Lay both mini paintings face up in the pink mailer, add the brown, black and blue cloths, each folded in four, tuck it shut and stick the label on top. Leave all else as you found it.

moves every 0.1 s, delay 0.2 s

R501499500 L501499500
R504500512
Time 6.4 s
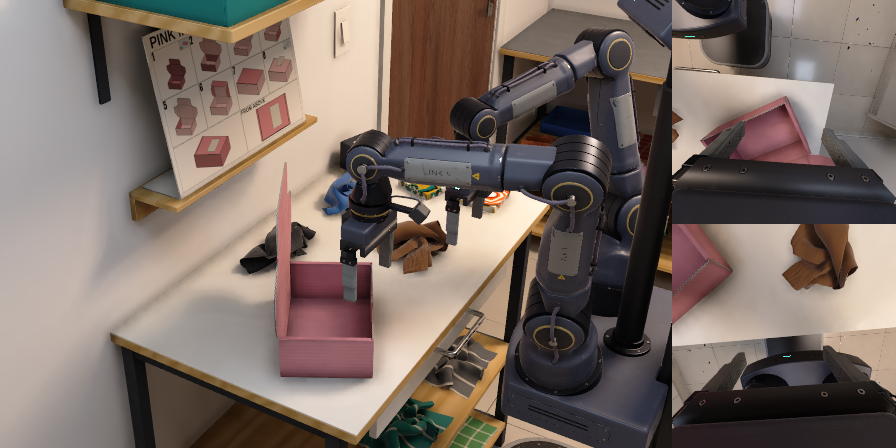C530 R566726636500600500551500586110e631648675 L517714573500600500449500414110e591650548

R509501530
R512501543 L502499501
R513500546
R513500546
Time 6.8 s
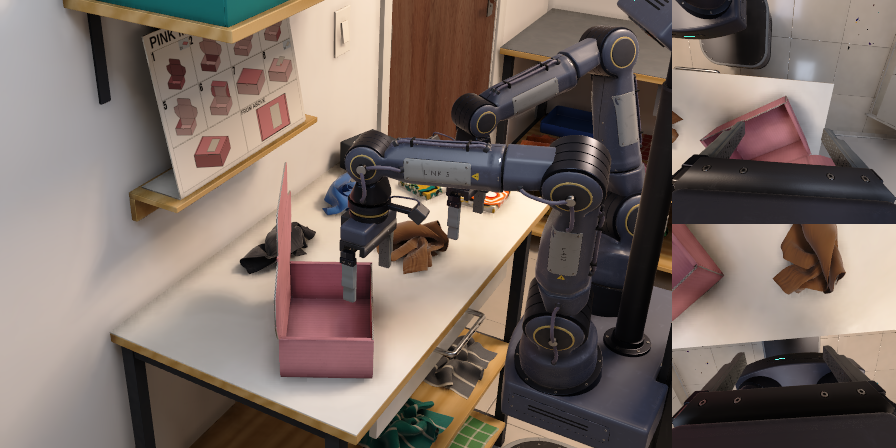C530 R568726647500600500551500586110e637648679 L517714573500600500449500414110e591650548

R513501545
R513501545
R513501545
R513501545
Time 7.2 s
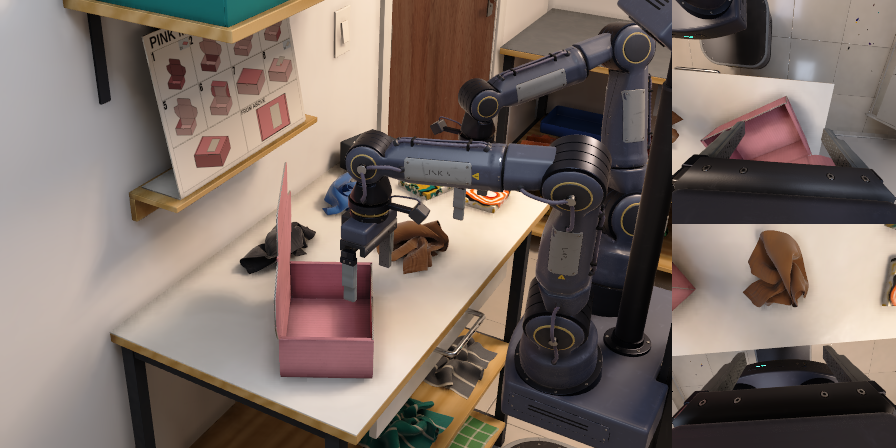C530 R573726666500600500551500586110e646648684 L517714573500600500449500414110e591650548

R512501545
R512501546
R512501546
R513500546
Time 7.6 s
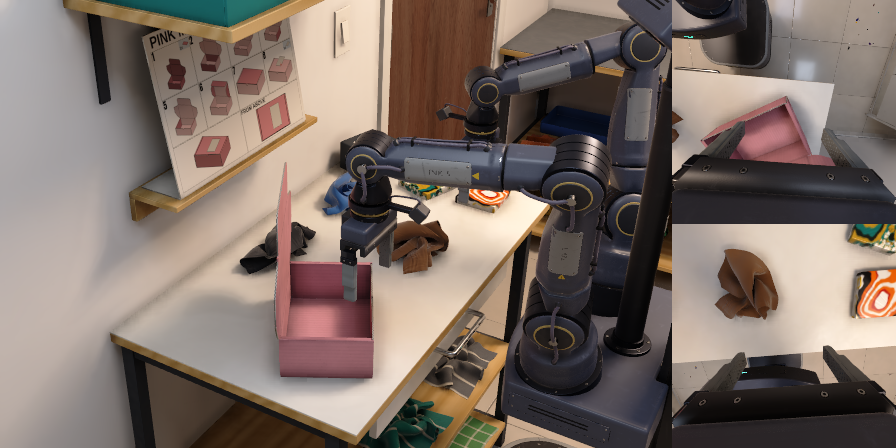C530 R577727685500600500551500586110e653649687 L517714573500600500449500414110e591650548

R513501545
R512501544
R512501545
R512501544
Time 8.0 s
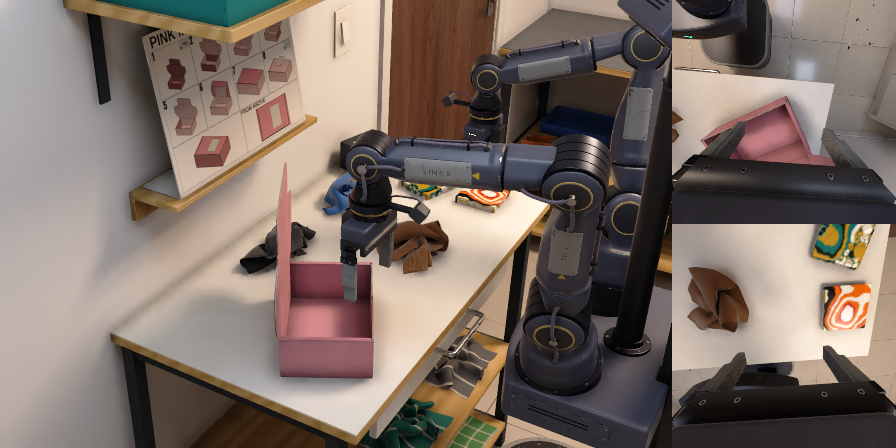C530 R582728705500600500551500586110e656649688 L517714573500600500449500414110e591650548

R512501544
R513501545
R513501545
R509500533
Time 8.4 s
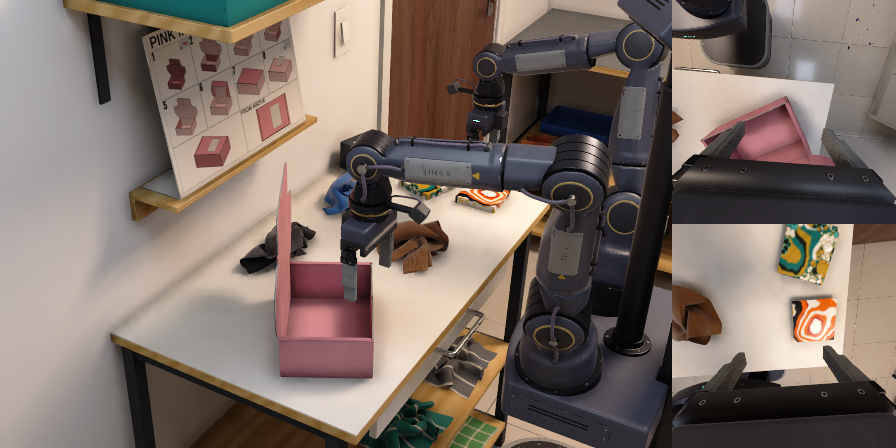C530 R587728724500600500551500586110e654650690 L517714573500600500449500414110e591650548

R505500516
hold
hold
R500499499
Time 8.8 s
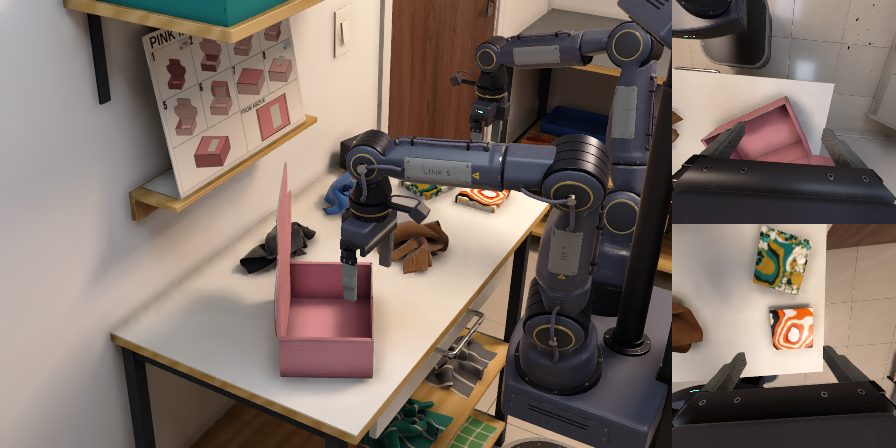C530 R589729733500600500551500586110e652650692 L517714573500600500449500414110e591650548

hold
hold
R501498499
hold
hold
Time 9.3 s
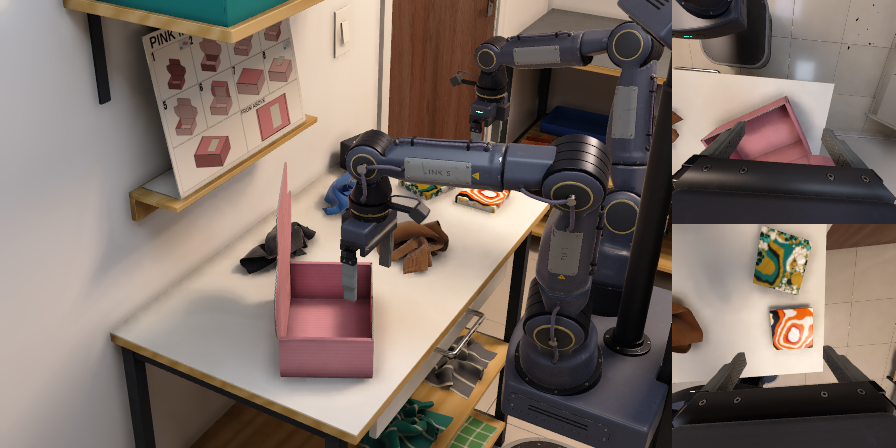C530 R589728733500600500551500586110e652650692 L517714573500600500449500414110e591650548

hold
R502513501
R503526504
R504533505
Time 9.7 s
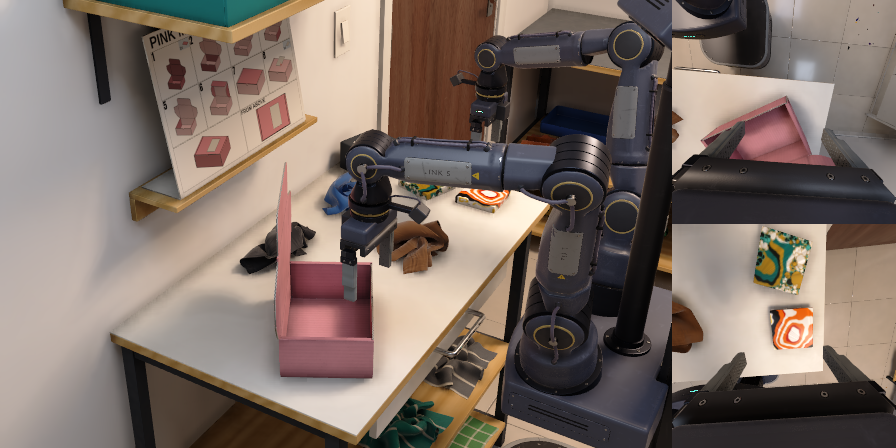C530 R589730733500600500551500586110e652650692 L517714573500600500449500414110e591650548

R504531506500501501500
R504532505
R504532505
R504532505
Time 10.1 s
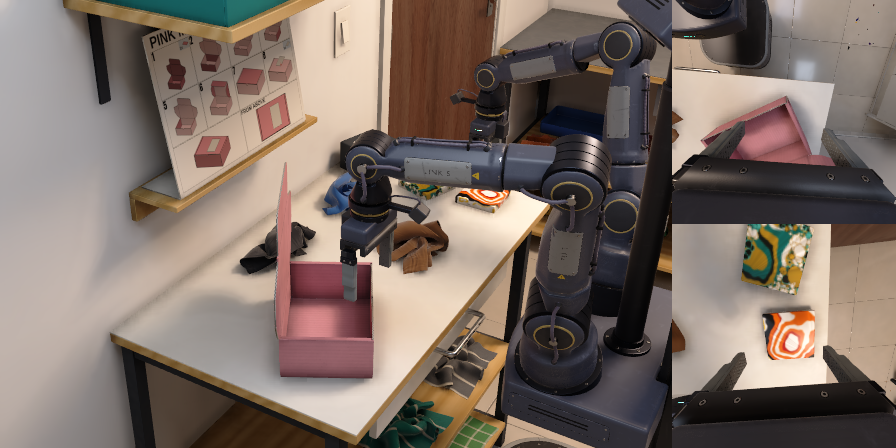C530 R590744736500600500552500586110e647652695 L517714573500600500449500414110e591650548

R504529505
R503518503
hold
hold
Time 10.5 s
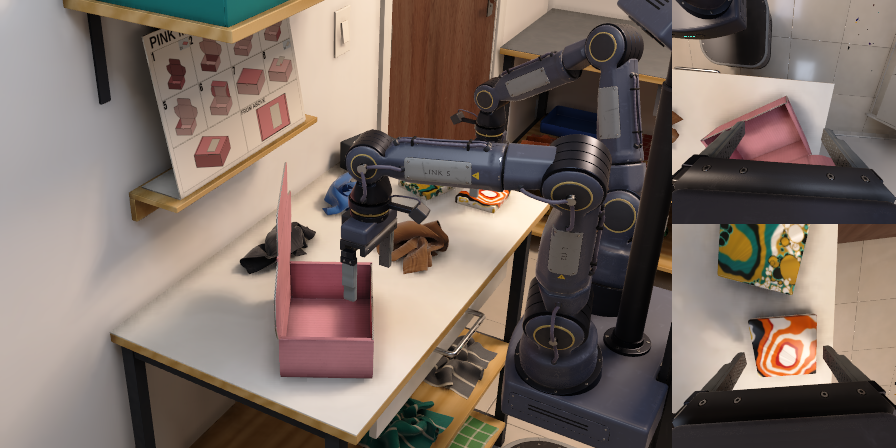C530 R591756738500600500552500586110e643653698 L517714573500600500449500414110e591650548

hold
hold
R500506500
R500512500
R501515500
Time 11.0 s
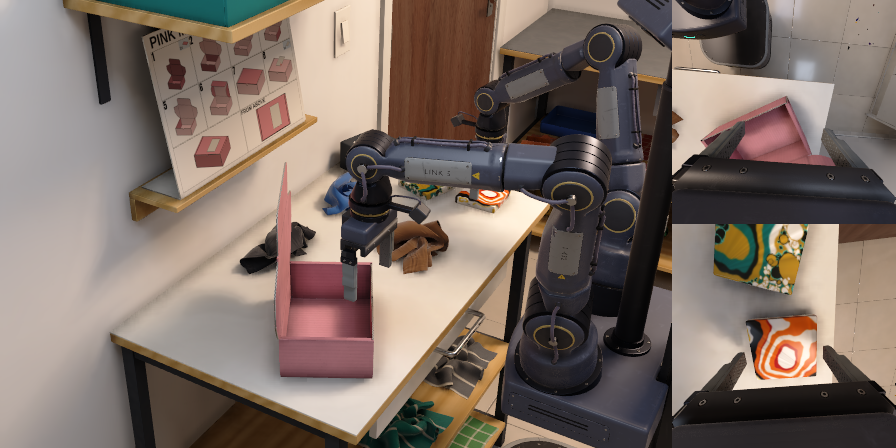C530 R591756738500600500552500586110e642654698 L517714573500600500449500414110e591650548

R501514500
R501509500
hold
hold
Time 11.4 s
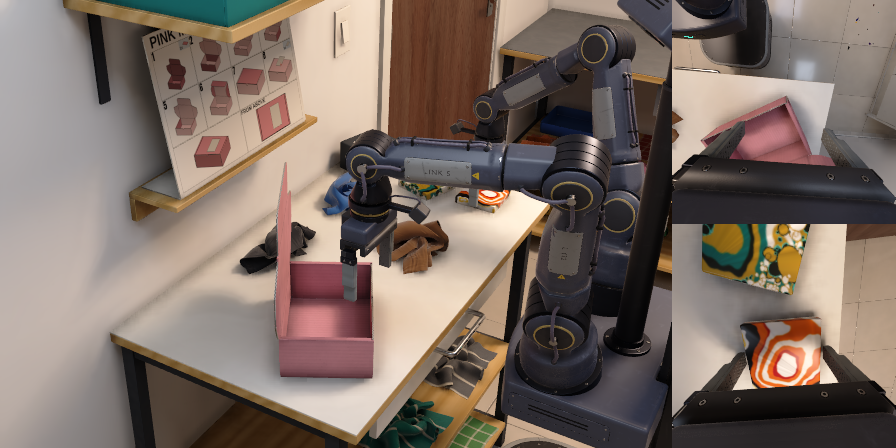C530 R591762738500600500552500586110e639655700 L517714573500600500449500414110e591650548

R501499499500501500497
hold
R501499499500500500497
R500499500500500500497
hold
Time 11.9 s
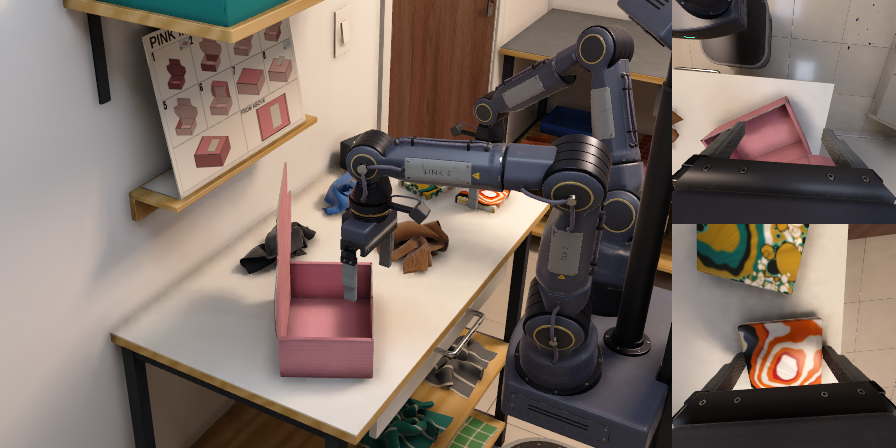C530 R591762738500600500552500585107e639655700 L517714573500600500449500414110e591650548

hold
R501500499
R501500499500500500497
R501500500500500500497
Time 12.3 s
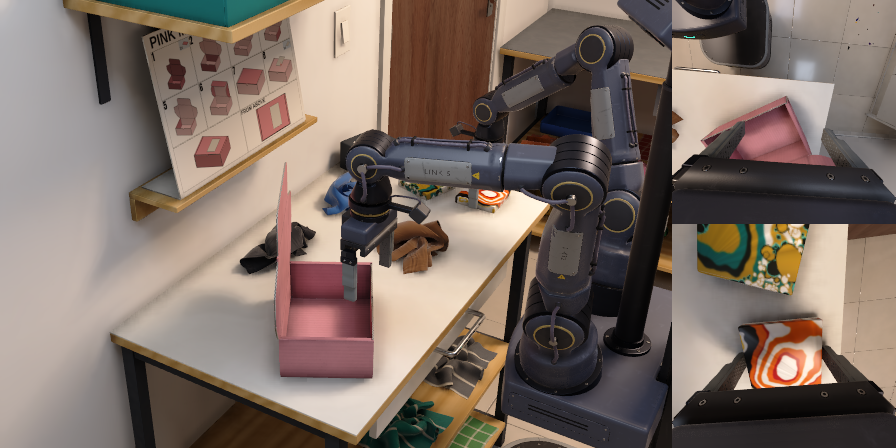C530 R591762738500600500552500585104e639655700 L517714573500600500449500414110e591650548

R501499500
R501499500501500500497
hold
R501499500500500500497
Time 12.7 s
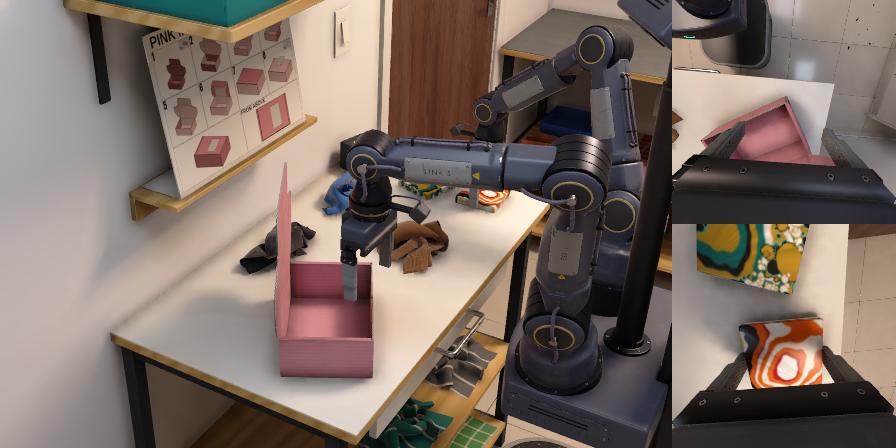C530 R591762738500600500552500585101e639655700 L517714573500600500449500414110e591650548

R501500500500500500497
R500500500500500500497
R500500499500500500497
R500500499500500500497
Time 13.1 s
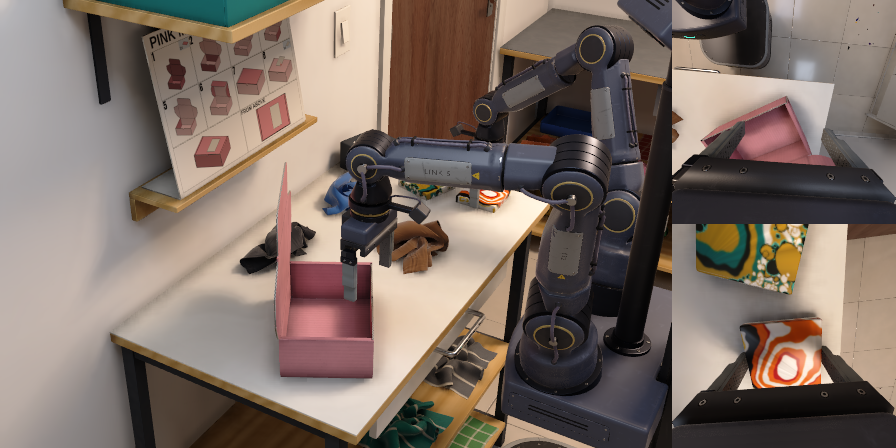C530 R591762738500600500552500585098e639655700 L517714573500600500449500414110e591650548

R501499499500500500497
R501499500500500500497
R501499500500500500497
R500497499500500500497 L502499499
R500484498500500500497 L504499494
R499470497500500500497 L507499489
R497465494501500500497 L508499486
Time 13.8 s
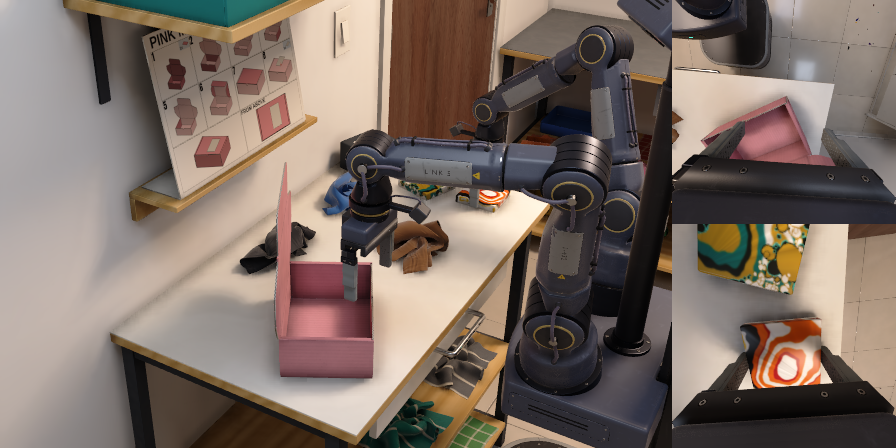C530 R591760738500600500552500585098e640654699 L517714572500600500449500414110e592650548

R496468491500500500497 L508498486
R493473487500504500497 L507499487
R490477481500509500497 L507499488
R487480473500511500497 L506500488
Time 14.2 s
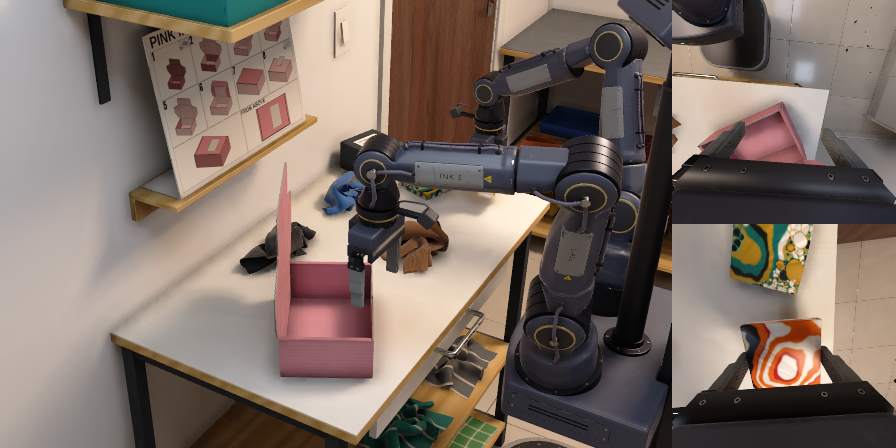C530 R589747734500600500554500584098e646652695 L520713567500600500449500414110e596650547

R484480467500512500497 L506500487
R481481460500512500497 L506499487
R479483457500511500497 L505499488
R477486454500511500497 L505499488
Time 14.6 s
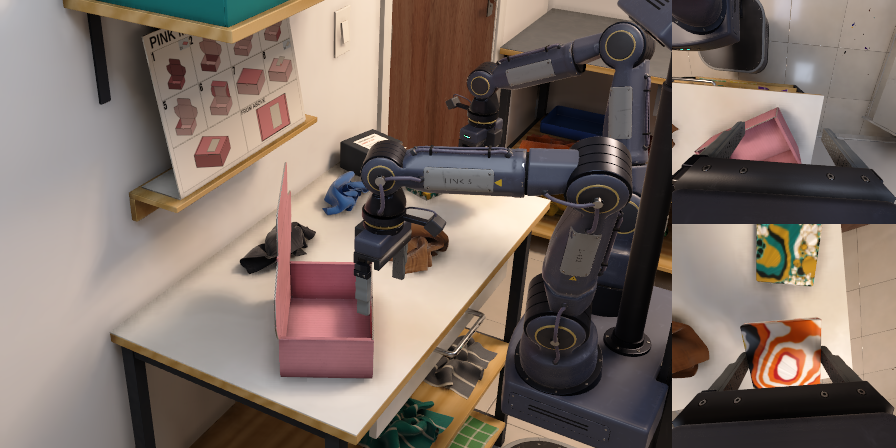C530 R582739721500600500568500574098e648650691 L523714562500600500449500414110e599650546

R477488454500511500497 L505499489
R478491455499512501497 L505499490
R479494458499511501497 L504500491
R480497460500511500497 L504500491
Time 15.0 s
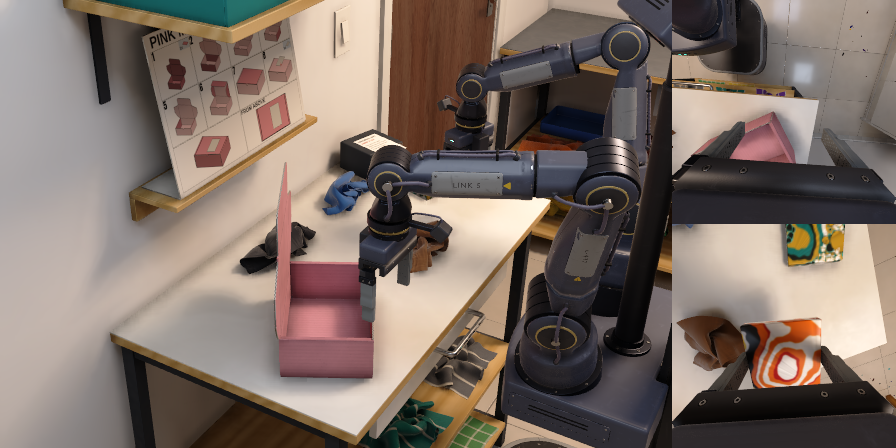C530 R573734701500600501579500562098e645649688 L524713557500600500449500414110e602650546

R481499462500510500497 L503500492
R481500463499510500497 L503499492
R481499463499509501497 L503499492
R482499464500509501497 L503499493
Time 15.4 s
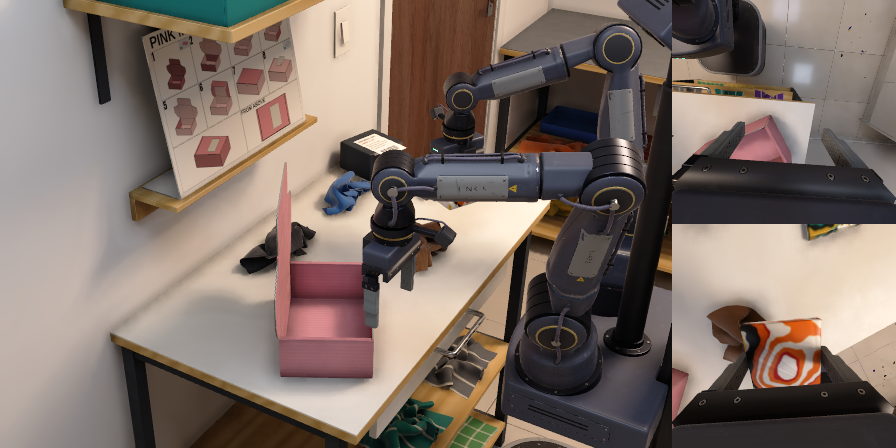C530 R564733685500600500587500549098e638649685 L525714554500600500449500414110e603650546

R483499465500510500497 L503499493
R482499465500510500497 L503499494
R482499465500509500497e480501482 L502499494
R483500465500509501497 L502499495
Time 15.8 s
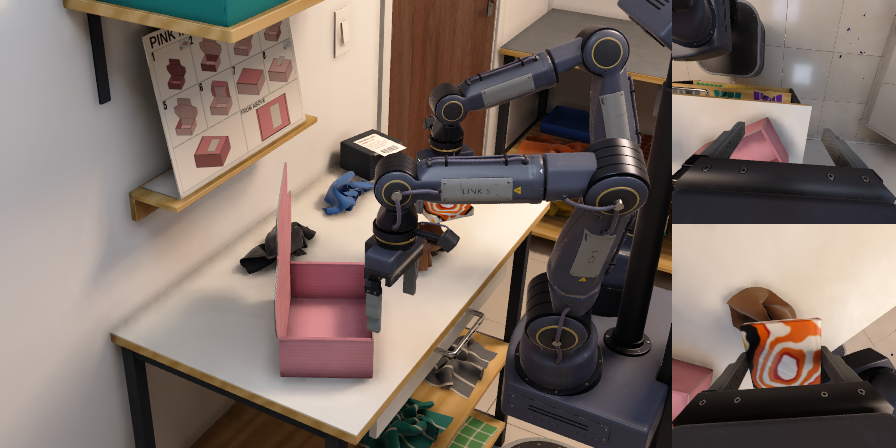C530 R556733670500600500593500536098e630650680 L526714551500600500449500414110e604650546

R484500468500509501497 L502499495
R490499480499505500497
R497499493499502500497
hold
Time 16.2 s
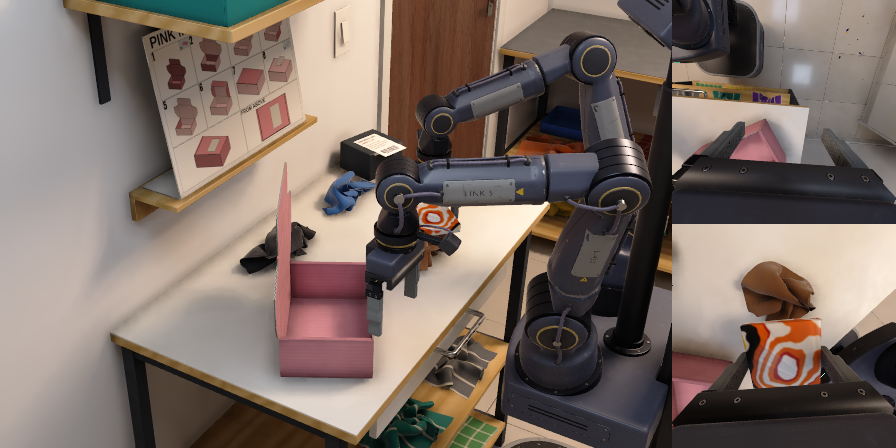C530 R550733657500600500597500525098e622651673 L526714549500600500449500414110e605650546

R502499501
hold
hold
R502499501 L502499501
R503499502 L503499501
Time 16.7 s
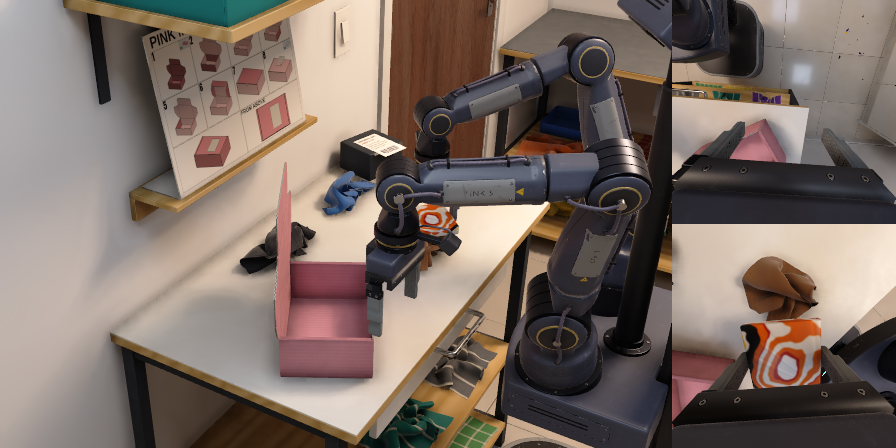C530 R550733657500600500597500525098e622650673 L526714549500600500449500414110e604650546

hold
hold
R501499500 L501499500
hold
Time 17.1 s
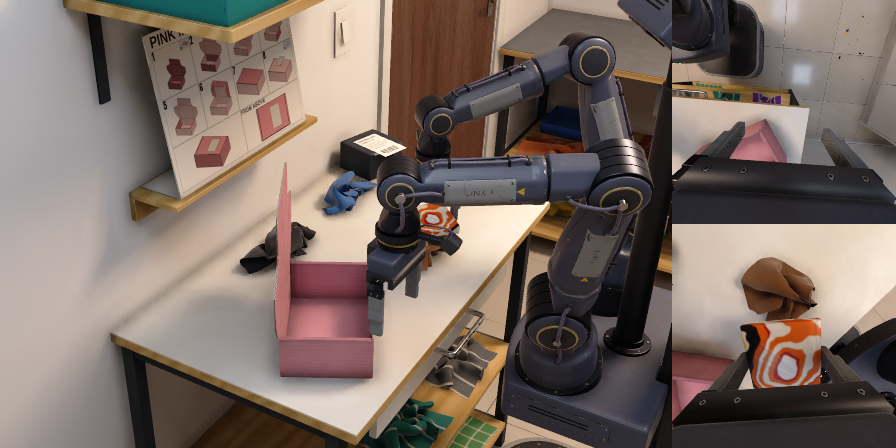C530 R550733657500600500597500525098e623650673 L527713549500600500449500414110e605650546

B500504500
B500516500
B500532500
B500546500
B500552500
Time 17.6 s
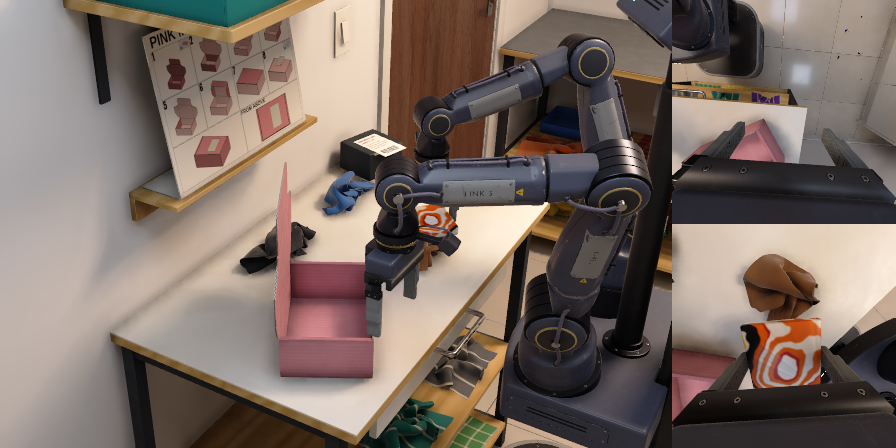C530 R547733653500600499597500525098e620650668 L524713544500600500449500414110e602650540

B500551500
B500542500
B500528500
B500511500
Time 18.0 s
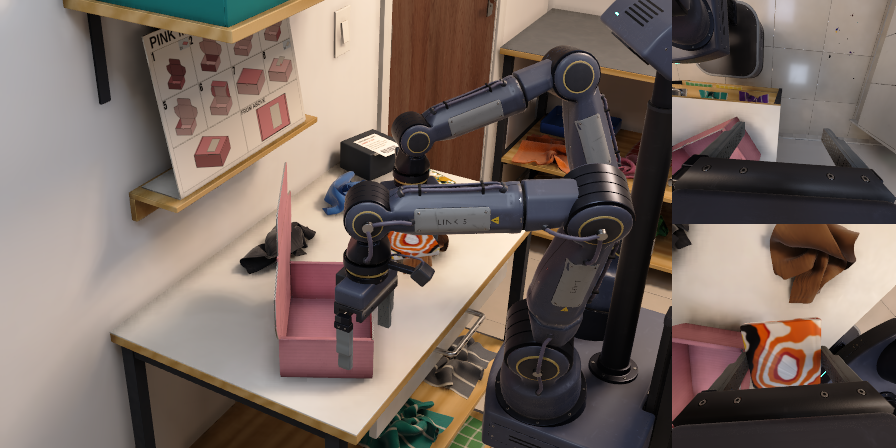C530 R536733633500600500597500525098e609650650 L513714525500600500449500414110e591650523

hold
hold
hold
hold
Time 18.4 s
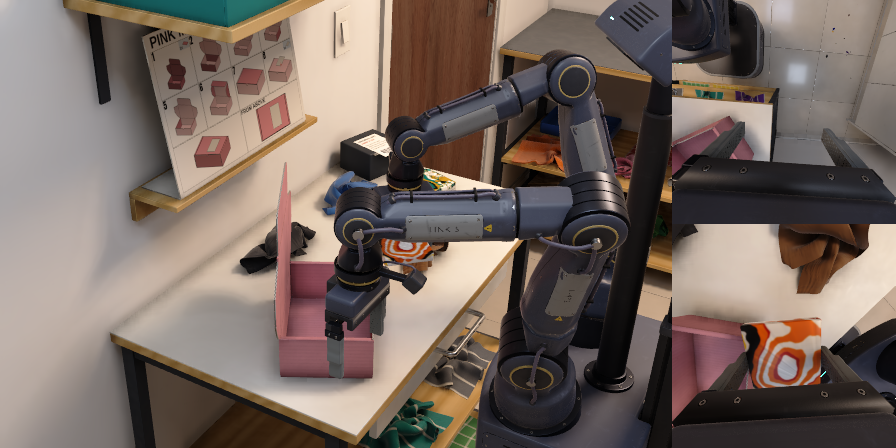C530 R535733632500600500597500525098e608650648 L512713524500600500449500414110e590650520

hold
hold
R500499498
R491499486500503500500
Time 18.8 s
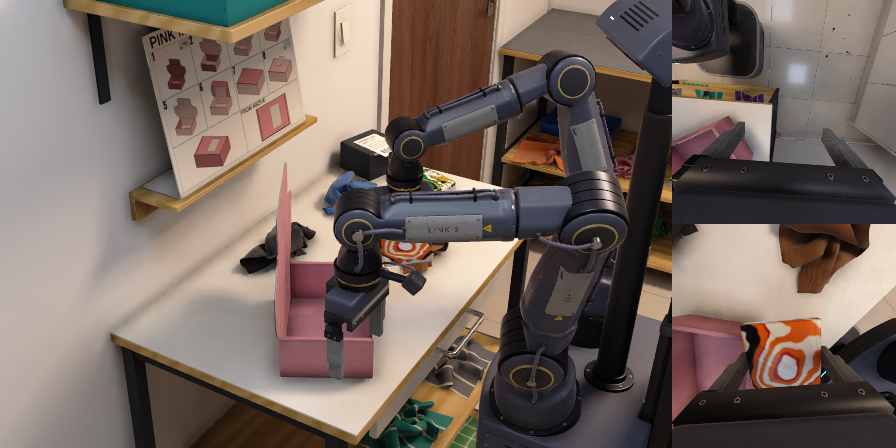C530 R535733631500600500597500525098e607650647 L511713523500600500449500414110e589650520

R481500473500506500500
R475500467500507500500
R475500467500507501497
R476500468500507501500
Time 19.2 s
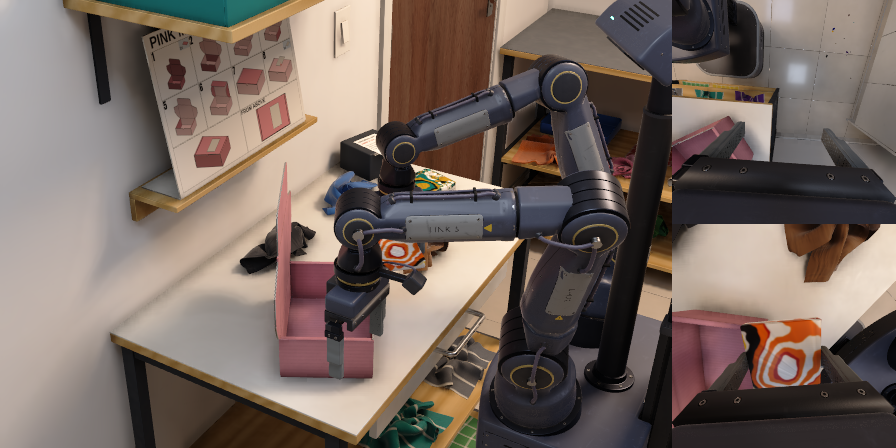C530 R528733622501600500598499518098e600653642 L511713523500600500449500414110e590650520

R478500470500507501497
R479500472500507500497
R479500473500506500500
R479501474500505500500
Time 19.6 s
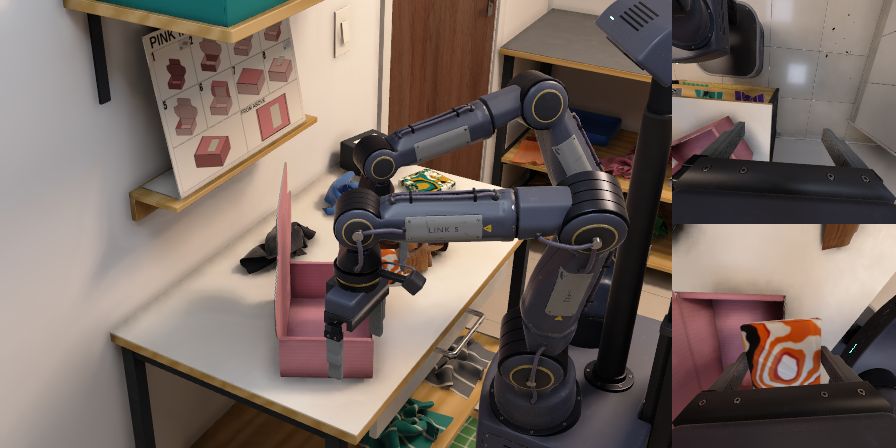C530 R518734609500600500600500508098e591658633 L511713523500600500449500414110e590650520

R479501474
R478501473499502501500
R478501473
R479501476500502501500
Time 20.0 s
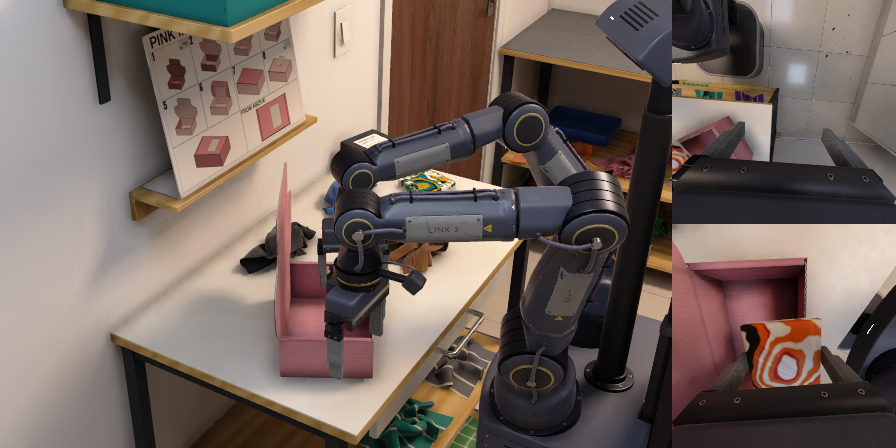C530 R509735598500600500600500502098e581665624 L511713523500600500449500414110e590650520

R482501479
R487502485500502500500
R492504490
R496511496
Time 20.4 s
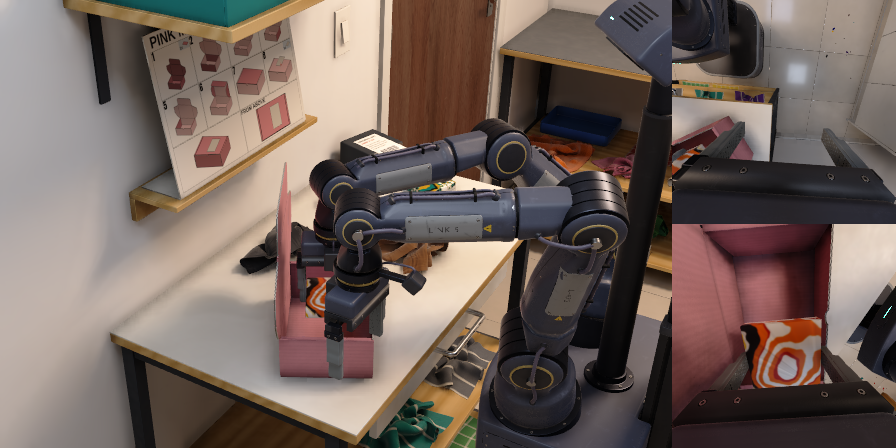C530 R501736588500600500600500500098e574675617 L511713523500600500449500414110e590650520

R500518499
R501529500
R501535500
R501536501
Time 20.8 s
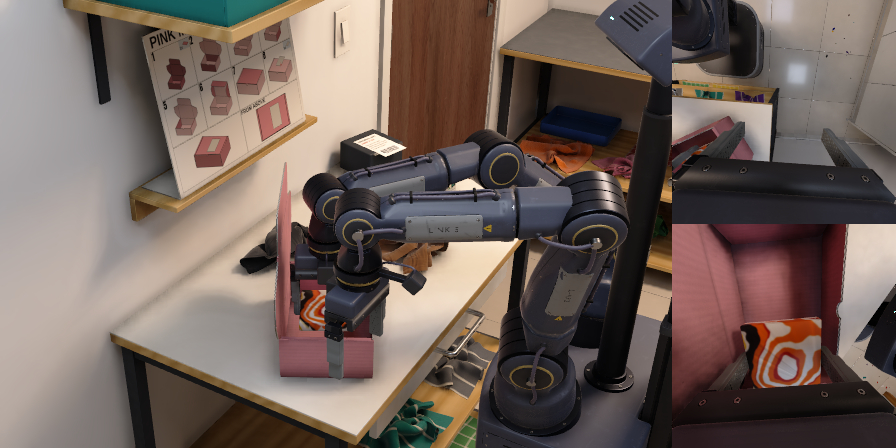C530 R499743587500600500600500499098e572677616 L511713523500600500449500414110e590650520

R501531501
R502524501
R502517500
R501511500
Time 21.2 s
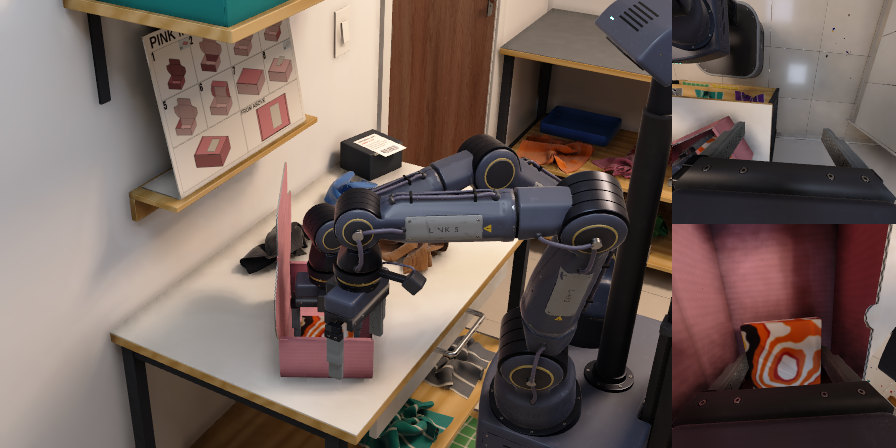C530 R499757587500600500600500499098e570680615 L511713523500600500449500414110e590650520

R501507500
R501504501
hold
hold
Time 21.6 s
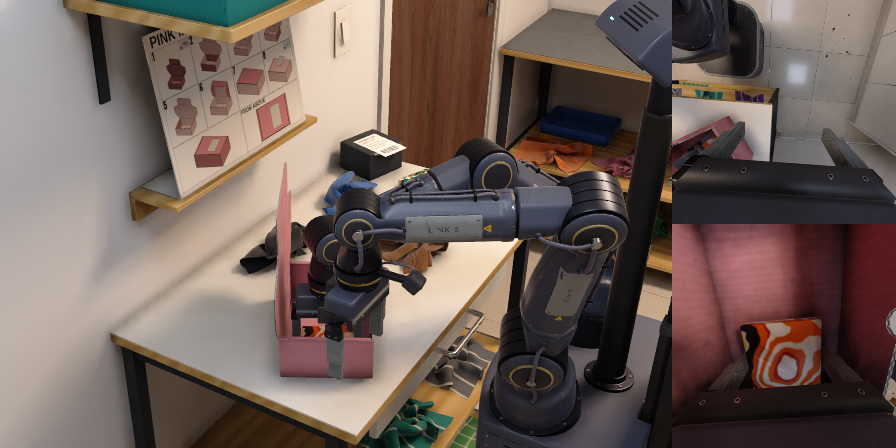C530 R499761587500600500600500499098e569681615 L511713523500600500449500414110e590650520

hold
R502499500500500500512
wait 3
R501499500
hold
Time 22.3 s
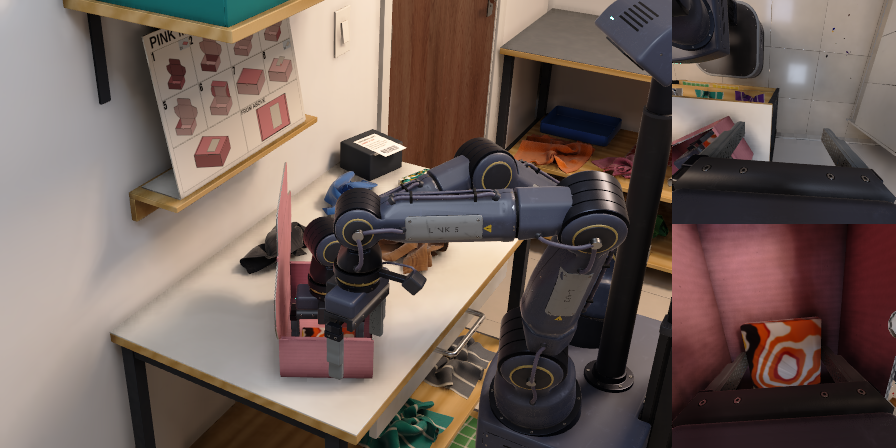C530 R499761587500600500600500499110e569681615 L511713523500600500449500414110e590650520

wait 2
R501482500
R501464500
R501456500
R502461501
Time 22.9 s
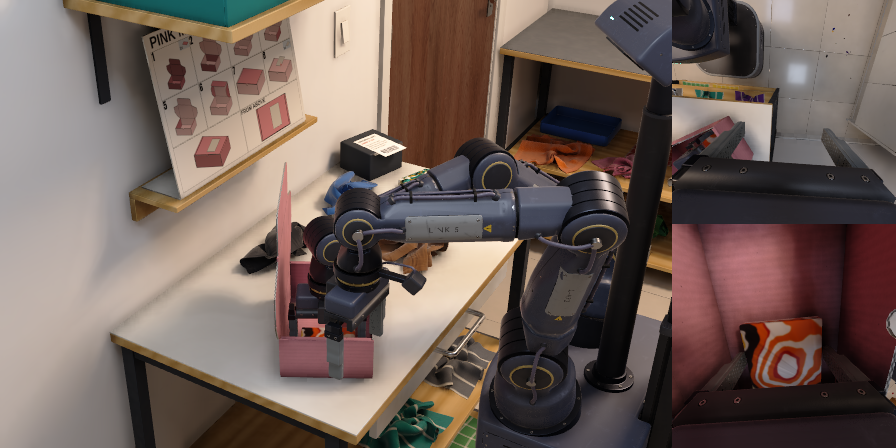C530 R499757587500600500600500499110e571679615 L511713523500600500449500414110e590650520

R501467501
R502470501
R506475505500497500500
R510478512500494500500
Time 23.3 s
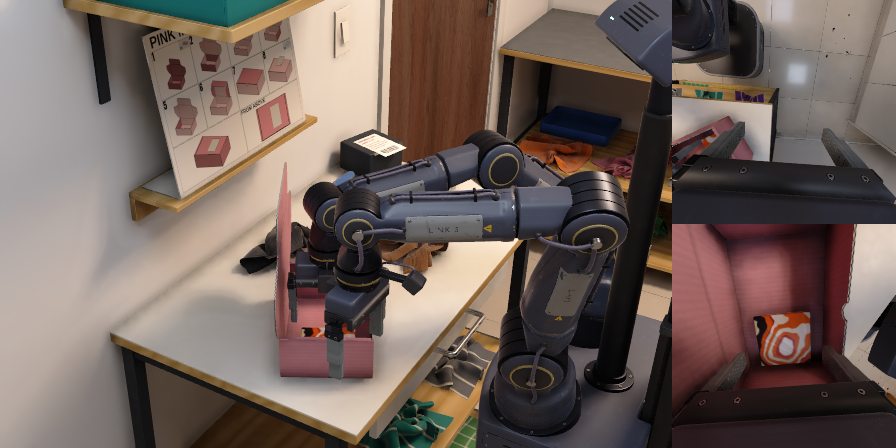C530 R499741587500600500600500499110e572677616 L511713523500600500449500414110e590650520

R517480521500492500500
R524483529500492500500
R530485536500492500500
R530489537500493500500
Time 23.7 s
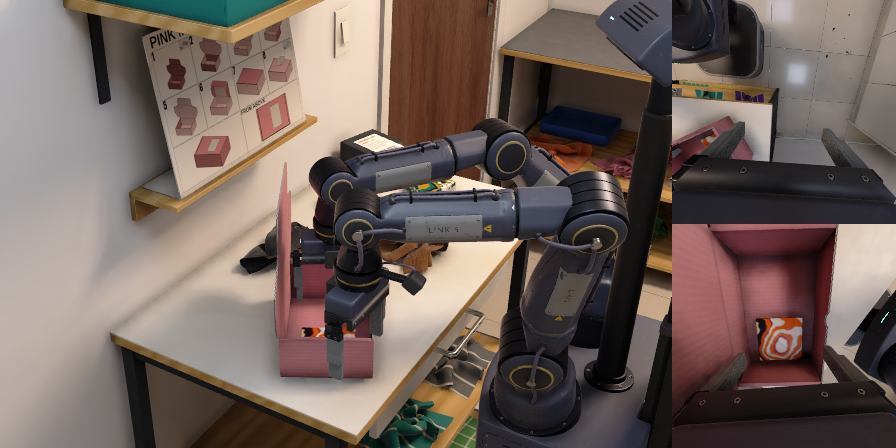C530 R504732594500600500600500509110e579668622 L511713523500600500449500414110e590650520

R521493525
R509498509500499500500
hold
hold
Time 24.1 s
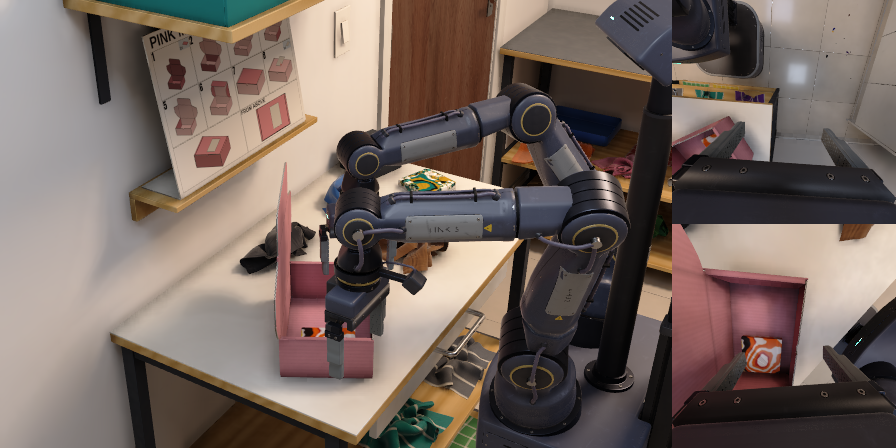C530 R514729606500600500599500516110e588660630 L512713523500600500449500414110e590650520

R509495518500497500500
R517491535500495500500
R520489544500494500500
R519491542500494500500
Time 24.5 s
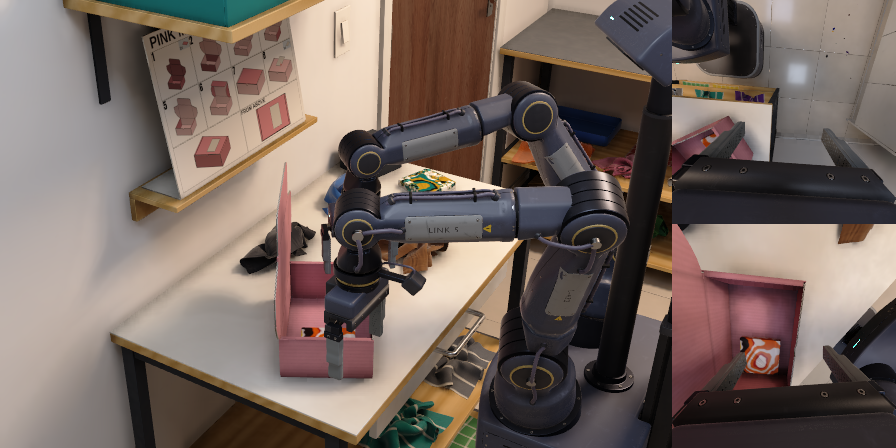C530 R516728610500600500598500519110e591657635 L511714523500600500449500414110e590650520

R517491541500494500500
R517492541500494500500
R517493542500494500500
R517493541500495500500
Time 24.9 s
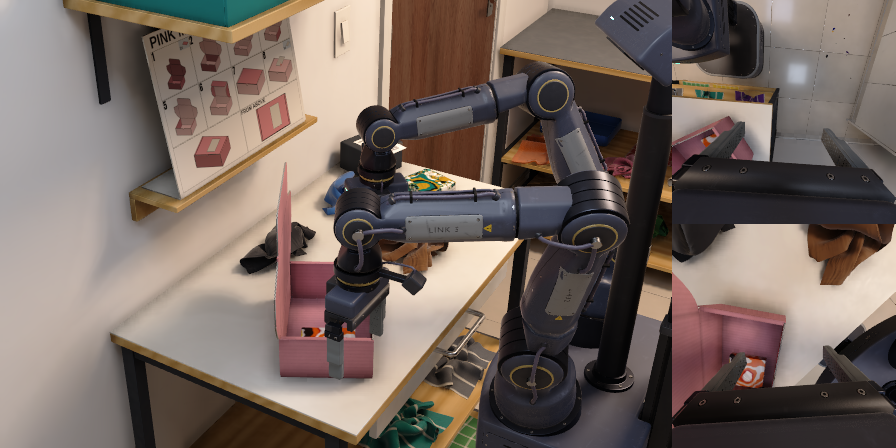C530 R523724628500600500596500528110e600653644 L511713523500600500449500414110e589650520

R516494540500495500500
R515495540501494500500
R515497542501494500500
R515498540500494500500
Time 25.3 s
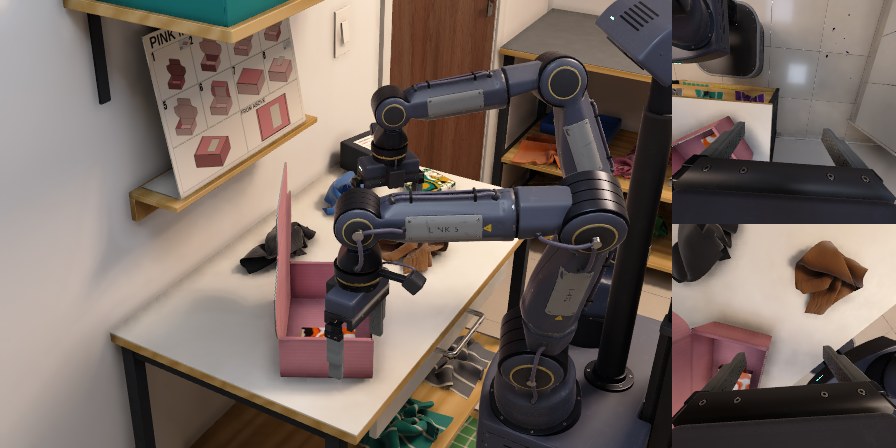C530 R529722646500600500594500535110e607651652 L511713523500600500449500414110e589650520

R514499539500494500500
R514499540500494500500
R513499540500494500500
R512499540500494500500
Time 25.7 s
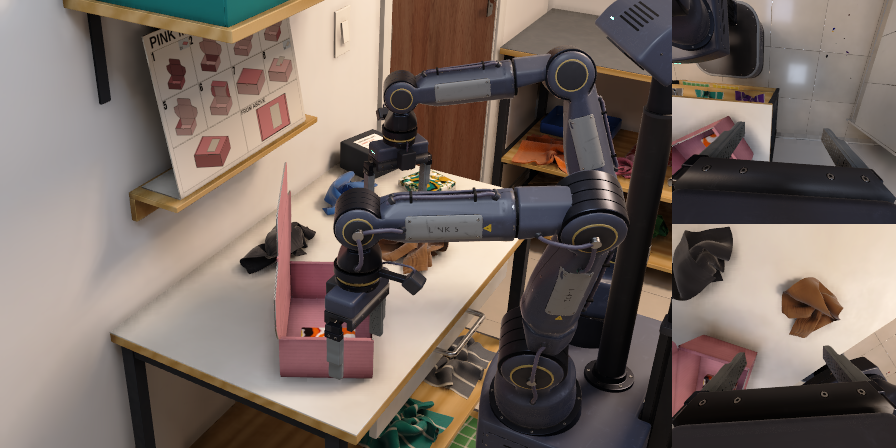C530 R534721663500600500590500544110e612651658 L511713523500600500449500414110e589650520

R511499539501495500500
R510499539501495500500
R509499537500494500500
R509500536500494500500
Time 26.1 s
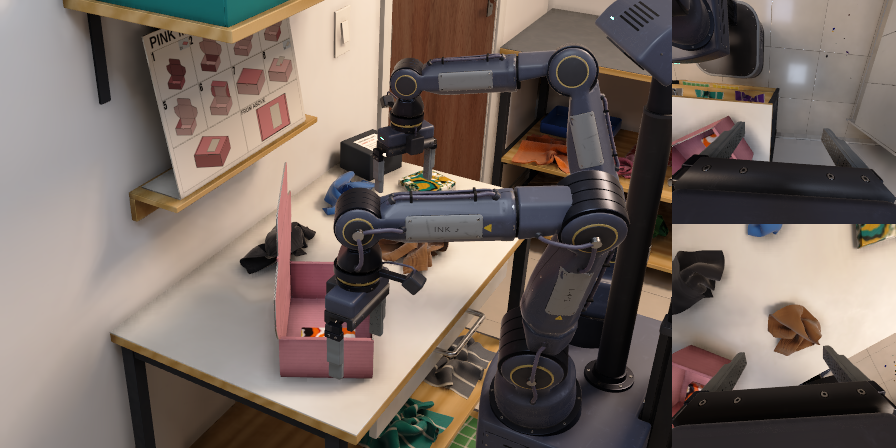C530 R539721679500600500586500551110e614652663 L511713523500600500449500414110e589650520

R506500522
hold
hold
hold
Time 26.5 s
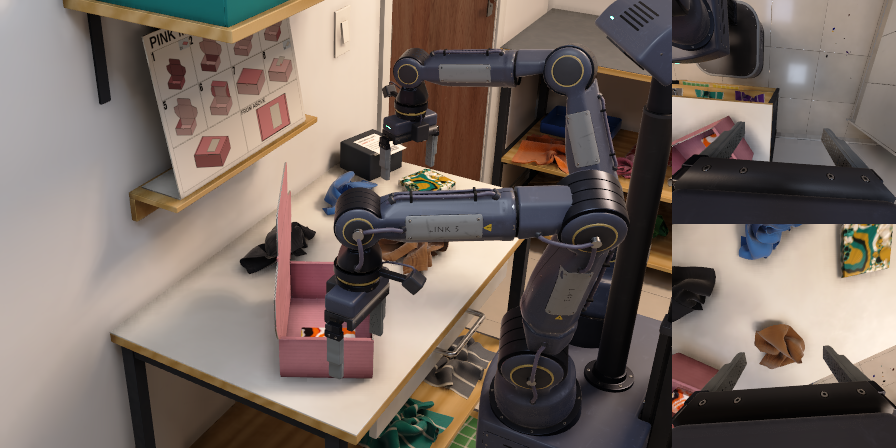C530 R541721692500600500583500556110e614653665 L511713523500600500449500414110e590650520

hold
hold
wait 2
R507500517500499500500
R513502535500498500500
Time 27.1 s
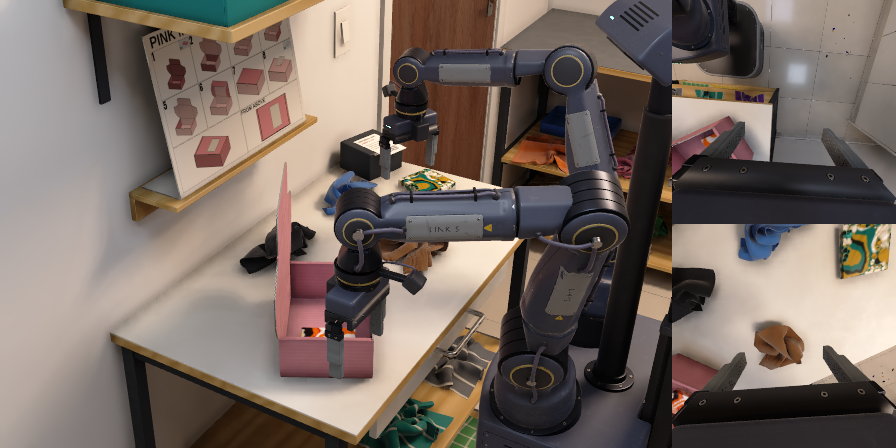C530 R541721691500600500583500556110e614653665 L511713523500600500449500414110e590650520

R516504544500498500500
R516505543500498500500
R515506541500498500500
R514508540500498500500
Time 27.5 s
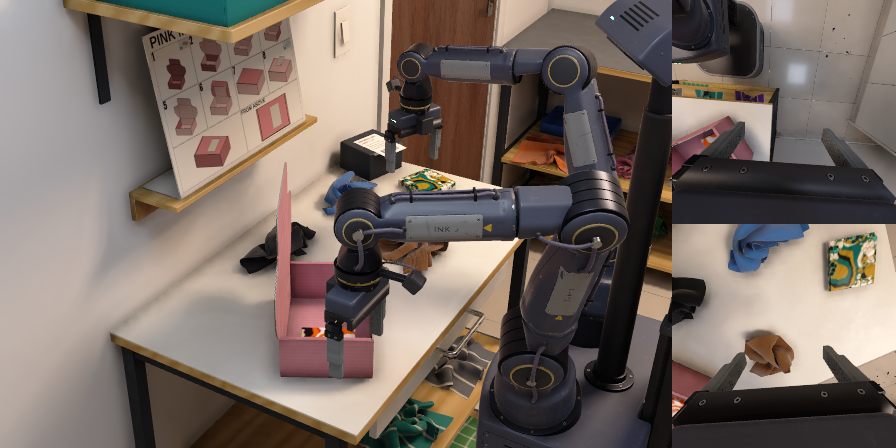C530 R545722705500600500581500558110e614655670 L511713523500600500449500414110e589650520

R513510538500498500500
R513511539501498500500
R512512537501498500500
R511513535
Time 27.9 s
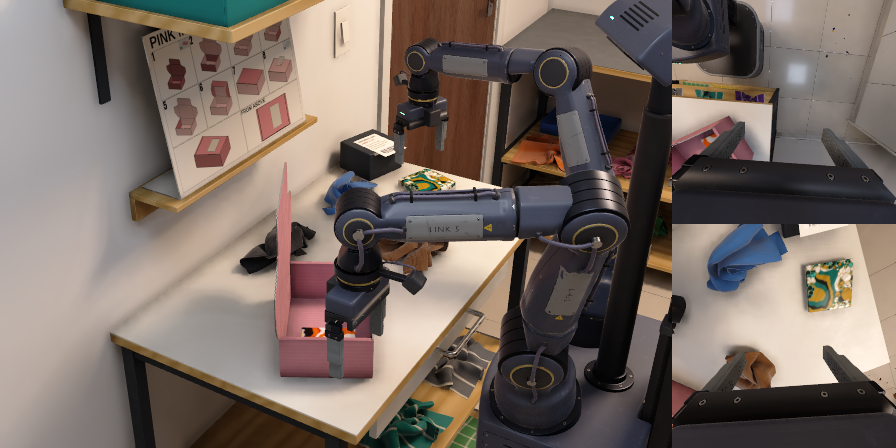C530 R551726722500600499579500561110e612659676 L511713523500600500449500414110e590650520

R510515535500498500500
R509515534
R510519535
R509524535501499501500
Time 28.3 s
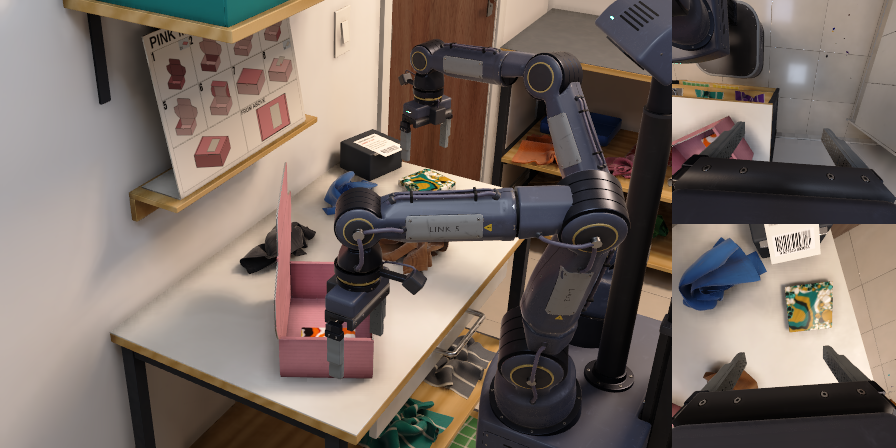C530 R554732737500600500577500563110e609665684 L512713523500600500449500414110e590650520

R508529531
R506530524500499500500
R503528513
R501526504
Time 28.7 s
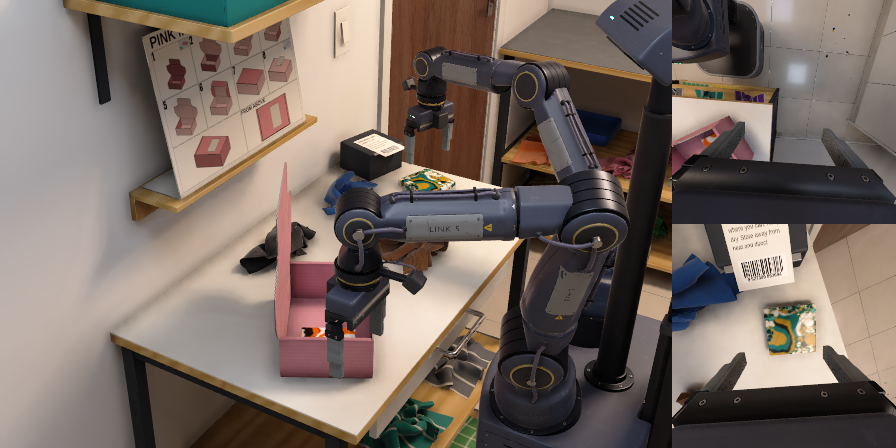C530 R558743751500600500577500564110e605673691 L512713523500600500449500414110e590650520

R501523499
R501520499
R501512499
hold
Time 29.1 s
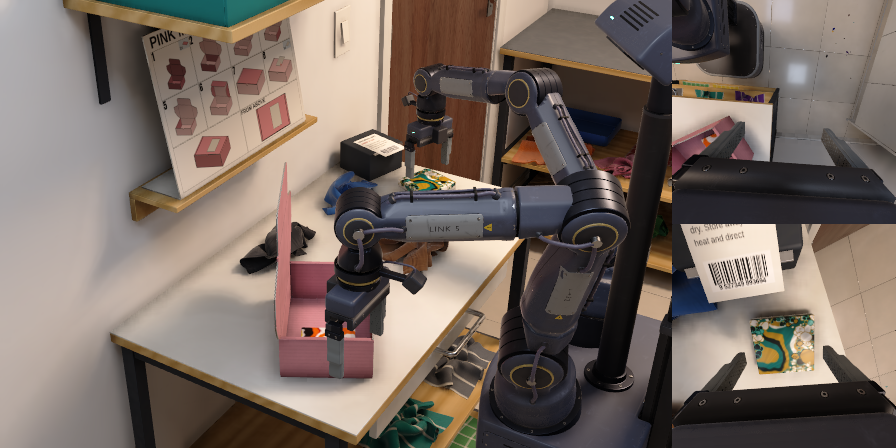C530 R558754753500600500576500564110e604676694 L512713523500600500449500414110e590650520

R501499499
hold
R500501499
R500506499
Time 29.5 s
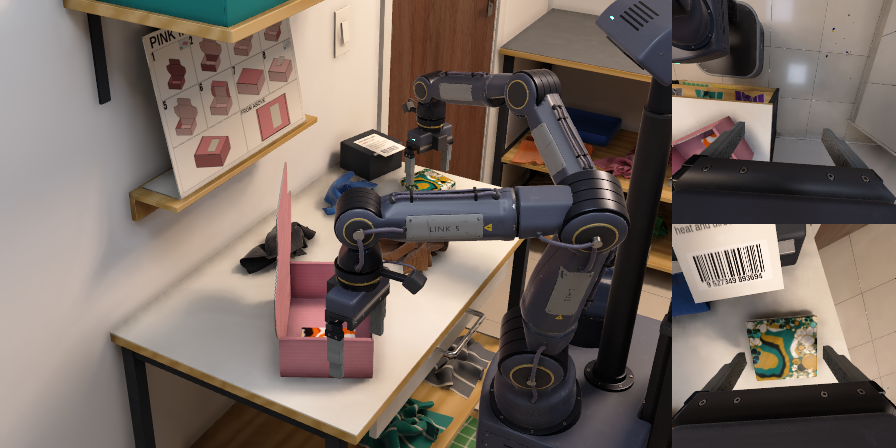C530 R558756753500600500577500564110e604677694 L512713523500600500449500414110e590650520

R501511499
R502514499
R501513499
R501508499
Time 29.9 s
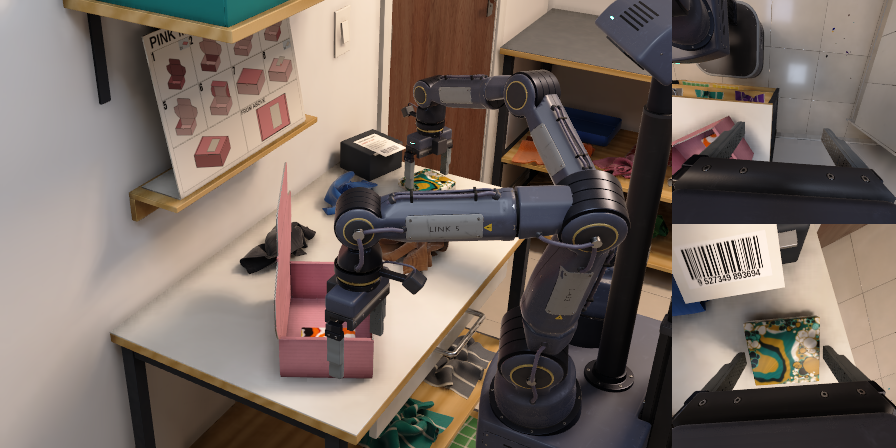C530 R558760753500600500577500564110e604678694 L512713523500600500449500414110e590650520

hold
hold
hold
R500499499500500500497
R500499499500500500497
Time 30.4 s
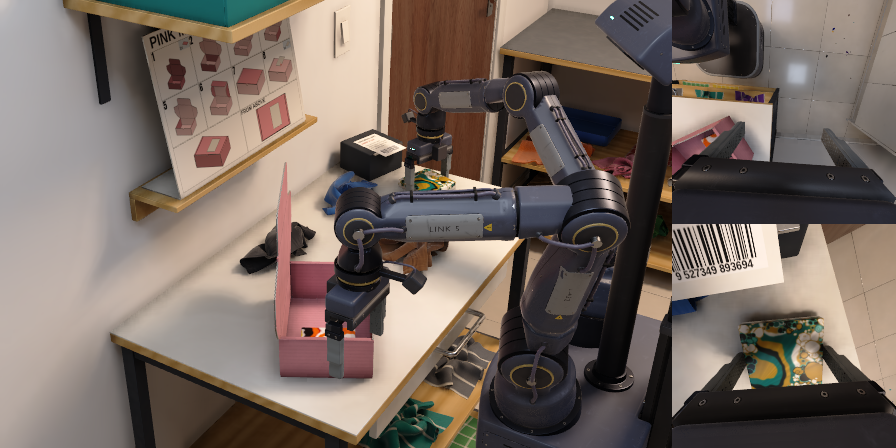C530 R558763753500600500577500564110e604678695 L512713523500600500449500414110e590650520

hold
hold
R501499500500500500497
hold
R501500500500500500497
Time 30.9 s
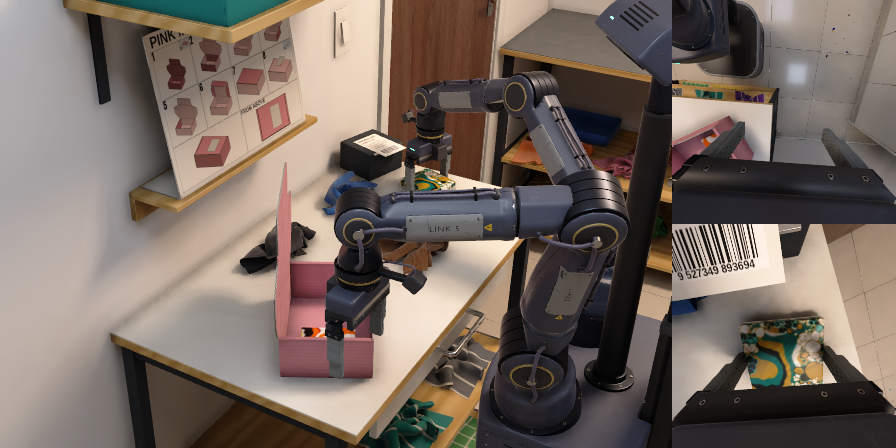C530 R558763753500600500577500564104e603678695 L512713523500600500449500414110e590650520

hold
R500500499501500501497
hold
R501500499500500500497
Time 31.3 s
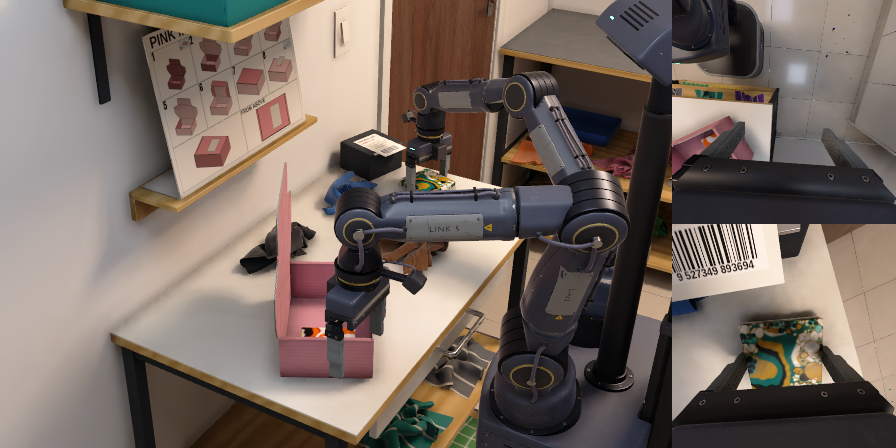C530 R558763753500600500577500564100e604678695 L512713523500600500449500414110e590650520

R501500499500500500497
R501500499500500500497
R501500500500500500497
R501500500500500500497
R501497499500500500497
R501482495500500500497
R501466491500500500497
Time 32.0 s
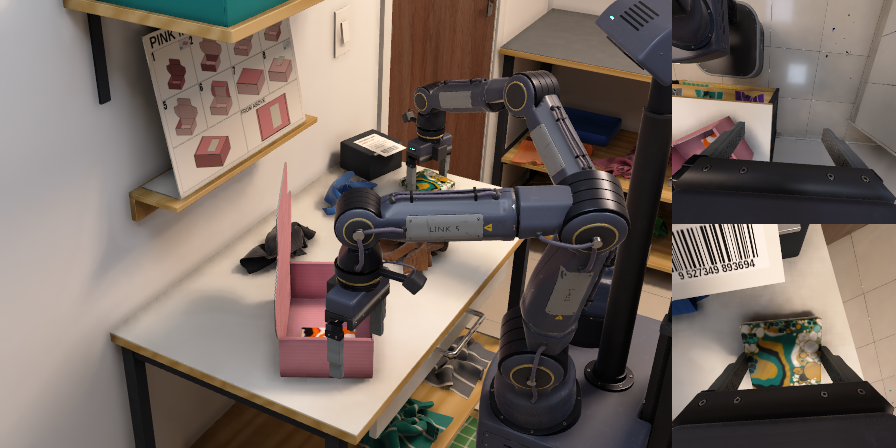C530 R558763753500600500576500564098e604678694 L512713523500600500449500414110e590650520

R500462488500500500497
R499467485500500500497
R498474482500502500497
R497480478500505500497
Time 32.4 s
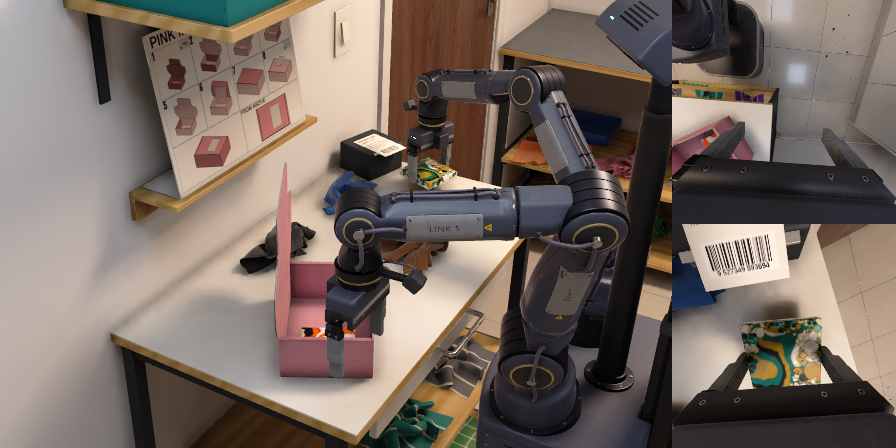C530 R558751749500600500577500564098e607671690 L512713523500600500449500414110e590650520

R495484473500507500497
R493485469500507500497
R491486466500506500497
R489486462499506500497
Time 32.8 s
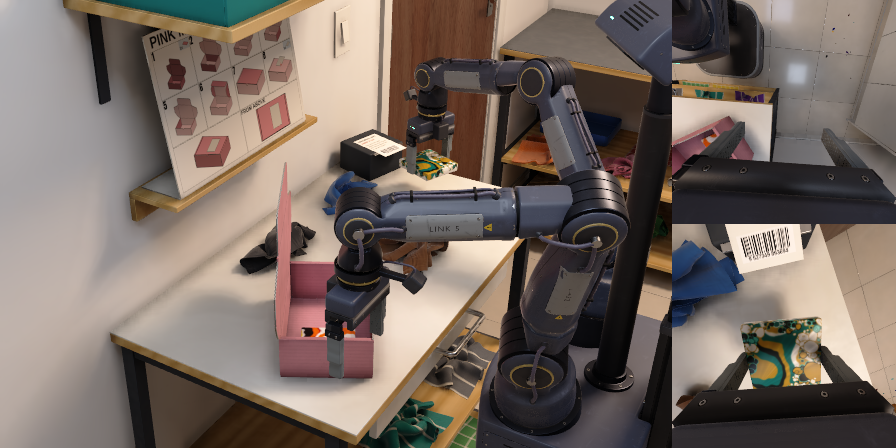C530 R556743739500600500581500559098e609664683 L512713523500600500449500414110e590650520

R488488459499506500497
R487489456500506500497
R486490455500506500497
R486491456500506500497
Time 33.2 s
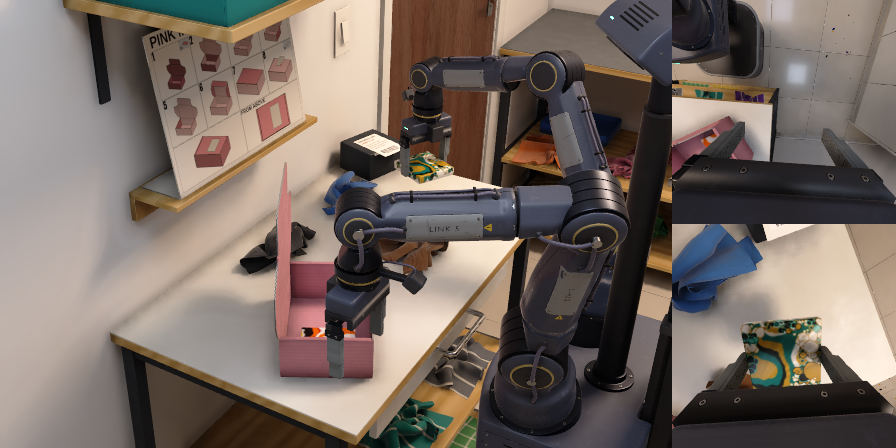C530 R552738723500600500586500551098e612658675 L512713523500600500449500414110e590650520

R485493455499506500497
R485494455499507500497
R485496457500507500497
R485497459500506500497
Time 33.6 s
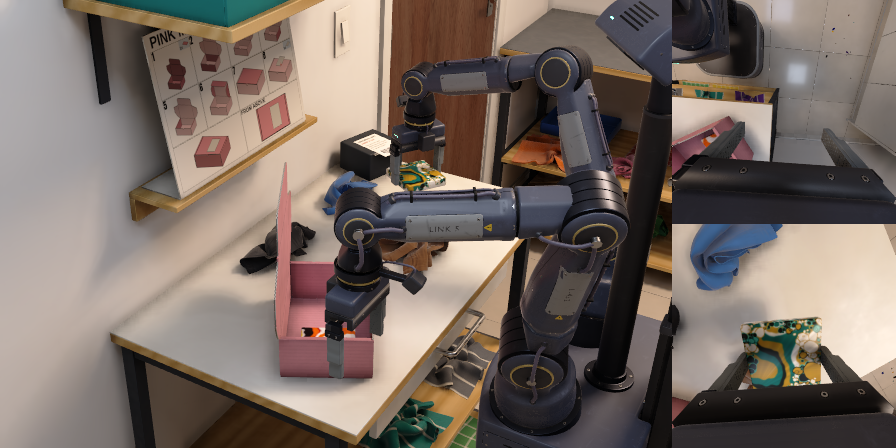C530 R546735704500600500590500543098e612655668 L512713523500600500449500414110e590650520

R485498460500506500497
R484499460500506500497
R484499460500506501497
R484499459499506501497
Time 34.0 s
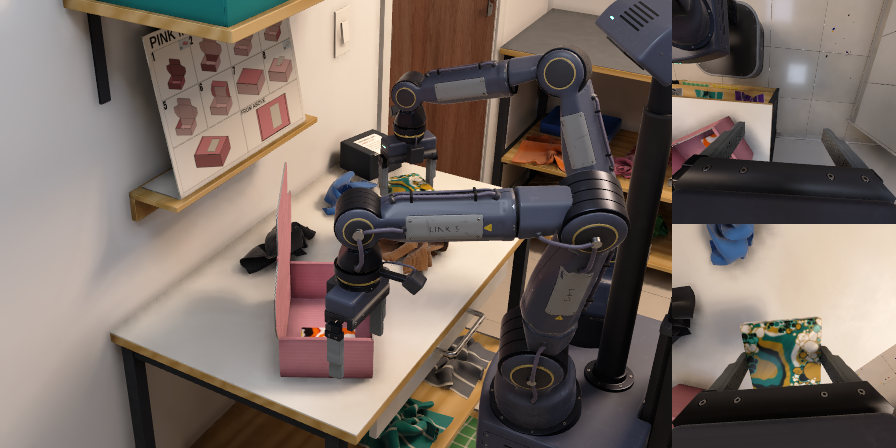C530 R539734687500600500594499534098e610653663 L511713523500600500449500414110e590650520

R484499458499506500497
R484499459500506500497
R483499458500507500497
R483499459500507500497
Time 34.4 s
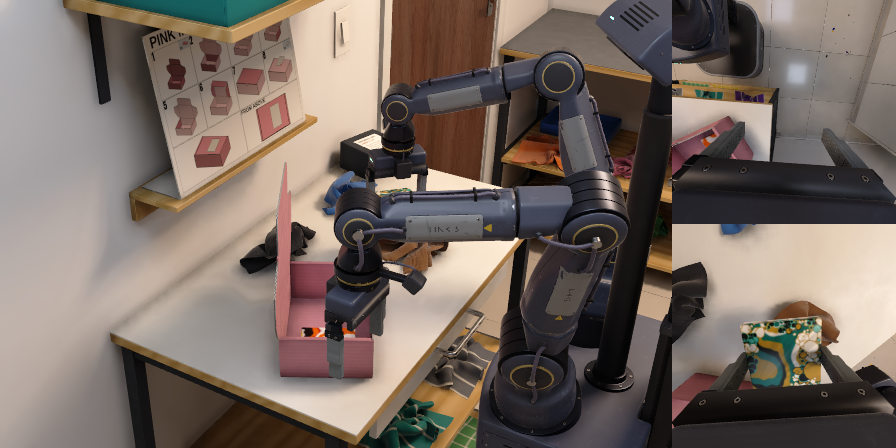C530 R532734669500600500597500525098e606653657 L511713523500600500449500414110e590650520

R483500460500506500497
R482499460499506501497
R482499462499506501497
R483499464500506500497
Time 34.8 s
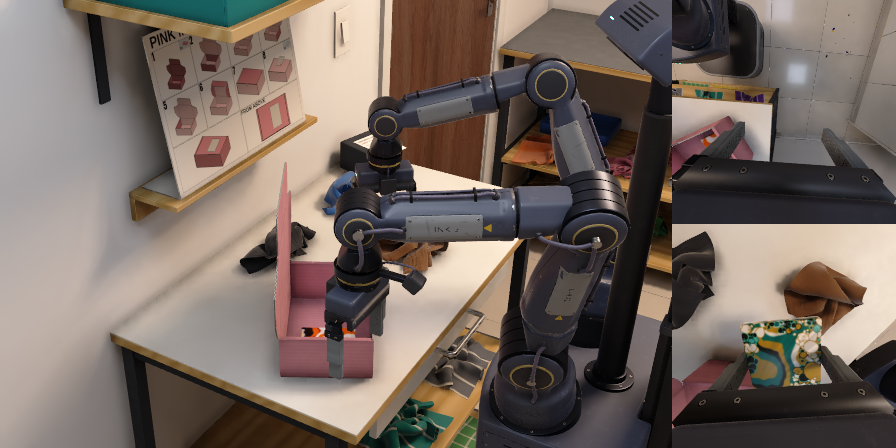C530 R525734652501600500599499516098e599654650 L511713523500600500449500414110e590650520

R484499467500506500500
R483499468500506501497
R482499470500505501500
R480500470500503500497
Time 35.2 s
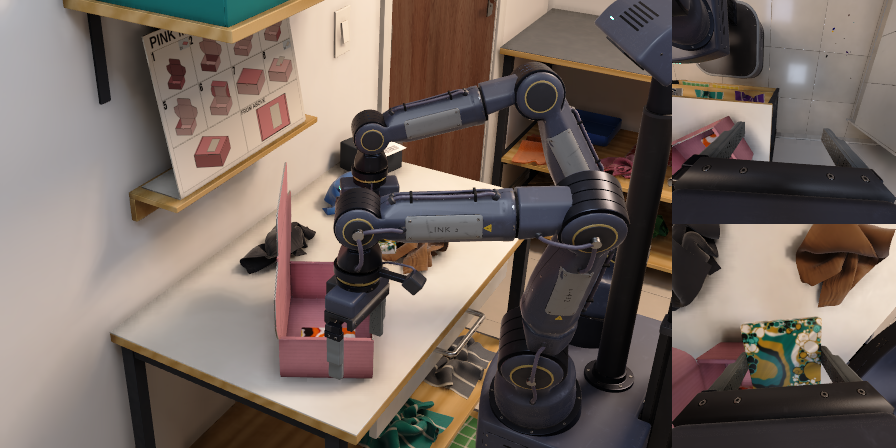C530 R517734636500600500600500507098e592657642 L511713523500600500449500414110e590650520

R479501471
R477502472500501500500
R478502475500502501497
R481502479499502501497
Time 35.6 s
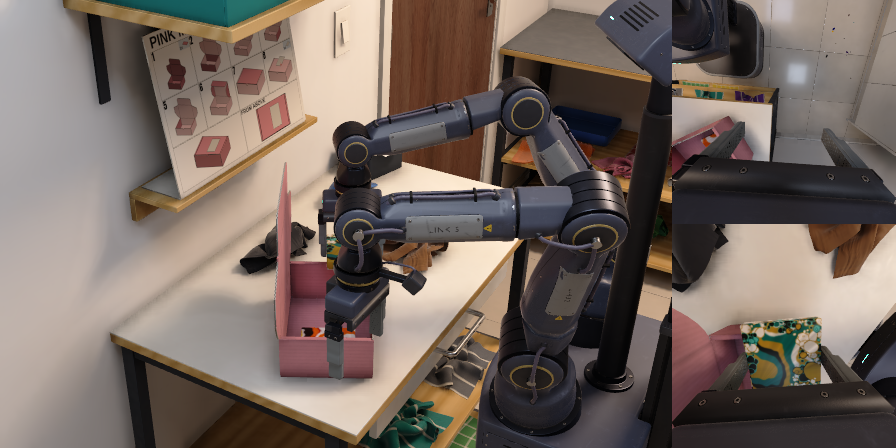C530 R508734624501600500600499503098e583663635 L511713523500600500449500414110e590650520

R486503485499502501497
R491505490
R496511495500501500500
R499519498
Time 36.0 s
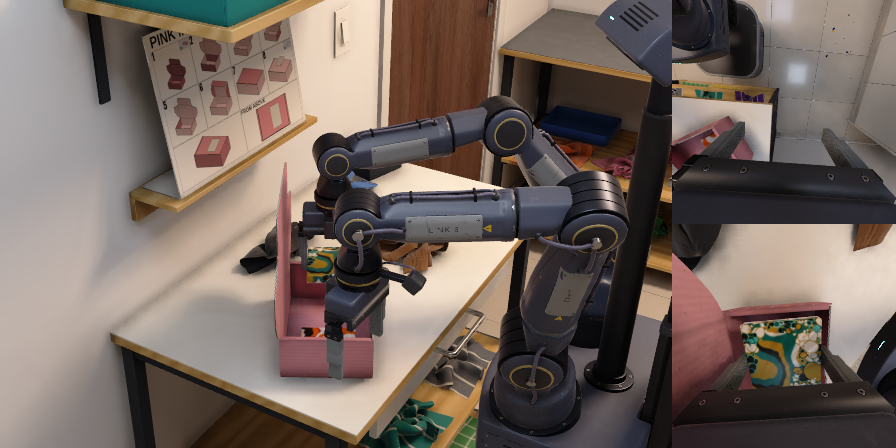C530 R500736615500600500600500500098e577669630 L511713523500600500449500414110e590650520

R501530500
R502535501
R502534501
R501531501
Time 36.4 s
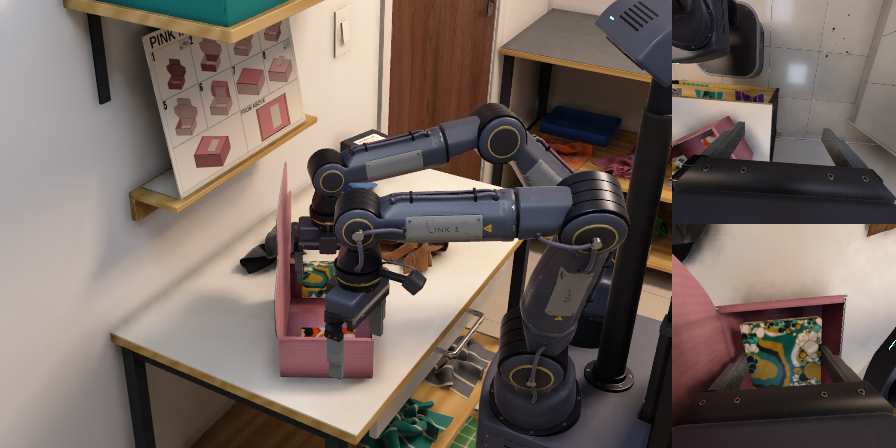C530 R499746614500600500600500499098e574671629 L511713523500600500449500414110e590650520

R501523501
R501517501
R502512500
R501509500
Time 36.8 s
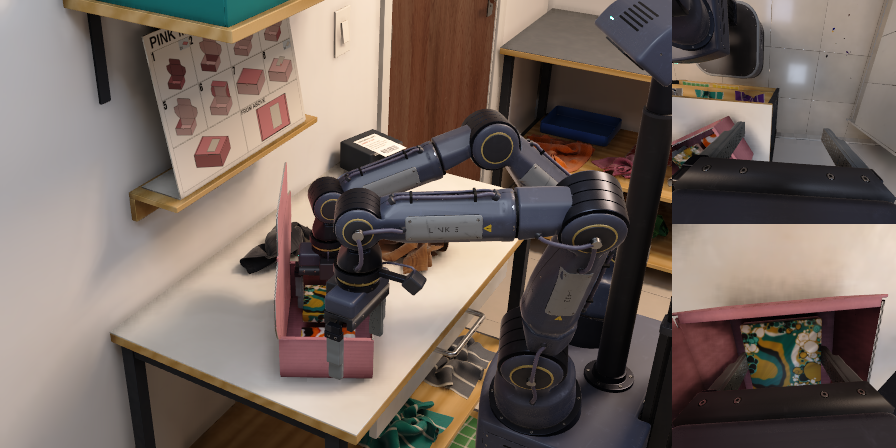C530 R499758615500600500600500499098e572674629 L511713523500600500449500414110e590650520

hold
R501500500
hold
hold
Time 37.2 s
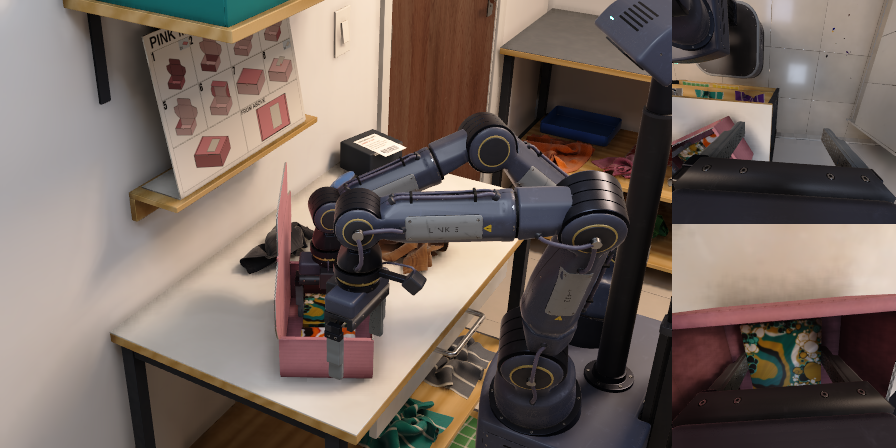C530 R499761615500600500600500499098e571675629 L511713523500600500449500414110e590650520

R501499500500500500512
hold
hold
hold
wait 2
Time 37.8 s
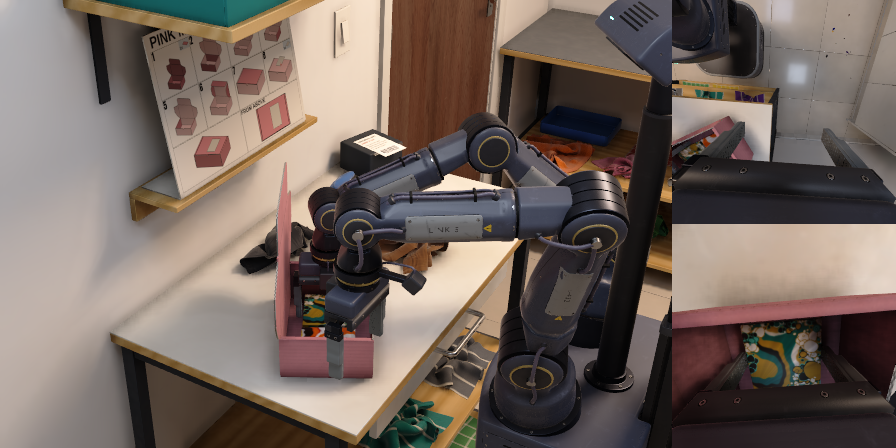C530 R499761614500600500600500499110e571675629 L511713523500600500449500414110e590650520

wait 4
R502499501
hold
hold
hold
R501482500e504495504
R501464500
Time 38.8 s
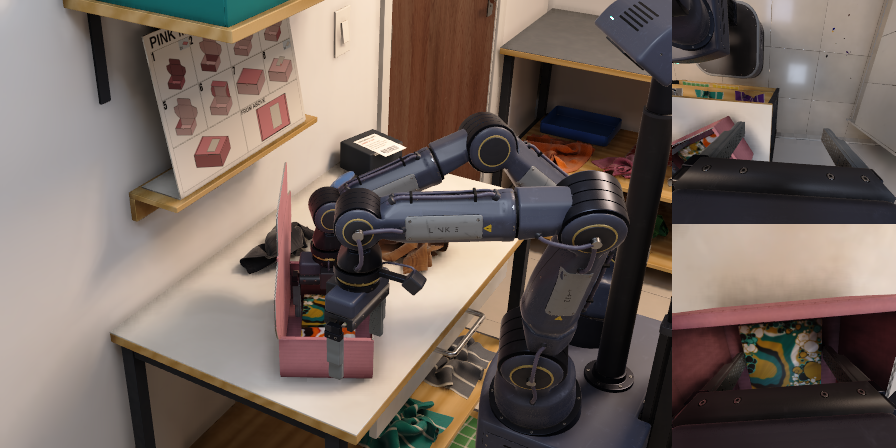C530 R500761615500600500600500499110e571675629 L511713523500600500449500414110e590650520

R501457501
R502461500
R501466500
R502470501500499500500
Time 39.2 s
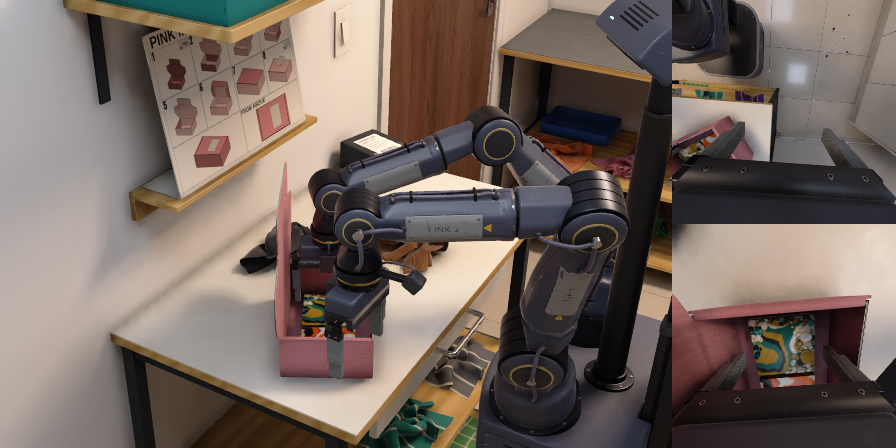C530 R500748615500600500600500499110e575671630 L511713523500600500449500414110e590650520

R504475503500496500500
R508478505500493500500
R514480509500492500500
R519481514500491500500
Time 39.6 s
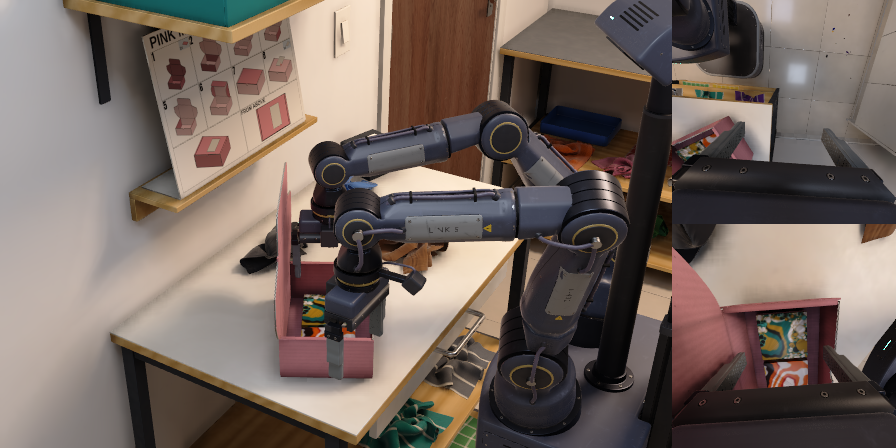C530 R500736615500600500600500503110e577668631 L511713523500600500449500414110e590650520

R524483518500491500500
R529486520500491500500
R532489522500491500500
R532491523500492500500
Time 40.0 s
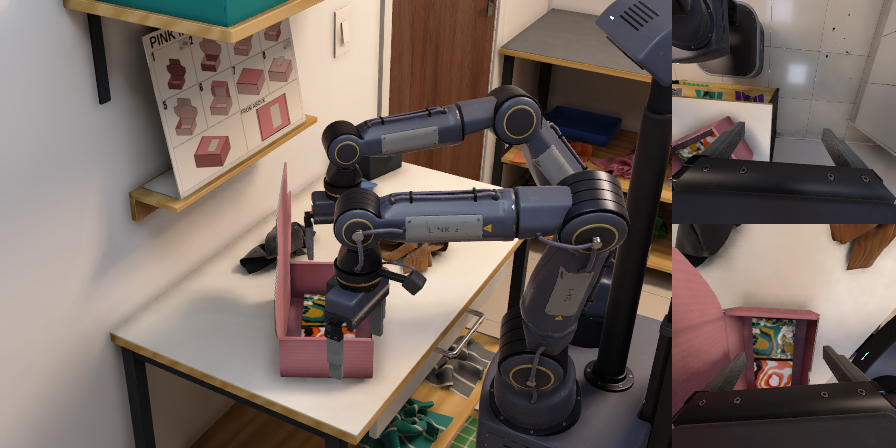C530 R508729621500600500599500516110e587660637 L511713523500600500449500414110e590650520

R522495516500495500500
hold
hold
hold
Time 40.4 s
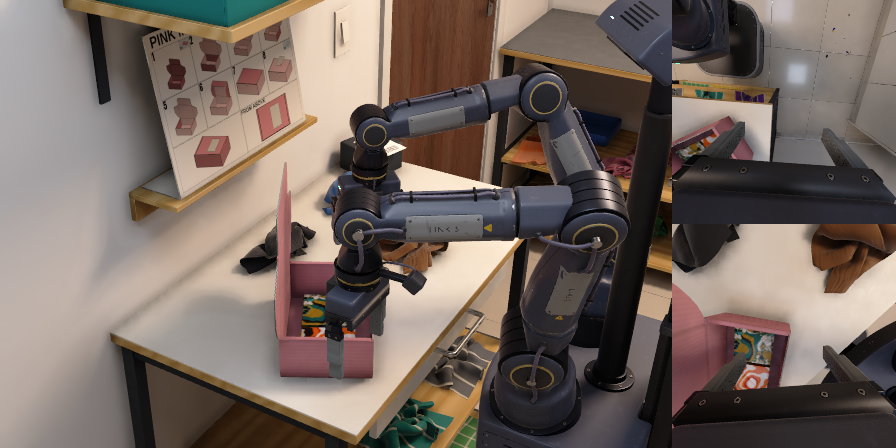C530 R519726629500600499597501525110e595655642 L512713523500600500449500414110e589650520

B500499500
B500491500
B500477500
B500462500
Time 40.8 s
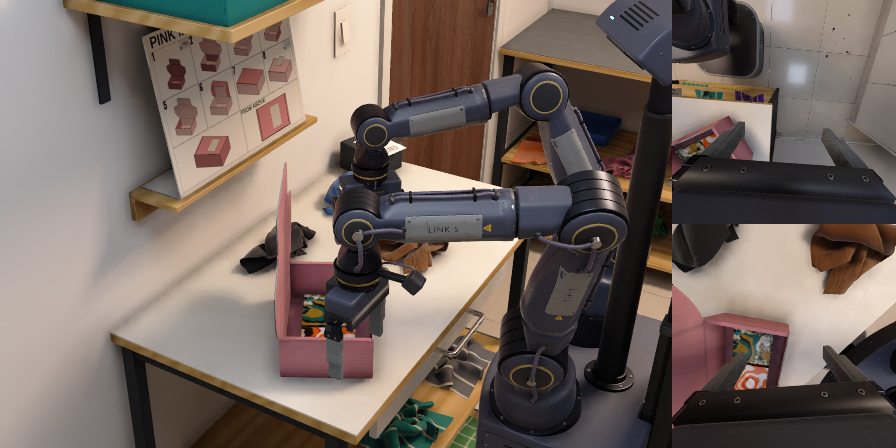C530 R519726629500600500597500525110e596655643 L511714523500600500449500414110e590650521

B500450500
B500444500
B500445500
B500450499
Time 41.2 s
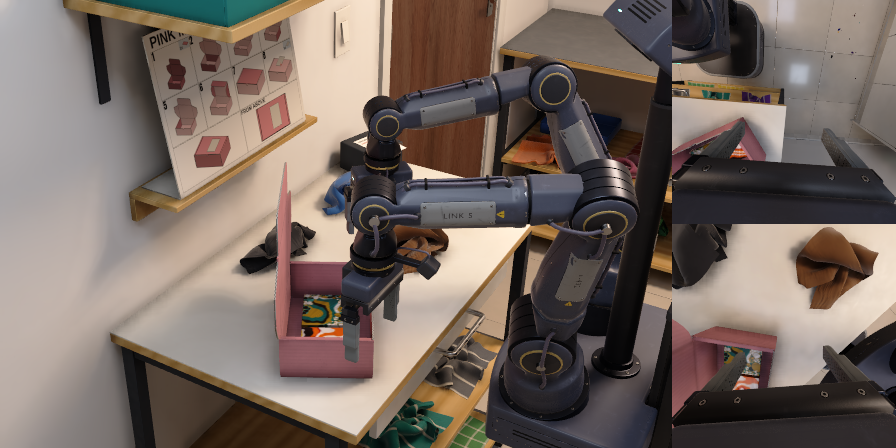C530 R528726644500600500597500525110e606655660 L520713538500600500449500414110e600650538

B500462499
B500476500
hold
hold
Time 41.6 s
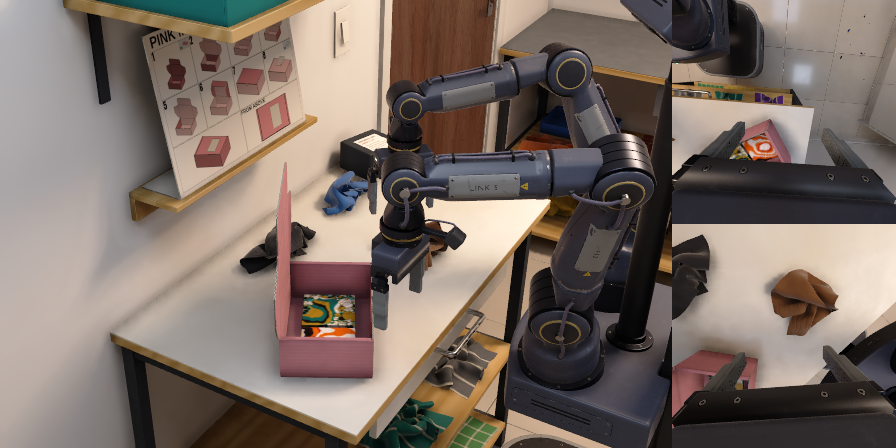C530 R537726661500600499597500525110e614655674 L530713555500600500449500414110e608650552

hold
hold
hold
hold
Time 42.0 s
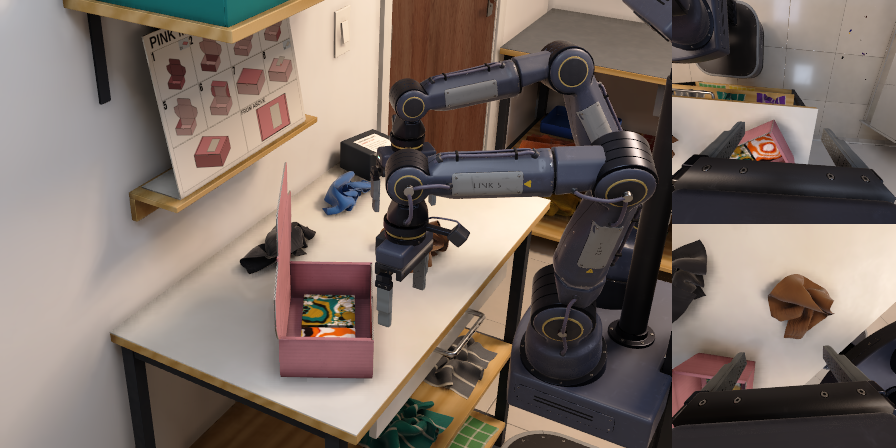C530 R537726661500600500597500525110e614655674 L530714555500600500449500414110e608650552

hold
R507499506500494500497 L502501517500501500492
R512499512500488500497 L502503534500503500484
R514499516500485500500 L503504543500504500500
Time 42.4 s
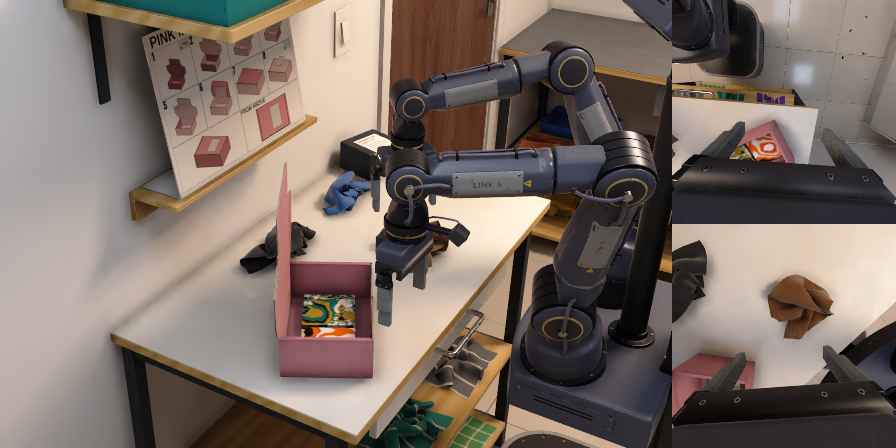C530 R538726661500600500597500525110e615655675 L530714556500600500449500414110e608650552

R514499514500484500497 L503504542500503500476
R514499514500484500500 L503505541500503500500
R514499514500485500497 L503505540500504501484
R514499514500485500500 L502504541501504501500
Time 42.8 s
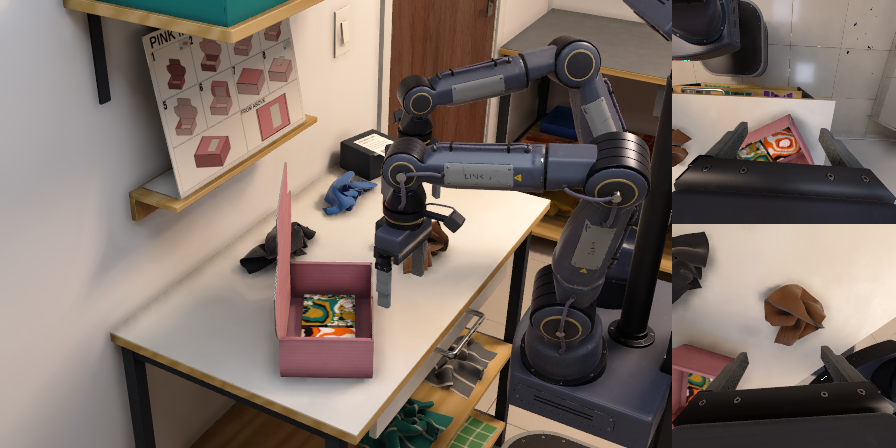C530 R543726667500600500589500546104e620653680 L531716573501600500445500416088e605650552

R514499514500485500497 L502504541501503500492
R514499515500485500500 L502505542500503500500
R514499515500485500497 L502505541500503500492
R514499514500484500500 L503504540501504500500
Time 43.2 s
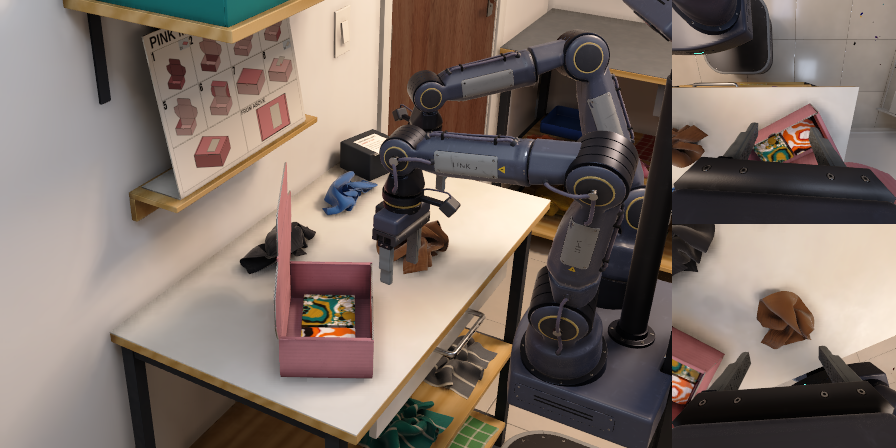C530 R548726673500600500576500565098e625652685 L531718590500600500441500419071e597650553

R514499514500484500497 L503504541501504500492
R514500514500485500500 L502504542500503500500
R513500513500486500497 L502504538500503500500
R508499508500491500500 L502502523
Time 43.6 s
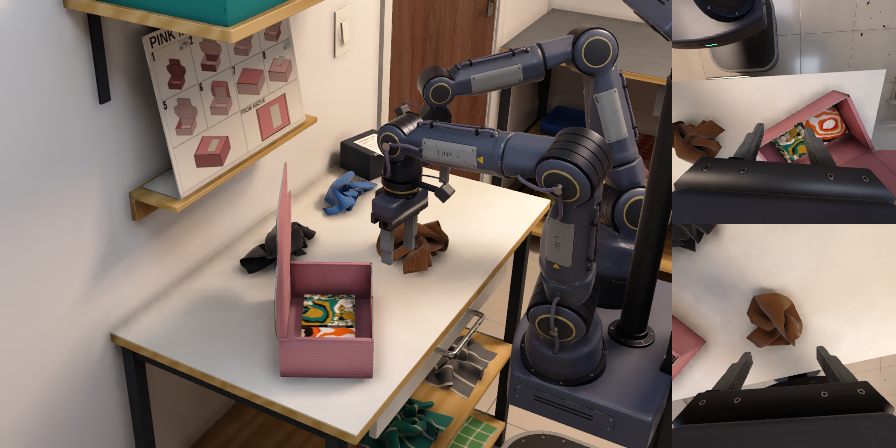C530 R554726680500600500559500580092e630651688 L531720608500600500437500423055e587650557

R504499502501497500497
R501499500
R501499500500501500497
L501500500
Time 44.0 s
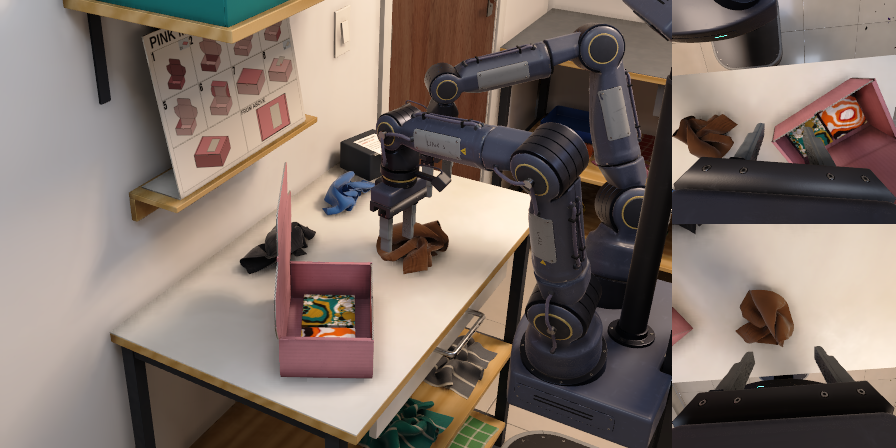C530 R556726682500600500550500586086e632650689 L531721616500600500435500424055e584650559

R501499500500500500497
hold
R501500499500500500497
hold
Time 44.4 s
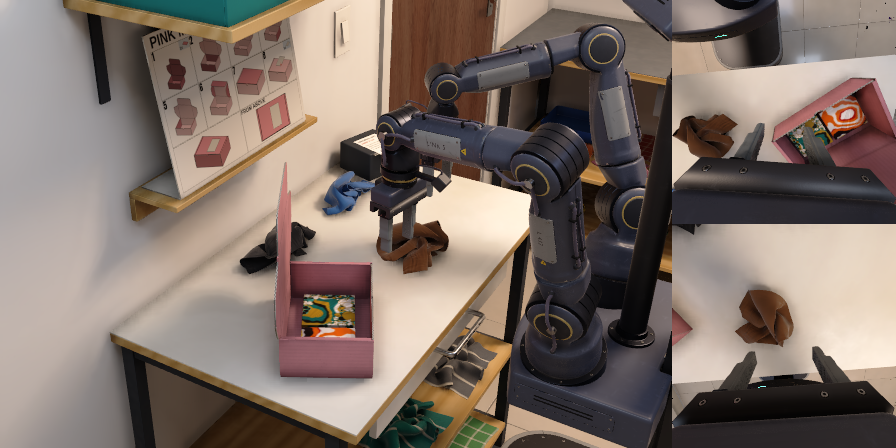C530 R556726683500600500551500586080e632651690 L531721616500600500435500424055e584650559

R501500500500500500497
hold
R501499500500500501497
hold
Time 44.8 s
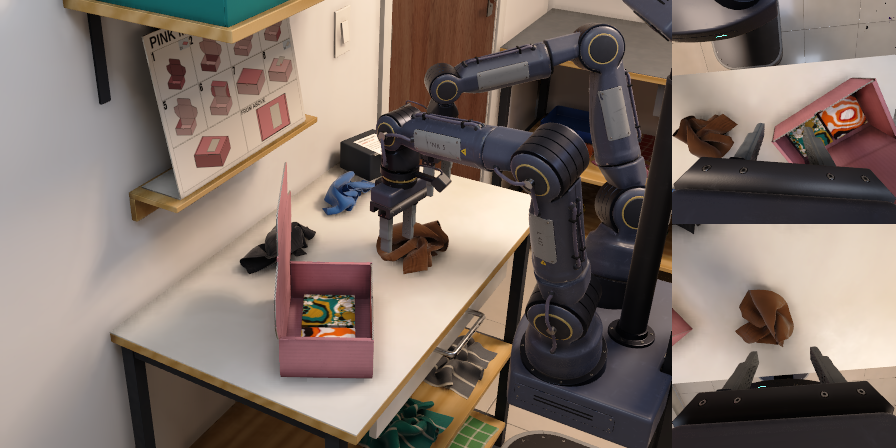C530 R556726682500600500551500586074e632651689 L531721616500600500435500424055e584650559

R501499500500500500497
hold
R501499500500500500497
hold
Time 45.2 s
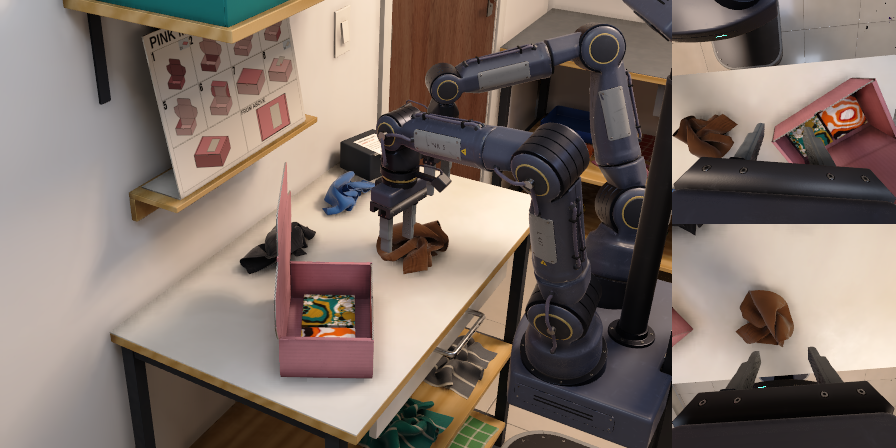C530 R556726682500600500551500586068e632651690 L531721616500600500435500424055e584650559

R501500500500500500497
R501500500
R501499500500500500497
hold
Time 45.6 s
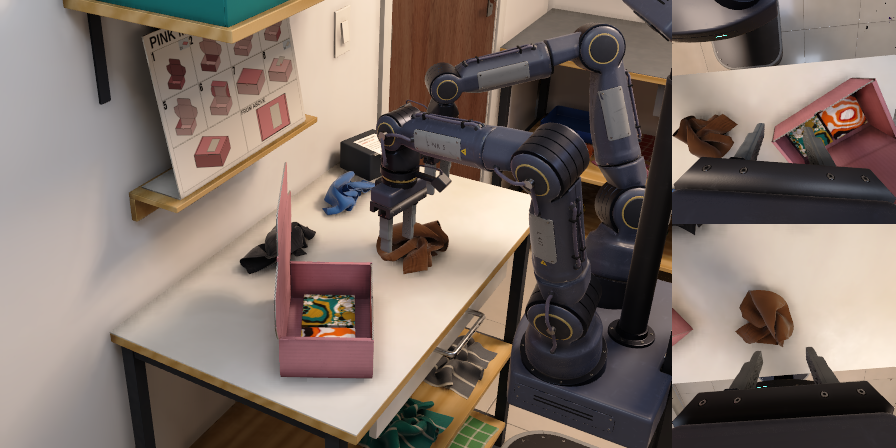C530 R556726682500600500551500586062e632651690 L531721616500600500435500424055e584650559

R503499502499498501496 L501500502500500501497
R510499508498494504500 L502502510
R516498515497489507500 L504505517500499500500
R519497518497487508500 L505507520
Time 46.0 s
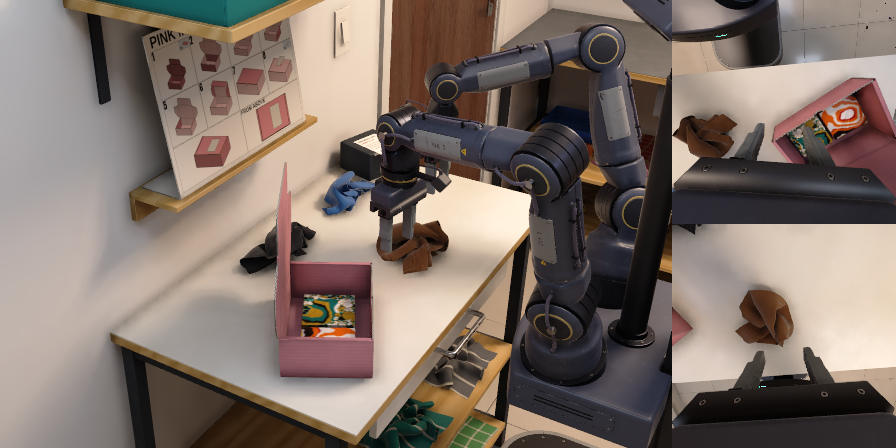C530 R556726683499600499549501587055e635650691 L531721616500600500435500424055e583650560

R519496517496487508500 L505508520500498500500
R518496516496487507500 L504508520500498500495
R518497515496487507500 L504509520500499500493
R517497514497487507500 L505510520501499500500
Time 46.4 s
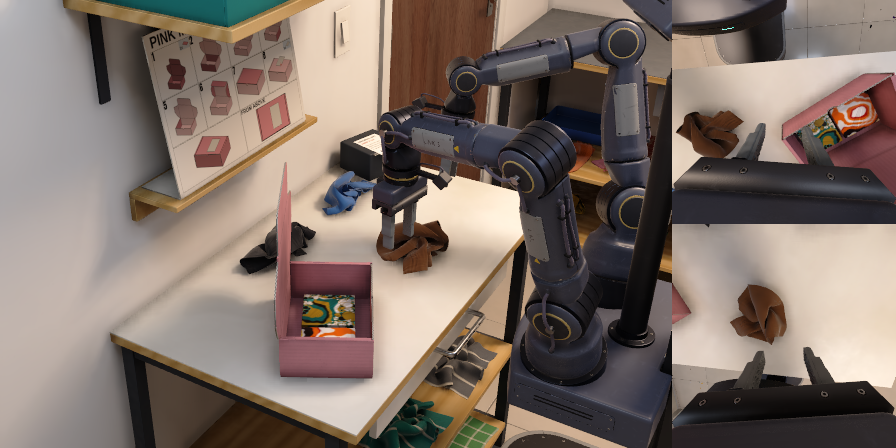C530 R564725690489599493532511594055e648649694 L533725625500600499437500422047e577651564

R517496513497487508500 L506510520501499500497
R517496513496487508500 L506510519500498500500
R516497512497487508500 L505511519
R515497511498487509500 L505513520
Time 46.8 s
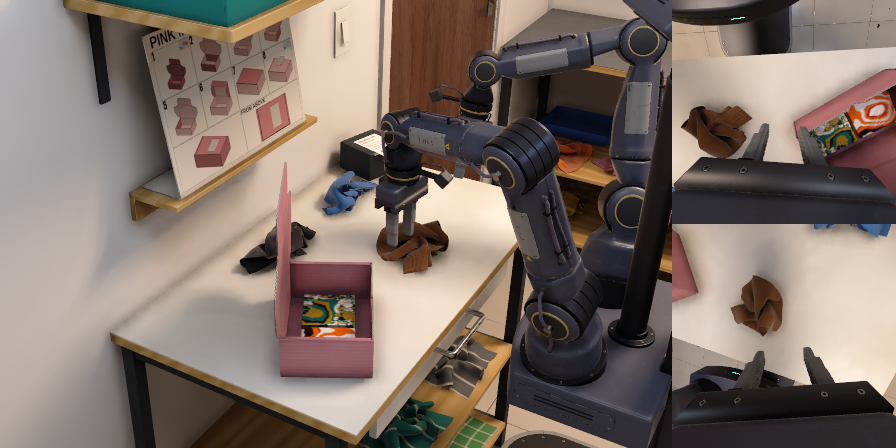C530 R571724696480597485512518598055e659649695 L534729633500600500438500421042e572651569

R515496511499487510500 L506513522
R515495511500487511500 L507513523
R515495510500487511500 L508514524
R514496509500487511500 L507515524
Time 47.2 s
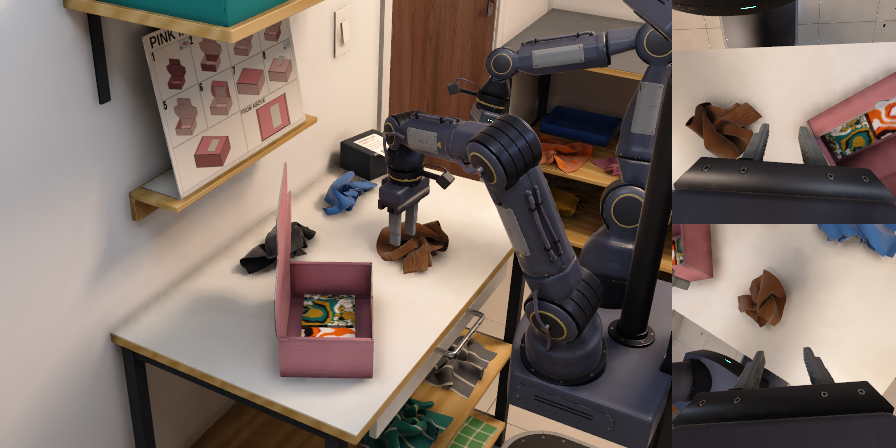C530 R577722702471593477490521597055e668650693 L536734643500600499439500421042e567653576

R514496508500487511500 L507517523
R513496508500487511500 L507517520
R513496507500487511500 L506517516
R513496507500488511500 L504518511
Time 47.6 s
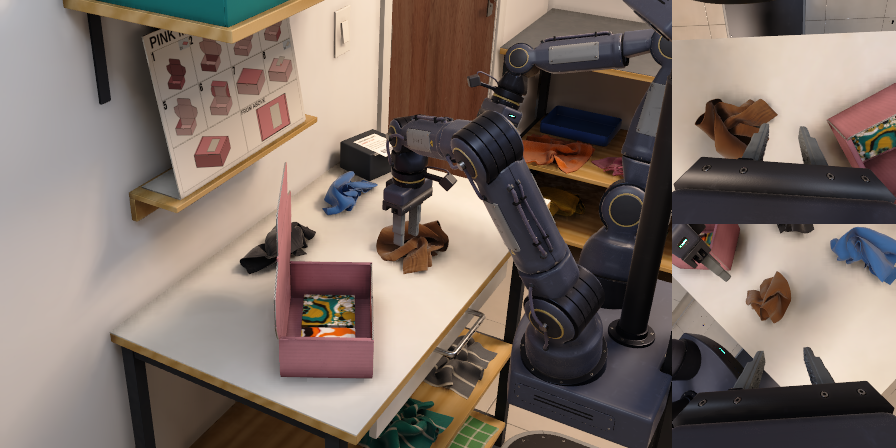C530 R582721706461587470469518593055e674650690 L539741653500600499439500421042e562656584

R513497506500488511500 L503519507
R512497506500490511500 L501520503
R511498506499492512500 L501521500
R510498505499494512500 L500521498
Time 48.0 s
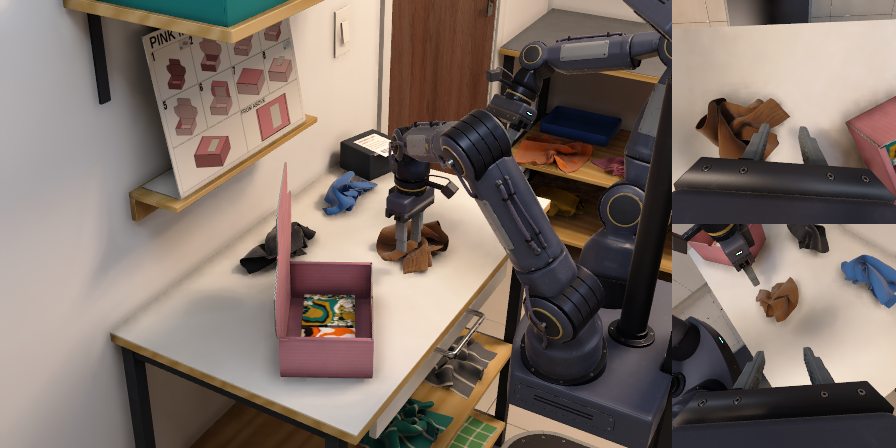C530 R587720709453580462451512586055e677650689 L541749657500600499439500421042e559658590

R508498504499495510500 L500519499
R505498502500497506500 L500511499
R502499500
hold
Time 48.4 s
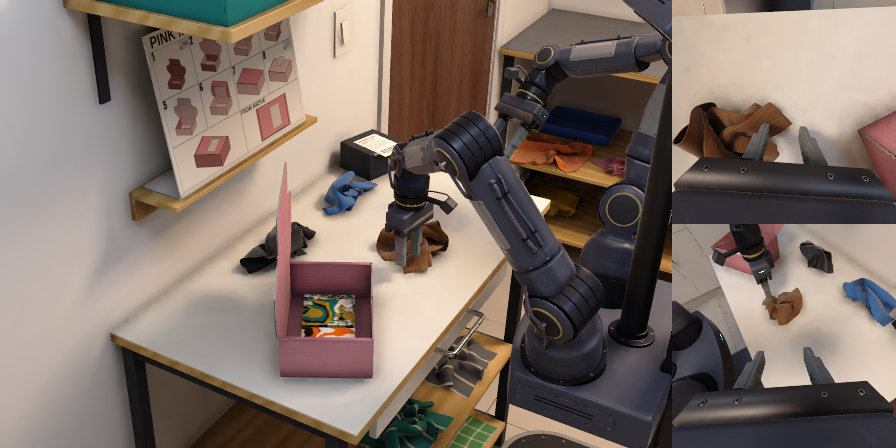C530 R591719711445571456442505582055e678650688 L540758657500600499439500421042e557660592

hold
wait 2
R500500498 L500500499
hold
hold
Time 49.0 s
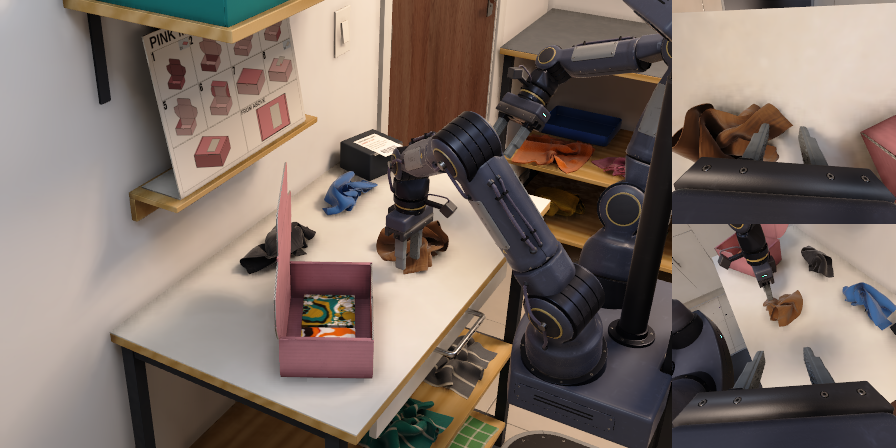C530 R591719711444571457442505581055e679650688 L540758657500600500439500421042e557660592

hold
L501503499
R500499499 L501506498
L501508498
L501508499
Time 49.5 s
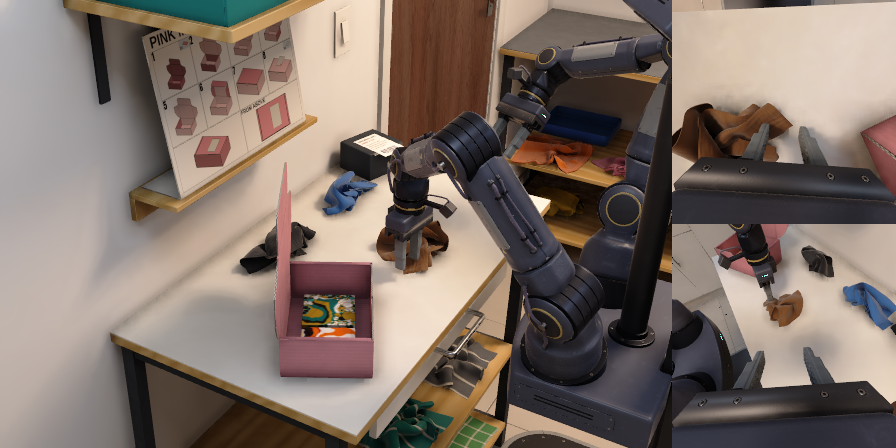C530 R591719711444571457442505581055e679650688 L540759657500600500439500421042e556660592

L501508500
L501507499
L501504499
hold
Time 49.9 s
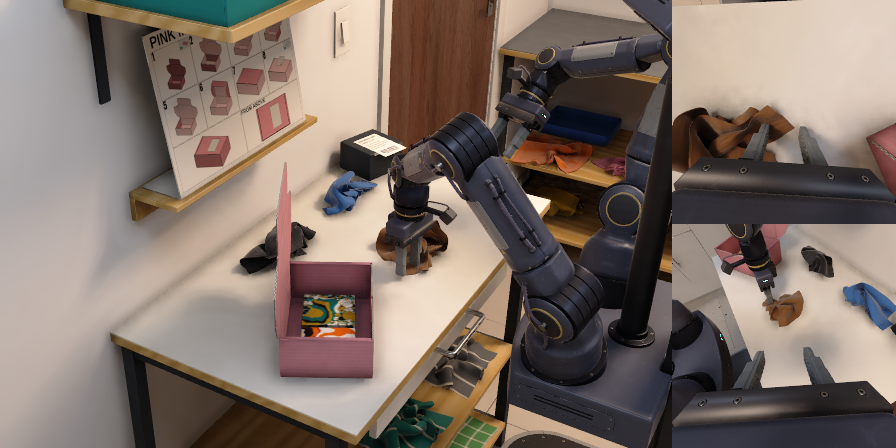C530 R591719711444571457442505581055e679650688 L541763657500600500439500421042e555661594

hold
L501503499500500500494
hold
hold
hold
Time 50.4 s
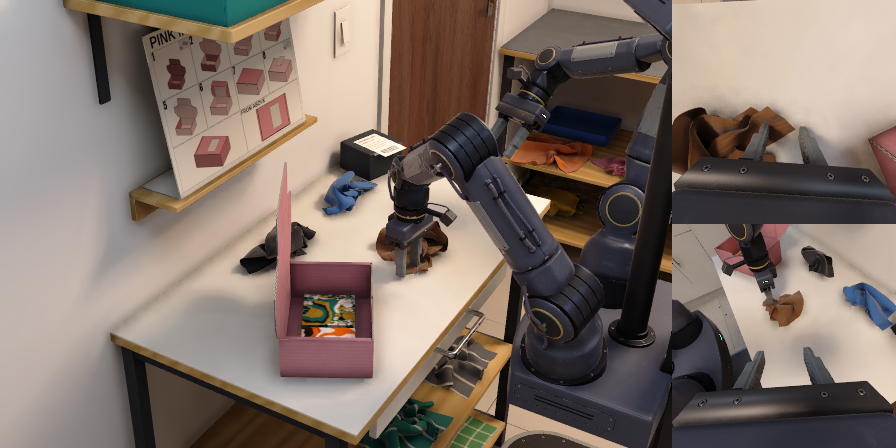C530 R591719711444571457442505581055e678650688 L541763657500600501439501421041e555661593

hold
hold
L500503498499500501494
Le497503501
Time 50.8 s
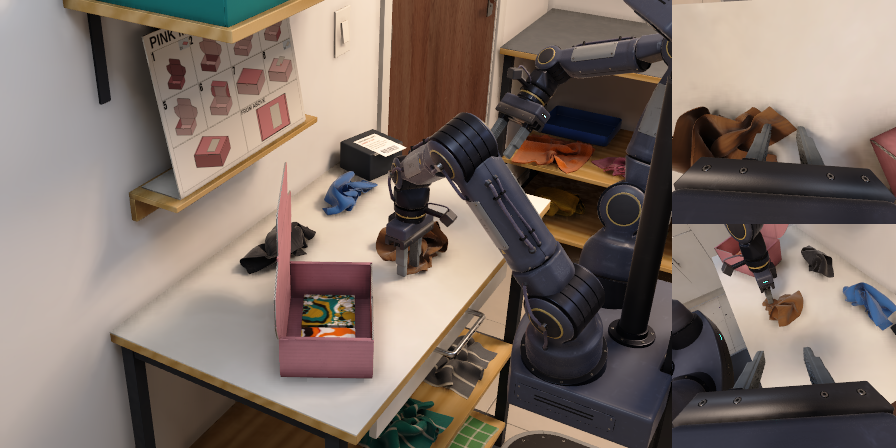C530 R591719711444571457442505581055e678650688 L541763657500600501439501421036e555661593

L500503497
hold
L500503497499500500494
hold
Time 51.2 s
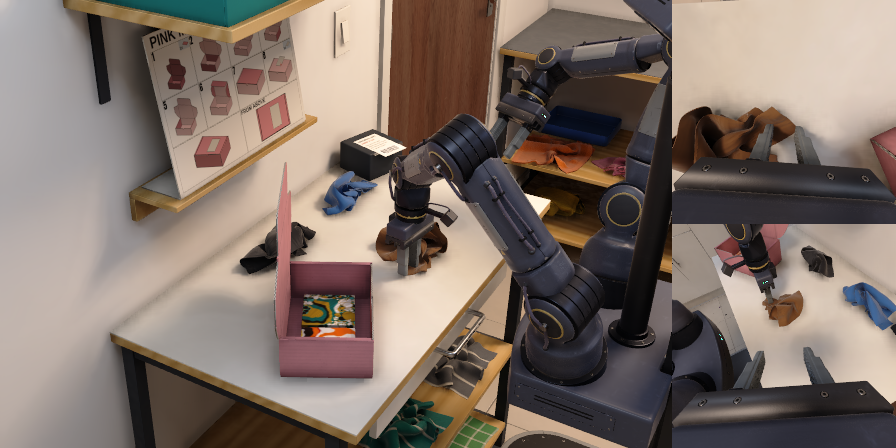C530 R591719711444571457442505581055e679651688 L541763657500600501439501421030e555661593

hold
hold
L500503497498499500493
hold
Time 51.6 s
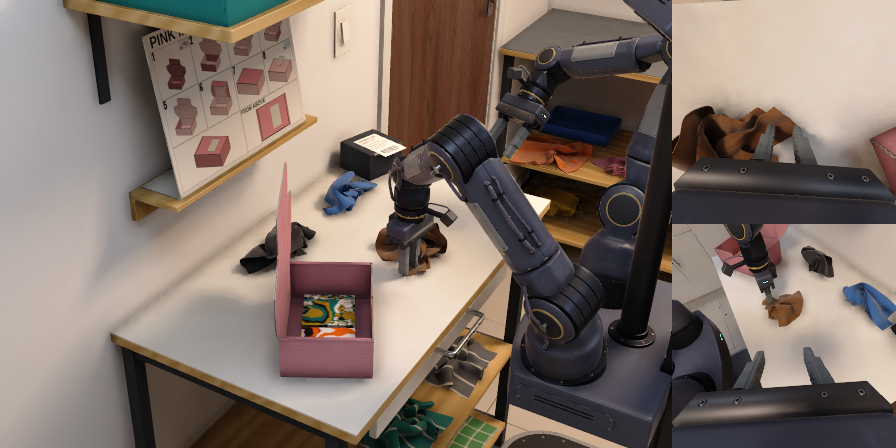C530 R591719711444571457442505581055e679651688 L541763657500600501439501421024e555661593

L500503497499500500500
hold
L500503497499500500494
hold
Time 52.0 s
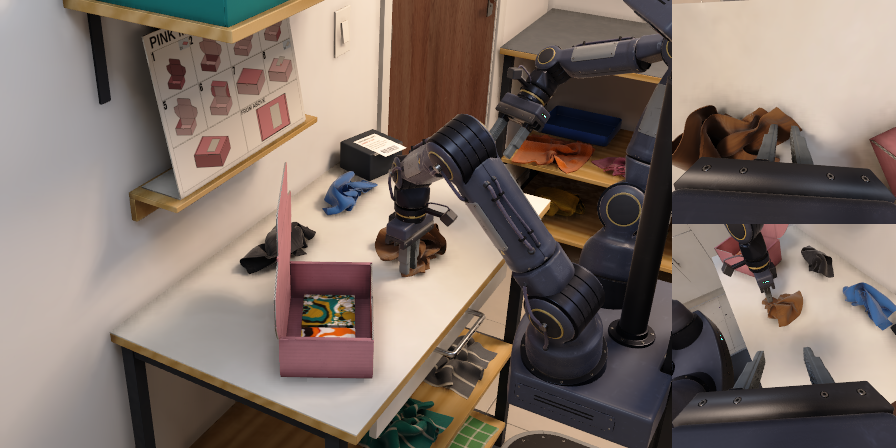C530 R591719711444571457442505581055e679651688 L541763657500600501439501421017e555661593

hold
hold
L500503497499500500496
hold
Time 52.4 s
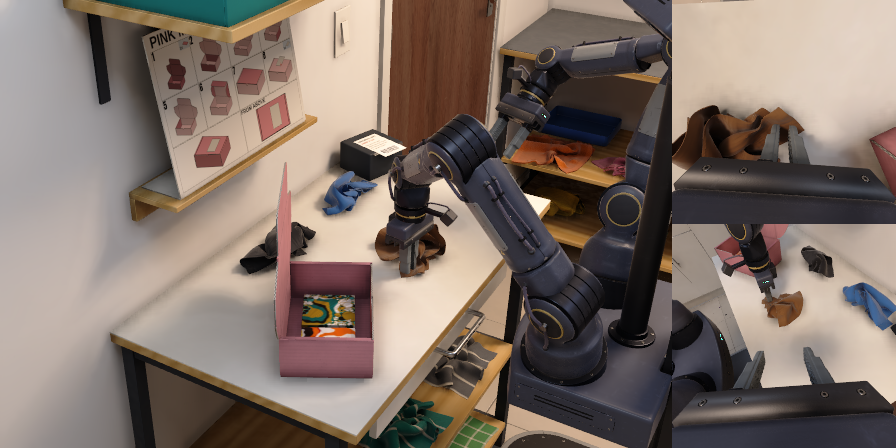C530 R591719711444571457442505581055e679651688 L541763657500600501439501421012e555661593

hold
hold
L500503497499500500495
hold
hold
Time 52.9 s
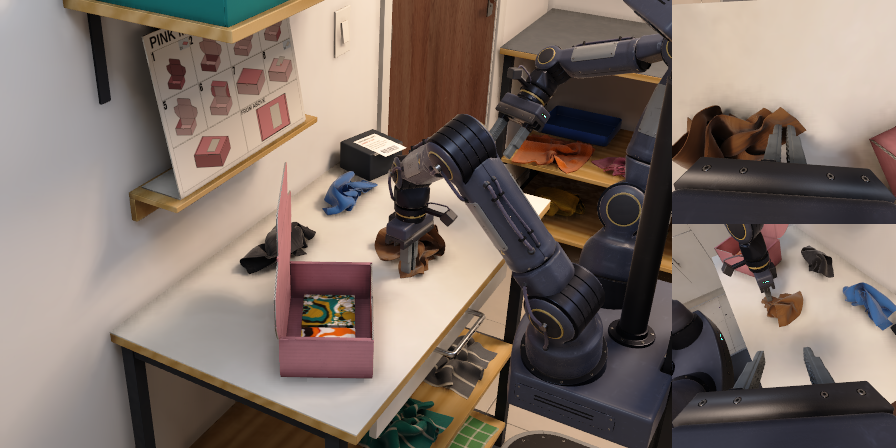C530 R591719711444571457442505581055e679651688 L541763657500600500439500421000e555661593

hold
hold
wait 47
L500494497
L500484497
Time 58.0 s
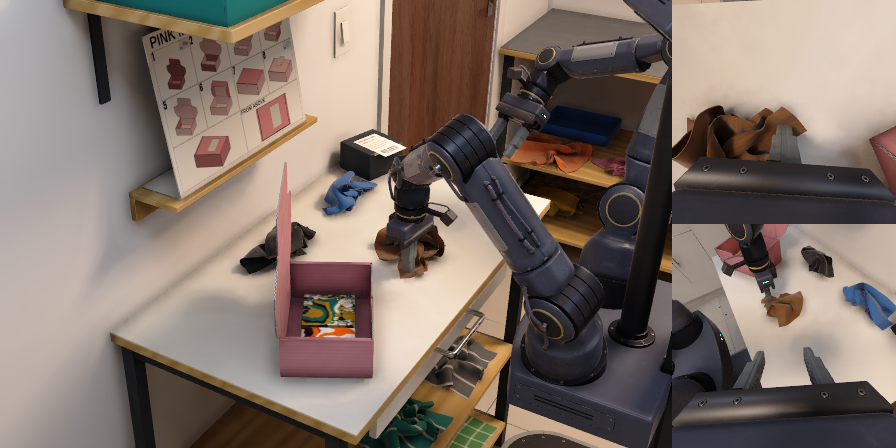C530 R591719711444571457442505581055e679651688 L541763657500600500439500421000e555661593

L500477498
L501475499
L501476499
L501477498
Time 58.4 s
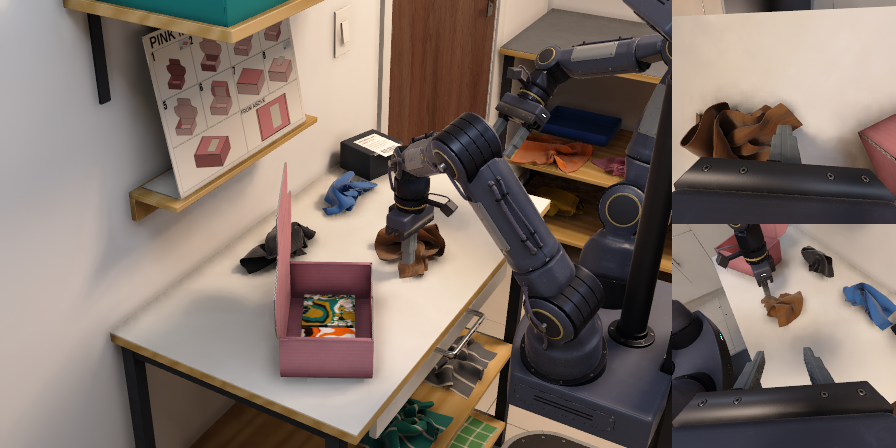C530 R591719711444571457442505581055e679651688 L541755657500600500439500421000e557659590

L501485498
hold
hold
hold
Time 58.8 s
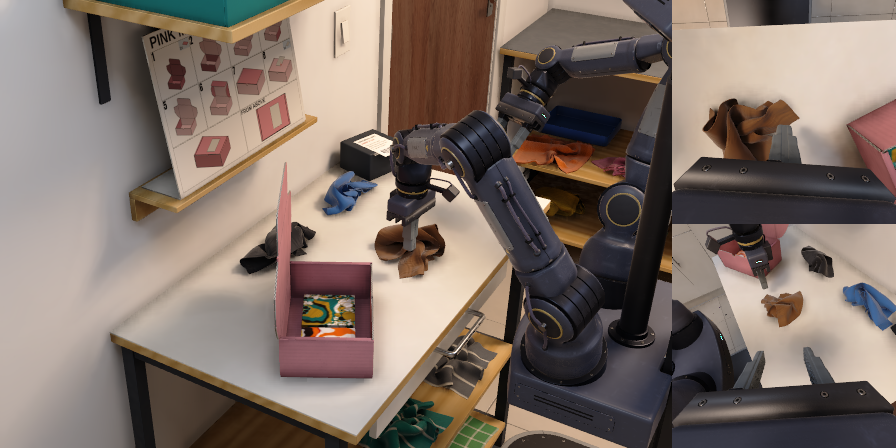C530 R591719711444571457442505581055e679651688 L541748656500600500439500421000e560657588

hold
L499503498501500500513
L498506496502501499526
L498507495502501499500
L499507495502501499539
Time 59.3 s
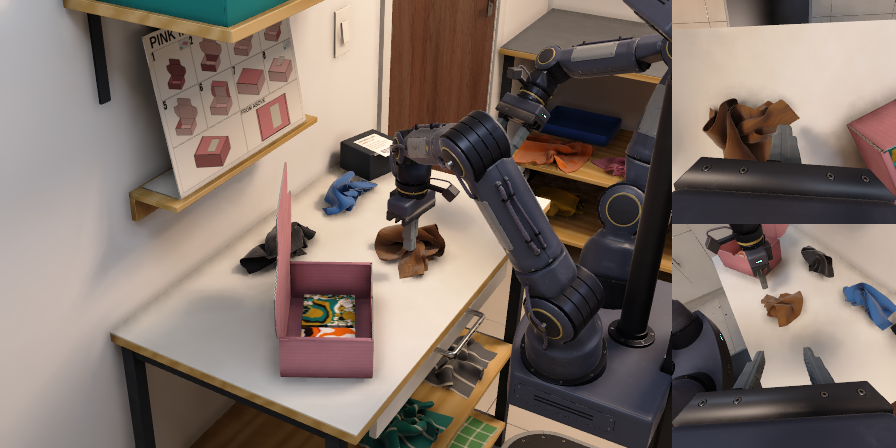C530 R591719711444571457442505581055e679651688 L540749656500600500439501421000e559658587

L499508496502501499500
L499509496502501498540
L500509498502501498500
L500510499502501498500
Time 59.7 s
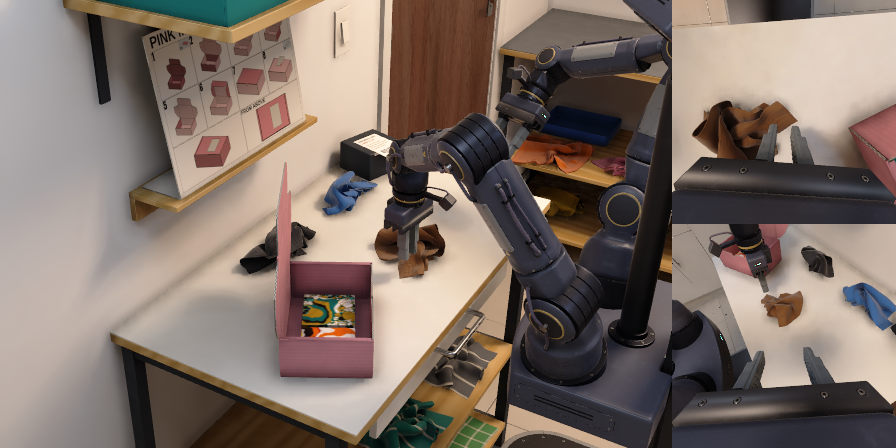C530 R591719711444571457442505581055e679651688 L540753654502600503437504422033e558658586

L500510499
L500511498
L501511499
L501511499
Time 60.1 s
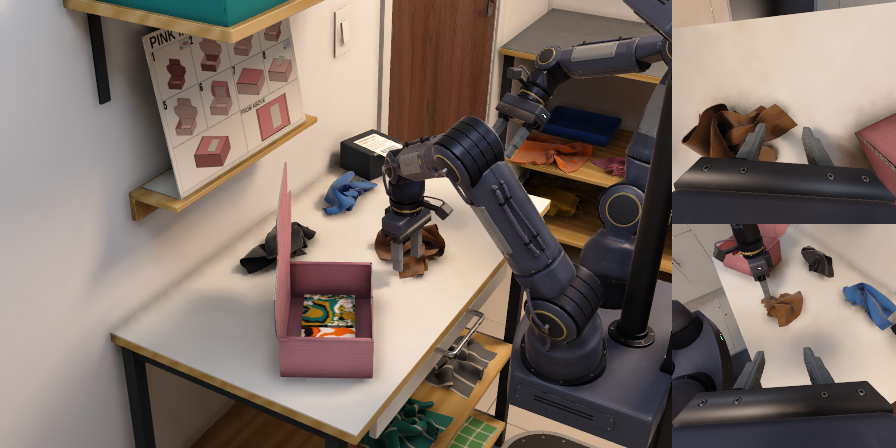C530 R591719711444571457442505581055e679651688 L540757654505600505437507423052e556659586

L500509500
L500507500
L500505499
L501504499
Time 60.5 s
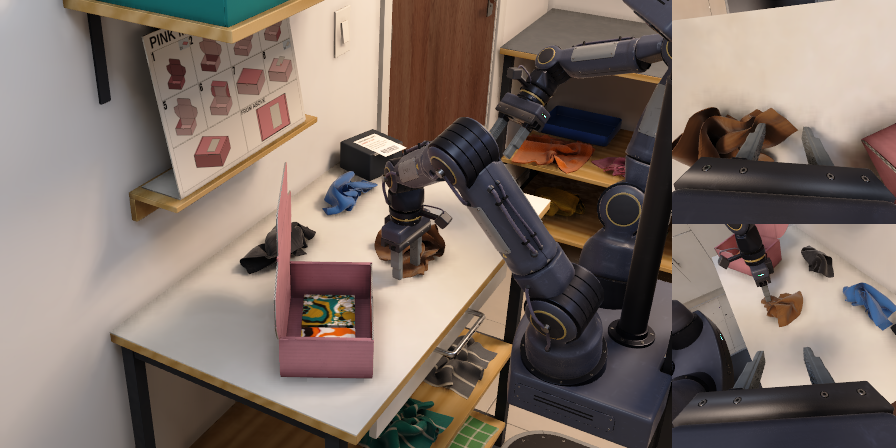C530 R591719711444571457442505581055e679651688 L539762654505600505437507423052e555661588

L501503499
hold
hold
L501501499500501500495
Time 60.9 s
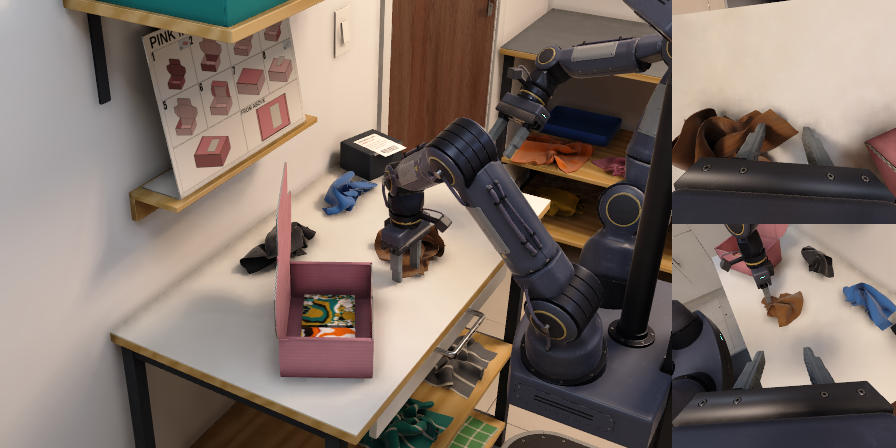C530 R591719711445571457442505581055e679651688 L540763654504600505437507423052e554661588

hold
hold
L501501499500500500500
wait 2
L500501499500500500495
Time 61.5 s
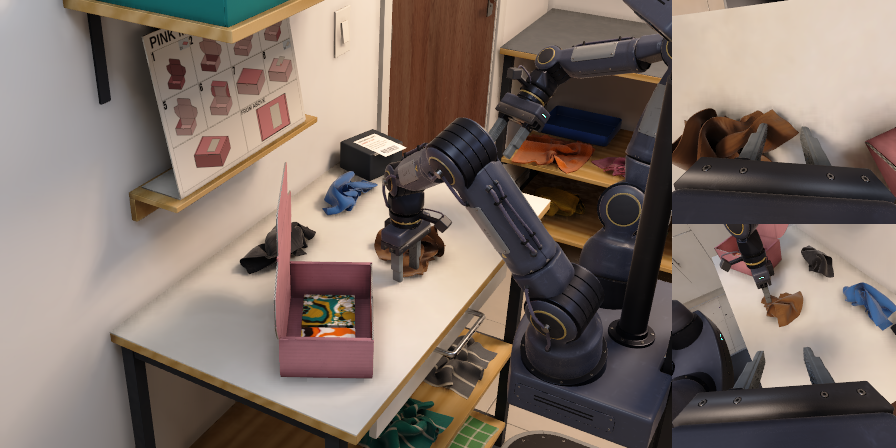C530 R591719711445571457442505581055e679651688 L540763654504600505436507423047e554661588

hold
hold
L501501499500500500495
hold
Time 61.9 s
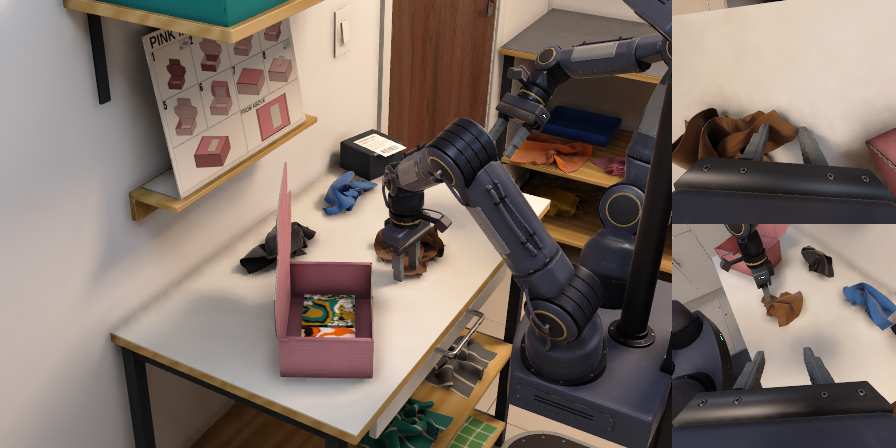C530 R591719711444571457442505581055e679651688 L540763654505600506436507423042e554661588

L500502498
L500502498499500500495
hold
hold
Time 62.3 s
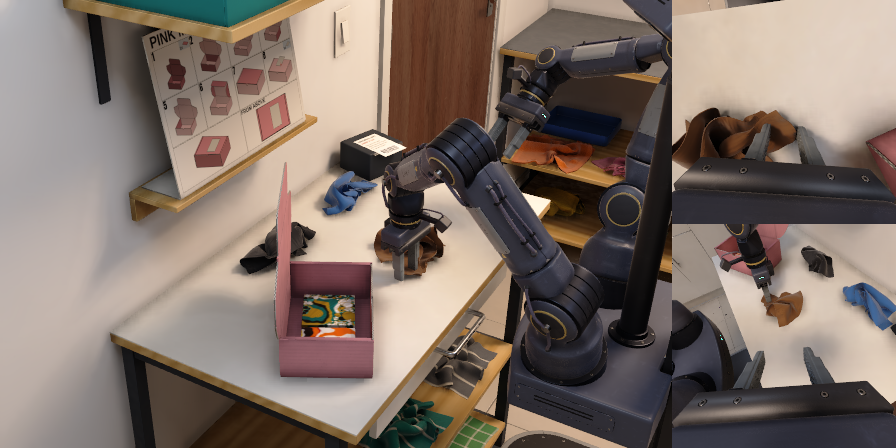C530 R591719711444571457442505581055e679651688 L540763654505600506436508423032e554661588

L501502498500500501495
hold
hold
L500502498499500500500
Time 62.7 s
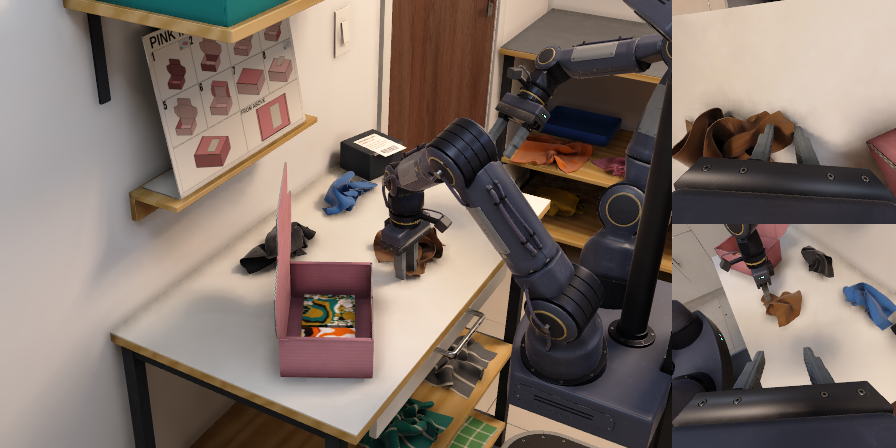C530 R591719711444571457442505581055e679651688 L540763654504600506436508423028e554661588

hold
hold
L501502498499500500492
hold
hold
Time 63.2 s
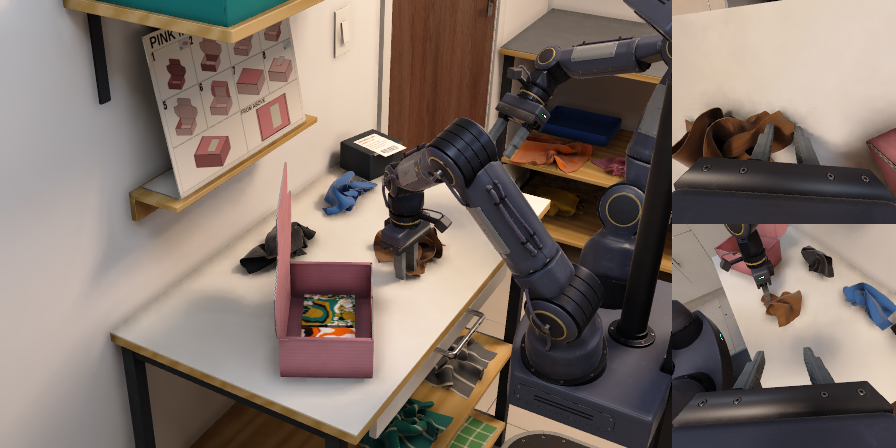C530 R591719711444571457442505581055e679651688 L540763654505600506436508423028e554661588

hold
L500502498499500501493
hold
L500503497499500500494
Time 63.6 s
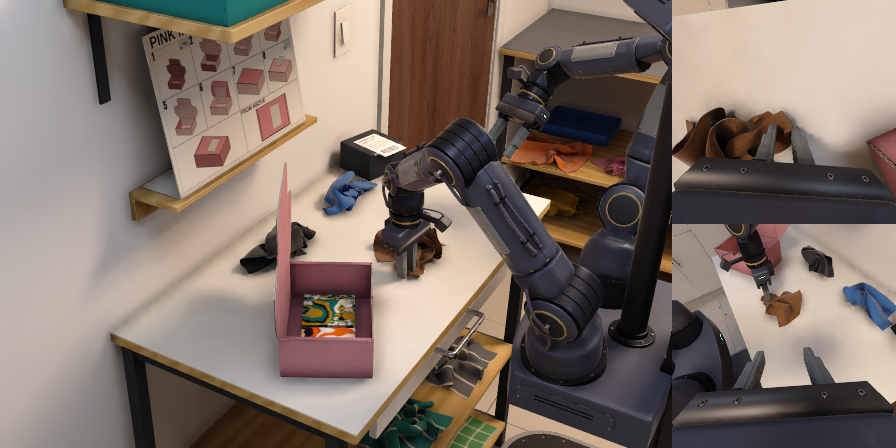C530 R591719711444571457442505581055e679651688 L540763655504600506436507423014e554661588

hold
hold
L500503498
hold
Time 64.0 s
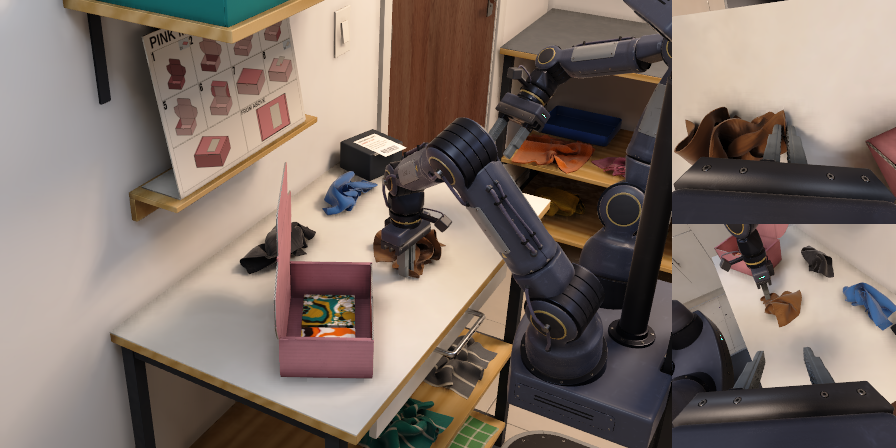C530 R591719711444571457442505581055e679651688 L540763654504600506436507423007e554661588

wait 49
L500493498
L500483498
L501477499500500500495
L501475499
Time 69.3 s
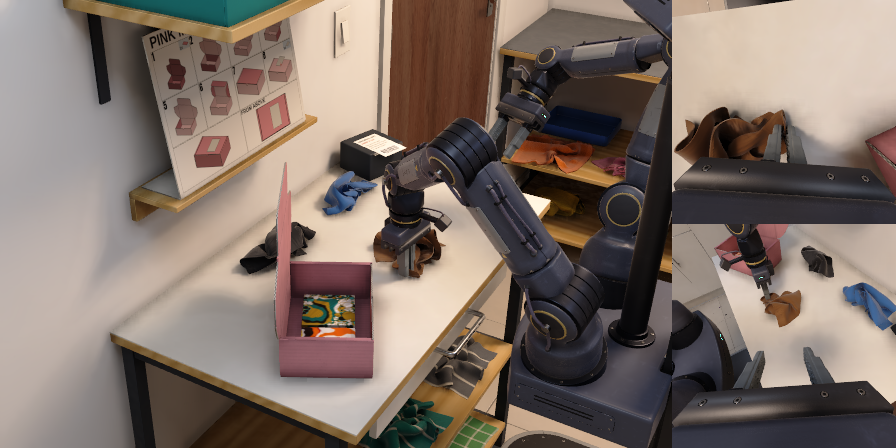C530 R591719711445571457442505581055e679651688 L539761654505600505436507423006e555660587

L501476499
L500476500
L501476500
L501477500
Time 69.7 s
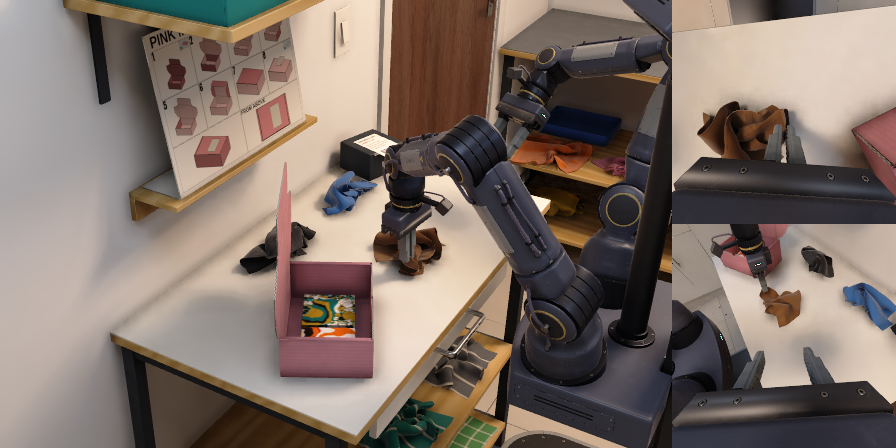C530 R591719711444571457442505581055e679651688 L540751654505600505436507423002e559657584

L501485499
hold
hold
L500500500
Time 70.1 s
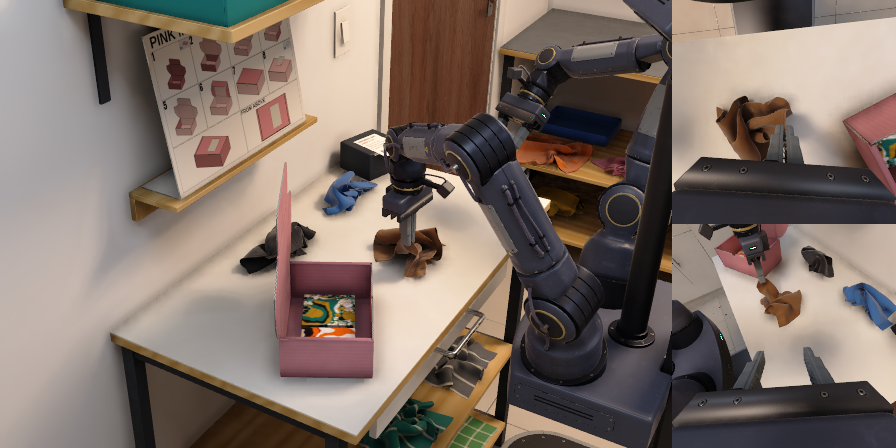C530 R591719711444571457442505581055e679651688 L540744654505600505436507423002e561656582

hold
hold
hold
L503486502501500502500
L506473505501500503500
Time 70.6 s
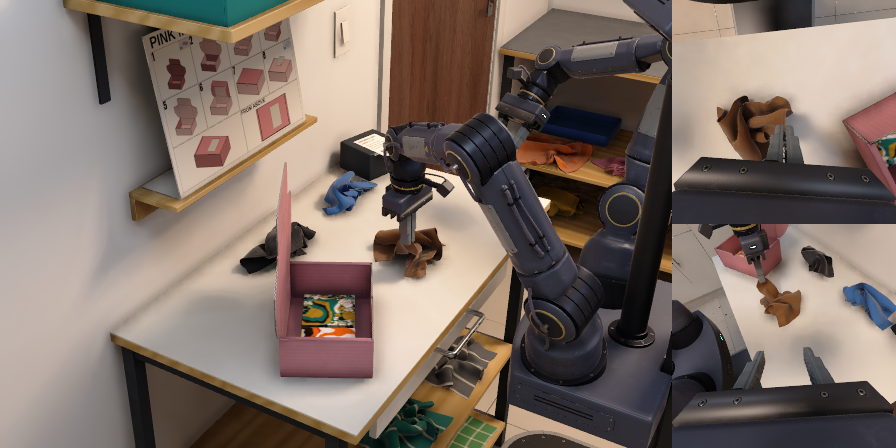C530 R591719711445571457442505581055e679651688 L540744654505600505436507423002e561656583

L507467506500500503500
L506468506500500503500
L506469505500499503500
L506468505500499503500
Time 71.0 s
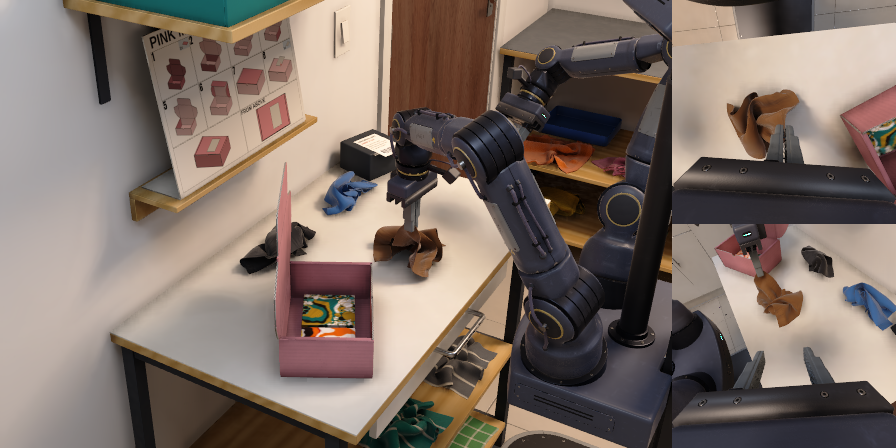C530 R591719711444571457442505581055e679651688 L541733657501600505436505423002e565654581

L506469505500500503500
L505470504500500503500
L505471503500500503500
L505471502500500503500
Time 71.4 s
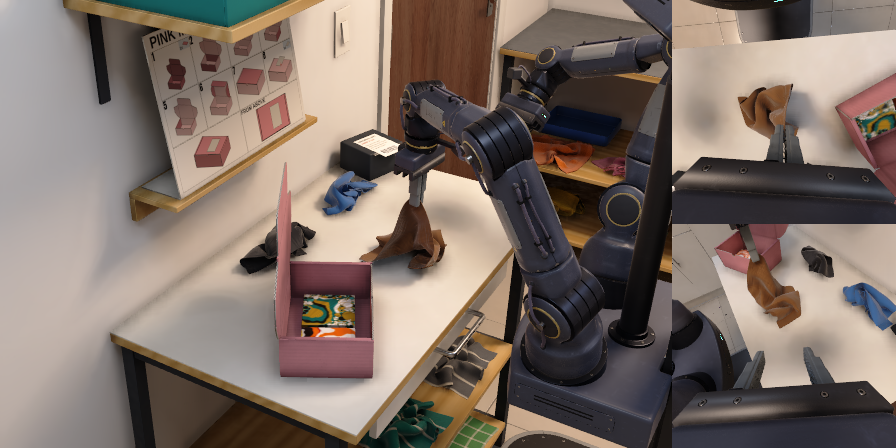C530 R591719711444571457442505581055e679651688 L544720659496600505436502423002e568652581

L505471501501500503500
L504471502502500503500
L503472502503500503500
L504472502503500503500
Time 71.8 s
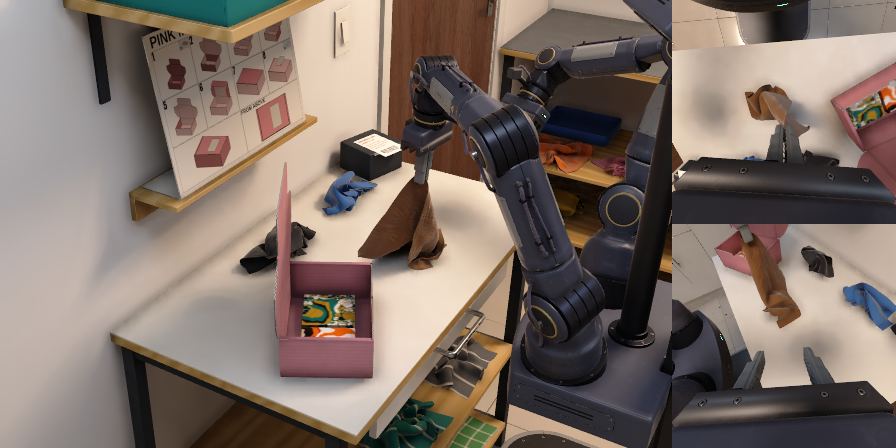C530 R591719711444571457442505581055e679651688 L546708660492599506436500423002e571651581

L504472500503500504500
L504474500503500504500
L504474500503500503500
L503476500502500503500
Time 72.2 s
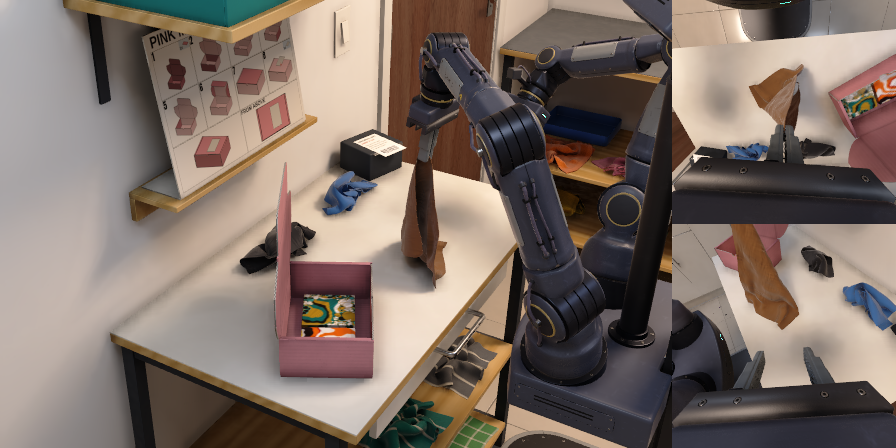C530 R591719711444571457442505581055e679651688 L547696661487599510436500423002e573650580

L502485499
L501494499
L501499499501500500500
hold
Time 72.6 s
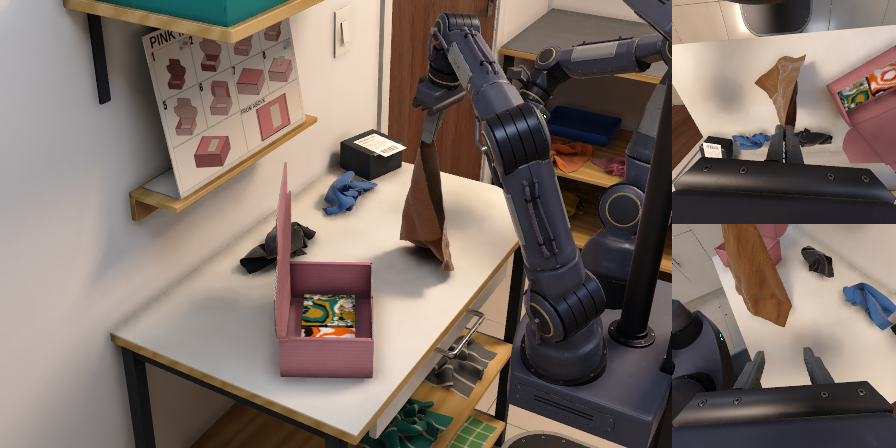C530 R591719711444571457442505581055e679651688 L548689661484598512436499423002e574650580

hold
hold
hold
hold
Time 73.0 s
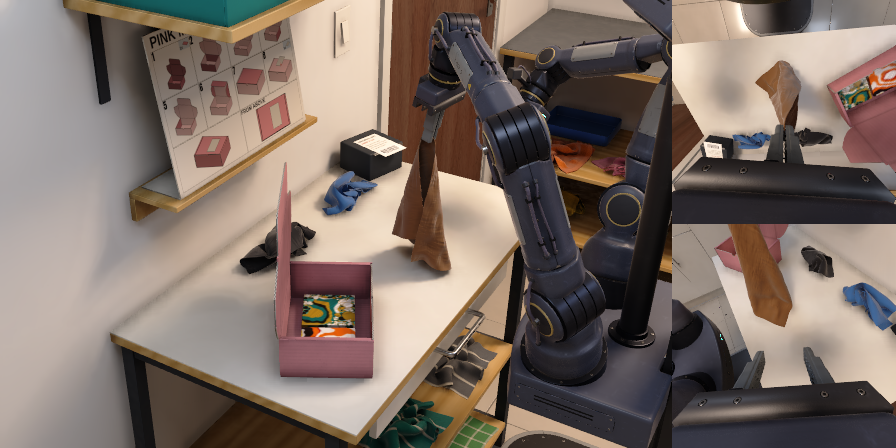C530 R591719711445571457442505581055e679651688 L548689661484598513436500423002e574650580

hold
hold
hold
hold
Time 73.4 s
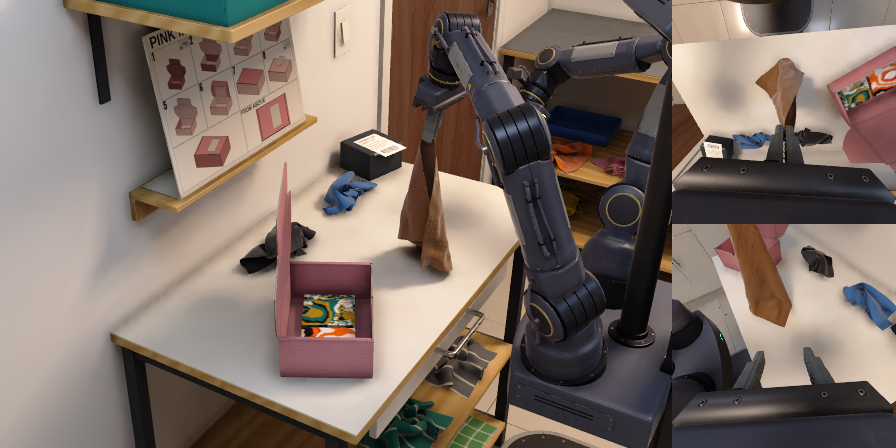C530 R591719711445571457442505581055e679651688 L548689661484598513436500423002e574650580

hold
hold
hold
hold
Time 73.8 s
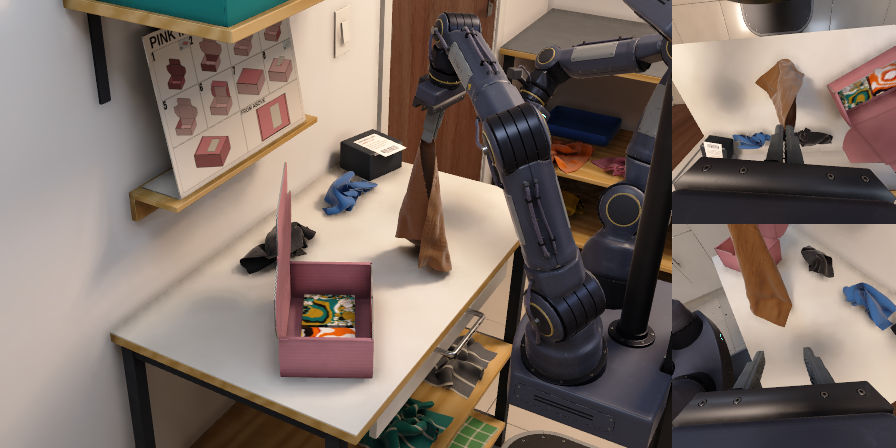C530 R591719711445571457442505581055e679651688 L548689661484598513436500423002e574650580

hold
hold
hold
hold
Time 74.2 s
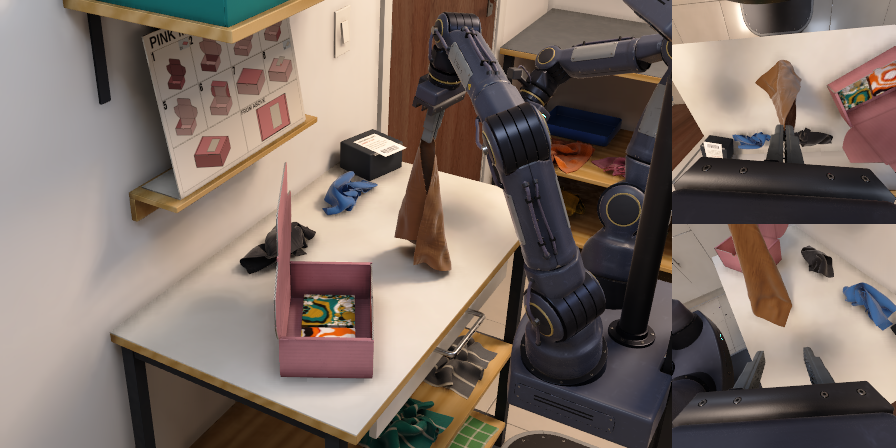C530 R591719711445571457442505581055e679651688 L548689661484598513436500423002e574650580

hold
hold
hold
hold
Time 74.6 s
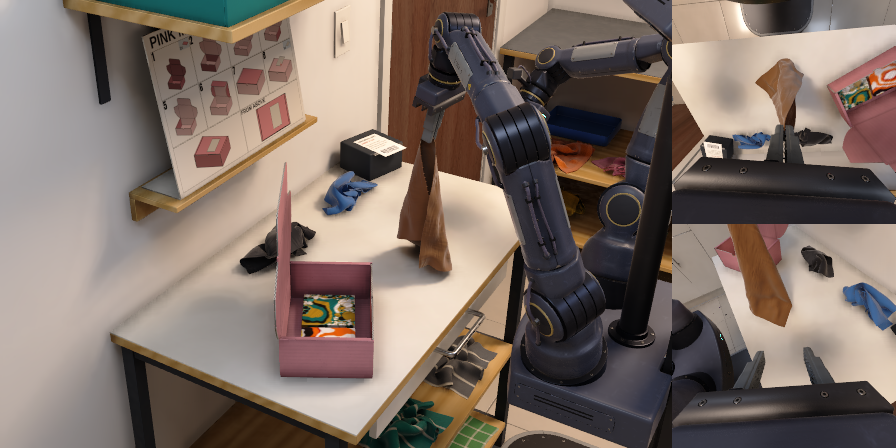C530 R591719711445571457442505581055e679651688 L548689661484598513436500423002e574650580

hold
hold
hold
hold
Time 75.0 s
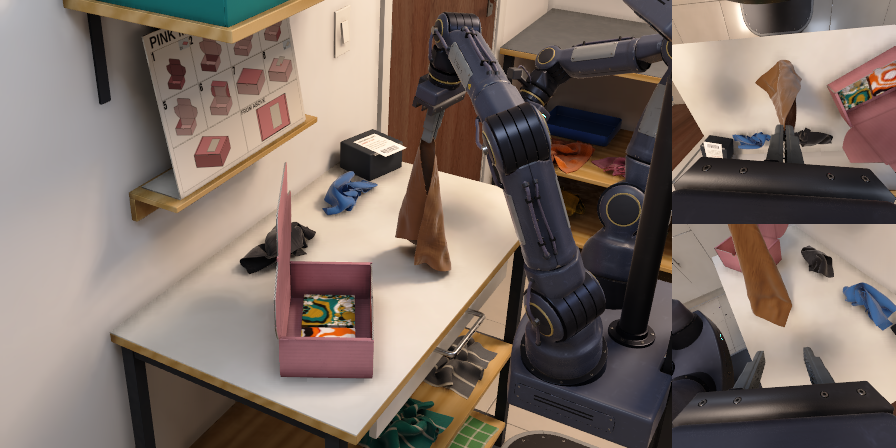C530 R591719711445571457442505581055e679651688 L548689661484598513436500423002e574650580

hold
hold
hold
hold
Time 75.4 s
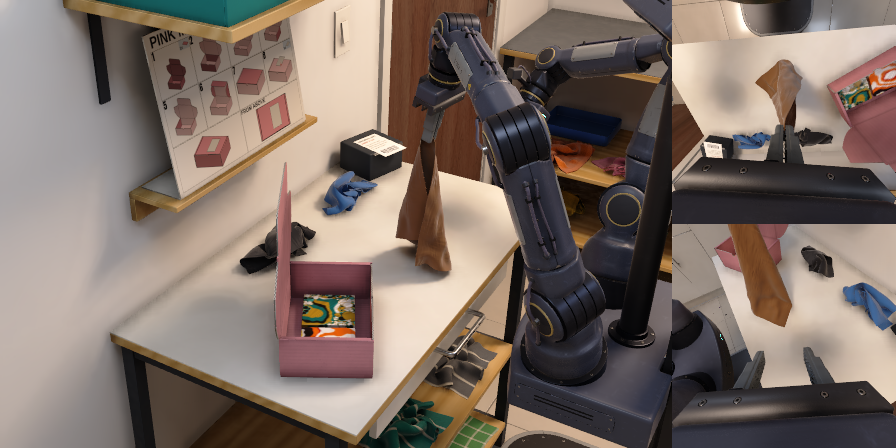C530 R591719711445571457442505581055e679651688 L548689661484598513436500423002e574650580

hold
R499500496494505498500 L499496499501495499500
R497500493488510495500 L498493498502490499500
R497501492486512494500 L498493498502487498500
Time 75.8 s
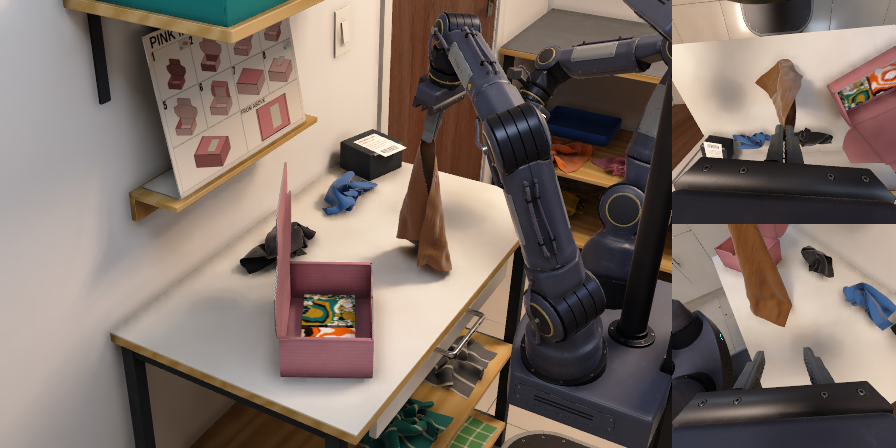C530 R591719711444570456444508583055e678651688 L548688661484598513438501421002e574650580

R497501492486512494500 L499493498502487498500
R496500492487513494500 L499493498502487498500e497501502
R496500492487513494500 L498493498502488499500
R497500492486512494500 L498493497502488499500
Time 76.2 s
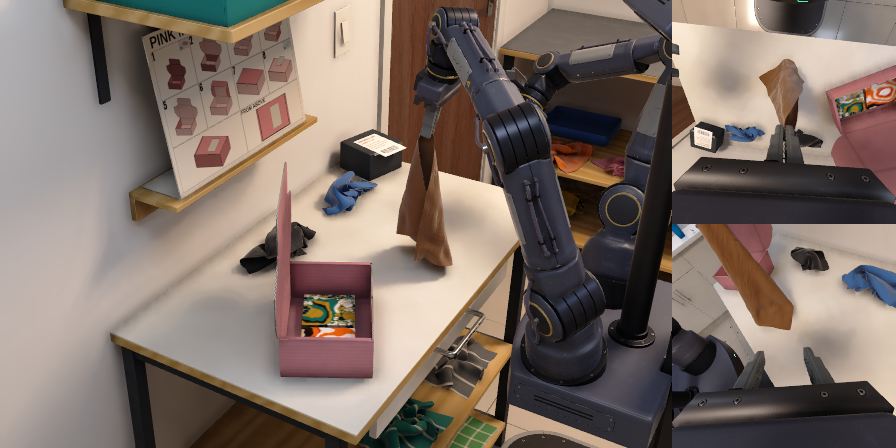C530 R589720708442566452462530588055e677650688 L547685661484598513454505411002e574650580

R496501493486512494500 L498493498502487498500
R496501493487512494500 L498493498502487498500
R496500492486513494500 L498493498502488499500
R497500492486513494500 L499493497502487499500
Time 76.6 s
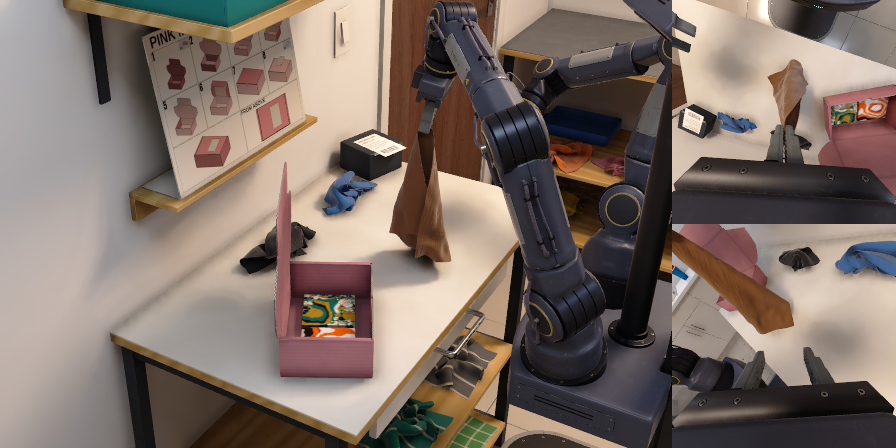C530 R587720705439562450481550585055e677650688 L545683661484598513471508404002e574650581

R497500493487512494500 L499494498502487498500
R496501493487512494500 L498494498502488498500
R496501493486512494500 L498495498502488498500
R496501492486513494500 L499494498503487499500
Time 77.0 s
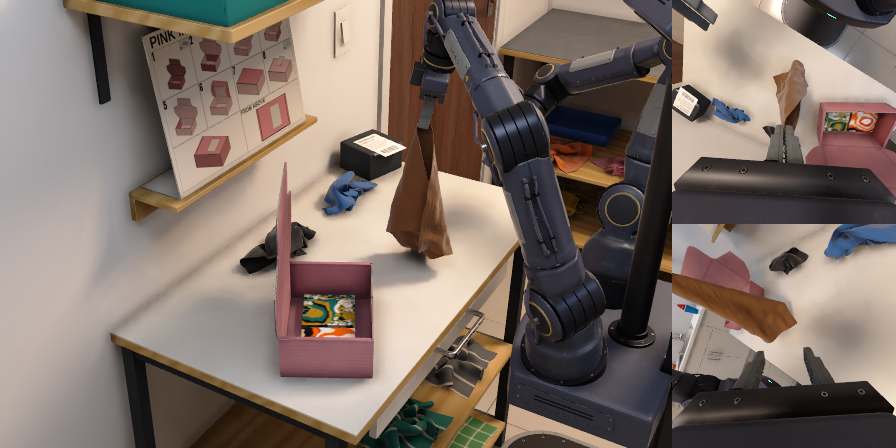C530 R585721702436558450502567574055e677650688 L544680660484598513490511401002e574650582

R496501493486513494500 L498494498503487499500
R496501493487513494500 L498495498502487499500
R496501493487513494500 L498496498502487498500
R496501493486512494500 L498495498502487498500
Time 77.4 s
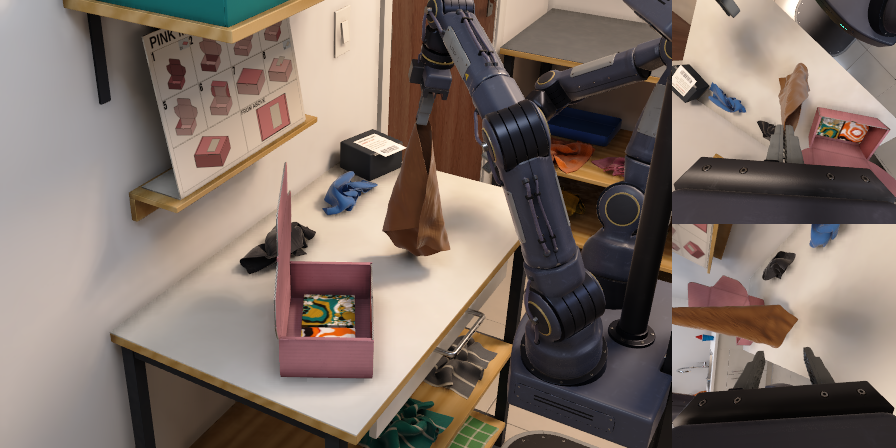C530 R583721699431554451522579557055e678650688 L543678660484598513509515401002e575650583

R496500493486512494500 L498495498502488498500
R496501493487512494500 L499496498502488498500
R497501492487512494500 L499496498502488499500
R497501493486511495500 L499496498502487499500
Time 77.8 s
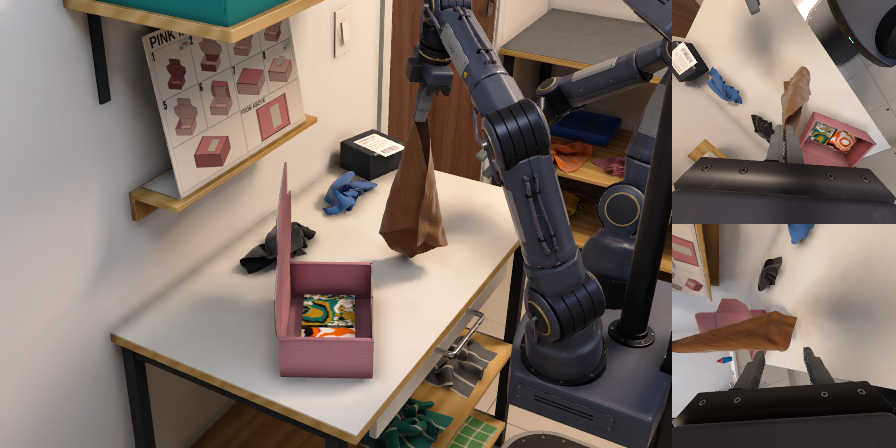C530 R581722697428551453538586535055e679650687 L542677659484598513527517405002e575650584

R497501493485509495500 L498497498502487498500
R496501492484508495500 L498497498502488498500
R496501491484508495500 L498497498502488499500
R497501492485507495500 L499496498502487499500
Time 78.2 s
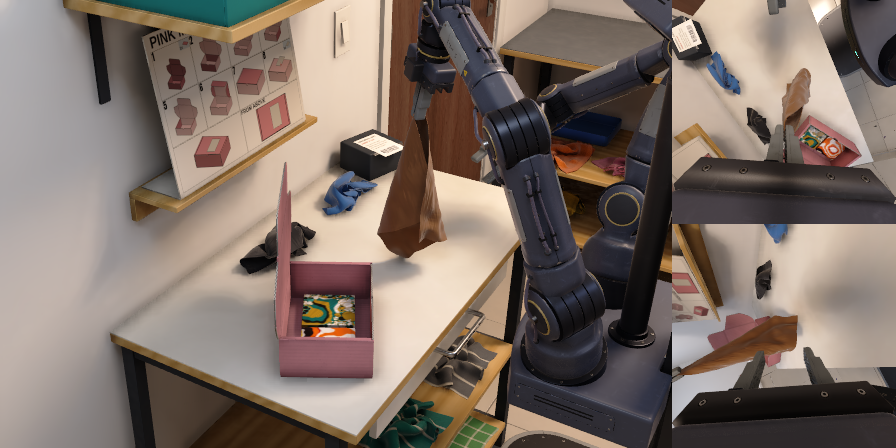C530 R579723694425547453549587509055e678650687 L541675659484598513544519412002e575650584

R497501492484507494500 L499496498503487498500
R497501492484508494500 L499497498503488498500
R497501492484508495500 L498497498502488499500
R497501492485508495500 L499496498502488499500
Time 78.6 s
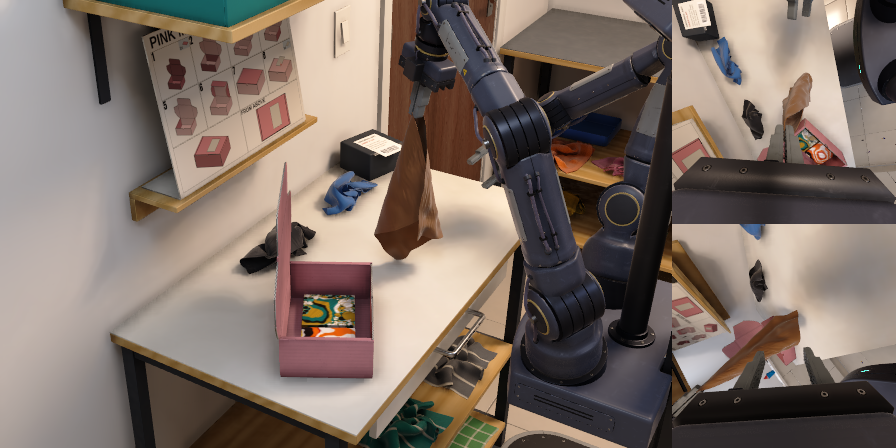C530 R578724691424543451556581483055e676650689 L540674659484598513560520423002e575650584

R497502492485508495500 L498497498502487498500
R497502492485508495500 L498497497502487498500
R497502492484508495500 L499497498502487498500
R497501492484508494500 L499497498502487499500
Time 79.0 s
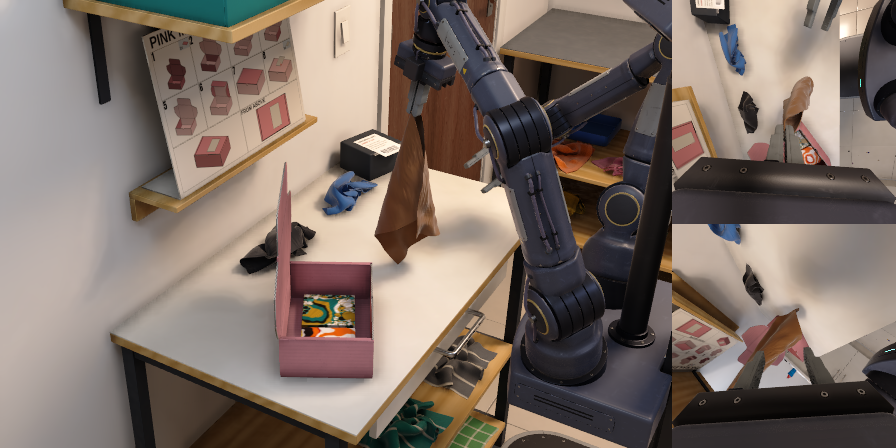C530 R576725688421538452558570460055e674650690 L539673658484598513574520436002e575650585

R497501492484508495500 L498497498502487499500
R498501492484508495500 L499497498502488498500
R498502492484508495500 L499497498502488498500
R497502492485507494500 L499498498502487499500
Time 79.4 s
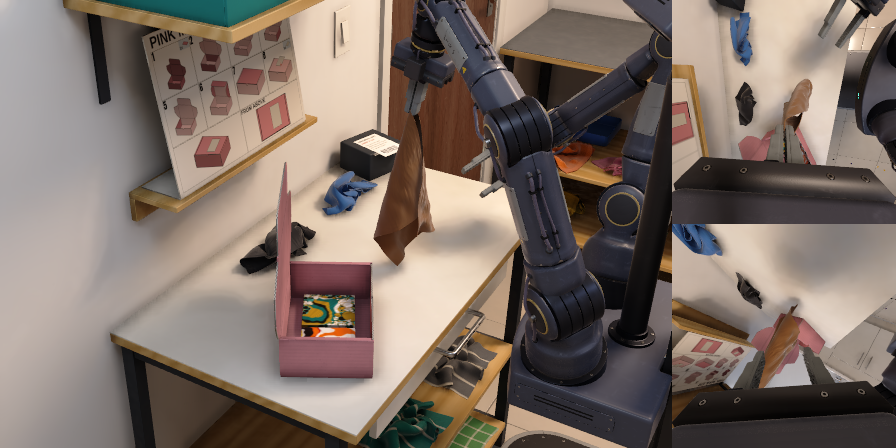C530 R575725685418533453557553438055e673650691 L538672658484598513585520451002e576649586

R497502492485508494500 L498498498503487499500
R497501492484508495500 L498498498503487498500
R498501492484508495500 L499498498502488498500
R497502492484508495500 L499498498502488498500
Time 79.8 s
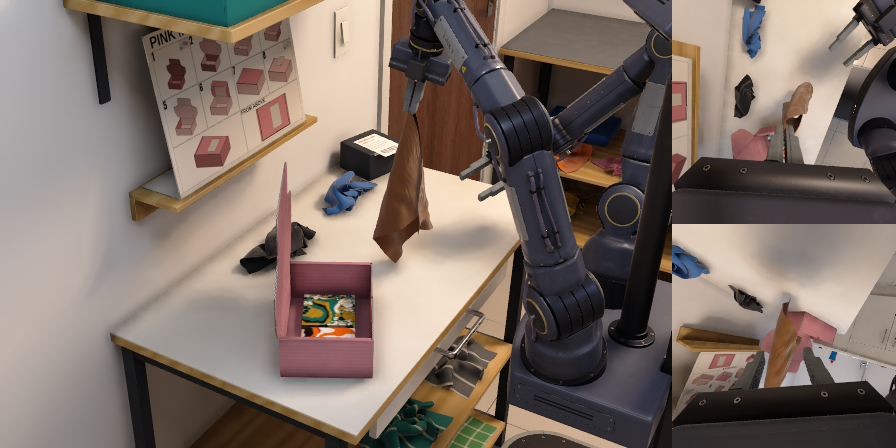C530 R573726682416529455553532422055e671650692 L537672657484598513593520468002e576649586

R497503493485508495500 L499499498502488499500
R497503492485508495500 L499499498502487499500
R498502493486507495500 L499499499502488498500
R500501495491504497500 L500499499501493499500
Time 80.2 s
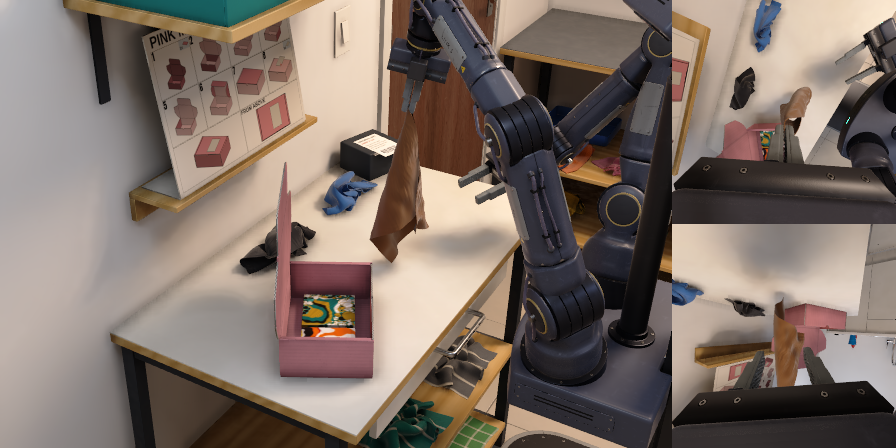C530 R572728679413526459545509411055e669650693 L536671657484598513597518486002e576649586

hold
L501499499500499500500
R500499499500500500500
hold
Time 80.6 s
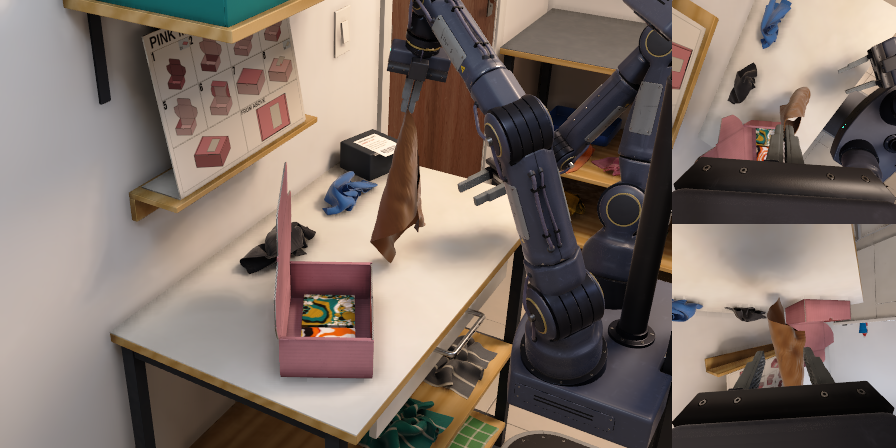C530 R572728678412526460542500409055e669650693 L536671657484598513598517493002e576649587

hold
hold
hold
hold
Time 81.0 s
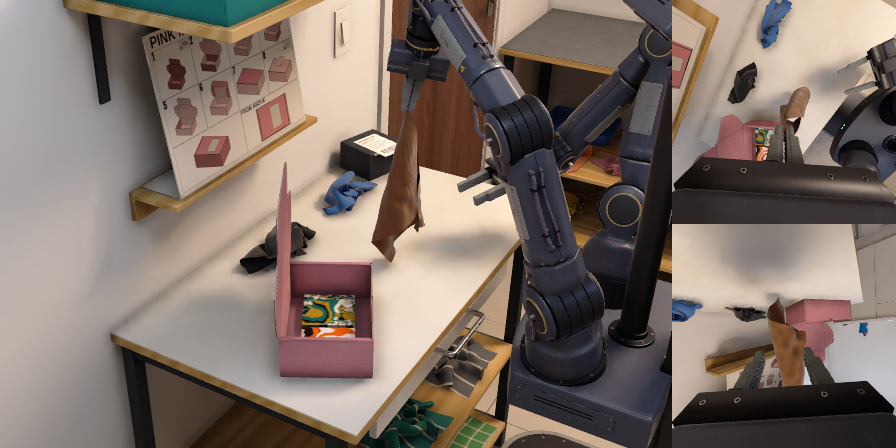C530 R571728678412526460542500409055e668650693 L536671657484598513598517493002e576649587

hold
hold
hold
L496506496
L493514493
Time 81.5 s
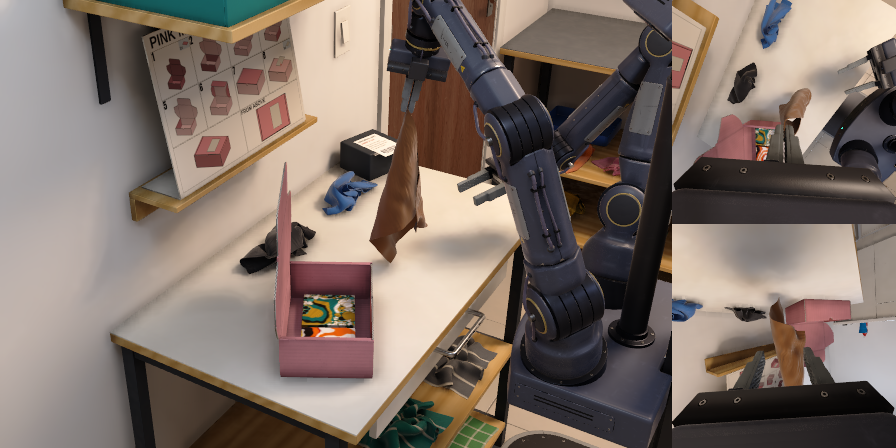C530 R571728678412526460542500409055e668650693 L536671657484598513598517493002e576649587

L494516493499497498500
L500514496498495496500
L503514498497494496500
L504514498497493496500
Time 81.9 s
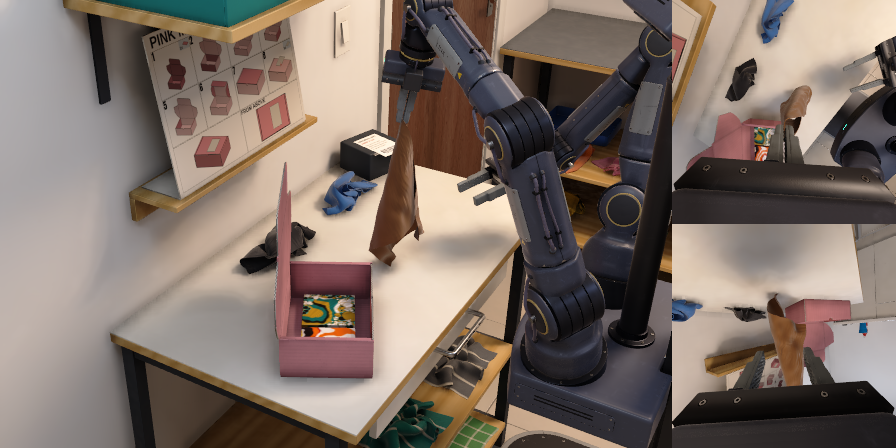C530 R571728678412526460542500409055e668650693 L534677655486598511599514497002e576649585

L505512497497493495500
L507511497497493495500
L509511497497493495500
L511510497497493495500
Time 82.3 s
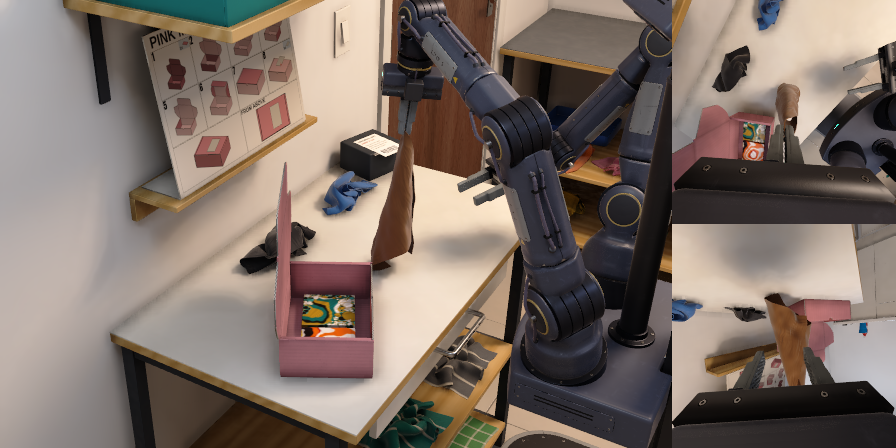C530 R571728678412526460542500409055e669650693 L536683654492600505600507506002e575650586

L513509496497494495500
L515508496497494495500
L510504497498496497500
hold
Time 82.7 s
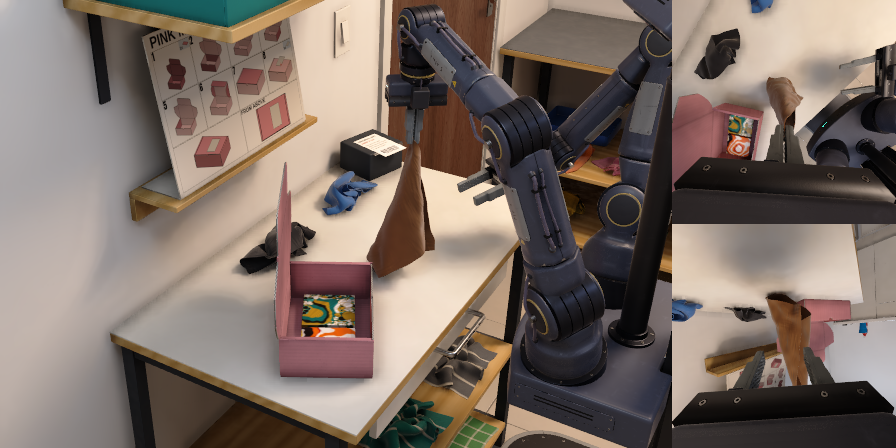C530 R571728678412526460542500409055e669650693 L541687653499600500599501515002e576650586

hold
hold
hold
hold
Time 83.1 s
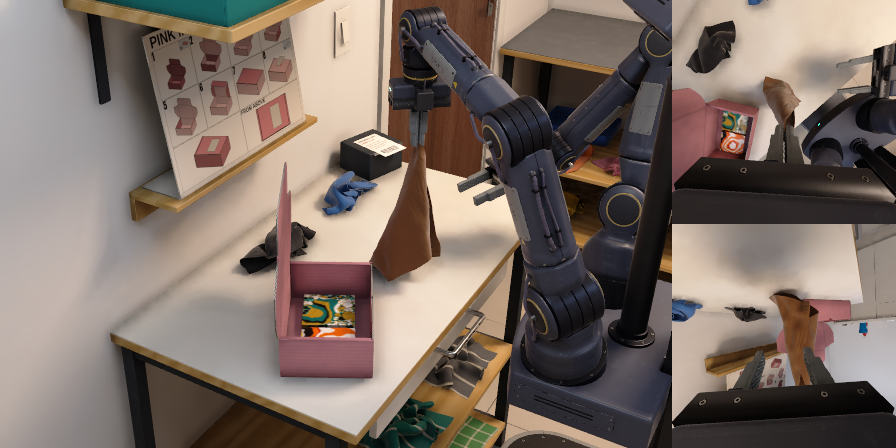C530 R571728678412526460542500409055e668650693 L542688653500600500599500516002e576650586

hold
hold
hold
hold
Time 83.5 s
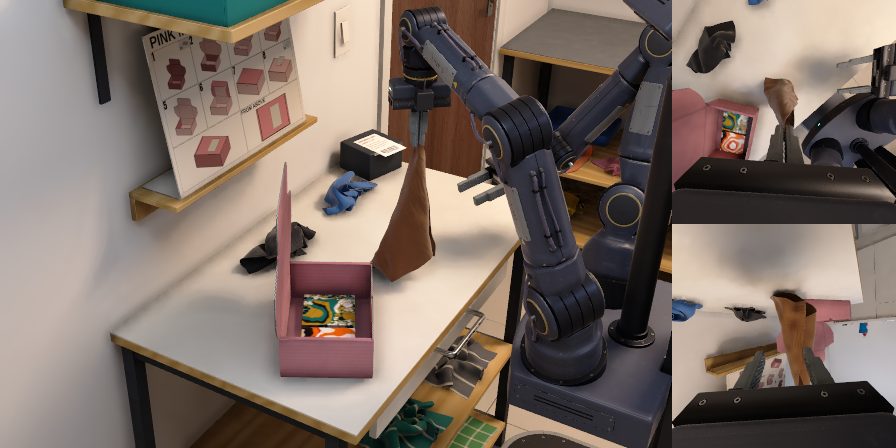C530 R571728678412526460542500409055e669650693 L542688653500600500599500516002e576650586

hold
hold
hold
hold
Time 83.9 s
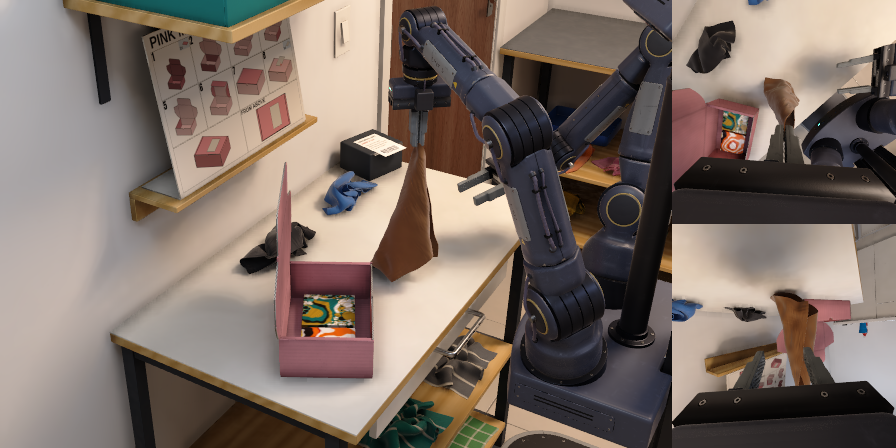C530 R571728678412526460542500409055e669650693 L542688653500600500599500516002e576650586

hold
hold
hold
hold
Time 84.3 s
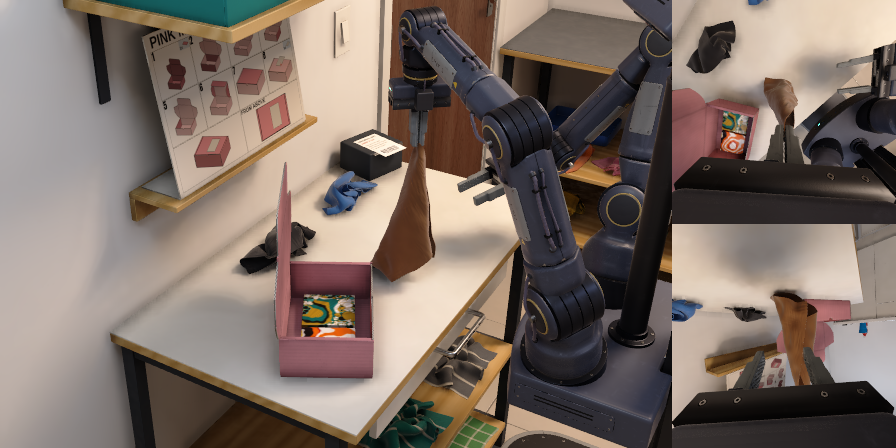C530 R571728678412526460542500409055e669650693 L542688653500600500599500516002e576650586

hold
hold
R494507490501503497496
R488515480502507494491
R486519474502508493500
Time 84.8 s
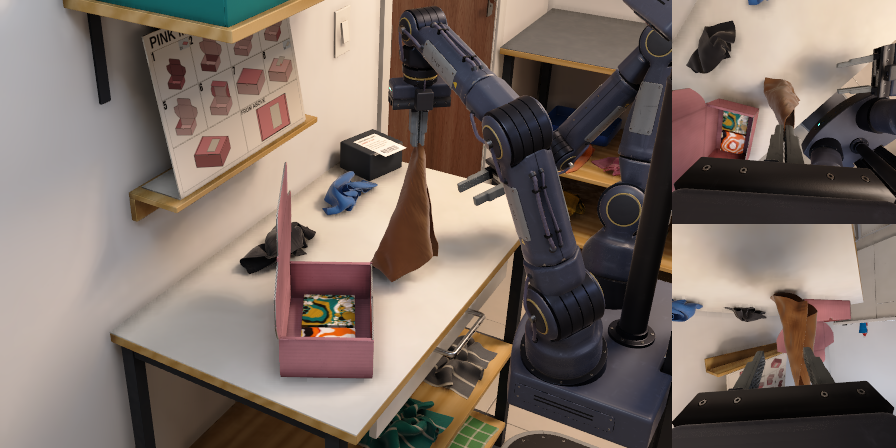C530 R570729676412527462540500408055e668650694 L542687653500600500599500516002e576650586

R487520474502508493495
R487520475502508492500
R488520476502507492496
R492515482501505494500e467495481
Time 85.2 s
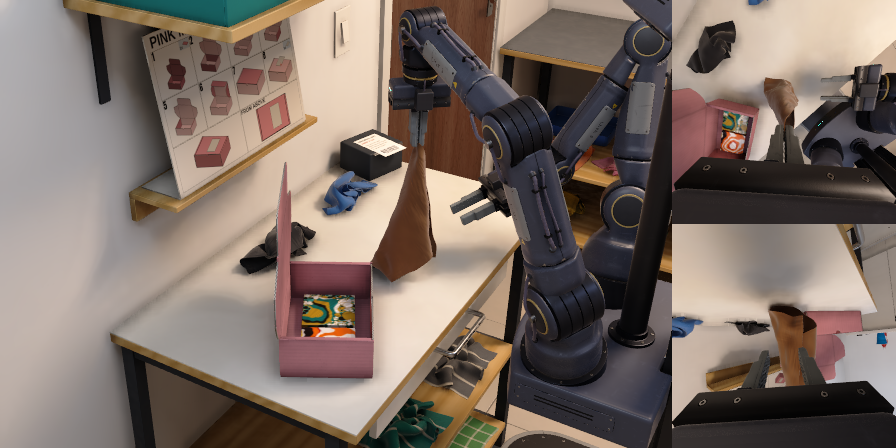C530 R564738666412538472529499404041e656649696 L541688653500600500599500516002e576650586

R495509489501504496500e477492468
R497503493e487492463
R497503494501502499500e489494464
R497504494501502499500e491496465
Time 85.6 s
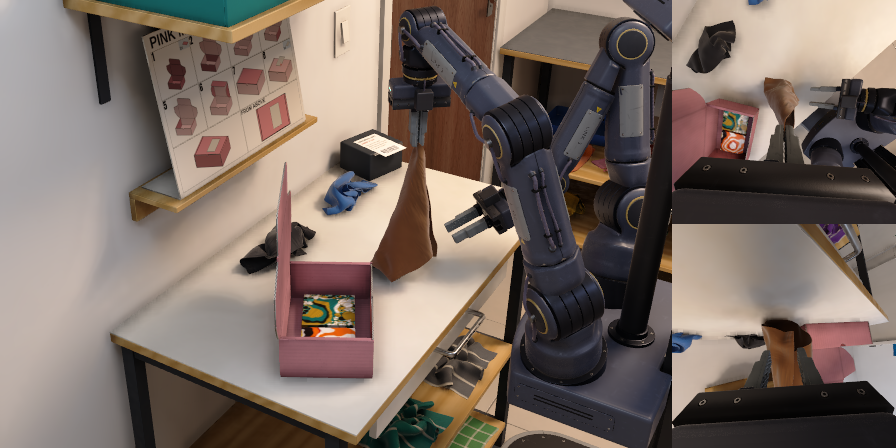C530 R562743660413544478524499403037e645647685 L542688653500600500599500516002e576649586

R497504494501502498500e492497465
R497504494501502498500e493499466
R497503494501502499500e493500466
R499502495e496501477
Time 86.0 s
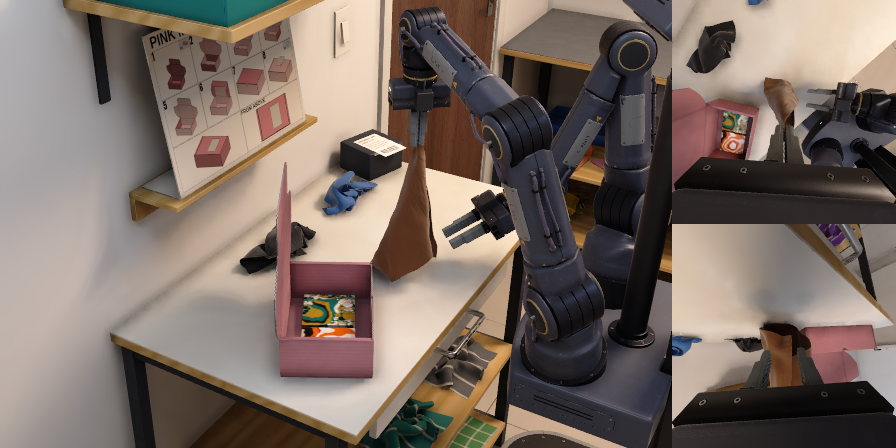C530 R560744658414547481521499402037e642645670 L542687653500600500599500516002e576649586

R500500498e499500490
Re500500499
hold
hold
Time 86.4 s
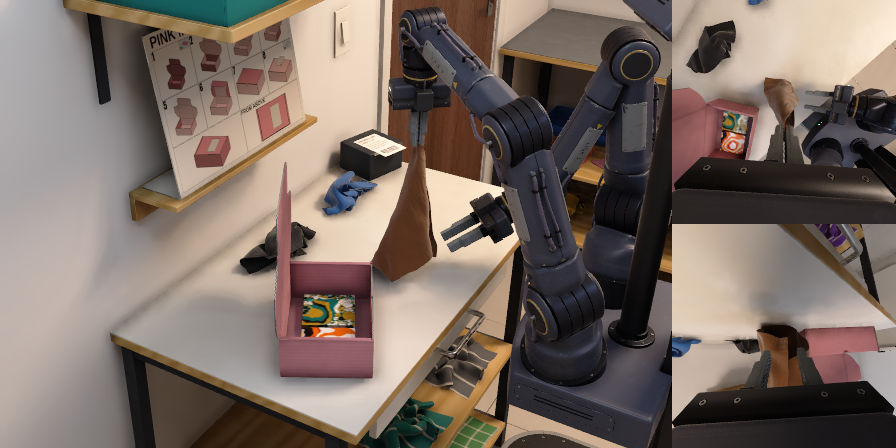C530 R559745657413547482520500402037e641646664 L542688653500600500599500516002e576650586

R495502497e491502488
R489505495e482505477
R485507493e479507472
R486507494e481508472
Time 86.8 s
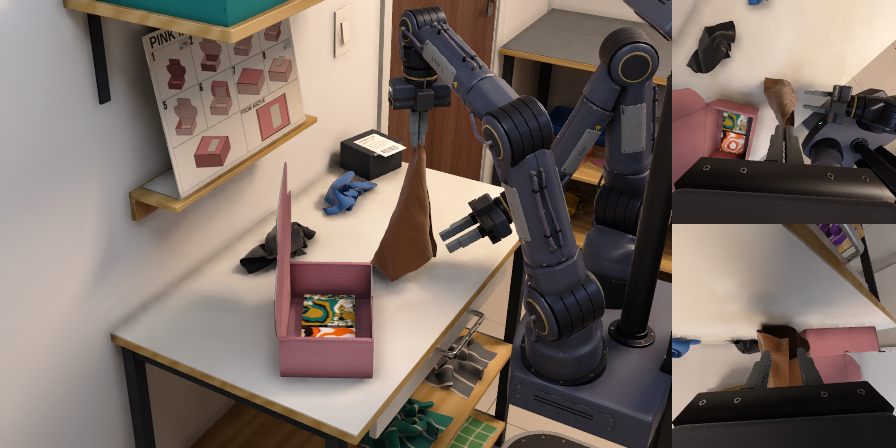C530 R557746656414547482520500402037e638647660 L542687653500600500599500516002e576649586

R486506495e483509472
R488505495e485509475
R492503497e491506484
Re496503494
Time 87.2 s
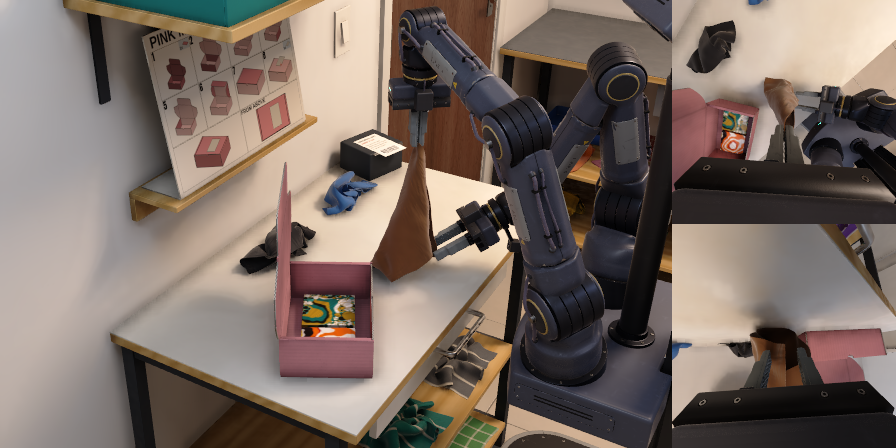C530 R551749653414547482520500402037e631650648 L541688653500600500599500516002e576649586

hold
hold
hold
hold
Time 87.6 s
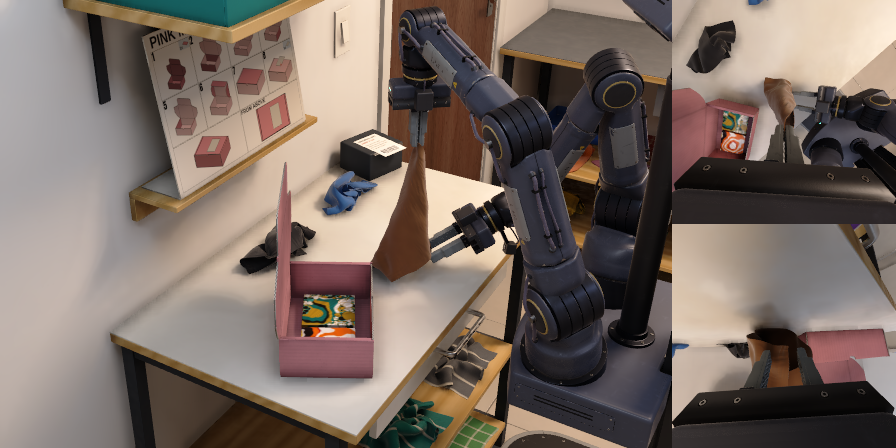C530 R550749653413547482520500402037e630651647 L542688653500600500599500516002e576649586

hold
R502499500
hold
hold
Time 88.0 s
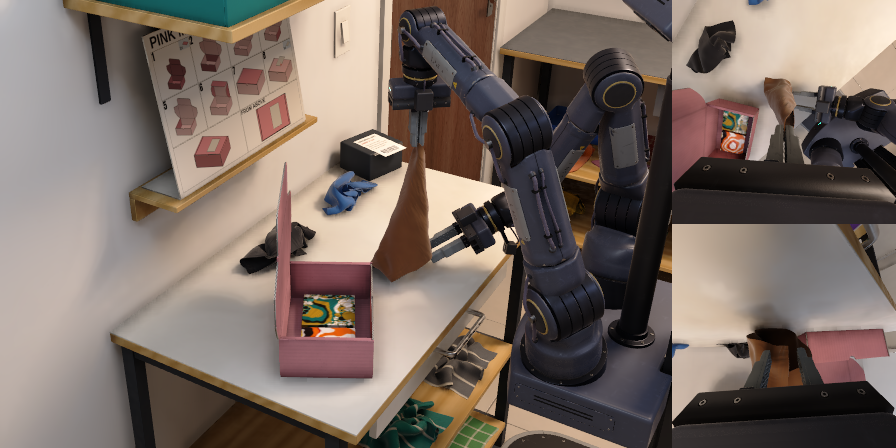C530 R550749653413547482520500402037e630651647 L541688653500600500599500516002e576649586

hold
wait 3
R500499500500500500463
hold
R501500500
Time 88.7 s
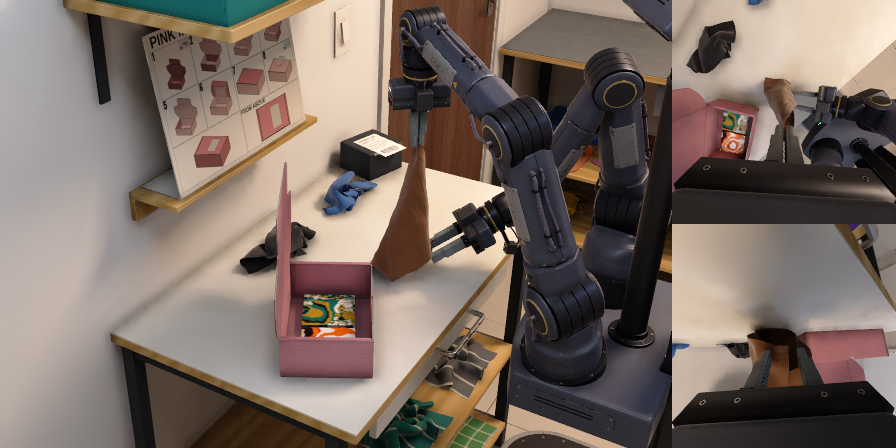C530 R550749653414547482520500402037e630651647 L541688653500600500599500516002e576649586

hold
hold
R501499500
hold
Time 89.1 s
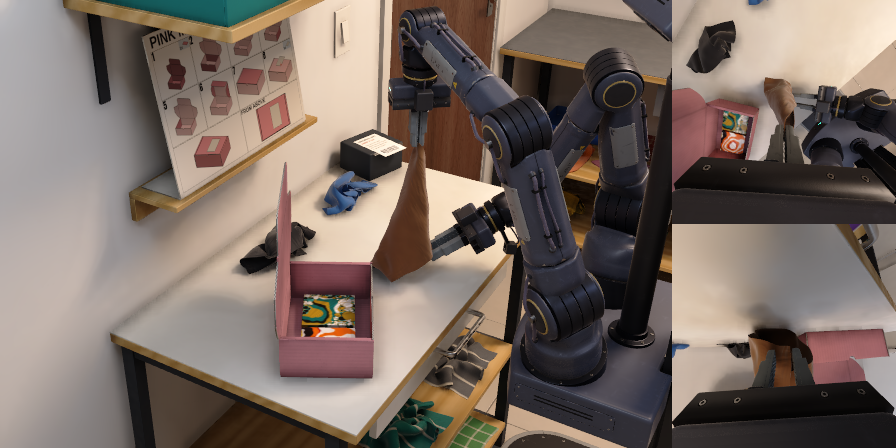C530 R550749653414547482520500402008e630651647 L541688653500600500599500516002e576649586

hold
hold
hold
hold
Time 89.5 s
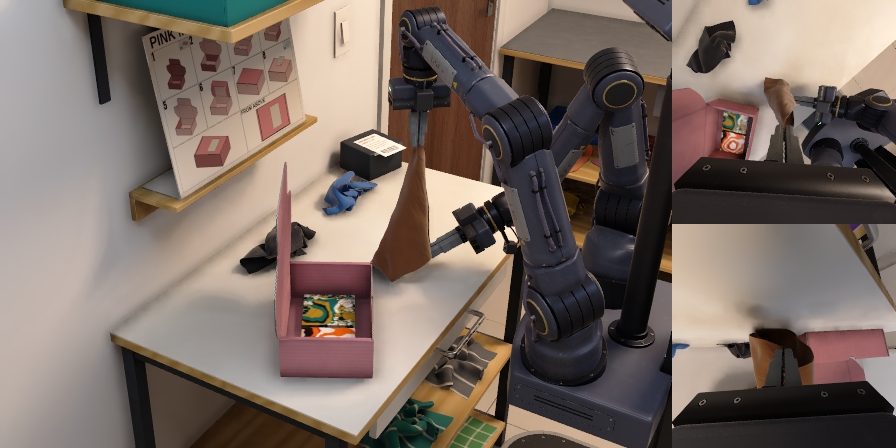C530 R550749653414547482520500402002e630651647 L541688653500600500599500516002e576649586

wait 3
R506498505500495499500 L503501500500502500500
R512497510500490499500 L505502500500505500500
R515496514500488499500 L506502500500506500500
R516495515501487499500 L506501500500506500500
R515494516501487498500 L506500499500506500500
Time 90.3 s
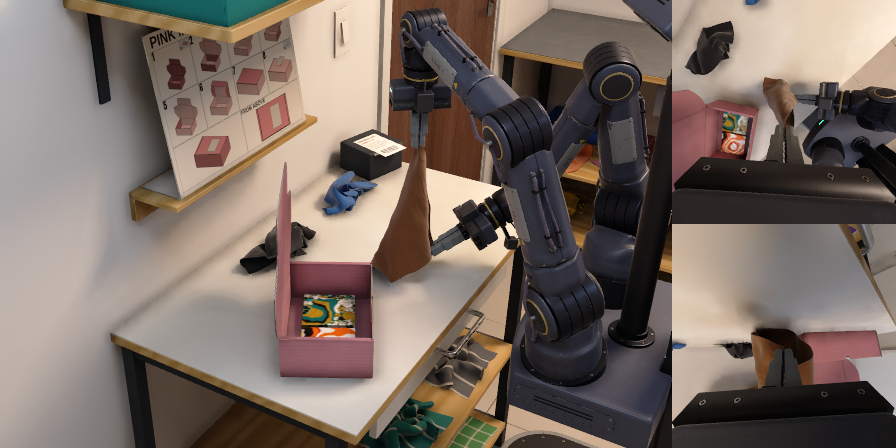C530 R553749656416548474529500404002e631649659 L542688653500600500599500512002e576649585

R515494517500487498500 L506500500500507500500
R514493518501486498500 L506500500500507500500
R515493520503484497500 L506500500500508500500
R515492523503483496500 L506499500500508500500
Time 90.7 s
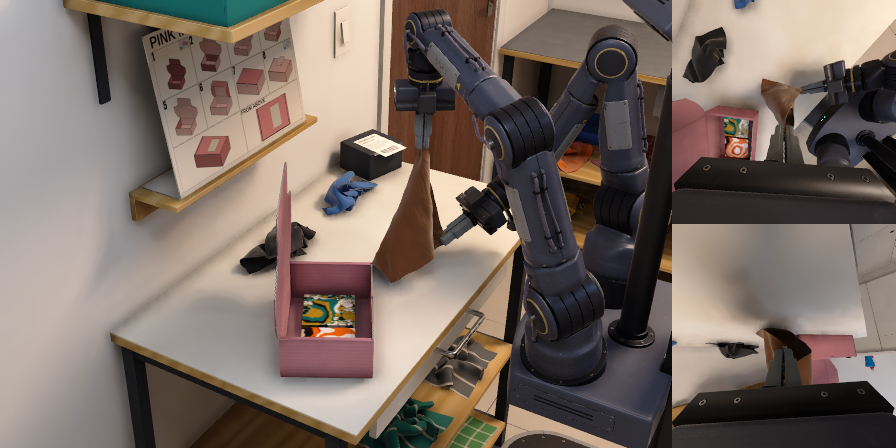C530 R559746663423550460546500411002e637647675 L544689653500600500600500502002e576649584

R515491524503483496500e508500512 L506499501500508500500
R516490523504484496500e504500506 L506499501500508500500
R517489522504484495500 L507500501500508500500
R518487523506486494500 L508500501502508499500
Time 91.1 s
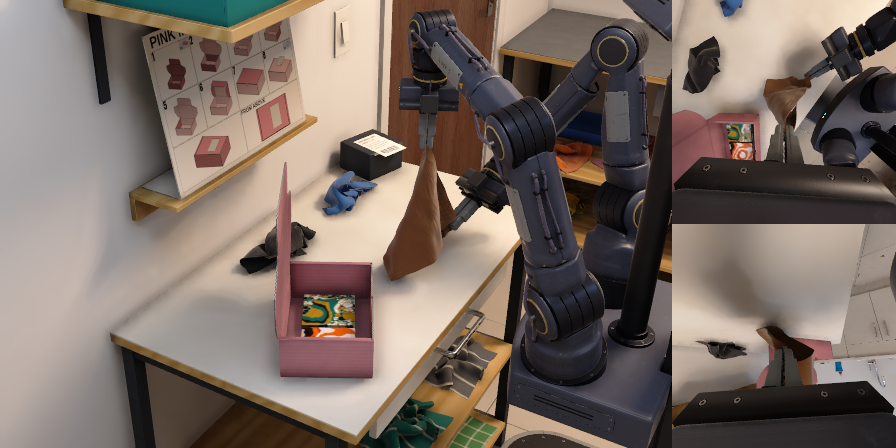C530 R565743674437555446565500424002e642647682 L547689654500600500600500491002e577649584

R518485524509489493500 L508499501504509498500
R518481523510490492500 L508499501505509498500
R518479524510490492500 L509499501505509498500
R518477523510490492500 L509499502505510497500
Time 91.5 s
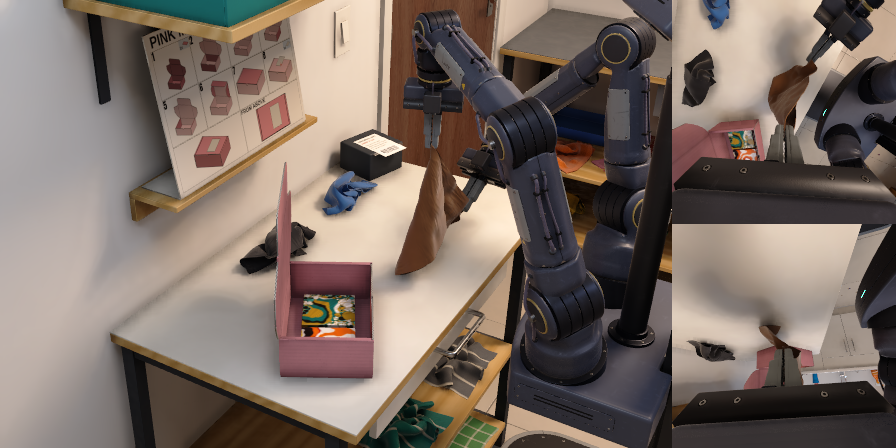C530 R572737684453566442578501438002e648646683 L550689654502600503598499478002e577649581

R517476522511491492500 L509499501506510497500
R516474521512494492500e518500499 L509500500506508498500
R515473520513497492500 L508499499506508498500
R515471518513499491500 L509499500506508498500
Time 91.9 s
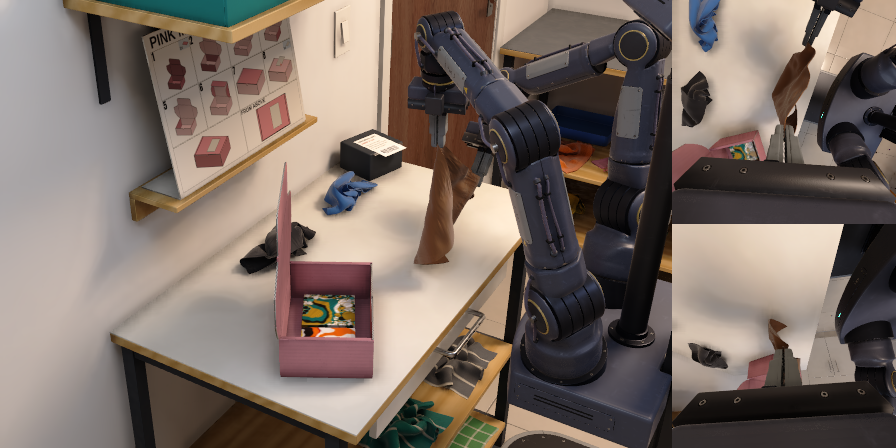C530 R579727694468579448585500448002e656646684 L553689655506599511594498465002e578649578

R515470517514500491500 L508499500507508498500
R513469516514500492500 L508500499506508498500
R512469513514500492500 L507499499506507498500
R511469509513500492500 L506500499505504498500
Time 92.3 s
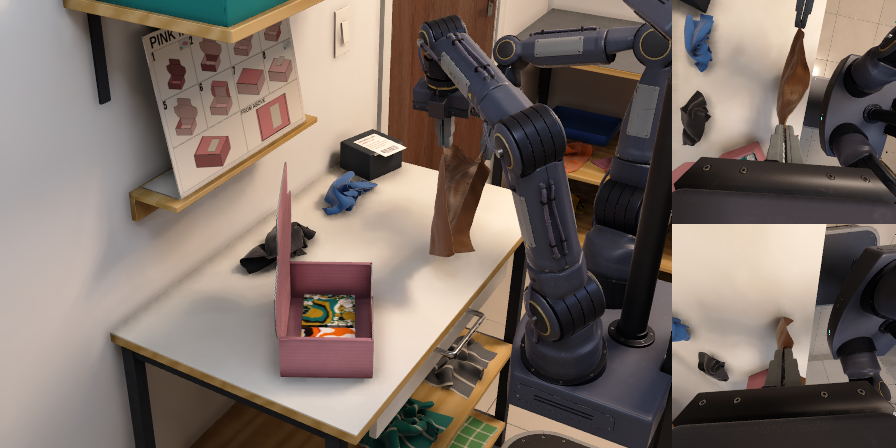C530 R585715702479591464586500449002e667648689 L556689655510598519589499454002e579648573

R509469506512500492500 L506499499504502498500
R509468505512500492500 L506499498504501498500
R509468503513499492500 L505499498504500498500
R509468502513499492500 L505499498503500498500
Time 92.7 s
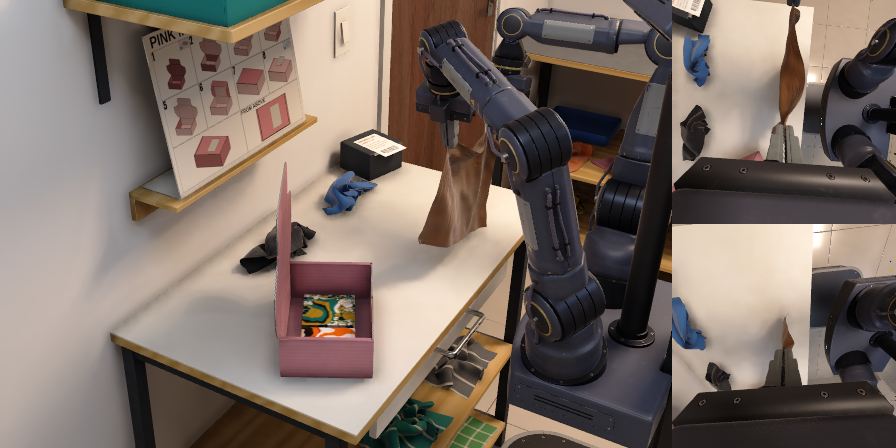C530 R588702707489598482586500449002e668648689 L559689656514596524586500449002e580648570

R507470501511500493500 L505499499503500498500
R504482500507500496500
R503493499
R502499500 L501500500
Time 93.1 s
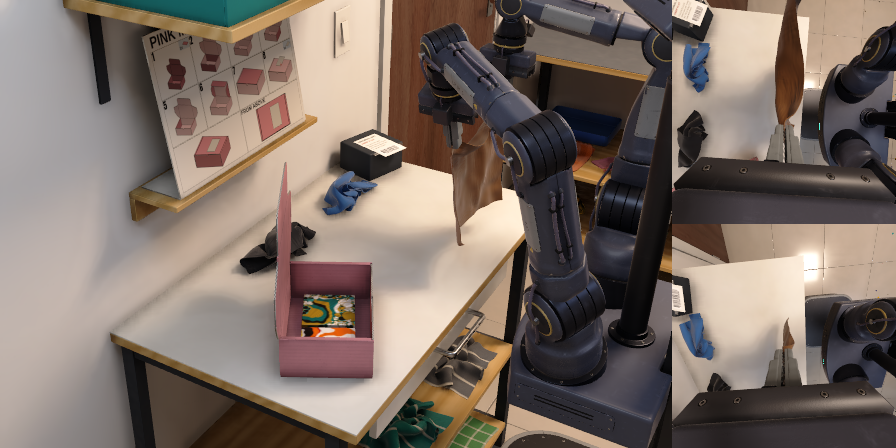C530 R591689708499600499586500449002e664646682 L560689655517594529586500449002e581649568

hold
hold
hold
hold
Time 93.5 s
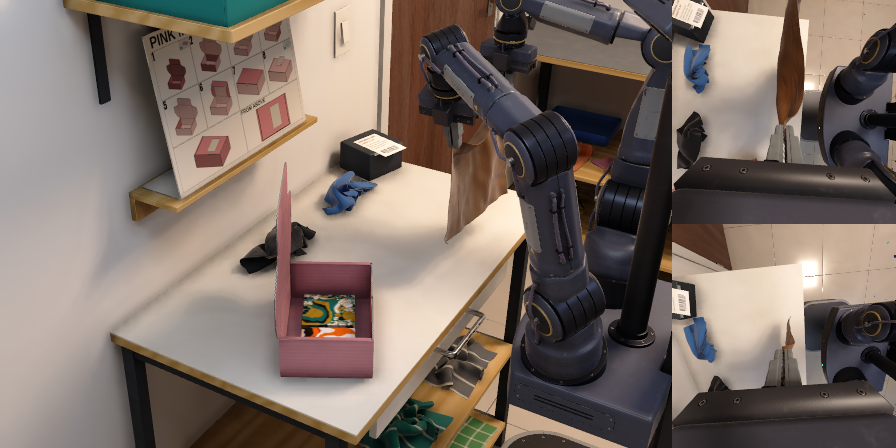C530 R591689708500600500586500449002e664646683 L560689655517594529586500449002e581649568

hold
hold
hold
hold
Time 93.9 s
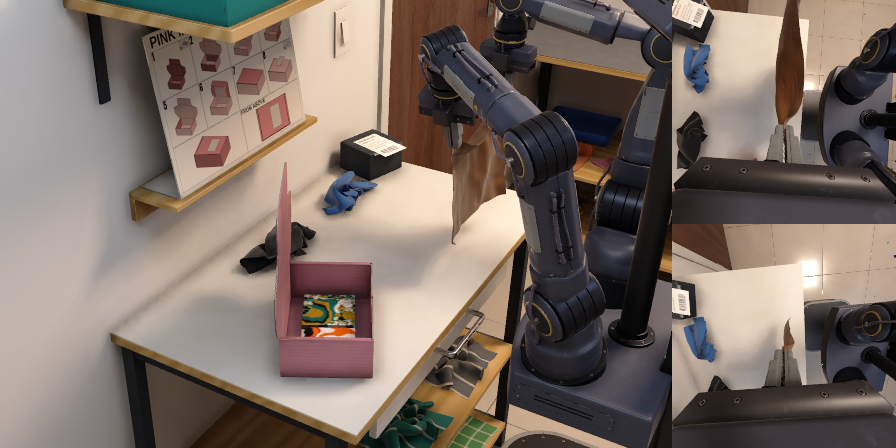C530 R591689708500600500586500449002e664646683 L560689655517594529586500449002e581649568

hold
hold
hold
hold
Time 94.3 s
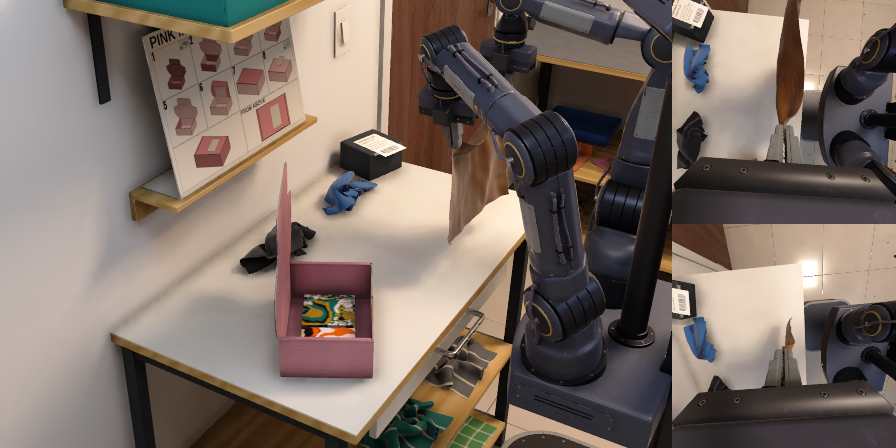C530 R591689708500600500586500449002e664646683 L560689655517594529586500449002e581649568

hold
hold
hold
hold
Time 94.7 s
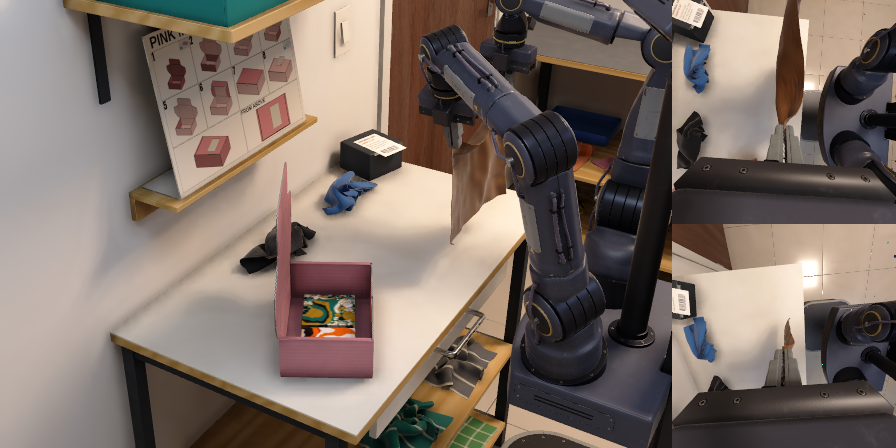C530 R591689708500600500586500449002e664646683 L560689655517594529586500449002e581649568

hold
hold
hold
hold
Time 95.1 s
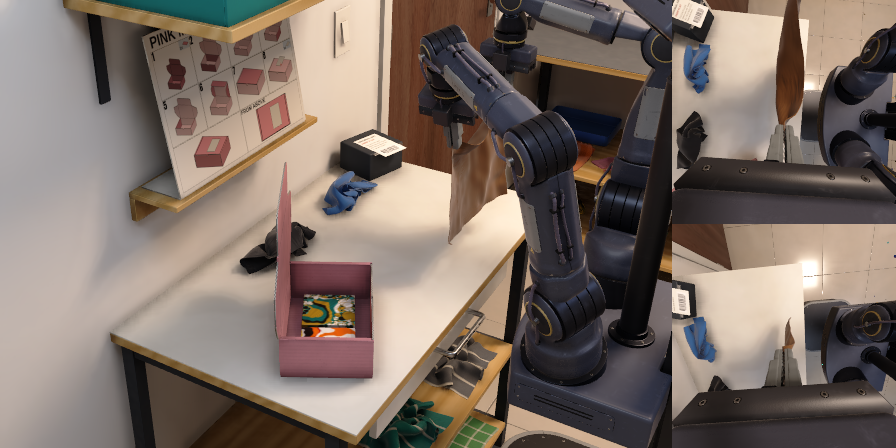C530 R591689708500600500586500449002e664646683 L560689655517594529586500449002e581649568

hold
hold
hold
hold
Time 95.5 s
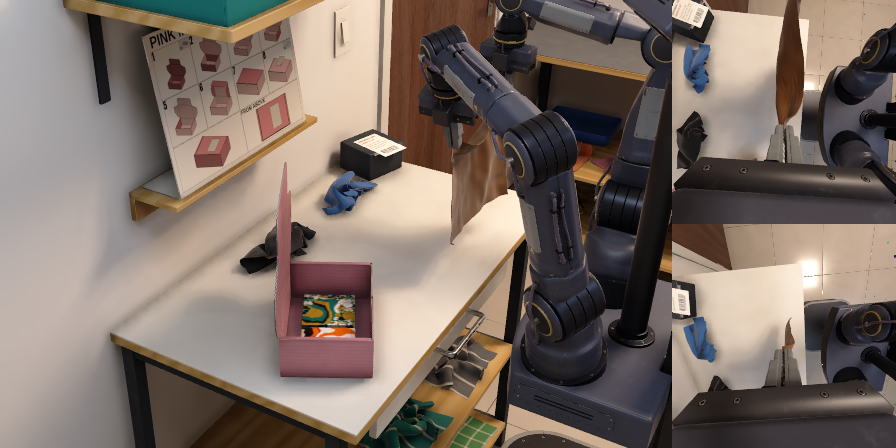C530 R591689708500600500586500449002e664646683 L560689655517594529586500449002e581649568

hold
R501508501 L500508498
R502516502 L499516497
R502520503e505501505 L499519497
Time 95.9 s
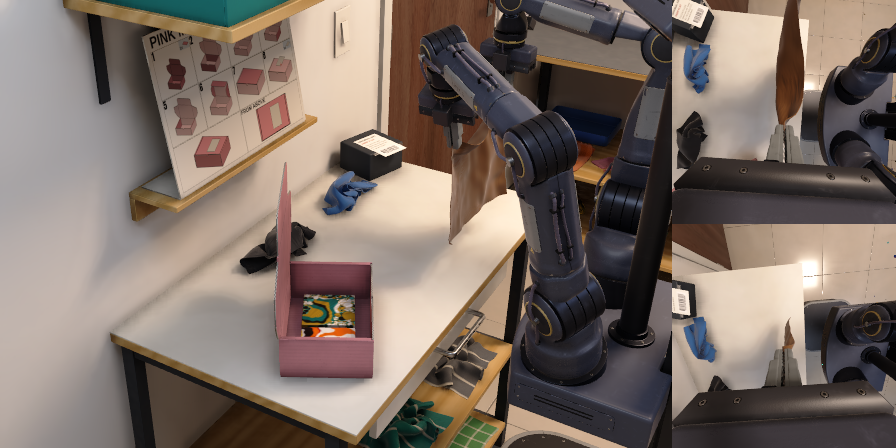C530 R591690708500600500586500449002e664646683 L560690655517594529586500449002e581649568

R502519503e503501504 L499519497
R501519502e502501504 L498519498
R500518502e501501503 L498519499
R499518502e497499498 L498518501
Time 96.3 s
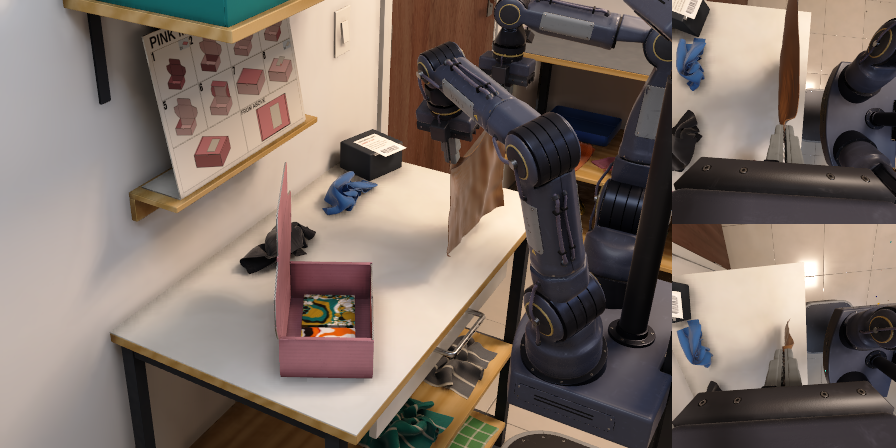C530 R592698709500600500586500449002e666647685 L559698654517594529586500449002e582649566

R497518502e493498494 L497518501
R495517503 L495517502
R493516503 L493517503
R492516504 L492516505
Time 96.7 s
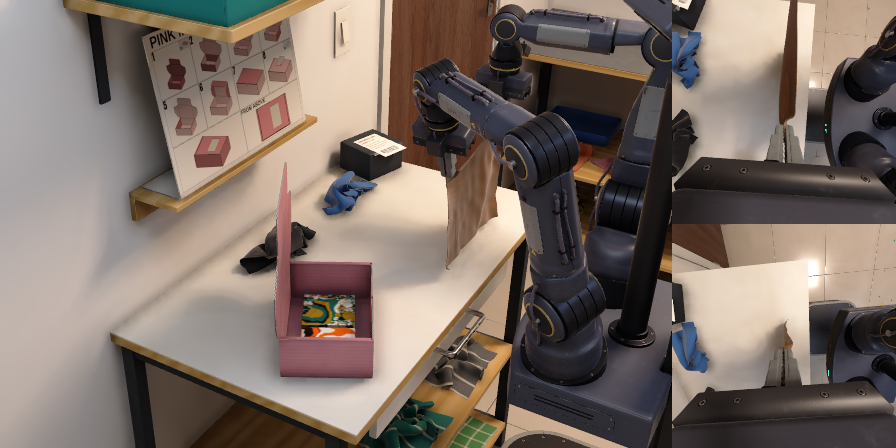C530 R590706711500600500586500449002e663646683 L557706655517594529586500449002e581649567

R491517505 L491517505
R489517506 L489517506
R487517508 L487518508
R485517509 L486517509e485504512
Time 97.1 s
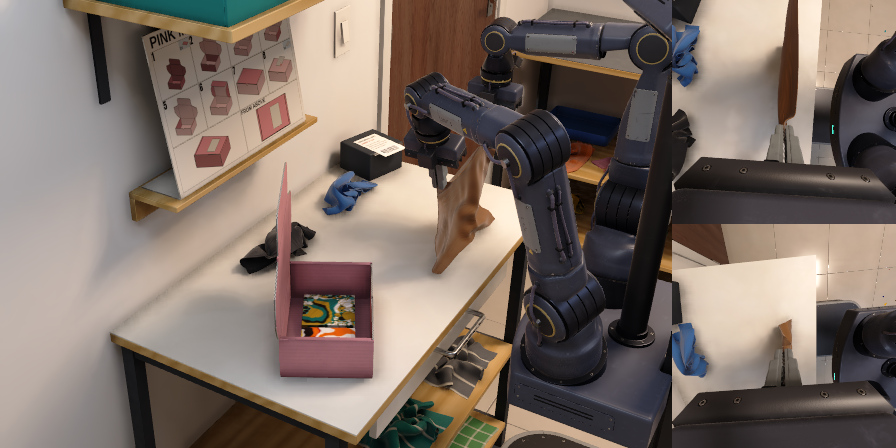C530 R586714713500600500586500449002e655645677 L553714657517594529586500449002e578649571

R484517510 L484517510
R483517510 L482517510
R483516511 L483516510
R484514511 L484514510
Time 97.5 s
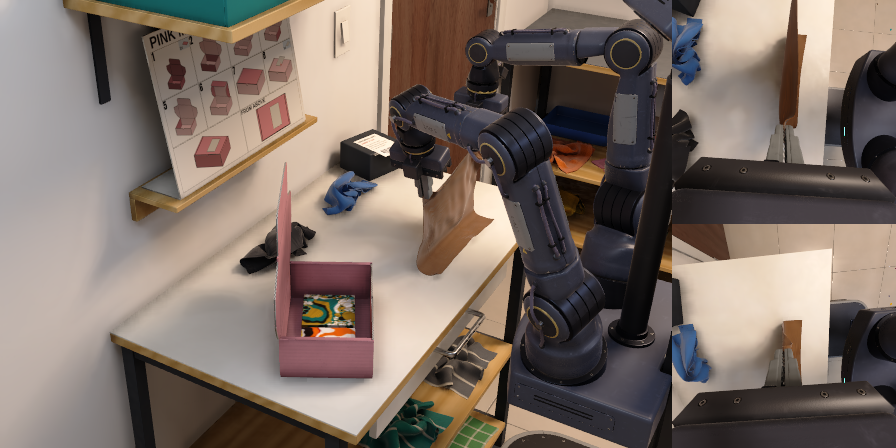C530 R579721717500600500586500449002e642646674 L546722662517594529586500449002e572651577

R485513510 L484513510
R485511509 L485511509
R485511508 L486511509
R485511509 L485511509
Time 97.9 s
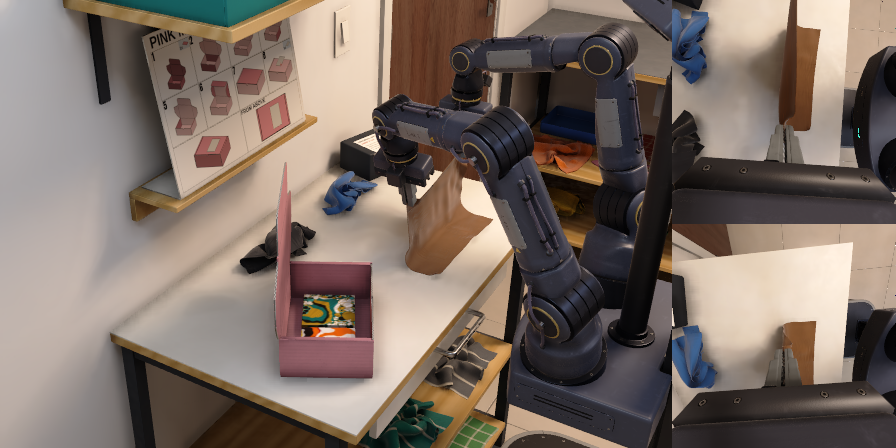C530 R572727722500600500586500449002e631648674 L539727666517594529586500449002e566653583

R485511509 L485511509
R484510510 L484510510
R483510510 L483511510
R481511511 L481511511
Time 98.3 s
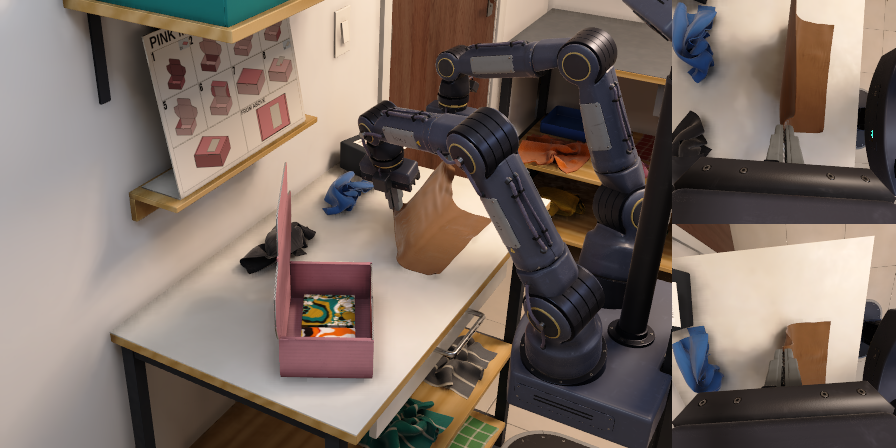C530 R565732725500600500586500449002e622652676 L532732670517594529586500449002e561656588

R480511512 L480511512
R479511513 L479511513
R480510513 L480510513
R487506508 L487506508
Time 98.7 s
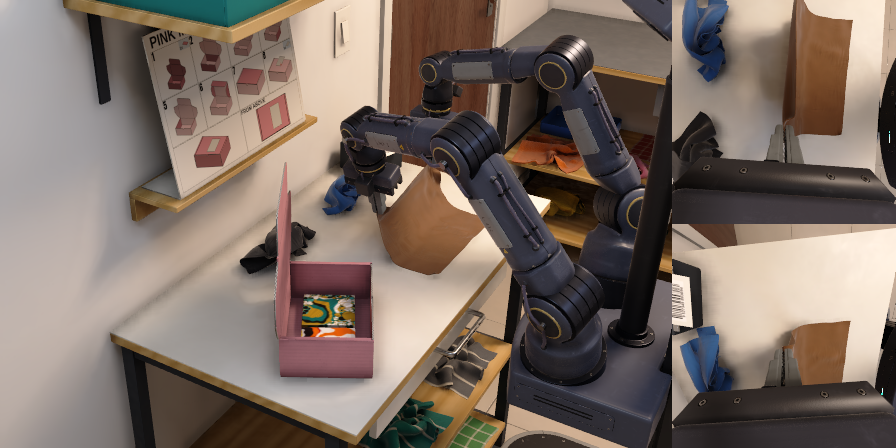C530 R556737731500600500586500449002e612657680 L523737675517594529586500449002e555661595

hold
hold
hold
L500499500
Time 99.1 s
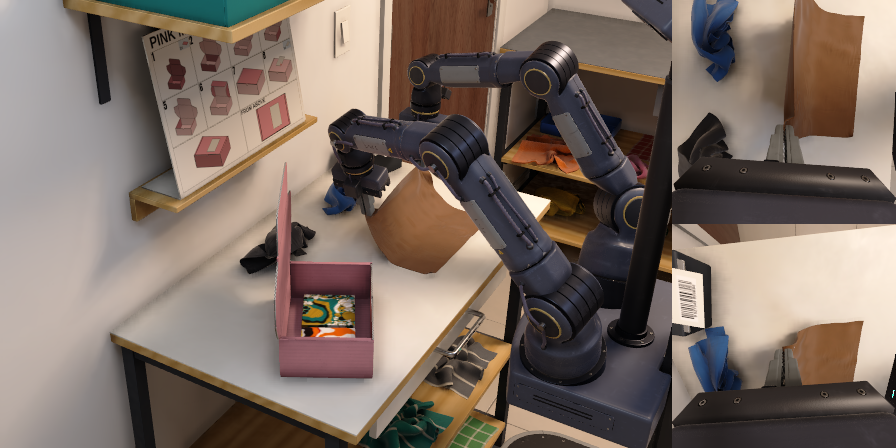C530 R553739733500600500586500449002e609659681 L520739677517594529586500449002e553663598

R500500500
hold
hold
hold
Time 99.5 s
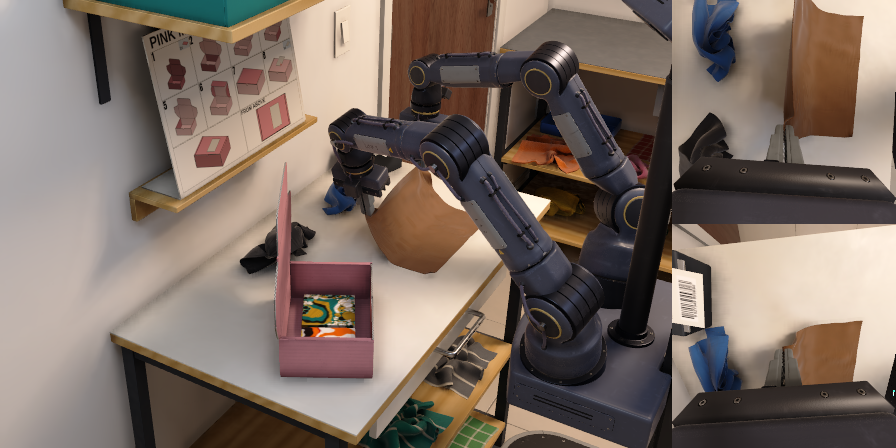C530 R552739733500600500586500449002e608660681 L520739677517594529586500449002e553663598

R508497496501500501500 L506497496501500501500
R514495492502500502500 L512495493502500503500
R517494489502500504500 L515494491502500504500
R517495489502500504500 L515496491502500504500
R517497490502500503500 L515498491502500503500
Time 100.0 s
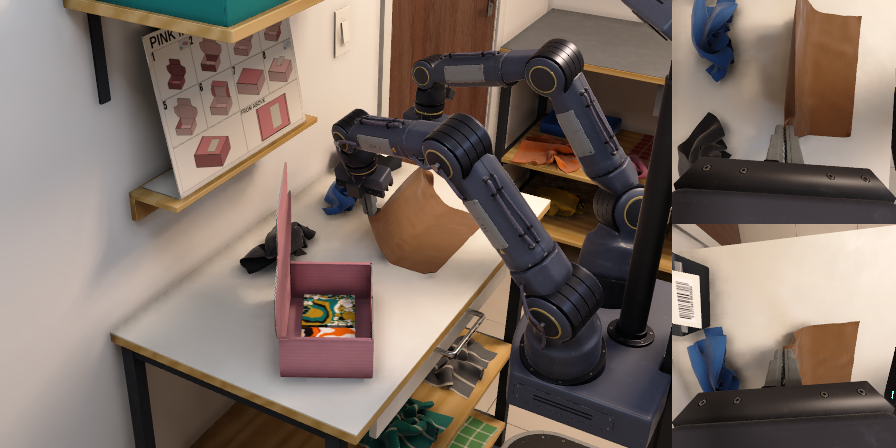C530 R556738731498600502586503449002e615655679 L523738676515594531586503449002e556660594

R517499490502500503500 L516499490502500503500
R517500489503500504500e523490490 L516500490503500504500
R518502489504500506500e527489490 L517502490504500506500
R518504489504499507500e530489492 L518504489504501507500
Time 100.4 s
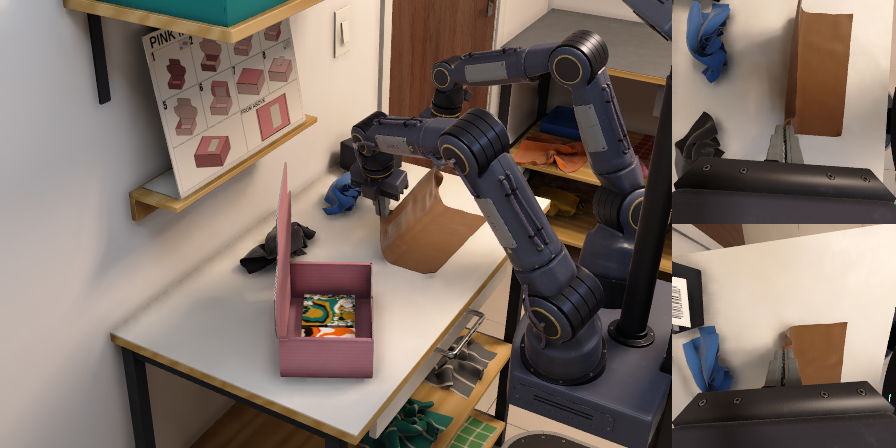C530 R563737727492600504586509449002e625650675 L529737672510594534586509450002e562656588

R518506490504500507500 L518506489504501507500
R518507490504500506500 L518508489504500507500
R517508490504500506500 L517508489504500507500
R516509490504500507500 L516509490504500507500
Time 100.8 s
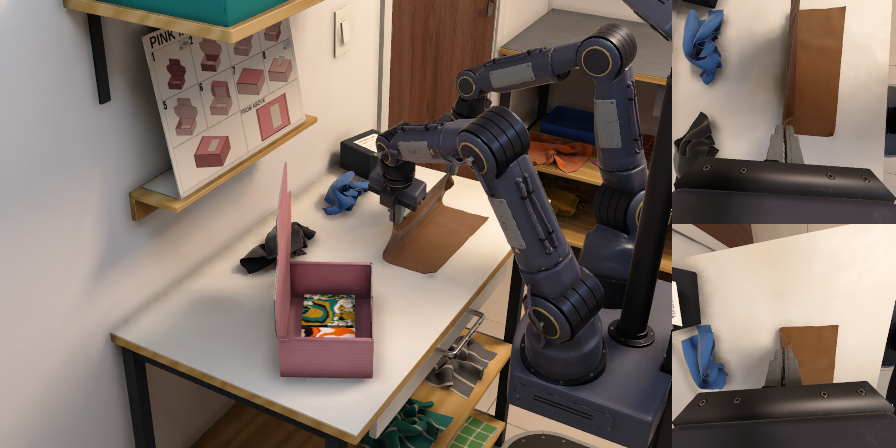C530 R570739722482598510584520450002e637646673 L536739668501592539584520450002e569652580

R515510491505500507500 L515510491504500506500
R514512491505500507500 L514511492504500506500
R513513491504500507500 L513513492504500507500
R513514492504500507500 L512515492504500507500
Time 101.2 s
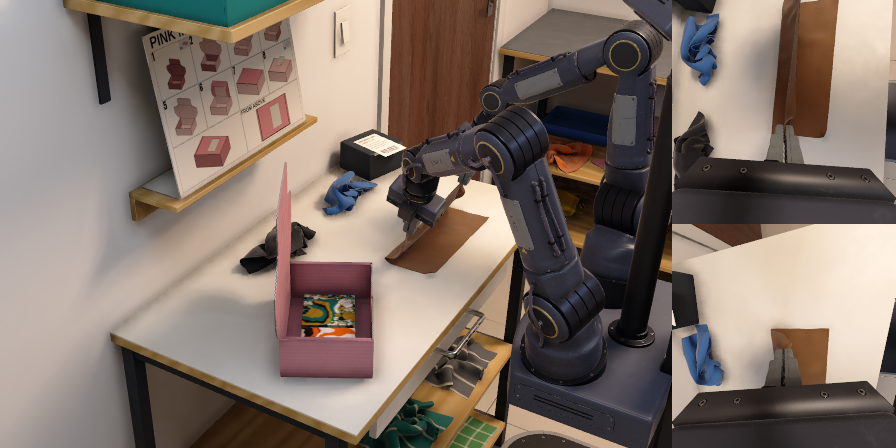C530 R577744719473595516582532452002e648645673 L543744664492589544582531452002e574650576

R513515493504500506500 L512516492504500507500
R512516493504500506500 L512516492504500506500
R511518493503500506500 L512518493503500506500
R511520494503500505500 L511520493503500505500
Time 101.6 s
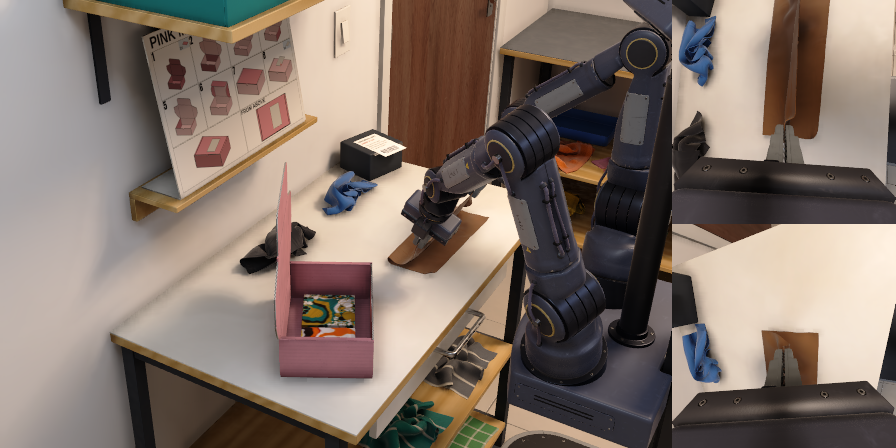C530 R582750716464591521578542454002e653645672 L548750661483585549578542454002e577649576

R510519495503500505500 L510519494503500505500
R506512496 L506512496
hold
hold
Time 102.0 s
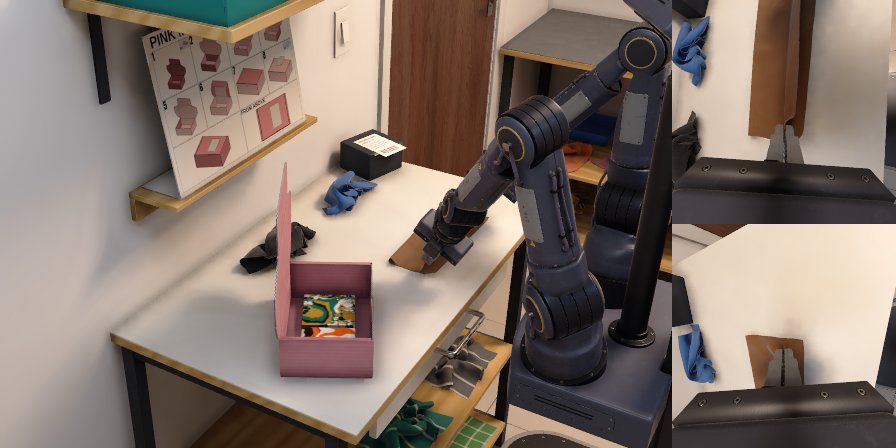C530 R586758713457587525575550456002e651645674 L552758658478582553575549455002e583647585

L500499499
hold
hold
hold
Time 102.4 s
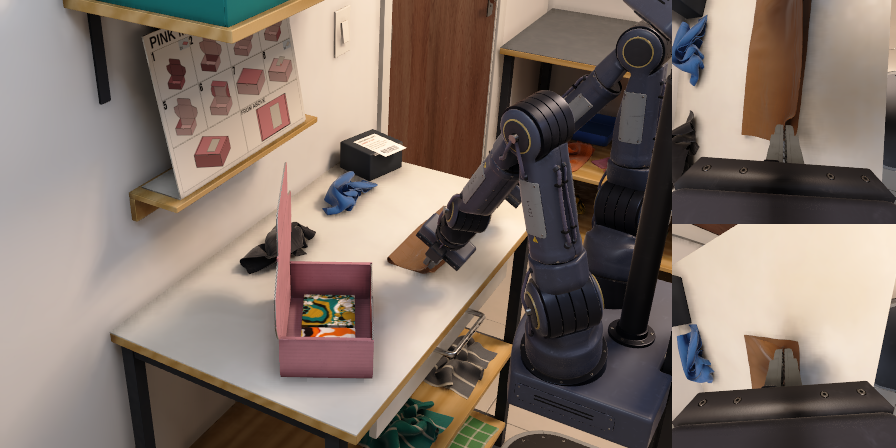C530 R586759713457587525575550456002e651645674 L552759658477582553575550456002e583647585

hold
R502499499500500500510 L501500499501500500510
R503499498500500500522 L502500498501500500522
R504500498 L502500497
R504500499500500500524 L502499498500500501524
R503499499 L502499498
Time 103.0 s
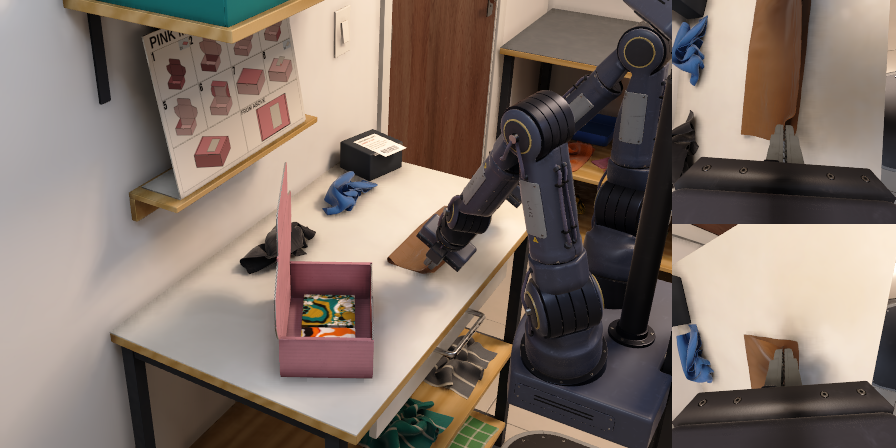C530 R587759713457587525575550456010e652645674 L552759658477581554575550456016e584647585

R503499500500500500503 L502499497
R504499501 L500499496
R505498502500500500503 L500499495500500500504
R509497506500500499500 L498497489498499498500
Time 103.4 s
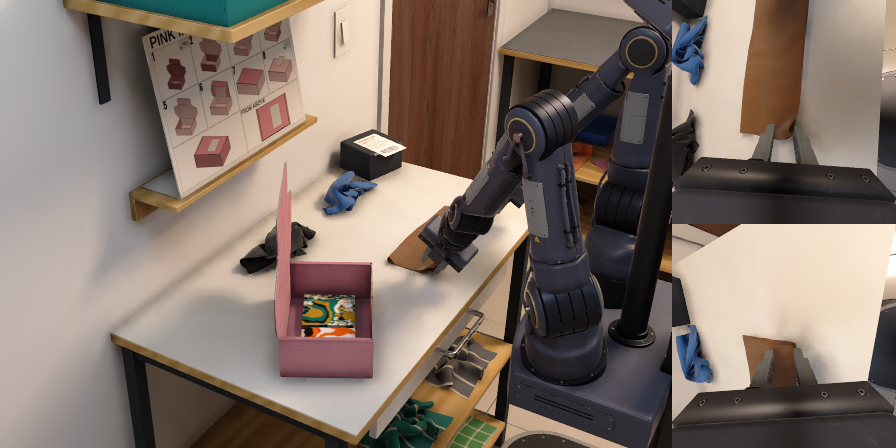C530 R588759713457587525575549456027e653645674 L553759657477581553574550456026e585647585

R513495510499500497503 L496495483496499497503
R514493512498500496500 L495493480496499497500
R513491513498499496500 L496492482495500498504
R511490511499494494500 L497490488492505500500
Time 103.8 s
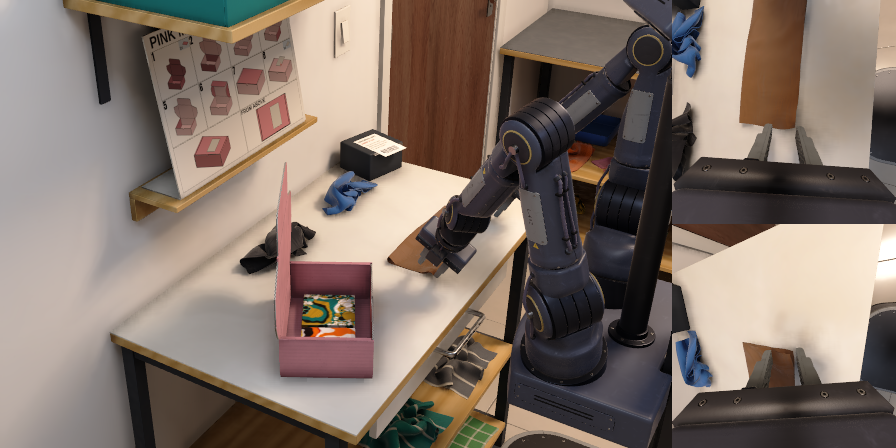C530 R592757717460589523577546455033e658645676 L551757651479584550577546455033e581648575

R507488509500488493504 L498489495489510501505
R503485508500485492500 L498488498487513502500
R501483508500484492500 L497487500486514502504
R500481508501483492500 L495485501486514503500
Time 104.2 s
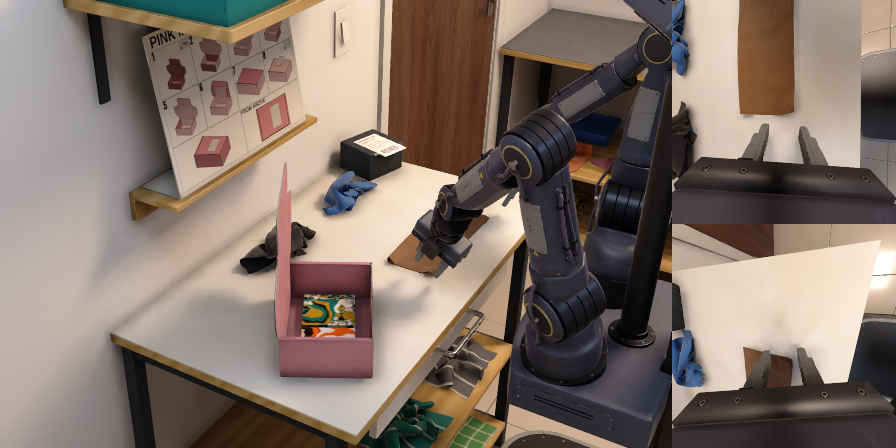C530 R595752721466592517586538467037e664646679 L550753647483590539570539440042e580649569

R499481508501483492505 L494485501486513503505
R498481507501484492500e507504517 L494486500487513503500e492502508
R498482507501484492500e508505521 L493488501487513502504
R498483505501484492500e507507524 L493490501487513502500
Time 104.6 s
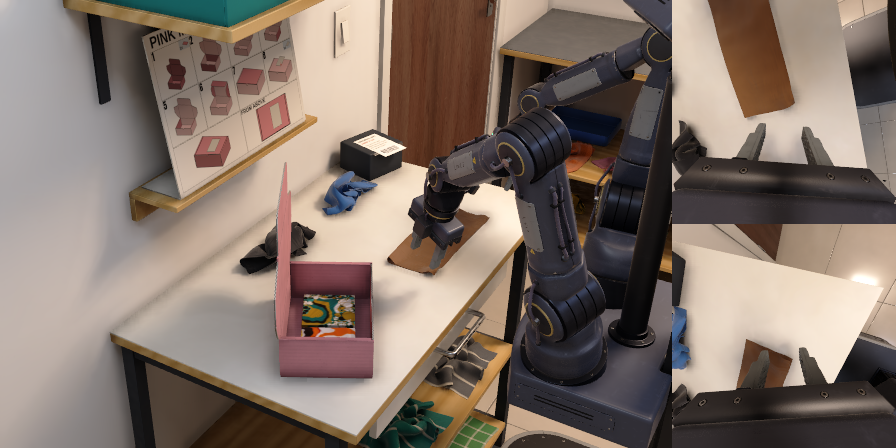C530 R595744725474596511596527489042e667647683 L547747648486596523555527421051e578649572

R499485505500484492503e507508524 L494492501487514502500
R499487504500484495500e505506518 L495494502492515502500
R499487503499482498500 L495496504497517500500
R499488500498481500500 L496497505499518499500
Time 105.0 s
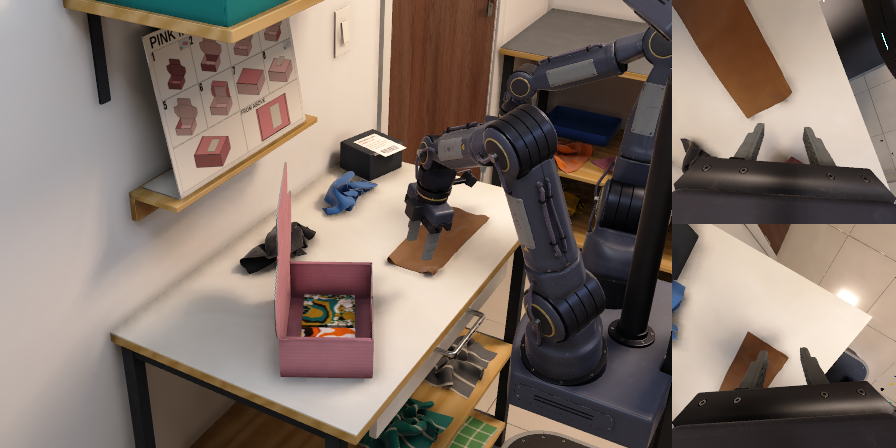C530 R594738727482598506598517513045e669650692 L544743649487599510536514408055e575650577

R499489501498482500503 L497497506499518498503
R499489502498482500500e503505513 L498497508499519498500
R499490501498482500500 L498497509500519498500
R499490501498481500500 L499498509500519498500
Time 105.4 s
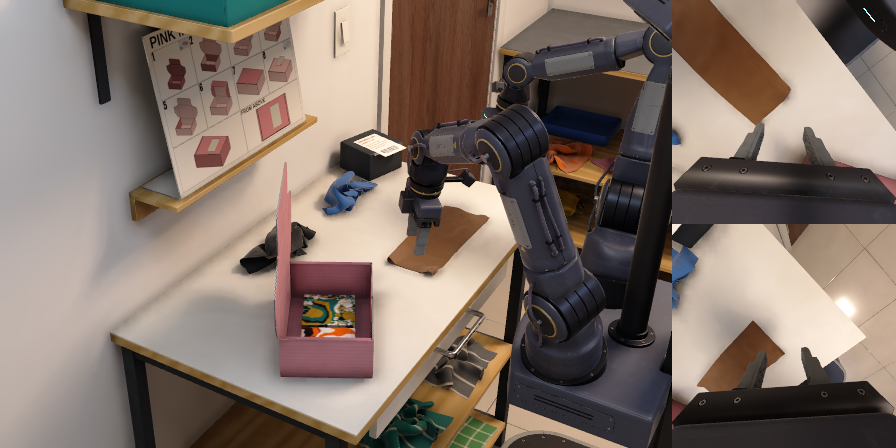C530 R593733728481598498591518538048e671651696 L543742652492599511510511401055e571651579

R500490501499481499504 L500498509499518499500
R500491501499481499500 L500498511499518499500
R500492500498482500500 L500498512499518498500
R500492499498482500500 L500498512500519498500
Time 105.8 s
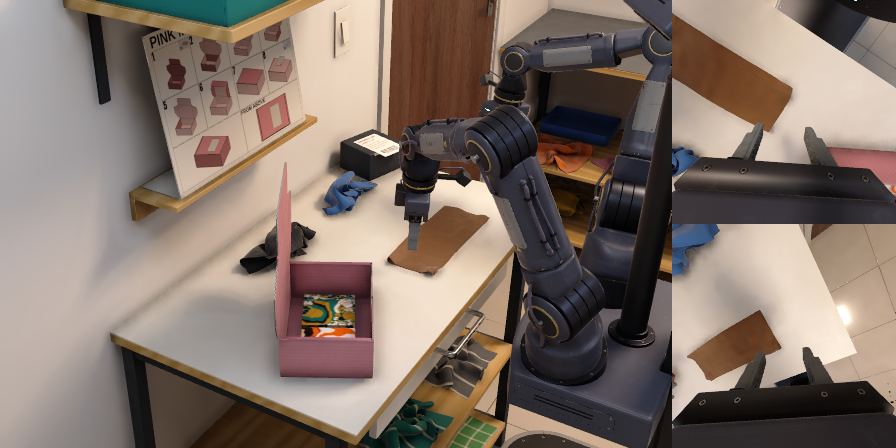C530 R592729729484598491577518561052e672654704 L542742656498599511484510402058e568652582

R500493499498482500503 L501499512500519498503
R500494499498482500500 L501499512499518498500
R500495500498483499500 L501499512499517499500
R500496499499489499500e497506510 L500499508500511499500
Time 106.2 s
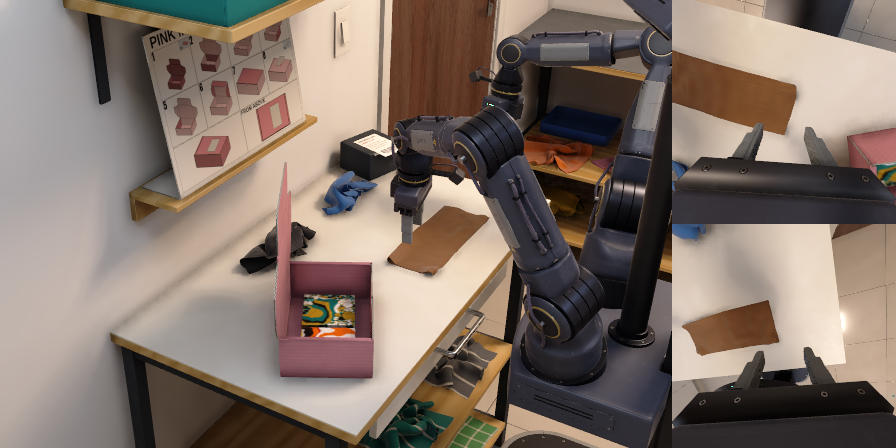C530 R592727729487598484558520579055e673659712 L542741662504599510458510410058e563655586

R501498499500496500500
hold
hold
R500500499500500500500
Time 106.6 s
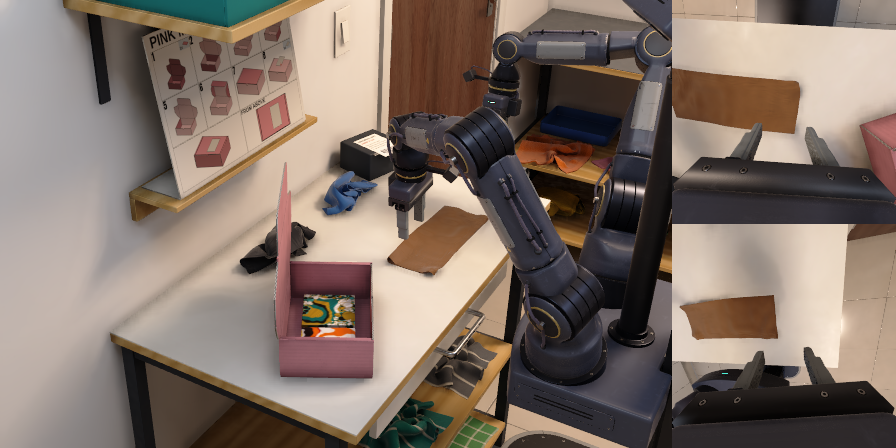C530 R592726729489598482550521584055e672661714 L542741664506599509449511414061e561656588

hold
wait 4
R501499498
hold
R500499498
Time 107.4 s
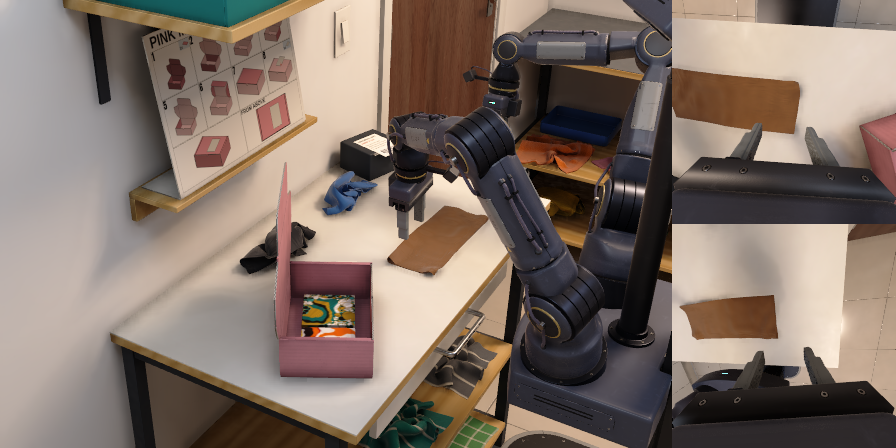C530 R592726729489598482550521584055e672661714 L542741664506599509450511414061e561656588

hold
hold
R501499499 L502515500
L504530502
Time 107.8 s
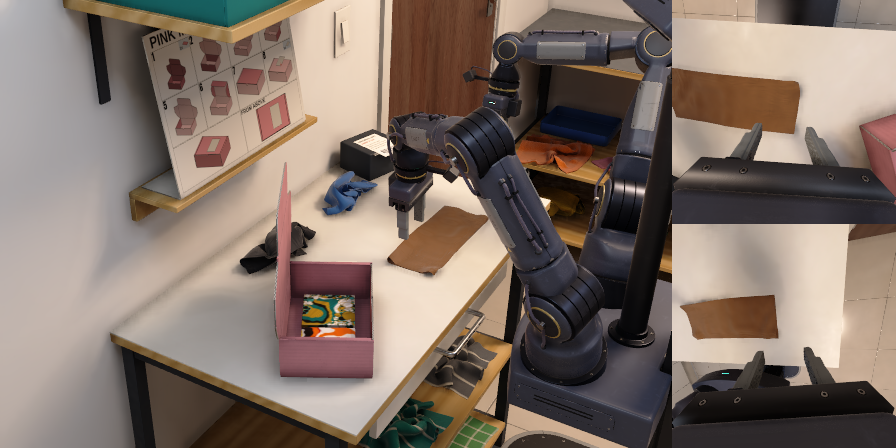C530 R592726729489598482550521584055e672661714 L542741664506599509450511414061e561656588

L504536502
L503531501
L501527499
L500524499
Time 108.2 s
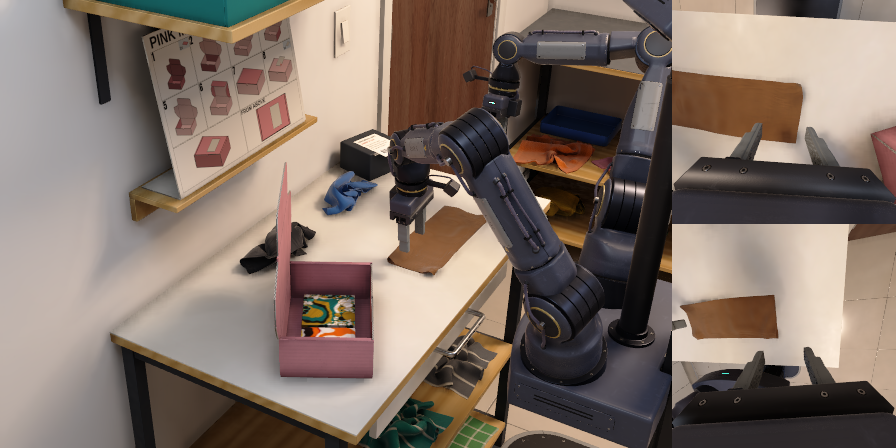C530 R592726729489598482550521584055e672661714 L543753665506599509450511414061e558659593

L500517499
L501510499
L501505499
L500503499
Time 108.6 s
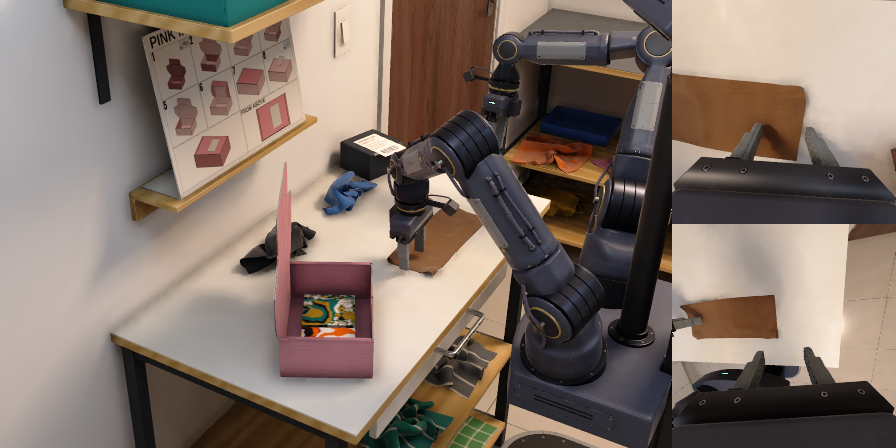C530 R592726729489598482550521584055e672661714 L543762665506599509450511414061e556661596

L500502499
hold
L500502499500500500500
hold
L500502499500500500488
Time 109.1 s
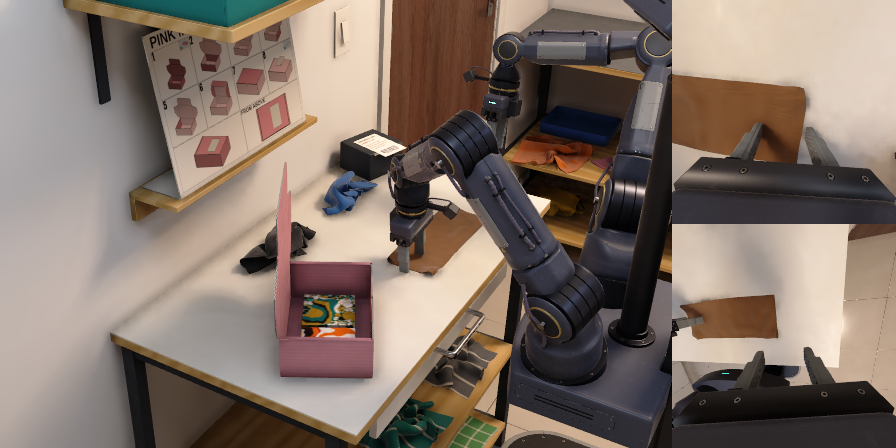C530 R592726729489598482550521584055e672661714 L543763665505599509450510414061e556661596

hold
hold
L500502499
hold
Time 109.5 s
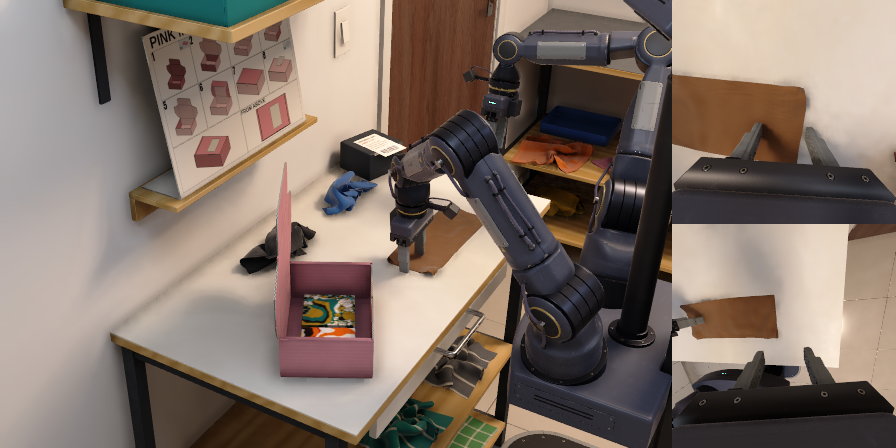C530 R592726729489598482550521584055e672661714 L543763665505600508450509414060e556661597

hold
L502502501502501499489
hold
hold
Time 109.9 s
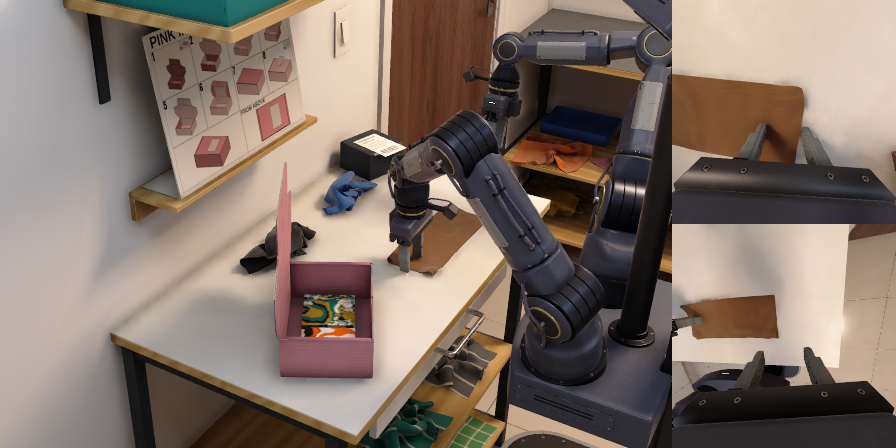C530 R592726729489598482550521584055e672661714 L543763664504600508450509414043e556661596

hold
L502502501501500499488
hold
hold
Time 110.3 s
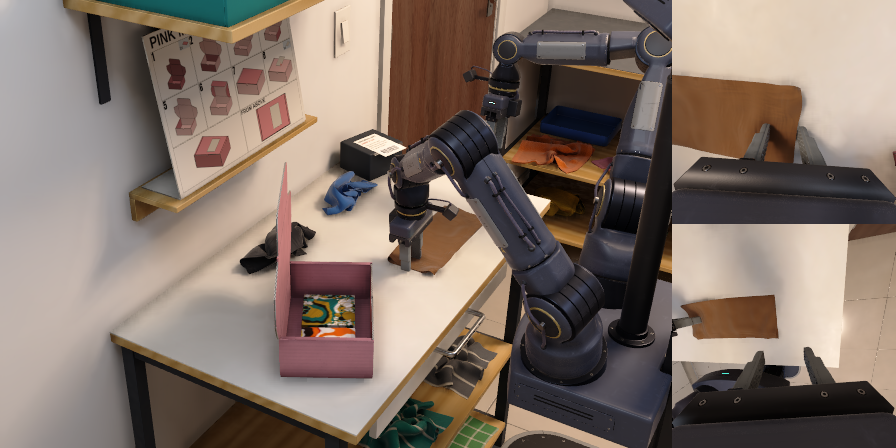C530 R592726729489598482550521584055e672661714 L543763664505600508449510414027e556661596

hold
L502501501501500500486
hold
hold
hold
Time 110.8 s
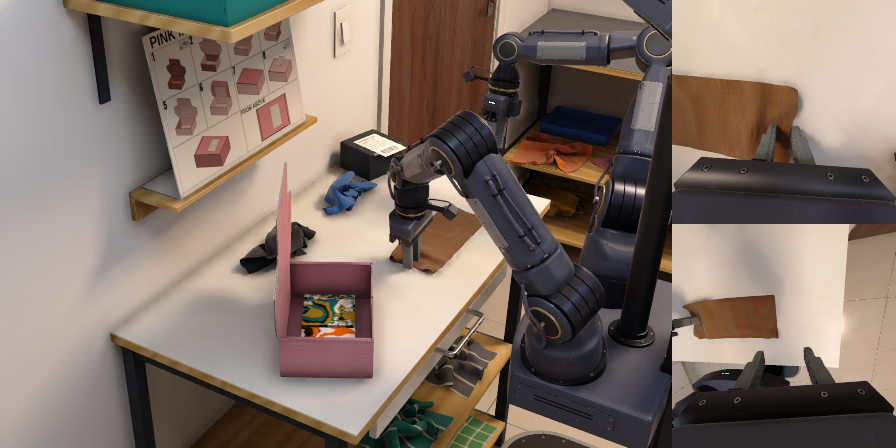C530 R592726729489598482550521584055e672661714 L543763665505600509450510414014e556661597

L500500499500500500493
L500500499500500500493
L501501499
hold
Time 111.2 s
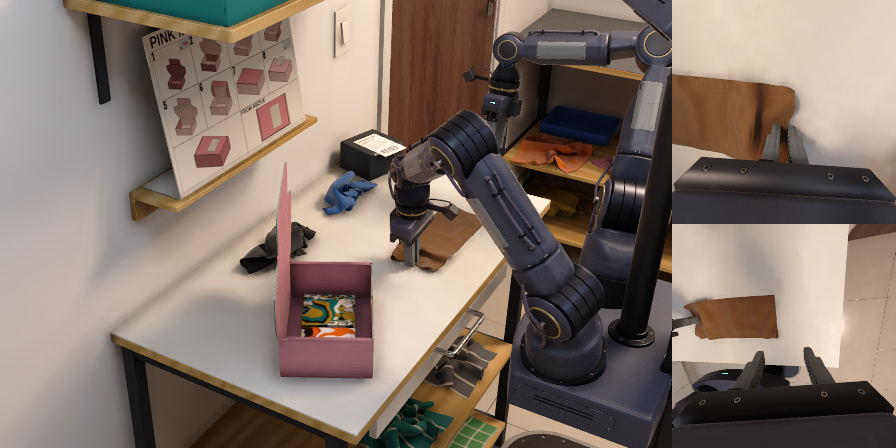C530 R592726729489598482550521584055e672661714 L543763665505599509449510414007e556661596

hold
L501494500498500501500
L502486501496500502500
L502482502496500502495
L502481502496500502500
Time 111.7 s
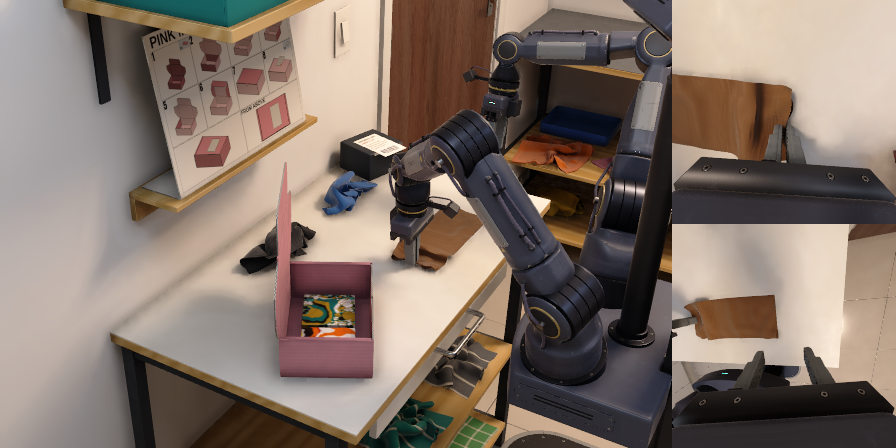C530 R592726729489598482550521584055e672661714 L544760665504600506449507414005e557660597

L502482502496500503500
L502483502496500503500
L502489501
hold
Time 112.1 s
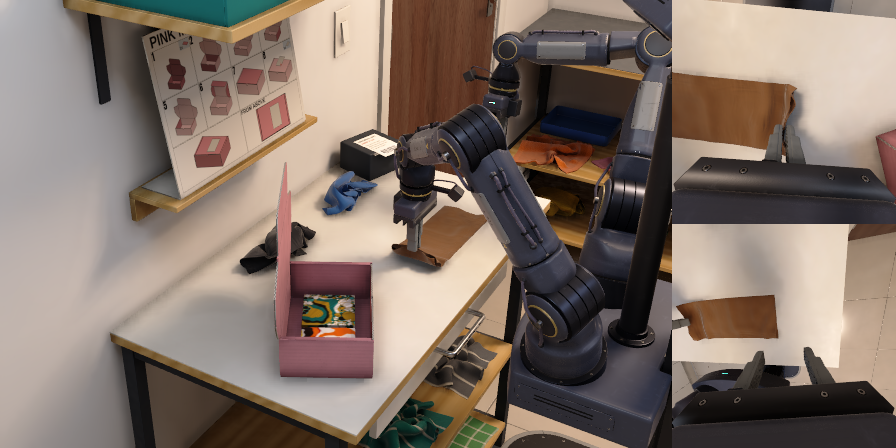C530 R592726729489598482550521584055e672661714 L544753667500600500449500414005e560658598

hold
hold
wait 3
L500500498501500500515
L500501497501500499530
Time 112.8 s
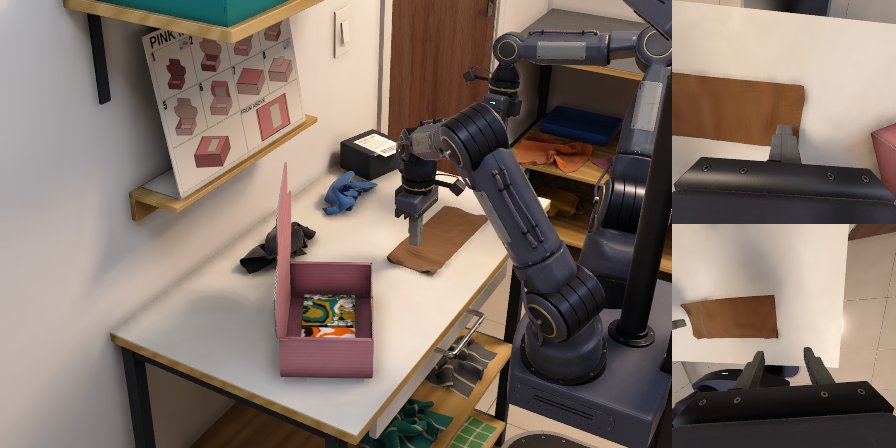C530 R592726729489598482550521584055e672661714 L544752667500600500449500414000e561658598

L500502496501500499500
L500503497501500499540
L500504497502500499530
L500506498502500499531
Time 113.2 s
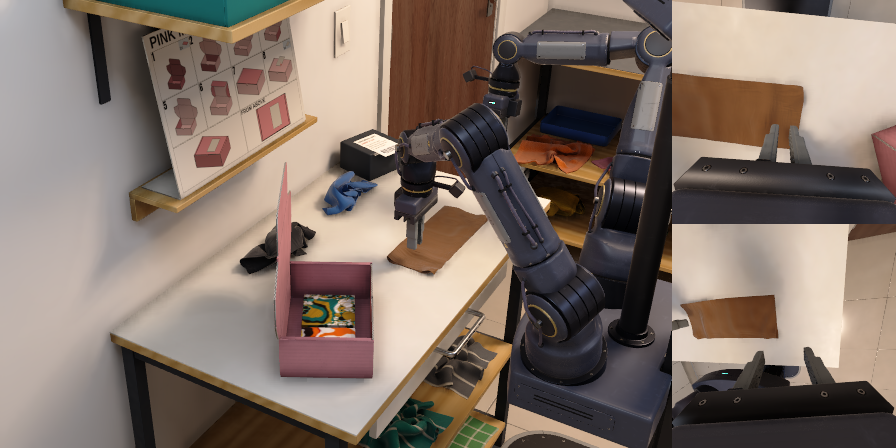C530 R592726729489598482550521584055e672661714 L544753666501600501449502414029e560658597

L500507498
L500509499501500500500
L500513499
L500518498
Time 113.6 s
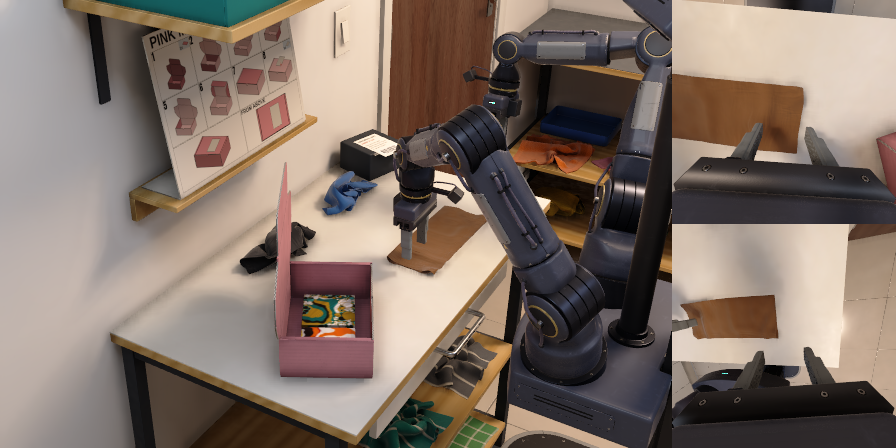C530 R592726729489598482550521584055e672661714 L544756666502600503449504414060e559659597

L500516499
L501510499
L501505499
L500503499
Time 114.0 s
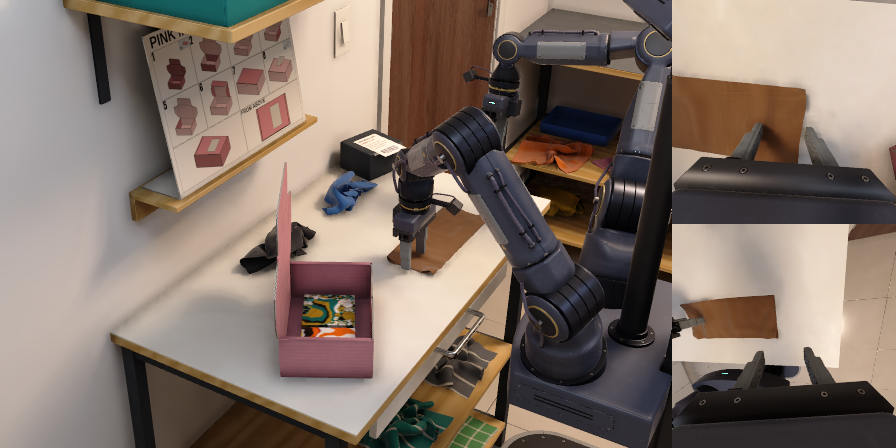C530 R592726729489598482550521584055e672661714 L544763665502600503449504414060e557661600

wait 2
L500500499500500500494
L500500499500500500488
hold
L500500499500500500483
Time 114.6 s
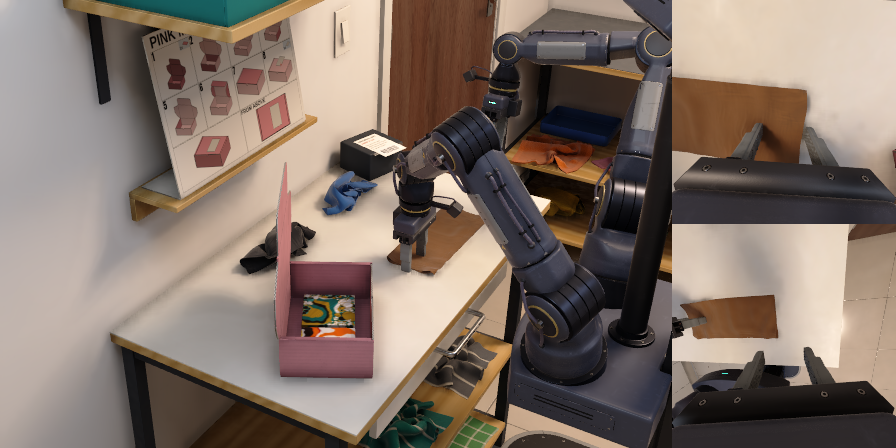C530 R592726729489598482550521584055e672661714 L544763666502600503449504414060e557661600

hold
L500501499500500500493
hold
hold
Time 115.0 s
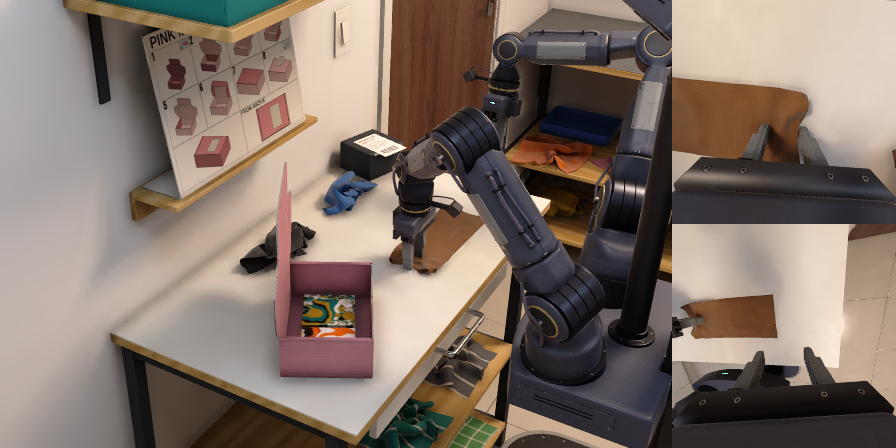C530 R592726729489598482550521584055e672661714 L544763666502600503449504414037e557661600

hold
hold
L500501498500500501492
hold
hold
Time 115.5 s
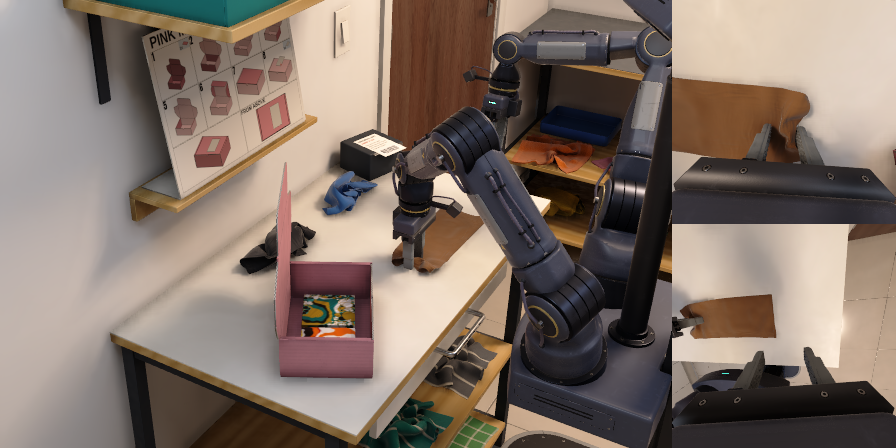C530 R592726729489598482550521584055e672661714 L544763666502600503449504414029e557661600

L500501498499500500500
L500501498499500500490
hold
hold
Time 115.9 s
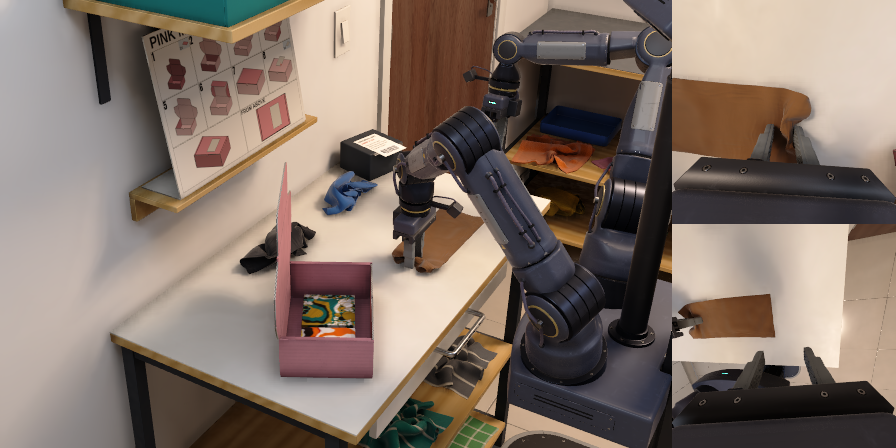C530 R592726729489598482550521584055e672661714 L544763666502600503449504414021e557661600

hold
L500501498500500500492
hold
L501501499
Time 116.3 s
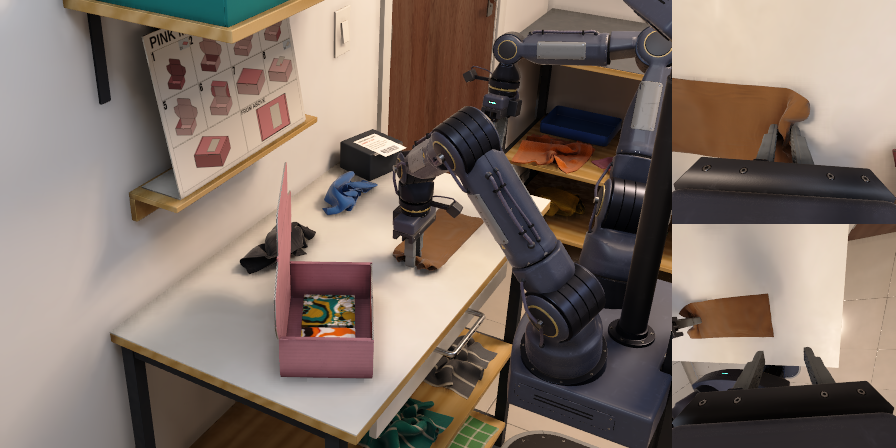C530 R592726729489598482550521584055e672661714 L544763666502600503449503414013e557661600

hold
L501500499500500500494
L501500499500500500494
L501500499
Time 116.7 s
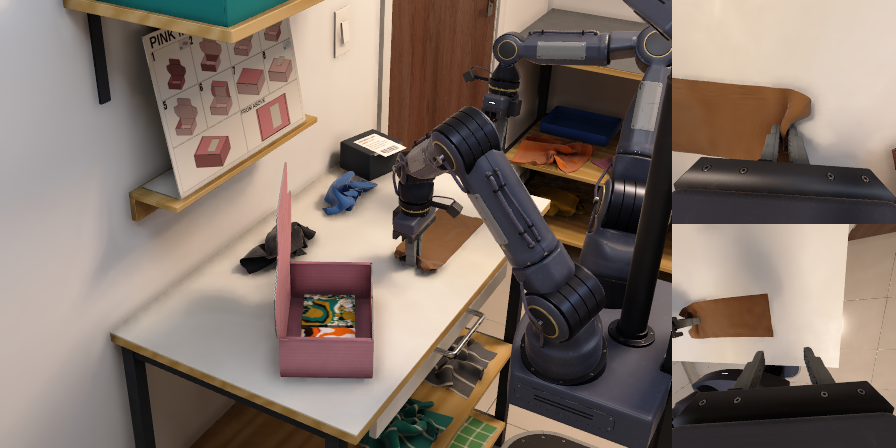C530 R592726729489598482550521584055e672661714 L544763665502600503449504414004e557661600

hold
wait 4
L501492500499500500500
L502484502499500501500
L502479503499500501500
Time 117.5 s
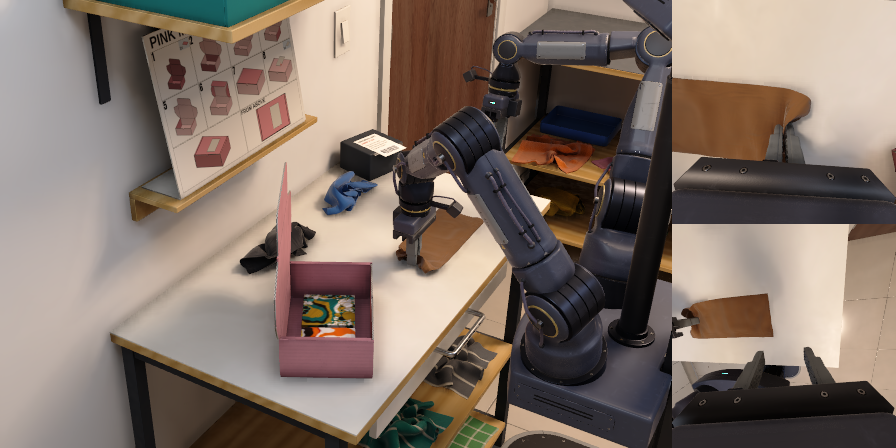C530 R592726729489598482550521584055e672661714 L544762665502600502449503414004e558661600

L503479502499500501500
L502480502499500501500
L502481502499500501500
L502488501
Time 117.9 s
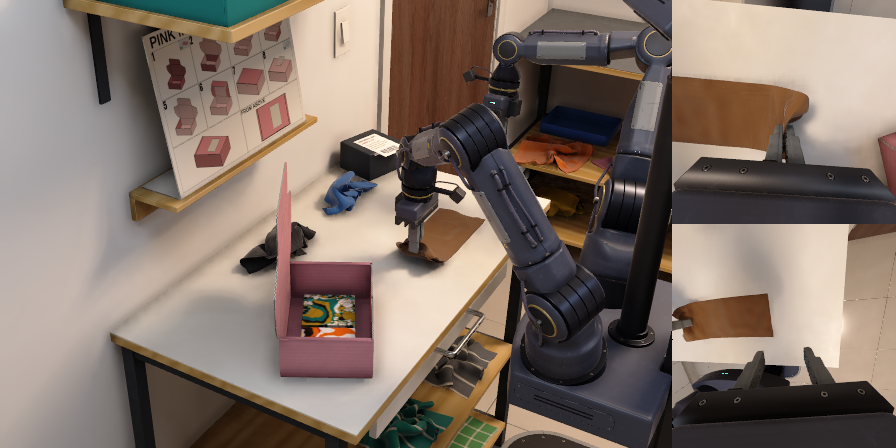C530 R592726729489598482550521584055e672661714 L545754667500600501449501414004e561658599

hold
hold
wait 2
R504498504499500501500 L503493503
R507497509497500502500 L506487507
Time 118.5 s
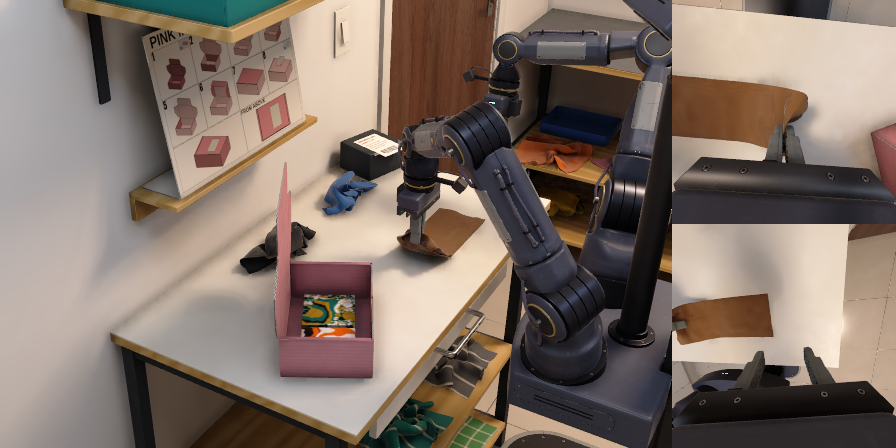C530 R592726729489598482550521584055e672661714 L545751667500600500449500414004e561658598

R509496512496500503500 L509484511
R508496512496500503500 L509486512
R508497511496500502500 L509489512
R508498511496500502500 L510491513
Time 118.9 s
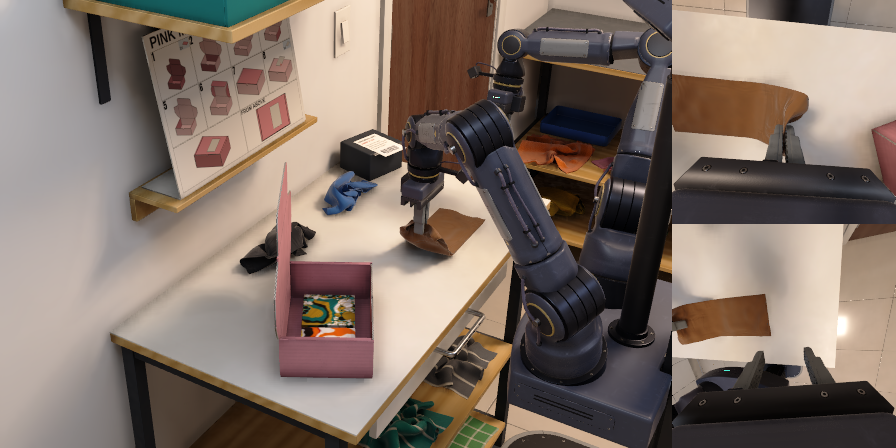C530 R595725734486596477549527583055e675662715 L548745672500600500449500414004e563657600

R508499511496500502500 L511492515
R508499511496500503500 L511493517
R509499512496500503500 L512494518
R509499512496500502500 L513495519
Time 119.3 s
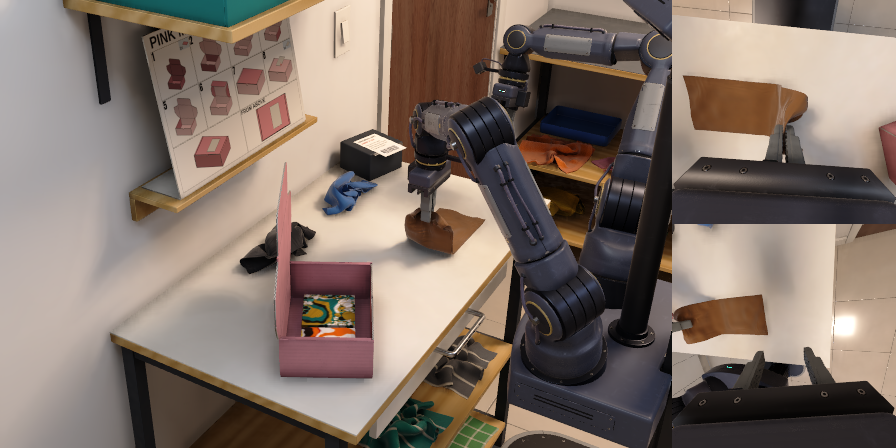C530 R598724739483594471548534581055e677665718 L552742678500600500449500414004e564658605

R508499511496500502500 L513496519
R507499510496500502500 L513497520500500500500
R506499508497500502500 L513500520499500500500
R506500507497500502500 L513502520499500501500
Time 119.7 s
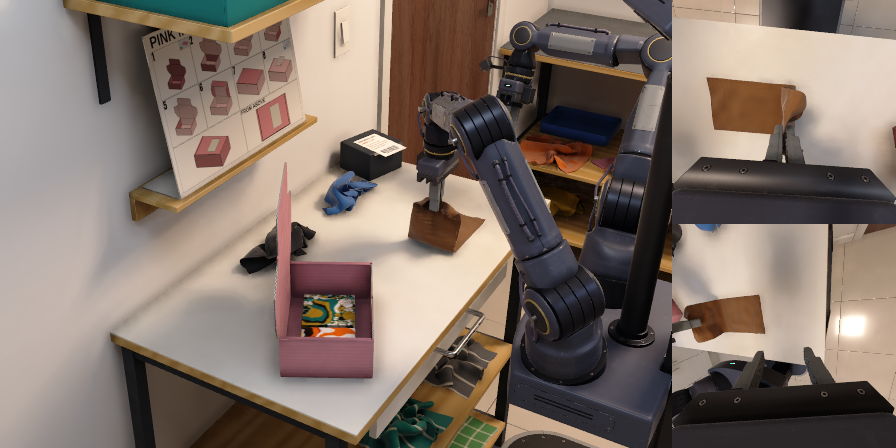C530 R601724744480591465547540579055e679669722 L558740687500600500449500414004e566660612

R505501507498500502500 L513505520499500501500
R505501506498500502500 L513506520498500501500
R503501504498500501500 L513508519498500502500
R502501502497500501500 L511508517498500502500
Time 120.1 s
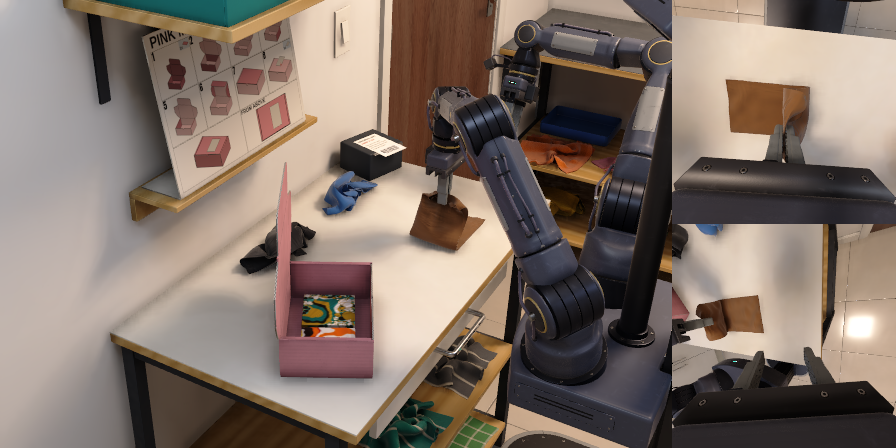C530 R603725748477590462545545577055e680671724 L563742696499600497449497414004e568664622

R501500500 L511509515
L510510514499500501500
L510511512498500501500
L509512511498500501500
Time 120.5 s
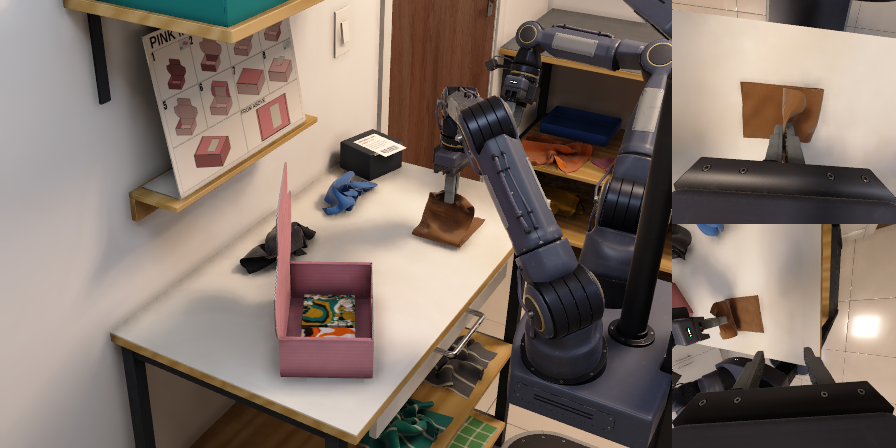C530 R604725749476588459545547576055e681673726 L567747704497600494449494414004e572668631

L508513510498500501500
L506513509499500502500e503513515
L506513508499500502500
L505513506498500501500
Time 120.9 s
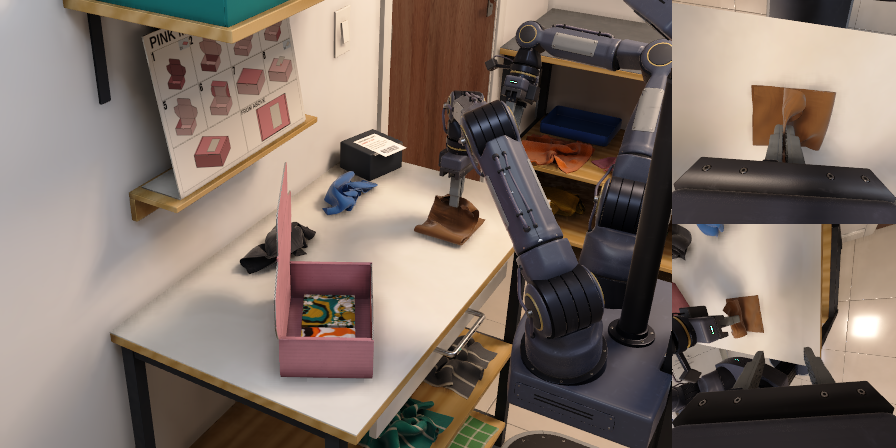C530 R604725749476588459545547576055e681673726 L571752709495599491450490414004e574674638

L505513505498500501500
L504512504498500501500
L502507502
hold
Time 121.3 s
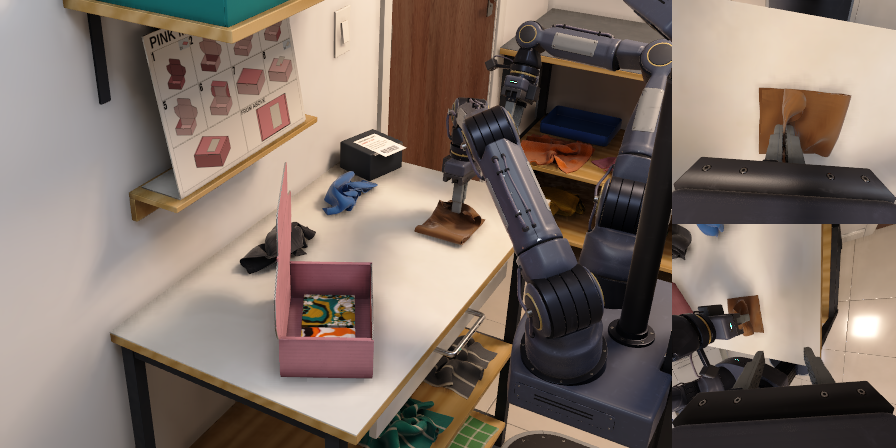C530 R604725749476588459545547576055e681673725 L573758711493599488450486415004e576678643

hold
L500499499
L500499499501500500513
L499499497502500499500
L498498495503500499529
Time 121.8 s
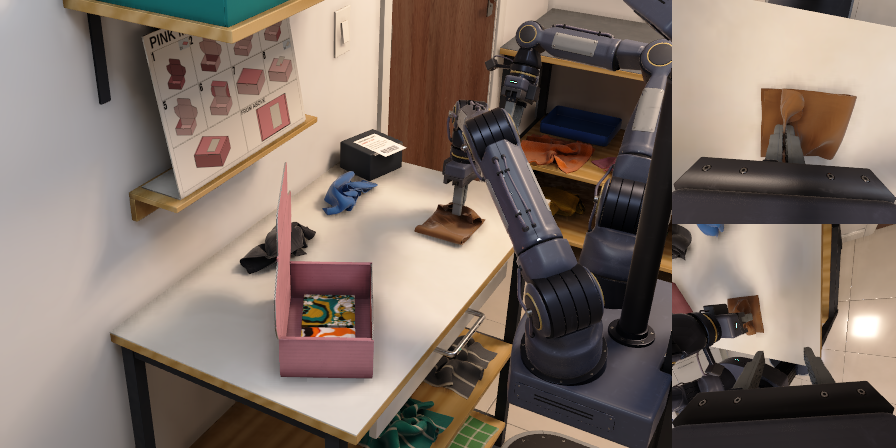C530 R604725749476588459545547576055e681673725 L573759712493599488450486415004e576679643

L498498494502500499500
L499498495501500499538
L499498497501500499500
L499498497501500499525
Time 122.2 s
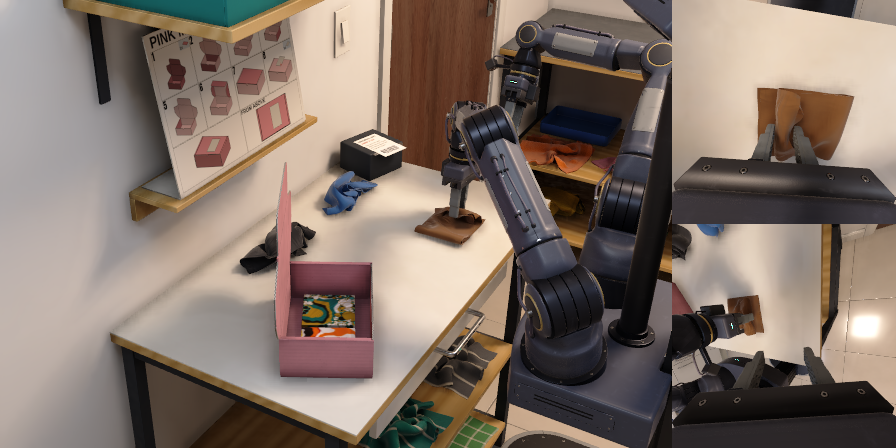C530 R604725749476588459545547576055e681673725 L572758710495599491450490414040e574676640

L499498497
L499496496501500500505
L498489495502500500500
L497481494502500499503
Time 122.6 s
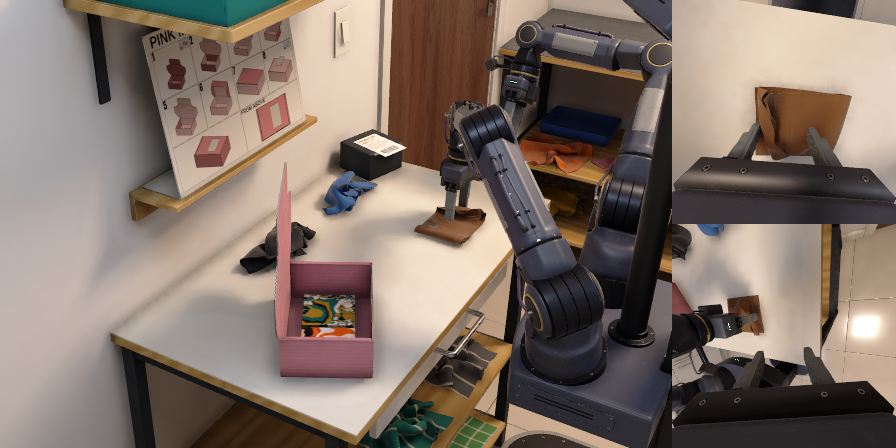C530 R604725749476588459545547576055e681673726 L571758709496600492450491414068e573675639

L497476493502500498500
L496474491502500499500
L492477486502500499500
L489482481503500498500
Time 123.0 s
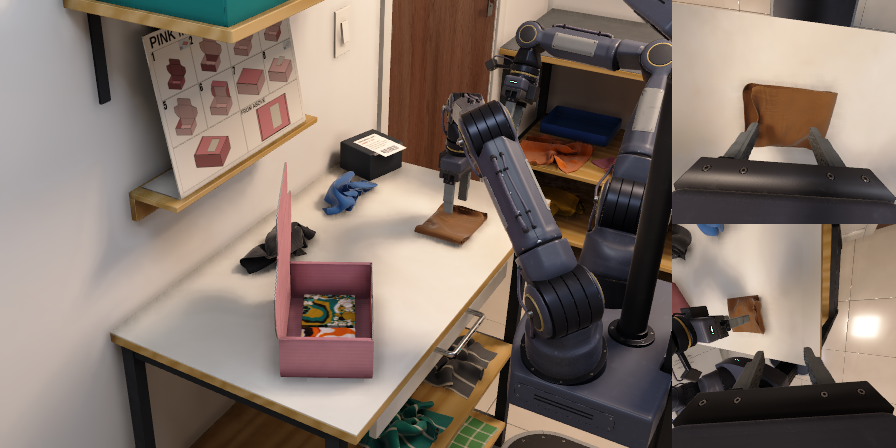C530 R604725749476588459545547576055e681673726 L570749707497600495449494414071e572670633

L485488475503500498500
L483490472503500498500
L489493480
hold
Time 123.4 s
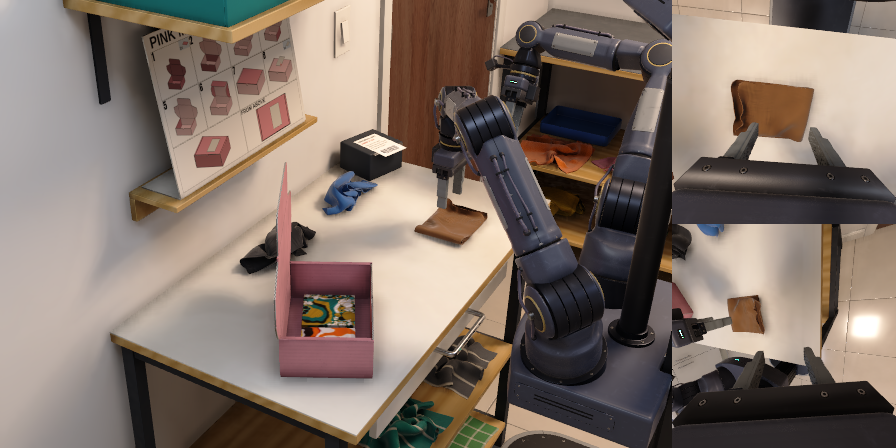C530 R604725749476588459545547576055e681673726 L564743697500600500449499414071e568664622

hold
L500500499
L499502497500500500490
L496511493501500500500
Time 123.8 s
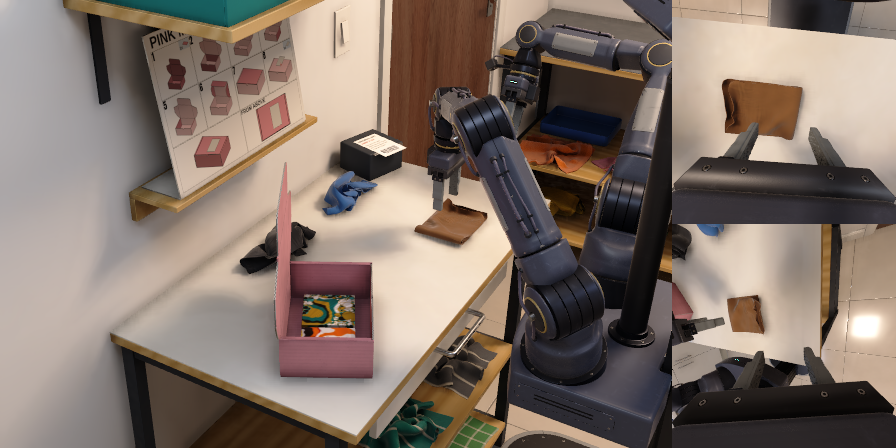C530 R604725749476588459545547576055e681673726 L563742696500600500449500414071e568663620

L494522489502500499480
L494528489503500498500
L496529492503500498500
L498529495
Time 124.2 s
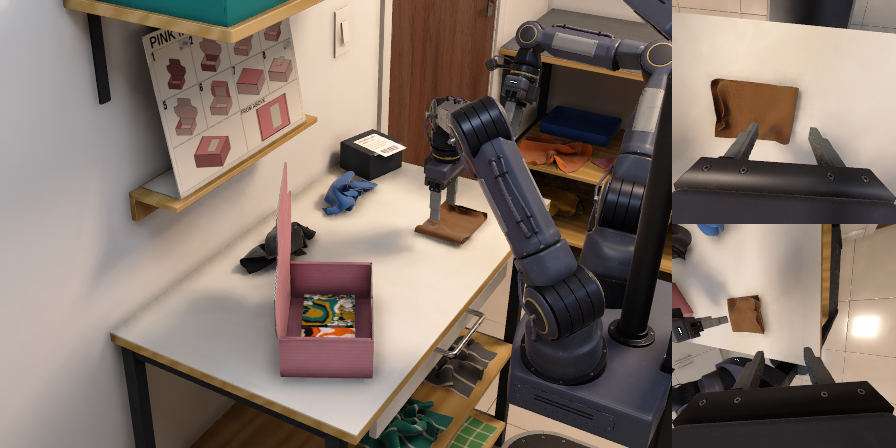C530 R604725749476588459545547576055e681673726 L561750692501600502449503414062e565663618

L500528497e492509507
L501521499
L500512499
L500506499
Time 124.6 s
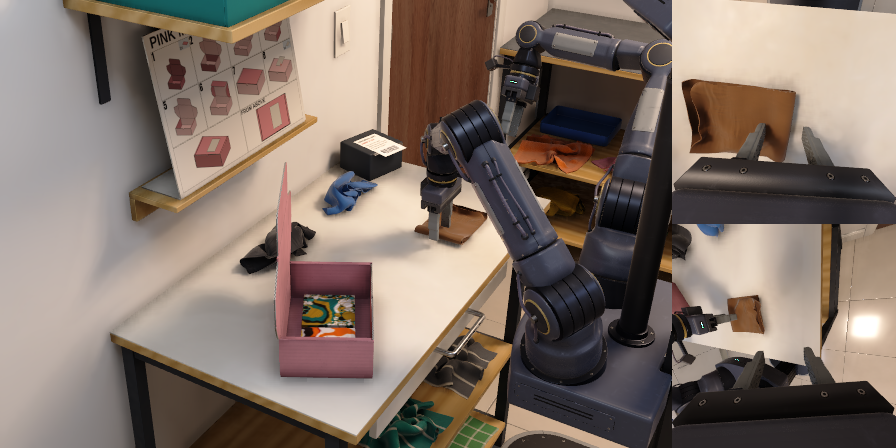C530 R604725749476588459545547576055e681673726 L560762692502600503449504414051e562666620

hold
L500501499
hold
hold
L500501499500500500495
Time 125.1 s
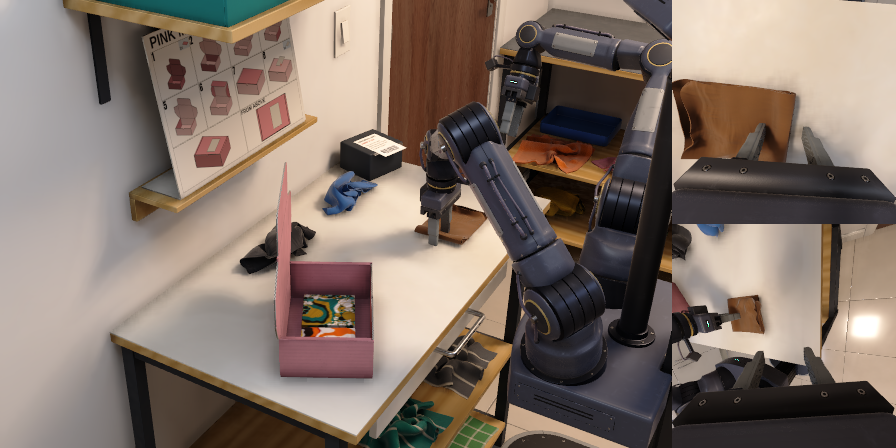C530 R604725749476588459545547576055e681673726 L560763692503600504449505414051e562667620

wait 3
L500501498
hold
L500501498499500501494
hold
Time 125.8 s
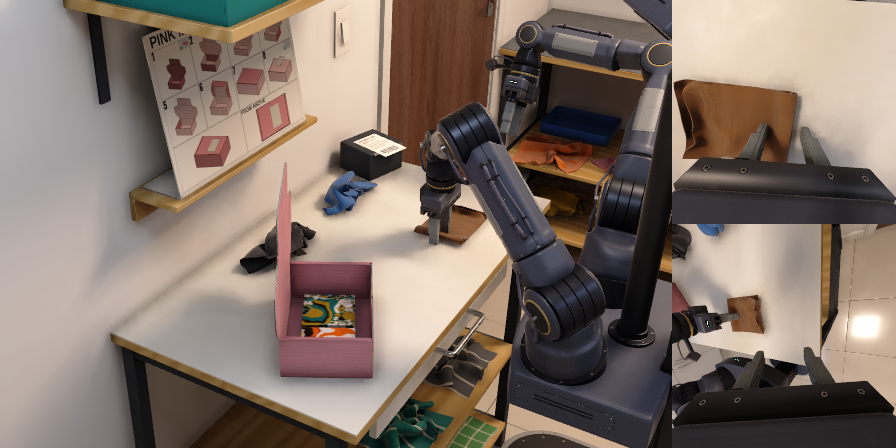C530 R604725749476588459545547576055e681673726 L560763692503600504449505414047e561667620

hold
hold
L500501498500500500495
hold
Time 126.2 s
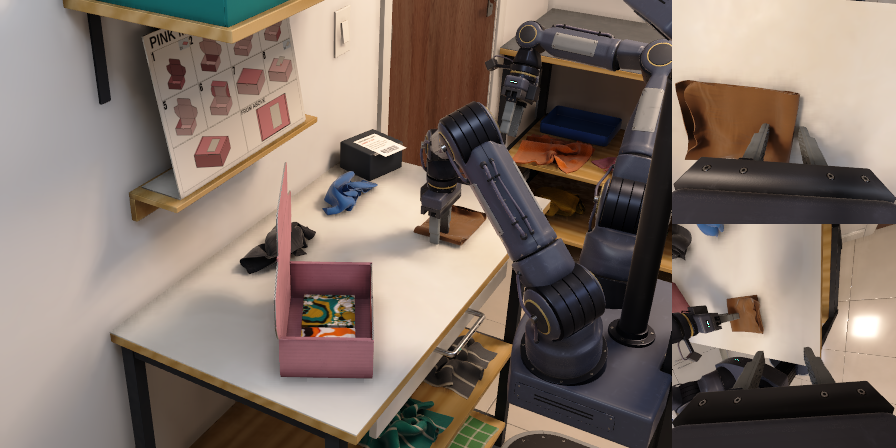C530 R604725749476588459545547576055e681673726 L560763692502600504449505414041e562667621

hold
hold
L500502497499500500494
hold
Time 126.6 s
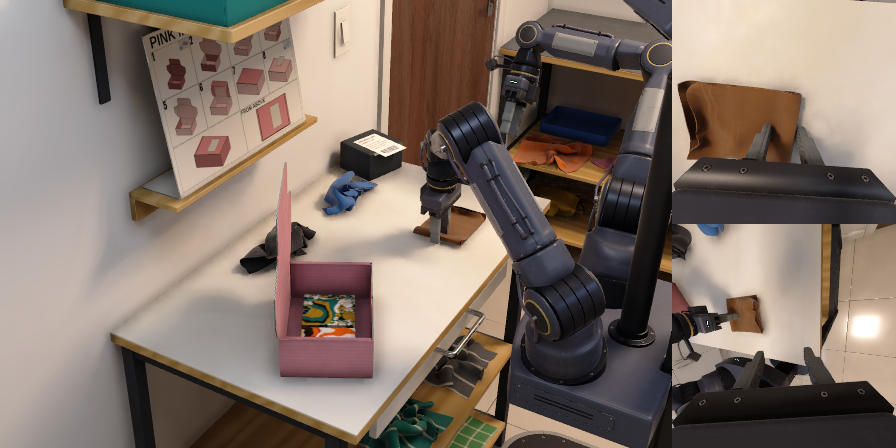C530 R604725749476588459545547576055e681673726 L561763692502600505449505414036e562667620

hold
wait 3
L500502498499500501494
hold
hold
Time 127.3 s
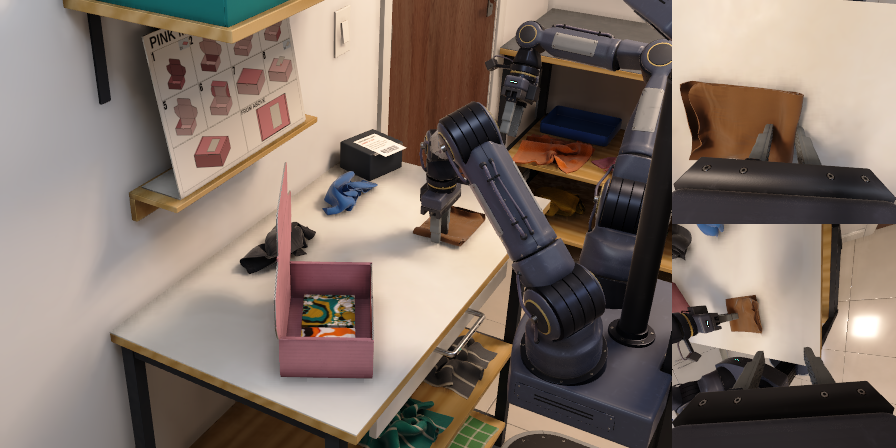C530 R604725749476588459545547576055e681673726 L561763692502600504449505414030e562667620

hold
hold
hold
L500502498500500500493
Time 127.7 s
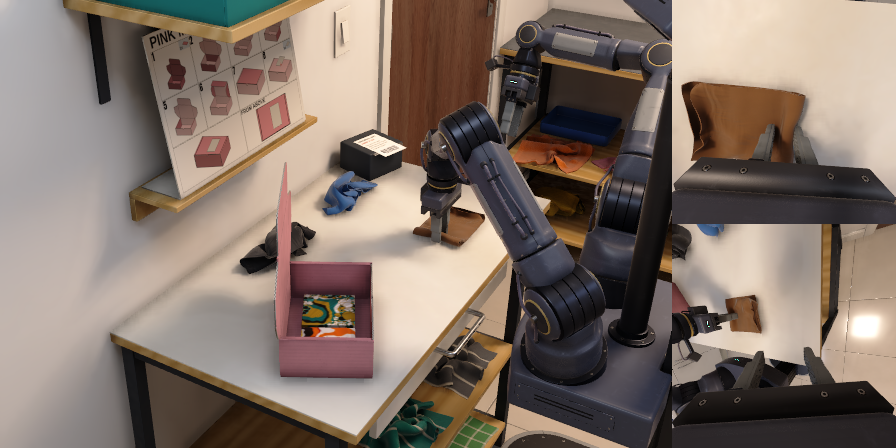C530 R604725749476588459545547576055e681673726 L561763692502600504449505414025e562667620

hold
hold
hold
L500502498499500500493
hold
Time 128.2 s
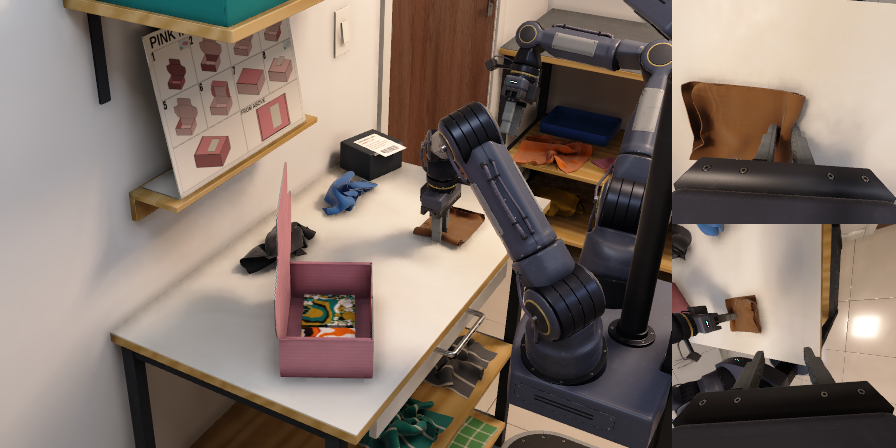C530 R604725749476588459545547576055e681673726 L560763692502600504449505414020e562667620

L501502499
hold
L501502499500500500493
L500501499500500500493
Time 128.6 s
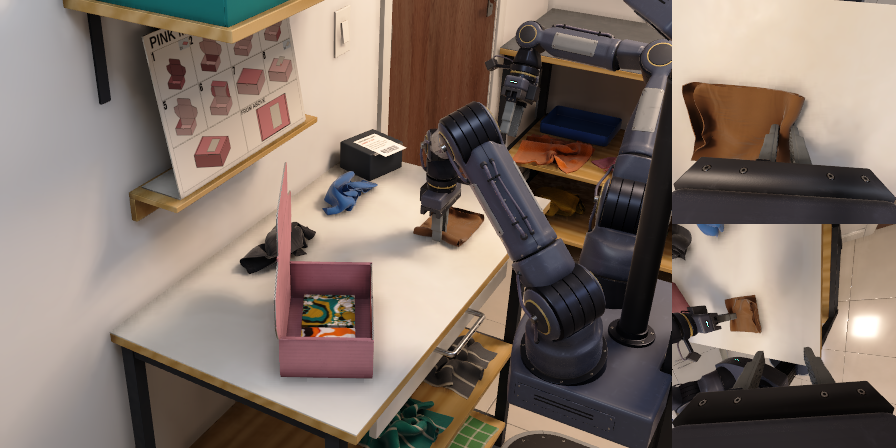C530 R604725749476588459545547576055e681673726 L560763692502600504449504414015e562667620

L500501499500500500494
L501501499500500500494
L501501499500500500494
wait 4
L501492499499500500500
L501482500498500501500
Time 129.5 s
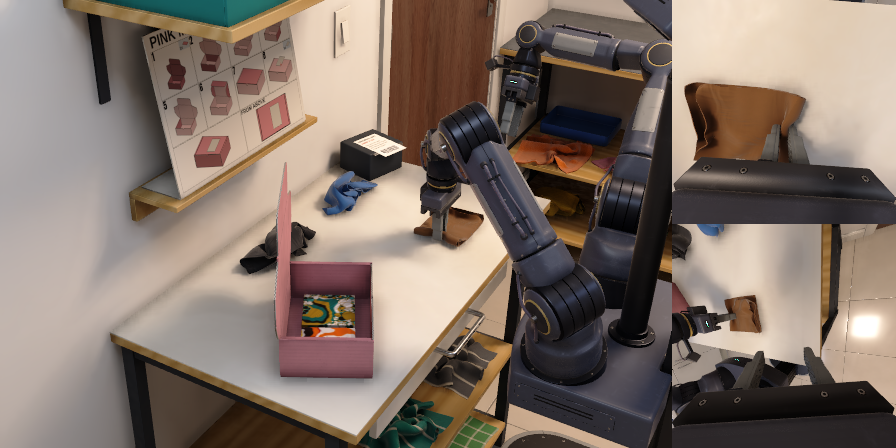C530 R604725749476588459545547576055e681673726 L560763692502600504449505414011e562667620

L501476501
L501476500499500501500
L501476500498500501500
L501477500
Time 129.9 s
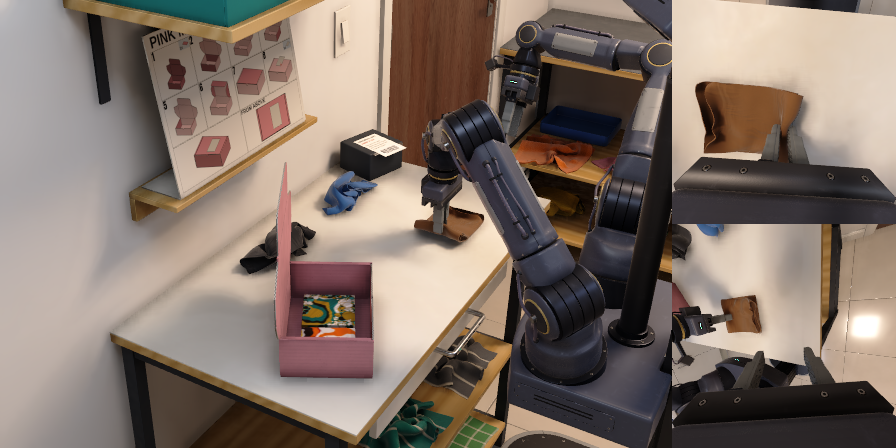C530 R604725749476588459545547576055e681673726 L561756692501600502449502414011e564665619

L501485499499500501500
L501494499
hold
hold
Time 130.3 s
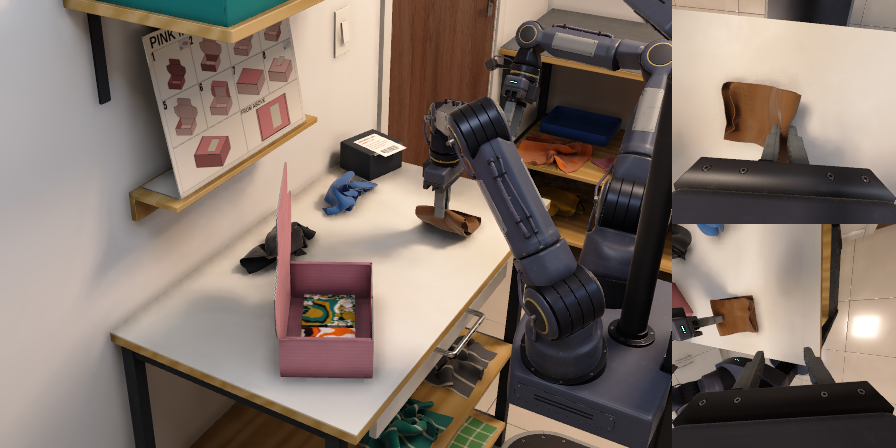C530 R604725749476588459545547576055e681673726 L561748692500600500449500414011e566663618

hold
hold
L500483498
L499467497500499500500
L499460497500498500500
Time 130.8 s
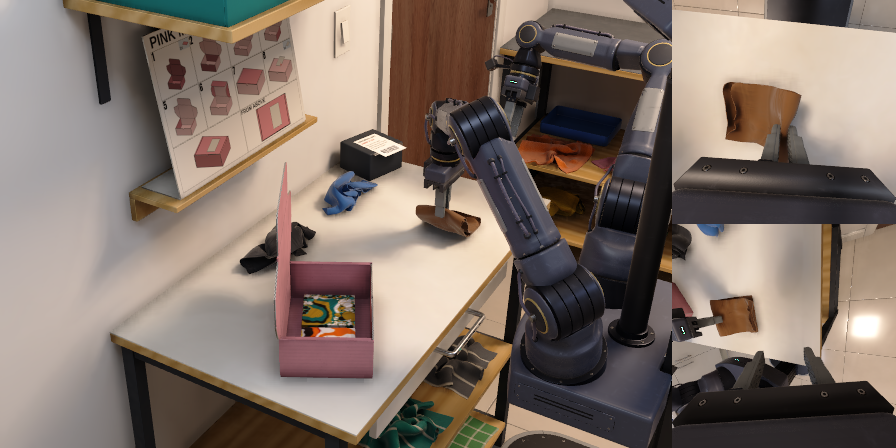C530 R604725749476588459545547576055e681673726 L561746692500600500449500414011e566663618

L499463496500498500500
L498466495500498500500
L497468493500498500500
L495470491500497500500
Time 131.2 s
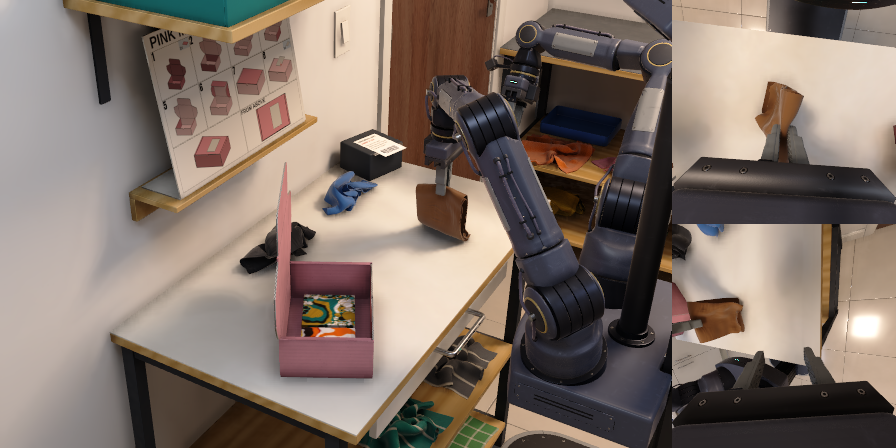C530 R604725749476588459545547576055e681673726 L560731691500600500452500412011e568659614

L492471487500495500500
L488471481500494500500
L485473477500494500500
L482474474500494500500
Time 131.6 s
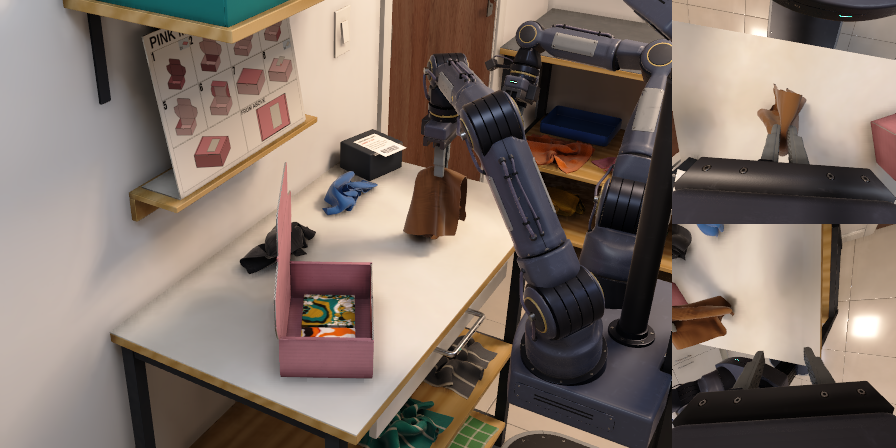C530 R604725749476588459545547576055e681673726 L557718686500600500457500410011e570657608

L481477472500494500500
L480482471500494500500
L480487470500494500500
L480491471500494500500
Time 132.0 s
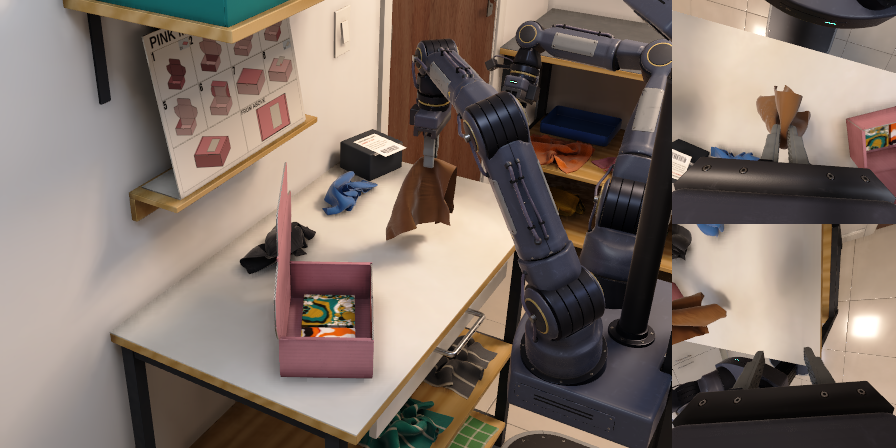C530 R604725749476588459545547576055e681673726 L549709675500600500465500406011e570654599

L481494473500494500500
L480496472499494500500
L479496470499494500500
L478496470500495500500
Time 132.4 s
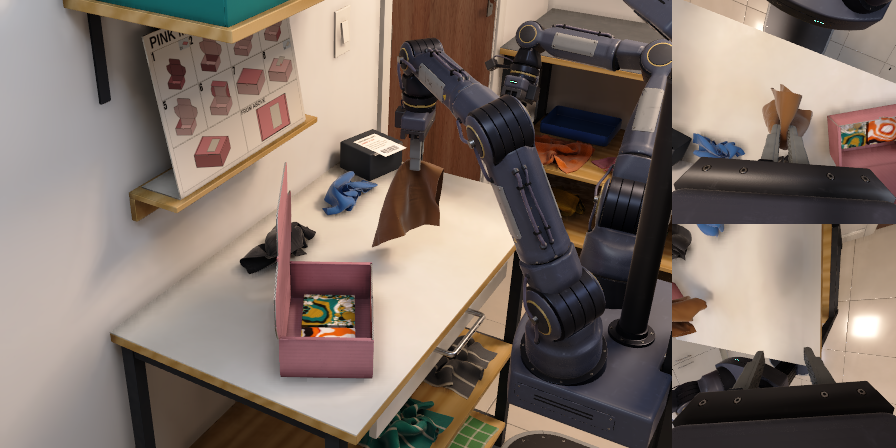C530 R604725749476588459545547576055e681673726 L541706664500600500474500404011e570652591

L477497470500495500500
L477498470500494500500
L477498470500494500500
L476498470500494501500
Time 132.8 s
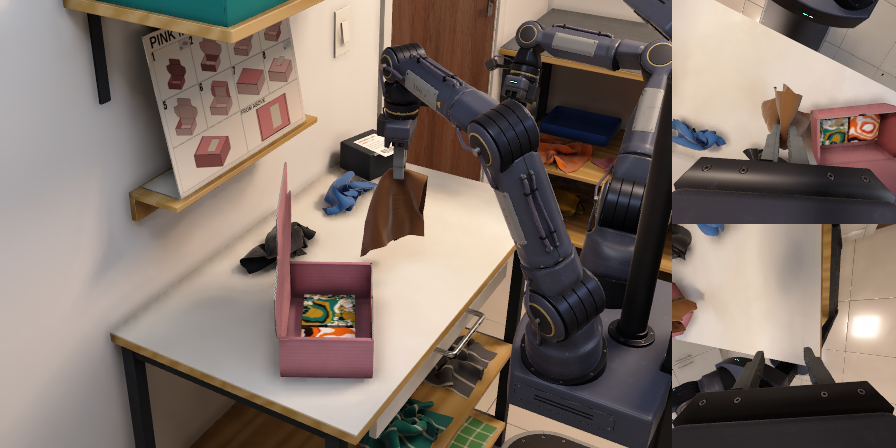C530 R604725749476588459545547576055e681673726 L531705651500600500481500402011e570651583

L476498470500494501500
L475499471500495500500
L474500473500496500500
L473501473500497500500
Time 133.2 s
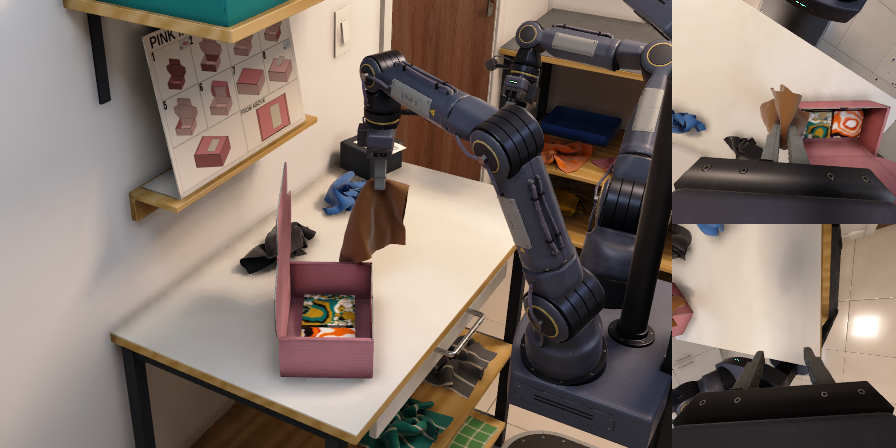C530 R604725749476588459545547576055e681673726 L521705639500600500490500401011e570651578

L473500474500497500500
L471500474500496500500
L470501475500496501500
L470502476500497501500e487506498
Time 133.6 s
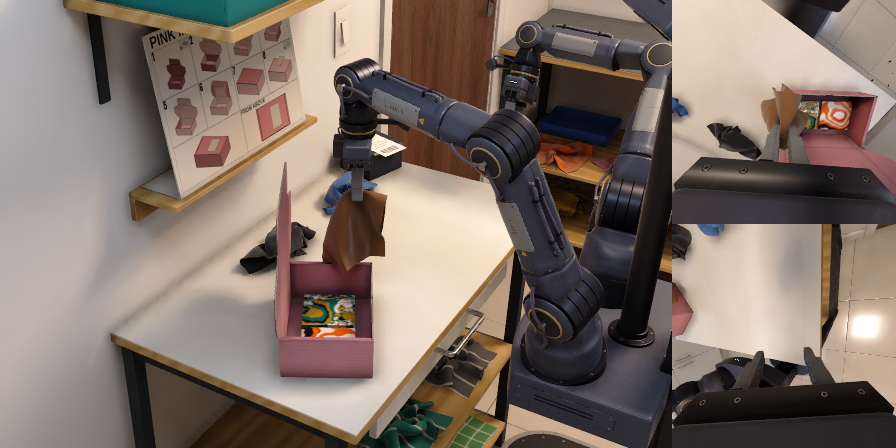C530 R604725749476588459545547576055e681673726 L509705628500600500495500400011e568652577

L471502476500497500500
L482502484500498500500
hold
hold
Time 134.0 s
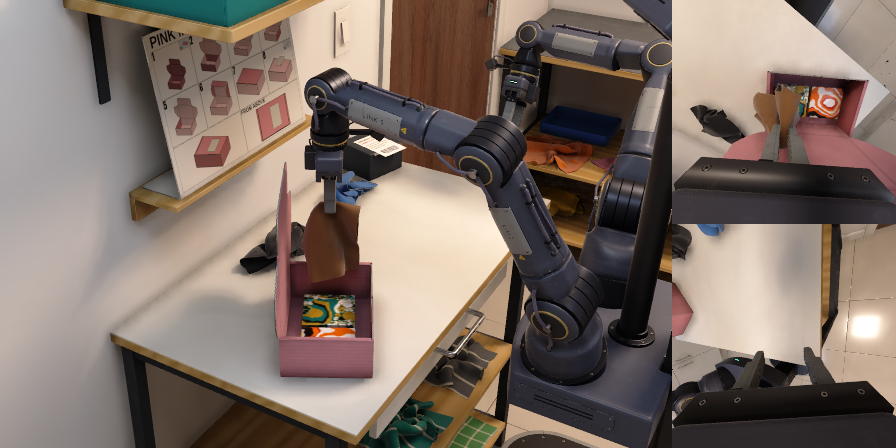C530 R604725749476588459545547576055e681673726 L498706620500600500499500400011e563655576

R501499499
hold
hold
hold
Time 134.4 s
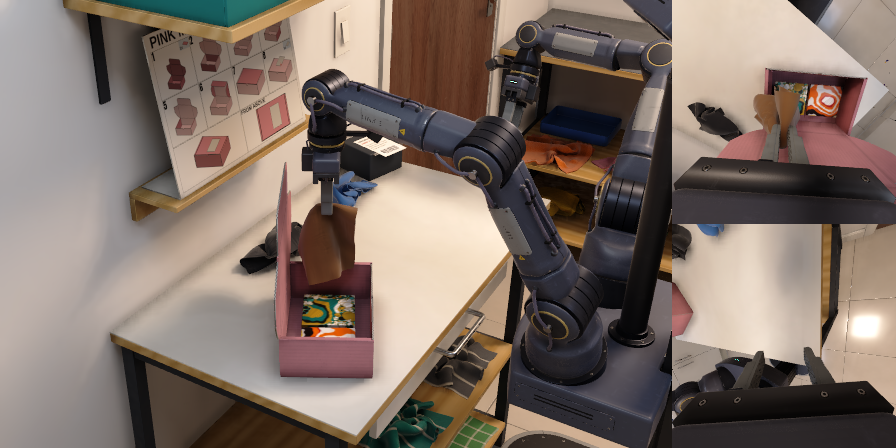C530 R604725749476588459545547576055e681673726 L498706619500600500499500400011e564655576

hold
hold
hold
hold
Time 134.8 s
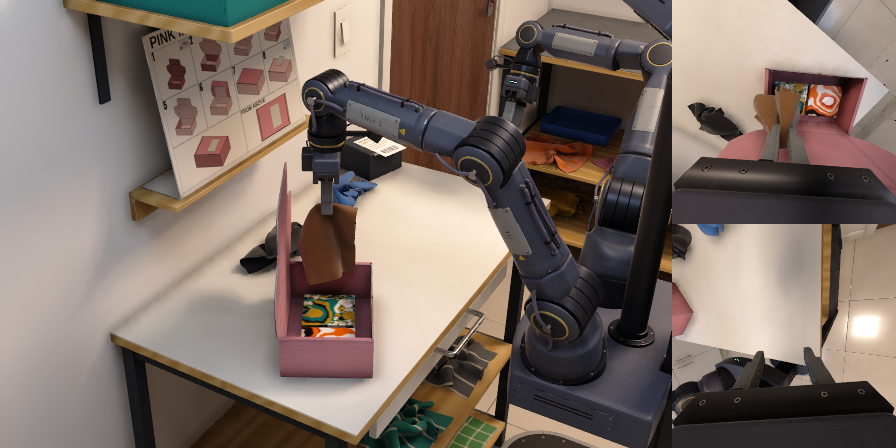C530 R604725749476588459545547576055e681673726 L499706620500600500499500400011e563655576

hold
L500506501506500500500
L500512503513500500500
L499515503516499500500
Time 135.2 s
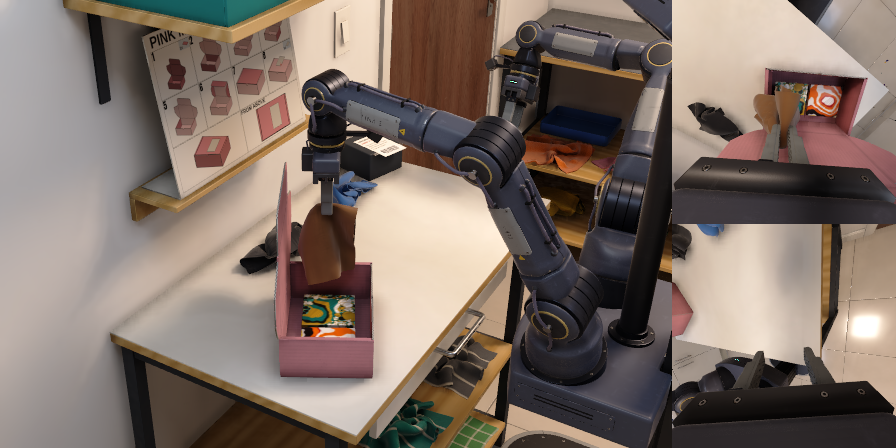C530 R604725749476588459545547576055e681673726 L498707620500600503499503400011e564655575

L499515503517499500500
L500515503517500499500
L500515502515500500500
L500516500509500500500
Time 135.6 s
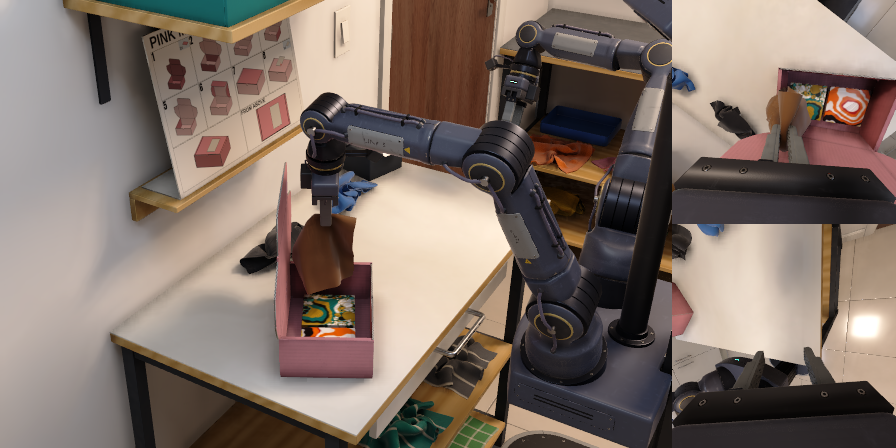C530 R604725749476588459545547576055e681673726 L498714622500596526499526404011e567654568

L501517499
L501518498
L500517496
L500516495
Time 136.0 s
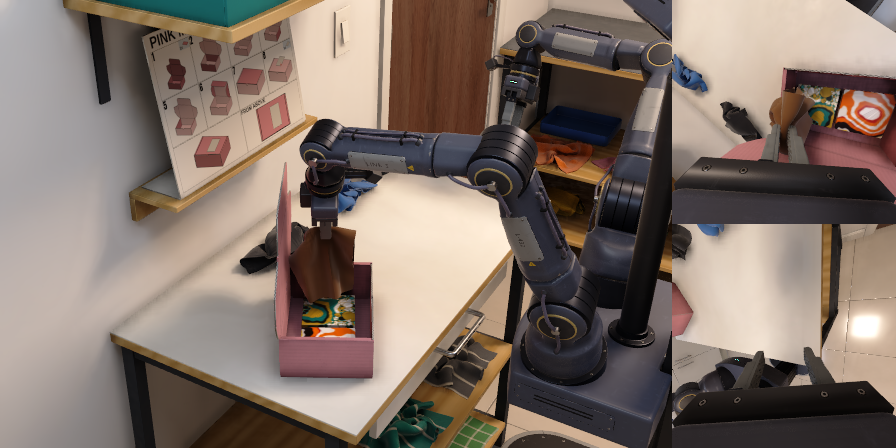C530 R604725749476588459545547576055e681673726 L498721622500594534499534406011e567654567

L500515495
L500513494
L500510491
L500509488
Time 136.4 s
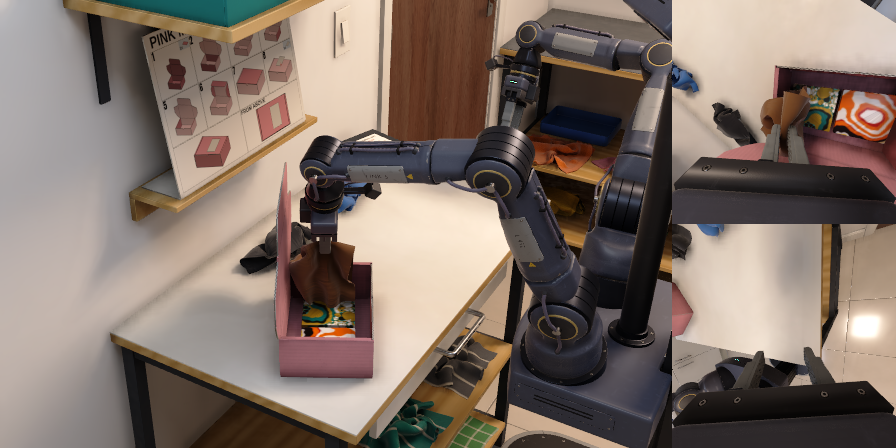C530 R604725749476588459545547576055e681673726 L498728620500594534499534406011e566655566

L500508485501500500500
L500508484
L500508483
L499510484
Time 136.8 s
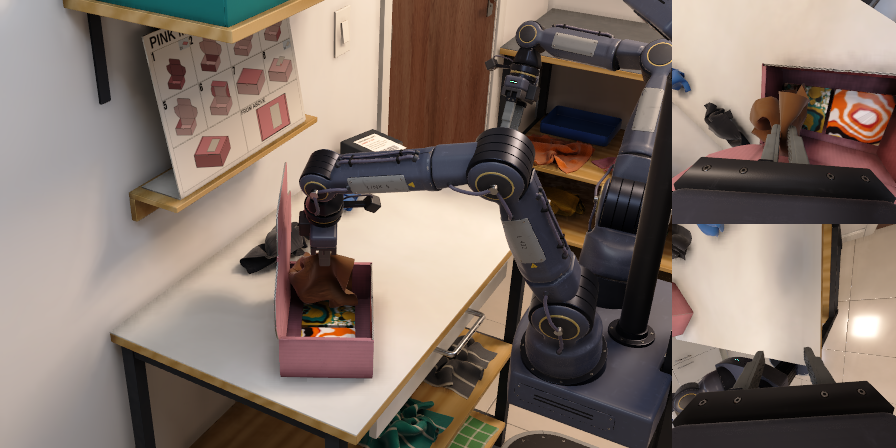C530 R604725749476588459545547576055e681673726 L498732614500594535499535406011e567655564

L499512482
L500514482
L499515481
L499515481
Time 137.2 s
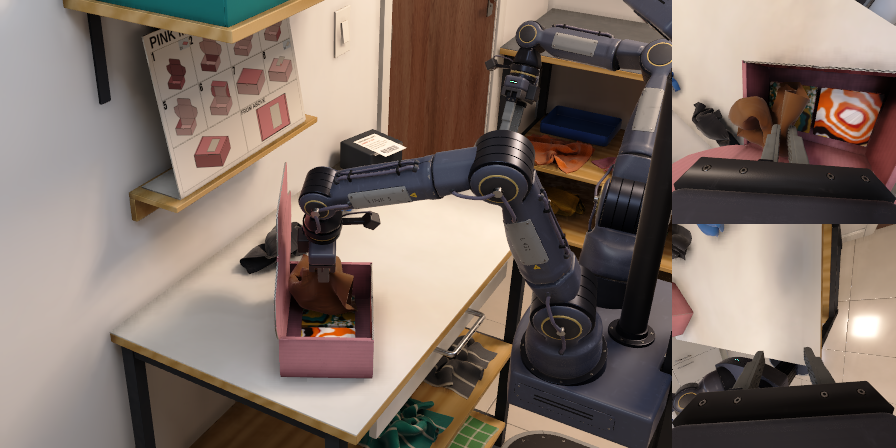C530 R604725749476588459545547576055e681673726 L497737607500594535499535406011e567655563

L500515481499500500500
L500514482498500500500
L500513483496500500500
L499513484495500500500
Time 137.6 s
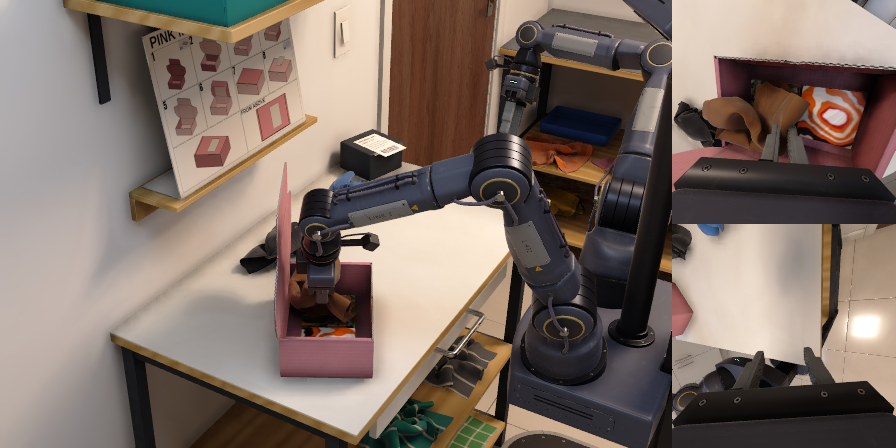C530 R604725748476588459545547576055e681673726 L497743600500594533499533406011e566656562

L499512485495500500500
L500512486495500500500
L500511486496500501500
L500509487497500501500
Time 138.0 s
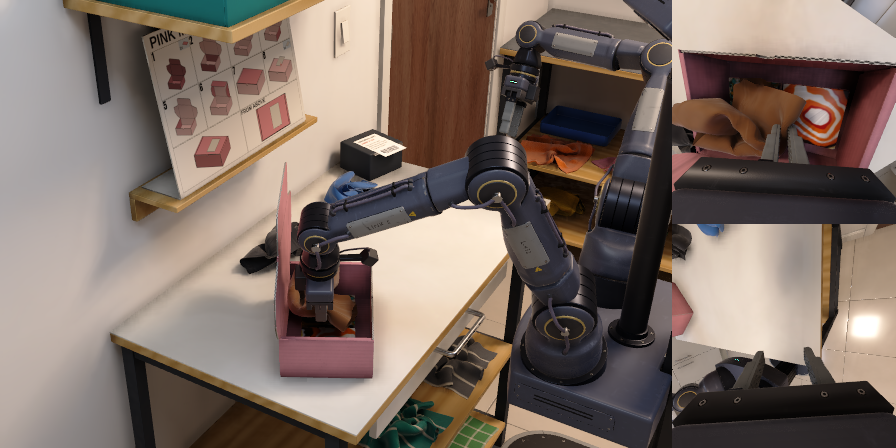C530 R604725748476588459545547576055e681673726 L496749594501596527499527404011e564657562

L501508489
L501508491
L501507492
L500504494
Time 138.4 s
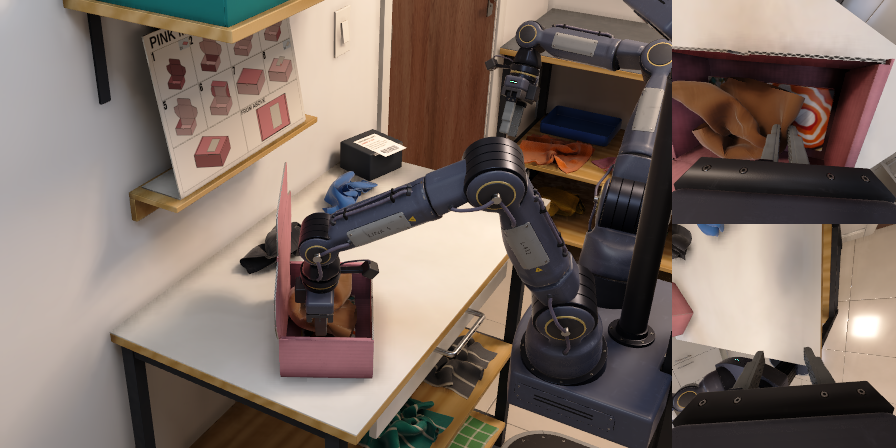C530 R604725748476588459545547576055e681673726 L496753589500597524499524403011e563657561

hold
hold
hold
hold
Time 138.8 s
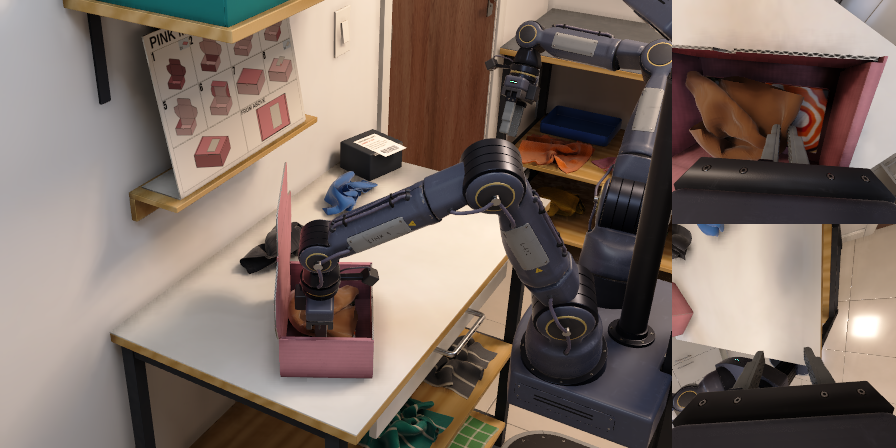C530 R604725748476588459545547576055e681673726 L496754588500597524499524403011e563657561

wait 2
L501487504497499500500
L501474509495499500500
L502467511493499500500
L503468510493498500500
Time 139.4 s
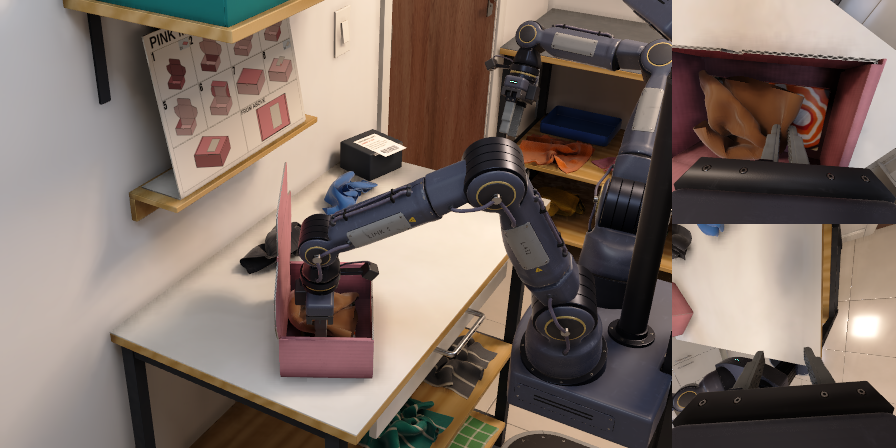C530 R604725748476588459545547576055e681673726 L496749590500598520500520402011e565656562

L504467510493498500500
L504467509493498500500
L505465508495497499500
L505463508496495499500
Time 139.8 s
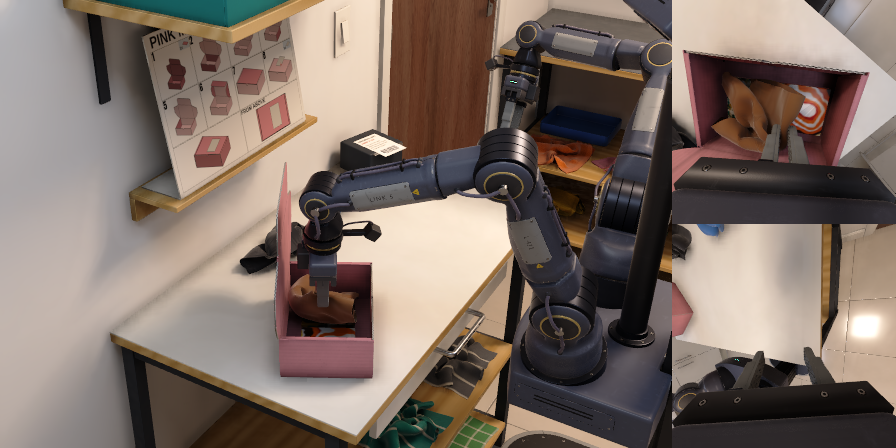C530 R604725748476588459545547576055e681673726 L497735594499600510503510401011e569654564

L505462507497494500500
L505461507497494500500
L506462507497494499500
L506464507497495499500
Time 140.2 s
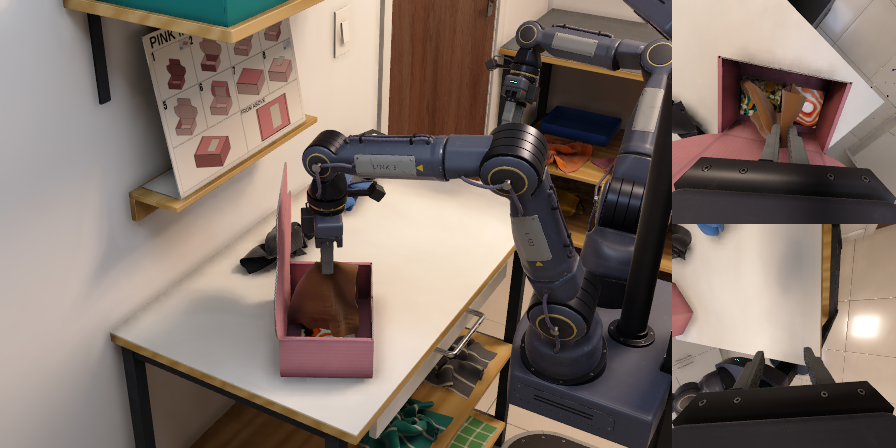C530 R604725749476588459545547576055e681673726 L499719598499600505511505401011e572652565

L507467508497495500500
L508469510498494500500
L510473514499492500500
L513474517499491500500
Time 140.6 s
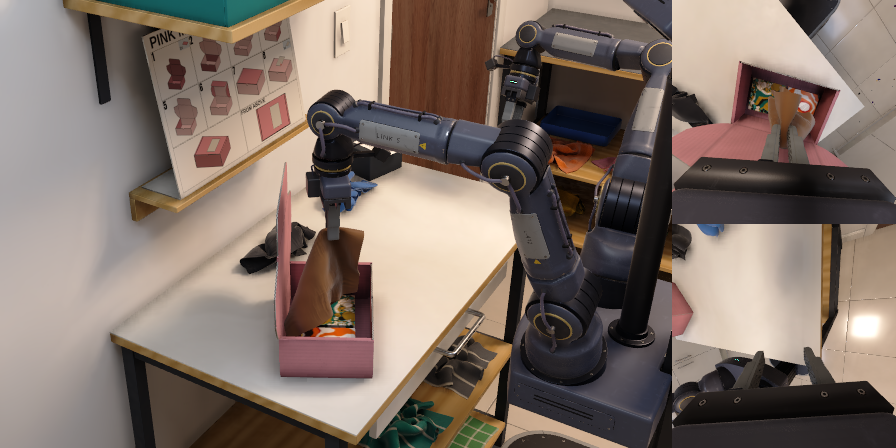C530 R604725749476588459545547576055e681673726 L502705601500600501519501402011e572652567

L516476520500491500500
L519478523500491500500
L521480525500491500500
L522483526500491499500
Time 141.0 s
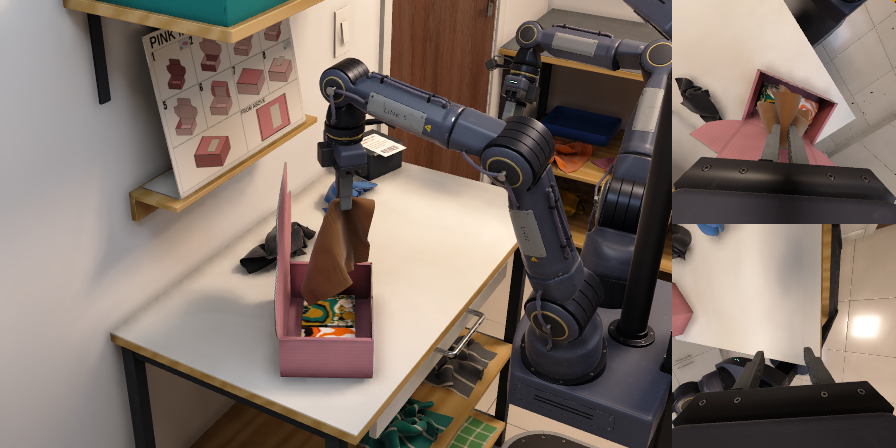C530 R604725749476588459545547576055e681673726 L508694610499600500532500405011e573651569

L522487526500491499500
L522491527501490500500
L522495527501490500500
L521499527500491500500
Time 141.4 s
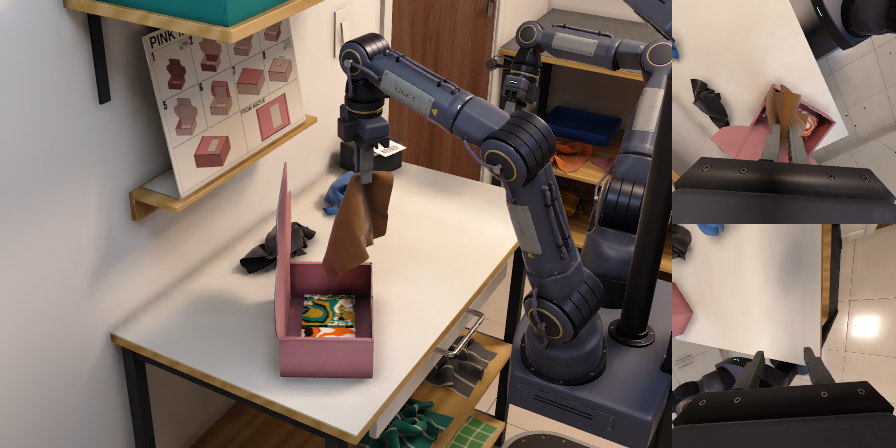C530 R604725749476588459545547576055e681673726 L517689622500600500545500411011e574650572

L521501527500491500500
L522502528500490500500
L522501528501490500500
L522502529501491500500
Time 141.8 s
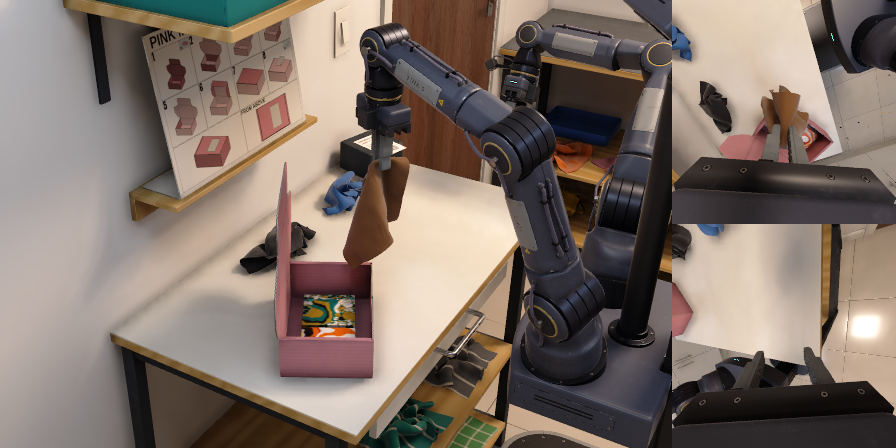C530 R604725749476588459545547576055e681673726 L526689634500600499557500418011e574650576

L521502528500491500500
L521503529500491500500
L520503528501491500500
L519503527501491500500
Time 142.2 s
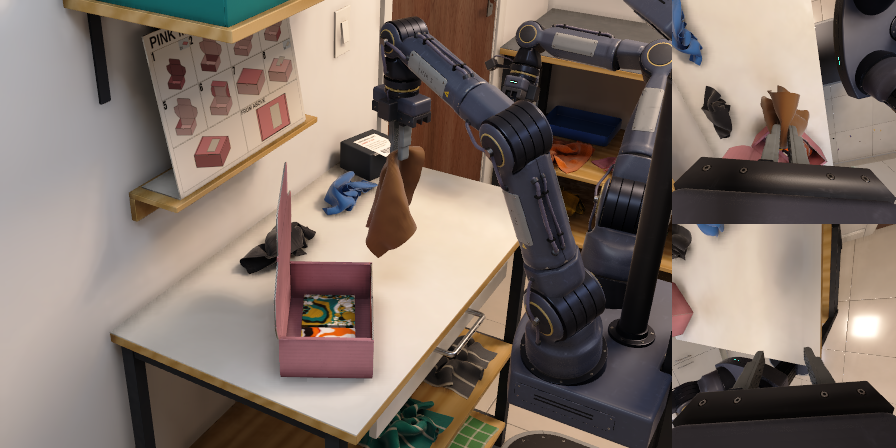C530 R604725749476588459545547576055e681673726 L535690647500600499568500426011e574650582

L519505527500490500500
L518507526500490500500
L517509526501491500500
L517511526501491500500
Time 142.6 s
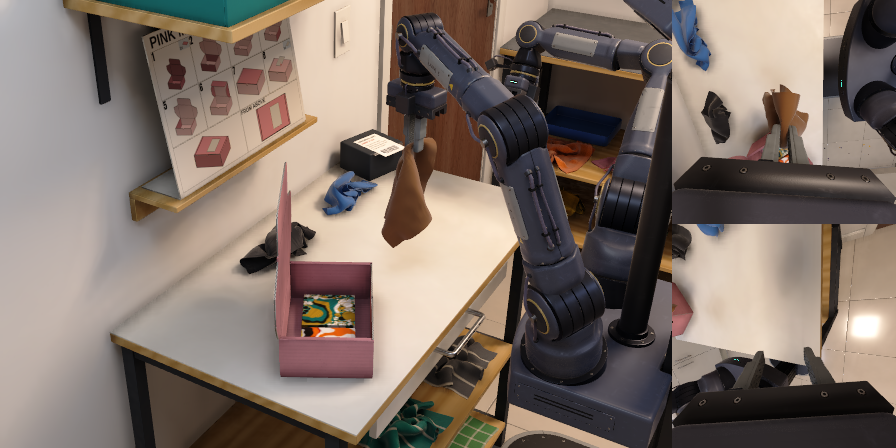C530 R604725749476588459545547576055e681673726 L542692659500600499577500437011e574650589

L516513525500490500500
L515513523500491500500
L509508514501495500500
hold
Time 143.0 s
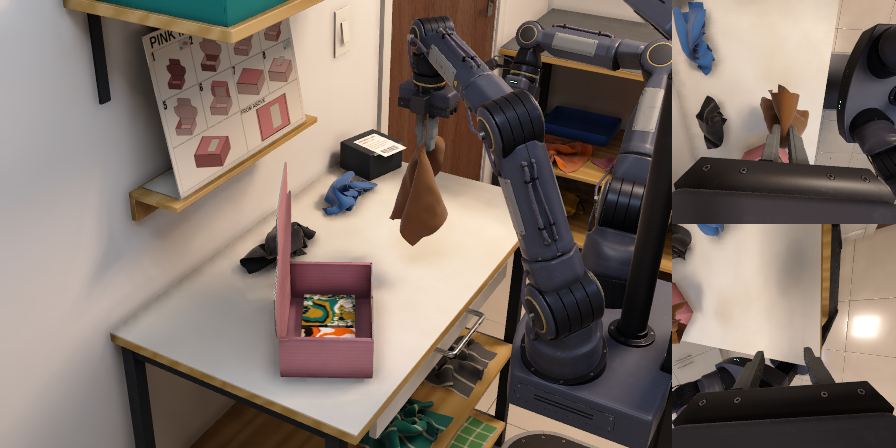C530 R604725749476588459545547576055e681673726 L549698670500600499585500448011e575651597

L501500498
L500499498500500500500
hold
hold
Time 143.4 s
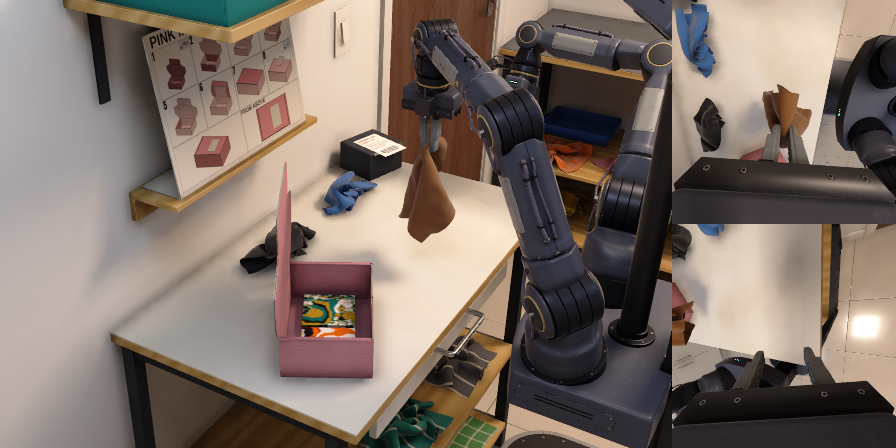C530 R604725749476588459545547576055e681673726 L550699672500600500586500449011e575651598

hold
hold
hold
hold
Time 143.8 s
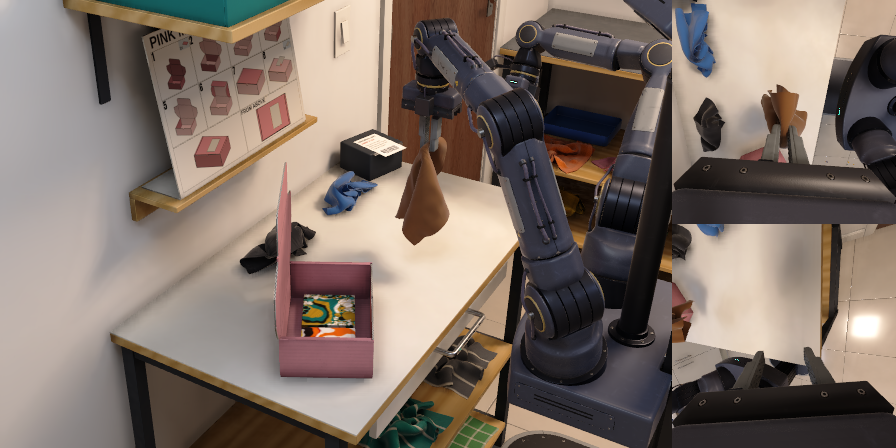C530 R604725749476588459545547576055e681673726 L549699672500600500586500449011e575651598

hold
hold
hold
hold
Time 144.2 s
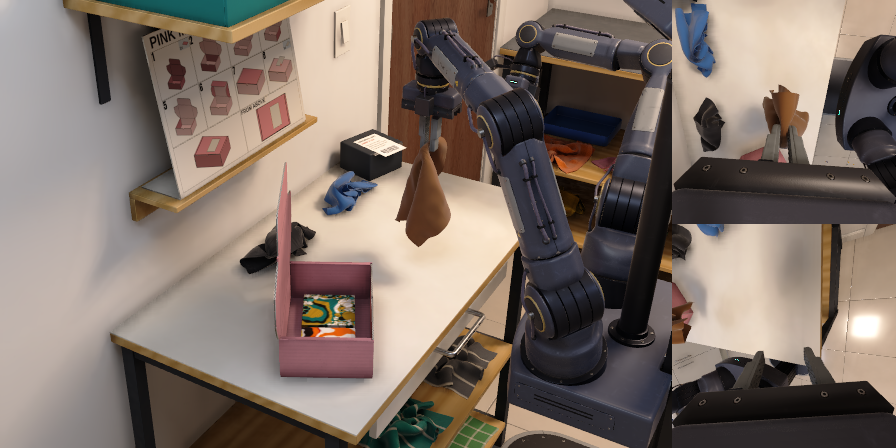C530 R604725749476588459545547576055e681673726 L549698672500600500586500449011e575651598

hold
hold
hold
hold
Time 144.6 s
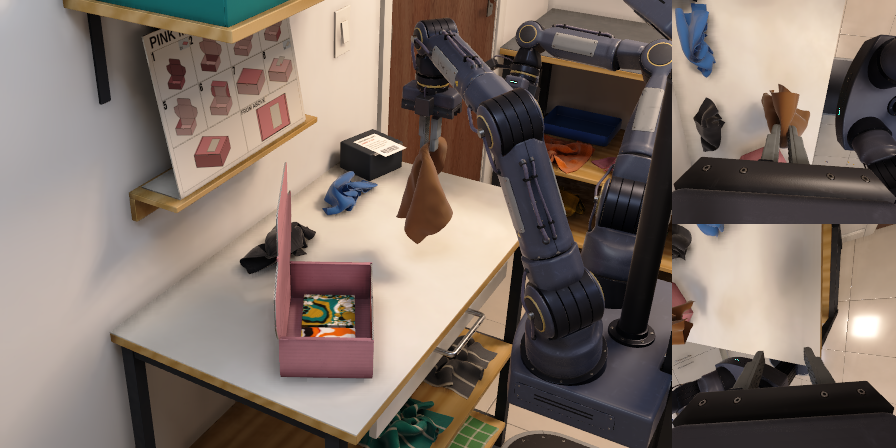C530 R604725749476588459545547576055e681673726 L549698672500600500586500449011e575651598

hold
hold
hold
hold
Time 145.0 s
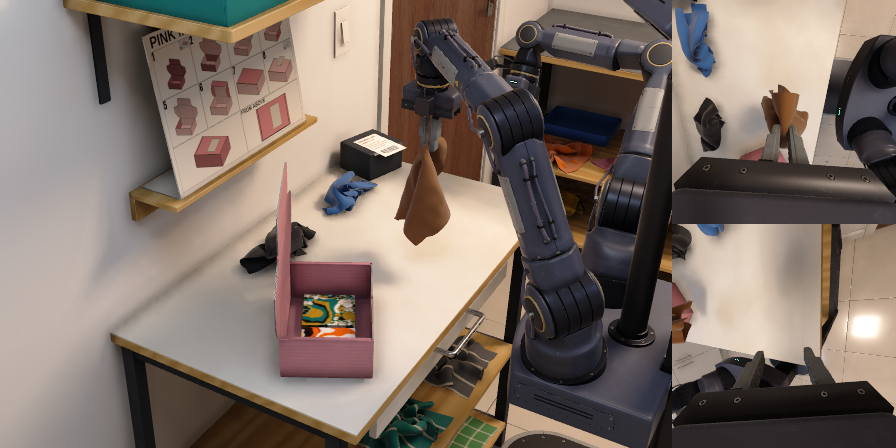C530 R604725749476588459545547576055e681673726 L549698672500600500586500449011e575651598

hold
hold
hold
hold
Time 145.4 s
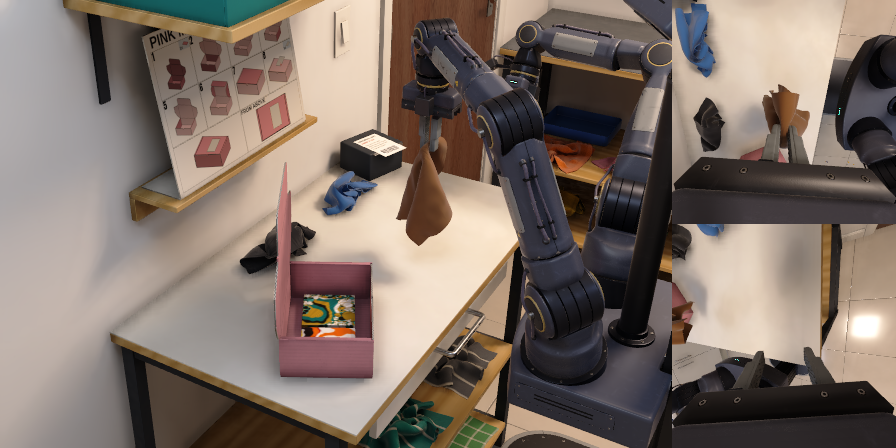C530 R604725749476588459545547576055e681673726 L549698672500600500586500449011e575651598

hold
hold
hold
hold
R501498498
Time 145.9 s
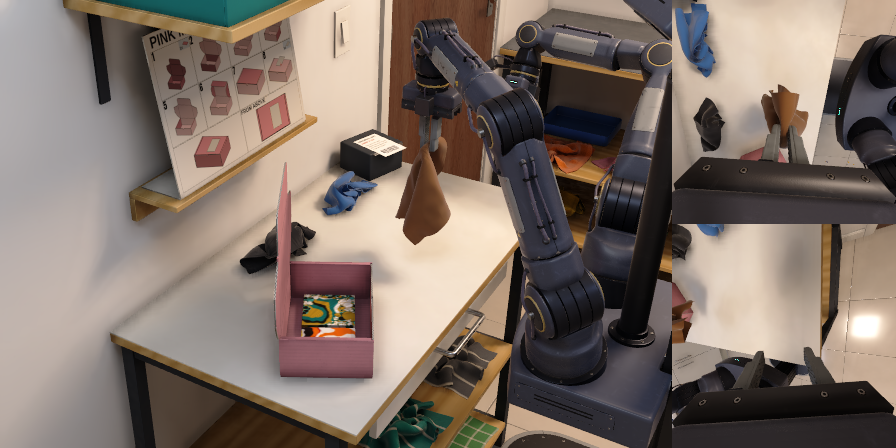C530 R604725749476588459545547576055e681673726 L549698672500600500586500449011e575651598

R501495497500501501500
R502491495500503502500
R502488494499504502500
R502485492499504502500
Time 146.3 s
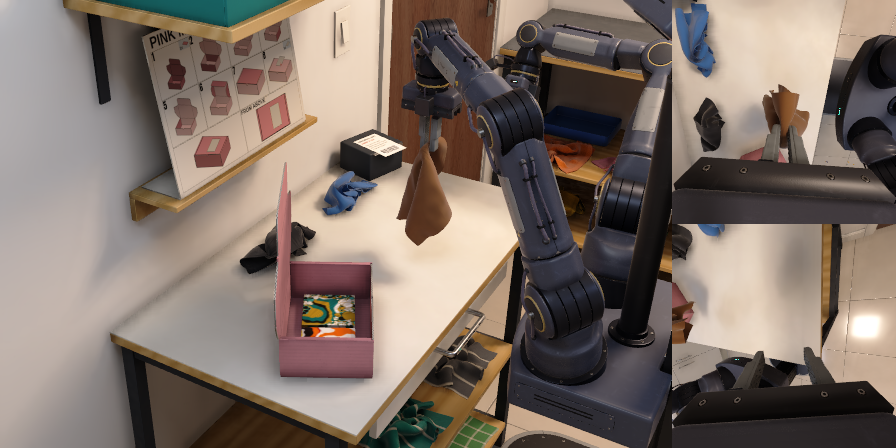C530 R604724748475588459545548575055e682672724 L549699672500600500586500449011e575651598

R502483490498505502500
R502481487498507502500
R501479485498507501500e505488482
R499477482497507501500e504488481
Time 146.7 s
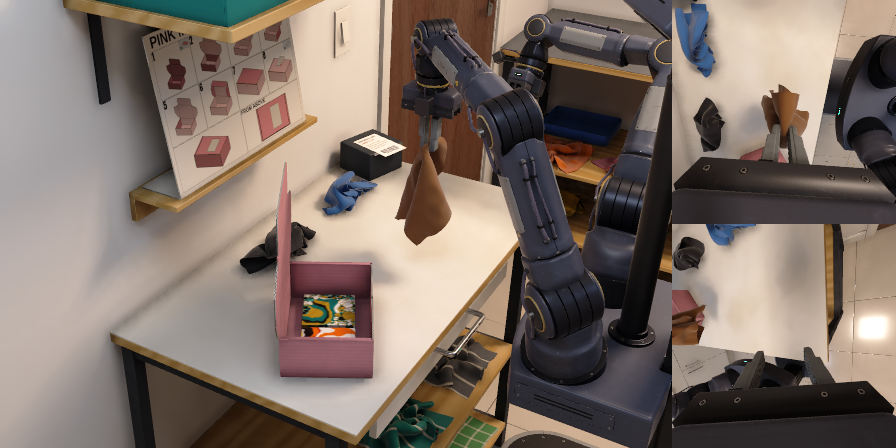C530 R605718745470586459549551571055e684667718 L549699672500600500586500449011e575651598

R498477479496508501500e502487479
R496479477496508501500e500485476
R493481475495508500500e496484476
R489483473494508499500e491483476
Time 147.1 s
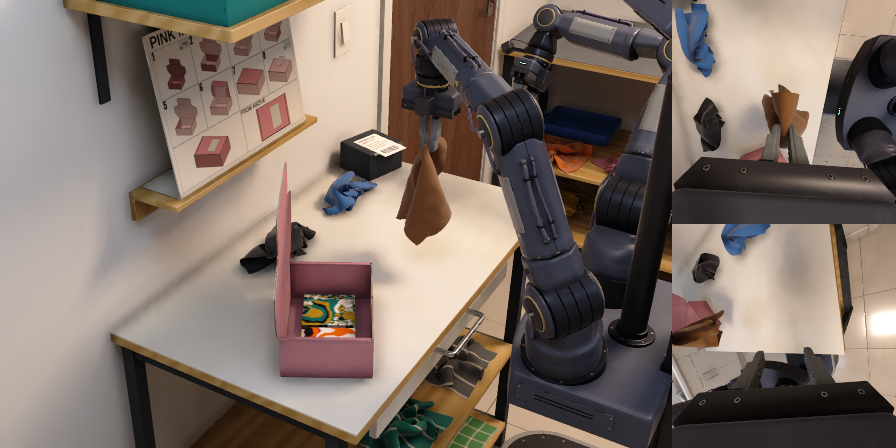C530 R604709738464584460556554562055e685661708 L549699672500600500586500449011e575651598

R486486472493508498500e487484477
R484491470492508496500e483484478
R481496470490508495500e479485480
R478501470488509494500e474486483
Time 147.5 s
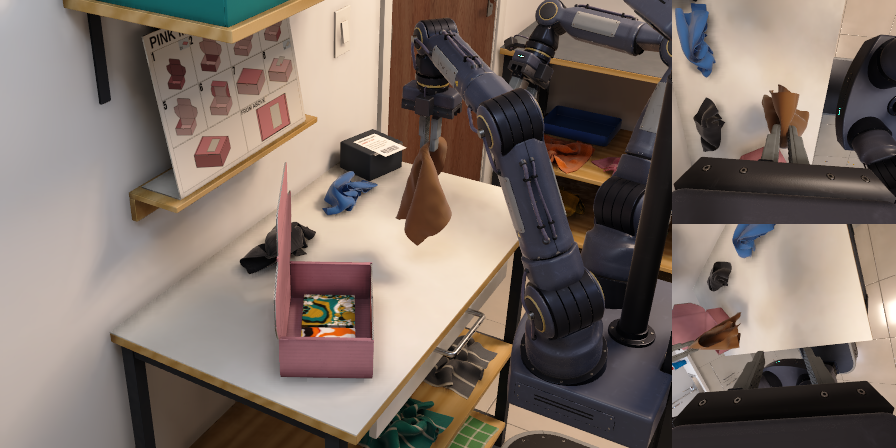C530 R599703727461581457564558550055e680654699 L549699672500600500586500449011e575651598

R476506472487509494500e471488486
R476510474486509493500e469491491
R475515475484509492500e466493496
R475519477482510491500e465496501
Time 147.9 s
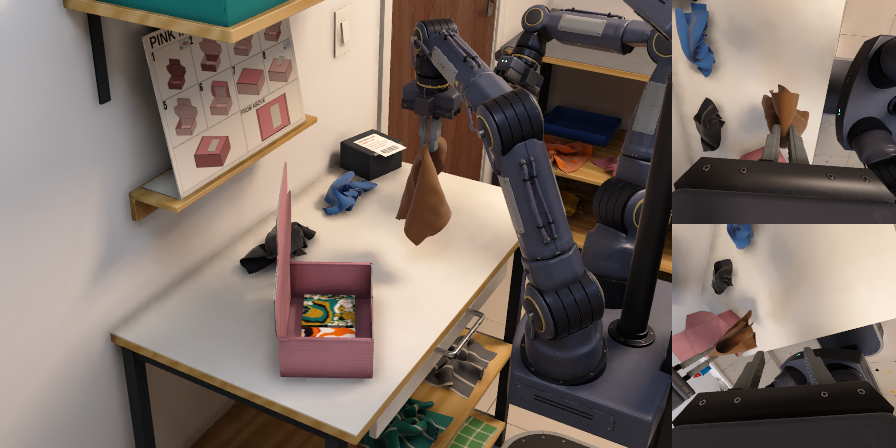C530 R590704715462577448575558531055e668649693 L549699672500600500586500449011e575651598

R476521480481511491500e466499506
R478521483480511491500e468503510
R480522485479511491500e470505514
R481522487479511492500e472508518
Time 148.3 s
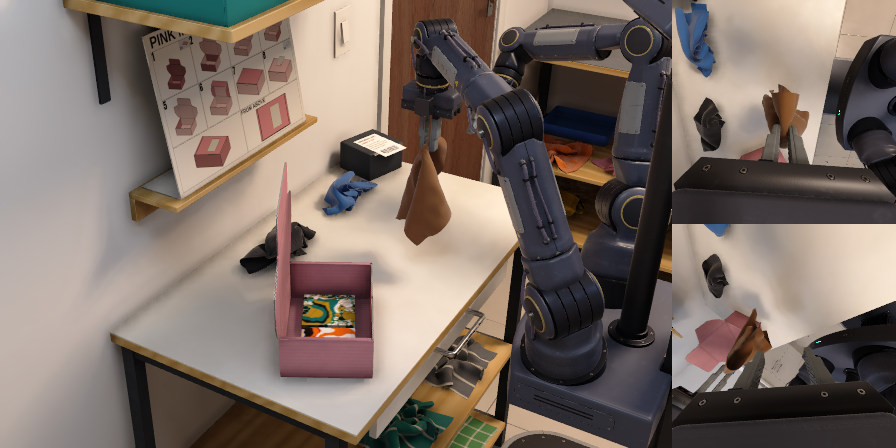C530 R580712706463566435585552504055e654649694 L549699672500600500586500449011e575651598

R483521489478511492500e476510520
R485520492478511492500e478512522
R487517495480511493500e483513522
R488515496481511494500e486513523
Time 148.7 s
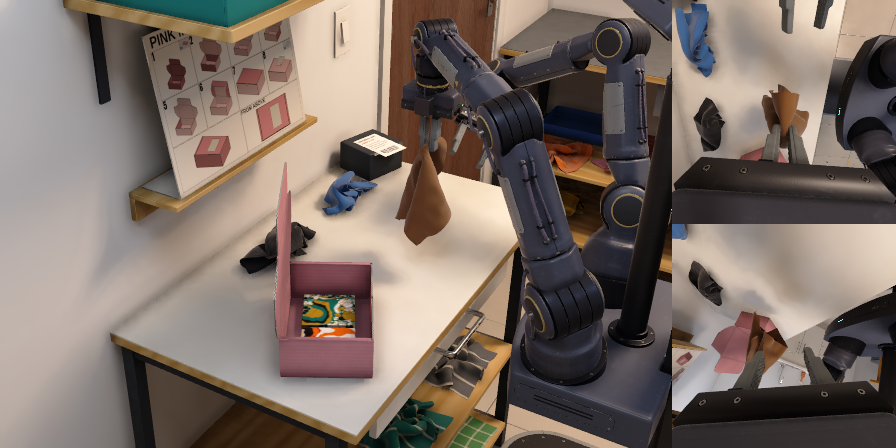C530 R572722701460549423590537476055e643653702 L549699672500600500586500449011e575651598

R490513498481510494500e489514522 Le496501500
R491511499482509495500e491514521
R493509500485508496500e494513518
R494507501487507497500e496512516
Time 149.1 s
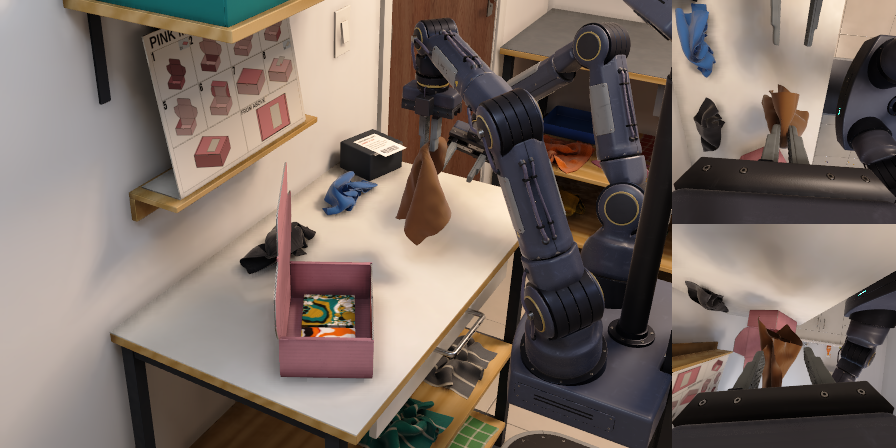C530 R567728700451530418587518455055e639658711 L549699672500600500586500449011e574652598

R496506502489506497500e497510514
R497504501491505498500e498508511
R498502501494504498500e499506508
R499501500496502499500
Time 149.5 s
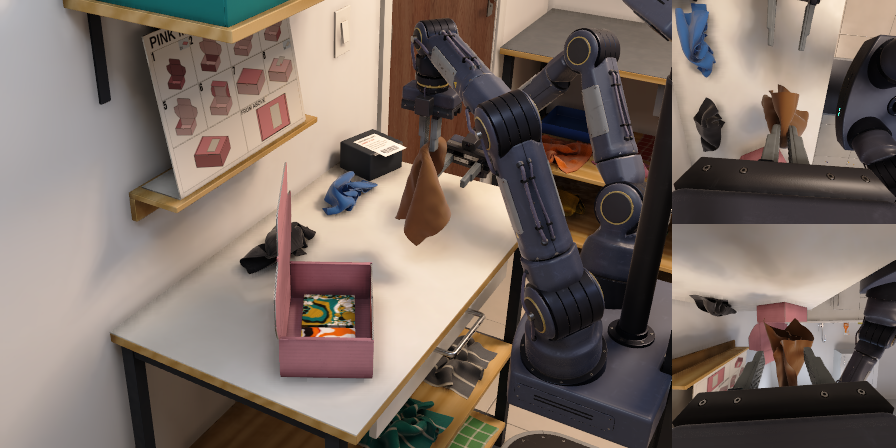C530 R564731701445517419583504444055e637663717 L549698672500600500586500449011e574652598

hold
R500500499
hold
hold
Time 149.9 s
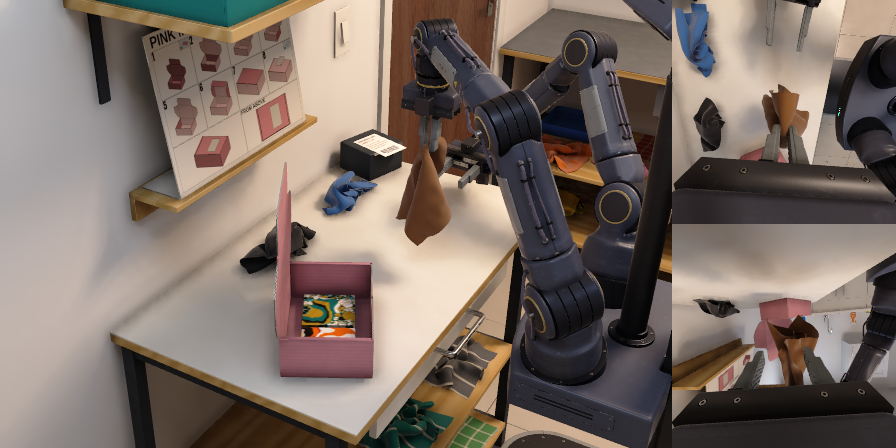C530 R563732701443514419582500442055e637664718 L549698672500600500586500449011e574652598

R493498489497497502484
R485497479494494504469
R482497475492492505500
R485497476492492505468
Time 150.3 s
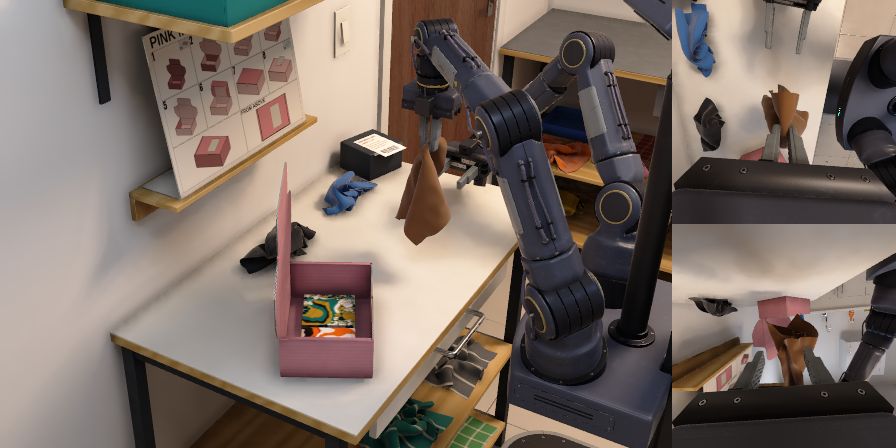C530 R560732697446509416584500446055e634666720 L549698672500600500586500449011e574652598

R487497477
R488498479498498502500
R490499481
R491500482500500500500
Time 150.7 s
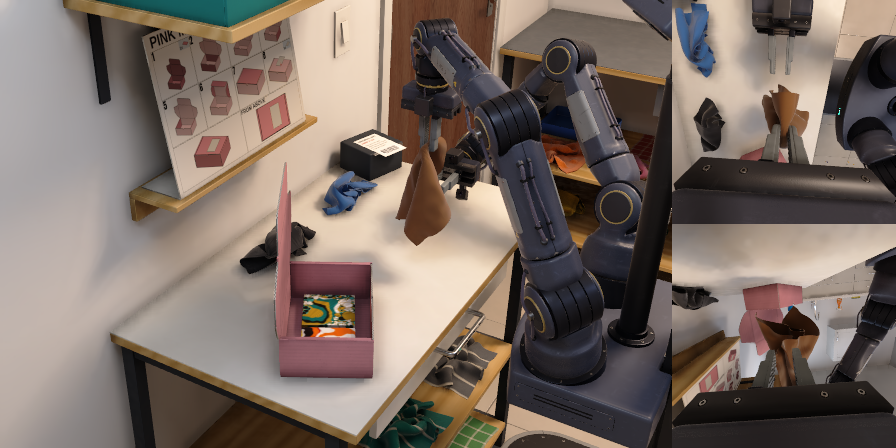C530 R554731688452500412588500452023e627669721 L549698672500600500586500449011e574652598

R492500483
R493499484
R496499490
hold
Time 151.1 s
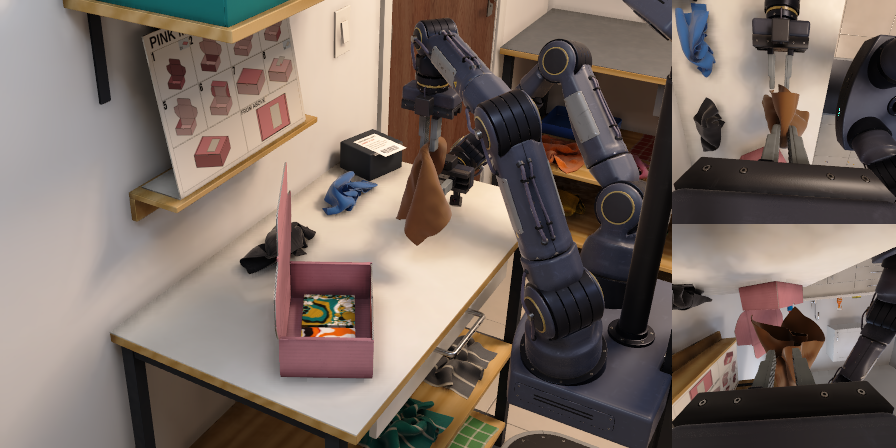C530 R551731681452500412588500452023e625669720 L549698672500600500586500449011e574652598

hold
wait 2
R501499500500500500477
hold
hold
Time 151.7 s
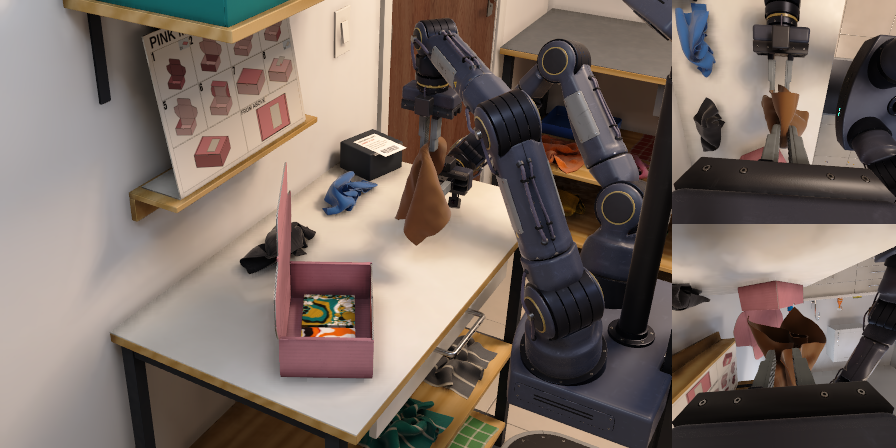C530 R550731680452500412588500452023e625669719 L549698672500600500586500449011e574652598

R500500499
hold
hold
hold
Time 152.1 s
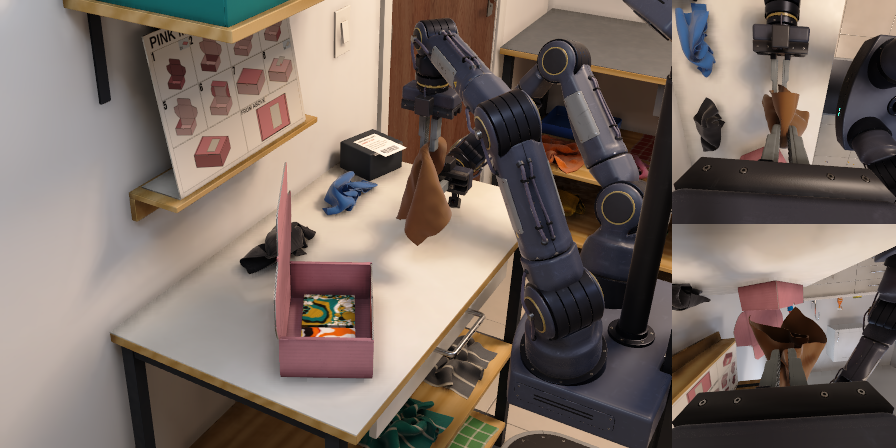C530 R550731680452500412588500452002e625669719 L549699672500600500586500449011e574652598

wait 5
R508496511503500498500 L501502499
R515494522506500497500 L501505499
R518492527507500497500 L501505499
R516492524507500496500 L501504499
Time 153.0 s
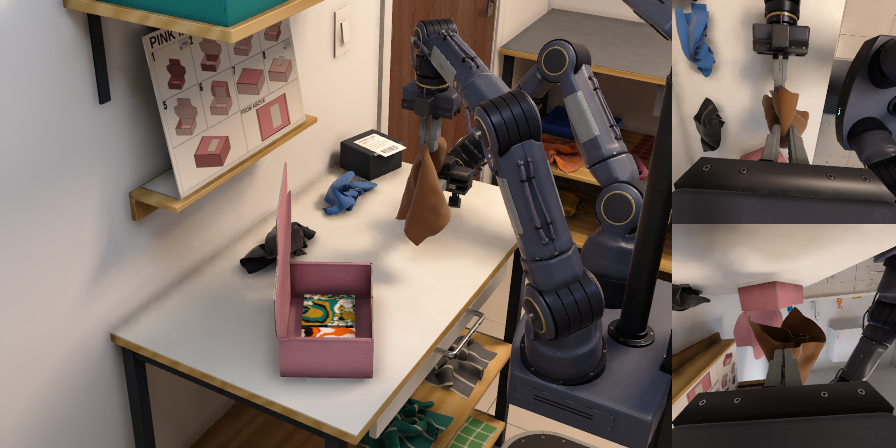C530 R552730684452503412588499452002e628667719 L549699672500600500586500449011e574651598

R513491519507500496500
R510490515507500496500 L500501498500500500510
R507490512509500495500 L499499497500500500508
R506490509510500495500 L499497496500500500526
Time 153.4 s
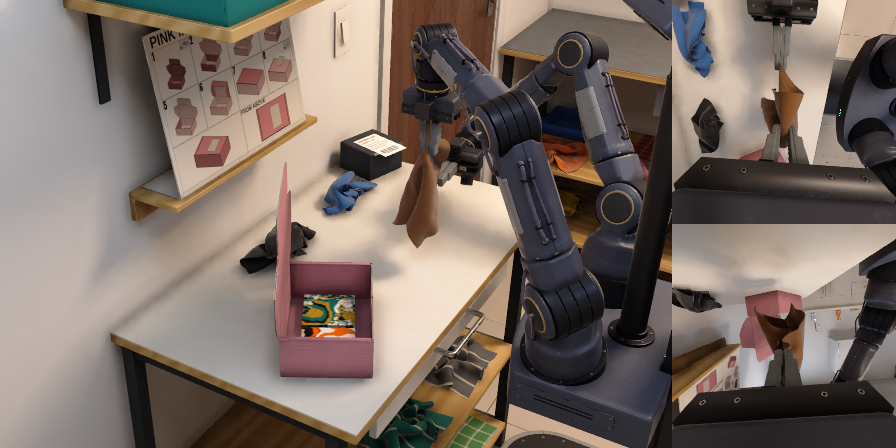C530 R558727693453514413588500452002e635662716 L550701672500600500586500449011e574651597

R505489507510500495500 L498495494
R505488505510500494500 L496495492500500500540
R504487504511500494500 L495495490
R504485504511500494500 L495495489501500500519
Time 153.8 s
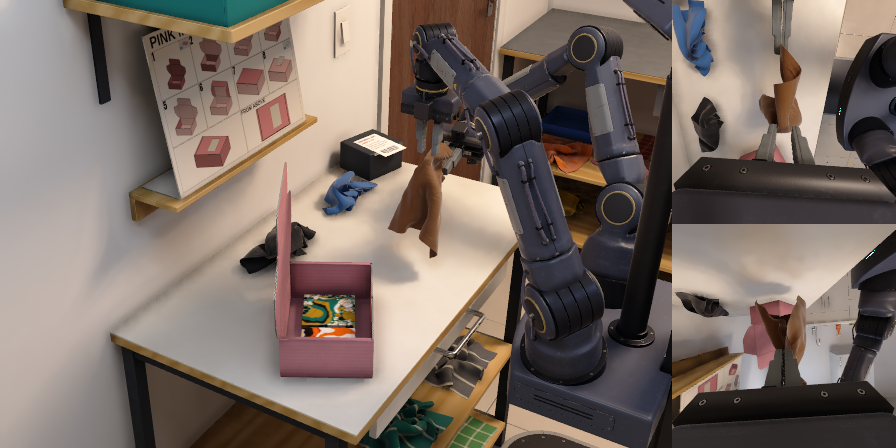C530 R560723698454530416588500452002e640658711 L549700670500600500586500449027e574651596

R504483504513500494500 L494495488505499498500
R504480504516500494500 L493496486508499495497
R504477503518501495500 L492496481510499494500
R505475504518501495500 L491496478510499494500
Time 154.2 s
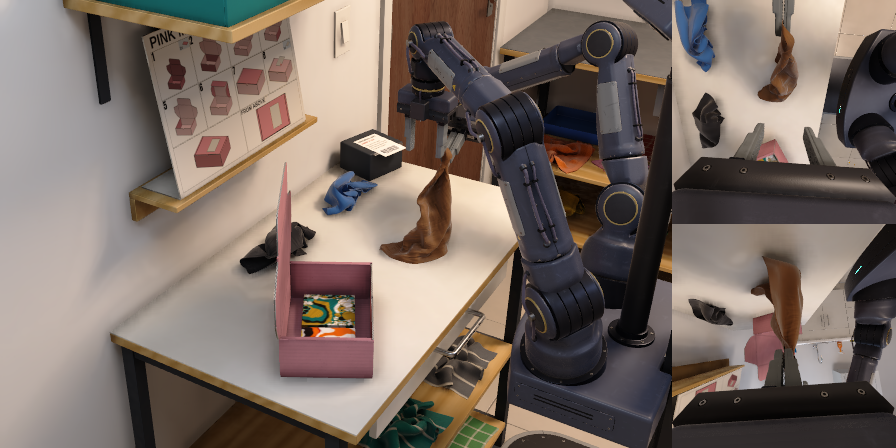C530 R562716700458548423588501452002e647653705 L546698666502600504587500450052e574650590

R506473504517501494500 L491496476510499494500
R505473503517501494500 L491496477510499494497
R505475502517501494500 L492497479511499494500
R504476502517500495500 L494498481511498494500
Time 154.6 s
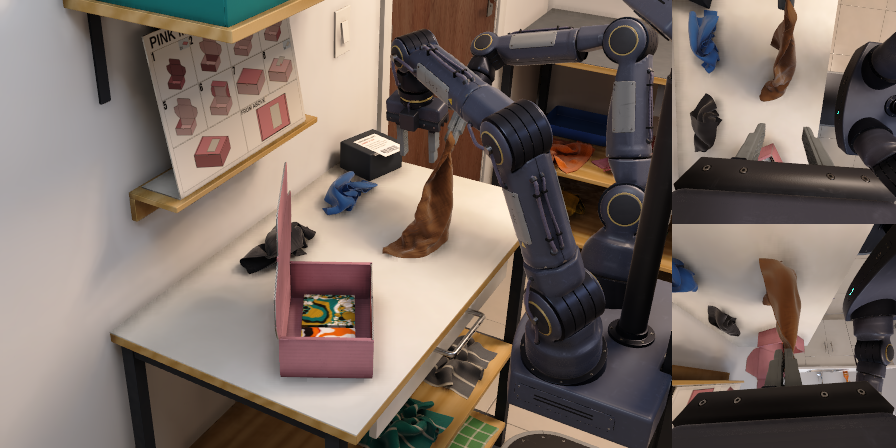C530 R564706702461569439587506451002e654650698 L542697657511598519587500451049e575649577

R503478501518499496500 L497500483510498495500
R502479501518498496500 L499502486510498495500
R502480499518497496500 L500506487510497495500
R501481498518496496500 L501510487511497494497
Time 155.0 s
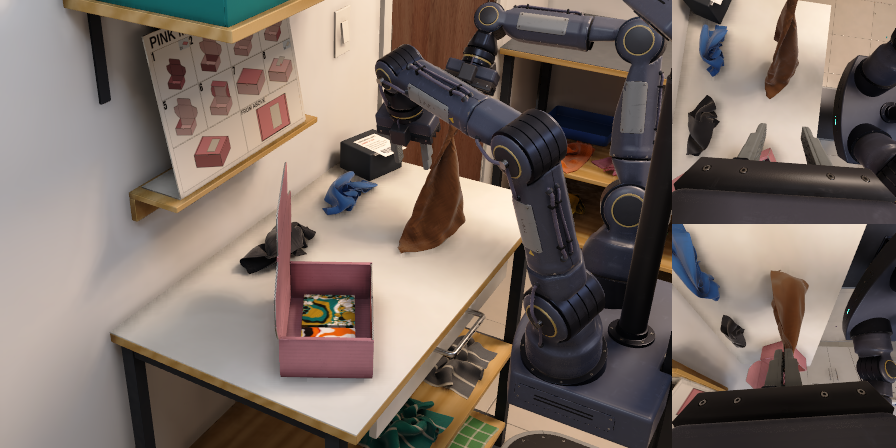C530 R565696703467585460588513454002e657649696 L540697649518592534588501453049e579649567

R500482498518497496500 L502513487511497495500
R500482498518497496500 L503514488511497495500
R500483498518497496500 L504515489510497495500
R500484499518497497500 L505515491510498495500
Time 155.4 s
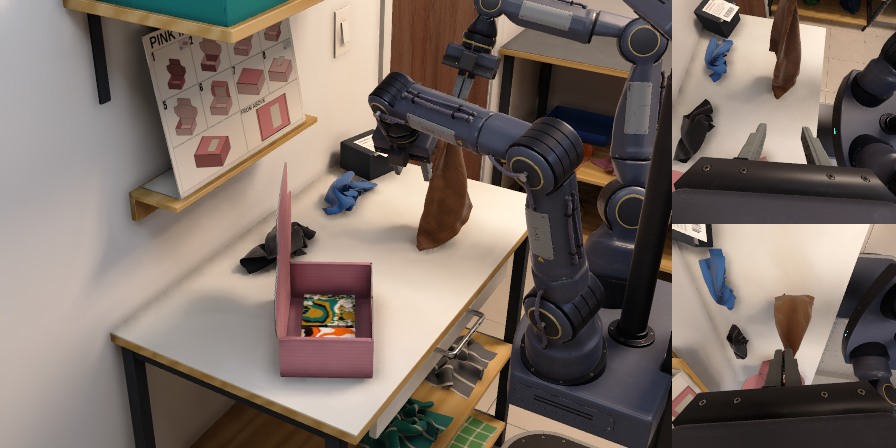C530 R565688703473595482591519462002e655649694 L540701644522584549590501457046e584649560

R501486500518497497500 L506513493510498495500
R501488501517496497500 L506511495510497495497
R501490501512491497500 L506510496509497496500
R501491500507486498500 L506509497507498497500
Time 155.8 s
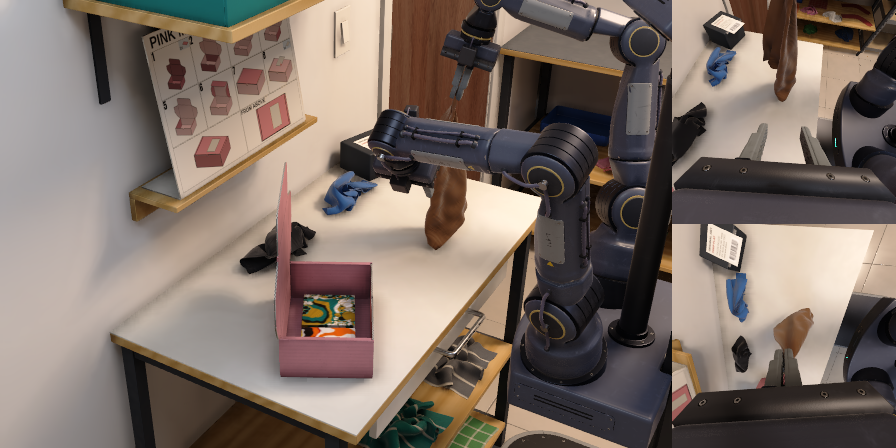C530 R565682703478597507593523472002e652648692 L542707641526574562592500461043e588650557

R501492500505483498500 L506508498505498498500
R502492500504482498500 L506508498505498498500
R501492500504482498500 L507508498506499498500
R501493500504483498500 L507508498506499498497
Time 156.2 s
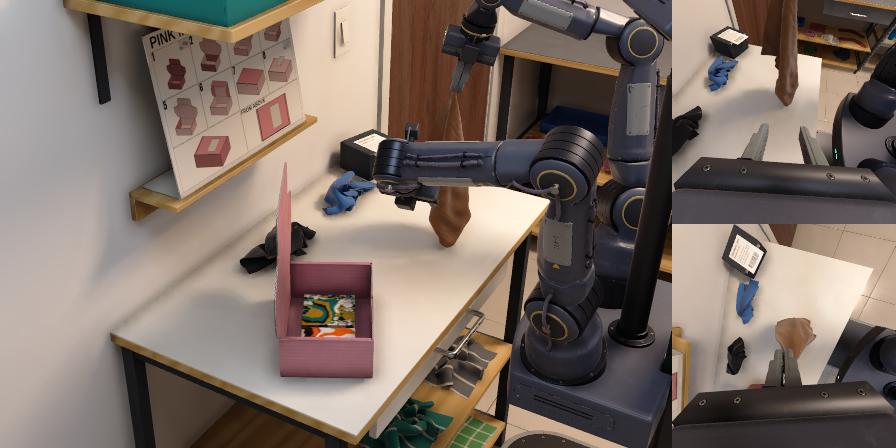C530 R565679703479597513597522494002e651648692 L544711640527566570593500464043e590650555

R501494499504483498500 L506508498505498498497
R501494499504483498500 L506507498505498498500
R501494500504482498500 L506506499506498498500
R501494500504483498500 L505506499506498498500
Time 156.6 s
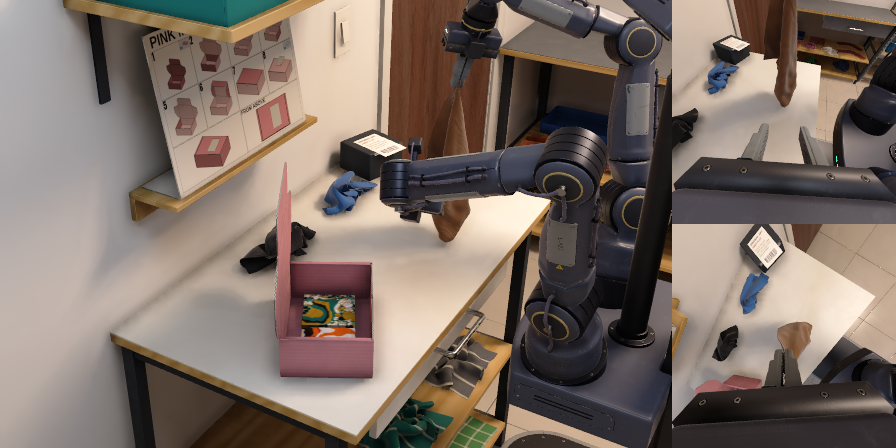C530 R565676703478597513596519520002e650648692 L547715639527559576594500466040e591650555

R501495500504483499500 L505507499505498498500
R501495499505483499500 L506506499505499498500
R502496499505483498500 L506505499506499498500
R501496499504483498500 L505505499506498498500
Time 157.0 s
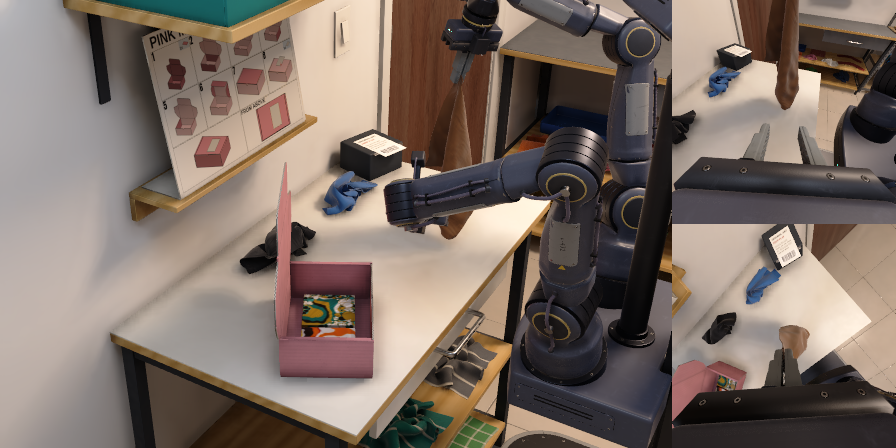C530 R565674703477596514588514545002e650648692 L548718639526552581595500469040e591650555

R501497500504483498500 L504505499505498498500
R501497500504483498500 L504505500505498498500
R502498500504483498500 L504505500504499499500
R502498499504483498500 L504505500503499499500
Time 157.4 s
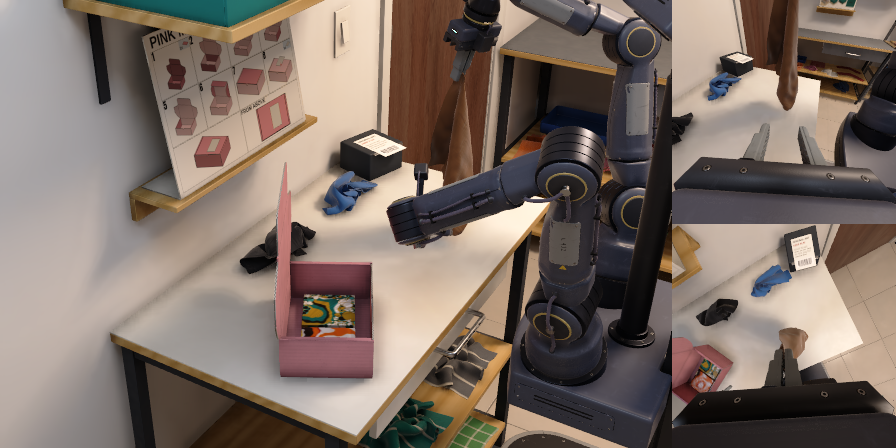C530 R565672703477596514574508566002e650648692 L550720639526544586596500471040e590650556

R501498500504483498500 L504505500503499499500
R501498500504483497500 L504505500503499499500
R501498500504483497500 L504505500503499500500
R501498499505483498500 L504505501503499500500
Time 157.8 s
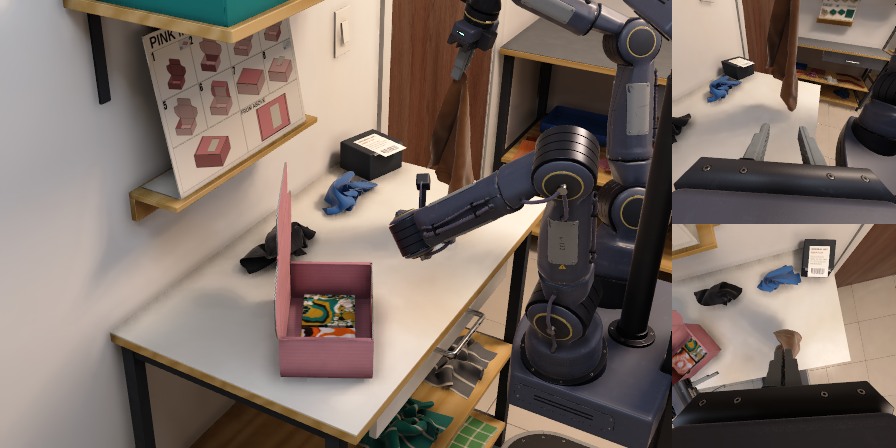C530 R565672703476596514556502583002e650648693 L551723639525539589596500473040e588650557

R501499499505482498500 L505504501503499499500
R502499500504483497500 L505504501503499499500
R502498500504483497500 L504504501503499499500
R501498499504483498500 L504504502503499499500
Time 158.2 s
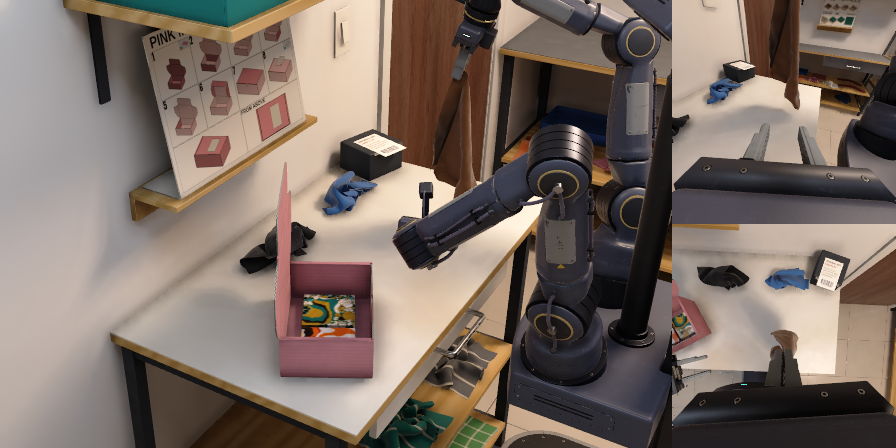C530 R565672703476596514533494594002e649648693 L553725639524535591597500474040e586650558

R501499499504483498500 L504503502503499500500
R501499500504483498500 L504503502503498500500
R501499500505483497500 L504503502503498499500
R501499500505483497500 L503503502502499499500
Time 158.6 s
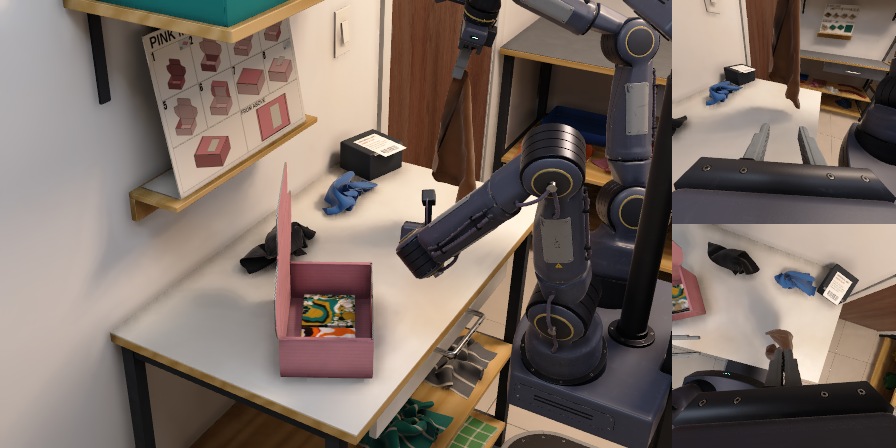C530 R565671703476596514509488599002e649649693 L554727640523531592597501476040e584650559

R501499499504483497500 L503503503502499499500
R502499499503484498500 L504502503503499500500
R502499499502490499500
L501500500501500500500
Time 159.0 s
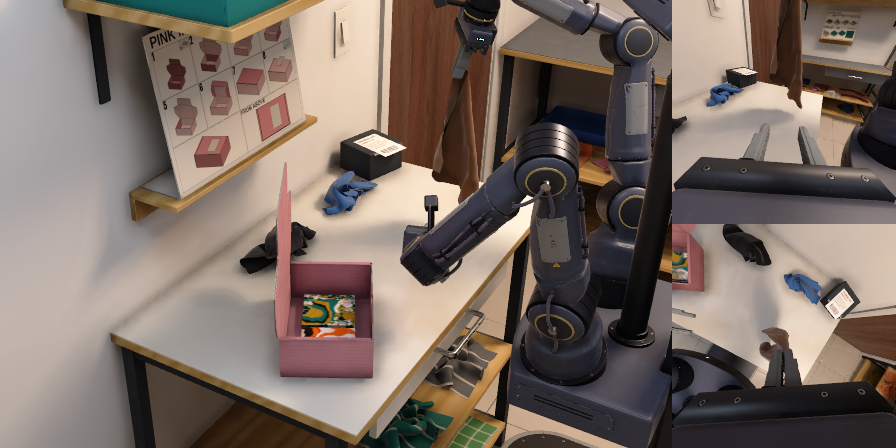C530 R565671703477596514483482597002e649649694 L555728642521527594598500478040e581650560

hold
hold
hold
hold
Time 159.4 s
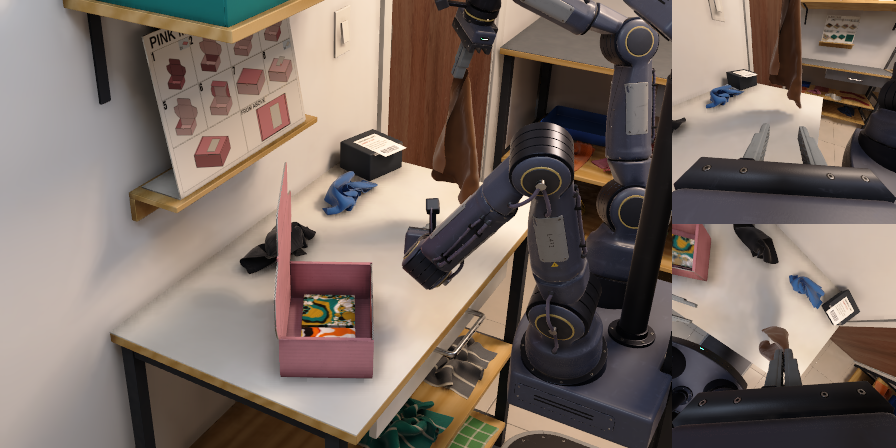C530 R565671703476596514477481596002e649649694 L555729642521526594598500478040e581650560

R502500500 L502499500
R502500501
hold
hold
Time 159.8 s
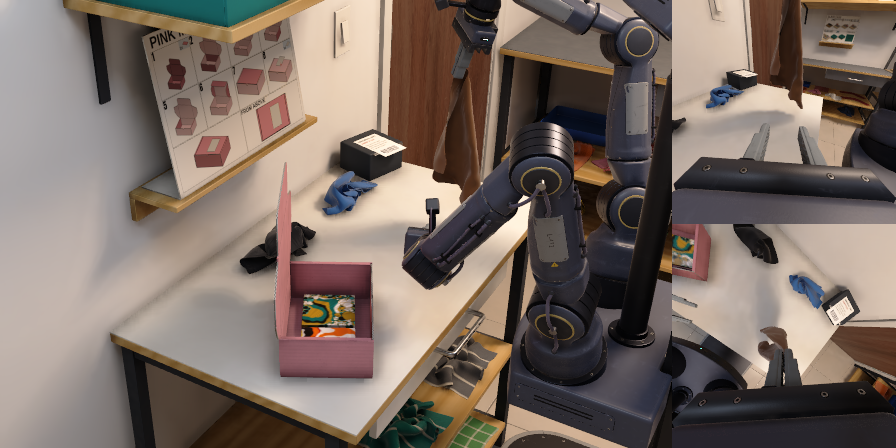C530 R565671703476596514478481596002e649649694 L555729642521526594598500478040e581650560

hold
hold
hold
hold
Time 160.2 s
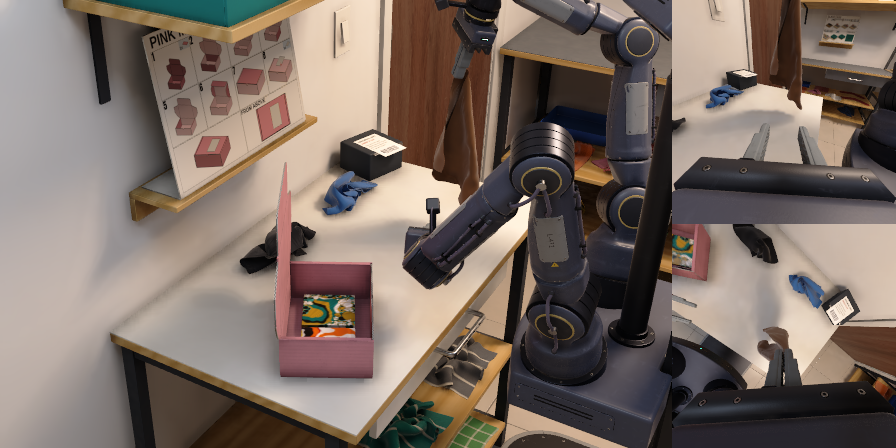C530 R565671703476596514478481596002e649649694 L555729642521526594598500478040e581650560

hold
hold
hold
hold
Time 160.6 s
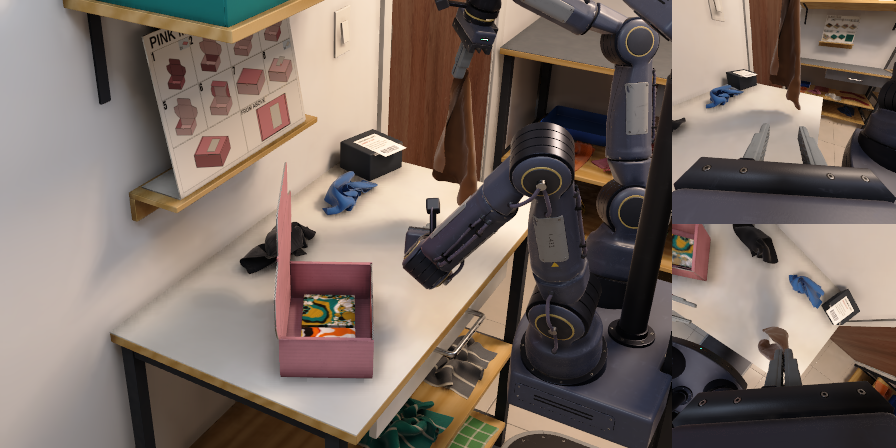C530 R565671703476596514478481596002e649649694 L555729642521526594598500478040e581650560

hold
hold
hold
hold
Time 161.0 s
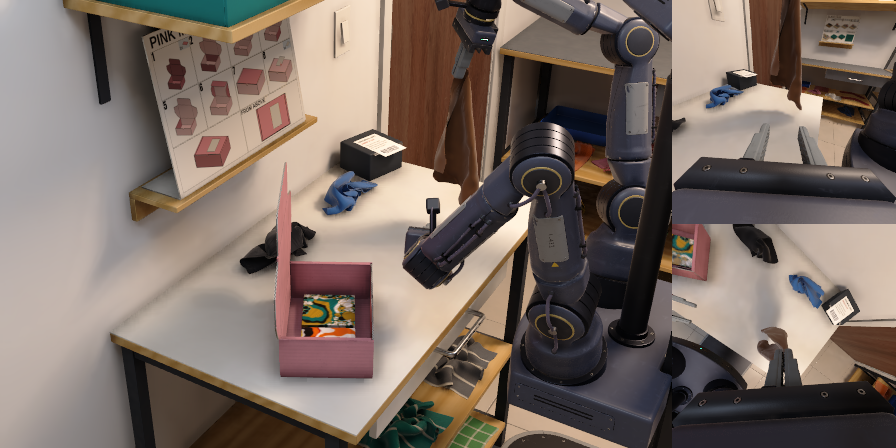C530 R565671703476596514478481596002e649649694 L555729642521526594598500478040e581650560

hold
hold
hold
R501499499501498500500 L501500501500500500497
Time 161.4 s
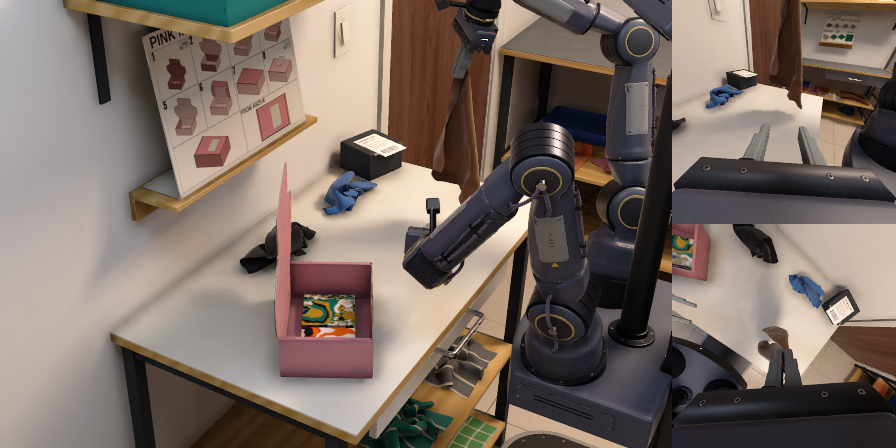C530 R565671703476596514478481596002e649649694 L555729642521526594598500478040e581650560

R500499498502492499500 L502501505501501500500
R499499496504486498500 L504502509502502500500
R499500496504482497500 L505503512502502499500
R499499495504482497500 L504503512502501499500
R499499496504482498500 L504503511502501499500
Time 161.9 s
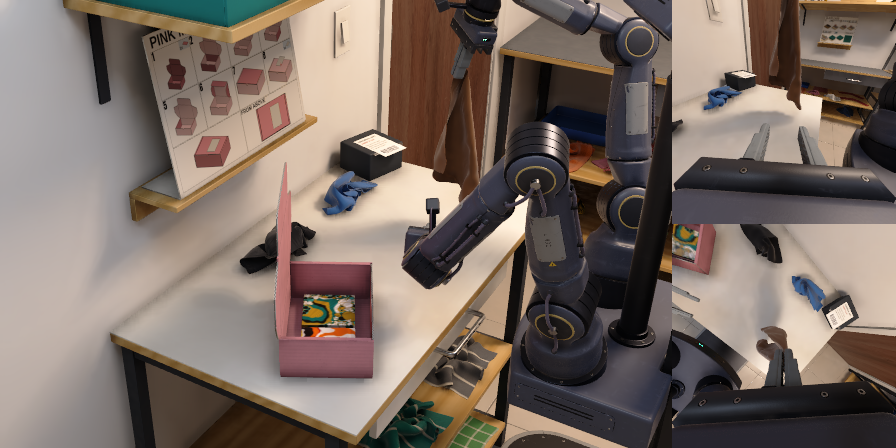C530 R564671702476596514464478591002e649649694 L556729645523524594597500477037e577651563

R499499495505481498500 L504503511503502500497
R499499496505481497500 L504503512503502500500
R499500496505482497500 L504503512502502500500
R499500496504482497500 L504503511502502499500
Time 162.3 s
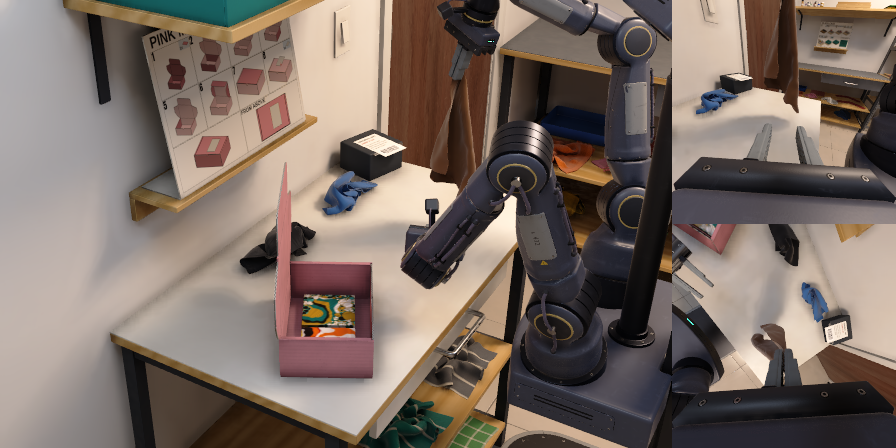C530 R564671700476596514441474576002e648649694 L557731650525520595597500474034e571652567

R499499496504482498500 L504503511502502499500
R498499495504481498500 L504503512502502499500
R498499495505481497500 L504503512502502500500
R498499496505482497500 L504503511503502500500
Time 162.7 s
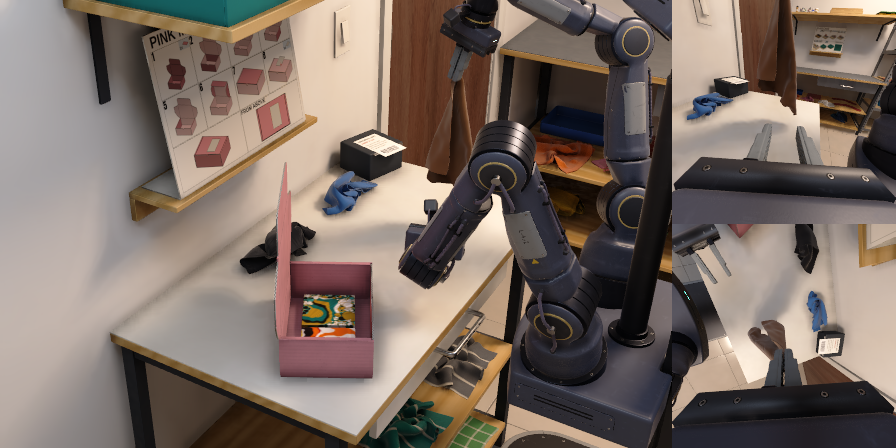C530 R563671699476596514422473556002e647649694 L558732655528517594596500471034e566654571

R499499496505482498500 L504503511503501499500
R499500496504482498500 L504503511502501499500
R499499495504482497500 L504502512502502499500
R498499495505482497500 L504503512502502499500
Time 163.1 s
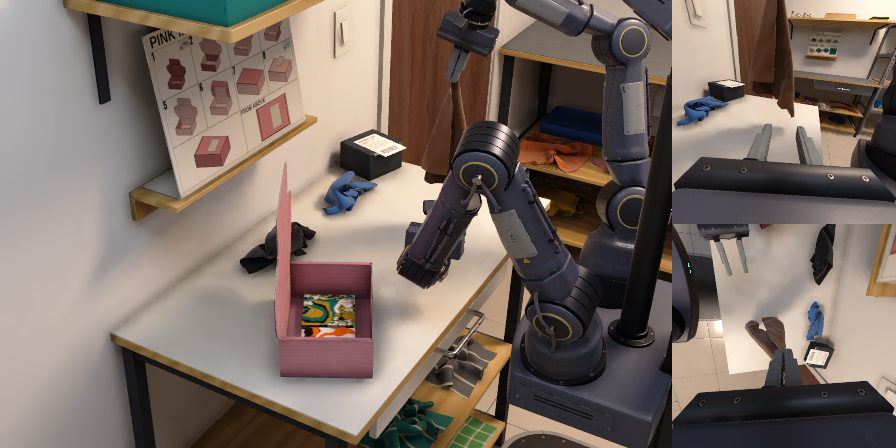C530 R562671697476596514409473531002e646649694 L560734660531514594595500469034e560656575

R498499495505481498500 L504503512502502499500
R499500496504481498500 L504503511503502500500
R499500496504483497500 L504502510503502500500
R500500497503490498500 L503501506
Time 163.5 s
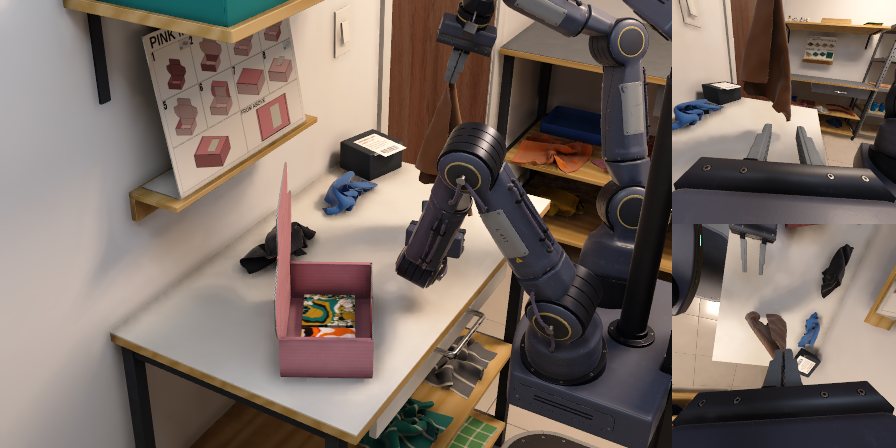C530 R560671695476596514403475504002e644649695 L561735665534510594594500466034e556659580

R501499498 L501500502
hold
hold
hold
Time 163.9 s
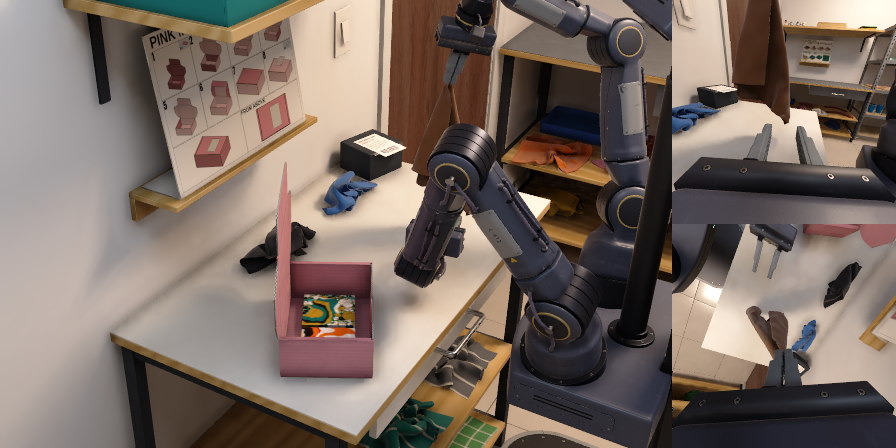C530 R560671694476596514403478491002e643650695 L562736667535508593594500465034e554660582

hold
hold
L500500499
hold
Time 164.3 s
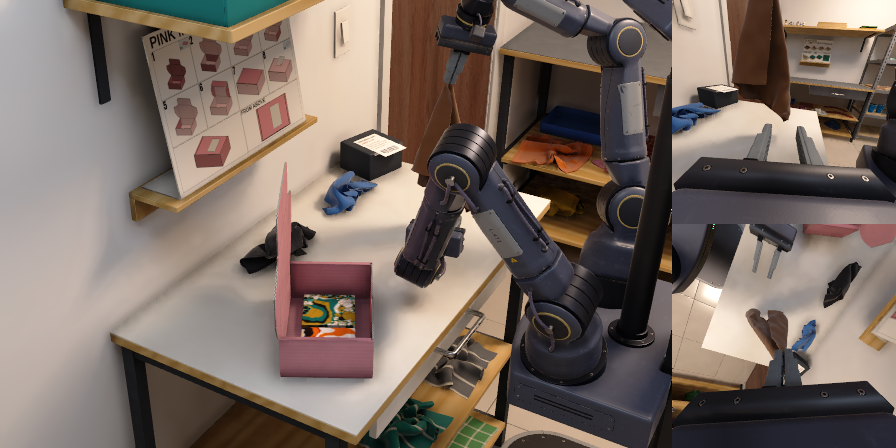C530 R560671694476596514403478491002e643650695 L562736667535509593594500465034e554660582

hold
hold
L501499500
hold
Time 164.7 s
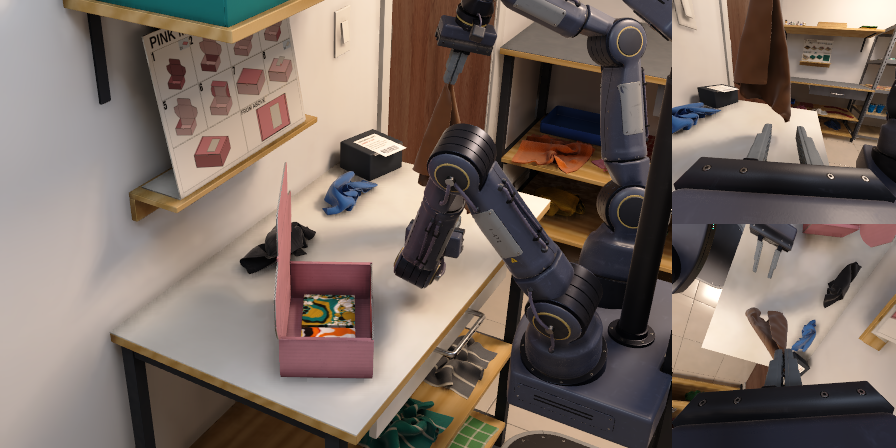C530 R560671694476596514403478491002e643650695 L561736667535509593594500465034e554660582

hold
R502500500494502502500
R502501500489505503500
R503501501487507504500
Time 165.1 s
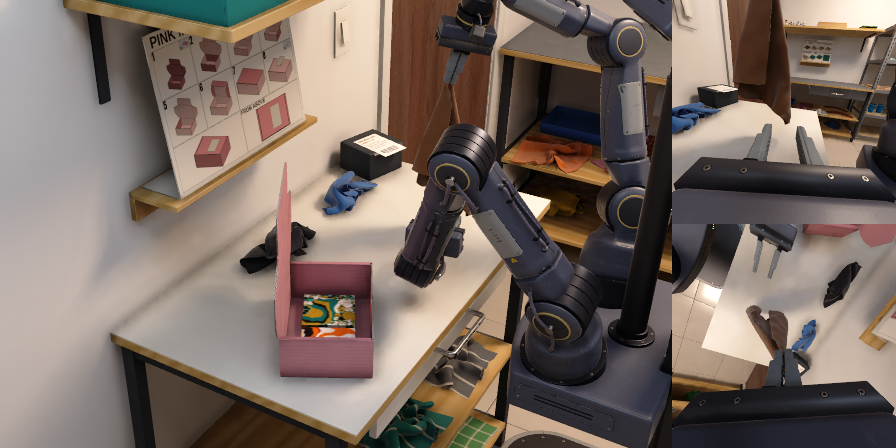C530 R560671694476596514403477491002e644650695 L561736667535509593594500465034e554660582

R502501500487508504500
R502500500486508504500
R502500500486507504500
R502500500487507504500
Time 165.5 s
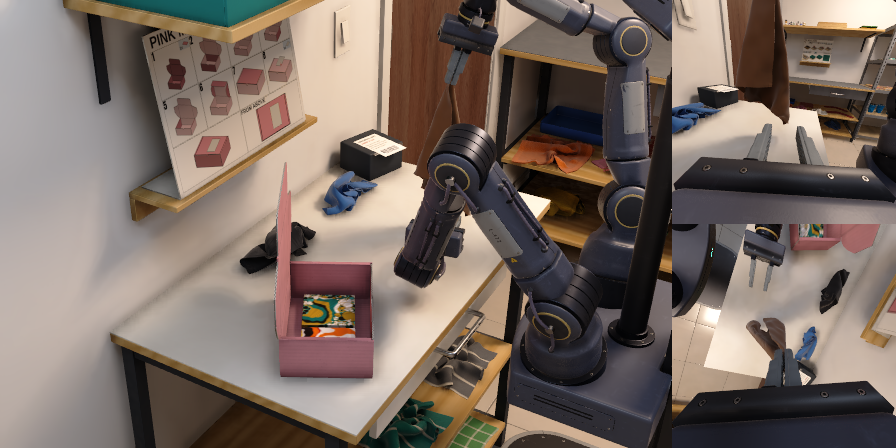C530 R561672695472596498404472507002e648650697 L561736667535509593594500465034e554660582

R503500500487508504500
R503500501486508504500
R502499501486507504500
R501499501486508504500
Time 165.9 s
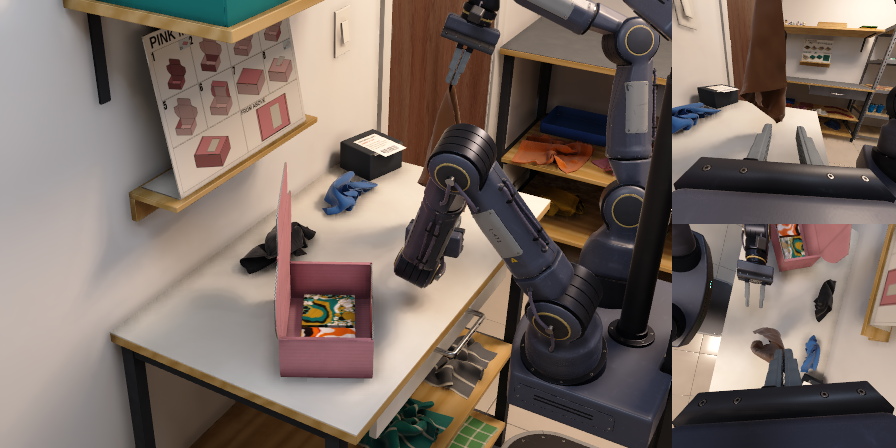C530 R561672695466592482407470523002e653650698 L561736667535509593594500465034e554660582

R502500500487508504500
R502500500487508504500
R502499501487507504500
R502499501486507504500
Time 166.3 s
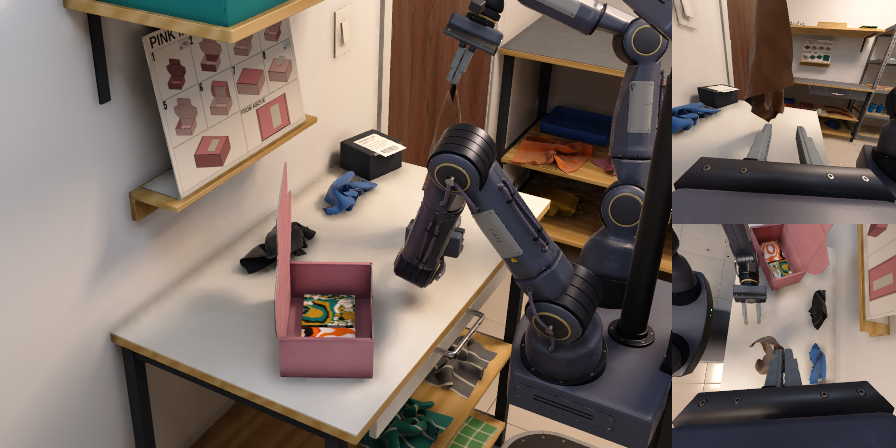C530 R562672695458585469413471539002e658650697 L561736667535509593594500465034e554660582

R502499501486508504500
R502499501487508504500
R502498501487507504500
R502498502486507504500
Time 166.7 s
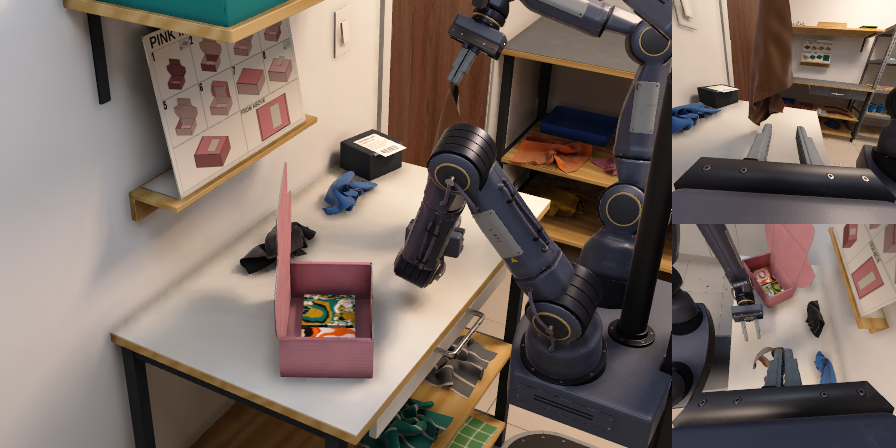C530 R562672696450575458419476554002e663650696 L561736667535509593594500465034e554660582

R501499502487508503500
R501499501487508503500
R502499502486508504500
R502498502486507504500
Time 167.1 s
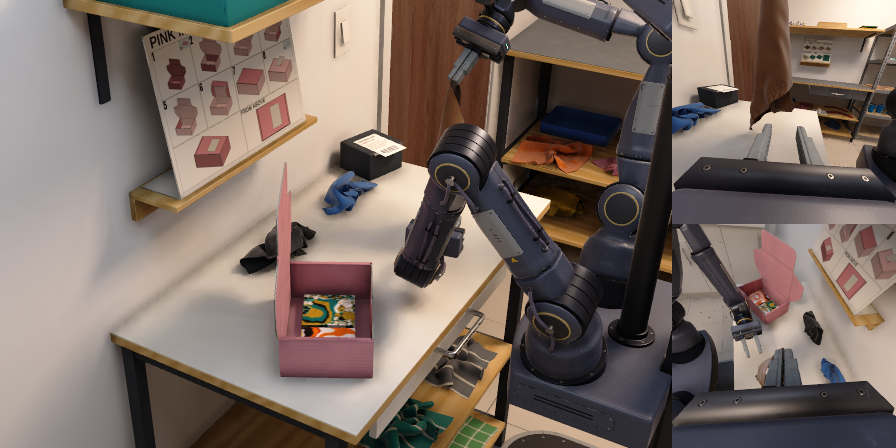C530 R562672697441564450427484566002e667650694 L561736667535509593594500465034e554660582

R502498502487507504500
R501498502487507504500
R502498502488507504500
R502499501492505502500
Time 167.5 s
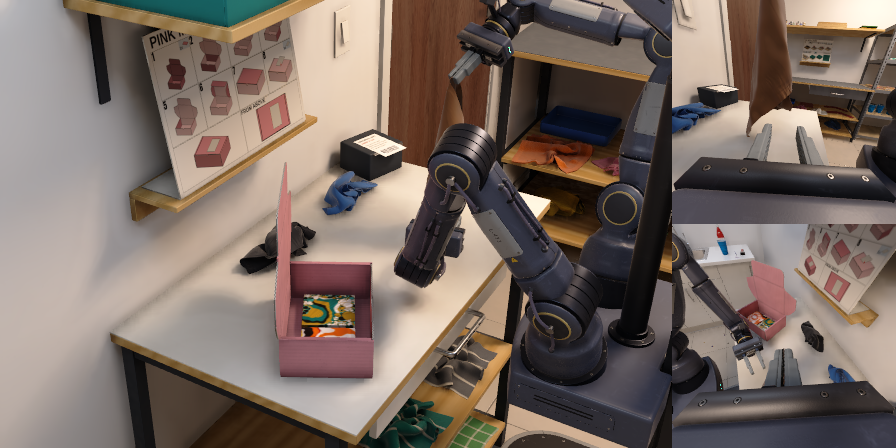C530 R562671698432550445435494576002e671649692 L561736667535509593594500465034e554660582

hold
hold
hold
hold
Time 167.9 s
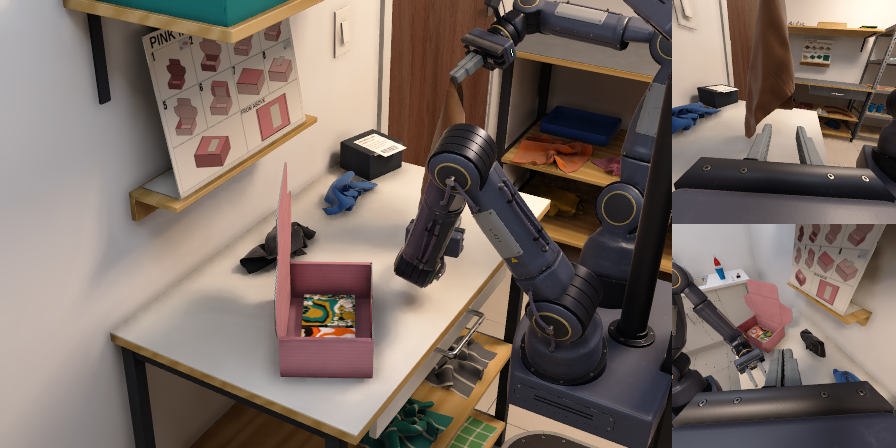C530 R563671699428543445439500580002e672649691 L561736667535509593594500465034e554660582

hold
R500500499
hold
hold
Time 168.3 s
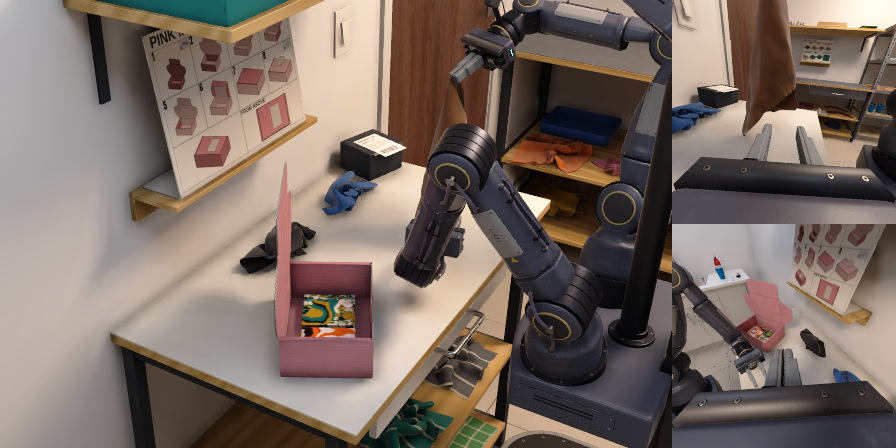C530 R563671699428543445439500579002e672649691 L561736667535509593594500465034e554660582

R501499499
hold
hold
hold
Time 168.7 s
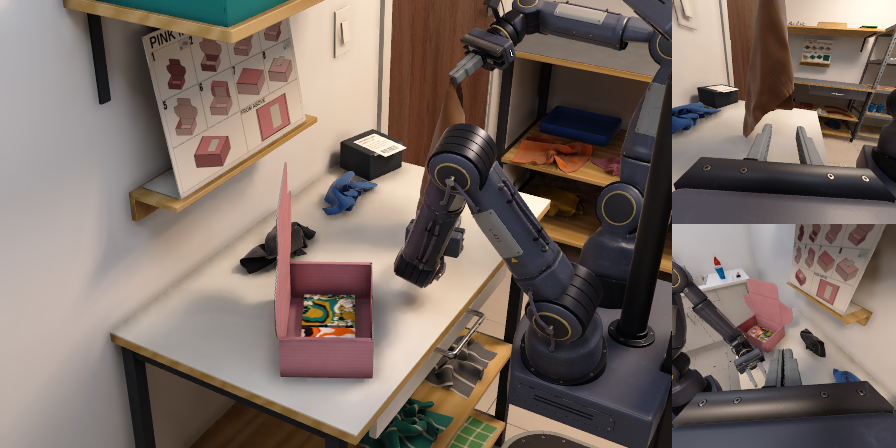C530 R562671699428543445439500579002e672649691 L561736667535509593594500465034e554660582

hold
hold
hold
hold
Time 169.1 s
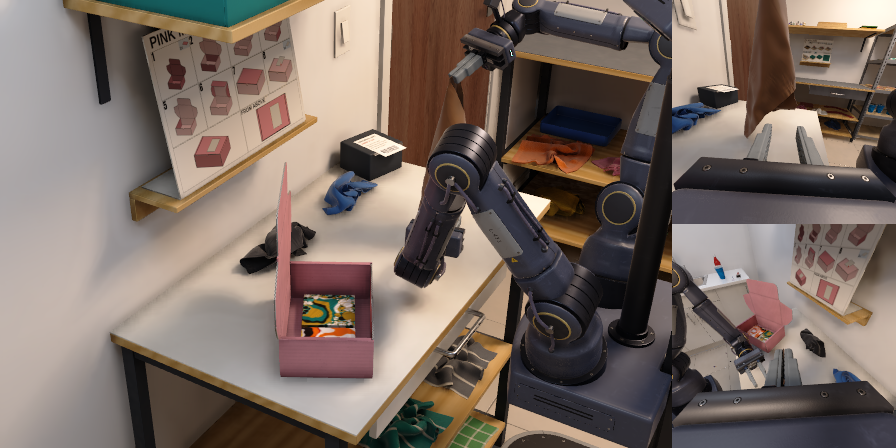C530 R562671699428543445439500579002e672649691 L561736667535509593594500465034e554660582

hold
hold
hold
hold
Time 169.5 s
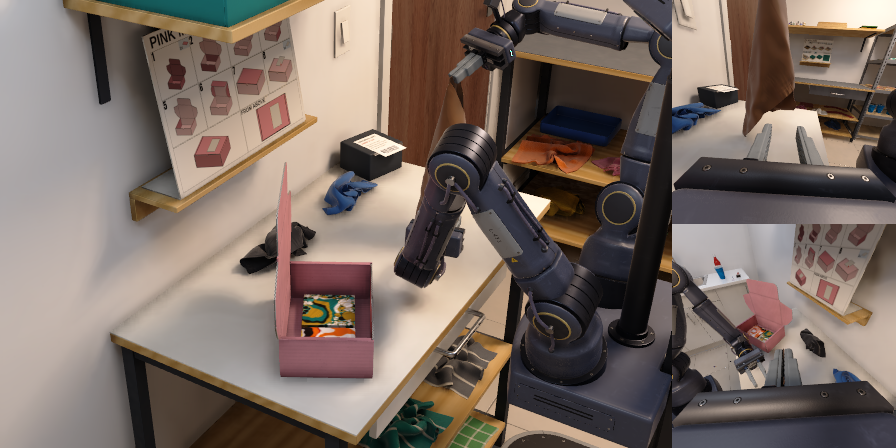C530 R562671699428543445439500579002e672649691 L561736667535509593594500465034e554660582

hold
hold
hold
hold
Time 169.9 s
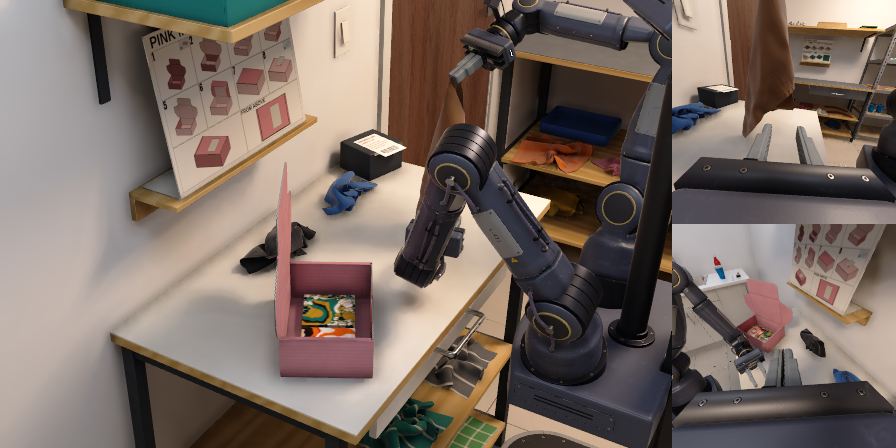C530 R562671699428543445439500579002e672649691 L561736667535509593594500465034e554660582

hold
hold
hold
hold
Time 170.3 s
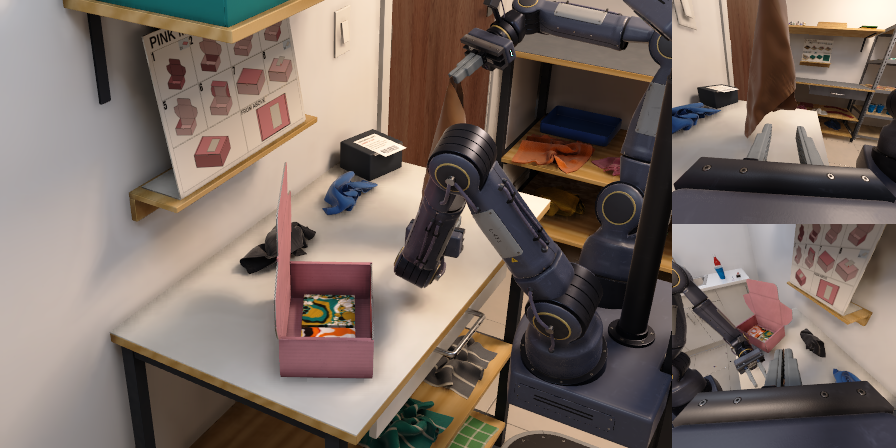C530 R562671699428543445439500579002e672649691 L561736667535509593594500465034e554660582

hold
hold
hold
hold
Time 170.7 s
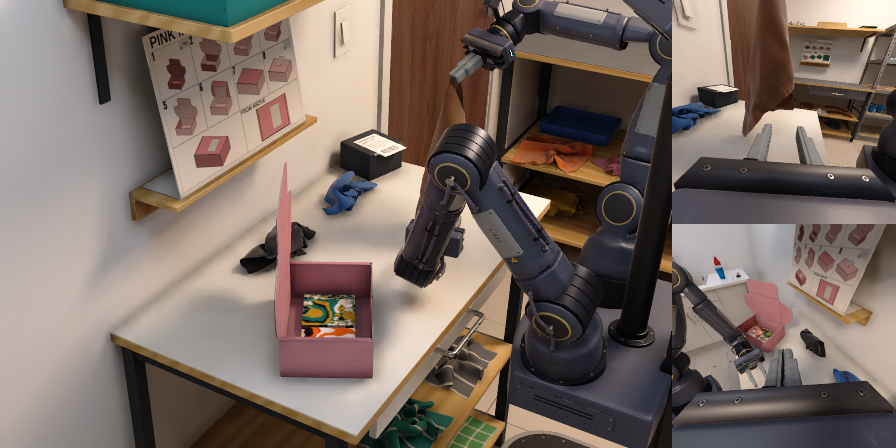C530 R562671699428543445439500579002e672649691 L561736667535509593594500465034e554660582

hold
hold
hold
R500499499500506500500
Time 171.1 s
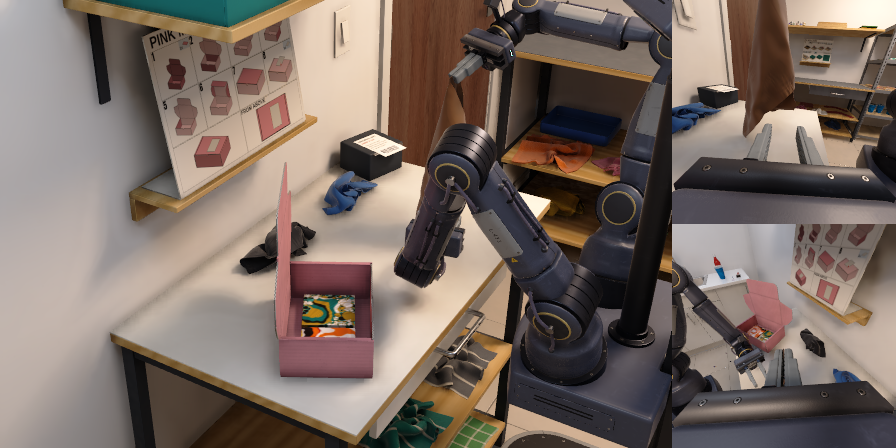C530 R562671699428543445439500579002e672649691 L561736667535509593594500465034e554660582

R500499500500512500500e517502492
R500499500500515501500
R500499500500516501500
R500500501500516500500
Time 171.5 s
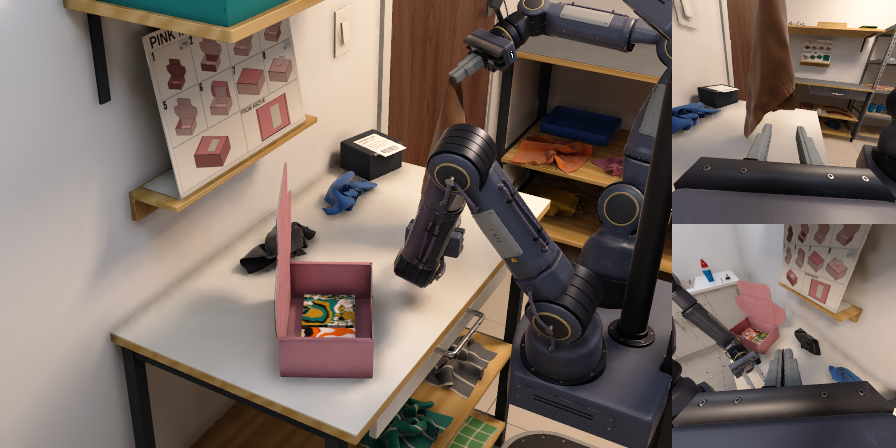C530 R562671699421542455450500587002e677650688 L561736667535509593594500465034e554660582

R501499501500515500500
R501499501500515500500
R500499500500515500500
R500499500500515500500
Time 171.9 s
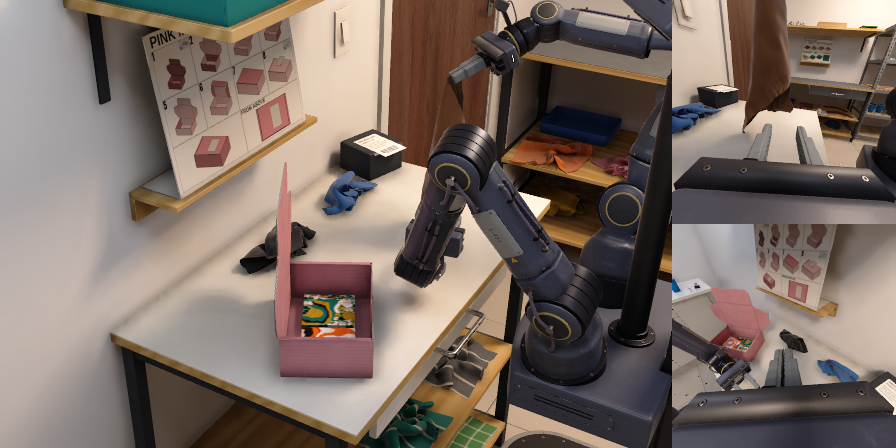C530 R562671699413542474471500596002e685652684 L561736667535509593594500465034e554660582

R501499501500516500500
R502500501500515500500
R502499501501515500500
R502499501500515500500
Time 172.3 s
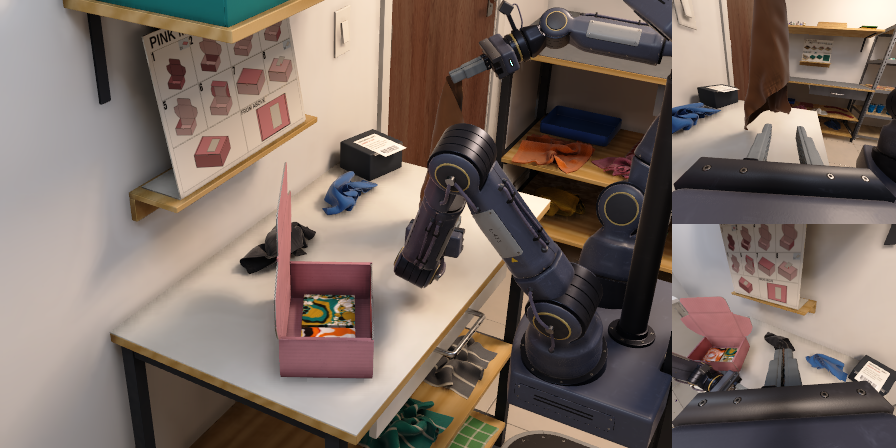C530 R562671700410542494493500600002e689652678 L561736667535509593594500465034e554660582

R502499500500515500500
R502499501500515500500
R503500501500515500500
R503500501500515500500
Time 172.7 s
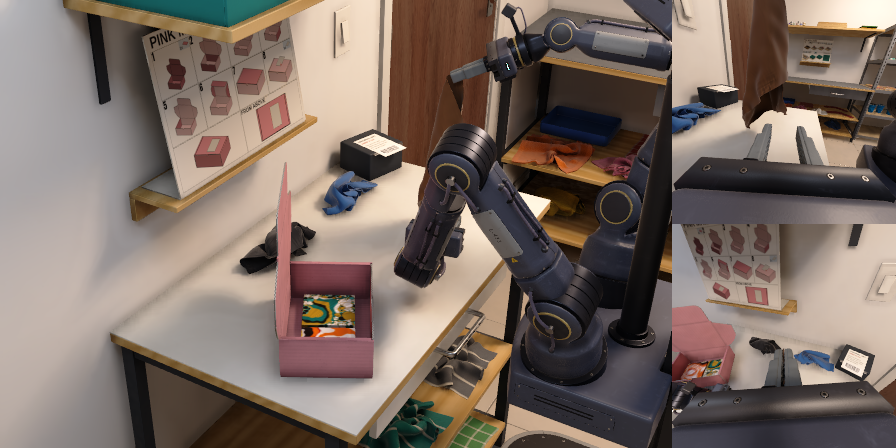C530 R562671701410542514515500599002e689652669 L561736667535509593594500465034e554660582

R503499500500515500500
R503499501500516500500
R503499501500516500500
R503499501500515500500
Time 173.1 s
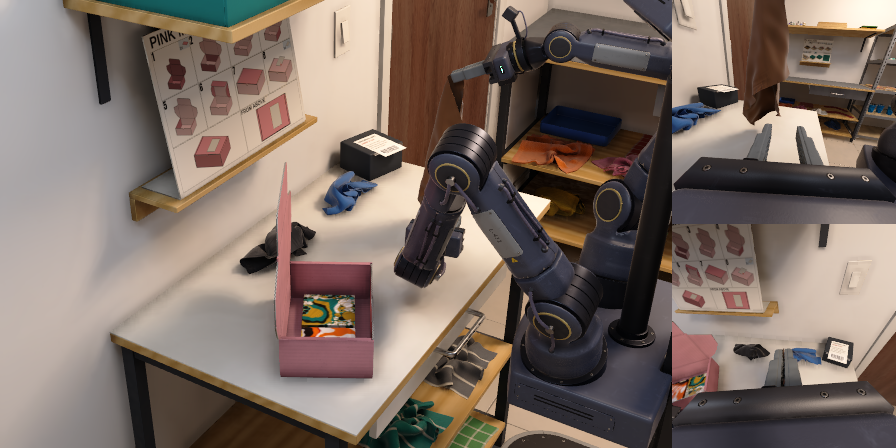C530 R563671701416542533537500593002e685651654 L561736667535509593594500465034e554660582

R504499500500514500500
R504499500500514500500
R504500500500514500500
R502500500500509500500
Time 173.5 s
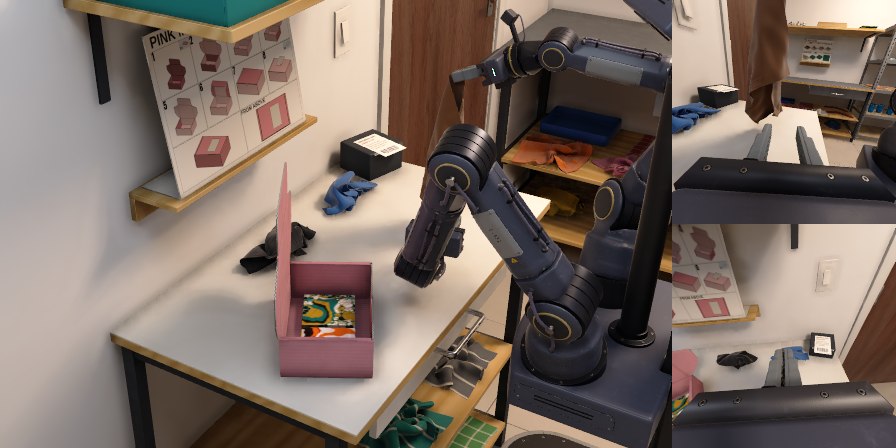C530 R564671701425542551556499583002e678654637 L561736667535509593594500465034e554660582

hold
R502499501
R502499501500500501500
hold
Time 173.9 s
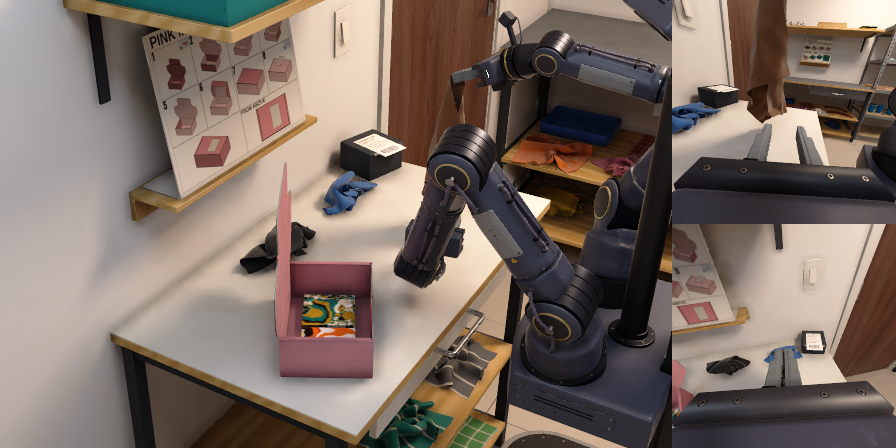C530 R564671702429543556562499578002e674655631 L561736667535509593594500465034e554660582

hold
hold
hold
hold
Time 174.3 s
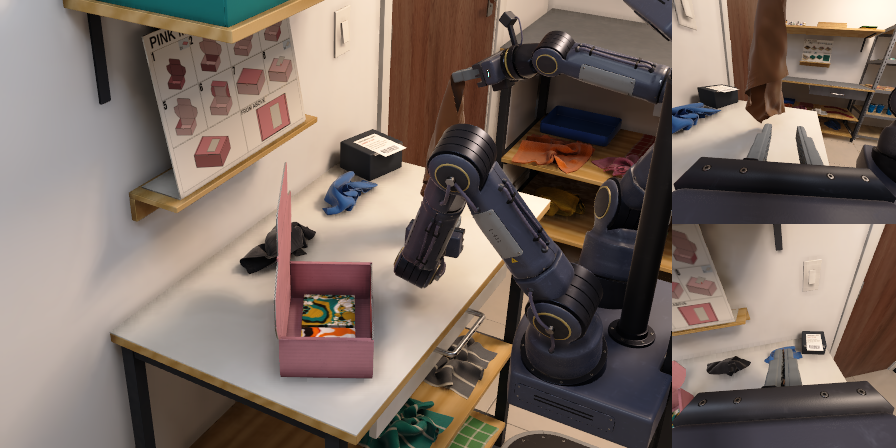C530 R564671702429542556562500578002e674655631 L561736667535509593594500465034e554660582

R502499500
hold
hold
hold
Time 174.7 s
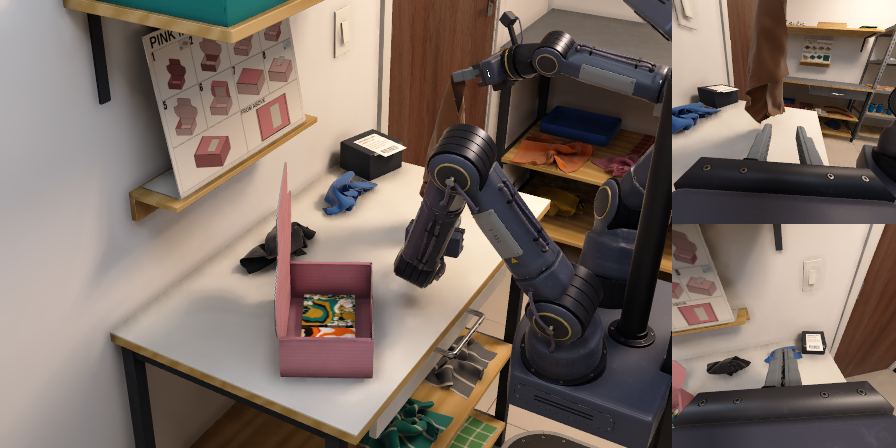C530 R564671702429542556562500578002e674655631 L561736667535509593594500465034e554660582

hold
hold
hold
hold
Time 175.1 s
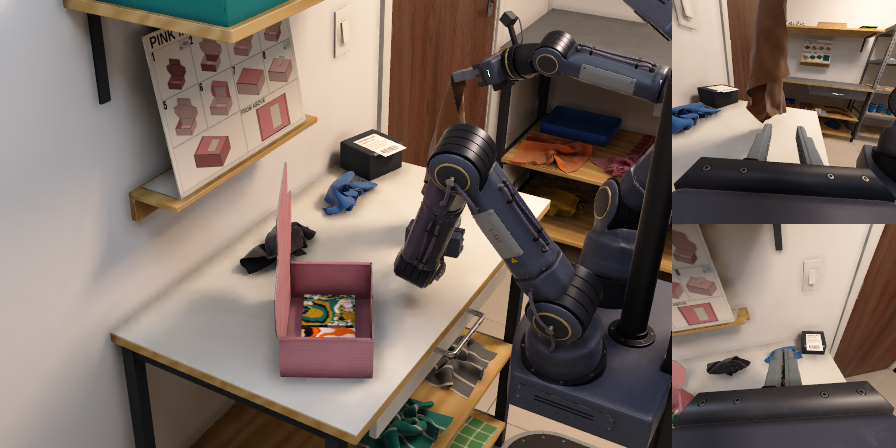C530 R564671702429542556562500578002e674655631 L561736667535509593594500465034e554660582

hold
hold
hold
hold
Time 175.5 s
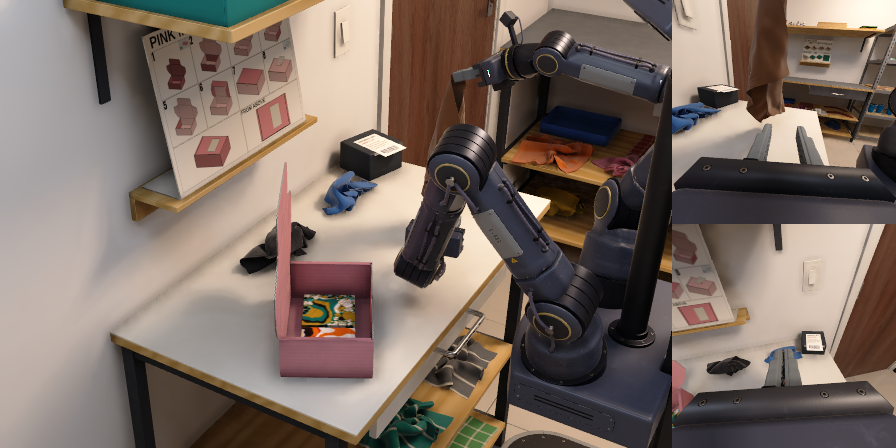C530 R564671702429542556562500578002e674655631 L561736667535509593594500465034e554660582

hold
hold
hold
hold
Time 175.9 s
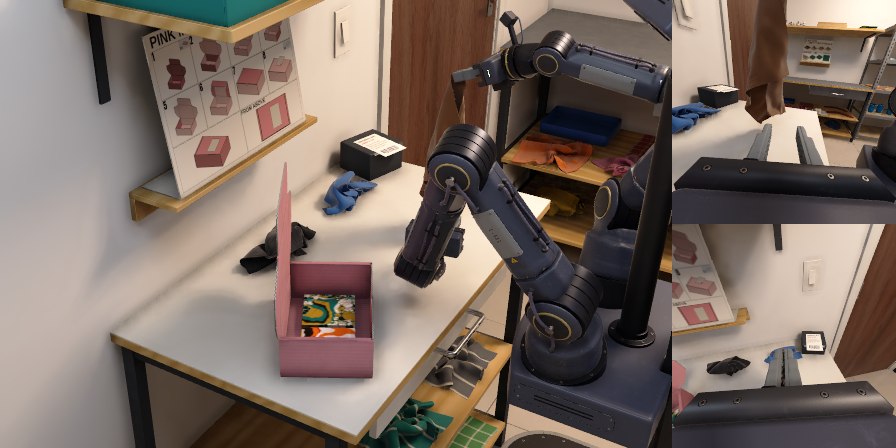C530 R564671702429542556562500578002e674655631 L561736667535509593594500465034e554660582

hold
hold
hold
hold
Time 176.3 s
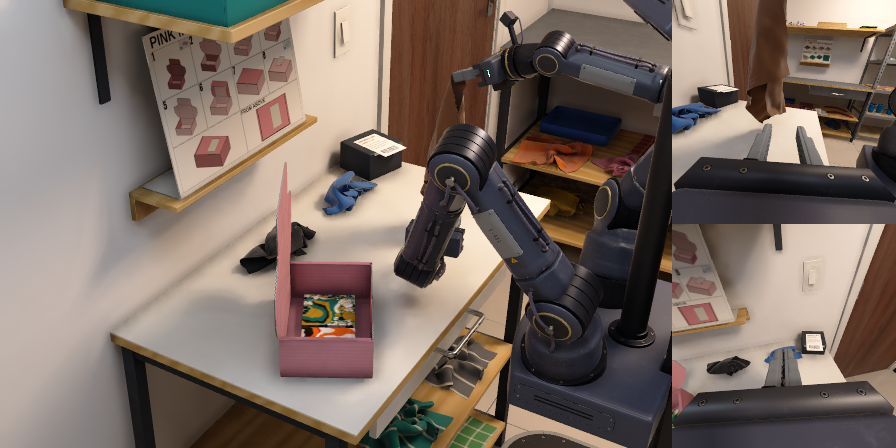C530 R564671702429542556562500578002e674655631 L561736667535509593594500465034e554660582

hold
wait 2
L499499508499505501500
L498499516498510501503
L498499520497513501500
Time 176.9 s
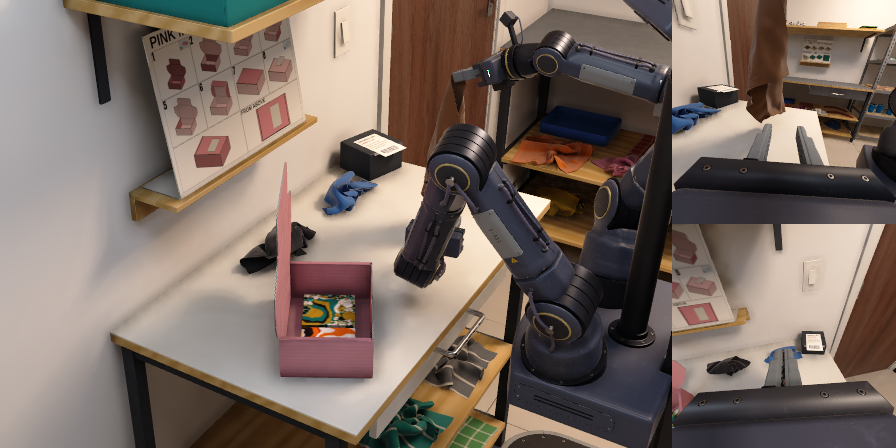C530 R564671702429542556562500578002e674655631 L561736668537509592593501463034e554661582

L498499519497513502504
L497499519497512502500
L497499519498512502500
L497499519498512502500
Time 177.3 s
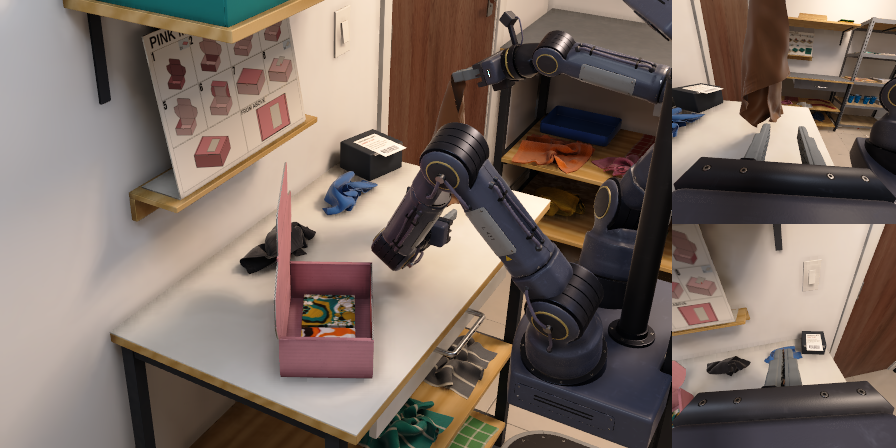C530 R564671702429542556562500578002e674655631 L559736677553514584584500446038e551663589

L498499517498511502500
R501499500 L499499510498507501500
hold
hold
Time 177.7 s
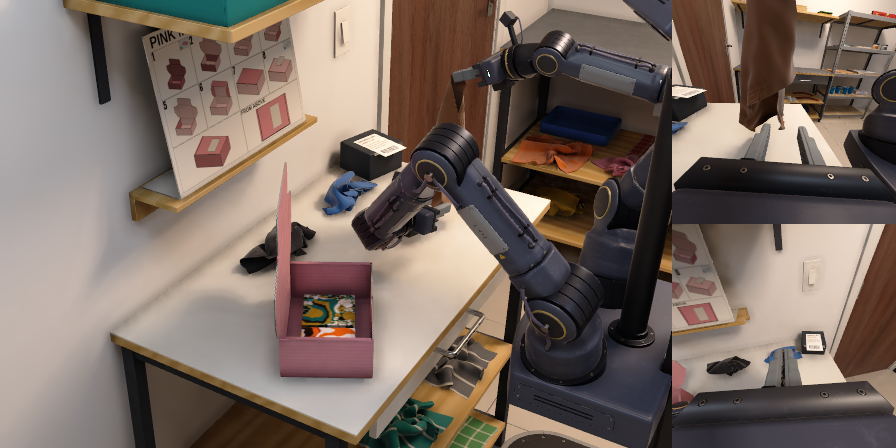C530 R564671702429542556562500578002e674655631 L558736683565518574575500434038e549667597

hold
hold
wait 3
L505500505
L509500509500500500497
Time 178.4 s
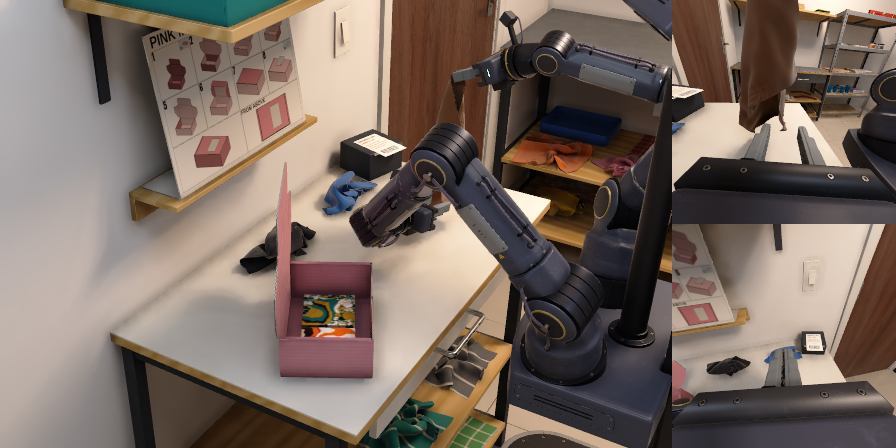C530 R564671702429542556562500578002e674655631 L558736683565518574575500434038e549667597

L512501512
L511501511
L511501511
L510501510
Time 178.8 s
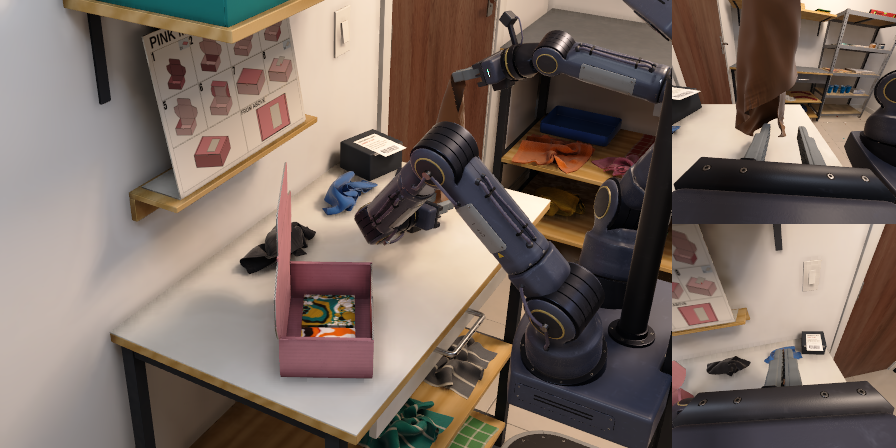C530 R564671702429542556562500578002e674655631 L562736688565518574575500434035e549667599

L507500507
hold
hold
L500500499500500500497
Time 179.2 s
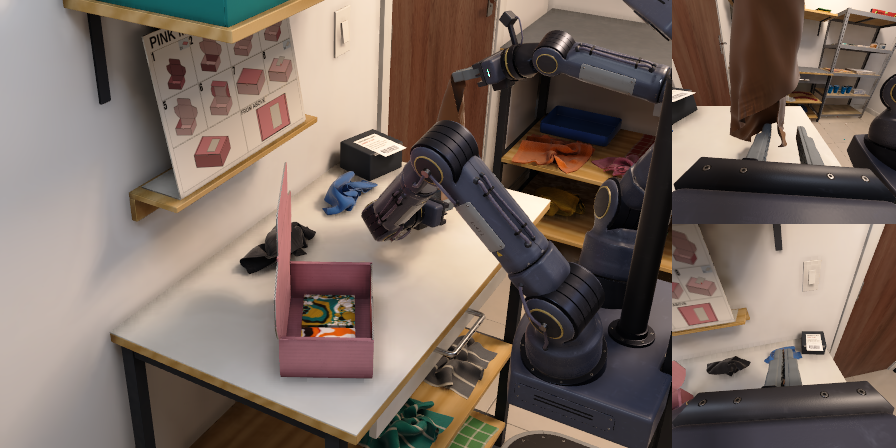C530 R564671702429542556562500578002e674655631 L564737691565518574575500434035e549667601

L501500499500500500465
hold
L501499500
hold
hold
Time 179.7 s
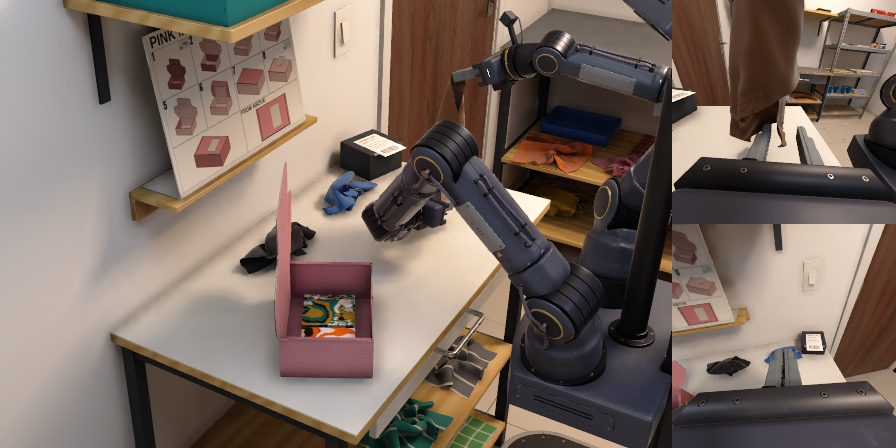C530 R564671702429542556562500578002e674655631 L564737691565518574575500434023e549667601

hold
hold
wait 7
Re501499503
Re506496511
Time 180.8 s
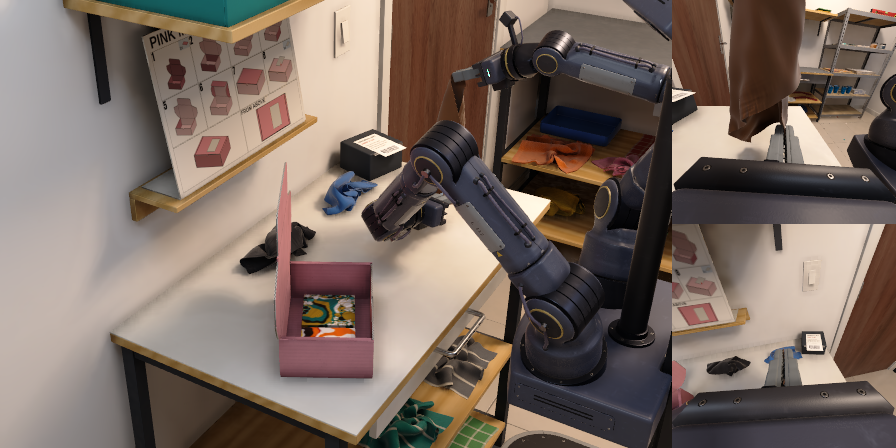C530 R564671702429542556562500578002e674655631 L564737691565518574575500434002e549667601

Re509494518
Re510494521
R501500500500501500500e510495522
Re509495522
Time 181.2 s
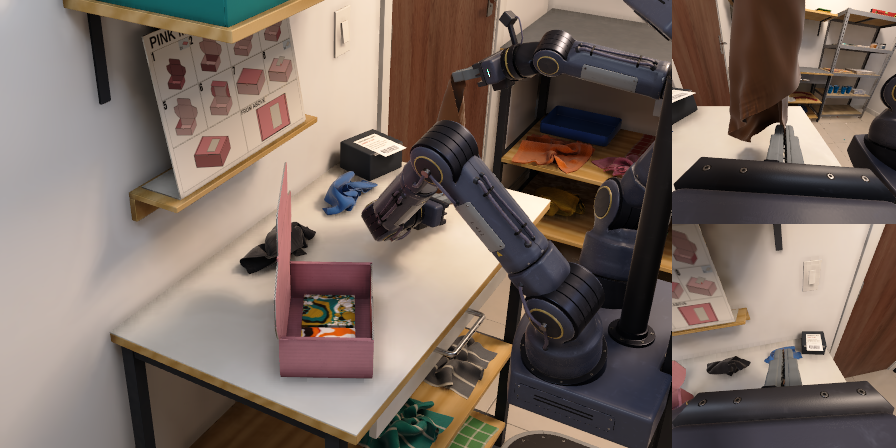C530 R564671702429542556562500578002e678653637 L564737691565518574575500434002e549667601

Re508495522
Re508495524
Re508496525
Re507496527
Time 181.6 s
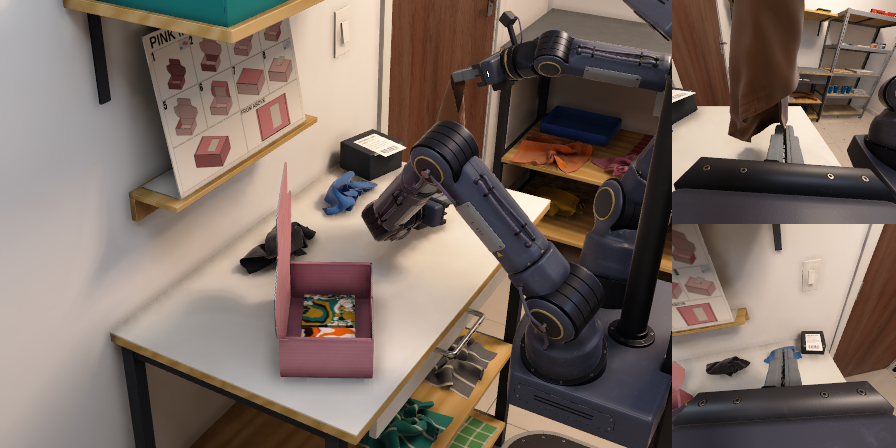C530 R564671702429542557563500578002e681651647 L564737691565518574575500434002e549667601

Re506497527
Re505498528
R502499500e504498529
Re503499530
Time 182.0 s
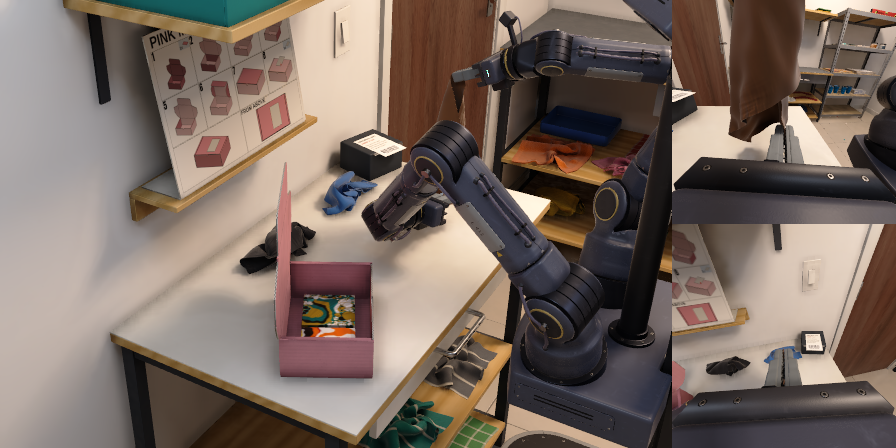C530 R564671702429542557562500578002e684650659 L564737691565518574575500434002e549668601

Re501499530
Re500500529
Re499501527
Re498502525
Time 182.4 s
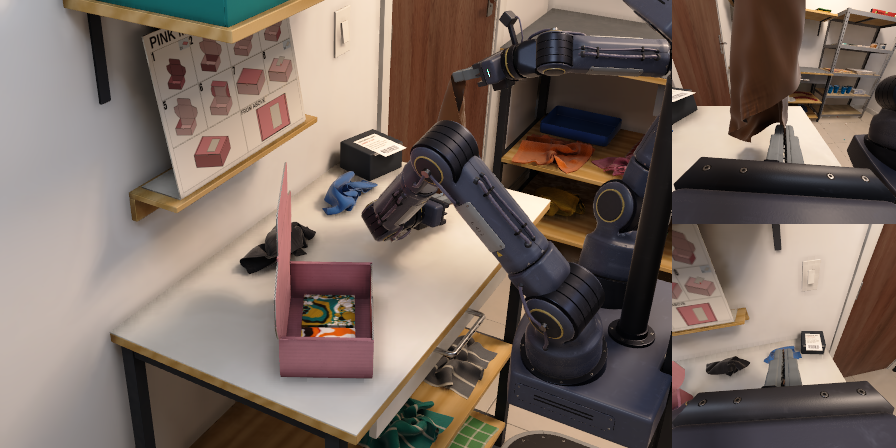C530 R565671702429542557562500578002e684650672 L564737691565518574575500434002e549667601

Re497502523
Re497502521
Re496502519
Re497501516
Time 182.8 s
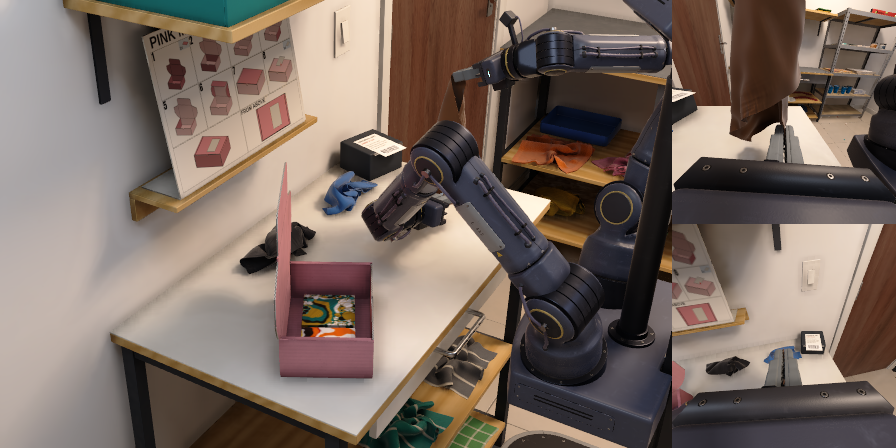C530 R565671702429542557562500578002e683651681 L564737691565518574575500434002e549668601

Re497501514
Re497502512
Re496502511
Re497502511
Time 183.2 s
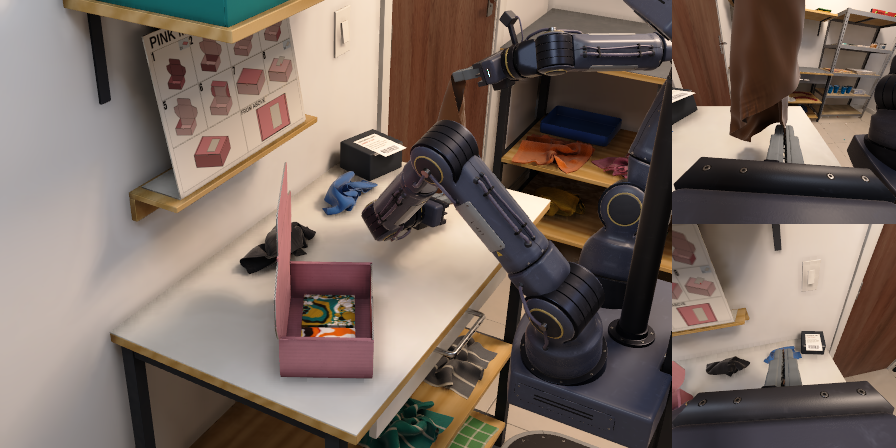C530 R565671702429542557562500578002e682651687 L564737691565518574575500434002e549668601

hold
Re497501509
hold
Re496502509
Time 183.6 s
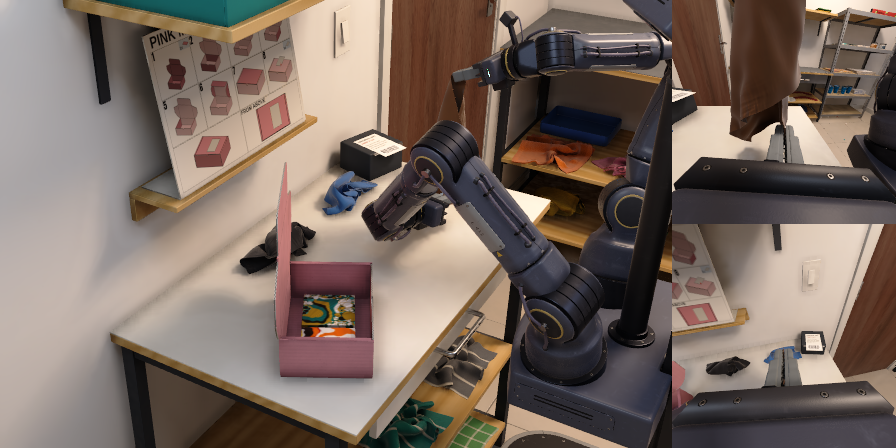C530 R565671702429542557563500578002e681652691 L564737691565518574575500434002e549667601

hold
R500500499499502499500e493500506 L498499496499500501500
R501502501496506497500 L494499491498499502500
R501503500495509495500 L491499487496498503500
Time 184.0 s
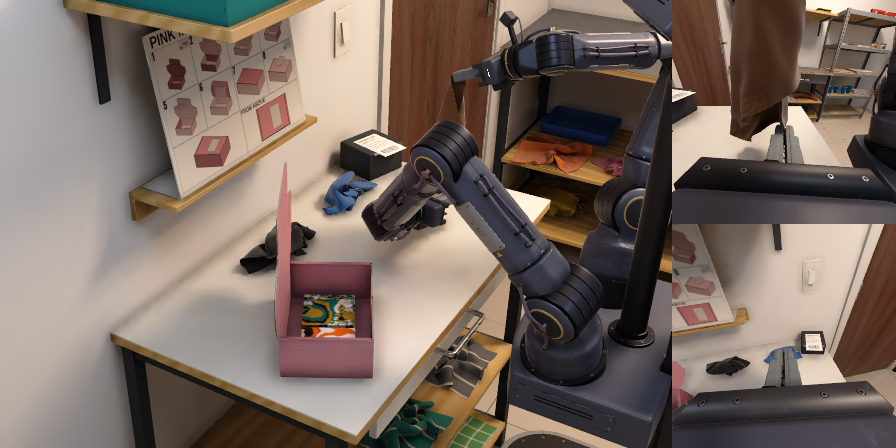C530 R565671702430543557563500577002e679653694 L564737690565518574575500434002e549667601

R502505502494511495500 L490499486496498504500
R501505502494510495500 L490497487496499504500
R501505503495510495500 L489497488495499504500
R501505503495510495500 L488496488495498504500
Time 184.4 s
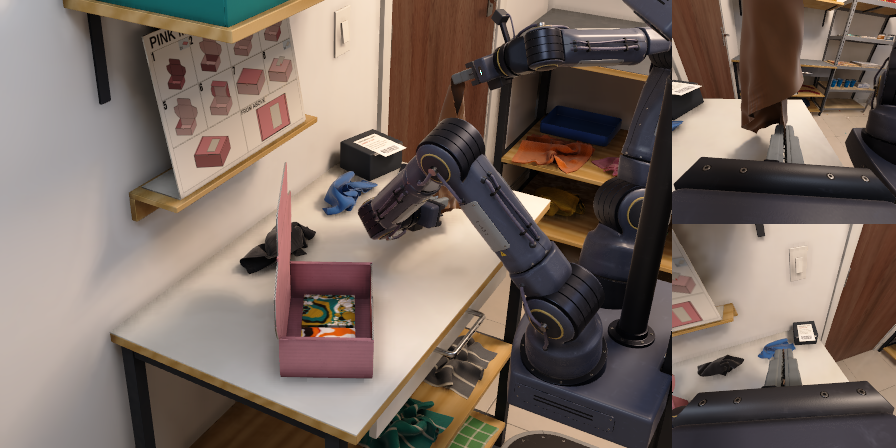C530 R565673703442553562573501568002e672650693 L560736685562525574577500436002e552664596

R501505503494510495500 L488496488496498504500
R501505504493511495500 L487496488495498505500
R501506504492512495500 L487495489493498506500
R501506505491512496500 L486494489491498506500
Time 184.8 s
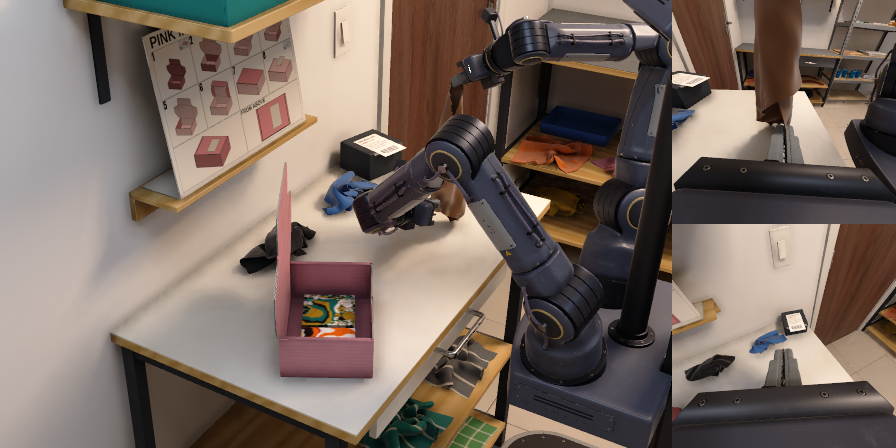C530 R565676705456562565583500556002e664649692 L554735680558534574578500438002e555661592

R500506506491511496500 L485493489491498506500
R500506507491512496500 L483492489492497507500
R500507508491512496500 L484492490492497507500
R501507508491512496500 L484490491491497507500
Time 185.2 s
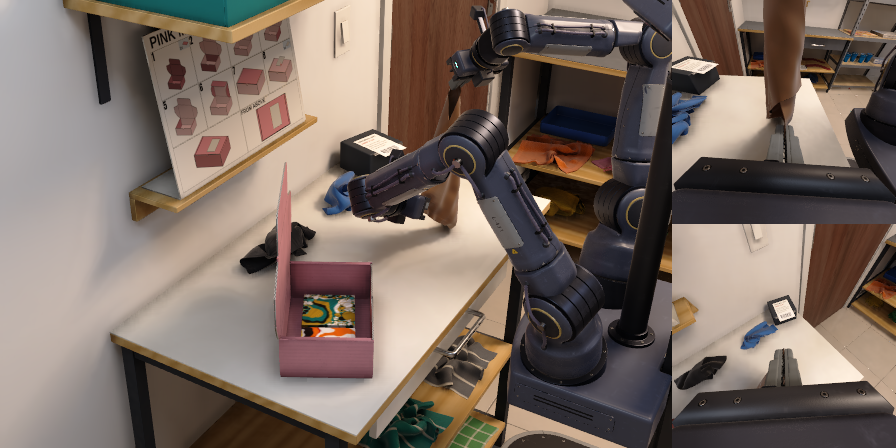C530 R564679708471573562591501541002e656648691 L548732675552548570580500440002e560657589

R500507508491512496500 L485490493491498507500
R500507508491512497500 L487490494492498506500
R499508508491511499500 L488490494492498506500
R499507508492511500500 L489490494492498505500
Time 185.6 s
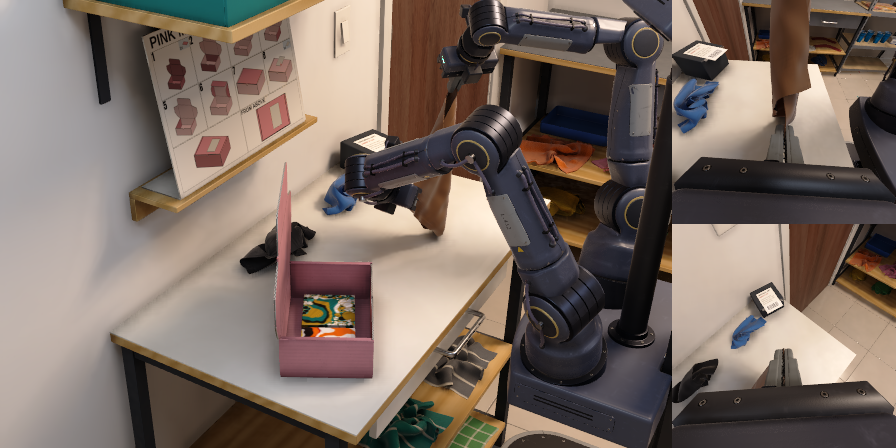C530 R564682711486582555597500524002e648648690 L541729672545562565582500443002e565654587

R499507509492511500500 L490489494492499505500
R499508509492511499500 L490489495492499505500
R499509509492510500500 L490489495492498506500
R499508509492510500500 L491488496492498506500
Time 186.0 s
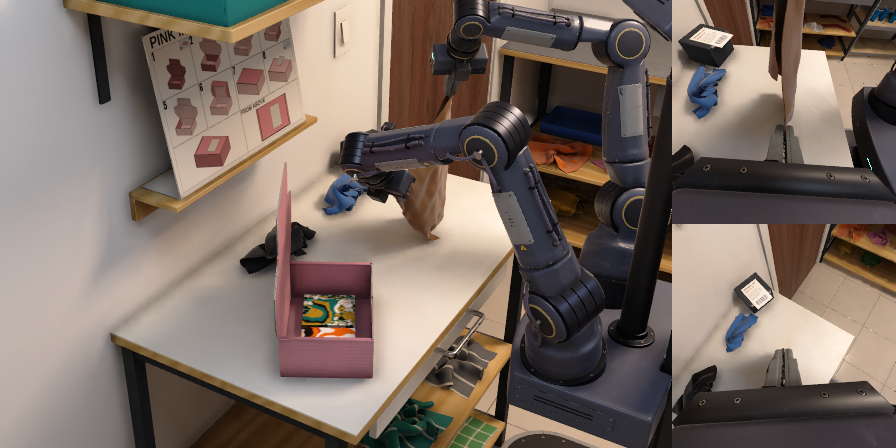C530 R563686715495589546600501508002e643649691 L536724670538572558584500445002e568653587

R499508509491511500500 L492487496492499505500
R498508509491511500500 L492486498492499505500
R497509509491511500500 L491485499492498505500
R498508509492512501500 L492484500492498506500
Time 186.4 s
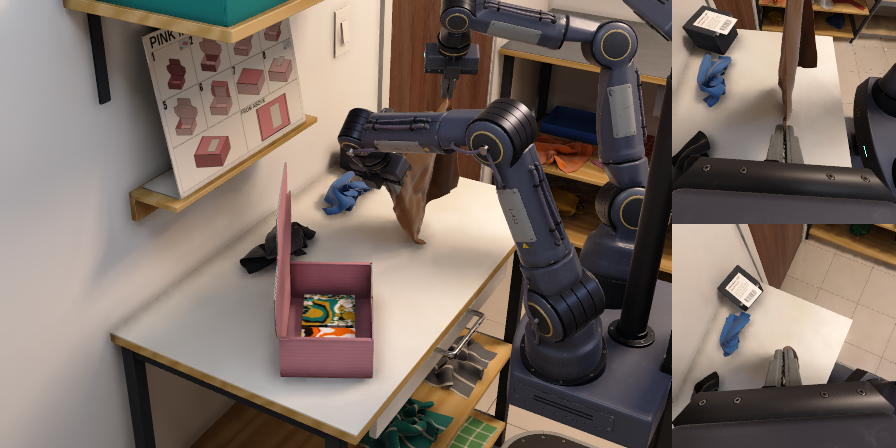C530 R562689719502594535600501493002e637650693 L532719668531581549585500447002e570652589

R497508509491512502500 L493484501490499507500
R497508508491512503500 L493483501488500508500e506500519
R496509509490513504500 L492481502488500508500
R496508509491513504500 L492480502488499507500
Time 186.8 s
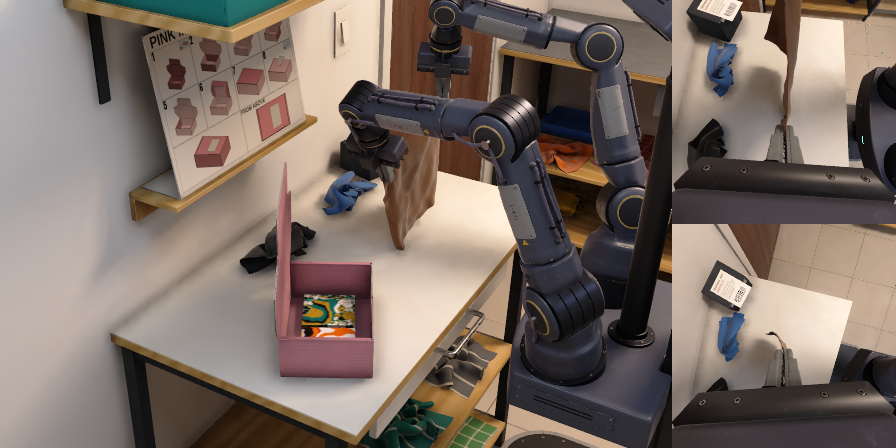C530 R560693723505598521597501476002e633652695 L528712669522590537586500448002e572651594

R496508509491513504500 L491478502488499507500
R496508508490513503500 L491477502487499508500
R496508508490513504500 L492477502488500508500
R497506506493510503500 L494481501491500506500
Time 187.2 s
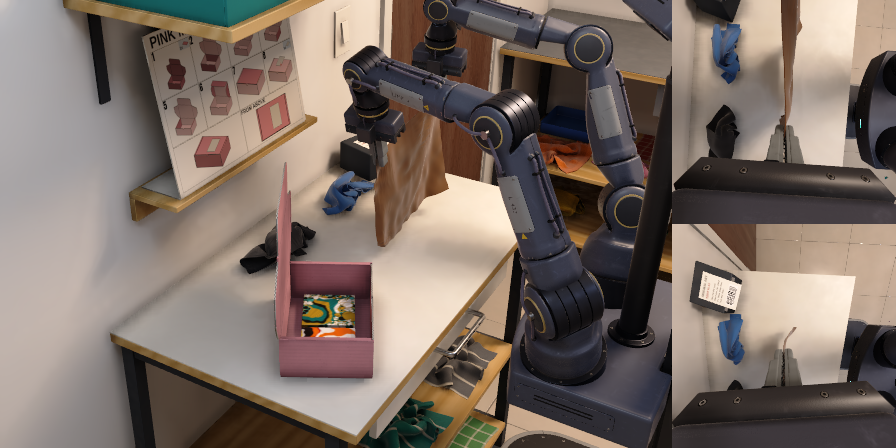C530 R558697727502600507591501458002e630654699 L524703670512597520586500449002e573653603

R499503502497505502500
L500498499
R500499499500500500500 L501499499500500500500
R500499499
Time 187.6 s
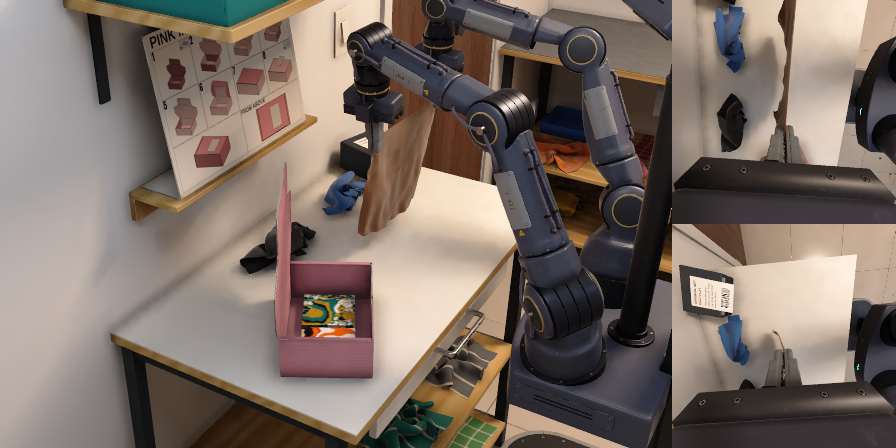C530 R557699728500600500586500449002e629655701 L522699670507599512586500449002e573655608

hold
hold
hold
hold
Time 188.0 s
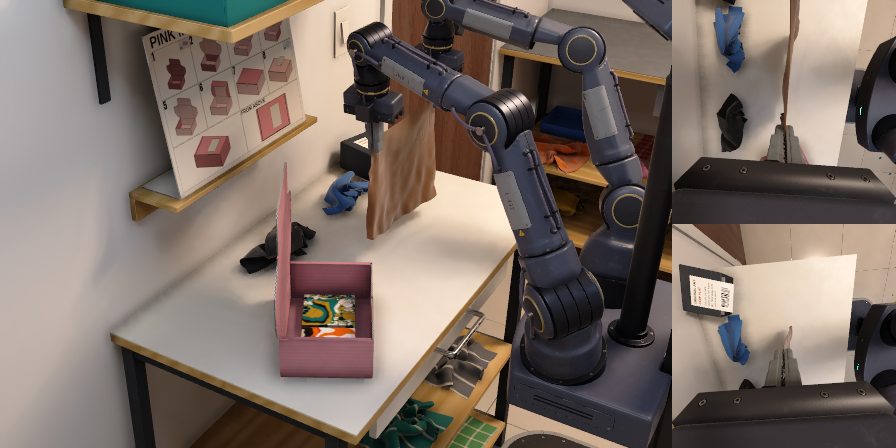C530 R557699728500600500586500449002e629656701 L522699670507599512586500449002e573655608

hold
hold
hold
hold
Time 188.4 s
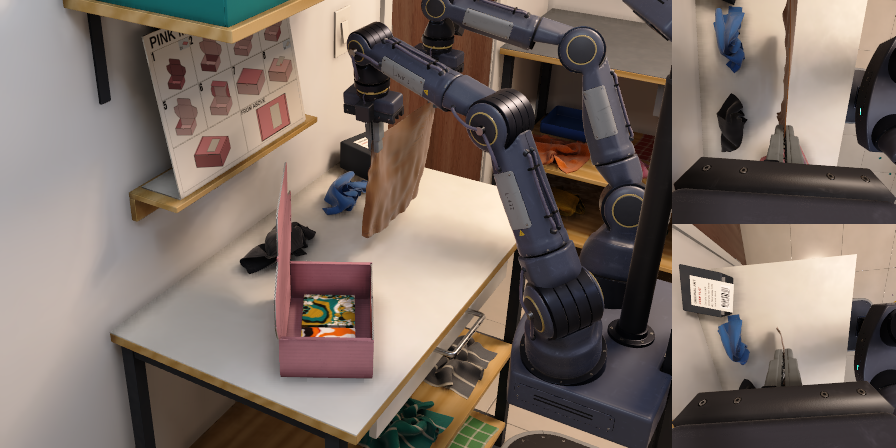C530 R557699728500600500586500450002e629656701 L522699670507599512586500449002e573655608

hold
hold
hold
hold
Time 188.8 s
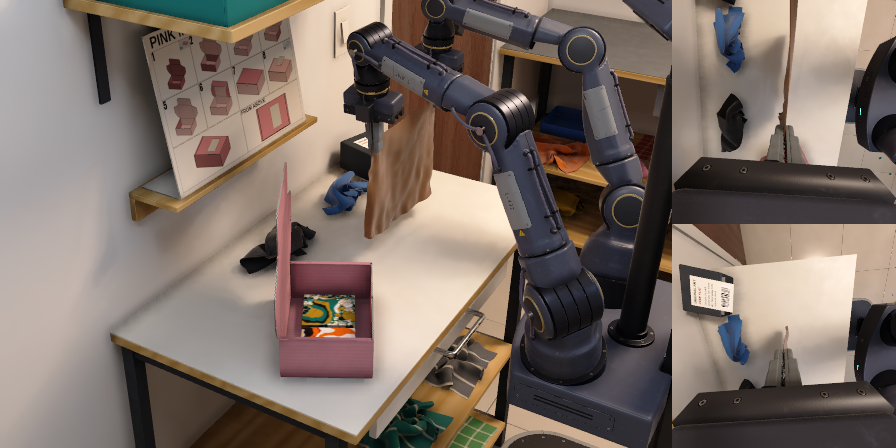C530 R557699728500600500586500450002e629656701 L522699670507599512586500449002e573655608

hold
hold
hold
hold
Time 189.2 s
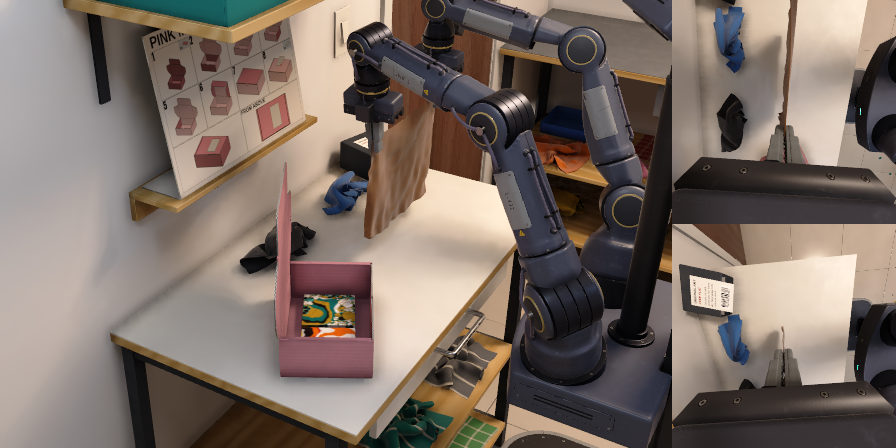C530 R557699728500600500586500450002e629656701 L522699670507599512586500449002e573655608

hold
hold
hold
hold
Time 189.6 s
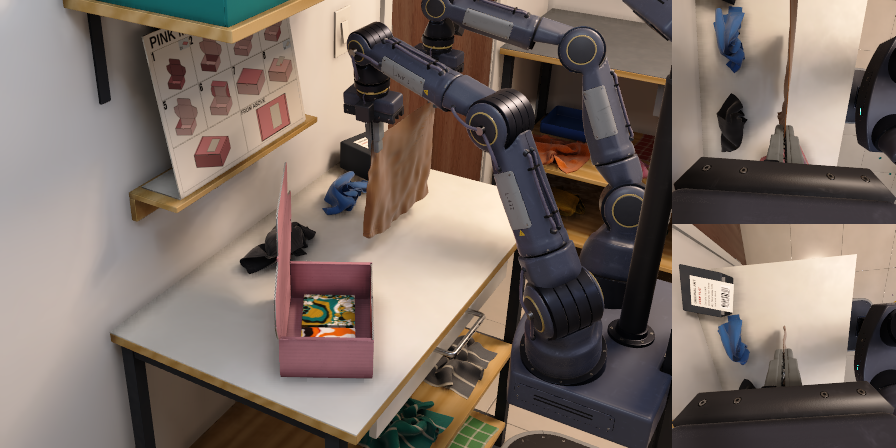C530 R557699728500600500586500450002e629656701 L522699670507599512586500449002e573655608

hold
hold
hold
hold
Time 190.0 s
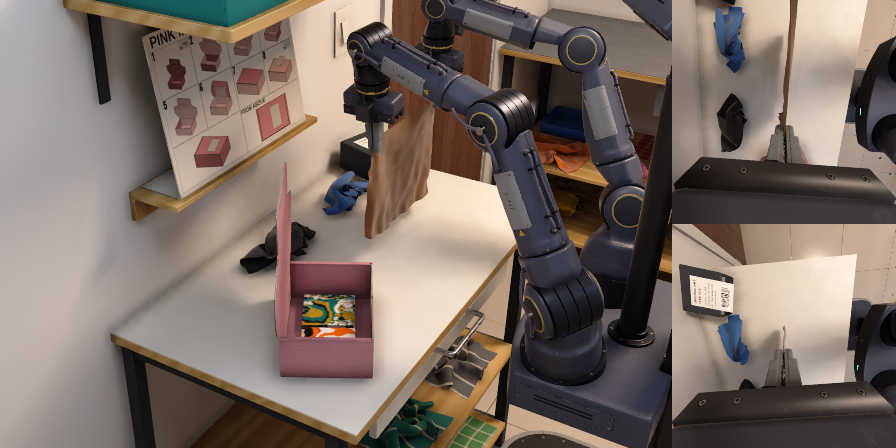C530 R557699728500600500586500450002e629656701 L522699670507599512586500449002e573655608

hold
hold
hold
hold
hold
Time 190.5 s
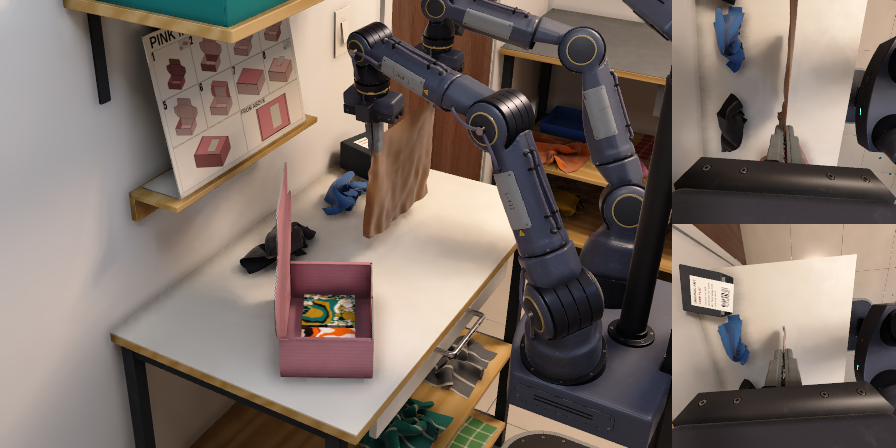C530 R557699728500600500586500450002e629656701 L522699670507599512586500449002e573655608

hold
hold
R501508499499501501500 L501508499501499500500
R501516498498501501500 L502517499502499499500
R502521498497500502500 L503522499502500499500
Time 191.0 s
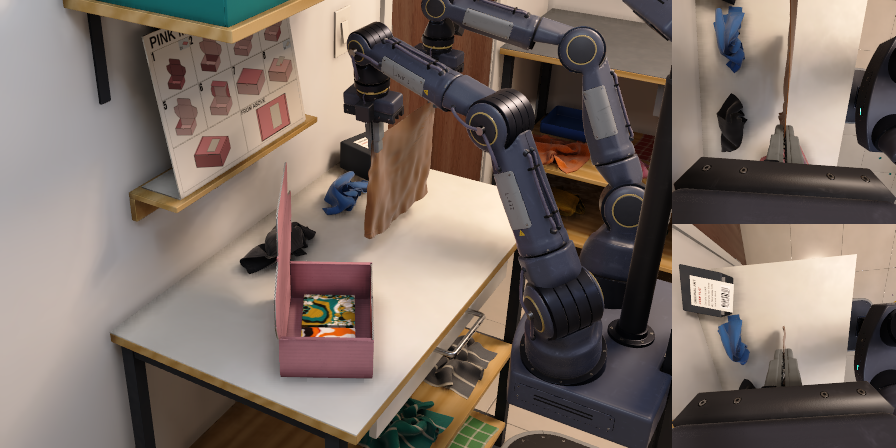C530 R557699728500600500586500449002e629656701 L522699670507599512586500449002e573655608

R502522498497500502500 L503522499502500499500
R505524496 L505523497
R508524494 L508524494
R512524492 L512525492
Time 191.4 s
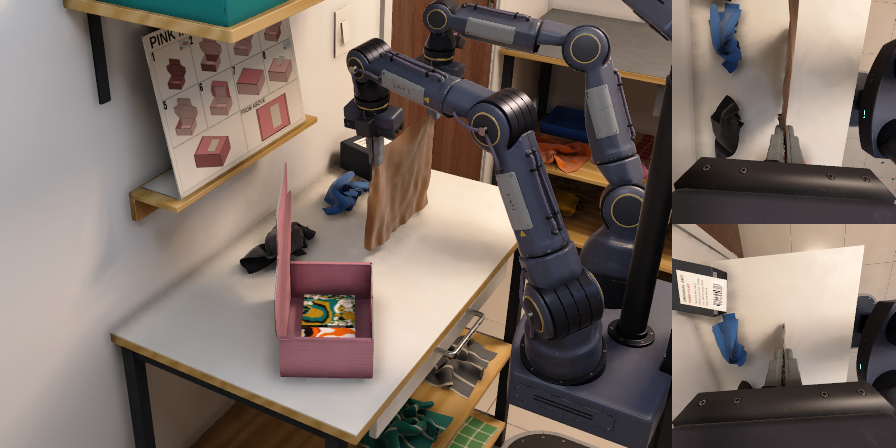C530 R557708728498600496586500449002e632655702 L523708670509598515586500449002e574654605

R514523491 L514523491
R516521491 L515521490
R515518491 L514518491
R515516491 L515516491
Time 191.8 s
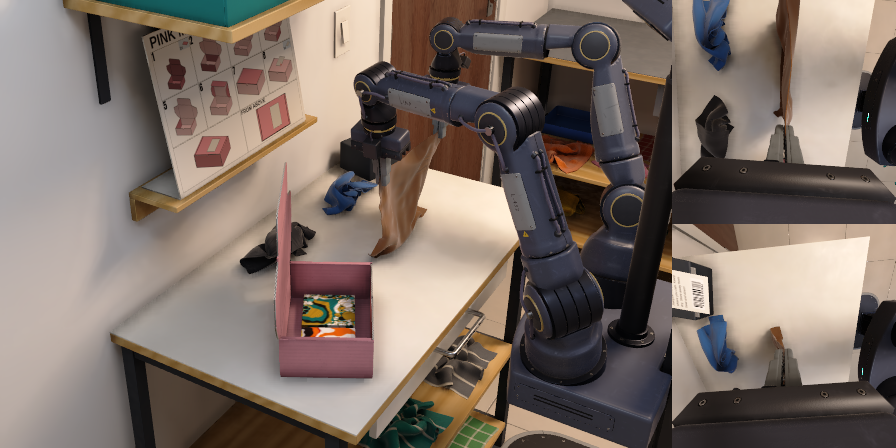C530 R562719725498600496586500449002e638653701 L528719667508598515586500449002e577651600

R516515490 L515515490
R517513489 L516514489
R516513489 L517513489
R516513489 L518513489
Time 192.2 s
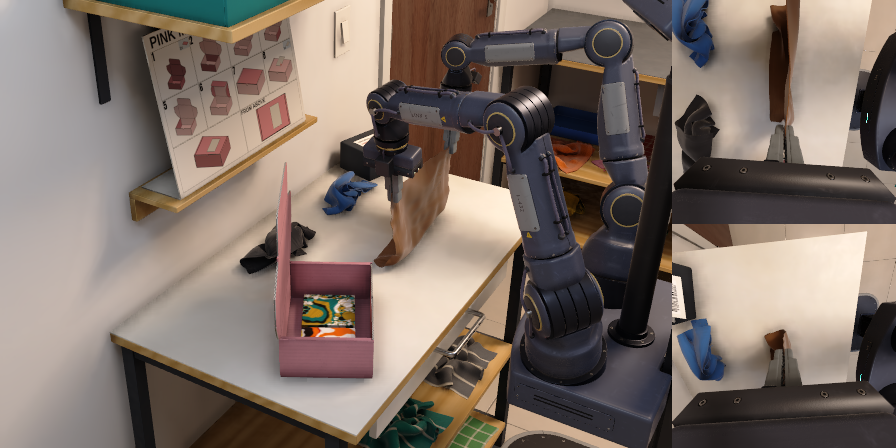C530 R569726721498600496586500449002e644651700 L534726663508598515586500449002e579649596

R518513489 L517513489
R519512488 L518513489
R519512488 L519512488
R519512488 L520512487
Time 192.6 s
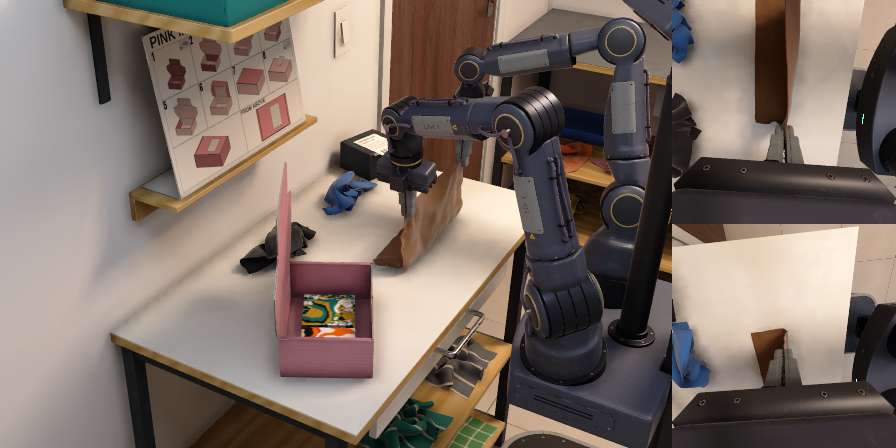C530 R576732717498600496586500449002e650650698 L541732659508598515586500449002e582648591

R520511488 L520511487
R520509487 L520510488
R520508487 L520509488
R521508487 L521508487
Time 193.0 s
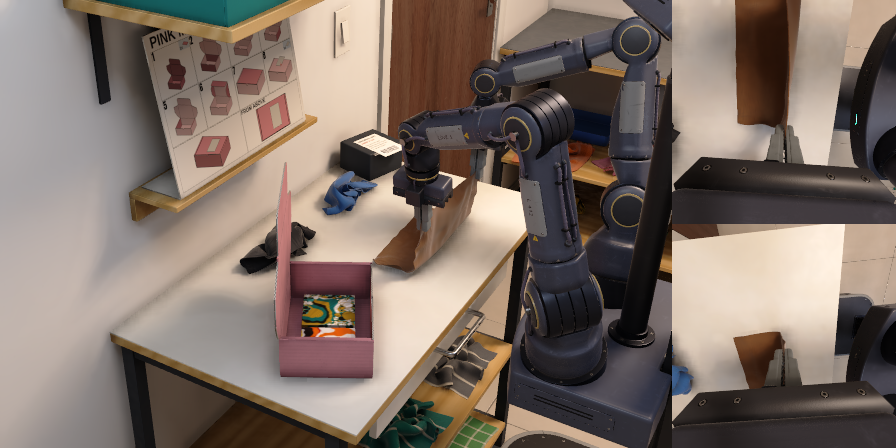C530 R584737712497600496586500449002e657650697 L550737654508598515586501449002e584647585

R520506488 L519506488
R512503492 L512503492
R505501496
L501500499
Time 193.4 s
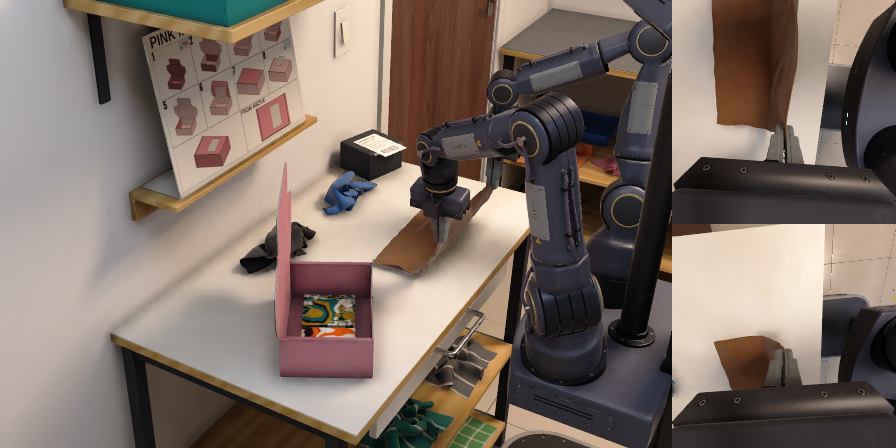C530 R592740707497600496586500449002e663649695 L558740650508598515586501449002e586646580

hold
hold
hold
hold
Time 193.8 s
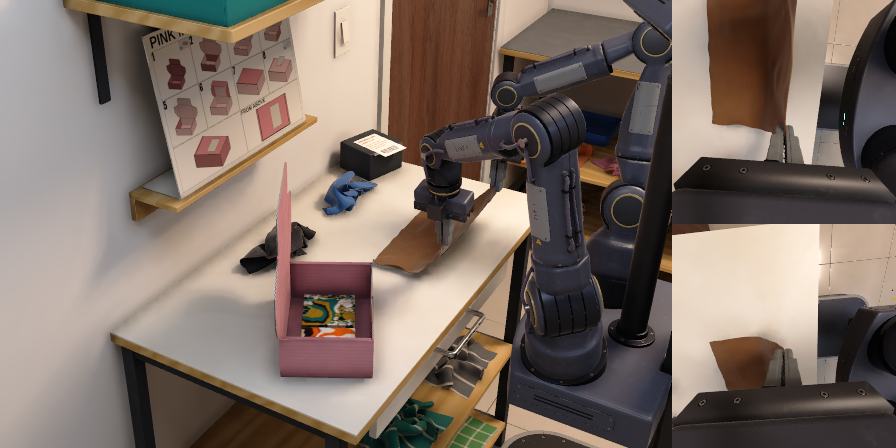C530 R592740707498600496586500449002e663649695 L558741649508598515586500449002e586646580

hold
hold
hold
hold
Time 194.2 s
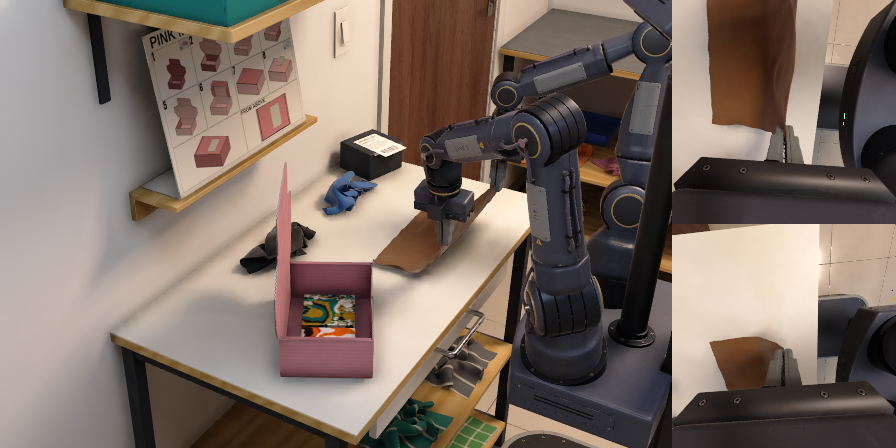C530 R592740707498600496586500449002e663649695 L558741649508598515586500449002e586646580

R493497503499500499500 L494497503499500498500
R486495507498500497500 L488495506498500497500
R482496509498500497500 L484495508498500497500
R483497508498500497500 L484496508498500497500
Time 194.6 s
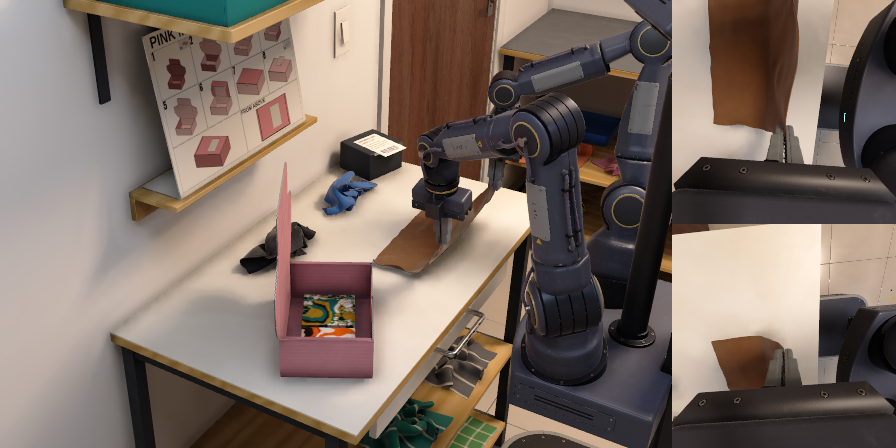C530 R589739708500600494586497449002e659649696 L555740651511598514586498449002e585646583

R484497508498500497500 L484498507498500497500
R483498509498500497500 L485499507498500496500
R483501508498500496500 L485501507498500496500
R483503508497500494500 L484502508497500495500
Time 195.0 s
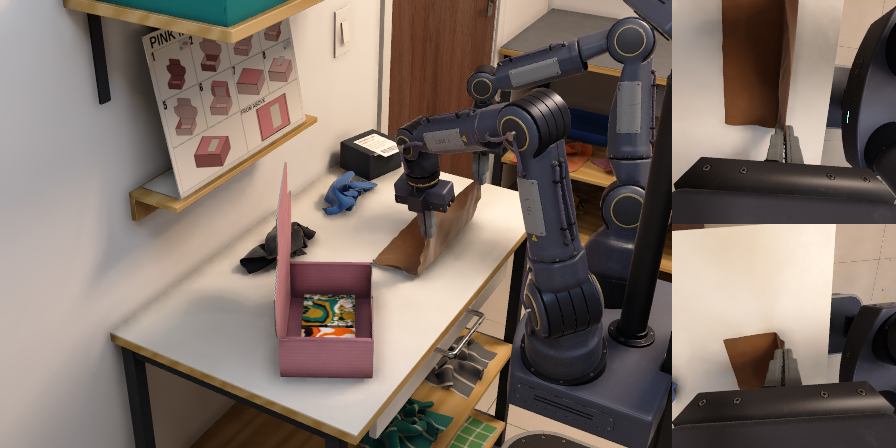C530 R582739712504600491586492450002e649650699 L549739654516598511586492449002e582648591

R483505508496500494500 L484505508496500494500
R483506509496500494500 L484507508496499494500
R484507508497501494500 L485508507497500494500
R485508507497501494500 L487508507497500494500
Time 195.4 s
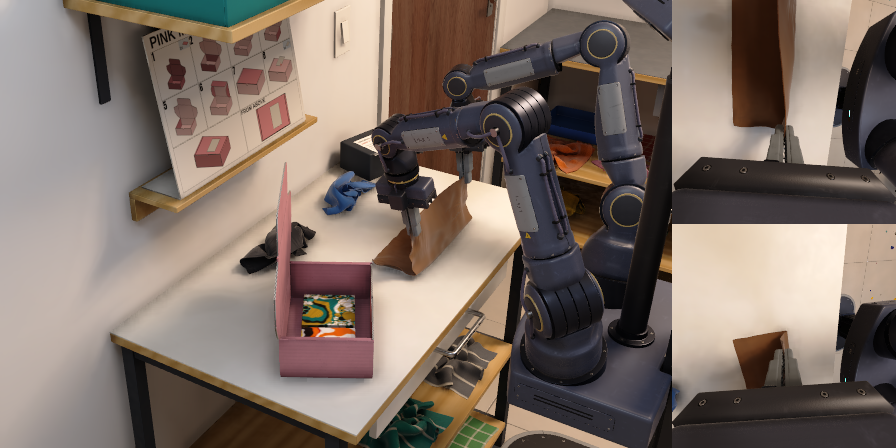C530 R574741716513598486585482450002e636654702 L541741658524597506585482450002e575652601

R486509507497500494500 L488509506497500494500
R487510507496500495500 L488510506497500494500
R488511506497500495500 L488511505497500495500
R489513506497500495500 L489512505497500495500
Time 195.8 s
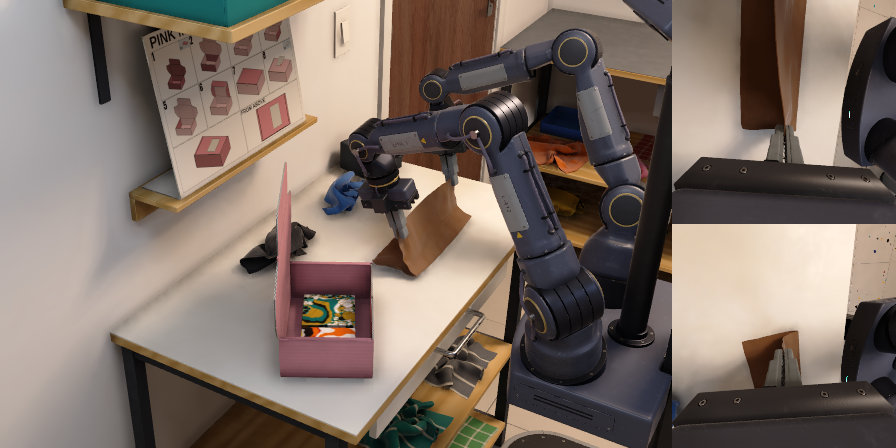C530 R568745719521596481583472451002e624660706 L536745661532595501583472451002e568658609

R490514505497500495500 L491513505497500495500
R490514506497500495500 L491515505496500495500
R490515506497500495500 L491515505497500495500
R491516505497500495500 L492516505497500495500
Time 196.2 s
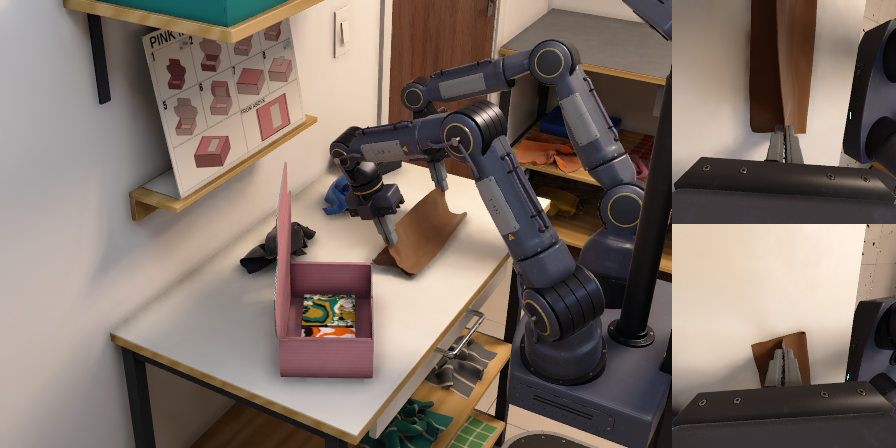C530 R563750722528593477580464452002e615667709 L531751663539592497580464453002e561665617

R492517504498500496500 L492517504498500496500
R493517504498500497500 L493517504498500497500
R496511502 L496511502499500498500
R499504500499500499500
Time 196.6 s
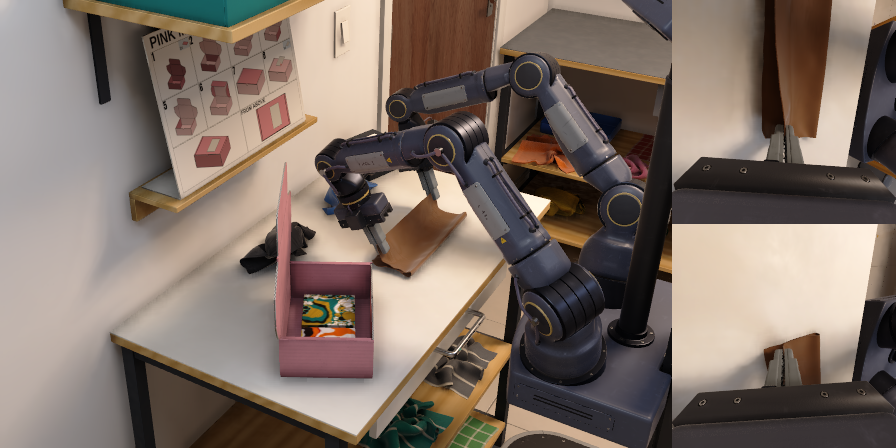C530 R559758724534590474578457454002e606675711 L527758665545589493578457454002e555673622

hold
hold
hold
hold
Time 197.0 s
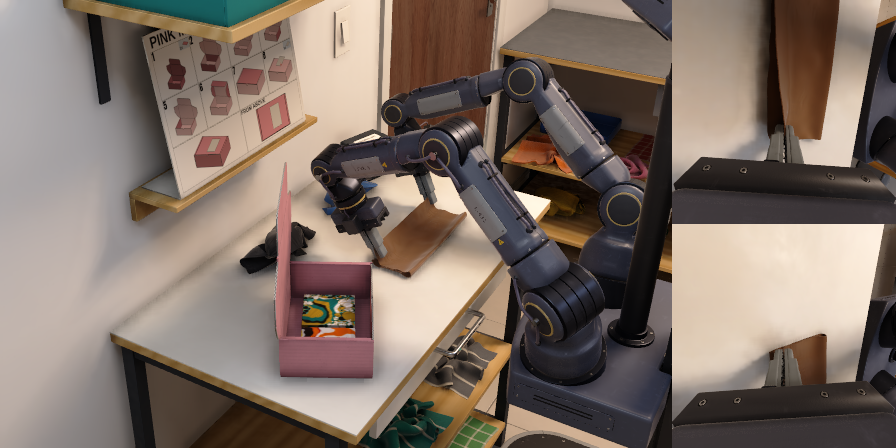C530 R559759724535590473577456454002e605676712 L527759665546589493577457454002e555674623

R500498499
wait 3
R500499500500500500510 L500500500500500500510
R499499500500500500522 L499499500500500500522
L498499500
R500499501500500500524 L498499499500500500524
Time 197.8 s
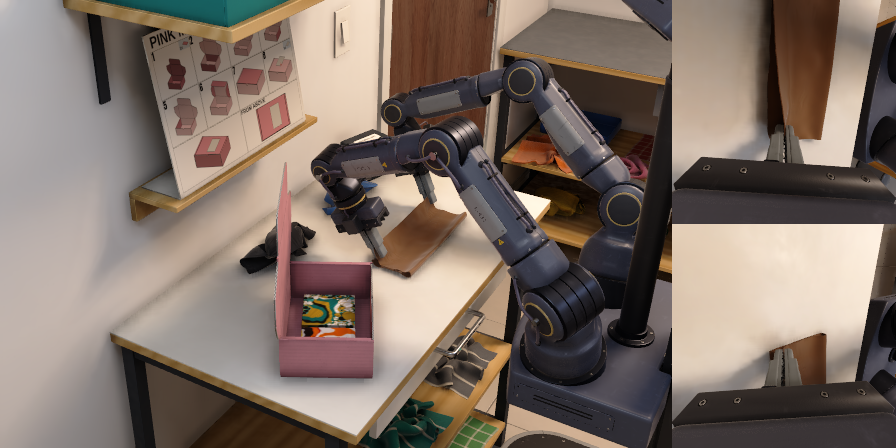C530 R558759724535590473577456454002e605677712 L527759666546589493577457454002e555674623

R500499502 L498499499
R500499502 L498499499
R500499502 L497499498
R500499505501500500504 L496499496500500500504
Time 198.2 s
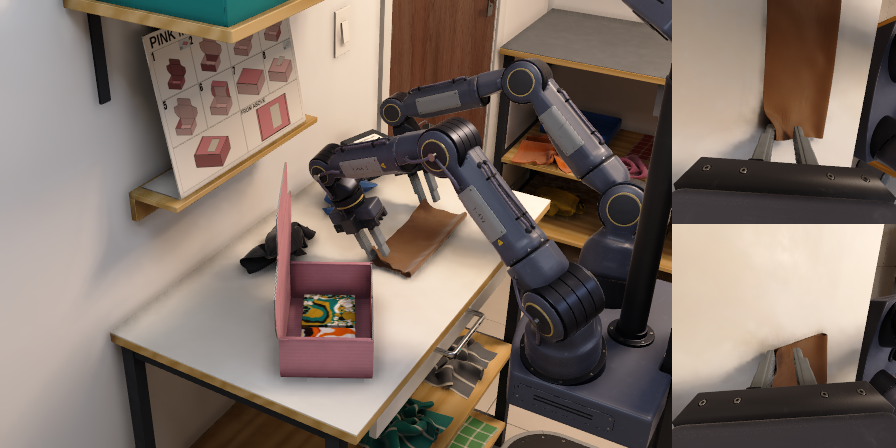C530 R558759725535590473577456454026e605677712 L526759666546589493577457454026e554675623

R502497511502500502500 L492497492501500501500
R505494516502500503503 L487494488502500503503
R507490518502500504500 L486491486502500504500
R506489517502499504504 L488489487502501505503
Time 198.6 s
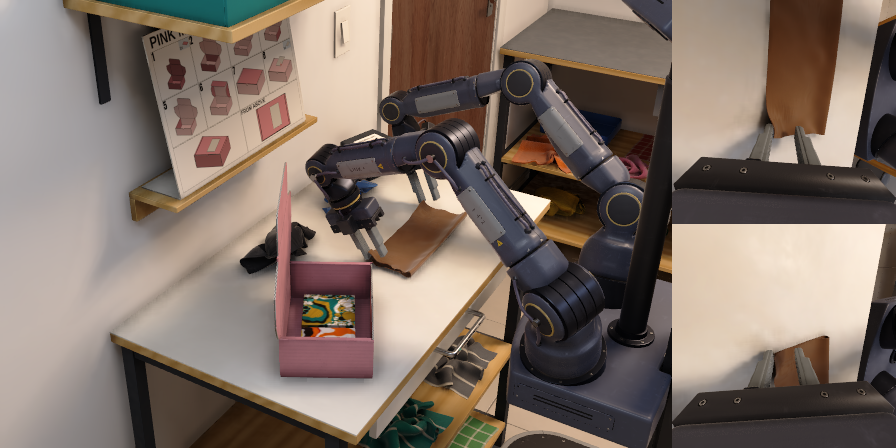C530 R558758729534591474578458454033e606677713 L523758664545589494578458454033e553674621

R504490510503494505500 L493489491503506506500
R502490503503488506503 L497488495503511507500
R502489499503485507500 L501487497503514507500
R503489498503485507504 L502487497502515507505
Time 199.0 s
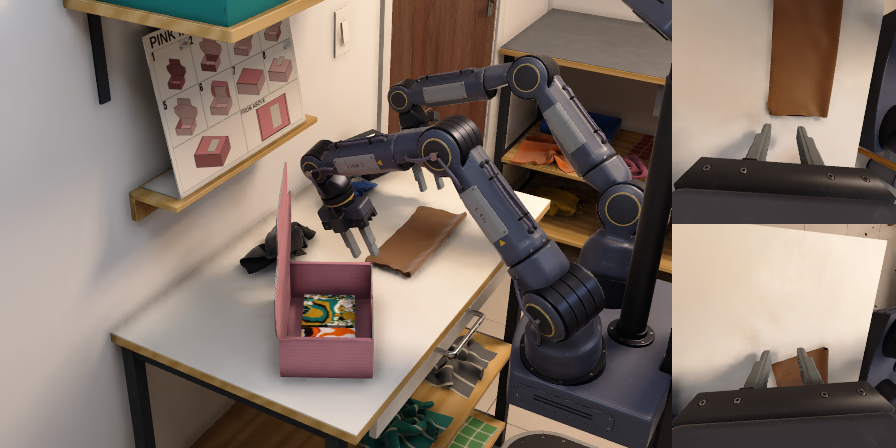C530 R560754735529593479583465457040e610673713 L518754659537593495578466448036e555670617

R505490498503484506500 L503486497502515508500
R505490498503485506504 L504486496502514508503
R505490497502485507500 L505485496503515508500
R506490496502485507503 L505485496503515507503
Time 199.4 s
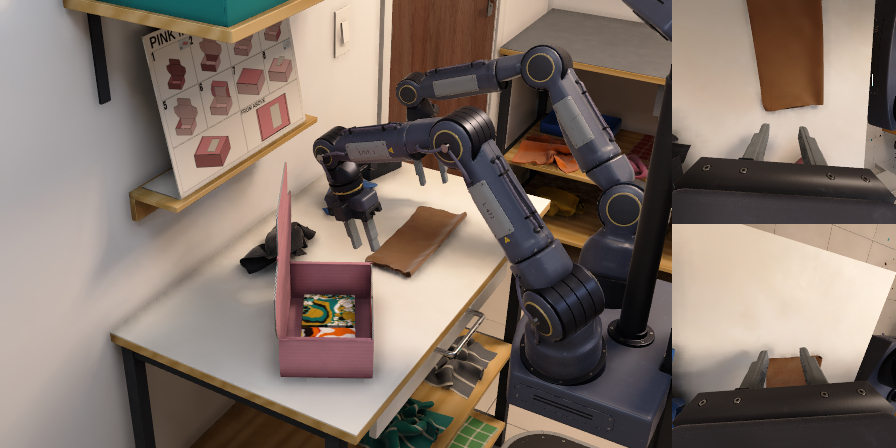C530 R561750734524597489594474476048e617667711 L519748658526596491568476431044e561664615

R506491496503485506500 L505485496503514507500
R506492496503485506504 L505485496502514508500
R506493496503485506500 L505487496502514508500
R506495496502484506500 L505487496503515507505
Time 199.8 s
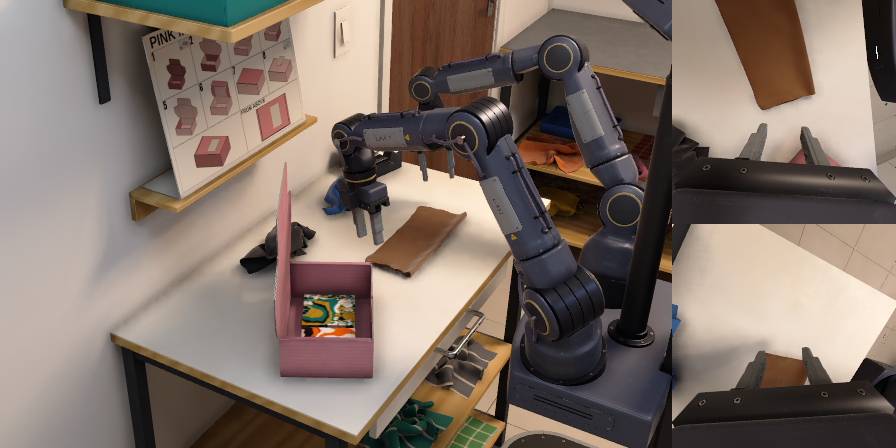C530 R563746733516599496599484497055e624661709 L521743657513599491554485417047e567658609

R505496495501484505500 L506488495504516504500
R504497495499484503500 L506489495505518501500
R503498493499483502500 L507490495505519500500
R503499492499482502503 L506490494505518500504
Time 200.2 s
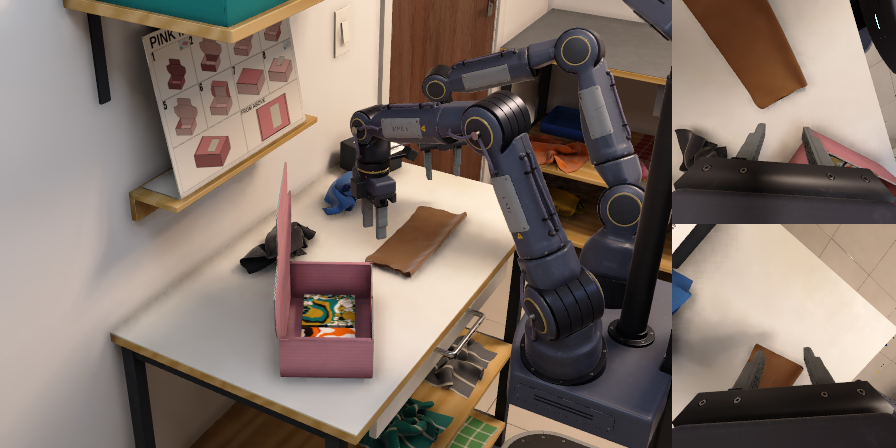C530 R565745731508600501598492520055e631658708 L523737655503600494535493406052e571654602

R503498490499482502500e510499503 L506490492505518500500
R503498489498483502500 L507490491505518499500
R502498489498483502500 L507490491505518499500
R501498487498483502500 L507490491506519499505
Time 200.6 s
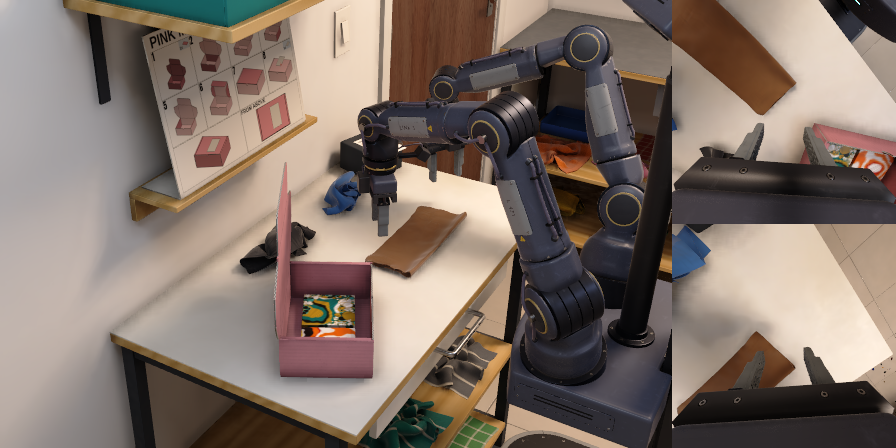C530 R566744728505600501589495544058e635658708 L526733653502600501508501400056e572651593

R500498486499483502500 L507491489505518500500
R500499486499483502500 L507492489505518500500
R500499485499482502500 L507492488505518500500
R500499484498482502503 L507492488505518499504
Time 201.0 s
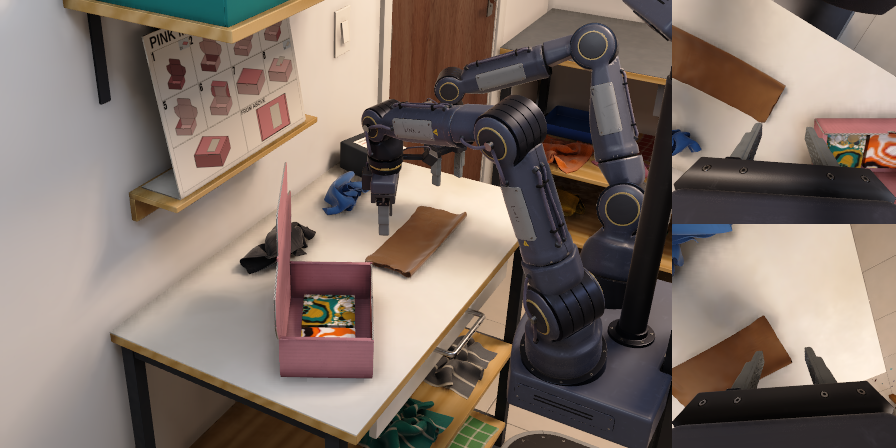C530 R567744723502600500575499566058e638657708 L528730649504600508481508402061e574650585

R500499484498483502500 L508492487505518499500
R500499485499484502500 L508493487505518499500
R500499490499490502500 L505496492503511500500
L502498497501504500500
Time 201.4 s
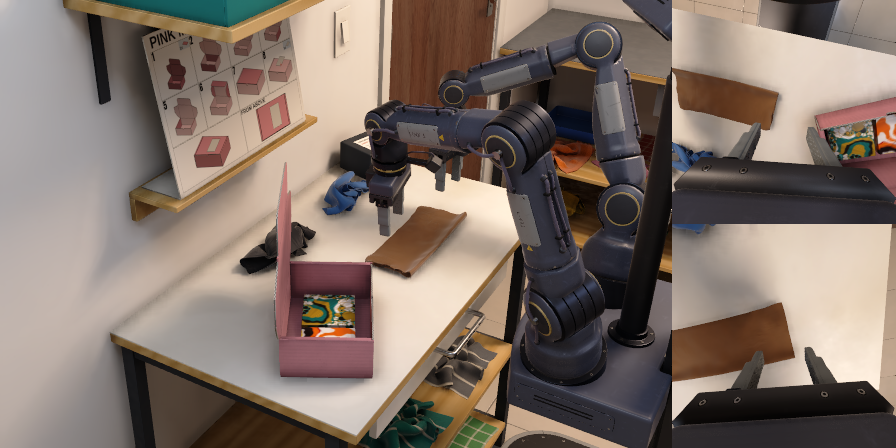C530 R566744717499600497556502583058e639656707 L531727644508599514456516412065e576649577

R501500500500500500500
hold
hold
R501499499500500500500
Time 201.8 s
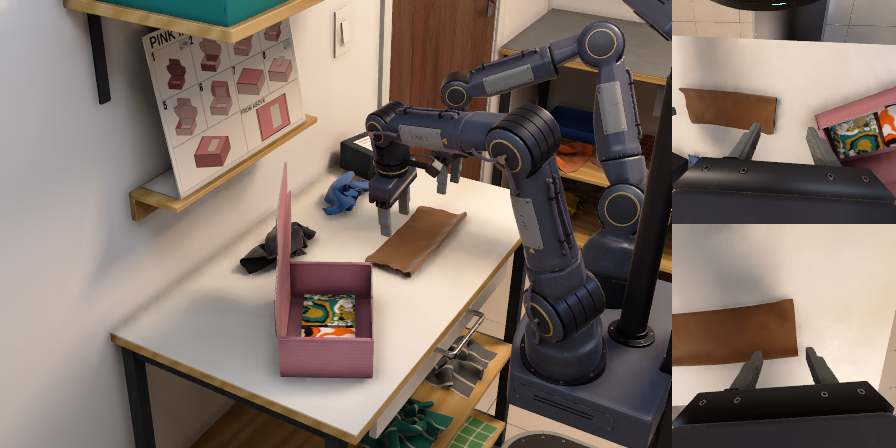C530 R566744715498600497551503586061e640656707 L532726643509598515450517415065e576649576

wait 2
R497512501500499500497
R495525502500499500495
R495531502500499500500
R497528501
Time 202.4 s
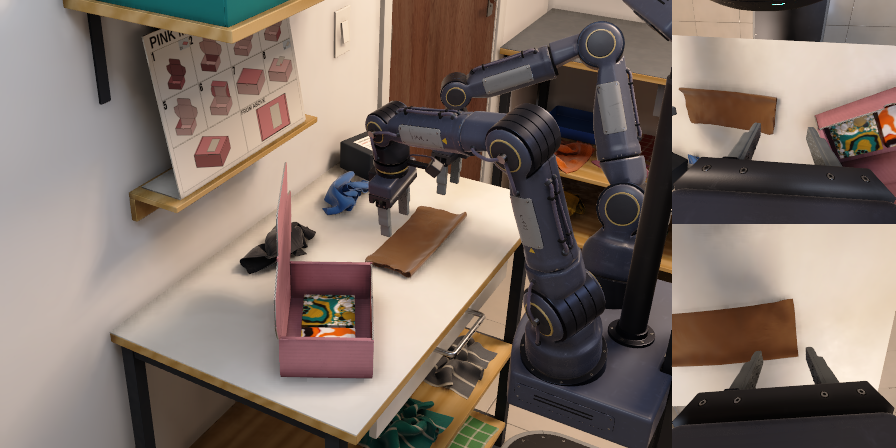C530 R565747715499600497550503586060e637657709 L532726643509598515450517415065e576649576

R498526500
R500523500
R501516500
R501510499
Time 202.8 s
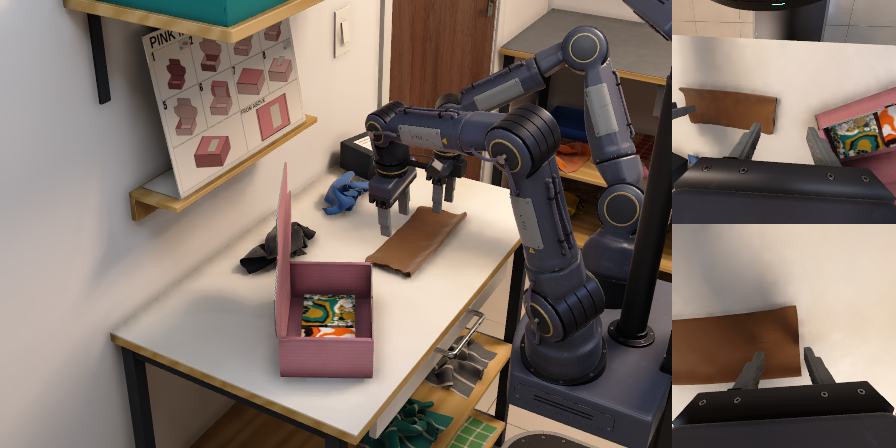C530 R564759716499600497550503587056e631660711 L532726643509598515450517415065e576649576

R501505499
R500503499
R500501500
hold
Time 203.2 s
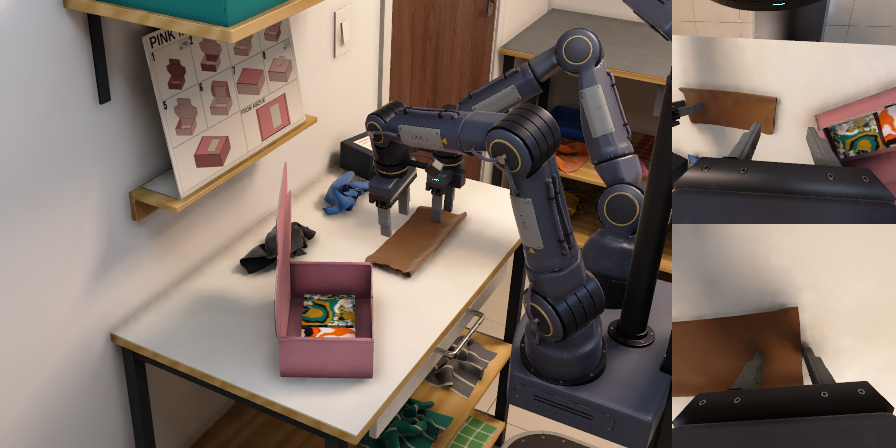C530 R564763716499600497550503587056e630661712 L532726643509598515450517415065e576649576

R501501500500499500500
hold
hold
R500501500500500500494
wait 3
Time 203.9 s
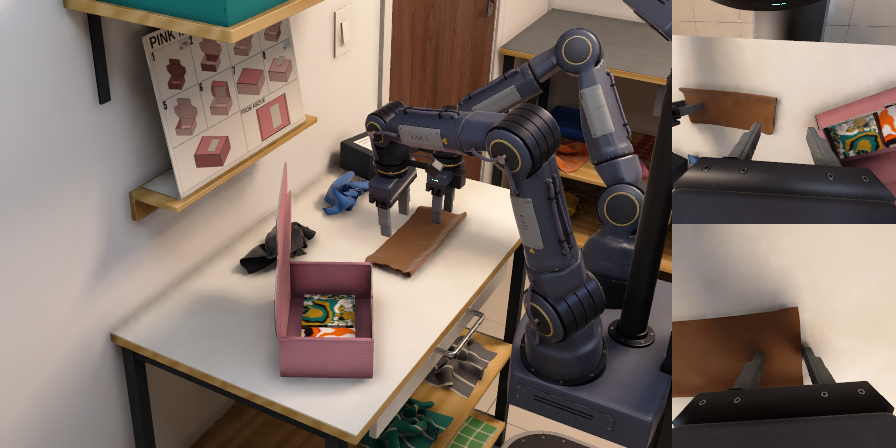C530 R564763716499600497550503587056e630661712 L532726643509598515450517415065e576649576

hold
R501501500500500500494
hold
hold
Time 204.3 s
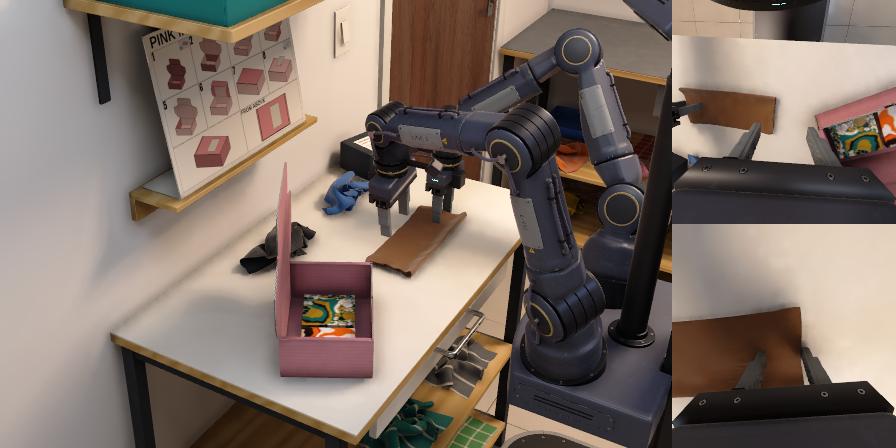C530 R564763716499600497550503587044e630661712 L532726643509598515450517415065e576649576

hold
R501501500500500500494
hold
hold
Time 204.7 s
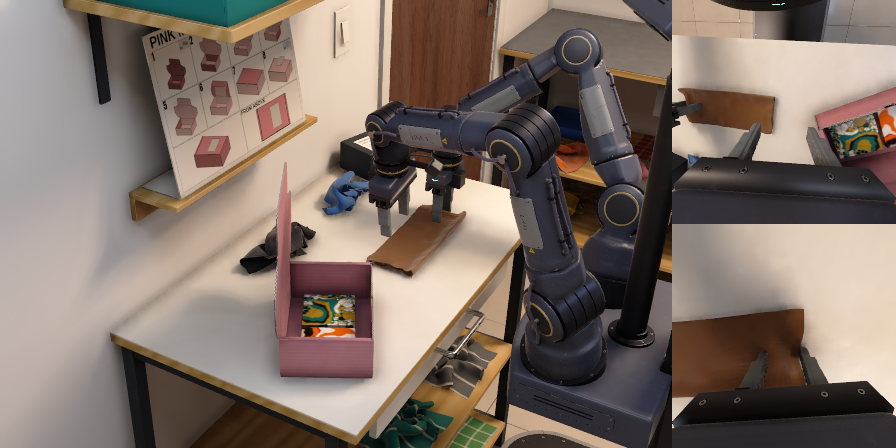C530 R564763716498600497550504587039e630661712 L532726643509598515450517415065e576649576

hold
R502501500501500499494
hold
hold
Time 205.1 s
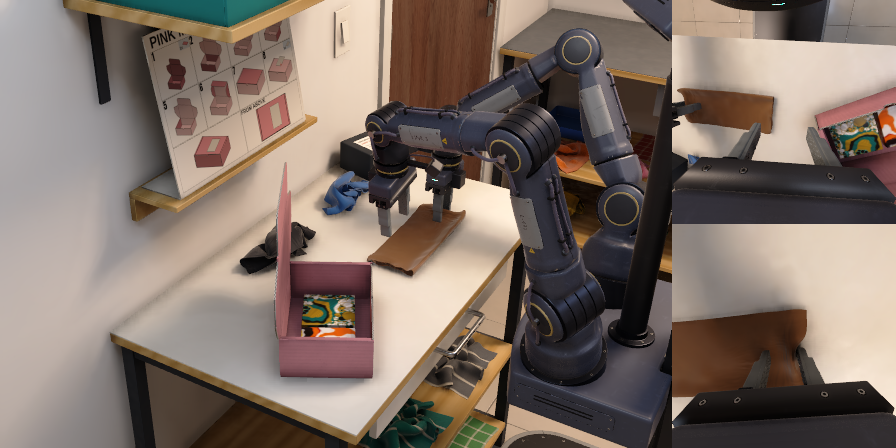C530 R564763716498600497550504587032e630661712 L532726643509598515450517415065e576649576

R502502500500500500500
hold
hold
R502502500500500499493
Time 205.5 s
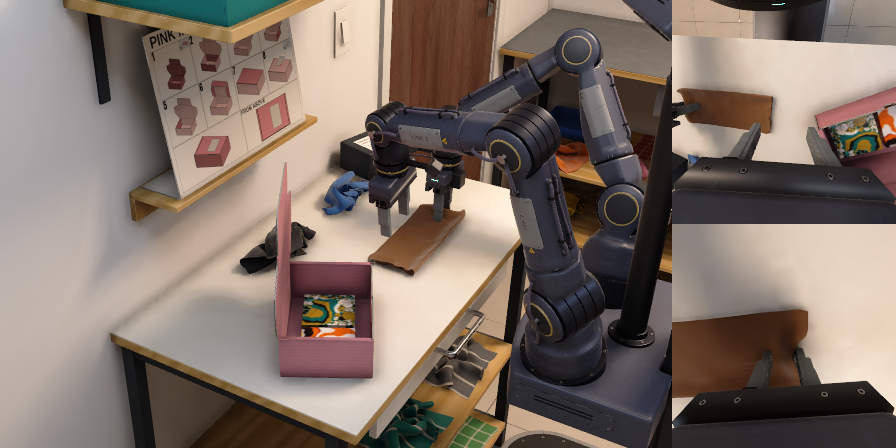C530 R564763716498600497550504587032e630661712 L532726643509598515450517415065e576649576

hold
R502501500501500499493
hold
hold
R502502500500500500500
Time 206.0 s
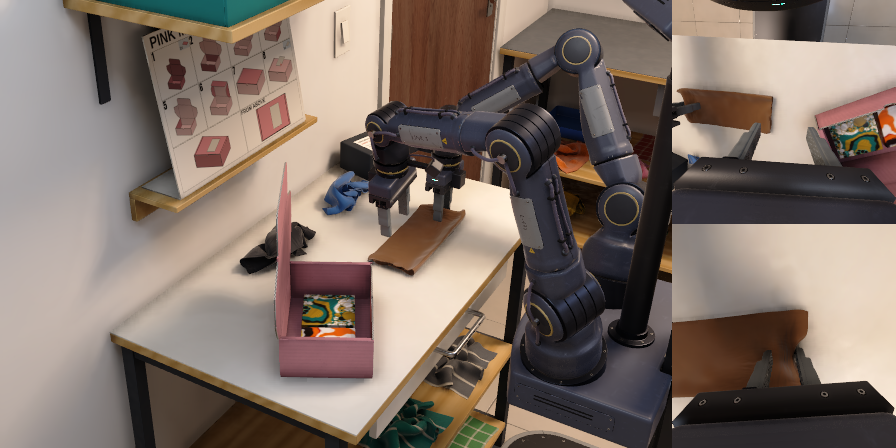C530 R564763716499600497550503587026e630661712 L532726643509598515450517415065e576649576

R502502500500500500492
hold
hold
R502501500500500499492
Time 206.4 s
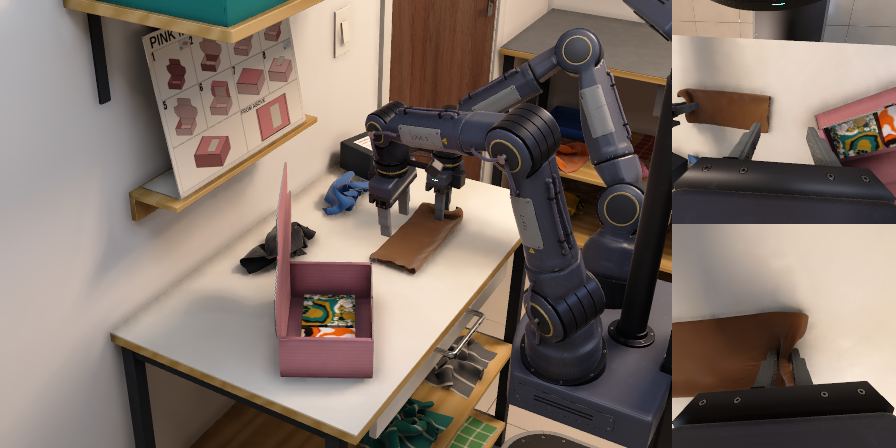C530 R564763716498600497550504587018e630661712 L532726643509598515450517415065e576649576

hold
hold
hold
R501501499500499500494
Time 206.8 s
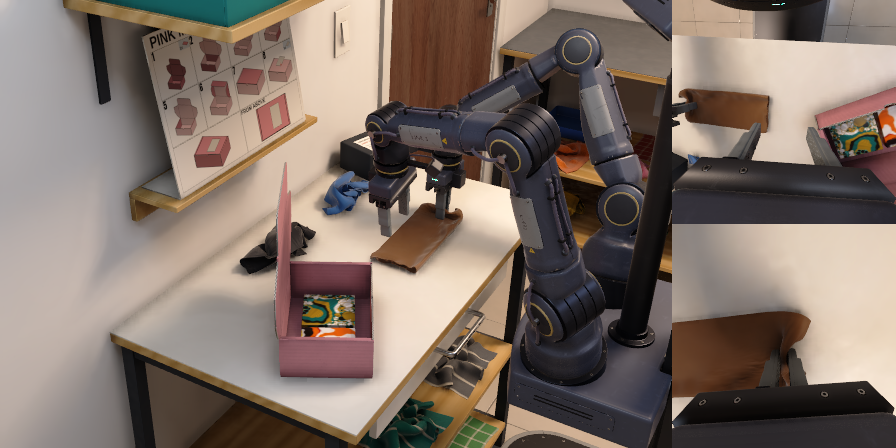C530 R564763716499600497550503587011e630661712 L532726643509598515450517415065e576649576

R501501499500499500494
R501500499500500500500
hold
hold
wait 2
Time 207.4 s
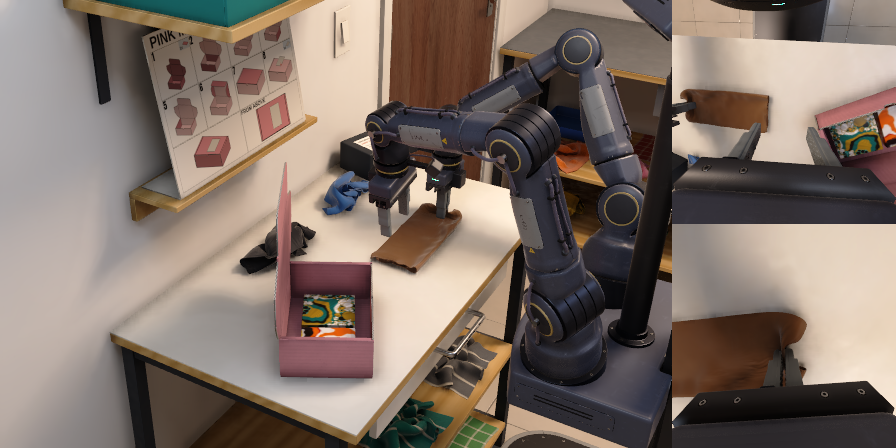C530 R564763716499600497550503587004e630661712 L532726643509598515450517415065e576649576

hold
R500491498 L500500497501500500500
R500482498501500499500 L499500495502500499500
R499477497502500499500 L497499494503500498500
R498478496 L497499494503500498500
R498479496501500500500 L497499493503500499500
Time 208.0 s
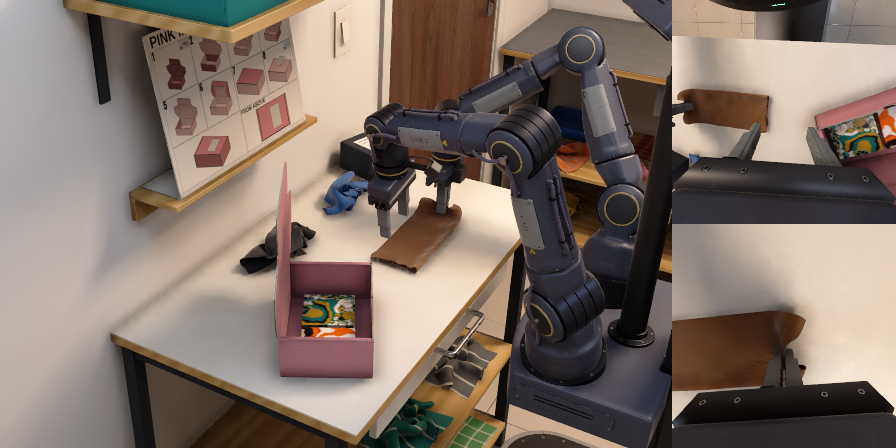C530 R564757715500600498549502587004e632660710 L531726641510598517450520416065e576649575

R498482495501500499500 L497499492503500499500
R497483493 L496499491503500498500
R495485491 L496500491503500498500
R494486488 L496499490503500498500
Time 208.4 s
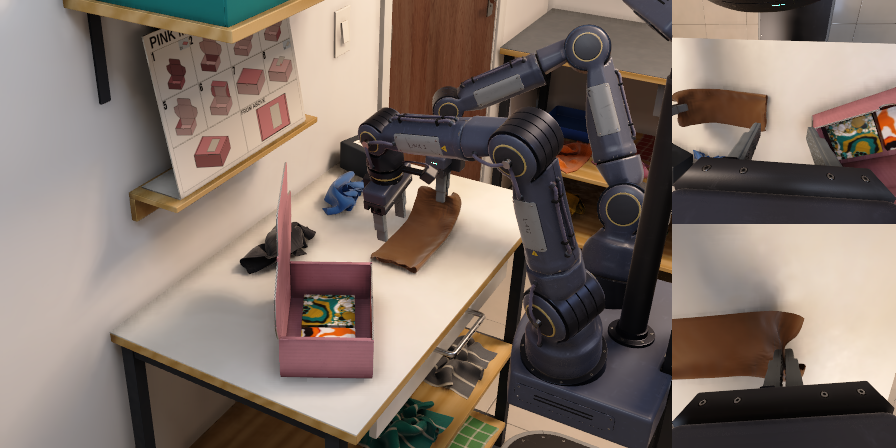C530 R563750713500600500550500587004e633658708 L530726638513597522451525417065e577649572

R492486486 L497499489504500498500
R491488484 L497499488504500498500
R491491484 L498499489503500498500
R490492483 L498499490503500498500
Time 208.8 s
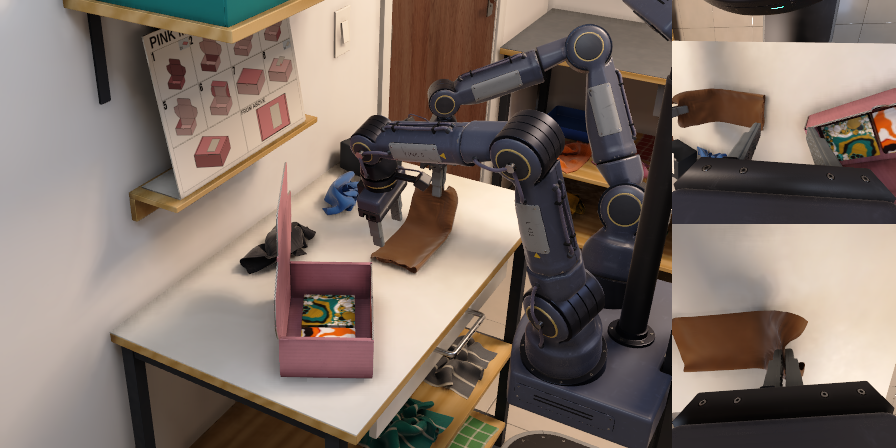C530 R559744708501600500550500587004e632657706 L528726634515595527451531418065e577650570

R490493482 L498499492503500498500
R489494480 L499499492503500498500
R488495479 L499499492504500498500
R488497478 L499499493504500498500
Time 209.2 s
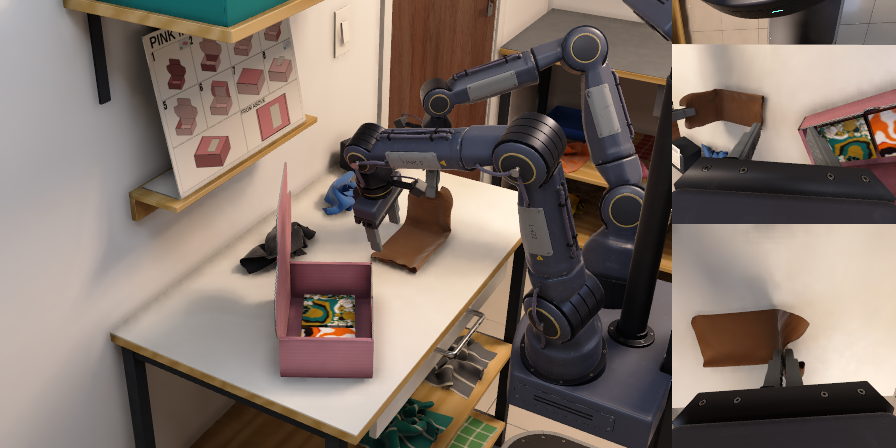C530 R555741700501600500550500587004e628657704 L527726630518593531452536420065e578650568

R488498479 L499499494503500498500
R488500479501500500500 L499499495502500499500
R488502479502500500500 L499500495502500499500
R488504478502500499500 L499500496
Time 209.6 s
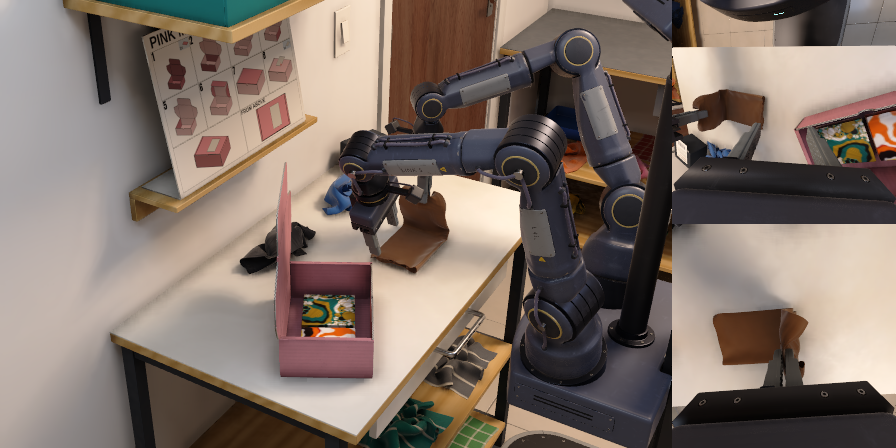C530 R549741691501600500550499587004e623658701 L526725627521591535453541422065e578650567

R489506478502500499500e481507494 L499499497501500499500
R489508480502500499500 L499499497501500499500
R490509481502500499500
R491509483502500499500 L500499499501500500500
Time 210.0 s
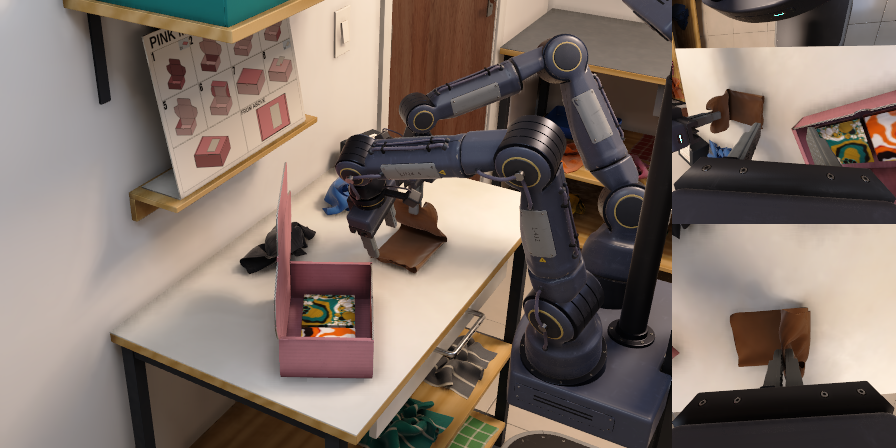C530 R544743682502600503549496587004e615660697 L525725626522590537454543422065e577650566

R492510484502500499500 L501499500
R493511485502500499500
R493512487502500500500
R494512489502500500500
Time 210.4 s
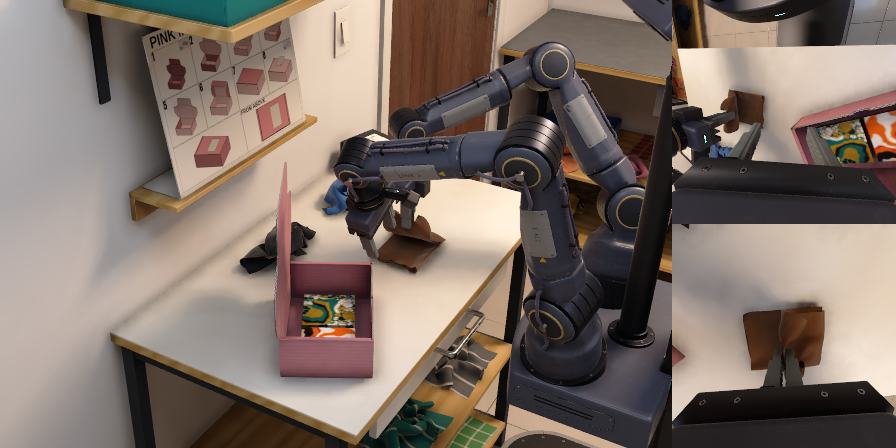C530 R540748675504600506549492587004e608663693 L525725626522590538454544423065e578650566

R495513489502500499500
R496513490502500499500
R497513492502500499500
R498514494502500499500
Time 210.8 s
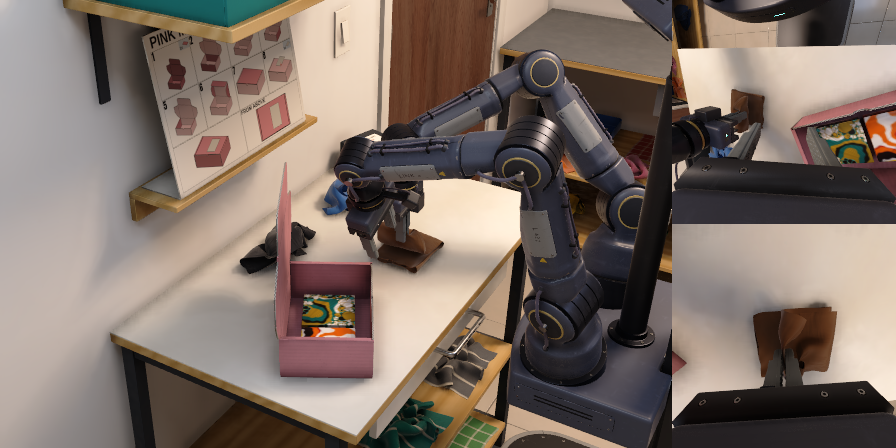C530 R538753670506599509549489586004e603666689 L525725626522590538454544423065e578650566

R499513495502500499500
R500508497
hold
hold
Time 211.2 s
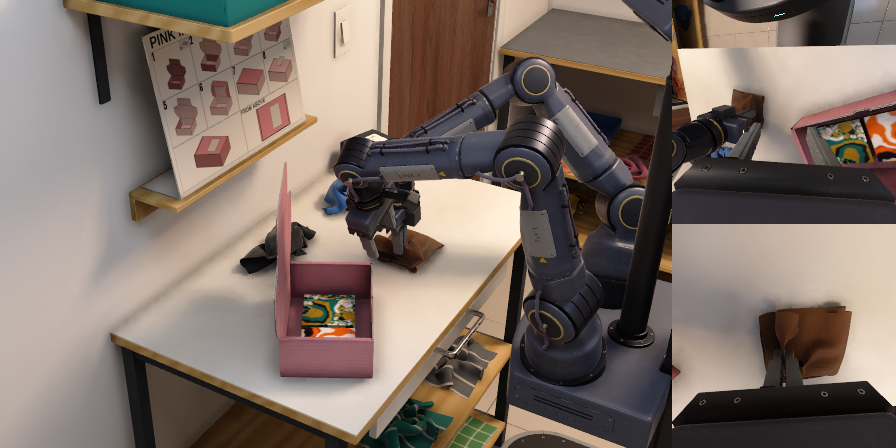C530 R537759668507599512549486586004e599668687 L525725626522590538454544423065e578650566

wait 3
L502499501
R502500501
hold
hold
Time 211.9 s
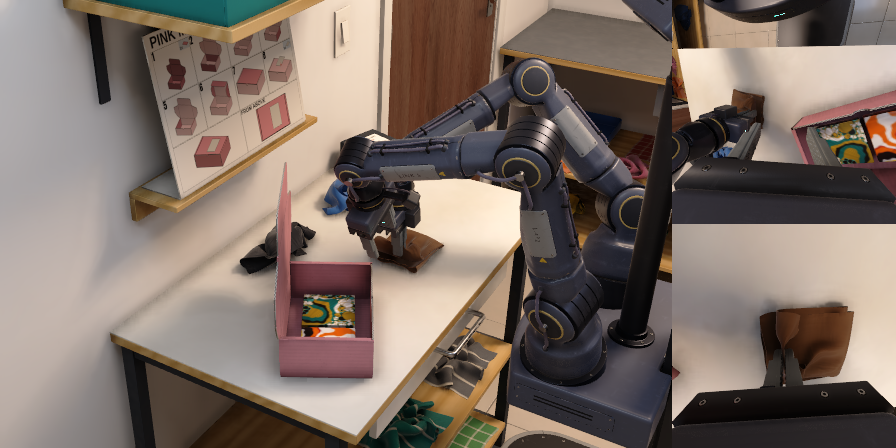C530 R537759668507599512549486586004e599668687 L525725626522590538454544423065e578650566

R501499500
R501499500500500500509
R503498503499500501500
R505498506497500502527
R505498506
R503498504498500501529
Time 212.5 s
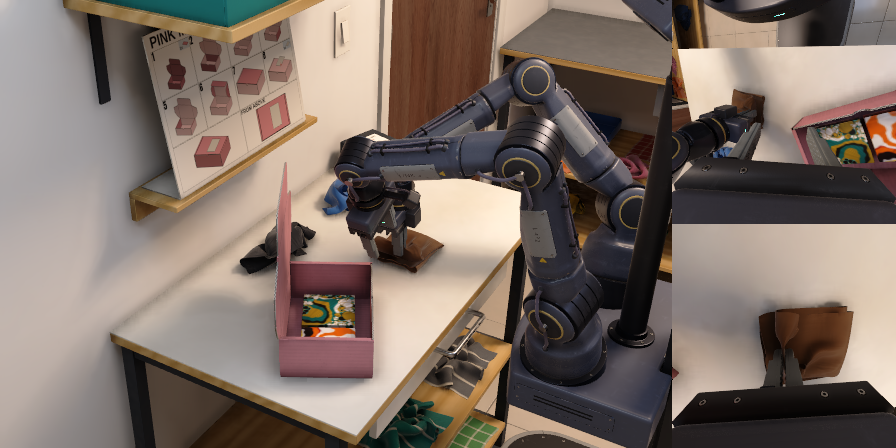C530 R537759669506599511549487586012e601667689 L525725626522590538454544423065e578650566

R502498502
R502498502499500500521
R502498502
R502496503500500501507
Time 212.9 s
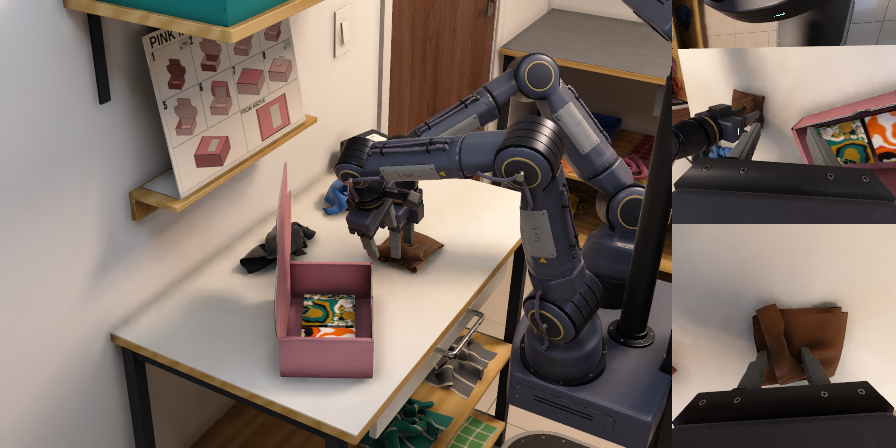C530 R538758671505600508549490586055e602667690 L525725626522590538454544423065e578650566

R503490504499500501500
R504483505498500501503
R505477507498500501500
R506474508498500502500
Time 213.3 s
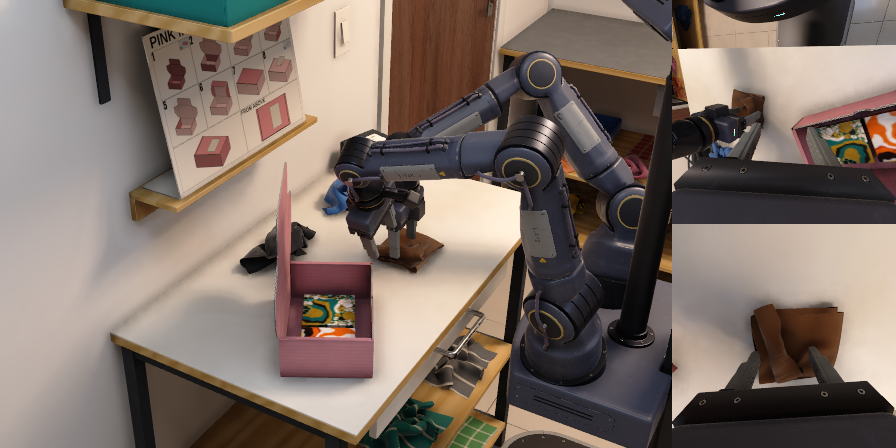C530 R539755672504600507549492587072e605665692 L525725626522590538454544423065e578650566

R508474511496500503500 L501500503498500501500
R511478514495501503496 L502500506496500503500
R515480520495501503500 L503501512494500504500
R518481523495501503494 L503502516494500503500
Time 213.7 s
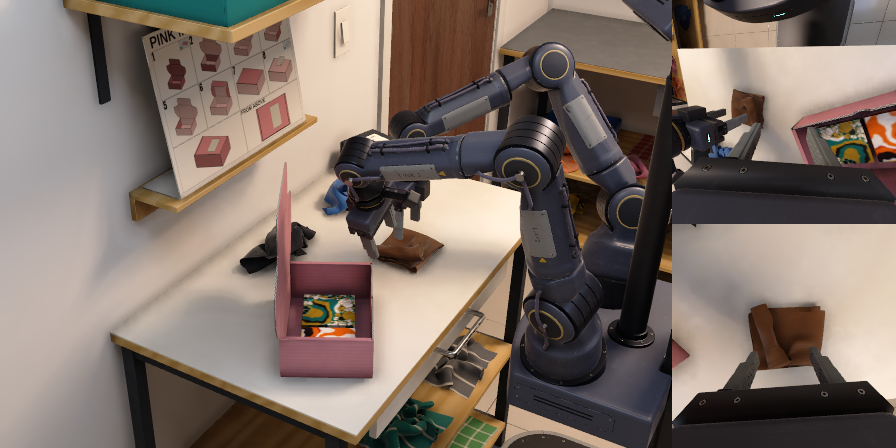C530 R541745676501600502550498587072e614661696 L525726627521591536454542422065e577650567

R520483525494501503500 L504502519494500503500
R521485525494500503497 L505503521495500504500
R522486525494500503500 L506505522494500504500
R522486525493500504500 L507507523493500505500
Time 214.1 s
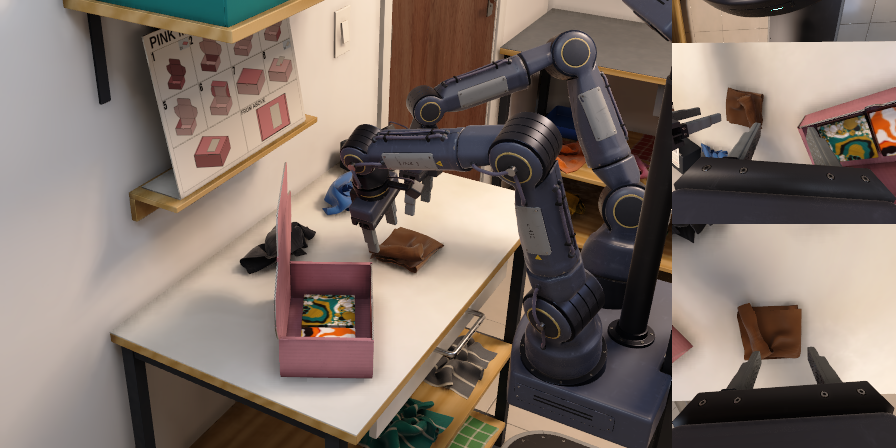C530 R548738686497600494551507586063e627657702 L526727633517594528452533419065e576650571

R522488526493500505500 L509510526492500505500
R523489526492500505495 L511513529492500505500e497500528
R524490526492500504500 L512516531493500505500
R525491527493500504497 L512518533493500505500
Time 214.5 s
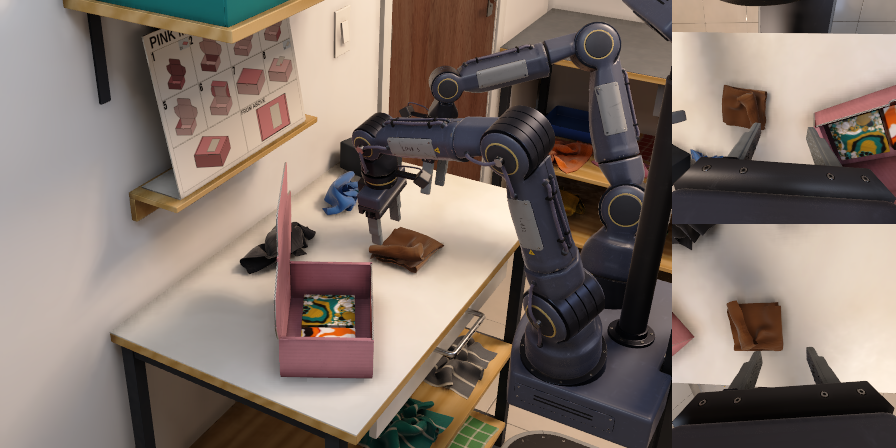C530 R557732697490598484550519585058e641655705 L529731644511598518450521416065e574650580

R526491528493500504500 L514521536492499505500
R525493527493500504500 L514521537493500505500
R516496517495500503500 L510513524496500503500
R507498505
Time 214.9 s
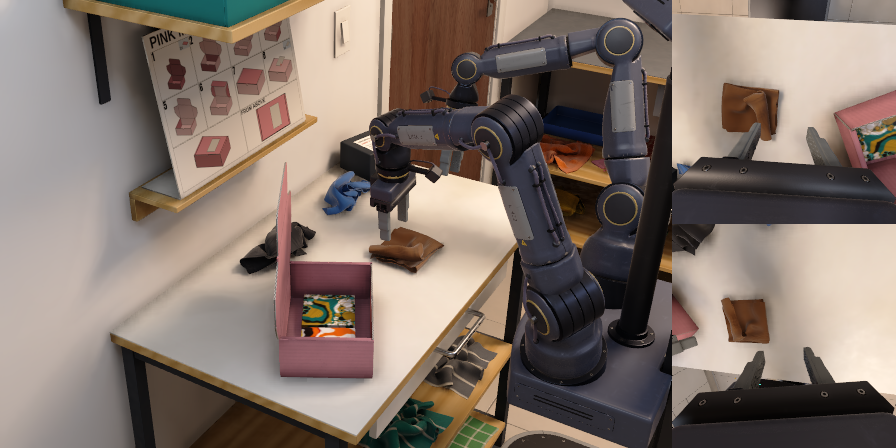C530 R568729709484595473548531582055e651653705 L534739659504600506450507414065e572652596

R501499498 L500499498
hold
hold
hold
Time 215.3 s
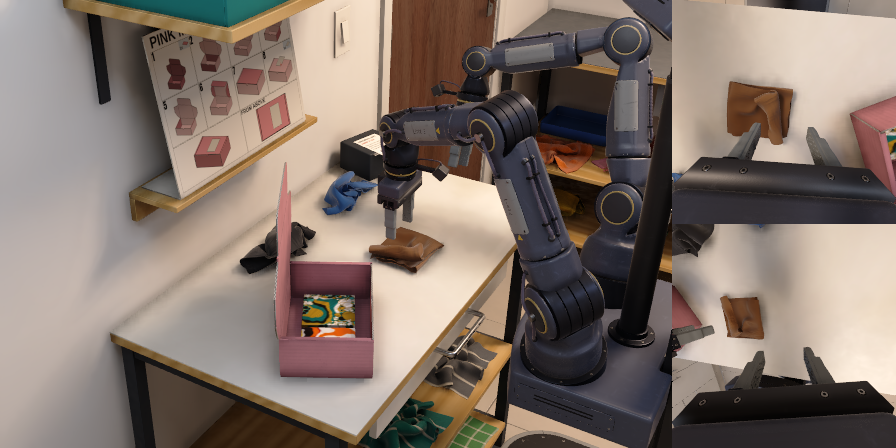C530 R570728712483594470548535581055e653653705 L536741663502600504450505414065e572653599

R500499499
L500500498
hold
R500500499
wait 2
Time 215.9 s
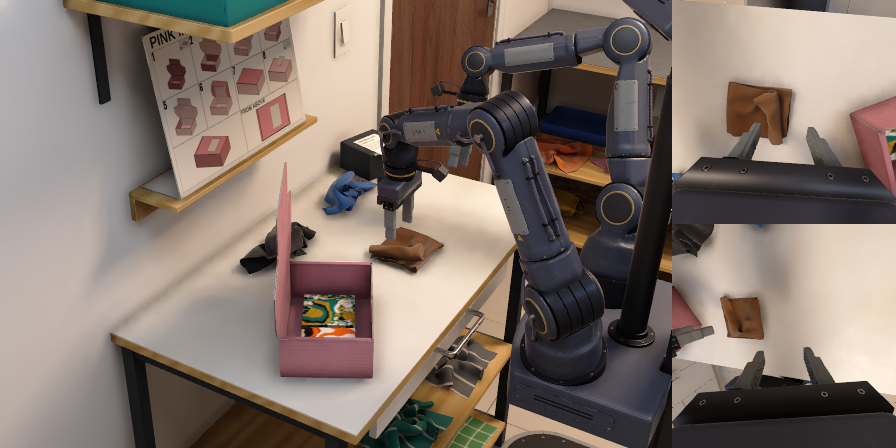C530 R570728712483594470548535581055e652653705 L535741663502600504449505414065e572653599

L508501511498500501486
L516504523497500502471
R501499499 L519508527497500502500
L516511523497500502460
L513515519497500502460
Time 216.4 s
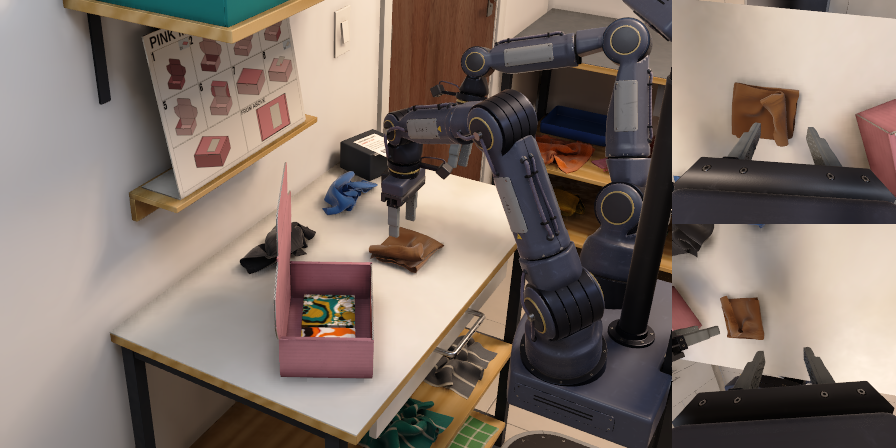C530 R570728712483594470548535581055e652653705 L539743669501600501449501414065e573654606

L511517515497500502460
L507519509497500502468
R500499499 L504521505497500502500
L502526502
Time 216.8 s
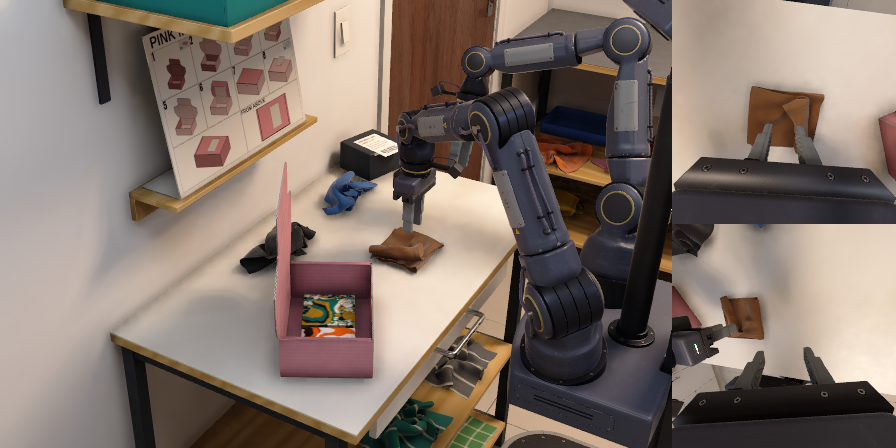C530 R570728712483594470548535581055e652653705 L544749677498600496449496414018e574657615

L501528500
L500522498
L500512499
L500505499
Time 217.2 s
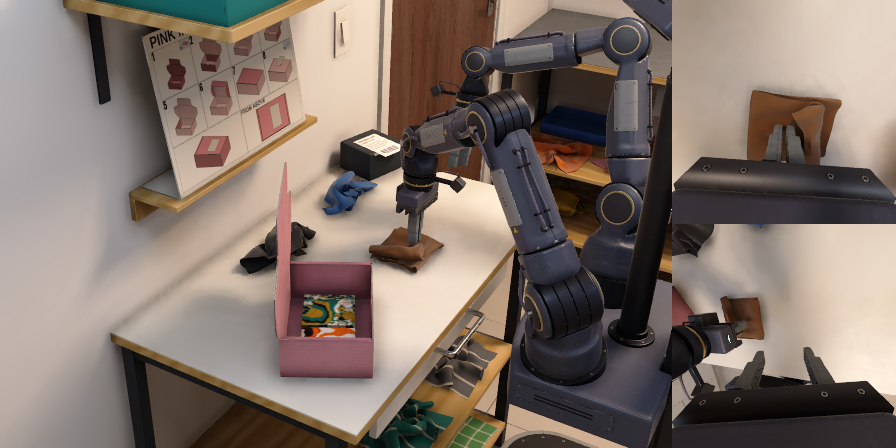C530 R570728712483594470548535581055e652653705 L545760678497600494450493414005e573661621

L501503499
hold
hold
L499501497500500500511
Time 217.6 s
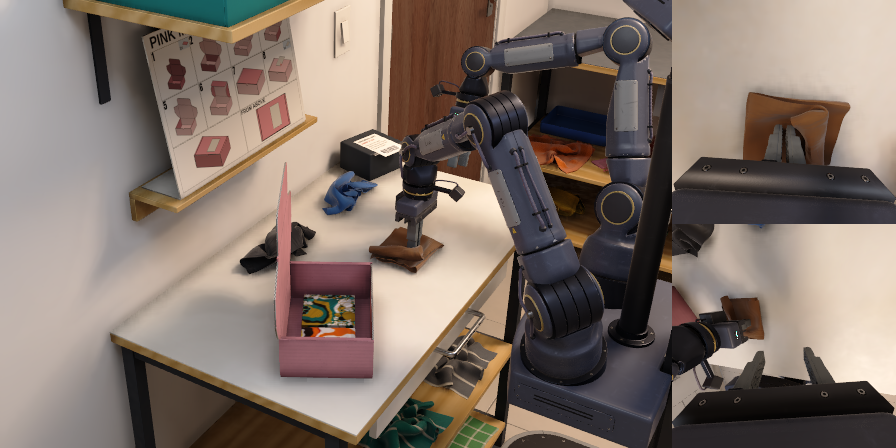C530 R570728712483594470548535581055e652653705 L545763678496600494450493414005e573661621

L498501495500500500520
L497500493
L497500493500500500529
L498501494
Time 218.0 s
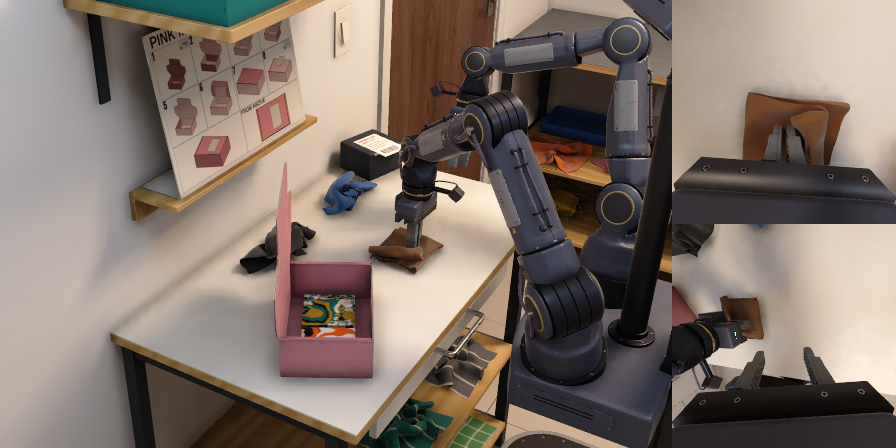C530 R570728712483594470548535581055e652653705 L544762677497600494450493414020e573661620

L498501494500500500511
L497501493
L497501494499500500510
L497500493
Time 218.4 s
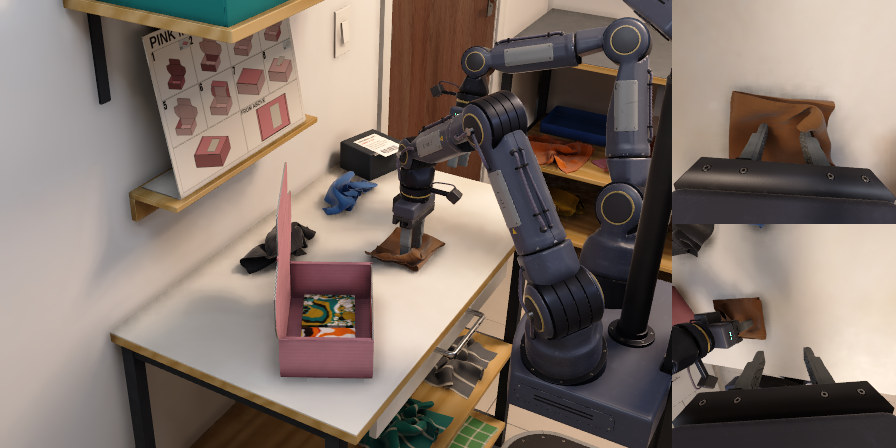C530 R570728712483594470548535581055e652653705 L543762675497600495449494414045e572660618

L497501494500500501510
L497501493
L497501493499500500510
L497500493
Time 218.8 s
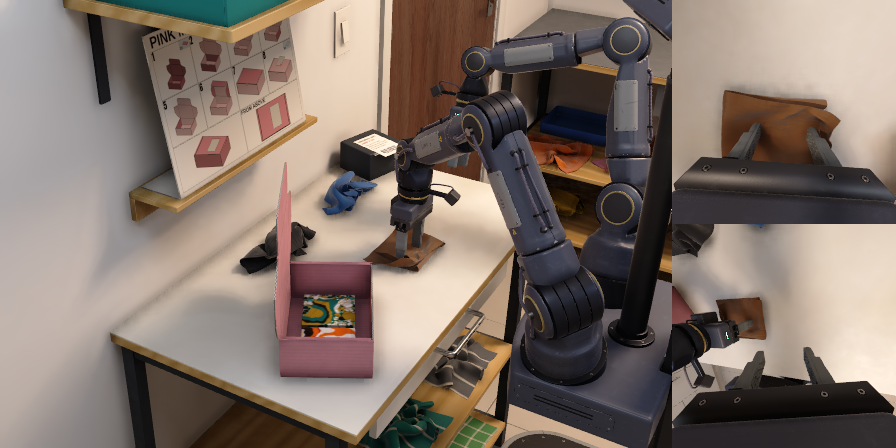C530 R570728712483594470548535581055e652653705 L542762673496600495449494414065e572659617

L497501494499500500509
L497501493
L497501493500500501510
L497500492
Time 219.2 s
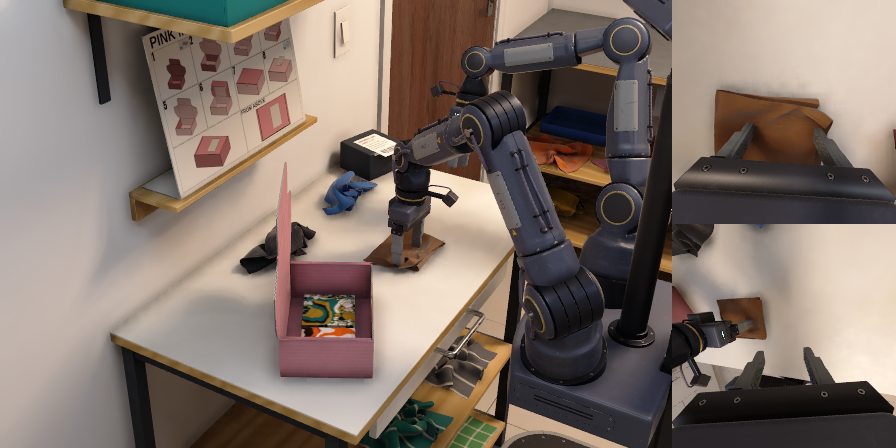C530 R570728712483594470548535581055e652653705 L541762671497600495449494414084e571659616

L497500493
hold
L499501497499500500500
hold
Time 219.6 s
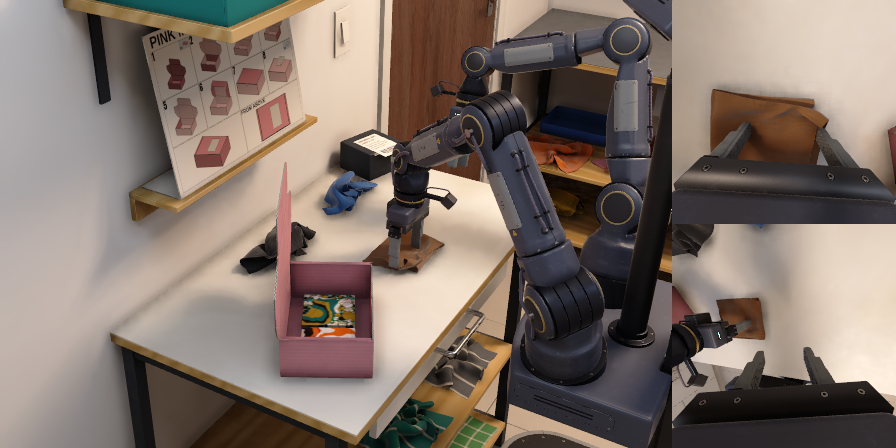C530 R570728712483594470548535581055e652653705 L539762669496600495449494414094e571659614

hold
L499494497499500501497
L498488496
L498485496
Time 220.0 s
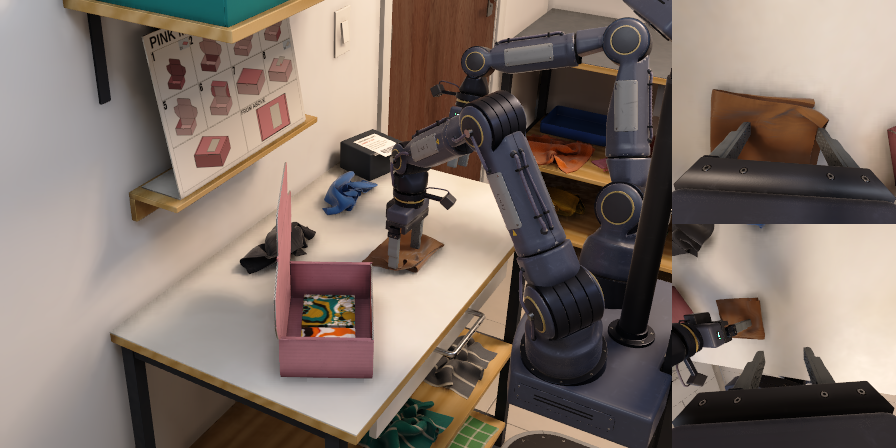C530 R570728712483594470548535581055e652653705 L539761669496600495449494414094e571658614

L498486495500500500491
L497487495502500499500
L495488496504500498492
L494490497505500497500
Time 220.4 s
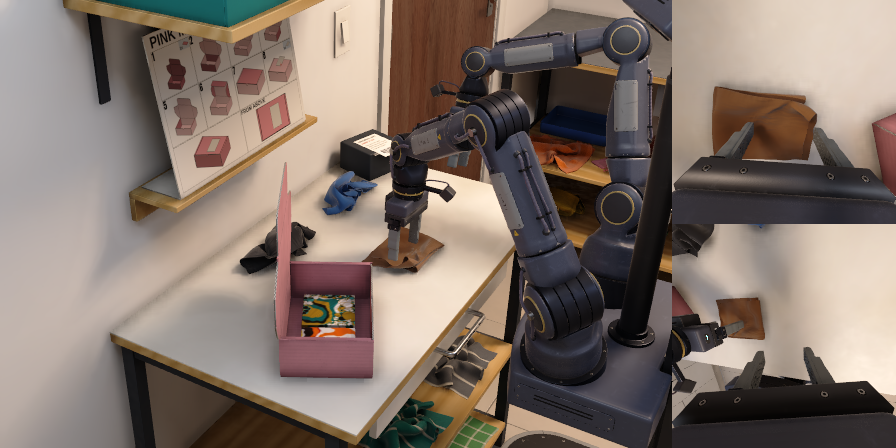C530 R570728712483594470548535581055e652653705 L538756667496600495449494414085e572656610

L494491497504500497493
L493492496504500497500
L493494496504500498500
L495496497503500499500
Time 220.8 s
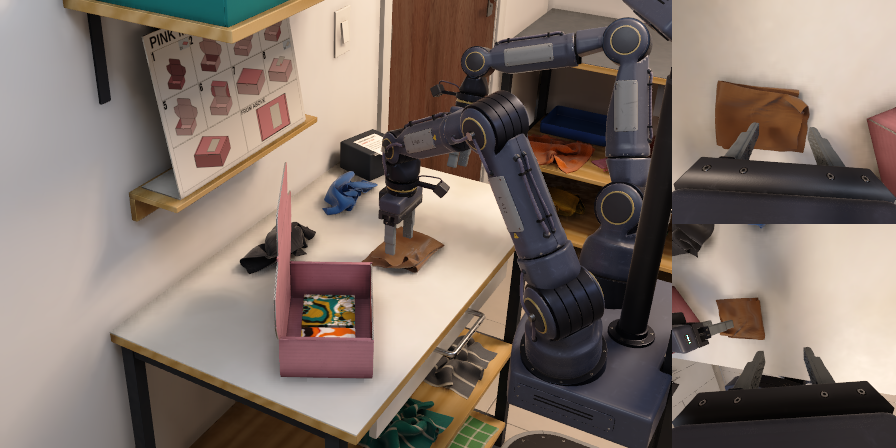C530 R570728712483594470548535581055e652653705 L535752666501600501449502414070e570656605

hold
hold
hold
L499512499499500500510
L497524500
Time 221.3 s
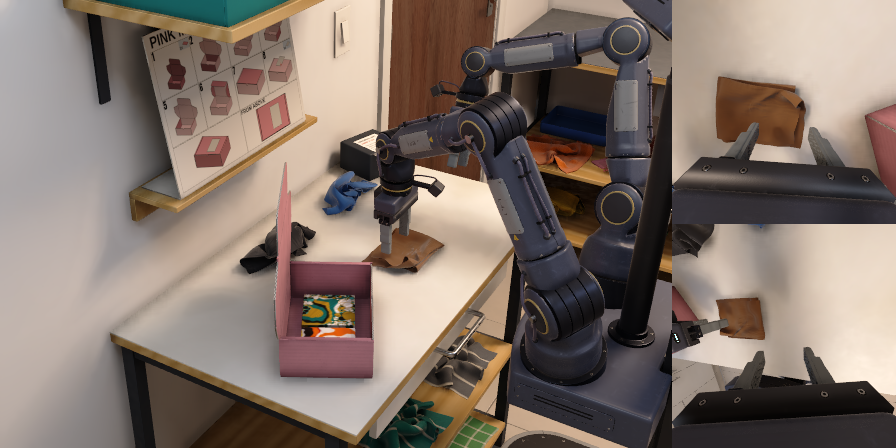C530 R570728712483594470548535581055e652653705 L534751665502600504449504414070e569655604

L498526500499500500500
L500520499
L501513499
L501509499
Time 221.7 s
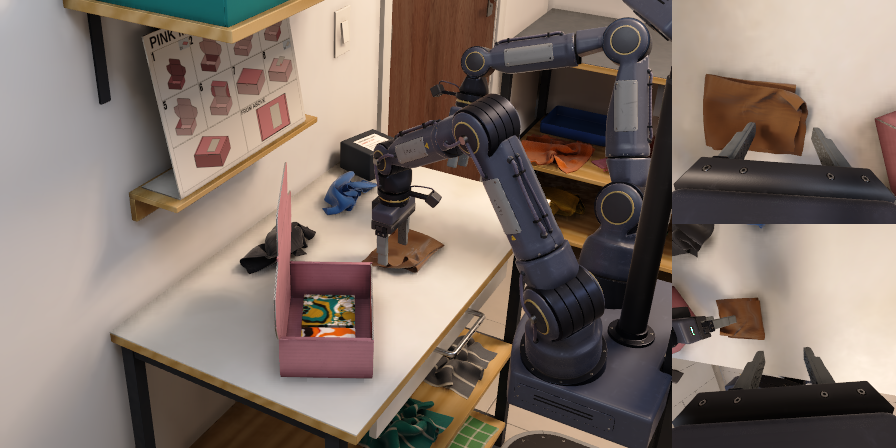C530 R570728712483594470548535581055e652653705 L533760666502600503449503414080e566658608

L500505499
L500503499
hold
hold
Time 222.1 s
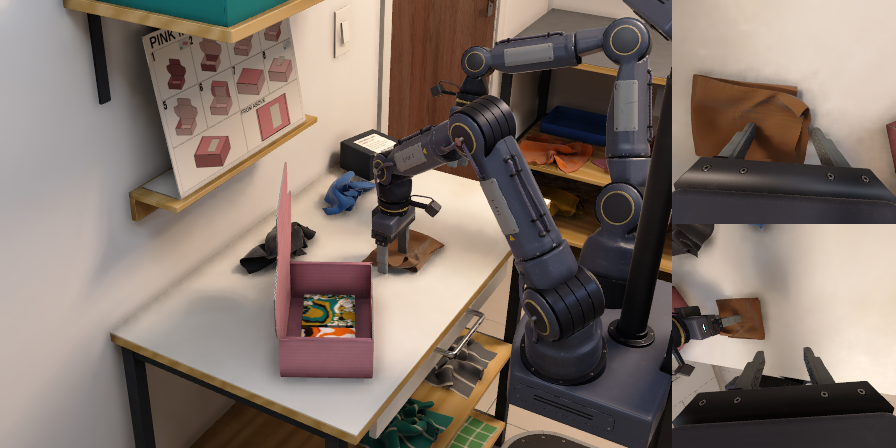C530 R570728712483594470548535581055e652653705 L533763666502600503449503414080e565659609

L501501499500500500494
L501501499500500500487
hold
L500502499500500500481
hold
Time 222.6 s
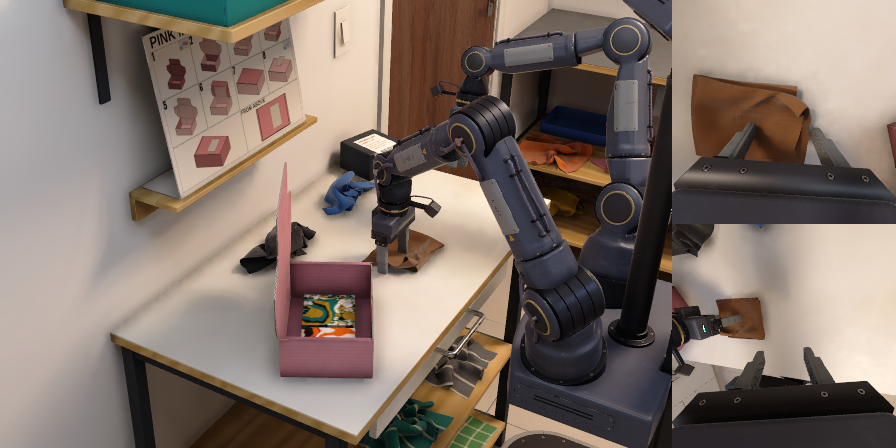C530 R570728712483594470548535581055e652653705 L533763666502600503449504414069e565659609

L500501498500500500493
hold
L500502497499499500494
hold
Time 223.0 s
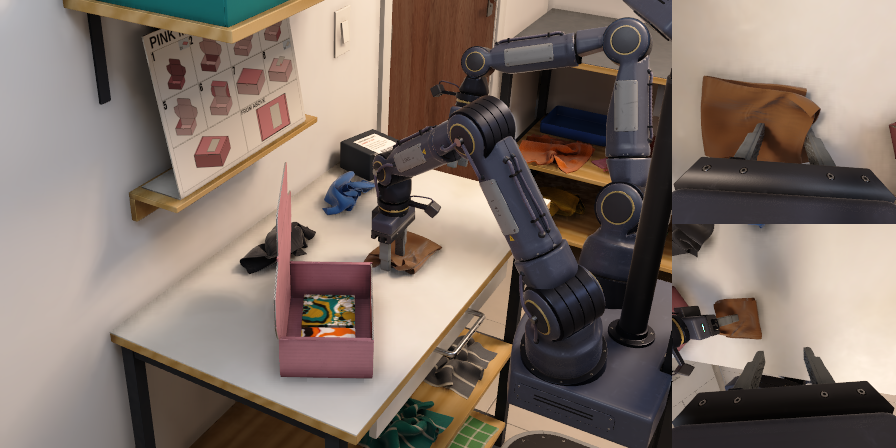C530 R570728712483594470548535581055e652653705 L533763666502600504449505414055e565659609

L500502498500500500493
hold
L500502497500500500494
L500502497500500500500
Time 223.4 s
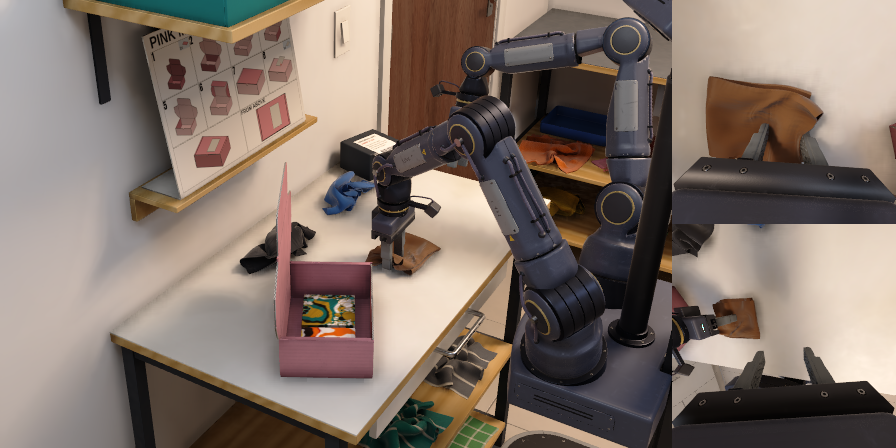C530 R570728712483594470548535581055e652653705 L533763666503600505449506414042e565659608

L500502498500500500493
L500502498500500500500
hold
hold
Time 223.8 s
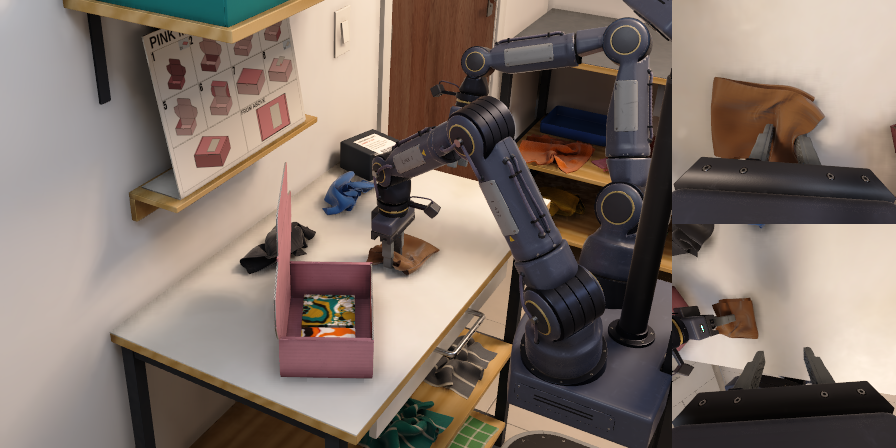C530 R570728712483594470548535581055e652653705 L533763666503600506449507414030e565659608

hold
L500502497500500500493
hold
L500502497499500500500
hold
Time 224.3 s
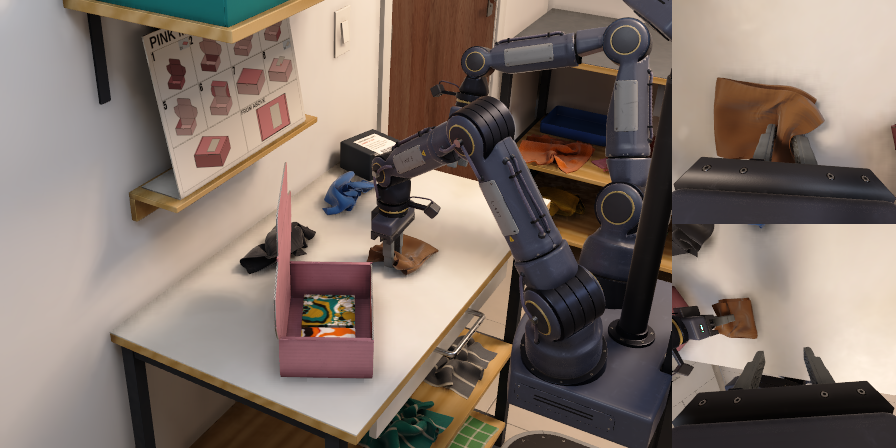C530 R570728712483594470548535581055e652653705 L533763666503600507449508414024e564659607

L500502498499500500493
hold
hold
hold
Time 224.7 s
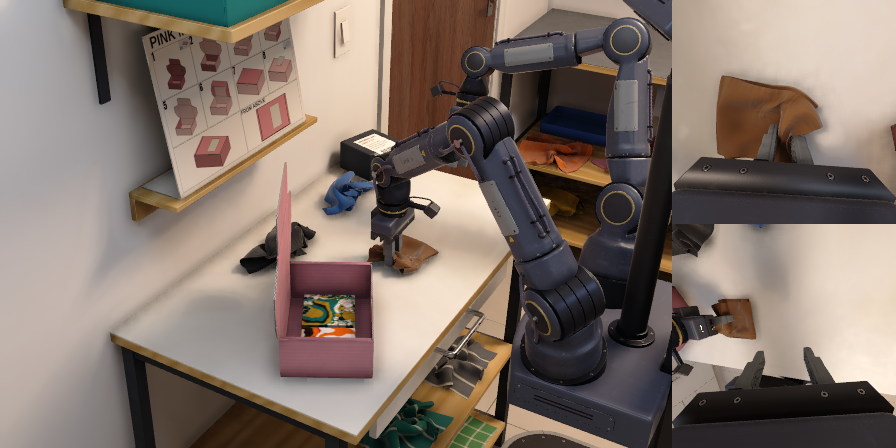C530 R570728712483594470548535581055e652653705 L533763666503600507449507414018e564659607

L501502498499500500493
hold
hold
hold
L500502498500500500494
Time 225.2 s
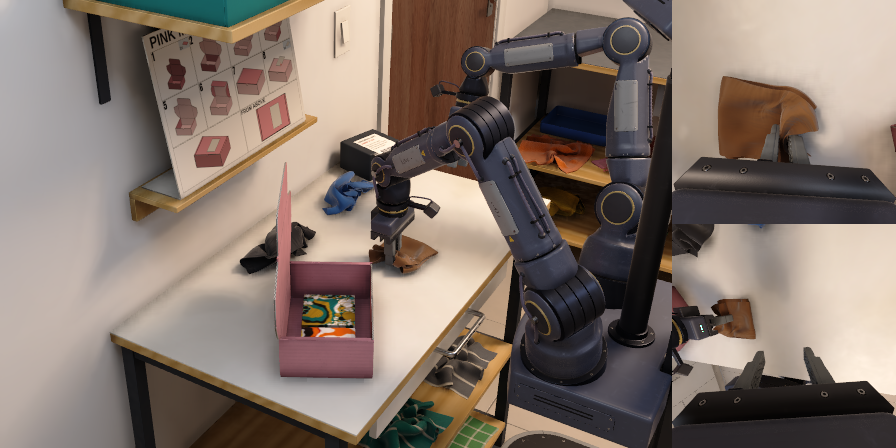C530 R570728712483594470548535581055e652653705 L533763666503600506449507414012e564659608

L500502498500500500494
L501501498
hold
hold
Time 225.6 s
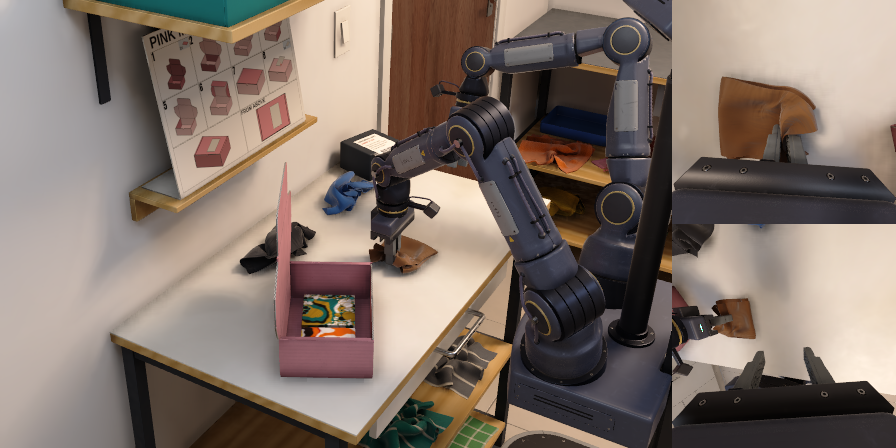C530 R570728712483594470548535581055e652653705 L533763666503600506449507414008e564659607

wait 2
L501493499499500501500
L501485499498500501500
L502479501498500501500
L502479501498500501500
L502478501497500501500
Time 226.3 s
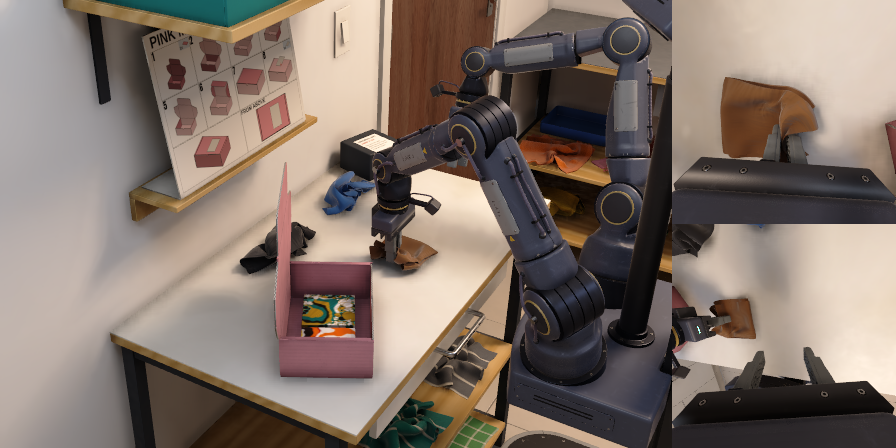C530 R570728712483594470548535581055e652653705 L533759666502600505449505414008e566657606

L502479501497500501500
L502479502498500502500
L501481501
L501487500499500501500
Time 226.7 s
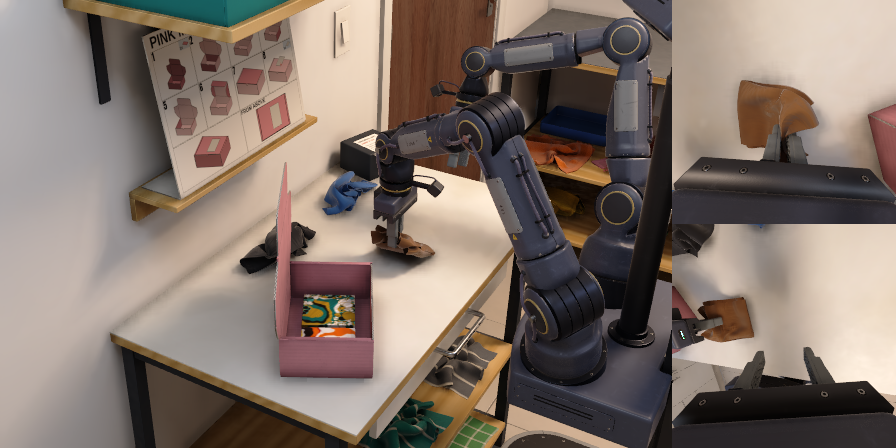C530 R570728712483594470548535581055e652653705 L534750667501600501449501414008e569656606

hold
hold
hold
hold
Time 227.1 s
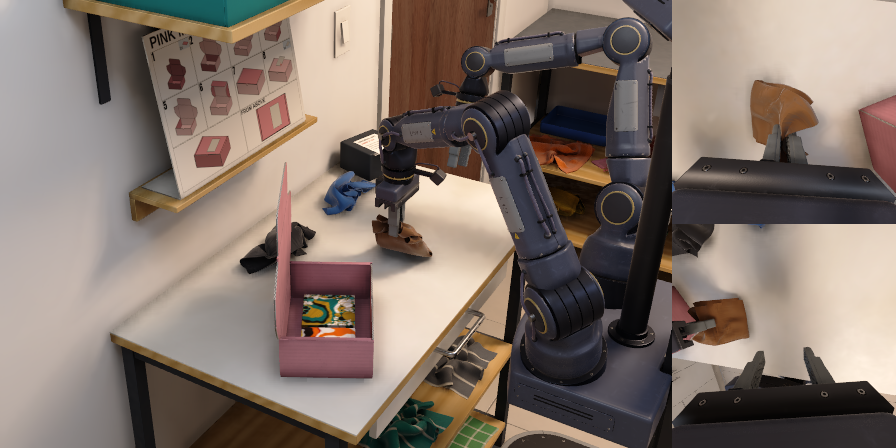C530 R570728712483594470548535581055e652653705 L534746667500600500449500414008e570655605

L501487499500499500500
L501474499500497500500
L500468498500496500500
L500470498500496500500
L500474498500496500500
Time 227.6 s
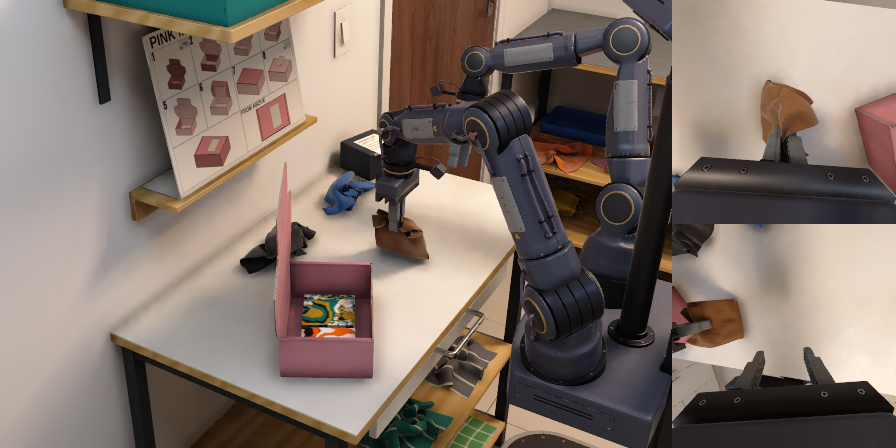C530 R570728712483594470548535581055e652653705 L534739667500600500452500412008e572654603

L499475497500496500500
L497477494500495500500
L495477491500493500500
L492478485500492500500
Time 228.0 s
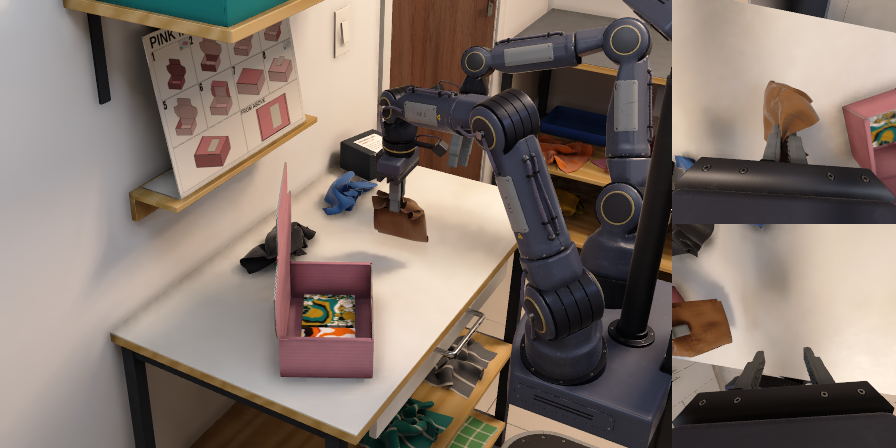C530 R570728712483594470548535581055e652653705 L534728666500600500457500410008e574652600

L489479481500492500500
L486481476500492500500
L485484475500492500500
L485488474499493500500
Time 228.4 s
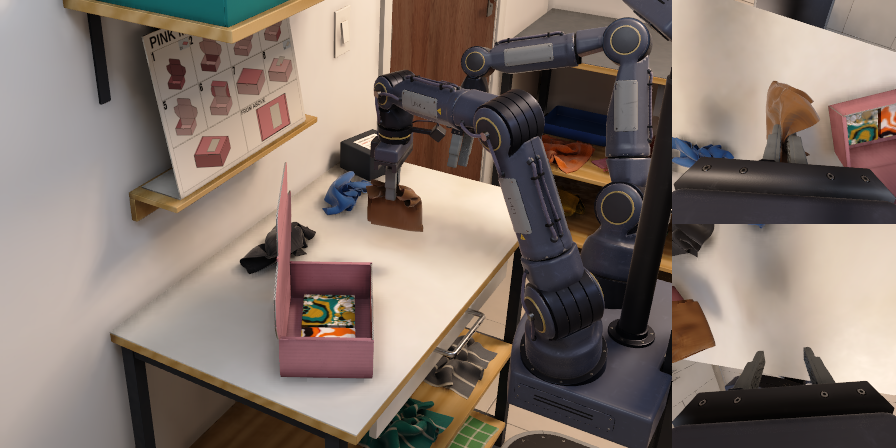C530 R570728712483594470548535581055e652653705 L530719660500600501468500405008e574651595

L485492475499493500500
L485496476500493500500
L484498476500494500500
L484499476500495500500
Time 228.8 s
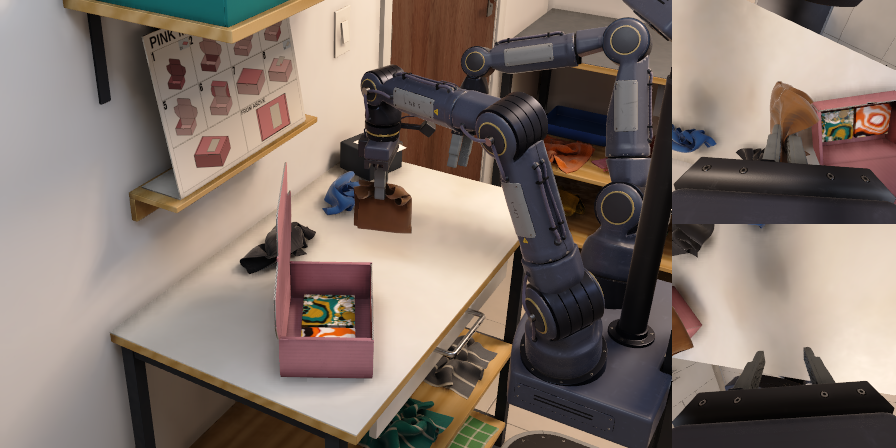C530 R570728712483594470548535581055e652653705 L523715649500600500478500402008e574650590

L483500477500495500500
L482500476500495501500
L481499476500495501500
L480499475500495500500
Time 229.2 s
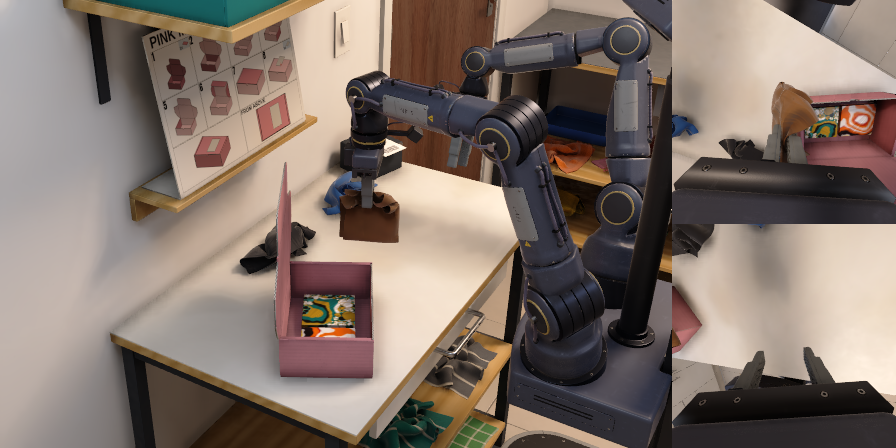C530 R570728711483594470548535581055e652653705 L516715640500600500486500401008e573650586

L480500475500495500500
L479500474499495500500
L478500475500495500500
L477500474500495500500
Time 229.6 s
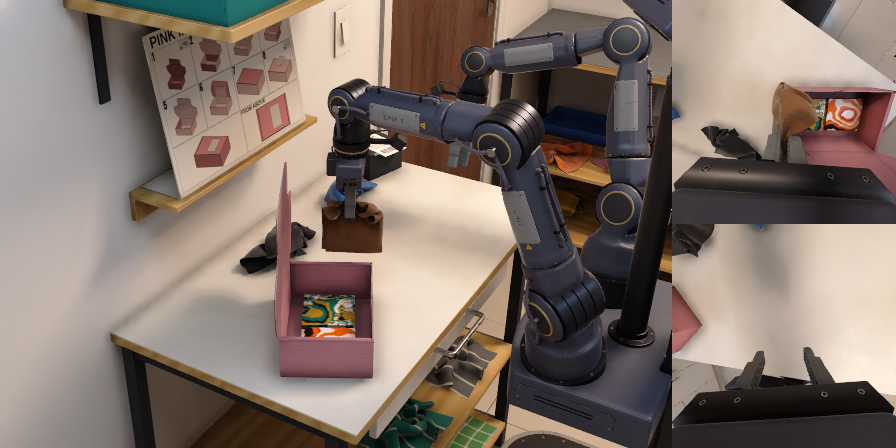C530 R570728711483594470548535581055e652653705 L507715629500600500492500400008e571651584

L479500475500496501500
L487500484500497501500
hold
hold
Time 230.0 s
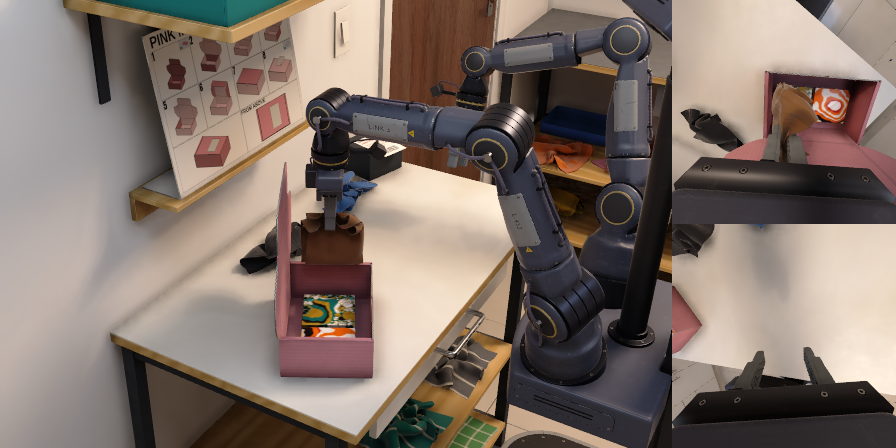C530 R570728711483594470548535581055e652653705 L498715619500600500499500400008e568652583

hold
hold
hold
hold
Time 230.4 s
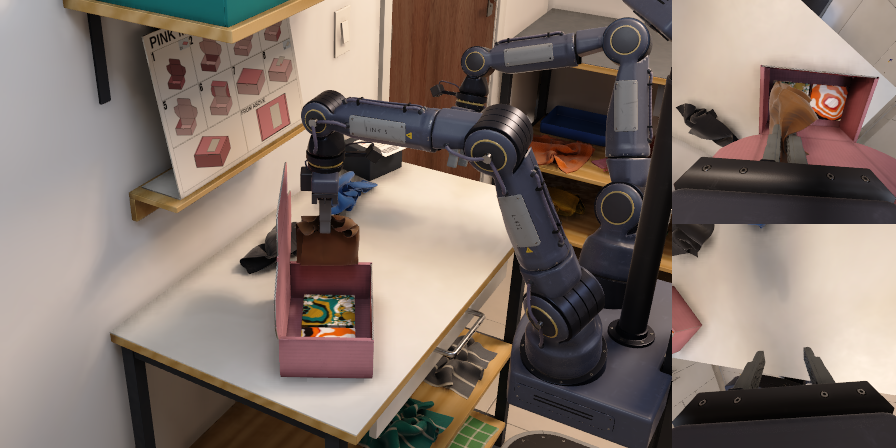C530 R570728711483594470548535581055e652653705 L498715618499600500499500400008e568652583

hold
hold
hold
hold
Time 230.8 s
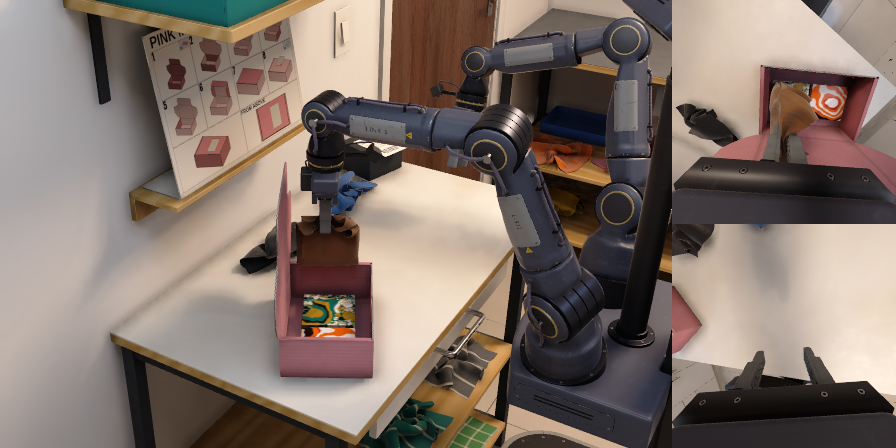C530 R570728711483594470548535581055e652653705 L498715618499600500499500400008e568652583

hold
hold
hold
L499511501
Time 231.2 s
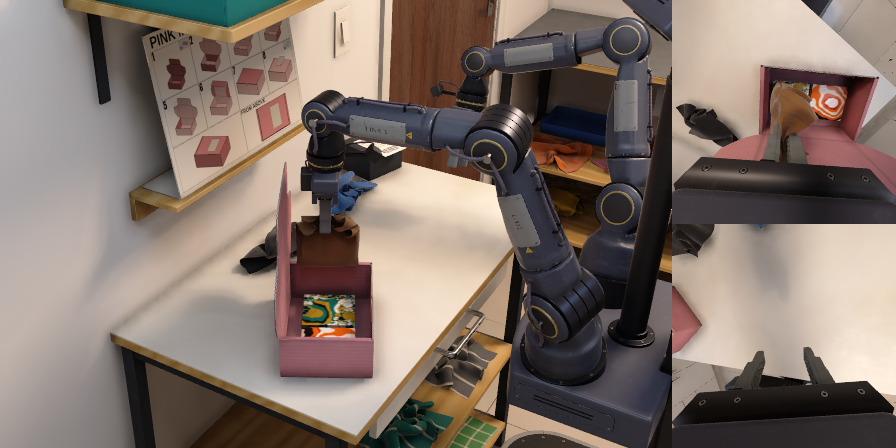C530 R570728711483594470548535581055e652653705 L498715618499600500499500400008e568652583

L498523502
L498528502
L498526502500500500500
L499524501
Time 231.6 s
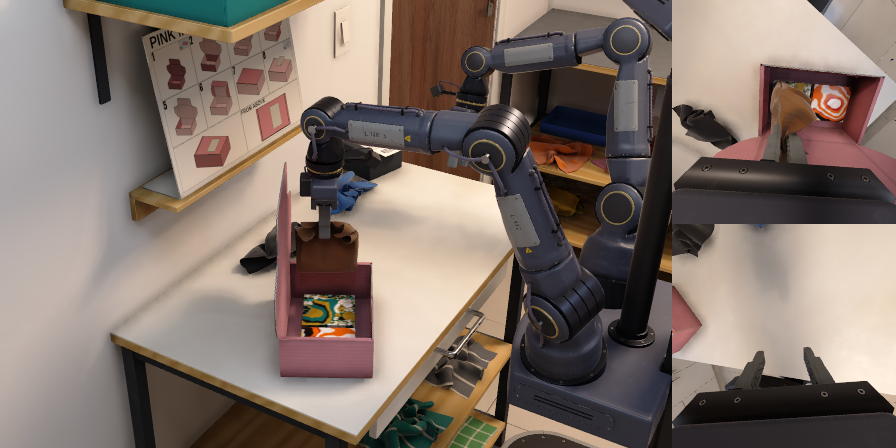C530 R570728711483594470548535581055e652653705 L497722619499600500499500400008e566653584

L500522501
L500520500e496502507
L500518499
L501516496
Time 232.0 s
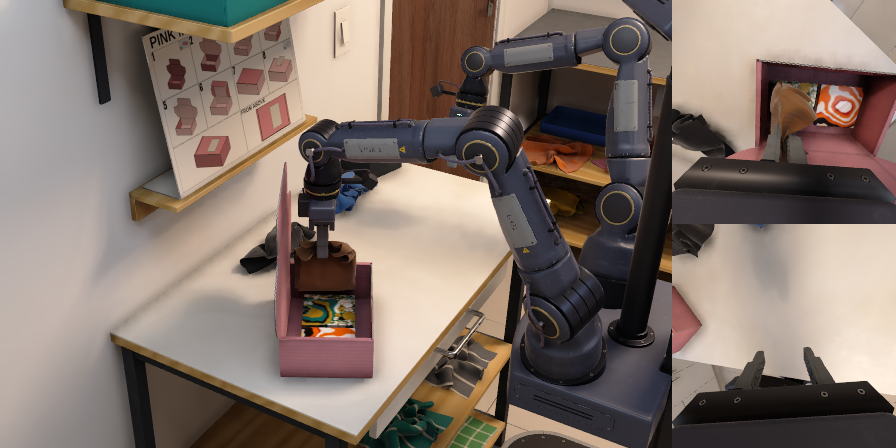C530 R570728711483594470548535581055e652653705 L496732620500600500499500400008e564654586

L501514493
L500512489
L500511485
L500511483
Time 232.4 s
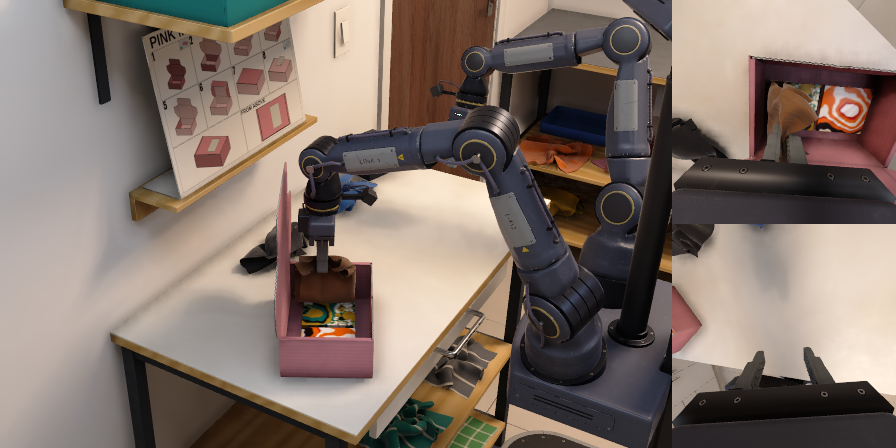C530 R570728711483594470548535581055e652653705 L496739618500600500499500400008e563655586

L501511483
L501512483
L500513483
L500513483
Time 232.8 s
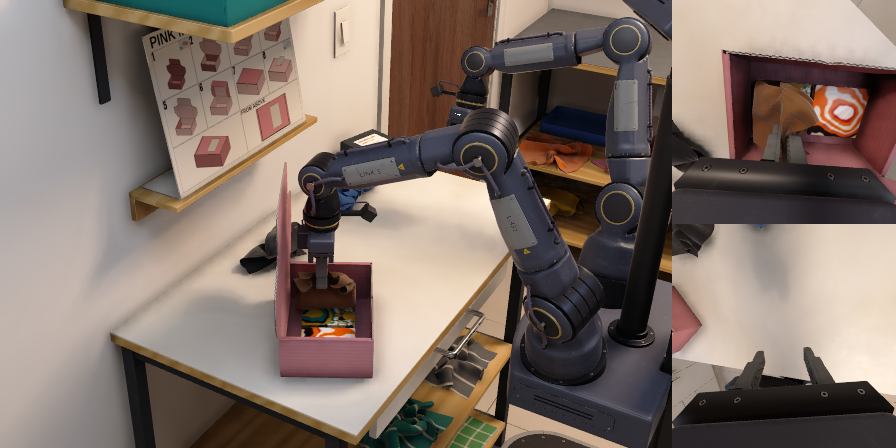C530 R570728711483594470548535581055e652653705 L496744611500600500499500400008e563655583

L501513484
L500512485
L500512487
L500511488
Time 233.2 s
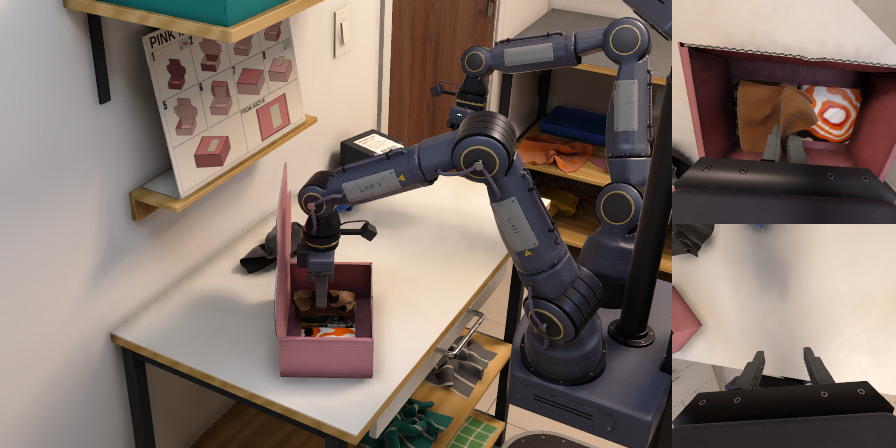C530 R570728711483594470548535581055e652653705 L496750604500600500499500400008e562655581

L501509490
L501507492
L501506493
L501504496
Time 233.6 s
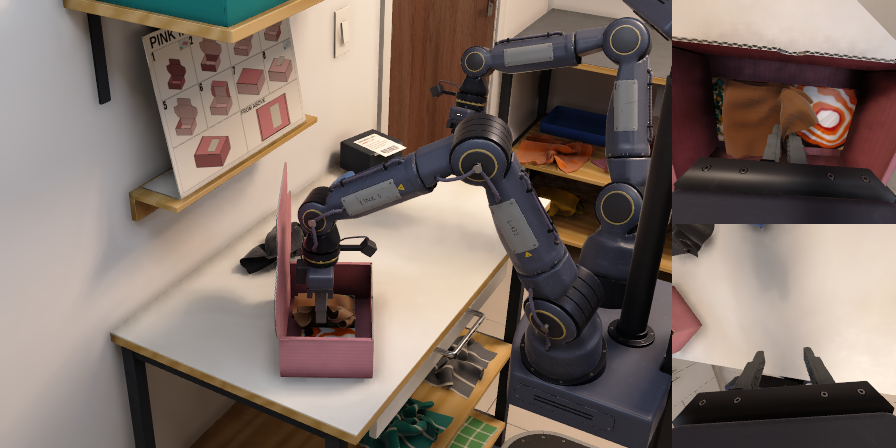C530 R570728711483594470548534581055e652653705 L496755600500600500499500400008e561656581

hold
hold
hold
L501499498500500500505
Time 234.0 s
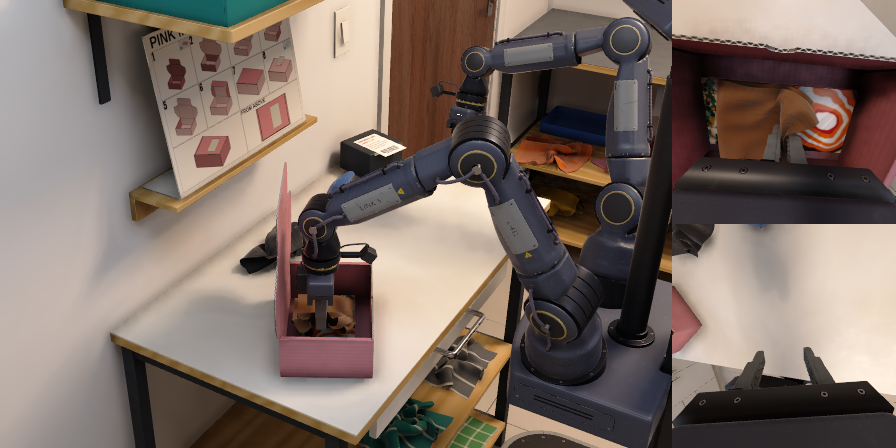C530 R570728711483594470548534581055e652653705 L496756599500600500499500400008e561656580

L500499496500500500518
L500499494
L500499494500500500531
L501499495
L501499495500500500511
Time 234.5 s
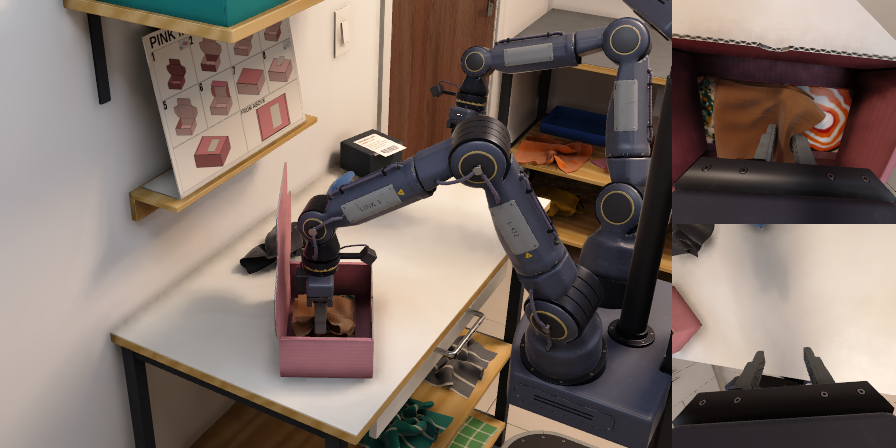C530 R570728711483594470548534581055e652653705 L496756597500600500499500400037e561656580

L501499495
L501500494500500500510
L501500494
L501499495500500500510
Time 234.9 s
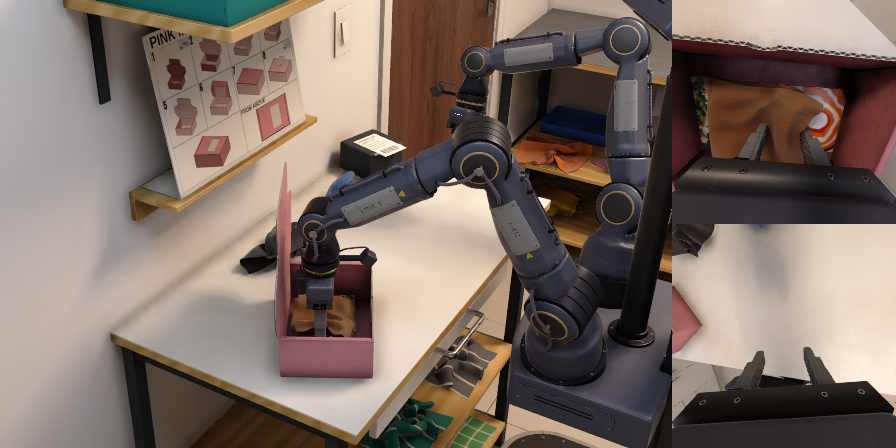C530 R570728711483594470548534581055e652653705 L496756595500600500499500400058e561656579

L500498496
L500497497
L501490498
L501481499
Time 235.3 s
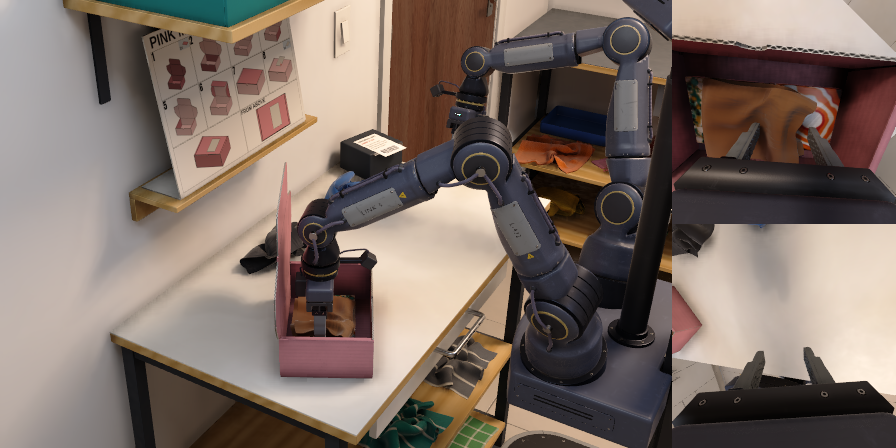C530 R570728711483594470548534581055e652653705 L496756593500600500499500400068e561656578

L501472499
L501466500500500500497
L502466503
L504469506
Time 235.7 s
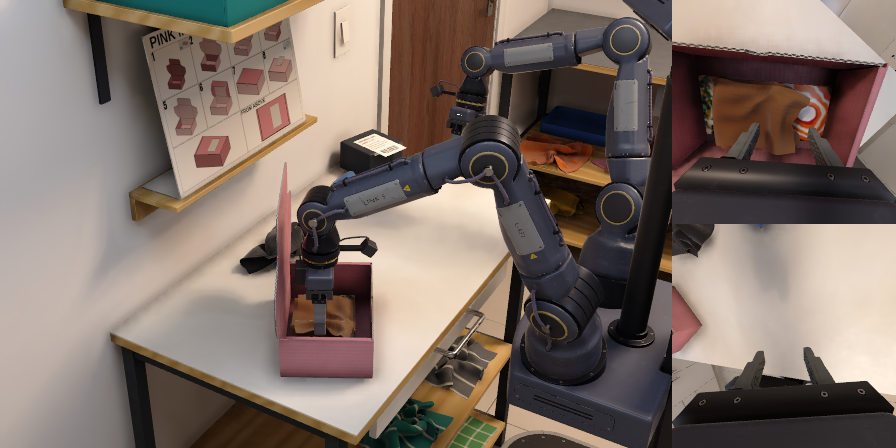C530 R570728711483594470548534581055e652653705 L496745593500600500499500400068e565654576

L507470511
L509470516500500500493
L511471521
L512472522
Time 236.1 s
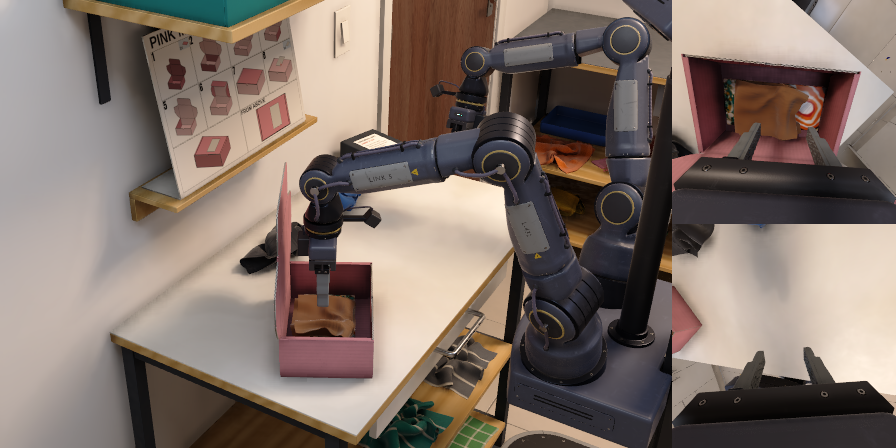C530 R570728711483594470548534581055e652653705 L498732597500600500499500400060e570652574

L508482514
hold
L501500500
hold
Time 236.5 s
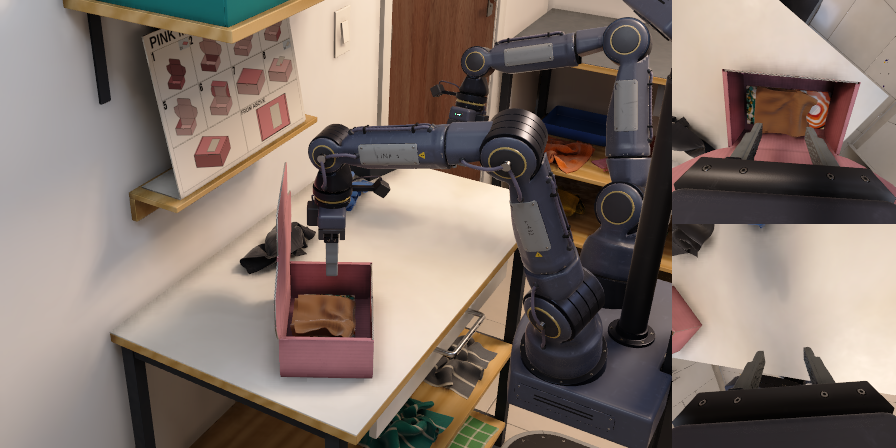C530 R570728711483594470548534581055e652653705 L501725603500600500499500400060e572651574

hold
hold
R487500499503500501500 L506497503501492501497
R474501499506499502497 L511495507502484501496
R467502498507498503500 L513494509503481501500
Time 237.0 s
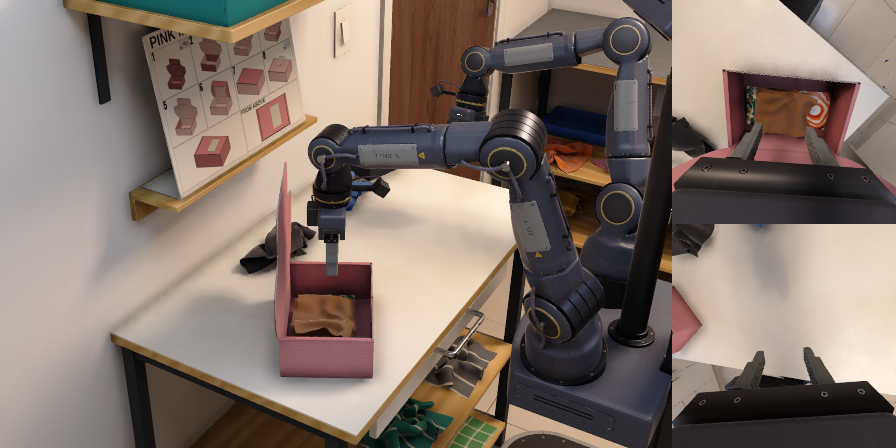C530 R570728712483594471548534581055e651654706 L501725604500600500500500400060e573650574

R468502498507499503500 L513494509502481500500
R470501498507499503500 L514494509502481500497
R469501498507499503500e478507505 L514495510502481501495
R471502497507499503500 L514497509503482501500
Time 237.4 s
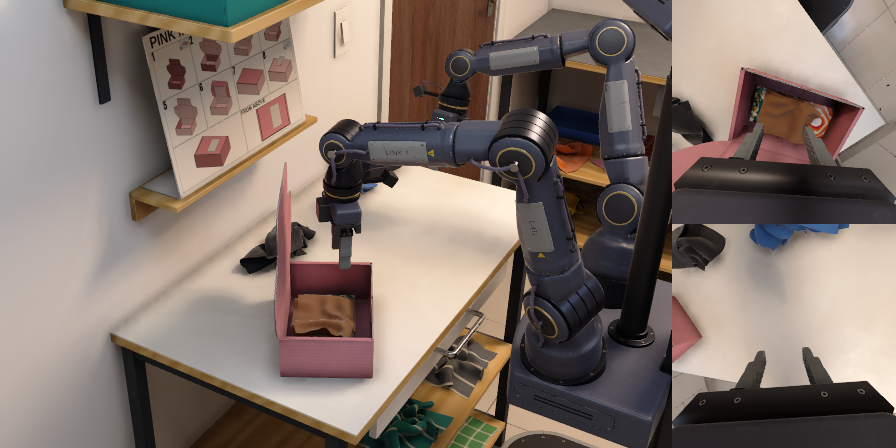C530 R556729711480596480545528585052e642656708 L506723608498600503527503404054e577649571

R471503497507499503500 L514497510503481501500
R472502497508498503500 L514497510503481501500
R473503497507498503497 L515498510503481500497
R475503495505499503500 L515499511507485496500
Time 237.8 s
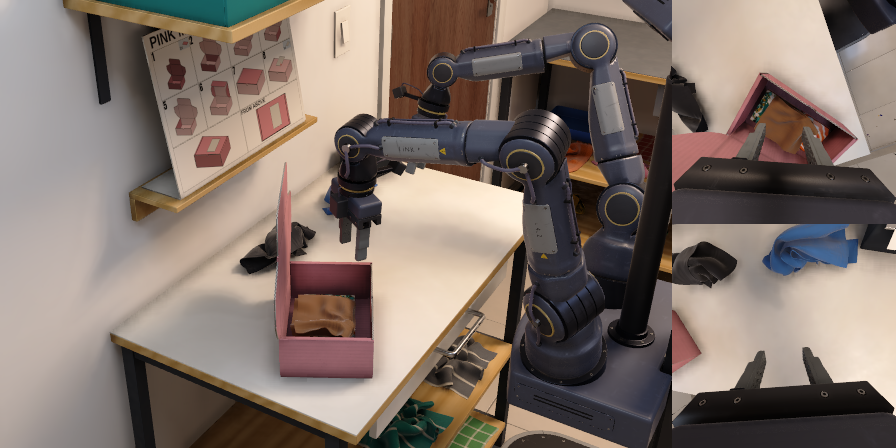C530 R543730709476597489543521588052e632658708 L512721612495600506552508415051e581649568

R477503495504500502500 L516499513511489493500
R476503495503500502500 L516499514514490492500
R476504494503500502500 L517499514515491491497
R477504495503499502500 L516499513514491491500
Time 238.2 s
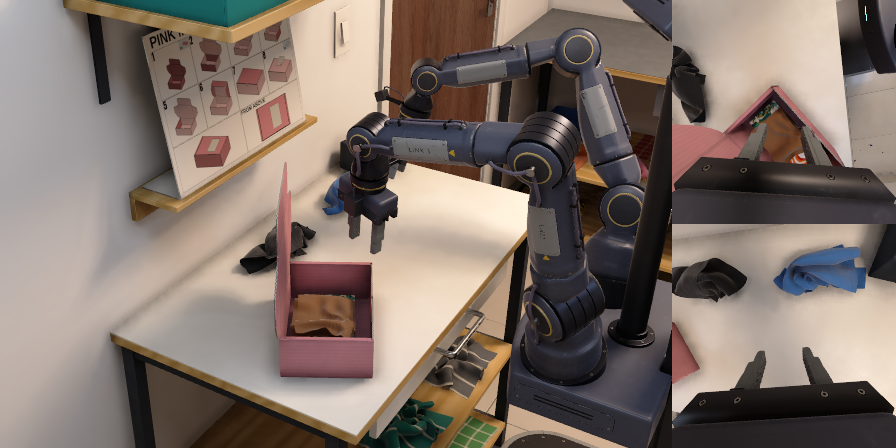C530 R532732707474596496541515590049e624661707 L518721617500599517569513429048e583649565

R477504494503499502500 L516500514514491492500
R478505495 L516500514515491492500
R478505494503500502500 L516501514515491491500
R478506495503500502500 L516501514515491491500
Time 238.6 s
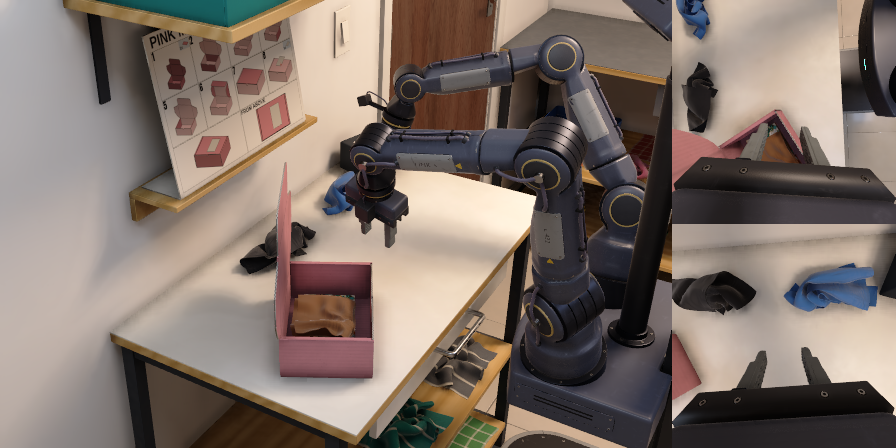C530 R522734705471596499539513591049e615664705 L524721623507592538580517442045e586649561

R478506494503500502500 L516501515514491491496
R480506494503500501500 L516501515514491492500
R480506493503499502500 L516502515514490492495
R481507494503499502500 L516502514515490491500
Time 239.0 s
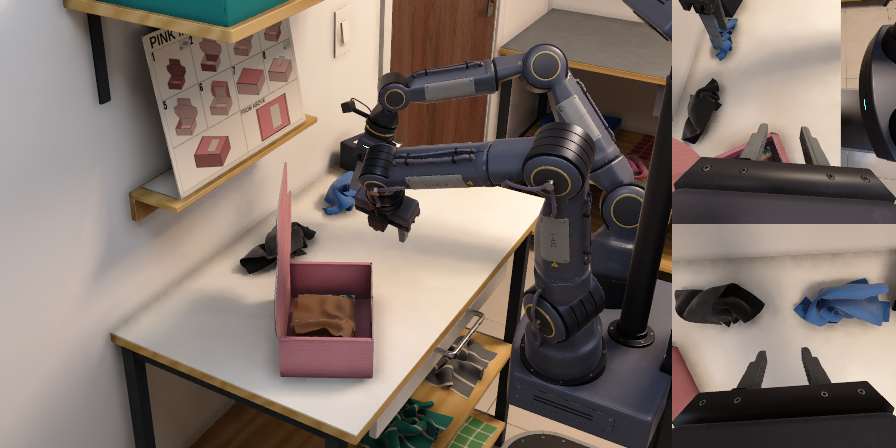C530 R512737703469595503539510591049e607668702 L530722630512581557589517457045e588649557

R482507494 L516502514514491491500
R481508493502500502500 L516502515514491492500
R482508493503500502500 L516503515515491492497
R483508493503499502500 L516503514515491492500
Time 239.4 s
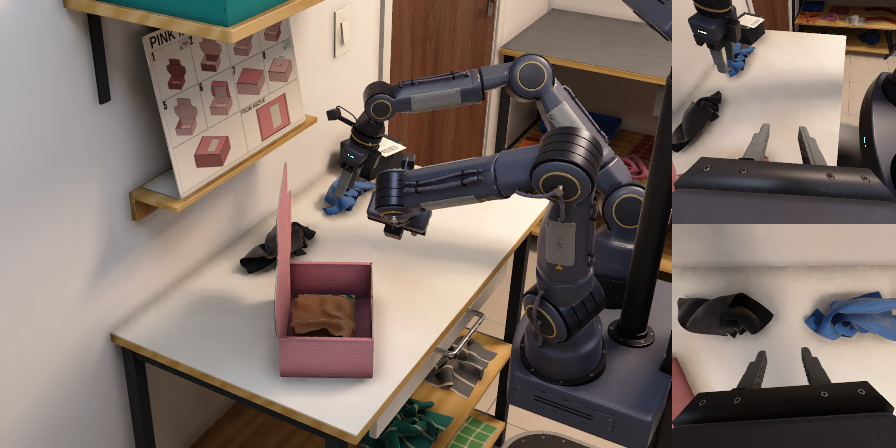C530 R504740700468595505538508592049e600673699 L537723636512566575596513474040e590650555

R484508493503499502500 L515504514514491491500
R485509493503500502500 L515504515514491491500
R486509493503500501500 L514505514514491492500
R492505496 L508502508508495496500
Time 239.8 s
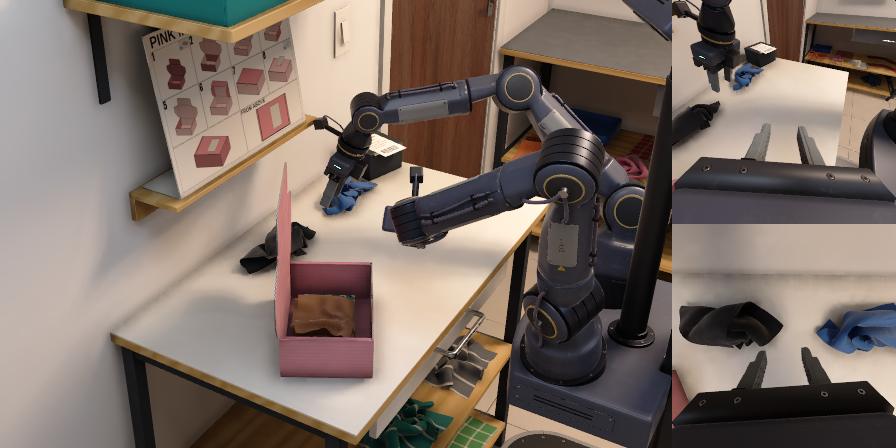C530 R496744697465593509537505593049e594677694 L543725642508547588599505489037e589650556

L504500503503498498500
R501498500500500501500
hold
hold
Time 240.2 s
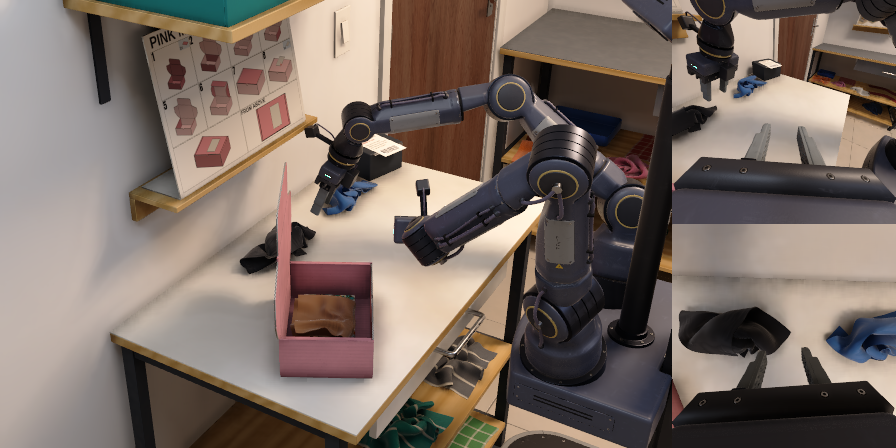C530 R493746695465593511537503593049e591679693 L545726645504537593600500496037e588649557

hold
hold
R502499501
hold
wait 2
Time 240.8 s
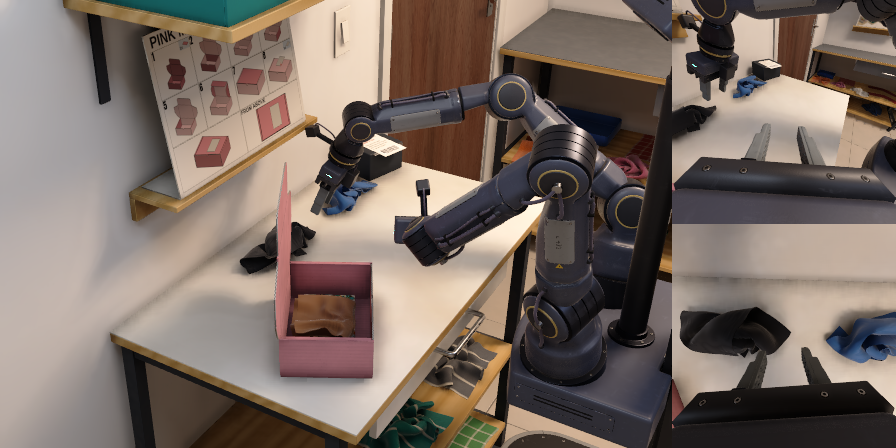C530 R493746695464593511537503593049e592679693 L545726645504537593600500496037e588649557

R490504503
R480509506500499499500
R478514506 L501500501
R481515504499499500500
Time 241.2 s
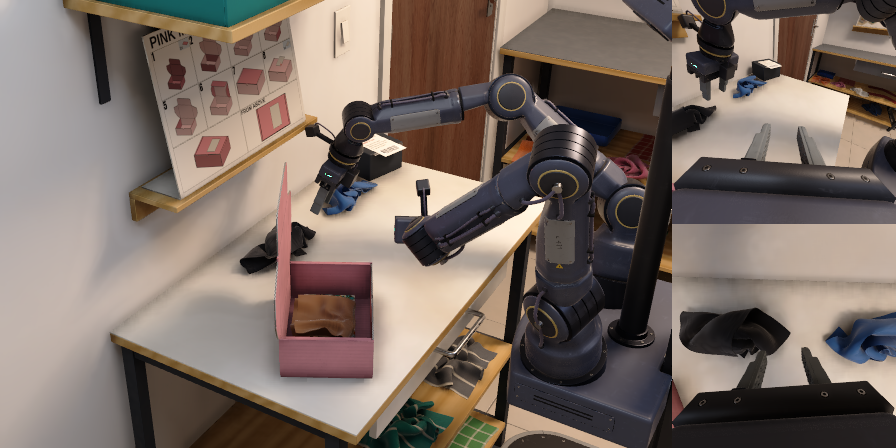C530 R490747696465593511537503593049e588684692 L545726645504537593600500496037e588649557

R487516503499499500500
R492518502500499500500
R497520501
R500521500
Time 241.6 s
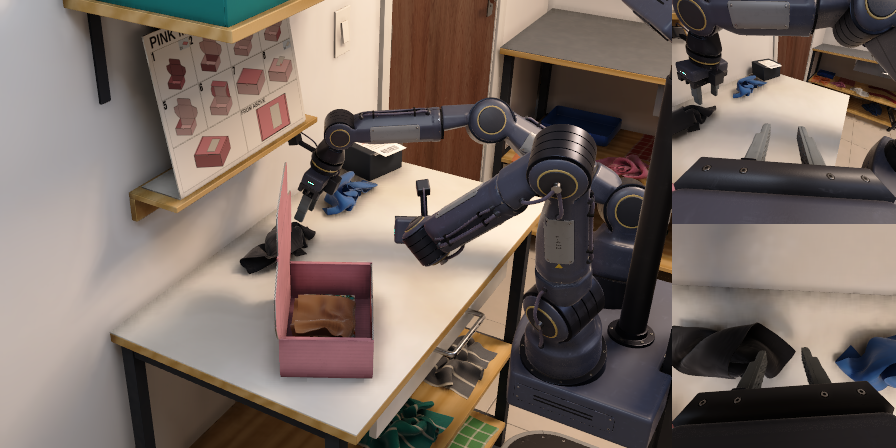C530 R483754698466593509536504593049e581694690 L545726645504537593600500496037e588649557

R502516501500500500500
R502511500
R501506500
R501503500
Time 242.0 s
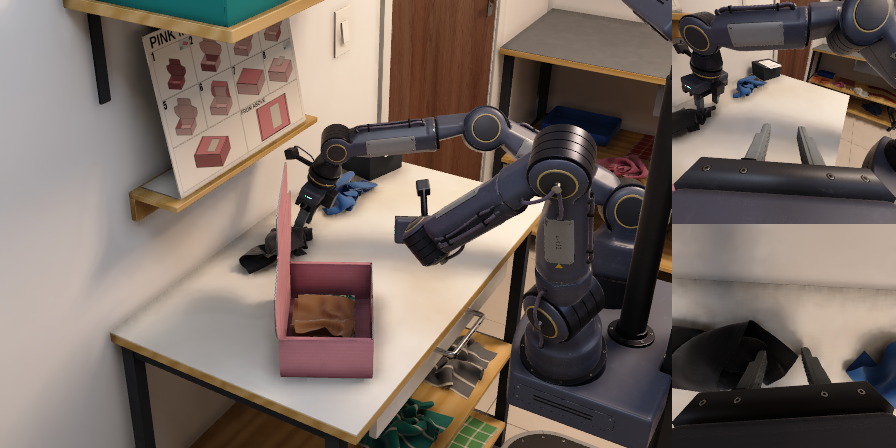C530 R482762698466593510535503594049e580696691 L545726645504537593600500496037e588649557

hold
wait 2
R501502500500500500496
hold
hold
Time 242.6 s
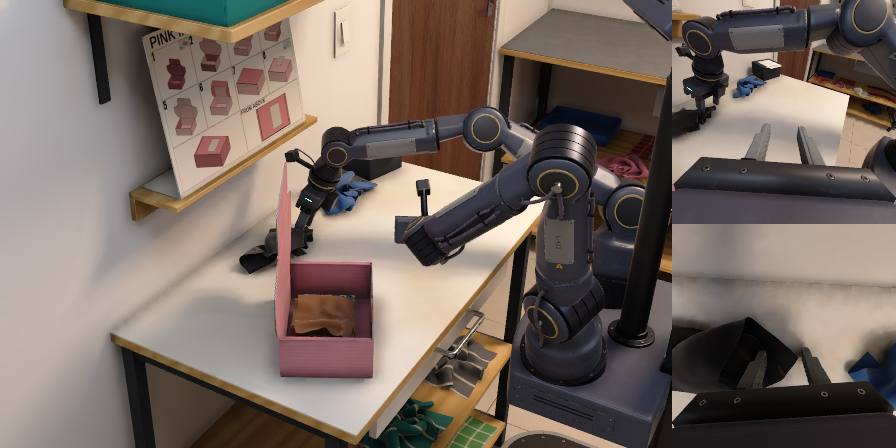C530 R482762698465593509535504594049e580696691 L545726645504537593600500496037e588649557

R502502500501500499500
R502503501
hold
hold
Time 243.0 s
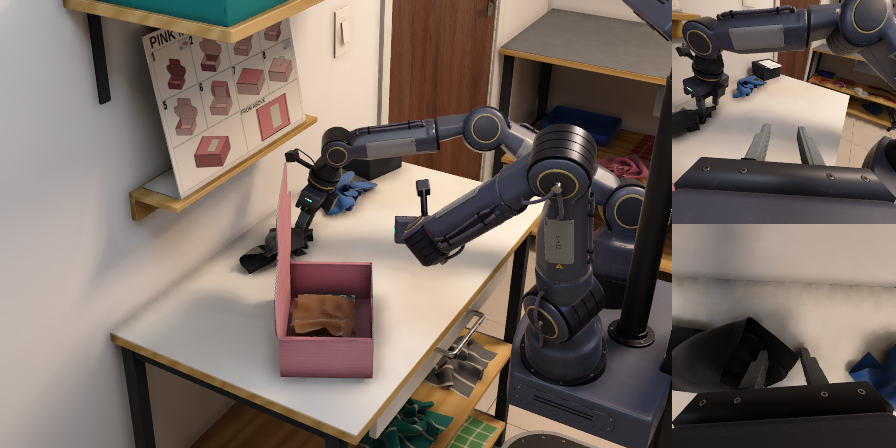C530 R482762698465593509535504594045e580696691 L545726645504537593600500496037e588649557

R502503501500500500494
hold
R502503501501500499500
hold
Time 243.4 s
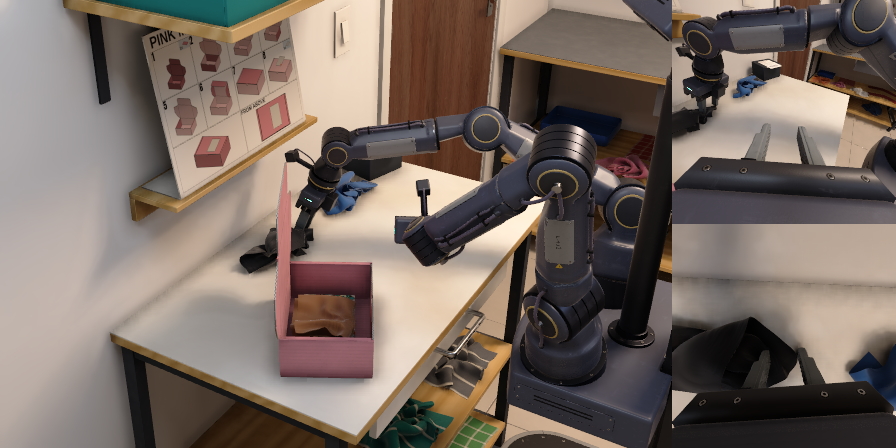C530 R482762698465593509535505594039e581696691 L545726645504537593600500496037e588649557

R502503501501500499495
hold
hold
R502503501501500499497
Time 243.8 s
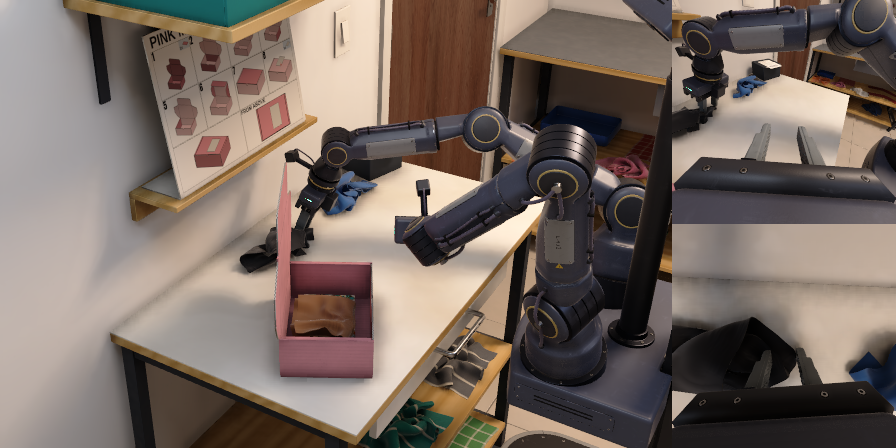C530 R482762697465593509535504594035e580696691 L545726645504537593600500496037e588649557

R502503501501500499494
hold
hold
hold
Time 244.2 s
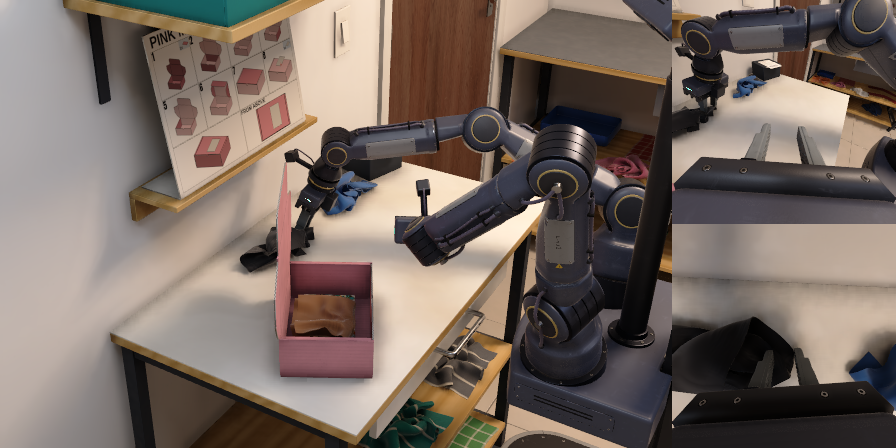C530 R482762697465593509535504594029e580696691 L545726645504537593600500496037e588649557

hold
hold
R502503501500500499494
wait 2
R502503502501500500500
R502503502501500500493
hold
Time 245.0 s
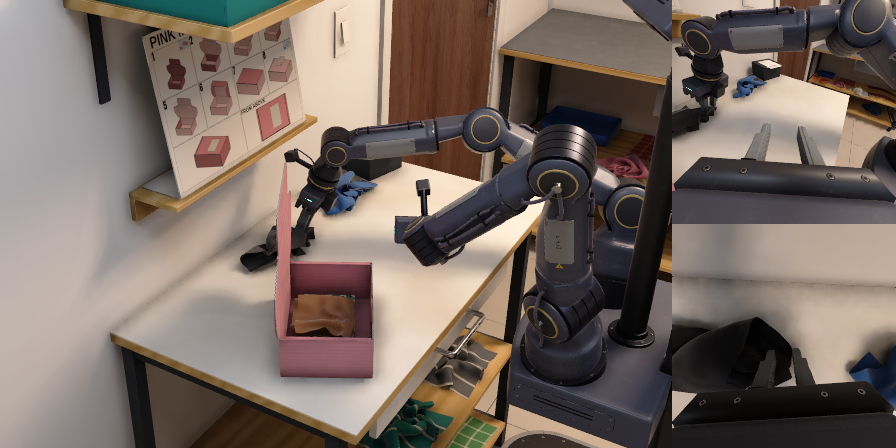C530 R482762697465593509535504594023e580696691 L545726645504537593600500496037e588649557

hold
hold
R503503501501500499494
hold
hold
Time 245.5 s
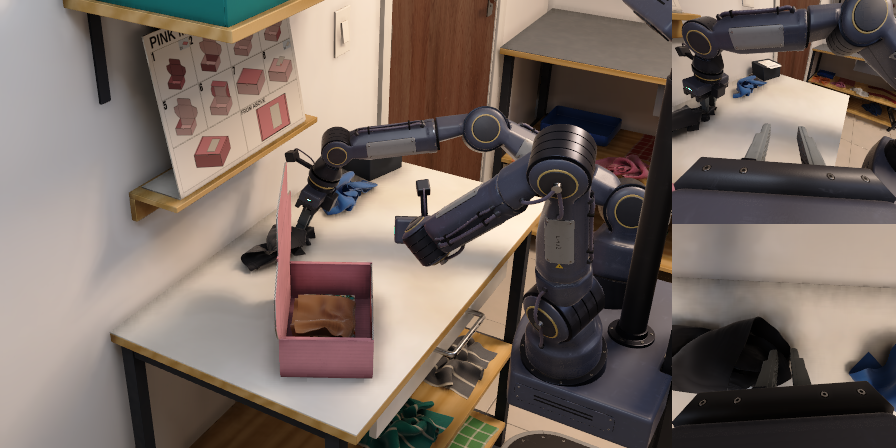C530 R482762698465593509535504594012e580696691 L545726645504537593600500496037e588649557

hold
R502503501500500499494
R502502501500500499494
hold
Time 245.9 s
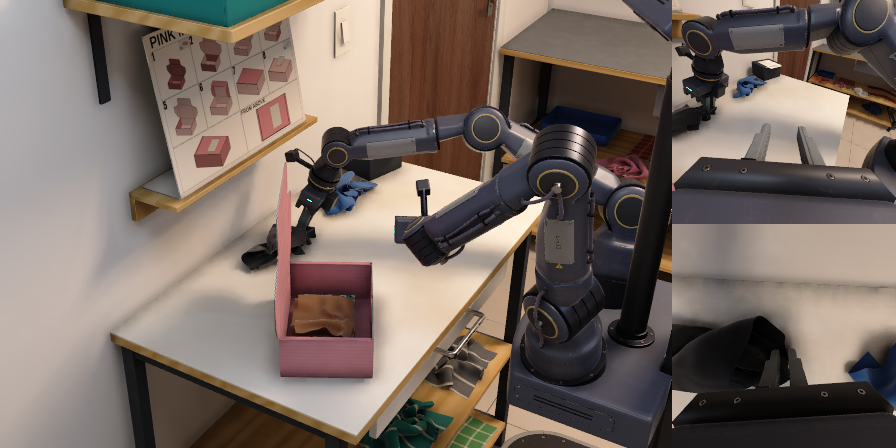C530 R482762698465593510535504594004e580696691 L545726645504537593600500496037e588649557

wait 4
R506497500
R510492500
R513486499
R516480499
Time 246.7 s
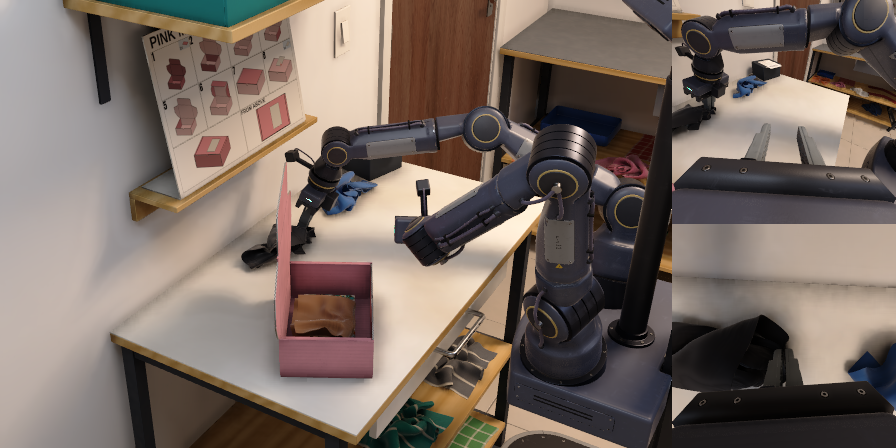C530 R483762698466593510535503594004e582694692 L545726645504537593600500496037e588649557

R520475497e517476508
R523471497
R527465496
R529462495
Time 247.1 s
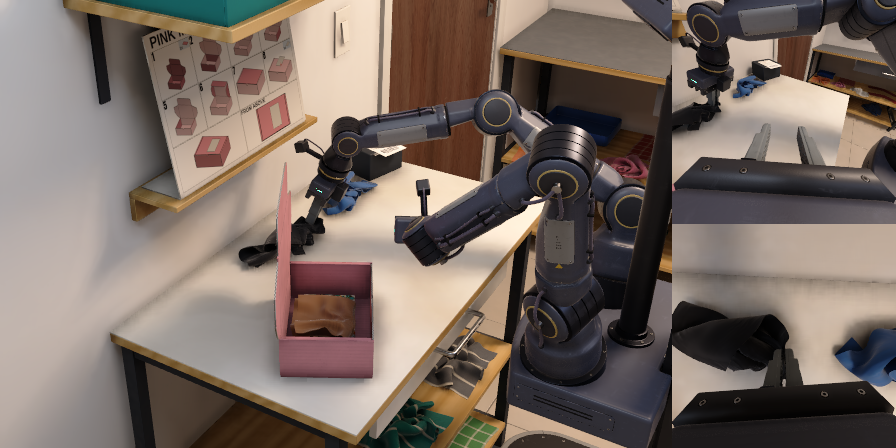C530 R490753697466593510535503594004e589683695 L545726645504537593600500496037e588650557

R531460496
R531462497
R529463498500501500500
R528464499501502500500
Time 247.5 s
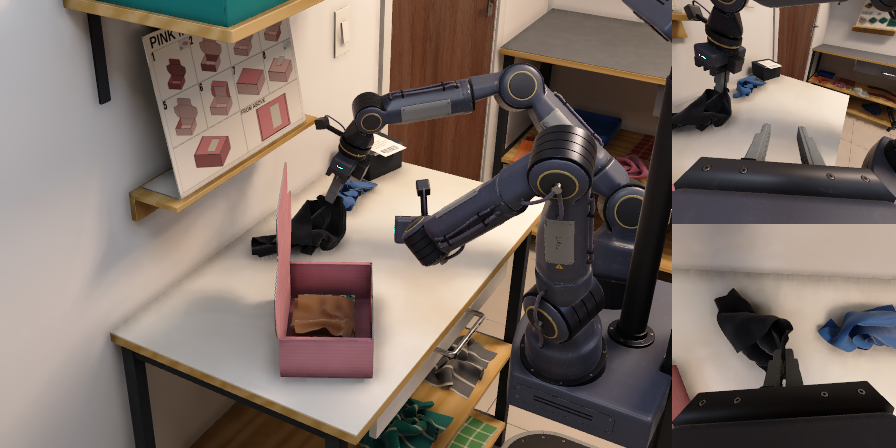C530 R502737695465593510535503594004e601670696 L545726645504537593600500495037e588650557

R527466501501502500500
R527467502501502499500
R527467503501502499500
R528465504501503500500
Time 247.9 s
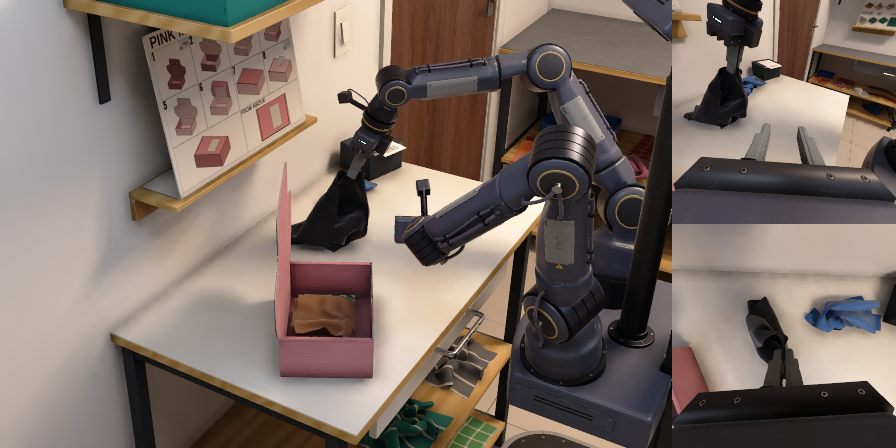C530 R514723696465593512537502593004e613661696 L545726645504537593600500495037e588650557

R528467504501503500500
R528466504501503500500
R528467504
R529467505501502500500
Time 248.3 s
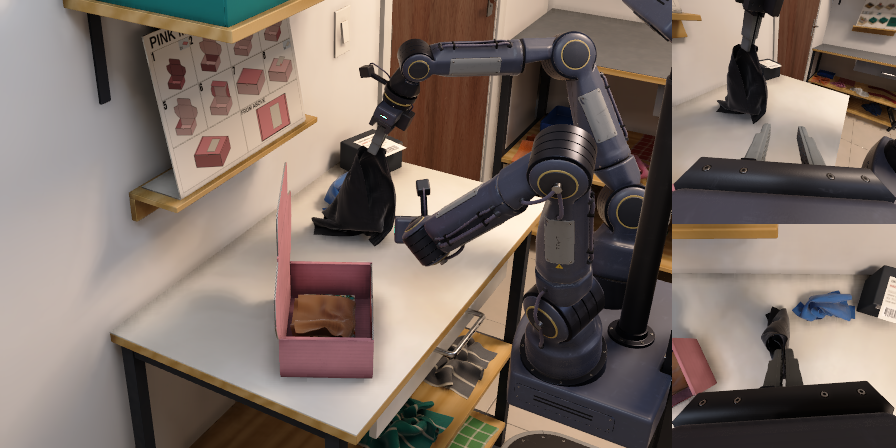C530 R525709697466593515541501591004e624655695 L545726645504537593600500495037e588650557

R530467505
R530467504
R530467504
R531466505
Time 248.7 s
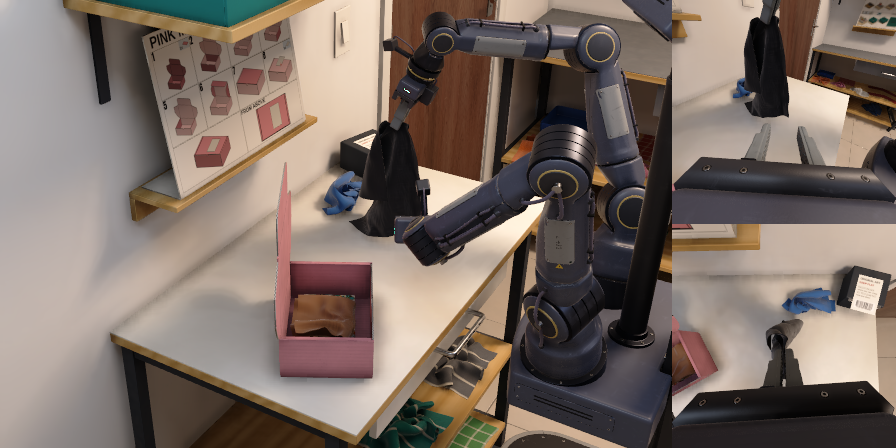C530 R537695699466593516543500590004e635651695 L545726645504537593600500495037e588650557

R531467505
R532467505
R532467506
R531469506
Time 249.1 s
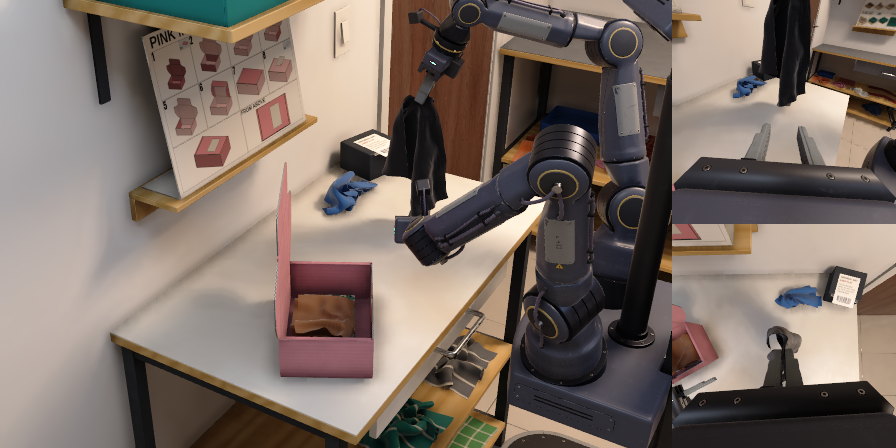C530 R550681702466593516543500590004e645649694 L545726645504537593600500496037e588650557

R520480504
R508493501
hold
hold
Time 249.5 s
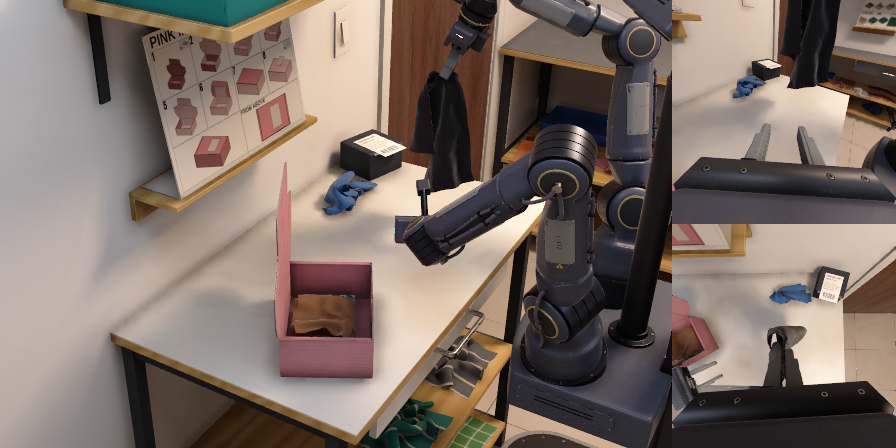C530 R559671704466593516543500590004e650649694 L546726645504537593600500496037e588650557

hold
hold
hold
hold
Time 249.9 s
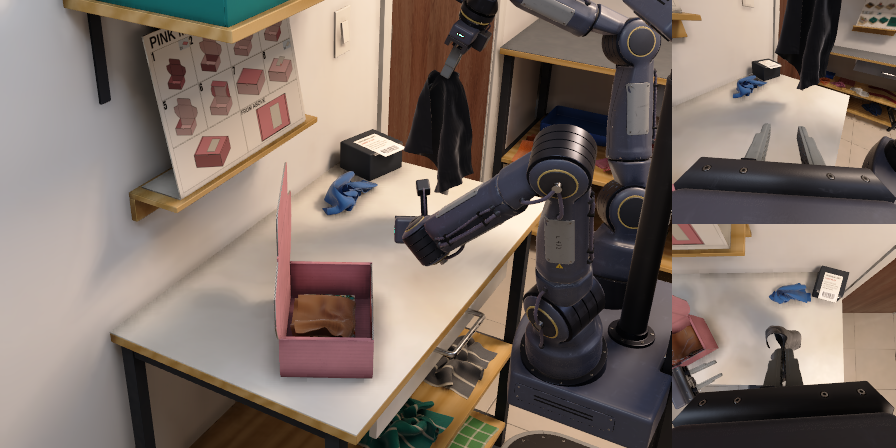C530 R559671704466593516543500590004e650649694 L545726645504537593600500496037e588650557

hold
hold
hold
hold
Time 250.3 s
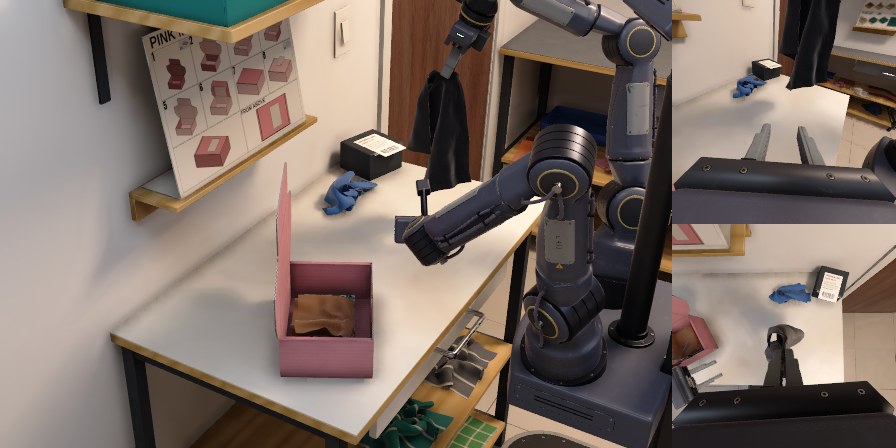C530 R559671704466593516543500590004e650649694 L545726645504537593600500496037e588650557

hold
hold
hold
hold
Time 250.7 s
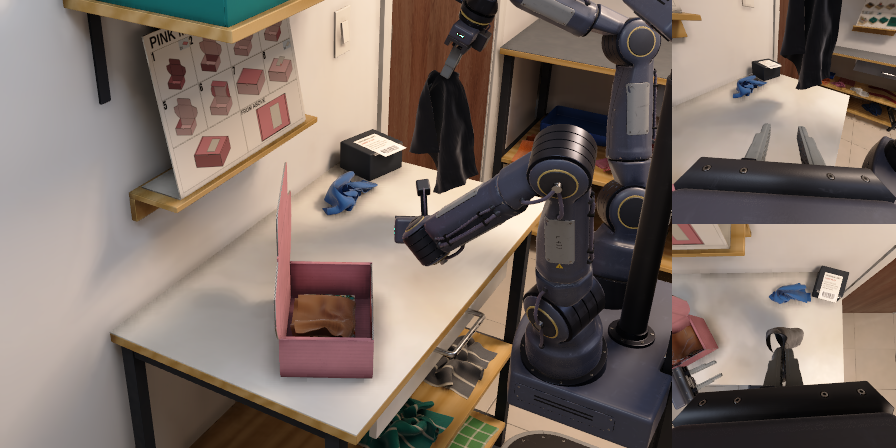C530 R559671704466593516543500590004e650649694 L545726645504537593600500496037e588650557

hold
hold
hold
hold
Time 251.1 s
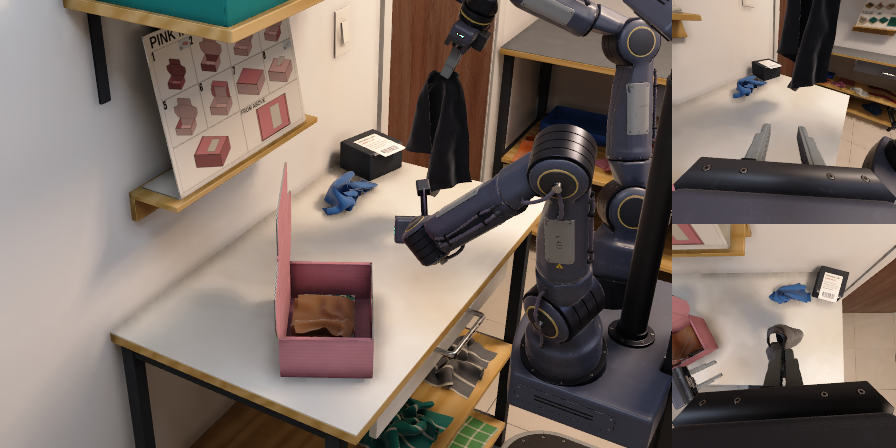C530 R559671704466593516543500590004e650649694 L545726645504537593600500496037e588650557

hold
hold
hold
hold
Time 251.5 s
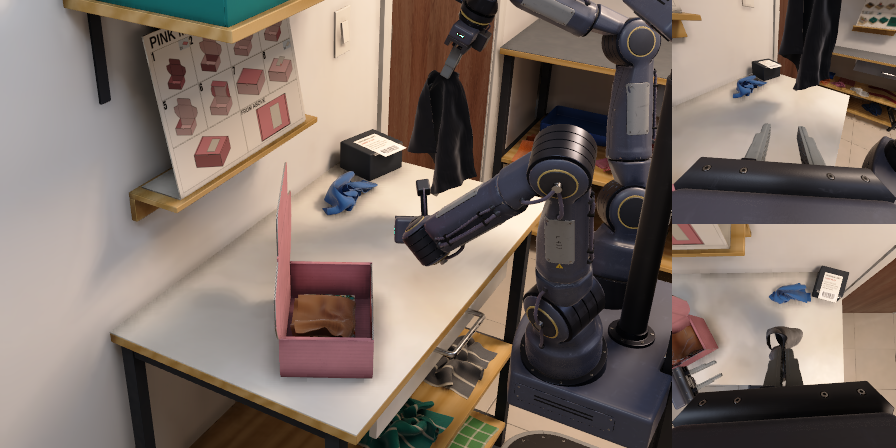C530 R559671704466593516543500590004e650649694 L545726645504537593600500496037e588650557

hold
hold
hold
hold
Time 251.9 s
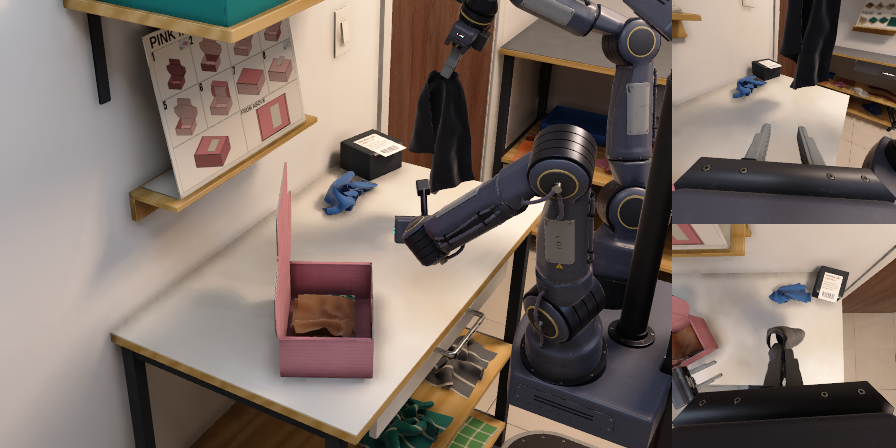C530 R559671704466593516543500590004e650649694 L545726645504537593600500496037e588650557

hold
hold
hold
hold
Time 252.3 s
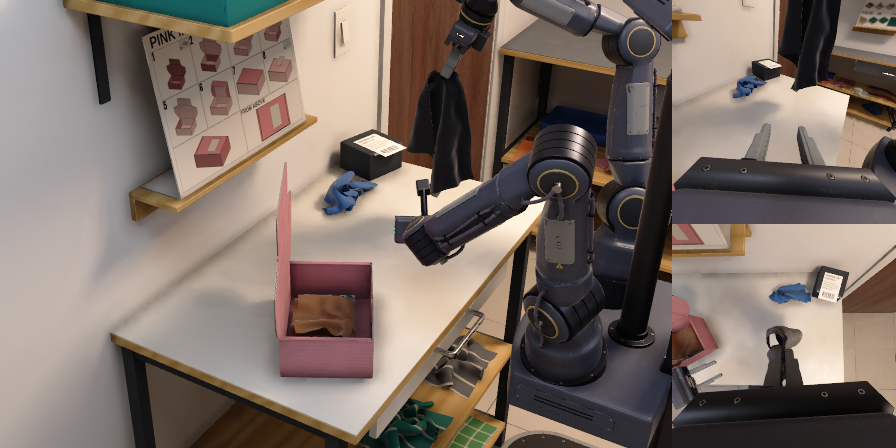C530 R559671704466593516543500590004e650649694 L545726645504537593600500496037e588650557

hold
hold
hold
hold
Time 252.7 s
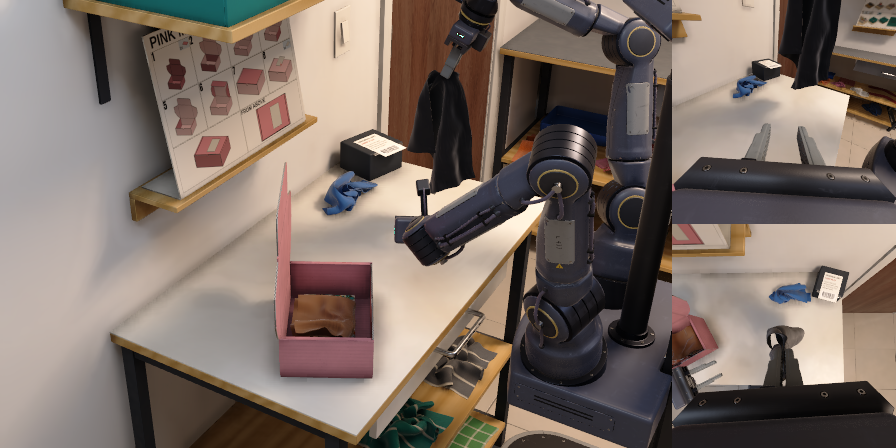C530 R559671704466593516543500590004e650649694 L545726645504537593600500496037e588650557

hold
hold
hold
hold
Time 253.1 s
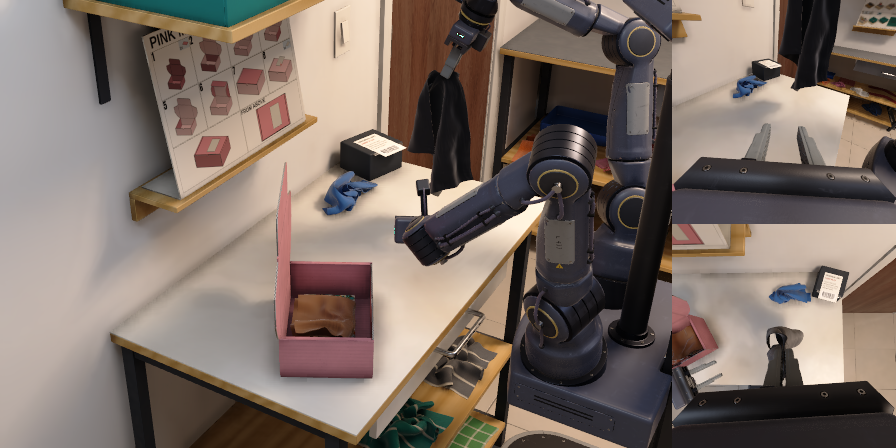C530 R559671704466593516543500590004e650649694 L545726645504537593600500496037e588650557

hold
hold
hold
hold
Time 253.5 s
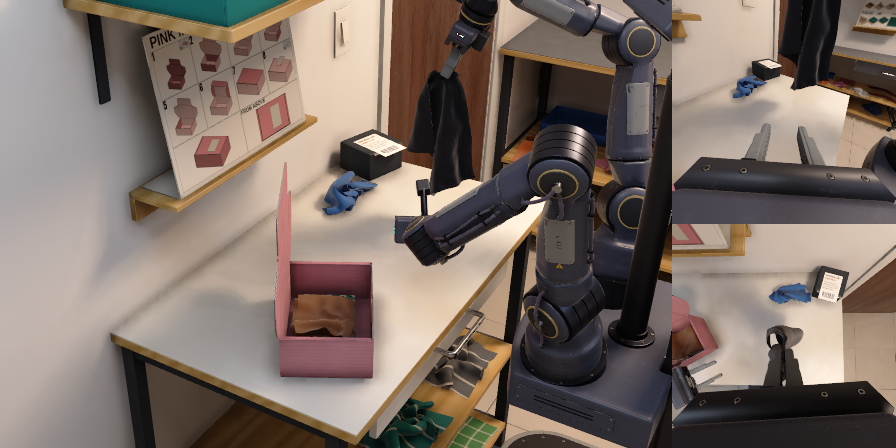C530 R559671704466593516543500590004e650649694 L545726645504537593600500496037e588650557

hold
hold
hold
hold
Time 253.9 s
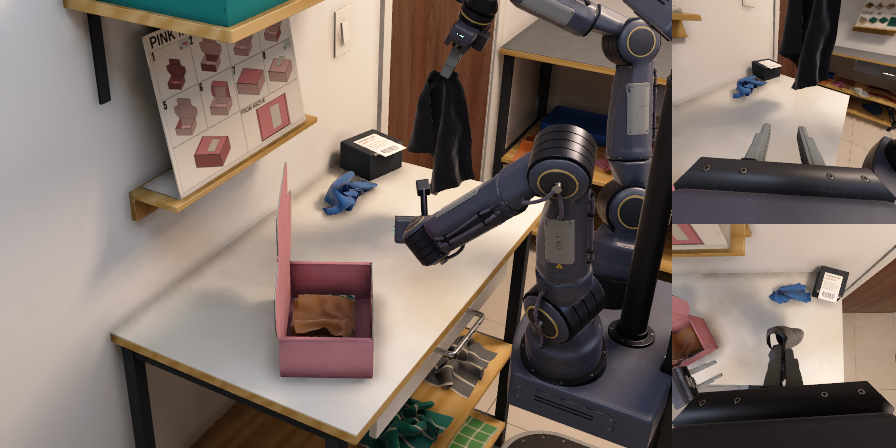C530 R559671704466593516543500590004e650649694 L545726645504537593600500496037e588650557

hold
hold
hold
hold
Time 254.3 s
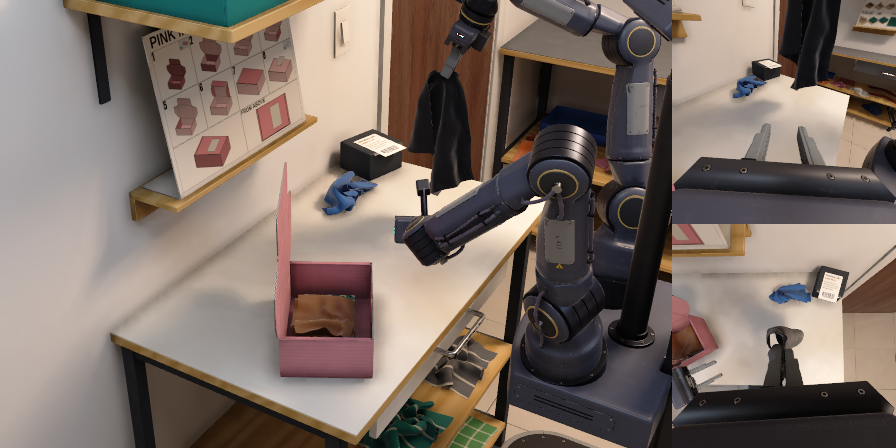C530 R559671704466593516543500590004e650649694 L545726645504537593600500496037e588650557

hold
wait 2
L500502510502506500500
L499504521504511499500
L498506526505514499500e464501548
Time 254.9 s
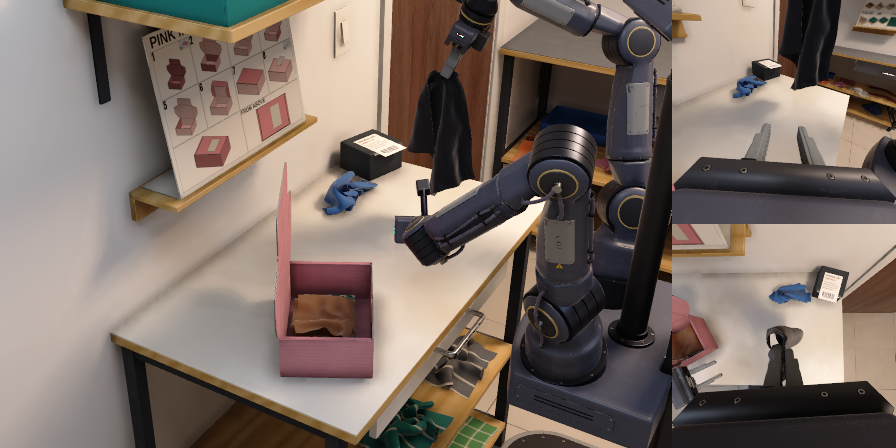C530 R559671704466593516543500590004e650649694 L545726647507536593600500493037e585649560

L498506526505514499500
L498506525505514499500
L498505524504514498500
L499505524504515498500
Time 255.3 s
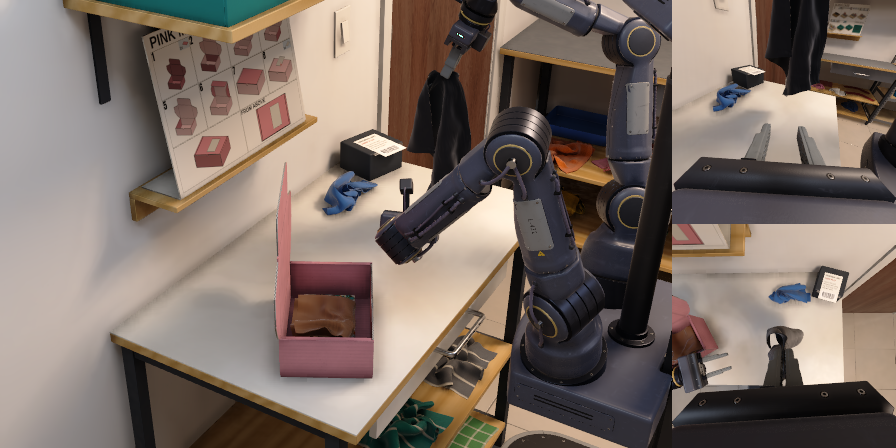C530 R559671704466593516543500590004e650649694 L544729658526530592596499472037e571651579

L499506525505514499500
L498506524505514499500
L498505522505513499500
L499503514503508499500
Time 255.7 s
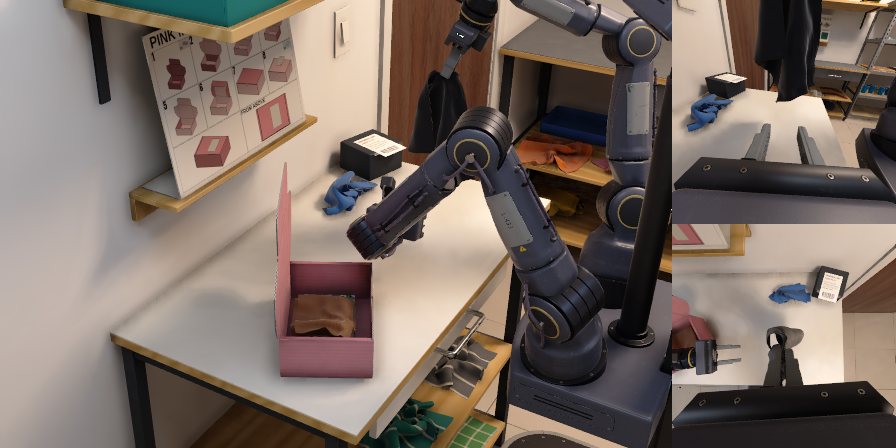C530 R559671704466593516543500590004e650649694 L543732668546524586588500453037e559658593

hold
hold
hold
hold
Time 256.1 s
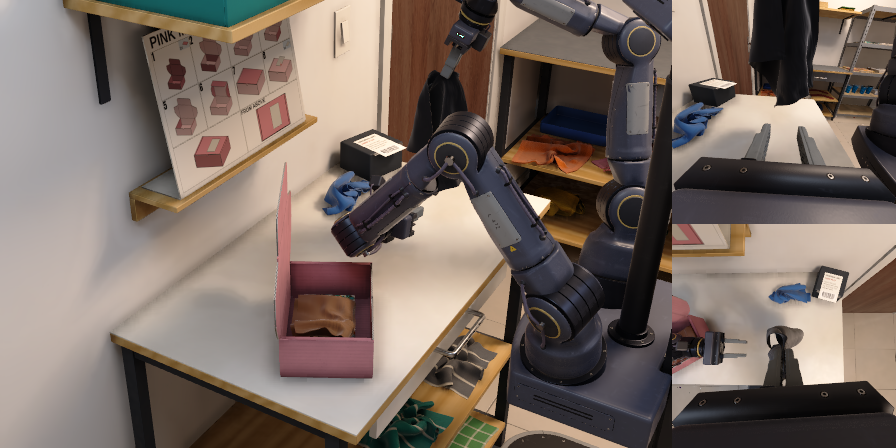C530 R559671704466593516543500590004e651649694 L542733672553521583584500446037e555661597

hold
hold
L500500499
hold
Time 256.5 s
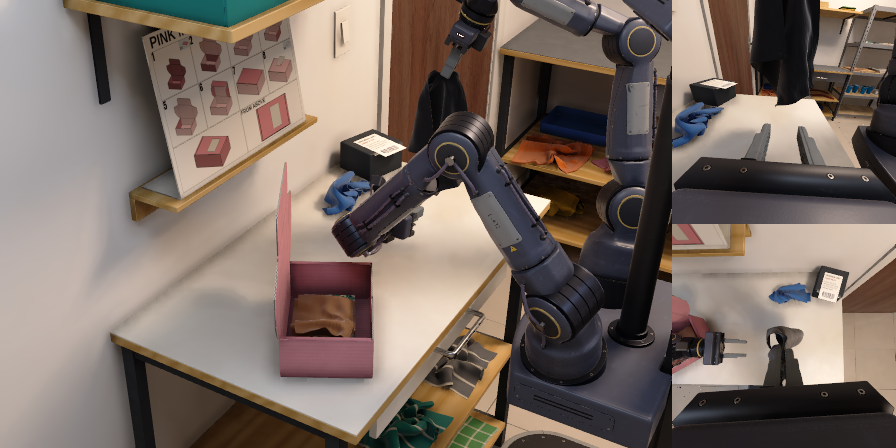C530 R559671704466593516543500590004e651649694 L542733672552521583584500446037e555661597

hold
hold
hold
hold
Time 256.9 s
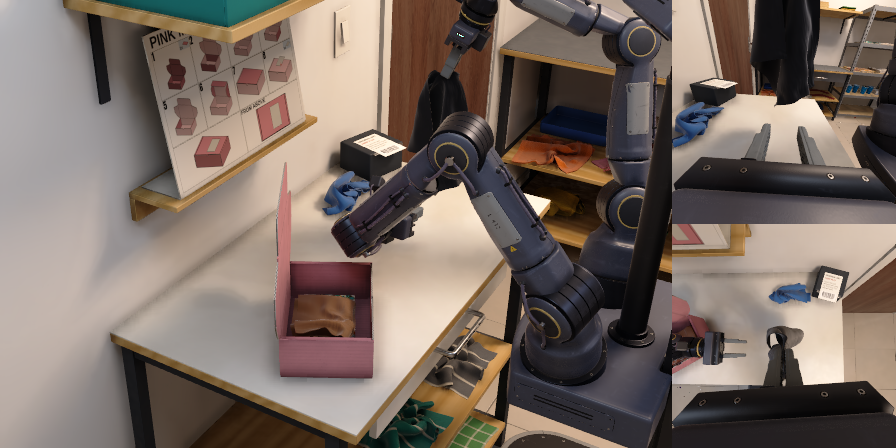C530 R559671704466593516543500590004e650649694 L542733672552521583584500446037e555661597

hold
R494504510500508500500
R488509520500515500500
R485513525500518500500
R487512524500518500500
R489511520500518500500
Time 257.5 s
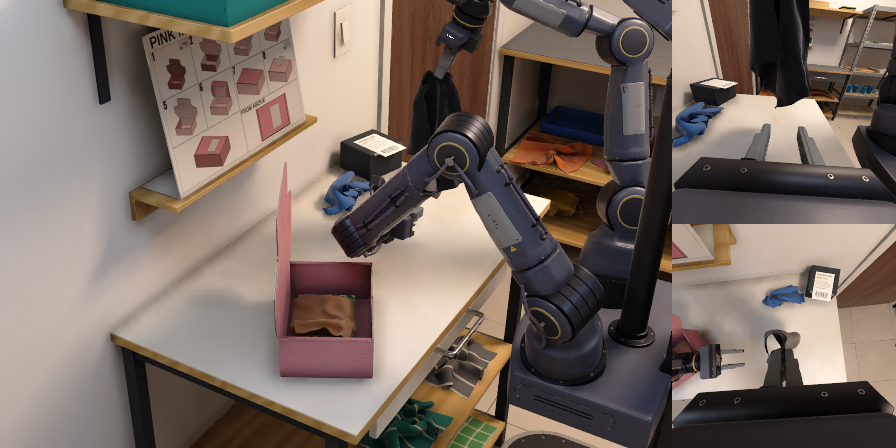C530 R555675711470593522558500582004e645649694 L542733672552521583584500447037e555661597

R490510518500517500500
R492511516500518501500
R494511514501517501500
R495510511501510500500
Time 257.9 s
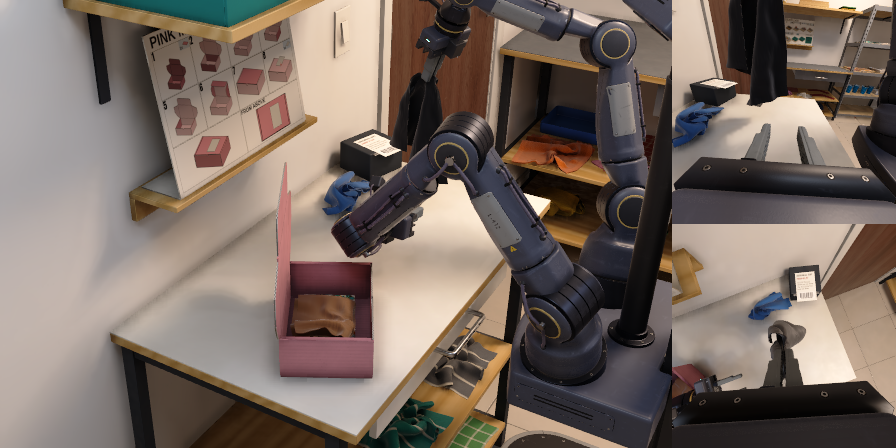C530 R550680719476593528577500564004e638651695 L542733672552521583584500447037e555661597

R496510510
R497510509
R497510507
R498510505
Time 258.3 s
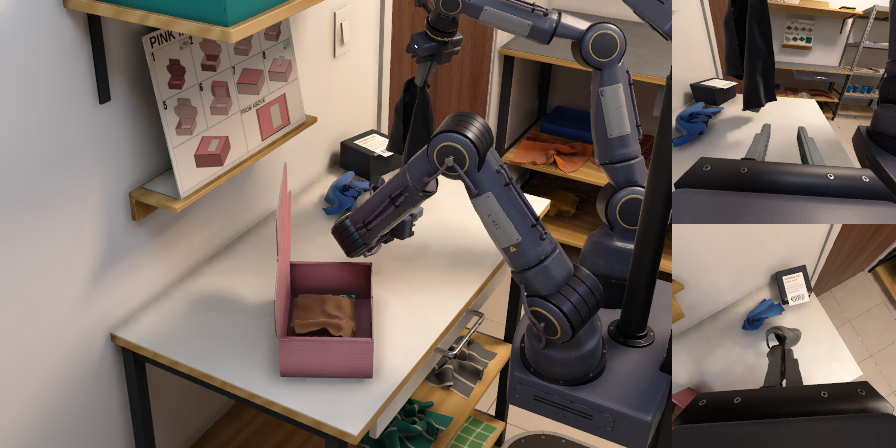C530 R548684723479593531582500557004e635652695 L542733672552521583584500447037e555661597

R499510503
R501509499
R503509496
R506508492
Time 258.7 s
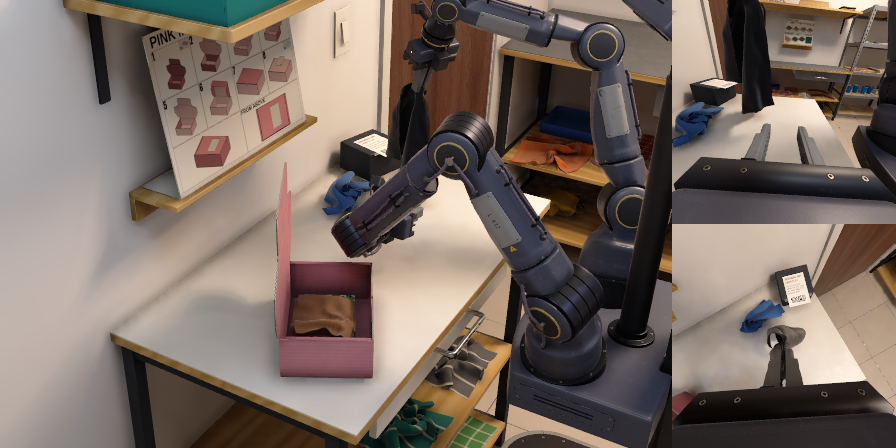C530 R547689725479593531582499557004e635652696 L542733672552521583584500446037e555661597

R507508489
R508508487
R508509486
R508509486
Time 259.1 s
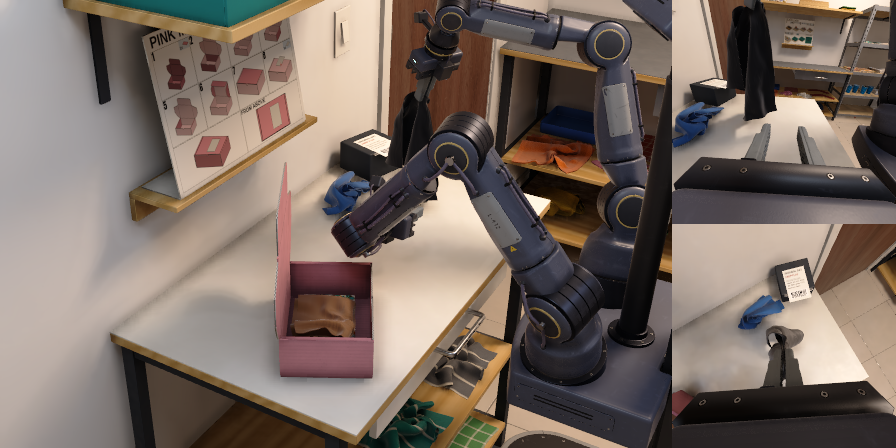C530 R549693721479593531582499557004e639651695 L542733672552521583584500446037e555661597

R508511486
R509511485
R509512484
R510512484
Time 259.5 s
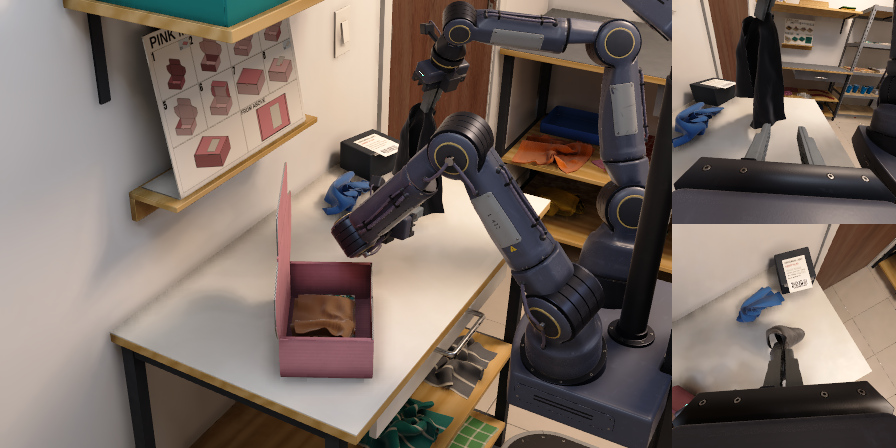C530 R552697715479593531582500557004e643650695 L542733672552521583584500446037e555661597

R509513484
R510513484
R509512484
R509513484
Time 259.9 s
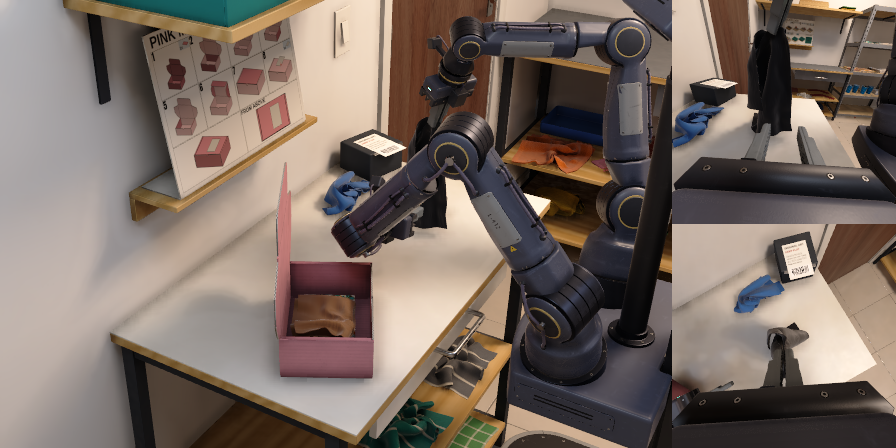C530 R556703709479593531582500557004e647649694 L542733672552521583584500446037e555661597

R509514484
R510513485
R510514484
R510515483
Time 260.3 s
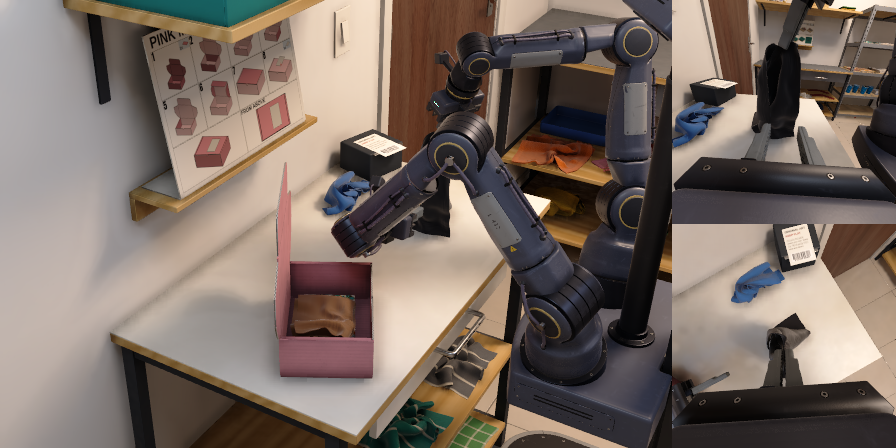C530 R560709702479593531582500557004e650648693 L542733672552521583584500446037e555661597

R510516483
R510516484
R510517483
R509518483
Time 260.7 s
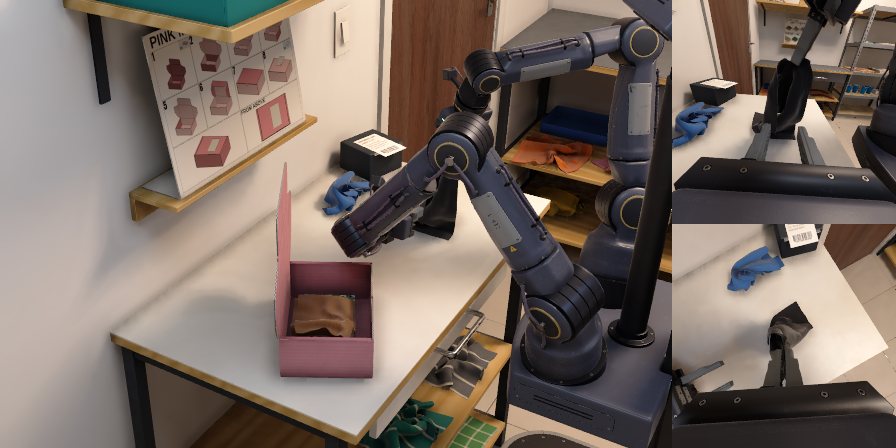C530 R564716695479593531582500557004e652648693 L542733672552521583584500446037e555661597

R510519483
R510520483
R510520483
R510521483
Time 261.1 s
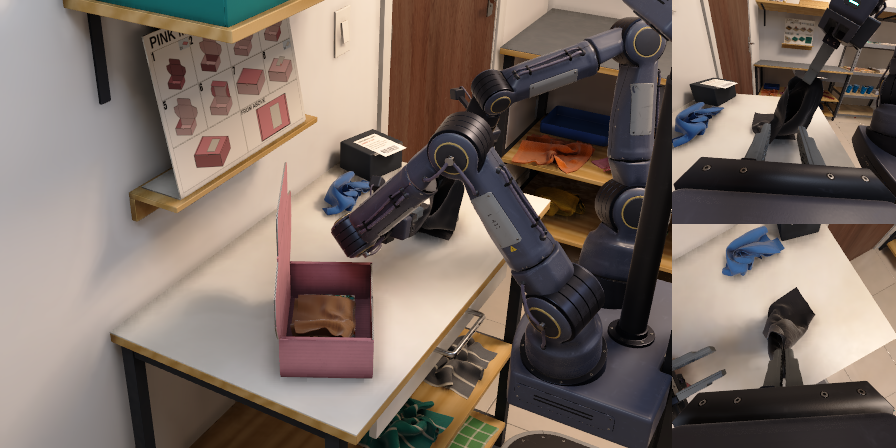C530 R568724688479593531582500557004e652648692 L542733672552521583584500446037e555661597

R510521483
R510522483
R510522483
R510522483
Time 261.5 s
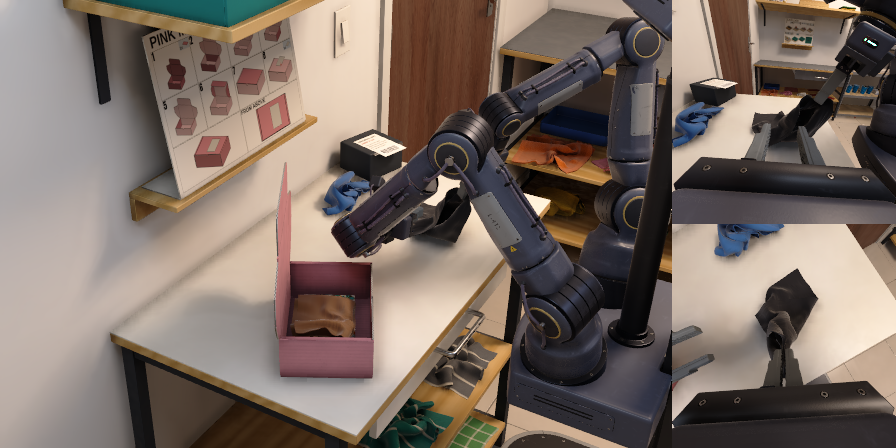C530 R572734681479593531582500557004e650648691 L542733672552521583584500446037e555661597

R510523484
R509523485
R509522486
R506513491
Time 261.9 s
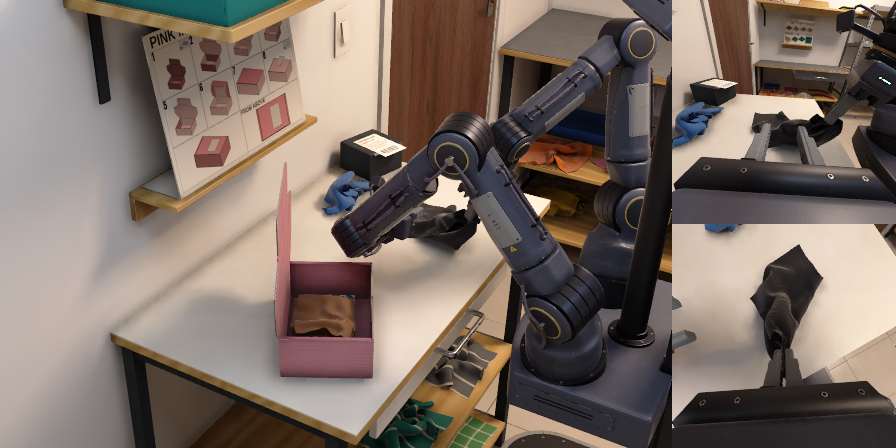C530 R576744675479593531582499557004e646648689 L542733672552521583584500446037e555661597

R503505496
R501500499
hold
hold
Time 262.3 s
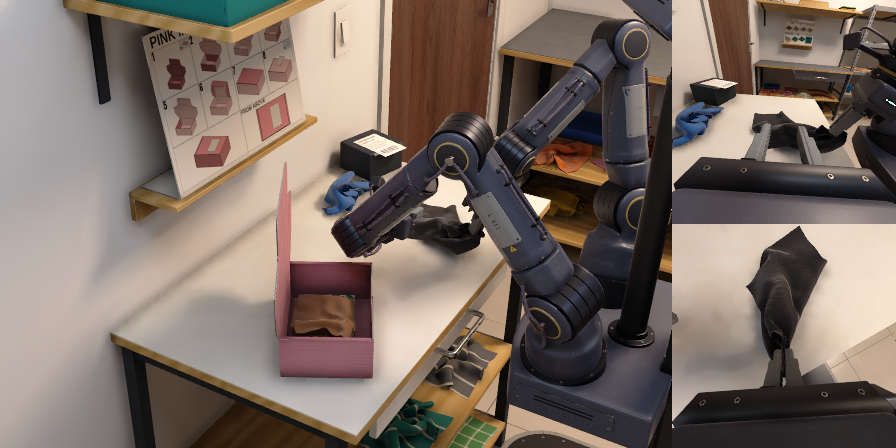C530 R577747672479593531582500557004e644648688 L542733672552521583584500446037e555661597

hold
R501501500500501500506
R501503500500501500515
R500503501
R500502501500500500524
R500501501
R501499501500499500514
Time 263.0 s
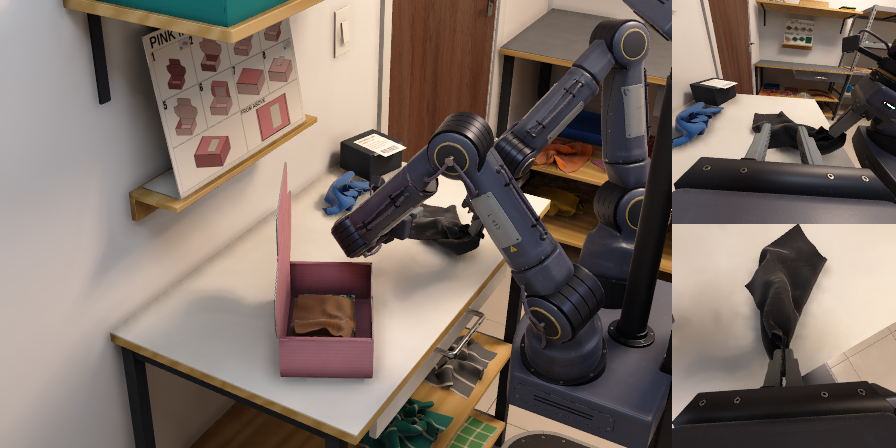C530 R577748673480593531583499556012e643648688 L542733672552521583584500446037e555661597

R500490502498497499500
R500480503497495498505
R499475504496494498500
R498477506496494497500
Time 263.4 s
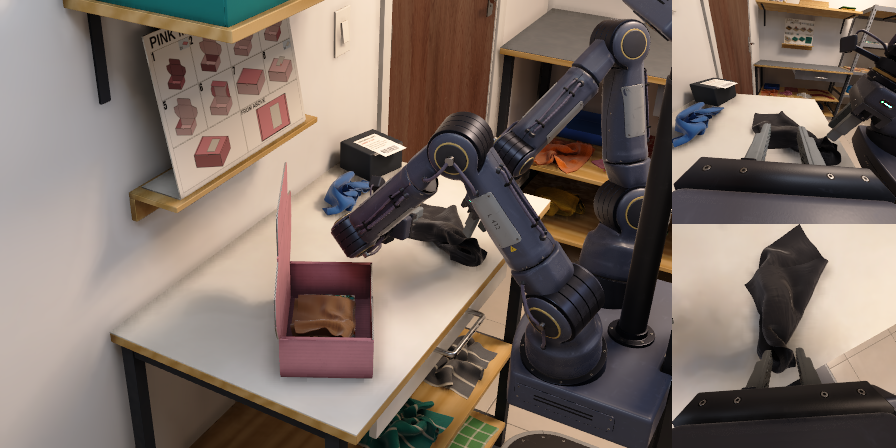C530 R576746673480594529581500559038e646648689 L542733672552521583584500446037e555661597

R496486511497490497500
R494495517497486497505
R493499525497484496500
R492499531497483496500
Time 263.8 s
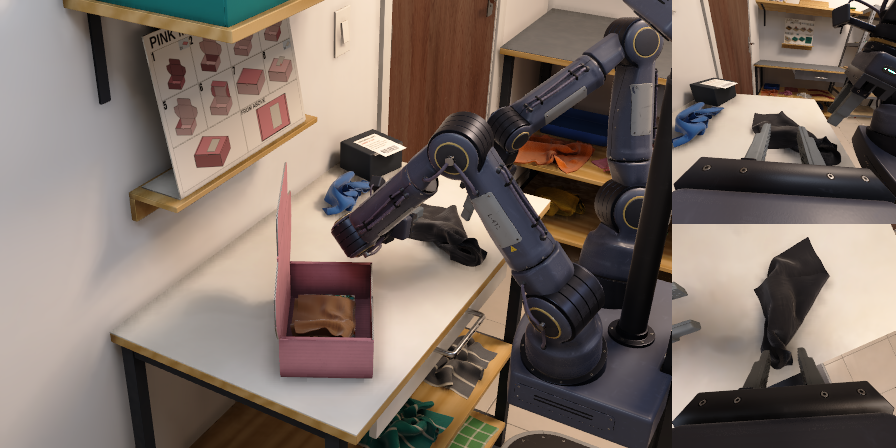C530 R575738677481596522573499568043e652648692 L542733672552521583584500446037e555661597

R491500535498483496500
R490500538498483496504
R490500539498483496500
R490499539498483496500
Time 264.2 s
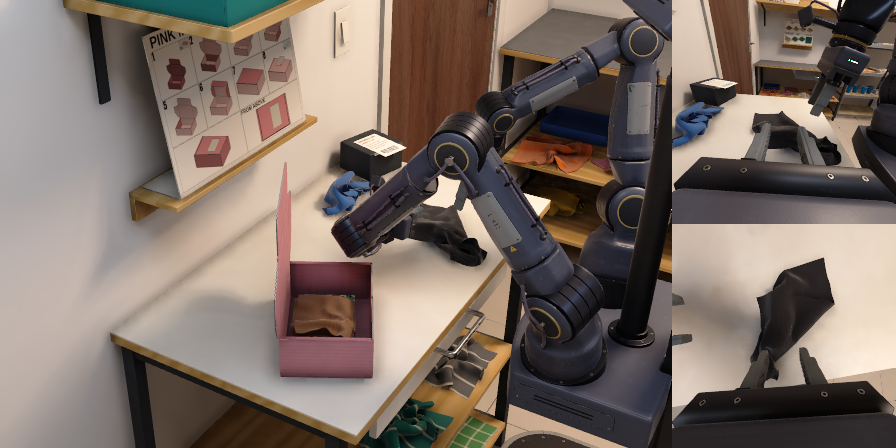C530 R571739691482598513555499584047e651649696 L542733672552521583584500447037e555661597

R490500534498484496500
R489500531497483496503
R490501526498484497500e485509516
R490502523499484497500
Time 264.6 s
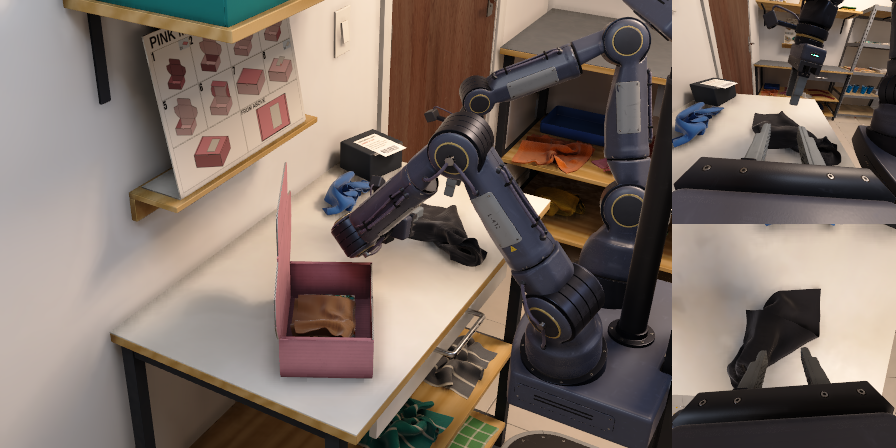C530 R566739706486599505533500594050e646652700 L542733672552521583585500447037e555661597

R491503522500484497500
R491505520499485496500
R491507519499485496500
R491508518499485496503
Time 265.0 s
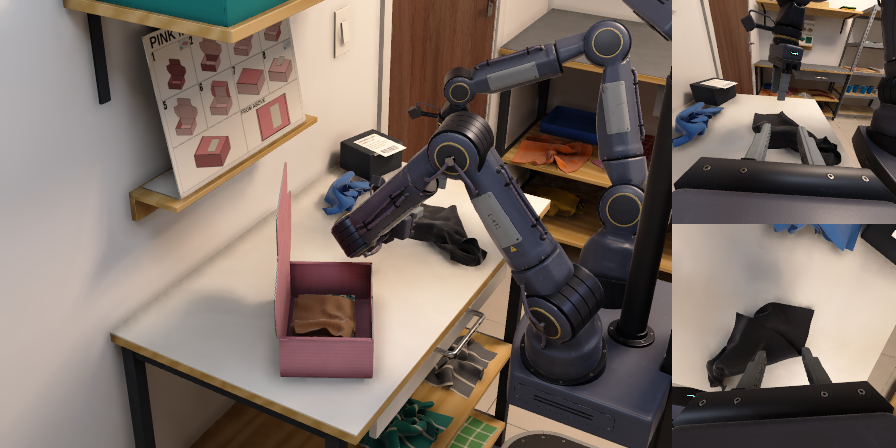C530 R561740716491600500510501600050e639656706 L542733672552521583585500447037e555661597

R492509517500485497500
R492511516500485497504
R491512514499485496500
R491511512499486496500
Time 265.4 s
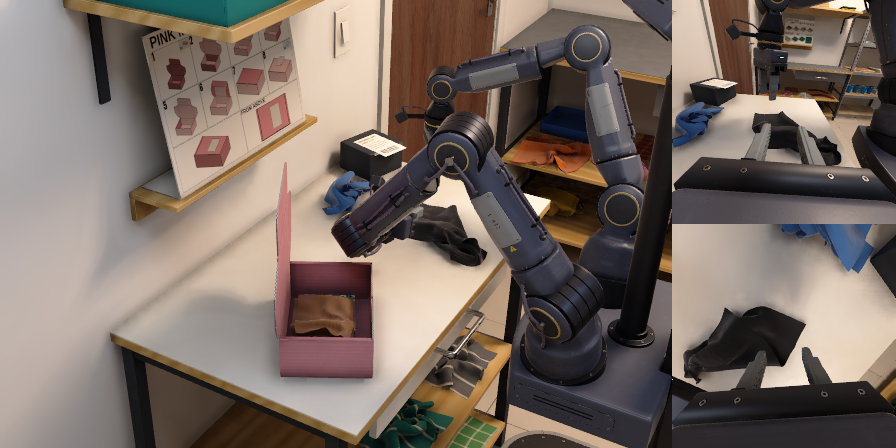C530 R557744724497600498488502599050e631661711 L542733672552521583585500447037e555661597

R495506507500491498500
hold
R501499499
hold
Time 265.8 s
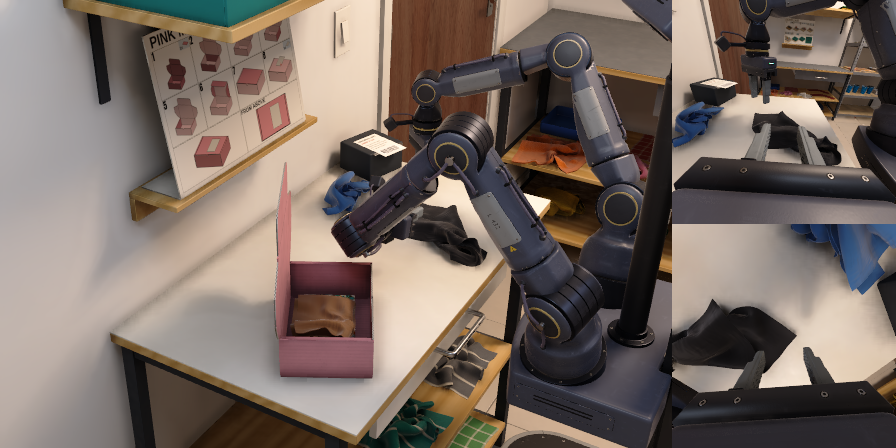C530 R554748728502600496472504596054e626664714 L542733672552521583584500447037e555661597

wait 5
R500499499
hold
hold
hold
R499507499500498500497
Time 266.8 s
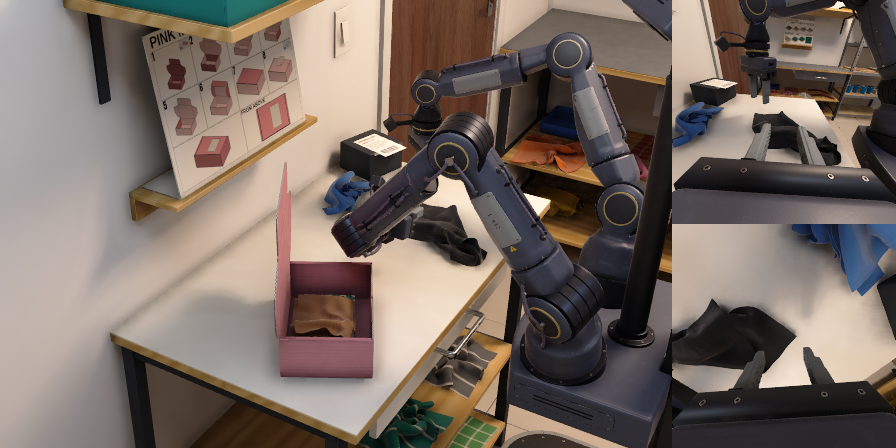C530 R554747728501600497472504596054e626664714 L542733672552521583584500446037e555661597

R497516499500496500500
R496521500500495500500
R498520500500495500500
R500522499500497501497
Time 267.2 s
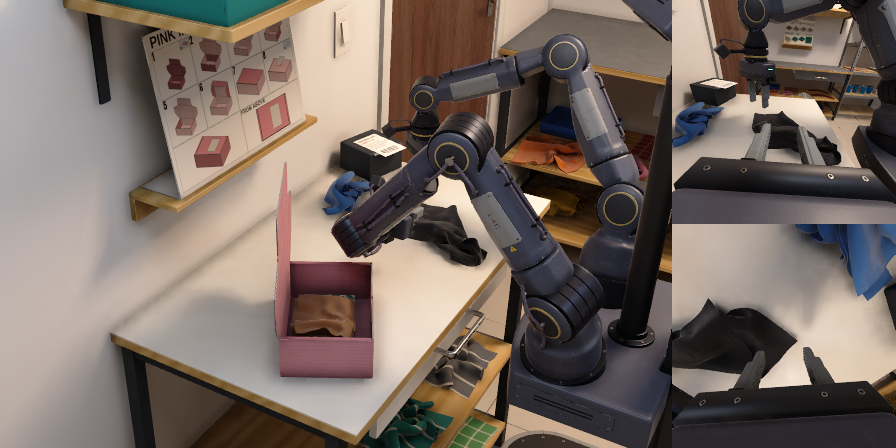C530 R553753728502600497467504594053e624667715 L542733672552521583584500447037e555661597

R501522499
R501517500
R500510500
R500505499
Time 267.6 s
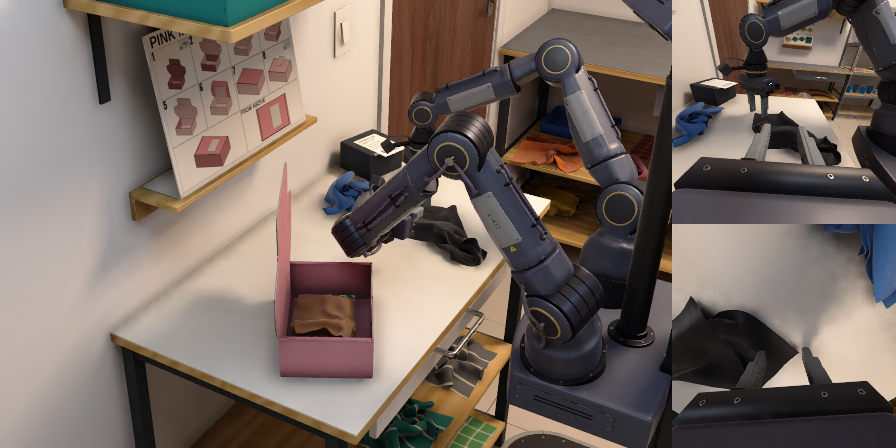C530 R552762728501600496465504594050e621669717 L542733672552521583584500446037e555661597

R501502499
R501501499
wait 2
R501501499499500499494
hold
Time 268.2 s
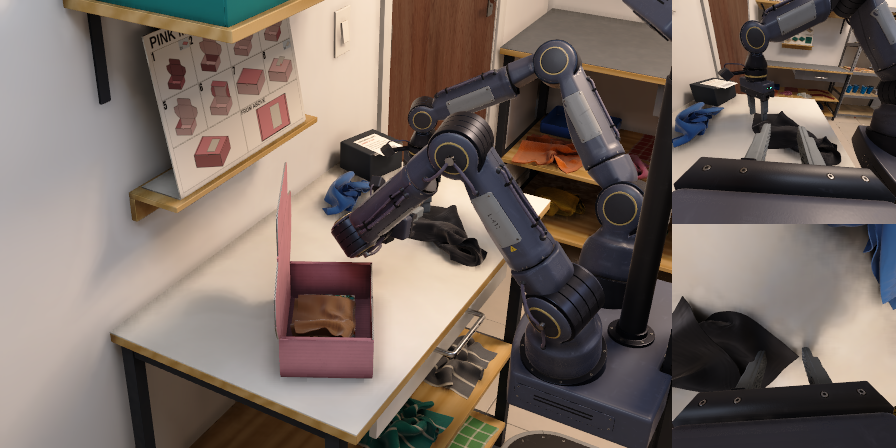C530 R552763728501600497465503594050e621669717 L542733672552521583584500446037e555661597

hold
hold
R501502499500500500500
hold
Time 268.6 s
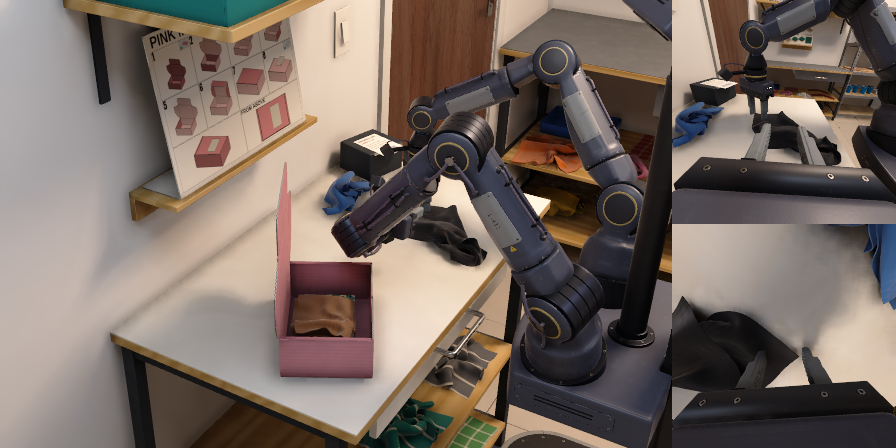C530 R552763728501600497465504594050e621670717 L542733672552521583584500446037e555661597

hold
hold
R501501498499500499495
hold
R501501498499500500497
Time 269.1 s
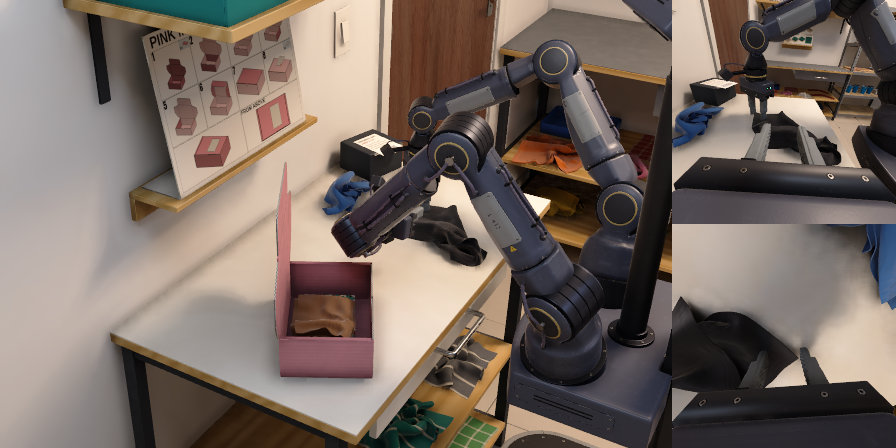C530 R552763728501600497465503594040e621670717 L542733672552521583584500446037e555661597

hold
R502502498499500500497
hold
R502502498499500499497
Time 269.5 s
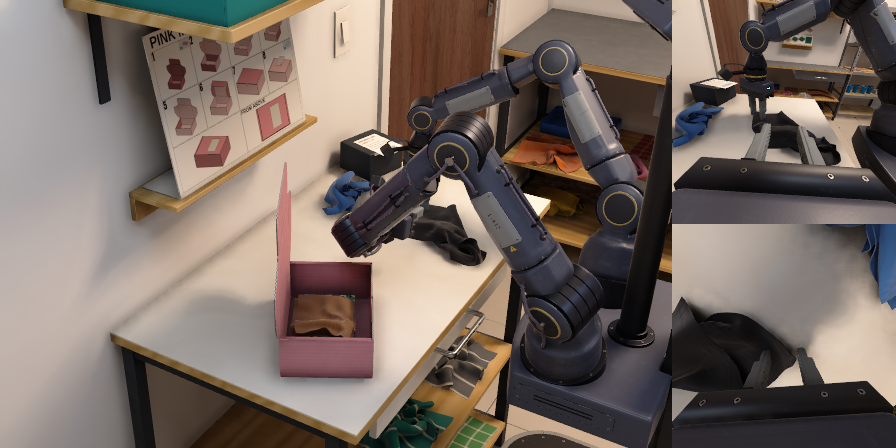C530 R552763728501600497465503594035e621670717 L542733672552521583584500446037e555661597

hold
R501502498500500500496
hold
hold
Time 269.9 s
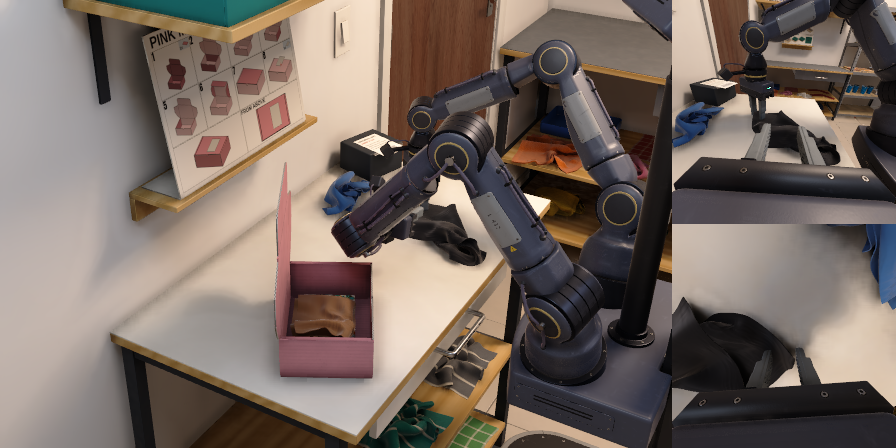C530 R552763729501600497465503594029e621670717 L542733672552521583584500447037e555661597

R501502498499500499500
hold
hold
R501502498500500500494
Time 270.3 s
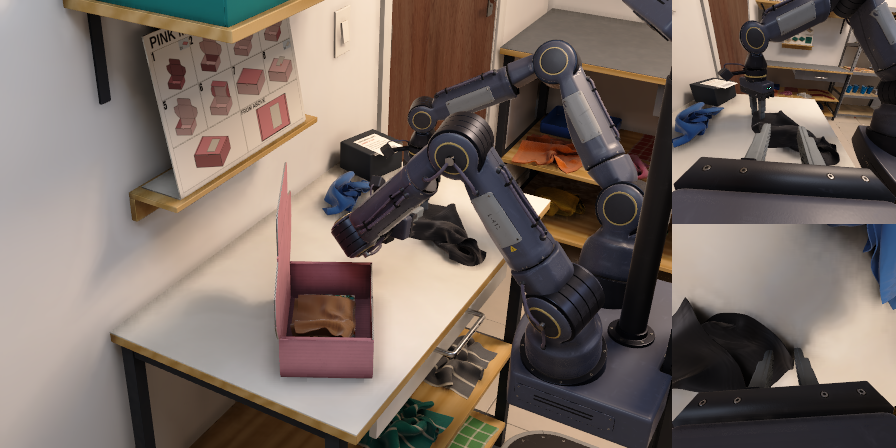C530 R552763728501600497465504594029e621670717 L542733672552521583584500446037e555661597

hold
hold
hold
hold
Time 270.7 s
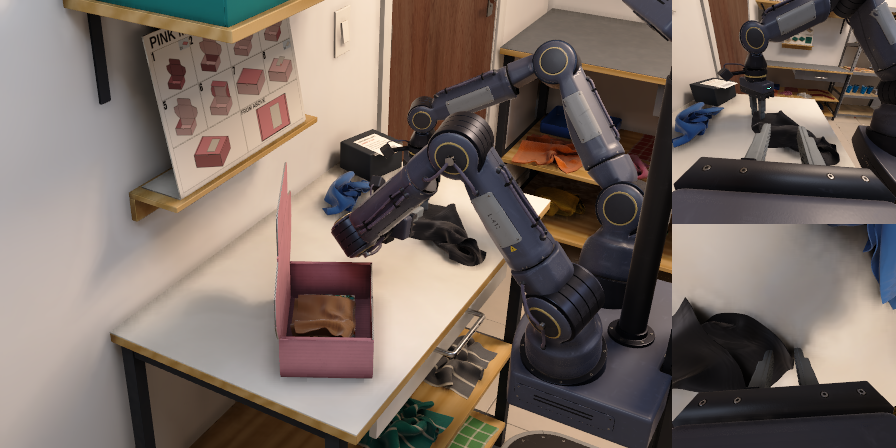C530 R552763728501600497465503594029e621670717 L542733672552521583584500446037e555661597

hold
R501502500500500500494
hold
hold
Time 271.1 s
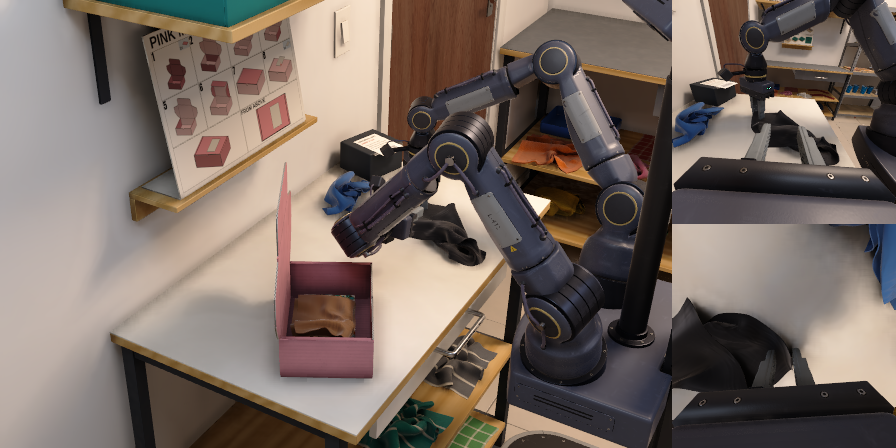C530 R552763728501600496465504594017e621670717 L542733672552521583584500446037e555661597

hold
R501502500500500500494
hold
R501501500
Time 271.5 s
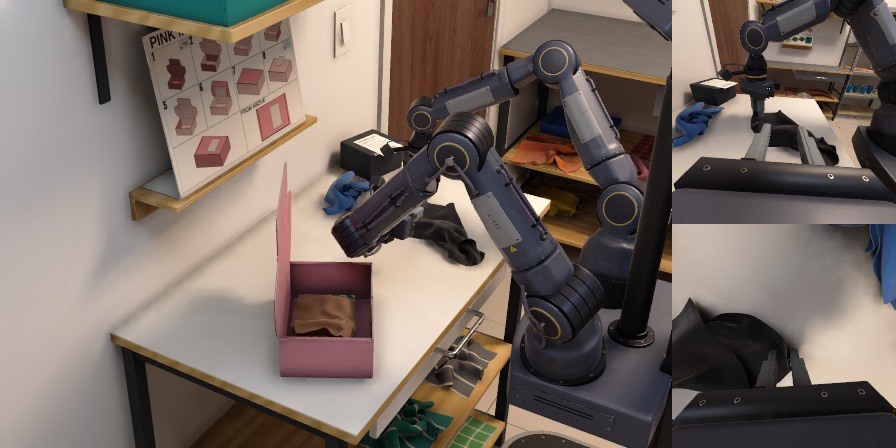C530 R552763728501600496465504594012e621670717 L542733672552521583584500447037e555661597

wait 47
R501501500501500500494
R501501500501500500494
R501500500500500500494
hold
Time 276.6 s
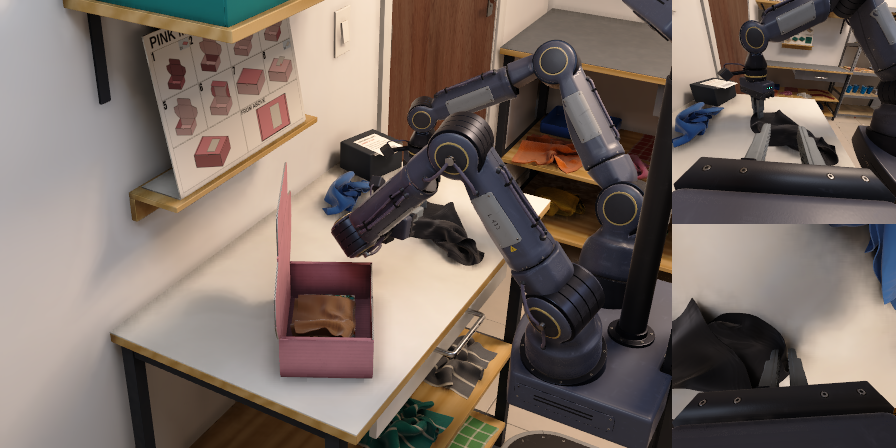C530 R552763728501600497465504594011e621670717 L542733672552521583584500446037e555661597

hold
hold
hold
hold
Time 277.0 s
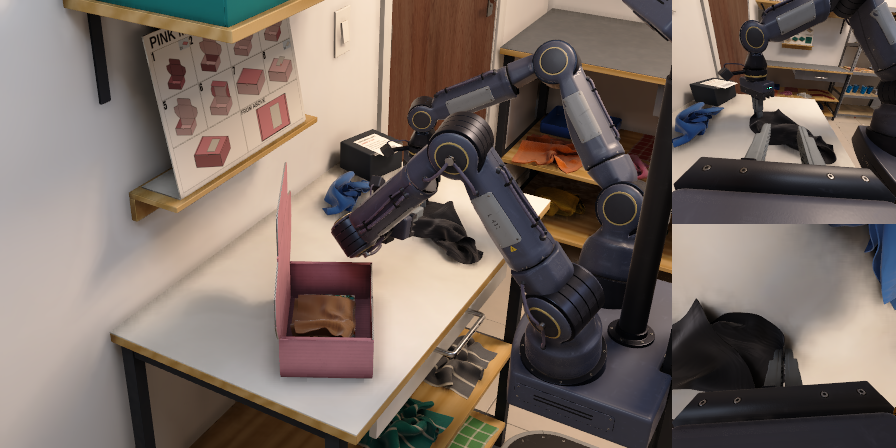C530 R552763728501600496465504594003e621670717 L542733672552521583584500446037e555661597

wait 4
R502492498
R503483495
R503476492
R504473492500501500500
R505470491500505503500
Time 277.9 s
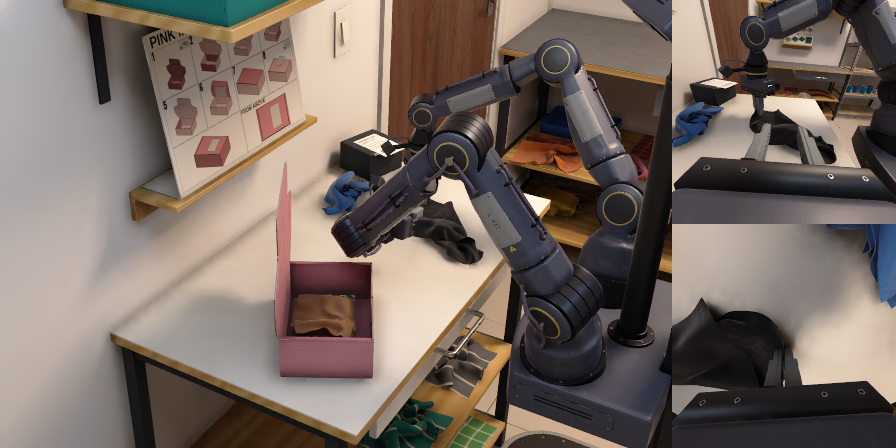C530 R553759727501600496465504594002e623667716 L542733672552521583584500446037e555661597

R505467490500510506500
R506463488500512507500
R507460487500513507500
R509459486500513507500
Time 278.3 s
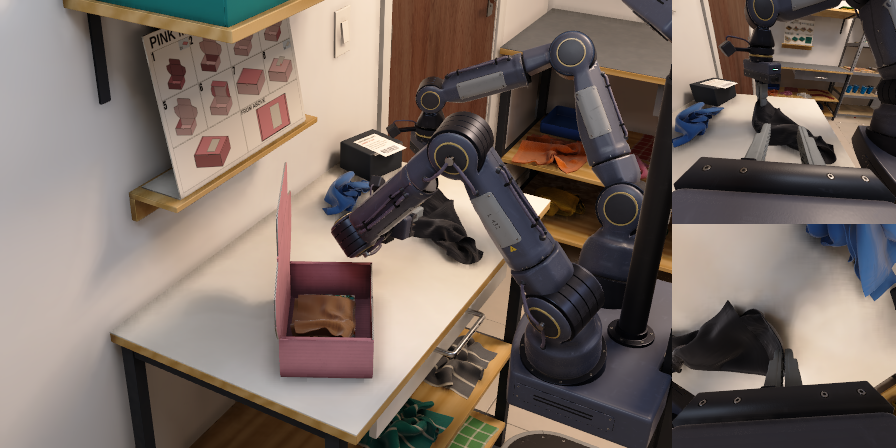C530 R555746723495600496474502597002e632660711 L542733672552521583584500446037e555661597

R509458487500513507500
R508459487500512507500
R506461488500512507500
R505463489501512508500
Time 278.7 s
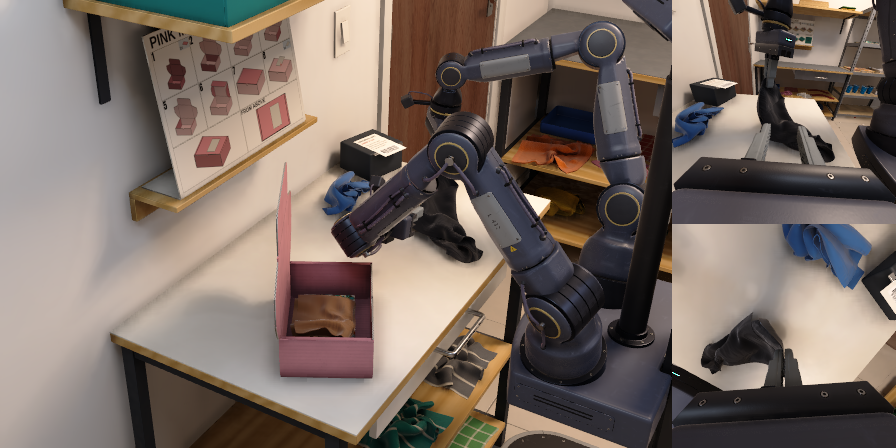C530 R558729718484599498492500600002e644654704 L542733672552521583584500446037e555661597

R505464490502512509500
R505465491502512509500
R504465491502512509500
R503468492502511509500
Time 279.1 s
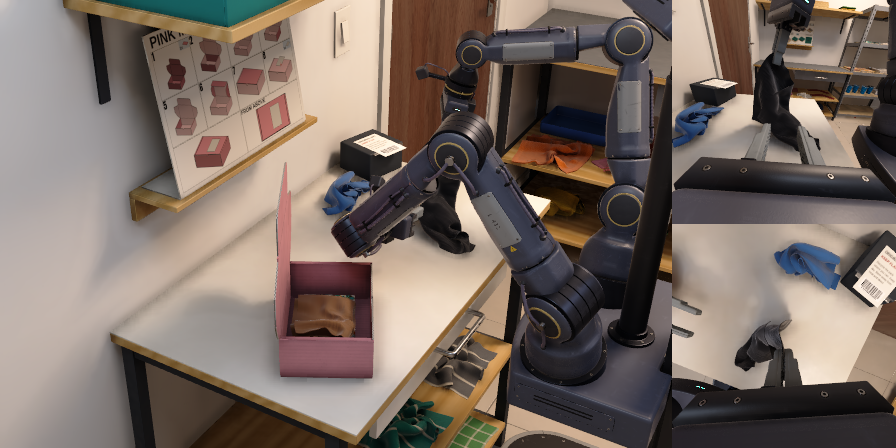C530 R560713713473596504510499599002e655650699 L542733672552521583584500446037e555661597

R503467492503511509500
R503468493502511509500
R503466493502512510500
R503467494502512510500
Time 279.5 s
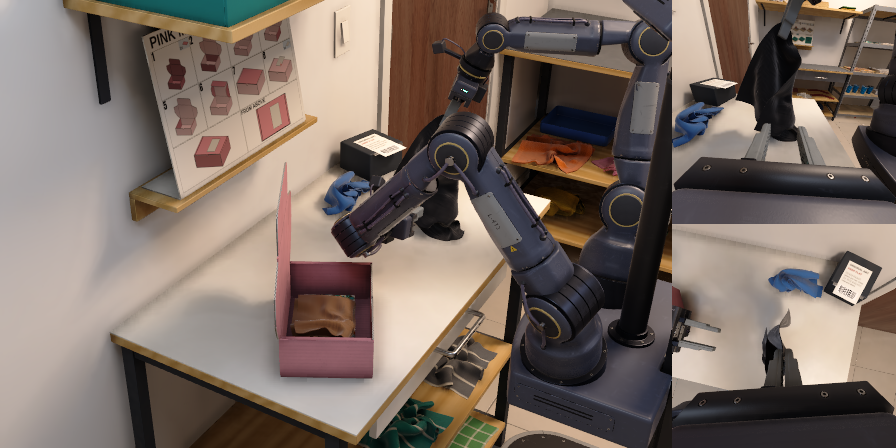C530 R561700710462591512527498596002e663649695 L542733672552521583584500446037e555661597

R502467494503512509500
R501467495504511508500
R501465496505511509500
R502466496506510509500
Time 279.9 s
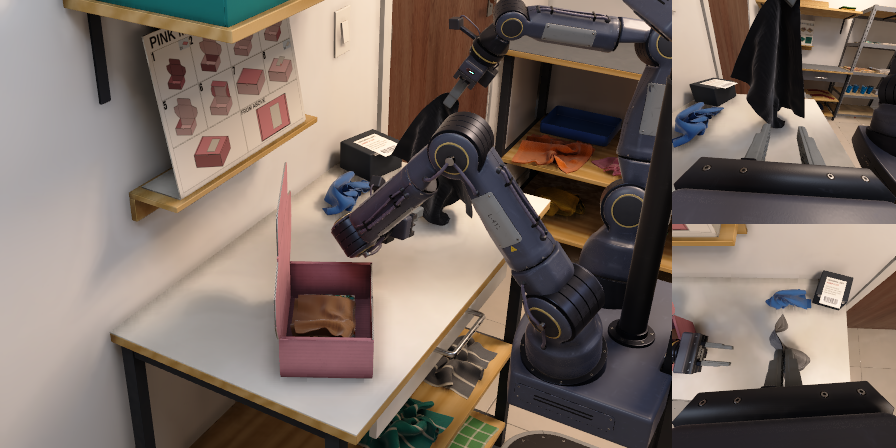C530 R562686708452585523543500590002e667649693 L542733672552521583584500446037e555661597

R502466497506510509500
R501467497506510508500
R501468498505510508500
R500480498503506506500
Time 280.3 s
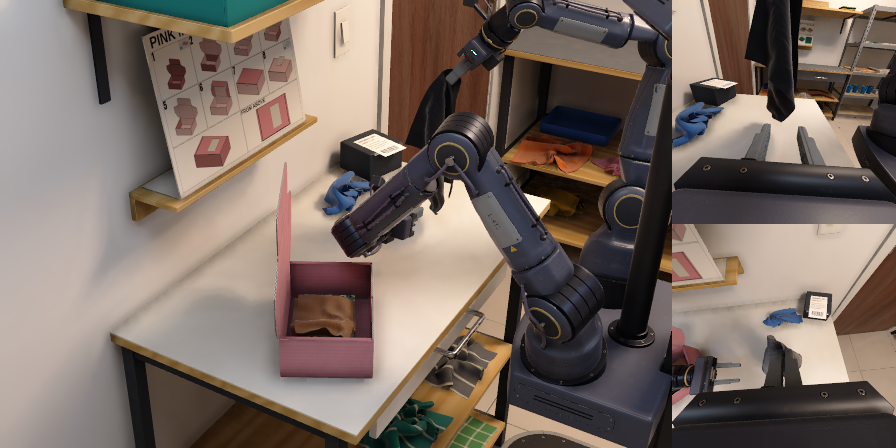C530 R562672707447576537556500583002e668650693 L542733672552521583584500446037e555662597

R501492499
hold
hold
hold
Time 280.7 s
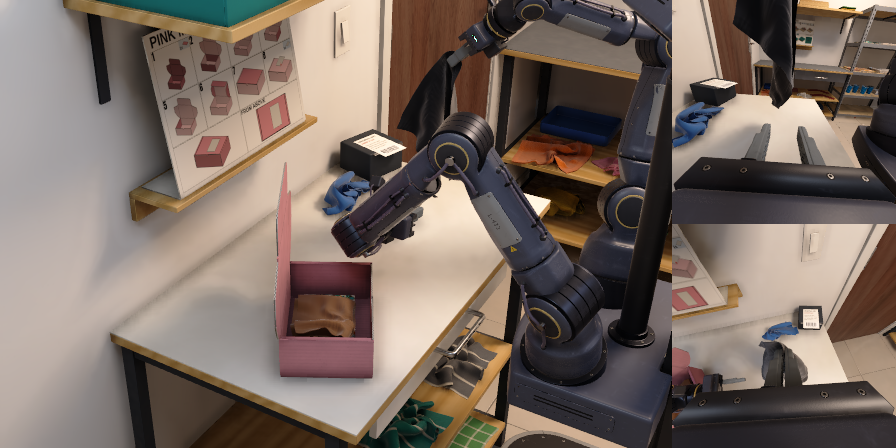C530 R562665706445571544562501578002e667649693 L542733672552521583584500446037e555662597

hold
hold
hold
hold
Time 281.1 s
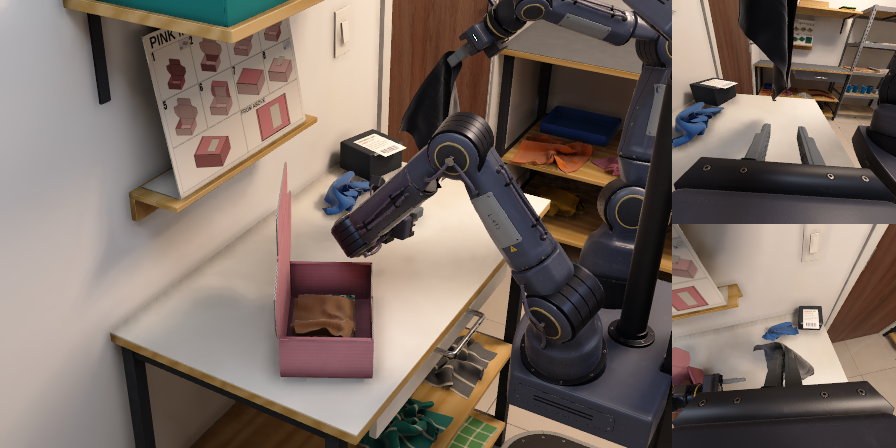C530 R562665706445571543562501578002e668649693 L542733672552521583584500446037e555661597

hold
hold
hold
hold
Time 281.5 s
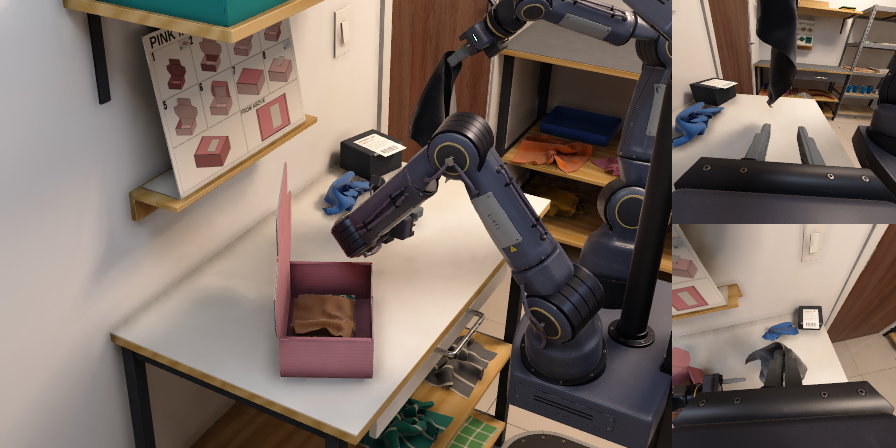C530 R562665706445571543562501578002e668649693 L542733672552521583584500446037e555661597

hold
hold
hold
hold
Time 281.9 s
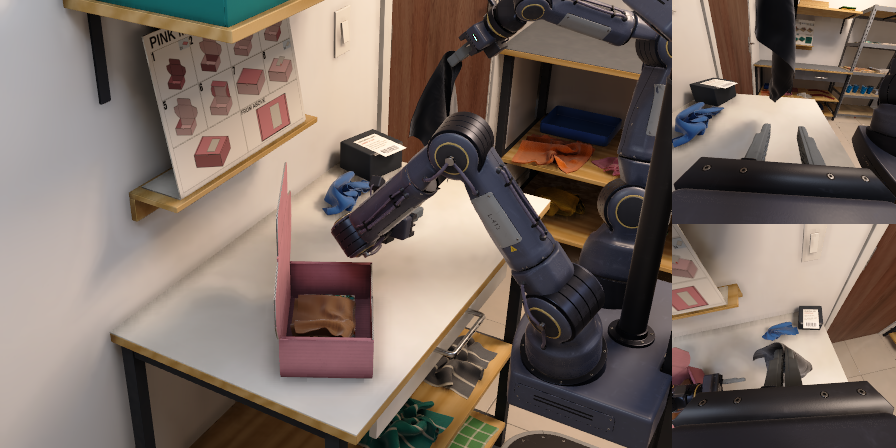C530 R562665706445571543562501578002e668649693 L542733672552521583584500446037e555661597

hold
hold
hold
hold
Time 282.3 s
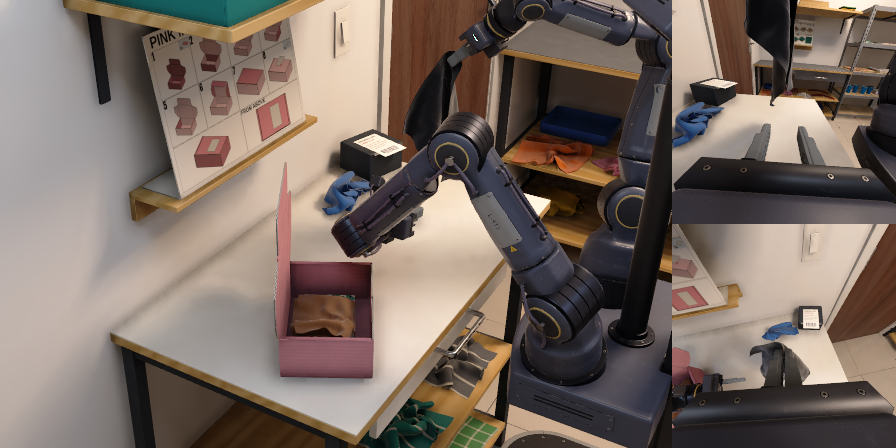C530 R562665706445571543562501578002e668649693 L542733672552521583584500446037e555661597

hold
hold
hold
hold
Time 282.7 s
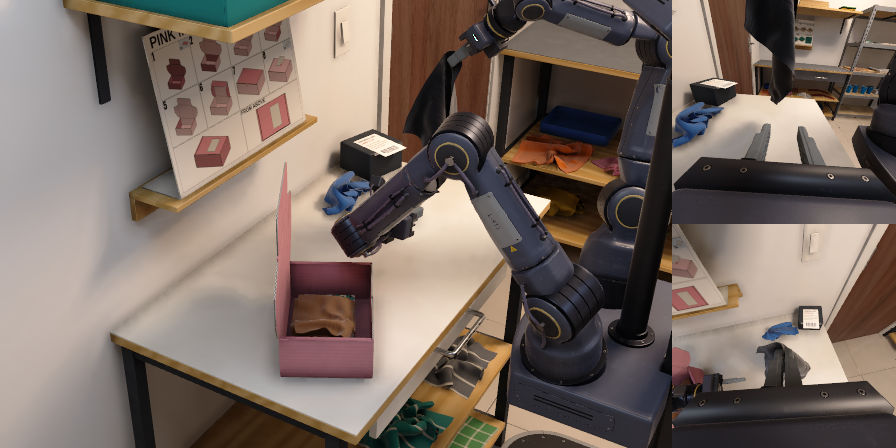C530 R562665706445571543562501578002e668649693 L542733672552521583584500446037e555662597

hold
hold
hold
hold
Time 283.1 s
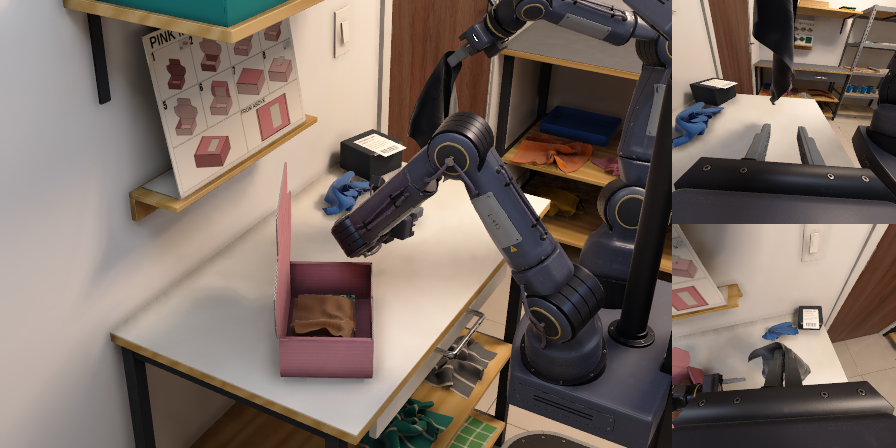C530 R562665706445571543562501578002e668649693 L542733672552521583584500446037e555661597

hold
hold
hold
hold
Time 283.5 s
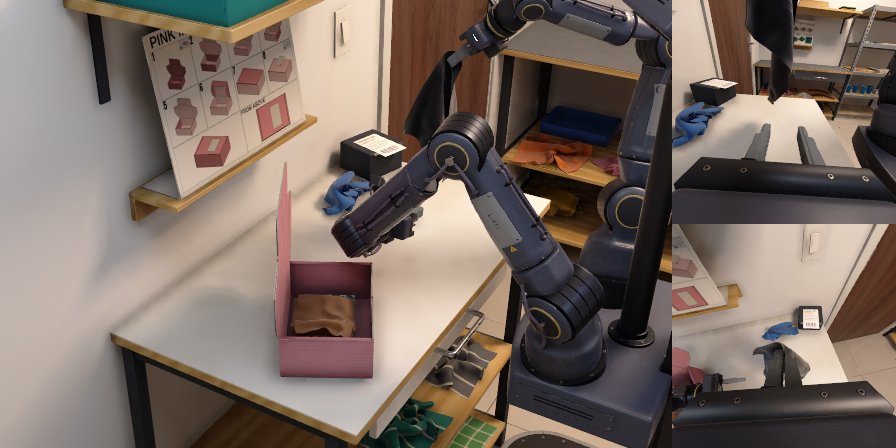C530 R562665706445571543562501578002e668649693 L542733672552521583584500446037e555662597

hold
hold
hold
hold
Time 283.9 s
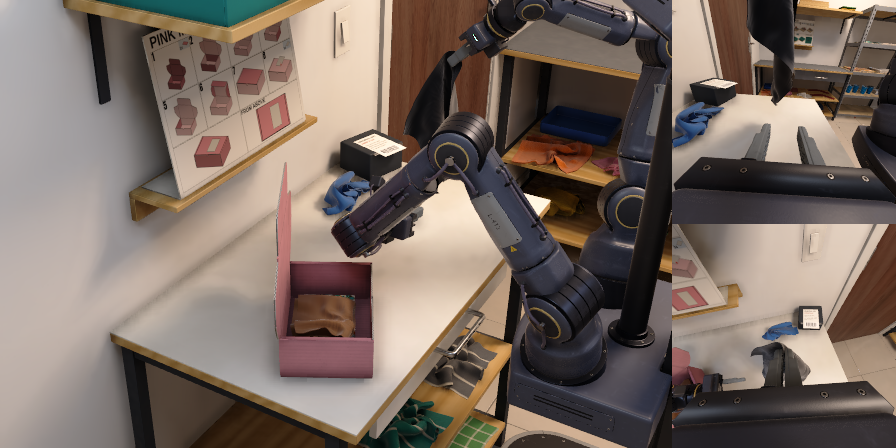C530 R562665706445571543562501578002e668649693 L542733672552521583584500446037e555661597

hold
hold
hold
hold
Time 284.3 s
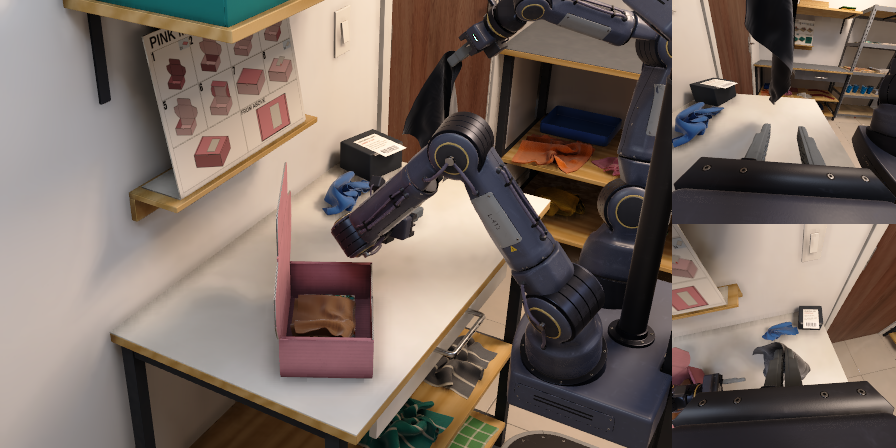C530 R562665706445571543562501578002e668649693 L542733672552521583584500446037e555662597

hold
hold
hold
hold
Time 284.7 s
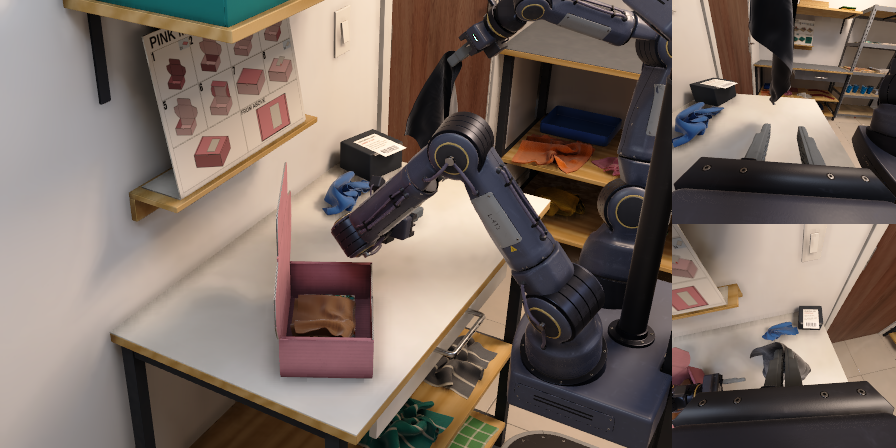C530 R562665706445571543562501578002e668649693 L542733672552521583584500446037e555661597

hold
hold
hold
hold
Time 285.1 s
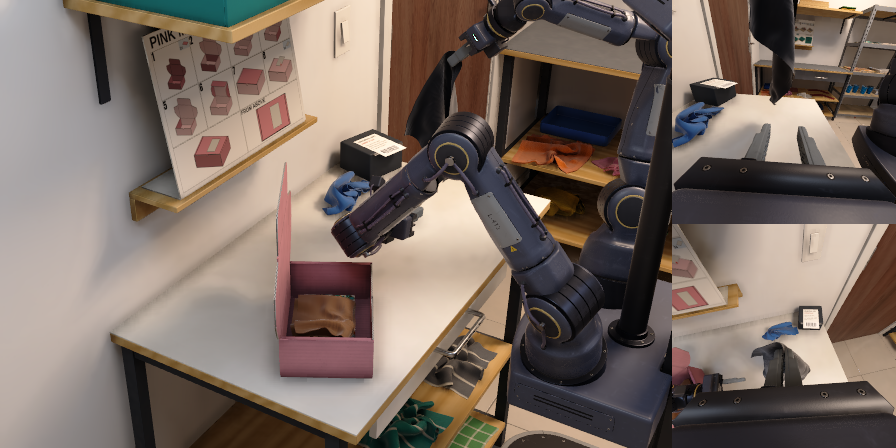C530 R562665706445571543562501578002e668649693 L542733672552521583584500446037e555662597

L498482507500497500500
L494465515500494500500
L493456518500493500500
L492456518500493500500
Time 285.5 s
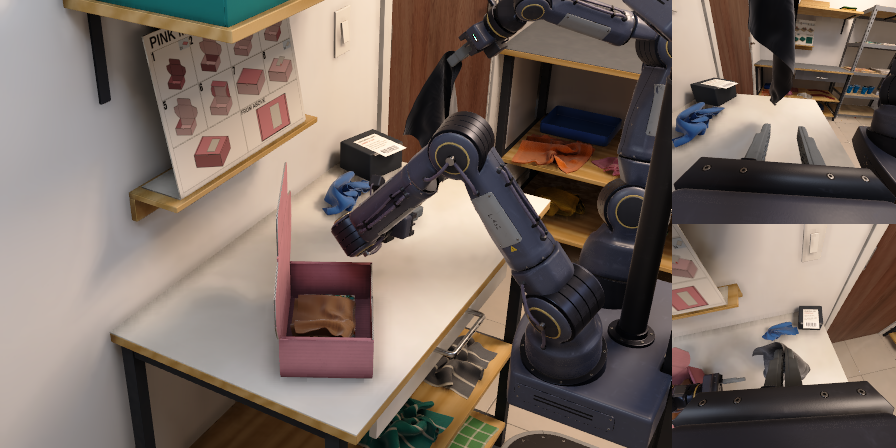C530 R562665706445571543562501578002e668649693 L541729674550521584586500449037e559659595

L492456518500493500500e519488493
L492456518501493500500
L493457518501493500500
L493459517500493500500
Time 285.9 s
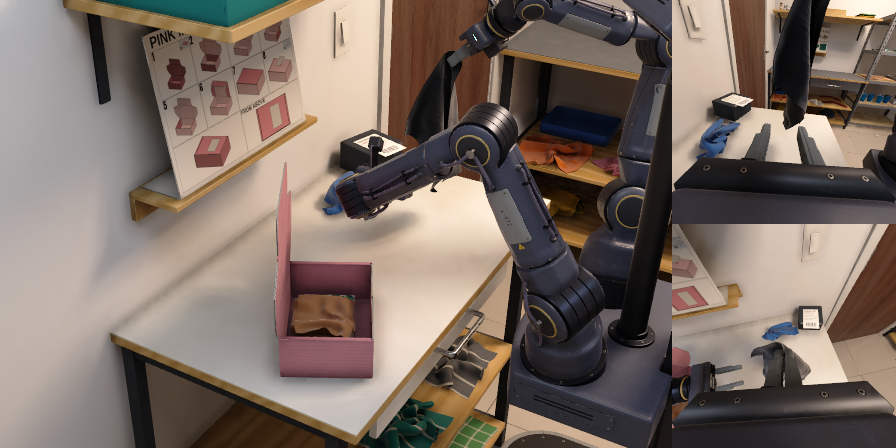C530 R562665706445571543562501578002e668649693 L537711682542521588591500458037e566654591

L496474510500495500500
hold
hold
hold
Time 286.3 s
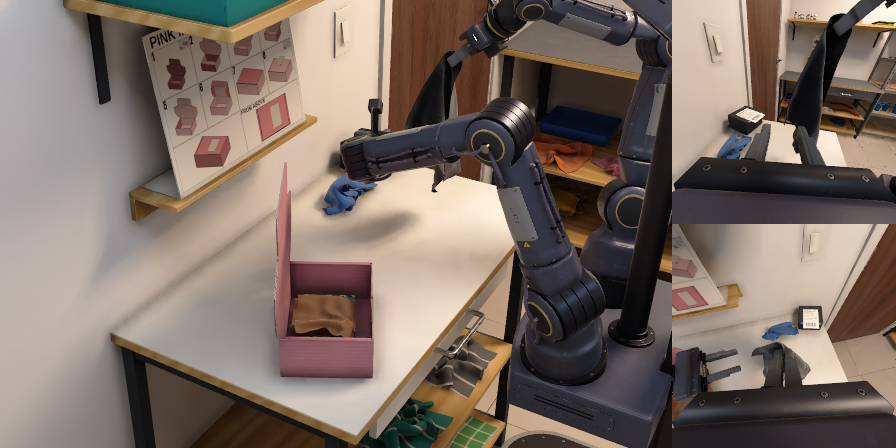C530 R562665706445571543562501578002e668649693 L535697687534521592594500465037e570652589

hold
L505501507500500501497
L508503516
L510504520500500500500
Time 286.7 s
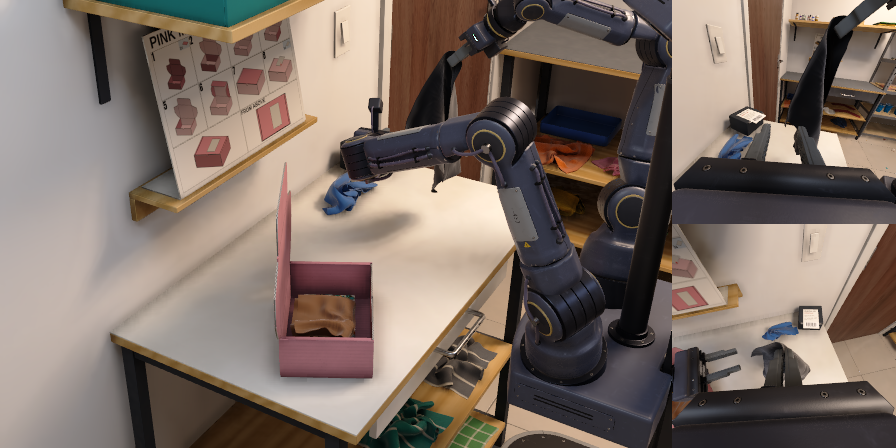C530 R562665706445571543562501578002e668649693 L535697687534521592594500465037e570652589

L510503519
L510503519
L509503517
L506502510
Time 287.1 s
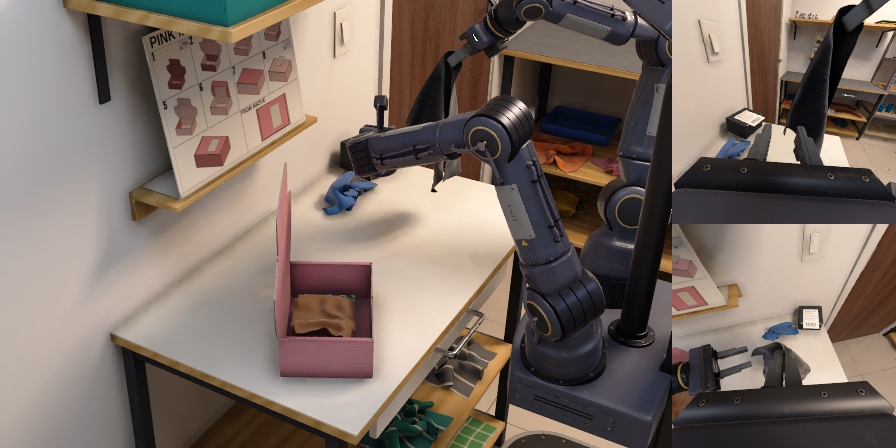C530 R562665706445571543562501578002e668649693 L538699696534521592594500465034e570653594

L504500503
hold
hold
L500499499500500500466
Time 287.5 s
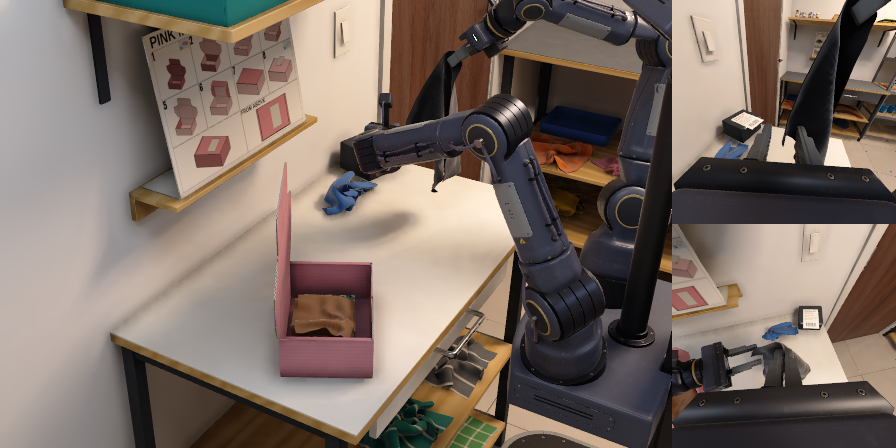C530 R562665706445571543562501578002e668649693 L540700700534521592594500465034e570653595

hold
hold
hold
hold
hold
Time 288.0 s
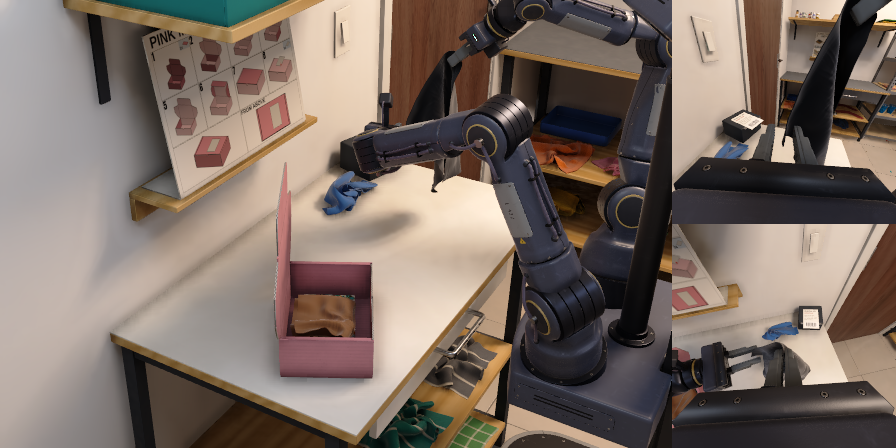C530 R562665706445571543562501578002e668649693 L540700700534521592594500465010e569653595

hold
hold
hold
hold
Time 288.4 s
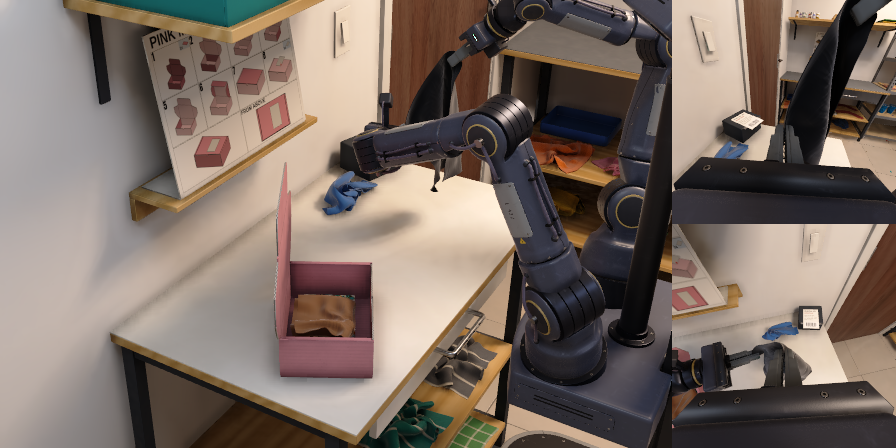C530 R562665706445571543562501578002e668649693 L540700700534521592594500465002e569653595

hold
hold
hold
hold
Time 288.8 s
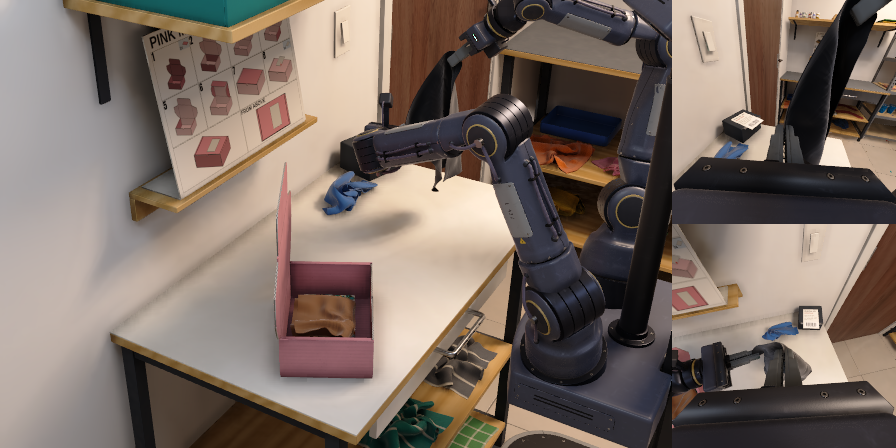C530 R562665706445571543562501578002e668649693 L540700700534521592594500465002e569653595

hold
hold
hold
R499501502501494498500 L499496496496501502500
R498503506501487496500 L497493493492501504500
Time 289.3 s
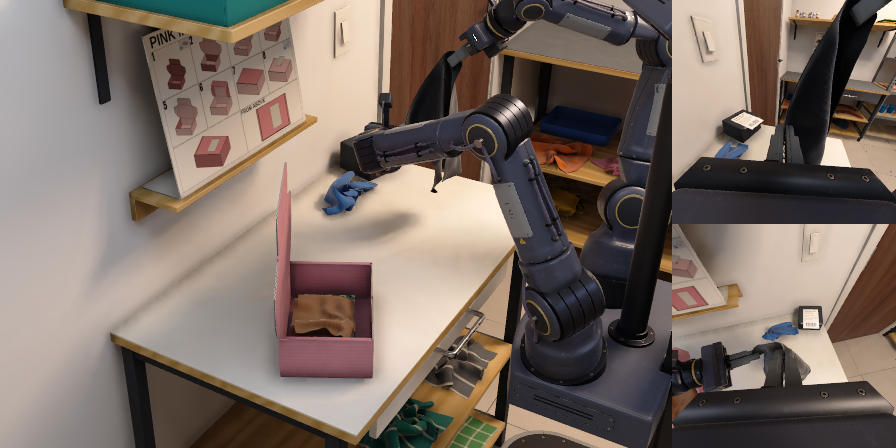C530 R562665706445571543562501578002e668649693 L540700700534521592594500465002e569653595

R498504507501484495500 L495491492491501505500
R498505507501483496500 L495492492491502505500
R498506506501483496500 L496492491490502505500
R498506506501484495500 L496493491490501505500
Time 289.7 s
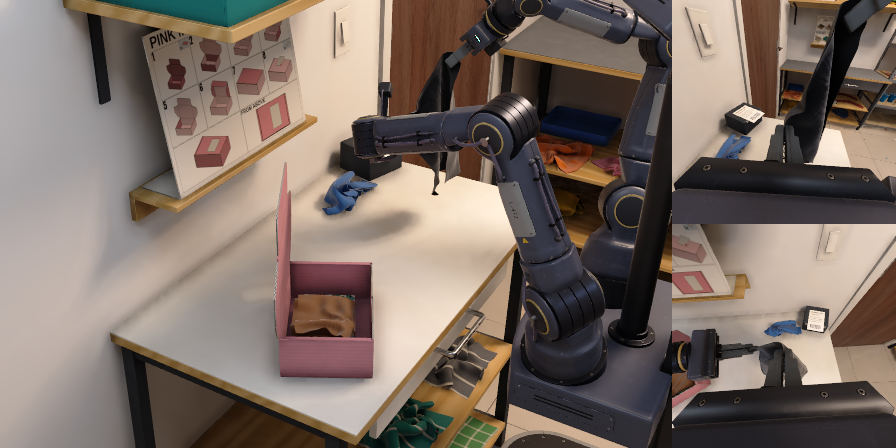C530 R561667709441574532544496590002e669650693 L538697697534534588593501463002e572652594

R498506505501484495500 L496494492491502505500
R498507506501484495500 L495495492491502505500
R498508505501483496500 L496495492490502505500e506499507
R498508504501483496500 L497496492490501505500
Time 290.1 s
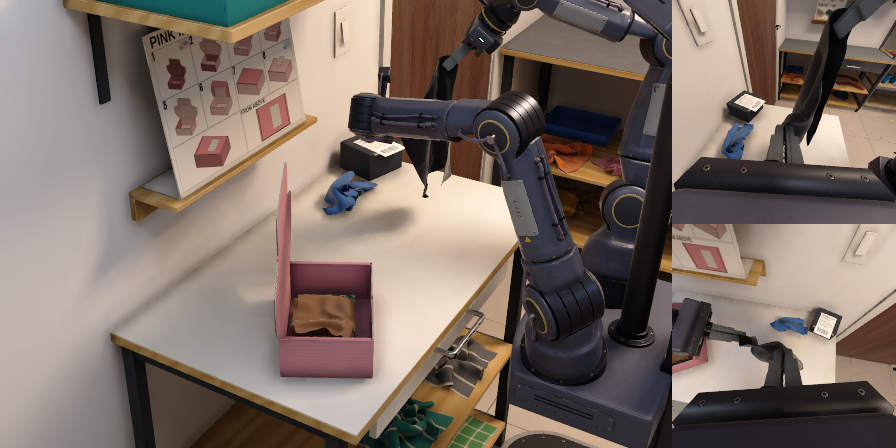C530 R560670712440578519521492597002e668649693 L536695693533548581592502461002e574651595

R497508504501483495500 L497497492490502505500
R497509504501484495500 L496498492491502505500
R497510504501484495500 L496498492491502505500
R497509503500484496500 L497500493491501505500
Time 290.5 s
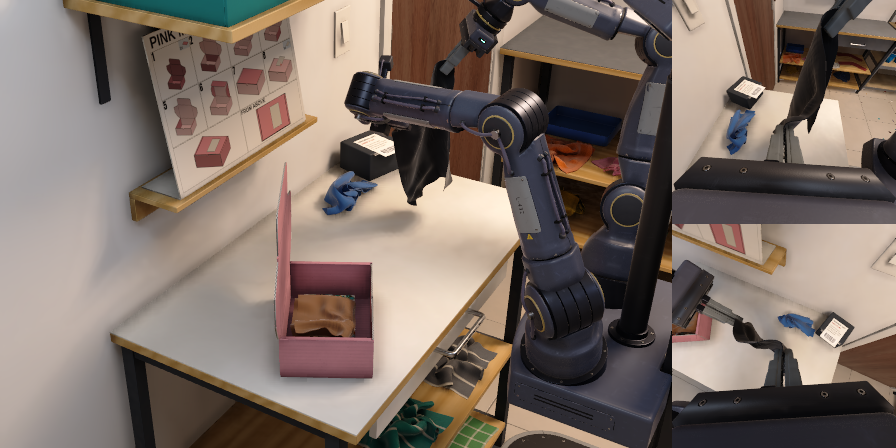C530 R558674714443582506497490599002e665649694 L534694690531562572591503458002e576651597

R497509502500484495500 L497501493490501505500
R497510502501484495500 L497501493490502504500
R497511502501484496500 L496501492490502504500
R497512503501483496500 L496502492490502505500
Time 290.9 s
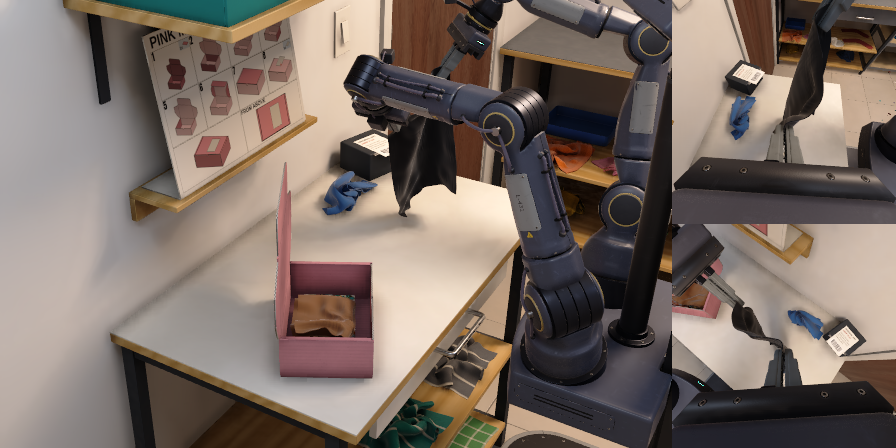C530 R557678715449586494473491596002e659650697 L533694688528573562590503456002e576651601

R497513503501483495500 L497501493491502505500
R497513502501484495500 L497502493491502505500
R497514502501484495500 L497502492490501505500
R497515502501484495500 L497502493490501505500
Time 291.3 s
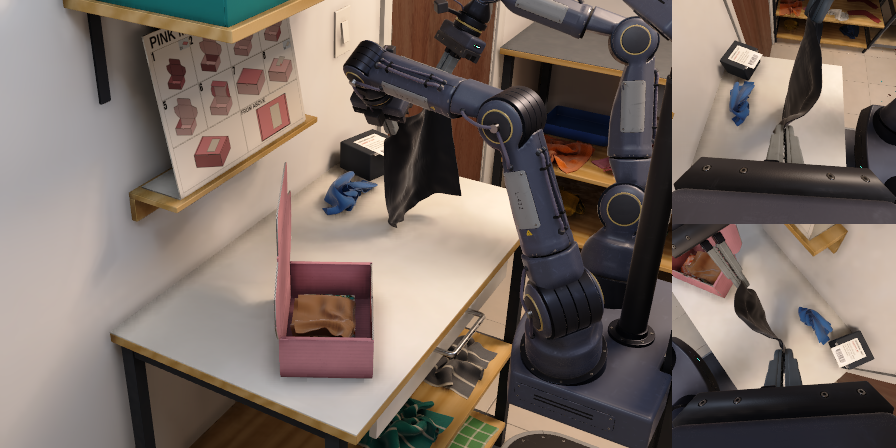C530 R555684717457589483450492586002e651651701 L531695685524583550588502453002e577652605

R497515502501484496500 L497502493491502505500
R497515502501484496500 L497503493491502505500
R497516503501484495500 L498504493490502505500
R497517503501484495500 L498504494490502505500
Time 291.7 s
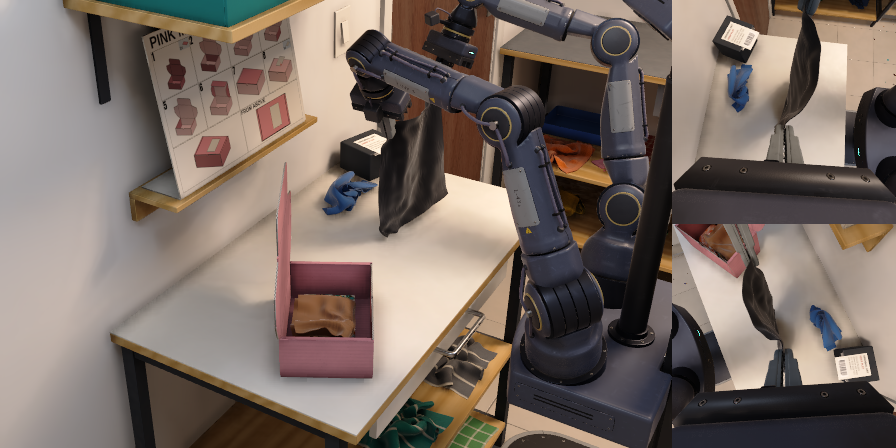C530 R554690718468592475431495572002e644654705 L529696682519591538587502451002e577654609

R496518502501484496500 L497504493491501504500
R497516501501485496500 L498505493491501504500
R499510501500490497500 L499503495494501503500
R500503500
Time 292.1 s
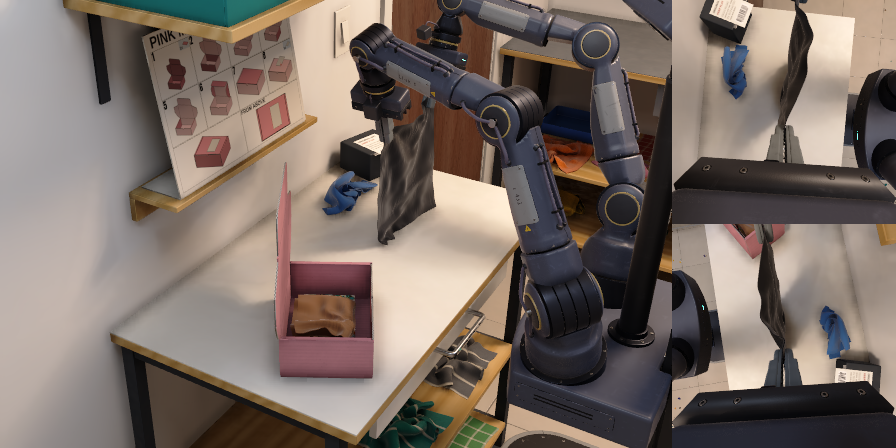C530 R552698720481594471416500554003e635658709 L528698680514596524586500450002e577655614

hold
hold
hold
hold
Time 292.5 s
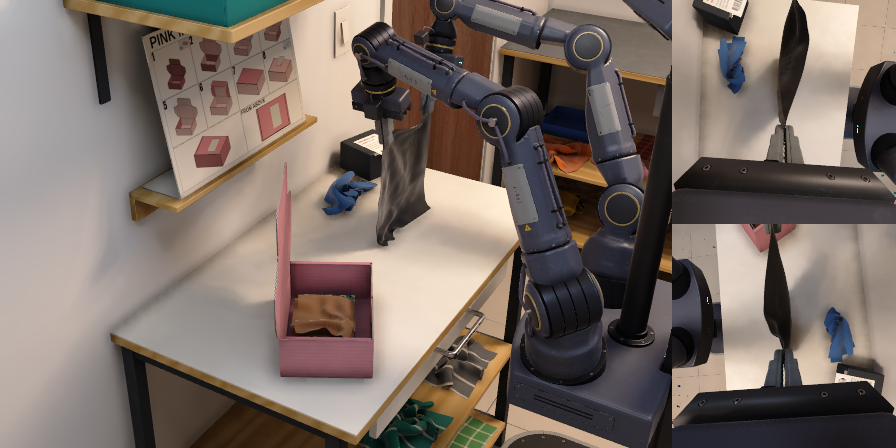C530 R552699720483594470414501551003e634658710 L528699679513597522586500449002e578656614

hold
hold
hold
hold
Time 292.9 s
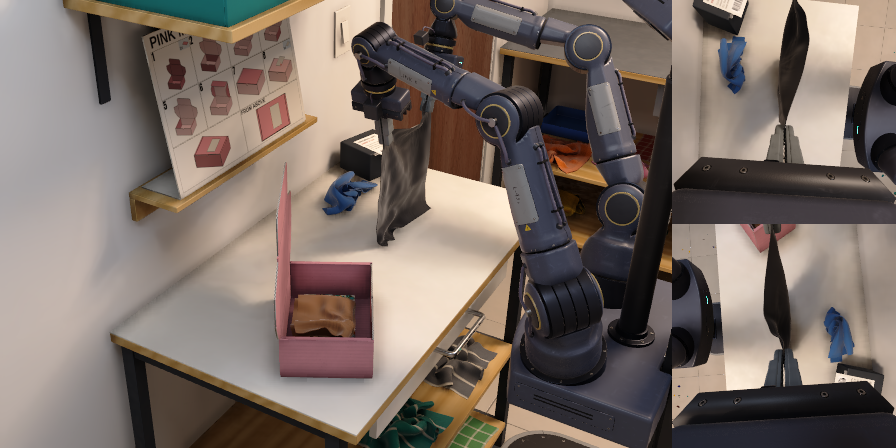C530 R552699720483594470414501551003e634658710 L528699679513597522586500449002e578656614

hold
hold
hold
R500499500501500500500 L500498499
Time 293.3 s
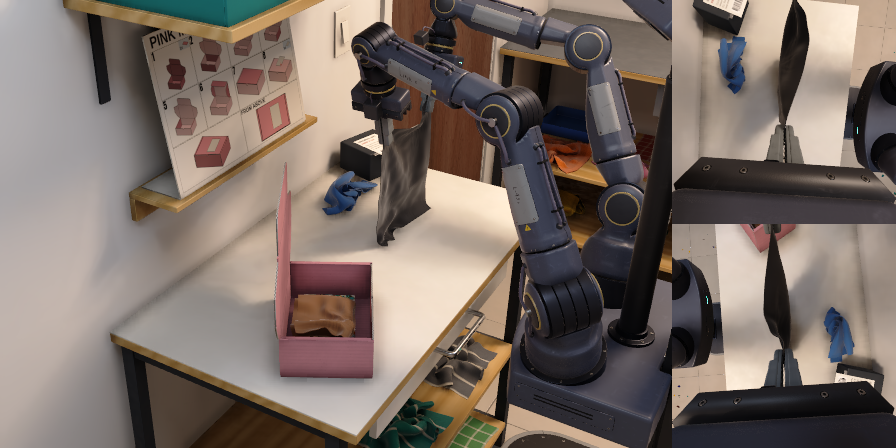C530 R552699720483594470414501551003e634658710 L528699679513597522586500449002e578656614

R497494503502500503500 L495494501502500503500
R493489506504500506500 L490489503504500506500
R491486508505500507500 L488486503505500507500
R491486508504500507500 L488486503505500507500
R490486509504500507500 L488486503504501508500
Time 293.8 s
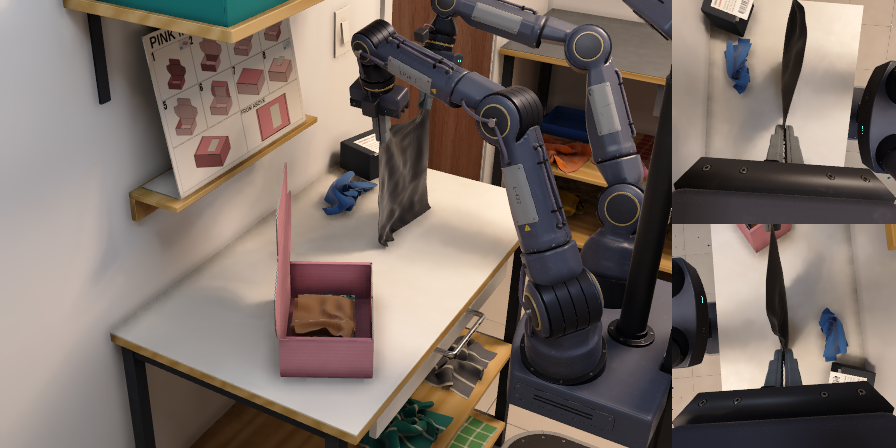C530 R550696722478594473414494551003e634658709 L525696680508596525586506450002e578655614

R491486509505500507500 L488486504504501508500
R491486508505500507500 L488486504505500507500
R492486507504500507500 L488487502505500507500
R495491504503500505500 L493492501
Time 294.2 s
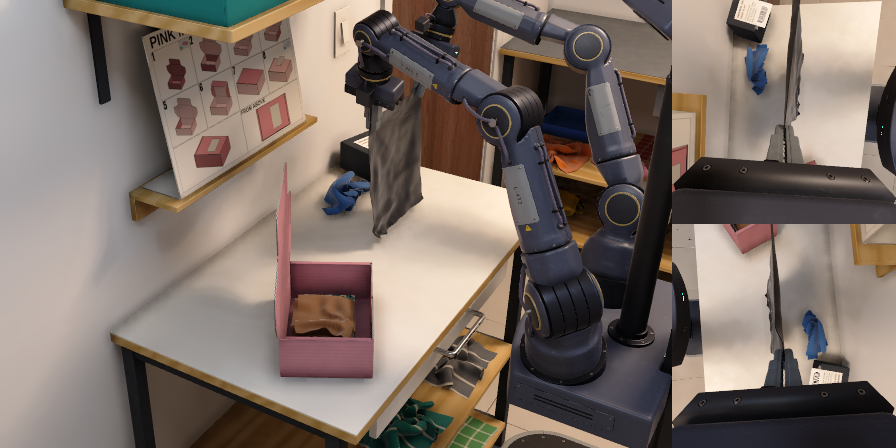C530 R545690726468593479415482550003e633658709 L520690682498595531584519450002e577655613

L498496500
hold
hold
R501499500 L500500498
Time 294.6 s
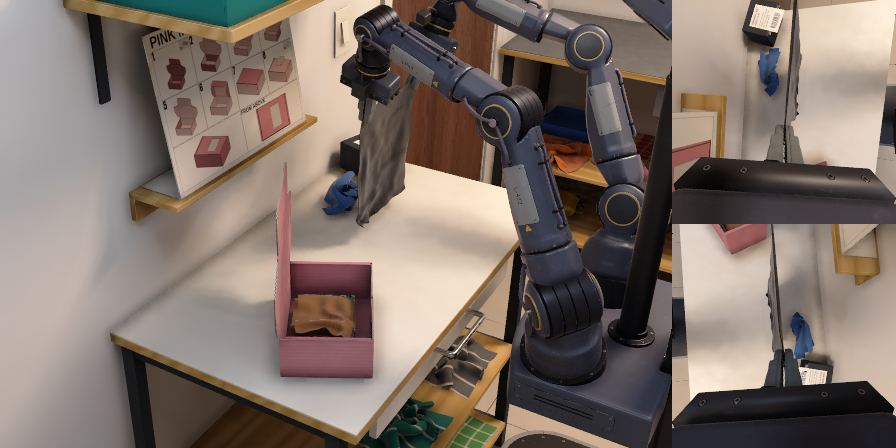C530 R543687728463591482417476549003e634658709 L517687683493594534583524450002e577655613

hold
hold
hold
hold
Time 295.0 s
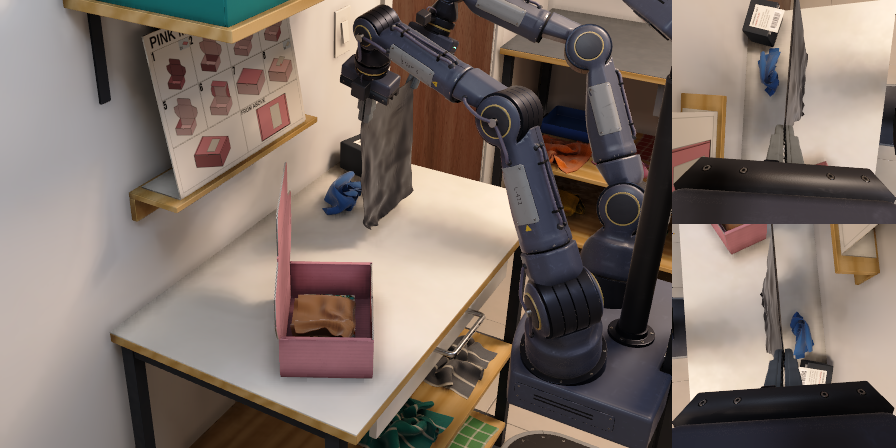C530 R543687728463591482417476550003e633658709 L517687683493594535583524450002e577655613

hold
hold
hold
hold
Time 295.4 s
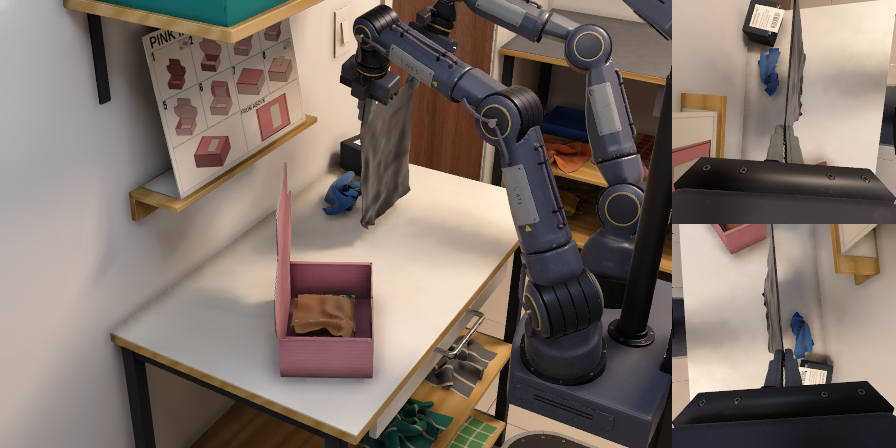C530 R543687728463591482417476550003e633658709 L517687683493594535583524450002e577655613

hold
hold
hold
hold
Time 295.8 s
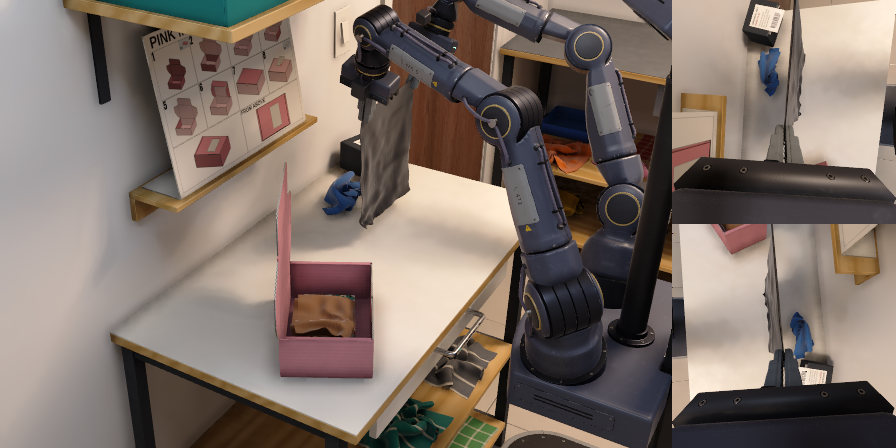C530 R543687728463591482417476550003e633658709 L517687683493594535583524450002e577655613

hold
R495500503 L495500502
R490501506 L490501505
R487504507 L487503507
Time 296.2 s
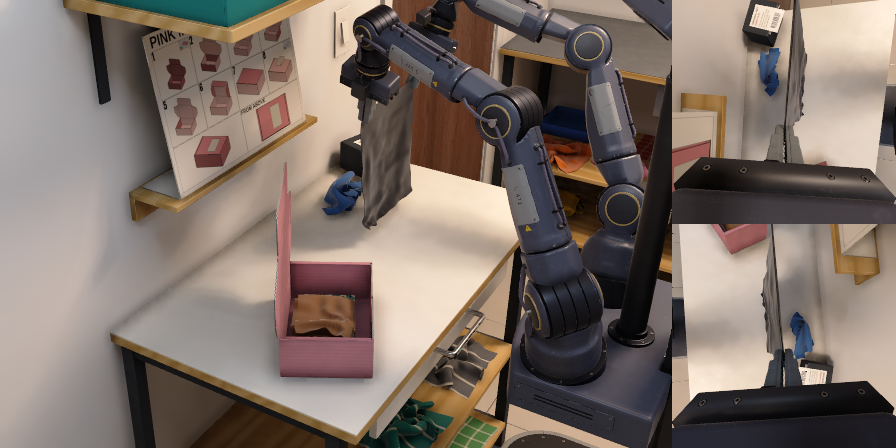C530 R543687728463591482417476550003e632659709 L517687683493594535583524450002e577656614

R489504505 L489503506
R493503504 L492504504
R495504503 L494505502
R497506501 L496506501
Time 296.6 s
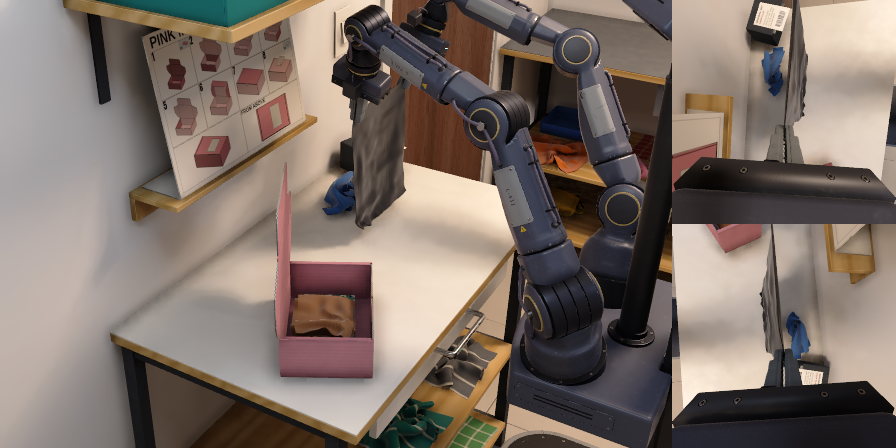C530 R538689731463591482417476550003e627662710 L512689686493594534583524450002e572660618

R498507500 L498507500
R500508500500500500500 L500508500
R500510500 L500509499
R500511500 L500511499
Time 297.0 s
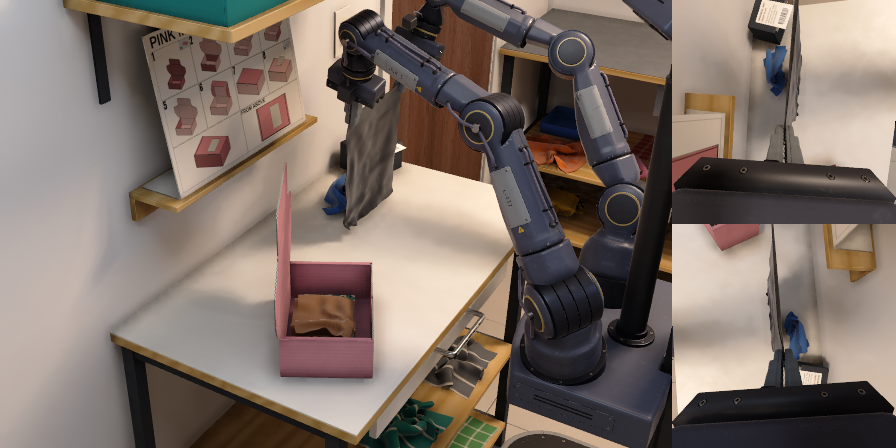C530 R536692731463591482417476550003e626662711 L510692687493594534583524450002e571660618

R501511499 L500511498
R503510498 L502511498
R504509497 L504510497e508497500
R507509496 L507510495
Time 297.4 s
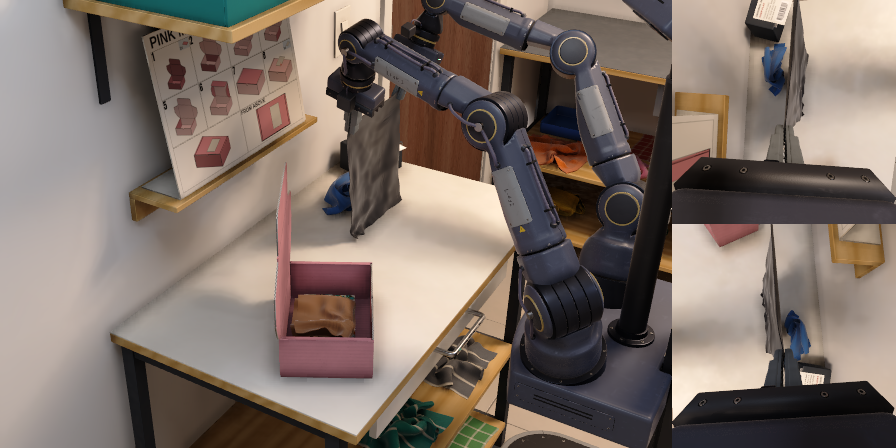C530 R536697732463591482416476550003e628662712 L510697687493594534583524450002e573659617

R509510494 L508509494
R510510493 L510510493
R511511493 L511511492
R513511492 L512512492
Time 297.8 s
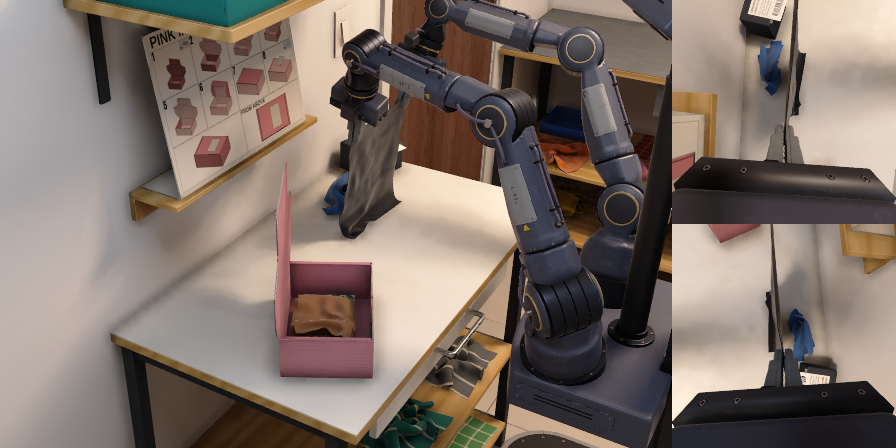C530 R539701730463591482416476550003e633660711 L513701686493594534583524450002e577656615

R514512491 L513512491
R515513490 L515513490
R516514490 L516514489
R517514489 L516514488
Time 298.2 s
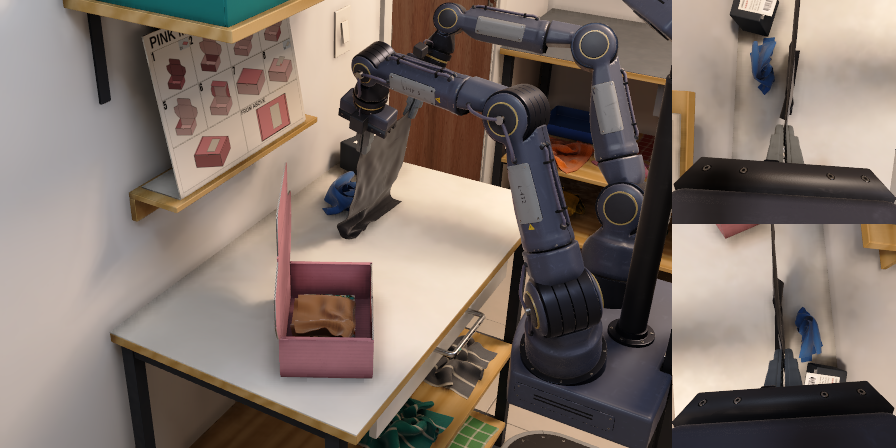C530 R544707727463591482417476550003e640657710 L518707683493594535583524450002e582653610

R517513489 L517514489
R516513490 L516513489
R516513491 L516512490
R516513490500500499500 L516512490
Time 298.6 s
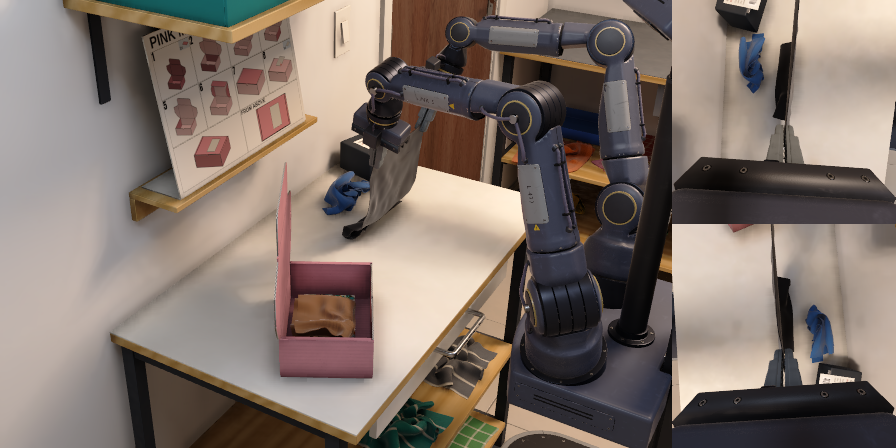C530 R551713723463591482417476550003e647654707 L525713679493594534583524450002e587650605

R516511490 L515512490
R515511490 L515512489499500499500
R515511490499500499500 L515512489
R516511490 L516511490
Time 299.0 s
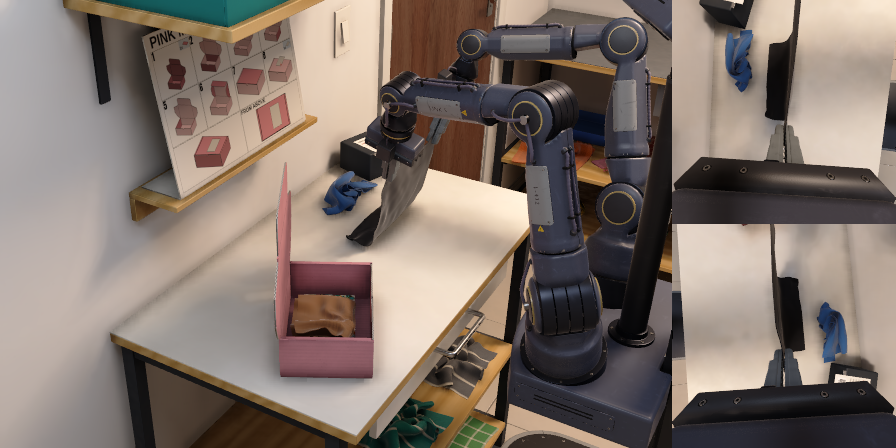C530 R557719719464591482416477550003e653653704 L531719675493594534583524450002e590648600

R516511490 L516511490
R516511490 L516511489
R516511490500500499500 L516511489499500499500
R517510490 L515510489
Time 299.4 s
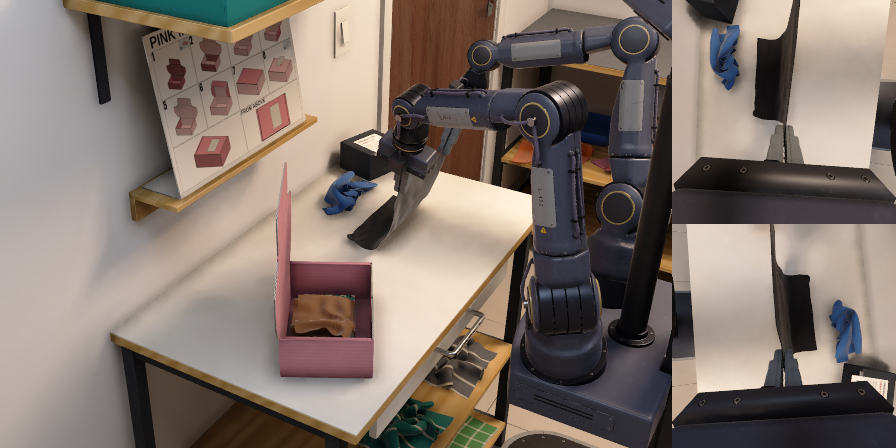C530 R564724715464591481416478550003e658652702 L538724671494594534584523450002e592646595

R517510489499500499500 L516511490499500499500
R517510489499500498500 L517511489
R517510490 L517510489499500499500
R518510489 L517509488
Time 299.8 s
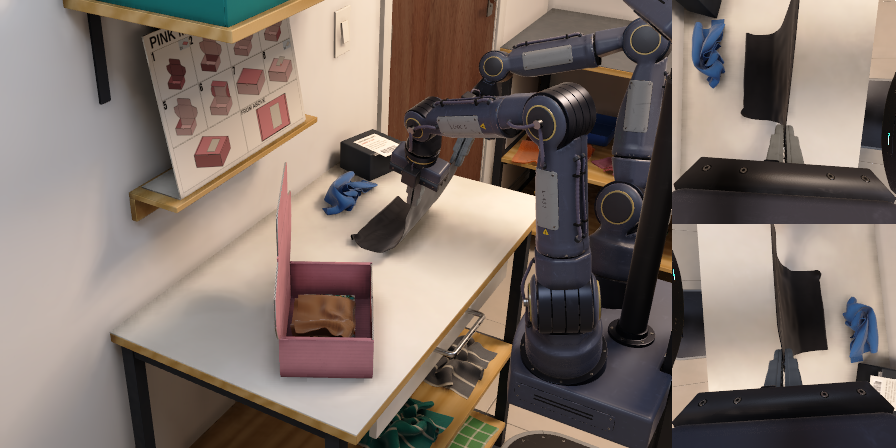C530 R571729711466592480416479550003e662651699 L544729667495594533584521450002e594645591

R519510488499500499500 L518509488499500499500
R519509488499500498500 L519509488499500498500
R520509488499500498500 L520510487499500498500
R521508487499499498500 L521509486499500498500
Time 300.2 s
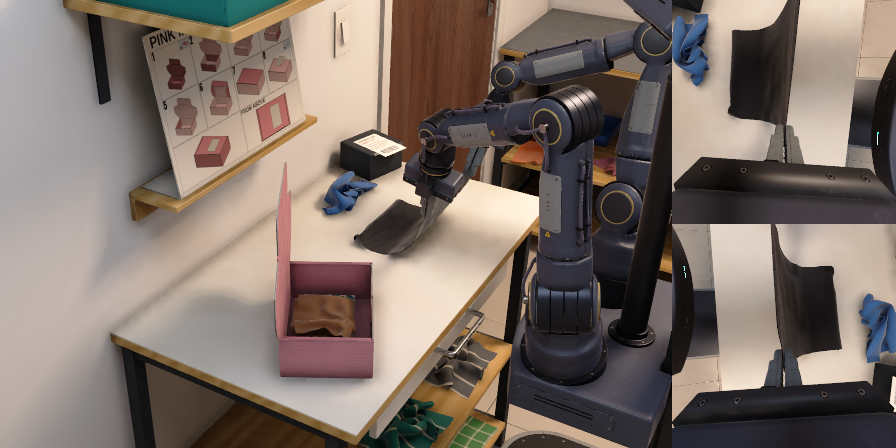C530 R578733707467592479416481550003e667650695 L552733663497595532584520450002e595645586

R521508486499500498500 L521508486499500498500
R522508486499500498500 L522508486499500498500
R522507487499500498500 L521508486499500498500
R514504491 L513505491
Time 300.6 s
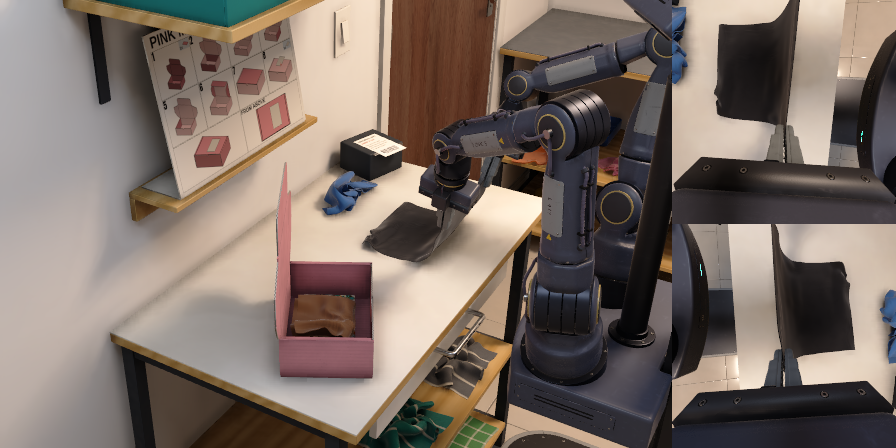C530 R587737702470593478415484551003e672649690 L560737658500595530585516450002e596645579

L506502496
hold
hold
L500499499
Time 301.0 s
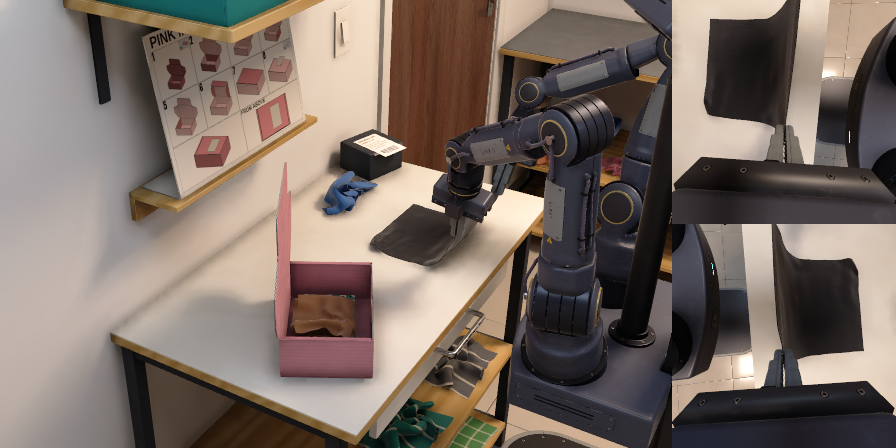C530 R591739699471593477415486551003e674649688 L565739655501595530585515450002e596645577

hold
R500499500500500499500 L499499500499500500500
R494497504499500496500 L494497504498500497500
R488495508498500494500 L488495507496500495500
R484495510498500492500 L484495510495500494500
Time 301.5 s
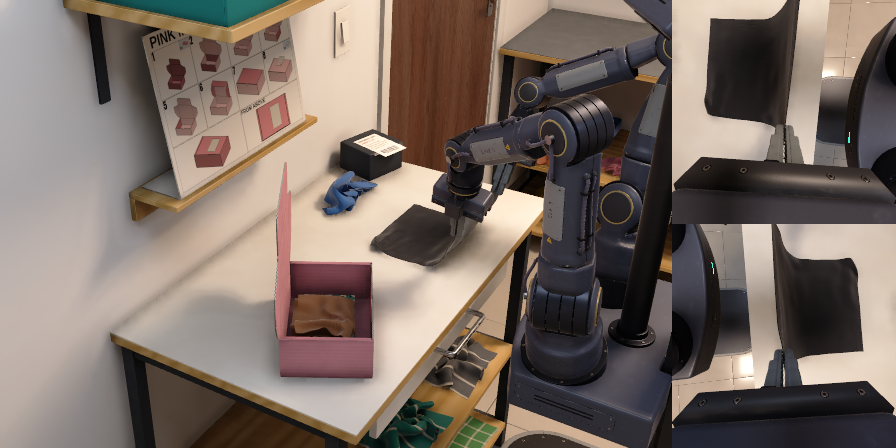C530 R591738699472593477415487551003e673649690 L565739655502596529585514450002e596645579

R485496509499500492500 L485497509495500494500
R485497509498500492500 L485497509495500494500
R486498509498500493500 L485497509495500494500
R486499509498500493500 L485498509495500495500
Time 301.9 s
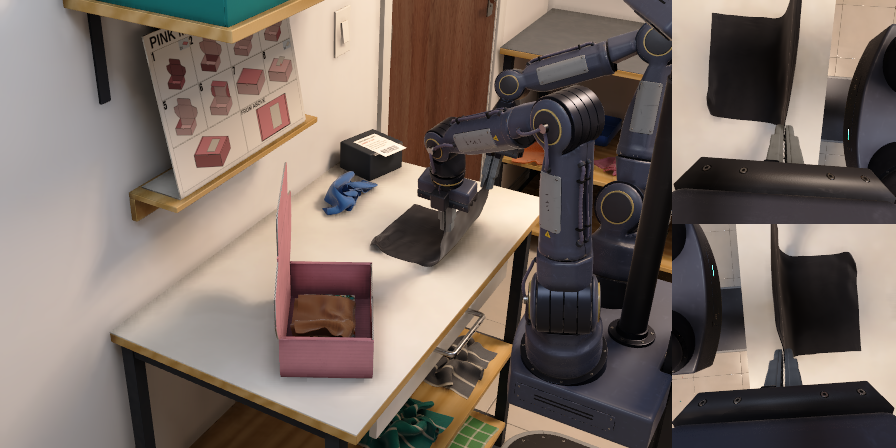C530 R584737703483595475414498551003e662651699 L558737659510597522586503449002e594646591

R486499508498500493500 L485499508495500495500e492508530
R485500508498500493500 L485500508496500495500
R485501509498500494500 L484501509497500495500
R485502509498500496500 L485503509498500495500
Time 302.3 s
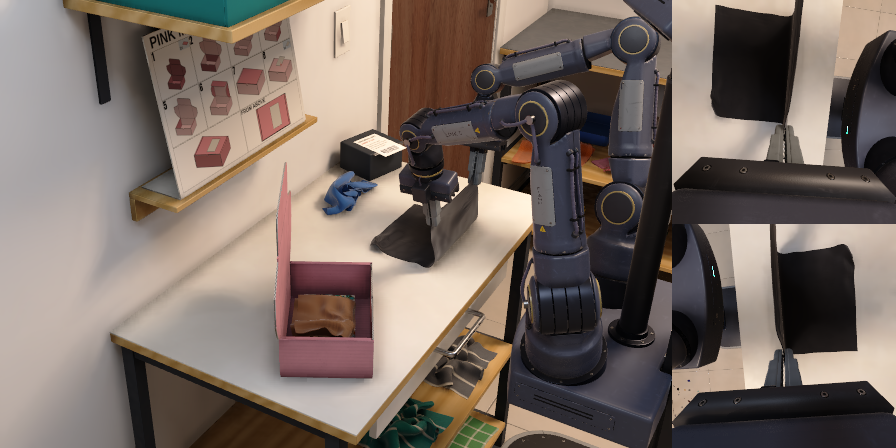C530 R578736707493596471414509551003e651653706 L552737663518597515586492449002e590649604

R485504509498500496500 L485504509498500495500
R485506509497500496500 L485506509497500496500
R486507509497500496500 L485507508497500496500
R487507508497500496500 L486507508497500496500
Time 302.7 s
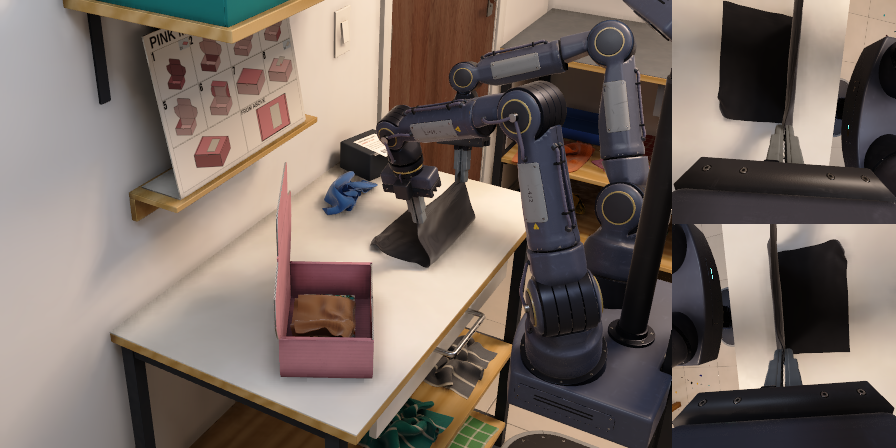C530 R571738711500595468415517550003e641658711 L545738667525596511585484450002e583653613

R487507507498500495500e478515514 L487506507498500495500
R487507507498500495500 L487507507498500495500
R488508507498500496500 L487508507498500496500
R489509506498500497500 L488510507497500496500
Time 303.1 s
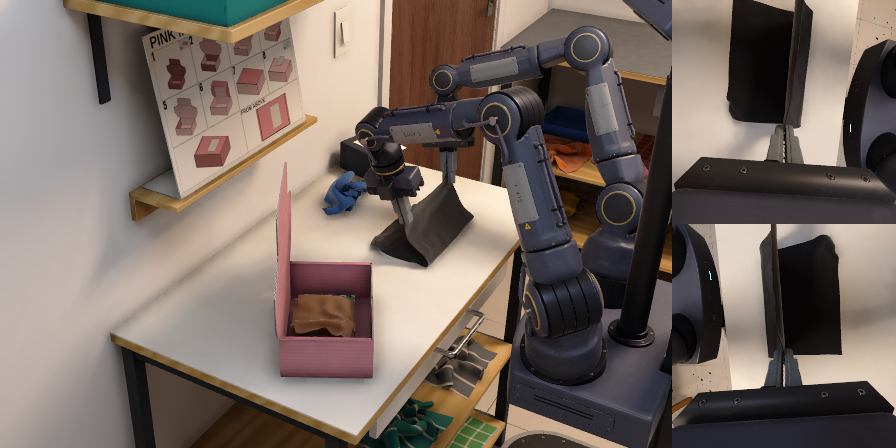C530 R565741715507593464417525549003e632664716 L539741671532595508584476451002e576659621

R489510506498500496500 L489510506497500496500
R489511506498500496500 L489511506498500496500
R490512506498500496500 L490511505498500496500
R492511505498500496500 L491511505498500496500
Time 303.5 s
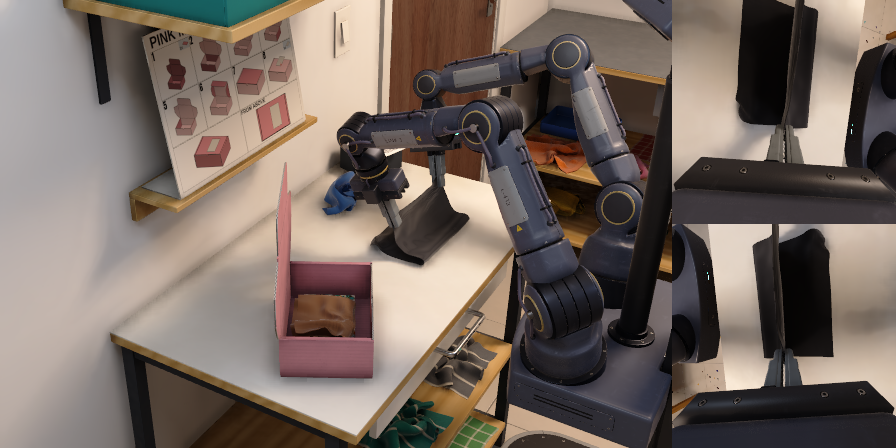C530 R560746718512591461418532548003e624670719 L533745674537593504582469452002e569667627

R492510505497500496500 L492511505498500496500
R492510504498500497500 L492510504498500497500
R493510504499500498500 L493510503498500498500
R494509503499500498500 L494509503499500498500
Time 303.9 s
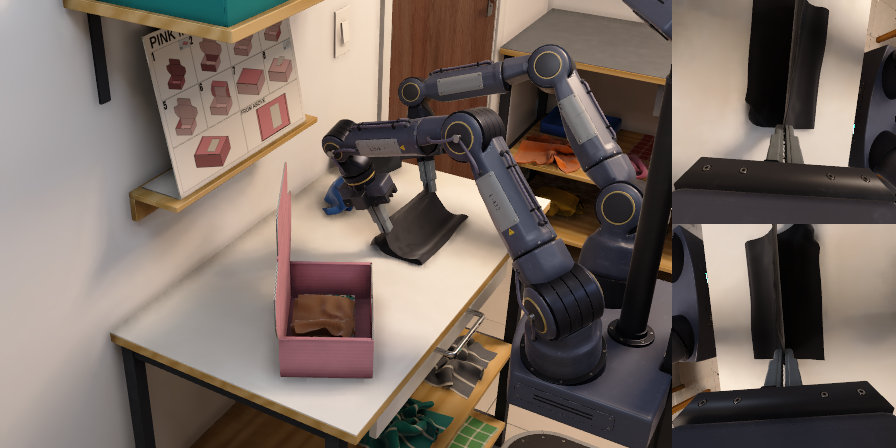C530 R556751721517589458420538547003e617676722 L529751677543590501580463452002e563674631

R494509503499500498500 L494509502499500498500
R495509502499500498500 L494509502499500498500
R496509502499500498500 L495509502499500498500
R496508502499500498500 L496509502499500498500
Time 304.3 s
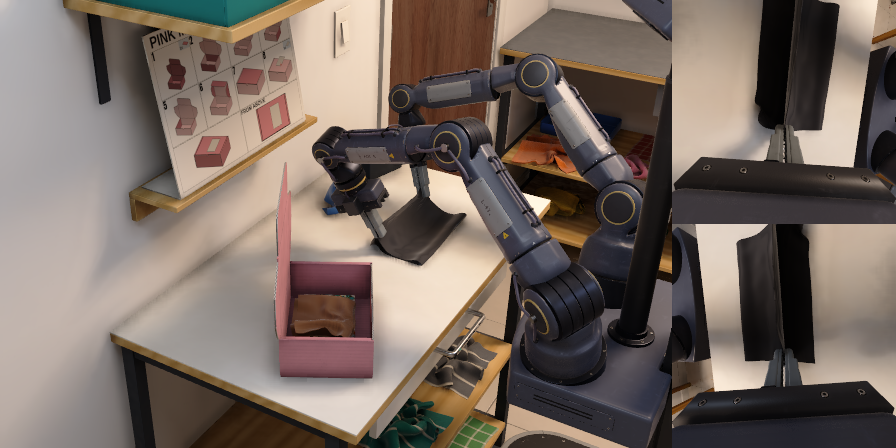C530 R553755722520588456421541546003e612681723 L526755678545589499579460453002e559680634

R497508502 L497508502499500498500
R499505501500500499500 L498505500
R500501500
hold
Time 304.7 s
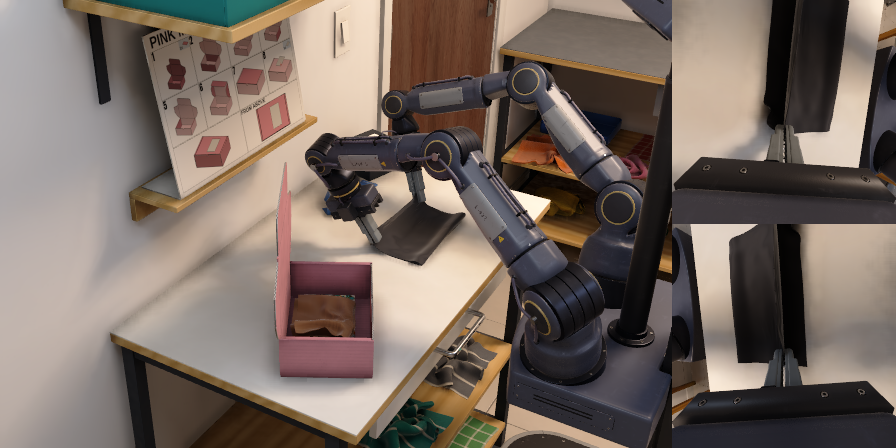C530 R551759723522586455422544546003e609685724 L524759679548588498577456454002e556684635

L501499499
hold
R501499499500500500506 L501499499500500500510
L500499499500500500507
R500500500500500500514 L499499500500500500514
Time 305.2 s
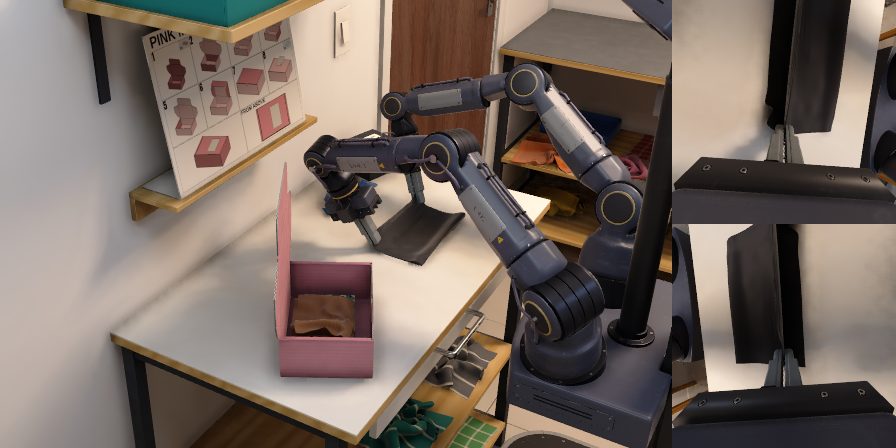C530 R551759723523586455423544546003e609685723 L524759679548588498577457454002e556684635

hold
R500500500500500500522 L500500500500500500516
R500499500 L499500499
R500499501
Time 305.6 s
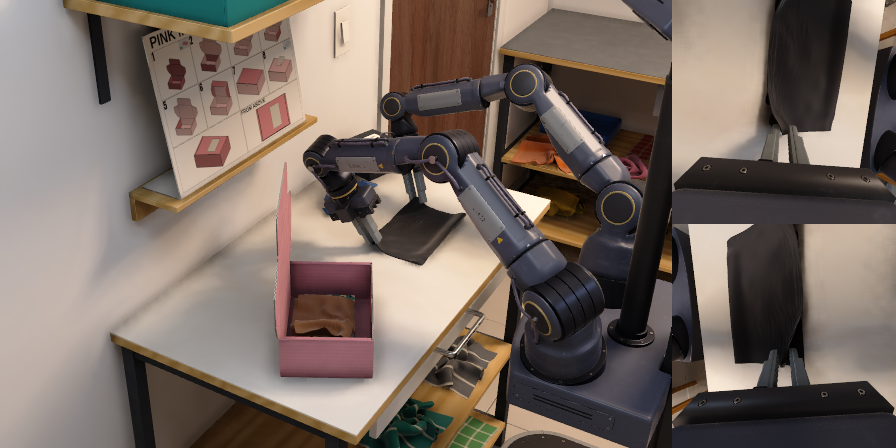C530 R551759724523586455423544546025e609685724 L524759680548588498577456454024e556685635

R500499501 L498499499
R500499502500500500503 L498499499500500500503
R500499503 L497499498
R502498506500500500503 L496498497500500501503
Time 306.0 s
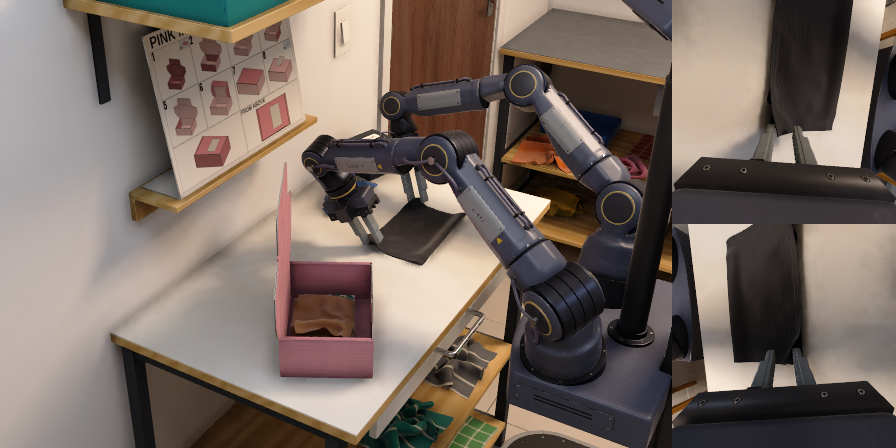C530 R551759724523586455423544546028e608686724 L523759680548588498577456454027e555686635

R504496512501500502500 L492496493501500502500
R506493517502500504500 L489494489502500503500
R506491519503500504500 L486491486503500504500
R506490517503501503504 L487489485503500504504
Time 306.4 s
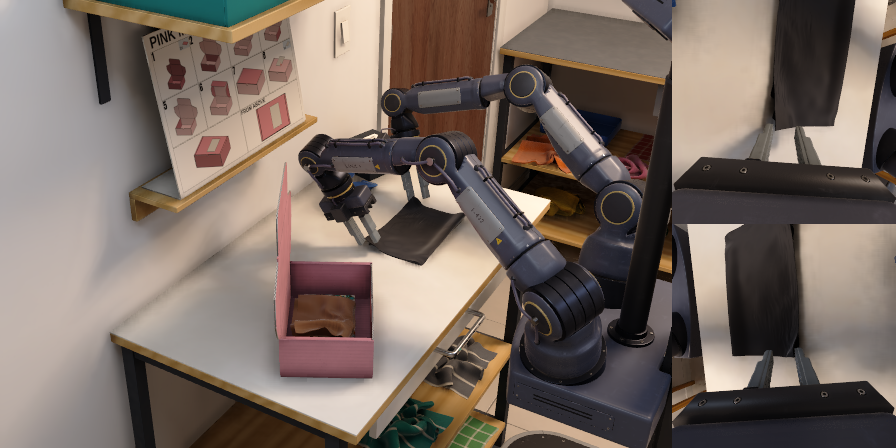C530 R552757730520587456422542546031e610686725 L520758677546589499578459454030e554685634

R504490509503506501500 L490488486503500503500
R502490502504512499500 L494489489504499503500
R502489498504515497500 L497487490505499503500
R503488497504515497504 L499486490505499503504
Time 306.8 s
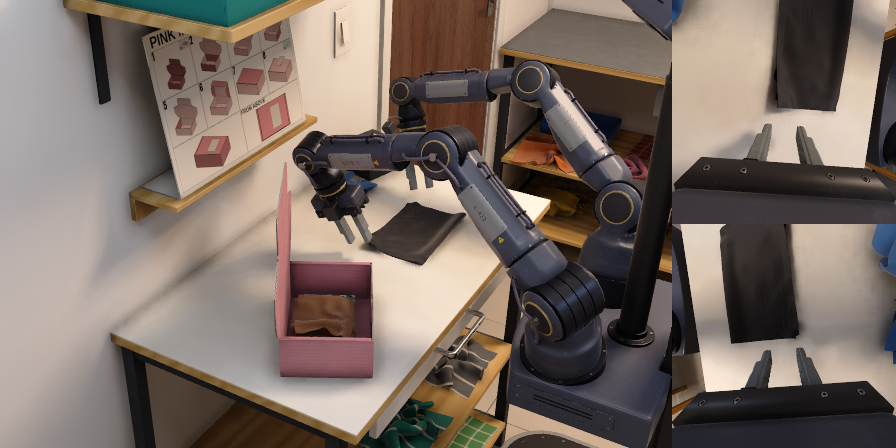C530 R553754734515590458425538555035e614683725 L515753672541591503581465452034e555679629

R504489496504515497500 L500485491505499503500
R504489495504515497500 L501485491504499503500e509486491
R505489495504515497500 L502485490504500503500
R506490496505515498504 L503485491505500502504
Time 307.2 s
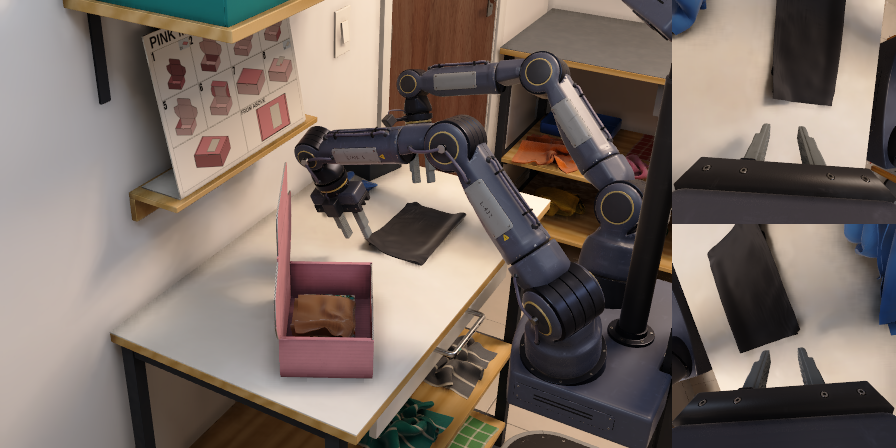C530 R555749733510591461441537572039e618677723 L515747668537592510583472451038e558672624

R506491495505515497500 L503485490505499502500
R506492494504515497500 L503486490505499503500
R505495495504515497500 L503488490505499503500
R506496495504515497500 L503489490505499503503
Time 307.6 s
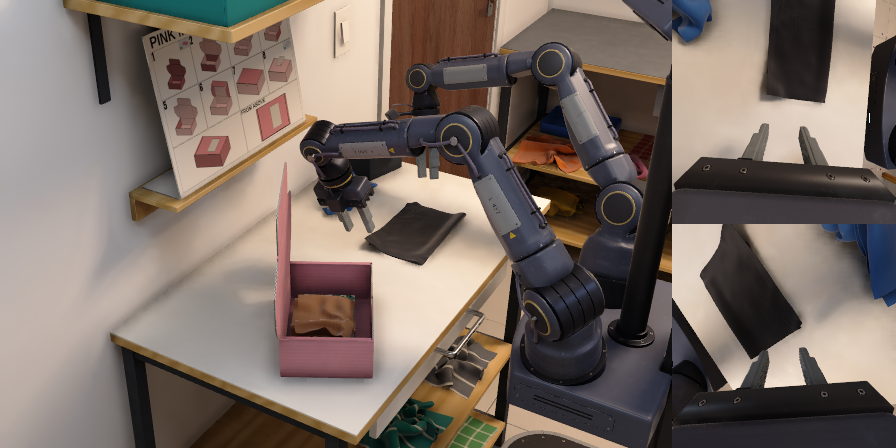C530 R557746731506594465460534585043e622670719 L516741665534593517584479450042e562665618

R505498494505515498500 L502490489505499502500
R505499495505516498504 L502490489505500501500
R504499494505516498500 L502490490505500500500
R504499493506515498505 L502491489505500500503
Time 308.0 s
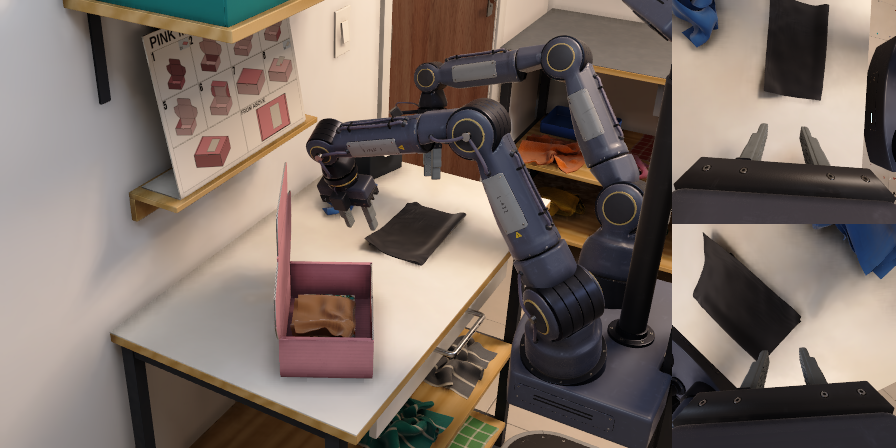C530 R559745730502596471482529594043e626665716 L517737661530592524585485450045e565660611

R503499492506515498500 L502491489506500501500
R503499491506515498500 L503492488506500501500
R503499490506516498500 L503492488506499501500
R503499489505515498500 L503493488505499500503
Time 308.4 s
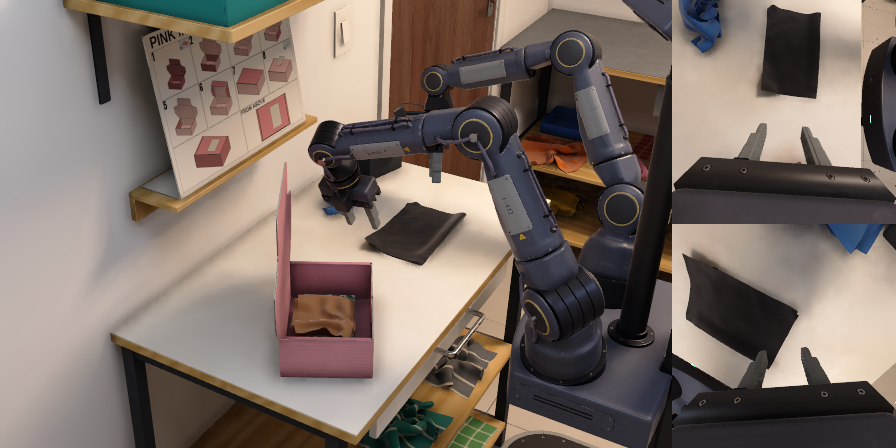C530 R560745727499598479505521598048e629661711 L517734656530590532585490449048e567656604

R503499489505515498500 L502493488505500500500
R503500488506516498503 L503493488505500501500
R502499488506516499500 L503493488506500501500
R503499488505515498504 L504494488506500501504
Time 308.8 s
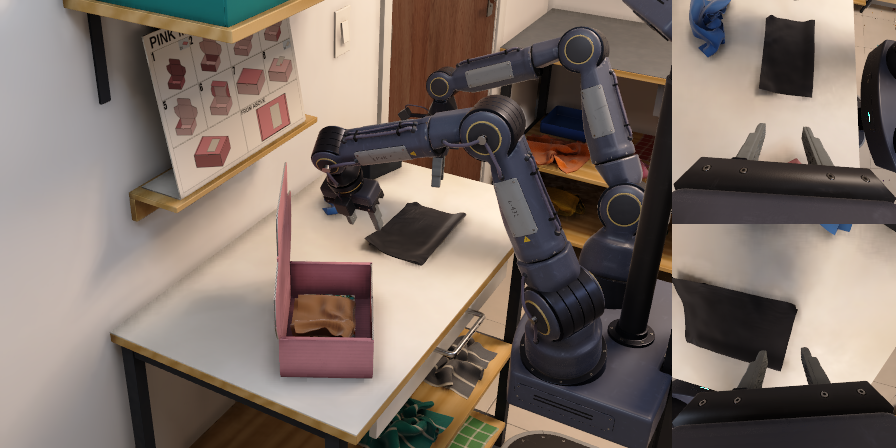C530 R561745722498599488528512595048e632657706 L518731651529588539586495449051e569654597

R503499487505515498500 L503495488505499500500
R502499488505515498500 L503495488505499500500
R502499492504509499500 L502497492
hold
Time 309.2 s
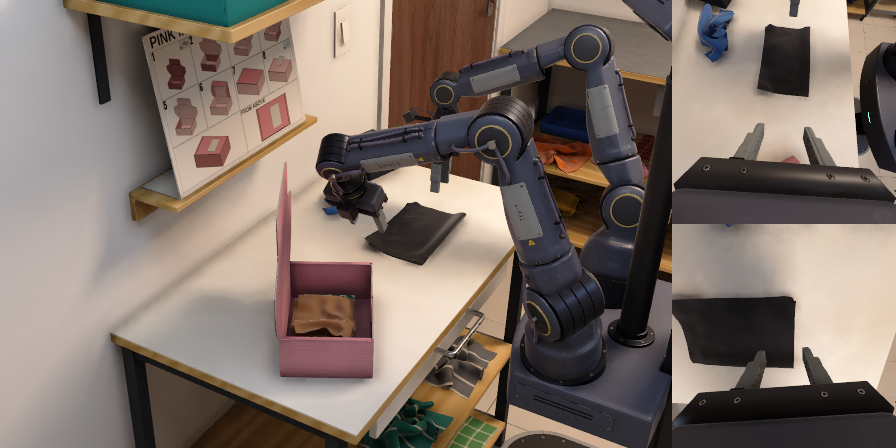C530 R562745717498600496548505587052e633655701 L519729647528584546586500449055e571652590

hold
L501499500
hold
hold
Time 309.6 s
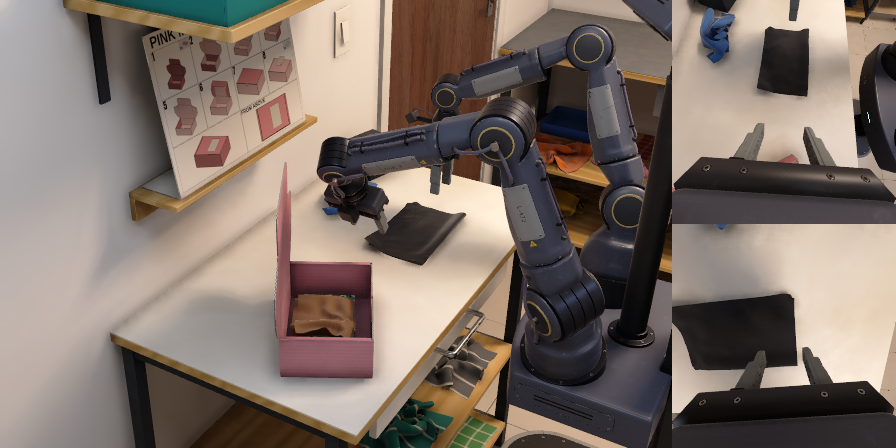C530 R562745716499600498551503586052e633654700 L520729646528584547586500449055e571651589

L501499499
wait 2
R499511501
R497522502
R497527502
R497525502
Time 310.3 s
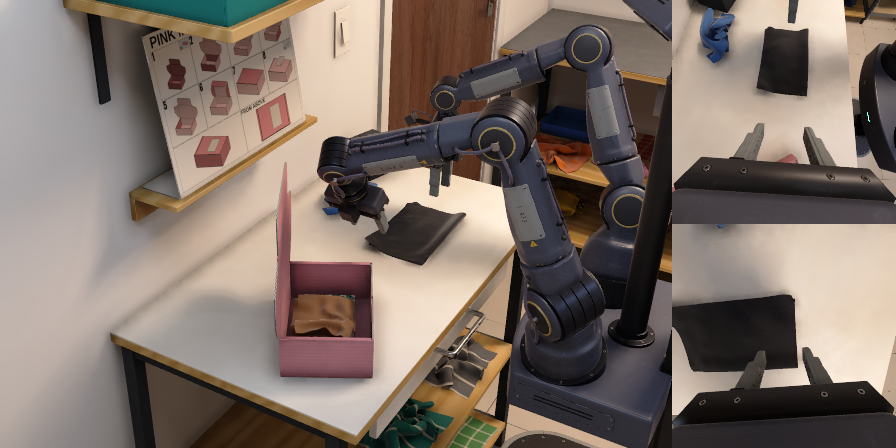C530 R561749717499600497551503586052e630655701 L520729646528584547586500449055e571651589

R499525501
R501523500
R501517500
R500510499
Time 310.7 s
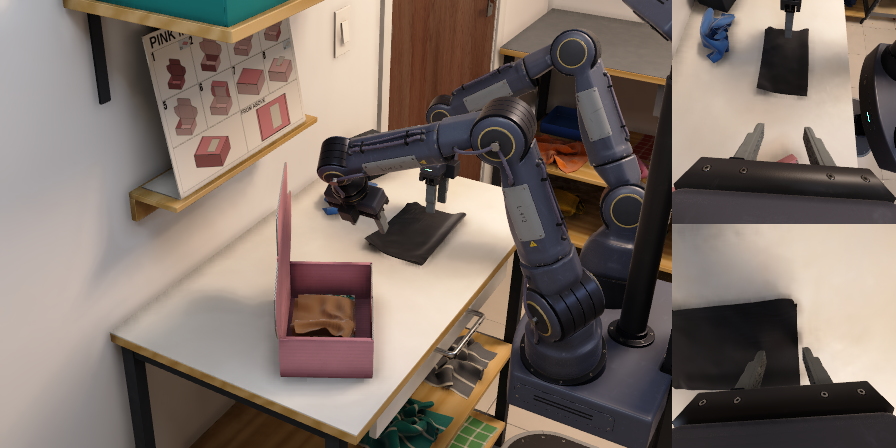C530 R561760718499600497551503586052e625658703 L520729646528584547586500449055e571651589

R501505499
R501503499
R501501500
hold
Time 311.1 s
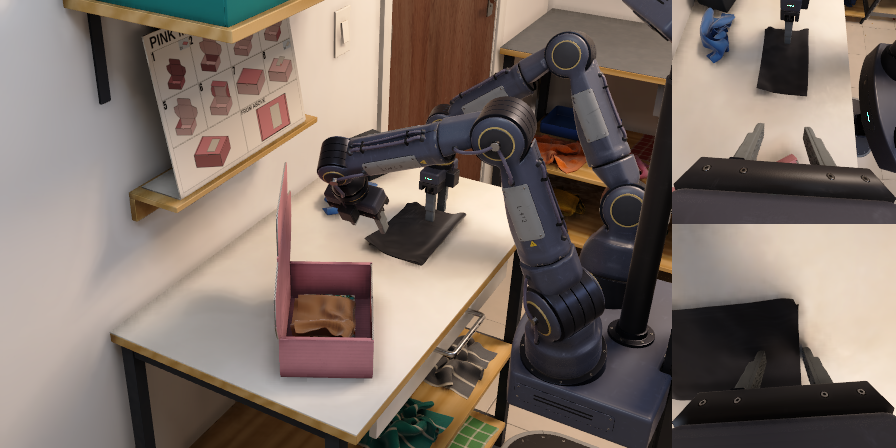C530 R560763717498600497551503586052e624659704 L520729646528584547586500449055e571651589

hold
R501501500500500500496
hold
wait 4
R501501499500500500494
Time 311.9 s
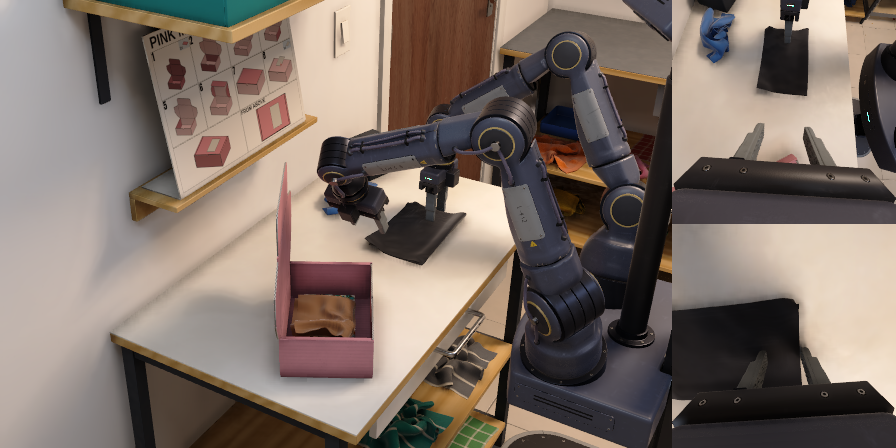C530 R560763718498600497551503586048e624659704 L520729646528584547586500449055e571651589

hold
hold
hold
R501501500500500499494
hold
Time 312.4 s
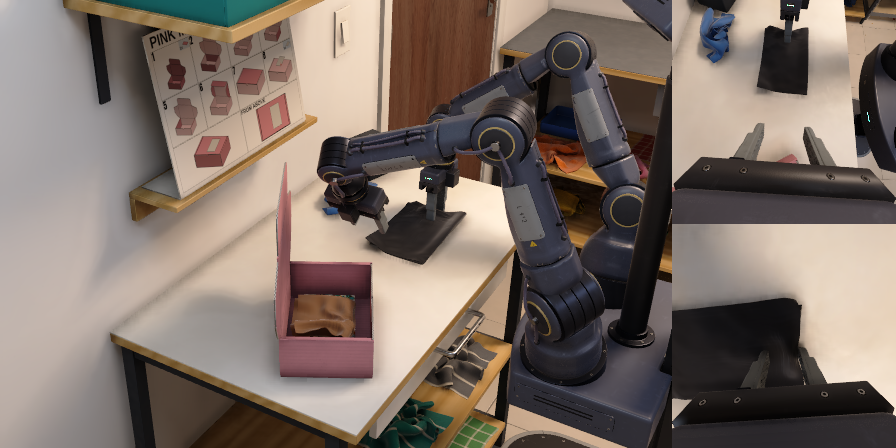C530 R560763717498600497551504586042e624659704 L520729646528584547586500449055e571651589

hold
hold
R502502500501500500495
hold
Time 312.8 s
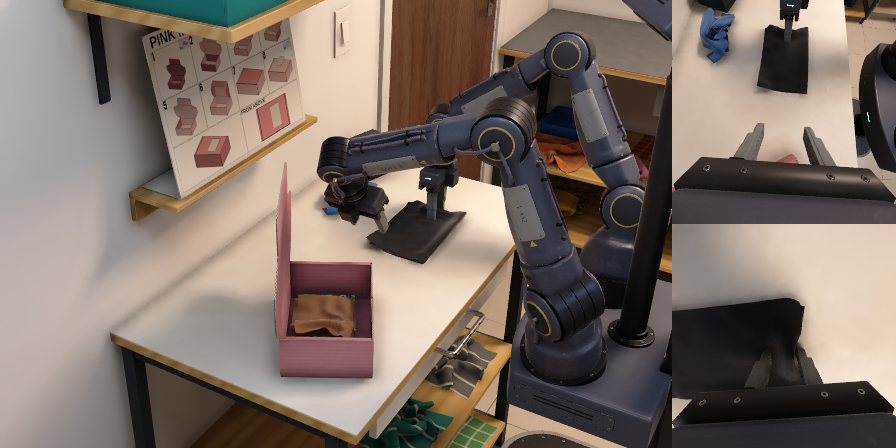C530 R560763717499600497551504586036e623659704 L520729646528584547586500449055e571651589

R502502500500500500497
hold
L501499500
hold
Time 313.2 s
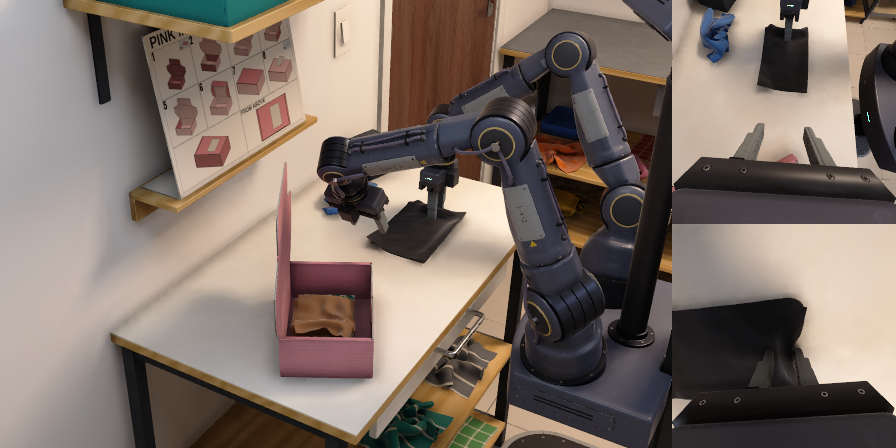C530 R560763717498600497551504586029e624659704 L520729646528584547586500449055e571651589

hold
R502502500501500499496
hold
R502502500500500499497
hold
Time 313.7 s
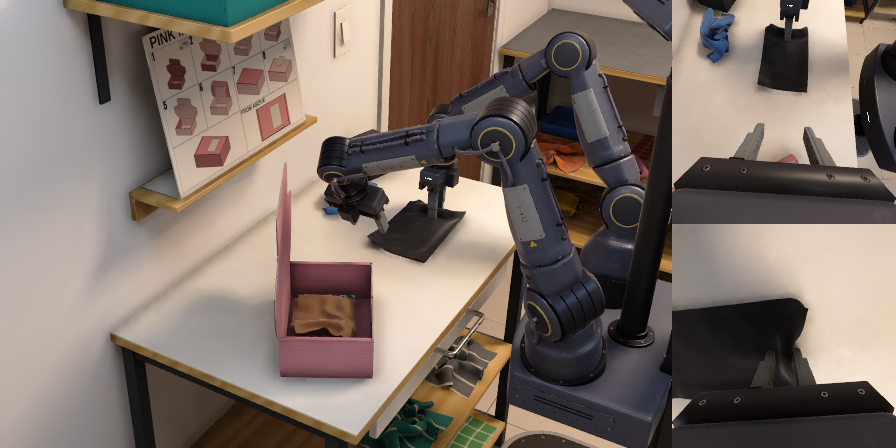C530 R560763717498600497551503586025e624659704 L520729646528584547586500449055e571651589

R502502500500500500495
hold
hold
hold
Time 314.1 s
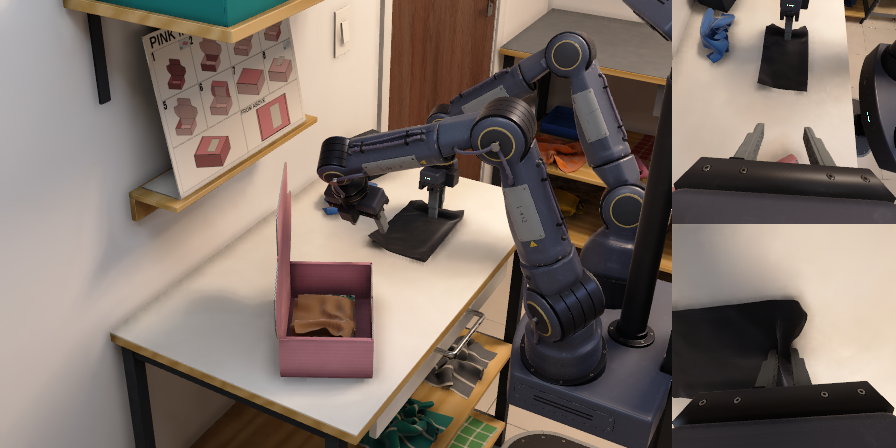C530 R560763717498600497551504586018e624659704 L520729646528584547586500449055e571651589

R502502501501500499493
hold
hold
hold
R501501500500500500494
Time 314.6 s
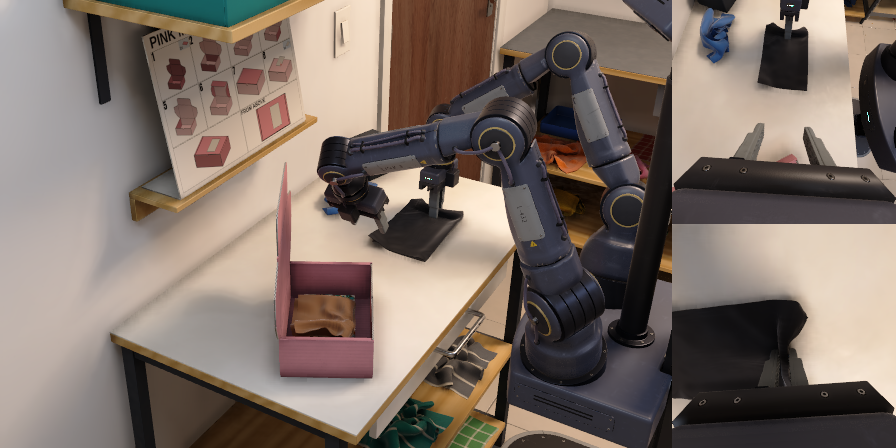C530 R560763717498600497551503586013e624659704 L520729646528584547586500449055e571651589

R501501500500500500494
R501501499500500500495
R501500499500500499495
R501500499500500499495
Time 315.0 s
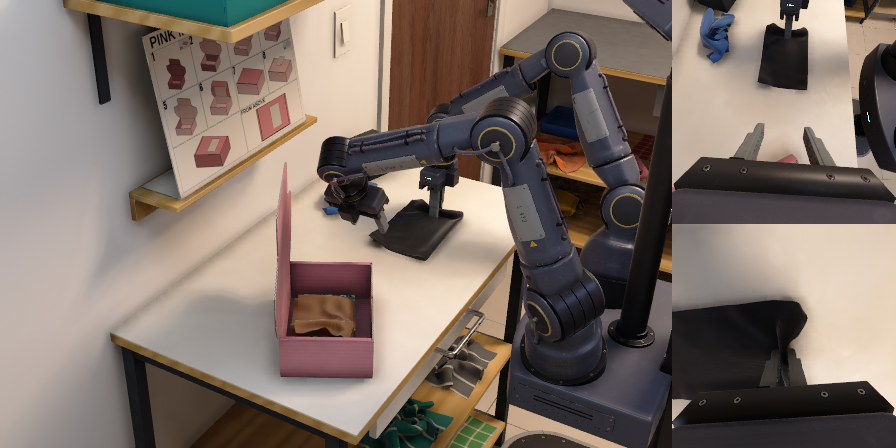C530 R560763718498600497551503586010e624659704 L520729646528584547586500449055e571651589

R501501499500500500500
hold
hold
hold
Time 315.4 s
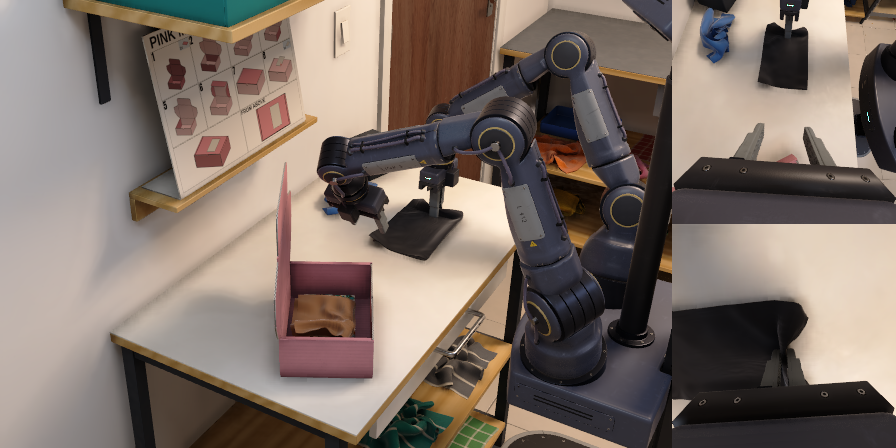C530 R561763718499600497551503586008e624659704 L520729646528584547586500449055e571651589

hold
R501495499
R500490498501500499500
R499486497
R499486497501500499500
R499486497501500500500
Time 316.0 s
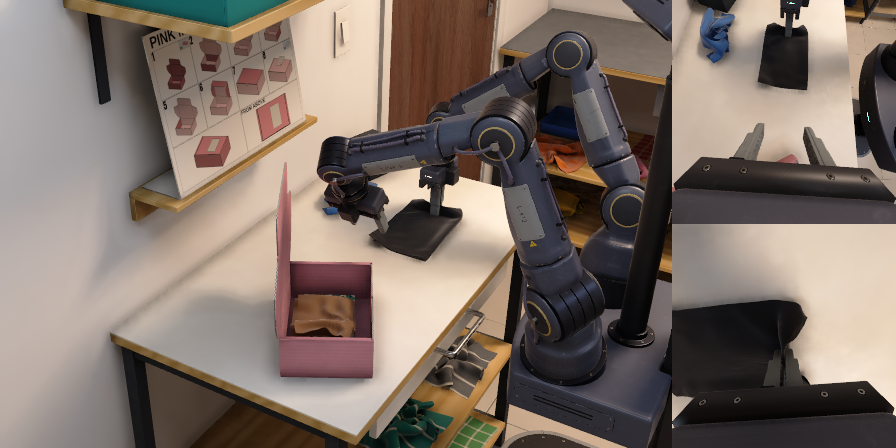C530 R560761717499600498551502586004e624658703 L520729646528584547586500449055e571651589

R499487496502500499500
R498487495502500499500
R497487494503500498500
R496486492503500498500
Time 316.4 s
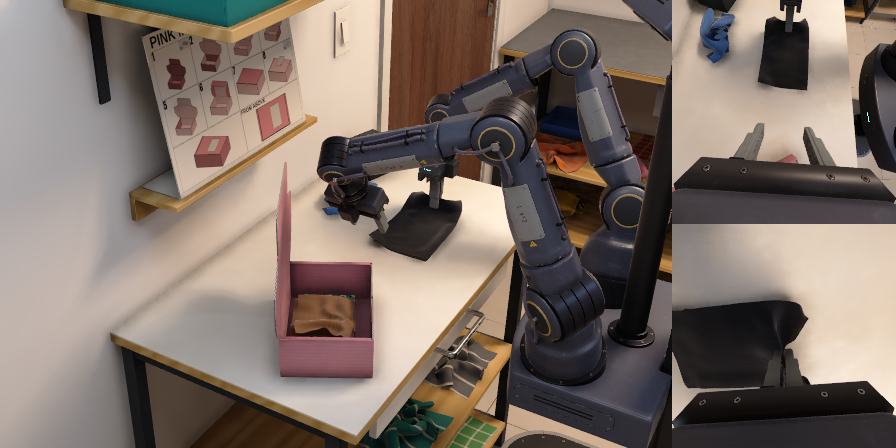C530 R560755716501600500551499586004e626657701 L520729646528584547586500449055e571651589

R495487490504500498500
R494489489504500498500
R494490488504500498500
R494492489504500497500
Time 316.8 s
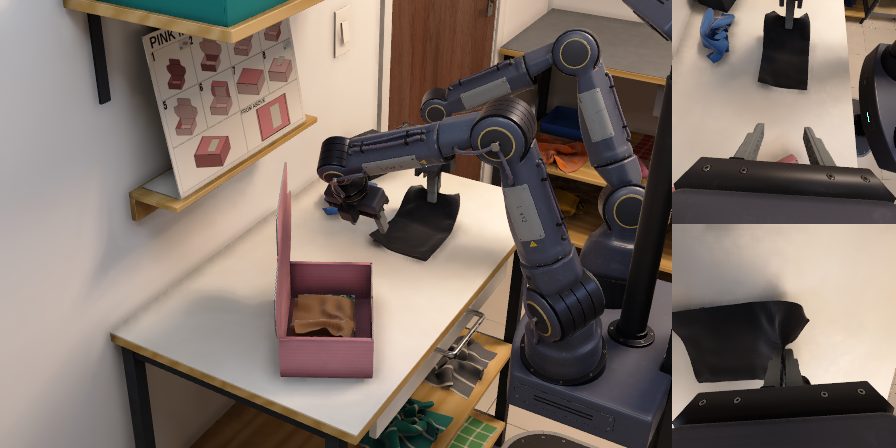C530 R558750712503600505551494586004e624656697 L520729646528584547586500449055e571651589

R494495489505500497500
R493496488505500497500
R494496487505500497500
R493497487505500497500
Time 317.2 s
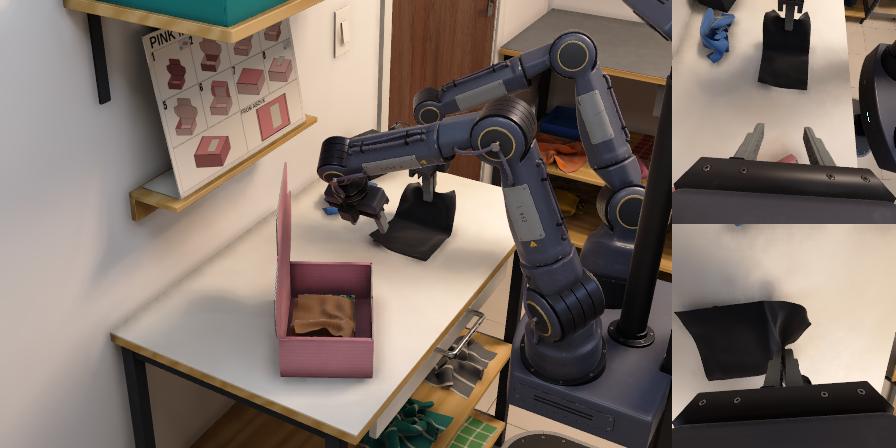C530 R555747708507599512550486585004e621656693 L520729646528584547586500449055e571651589

R493498488506500497500
R493499488506500496500
R494501487506500496500
R494504488507500496500
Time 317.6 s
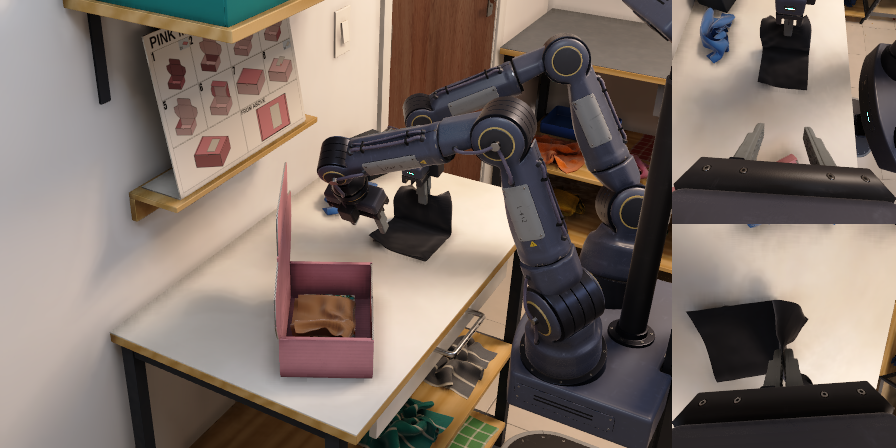C530 R551746702512597520550477584004e615657688 L520729646528584547586500449055e571651589

R494506488507500496500
R494506489507500496500
R495507490507500496500
R496507491506500496500
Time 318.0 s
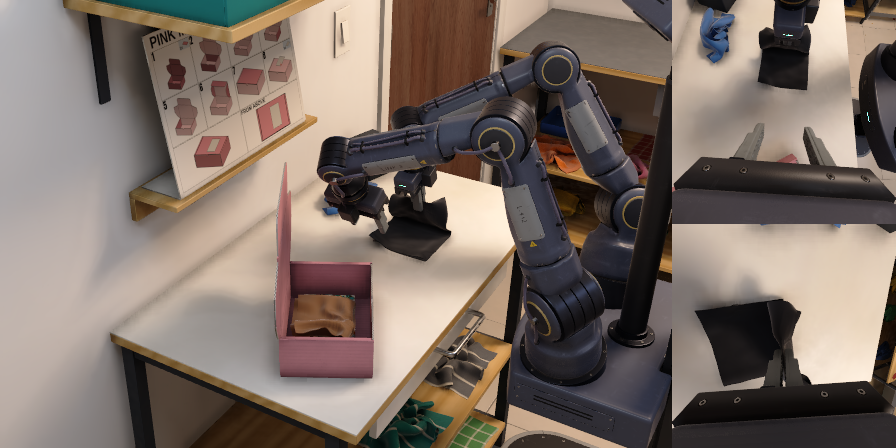C530 R548748697518594529548466581004e608660682 L520729646528584547586500449055e571651589

R496508492506500497500
R496509492506500497500 L501499500
R497510492505500497500
R497511493505500497500
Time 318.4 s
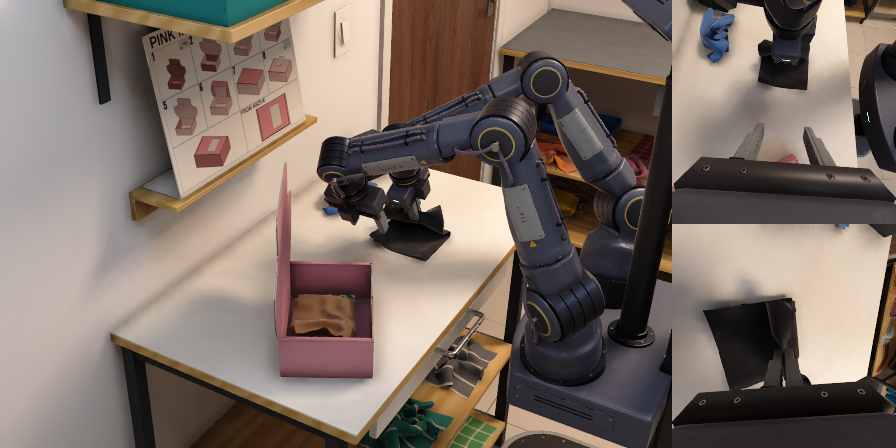C530 R546752693522590538546456577004e602663676 L520729646528584547586500449055e571651589

R497511495505499497500
R499507497
hold
hold
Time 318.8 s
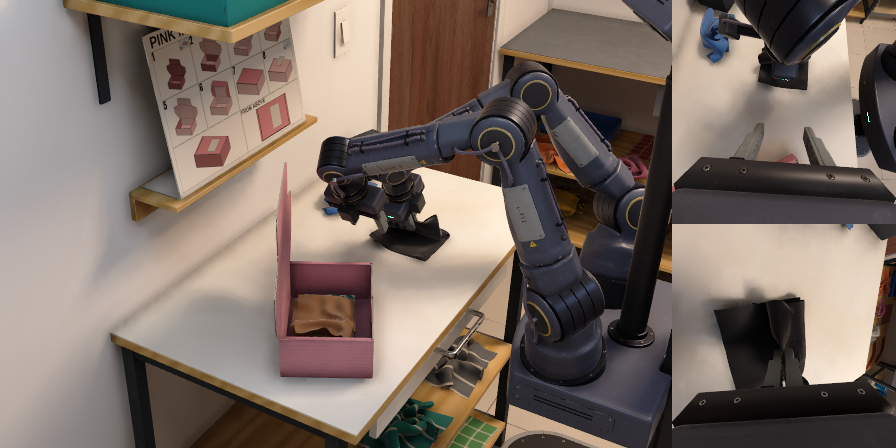C530 R545756691526586544543449574004e597667672 L520729646528584547586500449055e571651589

hold
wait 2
R498503494502501499500
R494506489505501497500
R494506488506500497500
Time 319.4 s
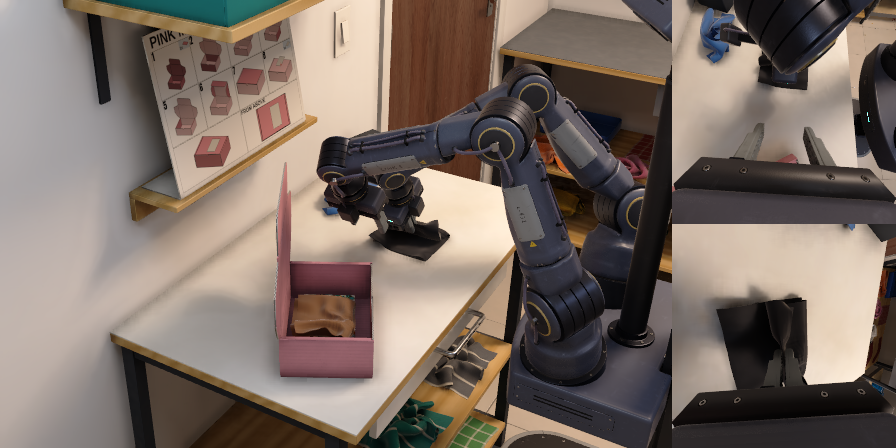C530 R545756691526586544543449574004e596668671 L520729646528584547586500449055e571651589

R497504493505500497506
R500501497
R501499500501500500513
R502497503
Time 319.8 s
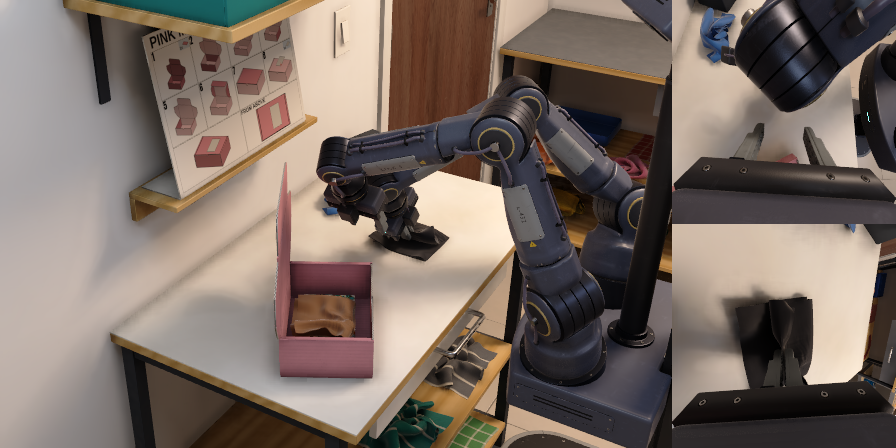C530 R542759686530581550541441570004e592672666 L520729645528584547586500449055e571651589

R503497504500500500512
R504497504
R504496504500500500512
R503496504
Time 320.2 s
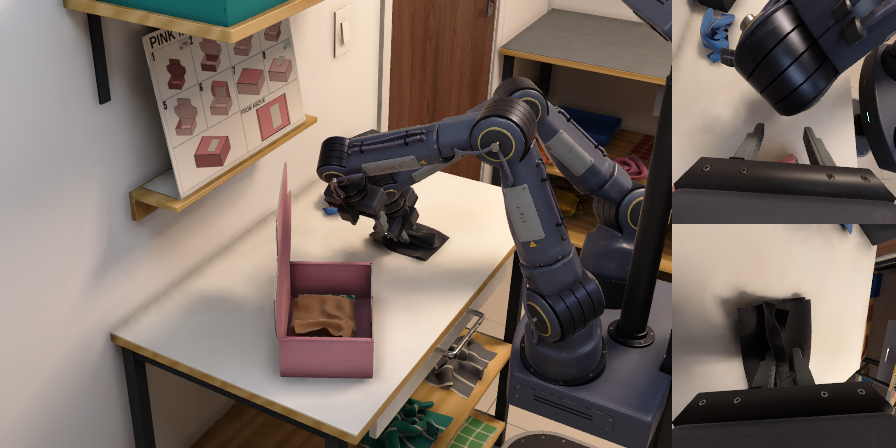C530 R543758687530581551541441569025e593671667 L520729646528584547586500449055e571651589

R503496505500500500511
R504496505
R504495505500500500511
R504495505
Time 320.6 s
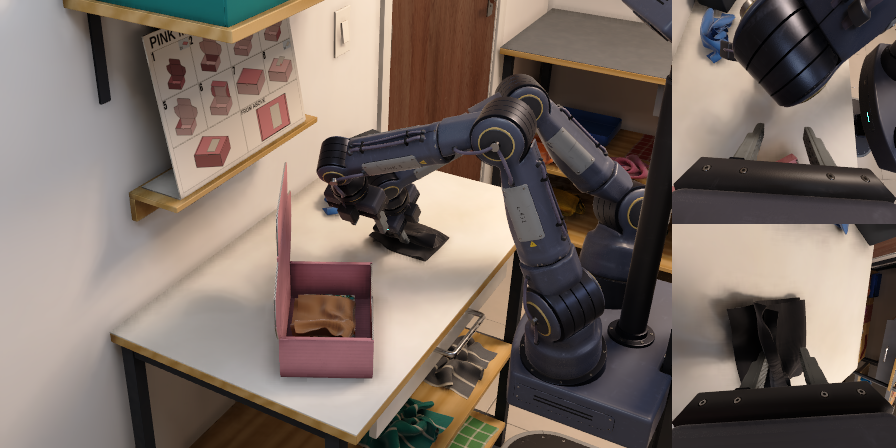C530 R544757689530581551541441569048e594670668 L520729646528584547586500449055e571651589

R504496505
R503497503
hold
hold
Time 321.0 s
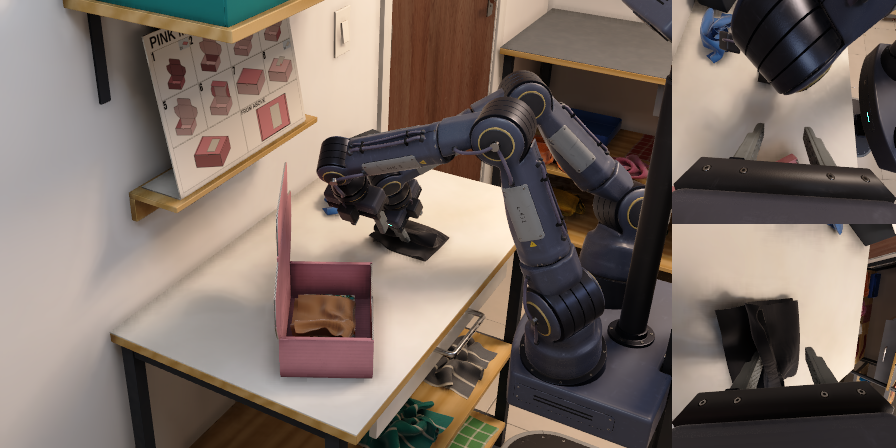C530 R545755691530581551541441569059e595669669 L520729646528584547586500449055e571651589

hold
hold
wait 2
R498500496
R495500491
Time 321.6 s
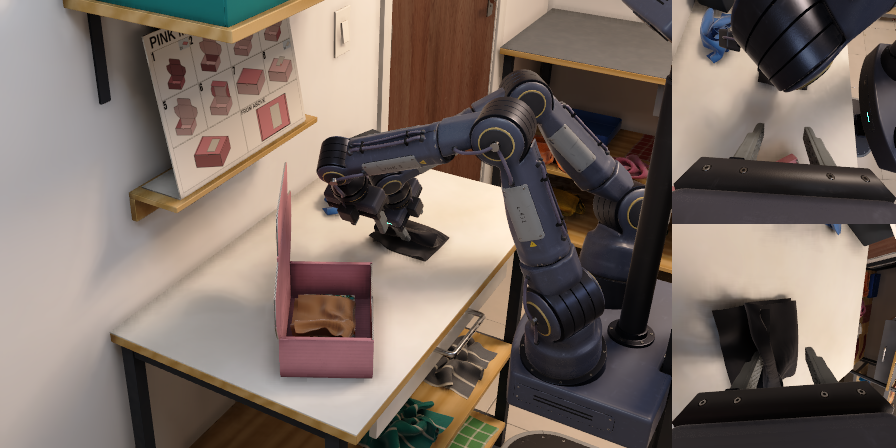C530 R545755691530581551541441569059e595669669 L520729646528584547586500449055e571651589

R494500488
R494500488
R494499487497500502500
R493498486495500503500
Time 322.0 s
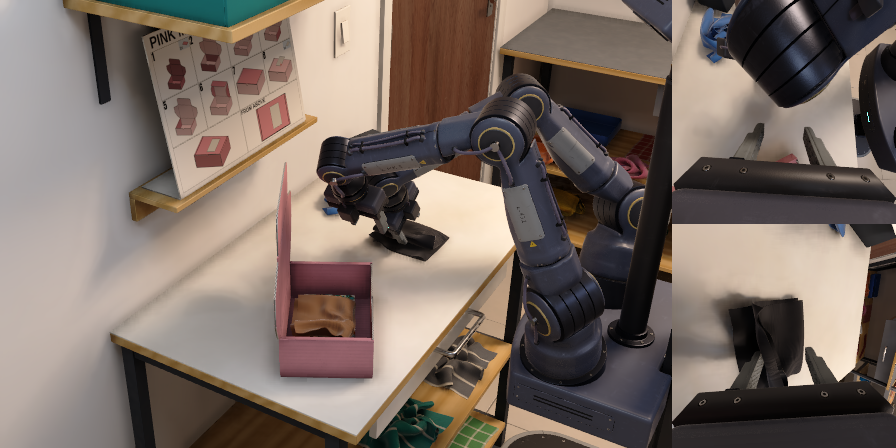C530 R542755687530581551541441569059e593671666 L520729645528584547586500449055e571651589

R493496488494500504500
R495495490493500504497
R497489494491500506500
R500484498489500507500
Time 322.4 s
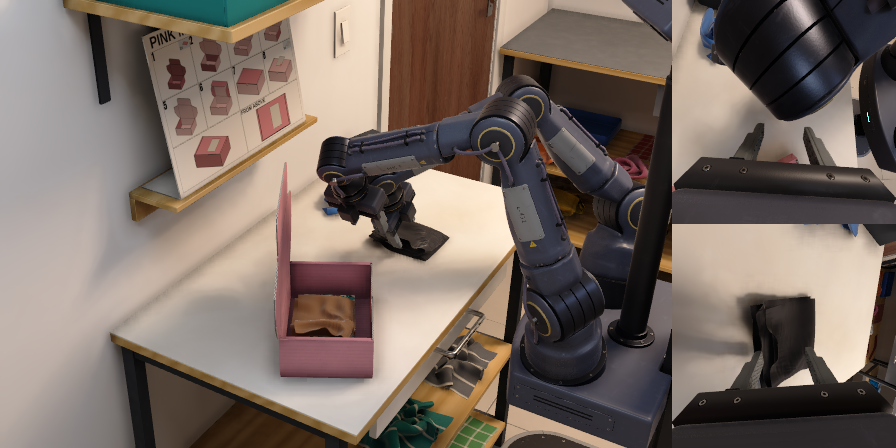C530 R539754682526586544544449574059e594670667 L520729645528584547586500449055e571651589

R501479500488500508500
R502478501488500507500
R504480503489500506500
R507482507490500506500
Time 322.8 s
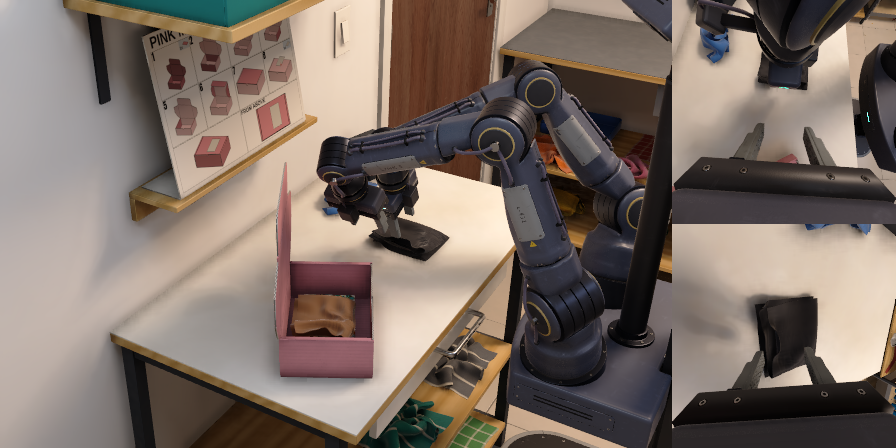C530 R539746681517594529548467581056e602664674 L520729646528584547586500449055e571651589

R510484511491500506500
R515485515491500506500
R519486521491500506500
R522488524490500505500
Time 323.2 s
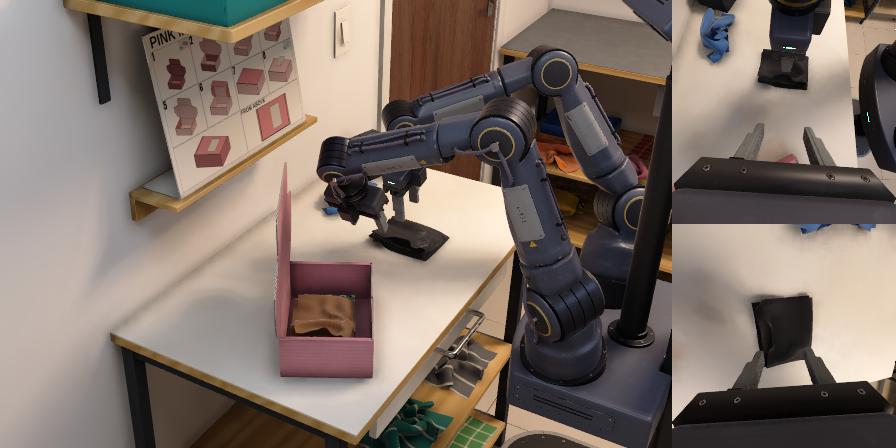C530 R543740685509598515550482585056e612658683 L520729646528584547586500449055e571651589

R525490527491500505500
R526491527491500505500
R518494518
R507497507498500501500
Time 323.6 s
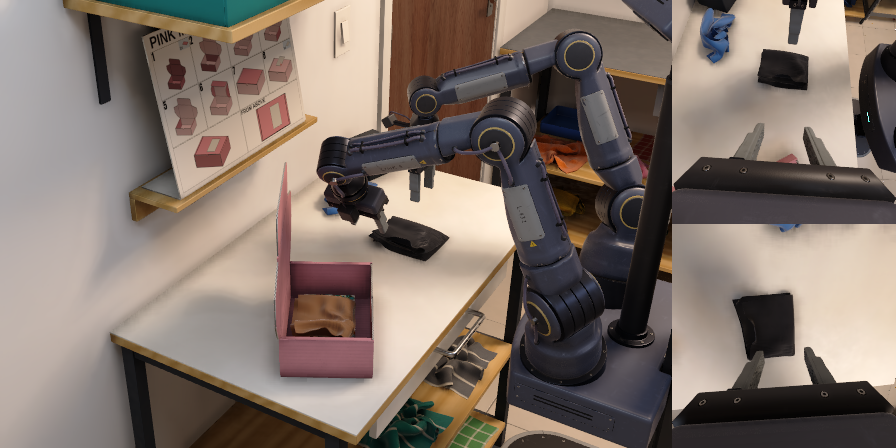C530 R552735696501600502551498586056e626653692 L520729646528584547586500449055e571651589

hold
hold
R499496518502500502497 L501499501
R498493538503500504500 L502499503
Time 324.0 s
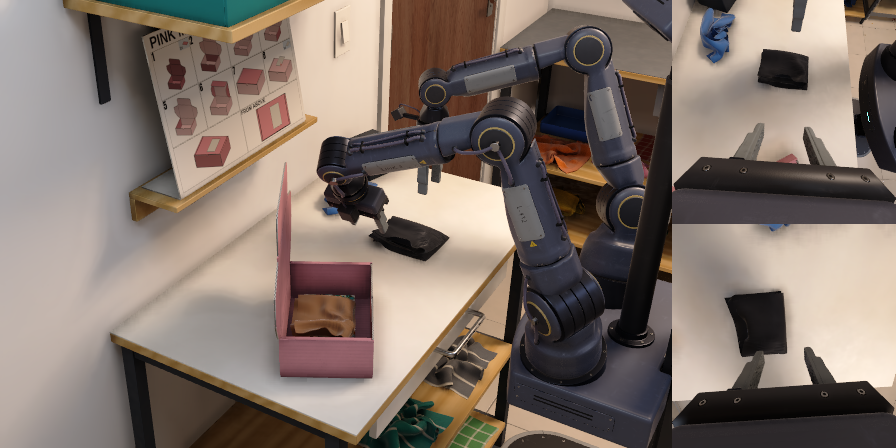C530 R554735698500600500551500586056e628653694 L520729646528584547586500449055e571651589

R497492547503500506500 L503499506
R496493544504500506500 L504499508
R496494537504500506500 L504499509
R494495532503500505500 L504500510500500501503
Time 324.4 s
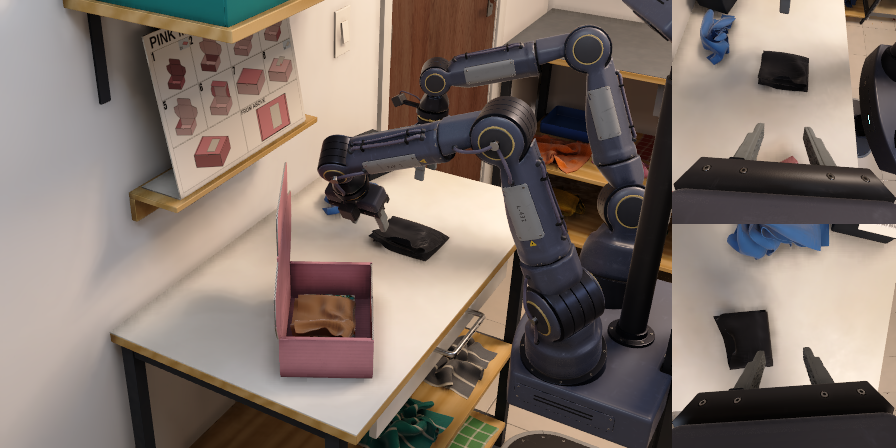C530 R552732715493600504551500586053e630654697 L520728648528584547586500449055e571651590

R493497527503500505500 L505501511496500503500
R492499523503500504500 L505502512492500504507
R492499521503500504500 L506504515490500505500
R492500519502501504500 L506506517491500505510
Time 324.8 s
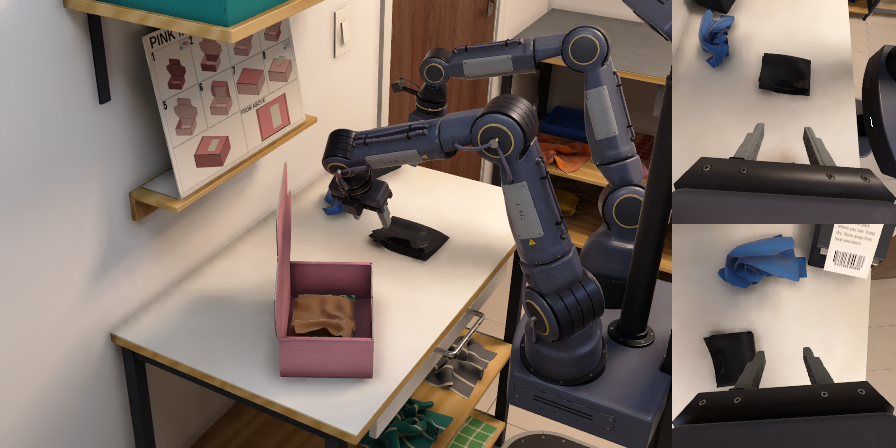C530 R548731727486599508550500586053e630655700 L522729653525587542586500449056e573651593

R491499518502500504500 L507508521491501506500
R492499518502500503497 L508509523490500506503
R492499517502500503500 L510510526490500505500e510506533
R492499515503500504500 L511511529490500505504
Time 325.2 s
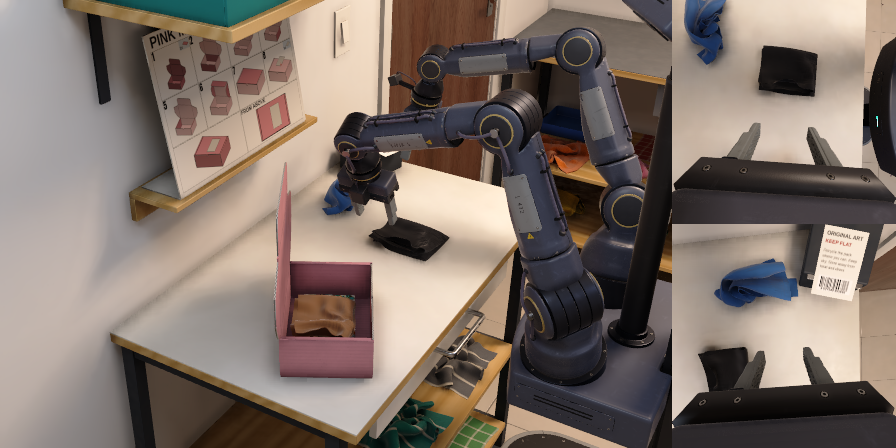C530 R545731736482598511551500586053e627657702 L524732662518594529586499449069e575652603

R492499514503500504500 L511513531491500506500
R492500513502500504500 L512514533491500506503
R492500511502500504500 L513515537490500505500
R493499509502500503500 L514516539490500505504
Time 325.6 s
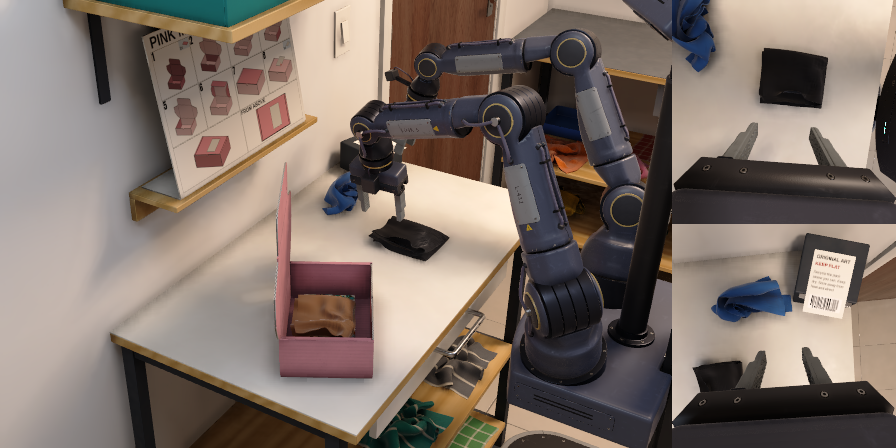C530 R541731742476596514551500586050e625658704 L529738675510598515586499449076e580657618

R493499508503500503500 L515517541491500506500
R493499506502500504500 L514516539491500505500
R496499503 L510510524495500503500
R499499500501500501500 L504503508
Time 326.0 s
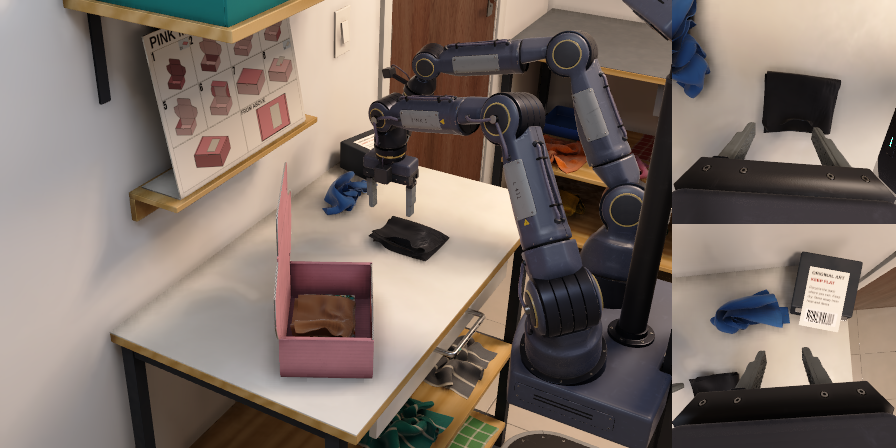C530 R537731746471594517551500586050e624659705 L534745692503600500586497449080e583667635

L500499499
hold
hold
hold
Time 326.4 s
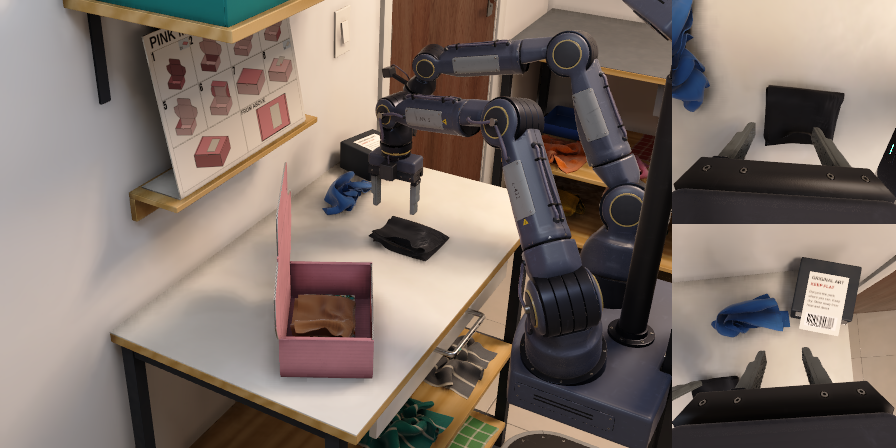C530 R537731746471594517551500586050e625659705 L535746695502600499586498450080e584669637

hold
L499499498
hold
L500499499
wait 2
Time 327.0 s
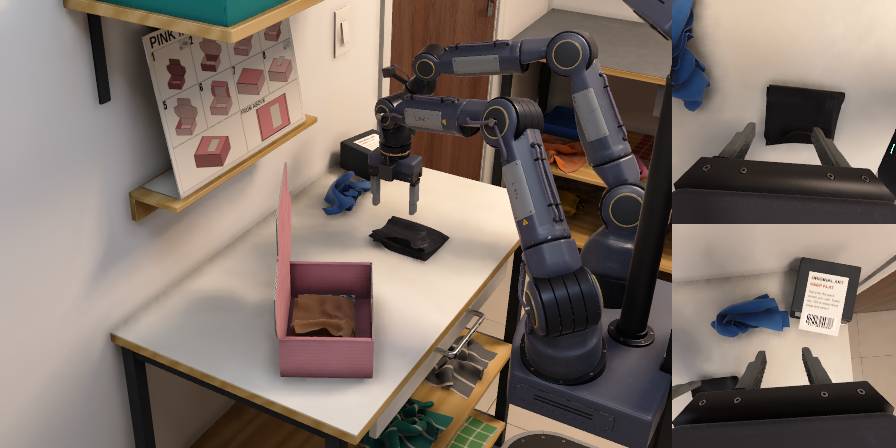C530 R537731746471594517551500586050e625659705 L535746695502600499586498450080e584669637

L501511498
L501523498
L501527498
L500524499
L500521499
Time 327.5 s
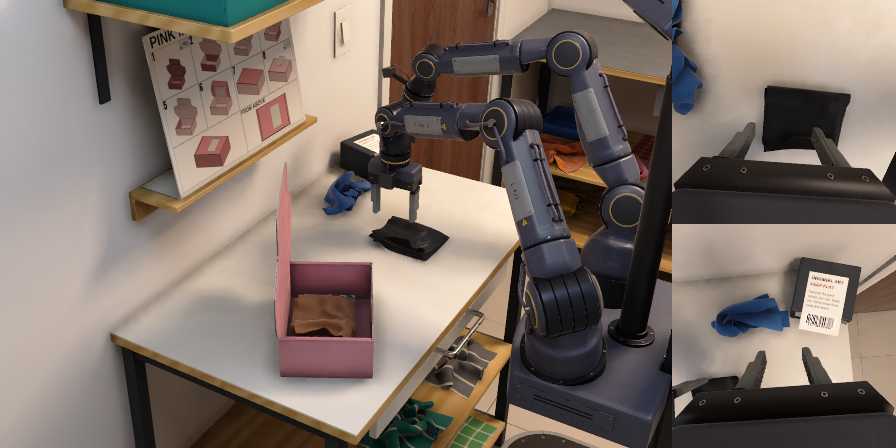C530 R537731746471594517551500586050e625659705 L535754694502600499586497449080e583671639

L501518499
L501513499
L501509499
L500505499
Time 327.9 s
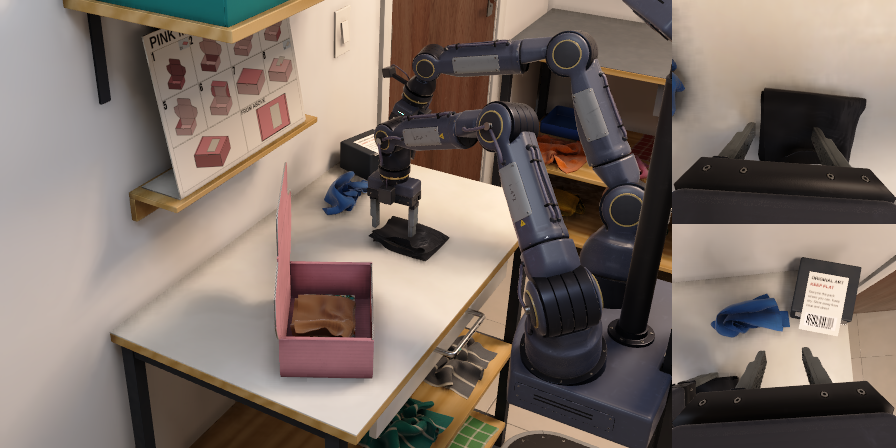C530 R537731746471594517551500586050e625659705 L535762694502600499586497449080e582673641

L500503499
hold
hold
L500501499500500500494
L500501499500500500487
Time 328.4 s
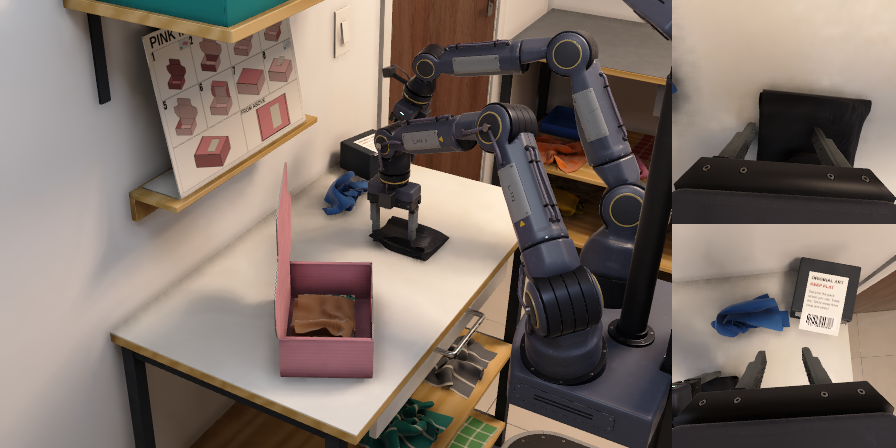C530 R537731746471594517551500586050e625659705 L535763695503600499586497449080e582674641

hold
L500501499500500501481
hold
L499501499500500500493
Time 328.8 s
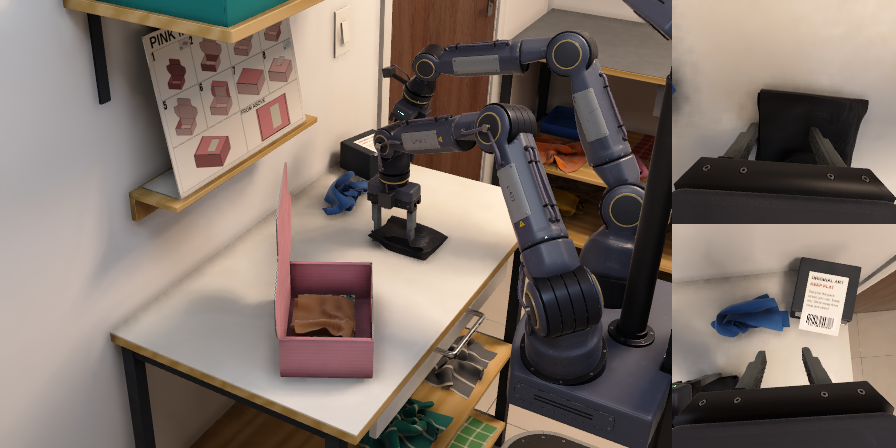C530 R537731746471594517551500586050e624659705 L535763694503600498586496449061e582674642

hold
L499501499500500500494
hold
L500501499500500500493
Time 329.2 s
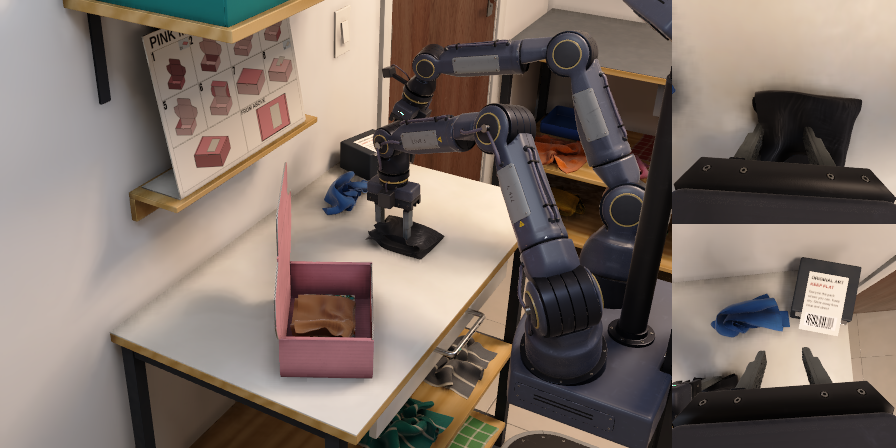C530 R537731746471594517551500586050e624659705 L535763695504600498586496449049e581674642

hold
L500501499500500500494
hold
L499502498499500499493
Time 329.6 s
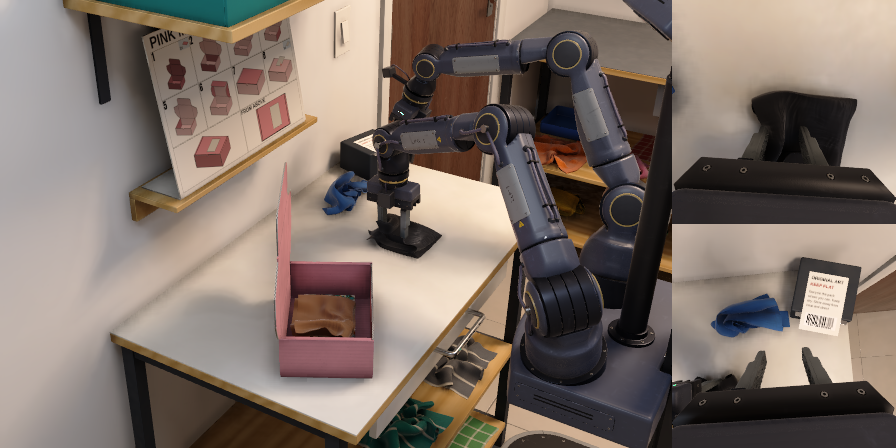C530 R537731746471594517551500586050e624659705 L535763695504600498586495449036e581675642

hold
hold
L500501499
hold
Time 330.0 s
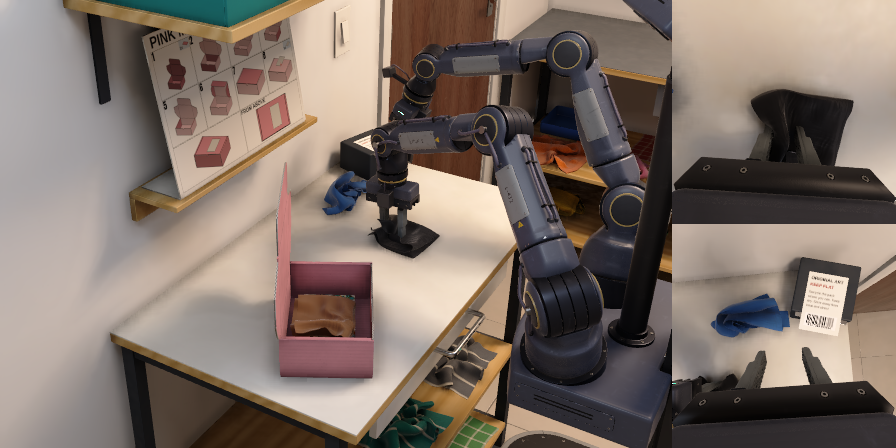C530 R537731746471594517551500586050e624659705 L535763695506600497586493449030e580675642

hold
L500501499500500500493
hold
L500502499
L500502499500500501504
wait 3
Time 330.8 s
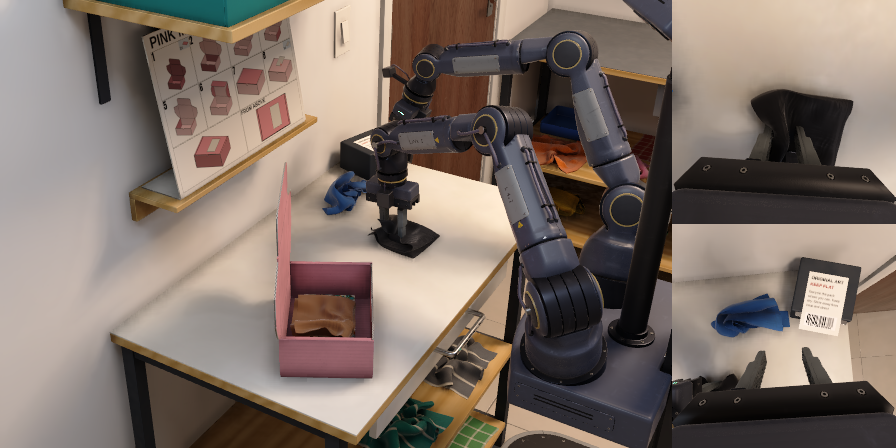C530 R537731746471594517551500586050e624659705 L535763695506600496586493449030e581675642

hold
hold
hold
L500502499501500500492
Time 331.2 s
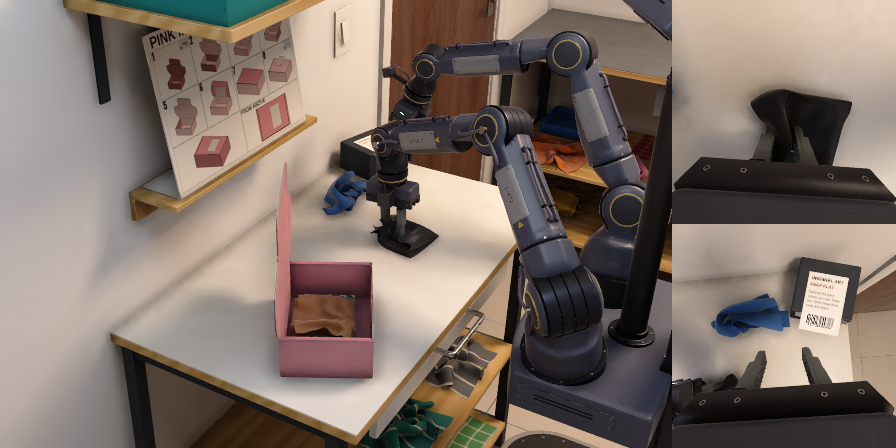C530 R537731746471594517551500586050e624659705 L535763695506600496586493449025e581675642

hold
hold
hold
hold
hold
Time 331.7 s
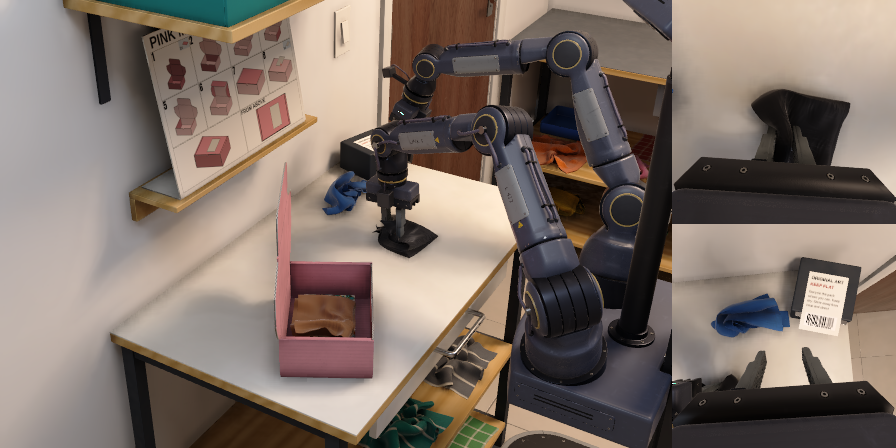C530 R537731746471594517551500586050e624659705 L535763695506600497586493449018e580675642

L499502499500500501493
hold
L500502499
hold
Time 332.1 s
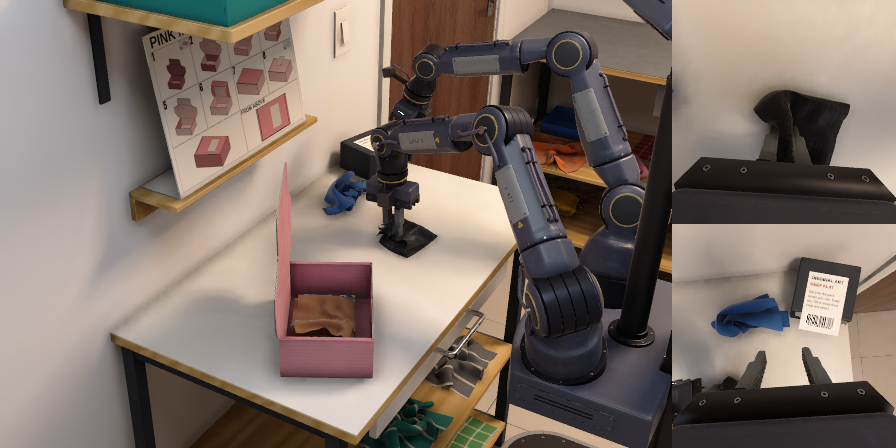C530 R537731746471594517551500586050e624659705 L535763695506600497586494449014e580675642

L500502498500500500493
L500501498500500500493
L500501499500500500493
L500501499500500500493
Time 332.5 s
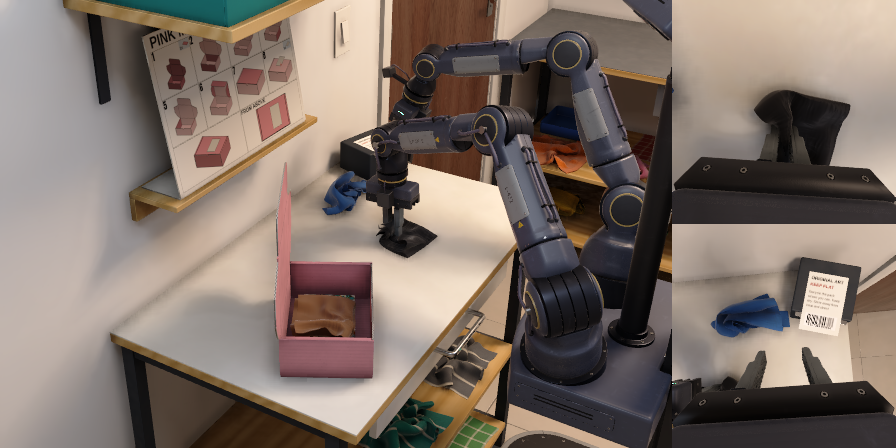C530 R537731746471594517551500586050e624659705 L535763694506600497586493449013e580675642

L501501499500500500494
hold
hold
hold
hold
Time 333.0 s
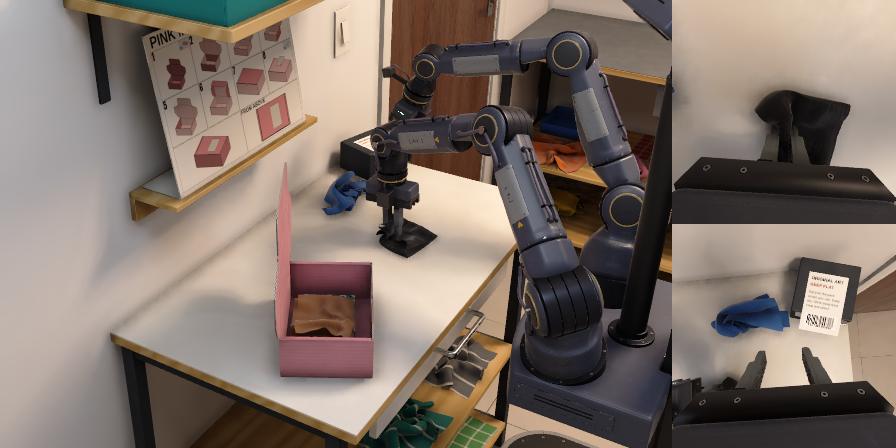C530 R537731746471594517551500586050e624659705 L535763695506600497586493450012e580675642

hold
L501495498500500501500
L501489498
L501484498501500501500
L501481498501500501500
L502480498501500502500
L503479498501501502500
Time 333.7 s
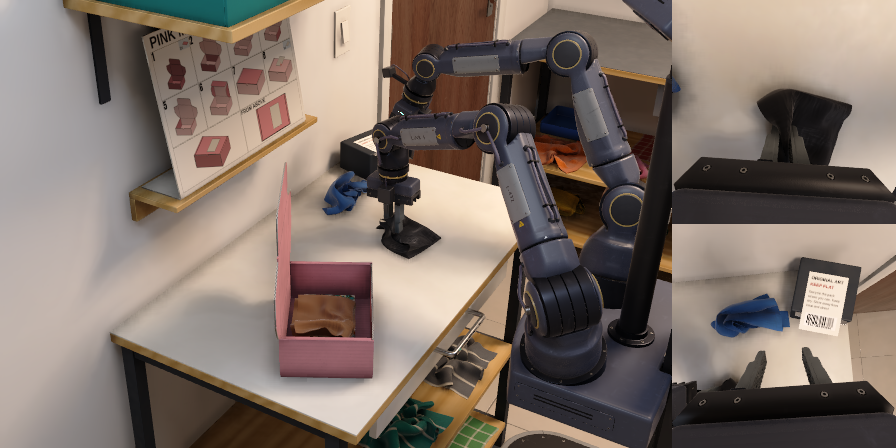C530 R537731746471594517551500586050e625659705 L535758694504600497586495450012e582672640

L503478497501502501500
L503478495501504501500
L503476494501505501500
L505474492501505501500e508489490
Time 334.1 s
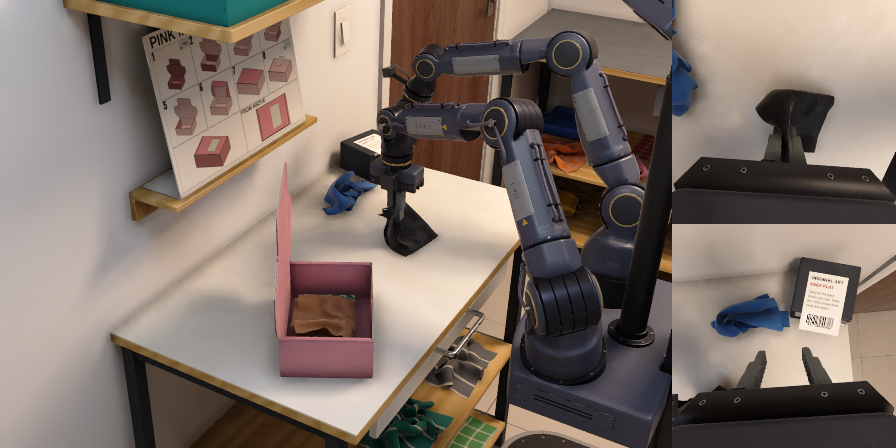C530 R537731746471594517551500586050e625659705 L536750694502600499585497448006e584668637

L505472491501505501500
L505473491501504501500
L503482494500503501500
L501494497
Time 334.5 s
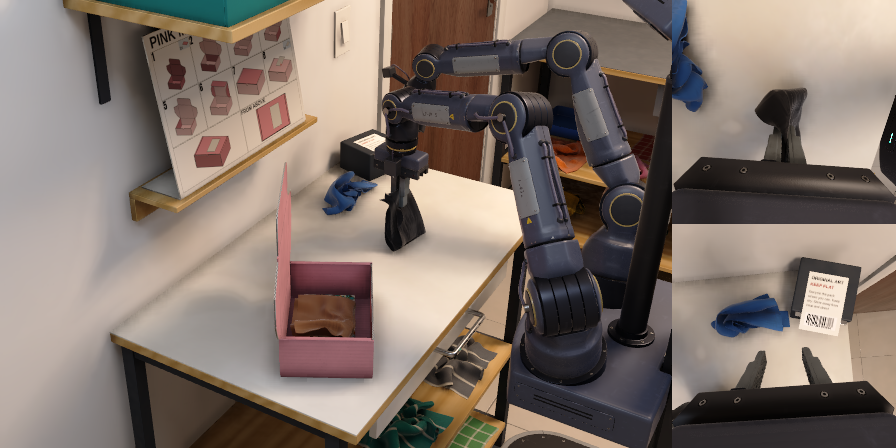C530 R537731746471594517551500586050e625659705 L538739691500600500581500442006e588663631

hold
hold
hold
hold
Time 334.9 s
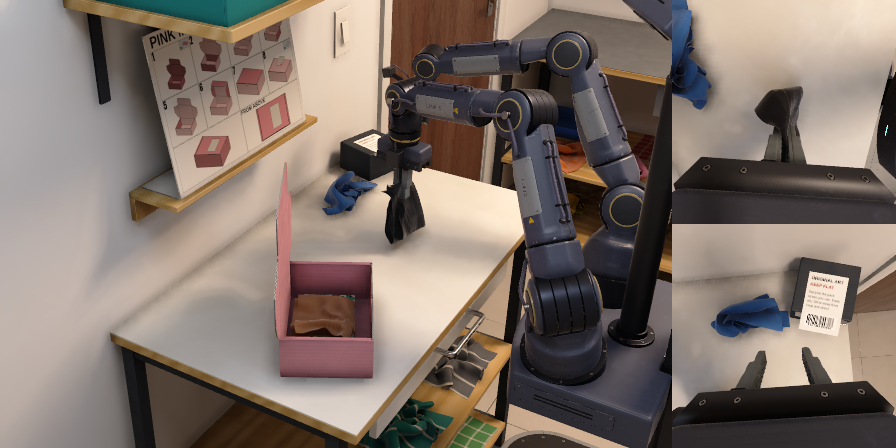C530 R537731746471594517551500586050e624659705 L538736690500600500580500440006e588662631

hold
hold
hold
hold
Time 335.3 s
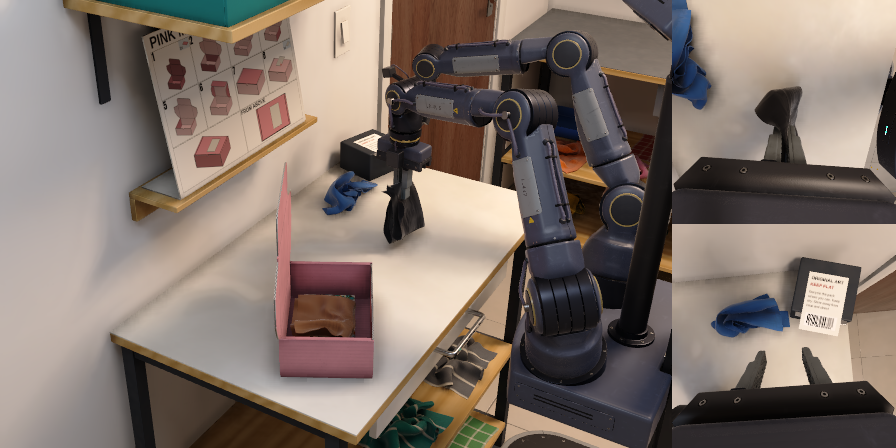C530 R537731746471594517551500586050e625659705 L538736690500600500580500440006e588662631

hold
hold
hold
hold
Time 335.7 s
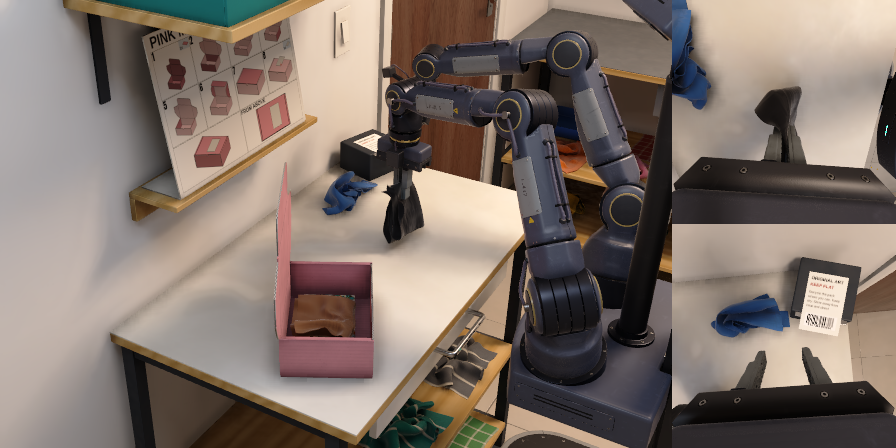C530 R537731746471594517551500586050e625659705 L538736690500600500580500440006e588662631

hold
hold
L501499499
hold
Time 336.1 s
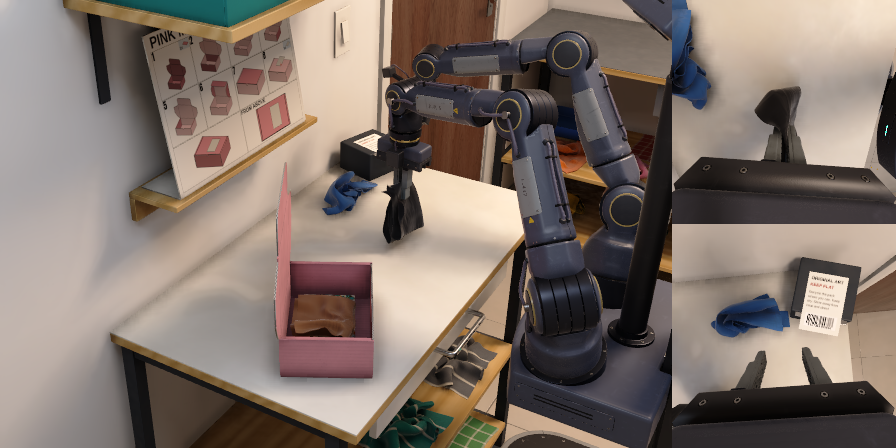C530 R537731746471594517551500586050e625659705 L538736690500600500580500440006e588662631

hold
hold
L501489492501503500500
L502479486501506500500
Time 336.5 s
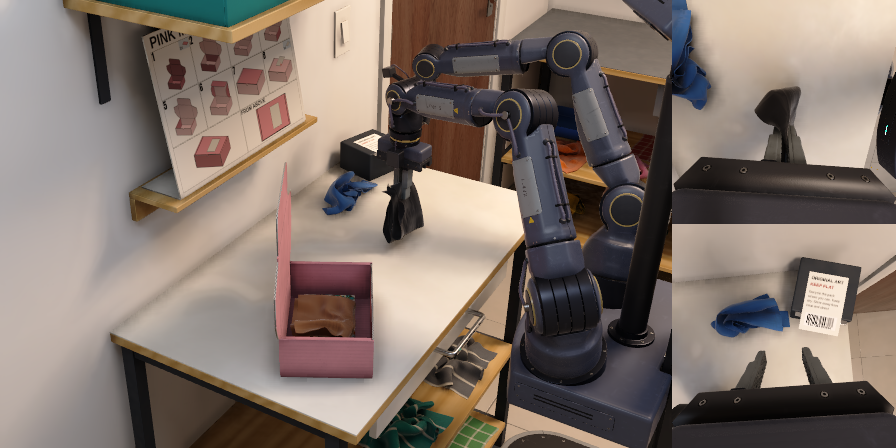C530 R537731746471594517551500586050e625659705 L538736690500600500580500440006e588662631

L501474482500507500500
L499477481499507500500
L497479480500507500500
L495481479500507500500
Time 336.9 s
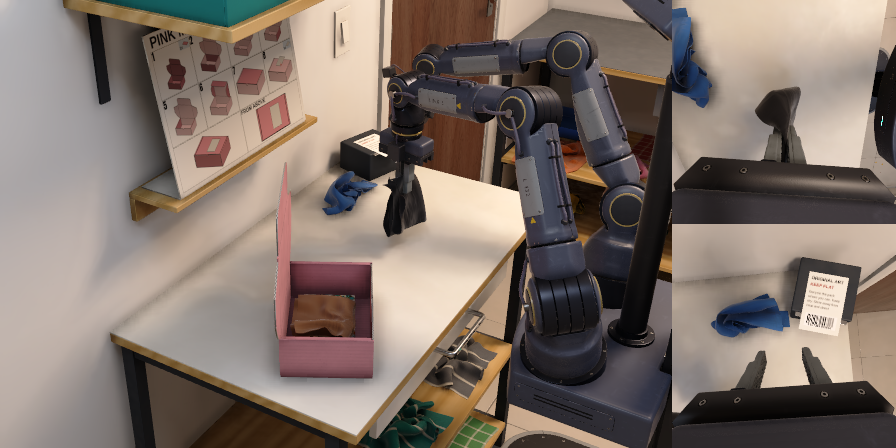C530 R537731746471594517551500586050e625659705 L539728685500600500575500434006e589658624

L492483478500507500500
L490488479500507500500
L487490477500508500500
L485492476500510500500
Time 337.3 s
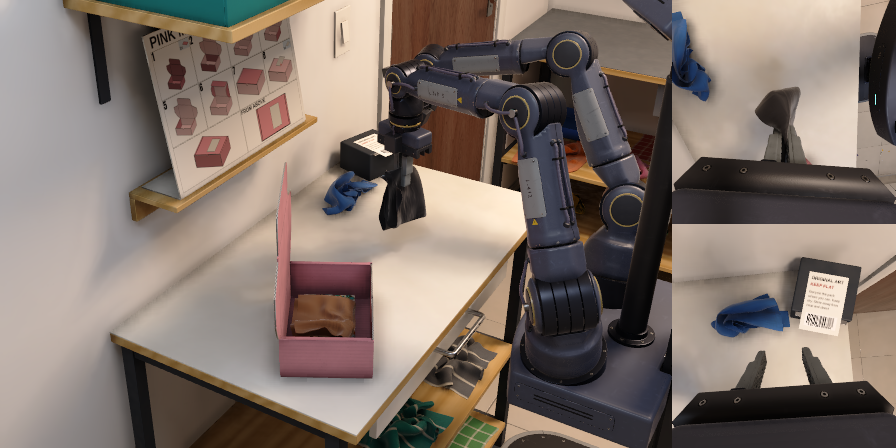C530 R537731746471594517551500586050e624659705 L536721676500600500568500427006e588654616

L480493473500511500500
L477494470500511500500
L474494468499511500500
L473494467499511501500
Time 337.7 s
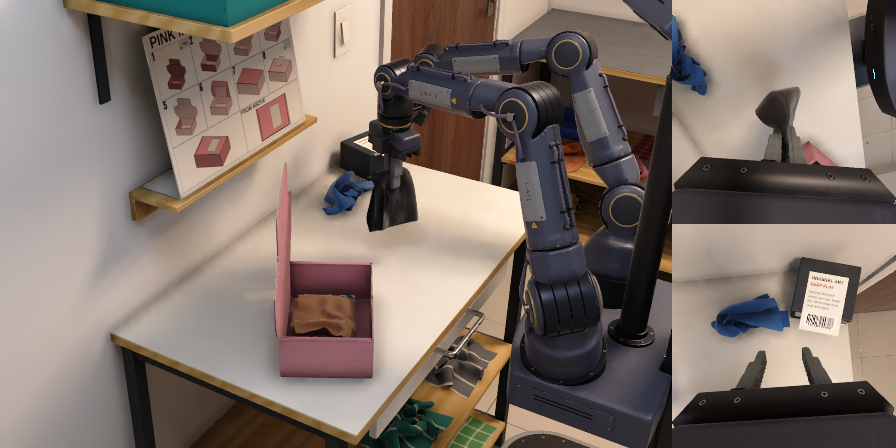C530 R537731746471594517551500586050e624659705 L529718666500600500557500418006e584652609

L471495466500511501500
L471496465500511500500
L471496465500510500500
L472496465500510500500
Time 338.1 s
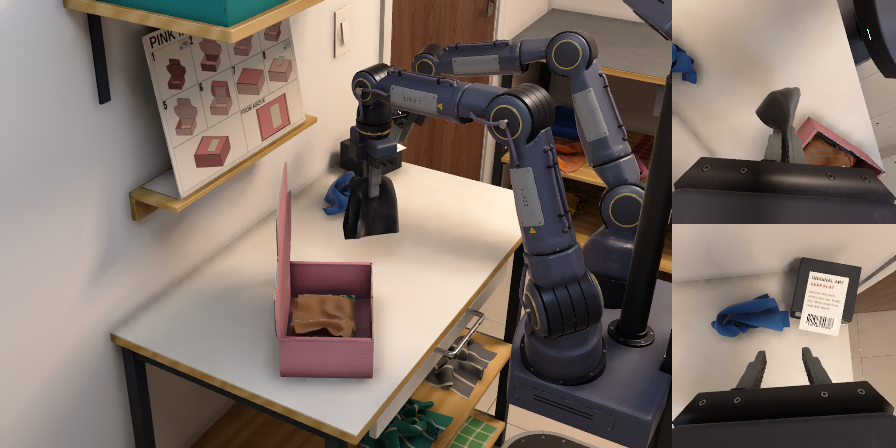C530 R537731746471594517551500586050e625659705 L517716652500600500543500410006e578651603

L476497467500511500500
L479498467500511500500
L482499467500509501500
L485500467500508501500e496500490
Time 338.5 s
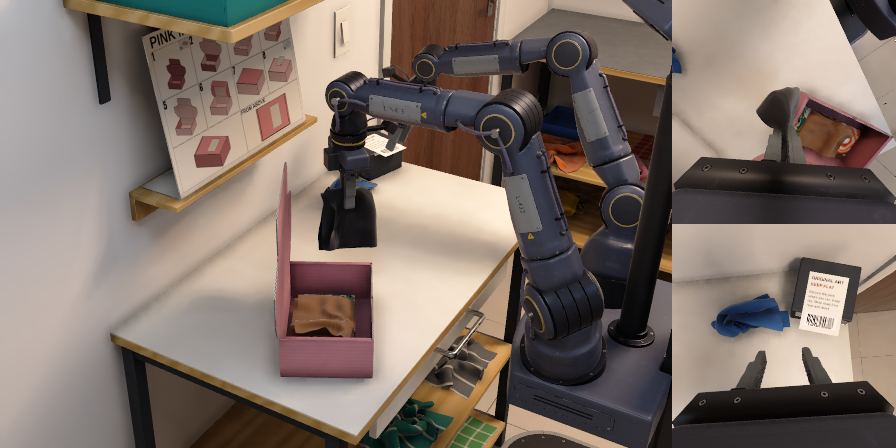C530 R537731746471594517551500586050e625659705 L506715638500600500528500404006e573652597

L489500466500507500500
L492500465500507500500
L494500463499507500500
L496501464499507500500
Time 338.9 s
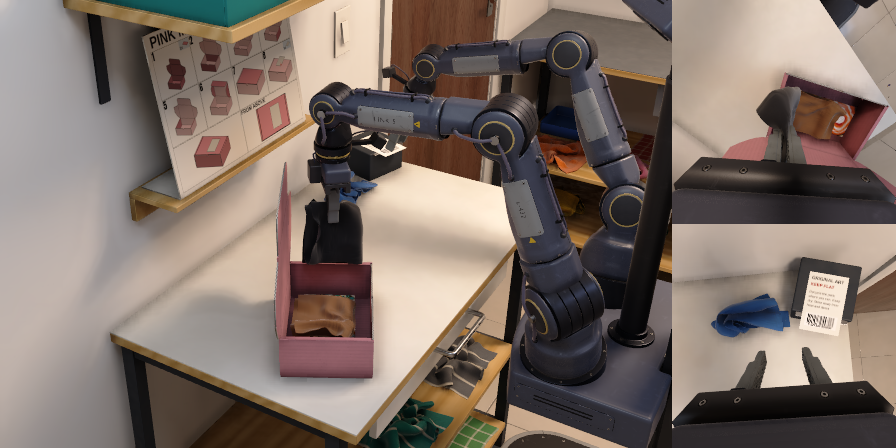C530 R537731746471594517551500586050e625659705 L500715624500600501517501401006e572651591

L498501465500507500500
L499501466500507500500
L498500469500507501500
L498501472500506500500
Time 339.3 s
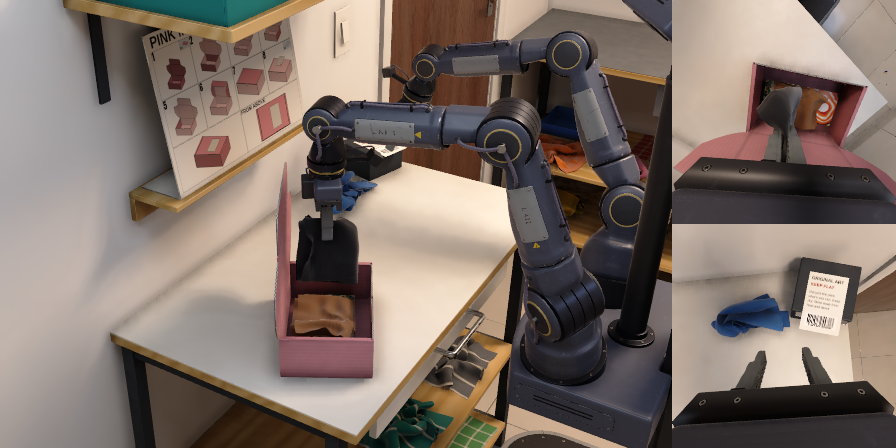C530 R537731746471594517551500586050e625659705 L498716608500600500507500400006e573650583

L499503473500504500500
L499504474
L499505474
L498507475
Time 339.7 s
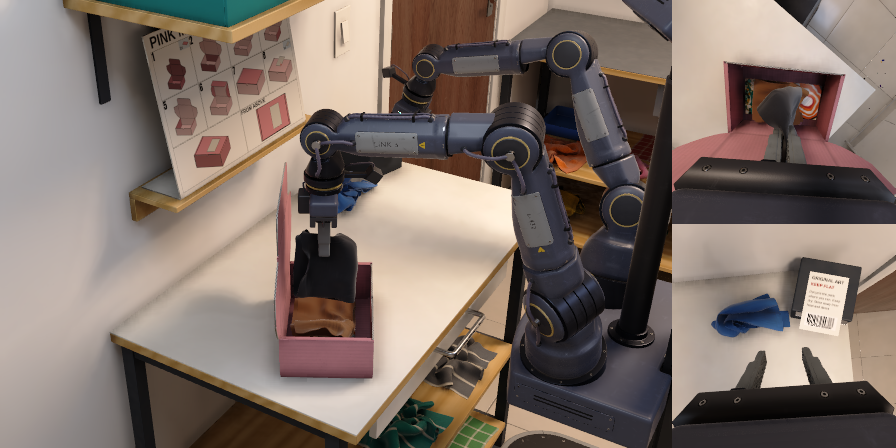C530 R537731746471594517551500586050e624659705 L498717597500600501499501400006e574650578

L499509478
L500510481
L500510486
L500510491
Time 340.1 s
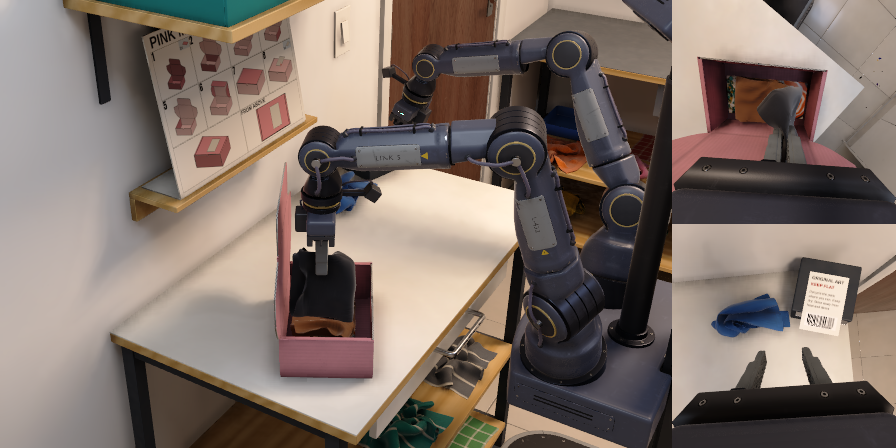C530 R537731746471594517551500586050e624659705 L497720587500600500499500400006e574650575

L501510496
L501510499
L501511500
L501512500
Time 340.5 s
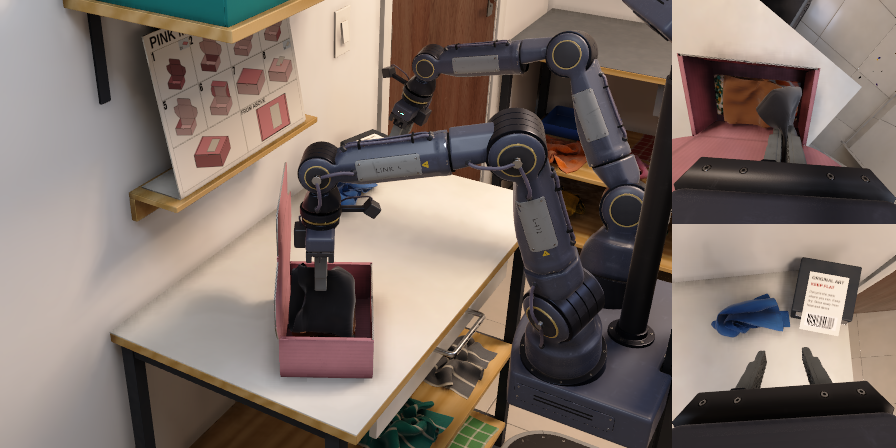C530 R537731746471594517551500586050e624659705 L497725584500600500499500400006e573650575

L501513500
L501512500
L501508499
hold
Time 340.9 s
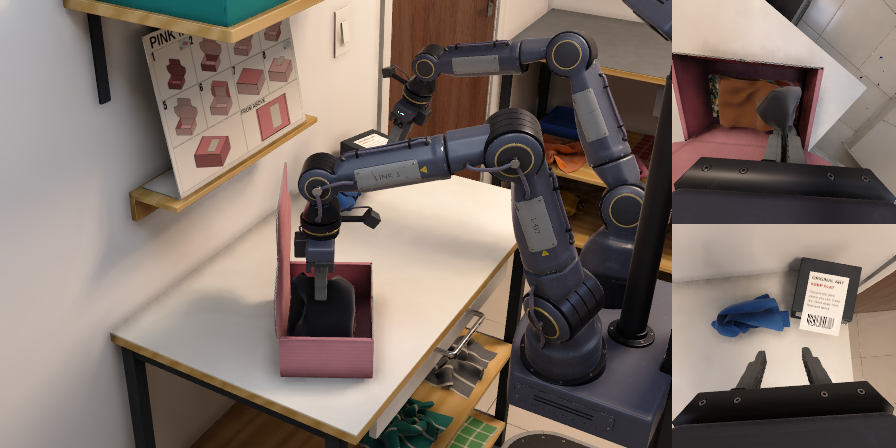C530 R537731746471594517551500586050e624659705 L497731584500600500499500400006e572651576

hold
hold
hold
L501499501
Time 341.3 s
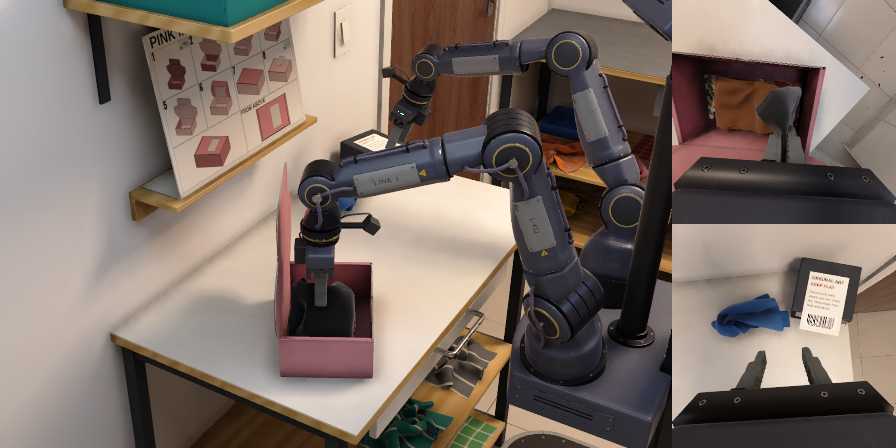C530 R537731746471594517551500586050e624659705 L496732583500600500499500400006e572651576

hold
L501499501
hold
hold
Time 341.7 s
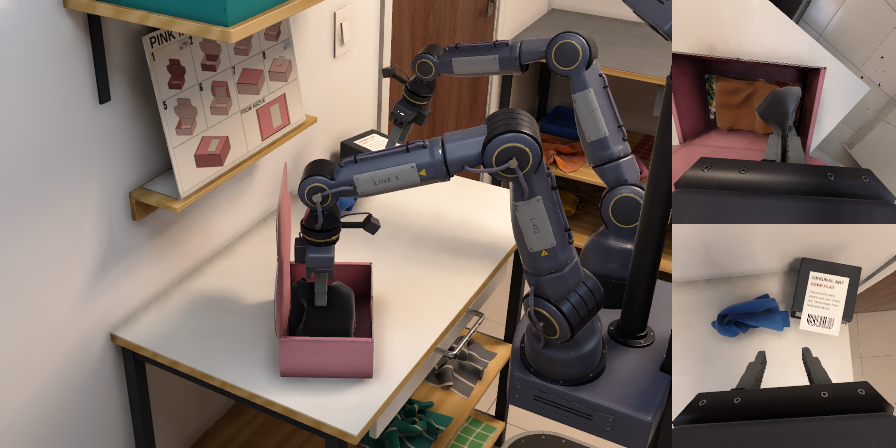C530 R537731746471594517551500586050e624659705 L496732584500600500499500400006e572651576

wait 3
L503503499
L504507499
L504509500
L503509501
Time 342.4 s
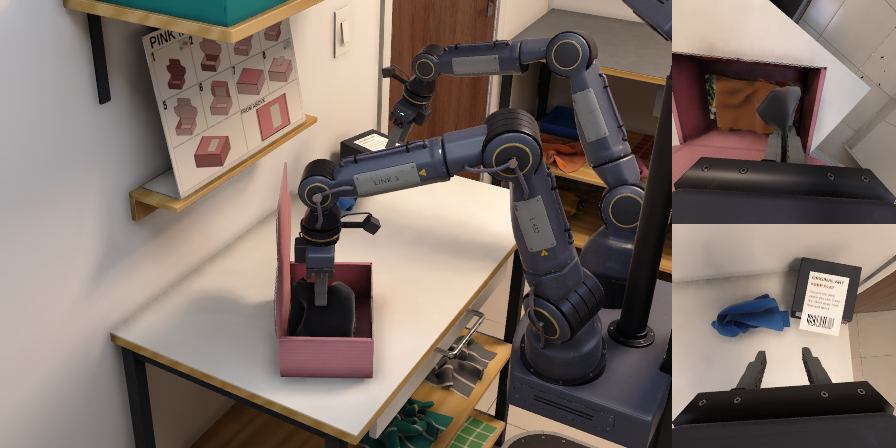C530 R537731746471594517551500586050e624659705 L497733584500600500499500400006e572651575

L503509503
L502508506
L502507510
L501508512
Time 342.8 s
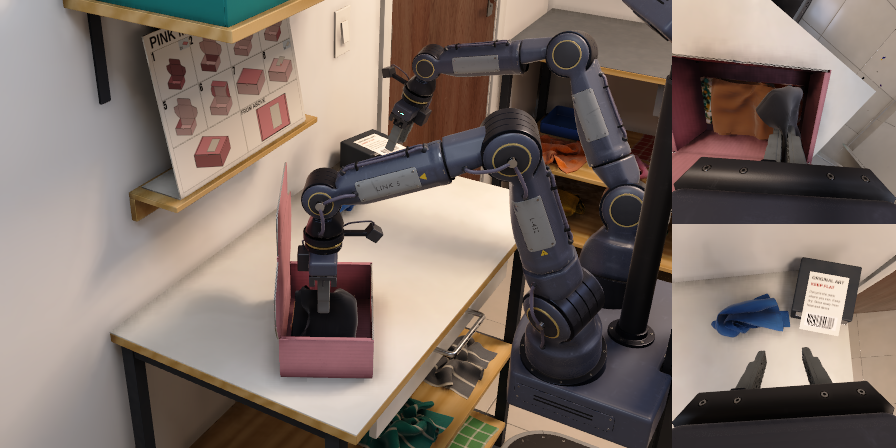C530 R537731746471594517551500586050e624659705 L498737585500600500499500400006e571651576

L501508514
L501508515
L501509515
L501510515
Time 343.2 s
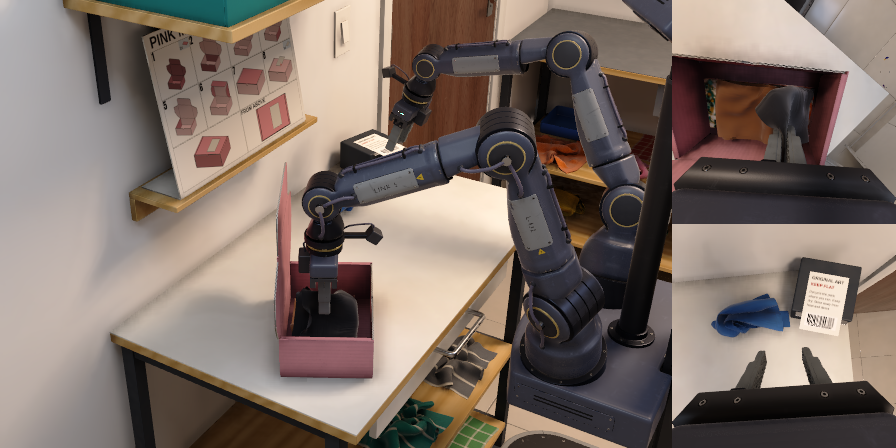C530 R537731746471594517551500586050e624659705 L498741590500600500499500400006e569652579

L501511515
L502511516
L502511516e495503515
L501511515
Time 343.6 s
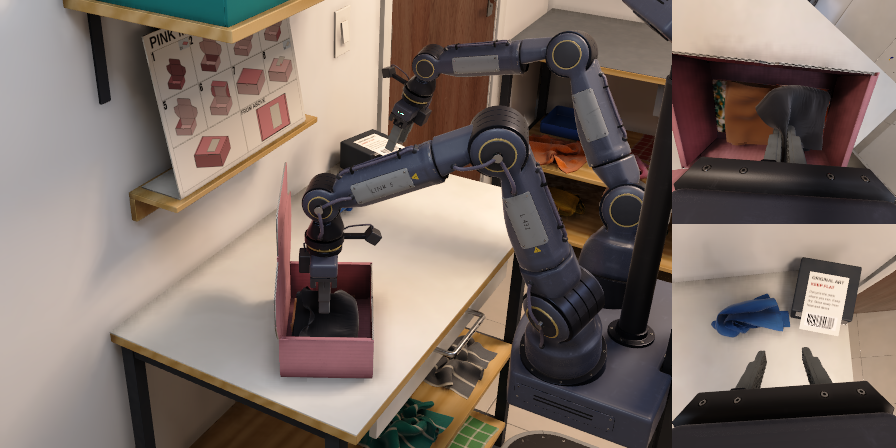C530 R537731746471594517551500586050e624659705 L498746596500600500499500400006e567653583

L501510513
L501509511
L501508509
L501507508
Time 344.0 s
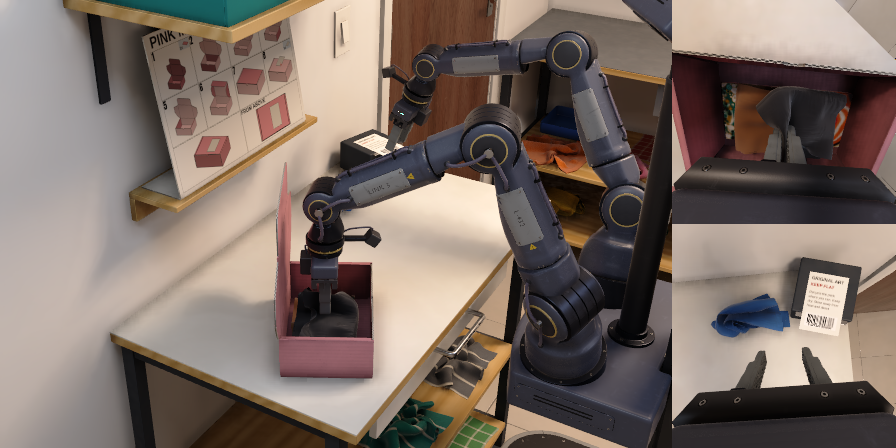C530 R537731746471594517551500586050e624659705 L498750603500600500499500400006e565654588

L501505504
hold
hold
L501499500
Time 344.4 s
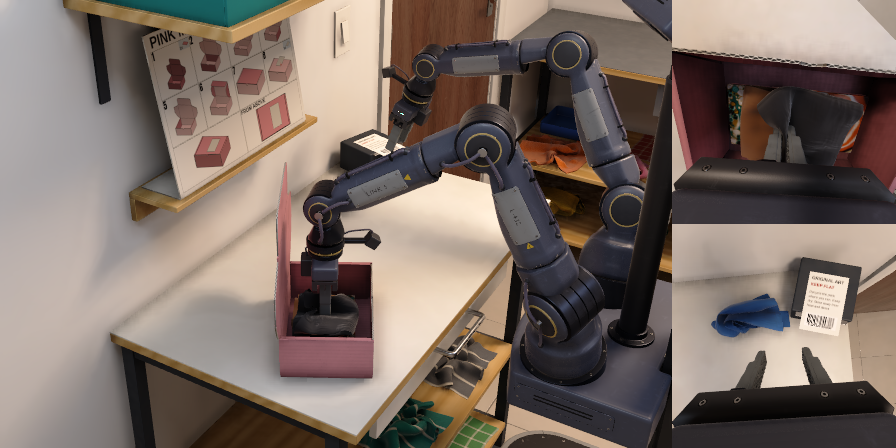C530 R537731746471594517551500586050e625659705 L498753605500600500499500400006e564655590

L501499500
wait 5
L501499502500500500507
L501500503500500500520
L501500505
L501500504500500500526
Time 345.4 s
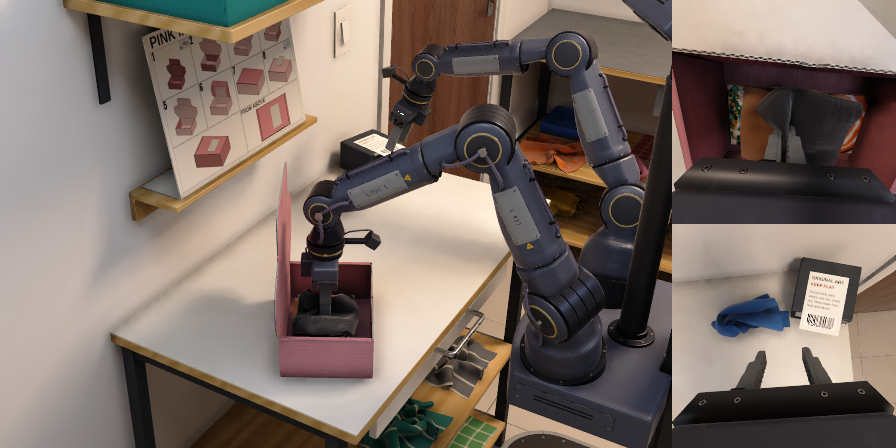C530 R537731746471594517551500586050e624659705 L498753606500600500499500400007e564655590

L501499504
L501499504500500500511
L501500506
L501500506500500500511
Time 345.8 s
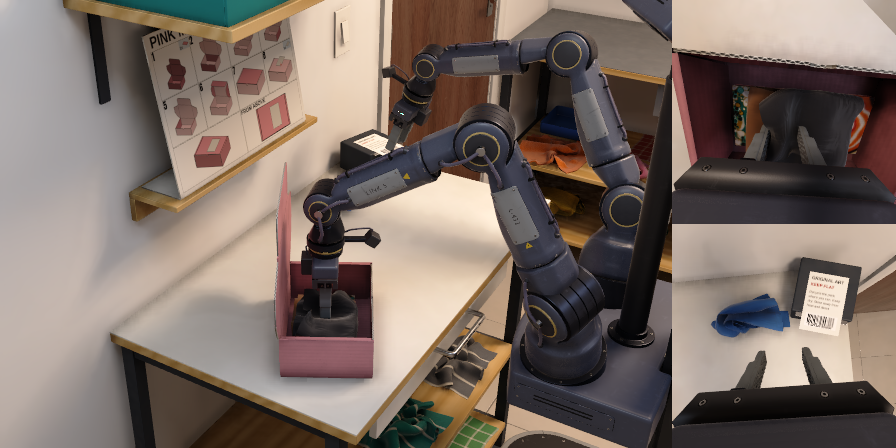C530 R537731746471594517551500586050e624659705 L498753608500600500499500400045e564655591

L500499506
L501499505500500500511
L501499505
L501498503
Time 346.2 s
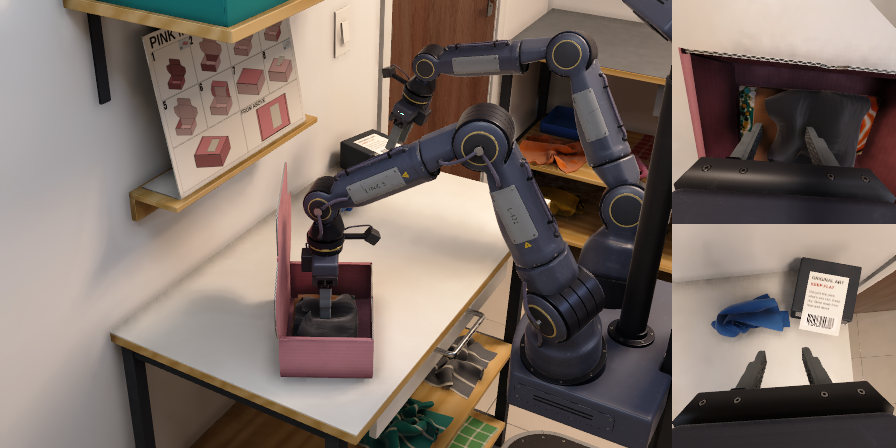C530 R537731746471594517551500586050e625659705 L498753610500600500499500400067e564655592

L501490502
L501481500
L501472499
L501468499500500501496
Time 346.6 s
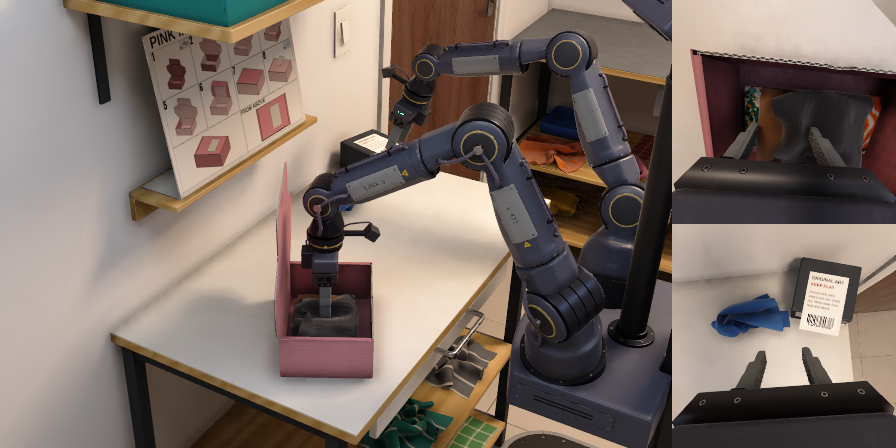C530 R537731746471594517551500586050e625659705 L498751612500600500499500400072e565654592

L502468500
L505471500500500500492
L508473500
L511474500500500500492
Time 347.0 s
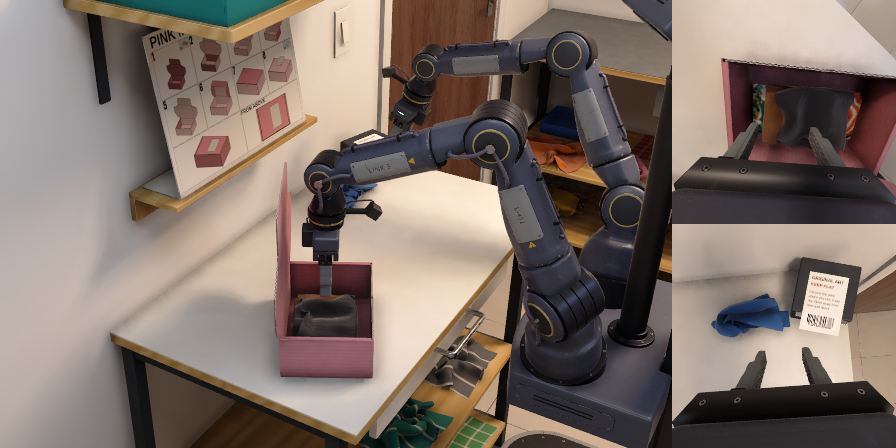C530 R537731746471594517551500586050e624659705 L499738612499600500499500400072e570652588

L513475501
L513477501
L509485500
hold
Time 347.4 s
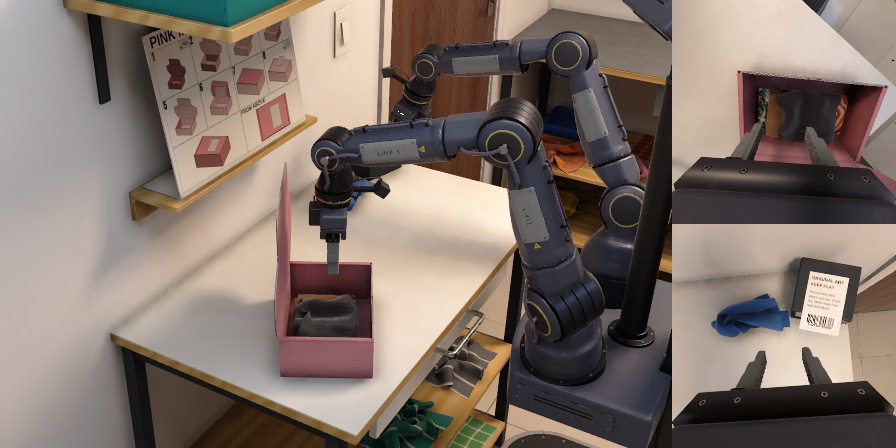C530 R537731746471594517551500586050e624659705 L503727612499600500499500400060e575650583

hold
L501500500
R500499500500501500500
R496500499499506500500
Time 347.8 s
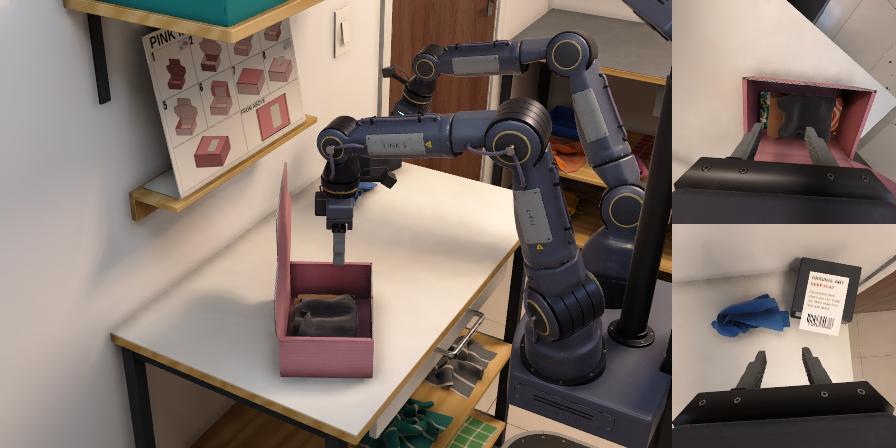C530 R537731746471594517551500586050e624659705 L504725612499600500499500400060e576649582

R492501498497512499500
R491502498497514499500
R491502499497515499500
R492503499497515499500
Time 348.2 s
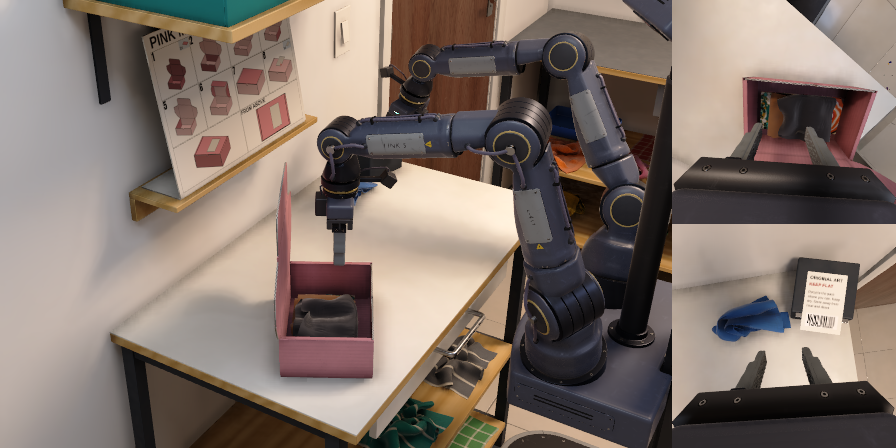C530 R535732746474595518560502580050e620661704 L504725612499600500499500400060e576649582

R492504500497515499503
R492505501497515499500
R493506502497514499500
R493507503497514499500
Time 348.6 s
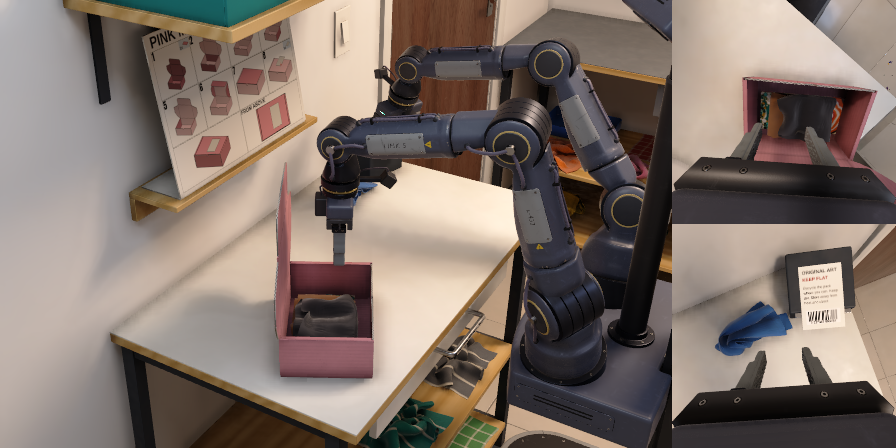C530 R531733746479596519576504565050e612664702 L504725612499600500499500400060e576649582

R494508503497514499500
R494509503497515500500
R494510504498515500500
R495516505498515499500
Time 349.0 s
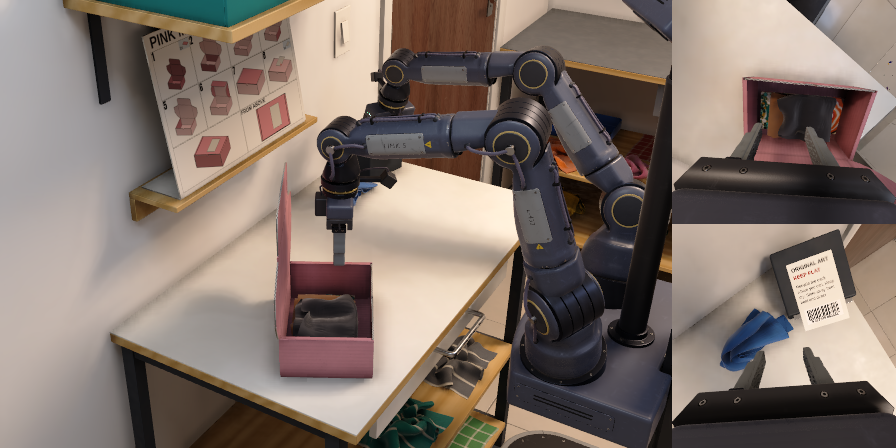C530 R527737747485597518588505547053e606669702 L504725612499600500499500400060e576649582

R495523505497515499500
R496531506497515499500
R497533506497514499500
R499523504
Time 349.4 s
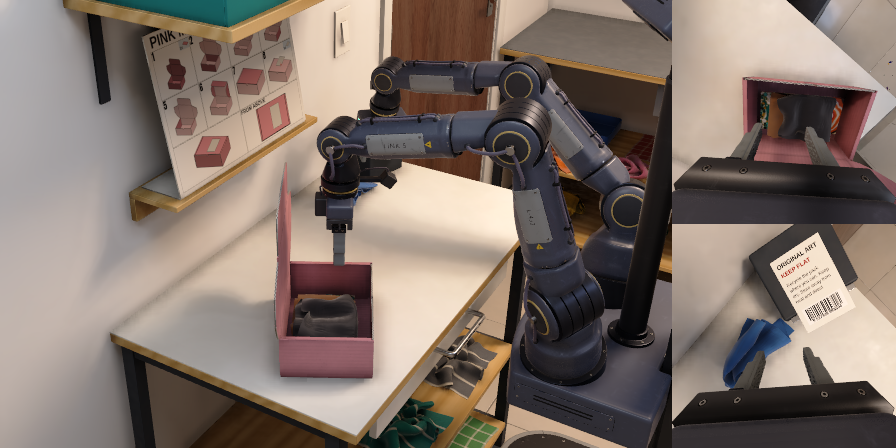C530 R525745749490598517596505526053e599677703 L504725612499600500499500400060e576649582

R500507502
R501499499500500501500
hold
hold
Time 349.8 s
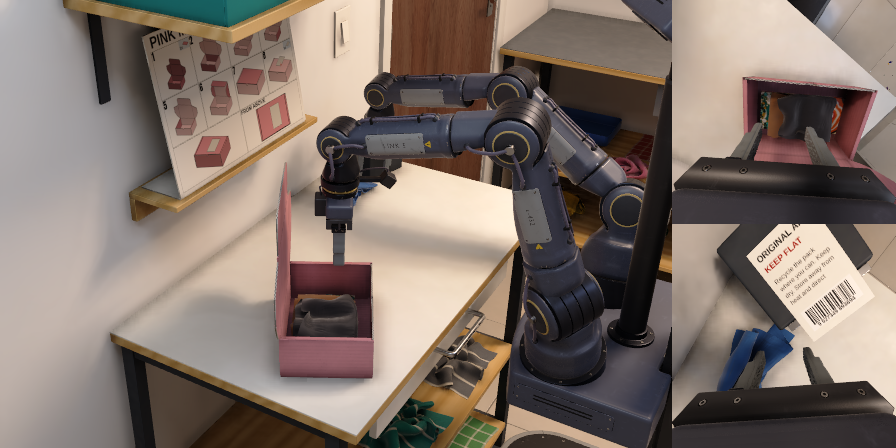C530 R524753750493598516598505517053e596680704 L504725612499600500499500400060e576649582

R501508500
R501516500
R502519500
R502515500
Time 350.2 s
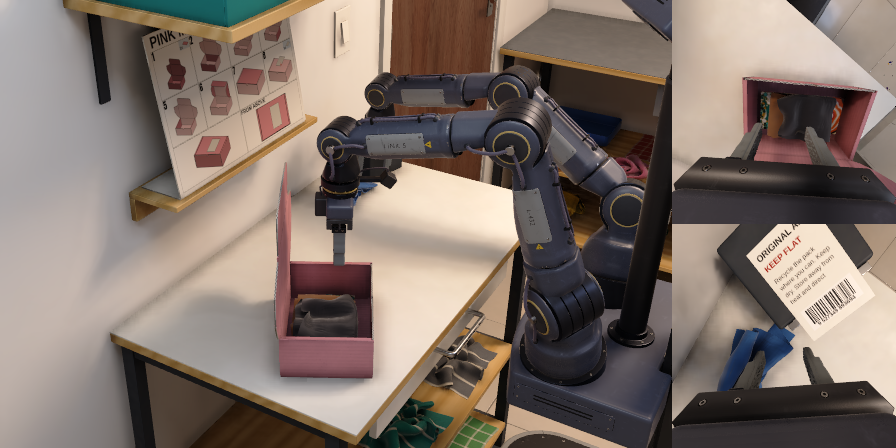C530 R524755750492598516598505517053e596681705 L504725612499600500499500400060e576649582

R502512500
R501508500
R501505500
R501503500
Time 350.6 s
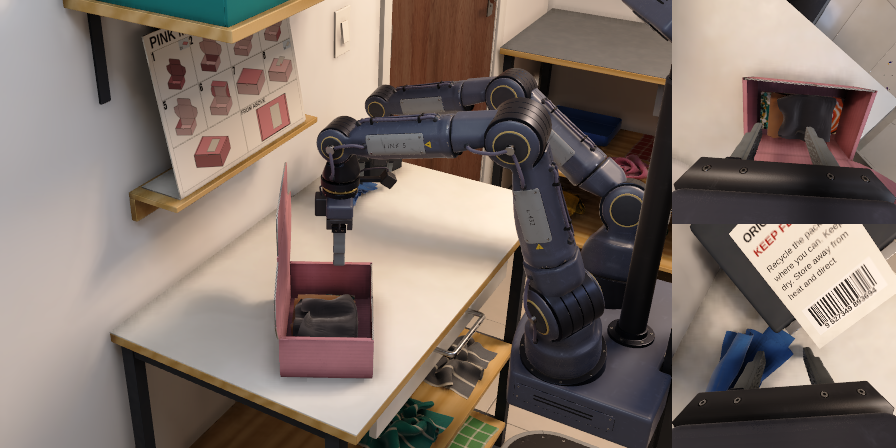C530 R524761750492598516598505517053e595682705 L504725612499600500499500400060e576649582

R501502500
hold
hold
hold
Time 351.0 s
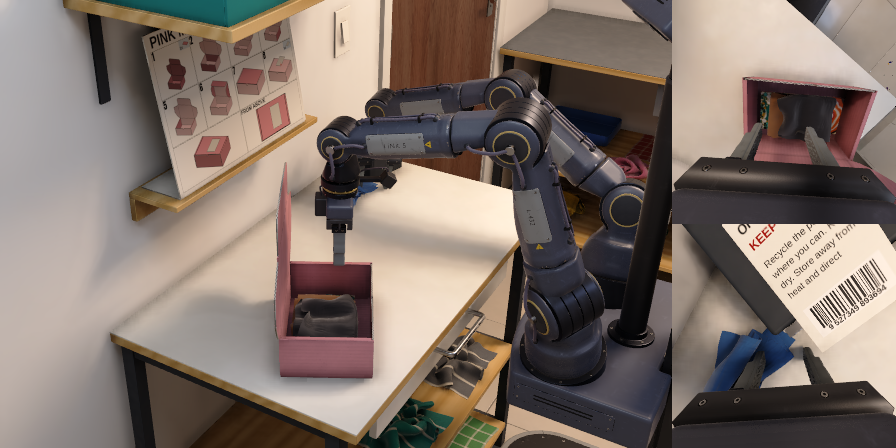C530 R524763750492598516598505517053e595682705 L504725612499600500499500400060e576649582

R501499500500500501492
R501499500500500501486
hold
R501500499500500501486
hold
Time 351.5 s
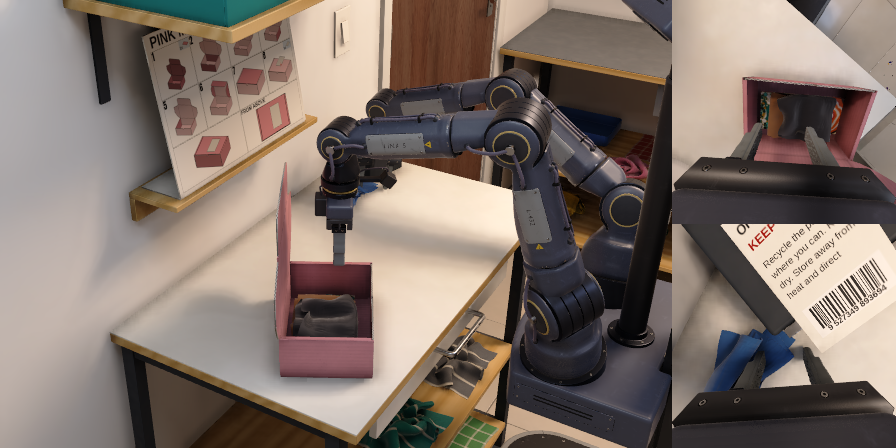C530 R524763751491598516598506517040e596682705 L504725612499600500499500400060e576649582

R501500500500500501493
hold
R501500500500500501500
hold
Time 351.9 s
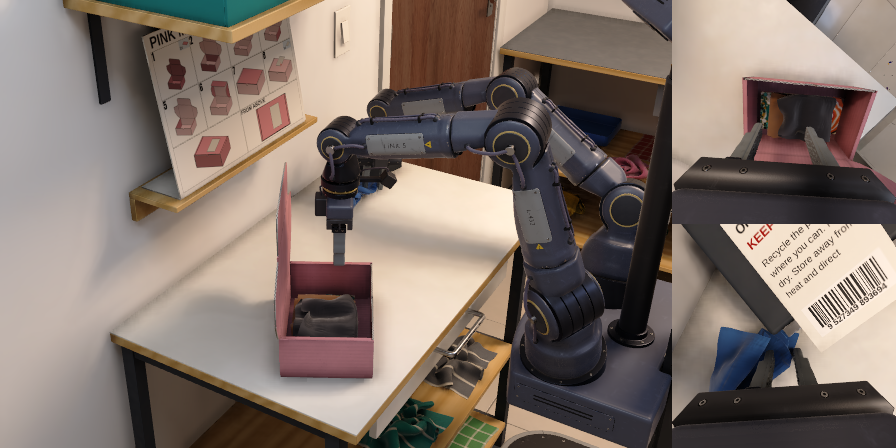C530 R524763750490598516598508517026e596681706 L504725612499600500499500400060e576649582

hold
hold
R501500500500500500495
hold
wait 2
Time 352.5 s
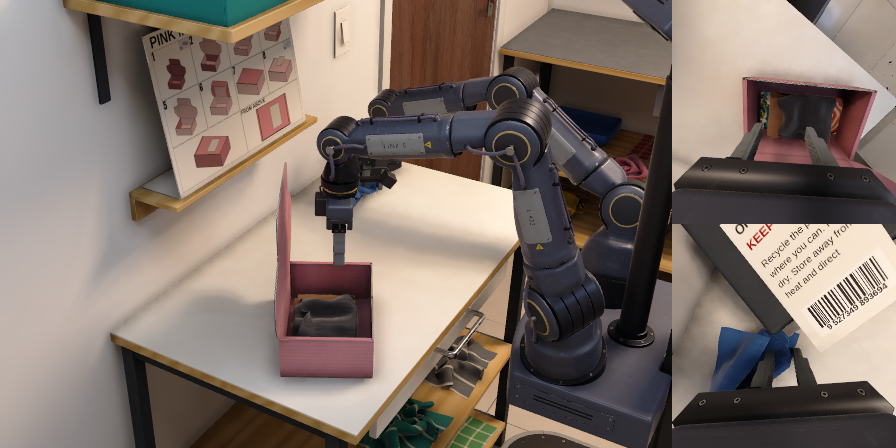C530 R524763750489598516598508517026e596681706 L504725612499600500499500400060e576649582

hold
hold
R501500500500500500494
hold
hold
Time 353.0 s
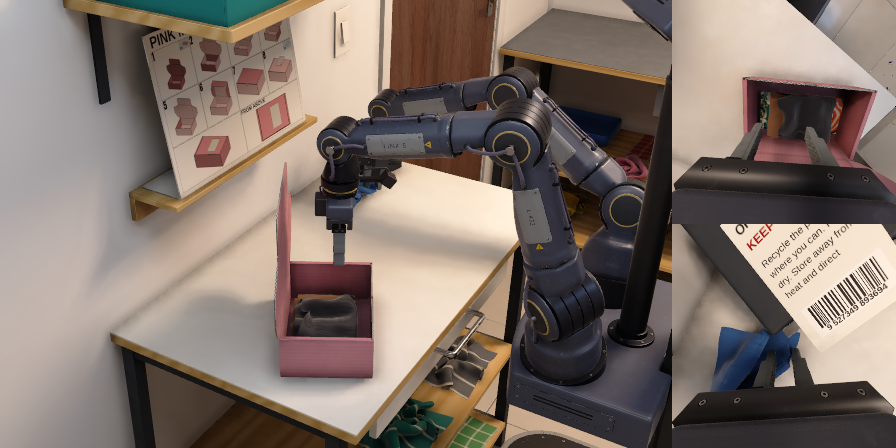C530 R524763750489598516598508517016e596681706 L504725612499600500499500400060e576649582

hold
R501501500500500500495
hold
hold
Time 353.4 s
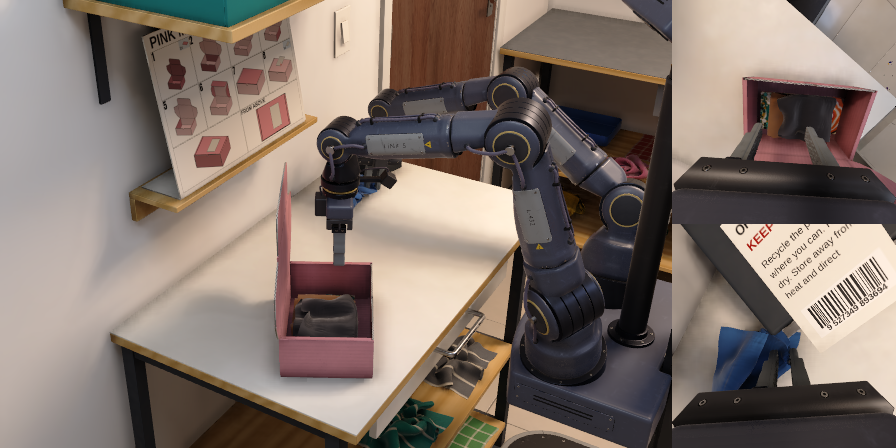C530 R524763750489598516598509517011e597681706 L504725612499600500499500400060e576649582

hold
R502500500500500499494
R502500500500500499494
R501500499
hold
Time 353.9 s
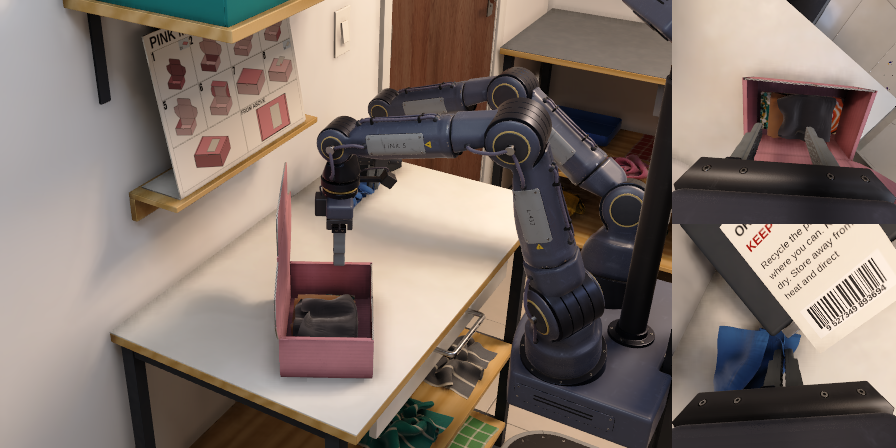C530 R524762751489598516598508517004e596681706 L504725612499600500499500400060e576649582

hold
R502498496 L504499502502497497500
R504497492 L508499505504495495497
R505495489 L510500506505493495500
R505492487 L511500507506492494500
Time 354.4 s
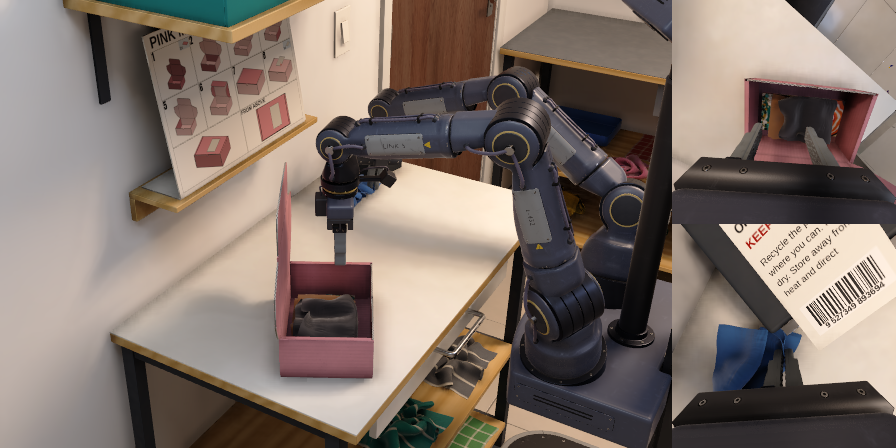C530 R525762749490598516598508517004e597680705 L506725613503600503503503400060e575649583

R505489486 L511500507507491493500
R506487485 L512500508507491493500
R507483483 L513500509507490492500
R508481482 L513499509507490492497
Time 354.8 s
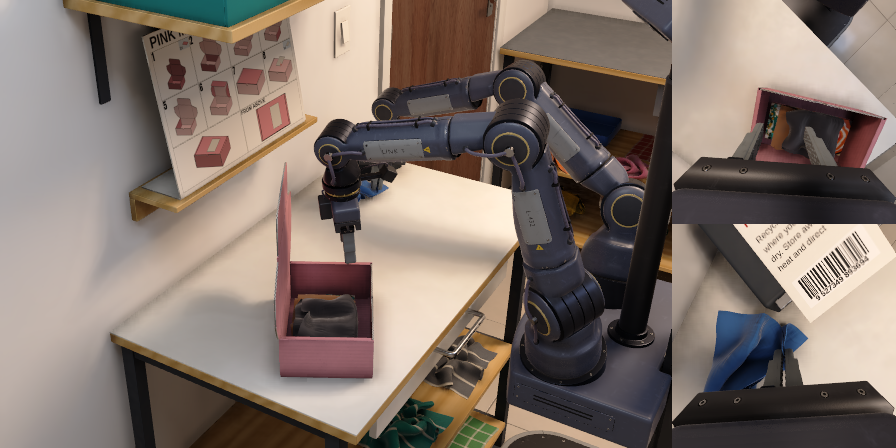C530 R527758743489598516598508517004e600674702 L510725616511599513516511402057e575649581

R509478481 L513500509508490492500
R509476482 L514500509508490492500
R509474483502497500500 L514499510508489492500
R510473484503494500500 L514499510508489491497
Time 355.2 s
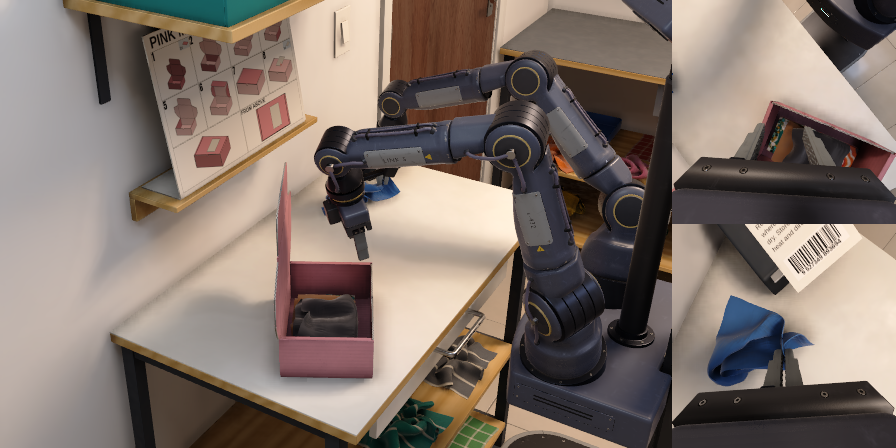C530 R530750736489598516598508517004e605667697 L515725621520595526532519407054e575649579

R510469483503493500500 L515499511509488491500
R510467484504493500500 L515499511509488491500
R511465484504493500500 L515499511509488491500
R512465485504493500500 L514499511509489491497
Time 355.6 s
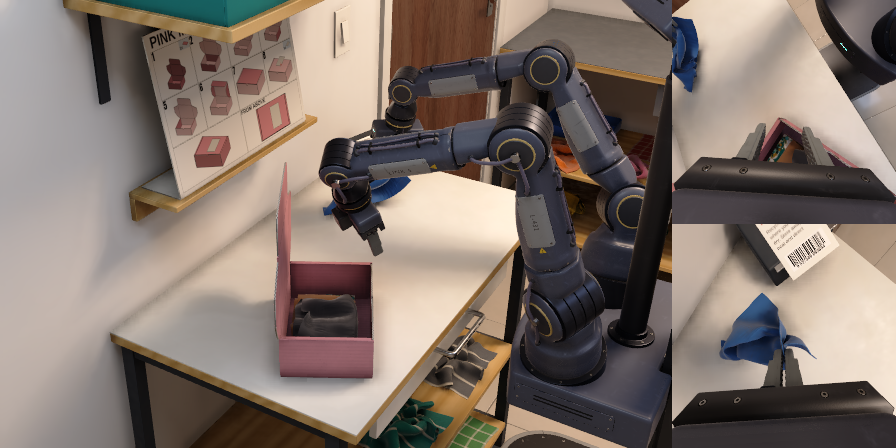C530 R534737729487597520596507526004e613660692 L521725625526587542550525417051e576649576

R511465487504493500500 L514499511509489490500
R511466487503493499500 L513498511509488490500
R511468489503493499500 L512498510508489492500
R511469491503494500500 L513499510507490492497
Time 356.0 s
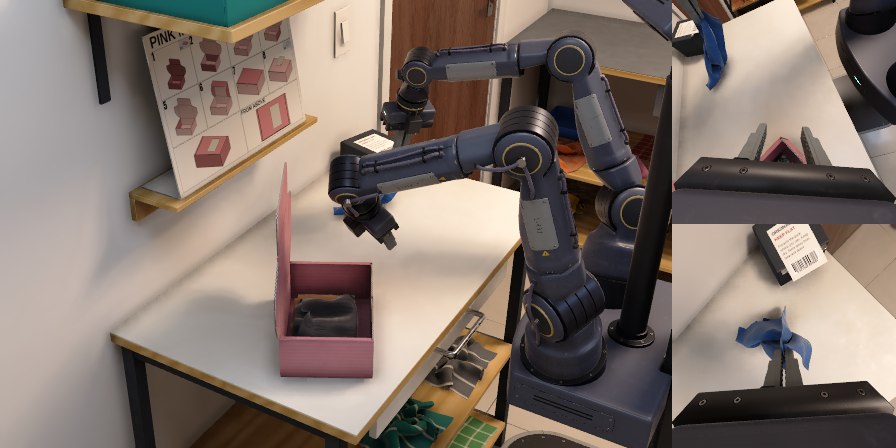C530 R539723723485596524593505536004e622654689 L526725630529577557567526431048e578649573

R511470492503494500500 L512499509507490492500
R511471492503494500500 L511498509507490492500
R511471492503494500500 L511498508507490493500
R511471492503494500500 L511498508507490493497
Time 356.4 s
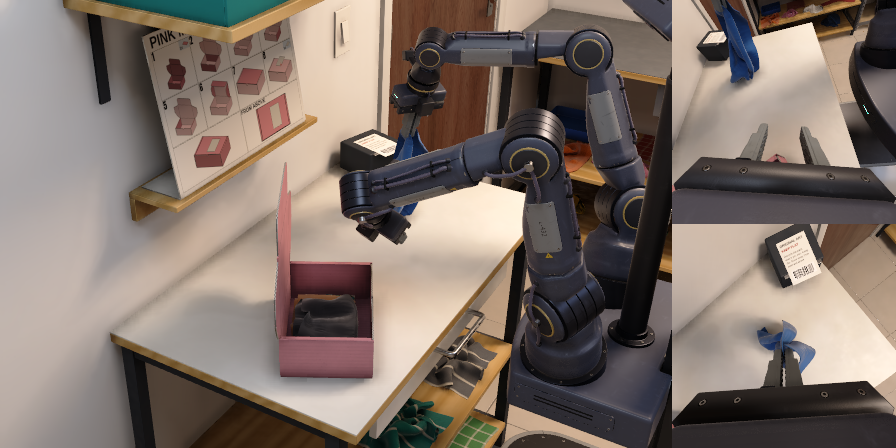C530 R543710720483595526589503545004e630651687 L531725634528567569579524444045e579649570

R510472493503495500500 L511498508508490493500
R510472494503495500500 L510499509508490492500
R510472494503494500500 L510498508507490492500
R509473495503494500500 L510498508507491492500
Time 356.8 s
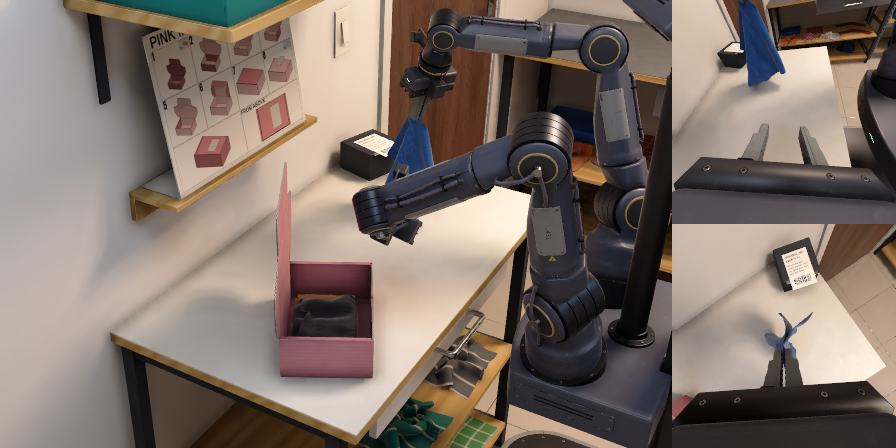C530 R547698717481594529585502552004e636649687 L535724638523556580589521460042e582649566

R509473495 L510498508507491493500
R509474495 L509499507506491493496
R510473494 L509499507506491493500
R510473495 L509498507507491493495
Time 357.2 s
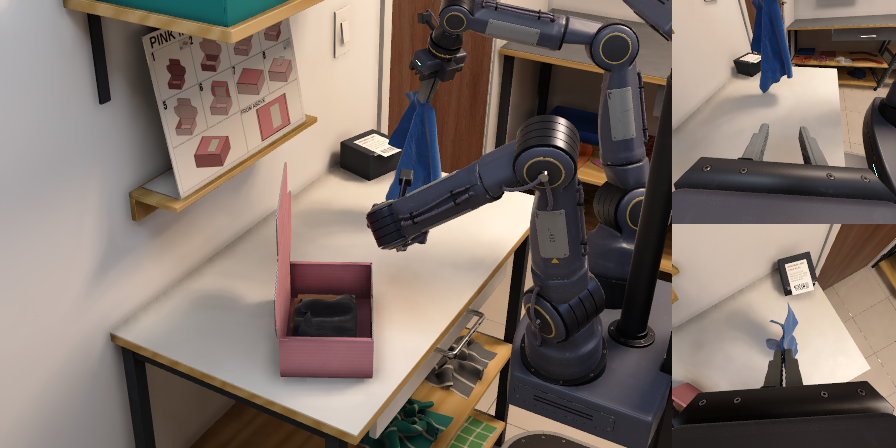C530 R550687715479593530582500557004e639648686 L538724641517545587595514474042e584649563

R509474495 L509498507507491494500
R508475496 L509498507506491494500
R507475496 L509499507506491493500
R507478496 L508499506506492493500
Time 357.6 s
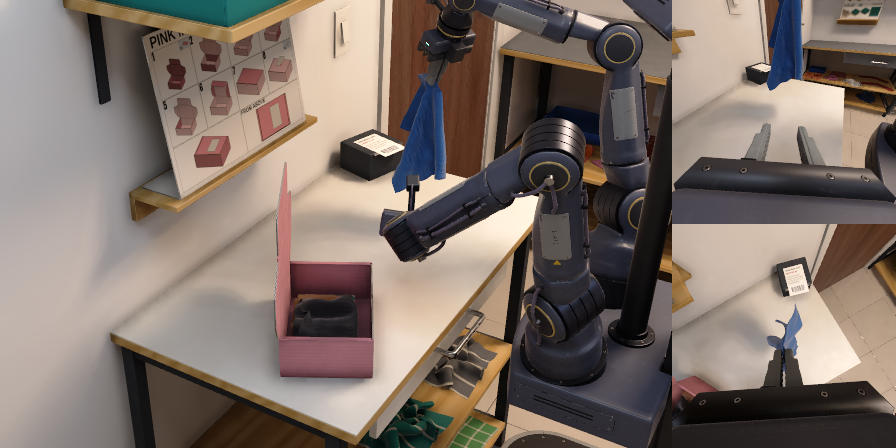C530 R554676713479593530583500556004e640648685 L542724645509535593599506488037e585649561

R505486497 L505499503504495496500
hold
hold
hold
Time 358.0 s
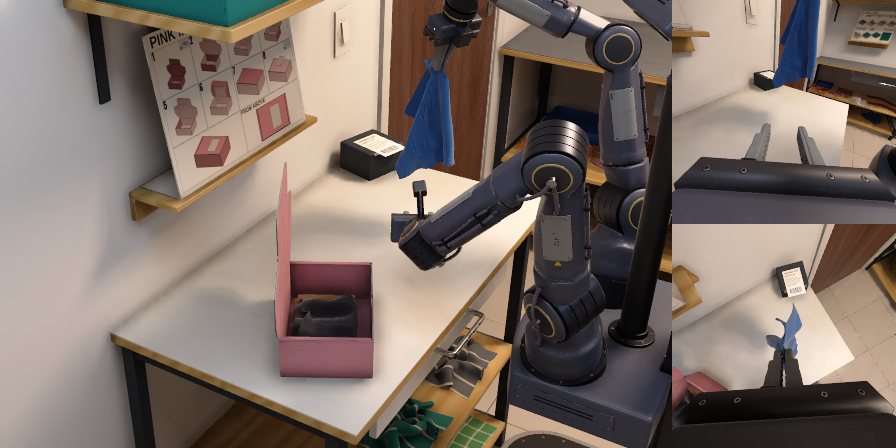C530 R556670712479593530583500556004e639648685 L544723646504529596600500496037e586649560

hold
hold
R501499500
hold
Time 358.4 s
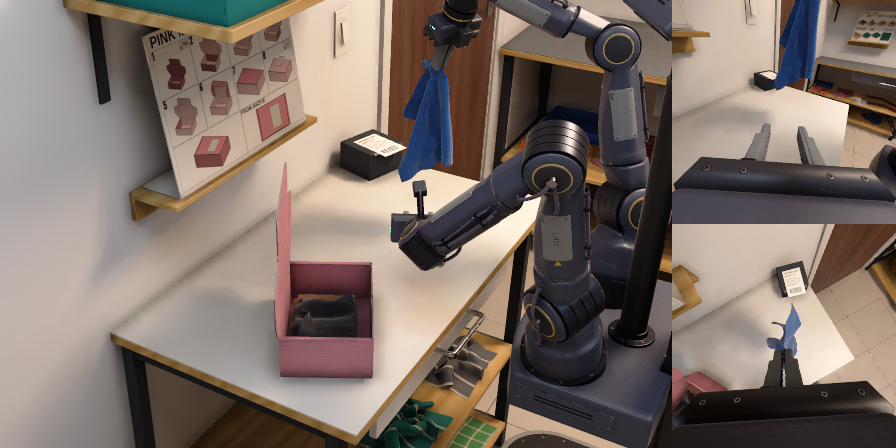C530 R556670712479593530583500556004e639648685 L544723646504529596600500496037e586649560

hold
hold
hold
hold
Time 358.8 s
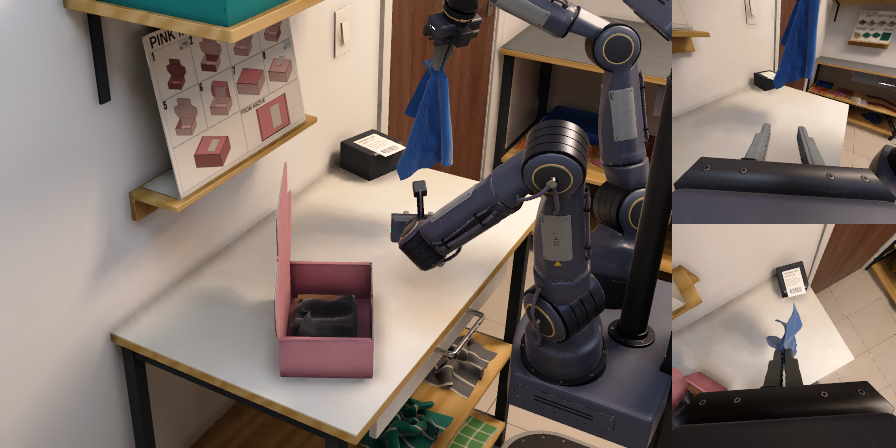C530 R556670712479593530583500556004e639648685 L544723646504529596600501496037e586649560

hold
hold
hold
hold
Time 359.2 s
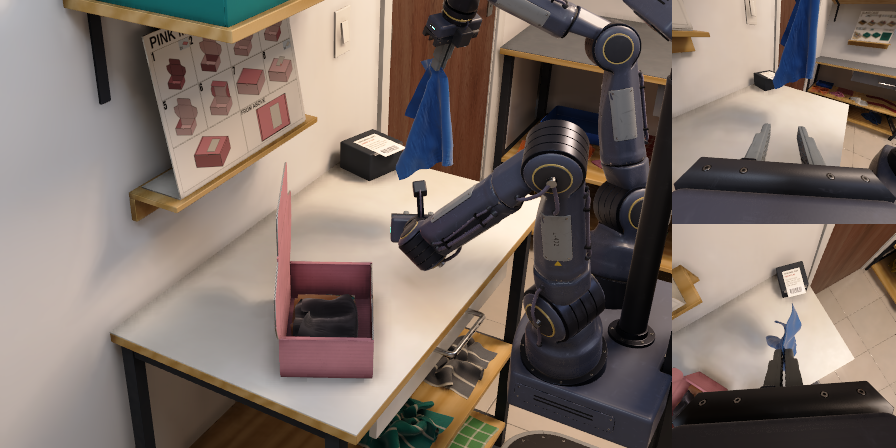C530 R556670712479593530583500556004e639648685 L544723646504529596600500496037e586649560

hold
hold
hold
hold
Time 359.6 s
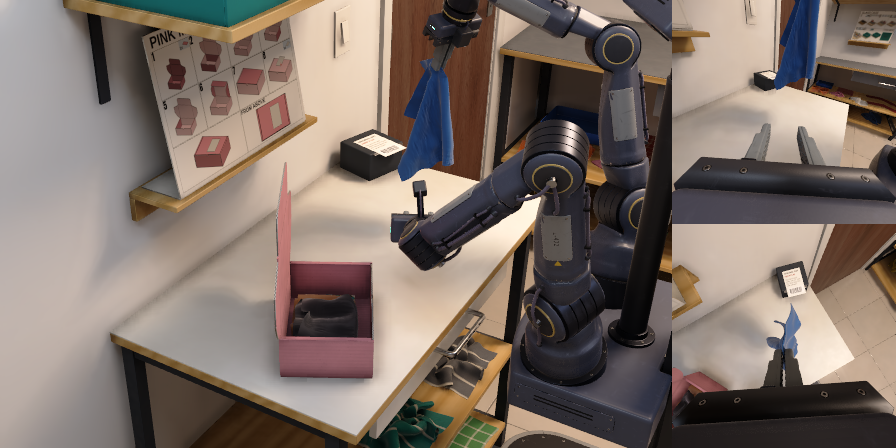C530 R556670712479593530583500556004e639648685 L544723646504529596600501496037e586649560

hold
hold
hold
hold
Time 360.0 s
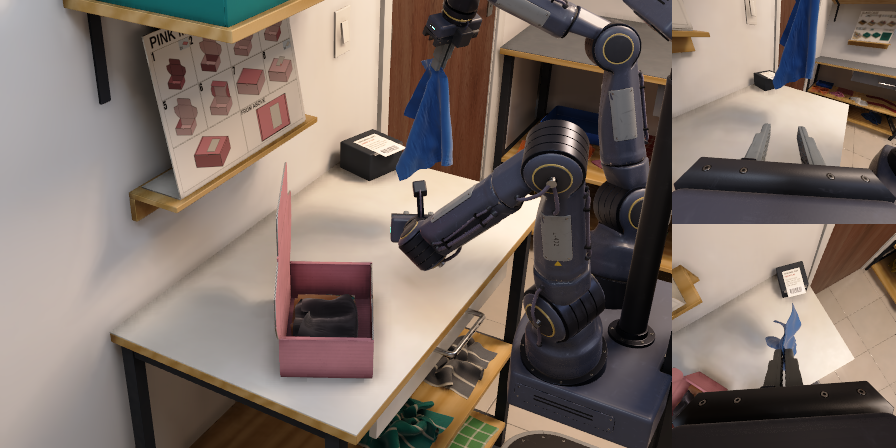C530 R556670712479593530583500556004e639648685 L544723646504529596600501496037e586649560

hold
hold
hold
hold
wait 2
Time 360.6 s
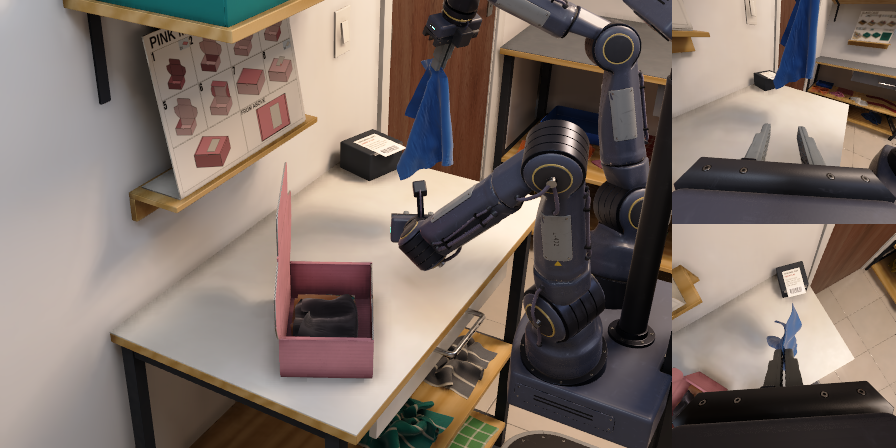C530 R556670712479593530583500556004e639648685 L544723646504529596600501496037e586649560

hold
hold
hold
R494510492
R486520484
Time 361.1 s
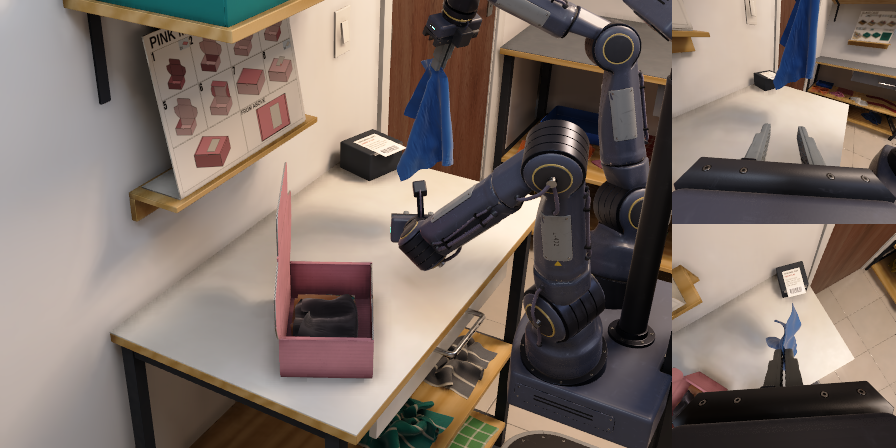C530 R556670712479593530583500556004e639648685 L544723646504529596600501496037e586649560

R483525480
R485524481
R488522484
R490520487
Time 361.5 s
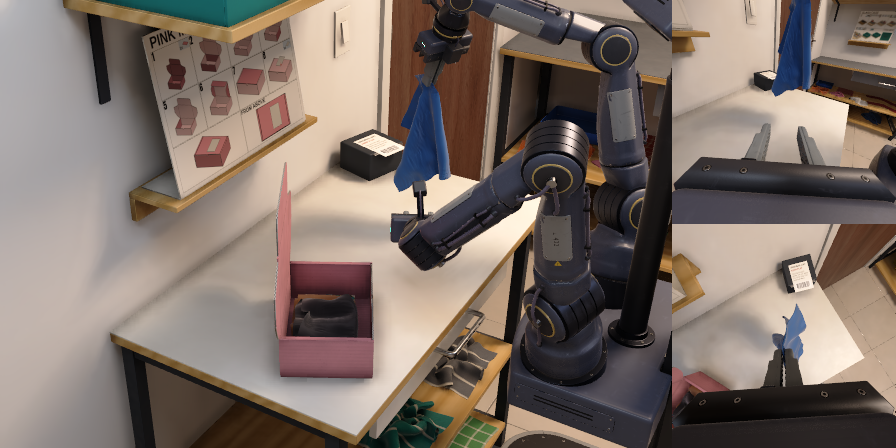C530 R549679705479593531583500556004e636648683 L543723646504529596600500496037e586649560

R492519490
R495518493
R498516495
R500515497
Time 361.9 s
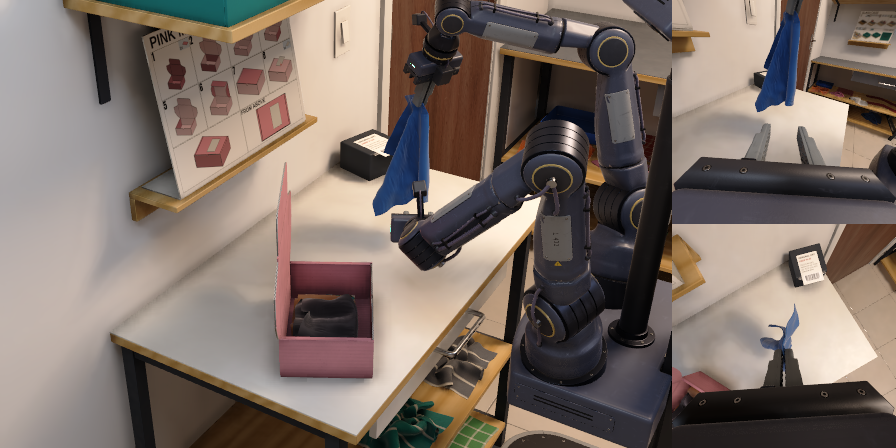C530 R545688700479593531583500556004e634648682 L543723646504529596600500496037e586649560

R500514498
R501513498
R501512499
R502512499
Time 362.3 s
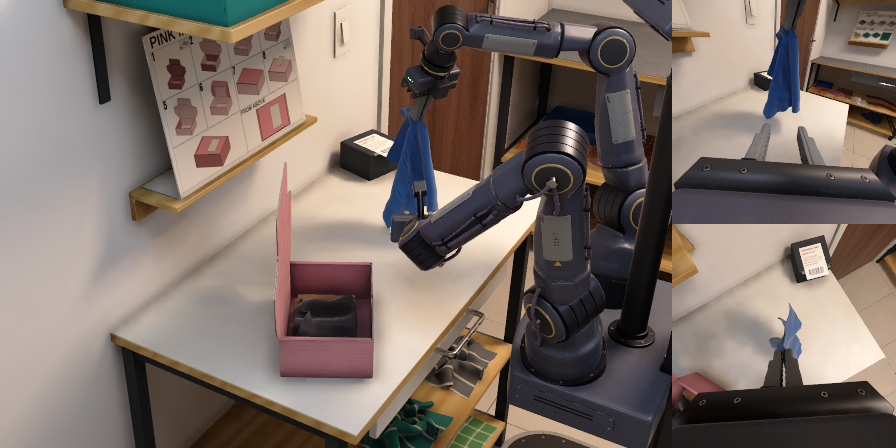C530 R545694699479593531583500556004e635648682 L544723646504529596600500496037e586649560

R503511502
R506510504
R509509507
R512508509
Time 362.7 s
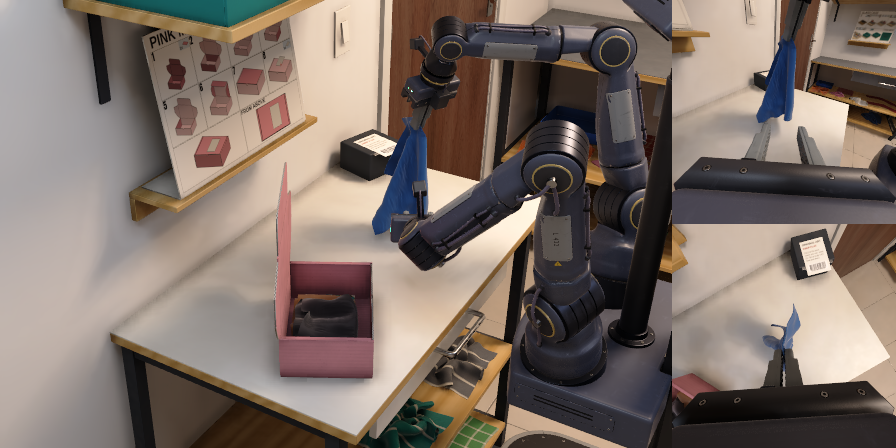C530 R546699700479593531583500556004e636648682 L543723646504529596600500496037e586649560

R514509511
R514510511
R514512511
R514513511
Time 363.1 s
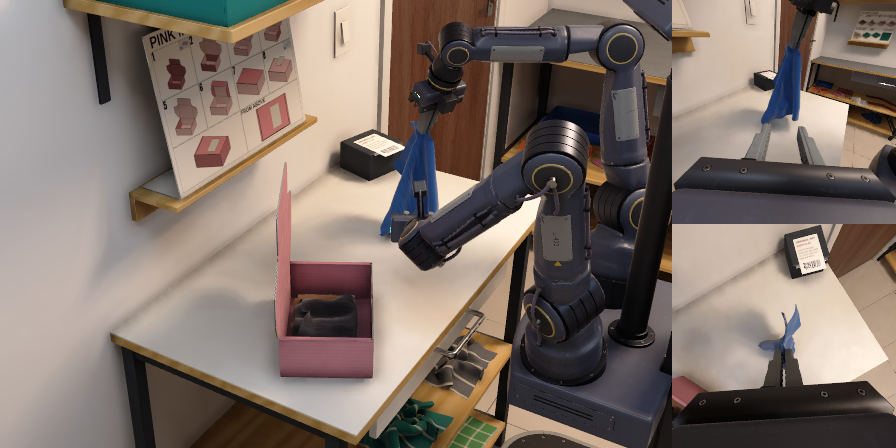C530 R550704704479593530583500556004e641647685 L544723646504529596600500496037e586649560

R514514511
R514515511
R515516512
R515516511
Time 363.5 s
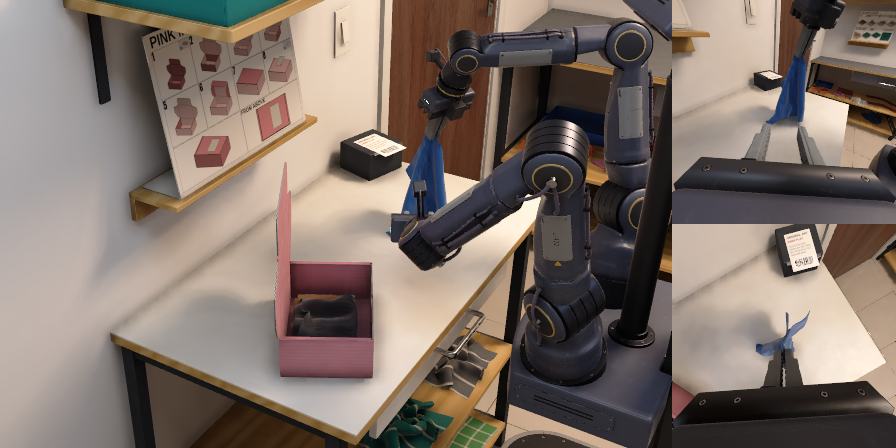C530 R556710709479593530583500556004e646647687 L544723646504529596600500496037e586649560

R514516511
R514517510
R514517510
R515518510
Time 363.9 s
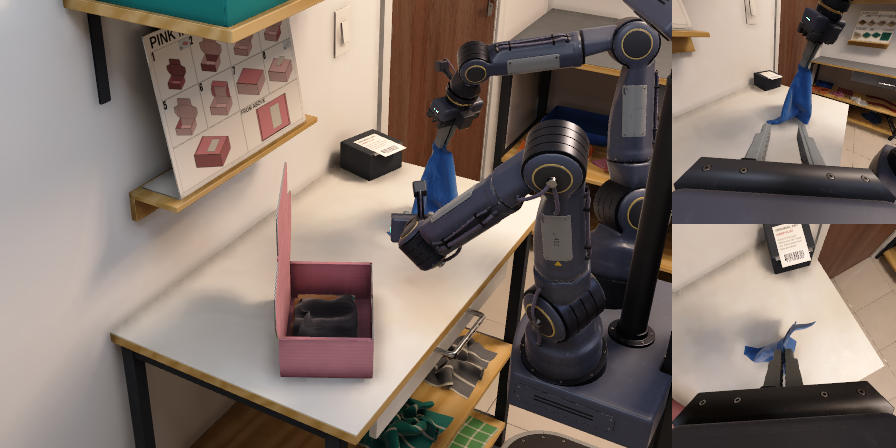C530 R561717714479593530583500556004e650647689 L544723646504529596600500496037e586649560

R514517510
R514518509
R514519509
R514518509
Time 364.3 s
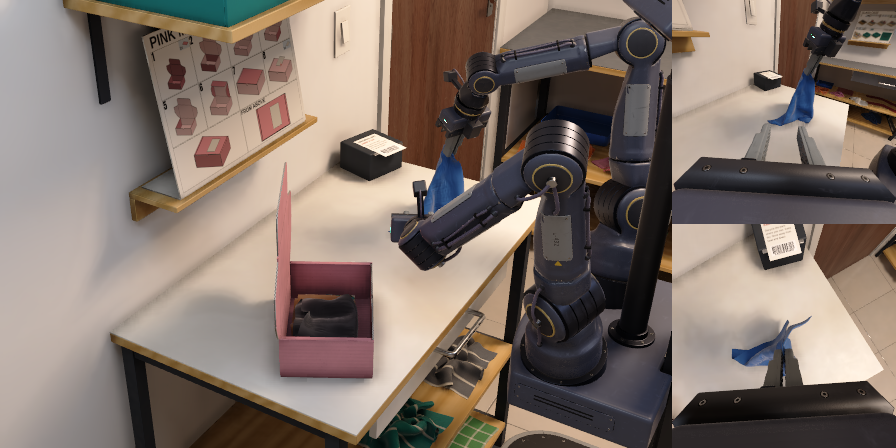C530 R567725718479593530583500556004e654648690 L544723646504529596600500496037e586649560

R514517509
R514518508
R514519508
R513518508
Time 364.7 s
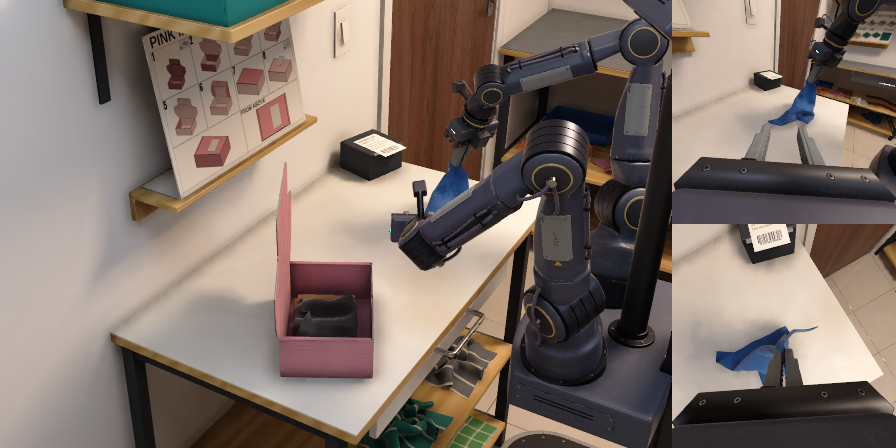C530 R572733722479593530583500556004e656648691 L544723646504529596600500496037e586649560

R513518508
R513519508
R513518507
R512516507
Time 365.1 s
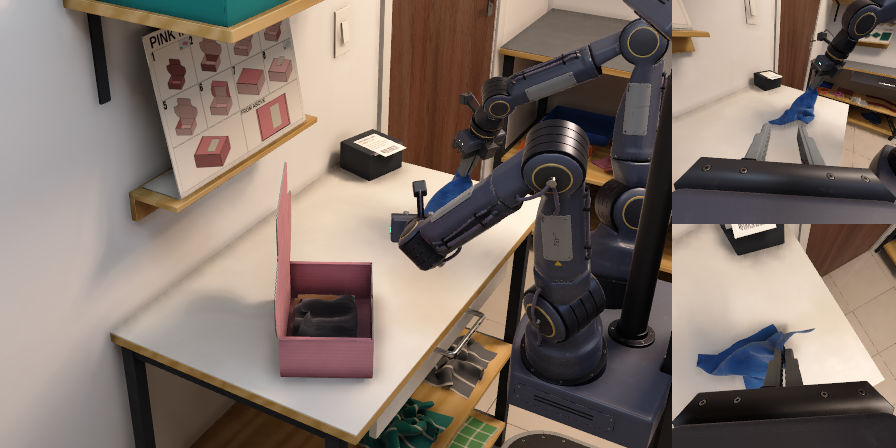C530 R577741726479593530583500556004e656648692 L544723646504529596600501496037e586649560

R508510504
R504503501
R501500500
hold
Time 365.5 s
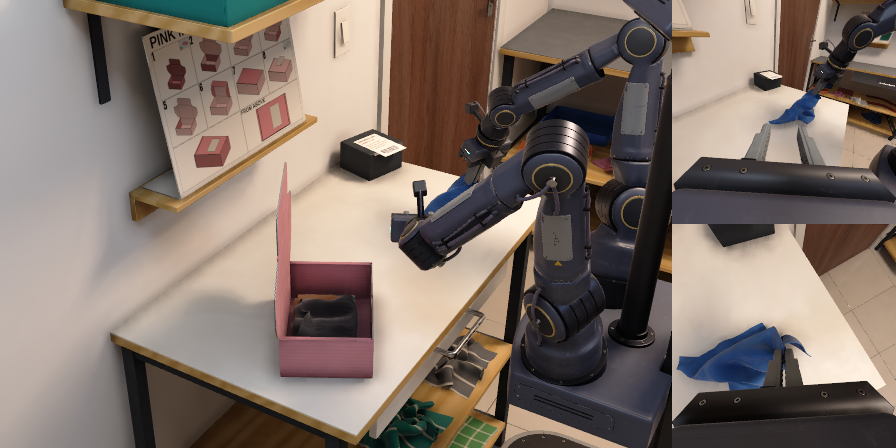C530 R581746728479593530583500556004e656648693 L544723646504529596600501496037e586649560

hold
hold
hold
hold
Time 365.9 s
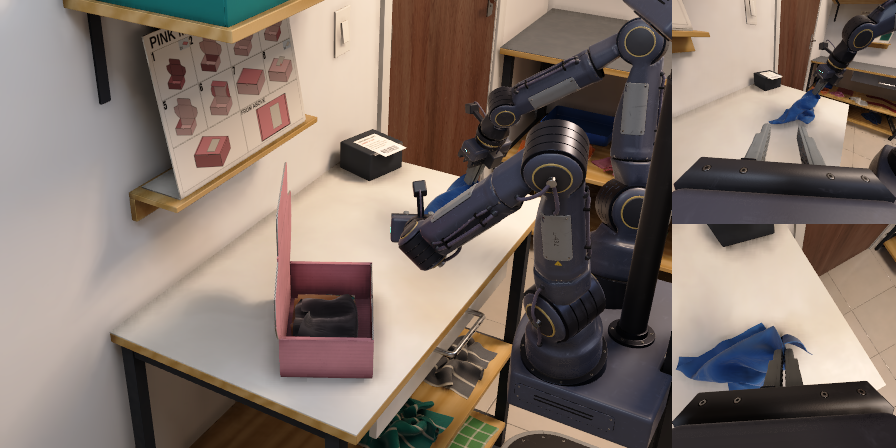C530 R580746728479593530583500556004e656648693 L544723646504529596600501496037e586649560

hold
hold
hold
hold
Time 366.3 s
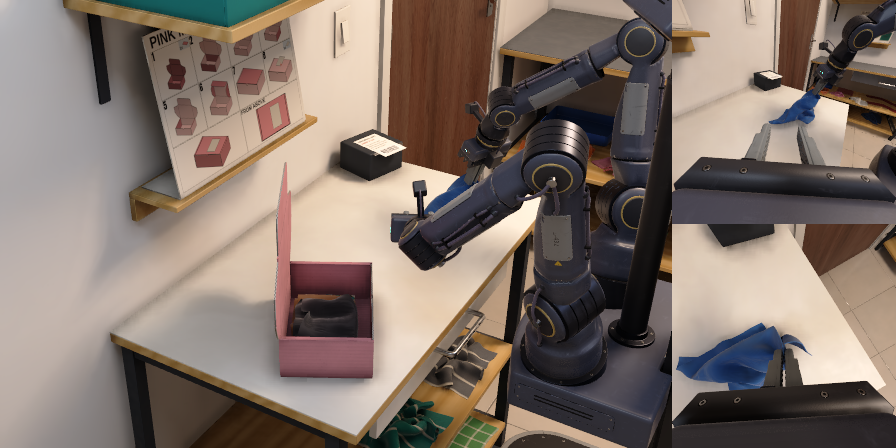C530 R580746728479593530583500556004e656648693 L544723646504529596600501496037e586649560

hold
hold
hold
hold
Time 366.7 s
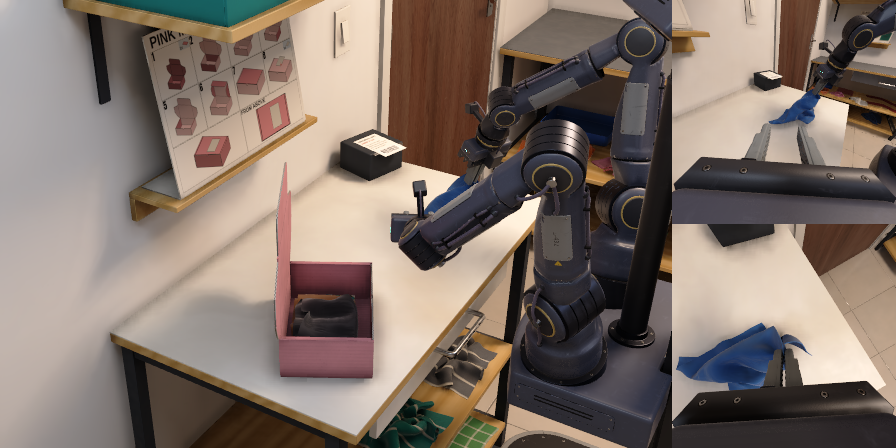C530 R580746728479593530583500556004e656648693 L544723646504529596600501496037e586649560

R501508499
R501516499
R501517499
R500513498
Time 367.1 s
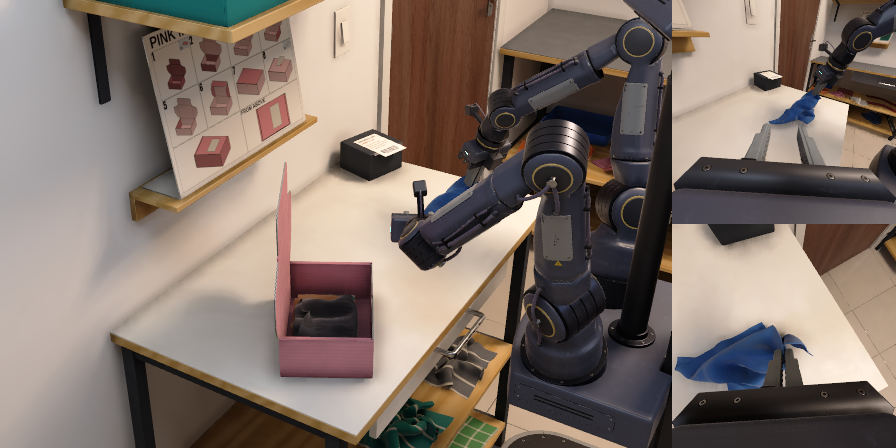C530 R580749728479593530583500556004e653648693 L544723646504529596600501496037e586649560

R498509497
R494506495
R490503493
R487502492
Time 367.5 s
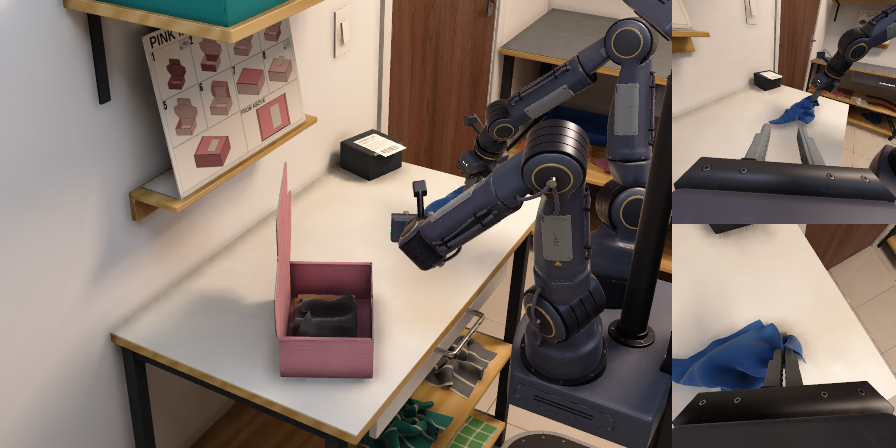C530 R579754726479593530583500556004e649648693 L544723646504529596600501496037e586649560

R487502492
R488501493
R489500493
R490499493
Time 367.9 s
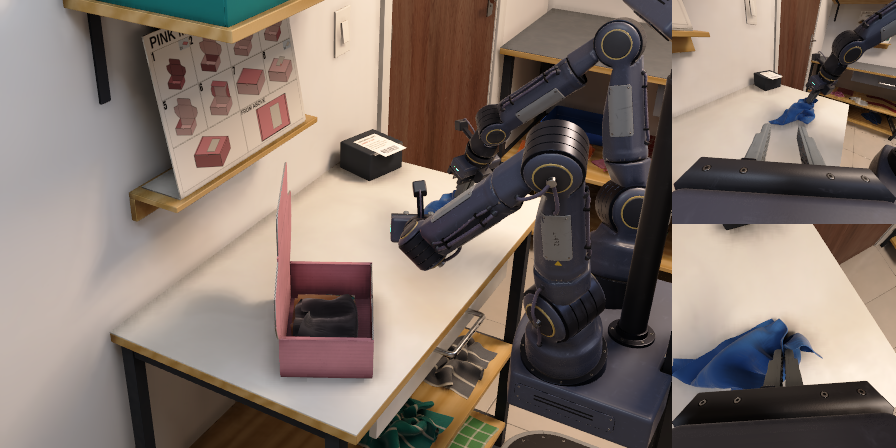C530 R574755723479593531583500556004e643649692 L543723646504529596600501496037e586649560

R492499495
R494499496500500500506
R496500497
R498500498500500500516
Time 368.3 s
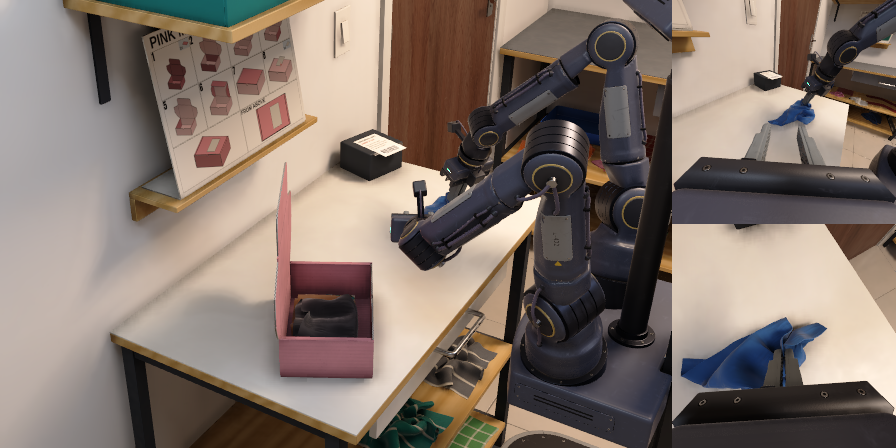C530 R570755721479593530583500556004e640649691 L544723646504529596600501496037e586649560

R499499499
R499499499500499500526
hold
R500500499
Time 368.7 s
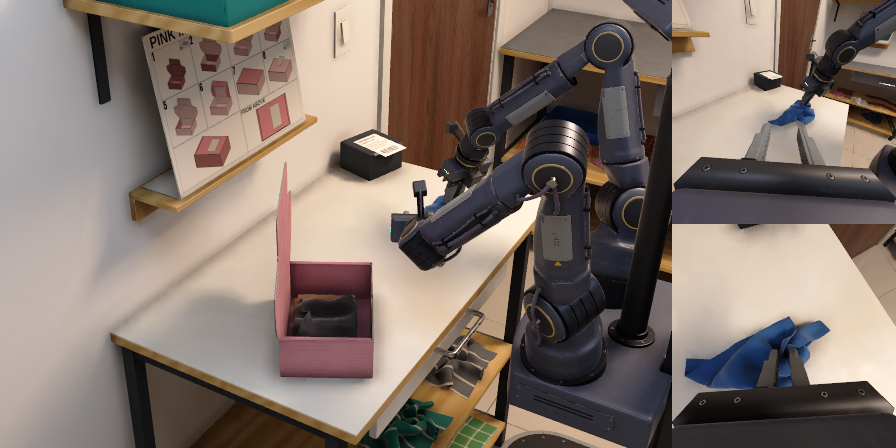C530 R569755720479593530582500557029e639649691 L544723646504529596600501496037e586649560

hold
R501498500500501500505
R502489500498502499500
R503480500496503497504
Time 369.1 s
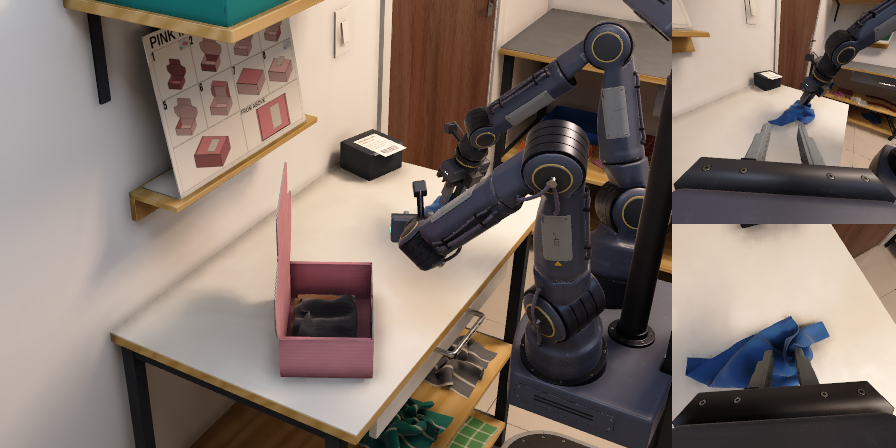C530 R568755720479593530582500557035e639649691 L544723646504529596600501496037e586649560

R505475500494504496500
R506476500493504496504
R510485502491504496500
R514496505489504496504
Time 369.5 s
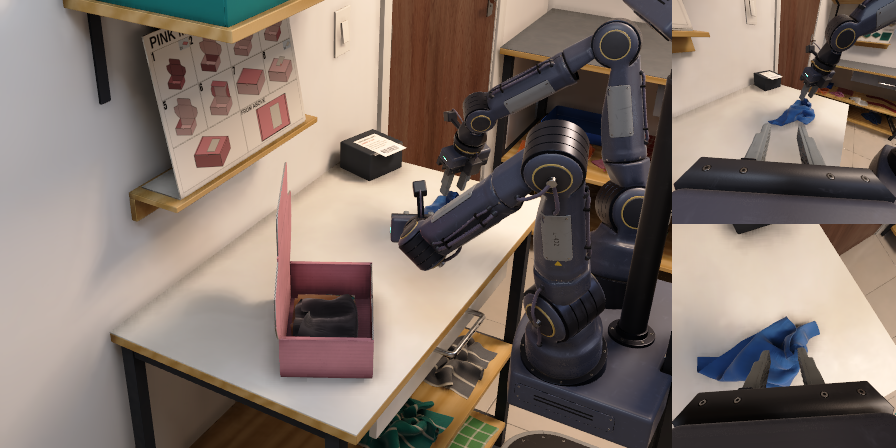C530 R570746720486596524585500552043e644649692 L544723646504529596600501496037e586649560

R519501509488505496500
R524501513489505496503
R530502517488506496500
R530503519489505496500
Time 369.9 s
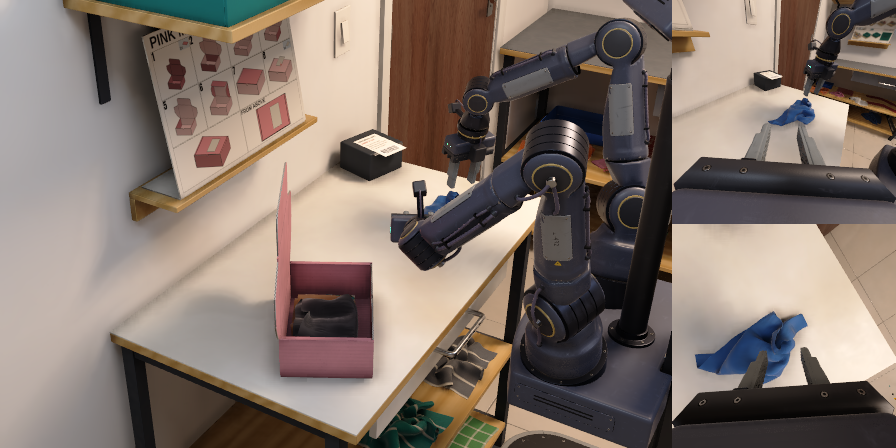C530 R577745724493599509589502546050e646649695 L543723646504529596600500496037e586649560

R520502512493503497500
hold
hold
hold
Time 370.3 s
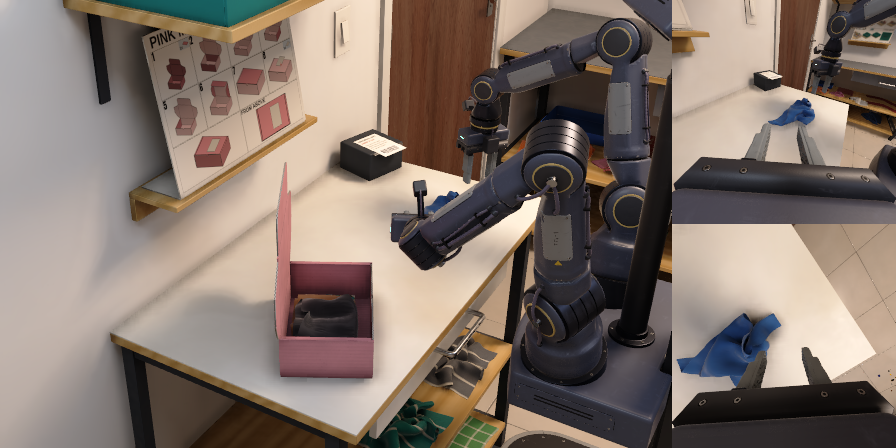C530 R585746729497600498591504541050e648650697 L544723646504529596600501496037e586649560

R495509505500505500497
R490517509500510501494
R487521512500512501500
R488518510500511501500
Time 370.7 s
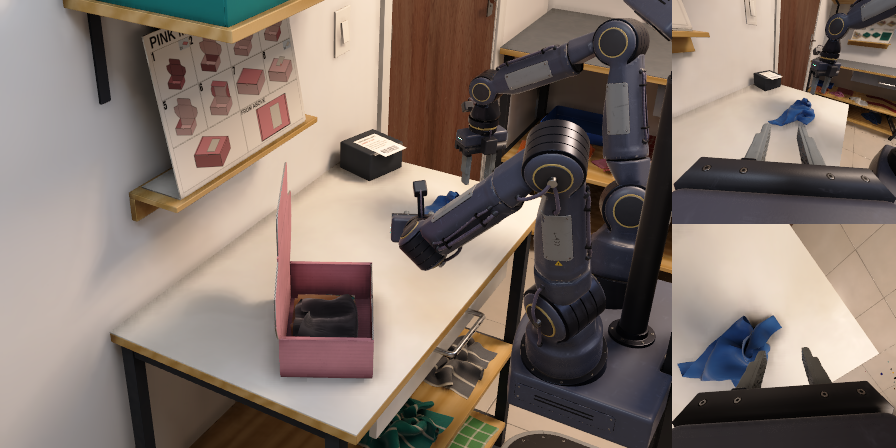C530 R583750731497600498594504535047e643651699 L544723646504529596600501496037e586649560

R492511506500507500500
hold
hold
hold
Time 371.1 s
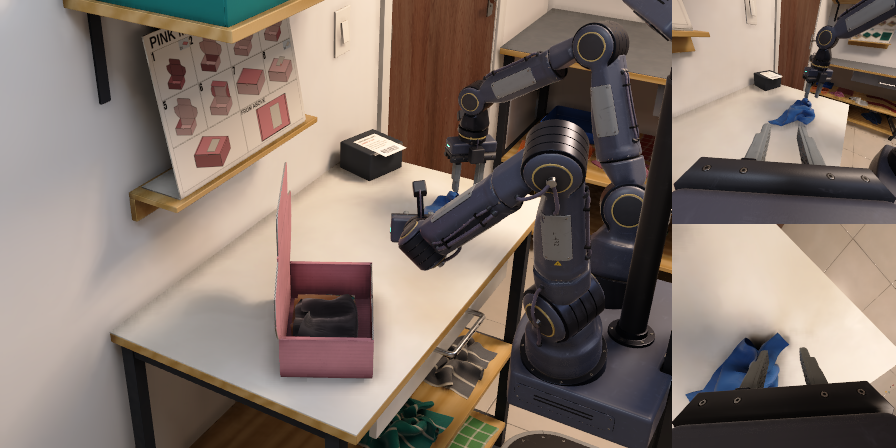C530 R579755734496600498597504525044e637653700 L544723646504529596600501496037e586649560

hold
hold
R501502500500501501490
R500504501500502502480
R500506501500502502500
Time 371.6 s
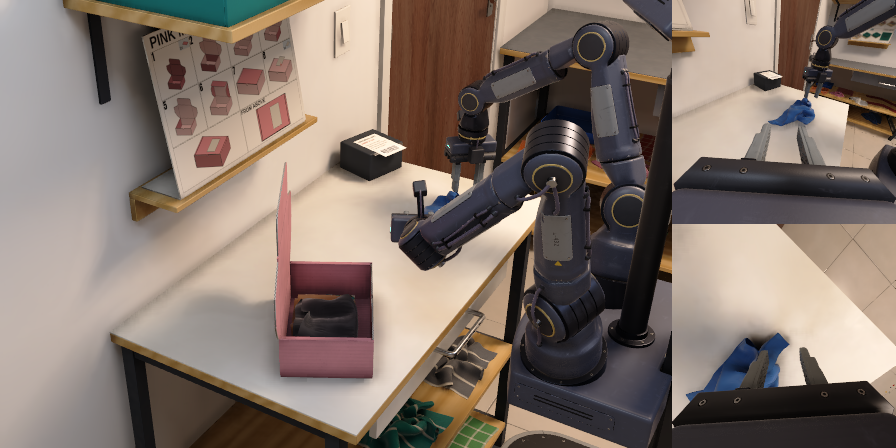C530 R579755734496600499597504525044e637653700 L544723646504529596600501496037e586649560

R500506501499501502470
R500505501499501502500
R500505501500502502491
R500505500500502502500
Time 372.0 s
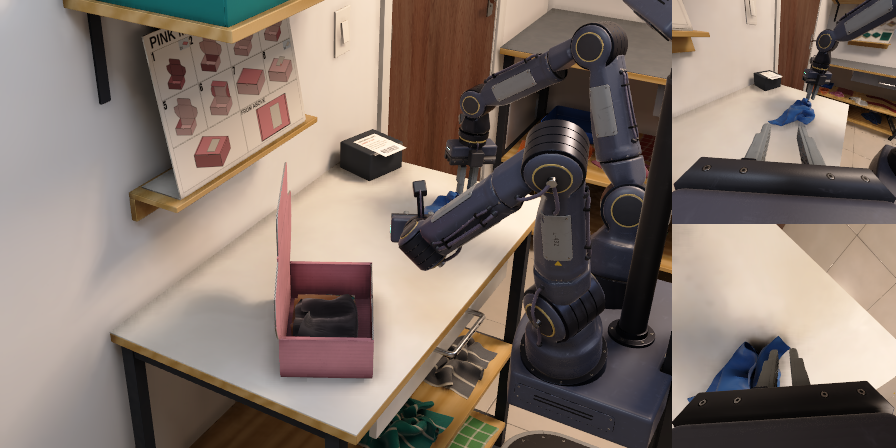C530 R579758735493600498597508522014e637654701 L544723646504529596600501496037e586649560

R500506500500502502500
R500506500
R501506500
R501507500
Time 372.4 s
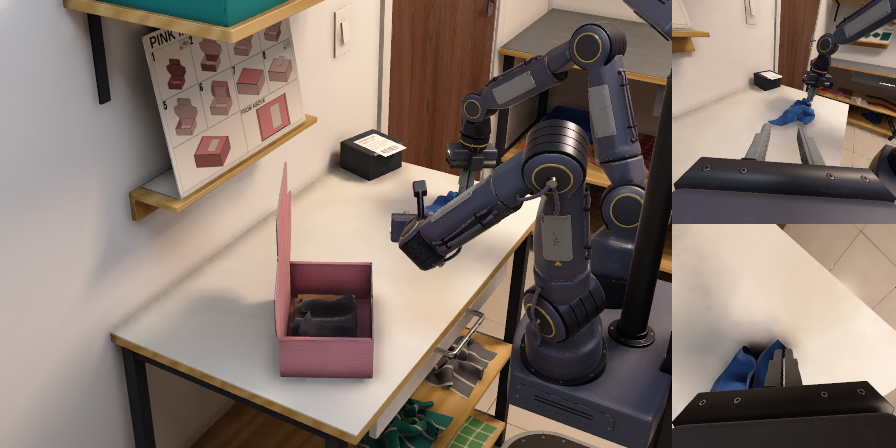C530 R579761735490600498598510520003e636654702 L544723646504529596600501496037e586649560

R501507500
hold
R501501499
hold
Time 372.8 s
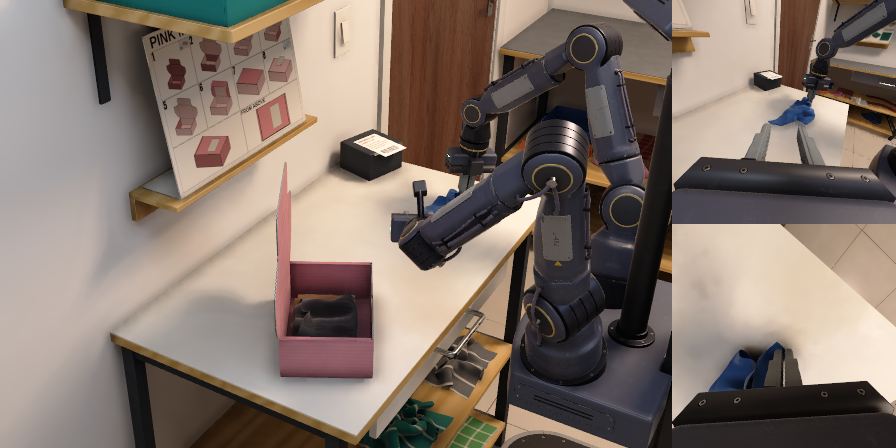C530 R579763735490600498598510520003e635655703 L544723646504529596600501496037e586649560

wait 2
R500500499500500501506
R499500499499500502509
R498500499499500502500
R498500499500500502514
R498500499500500503500
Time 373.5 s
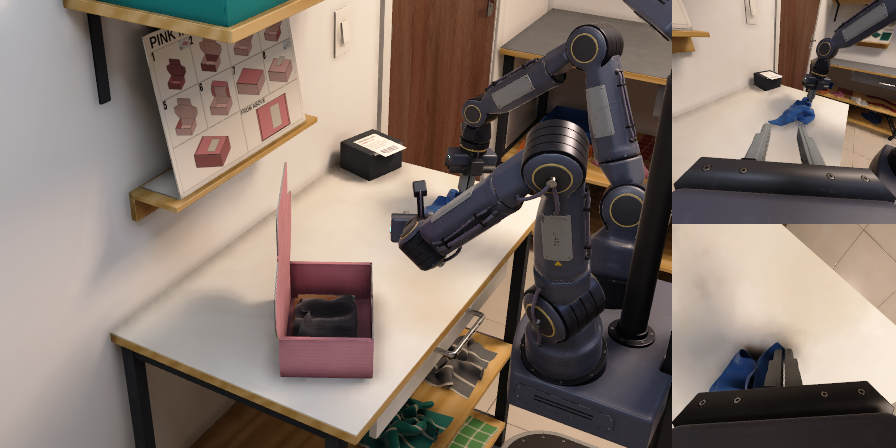C530 R578763735489599497597512520003e635655703 L544723646504529596600501496037e586649560

R498501499499500502506
R498501499
R498501499500500499506
R497501499501500498500
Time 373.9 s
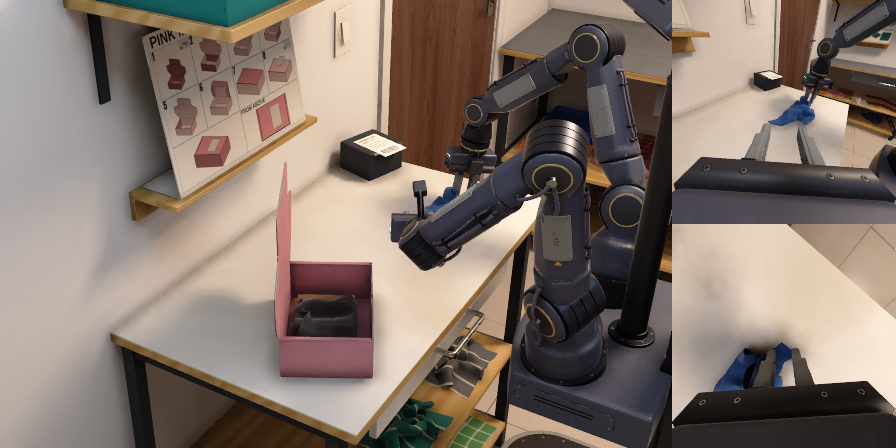C530 R577763735486599497597514519022e636655703 L544723646504529596600501496037e586649560

R497502499501500497505
R497501498
R497501498500500498506
R497501499501500498500
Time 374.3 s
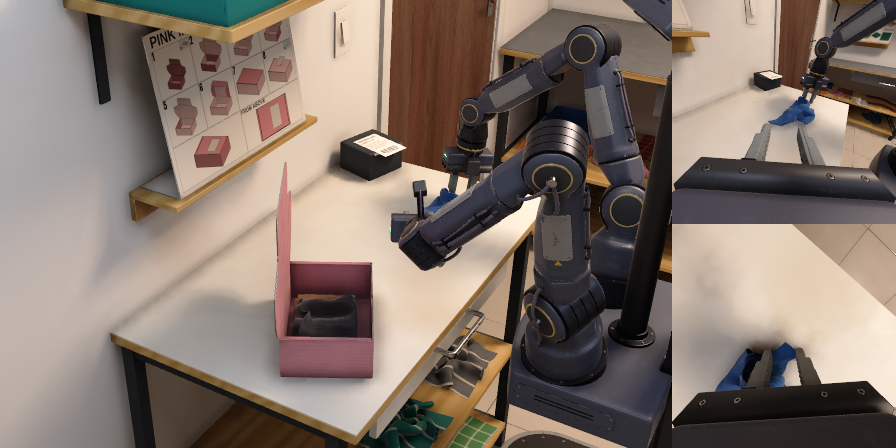C530 R576763735489599498597511519033e633655703 L544723646504529596600500496037e586649560

R498501499501500498500
R499501499500500499500
hold
R500501500500500500500
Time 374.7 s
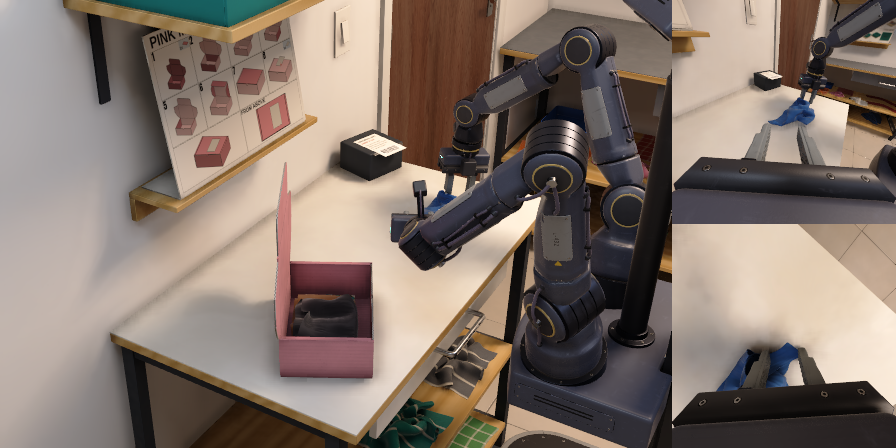C530 R575763734492600499598508520039e631656702 L544723646504529596600501496037e586649560

hold
R500500499
R501497499500500500500
R502495498500500499500
R506495499
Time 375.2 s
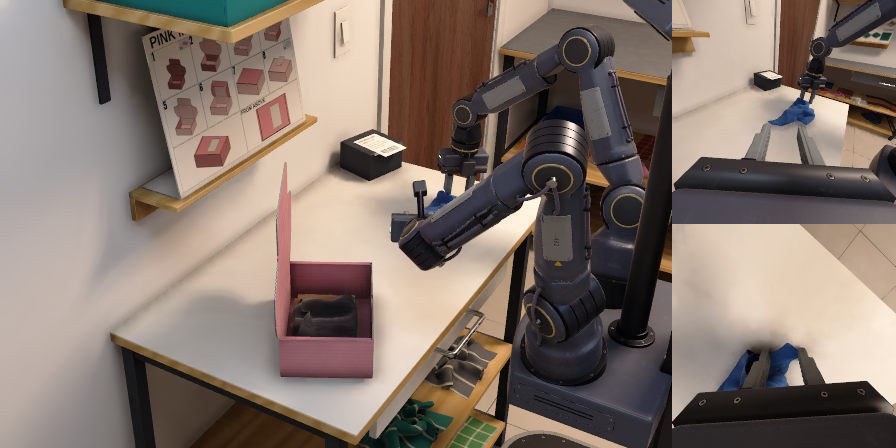C530 R574763734493600498598507520039e631656702 L544723646504529596600501496037e586649560

R509497500
R510499502
R509500502
R506501501
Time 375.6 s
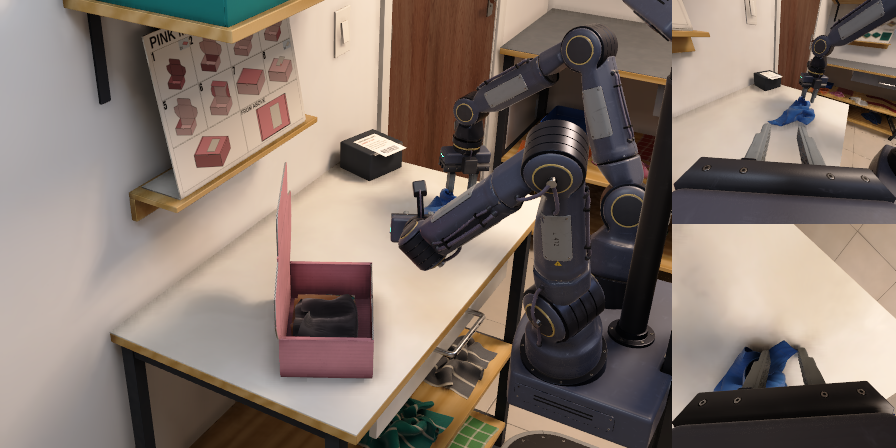C530 R577761734494600498598506520039e633655702 L544723646504529596600501496037e586649560

R503502500
R501503500
R500504499500500501500
R500503499
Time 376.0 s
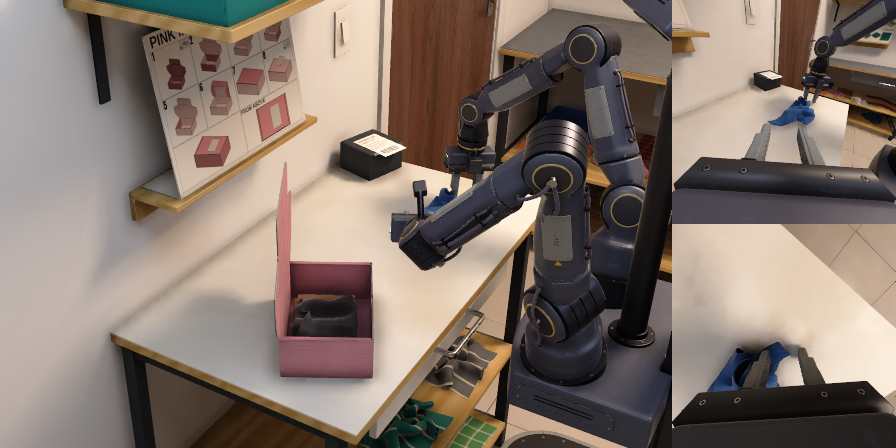C530 R579762735494600498598506520039e634655702 L544723646504529596600501496037e586649560

hold
hold
R500501499500500500495
R498501499500500500489
R497501499500500501500
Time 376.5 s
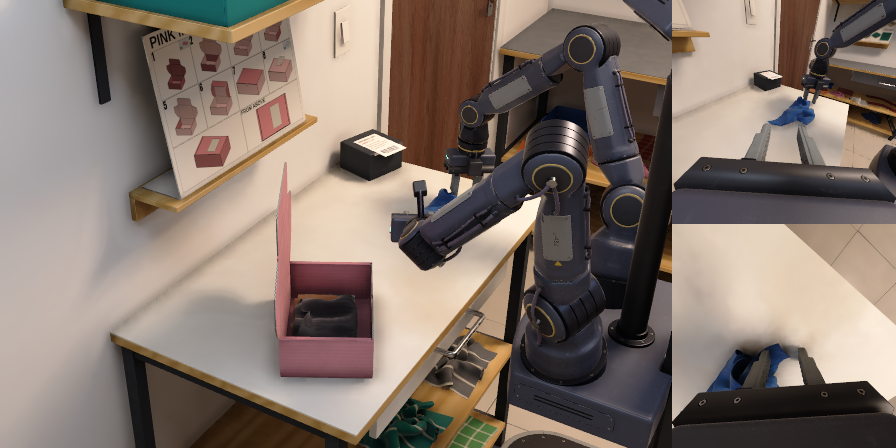C530 R579763735493600498598507520040e633655702 L544723646504529596600501496037e586649560

R497501499500500501488
R498501499500500501500
R498501499
hold
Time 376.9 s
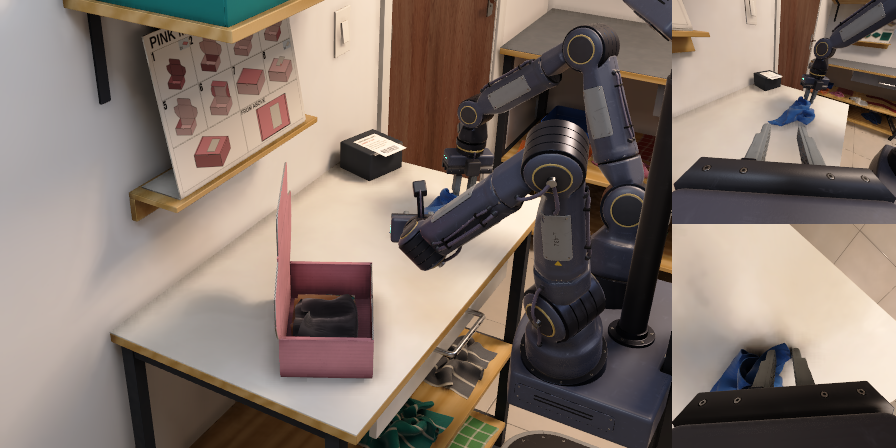C530 R577763734492600498598508520022e633655702 L544723646504529596600501496037e586649560

hold
hold
R499500499501500496497
R499500499502500492500
R499500499502500490500
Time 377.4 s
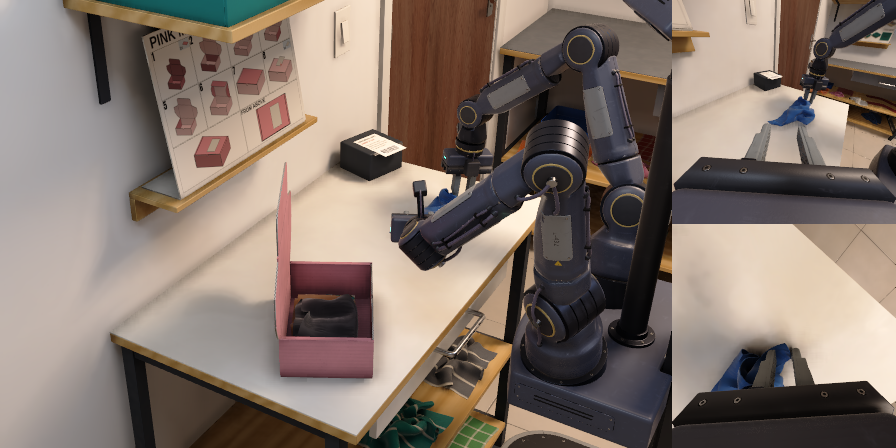C530 R577763734492600498598508520022e632655702 L544723646504529596600501496037e586649560

R500499500502500490492
R500500500502500491500
R499500499501500493496
R498500499501500495500
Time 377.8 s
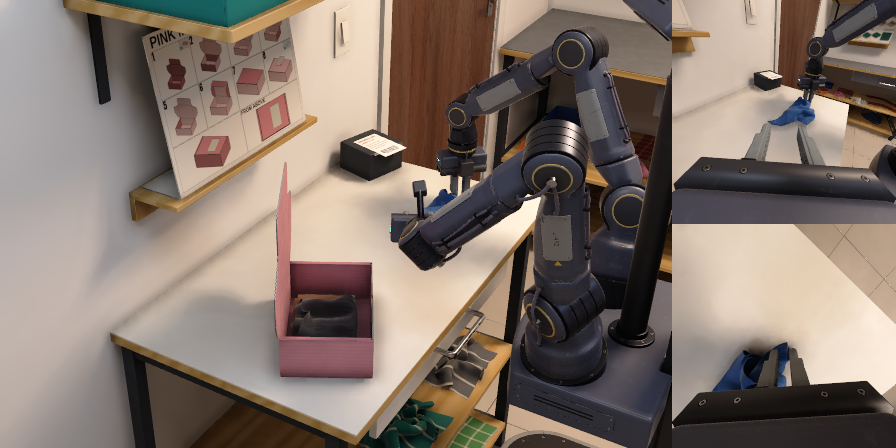C530 R576763734506600501598494520014e625657700 L543723646504529596600501496037e586649560

R498500499501500496497
hold
R499500499500500501497
R499500499499500503500
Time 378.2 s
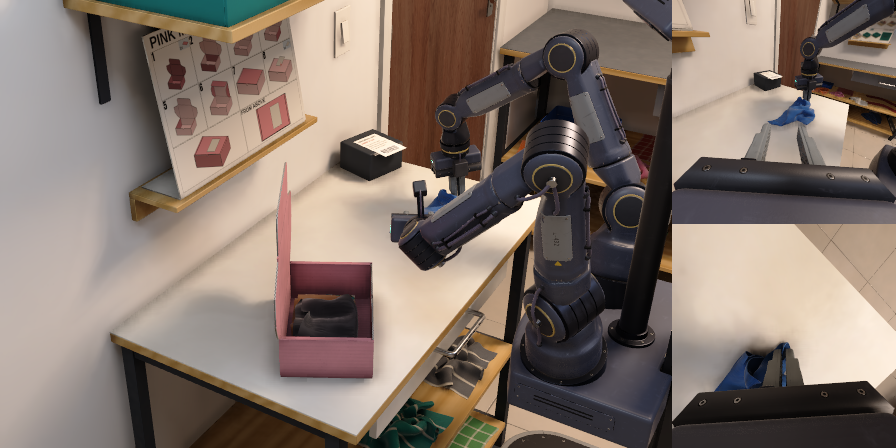C530 R575763734512599502597487520005e622658700 L544723646504529596600501496037e586649560

R500500500499500503500
R500500500500500503500
R499500500500500503500
hold
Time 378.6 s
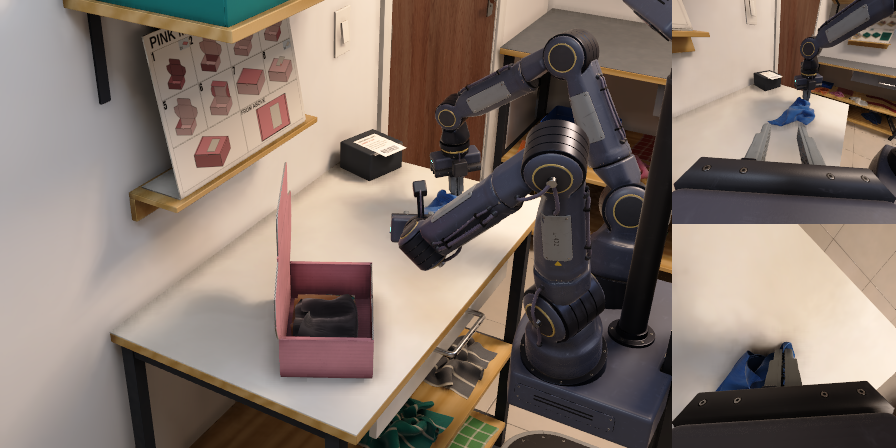C530 R575763734509600501598491520002e623658700 L544723646504529596600501496037e586649560

hold
hold
R501493499500499502500
R501485499501497503500
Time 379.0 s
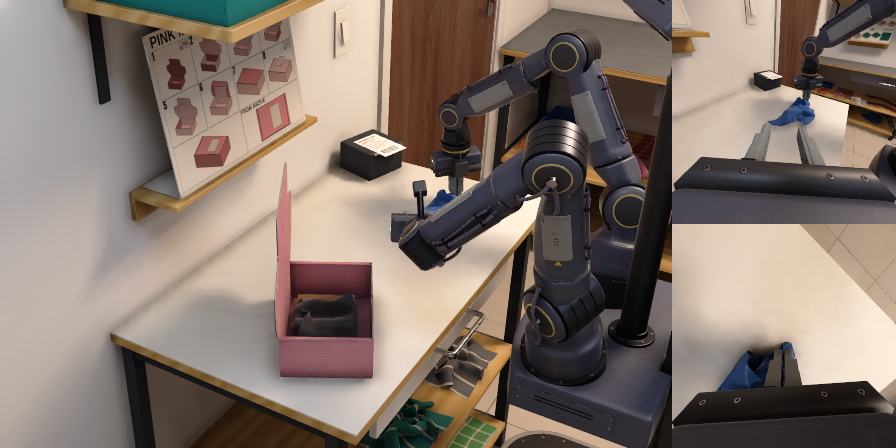C530 R574763734507600501598493520002e624657700 L544723646504529596600501496037e586649560

R502481498501496503500
R502481498501496502500
R501482498501497502500
R501482499501497503500
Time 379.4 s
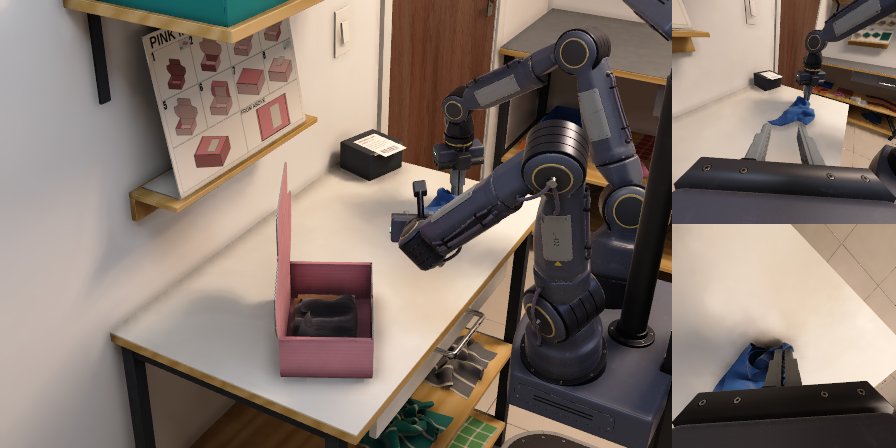C530 R575756733503600503597496525002e630655699 L544723646504529596600501496037e586649560

R501482499501496503500
R502483498501496503500
R501489499
R501495499
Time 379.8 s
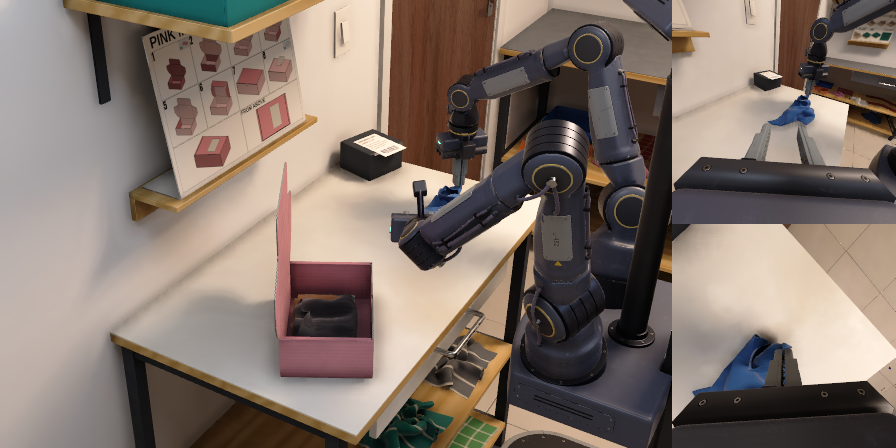C530 R575749733499600504596500529002e636652698 L544723646504529596600501496037e586649560

hold
hold
hold
R497488494503498501500
R494475489505495502500
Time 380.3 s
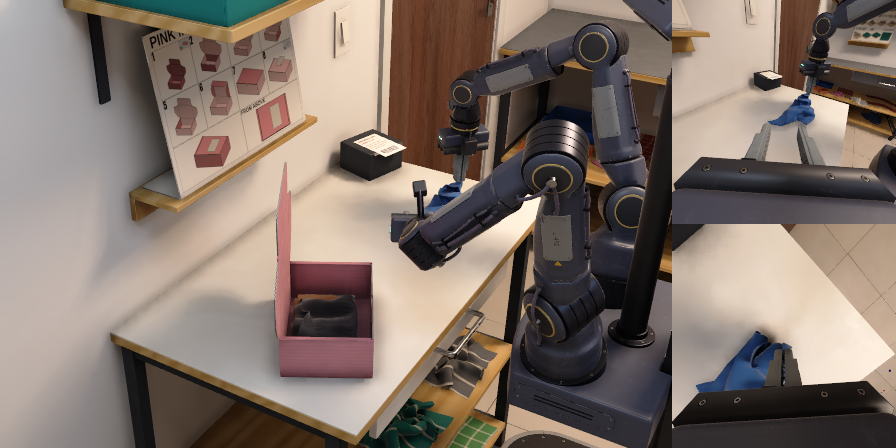C530 R575748733499600504595500530002e637652697 L544723646504529596600501496037e586649560

R493468485507494503500
R493468486506494502500
R493468486506494502500
R494468487506494502500
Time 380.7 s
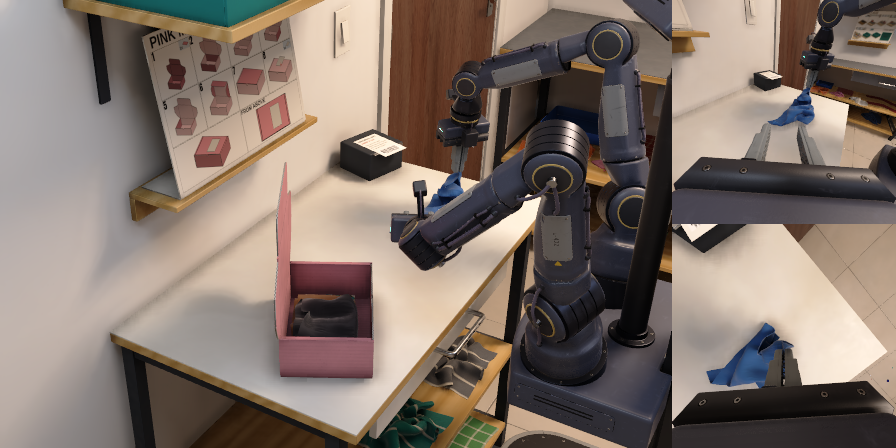C530 R572736727495599513593500537002e643649694 L544723646504529596600501496037e586649560

R495468487506494503500
R494467487506494503500
R494466486507493504500
R494466487508492505500
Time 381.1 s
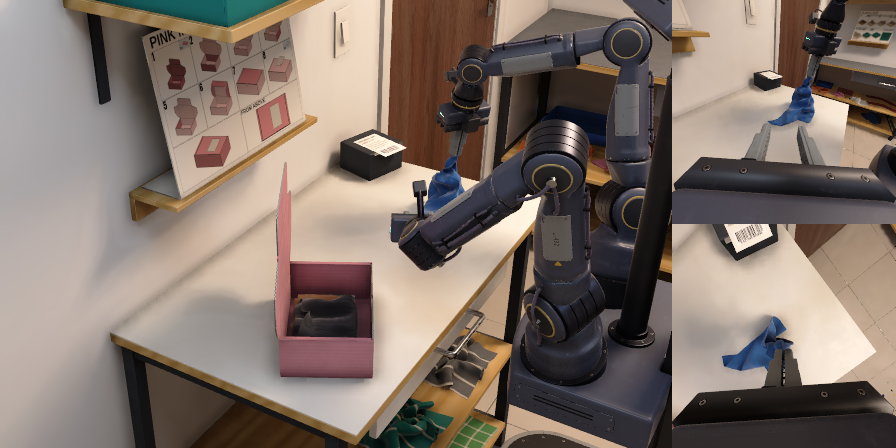C530 R569722722489597521589500545002e649648691 L544723646504529596600501496037e586649560

R494463486509491506500
R494462486509491506500
R495462487509491506500
R495463488509491506500
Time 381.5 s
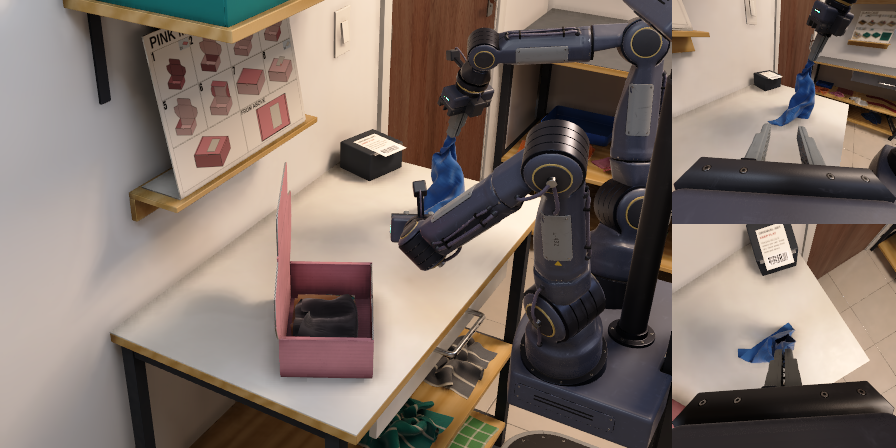C530 R566707716479593530583501556002e657648690 L544723646504529596600501496037e586649560

R496465489509491506500
R497468489508491506500
R498470490507492506500
R498472492506494506500
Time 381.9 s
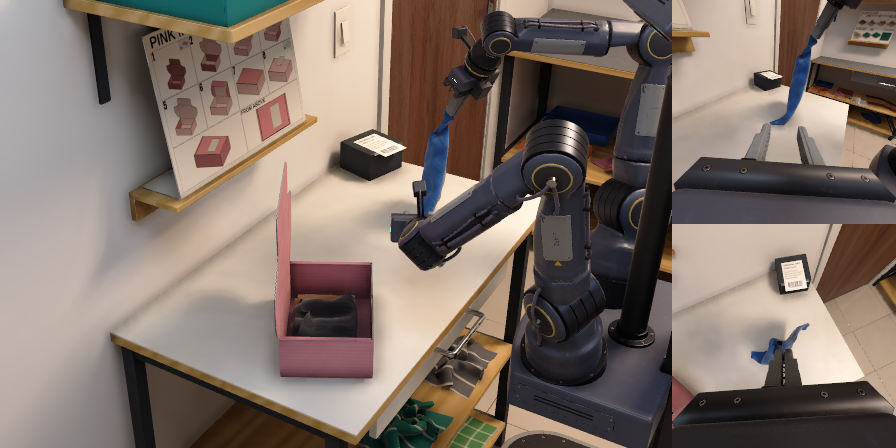C530 R564692711466586538575500566002e662648691 L544723646504529596600500496037e586649560

R498473493506495506500
R498474493506495506500
R499476494505495505500
R499477494505494505500
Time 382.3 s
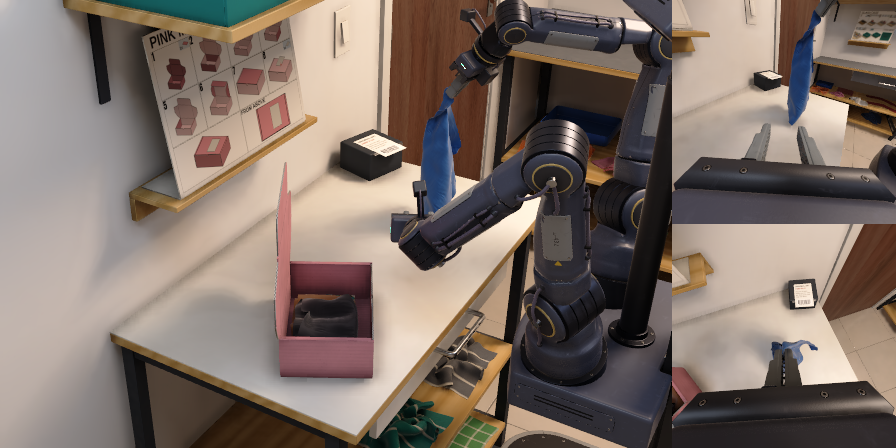C530 R563681708455579542569500572002e666649692 L544723646504529596600500496037e586649560

R500478495505494506500
R500480496505495506500
R501488498
R501496499502499501500
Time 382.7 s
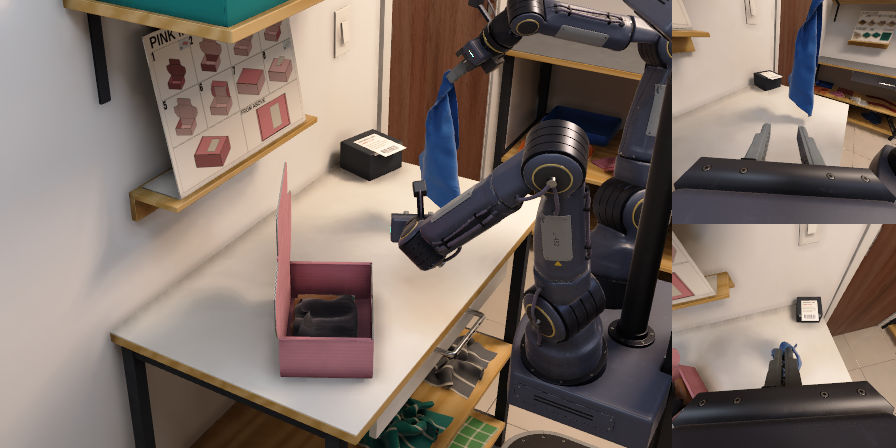C530 R563672706446572543563500578002e669649693 L544723646504529596600501496037e586649560

hold
hold
hold
hold
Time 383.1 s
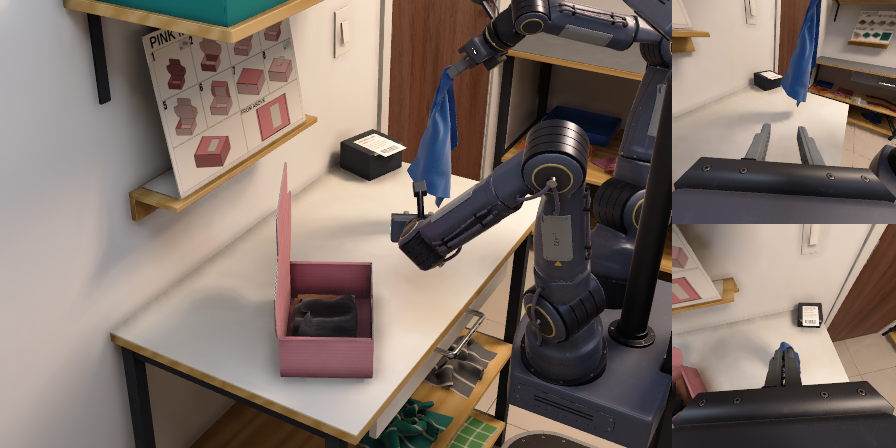C530 R563671706445571544562499578002e669650693 L544723646504529596600501496037e586649560

hold
hold
hold
hold
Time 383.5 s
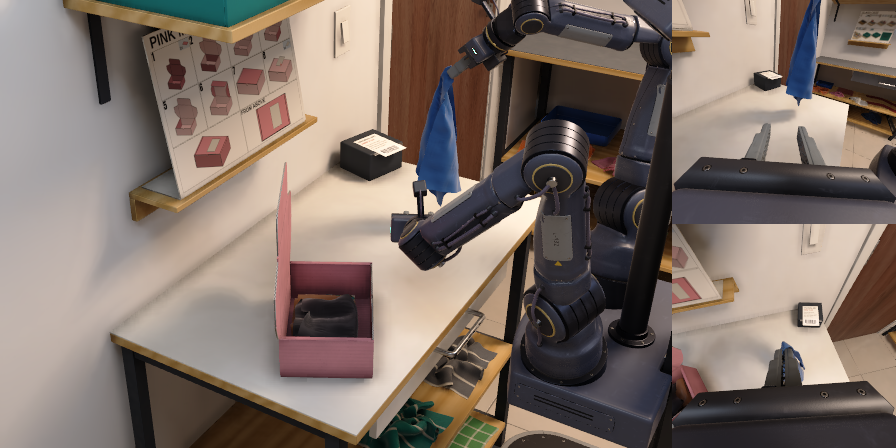C530 R563671706445571544562500578002e669650693 L544723646504529596600501496037e586649560

hold
hold
hold
hold
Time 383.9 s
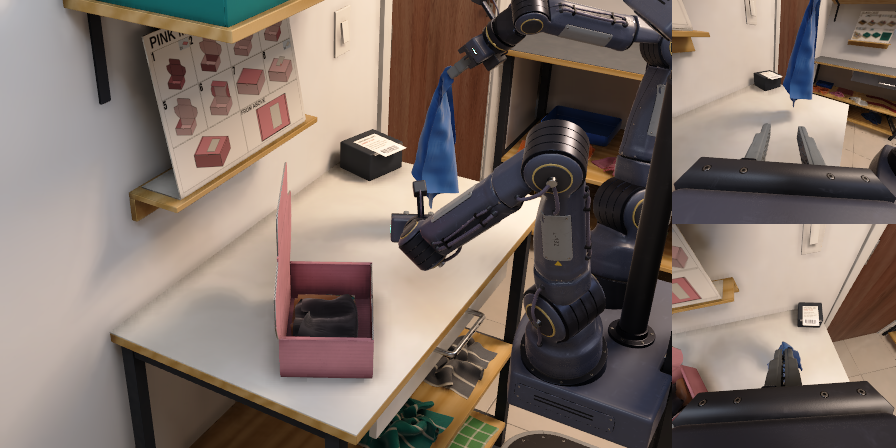C530 R563671706445571544563500578002e669650693 L544723646504529596600501496037e586649560

hold
hold
hold
hold
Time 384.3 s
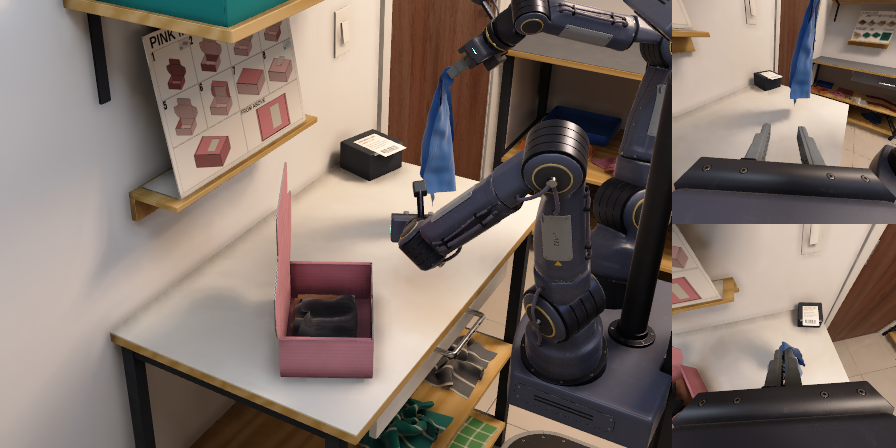C530 R563671706445571544563500578002e669650693 L544723646504529596600501496037e586649560

hold
hold
hold
hold
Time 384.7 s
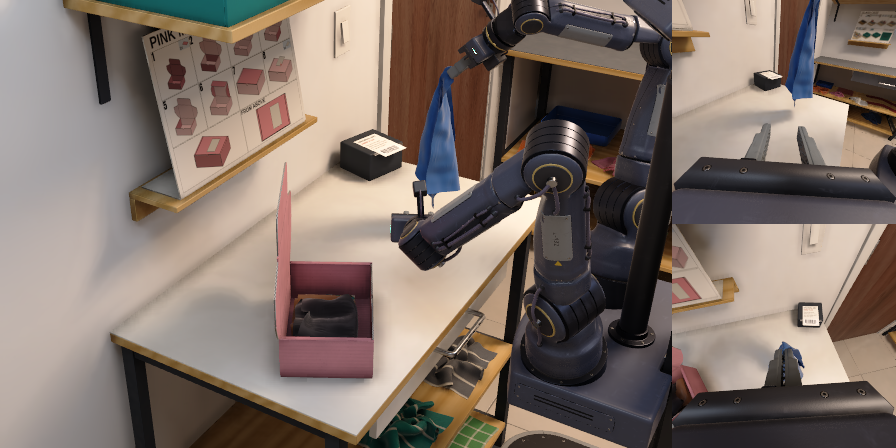C530 R563671706445571544563500578002e669650693 L544723646504529596600501496037e586649560

hold
hold
hold
hold
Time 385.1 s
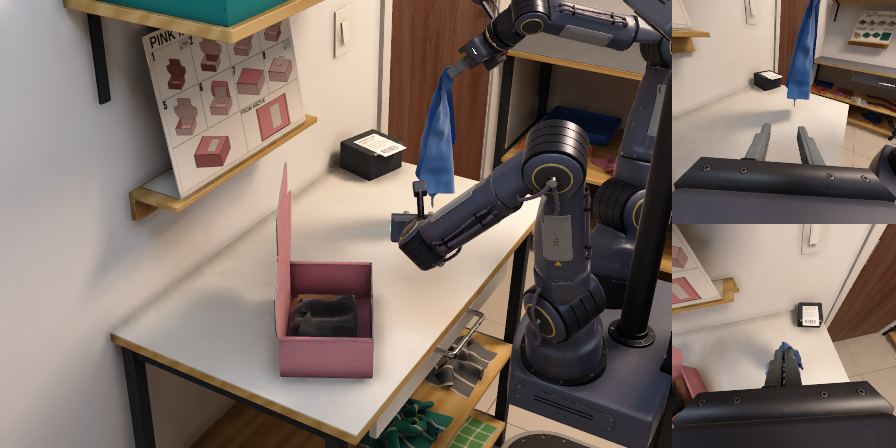C530 R563671706445571544563500578002e669650693 L544723646504529596600501496037e586649560

hold
hold
hold
hold
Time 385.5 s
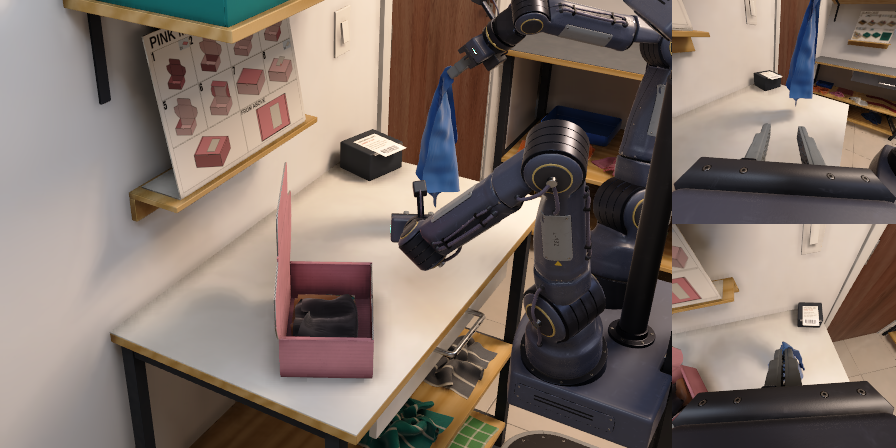C530 R563671706445571544563500578002e669650693 L544723646504529596600501496037e586649560

hold
hold
hold
hold
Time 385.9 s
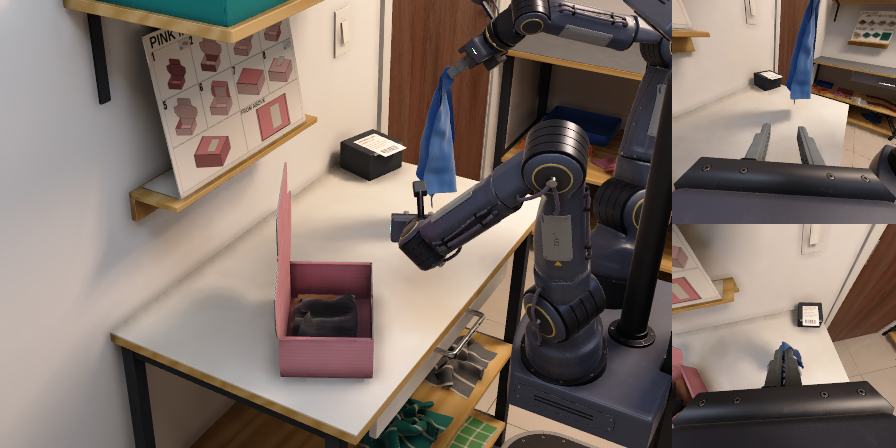C530 R563671706445571544563500578002e669650693 L544723646504529596600501496037e586649560

hold
hold
hold
hold
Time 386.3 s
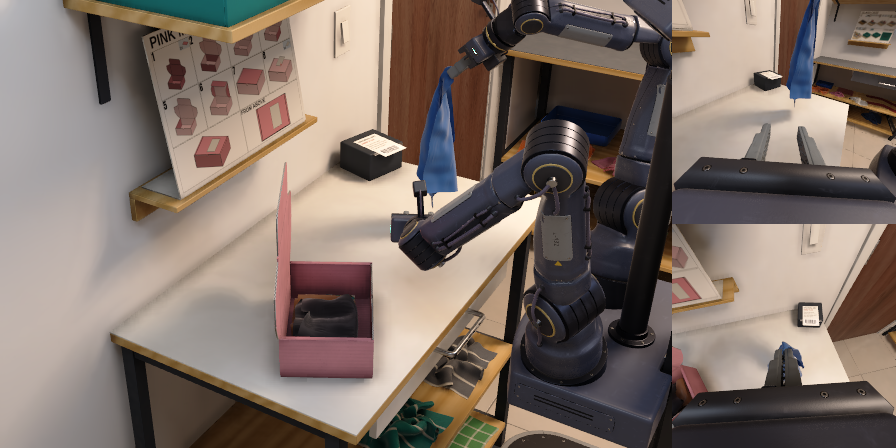C530 R563671706445571544563500578002e669650693 L544723646504529596600501496037e586649560

hold
hold
hold
hold
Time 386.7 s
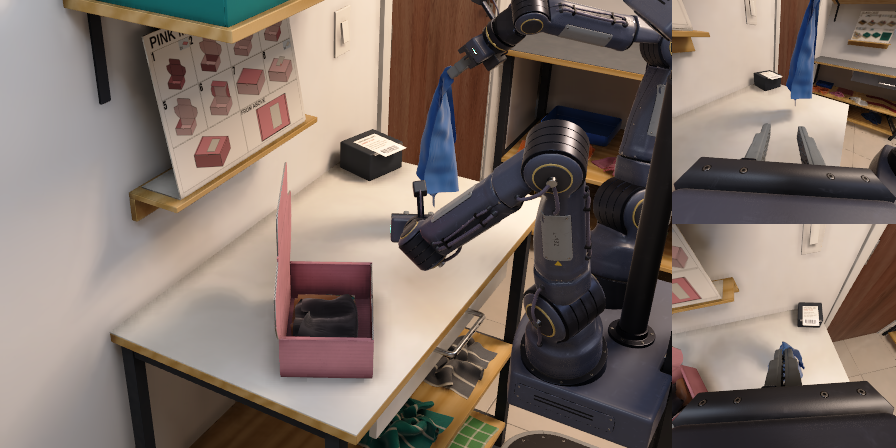C530 R563671706445571544563500578002e669650693 L544723646504529596600501496037e586649560

hold
hold
hold
R499499501500495500500 L501499506501503500500
R498498502500491500500 L501500512502507499500
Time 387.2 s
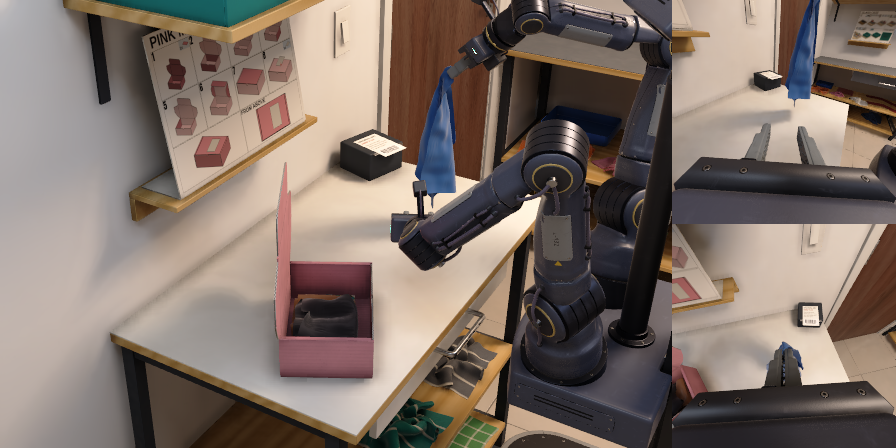C530 R563671706445571544563500578002e669650693 L544723646504529596600501496037e586649560

R498497503500489501500 L501500515502508499500
R497497502499488501500 L502500515501508500500e485500526
R497497501500488500500 L502500514501508500500e487500525
R498496501500489500500 L502500514502508500500
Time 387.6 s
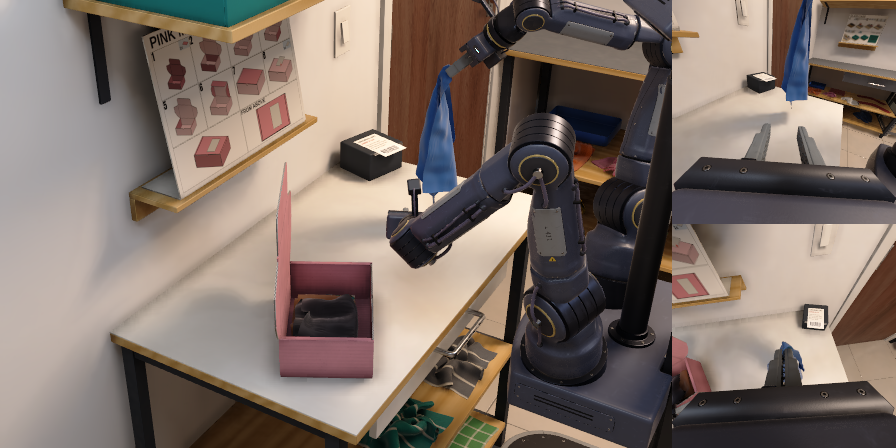C530 R561671707440571537552500585002e672650694 L544723651513527595599500487037e580649569

R498497501500489500500 L501500513502508499500
R498496501500489500500 L501500513502508499500
R498497501500489500500 L501500513502508499500
R498497501500489501500 L502500513502508500500
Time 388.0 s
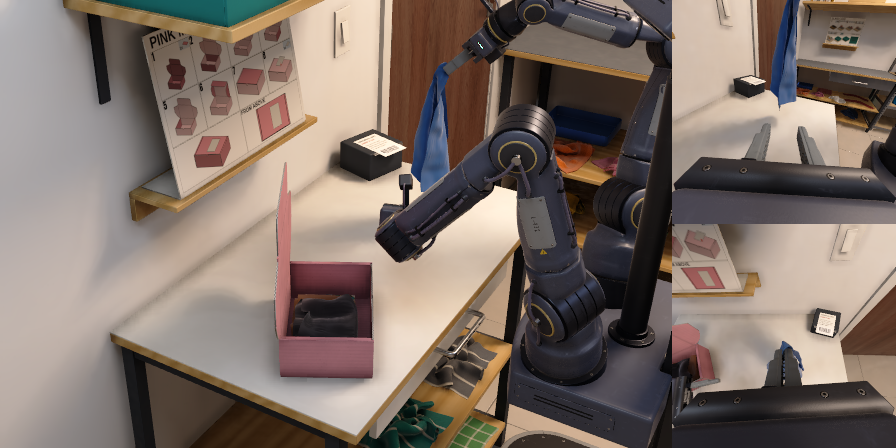C530 R560670708435571526537500593002e673651694 L544724657525525594597499475037e573650579

R498497501500489501500 L502499513502508500500
R498497502500489500500 L502499514502508500500
R498497501500489500500 L501500513501508499500
R498497501500489500500 L501501513501508499500
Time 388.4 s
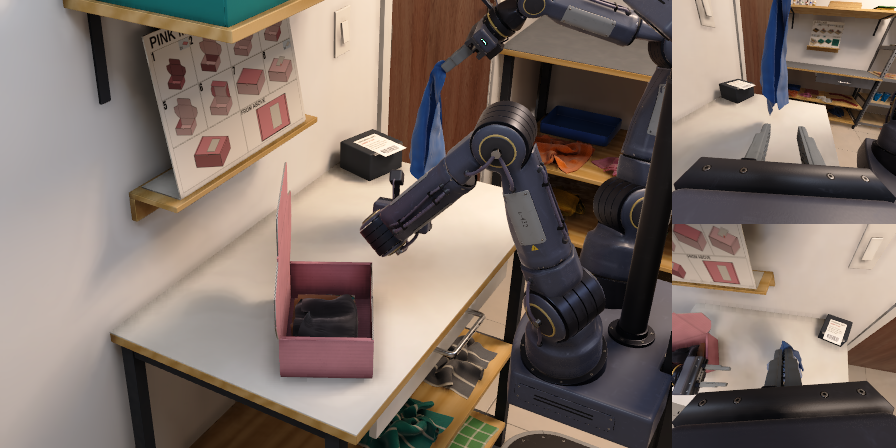C530 R559669709431571515522500598002e673651694 L544724663536523591593500463037e568652586

R498497501500489500500 L501500513502508500500
R498497501500488500500 L501500514502508500500
R499496501500488500500 L500500513502508499500
R499497501500489500500 L501500512502508499500
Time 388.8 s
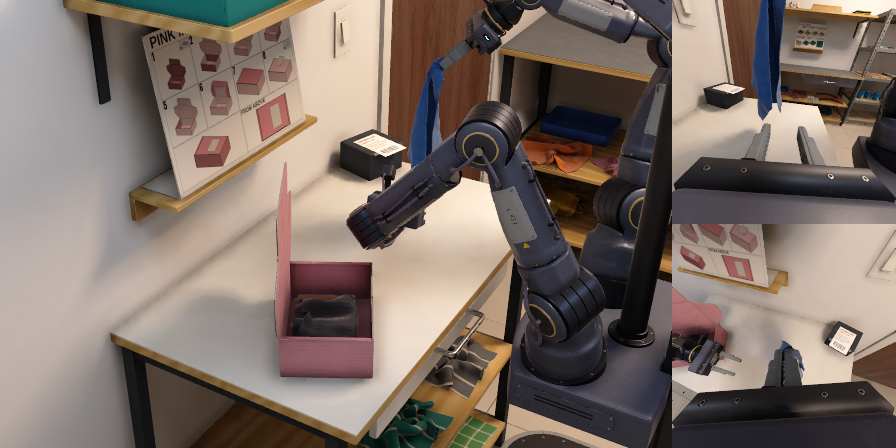C530 R557668709430571504506500600002e672650693 L544724669547520586588500452037e563656594

R498497501500489500500 L501499513502508500500
R498497500500490501500 L501499512501507500500
R500498500500493500500 L501500507501504499500
R501499499500497500500
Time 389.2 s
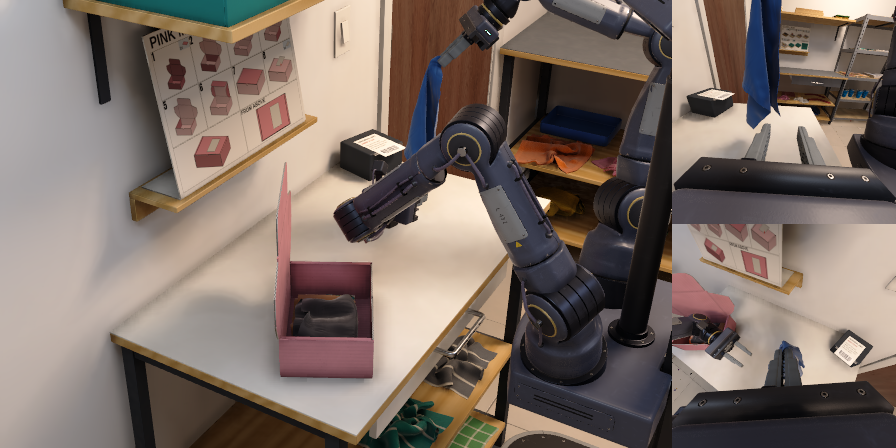C530 R556667710430571492489500599002e668649693 L544724675557518580582500442037e559659600

hold
L501499499500500501500
R501499499
hold
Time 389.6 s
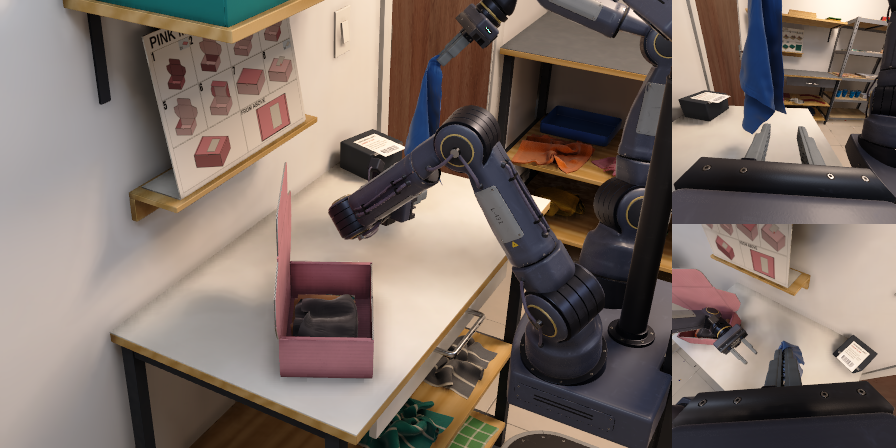C530 R556666710430571489485500599002e668649692 L544725676559517579580500440037e558660601

hold
hold
hold
hold
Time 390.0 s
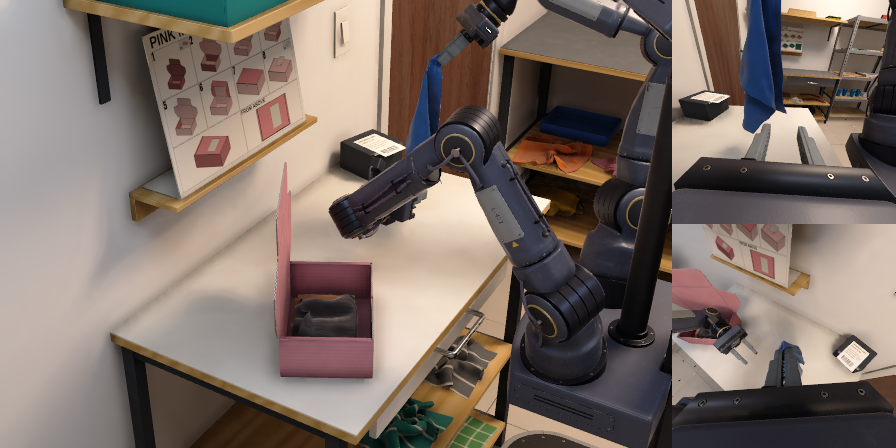C530 R556666710430571489485500599002e668649692 L544725676559518579580500440037e559660601

hold
hold
hold
hold
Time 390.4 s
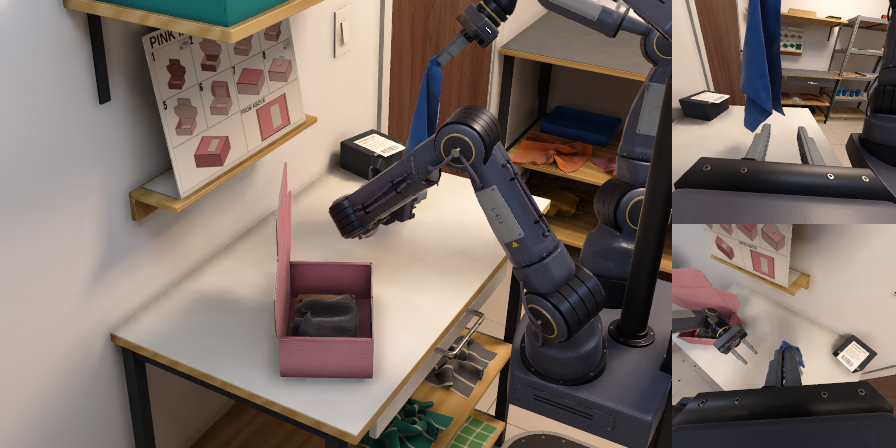C530 R556666710430571489485500599002e668649692 L544725676559518579580501440037e559660601

hold
L508501507501496499497
L515503514501492499494e510495503
L518504517501490499500
L516503517501489500492
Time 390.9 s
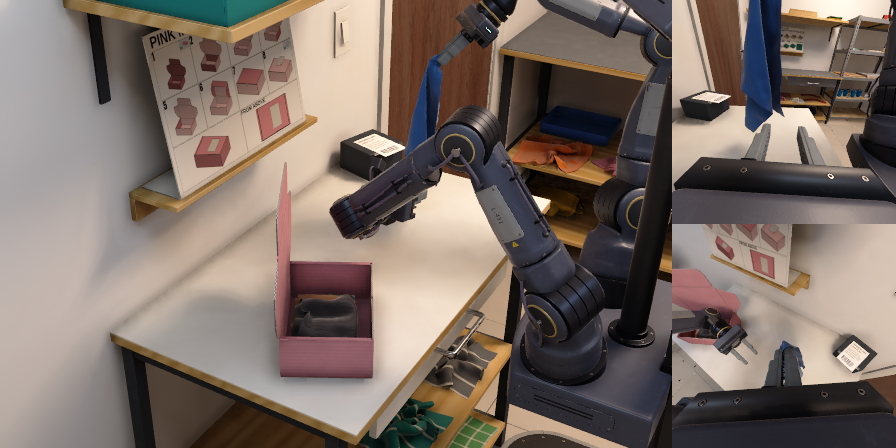C530 R556666710430571489485500599002e668649692 L546725678556516581583500444037e560659601

L514503517502489499500
L512503516502491499500
L510503515501494500500
L510502515
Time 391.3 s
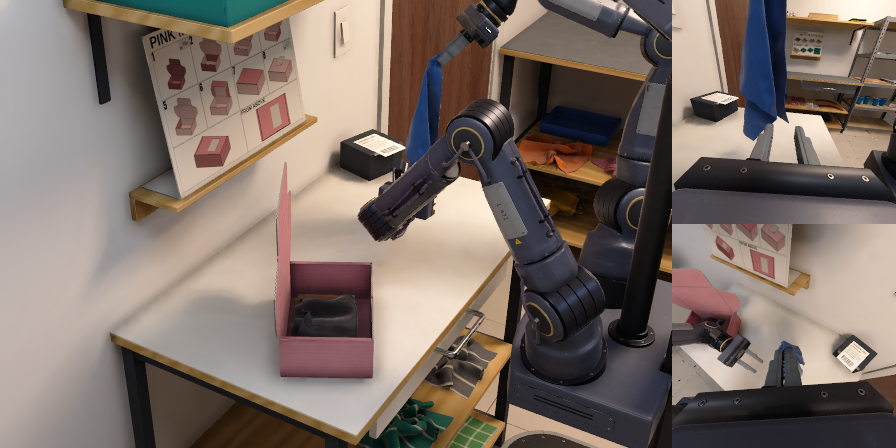C530 R556666710430571489485500599002e668649692 L552727686543514589590500457029e564657602

L509502514
L508502514
L507501514
L505501513
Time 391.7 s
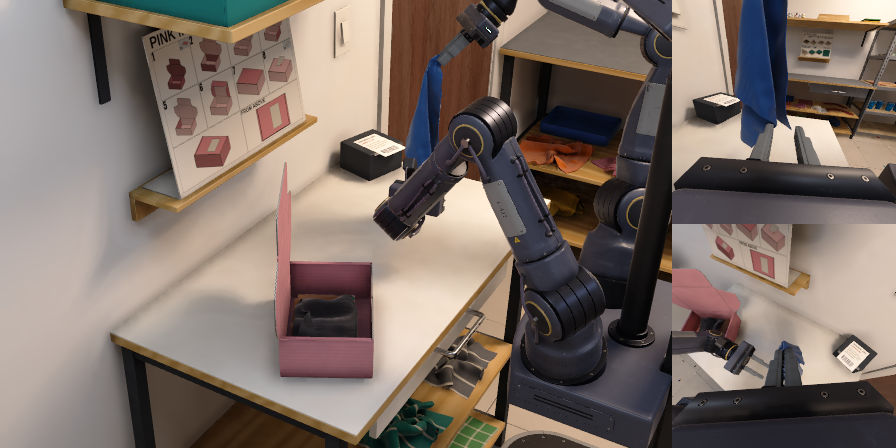C530 R556666710430571489485500599002e668649692 L556728692540514591592501460029e565658605

L503500507
hold
L501499499
hold
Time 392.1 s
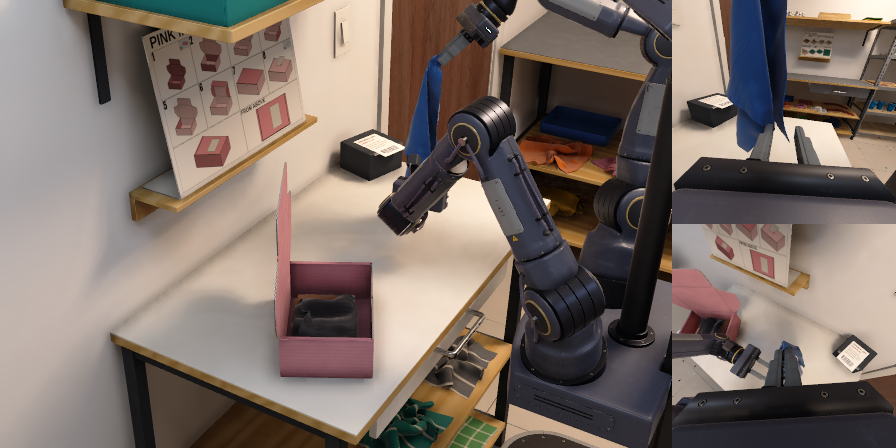C530 R556666710430571489485500599002e668649692 L557729697540514591592501460029e565658607

hold
hold
L500499499
L500499498
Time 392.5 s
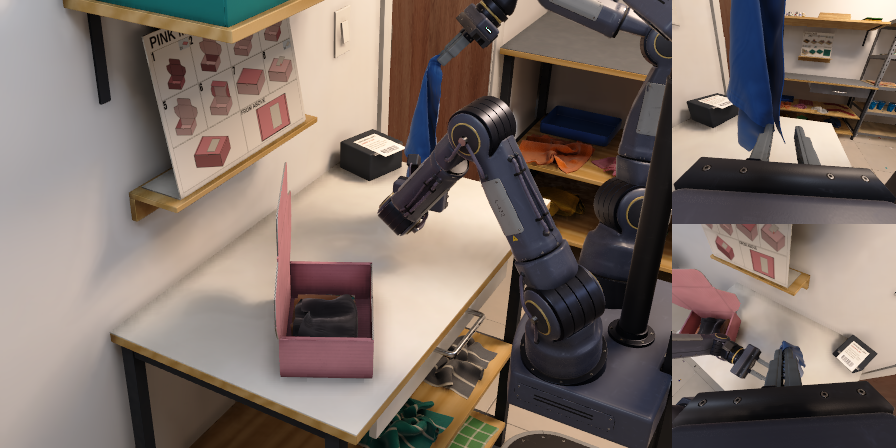C530 R556666710430571489485500599002e668649692 L557729697540514591592501460029e565658607

hold
hold
L500500499500500500497
hold
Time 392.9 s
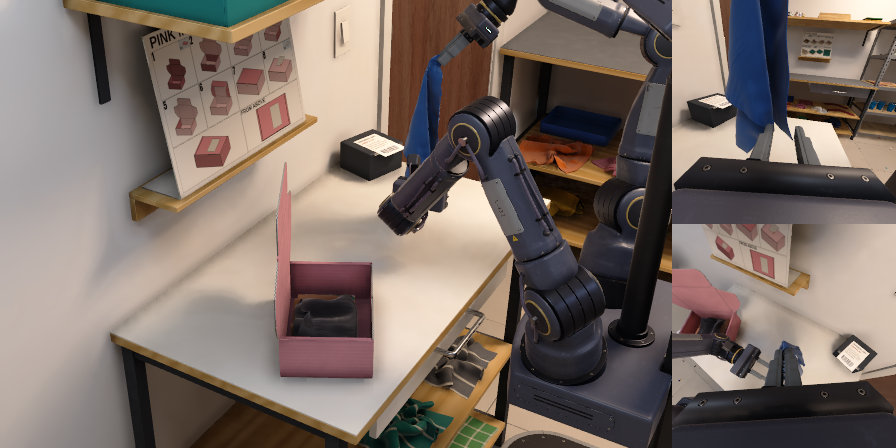C530 R556666710430571489485500599002e668649692 L557729696540514591592501460029e565658607

hold
hold
hold
hold
hold
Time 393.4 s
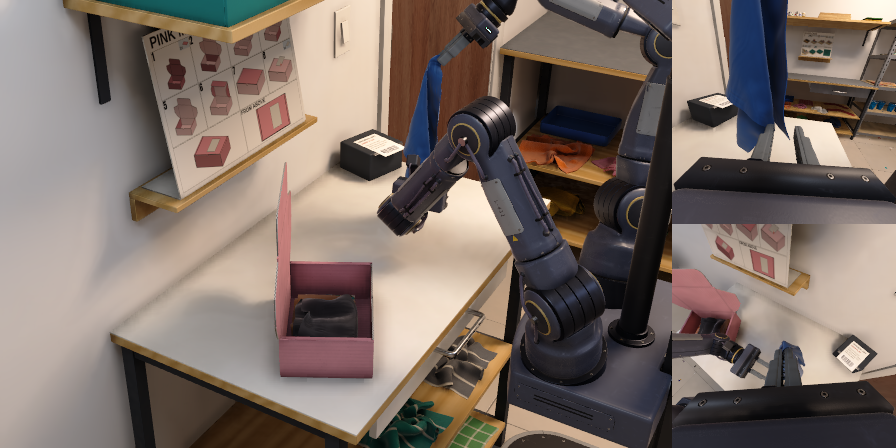C530 R556666710430571489485500599002e668649692 L557729696540514591592501460026e565658607

hold
hold
L501499499500500500503
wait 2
L501499500500500500474
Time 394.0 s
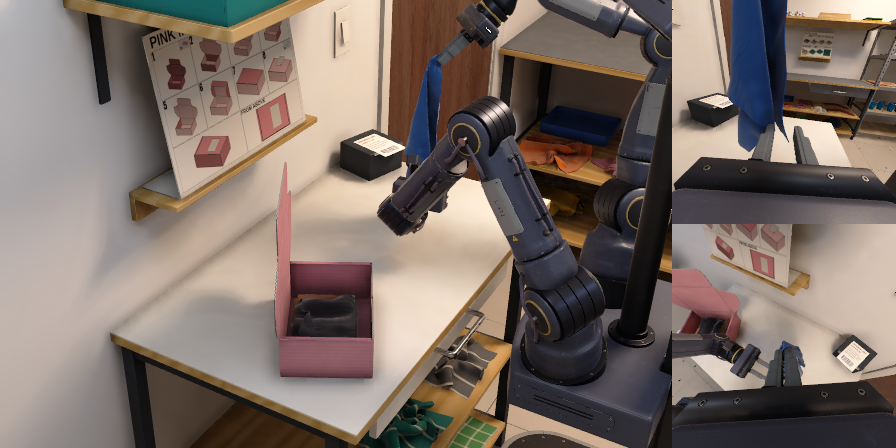C530 R556666710430571489485500599002e668649692 L557729696540514591592501460026e565658607

hold
hold
hold
hold
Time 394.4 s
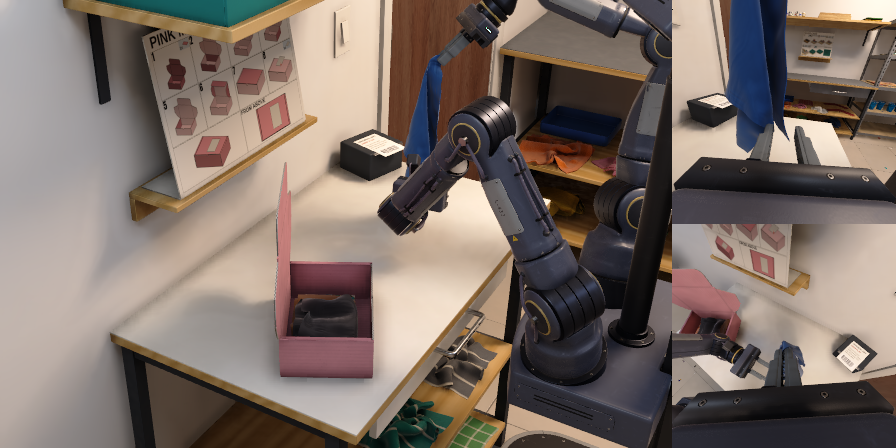C530 R556666710430571489485500599002e668649692 L557729697540514591592501460029e565658607

hold
hold
hold
hold
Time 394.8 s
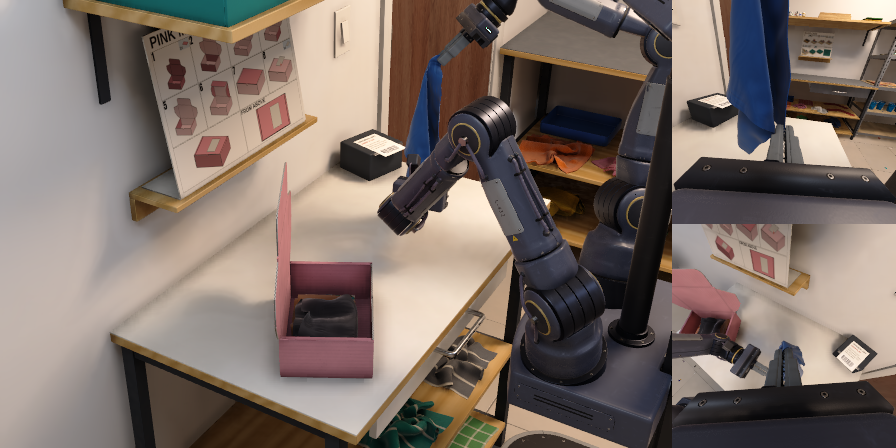C530 R556666710430571489485500599002e668649692 L557729697540514591592501460002e565658607

hold
hold
hold
hold
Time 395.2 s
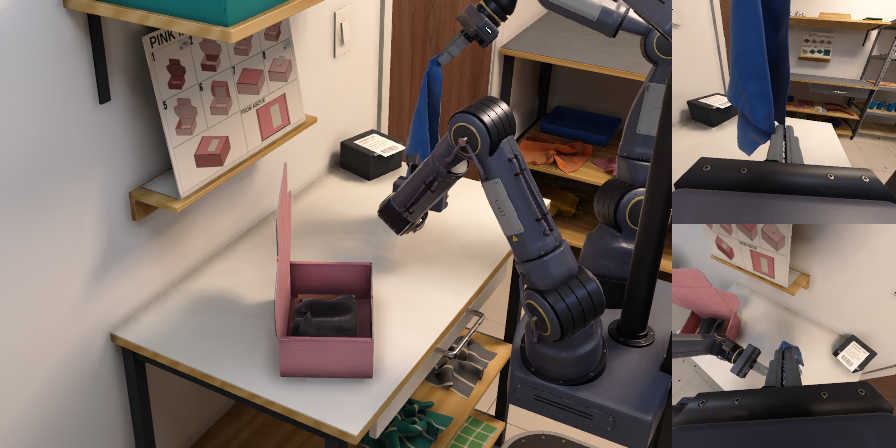C530 R556666710430571489485500599002e668649692 L557729697540514591592501460002e565658607

hold
hold
hold
hold
hold
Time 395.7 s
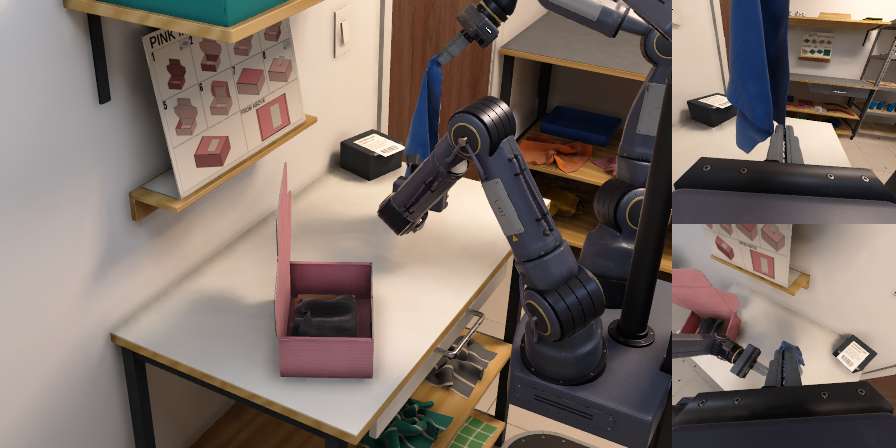C530 R556666710430571489485500599002e668649692 L557729697540514591592501460002e565658607

hold
hold
R501499499500501500500 L500499498
R501500502497505499500 L497497496497500502500
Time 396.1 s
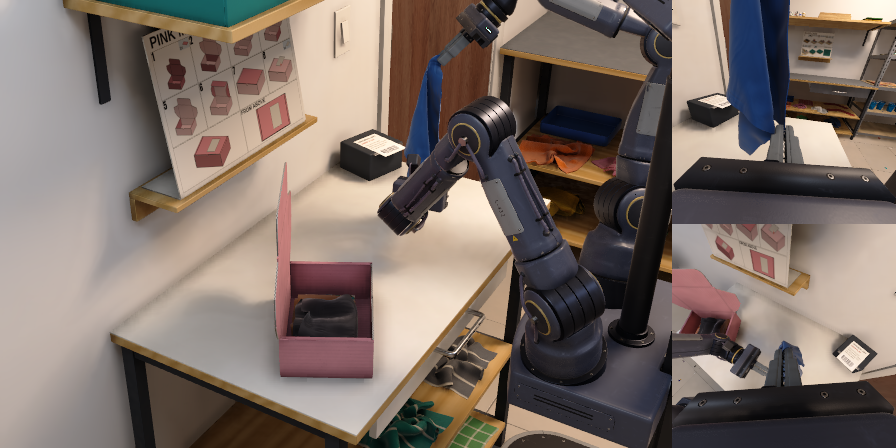C530 R556666710430571489485500599002e668649692 L557729697540514591592501460002e565658607

R501501504494510497500 L493495494494500504500e510493494
R501502505493513496500 L491493493493500505500
R501503505493514496500 L490493492493500505500
R501503505493513497500 L490493492493500505500
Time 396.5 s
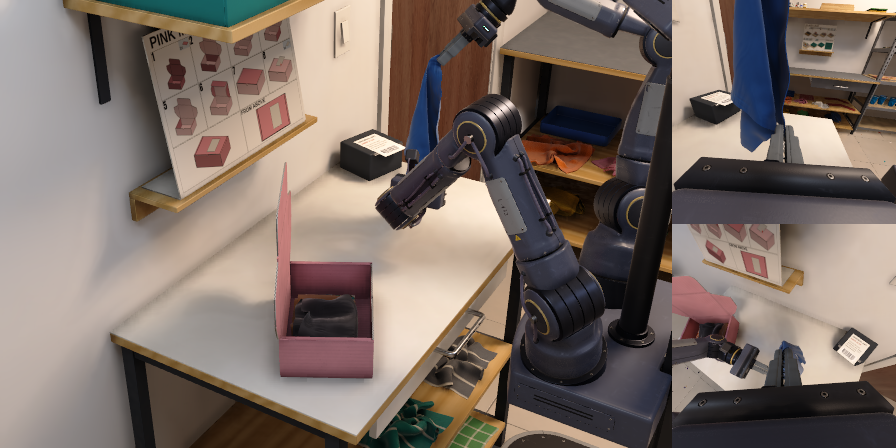C530 R556667712432573493498508600002e667649692 L555727695539522589591502460002e568656604

R501503505493513497500 L490493493493500505500
R500503505493513497500 L491493494493500505500
R500503505492514496500 L491493493493500505500
R500504505492514496500 L491492493493500504500
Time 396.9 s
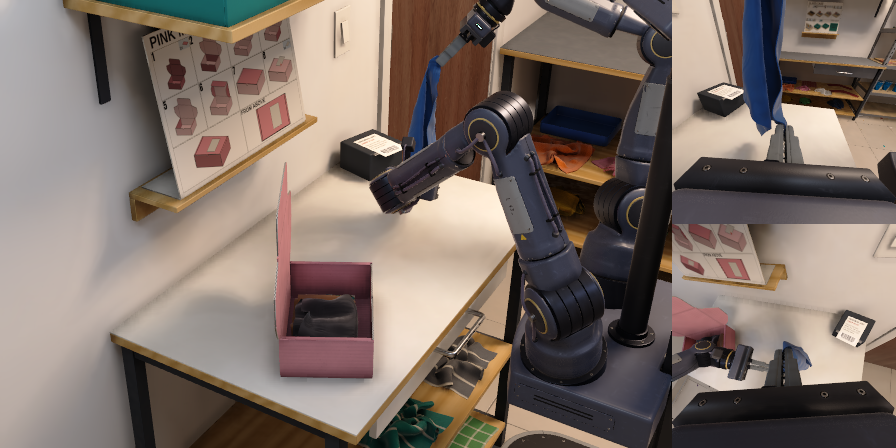C530 R556669715435576498518517597002e665649692 L550724692537534587591504459002e572653600

R501504506493514496500 L491492493493500505500
R501504505493513497500 L491492494493500505500
R500505505493513497500 L491492493493500505500
R500505505493513496500 L491492493493500505500
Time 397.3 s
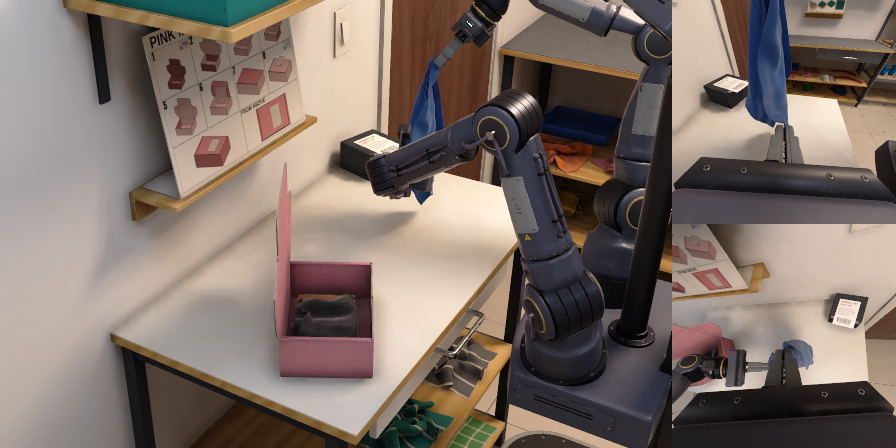C530 R556671717439579502538526589002e662648692 L546721689535545582591506459002e575651598

R500505504493513496500e489498495 L491492494493500505500
R500505504492514496500 L491491494492500505500
R499505504492514497500 L491491494492500505500
R499506505493514497500 L491490494493500505500
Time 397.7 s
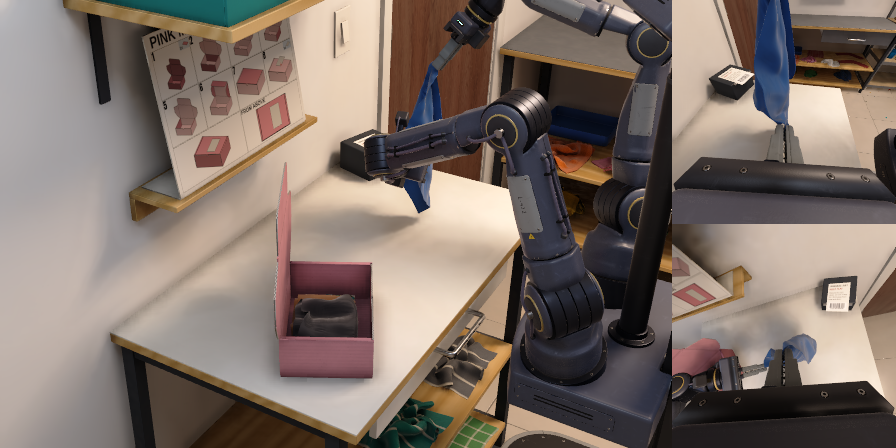C530 R556673719445583505556533576002e658648690 L542718687531556577590507458002e578650597

R500506504493514496500 L491490494493500505500
R500507504492514496500 L491490494493500505500
R499507504492514496500 L491490494492500505500
R498507505493514496500 L490491495492500505500
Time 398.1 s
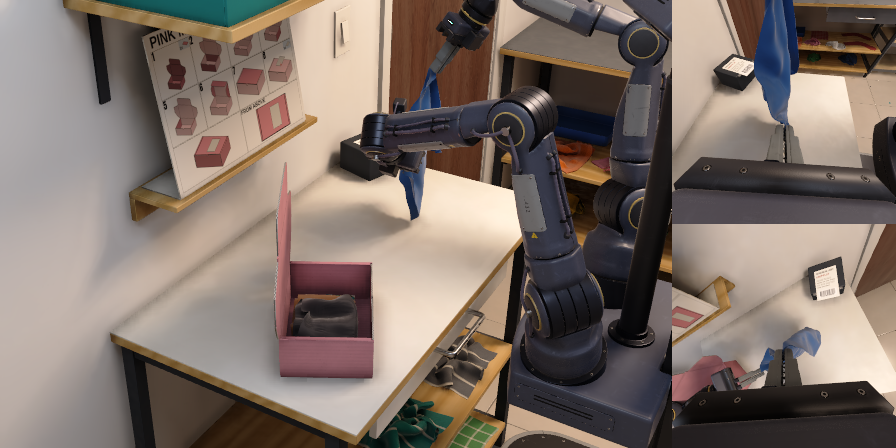C530 R555676722451587506572537559002e653647689 L538714684527566570590509457002e580649597

R498508504493515496500 L491490495493500505500
R499509504492514497500 L491490495493500505500
R499509503492514497500 L491489494493500505500
R499509504492514496500 L491489495492501505500
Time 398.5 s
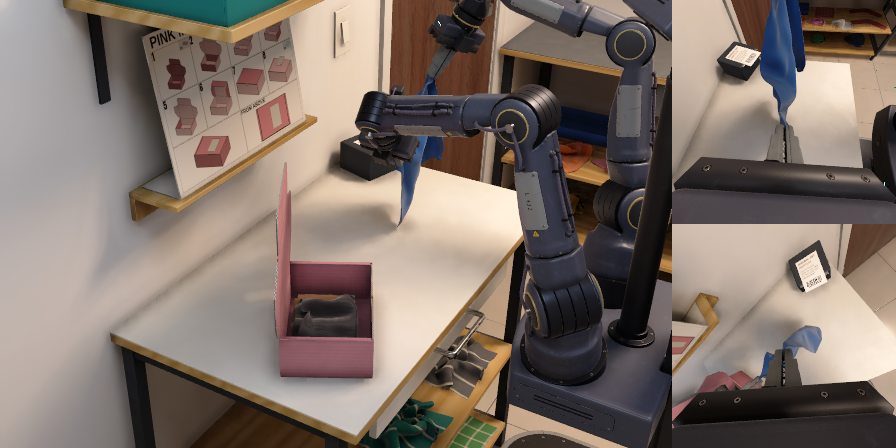C530 R554680724457590506584538539002e648647688 L534710682522575562589510456002e582649599

R498508503493514496500 L491490495492501505500
R498508503493514496500 L491491495493500505500
R499508503492514497500 L492491495493500506500
R499509503492514497500 L492490495492500506500
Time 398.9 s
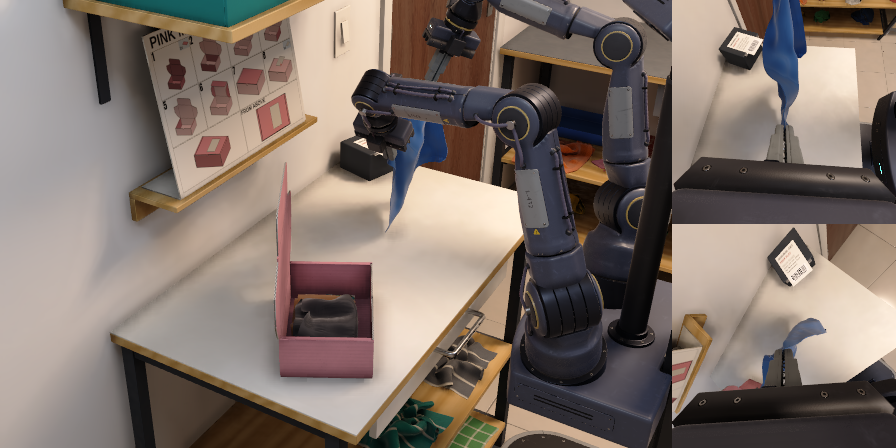C530 R553684726464593504592535516002e642648688 L530706680517583553588511454002e582650602

R499509503492515496500 L492490496492500505500
R498510502492515496500 L491491495492500505500
R498510502492515496500 L491492495492500505500
R499510502492515496500 L492491495492500506500
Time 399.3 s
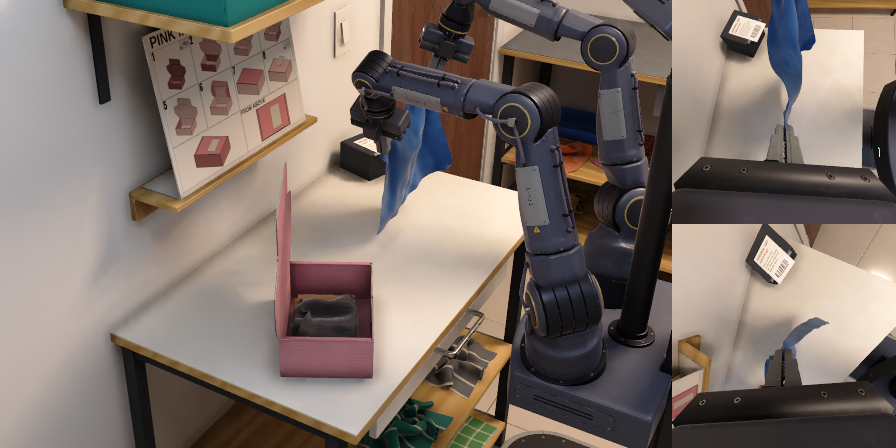C530 R552688727469595500595531492002e636649688 L526703679510590543587513453002e583651606

R499509502492515496500 L492491496492500506500
R499510502491515496500 L492491496492500506500
R498510502491515496500 L491491496492500505500
R498511502492515496500 L491491496492501505500
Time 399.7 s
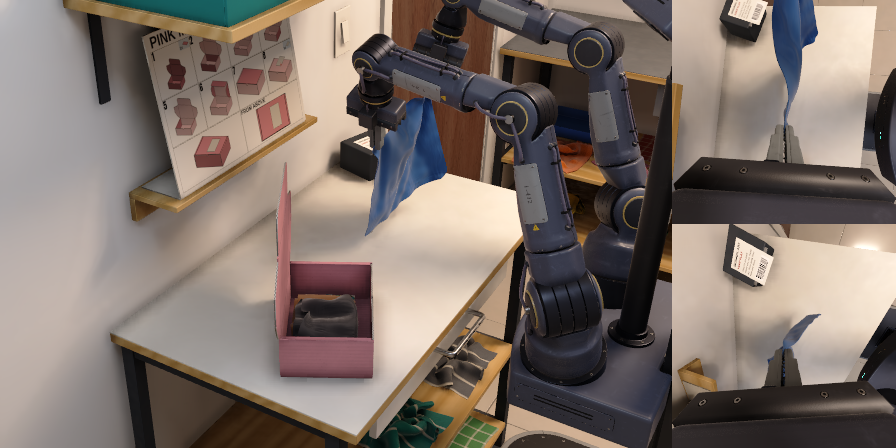C530 R551692728475597494592522468002e630651689 L522699677503595532586514451002e583653611

R498510501493514496500 L493492496493501505500
R499505500495509498500 L496495497496500503500
hold
hold
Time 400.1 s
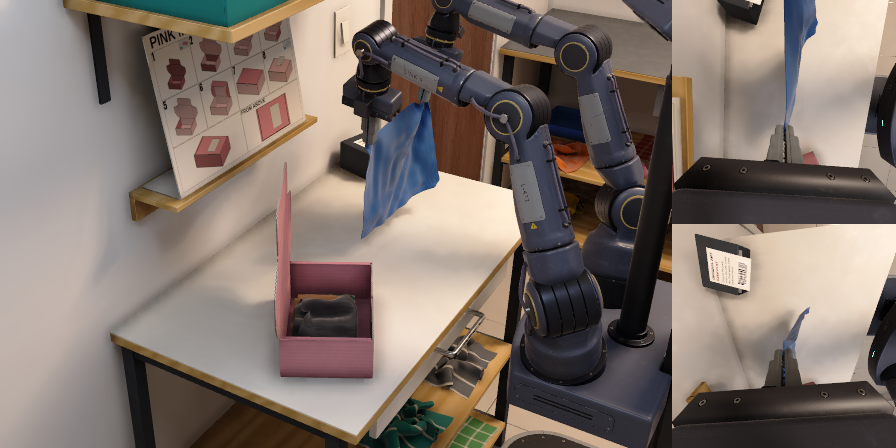C530 R550696729478597489585514450002e626653690 L519696676497597522585514450002e581655615

hold
R501500499
hold
hold
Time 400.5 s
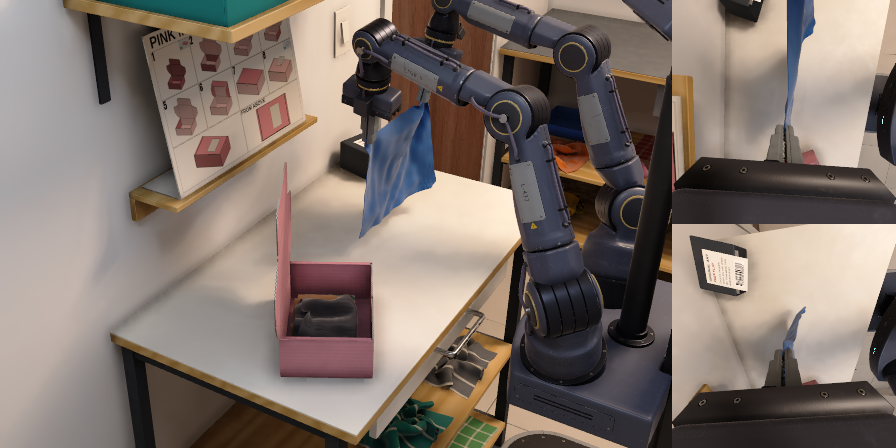C530 R550696729478597488585513449002e626653690 L519696676497597522585514450002e581655615

hold
hold
R501499499
hold
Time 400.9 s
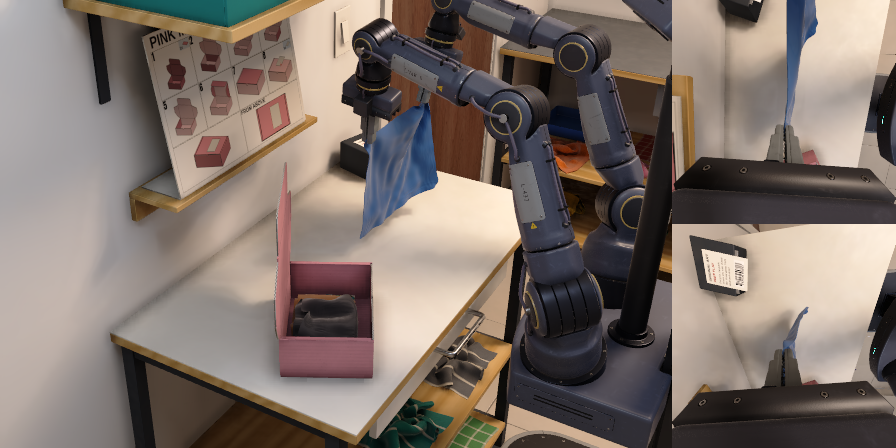C530 R550697729478597488585513449002e626653690 L519696676497597522585514450002e581655615

hold
hold
hold
hold
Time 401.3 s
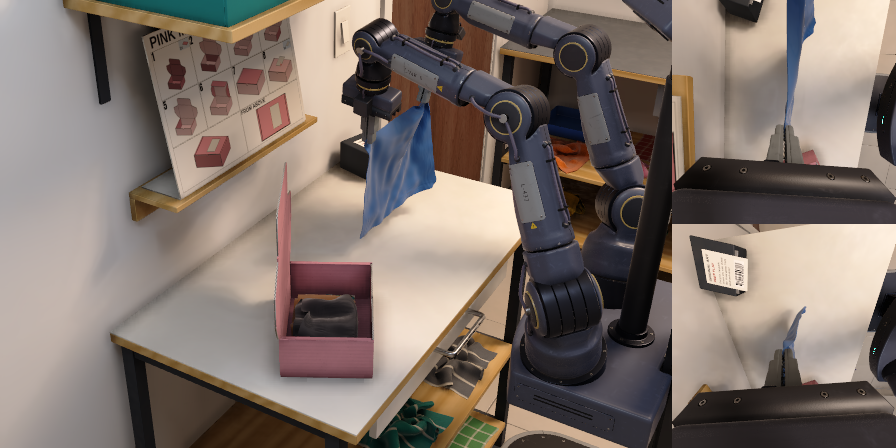C530 R550697729478597488585513449002e626653690 L519696676497597522585514450002e581655615

R496501504501500501500 L495501502501500502500
R491502508502500502500 L489503504501500503500
R489504510502500503500 L486504505501500503500
R491505509502500503500 L488504505502500503500
R494506506502500503500 L492505503502500503500
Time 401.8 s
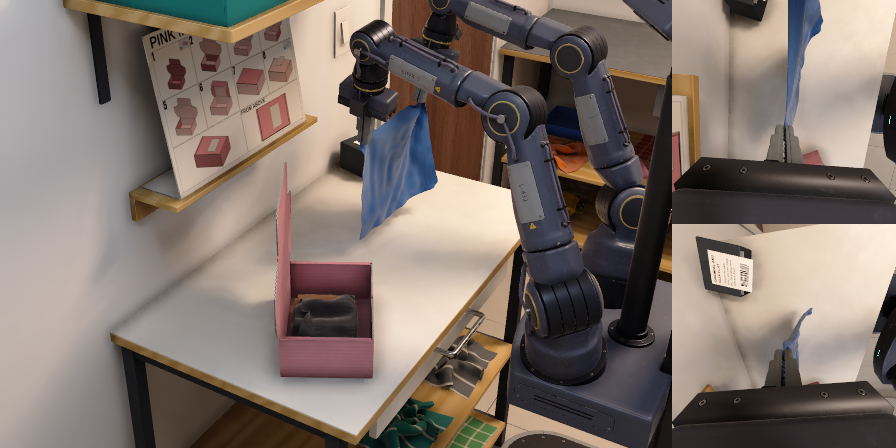C530 R547698732476596490585516450002e623654691 L515697677494597523585517450002e579656617

R495506503502500503500 L494506502502500503500
R497506502 L496507501e503501504
R498508501 L498509500501500501500
R500511500e498500497 L499511500501500501500
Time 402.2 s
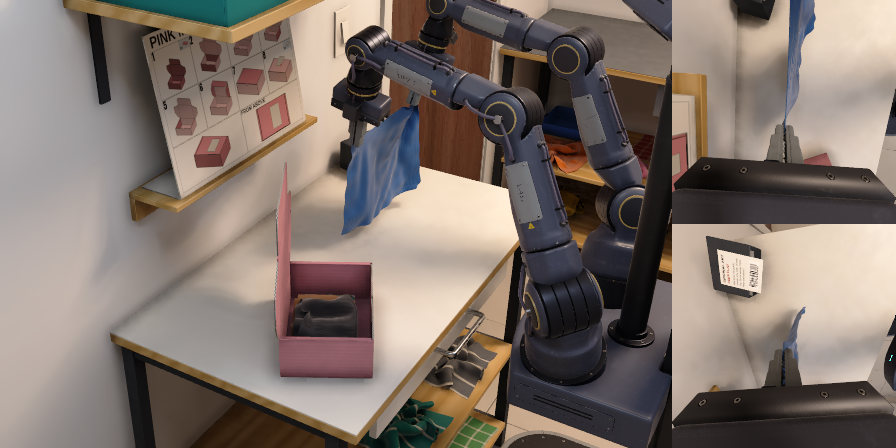C530 R544701734472596492584521450002e623654692 L512700679491596526584521450002e579657618

R500512500501501501500e499500496 L500511499
R500511500 L500511499
R501511500501500501500 L500511499500500501500
R502511499 L502511499
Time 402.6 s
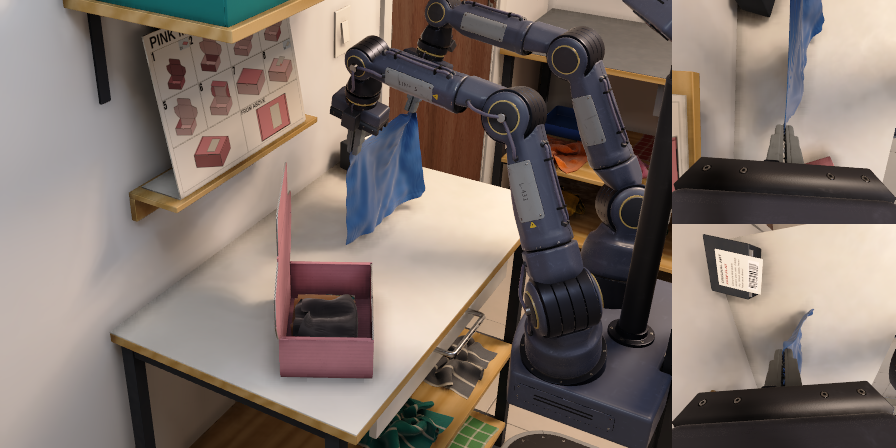C530 R544706734471596493584522450002e623654691 L511705679490596526584522451002e581657618

R504510497 L504511497
R507509495 L506510495
R509510494 L509510494
R511510493 L510510493
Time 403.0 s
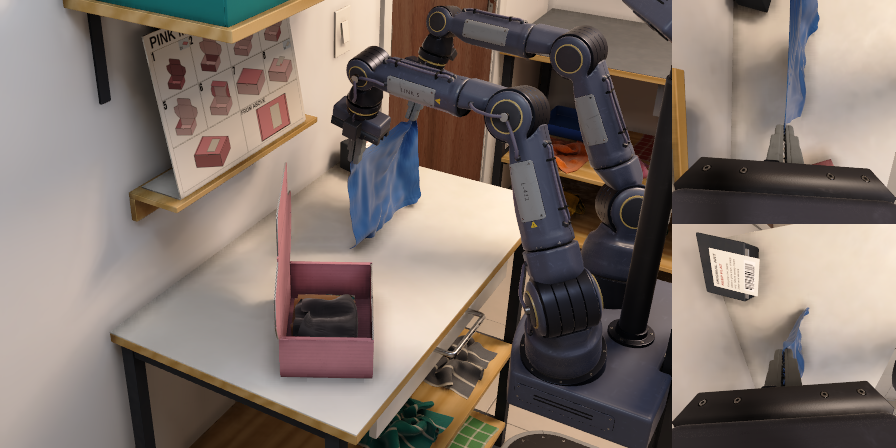C530 R545710734471595493584522450002e625653690 L512710678490596526584523451002e582656617

R511510493 L511510493
R512511492 L512511492
R513512492 L513512491
R515513491 L514514490
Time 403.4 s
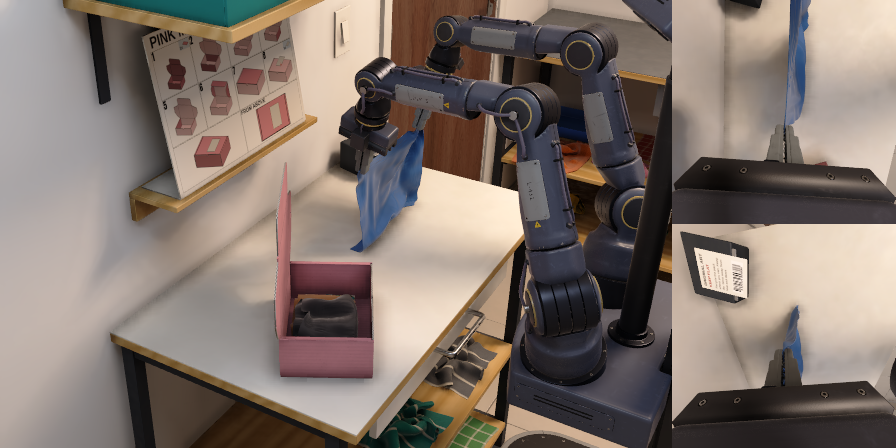C530 R549715731471595493584522450002e630651689 L517715676490596526584523451002e586653614

R516514489 L516514490
R517513489 L517513489
R518513489 L517513489
R518513489 L517513489
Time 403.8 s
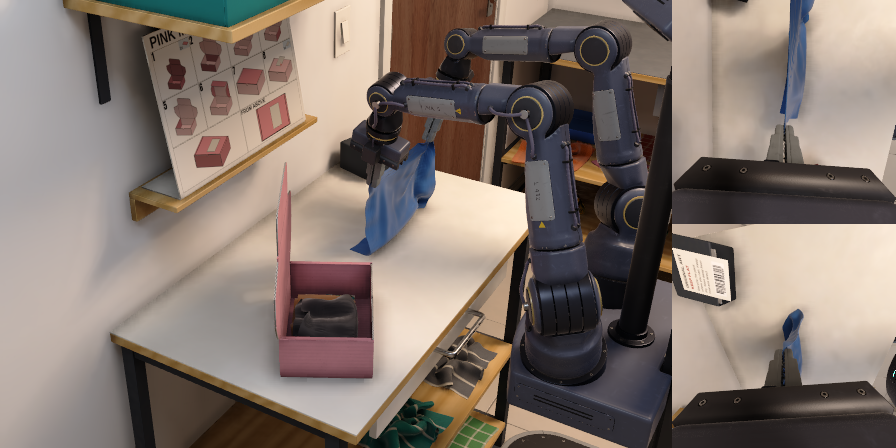C530 R556721727471595493584522450002e637649688 L523721672490596526584523451002e591651609

R518513489500500499500 L518513488
R519513488499500499500 L519513488
R520513487 L520513487500500499500
R520512488 L520513487499500499500
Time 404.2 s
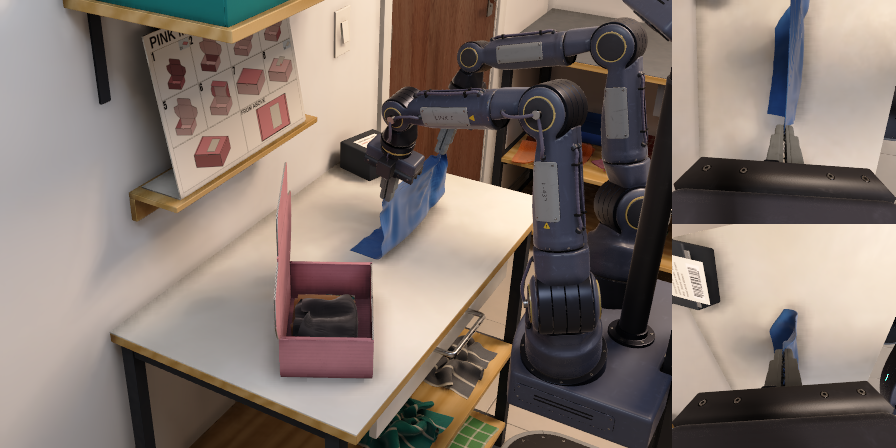C530 R563727723471596493584521450002e644648688 L531727668489596526584523451002e595648604

R519511488500500499500 L519512488
R519511488 L519512488499500499500
R519511488499500498500 L519511487
R520510488 L519510487499500499500
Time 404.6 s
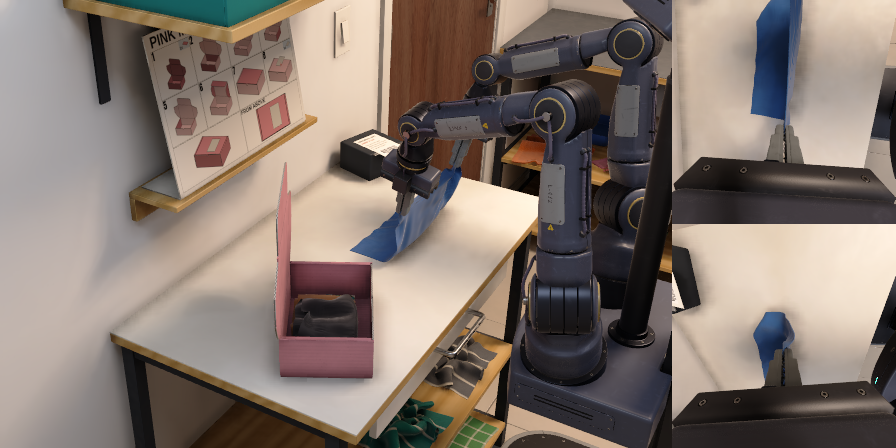C530 R572733718472596492584520450002e653647689 L539733663491596525584521451002e598647599

R520510487499500498500 L520510487499500498500
R520509487 L520509488e507498491
R519508488499500498500 L519508488499500499500
R520507488 L520507488499500499500
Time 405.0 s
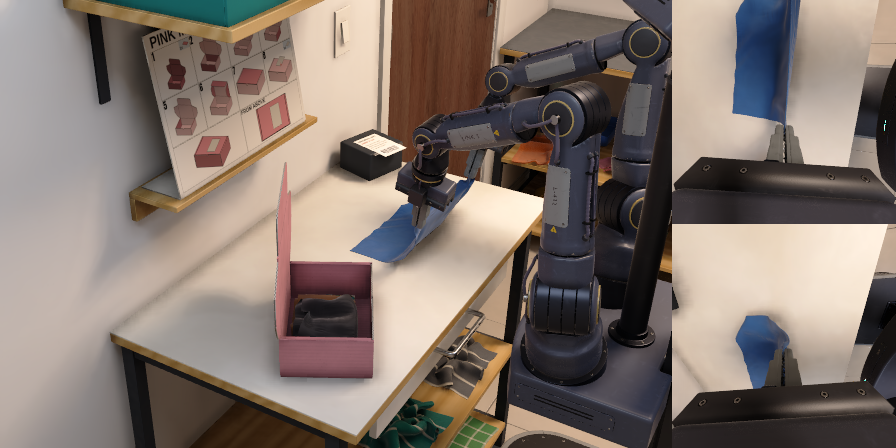C530 R580737713474596491585518450002e660648690 L547737658493597524585519450002e601646594

R520506488 L519506487499501498500
R520505487499500498500 L519506487
R519505488 L519505488499500499500
R519504488 L519504488499500499500
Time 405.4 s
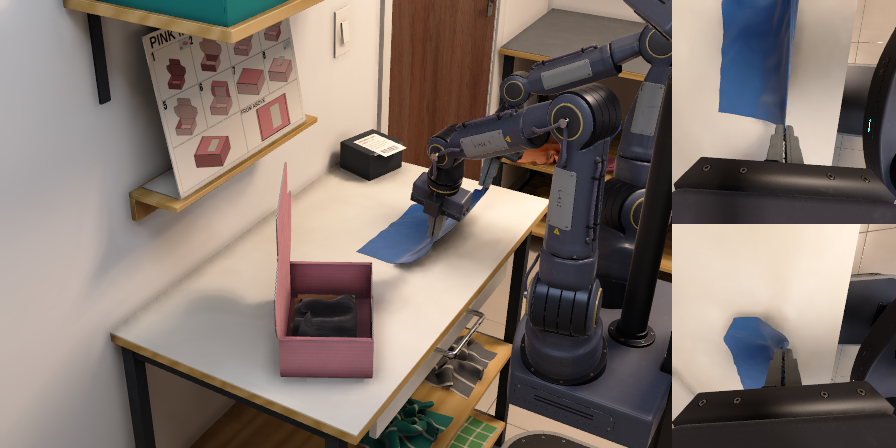C530 R588740708476597489585516450002e669649693 L555740653495597523585516450002e603645588

R519503488499501499500 L518503488499500499500
R512501492 L512502492
R504500497500500499500
R500500500
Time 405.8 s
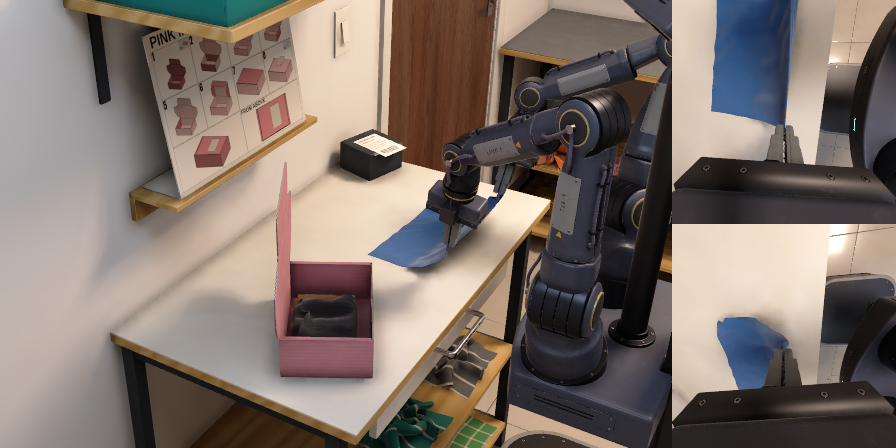C530 R595742704477597489585514449002e677652695 L562742649496597522585515450002e605644583

hold
hold
hold
R495500503499500496500 L493497504498500496500
R490502506497500492500 L486494509496500493500
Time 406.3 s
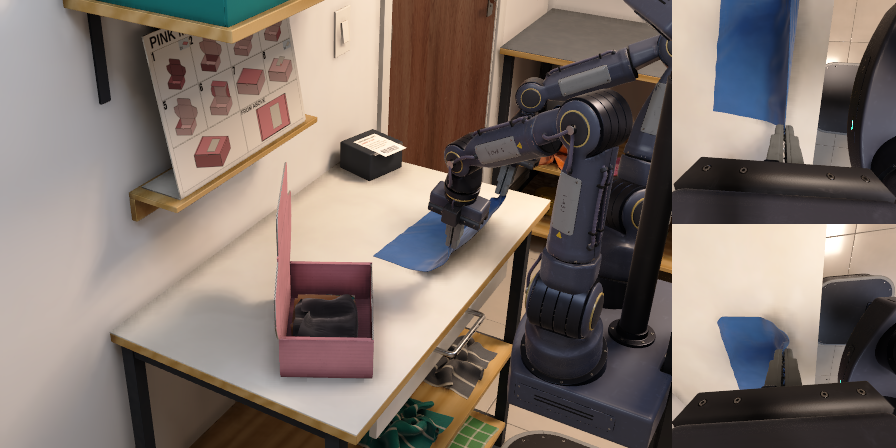C530 R595742704478597489585514450002e677652695 L562742649496597522585515450002e605644583

R487504509496500490500 L481494512495500491500
R487503509496500490500 L483495512495500491500
R488503508496500490500e449495487 L484497512495500491500
R489503508496501491500e452499490 L484498511495500491500
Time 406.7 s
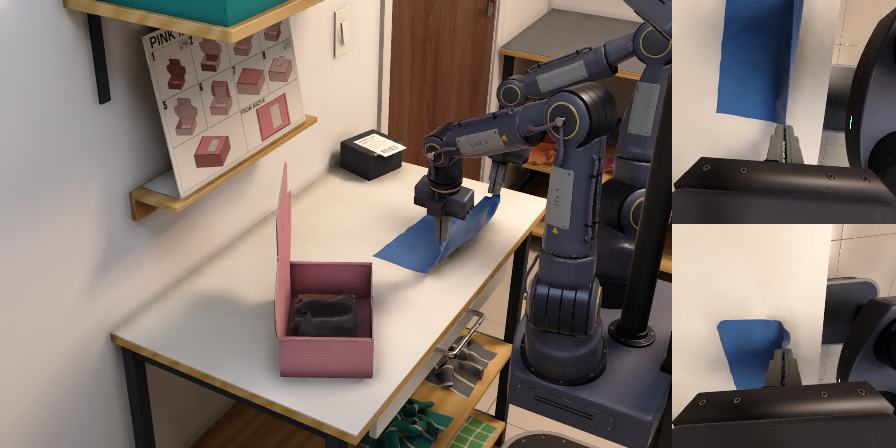C530 R590743708491598484586500449002e658647690 L555740654508598515586501449002e600646596

R488504508496500492500 L484500511495500492500
R488504508496500493500 L483502512496500493500
R488504508497500494500 L483504511497500494500
R489504508497500494500 L484505511497500494500
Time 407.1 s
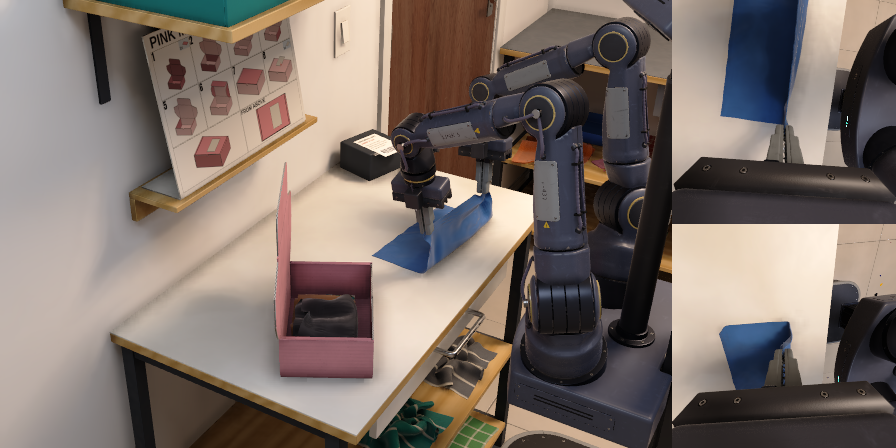C530 R584745711503598478585486449002e639648687 L548740659520598508585487450002e592650609

R489505508496500494500 L484506511496500494500
R489506507496500494500 L485507510496500494500
R490506506497500495500 L486509509497500495500
R491507506497500495500 L486511508497500495500
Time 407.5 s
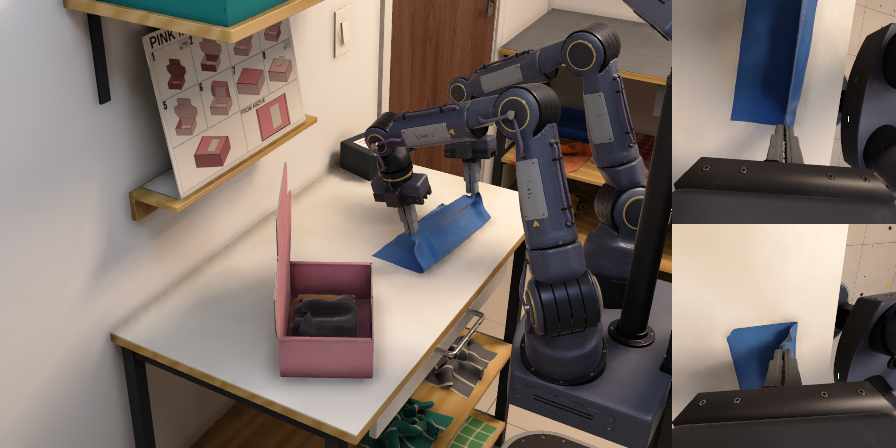C530 R579747715511596473584476450002e626652688 L541743664529596503584477451002e584657620

R491508506497500495500 L487512509497500495500
R491509506497500494500 L487514508497500495500
R492509505497500494500 L489513507497500495500
R494509504497500495500 L491512505497500495500
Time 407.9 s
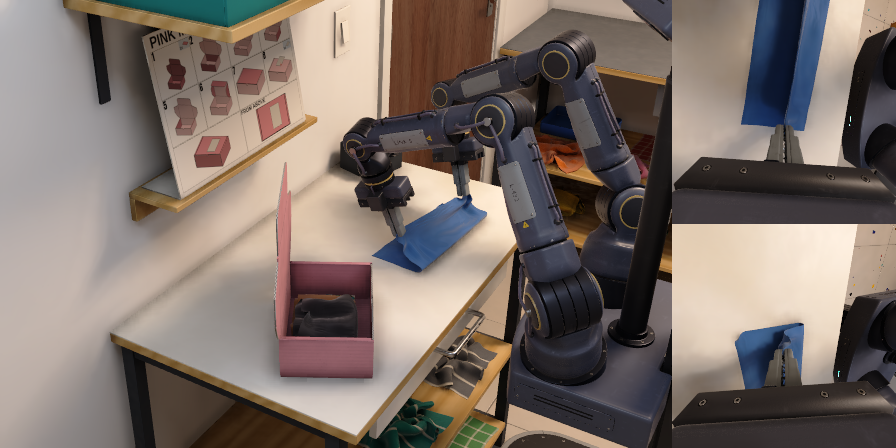C530 R575751718519593469581467452002e616658691 L535748668536593499582468452002e575665628

R495508503498500496500 L493511504498500496500
R495507502498500497500 L493511503499500497500
R496507502 L493509503499500498500
R496506502499500498500 L494509503499500498500
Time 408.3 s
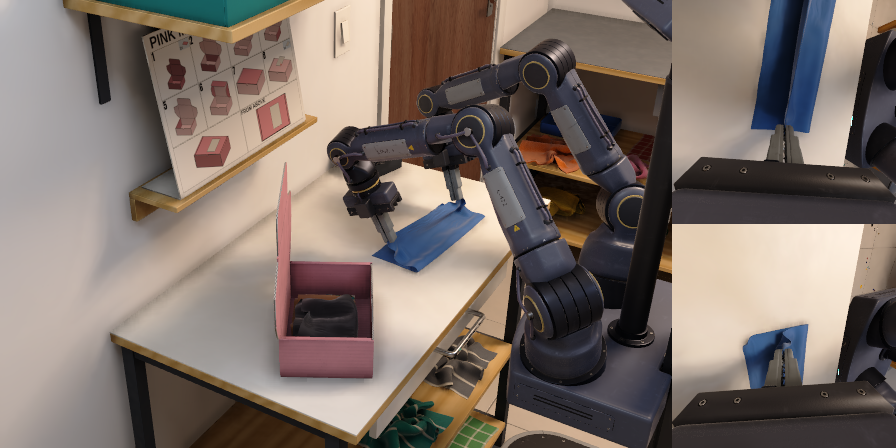C530 R572754719525590465579460453002e608663693 L531753670541591496579462453002e568672632

R497506502499500498500 L495508503499500498500
R497506502499500498500 L496508502499500498500
R498506501499500498500 L498507501498500498500
R499505500499500498500 L498506500
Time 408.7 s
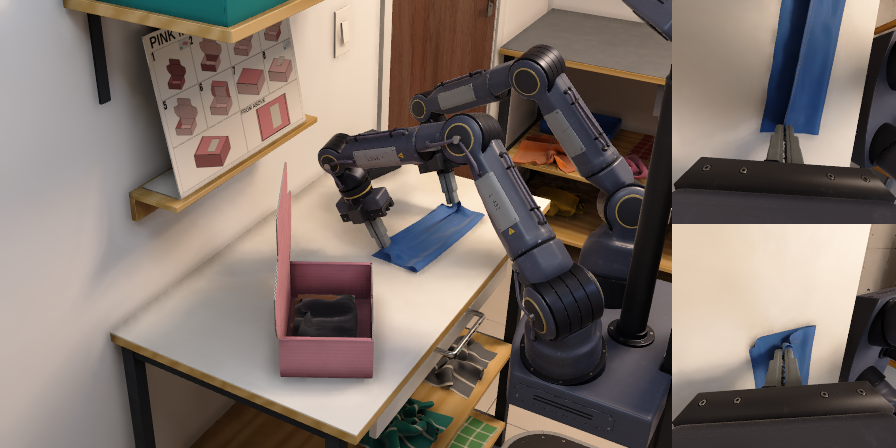C530 R570757721527589464578458454002e605666695 L529757672544590494578459453002e565676635

L499504499499500499500
R501500499
hold
hold
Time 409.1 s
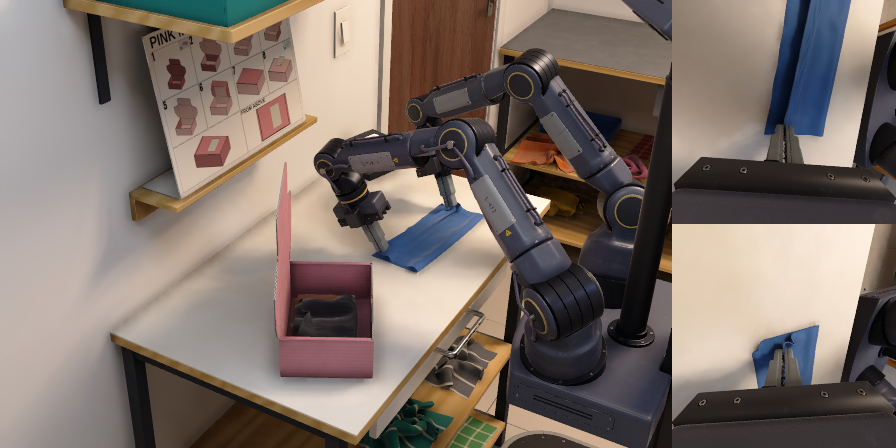C530 R570759721528588463577456454002e603668696 L528759672546589493577456454002e563679636

R501500500500500500510 L500499500500500500510
R501500500500500500508 L500499500500500500507
hold
hold
R500499499
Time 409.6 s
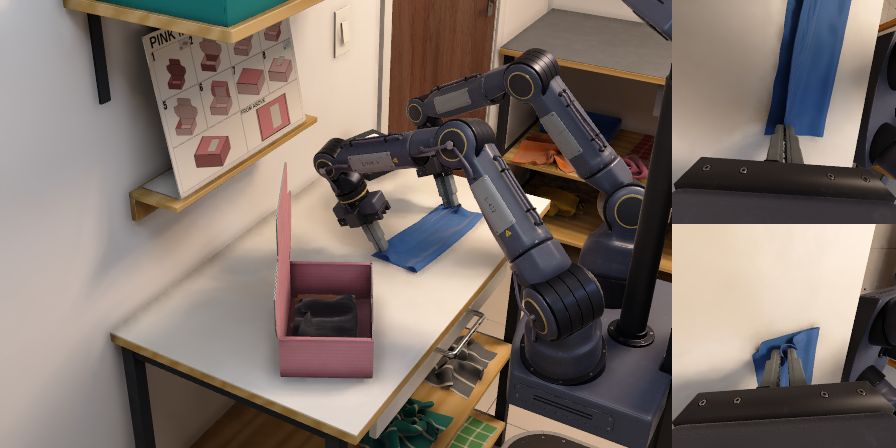C530 R570759721528588462577456454012e603668696 L528759672546589493578457454004e563679636

R500499499500500500497
hold
R501499499500500500506
hold
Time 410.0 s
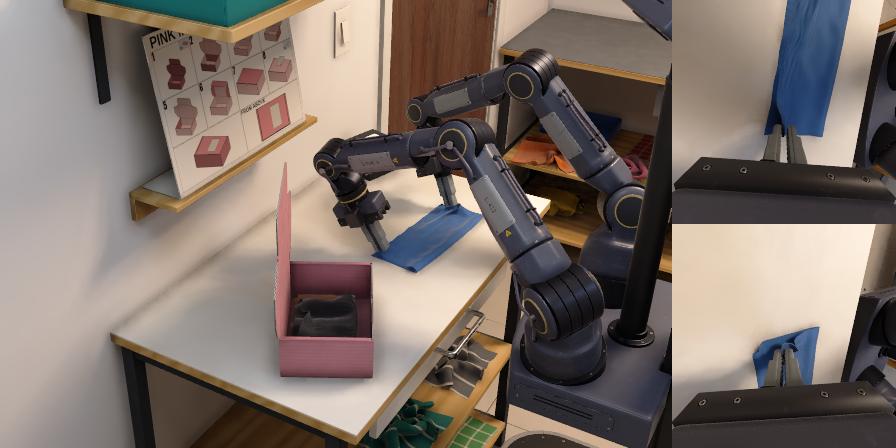C530 R570759721528588462577456454003e603668696 L528759672546589493577456454007e563679636

hold
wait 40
R500500499500500500509 L500500499500500500509
R500500500
R500499501500500500517 L500500499500500500517
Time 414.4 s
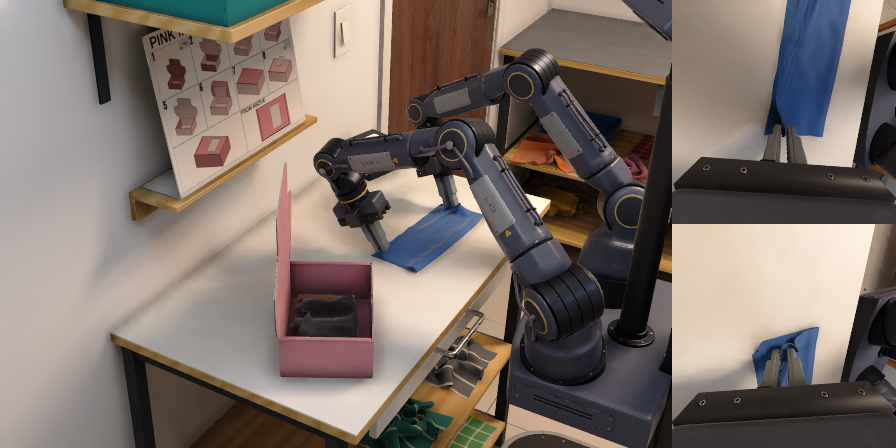C530 R570759721528588462577456454009e603668696 L528759672546589493577456454007e563679636

R500499501 L499499500
R500499501501500500517 L499499500500500500518
R499500502 L499499499
R499499503500500500503 L498499498
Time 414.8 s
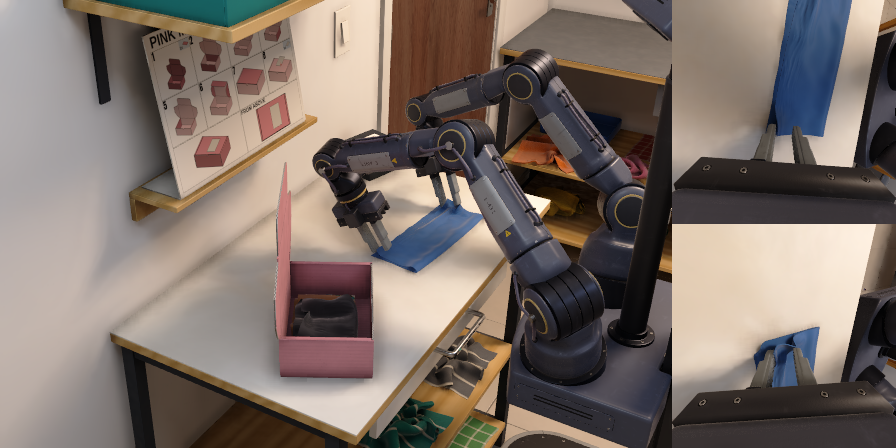C530 R570759722529588463577456454030e603669696 L527759672546589493577456454026e562679636

R499499504 L497499498
R498498506 L496499497501500500504
R500496513501500502500 L492497493501500502500
R504493520502500503504 L488494489502500503503
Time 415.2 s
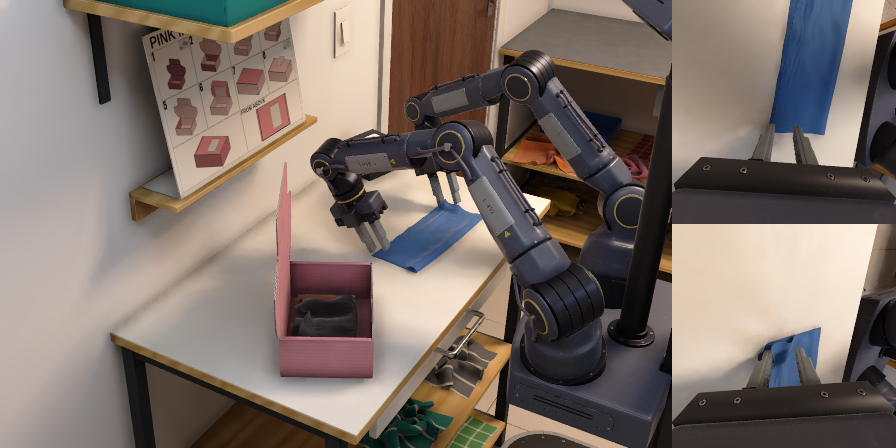C530 R569759724529588463577456454033e602670697 L526759672546589493577456454030e562680636

R506490523503500504500 L487491486503500504500e500493494
R505489520503499504500 L487489485503501504500
R504488512502494505500 L490488487503506504500
R503489504501488504500 L494487488503512504505
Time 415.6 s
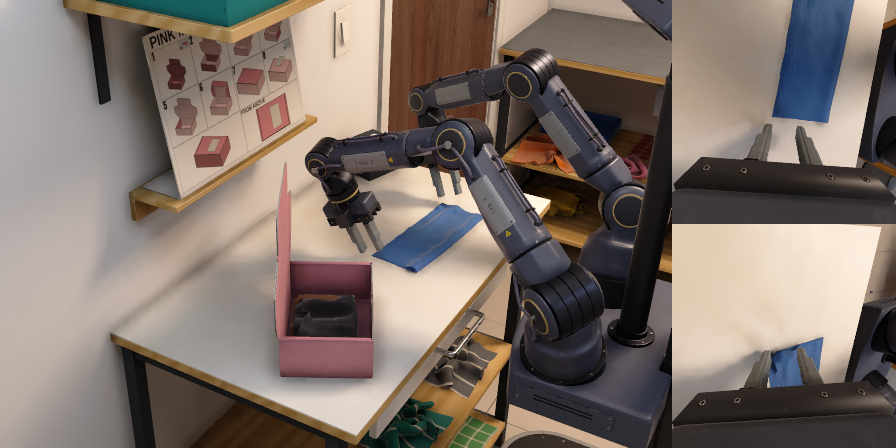C530 R570756732524591466579461453037e605669700 L521756667541591496579462452033e562677633

R502489499501485504500 L498486490503515503500
R501489497500484504503 L499484491504515503503
R501489496500484505500 L500483491504515503500
R502490496501485504505 L502483491503516503503
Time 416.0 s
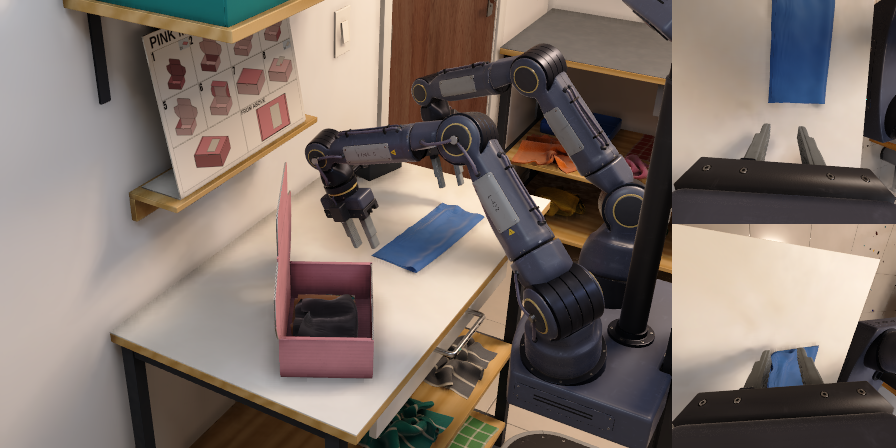C530 R571751733525592471589467470037e608666699 L519750662536593493570468436041e563672629

R503490496501485504500 L503482491503516503500
R502491495500485504500 L503483491504515503500
R502492495500485504500 L502483490504515503500
R502493495501485504500 L502484490503515503505
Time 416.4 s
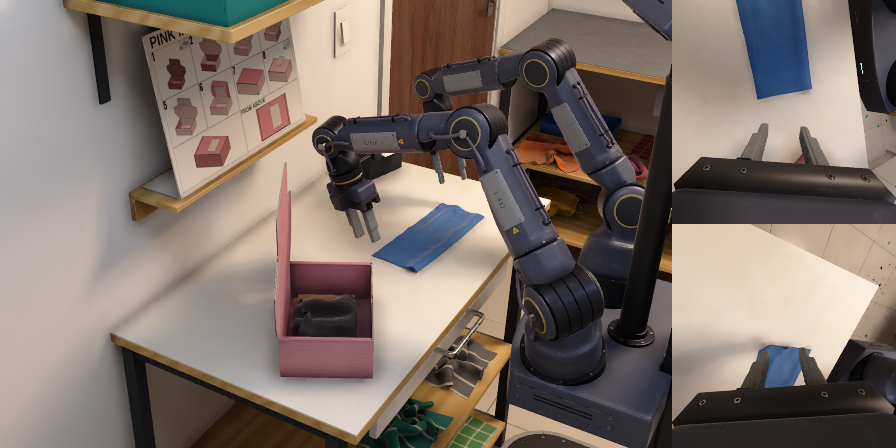C530 R572747732525594477596473490042e612662697 L520743659530595491555475421044e567666625

R502495494501485505500 L503485489503515503500
R503496494501485505503 L503486488504515503500
R502498495501485505500 L501487486504516504500
R502499494501484505505 L500488485504516504505
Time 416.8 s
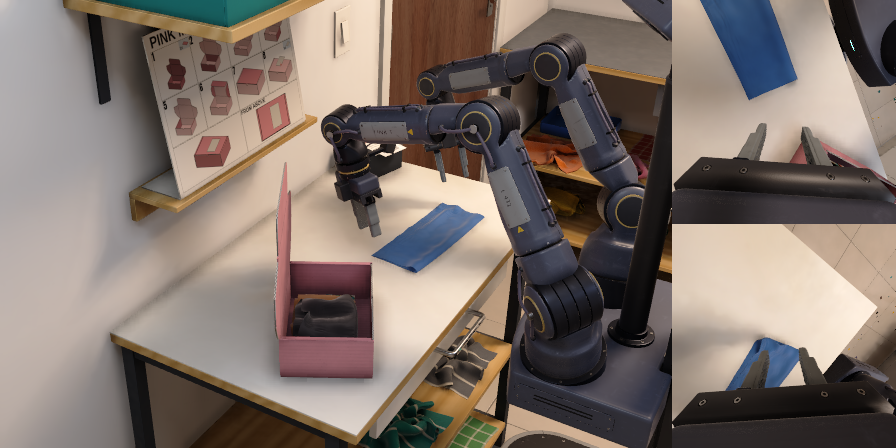C530 R572745730523596483597479511042e617659696 L520737655523597490537482409049e571661619

R502499494501484506500 L500490484503515503500
R502499494501484506500 L500490482503515503500
R502499493501485506500 L500489480504516503500
R501499492501484506500 L500489478504517503505
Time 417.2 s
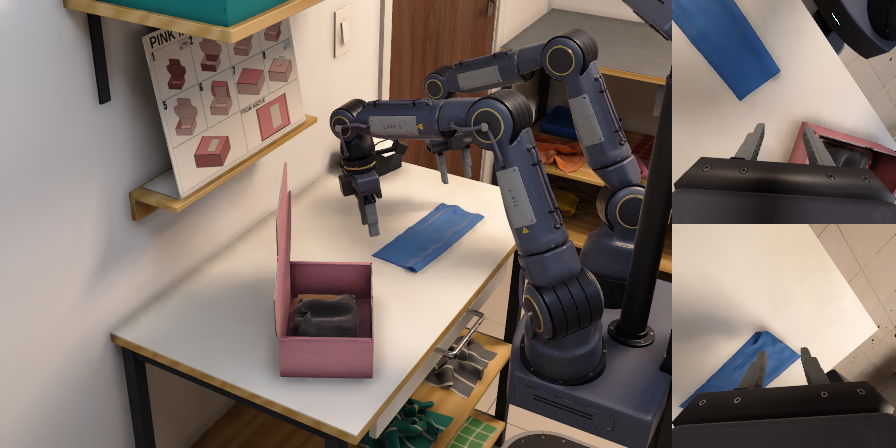C530 R573745728518598489593487534047e622656694 L520732648516598490516488402054e574655611

R502499492501484506500 L499490477504516503500
R502500492500484506503 L499491476503516504500
R503500492500485506500 L499491475503515504500
R503499492501485506504 L500491474504516503504
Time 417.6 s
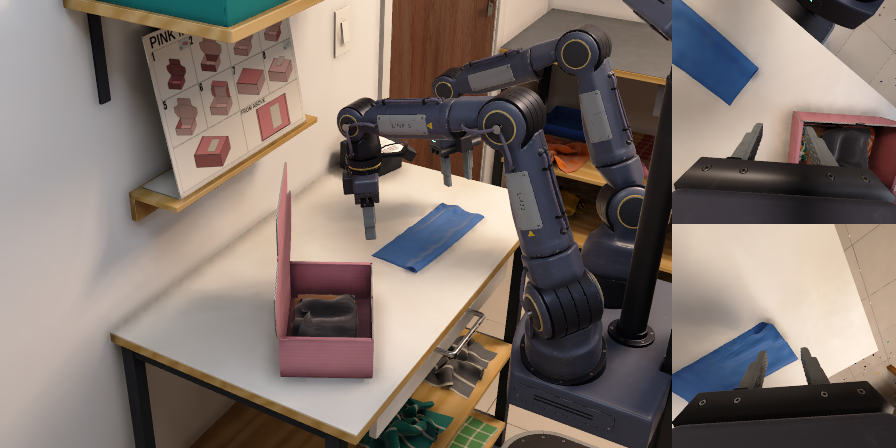C530 R573745725511599493584494554047e629653694 L520728639509599493493494400059e577651599

R502499490501484506500 L500492472504516503500
R502499490501484506505 L499493471504516503503
R502499490501484507500 L499493470503516503500
R503499490501485506500 L499494472503515503500
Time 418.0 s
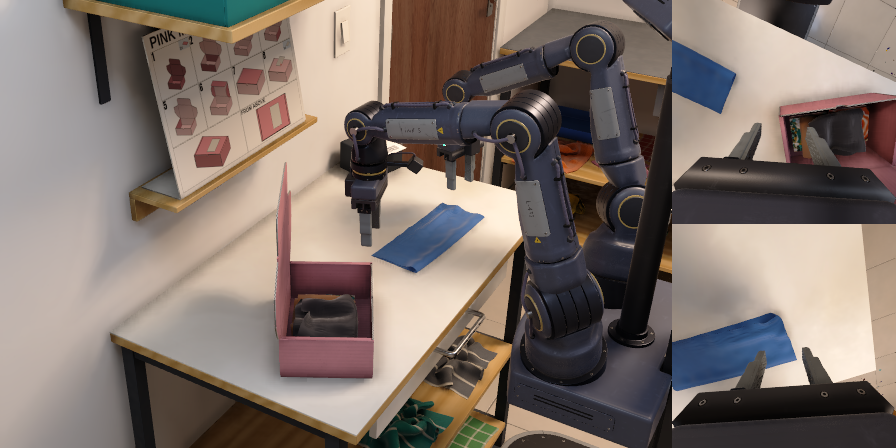C530 R574745721504600496569500572052e635651694 L519725628503600498470499405066e580648585

R502499494501491503500 L500496482502509502500
hold
hold
hold
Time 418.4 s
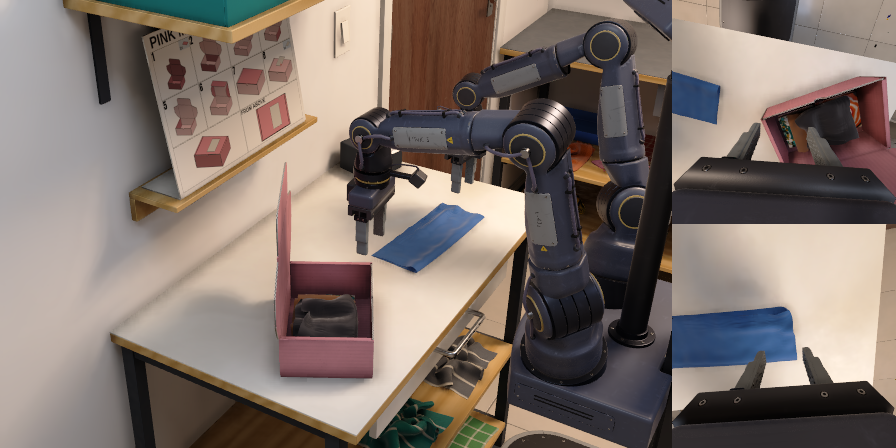C530 R575745718499600498558503581052e640650694 L519724620500600501457500410066e582647576

hold
hold
R500511500
R500522501
R500527501
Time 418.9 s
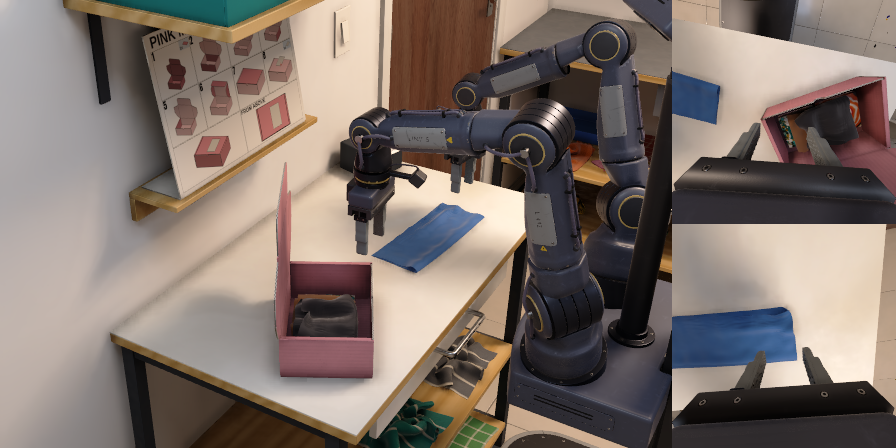C530 R575747719499600498559503581052e639650694 L519724620500600500457500410066e582647577

R500525501500501501500e484504501
R500525499
R500523499
R501517500
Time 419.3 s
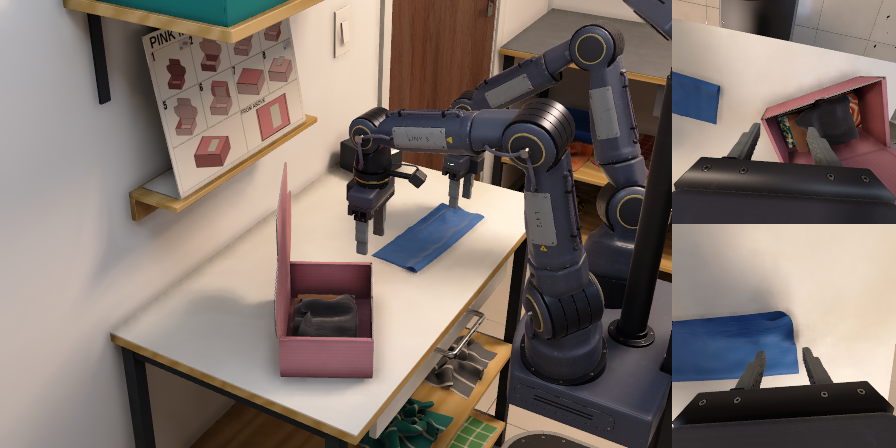C530 R574758719498600497559503580052e632652695 L519724620500600500457500410066e582647577

R501510500
R501504500
R501502500
R501502500
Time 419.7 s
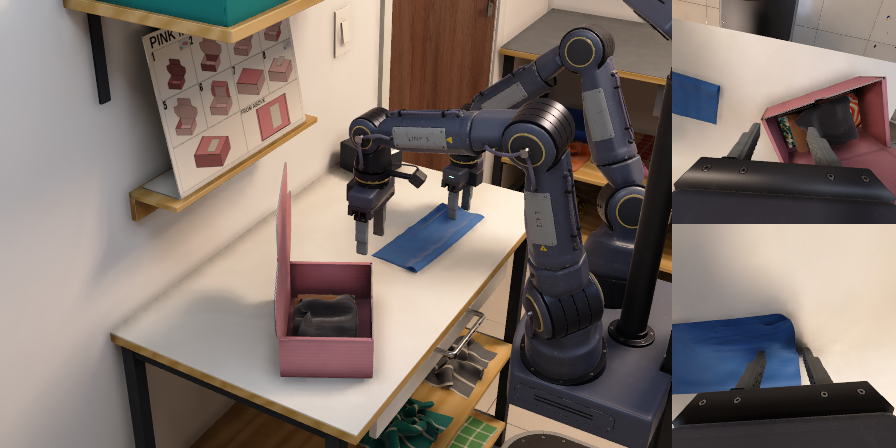C530 R574763719498600497559503580052e629653696 L519724620500600500457500410066e582647577

hold
hold
R501502500500500500494
hold
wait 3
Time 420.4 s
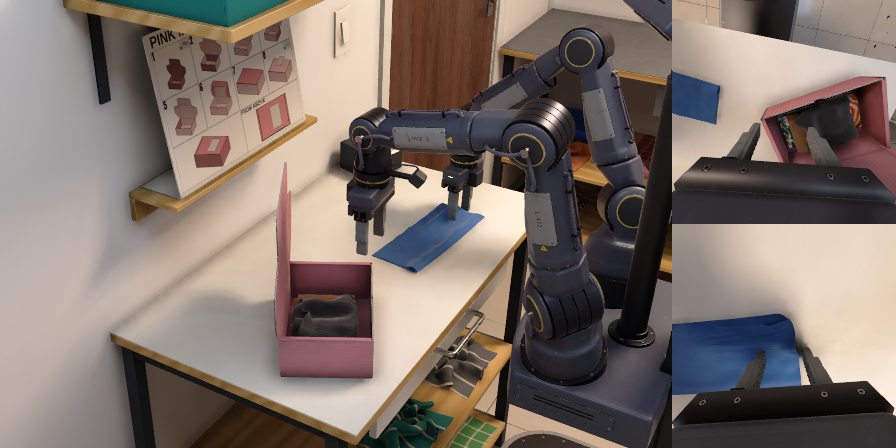C530 R574763719498600497559503580046e629653696 L519724620500600500457500410066e582647577

hold
R501502500500500500494
hold
hold
hold
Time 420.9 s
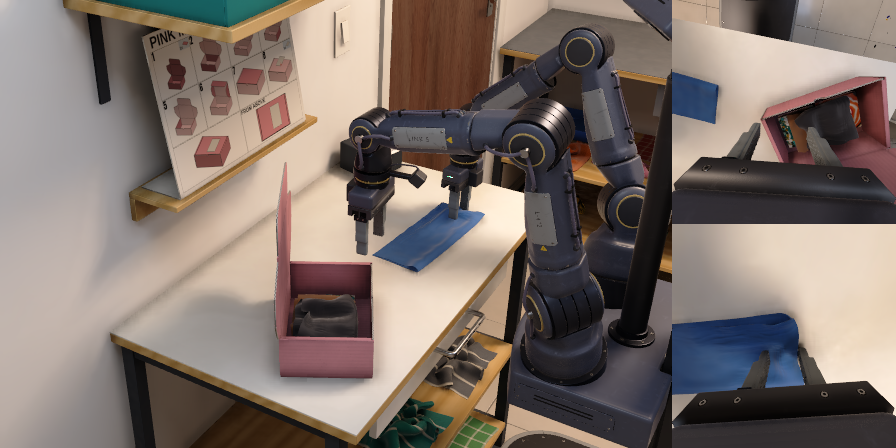C530 R574763719498600497559504580040e629653696 L519724620500600500457500410066e582647577

R502502500500500499495
hold
R502503500500500500497
hold
R502503500500500499497
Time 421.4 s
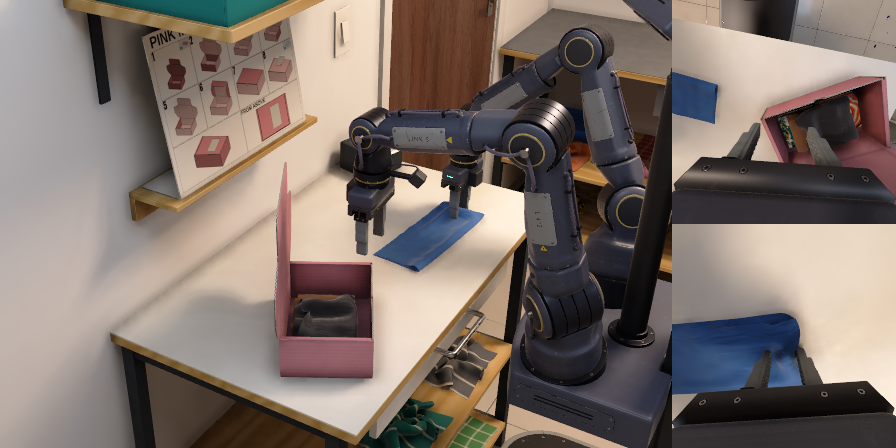C530 R574763719498600497559504580033e629653696 L519724620500600500457500410066e582647577

hold
R502503500501500499497
hold
hold
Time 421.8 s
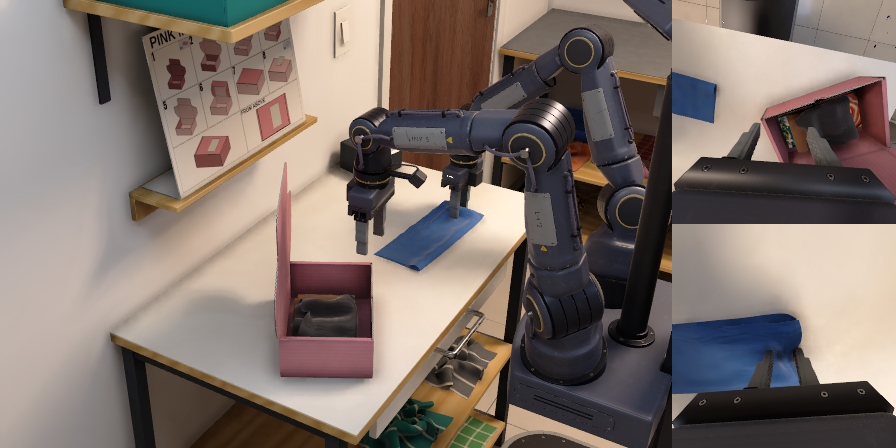C530 R574763719498600497559504580028e629653696 L519724620500600500457500410066e582647577

hold
R502503500500500499496
hold
hold
hold
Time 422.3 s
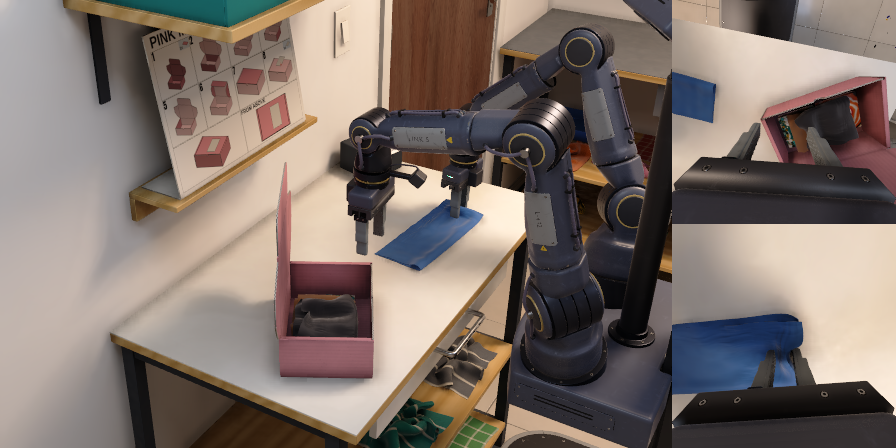C530 R574763719498600497559504580024e629653696 L519724620500600500457500410066e582647577

R502503500501500500493
hold
hold
R503503501500500499500
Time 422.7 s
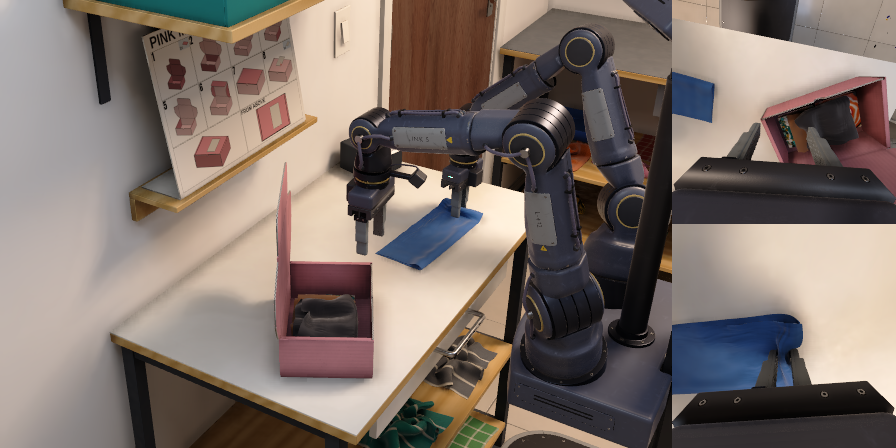C530 R574763719497600497559504580017e629653696 L519724620500600500457500410066e582647577

R503503501500500499493
hold
R502503500
hold
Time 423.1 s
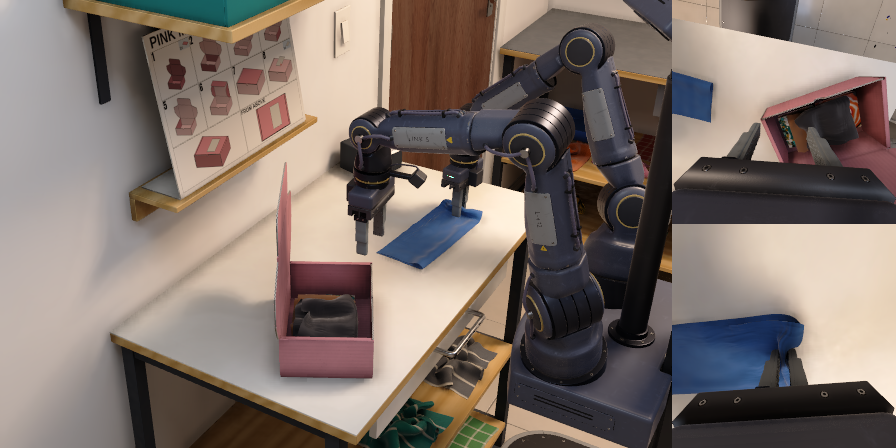C530 R574763719498600497559504580012e629653696 L519724620500600500457500410066e582647577

R502502500500500499494
R502502500500500499494
hold
R501501499
hold
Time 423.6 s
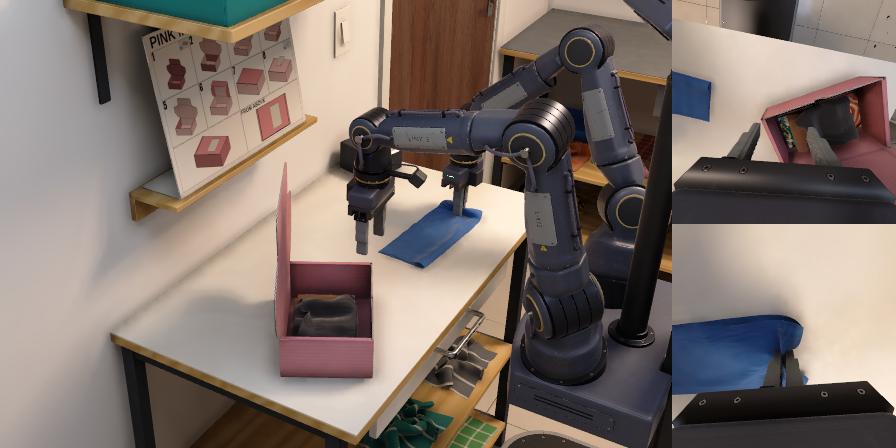C530 R574763719498600497559503580004e629653696 L519724620500600500457500410066e582647577

hold
R501496499501500500500
R501491498501500499500
R500486498501500499500
R499485498501500499500
R498485497
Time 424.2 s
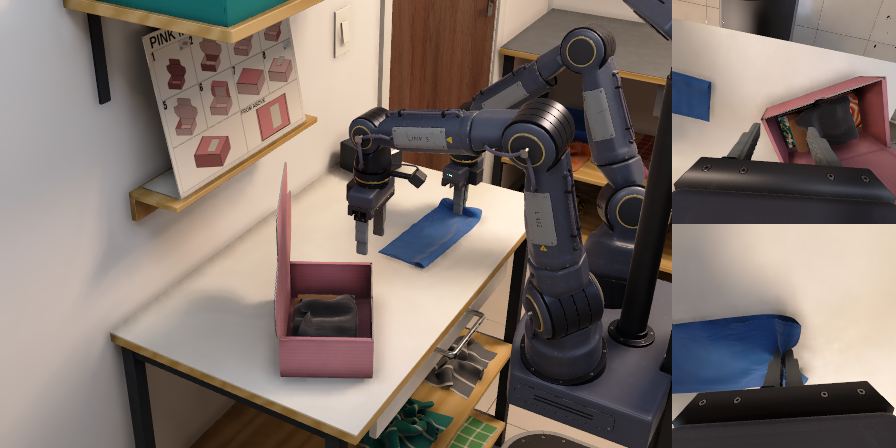C530 R574761719499600498559502580004e631652695 L519724620500600500457500410066e582647577

R497485495501500499500
R497484494502500499500
R495482493503500498500
R494481490503500498500
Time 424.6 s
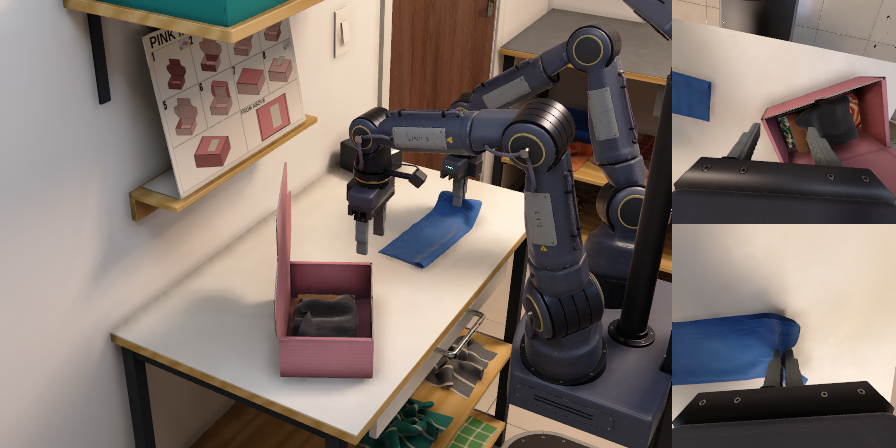C530 R573755717500600499559500580004e633651693 L519724620500600500457500410066e582647577

R492482488503500498500
R491483486502500498500
R490486485502500498500
R489488485503500497500
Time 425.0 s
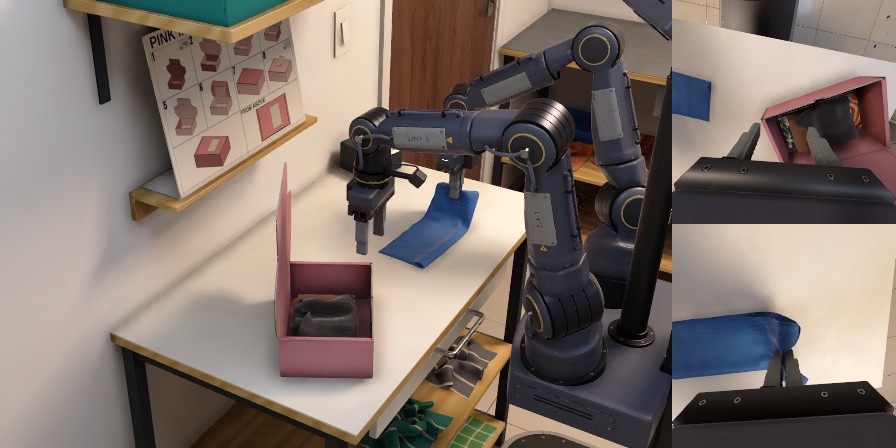C530 R570747713503600504559495580004e633650689 L519724620500600500457500410066e582647577

R488490484505500497500
R488492483505500497500
R487493481505500496500
R487495481505500496500
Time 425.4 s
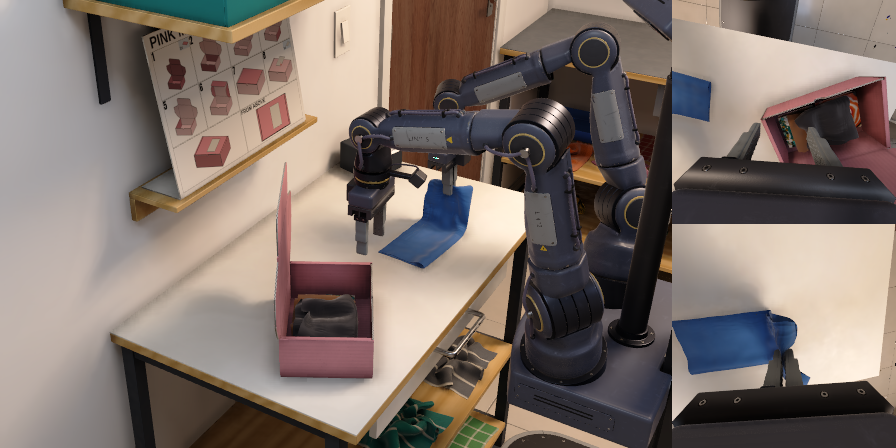C530 R565742706507599509559488580004e629650685 L519724620500600500457500410066e582647577

R486497481505500496500
R487500482505500496500
R488503483506500496500
R489505483506499496500
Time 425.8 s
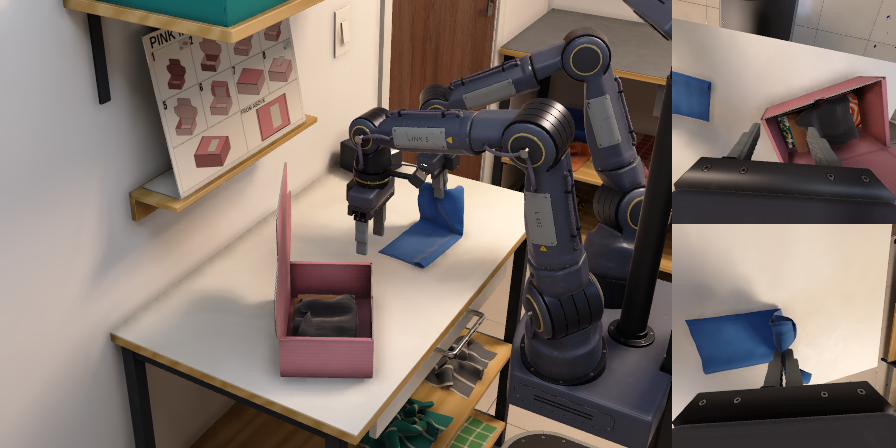C530 R559741699513598516558479579004e622652679 L519724620500600500457500410066e582647577

R488508483506499496500
R489509485505500496500
R491510486505500496500
R493509488505500497500
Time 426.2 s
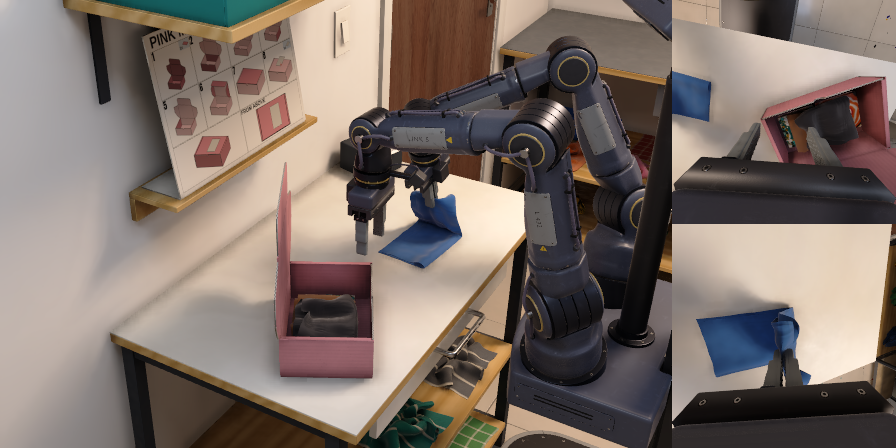C530 R554744691519595525556469577004e613656672 L519724620500600500457500410066e582647577

R493509490504500498500
R494509491503500498500
R494510492503500498500
R495511492503500497500
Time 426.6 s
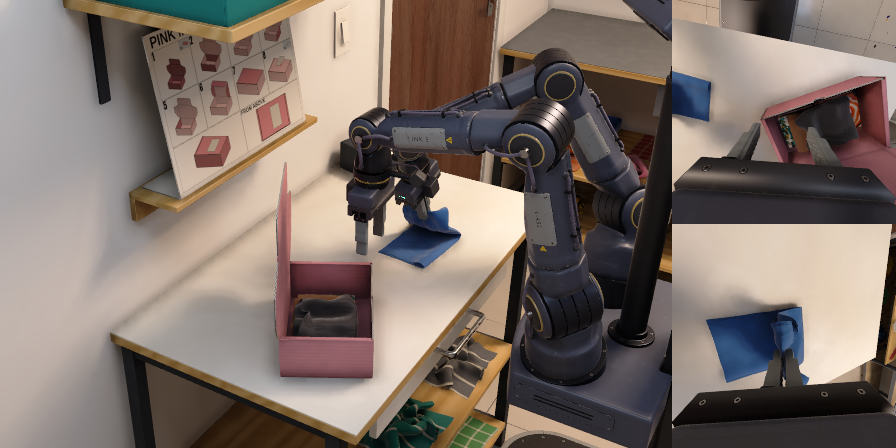C530 R550748687523592531555461574004e607659666 L519724620500600500457500410066e582647577

R496511493503500497500
R497511494503500498500
R498511496503500498500
R499507498502500499500
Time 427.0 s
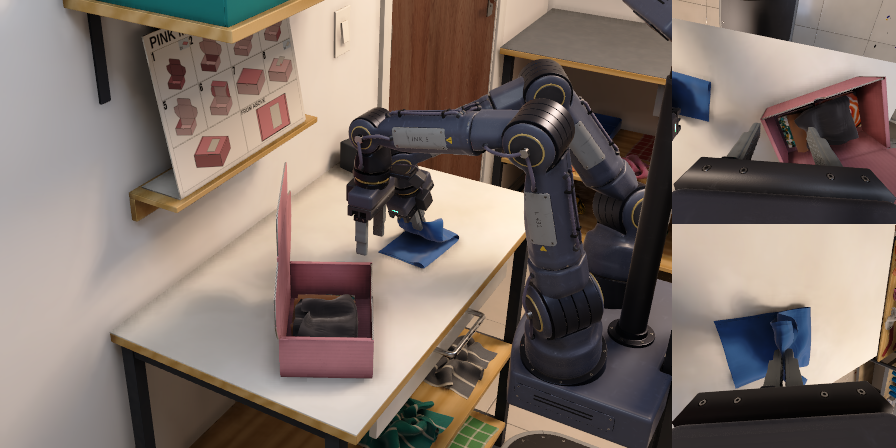C530 R548752683527590535553456572004e601664662 L519724620500600500457500410066e582647577

hold
hold
hold
hold
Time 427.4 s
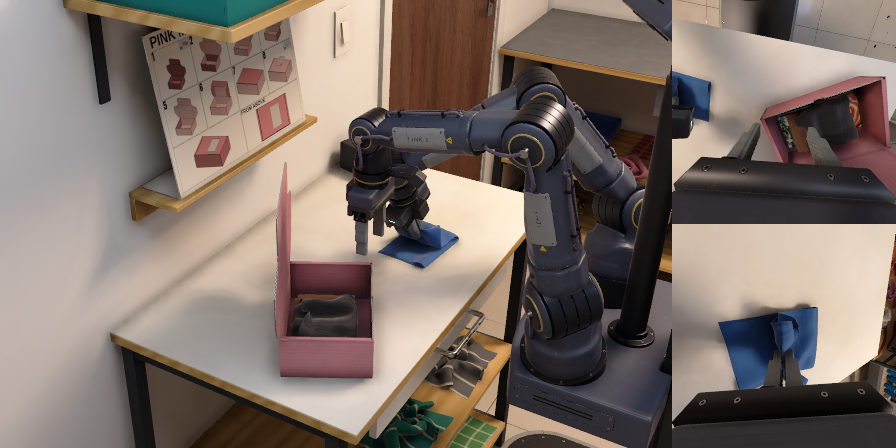C530 R547755682528588537552453571004e600665661 L519724620500600500457500410066e582647577

R499503495501500499500
R497507491502500498500
R496509489503500498500
R497507491503500498500
R499505494503500499500
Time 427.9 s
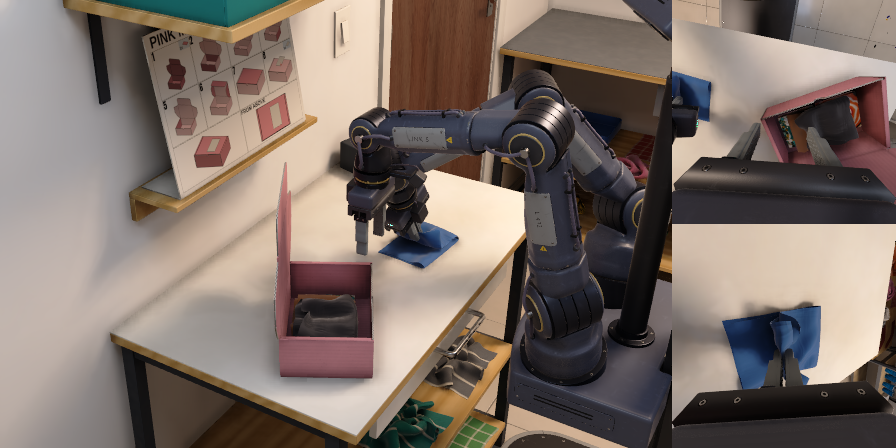C530 R546757680530587539552451570004e597668658 L519724620500600500457500410066e582647577

R500503497502500499506
R502500499
R502499501500500499513
R503497502
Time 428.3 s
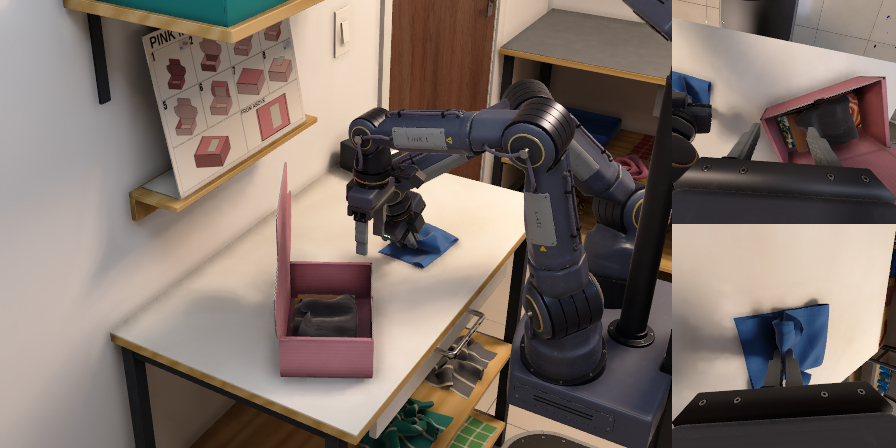C530 R545759678532585542551447568004e595670656 L519724620500600500457500410066e582647577

R504497503500500500508
R504496504
R504497504500500500512
R504497505
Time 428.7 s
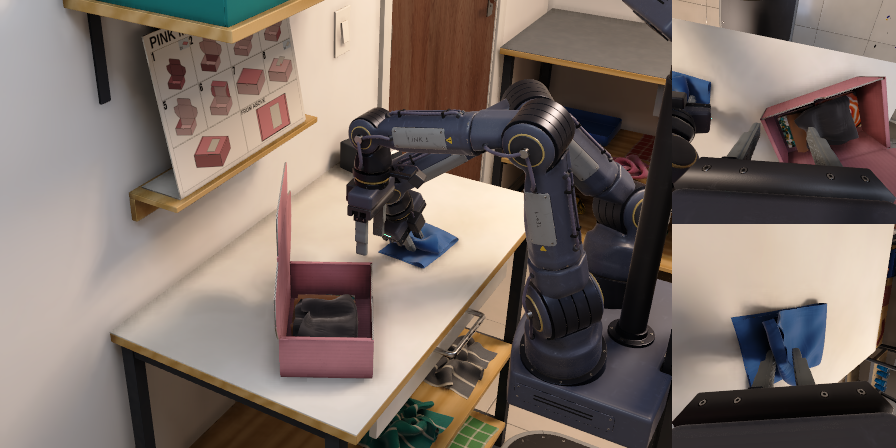C530 R546758679532585542550447568025e596669657 L519724620500600500457500410066e582647577

R504496505500500500512
R504496505
R505496505500500501511
R505496505
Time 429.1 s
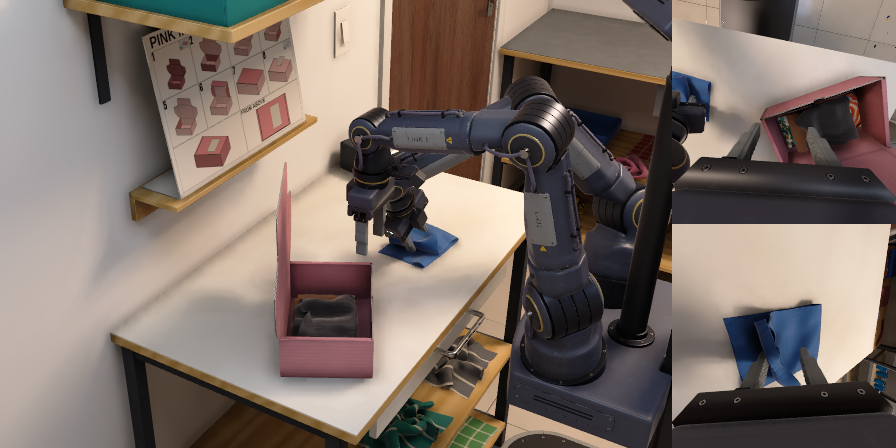C530 R547757680532585542550447569049e597668658 L519724620500600500457500410066e582647577

R505496505
R503497503
hold
hold
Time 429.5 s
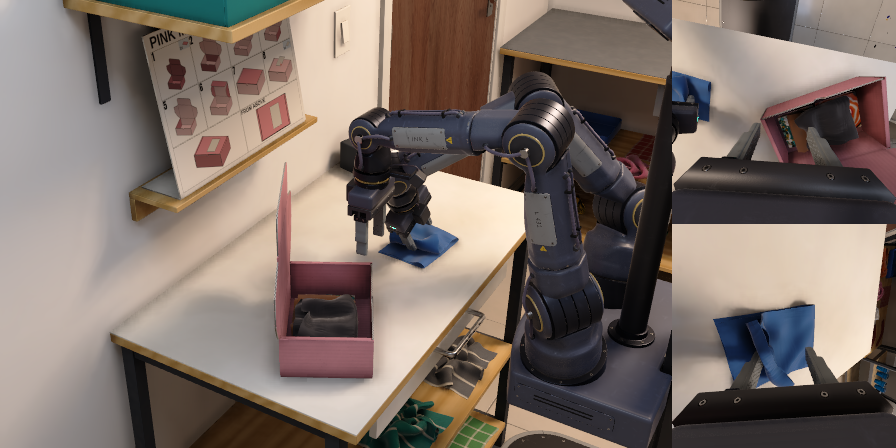C530 R549756682531585542551447568060e599666659 L519724620500600500457500410066e582647577

hold
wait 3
R498500496
R495501492499500501500
R493501490498500501500
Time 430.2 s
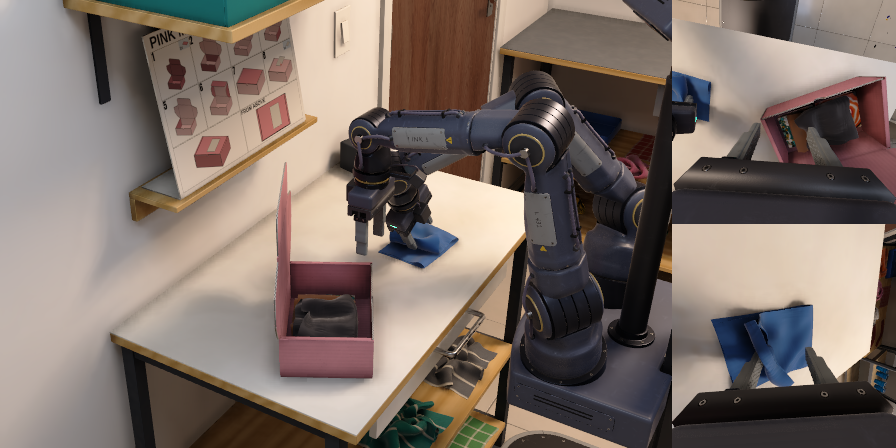C530 R549755682532585542550447568060e598667658 L519724620500600500457500410066e582647577

R493500490497500502500
R493499489496500503500
R493498489494500505500
R493496490494500505500
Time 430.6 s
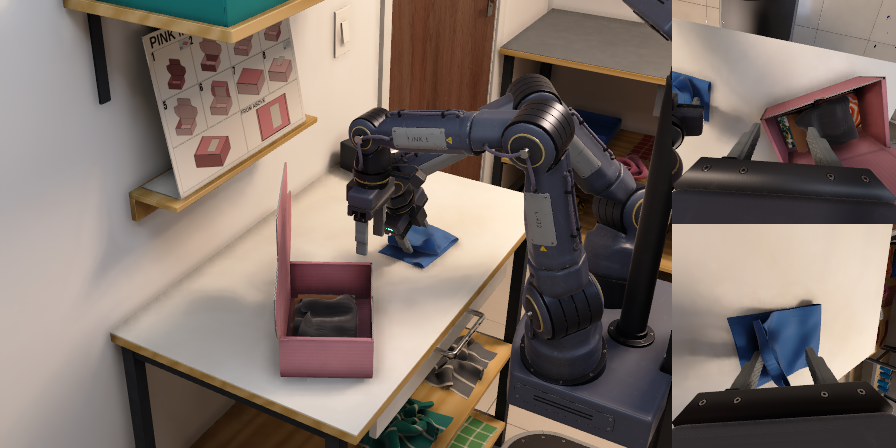C530 R546756678530587539551451570060e597668658 L519724620500600500457500410066e582647577

R495495492493500505497
R497490495492500506500
R500484498490500508495
R501479500489500509500
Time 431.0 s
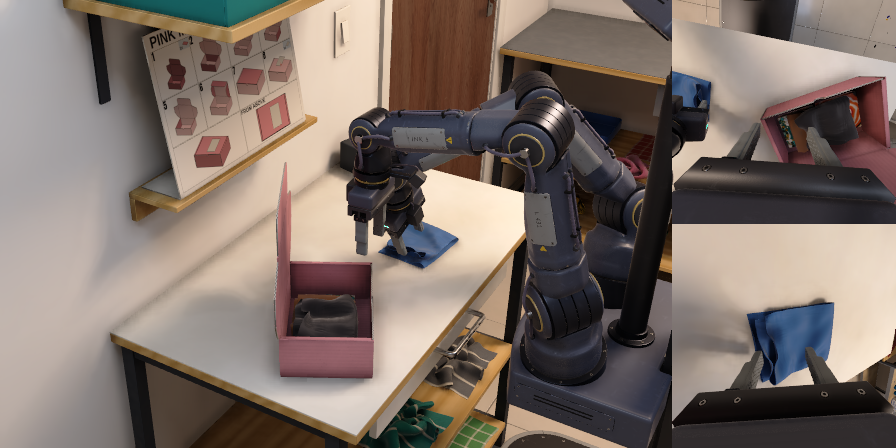C530 R543754674524592531554461574060e600665661 L519724620500600500457500410066e582647577

R502478502490500508500
R503480504492500506500
R506483506494500504500
R509485511495500503500
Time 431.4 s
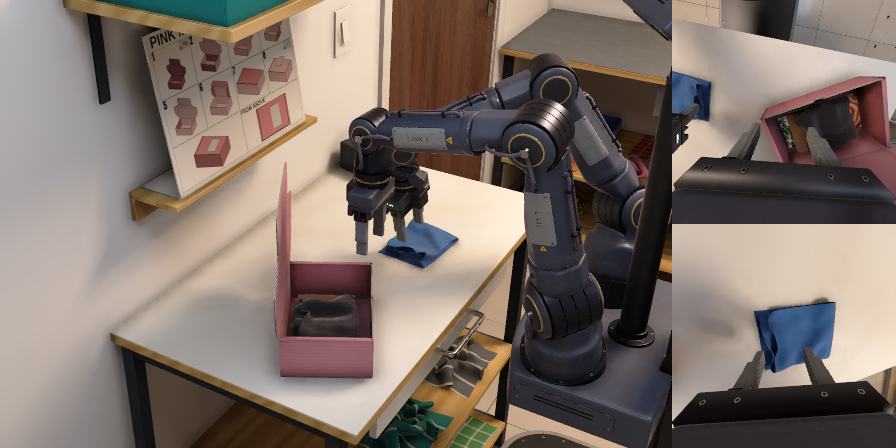C530 R543746674513598517558479579055e609658669 L519724620500600500457500410066e582647577

R512486515496500503500
R515487519496500504500
R517488523495500504500
R520489527495500503500
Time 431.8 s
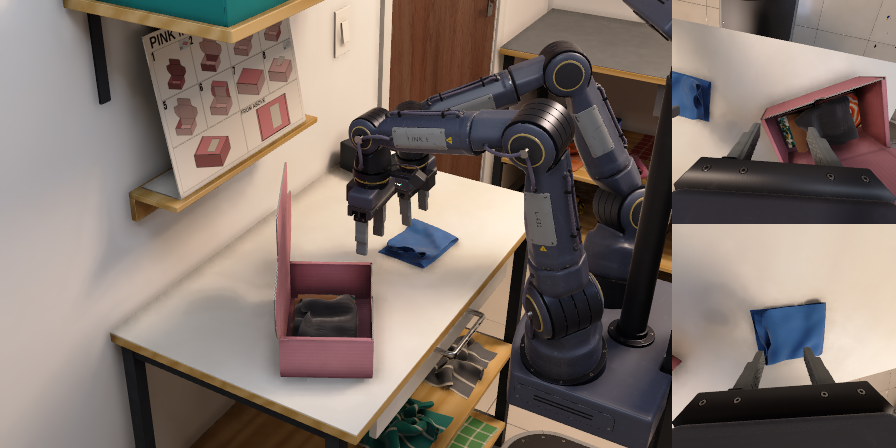C530 R546740679508599510559488580055e617654675 L519724620500600500457500410066e582647577

R522491530496500503500
R525492533496500503500
R525494532496500503500
R516497520497500502500
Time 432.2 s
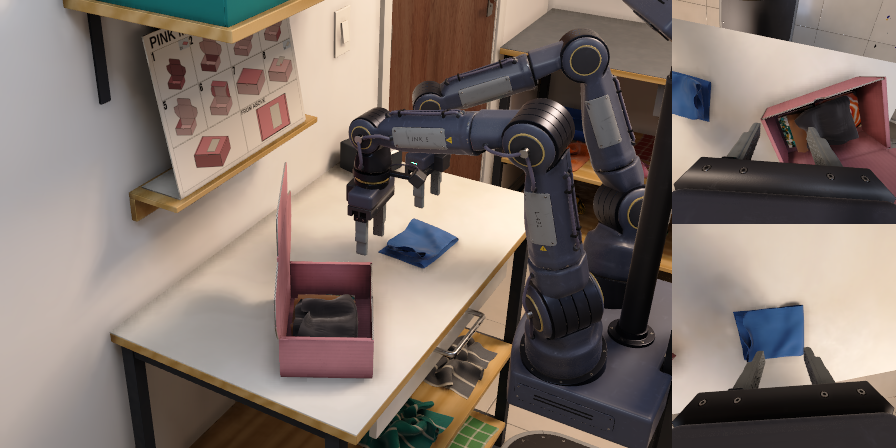C530 R554736691503600503559496581055e628650684 L519724620500600500457500410066e582647577

R507499508
hold
hold
R507495508 L509500517500501500503
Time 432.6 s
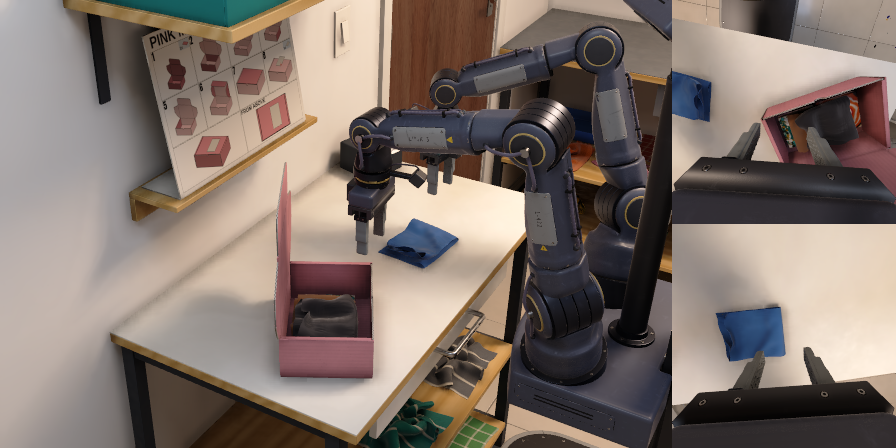C530 R560735698500600499559501581055e632650687 L519724620500600500457500410066e582647577

R513491516 L516501534500503500504e503499519
R517490520 L520503542500504501500
R516492518 L519505540500503501506
R515492516 L518507538500503500500
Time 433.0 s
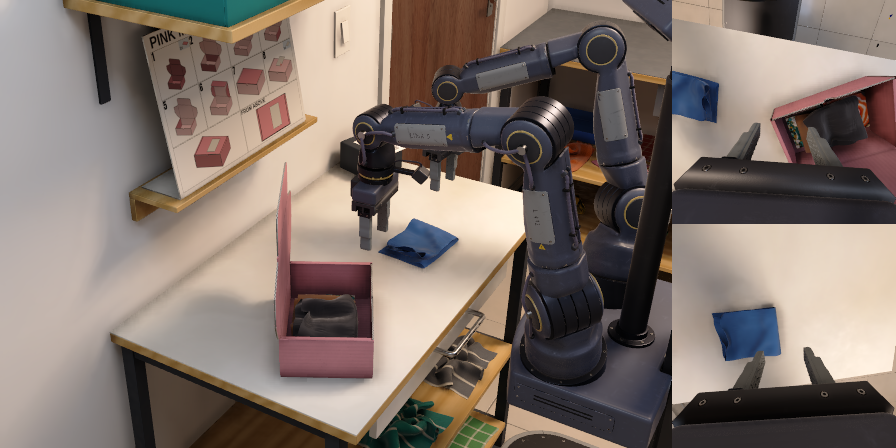C530 R563733703500600500559500581055e636649689 L523724629500600500455500411066e583647583

R513492515 L518509537500503500500
R512493514 L517510536501503500500
R512494512 L516510534501503500504
R511495509 L515512532501503500500
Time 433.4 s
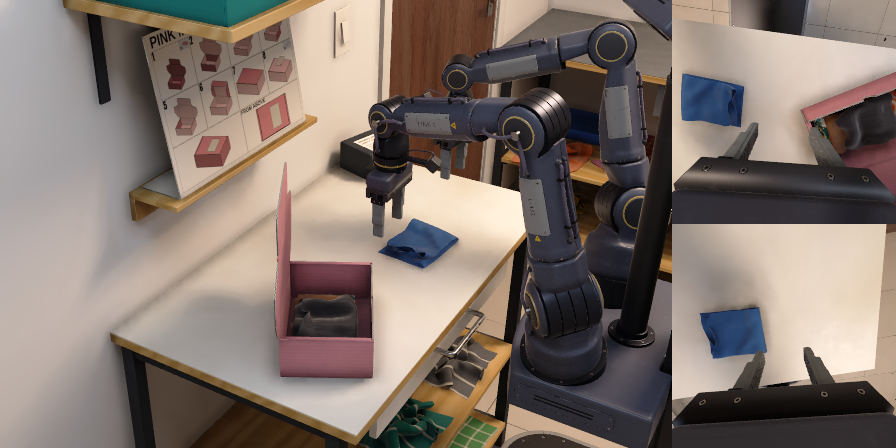C530 R568730710500600499559500581055e641649690 L530728645500600500451500413072e583648592

R510495508 L515515530501503500500
R509495507 L515519529501503499500
R508496507 L514523528501504499500
R508496506 L513526526501504499500
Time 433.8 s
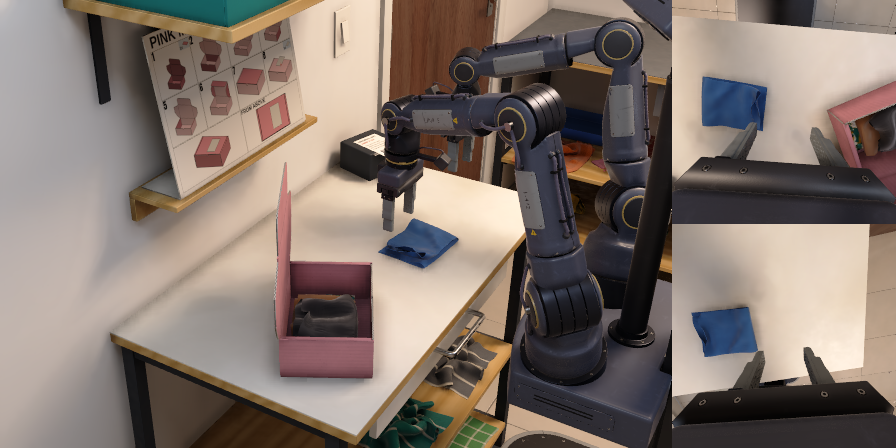C530 R573728714500600499559500581055e645648691 L536734659500600501447501415076e583650602

R508496505 L513529525501503500504
R507497503 L512532524501503500500e500511527
R505498502 L511530520501503500500e500511525
L507520513501502500500e499508516
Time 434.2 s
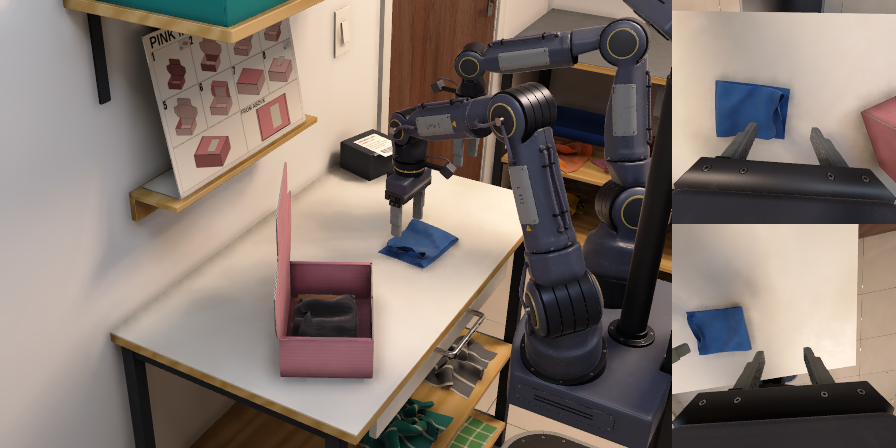C530 R576727717500600499559500581055e648648692 L541745671501600501443502418076e582654613

R502499499 Le499503505
hold
hold
hold
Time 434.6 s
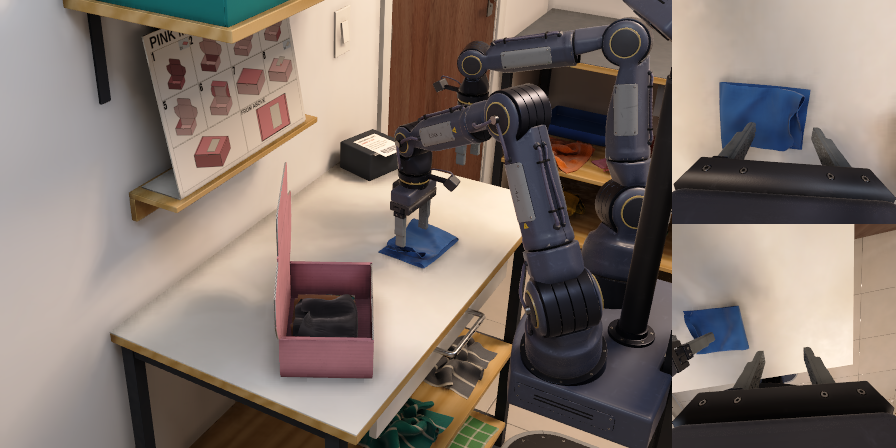C530 R577726717500600499559500581055e648648692 L543753675501600502441502419080e582656617

hold
hold
hold
R500499499
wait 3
R500499499 L500509499
L500519499
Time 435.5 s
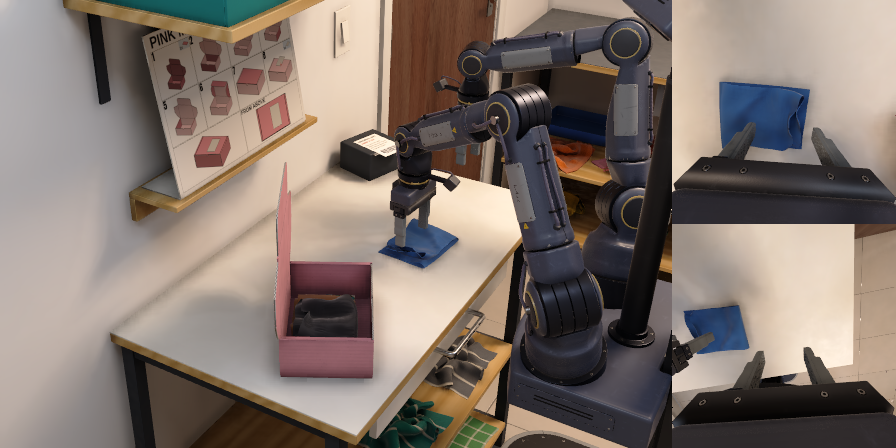C530 R577726717500600499559500581055e648648692 L543752675501600502441502419080e582656617

L501522499
L501519499
L501513499
L500509499
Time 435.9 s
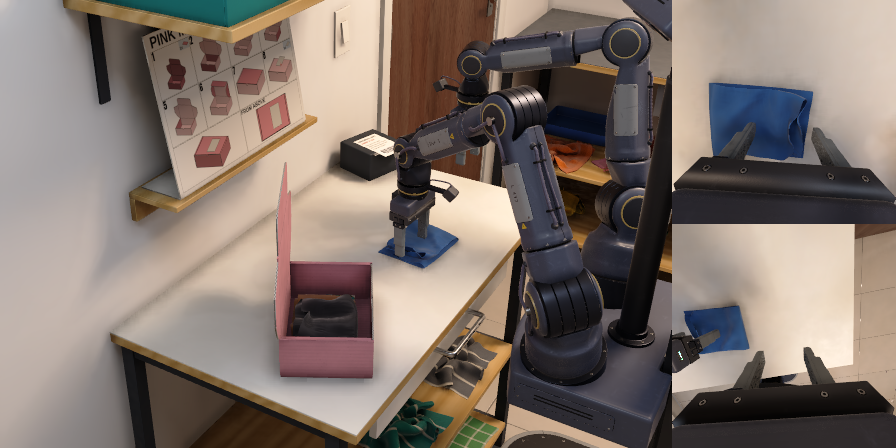C530 R576726717500600499559500581055e648648692 L543760675501600502441502419080e580658620

L500505500
L501503499
L501502499
hold
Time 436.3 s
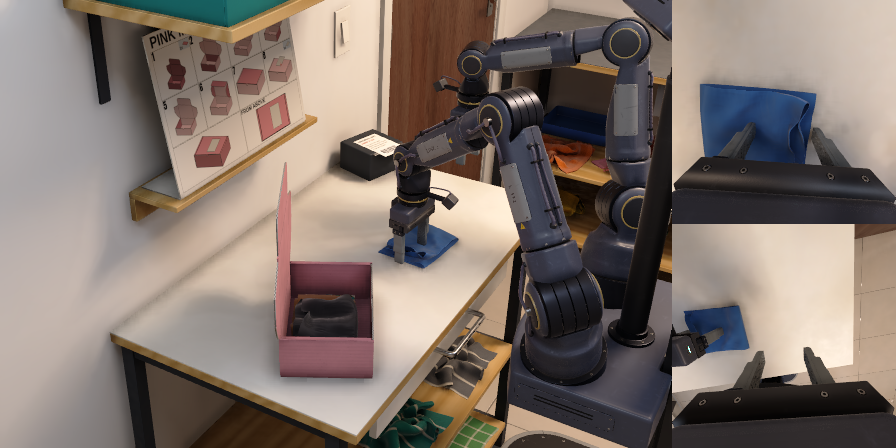C530 R577726717500600499559500581055e648648692 L543763675501600502441503419080e579659621

L500502499500500500500
hold
L501502499500500500494
hold
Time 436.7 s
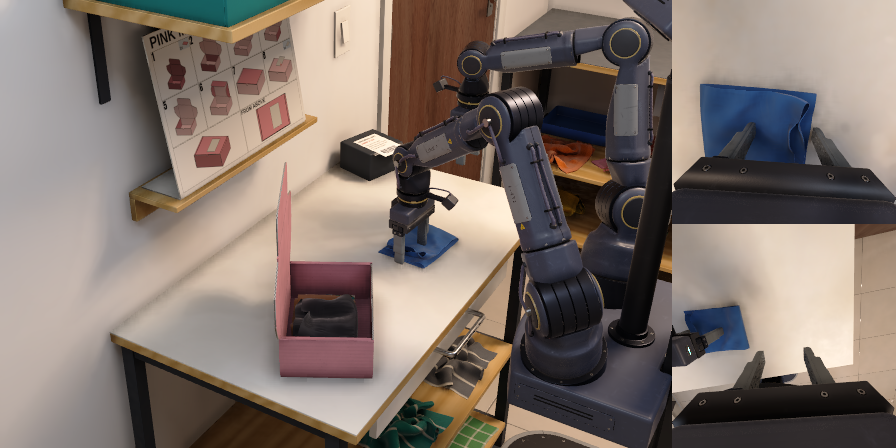C530 R576726717500600499559500581055e648648692 L543763675502600503441503419080e579659621

L501502499500500500487
hold
L500502499500500500490
hold
L499502498499500500492
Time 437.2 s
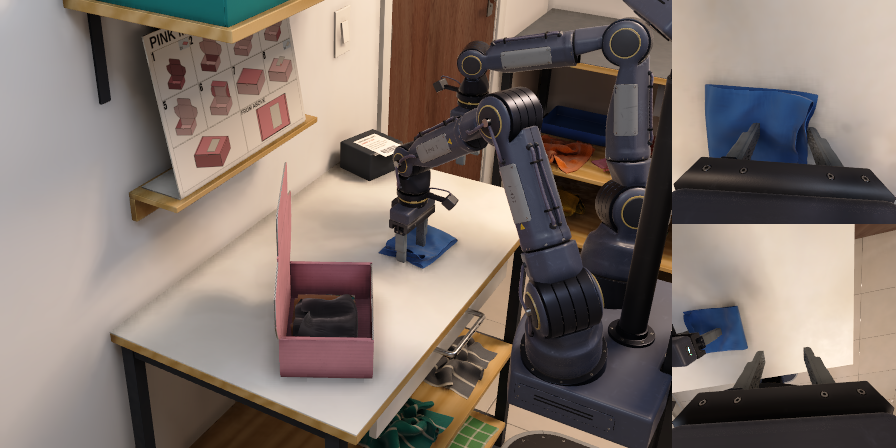C530 R577726717500600499559500581055e648648692 L544763676502600504441504420063e579659621

hold
L500502497500500500493
hold
L500502497500500500494
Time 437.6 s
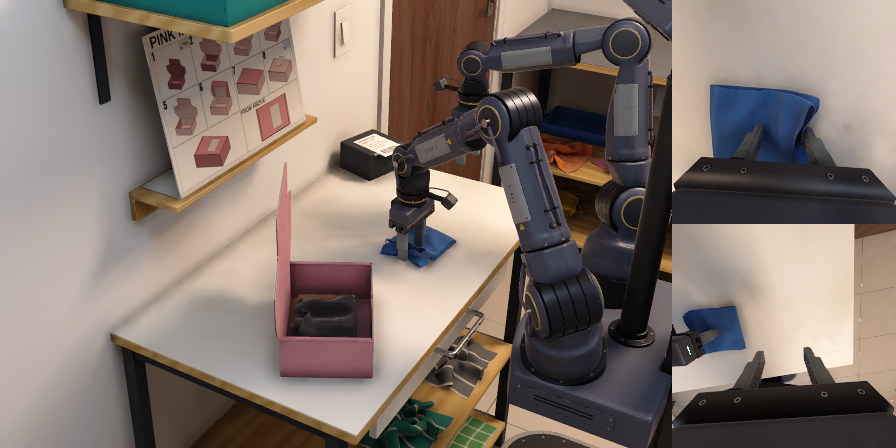C530 R577726717500600499559500581055e648648692 L544763676502600504441504420049e578659621

hold
L500502498500500500493
hold
L499502497500500500493
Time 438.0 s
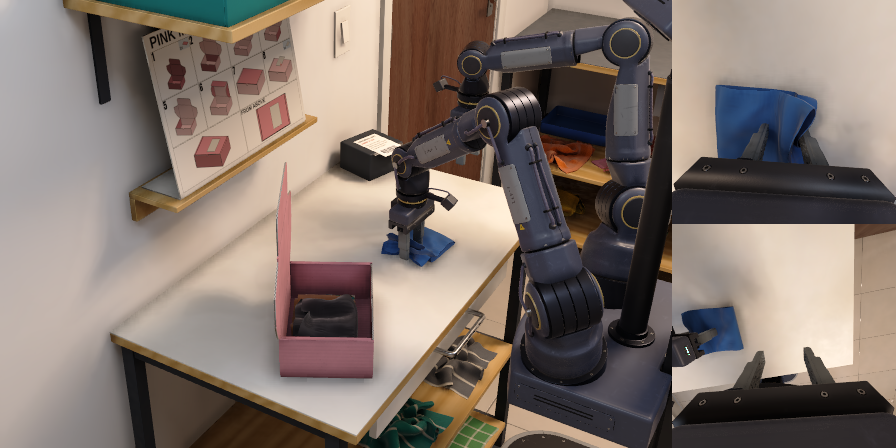C530 R577726717500600499559500581055e648648692 L544763676503600505441506420037e578659620

hold
L500502497500500500500
hold
hold
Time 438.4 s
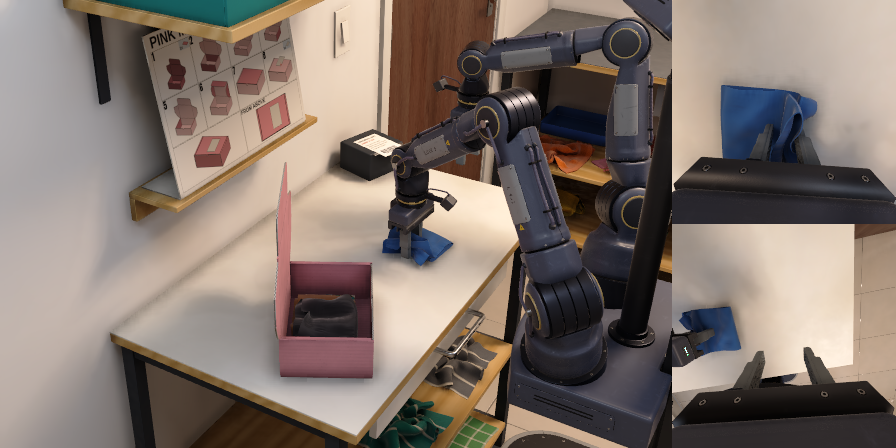C530 R577726717500600499559500581055e648648692 L543763676503600506441507420030e578658620

hold
L500502498499499500494
hold
hold
hold
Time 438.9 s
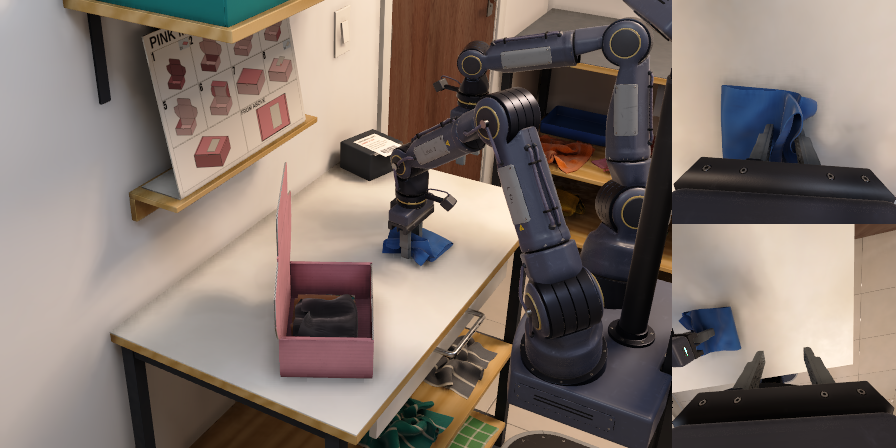C530 R577726717500600499559500581055e648648692 L543763676504600506441507419029e578659620

hold
hold
L500502497500500500493
hold
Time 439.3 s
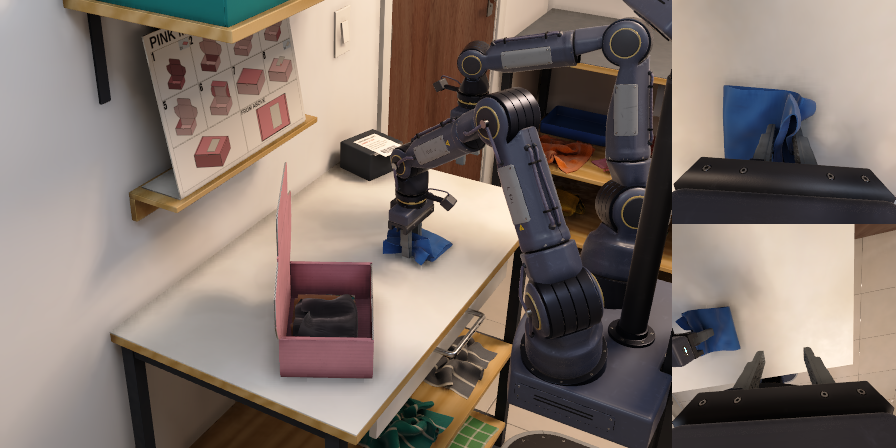C530 R577726717500600499559500581055e648648692 L543763676504600506441507419024e578659620

hold
hold
L500502498499500500493
hold
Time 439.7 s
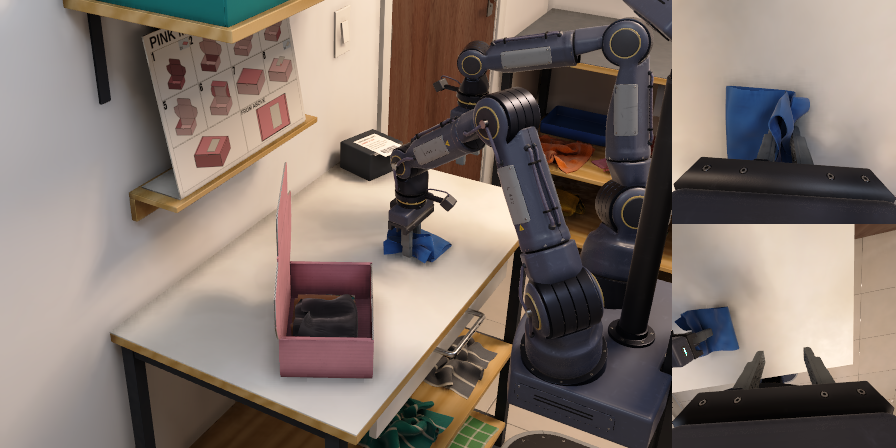C530 R577726717500600499559500581055e648648692 L543763676504600507441508420018e577658619

hold
hold
L500502498499500501493
L500502498499500501493
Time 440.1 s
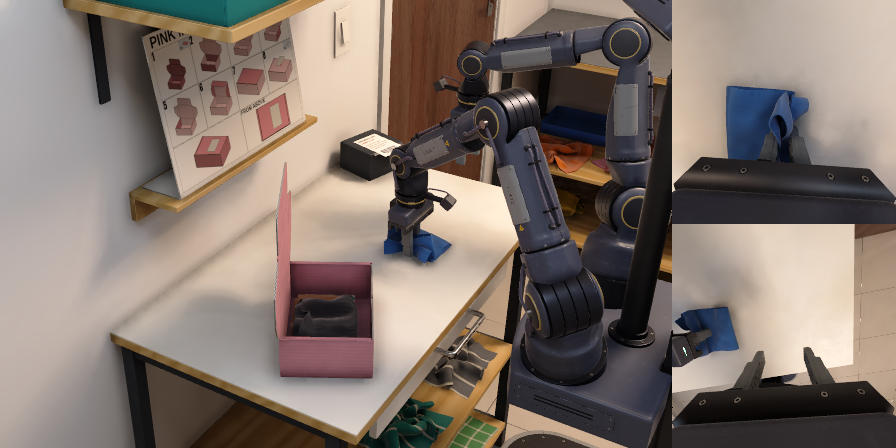C530 R576726717500600499559500581055e648648692 L543763675504600506441508420014e577659620

L501503498499500500495
L501502499500500500500
hold
hold
hold
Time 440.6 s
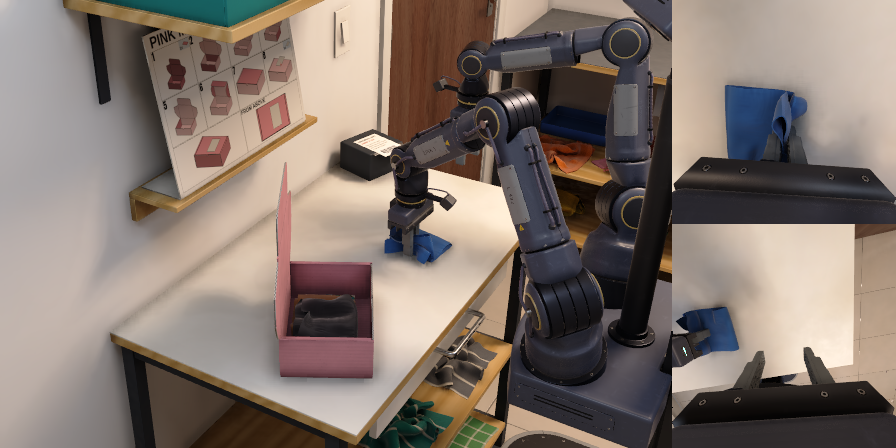C530 R576726717500600499559500581055e648648692 L543763675504600506441507420007e578658620

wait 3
L502495500
L503489502499499501500
L502484503498499501500
L502482502
L501480500499500501500
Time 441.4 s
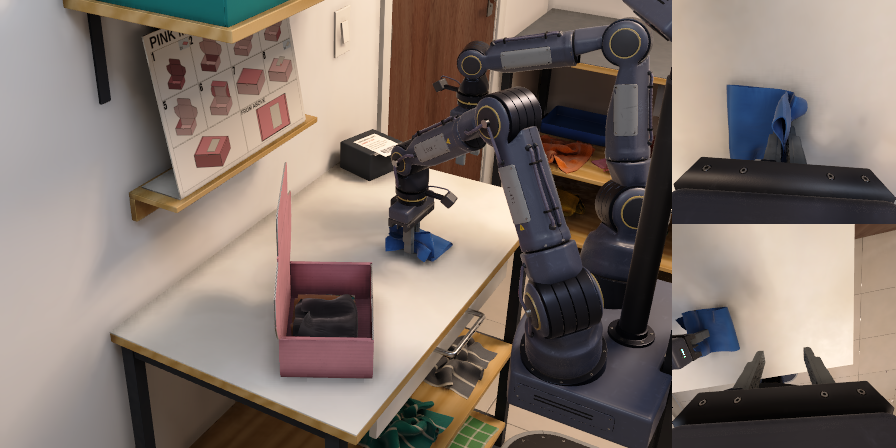C530 R576726717500600499559500581055e648648692 L544760676503600505441506419006e579658619

L501480500499499501500
L500478500499498501500
L500477498499497501500
L500475497498496501500
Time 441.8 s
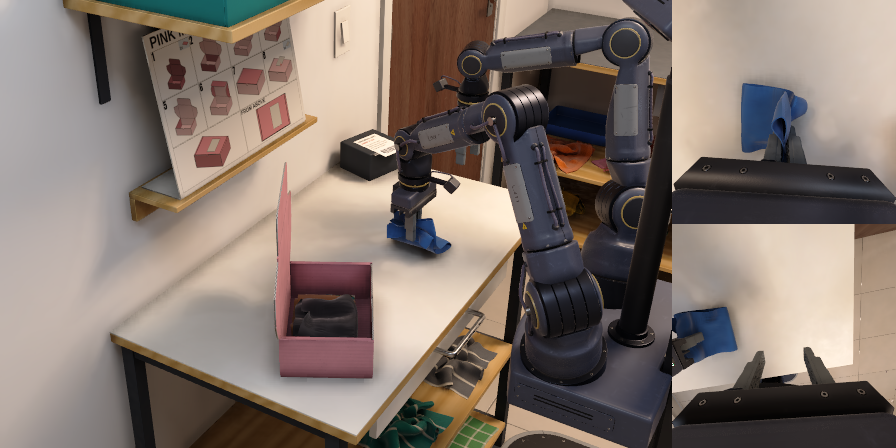C530 R576726717500600499559500581055e648648692 L544752677502600503442504418006e581656617

L500474497498496501500
L499473497499496501500
L499474496499496501500e507496496
L499483497
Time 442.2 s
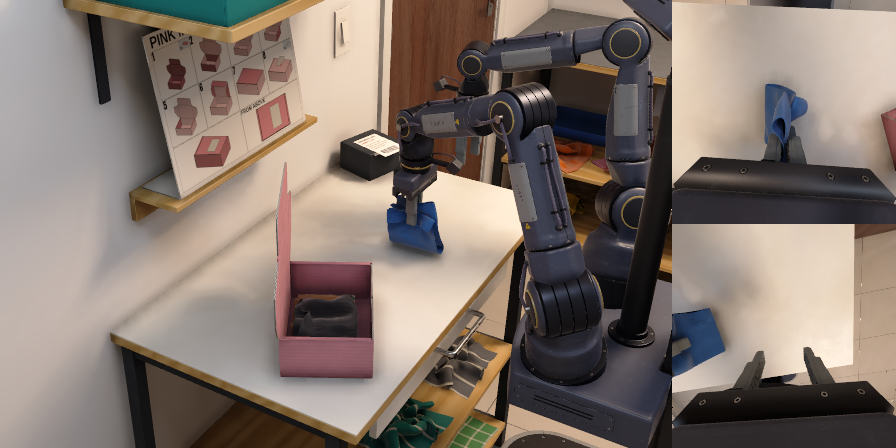C530 R576726717500600499559500581055e648648692 L544742676501600501447501415006e584654614

hold
L500499499
hold
hold
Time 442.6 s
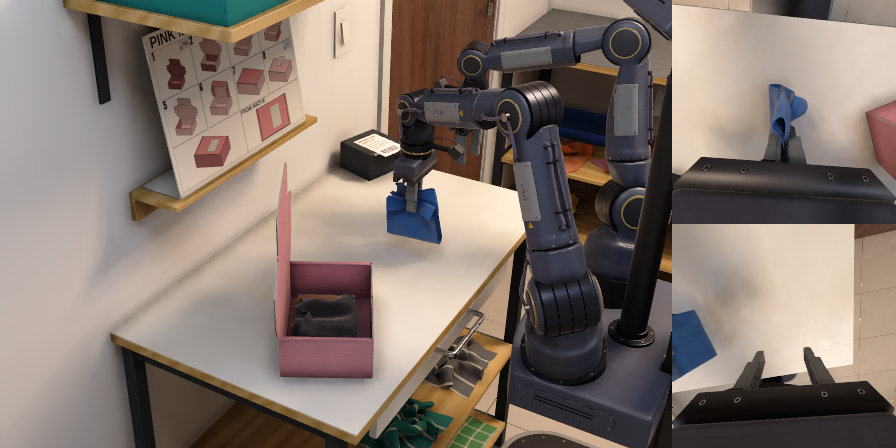C530 R576726717500600499559500581055e648648692 L543736675500600500449500414006e585653613

hold
hold
hold
hold
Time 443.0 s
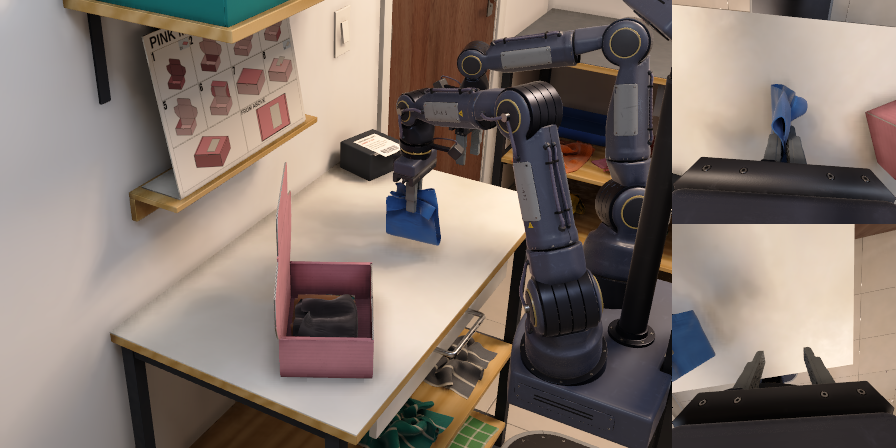C530 R576726717500600499559500581055e648648692 L543736675500600500449500414006e585653613

hold
hold
hold
hold
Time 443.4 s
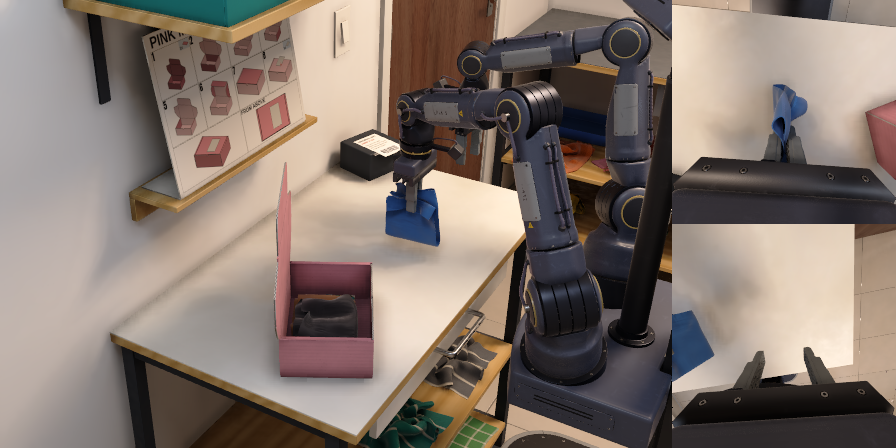C530 R576726717500600499559500581055e648648692 L543736675500600500449500414006e585653613

hold
hold
hold
hold
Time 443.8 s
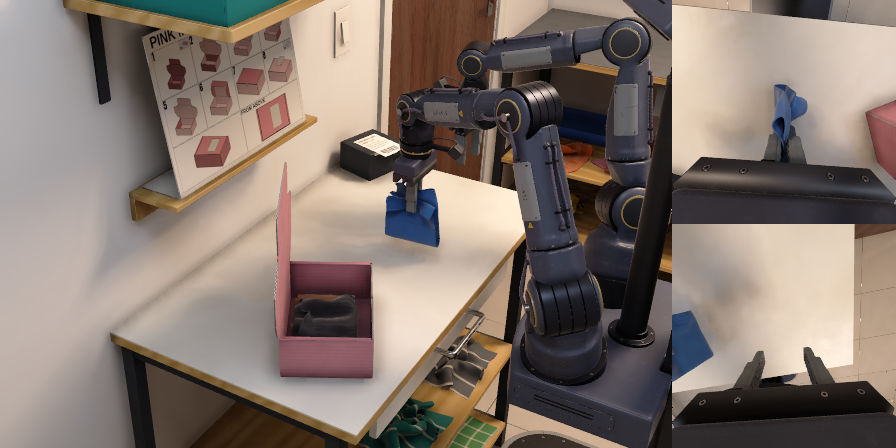C530 R576726717500600499559500581055e648648692 L543736675500600500449500414006e585653613

hold
hold
hold
hold
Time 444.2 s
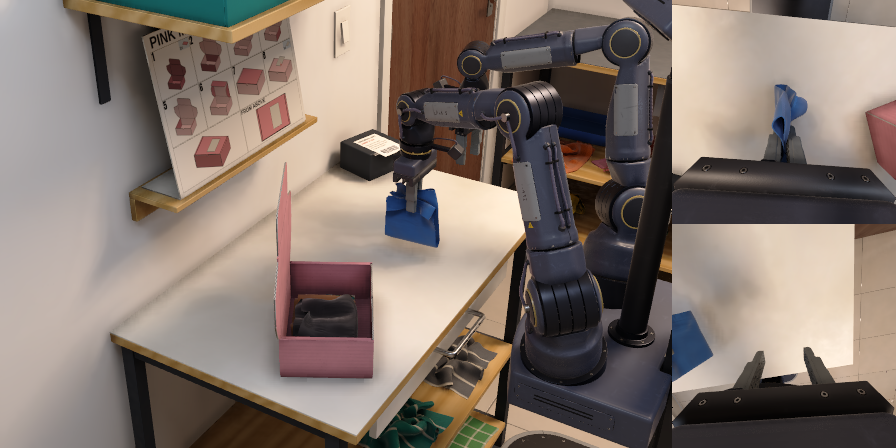C530 R576726717500600499559500581055e648648692 L543736675500600500449500414006e585653613

hold
hold
hold
hold
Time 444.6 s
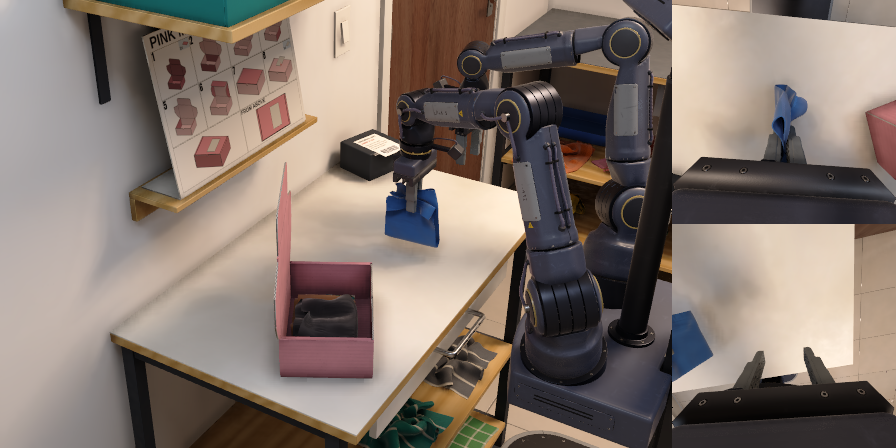C530 R576726717500600499559500581055e648648692 L543736675500600500449500414006e585653613

L496489492500497500500
L491478484500495500500
L488474480500494500500
L487477479500493500500
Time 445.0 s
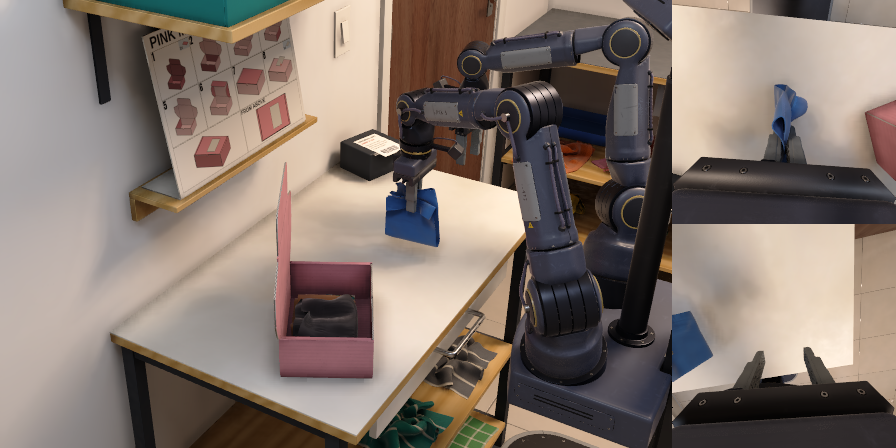C530 R576726717500600499559500581055e648648692 L542733673500600500451500413006e585652610

L487481479500493500500
L485484478500493501500
L483489479499494500500
L478492479499493500500
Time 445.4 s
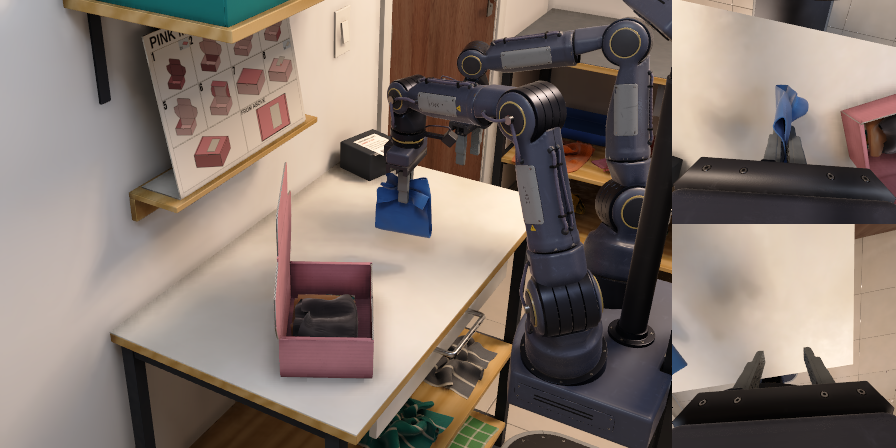C530 R576726717500600499559500581055e648648692 L537724665500600501460501408006e585650604

L473493480500493500500
L470494482500494500500
L467494482500494500500
R501499499 L466495482500493501500
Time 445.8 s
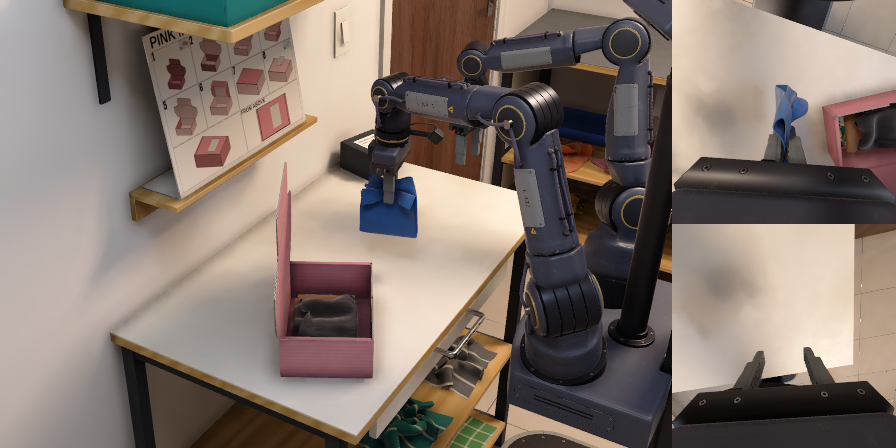C530 R576726717500600499559500581055e648648692 L527721657500600500469500405006e581650602

L466496482500493501500
L468497481500493500500
L471498479500493500500
L476498476500493500500
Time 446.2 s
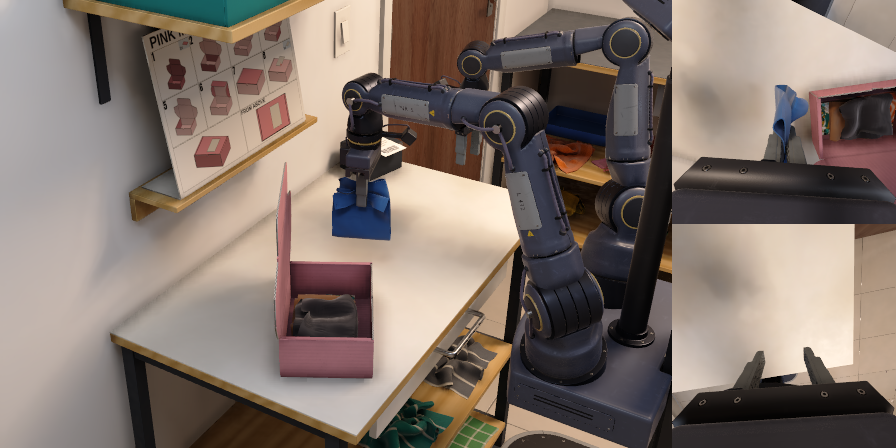C530 R577726717500600499559500581055e648648692 L512719649500600500478500402006e574653603

L482499473500494500500
L485500469500494501500e497499492
L489502466500493501500
L492503466500493500500
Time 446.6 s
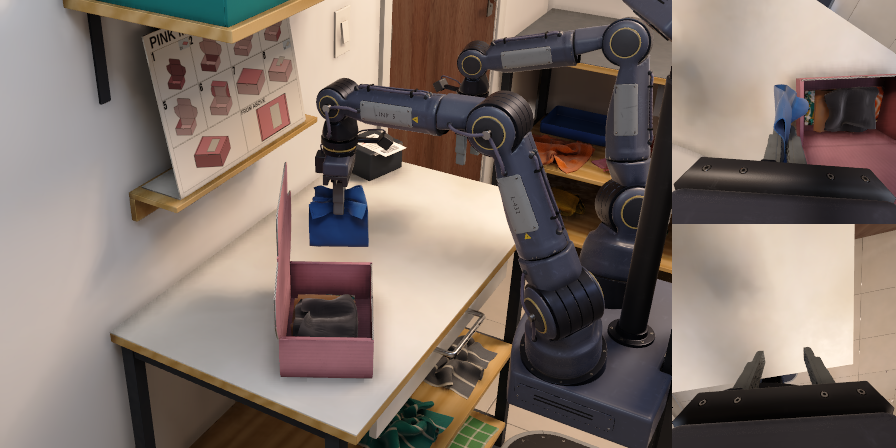C530 R576726717500600499559500581055e648648692 L503719639500600500487500401006e571653600

L494505470500493500500
L495505477500494500500
L498507484
L499509490
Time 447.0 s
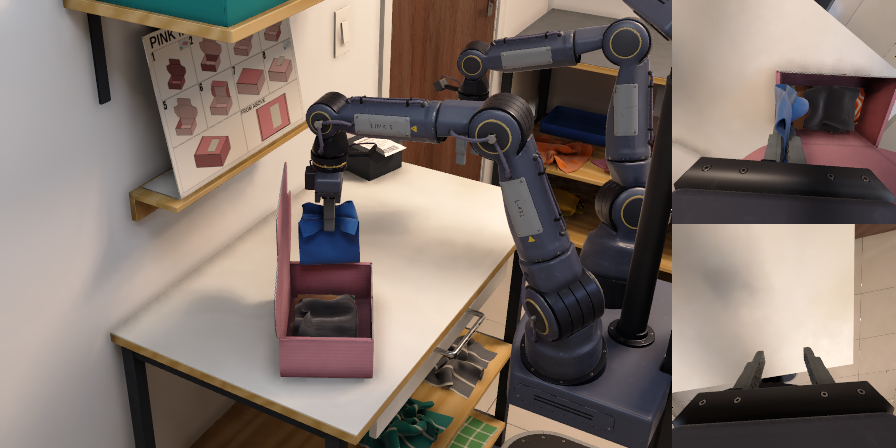C530 R576726717500600499559500581055e648648692 L499721625500600501497501400006e571652595

L500511493
L500514495
L500515496
L500514497
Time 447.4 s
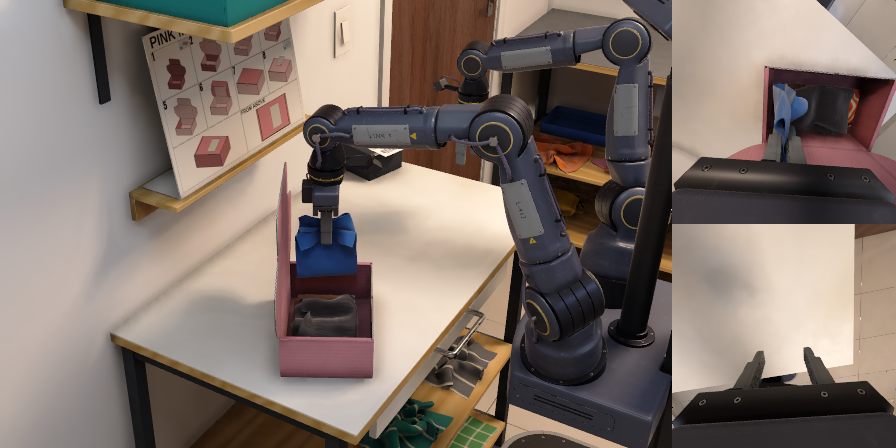C530 R576726717500600499559500581055e648648692 L498725621500600500499500400006e570652594

L501513499
L501513499
L501513500
L501513500
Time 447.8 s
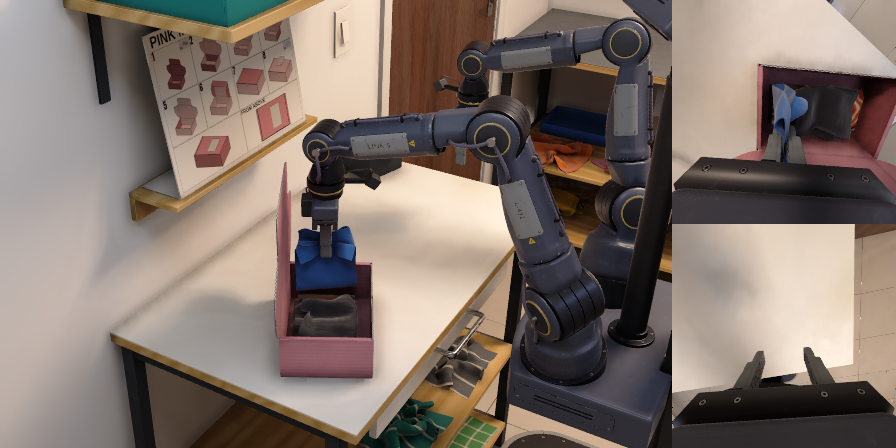C530 R576726717500600500559500581055e648648692 L498731621500600500499500400006e569653594

L501512500
L500510498
L501508494
L501506490
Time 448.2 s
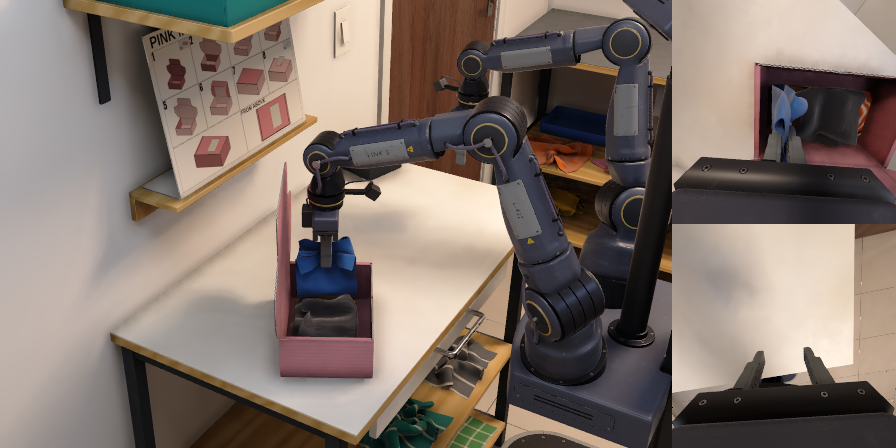C530 R576726717500600499559500581055e648648692 L498737620500600500499500400006e568654595

L500506486
L500506483
L500505484
L501505486
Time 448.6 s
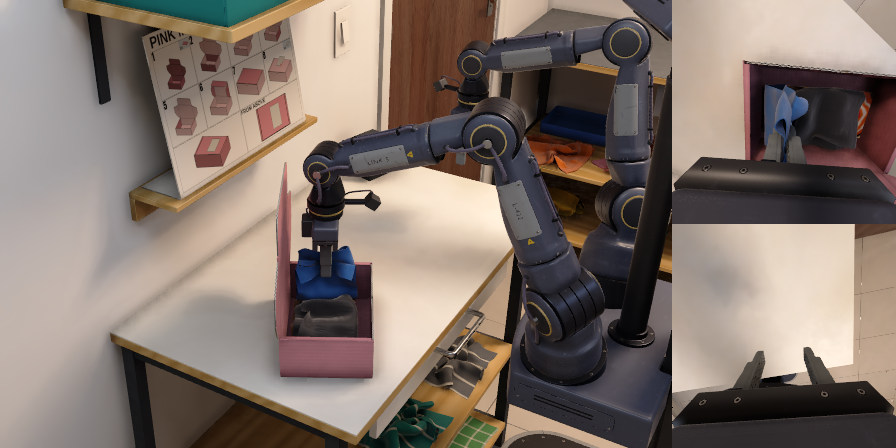C530 R577726717500600499559500581055e648648692 L498740616500600500499500400006e568653593

L501506489
L500507489
L501507489
L501506489
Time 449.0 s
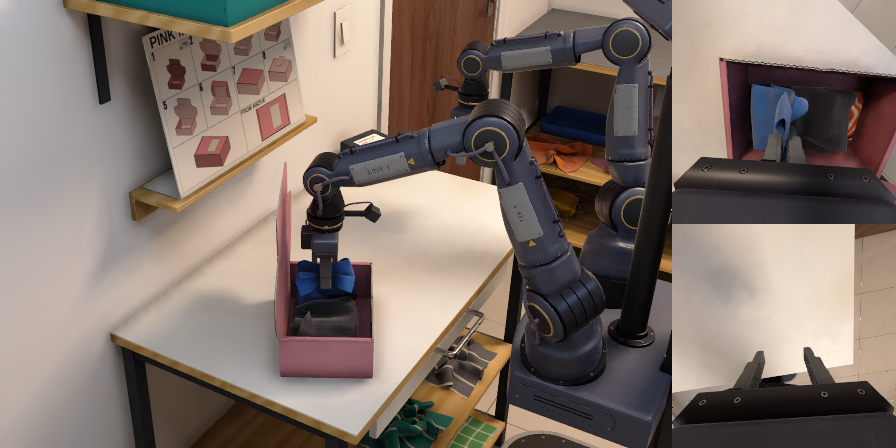C530 R576726717500600499559500581055e648648692 L498743611500600500499500400006e567653591

L500506489
L500508489
L501508490
L501508491
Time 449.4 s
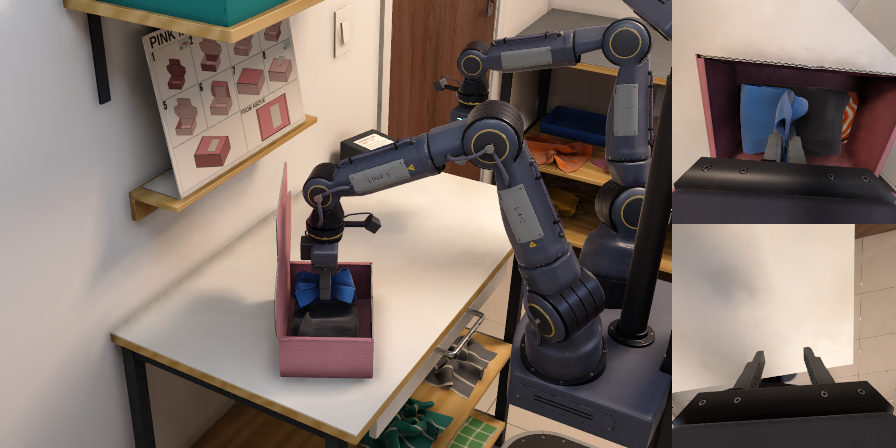C530 R576726717500600500559500581055e648648692 L498746606500600500499500400006e567653589

L501504494
L501501497
hold
hold
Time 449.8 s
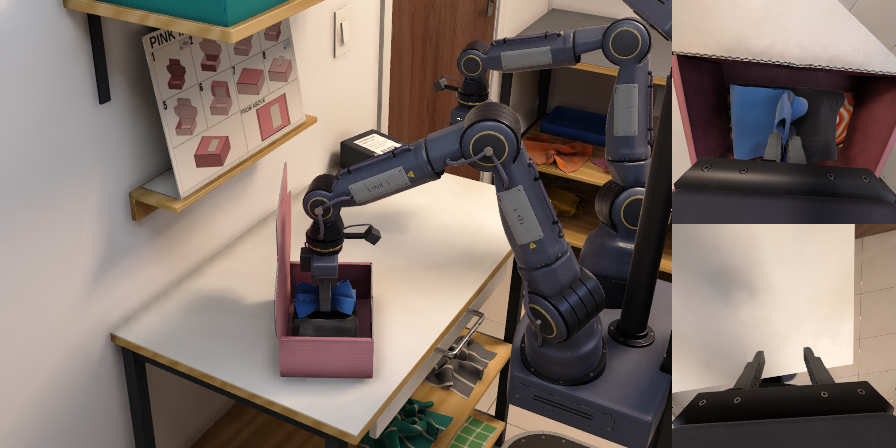C530 R576726717500600500559500581055e648648692 L498749603500600500499500400006e566654589

hold
L500499498500499500506
L500499496500499500518
L501500494
L501500494500500500530
L501499494
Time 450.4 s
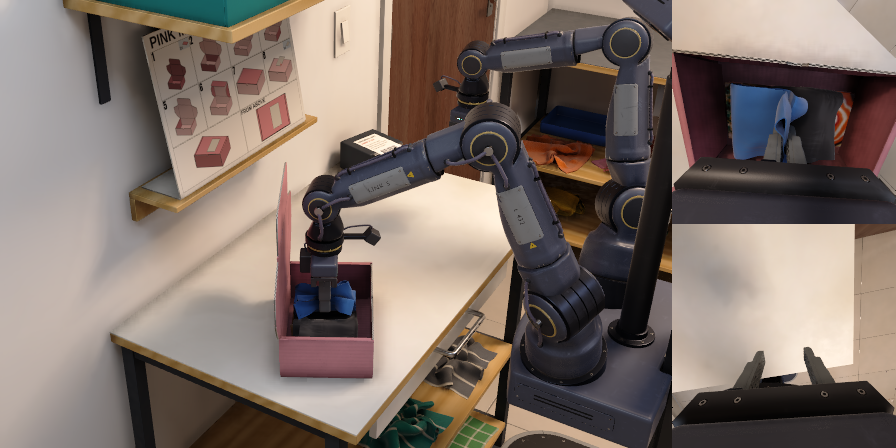C530 R576726717500600500559500581055e648648692 L498749602500600500499500400006e566654588

L500499494500500501525
L501499493
L501499493500500500512
L501499493
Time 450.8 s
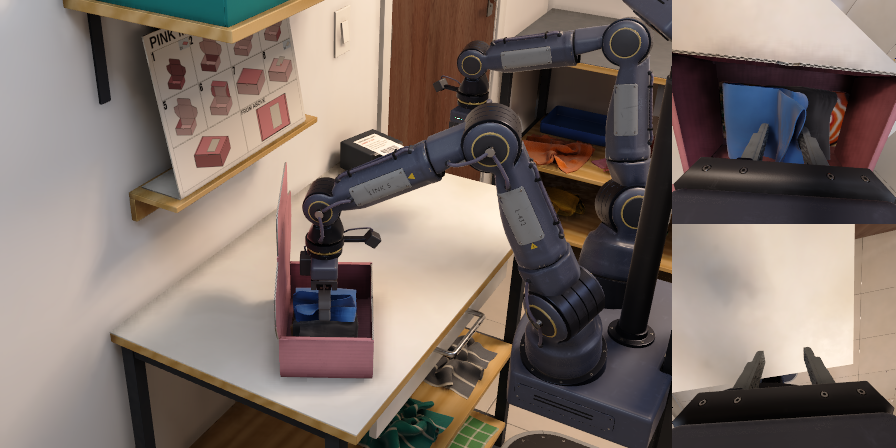C530 R576726717500600500559500581055e648648692 L498749599499600500499500400048e566653587

L500499493500500500512
L500498492
L501498492
hold
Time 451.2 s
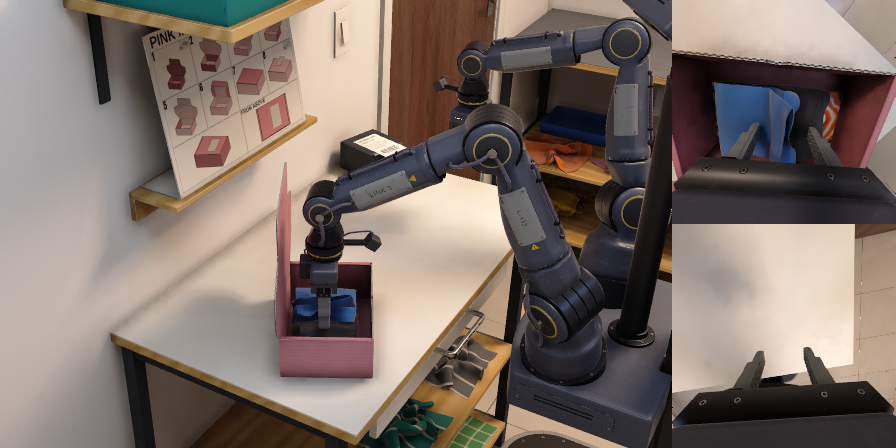C530 R576726717500600500559500581055e648648692 L498749597500600500499500400073e566653586

hold
hold
hold
hold
hold
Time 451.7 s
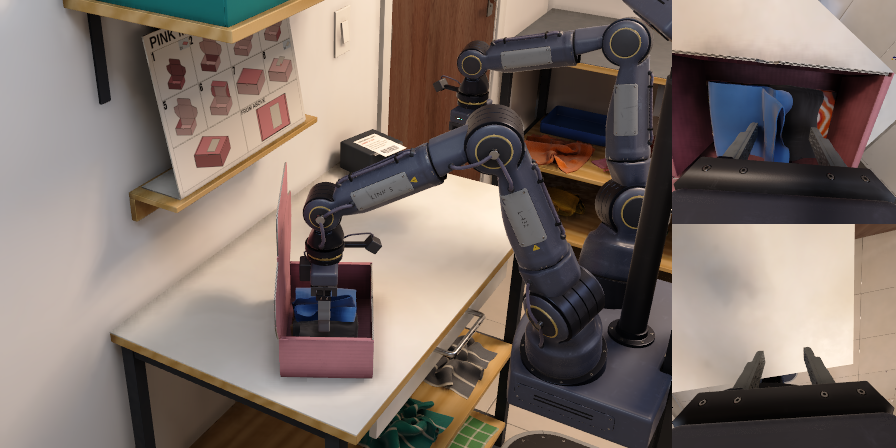C530 R576726717500600500559500581055e648648692 L498749595500600500499500400073e567653585

hold
L501495500
L501491499
L501487499e504498501
L501487499
L501486499
L502486498
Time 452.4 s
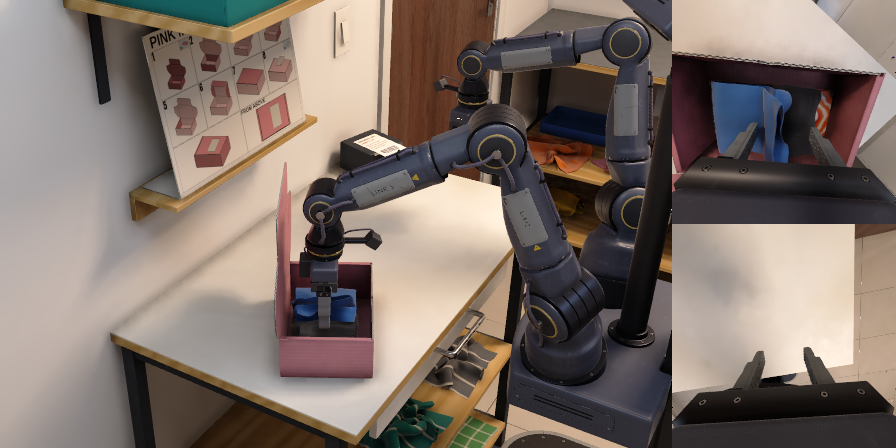C530 R576726717500600500559500581055e648648692 L498745595500600500499500400073e568652585

L502485499
L503484499
L503483499
L504483498
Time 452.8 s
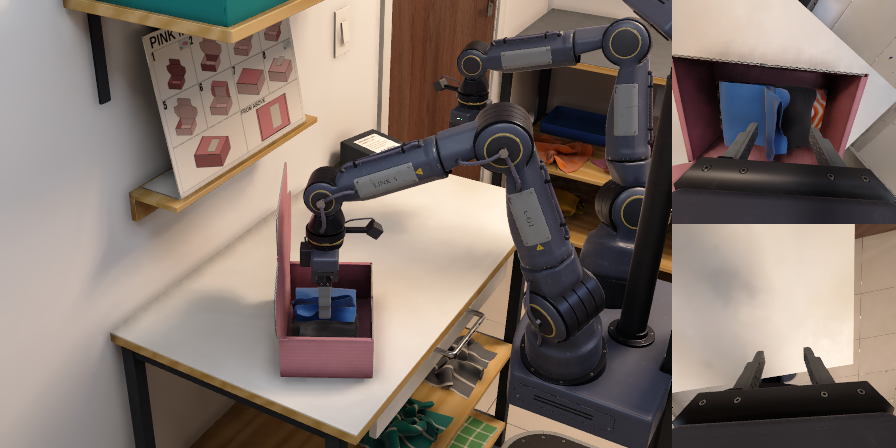C530 R576726717500600500559500581055e648648692 L498739595500600500499500400073e571651583

L502489499
hold
L501499500
hold
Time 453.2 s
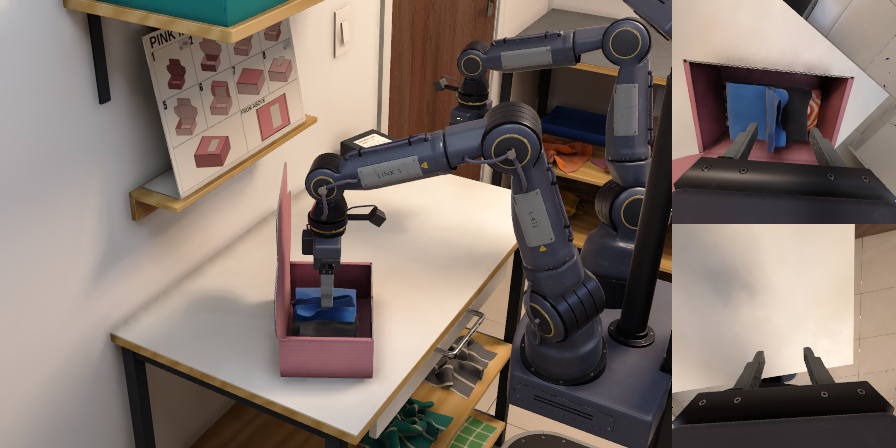C530 R577726717500600500559500581055e648648692 L499734594500600500499500400073e573650581

L501500500500500500503
L499505503
L498511505500500500505
L498514505
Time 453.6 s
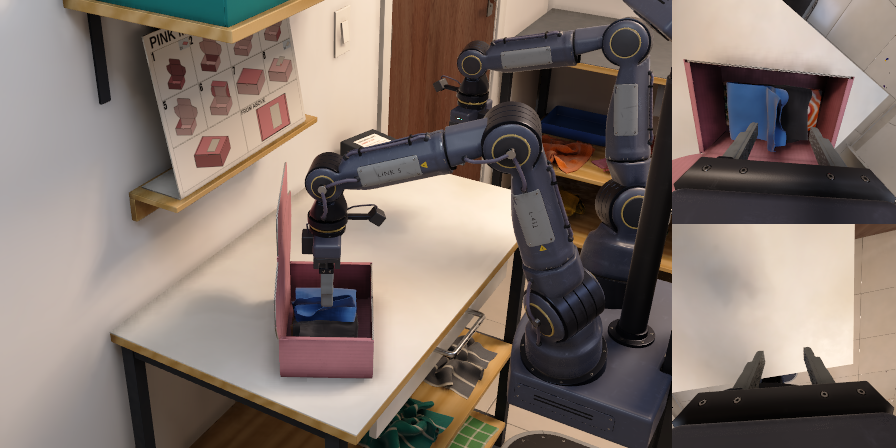C530 R576726717500600500559500581055e648648692 L499735595500600500499500400073e572650581

L499515503500500500506
L500516501
L501517500
L501515499
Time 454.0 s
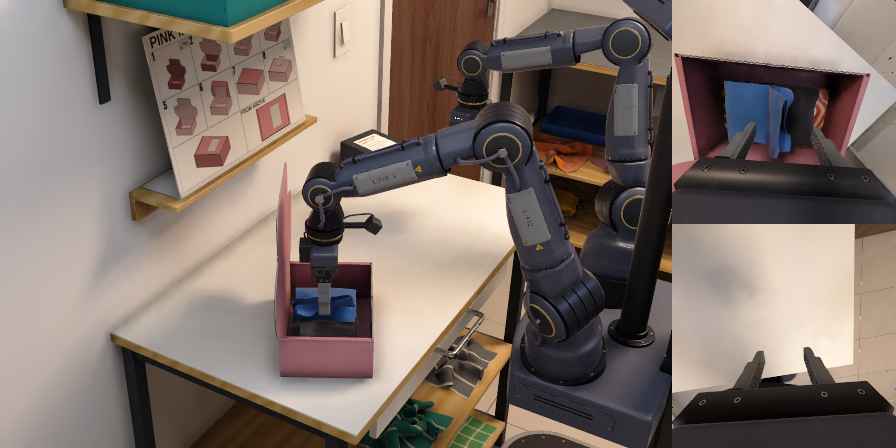C530 R576726717500600500559500581055e648648692 L498741596500600500499500400079e569652584

L500512499500500500494
L501506498
L501501496500500501487
L501498493
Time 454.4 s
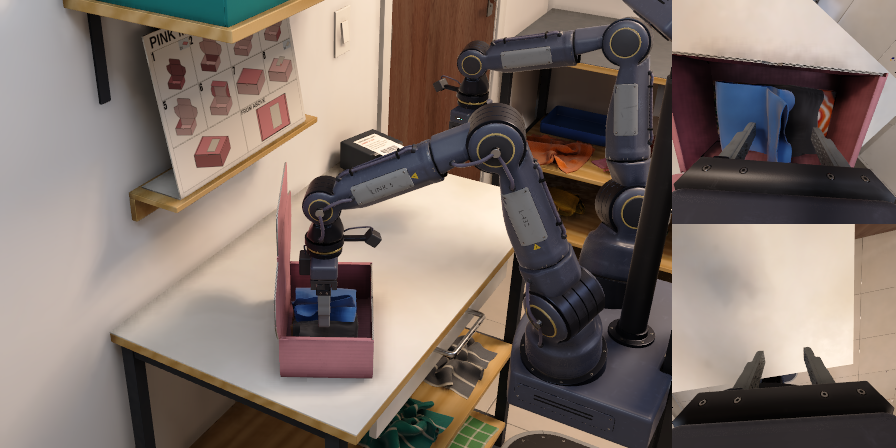C530 R576726717500600500559500581055e648648692 L498747596500600500499500400079e567653585

L501497491500500500481
L500497490
L500498491500500500492
L500499492
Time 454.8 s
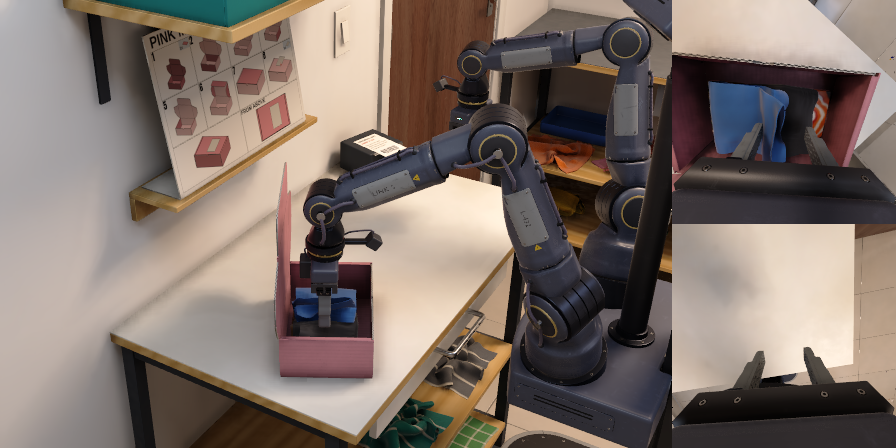C530 R576726717500600500559500581055e648648692 L498746593500600500499500400059e568652584

L501500492500500500493
L501500491
L501500491500500500493
L501501491
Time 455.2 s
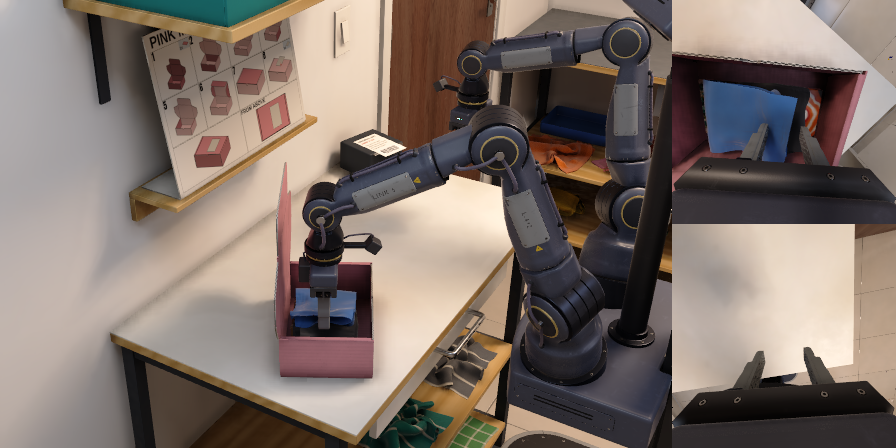C530 R576726717500600500559500581055e648648692 L498746589500600500499500400044e568652582

L501501492
L500501492
L500500492
L501496494
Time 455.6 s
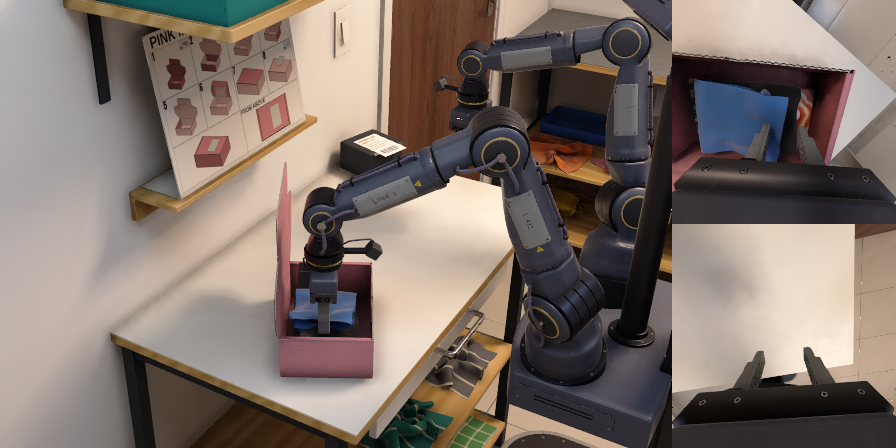C530 R576726717500600500559500581055e648648692 L498747586500600500499500400037e568652581

L501492496500500500497
L501487498
L501483499500500500505
L503479500
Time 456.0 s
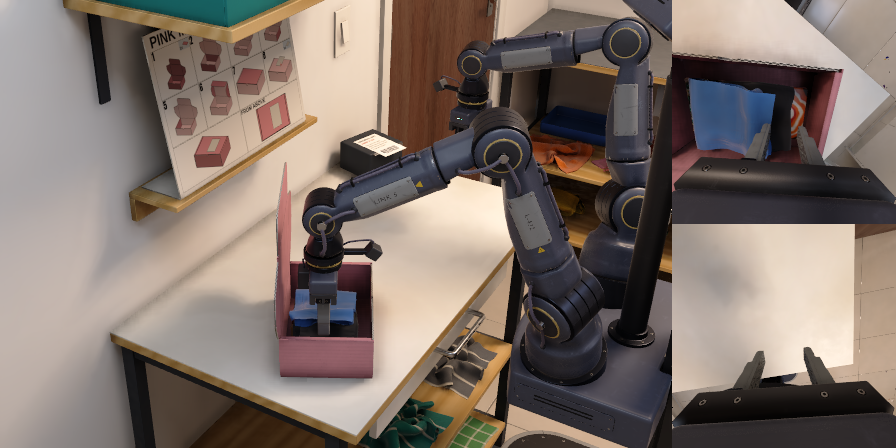C530 R576726717500600500559500581055e648648692 L498744584500600500499500400037e569652580

L506476500500500500515
L508471502
L510469503
L507479503
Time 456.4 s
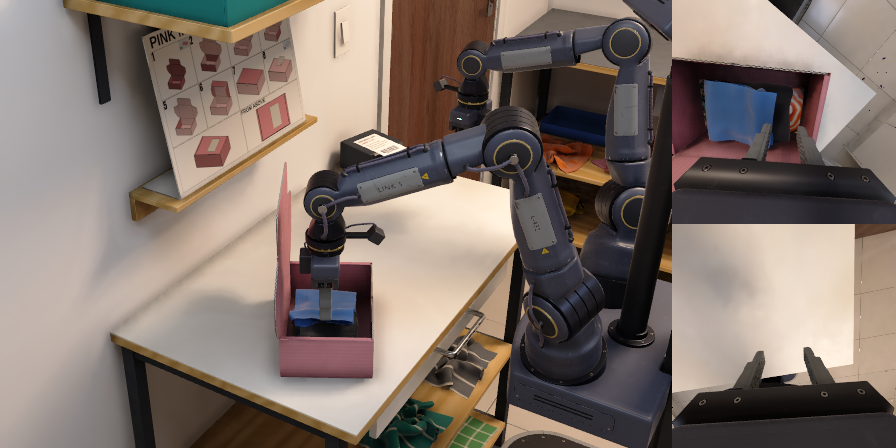C530 R576726717501600500559500581055e648648692 L499734584500600501499501400050e574650576

hold
hold
hold
hold
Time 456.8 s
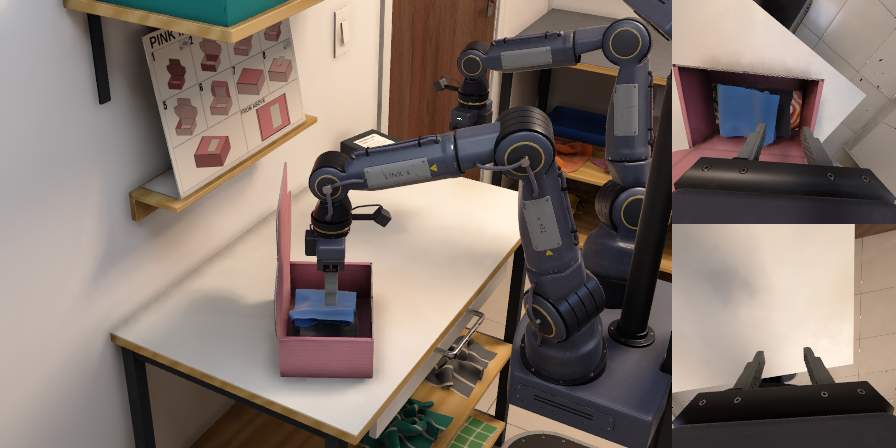C530 R576726717500600500559500581055e648648692 L501729585500600500499500400050e576649574

hold
L501499500
L502499501 B500501500
L503499503 B500503500
L503499504 B500505500
L504499504 B500506500
L505499505 B500507500
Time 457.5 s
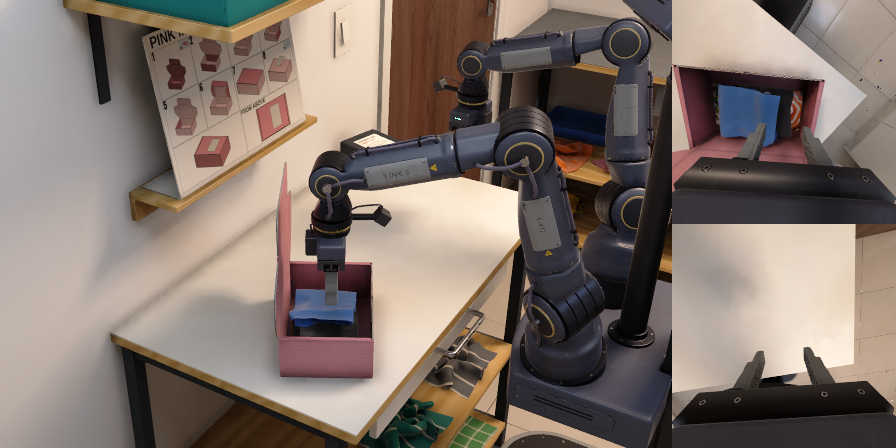C530 R576726716500600499559500581055e647648691 L501729585500600500499500400050e576649573

L505499507 B500508500
L506500509 B500510500
L507500509 B500511500
L507499510 B500512500
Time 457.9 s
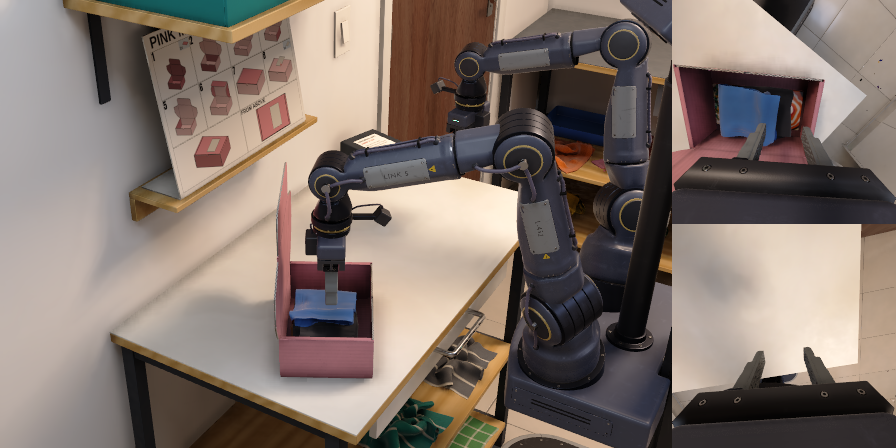C530 R574726713500600499559500581055e646648688 L501729585500600500499500400050e575649570

L508499511 B500513500
L508499512 B500514500
L509500512 B500515500
L509500513 B500515500
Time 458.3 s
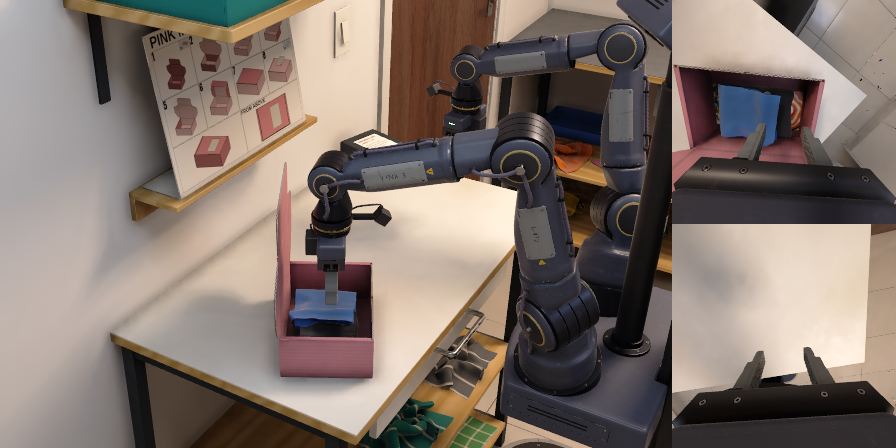C530 R571726708500600499559500581055e643648683 L501729585500600500499500400050e574648565

L509499513e504499503 B500516500
L510499514e504499504 B500517500
L510499514 B500517500
L510499514 B500517500
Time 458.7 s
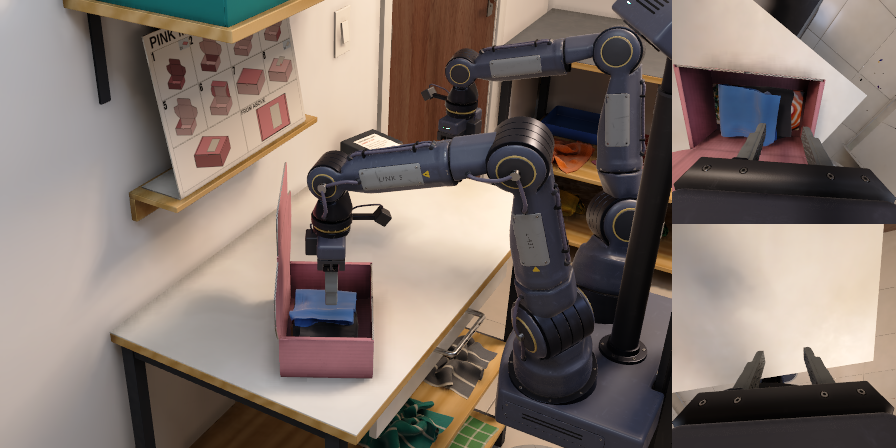C530 R568726703500600499559500581055e640648678 L501729585500600500499500400050e572648559

L510499514 B500517500
L510500515 B500518499
L510500514 B500517499
L510499515 B500517500
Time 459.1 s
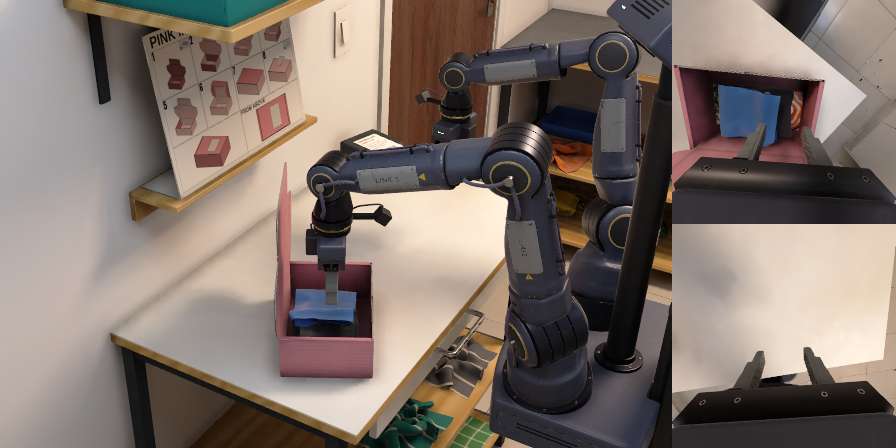C530 R564726696500600500559500581055e636648671 L501729585500600500499500400050e569648553

L509499514 B500516500
L509499514 B500516500
L509500512 B500515500
L509499512 B500515500
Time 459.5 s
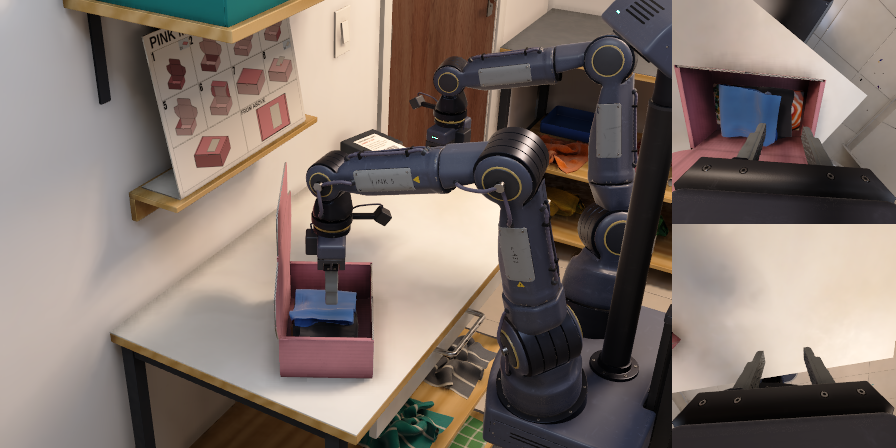C530 R561726690500600500559500581055e632648665 L501729585500600500499500400050e567647548

L508499511 B500514500
L507499510 B500513500
L507500510 B500511500
L506499509 B500510500
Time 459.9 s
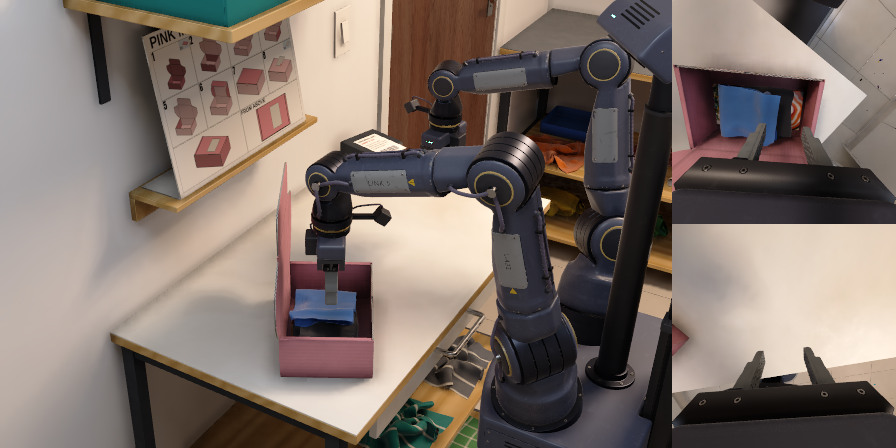C530 R558726685500600500559500581055e629648660 L501729585500600500499500400050e564647544

L506499507 B500509500
L505499506 B500508500
L504499505 B500506500
L503499504 B500505500
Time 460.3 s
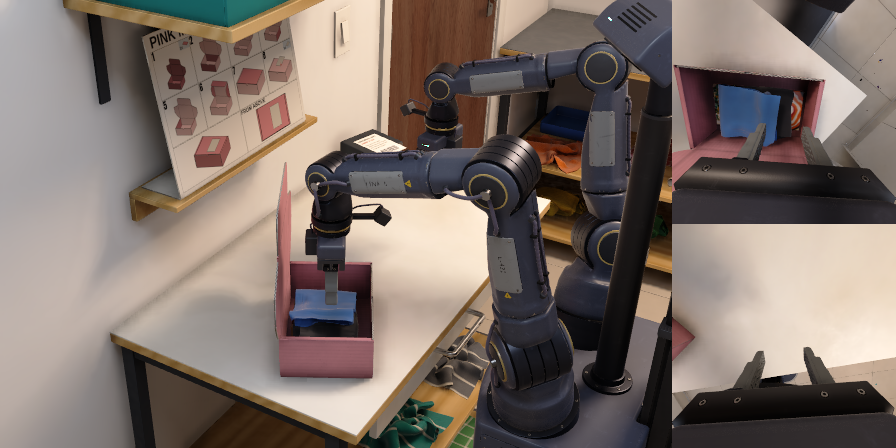C530 R556726682500600500559500581055e627648657 L501729585500600500499500400050e562647542

L503499502
L502500501 B500502500
hold
hold
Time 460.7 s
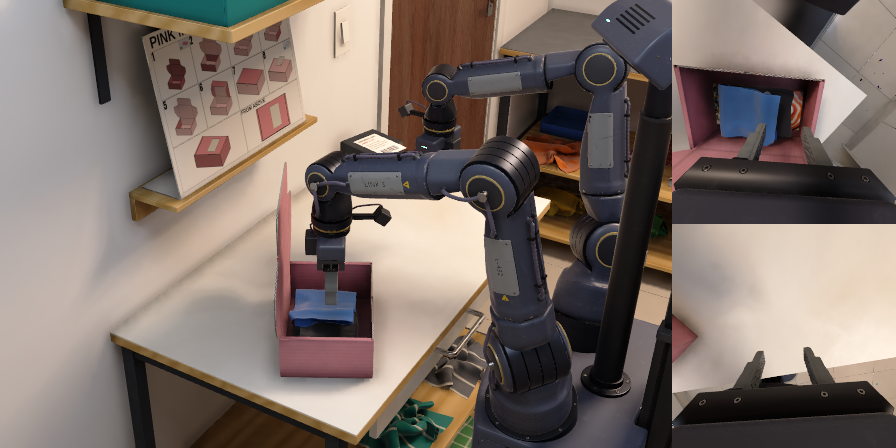C530 R555726681500600500559500581055e627648656 L501729585500600500499500400050e562647541

hold
hold
R496496496497504500500 L503492495503495497500
R490492493495509499497 L506485490506491494497
R487491491494511498500 L506482488507489493500
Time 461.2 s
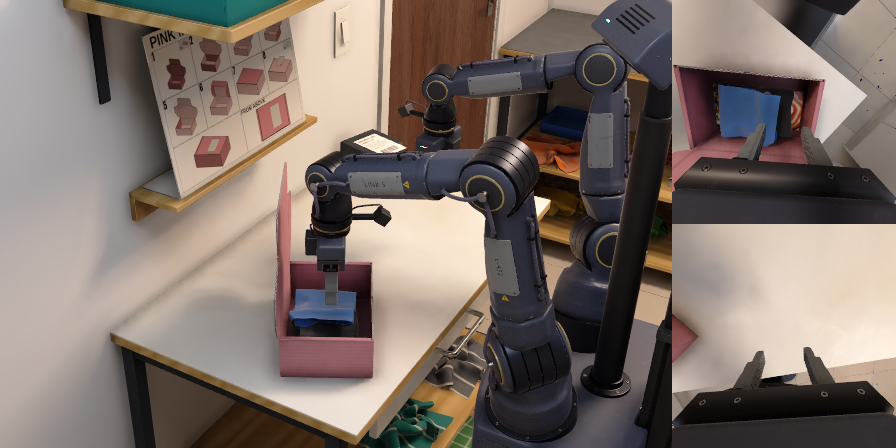C530 R555726681500600499560501580055e626648656 L501729585501600501500501400050e562647540

R486491490493511498500 L506482488507489493500
R486491491493511499500 L506482489506489493500
R485491491493511499496 L505482489506489493500
R484491490493511499500 L503482489507489493500
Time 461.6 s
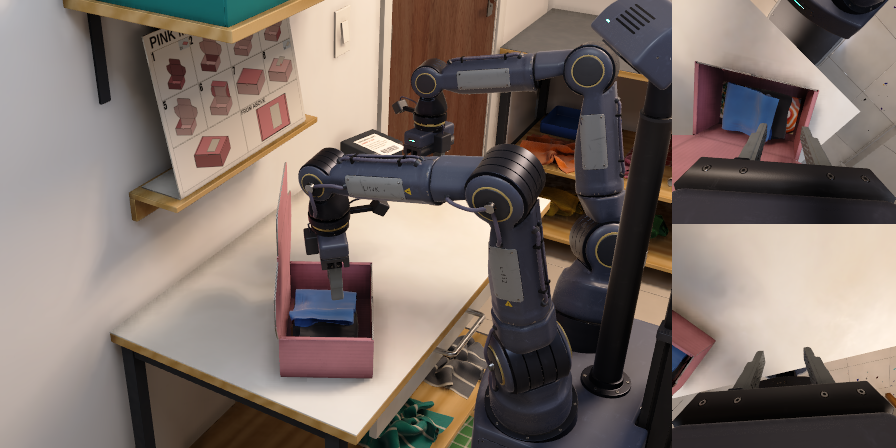C530 R549722677502599489571506570052e619649655 L504721580509599512516510402047e563648532

R484492489493511499500 L501483490507488492500
R484491489493511499500 L500483490507488492500
R483491490493511499500 L499483491506489493497
R482491489493512499500 L498482491507488493497
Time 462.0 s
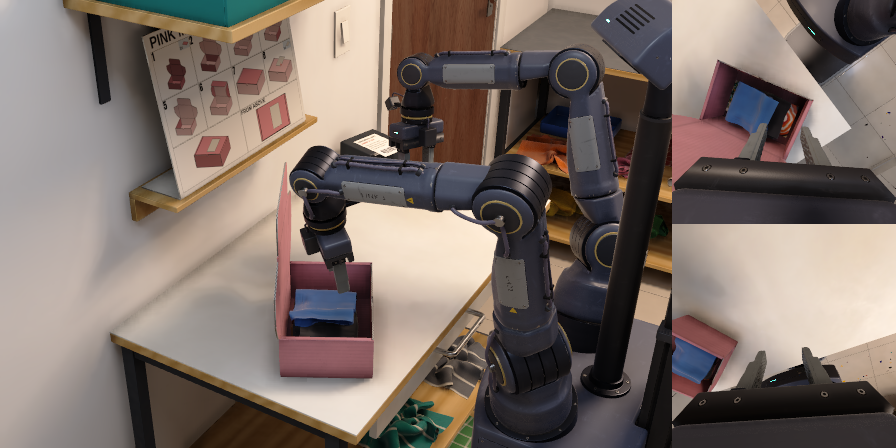C530 R542719672502598479582511556050e612651655 L504714576517596524534517408047e564648527

R481491488493512499497 L497481491508487492500
R480490488493512498500 L496481490508487491500
R480490488492512498500 L494481490508487492500
R479490488492513499495 L494481490508487492500
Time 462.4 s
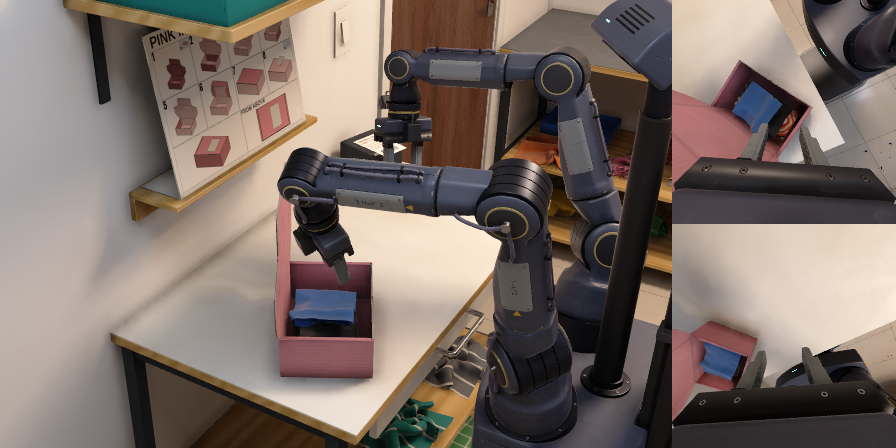C530 R534715668499595469591514540050e606653655 L503706572521590538552522418044e565649526

R479489487492513499497 L494480489508487492500
R477490486493512499500 L494481489508487491500
R476490486493512499500 L494482489508487491500
R475491486492513499500 L494483490508487492500
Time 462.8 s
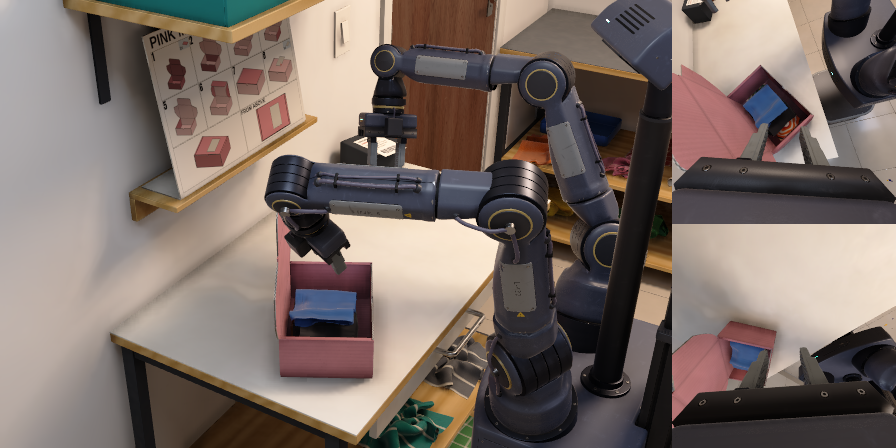C530 R525711662495591459597514521044e599656655 L500699568523582552569524432044e564649526

R476492487492513499500 L494485491508487492497
R475493487492512499497 L495487493508487492500
R472493486492512499496 L495489495508486491500
R472494486492513499500 L494490496508487492500
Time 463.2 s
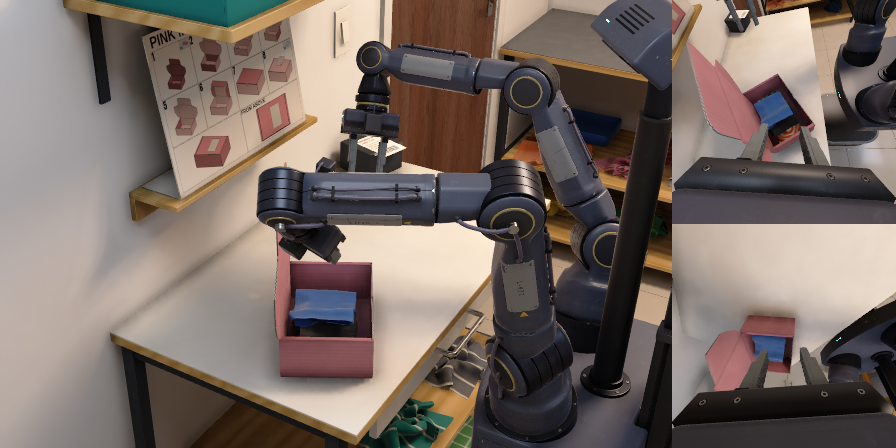C530 R514707656489586451599513501041e592659655 L497692564521572566584521450044e563649526

R471494486492514499500 L491492499508487492500
R469494485492514499500 L487493502508487492500
R467495485492513498497 L484493505507487492500
R465496485491513498500 L480493508507487492500
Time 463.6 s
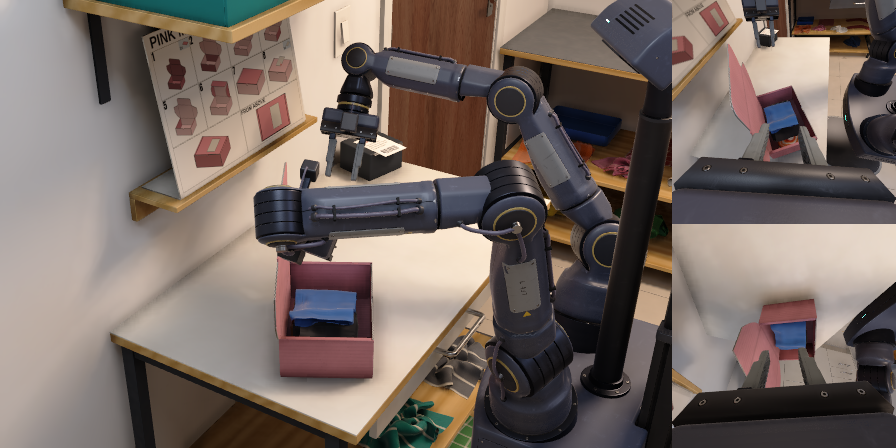C530 R501705650481581444598510481040e585664655 L493688562515561577594515469041e561649527

R463496485491514499500 L478494510508486492500
R462496485491515499500 L476496511509486491500e485502517
R465496485492513499500 L478496510508488492500
R478498491495508500500 L486497508505493495500
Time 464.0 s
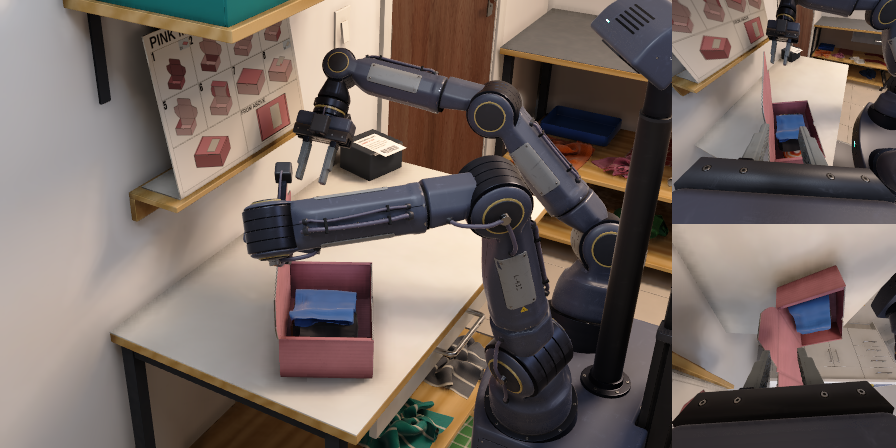C530 R486704644472574439592503461037e575672654 L484686566506551586599506490041e556650532

R493499497 L496498503502497499500
R502497500
R502498500
hold
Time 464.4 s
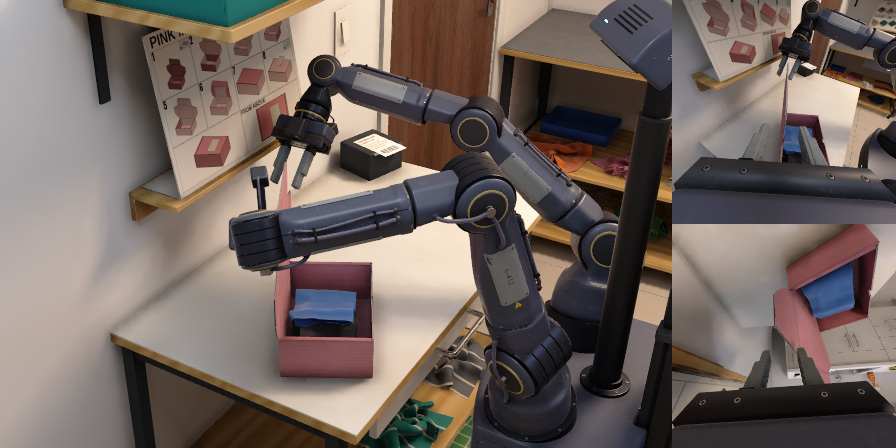C530 R478703640466571438588500452037e571676653 L479685568501545589600500499041e554650534

hold
hold
R502499501 L502499501
R503499502
L502499501
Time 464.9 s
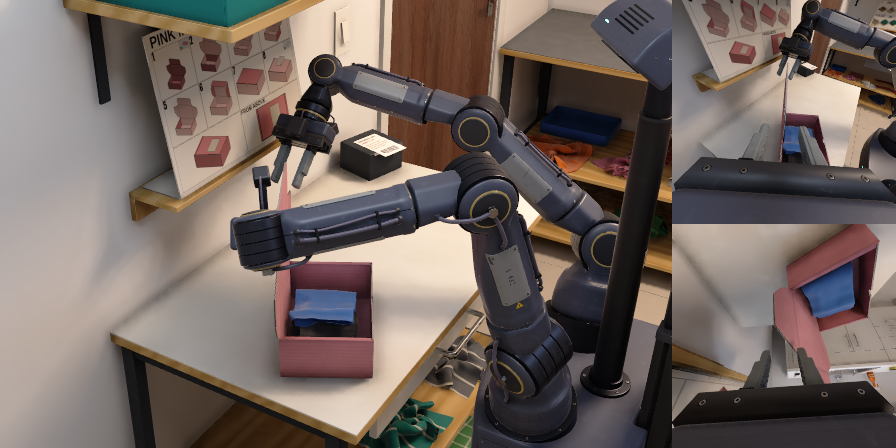C530 R478703640466571438588500452037e571676653 L479685568501545589600500499041e554650534

hold
hold
L502503508500500500492
L503507516500500500486
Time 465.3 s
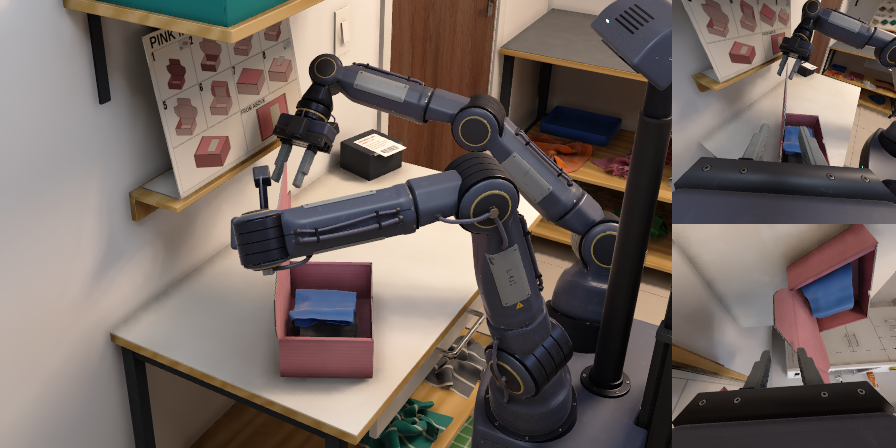C530 R478703641466571438588500452037e571676653 L479685568501545589600500499041e554650534

L503508520
L503507518499500500481
L502507517
L502507517500500500493
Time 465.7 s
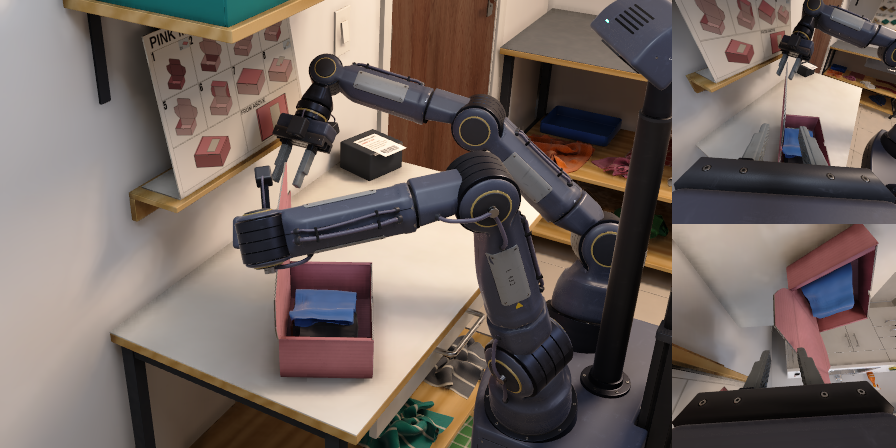C530 R478703641466571438588500452037e571676653 L479688574501545589600500499032e555650535

L502508517
L502507516500500501496
L502506513
L502504510
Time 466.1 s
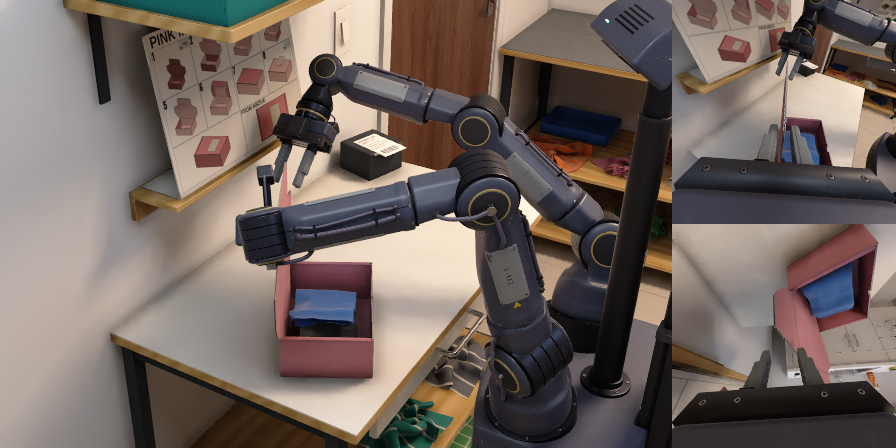C530 R478703641466571438588500453037e571676653 L479692581501545589600500499013e555649536

L502502506
hold
hold
hold
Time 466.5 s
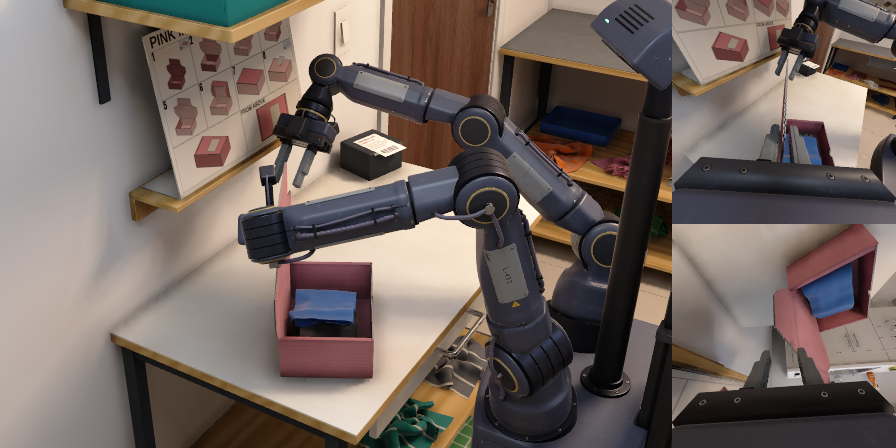C530 R478703641466571438588500453037e571676653 L479694585501546589600500499014e555649536

hold
L503499500500500506500
L505499500500500511500
L507499500501500514500
L506500500501500514500
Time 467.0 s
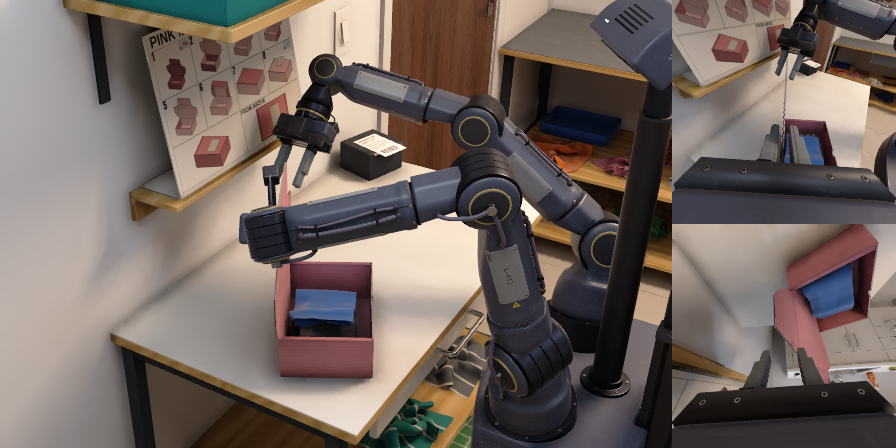C530 R478703641466571438588500453037e571676653 L480694585497545589600508499014e558649533

L506500500500500514500
L506500500500500515500
L506500500500500515500
R501499500500501500500 L506500500500500514500
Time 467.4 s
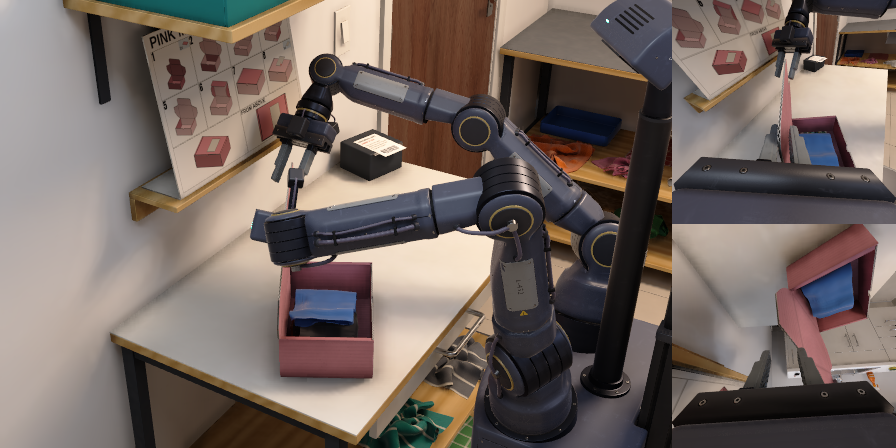C530 R478703641466571438588500453037e571676653 L482694585488543589596529499014e565649524

L505501500500500514500
R502499500500500500500 L505501500500500515500
L505502500500499514500
R501500500 L505502500501499514500
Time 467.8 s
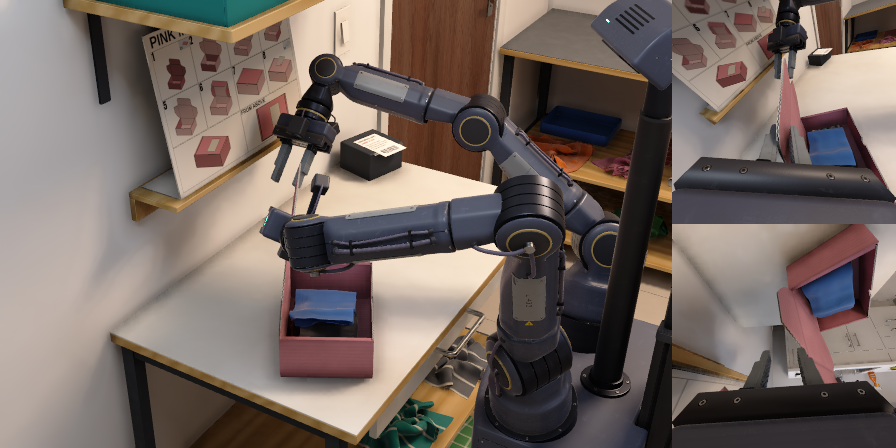C530 R478703641466571438588500452037e571676653 L484695585479540589588548499015e570651515

L505503500501500514500
L504504500500500515500e506507483
L504504500500499515500
L504504500500499515500
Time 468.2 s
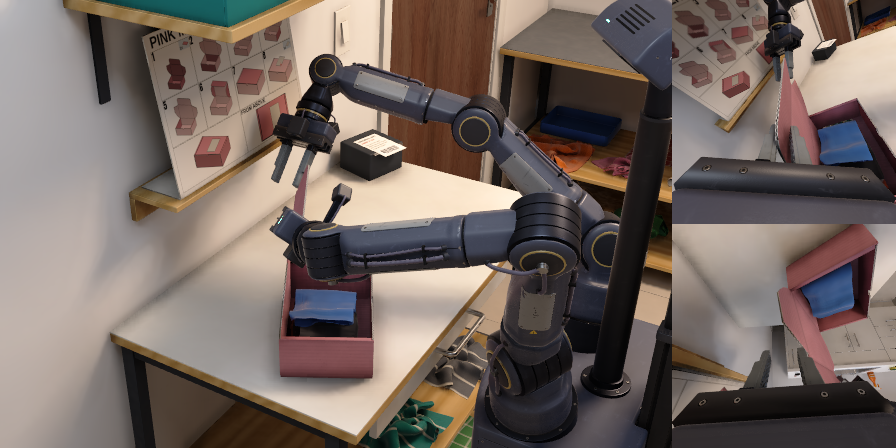C530 R478703641466571438588500452037e571676653 L485695585472534590576565499015e573653508

L503505500500499515500
L503505500500499515500
L503505500501499515500
L503504500501500514500
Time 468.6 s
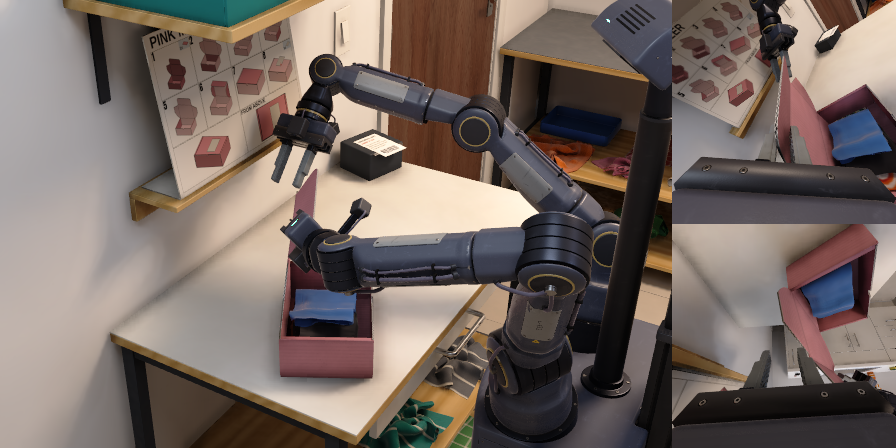C530 R478703641466571438588500452037e571676653 L487697585465528589561579499015e575657502

L502503500500500509500
hold
hold
hold
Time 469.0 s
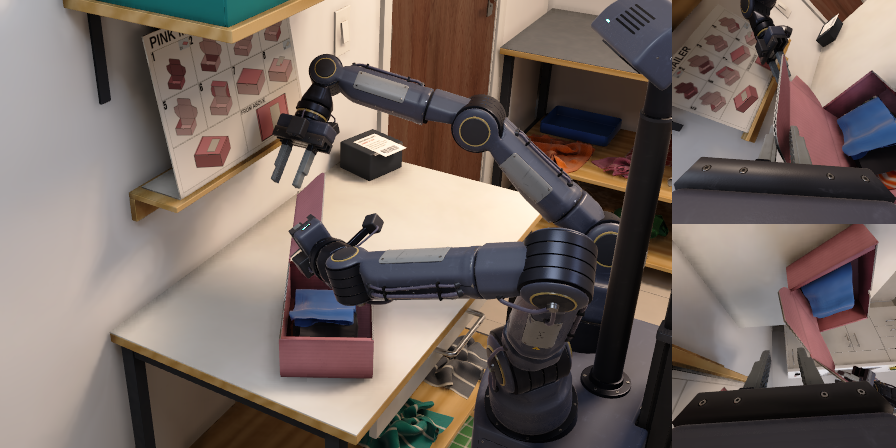C530 R478703641466571438588500452037e571676653 L487698585462523590550587499015e575659498

L502501500501499506495
L505503500501499512500
L507504500501500515495
L506504499501500515504
L505504499501499514500
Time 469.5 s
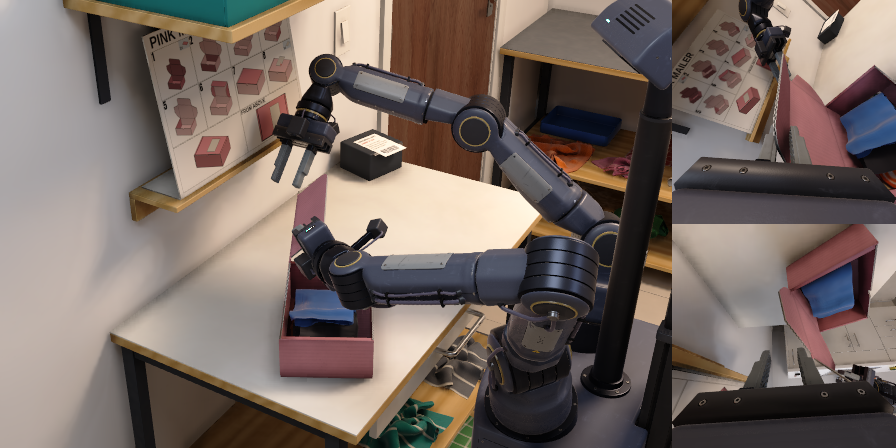C530 R478703640466571438588500452037e571676653 L489699585460519590540592499015e575663493

L505503500501499515500
L506503500500500515500
L506503500501500515500e486537470
L504504500501500515500e482543470
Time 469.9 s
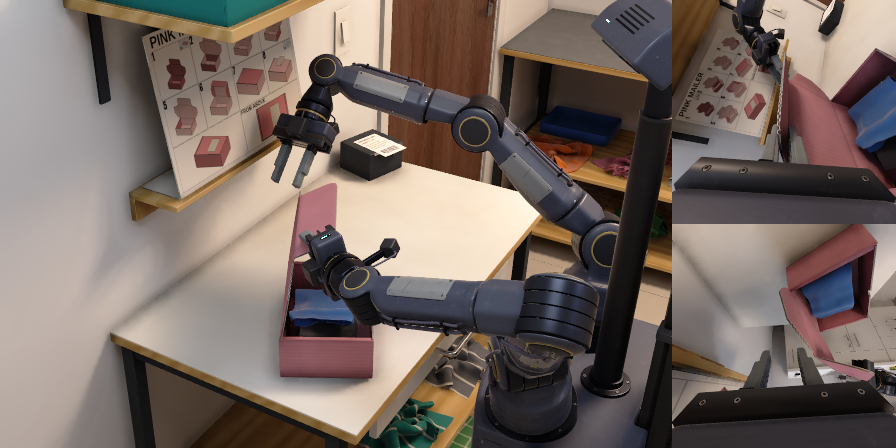C530 R478703640466571438588500452037e571676653 L490701585456510589521598500010e573672483

L502504500501500515500e480546473
L501504500500500514490e480547477
L501505500500500514500e480548480
L501502500501500514507e482546484
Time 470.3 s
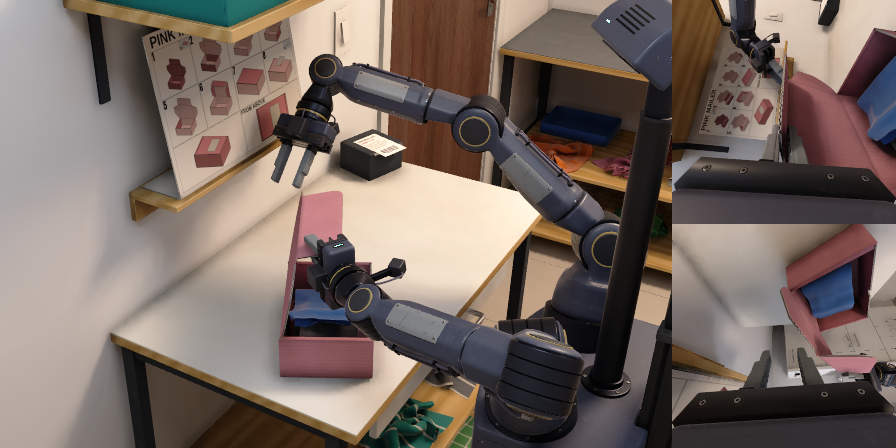C530 R478703640466571438588500452037e571676653 L491703585455500589500600500005e565690472

L501501500501500509500e489528492
Le496510497
Le499503498
Le499502499
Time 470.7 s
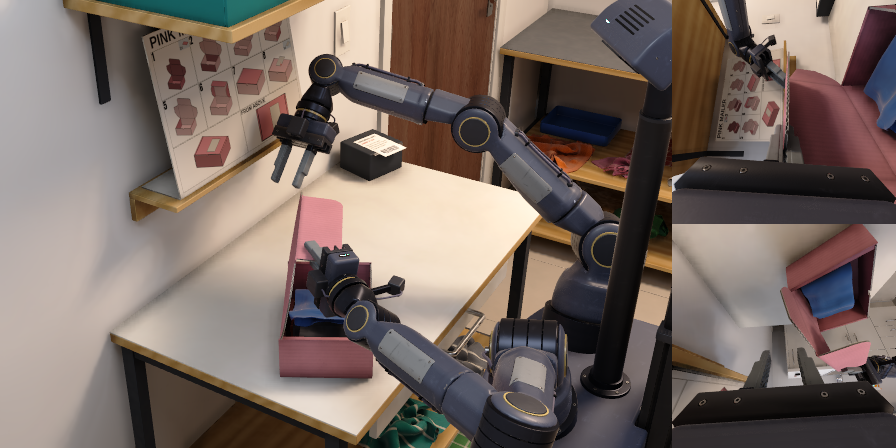C530 R478703640466571438588500452037e571676653 L491704585456493589485599500010e561702468

Le500501499
Le500501499
Le500501499
hold
hold
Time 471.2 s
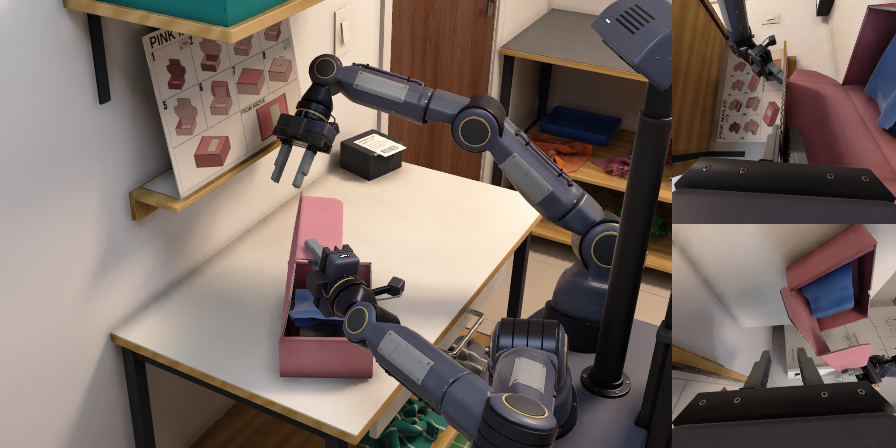C530 R478703640466571438588500452037e571676653 L491704585456493589485599500010e561702468

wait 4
Le503489503
Le505479507
Le506475509
Le505476510
L500500500500499504500e499495503
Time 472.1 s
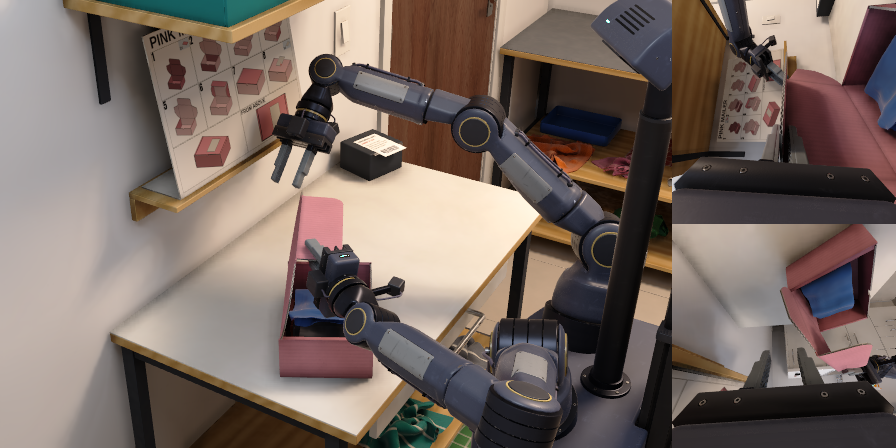C530 R478703640466571438588500452037e571676653 L491704585456493589485599500010e563695470

L499500500501498509500e490520494
L498502500501497511500
L498502500501497512500
L497502500501497512500
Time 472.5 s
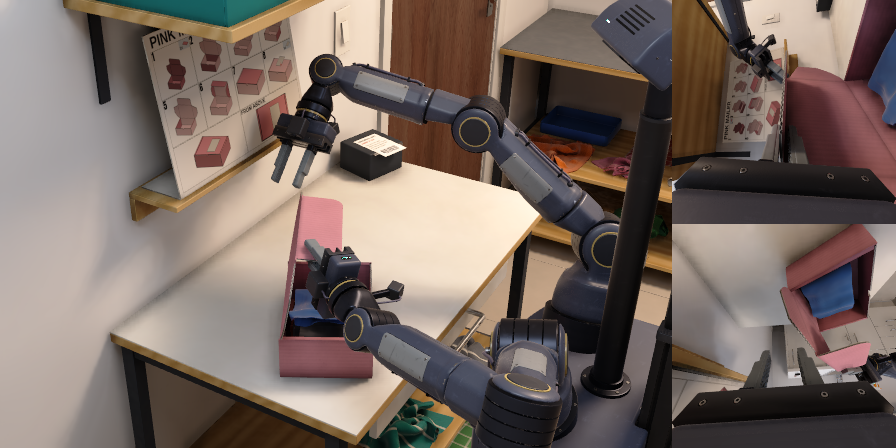C530 R478703640466571438588500452037e571676653 L491704585455488588475597500010e560699469

L497502500502497512500
L497502501502497512500
L497502501502497512500
L497502500502497512500
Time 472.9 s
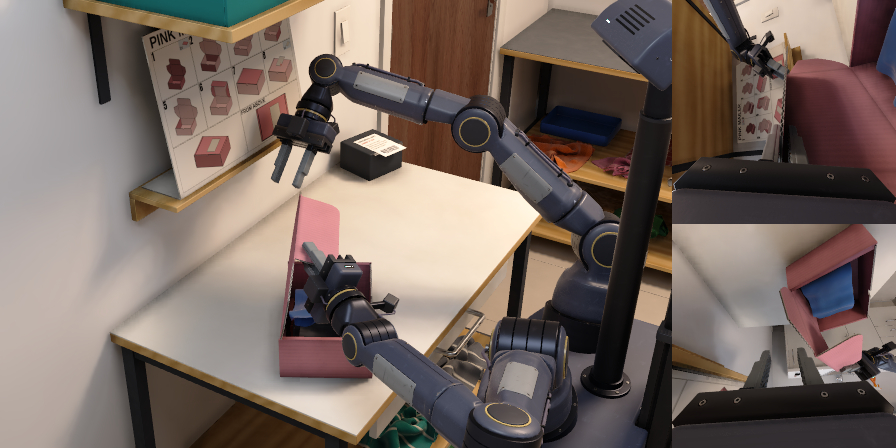C530 R478703640466571438588500452037e571676653 L489705585454479586459591501010e556707467

L496502500502497512500
L496502500502497511500
L496502500502497511500
L498502500502497508500
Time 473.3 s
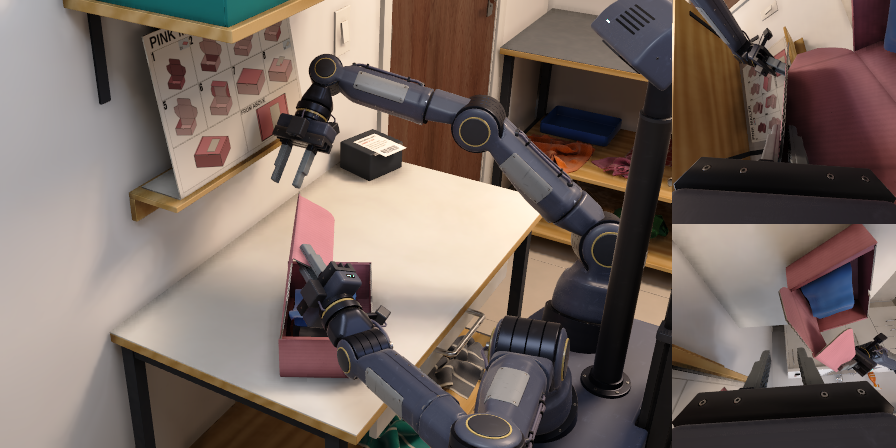C530 R478703640466571438588500452037e571676653 L488706585455469584444583501010e551713468

L499501500
hold
L500499499500500500500
hold
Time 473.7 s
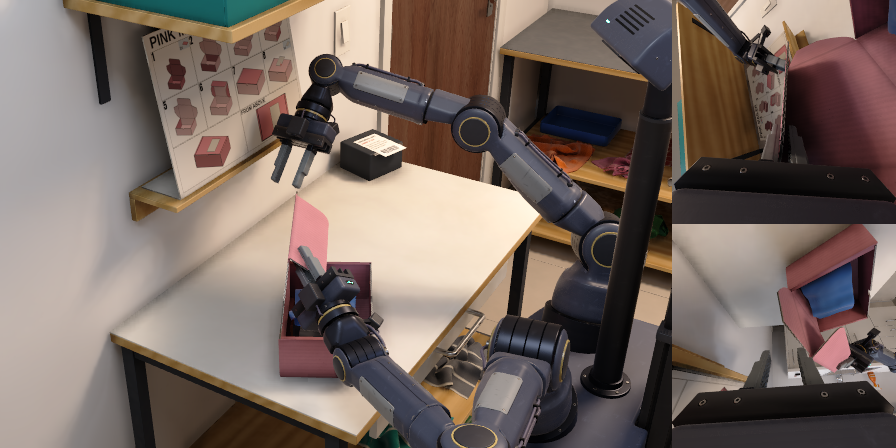C530 R478703640466571438588500452037e571676653 L487707585456465582438579501010e549716468

hold
L502498499500500500510
L504496499500500500520
L505494499
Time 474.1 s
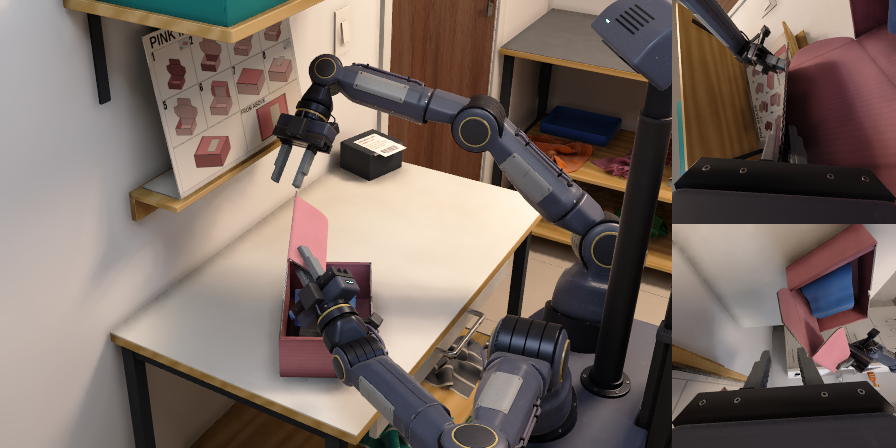C530 R478703641466571438588500452037e571676653 L487707585456465582439579501010e549715468

L505494499500500500530
L505494500
L505494500501500501529
L505495500
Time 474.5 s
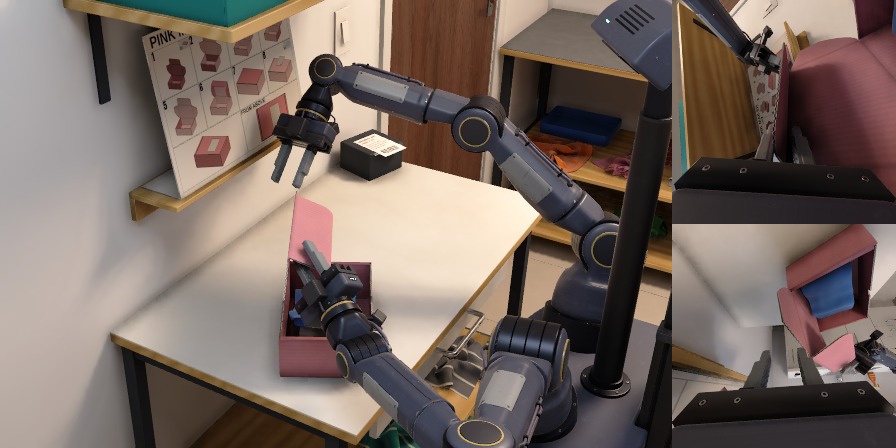C530 R478703640466571438588500452037e571676653 L489704585456465583439579500035e551713468

L504495500500500500500
hold
hold
L502499500
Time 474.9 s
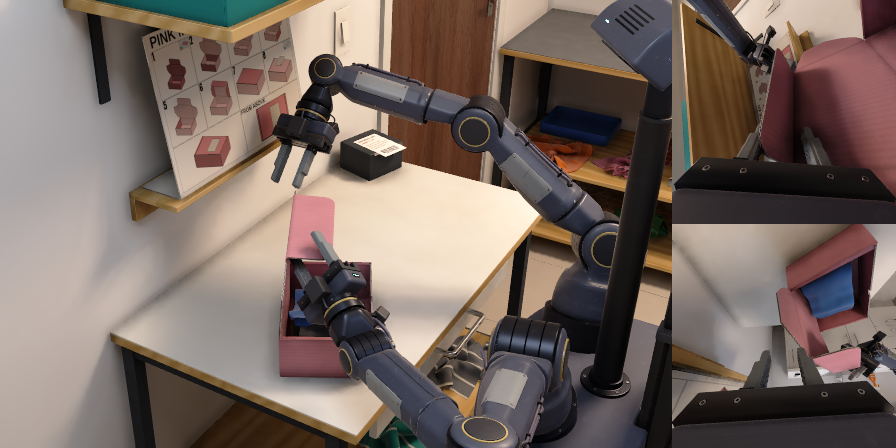C530 R478703640466571438588500452037e571676653 L490703585456465582439579500050e552712468

hold
L502499499
L503497491501499495500e513499495
L505494482502498491500
L506493478502498489500
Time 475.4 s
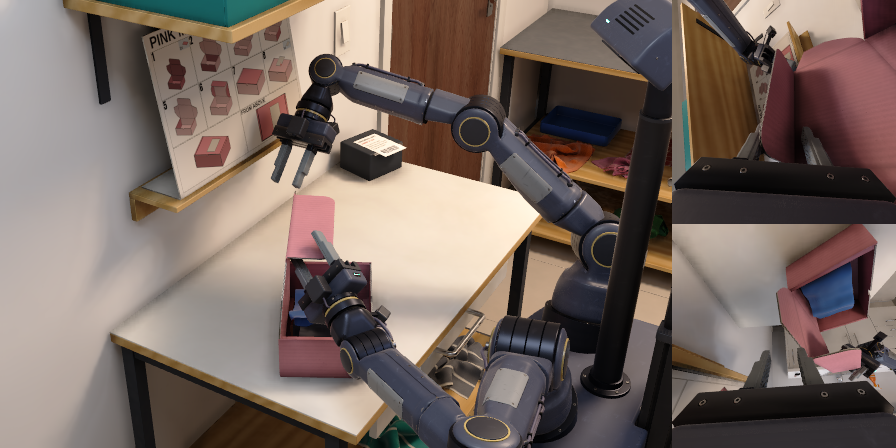C530 R478703641466571438588500452037e571676653 L490703583454466582441581501050e554712467

L505493480502498488500
L503493482503497486500
L502493485503497485497
L501494486503497484500e526487500
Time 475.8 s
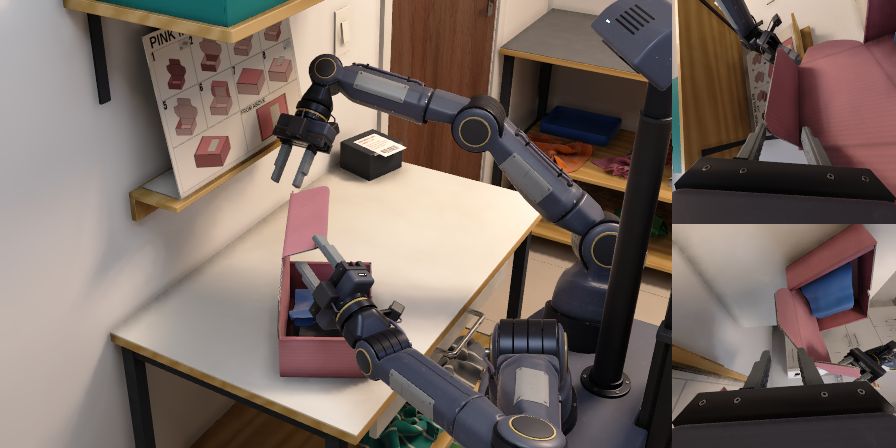C530 R478703640466571438588500452037e571676653 L492700575446472579456590502050e568707464

L501494486503496484500e526489500
L501494487503496484500e524489502
L501494489503497484500e522488503
L499495490503497484500e519487505
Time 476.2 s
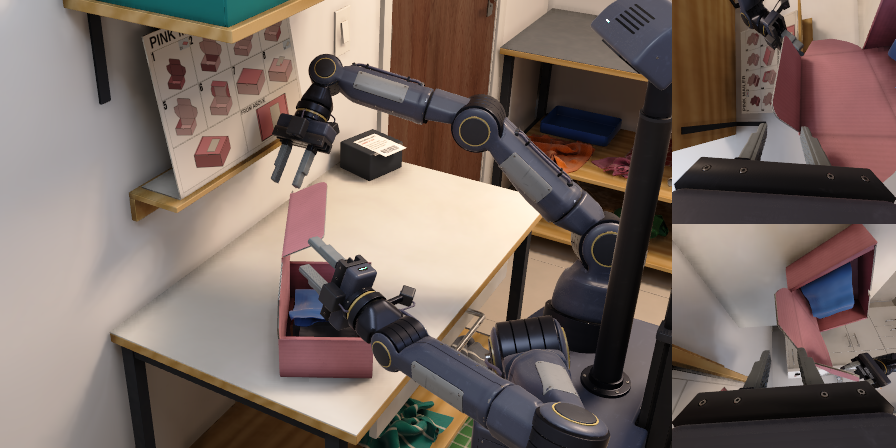C530 R478703640466571438588500452037e571676653 L492698569436483575479598505047e579702465

L498495491503497485500e516486505
L497495492503496484497e513485506
L496495493504496483500e511484507
L497496494503497484500
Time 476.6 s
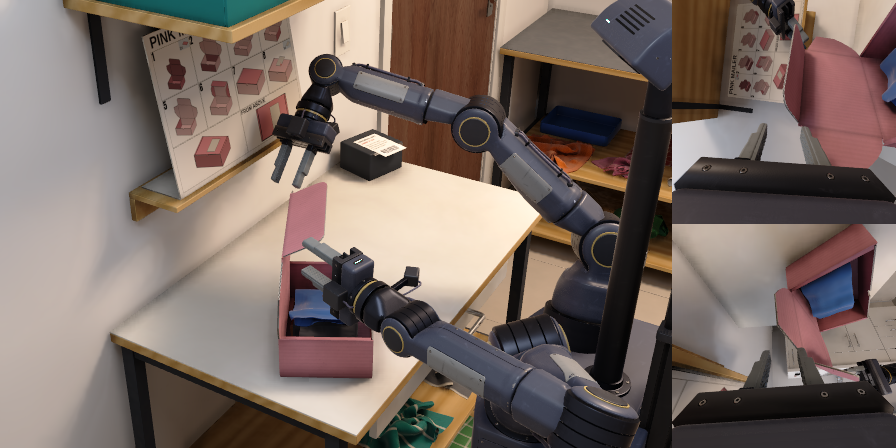C530 R478703640466571438588500452037e571676653 L490696565430495571502600509047e586696467

L496496494503497484500
L496495495503496483496
L496495496503496483500
L497496496503497484500e500489506
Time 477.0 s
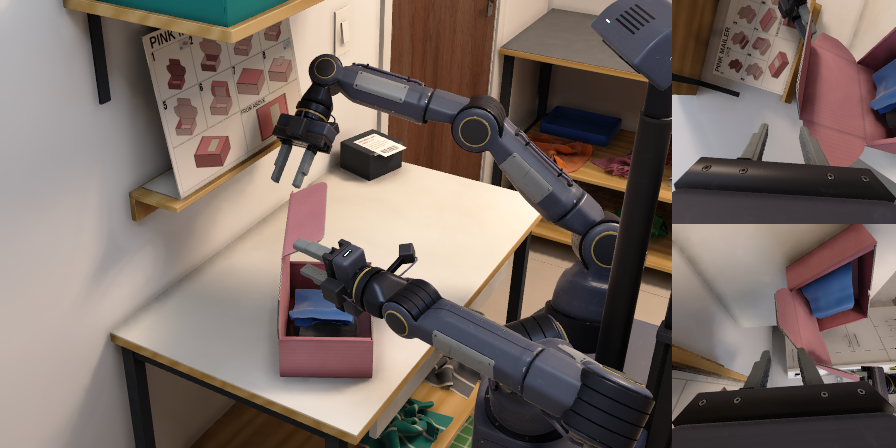C530 R478703640466571438588500452037e571676653 L488694562427509568526595515043e590689471

L497497496503497484500e497493504
L497497496503496484500e495493504
L497497498503496483500e492493504
L497497498503497484497
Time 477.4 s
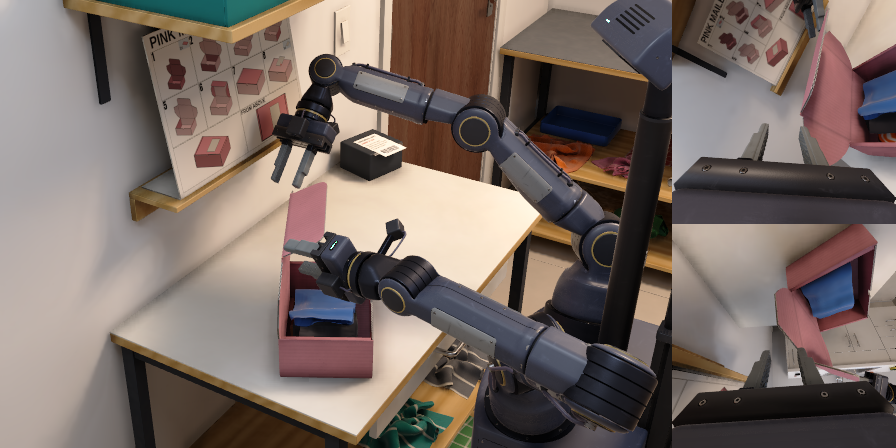C530 R478703640466571438588500452037e571676653 L486693560428524565547586521043e589685473

L498498498503497484500e489495502
L499499499503497483500
L499500500503496483500e487493504
L498501500503496484500e486496503
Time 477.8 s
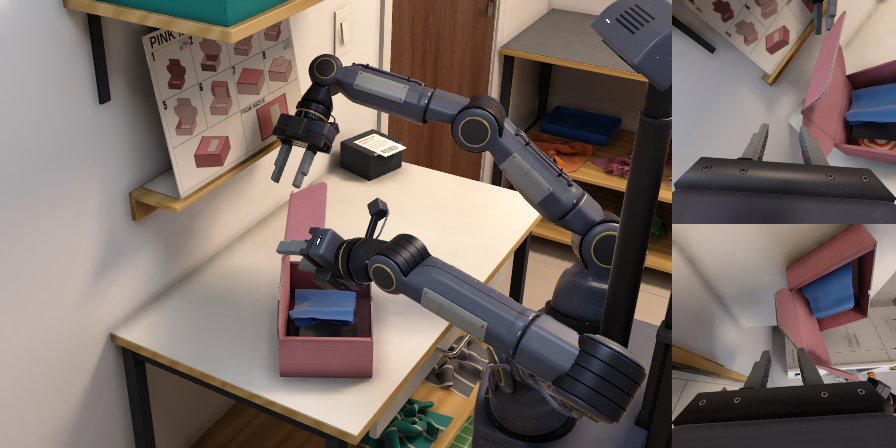C530 R478703640466571438588500452037e571676653 L485693559432538563566570528041e585682474

L498502501503497485500e483498502
L498503501503497486500e482499502
L498503502503497486500e482499502
L497505502502497485497e480499502
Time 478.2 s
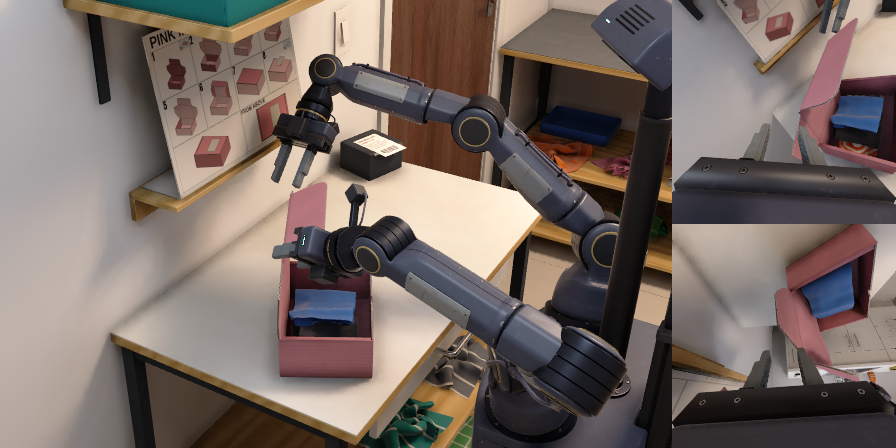C530 R478703640466571438588500452037e571676653 L484694560439550562578552534040e579681475

L497506503502497485500e479500503
L497507503503497486500e479501503
L497507503503497486500e479503502
L496508503503497486500e477503503
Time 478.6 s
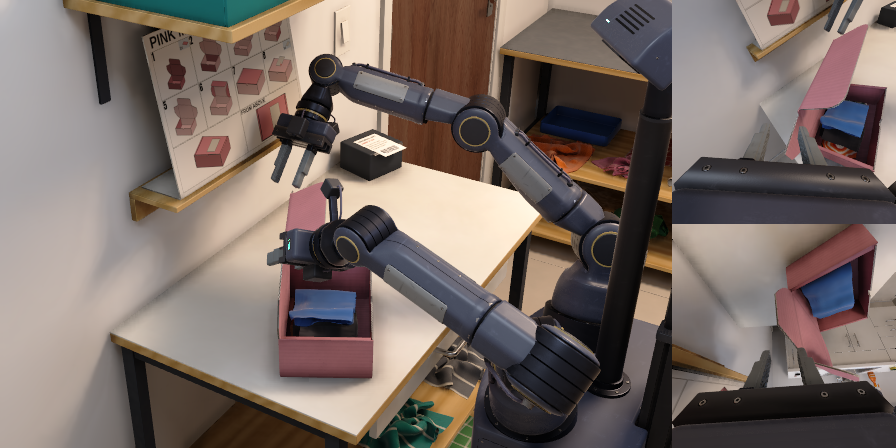C530 R478703640466571438588500452037e571676653 L482697561449560562586533540037e570682476

L496509504503497485500e477504504
L496510505503497485500e479501506
L496509505502497486500e481500506
L498505503501498492500e487501503
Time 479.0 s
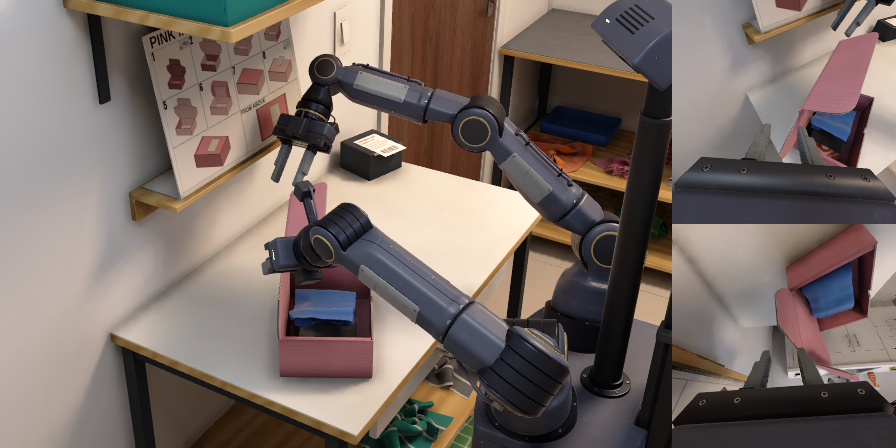C530 R478703640466571438588500452037e571676653 L479701562460567563589512544037e561683477

hold
L502500500
hold
R502500500 L501501500
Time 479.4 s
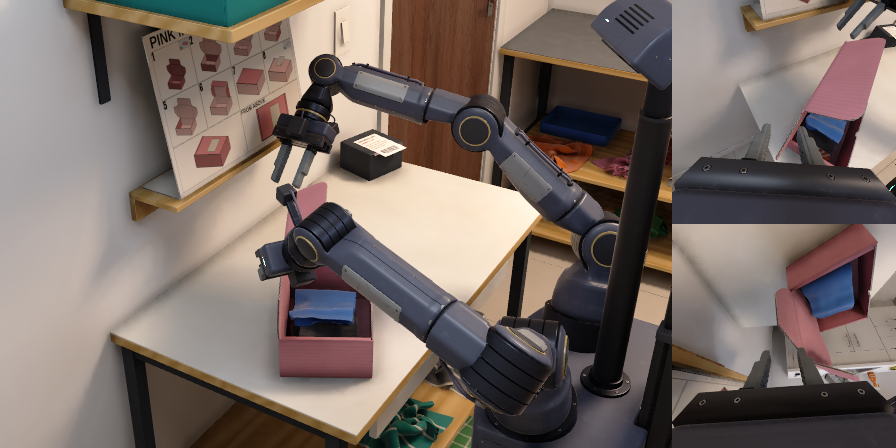C530 R478703640466571438588500452037e571676653 L478703563464569563589505546037e558683478

R502507499499500501500 L502507501501500500500
R503514498497500503500 L502514503503500500500
R504518497496500503500 L501517504504500501500
R505518497497500503500 L502517504504500501500
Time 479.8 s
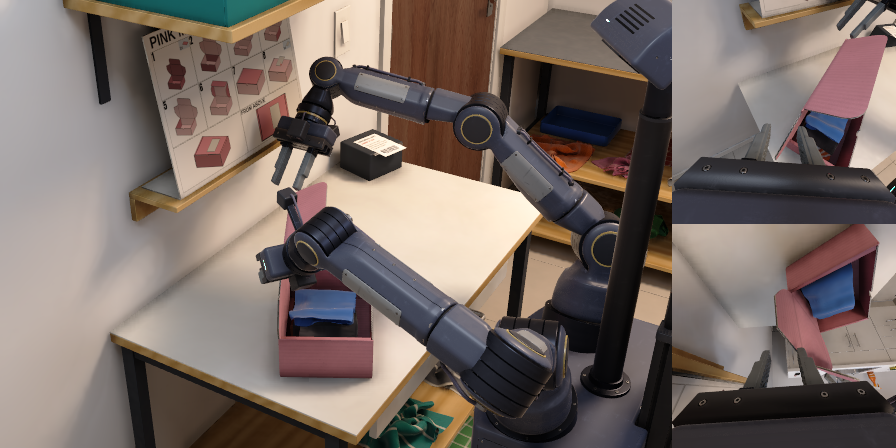C530 R478706640465569437588501452037e573674654 L479706563464568564589504546037e558685477

R505519497497500503500 L502518503503500501500
R505516498497500504488 L502516502503500501488
R507510501 L505510500
R509502503499500501480 L509503497501500500480
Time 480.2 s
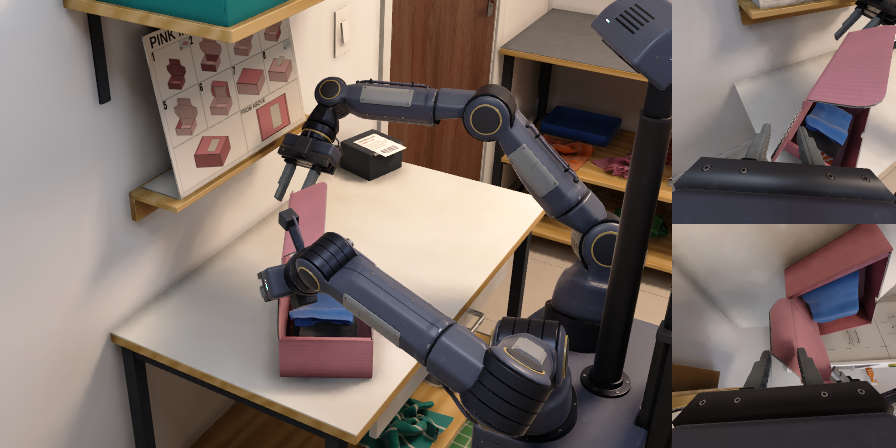C530 R480714639462564433588502452037e577671655 L479714565463564568589503546037e558690474

R511499503500501500500 L512499497500499500500
R512500502500502500475 L512499499500498500475
R512499499500504500500 L511499500500496500500
R510500499500506500497 L510499501500494500497
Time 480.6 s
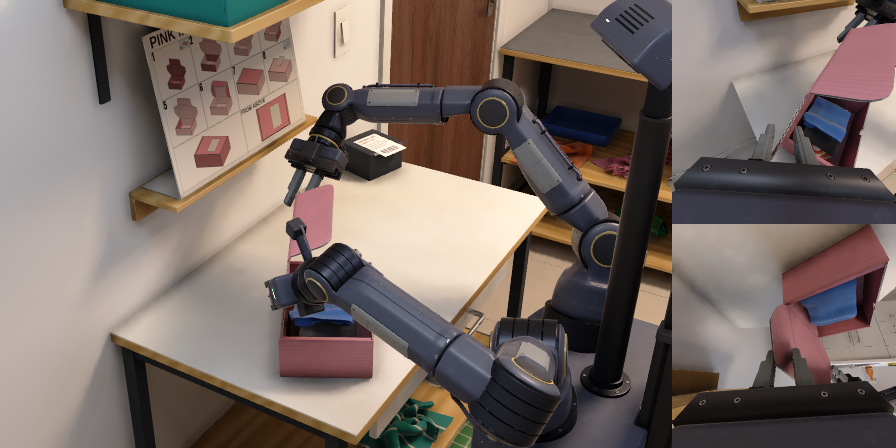C530 R483715639461563433587503451012e581667656 L482715564462563568588502547014e562691472

R508499498500507500500 L509499502500493500500
R507499498500508500500 L508499504500493500497
R506499497499508500500 L506499504500493500500
R506499496499508500500 L506499504500492500500
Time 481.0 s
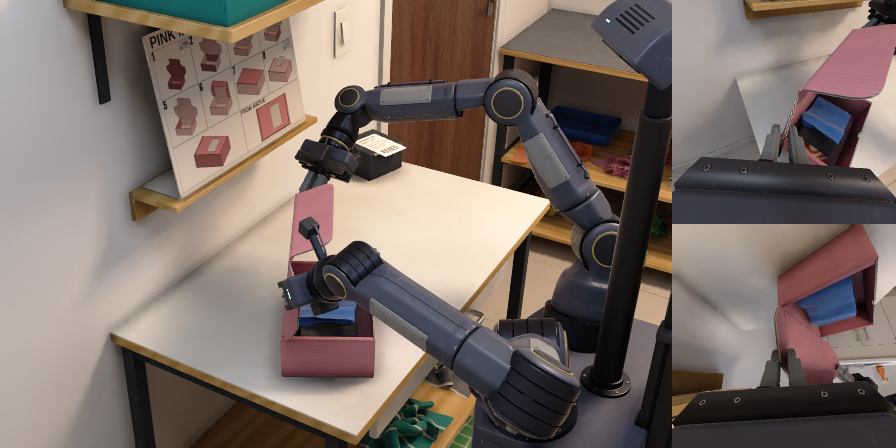C530 R486715639454563438582503443009e587662655 L486715564456563564583502555008e568687473

R506499495500511500500 L506499504500488500500
R506499495500514500500 L506499505500485501500
R506499494500516500500 L506499505500483501500
R505500495499517500500 L505499506501483500505
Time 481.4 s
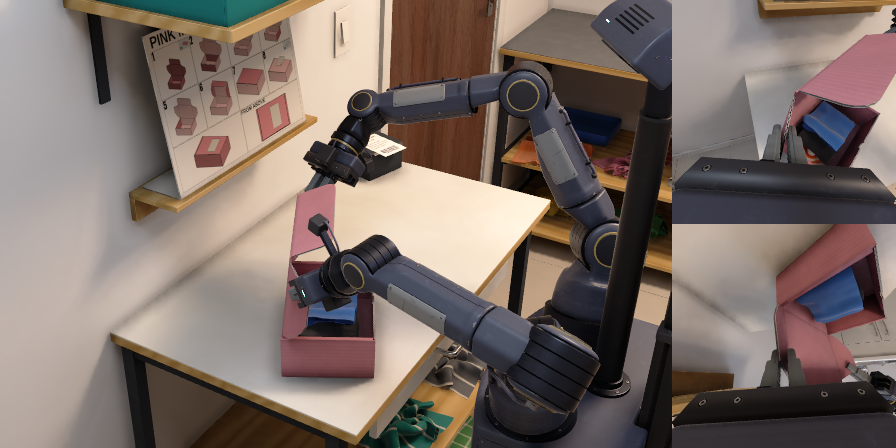C530 R488715637445563445572502431009e594657652 L487715566446563556573502568008e575677478

R505499494499517500500 L505499506501483500500
R505499494500517500500 L505499506501484500500
R504499495500514500500 L504500505500487500500
R502499496500508500500 L502500503500492500496
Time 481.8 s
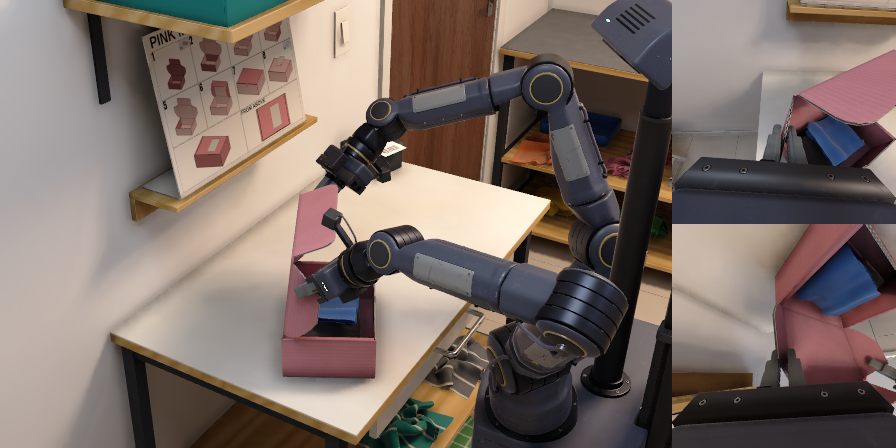C530 R490715635434563459553501415009e602652647 L489715568434563542555502584014e583665489

hold
hold
R501499500
hold
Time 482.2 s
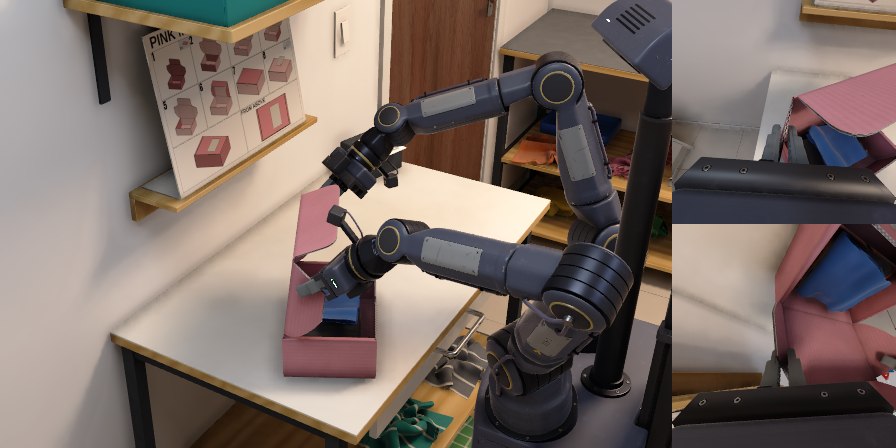C530 R490715635431563464547501412009e603651645 L489715569432563537549502587010e584662493

R503499499500502500500 L502499501500499500500
R505499498500505501505 L504500502500497500500
R507500495499508501500 L506500504501494500504
R506500494499509500506 L506500506501491500505
R505499493500508500500 L505499508500492500500
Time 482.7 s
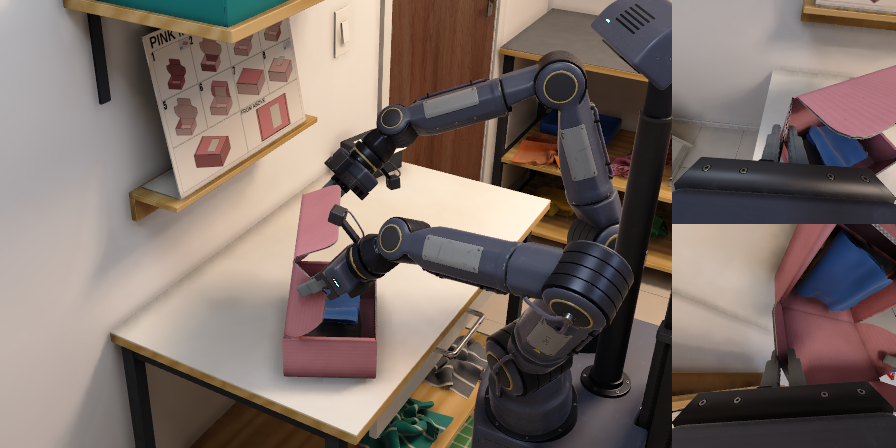C530 R491715634429562468542501409015e606650644 L490715569430563535545501589010e585661495

R504499492500507500507 L505499508500494501513
R504499492500503500500 L505499508
R505499492500497500509 L504500507500502500509
R504499493500492500500 L504500507500508500500
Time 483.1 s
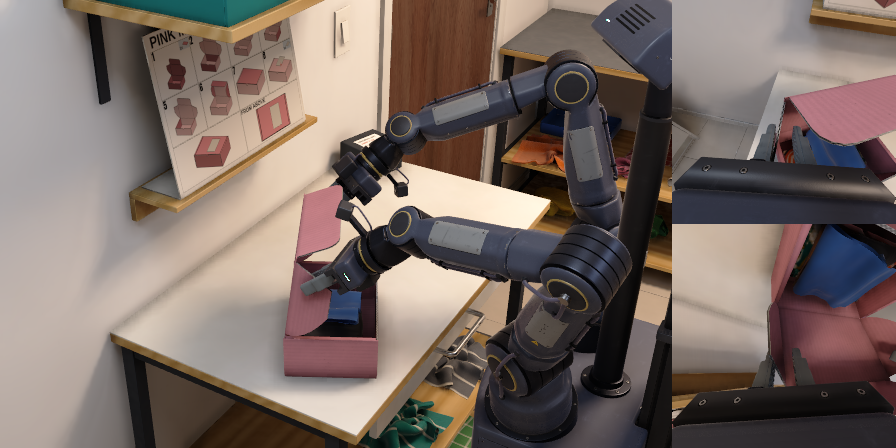C530 R493715631426562474533501406023e608649640 L492715572427562529537501593023e584658499

R505499493500488500509 L505499506500512500508
R505499493500485501500 L506499506500515500500
R506500495500484501507 L506499505499516500508
R506500494500483500500 L507499505499517500500
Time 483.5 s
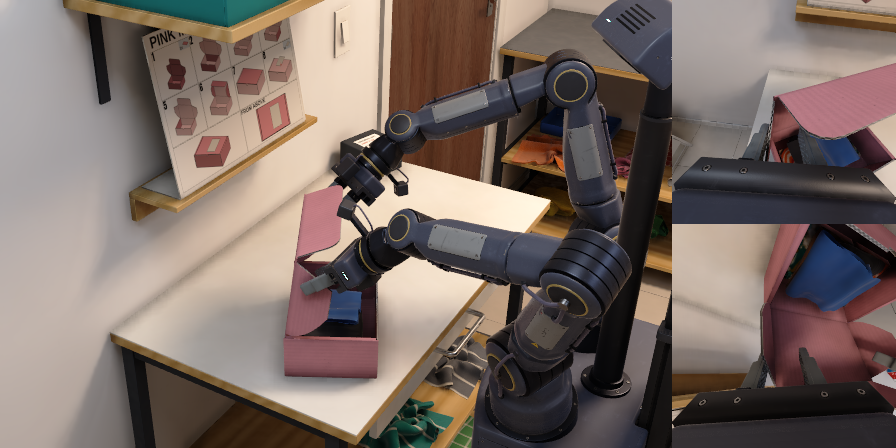C530 R494715629431562464547501412042e607649644 L493716575432563539550501586042e584660495

R506500494500482499505 L507499505500518500505
R506500494500482500500 L507499505500518500500
R506500495500482500504 L506499503500518501504
R507500496500481500500 L506499502500518501500
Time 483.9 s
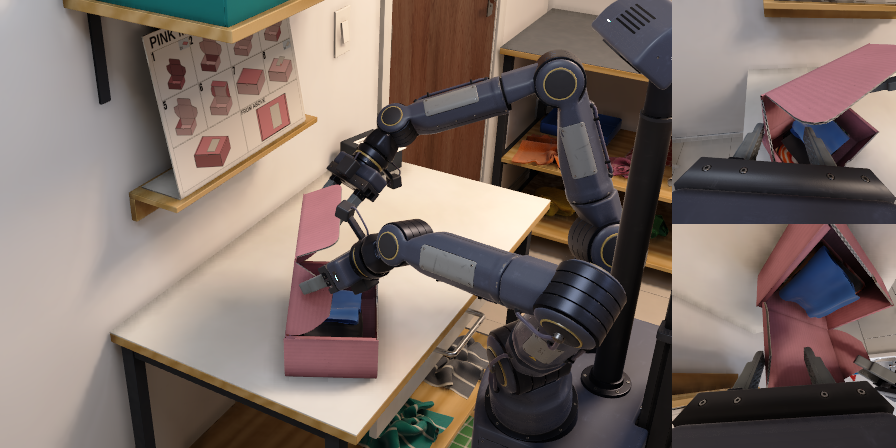C530 R496715628441563449566502425056e604652649 L495716576443563553569502572056e580668487

R506500497501482500500 L506499501500518500500
R506500498501482500500 L506499501500518500500
R505500498500482499503 L505499500500518500500
R504500500500482499500 L504499500500518500500
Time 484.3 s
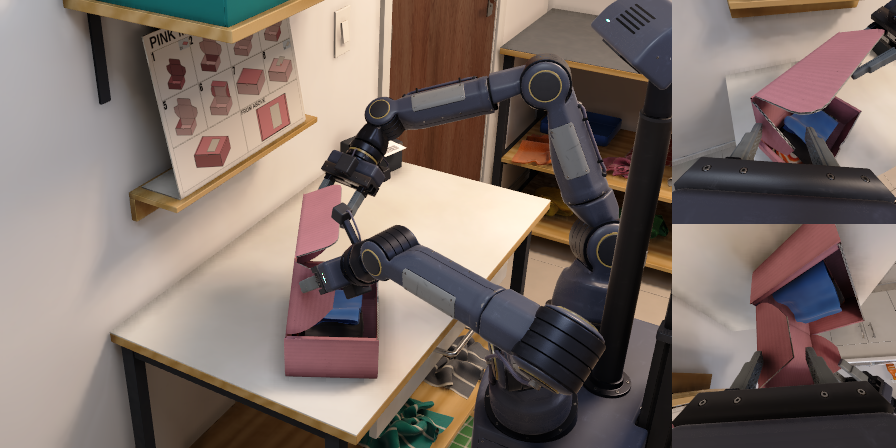C530 R498715628455563437583503444060e598655652 L497716576458563565585502553061e572679477

R503500501500482500500 L503499499499517500503e470534487
R503500501500482500500 L503500498499517500500
R502500502500482500500 L502500497500518500500
R501500502500487500500 L502500498500514500500
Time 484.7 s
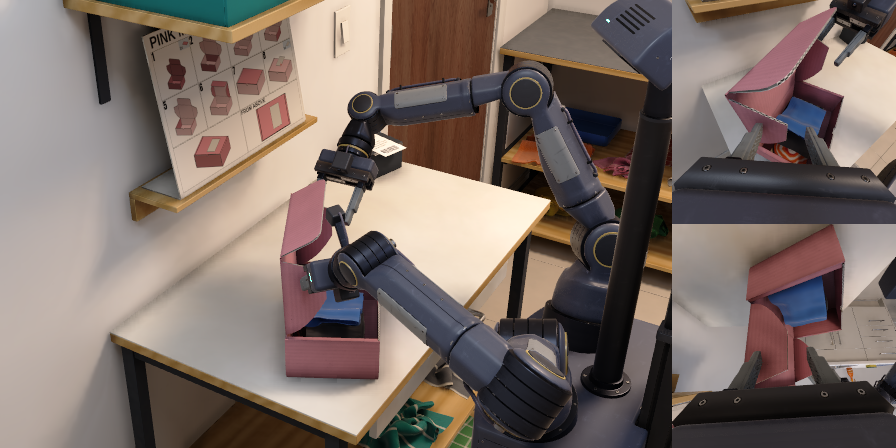C530 R499715628472564428594503466063e590660655 L498716575475564573595502531062e561692472

R501500501500494500500
L502499500
hold
hold
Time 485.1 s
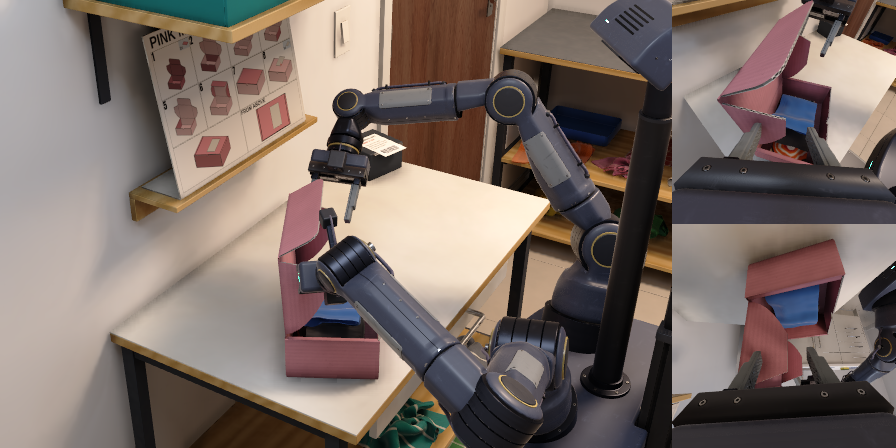C530 R499715629480564425597503477063e586664656 L498716574484564575598502519063e556697471

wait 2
R505501500500499500500 L505501500
R510502500 L509502499500501500500
R512502499500499500500 L512502499
R511502499500499500500 L512502500500501501500
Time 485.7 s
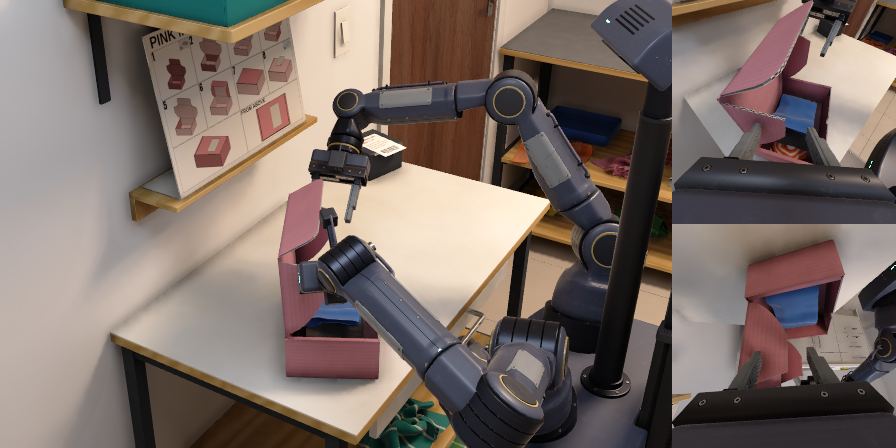C530 R500716629481564425597503478063e587663656 L499716574484564575598502519063e557698471

R511503499 L511503500500501501500
R511504500500499500500 L510504500500501500500
R511504500500499500500 L511505500
R510504500500499500500 L511505500500501500500
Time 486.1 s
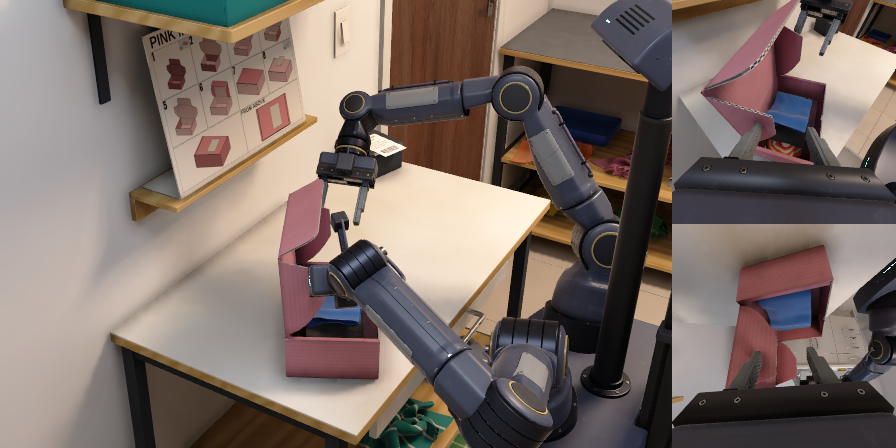C530 R504717629482564425598503478063e590661657 L503717573484564575598503518063e559699469

R510504499500499500500 L510504500
R510505499500499500500 L510505500500502500500
R510505499 L510505500
R509505500500499500500 L509505500
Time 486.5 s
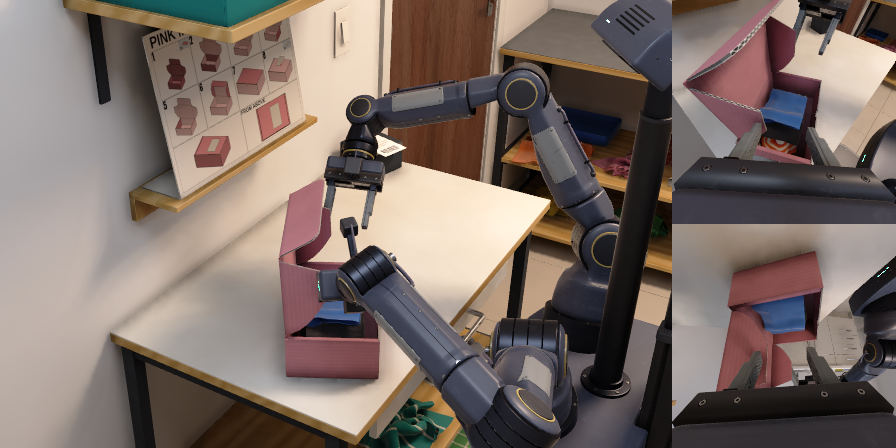C530 R508719629483564425598502480063e592660657 L507720573485564576598503517063e561701468

R506503500 L506503500
R503501500
hold
hold
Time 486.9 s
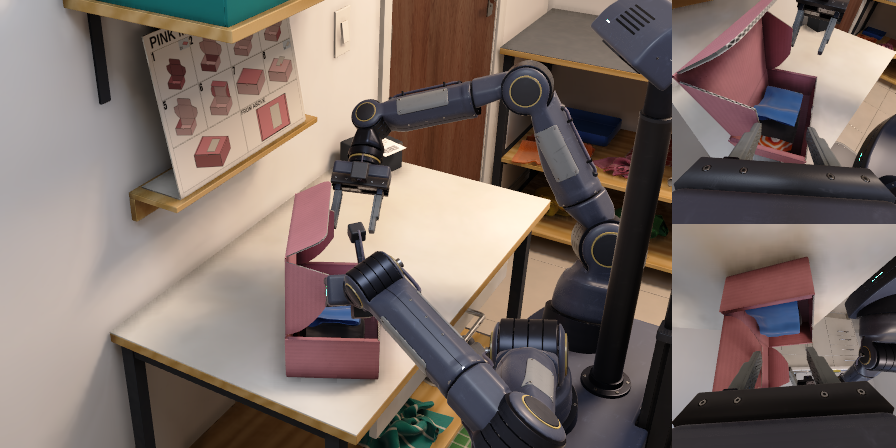C530 R510721628483564425598502480063e593659658 L509722573486564576599503516063e563702467

R499498502 L498498499500503499497
R498497503 L495497497500505499495
R496497504500500499500 L494497495500506499500
R497497504 L494497495499506499500
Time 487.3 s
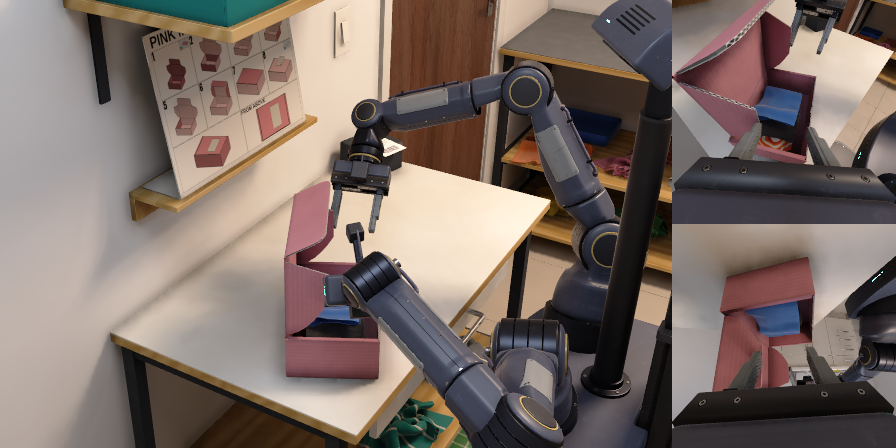C530 R510721629483564425598502480063e593660658 L508721572489564576599502512063e560703467

R497497504500501498500 L494496496499506499500
R497497504 L494496497500506499496
R497497503 L493496497500507500500e483510503
R498498502 L493496498500507500500e480512504
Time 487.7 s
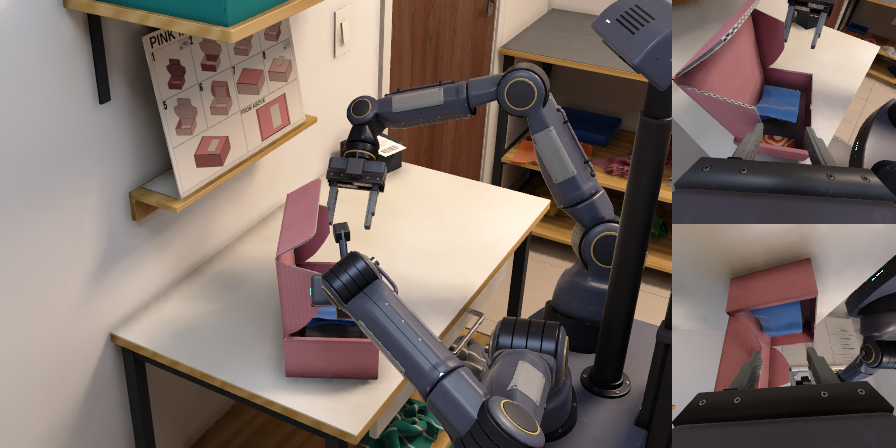C530 R508720631484564425598500479063e591661658 L505720570497564577600500503054e555705468

R498498501 L493495499500507500500
R498497501 L493495499500507500496
R498497501 L493495499500507500500
R498497501 L493495499500507500500
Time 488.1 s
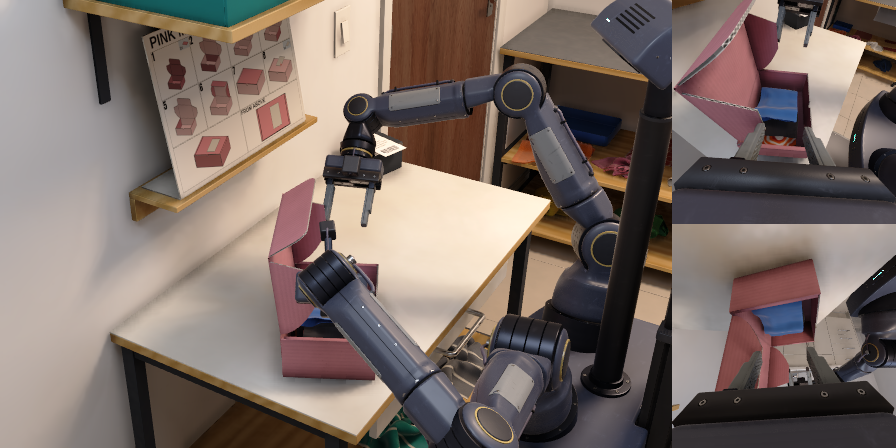C530 R506719631484564425598500479063e590661658 L502718569506564577600500493050e547709470

R499497500 L494496499500507501500
R499497500 L494496499500508501500
R499497501 L494495499500508500500
R499497501 L494495500500509500500e480507511
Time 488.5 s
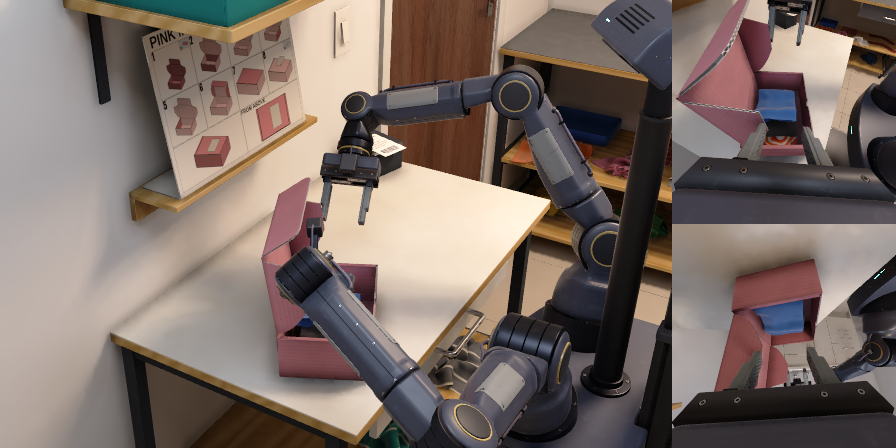C530 R505718631484565425598500479063e589662658 L499717569514564576598500482050e541710473

R499497501 L495496500500509500500e478512512
L495496499500508500500e479513512
R500497501 L495496499500508500500e482507512
R500497501 L494496499500508501500
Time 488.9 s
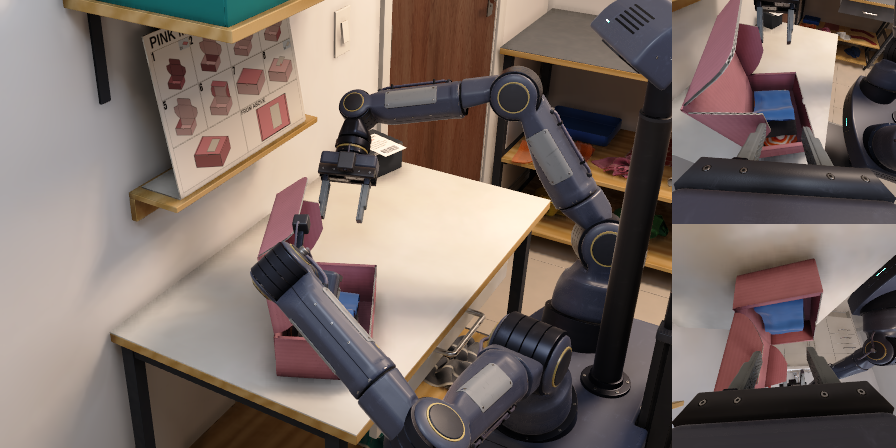C530 R504717632484564425598500479063e588662658 L496715568523564573595500470050e533714478

R500497502 L493496499
R500498502 L491496499500501500503
R500498502 L490496499500500500503
R500498502 L489495499500500500505
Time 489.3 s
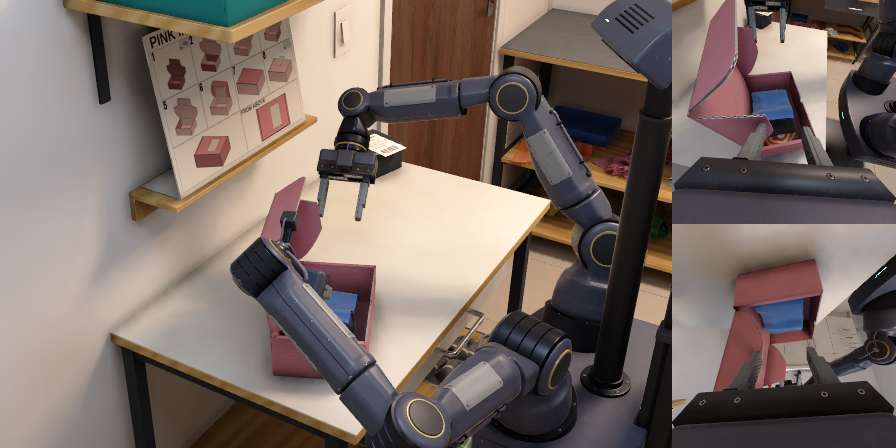C530 R504716632484565425598500479063e588663658 L492714567528564571593500463050e528714481

R501498502 L489496500
R501498502 L489497501500500501505
L489498501
R500498501 L490497501
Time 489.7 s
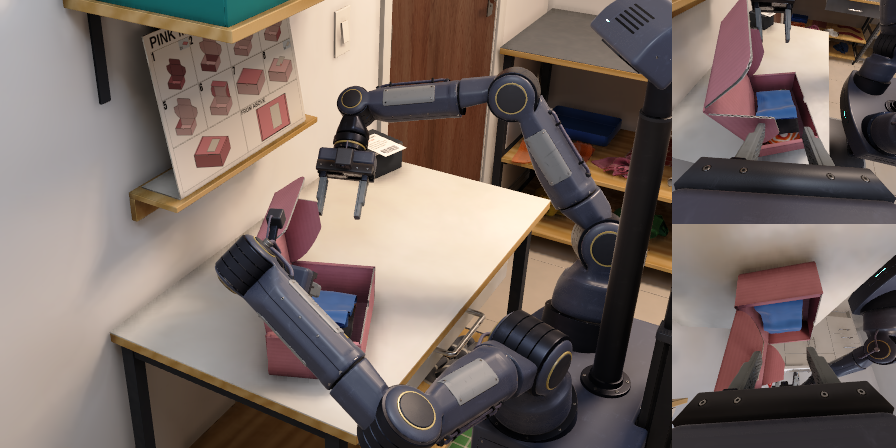C530 R503716633484564425598500479063e588663658 L487713567528564571593500463054e525713484

L495498501
L499499501500500500500
R502500500
hold
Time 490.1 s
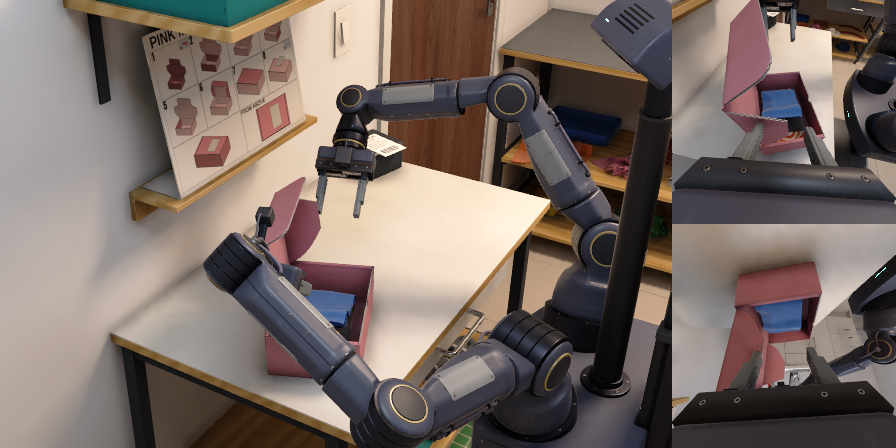C530 R503716633484564425598500480063e587663658 L484712567528564571593500463058e523712486

hold
hold
R499500504500505500500 L499499494500501501500
R497500508500510500500 L497499488501502503500
R497500509500512500500 L496500487501502504500
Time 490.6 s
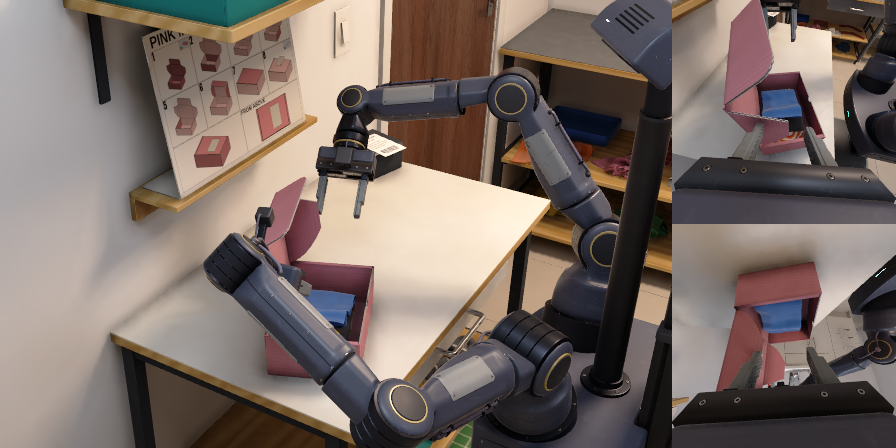C530 R503716633484564425598500479063e588663658 L484712567528564571593500463058e523713486

R497500508500511500500 L496500490501502504503
R497500509 L497498494501504507500
R498500509 L498495496502506509504
R498500509 L498492498502507510500
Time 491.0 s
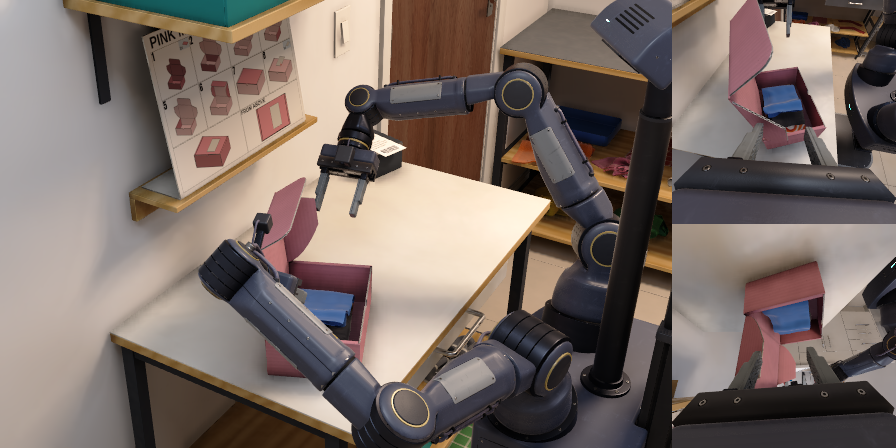C530 R501716637472564429593500464063e591661658 L481713562527565571592506460058e524714485

R498500508500499501500 L498489499502506511500
R499500507 L499488500502506511500
R499499507500499500500 L499489499502506511504
R498499506500499500500 L498491500503506511500
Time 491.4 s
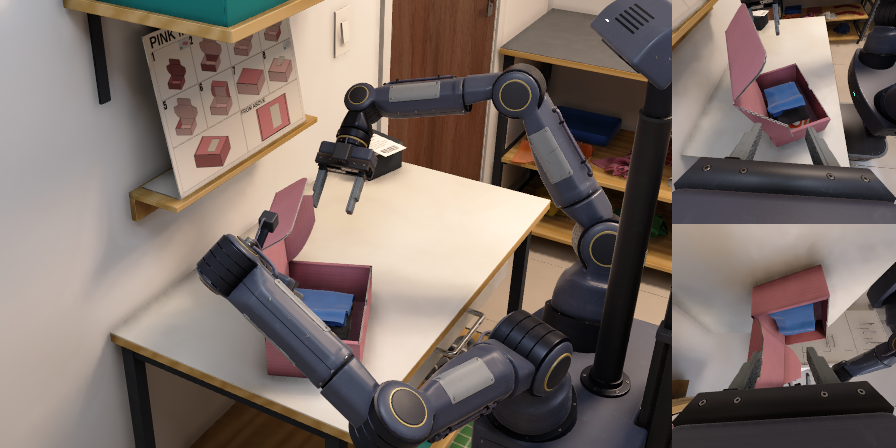C530 R500717640472564429593500464063e589662660 L480709561523567571585521452062e523713486

R497500505500498500500 L497493501503507510504
R498499503 L496497502503507509500
R498498503500499500500 L495499502503508509504
R498498502500499500500 L494500503503508509500
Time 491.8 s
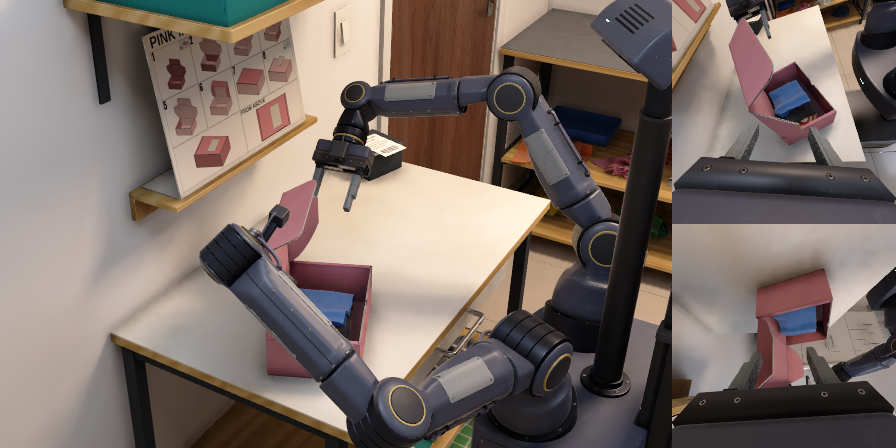C530 R498717643474564428594500466063e587665661 L478706561520567571576535445070e521713488

R498498502500498500500 L493500505502508509504
R498498501 L492501506502508509500
R499497500499498500500 L492501506503507509503
R500497498 L493500508503504508500
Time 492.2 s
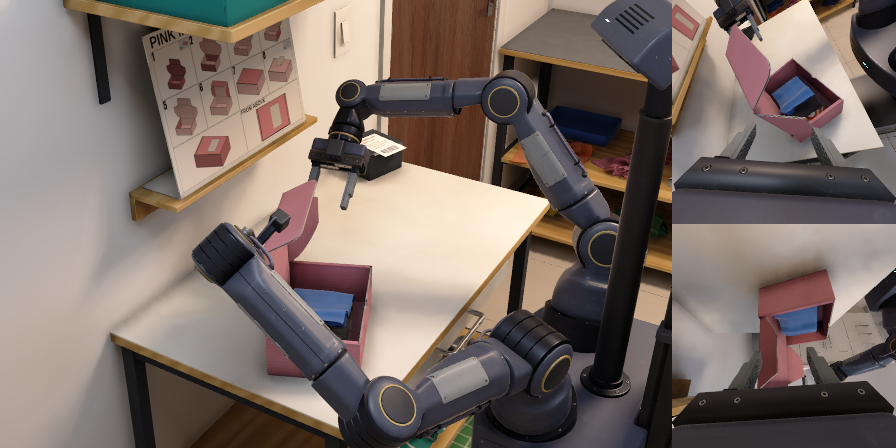C530 R497716643476565428595500468063e585666661 L475707562520567571564547439078e518714491

R499498496500499501500 L494498510501501507503
R499498493500499501500 L496498514501500507500
R498498492500499500500 L497498515501500507500
R499499495 L499499510
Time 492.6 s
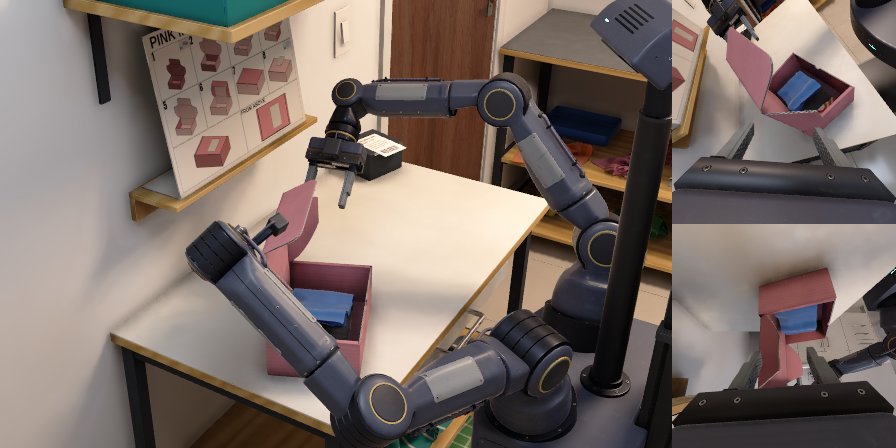C530 R496715642477564427595500470063e584667661 L472707566516567572555555437084e516715493

R500499498 L500498504
hold
hold
R501500496500499500500 L502499505500500502497
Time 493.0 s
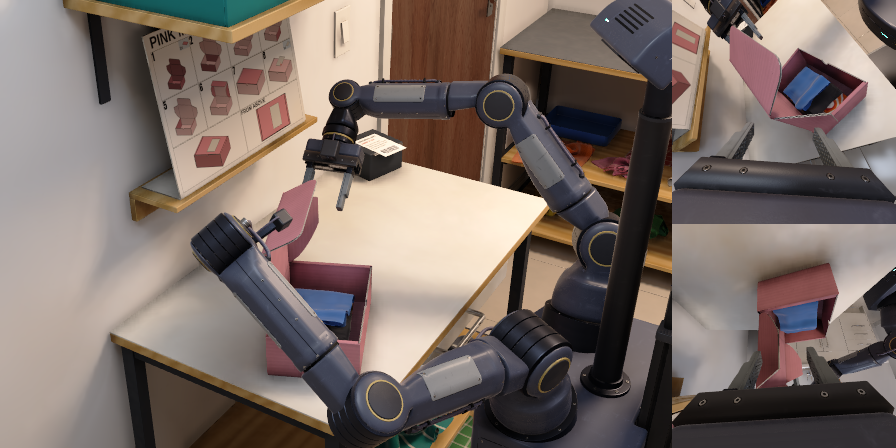C530 R495715640477564427596500470063e583667660 L470707569513567573552558437084e516715494

R500500492 L503500510500499503500e501498499
R502499491 L506500510
R505499492 L508500507
R506499493 L508500505500500500496
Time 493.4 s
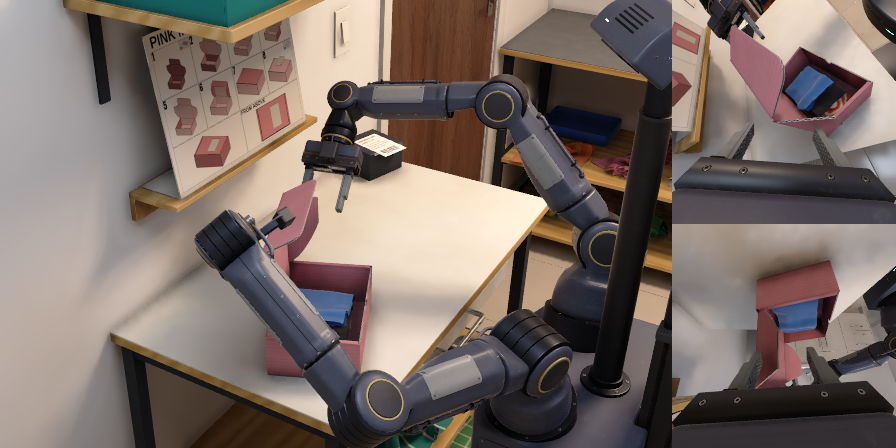C530 R495715638478564426596500471063e583667659 L471707572511568573551559438081e516715494

R506499493 L508500506500500500495
R505499492 L508499507
R504499491 L507499508
R504499491 L506499508
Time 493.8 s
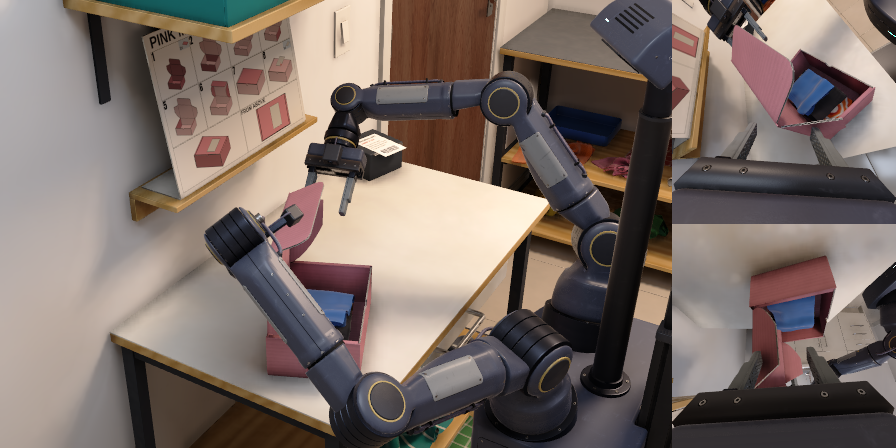C530 R497715634478564427596500471063e585665658 L474707574511568573551559438076e516715493

R503499491 L506499508500500500496
R502499492 L505499507
R501499492 L504500508
R501499493 L503500507
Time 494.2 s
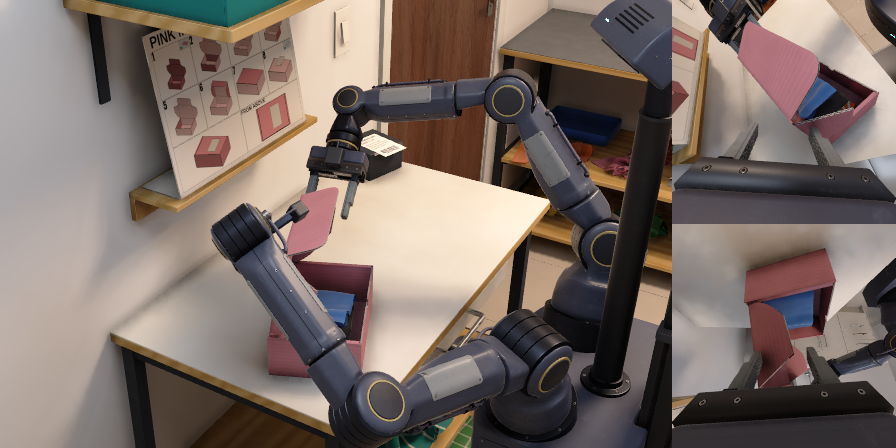C530 R497715631478564427596500471063e586663657 L476707577511568573551559437072e516715494

R501500494 L503500506501500501496
R504501495500499501500 L506500503501500503500
R507502495500498502500e502498496 L509500501501500505500
R509502495500498502500 L512501501502500507500
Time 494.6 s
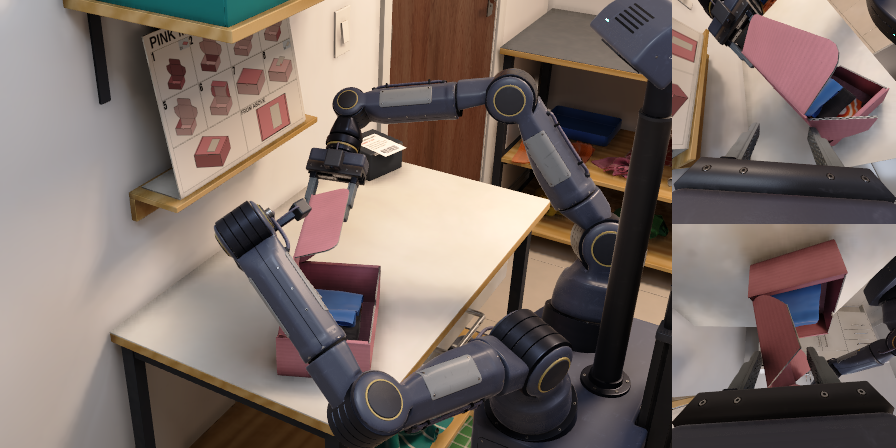C530 R497715629477564427596500471064e587663656 L477708579510568573550560437068e516715494

R510503495500498502500 L512502501502499509500
R511504496500497503500 L513503500502499510500
R512506500500498503500 L514502498502500511500
R512505500500498503500 L515503498502500511500
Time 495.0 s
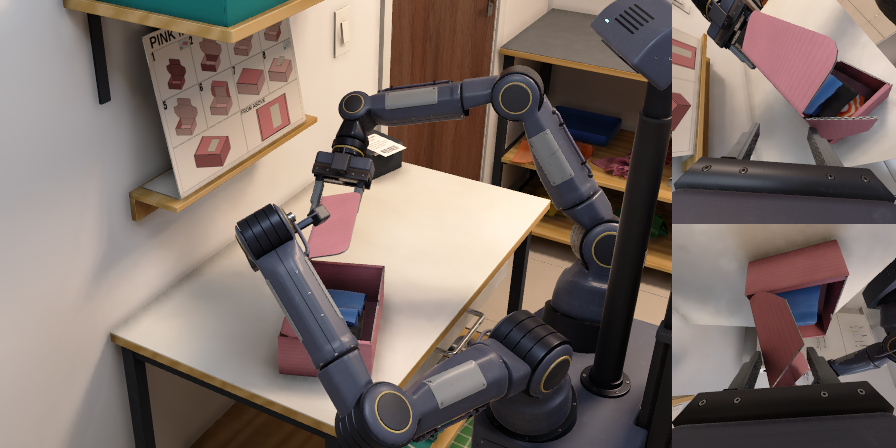C530 R501717628477564427596504473063e589661655 L481708579501567574542567439068e520718489

R512506499 L514503499501500511500
R511507500501498502500 L514504499501500510500
R511507500501498503500 L514504499502500510500
R508504500 L510502499501500507500
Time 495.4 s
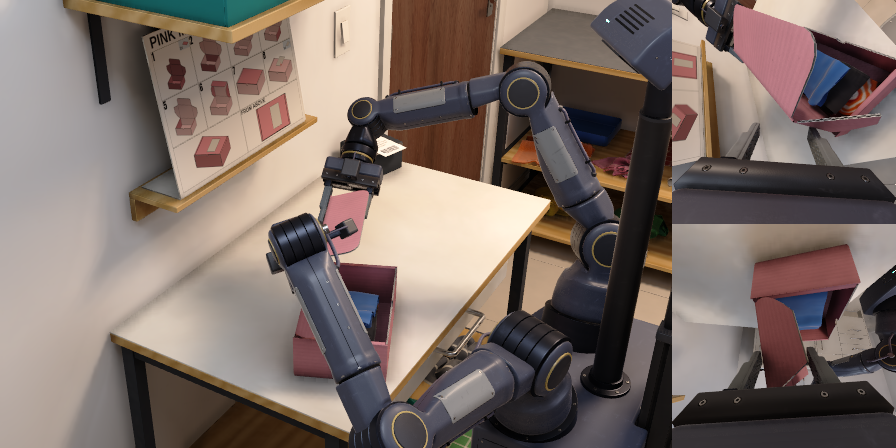C530 R505720627477563426597507475063e593659656 L486710578490565575531574440068e524721483

hold
R501500501
L501500500
hold
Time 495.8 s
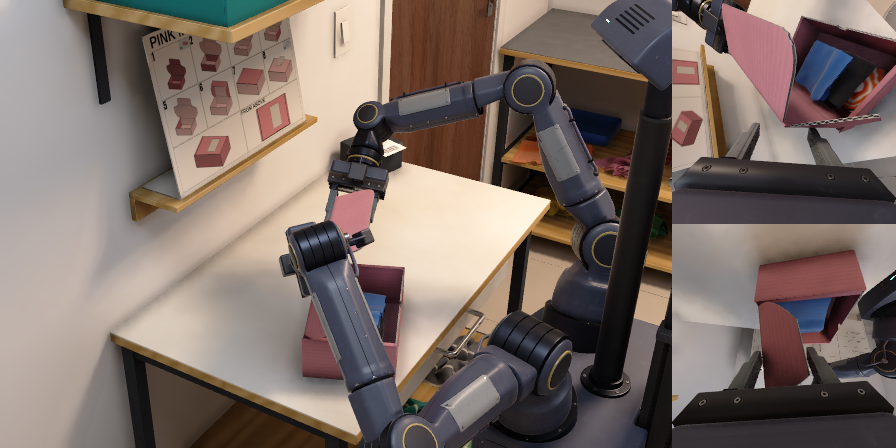C530 R507721627476563426597509476063e594659657 L489711578486564576526576440068e526723481

hold
hold
L501500500
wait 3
R503497505500502500500 L499498495502496498500
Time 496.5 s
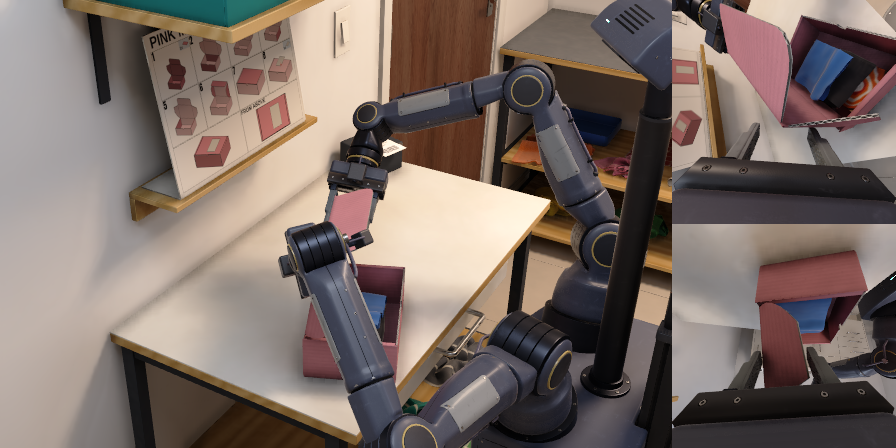C530 R507721627476563426597509476063e594659657 L488711578486564576527576440068e526723481

R504495510500504500500 L496497490503491496500
R505493512500505499500 L494497487504489495500
R505494511500505499500 L495497488503489495500
R504495511500505499500 L495498489503488494500
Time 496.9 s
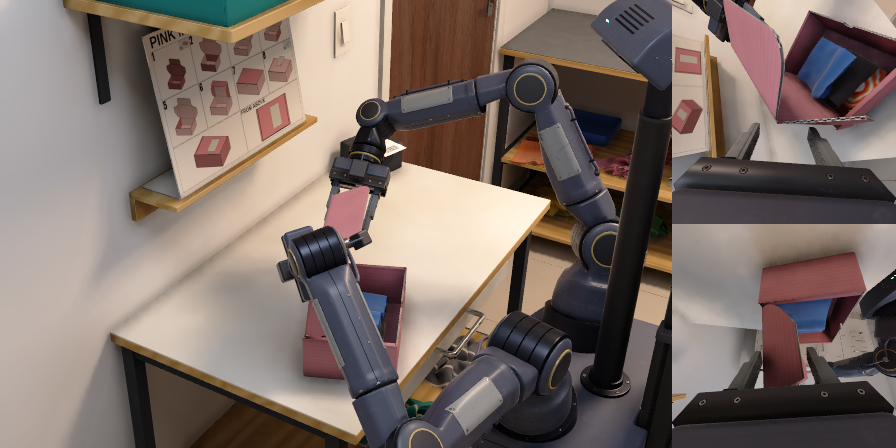C530 R508720631473563428596508472063e596658657 L487711574482562576536576446068e530724479

R504496511500505499500 L496498490504488495500
R504497511500506499500 L497499490504488495500
R505498511501508499500 L498499490504487494500
R505498511501508499500 L499499490504487494500
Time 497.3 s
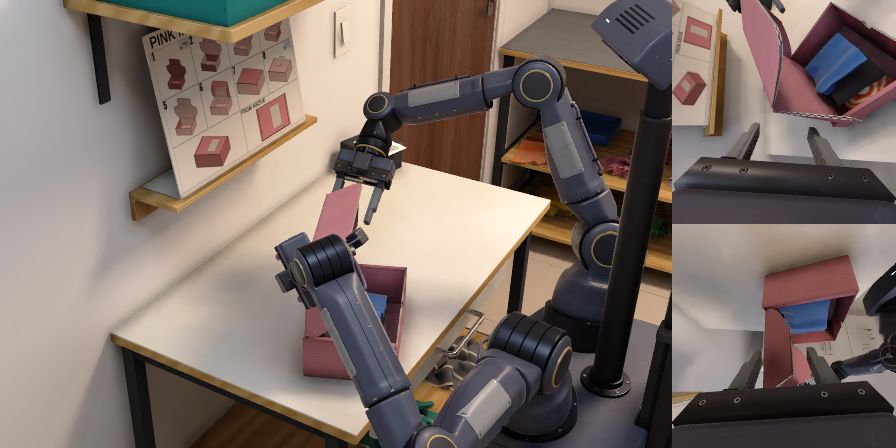C530 R509718635469564430593507464063e600656658 L484710570473560576550576458068e535724475

R505498511500508499500 L500499490504487494500
R504498512500509498500 L500499490504486494500
R505498511501509498500 L501499490504486494500
R505498511501508499500 L501499490504487494500
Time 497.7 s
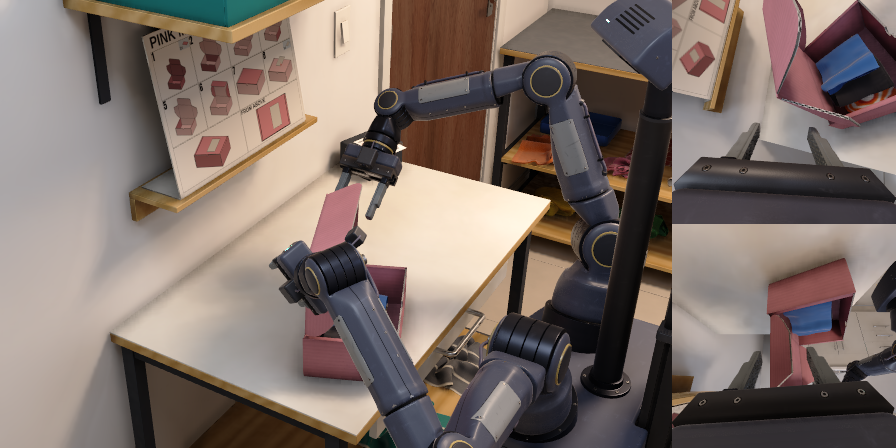C530 R510718640461565435588505453063e604654658 L484710565464558573564572474068e542722471

R505499511500508499500 L502500490504487494500
R504499511500508498500 L502500490504487494500
R504499509501508498500 L504500490504487494497
R504499508501508499500 L504500491504487494497
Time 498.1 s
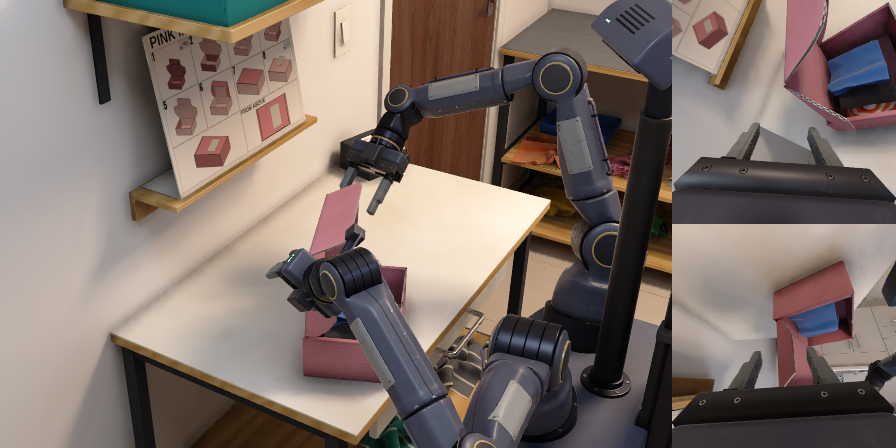C530 R512717644455567440582503443063e608652657 L484711561455557569574567492068e549719468

R504498508500509499500 L504501492504486494500e515493495
R503499508500509499500 L504500493505486494500
R502499507501509499500 L505500493505486494500
R501499505501509498500 L506500494504487494500
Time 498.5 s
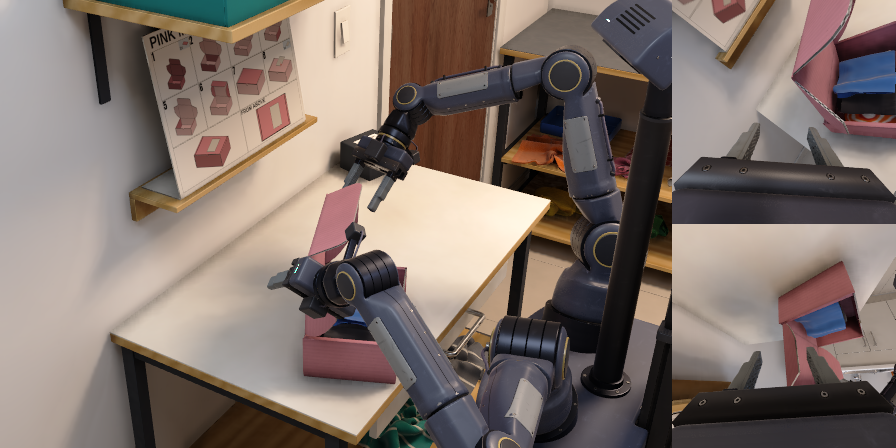C530 R512717648449568447574502433063e612651656 L485711557447557563579560512065e556716465

R501499505501510498500 L506501494504487493500
R501499505500510498500 L505501494504486493500
R502499505500510498500 L506501494504486494500
R501499505501511498500 L507501494504486494500
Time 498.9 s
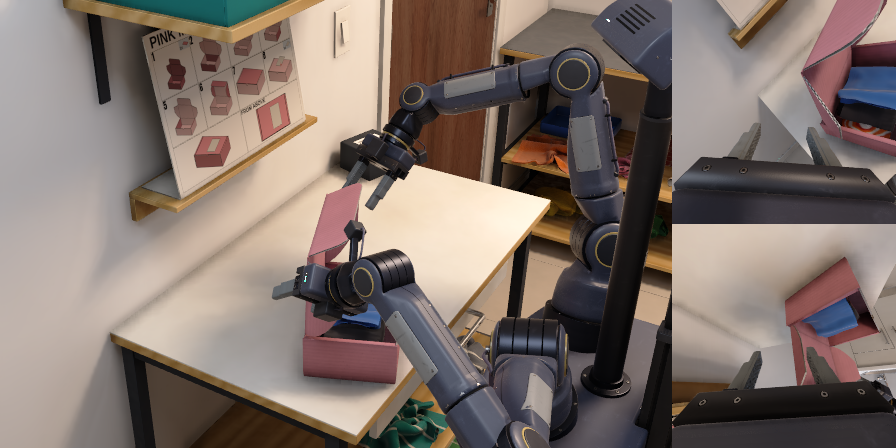C530 R512717650445570455564501423063e616650655 L487712554441559555580551532065e563710465

R501498504501511498500 L507502494505486493500
R502499504501510498500 L507502494505486493500e512487502
R502499505500510499500 L507502494504486493500
R501499505500510499500 L507501494504486494500
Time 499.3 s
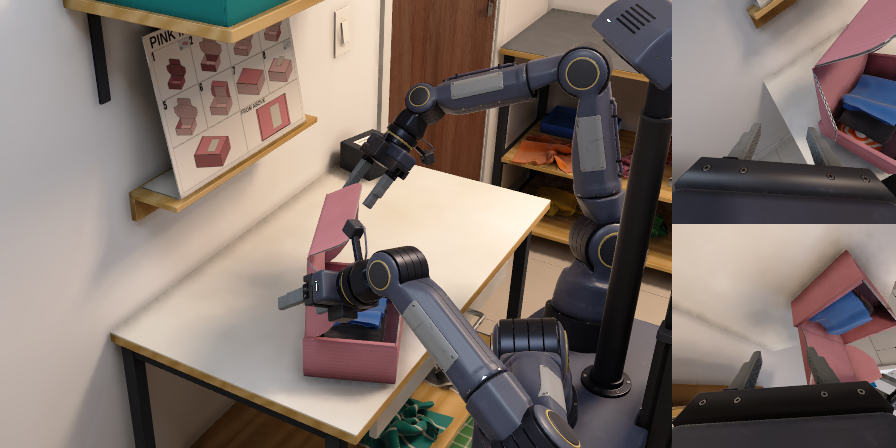C530 R512717652441572465551500414063e618648652 L489713552436562547576540551065e569704465

R501499504501511498500 L507502494504485494500
R501499503501511498500 L507502494504486494500
R501499503501511498500 L507502494504486493500
R501500503501510498500 L507502495505486493500
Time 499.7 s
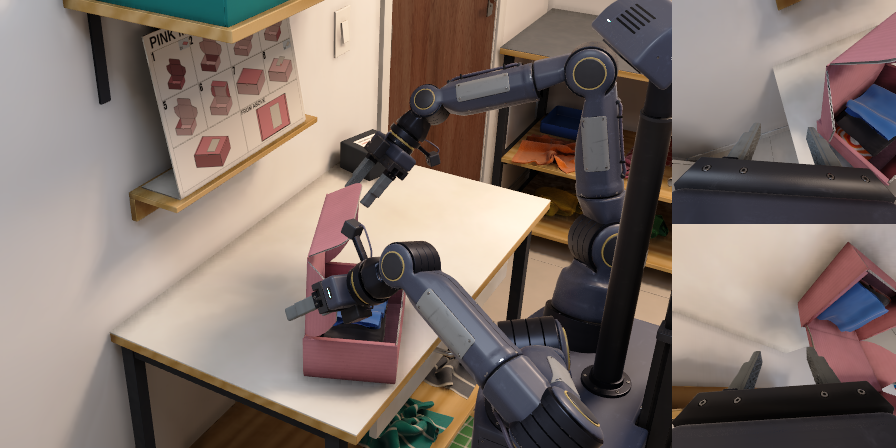C530 R512717653437574474537500407063e621647650 L492714549433565537567530568065e575697467

R501500503501510498500 L507502495505486493500e507487506
R501500502500510498500 L507502495504486493500e506487506
R501499501500510498500 L507502496504486494500e506485507
R501500501501509498500 L508502498504486494500e506484508
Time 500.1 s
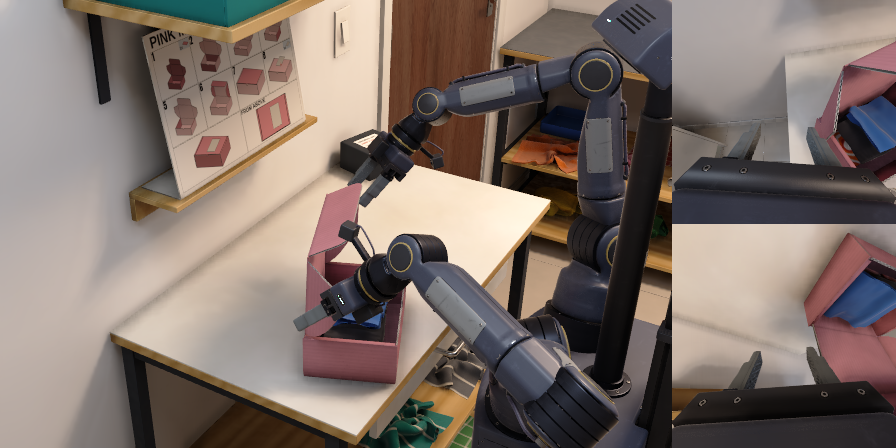C530 R512717654437576485523499403063e622647647 L494715547434570528553518583065e578691469

R501499500501509499500 L509501499504486493500e505484509
R500500499500509499500 L509502499504486493500e504484510
R500499499500509498500 L508501500504486494500e503485509
R500500498501509498500e495498481 L509502500505485493500
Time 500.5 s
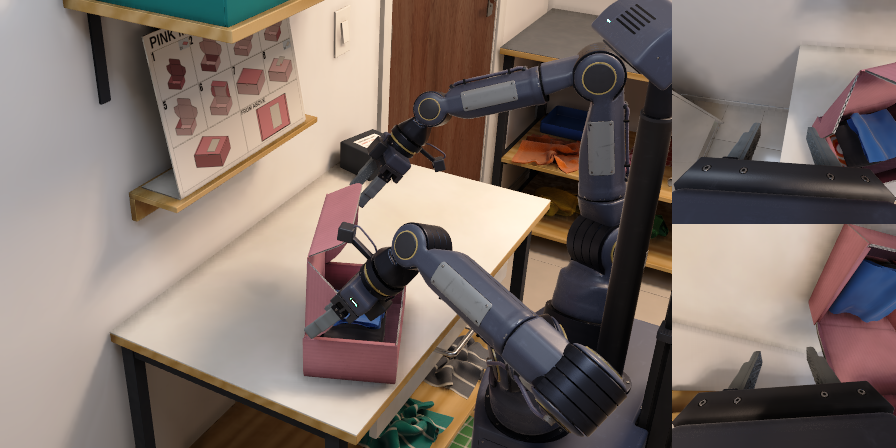C530 R512717654437577493510500400063e622646642 L497716546436574518536508593065e580685473

R500499498501509499500 L509502501504487494500
L506501501503492496500
R501500500500502500500
L501499500
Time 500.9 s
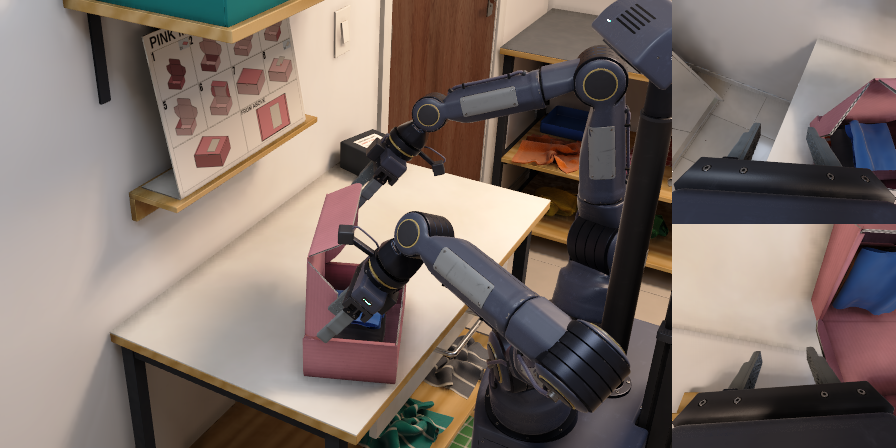C530 R512717653438579501498500400063e620645636 L500717546439579512520501598065e581679476

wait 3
L501499501
L501498501
hold
hold
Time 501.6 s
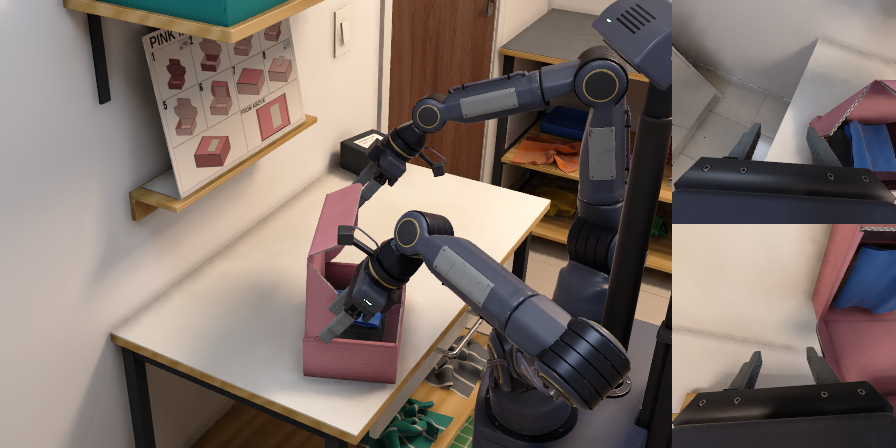C530 R512717653438579502498500400063e620645636 L500717546440579512520500598065e581679476

hold
R501499498 L501500503
R501499495 L502500506
R500499493500500499500 L502499508
R501499493e498500490 L503499508
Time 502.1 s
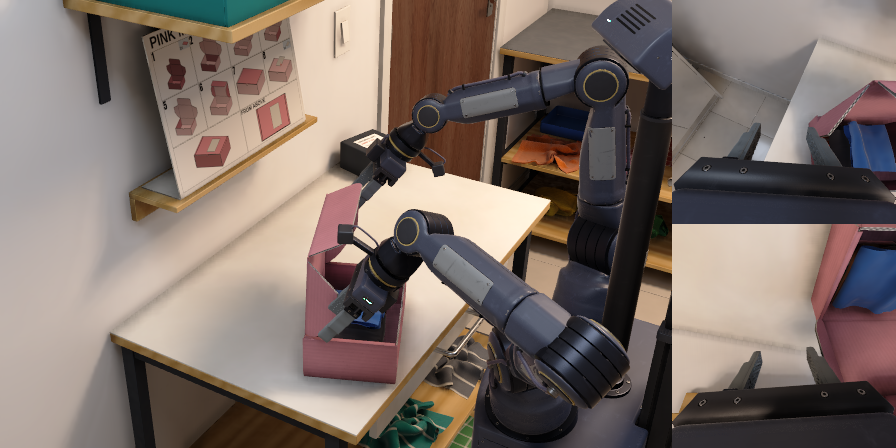C530 R512717652438579502498500400063e620645635 L500717547440579512520500598065e581678477

R503500491e501500488 L505499508
R505500489e504499489 L508499509
R506500489e505499490 L509500510
R505499489e504499490 L508500511
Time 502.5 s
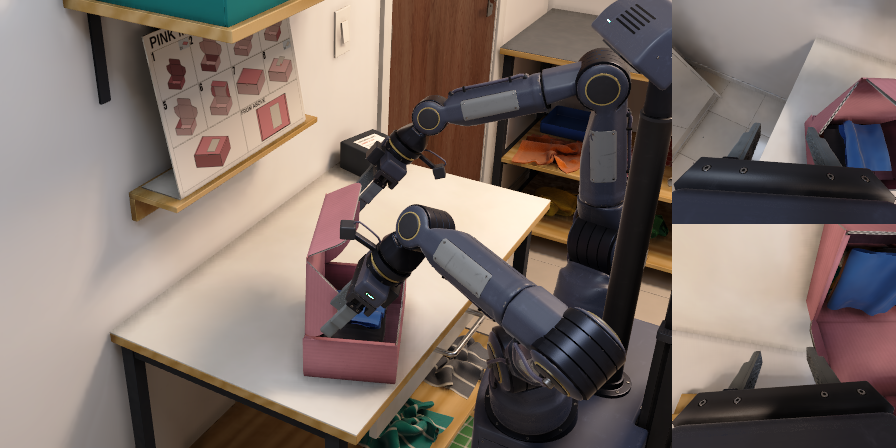C530 R513717649439579502498500400063e621645631 L502717551440579512520500598065e580677479

R504500488e504500490 L507500511
R503500488500499500500e503500491 L506499512500501500500
R500500488500493502500e502500503 L503499512500506501500
R496500490500487503500 L499499512500513503500
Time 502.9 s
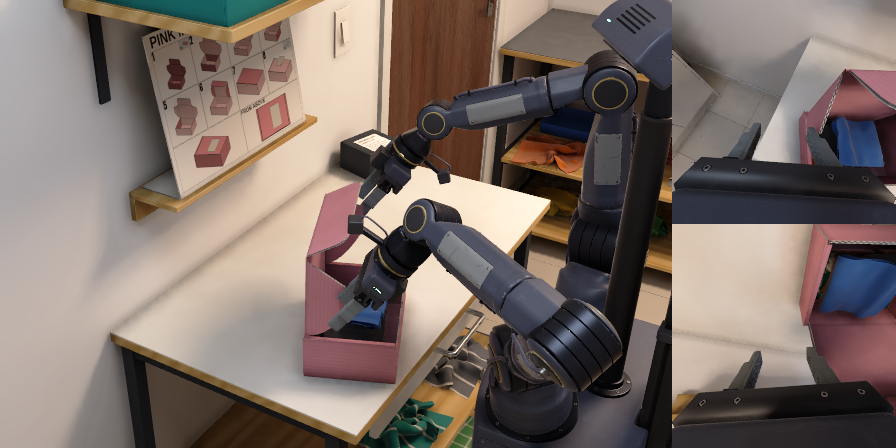C530 R514717644439579501498500400063e622645627 L504717555440579512520500598065e578674480

R495500493500484504500 L496499510500516504500
R495499496500484504503 L495500507500516504500
R497499498500490502503 L498500504501510502500
R499499500500496501503 L500499501
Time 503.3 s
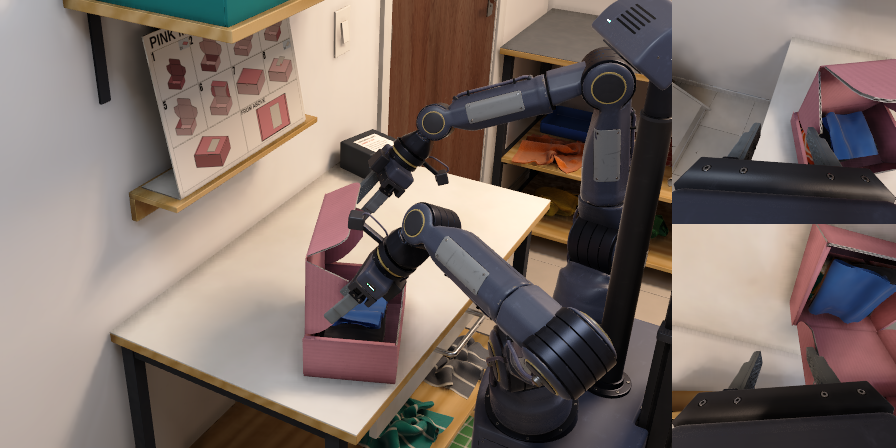C530 R512717640436576489519501402063e622645635 L503717559440576524540502592065e577678477

R501499499500500501503 L501499500
hold
R501499500500500500500
hold
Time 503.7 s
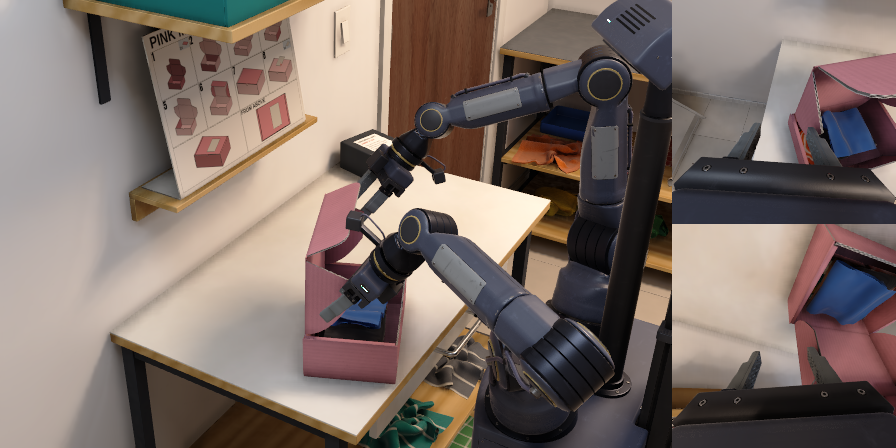C530 R511717640436575487522502402066e622645636 L503717560440576527542501591065e576680476

hold
hold
R498499499500493501500 L499499503500507501500
R495499497499486502500 L496499505501514502500e490517489
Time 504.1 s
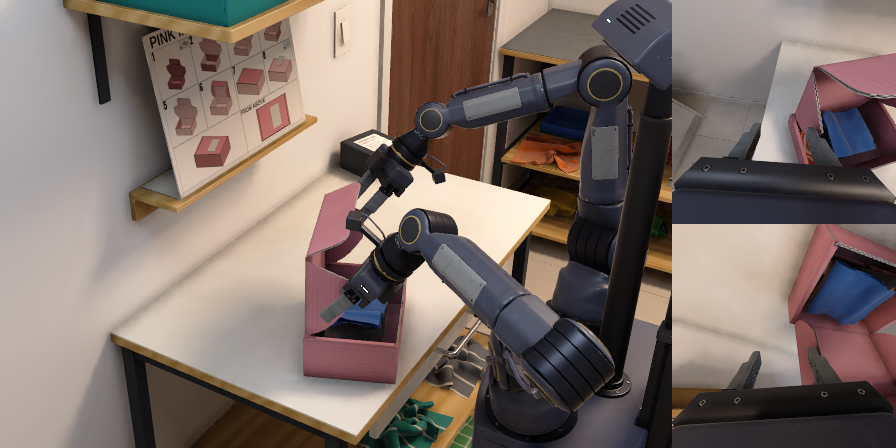C530 R511717640436576487522502402066e622645636 L503717560440576527542501591065e576680476

R494499497499484503500 L495499505501517503500e487523487
R494499497499483504500 L495499505502517504500
R495499496499483504500 L496499505502516503500
R495499496498483504500 L496499506502516503500
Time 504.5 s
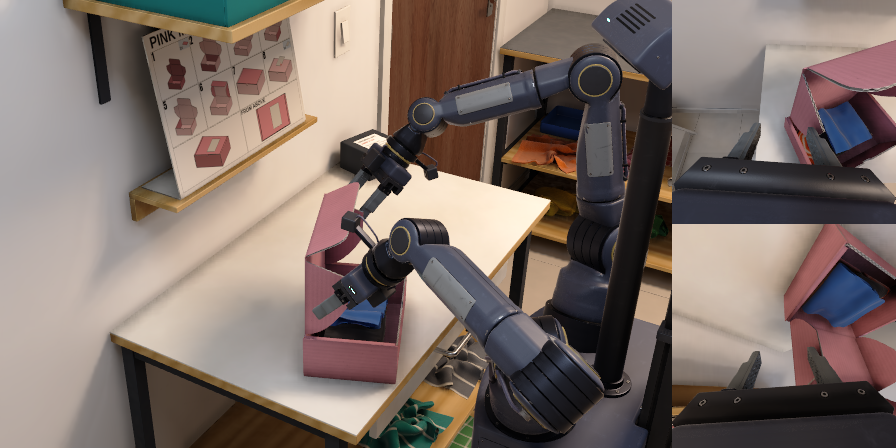C530 R509717639438573472543502410066e618647643 L500717561445573541561502579065e572688471

R495499496498484503500 L496499506502517503500
R496500497498484503500 L496499505502517503500
R495500496498483503500 L497500505503517503500
R496500496498483503500 L497500506503516502500
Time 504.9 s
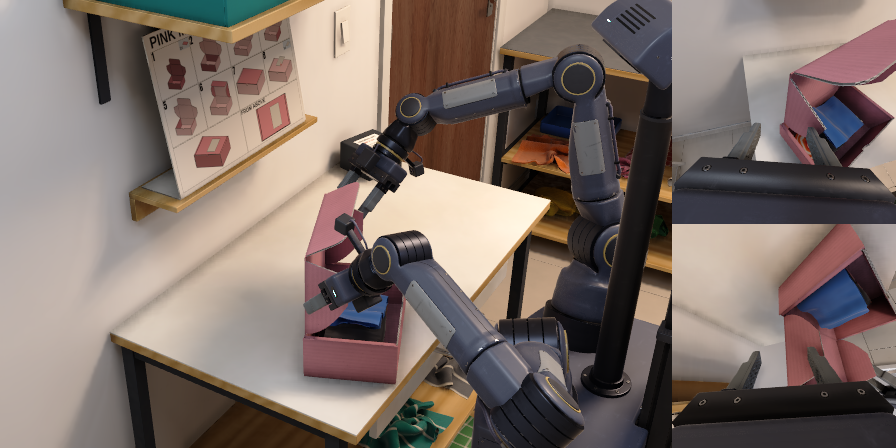C530 R506717637443569456563502423066e612649648 L498717563454569556579503562065e565698468

R496499495498483503500 L497499506503516502500
R496499495498484503500 L497499506502516502500e476526500
R497500495497484503500 L498499507503516502500
R497500495497484502500 L499499507503517502500
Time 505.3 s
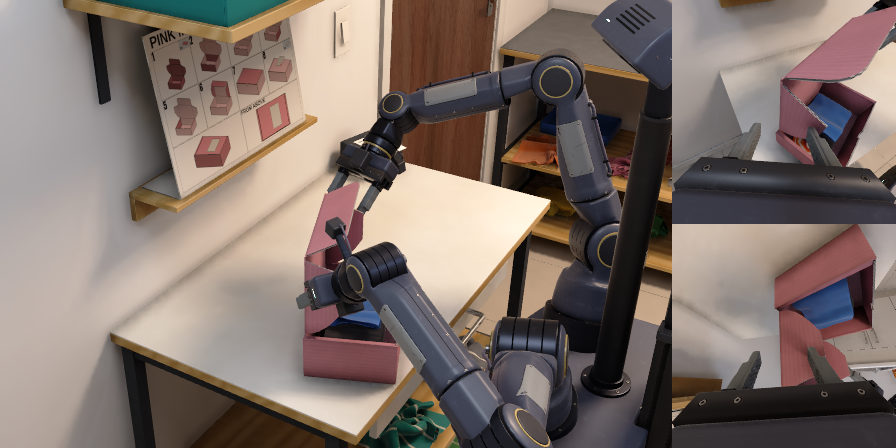C530 R504717635453566441580503440066e603653652 L496717566467565568591503541065e556709467

R497500495497484502500 L499499507503517501500
R497499494497484502500 L499499507503516501500
R498500492497483502500 L500499509503516501500
R498500492497484501500 L501499509503515501500
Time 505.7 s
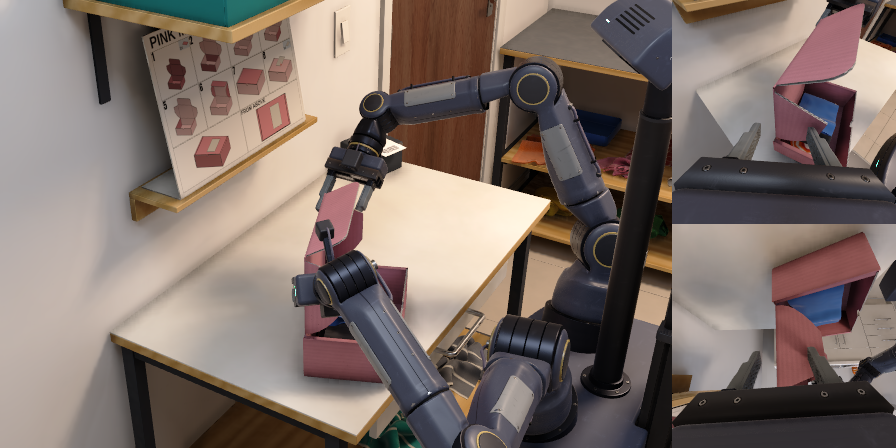C530 R502717633467561428592503461066e594658656 L495717568484562577598503518065e546719469

R499500495498490501500 L501499506502510500500
L501499503
hold
hold
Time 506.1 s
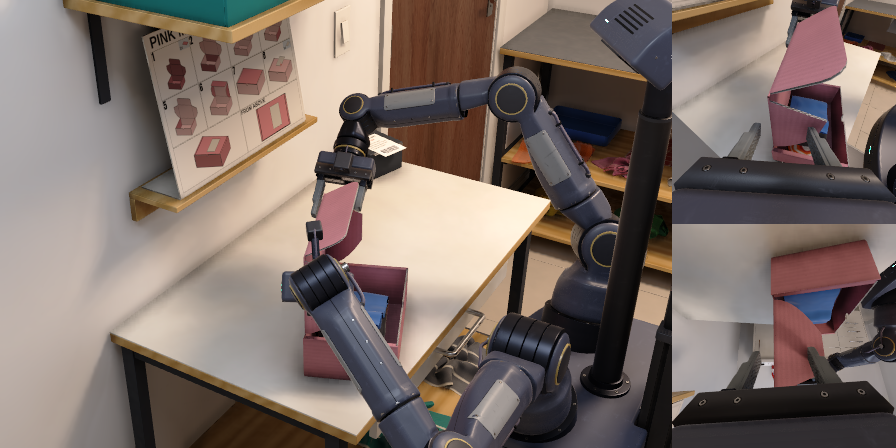C530 R501717631479559422597504476066e588663657 L495717571496559580600503503065e540723472

R500499498500497500500 L500500502501503500500
R499499496499494500500 L500500504501506500500
R498500496498492500500 L500499505502508500500
R500500496498492500497 L501499505502508500497
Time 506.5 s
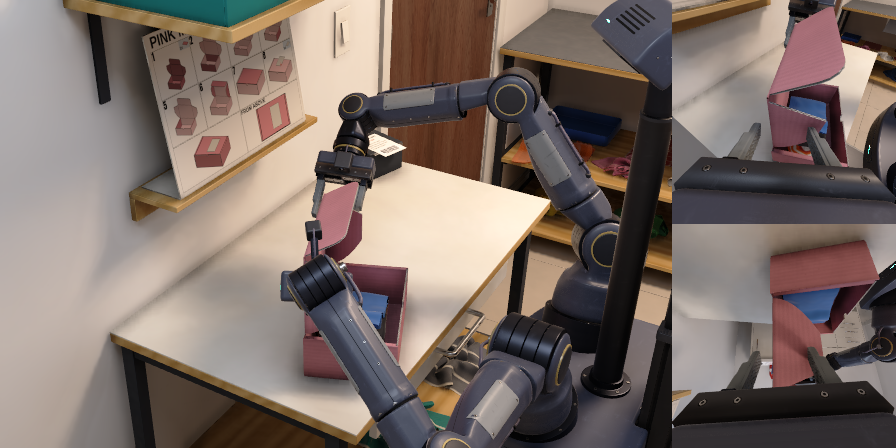C530 R501717630482559421598504480066e586664657 L495717571499559581600503498065e538724473

R501500495499495500500 L502499505501506500500
R502499495500498500500 L503499505500502500497
R502499495500499500500 L504499505500501500500
R502499495500499500497 L503499506500501500497
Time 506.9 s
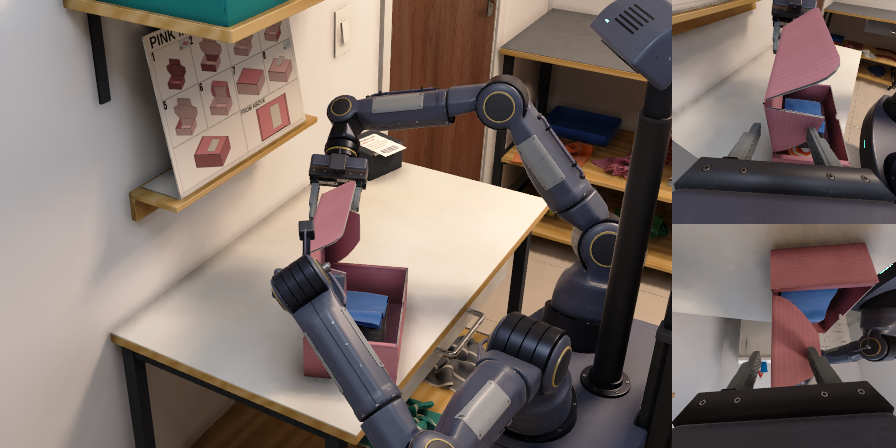C530 R501717628489557419599503488063e582667658 L495717573506557582599503490064e534725475

R501500494 L502499506500500500497
R501500494500500500497 L503499506
R501499495 L503500506500500500497
R501499495500500500497 L502500506500500500497
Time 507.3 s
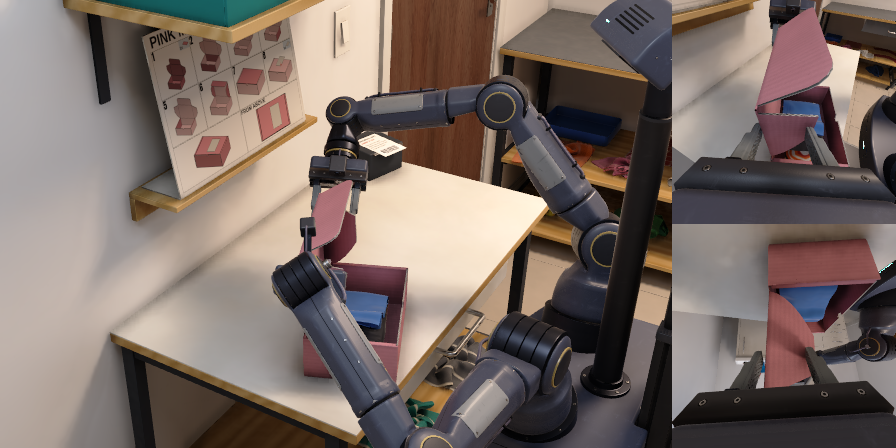C530 R501717626490558419599503489057e582667657 L495717575507557582599503490059e533725476

R500499495 L502499506500500500497
R500499495500500500497 L501499506500500500497
R499499496 L501499506500500501497
R499500495499501501497 L501499506500500501497
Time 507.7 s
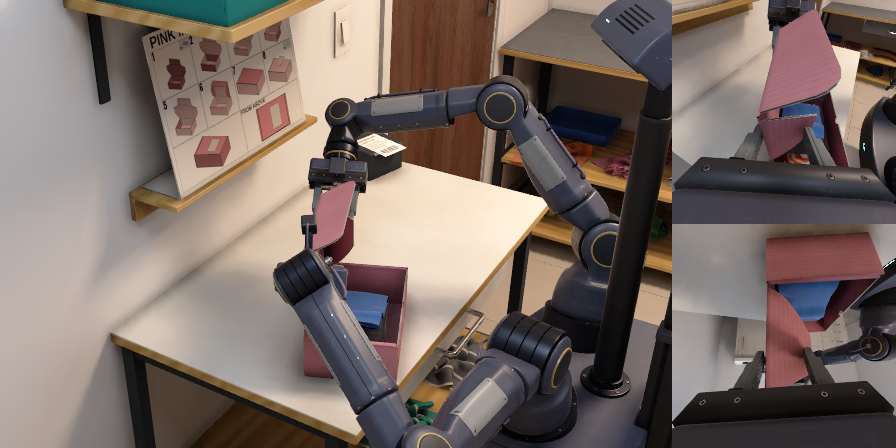C530 R501717624490558419599503490052e582667656 L496717578508557582599503489054e532724477

R498500494 L501499507500500500497
R498499493500500500497 L499499508500500500497
R497499492 L498499509500500500497
R496499492500500500497 L498499508500499500497
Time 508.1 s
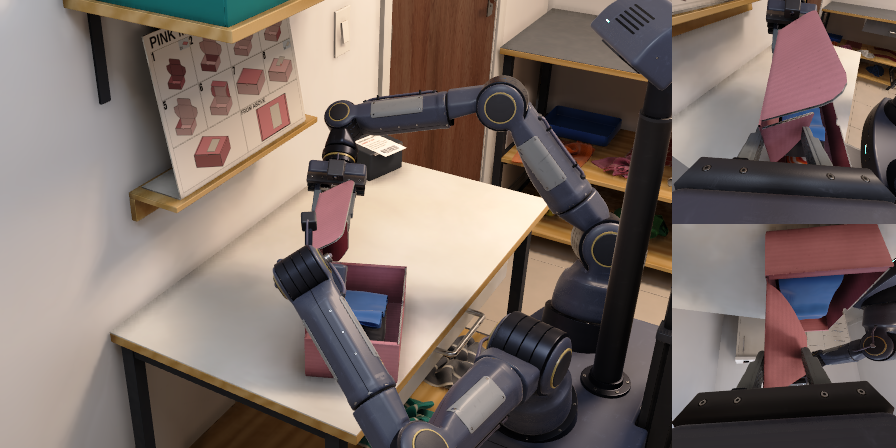C530 R500717622489557419599503489046e581667655 L495717580507557582599503489048e530723478

R496499495 L498499507500499500497
R497499496500500501497 L498499506500500501497
R497499497 L498499505500500501497
R497499498500500500497 L498499504500500500497
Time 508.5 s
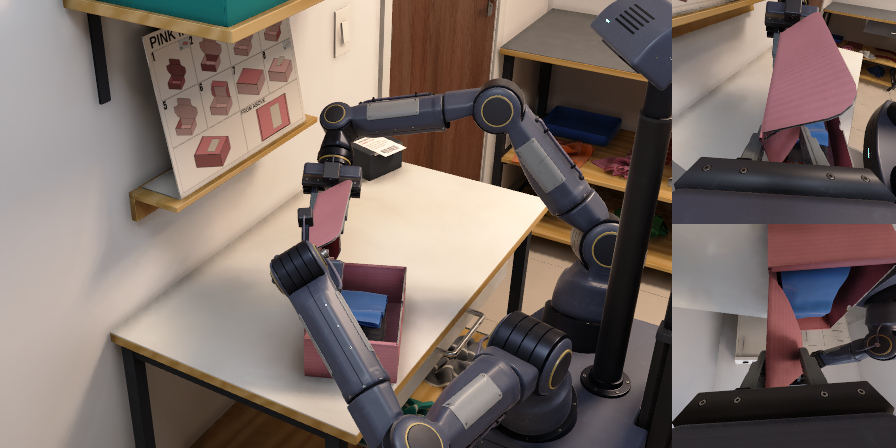C530 R498717619490557419599503490040e580668654 L494717583507557582599503489043e528722480

R498499499 L498499503500500500497
R499499500500501500497 L499499502500500500497
R500499500 L500499501500499500497
R500499500500500500497 L500499500500499500497
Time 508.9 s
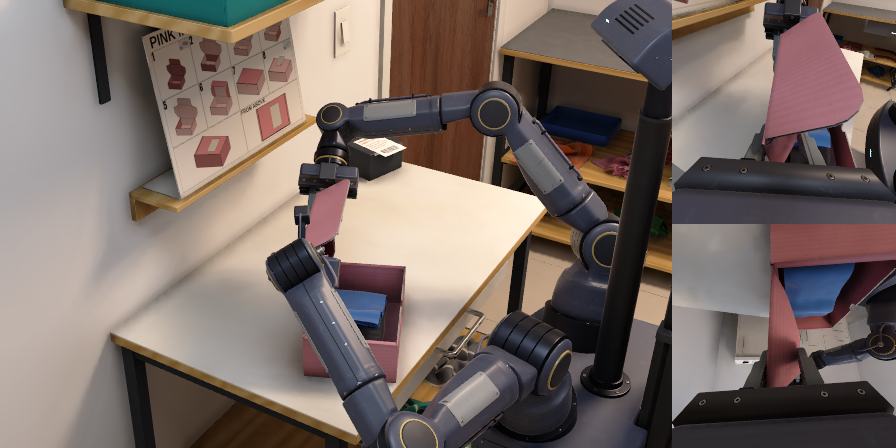C530 R496717618490557419599503489035e579669654 L492717584508557581599503489037e527722481

L501499500500500501497
R501499500500500501497 L501499500500500501497
L502499500500500500497
R502499501500500500497 L501499500500500500497
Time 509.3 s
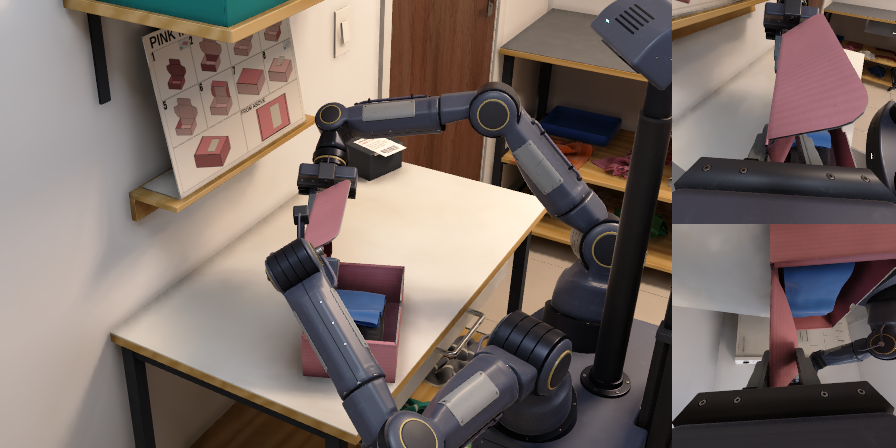C530 R496717618490557419599503490030e578669653 L492717584507557582599503489032e527722481

L501499501500500500497
R501499501500501500497 L501499501500499500497
L502499500500499500497
R502500500500500501497 L502499500500500501497
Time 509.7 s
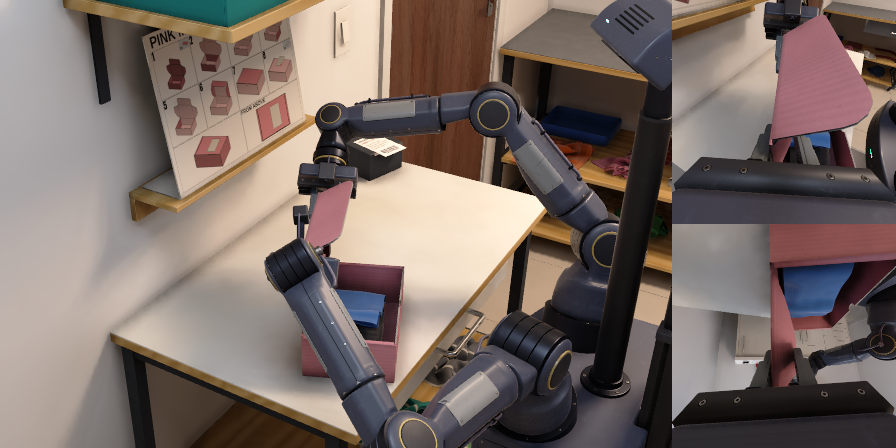C530 R496717618490557419599503489024e578669654 L492717584507557582599503489026e527722481

L501499500500500501497
R501499500500500500497 L501499500500500500497
L501499500500500500497
R501499500500500500497 L501499501500500500497
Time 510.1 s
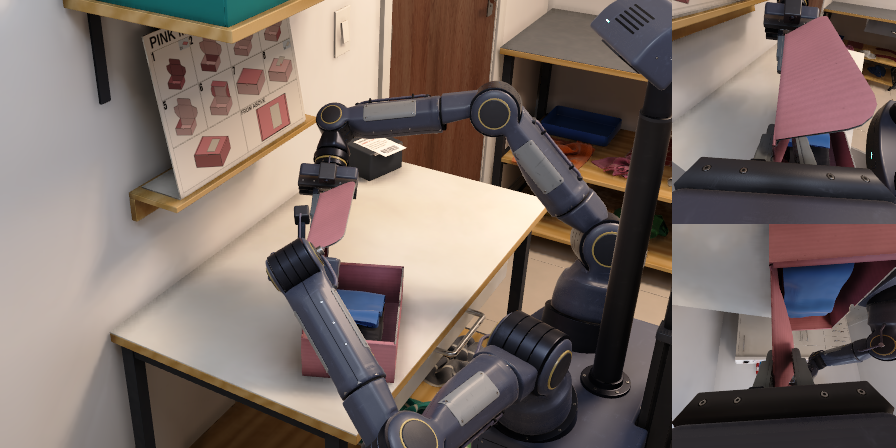C530 R496717618490557419599503489019e578669654 L492717584507558581599503489021e527722481

L501499501500499500497
R502499500500500500497 L501499501500499500497
R502499500500500501500 L502499500500500501497
R504499500500500505497 L503499500501500505497
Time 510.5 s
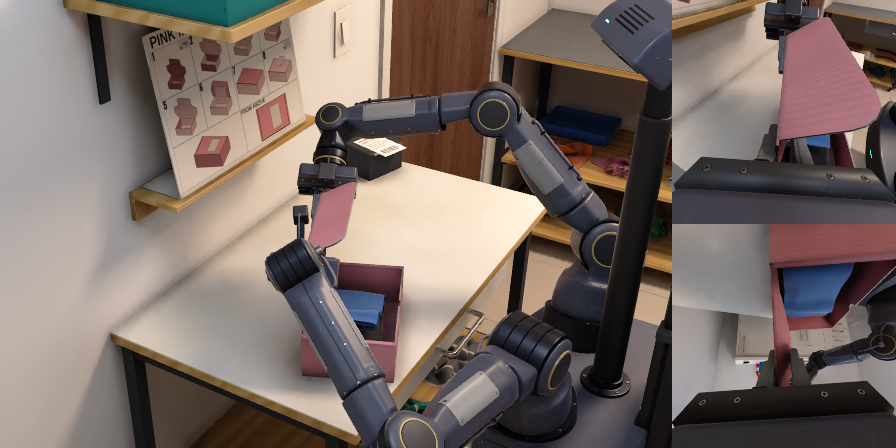C530 R496717618490558419599503489014e578669653 L492717584507557582599503490016e527722481

R505499500501500509500 L505499500501500509497
R506499501501500510497 L506500500501500511497
R505500501501500511500 L505500501501500511500
R504501501501501511500 L505502501501500511500
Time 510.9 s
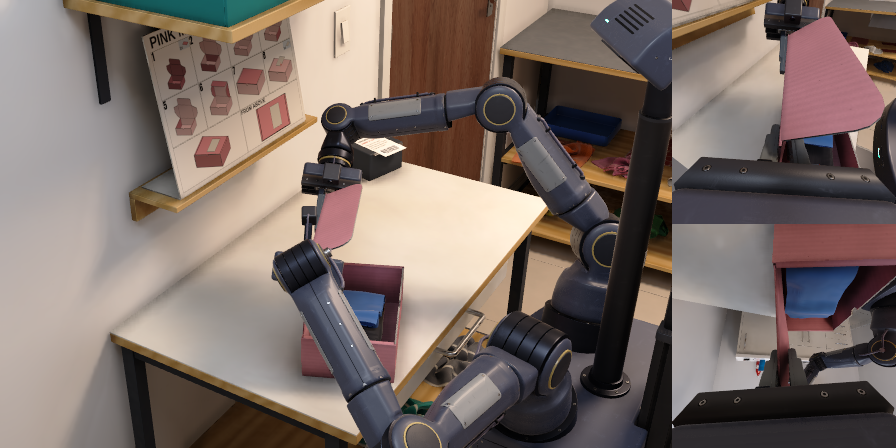C530 R497717618485557419599513490010e582666654 L493717584501557582599513489011e529723479

R504502501501501511500 L505502501502500511500
R504503501501501511500 L505503500502500510500
R503503501501501511500 L505503500501500511500
R503505502501501512503 L504504501501499511500
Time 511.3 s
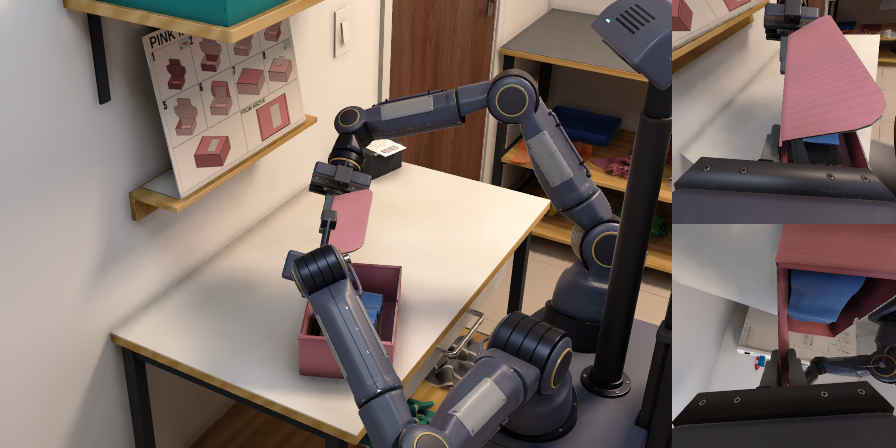C530 R499717618477555420596527491010e587662656 L495718584493555583595528489011e532726477

R503505502501502512500e511493501 L504505501501499511500
R503506502501502511500e510494501 L504505501501499511500
R502506501501502511500 L504505500501500511500e510505492
R503505501501501511497 L504505500501500511500e514500490
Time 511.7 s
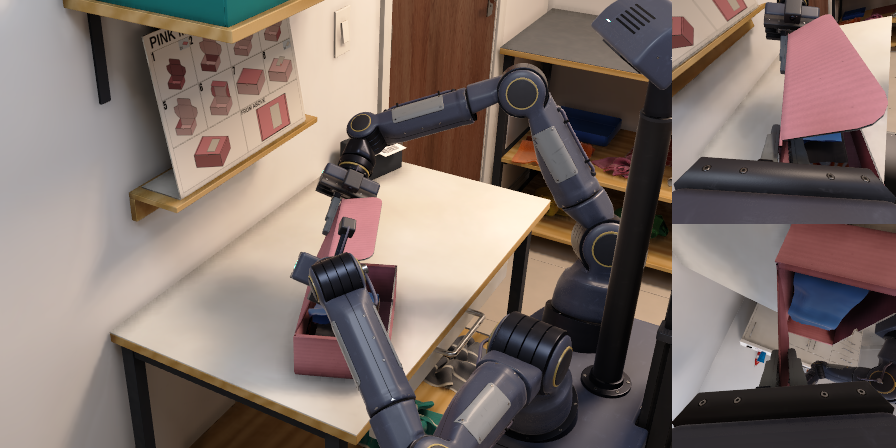C530 R500719618468552421590542491014e592660657 L496719584485552584590543490012e535728475

R504505500502500511500 L503506501502499511500e514500491
R504506500502500511500 L503507501502499511500e515499491
R503506501501501511497 L502507501501499511500e515497491
R502506501501501511500 L502508501501499511500e515498491
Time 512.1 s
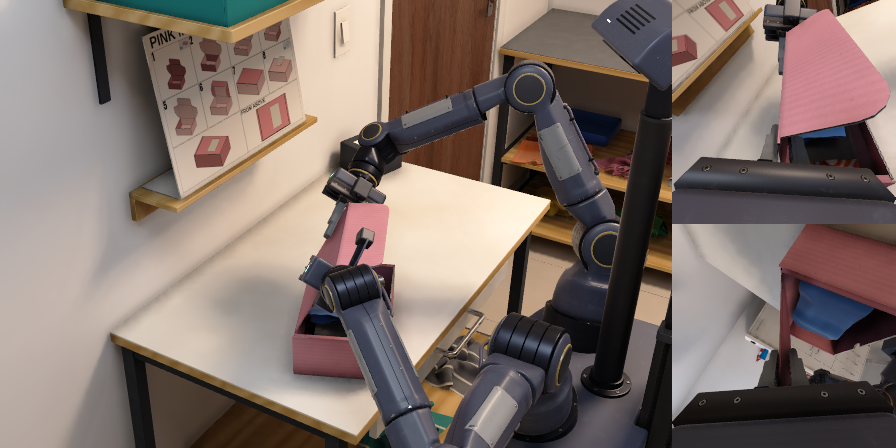C530 R501722619460548422583556492012e595659659 L498722584477547585582556491012e540729471

R502507501501500510500 L502508501501500510500e513499493
R502504500500500507500 L502505500501500506500e510500494
hold
L501499500
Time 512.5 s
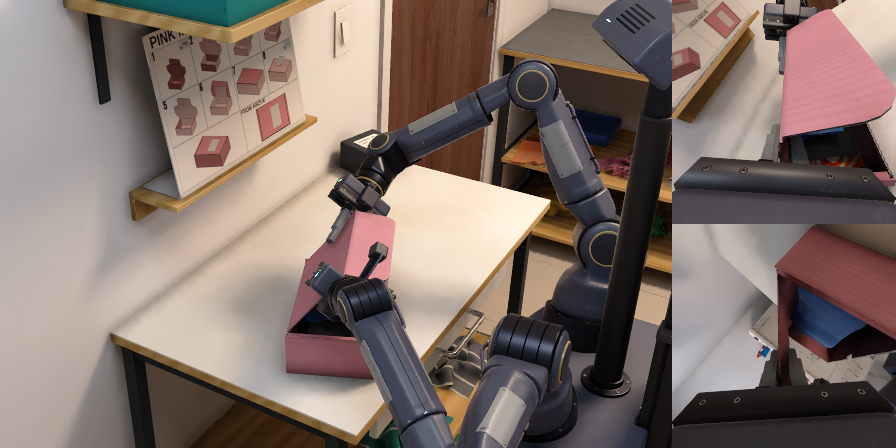C530 R502725619454543423574566493011e596659662 L498725585472543586574566491011e546728468

hold
hold
R502500500500501502500 L502500500500500502500
R503501500500500503500 L503501500501500504500
R503501500500500504500 L503501500501499504500
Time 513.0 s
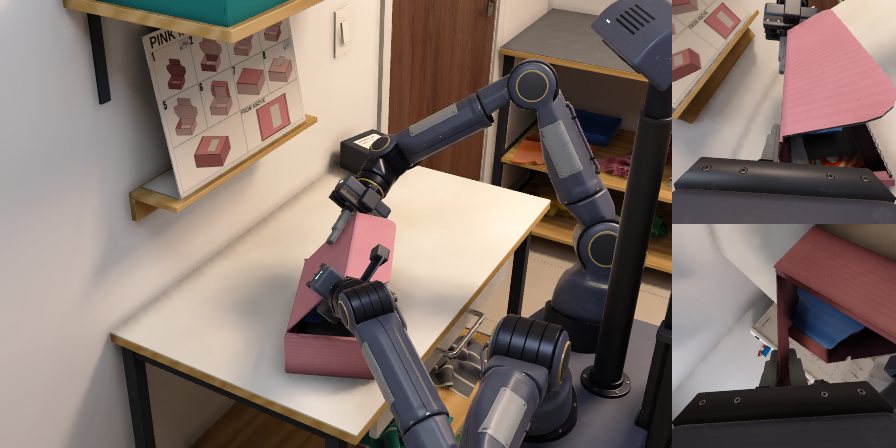C530 R502725619453543423574567492011e597659662 L498725585471543586574567491011e546728468

R503501500500500504500 L503501500501499503500
L503500500500500502500
L502500500
L501499500500500501500
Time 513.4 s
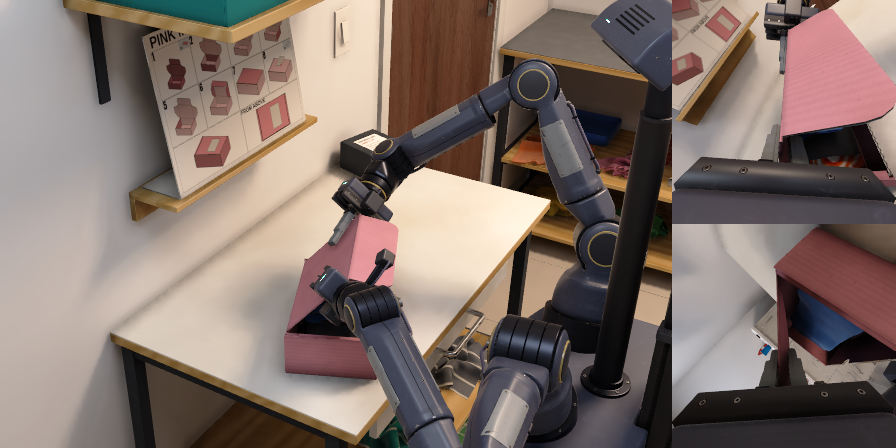C530 R503726619451541423571570493011e597659663 L499726584469541586571570492011e548729468

hold
R501499500500501501510
hold
hold
hold
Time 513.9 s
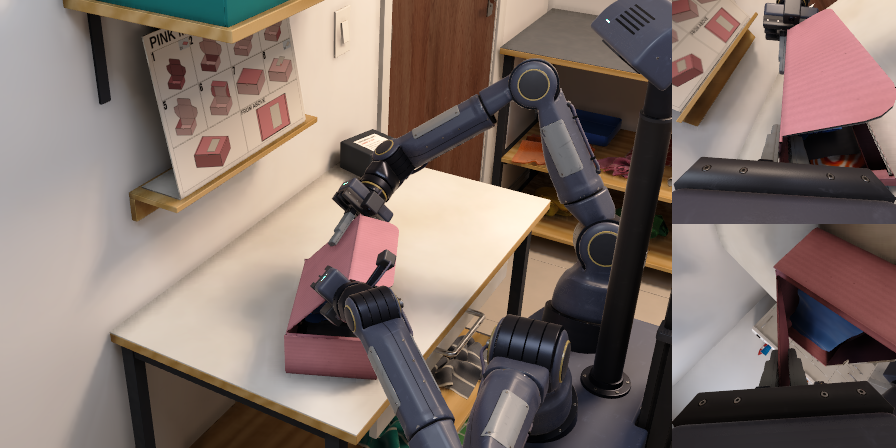C530 R503726619451541423570571493011e598659663 L499726584469541586570571492011e548729468

hold
hold
R501499501500500500511
hold
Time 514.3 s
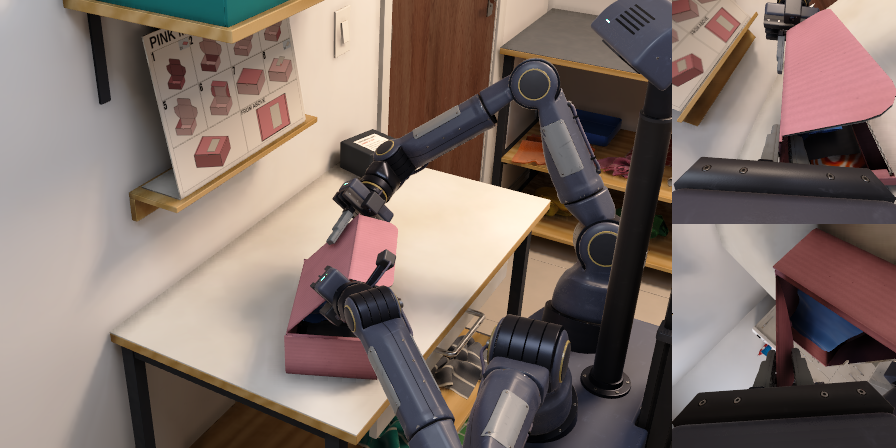C530 R503726619451541423570571492021e598659663 L499726584469541586570571492011e548729468

R501499500500500500511
hold
R501499500500500500510
hold
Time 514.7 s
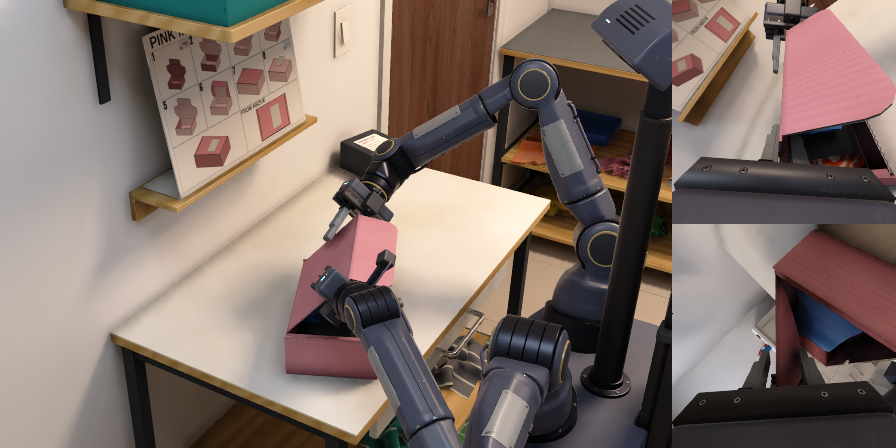C530 R503726619451541423570571493044e598659663 L499726584469541586570571492011e548729468

R502499500499500500511
hold
R501500501500500500503
R501499503
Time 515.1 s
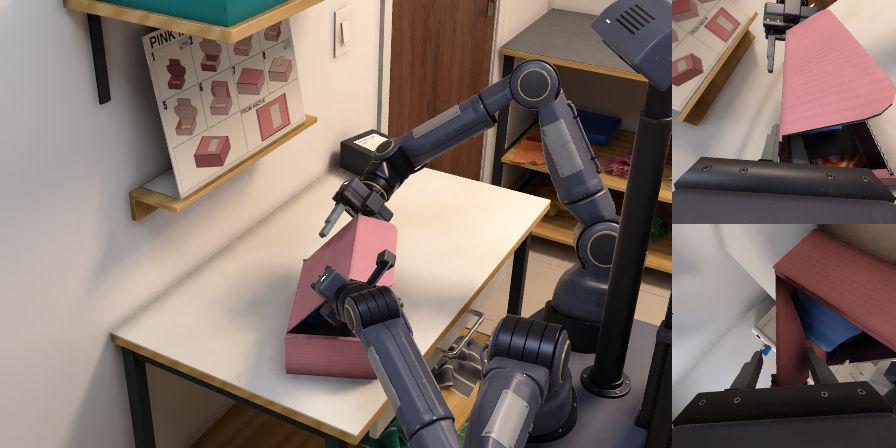C530 R503726619451541423571570492065e598659663 L499726584469541586570571492011e548729468

R502499506500499501503
R502499511
R502500515500499500503
R502499517
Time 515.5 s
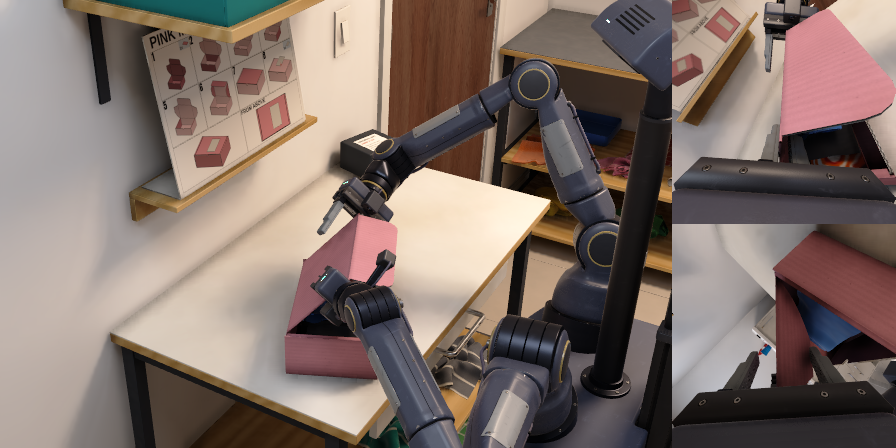C530 R503726620451540422570571493072e598660664 L499726584469541586570571492011e548729468

R503499518500500500506
R503498519501500498500
R504498520502500497505
R504496521502501496500
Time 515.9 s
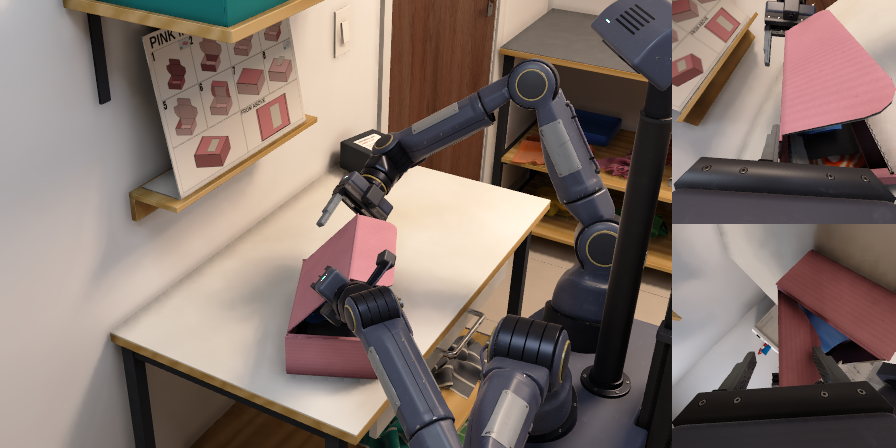C530 R503726628452541422571570494081e598660666 L499726584469541586570571492011e548729468

R504496521502501496500
R503497514
R502499505501500499500
hold
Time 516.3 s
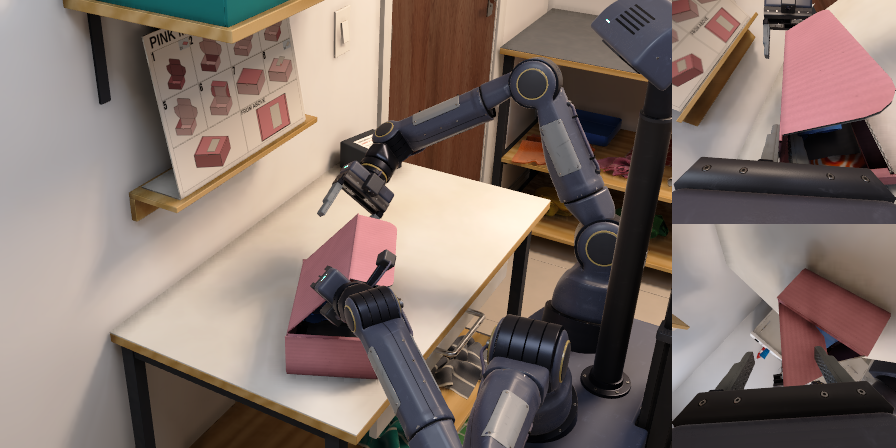C530 R504724636454546424575566495086e599660666 L499726584469541586570571492011e548729468

R501499499500500500500
R501499500
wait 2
R500499500
hold
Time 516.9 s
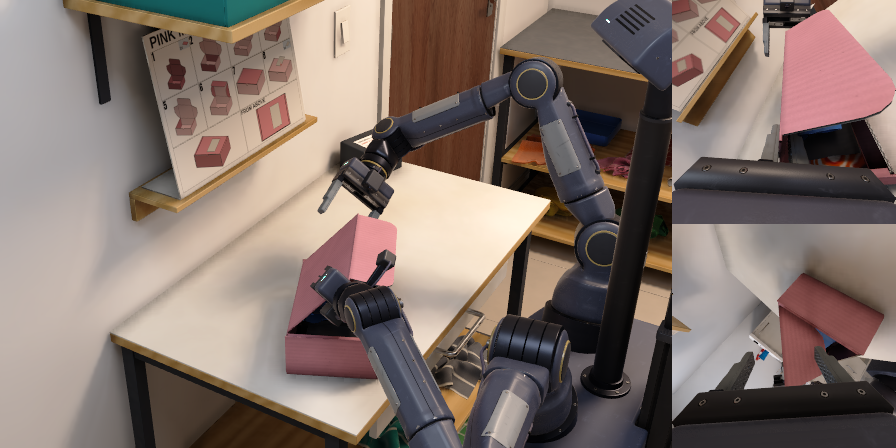C530 R504724636454547424575566495086e599660666 L499726584469541586570571492011e548729468

hold
hold
R504498502503501494500
R505496505506502488500
R506494505508502486500
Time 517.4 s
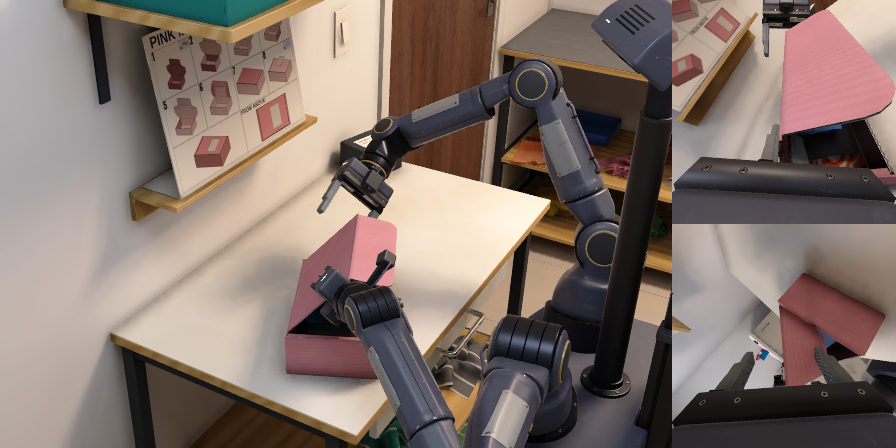C530 R504724636455547425576565495086e599660665 L499726584469541586570571492011e548729468

R506495504508502486503
R506495503508502486500
R506494503508502486500
R506494502508502485500
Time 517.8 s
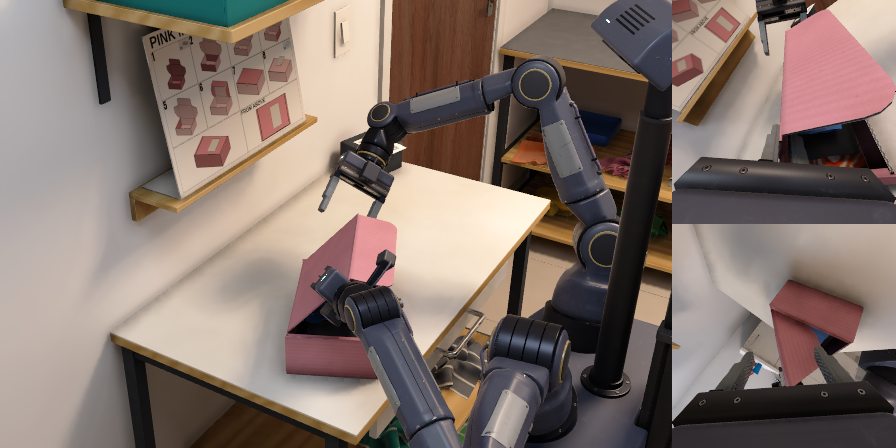C530 R506722638463564432587549499086e599657659 L499726584469541586570571492011e548729468

R506495501508502485500
R506495500508502486500
R506493500507502486500
R506493499507502486500
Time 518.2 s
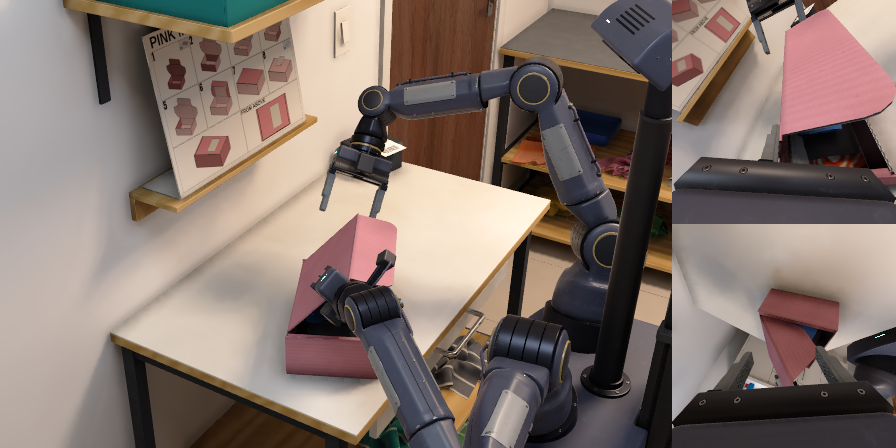C530 R508720639477578442596529501089e595657654 L499726584469541586570571492011e548729468

R506492496507502487500
R505491493507502488500
R504490490506501488500
R504491487506501488500
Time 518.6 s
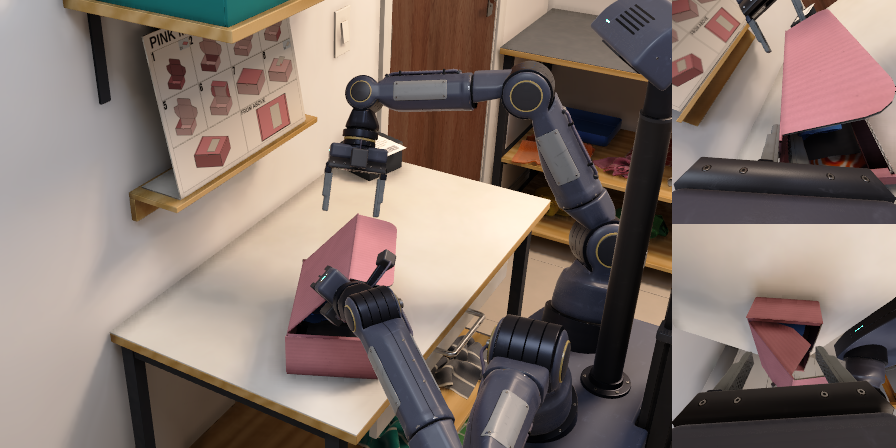C530 R510717638492587451600510500089e591658648 L499726584469541586570571492011e548729468

R504492485507502487500
R504494482507502487500
R503496481507501488500
R503498476506501488500
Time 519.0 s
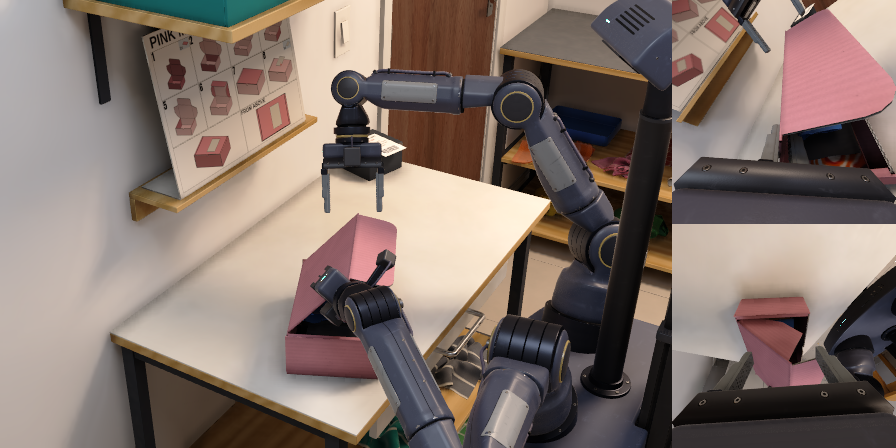C530 R511714632507591460600492498089e584661642 L499726584469541586570571492011e548729468

R503500470505501489500
R502501468505502489500
R502500469505502490500
R500502472503501494500
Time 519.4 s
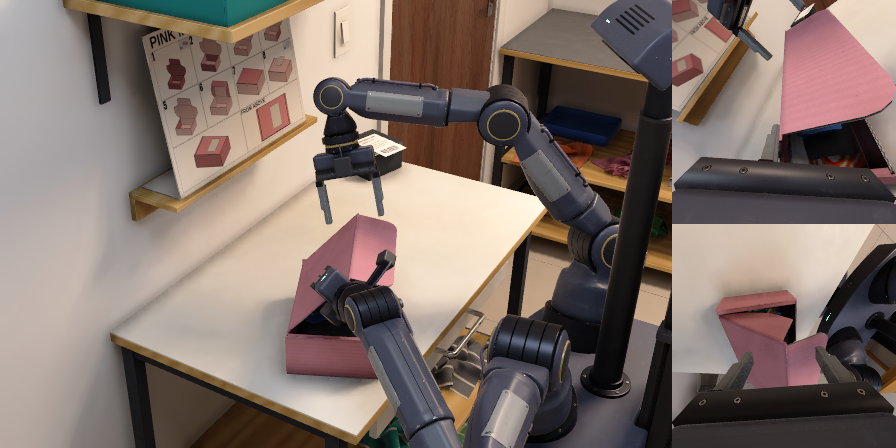C530 R512713621522592468597475495089e576667634 L499726584469541586570571492011e548729468

R499503476501500498500
R500504481
R501505486
R502506493500500501500
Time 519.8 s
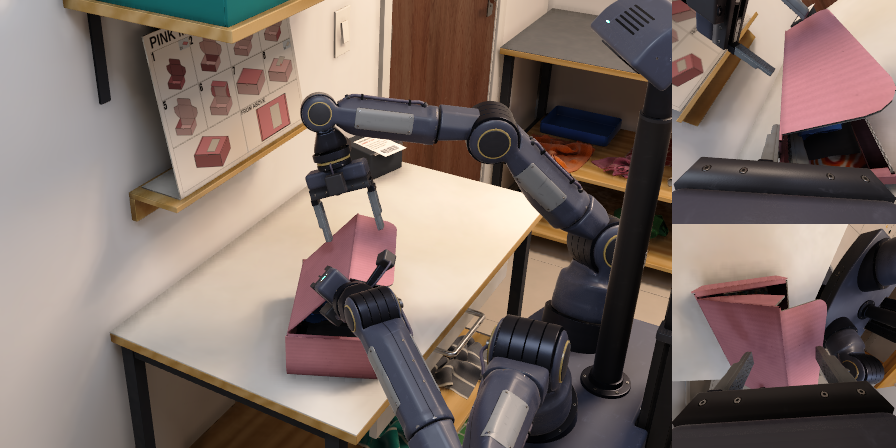C530 R512714609529592472594468492089e573670628 L499726584469541586570571492011e547729468

R503506497500500502500
R504505500
R504505501500500501500
R502503501500500501500
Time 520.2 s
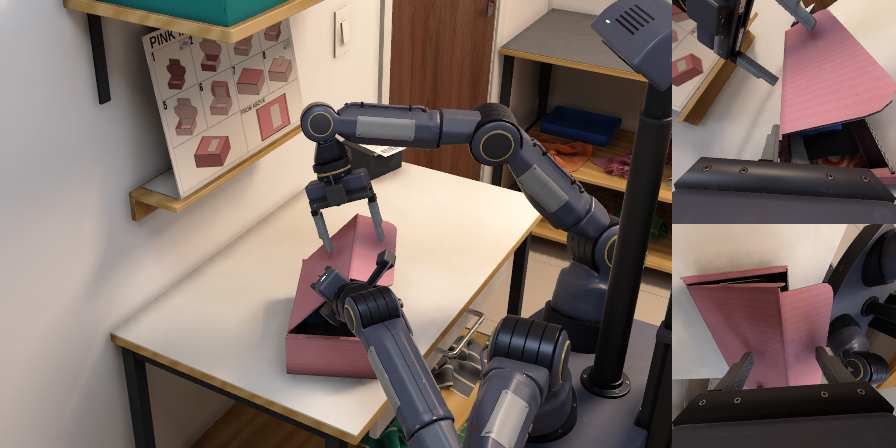C530 R512717606527592472595469492089e574669627 L499726584469541586570571492011e547729468

hold
hold
hold
L501499501500500500511
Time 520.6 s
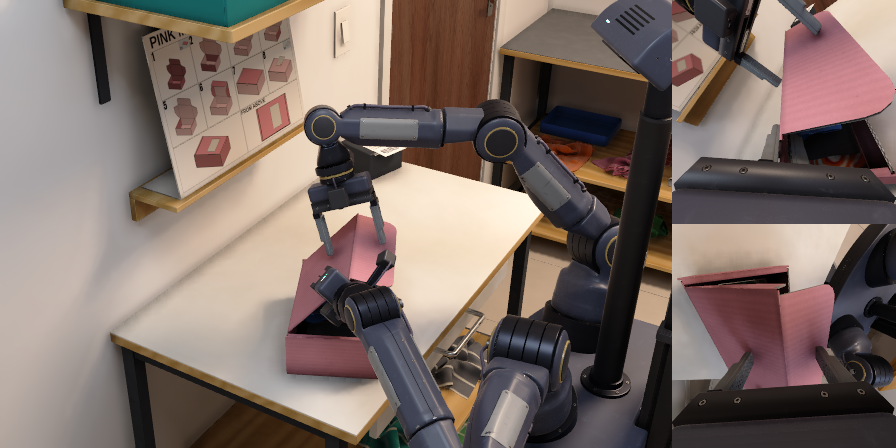C530 R512718607527592472595470492089e575668627 L499726584469541586571570492011e547729468

hold
hold
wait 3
L501499500500500501510
hold
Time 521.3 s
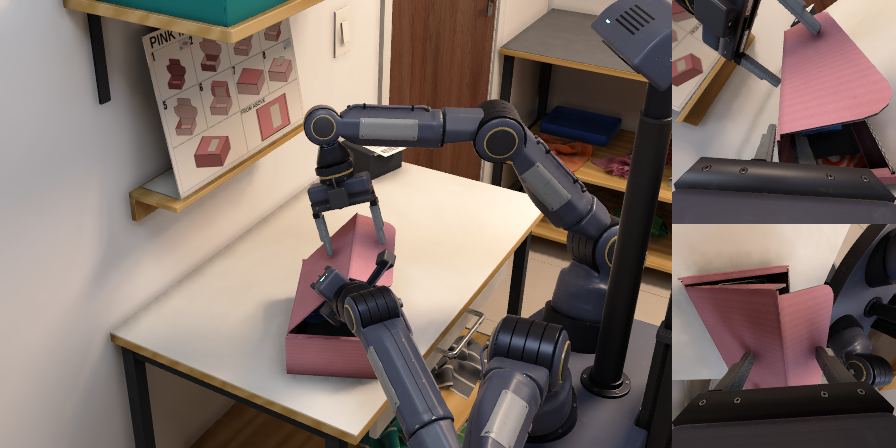C530 R512718607527592472595470492089e575668627 L499726585469541586571570492022e547729468

hold
hold
L501499500500500500511
hold
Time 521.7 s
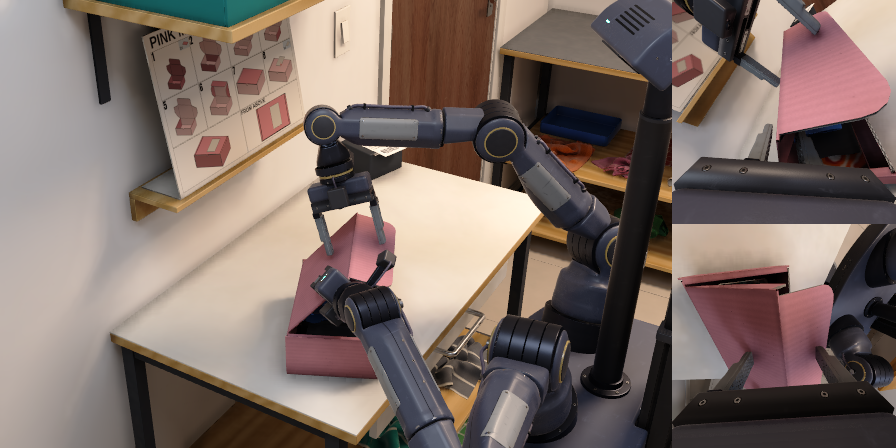C530 R512718607527592472595470492089e575668627 L499726584469541586570571492032e547729468

hold
hold
L501499501500499500511
hold
hold
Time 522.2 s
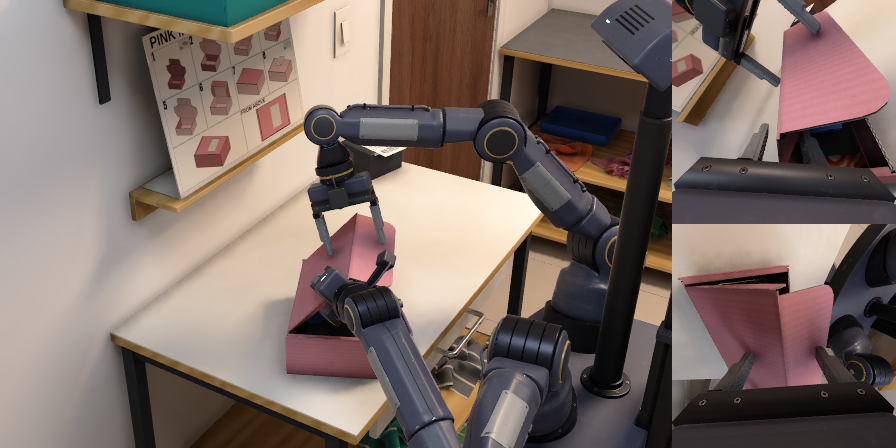C530 R512718607527592472595470492089e575668627 L499726584469541586570571492050e547729468

hold
L502499500500500500511
hold
hold
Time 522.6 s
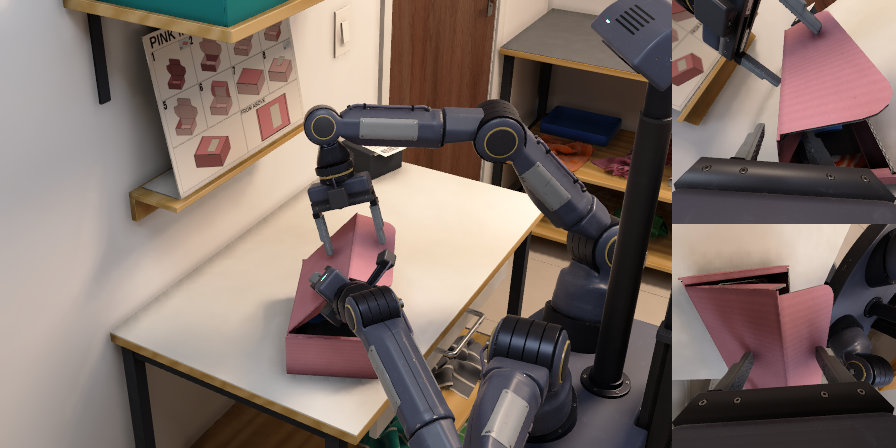C530 R512718607527592472595470492089e575668627 L499726584468541585570571492061e548729468

L501499501
L501499500501500500503
L501499497e504500498
L500499493500500500503e508499496
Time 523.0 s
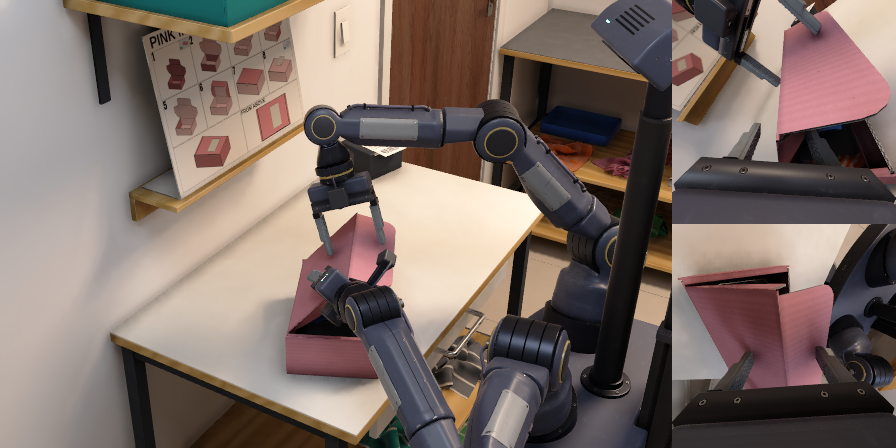C530 R512718607527592472595470492089e575668627 L499726584468541586570571493068e548729467

L500499490e510499495
L500500487500500500504e513502495
L500499485e514503495
L499499484499500500505e514503494
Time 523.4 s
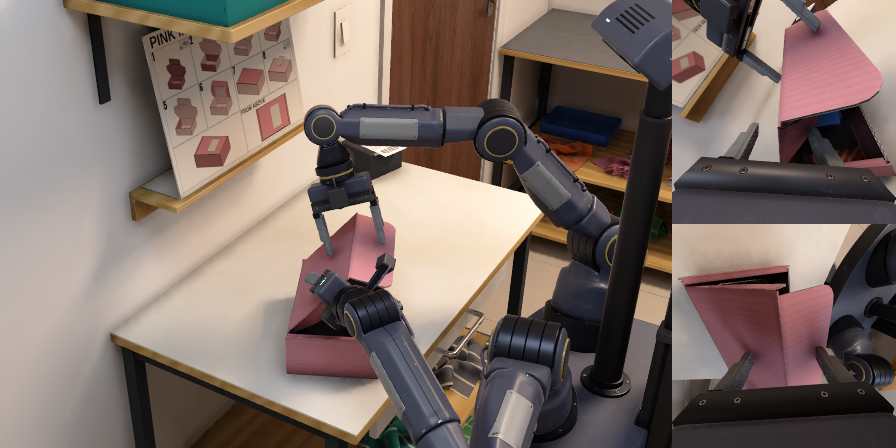C530 R512718607527592472595470492089e575668627 L499726580468541586571570493075e552729466

L499498483498500498500e511500496
L499497481497500497505
L499496479496499496500
L499496483497499497500
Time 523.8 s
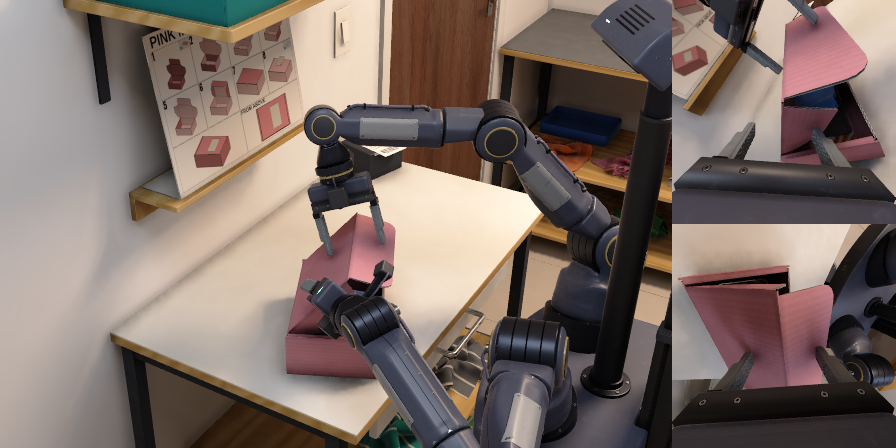C530 R512718607527592472595470492089e575668627 L498725573469543585572569491085e557729464

L500497492
hold
hold
hold
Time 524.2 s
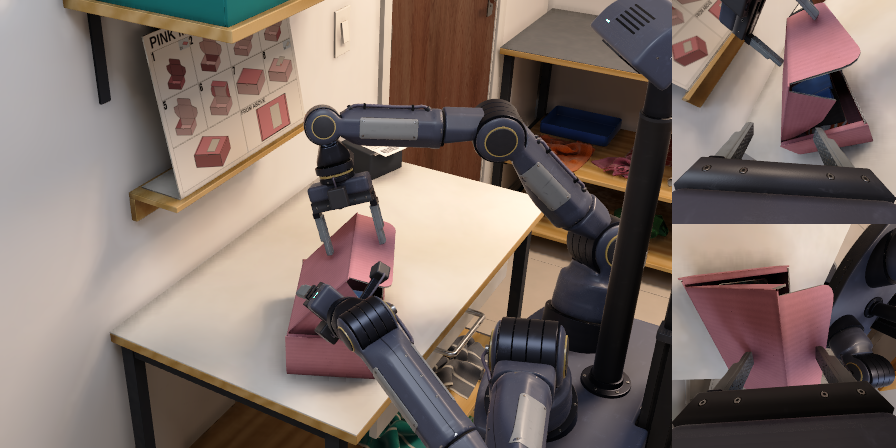C530 R512718607527592472595470492089e575668627 L497724568470546583574566490085e559729463

R503501500500500503497
R503503500500500506500
R503504500501500508500
R503504500501500508500
R503504500501500508497
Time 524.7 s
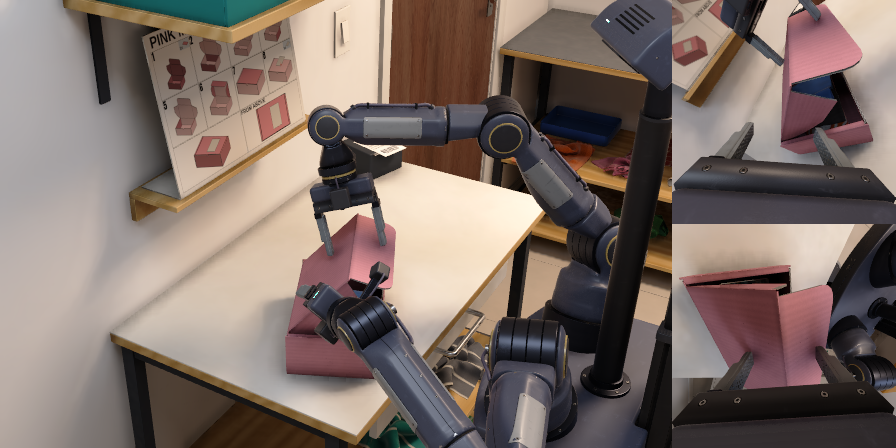C530 R513719607522594472597475492087e579664627 L497724568470546583574566490085e559729463

R503504500501500507500
R503504501501500507500
R503504501501500508497e515490497
R503505501501500509500
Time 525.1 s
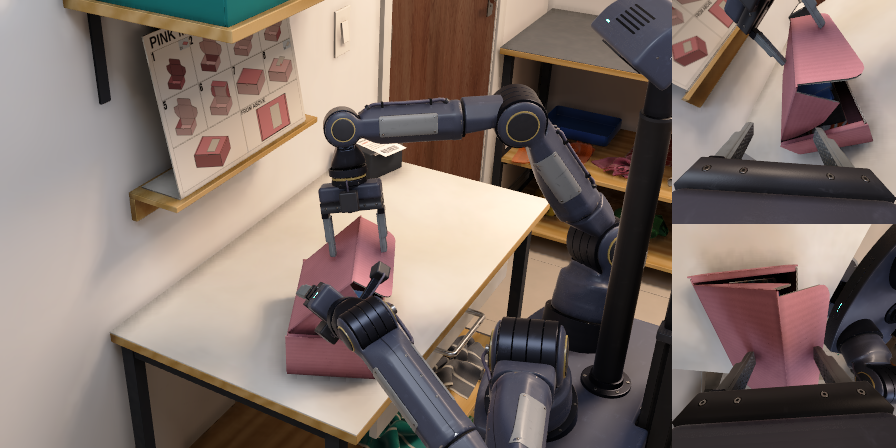C530 R514721606512596473599486492083e586659627 L497724568470546583574566490085e559729463

R503505500501500508497
R502504500500500508500
R502504500500500508497
R502505500501500508500
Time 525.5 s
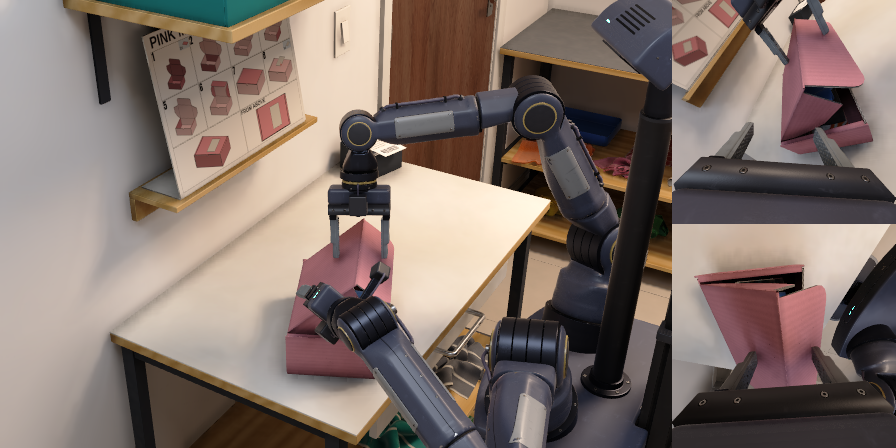C530 R514723607500597474600497492077e592655627 L497724568470546583574566490085e559729463

R502505500501500508497
R501505500501500508500
R501504500501500508497
R501504501501500509500
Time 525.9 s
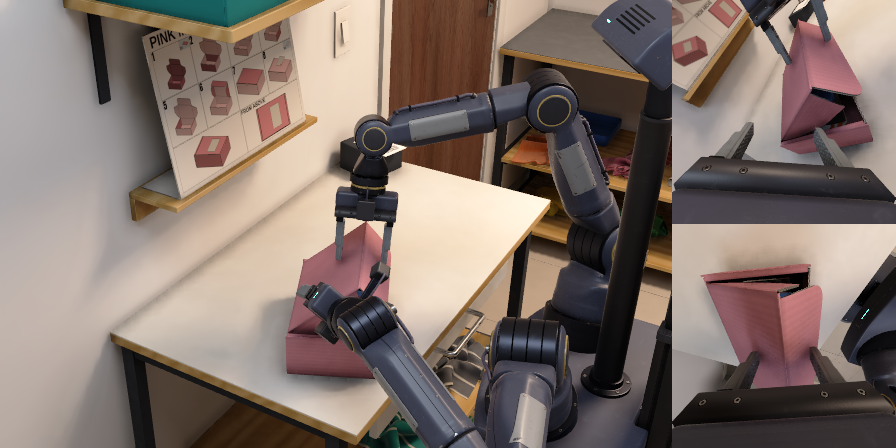C530 R515725607489596475599509492072e598652628 L497724568470546583574566490085e559729463

R501504501501500509497
R501504501501500508500
R501504501500500508500
R500504500500500508497
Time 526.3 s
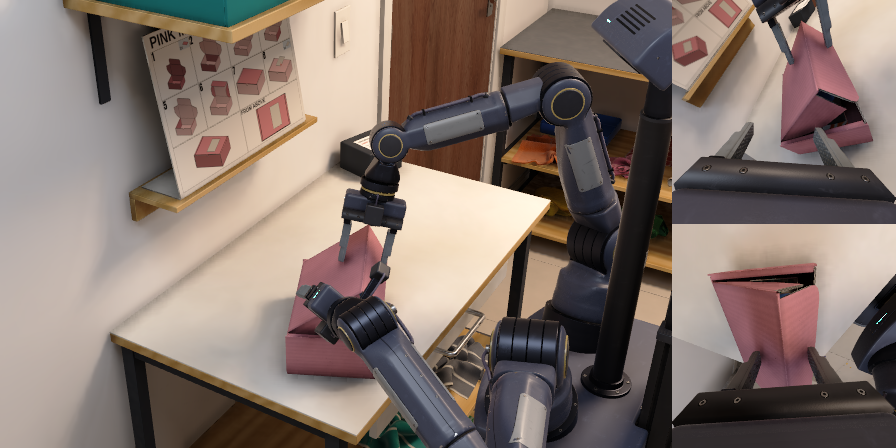C530 R515727607478595476597521492066e603650629 L497724568470546583574566490085e559729463

R500503500501500507500
R501502500501500505500
R501501500
hold
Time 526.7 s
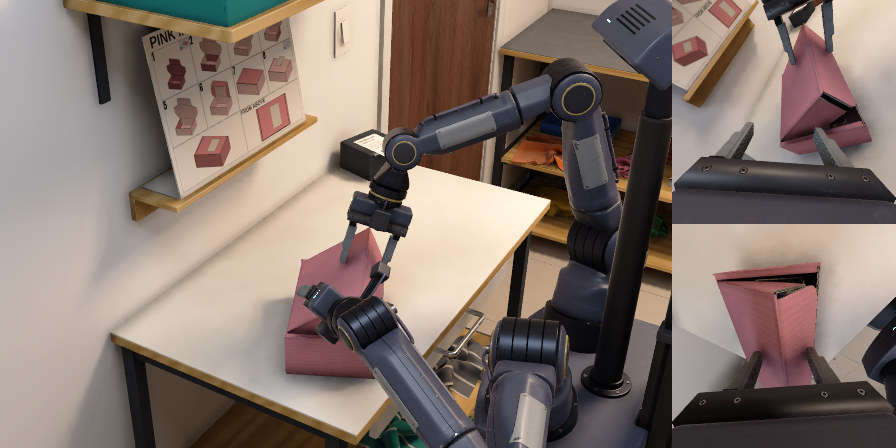C530 R515729606468592477595531492064e607649629 L497724568470546583574566490085e559729463

hold
hold
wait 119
R501498501499500495505
R501495501499500490509
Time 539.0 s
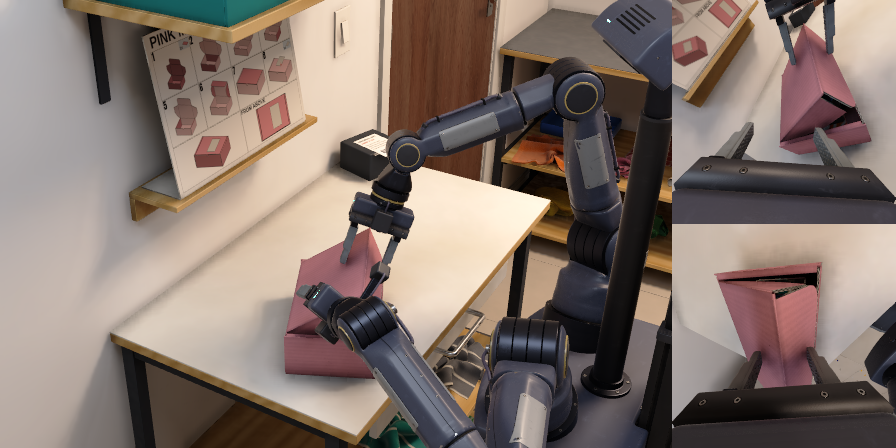C530 R515729606467592477595532492064e607649629 L497724568470546583574566490085e559729463

R501493501499500487500
R500493501499500487507
R500492501498500487500
R499492501498500488508
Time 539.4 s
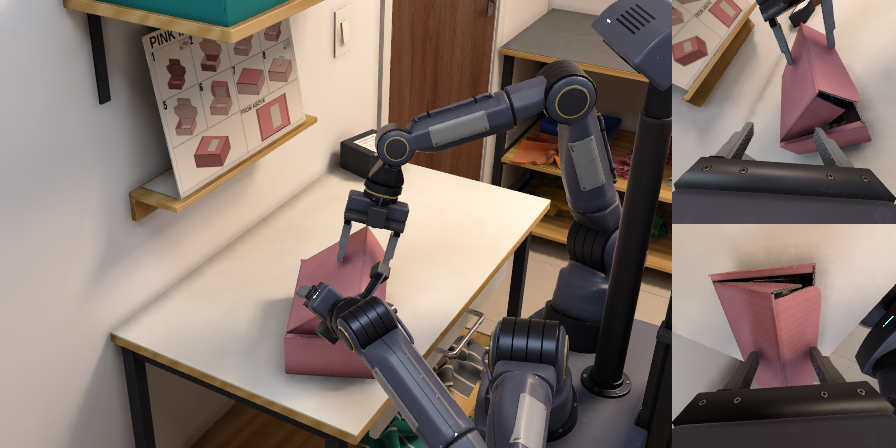C530 R515727607481595476598517492076e600651628 L497724568470546583574566490085e559729463

R497491501499500492500
R495490501500500497509
R494489501
R494487502
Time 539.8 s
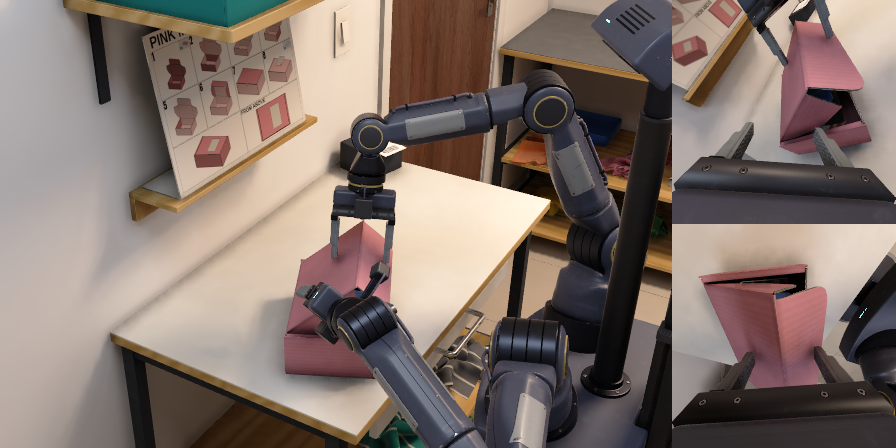C530 R513723607495597474600503492091e593655627 L497724568470546583574566490085e559729463

R496485503499502502500
R497482503497504504500
R500479505497505505500
R501477507497506504500
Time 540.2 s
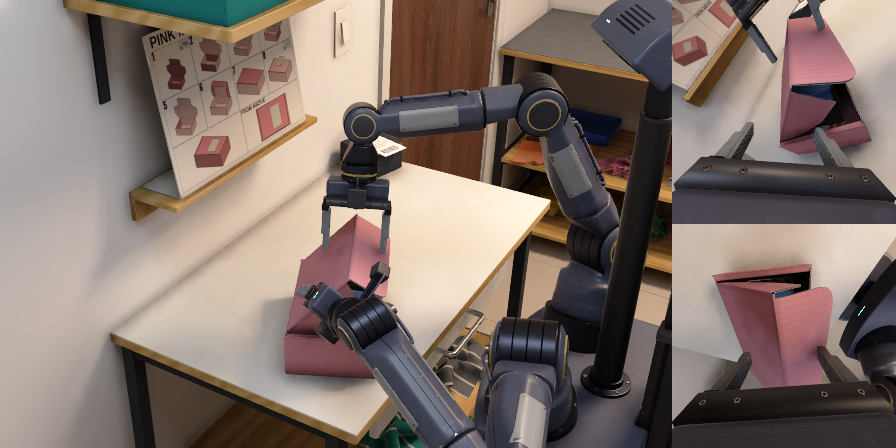C530 R511718608493596474599504490094e593655628 L497724568470546583574566490085e559729463

R503478507497505504500
R504478508496505504497
R506481509496506505500
R508483511496508505500
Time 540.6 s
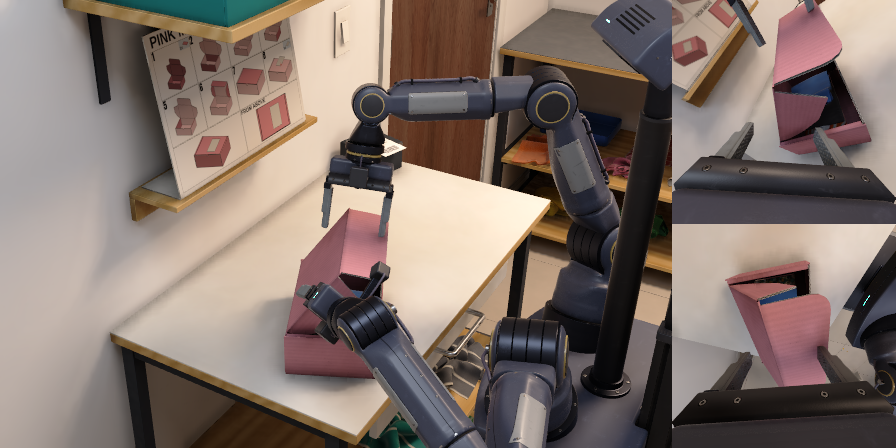C530 R511709610485594470598509482094e599652631 L497724568470546583574566490085e559729463

R512483514495508506500
R515484516495507506497
R517486518496508505500
R518488518496507505497
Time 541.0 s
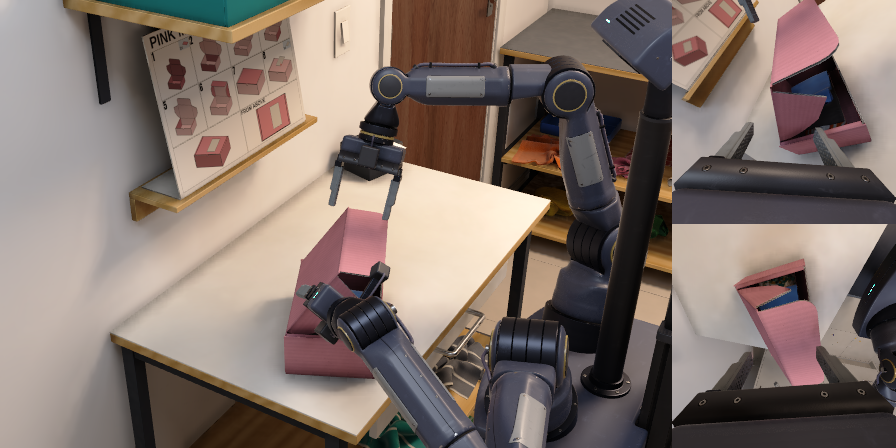C530 R514702615475590465594515471088e609648636 L497724568470546583574566490085e559729463

R512492512497505503500
R505497504499502501497
R501499500
R502499500500499500497
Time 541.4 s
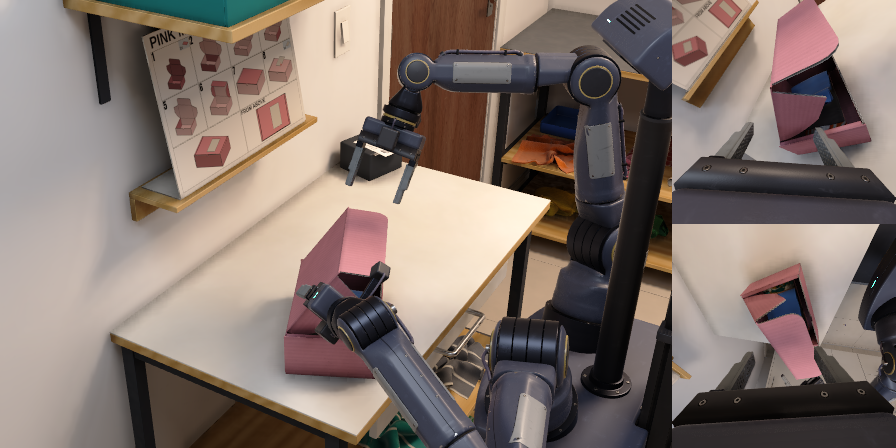C530 R520698621467587463591519462082e617646640 L498724568470546583574566490085e559729463

R502499501
R501500501500500500497
R501500500
R501499500500500500497
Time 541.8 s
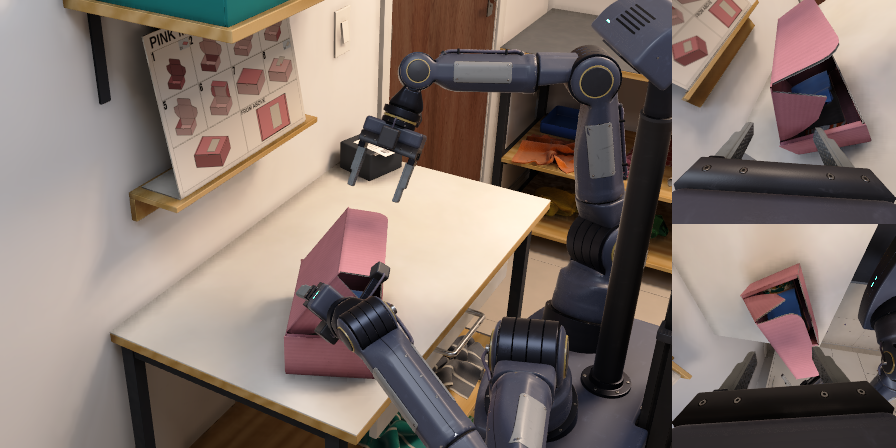C530 R520698621467587463591519462076e617646640 L497724568470546583574566490085e559729463

R502499500
R502499500500500500497
hold
R502499501500501501497
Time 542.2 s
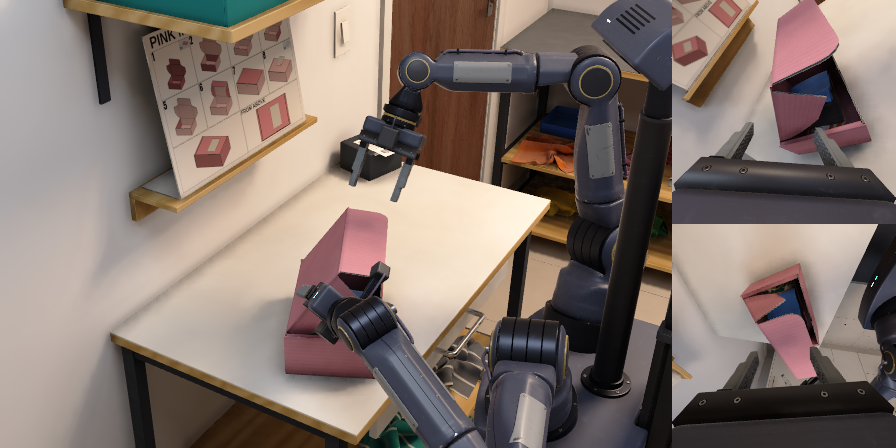C530 R520698621467587463591518462070e617646640 L497724568470546583574566490085e559729463

R506500503497504504500
R512499505494508507497
R515499506492511509500
R515500506492512510497
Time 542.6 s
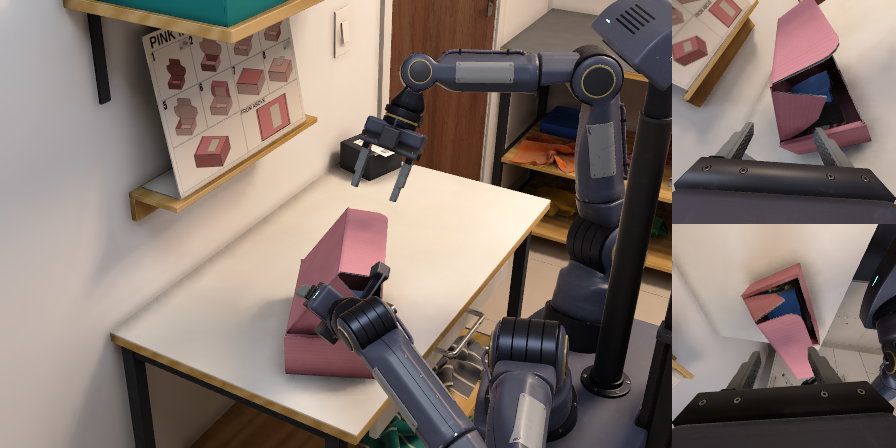C530 R521698622463585463589520458064e623646643 L497724568470546583574566490085e559729463

R513501506492512510500
R512502506493512509497
R512503505493512509500
R511503505492511509497
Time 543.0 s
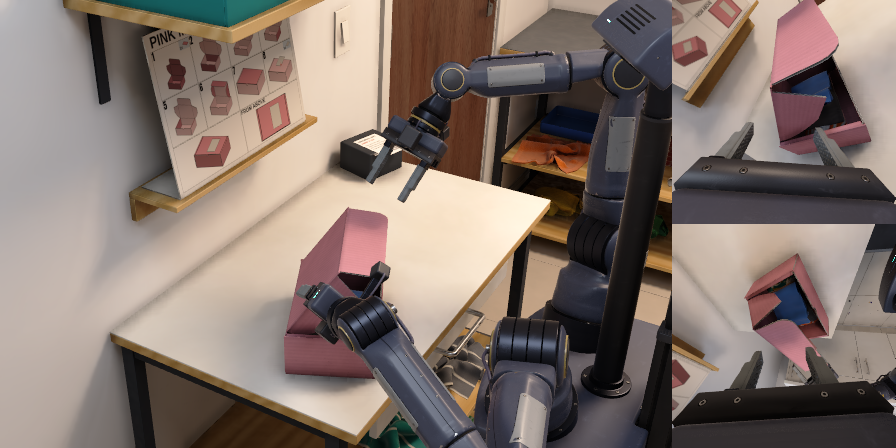C530 R526698624445574461577526441058e638647650 L497724568470546583574566490085e559729463

R509503505492511509500
R507504504492512509497
R506504502493512510500
R505504501493512510497
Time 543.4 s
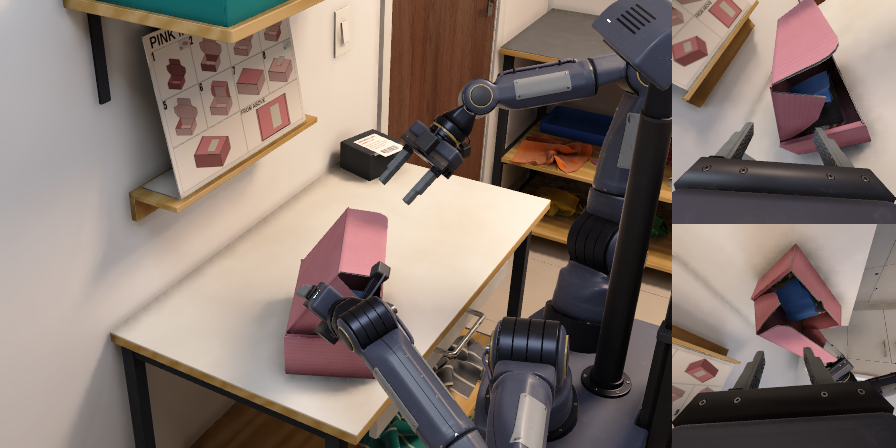C530 R530700626430561464562527426052e649650657 L497724568470546583574566490085e559729463

R503505501492511509500
R502506501492511509497
R502507501494510508500
R502507500495508507497
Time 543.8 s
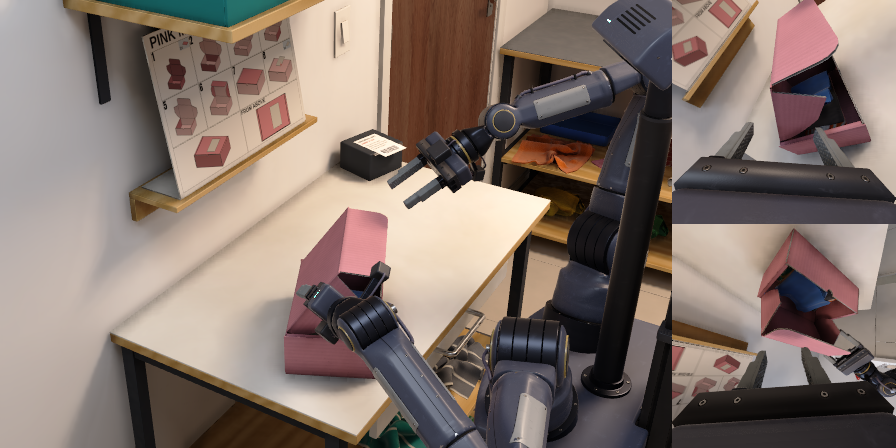C530 R531702627417547471545525414046e654652660 L497724568470546583574566490085e559729463

R501507500495507506500
R501509500494508507500
R502512501493510508497
R502514501492512509500
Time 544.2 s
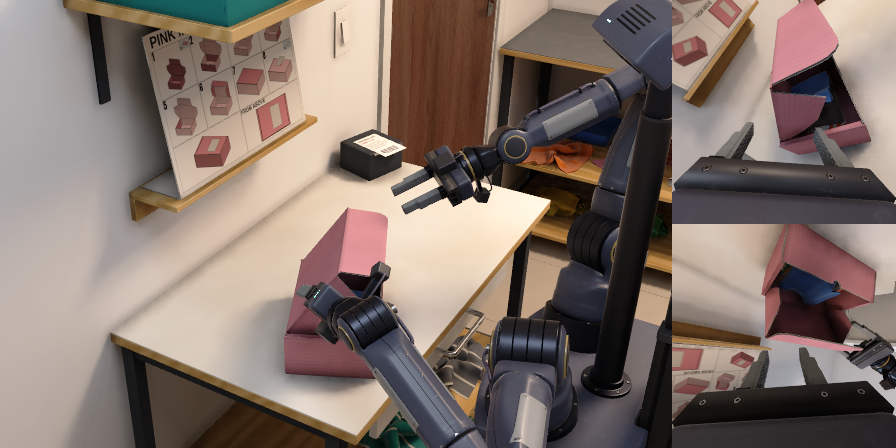C530 R532705626410536478531522408043e653651658 L497724568470546583574566490085e559729463

R502515501492512509500
R501516502493511509500e467493495
R501515503493511509497
R501516504492512510500
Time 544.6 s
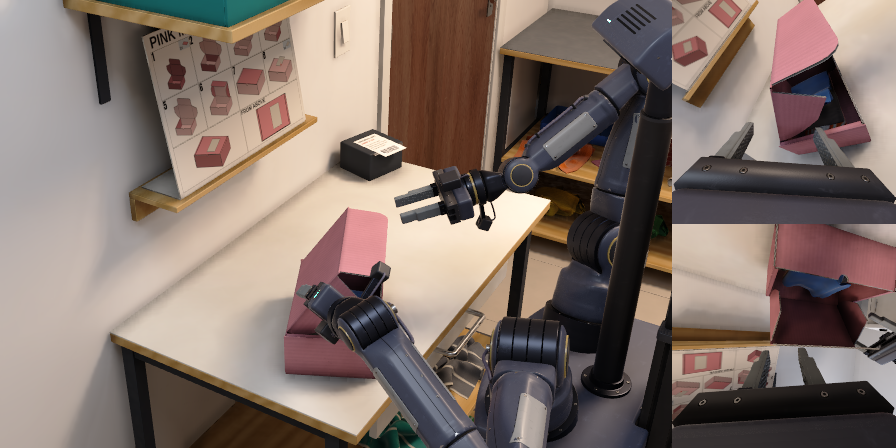C530 R532711626403523490514514402040e644649655 L497724568470546583574566490085e559729463

R501515502493511510500
R497515502494510508500
R492515501495508507500
R485517500496506506500
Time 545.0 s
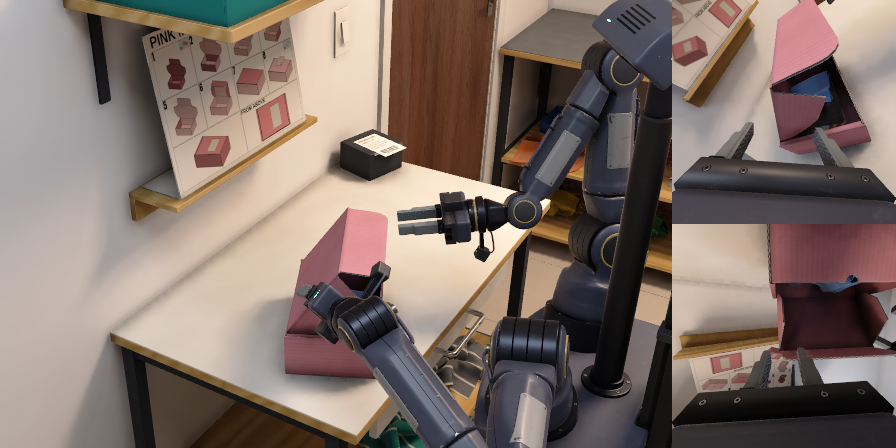C530 R532718628401510504497504400037e622648652 L497724568470546583574566490085e559729463

R478517499496506505500
R474517499496506505500
R472517498496506505500
R482512499497504504500
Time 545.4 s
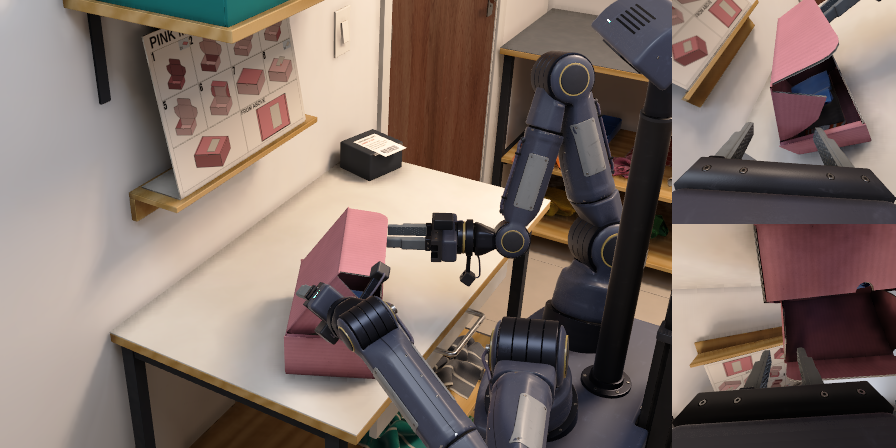C530 R524725627401503513487497401037e598653645 L497724568470546583574566490085e559729463

R493505500499502502500
hold
hold
R495499501500500500497e499502507
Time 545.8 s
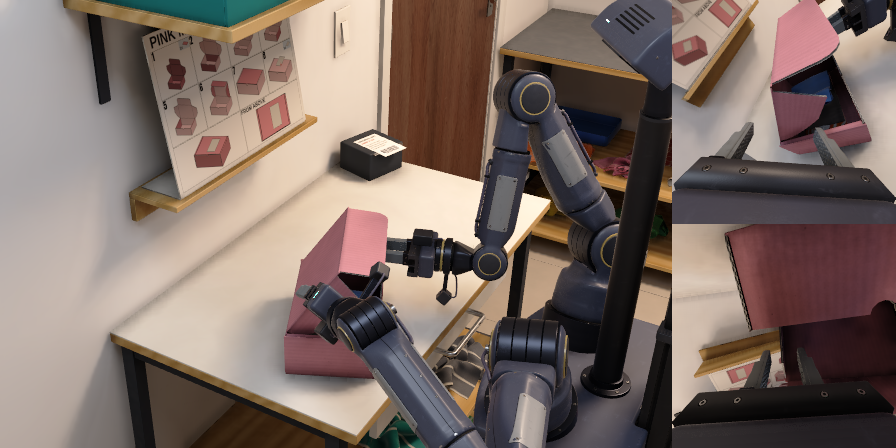C530 R518730626402499518482493402037e589658642 L497724568470546583574566490085e559729463

R489499503e497505513
R486499504e496505511
R486499503
R486499502500500500497
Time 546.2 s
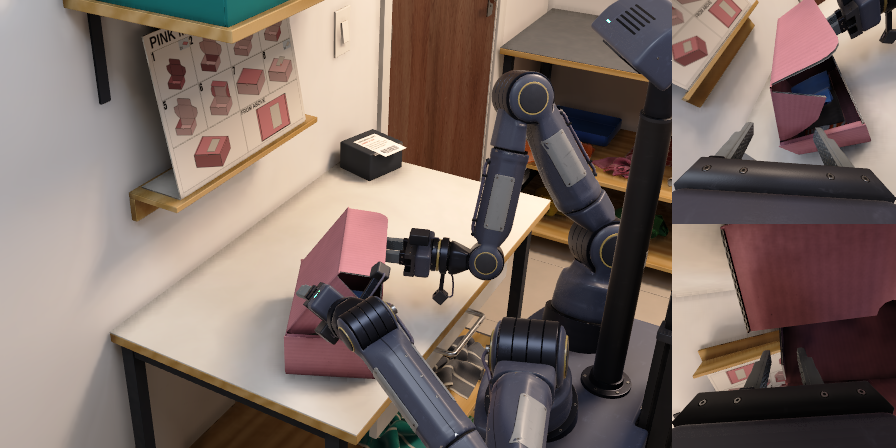C530 R514730627402499518482493402034e588659646 L497724568470546583574566490085e559729463

R487499503
R492499502500500500497
hold
R502499500500499500497
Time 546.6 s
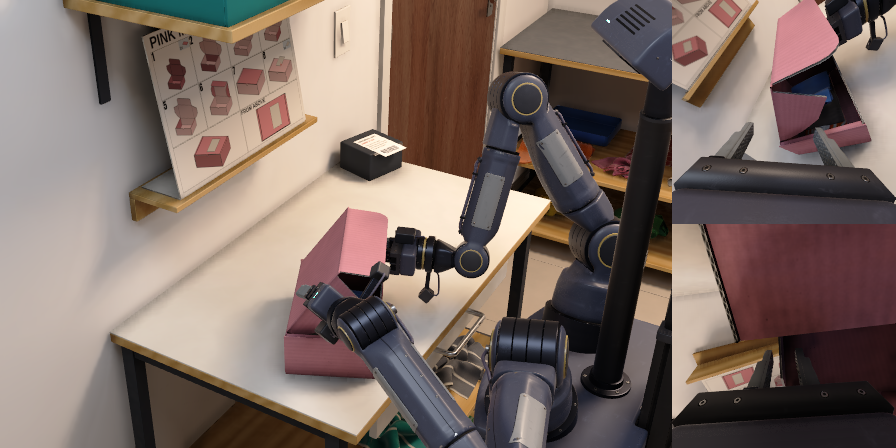C530 R508729628402499518482493402028e587660647 L497724568470546583574566490085e559729463

hold
R501499501500500500497
hold
R501499500500500500497
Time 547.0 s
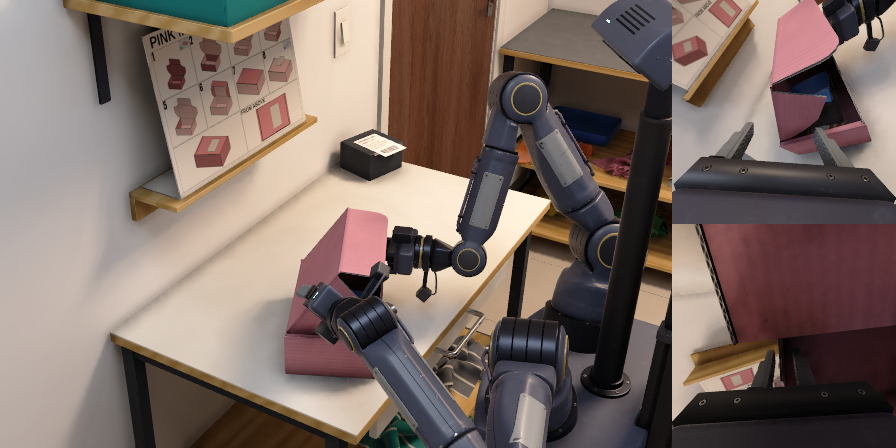C530 R508729628401500517483493402022e587660647 L497724568470546583574566490085e559729463

hold
R502499500500500500497
hold
R501500501500500501497
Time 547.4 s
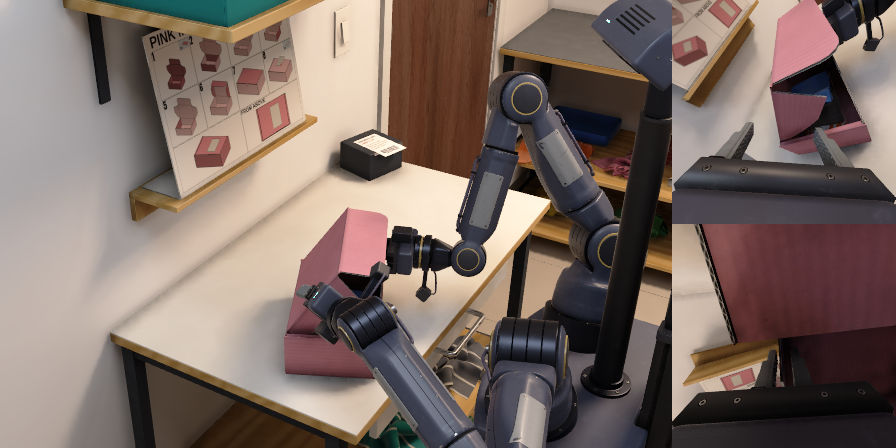C530 R508729628402500517483493402016e587660647 L497724568470546583574566490085e559729463

hold
R501499501500500500497
hold
R502499500500500500497
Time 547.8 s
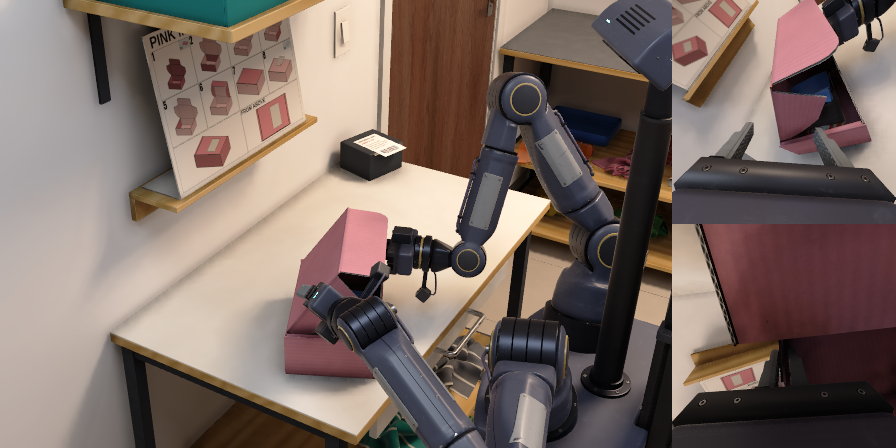C530 R508730628402499517483493402009e587660647 L497724568470546583574566490085e559729463

hold
R501500499500500500497
hold
hold
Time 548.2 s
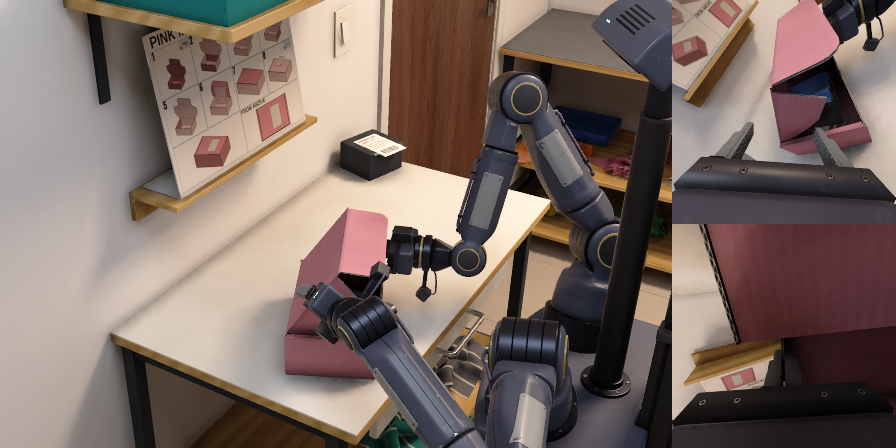C530 R508729628402499518482493402003e587660647 L497724568470546583574566490085e559729463

R501500500500500500507
hold
hold
hold
hold
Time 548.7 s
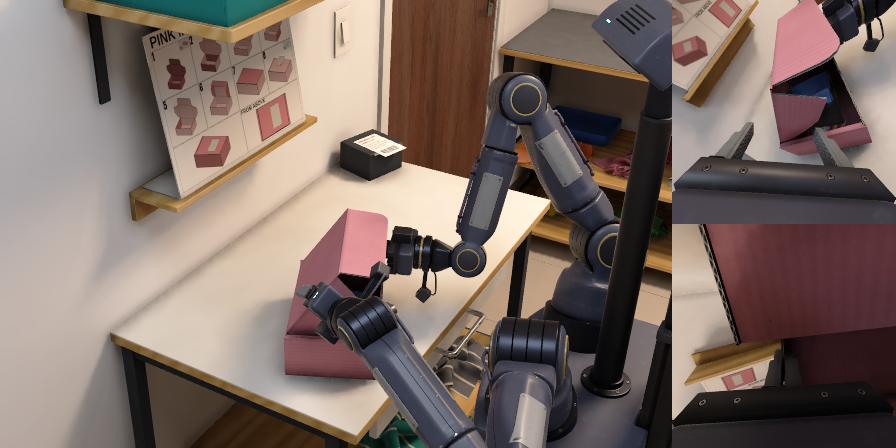C530 R508729628402499518482493402002e587660647 L497724568470546583574566490085e559729463

hold
R499496501500500495500
R497493501499500491500
R496490501499500489500
R495491501499500490500
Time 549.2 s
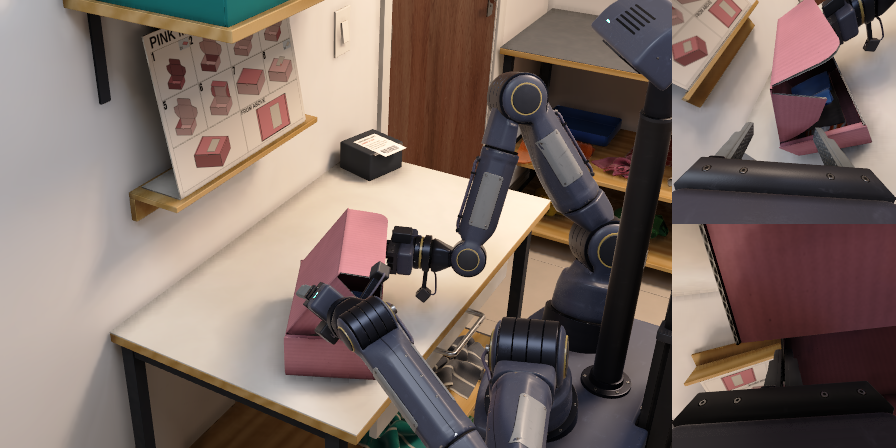C530 R507729628402504518482494402003e591657648 L497724568470546583574566490085e559729463

R495490501499500491500
R495491501499500491500
R495491501499500491500
R494491501499500491500
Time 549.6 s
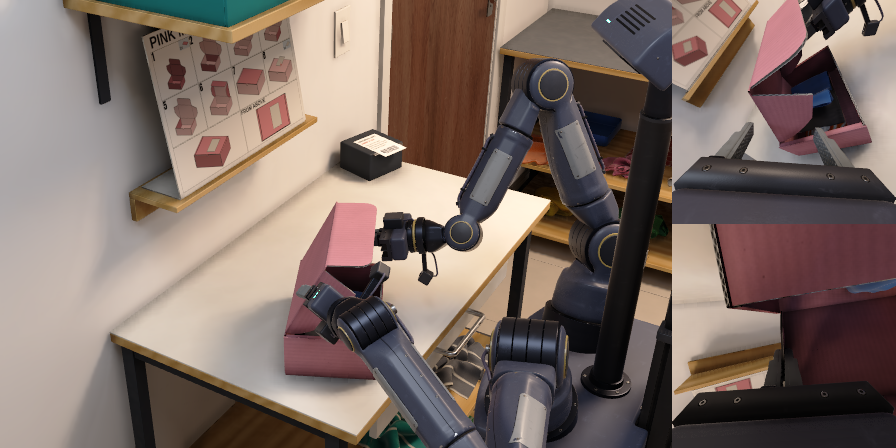C530 R505726629404520518481495402003e601653649 L497724568470546583574566490085e559729463

R494491501499500491500
R494492501499500491500
hold
R500497500500500499500
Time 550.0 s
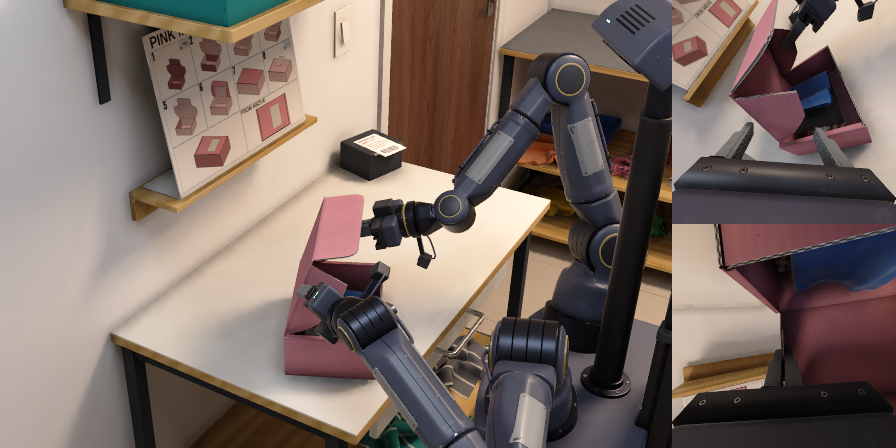C530 R502723629408534517481497402003e607651649 L497724568470546583574566490085e559729463

hold
hold
L506497499503494498497
R501499501500500500500 L510495498505487496497
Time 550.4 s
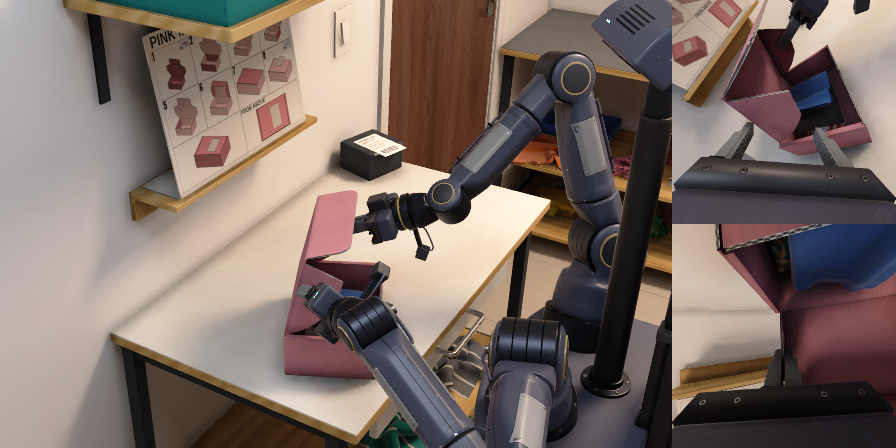C530 R501722629409537517481497402003e607650649 L497724568470546583574566490085e559729463

L511494497506484495500
L510494497506485494500
L510494498507485494497
L509495499507485495500
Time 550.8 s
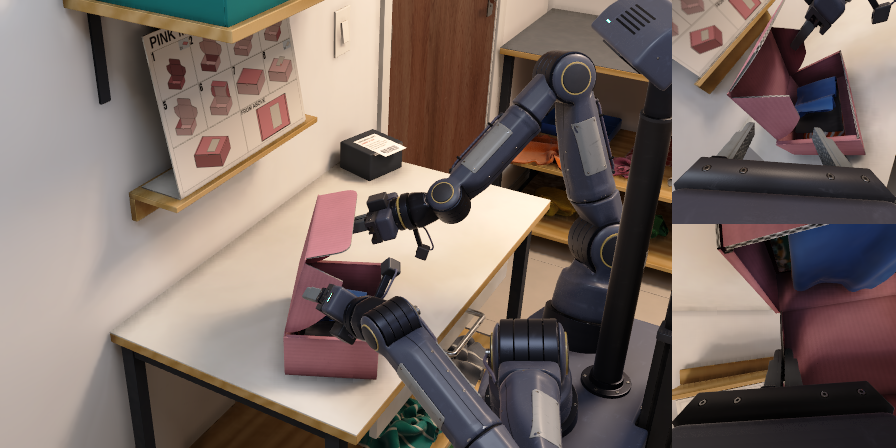C530 R501722629409538517481497402003e607650649 L501722567456542579579561511082e571722461

R502498500 L509495499507484495497
L508495500506484495500
L508495501506485495497
L507495501507485495500
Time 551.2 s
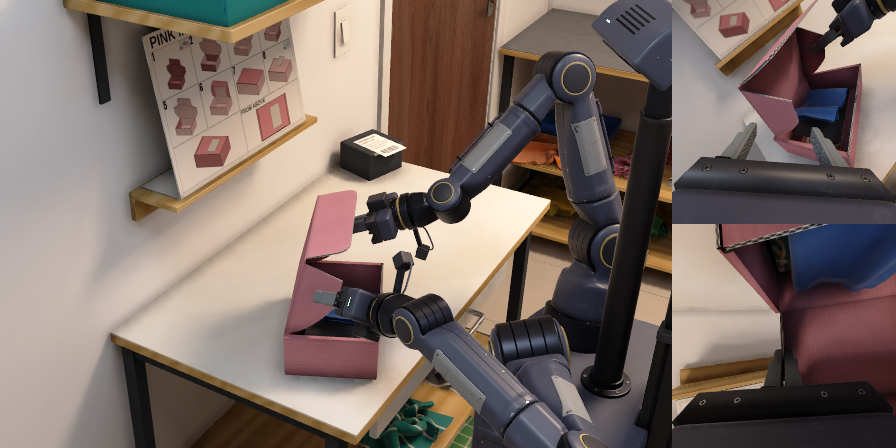C530 R501722629409538517481498402003e608650649 L504721566442539571578553535076e585708463

L505495501507484495497
L504496502506485495500
L504497504506487496497e530446541
L502496503505489497500e526455542
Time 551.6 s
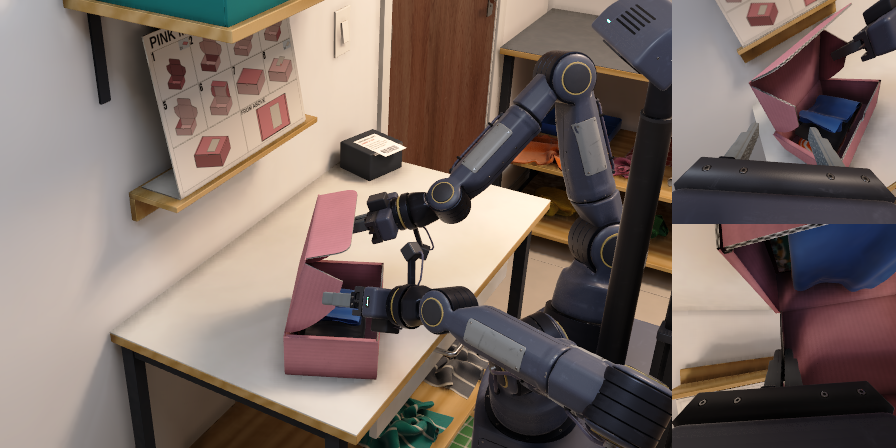C530 R501722629409537517481498402003e608650649 L506719567430538560571543556070e600685475

L503497504505491496497e523460544
L504500506505491495500e503484516
L505500507505489495497e483504489
L504496507507486496500e477506486
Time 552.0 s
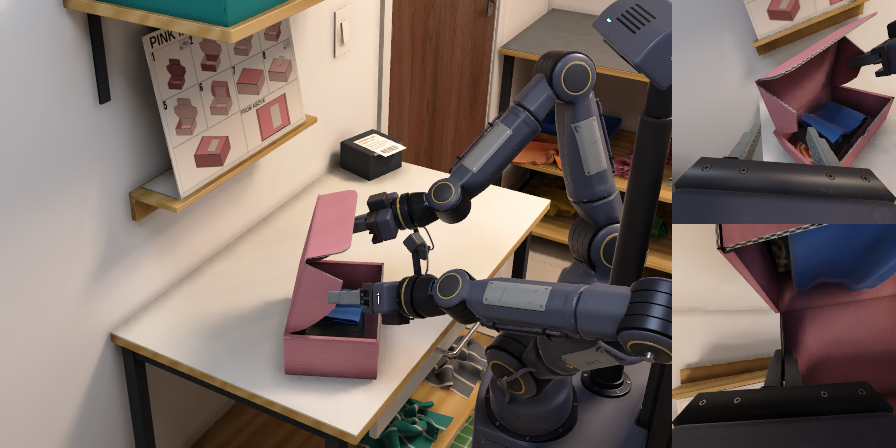C530 R501722629409538517481498402003e607650649 L507719569424539552564535568064e607670489

L504495507507485495497e479495498
L505496507506485495500
L505497505506485495497
L504498503506485495500
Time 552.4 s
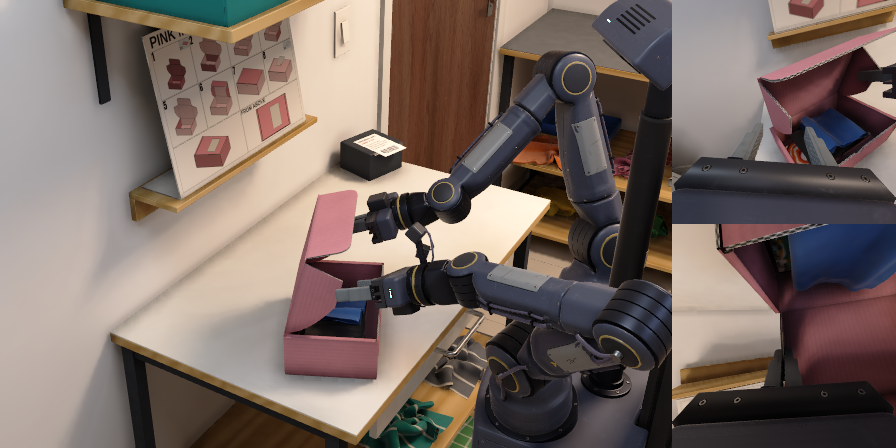C530 R501722629409537517481498402003e607650649 L509717572417540539551524583058e598670487

L502499502506485495497
L500500501506486496500
L498500501506486496497
R501499500 L495501501506486495500
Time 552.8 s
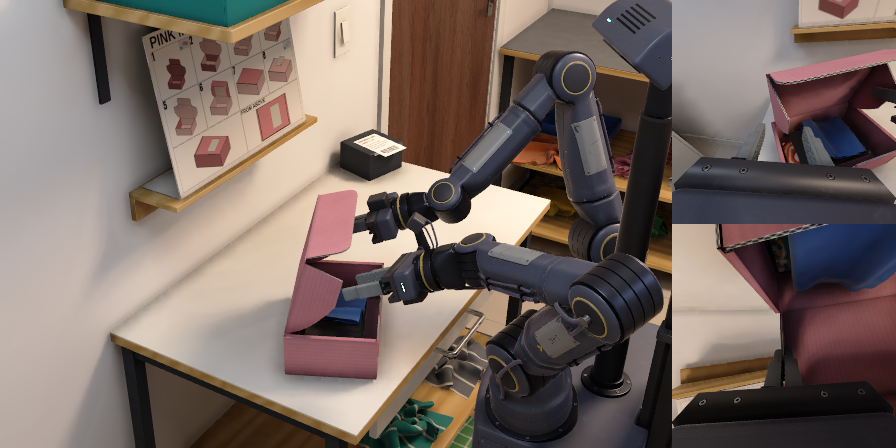C530 R501722629409537517481498402003e607650649 L509717573413543524533514594052e591663493

L492502501505487495497
L490502501505487495500
L489503501506486495500
L492502501504490497500
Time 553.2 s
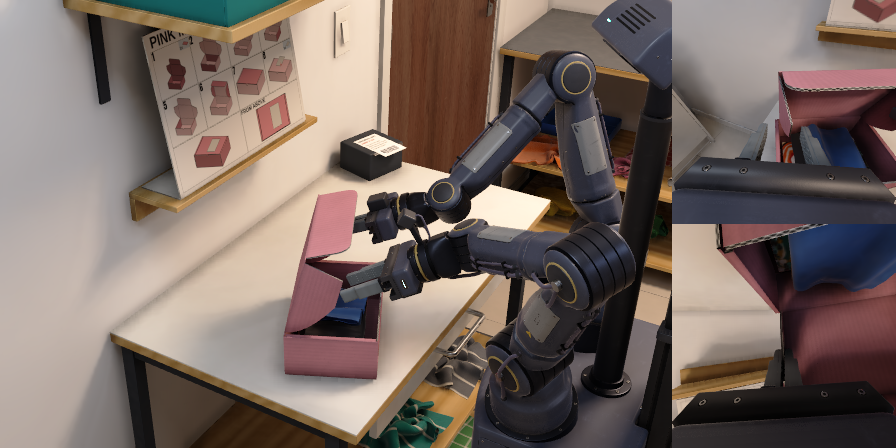C530 R501722629409537517481498402003e607650649 L506718573413548511514504599046e583656501

hold
hold
hold
L502500500500500500500
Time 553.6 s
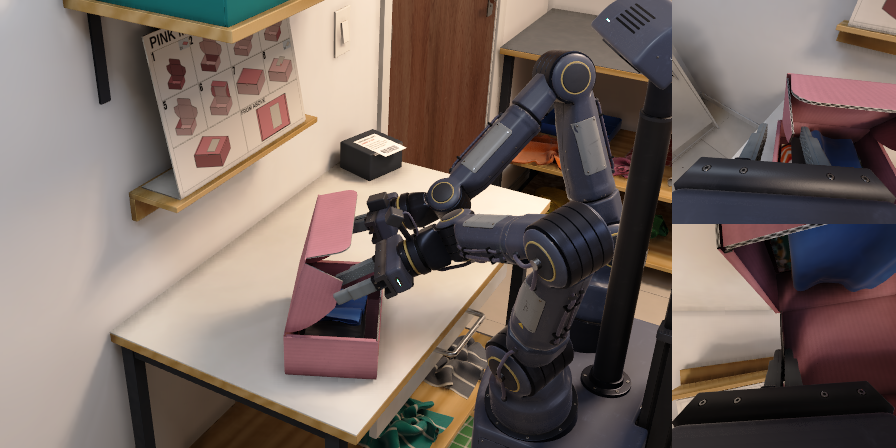C530 R501722629409538517481498402003e607650649 L504719573413550504505500600046e580654506

L500500500500500500497
L495502501
L491505501
L491505500
L493504500500500500497
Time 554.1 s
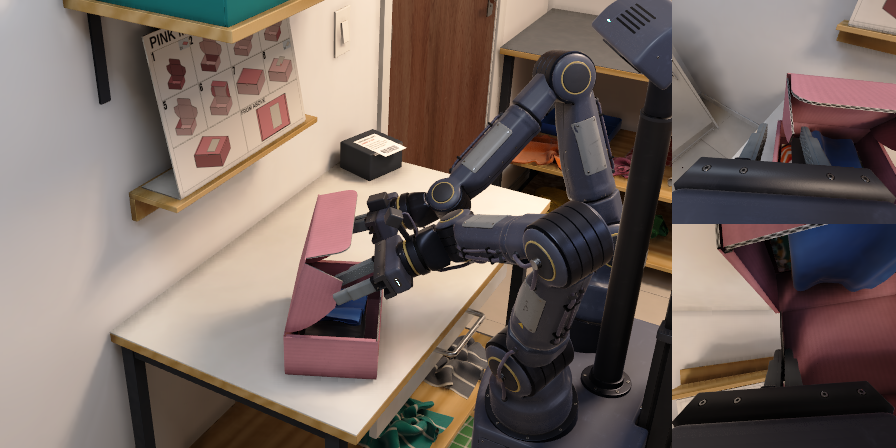C530 R501722629409537517481498402003e607650649 L502719574413550505505500600043e578653507

L495503500
L496502500500500500497
L497502500
L497501501500500501497
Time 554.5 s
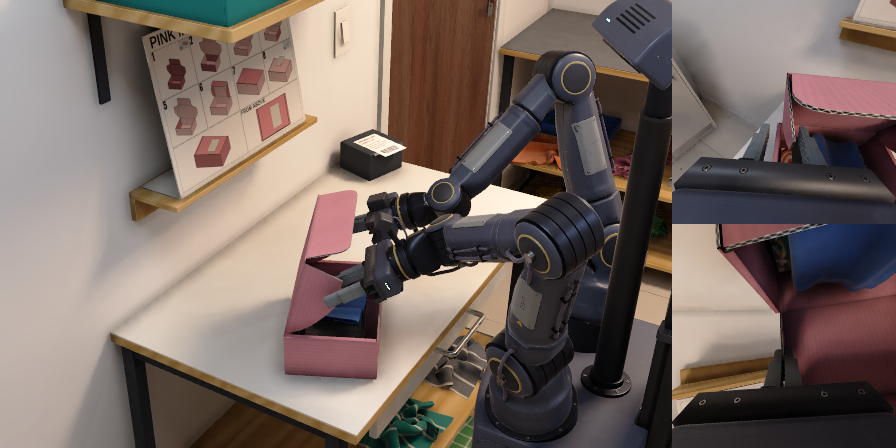C530 R501722629409538517481497402003e607650649 L499721573413550505505500600037e577652510

hold
L500500500500500500497
hold
L501499500501500500497
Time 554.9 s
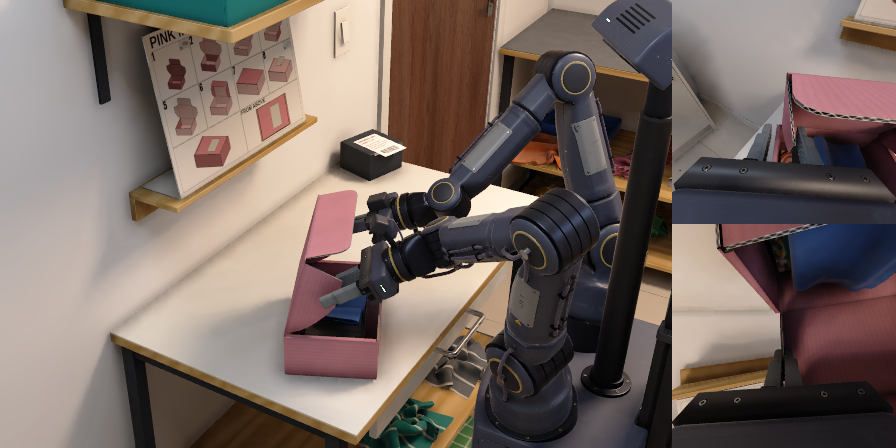C530 R501722629409538517481497402003e607650649 L497722574413549505505500600031e576652511

L501499500
L501499499500500500497
hold
L501499500500500500497
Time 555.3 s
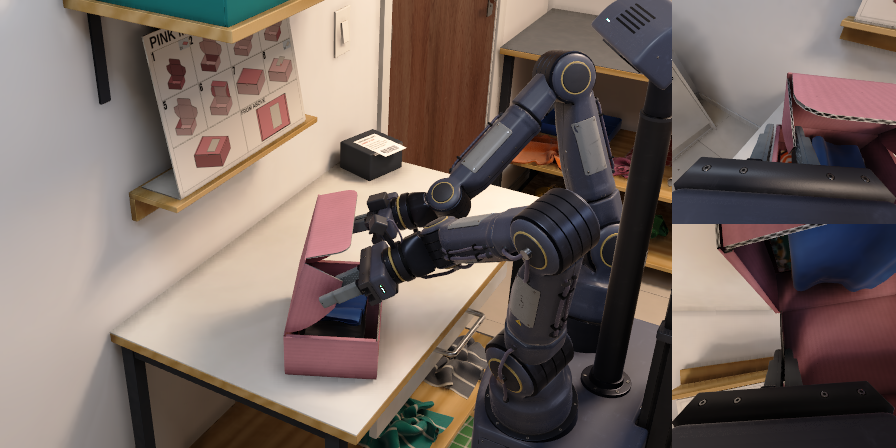C530 R501722629409538517481498402003e607650649 L497722574413550505505499600025e576652511

hold
L501499500500500500497
hold
L501499500500500501497
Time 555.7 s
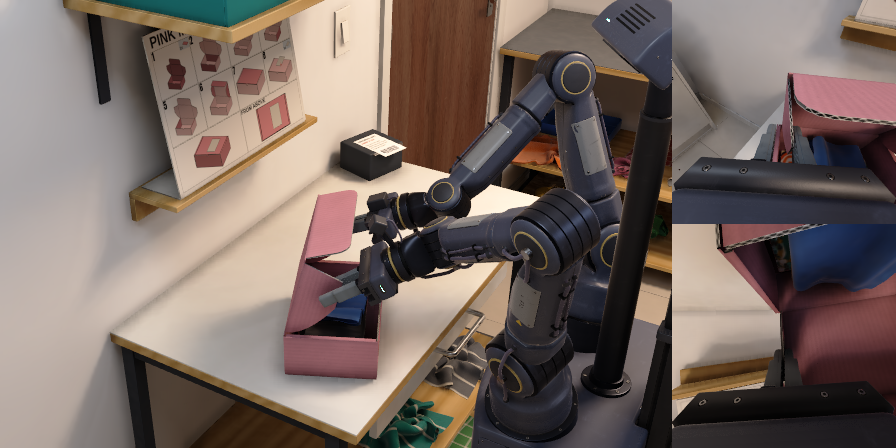C530 R501722629409538517481498402003e607650649 L497722574414550505505500600019e576652511

hold
L502500500500500500497
hold
L501499500500500500497
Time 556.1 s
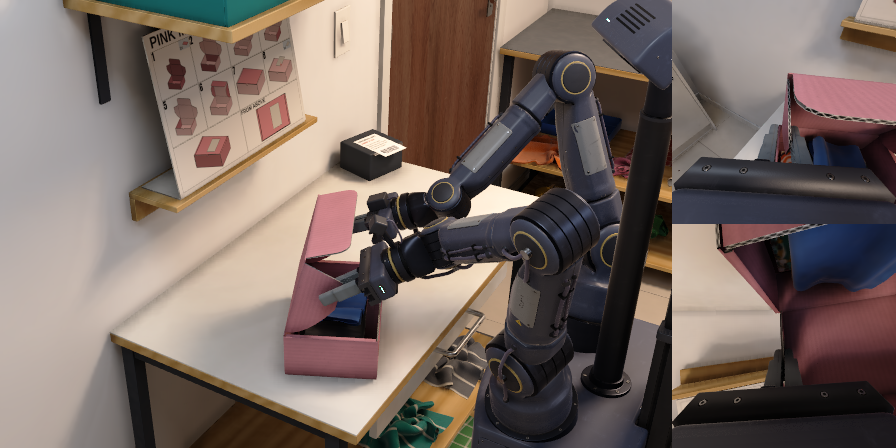C530 R501722629409538517481498402003e607650649 L497722574413549505505500600013e576652511

hold
L501499500500500500497
hold
L502499500500500500497
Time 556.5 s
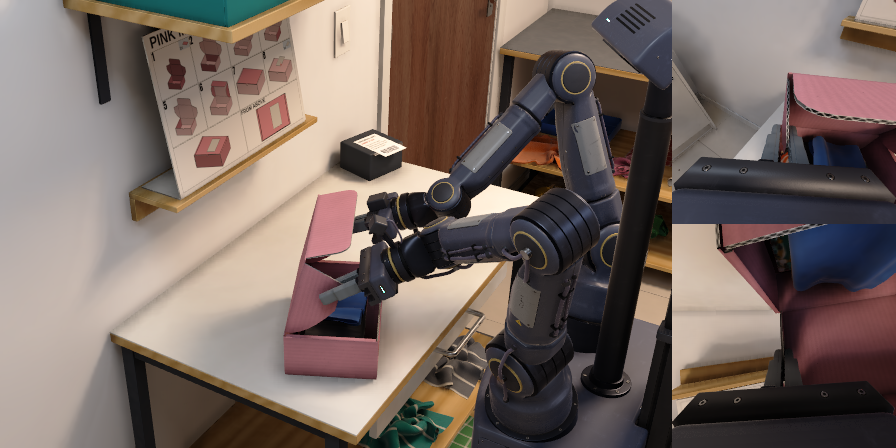C530 R501722629409538517481498402003e607650649 L497722574413550505505500600005e576652511

hold
hold
hold
hold
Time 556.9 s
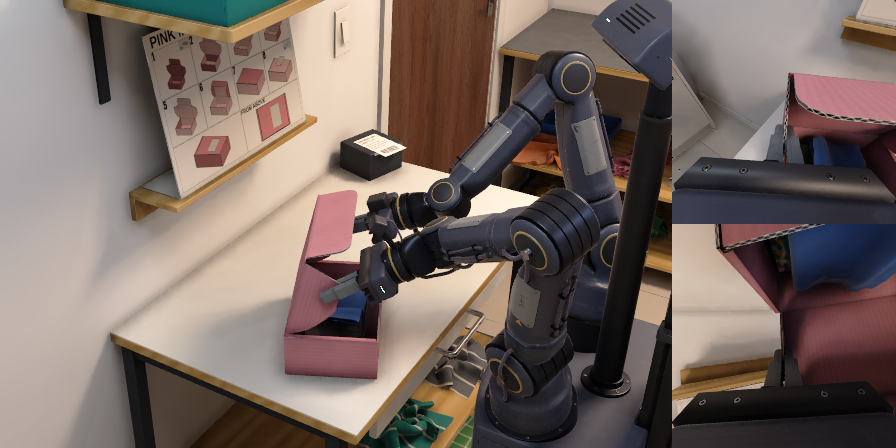C530 R501722629409538517481497402003e607650649 L497722574413550505505499600002e576652511

L501499500500500501507
hold
hold
hold
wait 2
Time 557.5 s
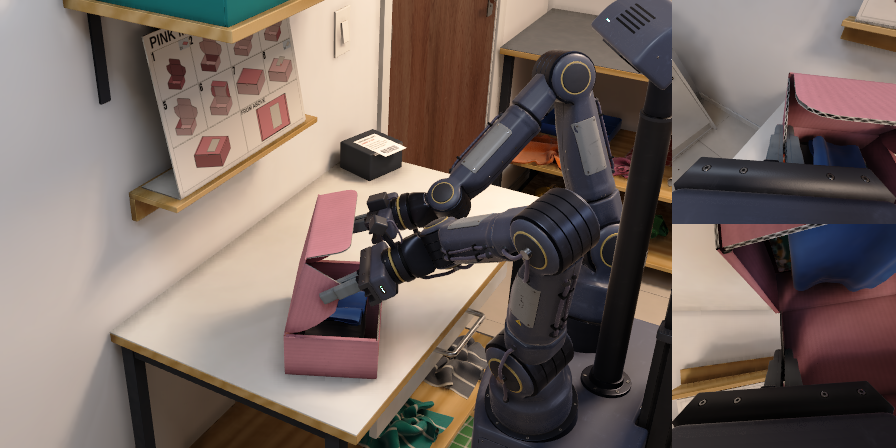C530 R501722629409537517480498402003e607650649 L497722574413550505505499600002e576652511

R501499502501493500500
R501499505503487500500
R502498507503484500500
R502498506504484499500
R501498506504484499500
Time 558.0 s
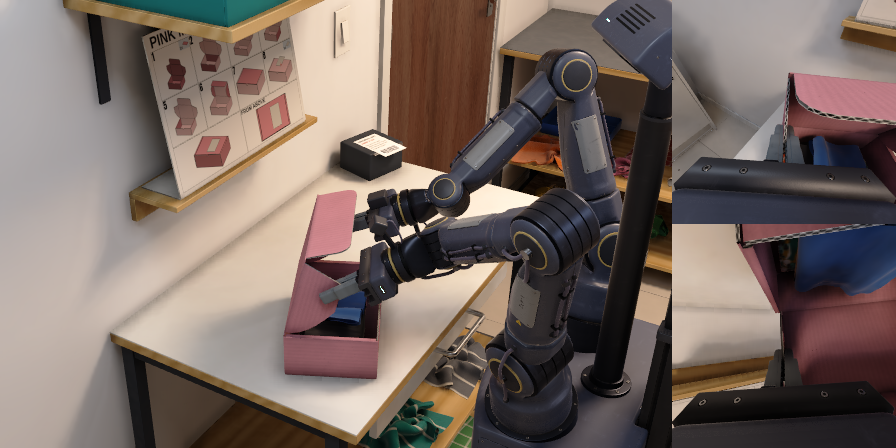C530 R501722631407537504496501400003e610651654 L497722574413550505505499600002e576652511

R500499506503484500500
R500499506503483500500
R500499506503483500500
R499498505504484500500 L501499500500500500500
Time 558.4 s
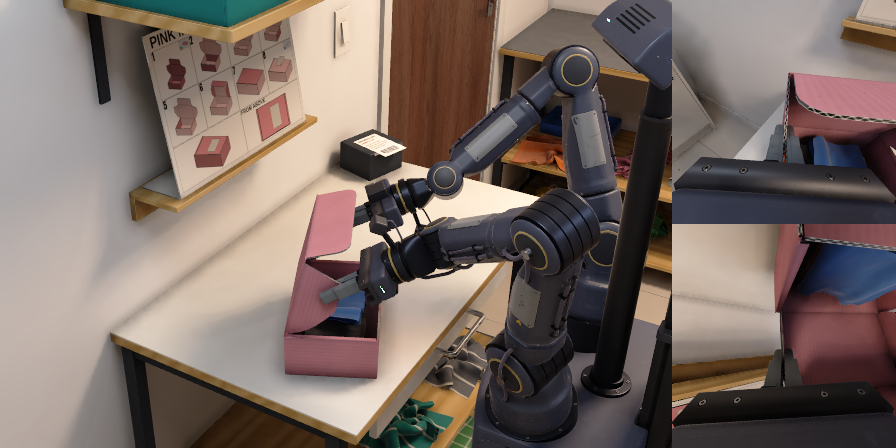C530 R501722633409538484519506402003e614654666 L497722574413550505505499600002e576652511

R499498505504484500500
R498498504503484500500
R498498505503484500500
R497497504503484500500
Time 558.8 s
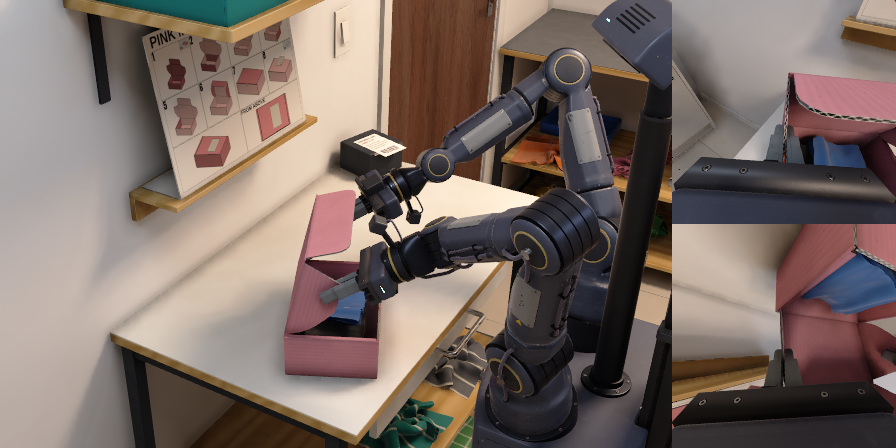C530 R500722636415540466542511410003e615665684 L497722574413550505505500600002e576652511

R497496504503484500500
R497496504503484501500e491542530
R497496503503483501500e488542525
R496497503503483500500e484538519
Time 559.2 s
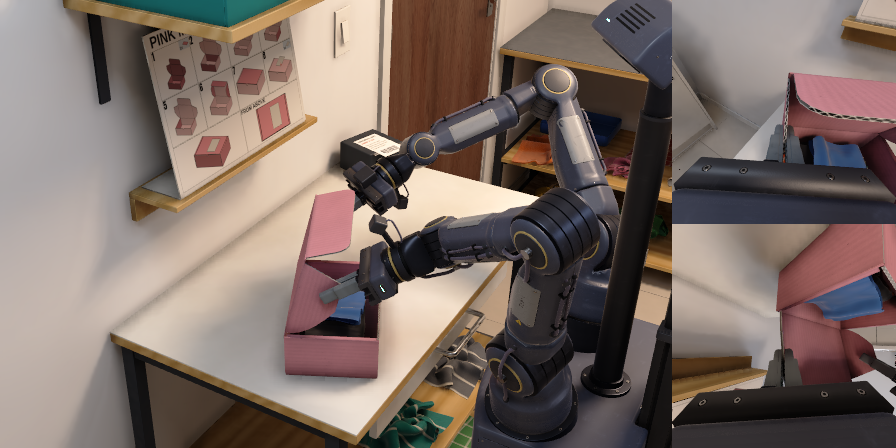C530 R498721638425543449561516423003e613681698 L497722574413550505505499600002e576652510

R496497502503484500500
R496498502503484500500
R496498502502484500500
R495498501502483500500
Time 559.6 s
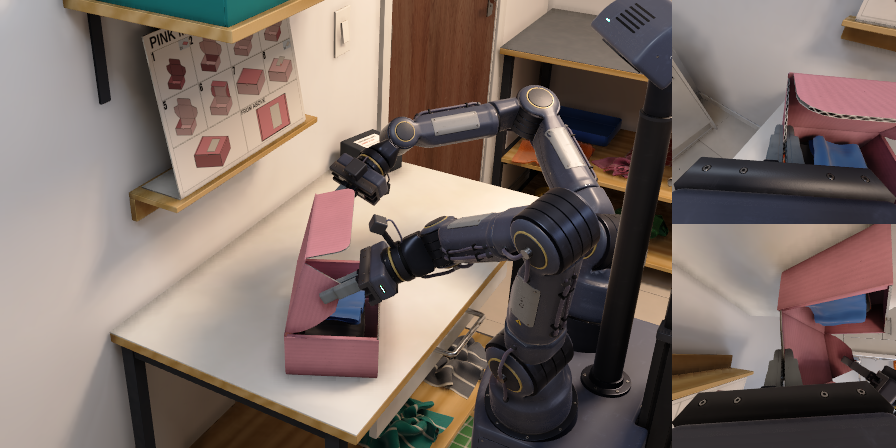C530 R496720640439546436578520441003e606694703 L497722574413550504505499600002e576652511

R496497500503484500500
R498498499502490500500
hold
R501499498
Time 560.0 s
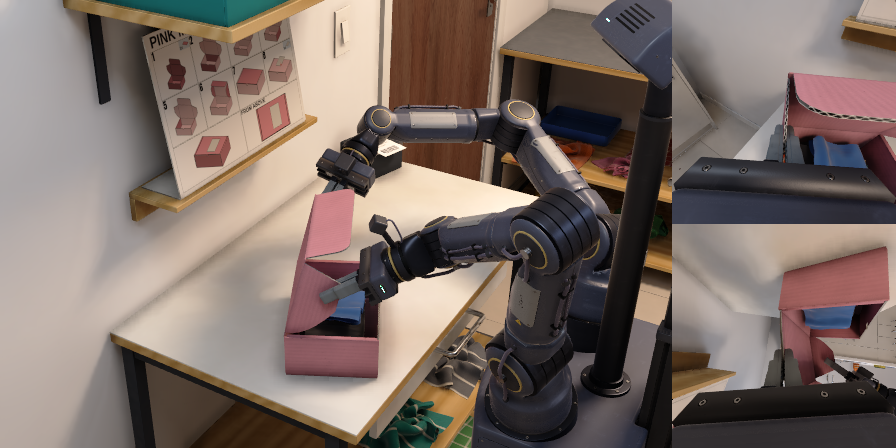C530 R494720641453549427588522459003e597700702 L497722573413550504504499600002e576652510

hold
hold
R503499497498507500500
R506500496496514500500
R508500495495518500500e525485504
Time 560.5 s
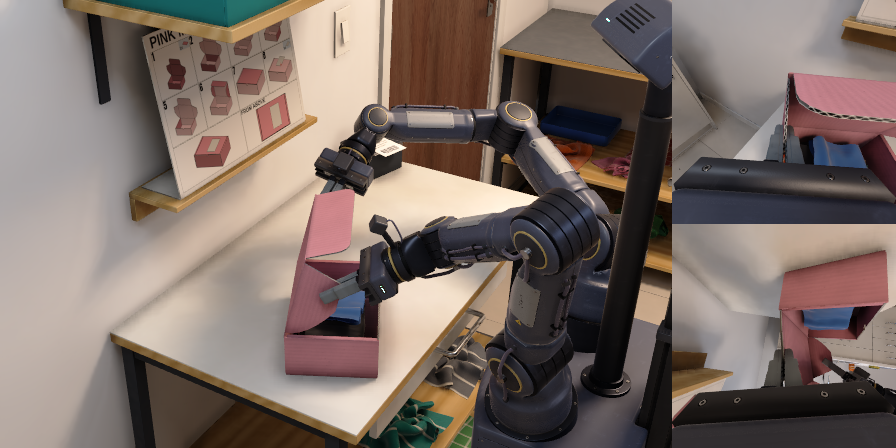C530 R494720641451549428587522456003e598699702 L497722573413550504504499600002e576652510

R508501494495518500500
R507501494496517500500
R507501494496516499500
R506501494496517499500
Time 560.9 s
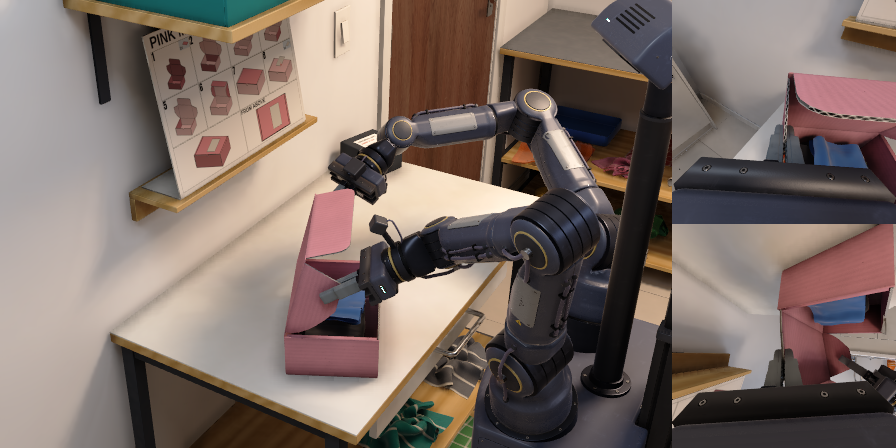C530 R497720639433544440572519433003e609691703 L497722574413550504505499600002e576652510

R506501493496517499500
R506501493496517499500
R506501492496517499500
R505501492496517499500
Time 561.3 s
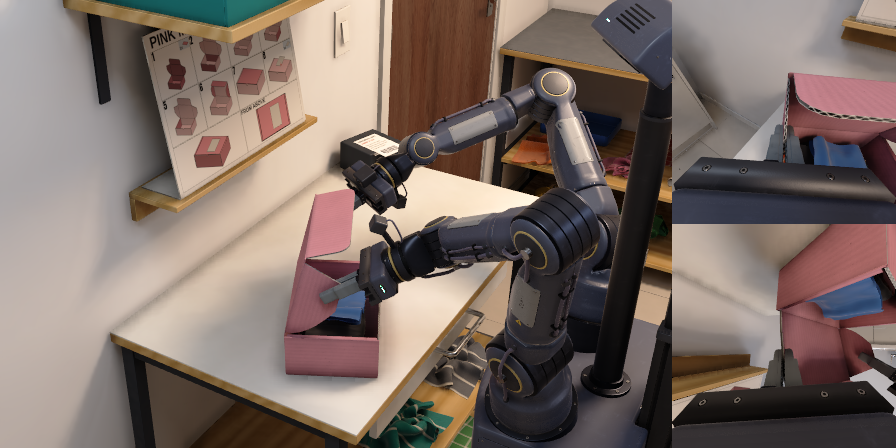C530 R499721637420540456553514416003e614675694 L497722574413550504505499600002e576652511

R505500492496516499500
R504500492496516499500
R504499492496517499500
R503498493496517500500
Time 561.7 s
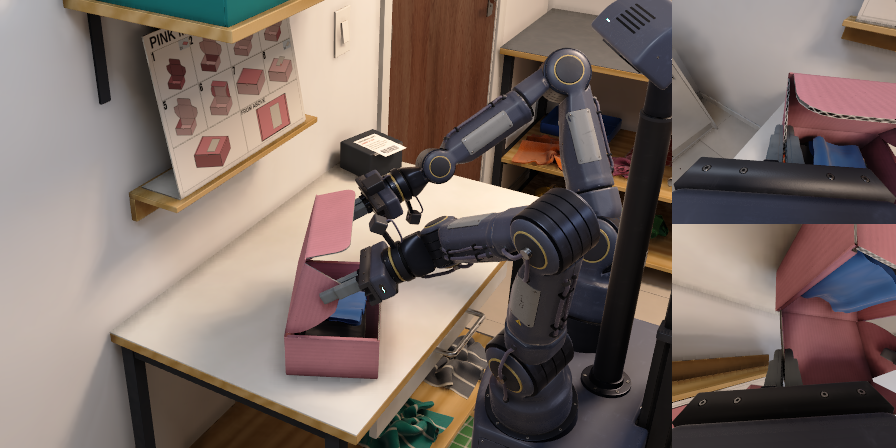C530 R500722634411538475531508405003e615658673 L497722573413550504504500600002e576652511

R503498494497516500500
R502498496498510500500
hold
hold
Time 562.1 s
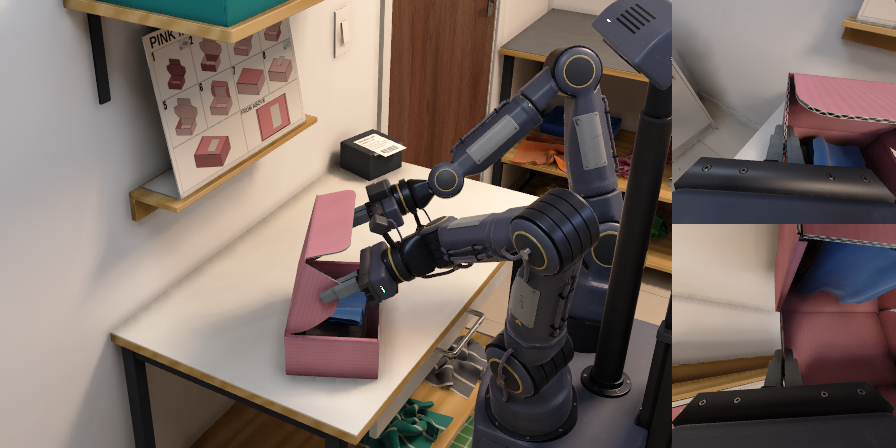C530 R501722632408538493510504401003e613651657 L497722573413550504505499600002e576652511

hold
R501499500500500500540
R501499500500500500540
R501499500500500500540
R501499500500500500540
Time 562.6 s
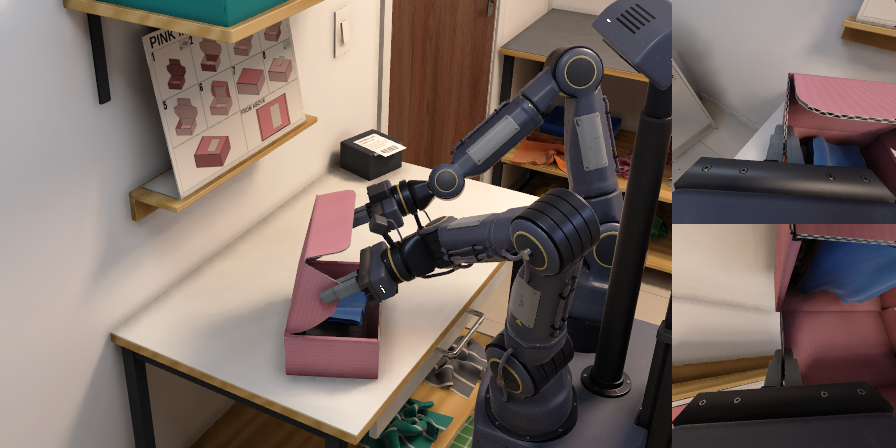C530 R501722632408538493510504401003e613651657 L497722573413550504505500600002e576652511

R501499500500500500540
R501499500500500500529
hold
hold
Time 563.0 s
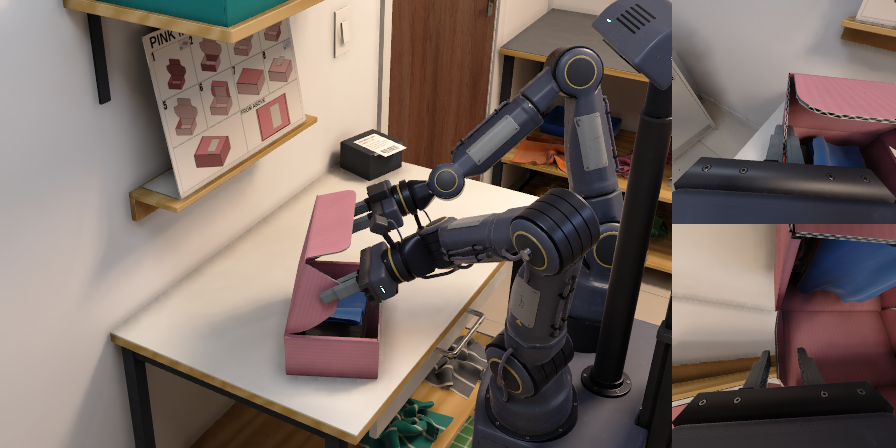C530 R501721632408538493510504401043e613651656 L497722574413550504505500600002e576652511

hold
hold
hold
hold
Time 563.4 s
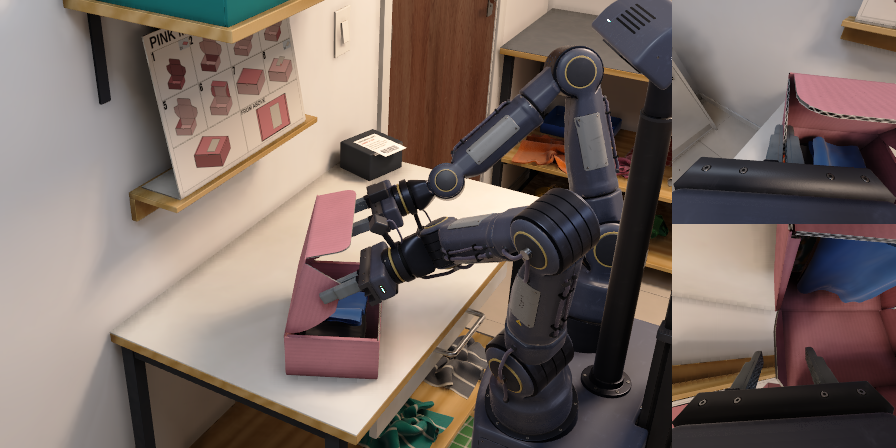C530 R501721632408538493510504401060e613651656 L497722573413550504505500600002e576652511

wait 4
R502500500500502500497
R502500499499504500500
R501499498499505501500
R501499498499505501500
R501500498499505500497
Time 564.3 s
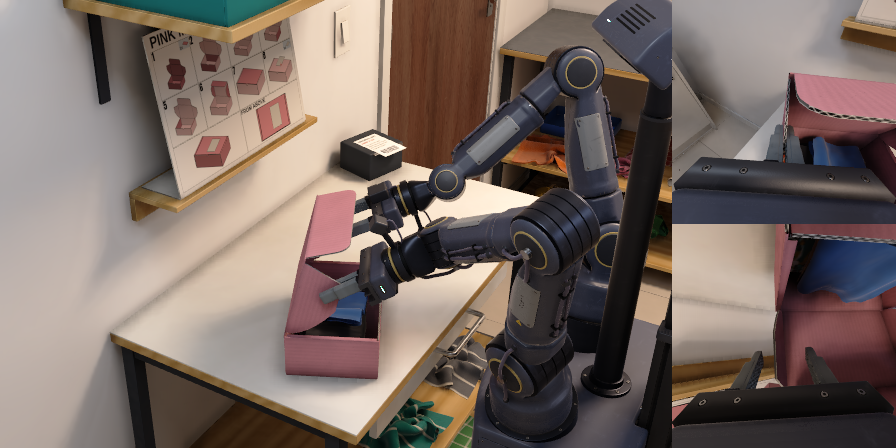C530 R501722632408538496506503400059e613650654 L497722574413550505505500600002e576652511

R501500497498506500500
R501499497498507500497
R502499497499507500500
R501499498500504500497
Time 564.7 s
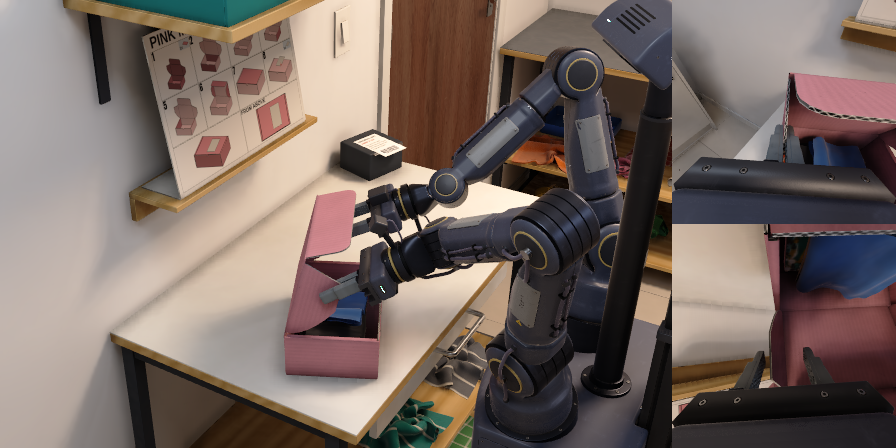C530 R501722631407537502498501400051e612649650 L497722574413550505505500600002e576652511

R501500500500502500500
R501499501500501500497
hold
R501499499500499500497
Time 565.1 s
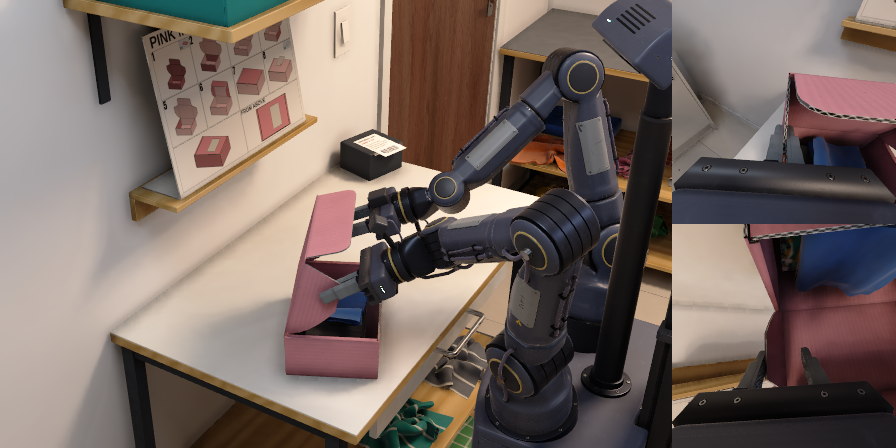C530 R501722630408538508492500400045e611649648 L497722573413550505505500600002e576652511

hold
R501499500500500501497
hold
R501500500500500500497
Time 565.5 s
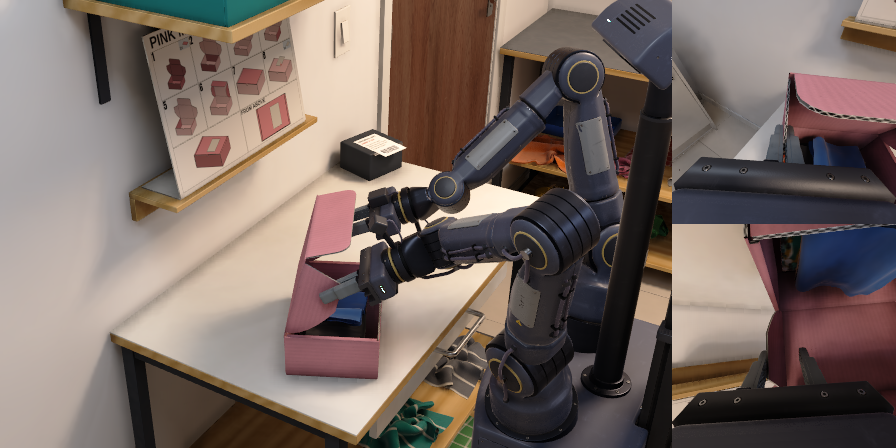C530 R501722630408538507493500400039e611649648 L497722573413550505505500600002e576652511

hold
R501500500500500500497
hold
R501499500500500500497
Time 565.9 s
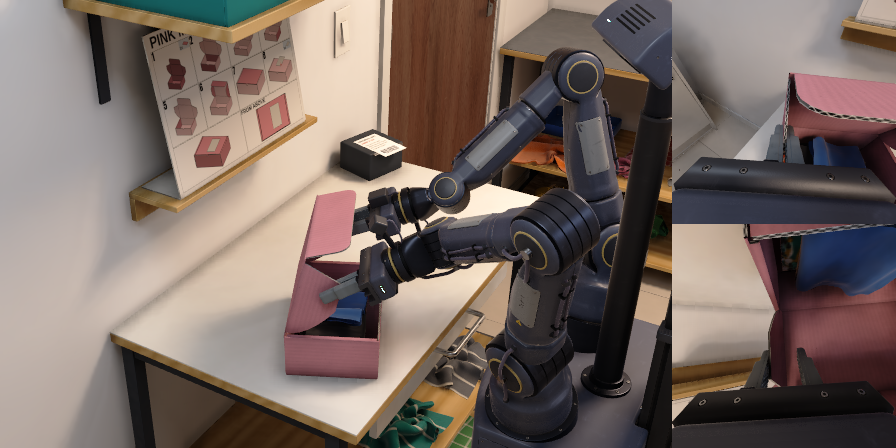C530 R501722630408537507492500400033e611649648 L497722573413550505505500600002e576652511

hold
R501499500500500500497
hold
R501499500500500500497
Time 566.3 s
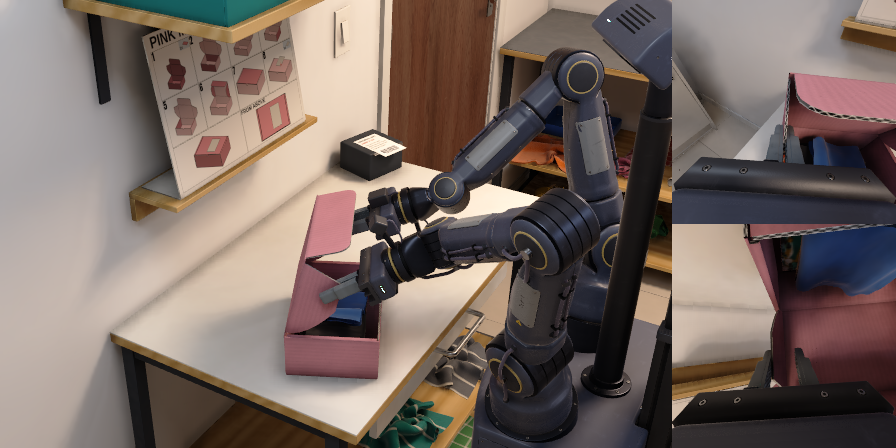C530 R501722630408538507492500400027e611649648 L497722573413550505505500600002e576652511

hold
R501499500500500500497
hold
R501499500500500500497
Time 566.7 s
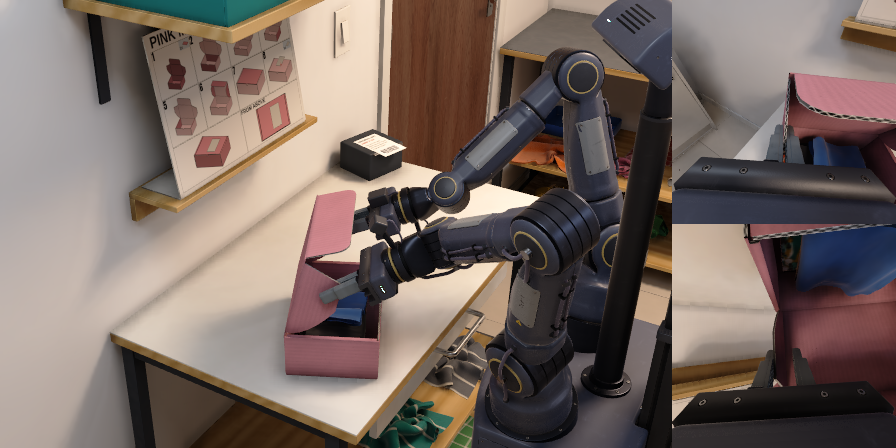C530 R501722630408538507492500400021e611649648 L497722573413550505505500600002e576652511

hold
R501499500500500501497
hold
R502500500500500500497
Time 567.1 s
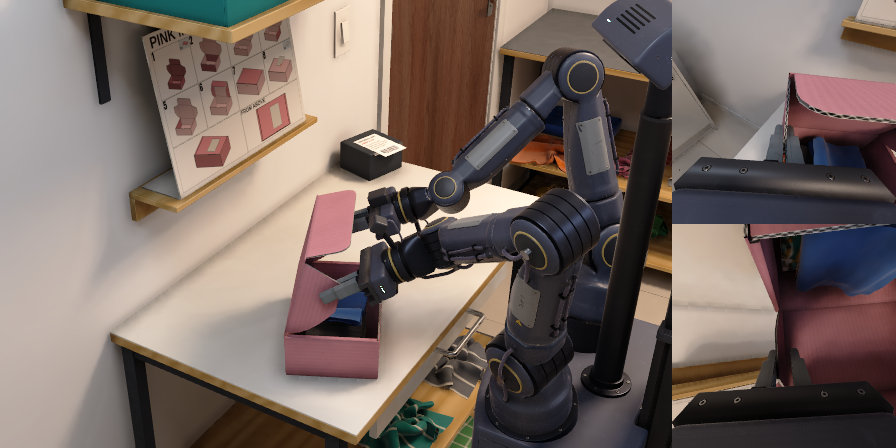C530 R501722630408538507492500400015e611649648 L497722573413550505505500600002e576652511

hold
R501499500500500500497
hold
R501499500500500500497
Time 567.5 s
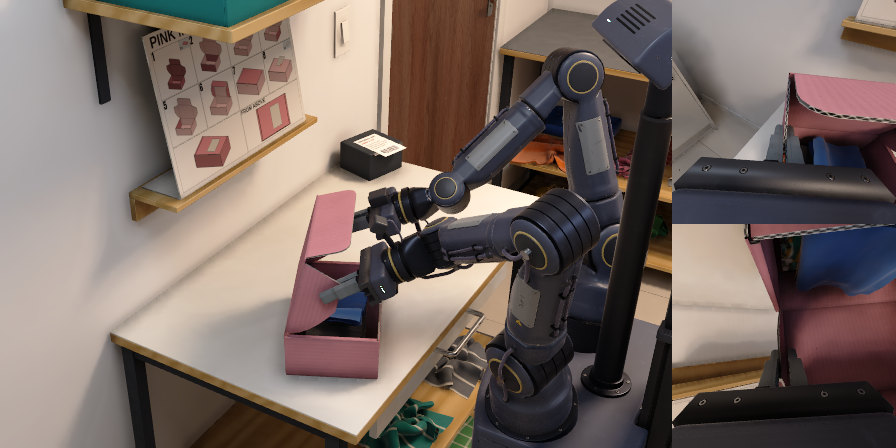C530 R501722630408537507492500400008e611649648 L497722573413550505505500600002e576652511

hold
hold
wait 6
L501499498498507500500
L500499496497513500500
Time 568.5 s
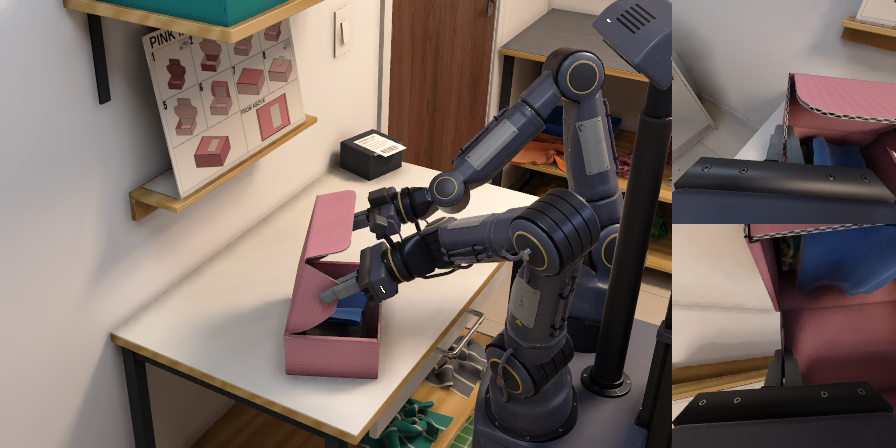C530 R501722630408537507492500400003e611649648 L497722573413550505505500600002e576652511

L500499494497516500500
L500499494497515500500
L500499494496516500500
L500499494496516500500
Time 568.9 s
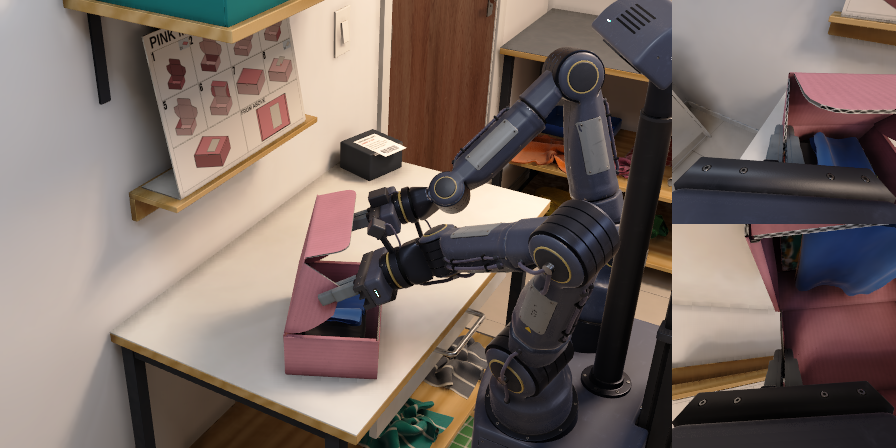C530 R501721630408538507492500400003e611649648 L497722572415550518523504597003e586655504

L499500495497515500500
L499500495497515500500
L499499496497515500500e508507491
L498498495497514501500e498514479
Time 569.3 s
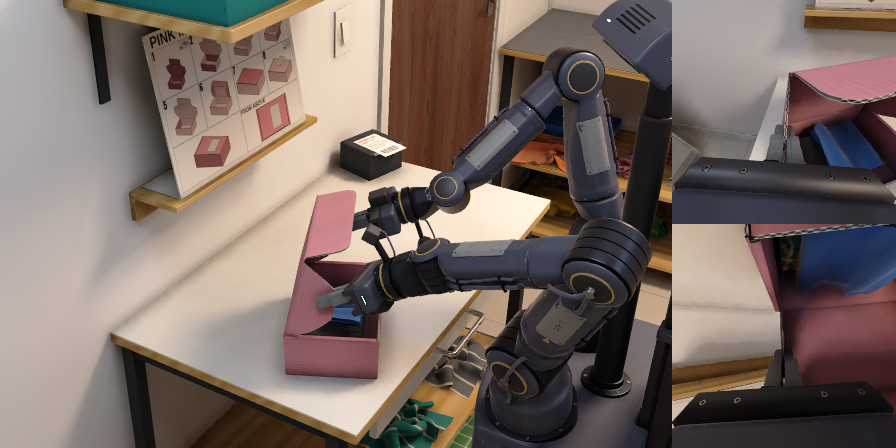C530 R501722630408538507492500400003e611649648 L496722569421551534544509589003e594658500

L497498496497514501500e487525465
L496497495496515501500e480536455
L497497496496516501500
L497498497497516501500
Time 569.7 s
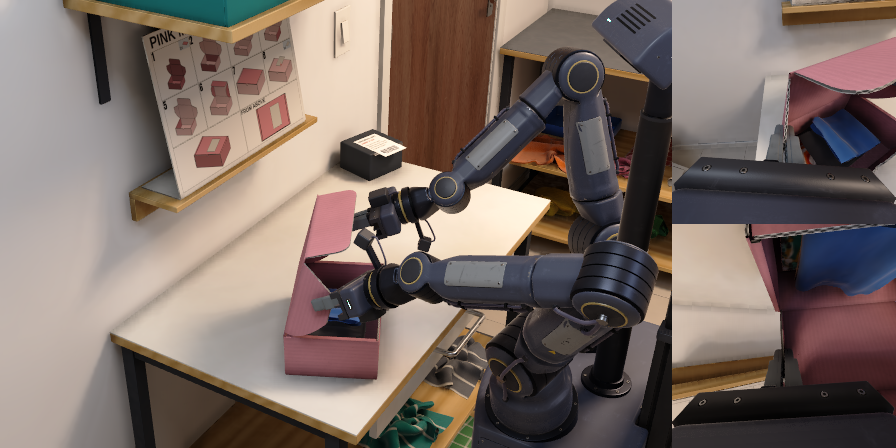C530 R501722630408538507492500400003e611649648 L494722567429553547561513578003e590668487

R501500500 L497499497497516501500
L497498498497516500500
L497498498497517500500
L497498498497517501500
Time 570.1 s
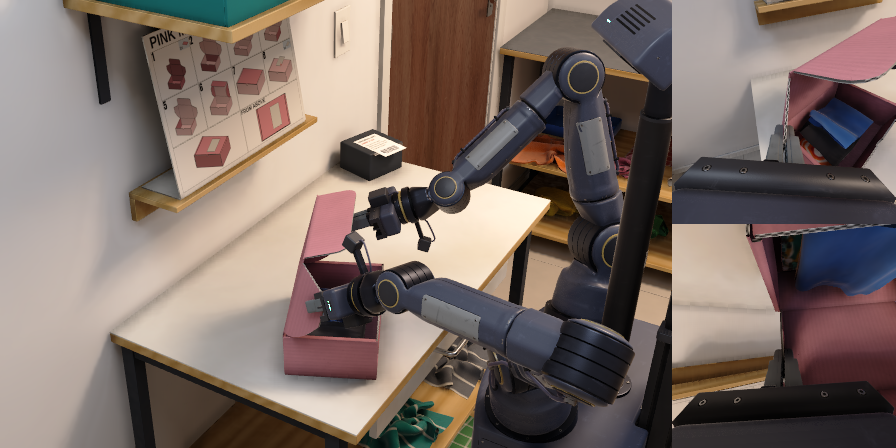C530 R501721630408538507492500400003e611649648 L492721565441555559577517561003e579686472

L498498499498512501500
hold
L502499502500501500500
L502499502
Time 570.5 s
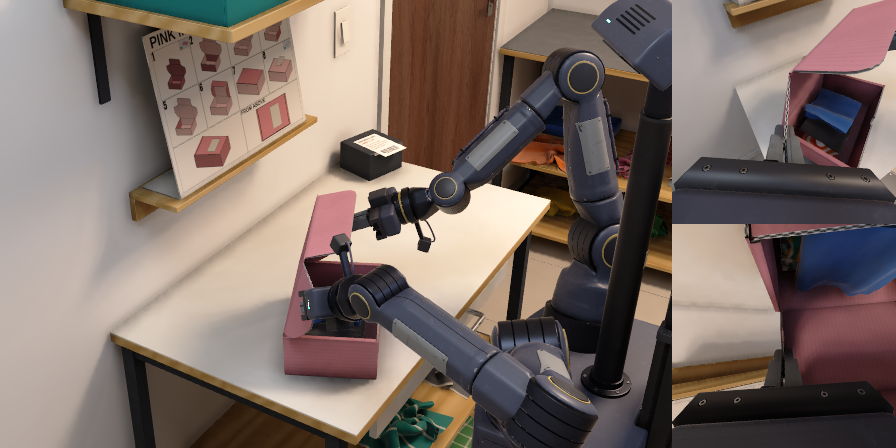C530 R501722630408538507492500400003e611649648 L491721564453558567587520545003e571696468

hold
hold
L504499502502494500500
L506500503503487500500
L507500504504483499500
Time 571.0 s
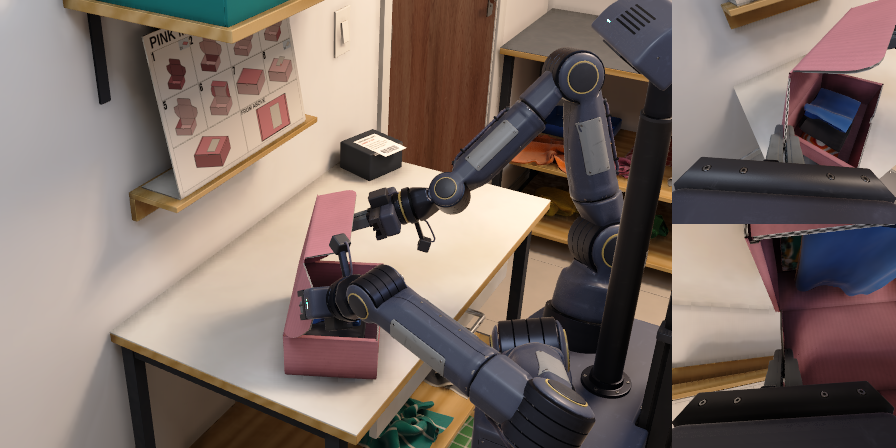C530 R501722630408537508492500400003e611649648 L491721564453558567587520545003e572695468

L507500505504483499500
L507499505503483499500
L506499505503484499500
L505500505503484500500
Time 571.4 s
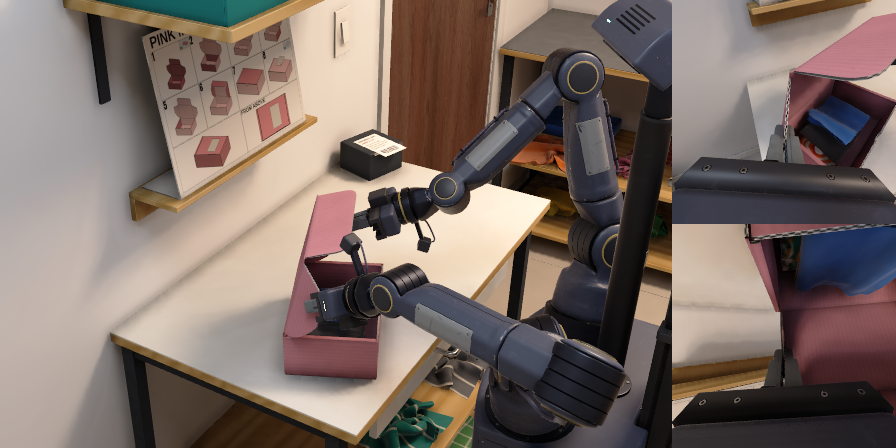C530 R501722630408538507492500400003e611649648 L493721566437554556573516566003e585676479

L505501506504485500500e521461546
L506502506504486499500e513473537
L505502506504487498500e504484524
L504502507503487498500e495490515
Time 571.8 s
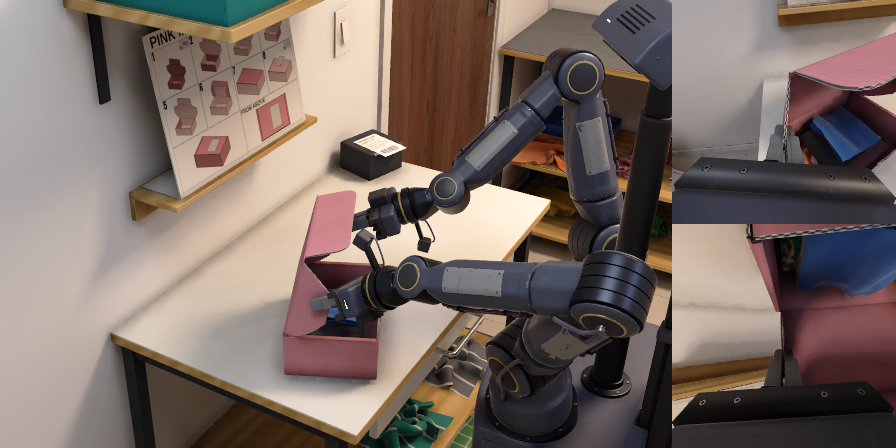C530 R501722630408538507492500400003e611649648 L495722567426551543556513582003e594660497

L504502507504485499500
L503501507504484499500
L503500508504484499500
L503500507504484499500
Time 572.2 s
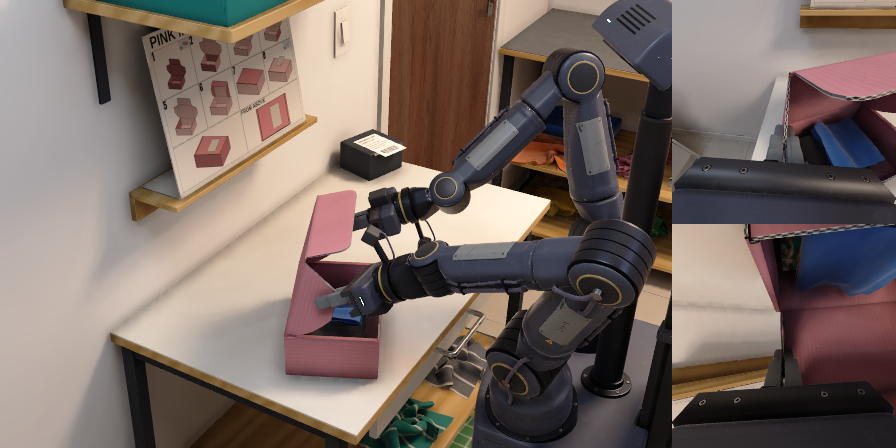C530 R501722630408538507492500400003e611649648 L496722570418550529537508592003e590657502

L503500507504484499500
L502500506504486499500
L501500504502492500500
hold
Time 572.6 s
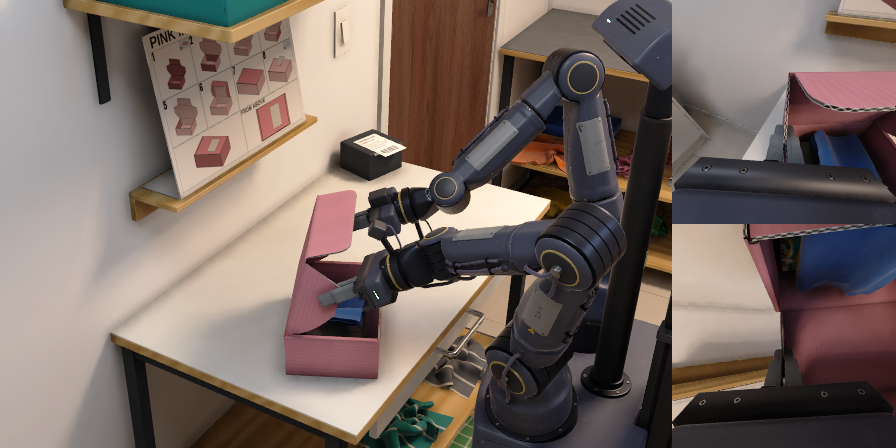C530 R501722630408538507492500400003e611649648 L497722572414549511514502599002e580653508

hold
L501499500500501500537
hold
hold
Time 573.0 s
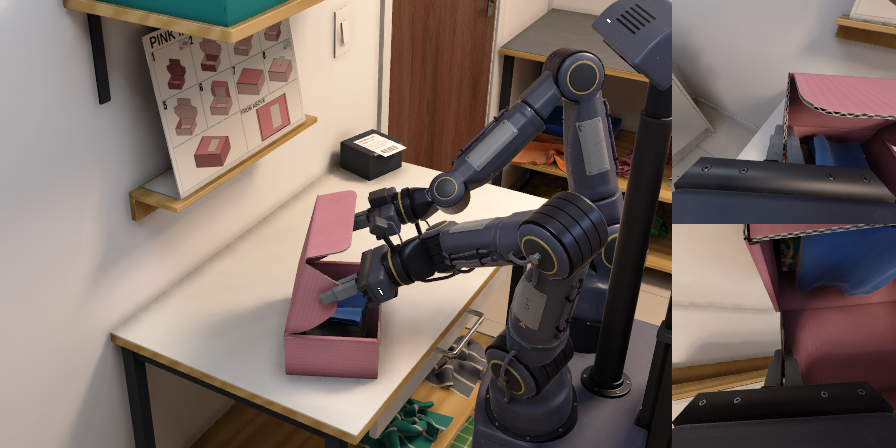C530 R501722630408537507492500400003e611649648 L497723573413549508510501599002e579652509

hold
hold
hold
hold
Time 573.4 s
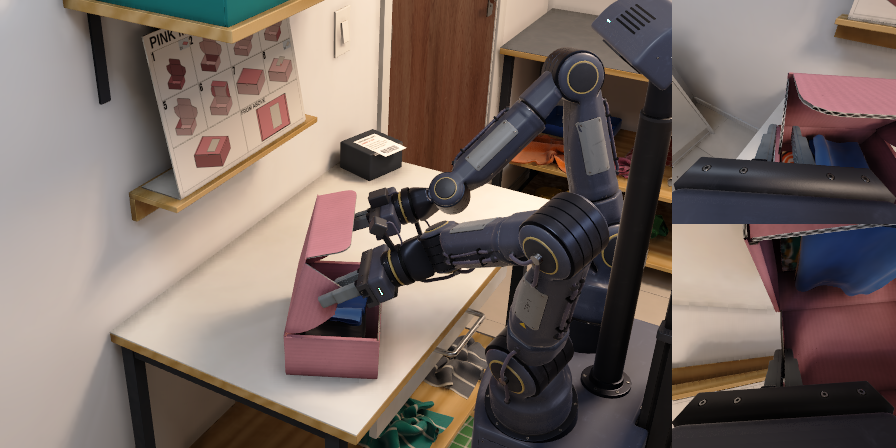C530 R501722630408537507492500400003e611649648 L497722573413549509511501599035e579653509

hold
hold
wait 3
L510495499500500500503
L519490498500500500504
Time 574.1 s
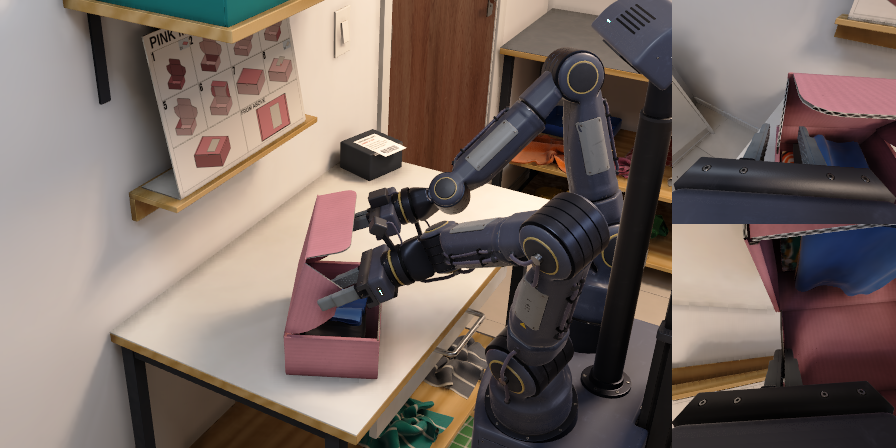C530 R501722630408537507492500400003e611649648 L497722573413549509511501599039e579653509

L522487497
L521487497500499499507
L520488498502495496500
R502499500500500501500 L521489498504490493503
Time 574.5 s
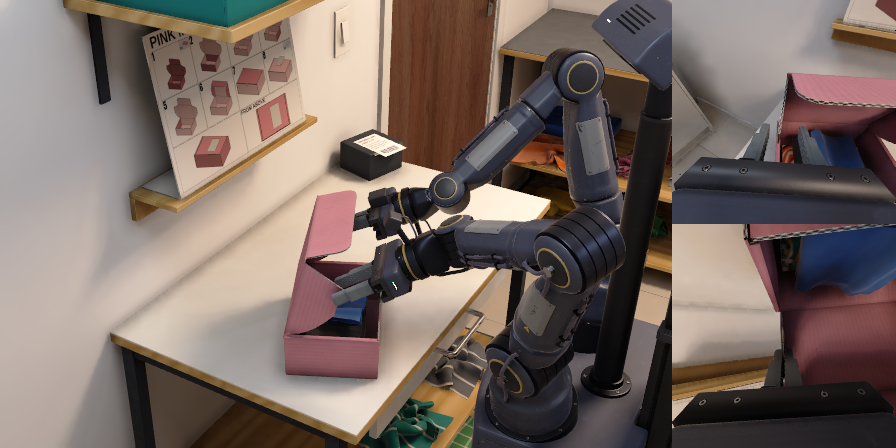C530 R501722630408537507492500400003e611649648 L505718572414550508510501599046e584656502

L522489498504488492500
L522490498504488491503
R501499500500500501500 L520490499504488491500
R502500500 L519490500504488491500
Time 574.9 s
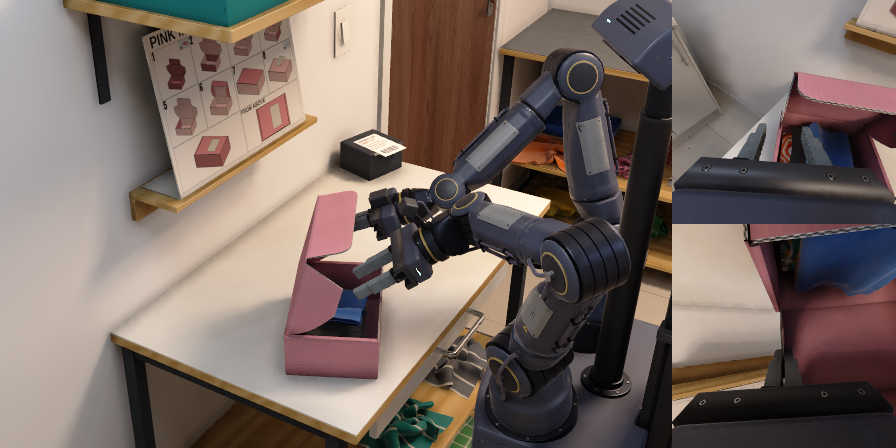C530 R502722630407537507492500400003e611649648 L514714572419559499495495600052e584657501

R502500500500500501500 L516490501503488491500
L512490502503488491506
R502500500500500502500 L508490503504488491500
R503501500501500503500 L506491504504487491504
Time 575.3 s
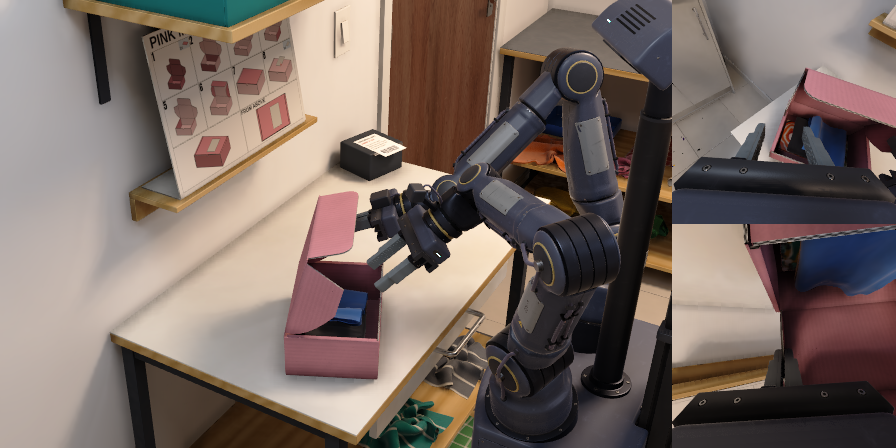C530 R502722630407536507492500400003e611649649 L520710572428569489477491597058e581655504

R503502500501500504500 L504491504504488492500
R503502500500500504500 L503490505504488492503
R503501500500500504500 L502490505504488492500
R503501500501500503500 L501490505504488492504
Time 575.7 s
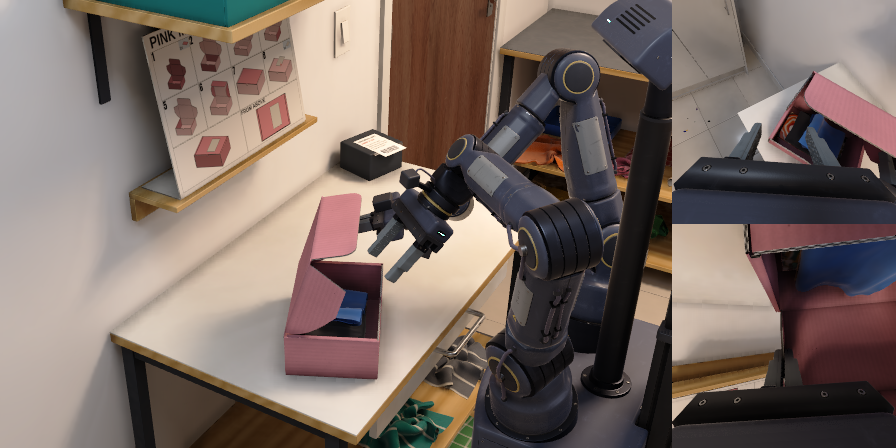C530 R503723630405531507492500400003e609650650 L522706574441578482458489590065e576653509

R503501500501500503500 L501491505504488491500
R504502499500500503500 L500491506504488491504
R503502499500500504500 L500493506504488492500
R503502499500500504500 L500494506504488492503
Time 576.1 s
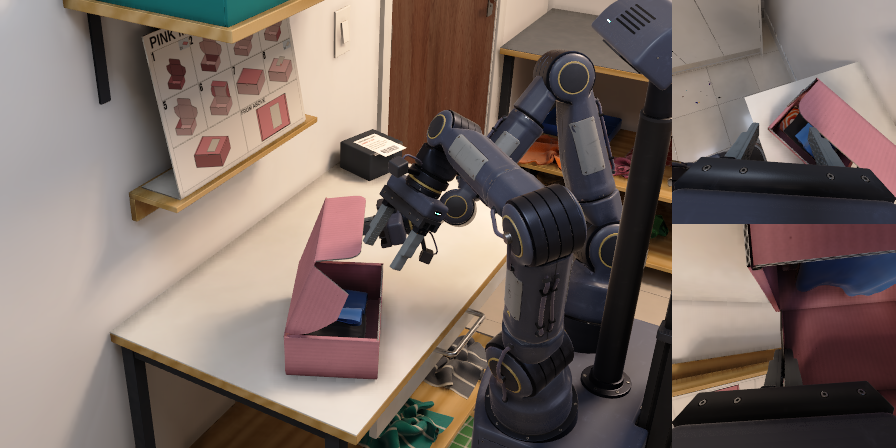C530 R504724630404526507492500400003e607651651 L522702576455586478442491581073e572651515

R503502499501500503500 L499496507504488492500
R503502499501500503500 L499497507504488491500
R504502500500500504500 L500499507504488491500
R504503500500500504500 L499500508504488491504
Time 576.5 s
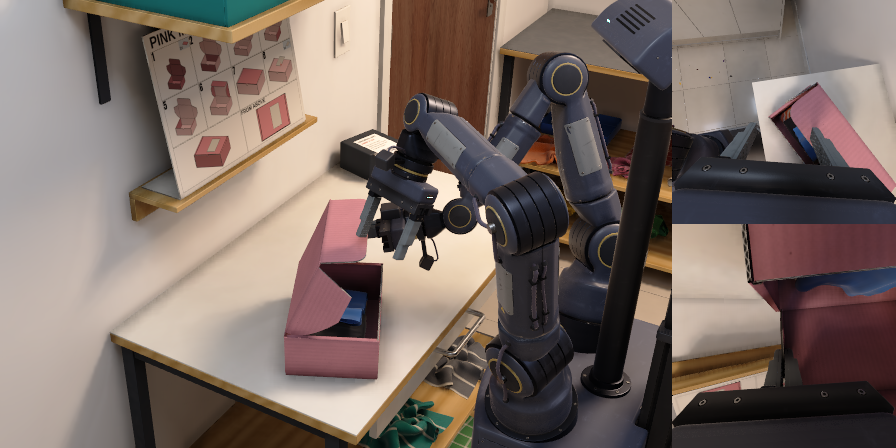C530 R505725630402521507492500400003e604652651 L521700579470592476428494569076e567650520

R504503500501500504500 L498501509504488491500
R504504500501500504500 L497501510505487491500
R504504500501500504500 L496501510505487491500
R504505499500500504500 L496502510504487491504
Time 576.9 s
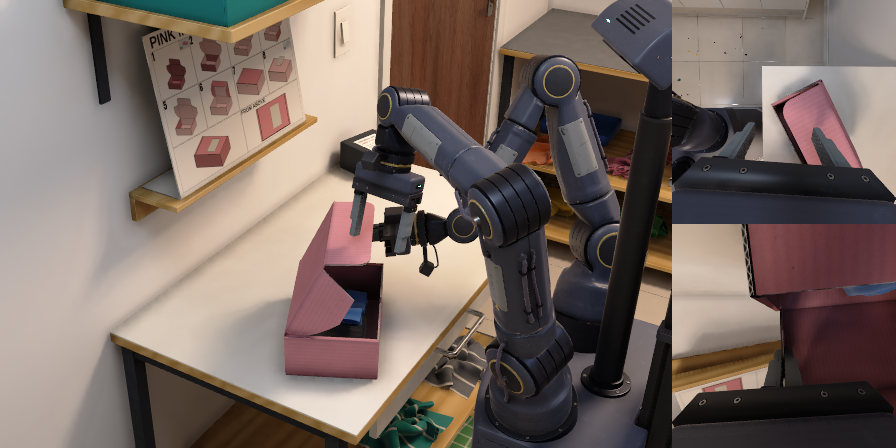C530 R506725630401514507492500400003e601653651 L520701583487597479416501554080e562649526

R505507499500500504500 L495503511504487491500
R505506499501500505500 L494503512504487491500
R503505500501500505500 L493504512505487490500
R503504500501500504500 L493505512504488491500
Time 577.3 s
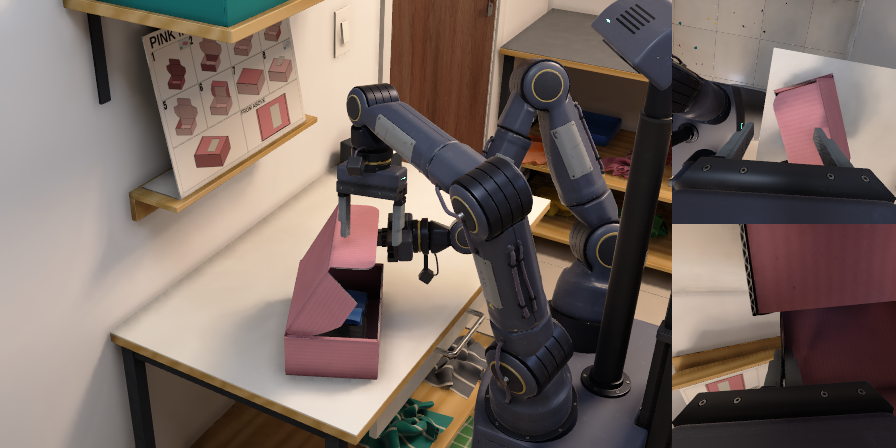C530 R507727630401507508492500400003e596656651 L517702588504599484408510537084e556650531

R502502500500500502500 L496503508503492495500
L500501503501497498503
hold
hold
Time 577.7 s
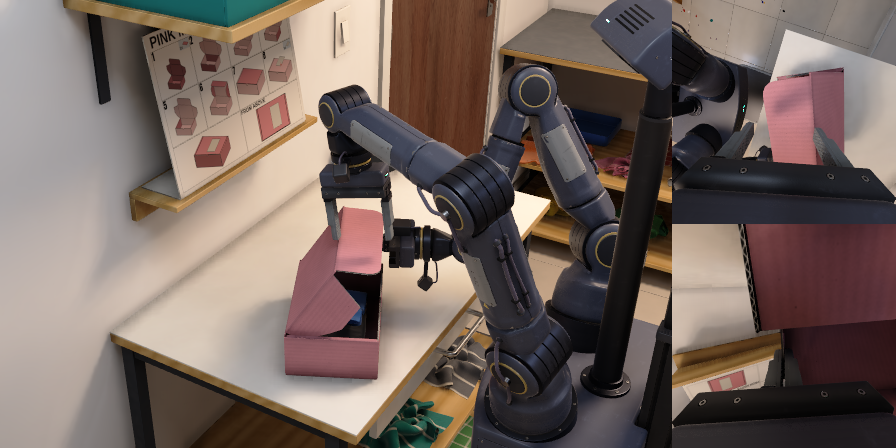C530 R508728630400503507493500400003e592658651 L515703591515598489405517527084e552651534

hold
L501499500
hold
hold
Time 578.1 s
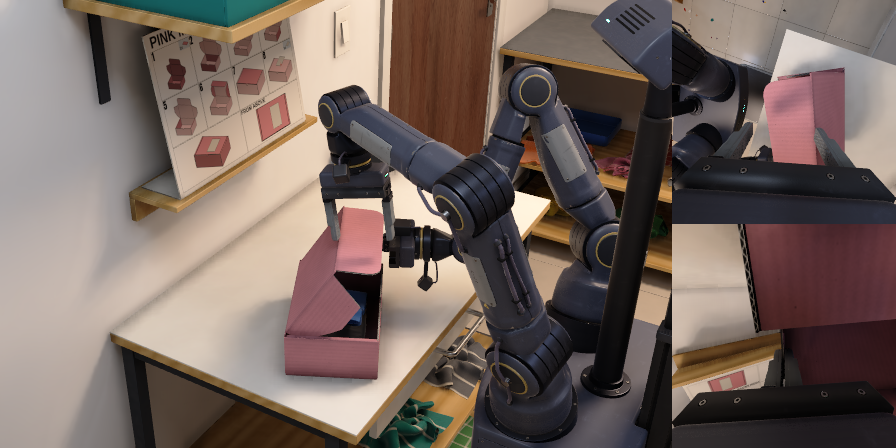C530 R508728630400503507493500400003e592658651 L515703591515598489405517527087e552651534

R502501500500500501500 L499502505502496497500
R503502500500500503500 L496505510503491494500e483506503
R503503500501500504500 L495507512503489492500e473511499
R502503499501500504500e488508503 L495508510504489492500e471515495
R502503499500500503500e489510507 L496508508504489492500e472516493
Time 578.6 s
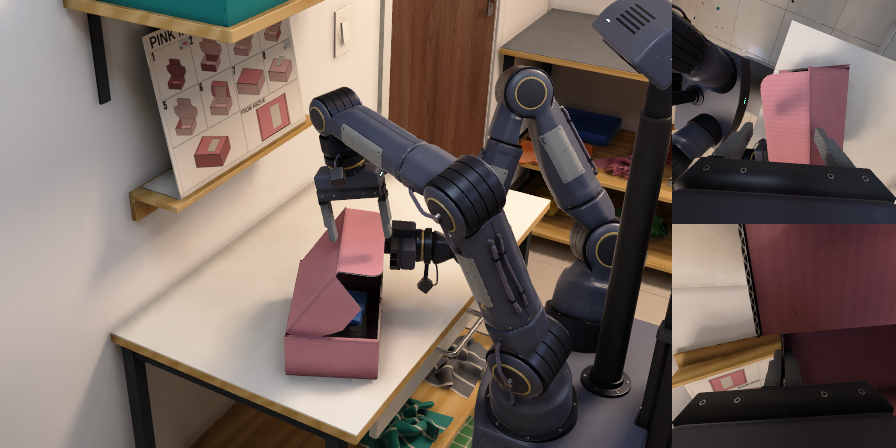C530 R508729630400499507493500400003e589659651 L513705594522597494404523518087e546653534

R502503499500500503500e489510507 L496509507504490492500e475516493
R502503500500500503500e489509504 L495511506502494495500e481512496
R502503500500500503500e490509502 L495513504501497498500
R502502500501500503500e490509503 L496513503
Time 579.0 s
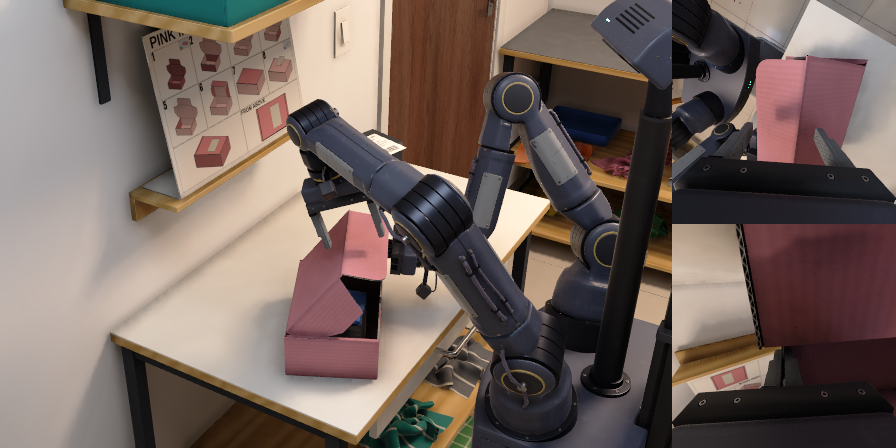C530 R509731630400493507493499400003e584663653 L511710597533594503406532506087e536659532

R502502500501500503500e491510505 L496513502
R502501500500500502500 L498511501
L500508500
R501500500 L502506500500501501500
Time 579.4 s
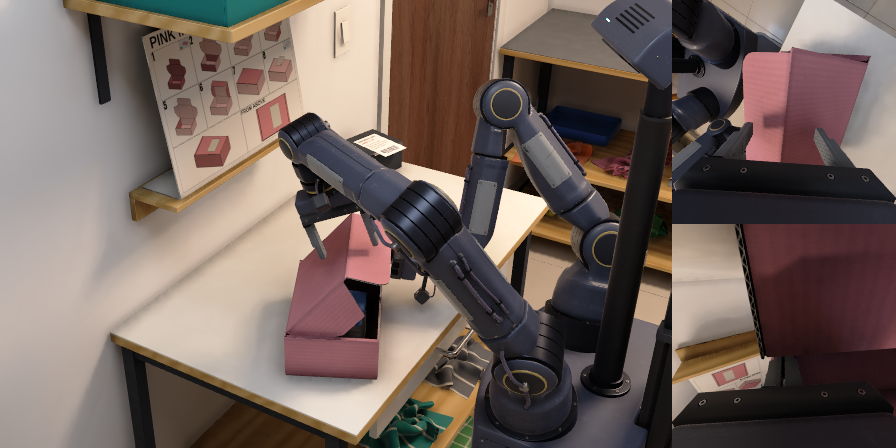C530 R509732630401489507493500400003e581667654 L509715599533594503406533506087e534661532

L502505500
L503504500500500501500
L503504500
L504503500500500501500
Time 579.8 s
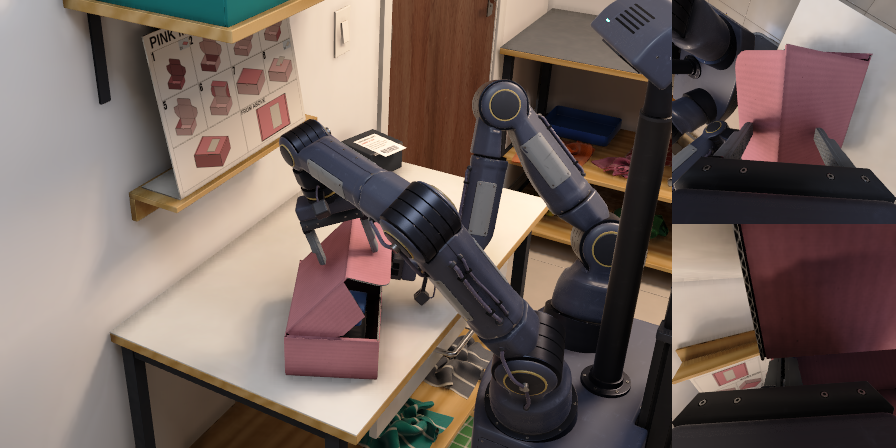C530 R509732629401489507493499400003e581667654 L509718598532595503405532506087e534661532

L505502500
hold
L502500500500500501500
hold
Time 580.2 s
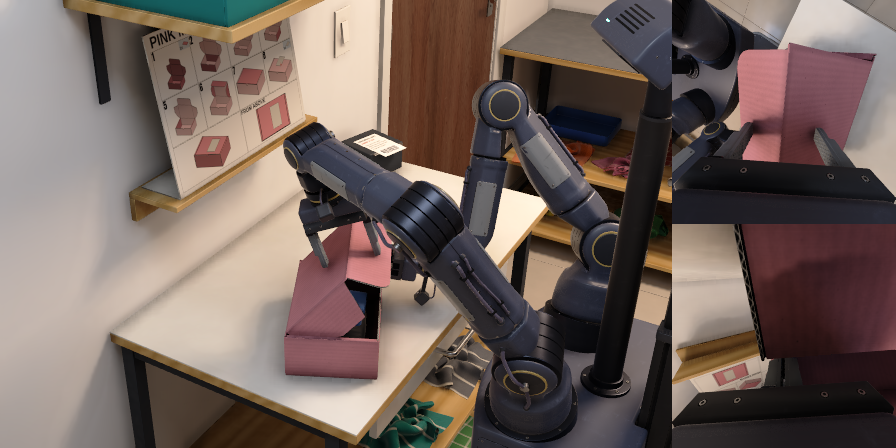C530 R509732630401489507493499400003e581667654 L510719598531595503405531506088e535660531

hold
hold
R501499500500500500507
hold
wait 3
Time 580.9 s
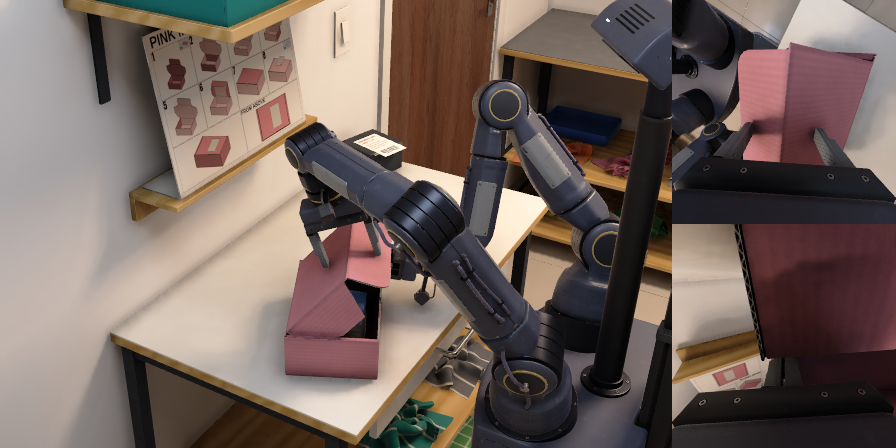C530 R509732630401489507493499400005e581667654 L510719598531595503405531506088e535660531

hold
R501499500500500500507
hold
hold
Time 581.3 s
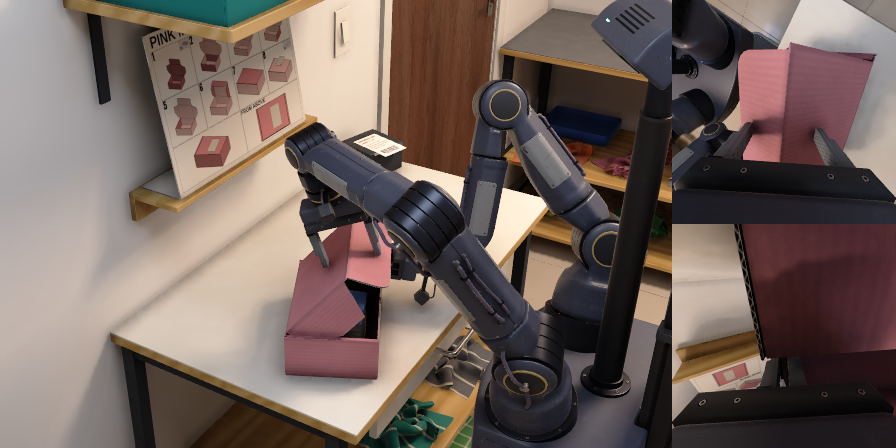C530 R509732630401489507493500400016e581667654 L510719598531595503405531506088e535660531

hold
R501500500500500500508
hold
hold
R501499500
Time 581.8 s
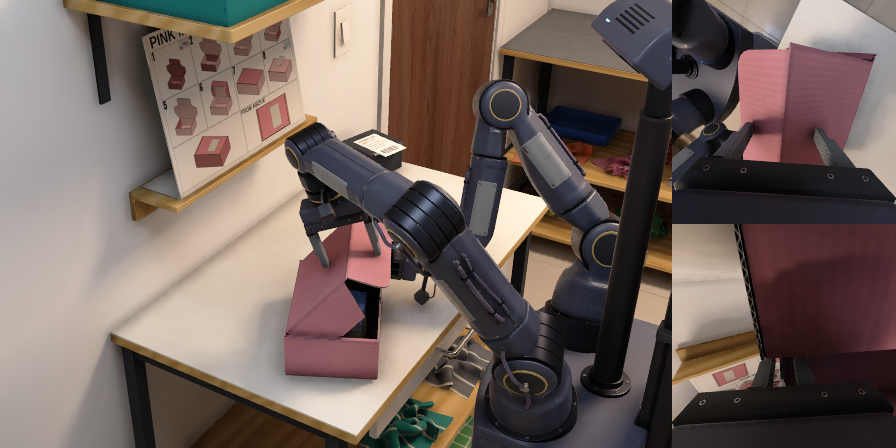C530 R509732629401489507493500400024e581667654 L510719598531595503405531506088e535660531

R504499499
R509500498
R516501497
R523502497
R526502497
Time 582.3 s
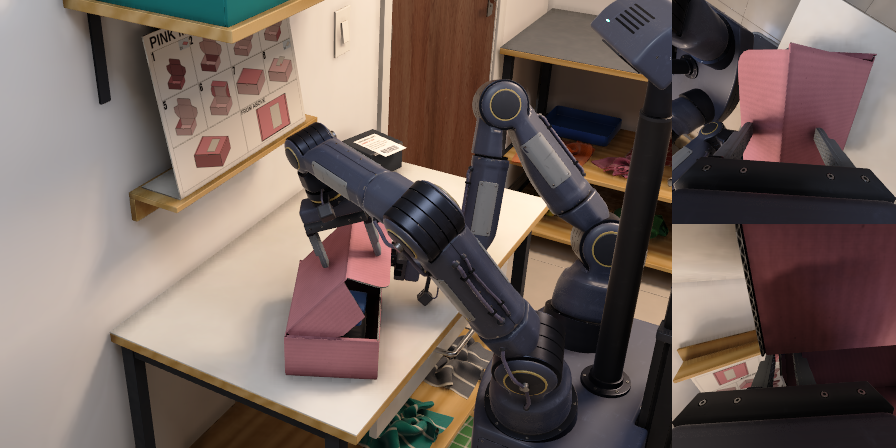C530 R513732629401489507493499400024e581667654 L510719598531595503405531506088e535660531

R526502499
R523501502500498499500
R519500504500494497500e516493518
R517498507501491495500e531488526
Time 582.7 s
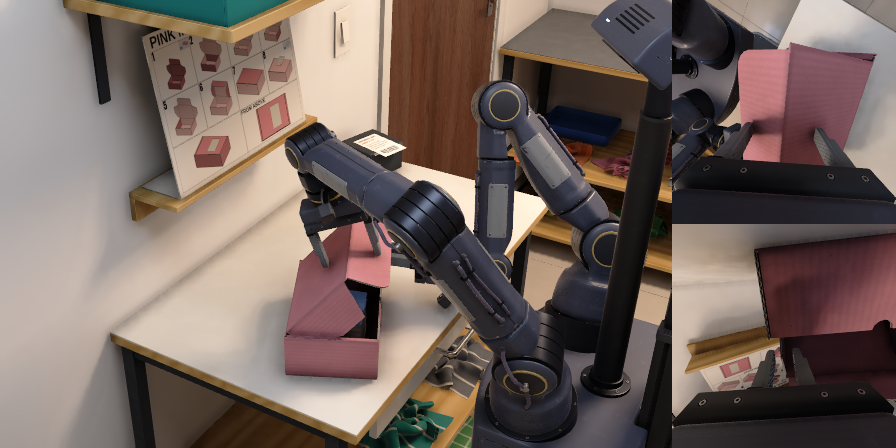C530 R523733629401490506494500400024e581667655 L510719598531595503405531506088e535660531

R516497509501490494500e540482524
R516496510501489493500
R515496511501489493500
R513497513501489493504
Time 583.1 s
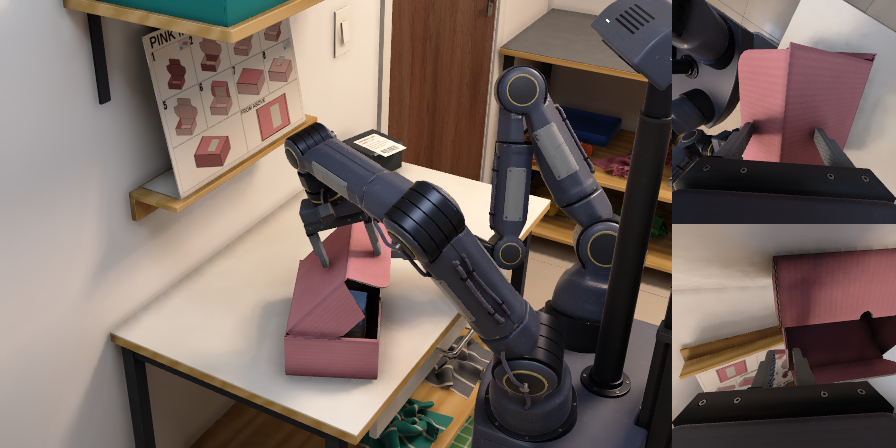C530 R529732632400499492508501400024e596660664 L510719598531595503405531506087e535660531

R511498513501490493500
R509499512500491494506e540493508
R507500509500493496500e531499512
R504500507500495497500e526504516
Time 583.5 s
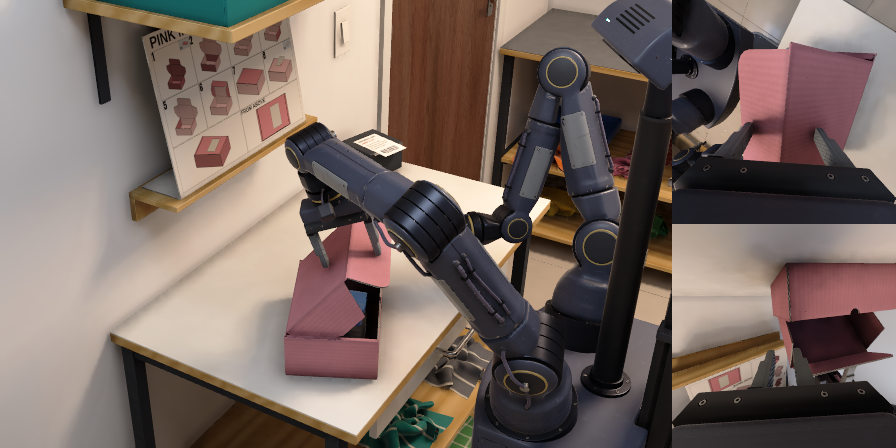C530 R534732638403508478522500403026e616655669 L510719598531595503405530506087e535660531

R503500505500495497500e527509522
R504499506501496497500e529512525
R503498505501497499500e522509518
R502498503e510504508
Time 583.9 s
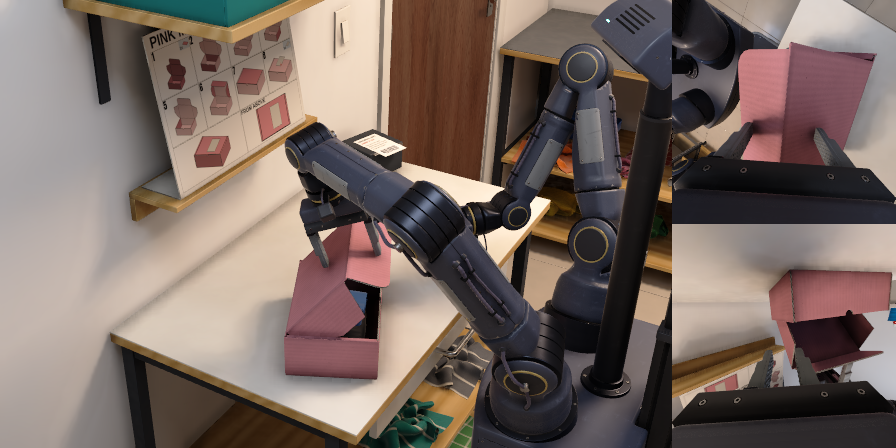C530 R535732640405513471529499404030e628658677 L510719599531595503405531506087e535660531

Re502501502
L501499499
hold
hold
R501500499
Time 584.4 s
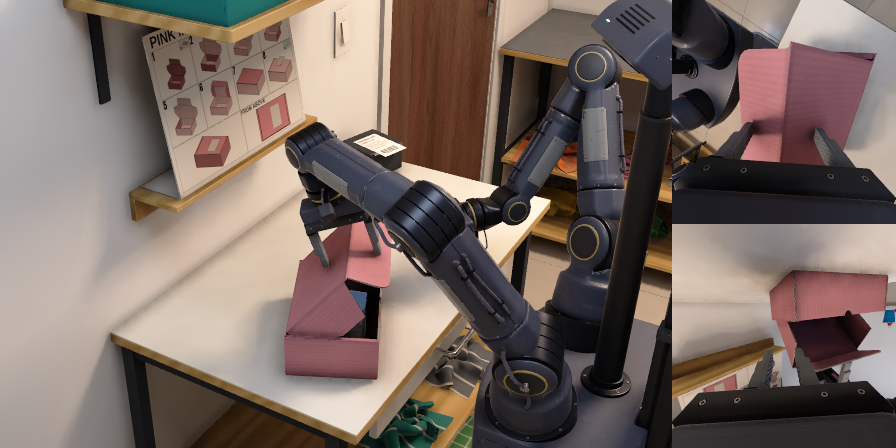C530 R535732641406513470530500405030e630659679 L510719599531595503405530506087e535660531

hold
R501500499
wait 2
L502502499501500503497
L504505499501500506500
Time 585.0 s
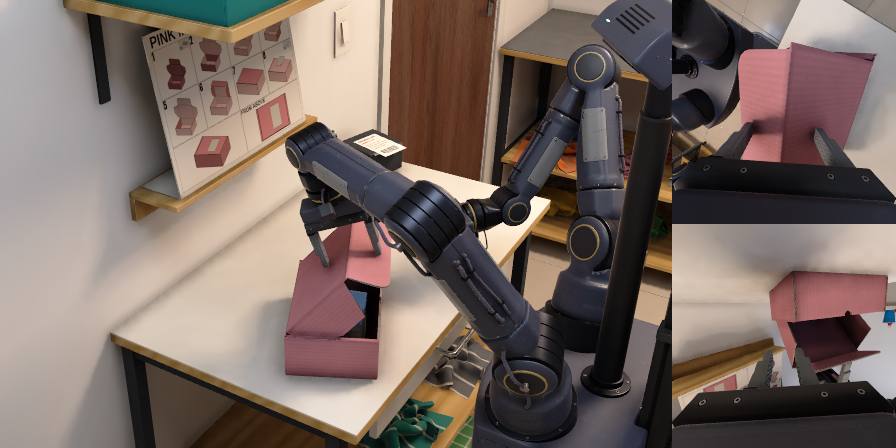C530 R536732641406513470530500405030e630659679 L510719598531595503405530506087e535660531

L504506499501500509500
L503505499501500509500
L503505499501500508497
L503505500500500508500
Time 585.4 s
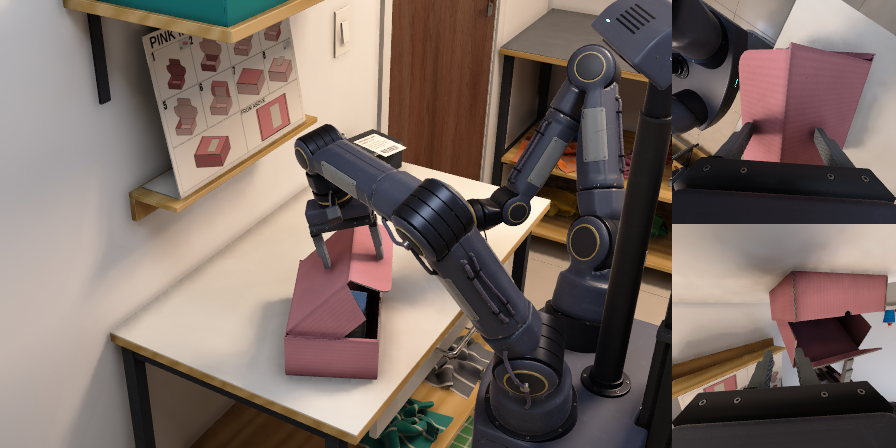C530 R536732641406513470530500405030e630659679 L511721598522598504403521507085e540657529

L502505500500500508500
L502505500501500508497
L502505499501500508500
L502504499501500508497
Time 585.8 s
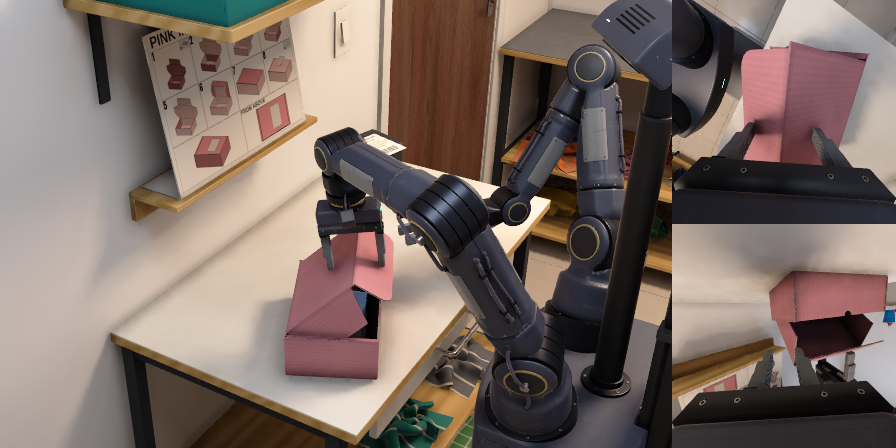C530 R536732641406513470530500405030e630659679 L512723598511599504401510507079e544655528

L501504499501500508500
L501504499501500508497
L501505499501500508500
L501505499500500508500
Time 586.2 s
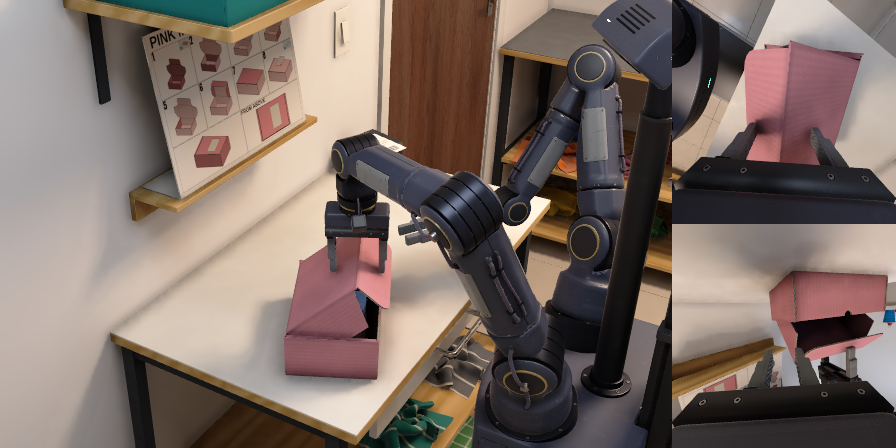C530 R536732641406513470530500405030e630659679 L513725598499600506400499507073e549653526

L500504499500500509500
L501504500501500508497
L501505500501500508500
L500504500501500508497
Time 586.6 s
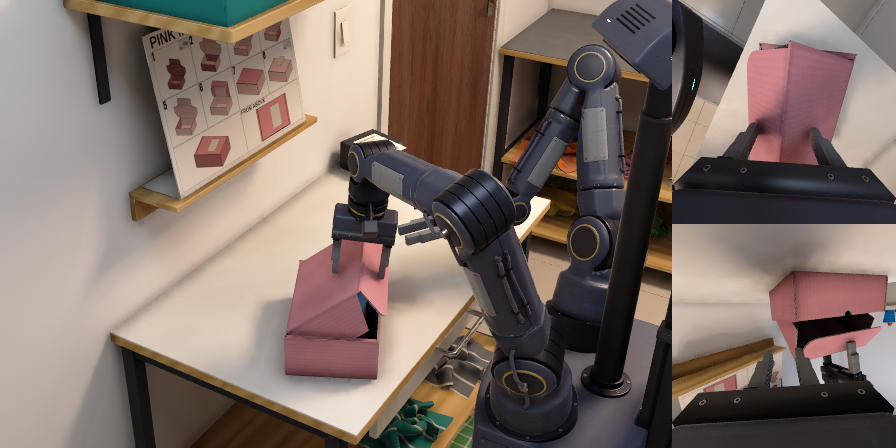C530 R536732641406513470530500405030e630659679 L513727598487599506401487507070e553652525

L500504499501500509500
L500505499501500510497
L500505499501500510500
L500504499501500509497
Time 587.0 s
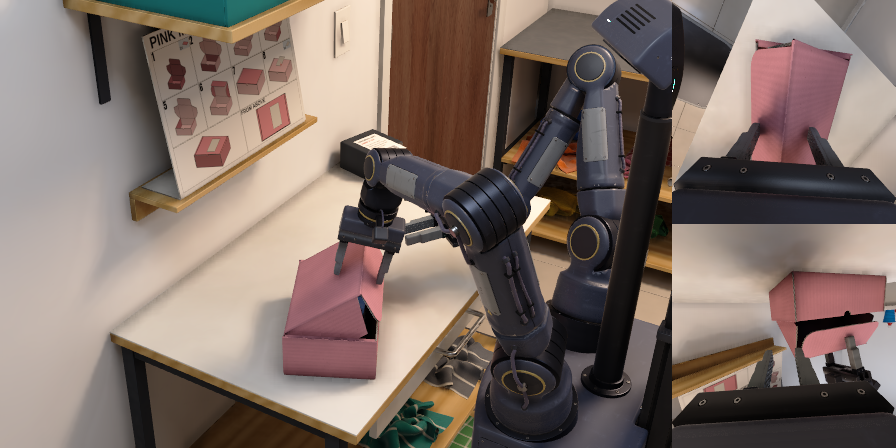C530 R536732641406513470530500405030e630659679 L513729598475597507403475506065e556651524

L500503500500500506500
hold
L500500500500500500497
hold
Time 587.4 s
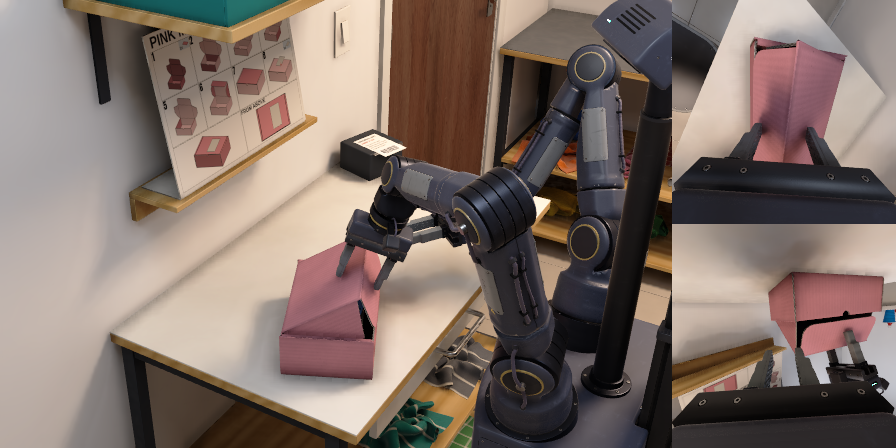C530 R536732641406513470530500405030e630659679 L513730598465594507407465506063e557651524

L500499499500500499504
L501498499500500497500
L501498499500500494507
L501497500500501492500
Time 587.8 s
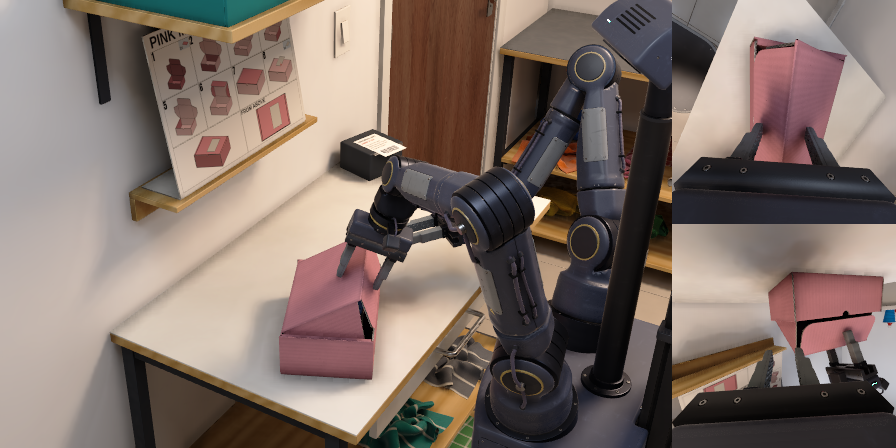C530 R536732641406513470530500405030e630659679 L513730598467594507406466506061e557651524

L501496500500501492503
L502496500499501492500
L501497500499500492500
L501497500499500492500
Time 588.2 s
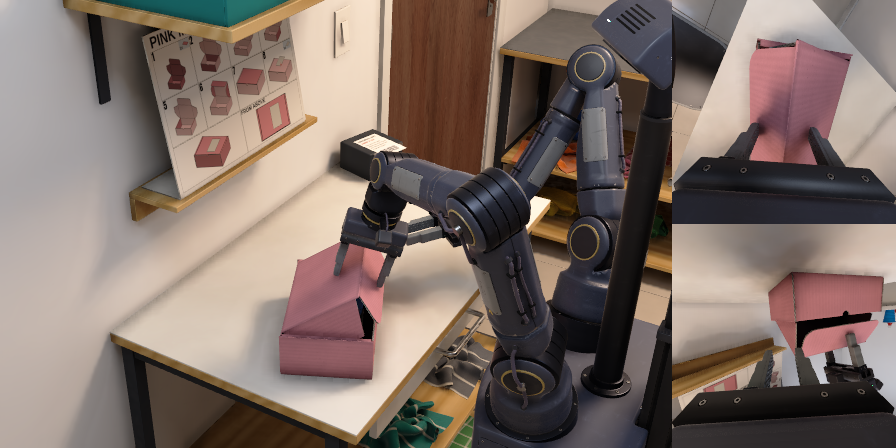C530 R536732641406513470530500405030e630659679 L513729598477597507403477507071e555652525

L501497500500500492508
L502497500500500492500
L501497500499500493505
L501497500499500493500
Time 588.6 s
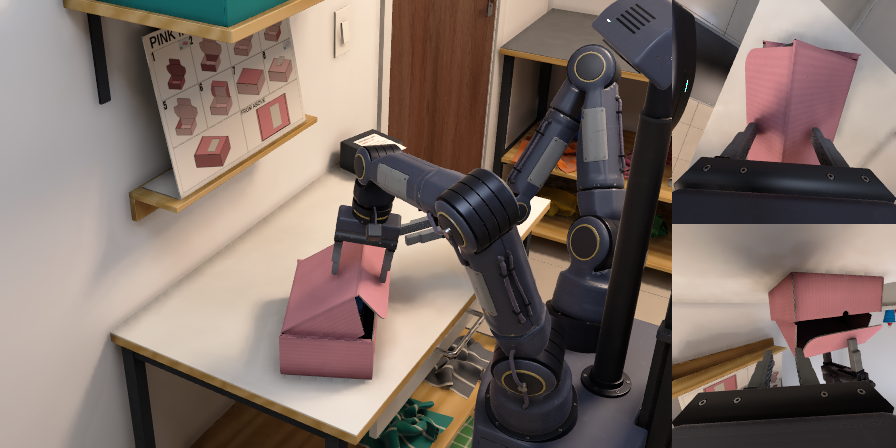C530 R535732641406513470530500405030e630659679 L513728599489599506401489507079e551653526

L501497500500500493505
L501498499500500493500
L501499499499500493509
L501500500499500495500
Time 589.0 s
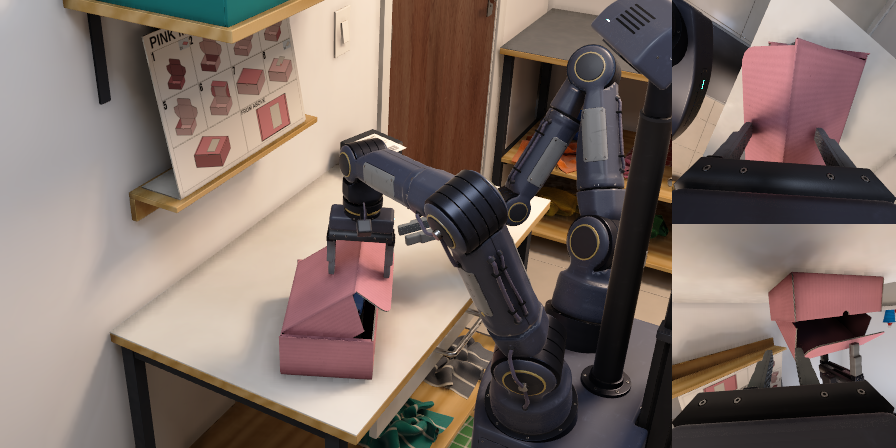C530 R536732641406513470530500405030e630659679 L513726599500600505400500508089e548654527

L501501501500500498509
L501503501500500499500
L500503500500500500497
L500503500500500502500
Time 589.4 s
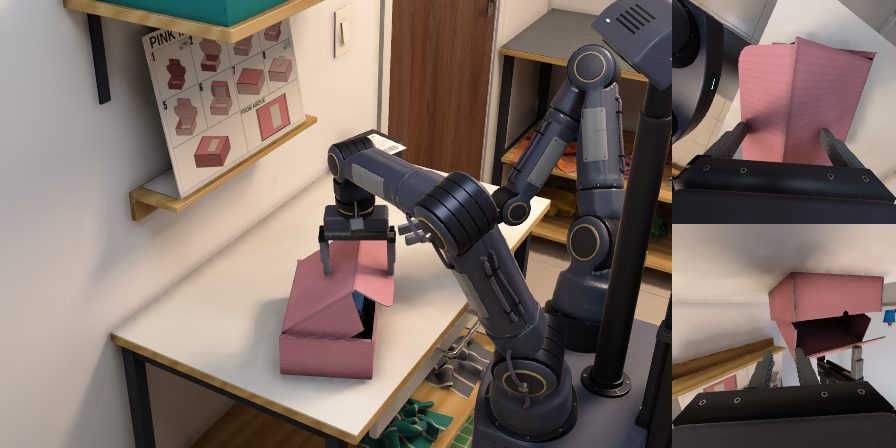C530 R536732641406513470530500405030e630659679 L514727599506600505400506508107e545655528

L500503500501500504500
L500503500501500505500
L499503500501500506497
L499503500501500506500
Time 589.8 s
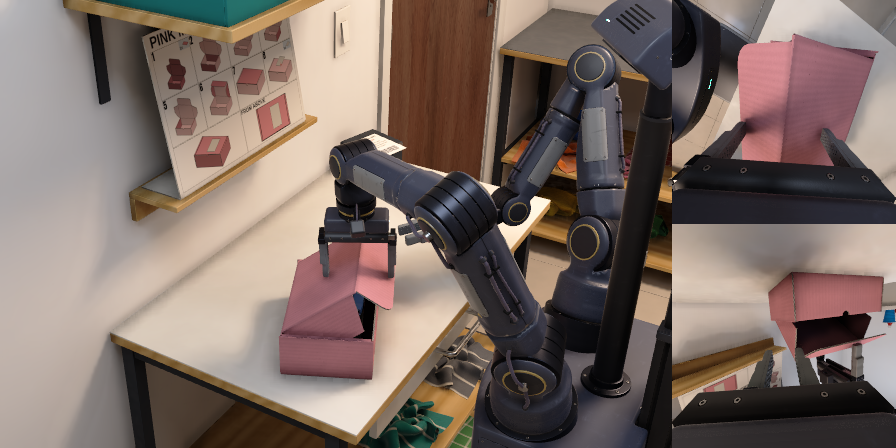C530 R536732641406513470530500405030e630659679 L513728599503600505400502508104e546654527

L499502500501500506497
L499502499500500507500
L499502499500500507497
L499503500501500507500
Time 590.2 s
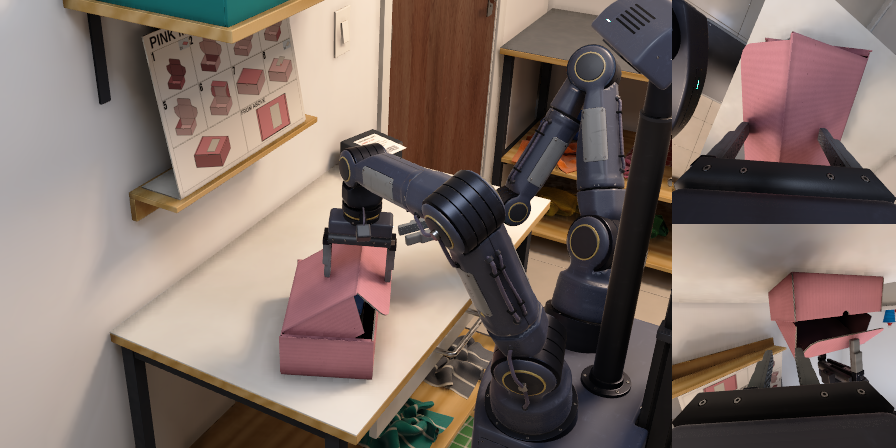C530 R536732641406513470530500405030e630659679 L513729599494600506400494508099e549653527

L498503500501500506497
L498502500501500506500
L498502500501500507497
L499502500500500507500
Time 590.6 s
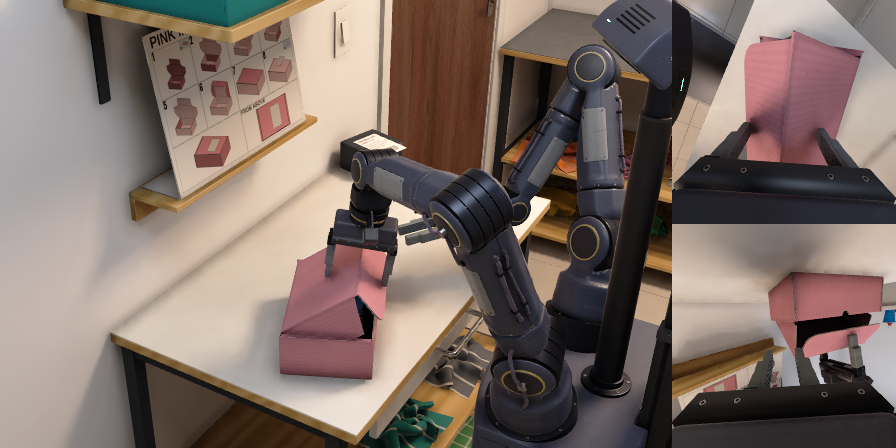C530 R536732641406513470530500405030e630659679 L512731599485599506401485507093e551653526

L499502499500500506497
L499502499501500505500
L499502499501500506497
L499502500501501506500
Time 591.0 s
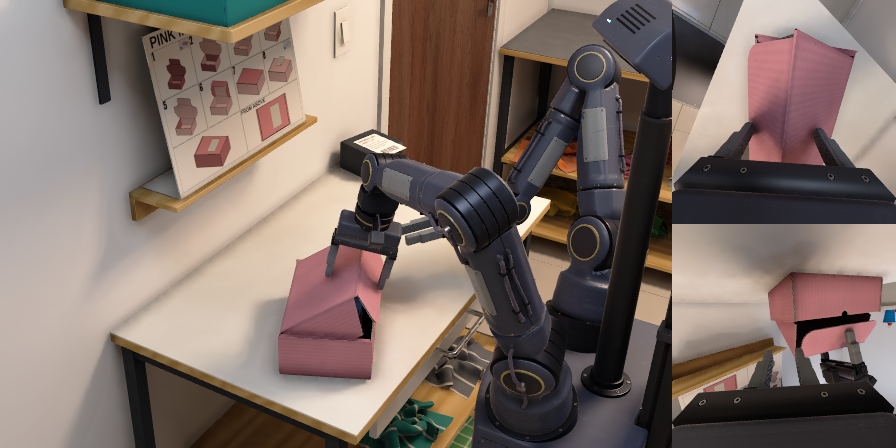C530 R536732641406513470530500405030e630659679 L511731600476597507403476507087e553652526

L499502500500500506497
L499502500500500505500
L499502500501500505497
L499502499501500505500
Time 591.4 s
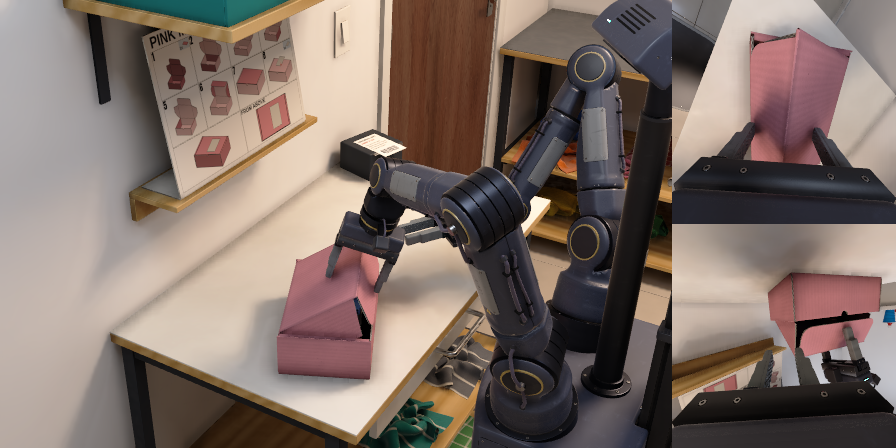C530 R536732641406513470530500405030e630659679 L510732600469595507406468507082e554652526

L499502499501500505497
L499502499500500505500
L500502499500500504497
hold
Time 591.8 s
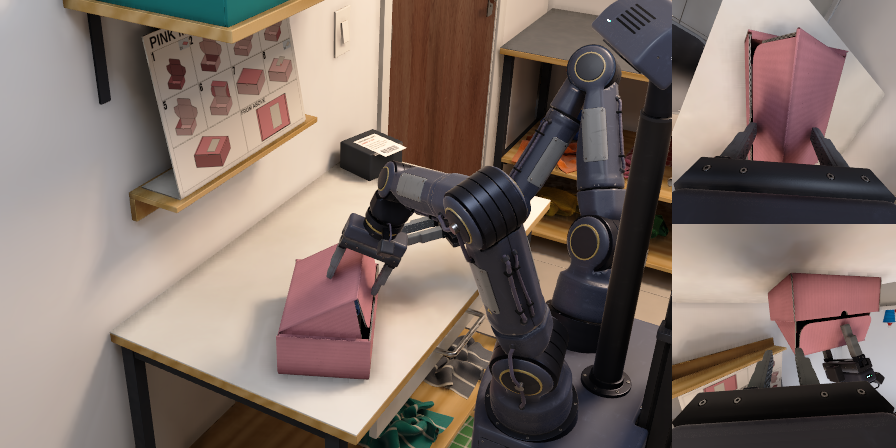C530 R536732641406513470530500405030e630659679 L510733600462592508408462507076e555651525

L500500500500500501497
hold
hold
L501501499501500501500
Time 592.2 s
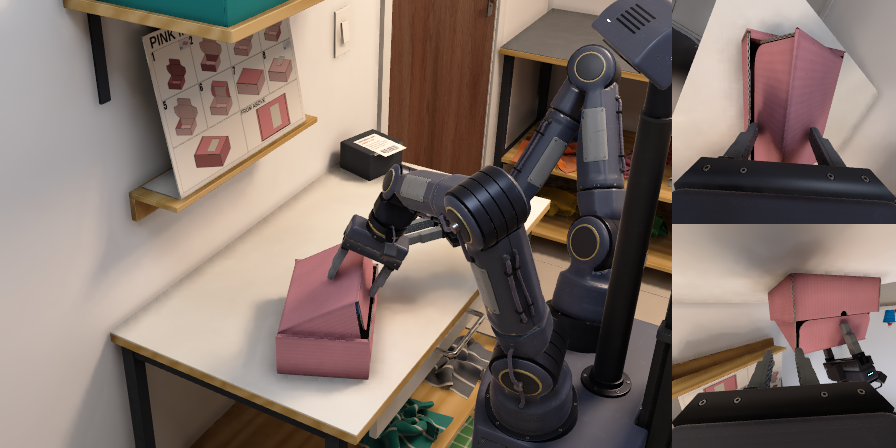C530 R536732641406513470530500405030e630659679 L510734600459591508409459507072e555651526

L501502499501500502500
L501503499500500502500
L501504499500500502500
L501504500500500502500e505497504
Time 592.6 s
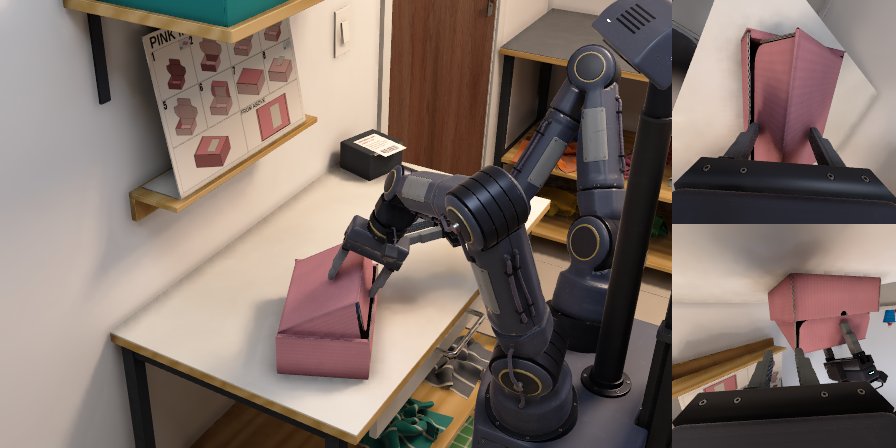C530 R536732641406513470530500405030e630659679 L510734600458590509410457507072e555651525

L500503500500500502500e509495506
L500502500e507496504
hold
hold
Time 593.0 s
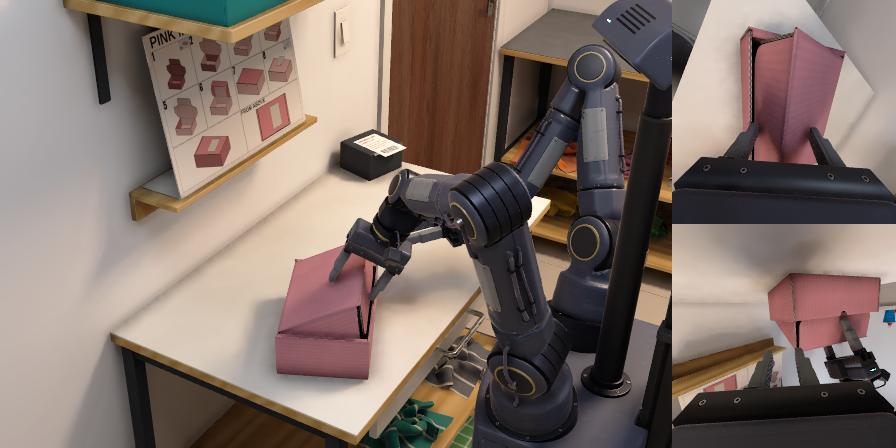C530 R536732641406513470530500405030e630659679 L510735600455589508411455507072e558650527

L500500499
L500500499500500500504
L502500499500500498500
L503500499500500496507
L504501499499500495500
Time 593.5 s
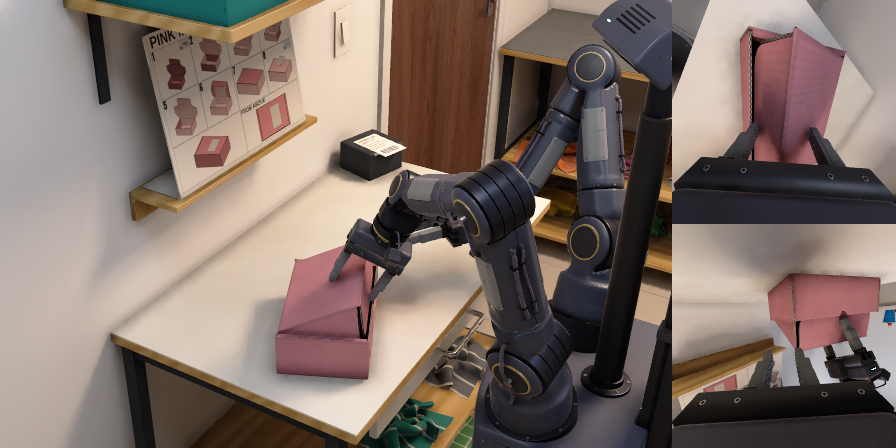C530 R536732641406513470530500405030e630659679 L510736600455589508411455507072e558650527

L504500499499500495503
L504500499499500495500
L504500499499500495500
L504501499499500493500
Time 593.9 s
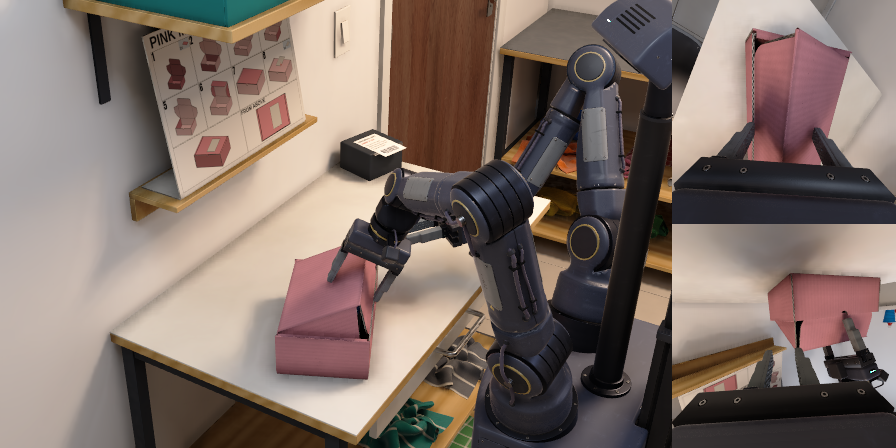C530 R535732641406513470530500405030e630659679 L511736599461592507408461507082e557650528

L504500499499500491500
L503499499499500491500
L504499499499500490504
L504500500499500490500
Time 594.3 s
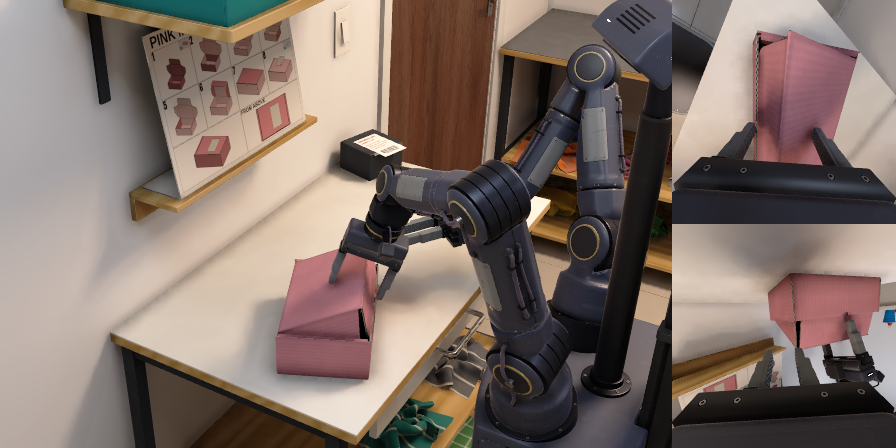C530 R536732641406513470530500405030e630659679 L512736599471596506405471508082e556650528

L504500500499500490503
L503500500499500491500
L502499500500500491500
L502499499500500491500
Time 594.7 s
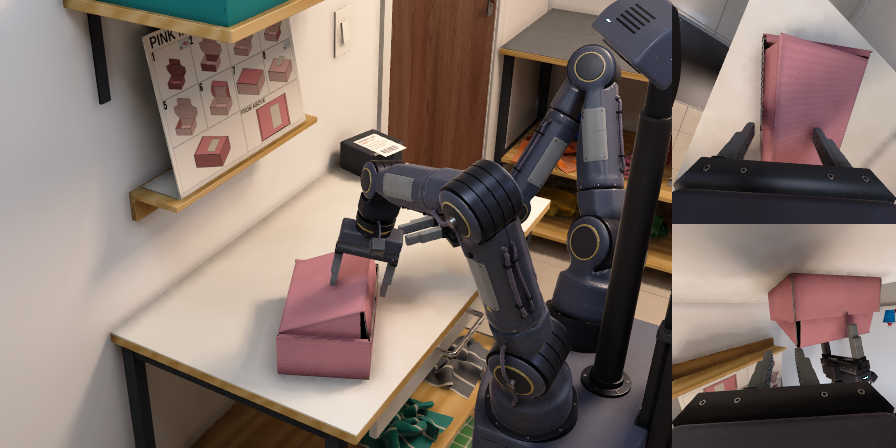C530 R536732641406513470530500405030e630659679 L513735599484599505402484508086e553651530

L502500499499500491500
L502500499499500491500
L501500499499500491500
L501500499499500492500
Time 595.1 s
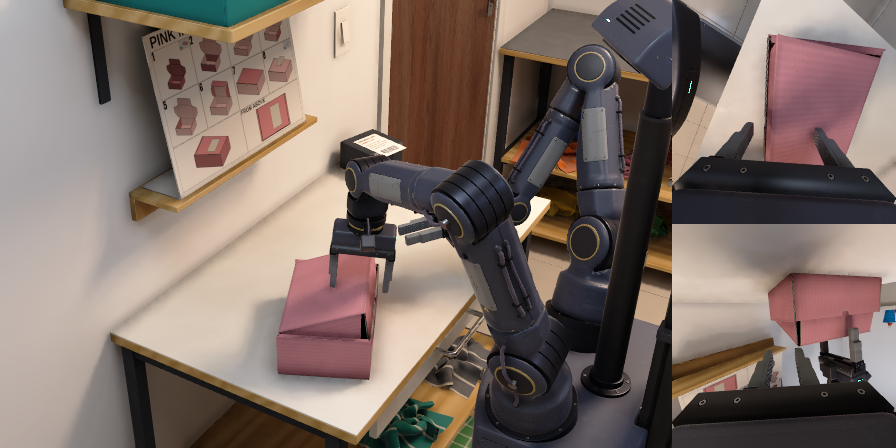C530 R536732641406513470530500405030e630659679 L514735599497600504400496508085e550652531

L501500499499500491497
L500501499499500491500
L500501499499500492497
L499501499499500492500
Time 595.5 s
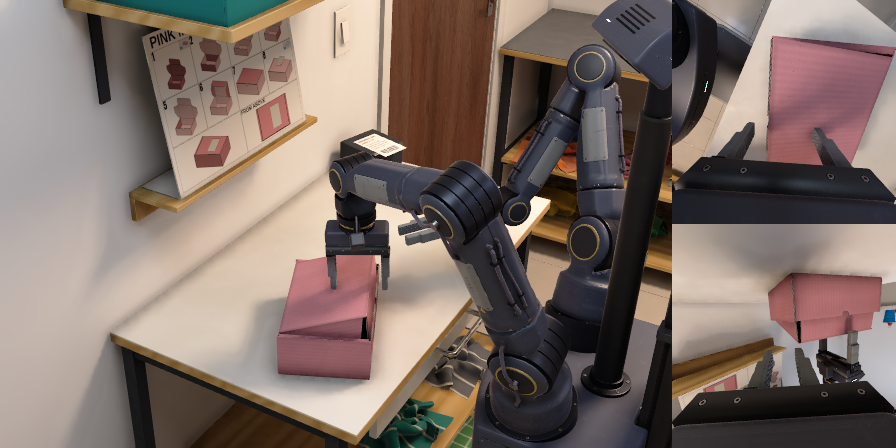C530 R536732641406513470530500405030e630659679 L514734599509600503401509508082e546653533

L499500500500500492497
L499501500499500492500
L499501499499500492497e486507503
L498502499
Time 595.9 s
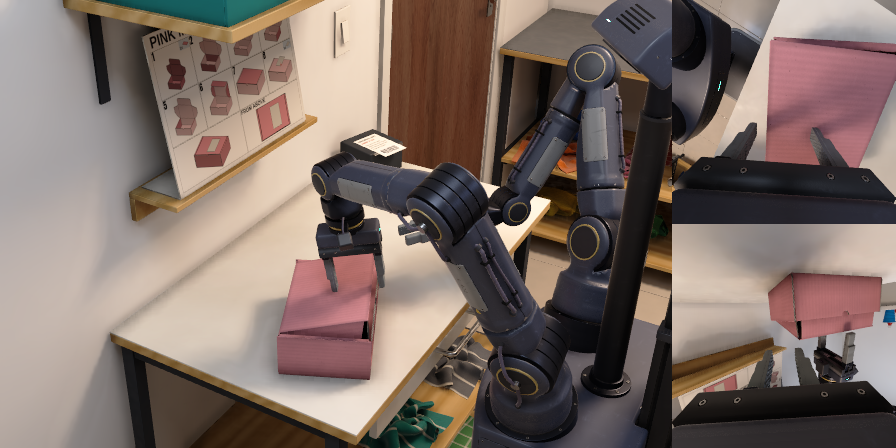C530 R536732641406513470530500405030e630659679 L513735599521598502402520508076e541655535

L497503499500499500497
L496504500
L496504500500500502497
R500500499 L496505500500500502500
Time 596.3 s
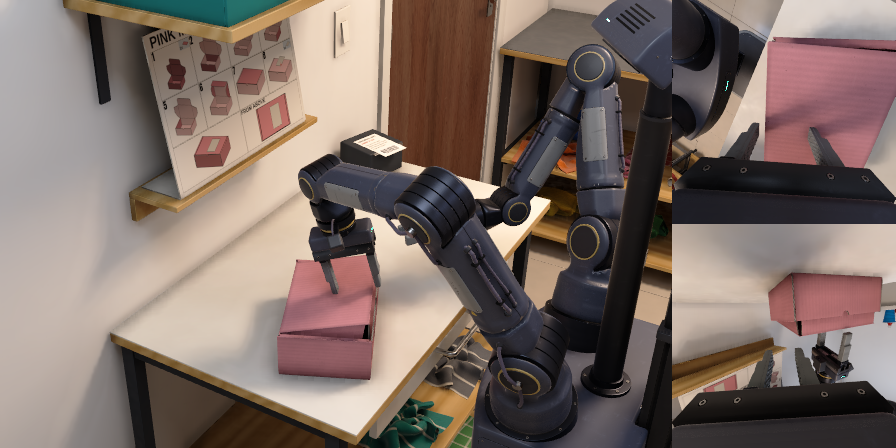C530 R536732641406513470530500405030e630659679 L513735599525597501403525508069e539657536

L498505500500500502497
L499504499501500503500
L499504499501500504497
L499504499501500505500
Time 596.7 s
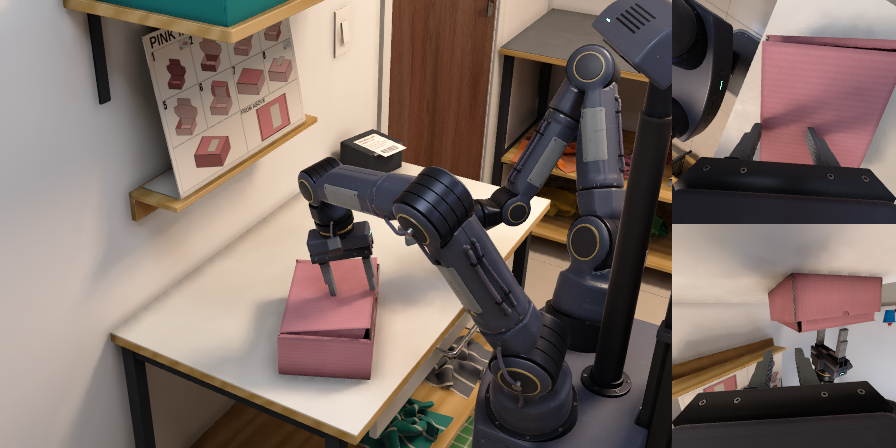C530 R535732641406513470530500405030e629660680 L511737600523597501403523508063e539657536

L499504500500500505497
L499503500500500505500
L500503500501500505497
hold
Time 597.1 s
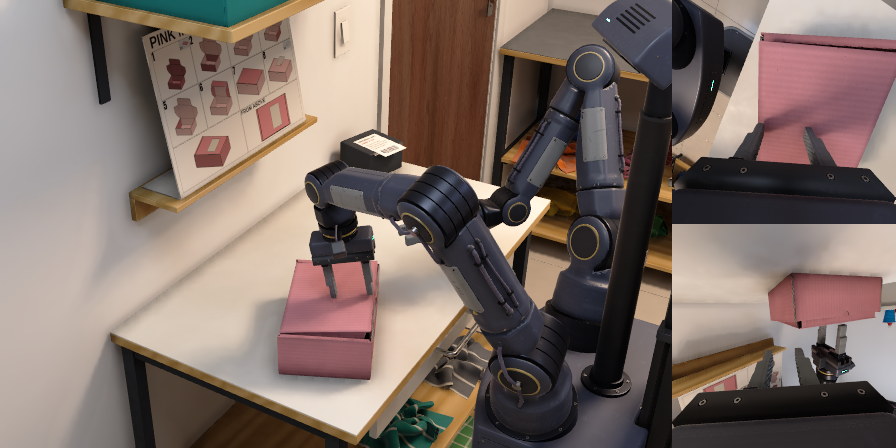C530 R535732641406513470530500405030e629660680 L511739599516599502402516508056e540656535

L501501499500500501497
hold
hold
hold
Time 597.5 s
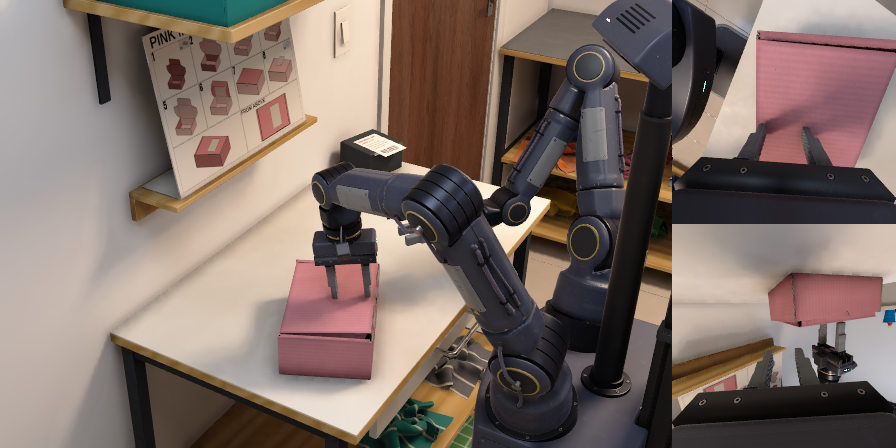C530 R535732641406513470530500405030e629660680 L510740600512599503401512508049e541655535

L501502499500500501500
L501503499500500503500
L501504499501500505500
L501504499501500505500
L501503499500500504500
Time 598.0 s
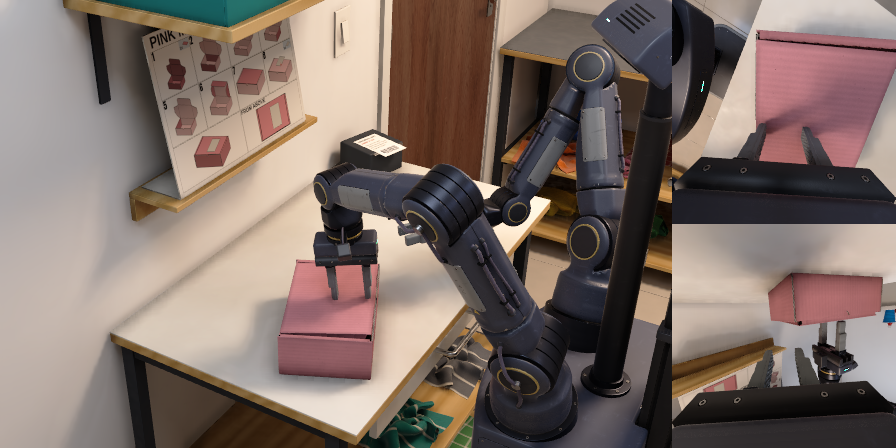C530 R535732641406513470530500405030e629660680 L510740600509600503401509508049e542655534

L501503499500500503500
L501503499
L501503499500500502500
L501503499500500502500
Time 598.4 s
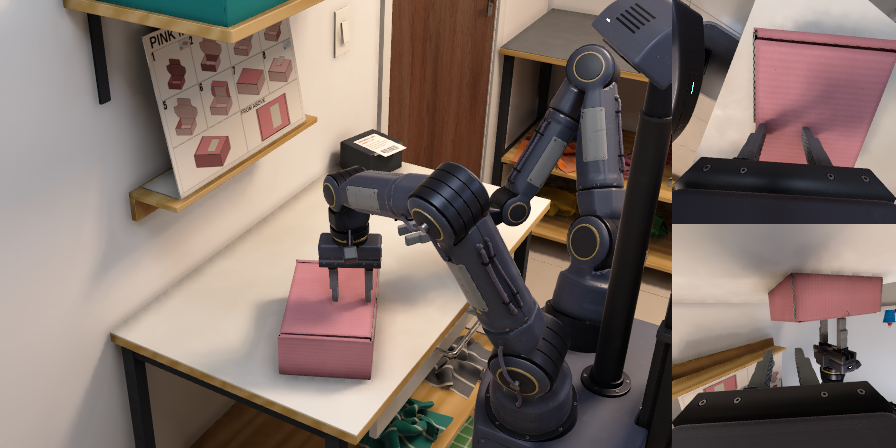C530 R535732641406513470530500405030e629660680 L511742600503600503400503508050e544654534

L501502499500500502497
hold
hold
hold
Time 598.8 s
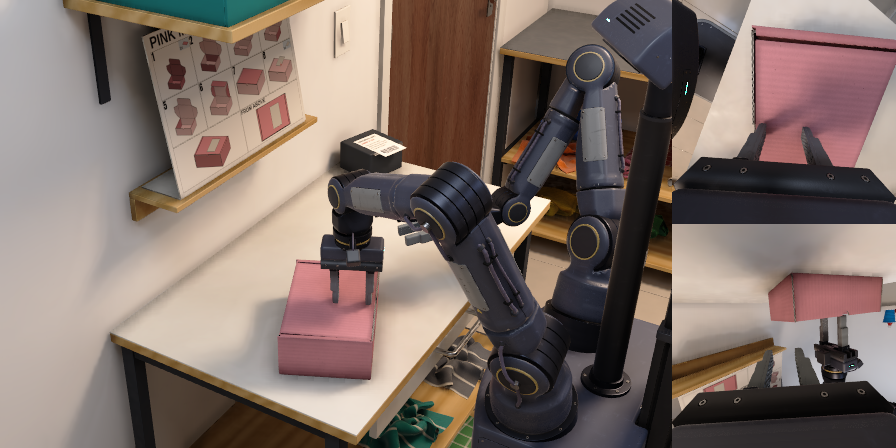C530 R535732641406513470530500405030e629660680 L511743600500600503400500509050e544654534

hold
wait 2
R503496510506503498500 L501498500
R505493520512505496500e526486477 L501496500
R507491525514506496500e530486474 L501494499
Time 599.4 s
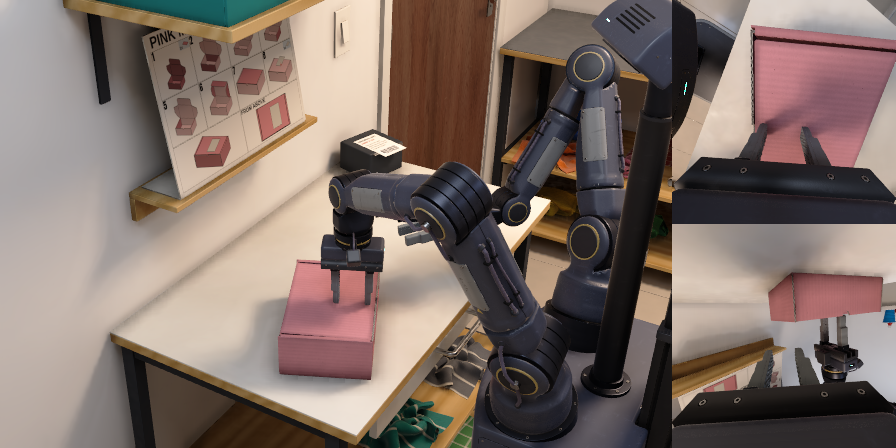C530 R535732641406513470530500405030e631658678 L510743599500600503400500508047e544654534

R506493526514506496500e526489475 L501493500
R506493527514506496500e521490474 L500493500
R506493527514506496500 L501493500
R506494527514506496500 L501493500
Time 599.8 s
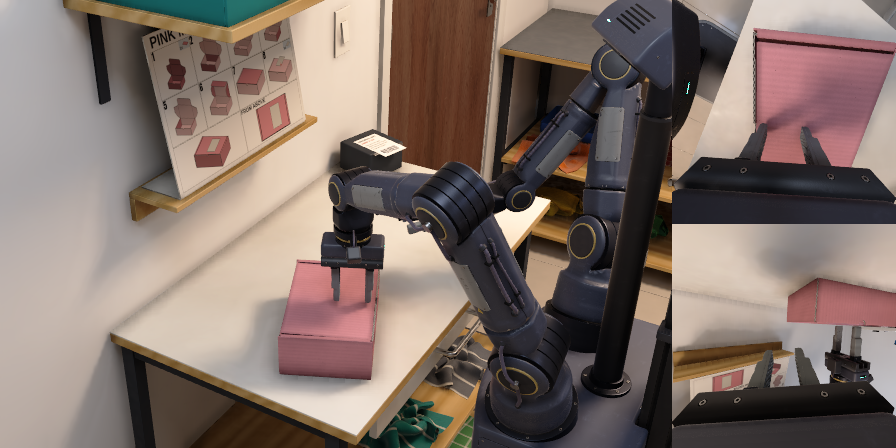C530 R538729652405524482522518404030e643653667 L511741600501600503400500508047e545654533

R506495527514506496500 L501494500
R506496527514506496500 L500494500
R506496527514506497500 L501494499
R506498528514506497500 L501493499
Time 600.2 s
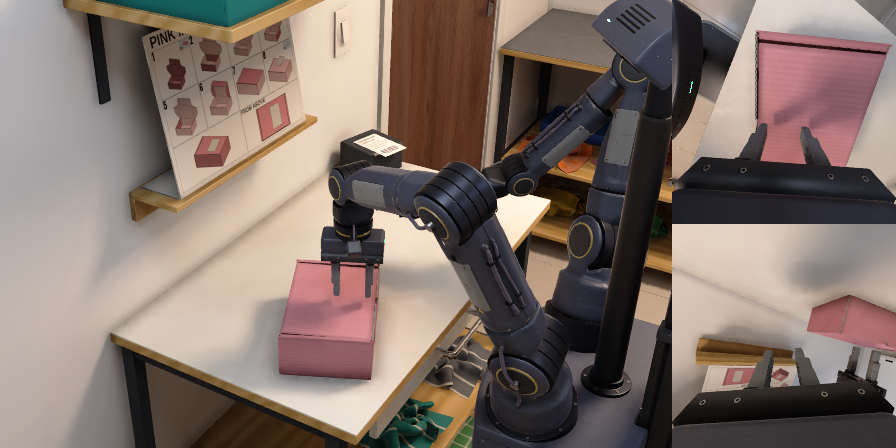C530 R540727664405531496516537408030e648650657 L511738600501600503400500508047e546653533

R506499529514506496500 L501493500500501500497
R506499529513505496500 L500493500500506500500
R506499529512505496500 L499493499500512501500
R506500530512505497500 L498492499500515501500
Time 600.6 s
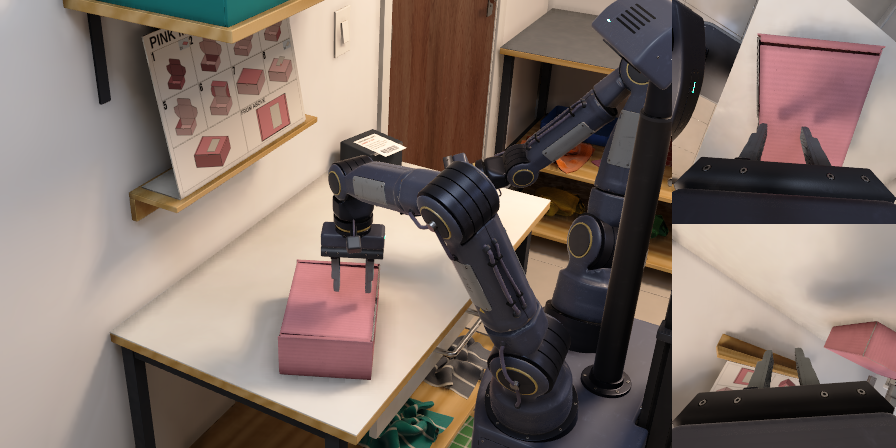C530 R542726676407535511511554416030e649649655 L511735600501600503400500510047e546653532

R506501530512505497500 L497492499500516500497
R506501531511505497500 L495492500500516500500
R506501531511506497500 L494492499500516500500
R507502531512506497500 L494491499500516501500
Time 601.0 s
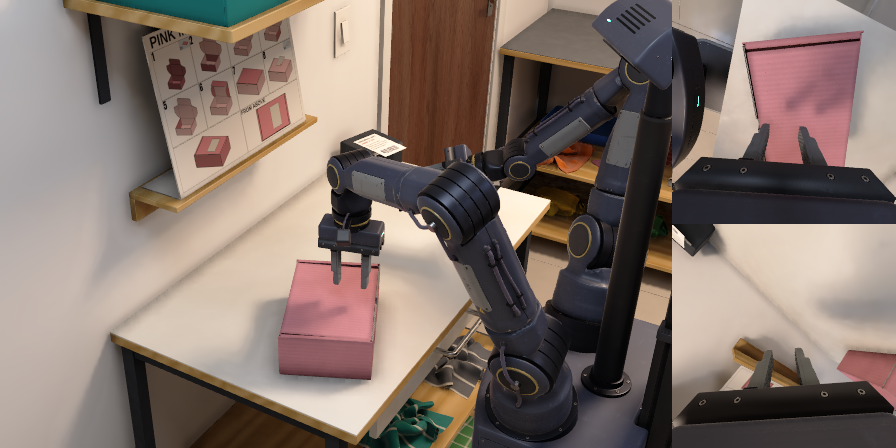C530 R544727689410537523508567426030e648650656 L509732600501600503405500531041e546653532

R506502531512505497500 L493492499500516501497
R506501531512505497500 L492492500500516500500
R506502532512505497500 L492492499499516500500
R505502532512505496500 L491492499499516501500
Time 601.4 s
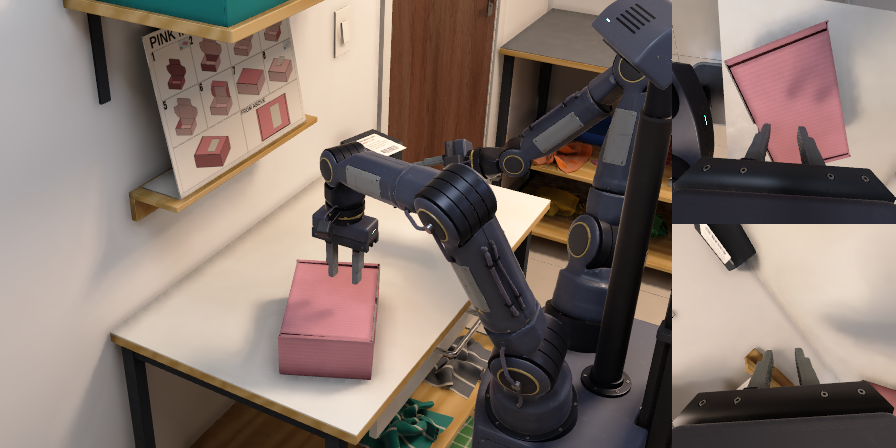C530 R546728702414535536506578438030e646651661 L506729599501600503415499553038e545654532

R505503531512505496500 L491493499500516501500
R505502530512505497500 L491493499500516500500
R505503529512505497500 L492494499500515500497
R504503530512505497500 L492495500500516500500
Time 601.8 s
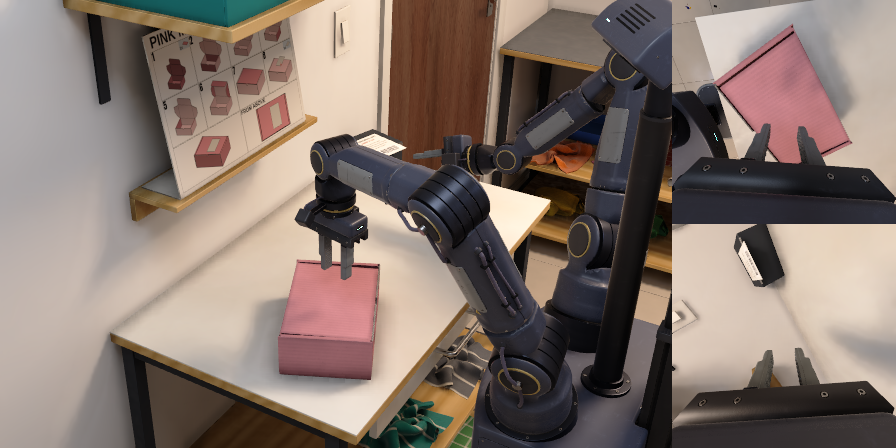C530 R547729716419532548506588452030e644653667 L502726599501600502430499571038e543655533

R503503528511505497500 L492495499500516501500
R503503527510504498500 L492495499500516501500
R503505525508503498500 L493496499500516501500
R502507525506503498500 L493497499499517500500
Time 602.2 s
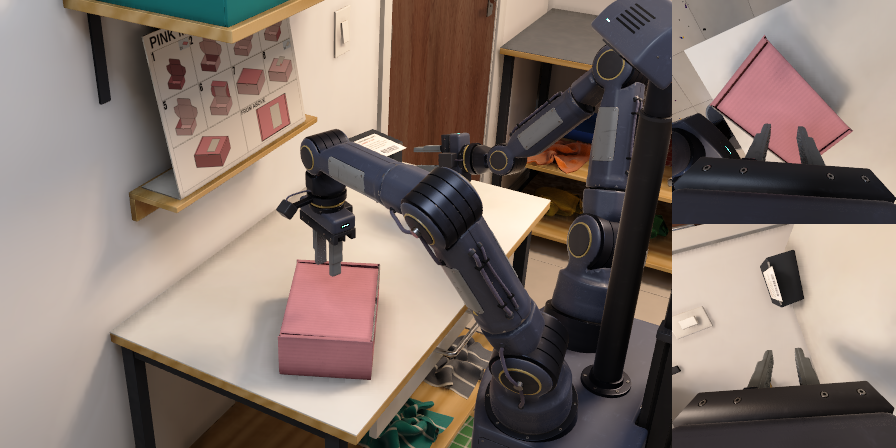C530 R548731728424527559507594467030e640656674 L498724599501600501448499586035e540656533

R501508525506503498500 L493497499499517500497
R500509525506503499500 L492497499500517500500
R501510524506503499500 L492497499500517501500
R501512524506503498500 L493497498500517501500
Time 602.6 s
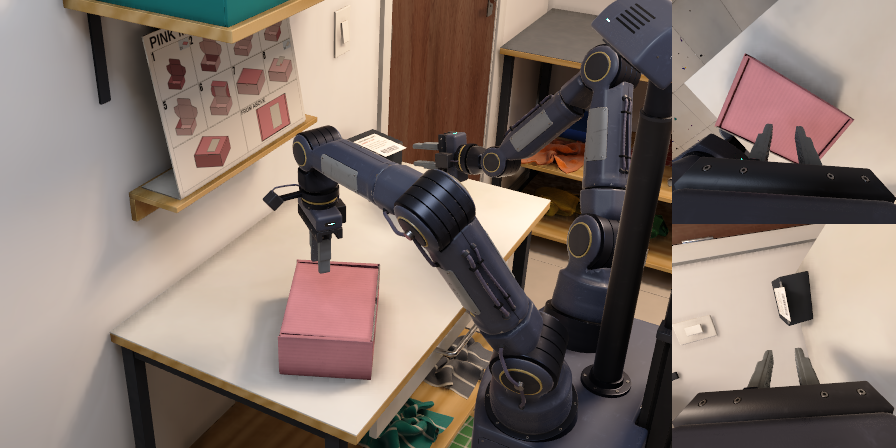C530 R548734739427523564509597476030e636661682 L495723599501600500471500596032e538658534

R500513524507503498500 L492497498500517500500
R499513523507503499500e492519521 L492498498500516500500
R499512521506502499500 L492499499500515501500
R500507513503501499500 L496498499500510501500
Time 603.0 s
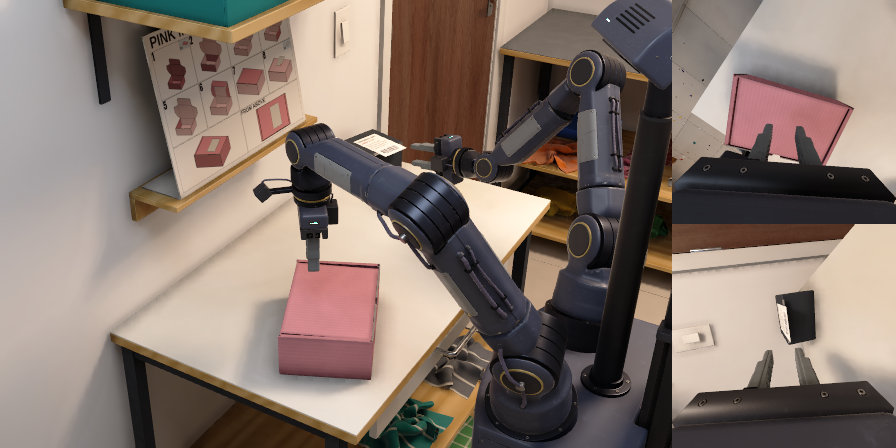C530 R548739750430518569510598485030e632668690 L491722599501600500496500600032e536659534

L499499499500504500500
hold
hold
hold
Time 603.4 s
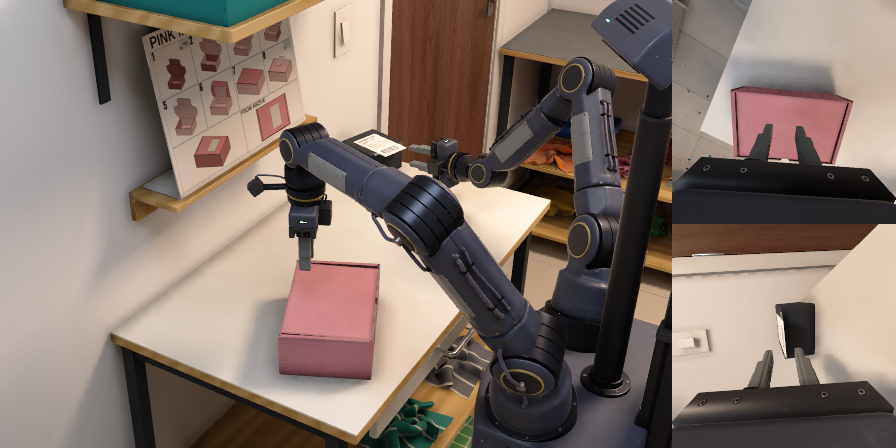C530 R548742755431516571511599488030e631671692 L490722599500600500508500600032e535660534

hold
hold
R500498499 L500499498
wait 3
R495500505500501500497
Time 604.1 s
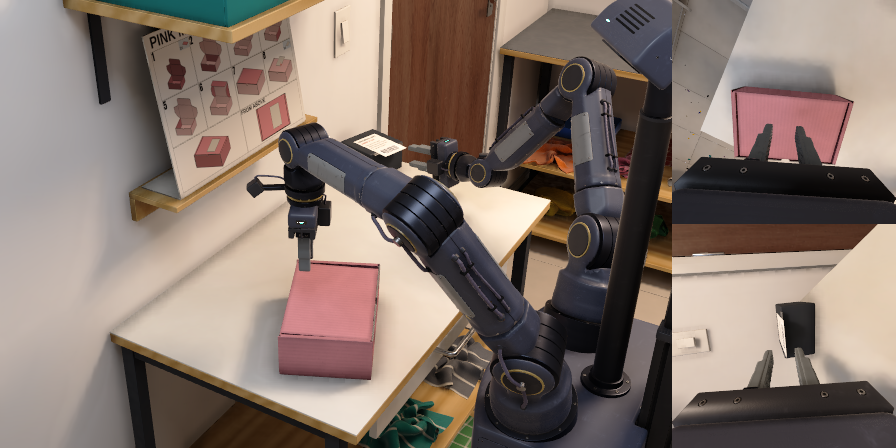C530 R548742755431516571511599488030e631670692 L489722598500600500508500600032e535660534

R490502510
R488503511
R489503511501500500492
R490502510
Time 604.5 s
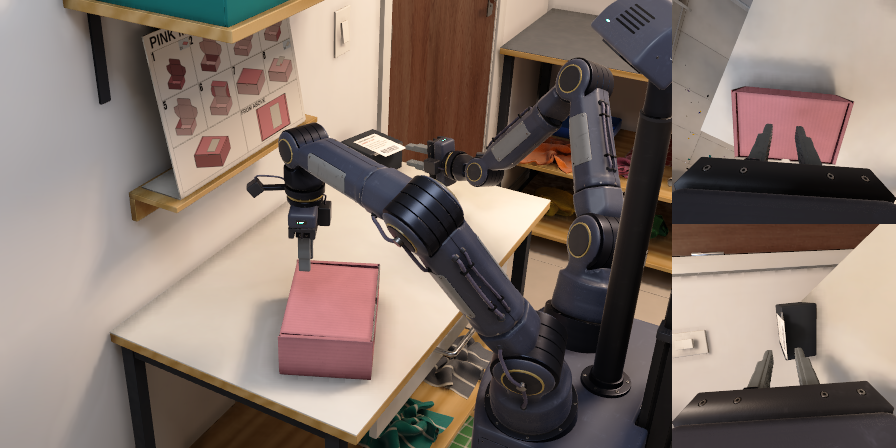C530 R545743757432516571511599488027e629673694 L489722598500600500508500600032e535660534

R491501510500501500500
R492500508
R493501507500500500496
R494501507
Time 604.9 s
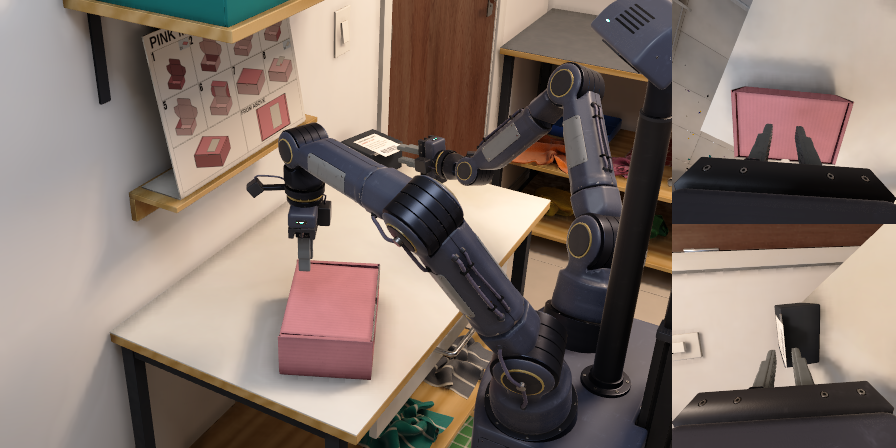C530 R540744762432516572511599488022e626676696 L489721598500600500508500600032e535660534

R494500507
R494499506
R495499505
hold
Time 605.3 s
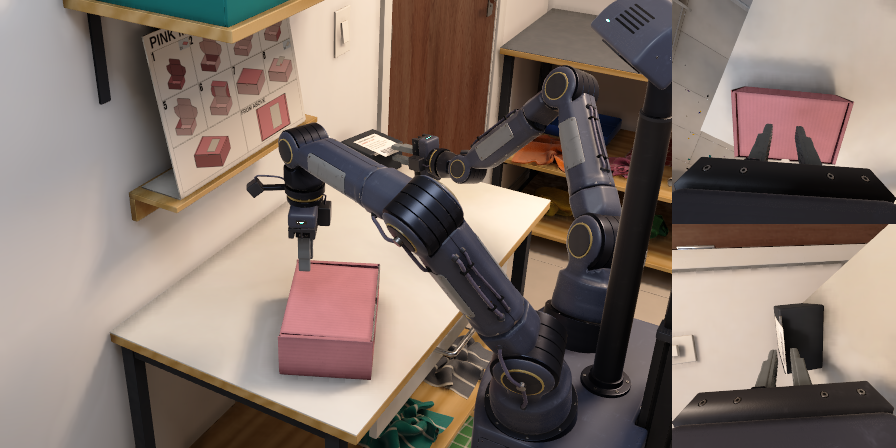C530 R537744765432516572511599489018e624678698 L489722598500600500508500600032e535660534

hold
R501499499
hold
R501499499500500500493
hold
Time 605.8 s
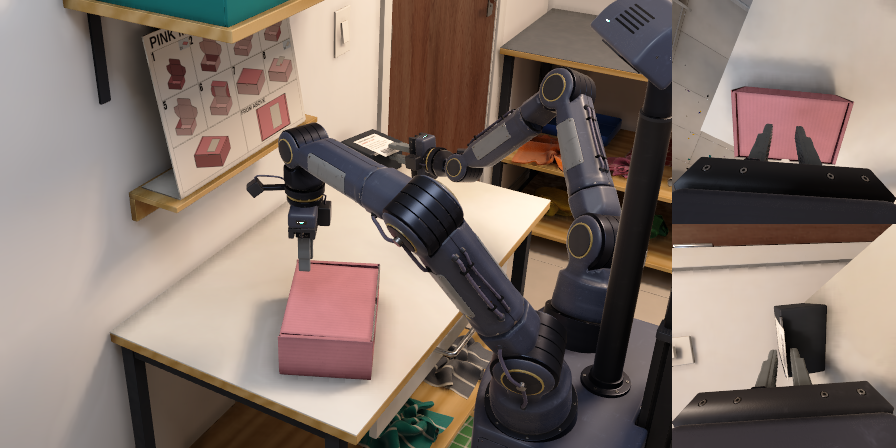C530 R536745766432516572511599489018e623678698 L489721598500600500508500600032e535660534

R500499499500500500493
R500499500500500500496
hold
R501499499500500500496
R501499499500500500497
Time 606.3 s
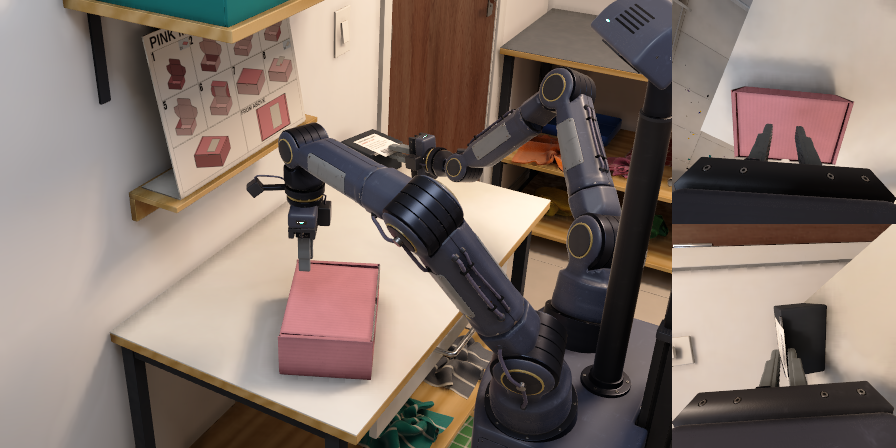C530 R536745766432516572511599488009e623678698 L489722598500600500508500600032e535660534

hold
hold
hold
hold
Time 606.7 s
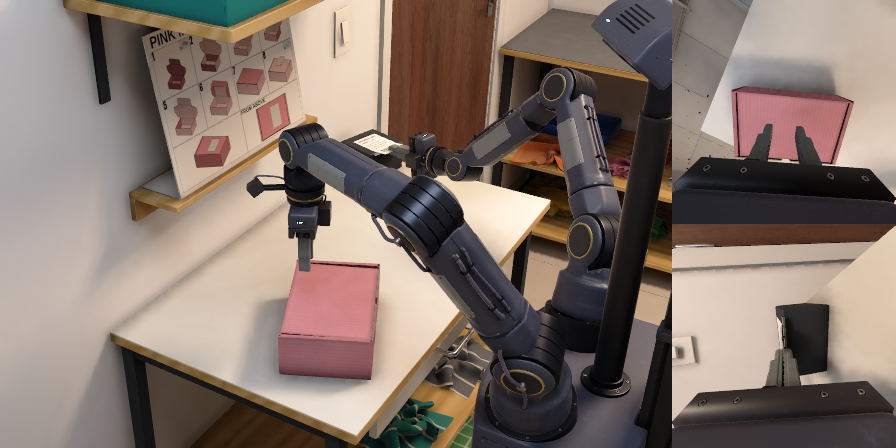C530 R536744766432515572510599489000e623678698 L489722598500600500508500600032e535660534

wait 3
R501501499
R501499498
R502497498
R502495497
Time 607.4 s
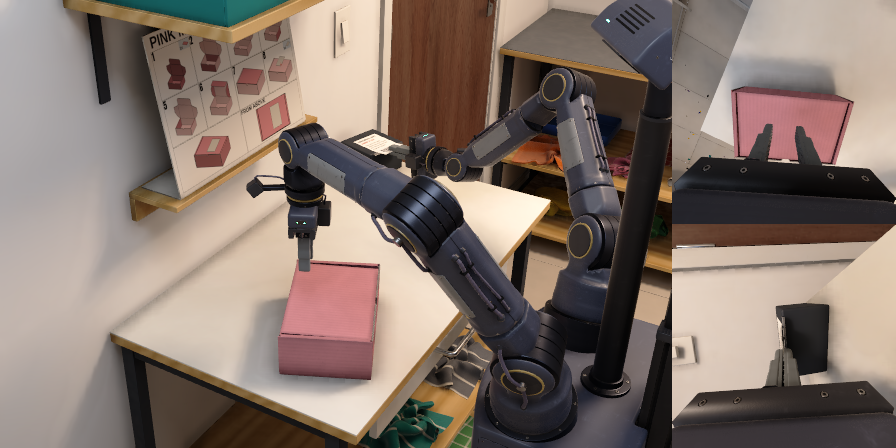C530 R536744766432515572511599489000e623678698 L489722598500600500508500600032e535660534

R503494496
R504494496
R504494497 L501500499
R504494495
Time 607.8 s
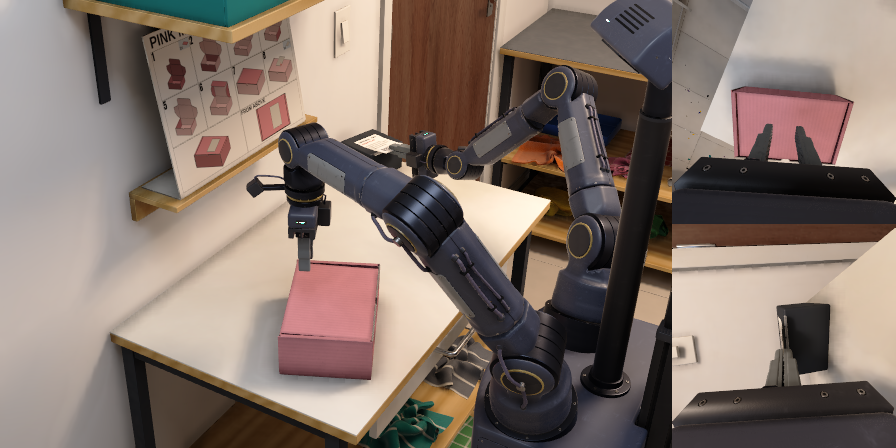C530 R537742766432516572511599488000e624676697 L489721598500600500508500600032e535660534

R505494494
R506493494
R506493493
R506494492
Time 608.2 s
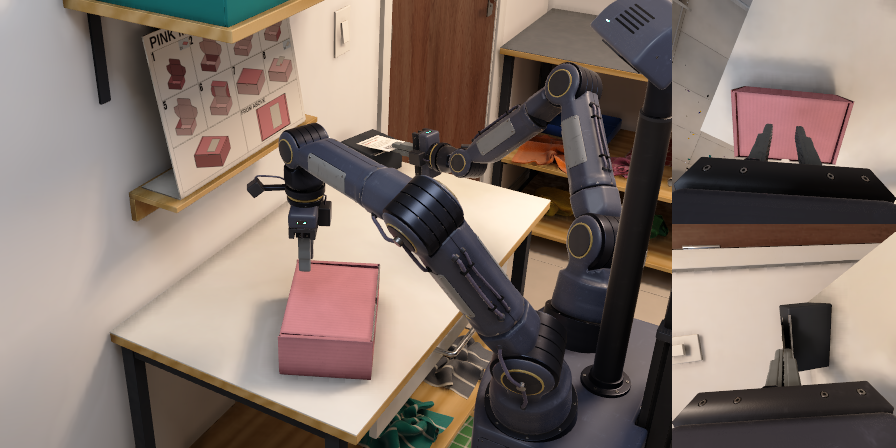C530 R538740764432516572511599488000e626674695 L490722598500600500508500600032e535660534

hold
R502498498
hold
hold
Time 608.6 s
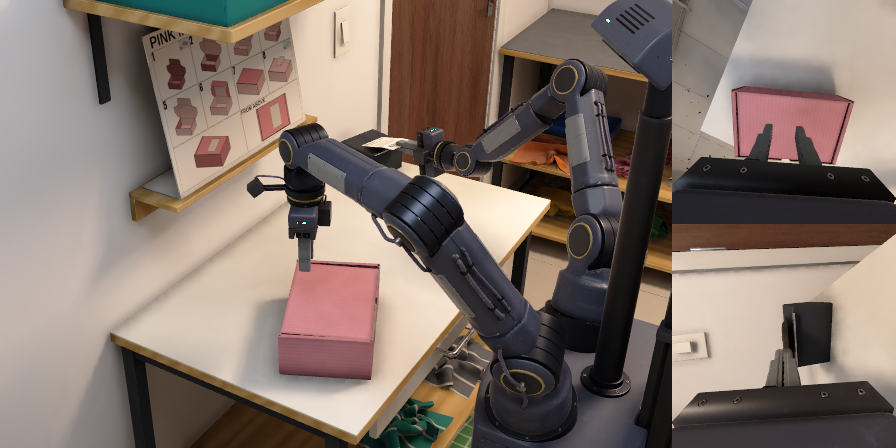C530 R540738762432516572511599488000e627672693 L490722598500600500508500600032e535660534

R509489492500499500500
R517479485500498500500
R520476479
R517482478500497500500
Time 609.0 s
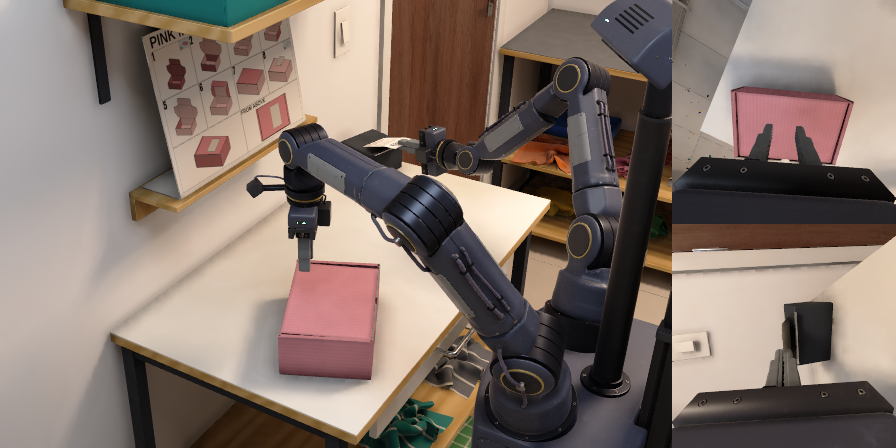C530 R544734759431516571511599489000e631668690 L490722598500600500508500600032e535660534

R513486476500495500500
R511488472500494500500
R507491466500494500500
R503491462500494500500
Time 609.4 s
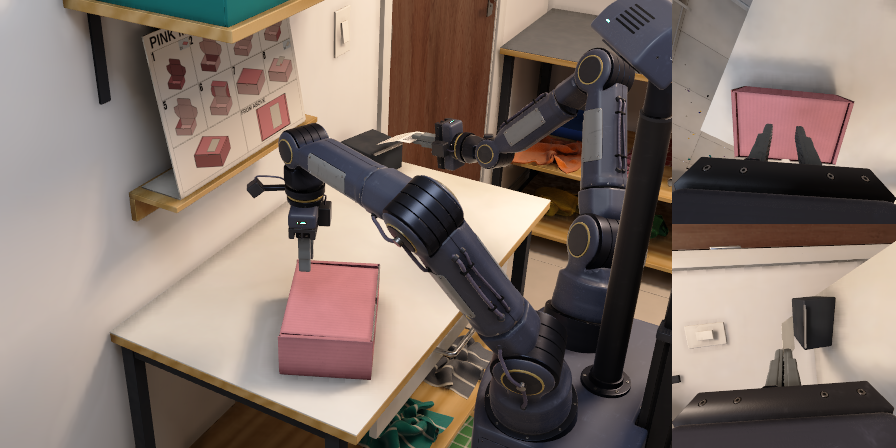C530 R550728749427516566512599489000e638661681 L490722598500600500508500600032e535660534

R500492458499494499500
R498493455499493499500
R496494452500493500500
R494495451500493500500
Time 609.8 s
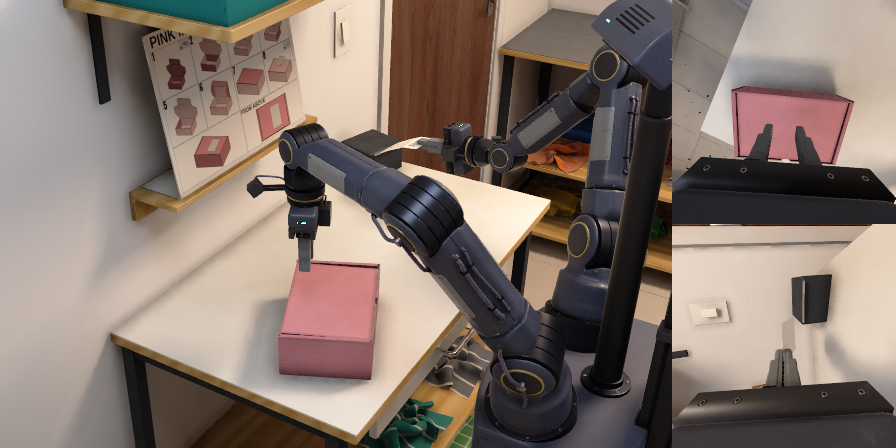C530 R550725731422518559514598489000e642656672 L490722598500600500508500600032e535660534

R493496451500494499500
R493496452499494499500
R492497453499493499500
R492498455500493500500
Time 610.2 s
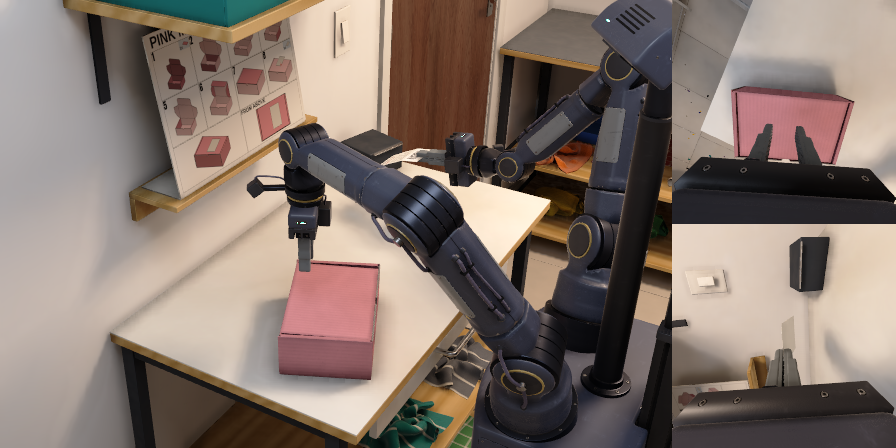C530 R548724711417519552516598490000e644652665 L489722598500600500508500600032e535660534

R492499457500494500500
R492499458500494500500
R491499458500494500500
R491500458500494500500
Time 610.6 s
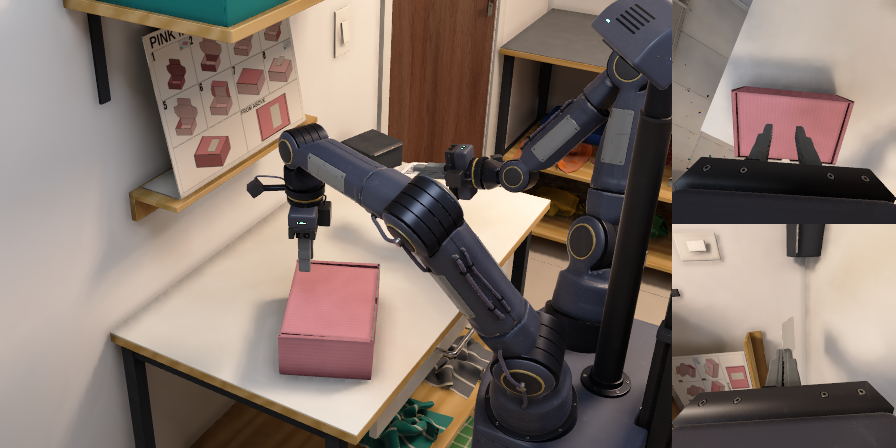C530 R544723693412519544517598492000e645651661 L489722598500600500508500600032e535660534

R490501457500494499500
R490500457500494499500
R489500457499494500500
R489500458499494500500
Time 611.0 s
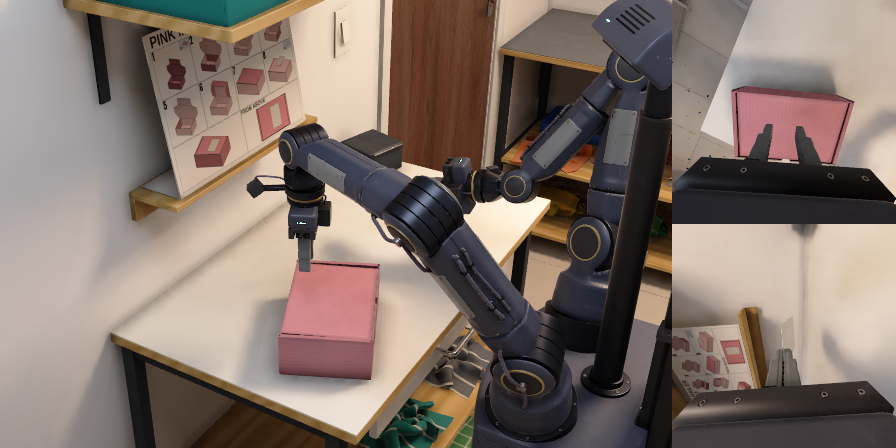C530 R540723675409520537519598493000e643651663 L489722598500600500508500600032e535660534

R488501458500494500500
R488500458500494500500
R488501459500494500500
R487500461500494500500
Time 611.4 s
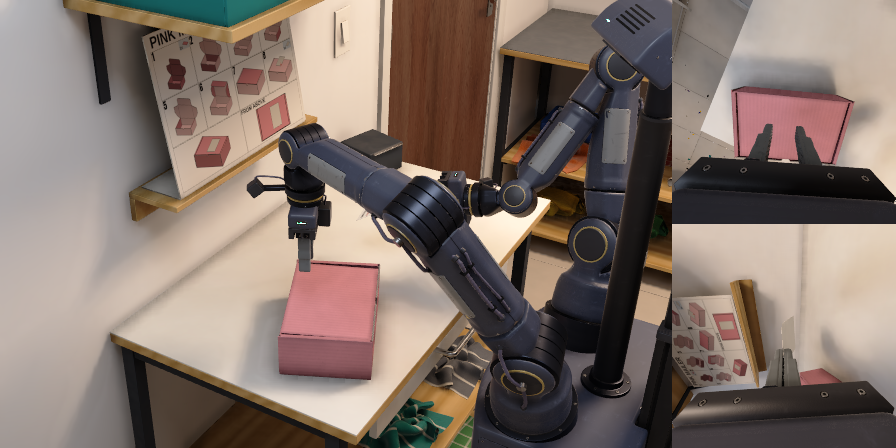C530 R536724657406521529520598494000e634652667 L489722598500600500508500600032e535660534

R486500463500494500500
R486500463500494500500
R487501465500495500500e464508504
R487501466500496500500 Le496502499
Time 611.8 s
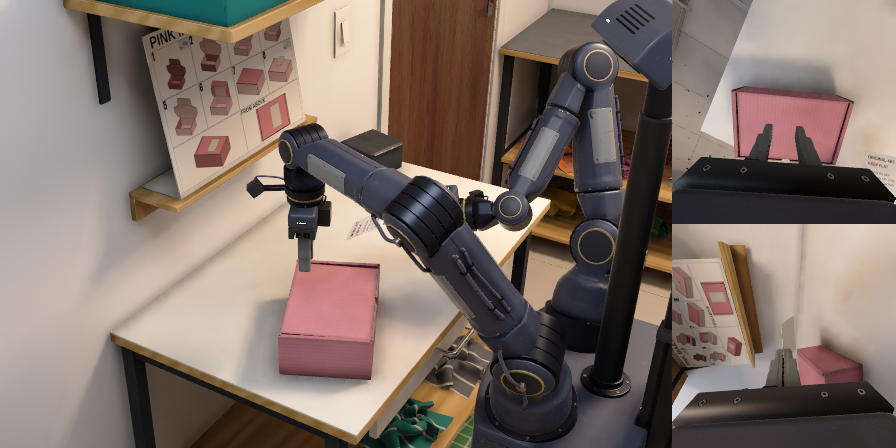C530 R530724641404521521520598496000e620655669 L489722598500600500508500600032e535660534

R487502467500497500500
R486502466500497500500
R487502468500497500500
R487503468500497501500
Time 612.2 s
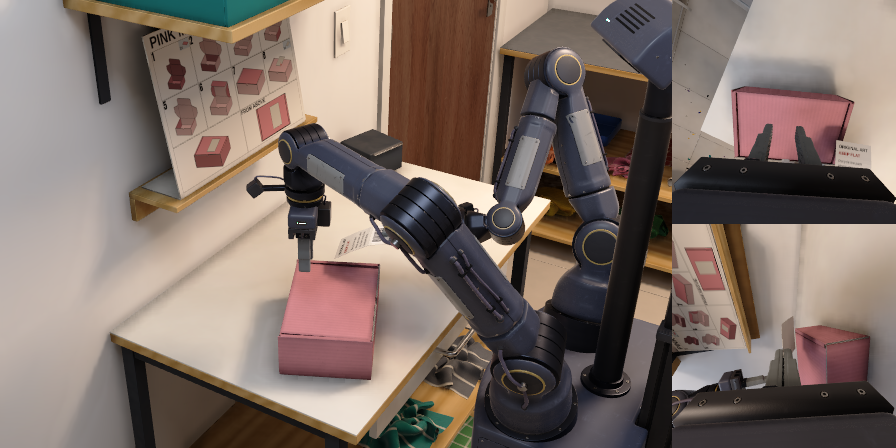C530 R524725627404521516521598497000e605658668 L489722598500600500508500600032e534660534

R487504469500497501500
R486504469500497500500
R486503470500497500500
R486503471500497500500
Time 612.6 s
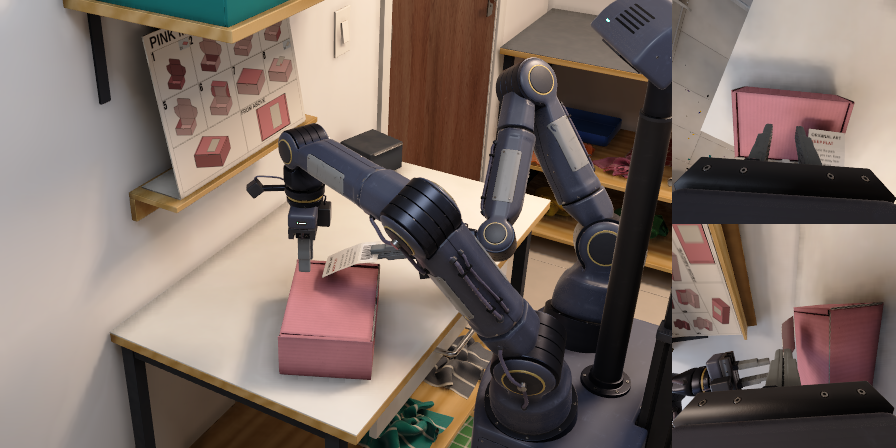C530 R518727613403521512521598498000e591662662 L489722598500600500508500600032e534660534

R486504472500497500500
R487504474500497500500
R493502484
hold
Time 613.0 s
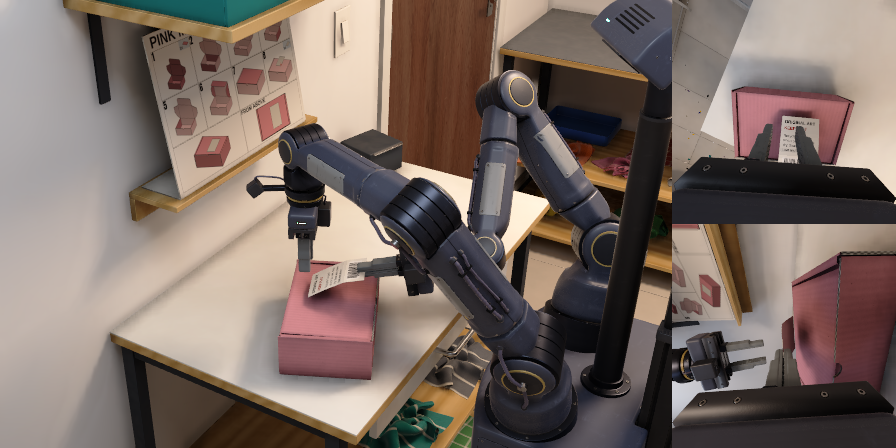C530 R512729601403521508521598499000e582666655 L489722598500600500508500600032e534660534

hold
hold
hold
hold
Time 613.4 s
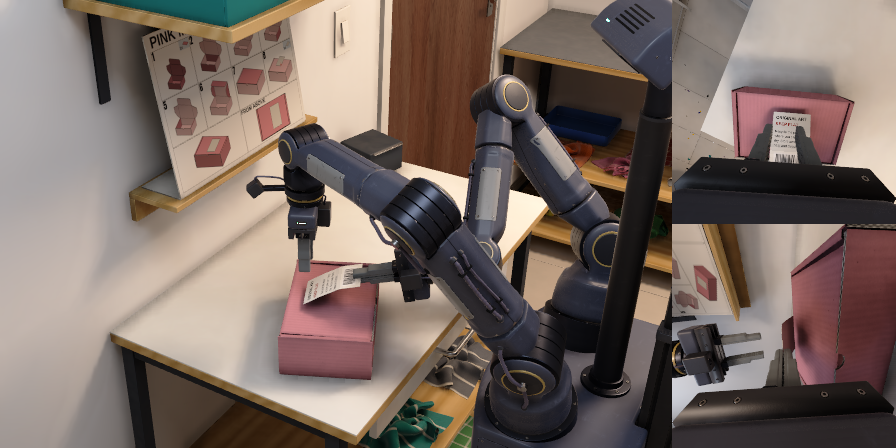C530 R511729600403521508521598499000e581666654 L489722598500600500508500600032e534660534

hold
R502500501
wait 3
R499501501 L501500501
R497502501 L502502502
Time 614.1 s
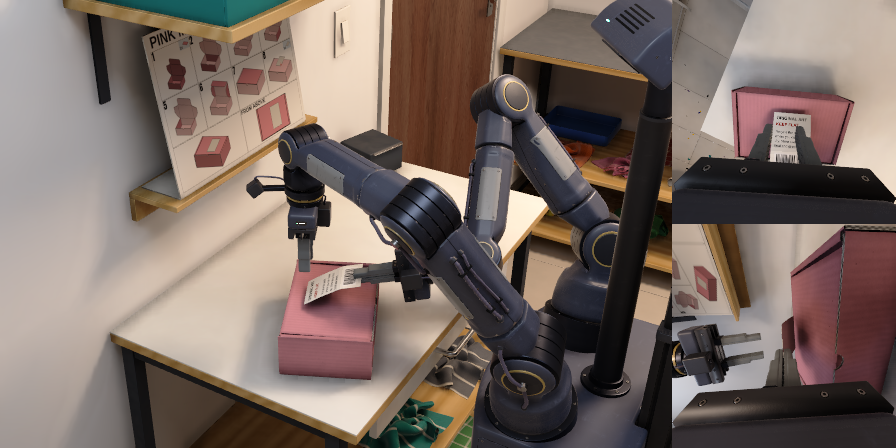C530 R511729600403521508521598499000e581666654 L489722598500600500508500600032e534660534

R497503501 L502503503
R498503501 L503503503
R499504501 L503503503
R500504500 L503504503
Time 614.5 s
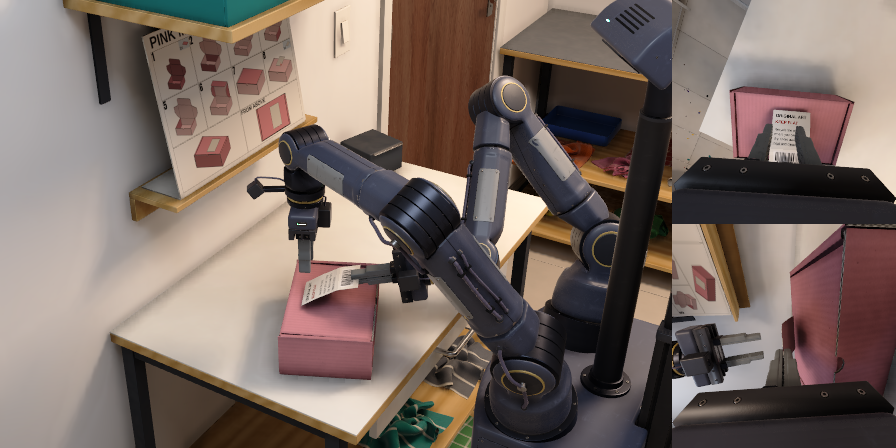C530 R510730600403521508521598499000e580668654 L490723599500600500508500600032e534660534

R501503500 L502504503
R501503500 L502505503
R501503500 L502505503
R502503500499500499500 L503506503
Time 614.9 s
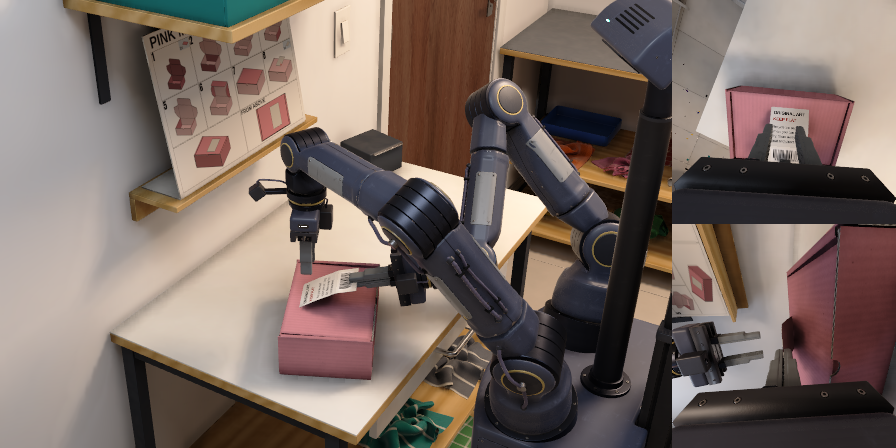C530 R509732601403521508521598499000e578669654 L490725600500600500508500600032e533661535

R503504500499500497500 L503507503
R503505500500500496500e500502504 L503508502
R503504500500500495500 L503508502
R503505500499500494500 L502509502
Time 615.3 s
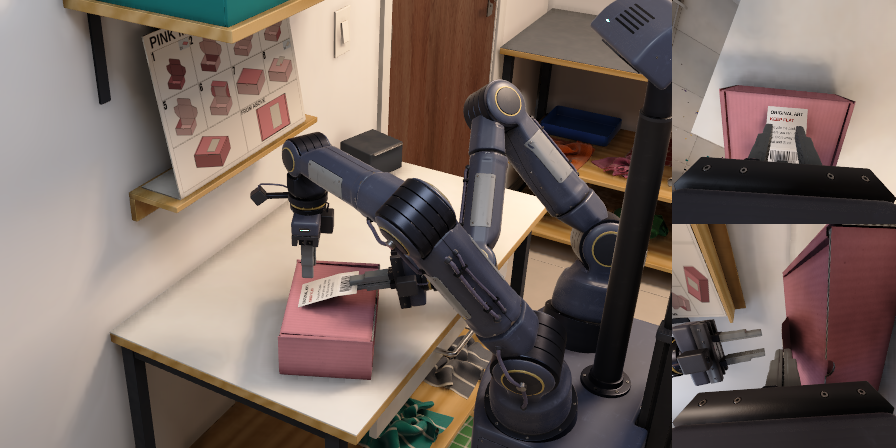C530 R510734600403524507524597498000e578669654 L491728601500600500508500600032e532661535

R503504500499500494500 L502510501
R502505500499500493500 L502510500
R502504500500500492500 L503509500
R502504500499500492500 L503509500
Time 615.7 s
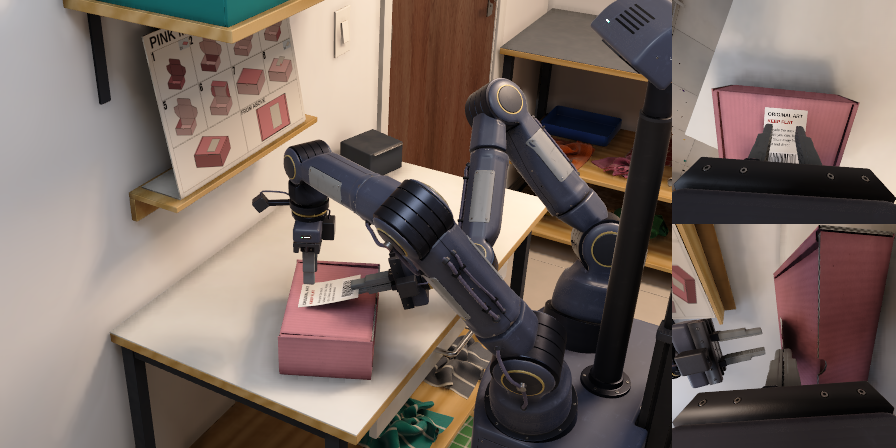C530 R511736600406532507532595497000e580668656 L491732602500600500508500600032e531662536

R502503500499500493500 L502508500
R501502500499500494500 L501506500
R501501500500500495500 L502506500
R501501500500500496500 L502506500
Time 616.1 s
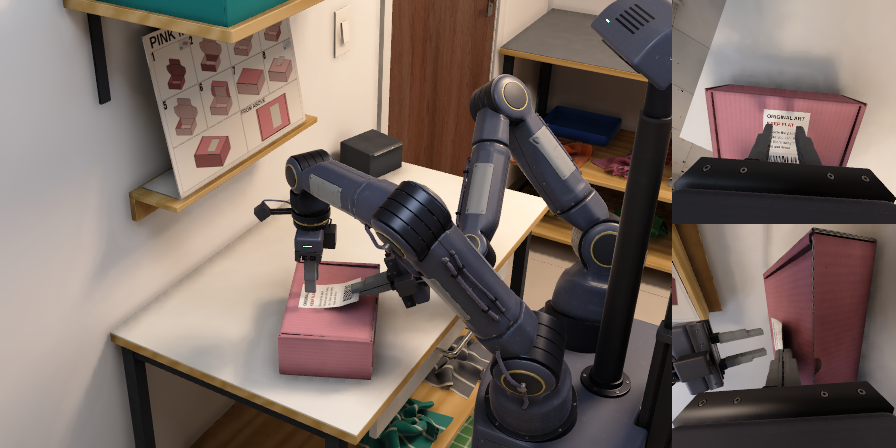C530 R511738600410542507542591496000e582667657 L492736602500600500508500600032e531662536

R501501500500500496500 L502505500
R501501500499500495500 L501504500
hold
hold
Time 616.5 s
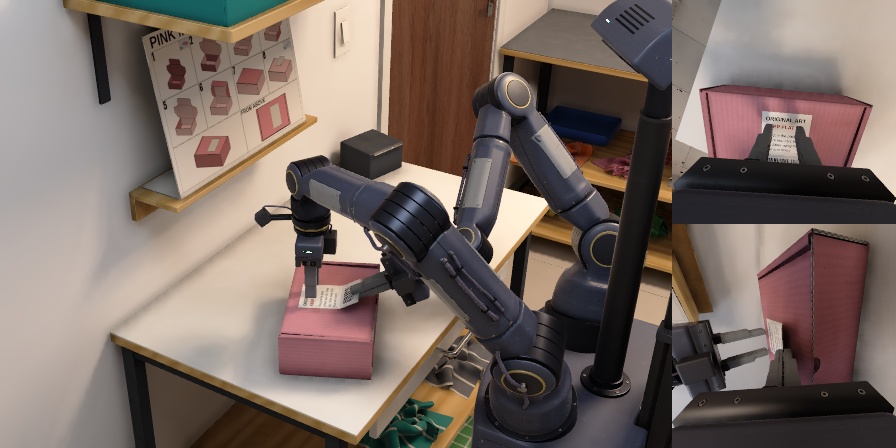C530 R511739600413548507548587496000e583666658 L492739602500600500508500600032e530663536

hold
hold
hold
L502499501
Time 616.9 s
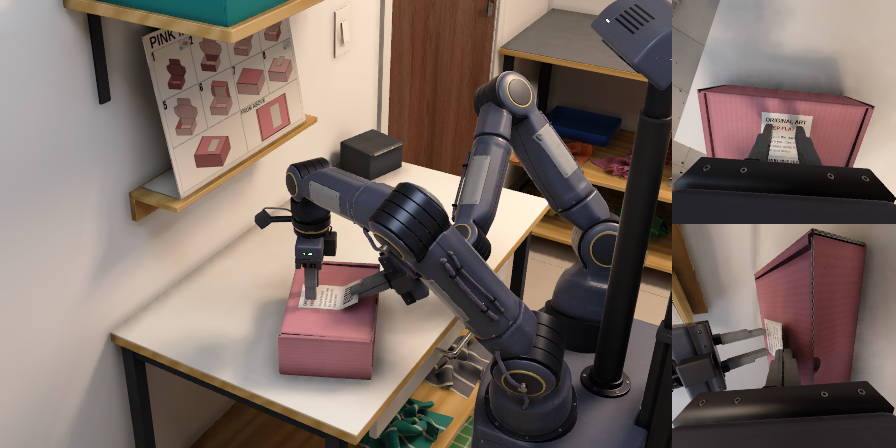C530 R511739600414550507550587496000e583666658 L492739602500600500508500600032e530663536

hold
hold
hold
L501502500
L501504500
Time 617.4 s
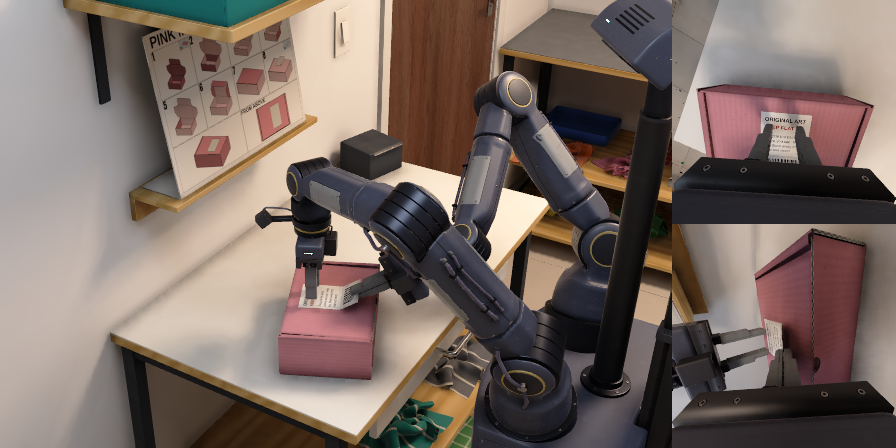C530 R511739600414550507550587496000e583666658 L492739602500600500508500600032e530663536

L501505500
L501505500
L501504500
L501503500
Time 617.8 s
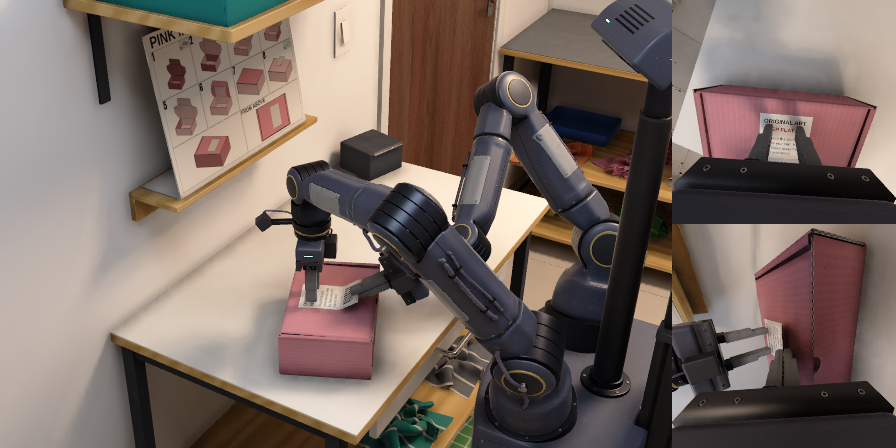C530 R511739600414550507550587496000e583666658 L492741602500600500508500600032e530663536

L501502500
L501502500
L501502500
L501503500
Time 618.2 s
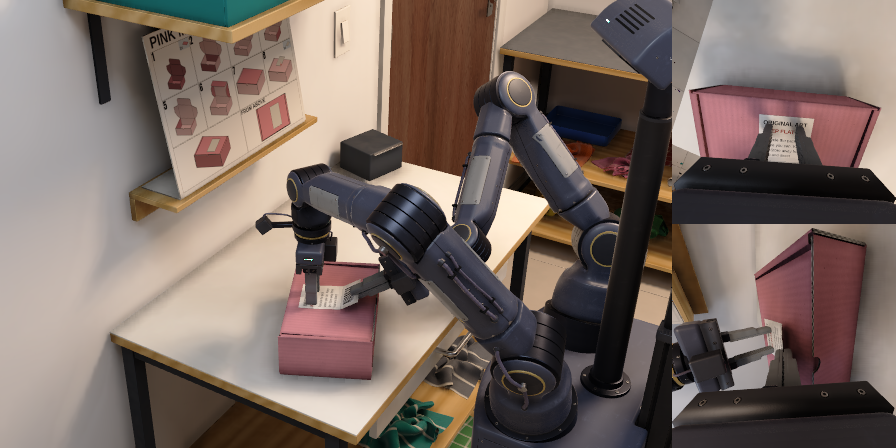C530 R511739600414550507550587496000e583666658 L492742602500600500508500600032e529663536

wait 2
R500499500500500500506
R500499500500500500507
R499498500
R499498500500500500506
hold
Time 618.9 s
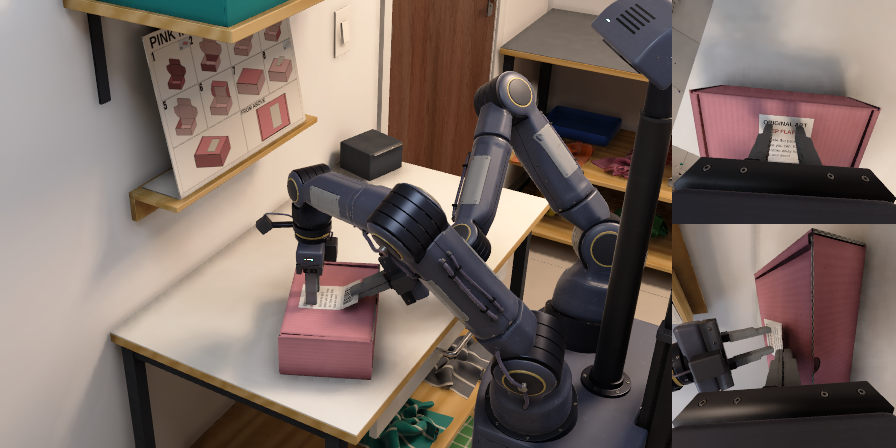C530 R511739600414550507550586496005e583666658 L492742602500600500508500600032e529663536

R500498500500500501504
hold
R501497500500500500500
R503497500
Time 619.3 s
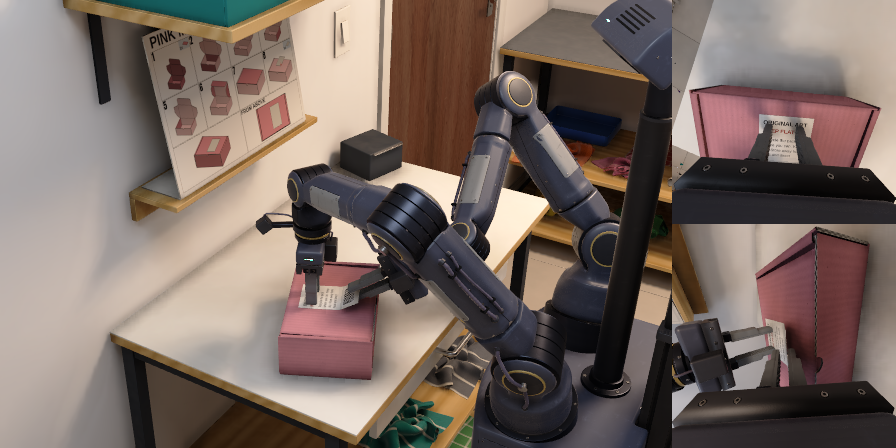C530 R510738600414550507550587496010e583666658 L492742602500600500508500600032e529663536

R505496500
R507495499
R509494498
R512493498
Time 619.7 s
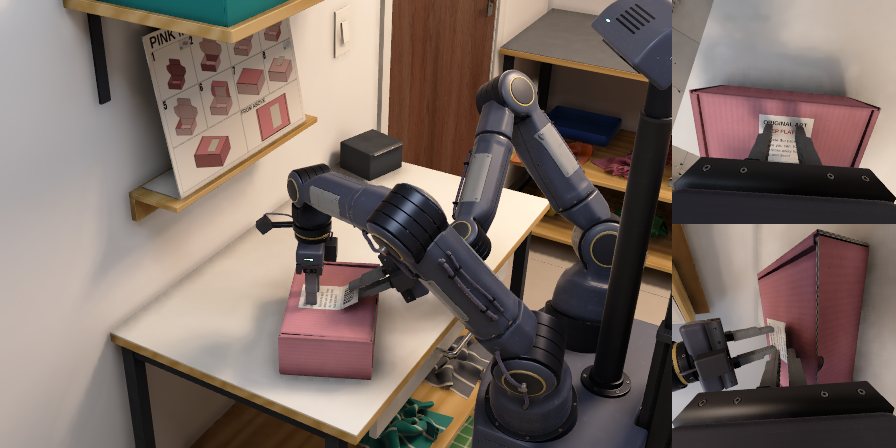C530 R511737600414550507550587496010e585665658 L492742602500600500508500600032e529663536

R514492499
R514493500
R515492500500500500506
R518491504500502499500
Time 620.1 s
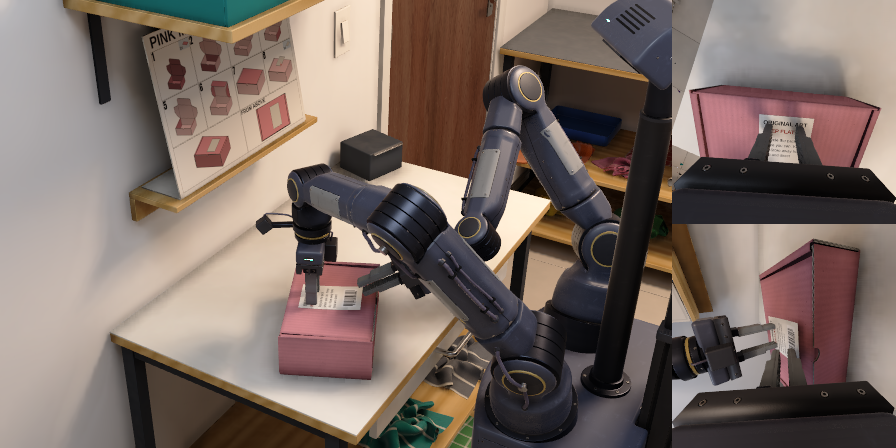C530 R516735600414550507550587496010e589662658 L492742602500600500508500600032e529663536

R522489508500503499513
R526488514500504499500e526488507
R529487519500504498511e533488510
R528488523500504498500e541487510
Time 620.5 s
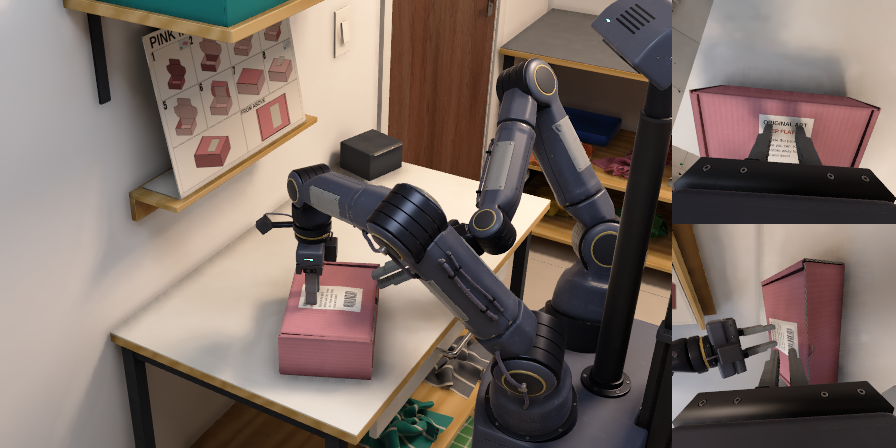C530 R524731602414551509551586494023e598658659 L492742602500600500508500600032e529663536

R526488525500504498506e547488508
R522490527500504499500
R518491529500504499506
R517491532500505498500
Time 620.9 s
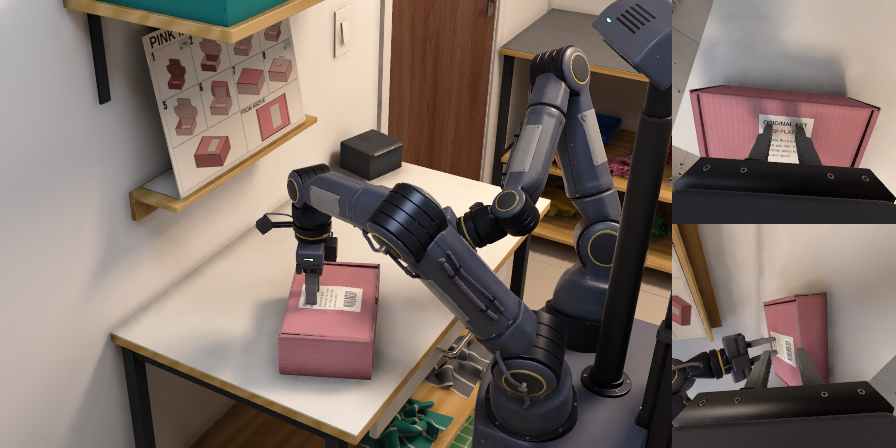C530 R535726612416553514552585491036e616653663 L492742602500600500508500600032e529663536

R516491533499505498506
R515491535499504499500
R514492537500504499506
R513493539500504498500
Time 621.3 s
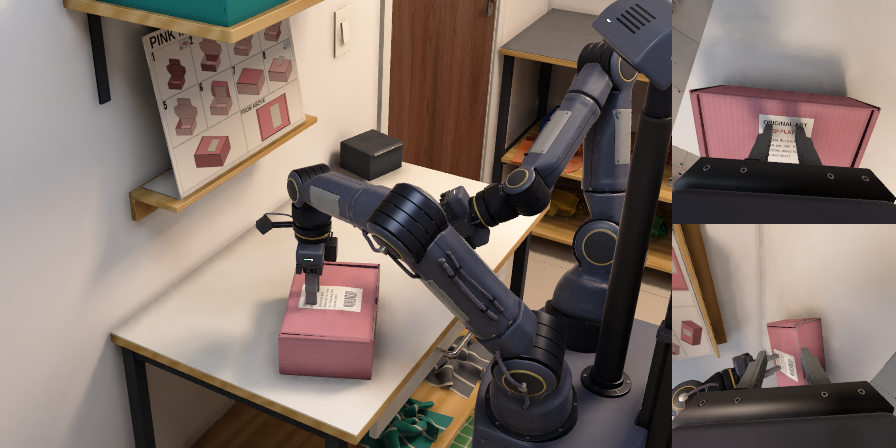C530 R541722626419555519553584487048e642650660 L492742602500600500508500600032e529663536

R511493542500505498506
R509493544500505499500
R507494543500504499500
R505496529
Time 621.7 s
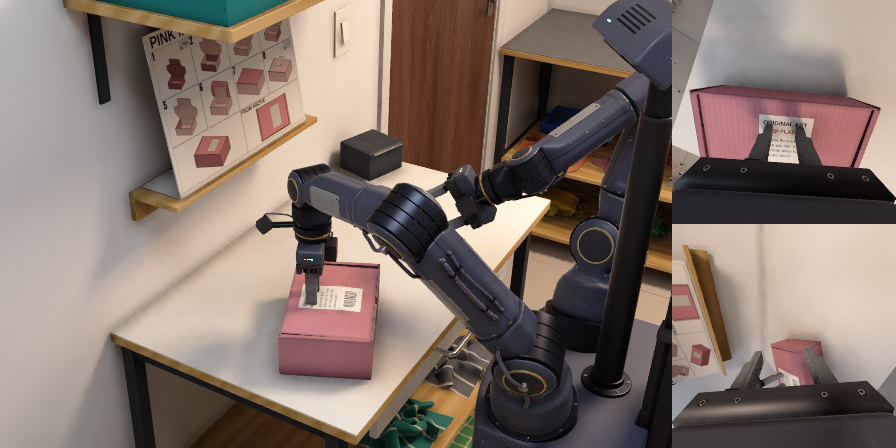C530 R546719643421557524554582484060e660650647 L492742602499600500508500600032e529663536

hold
hold
hold
R500500500
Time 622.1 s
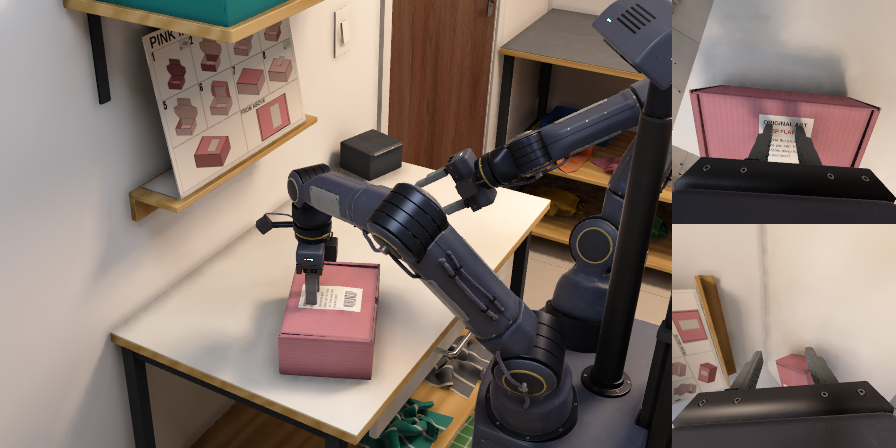C530 R547718652422557526554582482060e663651644 L492742602499600500508500600032e529663536

hold
L501501500
L501498500
L502495500
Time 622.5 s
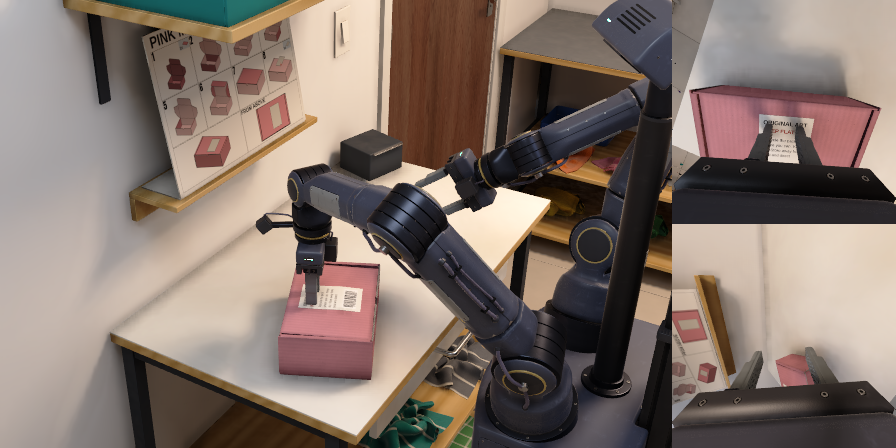C530 R547718653422557526555582482060e663651645 L492742602500600500508500600032e529663536

L502494500
L506495499
L512496499
L518497498
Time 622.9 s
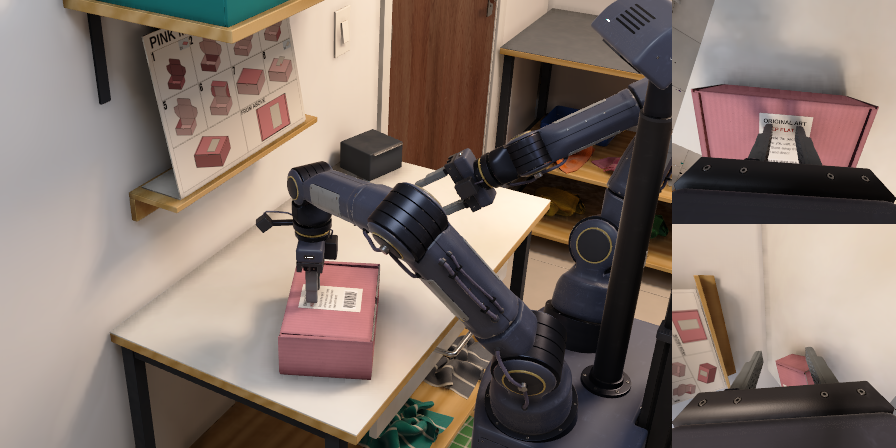C530 R547718653422557526555582482060e663651645 L493741602500600500508500600032e530663536

L520498498
L517500498
L510503499
L505506500
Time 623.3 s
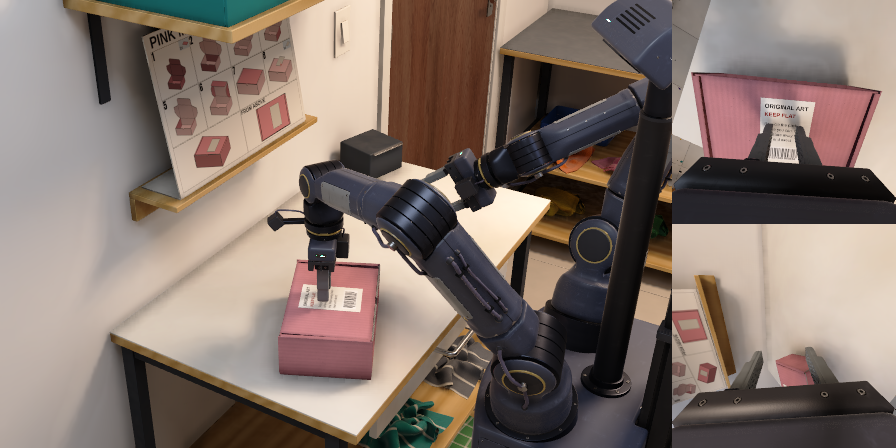C530 R547718653422557526555582482060e663651645 L499740602500600500508500600032e534660534

L502506500
L501504499
L501503499
hold
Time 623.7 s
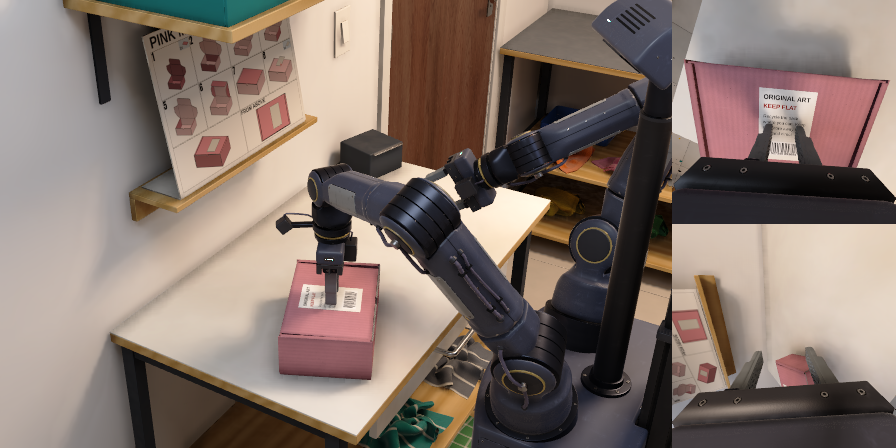C530 R547718653422557526555582482060e663651645 L501742602500600500508500600032e533660534

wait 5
L501499500
L501496499
L502494499
L504493499
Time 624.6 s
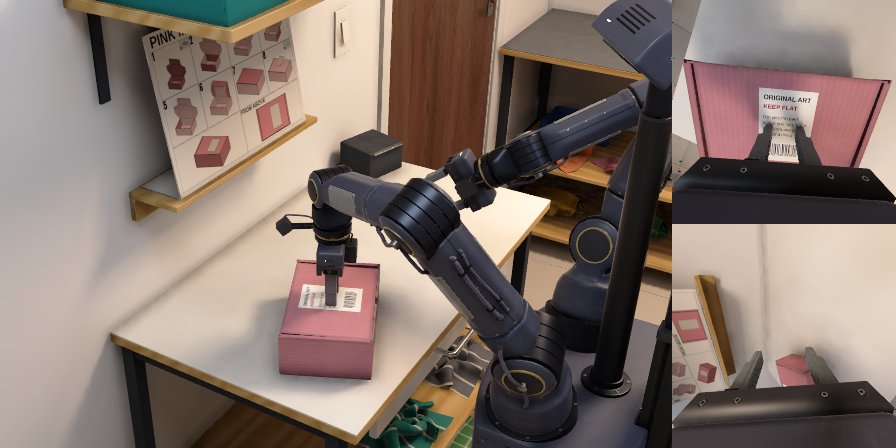C530 R547718653422557526555582482060e663651645 L501742602500600500508500600032e534660534

L510495499
L516497499
L521498498
L520499498
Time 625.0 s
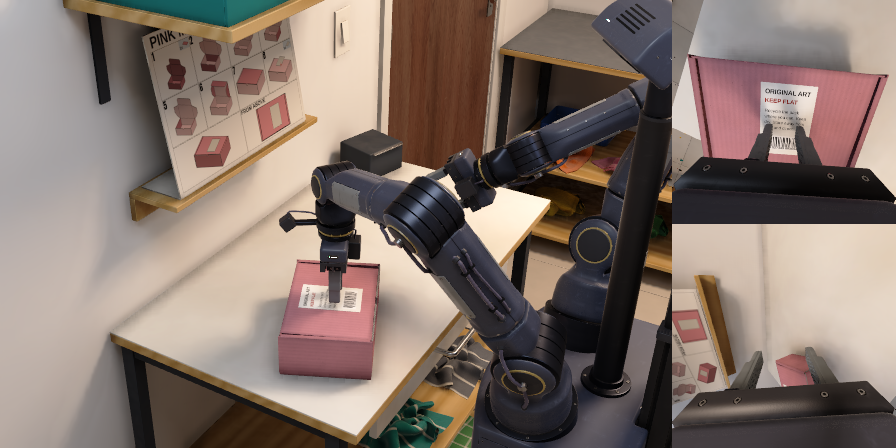C530 R547718653422557526555582482060e663651645 L505740601500600500508500600032e536659533

L515502498
L508505499
L503505499
L501505499
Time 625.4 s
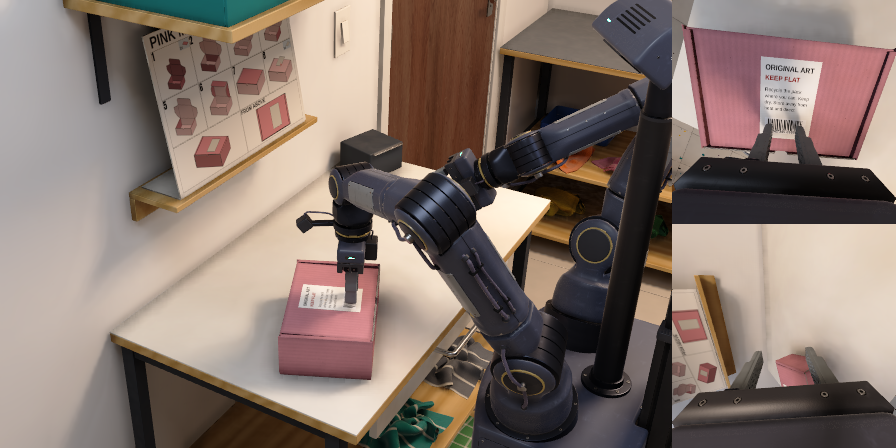C530 R547718653422557526555582482060e663651645 L511741601500600500508500600032e539657532

L501504499
L501503500
hold
hold
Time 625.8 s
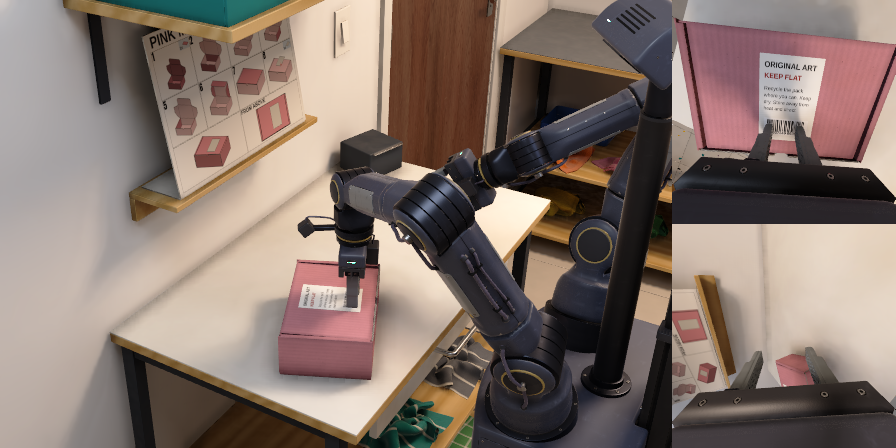C530 R547718653422557526555582482060e663651645 L511743601500600500508500600032e538658532

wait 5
R501499500500500500508 L501493500500500500504
R501499500500500500517 L501484500500500500508
L501478500
R501500499500500500524 L502476498500500500524
L503474493
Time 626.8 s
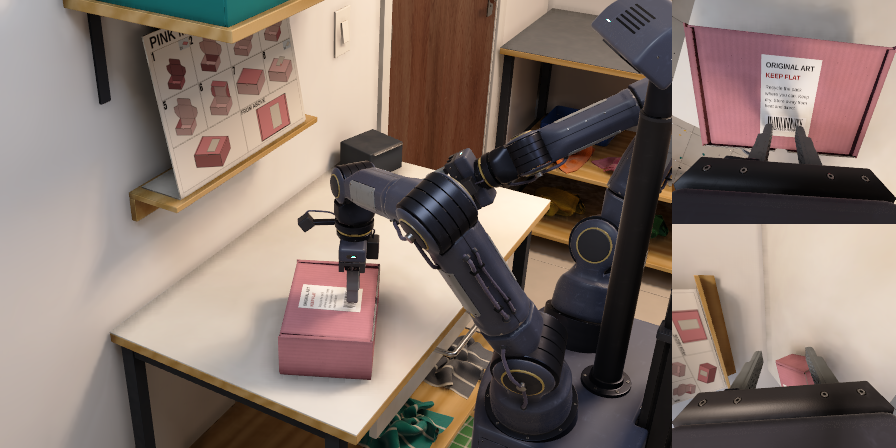C530 R547718653422557526555582482060e663651645 L511737601500600500508500600038e540657532

R501500500500500500520 L503472486500500500519
L505471476
R501499499500500500508 L506471469500500500518
L506471464
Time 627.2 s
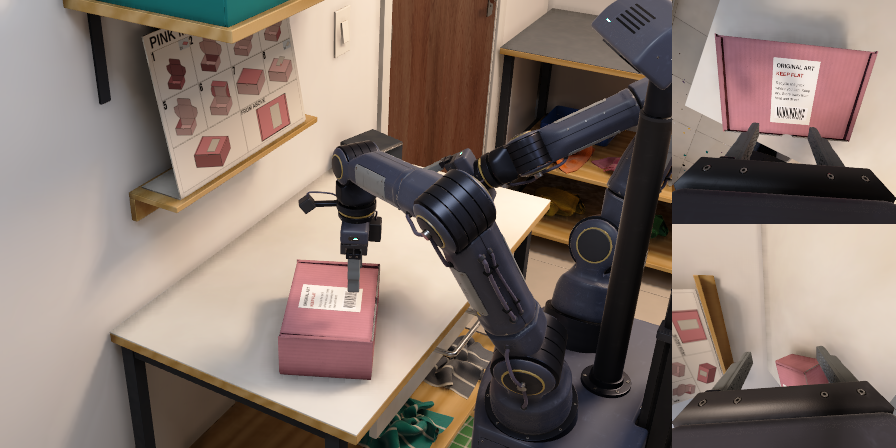C530 R547718653422558526555582482091e663651645 L512726595500600500508500600072e548654527

R501499499500500500503 L506474463500500500510
L505477464
R501499500500500501504 L504479466499500500507
L503481466
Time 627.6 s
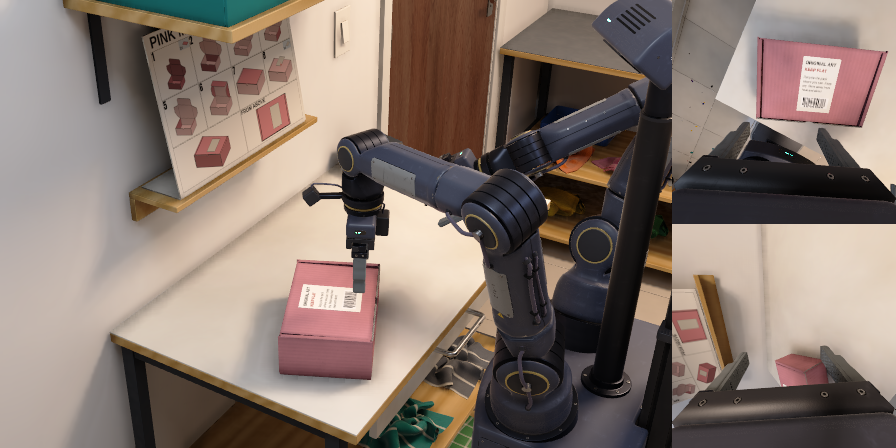C530 R547718652422558526555582482102e663651645 L515715581500600501508499600095e565650520

R501500500500500500504 L503484467500500500507
L503485465
L503487467
L502493479e511501496
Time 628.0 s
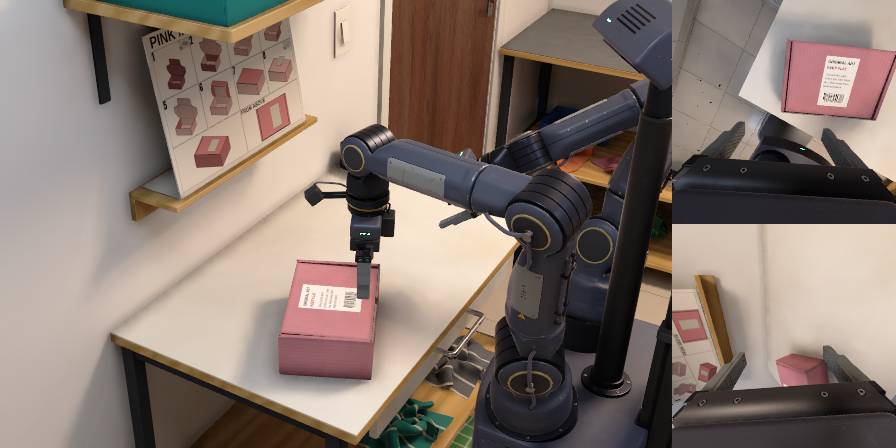C530 R547718652422557525555582482110e663651645 L516708566499600501508499600109e578649518

hold
hold
hold
hold
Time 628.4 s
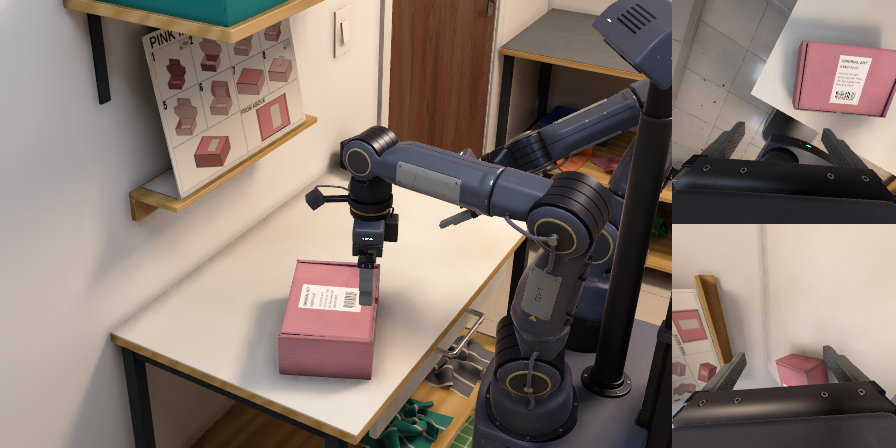C530 R547718652422557526554582482110e663651645 L516706561500600500508500600109e581649517

hold
hold
R500500500 L500500500
hold
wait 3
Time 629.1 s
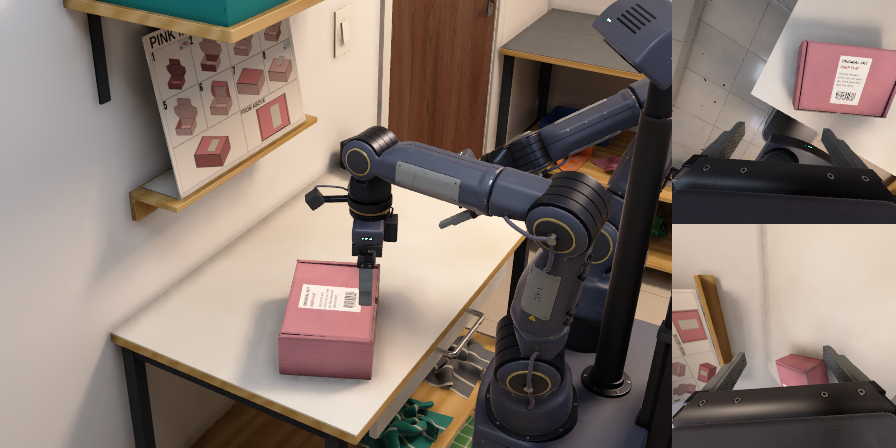C530 R547718652422557526555582482110e663651645 L516707561500600500508500600109e581649517

hold
hold
hold
hold
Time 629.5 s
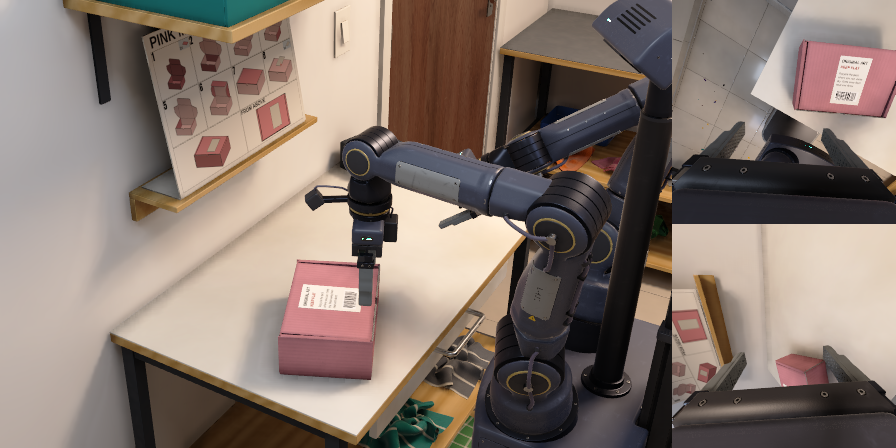C530 R547718652422557526555582482110e663651645 L516707561500600500508500600109e581649517

hold
hold
hold
hold
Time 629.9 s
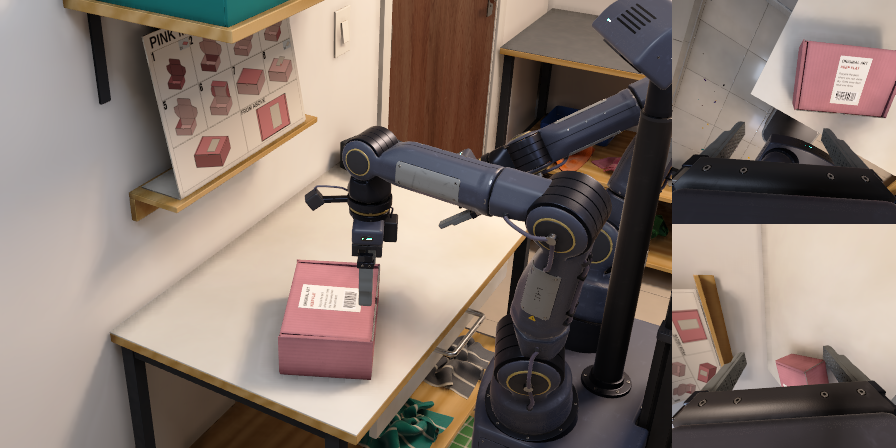C530 R547718652422557526554582482110e663651645 L516707561500600500508500600109e581649517

done
